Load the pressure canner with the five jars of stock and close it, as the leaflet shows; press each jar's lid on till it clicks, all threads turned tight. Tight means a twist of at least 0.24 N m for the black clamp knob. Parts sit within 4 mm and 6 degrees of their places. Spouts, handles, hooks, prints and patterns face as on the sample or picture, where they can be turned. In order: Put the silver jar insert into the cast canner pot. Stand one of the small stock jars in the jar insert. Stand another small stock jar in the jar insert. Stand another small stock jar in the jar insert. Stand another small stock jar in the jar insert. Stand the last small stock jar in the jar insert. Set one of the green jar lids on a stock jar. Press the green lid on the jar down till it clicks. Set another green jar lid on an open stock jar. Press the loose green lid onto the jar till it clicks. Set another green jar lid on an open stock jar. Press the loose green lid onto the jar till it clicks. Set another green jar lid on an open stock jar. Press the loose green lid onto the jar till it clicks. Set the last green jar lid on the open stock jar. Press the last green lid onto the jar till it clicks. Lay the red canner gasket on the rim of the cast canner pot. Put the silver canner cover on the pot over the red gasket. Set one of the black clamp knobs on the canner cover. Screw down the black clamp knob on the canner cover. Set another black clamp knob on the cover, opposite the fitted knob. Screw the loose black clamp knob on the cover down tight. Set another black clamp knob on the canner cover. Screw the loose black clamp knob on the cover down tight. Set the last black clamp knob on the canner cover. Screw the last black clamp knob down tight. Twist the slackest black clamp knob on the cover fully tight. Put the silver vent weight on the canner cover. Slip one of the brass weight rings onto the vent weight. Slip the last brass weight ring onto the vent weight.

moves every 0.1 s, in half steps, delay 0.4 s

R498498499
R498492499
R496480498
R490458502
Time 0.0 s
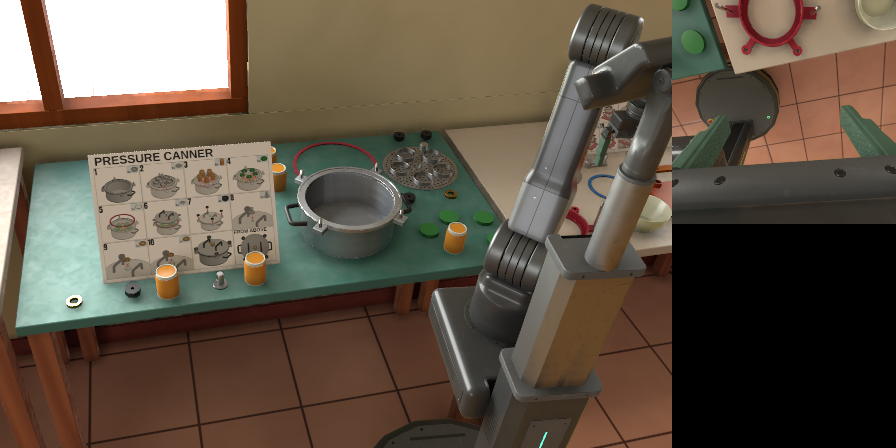C539 R683721593500600500599500514110e623620535

R481434506
R462436513
R440460522500500500460
R422490531500500500460
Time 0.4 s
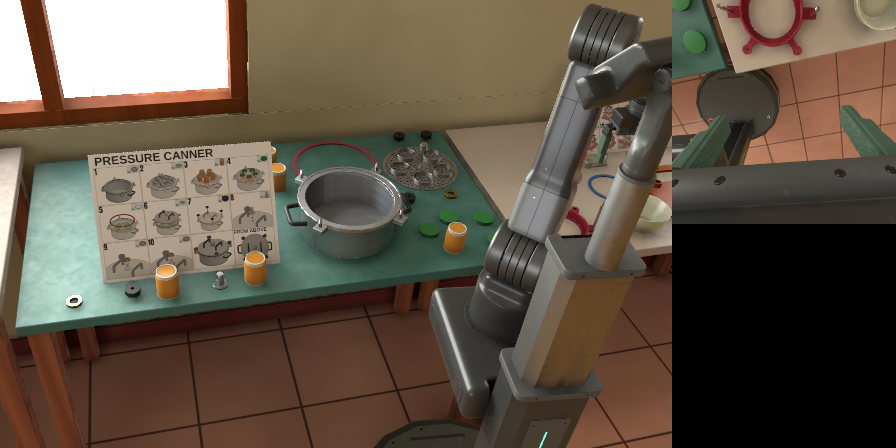C539 R682716594500600500599500513110e622620534

R412518537500500500460
R409536540500500500477
R409540540
R411542541
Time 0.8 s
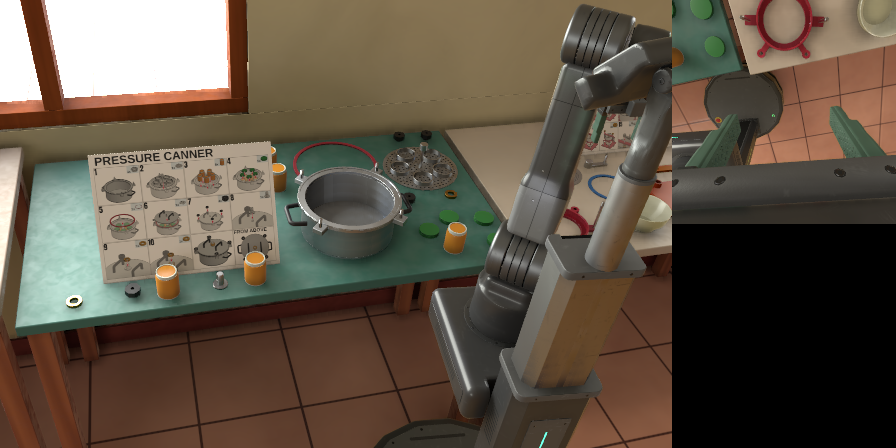C539 R668708599500600500599500513060e616618530

R413542544
R417544550
R422544555
R426544559
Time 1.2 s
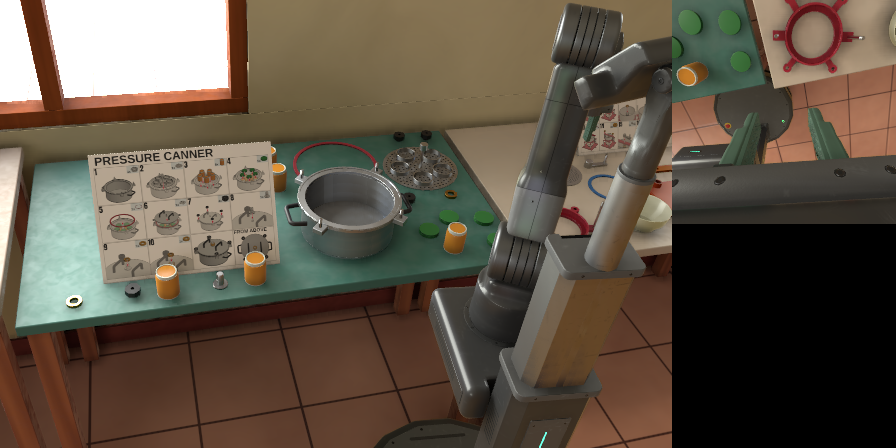C539 R648717609501600499599499513047e613618532

R430542566
R433542567
R438544572
R441544574
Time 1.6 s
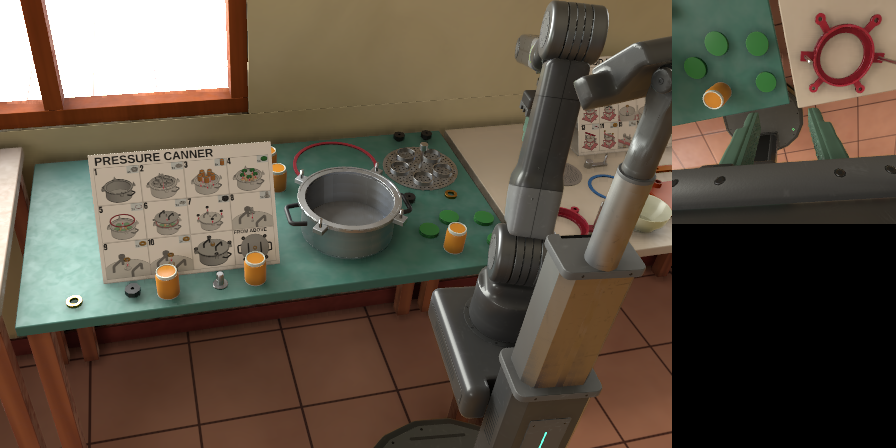C539 R633726619501600499599499513047e610621543

R442542576
R442542576
R442542576
R445542575
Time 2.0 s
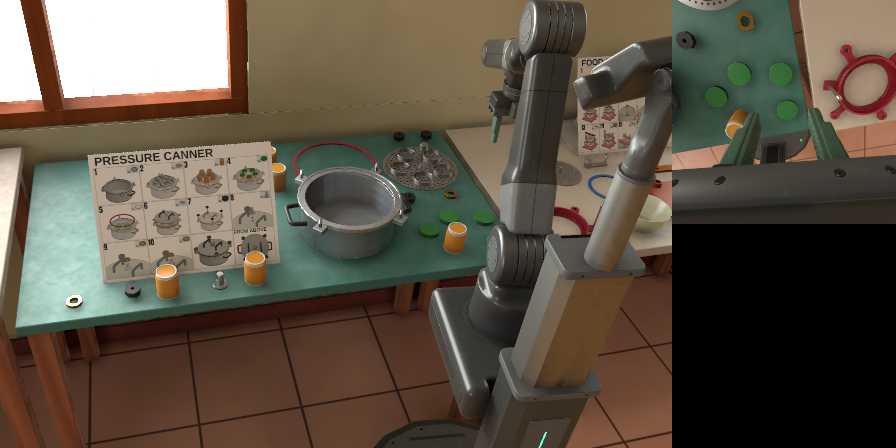C539 R618737638501600499599500513047e605627559

R445542575
R444542577
R442542576
R445542575
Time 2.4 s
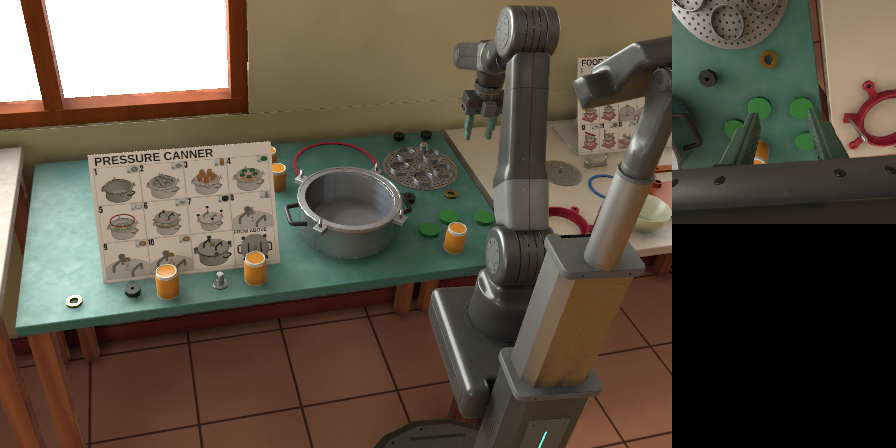C539 R607745653501600499599500513047e599637575

R445540575
R447540572
R449538566
R461528552
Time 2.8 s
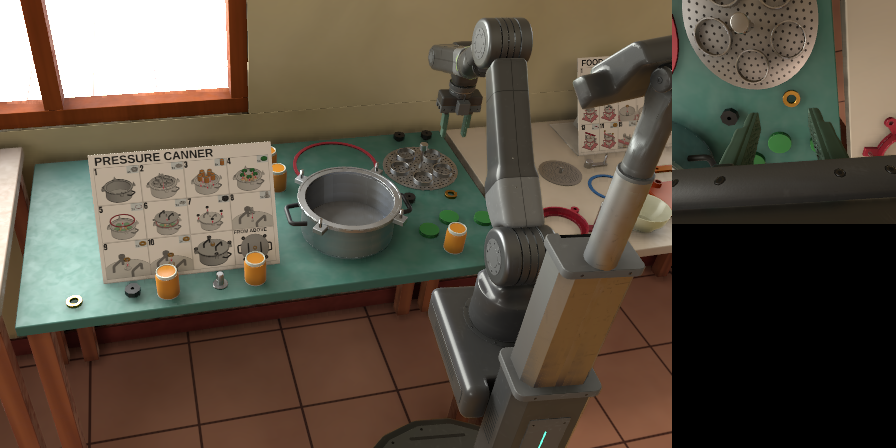C539 R594755670501600499599500513047e592651589

R476518535
R488508516
hold
R500498500502500501500
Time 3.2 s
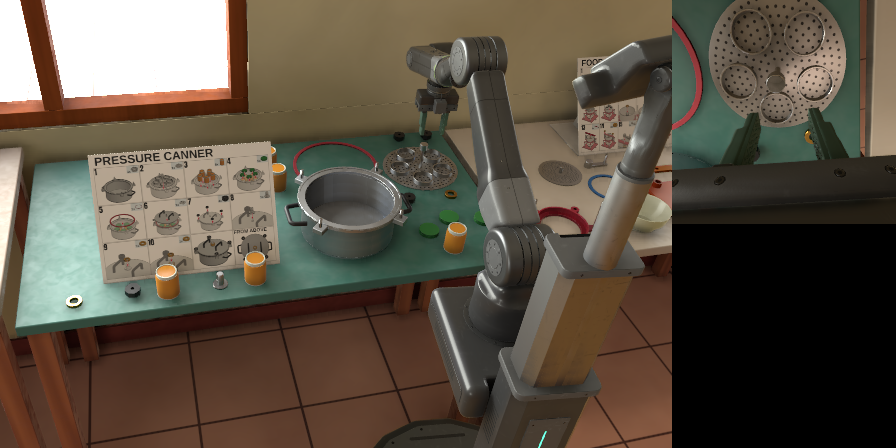C539 R583763685501600499599500513047e586666600

hold
R501498498
hold
hold
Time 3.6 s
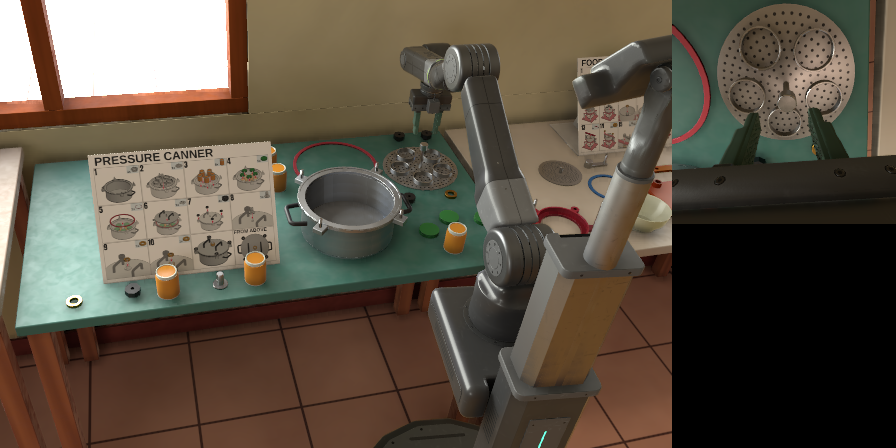C539 R582764687500600500599500513047e585669601

R502496496
hold
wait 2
R502510496
R504524497
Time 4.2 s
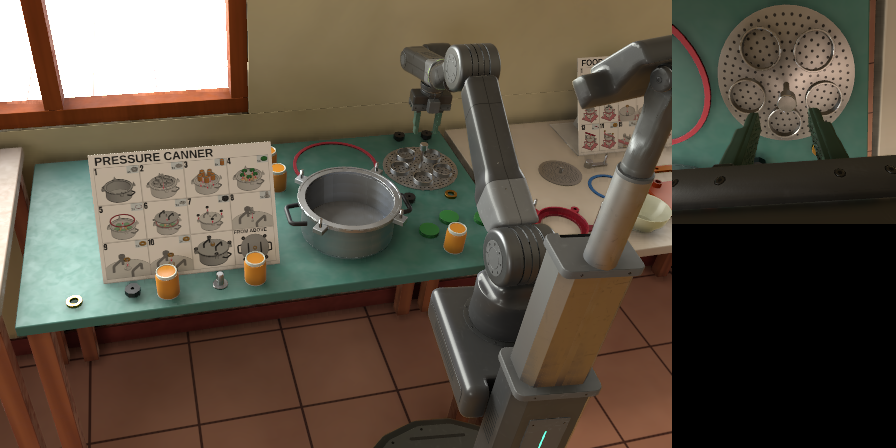C539 R582764687500600500599500513047e585669601

R504542497
R504552497
R504552497
R501546498
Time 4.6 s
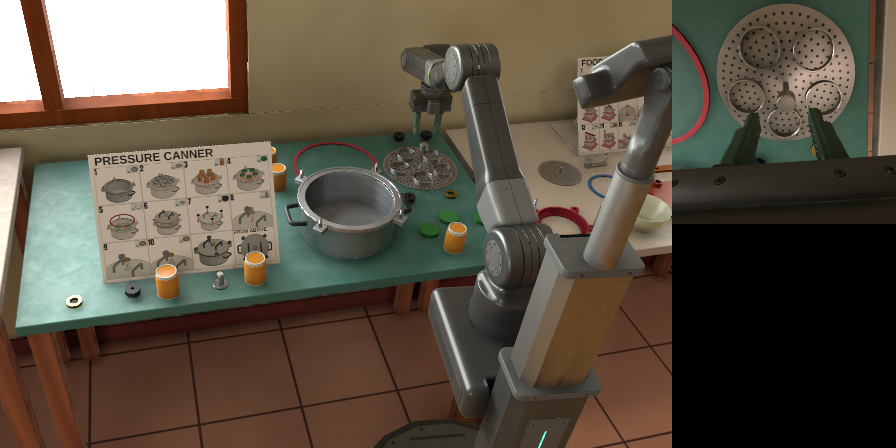C539 R582766687500600500599500513047e585670602

R501532498
R499522497
R501508498
hold
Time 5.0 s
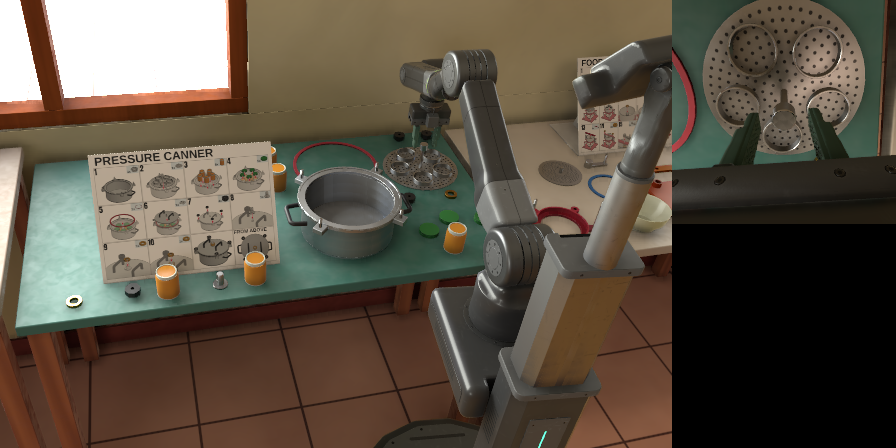C539 R583778687500600500599500513047e585675605

R501498498500500500460
R501498498500500500460
R501498498500500500460
hold
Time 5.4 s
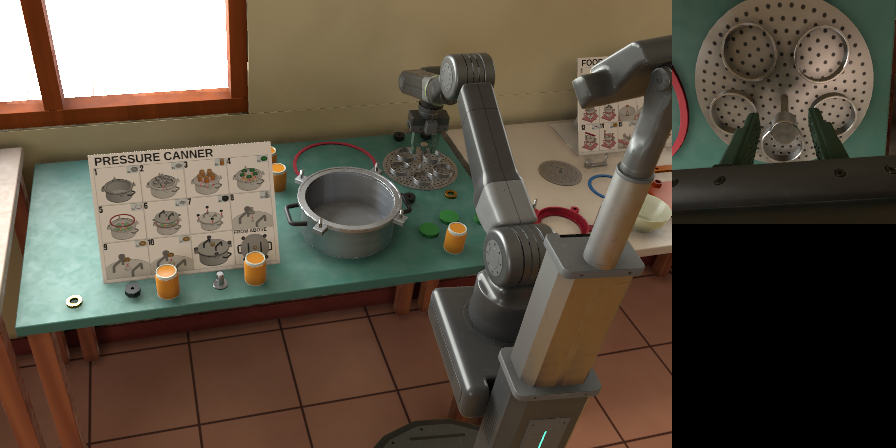C539 R583781687500600500599500513047e585677605

hold
R499498497500500500472
hold
hold
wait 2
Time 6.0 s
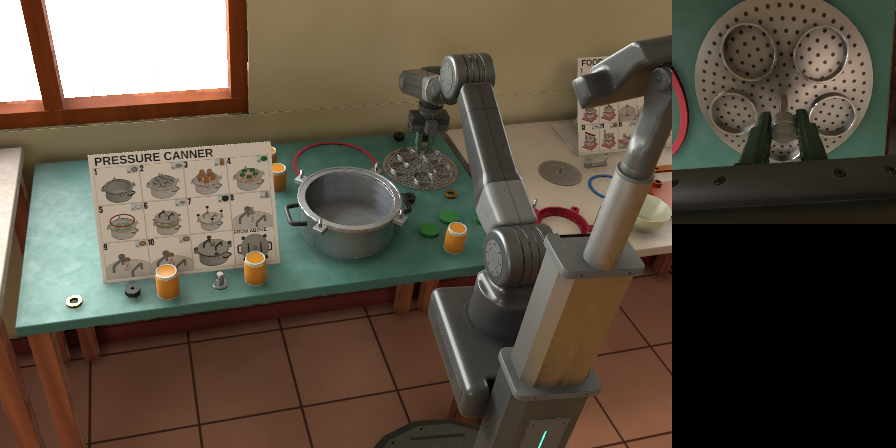C539 R583781687500600500599500513023e585677605

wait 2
R501486498
R501468498
R499440497
R496420494
R491406487500502500500
R485402477500504500500
R475408465500506500500
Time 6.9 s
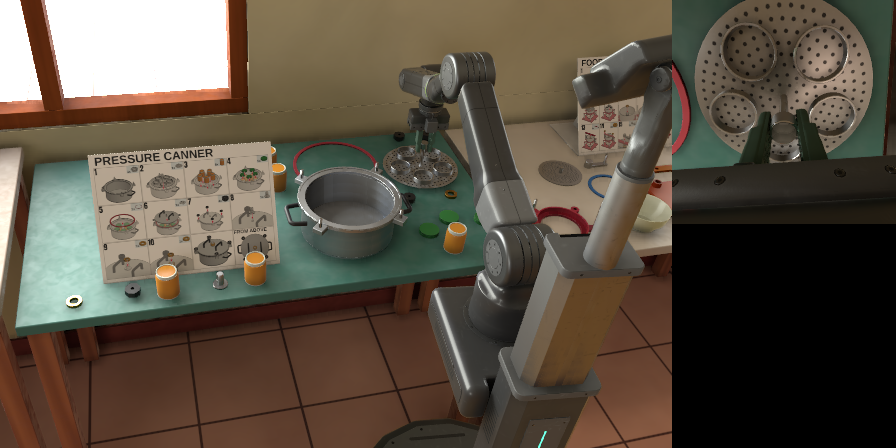C539 R583777686500600500599500513023e585673604

R468418453500506500500
R458430441500508500500
R451442431500510500500
R446458424500510500500
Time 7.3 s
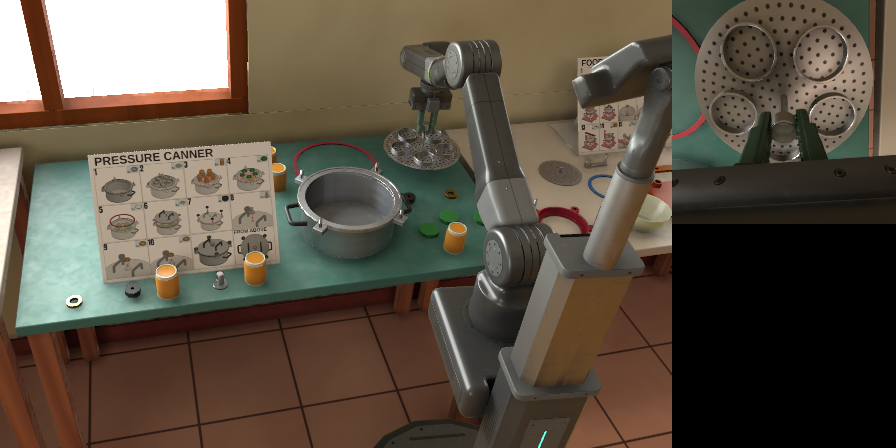C539 R580757683500600500599500511023e584661596

R442472418500512500500
R440482414500512500500
R438490413500512500500
R440492414499512502500
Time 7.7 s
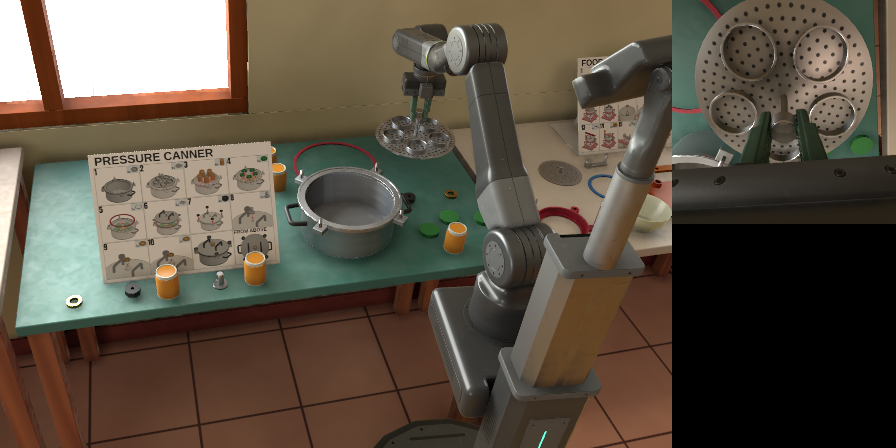C539 R570743670500600500600500505023e581648583

R440494414499512502500
R440494414500512500500
R438492413500512500500
R438492413500512500500
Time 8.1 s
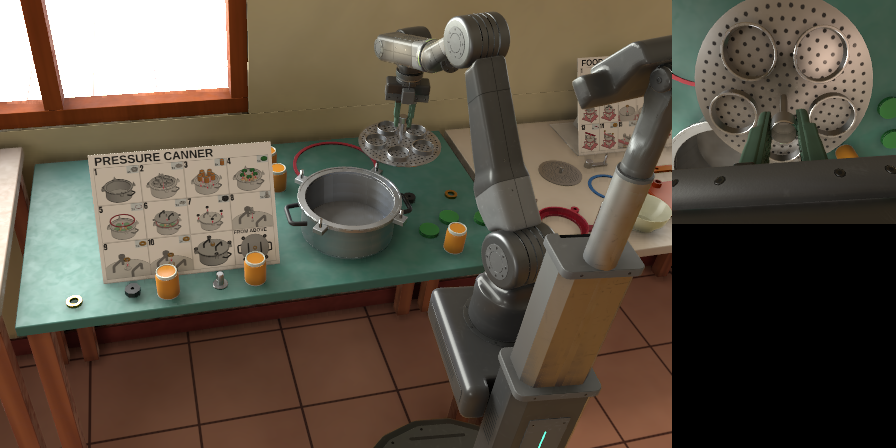C539 R556741651501600500600499495023e577638570

R440494414499512502500
R440494414499512502500
R442496418498512499500
R454510430498508499500
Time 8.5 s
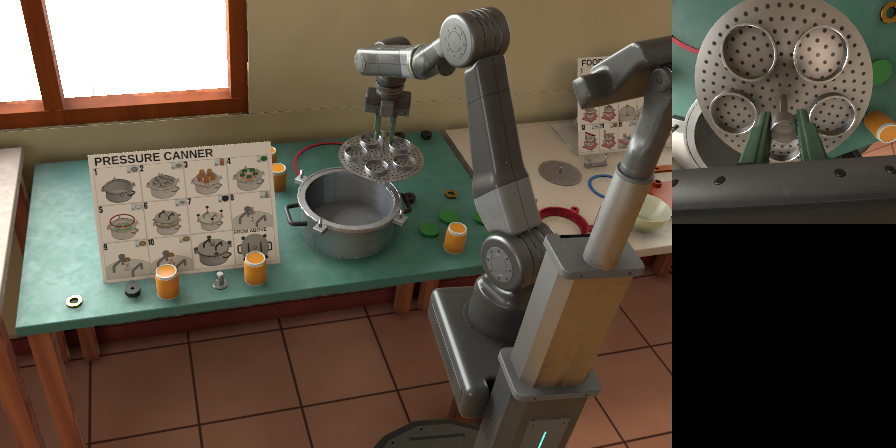C539 R543740633500600500599500486023e573633558

R467526450499506502500
R484530474
R496526489500502500500
R502514496
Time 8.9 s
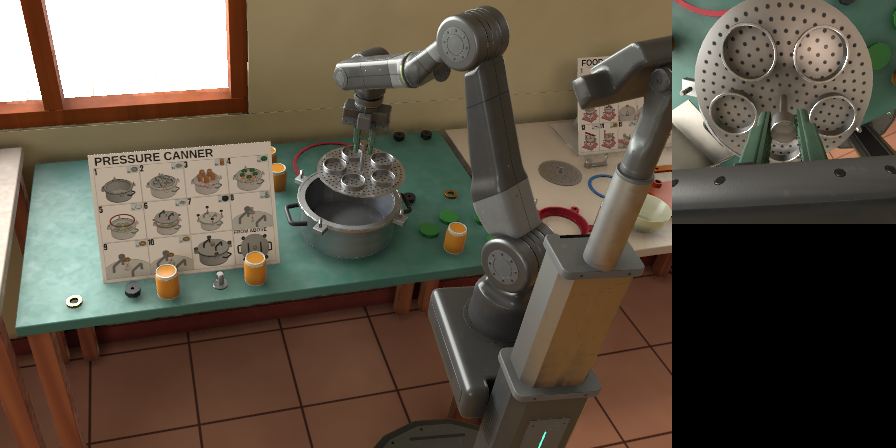C539 R529740615501600500597499477023e569630549

hold
hold
hold
hold
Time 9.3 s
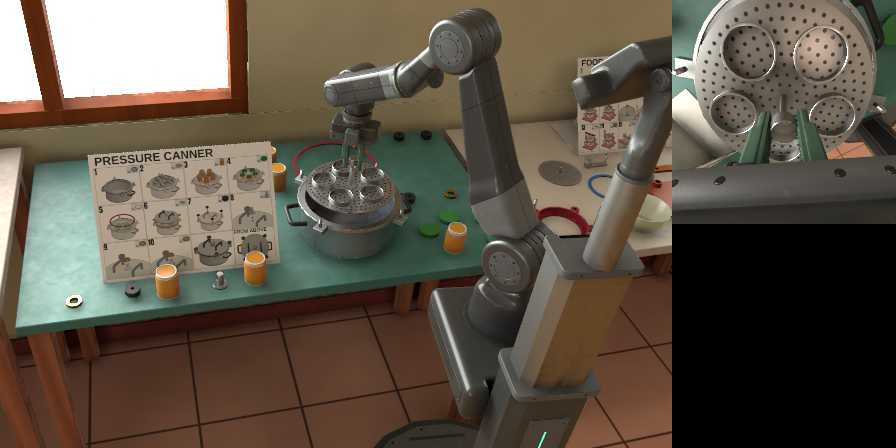C539 R526746610500600500597500474023e566631549

hold
R504496500
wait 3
R504506497
R504518500
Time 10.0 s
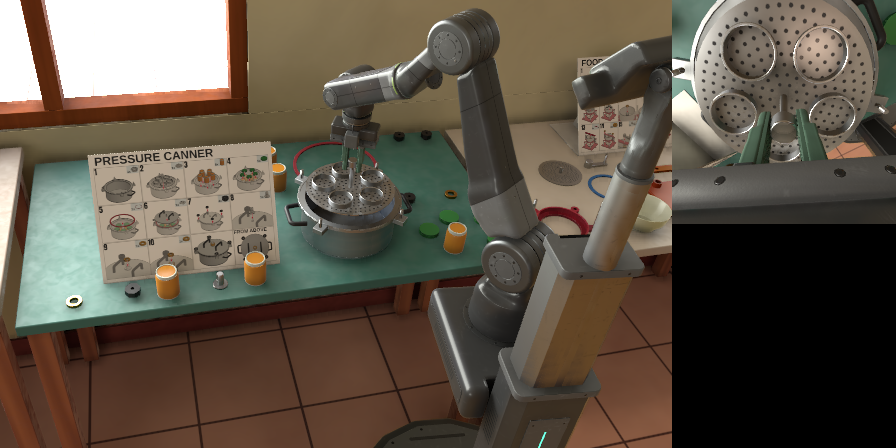C539 R526746610500600500597500474023e567631549

R504524500
R503526499
R504526497
R504526497
R503532499
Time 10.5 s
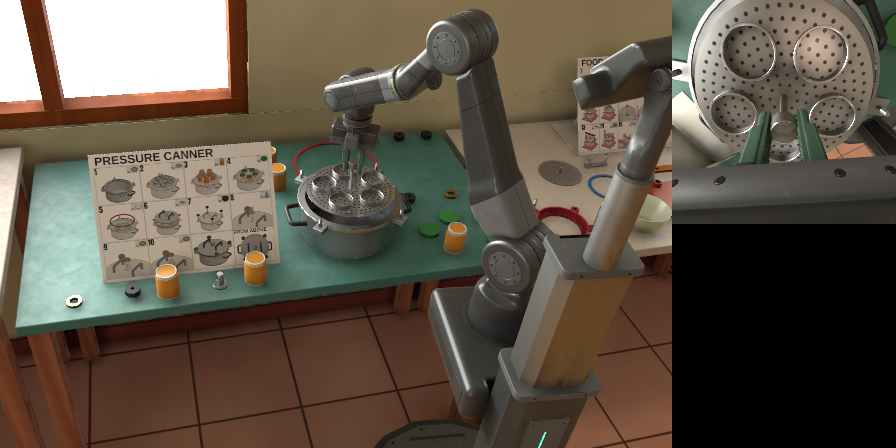C539 R526749610500600500597500474023e565632550

R503542499
R503548499
R502550496
R502548496
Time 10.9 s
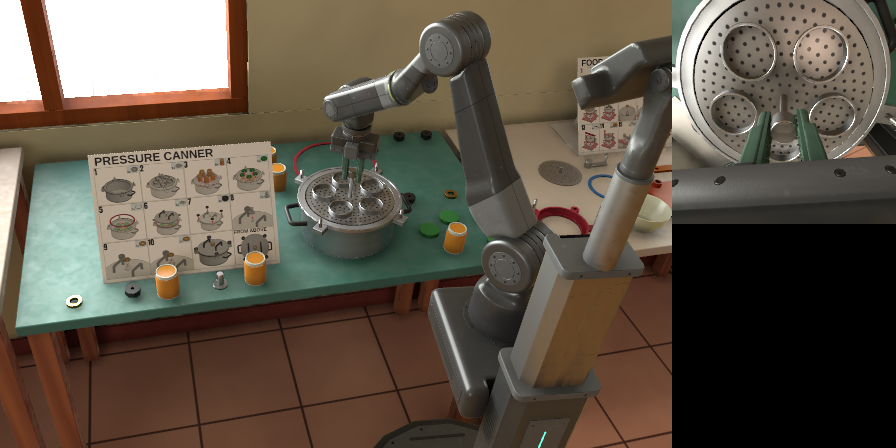C539 R526756610500600500597500474023e562635553

R504548497
R503544499
R503536499
R503524499
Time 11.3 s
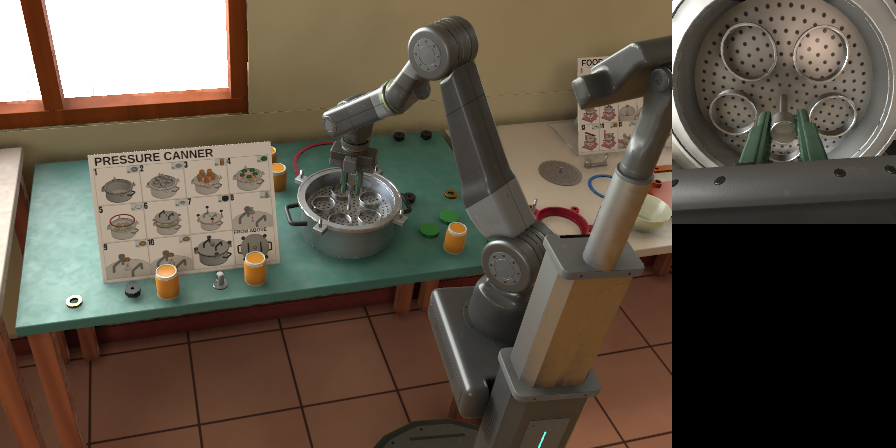C539 R526768610500600500597500474023e557640558

R504514497
R502506496
R501500498
hold
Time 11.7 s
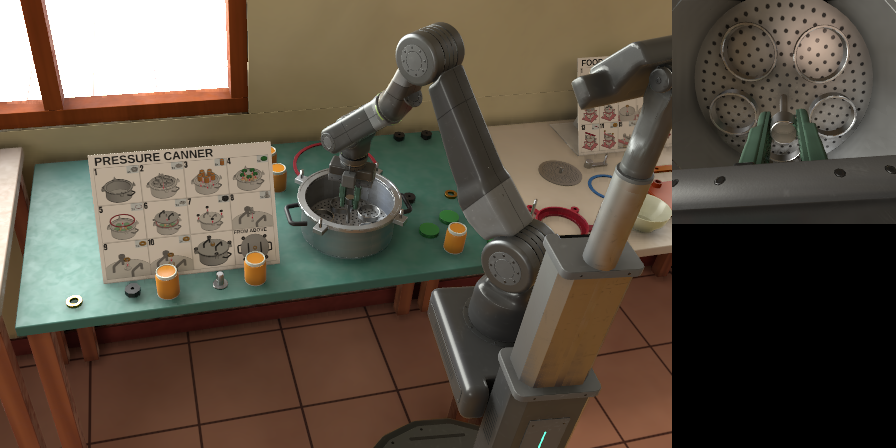C539 R526777610500600500597500474023e554645562

hold
R503500499500500500512
hold
hold
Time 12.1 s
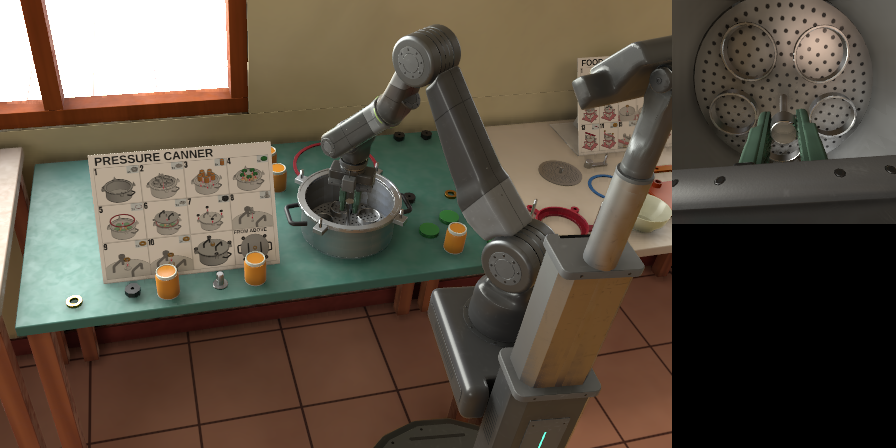C539 R526779610500600500597500474023e553645562

hold
hold
hold
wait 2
R501486498
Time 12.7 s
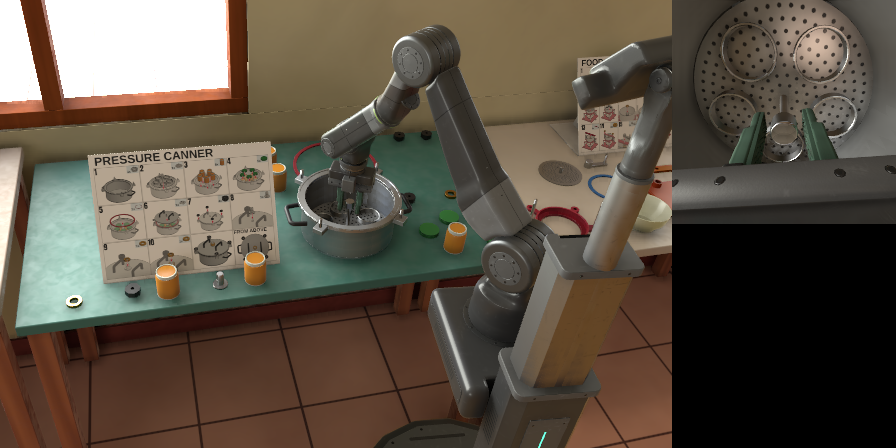C539 R527779610500600500597500474035e553646562

R501472498
R498450495
R494430490
R481420480
R469422469
R452440454
R440460441500500500540
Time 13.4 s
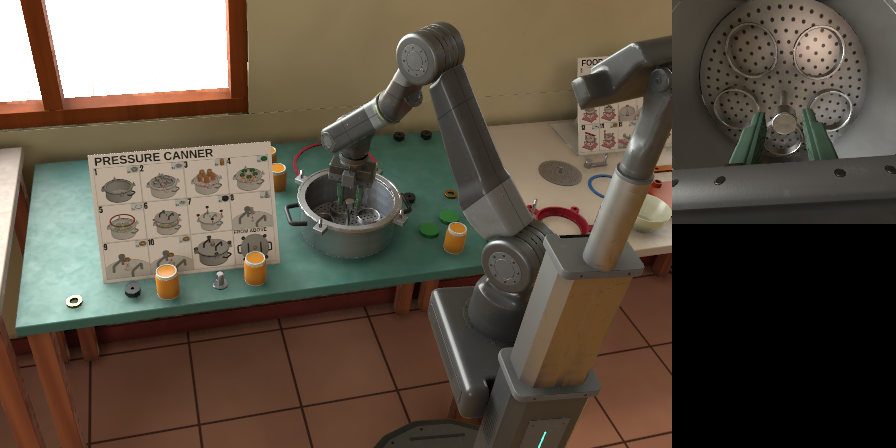C539 R526771610500600500597500474035e557640557

R432482435
R430498434
R430510434
R431514432
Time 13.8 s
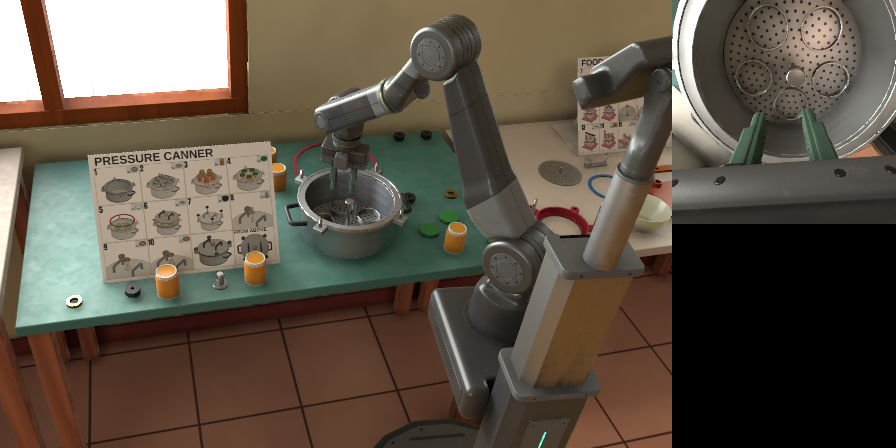C539 R517757602500600500597500474035e558634547

R429514431
R429514431
R428514433
R430516434
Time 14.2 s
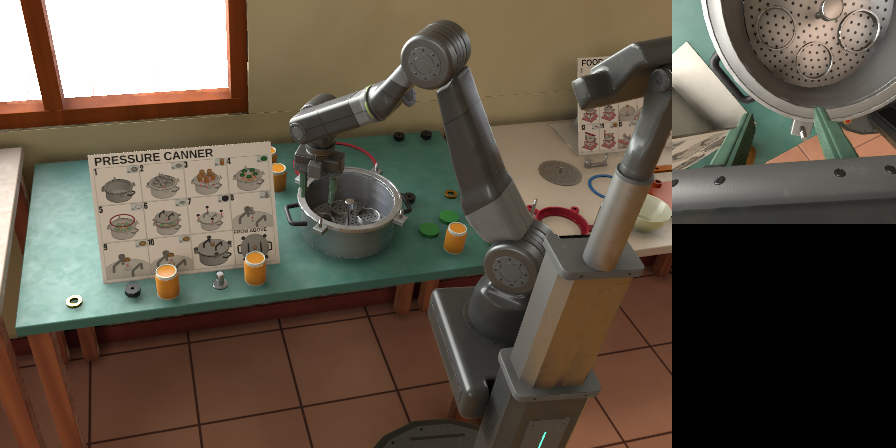C539 R501757587501600500597499474075e551636540

R430516434
R434518436
R446528447
R462540463
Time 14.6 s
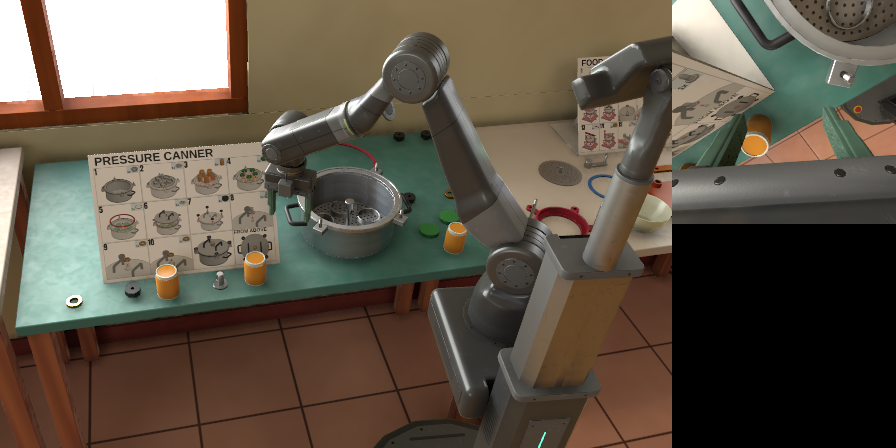C539 R485760573501600500597499474075e542641533

R480538481
R495526493
R501512498
hold
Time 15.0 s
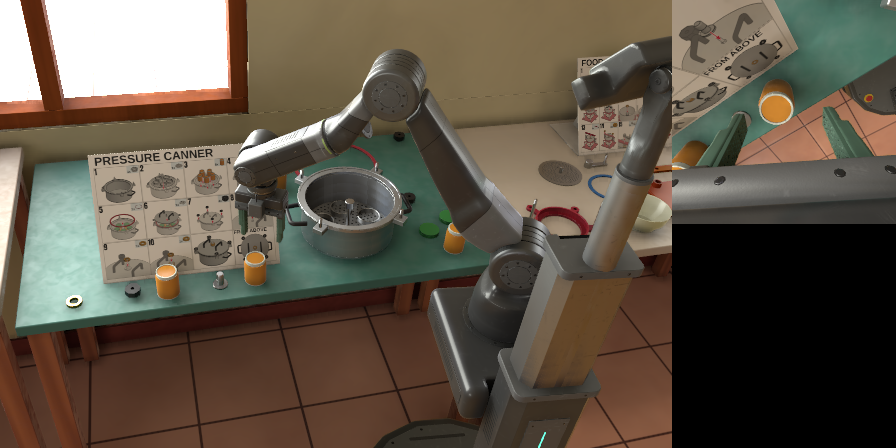C539 R472766560501600500597499474075e533647528

R502500501
hold
hold
hold
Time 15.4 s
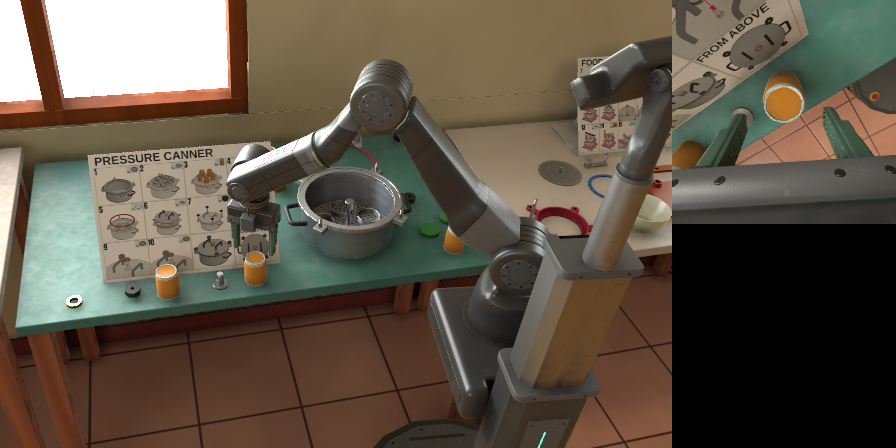C539 R470771558500600500597500474075e530649528

hold
R502498501
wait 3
R504508502
R505520503
R504538502
R503548499
R503548499
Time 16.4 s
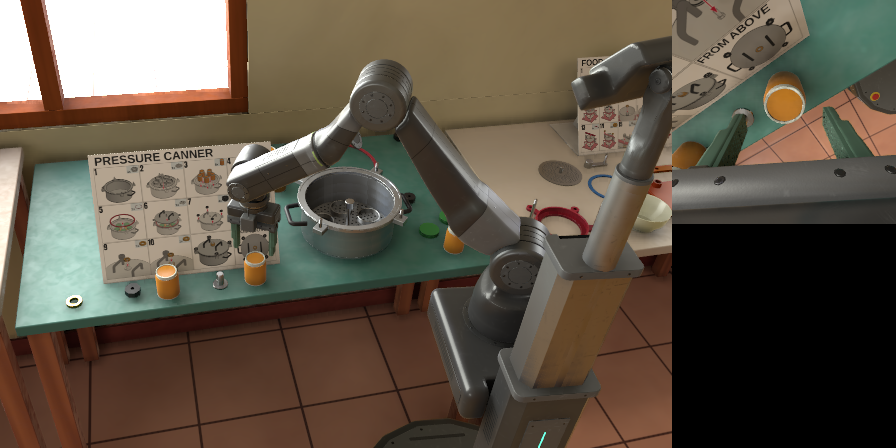C539 R470772559500600500597500474075e530650528

R503540499
R503528499
R502518501
R502508501
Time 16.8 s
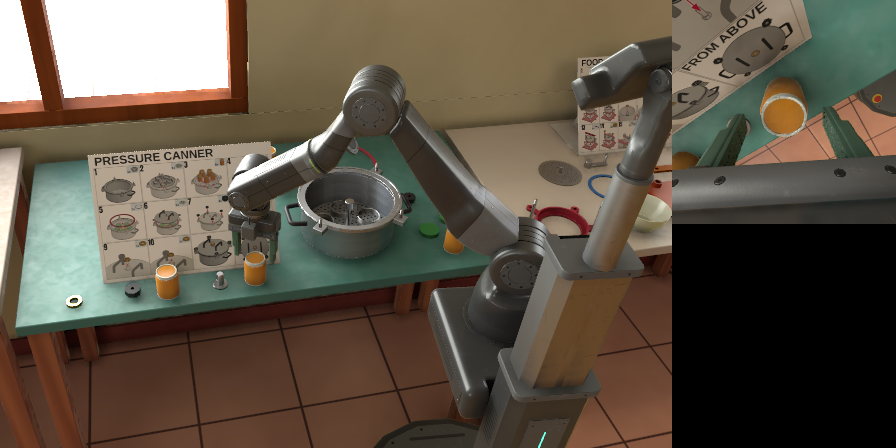C539 R470782559500600500597500474075e526655530

hold
hold
R503498499500500500460
R503500499500500500460
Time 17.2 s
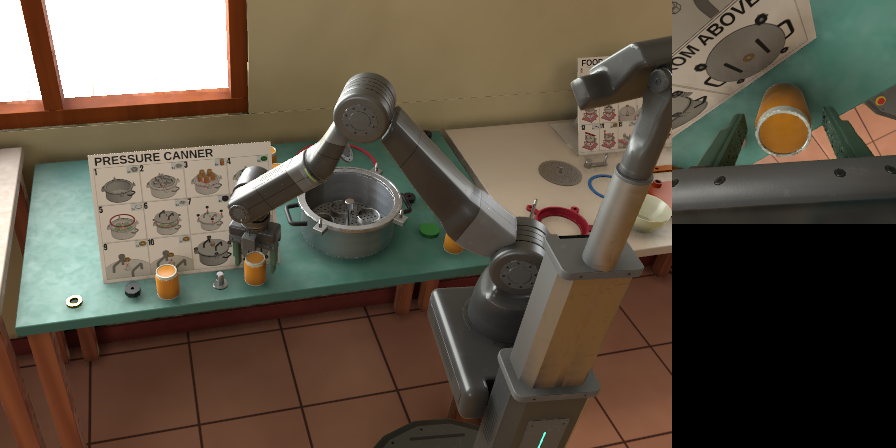C539 R470786559500600500597500474075e524657530

R501500498500500500460
hold
R502498501500500500460
R502498501500500500490
R503498499500500500490
R503498499500500500490
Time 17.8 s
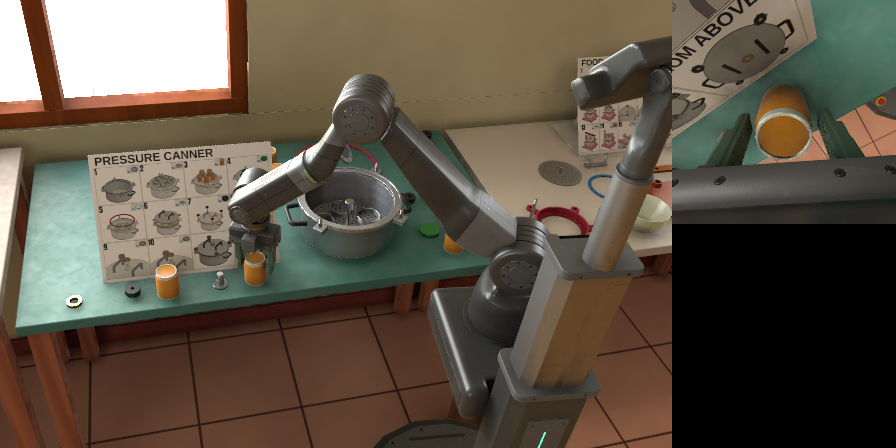C539 R470787559501600500597499474051e523658530

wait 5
R503484499
R502468501
R505442503
R511418505
R522406513
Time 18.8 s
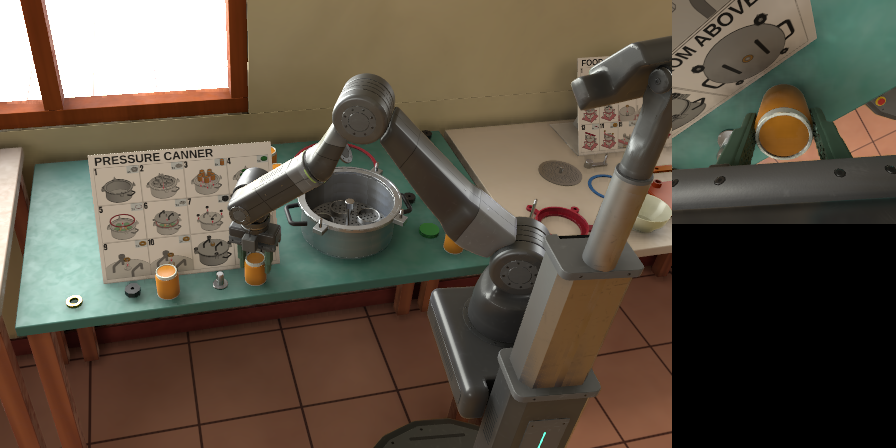C539 R471786559501600500597499474051e524657530

R532406520
R545412531
R557422539
R568436547
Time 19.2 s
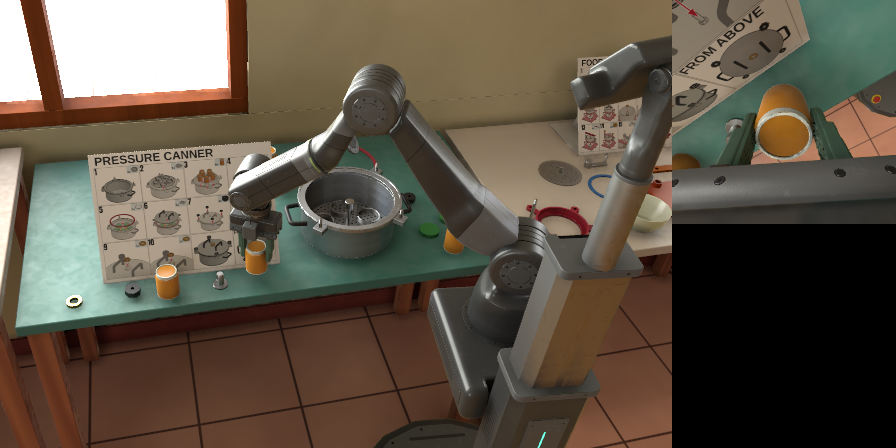C539 R472773560501600500597499474051e532648529

R574448552
R582458556
R585466558
R587470559
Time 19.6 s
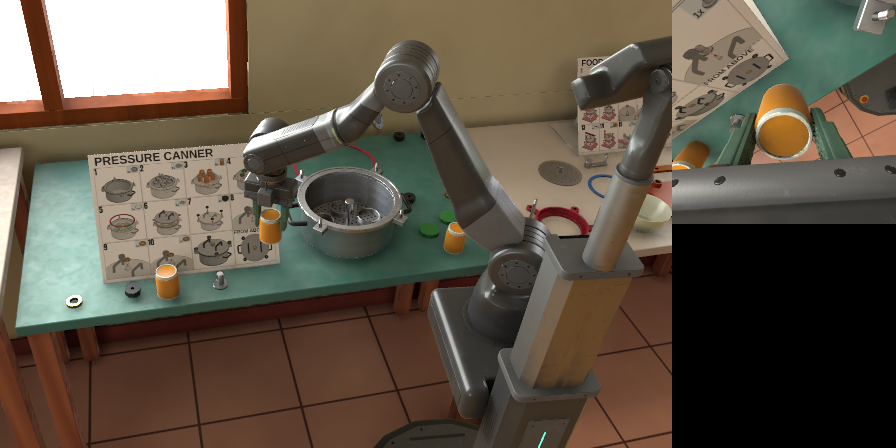C539 R482755568500600500597500474051e546637531

R584472560
R583484557
R577500552
R558528540
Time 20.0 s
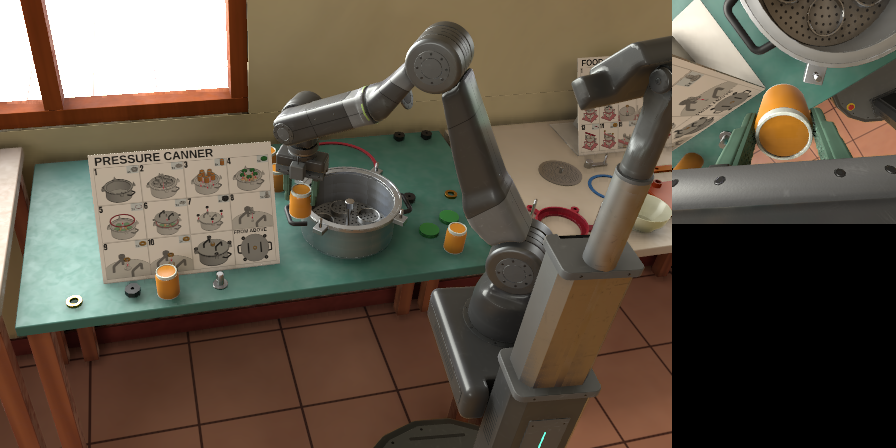C539 R500746580500600500597500474051e559630535

R539550526
R519550512
R508534502
R503514499
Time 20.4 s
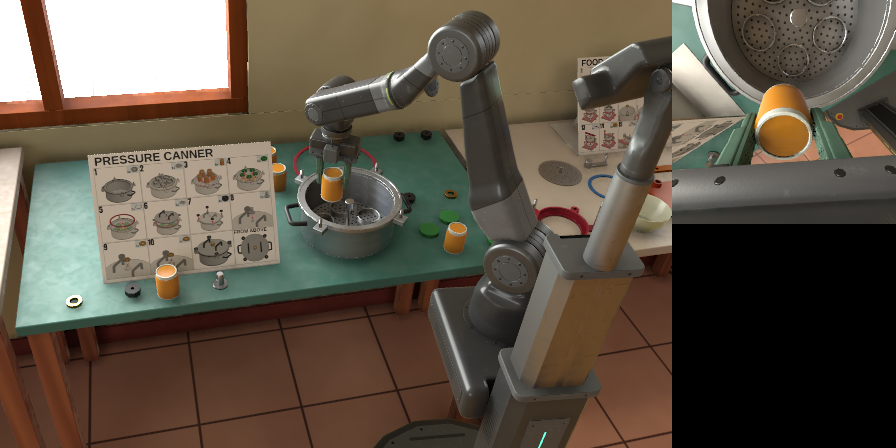C539 R517745592500600500597500474051e565629540

hold
R501498498
hold
hold
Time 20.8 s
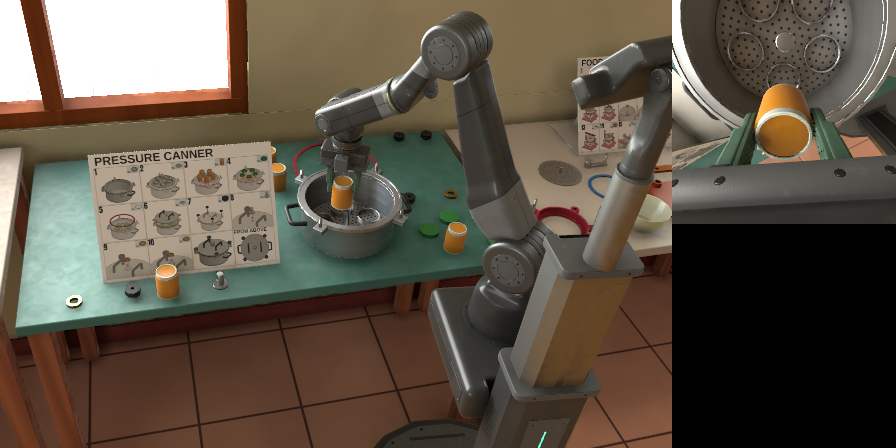C539 R521755595501600500597499474051e562631544

hold
R503510499
R503526499
R503548499
R503566499
R503576499
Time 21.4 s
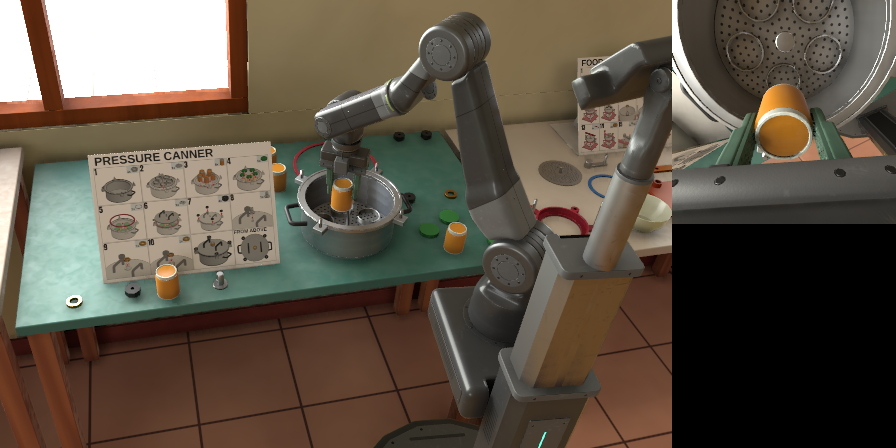C539 R520755595501600500597499474051e561632544

R503572499
R503556499
R503540499
R501528498
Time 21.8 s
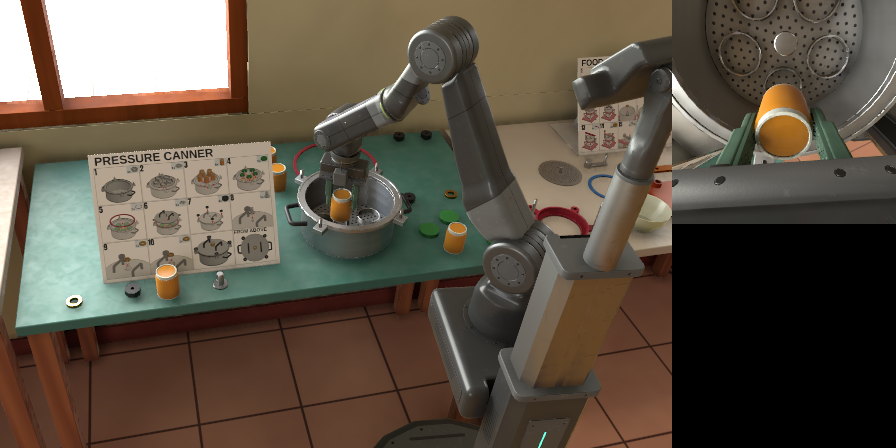C539 R520768595501600500597499474051e554638550

R501520498
R501516498
R504514497
R503508499
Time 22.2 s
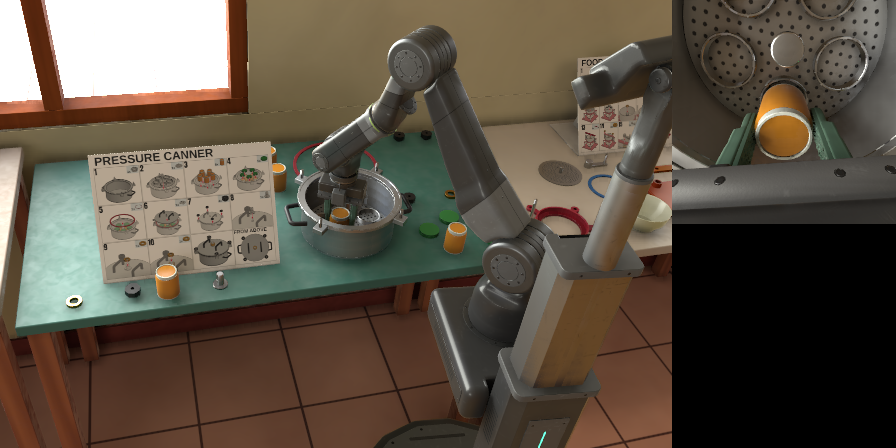C539 R520780595501600500597499474051e548644554

hold
hold
R501500498500500500512
hold
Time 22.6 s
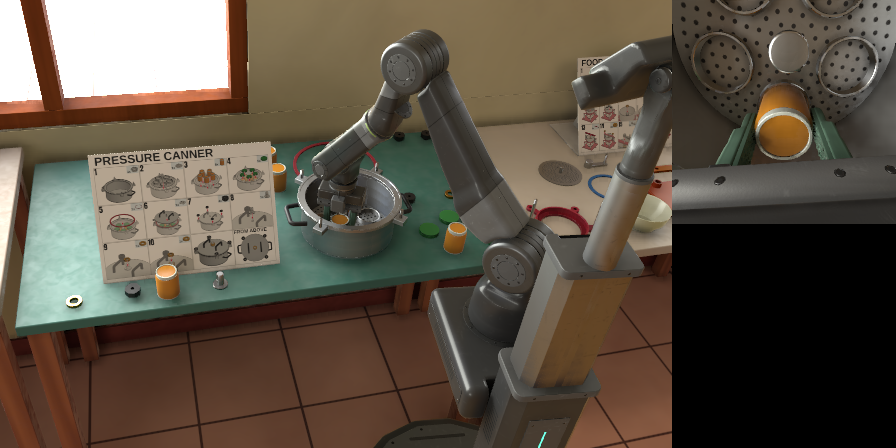C539 R520784595501600500597499474051e547646555

hold
hold
R503500499
hold
hold
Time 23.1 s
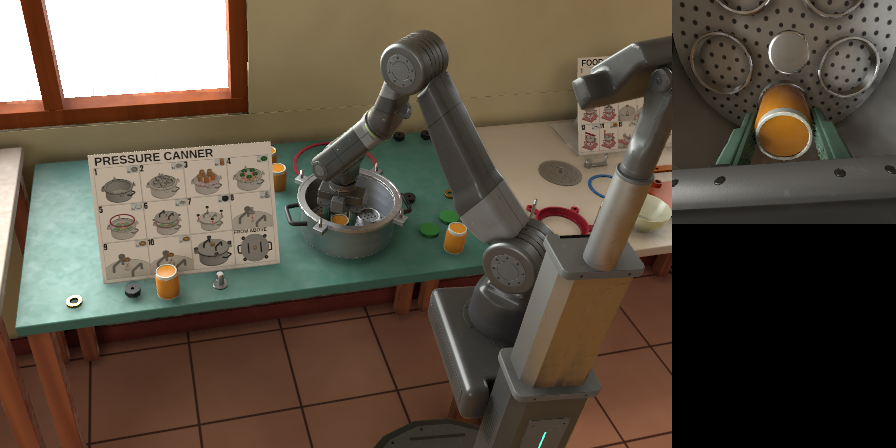C539 R520784595501600500597499474063e547646555

hold
R501484498
R501468498
R497442496502498501500
R491422491500496500500
R478412485500490500500
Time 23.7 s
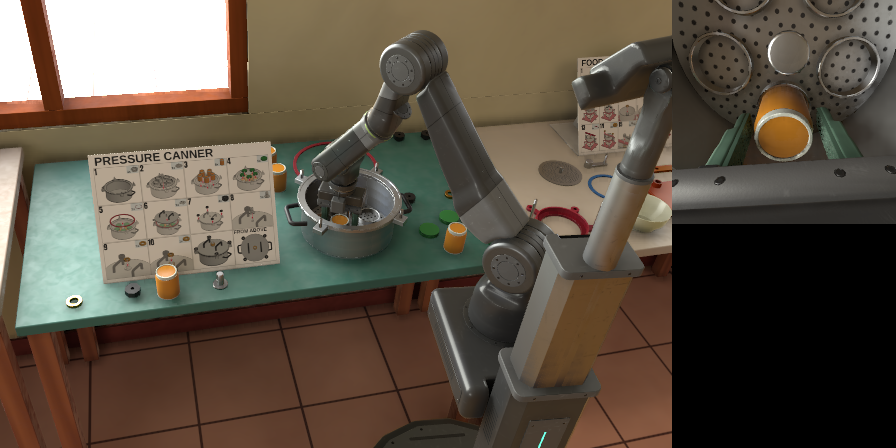C539 R520783595501600500597499474063e547645555

R461414479500484500500
R440430468500478500500
R426450459500472500512
R415474456500468500500
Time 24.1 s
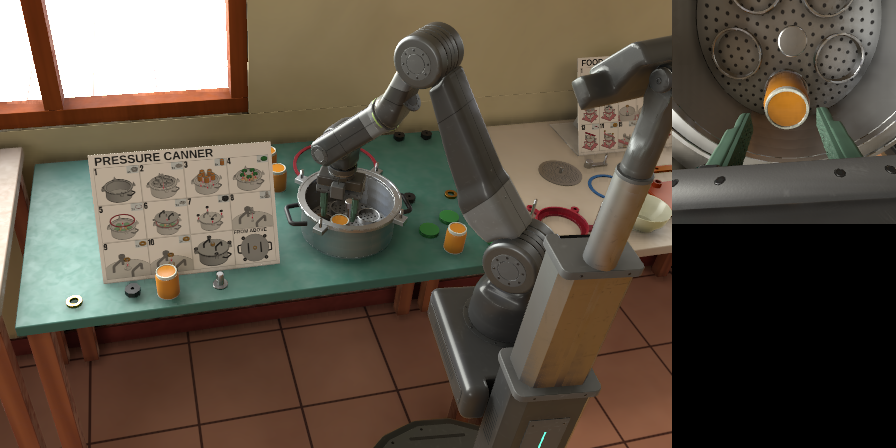C539 R518768593501600500598499478063e554637548

R409494453499464502500
R406508451499464502500
R408514452500464500500
R408518452500464500500
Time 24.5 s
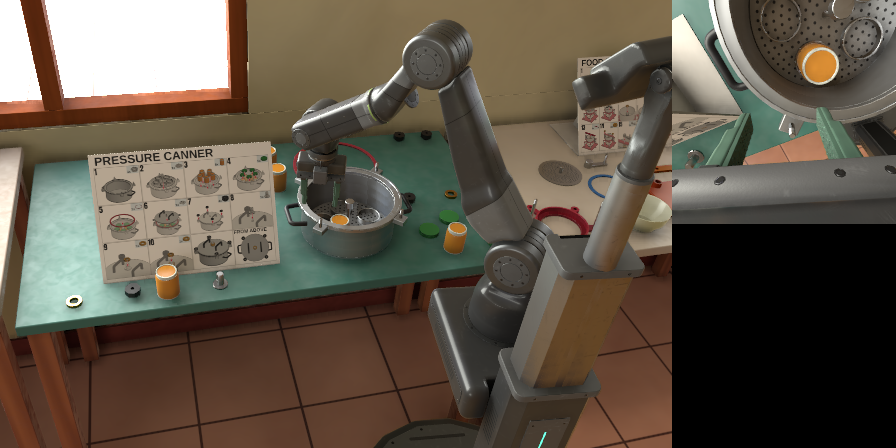C539 R502756585501600501600499498063e552635540

R409518450499464502500
R409518450499464502500
R408518452499466502500
R408518452499466502500
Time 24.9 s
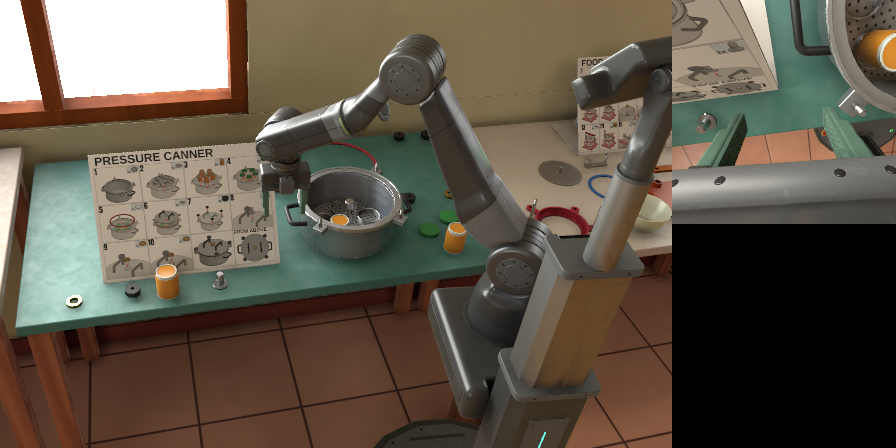C539 R481759575501600500597499526075e541642535

R408518452499464502500
R408518452500464500500
R408518452500464500500
R409516450499464502500
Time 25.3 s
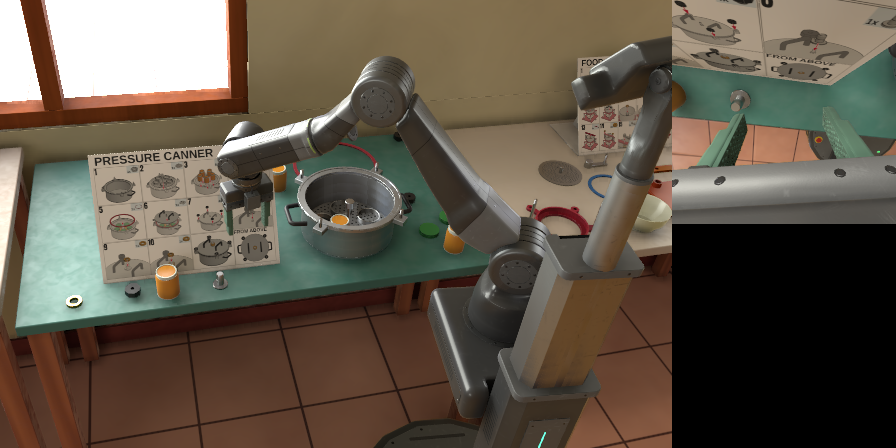C539 R458764563501600500584499553075e528652530

R410516451499466502500
R415516456499468502500
R422516459499470502500
R445510471501478503500
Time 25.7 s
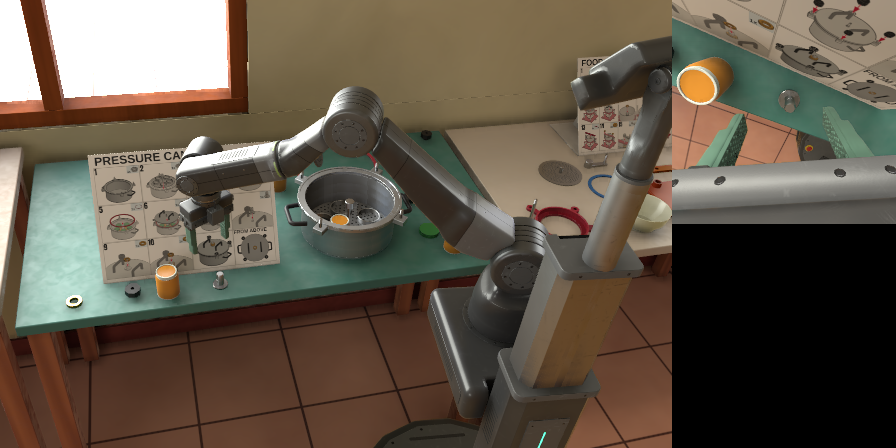C539 R439768554501600500569499572075e516666525

R469506482501486503500
R486500493
hold
hold
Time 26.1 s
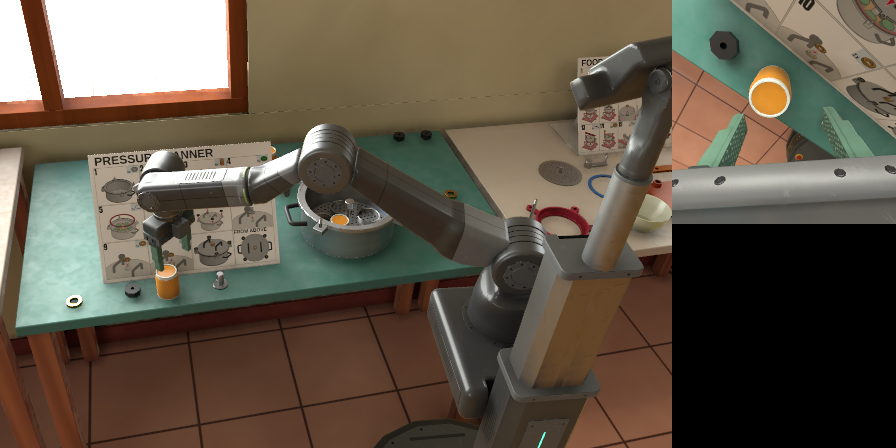C539 R423771545501600500552500585075e507682520

R503498499500500500500
hold
R502498501
R504498502
R505508503
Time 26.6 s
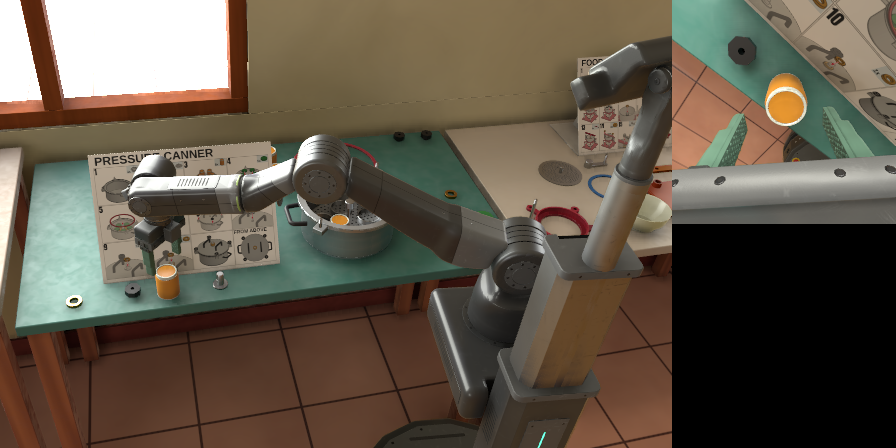C539 R421772544500600500550500587075e506685520

R506518501
R504536500
R503548499
R502548501
R502540501
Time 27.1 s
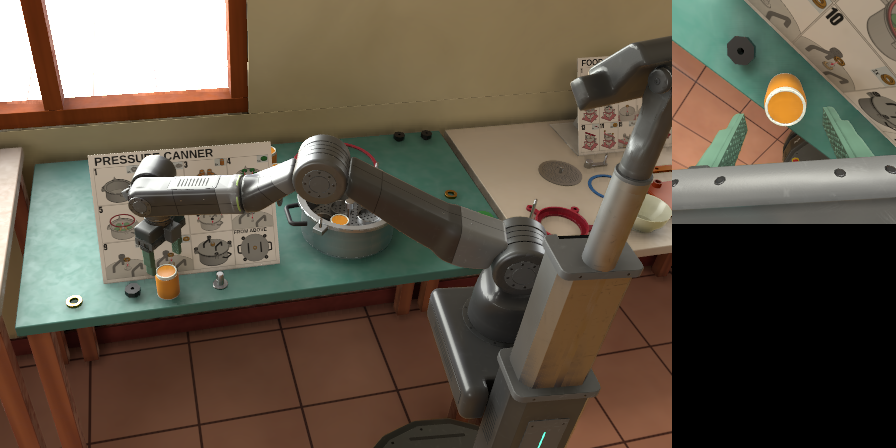C539 R421773544500600500550500587075e506685520

R503528499
R503518499
R503508499
hold
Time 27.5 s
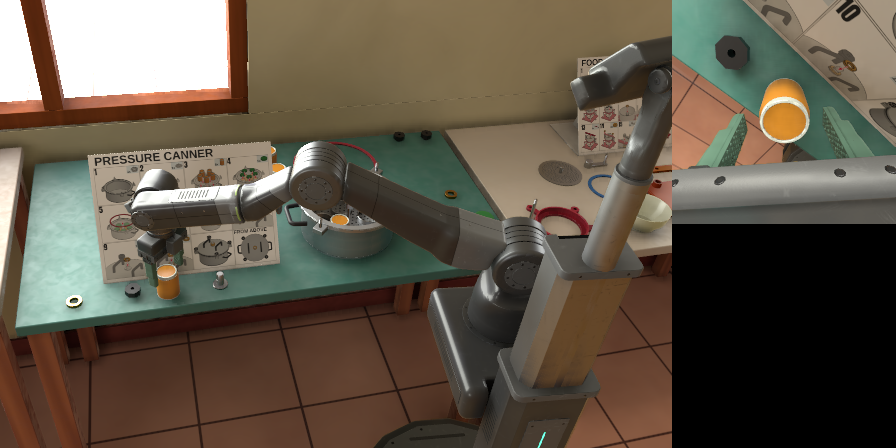C539 R421783545500600500550500587075e504691520

hold
R502496501500500500460
R502496501500500500460
R503498499500500500460
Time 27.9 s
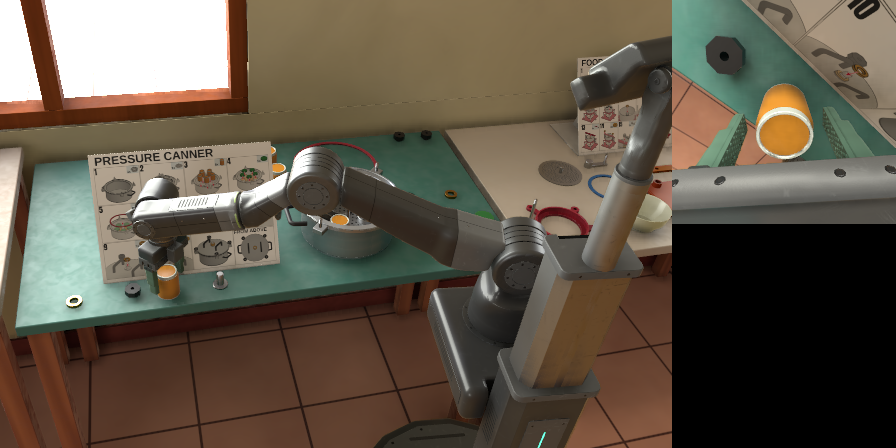C539 R421787544500600500550500587075e504692520

R503500499500500500460
R503498499500500500490
R503498499500500500490
R503498499500500500490
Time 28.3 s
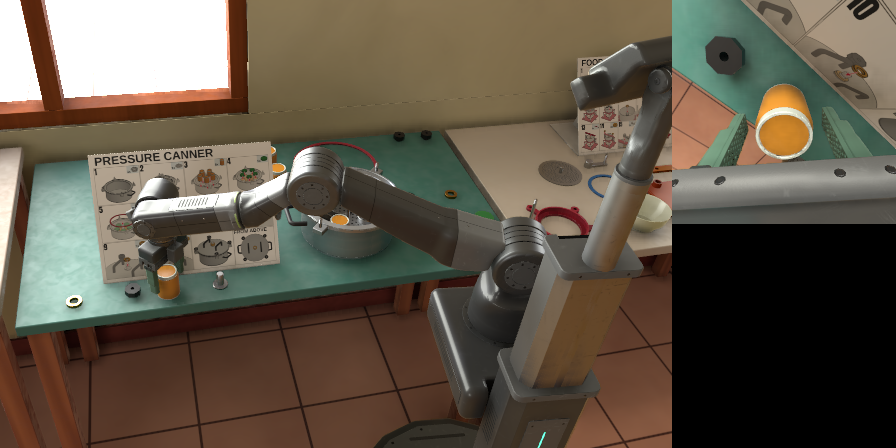C539 R421786545500600500550500587053e504692520

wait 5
R503486499
R503468499
R505440503
R513418506
R526406511
R539406515
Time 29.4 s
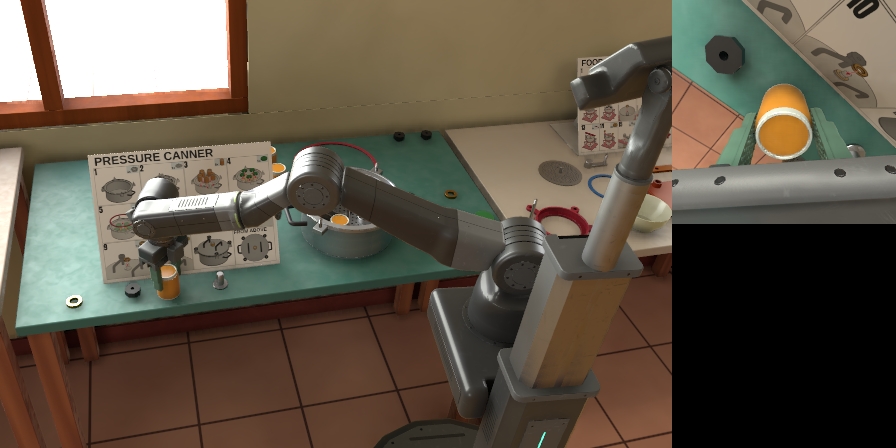C539 R421785544500600500550500587051e504690520

R556416523
R572430531
R585448535
R592464539
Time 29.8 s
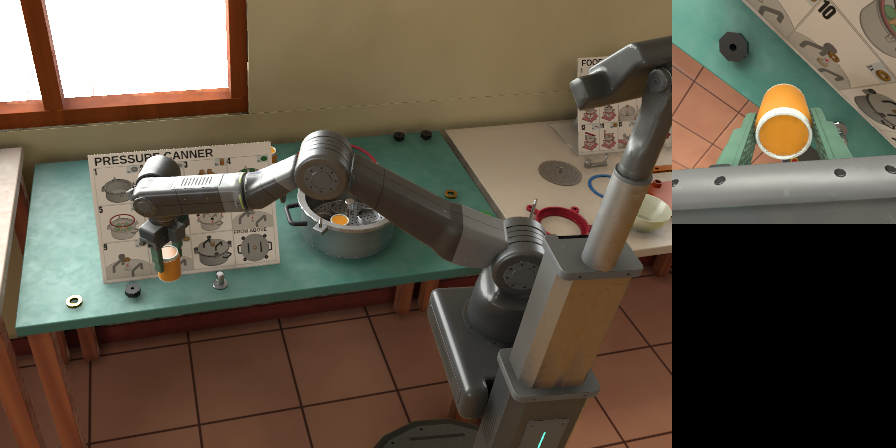C539 R425768546500600500550500587051e510676521

R596478541
R598486542
R599488543
R601488543
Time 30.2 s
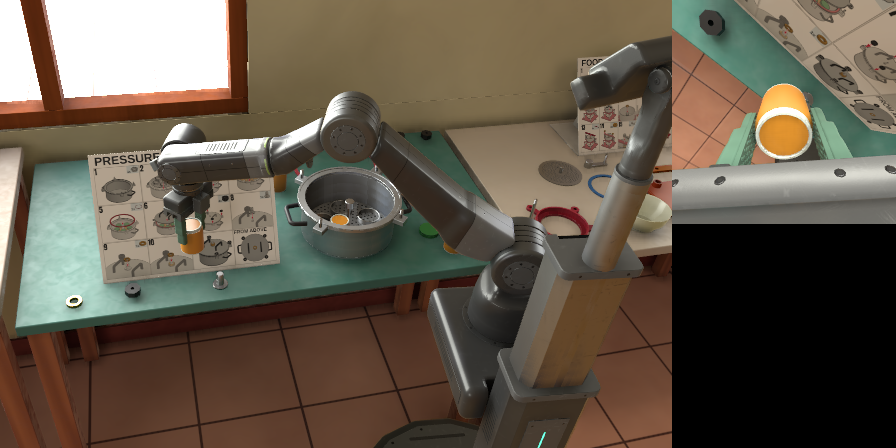C539 R441754553500600500550500587051e523657525

R601490543
R598492546
R592490552
R588490561
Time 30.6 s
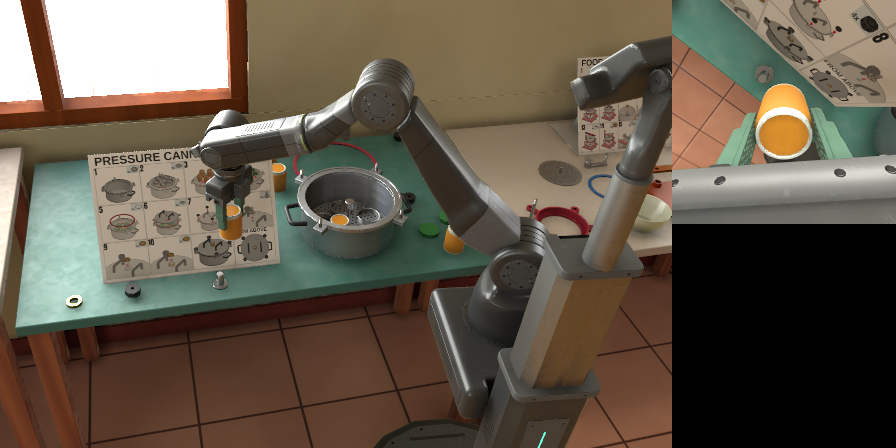C539 R462752562500600500550500587051e536644529

R582490569
R575490578
R567490585
R561490588
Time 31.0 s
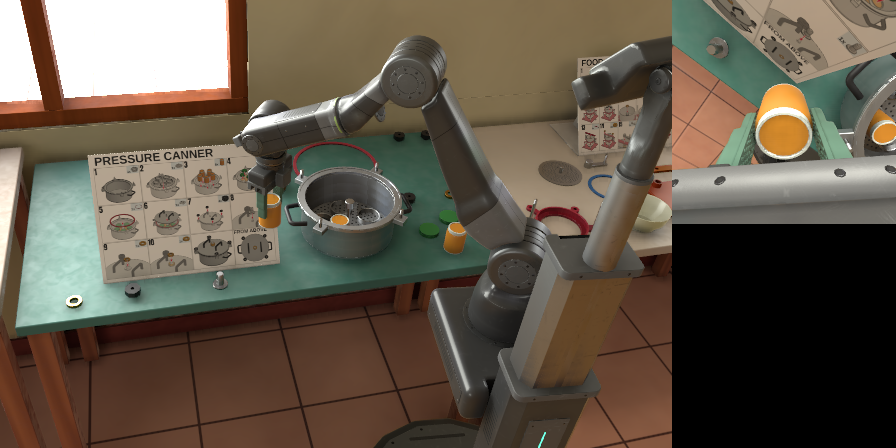C539 R485750575500600500550500587051e548636534

R556492590
R552494588
R543508575
R532522554
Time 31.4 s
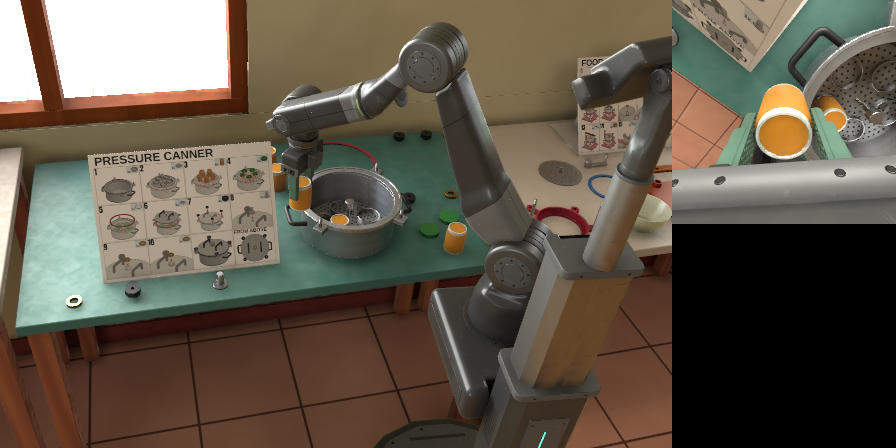C539 R498748591500600500550500587051e554635542

R517530529
R508526511
R504514500
hold
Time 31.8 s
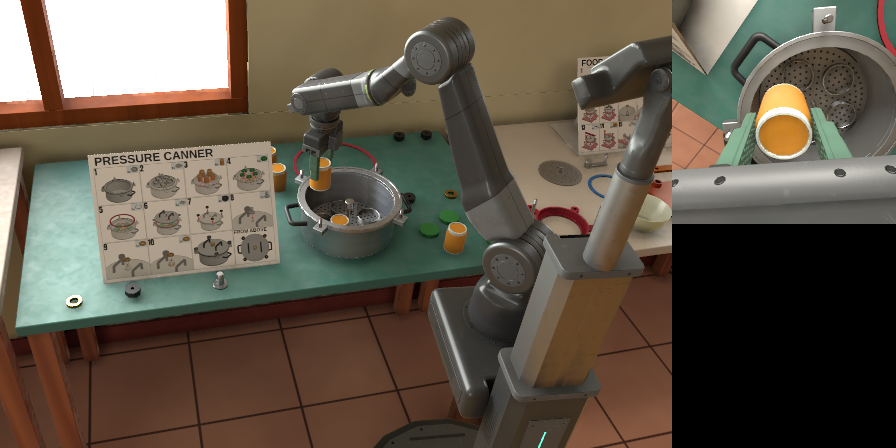C539 R509750609500600500550500587051e556638551

hold
hold
R501498498
R502498496
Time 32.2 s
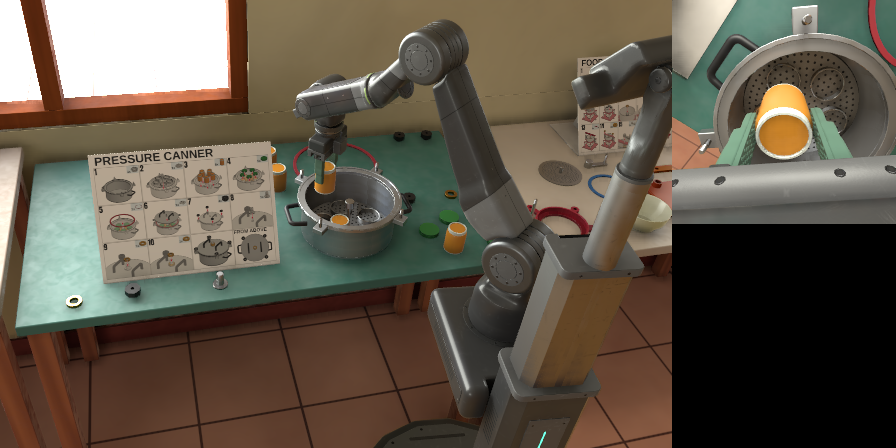C539 R510755612500600500550500587051e555639553

R500498496
hold
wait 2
R503510499
R504526497
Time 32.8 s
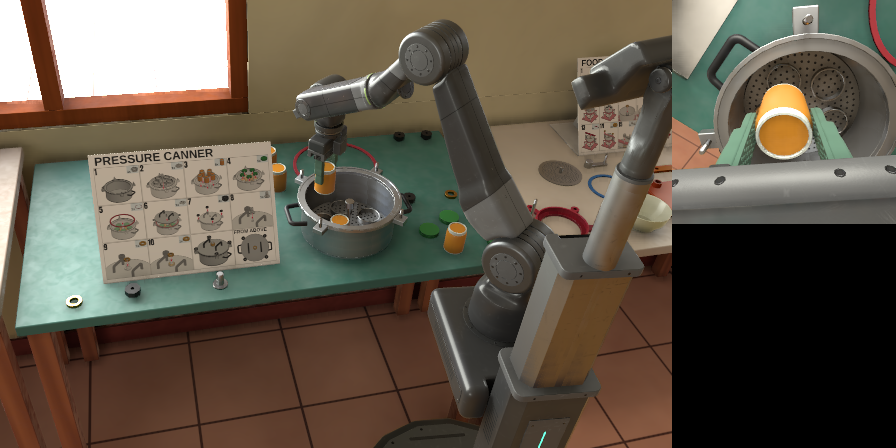C539 R510755611500600500550500587051e555639553

R504548497
R504566497
R503576499
R503572499
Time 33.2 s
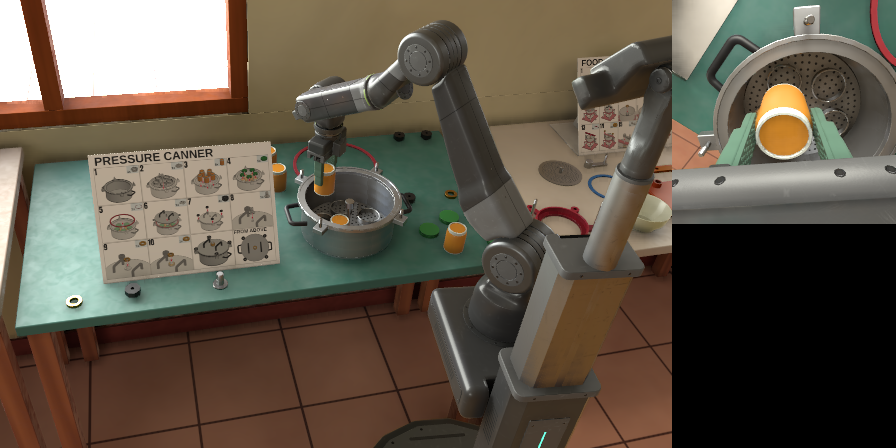C539 R510758611500600500550500587051e554640554

R504556497
R504540497
R501526498
R501520498
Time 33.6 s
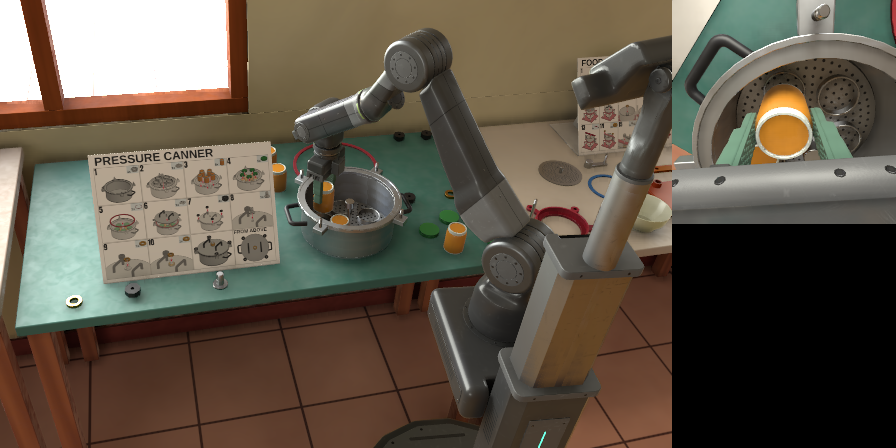C539 R510774611500600500550500587051e547648559

R501516498
R503516499
R503508499
hold
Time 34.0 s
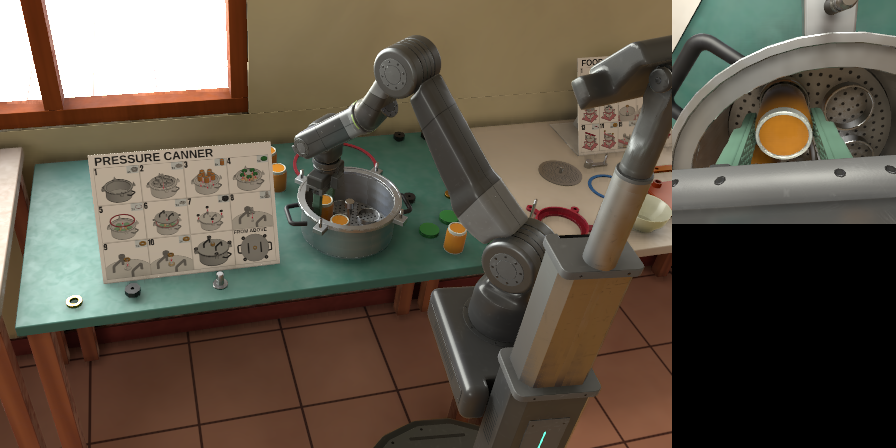C539 R510781611500600500550500587051e544652562

hold
R504500497500500500512
hold
hold
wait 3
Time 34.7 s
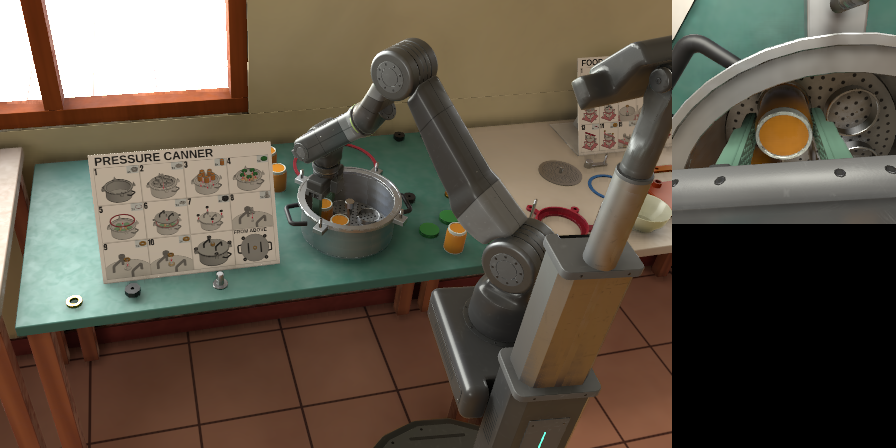C539 R510783611500600500550500587051e543653563

R501498498
hold
hold
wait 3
R503498499
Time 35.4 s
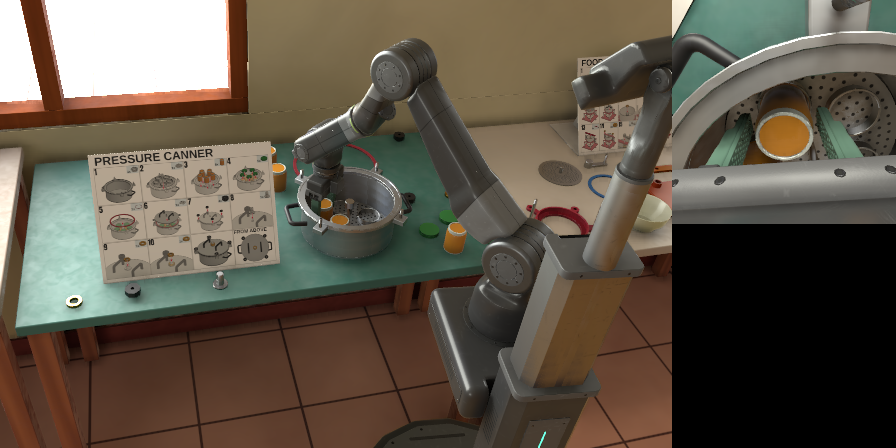C539 R510784611500600500550500587063e543653563

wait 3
R503484499
R503468499
R508446497
R515428496
R530416493
R547418490
R569432487
R583450485500500500512
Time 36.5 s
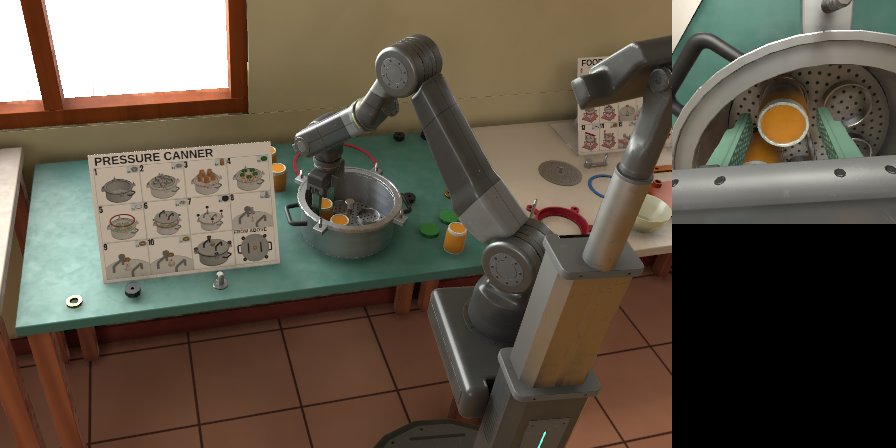C539 R511775611500600500550500587063e548647559

R596470483
R601484481
R603492482
R603496482
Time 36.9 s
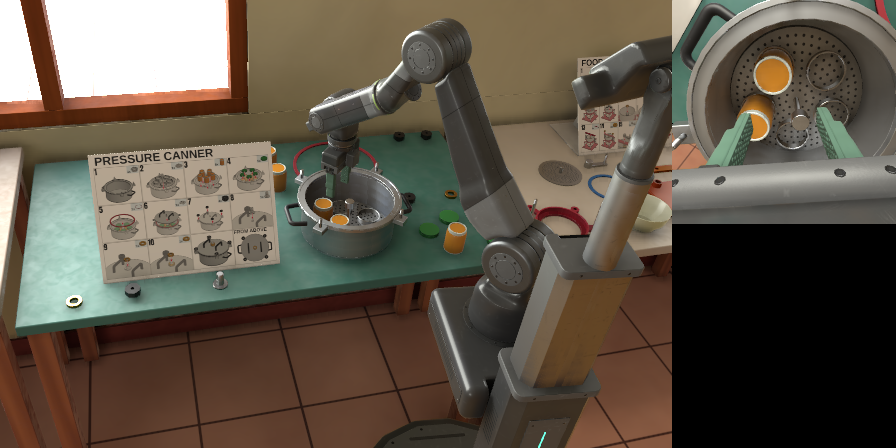C539 R523759609500600500550500587063e562635553

R604500480
R604500480
R603498482
R605498483
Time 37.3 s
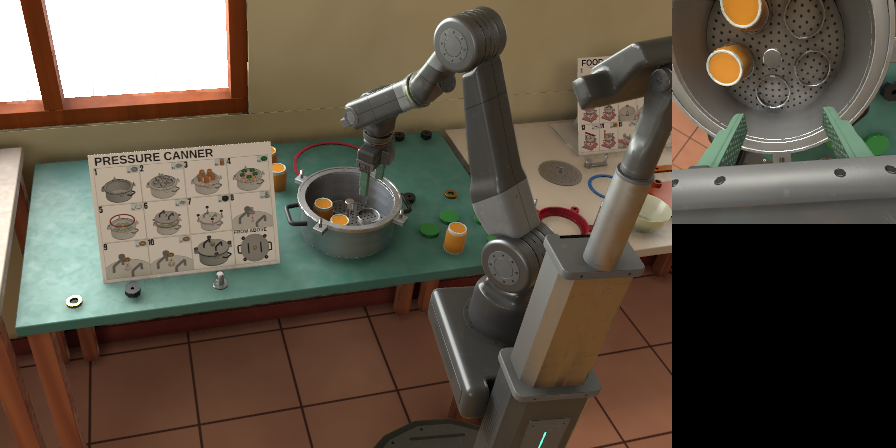C539 R544756605500600500549500587075e574628549

R604500480
R604502480
R597512484
R588528484
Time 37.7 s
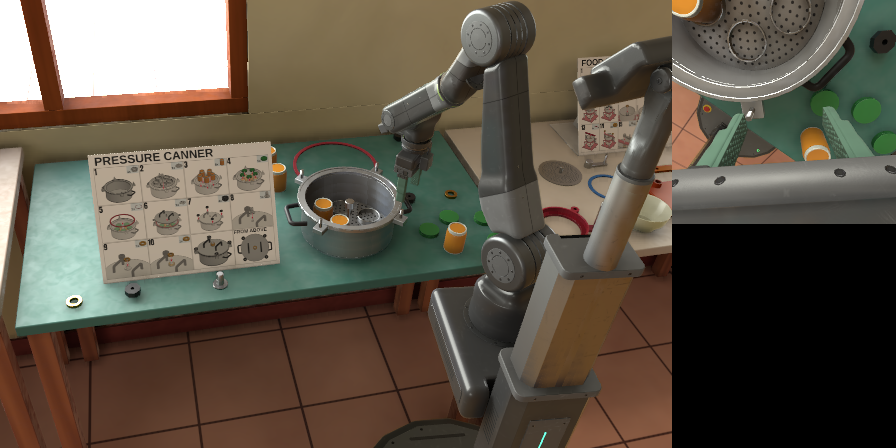C539 R567756602500600500549500587075e585624546

R566550488
R541564494
R517554497
R505534498
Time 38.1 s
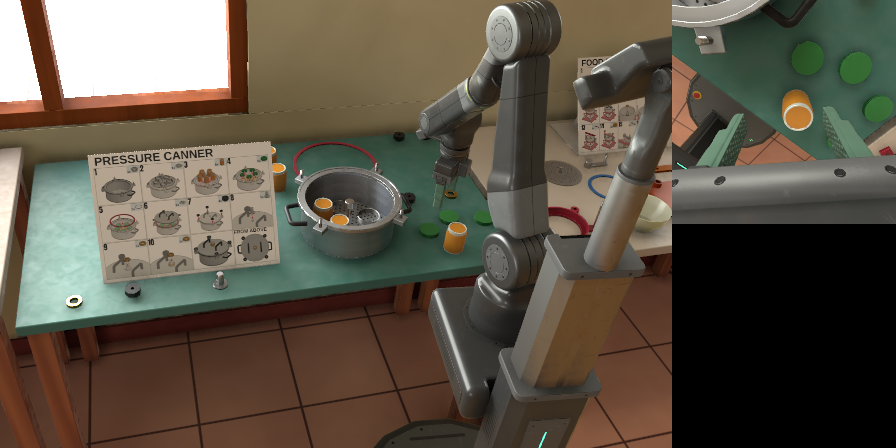C539 R589758598499600500550500587075e593623547

R502516496
hold
hold
hold
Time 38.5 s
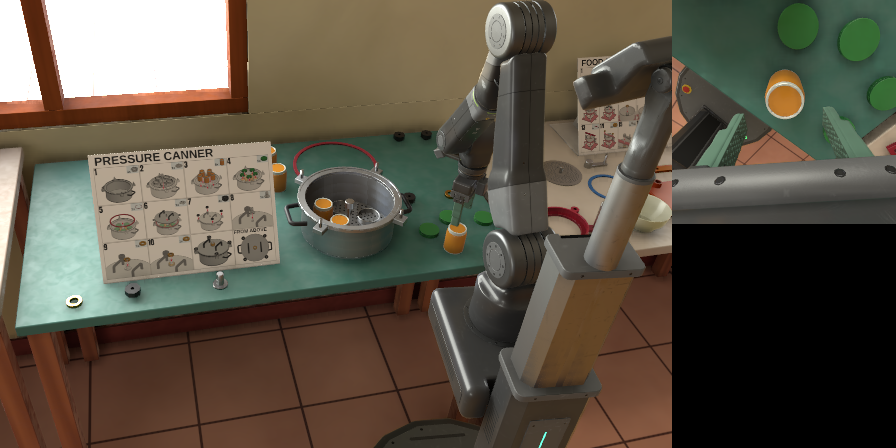C539 R596770596500600500549500587075e592628558

hold
hold
R498500499
hold
hold
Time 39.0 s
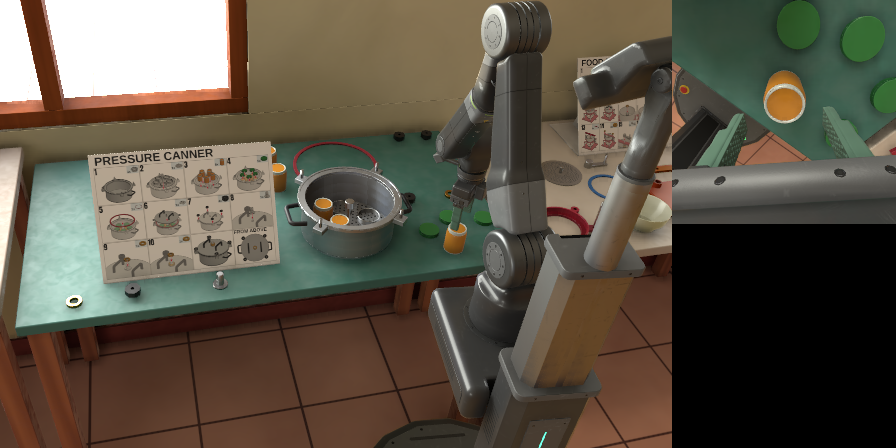C539 R596771596500600500550500587075e591628558

hold
R500508500
R500520500
R500538500
R500548500
R500548500
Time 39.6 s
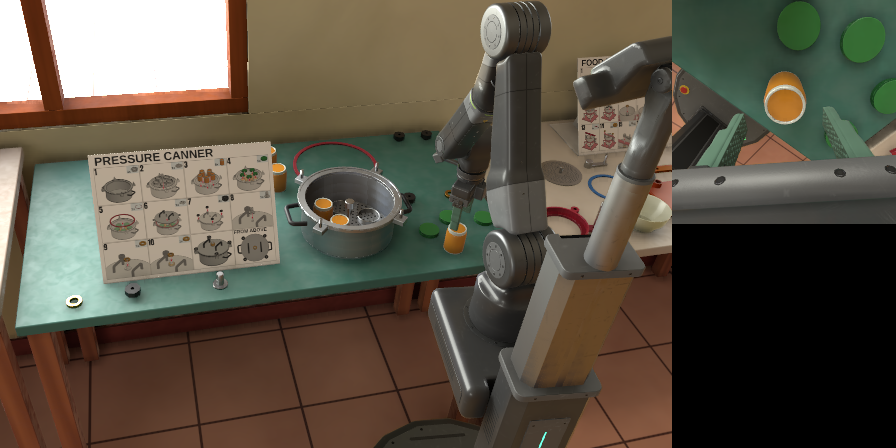C539 R596772596500600500550500587075e591629559

R501540498
R501530498
R501520498
hold
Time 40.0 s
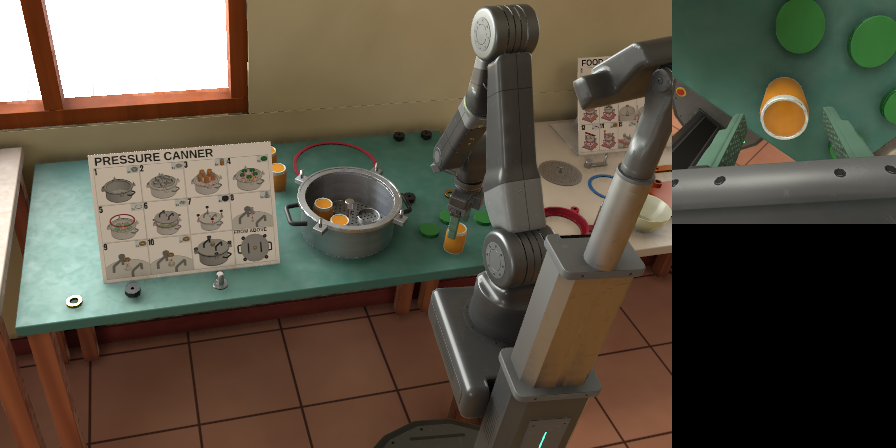C539 R596782597500600500550500587075e588635569

hold
hold
R501500498500500500460
R501500498500500500460
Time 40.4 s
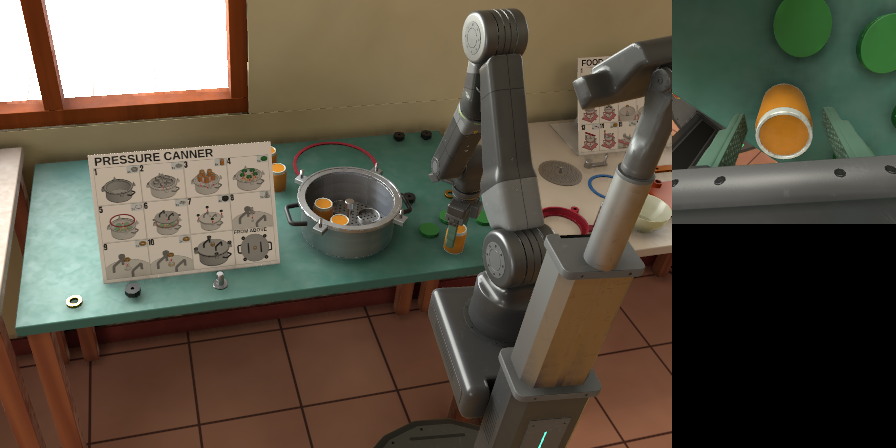C539 R596786597500600500550500587075e586639574

R501498498500500500460
R501498498
R501500498500500500460
R501500498500500500490
R501500498500500500490
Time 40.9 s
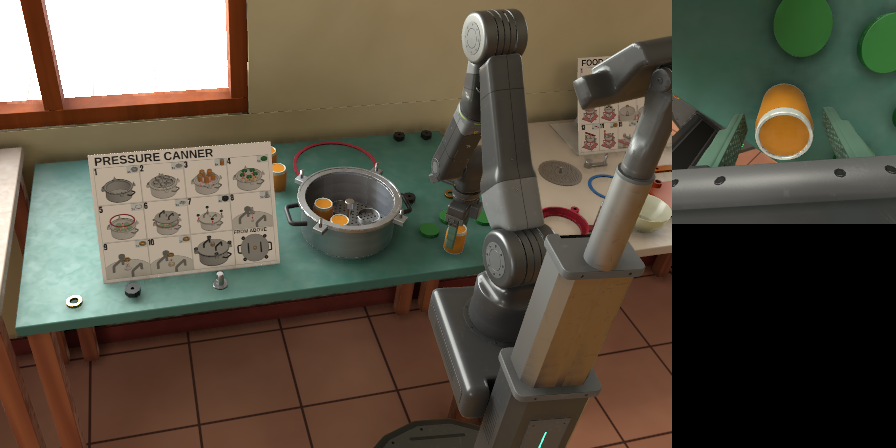C539 R596786597500600500550500587061e586639574

R501500498500500500490
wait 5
R500488500
R500472500
R501446498
R499422497
R495408497
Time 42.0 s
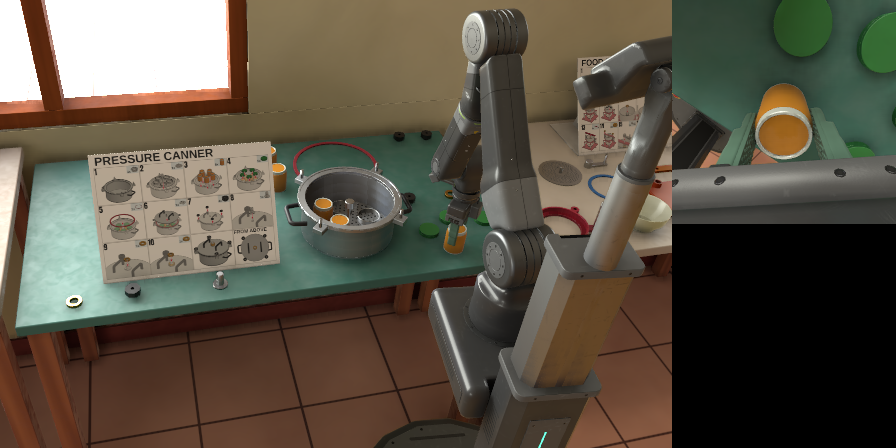C539 R596786597500600500550500587051e587638573

R487404500
R470408501
R454416502
R437430502
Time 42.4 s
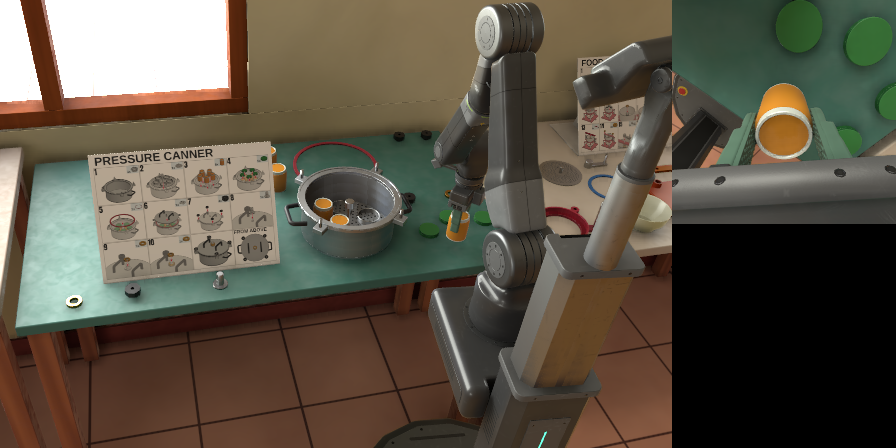C539 R596770597500600500550500587051e591628558

R420444503
R407464503
R402480505
R397492505
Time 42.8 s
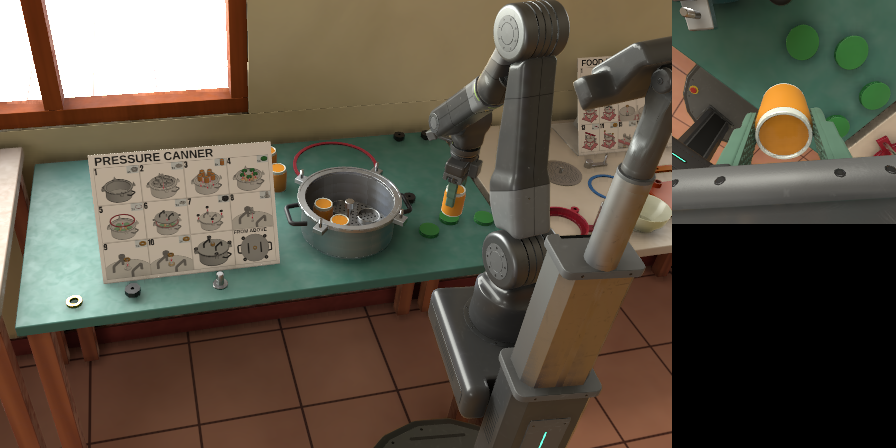C539 R586752597500600500550500587051e593621540

R397496505
R397500505
R402504505
R418516504
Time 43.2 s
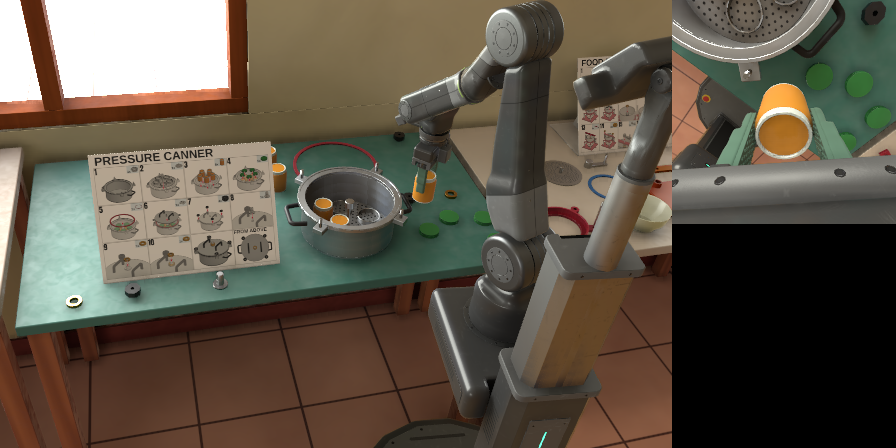C539 R565747598501600500550500587051e587621538

R441530502
R470534501
R491528500
R500514500
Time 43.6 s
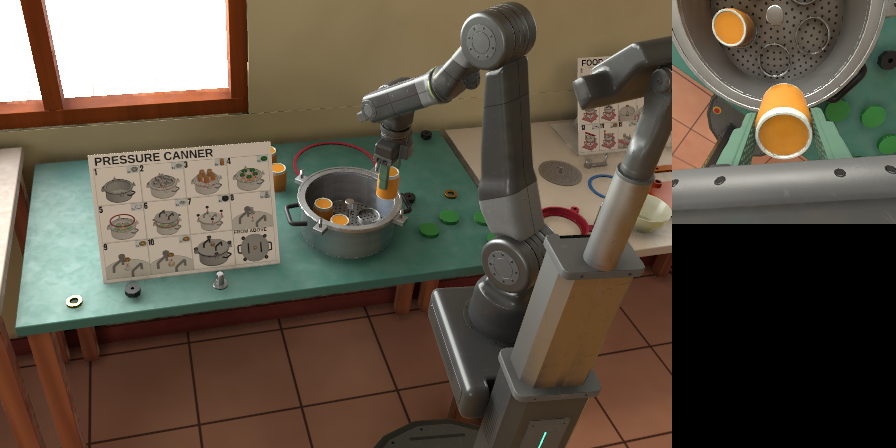C539 R544748599501600500550500587051e577625542

R503504499
hold
hold
hold
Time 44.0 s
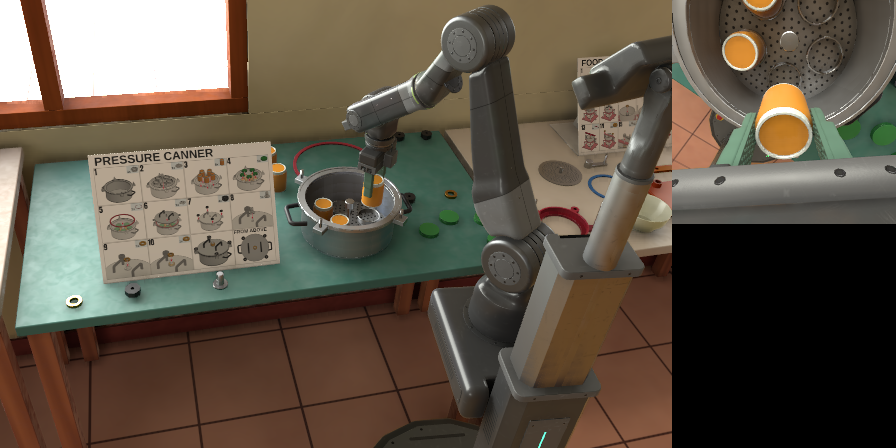C539 R539754600500600500550500587051e571628545

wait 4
R503510499
R503526499
R503550499
R503568499
R501574498
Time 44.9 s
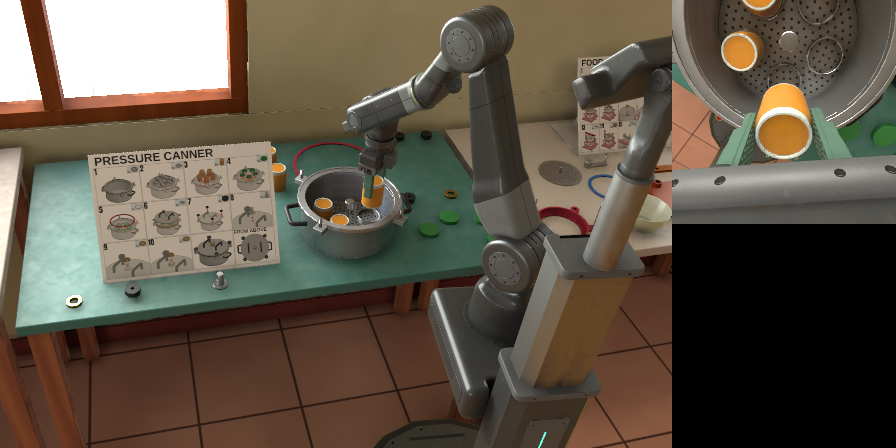C539 R540756600500600500550500587051e571628546

R501572498
R503558499
R503540499
R504526497
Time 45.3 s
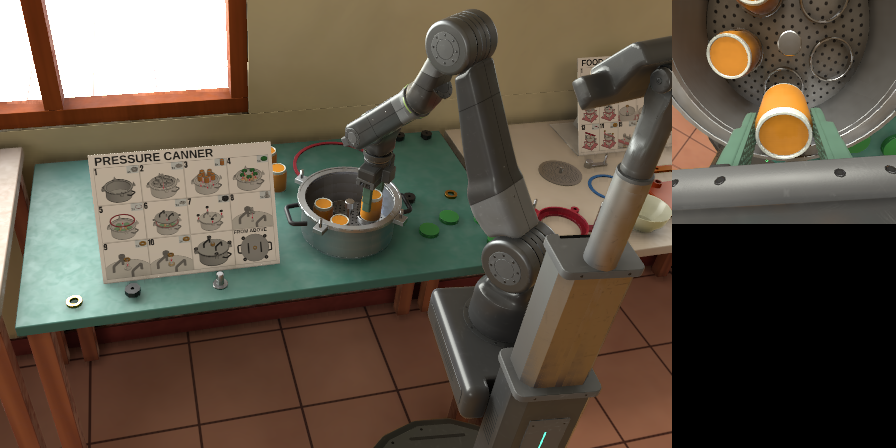C539 R540769600500600500550500587051e564634553

R502520496
R501518498
R503514499
R503506499
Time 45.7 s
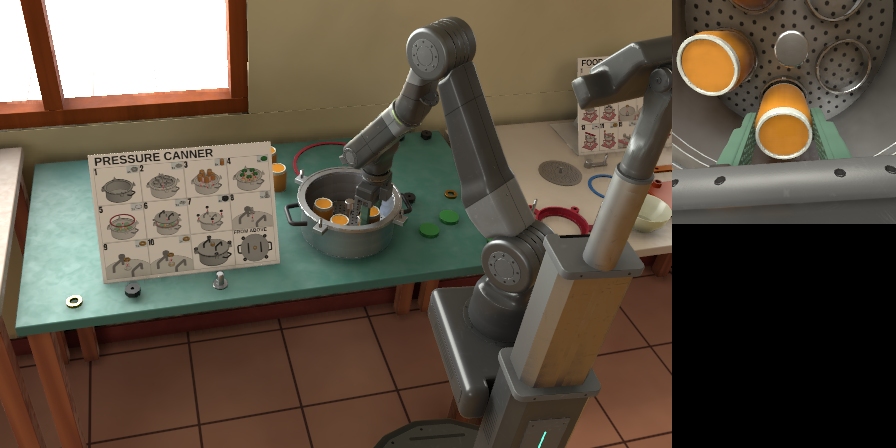C539 R540780600500600500550500587051e558640559

hold
hold
R501500498500500500512
hold
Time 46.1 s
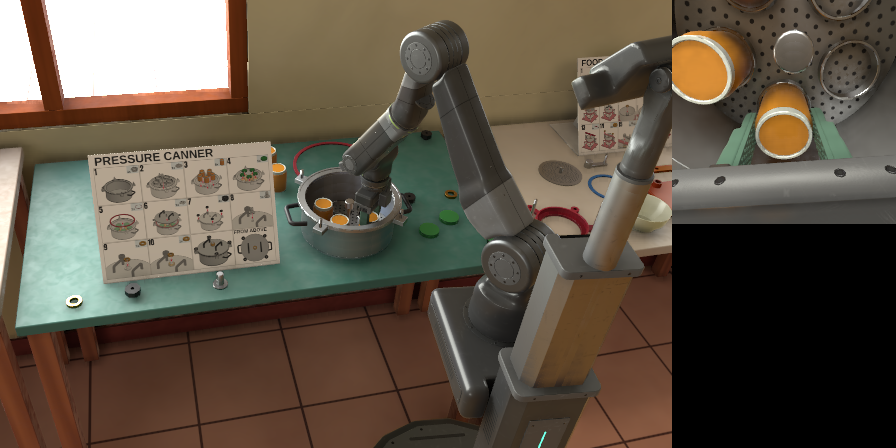C539 R540783600500600500550500587051e556642561

hold
R504500497
hold
hold
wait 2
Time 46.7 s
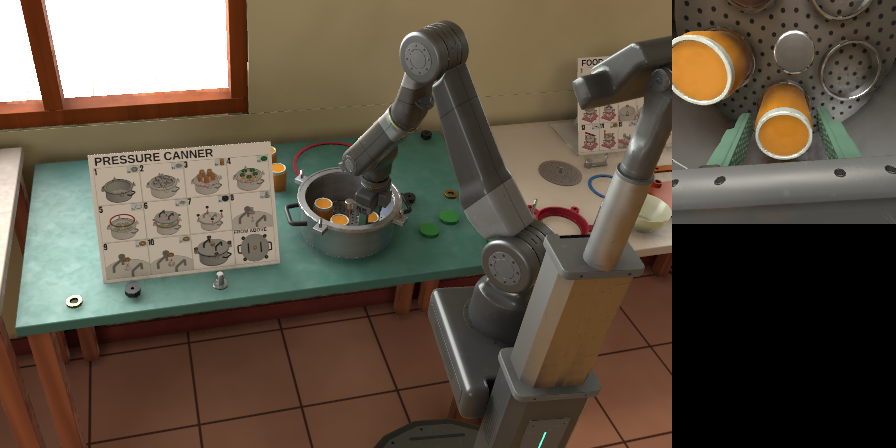C539 R540784600500600500550500587063e556643561

R501486498
R501468498
R503444499
R503424499
R503412499
R501408498
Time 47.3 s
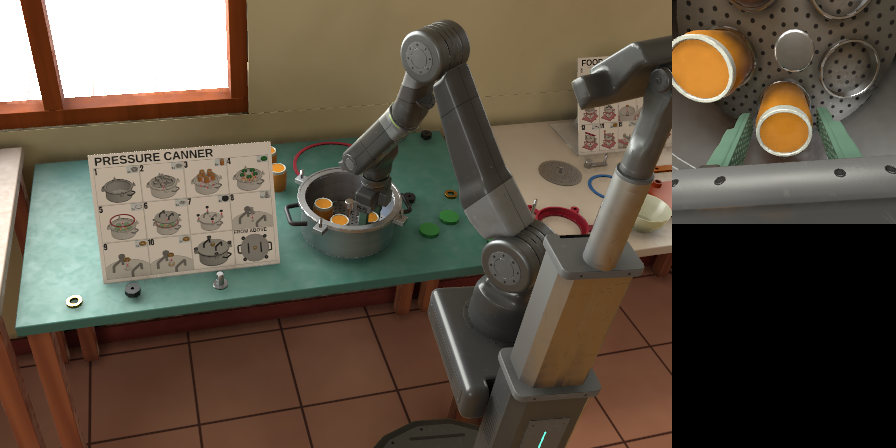C539 R540779600500600500550500587063e558641559

R501408498
R503410499
R503410499
R503410499
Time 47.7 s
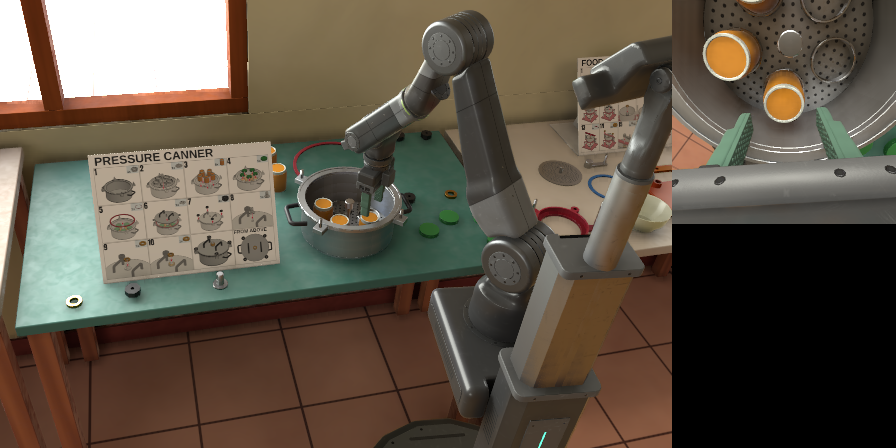C539 R540763600500600500550500587063e567631549

R501410498
R500410500
R501412498
R503420499
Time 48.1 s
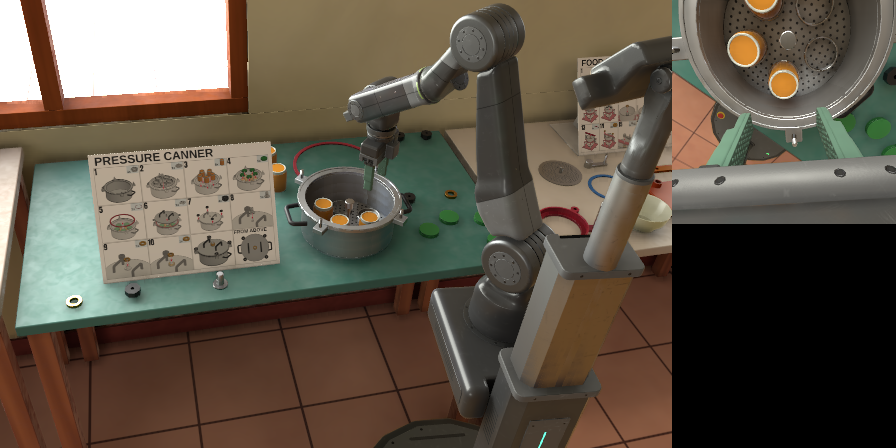C539 R540743600500600500550500587063e577624540

R503438499
R502460501
R500482500
hold
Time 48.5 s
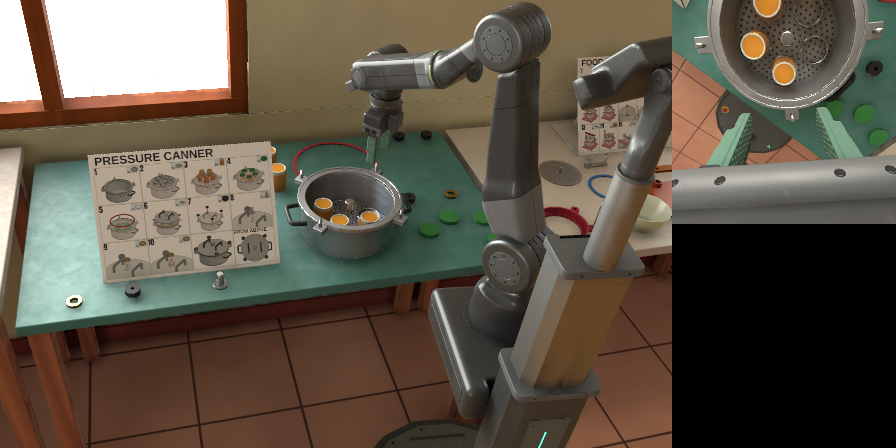C539 R540724599500600500550500587063e585620532

hold
hold
hold
hold
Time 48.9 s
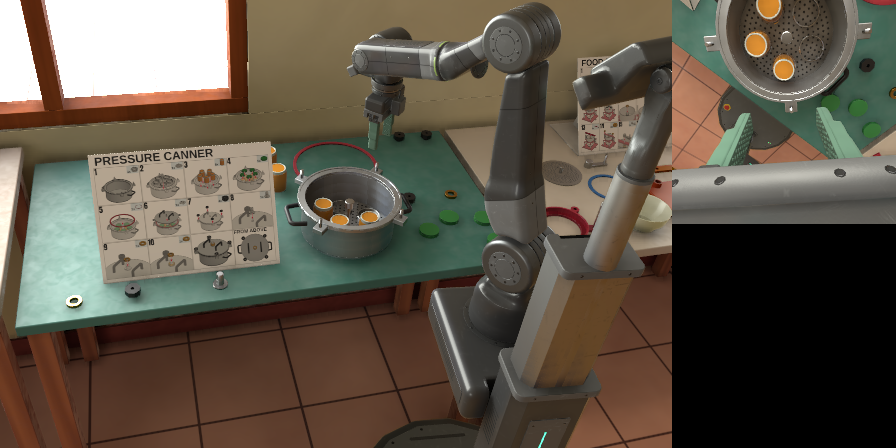C539 R540719600500600500550500587063e586620531

R503498499 B501504501
B502511501
B503520502
B505528504
B506535505
B507542505
B508548506
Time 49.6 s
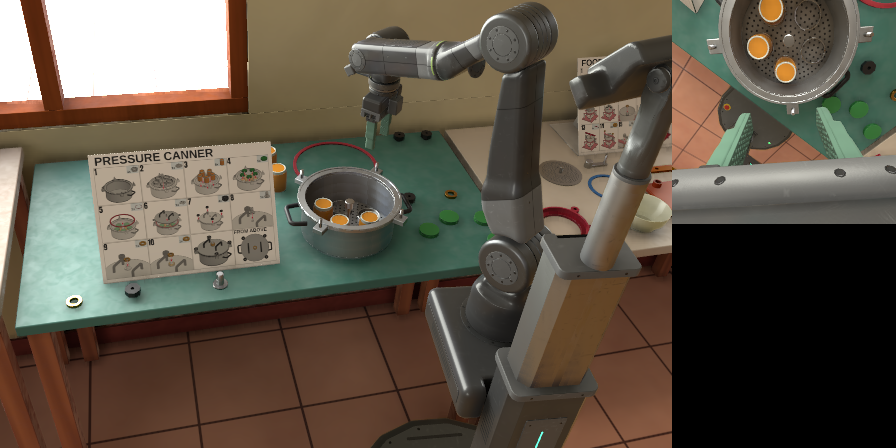C539 R536718600500600500549500587063e582620531

B510554507
B511559508
B511562508
B511565508
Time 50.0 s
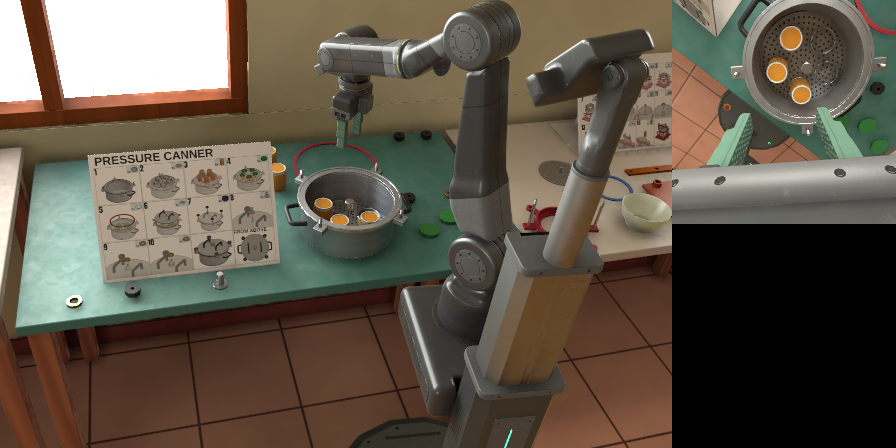C539 R515718599500600500548500588063e563620531

B511568509
B512569509
B512569509
B512568509
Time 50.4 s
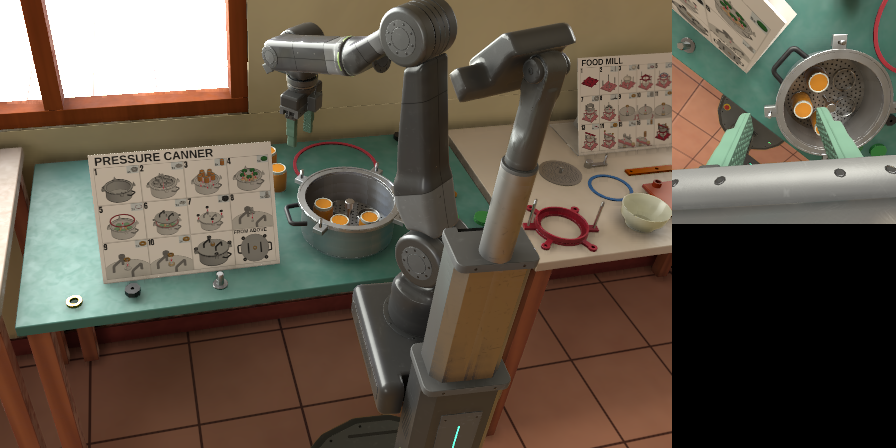C539 R485718598500600500546500589063e535620531

B511567509
B511564508
B510560508
B510555507
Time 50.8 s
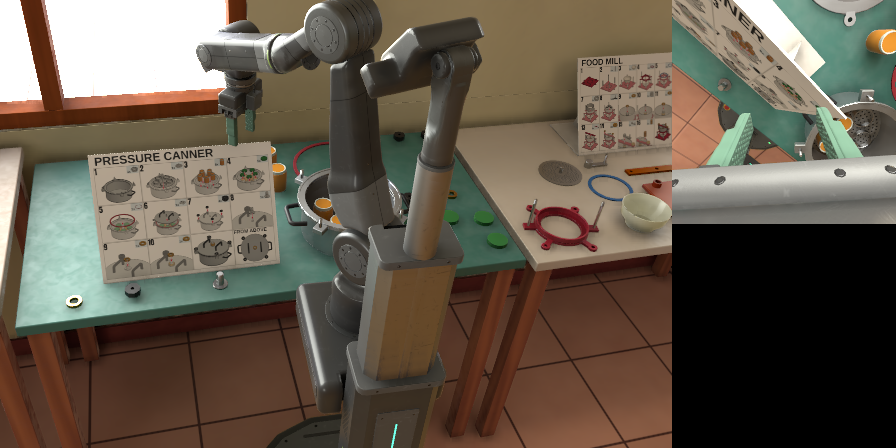C539 R451719595500600500543500590063e503620530

B509551506
B508545506
B506538505
B505531504
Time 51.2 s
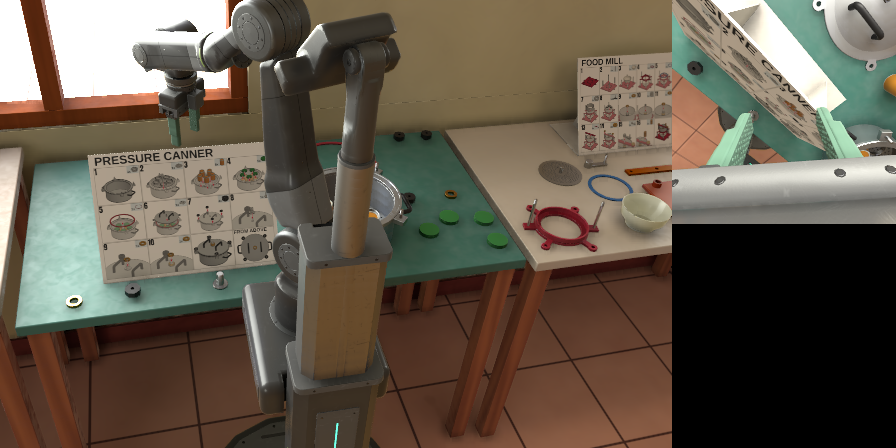C539 R419719592501600500541500591063e475620528

B504523503
B503515502
B502507501
hold
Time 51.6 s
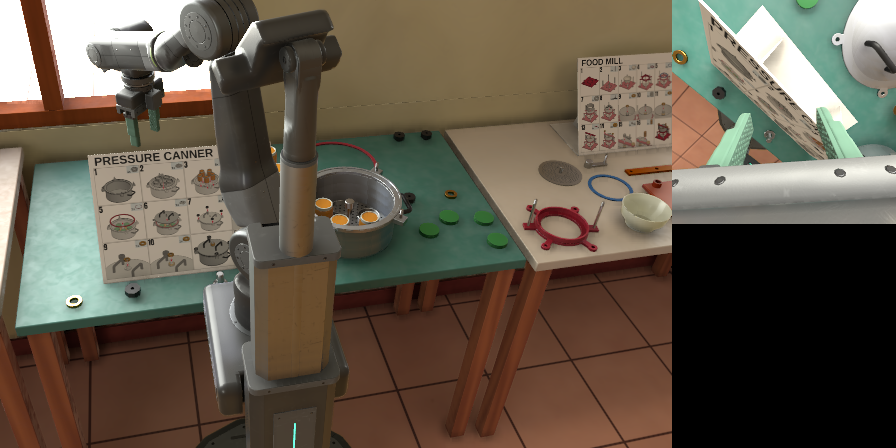C539 R403719590501600500540500592063e457620526

hold
hold
hold
E496501
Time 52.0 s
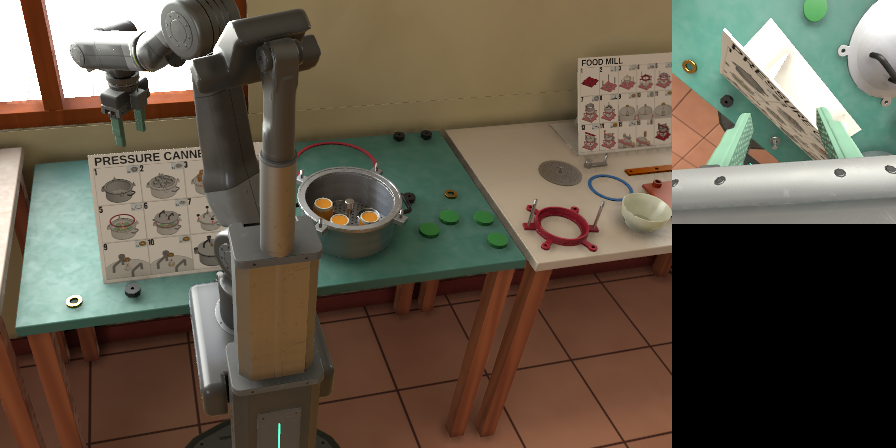C539 R399719589501600500539500592063e453620526

E476503
E447507
E423511
E417512
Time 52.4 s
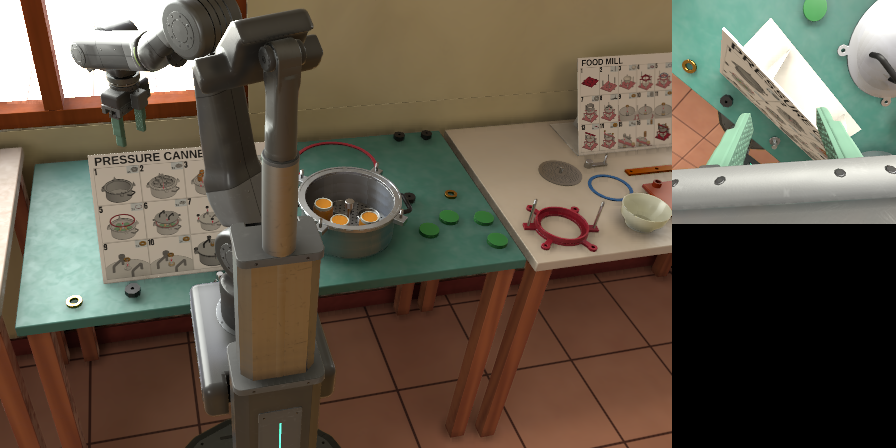C539 R399719589500600500539500592063e453620526

E434510
hold
hold
hold
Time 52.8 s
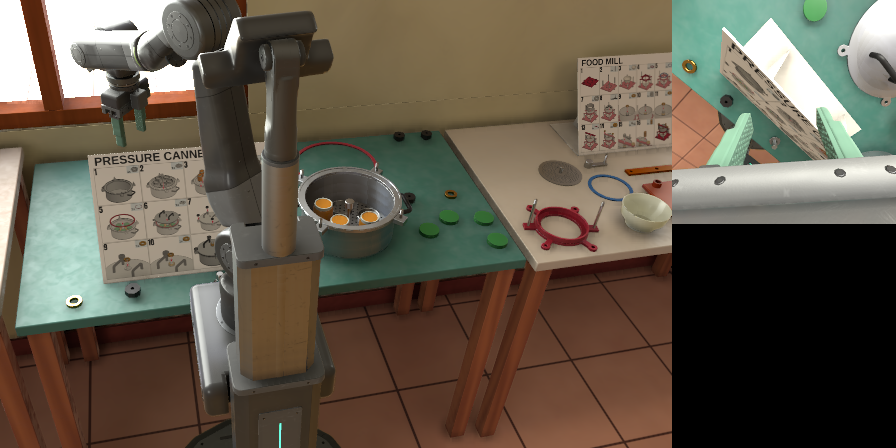C539 R399718589500600500539500592063e453620526

hold
hold
hold
hold
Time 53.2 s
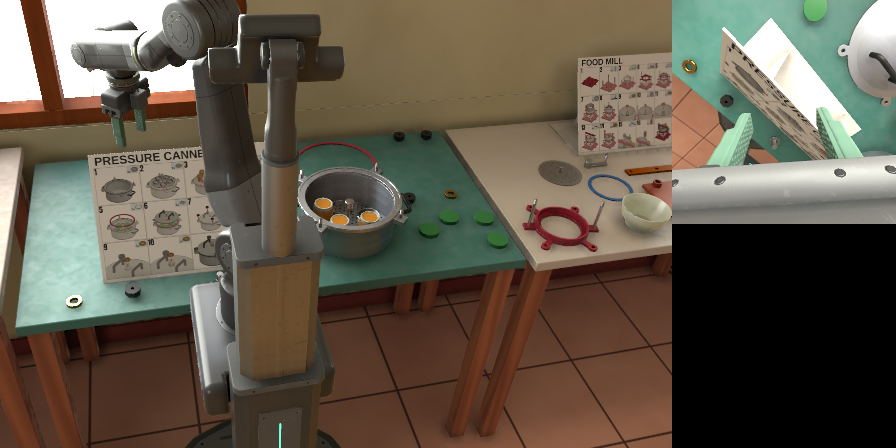C539 R399718589500600500539500592063e453620526

R504488501
R507478507500502500500
R512486522500506500500
R520504538500510500512
R529524558500514500500
R534538573500518500500
R539544580500520500500
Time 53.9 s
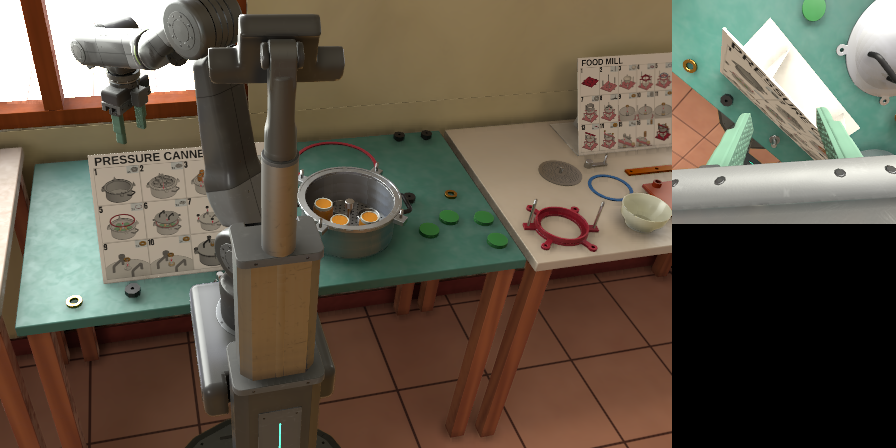C539 R400716591500600500541500591063e453620526

R543546580502522500500
R548548577502522500500
R553550572502522500500
R560550567502522500500
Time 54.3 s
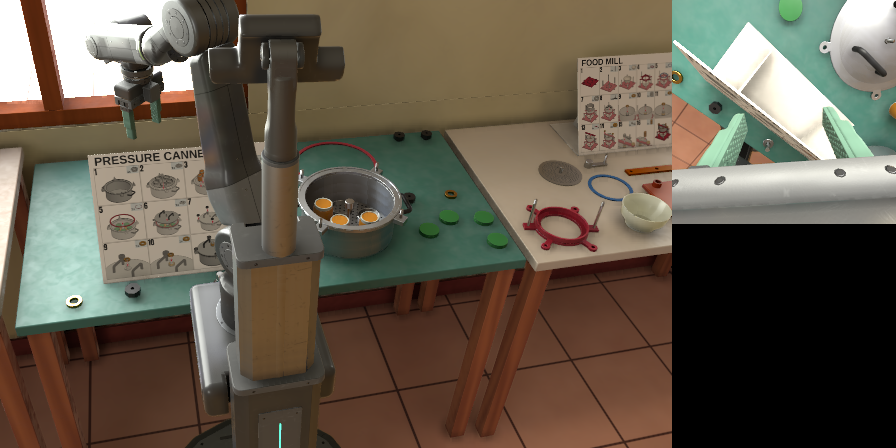C539 R407723606500600499552501585075e450623536

R567548560500524500500
R572548553500524500500
R575548545502522500500
R581548538502522498500
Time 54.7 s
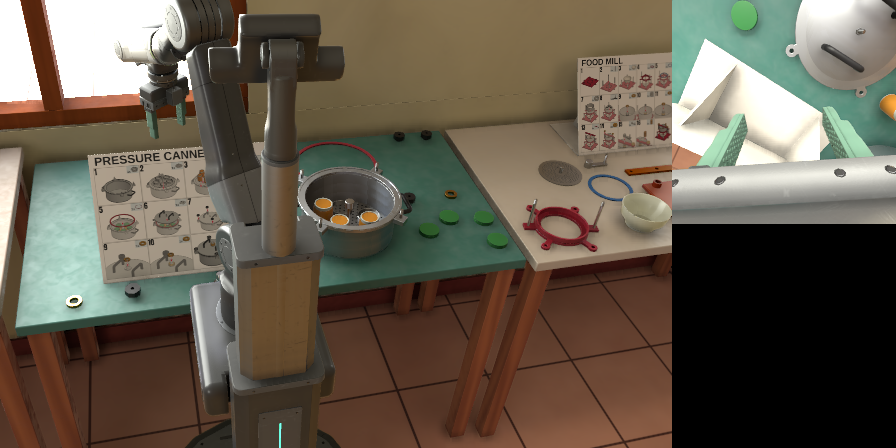C539 R416733621500600500564500577075e448628549

R583548536500522498500
R583548536500522500500
R583550534502522500500
R583550534502522500500
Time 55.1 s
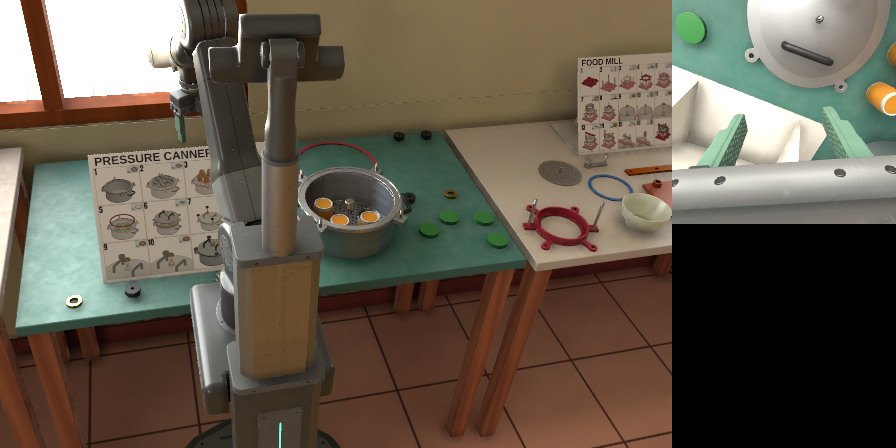C539 R432744633500600500577500564075e451632560

R583548534500522500500
R583548534500522498500
R581546534502522498500
R576544531502522500500
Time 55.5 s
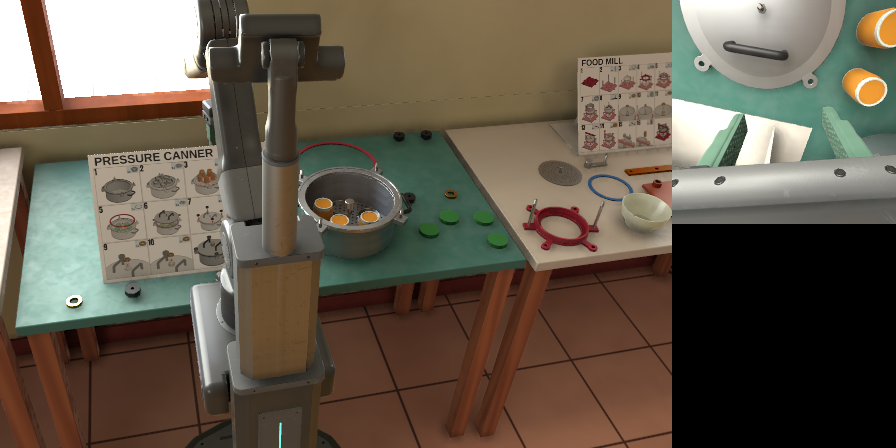C539 R450755641500600500587500550075e457638571

R566540528500518500500
R547528520500512500500
R528514513500508498500
R513504504
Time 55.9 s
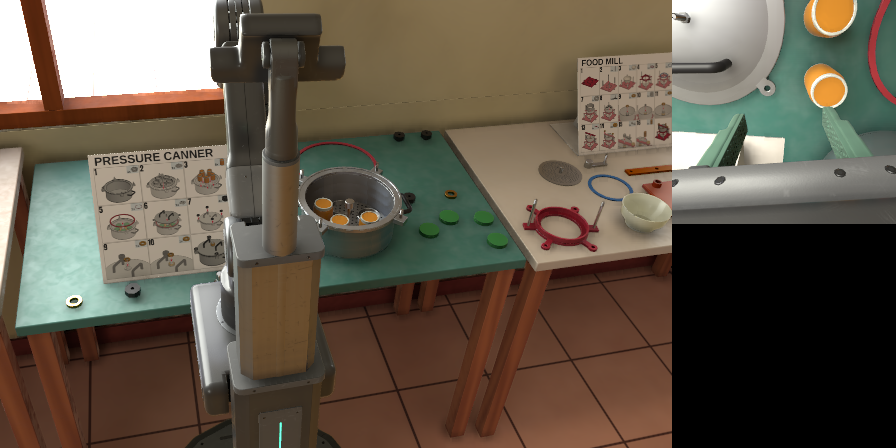C539 R468766649500600500594500535075e464645582

hold
R498500498502500500500
hold
hold
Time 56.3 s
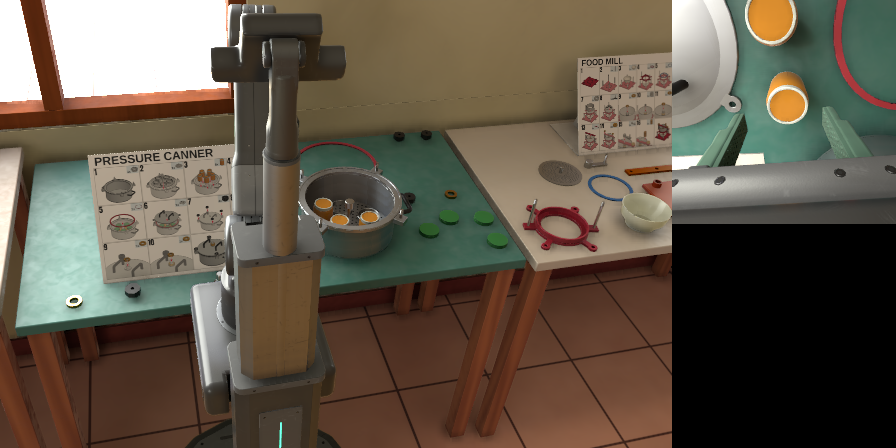C539 R477772653500600499596500526075e468649586

R500498498
hold
hold
R498498498
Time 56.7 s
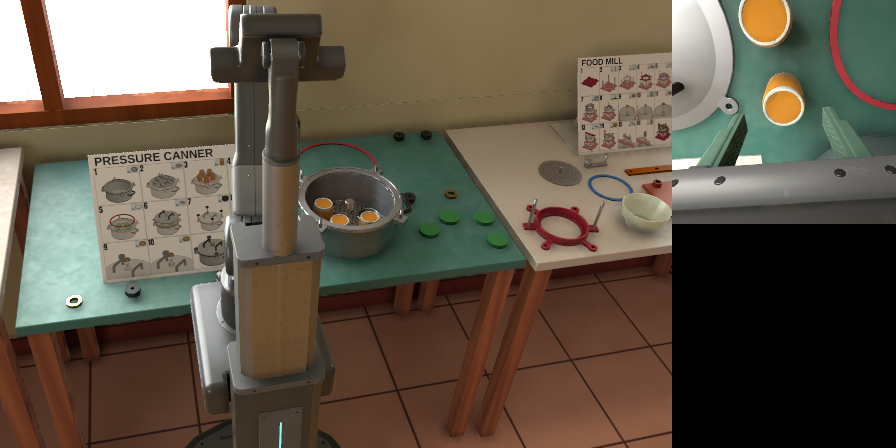C539 R477772653500600500596500526075e468649586

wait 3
R501508496
R501520496
R500536498
R500546498
R498546498
R498540498
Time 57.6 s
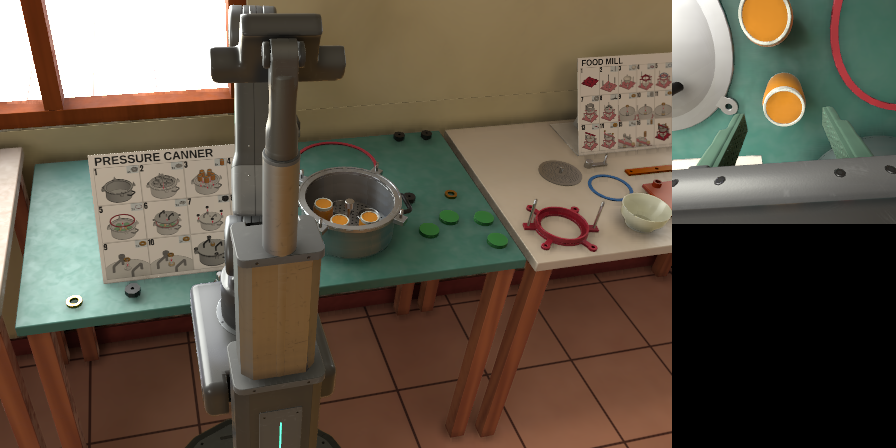C539 R477774653500600500596500526075e468650587

R500528498
R500518498
R500508498
hold
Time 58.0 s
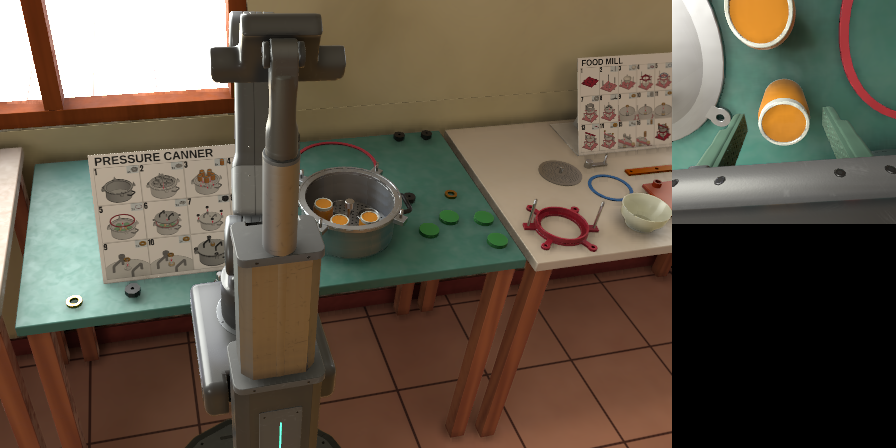C539 R477785653500600500596500526075e467656592

hold
R500498498500500500460
R498498500500500500460
R498498500500500500460
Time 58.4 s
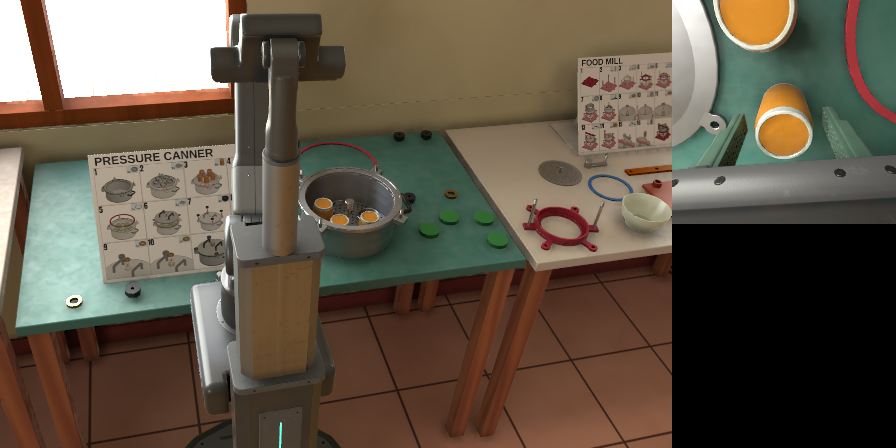C539 R477786653500600500596500526075e467657593

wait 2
R500498498500500500460
R500498498500500500490
R500498498500500500490
R500498498500500500490
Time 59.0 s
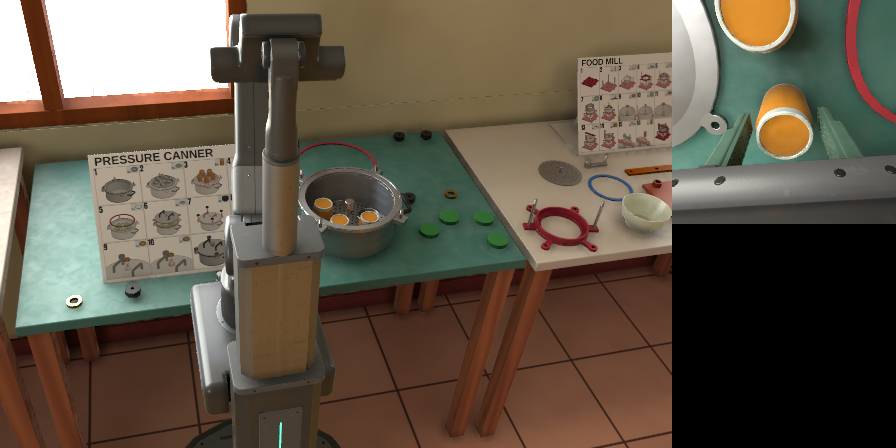C539 R477786653500600500596500526051e467657593

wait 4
R500486498
R500470498
R501444496
R501422496
R507408495
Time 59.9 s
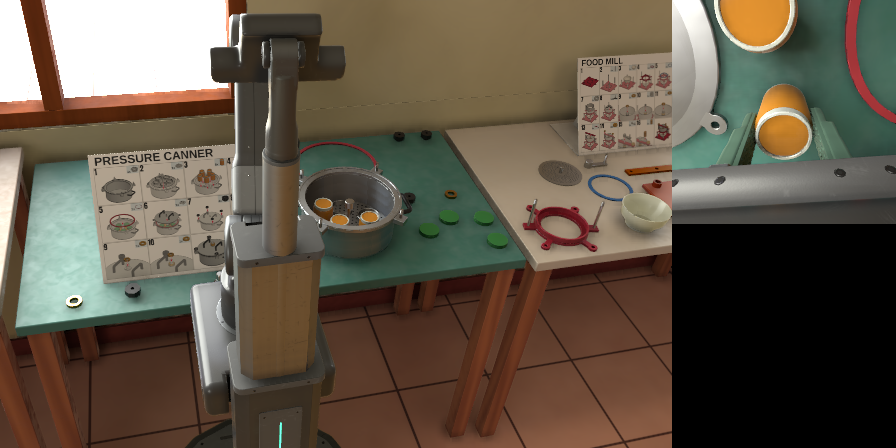C539 R477786653500600500596500526051e467657593

R514406490
R527408482
R541416474
R559432463
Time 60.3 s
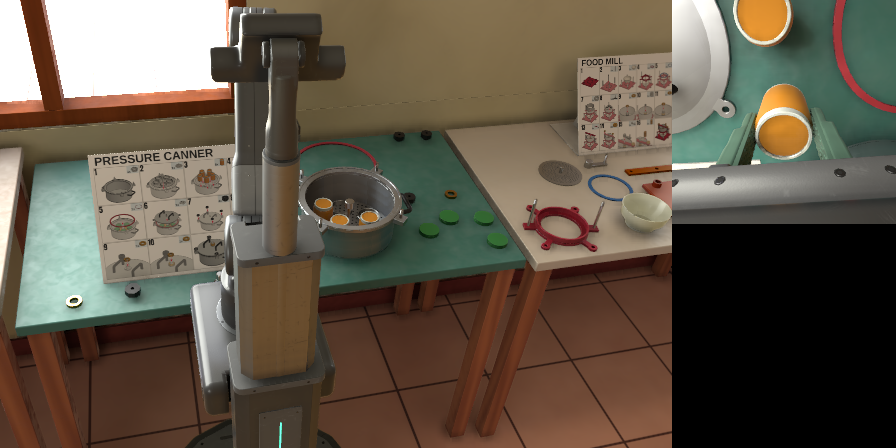C539 R478771652500600500596500526051e468648585

R571450455
R581472451
R586490450
R588506448
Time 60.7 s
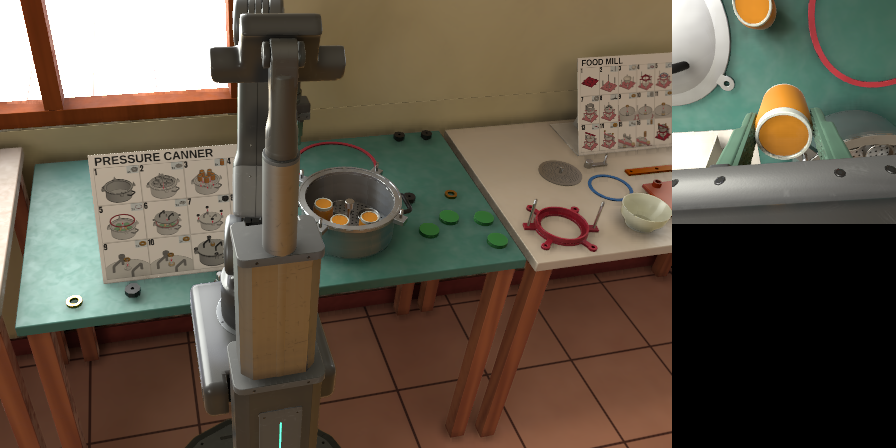C539 R489752646500600500596500526051e473638574

R586514448
R579518451
R571514455
R550510466
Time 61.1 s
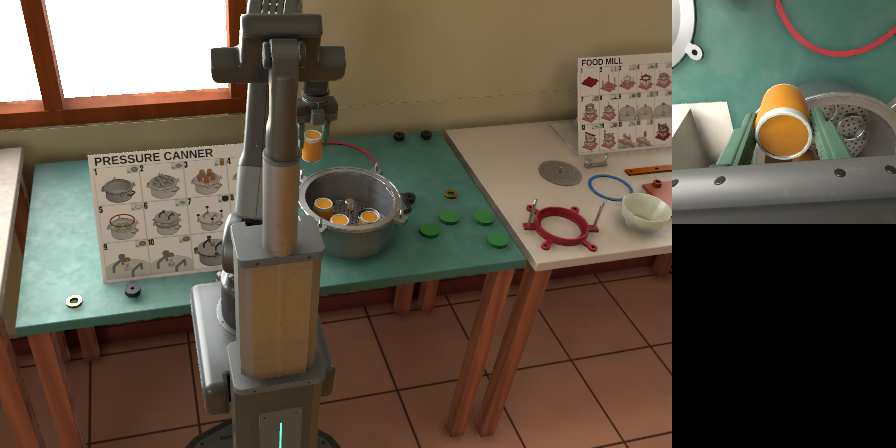C539 R506750636499600500596501526051e482634568

R530504479
R512500490
hold
hold
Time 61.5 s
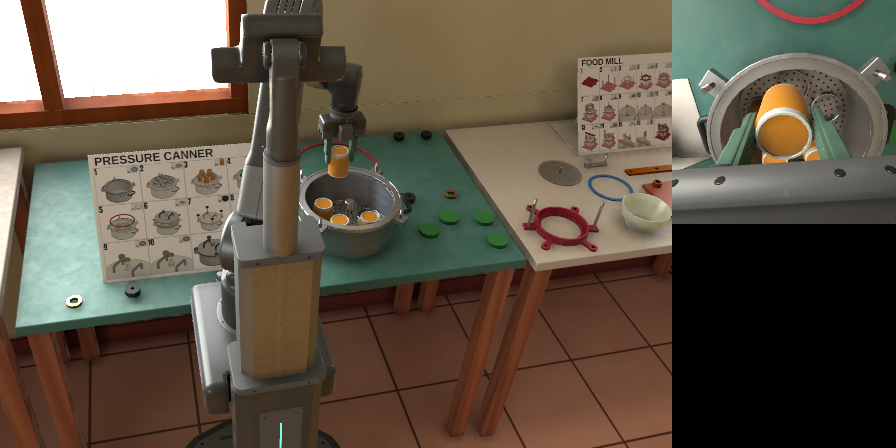C539 R521754627499600500596501526051e489634566

hold
R498498498
hold
R496498497
hold
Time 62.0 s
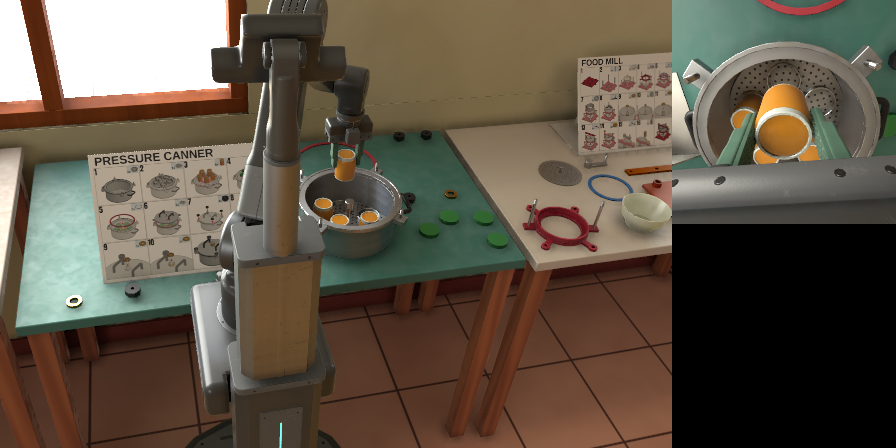C539 R523755627500600500596500526051e490634566

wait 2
R499510496
R499526496
R498550498
R498566498
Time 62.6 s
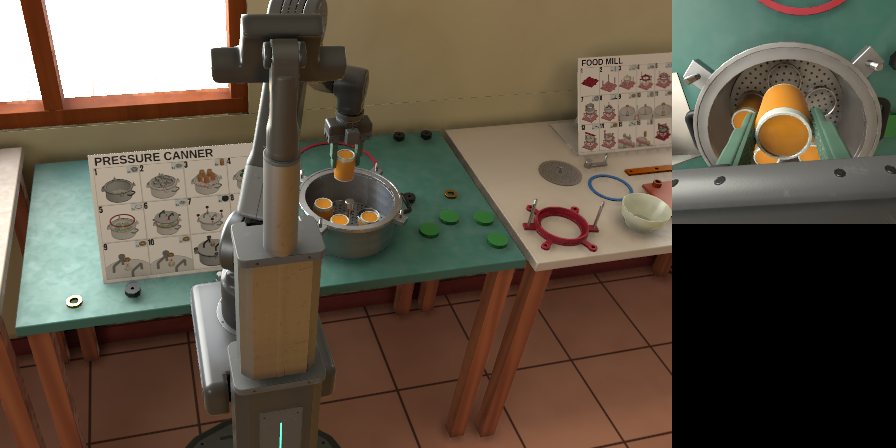C539 R522755627500600500596500526051e490634566

R498574498
R498572498
R498558498
R500540498
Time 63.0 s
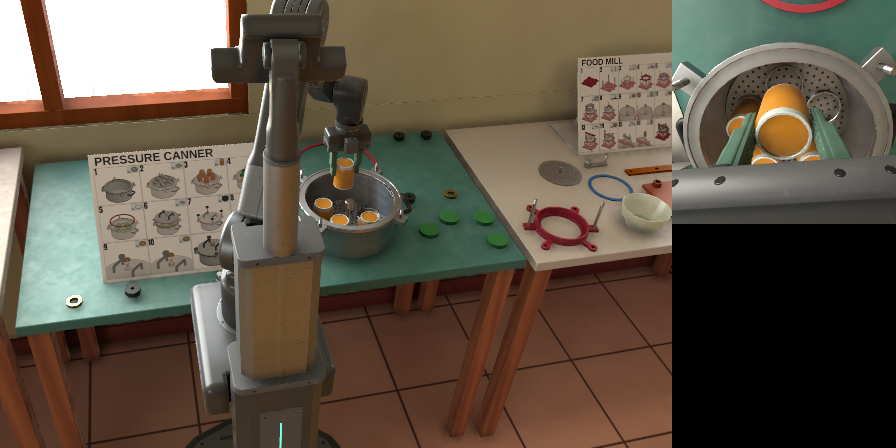C539 R522765626500600500596500526051e492638572

R500526498
R498520498
R498516498
R498514498
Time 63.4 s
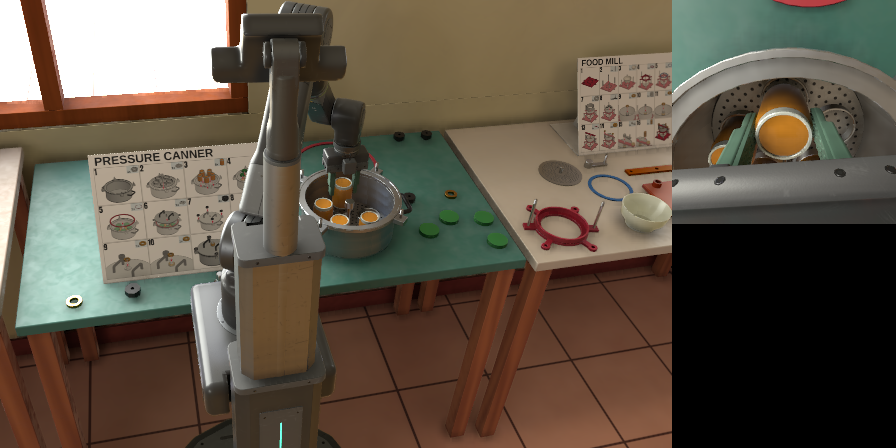C539 R522779626500600500596500526051e494645580

R498508498
hold
hold
R498502498500500500512
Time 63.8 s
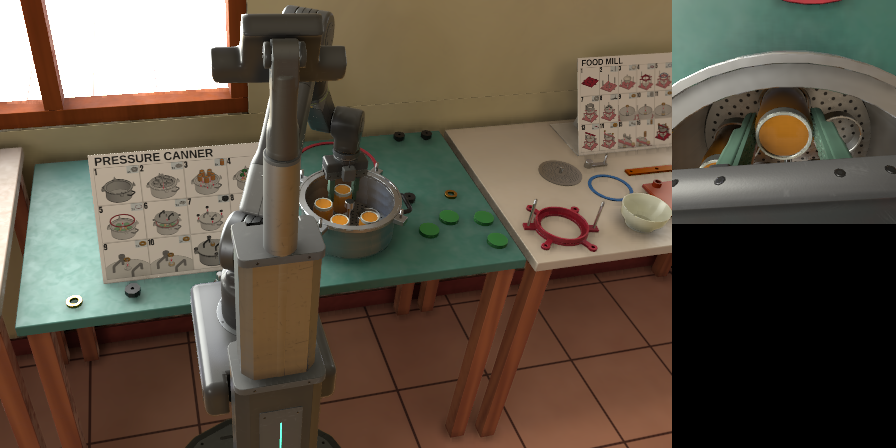C539 R522783626500600500596500526051e494648583

hold
hold
hold
hold
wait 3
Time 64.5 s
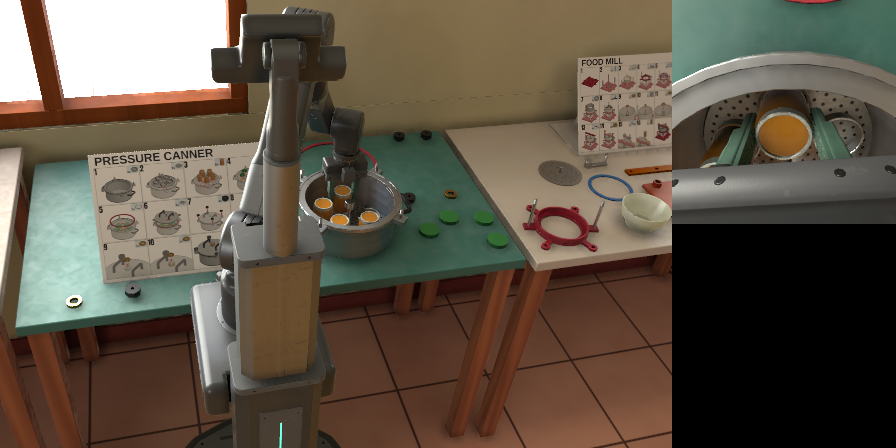C539 R522784626500600500596500526063e494648583

hold
R500486498
R498472500
R494448501
R489430506
R479422517500502500500
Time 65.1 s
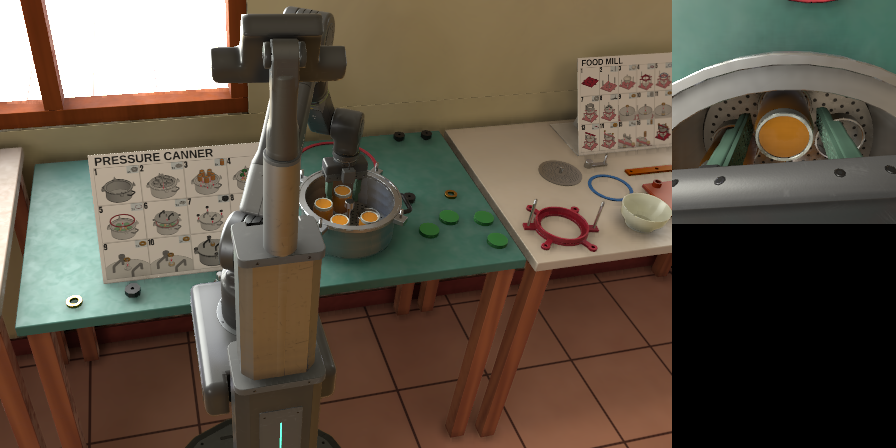C539 R522783626500600500596500526063e494648583

R465426528500504500500
R448444542500504500500
R436464554500504500512
R429488561500504500500
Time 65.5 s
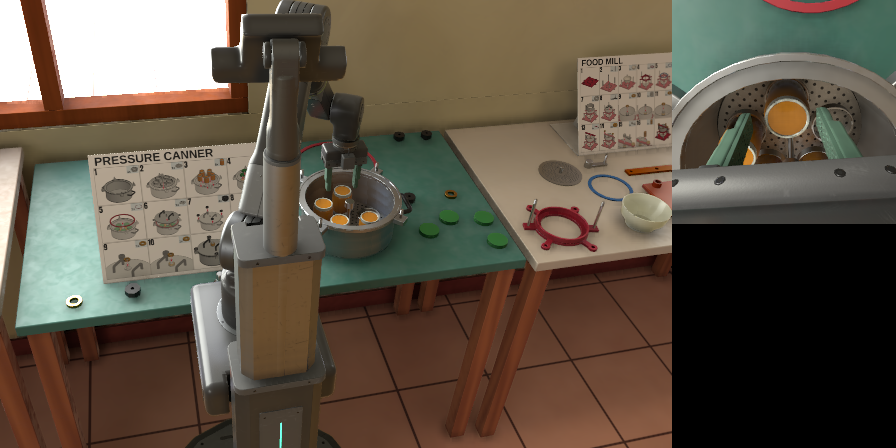C539 R520769628500600500597500526063e491641575

R426506563500506500500
R426516565
R426518563502504500500
R426518563502506500500
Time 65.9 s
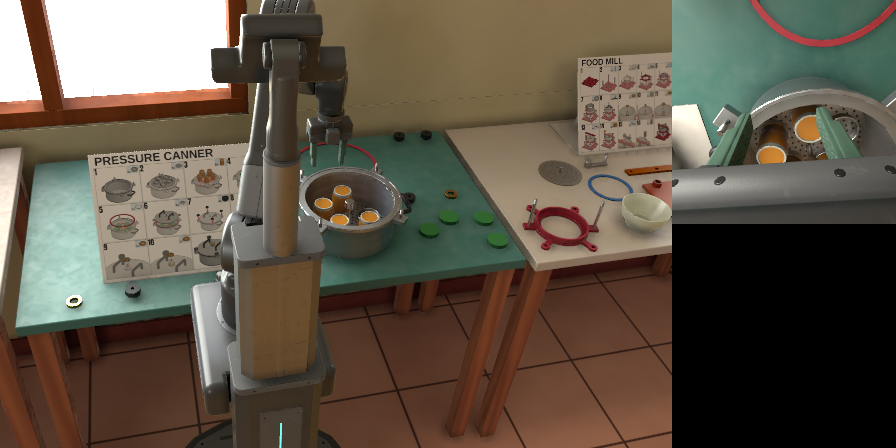C539 R505762642500600500598500522073e483640576

R426518563500506500500
R426520563500504500500
R427520561502504500500
R434516556502506500500
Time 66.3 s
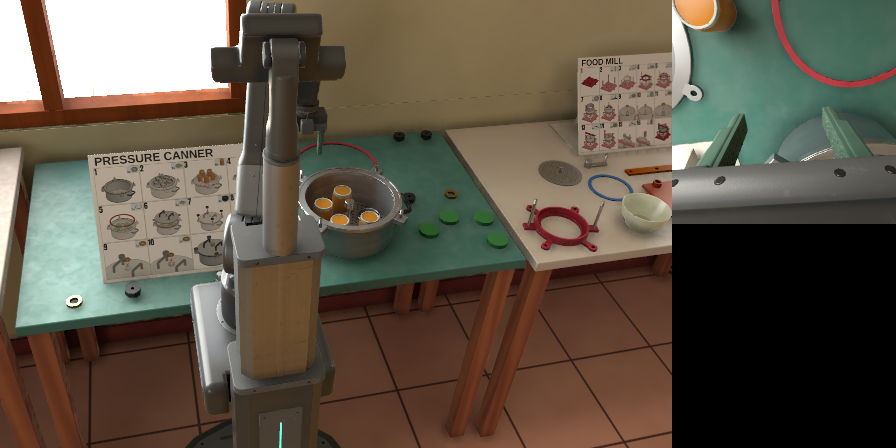C539 R491765654500600500598500519075e475647585

R443514549
R457510535
R474506520502502502500
R488500508
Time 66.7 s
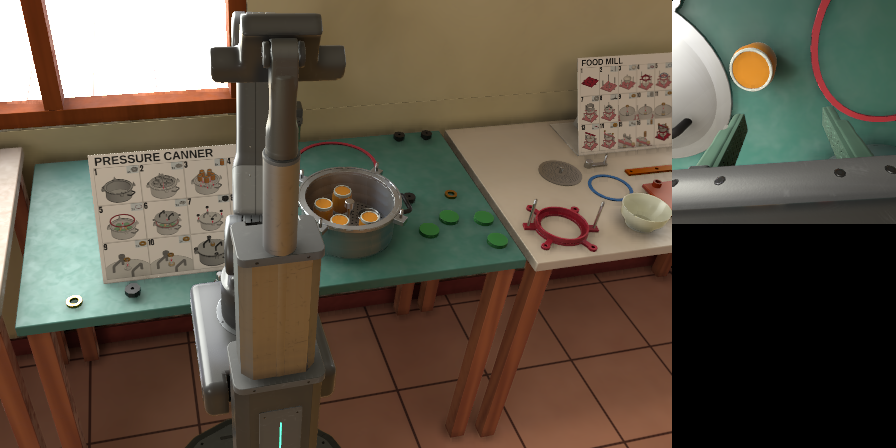C539 R475770668501600499599499515075e466657593

R498498502
R500498498500500500500
hold
R500500498
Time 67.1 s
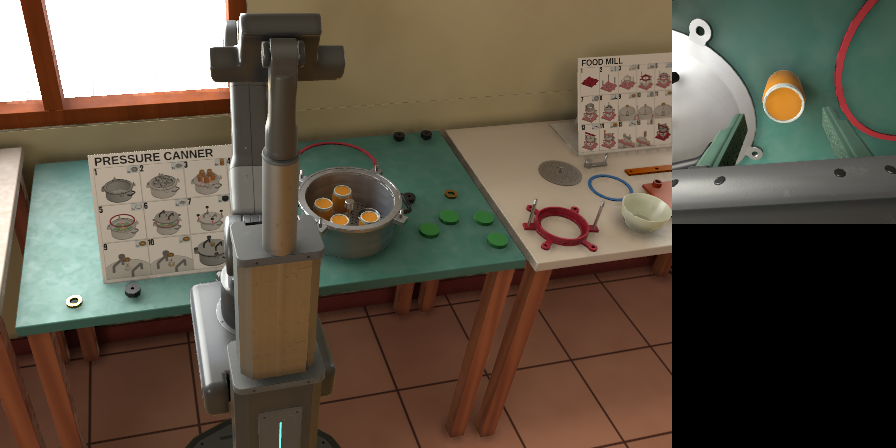C539 R469772674500600500599500513075e463662596

R500508498
R502520498
R502536498
R500548498
R498546498
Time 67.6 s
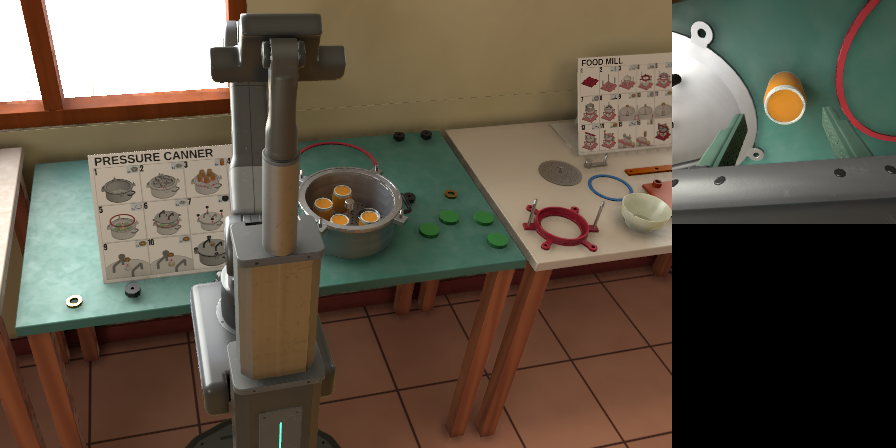C539 R469772674500600500599500513075e463662597

R498540498
R500528498
R500518498
R500508498
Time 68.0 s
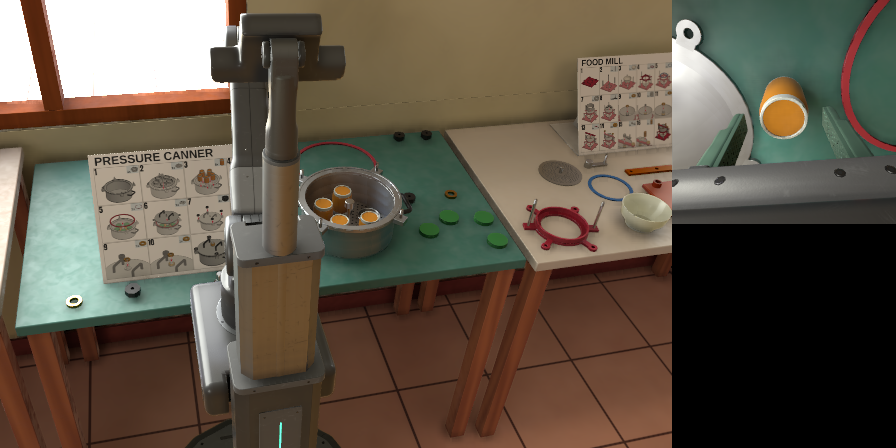C539 R469782674500600500599500513075e463667600

hold
hold
R500498500500500500460
R500498500500500500460
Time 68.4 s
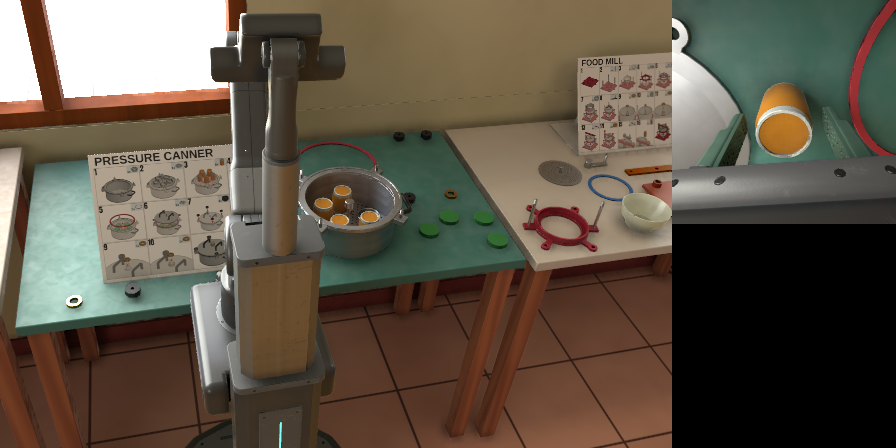C539 R469787674500600500599500513075e463670601

R500498498500500500460
hold
R500498498500500500460
R500498498500500500490
R500498498500500500490
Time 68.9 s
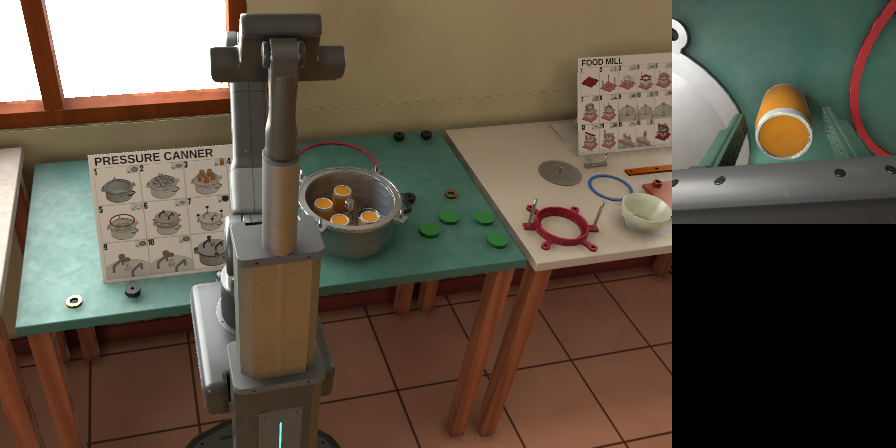C539 R469787674500600500599500513073e463670602

R498498498500500498490
hold
hold
R500498498
hold
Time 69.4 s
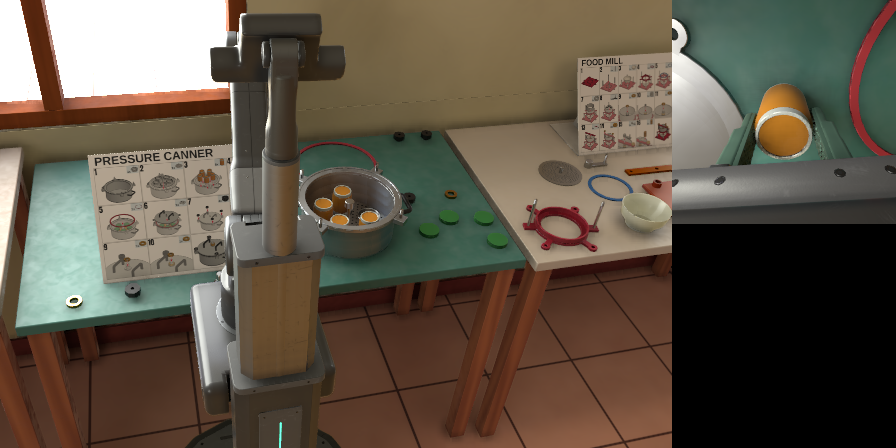C539 R469787674500600500599500513051e463670601

hold
hold
hold
R502498498
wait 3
R500484498
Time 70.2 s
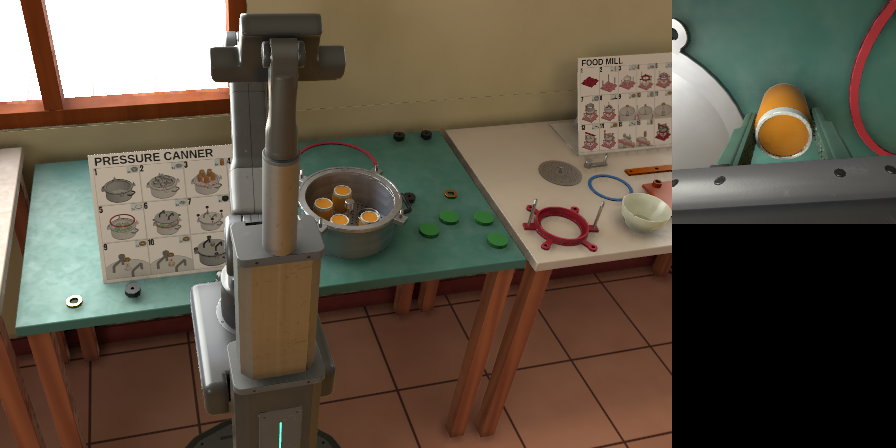C539 R469787674500600500599500513051e463670601

R500470498
R501444496
R505424493500502500500
R514408488500506500500
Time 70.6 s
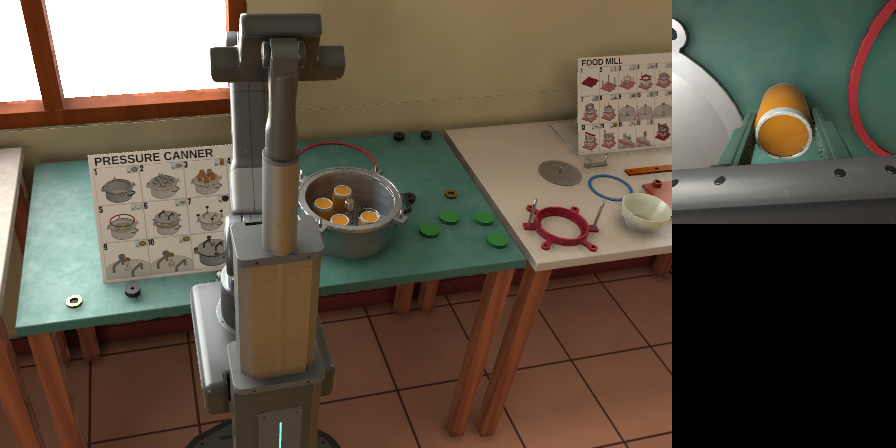C539 R469786674501600500599500513051e463670601

R521408481500510500500
R535414472500516500500
R547424461500520500500
R559438453500524500500
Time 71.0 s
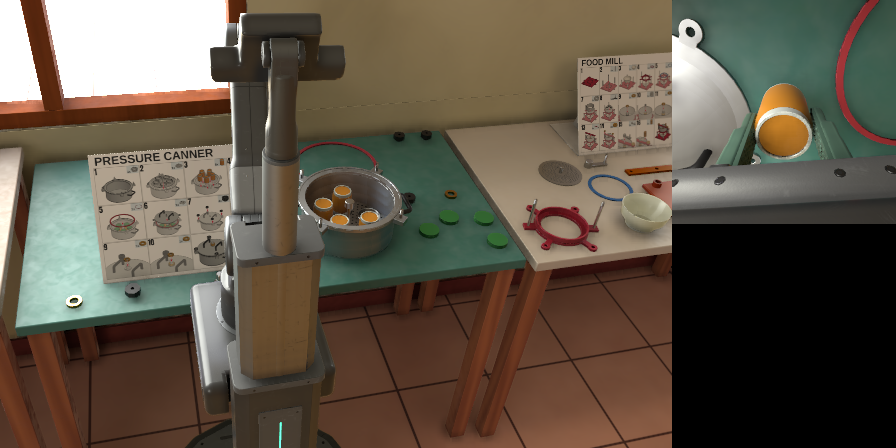C539 R471771673501600500599499511051e464661596

R568454445500528500500
R575472440500532500500
R580486436500534500500
R580496436500534500500
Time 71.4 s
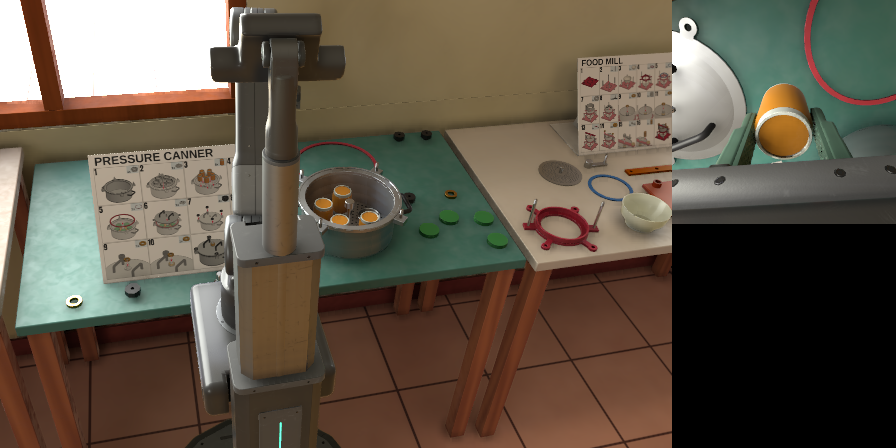C539 R481755665500600500600500497051e470649586

R580502434500534500500
R580504436500534500500
R580504434498534500500
R580502434498534500500
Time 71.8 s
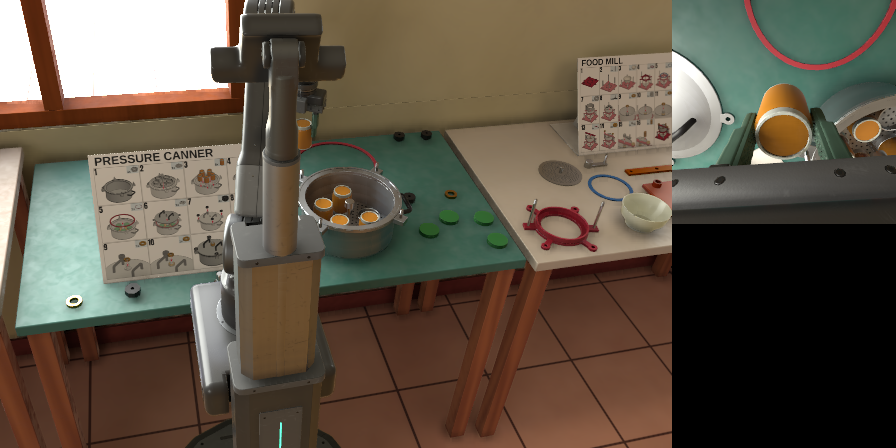C539 R498751652500600500596500472051e478641577

R580504436500534500500
R580504434500534498500
R580504434498534498500
R573502441500532500500
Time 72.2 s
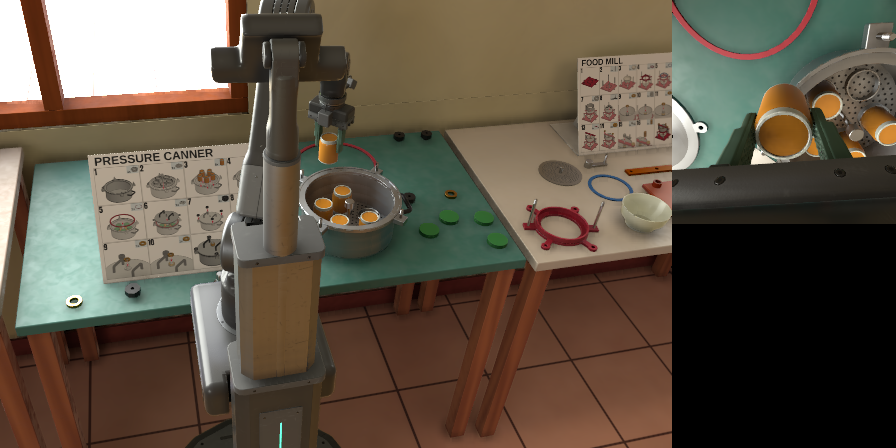C539 R516753638500600500585500448051e487637571

R564502448500528500500
R545500461500520498500
R527498474500512498500
R512498488
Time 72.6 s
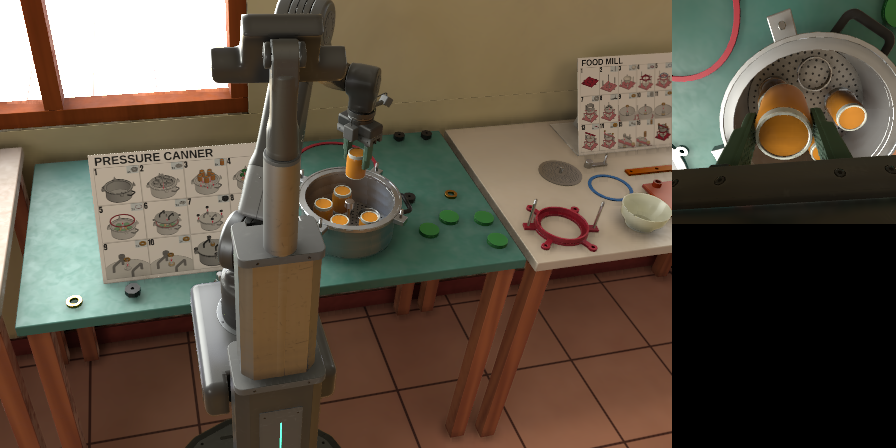C539 R534754625499600500569500428051e496635566

R503498494498502500500
hold
hold
hold
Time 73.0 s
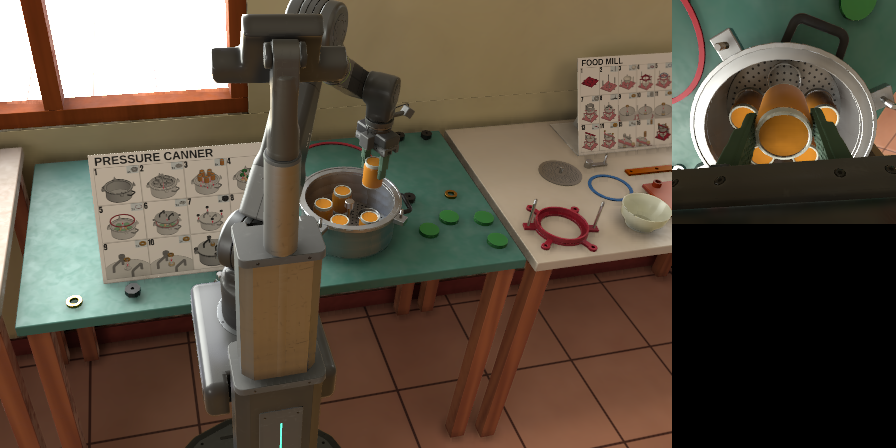C539 R541754619500600500561500421051e499634564

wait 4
R498510500
R496528499502500500500
R496550497
R498566498
R498574498
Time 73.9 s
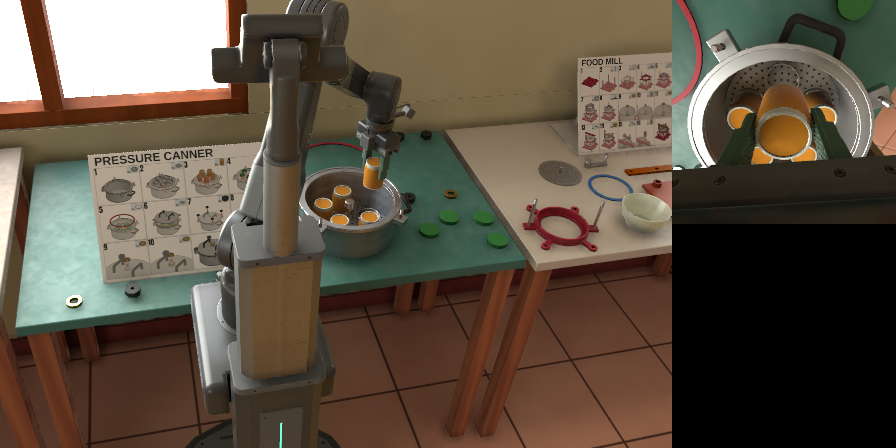C539 R541755619500600499561499421051e499635565

R498572498
R498556498
R498540498
R498526498
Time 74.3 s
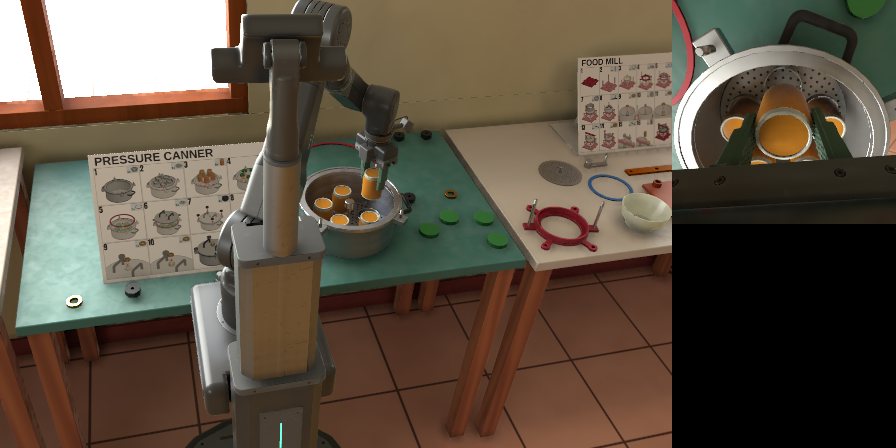C539 R541767619500600500561500421051e503641572

R498522498
R498518498
R498514498
R498506498
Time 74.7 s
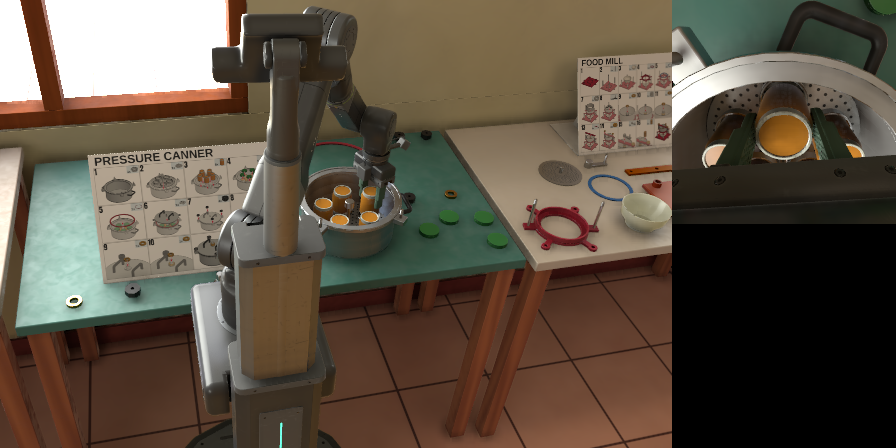C539 R541780619500600500561500421051e505646578

hold
hold
R498500498500500500512
hold
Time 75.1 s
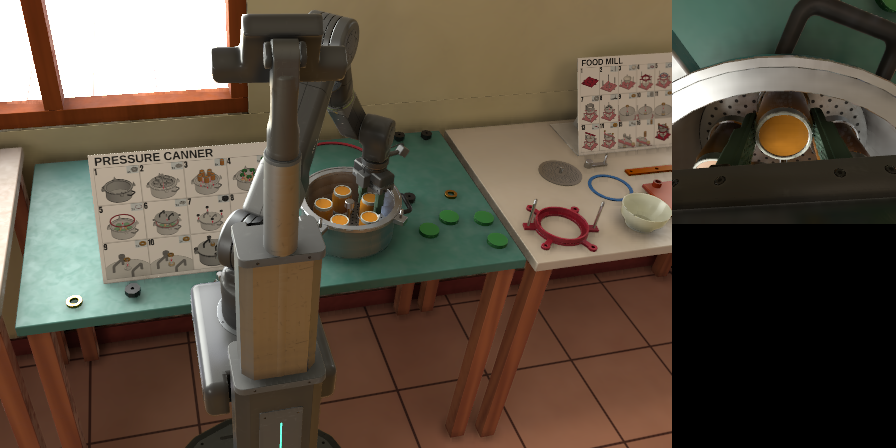C539 R541784619500600500561500421051e506648580

hold
hold
hold
hold
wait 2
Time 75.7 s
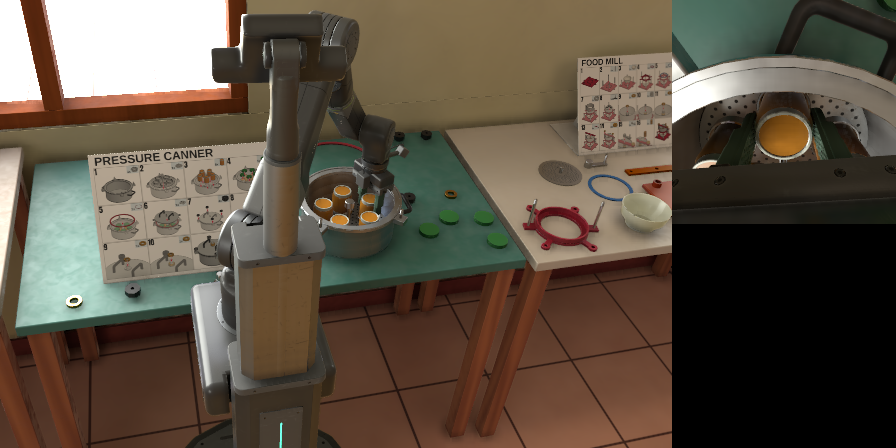C539 R540784619500600500561500421063e506649580

R500486498
R500470498
R503446496
R509428495
R528420493500502500500
R548426490500504500514
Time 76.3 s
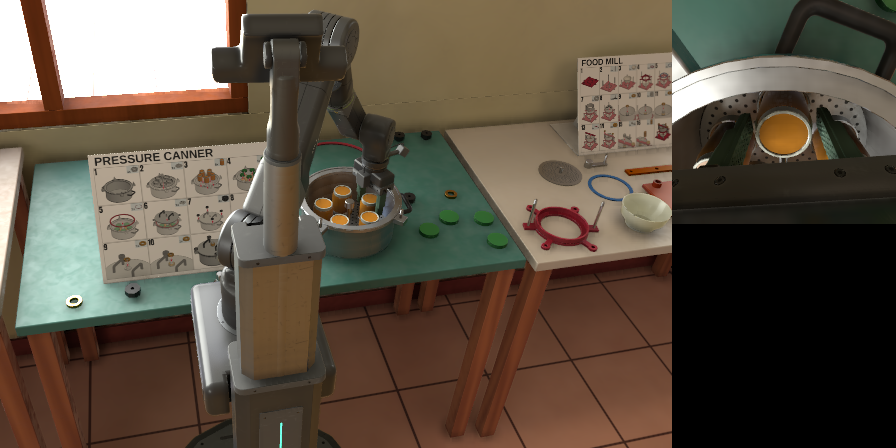C539 R541781619500600500561500421063e505647578

R571448486500508500500
R588474483500508500500
R596496482500508500500
R597510480500510498500
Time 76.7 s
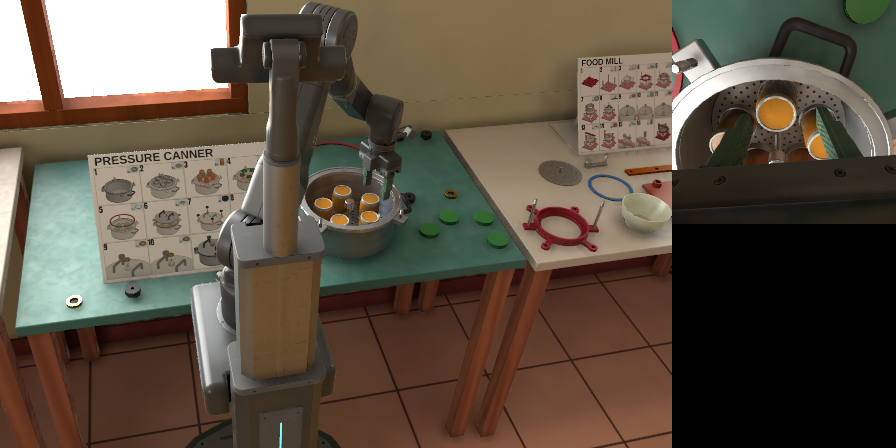C539 R547765618500600500560500420063e505640569

R590528481500510498500
R582542483500508500500
R561558488
R536568492500502498500
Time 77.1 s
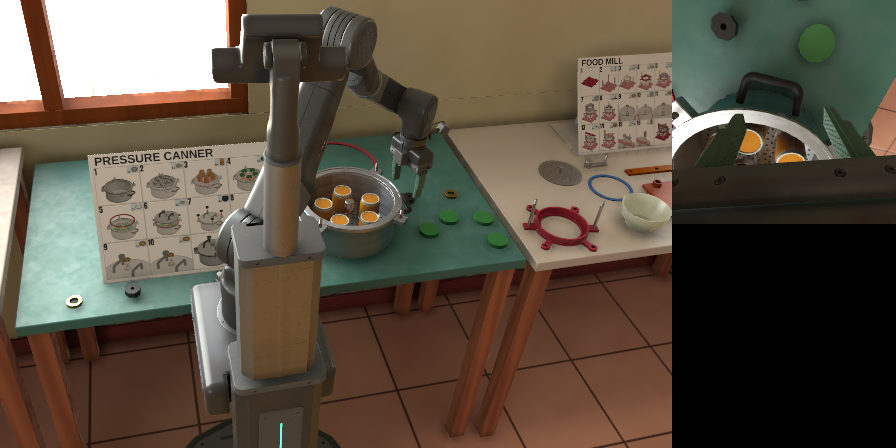C539 R567763614500600500554500416077e516643568

R513554494
R503534496
R498514498
hold
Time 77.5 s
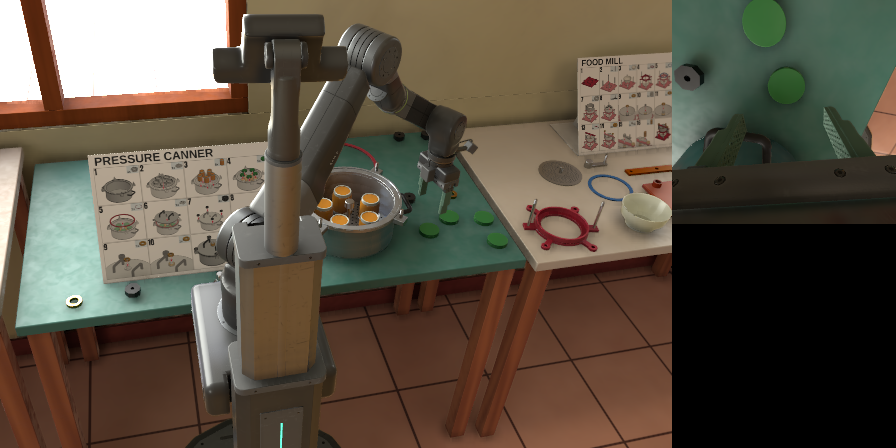C539 R581775612499600500551500414077e527653572

hold
R498498500
hold
hold
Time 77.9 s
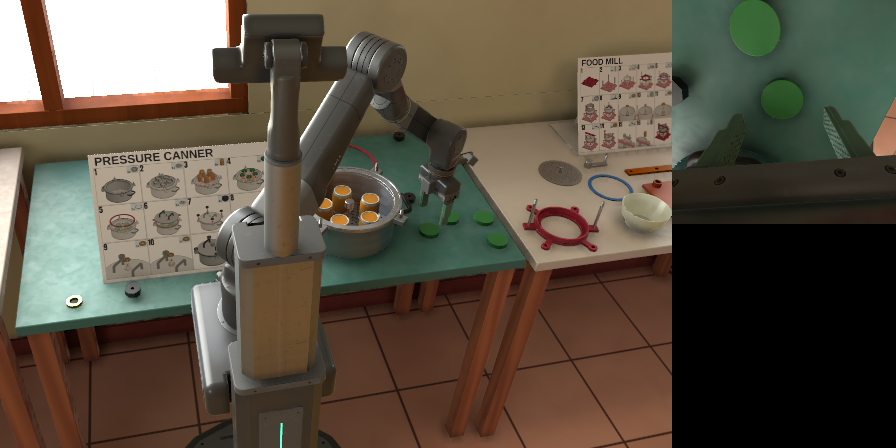C539 R582780612500600500551500414077e529656573

R498498500
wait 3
R498508500
R498520500
R498536500
R496548499
R496548497
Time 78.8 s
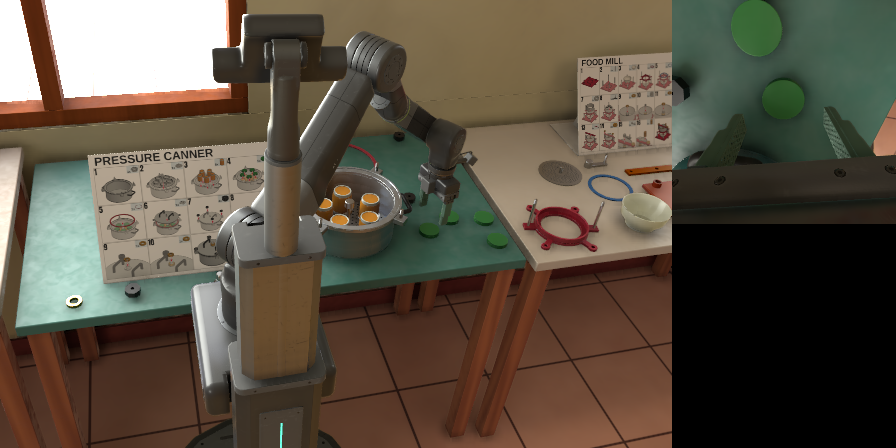C539 R582781612500600500551500414077e529656574

R498540498
R498528498
R498518498
hold
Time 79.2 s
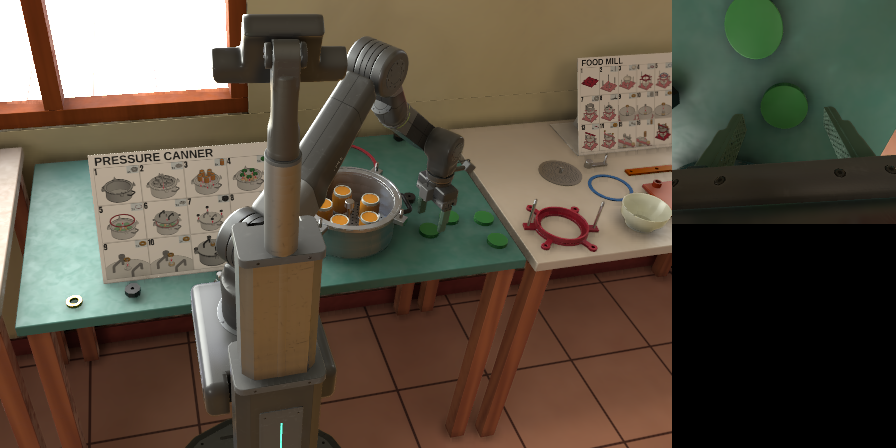C539 R581789612500600500551500414077e531662577

R500500498
R500498498500502500460
R498498500500502500460
R498498500500500500460
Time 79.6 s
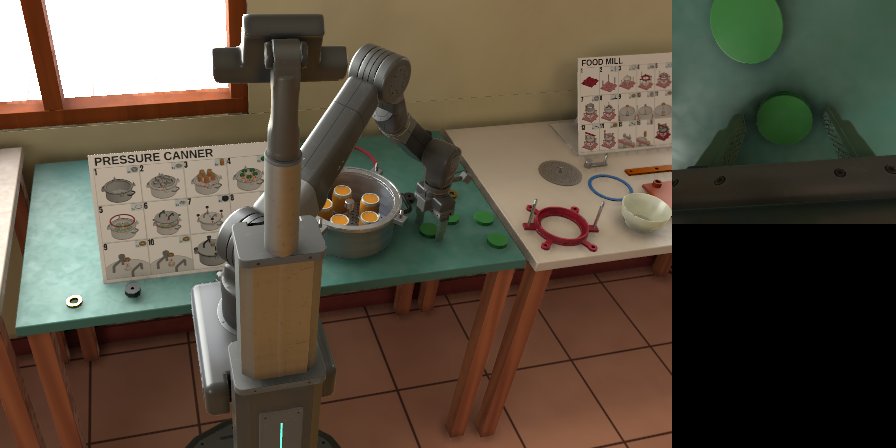C539 R581795612500600500551500414077e532665578

hold
hold
R498498498500500500460
R498498498500500500490
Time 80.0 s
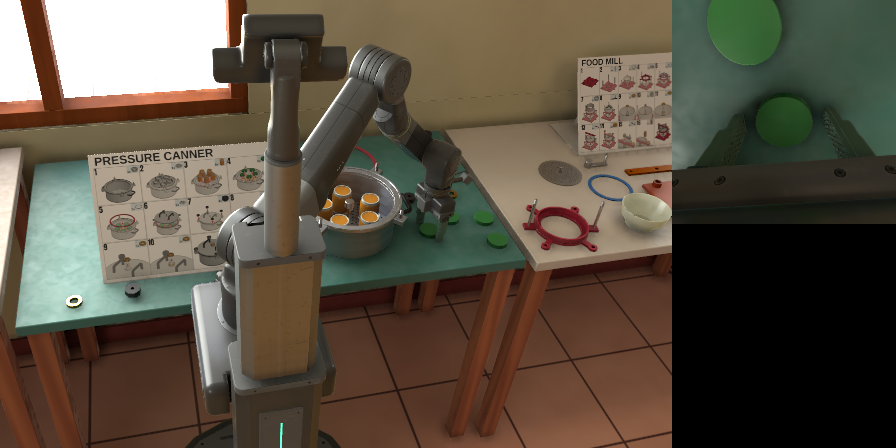C539 R581795612500600500550500413077e533665579

R498498498500500500490
R498498498500500500490
hold
hold
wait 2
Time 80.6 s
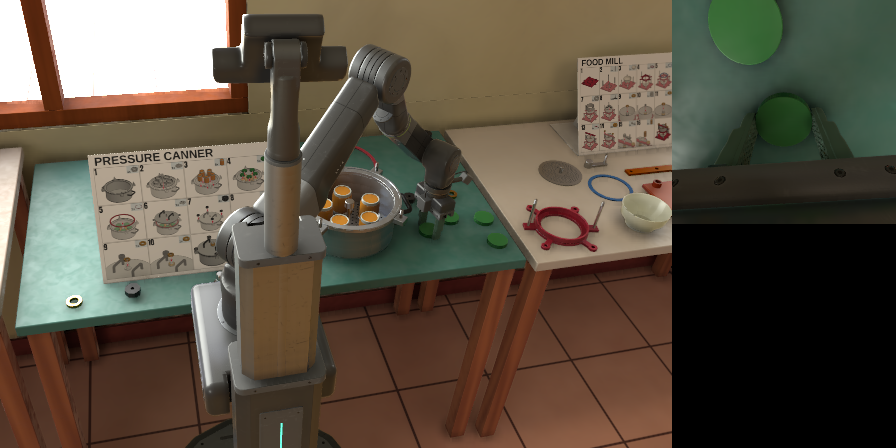C539 R581795612500600500550500414053e533665579

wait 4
R498486498
R499472496
R498448498
R496428499
R488414500
R477410502
R462412506
R448420507
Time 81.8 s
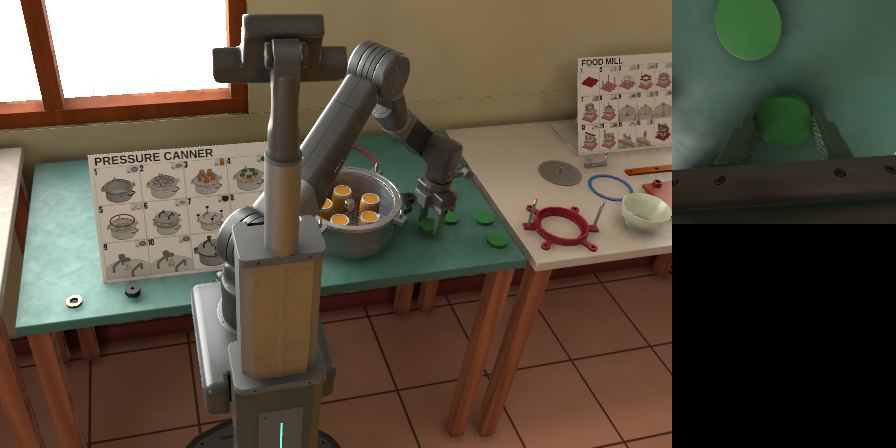C539 R581785612500600500550500414053e529658575

R431438511
R417454512
R408474515
R404488516
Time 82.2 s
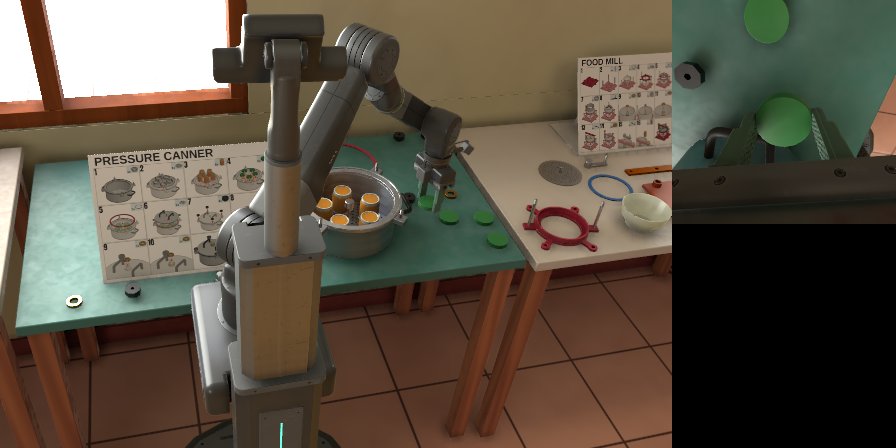C539 R575768613500600500550500414053e520646569

R408500515
R421506513
R442508508
R465504504
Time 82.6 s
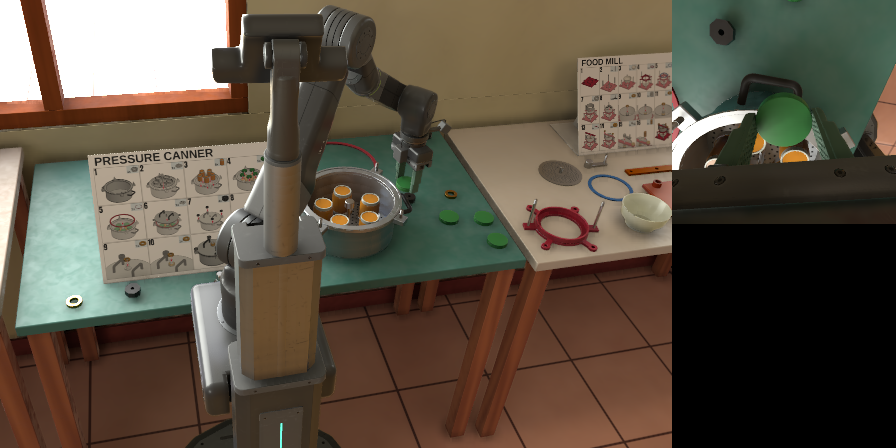C539 R557760616500600500550500413053e507639567

R484500501
hold
hold
hold
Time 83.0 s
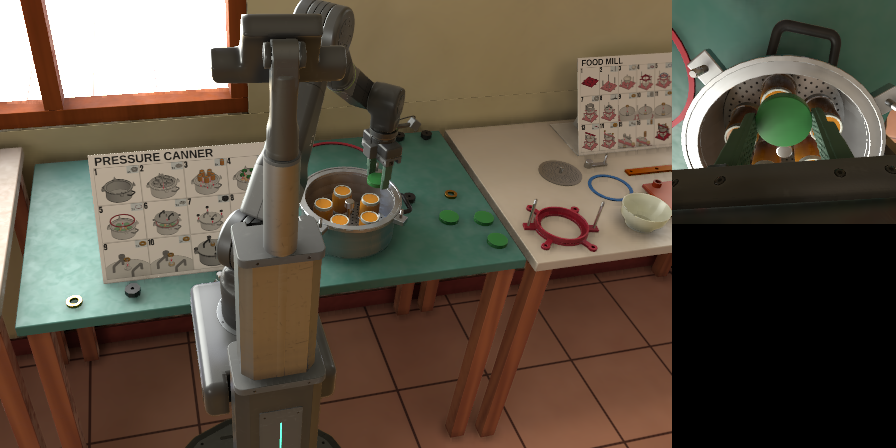C539 R542761619500600500550500413053e501637568

R498508498
R498520498
R498534498
R498546498
R498542498
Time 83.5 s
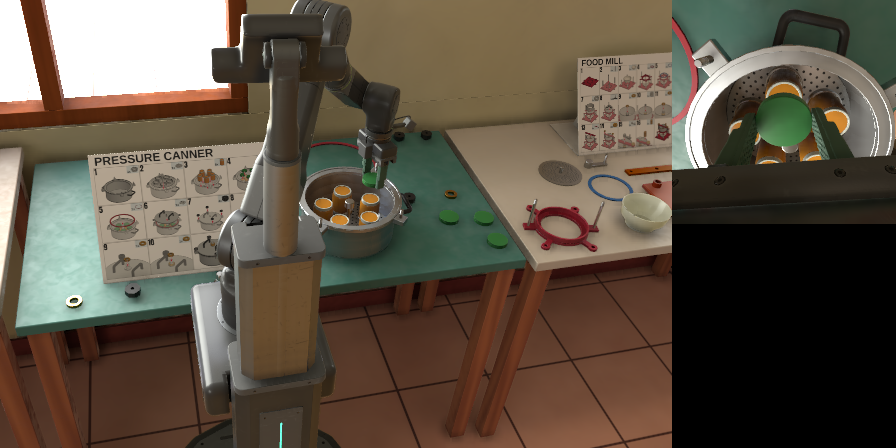C539 R541762619500600500550500413053e501637568

R500532498
R500522498
R498518498
R498514498
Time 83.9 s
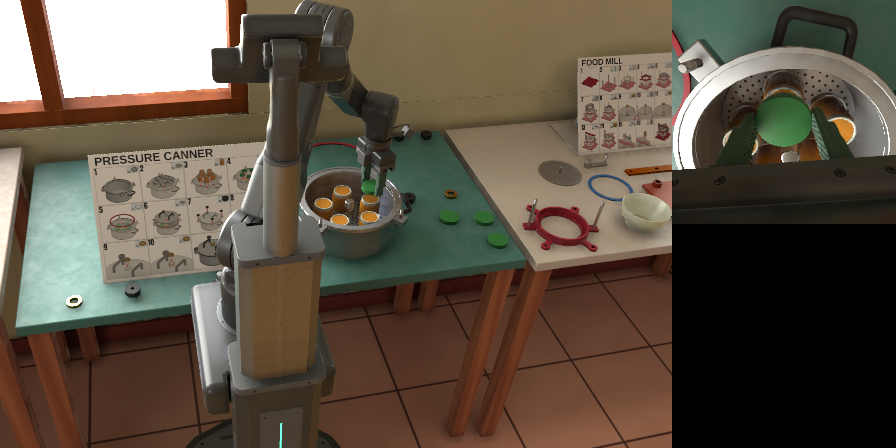C539 R541771619500600499550500413053e503642573

R498512498
R498506498
hold
hold
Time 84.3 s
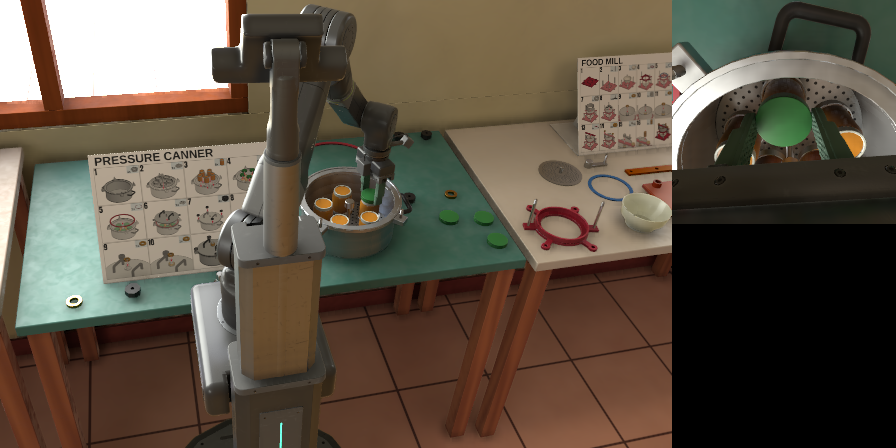C539 R541775619500600500550500413053e504644575

R498502498500500500512
hold
hold
hold
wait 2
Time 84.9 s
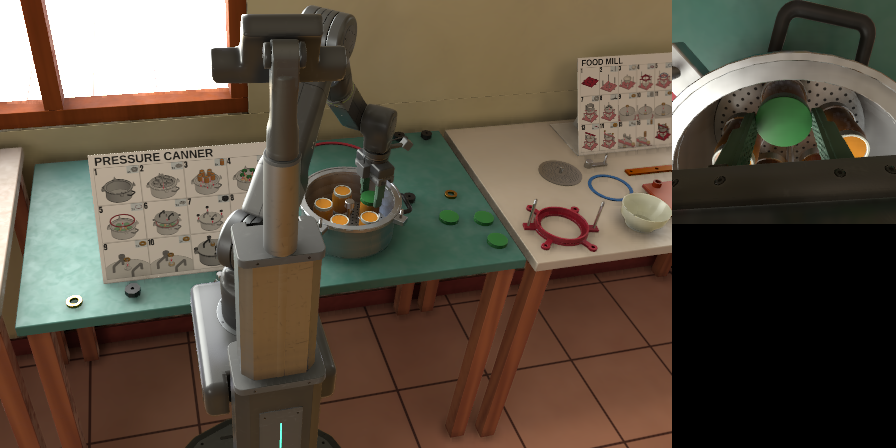C539 R541776619500600500550500414053e504644576

R498492498
R498486498
R498480498
R498478498
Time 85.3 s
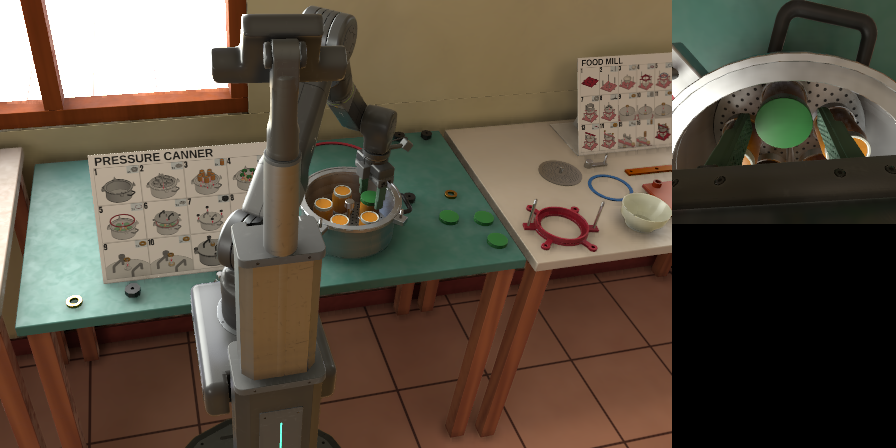C539 R541777619500600500550500414065e504645576

R498482498
R498490498
hold
hold
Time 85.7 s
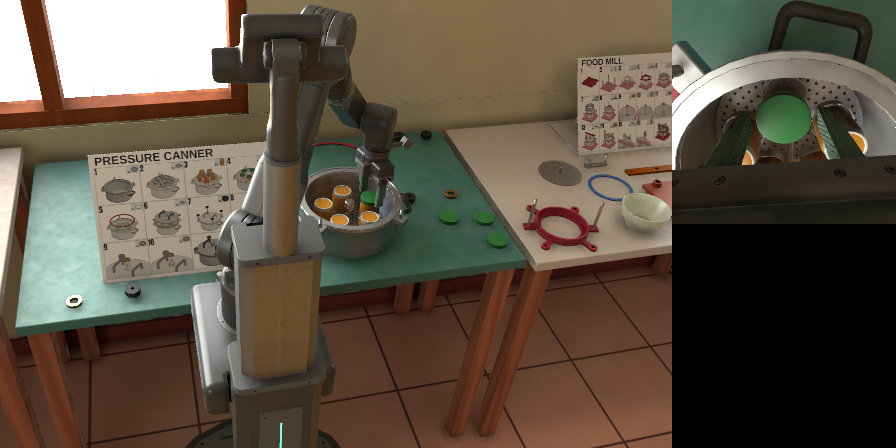C539 R541773619500600500550500414065e503643574

R498498498500500500460
hold
hold
hold
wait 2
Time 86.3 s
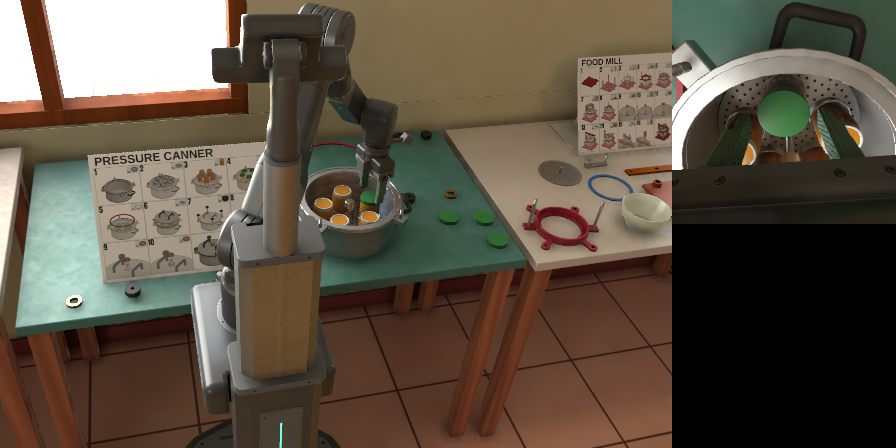C539 R541772619500600500550500414065e503642573

hold
hold
R498502498
R498510498
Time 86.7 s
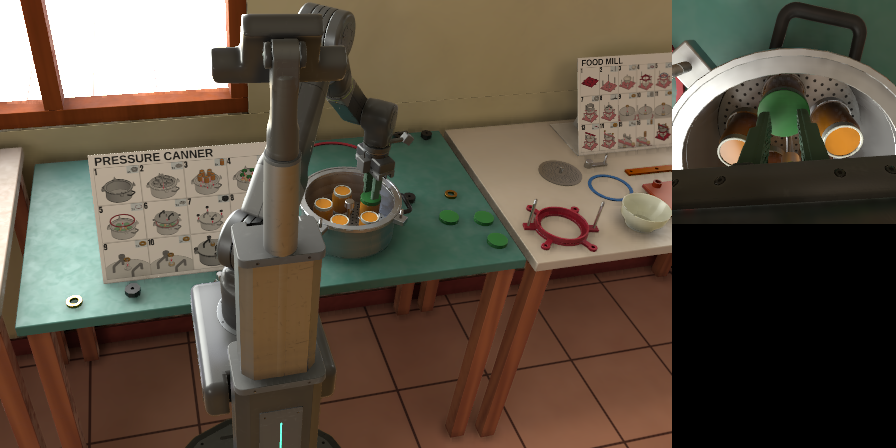C539 R541772619500600500550500414025e503642573

R498514498
R498518498
R498522498
R498528498
R498530498
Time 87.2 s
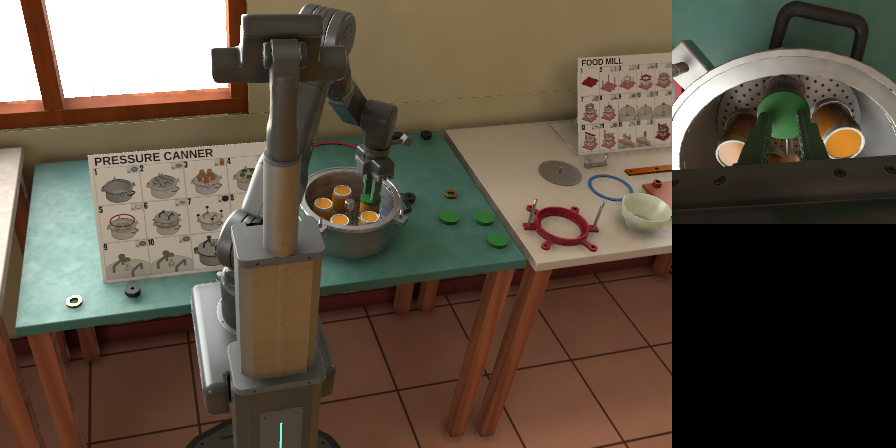C539 R541774619500600500550500414025e503643574

hold
hold
hold
R498518498
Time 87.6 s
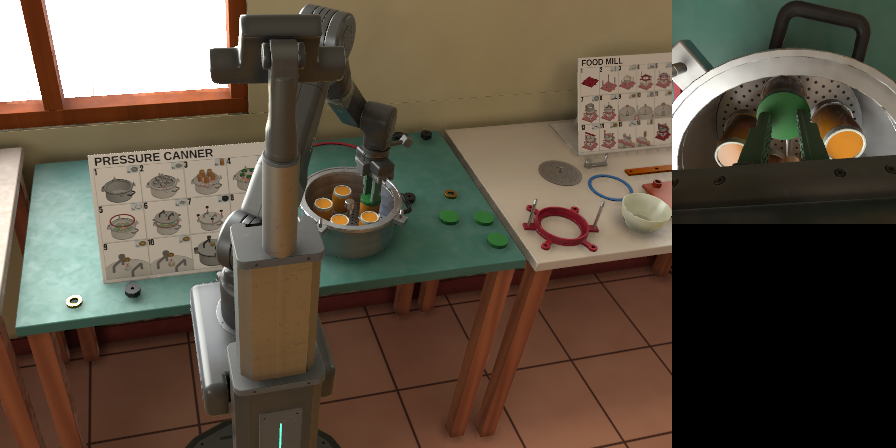C539 R541774619500600500550500414025e504643575

R500504498
R504474499500500500500
R510440500500498500500
R524422502500494500500
R544430503502490500540
R566460507502486500540
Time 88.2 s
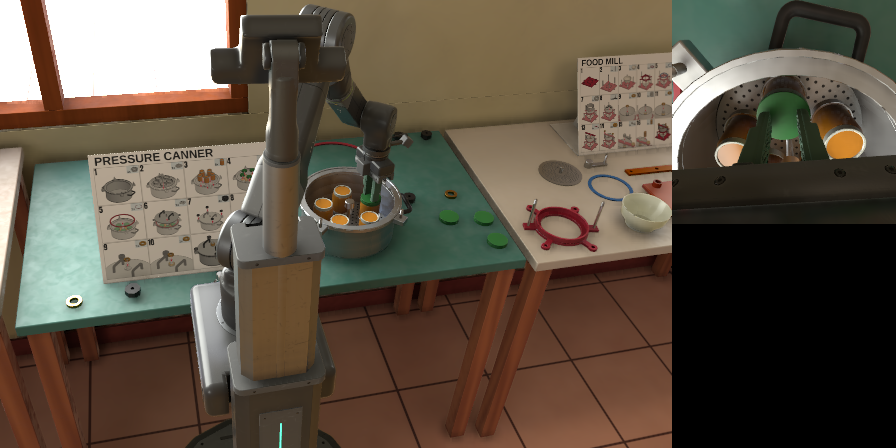C539 R541774619500600499550500414025e503642573

R582490510500484500540
R589518511498482498540
R590534509500482498531
R586544508500482500500
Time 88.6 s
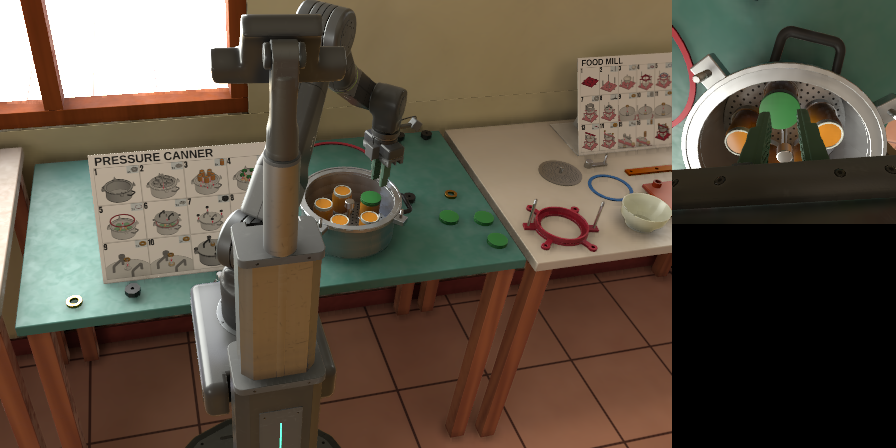C539 R548759620500600501555501416025e506639568

R585546510500482500500
R585548510500482498500
R583546510502484498500
R578542509502484498500
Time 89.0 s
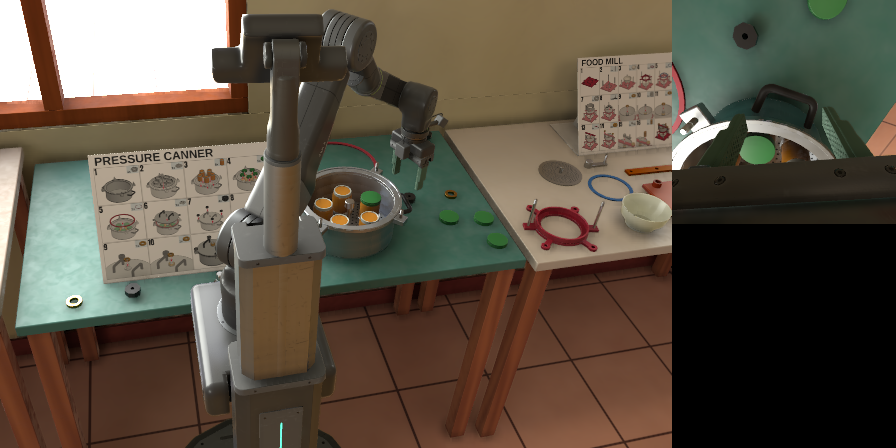C539 R570766623499600500567500426077e518649573

R568536507500486498500
R548526504500490498500
R528516501500494500500
R512504500
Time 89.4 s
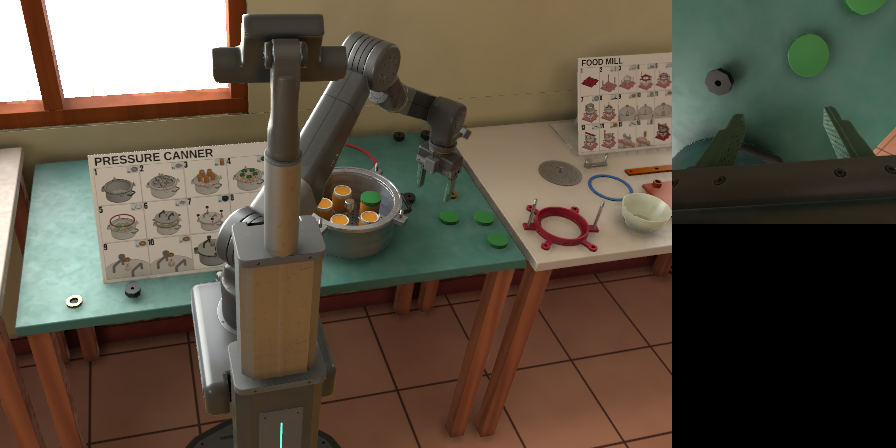C539 R587775626499600500575501434077e530663578

hold
R498498498
hold
R498500498
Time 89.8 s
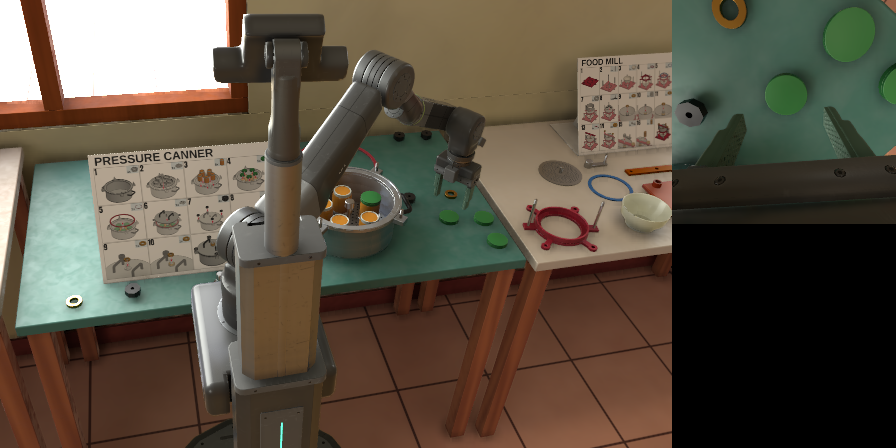C539 R596780627499600500579500439077e535670580

R498506500
R498518500
R500536498
R500550498
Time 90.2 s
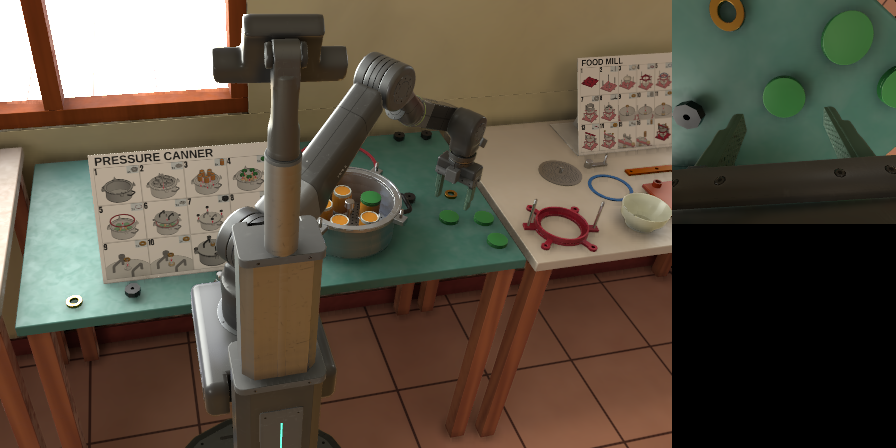C539 R596780627500600500579500439077e535669580

R498548498
R498538498
R498528498
R500518498
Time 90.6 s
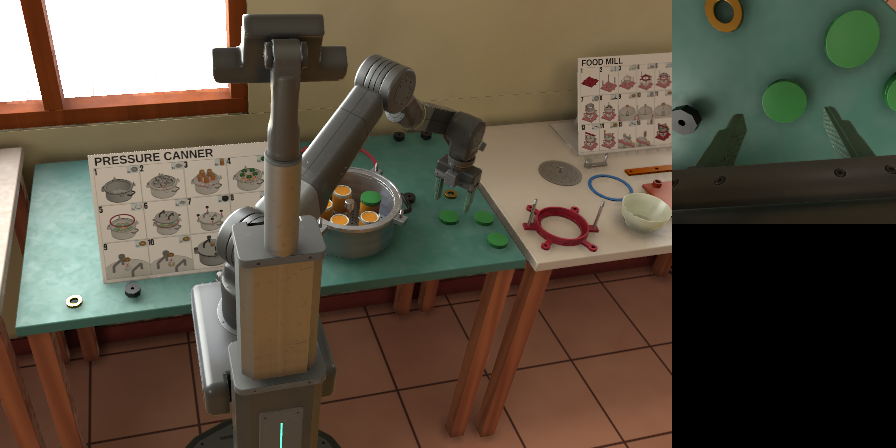C539 R597786627499600500579500439077e537674582

hold
R498500498
R498498498502500498460
R498498498500500498460
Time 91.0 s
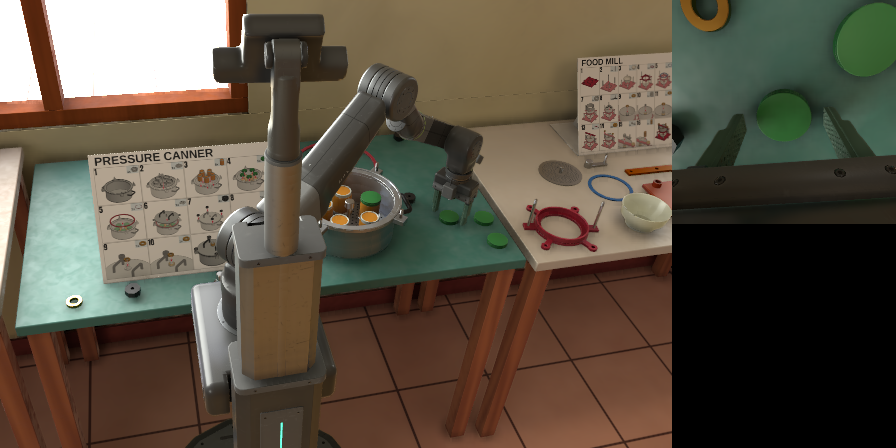C539 R597795627500600500579500439077e538678583

R498496498500500500460
R498498500
hold
R498498498500500500460
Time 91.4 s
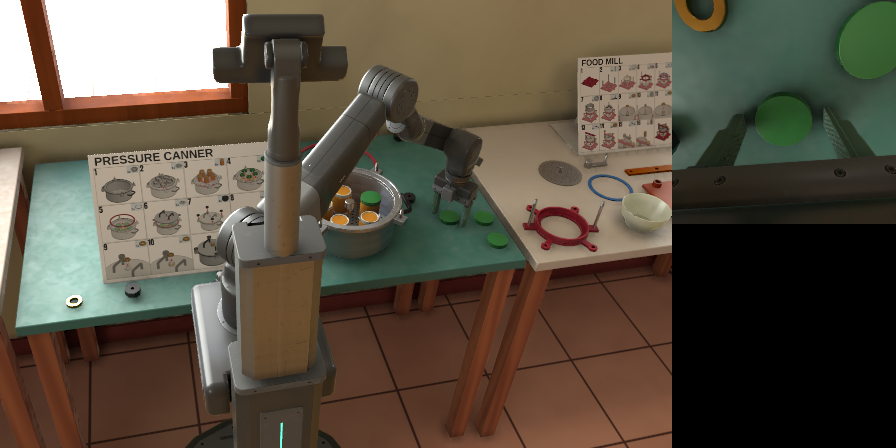C539 R597795627500600500579500439077e538678583

R498498498500500500490
R498498498500500500490
R500498498500500500490
hold
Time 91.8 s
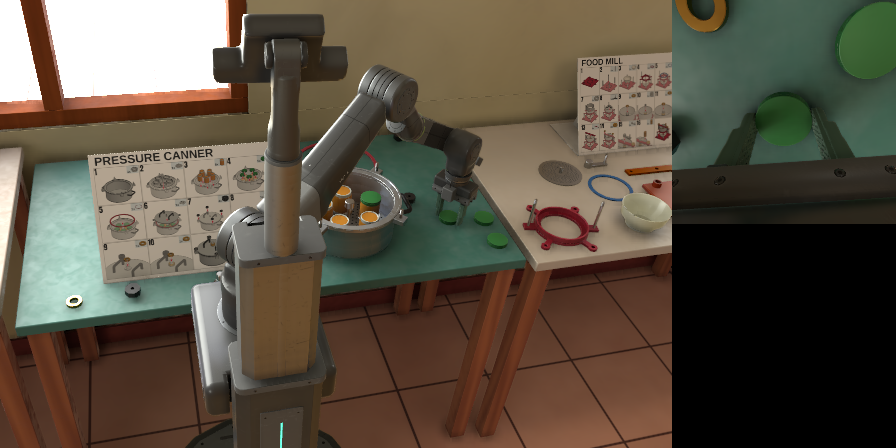C539 R596795627500600500579500439053e538678583

R498498498
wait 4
R498486498
R498468500
R494442499
R486420498500498500500
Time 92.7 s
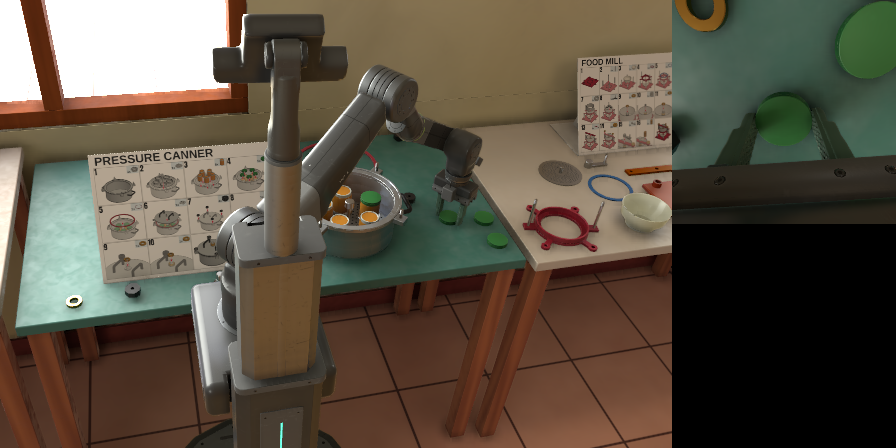C539 R597795627500600500579500439053e538678583

R474408498
R460410497500496500500
R442418496500494500500
R426430495500492500500
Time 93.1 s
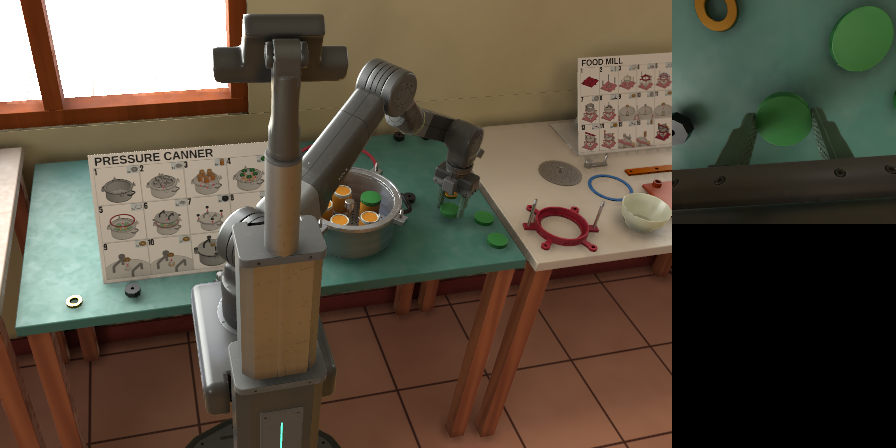C539 R595784627500600500580500440053e535671581

R411450497500492500500
R401466497500490502500
R395480496500490502500
R393490498500490500500
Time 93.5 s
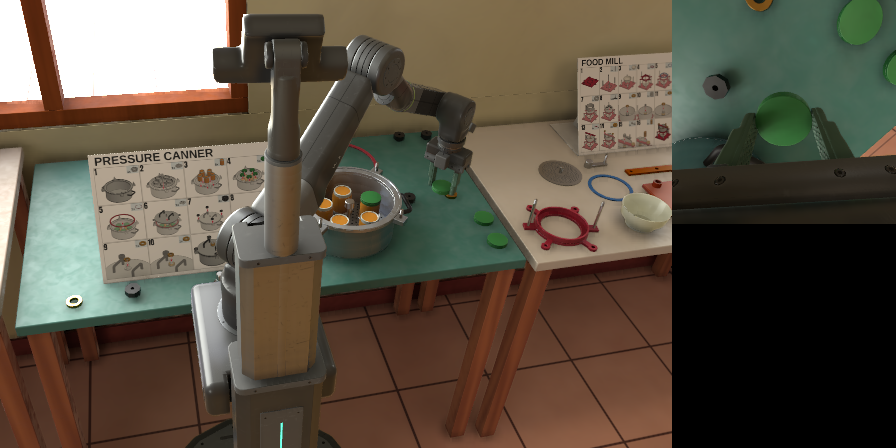C539 R583766627500600500582500443053e525655576

R393498498500488500500
R393498496500488500500
R391498496500490502500
R393498496500490502500
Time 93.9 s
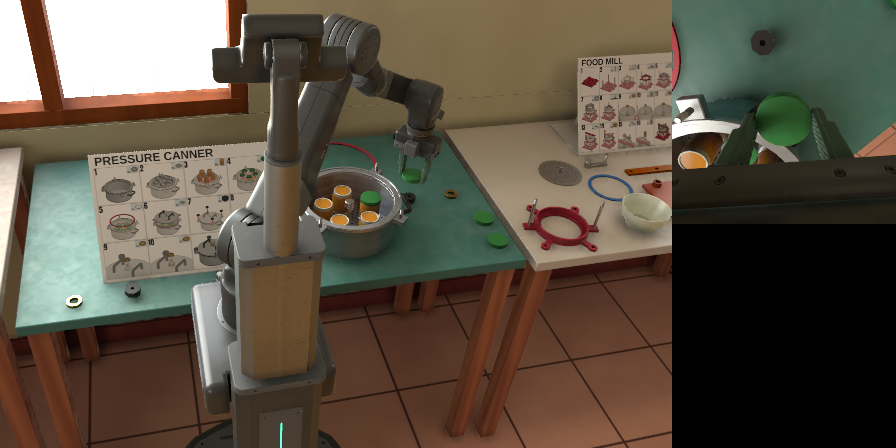C539 R561762627500600500586500449053e512645573

R399498497500490500500
R409498497500492500500
R434498497500494502500
R460498497500496502500
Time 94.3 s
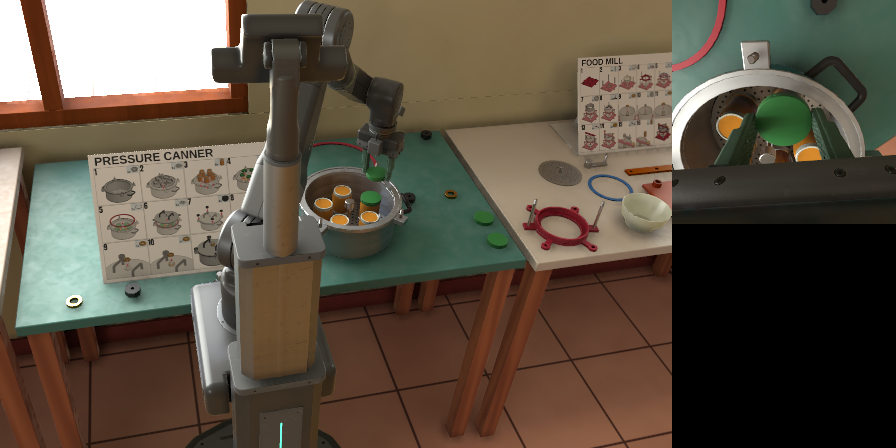C539 R538762626500600500590500457053e499639571

R482498499
hold
hold
hold
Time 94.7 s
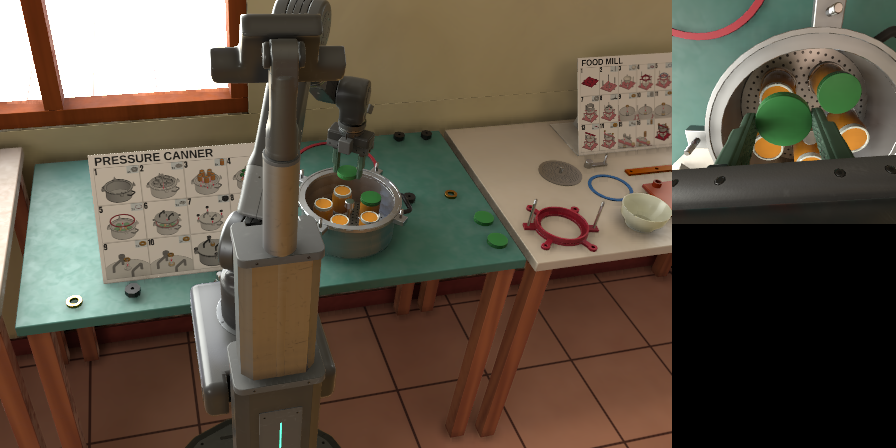C539 R523762626500600500592500461053e491636570

R498508498
R498520498
R498534498
R498544498
R498542498
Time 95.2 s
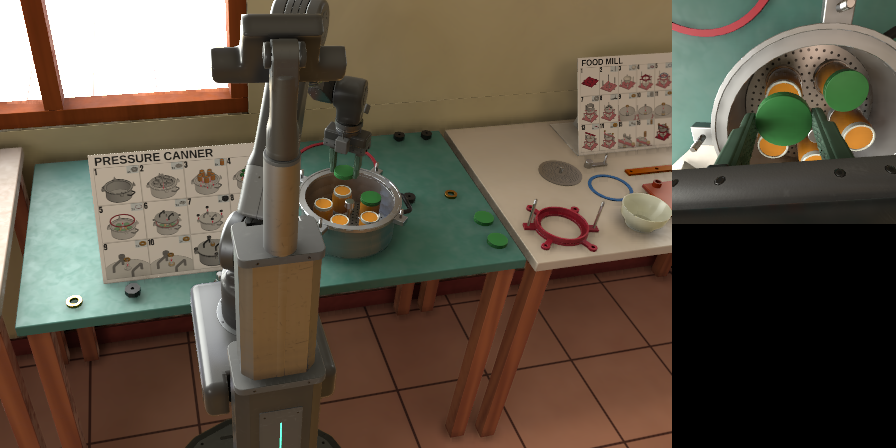C539 R522762626500600500592500461053e491637570

R500532500
R500524498
R498518498
R498514498
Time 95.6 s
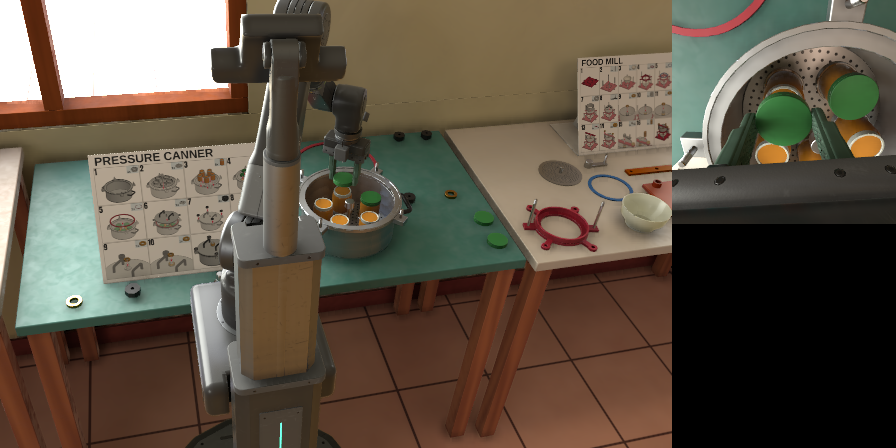C539 R522770626500600499592500461053e492641575

R498512498
hold
hold
R498502498500500500512
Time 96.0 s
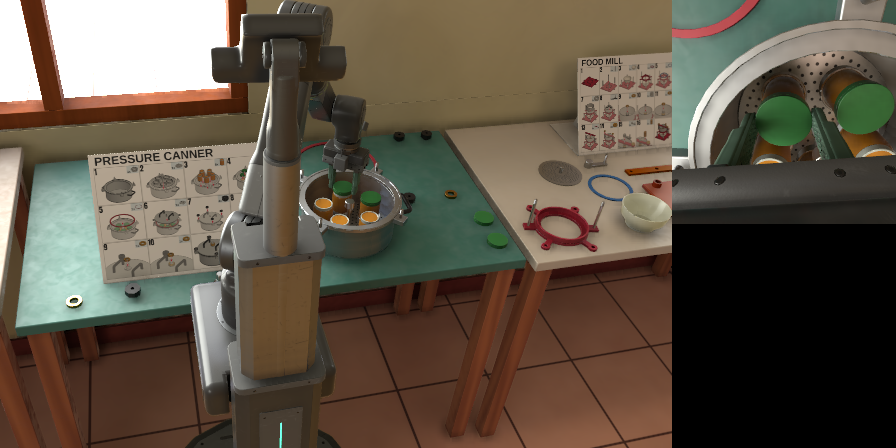C539 R522775626500600500592500461053e493643578

hold
hold
hold
hold
hold
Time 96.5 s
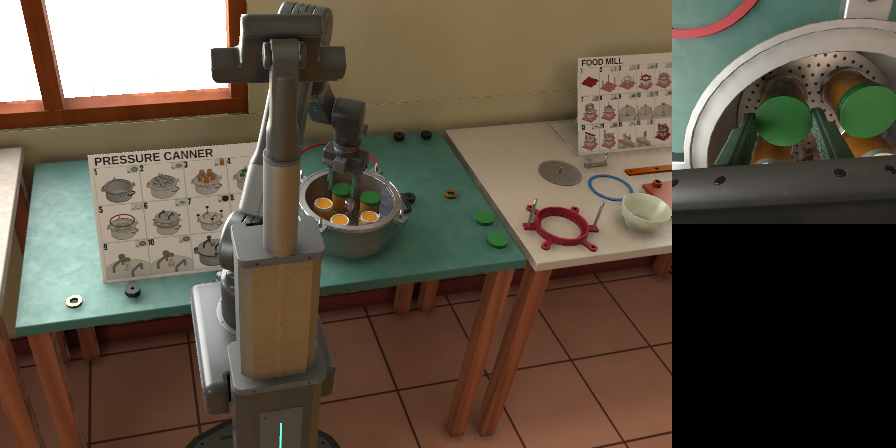C539 R522776626500600500592500461053e493644579

R498492498
R498484498
R498480498
R498478498
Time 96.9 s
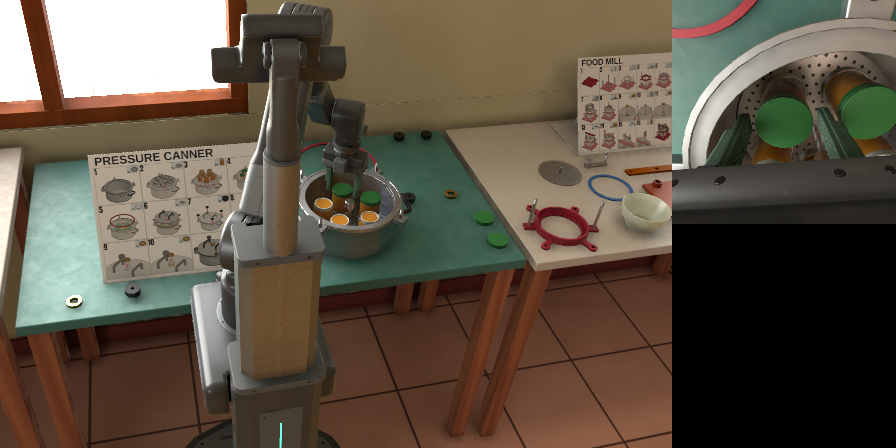C539 R522777626500600500592500461065e493644579

R500482498
hold
hold
R498498498500500498460
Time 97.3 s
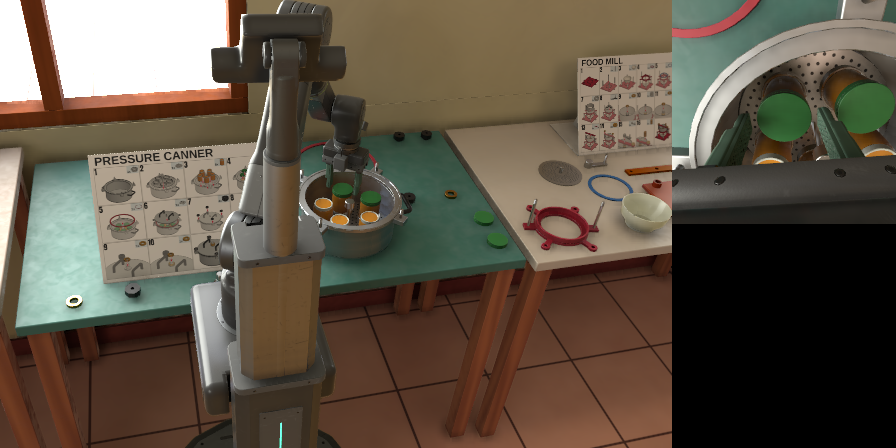C539 R522773626500600500592500461065e493642577

hold
hold
hold
hold
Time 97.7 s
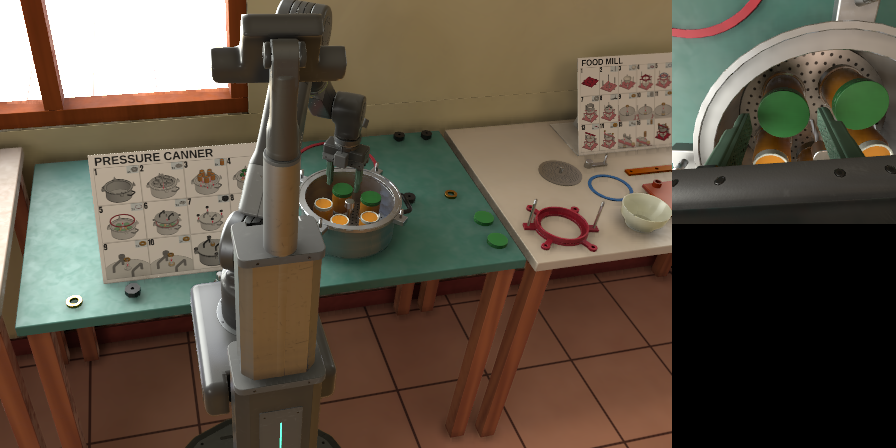C539 R522772626500600500592500461065e493642576

hold
R498500498
R498506498
R498512498
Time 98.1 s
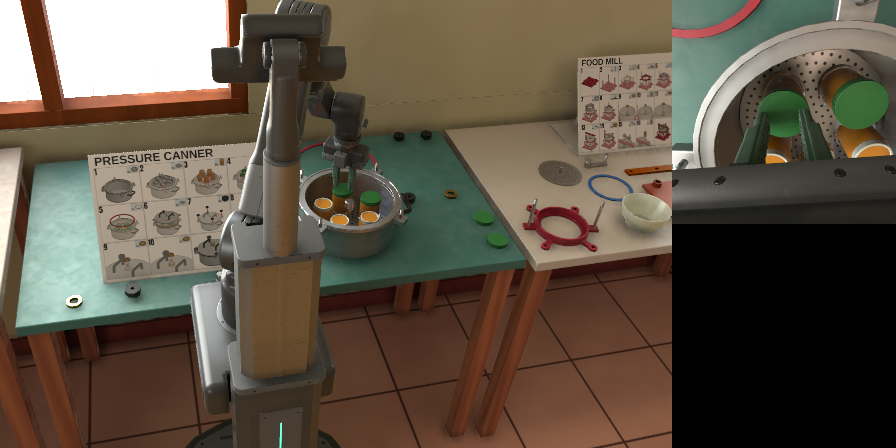C539 R522772626500600500592499461025e492641576

R498516498
R498518498
R499524496
R498528498
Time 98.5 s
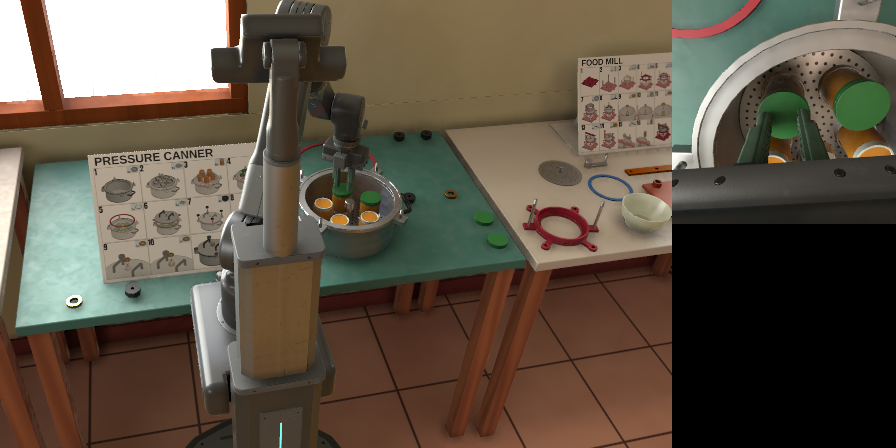C539 R522774626501600500592499461025e493642577

R498530498
hold
hold
R498518498
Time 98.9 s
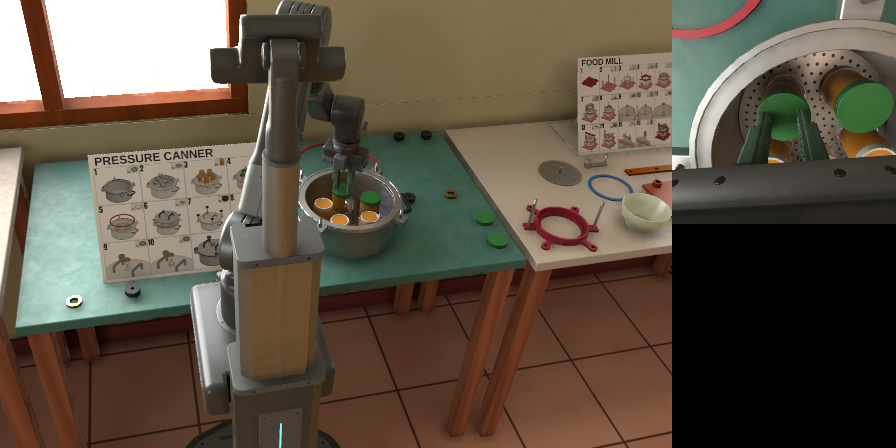C539 R522774626501600500592500461025e493643578

R500500498
R505468497
R515432496502504500500
R533416497502510500500
R553424497500514500500
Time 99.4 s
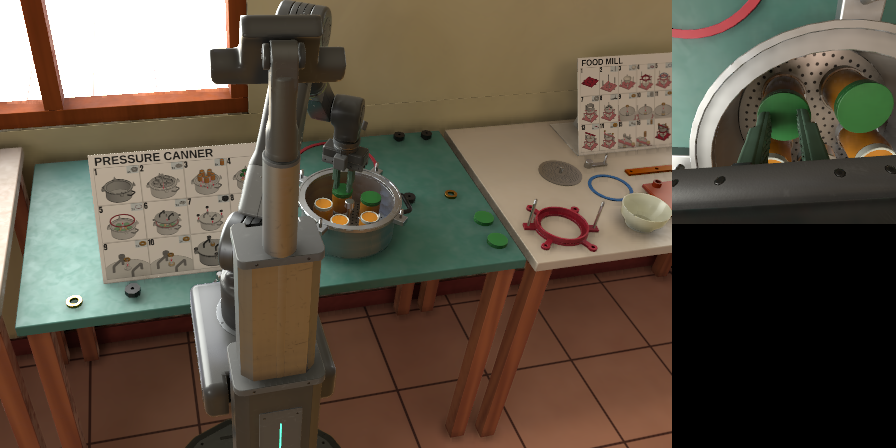C539 R522774626500600500592500461025e493643577

R577450499500520500500
R593478500500526500540
R602504499500526500540
R601518501500526500540
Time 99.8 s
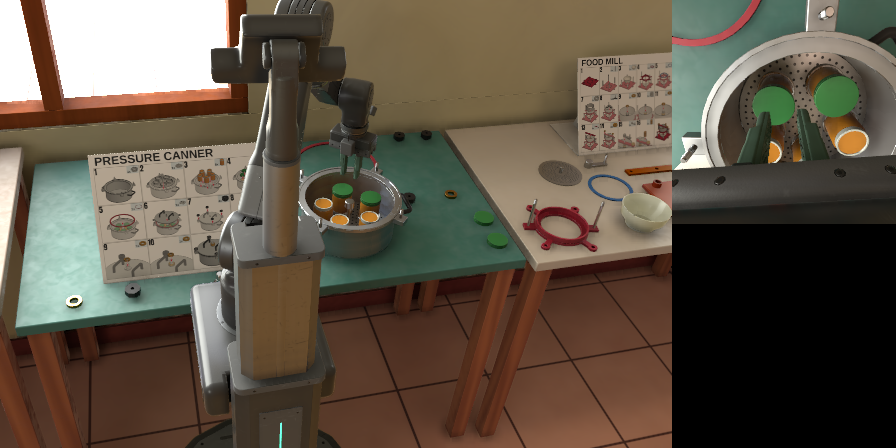C539 R529759626500600500590500456025e494636569

R600528499500528500540
R600530499500528498529
R600530499500526498500
R599530501500526498500
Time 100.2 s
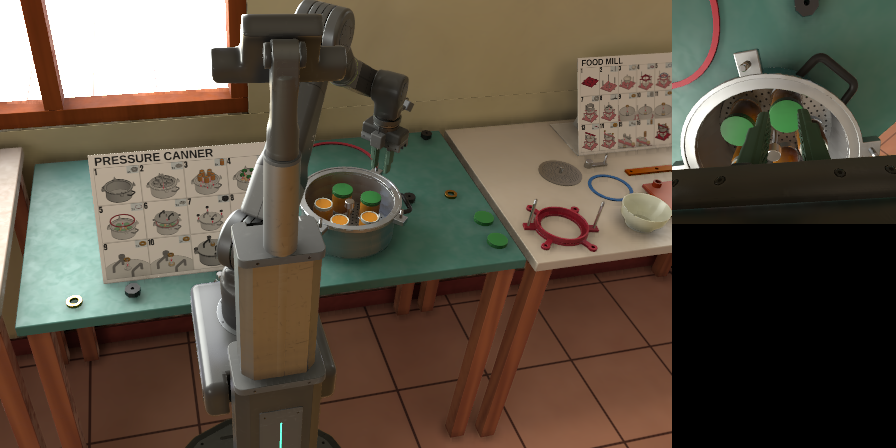C539 R551758627499600500579501439048e506641571

R599530501500526498500
R600530499500528500500
R600530499500528500500
R600530499500526498500
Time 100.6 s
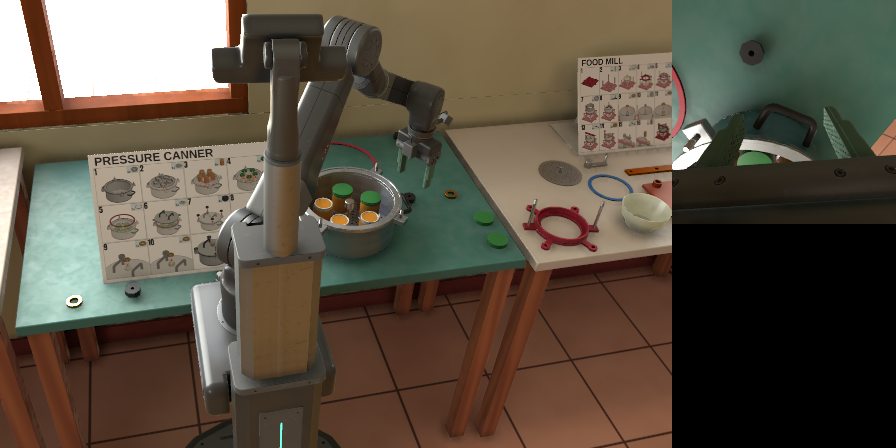C539 R573765627500600500565500424077e519651575

R599530501500526498500
R597530500502526498500
R591528499502524498500
R582524498500522500500
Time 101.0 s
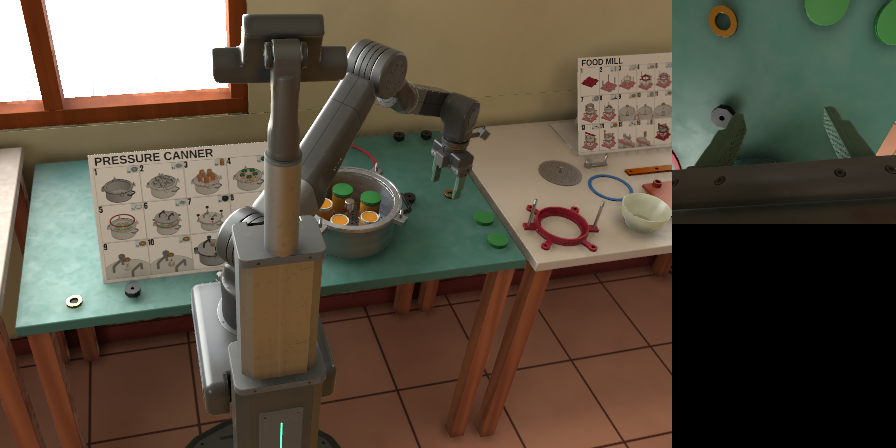C539 R596772627500600500548500412077e533665578

R559516498500516500500
R537510498500510498500
R514502500
hold
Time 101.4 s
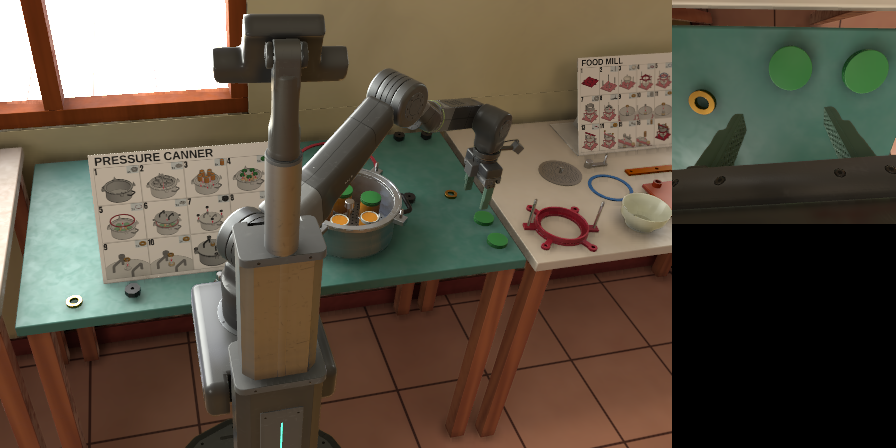C539 R618779628499600500529500404077e546683580

hold
hold
R498506498
R498518500
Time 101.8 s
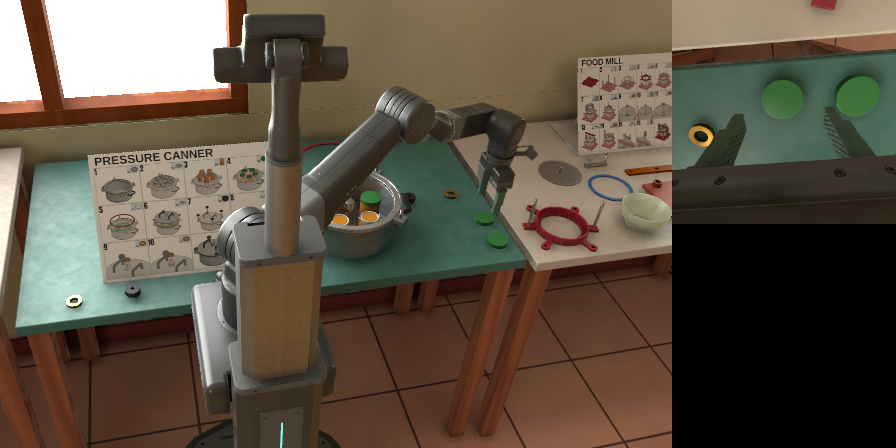C539 R621780628500600500526500404077e548688580

R498538500
R498550500
R498548500
R498538500
R496528497
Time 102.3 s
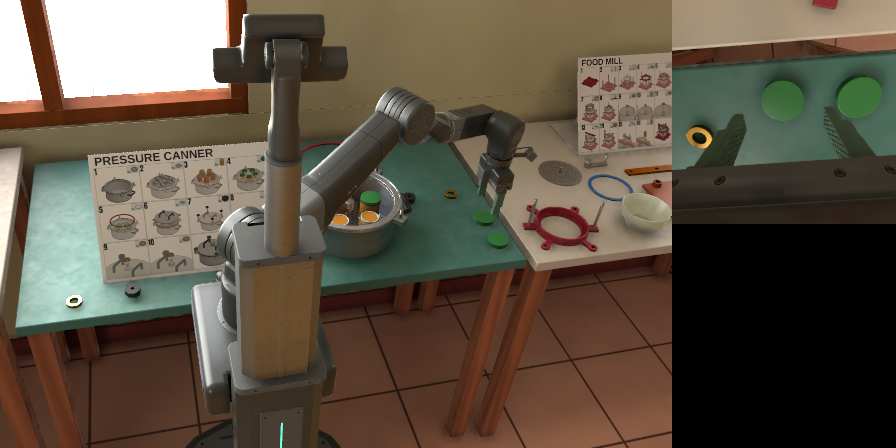C539 R621783628500600500527500404077e549691581

R498516498
R498508498
hold
hold
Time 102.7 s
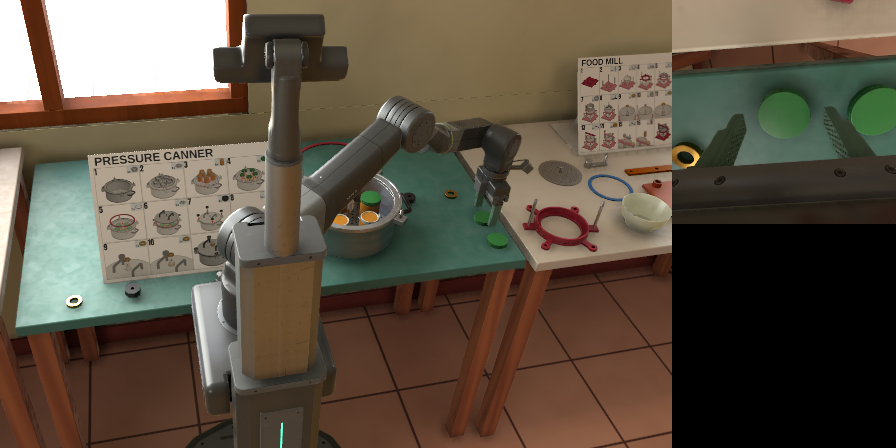C539 R621793628500600500527500404077e550696582

R498496498500500500460
R498496498500500500460
R498498498502500500460
R498498498502500500460
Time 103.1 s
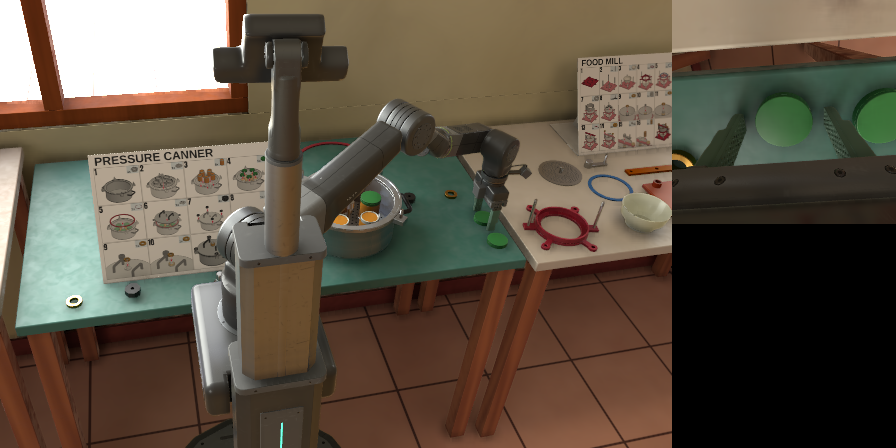C539 R621795628500600500527500404077e550697582

R498498498500500500490
R498498498500500500490
R498498500500500500490
hold
hold
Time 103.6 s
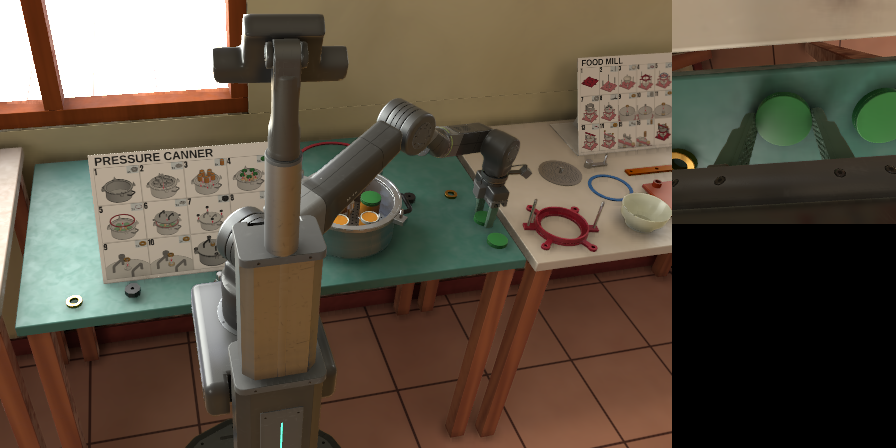C539 R621795628500600500527500404053e550697582

hold
hold
hold
R498486498
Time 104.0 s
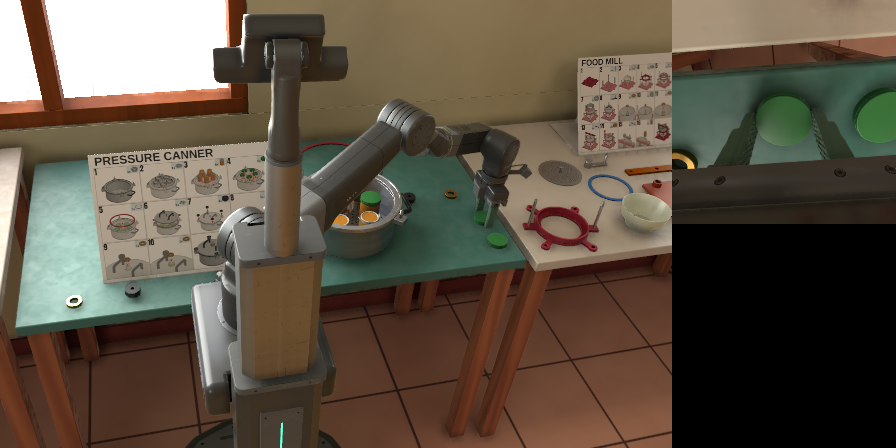C539 R621795628500600500527500404053e550697582

R498470498
R495446495500502500500
R487428494
R473416489500504500500
R460414485500508500500
R443422478500510500500
R427436473500512500500
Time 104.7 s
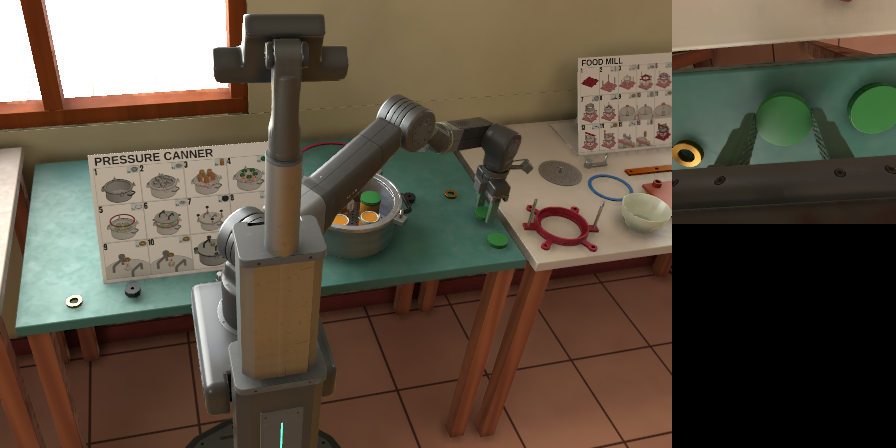C539 R620787628500600500526500403053e548689580

R418452470500516500500
R410466467500518502500
R406476466500516502500
R404480465500516500500
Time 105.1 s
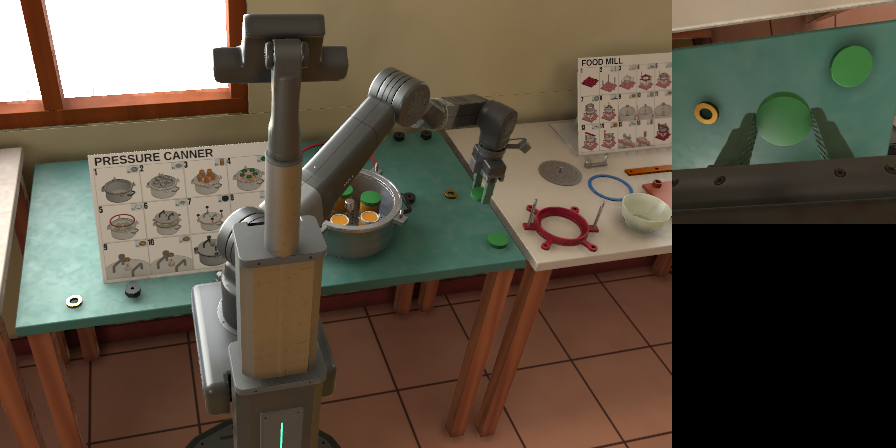C539 R608769624501600501519500402053e539668576

R402480465500518500500
R405480464500518502500
R404482465500518502500
R404482465500518500500
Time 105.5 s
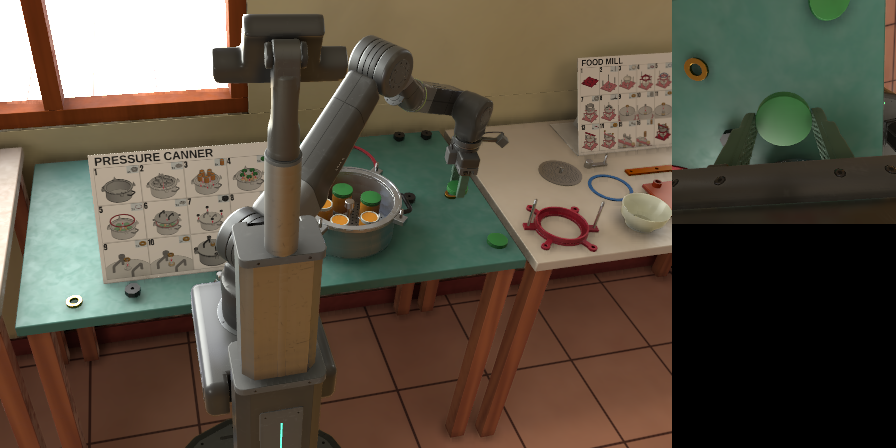C539 R591763618500600501508501400053e527651570

R402480465500518500500
R404480465500516502500
R406482466500516502500
R410488467500516502500
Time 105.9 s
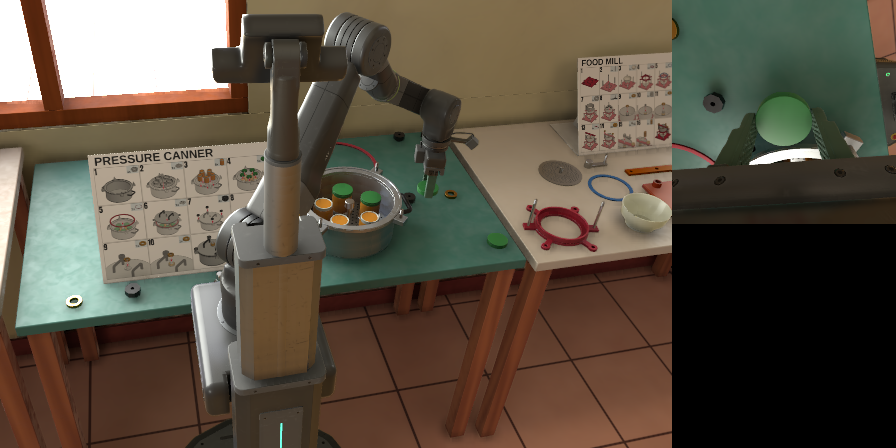C539 R567759609501600501492501400053e514639563

R425504473500514500500
R448520481500510500500
R473528489
R489526496
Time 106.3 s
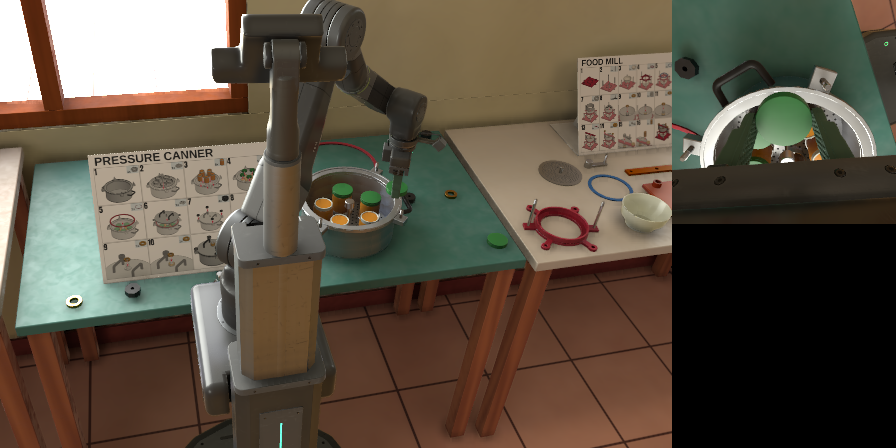C539 R549756603500600501481501402053e502630555

R496514497
R498504498500500500500
hold
hold
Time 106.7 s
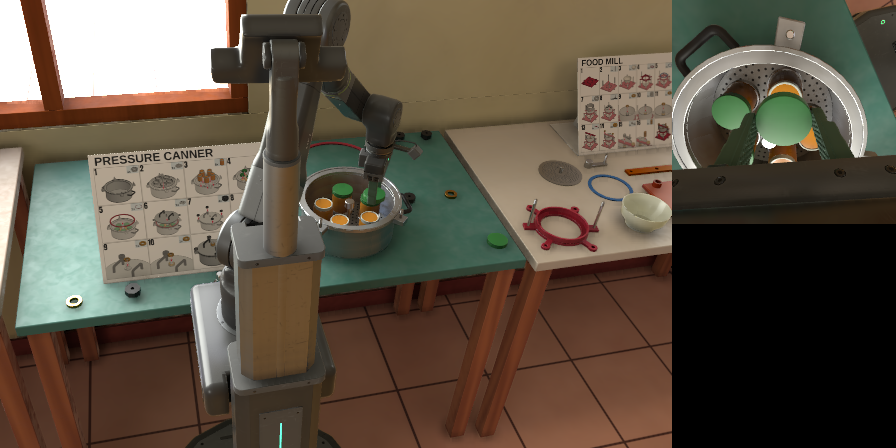C539 R540760600500600501475501403053e500630557

R498506500
R498518500
R496534499
R496546499
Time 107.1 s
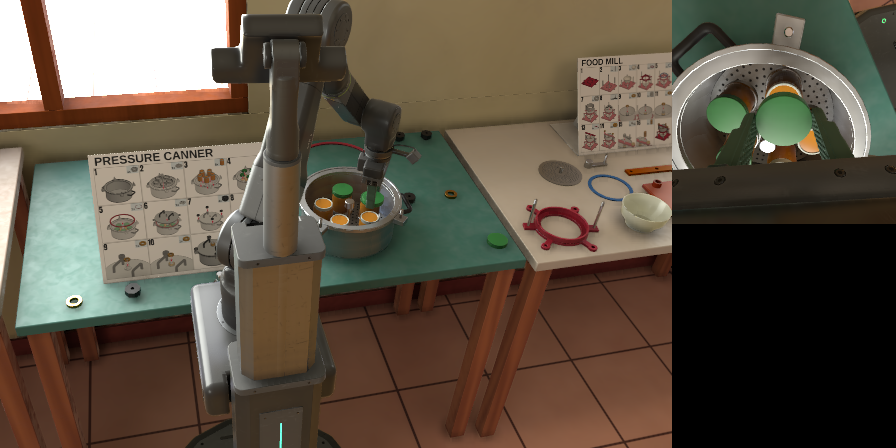C539 R540762600500600500475500403053e500631557

R498542500
R498532500
R498522498
R498518498
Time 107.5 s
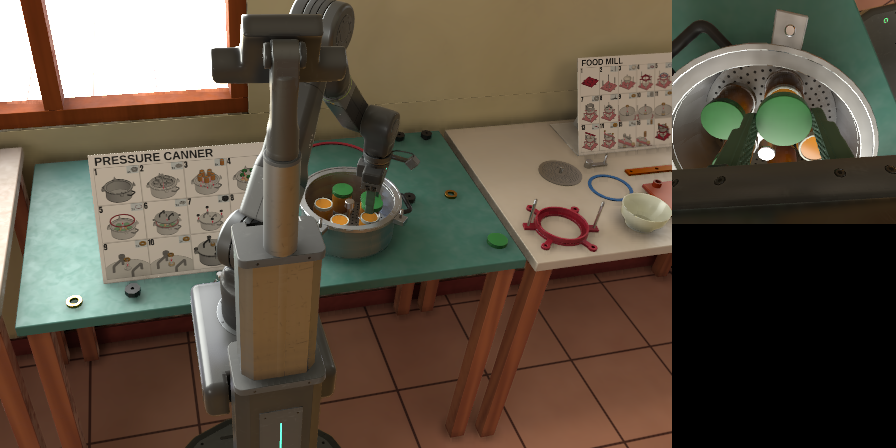C539 R539769600500600500475500403053e502634562

R498516498
R498512498
R498506498
hold
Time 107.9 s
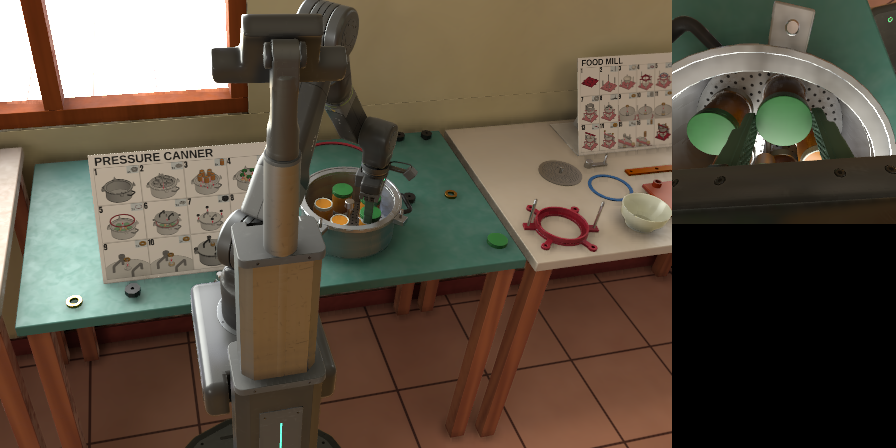C539 R539775600500600500475500403053e504637566

hold
R498502498500500500512
hold
hold
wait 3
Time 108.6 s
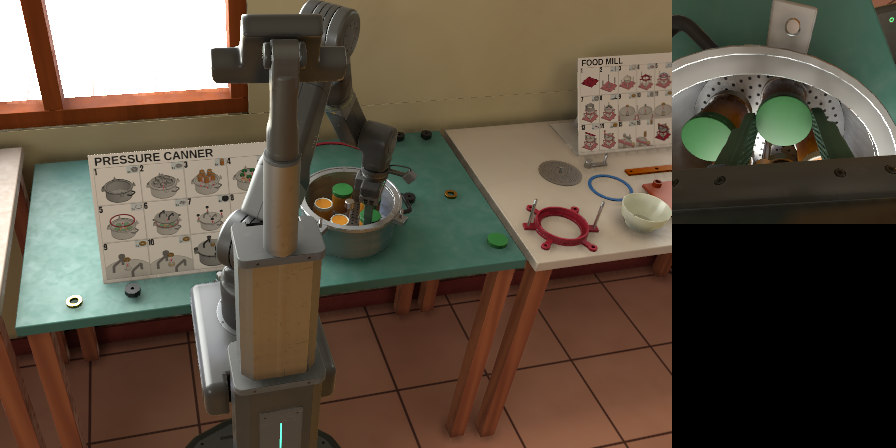C539 R539776600500600500475500403053e505638567

R498494498
R498486500
R498480500
R498478498
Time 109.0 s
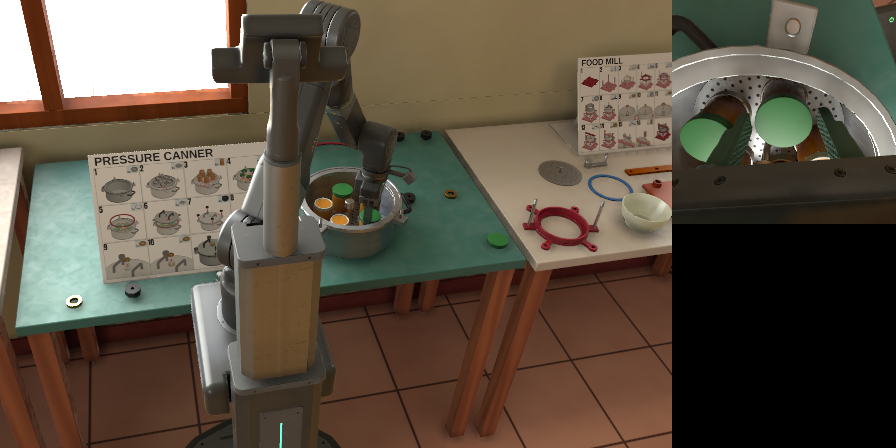C539 R539777600500600500475500403065e505638567

R498482498
hold
hold
R500498498500500500460
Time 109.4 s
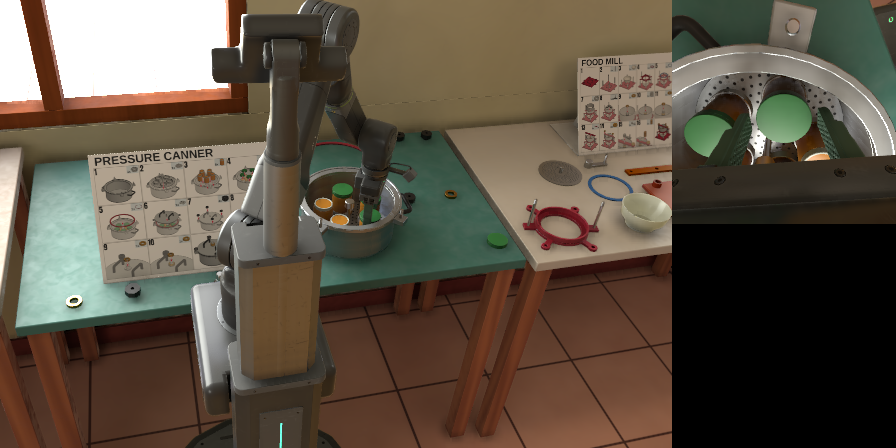C539 R539774600500600500475500403065e503636565

hold
hold
hold
hold
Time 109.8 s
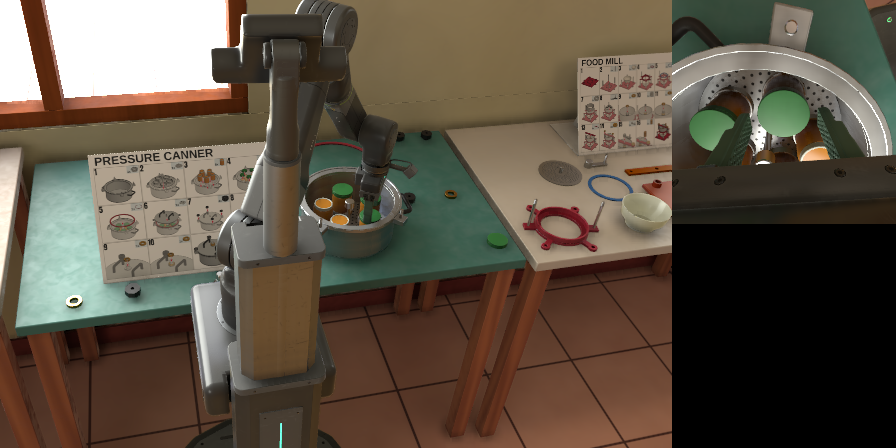C539 R539772600500600500475500403065e503636564

hold
R498500500
R498506500
R498512498
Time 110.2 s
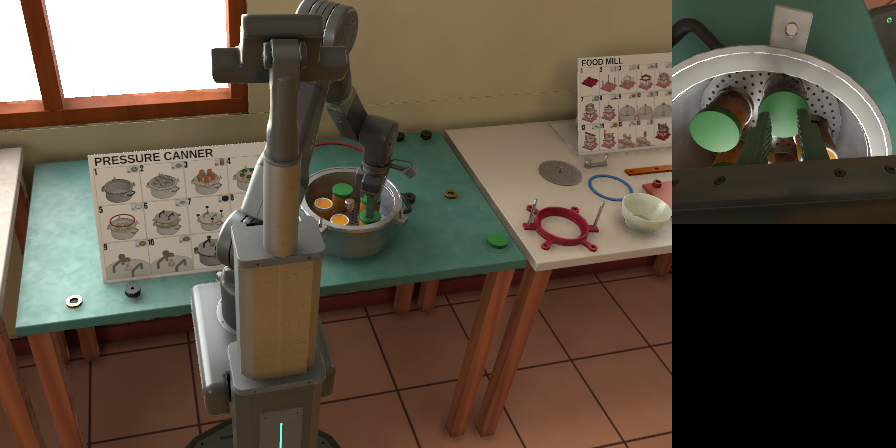C539 R540772600500600500475500403025e503636564

R498516498
R498518498
R498524498
R498530498
hold
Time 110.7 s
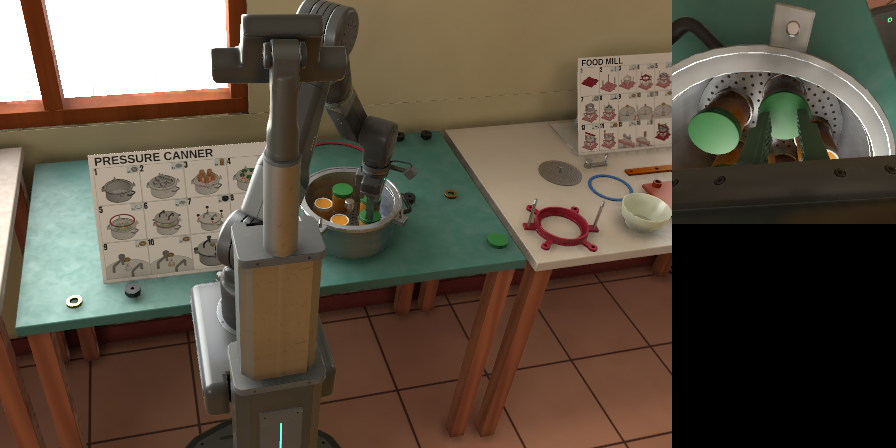C539 R539774600500600500475500403025e504637566

hold
hold
R498518498
R498500498
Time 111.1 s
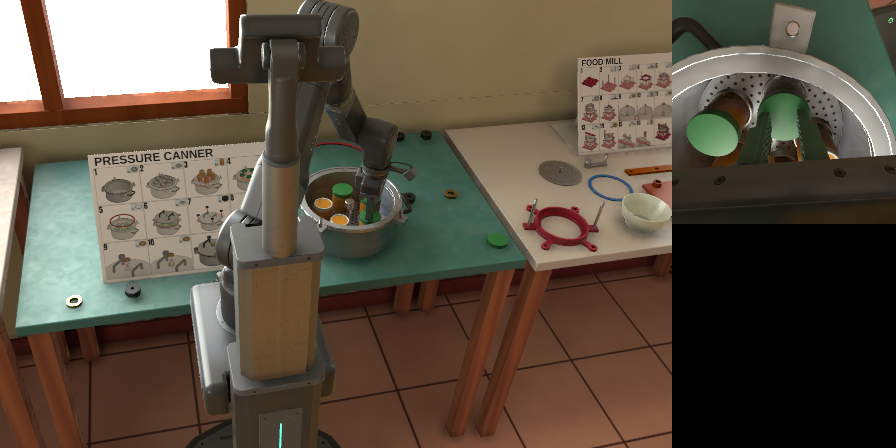C539 R540774600500600500475500403025e504637566

R502468498
R512432500500498500500
R533416499500494500500
R555426501500490500500
R579454503500486500500
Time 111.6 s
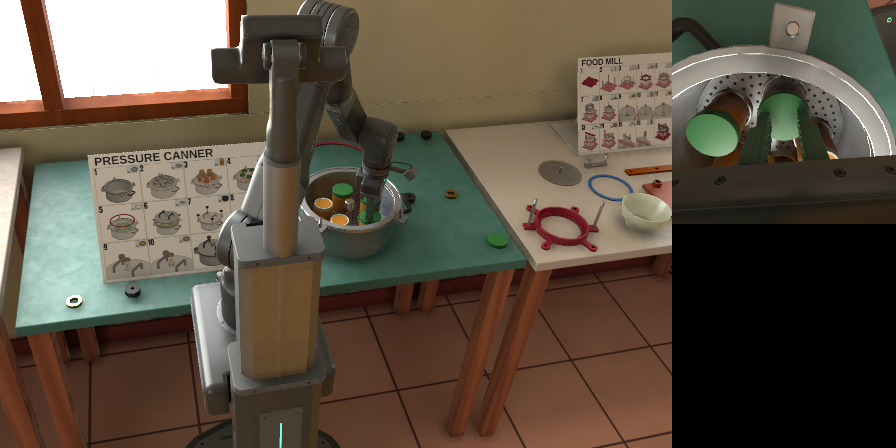C539 R540772600500600500475500403025e503636564

R593482504500484500540
R599508505500484500540
R601526505500482498540
R599534505500482498540
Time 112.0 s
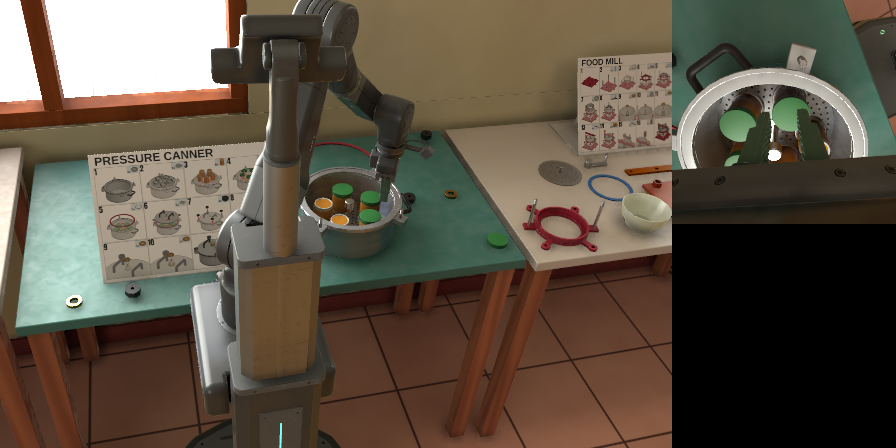C539 R551757601500600500482500402025e505632556

R597534504500484498527
R599534505500484498500
R599534505500482500500
R599534505500482500500
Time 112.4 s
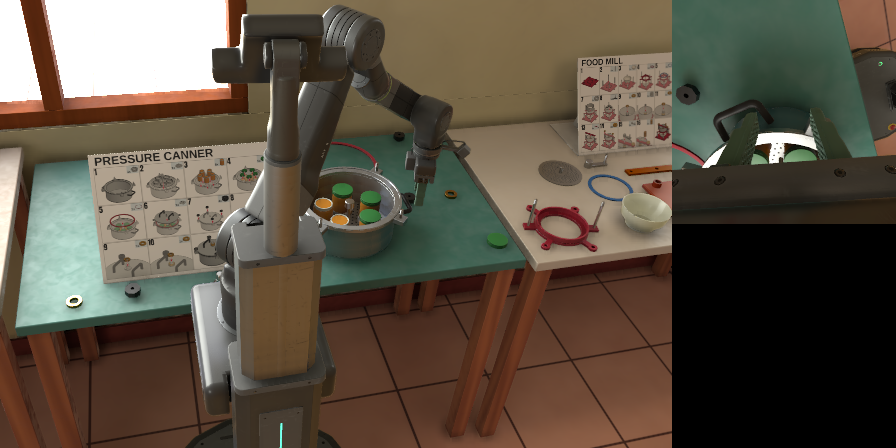C539 R576762602500600500497500400065e519640561

R597534504500484498500
R597534504500484498500
R597534504500482498500
R591532503502484498500
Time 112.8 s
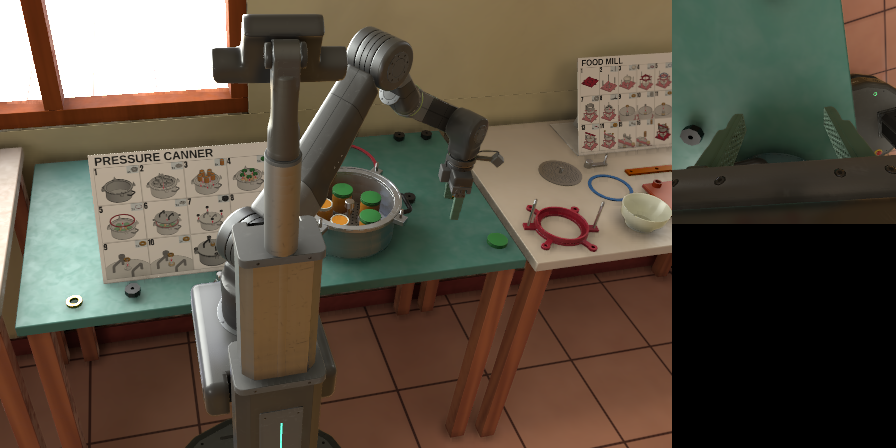C539 R596769603499600500508500400078e534653565

R581528504502486498500
R559518502500490498500
R534512502500494498500
R514504500
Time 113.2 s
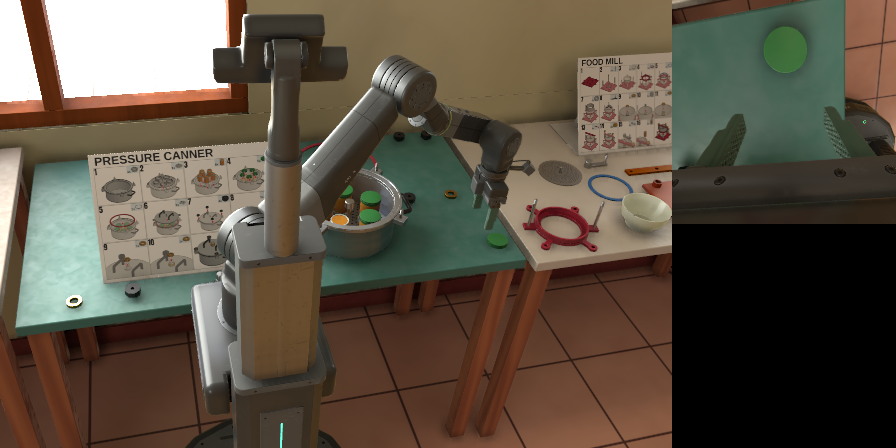C539 R617777604499600500521500402078e547669568

hold
R498498498500500500500
hold
hold
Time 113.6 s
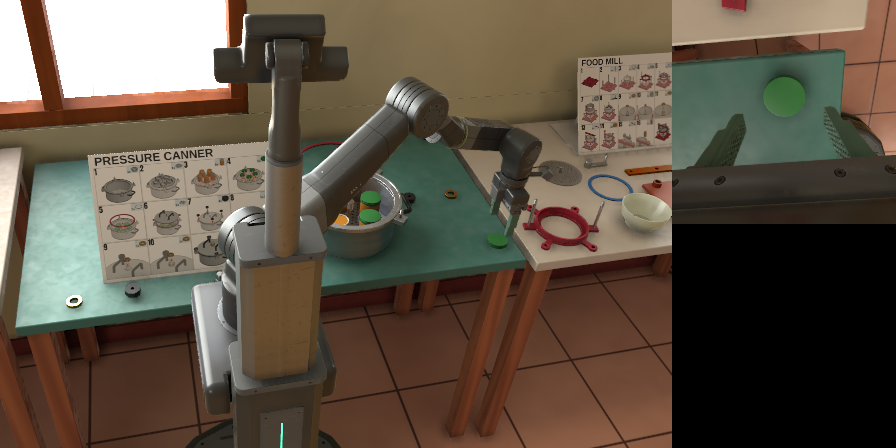C539 R626780605500600500526500403078e552677568

R498508500
R498520500
R498538500
R498548500
R498548500
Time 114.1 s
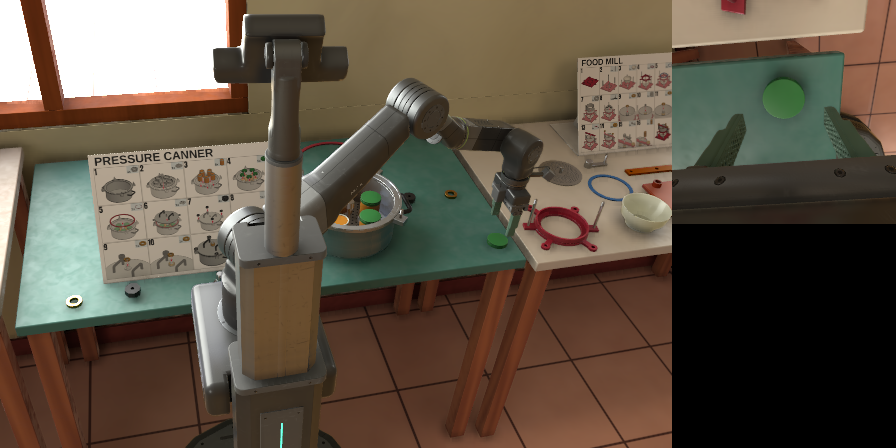C539 R626780605500600500526500403078e553678568

R498540500
R498528498
R498518498
hold
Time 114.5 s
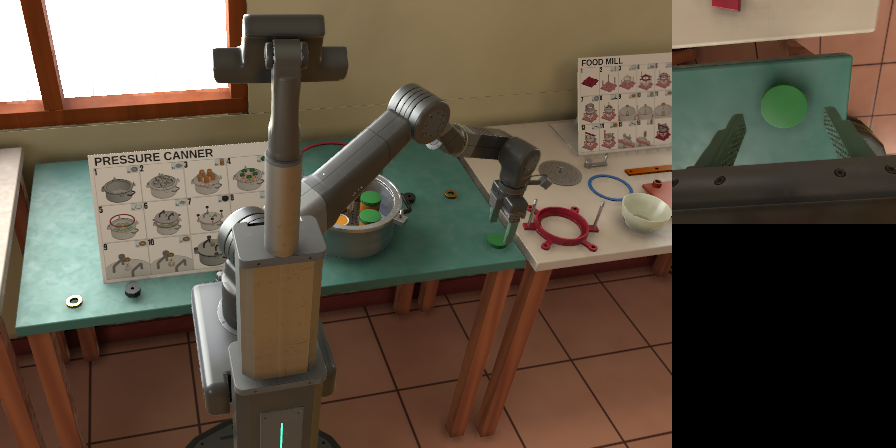C539 R626789605500600500526500403078e555684570

hold
R498498500500500500460
R498498500500500500460
R498498498500500500460
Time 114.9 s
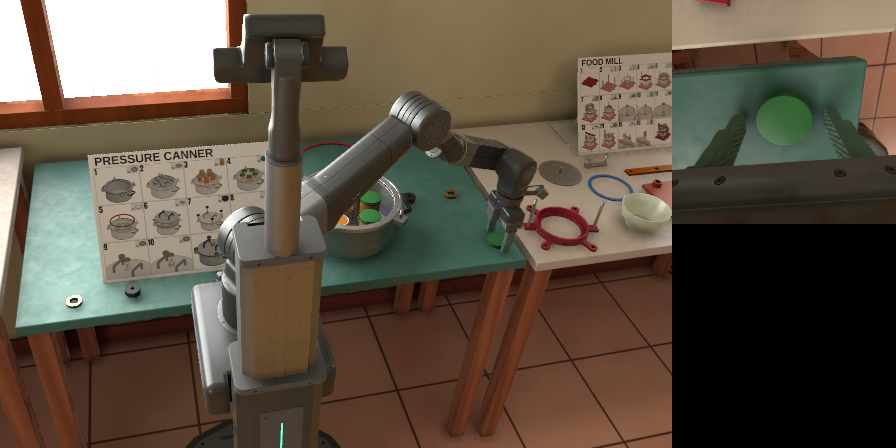C539 R626795605500600500526500403078e555686571

R498498498
hold
R498498500500500500460
R498498500500500500490
R498498498500500500490
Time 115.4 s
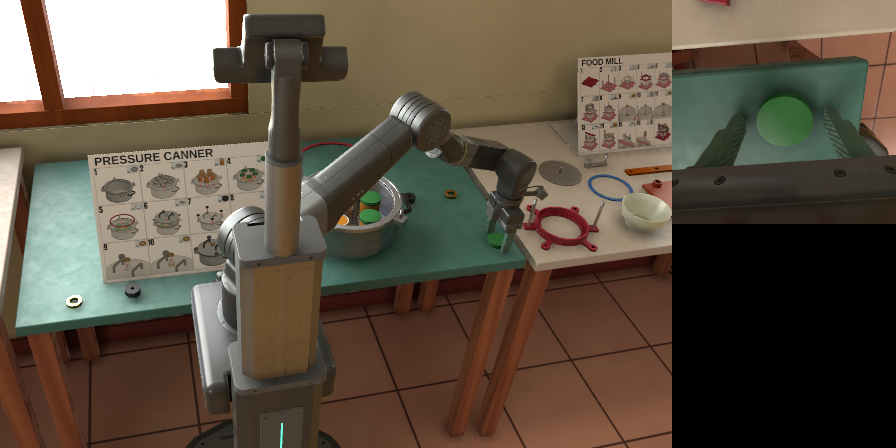C539 R626795605500600500526500403059e555686571

R498500498500500500490
hold
hold
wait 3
R498486500
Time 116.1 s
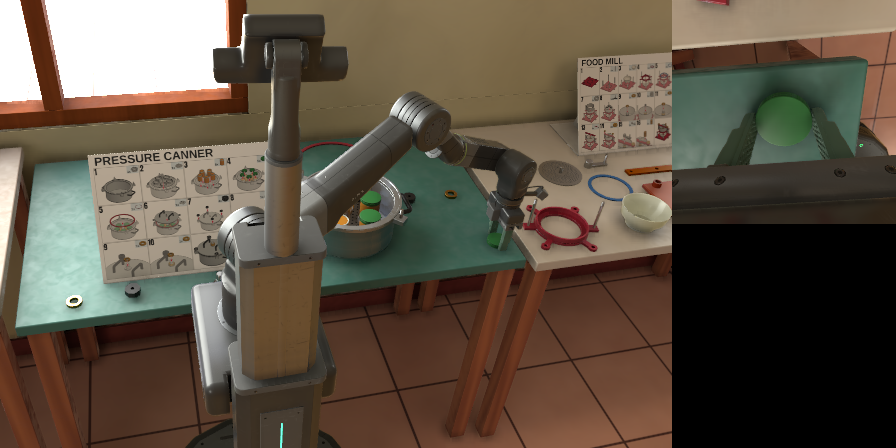C539 R626795605500600500526500403053e555686571

R498468500
R498440498
R498418498
R496406499
R489404502500498500500
R470406509500496500500
R451416516500496500500
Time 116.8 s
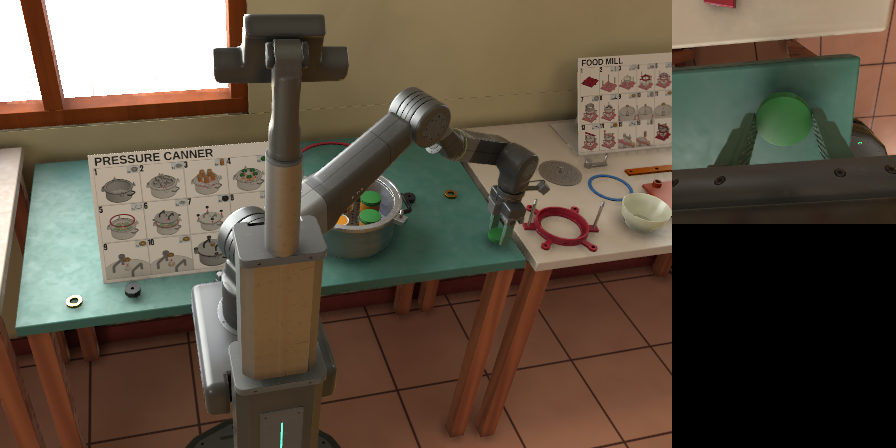C539 R626786605500600500526500403053e553679569

R433440523500494500500
R425464526500492500500
R438482520500494500500
R453492514500496502500
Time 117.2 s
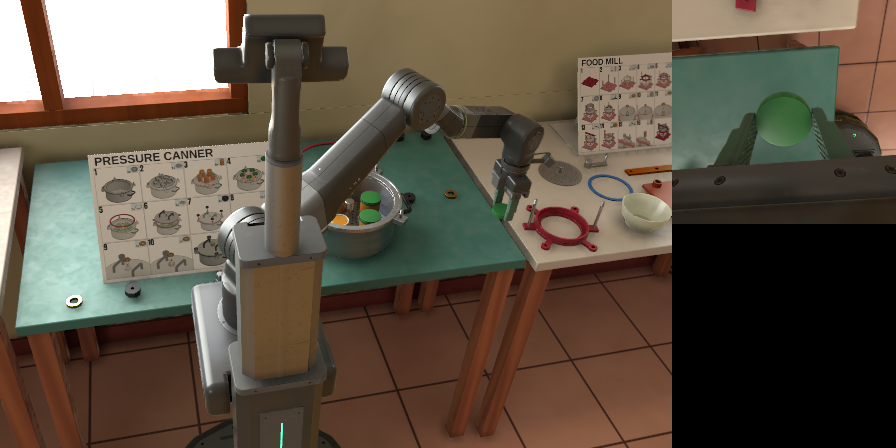C539 R620764607500600500528500404053e546666567

R457500513500496502500
R447500513500494500500
R425500514500492500500
R405500512500490500500
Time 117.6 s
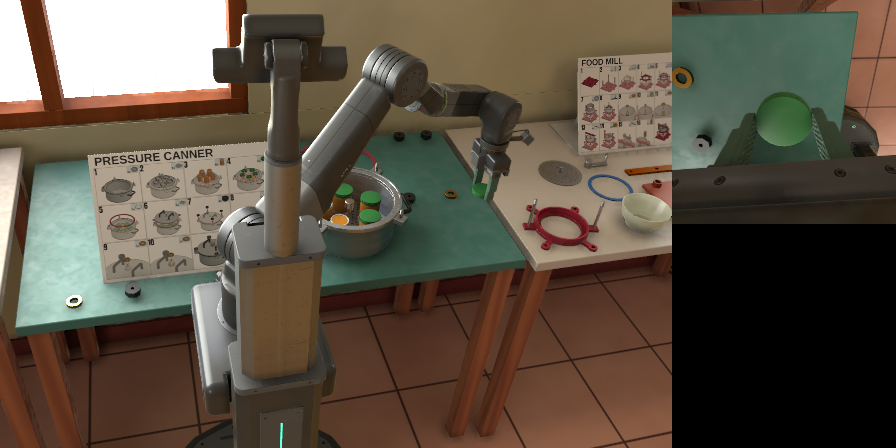C539 R608759611500600500532500405053e537658568

R394502504500490500500
R393500494500490500500
R394500480500488500500
R395502472500488502500
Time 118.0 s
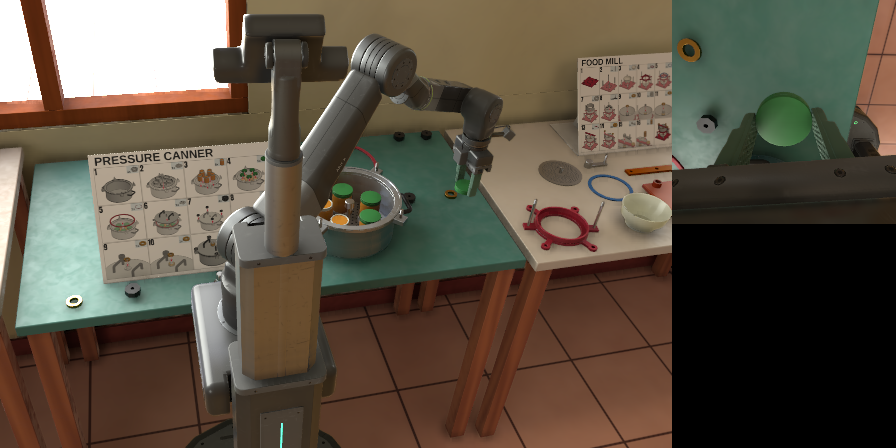C539 R594760615500600500537500407053e528651568

R396502466500488502500
R399502463500490500500
R397500462500490500500
R397500462500488502500
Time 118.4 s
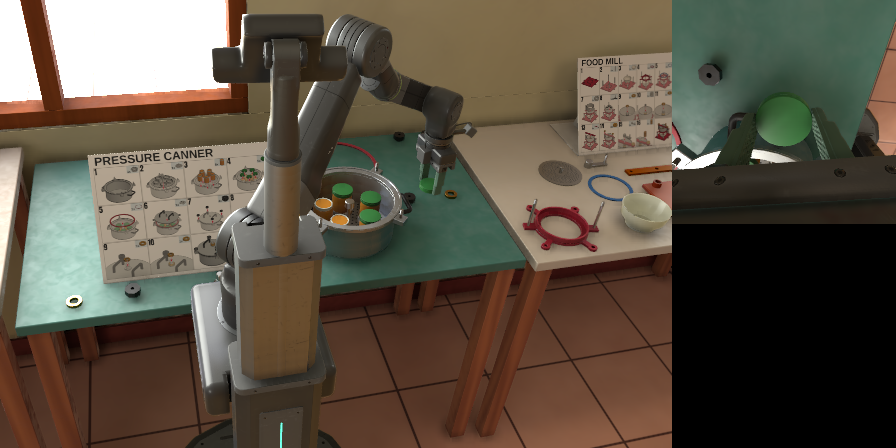C539 R571760613500600500545500411053e515641565

R397502462500488502500
R399502463500490502500
R404500465500490500500
R416500469502490500500
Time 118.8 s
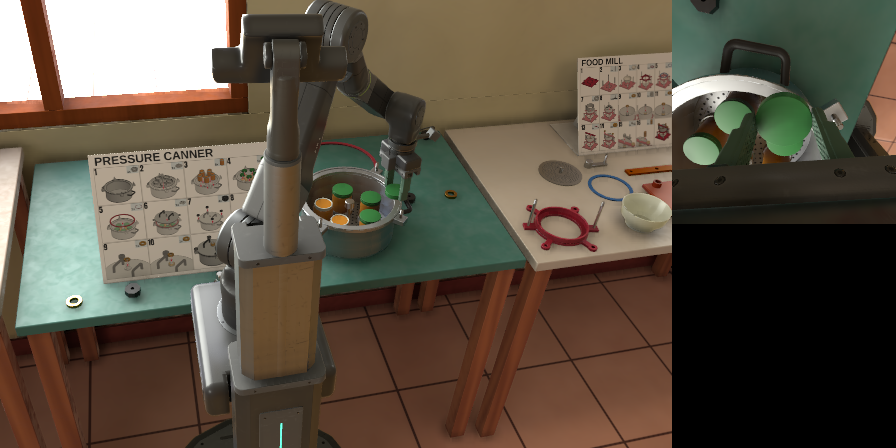C539 R546761604500600500553500415053e503633560

R437502475
R462500485500496502500
R483500493
R494500497
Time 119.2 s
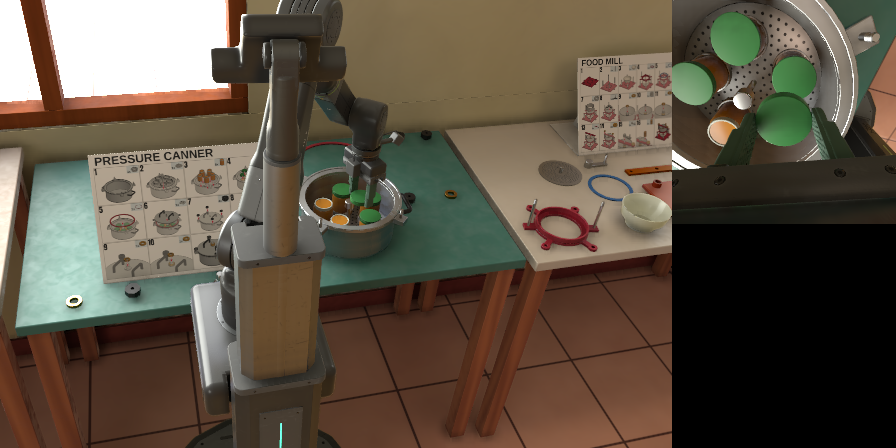C539 R525761597500600500560500420053e492627554

hold
hold
R498506500
R498518500
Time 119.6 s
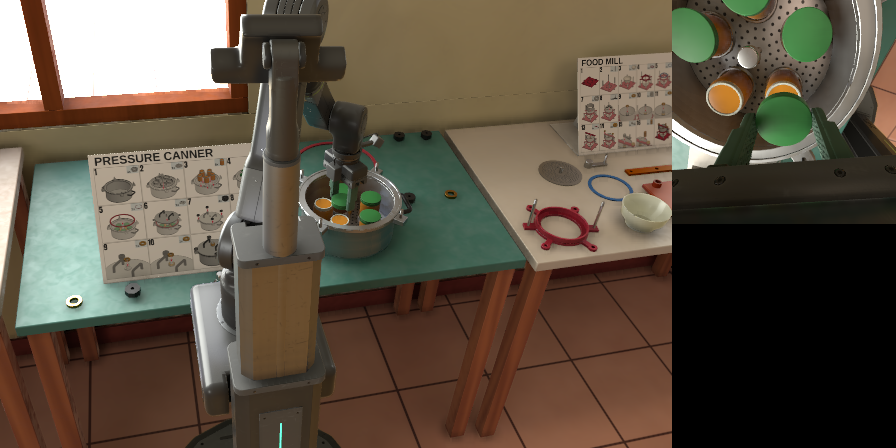C539 R520762595499600500561500421053e490626553

R498536500
R498546500
R500542500
R500532500
R498524498
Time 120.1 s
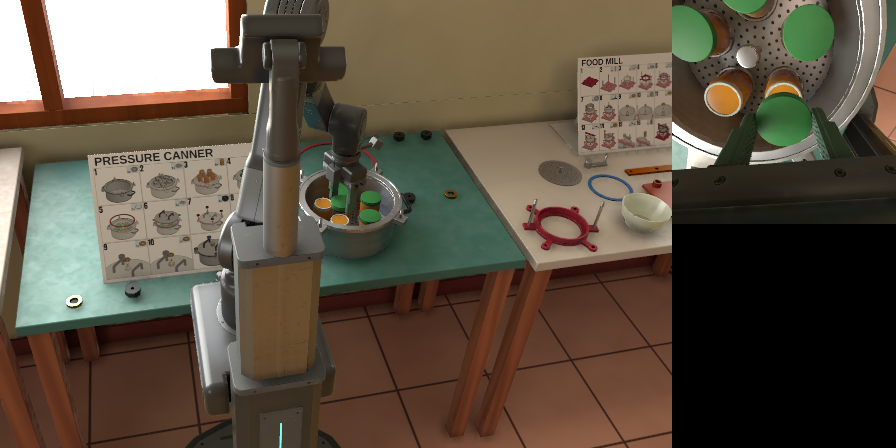C539 R520766595499600500561500421053e491628557

R498518498
R498516498
R498512498
R498506498
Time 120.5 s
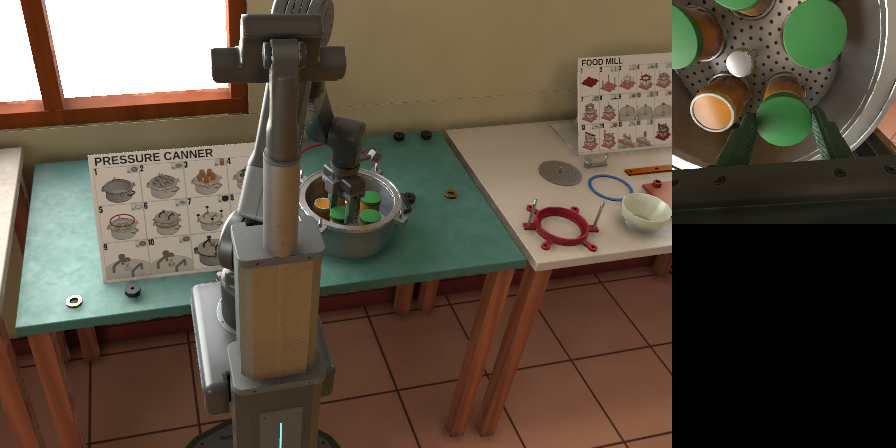C539 R520773595499600500561500421053e493633563

hold
hold
R498504498500500500512
hold
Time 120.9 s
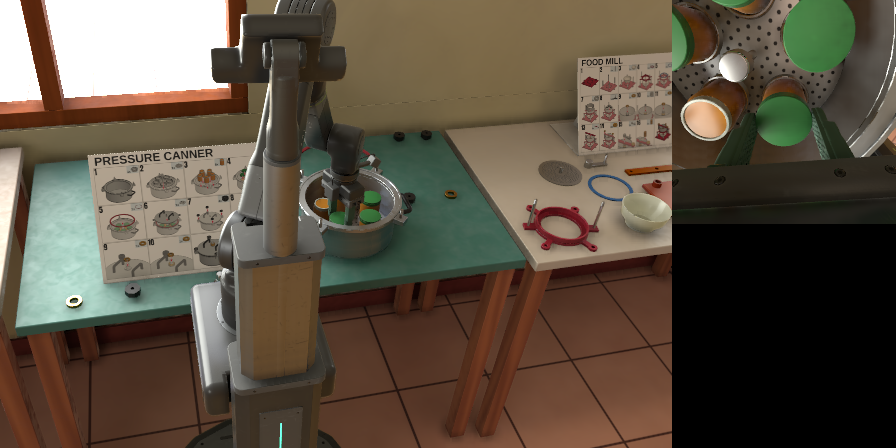C539 R520776595500600500561500421053e494634566

hold
hold
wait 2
R500492500
R498484500
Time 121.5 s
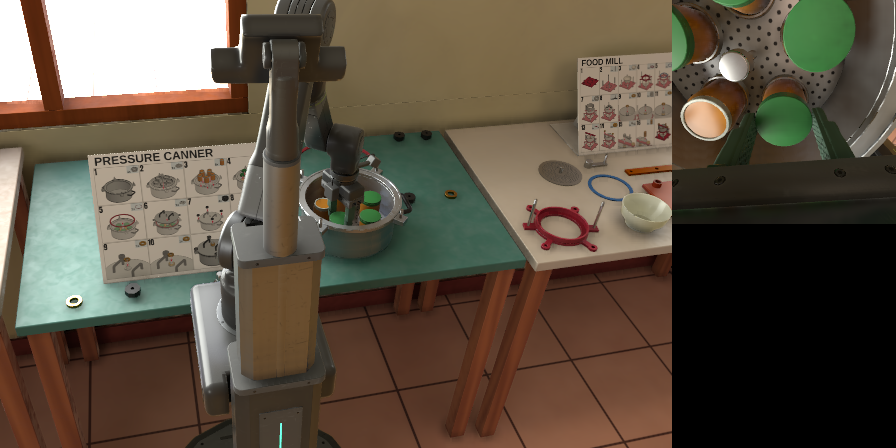C539 R520777595500600500561500421065e494634566

R498480498
R499478496
R498482498
hold
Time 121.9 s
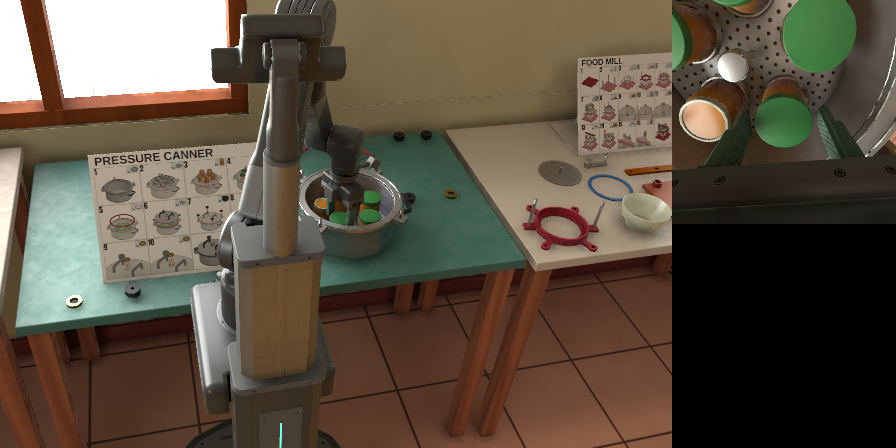C539 R520776595500600500561500421065e493634565

hold
R500498498500500498460
hold
R498500498500500500500
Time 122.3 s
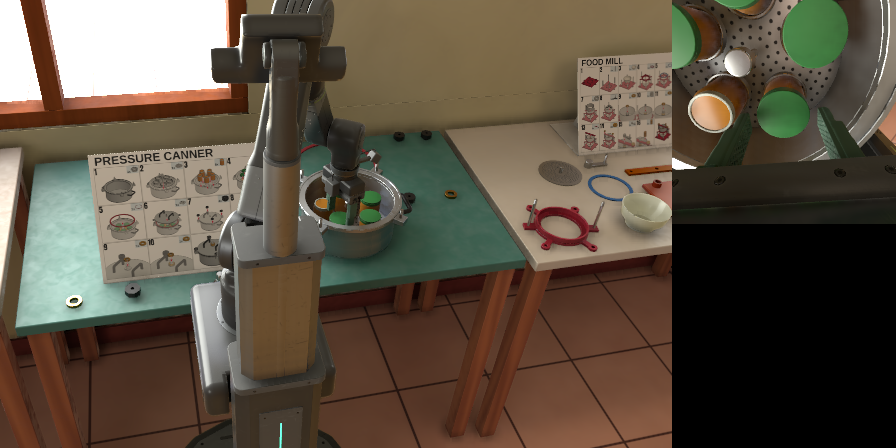C539 R520772595500600500561500421065e492632562

hold
hold
hold
hold
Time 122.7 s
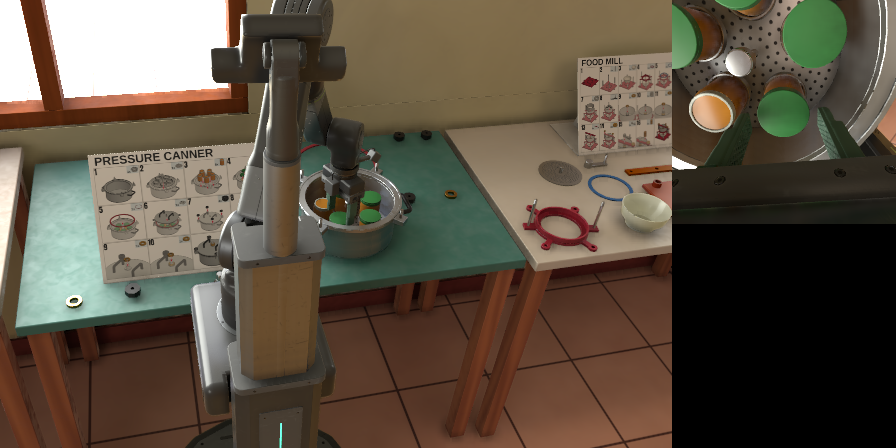C539 R520772595500600500561500421065e492632562

R498504500
R498512500
R498518498
R498518498
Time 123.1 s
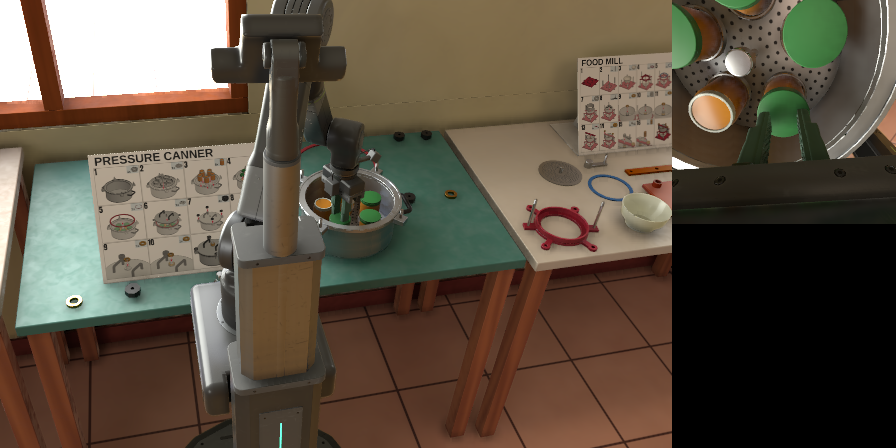C539 R520772595500600500561500421025e492632562

R498524498
R498530498
R498530498
hold
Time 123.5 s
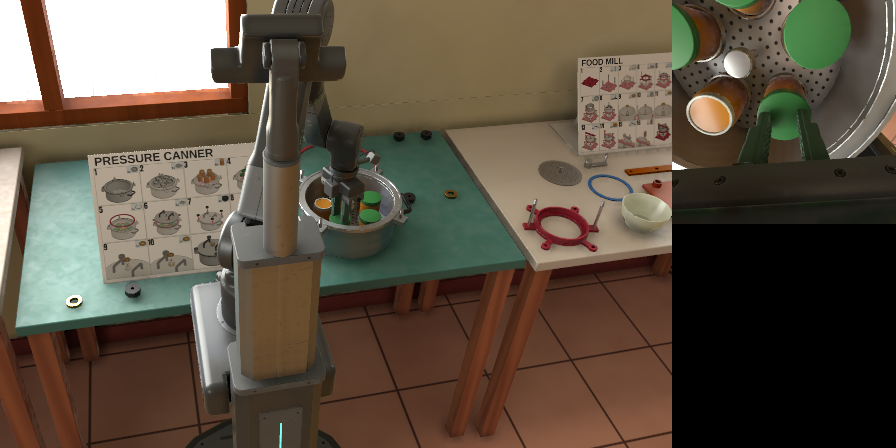C539 R520774595500600500561500421025e493633564

hold
R498516498
R498500498
R498466498
R498428500
R493404503
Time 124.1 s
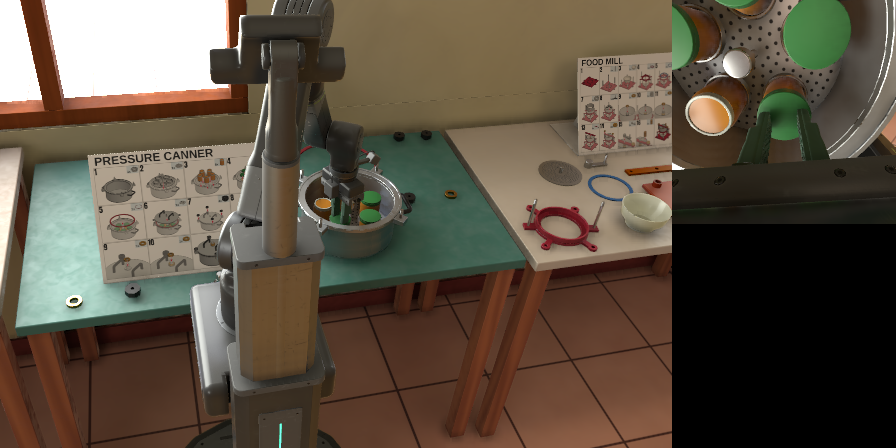C539 R520774595500600500561500421025e493633564

R484402511500498500500
R471408526498496500500
R459420540498494502540
R444444555498492502540
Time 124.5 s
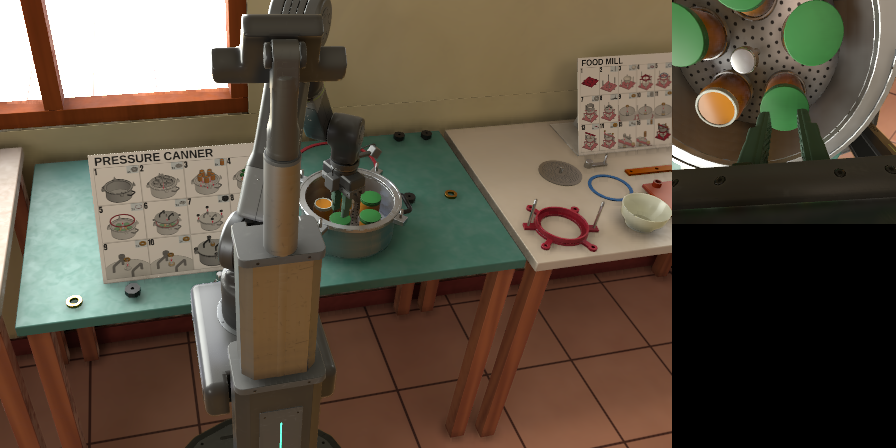C539 R520764595500600500561500421025e489626553

R434468564496490501540
R435492562496490501540
R442504555498492502529
R459508540500494502500
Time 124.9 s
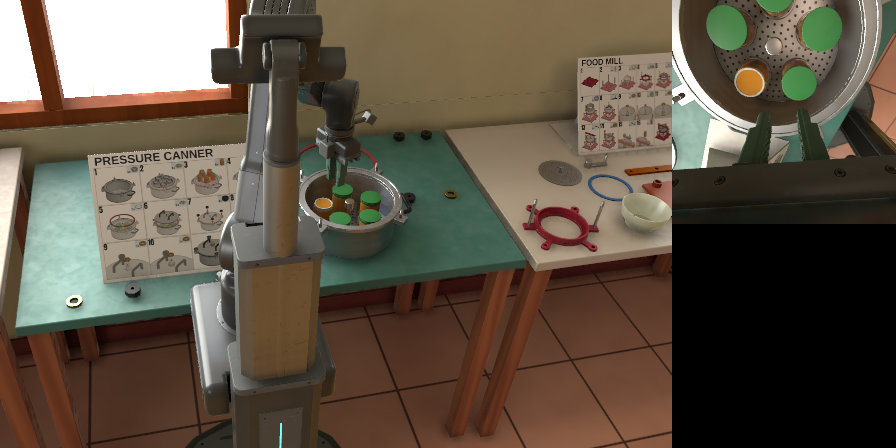C539 R513745602500600499564500423025e482622544

R471508528500494502500
R465512528500494502500
R449516540498492502500
R431522547498490502500
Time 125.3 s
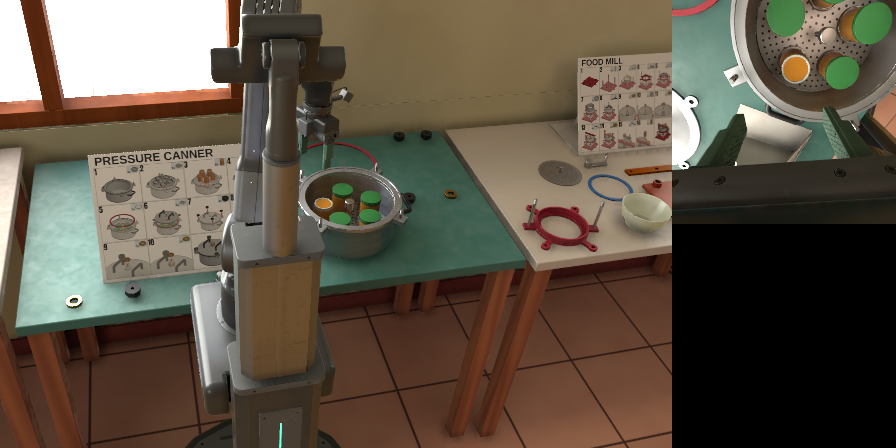C539 R500744615499600496569498428077e478625551

R419526549498488502500
R407528543498488502500
R403530534496488501500
R399530521495486503500
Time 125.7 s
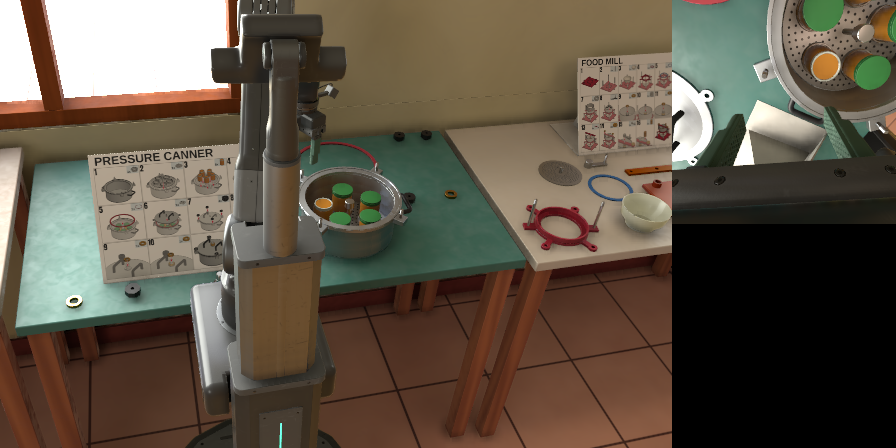C539 R490747623499600495573497431077e474629559

R399530511497486504500
R397528499497486504500
R396528492497486504500
R397528485497488504500
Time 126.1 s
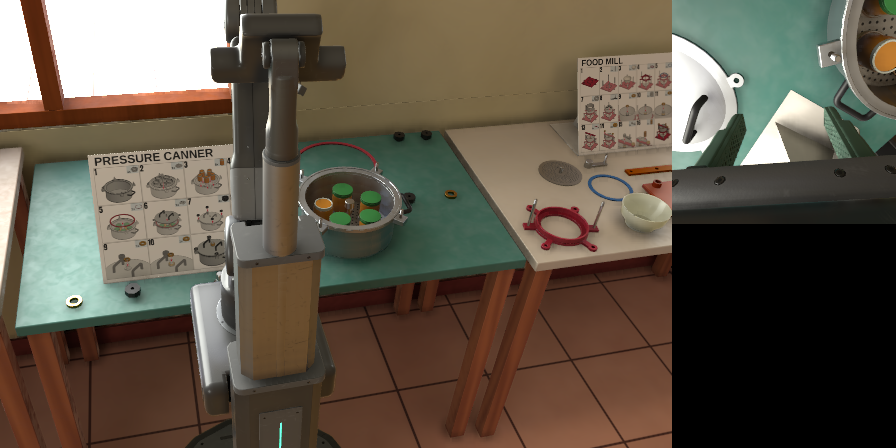C539 R470754632499600491579496439077e464635568

R398528481497488504500
R398528479495488503500
R398528479495488503500
R398528479497488506500
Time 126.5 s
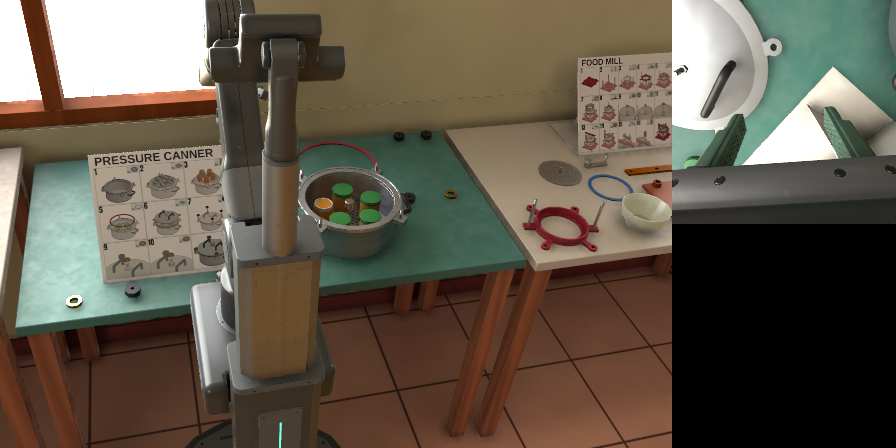C539 R447760632498599489585496448077e453639571

R398528479497486506500
R400528479497486504500
R400528479497488504500
R398526479497488506500
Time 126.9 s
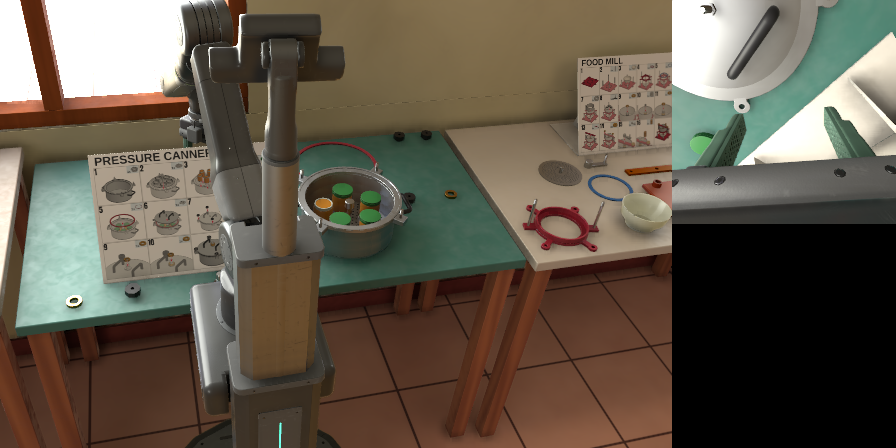C539 R424767628497599485590496456077e440644572

R400526479495488505500
R406526480495488505500
R416524484497490504500
R440516486499494504500
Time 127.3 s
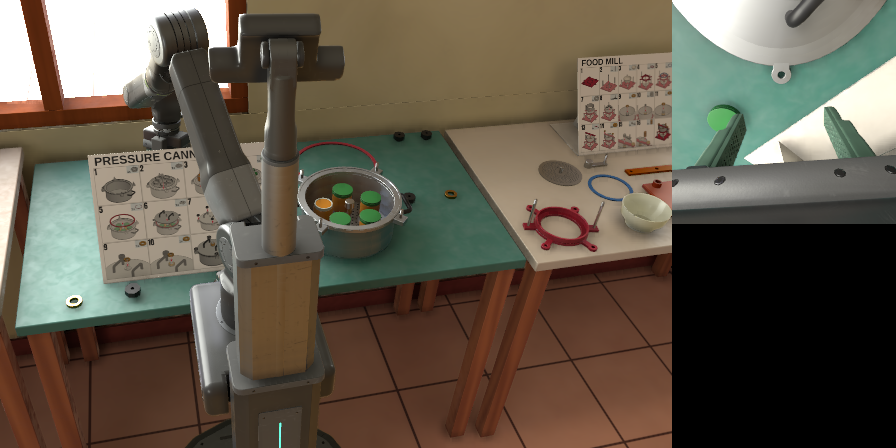C539 R402773624496598483594498465077e427651572

R465508492499496504500
R487502496
hold
R502498498500500500500
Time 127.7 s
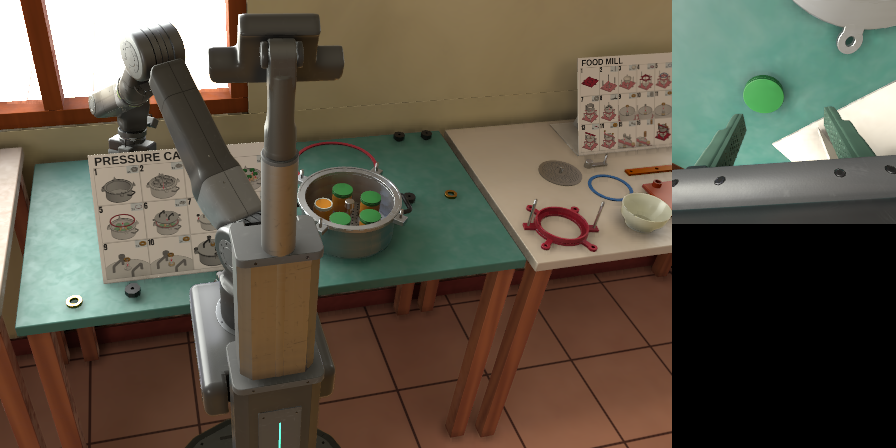C539 R382779620495598479596499473077e417658572

hold
R502500500
R502508500502500500500
R502520500506500499500
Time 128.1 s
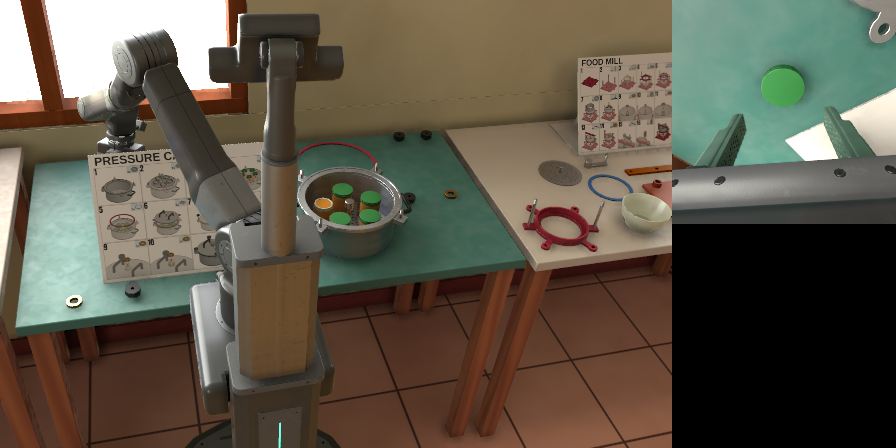C539 R379780619494598479597500474077e416659572

R502536500509500497500
R500550500511500498500
R500548500
R502538500
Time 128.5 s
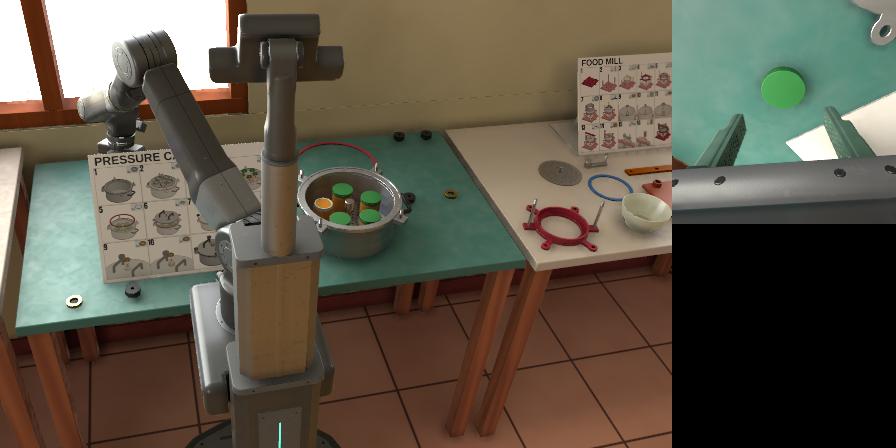C539 R379782620495598481597500474077e415660572

R502526500
R502518498
R502508498
hold
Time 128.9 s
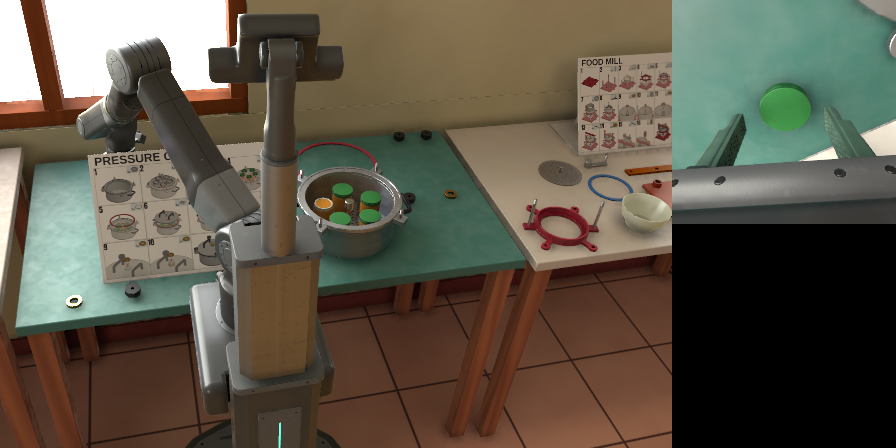C539 R378792620496599485597500474077e412665574

R502498498502500500460
R502498498502500500460
R502498498500500500460
hold
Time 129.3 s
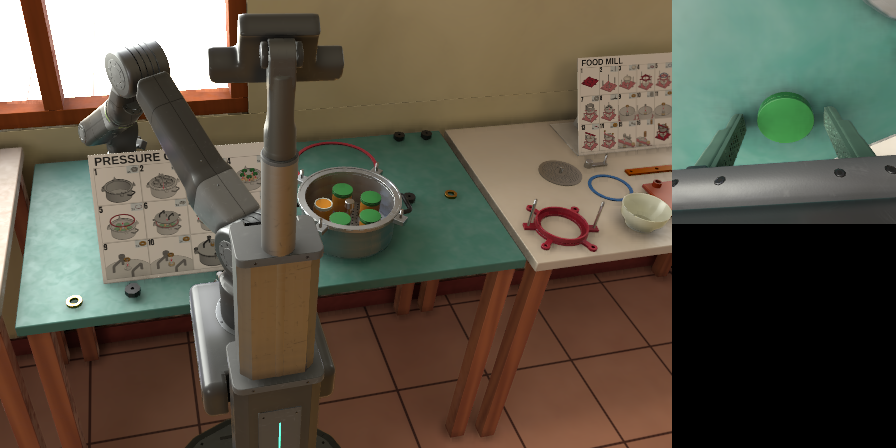C539 R378795620496599485597500474077e411667574

R502498500500500500460
R502498498500500500460
R502498498500500500490
R502498498500500500490
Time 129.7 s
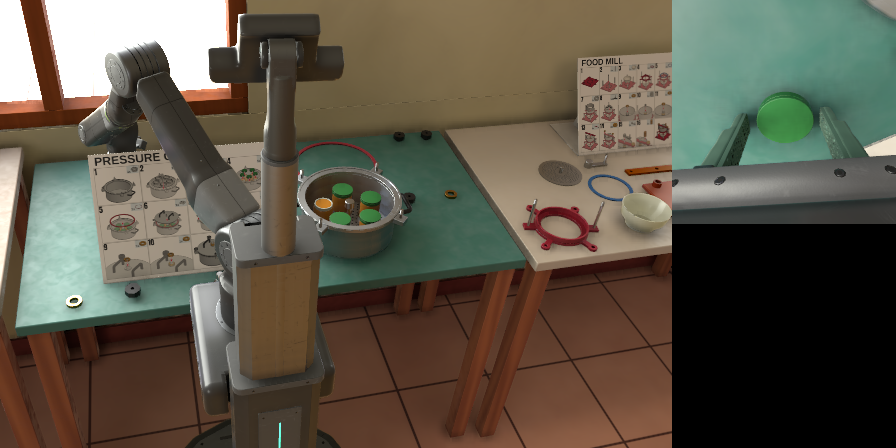C539 R378795620496599486597500474054e411667574

R500498498500500500490
hold
hold
hold
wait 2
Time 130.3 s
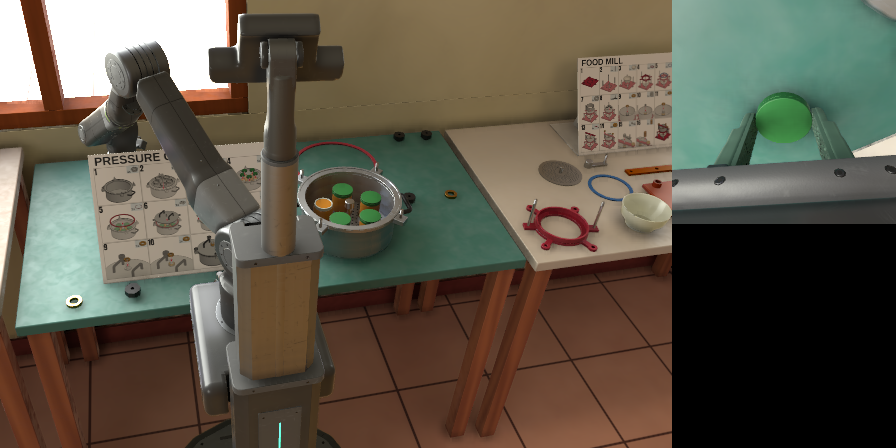C539 R378795620496599485597500474053e411667574

R504498501
R506498501
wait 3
R502484498
R502468498
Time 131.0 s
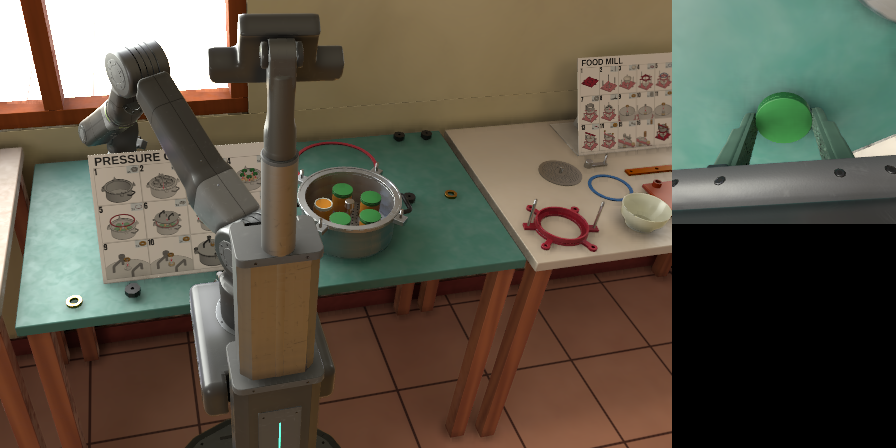C539 R379795620496599485597500474053e411667574

R506444499
R512424502
R523410506500502500500
R537408510500506500500
R554416517500508500500
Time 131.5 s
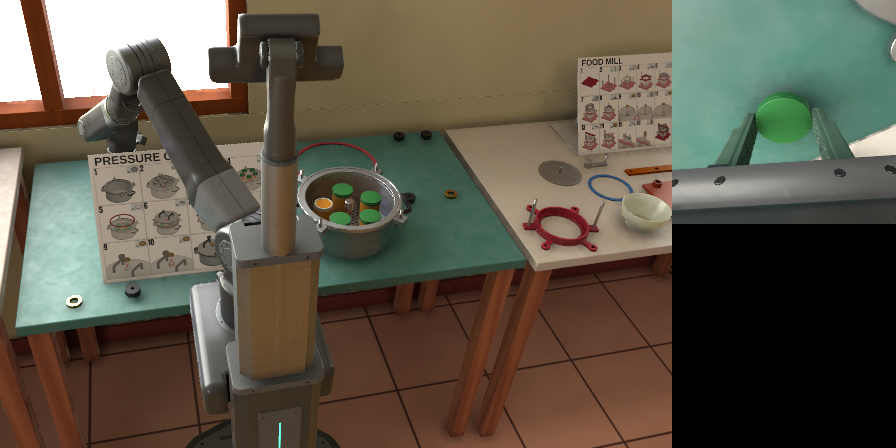C539 R379788620496599486597500474053e413663572

R567428522500508500500
R581444526500510500500
R590460530500512498500
R596474531500514498500
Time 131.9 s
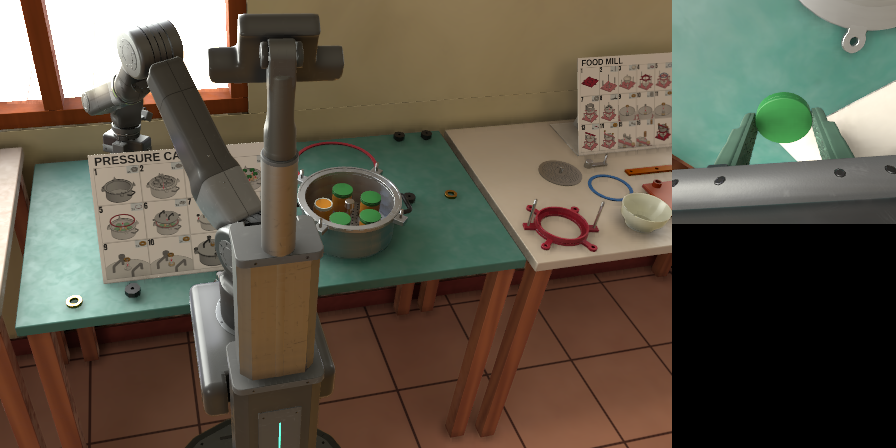C539 R386769622496599486596500471053e423651568

R600484531500514500500
R602490534500514500500
R602492534500514498500
R602494532500514498500
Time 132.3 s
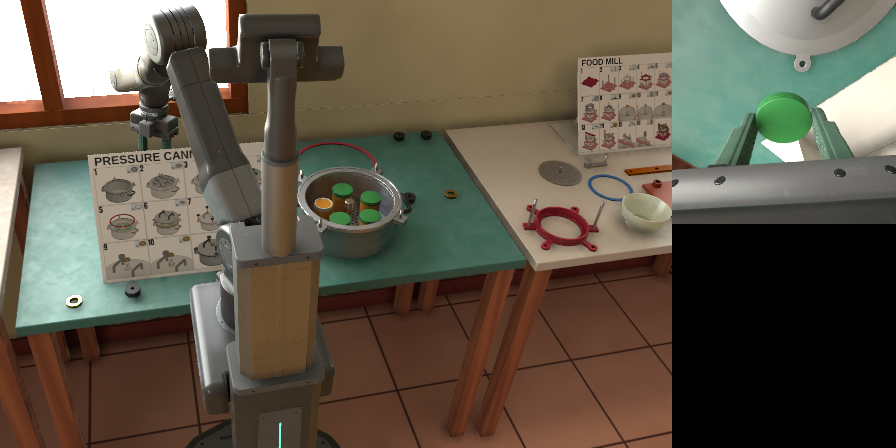C539 R405760629495599487593500462053e435644569

R600494531502514500500
R600494531502514500500
R601494529500514500500
R603492524500514498500
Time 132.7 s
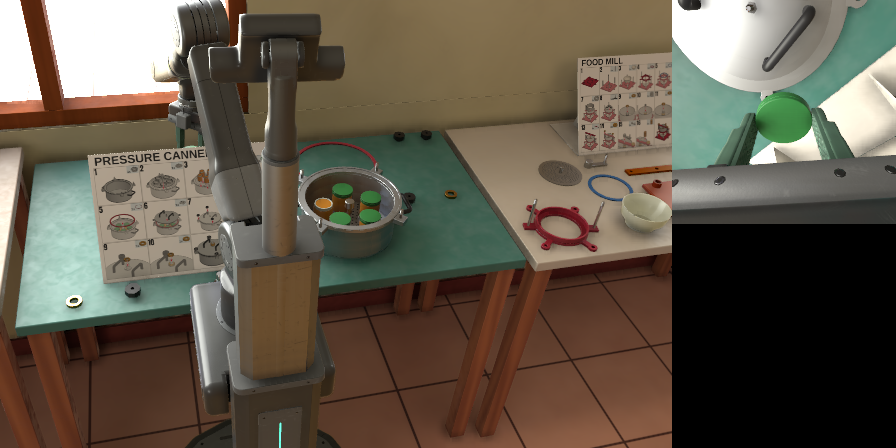C539 R430758637493599487587500451053e446642573

R605492514500514498500
R604492499500514500500
R604494487500514500500
R602492475500514500500
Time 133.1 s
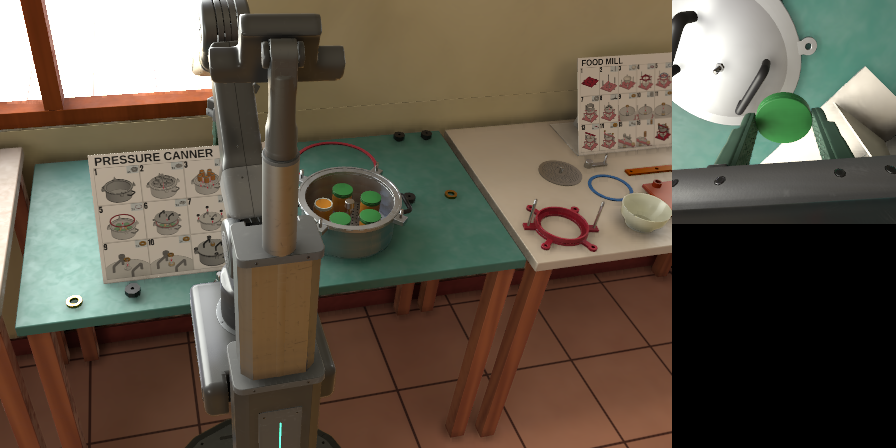C539 R450757643492599488582500443053e457642577

R597492464500514498500
R594494451500514498500
R587494442500514500500
R584494435500512500500
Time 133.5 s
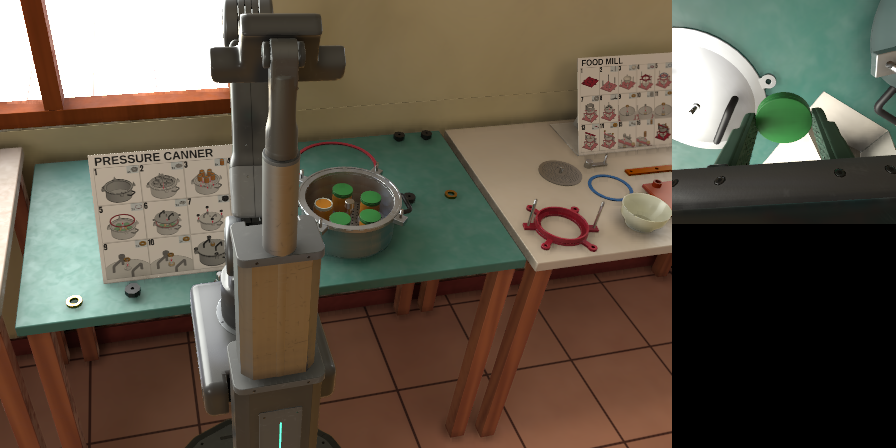C539 R473756641490599489576500435053e469639576

R580494433498512500500
R579494430498512500500
R576496434498512498500
R562510444500508498500
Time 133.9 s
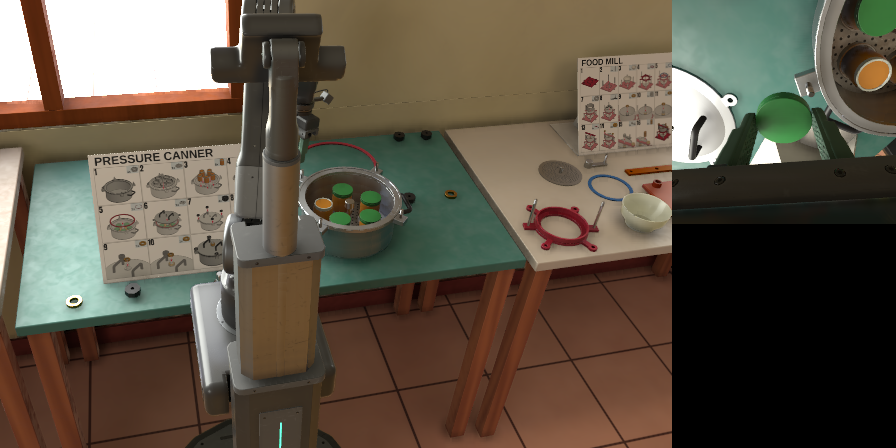C539 R492755629489599490569501427053e479634569

R546526459500506500500
R524532476
R510528491
R500516498
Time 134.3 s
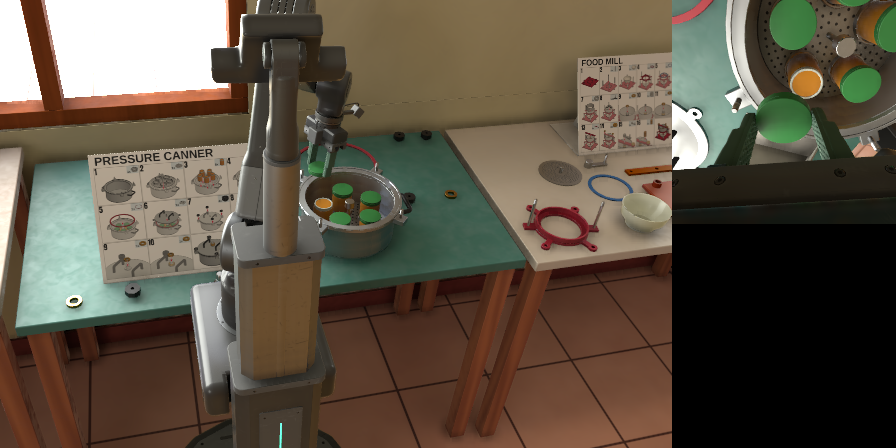C539 R508755616488599491562500422053e486631563

R498504498
hold
hold
hold
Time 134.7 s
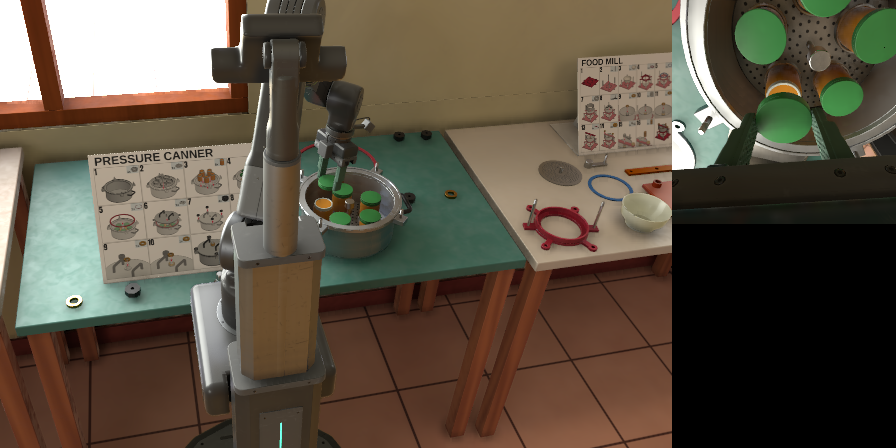C539 R512761613488599491561500421053e489633565

hold
R496498497
hold
R496500497
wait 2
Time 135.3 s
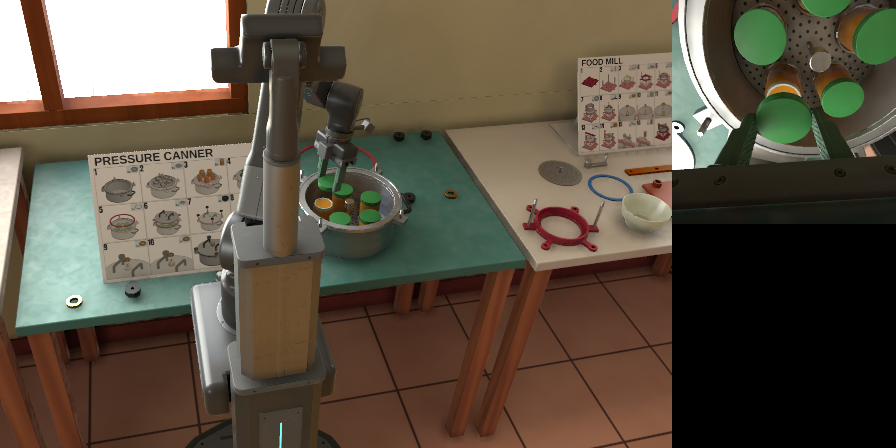C539 R512761613488599491561500421053e489633565

hold
R497506495
R495518495
R491534492
R489544492
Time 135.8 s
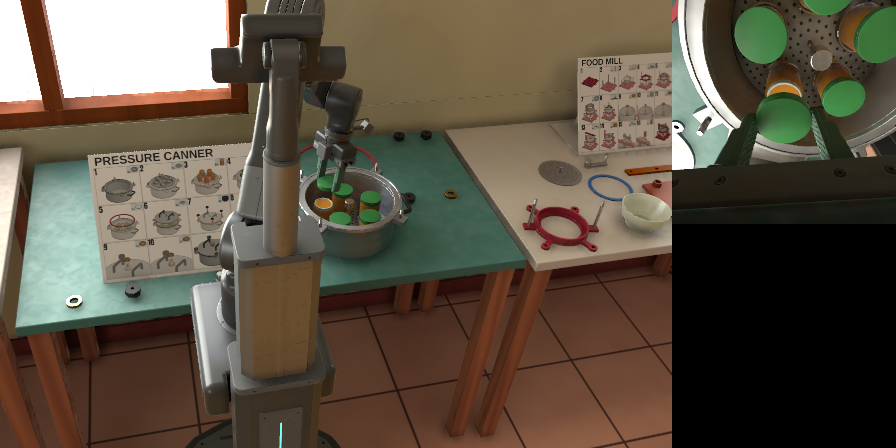C539 R511761613488599491561500421053e489633565

R493542493
R497534495
R498524498
R498518500
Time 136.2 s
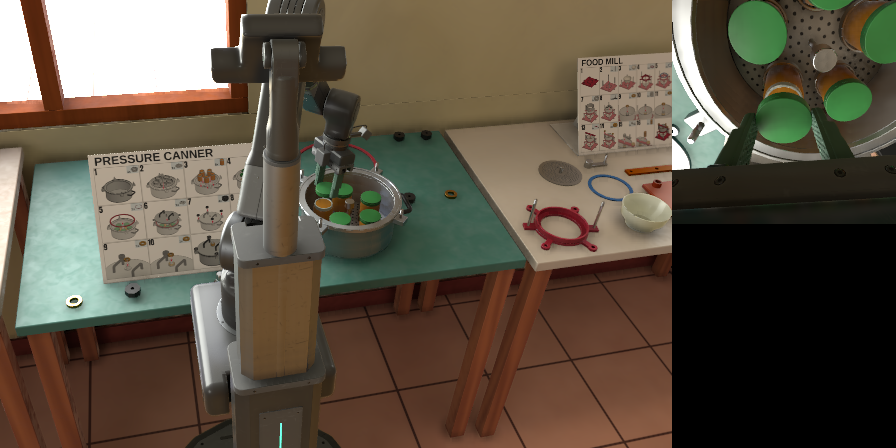C539 R510768612488599491561500421053e489636569

R498516498
R498512498
R498506498
hold
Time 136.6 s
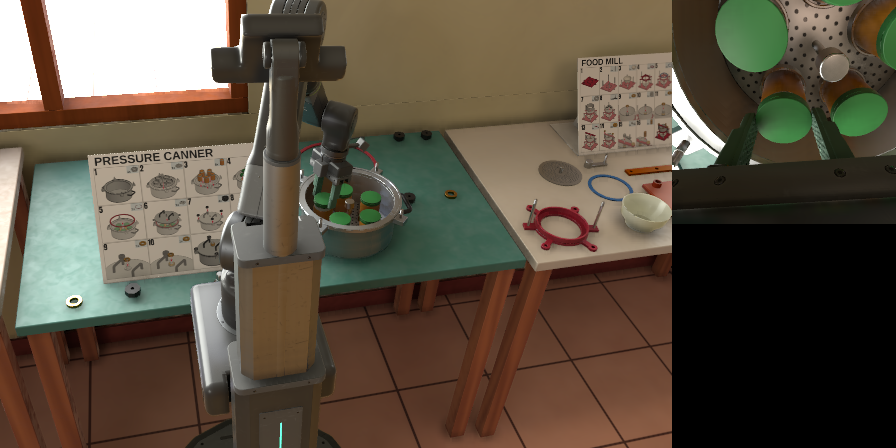C539 R510775611488599491561500421053e490639573

hold
R500502498500502500512
hold
hold
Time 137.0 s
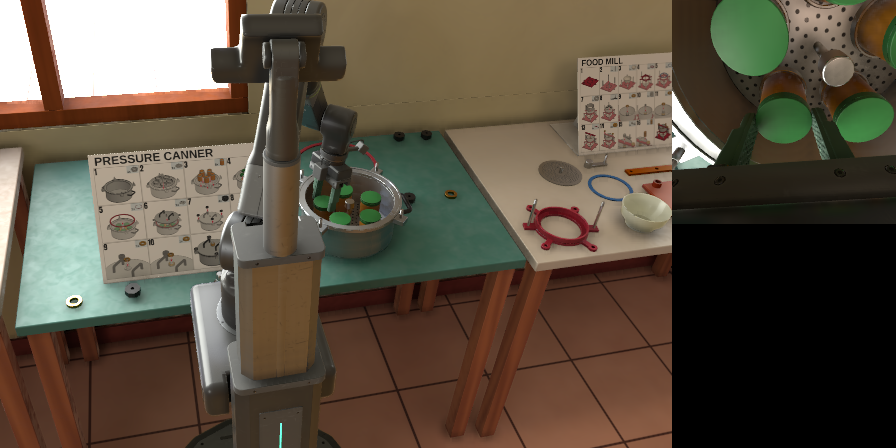C539 R510776611488599491561500421053e490640574

hold
hold
R498498498
R498496498500500498500
R498494500503500496500
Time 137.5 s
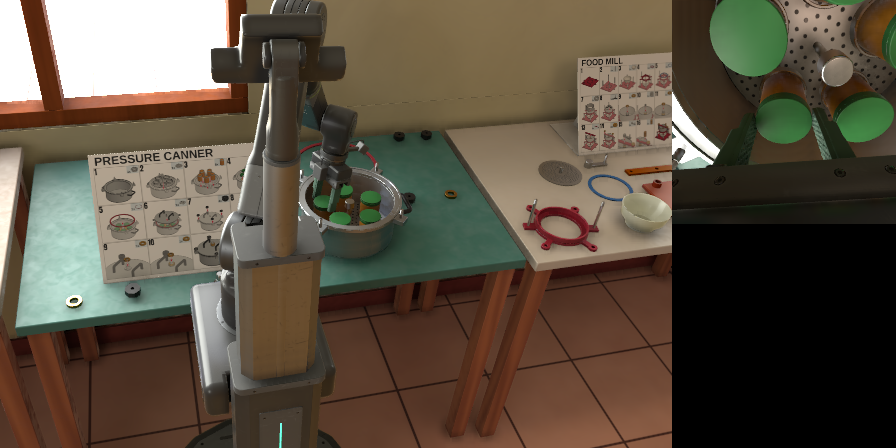C539 R510776611488599491561500420065e490640575

R498490500505498495500
R498488498508500491500
R498486498508500489500
R498486498508500489500
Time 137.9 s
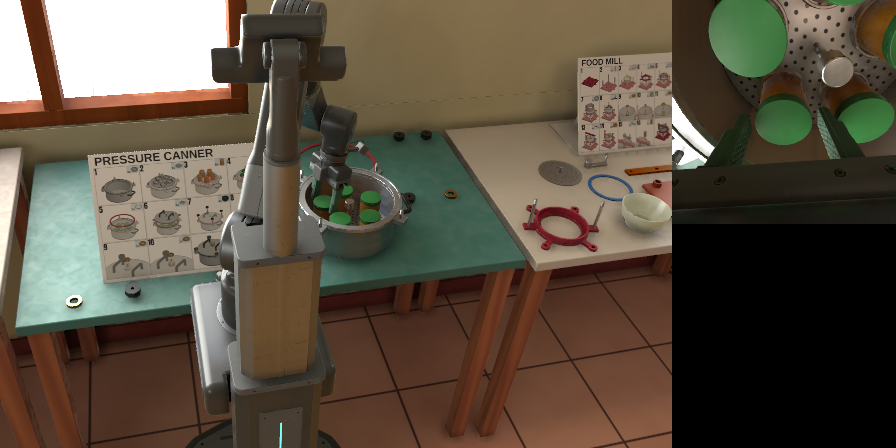C539 R510776611489599492561500420065e490639574

R500488498508500491500
R500490498505500493500
R500492498
R500496498502500498500
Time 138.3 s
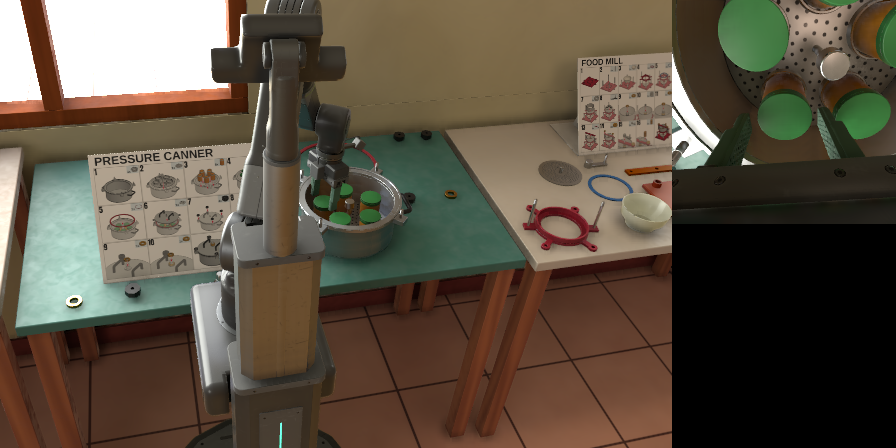C539 R510774612496600497561500421065e487636571

hold
hold
R498498498500500500460
hold
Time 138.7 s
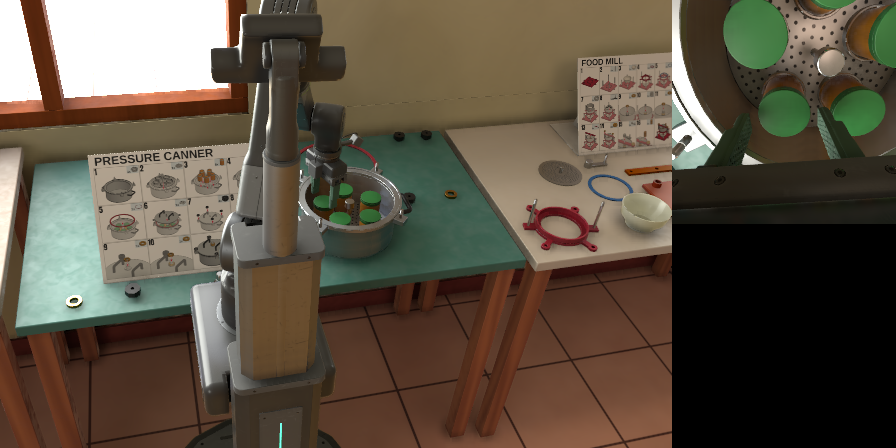C539 R510772611500600500561500421065e486635569

hold
hold
hold
hold
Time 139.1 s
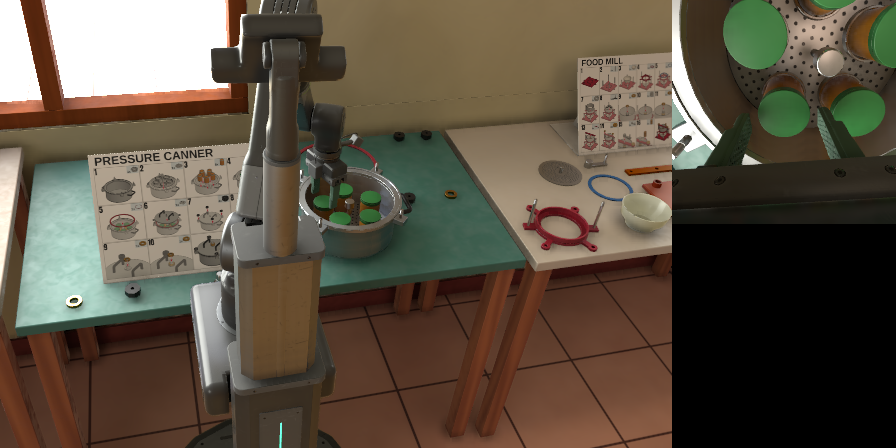C539 R510772611500600500561500421053e486635569

R498502498
R500510498
R500516498
R498518498
R498520498
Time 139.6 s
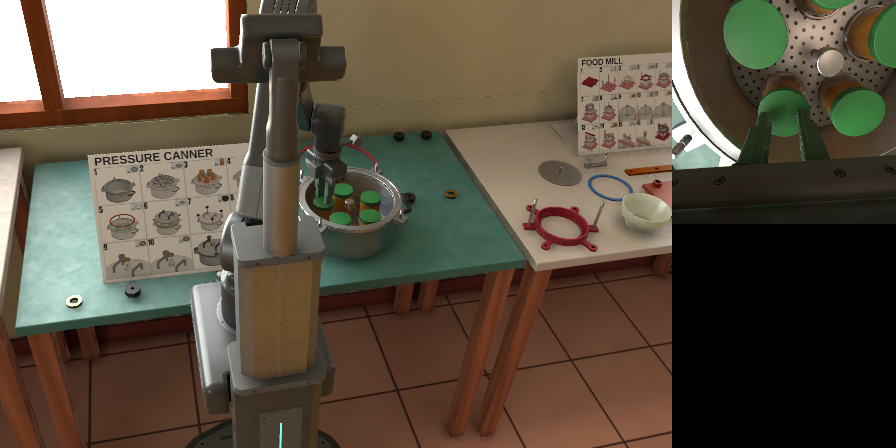C539 R510772611500600500561500421025e486635569

R498526498
R498530498
hold
hold
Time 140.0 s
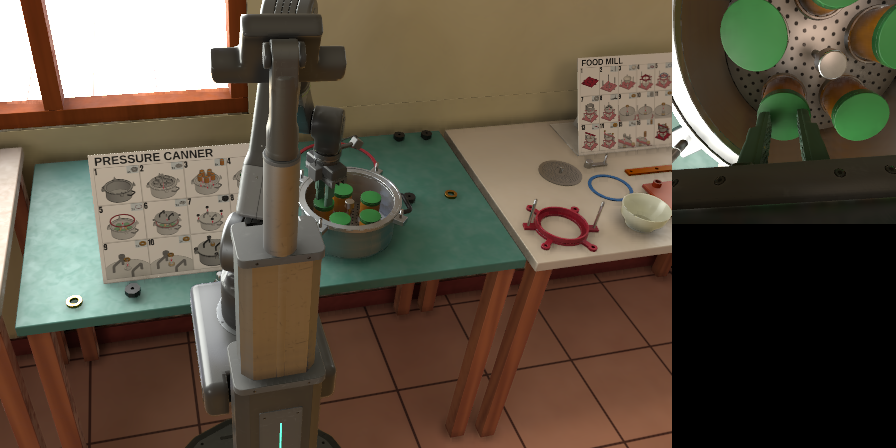C539 R510774612500600500561500421025e486636571

hold
R498518498
R500504500
R503474505500498500500
R509444516500496500500
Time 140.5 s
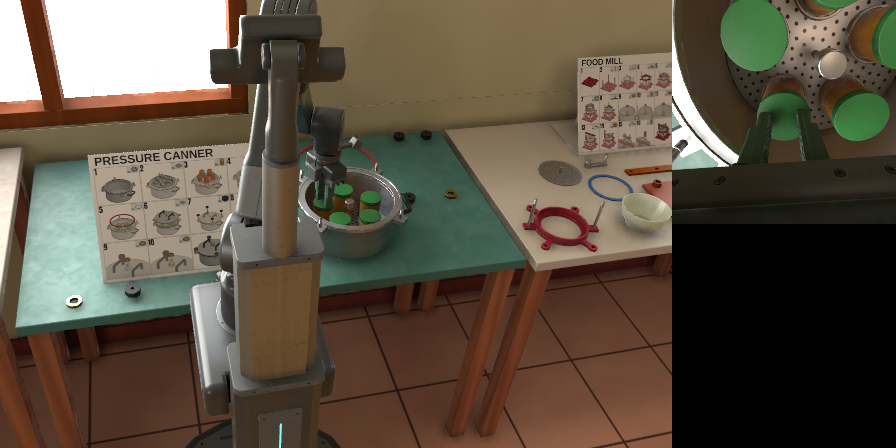C539 R510774612500600500561500421025e486636571

R522432536500494500500
R535442555500490500508
R545466571500486500500
R547488579500484500500
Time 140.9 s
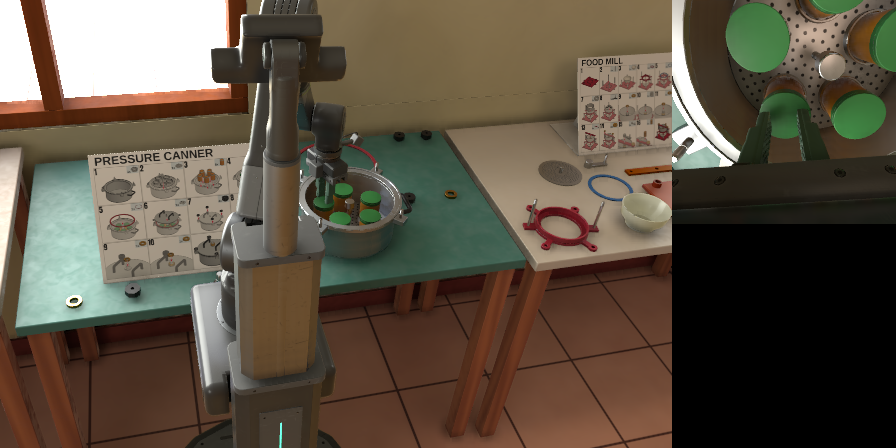C539 R511768613500600500562500422025e486634567

R551500584500484500500
R551504584502484500500
R553504582502482498500
R551504582500482498500
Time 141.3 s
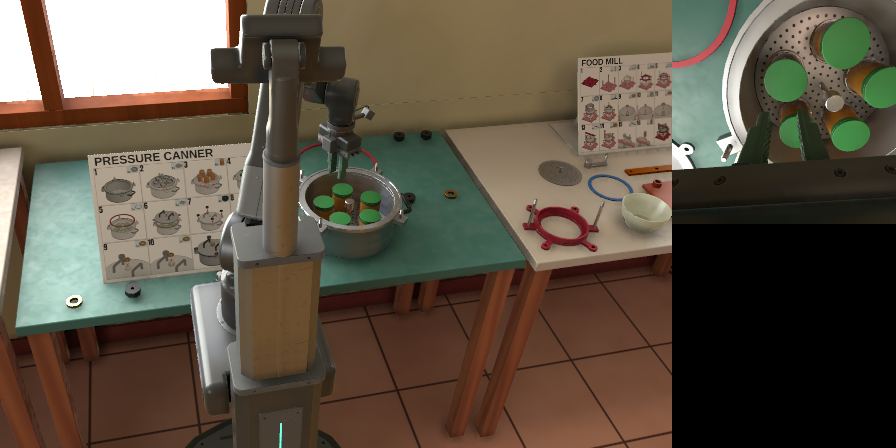C539 R520760628500600499569500428033e490636570

R551506584500484500500
R551508582502484500500
R548520577502486498500
R543536570502486498500
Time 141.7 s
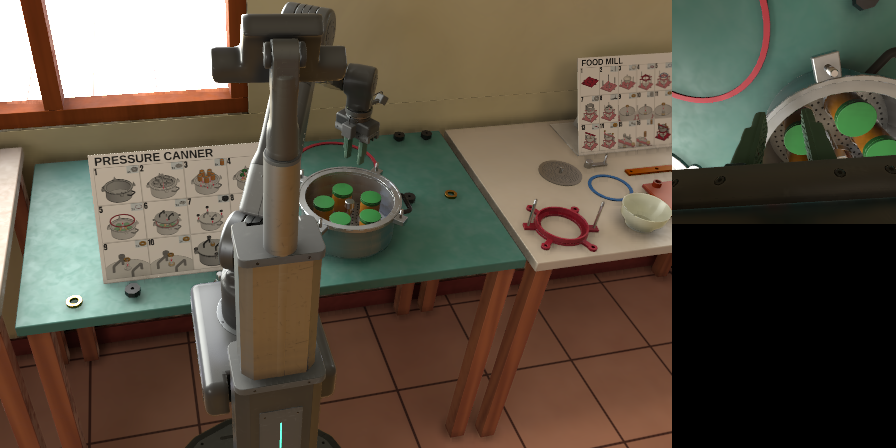C539 R532762647500600499578500438033e496647582

R530554550502490500500
R518562527502494500500
R506550511
R500532502
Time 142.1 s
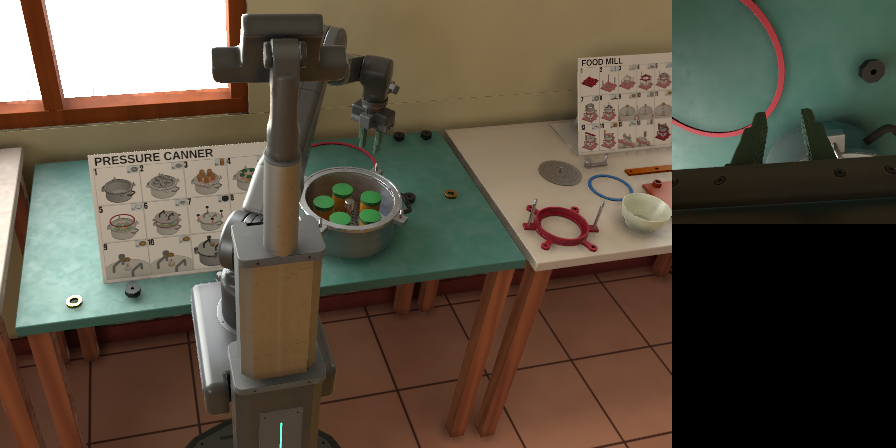C539 R543768666500600500585500448033e503663594

R498514498
hold
hold
hold
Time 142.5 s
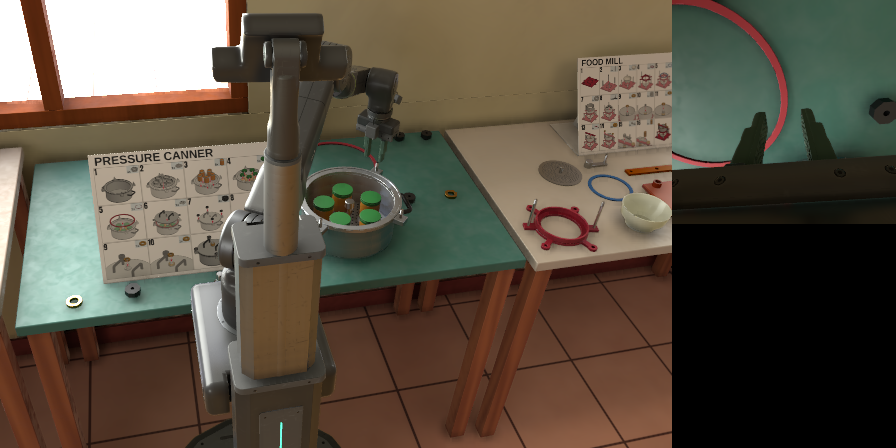C539 R545778669500600500586500449033e505672599

R498508498
R498522498
R498544498
R498558498
R498556498
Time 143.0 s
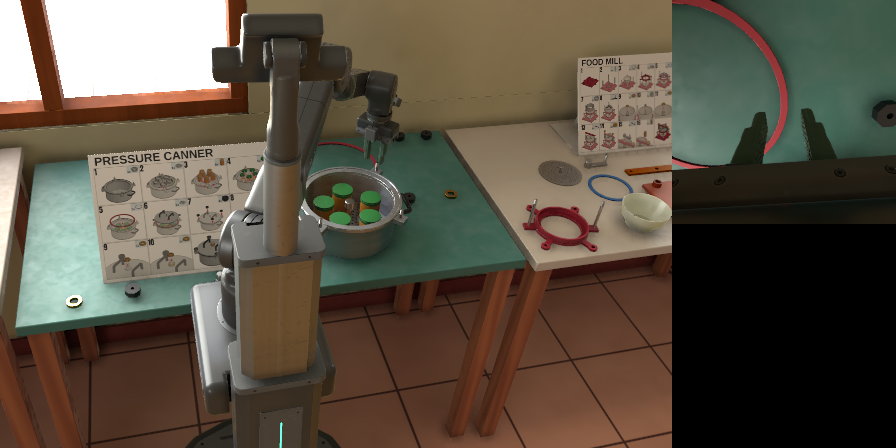C539 R545780669500600500586500449033e505673599

R498546498
R498532498
R498520498
R498508498
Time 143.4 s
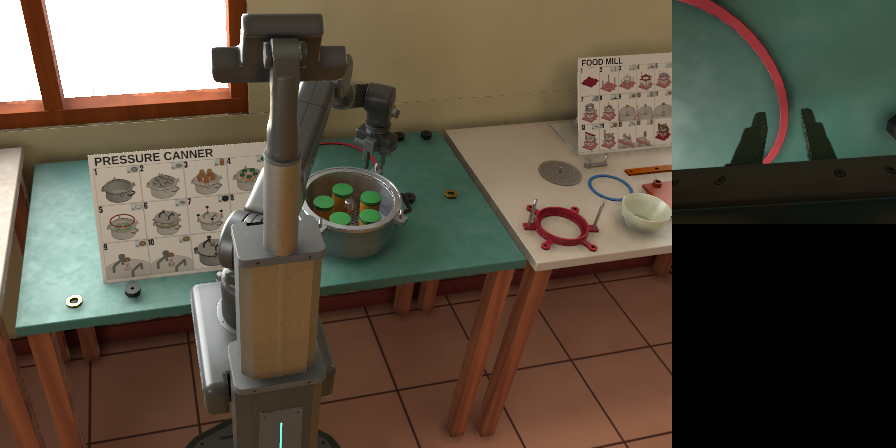C539 R545792669500600500586500449033e506679602

hold
hold
R498498498500500500467
hold
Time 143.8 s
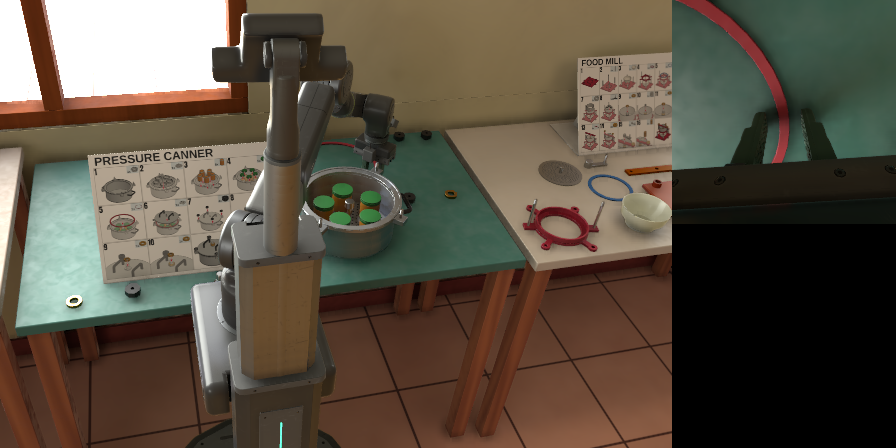C539 R545796669500600500586500449033e506682603

hold
hold
hold
hold
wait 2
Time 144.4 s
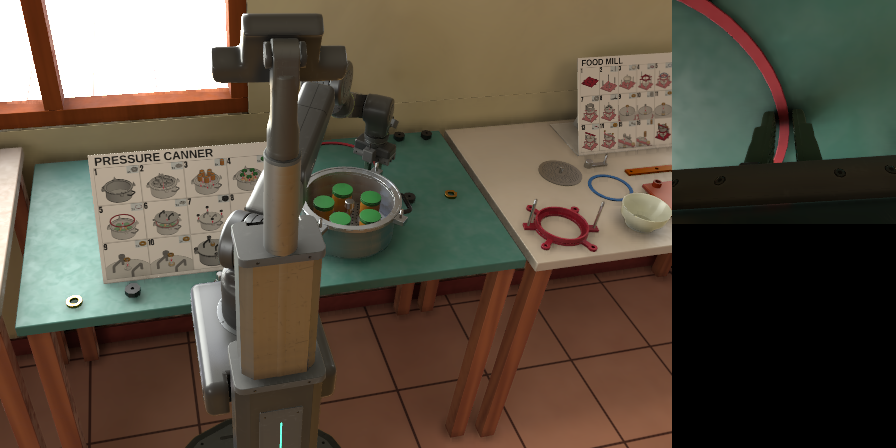C539 R545796668500600500586500449010e506682603

R498486500
R498470500
R496454499
R494448501
R492454501
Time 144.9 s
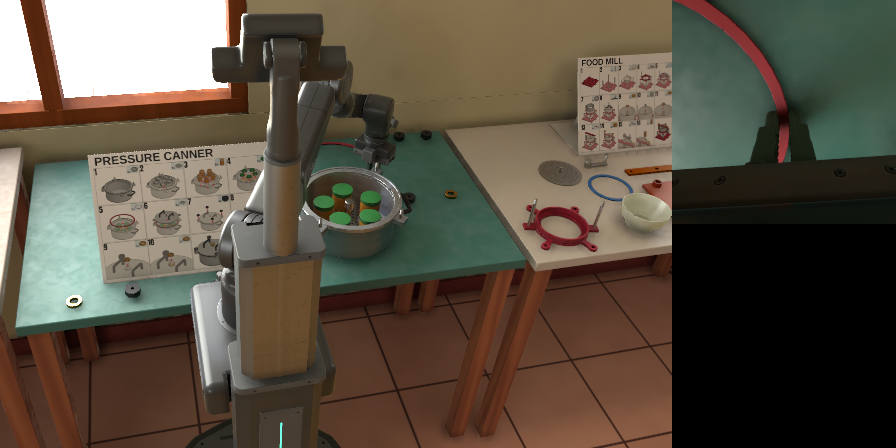C539 R545795669500600500586500449010e506682603

R491460503
R487452504
R480438509
R474434512
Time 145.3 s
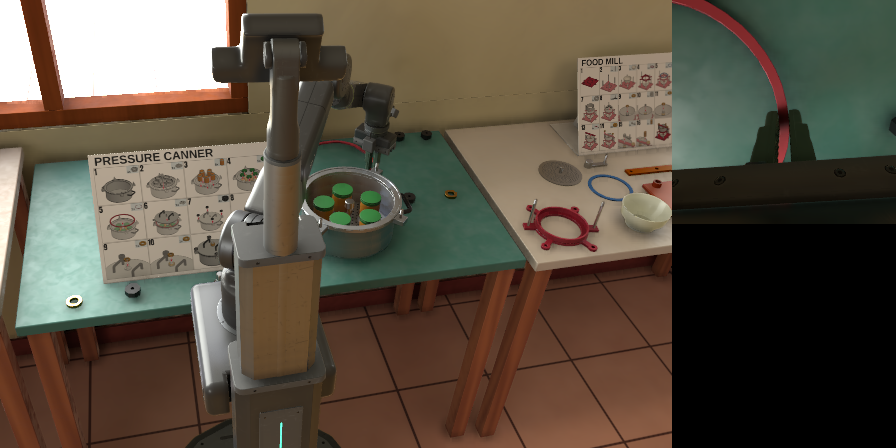C539 R544785669500600500586500449010e505676601

R471434515
R464440518
R462442520
R465448516
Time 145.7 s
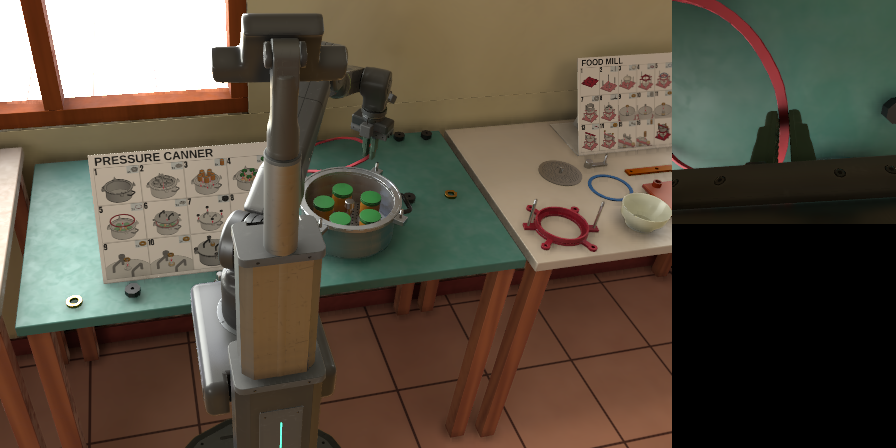C539 R539772672500600500586500449010e502670599

R472452511
R485458506500500500500
R496458501
R498440498
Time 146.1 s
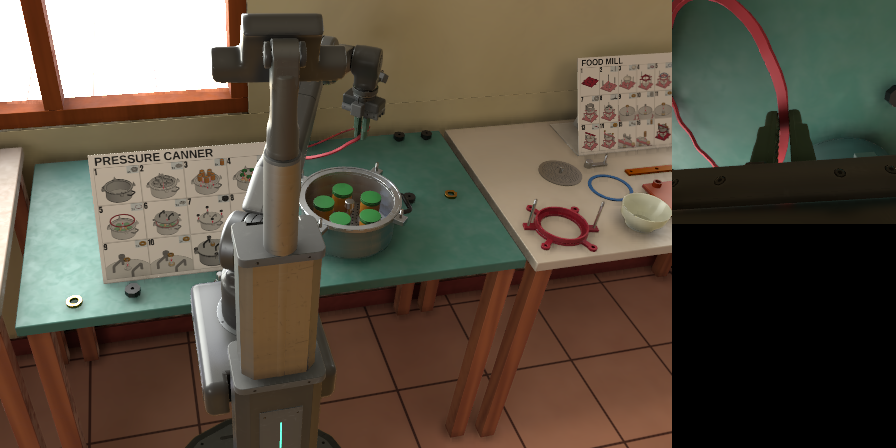C539 R533761676500600500586500449010e497666598

R498418498
R499406496
R500404490500498500500
R501406472500490500500
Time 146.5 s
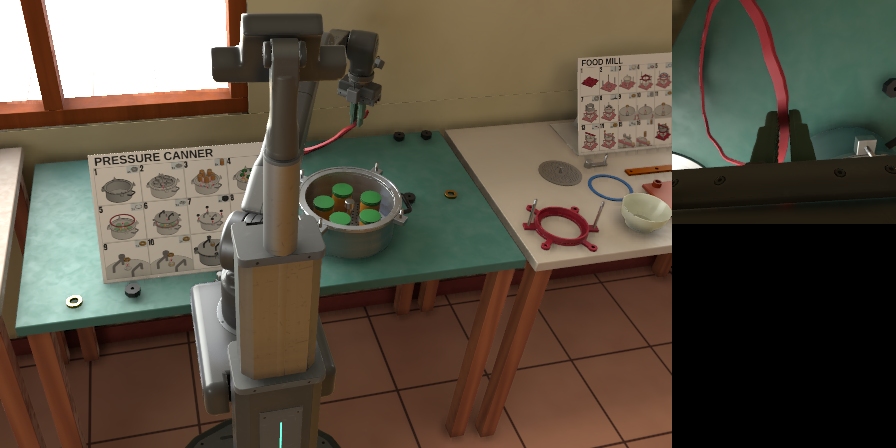C539 R531751677500600500586500449010e495663596

R502416450500482500500
R507440424500476500500
R510464406500468500500
R509482398500464500500
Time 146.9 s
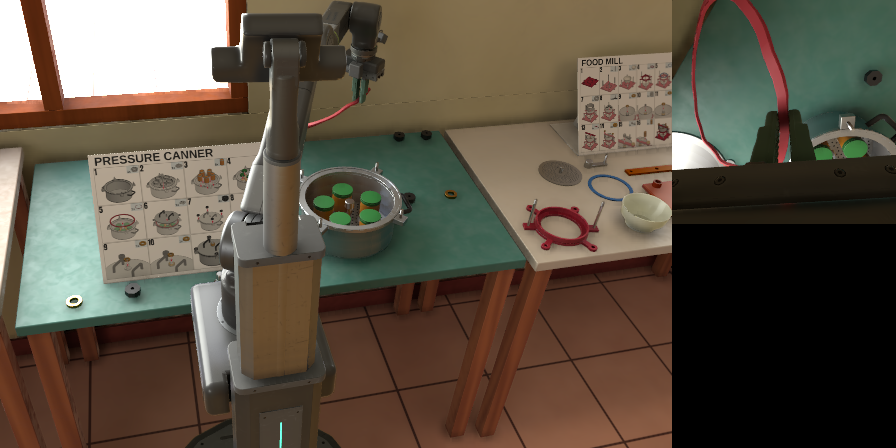C539 R531730674500600500588500452010e494656590

R507490398498464500500
R510494396498466500500
R510494396500466500500
R508494396500464500500
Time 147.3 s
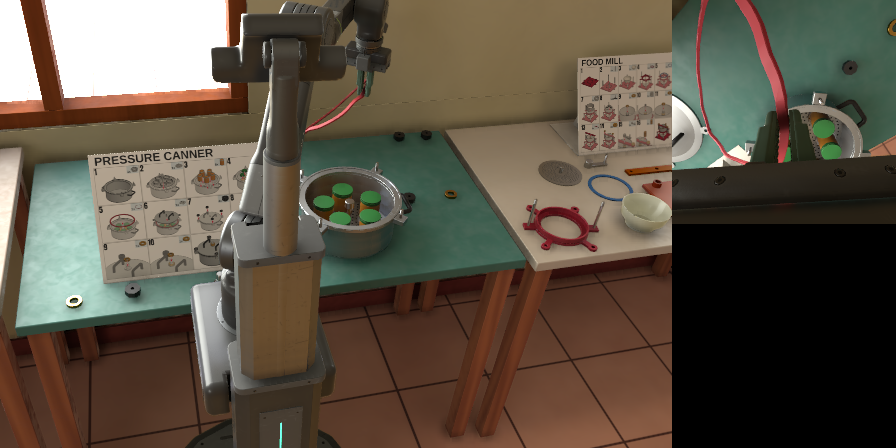C539 R533722656500600501596500473010e493640574

R507494398500464500500
R508494404498466500500
R508494414498470500500
R505496436500478500500
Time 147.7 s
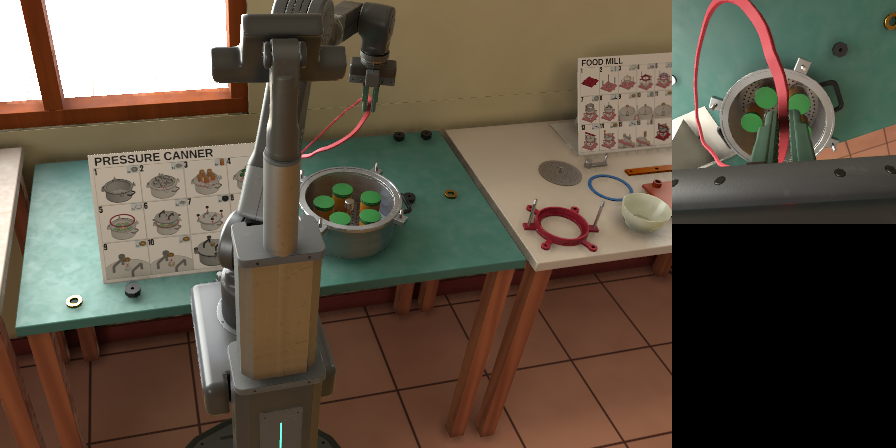C539 R535721633500600501600500500010e492629558

R501496460500488502500
R499498482
R499500494498498500500
hold
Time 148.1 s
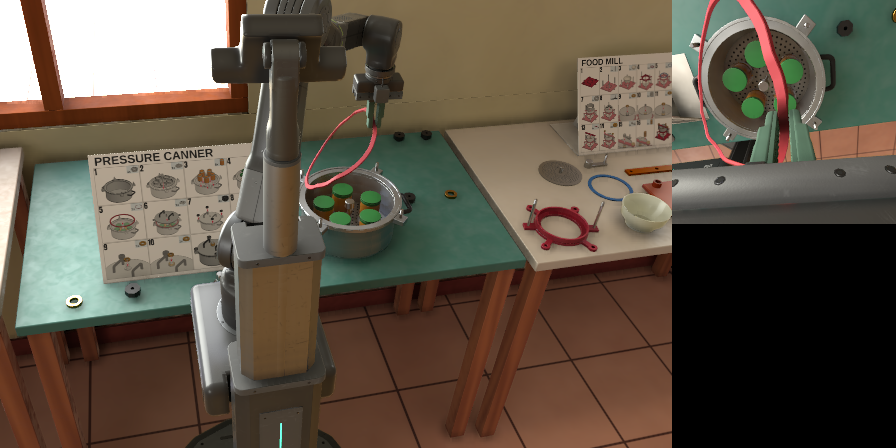C539 R537720616500600501598500522010e490623545

R498498500
R498500500
R498510498
R498522498
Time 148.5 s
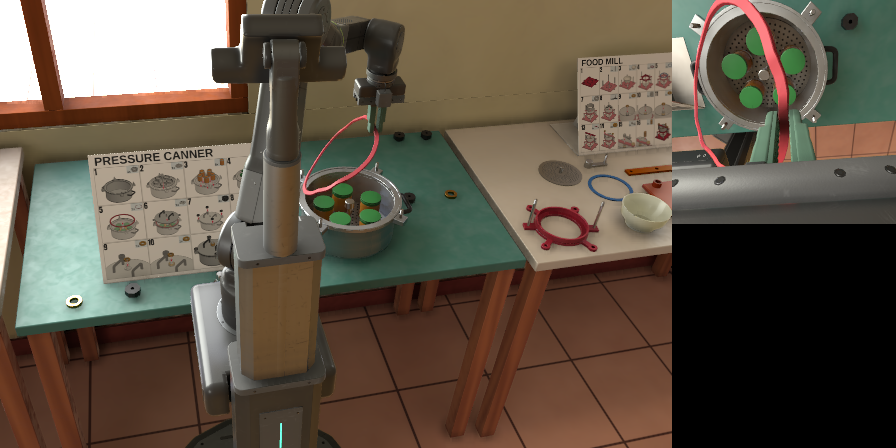C539 R537720613500600500597500525010e490623544

R498534498
R498540498
R500538498
R504530499
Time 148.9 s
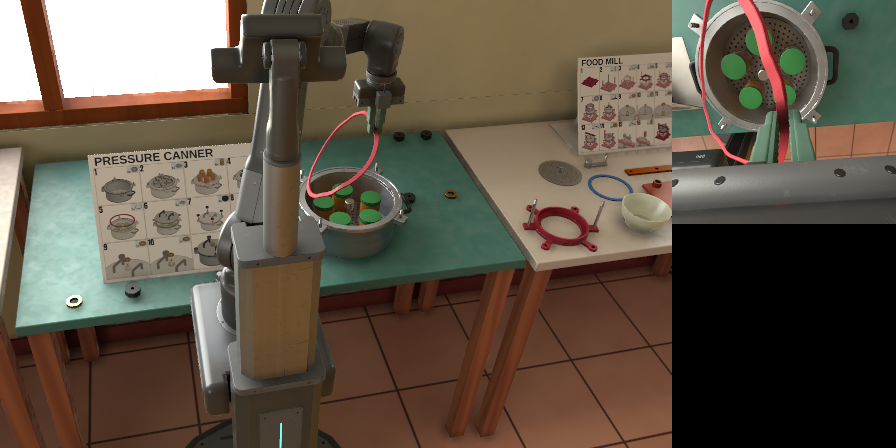C539 R537723613500600500597500525010e491623545

R516530503
R526536504
R531538507
R531536507
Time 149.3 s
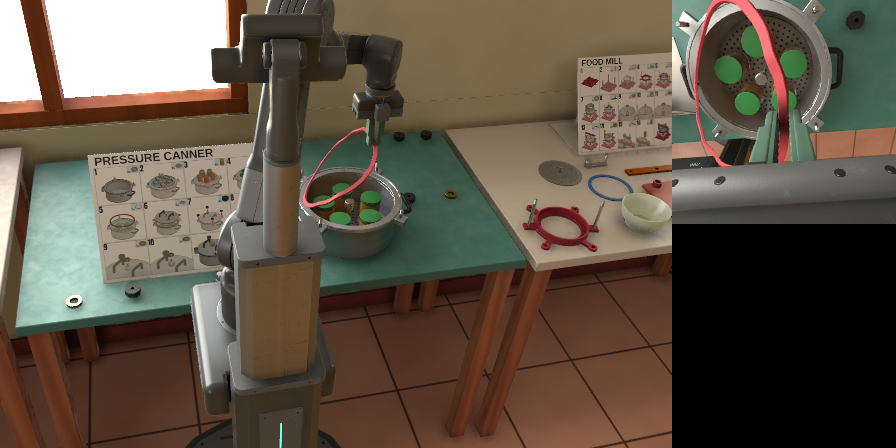C539 R538732613500600500597501525010e492625548

R530536505
R528538505
R526542504
R522544504
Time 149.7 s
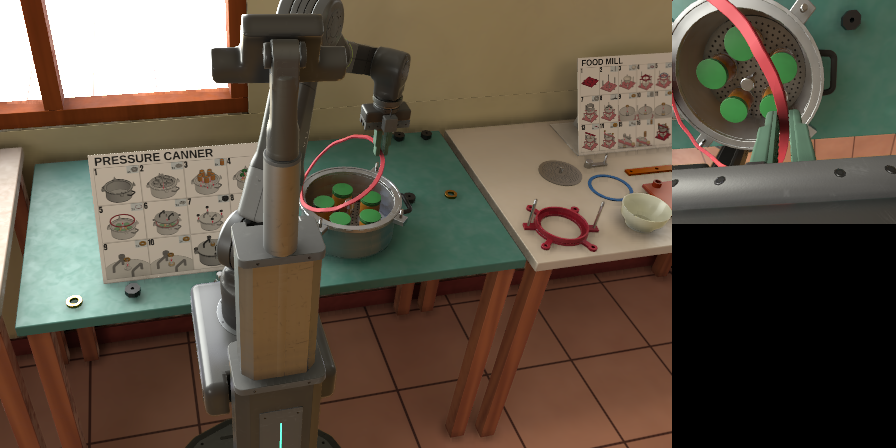C539 R545739615499600499597501525010e497629555

R519544505
R518544503
R514546500
R512546500
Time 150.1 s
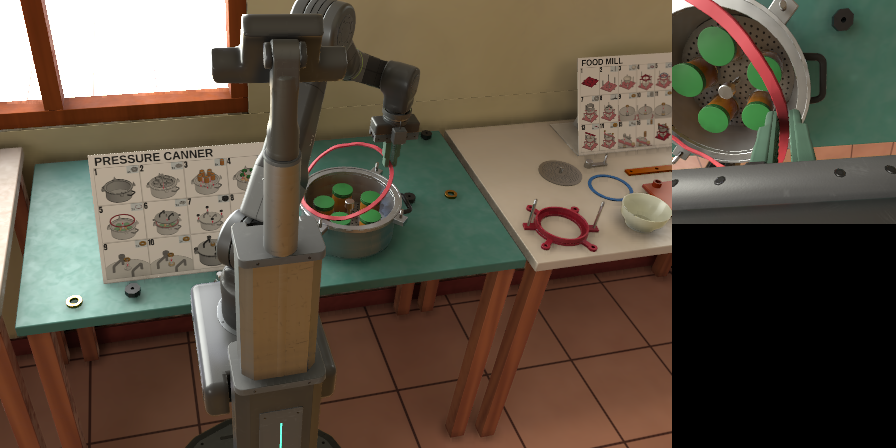C539 R551749617499600499597501525010e503633561

R508546501
R506544501
R504536499
R502524498
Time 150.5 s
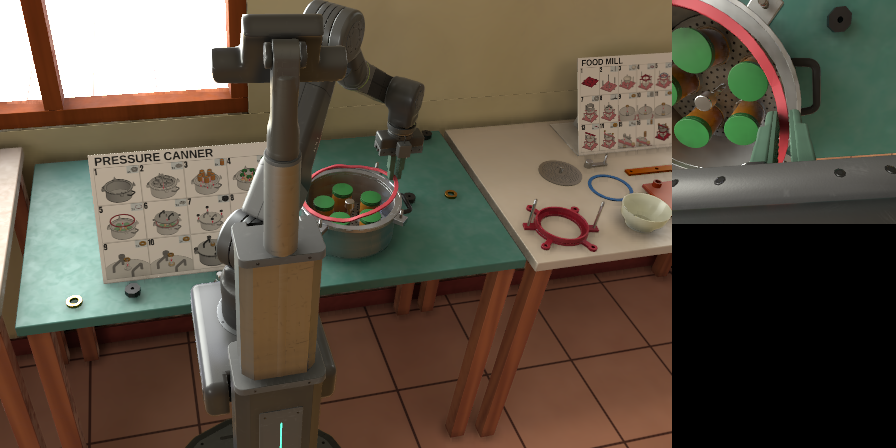C539 R554759617499600499597501525010e507639567

R500510498
hold
R498498498
hold
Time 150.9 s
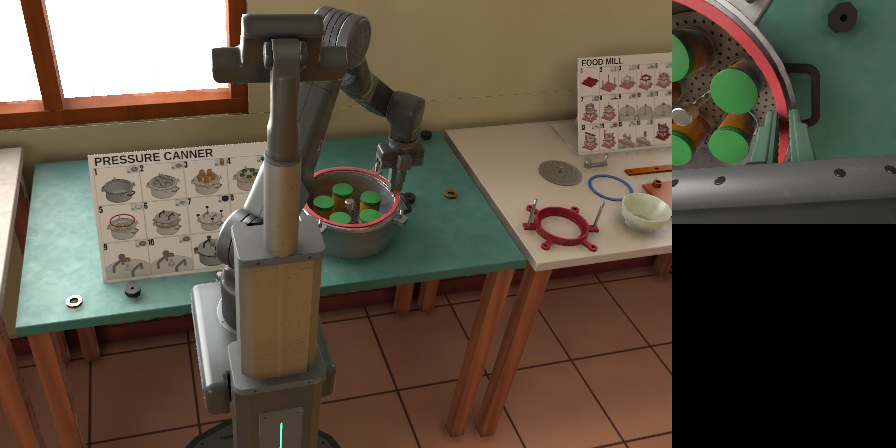C539 R556767618500600500597501525010e510643571

R498498498500500500515
hold
hold
hold
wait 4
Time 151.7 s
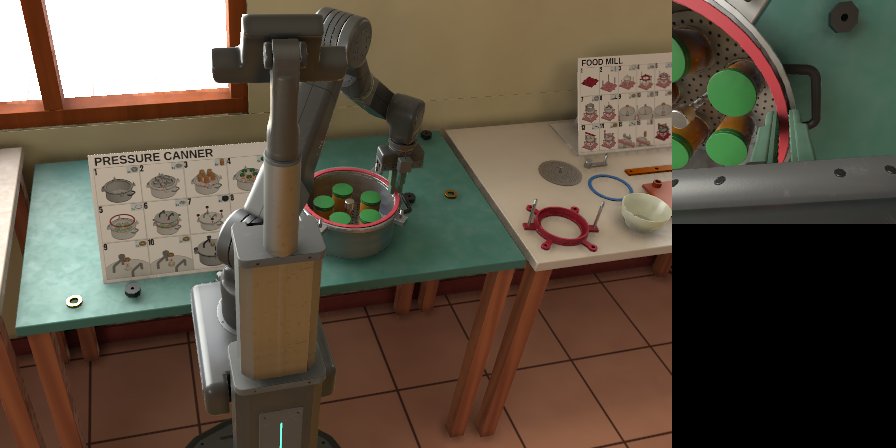C539 R556768618500600500597501525025e510643571

R498486498
R498472498
R496450497
R493434495
R485422491
R474420485
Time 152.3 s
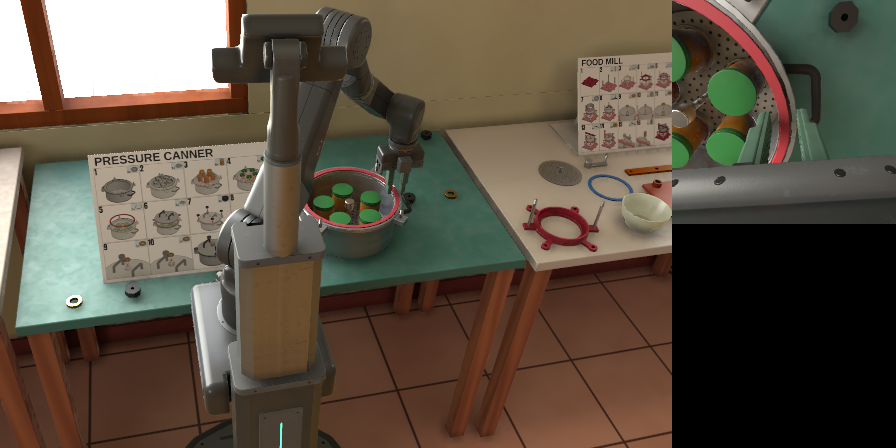C539 R556766618499600499597501525025e510642570

R461422479
R454424474
R454428472
R458436475
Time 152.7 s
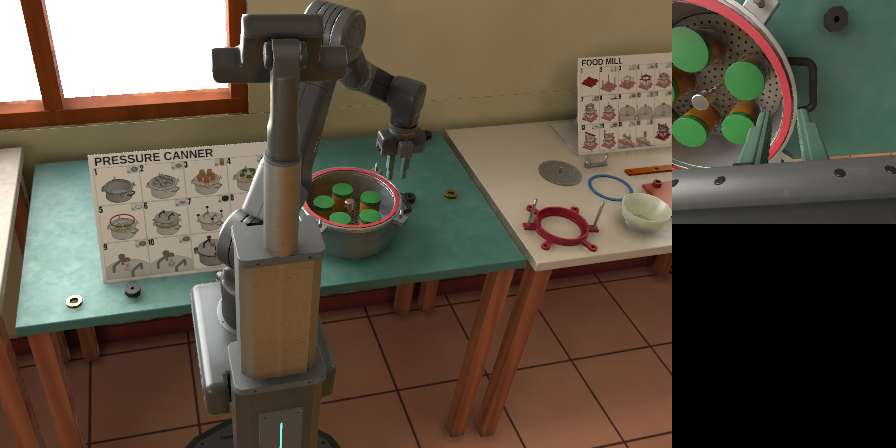C539 R554751617500600500597500525025e504634561

R468454482
R480472488
R489486494
hold
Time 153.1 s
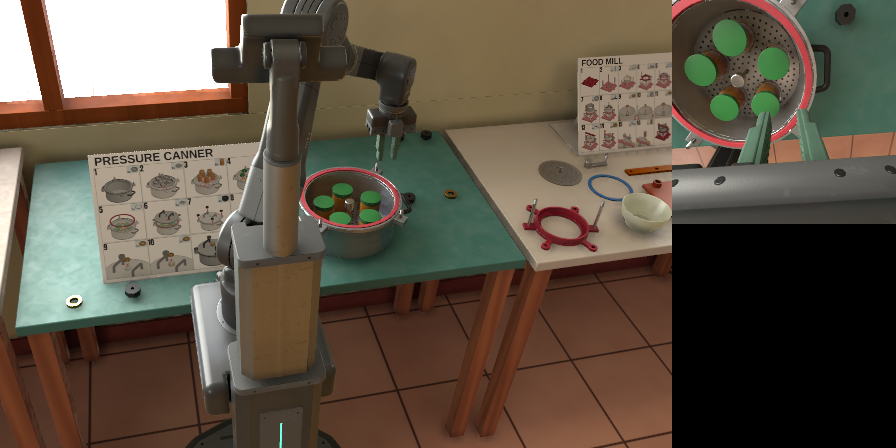C539 R544735612500600500597500525025e495626549

hold
hold
R496488499
R491478503
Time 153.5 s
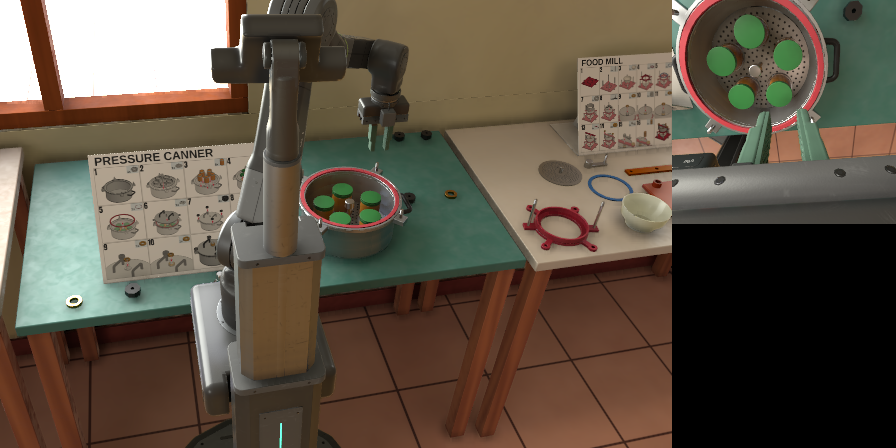C539 R540730610500600500597500525025e493624546

R474484508
R455498517
R433516527
R417530533
R411536536
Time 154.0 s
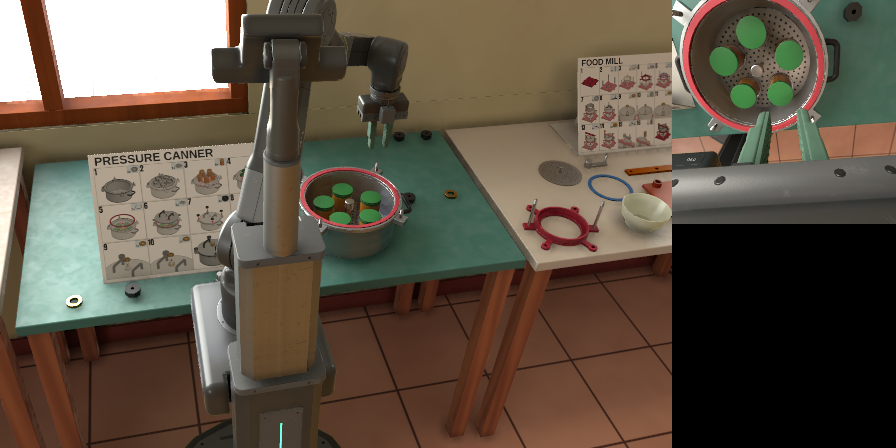C539 R539727610500600500597500525025e491624545

R409534535502500500507
R408534537
R408536537
R410536538
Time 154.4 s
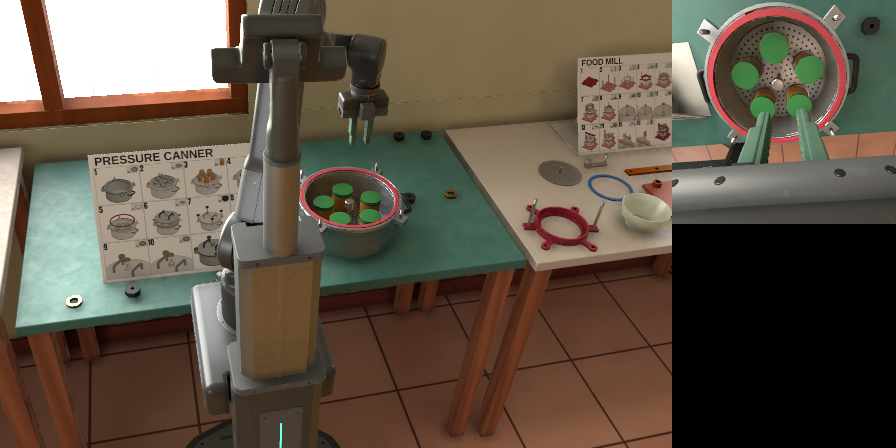C539 R524732617500600499597500525025e486624549

R411536536
R411536536
R411534536500498500500
R408534537
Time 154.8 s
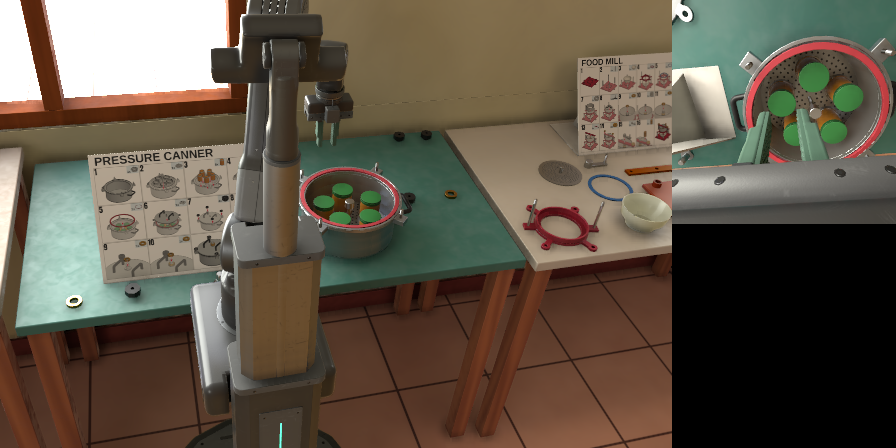C539 R504740625500600500597500525025e479627556

R408534537
R411536536
R413536536
R411536536
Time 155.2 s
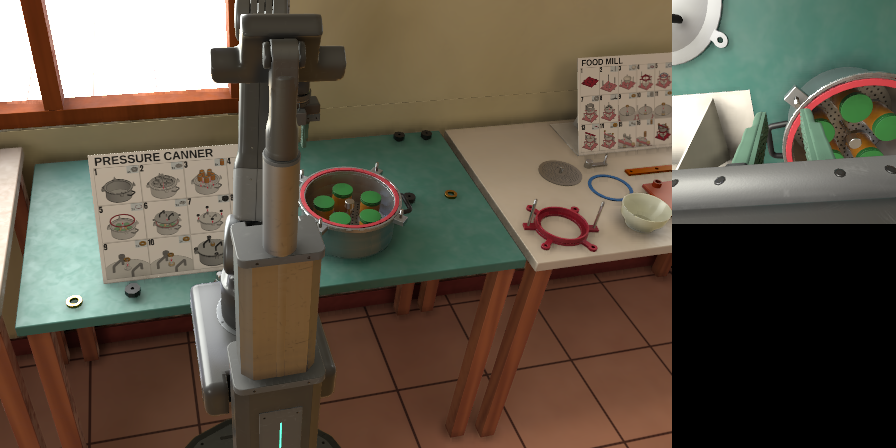C539 R485748634501600499597500525032e471632564

R411534536
R410534538
R410534538
R411536536
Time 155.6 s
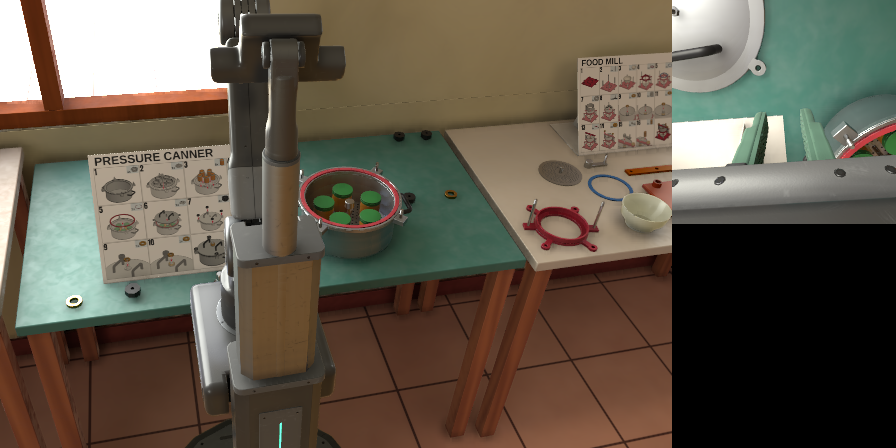C539 R462757643501600499597500525032e461638573

R413536536
R419532535
R428528530502498500500
R448520520
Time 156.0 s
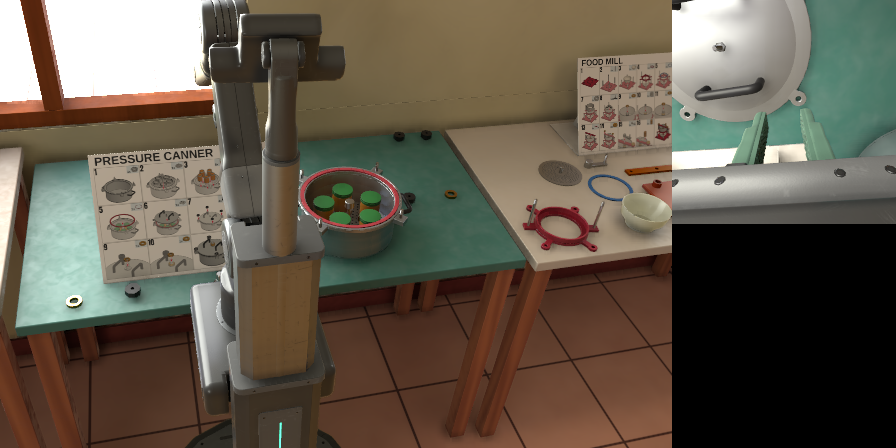C539 R445764651501600500597500525032e450648581

R468512511
hold
R498500500500500502500
hold
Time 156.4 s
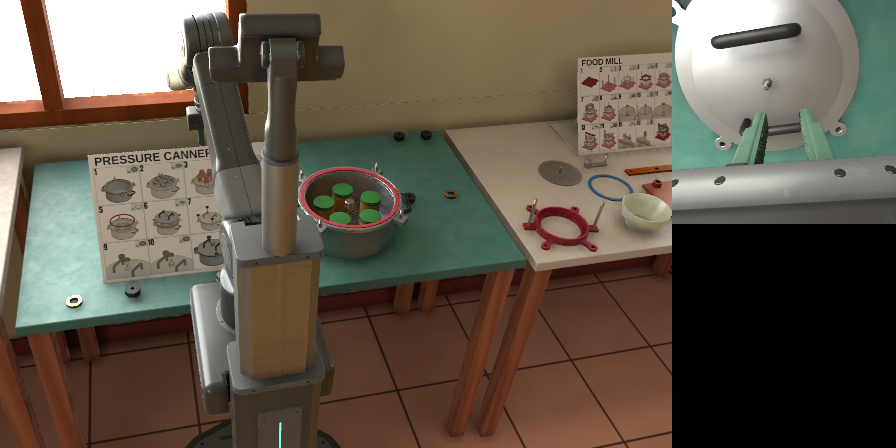C539 R428772658501600500596499526032e441657586

hold
hold
hold
R502498498
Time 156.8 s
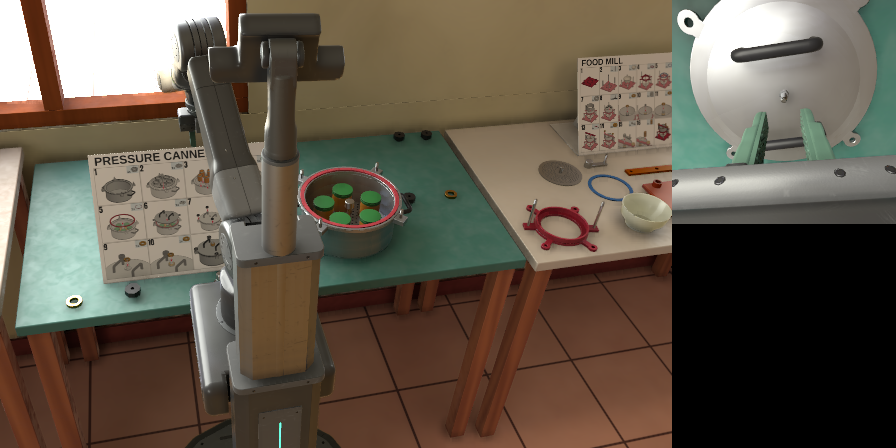C539 R425773659500600500597500526032e440658587

R504498499
hold
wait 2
R500508498
R500522500
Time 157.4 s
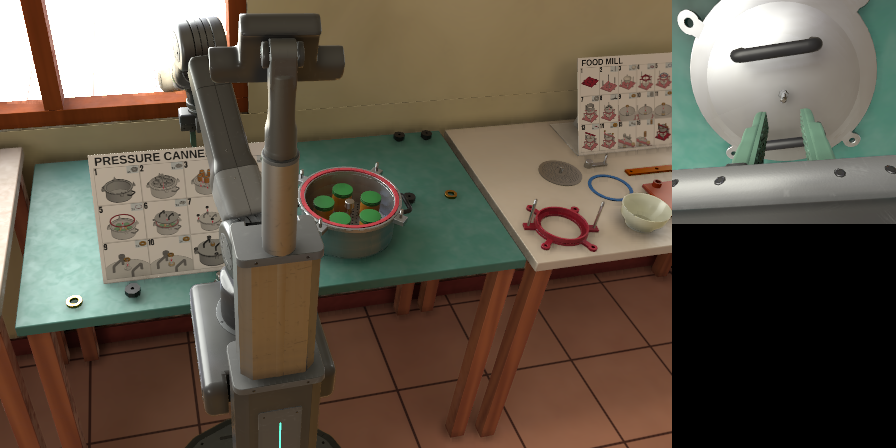C539 R425773659500600500597500526032e440658587

R500540500
R500552500
R500552498
R502544498
R502532498
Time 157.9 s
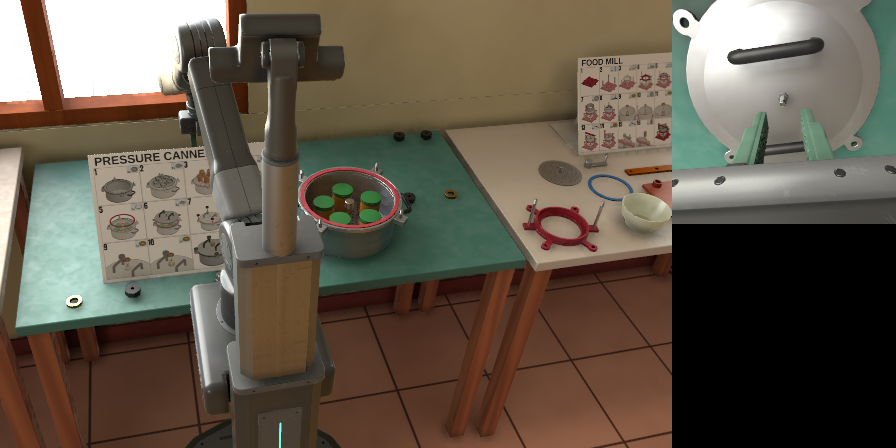C539 R425778659500600500597500526032e439661588

R502520498
R500508498
hold
hold
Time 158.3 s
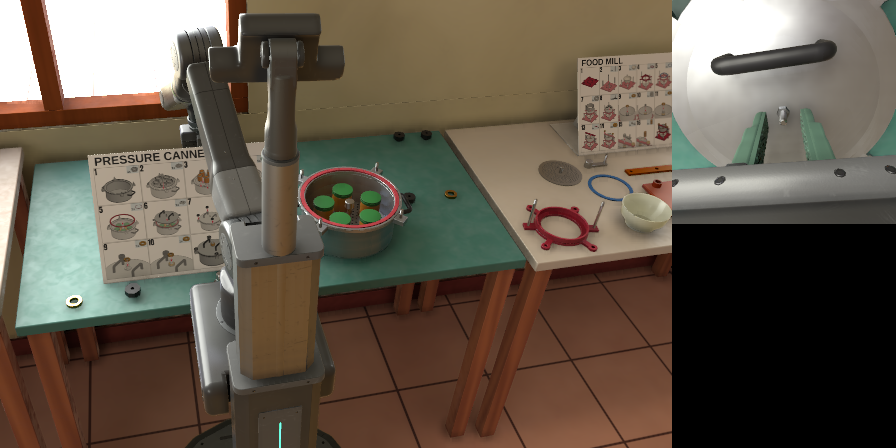C539 R425788659500600500597500526032e438666592

R500498498500500500468
hold
hold
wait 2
R502498500
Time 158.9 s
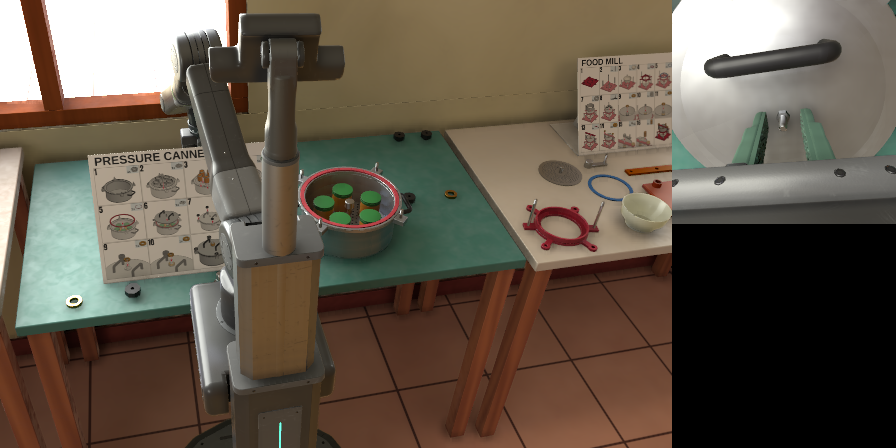C539 R425789659500600500597500526032e438667592

hold
hold
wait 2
R502484500
R502468500
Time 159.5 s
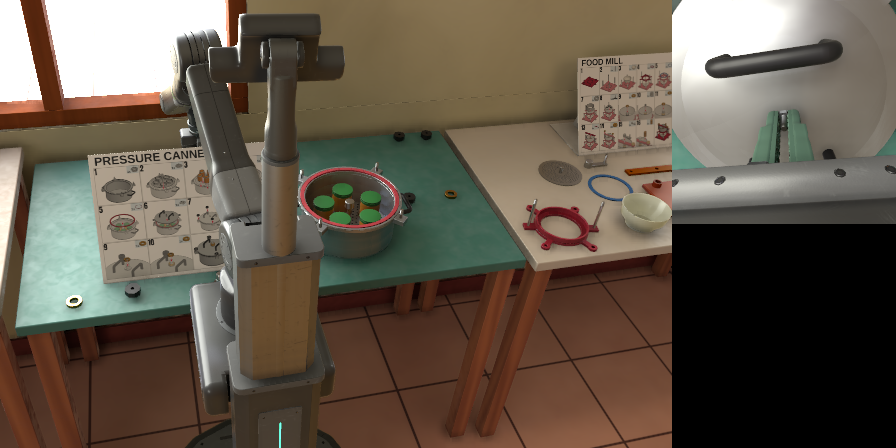C539 R425789659500600500597500526008e438667592

R504436501
R507410497502502500500
R517388497502506500500
R527388498502510500500
R543398499502516500500
R557412498500522500500
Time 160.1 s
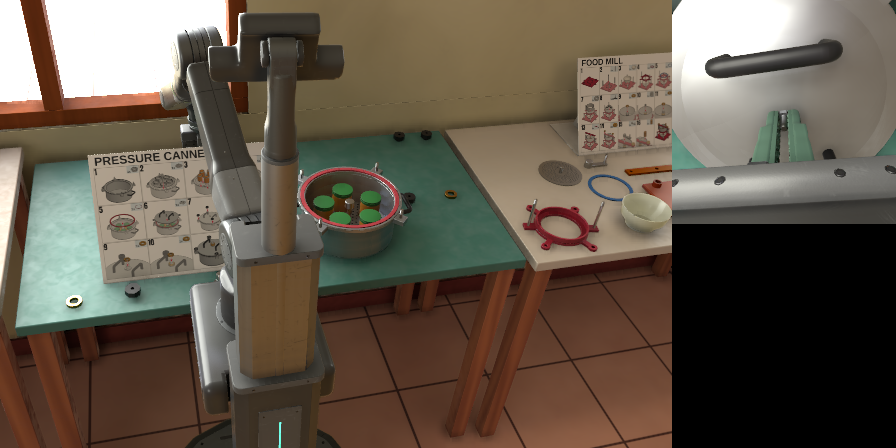C539 R426781660500600499597500526008e440661589

R575426499500528500500
R585440500500530500500
R591458499500532500500
R594472498500534500500
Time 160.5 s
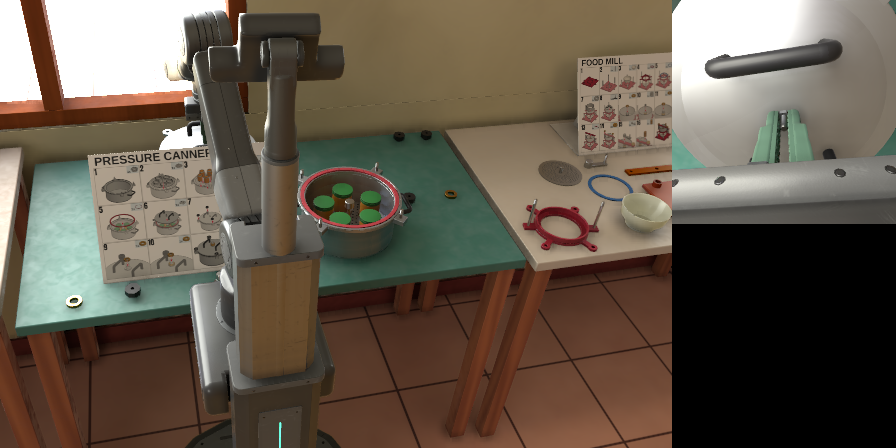C539 R433760659500600500599500516008e447649582

R596482498500536500500
R594486498502536500500
R592486495502536500500
R591486489500534500500
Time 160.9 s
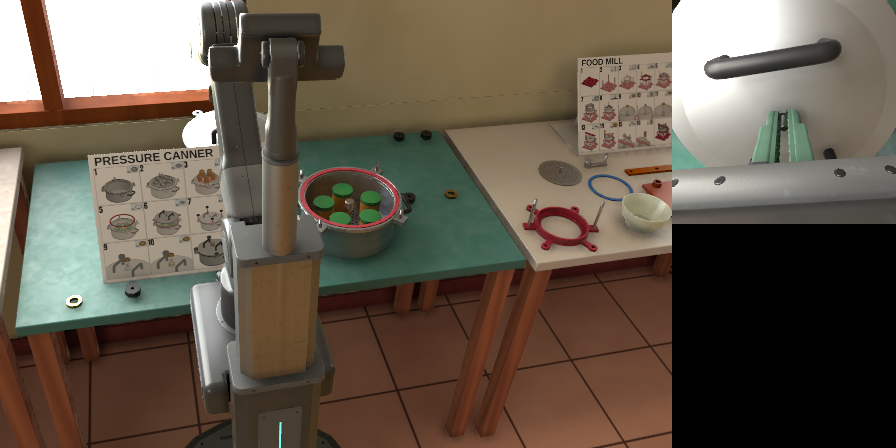C539 R454750659500600500599500489008e457644579

R588488484500534500500
R585490480500536500500
R580488471500536500500
R577486464500534500500
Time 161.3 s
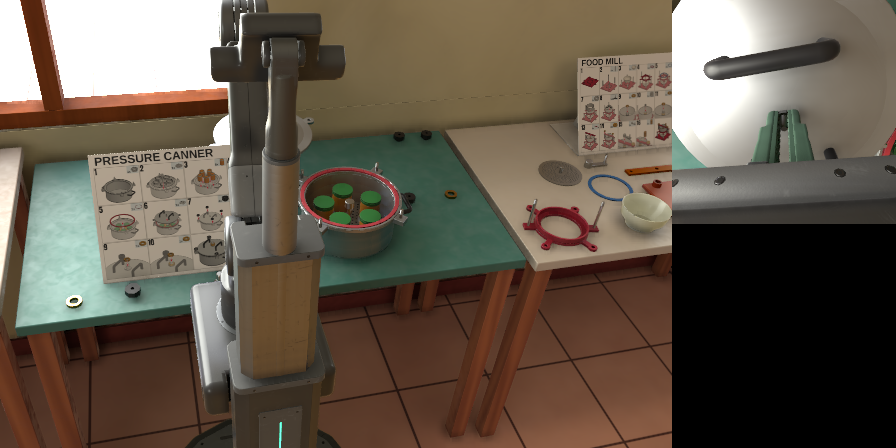C539 R472749659500600500594500465008e467642579

R574486458500534500500
R571488453500536500500
R566488444500536500500
R563488438500534498500
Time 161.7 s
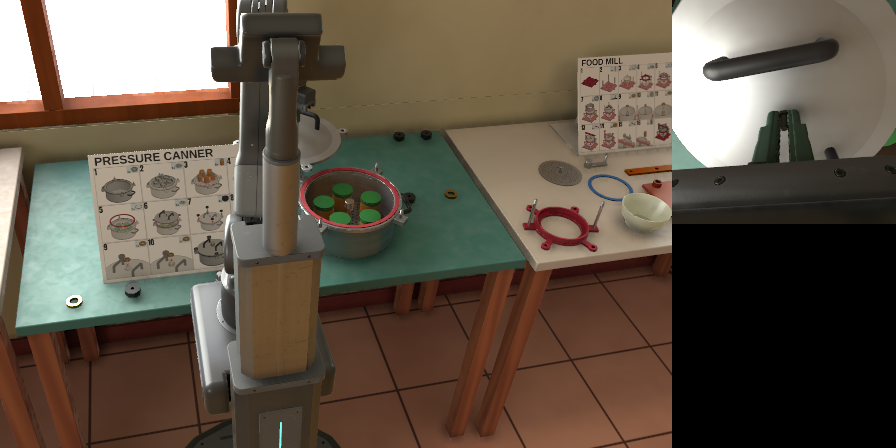C539 R491749654499600500581501441008e476640576

R561486429500534498500
R557486425500536500500
R553488416498536502500
R548488411498534500500
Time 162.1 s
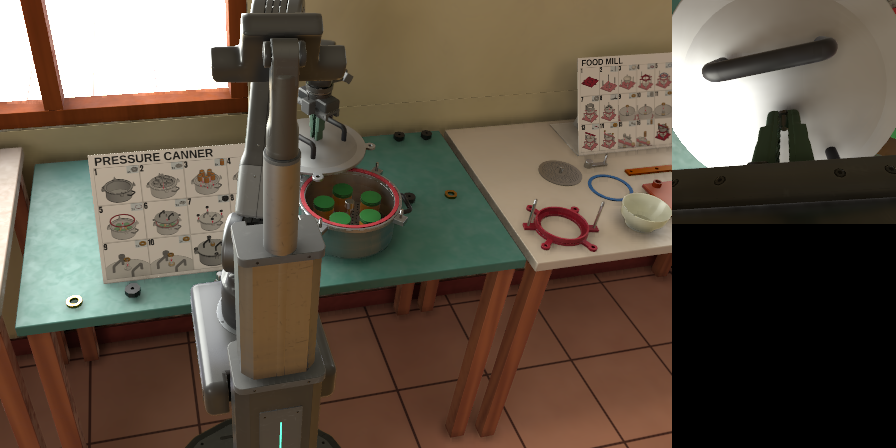C539 R507748643499600500562501422008e483635570

R541488412500530500500
R534488419500528500500
R523490439500520500500
R513490462500512500500
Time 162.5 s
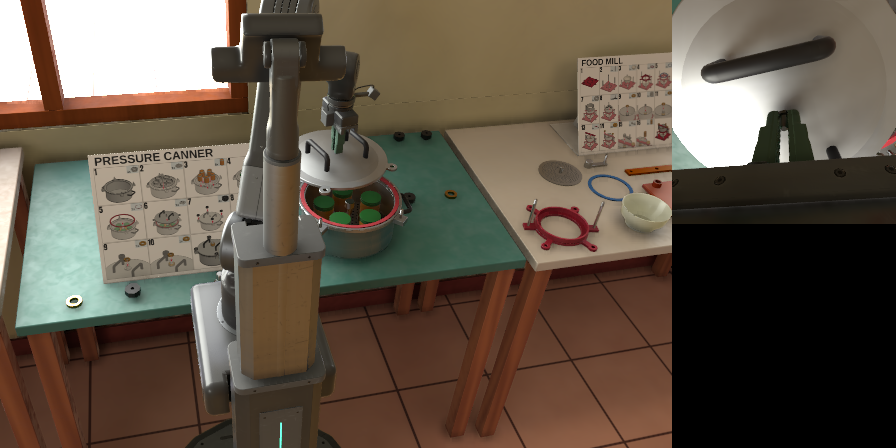C539 R519748627499600500538500408008e488630560

R503490482
hold
hold
hold
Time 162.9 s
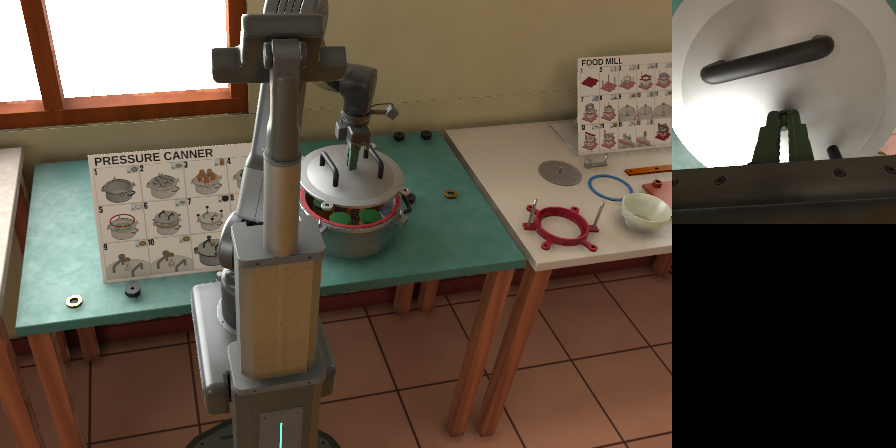C539 R526747611500600500521501402008e490626552

hold
R496490497
hold
hold
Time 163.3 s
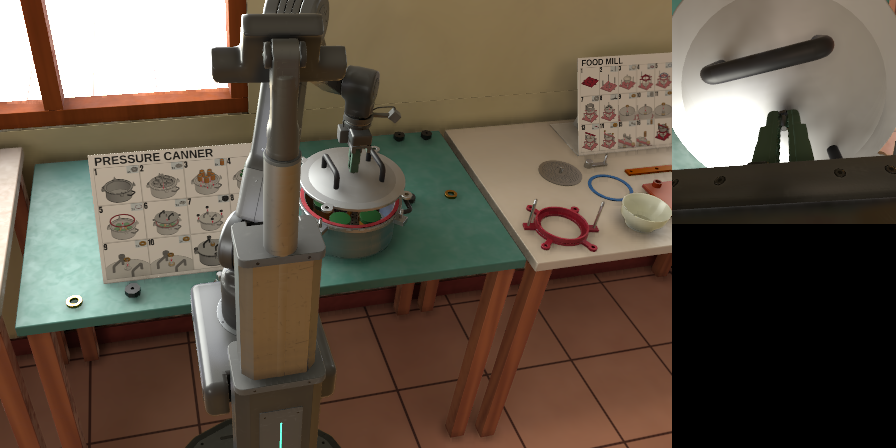C539 R526747610499600500520500402008e490626552

hold
R498496498500502500500
R498500498500506498500
R498506498500510498500
R499508496500512500500
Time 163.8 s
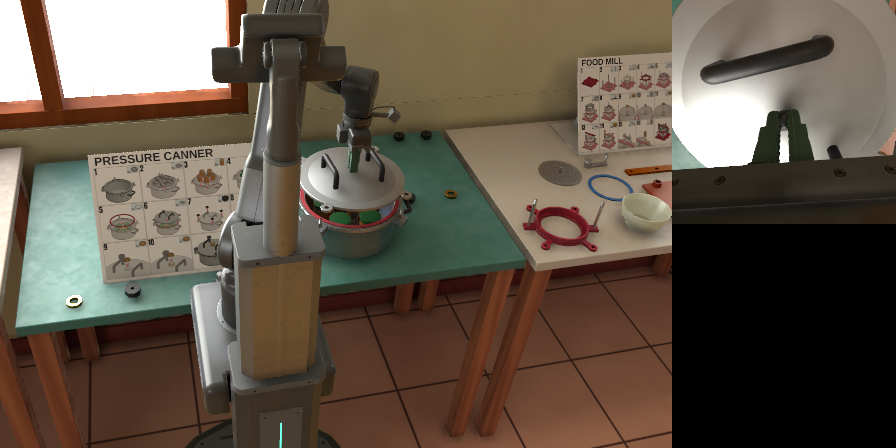C539 R526747610499600500520500402008e490626552

R499506496500510500500
R498502498500506500500
hold
hold
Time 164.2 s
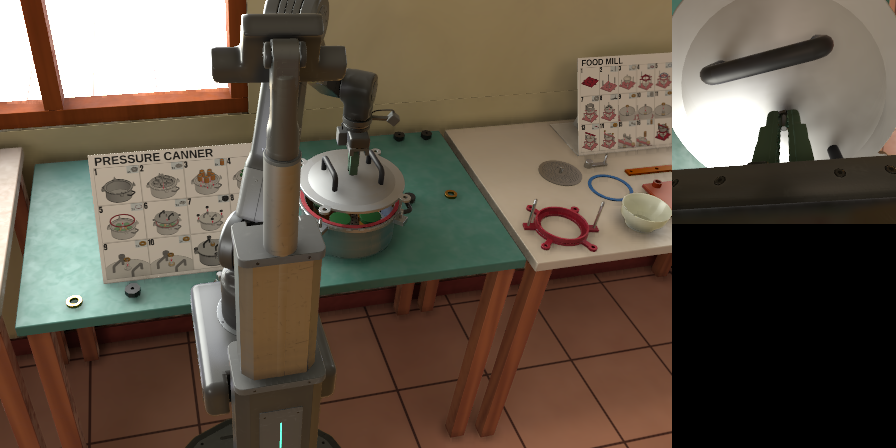C539 R526750610500600500513500401008e490627554

hold
R498498498500502498500
R498504498500504498500
R499510496500502500500
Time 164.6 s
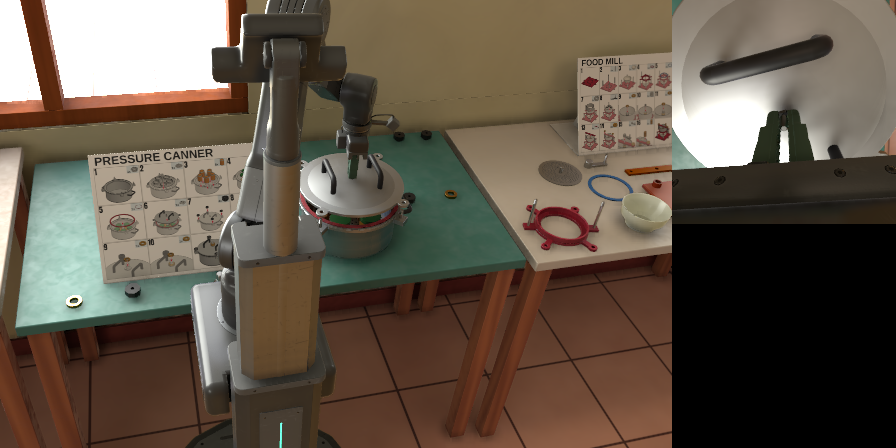C539 R526751610500600500511500401008e491627555

R498510498
R498510498
R498506498
R499500496
hold
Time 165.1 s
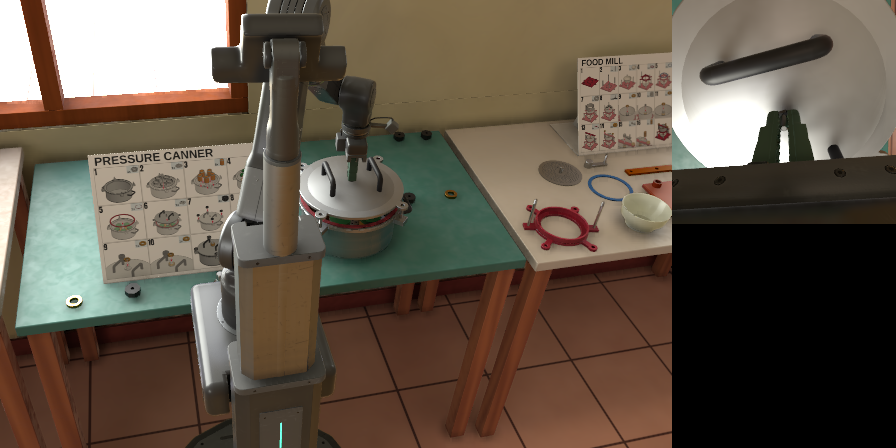C539 R526755610500600500509500400008e491629557

hold
R498490498
hold
R498492500
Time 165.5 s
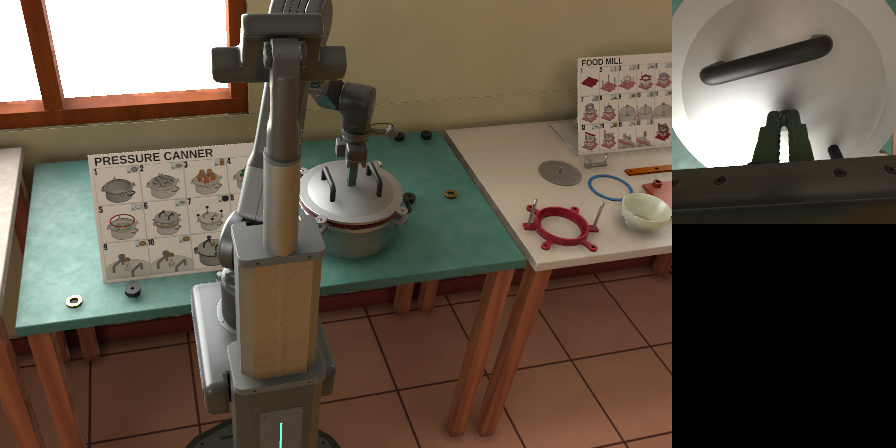C539 R526758610500600500509500400008e492630559

hold
R498498498
R498502498
R498504498
R498504498
hold
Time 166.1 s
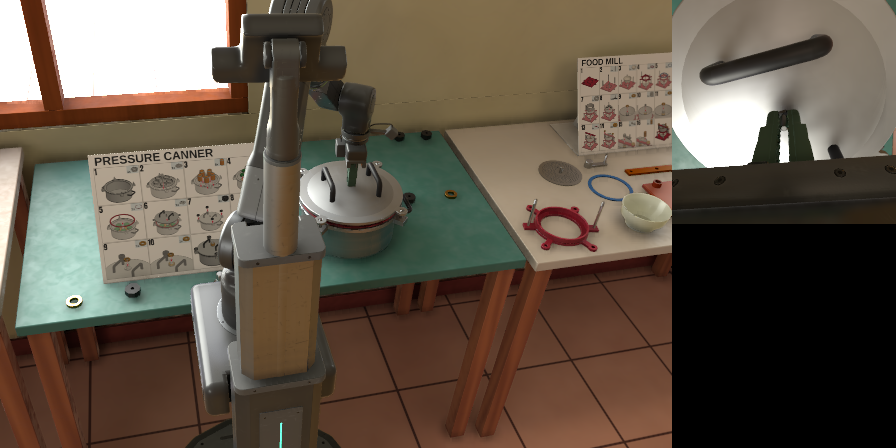C539 R526758611500600500509500400008e492630559

hold
R498500498500500500515
hold
hold
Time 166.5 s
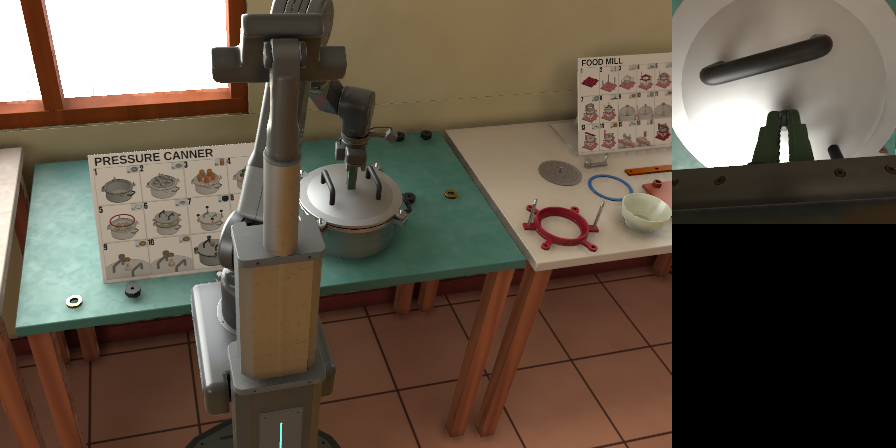C539 R526761611500600500509500400008e492631561

hold
hold
hold
R500486498
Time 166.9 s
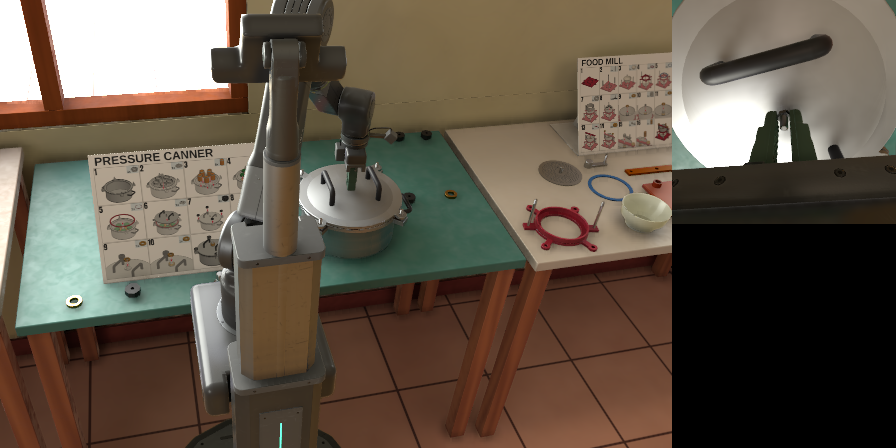C539 R526761611500600500509500400023e492631561

R500472498
R504448501500494500500
R511432508500486500500
R525434518500470500500
R540450529500454500534
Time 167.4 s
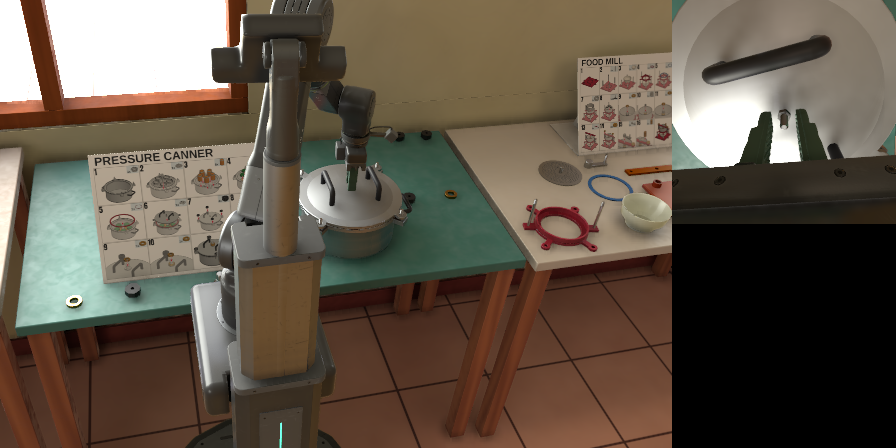C539 R526758611500600500509500400023e492630559

R551476537500442500500
R556498542500436500500
R559510545500434500500
R559516545500432500500
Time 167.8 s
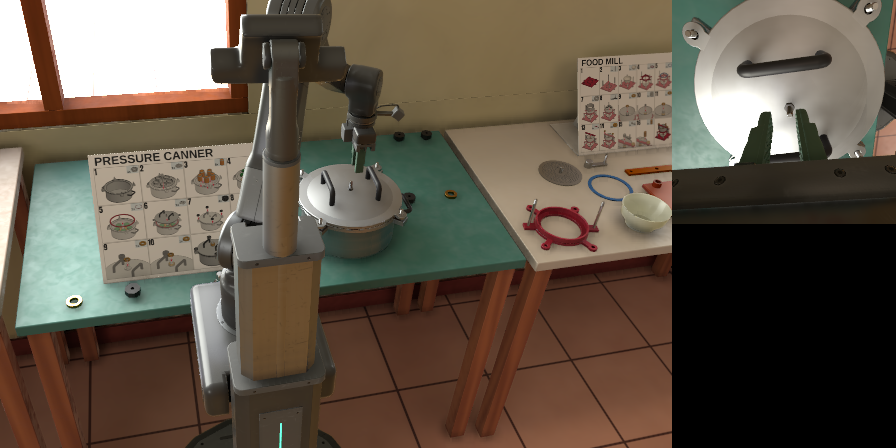C539 R532745615500600500531500405023e492628555

R559518545500430498500
R557518544500430498500
R558518542500432500500
R557522544502432500500
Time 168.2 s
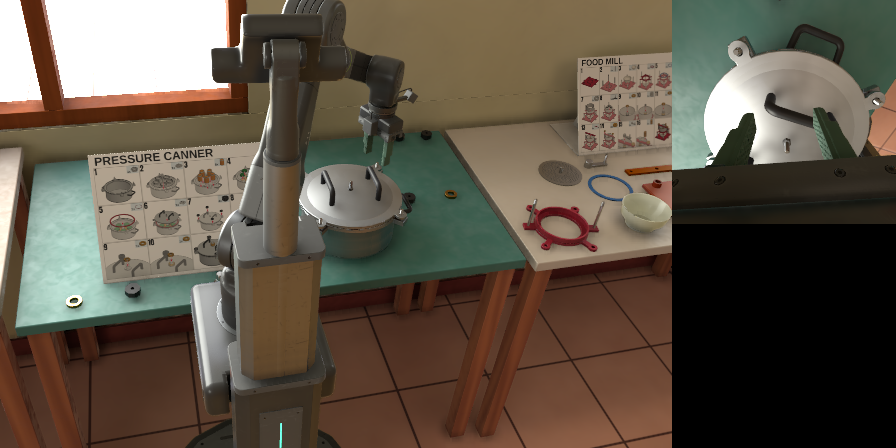C539 R546747626500600500577500436057e500634564

R559534545502432498500
R556548540500434498500
R545568534500446500500
R536582526502458500500
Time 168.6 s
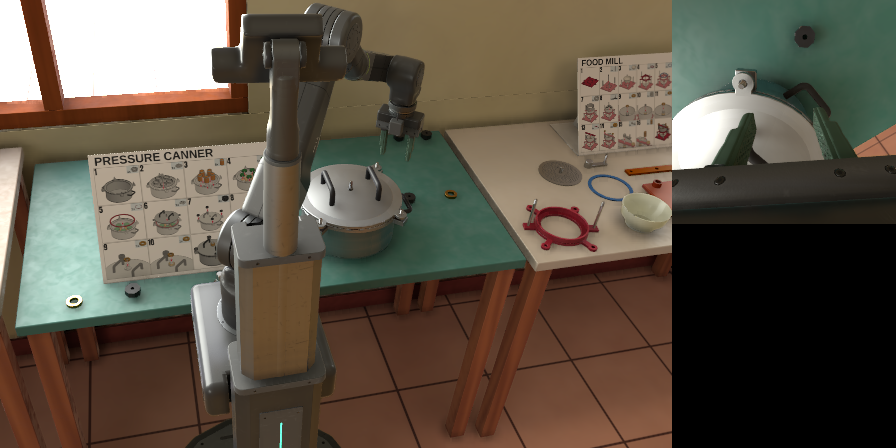C539 R558751635500600500597500477057e508644573

R522584516502474498500
R509578506500486498500
R502556500
R500534498
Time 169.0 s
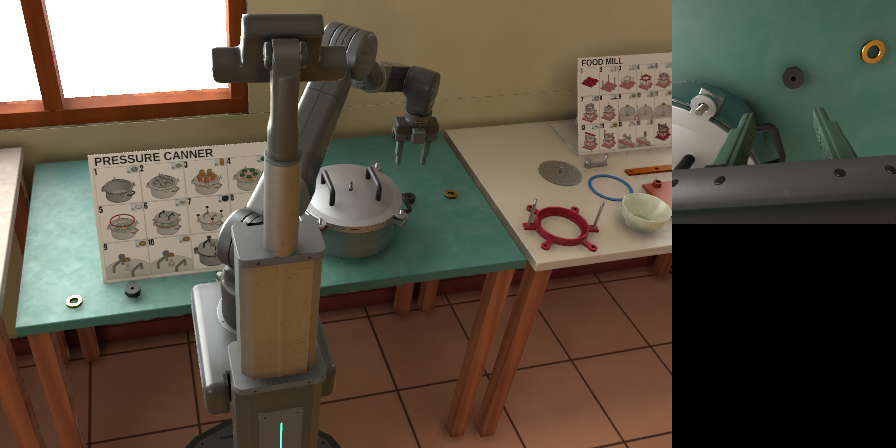C539 R569766643499600500598501518057e517658583

R498512498
R498502498
hold
hold
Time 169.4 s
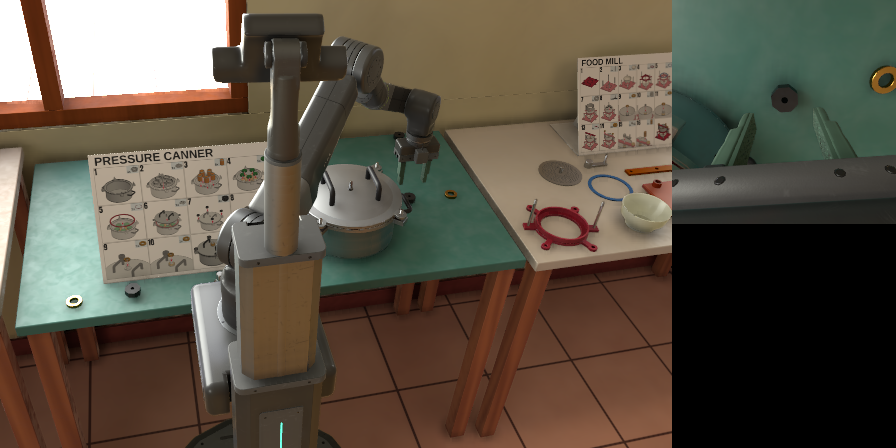C539 R570780644500600500597500524057e520666588

R498508498
R498520498
R500536498
R500546498
R500548498
R498538498
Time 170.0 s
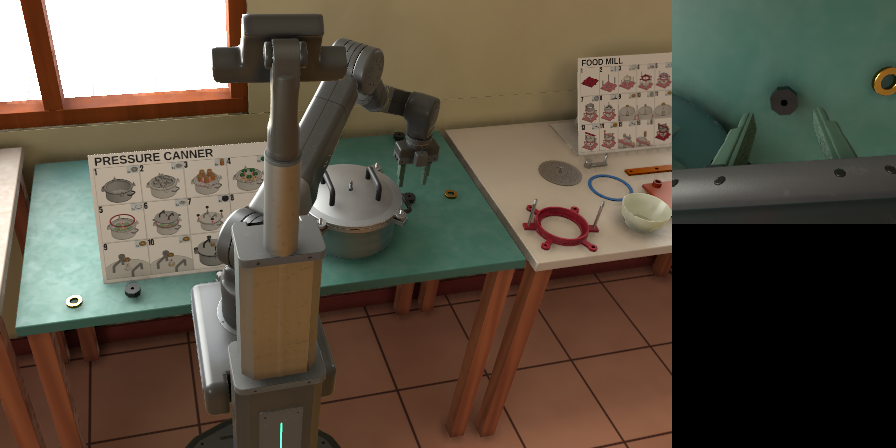C539 R570781644500600500597500524057e520667589

R498528498
R498516498
R498508498
hold
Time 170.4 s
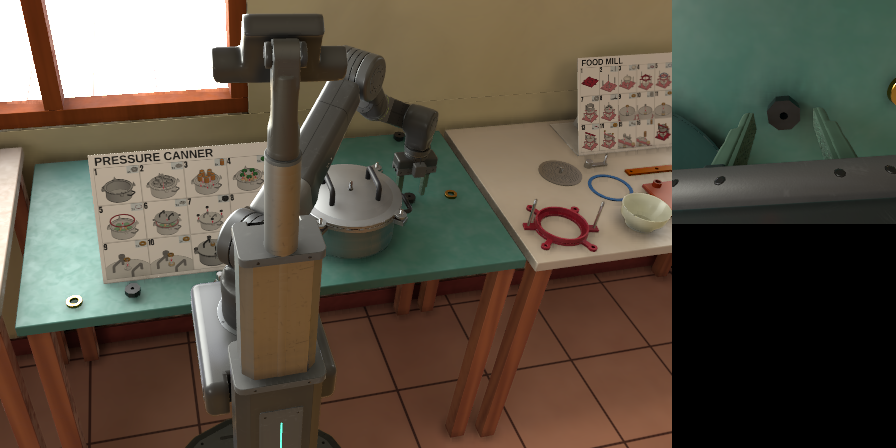C539 R570791644500600500597500524057e522673592

hold
R498496498500500500460
R498496498500500500460
R500498500502500500460
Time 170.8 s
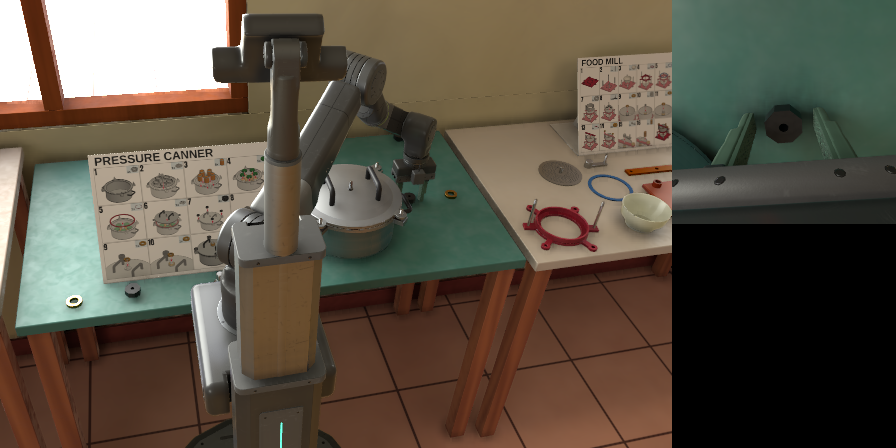C539 R570795644500600500597500524057e522675593

hold
R498498498
R498498498500500500460
hold
hold
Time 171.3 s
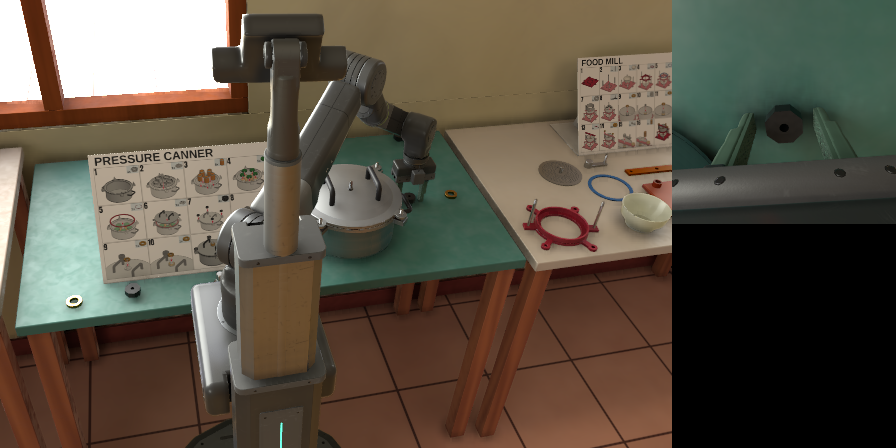C539 R570795644500600500597500524051e523675593

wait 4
R498486498
R499470496
R497446493500496500500
R497426491500492500500
R495412483500484500500
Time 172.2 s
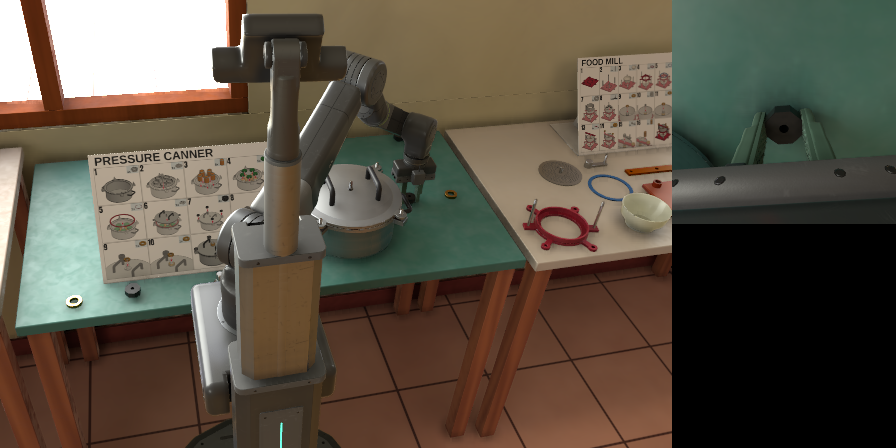C539 R570795644500600500597500524032e522674592

R493408472500474500500
R489412460500460500500
R487422447498446500500
R486438439498438500500
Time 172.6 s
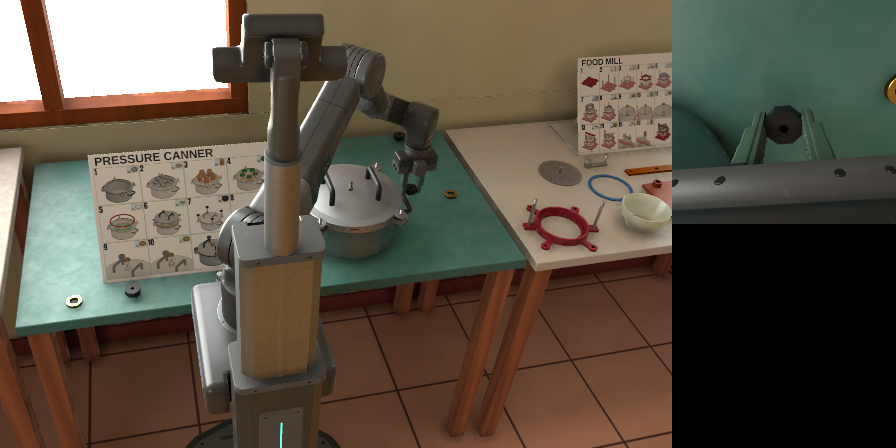C539 R570782643500600500596500529032e520665587

R484454436500434500500
R482468436500432500500
R483474434500432500500
R483474434500432500500
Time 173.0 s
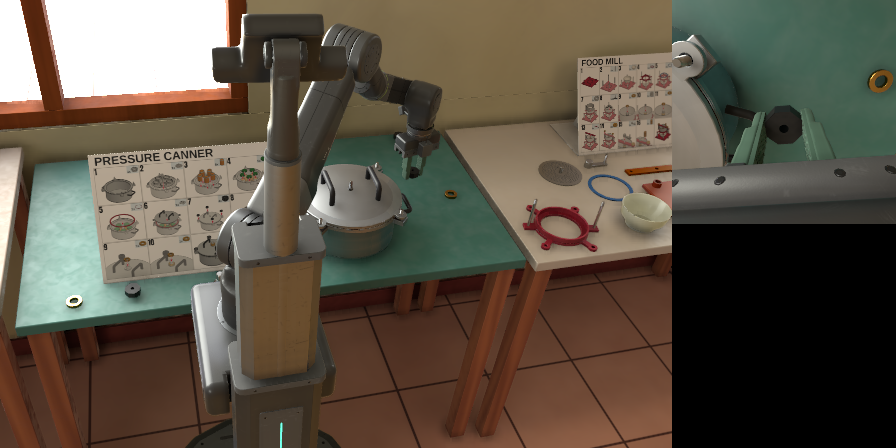C539 R568764634500600500581500559032e516650577

R483474434500430500500
R483476434498430500500
R483476434498432500500
R483476434500432500500
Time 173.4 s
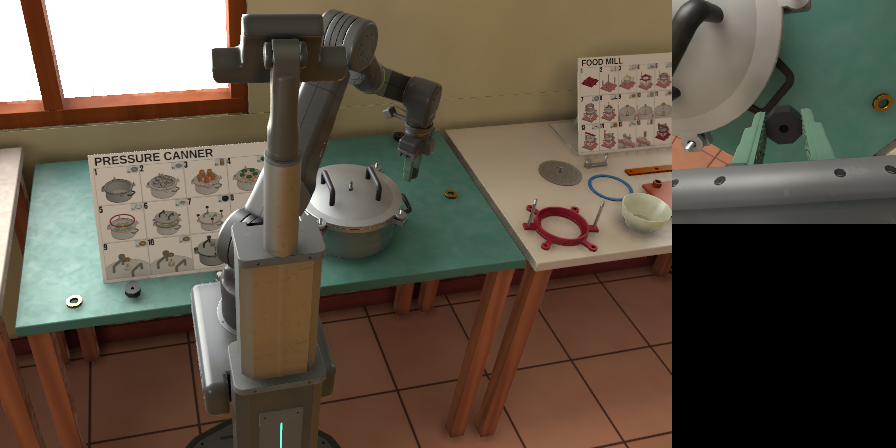C539 R564757620500600500541500591032e512640566

R485476435500432500500
R486476441500436500500
R486480449500444500500
R488486461500460500500
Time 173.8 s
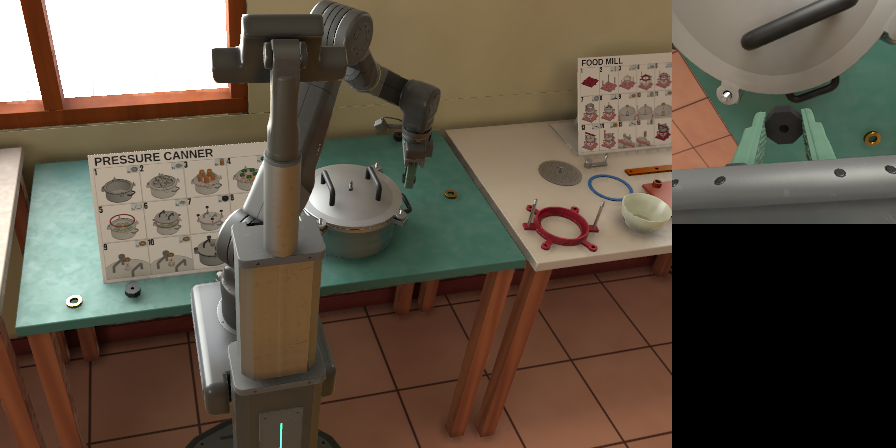C539 R561752606500600500490500600032e508633556

R492490476498476500500
R496494489498488500500
hold
hold
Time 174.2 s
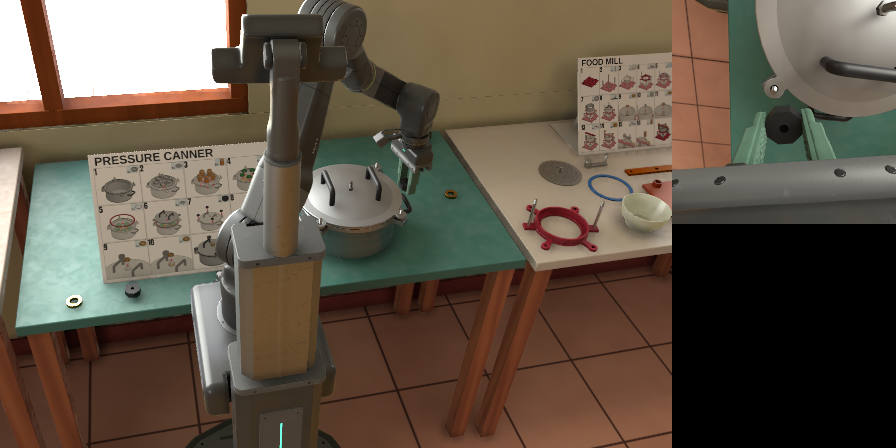C539 R558748594500600500448500585032e504628548

hold
hold
R498510500
R500522500
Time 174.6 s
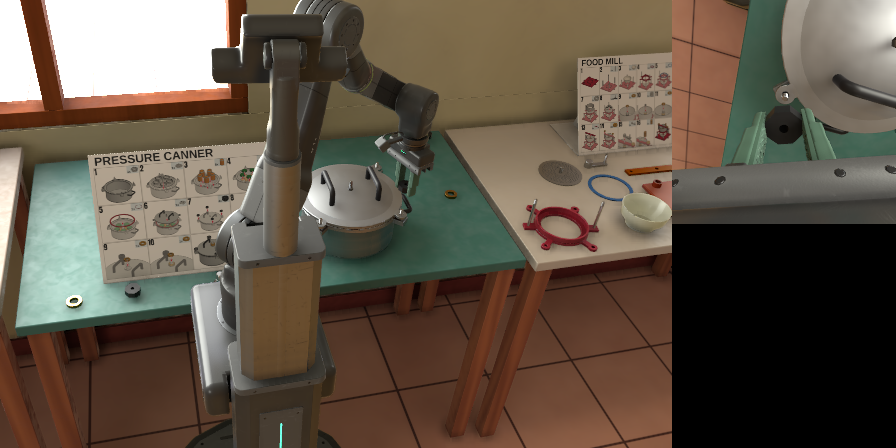C539 R558747592500600499441500581032e504627547

R500540500
R500550500
R498546500
R498534498
R498524498
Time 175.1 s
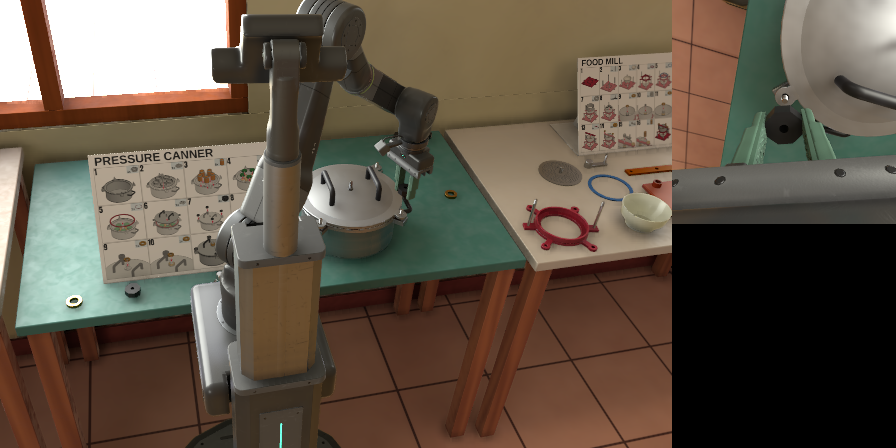C539 R558752592500600499441500581032e506629550

R500518500
R498516500
R498516498
R498508498
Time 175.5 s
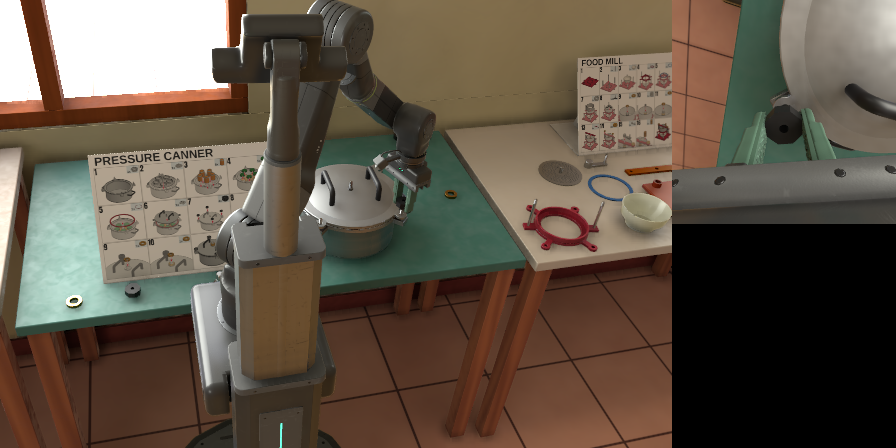C539 R558761592500600499441500581032e509632555

hold
hold
R500502498502534500500
R500502498502568500500
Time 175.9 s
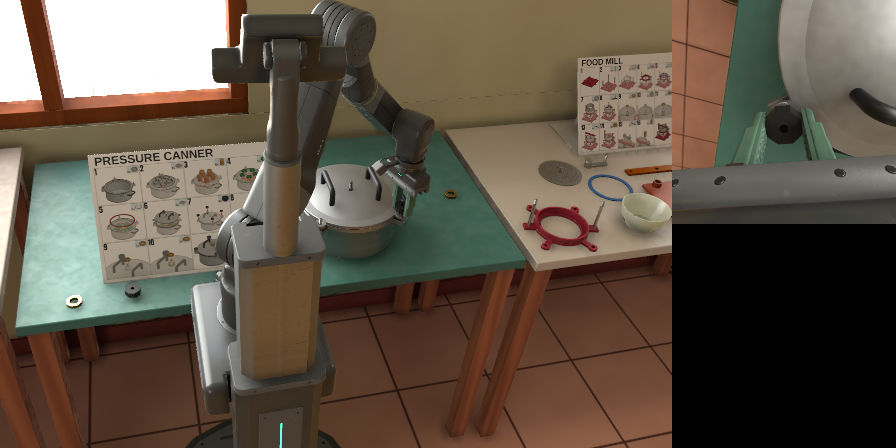C539 R558764592500600499441500581032e511634556

R500502498500588500500
R500502498500600500500
R500502498500606498500
R500502498500606498500
R500502498500606498500
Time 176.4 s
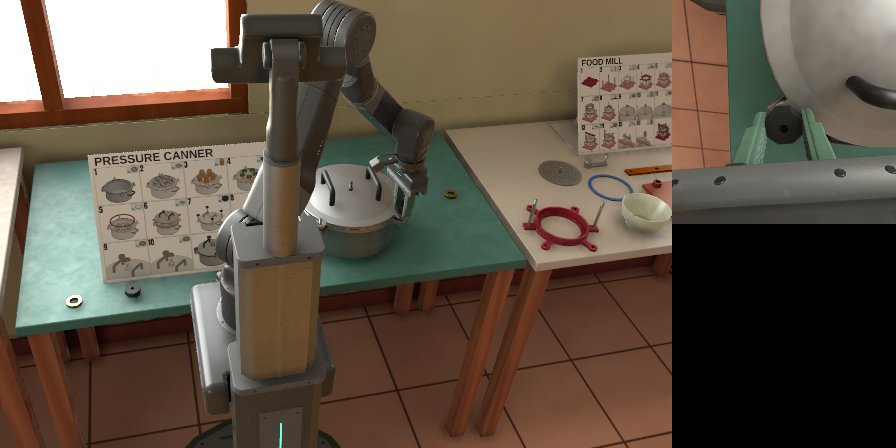C539 R558764592500600499470500596032e511634556

R500502498500606498500
R500502498500606498500
R500502498500606498500
R500502498500608498500
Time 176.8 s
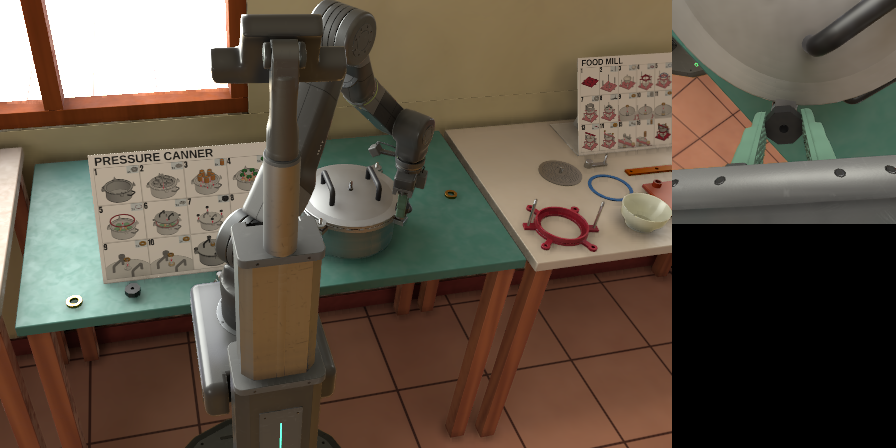C539 R558764592500600500546500589032e511634556

R500502498500608498500
R500502498500606498500
R500502498500606500500
R500502498500606500500
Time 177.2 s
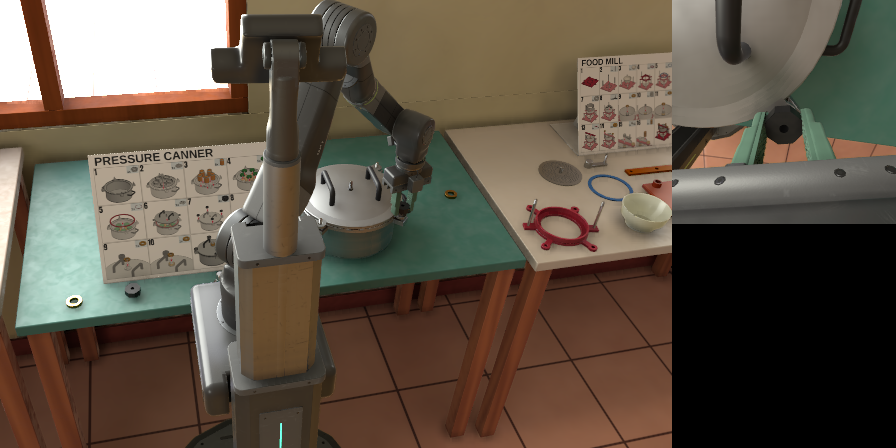C539 R558764592500600500598500519032e511634556

R500502498498606500500
R500502498498606500500
R500502498500606500500
R500502498500606500500
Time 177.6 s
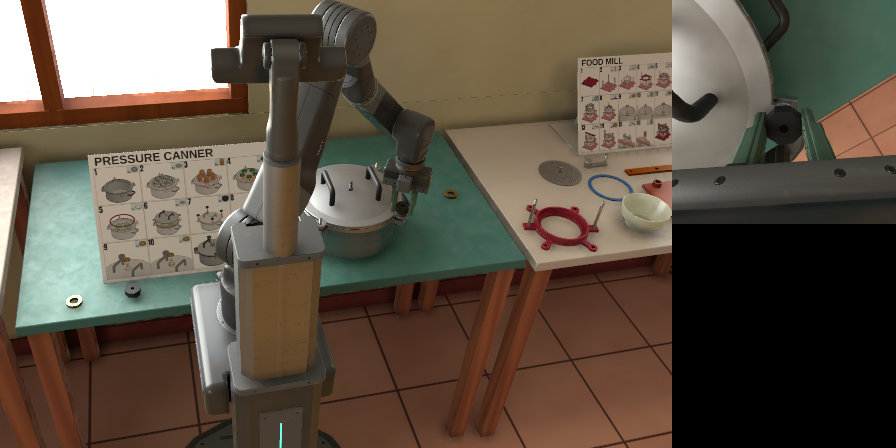C539 R558764592500600500588501452032e511634556

R500502498498606500500
R500502498498606500500
R500502498500606500500
R500502498500606500500
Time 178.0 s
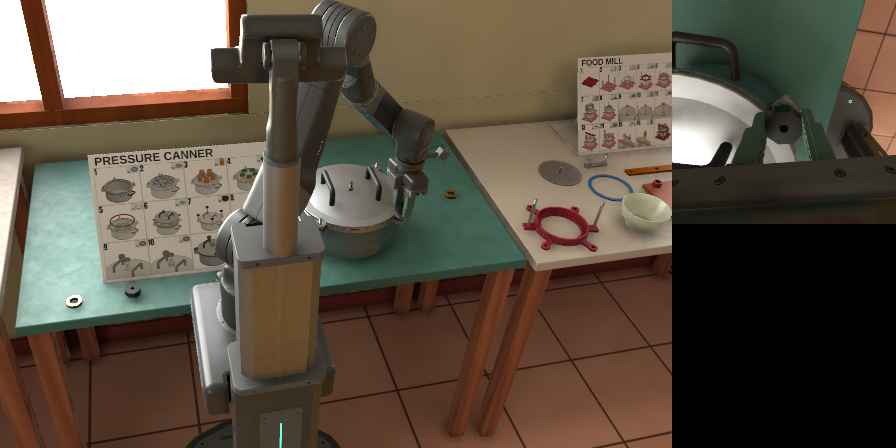C539 R558764592500600500528500404032e511634556

R500502498500608500500
R500502498500608500500
R500502498500606500500
R500502498500606500500
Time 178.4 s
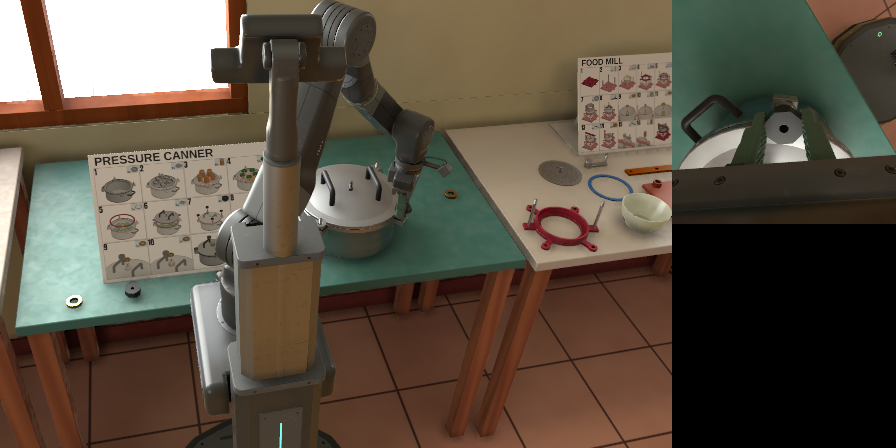C539 R558764592500600500451500413032e511634556

R500502498500604500500
R500502498500588500500
R500502498500568500500
R500502498500540500500
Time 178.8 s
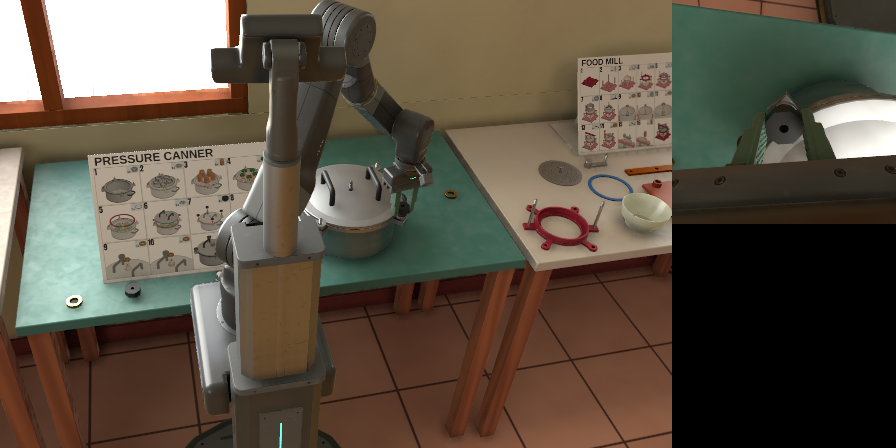C539 R558764592500600500403500474032e511634556

hold
hold
R500502498500500500511
hold
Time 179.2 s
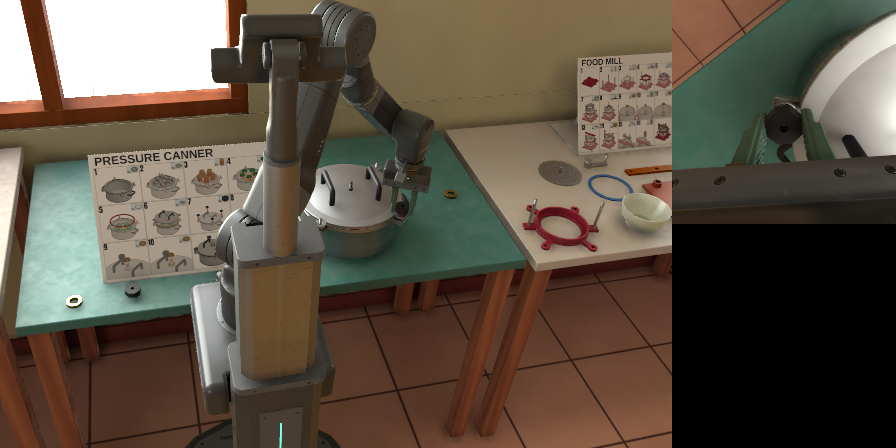C539 R558764592500600500405500532032e511634556

hold
hold
R496498497500494500500
R496498497500466500500
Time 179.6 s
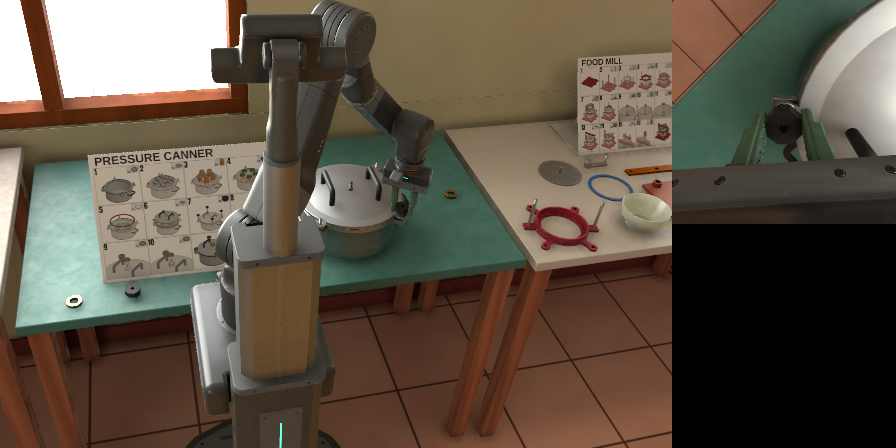C539 R558764592500600500406500534040e511634556

R498498498500434500500
R498498500500410500500
R498498500500398500500
R498498498500392500500
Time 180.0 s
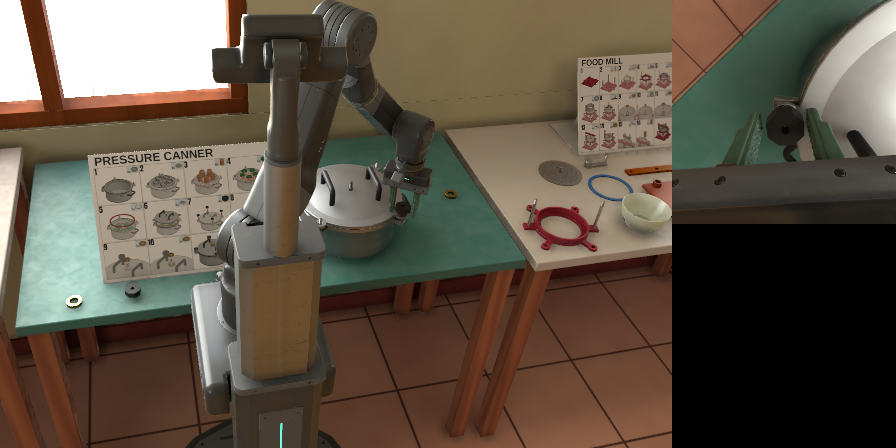C539 R558764592500600500403500524043e511634556

R498498498500392500500
R498498500500392500500
R498498500500390500500
R498498498500390500500
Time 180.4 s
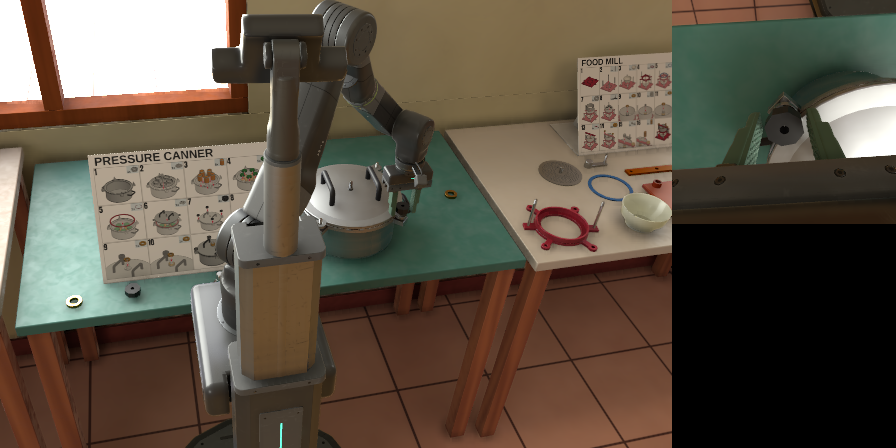C539 R558764592500600500412500452043e511634556

R498498498500392500500
R500500500500392500500
R500500500500392500500
R498498498500392500500
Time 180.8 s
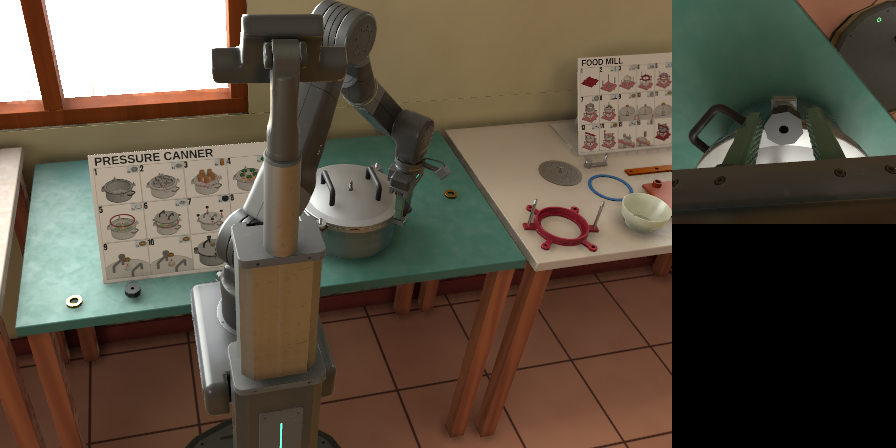C539 R558764592500600500475500403043e511634556

R498498498500390500500
R498498498500390500500
R498498500498392500500
R498498500500392500500
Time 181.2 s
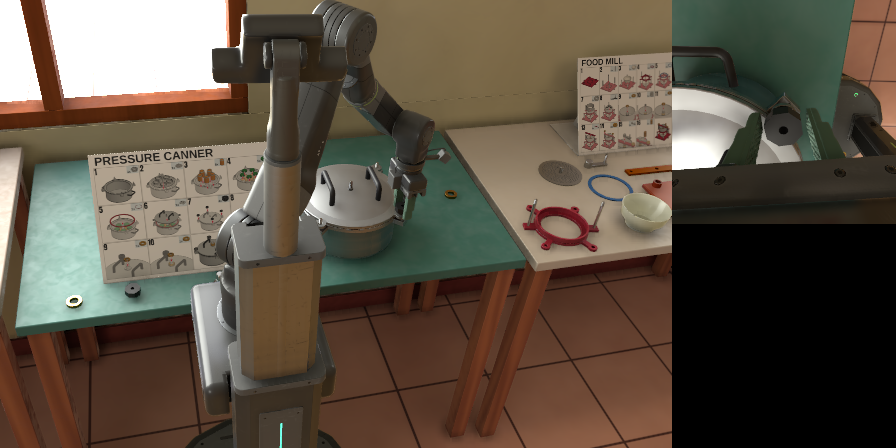C539 R558764592500600500554500416043e511634556

R498498498500392500500
R498498498500392500500
R498498498500390500500
R498500500500390500500
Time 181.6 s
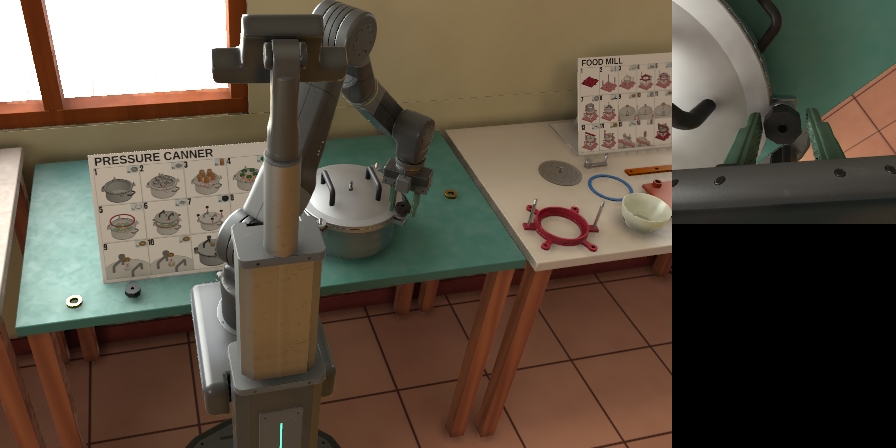C539 R558764592500600500598500483043e511634556

R498500500500392500500
R498498500500392500500
R498498498500390500500
R498498498500390500500
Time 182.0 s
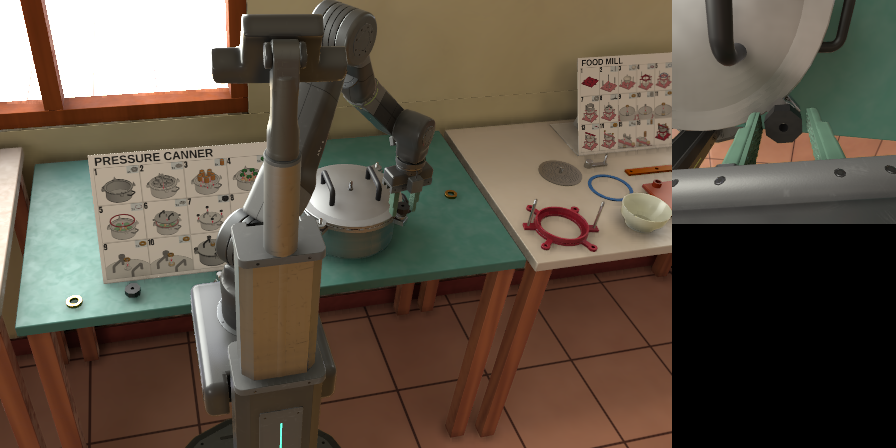C539 R558764592500600500580500561043e511634556

R498498498500394500500
R498498500502410500500
R498498500502432500500
R500498498500462500500
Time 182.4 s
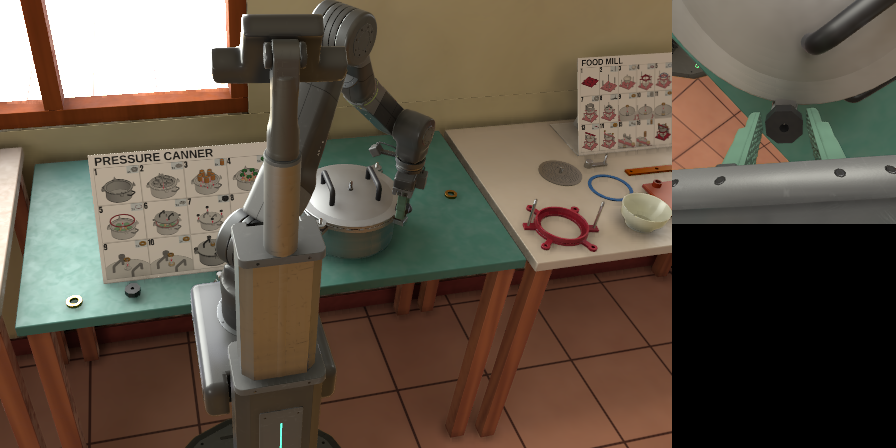C539 R558764592500600499509501600043e511634556

hold
R498500498500498498500
R498500500500500498460
R498498500500500500460
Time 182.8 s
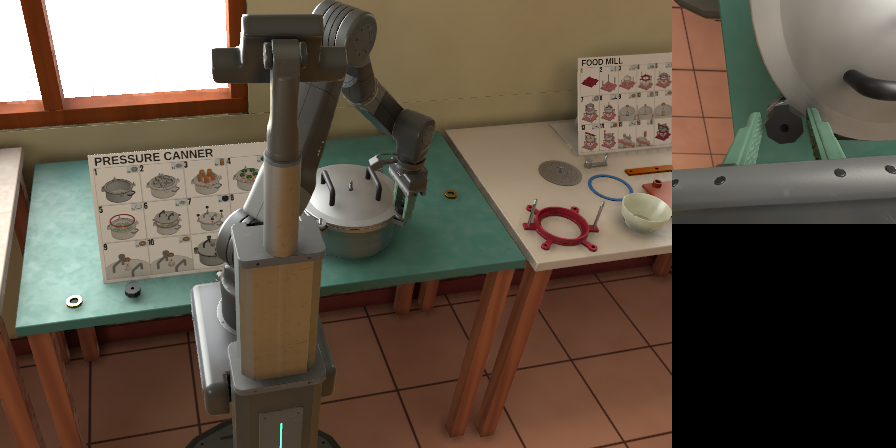C539 R558764592500600499458500591043e511634556

R498498498500500500460
hold
R498498500500500500465
hold
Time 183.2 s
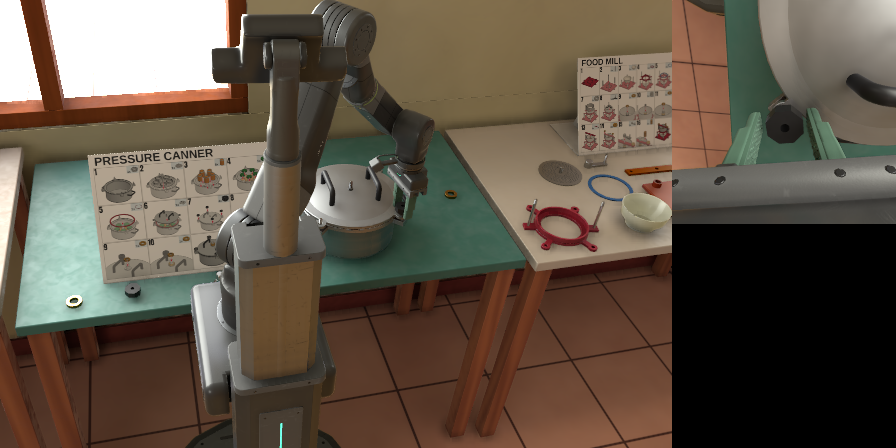C539 R558764592500600500458500591043e511634556

R498498498500506500500
R498498498500534500500
R498498498500568500500
R498498498500590500500
R498498498500602500500
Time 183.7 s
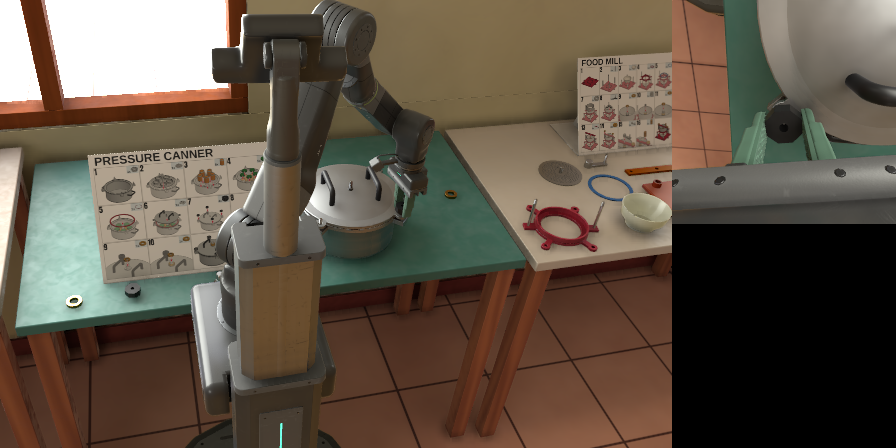C539 R558764592500600500458500591032e511634556

R498498498500608500500
R498498498500610500500
R498498498500610500500
R498498498500608500500
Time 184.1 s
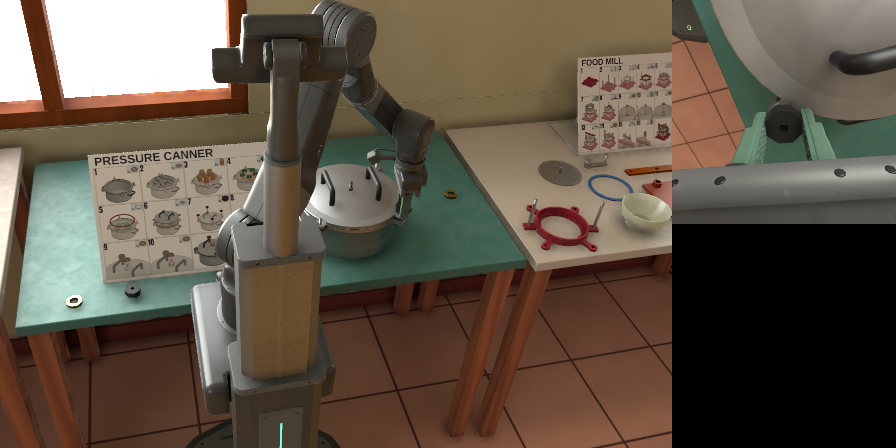C539 R558764592500600500511500599032e511634556

R498498498500608500500
R498498498500610500500
R500498498500610500500
R500498498500608498500
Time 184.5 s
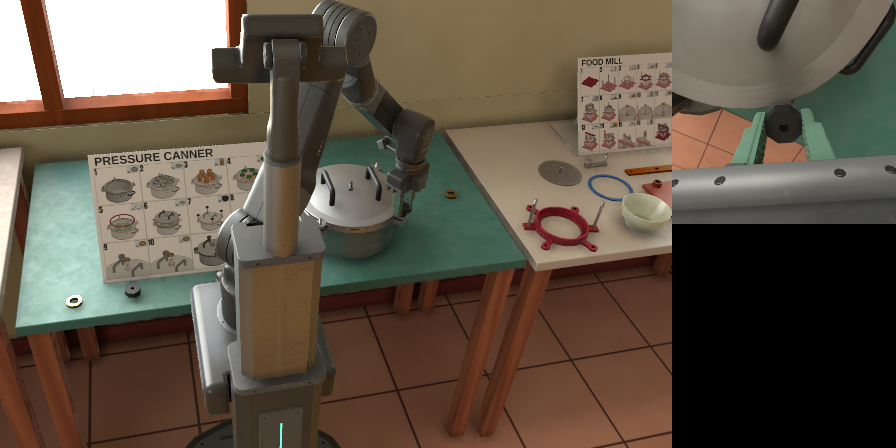C539 R558764592500600500586500551032e511634556

R500498498500608498500
R500498498500610500500
R500498498500610500500
R500498498500608498500
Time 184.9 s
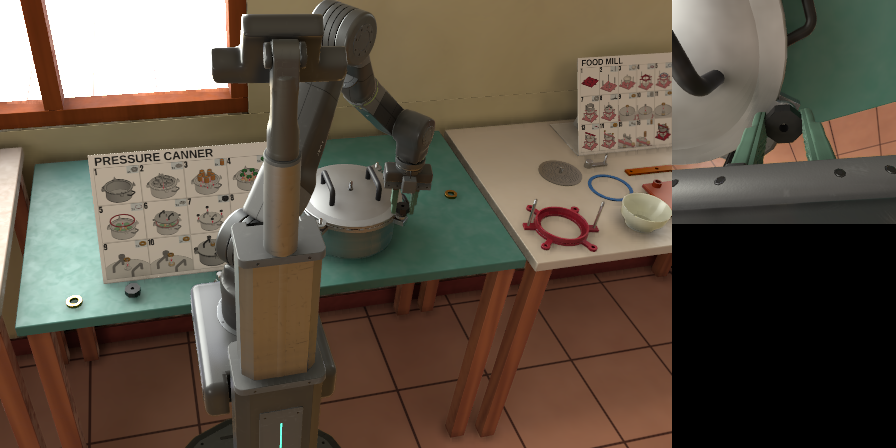C539 R558764592500600500598500481032e511634556

R500498498500608500500
R500498498500610500500
R500498498498610500500
R500498498498608500500
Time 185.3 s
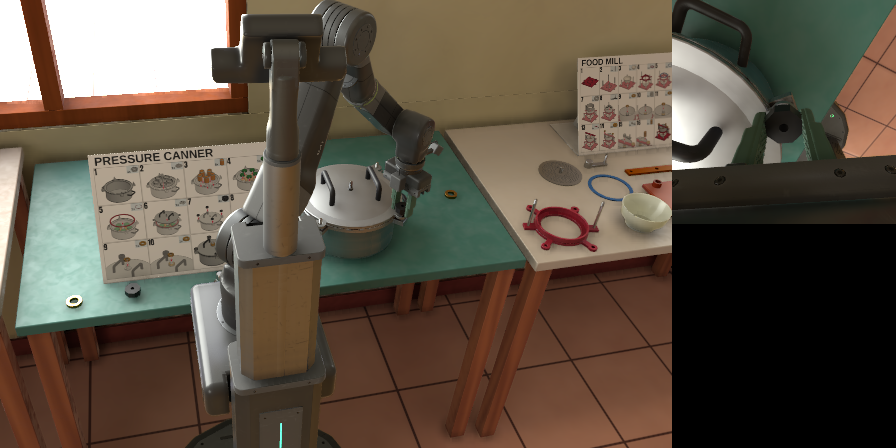C539 R558764592500600500553500415032e511634556

R500498498500608500500
R501498496500608500500
R501498496498608500500
R501498496498610500500
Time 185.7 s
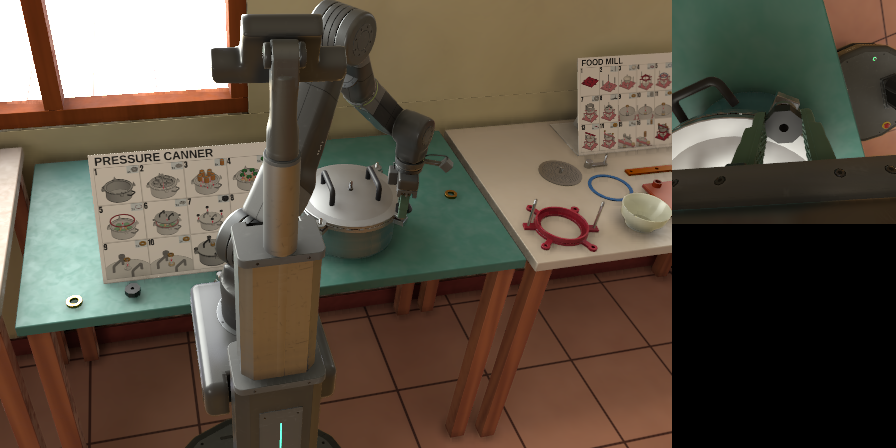C539 R558764592500600500464500407032e511634556

R501498496500610500500
R501498496500606500500
R501498496500590500500
R499498496500570500500
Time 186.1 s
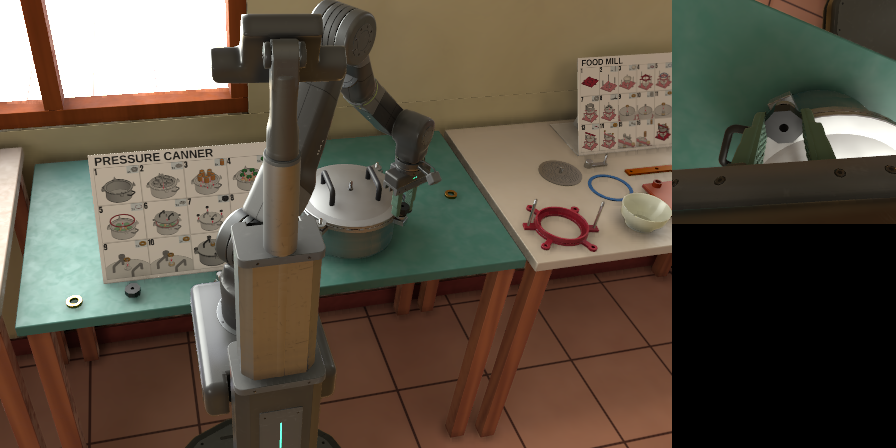C539 R558764592500600500412500453032e511634556

R499498496500540500500
hold
hold
R499498496500498500511
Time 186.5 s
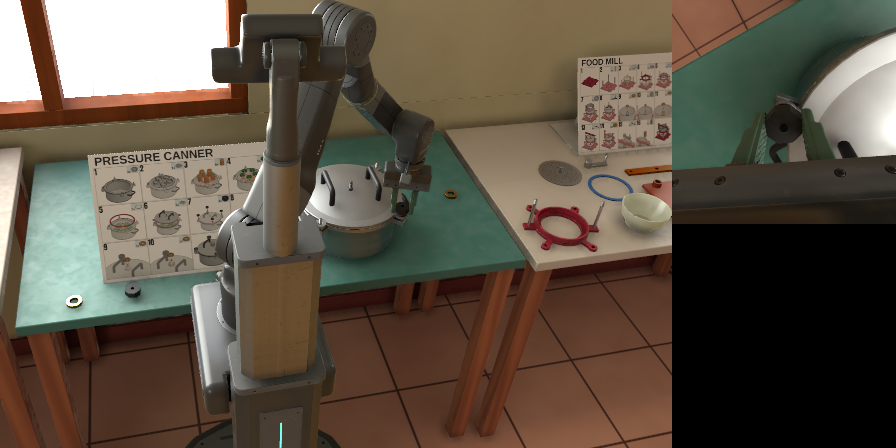C539 R558764592500600500404500530032e511634556

hold
hold
hold
hold
hold
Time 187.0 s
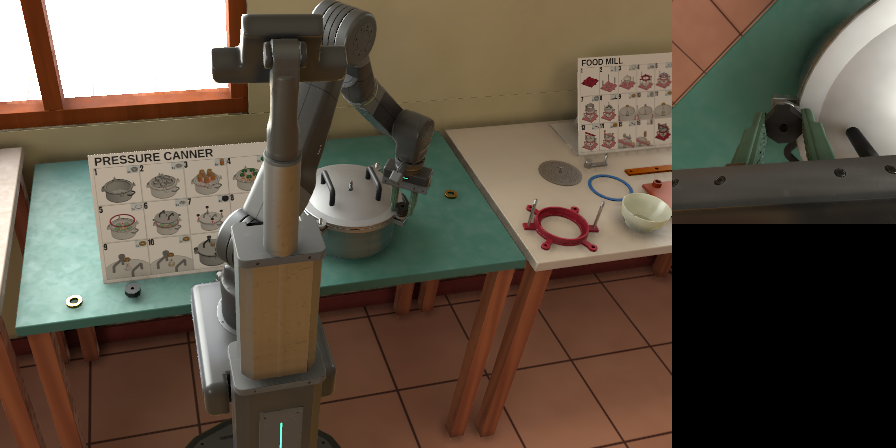C539 R558764592500600500406500535032e511634556

R498500500500494500500
R498500500500466500500
R498498500500434500500
R498498498500410500500
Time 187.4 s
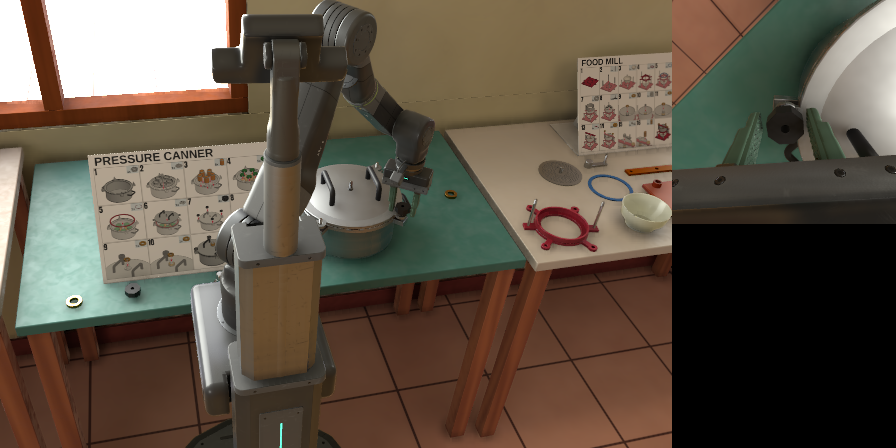C539 R558764592500600500406500535043e511634556

R498498498500396500500
R498500498500392500500
R500500500500392500500
R498498500500392500500
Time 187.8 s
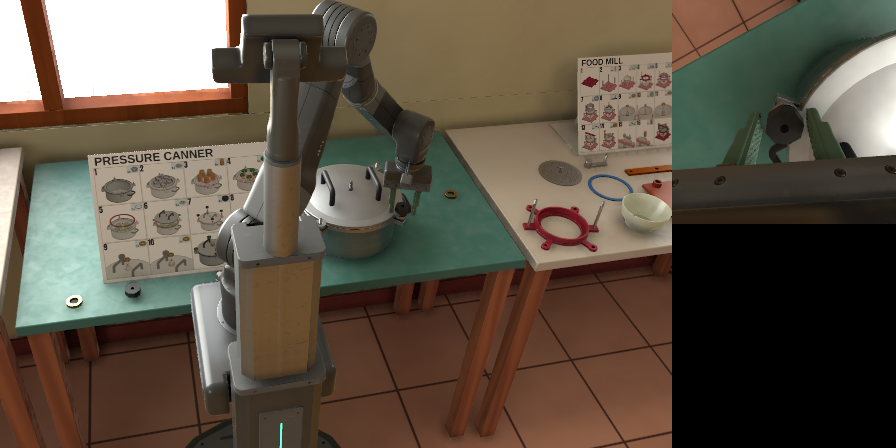C539 R558764592500600500400500492043e511634556

R498498498500392500500
R498498498500390500500
R498500498500390500500
R498500500500392500500
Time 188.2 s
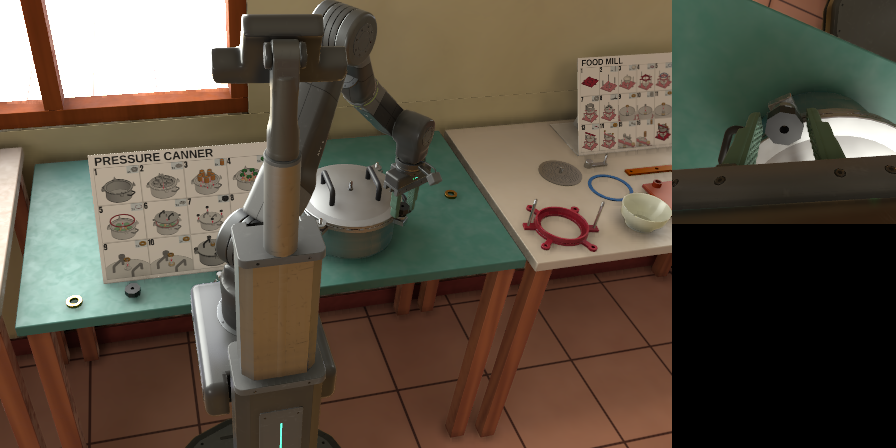C539 R558764592500600500438500421043e511634556

R498498500500392500500
R498498500500390500500
R498498498500390500500
R498498498500392500500
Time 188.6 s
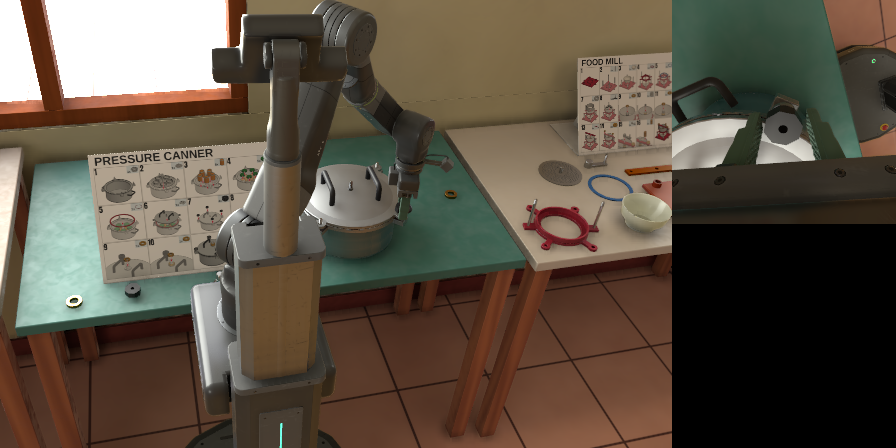C539 R558764592500600500516500401043e511634556

R498498498500392500500
R498500498500392500500
R500500500500392500500
R500498500500392500500
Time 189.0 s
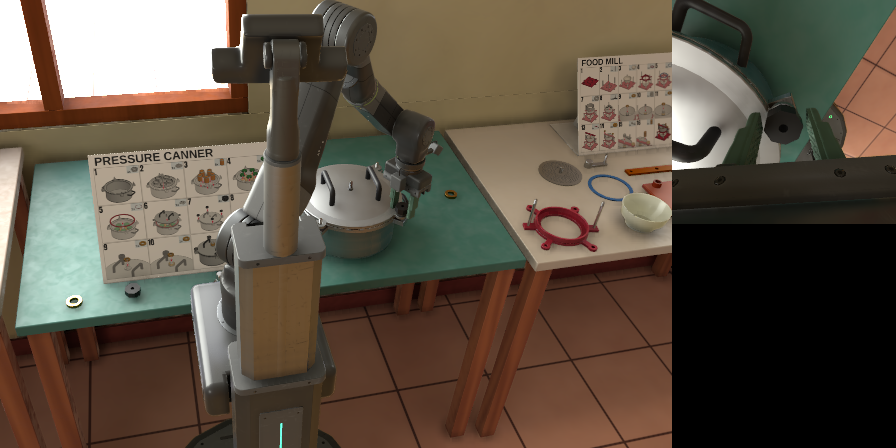C539 R558764592500600500583500445043e511634556

R498498498500390500500
R498498498500390500500
R498498500500392500500
R498498500500392500500
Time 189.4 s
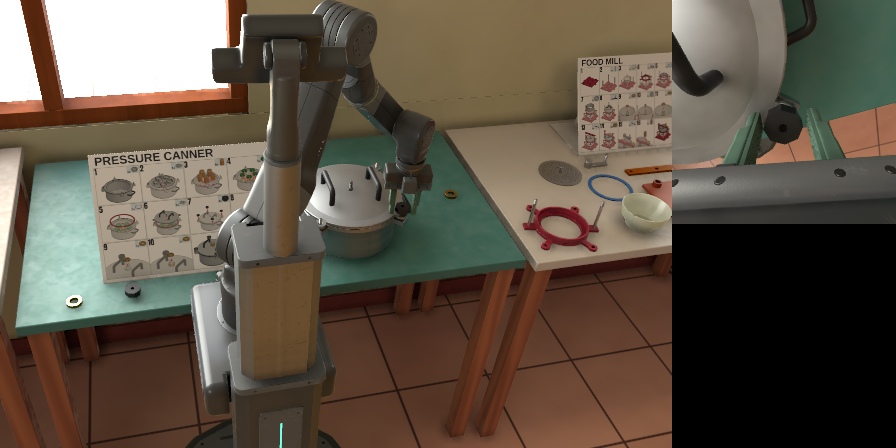C539 R558764592500600500597500523043e511634556

R498500498502390500500
R498500498502390500500
R498498498500396500500
R498498500500410498500
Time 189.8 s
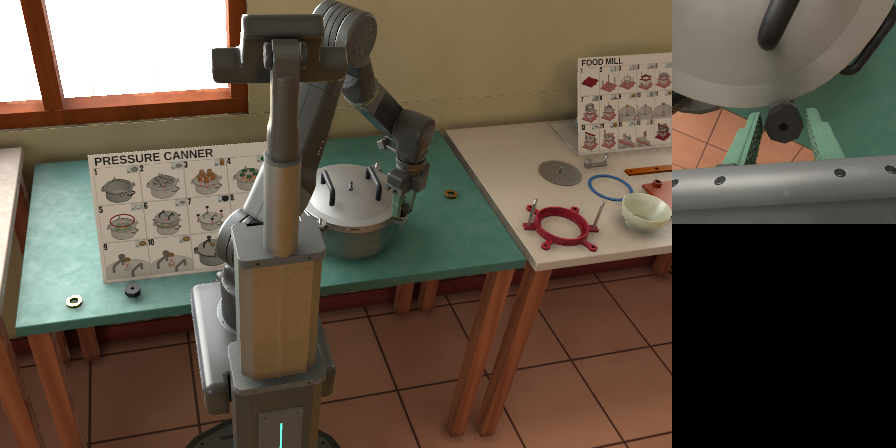C539 R558764592500600499549501587043e511634556

R498498500500430500500
R498498498500460500500
hold
hold
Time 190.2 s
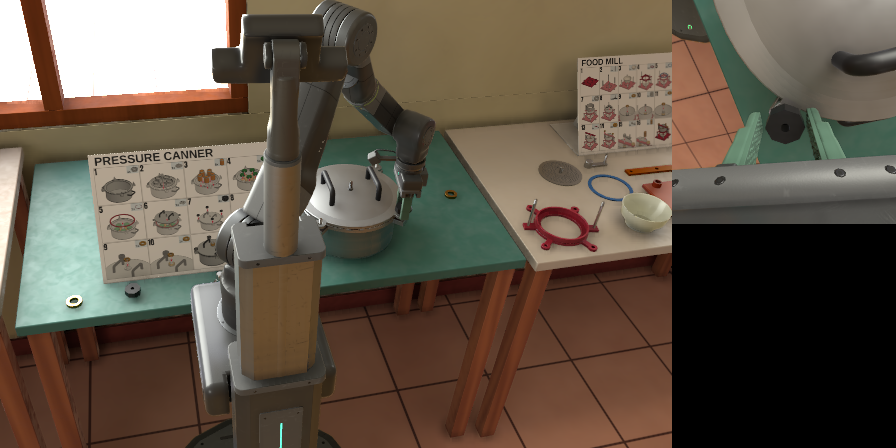C539 R558764592500600500475500597043e511634556

R498500500500502500460
R498500500500500500460
R498498500500500500460
R498498498
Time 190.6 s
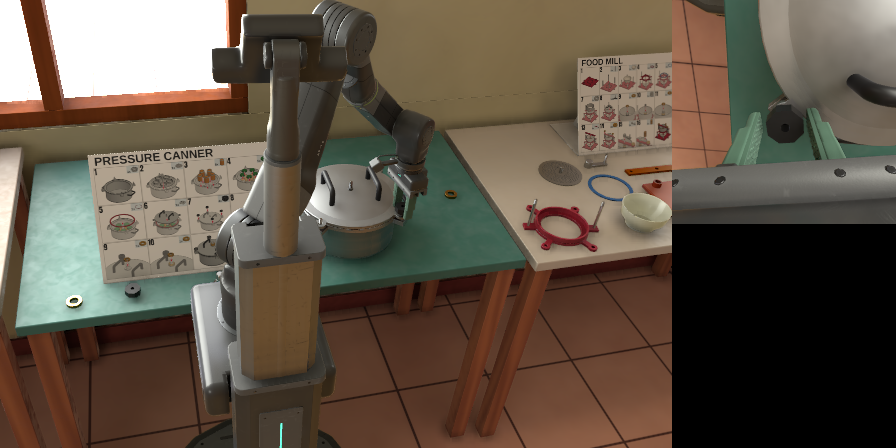C539 R558764592500600500458500591043e511634556

R498498498500500500460
hold
R498500498500506500500
R498500498500534500500
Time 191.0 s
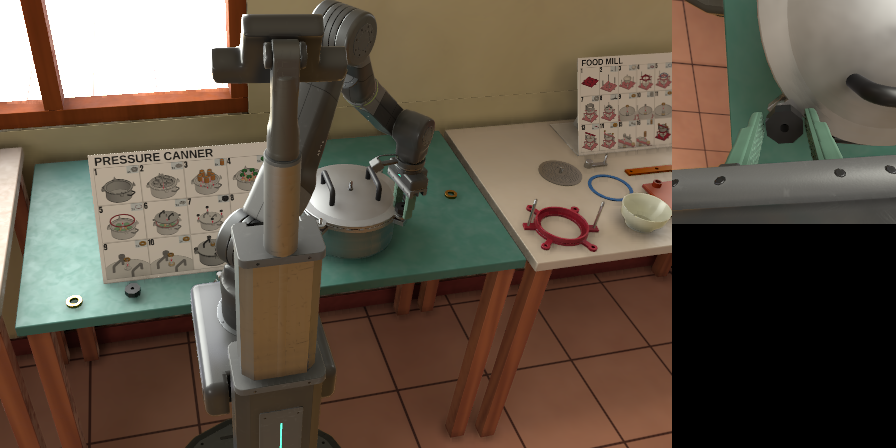C539 R558764592500600500458500591033e511634556

R498500498500566500500
R498500498500590500500
R498500498500604500500
R498500498500608500500
R498500498500608500500
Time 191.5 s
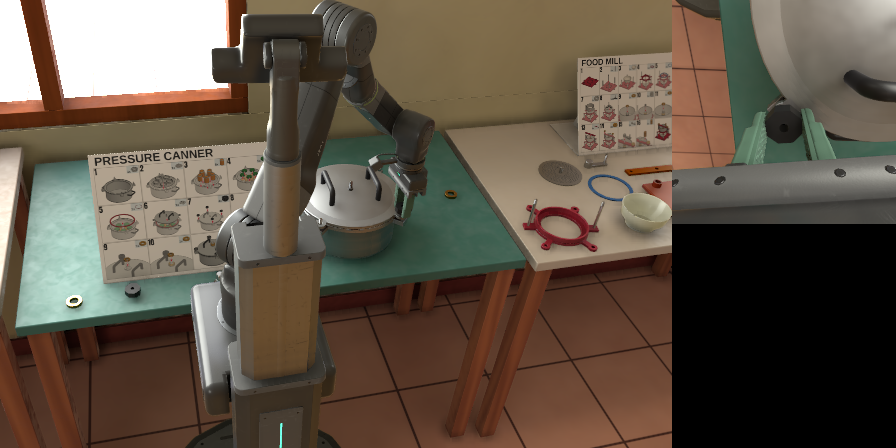C539 R558764592500600500483500599032e511634556

R498500498500608500500
R498500498500610500500
R500500498500610500500
R500500498500608500500
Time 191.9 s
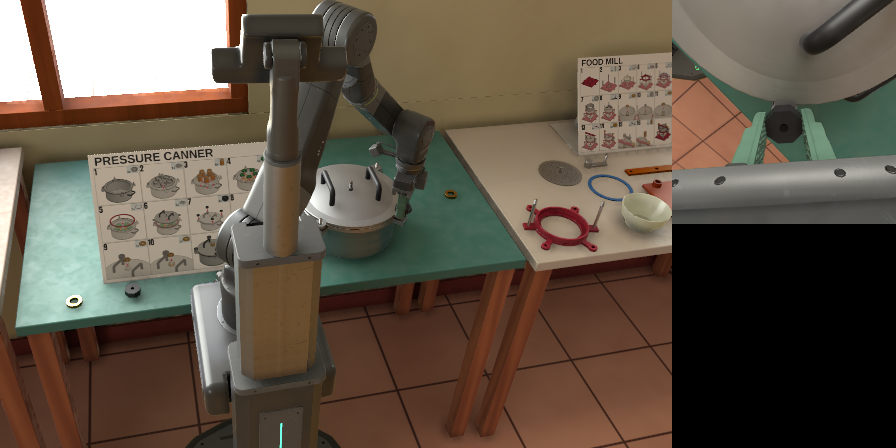C539 R558764592500600500550500587032e511634556

R500500498500608500500
R500500498500610500500
R500500498498610500500
R500500498498608500500
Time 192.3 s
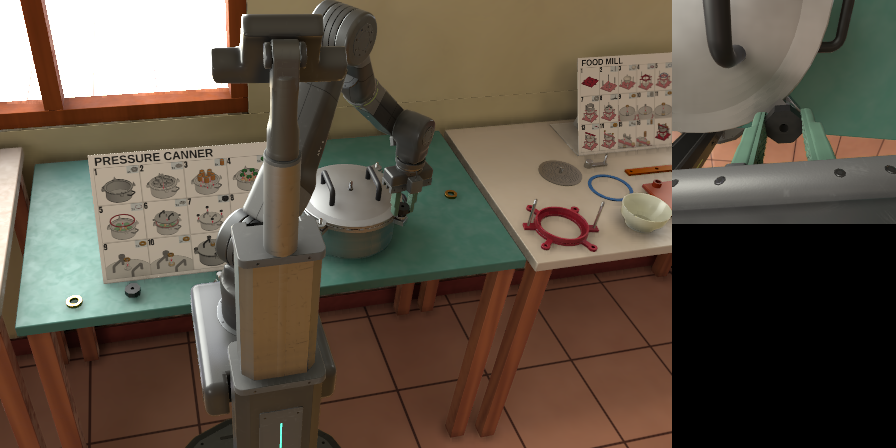C539 R558764592500600500597500522032e511634556

R500500498500608500500
R500500498500608500500
R500500498500610500500
R500500498500610500500
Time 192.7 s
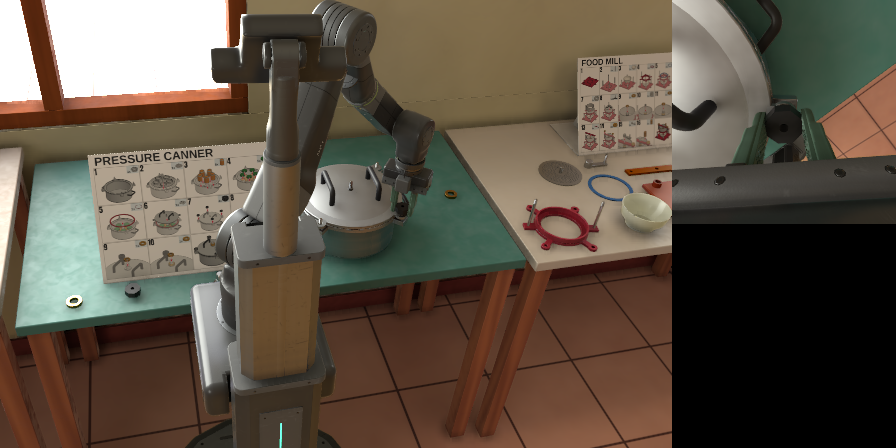C539 R558764592500600500583500444032e511634556

R500500498500608500500
R500500498500608500500
R500500498500608500500
R500500498500610500500
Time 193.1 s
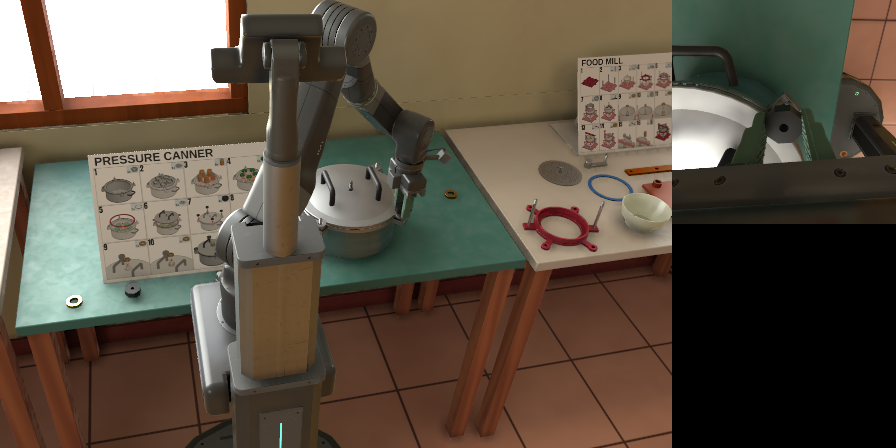C539 R558764592500600500515500401032e511634556

R501500496500610500500
R501500496500608500500
R501500496500608500500
R501500496500606500500
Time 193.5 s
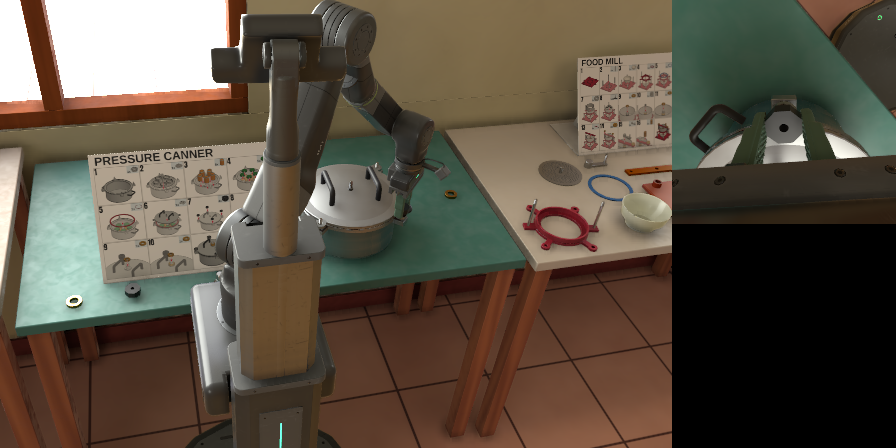C539 R558764592500600500438500422032e511634556

R501500496500590500500
R501500496500570500500
R499500496500540500500
hold
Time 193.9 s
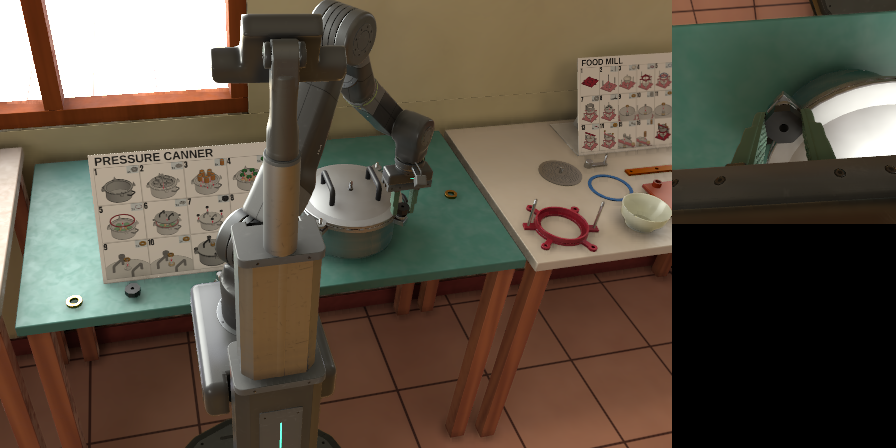C539 R558764592500600500400500492032e511634556

R499500496500502500500
hold
R499500496500498500511
hold
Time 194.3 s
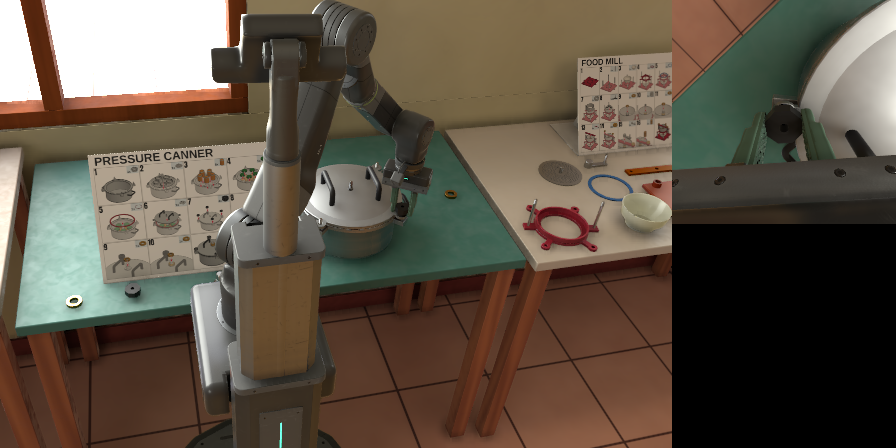C539 R558764592500600500406500535032e511634556

hold
hold
R500498500500494500500
R500498500500466500500
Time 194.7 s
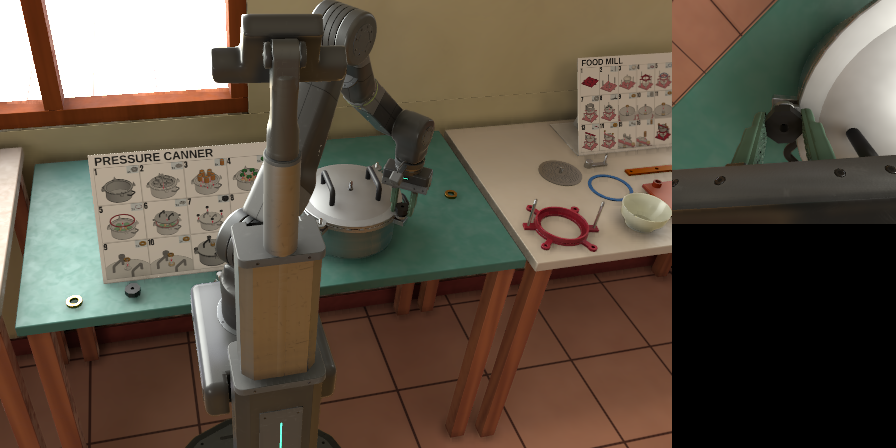C539 R558764592500600500406500535032e511634556

R498498500500434500500
R498498498500410500500
R498498498500396500500
R498498500500392500500
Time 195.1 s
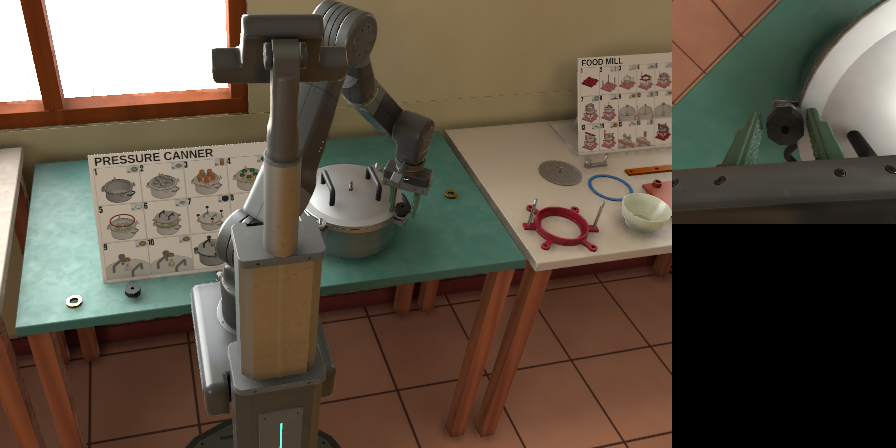C539 R558764592500600500405500530043e511634556

R498498500500392500500
R498500500500392500500
R498500498500390500500
R498498498500390500500
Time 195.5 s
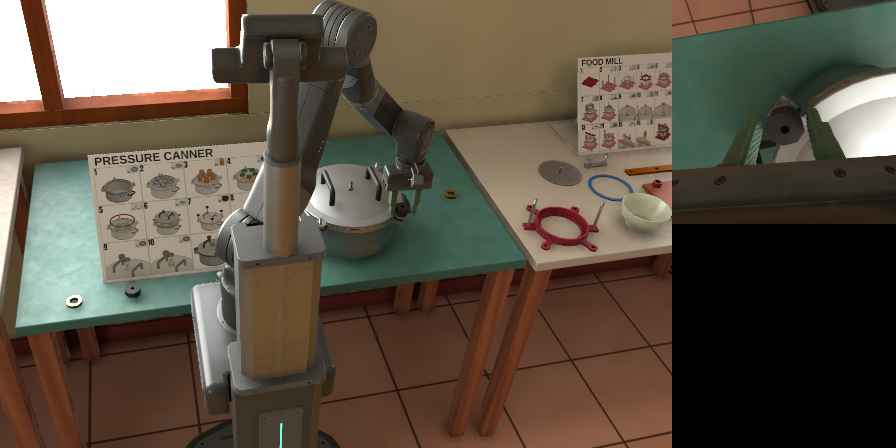C539 R558764592500600500412500452043e511634556

R498498498500392500500
R498498500500392500500
R498500500500392500500
R498500500500390500500
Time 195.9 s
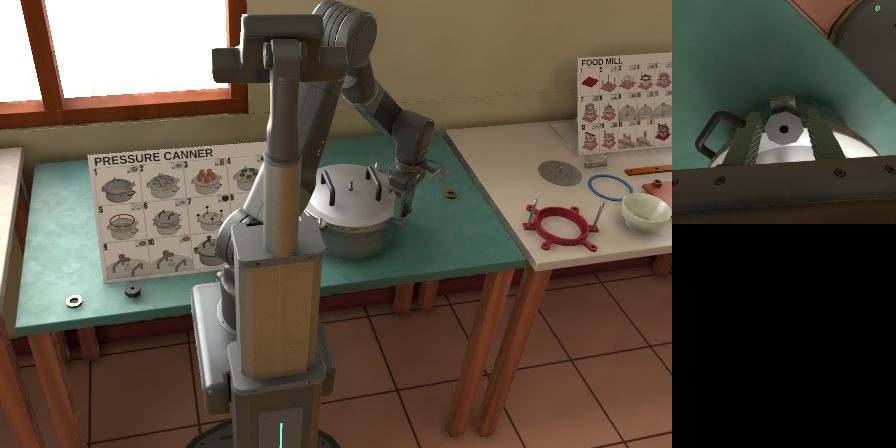C539 R558764592500600500466500406043e511634556

R498498498500390500500
R498498498500392500500
R498498498500392500500
R498500500500392500500
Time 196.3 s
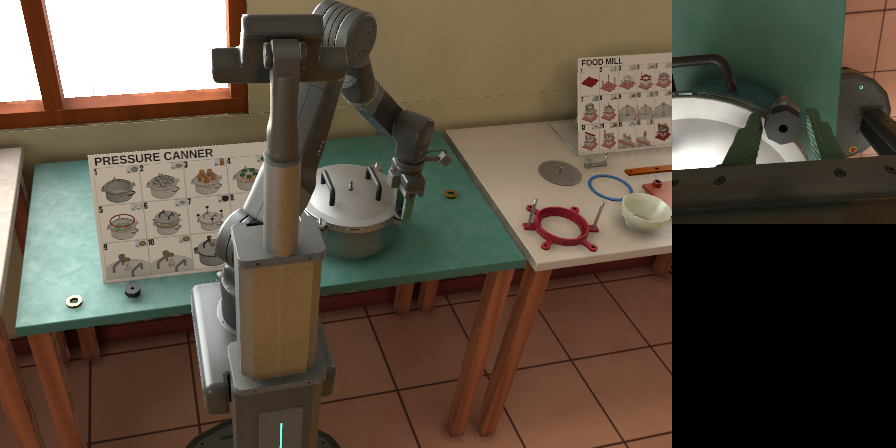C539 R558764592500600500545500411043e511634556

R500498500500392500500
R500498498500390500500
R498498498500390500500
R498500498500392500500
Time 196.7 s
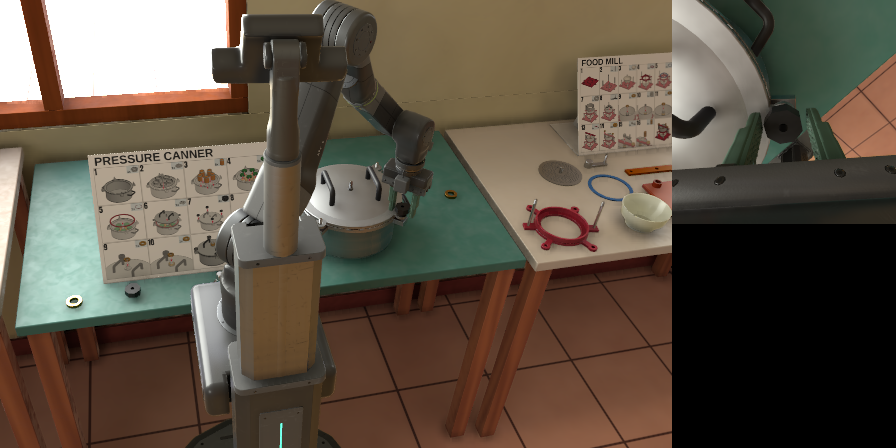C539 R558764592500600500596500473043e511634556

R498500500500392498500
R498498500500392498500
R498498498500390500500
R498498498500390500500
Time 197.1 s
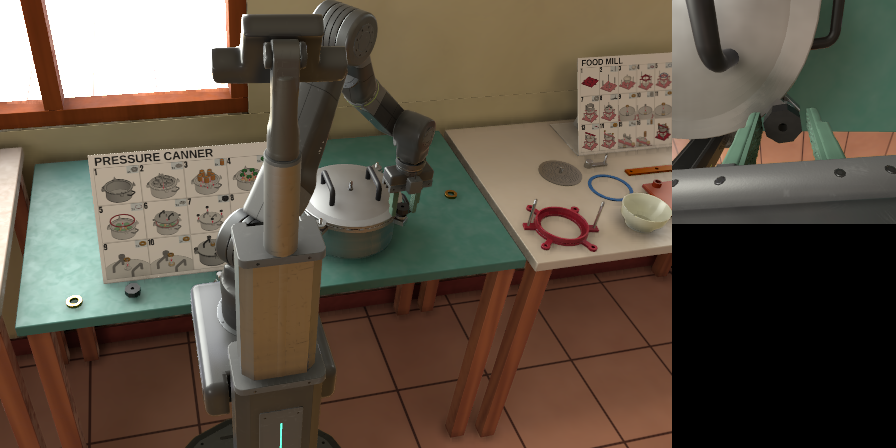C539 R558764592499600500580501561043e511634556

R498500498500394500500
R498498500500410500500
R498498500500432500500
R498498498500462500500
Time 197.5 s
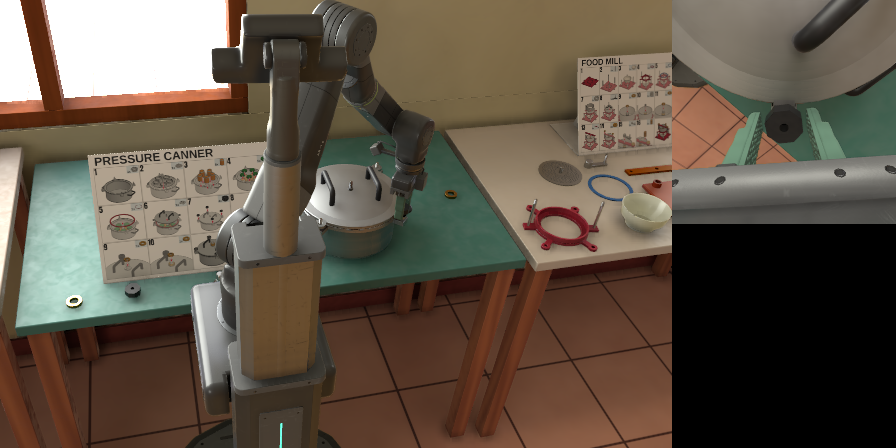C539 R558764592500600500519500598043e511634556

R498500498500486500500
hold
R498498500500500500460
R498498500500502500460
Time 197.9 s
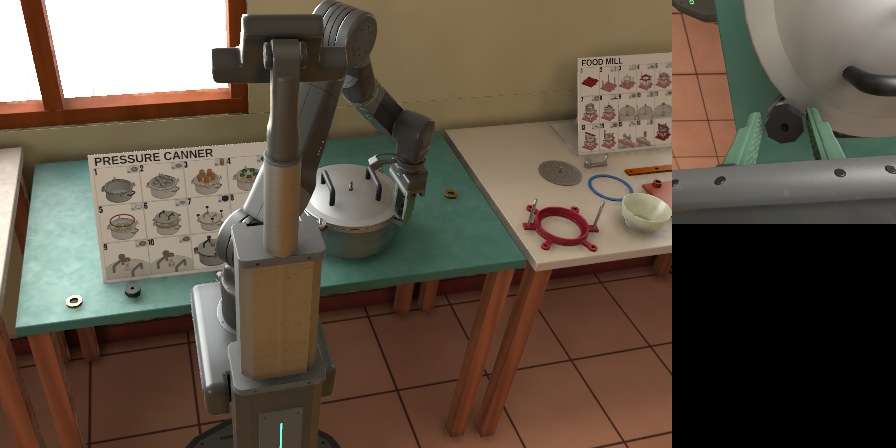C539 R558764592500600500460500592043e511634556

R498498498500502500460
hold
R498498498500500500467
hold
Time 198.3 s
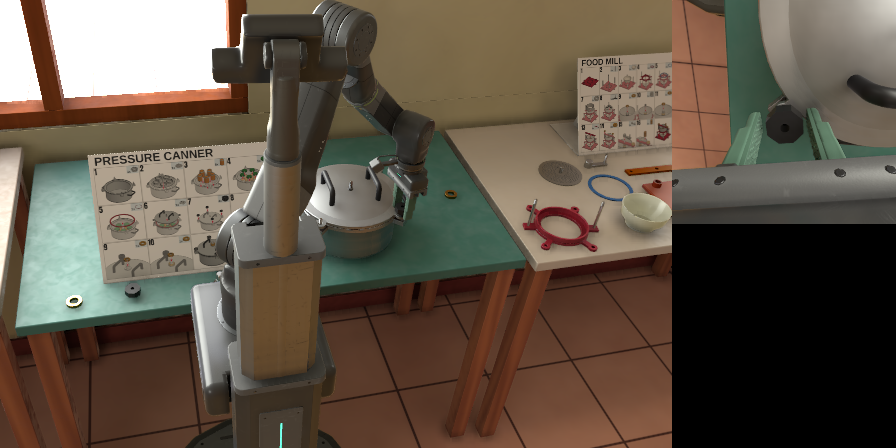C539 R558764592500600499458500591043e511634557

R498498498500506500500
R498500498500534500500
R498500498500566500500
R498500498500590500500
R498500498500602498500
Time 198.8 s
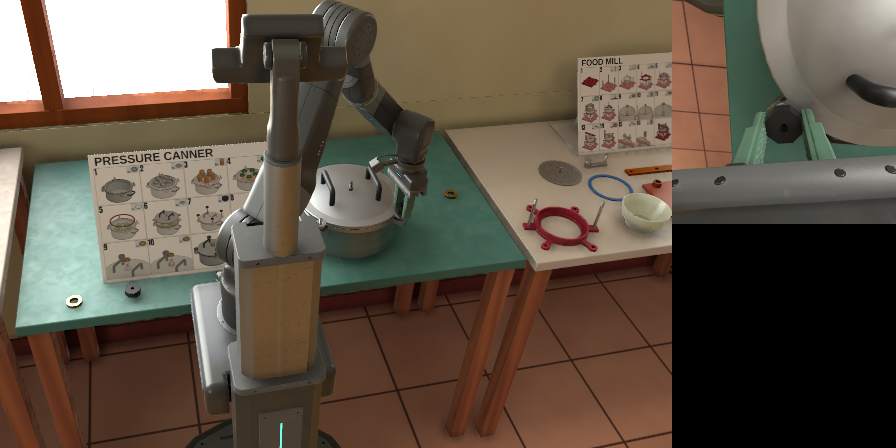C539 R558764592500600500460500592032e511634557

R498500498500608498500
R498500498500610500500
R500500498500608500500
R500500498500608500500
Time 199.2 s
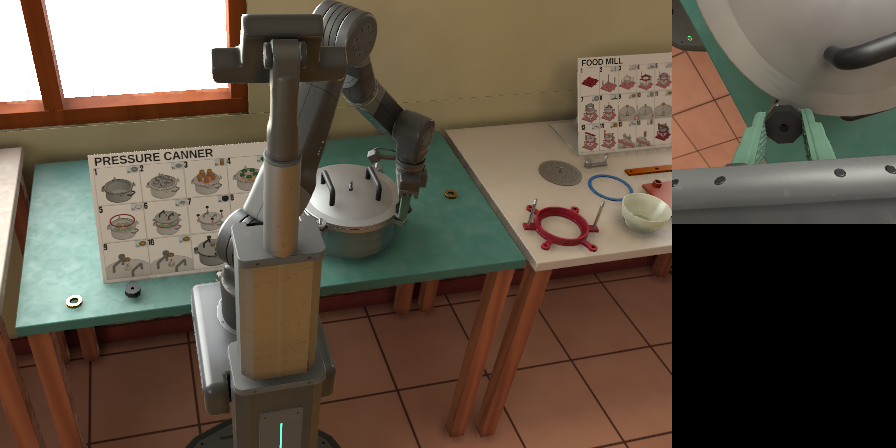C539 R558764592500600500521500598032e511634556

R500500498500610500500
R500500498500610500500
R500500498500608500500
R500500498498608500500
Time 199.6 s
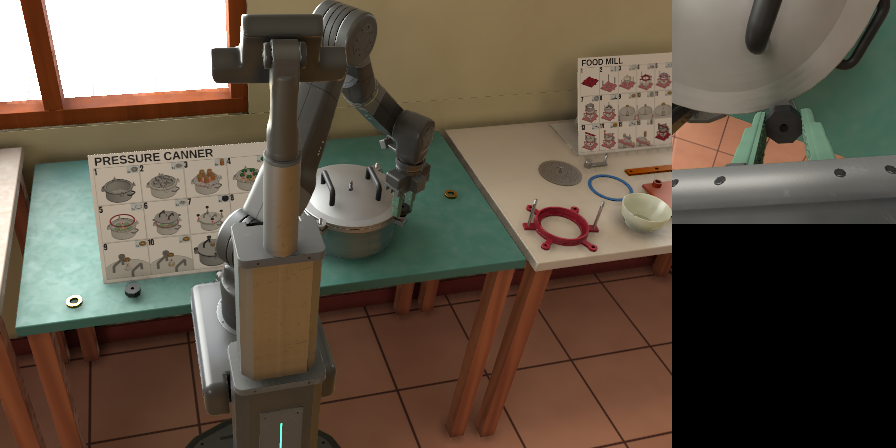C539 R558764592500600500586500551032e511634556

R500500498498610500500
R500500498500610500500
R500500498500608500500
R500500498500608500500
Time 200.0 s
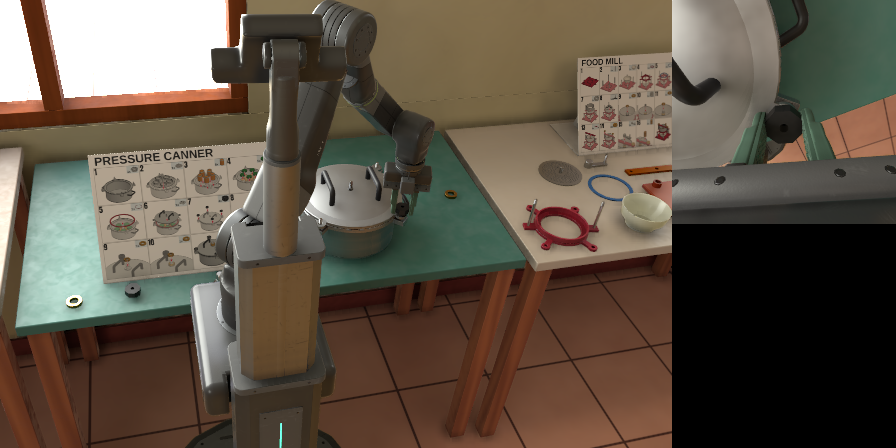C539 R558764592500600500596500472032e511634556

R500500498500610500500
R500500498500610500500
R500500498500608500500
R500500498500608500500
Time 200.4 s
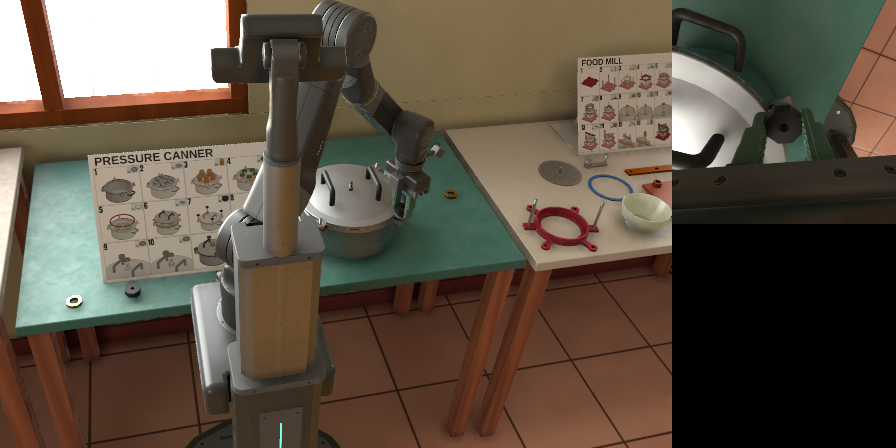C539 R558764592500600500545500410032e511634556

R500500498500608500500
R500500498500610500500
R500500498500610500500
R500500498500608500500
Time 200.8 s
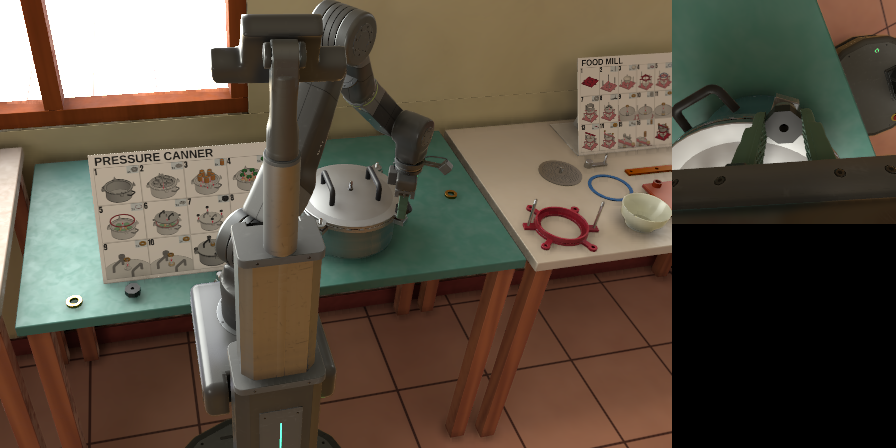C539 R558764592500600500465500406032e511634557

R501500496500608500500
R501500496500606500500
R501500496500592500500
R500500498500570500500
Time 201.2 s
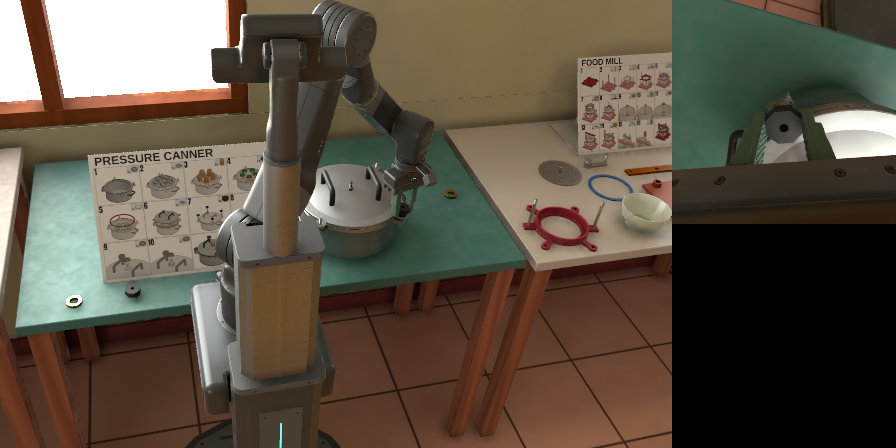C539 R558764592500600500407500462032e511634557

R500500498500540500500
hold
hold
hold
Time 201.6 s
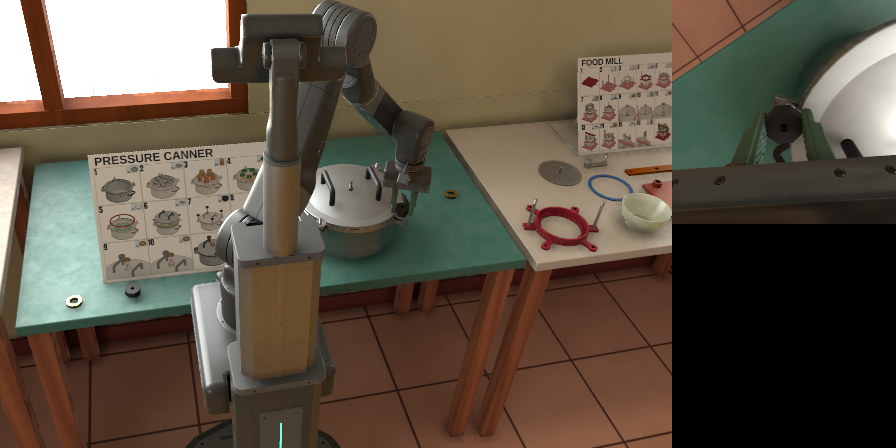C539 R558764592500600500404500529032e511634557

R501498496500498500511
hold
hold
hold
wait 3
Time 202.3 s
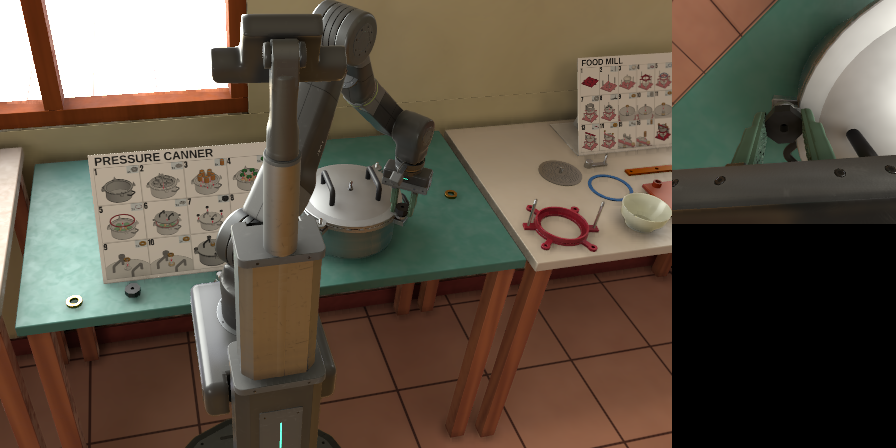C539 R558764592500600500406500535032e511634557

hold
R498500498
hold
R498498500500484500500
R498498500500454500500
R498498500500426500500
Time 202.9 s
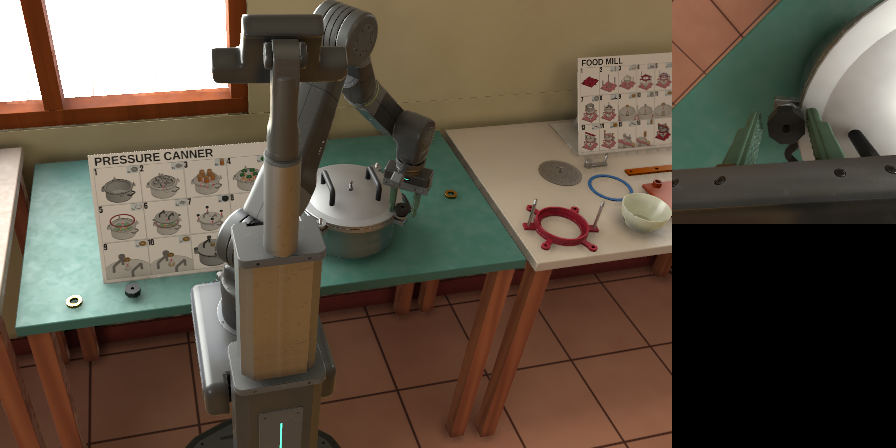C539 R558765592500600500406500534043e511634557

R498498500500410500500
R498498498500404500500
R498500498500402500500
R498500498500400500500
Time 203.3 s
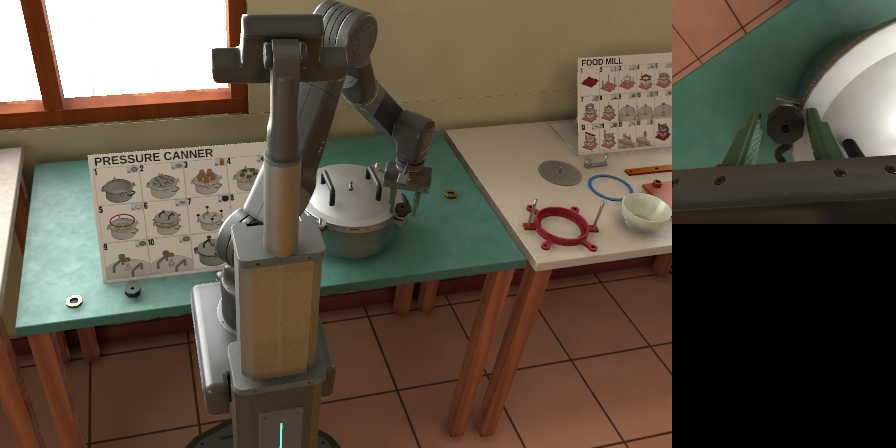C539 R558765592500600499400500503043e511634557

R498498500500400500500
R498498500500400500500
R498498500500400500500
R498500498500402500500
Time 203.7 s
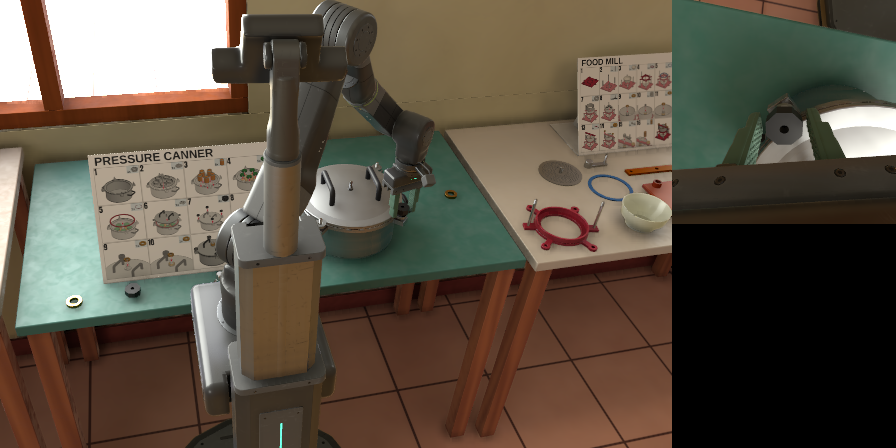C539 R558765592500600499424500435043e511634557

R498500498500402500500
R498498498500400500500
R498498500500400500500
R500498500500402500500
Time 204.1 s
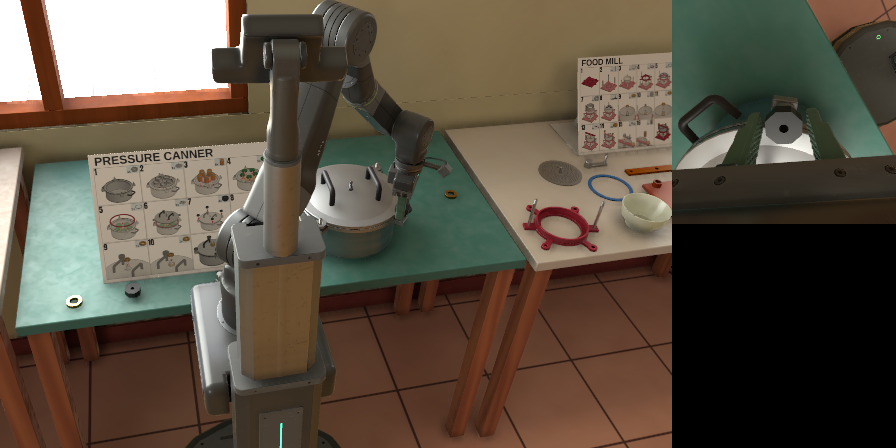C539 R558765592500600500489500401043e511634557

R500498500500402500500
R498500498500410500500
R498500498500426500500
R498498498500450500500
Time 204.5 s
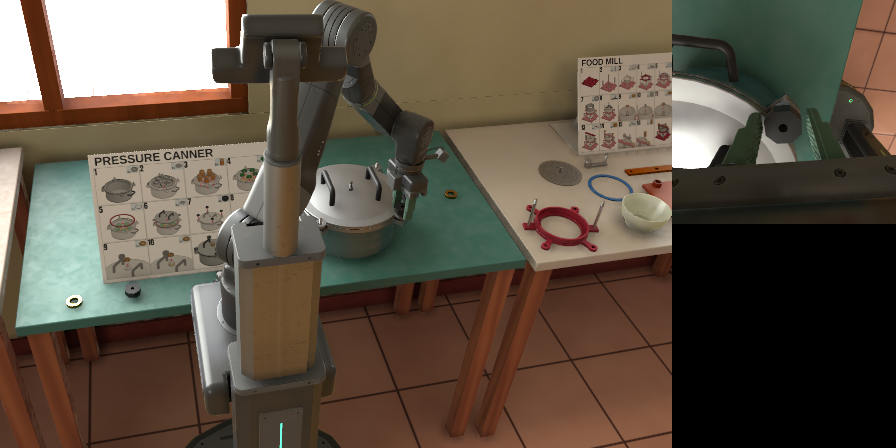C539 R558764592500600500560500420043e511634557

R498498498500478500500
R498498498500494500500
hold
R498498500500500500460
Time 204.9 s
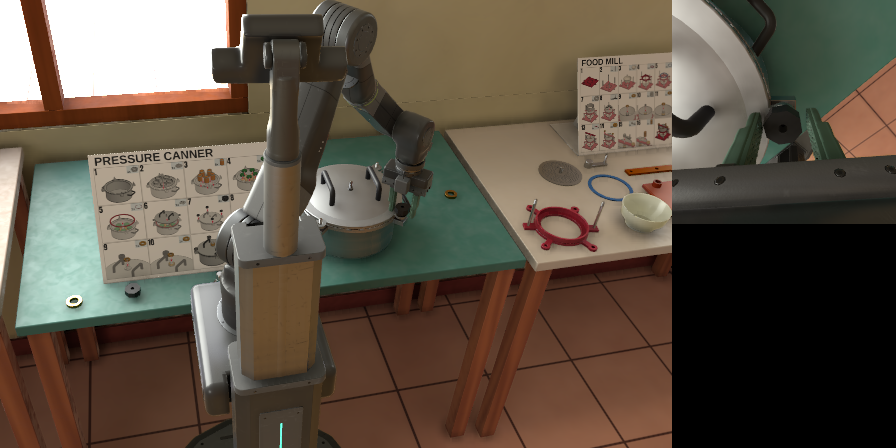C539 R558765592500600500593500463043e511634556

R498500500500502500460
R498500500500502500460
R498498498500500500466
R500498498
hold
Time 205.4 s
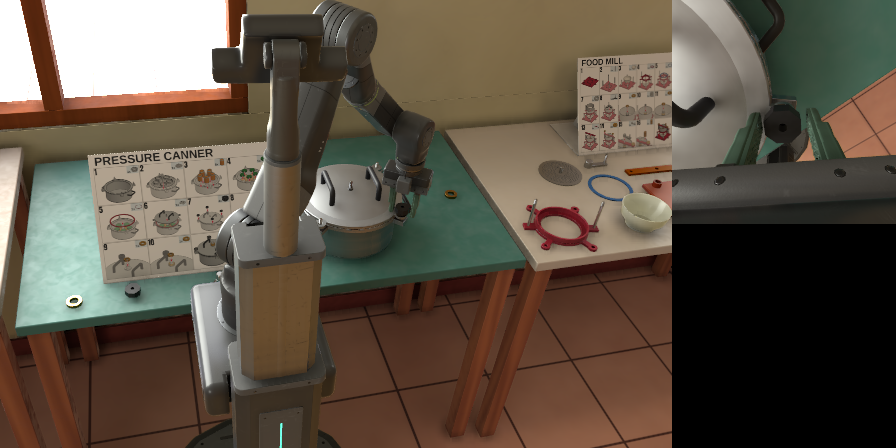C539 R558764592500600500594500466043e511634557

R500498498500518500500
R500498498500548500500
R500498498500574500500
R500498498500592500500
R500498498500600500500
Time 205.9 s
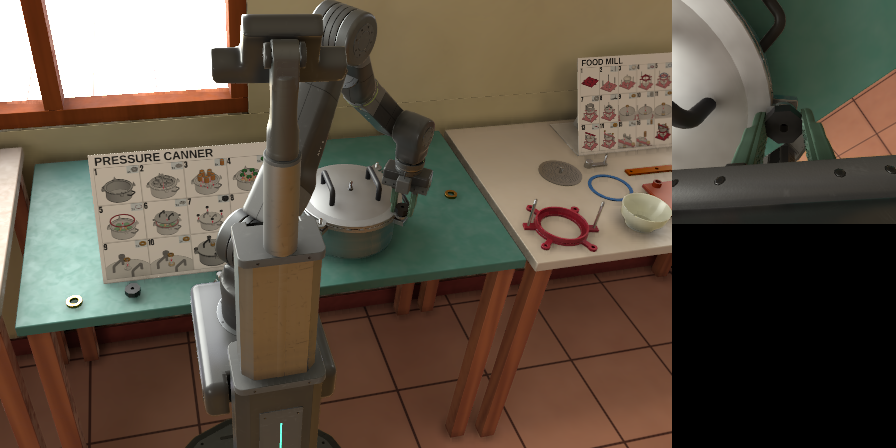C539 R558765592500600500593500464032e511634557

R500498498500602500500
R500498498500602500500
R500498498500602500500
R500498498500602500500
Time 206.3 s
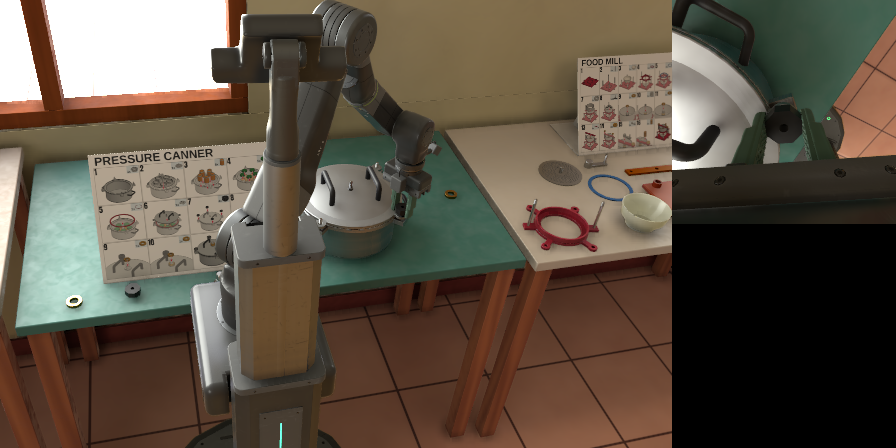C539 R558765592500600500558500419032e511634557

R500498498500604500500
R500498498500604500500
R501498496500602500500
R501498496500602500500
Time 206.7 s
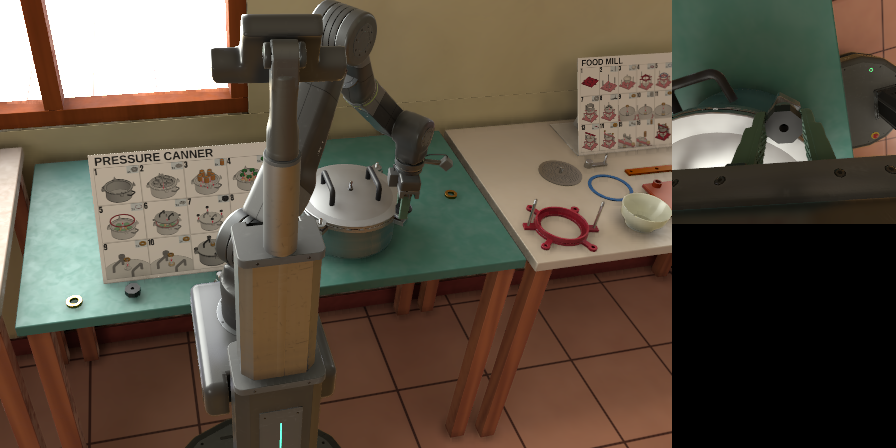C539 R558765592500600500486500401032e511634557

R501498496500602500500
R501498496500594500500
R501498496500578500500
R501498496500552500500
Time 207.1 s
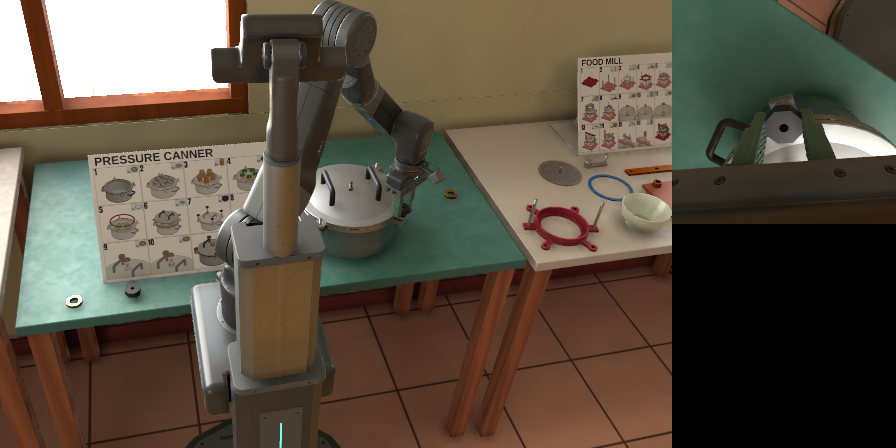C539 R558765592500600500421500438032e511634557

R501498496500524500500
hold
hold
R501498496500502500512
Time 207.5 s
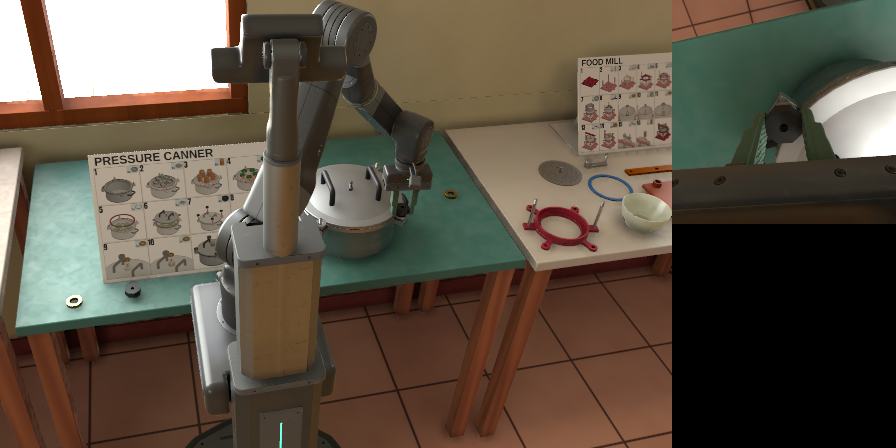C539 R558765592500600500400500496032e511634557

hold
hold
hold
R498500498
hold
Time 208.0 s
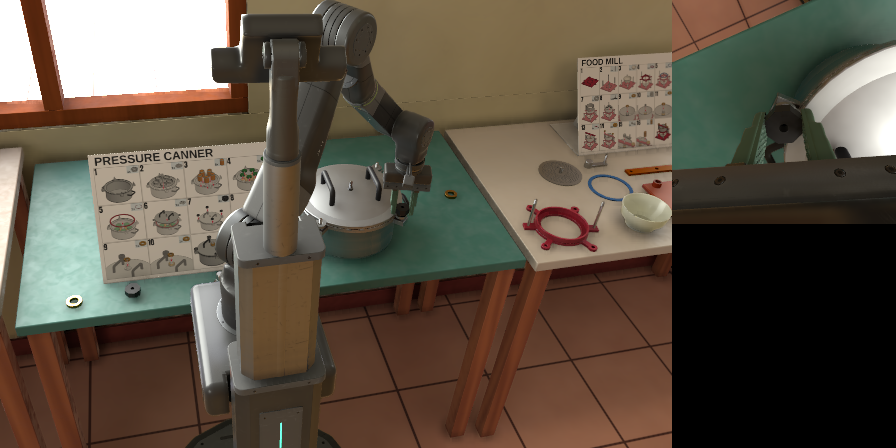C539 R558765592500600500400500503032e511634557

hold
hold
R498486498
R496470497500498500500
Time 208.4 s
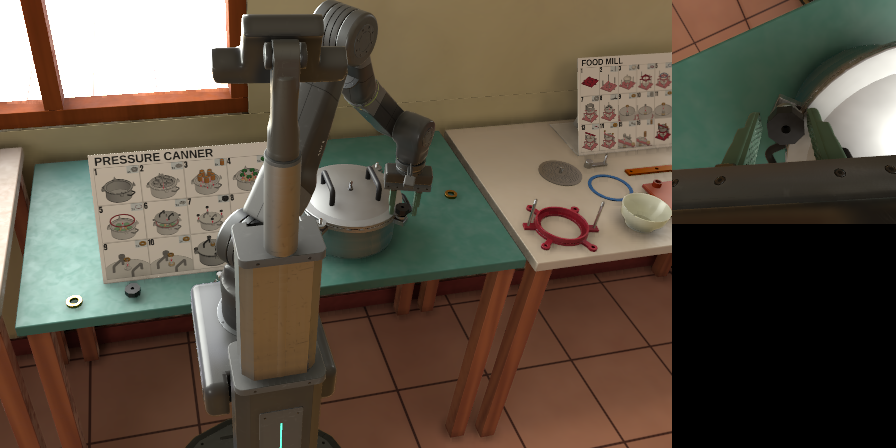C539 R558765592500600500400500503044e511634557

R492446497500496500500
R483428493500494500500
R464424488500484500500
R443432480500474500500
R421458474500466500500
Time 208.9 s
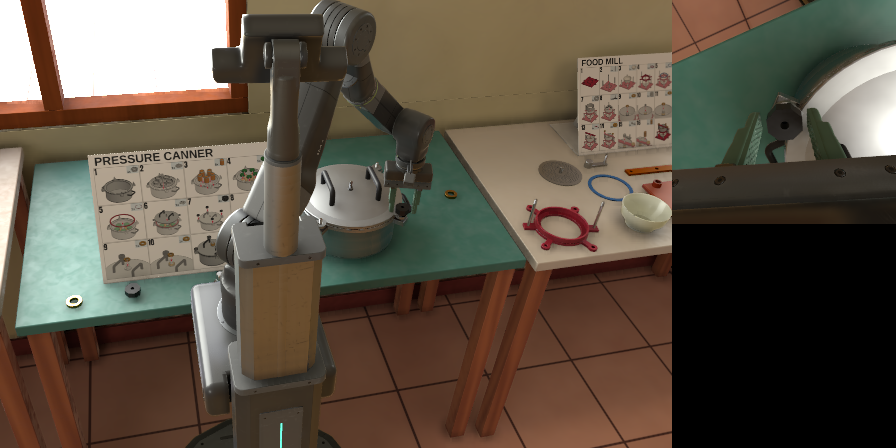C539 R558761592500600500400500502044e508631553

R408484470500460500500
R404506467500458500500
R404518467500458502500
R404524467500456502500
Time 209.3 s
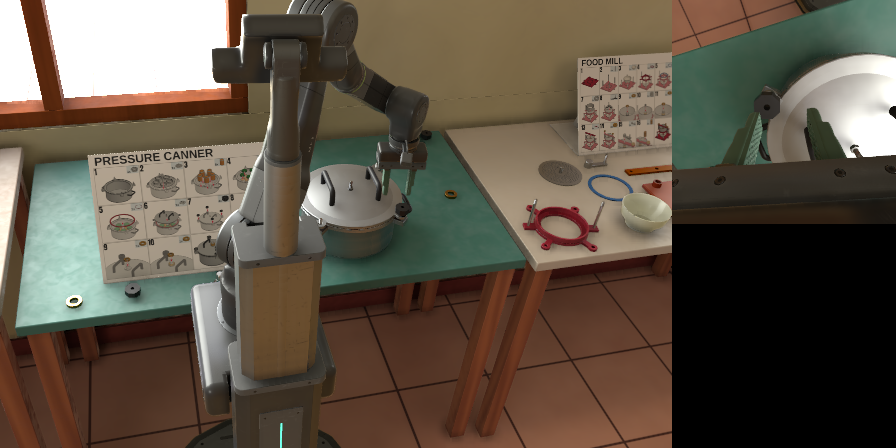C539 R546745588500600500401500484044e496623541

R404524469500456500500
R402524467500458500500
R402524467500458502500
R404524469500458502500
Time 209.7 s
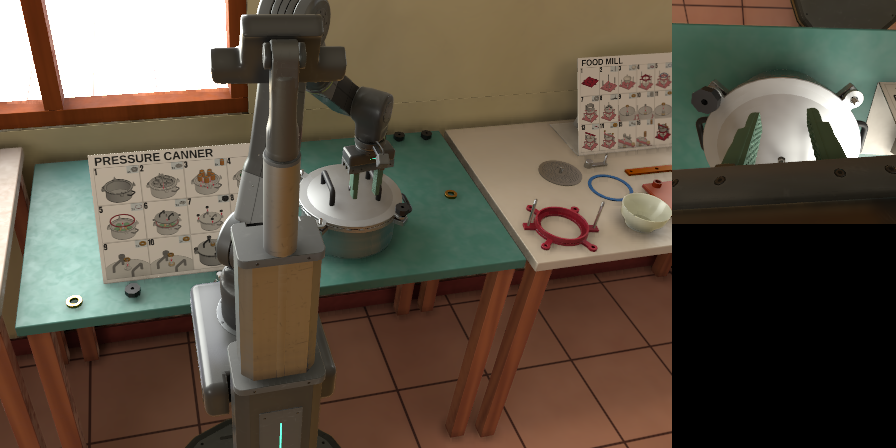C539 R528747582500600500410500457044e486620534

R404524469500458502500
R404524469500458502500
R404524469500458502500
R404524469500458500500
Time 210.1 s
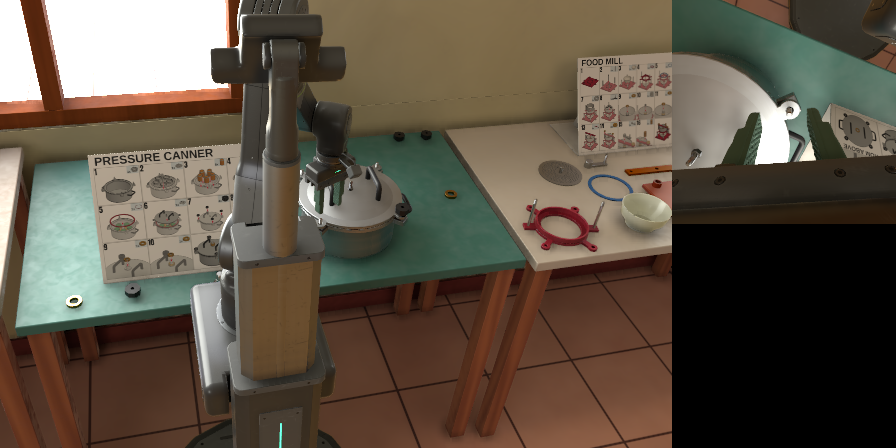C539 R506753575501600500429500430044e479618529

R404524469500456502500
R404524469500456502500
R404524469500458502500
R402524469500458502500
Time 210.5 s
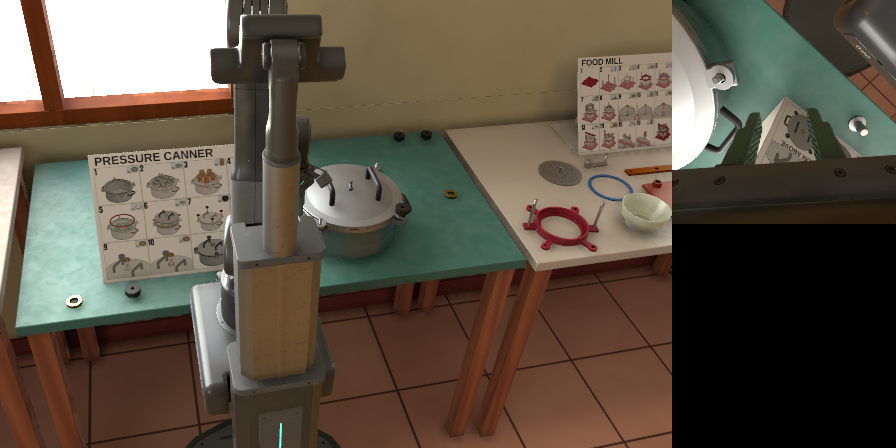C539 R486758568501600500455500411044e472618527

R402524469500458502500
R402524469500458502500
R402524469500458502500
R401526471500458502500
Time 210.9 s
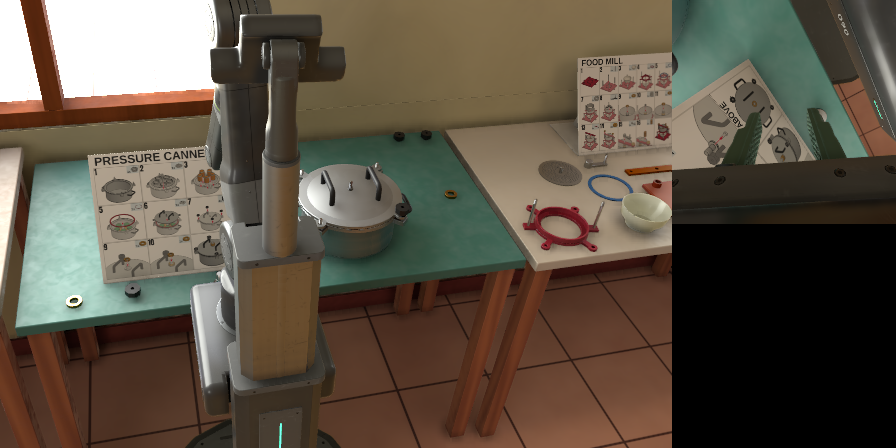C539 R465764561501600500487500401044e462619529

R402526469500458502500
R402524469500458502500
R402524469500458502500
R401524471498458502500
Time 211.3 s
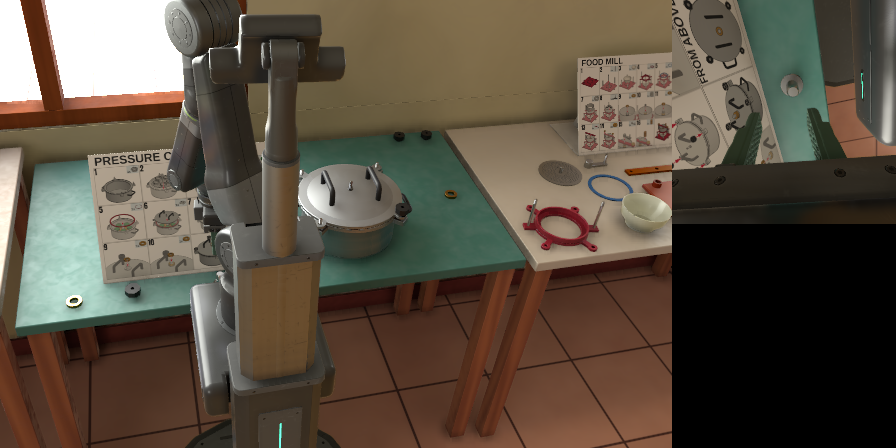C539 R444769554501600500519500402044e446622529

R401524471498458502500
R409524472500460502500
R421520474500464502500
R442514482500476502500
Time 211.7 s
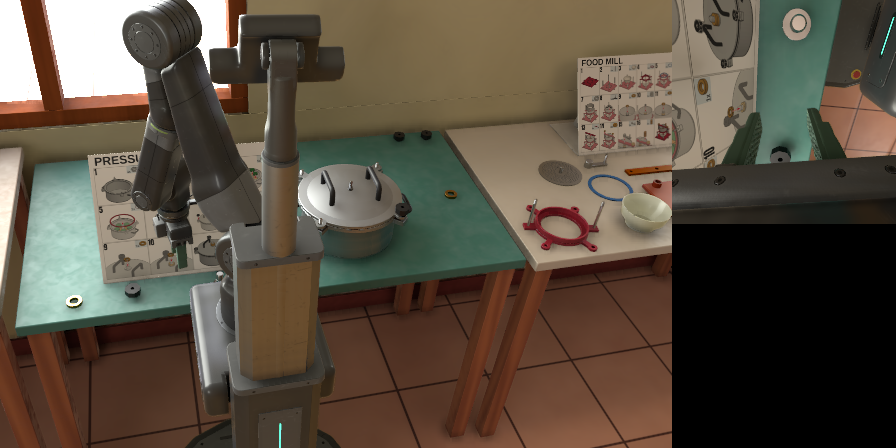C539 R423774547501600501550500413044e430627525

R465508490500486502500
R487502496
R498500500498498500500
hold
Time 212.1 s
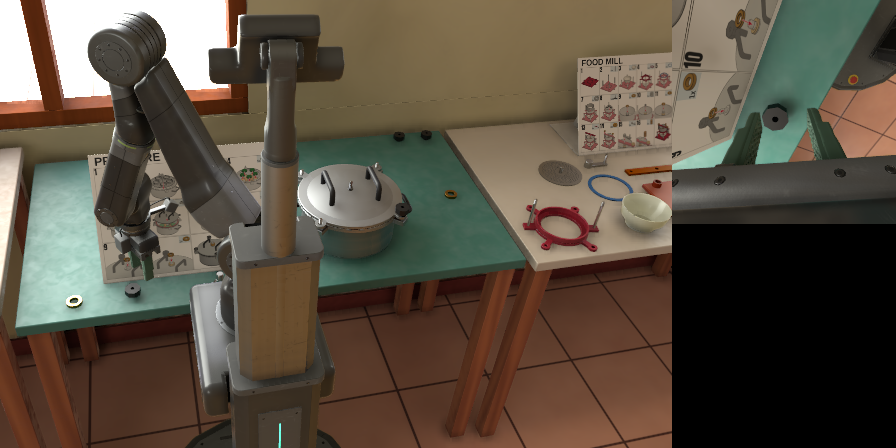C539 R404779542501600501572500431044e420632521

hold
hold
hold
R504500501
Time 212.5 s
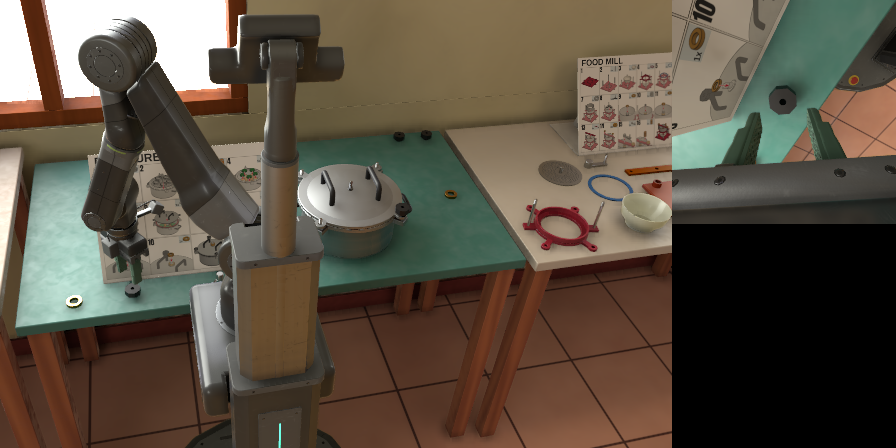C539 R401780541501600500575499434044e419633520

R506500503
hold
hold
hold
R502508500
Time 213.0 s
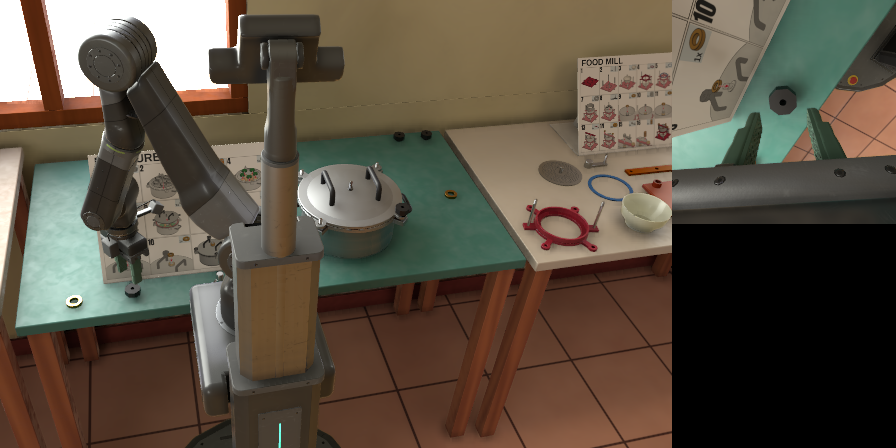C539 R401780541501600500575499434044e419633521

R500520500
R500538500
R500548502
R502548502
R502540500
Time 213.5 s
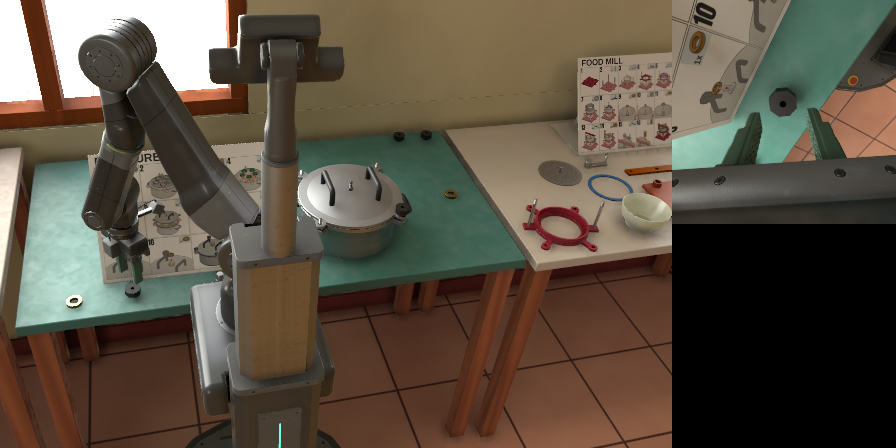C539 R402781541501600500575499434044e416634521

R502528498
R502518498
R502508500
hold
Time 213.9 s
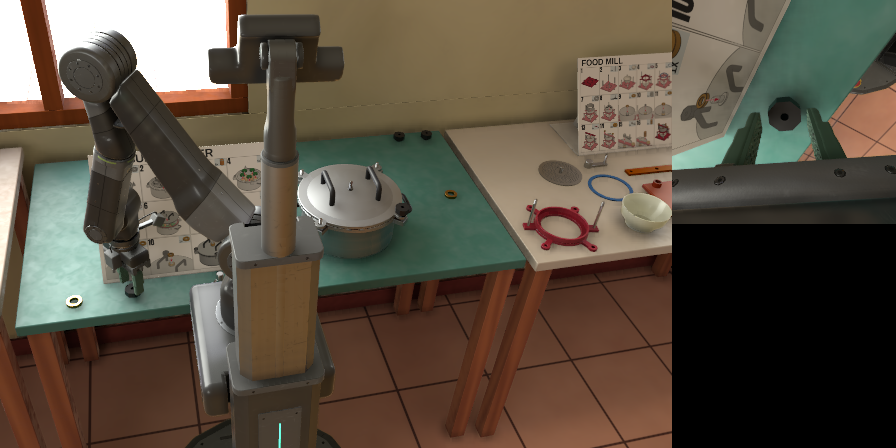C539 R401792541501600500575499434044e405643524

hold
R502498500500500502460
R502498500500500502460
R502500500500500500460
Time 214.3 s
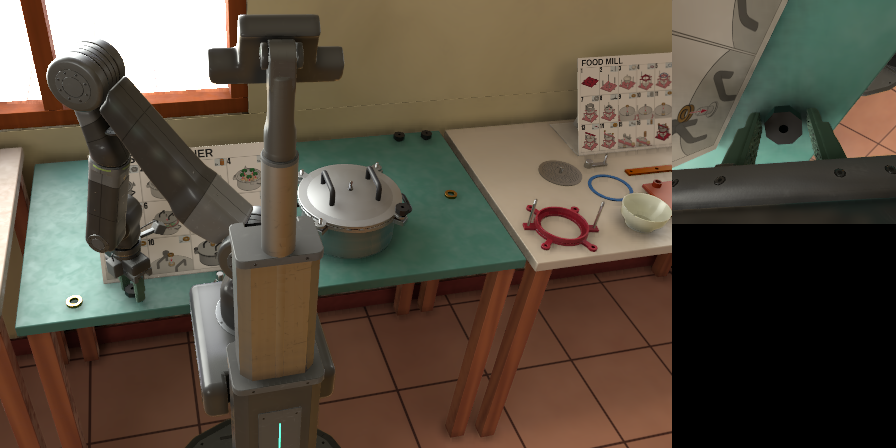C539 R401795541501600500575499434044e403645524

hold
R502500498500500500490
R502500498500500500490
R502500500500500500490
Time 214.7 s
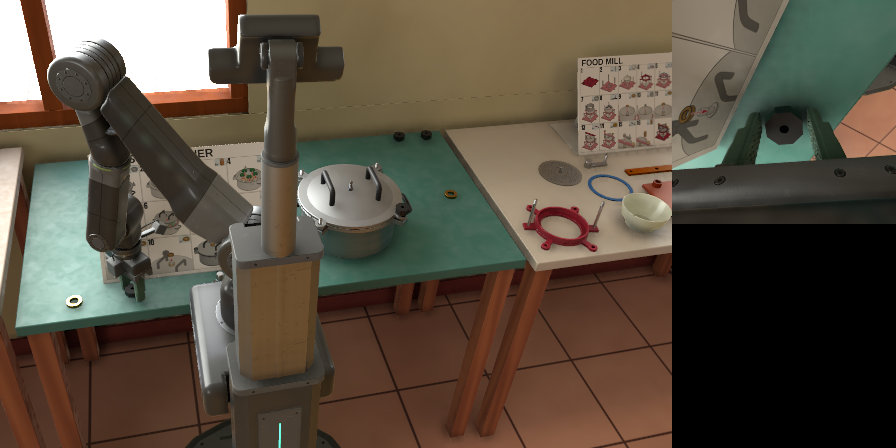C539 R401795541500600500575500434033e403645525

hold
hold
hold
hold
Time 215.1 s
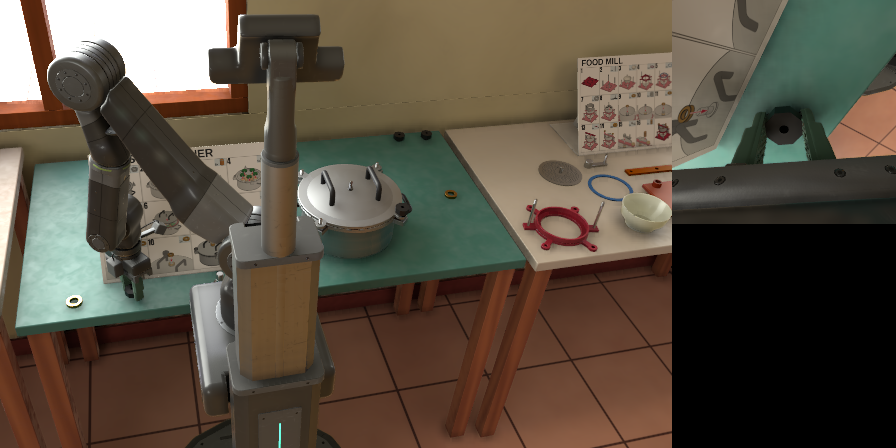C539 R401795541500600500575500434032e403645524

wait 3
R500490500
R500476500
R502456498
R502440498
R502432500
R502434500
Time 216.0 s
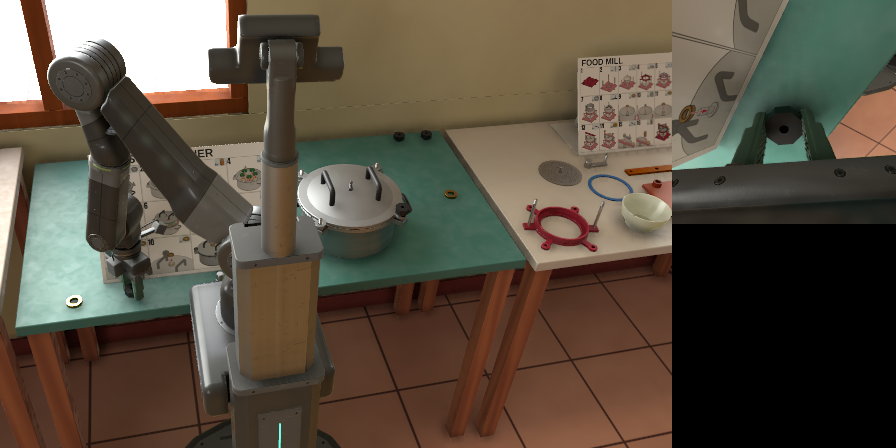C539 R401792541500600500575500434032e405643524

R502450500
R502470500
R500486500
hold
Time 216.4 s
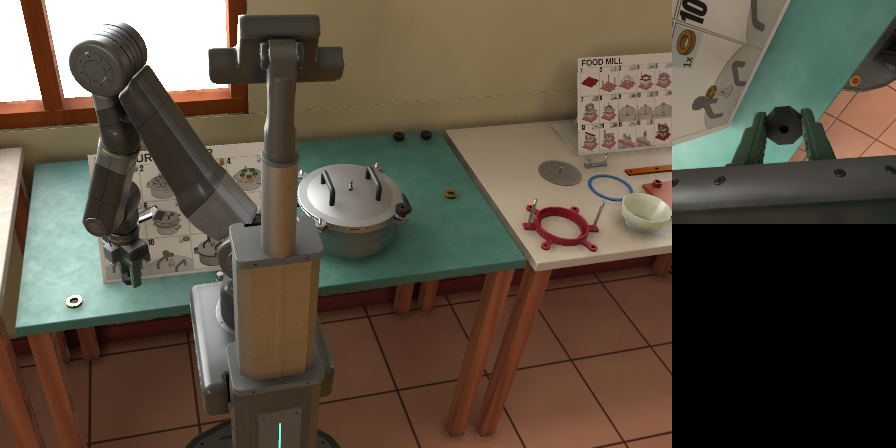C539 R401780541500600500575500434032e420632521

R502500500
hold
B500499500
B500494500
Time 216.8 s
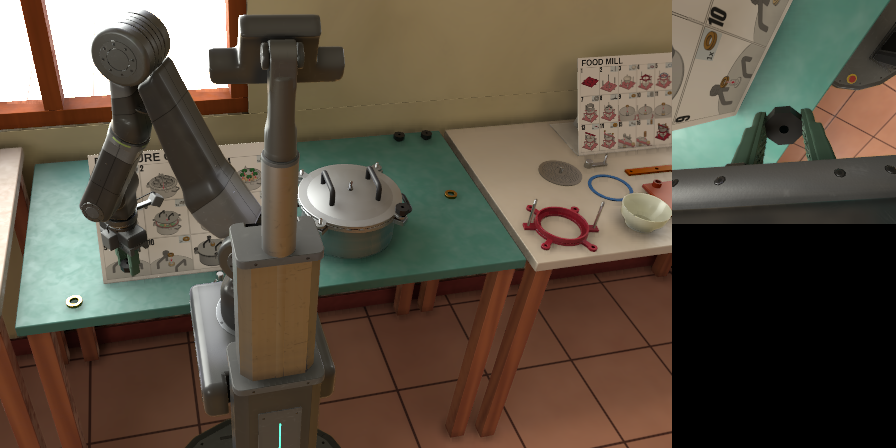C539 R401775541500600500575500434032e425629520

B500485500
B500475500
B500465500
B500455500
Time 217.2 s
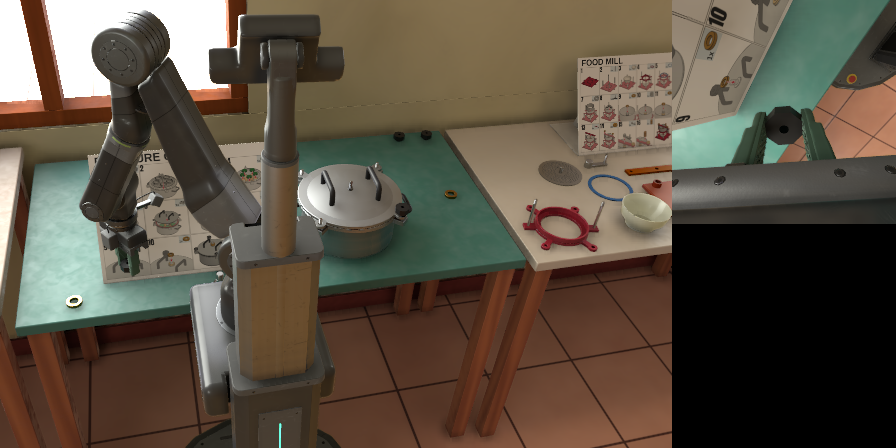C539 R403775542501600500575500434032e425629520

B500448500
B500442500
B500438500
B499434500
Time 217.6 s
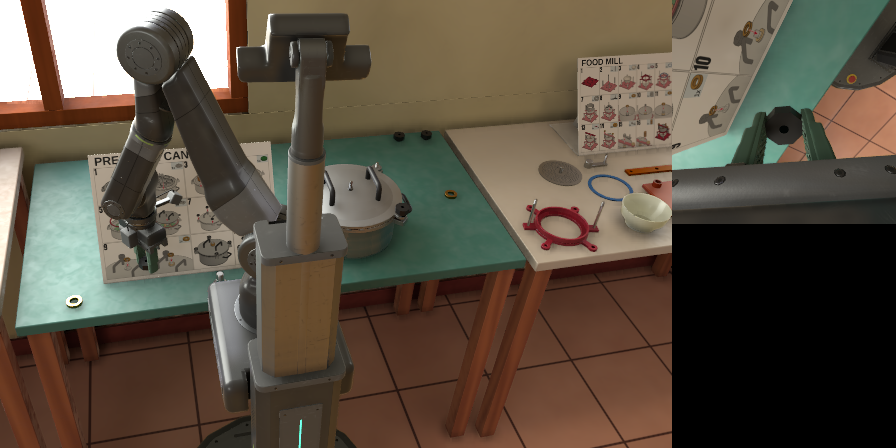C539 R416775545500600500575500434032e440629524

B499433500
B500434499
B500436499
B500440500
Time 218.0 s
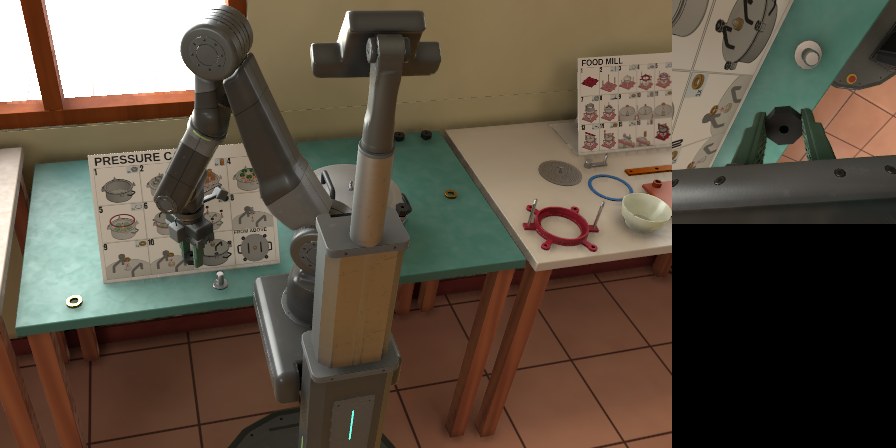C539 R442775552500600500575500434032e466629530

B500445500
B500452500
B500461500
B500470500
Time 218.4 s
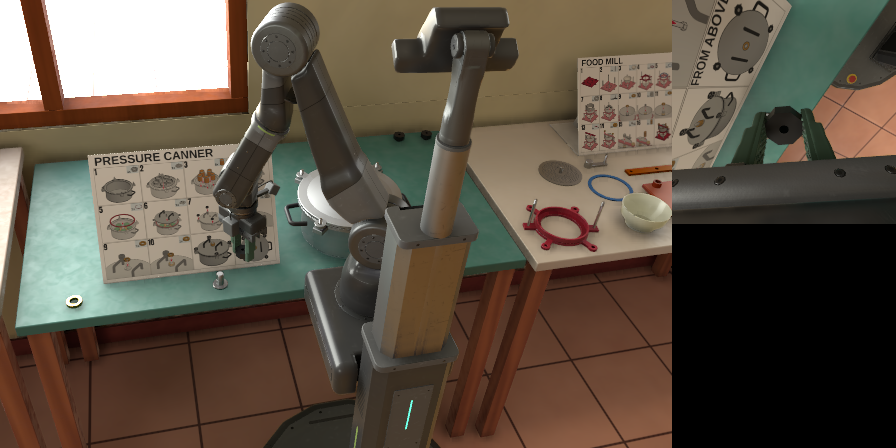C539 R470775559500600500575500434032e493629537

B500480500
B500491500
hold
hold
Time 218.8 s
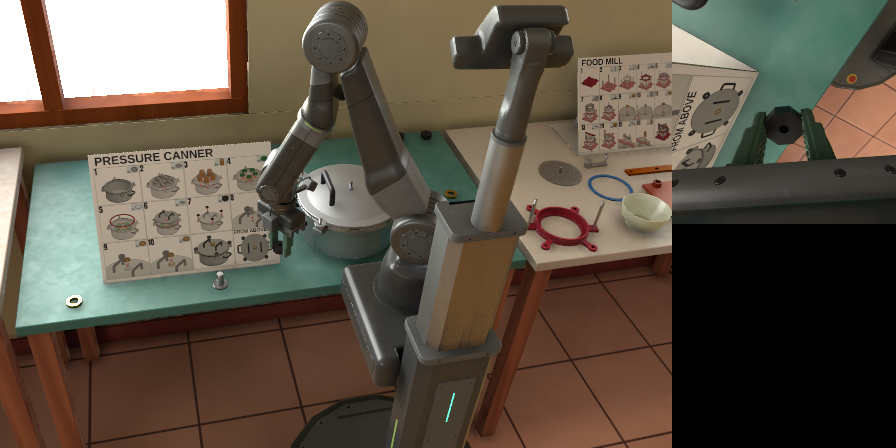C539 R489775563500600500575500434032e510629541

hold
hold
R504486501
R502468500
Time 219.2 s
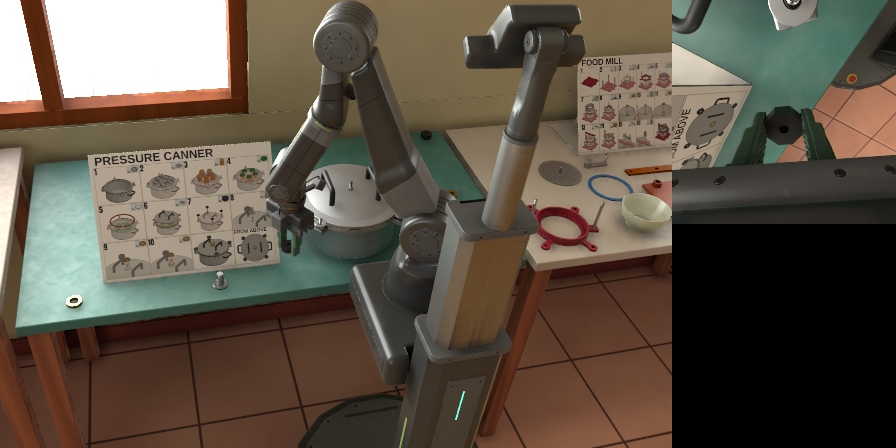C539 R489775564500600500575500434032e513629542

R501444504500496500500
R502422511500488500500
R505412521500474500500
R505416533500460500500
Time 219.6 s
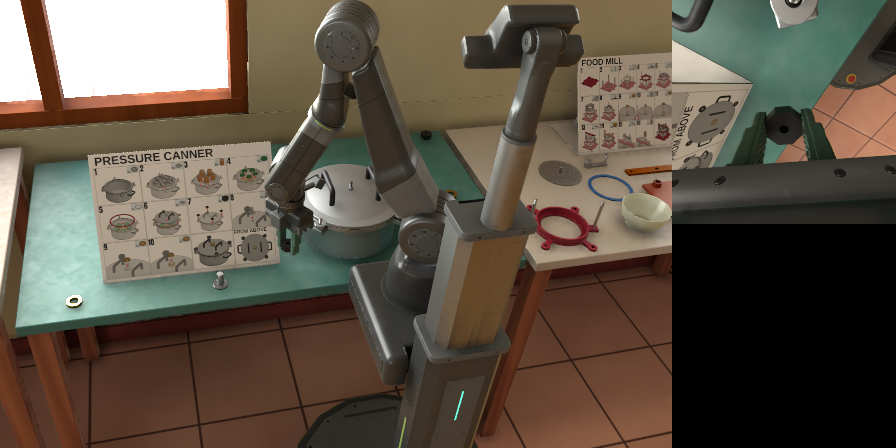C539 R489772564500600500575500434032e516627541

R506436548500444500500
R507458556500434500500
R506478560500430500500
R506492562502428498500
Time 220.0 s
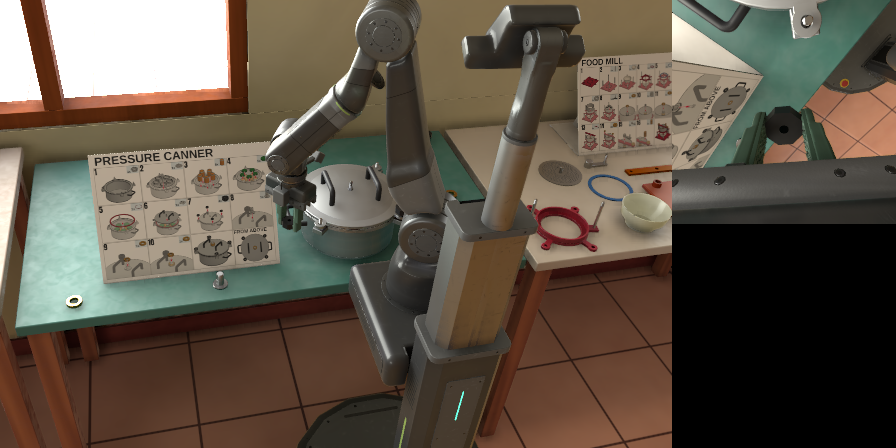C539 R490752569500600500589500454032e535620539

R506498562502428500500
R504498560500428500500
R506498558500426500500
R506500560502426500500
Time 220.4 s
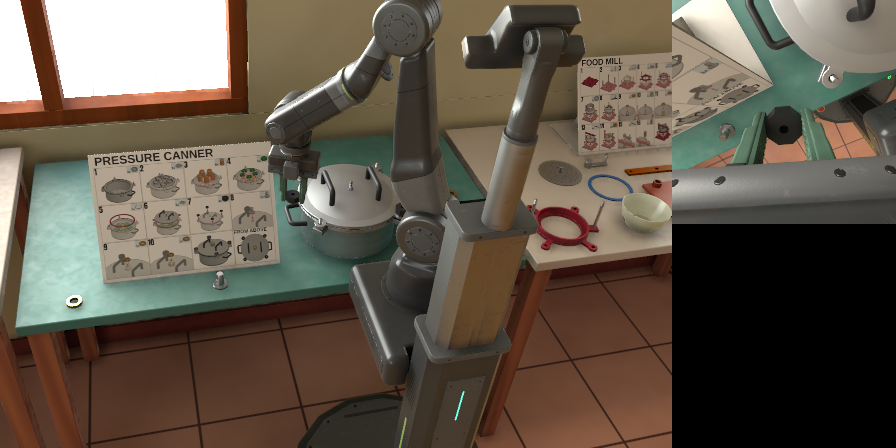C539 R491748581500600500600500499032e538620542

R506498560502428500500
R506498560502428500500
R506498560502428500500
R506498558500426500500
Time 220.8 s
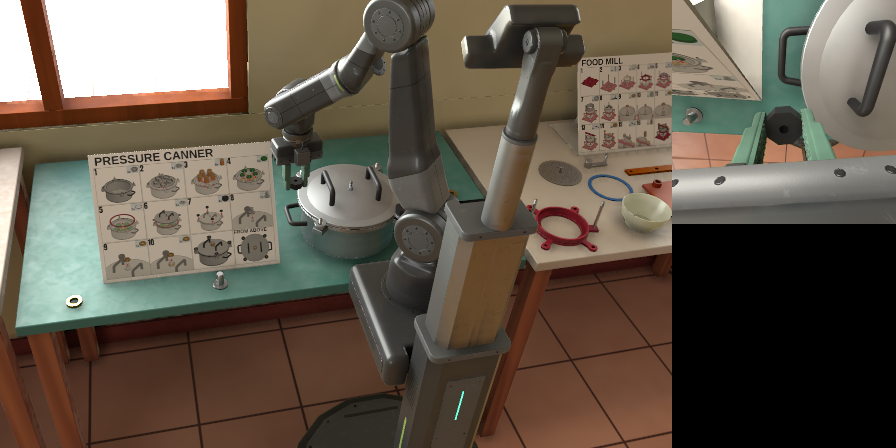C539 R492748594500600500586500551032e535621548

R506498558500426500500
R508498560502428500500
R506498560502428500500
R506498558502428500500
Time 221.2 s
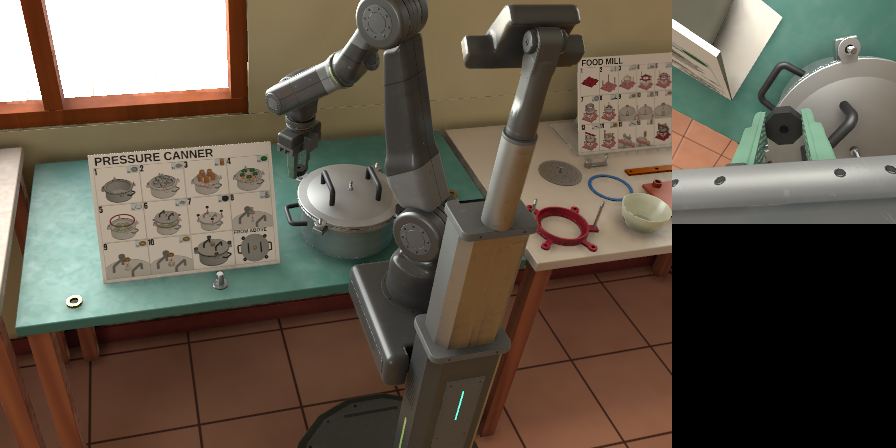C539 R493748607500600500546500589032e533623555

R507498554502432500500
R506498548500440500500
R504498535500456500500
R503498521502472500500
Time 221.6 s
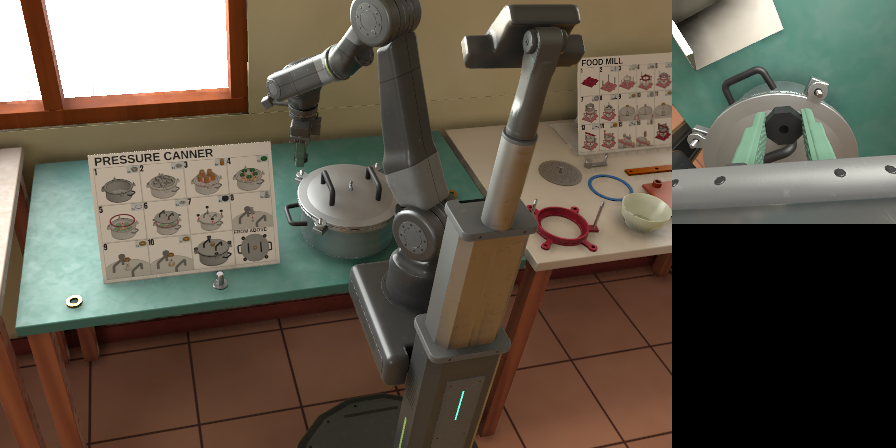C539 R494747621500600500494500600032e531626563

R503498509502486500500
hold
hold
hold
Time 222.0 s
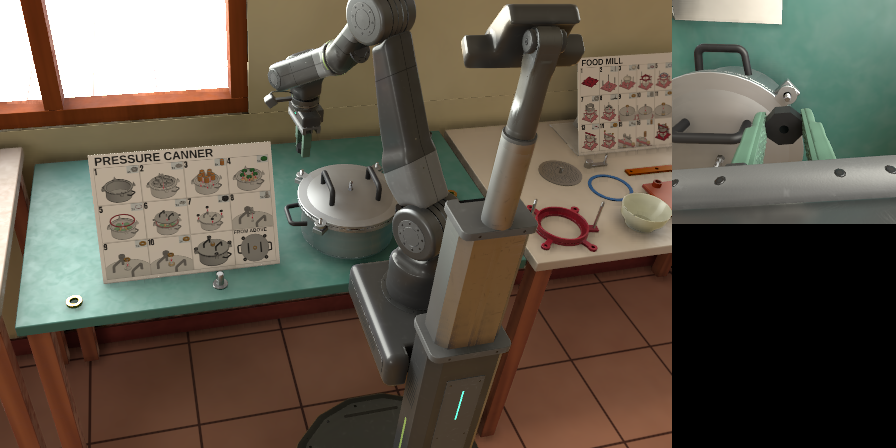C539 R495747629500600500460500592032e529628568

hold
hold
R501498496
hold
R501498496
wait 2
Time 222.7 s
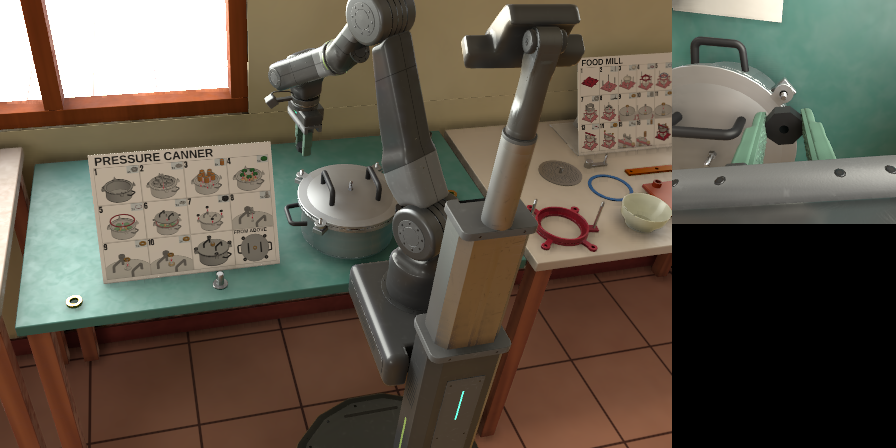C539 R495747629500600500458500591032e529628568

R502508498
R502520498
R502540500
R504552501
R504546499
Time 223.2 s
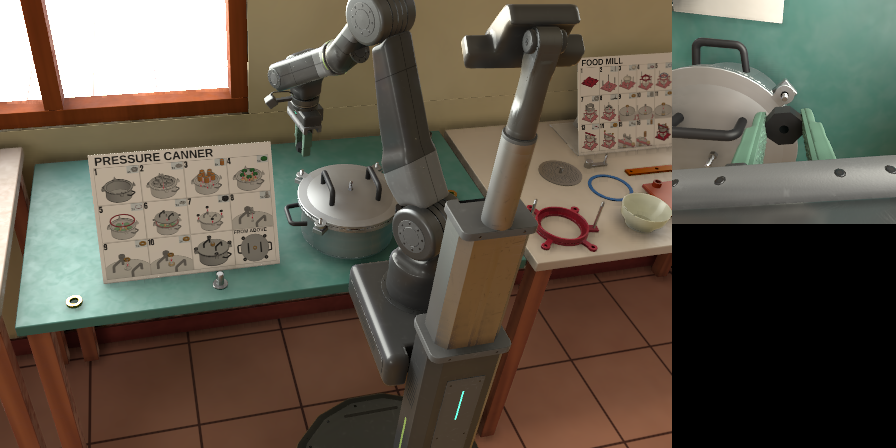C539 R495748629500600500458500591032e529628568

R502534498
R500524498
R502520498
R502516498
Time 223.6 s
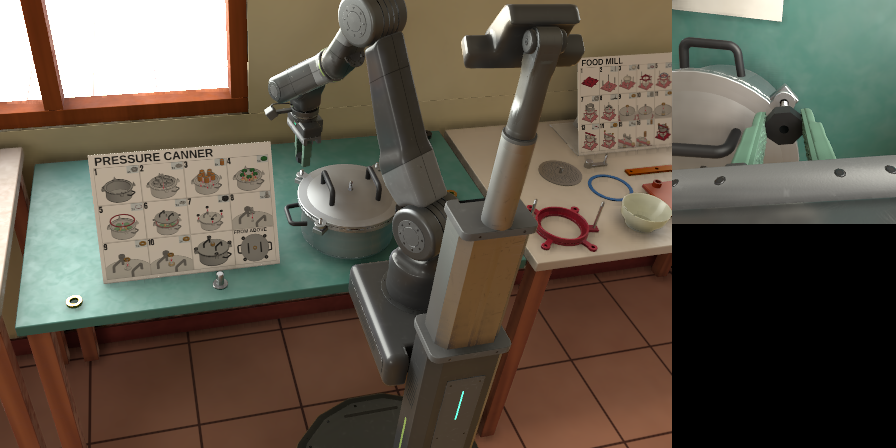C539 R495758629500600500458500591032e525632572

R502514498
hold
hold
R502502498500530500500
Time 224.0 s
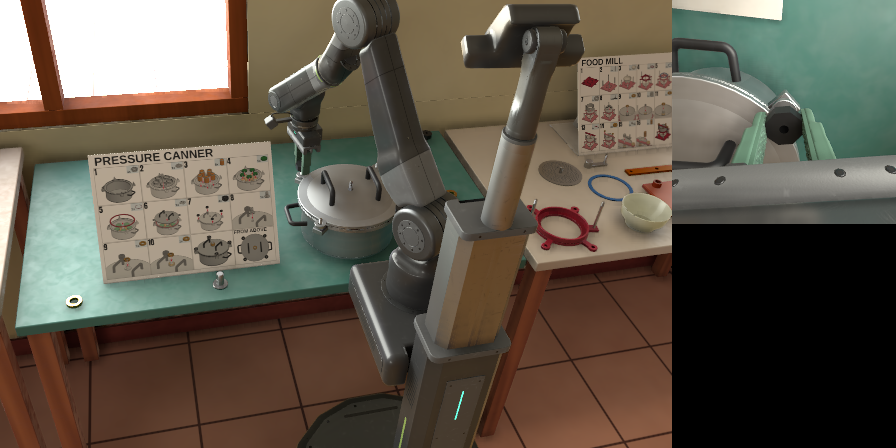C539 R495763629500600500458500591032e523634575

R502502498500564500500
R502502498500584500500
R502502498500592500500
R503502496500598500500
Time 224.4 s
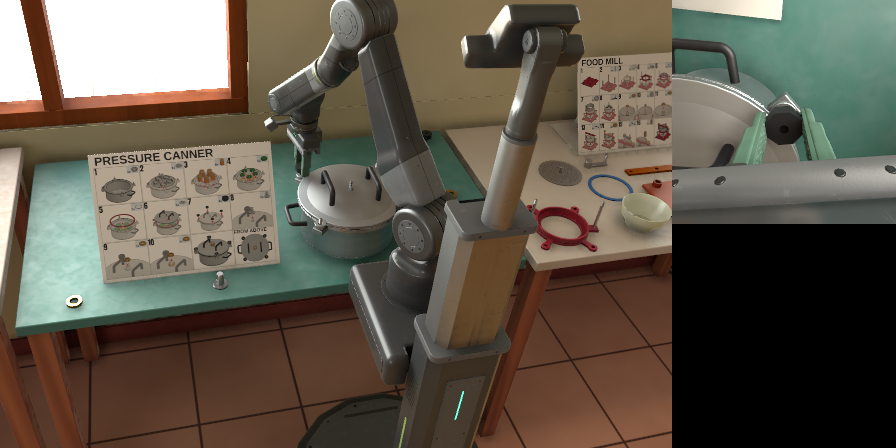C539 R495764629500600500466500594032e522634575

R503502496500600500500
R503502496500598500500
R503502496500598500500
R503502496500598502500
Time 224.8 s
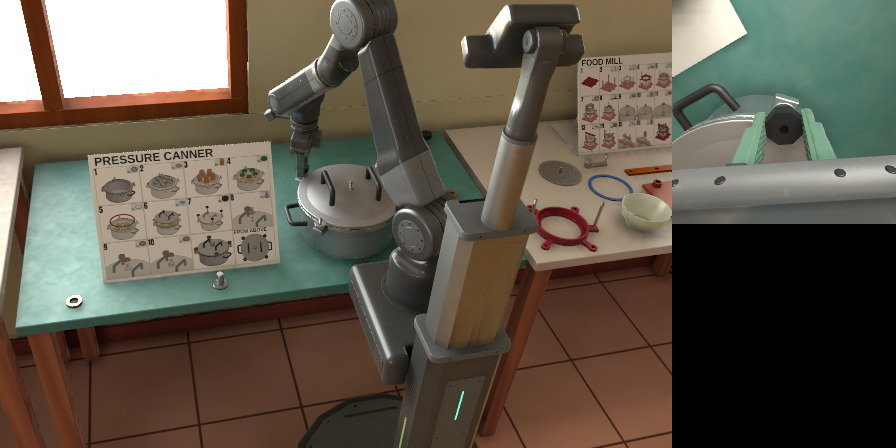C539 R495764629500600500532500595032e522634575

R503502496500600502500
R503502496500600500500
R501502496500596502500
R501502496500582502500
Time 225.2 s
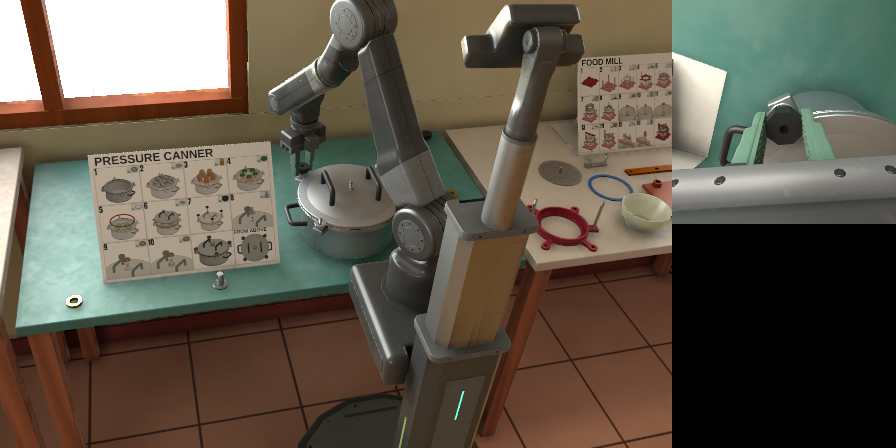C539 R495764629500600500587500549032e522634575

R501502496500564502500
R501502496500536502500
hold
hold
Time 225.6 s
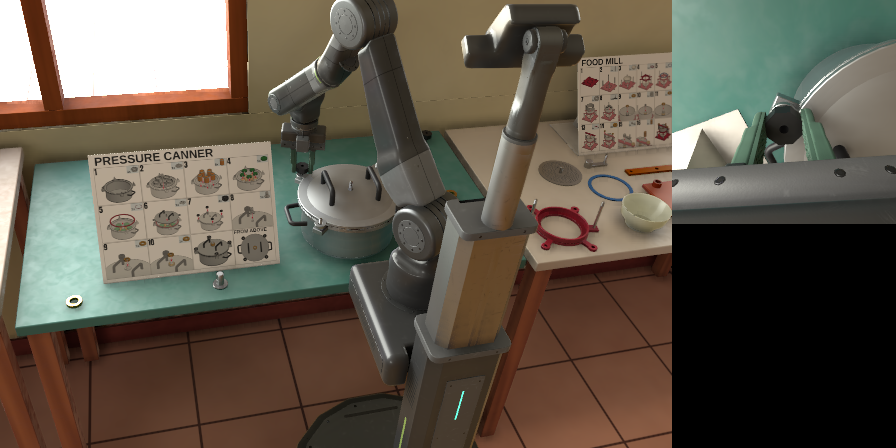C539 R495764629500600500598500482032e522634575

R501502496500502500511
hold
hold
hold
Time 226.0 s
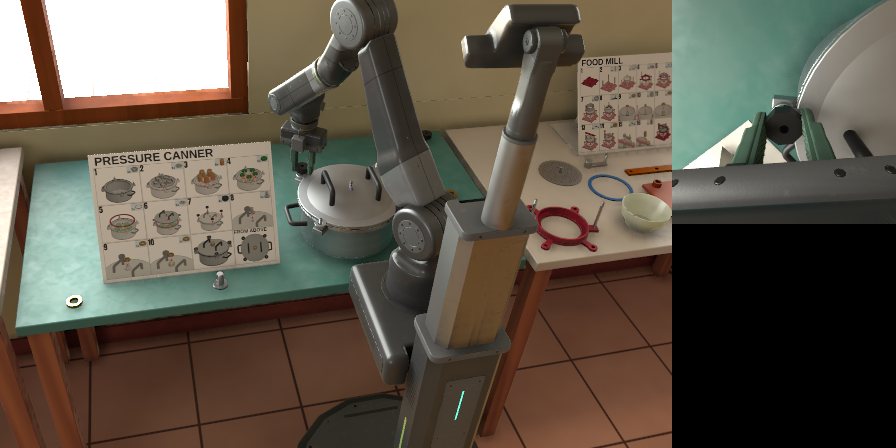C539 R495764629500600500594500467032e522634575

R500498498500494502500
R502498498500468502500
R502498498500440500500
R502498498500418500500
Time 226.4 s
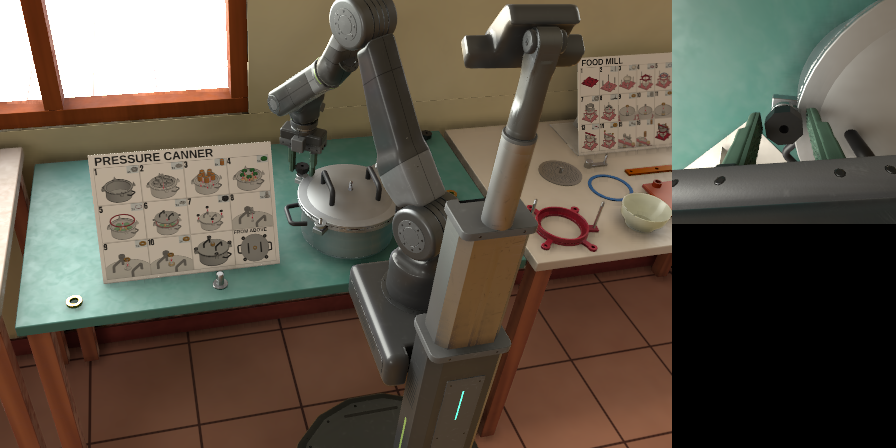C539 R495764629500600500594500467043e522635575

R502498498502404500500
R502498498502400500500
R502498498500400500500
R500498498500400500500
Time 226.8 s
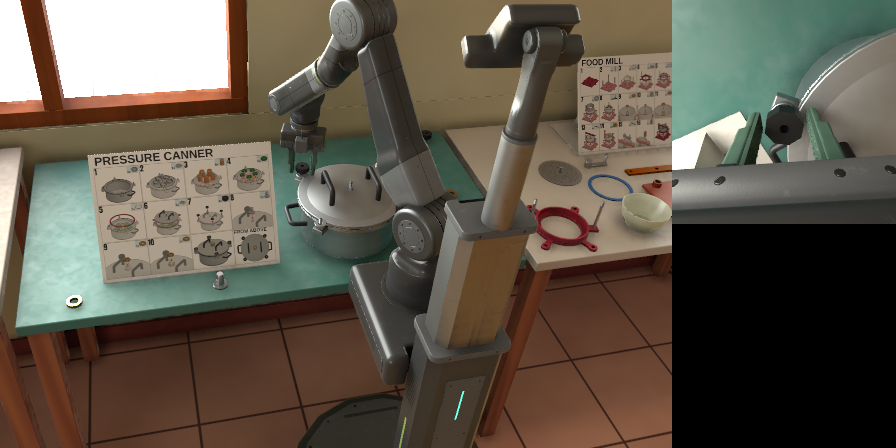C539 R495764629500600500599500516043e522635576

R502498498500400498500
R502498498500400498500
R502498498500400500500
R502498498500400500500
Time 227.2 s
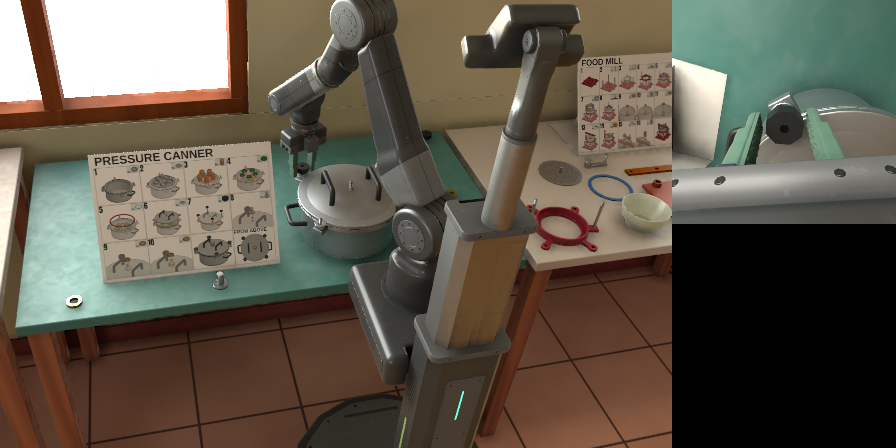C539 R495764629499600500568500573043e522634575

R502498498500400500500
R500498498500400500500
R500498498502400500500
R502498498502400500500
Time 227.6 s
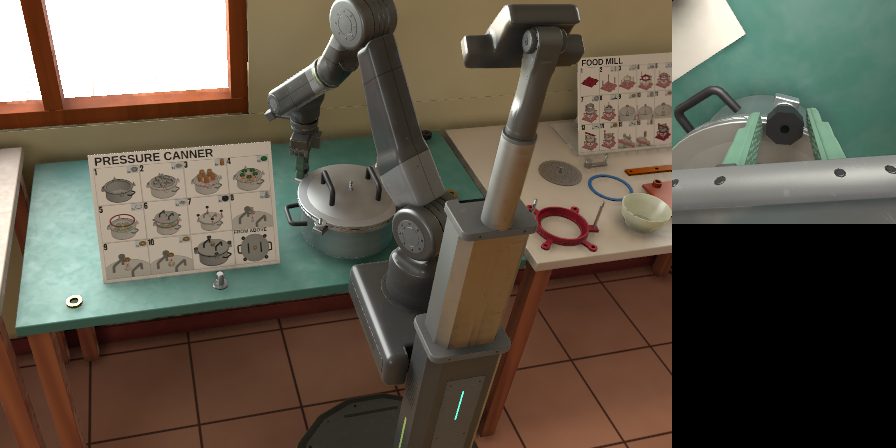C539 R495764629500600500499500600043e522634575

R502498498500400500500
R502498500500400500500
R502498498500400500500
R502498498500400500500
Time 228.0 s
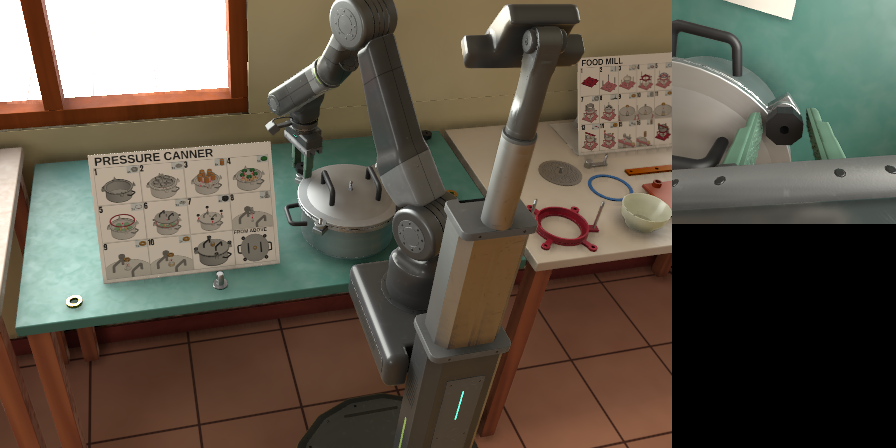C539 R495764629500600501430500572043e522634575

R502498498500402500500
R502498498500416500500
R502498498500436500500
R500498498500464500500
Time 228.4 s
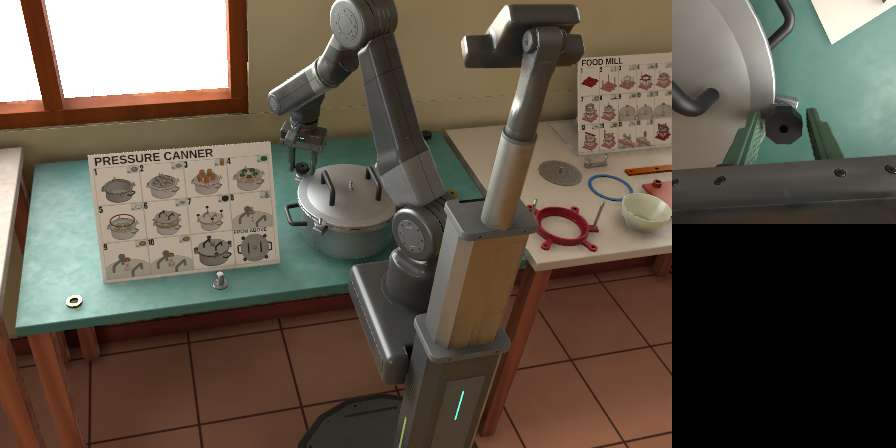C539 R495764629500600500400500495043e522634575

hold
hold
R502498498500502500460
R502498498500500500460
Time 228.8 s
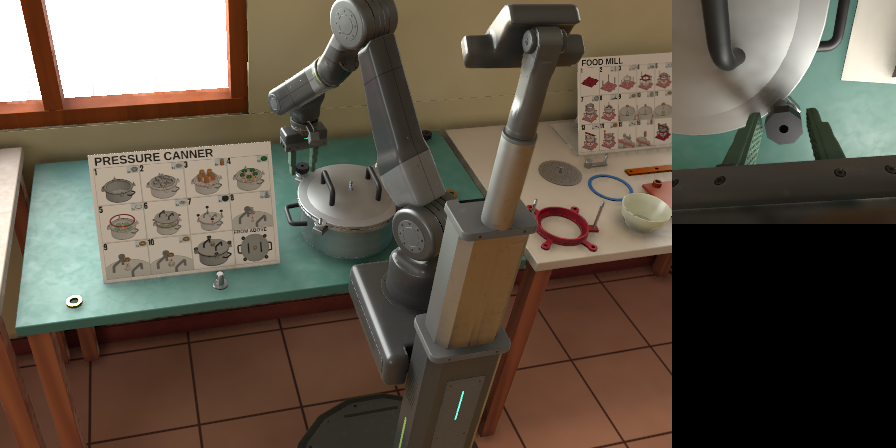C539 R495763629500600500410500457043e522634575

R502498498500500500460
R500500498502500502467
R500500498502506502500
R500500498500532500500
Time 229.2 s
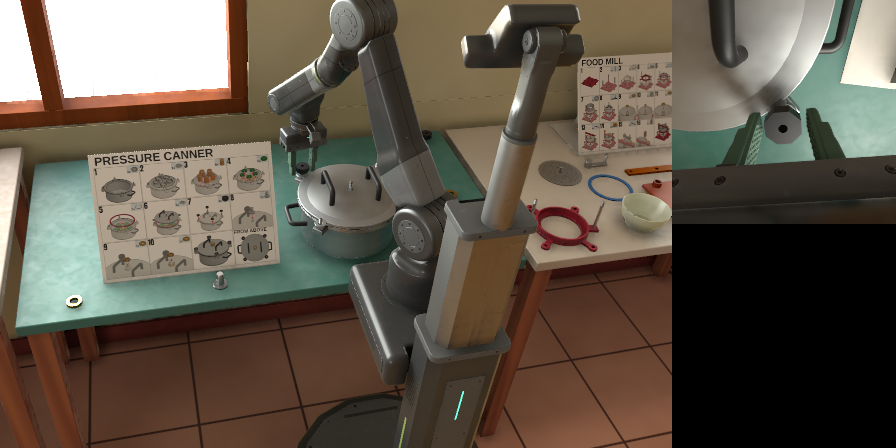C539 R495763629500600500410500457033e522634575

R500500498500562500500
R500500498500584502500
R500500498500594500500
R500500498500598500500
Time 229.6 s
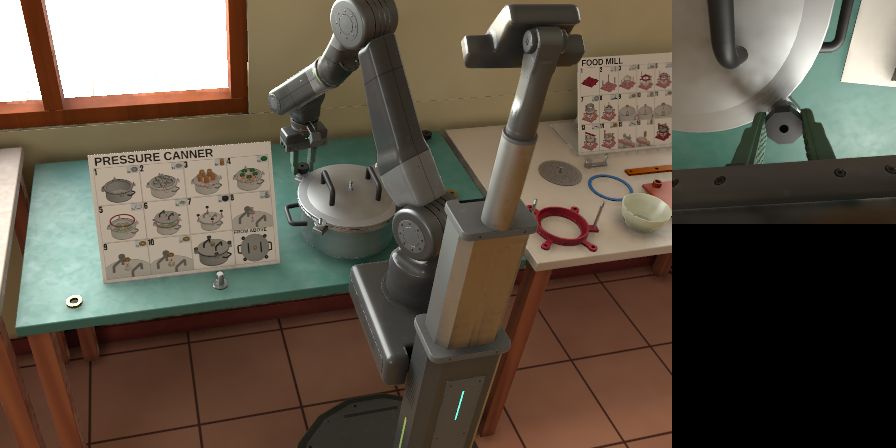C539 R495763629500600500406500466032e522634575

R500500498500600502500
R502500498500602502500
R502500498500602502500
R502500498500600502500
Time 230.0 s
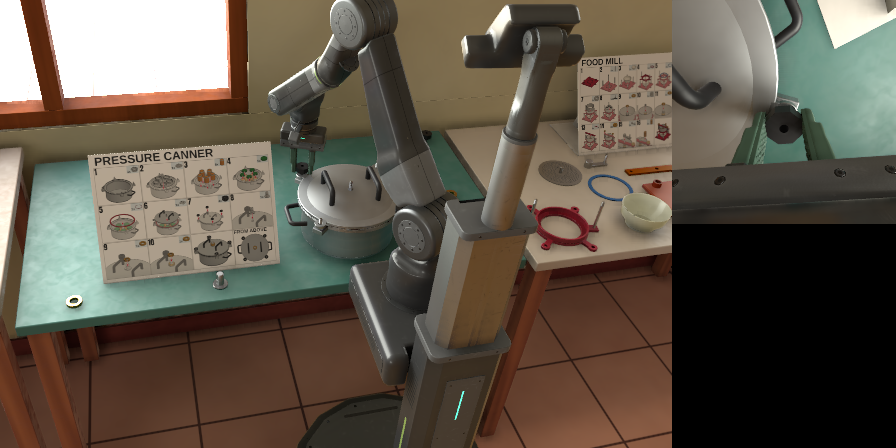C539 R495763629500600500406500533032e522634575

R502500498500600502500
R502500498500600502500
R502500498500600502500
R502500498500602502500
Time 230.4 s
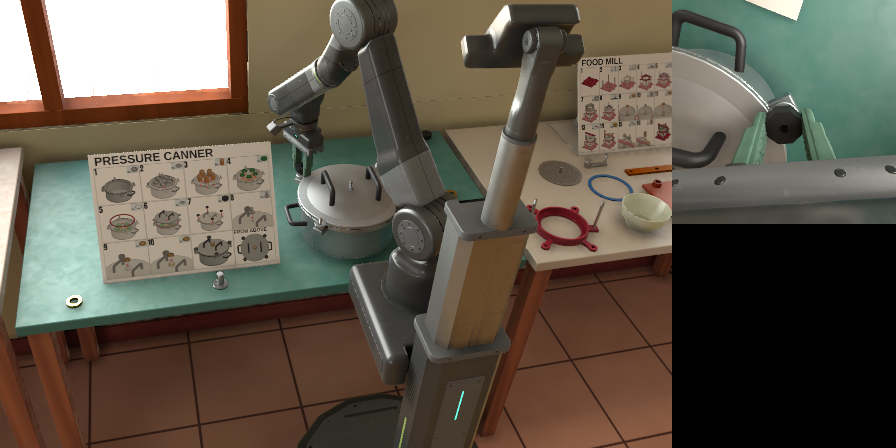C539 R495764629500600500454500589032e522634575

R503500496500602500500
R503500496502600500500
R503500496502600502500
R503500496500600500500
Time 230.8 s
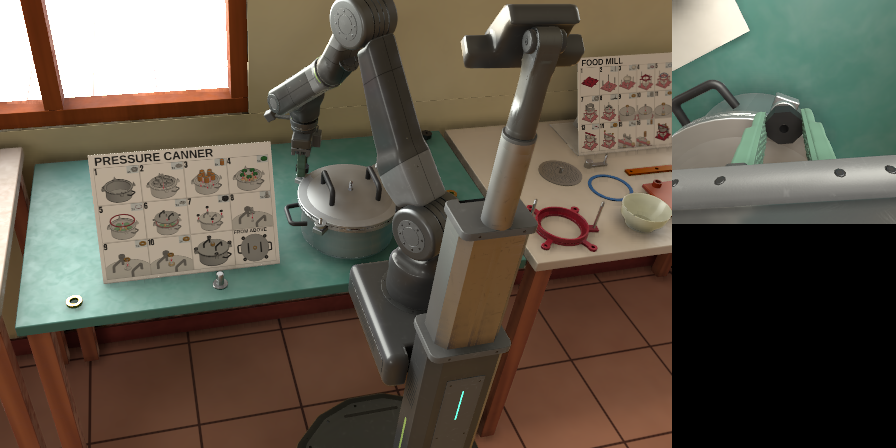C539 R495764629500600500528500596032e522634575

R503500496500600500500
R503500496500600500500
R501500496500598500500
R501500496500584500500
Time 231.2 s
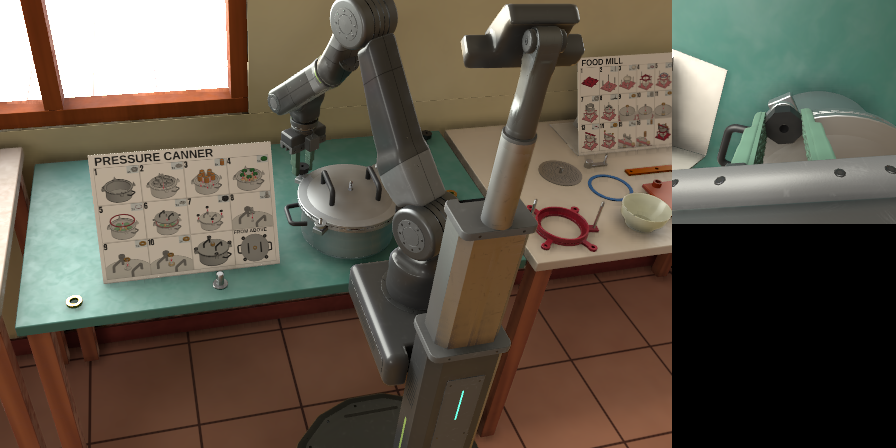C539 R495764629500600500587500550032e522634575

R501500496500564500500
R501500496500536500500
hold
R501500496500502500500
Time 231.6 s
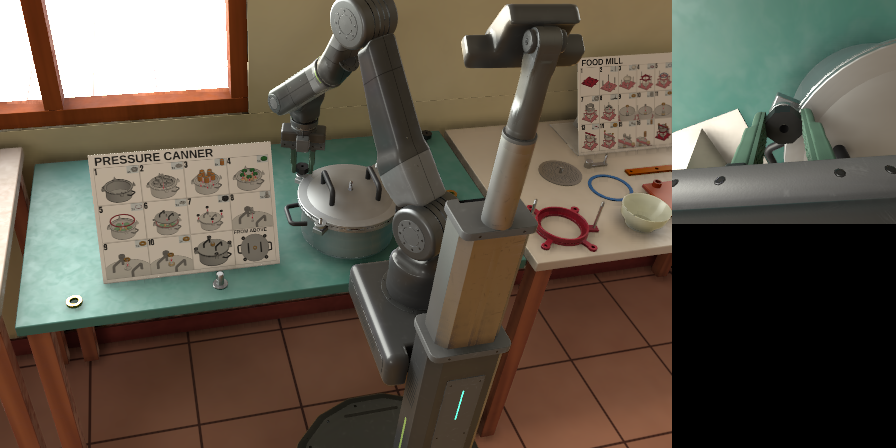C539 R495764629500600500598500482032e522634575

hold
hold
R501500496500500500511
hold
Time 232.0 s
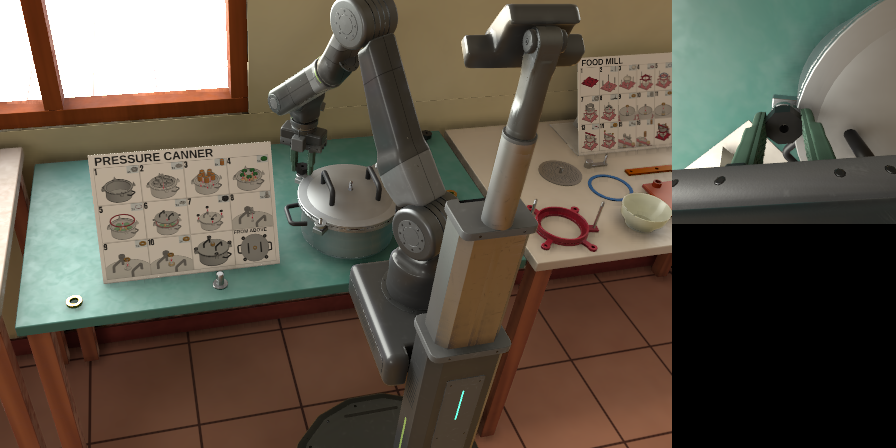C539 R495764629500600500594500466032e522634575

hold
hold
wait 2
R502498500502494500500
R502498500502468500500
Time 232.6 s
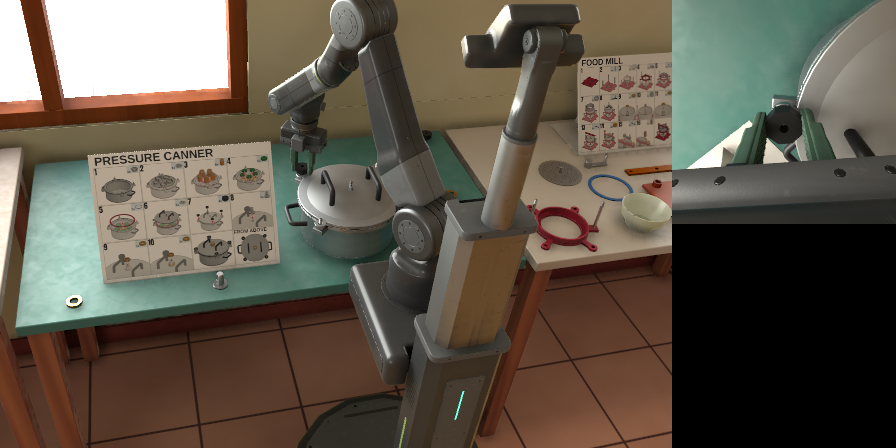C539 R495764629500600500594500465043e522634575

R502498498500438500500
R502498498500416500500
R502498498500404500500
R502498498500400500500
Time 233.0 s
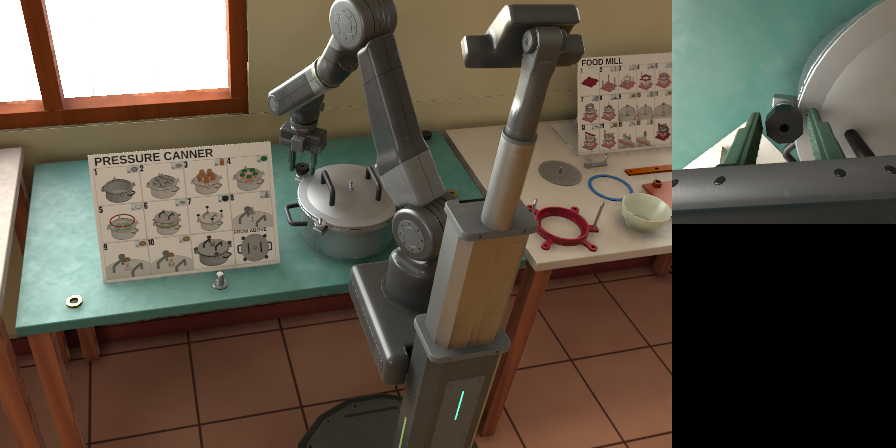C539 R495764629500600501597500475043e522634575

R502498498500400500500
R500498498500400500500
R500498498500400500500
R502498498500400500500
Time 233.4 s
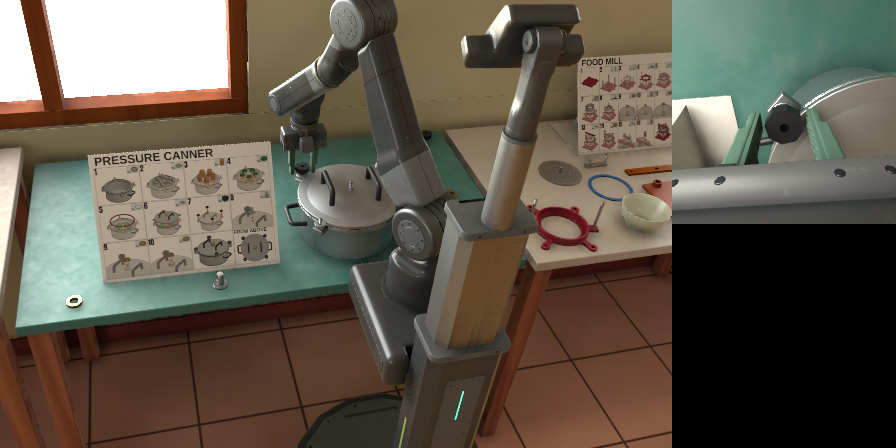C539 R495764629500600500590500543043e522634575

R502498498500400500500
R502498498502400500500
R502500498502400500500
R502500498500400500500
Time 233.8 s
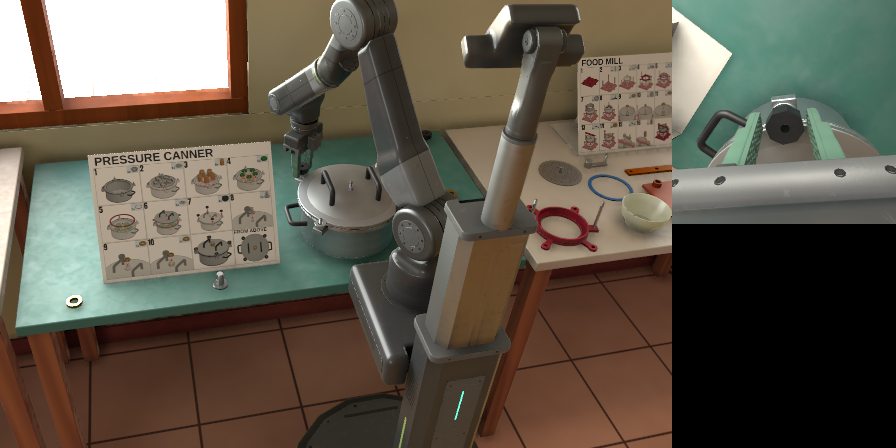C539 R495764629500600500536500593043e522634575

R502498498500400498500
R502498498500400500500
R500498498500400500500
R502498498502400500500
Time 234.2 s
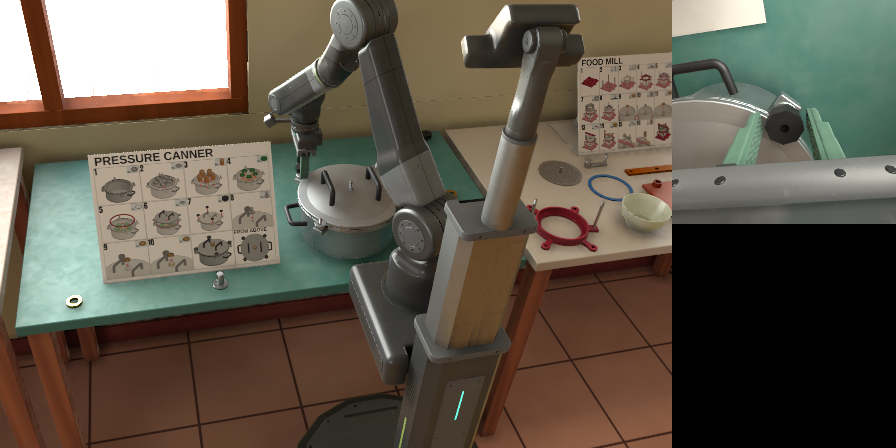C539 R495764629500600500462500593043e522634575

R502498498502400500500
R502498498500400500500
R500500498500402500500
R500500498500418500500
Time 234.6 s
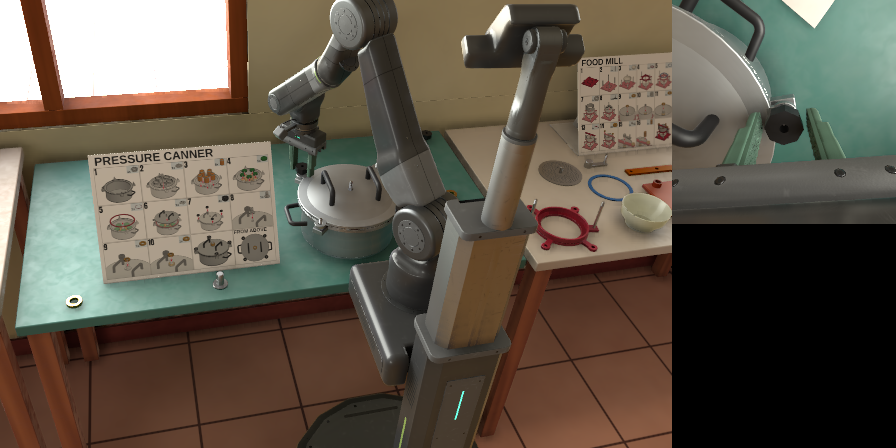C539 R495764629500600500409500541043e522634575

R502498498500436500500
R502498498500464500500
hold
hold
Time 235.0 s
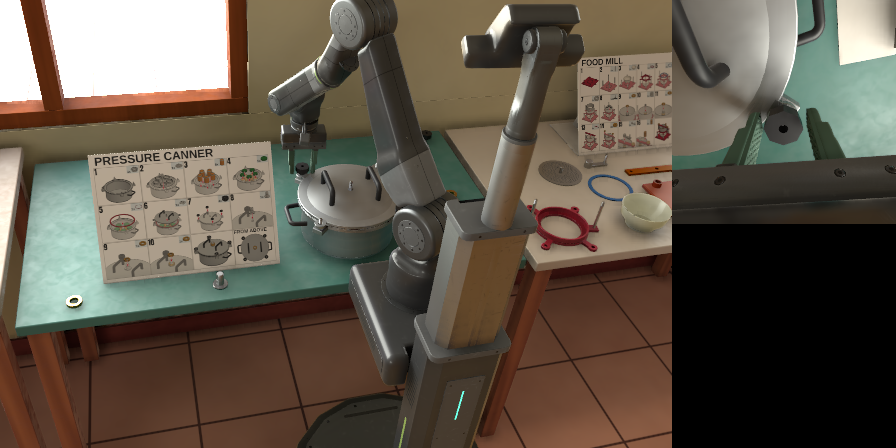C539 R495764629500600500406500467043e522634575

R502498498500500500460
R502498498500500500460
R502498500500500500460
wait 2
R500498498502500500490
R500498498502506500490
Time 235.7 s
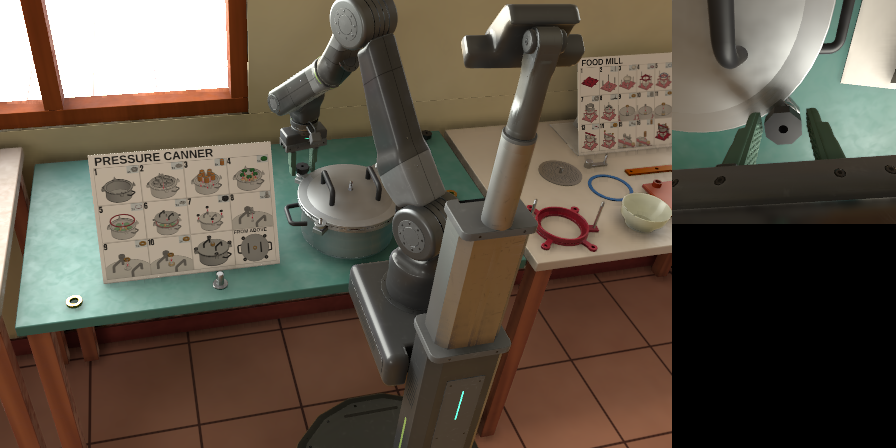C539 R495764629500600500410500457043e522634575

R500498498500532500490
R500500498500562500500
R500500498500582502500
R500498498500594502500
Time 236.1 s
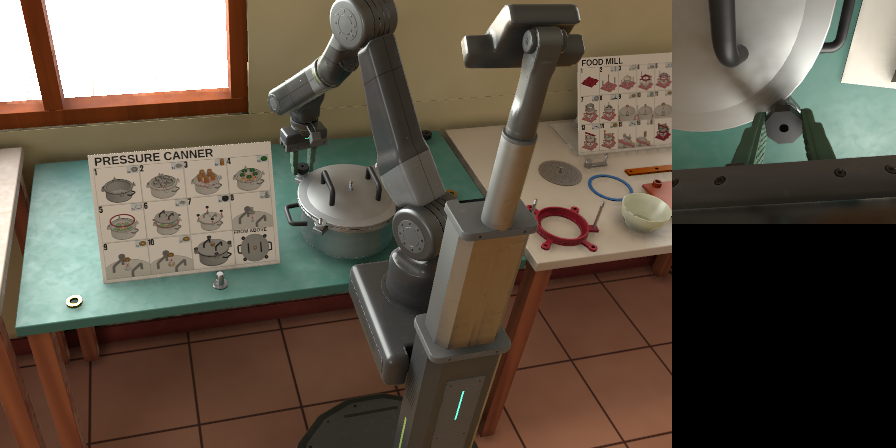C539 R495764629500600500409500458032e522634575

R500500498500600500500
R500500498500600500500
R500500498500600502500
R500500498500600502500
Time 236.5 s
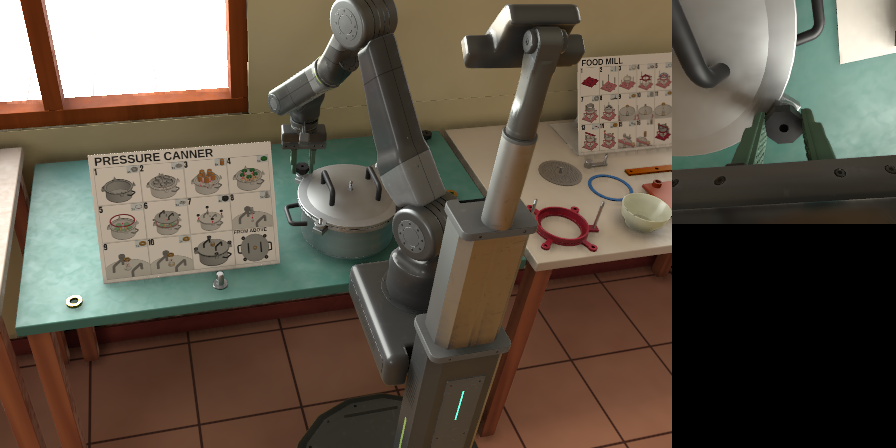C539 R495764629500600500401500515032e522634575

R500500498500600500500
R500500498500600500500
R500500498500600502500
R500500498500600500500
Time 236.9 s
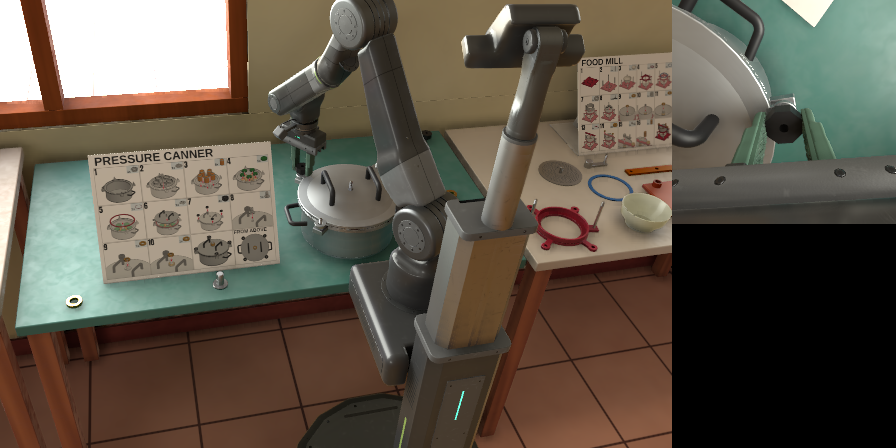C539 R495764629500600500431500573032e522635575

R500500498500600500500
R500500498502602502500
R500500498500602500500
R500500498500600500500
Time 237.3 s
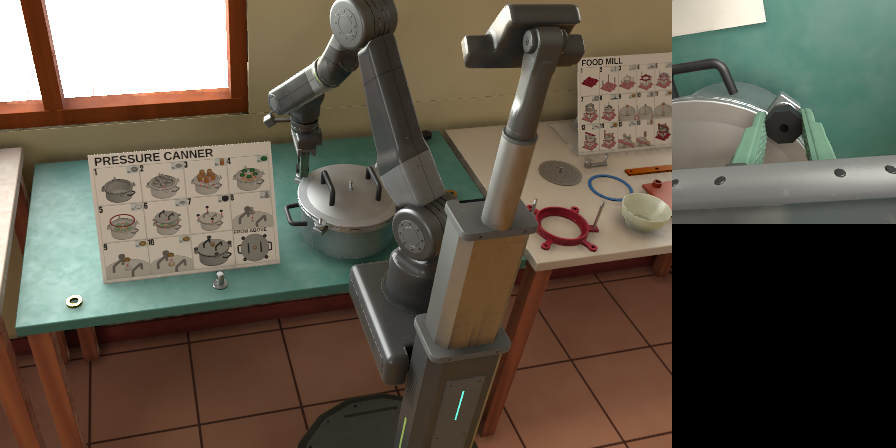C539 R495764629500600500500500600032e522635575

R500500498502600500500
R500500498500600500500
R500500498500600500500
R500498498502598500500
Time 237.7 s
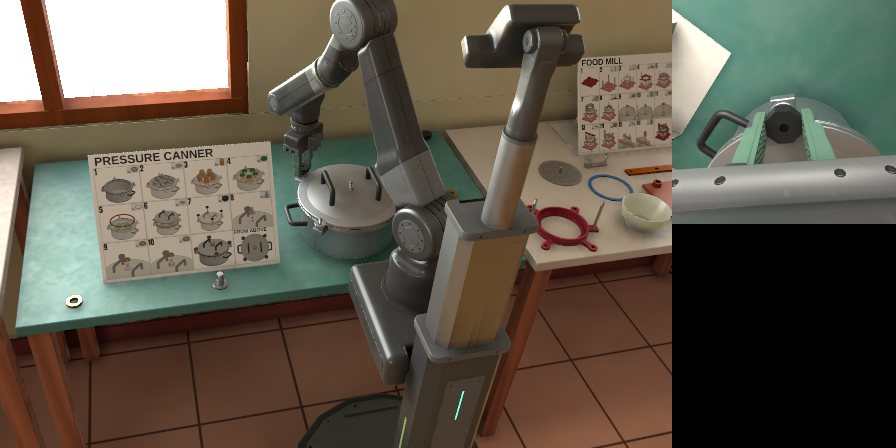C539 R495764629500600500575500566032e522635575

R500498498502584500500
R500500498500564500500
R500498498500536500500
hold
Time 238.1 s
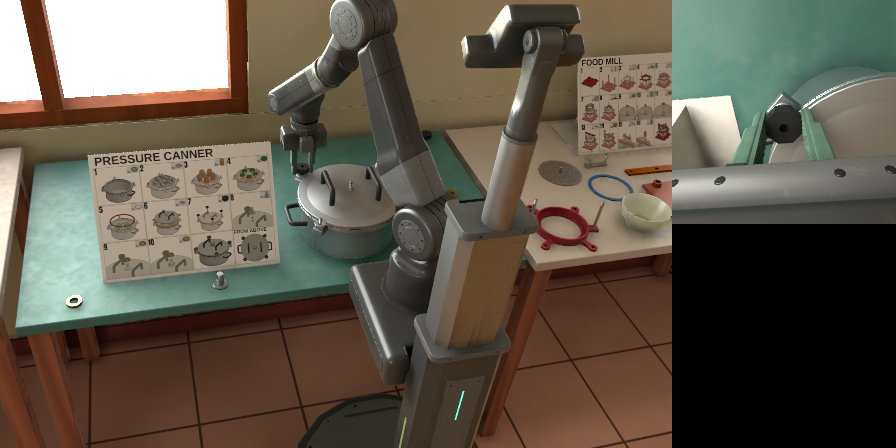C539 R495764629500600500600500506032e522635575

hold
R500498498500500500511
hold
hold
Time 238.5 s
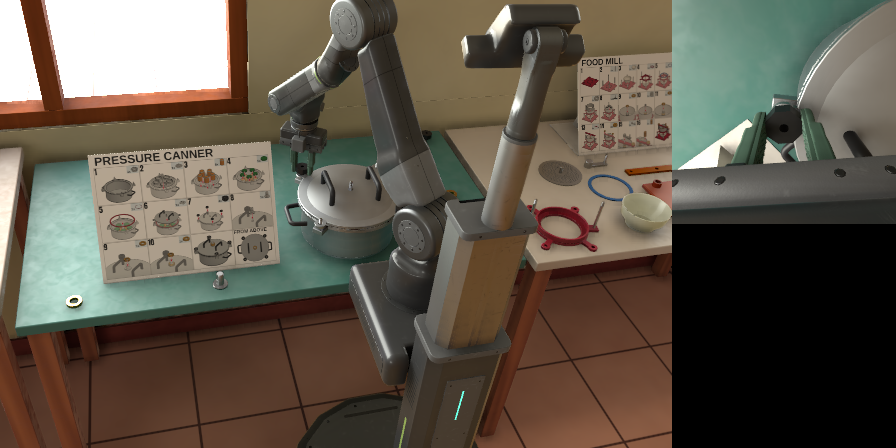C539 R495764629500600500594500467032e522635575

hold
hold
hold
R502500498502494500500
R502500498502468500500
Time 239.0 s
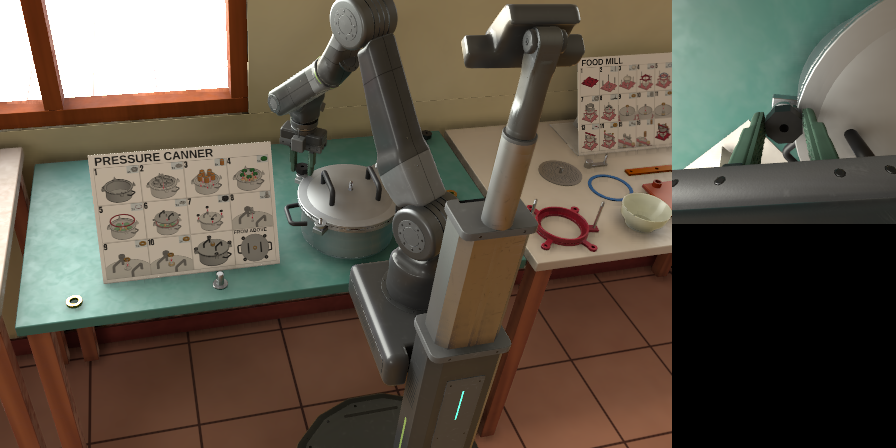C539 R495764629500600500594500467043e522635575

R502498498500438500500
R502498498500416500500
R502498498500406500500
R502498498500402500500
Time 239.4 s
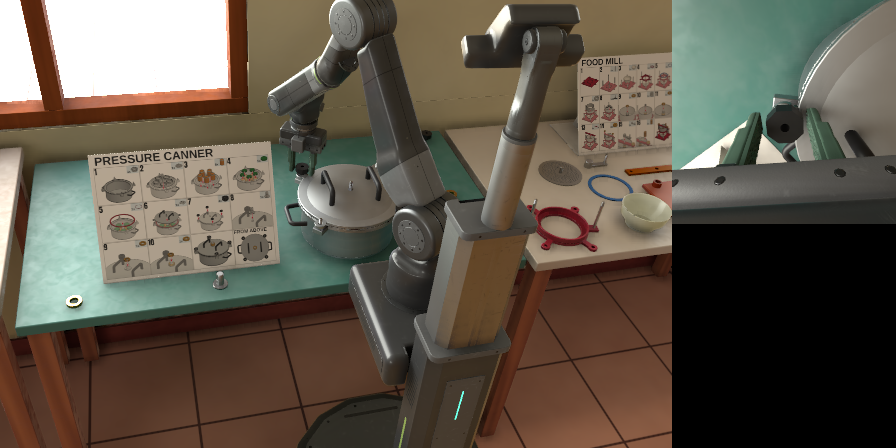C539 R495764629500600501597500476043e522635575

R502498498500400500500
R502498498500400500500
R502498498500400500500
R502500498500400500500
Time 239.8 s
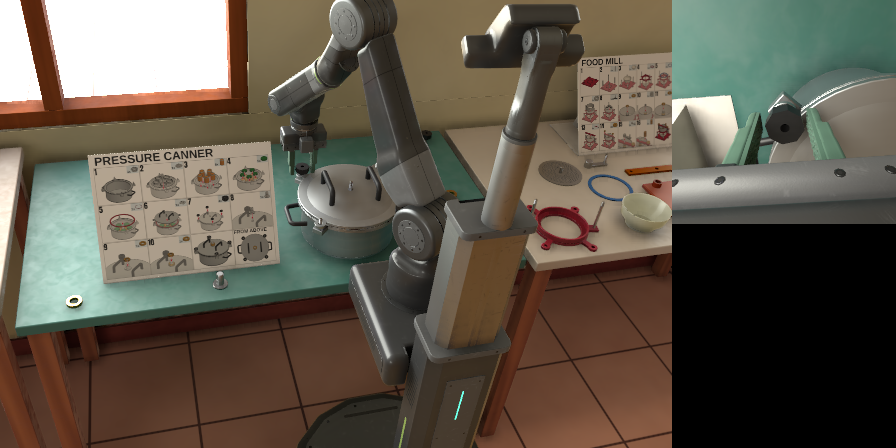C539 R495764629500600500590500543043e522634575

R502500498500400500500
R502498498502400500500
R502498498502400500500
R502498498500400500500
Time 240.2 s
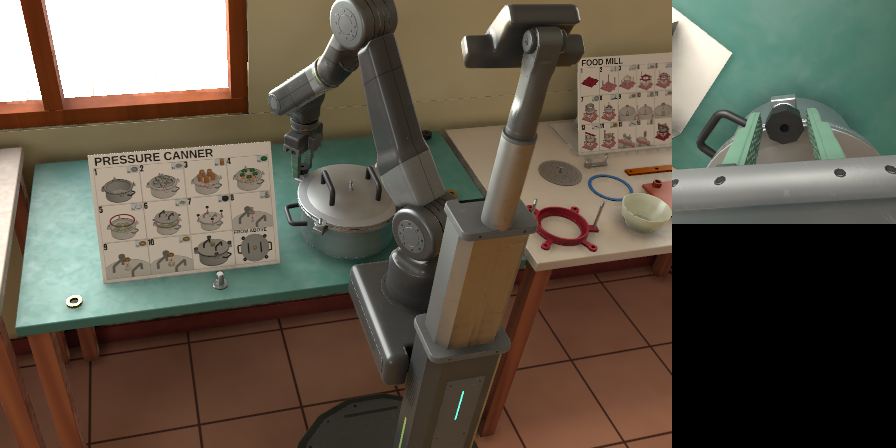C539 R495764629500600500527500596043e522635575

R500498498500400498500
R500498498502400500500
R502500498500398500500
R502498498500400500500
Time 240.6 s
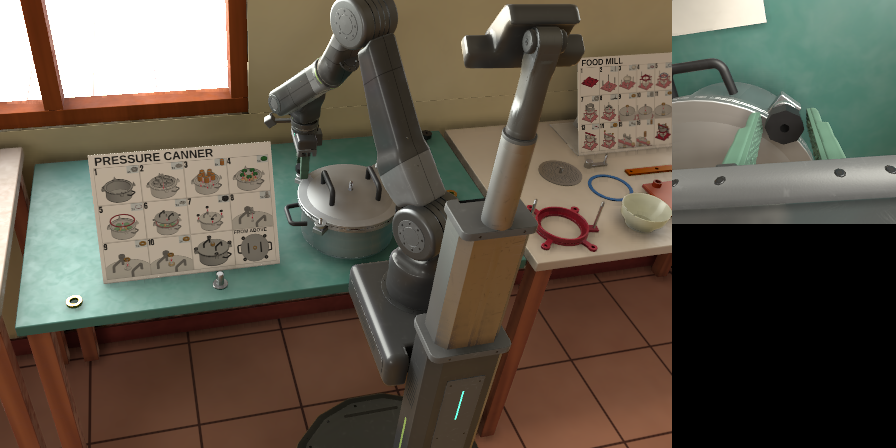C539 R495764629500600500453500589043e522634575

R502498498500400500500
R502498498500400500500
R502500498500402500500
R502498498502416500500
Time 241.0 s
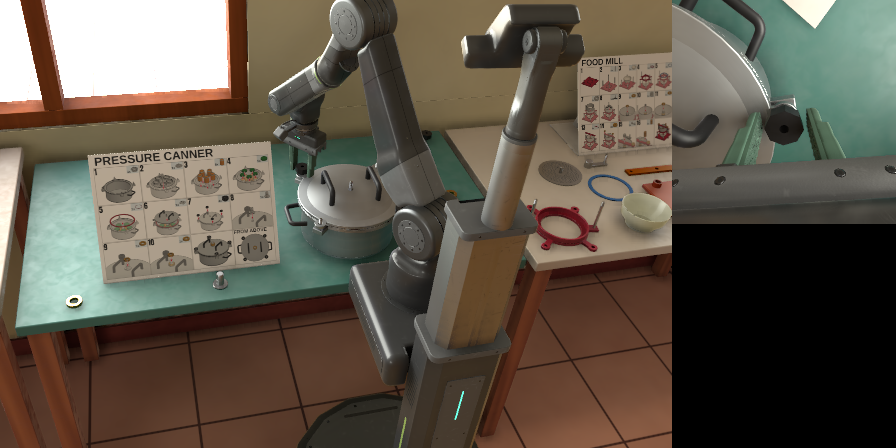C539 R495764629500600500409500541043e522635575

R502498498502436500500
R500498498500464500500
hold
hold
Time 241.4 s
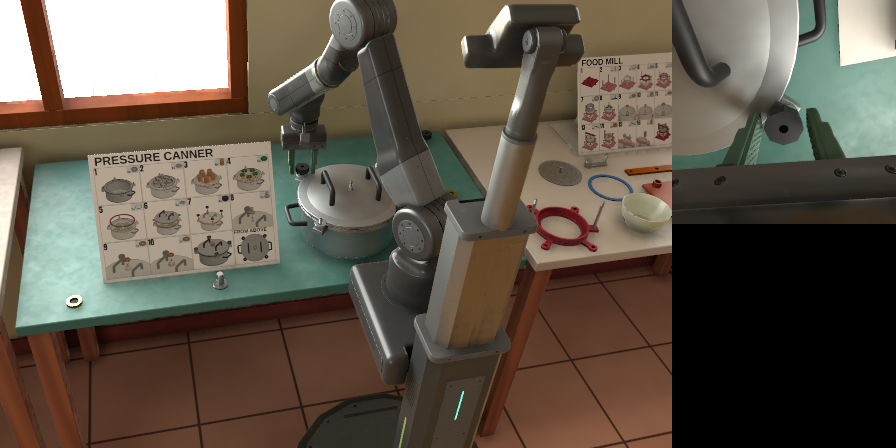C539 R495764629500600500404500471043e522634575

R502498498500500500460
R502498498500500500460
R502498498500502500460
hold
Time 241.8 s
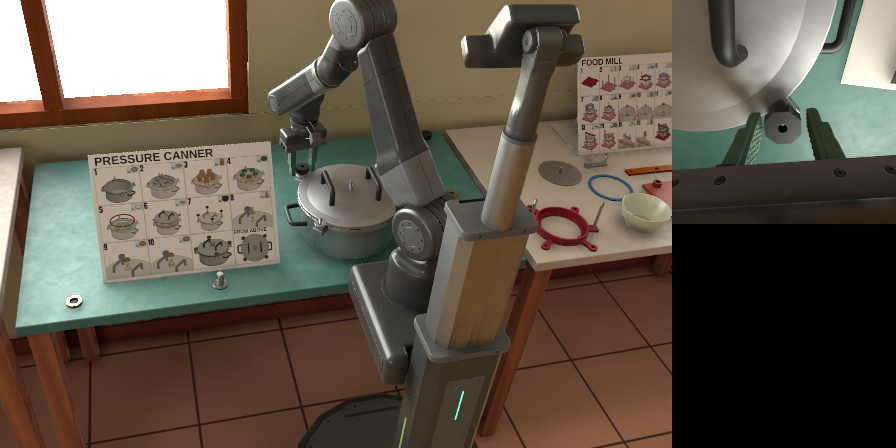C539 R495764629500600500410500456043e522635575

hold
R500498498500500502467
R500498498500504502500
R500500498500532500500
R500500498500562500500
R500500498502582500500
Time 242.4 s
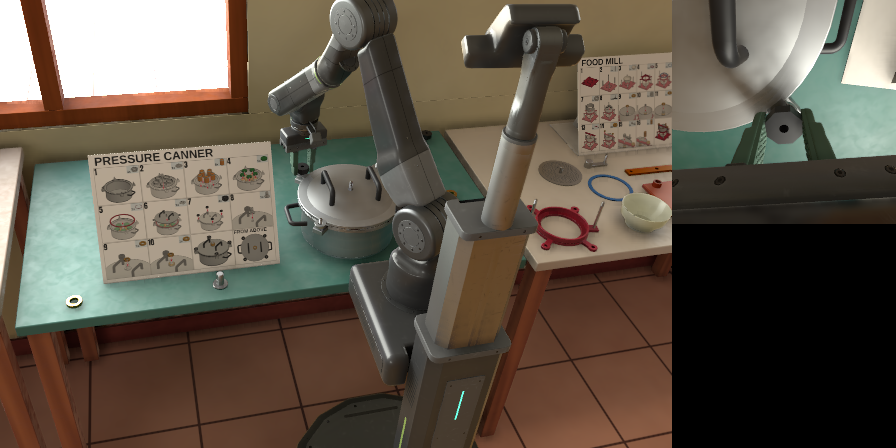C539 R495764629500600500410500457032e522635575

R500500498500594500500
R500500498500600502500
R502500498502602500500
R502500498500600500500
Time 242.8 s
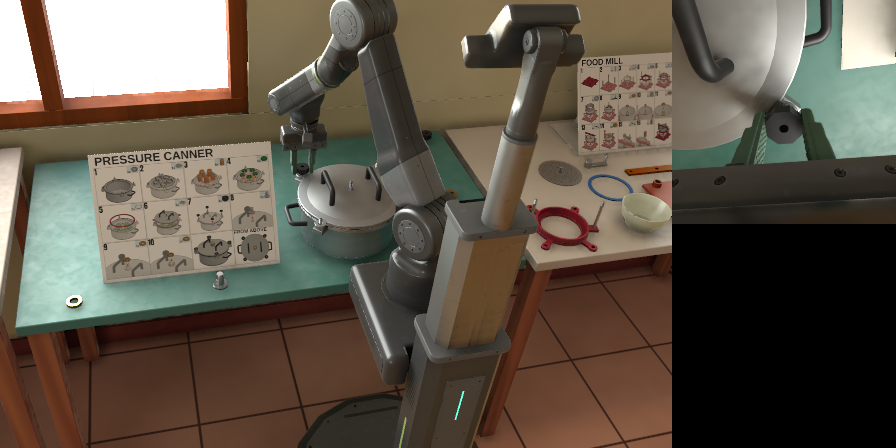C539 R495764629500600500400500496032e522635575

R502500498500600502500
R502500498500600500500
R502500498500600500500
R502500498500600500500
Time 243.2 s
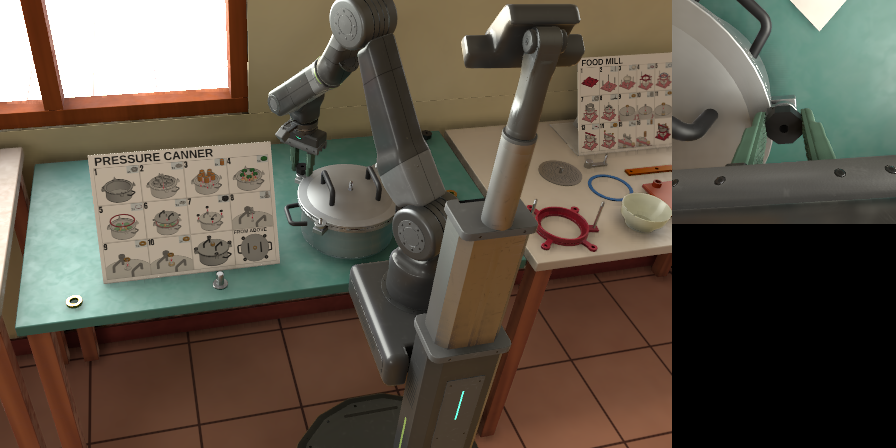C539 R495764629500600500424500565032e522635575

R502500498500602500500
R502500498500602500500
R502500498500600500500
R503500496500600500500
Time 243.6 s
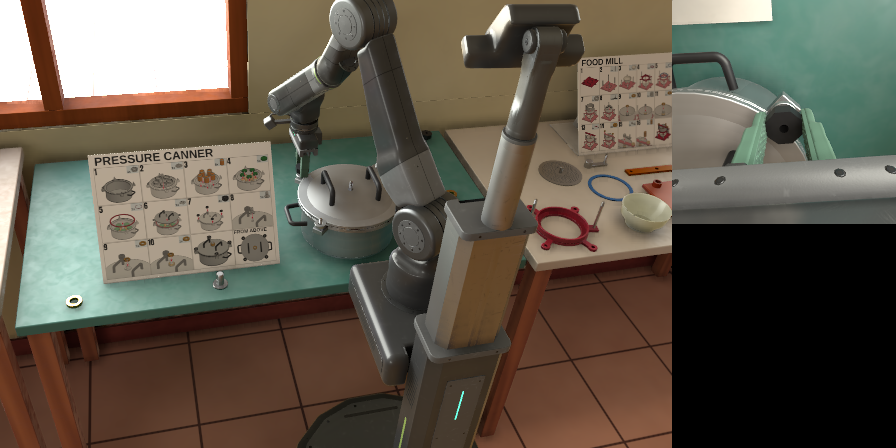C539 R495764629500600500490500599032e522635576

R503500496500600500500
R503500496500600500500
R503500496500600500500
R503500496500600500500
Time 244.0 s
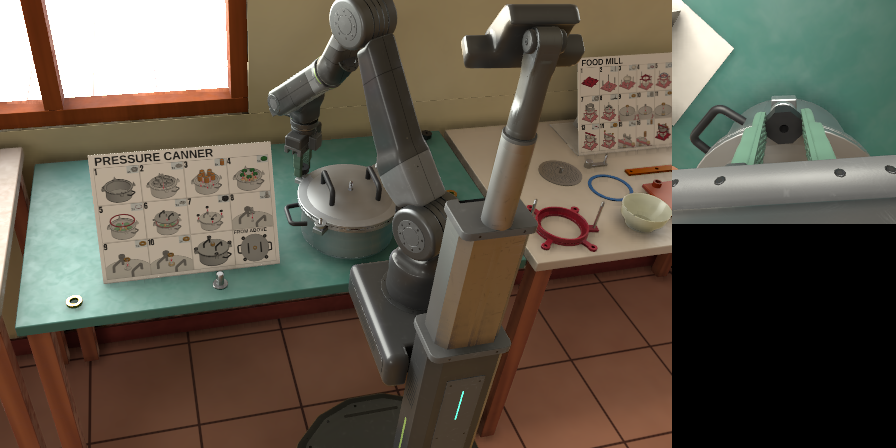C539 R495764629500600500562500579032e522635576

R501500496500598500500
R501500496500584500500
R501500496500564500500
R501500496500536500500
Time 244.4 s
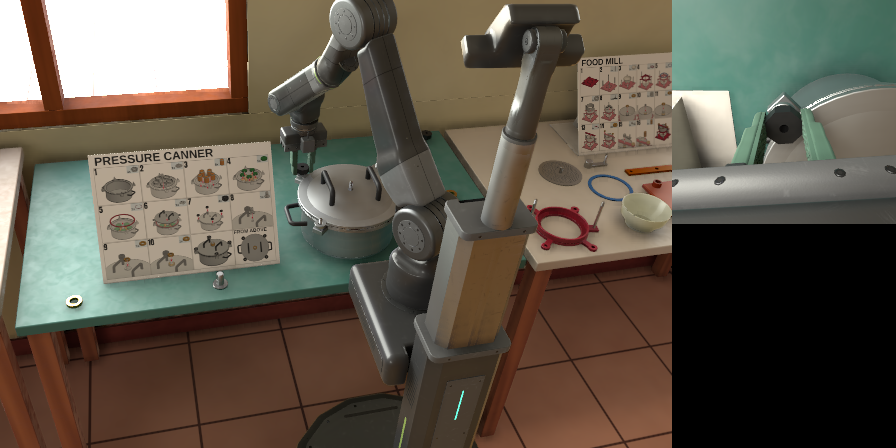C539 R495764629500600500599500515032e522635576

hold
R501500496500502500500
hold
hold
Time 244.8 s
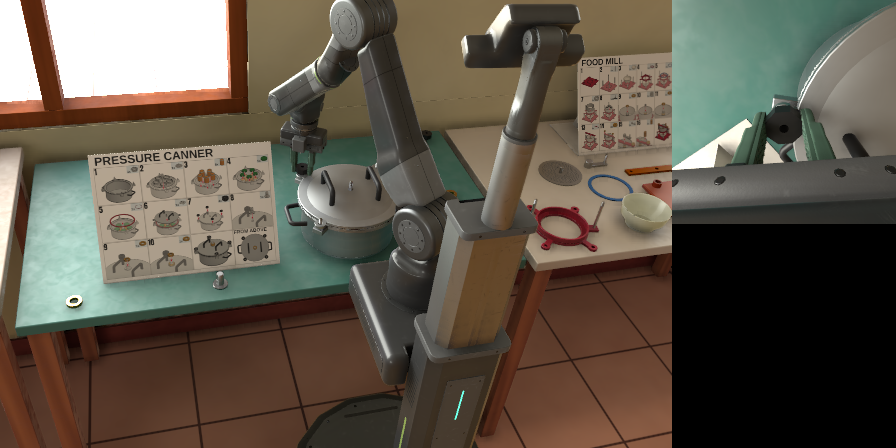C539 R495764629500600500594500467032e522635576

R501500496500498500511
hold
hold
hold
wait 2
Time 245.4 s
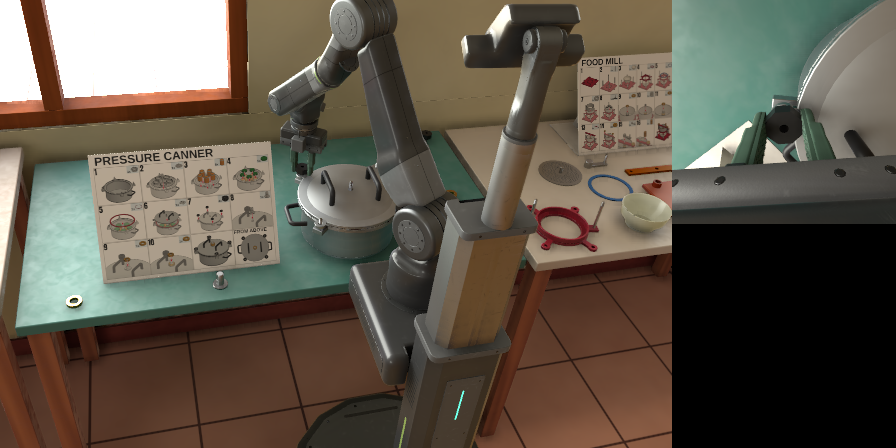C539 R495764629500600500594500466032e522635576

R502498498502494500500
R502498500502468500500
R502498500500438500500
R500498498500416500500
R502498498500406500500
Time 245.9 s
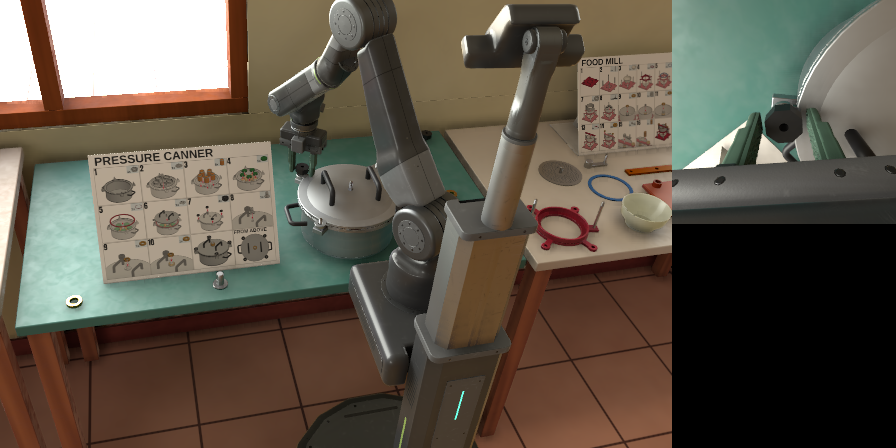C539 R495764629500600500594500467043e522635575

R502498498500402500500
R502498498500400500500
R502498498500400500500
R502498498500400500500
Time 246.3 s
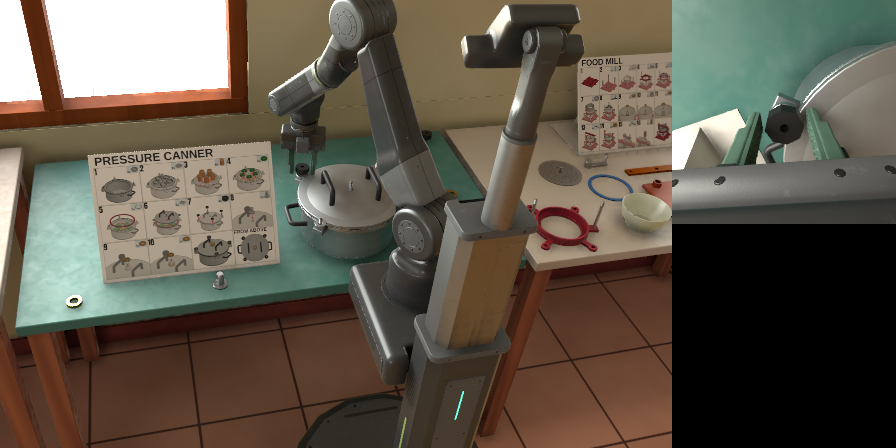C539 R495764629500600500599500516043e522635575

R502498498500400500500
R500498498502400500500
R500500498502400500500
R502500498500400500500
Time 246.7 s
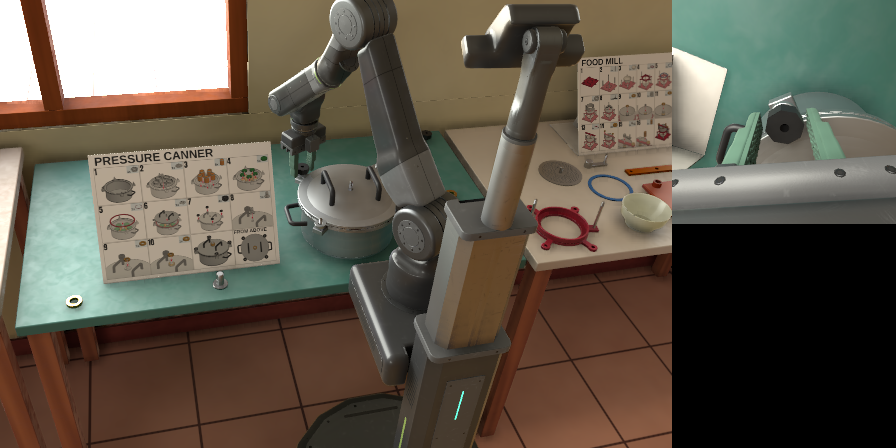C539 R495764629500600500561500579043e522635576

R502498498500400498500
R502498498500400500500
R502498498500400500500
R502498500502400500500
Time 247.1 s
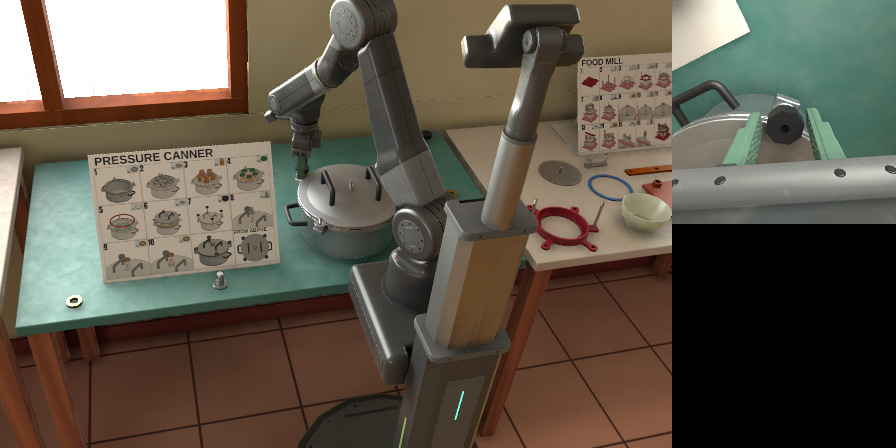C539 R495764629500600500490500599043e522635576

R500498498502400500500
R502498498500400500500
R502498498500400500500
R502500498500402500500
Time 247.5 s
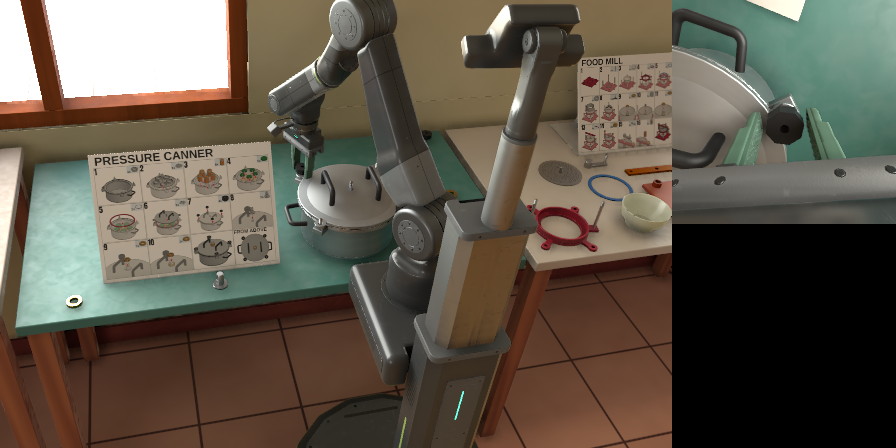C539 R495764629500600500424500565043e522635575

R502500498500416500500
R502498498500436500500
R502498498500464500500
hold
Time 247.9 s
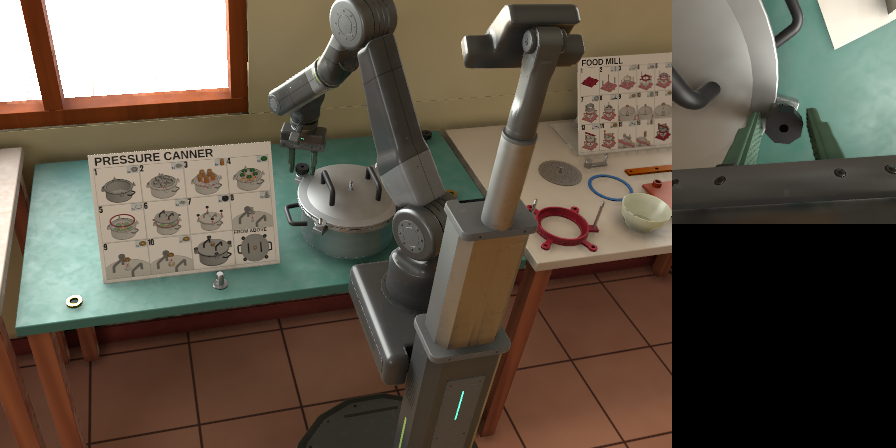C539 R495764629500600500400500495043e522635575

hold
R500498498502500500460
R500498498500500500460
R502498498500500500460
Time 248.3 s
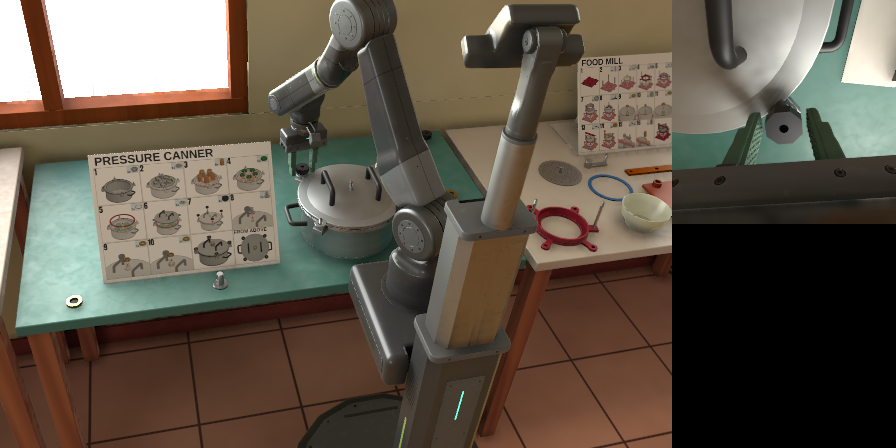C539 R495764629500600500410500457043e522635576

hold
R502498498500500500462
hold
R500498498500506502500
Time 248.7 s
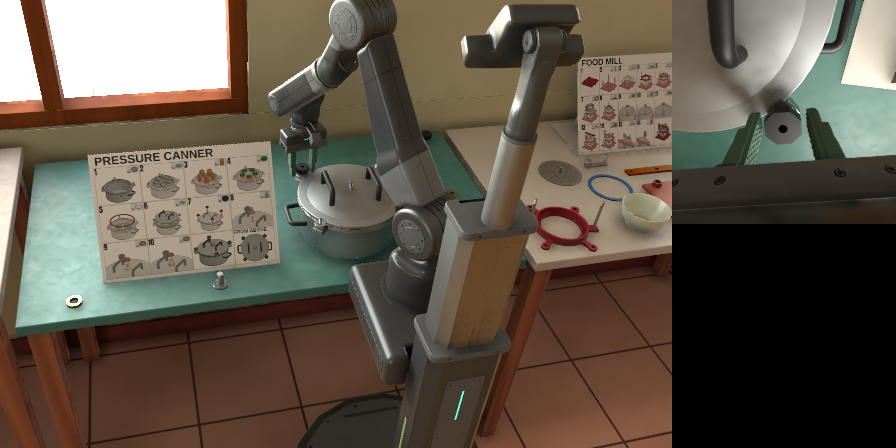C539 R495764629500600500410500457043e522635575

R500498498500532502500
R500498498500562500500
R500498498500584500500
R500498498500594502500
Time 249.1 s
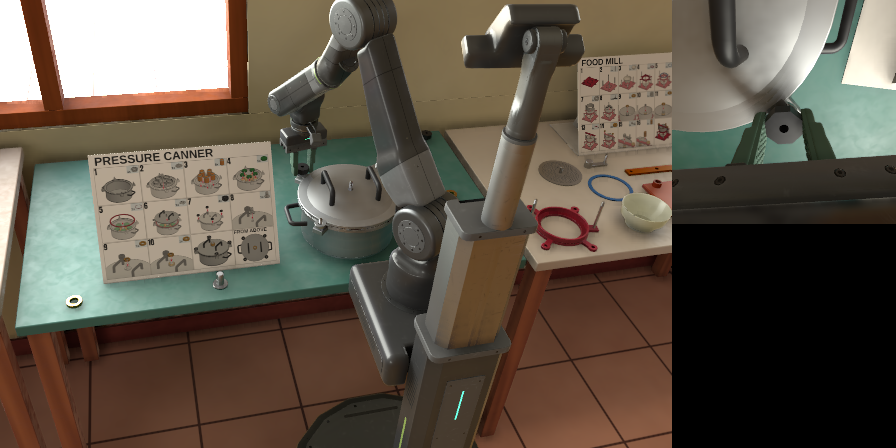C539 R495764629500600500409500458032e522635576

R500498498500598502500
R500498498500600502500
R500498498500602502500
R500498498500600502500
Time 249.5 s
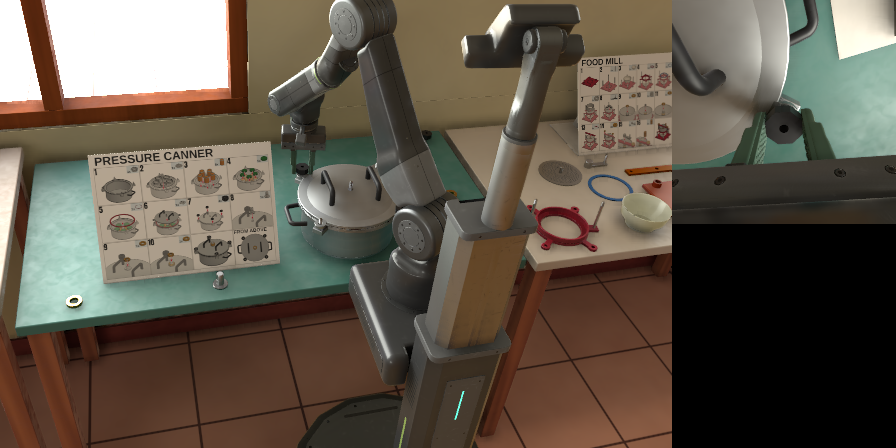C539 R495764629500600500401500514032e522635576

R500498498500600502500
R500498498502600502500
R502498498502600500500
R502498498502600500500
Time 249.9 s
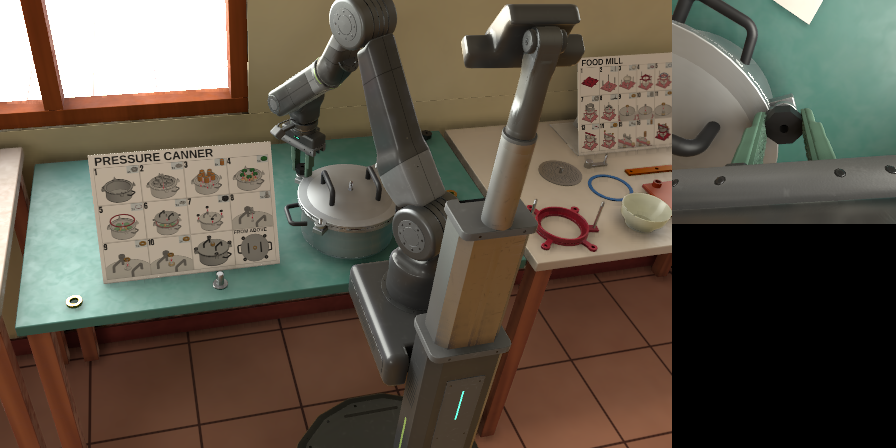C539 R495764629500600500438500578032e522635576

R502498498502600500500
R500498498502600500500
R500498498502600500500
R500498498502600500500
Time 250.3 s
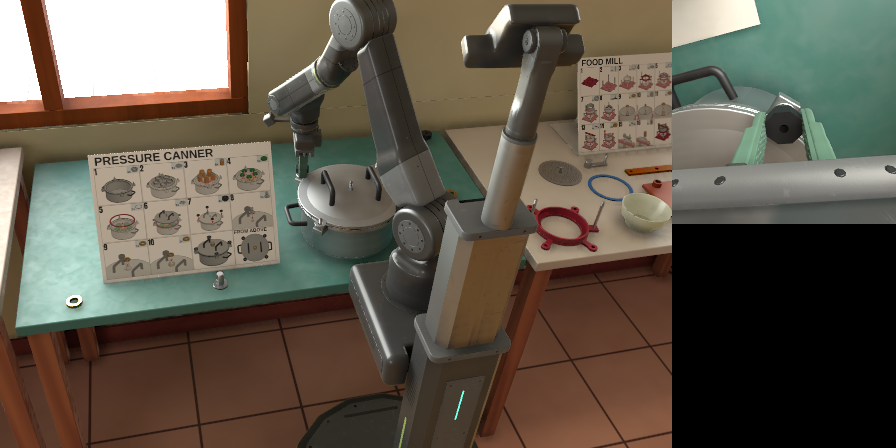C539 R495764629500600500509500600032e522635576

R500498498502600500500
R502498498502600500500
R502498498502600500500
R500498498502598500500
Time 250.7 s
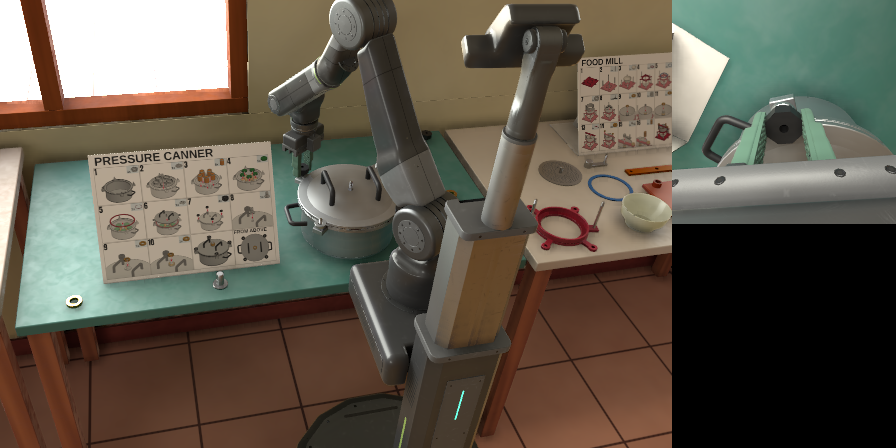C539 R495764629500600500575500566032e522635576

R500498498500584500500
R500498498500564500500
R500498498502536500500
hold
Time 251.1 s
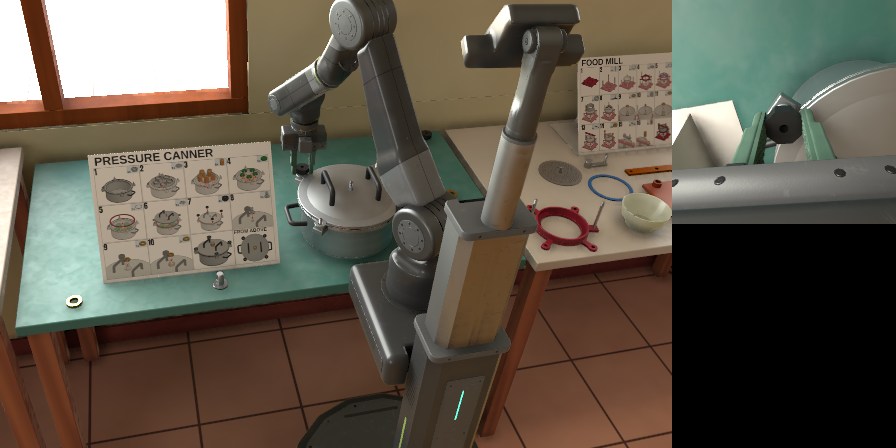C539 R495764629500600500600500497032e522635576

R500498498500502500500
hold
hold
R501498496500498500511
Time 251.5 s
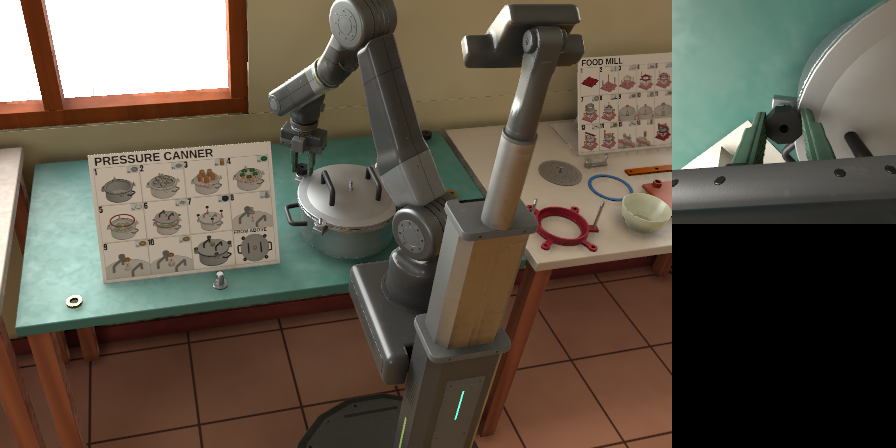C539 R495764629500600500594500467032e522635576

hold
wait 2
R502498498500494500500
R502500500500468500500
R502500500500438500500
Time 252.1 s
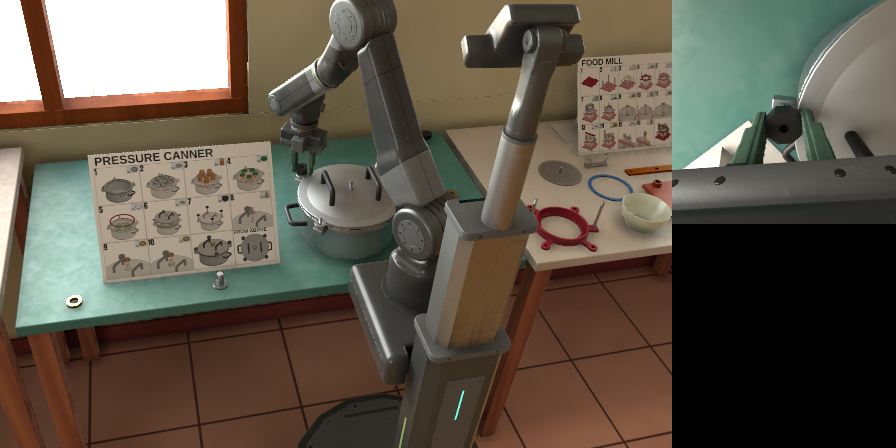C539 R495764629500600500594500467043e522635576

R502498498502418500500
R502498498502406500500
R502498498500400500500
R502498498500400500500
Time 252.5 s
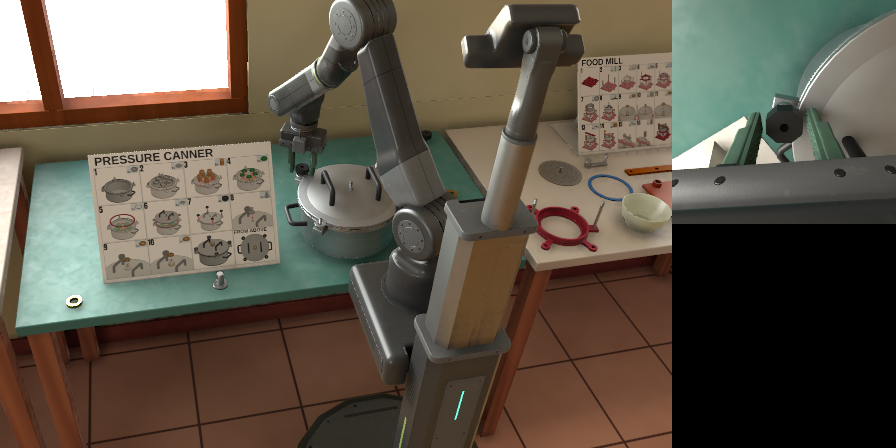C539 R495764629500600500600500491043e522635576

R502498498500400500500
R502498498500400500500
R500498498500400500500
R500498498502400500500
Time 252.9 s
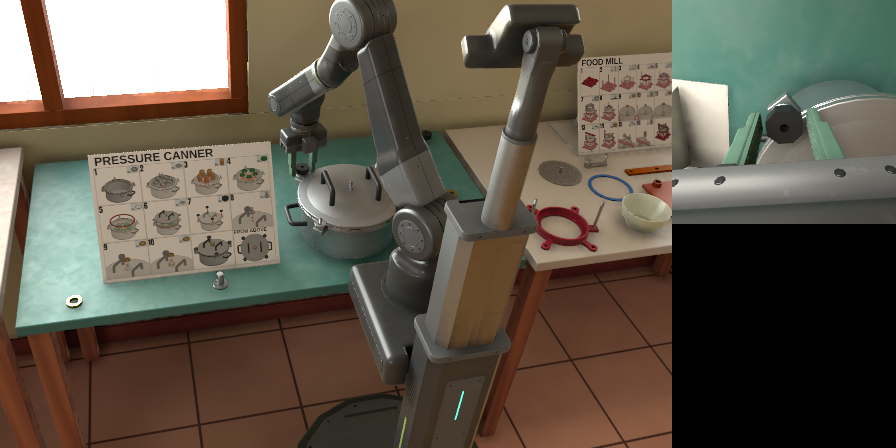C539 R495764629500600500580500560043e522635576

R502500498502400500500
R502500498500400498500
R502498498500400498500
R502498498500400500500
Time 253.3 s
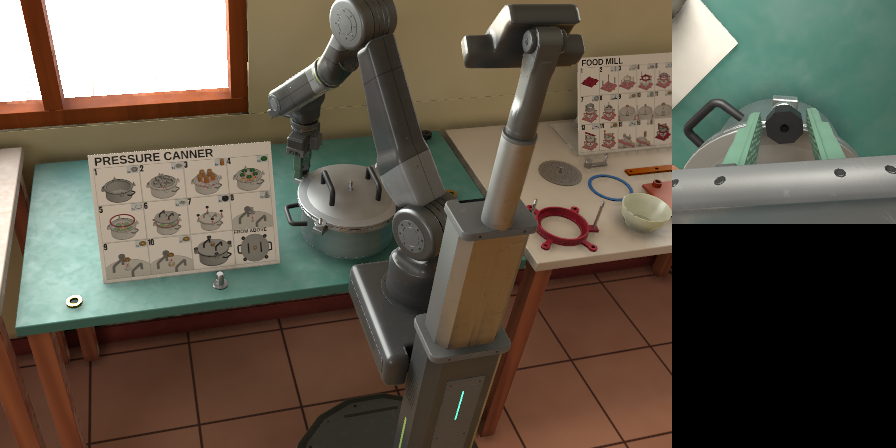C539 R495764629499600500517500598043e522635576

R502498498500400500500
R502498498500400500500
R500498498500400500500
R502498498502400500500
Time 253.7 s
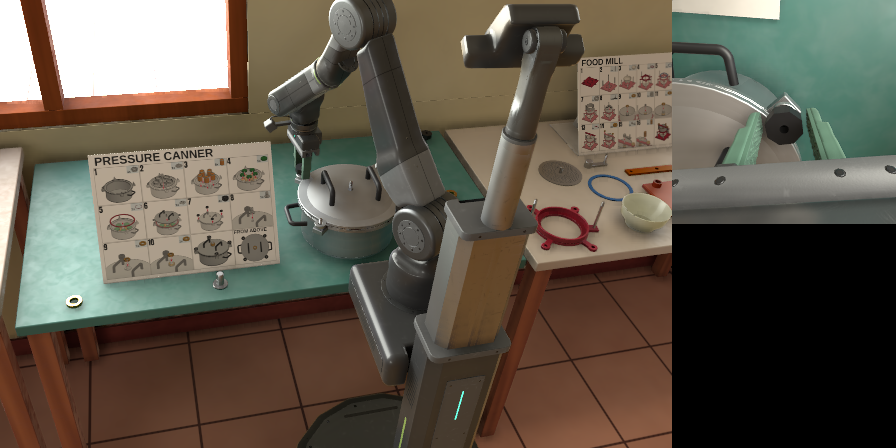C539 R495764629500600500445500583043e522635576

R502498498502400500500
R502498498500402500500
R500498498500416500500
R502500498500436500500
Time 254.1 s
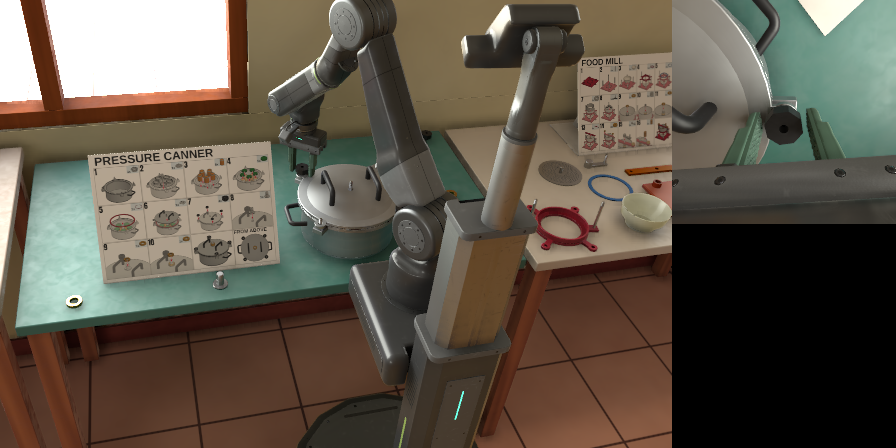C539 R495764629500600500403500523043e522635575

R502498498500464500500
hold
hold
R502500498500500500460
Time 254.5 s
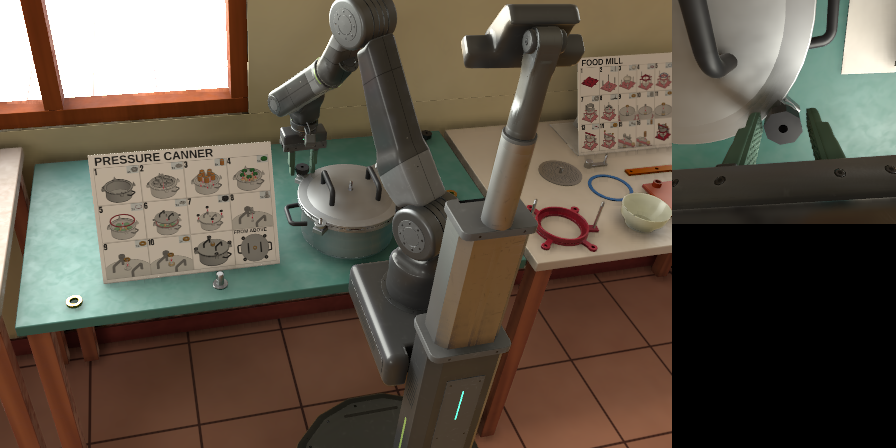C539 R495764629500600500408500461043e522635575

R502500498500500500460
R502498498500500500460
hold
R500498498500500500465
R500498498
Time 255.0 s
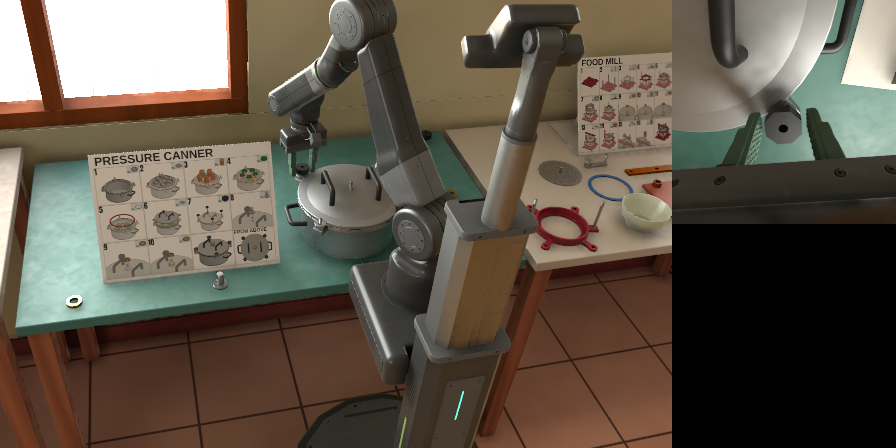C539 R495764629500600500410500456043e522635576

R500498498500506502500
R500498498500532502500
R500498498500562500500
R500498498500584500500
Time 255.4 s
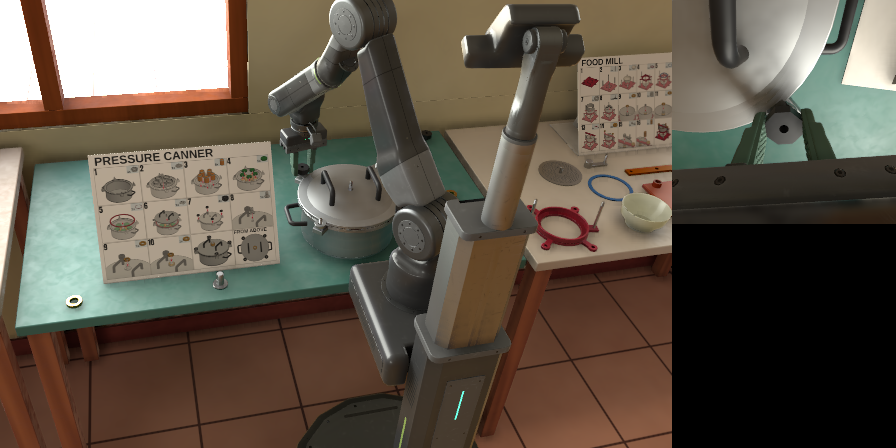C539 R495764629500600500410500456032e522635576

R500498498500596502500
R500498498500600502500
R502498498500600502500
R502498498500600502500
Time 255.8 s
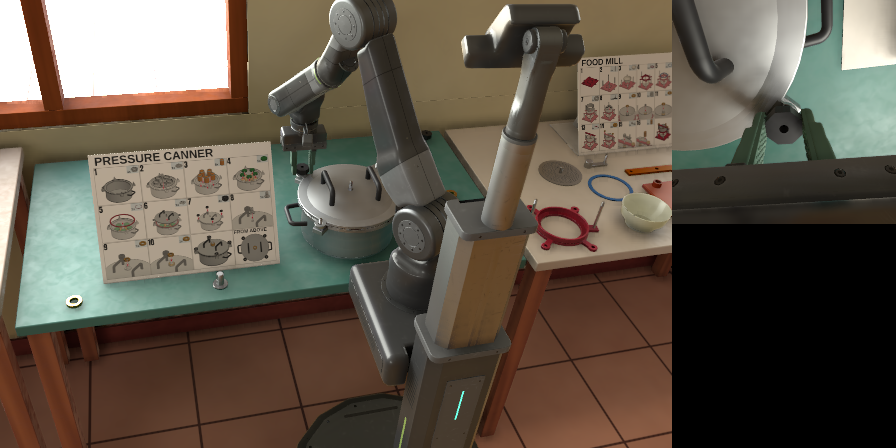C539 R495764629500600500400500496032e522635576

R502498498500600502500
R502498498500600502500
R502498498502600502500
R502498498502600500500
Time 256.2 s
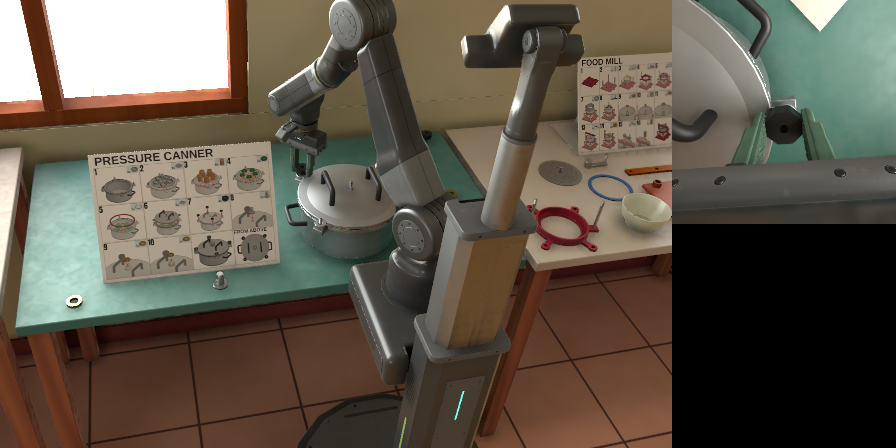C539 R495764629500600500431500572032e522635576

R502498498502602500500
R502498498502602500500
R502498498502600500500
R502498498502600500500
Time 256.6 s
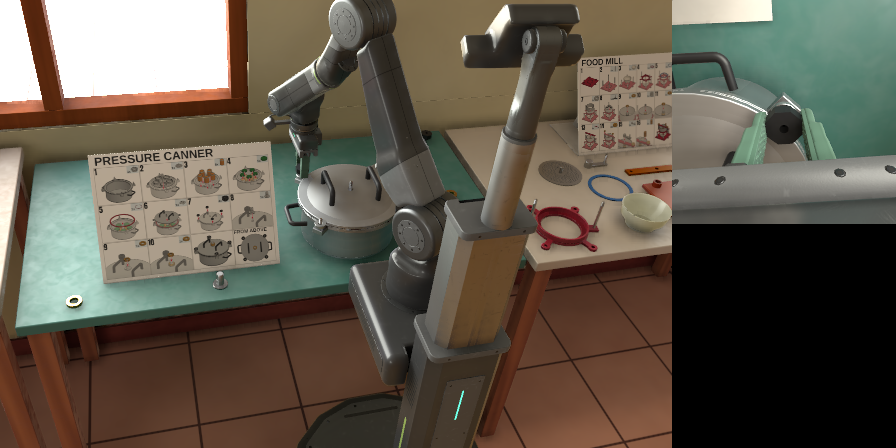C539 R495764629500600500490500599032e522635576

R503498496502600500500
R503498496502600500500
R503498496502600500500
R503498496500600500500
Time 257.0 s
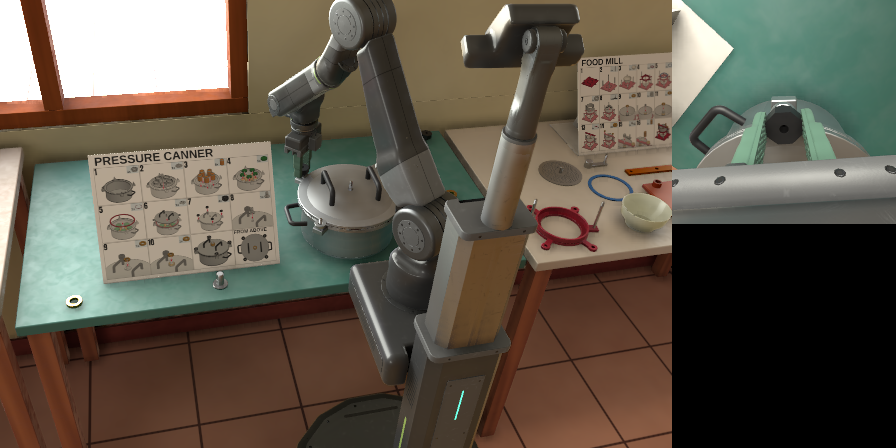C539 R495764629500600500562500579032e522635576

R503498496500598500500
R501498496500584500500
R501498496500564500500
R501498496500536500500
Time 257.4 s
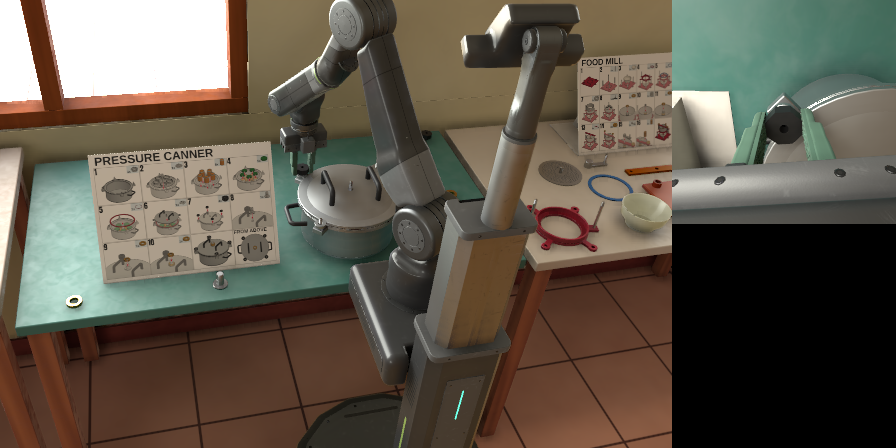C539 R495764629500600500599500515032e522635576

hold
hold
R501498496500500500511
hold
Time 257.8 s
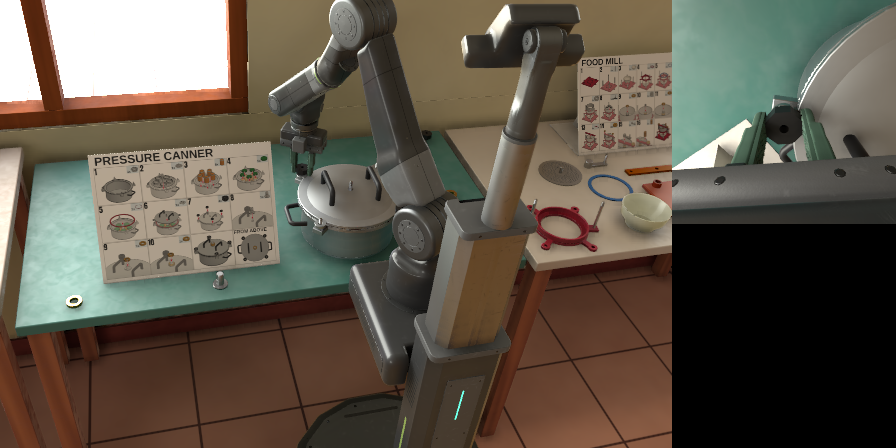C539 R495765629500600500594500467032e522635576

hold
hold
hold
hold
R502500500500494500500
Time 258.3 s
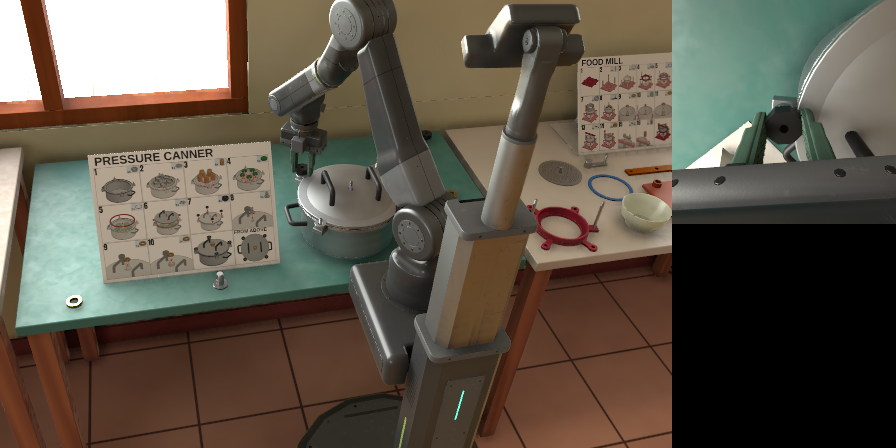C539 R495765629500600500594500466042e522635576

R502498498500468500500
R502498498502438500500
R502498498502416500500
R502498498500404500500
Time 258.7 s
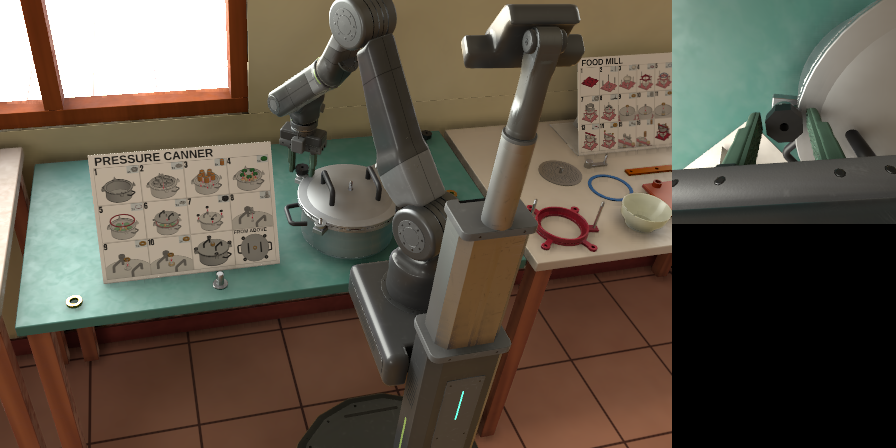C539 R495765629500600500595500468043e522635576

R502498498500400500500
R502500498500400500500
R502500498500400500500
R500498498500400500500
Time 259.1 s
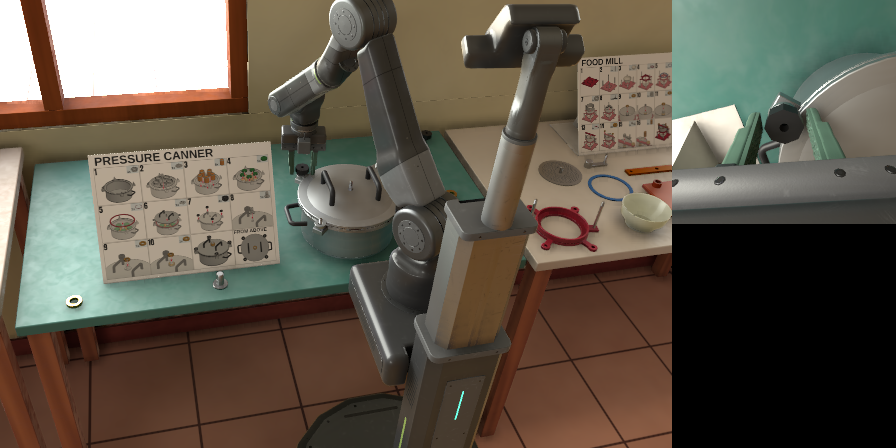C539 R495764629500600500597500526043e522635576

R500498498500400500500
R502498498502400500500
R502498498502400500500
R502498498500400498500
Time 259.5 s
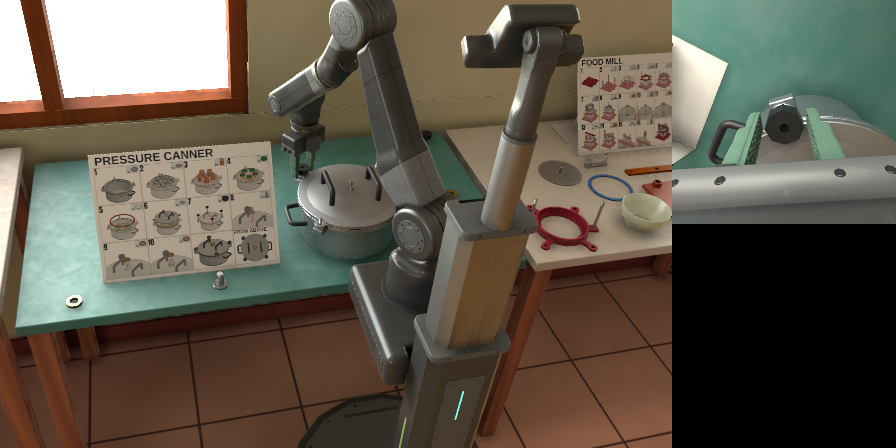C539 R495765629500600500553500585043e522635576

R502498500500400498500
R502498498500400500500
R502498498500400500500
R502498498500400500500
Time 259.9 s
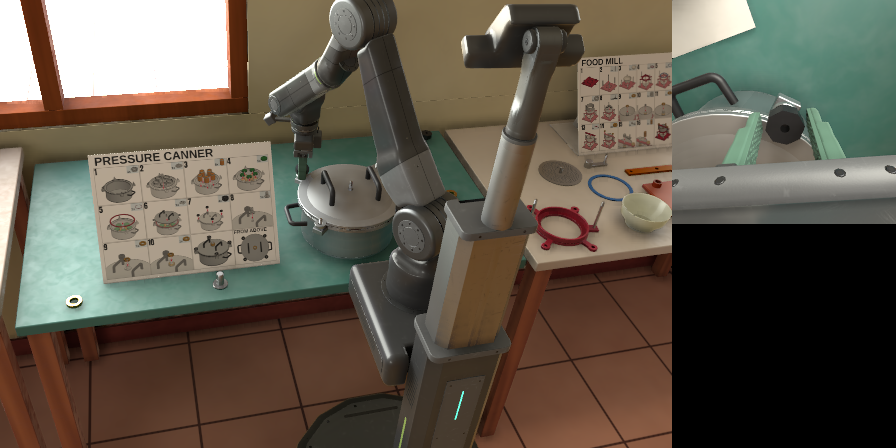C539 R495764629500600500480500598043e522635576

R500500498500400500500
R500500498500400500500
R502498498500400500500
R502498498500404502500
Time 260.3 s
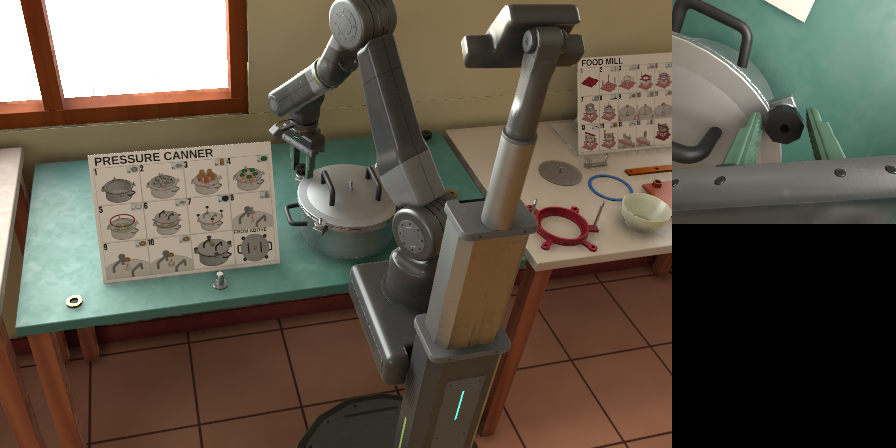C539 R495764629500600500418500557043e522635576

R502498498500418502500
R502498498502436500500
R502498498502464500500
R502498498500488500500
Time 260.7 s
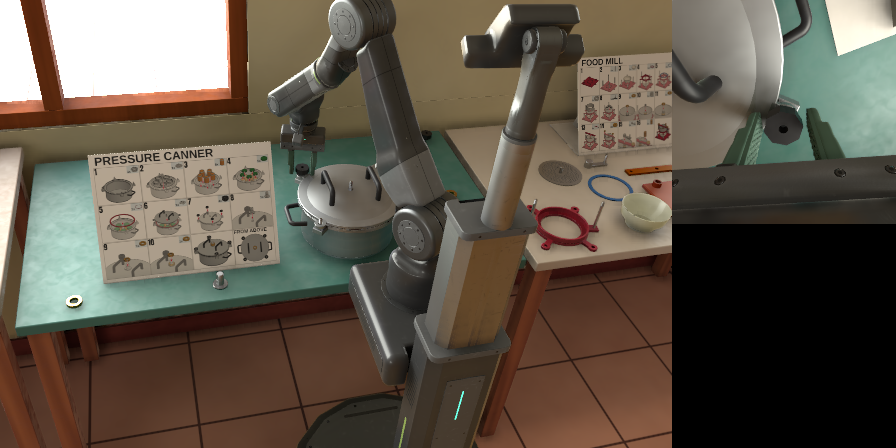C539 R495765629500600500402500478043e522635576

hold
R502498498500500500460
R500498498500500500460
R500498498500500500460
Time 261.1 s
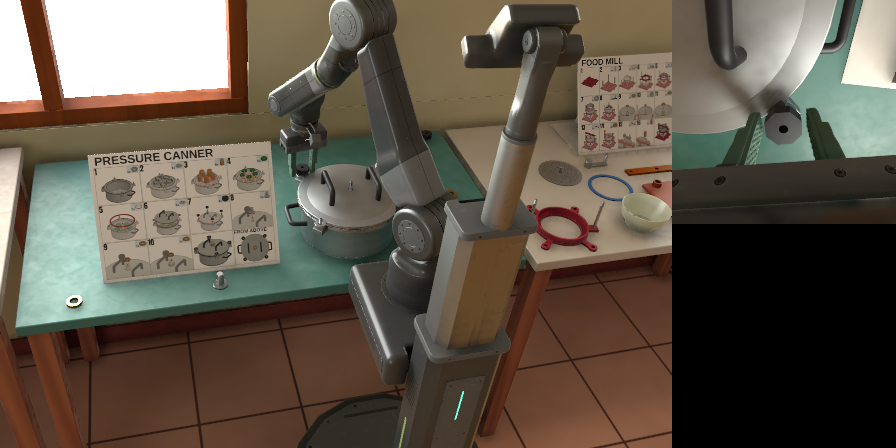C539 R495764629500600500410500457043e522635576

R500500498500500500467
R500500498500506500500
R500500498500532500500
R500500498500562500500
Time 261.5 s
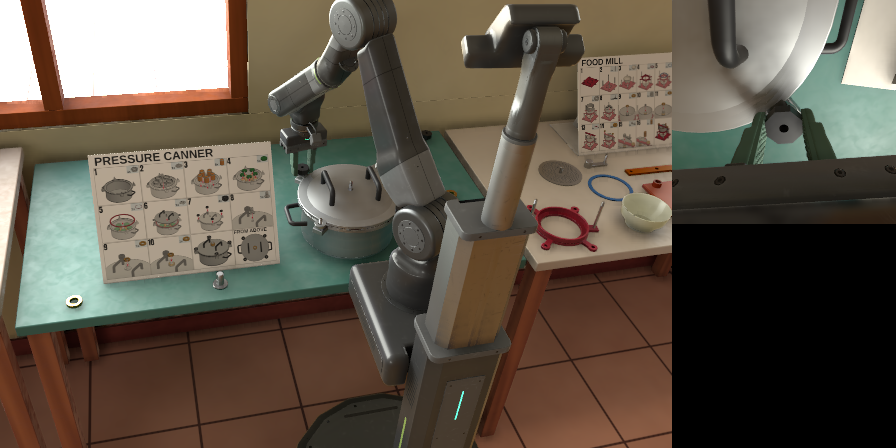C539 R495764629500600500410500456033e522635576

R500500498500584500500
R500500498500594502500
R500500498500598502500
R500500498500600502500
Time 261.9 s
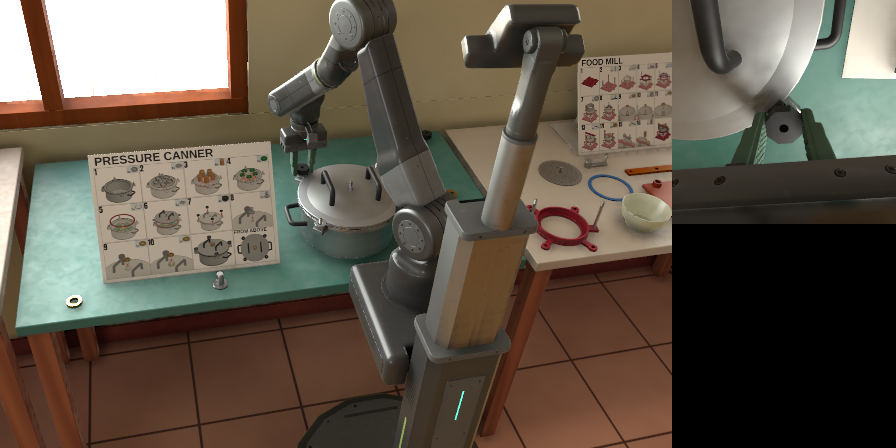C539 R495764629500600500402500479032e522635576

R500500498500600502500
R502500498500600502500
R502500498500600500500
R502500498500600500500
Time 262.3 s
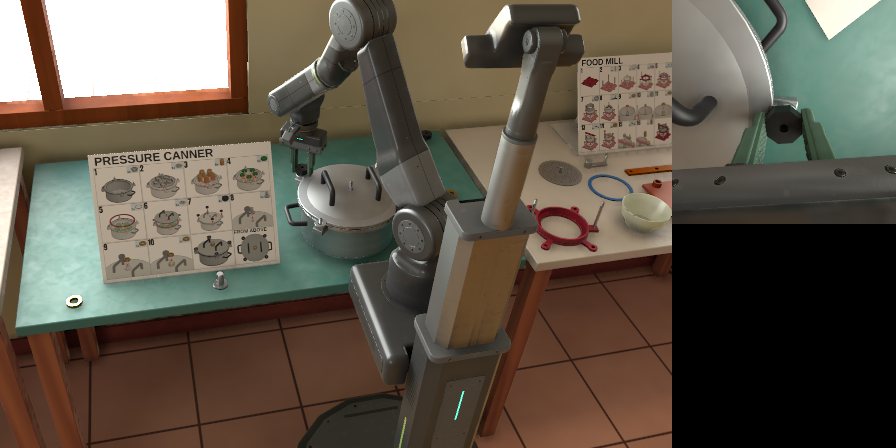C539 R495764629500600500413500550032e522635576

R500500498502600500500
R502500498502600500500
R502500498500600502500
R502500498502600500500
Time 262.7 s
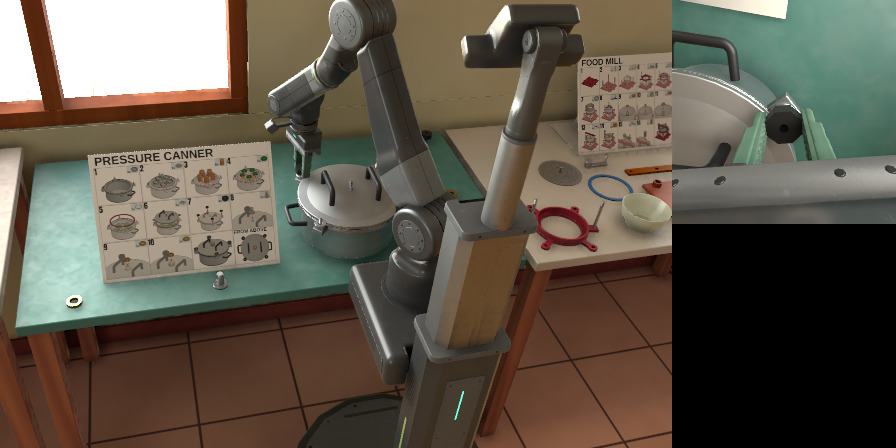C539 R495764629500600500471500596032e522635576

R502500498502600500500
R502500498500602500500
R502500498500600500500
R501500496502600500500
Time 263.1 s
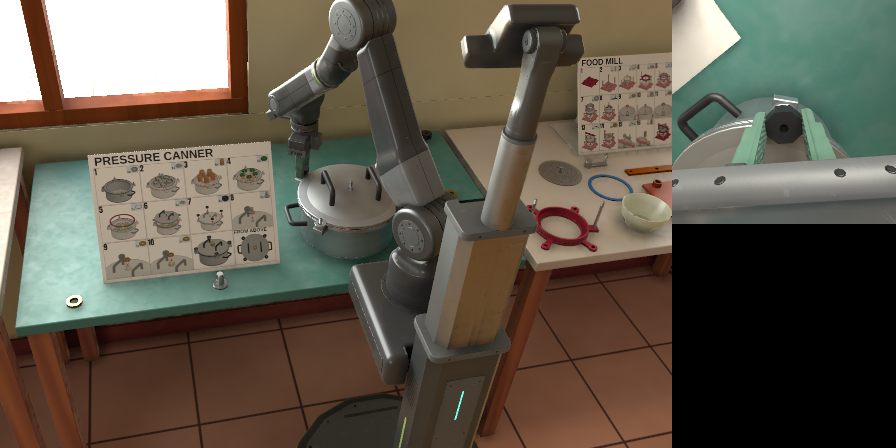C539 R495765629500600500544500590032e522635576

R501500496502600500500
R501500496500598500500
R501500496500586500500
R501500496500566502500
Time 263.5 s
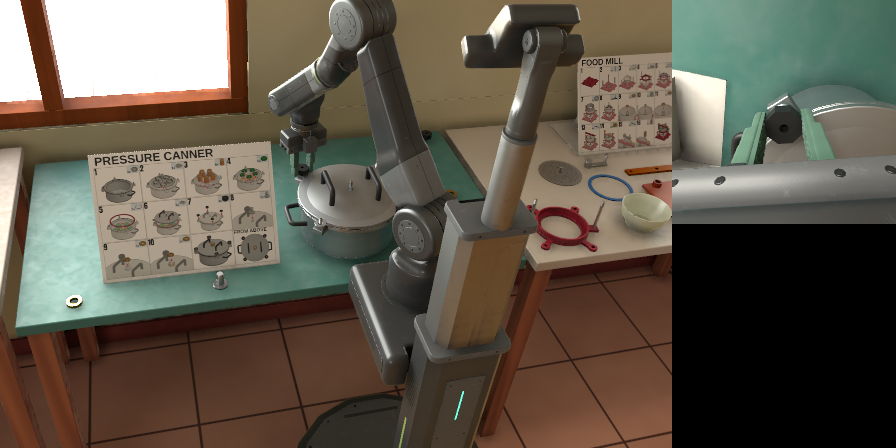C539 R495765629500600500594500535032e522635576

R501500496500538502500
R500500498500516500500
hold
hold
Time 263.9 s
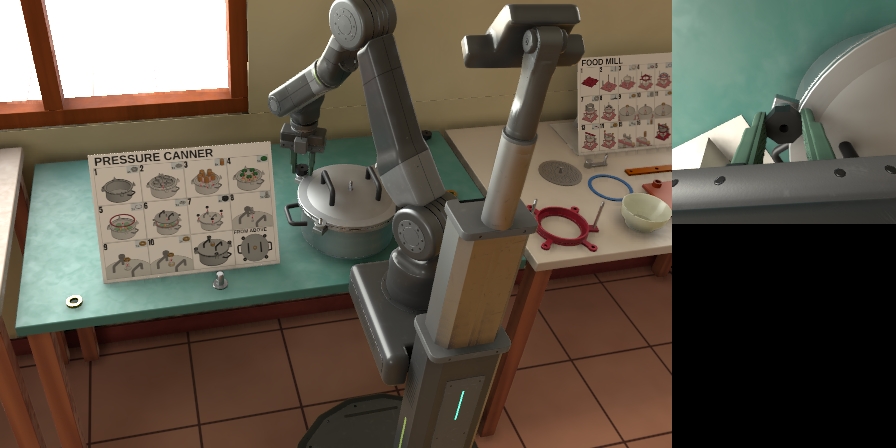C539 R495765629500600501597500475032e522635576

R500498498500504500512
hold
hold
hold
hold
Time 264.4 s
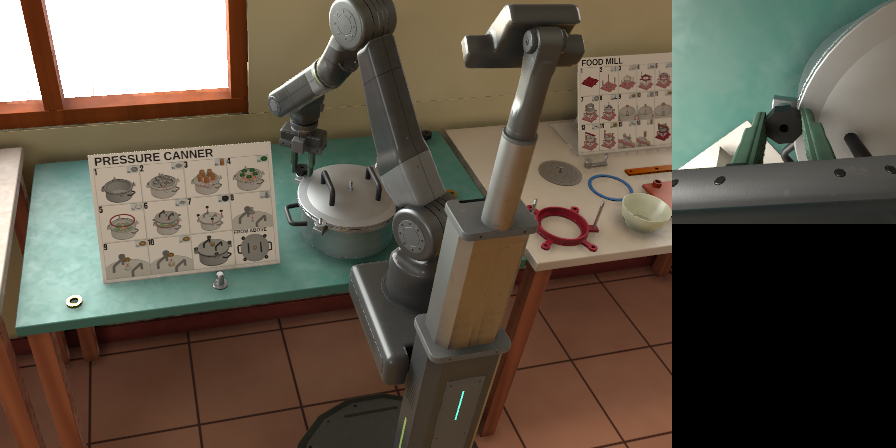C539 R495765629500600501595500469032e522635576

hold
hold
hold
R502486498
R506470501
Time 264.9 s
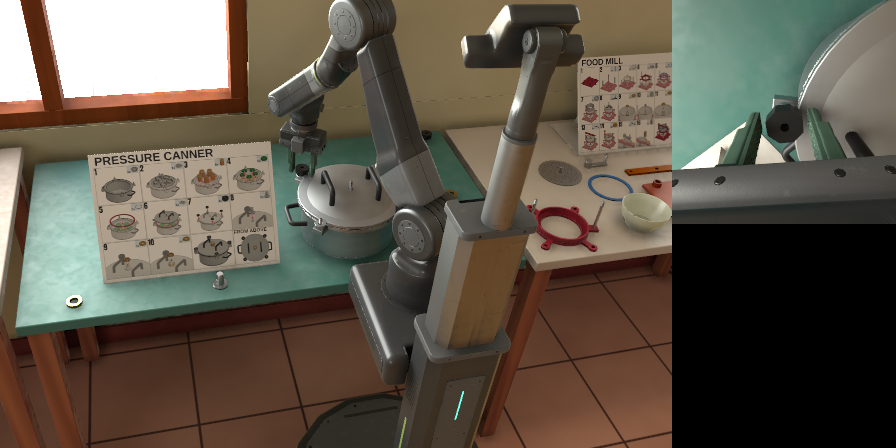C539 R495765629500600501595500468044e522635576

R512450510500496502500
R522440524502494502500
R541458547504490501500
R555486568504486501500
R564510580504484501500
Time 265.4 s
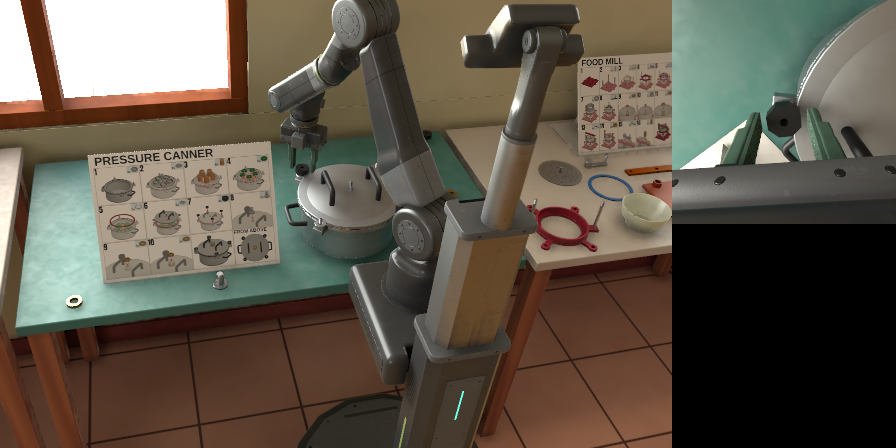C539 R496759630500600500595500469044e525632573

R565520584506482501512
R565524582506482501500
R565524582506484501500
R565524582508484501500
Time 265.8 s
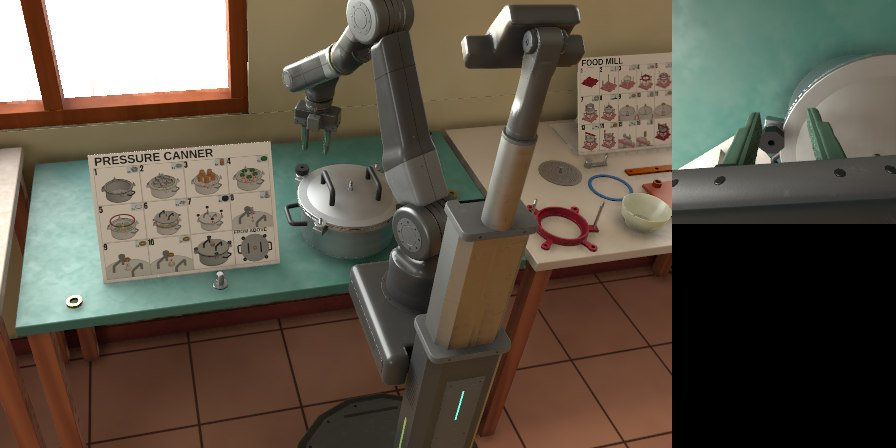C539 R506754644499600503598502478044e531632578

R567524582508482501500
R568524580506482499500
R565524582506482499500
R563524582508484499500
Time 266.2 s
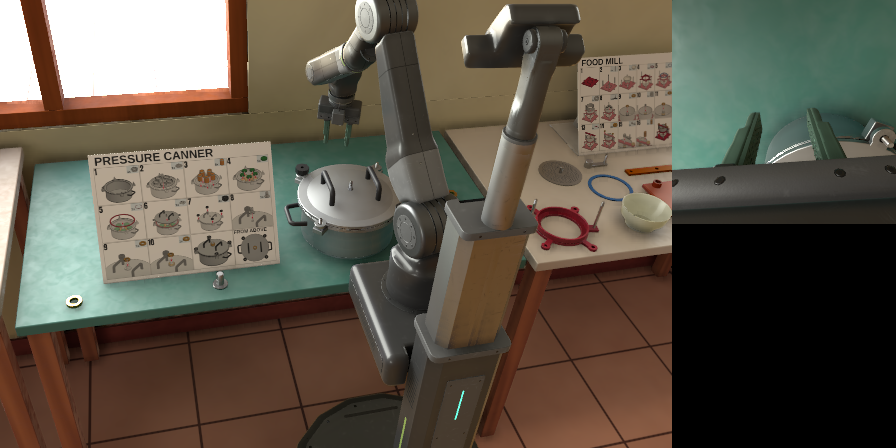C539 R520760662497600507600504491056e535639591

R565524582508484499500
R566524580506482499500
R565524582506482499500
R565524582508484499500
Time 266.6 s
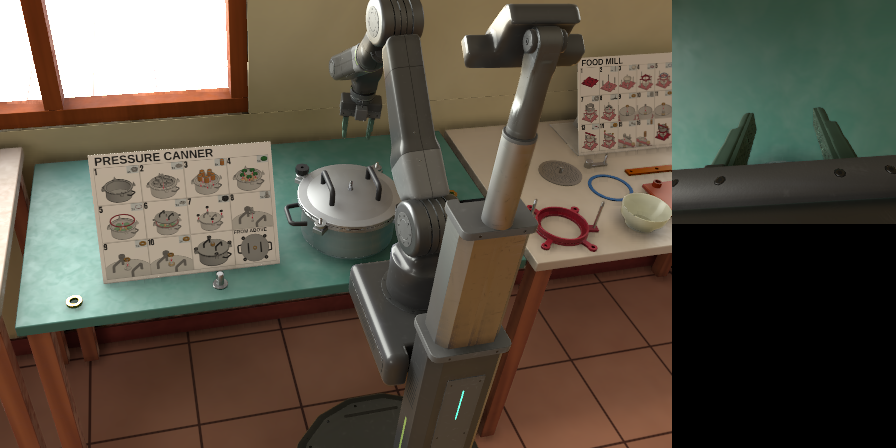C539 R535766681496599511600504505056e542647604

R563524582508484499500
R563524582508482499500
R564524580506482499500
R560522575506484499500
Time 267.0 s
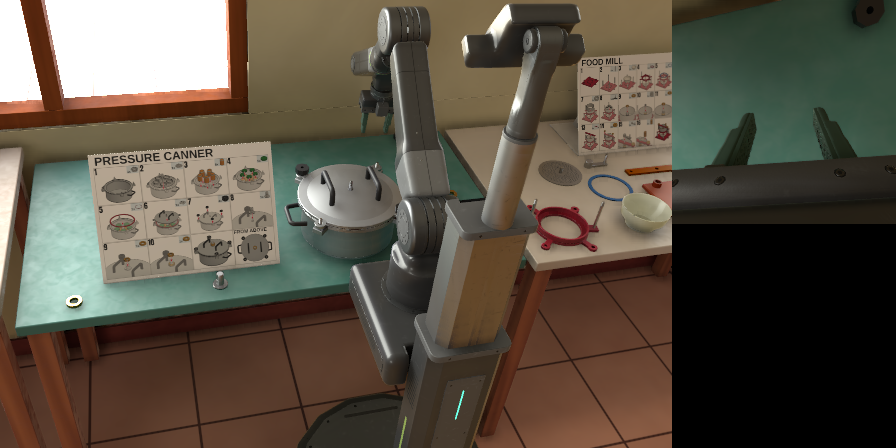C539 R549771699494599515598503518056e549658616

R553518568506488499500
R538512549506490499500
R524508528504494499500
R510502512
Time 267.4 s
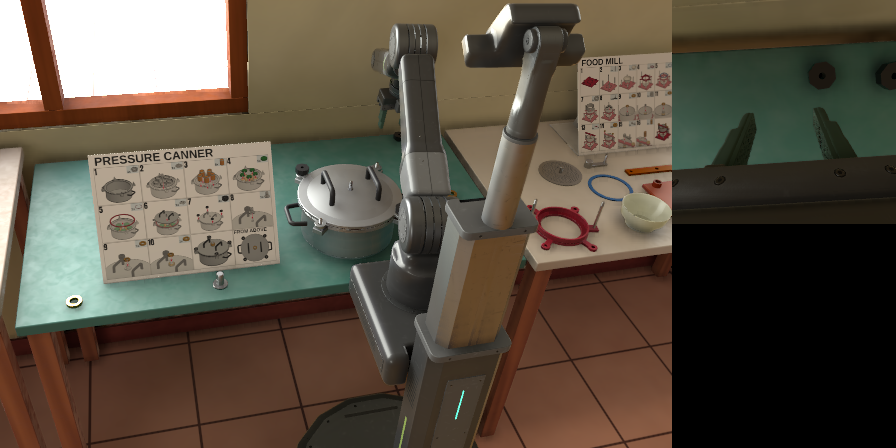C539 R563777717492598518595502531056e557673626

hold
hold
R498496498
hold
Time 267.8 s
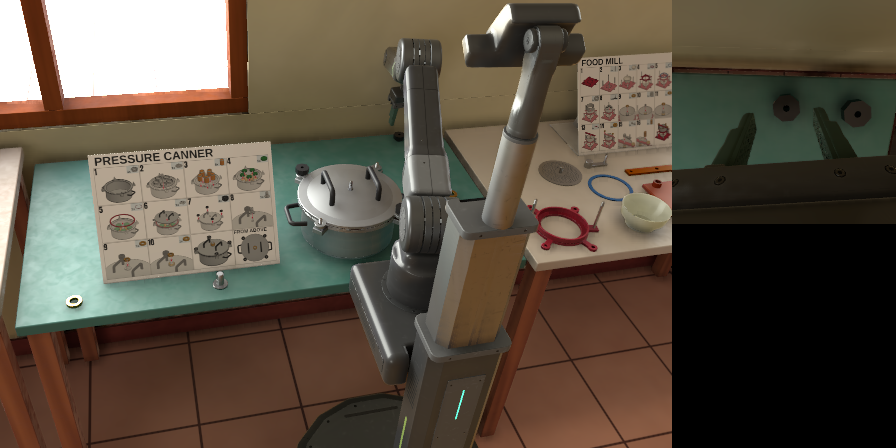C539 R569779725492598520593500536056e560681630

hold
hold
R498498498
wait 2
R498506498500498500500
R498518500
R498536500500498500500
R498548500
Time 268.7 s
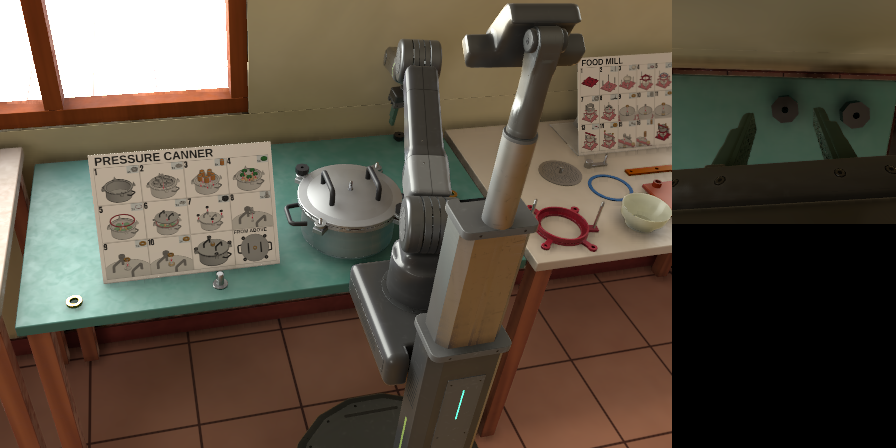C539 R569779725492598520593500536056e560681630

R498548498502498500500
R500538498
R500528498
R498518498
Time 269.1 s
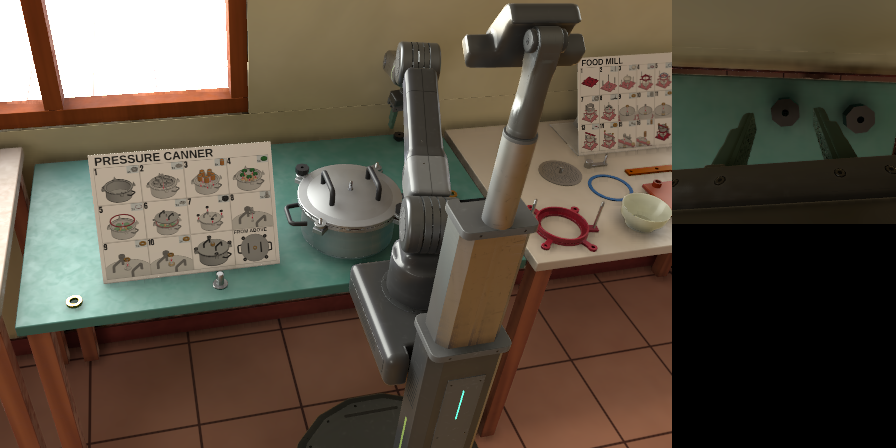C539 R569785725492598520593500537056e560686632

R498508498
hold
hold
R500498498500500500460
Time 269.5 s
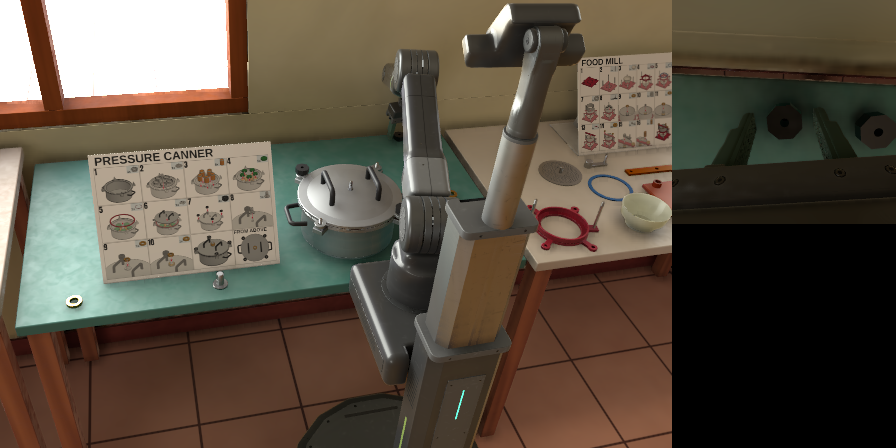C539 R569793725491598520593500538056e560690633

R500498498500500500460
R498498498500500500460
hold
R498498498500500500460
hold
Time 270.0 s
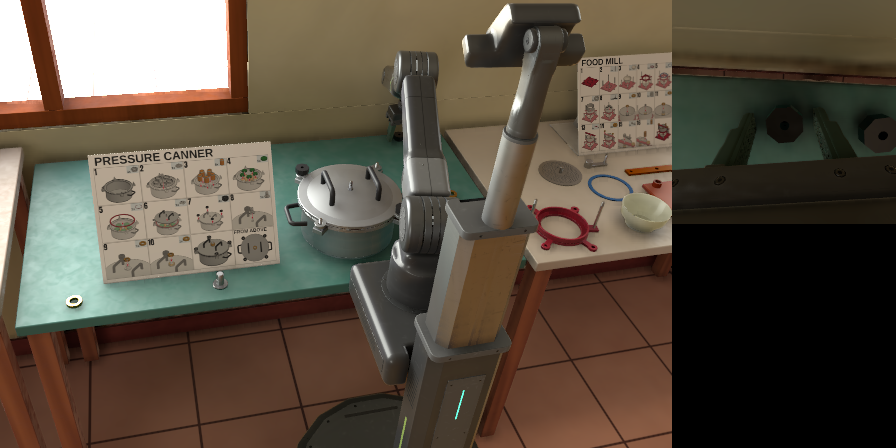C539 R569794725491598520593500538056e560690634

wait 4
R500484498
R500468498
R501442496
R499422492500498498500
R503408480498490498500
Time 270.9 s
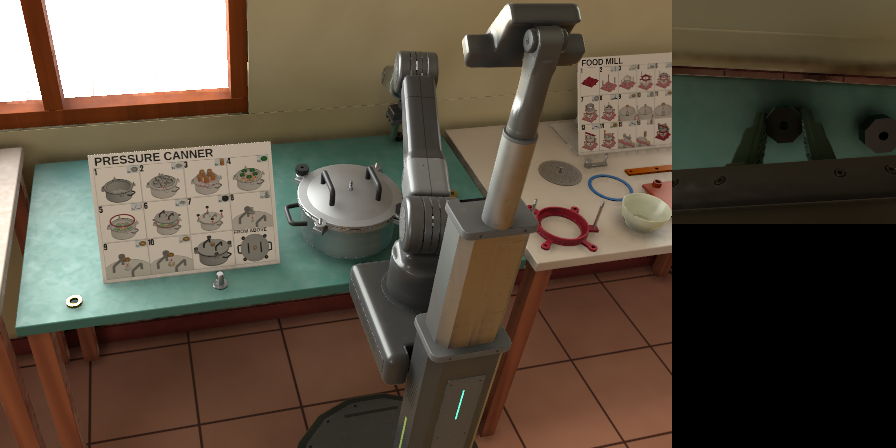C539 R569794725491598520593500538032e560690633

R506410464496480497500
R513424445497468495500
R516442432497460493500
R513462437497464495500
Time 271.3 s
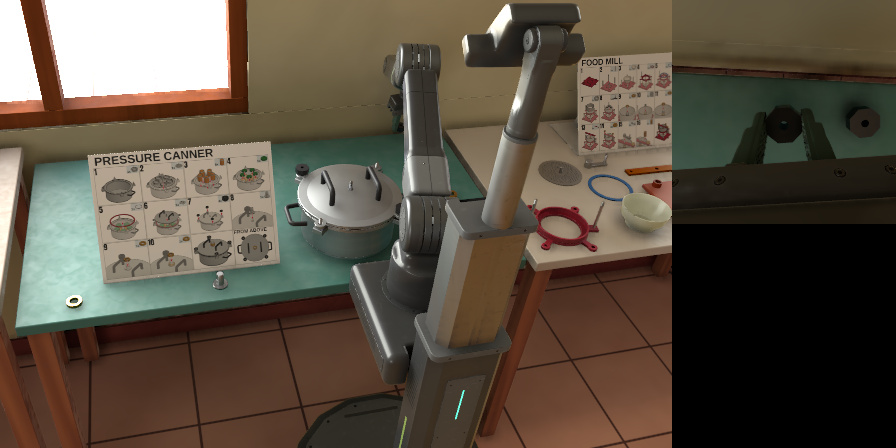C539 R569780724492598520592500539032e560679629

R511478449497472495500
R509488457497474495500
R508488453496470497500
R503484432496458497500
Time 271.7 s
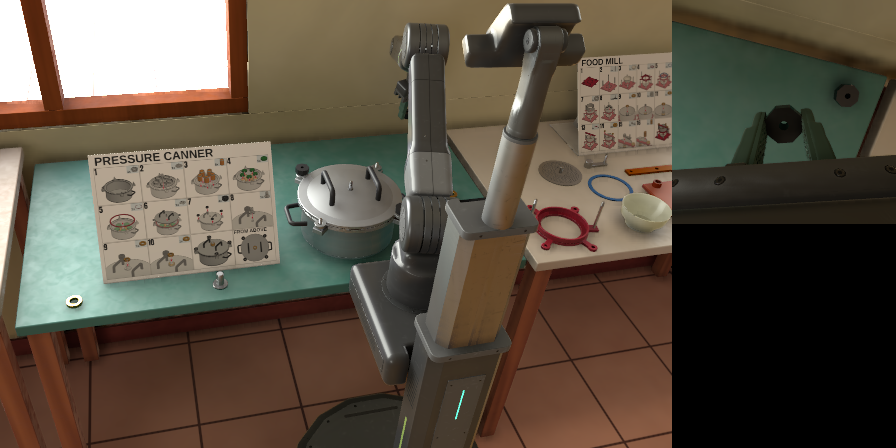C539 R572765711490598516578498563032e562664621

R497478408495444495500
R484474400495436495500
R472474400494432497500
R458474402494430501500
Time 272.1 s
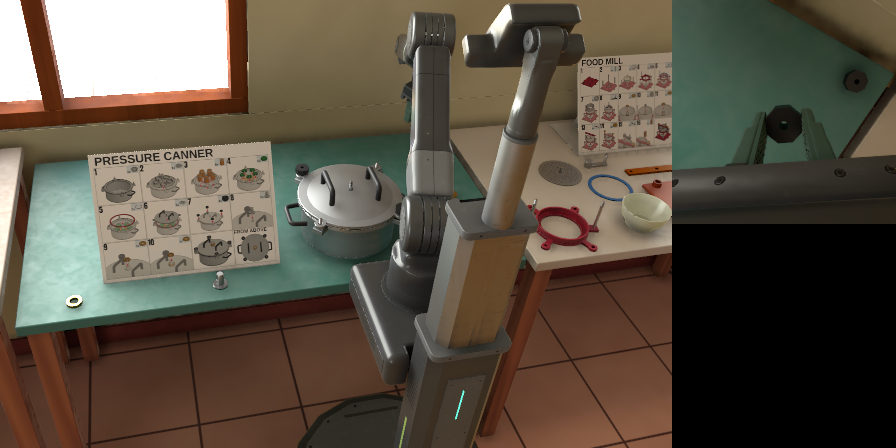C539 R574763702490599511563498577032e563656615

R447472404494430501500
R440472409493430503500
R440474411495430505500
R440474409495432507500
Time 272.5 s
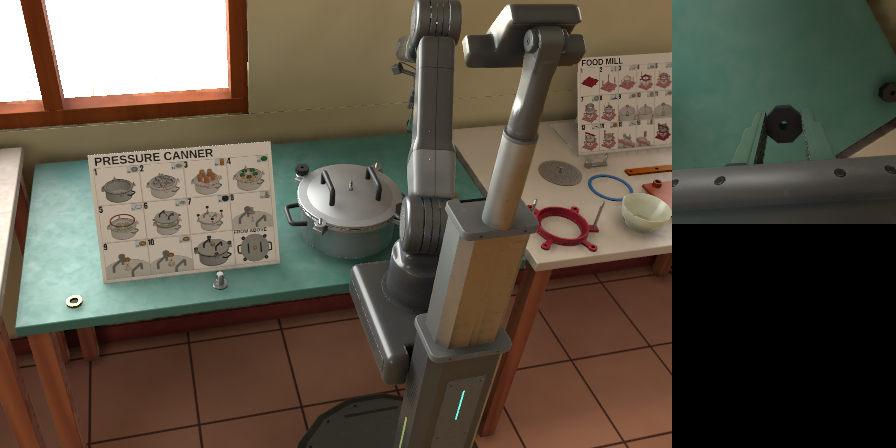C539 R568757678488599502513500599032e561644603

R442474409495432507500
R445476416496436510500
R449478427496444510500
R465482445497460508500
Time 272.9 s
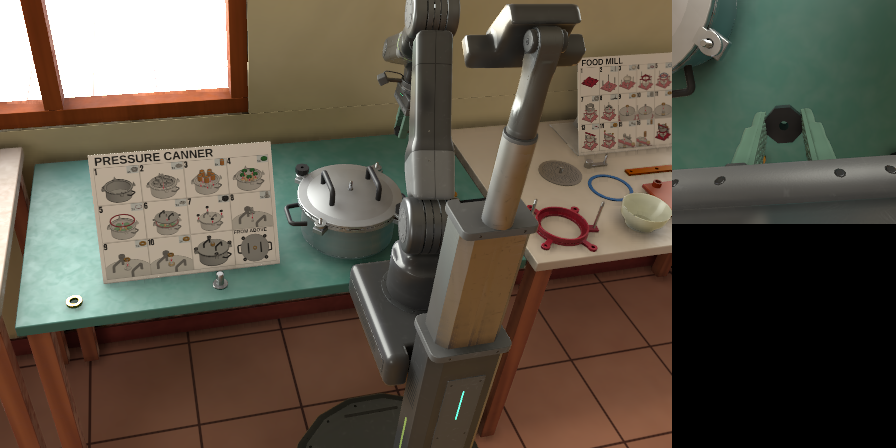C539 R556751659487599492461503592032e556635591

R479490466499474506500
R490494484500488502500
hold
hold
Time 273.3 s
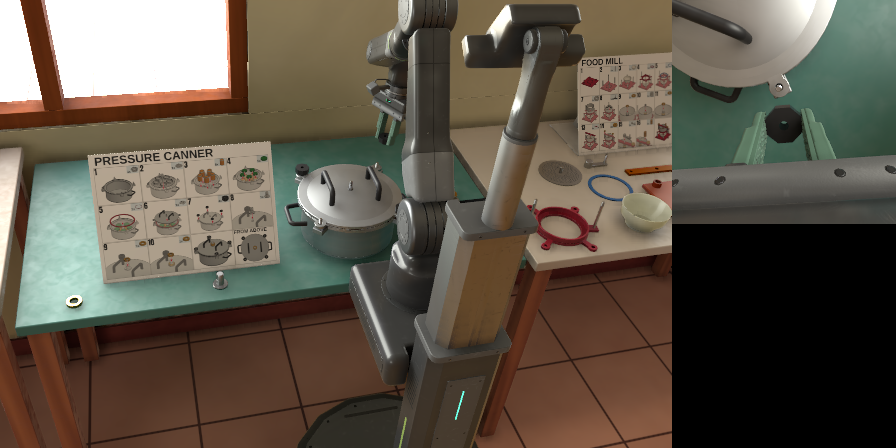C539 R545747643486598484427501569032e552629582

hold
hold
hold
R500500498
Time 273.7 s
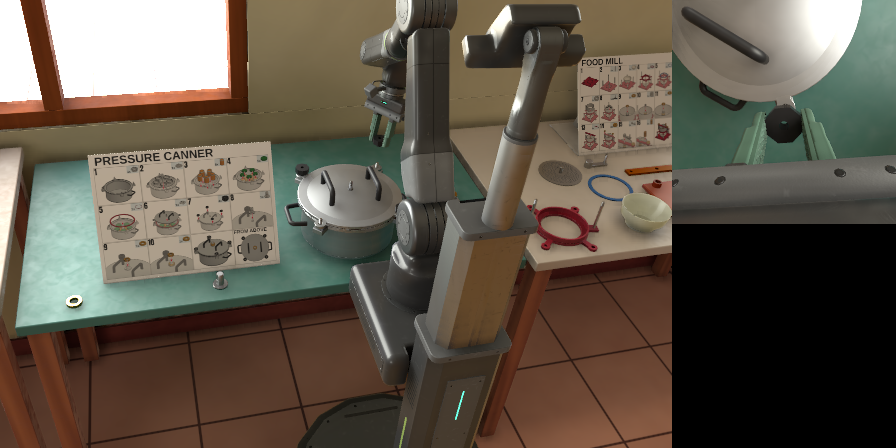C539 R544746641486598483424501565032e552629580

R502500498
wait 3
R500510498
R500522498
R502538498
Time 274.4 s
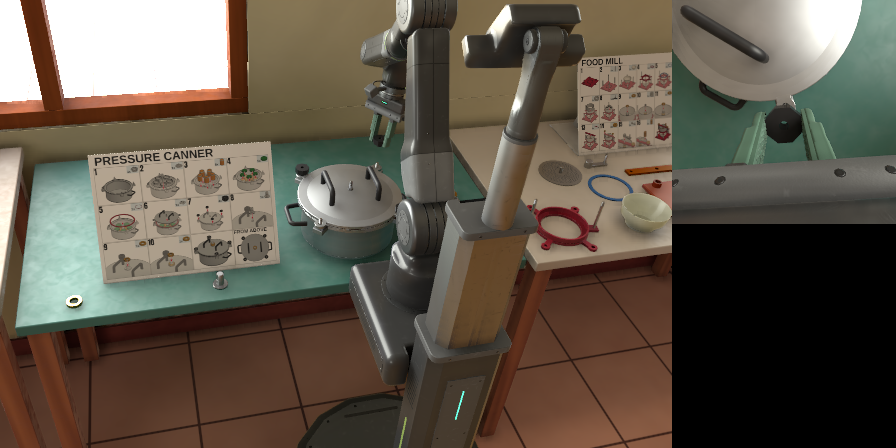C539 R544747641486598483424501565032e552629581

R502550500
R502546500
R500534498
R501524496
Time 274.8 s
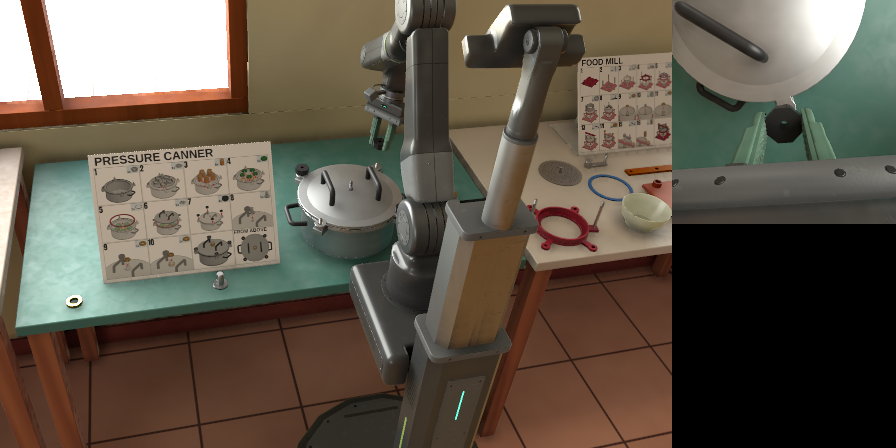C539 R545753641486598483424501565032e551630584

R500520498
R500516498
R500514498
R500508498
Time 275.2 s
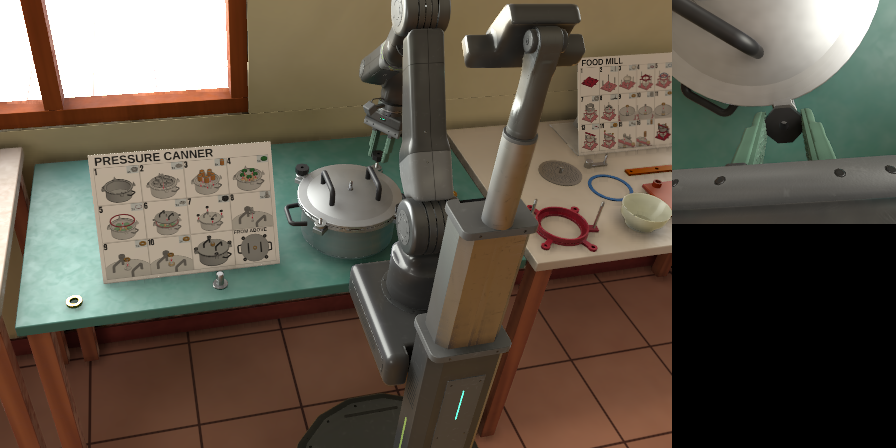C539 R545760642486598483424501565032e550634589

hold
hold
R502502498500500500511
hold
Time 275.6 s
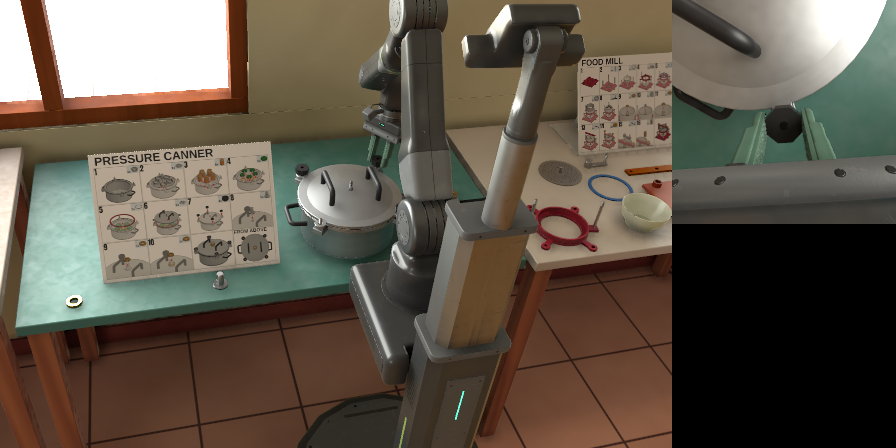C539 R545763642486598483424500565032e550635591

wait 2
R500500498
hold
R500498498502500498500
R500498500505500497500
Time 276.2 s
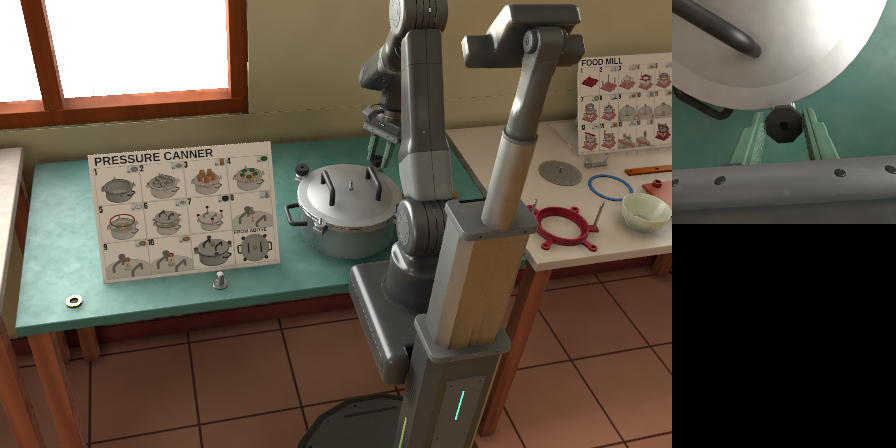C539 R545763642486598483424501565043e550635591

R500498500507500495500
R500500498509500493500
R500500498512500492500
R500500498512500492500
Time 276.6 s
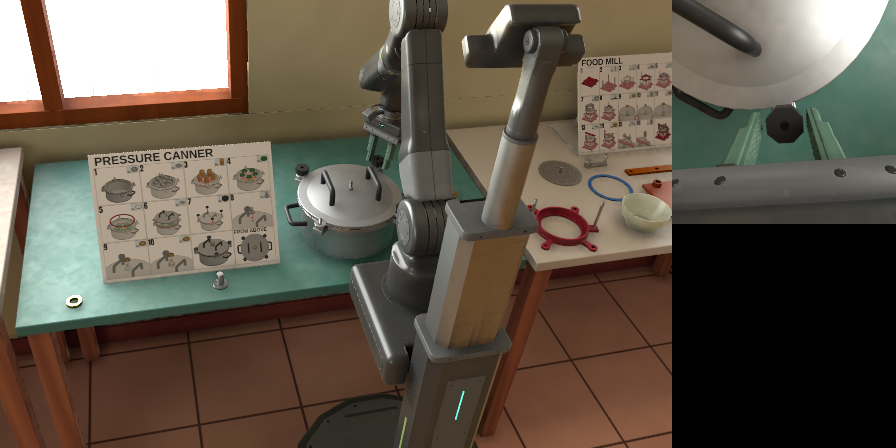C539 R545763642487598484424500565043e550635590

R500500498510500491500
R500498500510500489500
R500498500510500491500
R500498498509500493500
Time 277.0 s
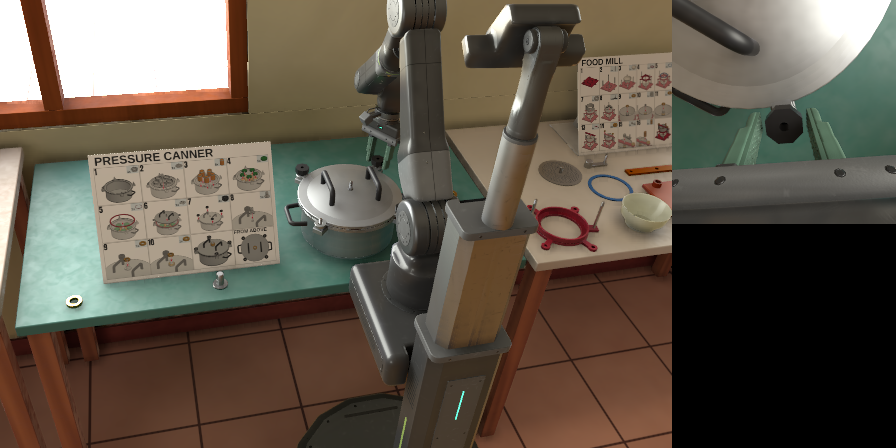C539 R545764642493599492424500565043e548633588

R502500498507500497500
hold
R500498498
R500498498500500500460
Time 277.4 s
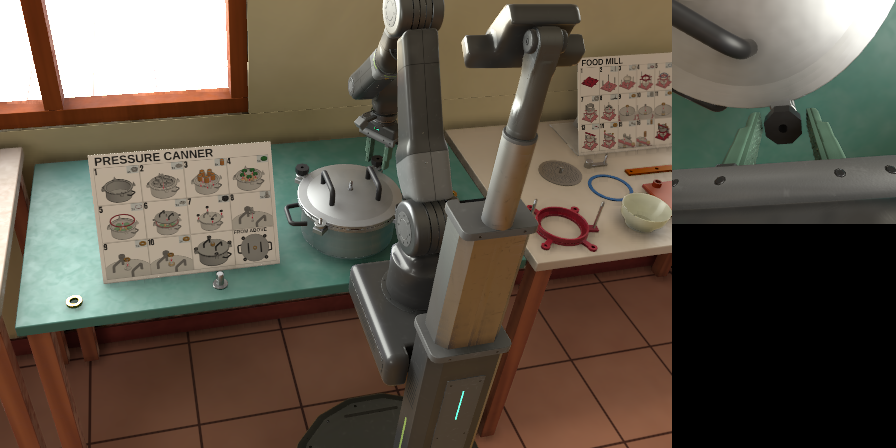C539 R545763642499600499424500565043e546632585

R500498498500500500460
R500498498500500500460
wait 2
R500500498500500500490
R500500498500500500490
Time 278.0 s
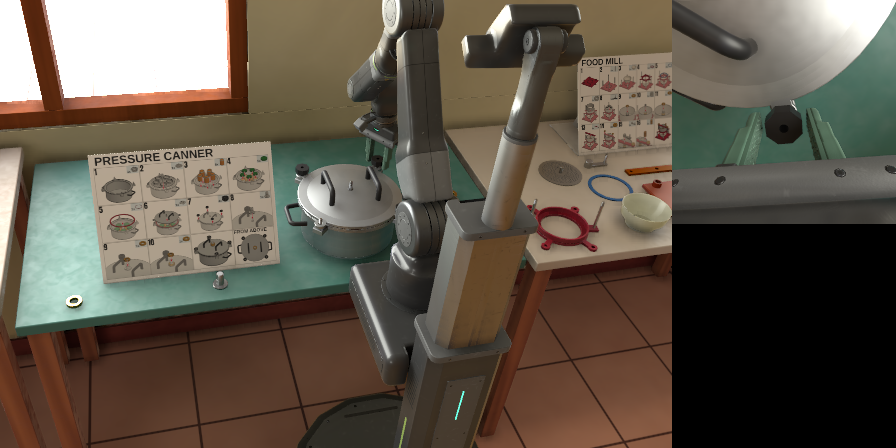C539 R545763642499600500424500565043e546632585

R500500498500500500490
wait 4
R500500498500534498500
R500500498500568500500
R500500498500590500500
R500500498500602498500
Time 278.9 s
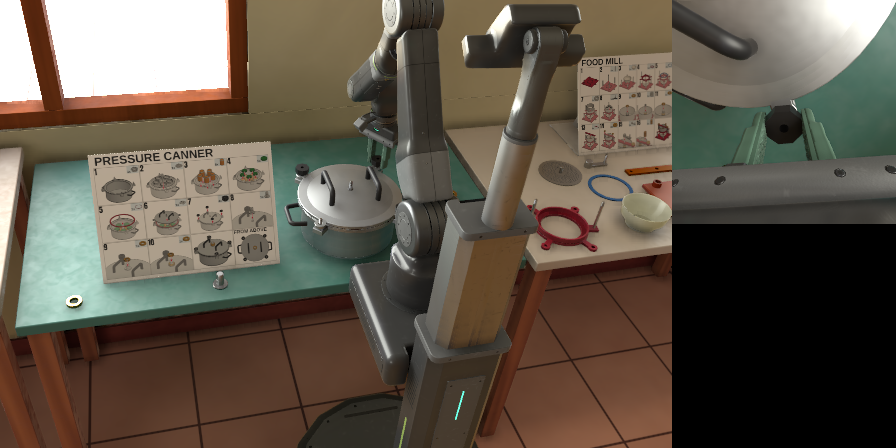C539 R545763642499600500424500565032e546632585

R500500498500606500500
R500500498500606500500
R500500498500606500500
R500500498500608500500
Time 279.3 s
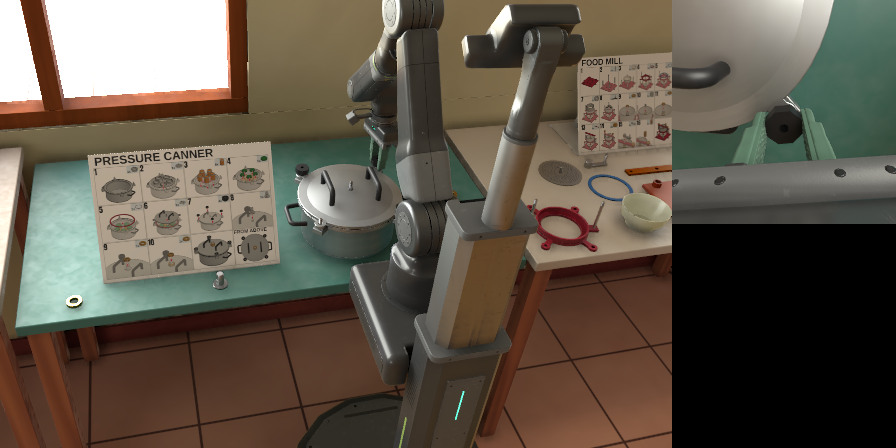C539 R545763642500600500477500597032e546632585

R500500498498608500500
R500500498500608500500
R500500498500606500500
R500500498500606502500
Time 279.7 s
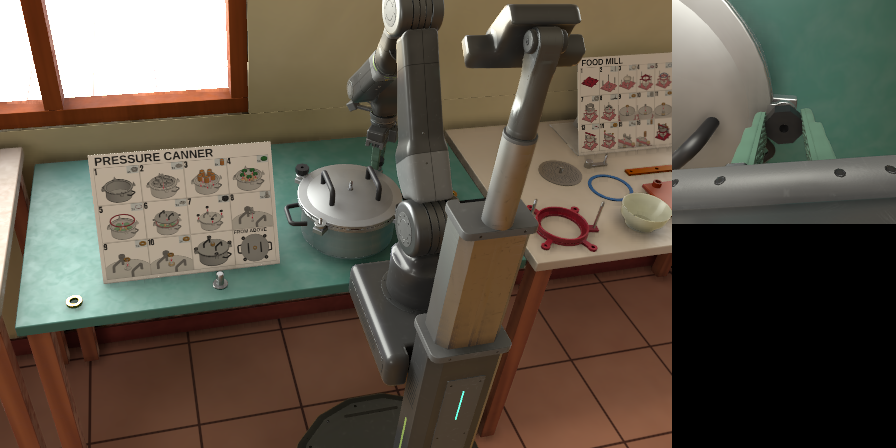C539 R545763642500600500554500584032e546632585

R500500498500608502500
R500500498500608502500
R500500498500606502500
R500500498500606502500
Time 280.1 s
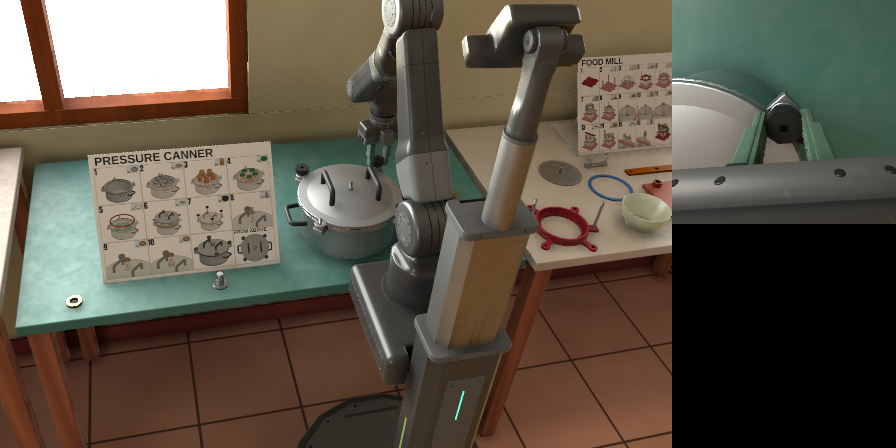C539 R545764642500600500598500519032e546632585

R500500498500608502500
R500500498500608502500
R500500498500608502500
R500500498502606502500
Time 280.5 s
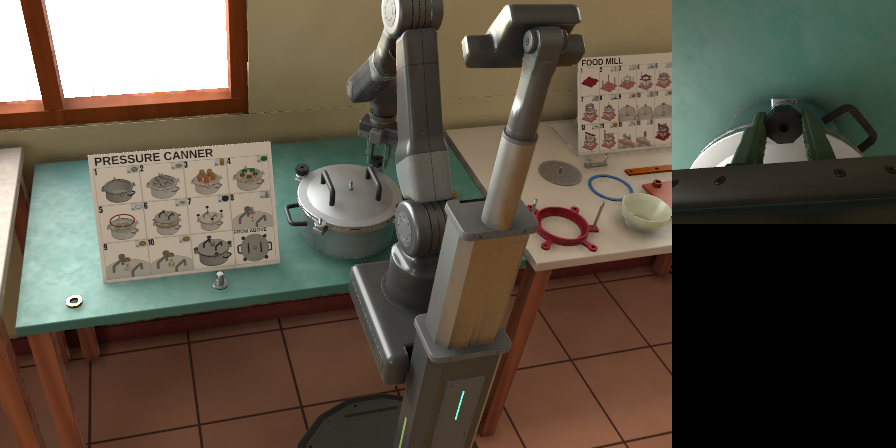C539 R545764642501600500582500442032e546632585

R500500498502606502500
R500500498502608502500
R500500498502608500500
R500500498502604500500
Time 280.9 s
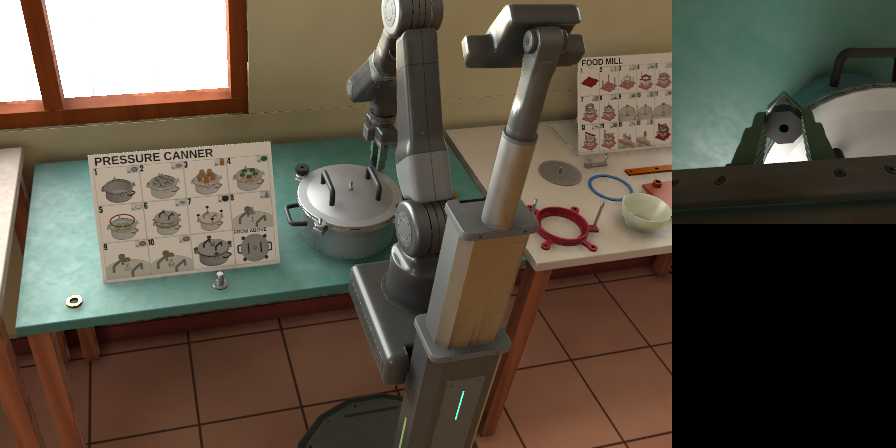C539 R545764642500600500514500401032e546632585

R500500498502588500500
R500500498502568500500
R500500498502538500500
R500500498502514500500
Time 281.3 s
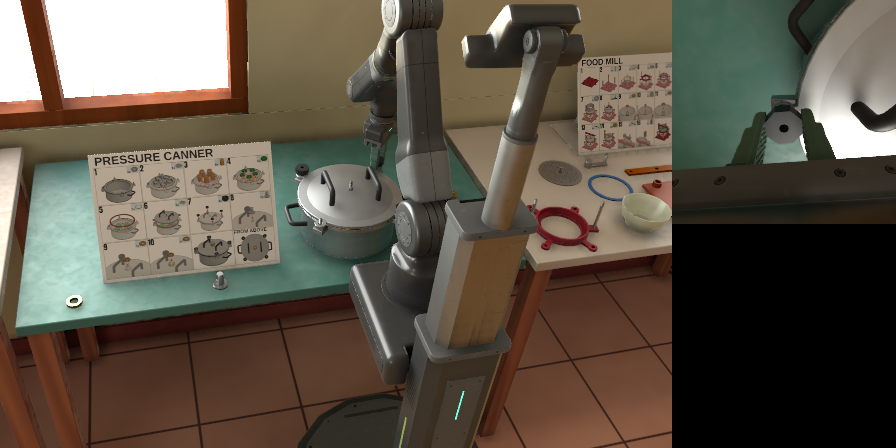C539 R545764642500600500439500421032e546632585

hold
hold
R500500498502498500511
hold
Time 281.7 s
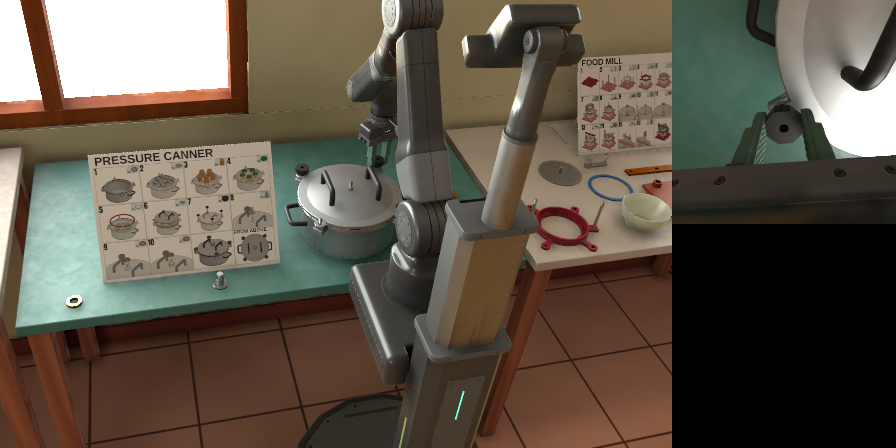C539 R545764642500600500416500445032e546632585

hold
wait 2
R500498498500500500500
R500498498500494500500
R500498498500466500500
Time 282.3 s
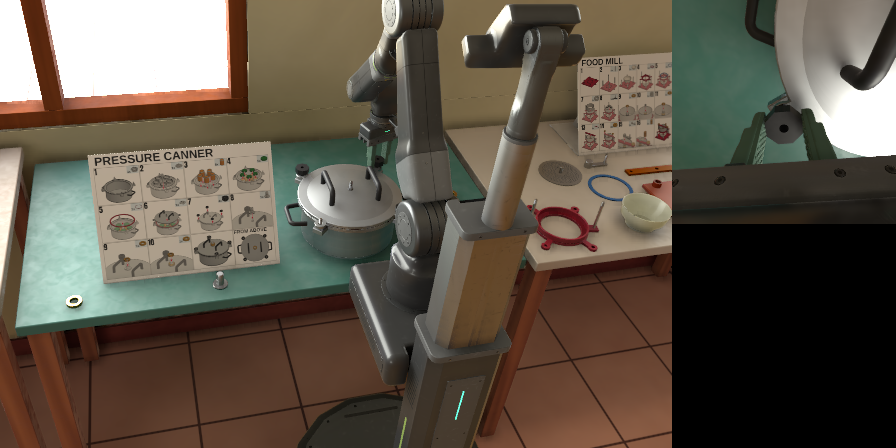C539 R545764642500600500417500445043e546632585

R500498498500434500500
R500498498502410500500
R500498498502398500500
R500498498500392500500
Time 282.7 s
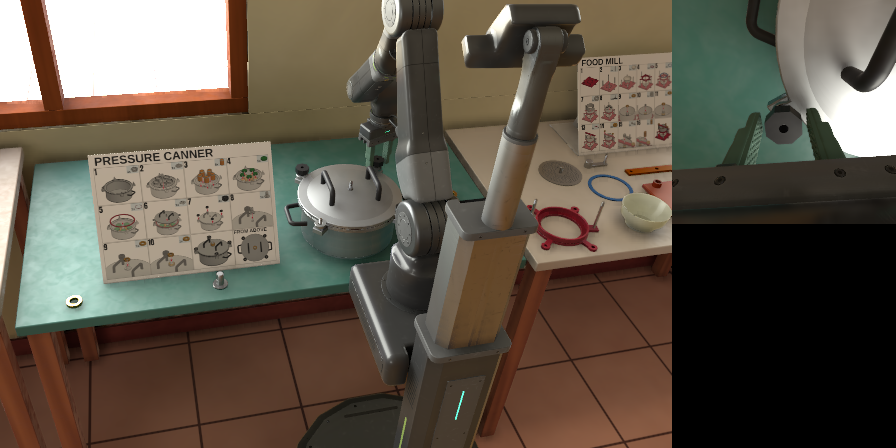C539 R545764642500600500423500436043e546632585

R500500498500390500500
R500500498500392500500
R500498498500392500500
R500498498500390500500
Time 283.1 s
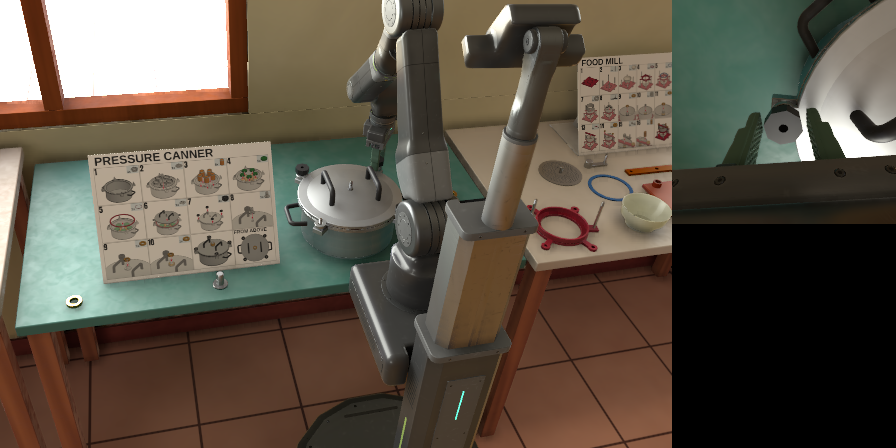C539 R545764642500600500486500401043e546632585

R502498498500390500500
R502500498500392500500
R500500498500392500500
R500498498500392500500
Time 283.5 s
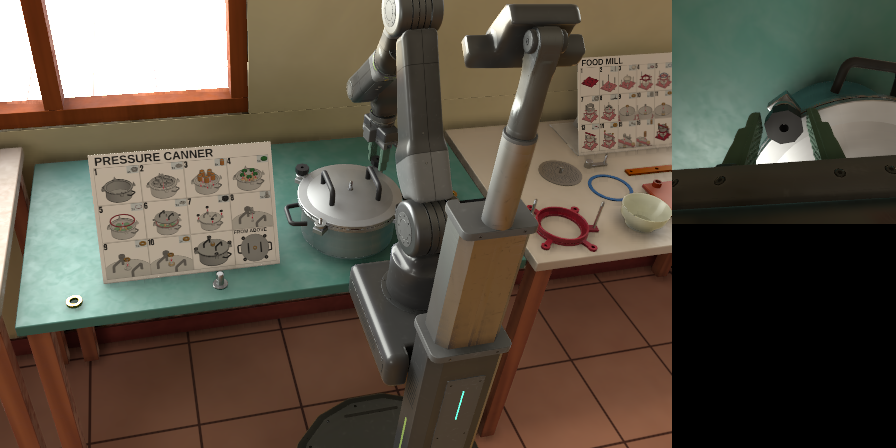C539 R545764642500600500564500423043e546632585

R500498498502392500500
R500498498502390500500
R500498498500390500500
R500498498500392498500
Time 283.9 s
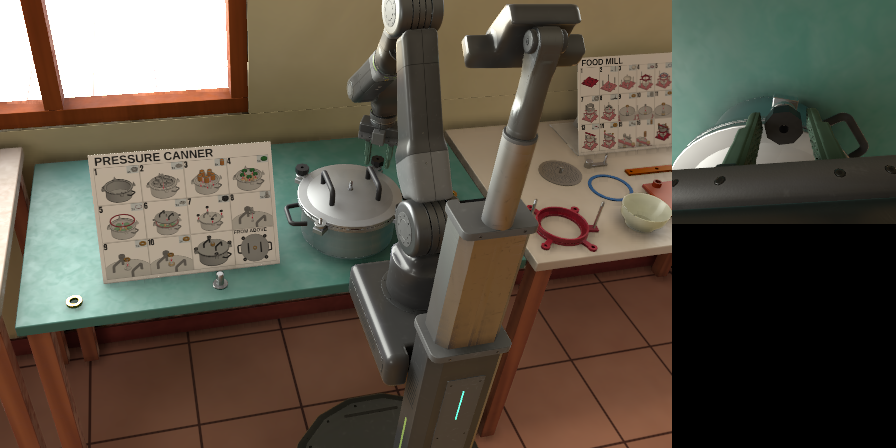C539 R545764642500600500600500494043e546632585

R500500498500392498500
R500500498500392500500
R500498498500392500500
R500498498500390500500
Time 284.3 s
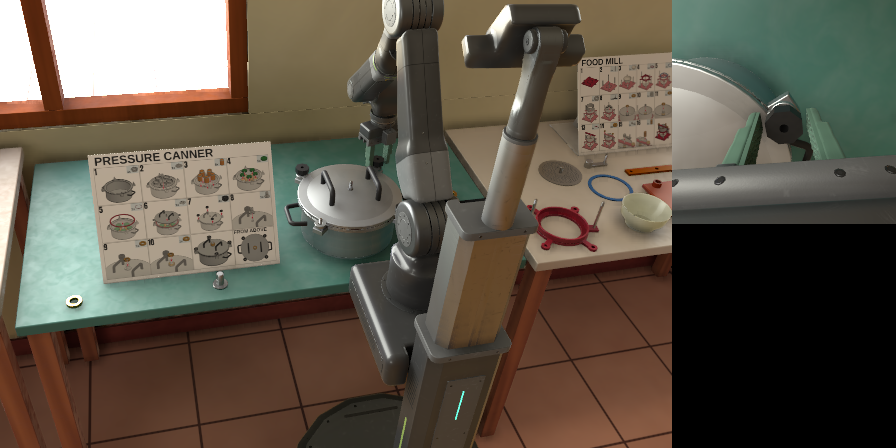C539 R545764642500600500572500569043e546632585

R500498498500390500500
R500500498500392500500
R500498498502392500500
R500498498502392500500
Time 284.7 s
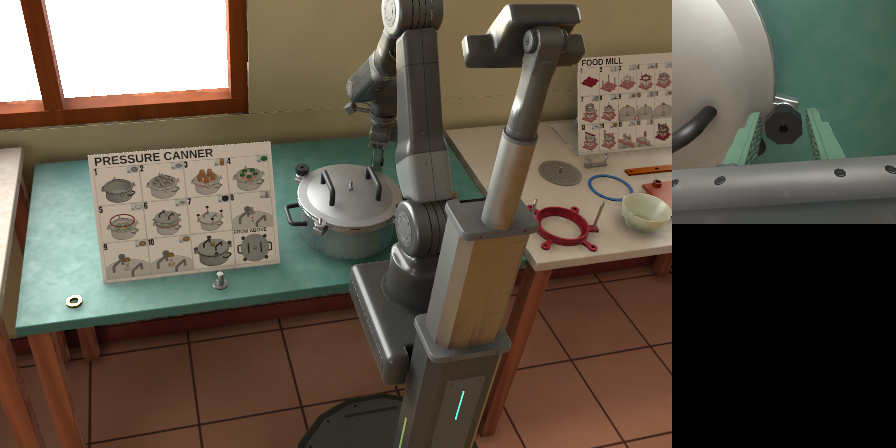C539 R545764642500600500498500600043e546632585

R500498498500394500500
R500500498500408500500
R500500498500430500500
R503498496500462500500
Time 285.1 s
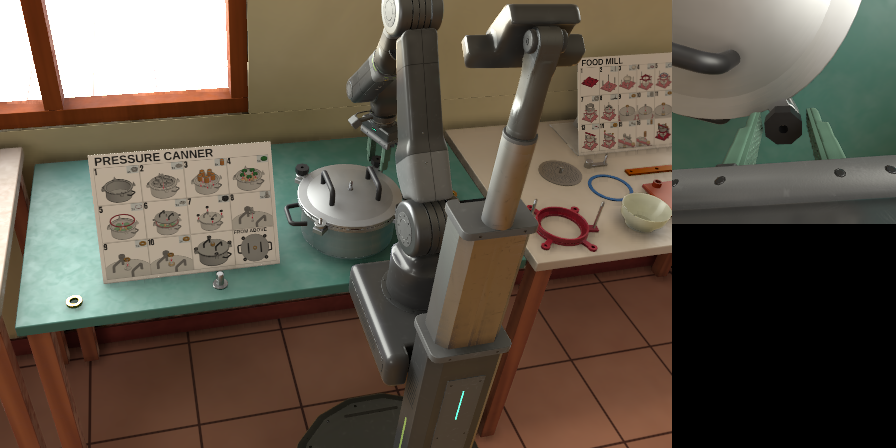C539 R545764642500600500426500567043e546632585

hold
R500498498
R500500498500500500460
R500500498500500500460
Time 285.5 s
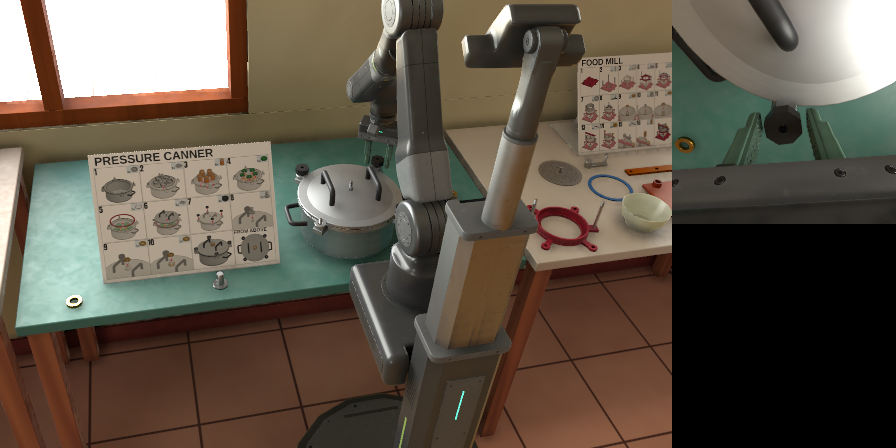C539 R545764642500600500402500521043e546632585

R500498498500500500460
hold
R500498498500500500467
hold
R500498498500506500500
R500498498500534500500
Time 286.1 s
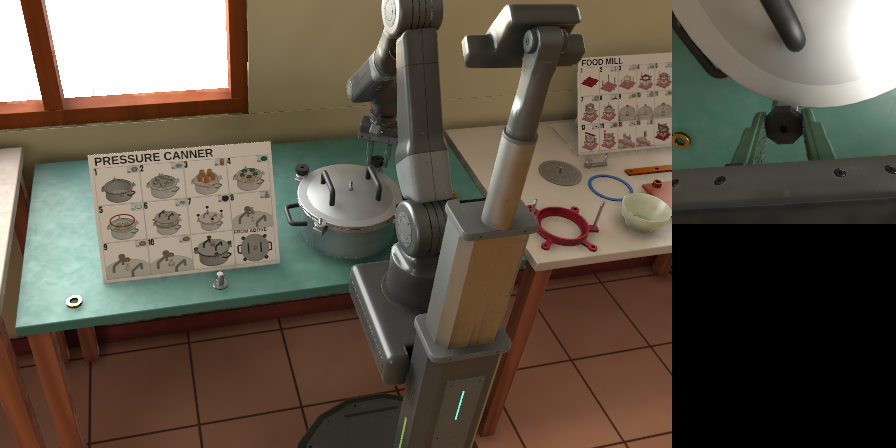C539 R545764642500600500402500520033e546632585

R500498498500566500500
R500498498500590500500
R500498498500604500500
R500498498500608500500
R500498498500608500500
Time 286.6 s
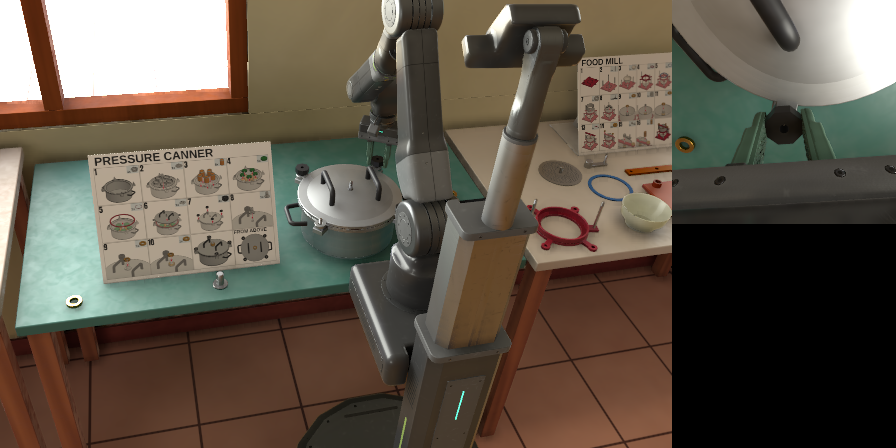C539 R545764642500600500407500537032e546632585

R500498498500608500500
R500498498500608500500
R500498498500608500500
R500498498500610500500
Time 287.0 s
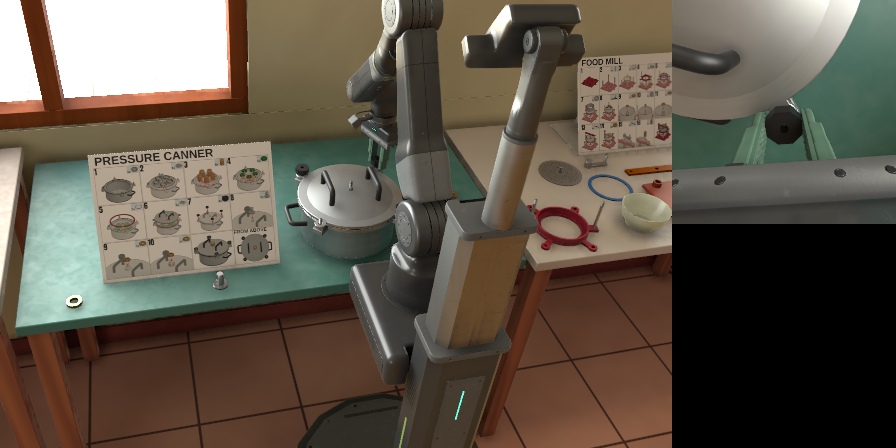C539 R545764642500600500459500591032e546632585

R500498498500610500500
R500498498500608500500
R500498498500608500500
R500498498500608500500
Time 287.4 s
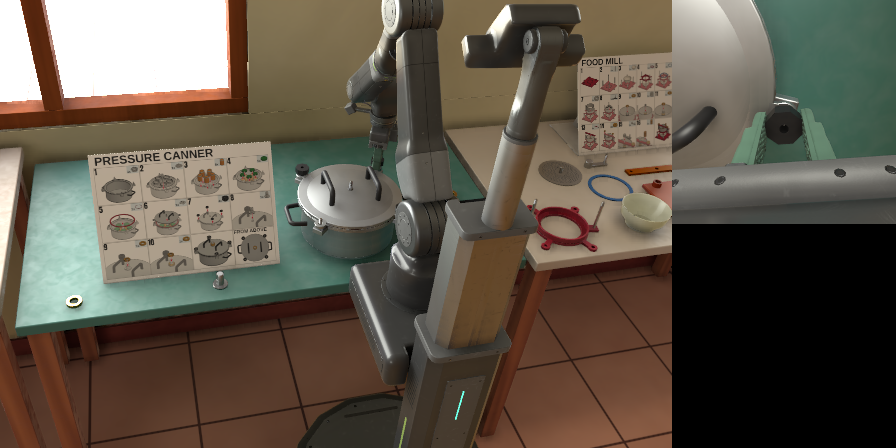C539 R545764642500600500539500592032e546632585

R500498498500610500500
R500498498500610500500
R500498498500608500500
R500498498500608500500
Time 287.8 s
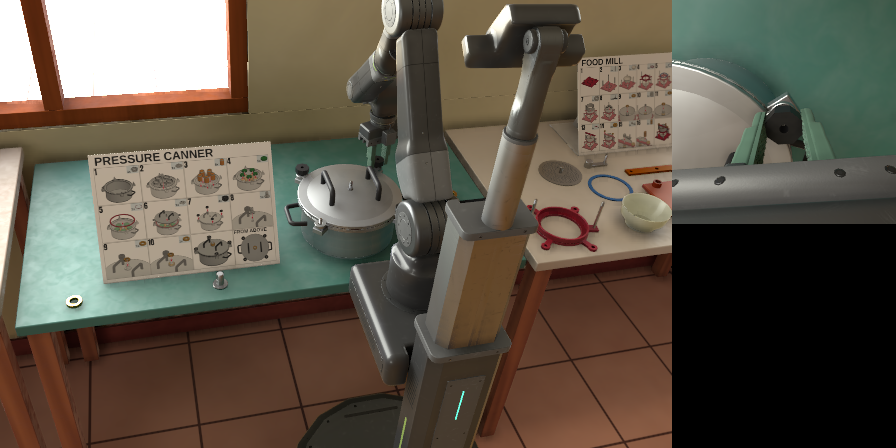C539 R545764642500600500594500534032e546632585

R500498498500608500500
R500498498500610500500
R500498498500610500500
R500498498500608500500
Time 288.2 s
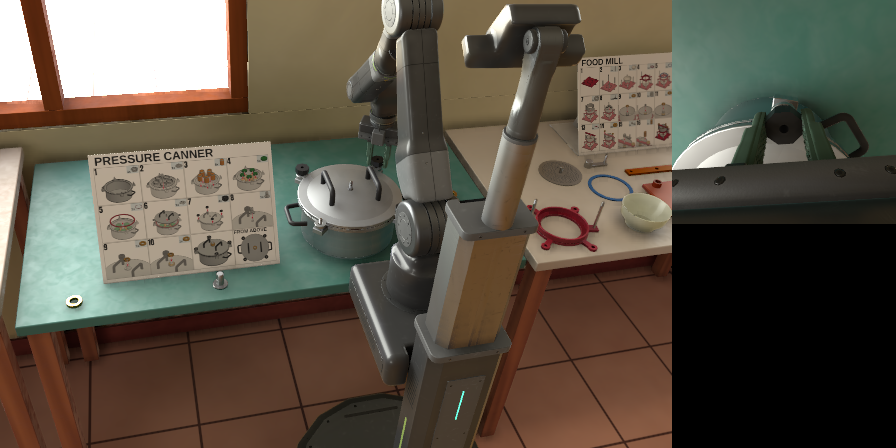C539 R545764642500600500589500454032e546632585

R500498498500608500500
R500498498500608500500
R500498498500610500500
R500498498500606500500
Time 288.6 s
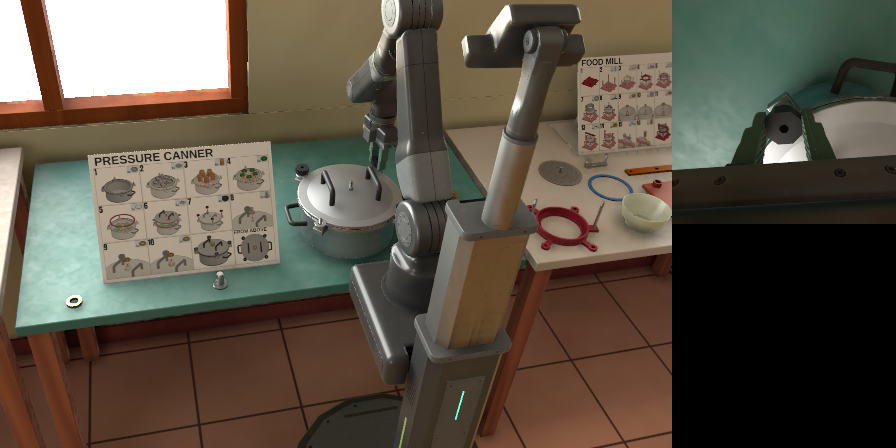C539 R545764642500600500527500404032e546632585

R500498498500590500500
R500498498500570500500
R500498498500540500500
hold
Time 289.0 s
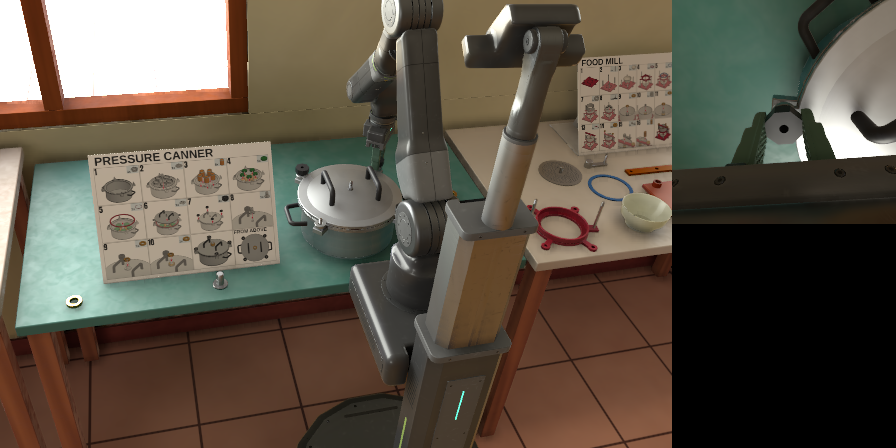C539 R545764642500600500448500415032e546632585

hold
R500498498500500500511
hold
hold
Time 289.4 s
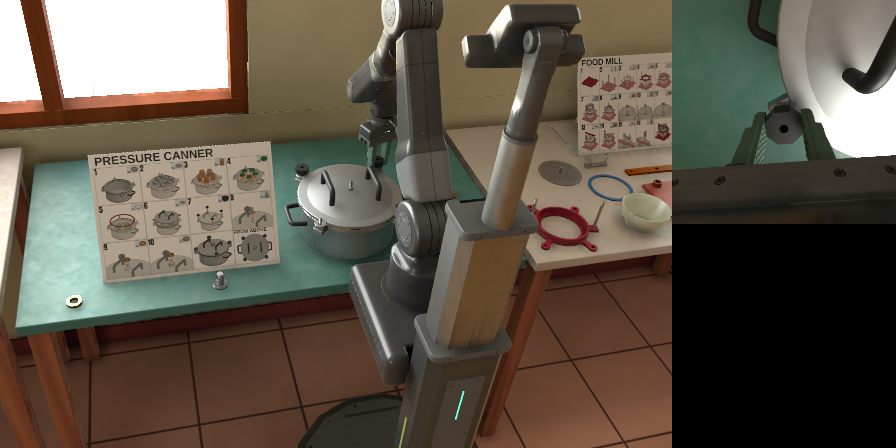C539 R545764642500600500417500444032e546632585

hold
R500498498500494500500
R500498498502466500500
R500500498502434500500
R500500498500410500500
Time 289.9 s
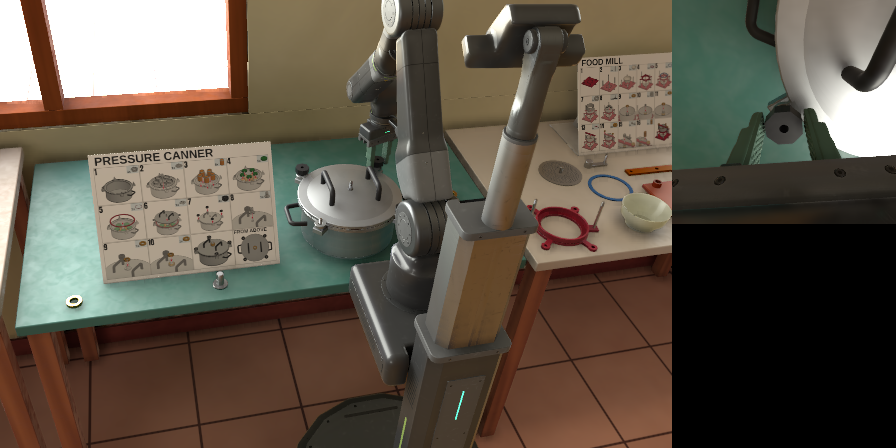C539 R545764642500600500417500444043e546632585

R500498498500396500500
R500498498500392500500
R500498498500392500500
R500500498500392500500
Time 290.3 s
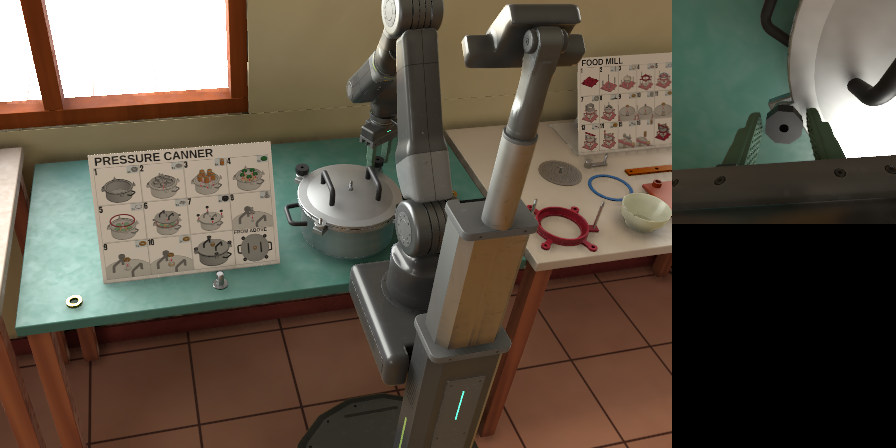C539 R545764642500600500441500419043e546632585

R500500498500392500500
R500498498500390500500
R500498498500390500500
R502498498500392500500
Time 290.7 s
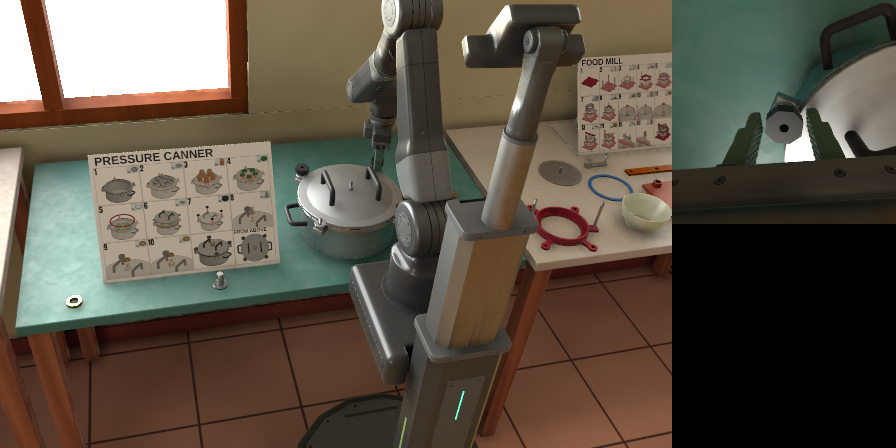C539 R545764642500600500518500402043e546632585

R502498498500392500500
R500498498500390500500
R500498498500390500500
R500500498502392500500
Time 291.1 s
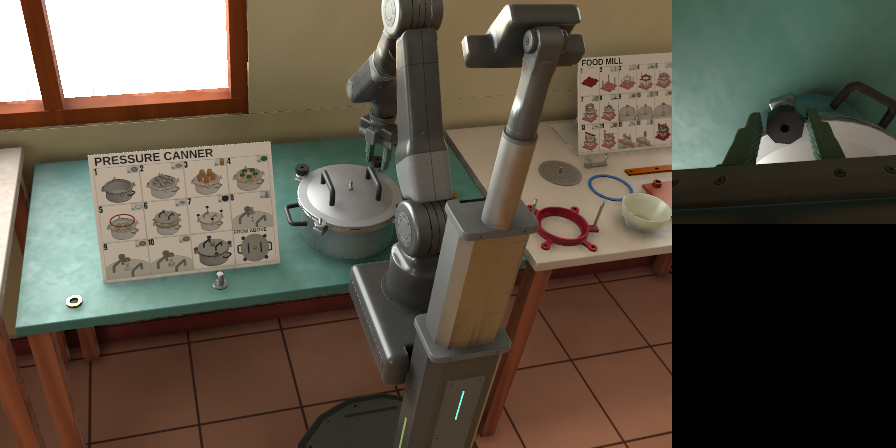C539 R545764642500600500585500447043e546632585

R501500496502392500500
R501498496500392500500
R500498498500392498500
R500498498500390500500
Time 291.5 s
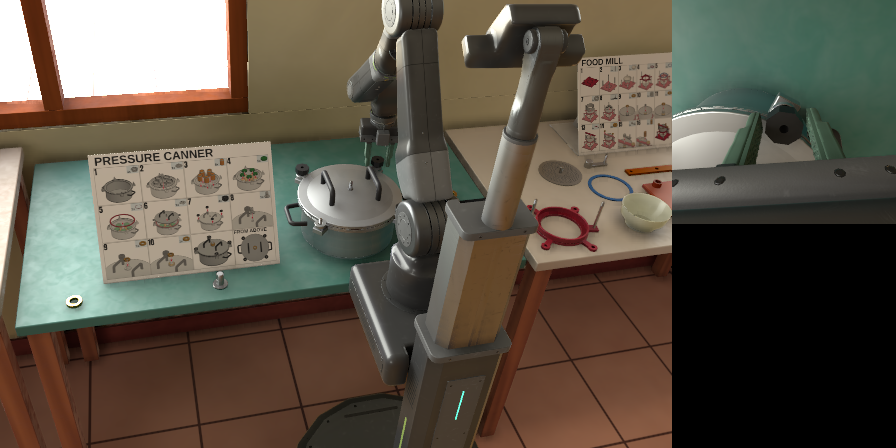C539 R545764642500600500597500526043e546632585

R500498498500390500500
R500498498502392500500
R500500498502392500500
R500500498500392500500
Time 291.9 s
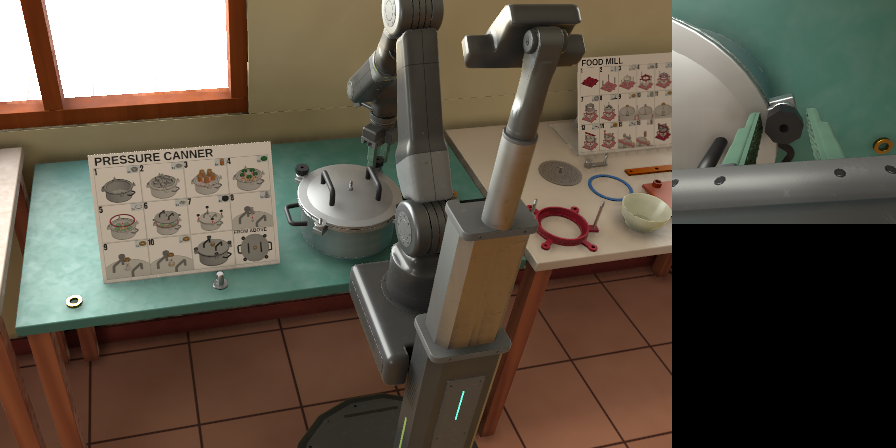C539 R545764642500600500547500588043e546632585

R500498498500392500500
R500498498500390500500
R500498498502394500500
R500498498502410500500
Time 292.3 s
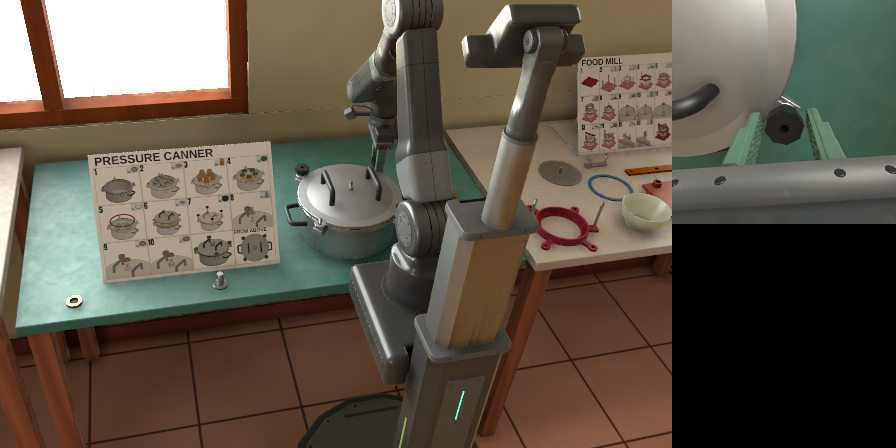C539 R545764642500600500467500594043e546632585

R500498498500430500500
R500500498500460500500
hold
hold
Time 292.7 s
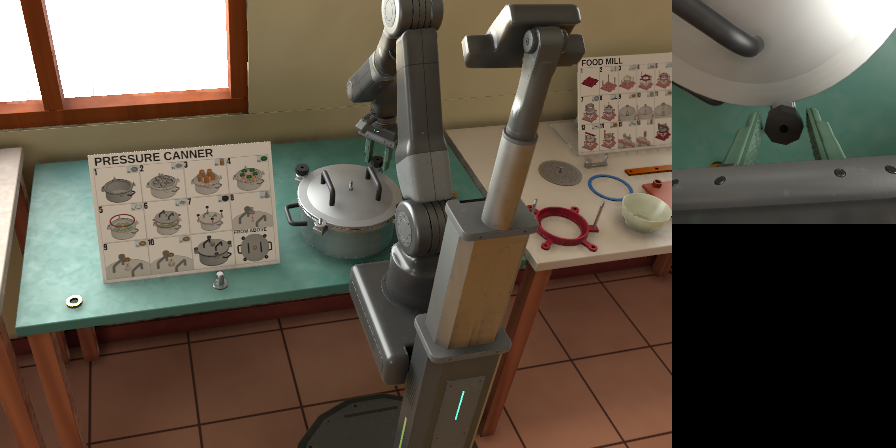C539 R545764642500600500409500543043e546632585

R502498498500500500460
R500498498500500500460
R500498498500500500460
R500498498500500500467
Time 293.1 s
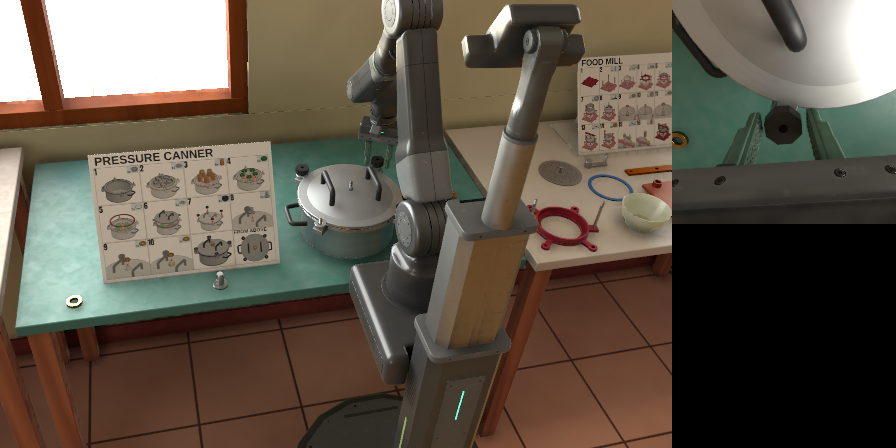C539 R545764642500600500402500519043e546632585

R500498498500506500500
R500498498500536500500
R500498498500568500500
R500498498500590500500
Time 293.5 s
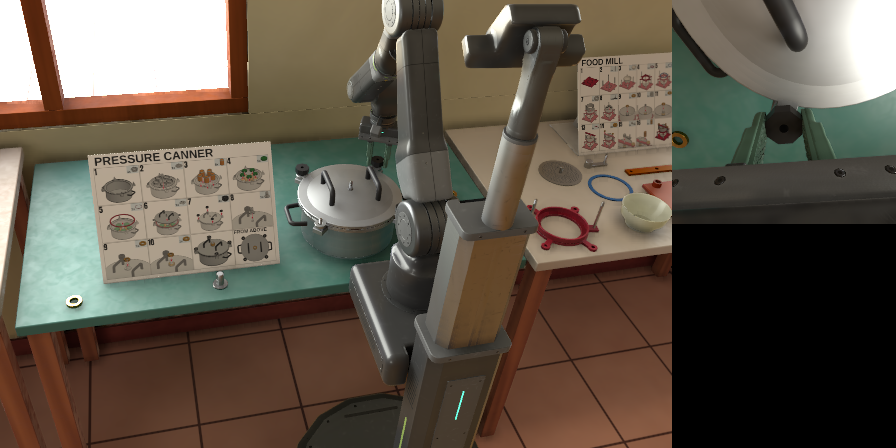C539 R545764642500600500402500518032e546632585

R500498498500602500500
R500498498500608500500
R500498498500608500500
R500498498500608500500
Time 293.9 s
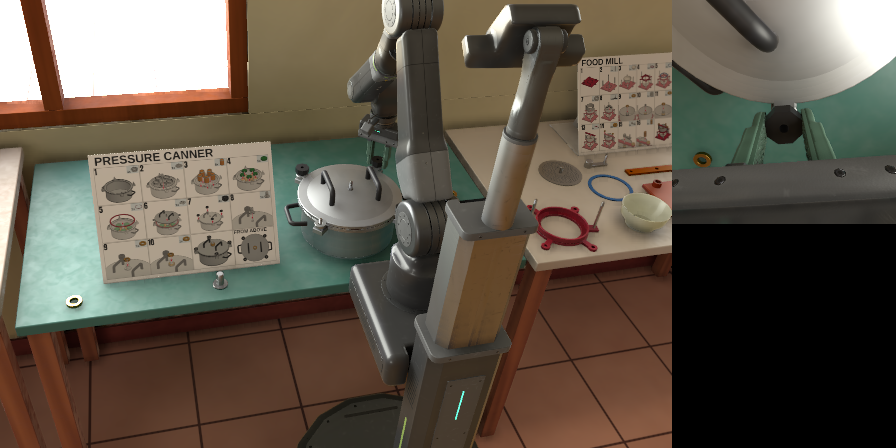C539 R545764642500600500419500559032e546632585

R500498498500610500500
R500498498500610500500
R500498498500610500500
R500498498500608500500
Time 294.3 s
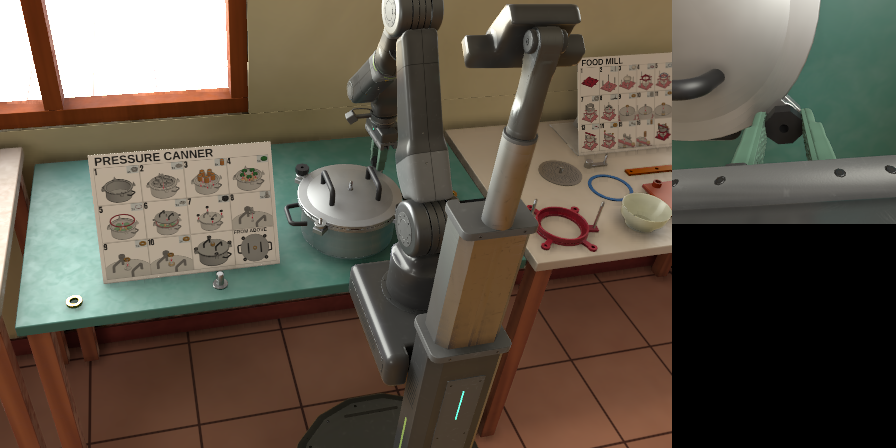C539 R545764642500600500488500599032e546632585

R500498498500608502500
R500498498500610502500
R500498498500610502500
R500498498500608502500
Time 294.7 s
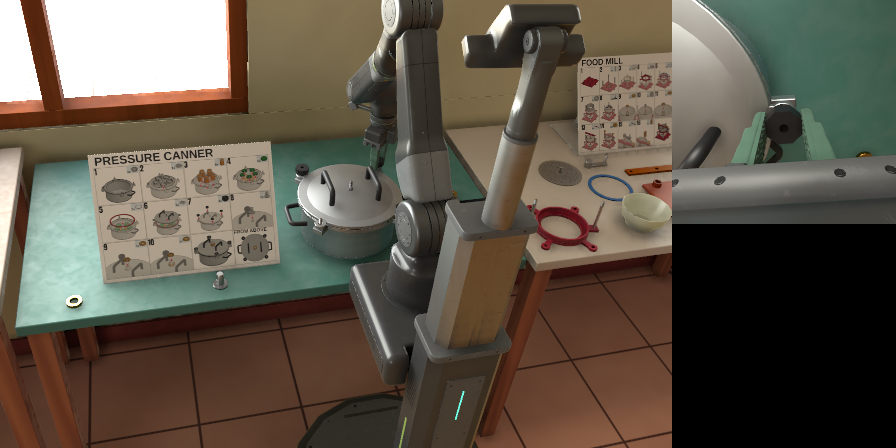C539 R545764642500600500565500576032e546632585

R500498498500608502500
R500498498500610502500
R500498498500610502500
R500498498500608502500
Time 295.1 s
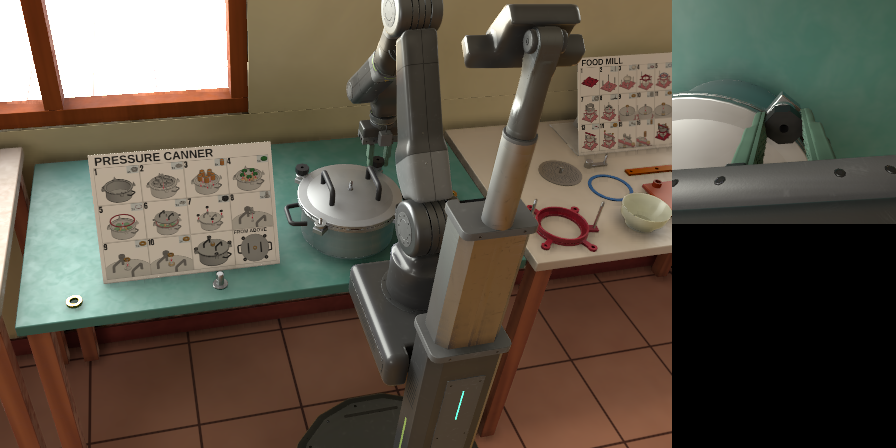C539 R545764642500600500600500494032e546632585

R500498498500608502500
R500498498502610502500
R500498498502610500500
R500498498502610500500
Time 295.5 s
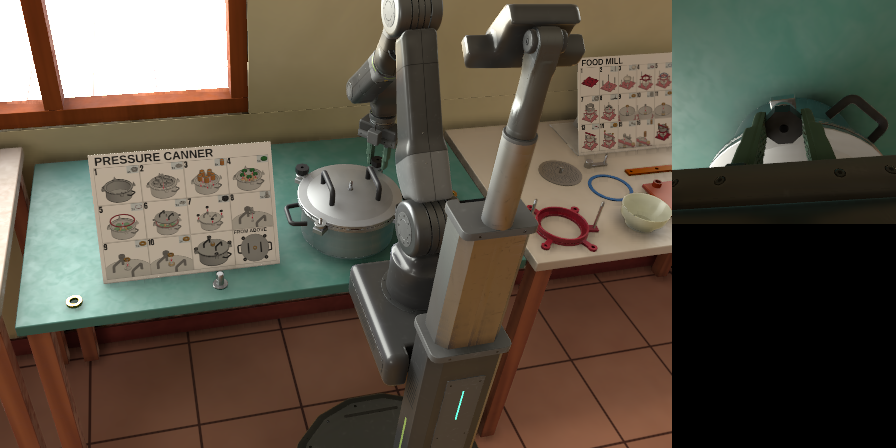C539 R545764642500600500571500430032e546632585

R500498498502608500500
R500498498502608500500
R500498498502606500500
R500498498502592500500
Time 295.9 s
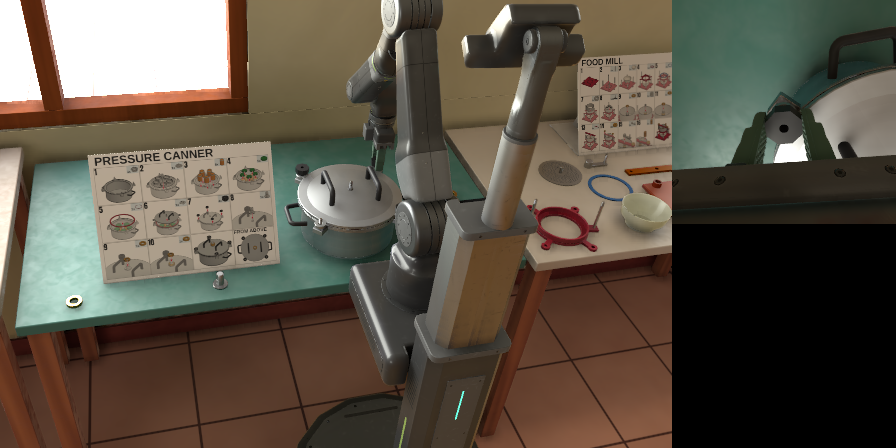C539 R545764642500600500496500400032e546632585

R500498498502570500500
R500498498502538500500
R500498498502514500500
hold
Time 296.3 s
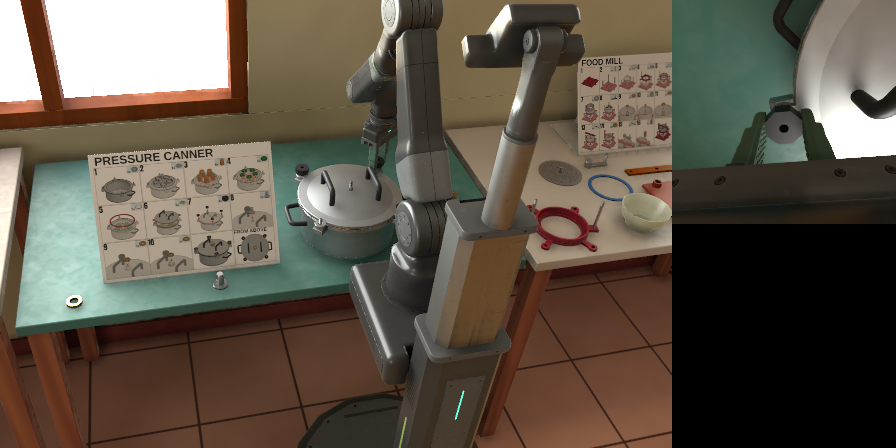C539 R545764642500600500424500435032e546632585

hold
R500498498502498500511
hold
hold
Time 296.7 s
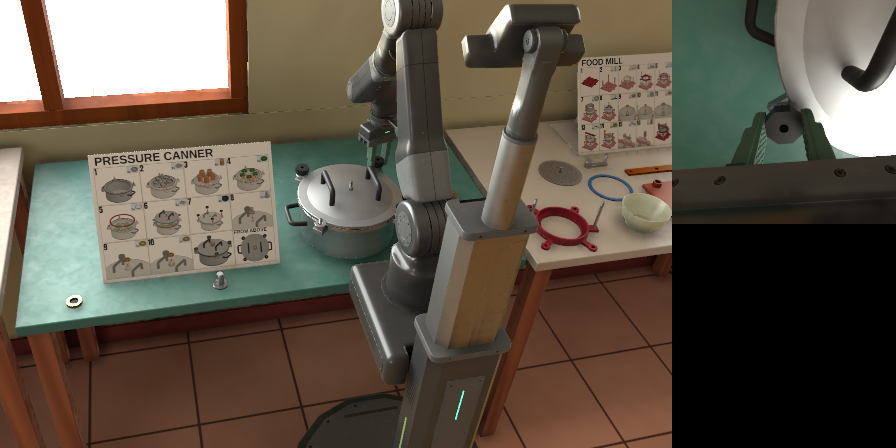C539 R545764642500600500417500445032e546632585

hold
hold
hold
R500500498500494500500
R500500498500466500500
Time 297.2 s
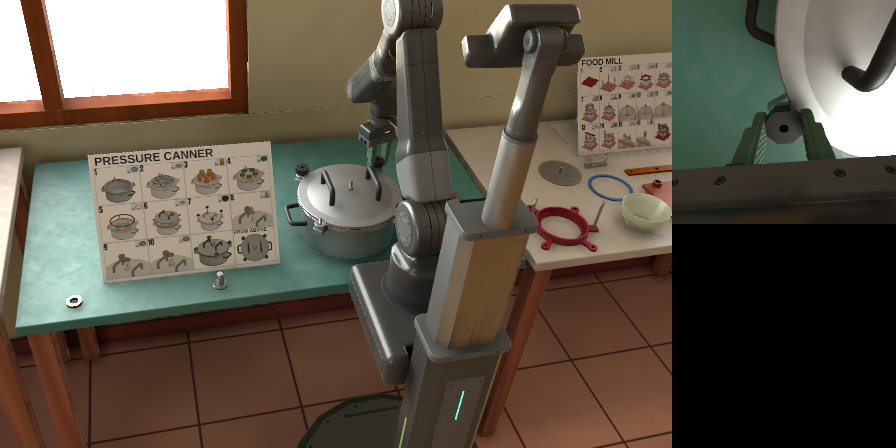C539 R545764642500600500417500444038e546632585

R500498498500434500500
R500498498500410500500
R500498498500398500500
R500498498500392500500
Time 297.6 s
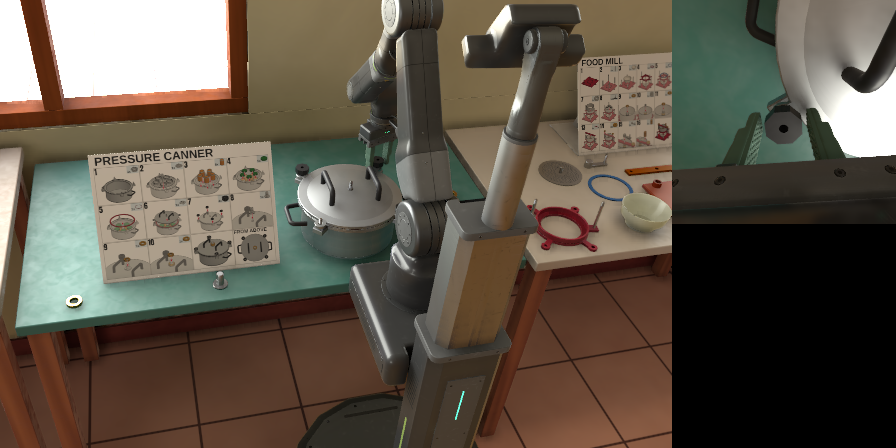C539 R545764642500600500420500440043e546632585

R500498498502392500500
R500500498502392500500
R500500498500390500500
R500498498500390500500
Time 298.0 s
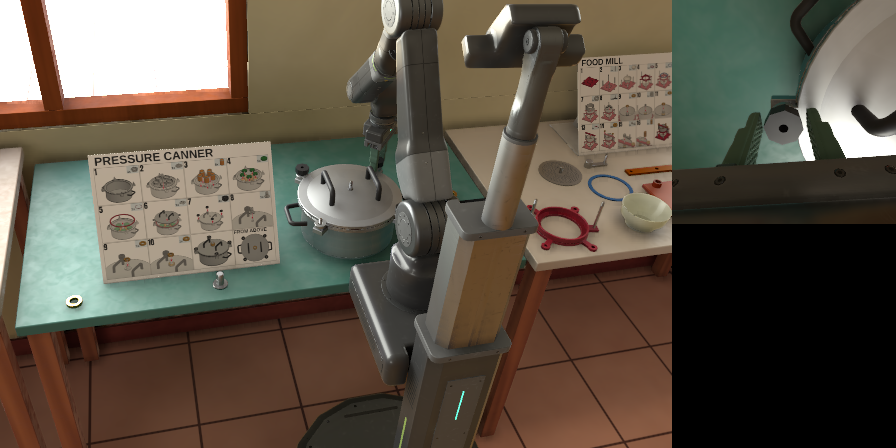C539 R545764642500600500477500403043e546632585

R502498498500392500500
R502498498500392500500
R500498498500392500500
R500498498500392500500
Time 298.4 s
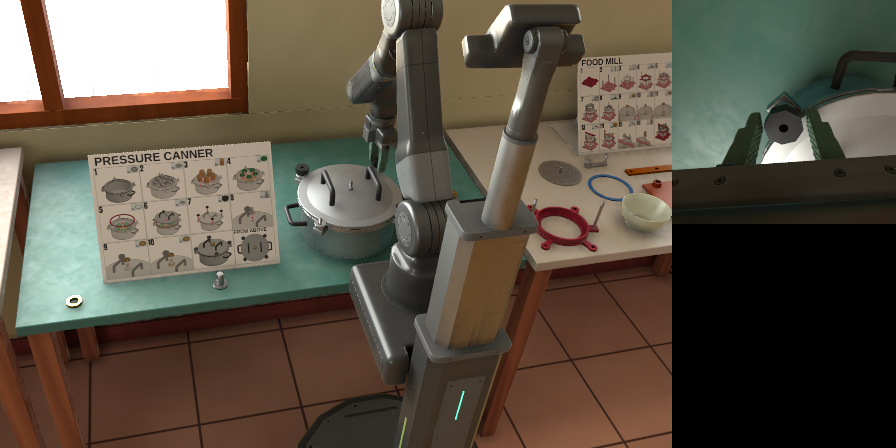C539 R545764642500600500556500417043e546632585

R500500498500390500500
R500500498502390500500
R500498498502392500500
R500498498500392498500
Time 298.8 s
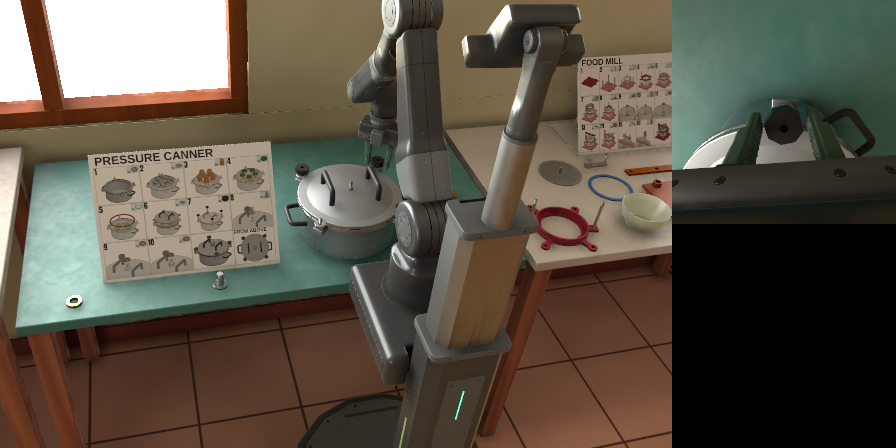C539 R545764642500600500600500494043e546632585

R500498498500390498500
R500498498500390500500
R500498498500392500500
R500500498500392500500
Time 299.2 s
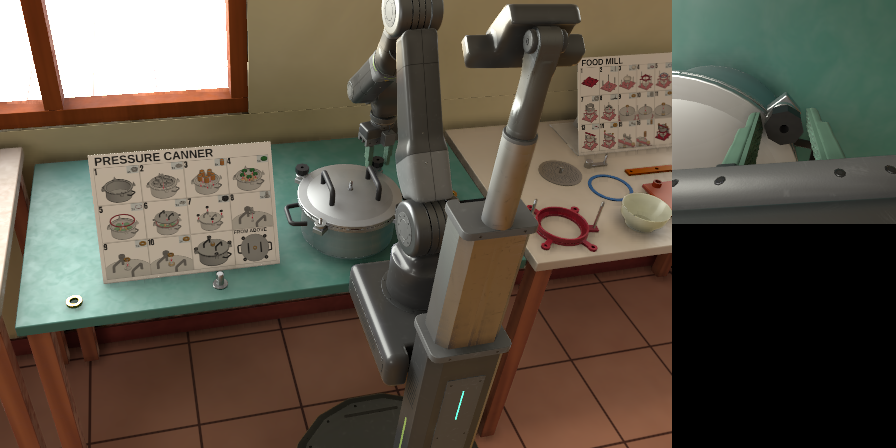C539 R545764642500600500572500570043e546632585

R500500498500392500500
R500498498500392500500
R500498498502392500500
R500498498502390500500
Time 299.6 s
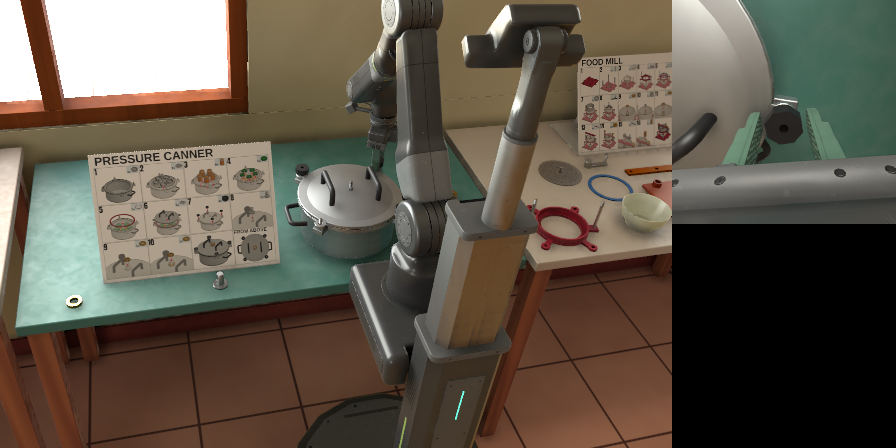C539 R545764642500600500508500600043e546632585

R502498498500394500500
R500498498500410500500
R500500498500430500500
R501500496500460500500
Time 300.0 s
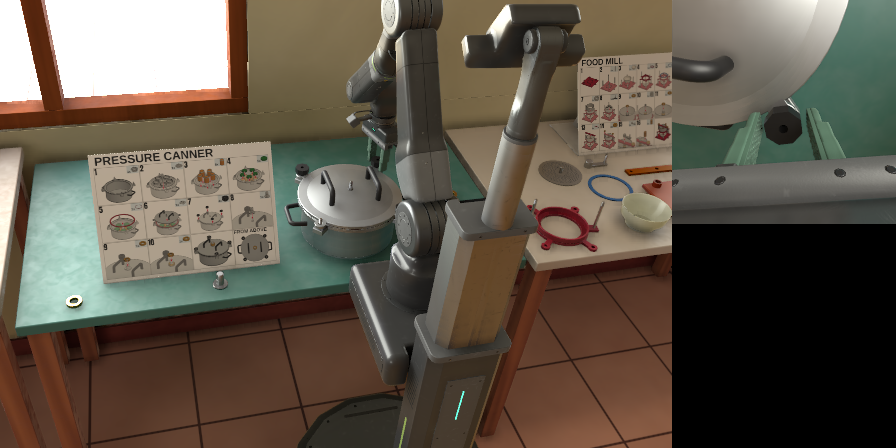C539 R545764642500600500432500574043e546632585

hold
R500498498
R500498498500500500460
R500498498500500500460
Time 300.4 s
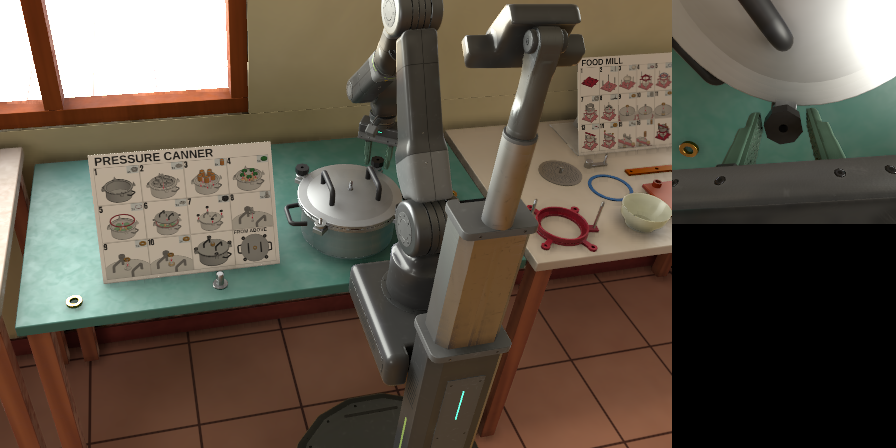C539 R545764642500600500402500521043e546632585

R500498498500500500460
R500498498500500500462
hold
hold
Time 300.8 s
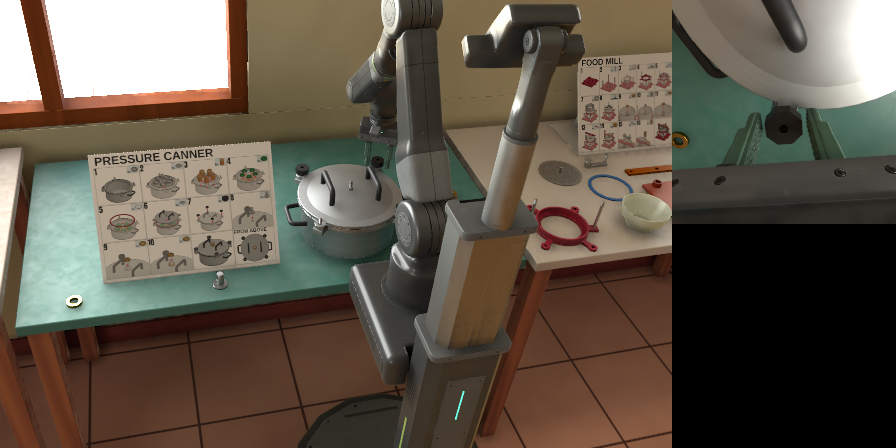C539 R545764642500600500402500519037e546632585

R500498498500506500500
R500498498500536500500
R500498498500568500500
R500498498500590500500
R500498498500602500500
R500498498500608500500
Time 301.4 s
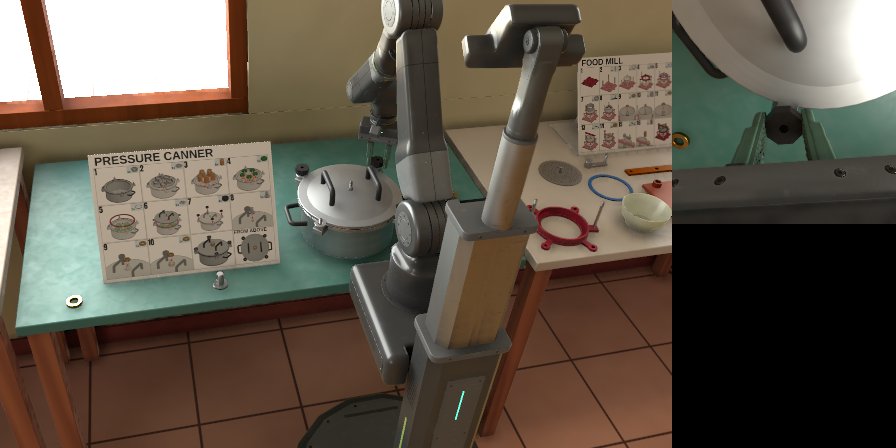C539 R545764642500600500403500524032e546632585

R500498498500608500500
R500498498500608500500
R500498498500610500500
R500498498500610500500
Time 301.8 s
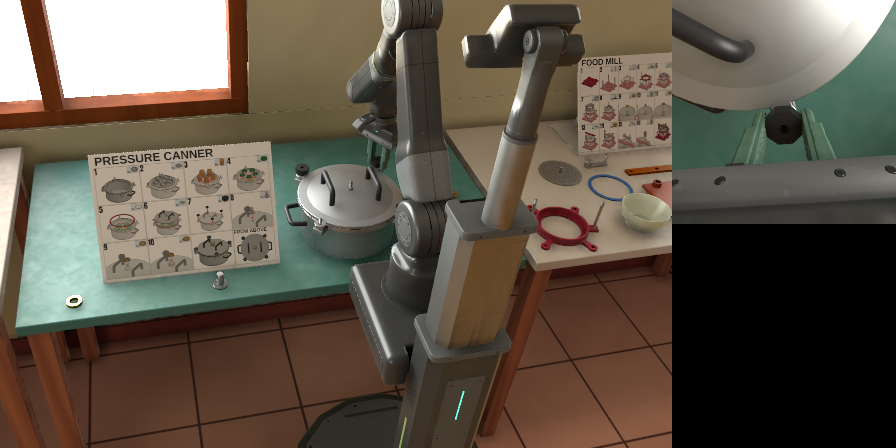C539 R545764642500600500441500581032e546632585

R500498498500608500500
R500498498500608500500
R500498498500610500500
R500498498500610500500
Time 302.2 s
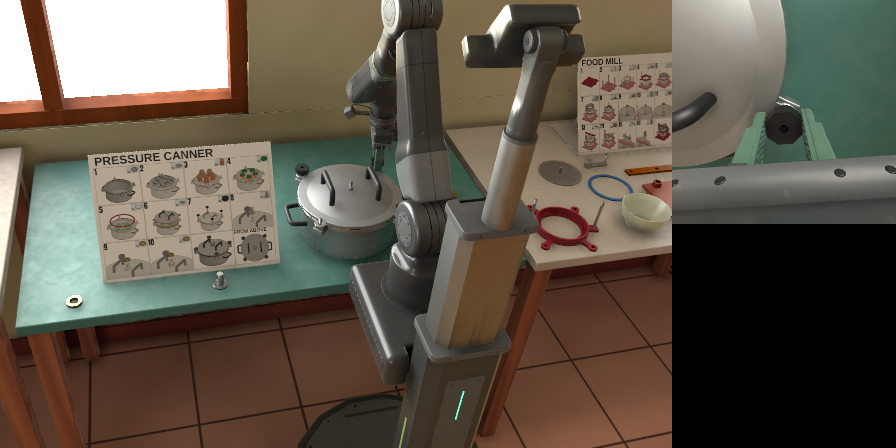C539 R545764642500600500519500598032e546632585

R500498498500608500500
R500498498500608500500
R500498498500610500500
R500498498500610500500
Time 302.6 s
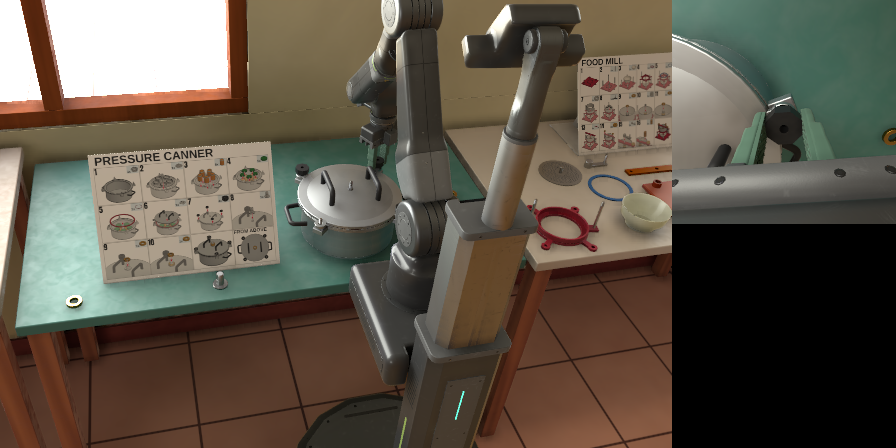C539 R545764642500600500585500552032e546632585

R500498498500608500500
R500498498500608500500
R500498498500610500500
R500498498500610500500
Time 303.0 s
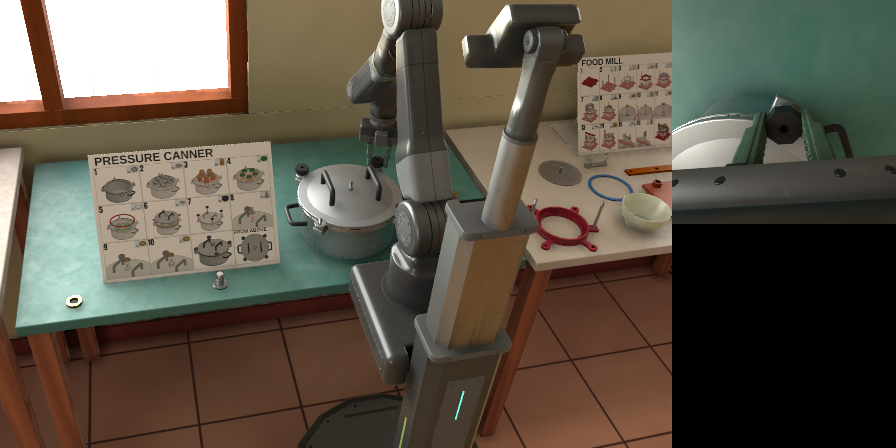C539 R545765642500600500596500473032e546632585

R500498498500608500500
R500498498500608500500
R500498498500610500500
R500498498500610500500
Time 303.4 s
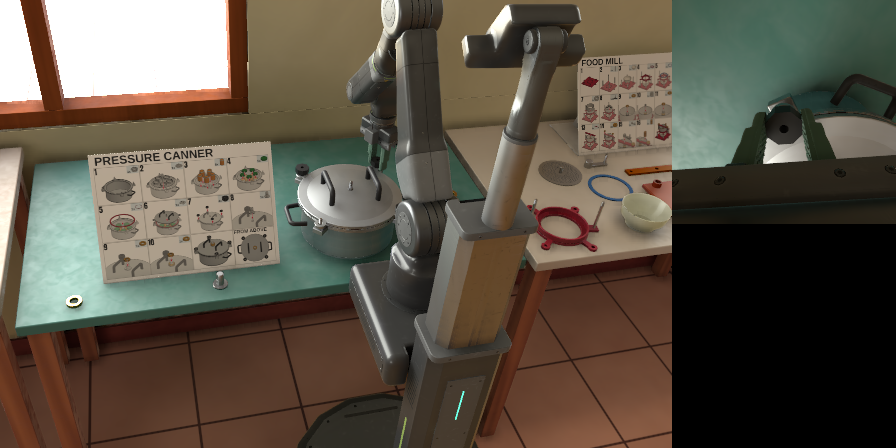C539 R545765642500600500536500407032e546632585

R500498498500606500500
R500498498500590500500
R500498498500570500500
R500498498500540500500
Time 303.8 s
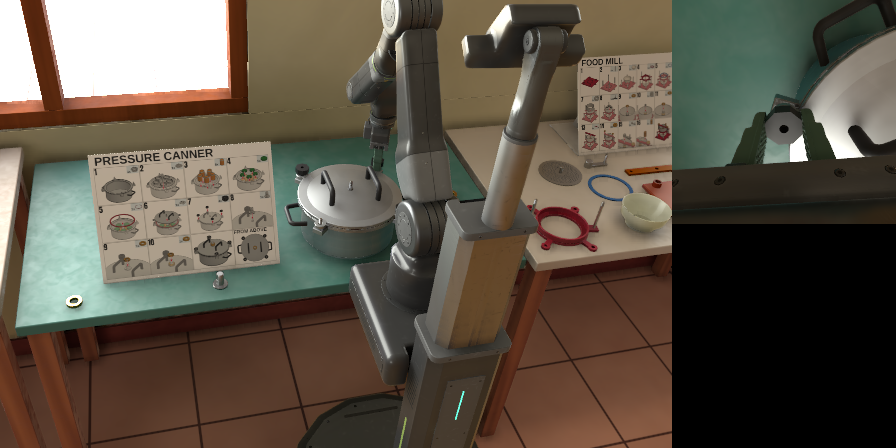C539 R545765642500600500457500410032e546632586

hold
hold
R500498498500500500511
hold
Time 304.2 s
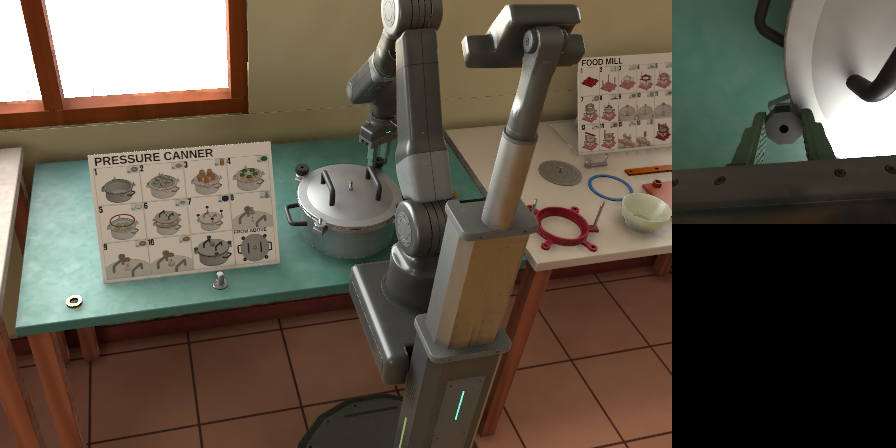C539 R545765642500600500418500442032e546632586

hold
hold
R500500498500494500500
R500500498500466500500
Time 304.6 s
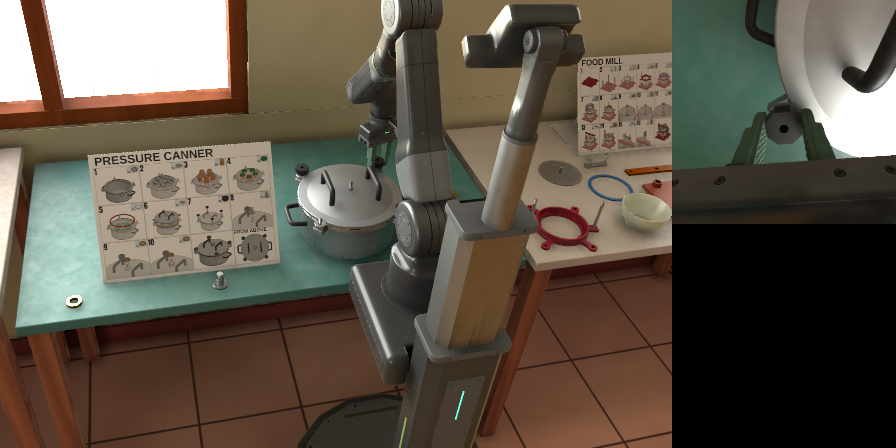C539 R545765642500600500417500444043e546632586

R500498498502434500500
R500498498502410500500
R500498498500396500500
R500500498500392500500
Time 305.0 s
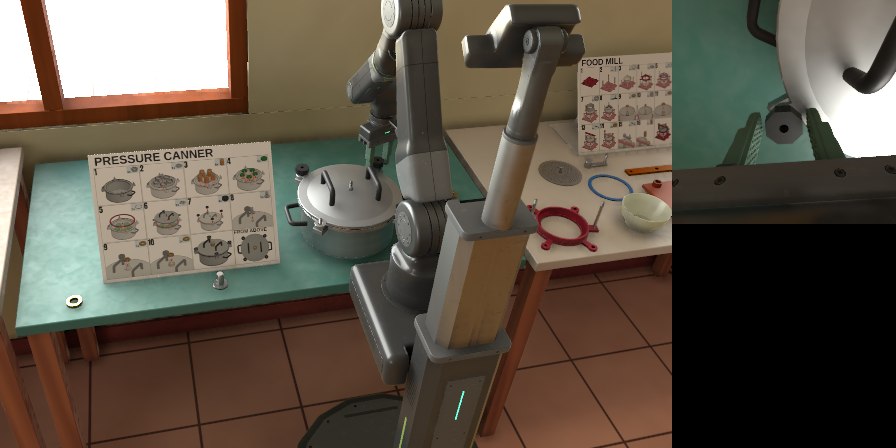C539 R545765642500600500423500436043e546633586

R500500498500392500500
R500498498500392500500
R500498498500390500500
R500498498500390500500
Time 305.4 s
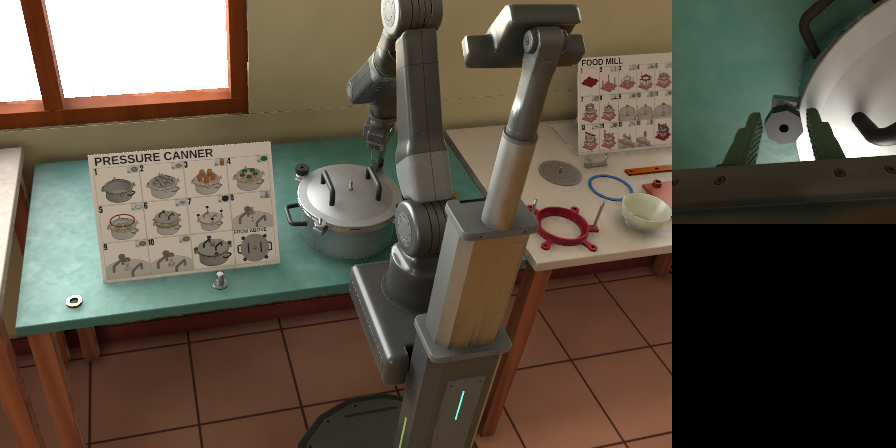C539 R545765642500600500487500401043e546632585

R500498498500392500500
R500498498500392500500
R502498498500392500500
R502500498500390500500
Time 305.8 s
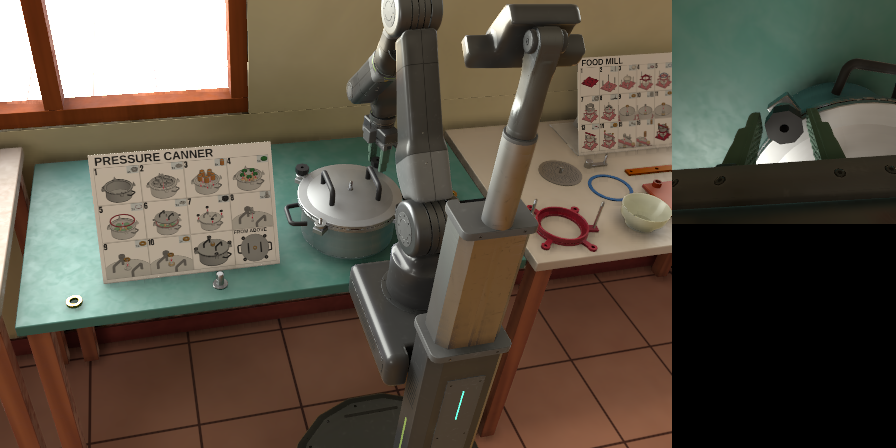C539 R545765642500600500564500423043e546632585

R500500498500390500500
R500498498500392500500
R500498498502392500500
R500498498502392500500
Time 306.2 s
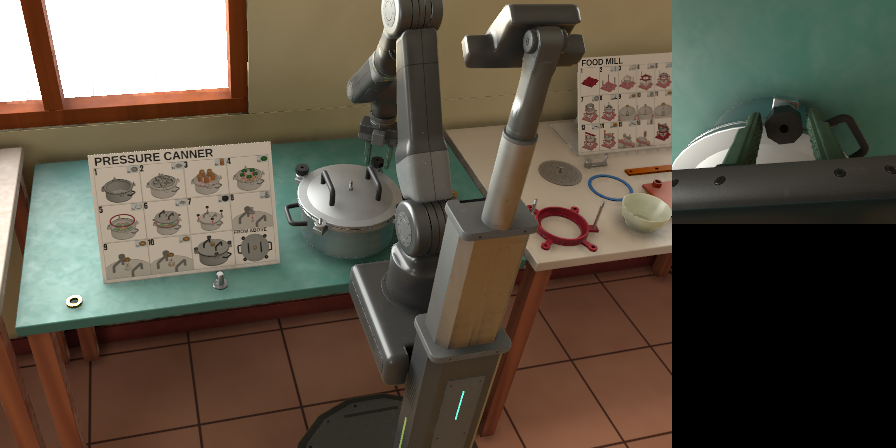C539 R545765642500600500600500505043e546632586

R500498498500390500500
R500498498500390498500
R500500498500392500500
R501498496500392500500
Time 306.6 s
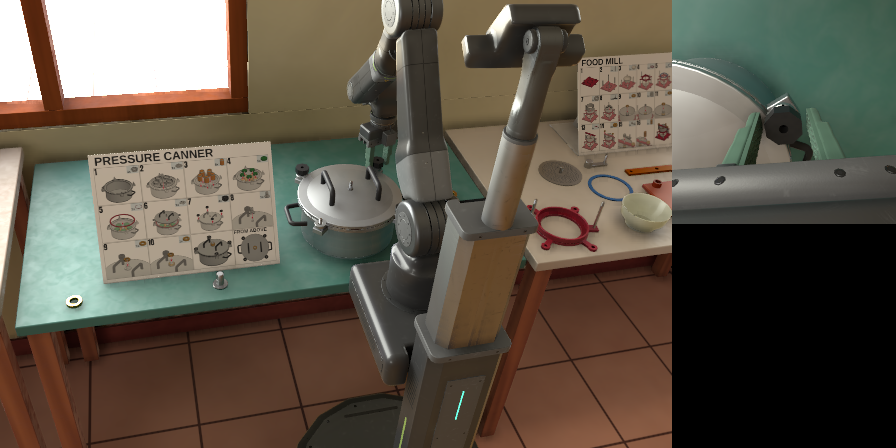C539 R545765642499600500572500570043e546632586

R500498498502392500500
R500498498502390500500
R500500498500390500500
R500500498500392500500
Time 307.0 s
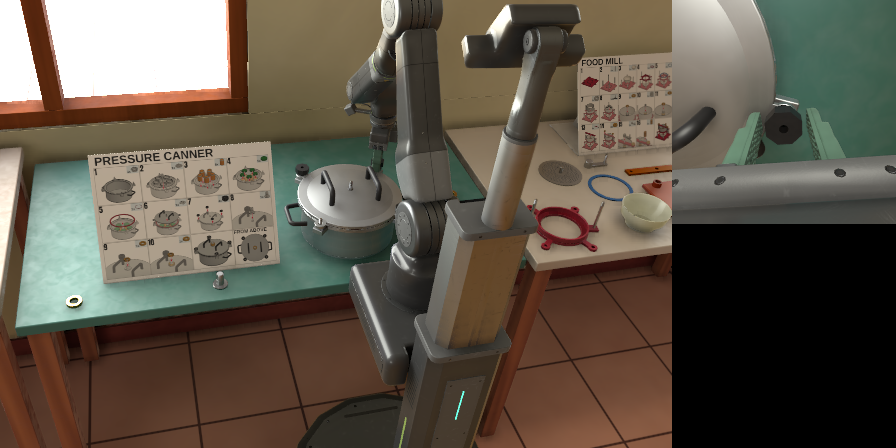C539 R545765642500600500487500599043e546632586

R500498498500396500500
R500498498500410500500
R500498498502430500500
R500498498502460500500
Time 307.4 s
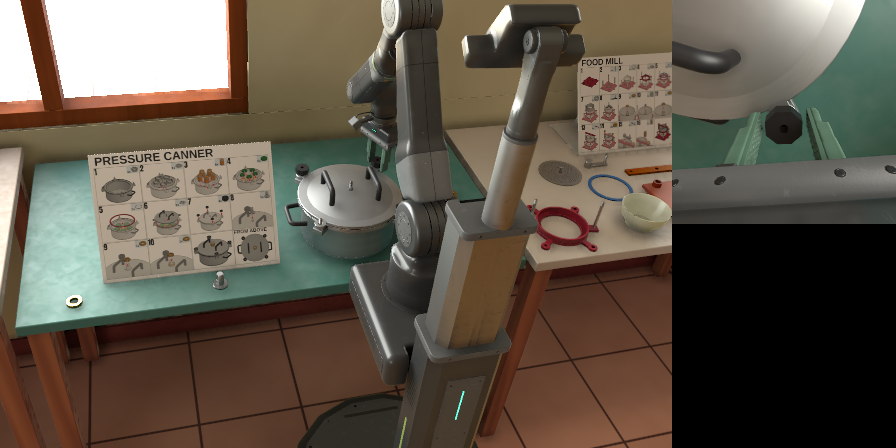C539 R545765642500600500425500566043e546633586

hold
hold
R500500498500500500460
R500500498500500500460
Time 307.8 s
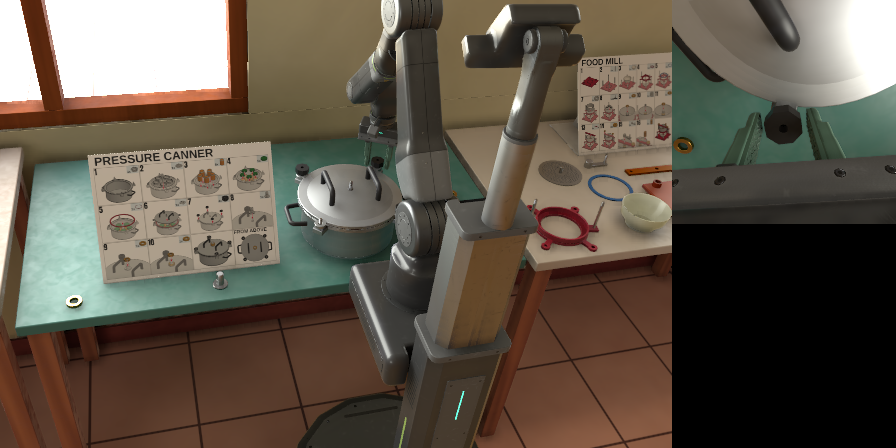C539 R545765642500600500402500520043e546632585

R500498498500500500460
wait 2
R500500498500500500490
R500500498500506500490
R500500498500534500490
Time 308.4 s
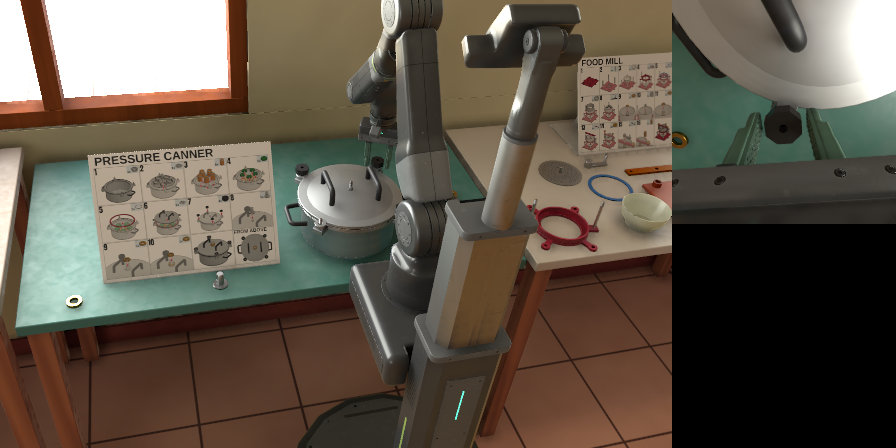C539 R545765642500600500402500519034e546632585

R500500498500564500500
R500500498500584500500
R500500498500596500500
R500500498500602500500
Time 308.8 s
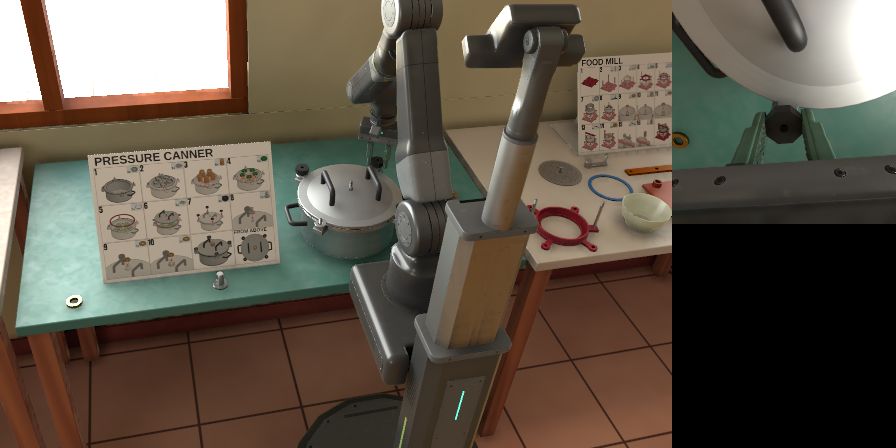C539 R545765642500600500403500524032e546632585

R500500498500604500500
R500500498500602500500
R500500498500602500500
R500500498500602500500
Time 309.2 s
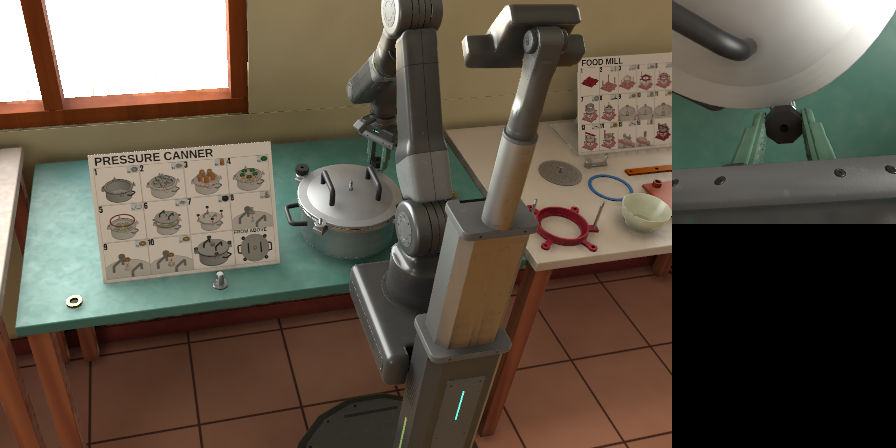C539 R545765642500600500437500578032e546632585

R500500498500602500500
R500500498500604500500
R500500498500604500500
R500500498500602500500
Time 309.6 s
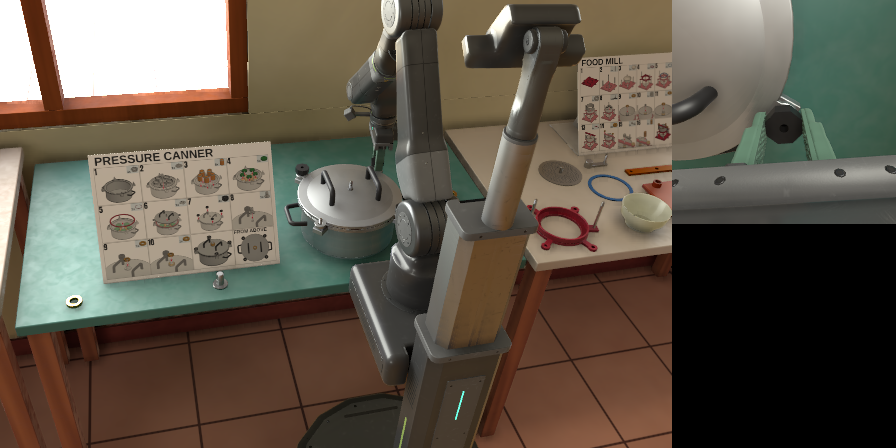C539 R545765642500600500510500599032e546632586

R500500498500602500500
R500500498500602500500
R500500498500604500500
R500500498500604500500
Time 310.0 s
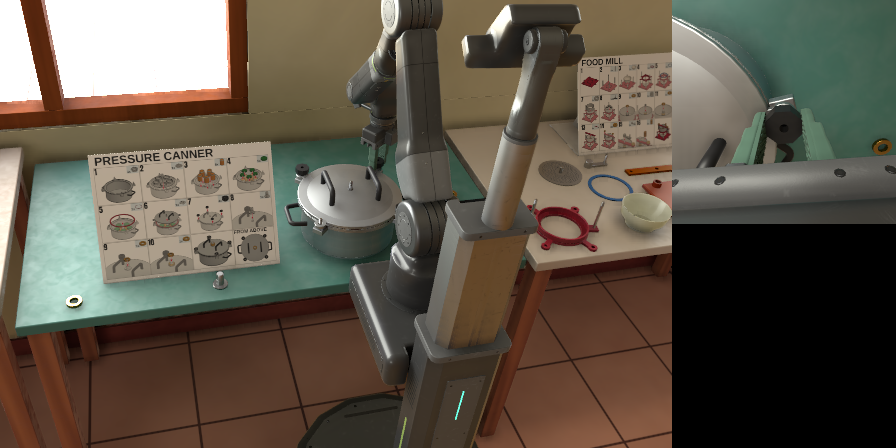C539 R545765642500600500577500564032e546632586

R500500498500602500500
R500500498500602500500
R500500498500602500500
R500500498500602500500
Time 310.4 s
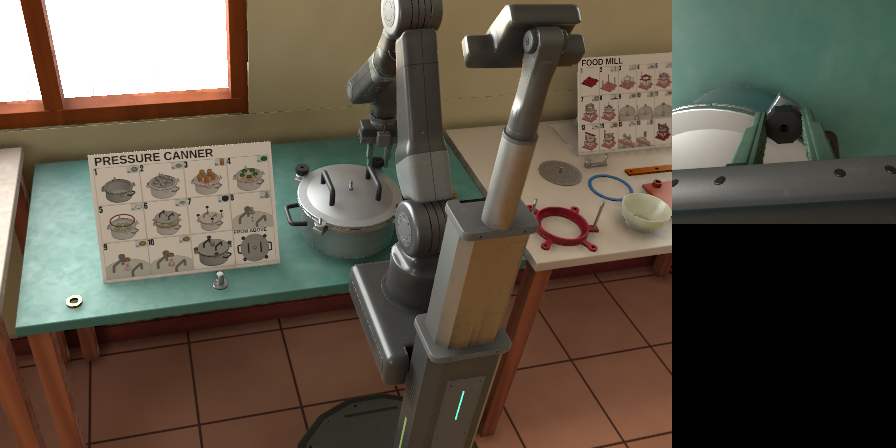C539 R545765642500600500600500491032e546632586

R500500498500600500500
R500500498500588500500
R500500498500568500500
R500498498500540500500
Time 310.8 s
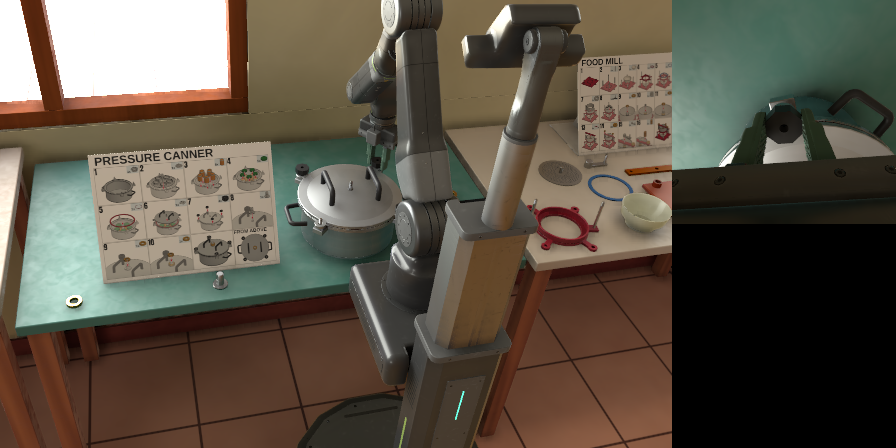C539 R545765642500600500566500424032e546633586

hold
hold
hold
R500498498500502500512
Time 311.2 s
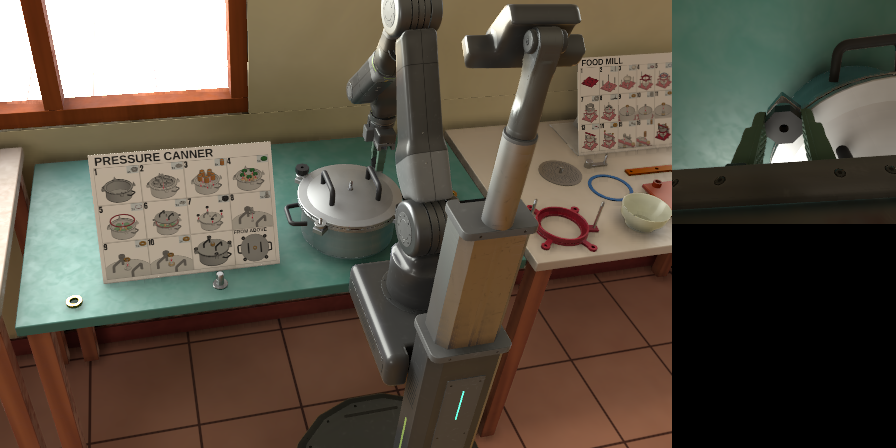C539 R545765642500600500515500401032e546633586

hold
hold
hold
hold
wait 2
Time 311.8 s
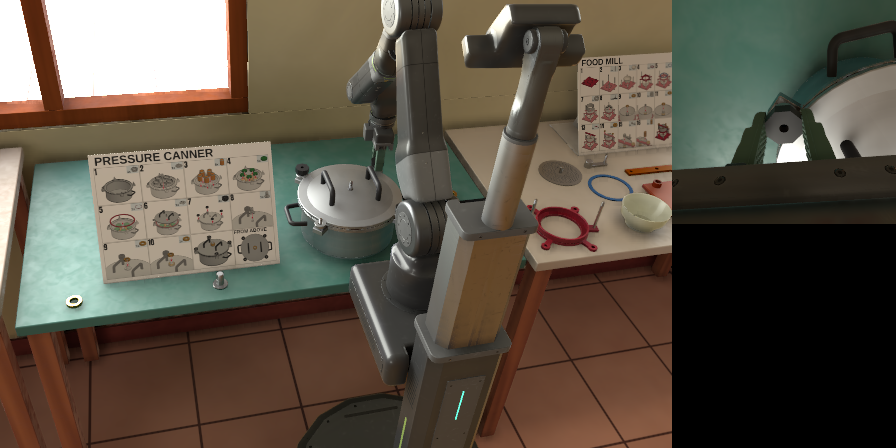C539 R545765642500600500512500401032e546633586

hold
R500500498502500500460
R500500498502500500460
R500498498500500500460
hold
R500498498500500500490
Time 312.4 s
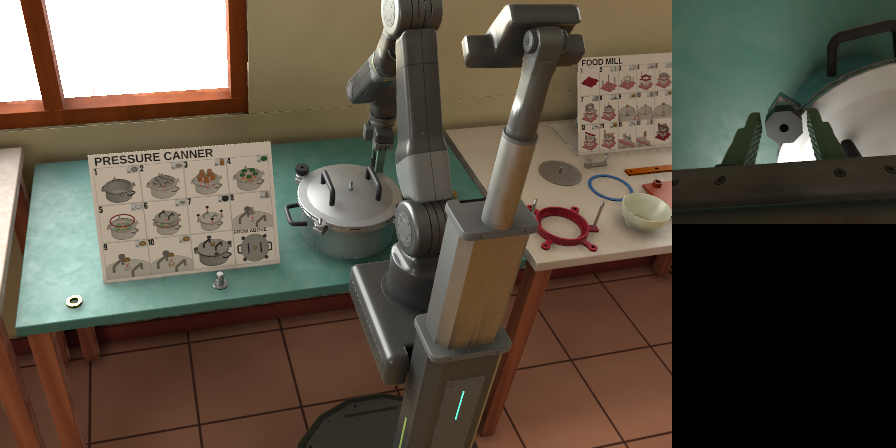C539 R545765642500600500511500401044e546632586

R500498498500500500490
R500498498500508500490
R500498498500520500500
R500498498500530500500
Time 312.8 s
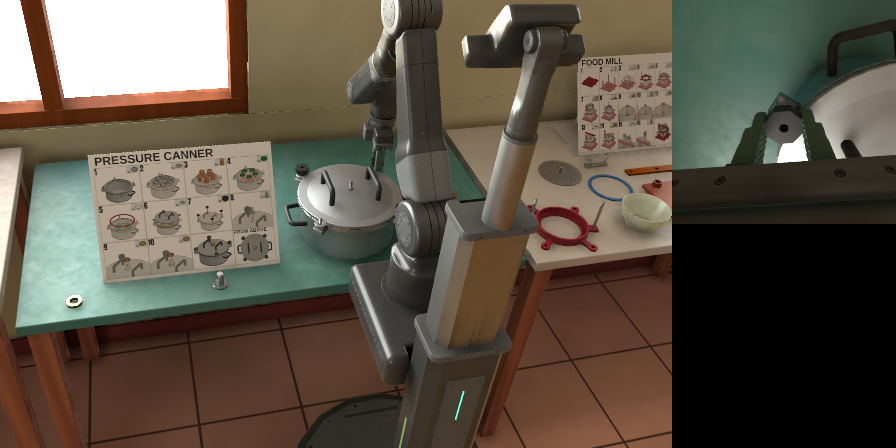C539 R545765642500600500511500401032e546632586

R500498498500532500500
R500498498500524500500
R500498498500514500500
hold
hold
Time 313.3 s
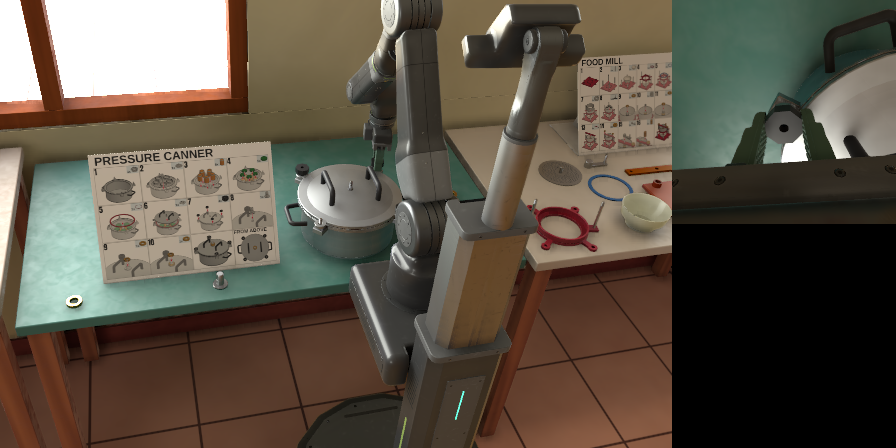C539 R545765642500600500498500400032e546632586

R500498498500504500512
hold
hold
hold
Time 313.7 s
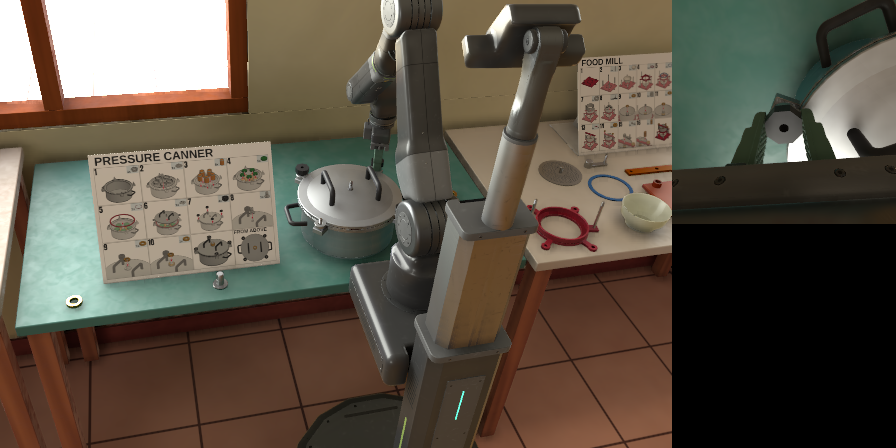C539 R545765642500600500491500400032e546632586

hold
hold
hold
hold
R502488498
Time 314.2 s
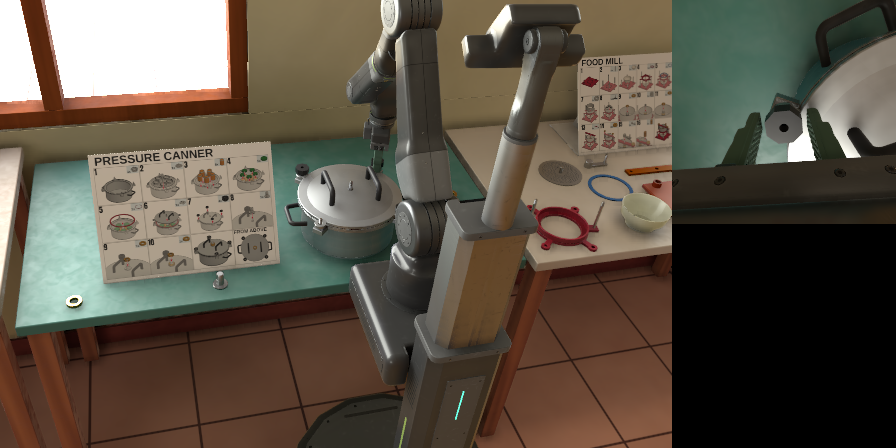C539 R545765642500600500490500401044e546632586

R502474500500498500500
R507454507502492502500
R512444522502484502500
R525458543504468501500
R536482565506454501500
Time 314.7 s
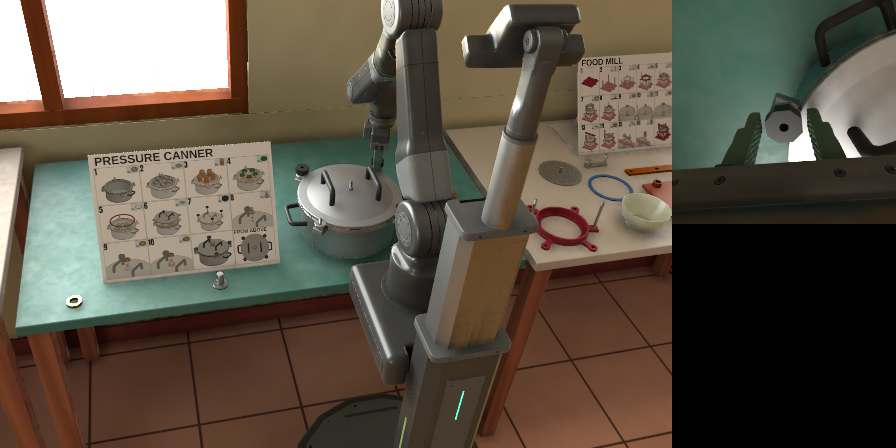C539 R545762642500600500490500401044e546631584

R542506578506446501500
R545520585506442499512
R545528585506438499500
R545528583508438499500
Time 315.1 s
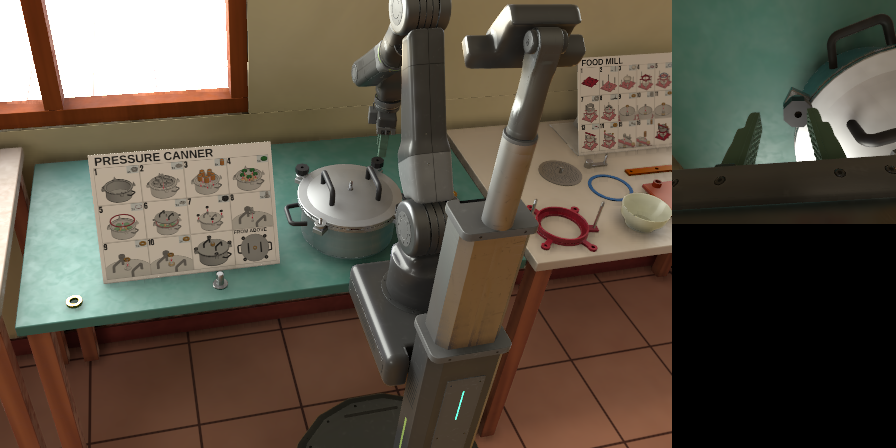C539 R549754649499600502508502400044e550631584

R547528583508440499500
R547526583511440498500
R545526585511438498500
R545526585511438496500
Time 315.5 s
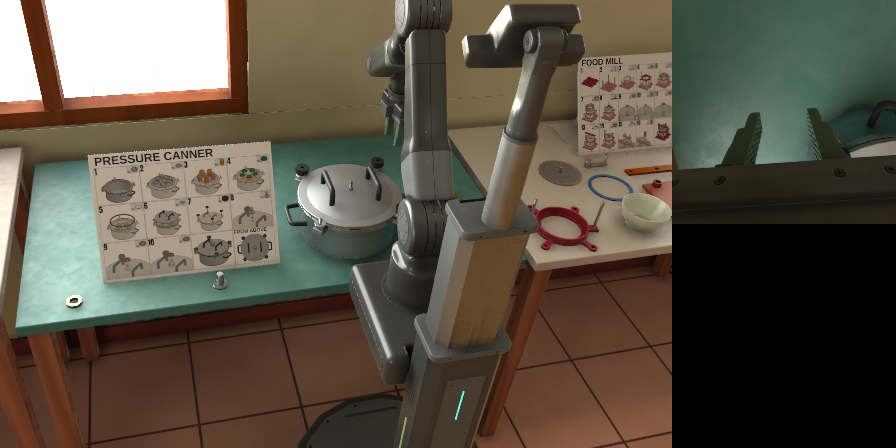C539 R558759668497600505550506414056e554639598

R545528585509440495500
R545528585511440496500
R545528583511440496500
R545526583511440494500
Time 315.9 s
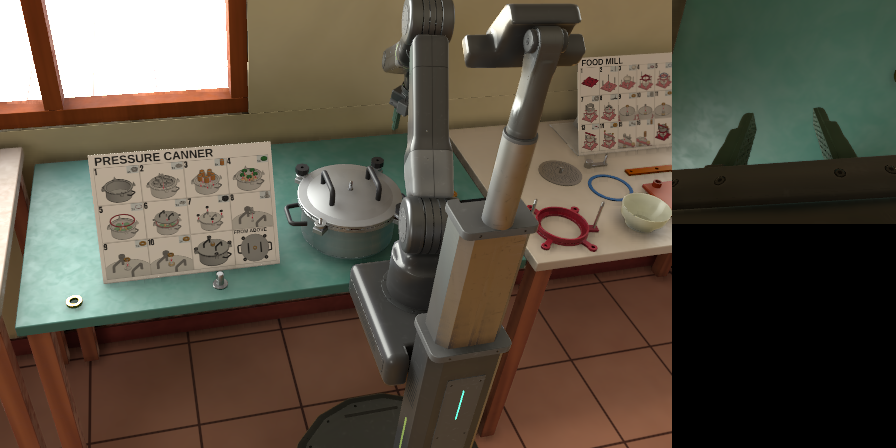C539 R569765687494599510583510446056e560651610

R543526584512440492500
R543526582512440492500
R540524576511444494500
R537520567511452494500
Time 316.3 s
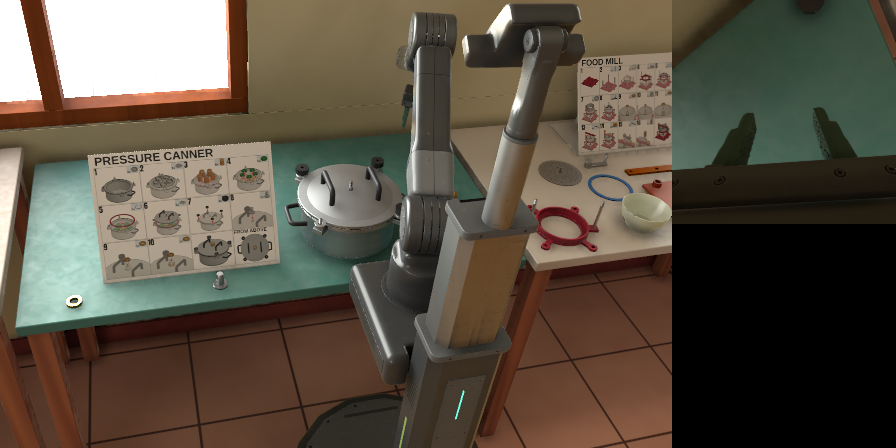C539 R579771706492599514599509489056e566666622

R525514547509466495500
R513508529507478497500
R506502511
hold
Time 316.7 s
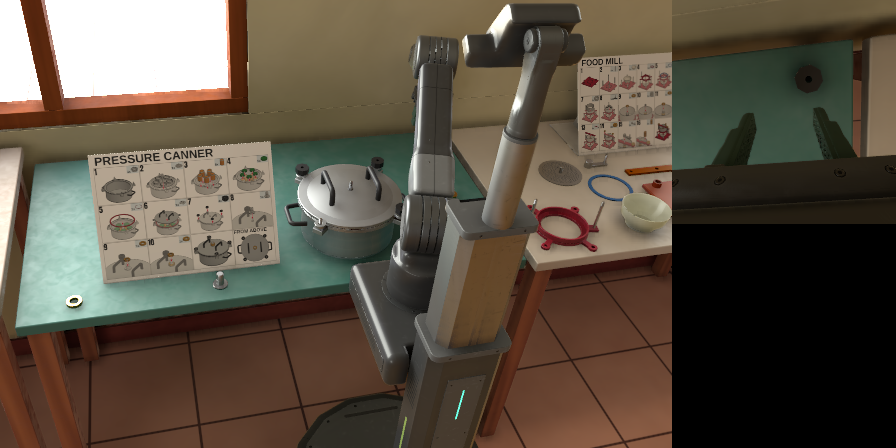C539 R589778725490598518593503536056e572685631

hold
R498496498500500498500
hold
hold
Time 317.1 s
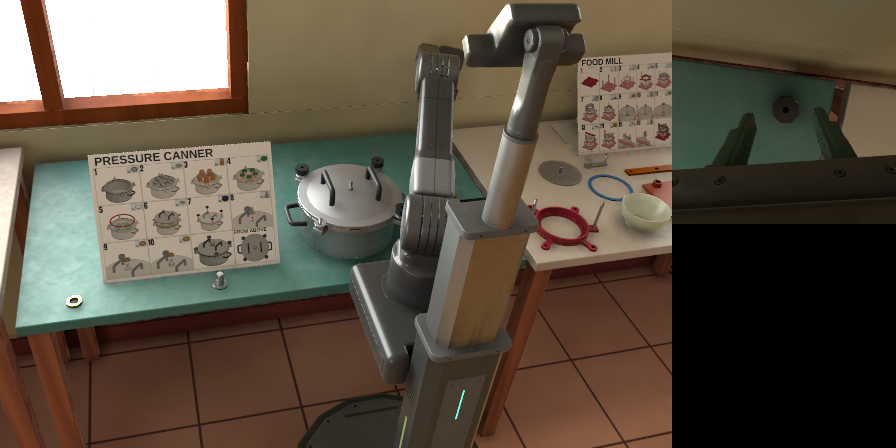C539 R591779729489598519589501545056e573691633

R498498498
hold
R496498497
hold
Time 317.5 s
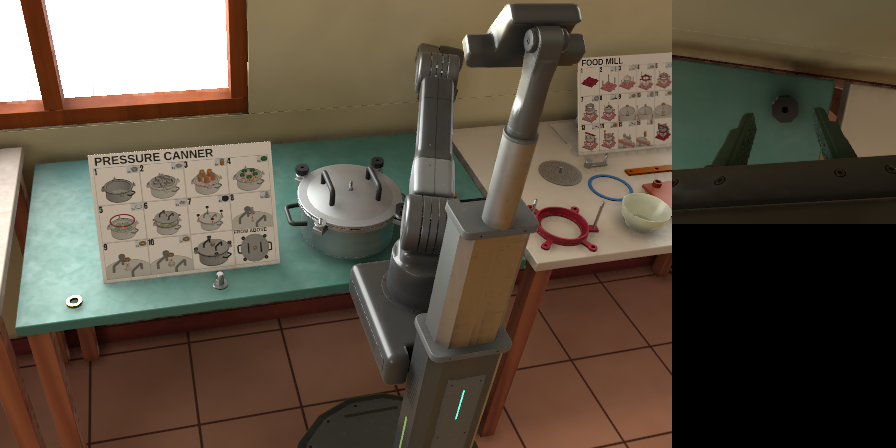C539 R591779729490598520589500545056e573691633

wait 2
R498506498500502500500
R500518498
R500536500500504500500
R500548500
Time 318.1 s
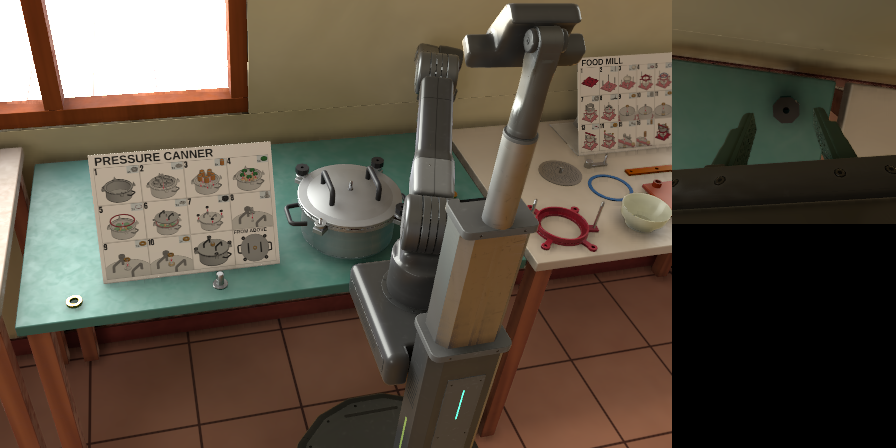C539 R591779729490598520589500545056e573691633

R498548498500502500500
R498538498
R498526498
R500516498
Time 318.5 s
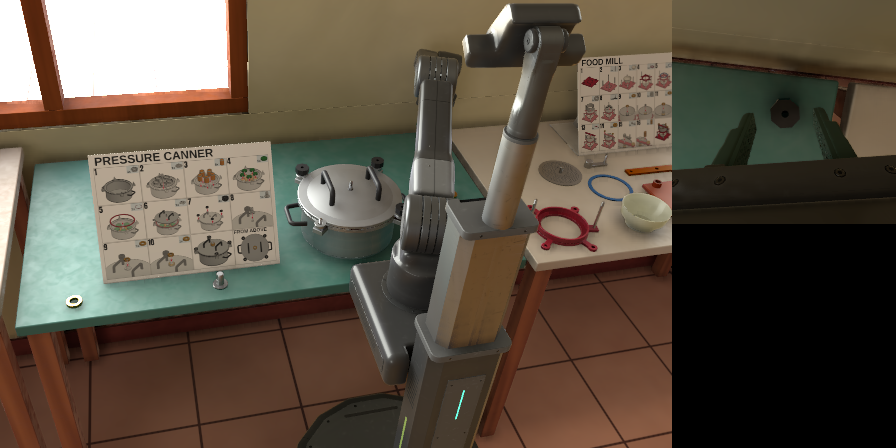C539 R591787730491598519590500543056e573695635

R500506498
hold
R498498498
R498498498500500500460
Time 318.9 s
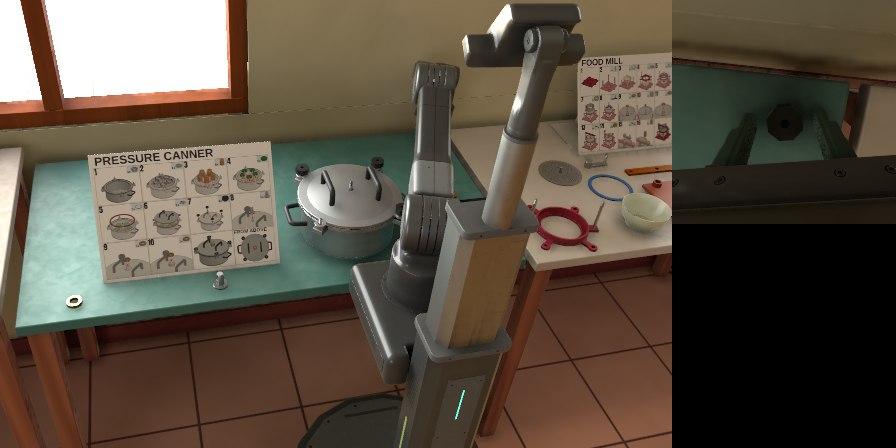C539 R591794730491598519590500543056e573700636

R498498498500500500460
R498498498500500500460
R498498498500500500460
R498498498502500500490
R498498498502500500490
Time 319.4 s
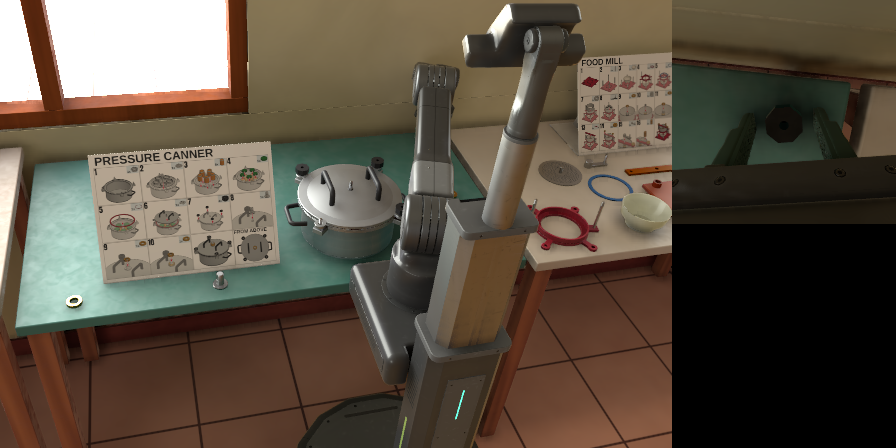C539 R591794730491598519590500543042e573700636

R498498498500500500490
hold
hold
hold
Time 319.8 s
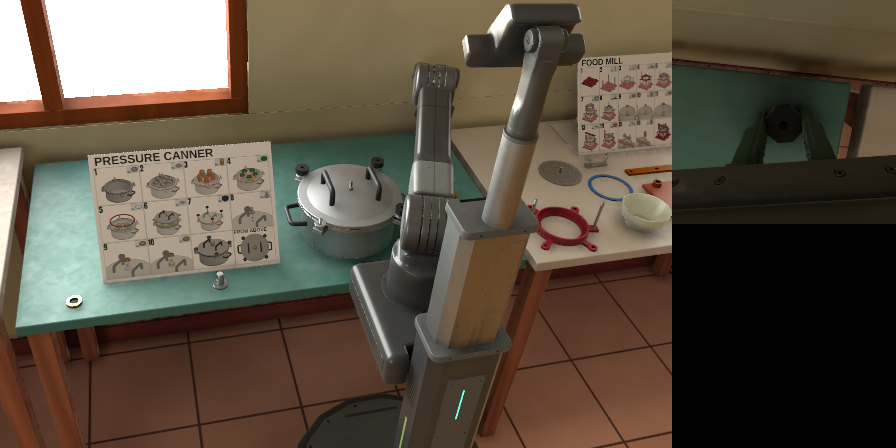C539 R591794730490597520590500543032e573700636

hold
R498484498
R498466498
R500440498
R501418496
R497404491500498500500
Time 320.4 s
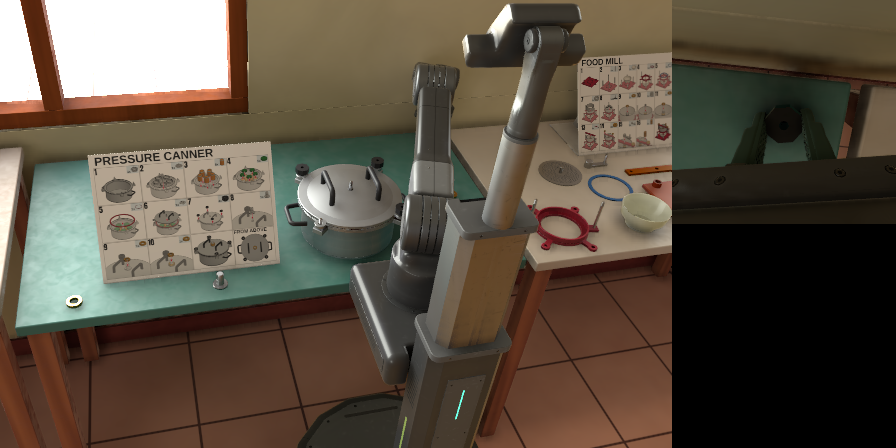C539 R591793730490598520590500543032e573699636

R494400489500496498500
R487402480499490496500
R481404468499484496500
R473412453499476496500
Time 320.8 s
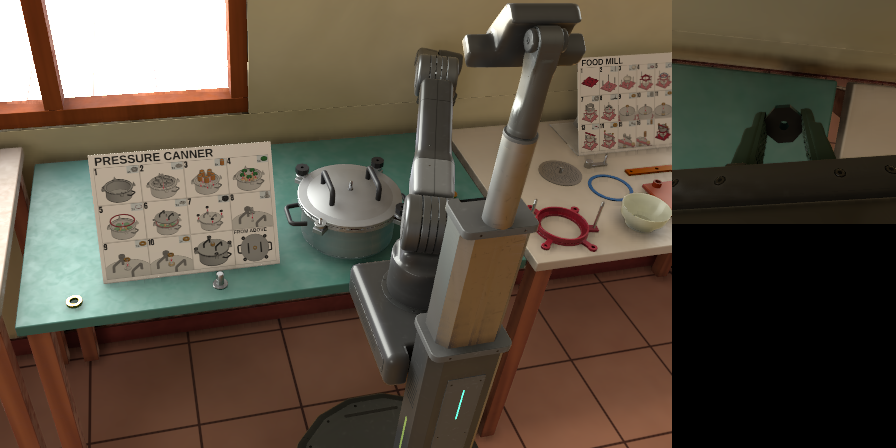C539 R591775729490598520590500544032e573689633

R468422438497468493500
R460436424495462491500
R453450417496456489500
R450468410497452491500
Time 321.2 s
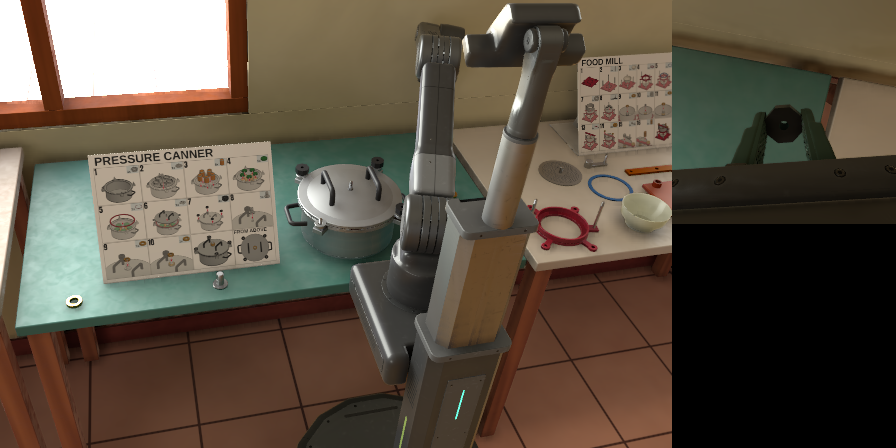C539 R587757723491598519584498554032e570672626

R447480406495450491500
R447488404495450491500
R447492404495448491500
R448494402495448493500
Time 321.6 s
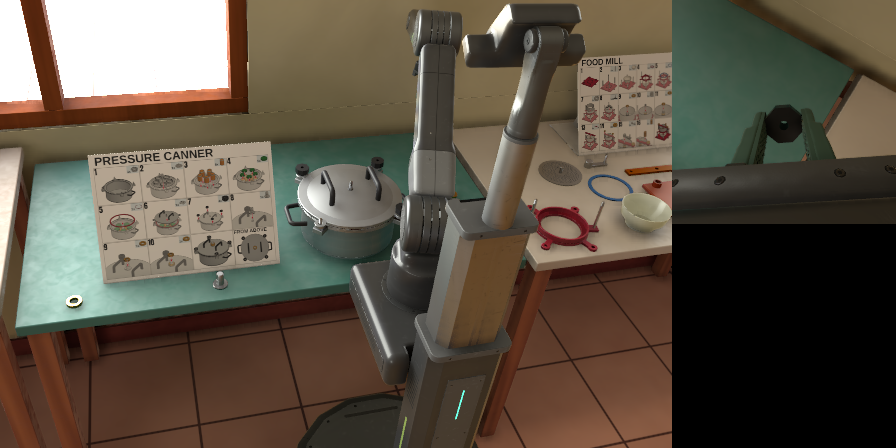C539 R576746703493599513559494581032e565654613

R448494402495448495500
R447494404493448495500
R447494404493448495500
R447494404495450495500
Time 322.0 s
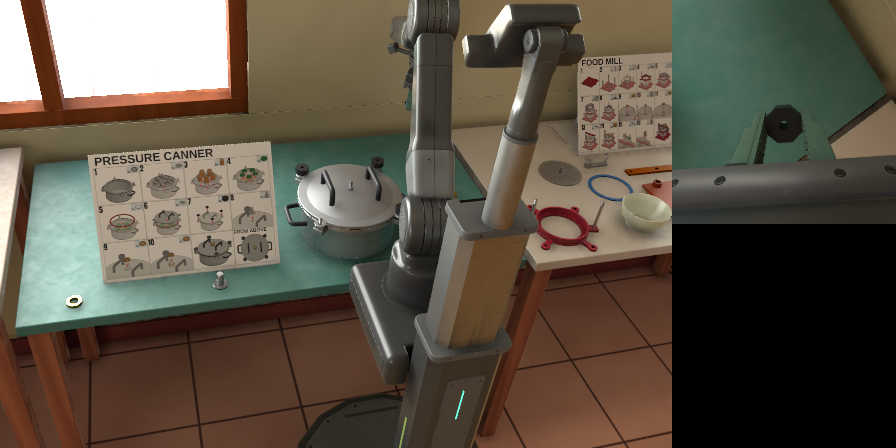C539 R566745685495600508527494596032e559641599

R447492404494450497500
R447494404492448499500
R449494404492448499500
R449494404494448499500
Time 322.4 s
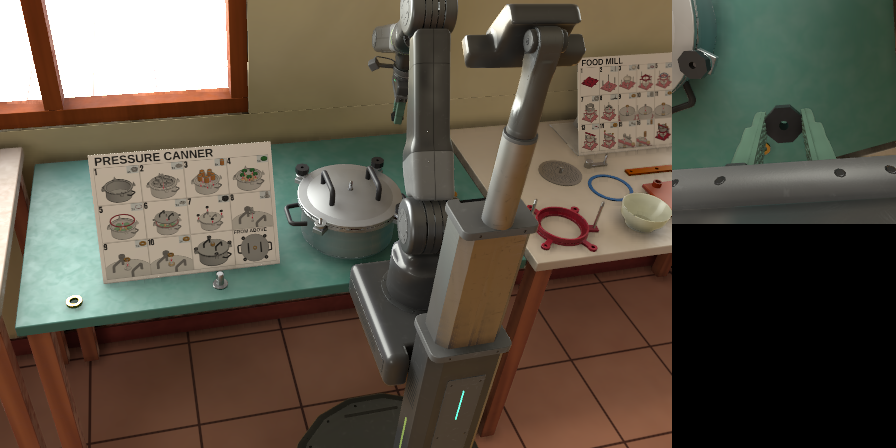C539 R555744664497600502488497599032e554632586

R447494404494448501500
R447494404492448501500
R449494404492450501500
R449494404491450503500
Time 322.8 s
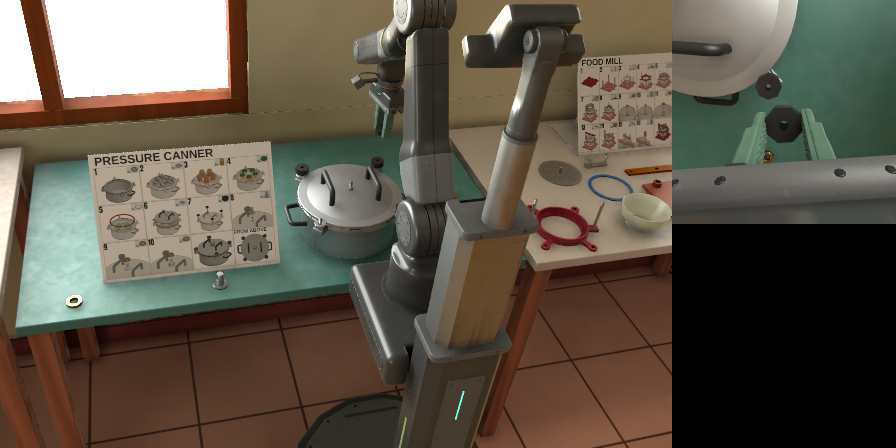C539 R542742640499600496446503584032e550625573

R449494404491448505500
R449494404491448505500
R449494404491450505500
R447494404491450505500
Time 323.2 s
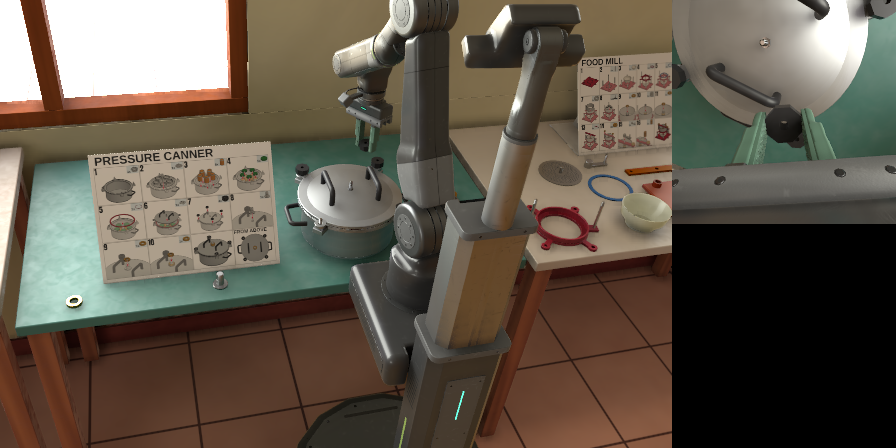C539 R532741622501600491421506561032e548621560

R447494404491450507500
R447492406491450507500
R450496409489452506500
R458510424491458507500
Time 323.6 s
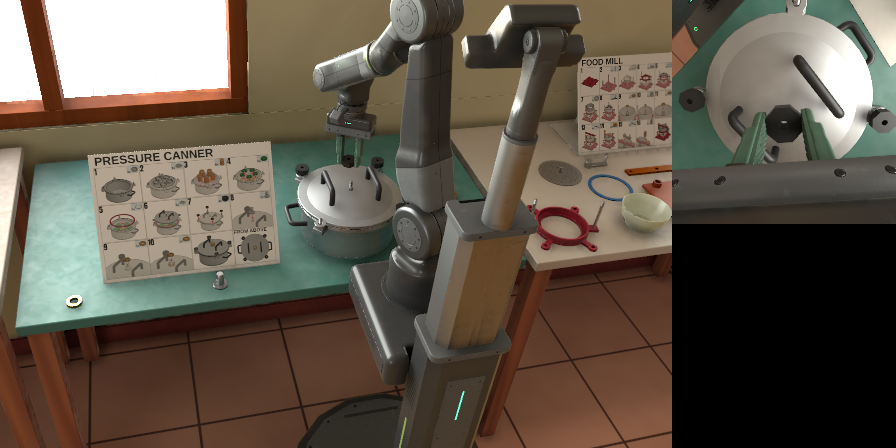C539 R520740601503599485403506525032e548619549

R469526444493470507500
R483532469495484505500
R494530489
R498516500
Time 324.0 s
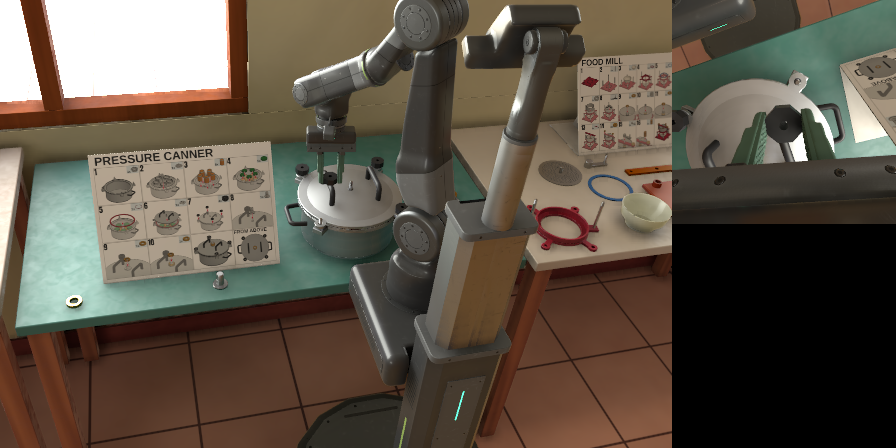C539 R510741582505598480401502489032e548618542

R500504500500500500500
hold
hold
hold
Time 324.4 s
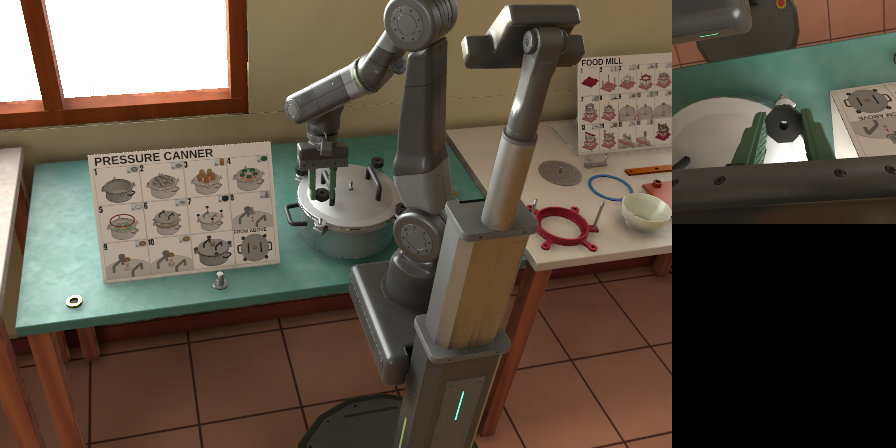C539 R507746578504598479402500482032e544618544

hold
R502500502
R504500503
hold
R502500500
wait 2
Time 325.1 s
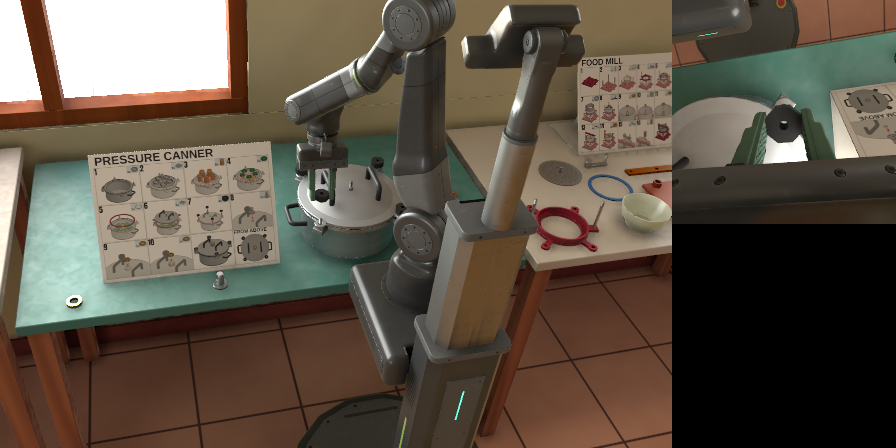C539 R508747578504598479402500482032e544619544

R502510500
R502522500
R502540502
R504552503
R504546503
R502534500
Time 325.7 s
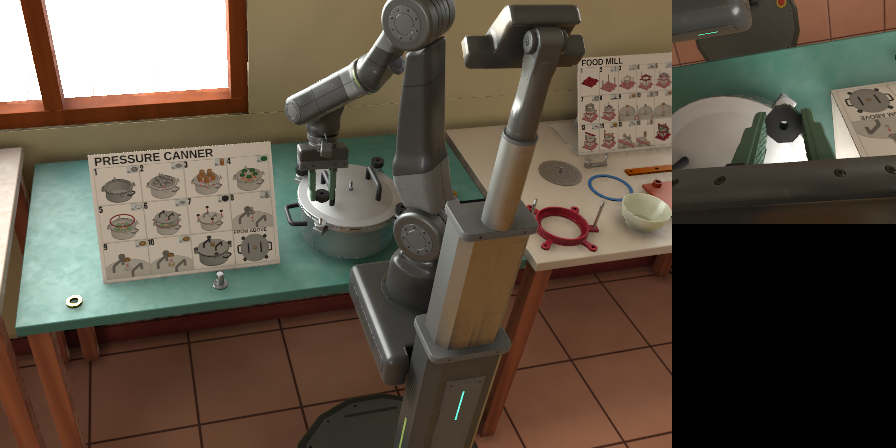C539 R508748578504598479402500482032e542619546

R502526500
R502520500
R502516500
R502516500
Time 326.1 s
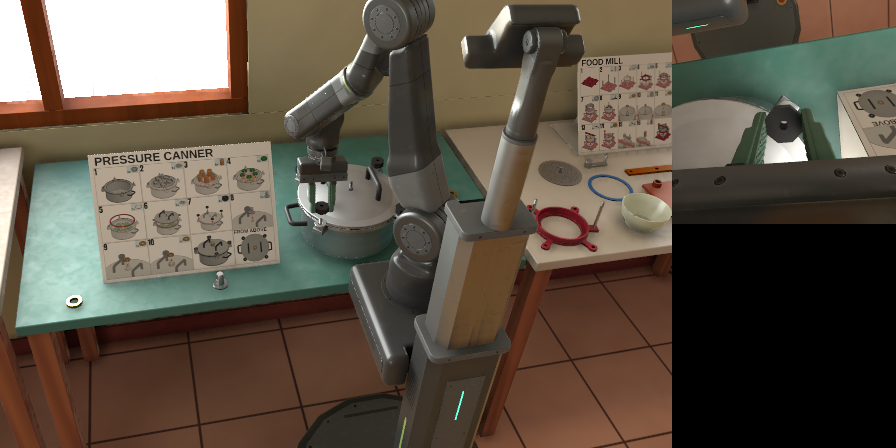C539 R508758579504598478402500482032e534622552

hold
hold
R502504500500500500511
hold
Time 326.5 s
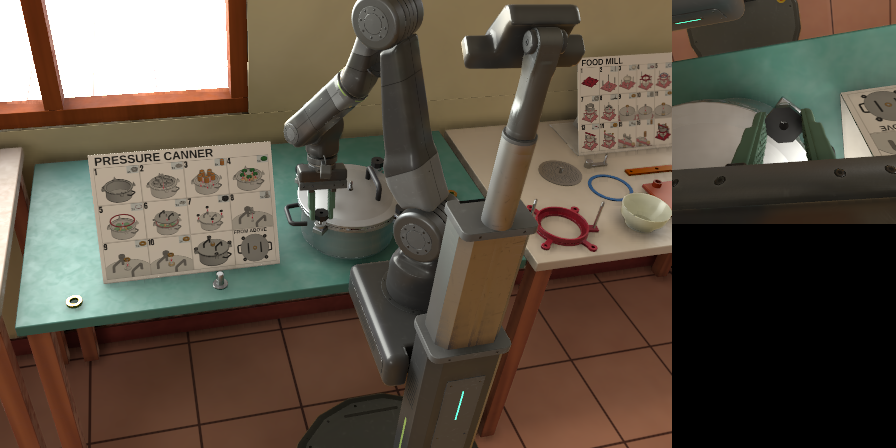C539 R508763579504598478402500482032e530624554

hold
hold
hold
hold
hold
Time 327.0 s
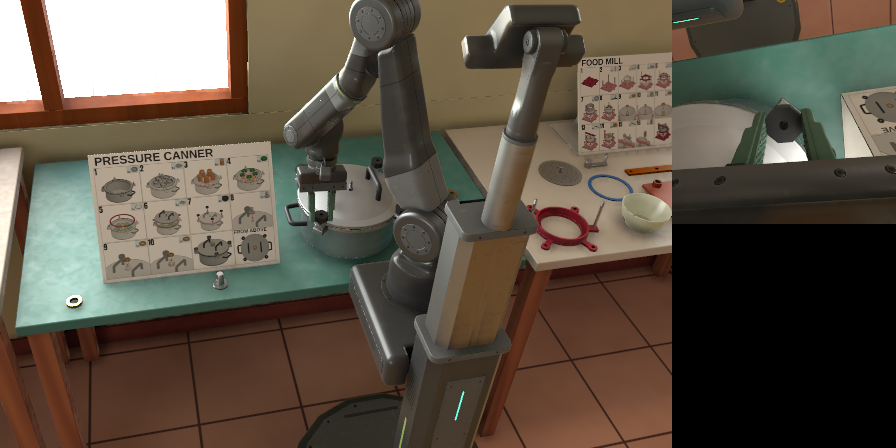C539 R508763579504598478402500482032e530624555

R500498500504500501500
R500498500508500501500
R502498500512500502500
R502500500512500502500
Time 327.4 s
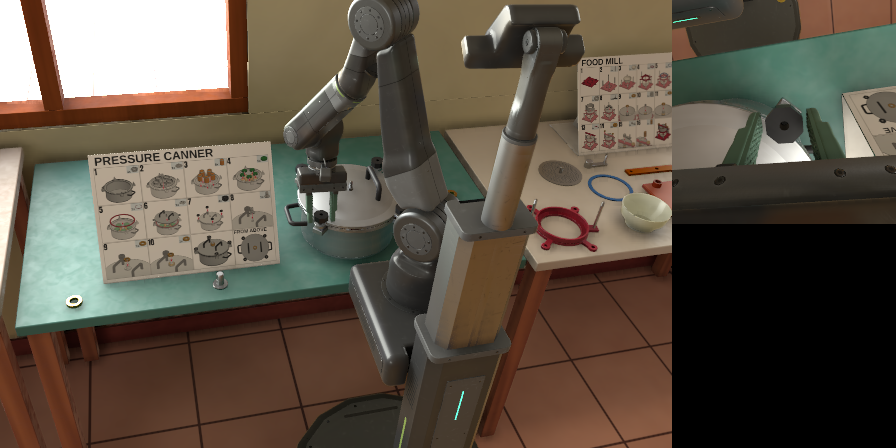C539 R508763579504598478402500482043e530624555

R500500500514500502500
R500500500514500502500
R502500500514500502500
R502500500513500504500
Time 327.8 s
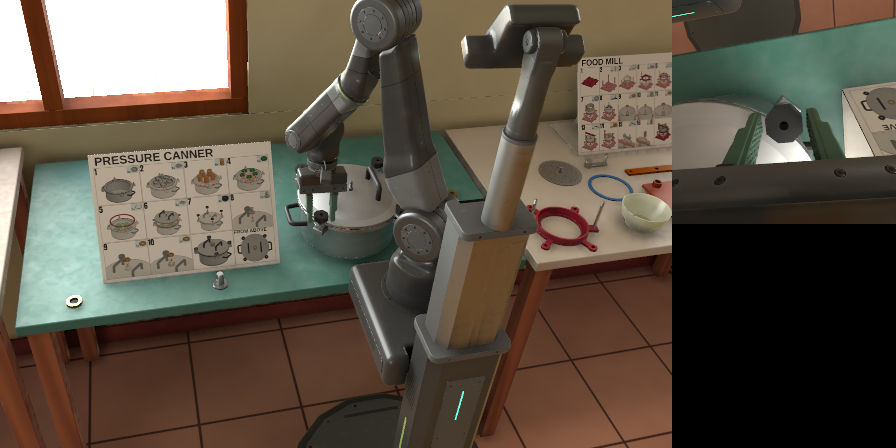C539 R508763579503599486402500482043e531623552

R500500500512500504500
R500498500508500501500
R500498500504500501500
hold
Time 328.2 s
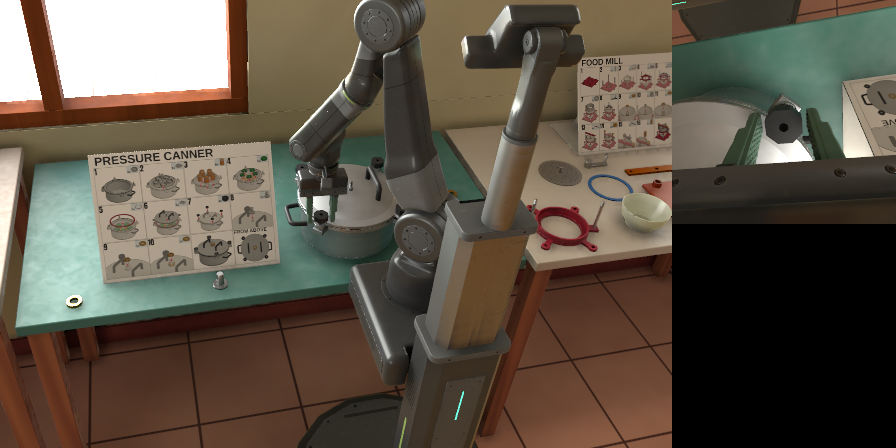C539 R508764579501600496402500482043e532622549

hold
R502500500500500500460
R502500500500500500460
R502500498500500500460
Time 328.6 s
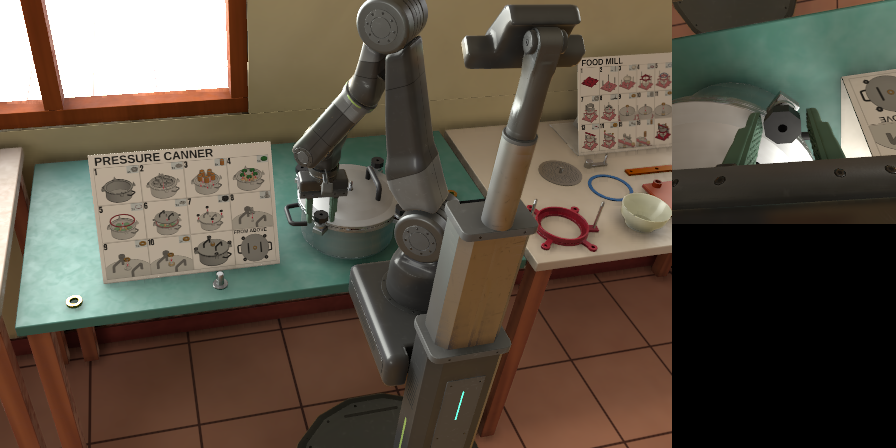C539 R508763579500600500402500482043e533622547

R502500498500500500462
hold
hold
hold
hold
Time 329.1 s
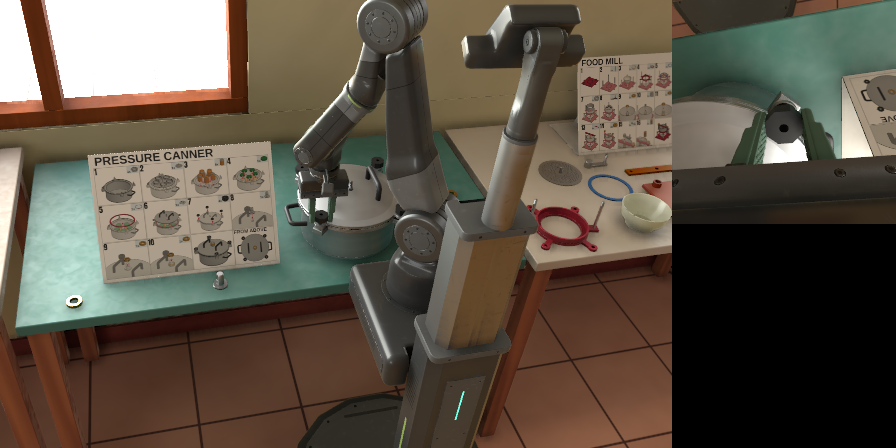C539 R508763579500600500402500482032e533622547

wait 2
R500500500500534500500
R500500500500570500500
R500500500502592500500
R500500500500604500500
R500500500500610500500
R500500500502610500500
R500500500500608500500
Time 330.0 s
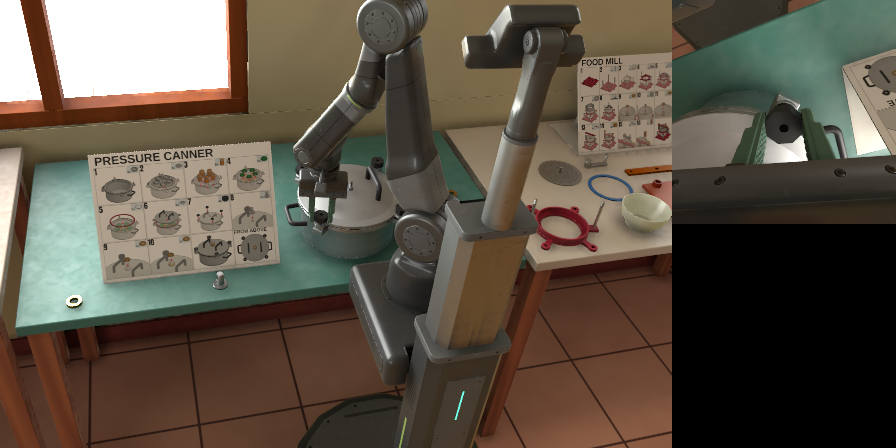C539 R508763579500600500401500516032e533622547

R500500500500610500500
R500500500500610500500
R500500500500610500500
R500500500500610500500
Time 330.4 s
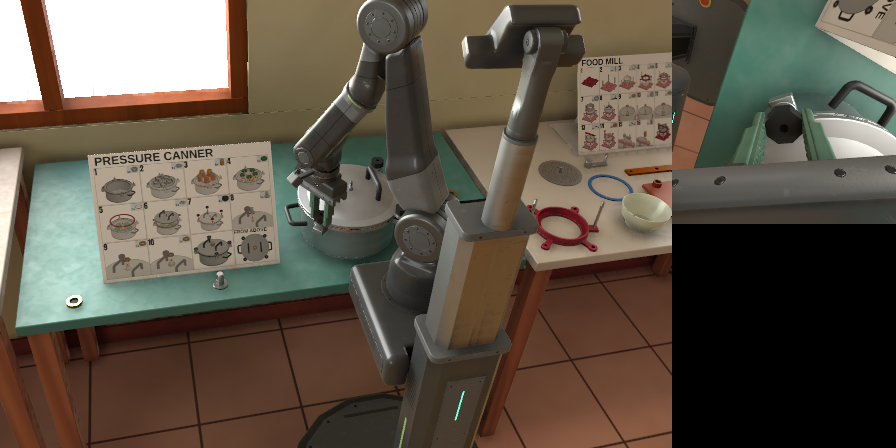C539 R508764579500600500453500588032e533622547

R500500500500610500500
R500500500500608500500
R500500500500608500500
R500500500500610500500
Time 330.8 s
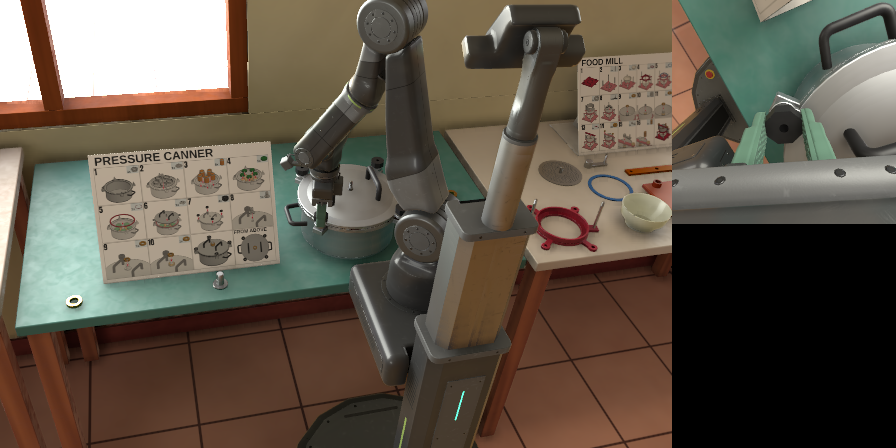C539 R508764579500600500534500594032e533622547

R500500500500610500500
R500500500500610500500
R500500500500610500500
R500500500500610500500
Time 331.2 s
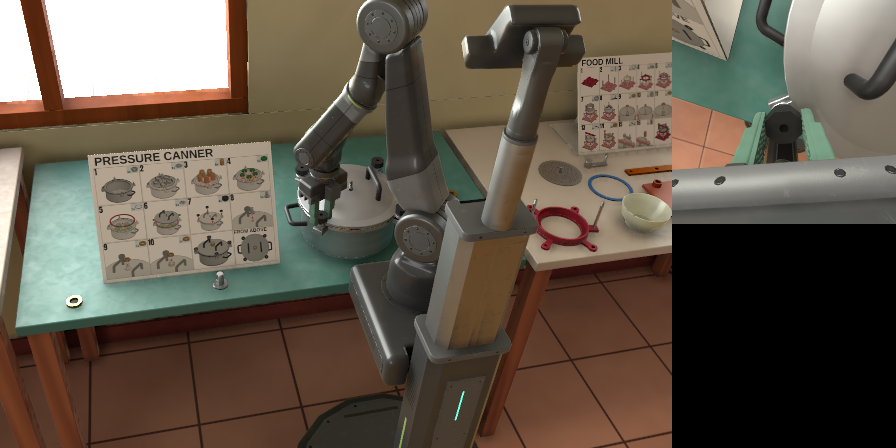C539 R508764579500600500587500549032e533622547

R502500500500610500500
R502500500500610500500
R502500500500608500500
R502500500500608500500
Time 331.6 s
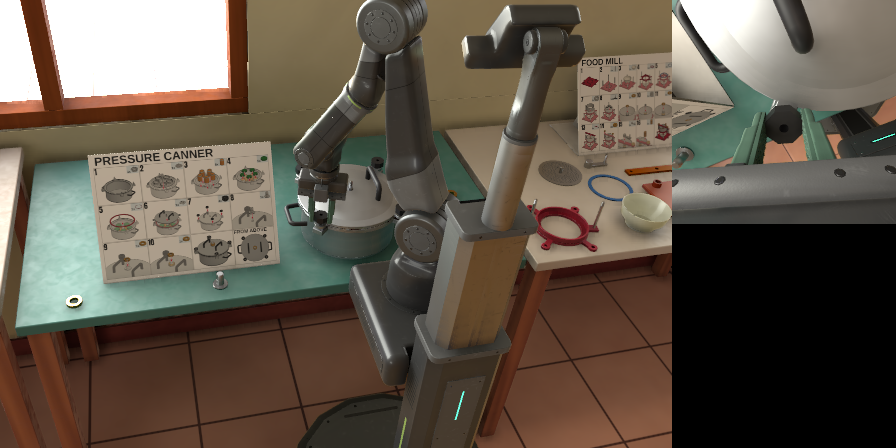C539 R508764579500600500595500468032e533622547

R502500500500606500500
R502500500500592500500
R502500500500572500500
R502500500500540500500
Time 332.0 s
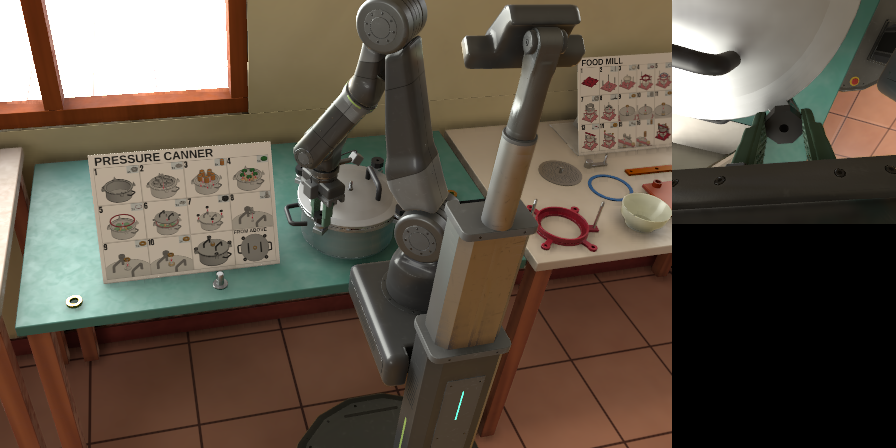C539 R508764579500600500541500409032e533622547

hold
hold
R502500500500500500511
hold
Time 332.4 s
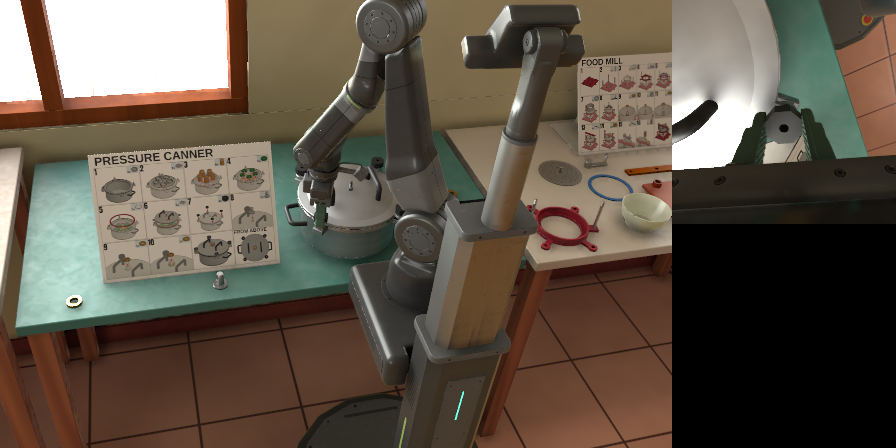C539 R508764579500600500481500402032e533622547

hold
hold
hold
hold
R500498500500494500500
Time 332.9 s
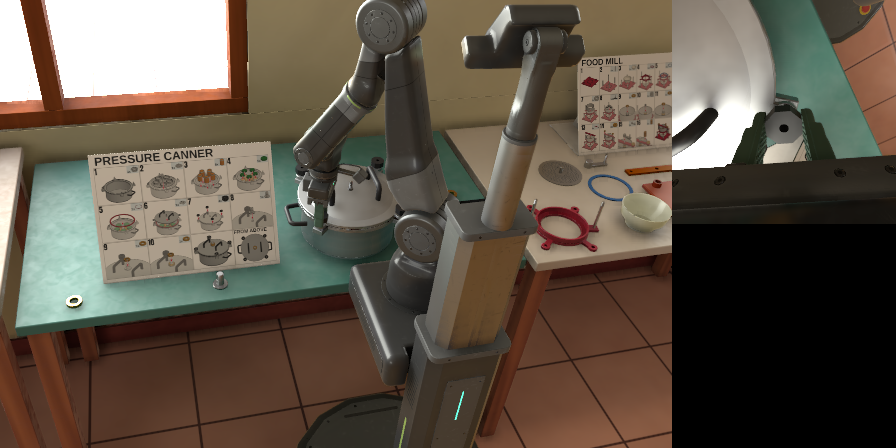C539 R508764579500600500479500402036e533622547

R500498500500466500500
R500500498500434502500
R502500498500410502500
R502500500500398500500
R502500500502392500500
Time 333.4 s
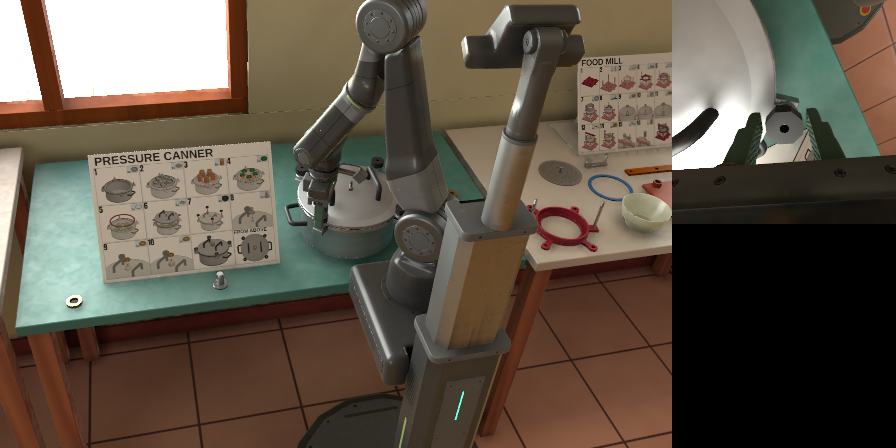C539 R508764579500600500484500401043e533622547

R500500500500390500500
R502498500500392500500
R502498500500392500500
R502500500500390500500
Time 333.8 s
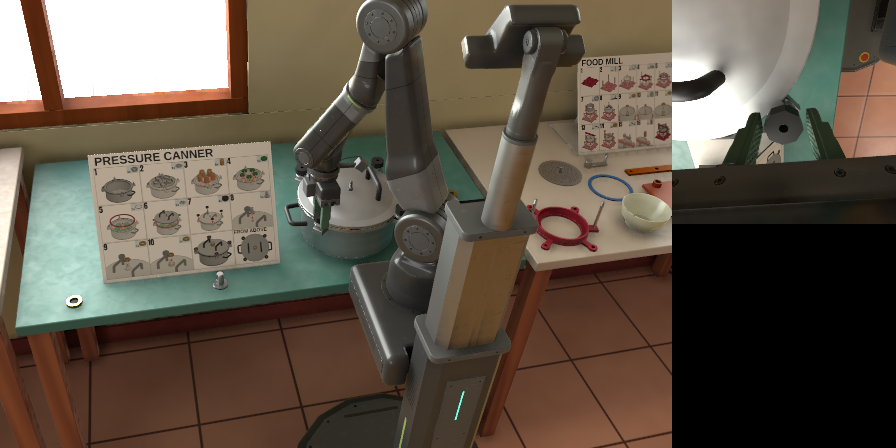C539 R508764579500600500551500414043e533622547

R500500500500390500500
R500500500500392500500
R502498500500392500500
R502500500500392500500
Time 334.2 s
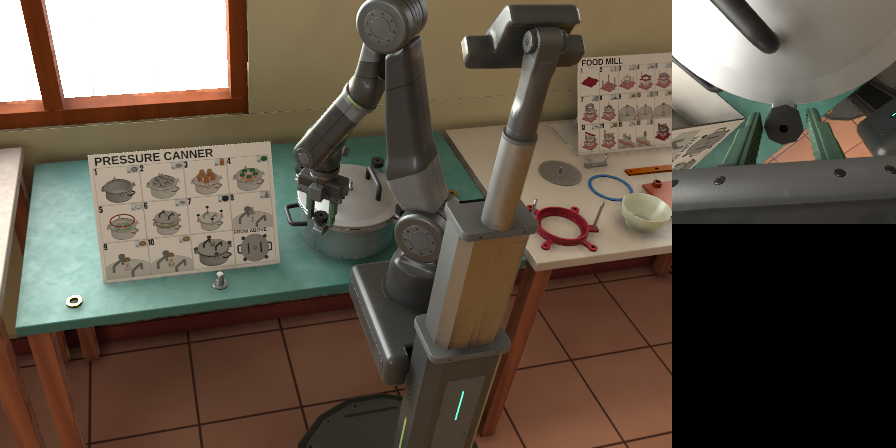C539 R508764579500600500599500489043e533622547

R502500500500392500500
R500500498500390500500
R502498498500390500500
R502498500502392500500
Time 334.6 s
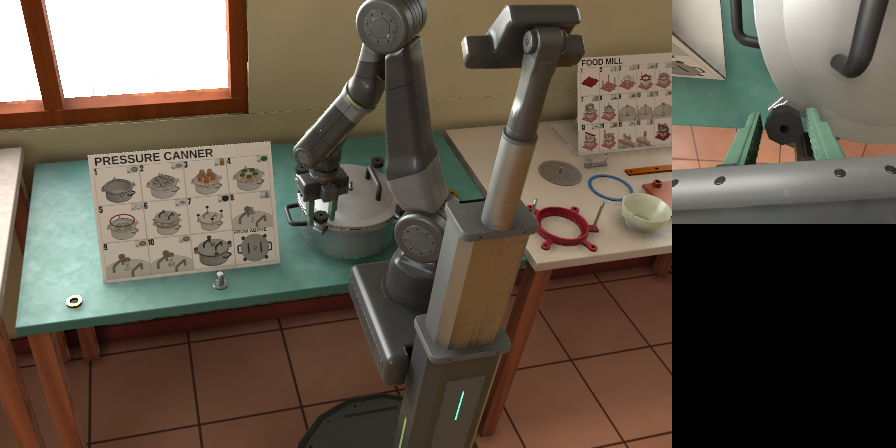C539 R508764579500600500582500557043e533622547

R502500500502392500500
R500500500500392500500
R500500500500392500500
R502500500500390500500
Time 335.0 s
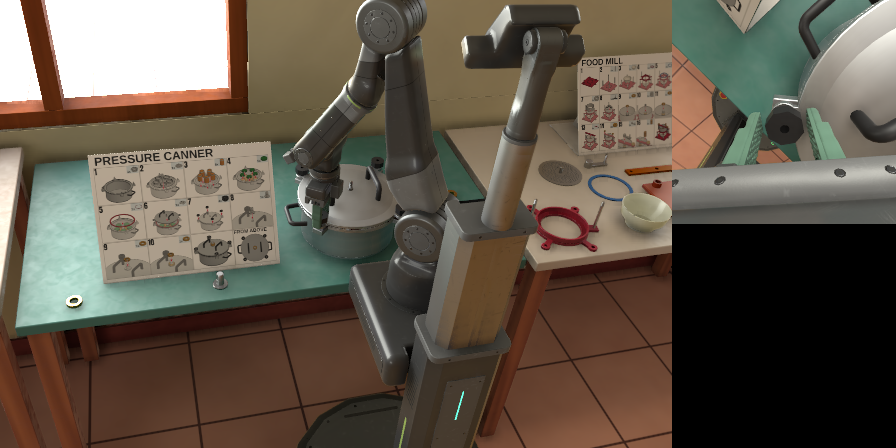C539 R508764579500600500514500599043e533622547

R502500500500390500500
R502498500500392500500
R502498500500392500500
R502500500500392500500
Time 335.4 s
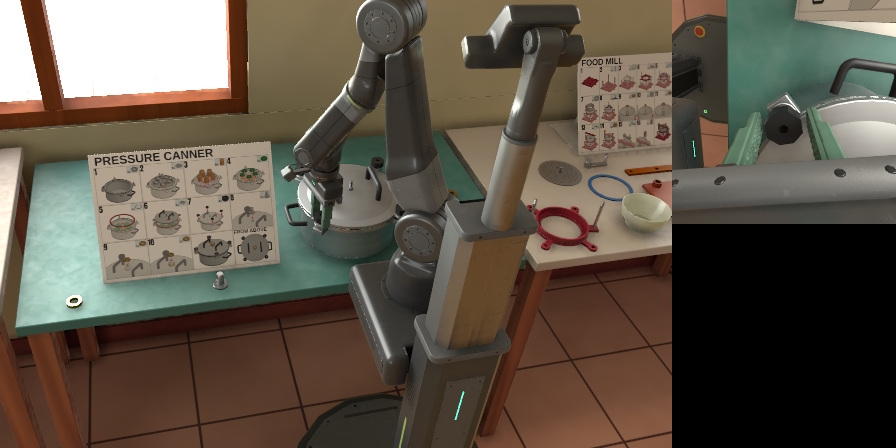C539 R508764579500600500437500577043e533622547

R500500500500394500500
R500500498500408500500
R502500498500430500500
R502500500500462500500
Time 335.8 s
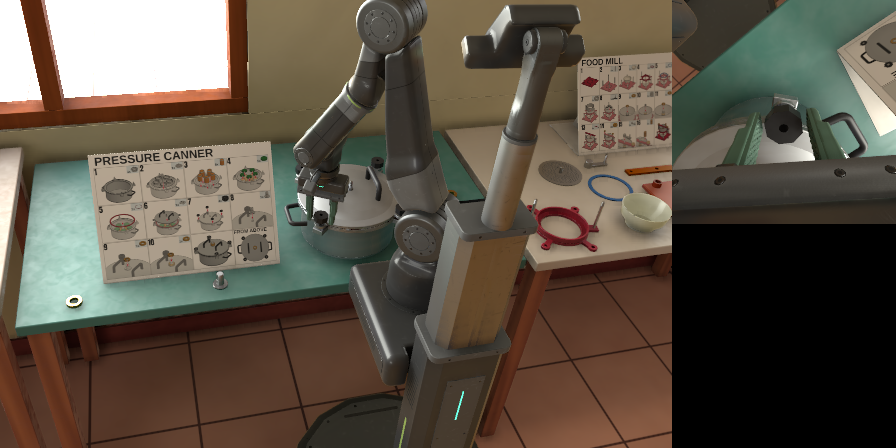C539 R508764579500600500400500496043e533622548

R502498500
R502498500500498500500
R502500500500500500460
R502500500500500502460
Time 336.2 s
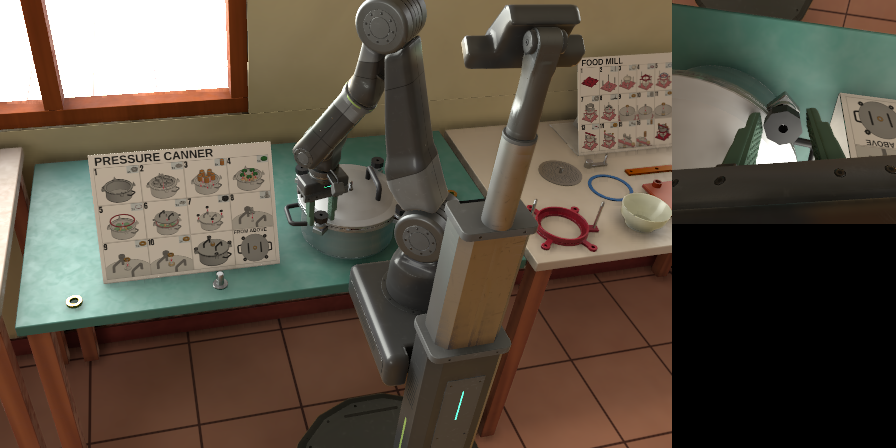C539 R508764579500600500415500448043e532622548

R500500500500500502460
hold
R500498500500500500460
R502498498500500500490
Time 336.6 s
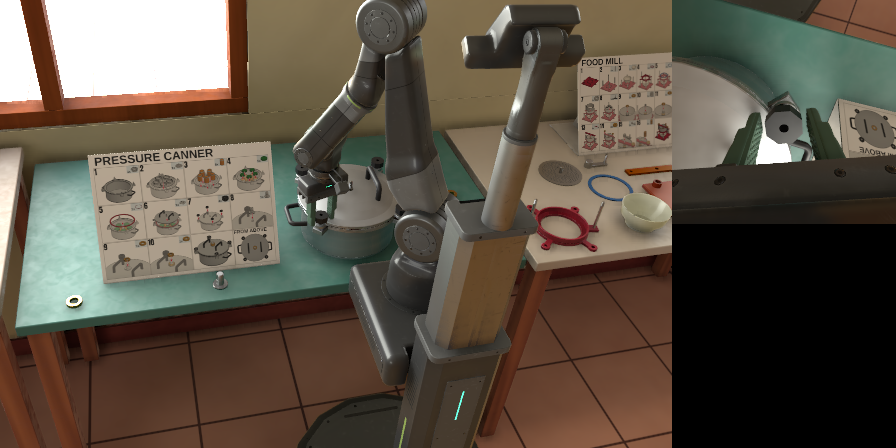C539 R508764579500600500416500446043e533622548

R502498498502506500490
R502498498500534500490
R502498498500568500500
R502498498500592500500
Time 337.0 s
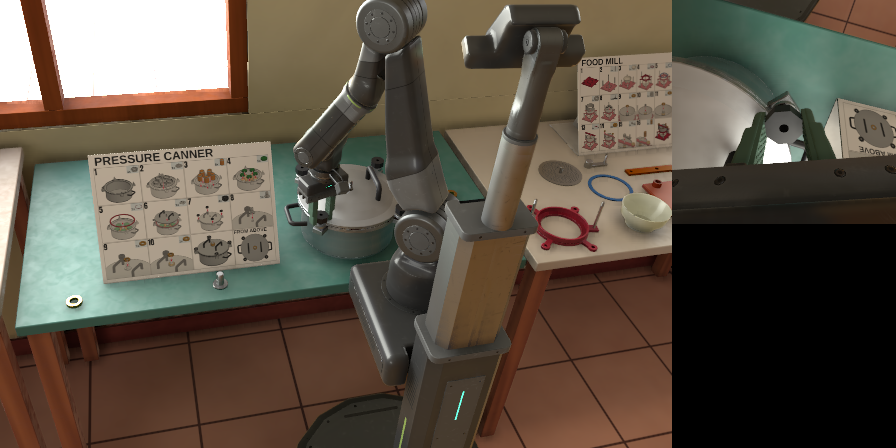C539 R508764579500600500416500446032e533622548

R502498498500604500500
R500498498500608500500
R500498498498608500500
R500498498500608500500
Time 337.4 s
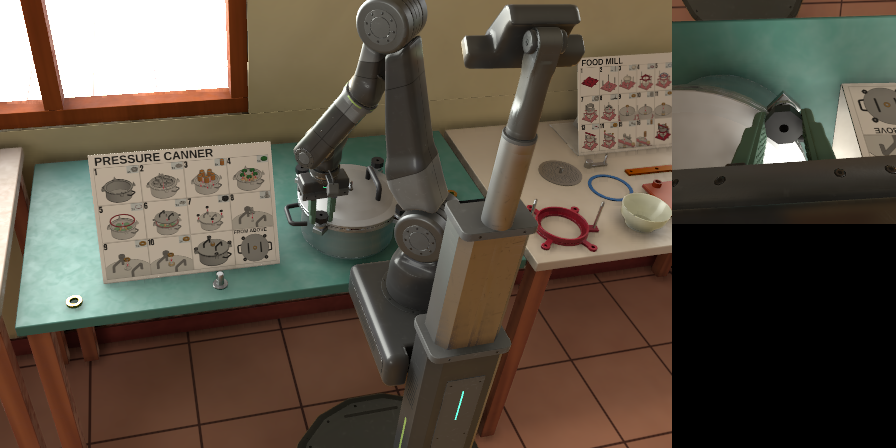C539 R508764579500600500401500487032e533622547

R500498500500610500500
R500498500498610500500
R500498500500610500500
R500498500500608500500
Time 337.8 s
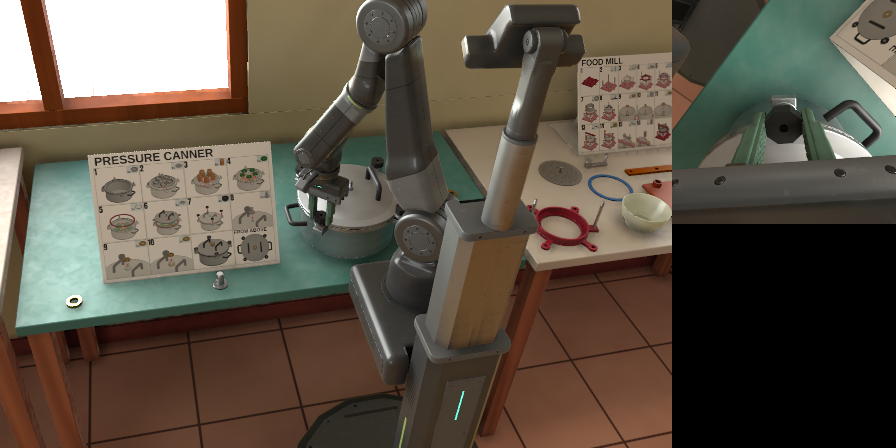C539 R508764579500600500430500571032e533622547

R500498500500608502500
R500498500500610502500
R500498500500610502500
R500498500500608502500
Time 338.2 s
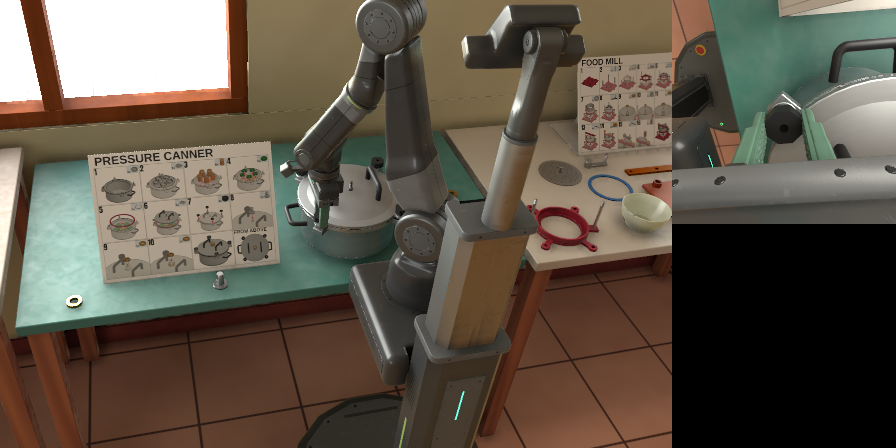C539 R508764579500600500504500600032e532622547

R500498500500608502500
R500498500500610502500
R500498500500610502500
R500498500500610502500
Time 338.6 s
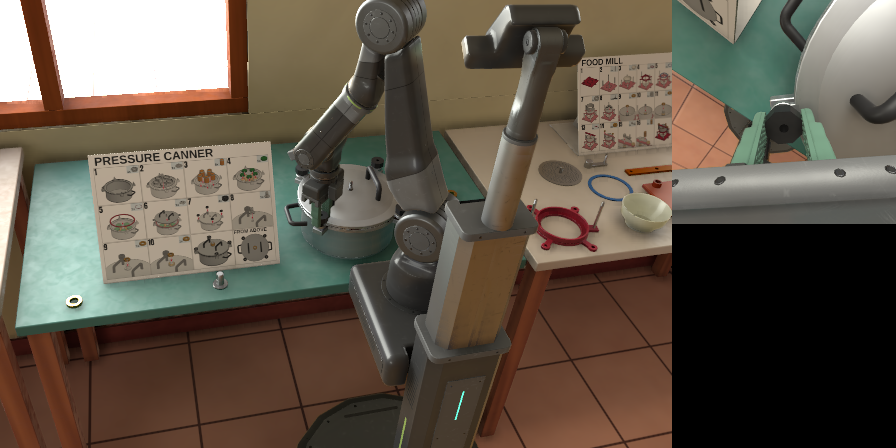C539 R508764579500600500569500572032e532622547

R500498500500608502500
R500498500500608500500
R502498500502610500500
R502498500502610500500
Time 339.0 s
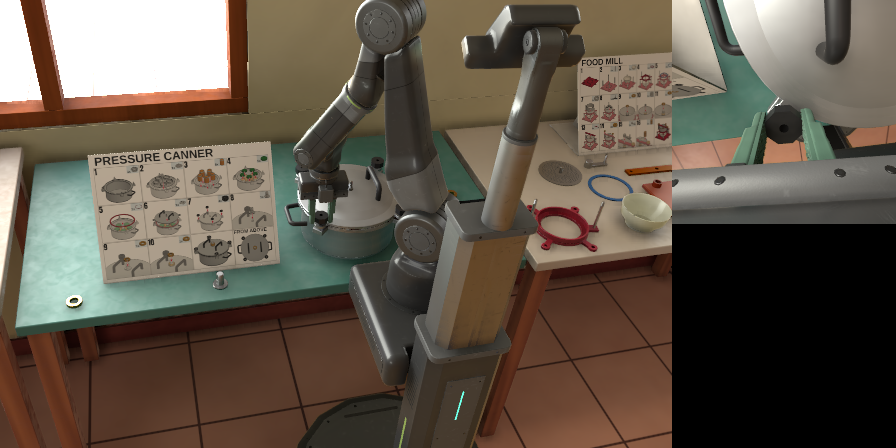C539 R508764579500600500600500498032e532622548

R502498500500608500500
R502498500502608500500
R502498500502606500500
R502498500500592500500
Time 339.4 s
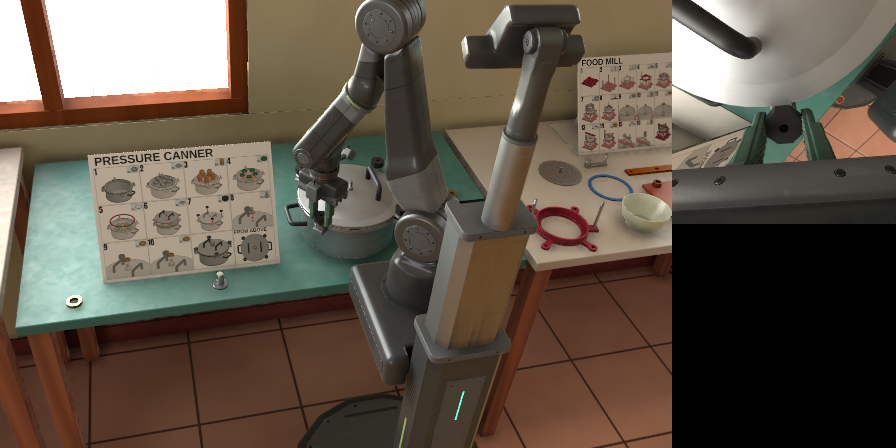C539 R508764579500600500566500425032e532622548

R502498500500570500500
R502498500502538500500
hold
R502498500500502500500
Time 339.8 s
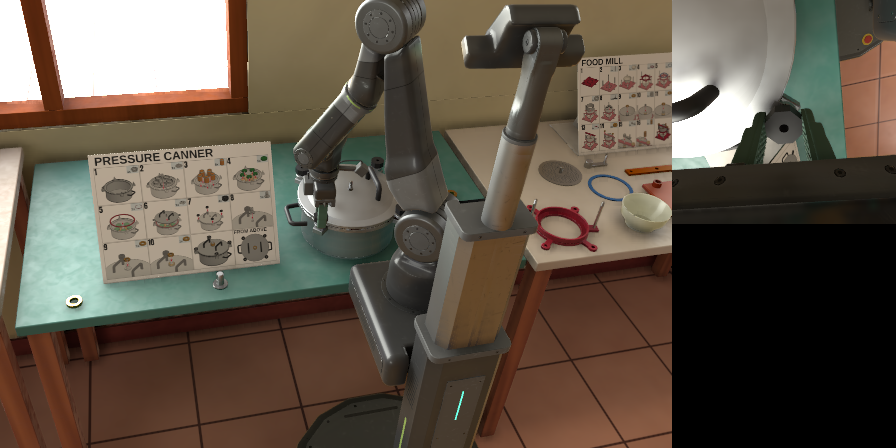C539 R508764579500600500496500400032e532622548

hold
hold
R502498500500500500511
hold
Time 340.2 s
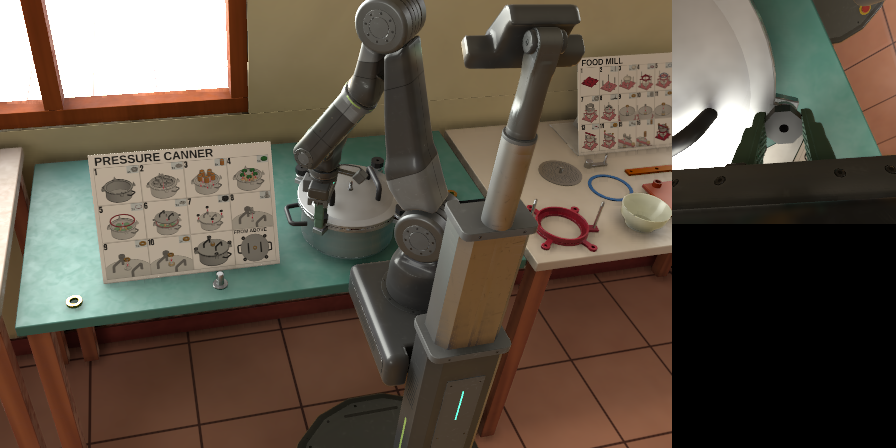C539 R508764579500600500479500402032e532622548

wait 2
R502500500502494500500
R500500498502466500500
R500500498500434500500
R502500500500410500500
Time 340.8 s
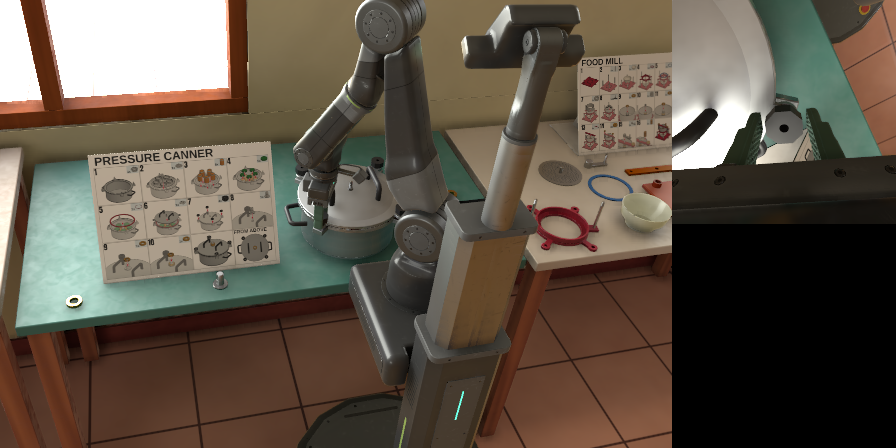C539 R508764579500600500479500402043e532622548

R502500500500398500500
R502498500500392500500
R500498500500392500500
R500500500500392500500
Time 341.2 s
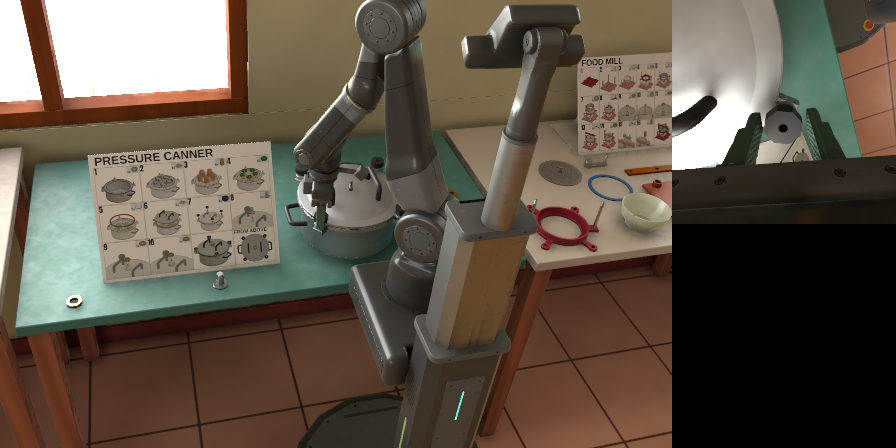C539 R508764579500600500513500401043e532622547

R502500500500390500500
R502500500500390500500
R502498500500392500500
R502498500500392500500
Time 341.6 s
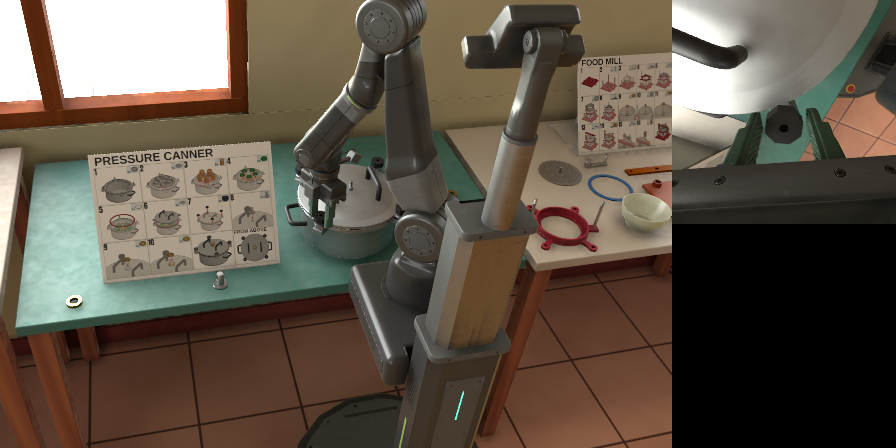C539 R508764579500600500581500441043e532622547

R502500500500392500500
R500500498500392500500
R500500498500390500500
R502500500500390500500
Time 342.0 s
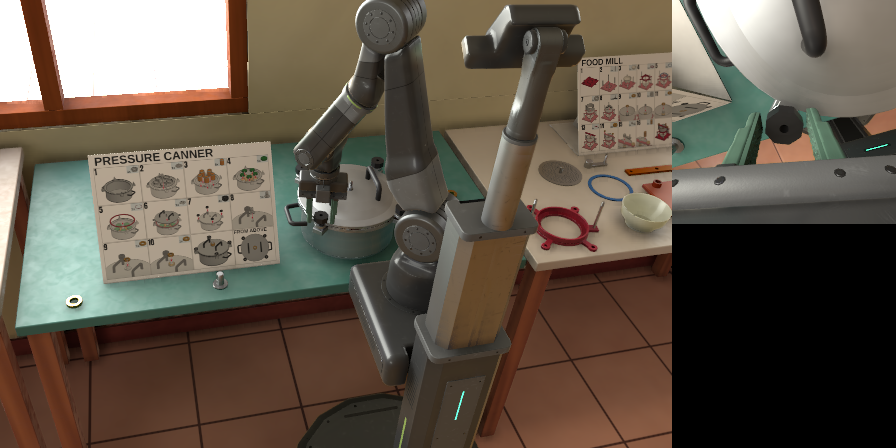C539 R508764579500600500598500520043e533622548

R502500500502392500500
R502498500502392500500
R502498500500390500500
R500500500500392500500
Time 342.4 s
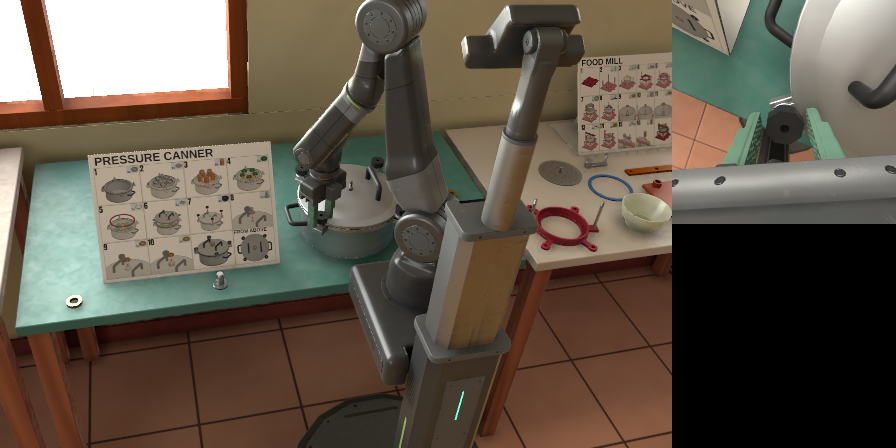C539 R508764579500600500552500585043e532622548

R500500500500392500500
R502500500500390500500
R502500500502390500500
R502498500502392500500
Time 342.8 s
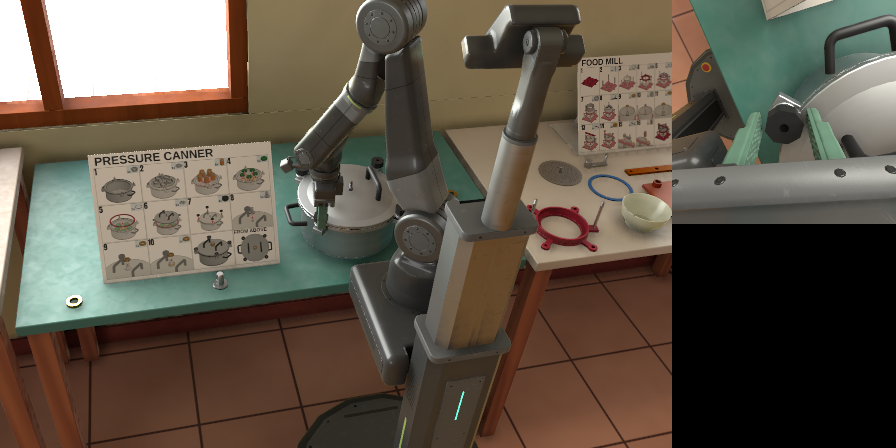C539 R508764579500600500463500593043e532622548

R502498498500392500500
R502500500500392500500
R500500500500394500500
R500500500500410500500
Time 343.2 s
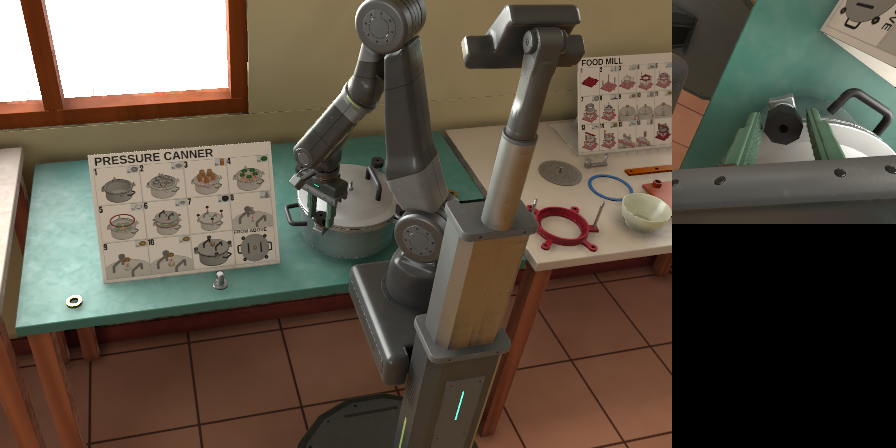C539 R508764579500600500411500545043e532622548

R502500500500430500500
R502498500500460500500
hold
hold
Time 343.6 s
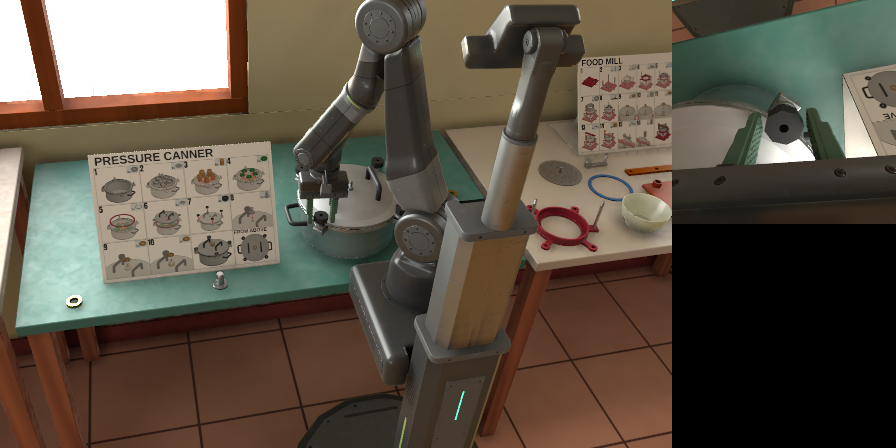C539 R508764579500600500405500468043e532622548

R502500498500500500460
R502500498500500500460
R502500500500500500460
hold
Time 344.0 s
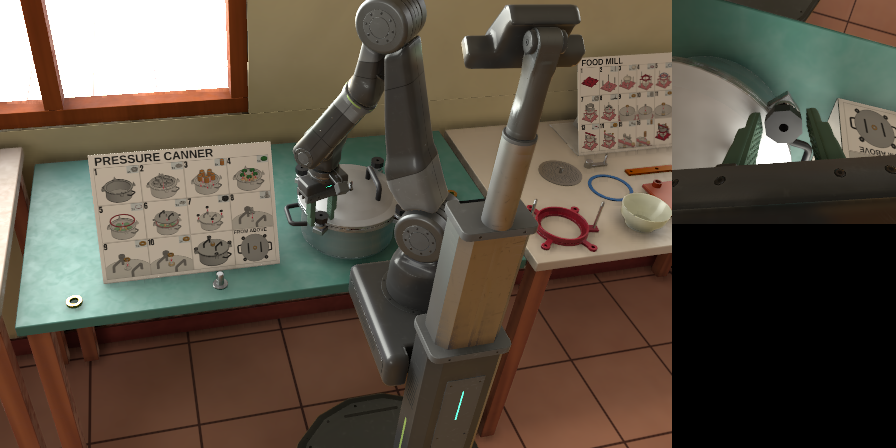C539 R508764579500600500416500446043e532622548

hold
R500500500500502500490
R500500500500506500490
R500500500500534500490
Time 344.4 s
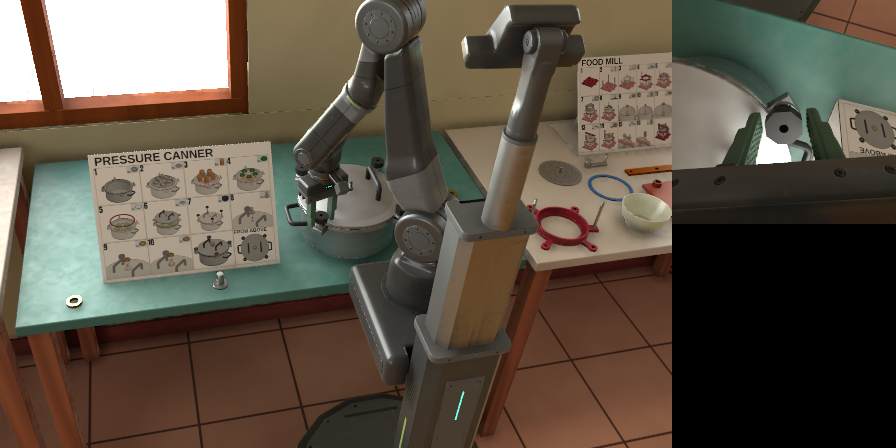C539 R508764579500600500416500446033e532622548

R500500500500568500500
R500500500500590500500
R500500500500602500500
R500500500500608500500
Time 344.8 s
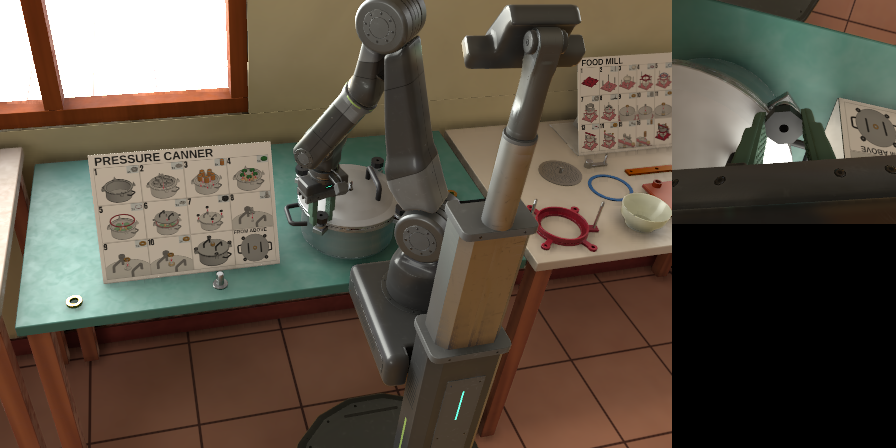C539 R508764579500600500411500455032e532622548

R500500500500610500500
R500500500500610500500
R500500500500610500500
R500500500500608500500
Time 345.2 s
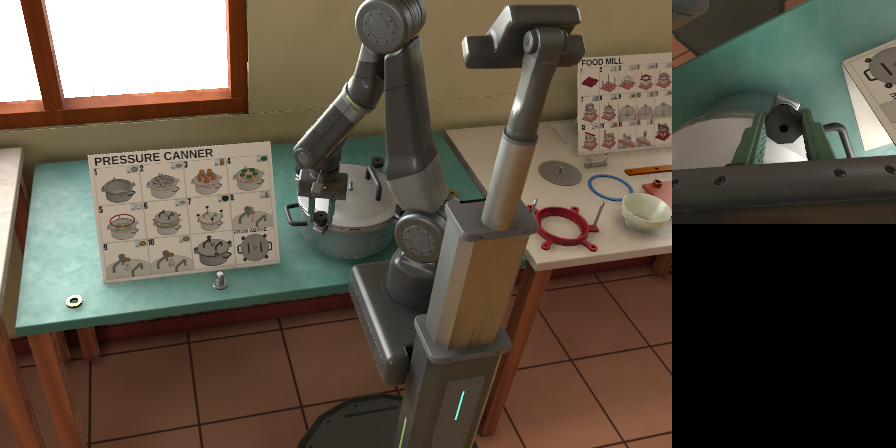C539 R508764579500600500404500527032e532622548

R500500500500608500500
R500500500500610500500
R500500500500610500500
R500500500500608500500
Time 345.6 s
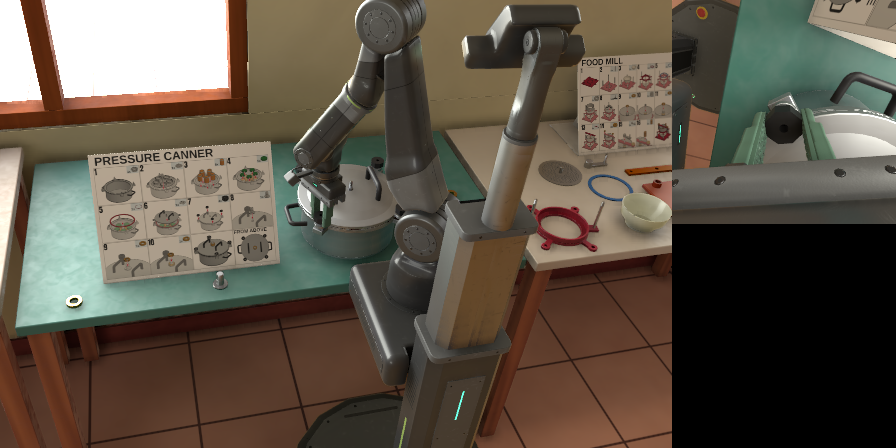C539 R508764579500600500455500589032e532622548

R500500500500608500500
R500500500500610500500
R500500500500610500500
R500500500500610500500
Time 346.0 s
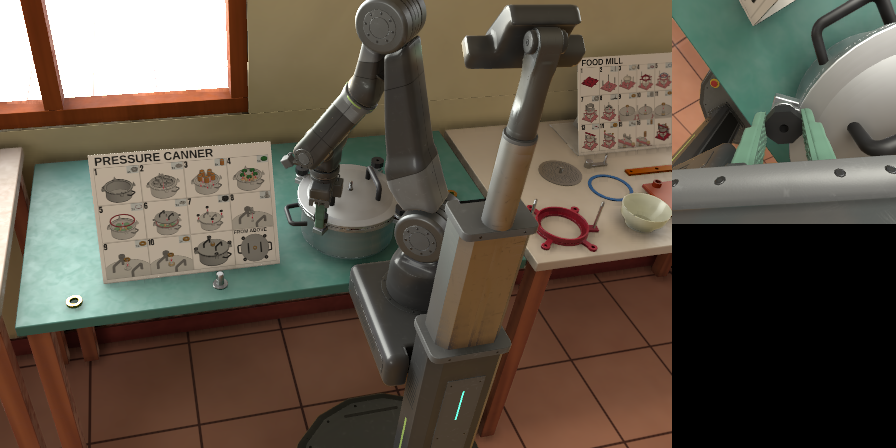C539 R508764579500600500535500594032e532622548

R500500500500610500500
R500500500500608500500
R500500500500608500500
R500500500500610500500
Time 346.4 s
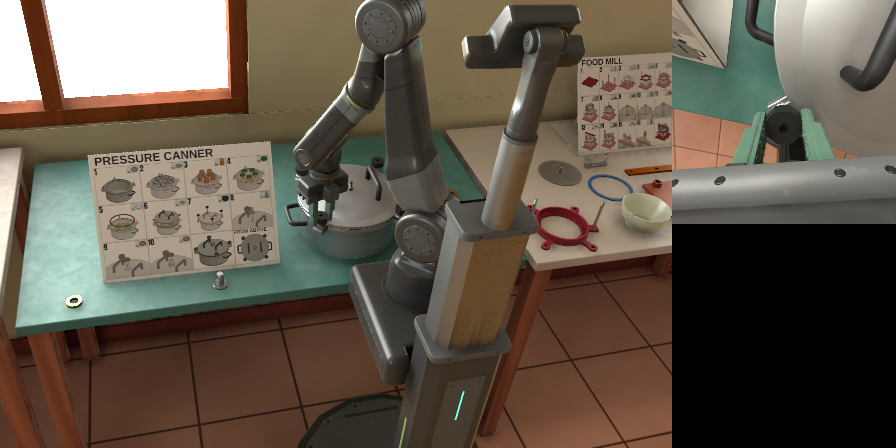C539 R508764579500600500593500537032e532622548

R500500500500610500500
R502500500500608500500
R502500500500608500500
R502500500500610500500
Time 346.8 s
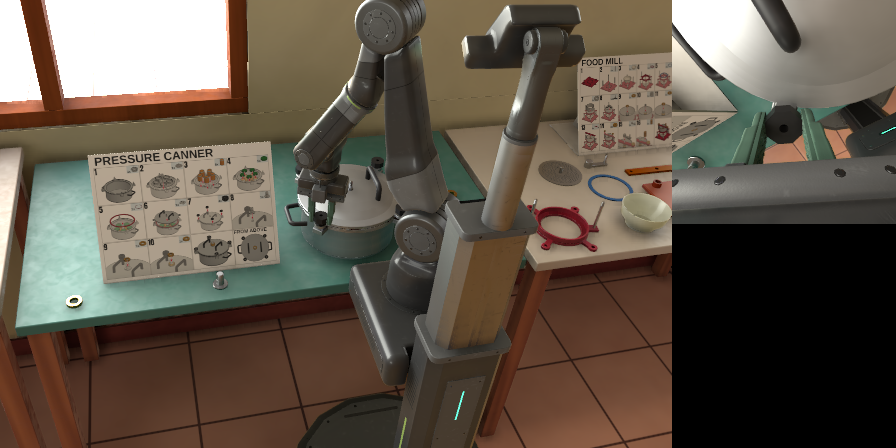C539 R508764579500600500590500457032e532622548

R500500500500608500500
R500500500500592500500
R500500500500570500500
R502500500500538500500
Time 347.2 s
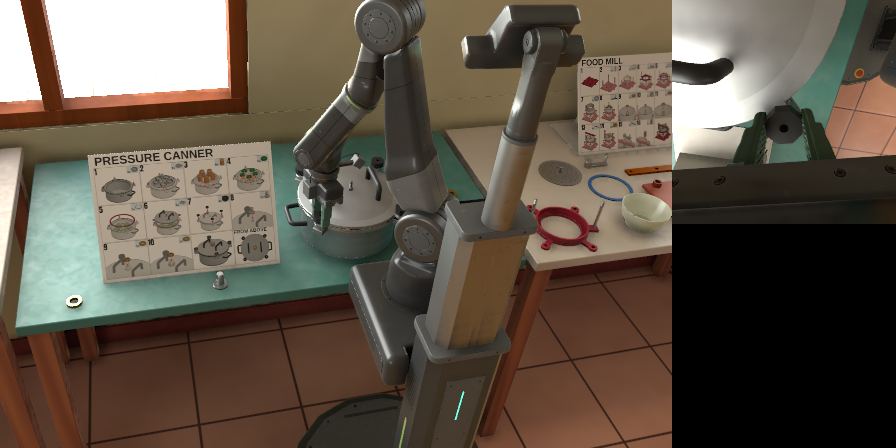C539 R508764579500600500520500402032e532622548

R502500500500512500500
hold
hold
R500500500500500500511
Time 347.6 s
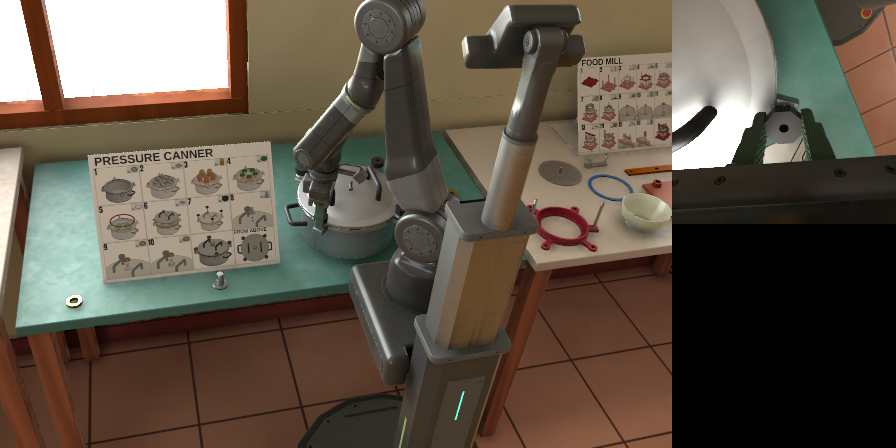C539 R508764579500600500479500402032e532622548

hold
hold
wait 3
R502498498500482500500
R502498498500450500500
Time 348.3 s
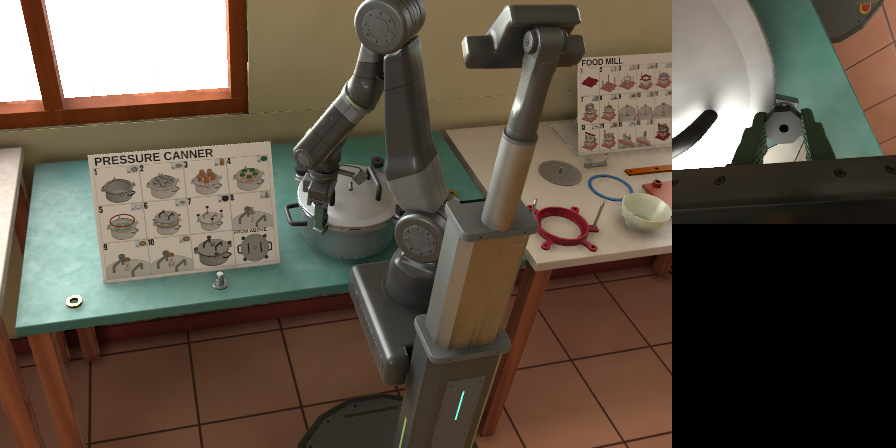C539 R508764579500600500478500402043e532622548

R502500500500420500500
R502500500500402500500
R502500500500394500500
R502500500500392500500
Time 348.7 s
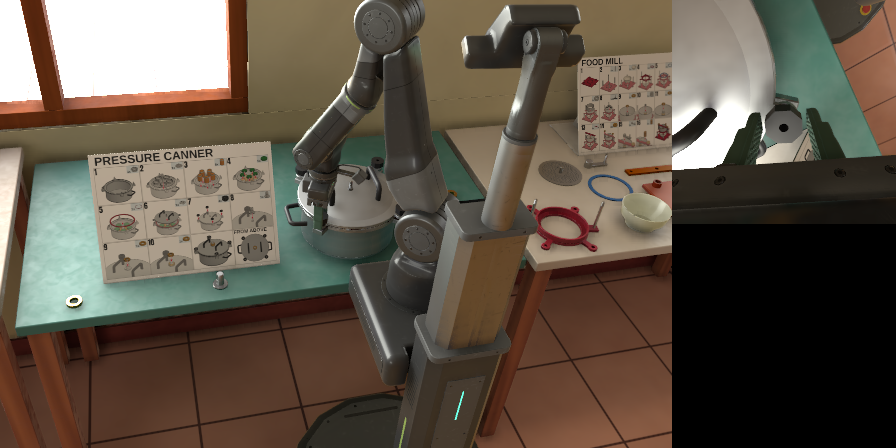C539 R508764579500600500488500401043e532622548

R502500500500392500500
R502498500500390500500
R500498500500390500500
R500500500500392500500
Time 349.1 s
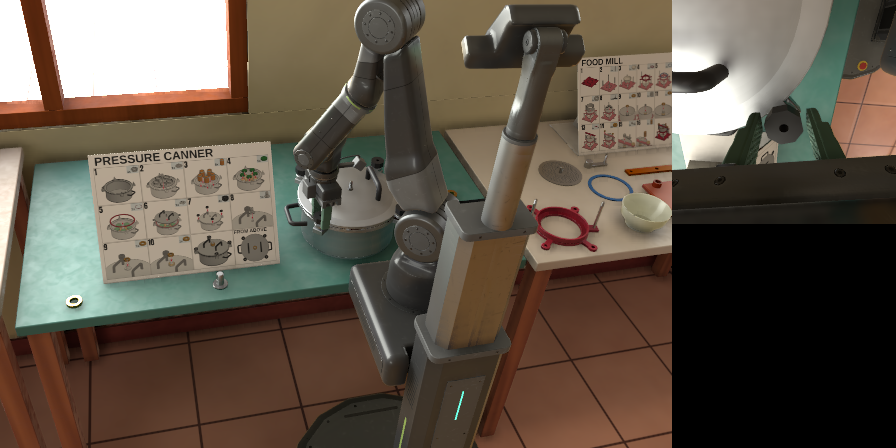C539 R508764579500600500558500419043e532622548

R502500500500392500500
R502500500500392500500
R502498498500390500500
R502498498500390500500
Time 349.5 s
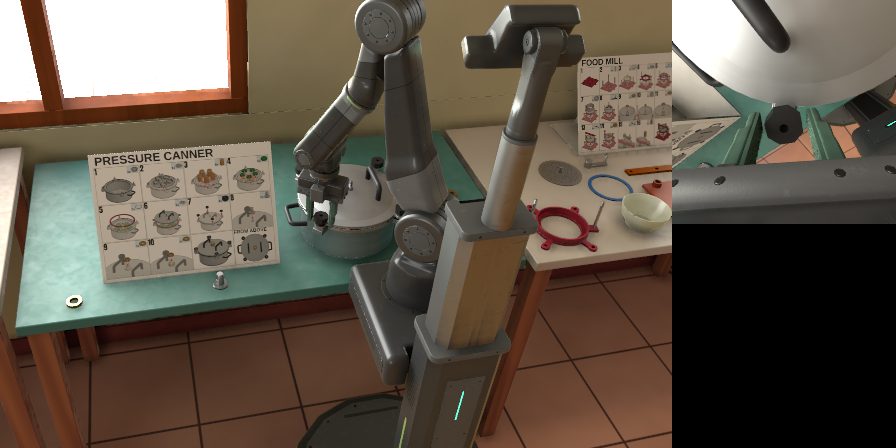C539 R508764579500600500599500488043e532622548

R502500500500392500500
R500500500500392500500
R500500500500392498500
R502500500500392500500
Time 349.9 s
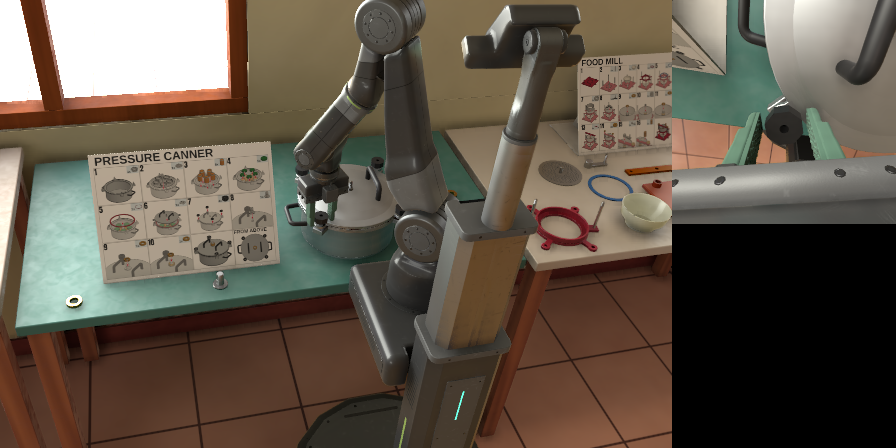C539 R508764579500600500576500565043e532622548

R502500500500390500500
R502498500500390500500
R502498500500392500500
R500500500500392500500
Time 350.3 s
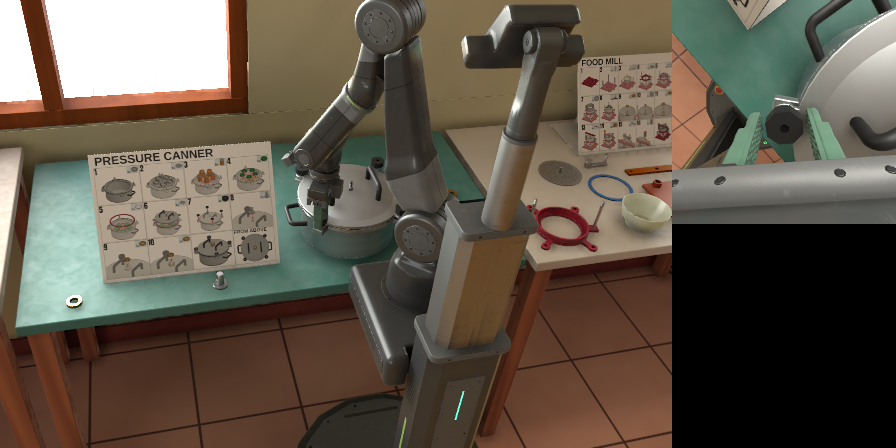C539 R508764579500600500505500600043e532622548

R500500500502390500500
R502500498502390500500
R502500498500392500500
R502498500500392500500
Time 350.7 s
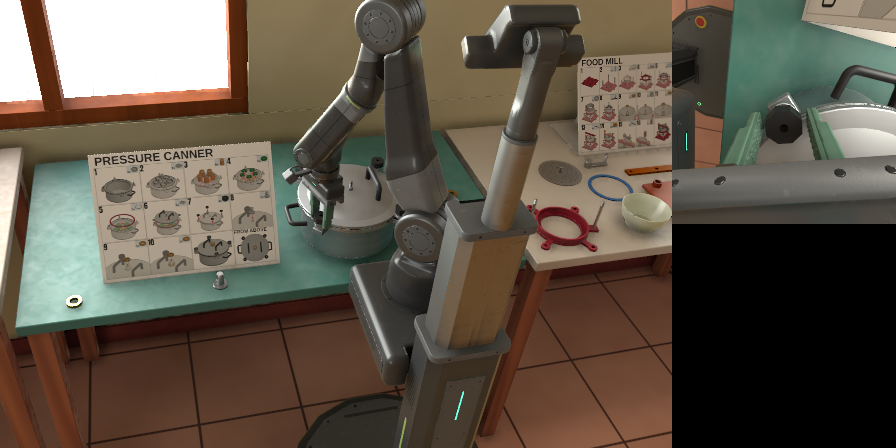C539 R508764579500600500430500571043e532622548

R502498500500402500500
R502500500500418500500
R500500500500446500500
R500500500500476500500
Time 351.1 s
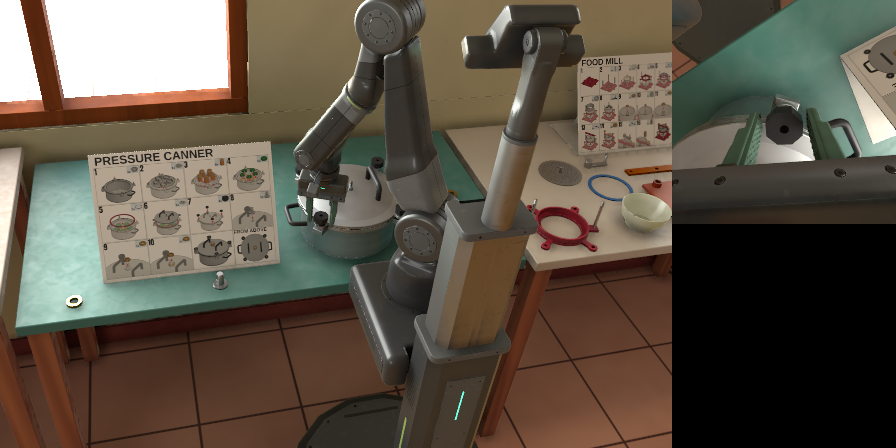C539 R508764579500600500400500497043e532622548

hold
hold
R502498500500500500460
R502498500500500500460
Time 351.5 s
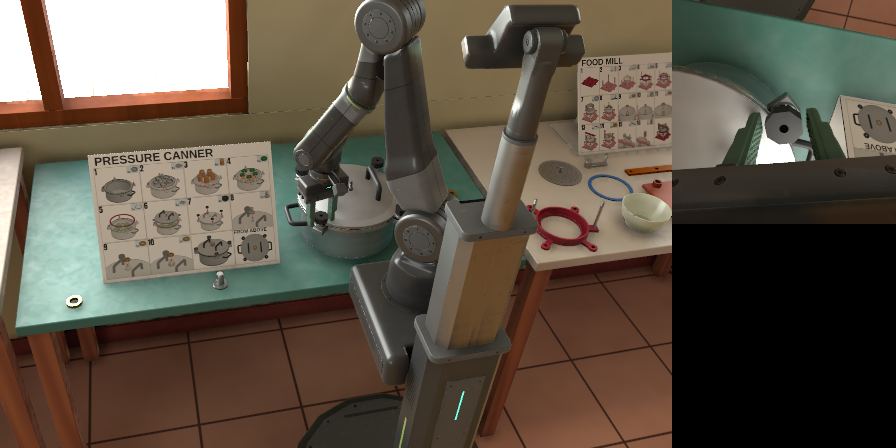C539 R508764579500600500415500448043e532622548

R502500500500500500460
R502500500500502500460
hold
hold
R500500500500518500500
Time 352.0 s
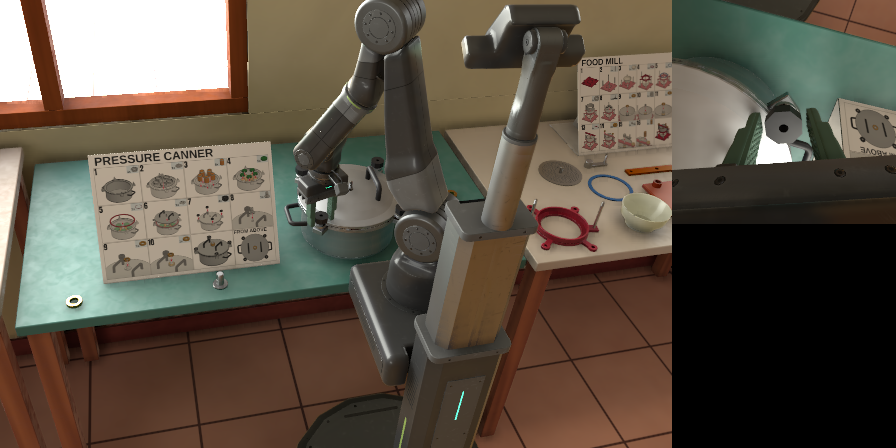C539 R508764579500600500416500446033e532622548

R500500500500550500500
R500500500500580502500
R500500500500598502500
R500500500500606502500
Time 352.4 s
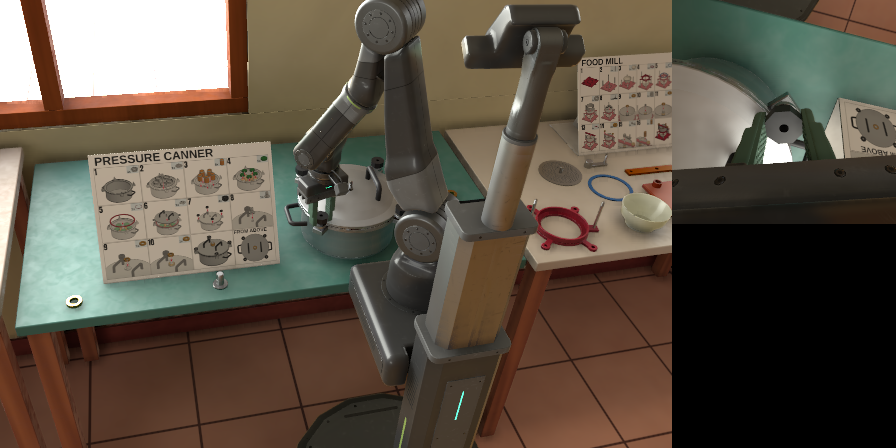C539 R508764579500600500414500449032e532622548

R500500500500608502500
R500500500500608502500
R500500500500608502500
R500500500500610502500
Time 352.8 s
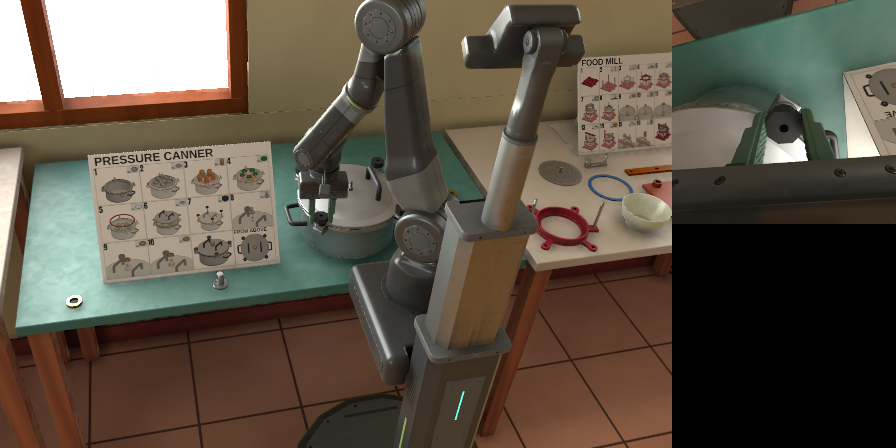C539 R508764579500600500400500508032e532622548

R500500500500610500500
R500500500500608500500
R500500500500608500500
R500500500500608500500
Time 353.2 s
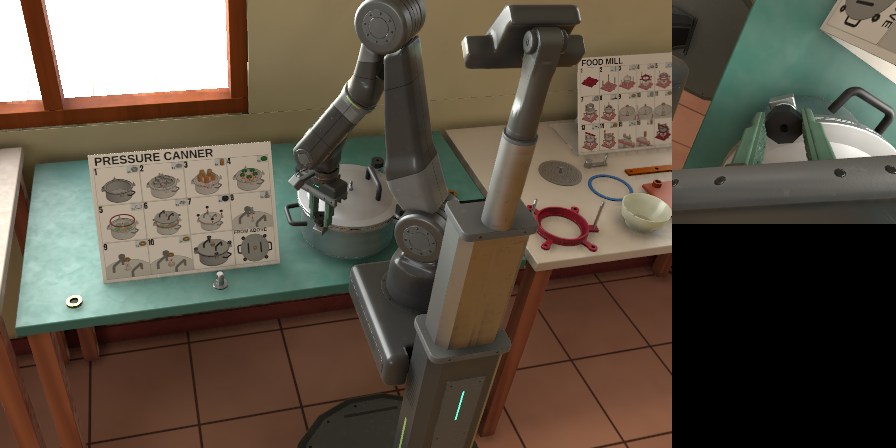C539 R508764579500600500447500585032e532622548

R500500500502608500500
R500500500502610500500
R500500500500610500500
R500500500500608500500
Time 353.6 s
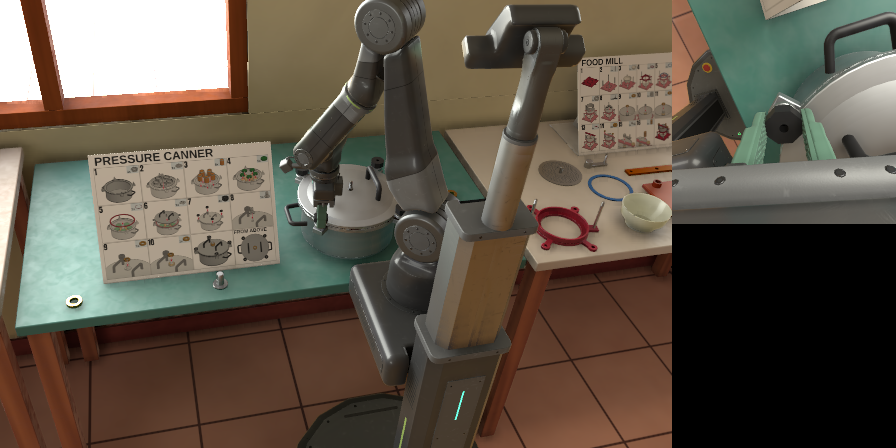C539 R508764579500600500525500597032e532622548

R500500500500608500500
R500500500500608500500
R500500500500608500500
R500500500500610500500
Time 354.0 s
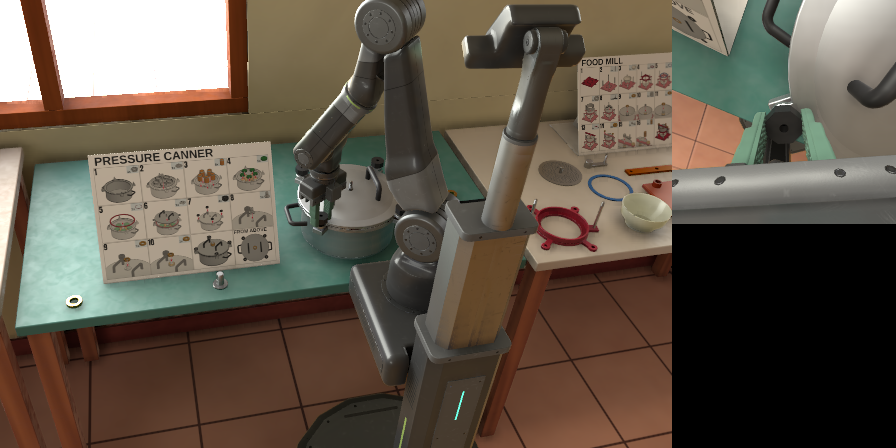C539 R508764579500600500583500556032e532622548

R500500500500610500500
R502500500500608500500
R502500500500608500500
R500500500500608500500
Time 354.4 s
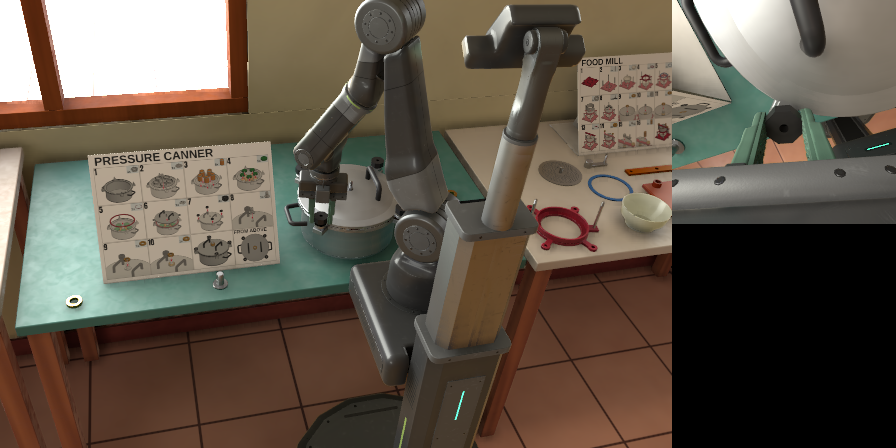C539 R508764579500600500597500478032e532622548

R500500500500610500500
R500500500500600500500
R500500500500582500500
R500500500500554500500
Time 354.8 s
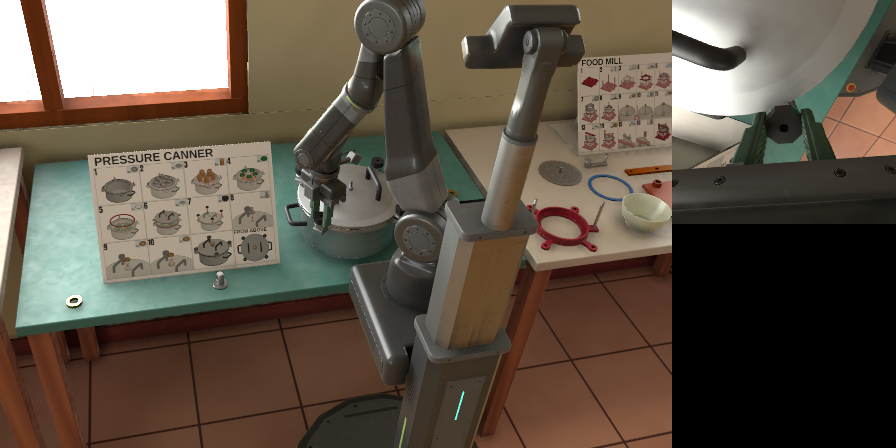C539 R508764579500600500550500413032e532622548

R500500500500524500500
hold
hold
R502500500500500500511
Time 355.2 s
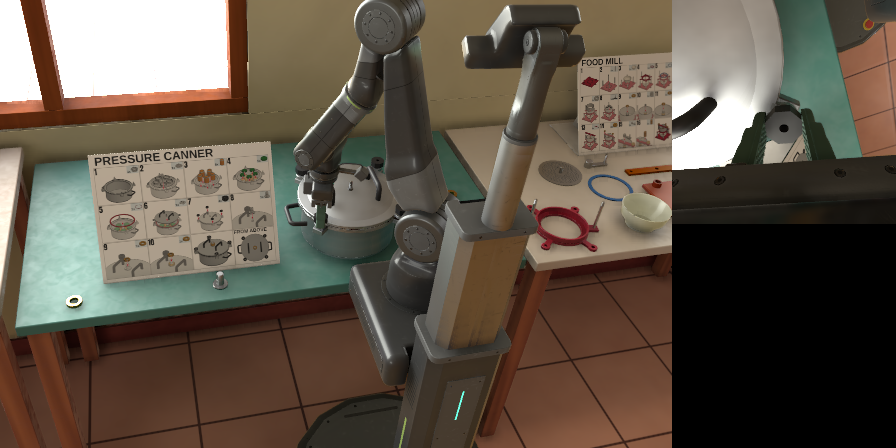C539 R508764579500600500484500401032e532622548

hold
hold
hold
R500500498500494500500
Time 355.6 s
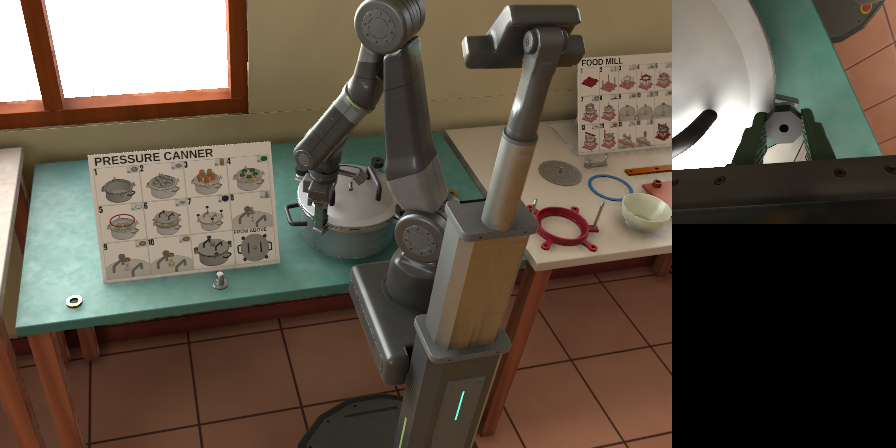C539 R508764579500600500479500402032e532622548

R500500498500466500500
R502500500500432500500
R502500500500410500500
R502498500500398500500
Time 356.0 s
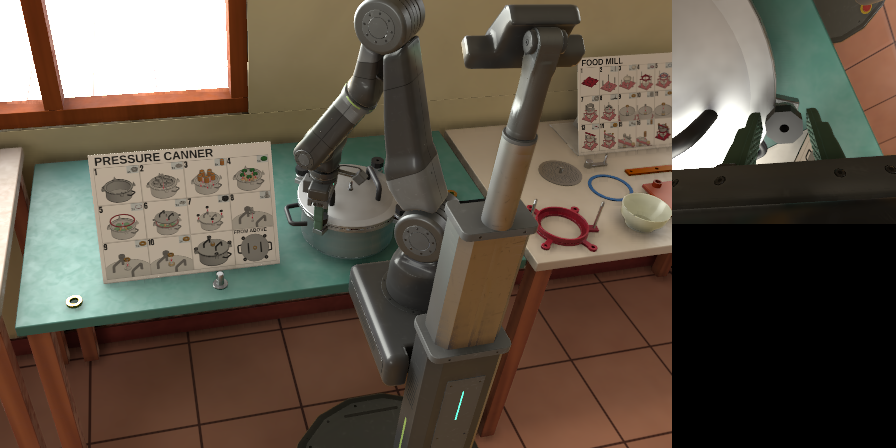C539 R508765579500600500480500402043e532622548

R502498500500392500500
R502500500500390500500
R500500500500392500500
R500500500500392500500
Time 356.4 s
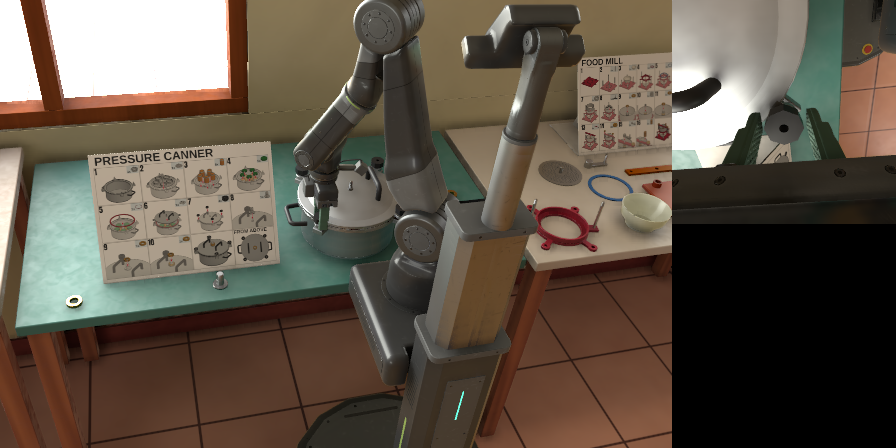C539 R508765579500600500542500409043e532622548

R502500500500392500500
R502500498500392500500
R502498498500390500500
R502498500500390500500
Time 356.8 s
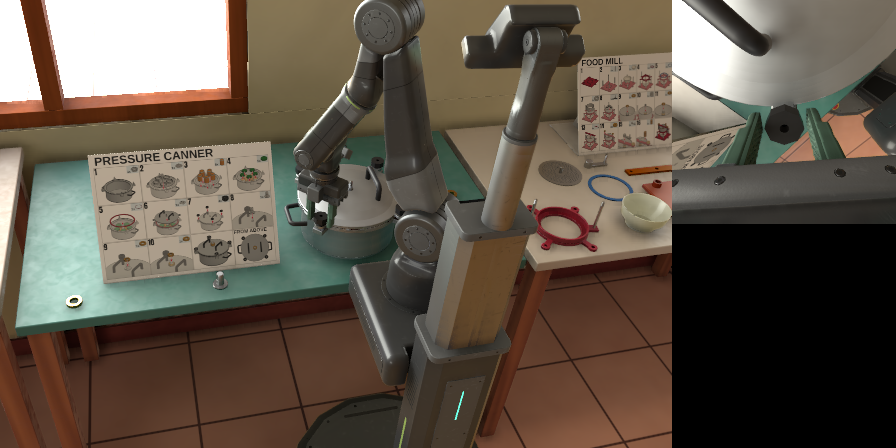C539 R508765579500600500595500469043e532622548

R502500500500392500500
R500500500500392500500
R500500500500390500500
R502500500500390500500
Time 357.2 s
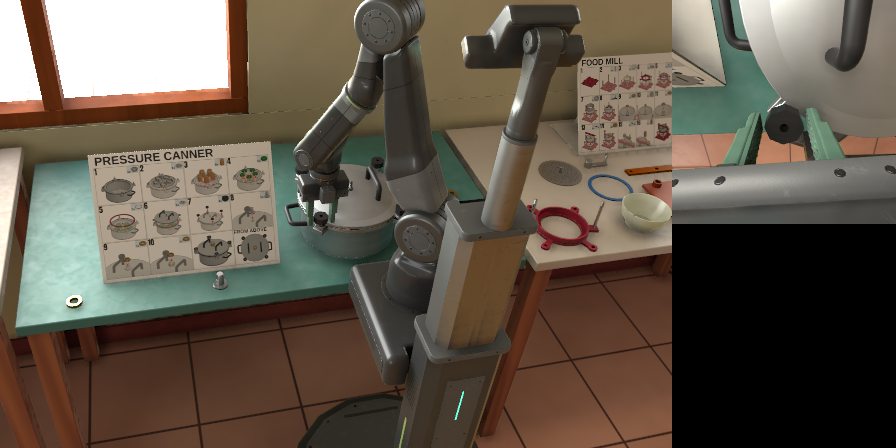C539 R508764579500600500582500557043e532622548

R502500500502392500500
R502498500502392500500
R502498498500392500500
R502500500500392500500
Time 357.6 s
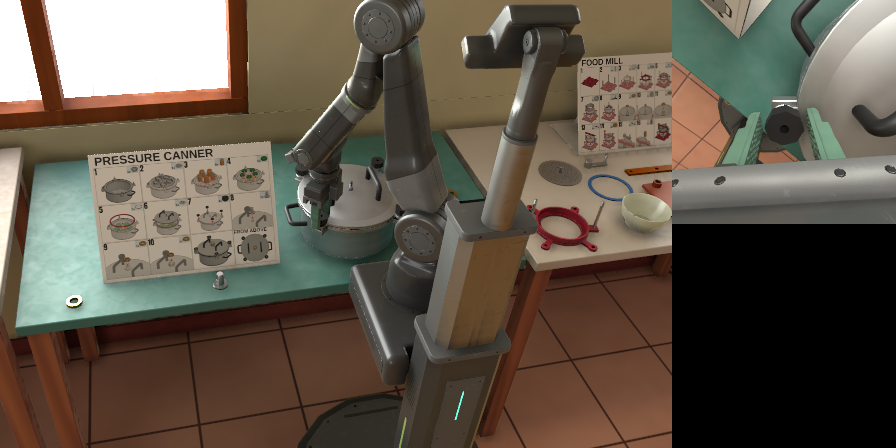C539 R508765579500600500523500597043e532622548

R500500500500390500500
R500500500500390500500
R502498500500392500500
R502498500502392500500
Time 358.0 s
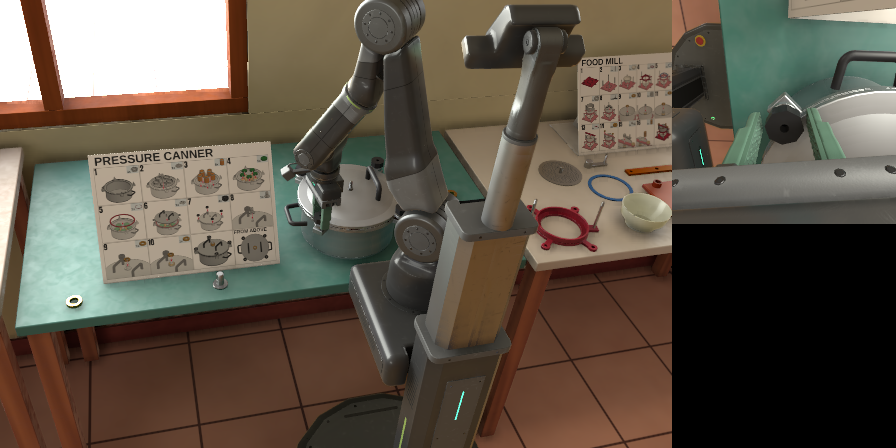C539 R508765579500600500445500584043e532622548

R502500500502392500500
R502500498500394500500
R502500500500410500500
R500500500500430500500
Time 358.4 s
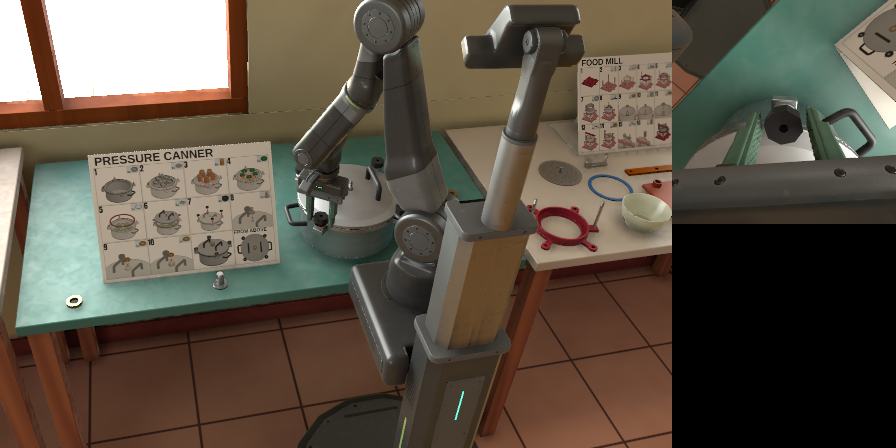C539 R508764579500600500401500516043e532622548

R500500500500460500500
hold
R502498500
R502498500500500500460
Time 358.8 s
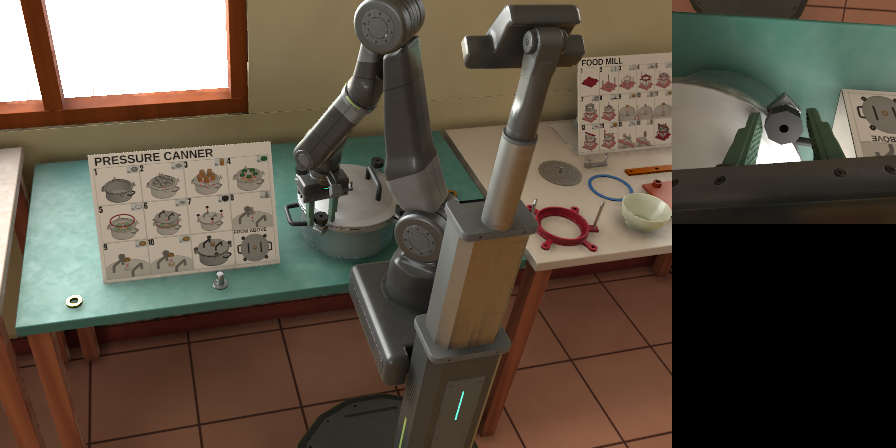C539 R508765579500600500415500448043e532622548

R502500498500500500460
R502500498500500500460
R502500500500500500460
hold
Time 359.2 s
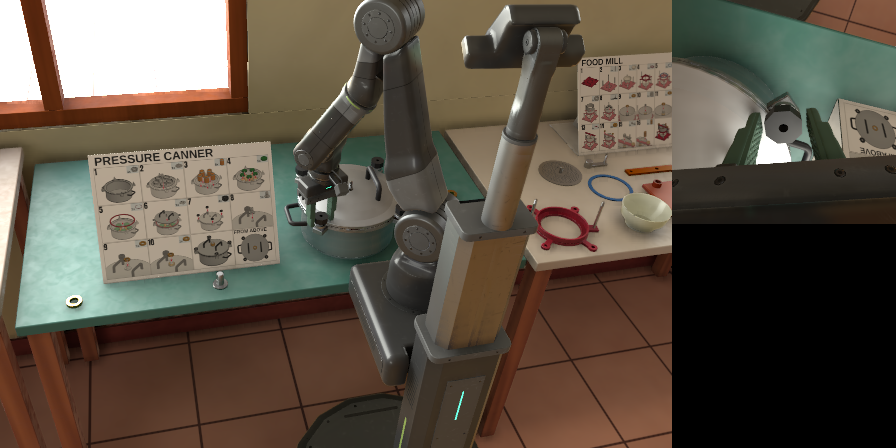C539 R508764579500600500416500446043e532622548

hold
R500500500500506500500
R500500500500532500500
R500500500500564500500
R500500500500586500500
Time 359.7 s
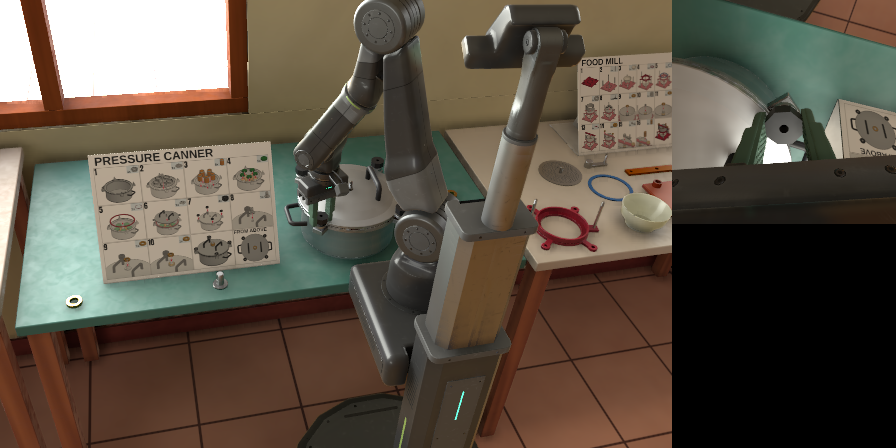C539 R508765579500600500416500446032e532622548

R500500500500596500500
R500500500500600500500
R500500500500602500500
R502500500500604502500
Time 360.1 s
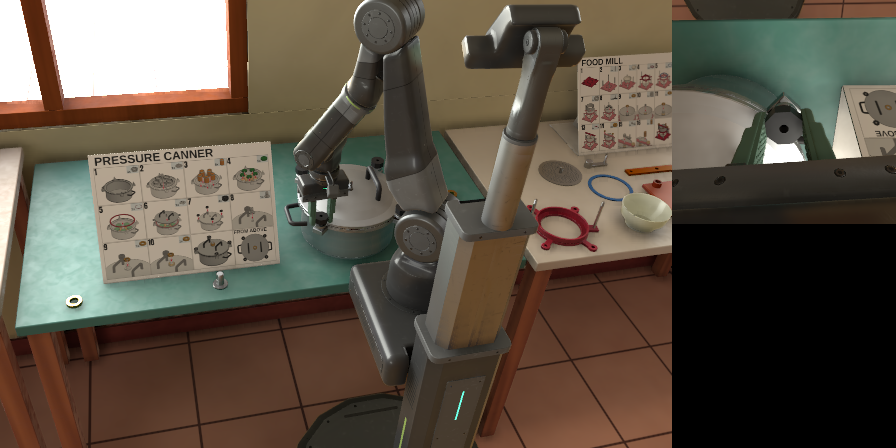C539 R508765579500600500401500485032e531622548

R502500500500604502500
R502500500500602500500
R500500500500602500500
R500500500500602500500
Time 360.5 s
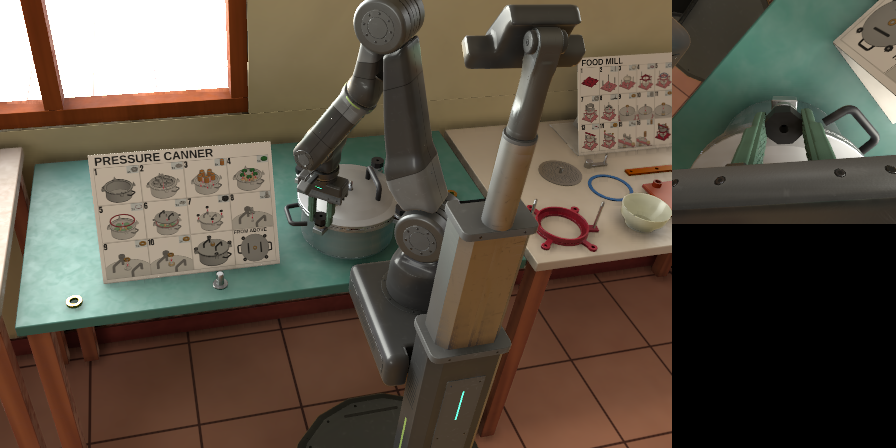C539 R508765579500600500418500558032e531622548

R502500500500602500500
R502500500500602500500
R502498500500602500500
R502498500500602500500
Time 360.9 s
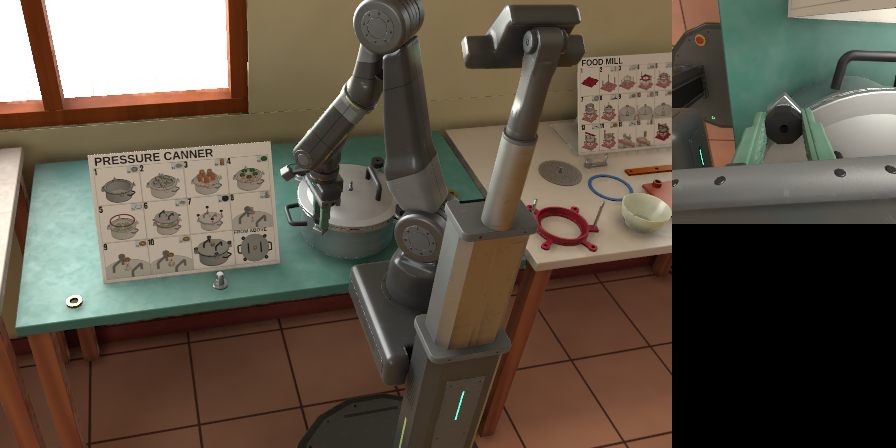C539 R508765579500600500482500598032e531622548

R502498500500602500500
R502498500500604500500
R502498500500604500500
R500498500500602500500
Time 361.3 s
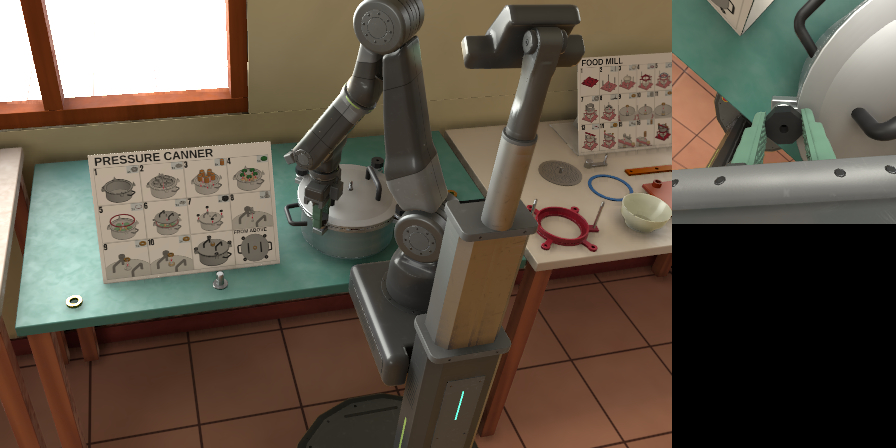C539 R508765579500600500556500583032e531622548

R500498500500602500500
R500498500500604500500
R500498500500602500500
R500498500500588500500
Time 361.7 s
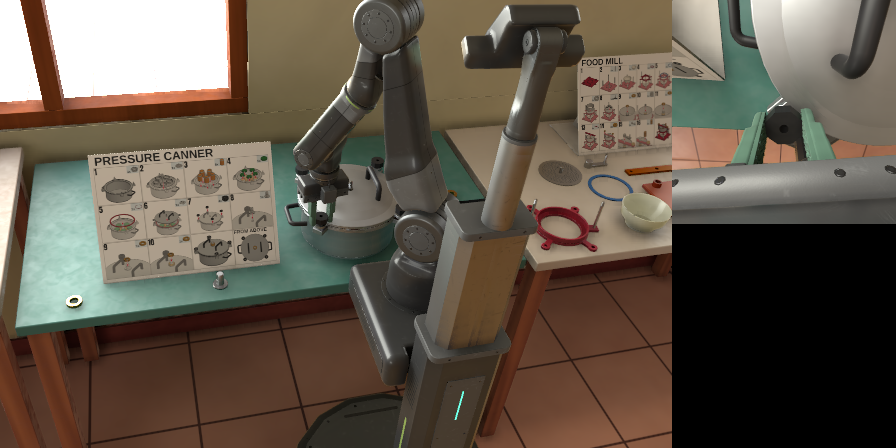C539 R508765579500600500599500511032e531622548

R500498500500568500500
R500498500500540500500
R500498500500518500500
hold
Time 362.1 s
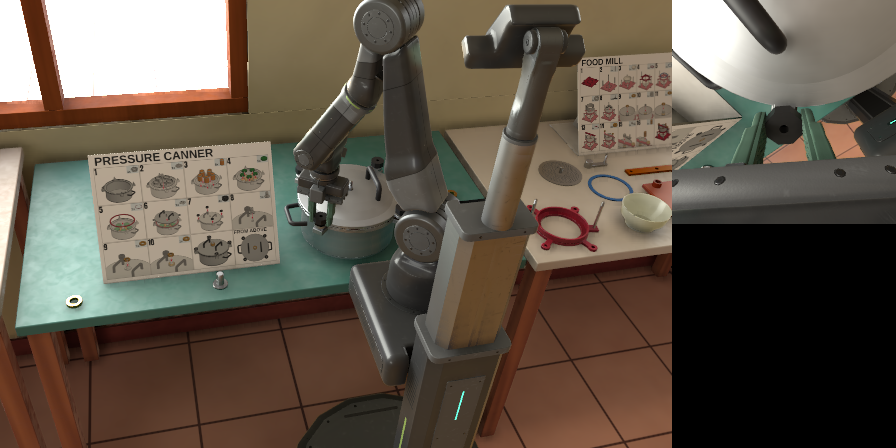C539 R508765579500600500588500452032e531622548

hold
R500498500500504500512
hold
hold
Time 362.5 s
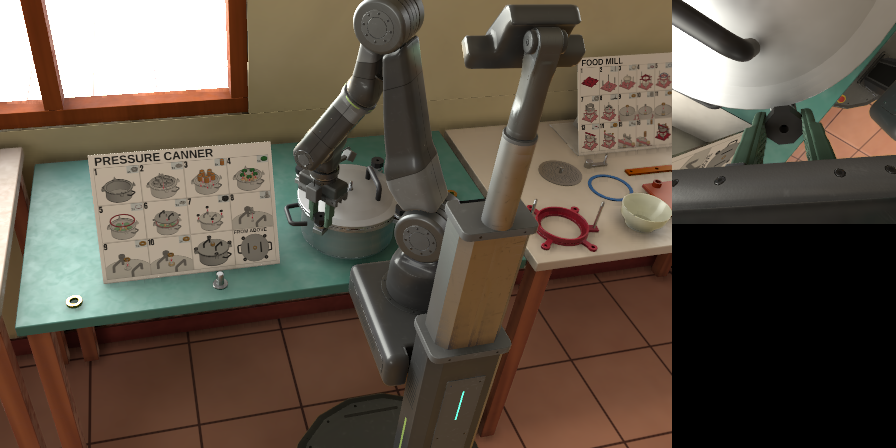C539 R508765579500600500579500438033e531622548

hold
hold
hold
hold
hold
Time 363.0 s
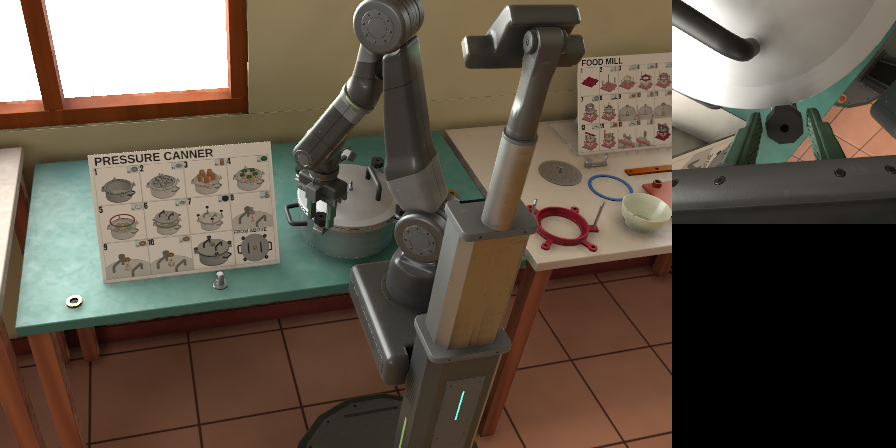C539 R508765579500600500578500438045e531622548

R502490498
R506476499
R516462503500496502500
R531454507500490502500
R553464513500480500500
R570480518500474498505
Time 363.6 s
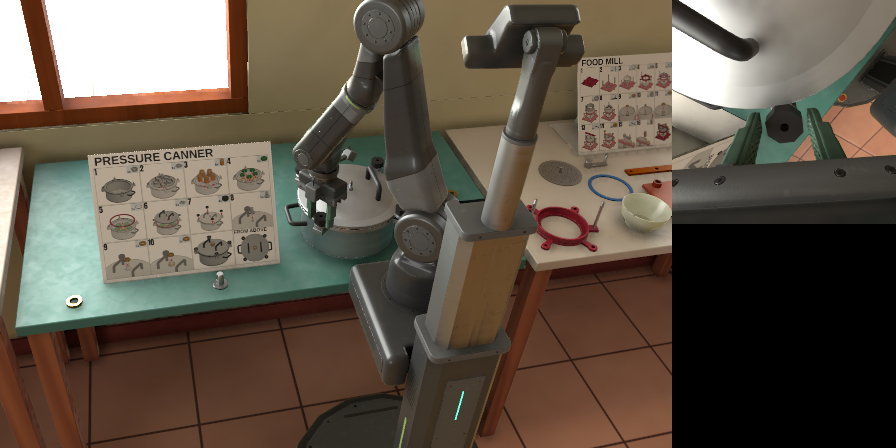C539 R508763579500600500578500437045e534621546

R582492522500470498500
R585498522500468500500
R585500522502468500500
R585500522502468498500
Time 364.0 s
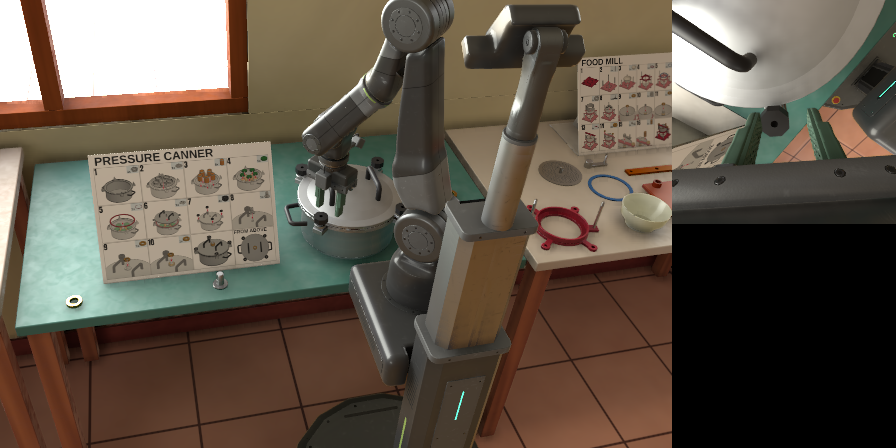C539 R516755581500600500584500446045e547618542

R587500523500466498500
R585500522500466498500
R580500521500470498500
R568500518500476498500
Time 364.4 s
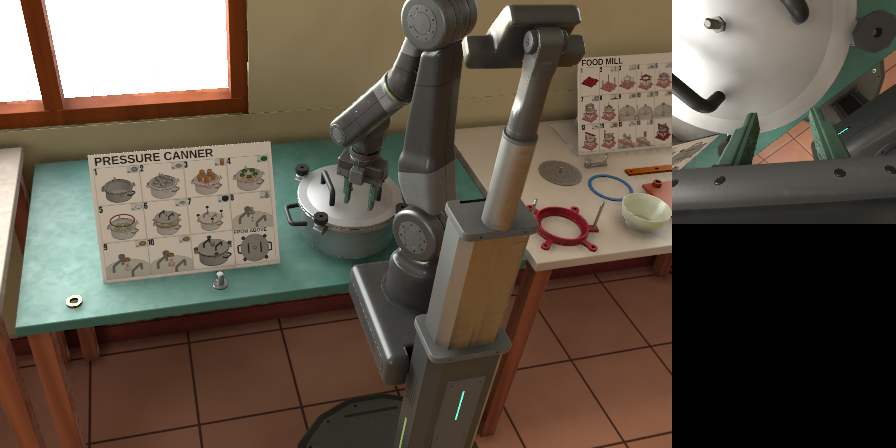C539 R535755586499600500594501467050e554617542

R548502514500482498500
R529500509500488498500
R513500504
hold
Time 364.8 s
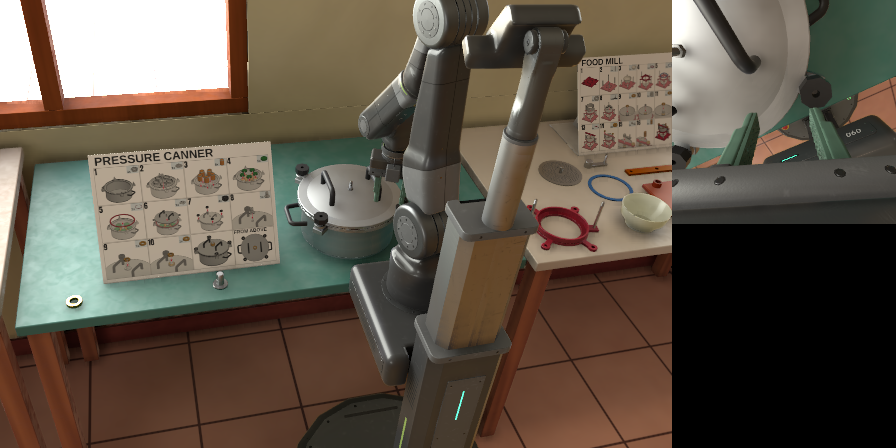C539 R552755590499600500600501490050e558617543

hold
hold
R500512500
R500524498
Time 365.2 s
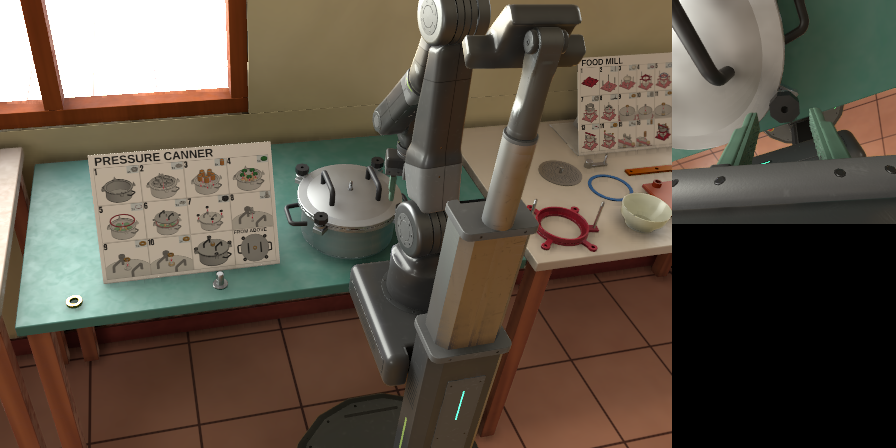C539 R558755592500600500600500497050e558617544

R500532500
R500536500
R500532500
R500524500
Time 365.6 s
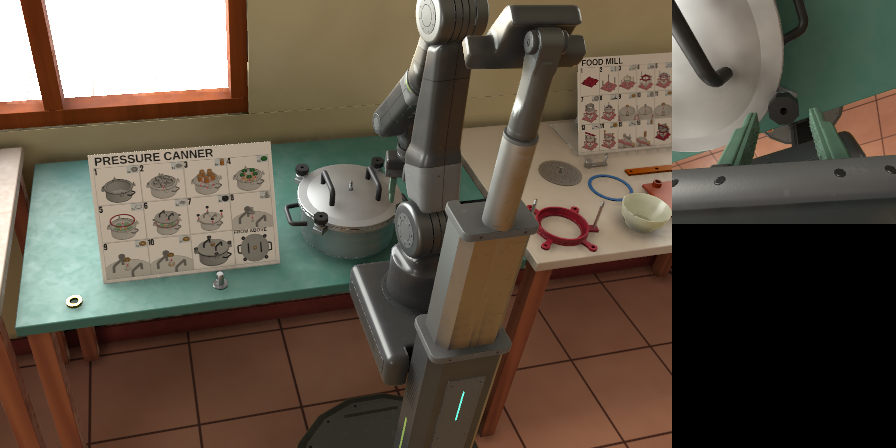C539 R558757592500600500600500497050e557617548

R500512498
R500504498
hold
R500500500500500500460
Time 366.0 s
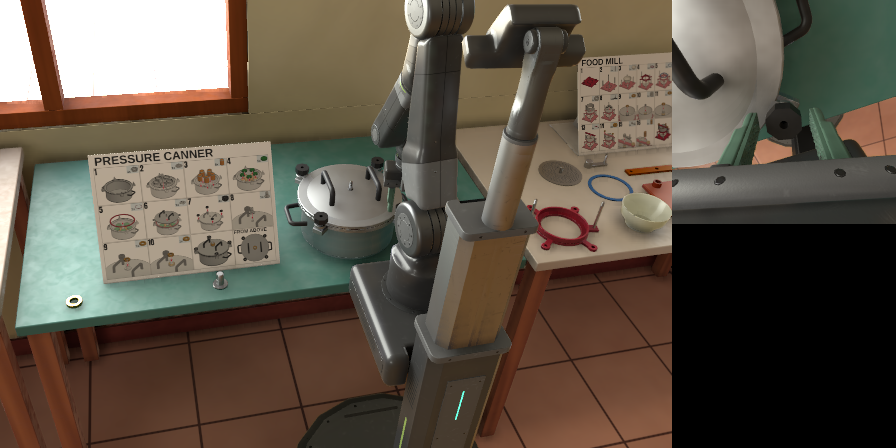C539 R558764592500600500600500497050e553620558

R500498500500500500460
R500498500500500500460
R500500500502500500460
R500500500500500500490
R500500500500500500490
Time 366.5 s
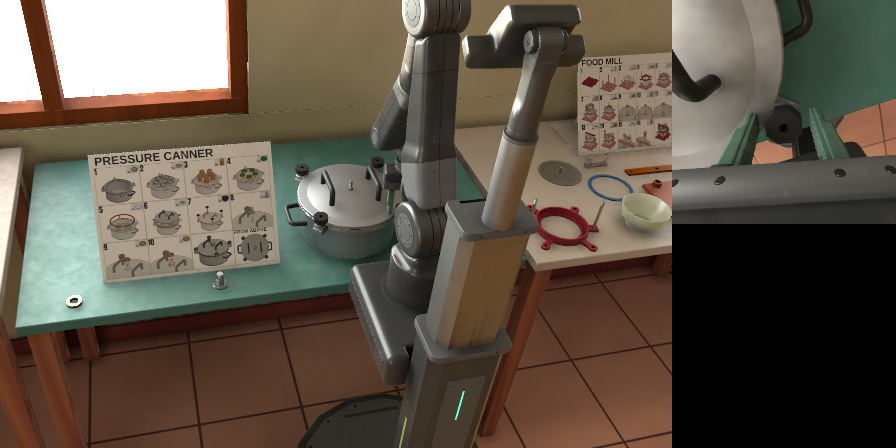C539 R558765592500600500600500497050e553620558

R500500500500500500490
hold
hold
hold
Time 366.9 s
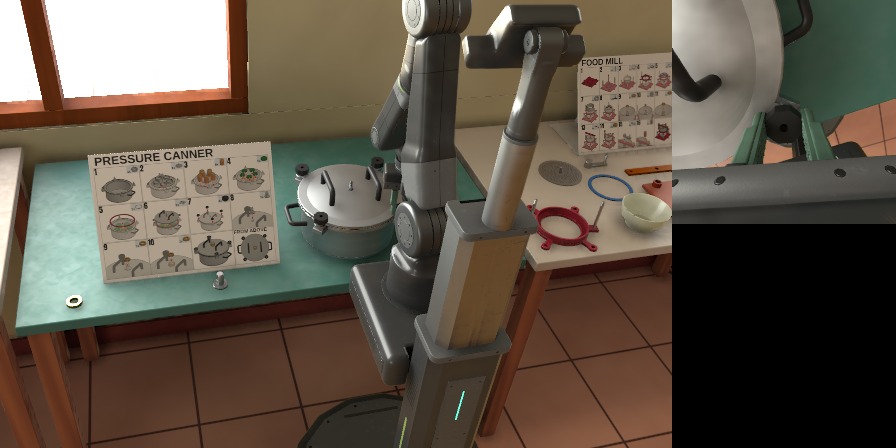C539 R558765592500600500600500497032e553620558

hold
R500500500500526500500
R500500500500552500500
R500500500500566500500
R500500500500574500500
R500500500502578500500
R500500500502578500500
R500500500500568500500
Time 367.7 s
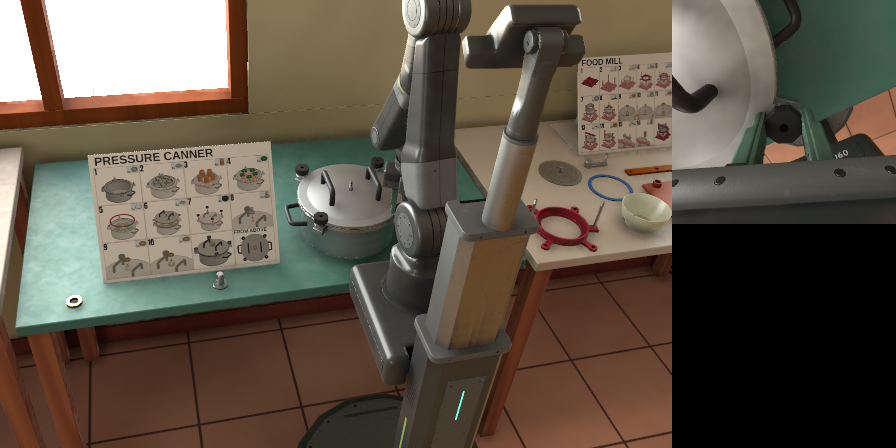C539 R558765592500600500594500466032e553620558

R500500500500554500500
R500500500500532500500
hold
hold
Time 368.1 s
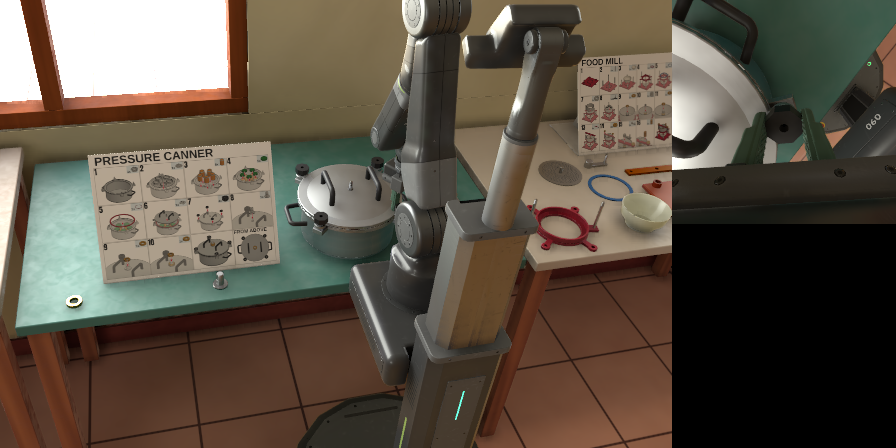C539 R558765592500600500563500422032e553620558

R500500500500504500512
hold
hold
hold
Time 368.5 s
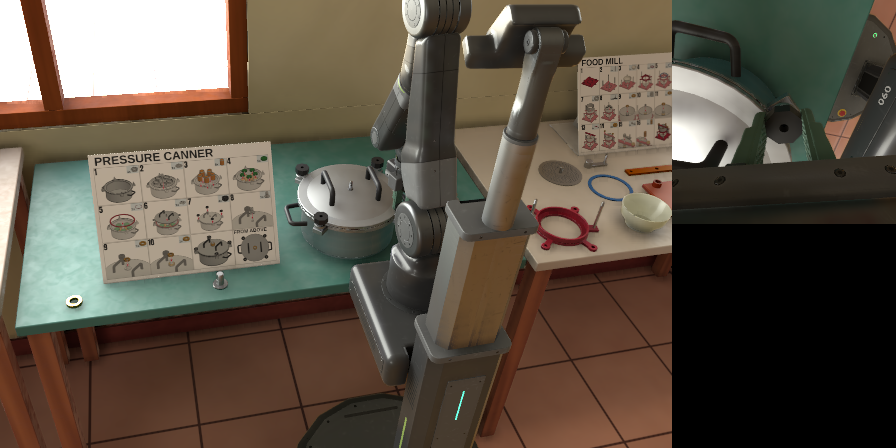C539 R558765592500600500553500415032e553620558

hold
hold
hold
hold
R500488498
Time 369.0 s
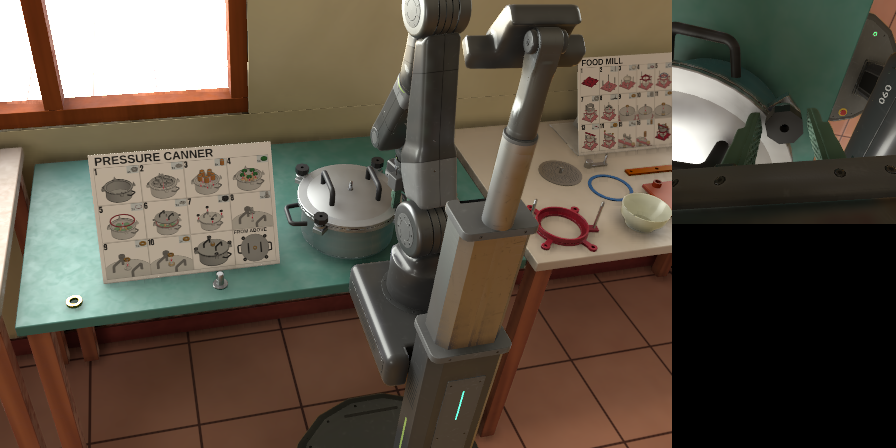C539 R558765592500600500552500415044e553620559

R500472498
R492448497
R479432490
R456434483
R433448475500498500500
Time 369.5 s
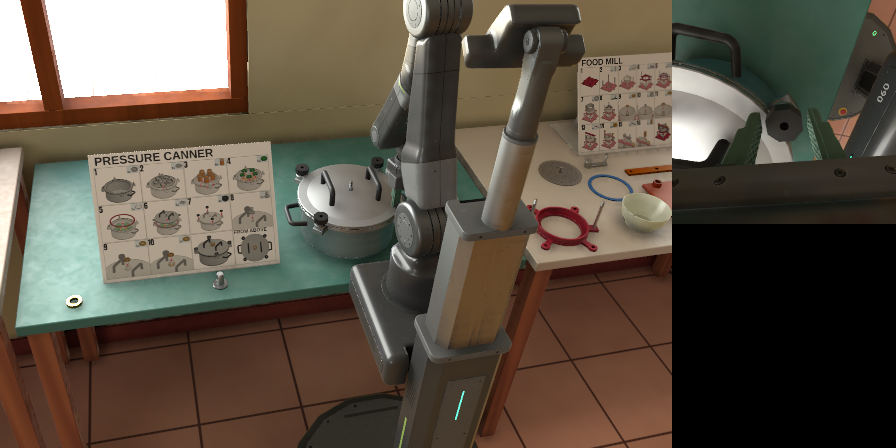C539 R558762592500600500552500415044e554619554

R416474470
R406498466500496502497
R402512465
R402516465500498502500
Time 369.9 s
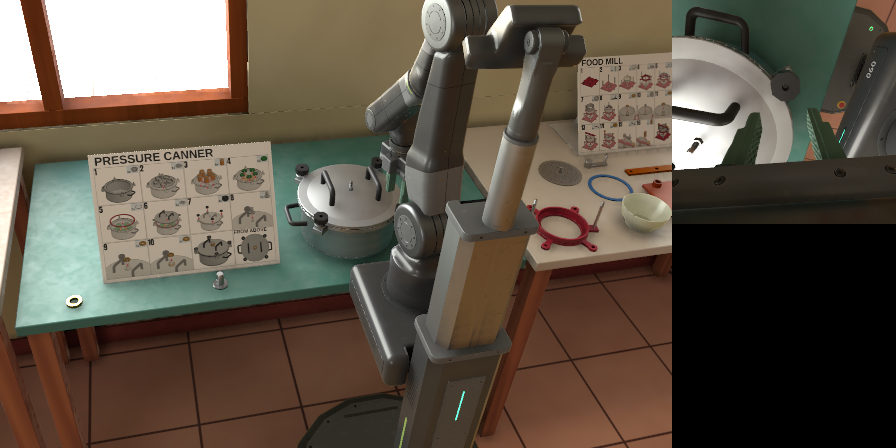C539 R549748589501600500552500415044e561616534

R400516465500496502500
R402518465
R402518465498498502500
R402516465498496502500
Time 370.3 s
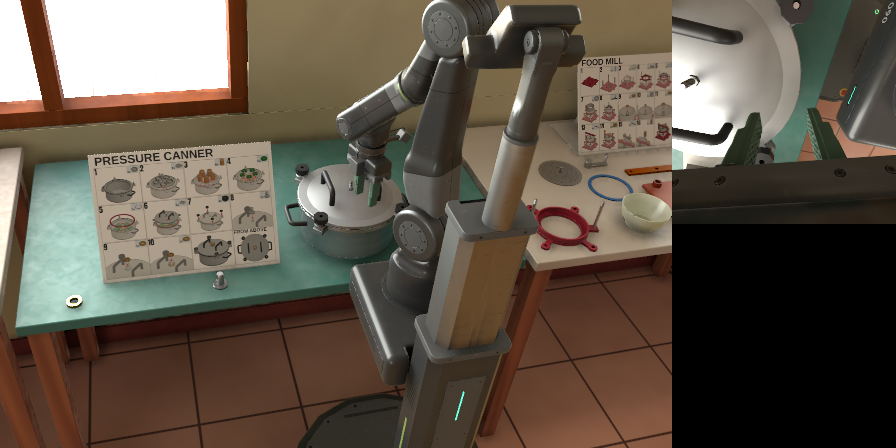C539 R525750580501600501554500416041e558616535

R403516463
R403518463500498502500
R402518465500496502500
R402518465
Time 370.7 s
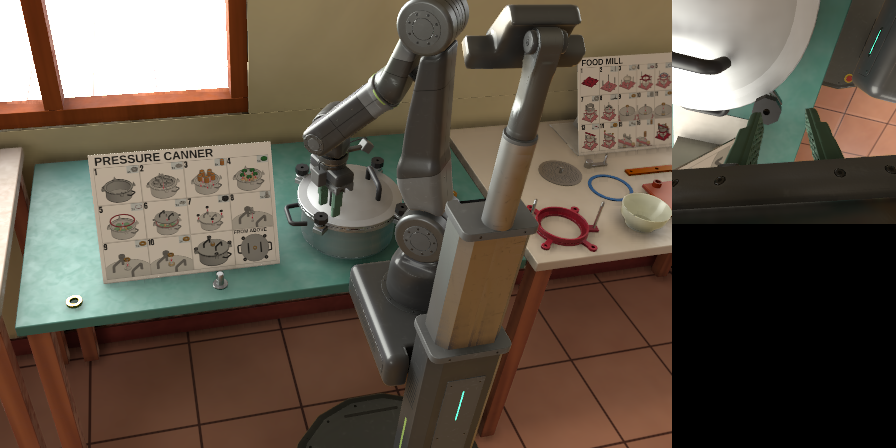C539 R507753574501600500556500417041e546618539

R404518466
R404518466500496502500
R404516466
R406518466498496500500
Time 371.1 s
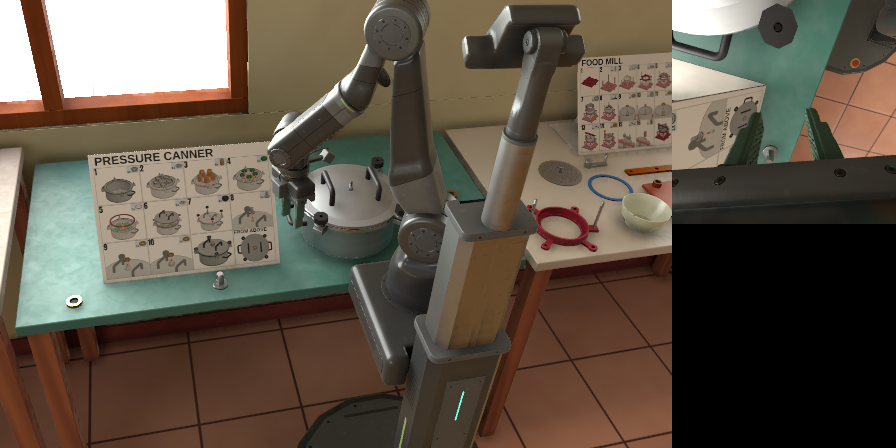C539 R485756566500600501558500419041e530621538

R410530467
R418544470500498502500
R443560478
R465568488500498502500
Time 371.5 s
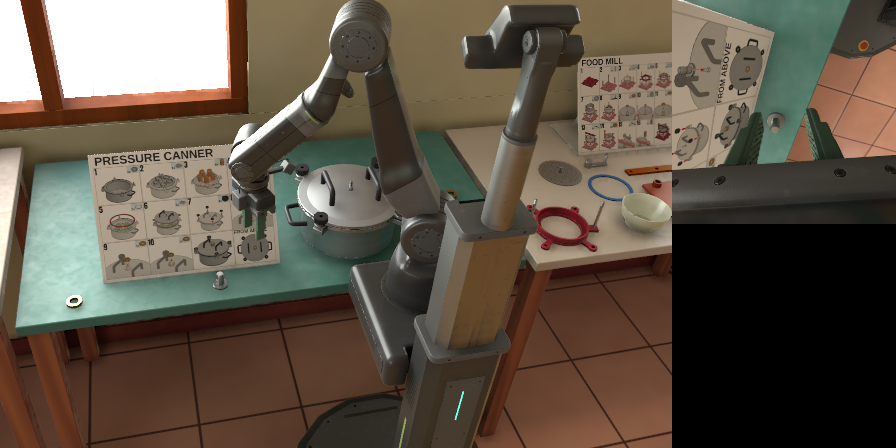C539 R464760558501600500560500420041e515627536

R487556496
R498534500
R502516500
R502504500
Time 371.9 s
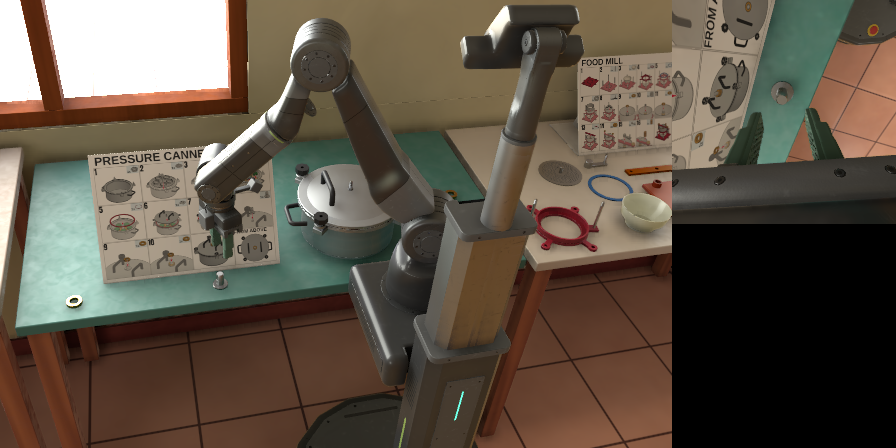C539 R450774553501600500561500421041e499637534

hold
hold
hold
R502510500
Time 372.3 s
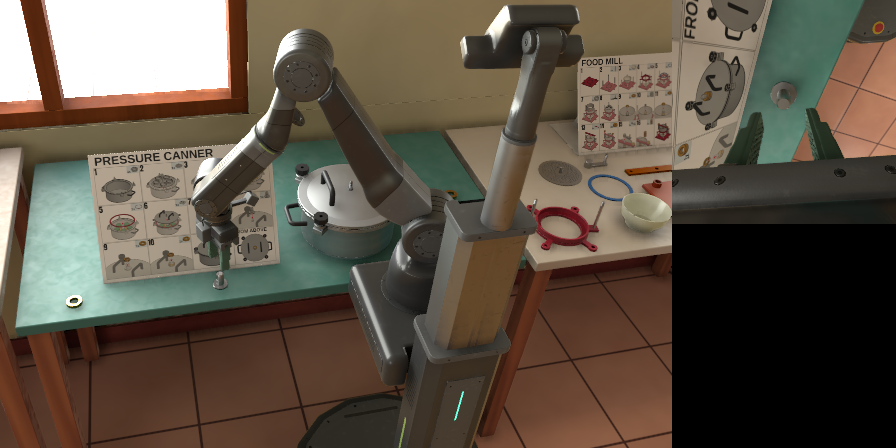C539 R450777553500600500561500421041e495640534

R502522502
R502540502
R502552502
R502552500
R502542500
R502530500
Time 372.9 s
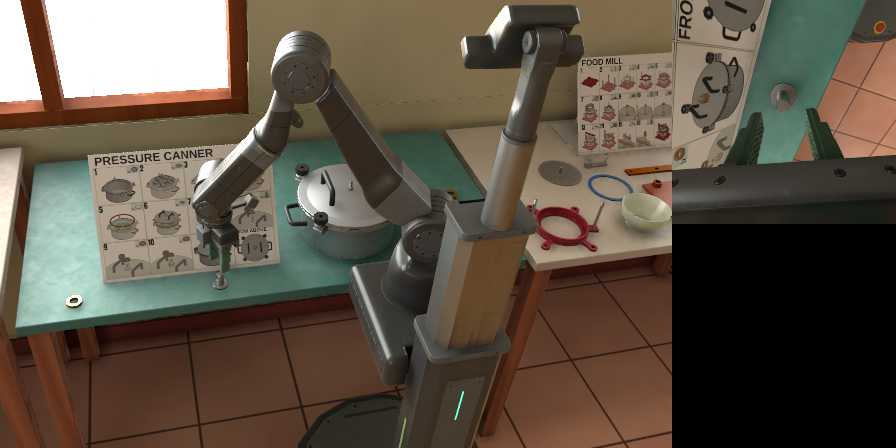C539 R450781553500600500561500421041e492643535

R502520500
R502510500
hold
hold
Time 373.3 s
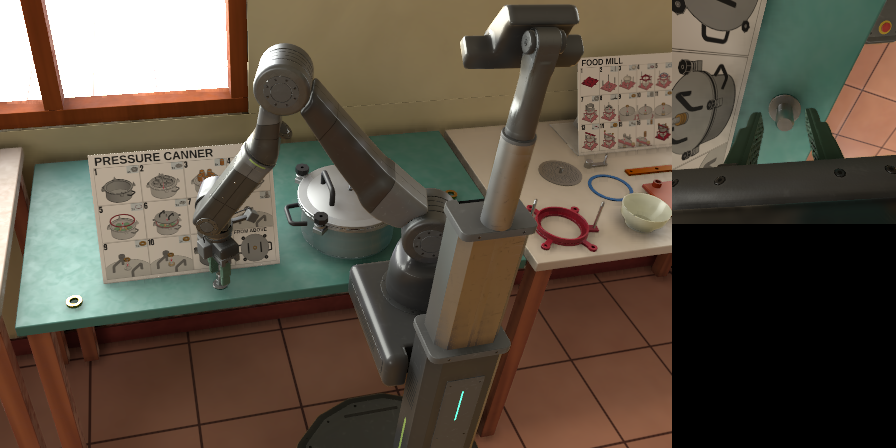C539 R450791553500600500561500421041e485649535

R502498500500500500460
hold
hold
hold
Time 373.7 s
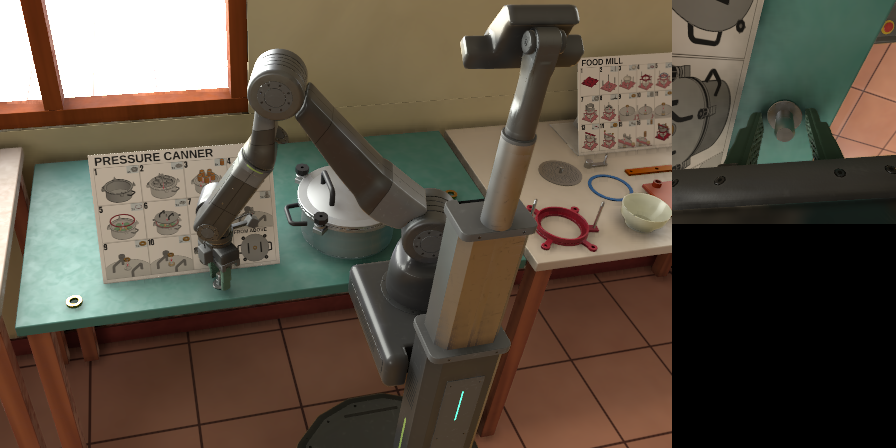C539 R450794553500600500561500421041e484650535

hold
hold
hold
hold
R502488500
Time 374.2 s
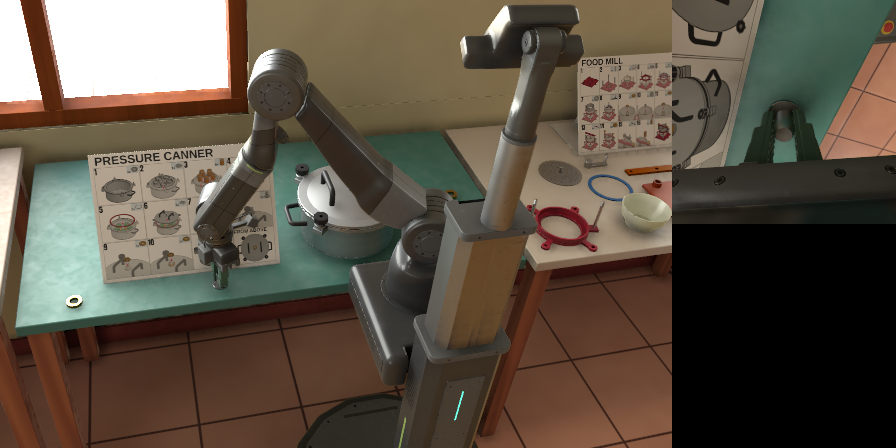C539 R450793553500600500561500421017e484650535

R502472500
R504448501
R508428503
R514416511
R523412518
R534414524
R545422532
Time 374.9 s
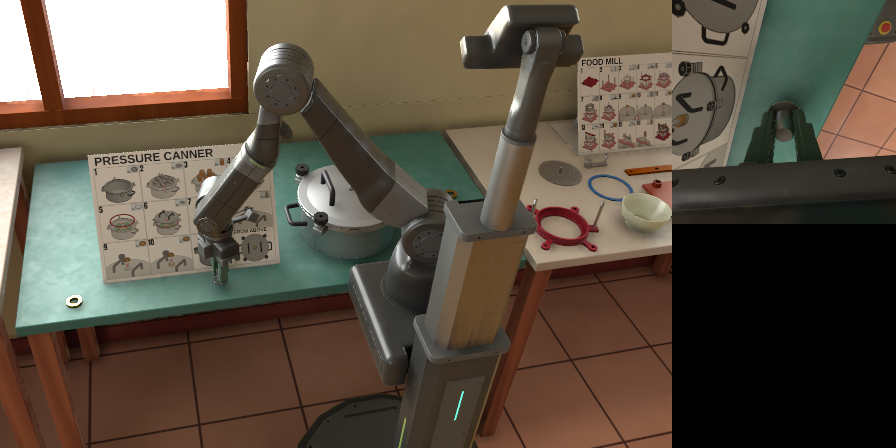C539 R450785553500600500561500421017e492643535

R554432540
R563442545
R568452552
R574462555
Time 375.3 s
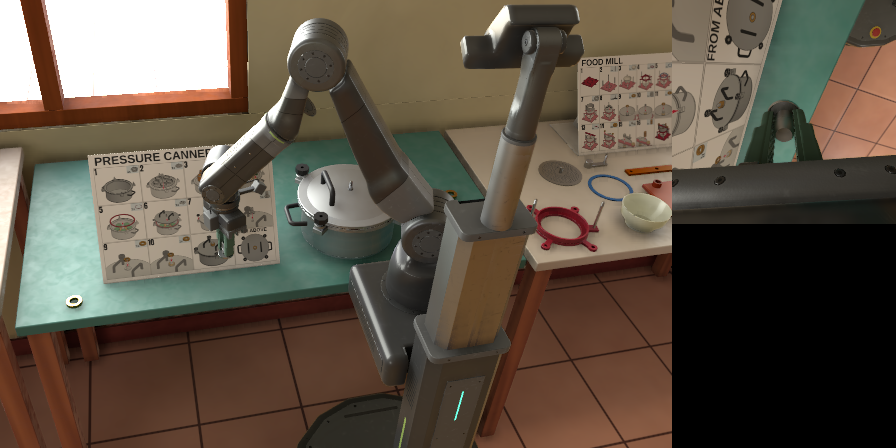C539 R458765559500600500561500421017e508631537

R578472558
R581478560
R581480560
R581478558
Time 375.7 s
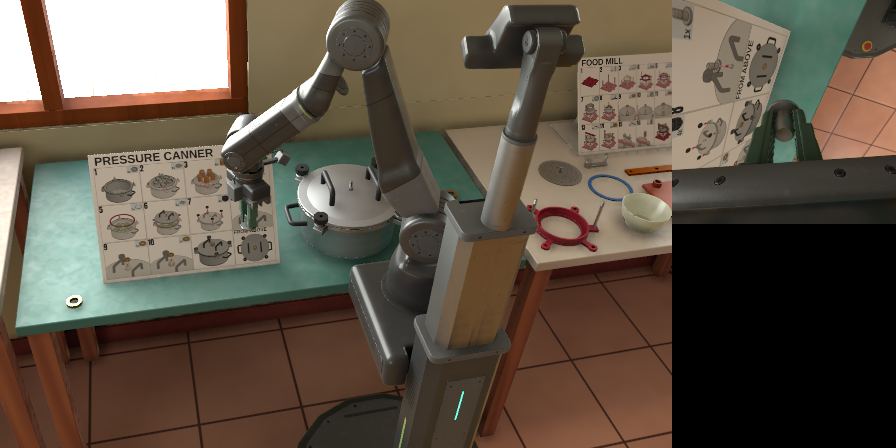C539 R470755568500600500561500421017e524624541

R581478558
R579480560
R579480560
R581480560
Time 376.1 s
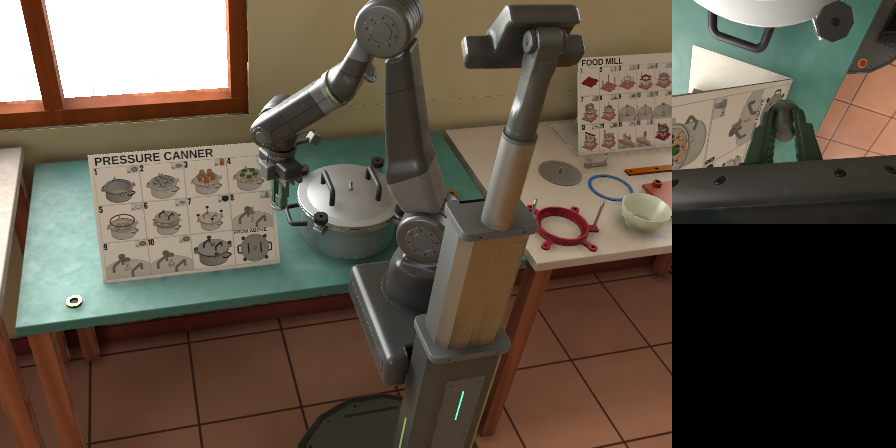C539 R487750581500600500561500421017e536620544

R581480560
R579480560
R572480557
R563482549
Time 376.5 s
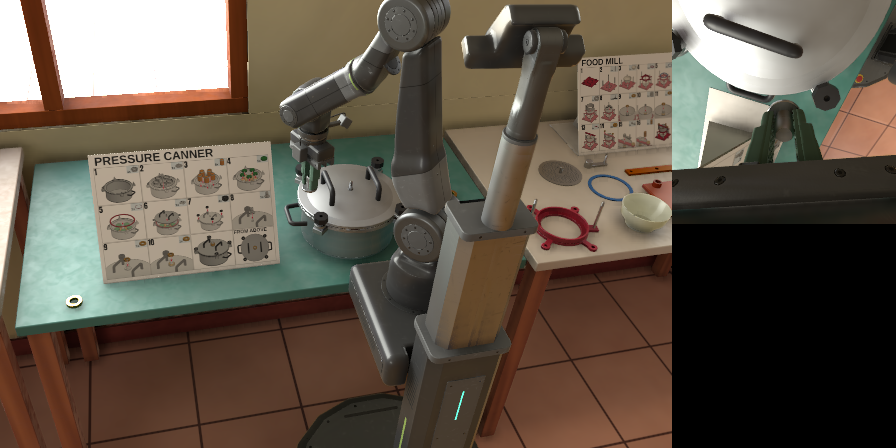C539 R505745594500600500561500421017e545618545

R547488536
R529492523
R512496510
hold
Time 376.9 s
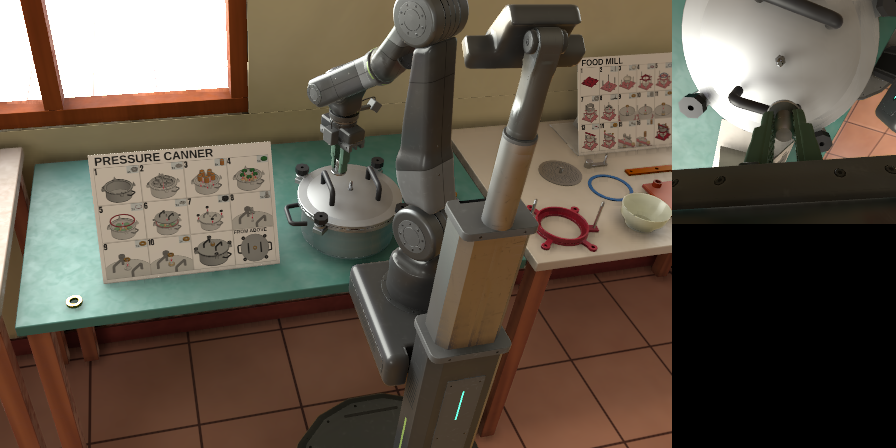C539 R523741607500600500561500421017e550618547

hold
hold
hold
R500510500
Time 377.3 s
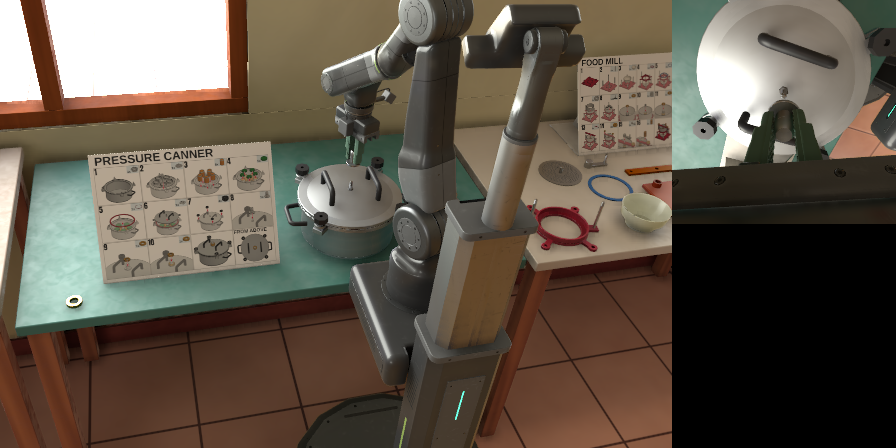C539 R526740611500600500561500421017e551618548

R502524500
R502542500
R500554500
R500548500
R500534500
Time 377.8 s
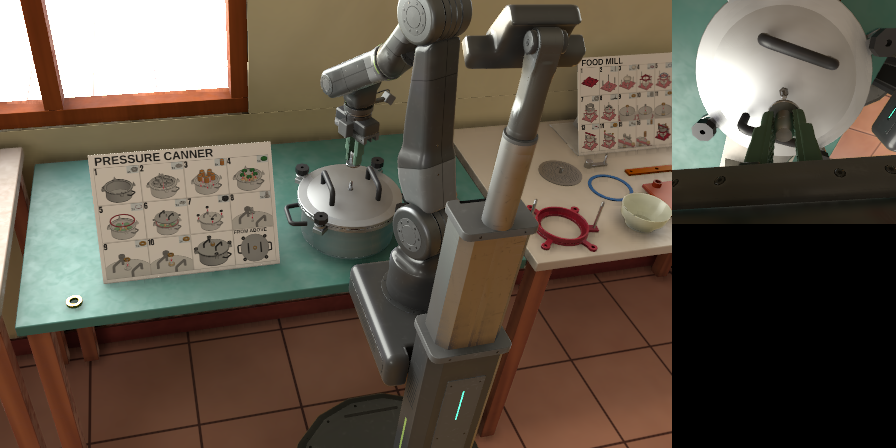C539 R526743611500600500561500421017e550618550

R500524498
R502520498
R502518498
R500518498
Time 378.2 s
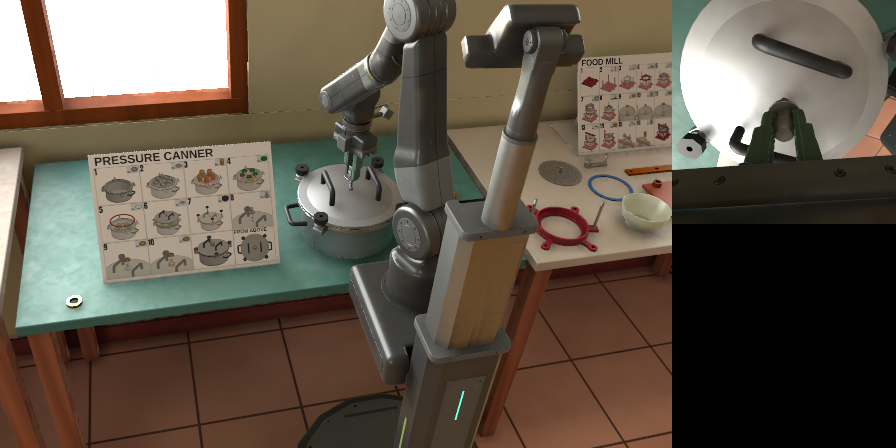C539 R526753611500600500561500421017e545621557

R500518500
R500514500
R500508500
hold
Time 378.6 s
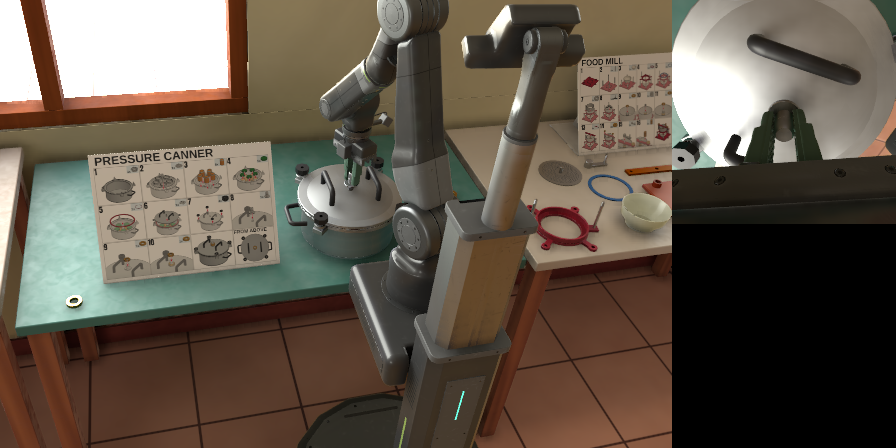C539 R526757611500600500561500421017e542622560

hold
R500504498500500500515
hold
hold
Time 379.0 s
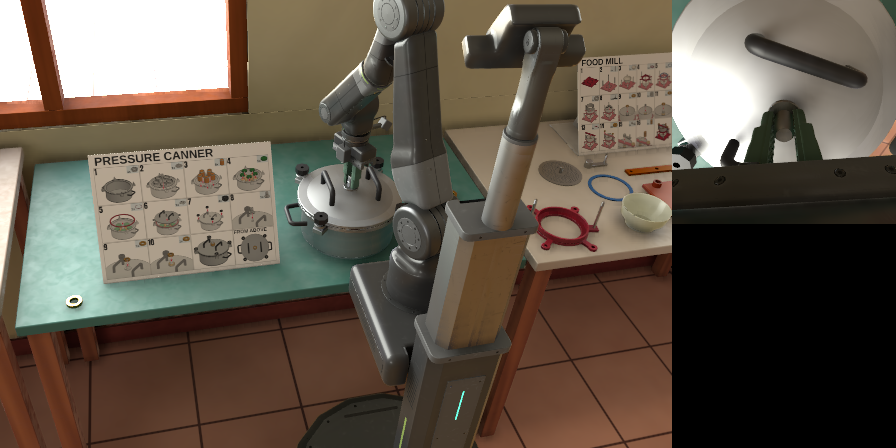C539 R526759611500600500561500421017e541623562

hold
hold
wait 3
R502486500
R502472500
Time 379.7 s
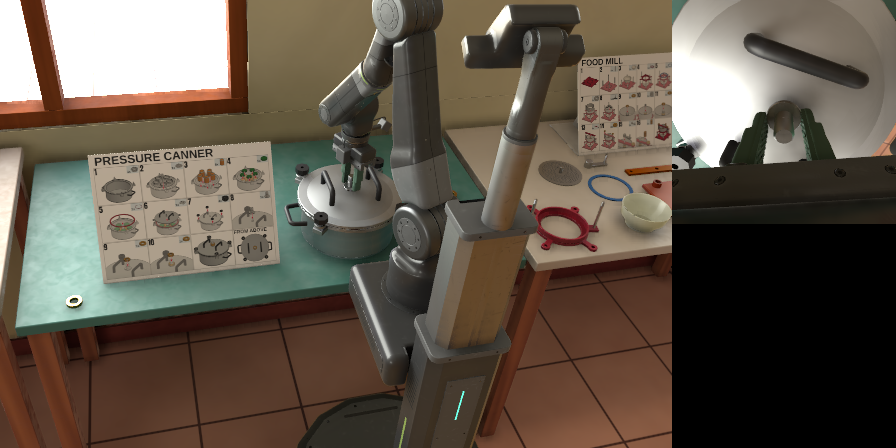C539 R526759611500600500561500421032e541623562

R506450501
R513434504
R530434515
R548446526
R565476537
R576506545500500500527
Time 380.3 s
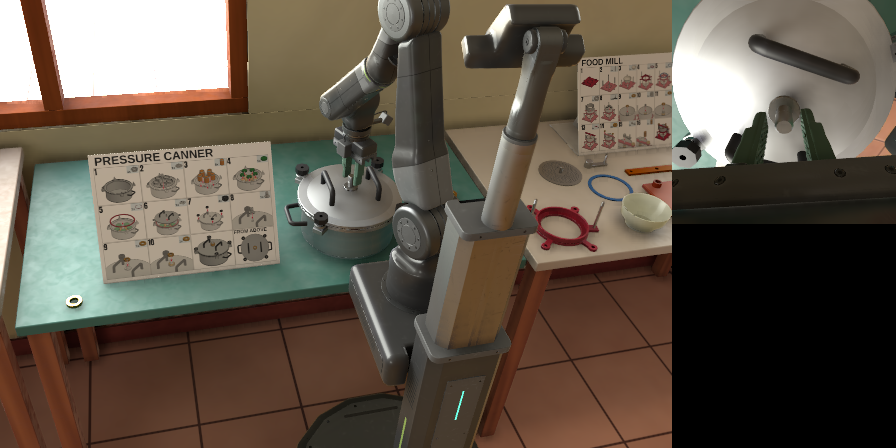C539 R527751611500600500561500421032e547620555

R579530546
R578542545
R578548545
R578548544
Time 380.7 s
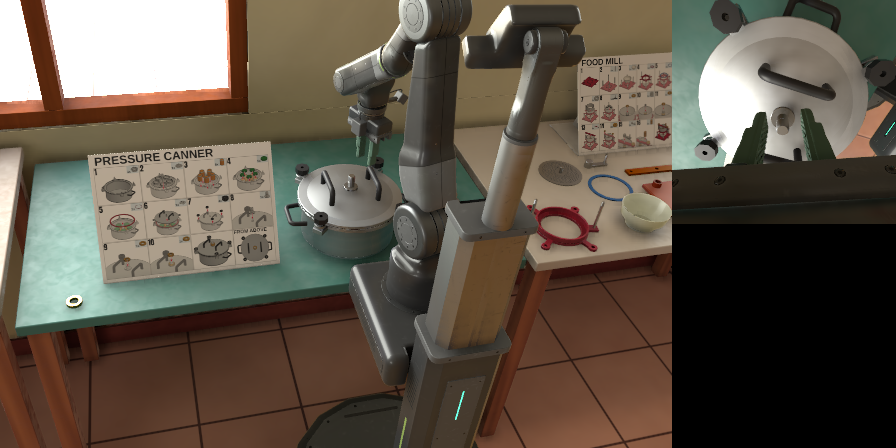C539 R538743618500600500561500421032e552619555

R578548544
R578548544
R576548543
R576546543
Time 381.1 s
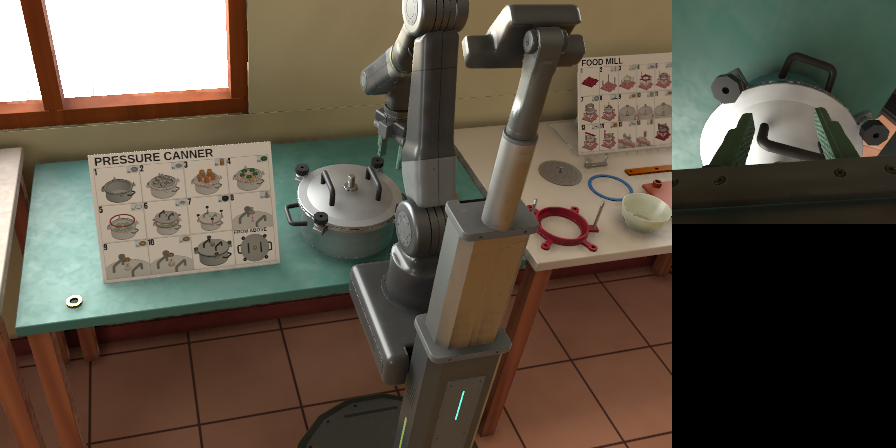C539 R555752628499600500561500421059e555624570

R576546543
R578546544
R576546543
R574544543
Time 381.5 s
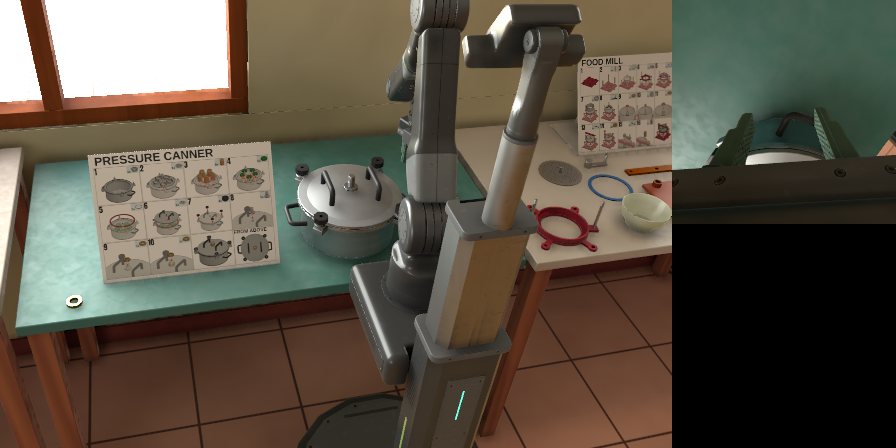C539 R572763638499600500561500421059e561631585

R569540538
R561536533
R545524524
R526514513
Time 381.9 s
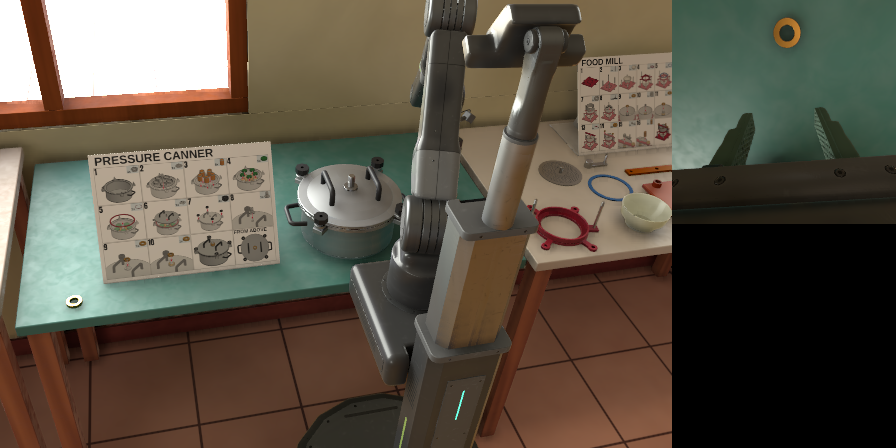C539 R589773648499600500561500421059e570640599

R510504504
hold
hold
hold
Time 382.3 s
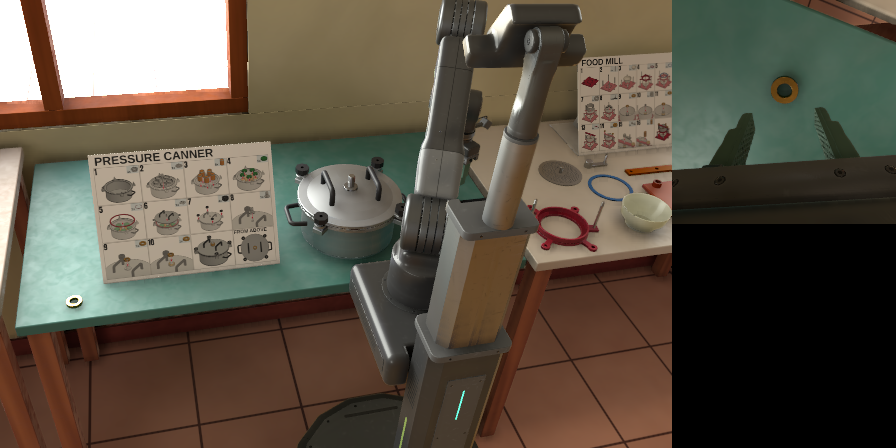C539 R602780655499600500561500421059e577647606

hold
R496498497
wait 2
R498498498
hold
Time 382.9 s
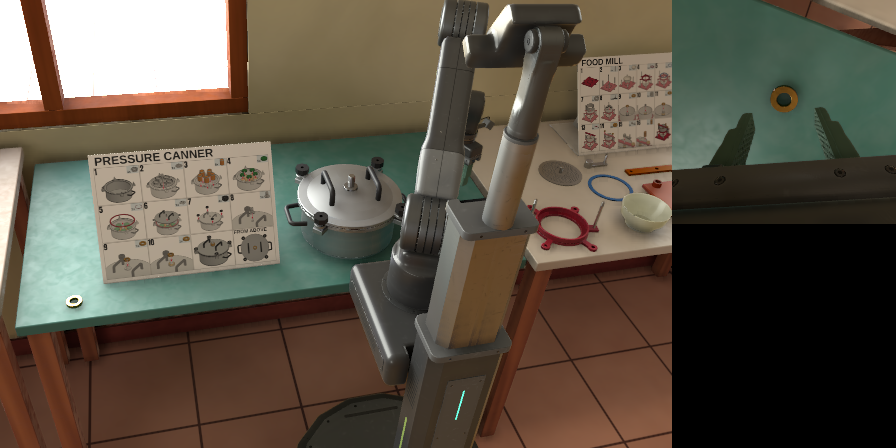C539 R602780655500600500561500421059e577647606

hold
R498508498
R498520498
R500536498
R500548498
R500548498
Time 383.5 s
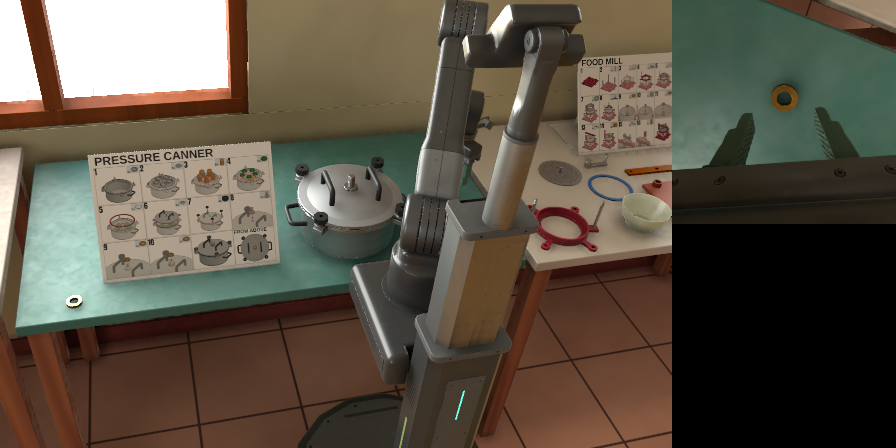C539 R602781655500600500561500421059e577647606

R498540498
R498528498
R498518498
hold
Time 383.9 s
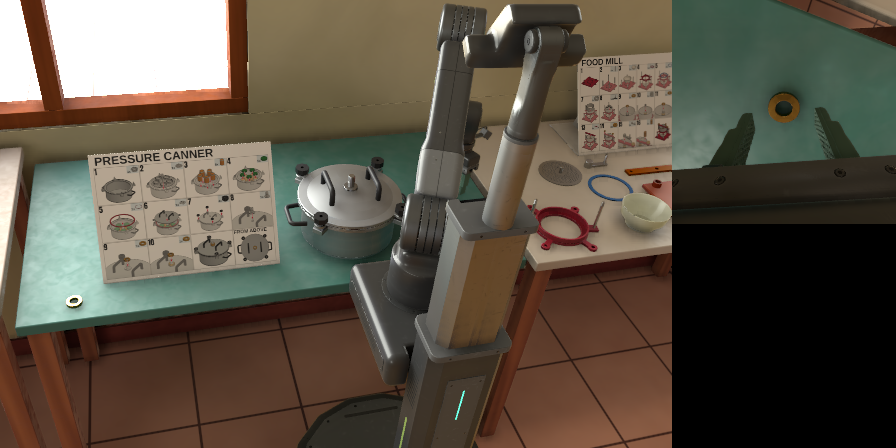C539 R602791655500600500561500421059e578653612

hold
R498498498500500500460
R498500498500500500460
R500500498500500500460
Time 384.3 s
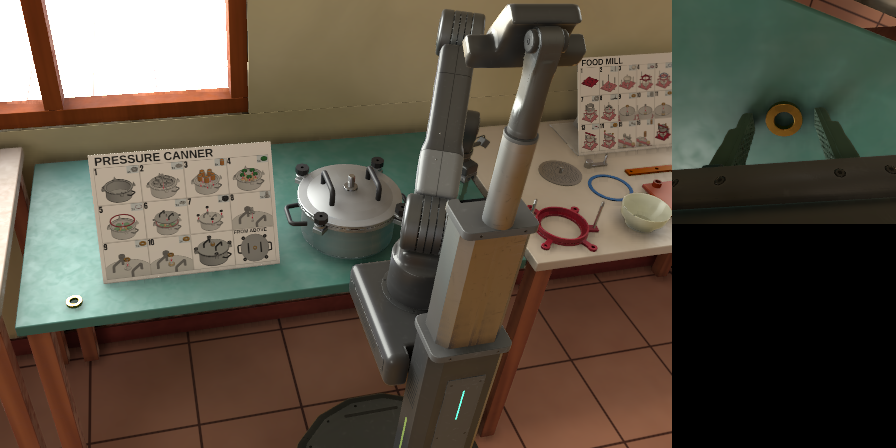C539 R602795655500600500561500421059e578657614

R500498498
R498498498500500500460
R498498498500500500490
R498498498500500500490
R498498498502500498490
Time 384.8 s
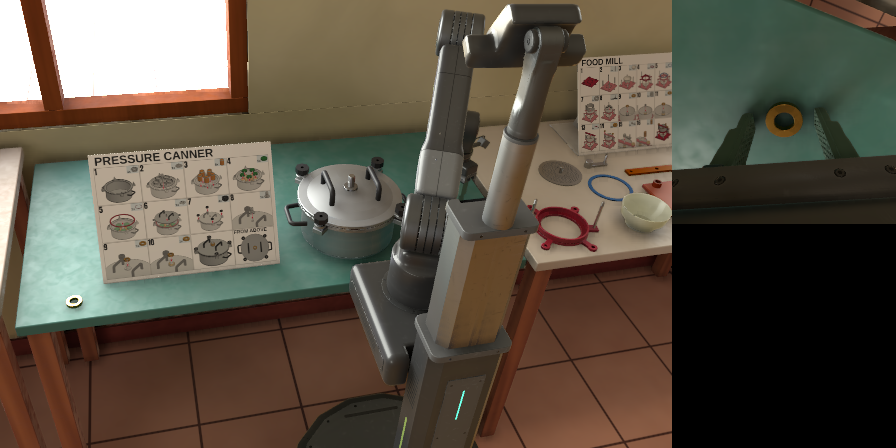C539 R602796655500600500561500421038e578657614

hold
R498498498500500500500
hold
hold
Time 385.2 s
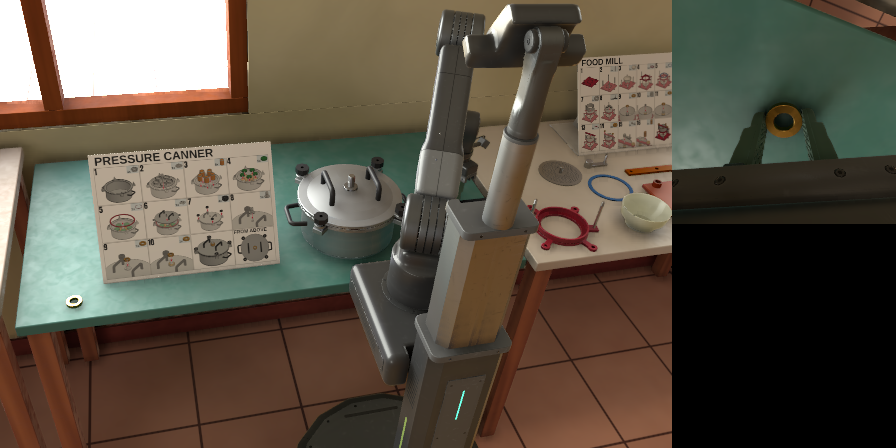C539 R602796655500600500561500421035e578657614

hold
R500486498
R498470498
R496444497
R491424494
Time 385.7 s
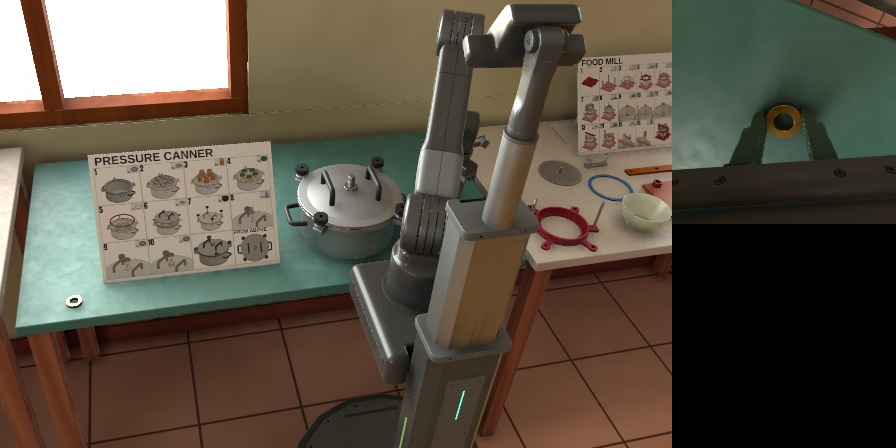C539 R602796654500600500561500421035e578657614

R482412489
R471410481
R460414475
R448420469
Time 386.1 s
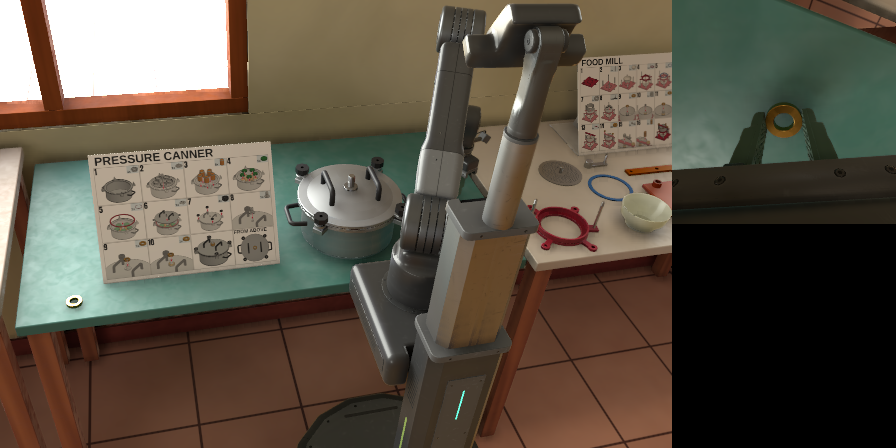C539 R601785654500600500561500421035e576649608

R438430461
R428440455
R421454452
R417462452
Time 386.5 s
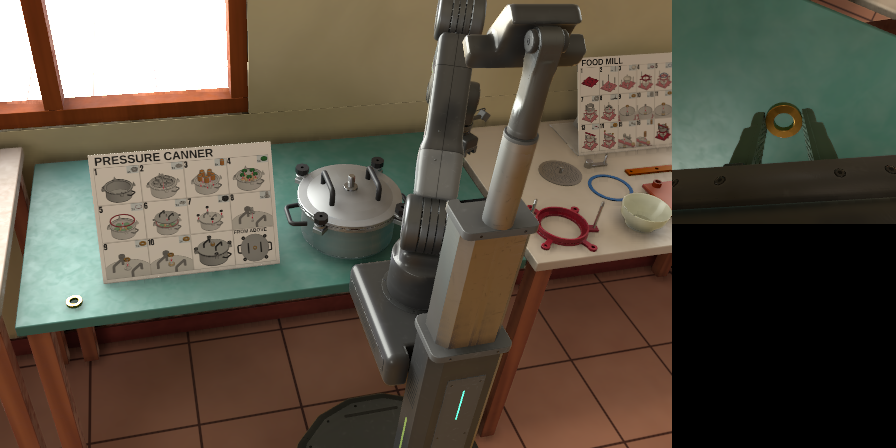C539 R594768650500600500561500421035e570636594

R415468449
R414470447
R414472447
R414472447
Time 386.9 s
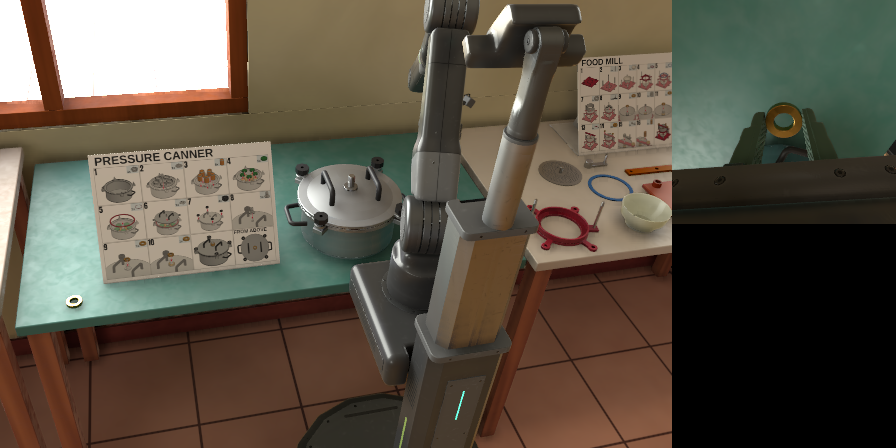C539 R578756641500600500561500421035e561627579

R413472449
R413472449
R413472449
R415472449
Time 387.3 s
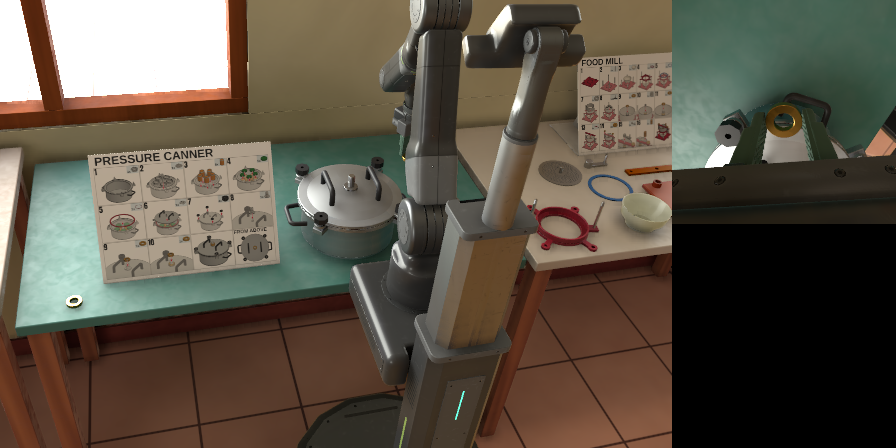C539 R559750630501600500561500421035e555622566

R421474454
R430478458
R448484469
R468488483
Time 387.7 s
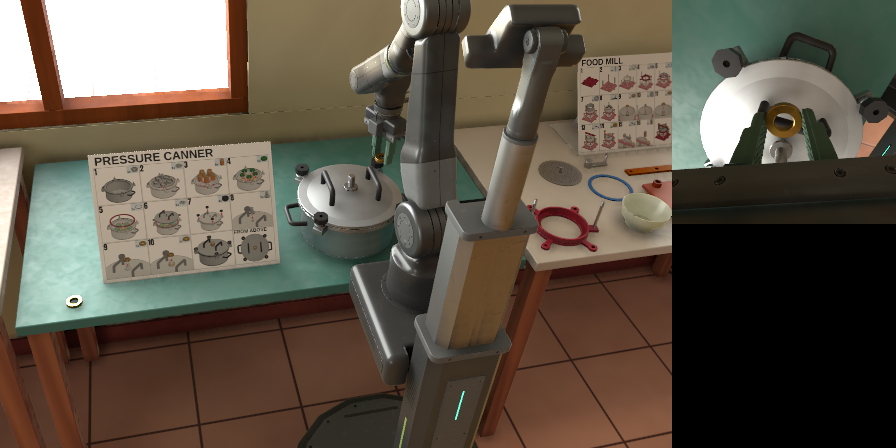C539 R540744619501600500561500421035e552619553

R487494494
R496498497
R500500500
hold
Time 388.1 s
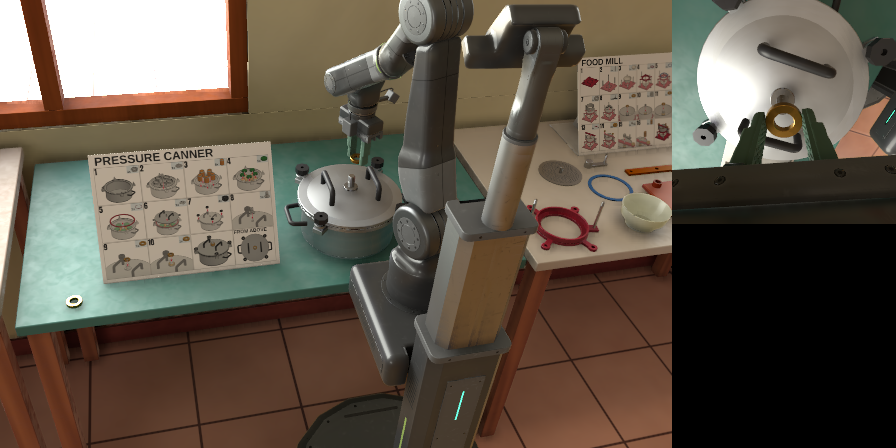C539 R526740610500600500561500421035e551618547

hold
hold
R502500500
R504500501
hold
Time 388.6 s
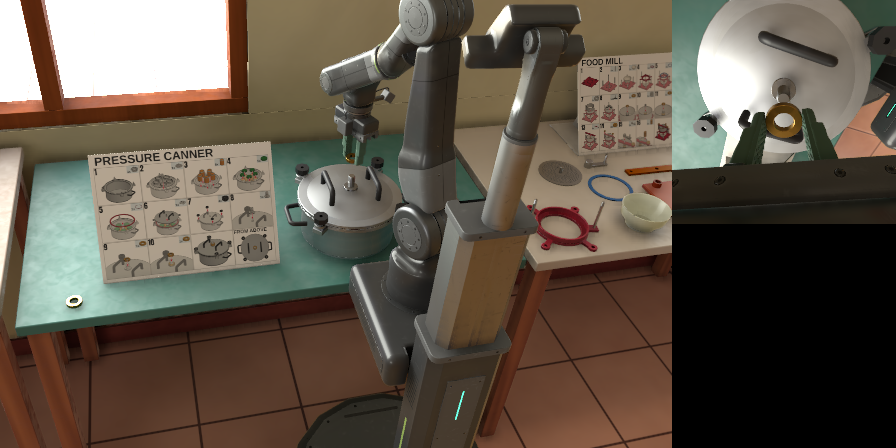C539 R526739610500600500561500421035e551618547

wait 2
R500510500
R500522500
R500538500
R500548500
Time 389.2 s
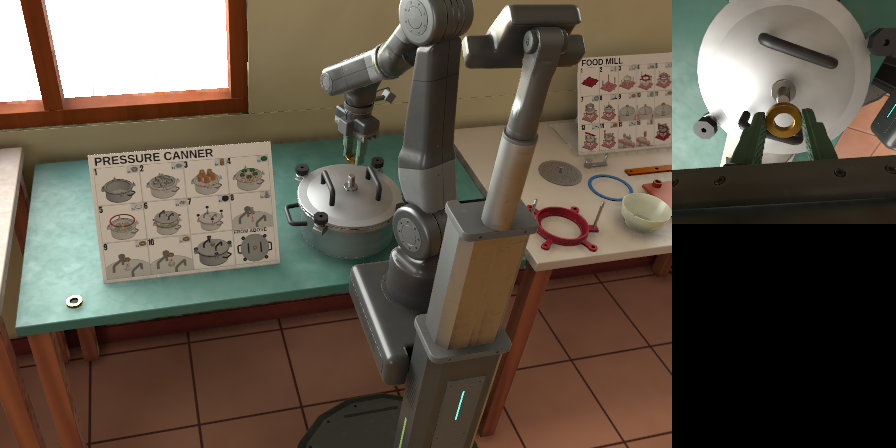C539 R526740610500600500561500421035e551618547

R500542500
R502532498
R502526498
R500526500
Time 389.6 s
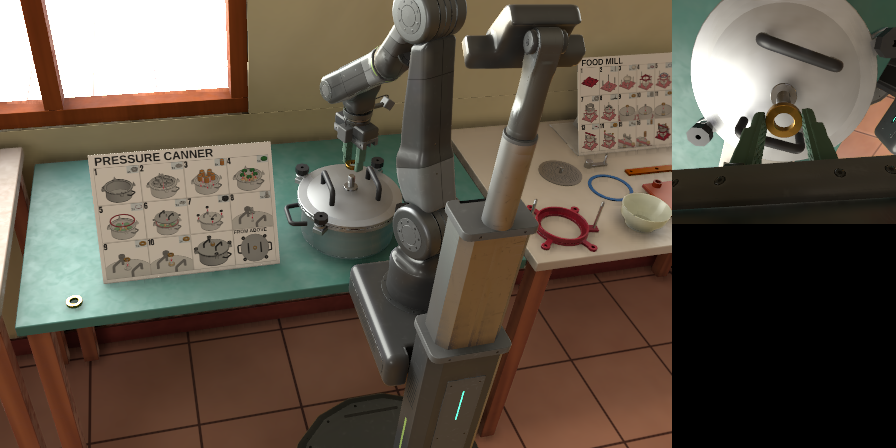C539 R526747611500600500561500421035e547619553

R500528500
R500528498
R500522498
R500516498
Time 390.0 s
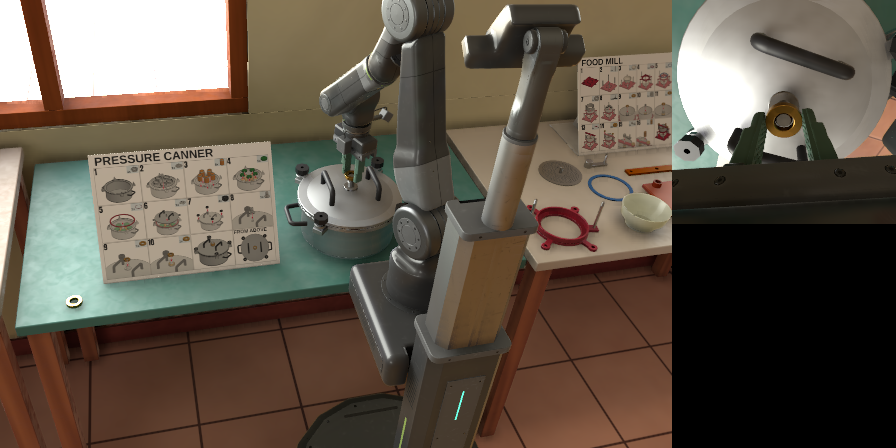C539 R526755611500600500561500421035e544621558

R502508500
hold
hold
hold
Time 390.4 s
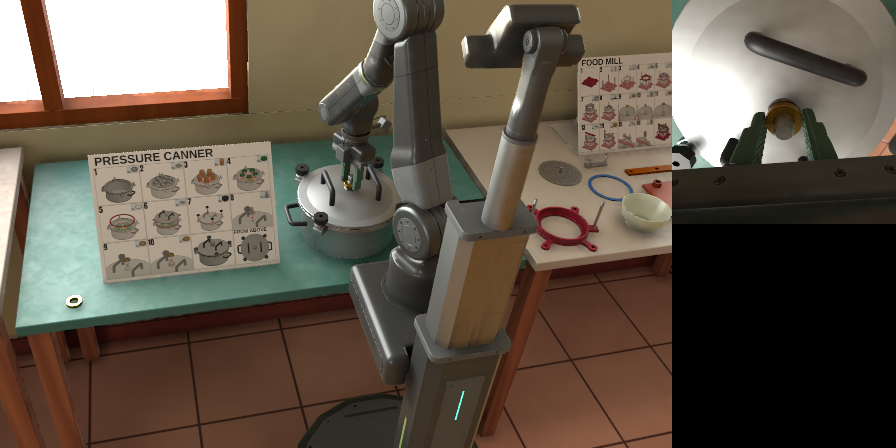C539 R526759611500600500561500421035e541623562

R500500498500500500512
hold
hold
hold
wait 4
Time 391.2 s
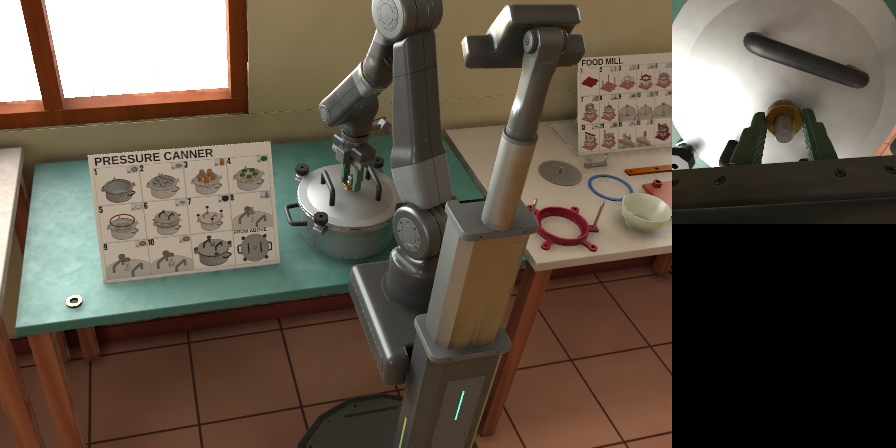C539 R526760611500600500561500421047e541623562

R500486500
R498470498
R493444491
R483428481
R462436461
R443458444500500500512
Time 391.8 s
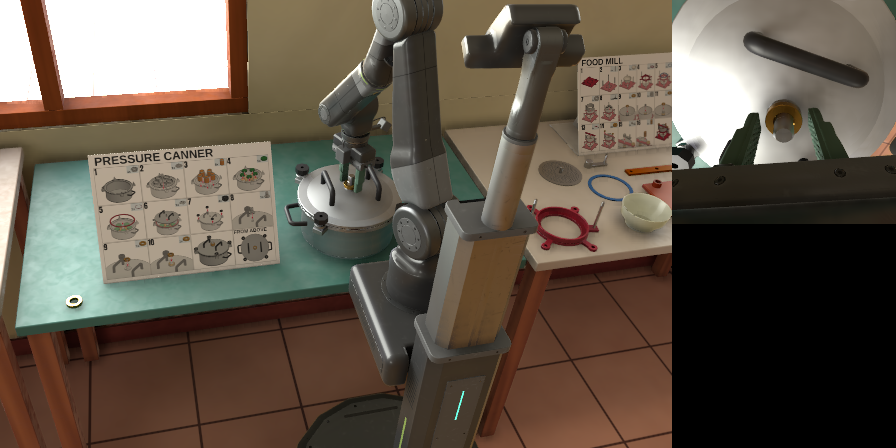C539 R526757611500600500561500421047e542622560

R430488435
R424510430
R423522428
R421524428
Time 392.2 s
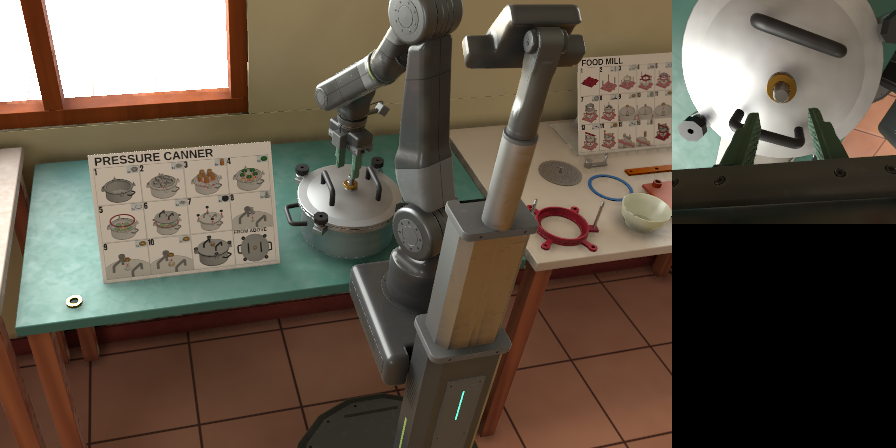C539 R520745605500600500561500421047e548618547

R421526430
R418526431
R416526435
R413526439
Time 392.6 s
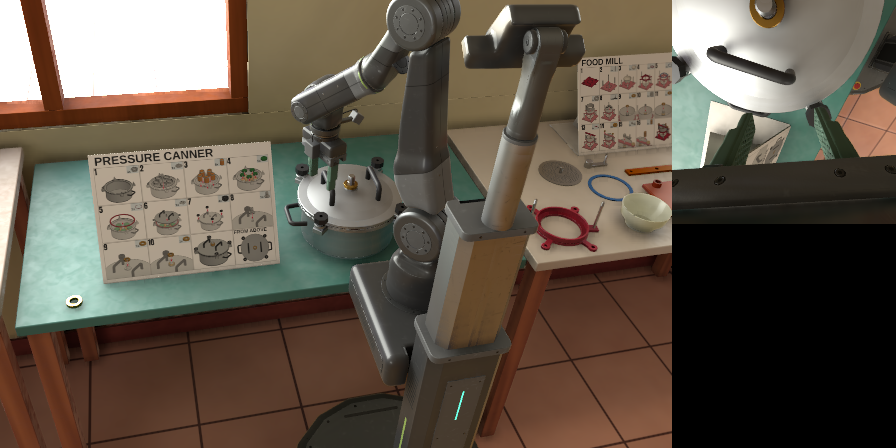C539 R503747590501600501561500421059e543619543

R410526444
R407526448
R407526452
R406526456
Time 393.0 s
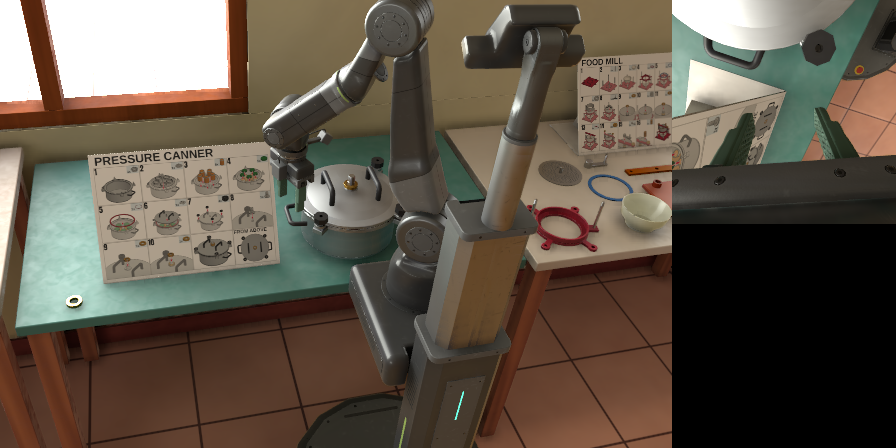C539 R485752575501600501561500421059e530622541

R403524459
R403524463
R402524465
R400524467
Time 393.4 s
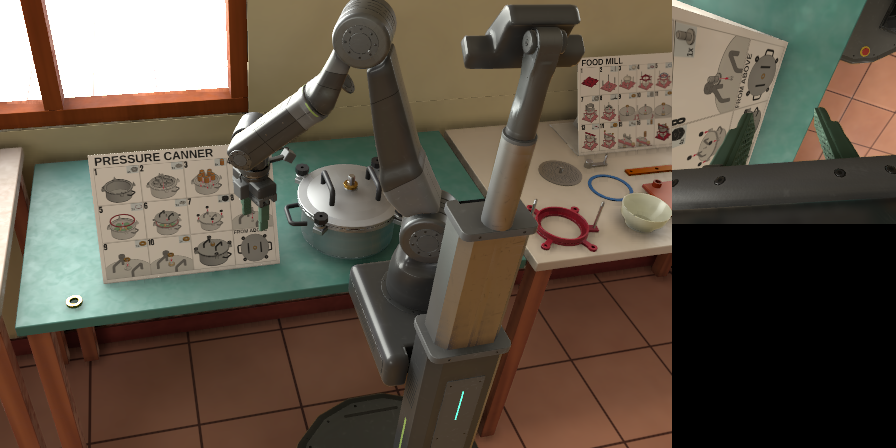C539 R465757564501600501561500421059e515628538

R402524469
R402524469
R402524467
R402524467
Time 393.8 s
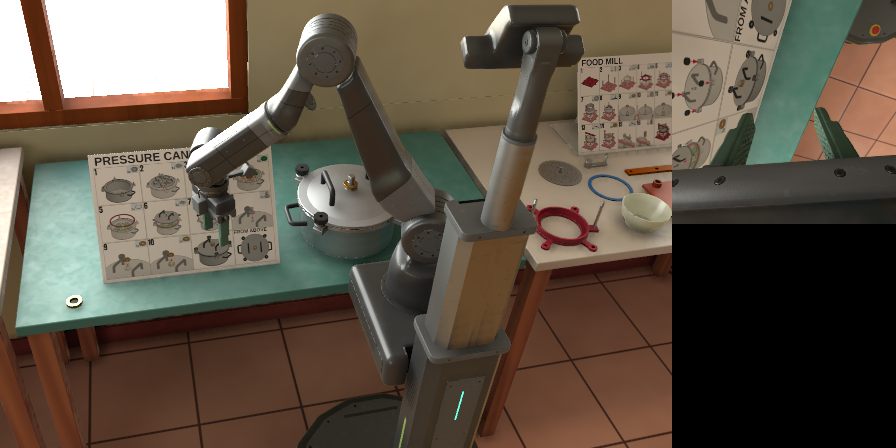C539 R443763556501600501561500421059e500637535

R402522469
R402522469
R402524467
R402524467
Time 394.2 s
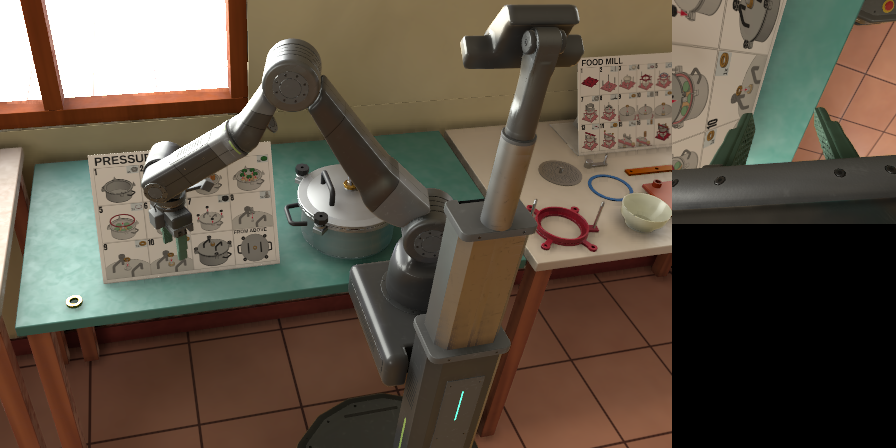C539 R421768548501600501561500421059e485649531

R402522467
R402522469
R408522470
R417520474
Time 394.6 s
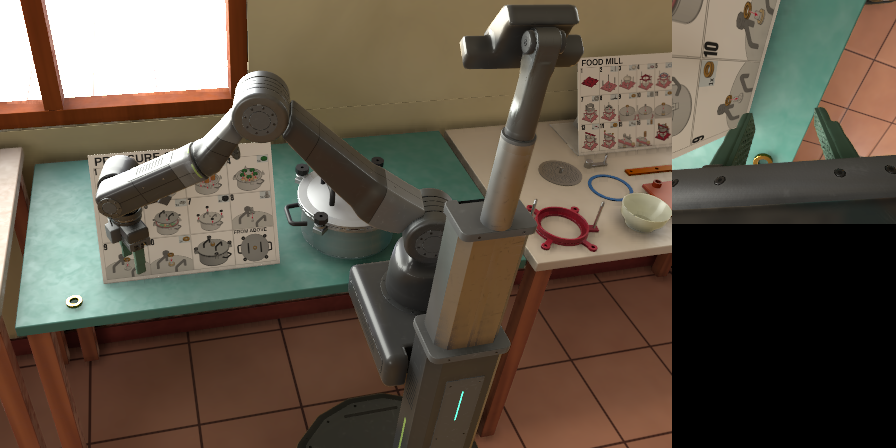C539 R398774541501600501561500421059e472665527

R441512480
R465506488
R485500495
hold
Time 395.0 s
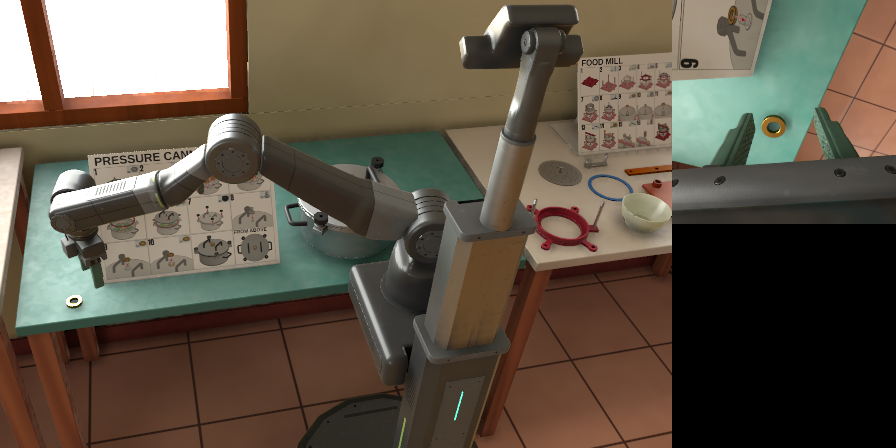C539 R377779535501600501561500421059e462688524

hold
hold
hold
hold
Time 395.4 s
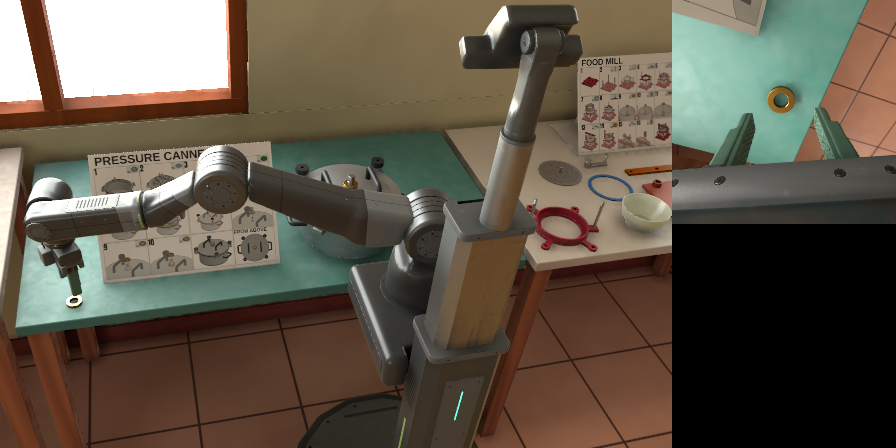C539 R370781532500600500561500421059e459696523

R502496500
hold
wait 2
R502508502
R502520502
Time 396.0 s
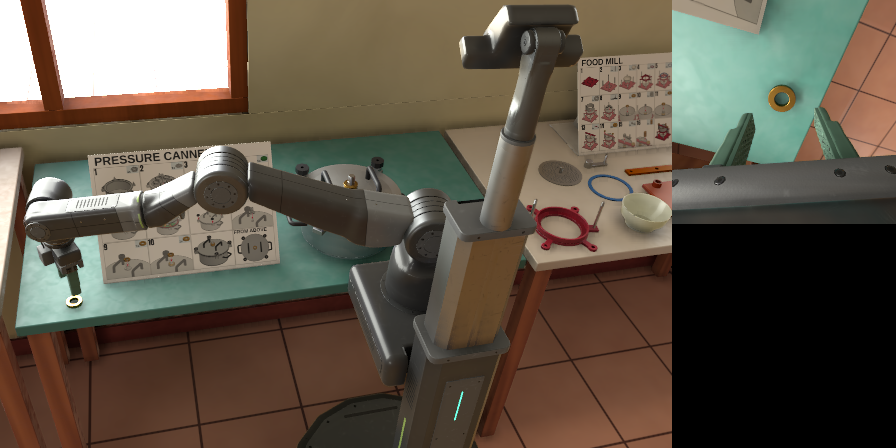C539 R370780532500600500561500421059e459696523

R501538504
R499550504
R500548502
R502540500
R504526501
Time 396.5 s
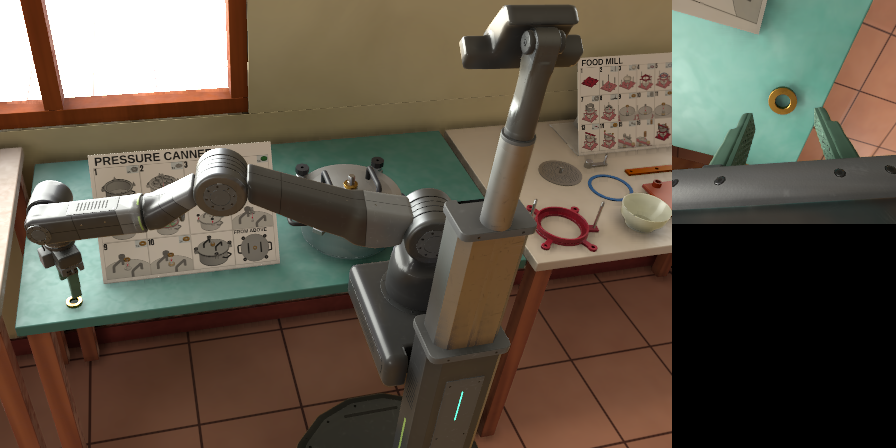C539 R370787533500600500561500421059e458699523

R504518501
R502508500
hold
hold
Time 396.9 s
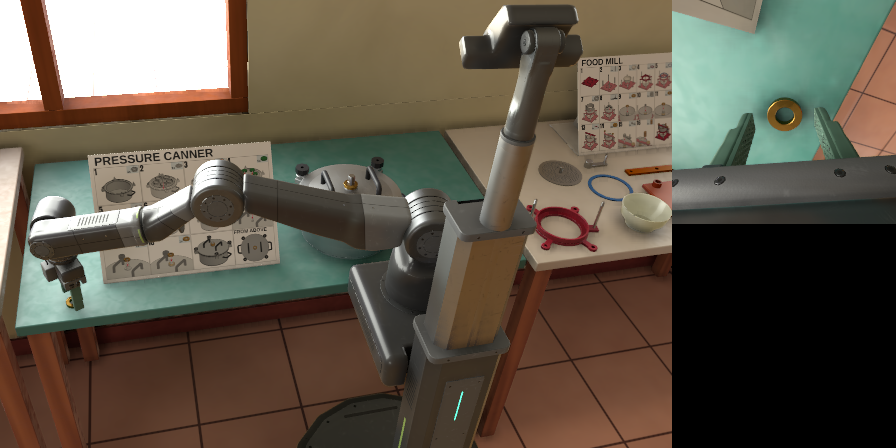C539 R370794533500600500561500421059e457705523

R502498500500500500460
R502498500500500500460
R502498500500500500460
R504498501500500500460
R504498501500500500490
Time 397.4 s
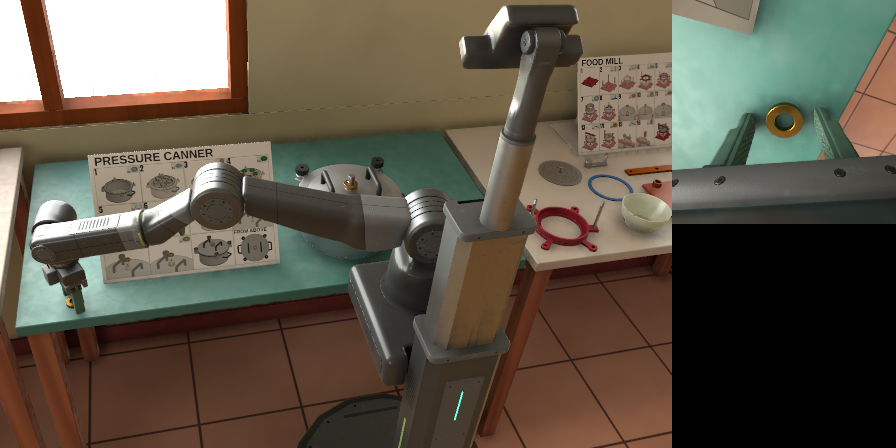C539 R370796533500600500561500421059e457706523

R502498500500500500490
R502498500500500500490
hold
hold
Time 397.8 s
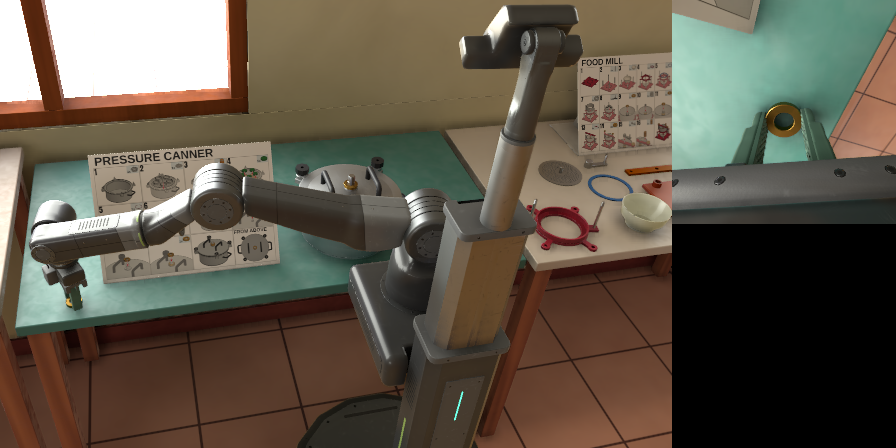C539 R370795533500600500561500421033e457706523

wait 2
R502486500
R502468500
R502442500
R504420501
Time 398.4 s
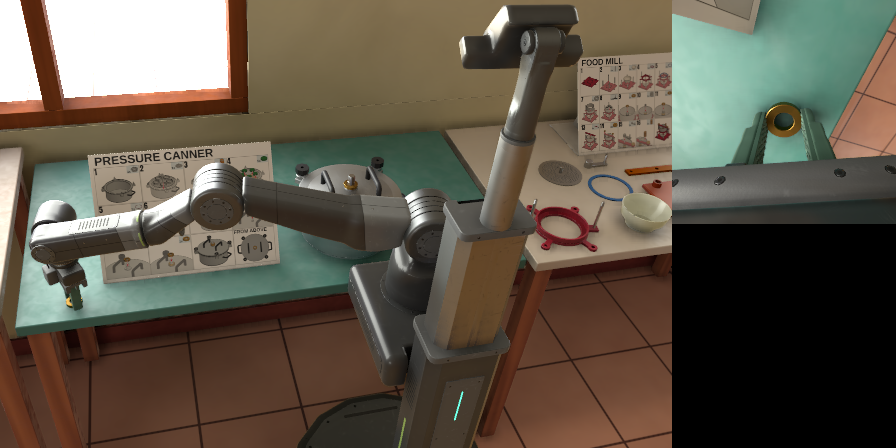C539 R370795533500600500561500421033e457706523

R506406501
R510400504
R519402507
R528404513
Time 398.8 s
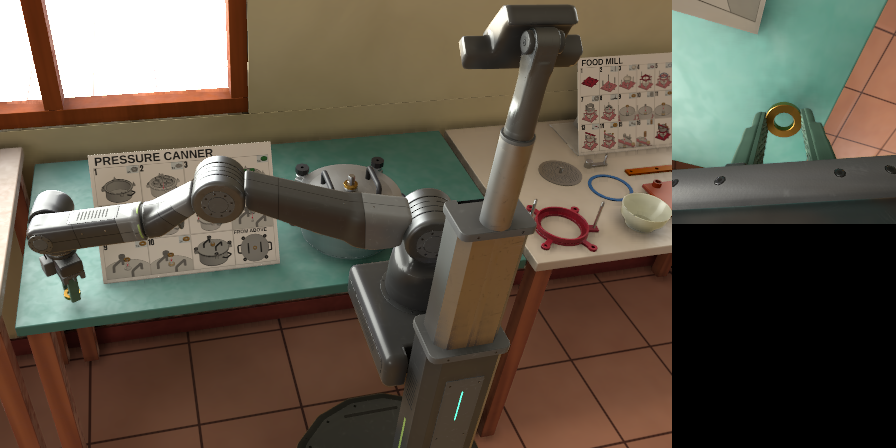C539 R370784533500600500561500421033e458699523

R543410521
R556418528
R570432532
R579446538
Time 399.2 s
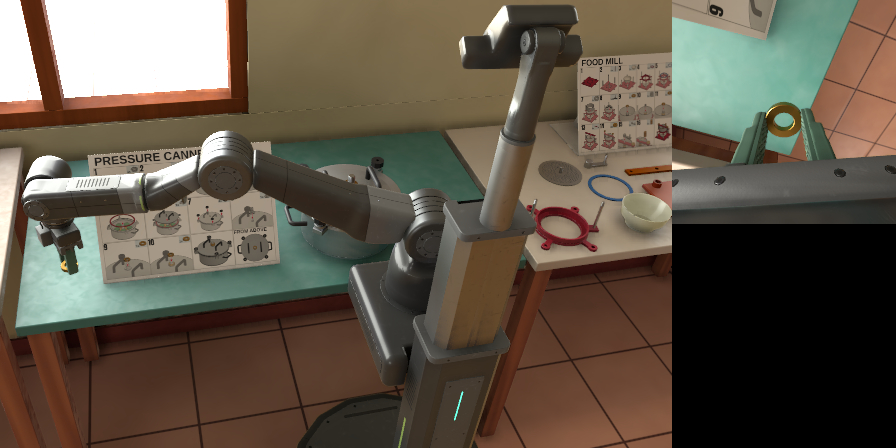C539 R373763535500600500561500421033e463683524

R588462543
R594474546
R596484547
R596490547
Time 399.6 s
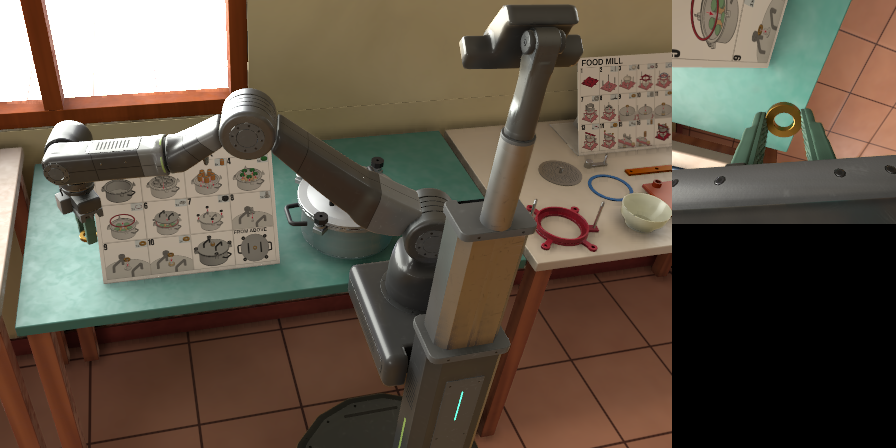C539 R387748542500600500561500421033e475661528

R598492547
R597492549
R598492547
R598492547
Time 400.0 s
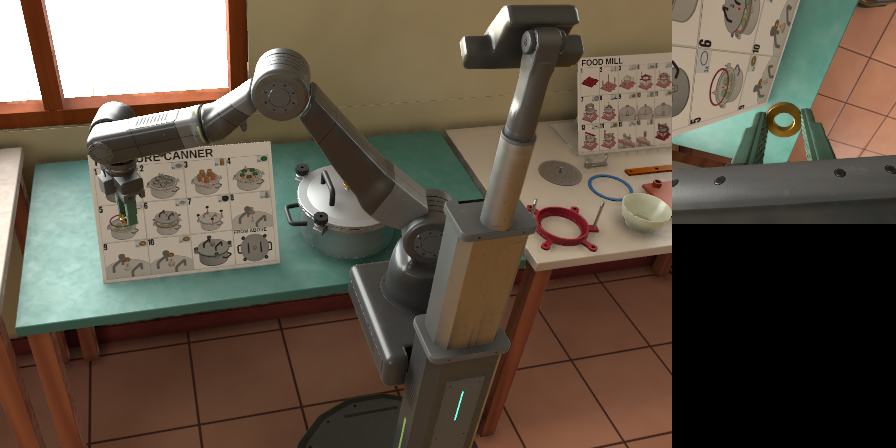C539 R408745552500600500561500421033e489645533

R598492547
R596492547
R596494547
R597494549
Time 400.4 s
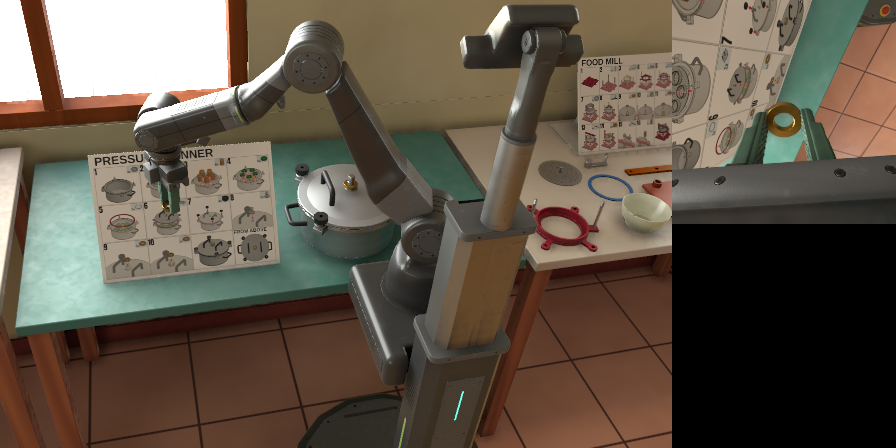C539 R431743564500600500561500421033e503634538

R597492549
R598492547
R598492547
R596492547
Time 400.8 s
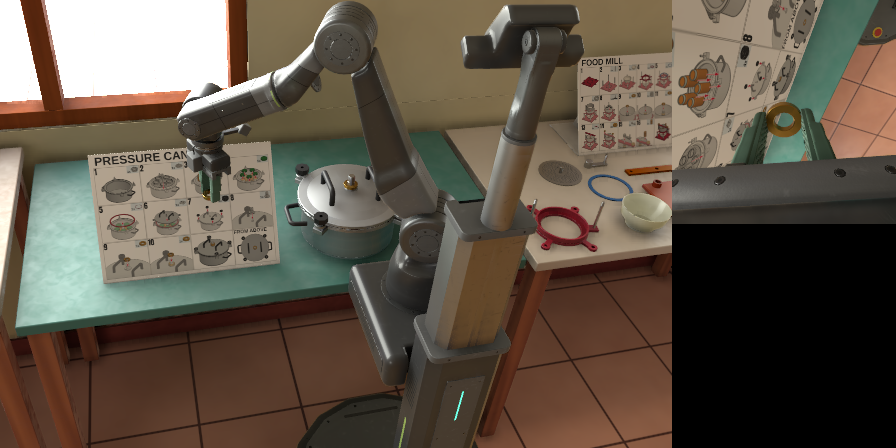C539 R450742573500600500561500421033e517627541

R596494547
R598494547
R598492547
R598492547
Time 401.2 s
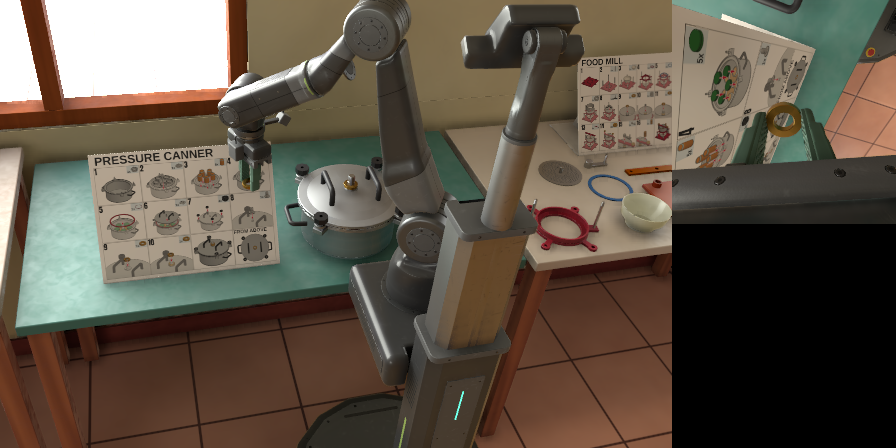C539 R471741583500600500561500421033e530622544

R595494548
R595494548
R597492549
R596492547
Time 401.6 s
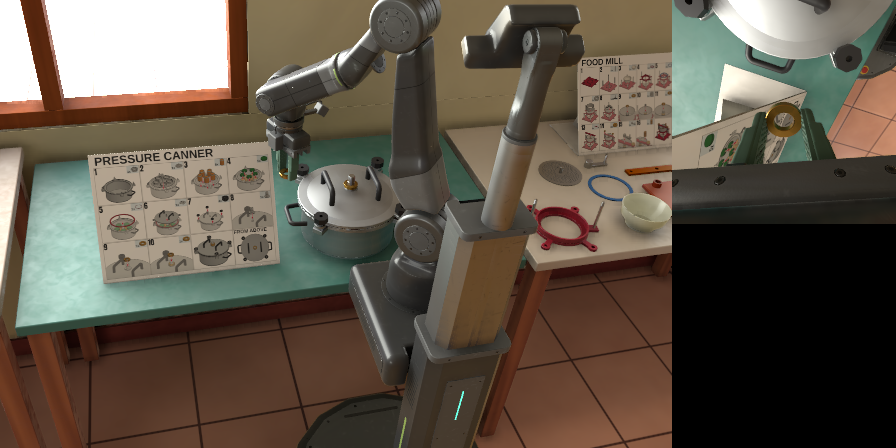C539 R492739593500600500561500421033e541619545

R590494544
R580494540
R558496530
R535496518
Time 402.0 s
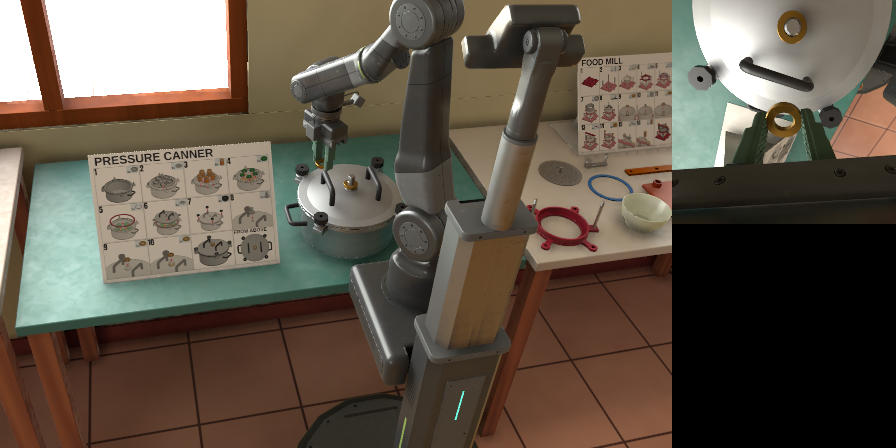C539 R513738604500600500561500421033e549618545

R515498509
hold
hold
R500498500
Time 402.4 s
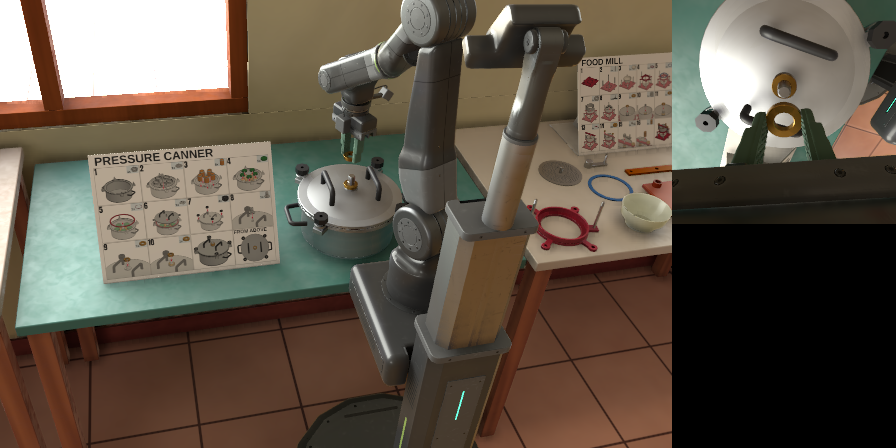C539 R526737611500600500561500421033e552618546

R502500500
R502510500
R500522498
R498538498
R500548498
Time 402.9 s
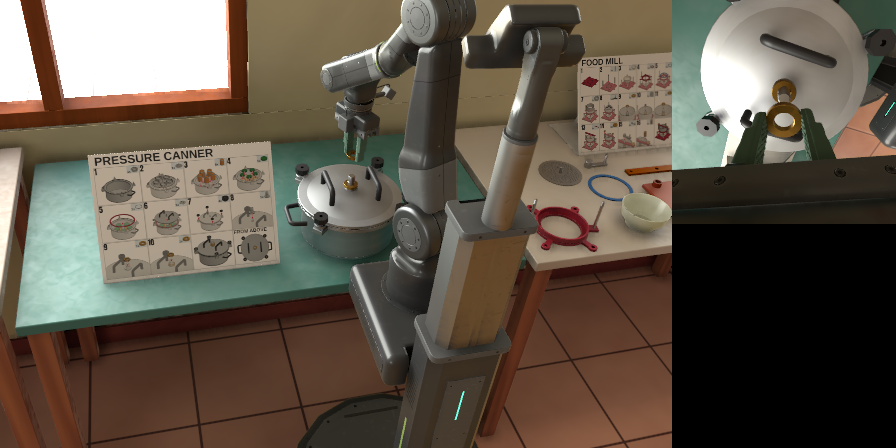C539 R526737611500600500561500421033e552618546

R500542500
R500530500
R500526498
R502526498
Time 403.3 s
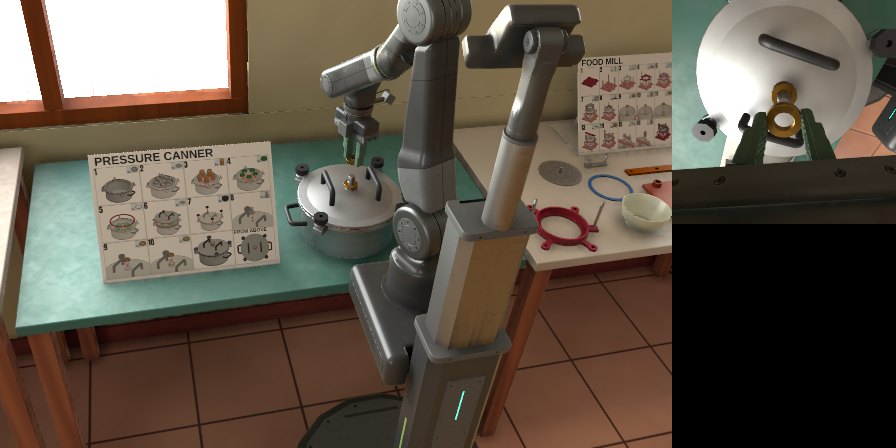C539 R526744611500600500561500421033e548619551

R502528500
R500528500
R500522498
R500516498
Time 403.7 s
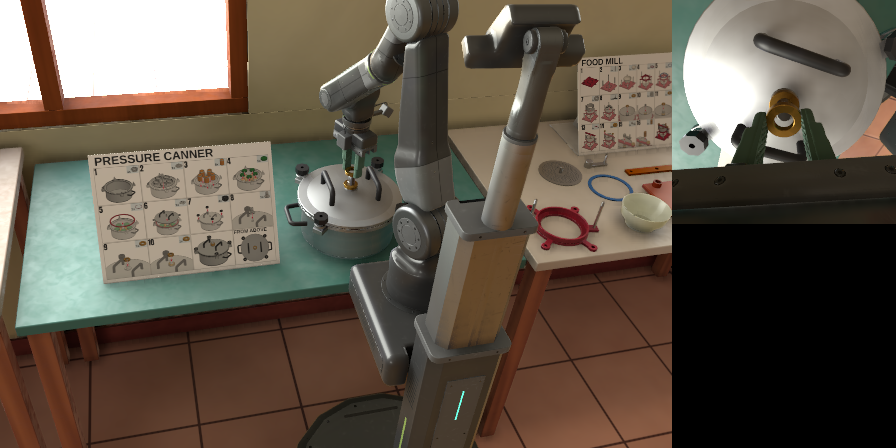C539 R526751611500600500561500421033e545621556

hold
hold
hold
hold
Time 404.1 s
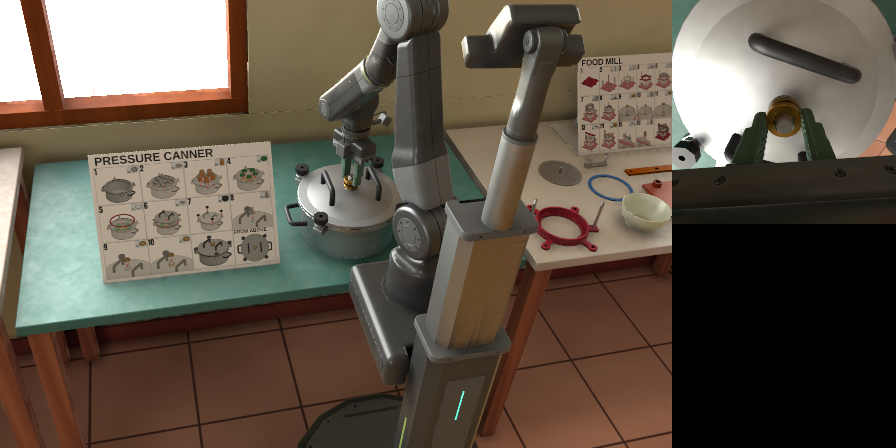C539 R526757611500600500561500421033e542622560

hold
hold
R500500498
hold
hold
R502500498500500500514
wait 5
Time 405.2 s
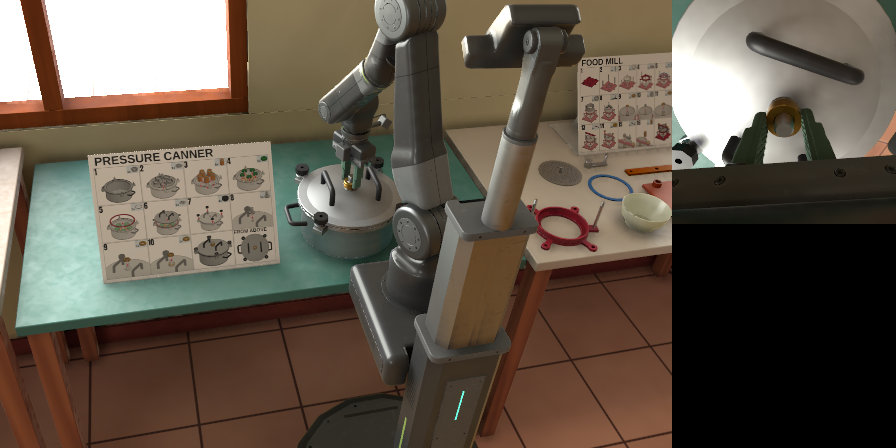C539 R526757611500600500561500421033e542622561

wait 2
R500486500
R500468500
R500444498
R502426498
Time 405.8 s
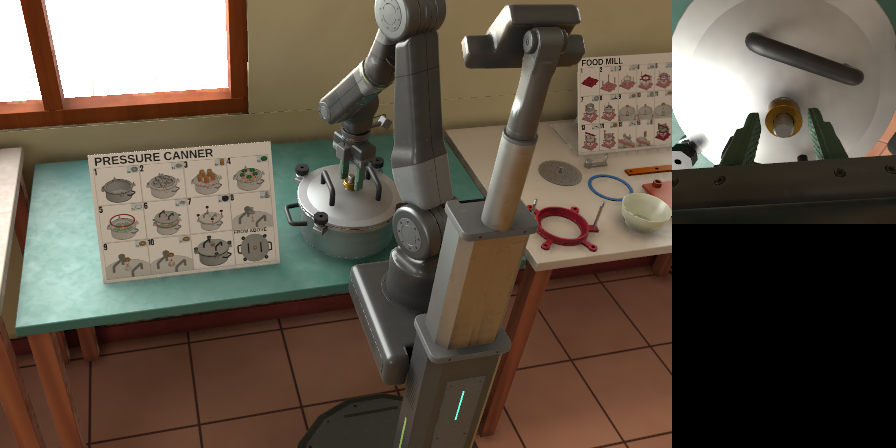C539 R526758611500600500561500421047e542622561

R502414498
R500412498
R500414498
R500420498
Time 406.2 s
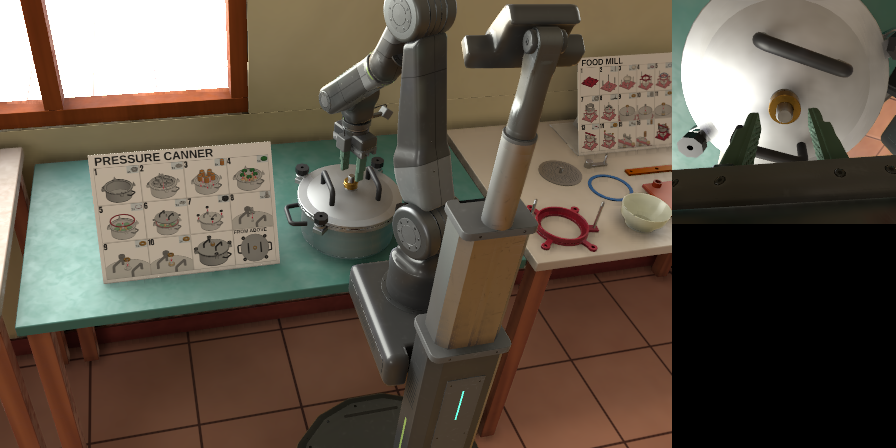C539 R526744611500600500561500421047e548619552

R502440500
R500462500
R500482500
hold
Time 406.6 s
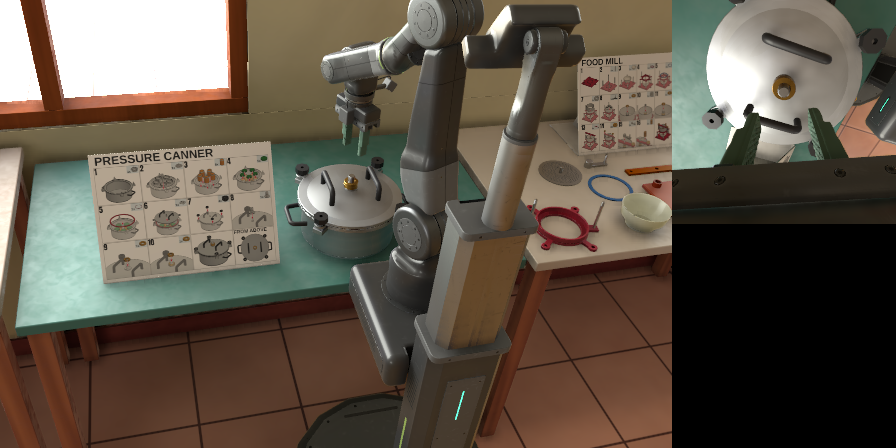C539 R526728610500600501561500421047e557617540

hold
hold
hold
hold
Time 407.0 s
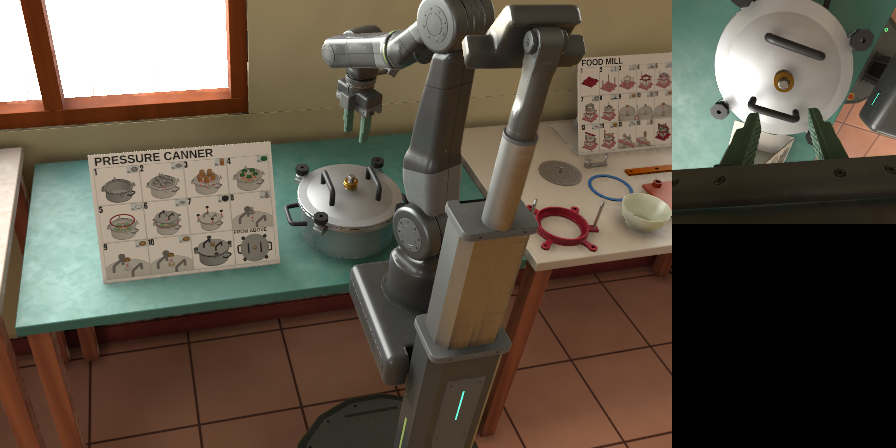C539 R526722610500600500561500421047e558616538

hold
hold
hold
hold
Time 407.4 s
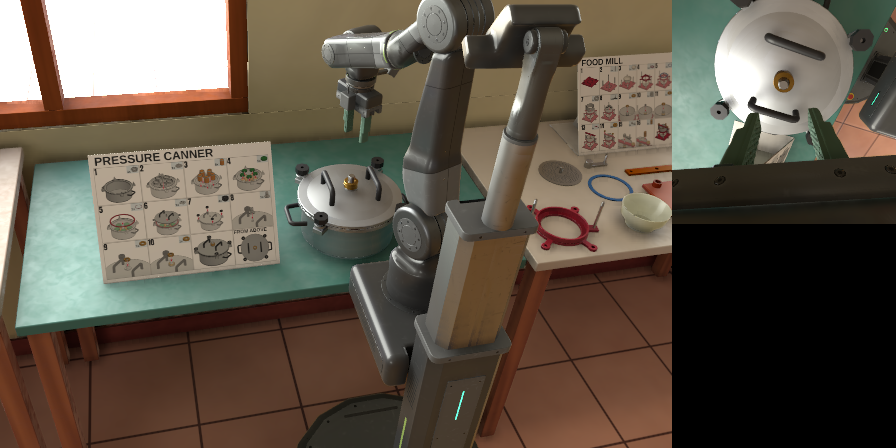C539 R526723610500600500561500421047e558616538

hold
hold
hold
hold
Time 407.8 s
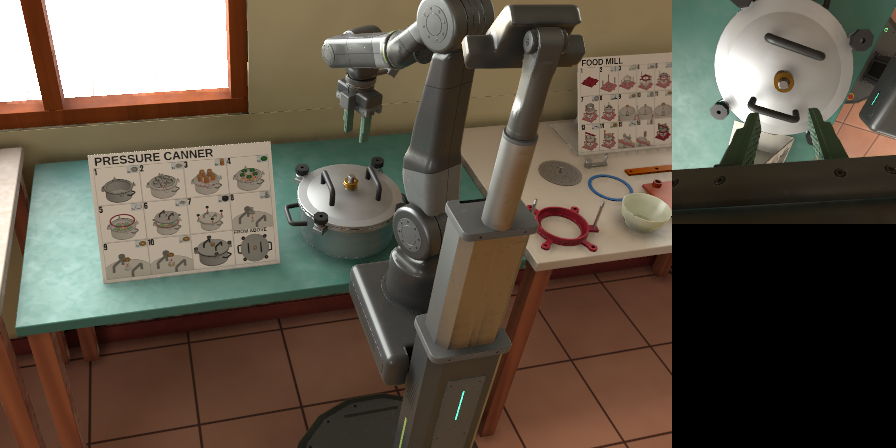C539 R526723610500600500561500421047e558616538

done
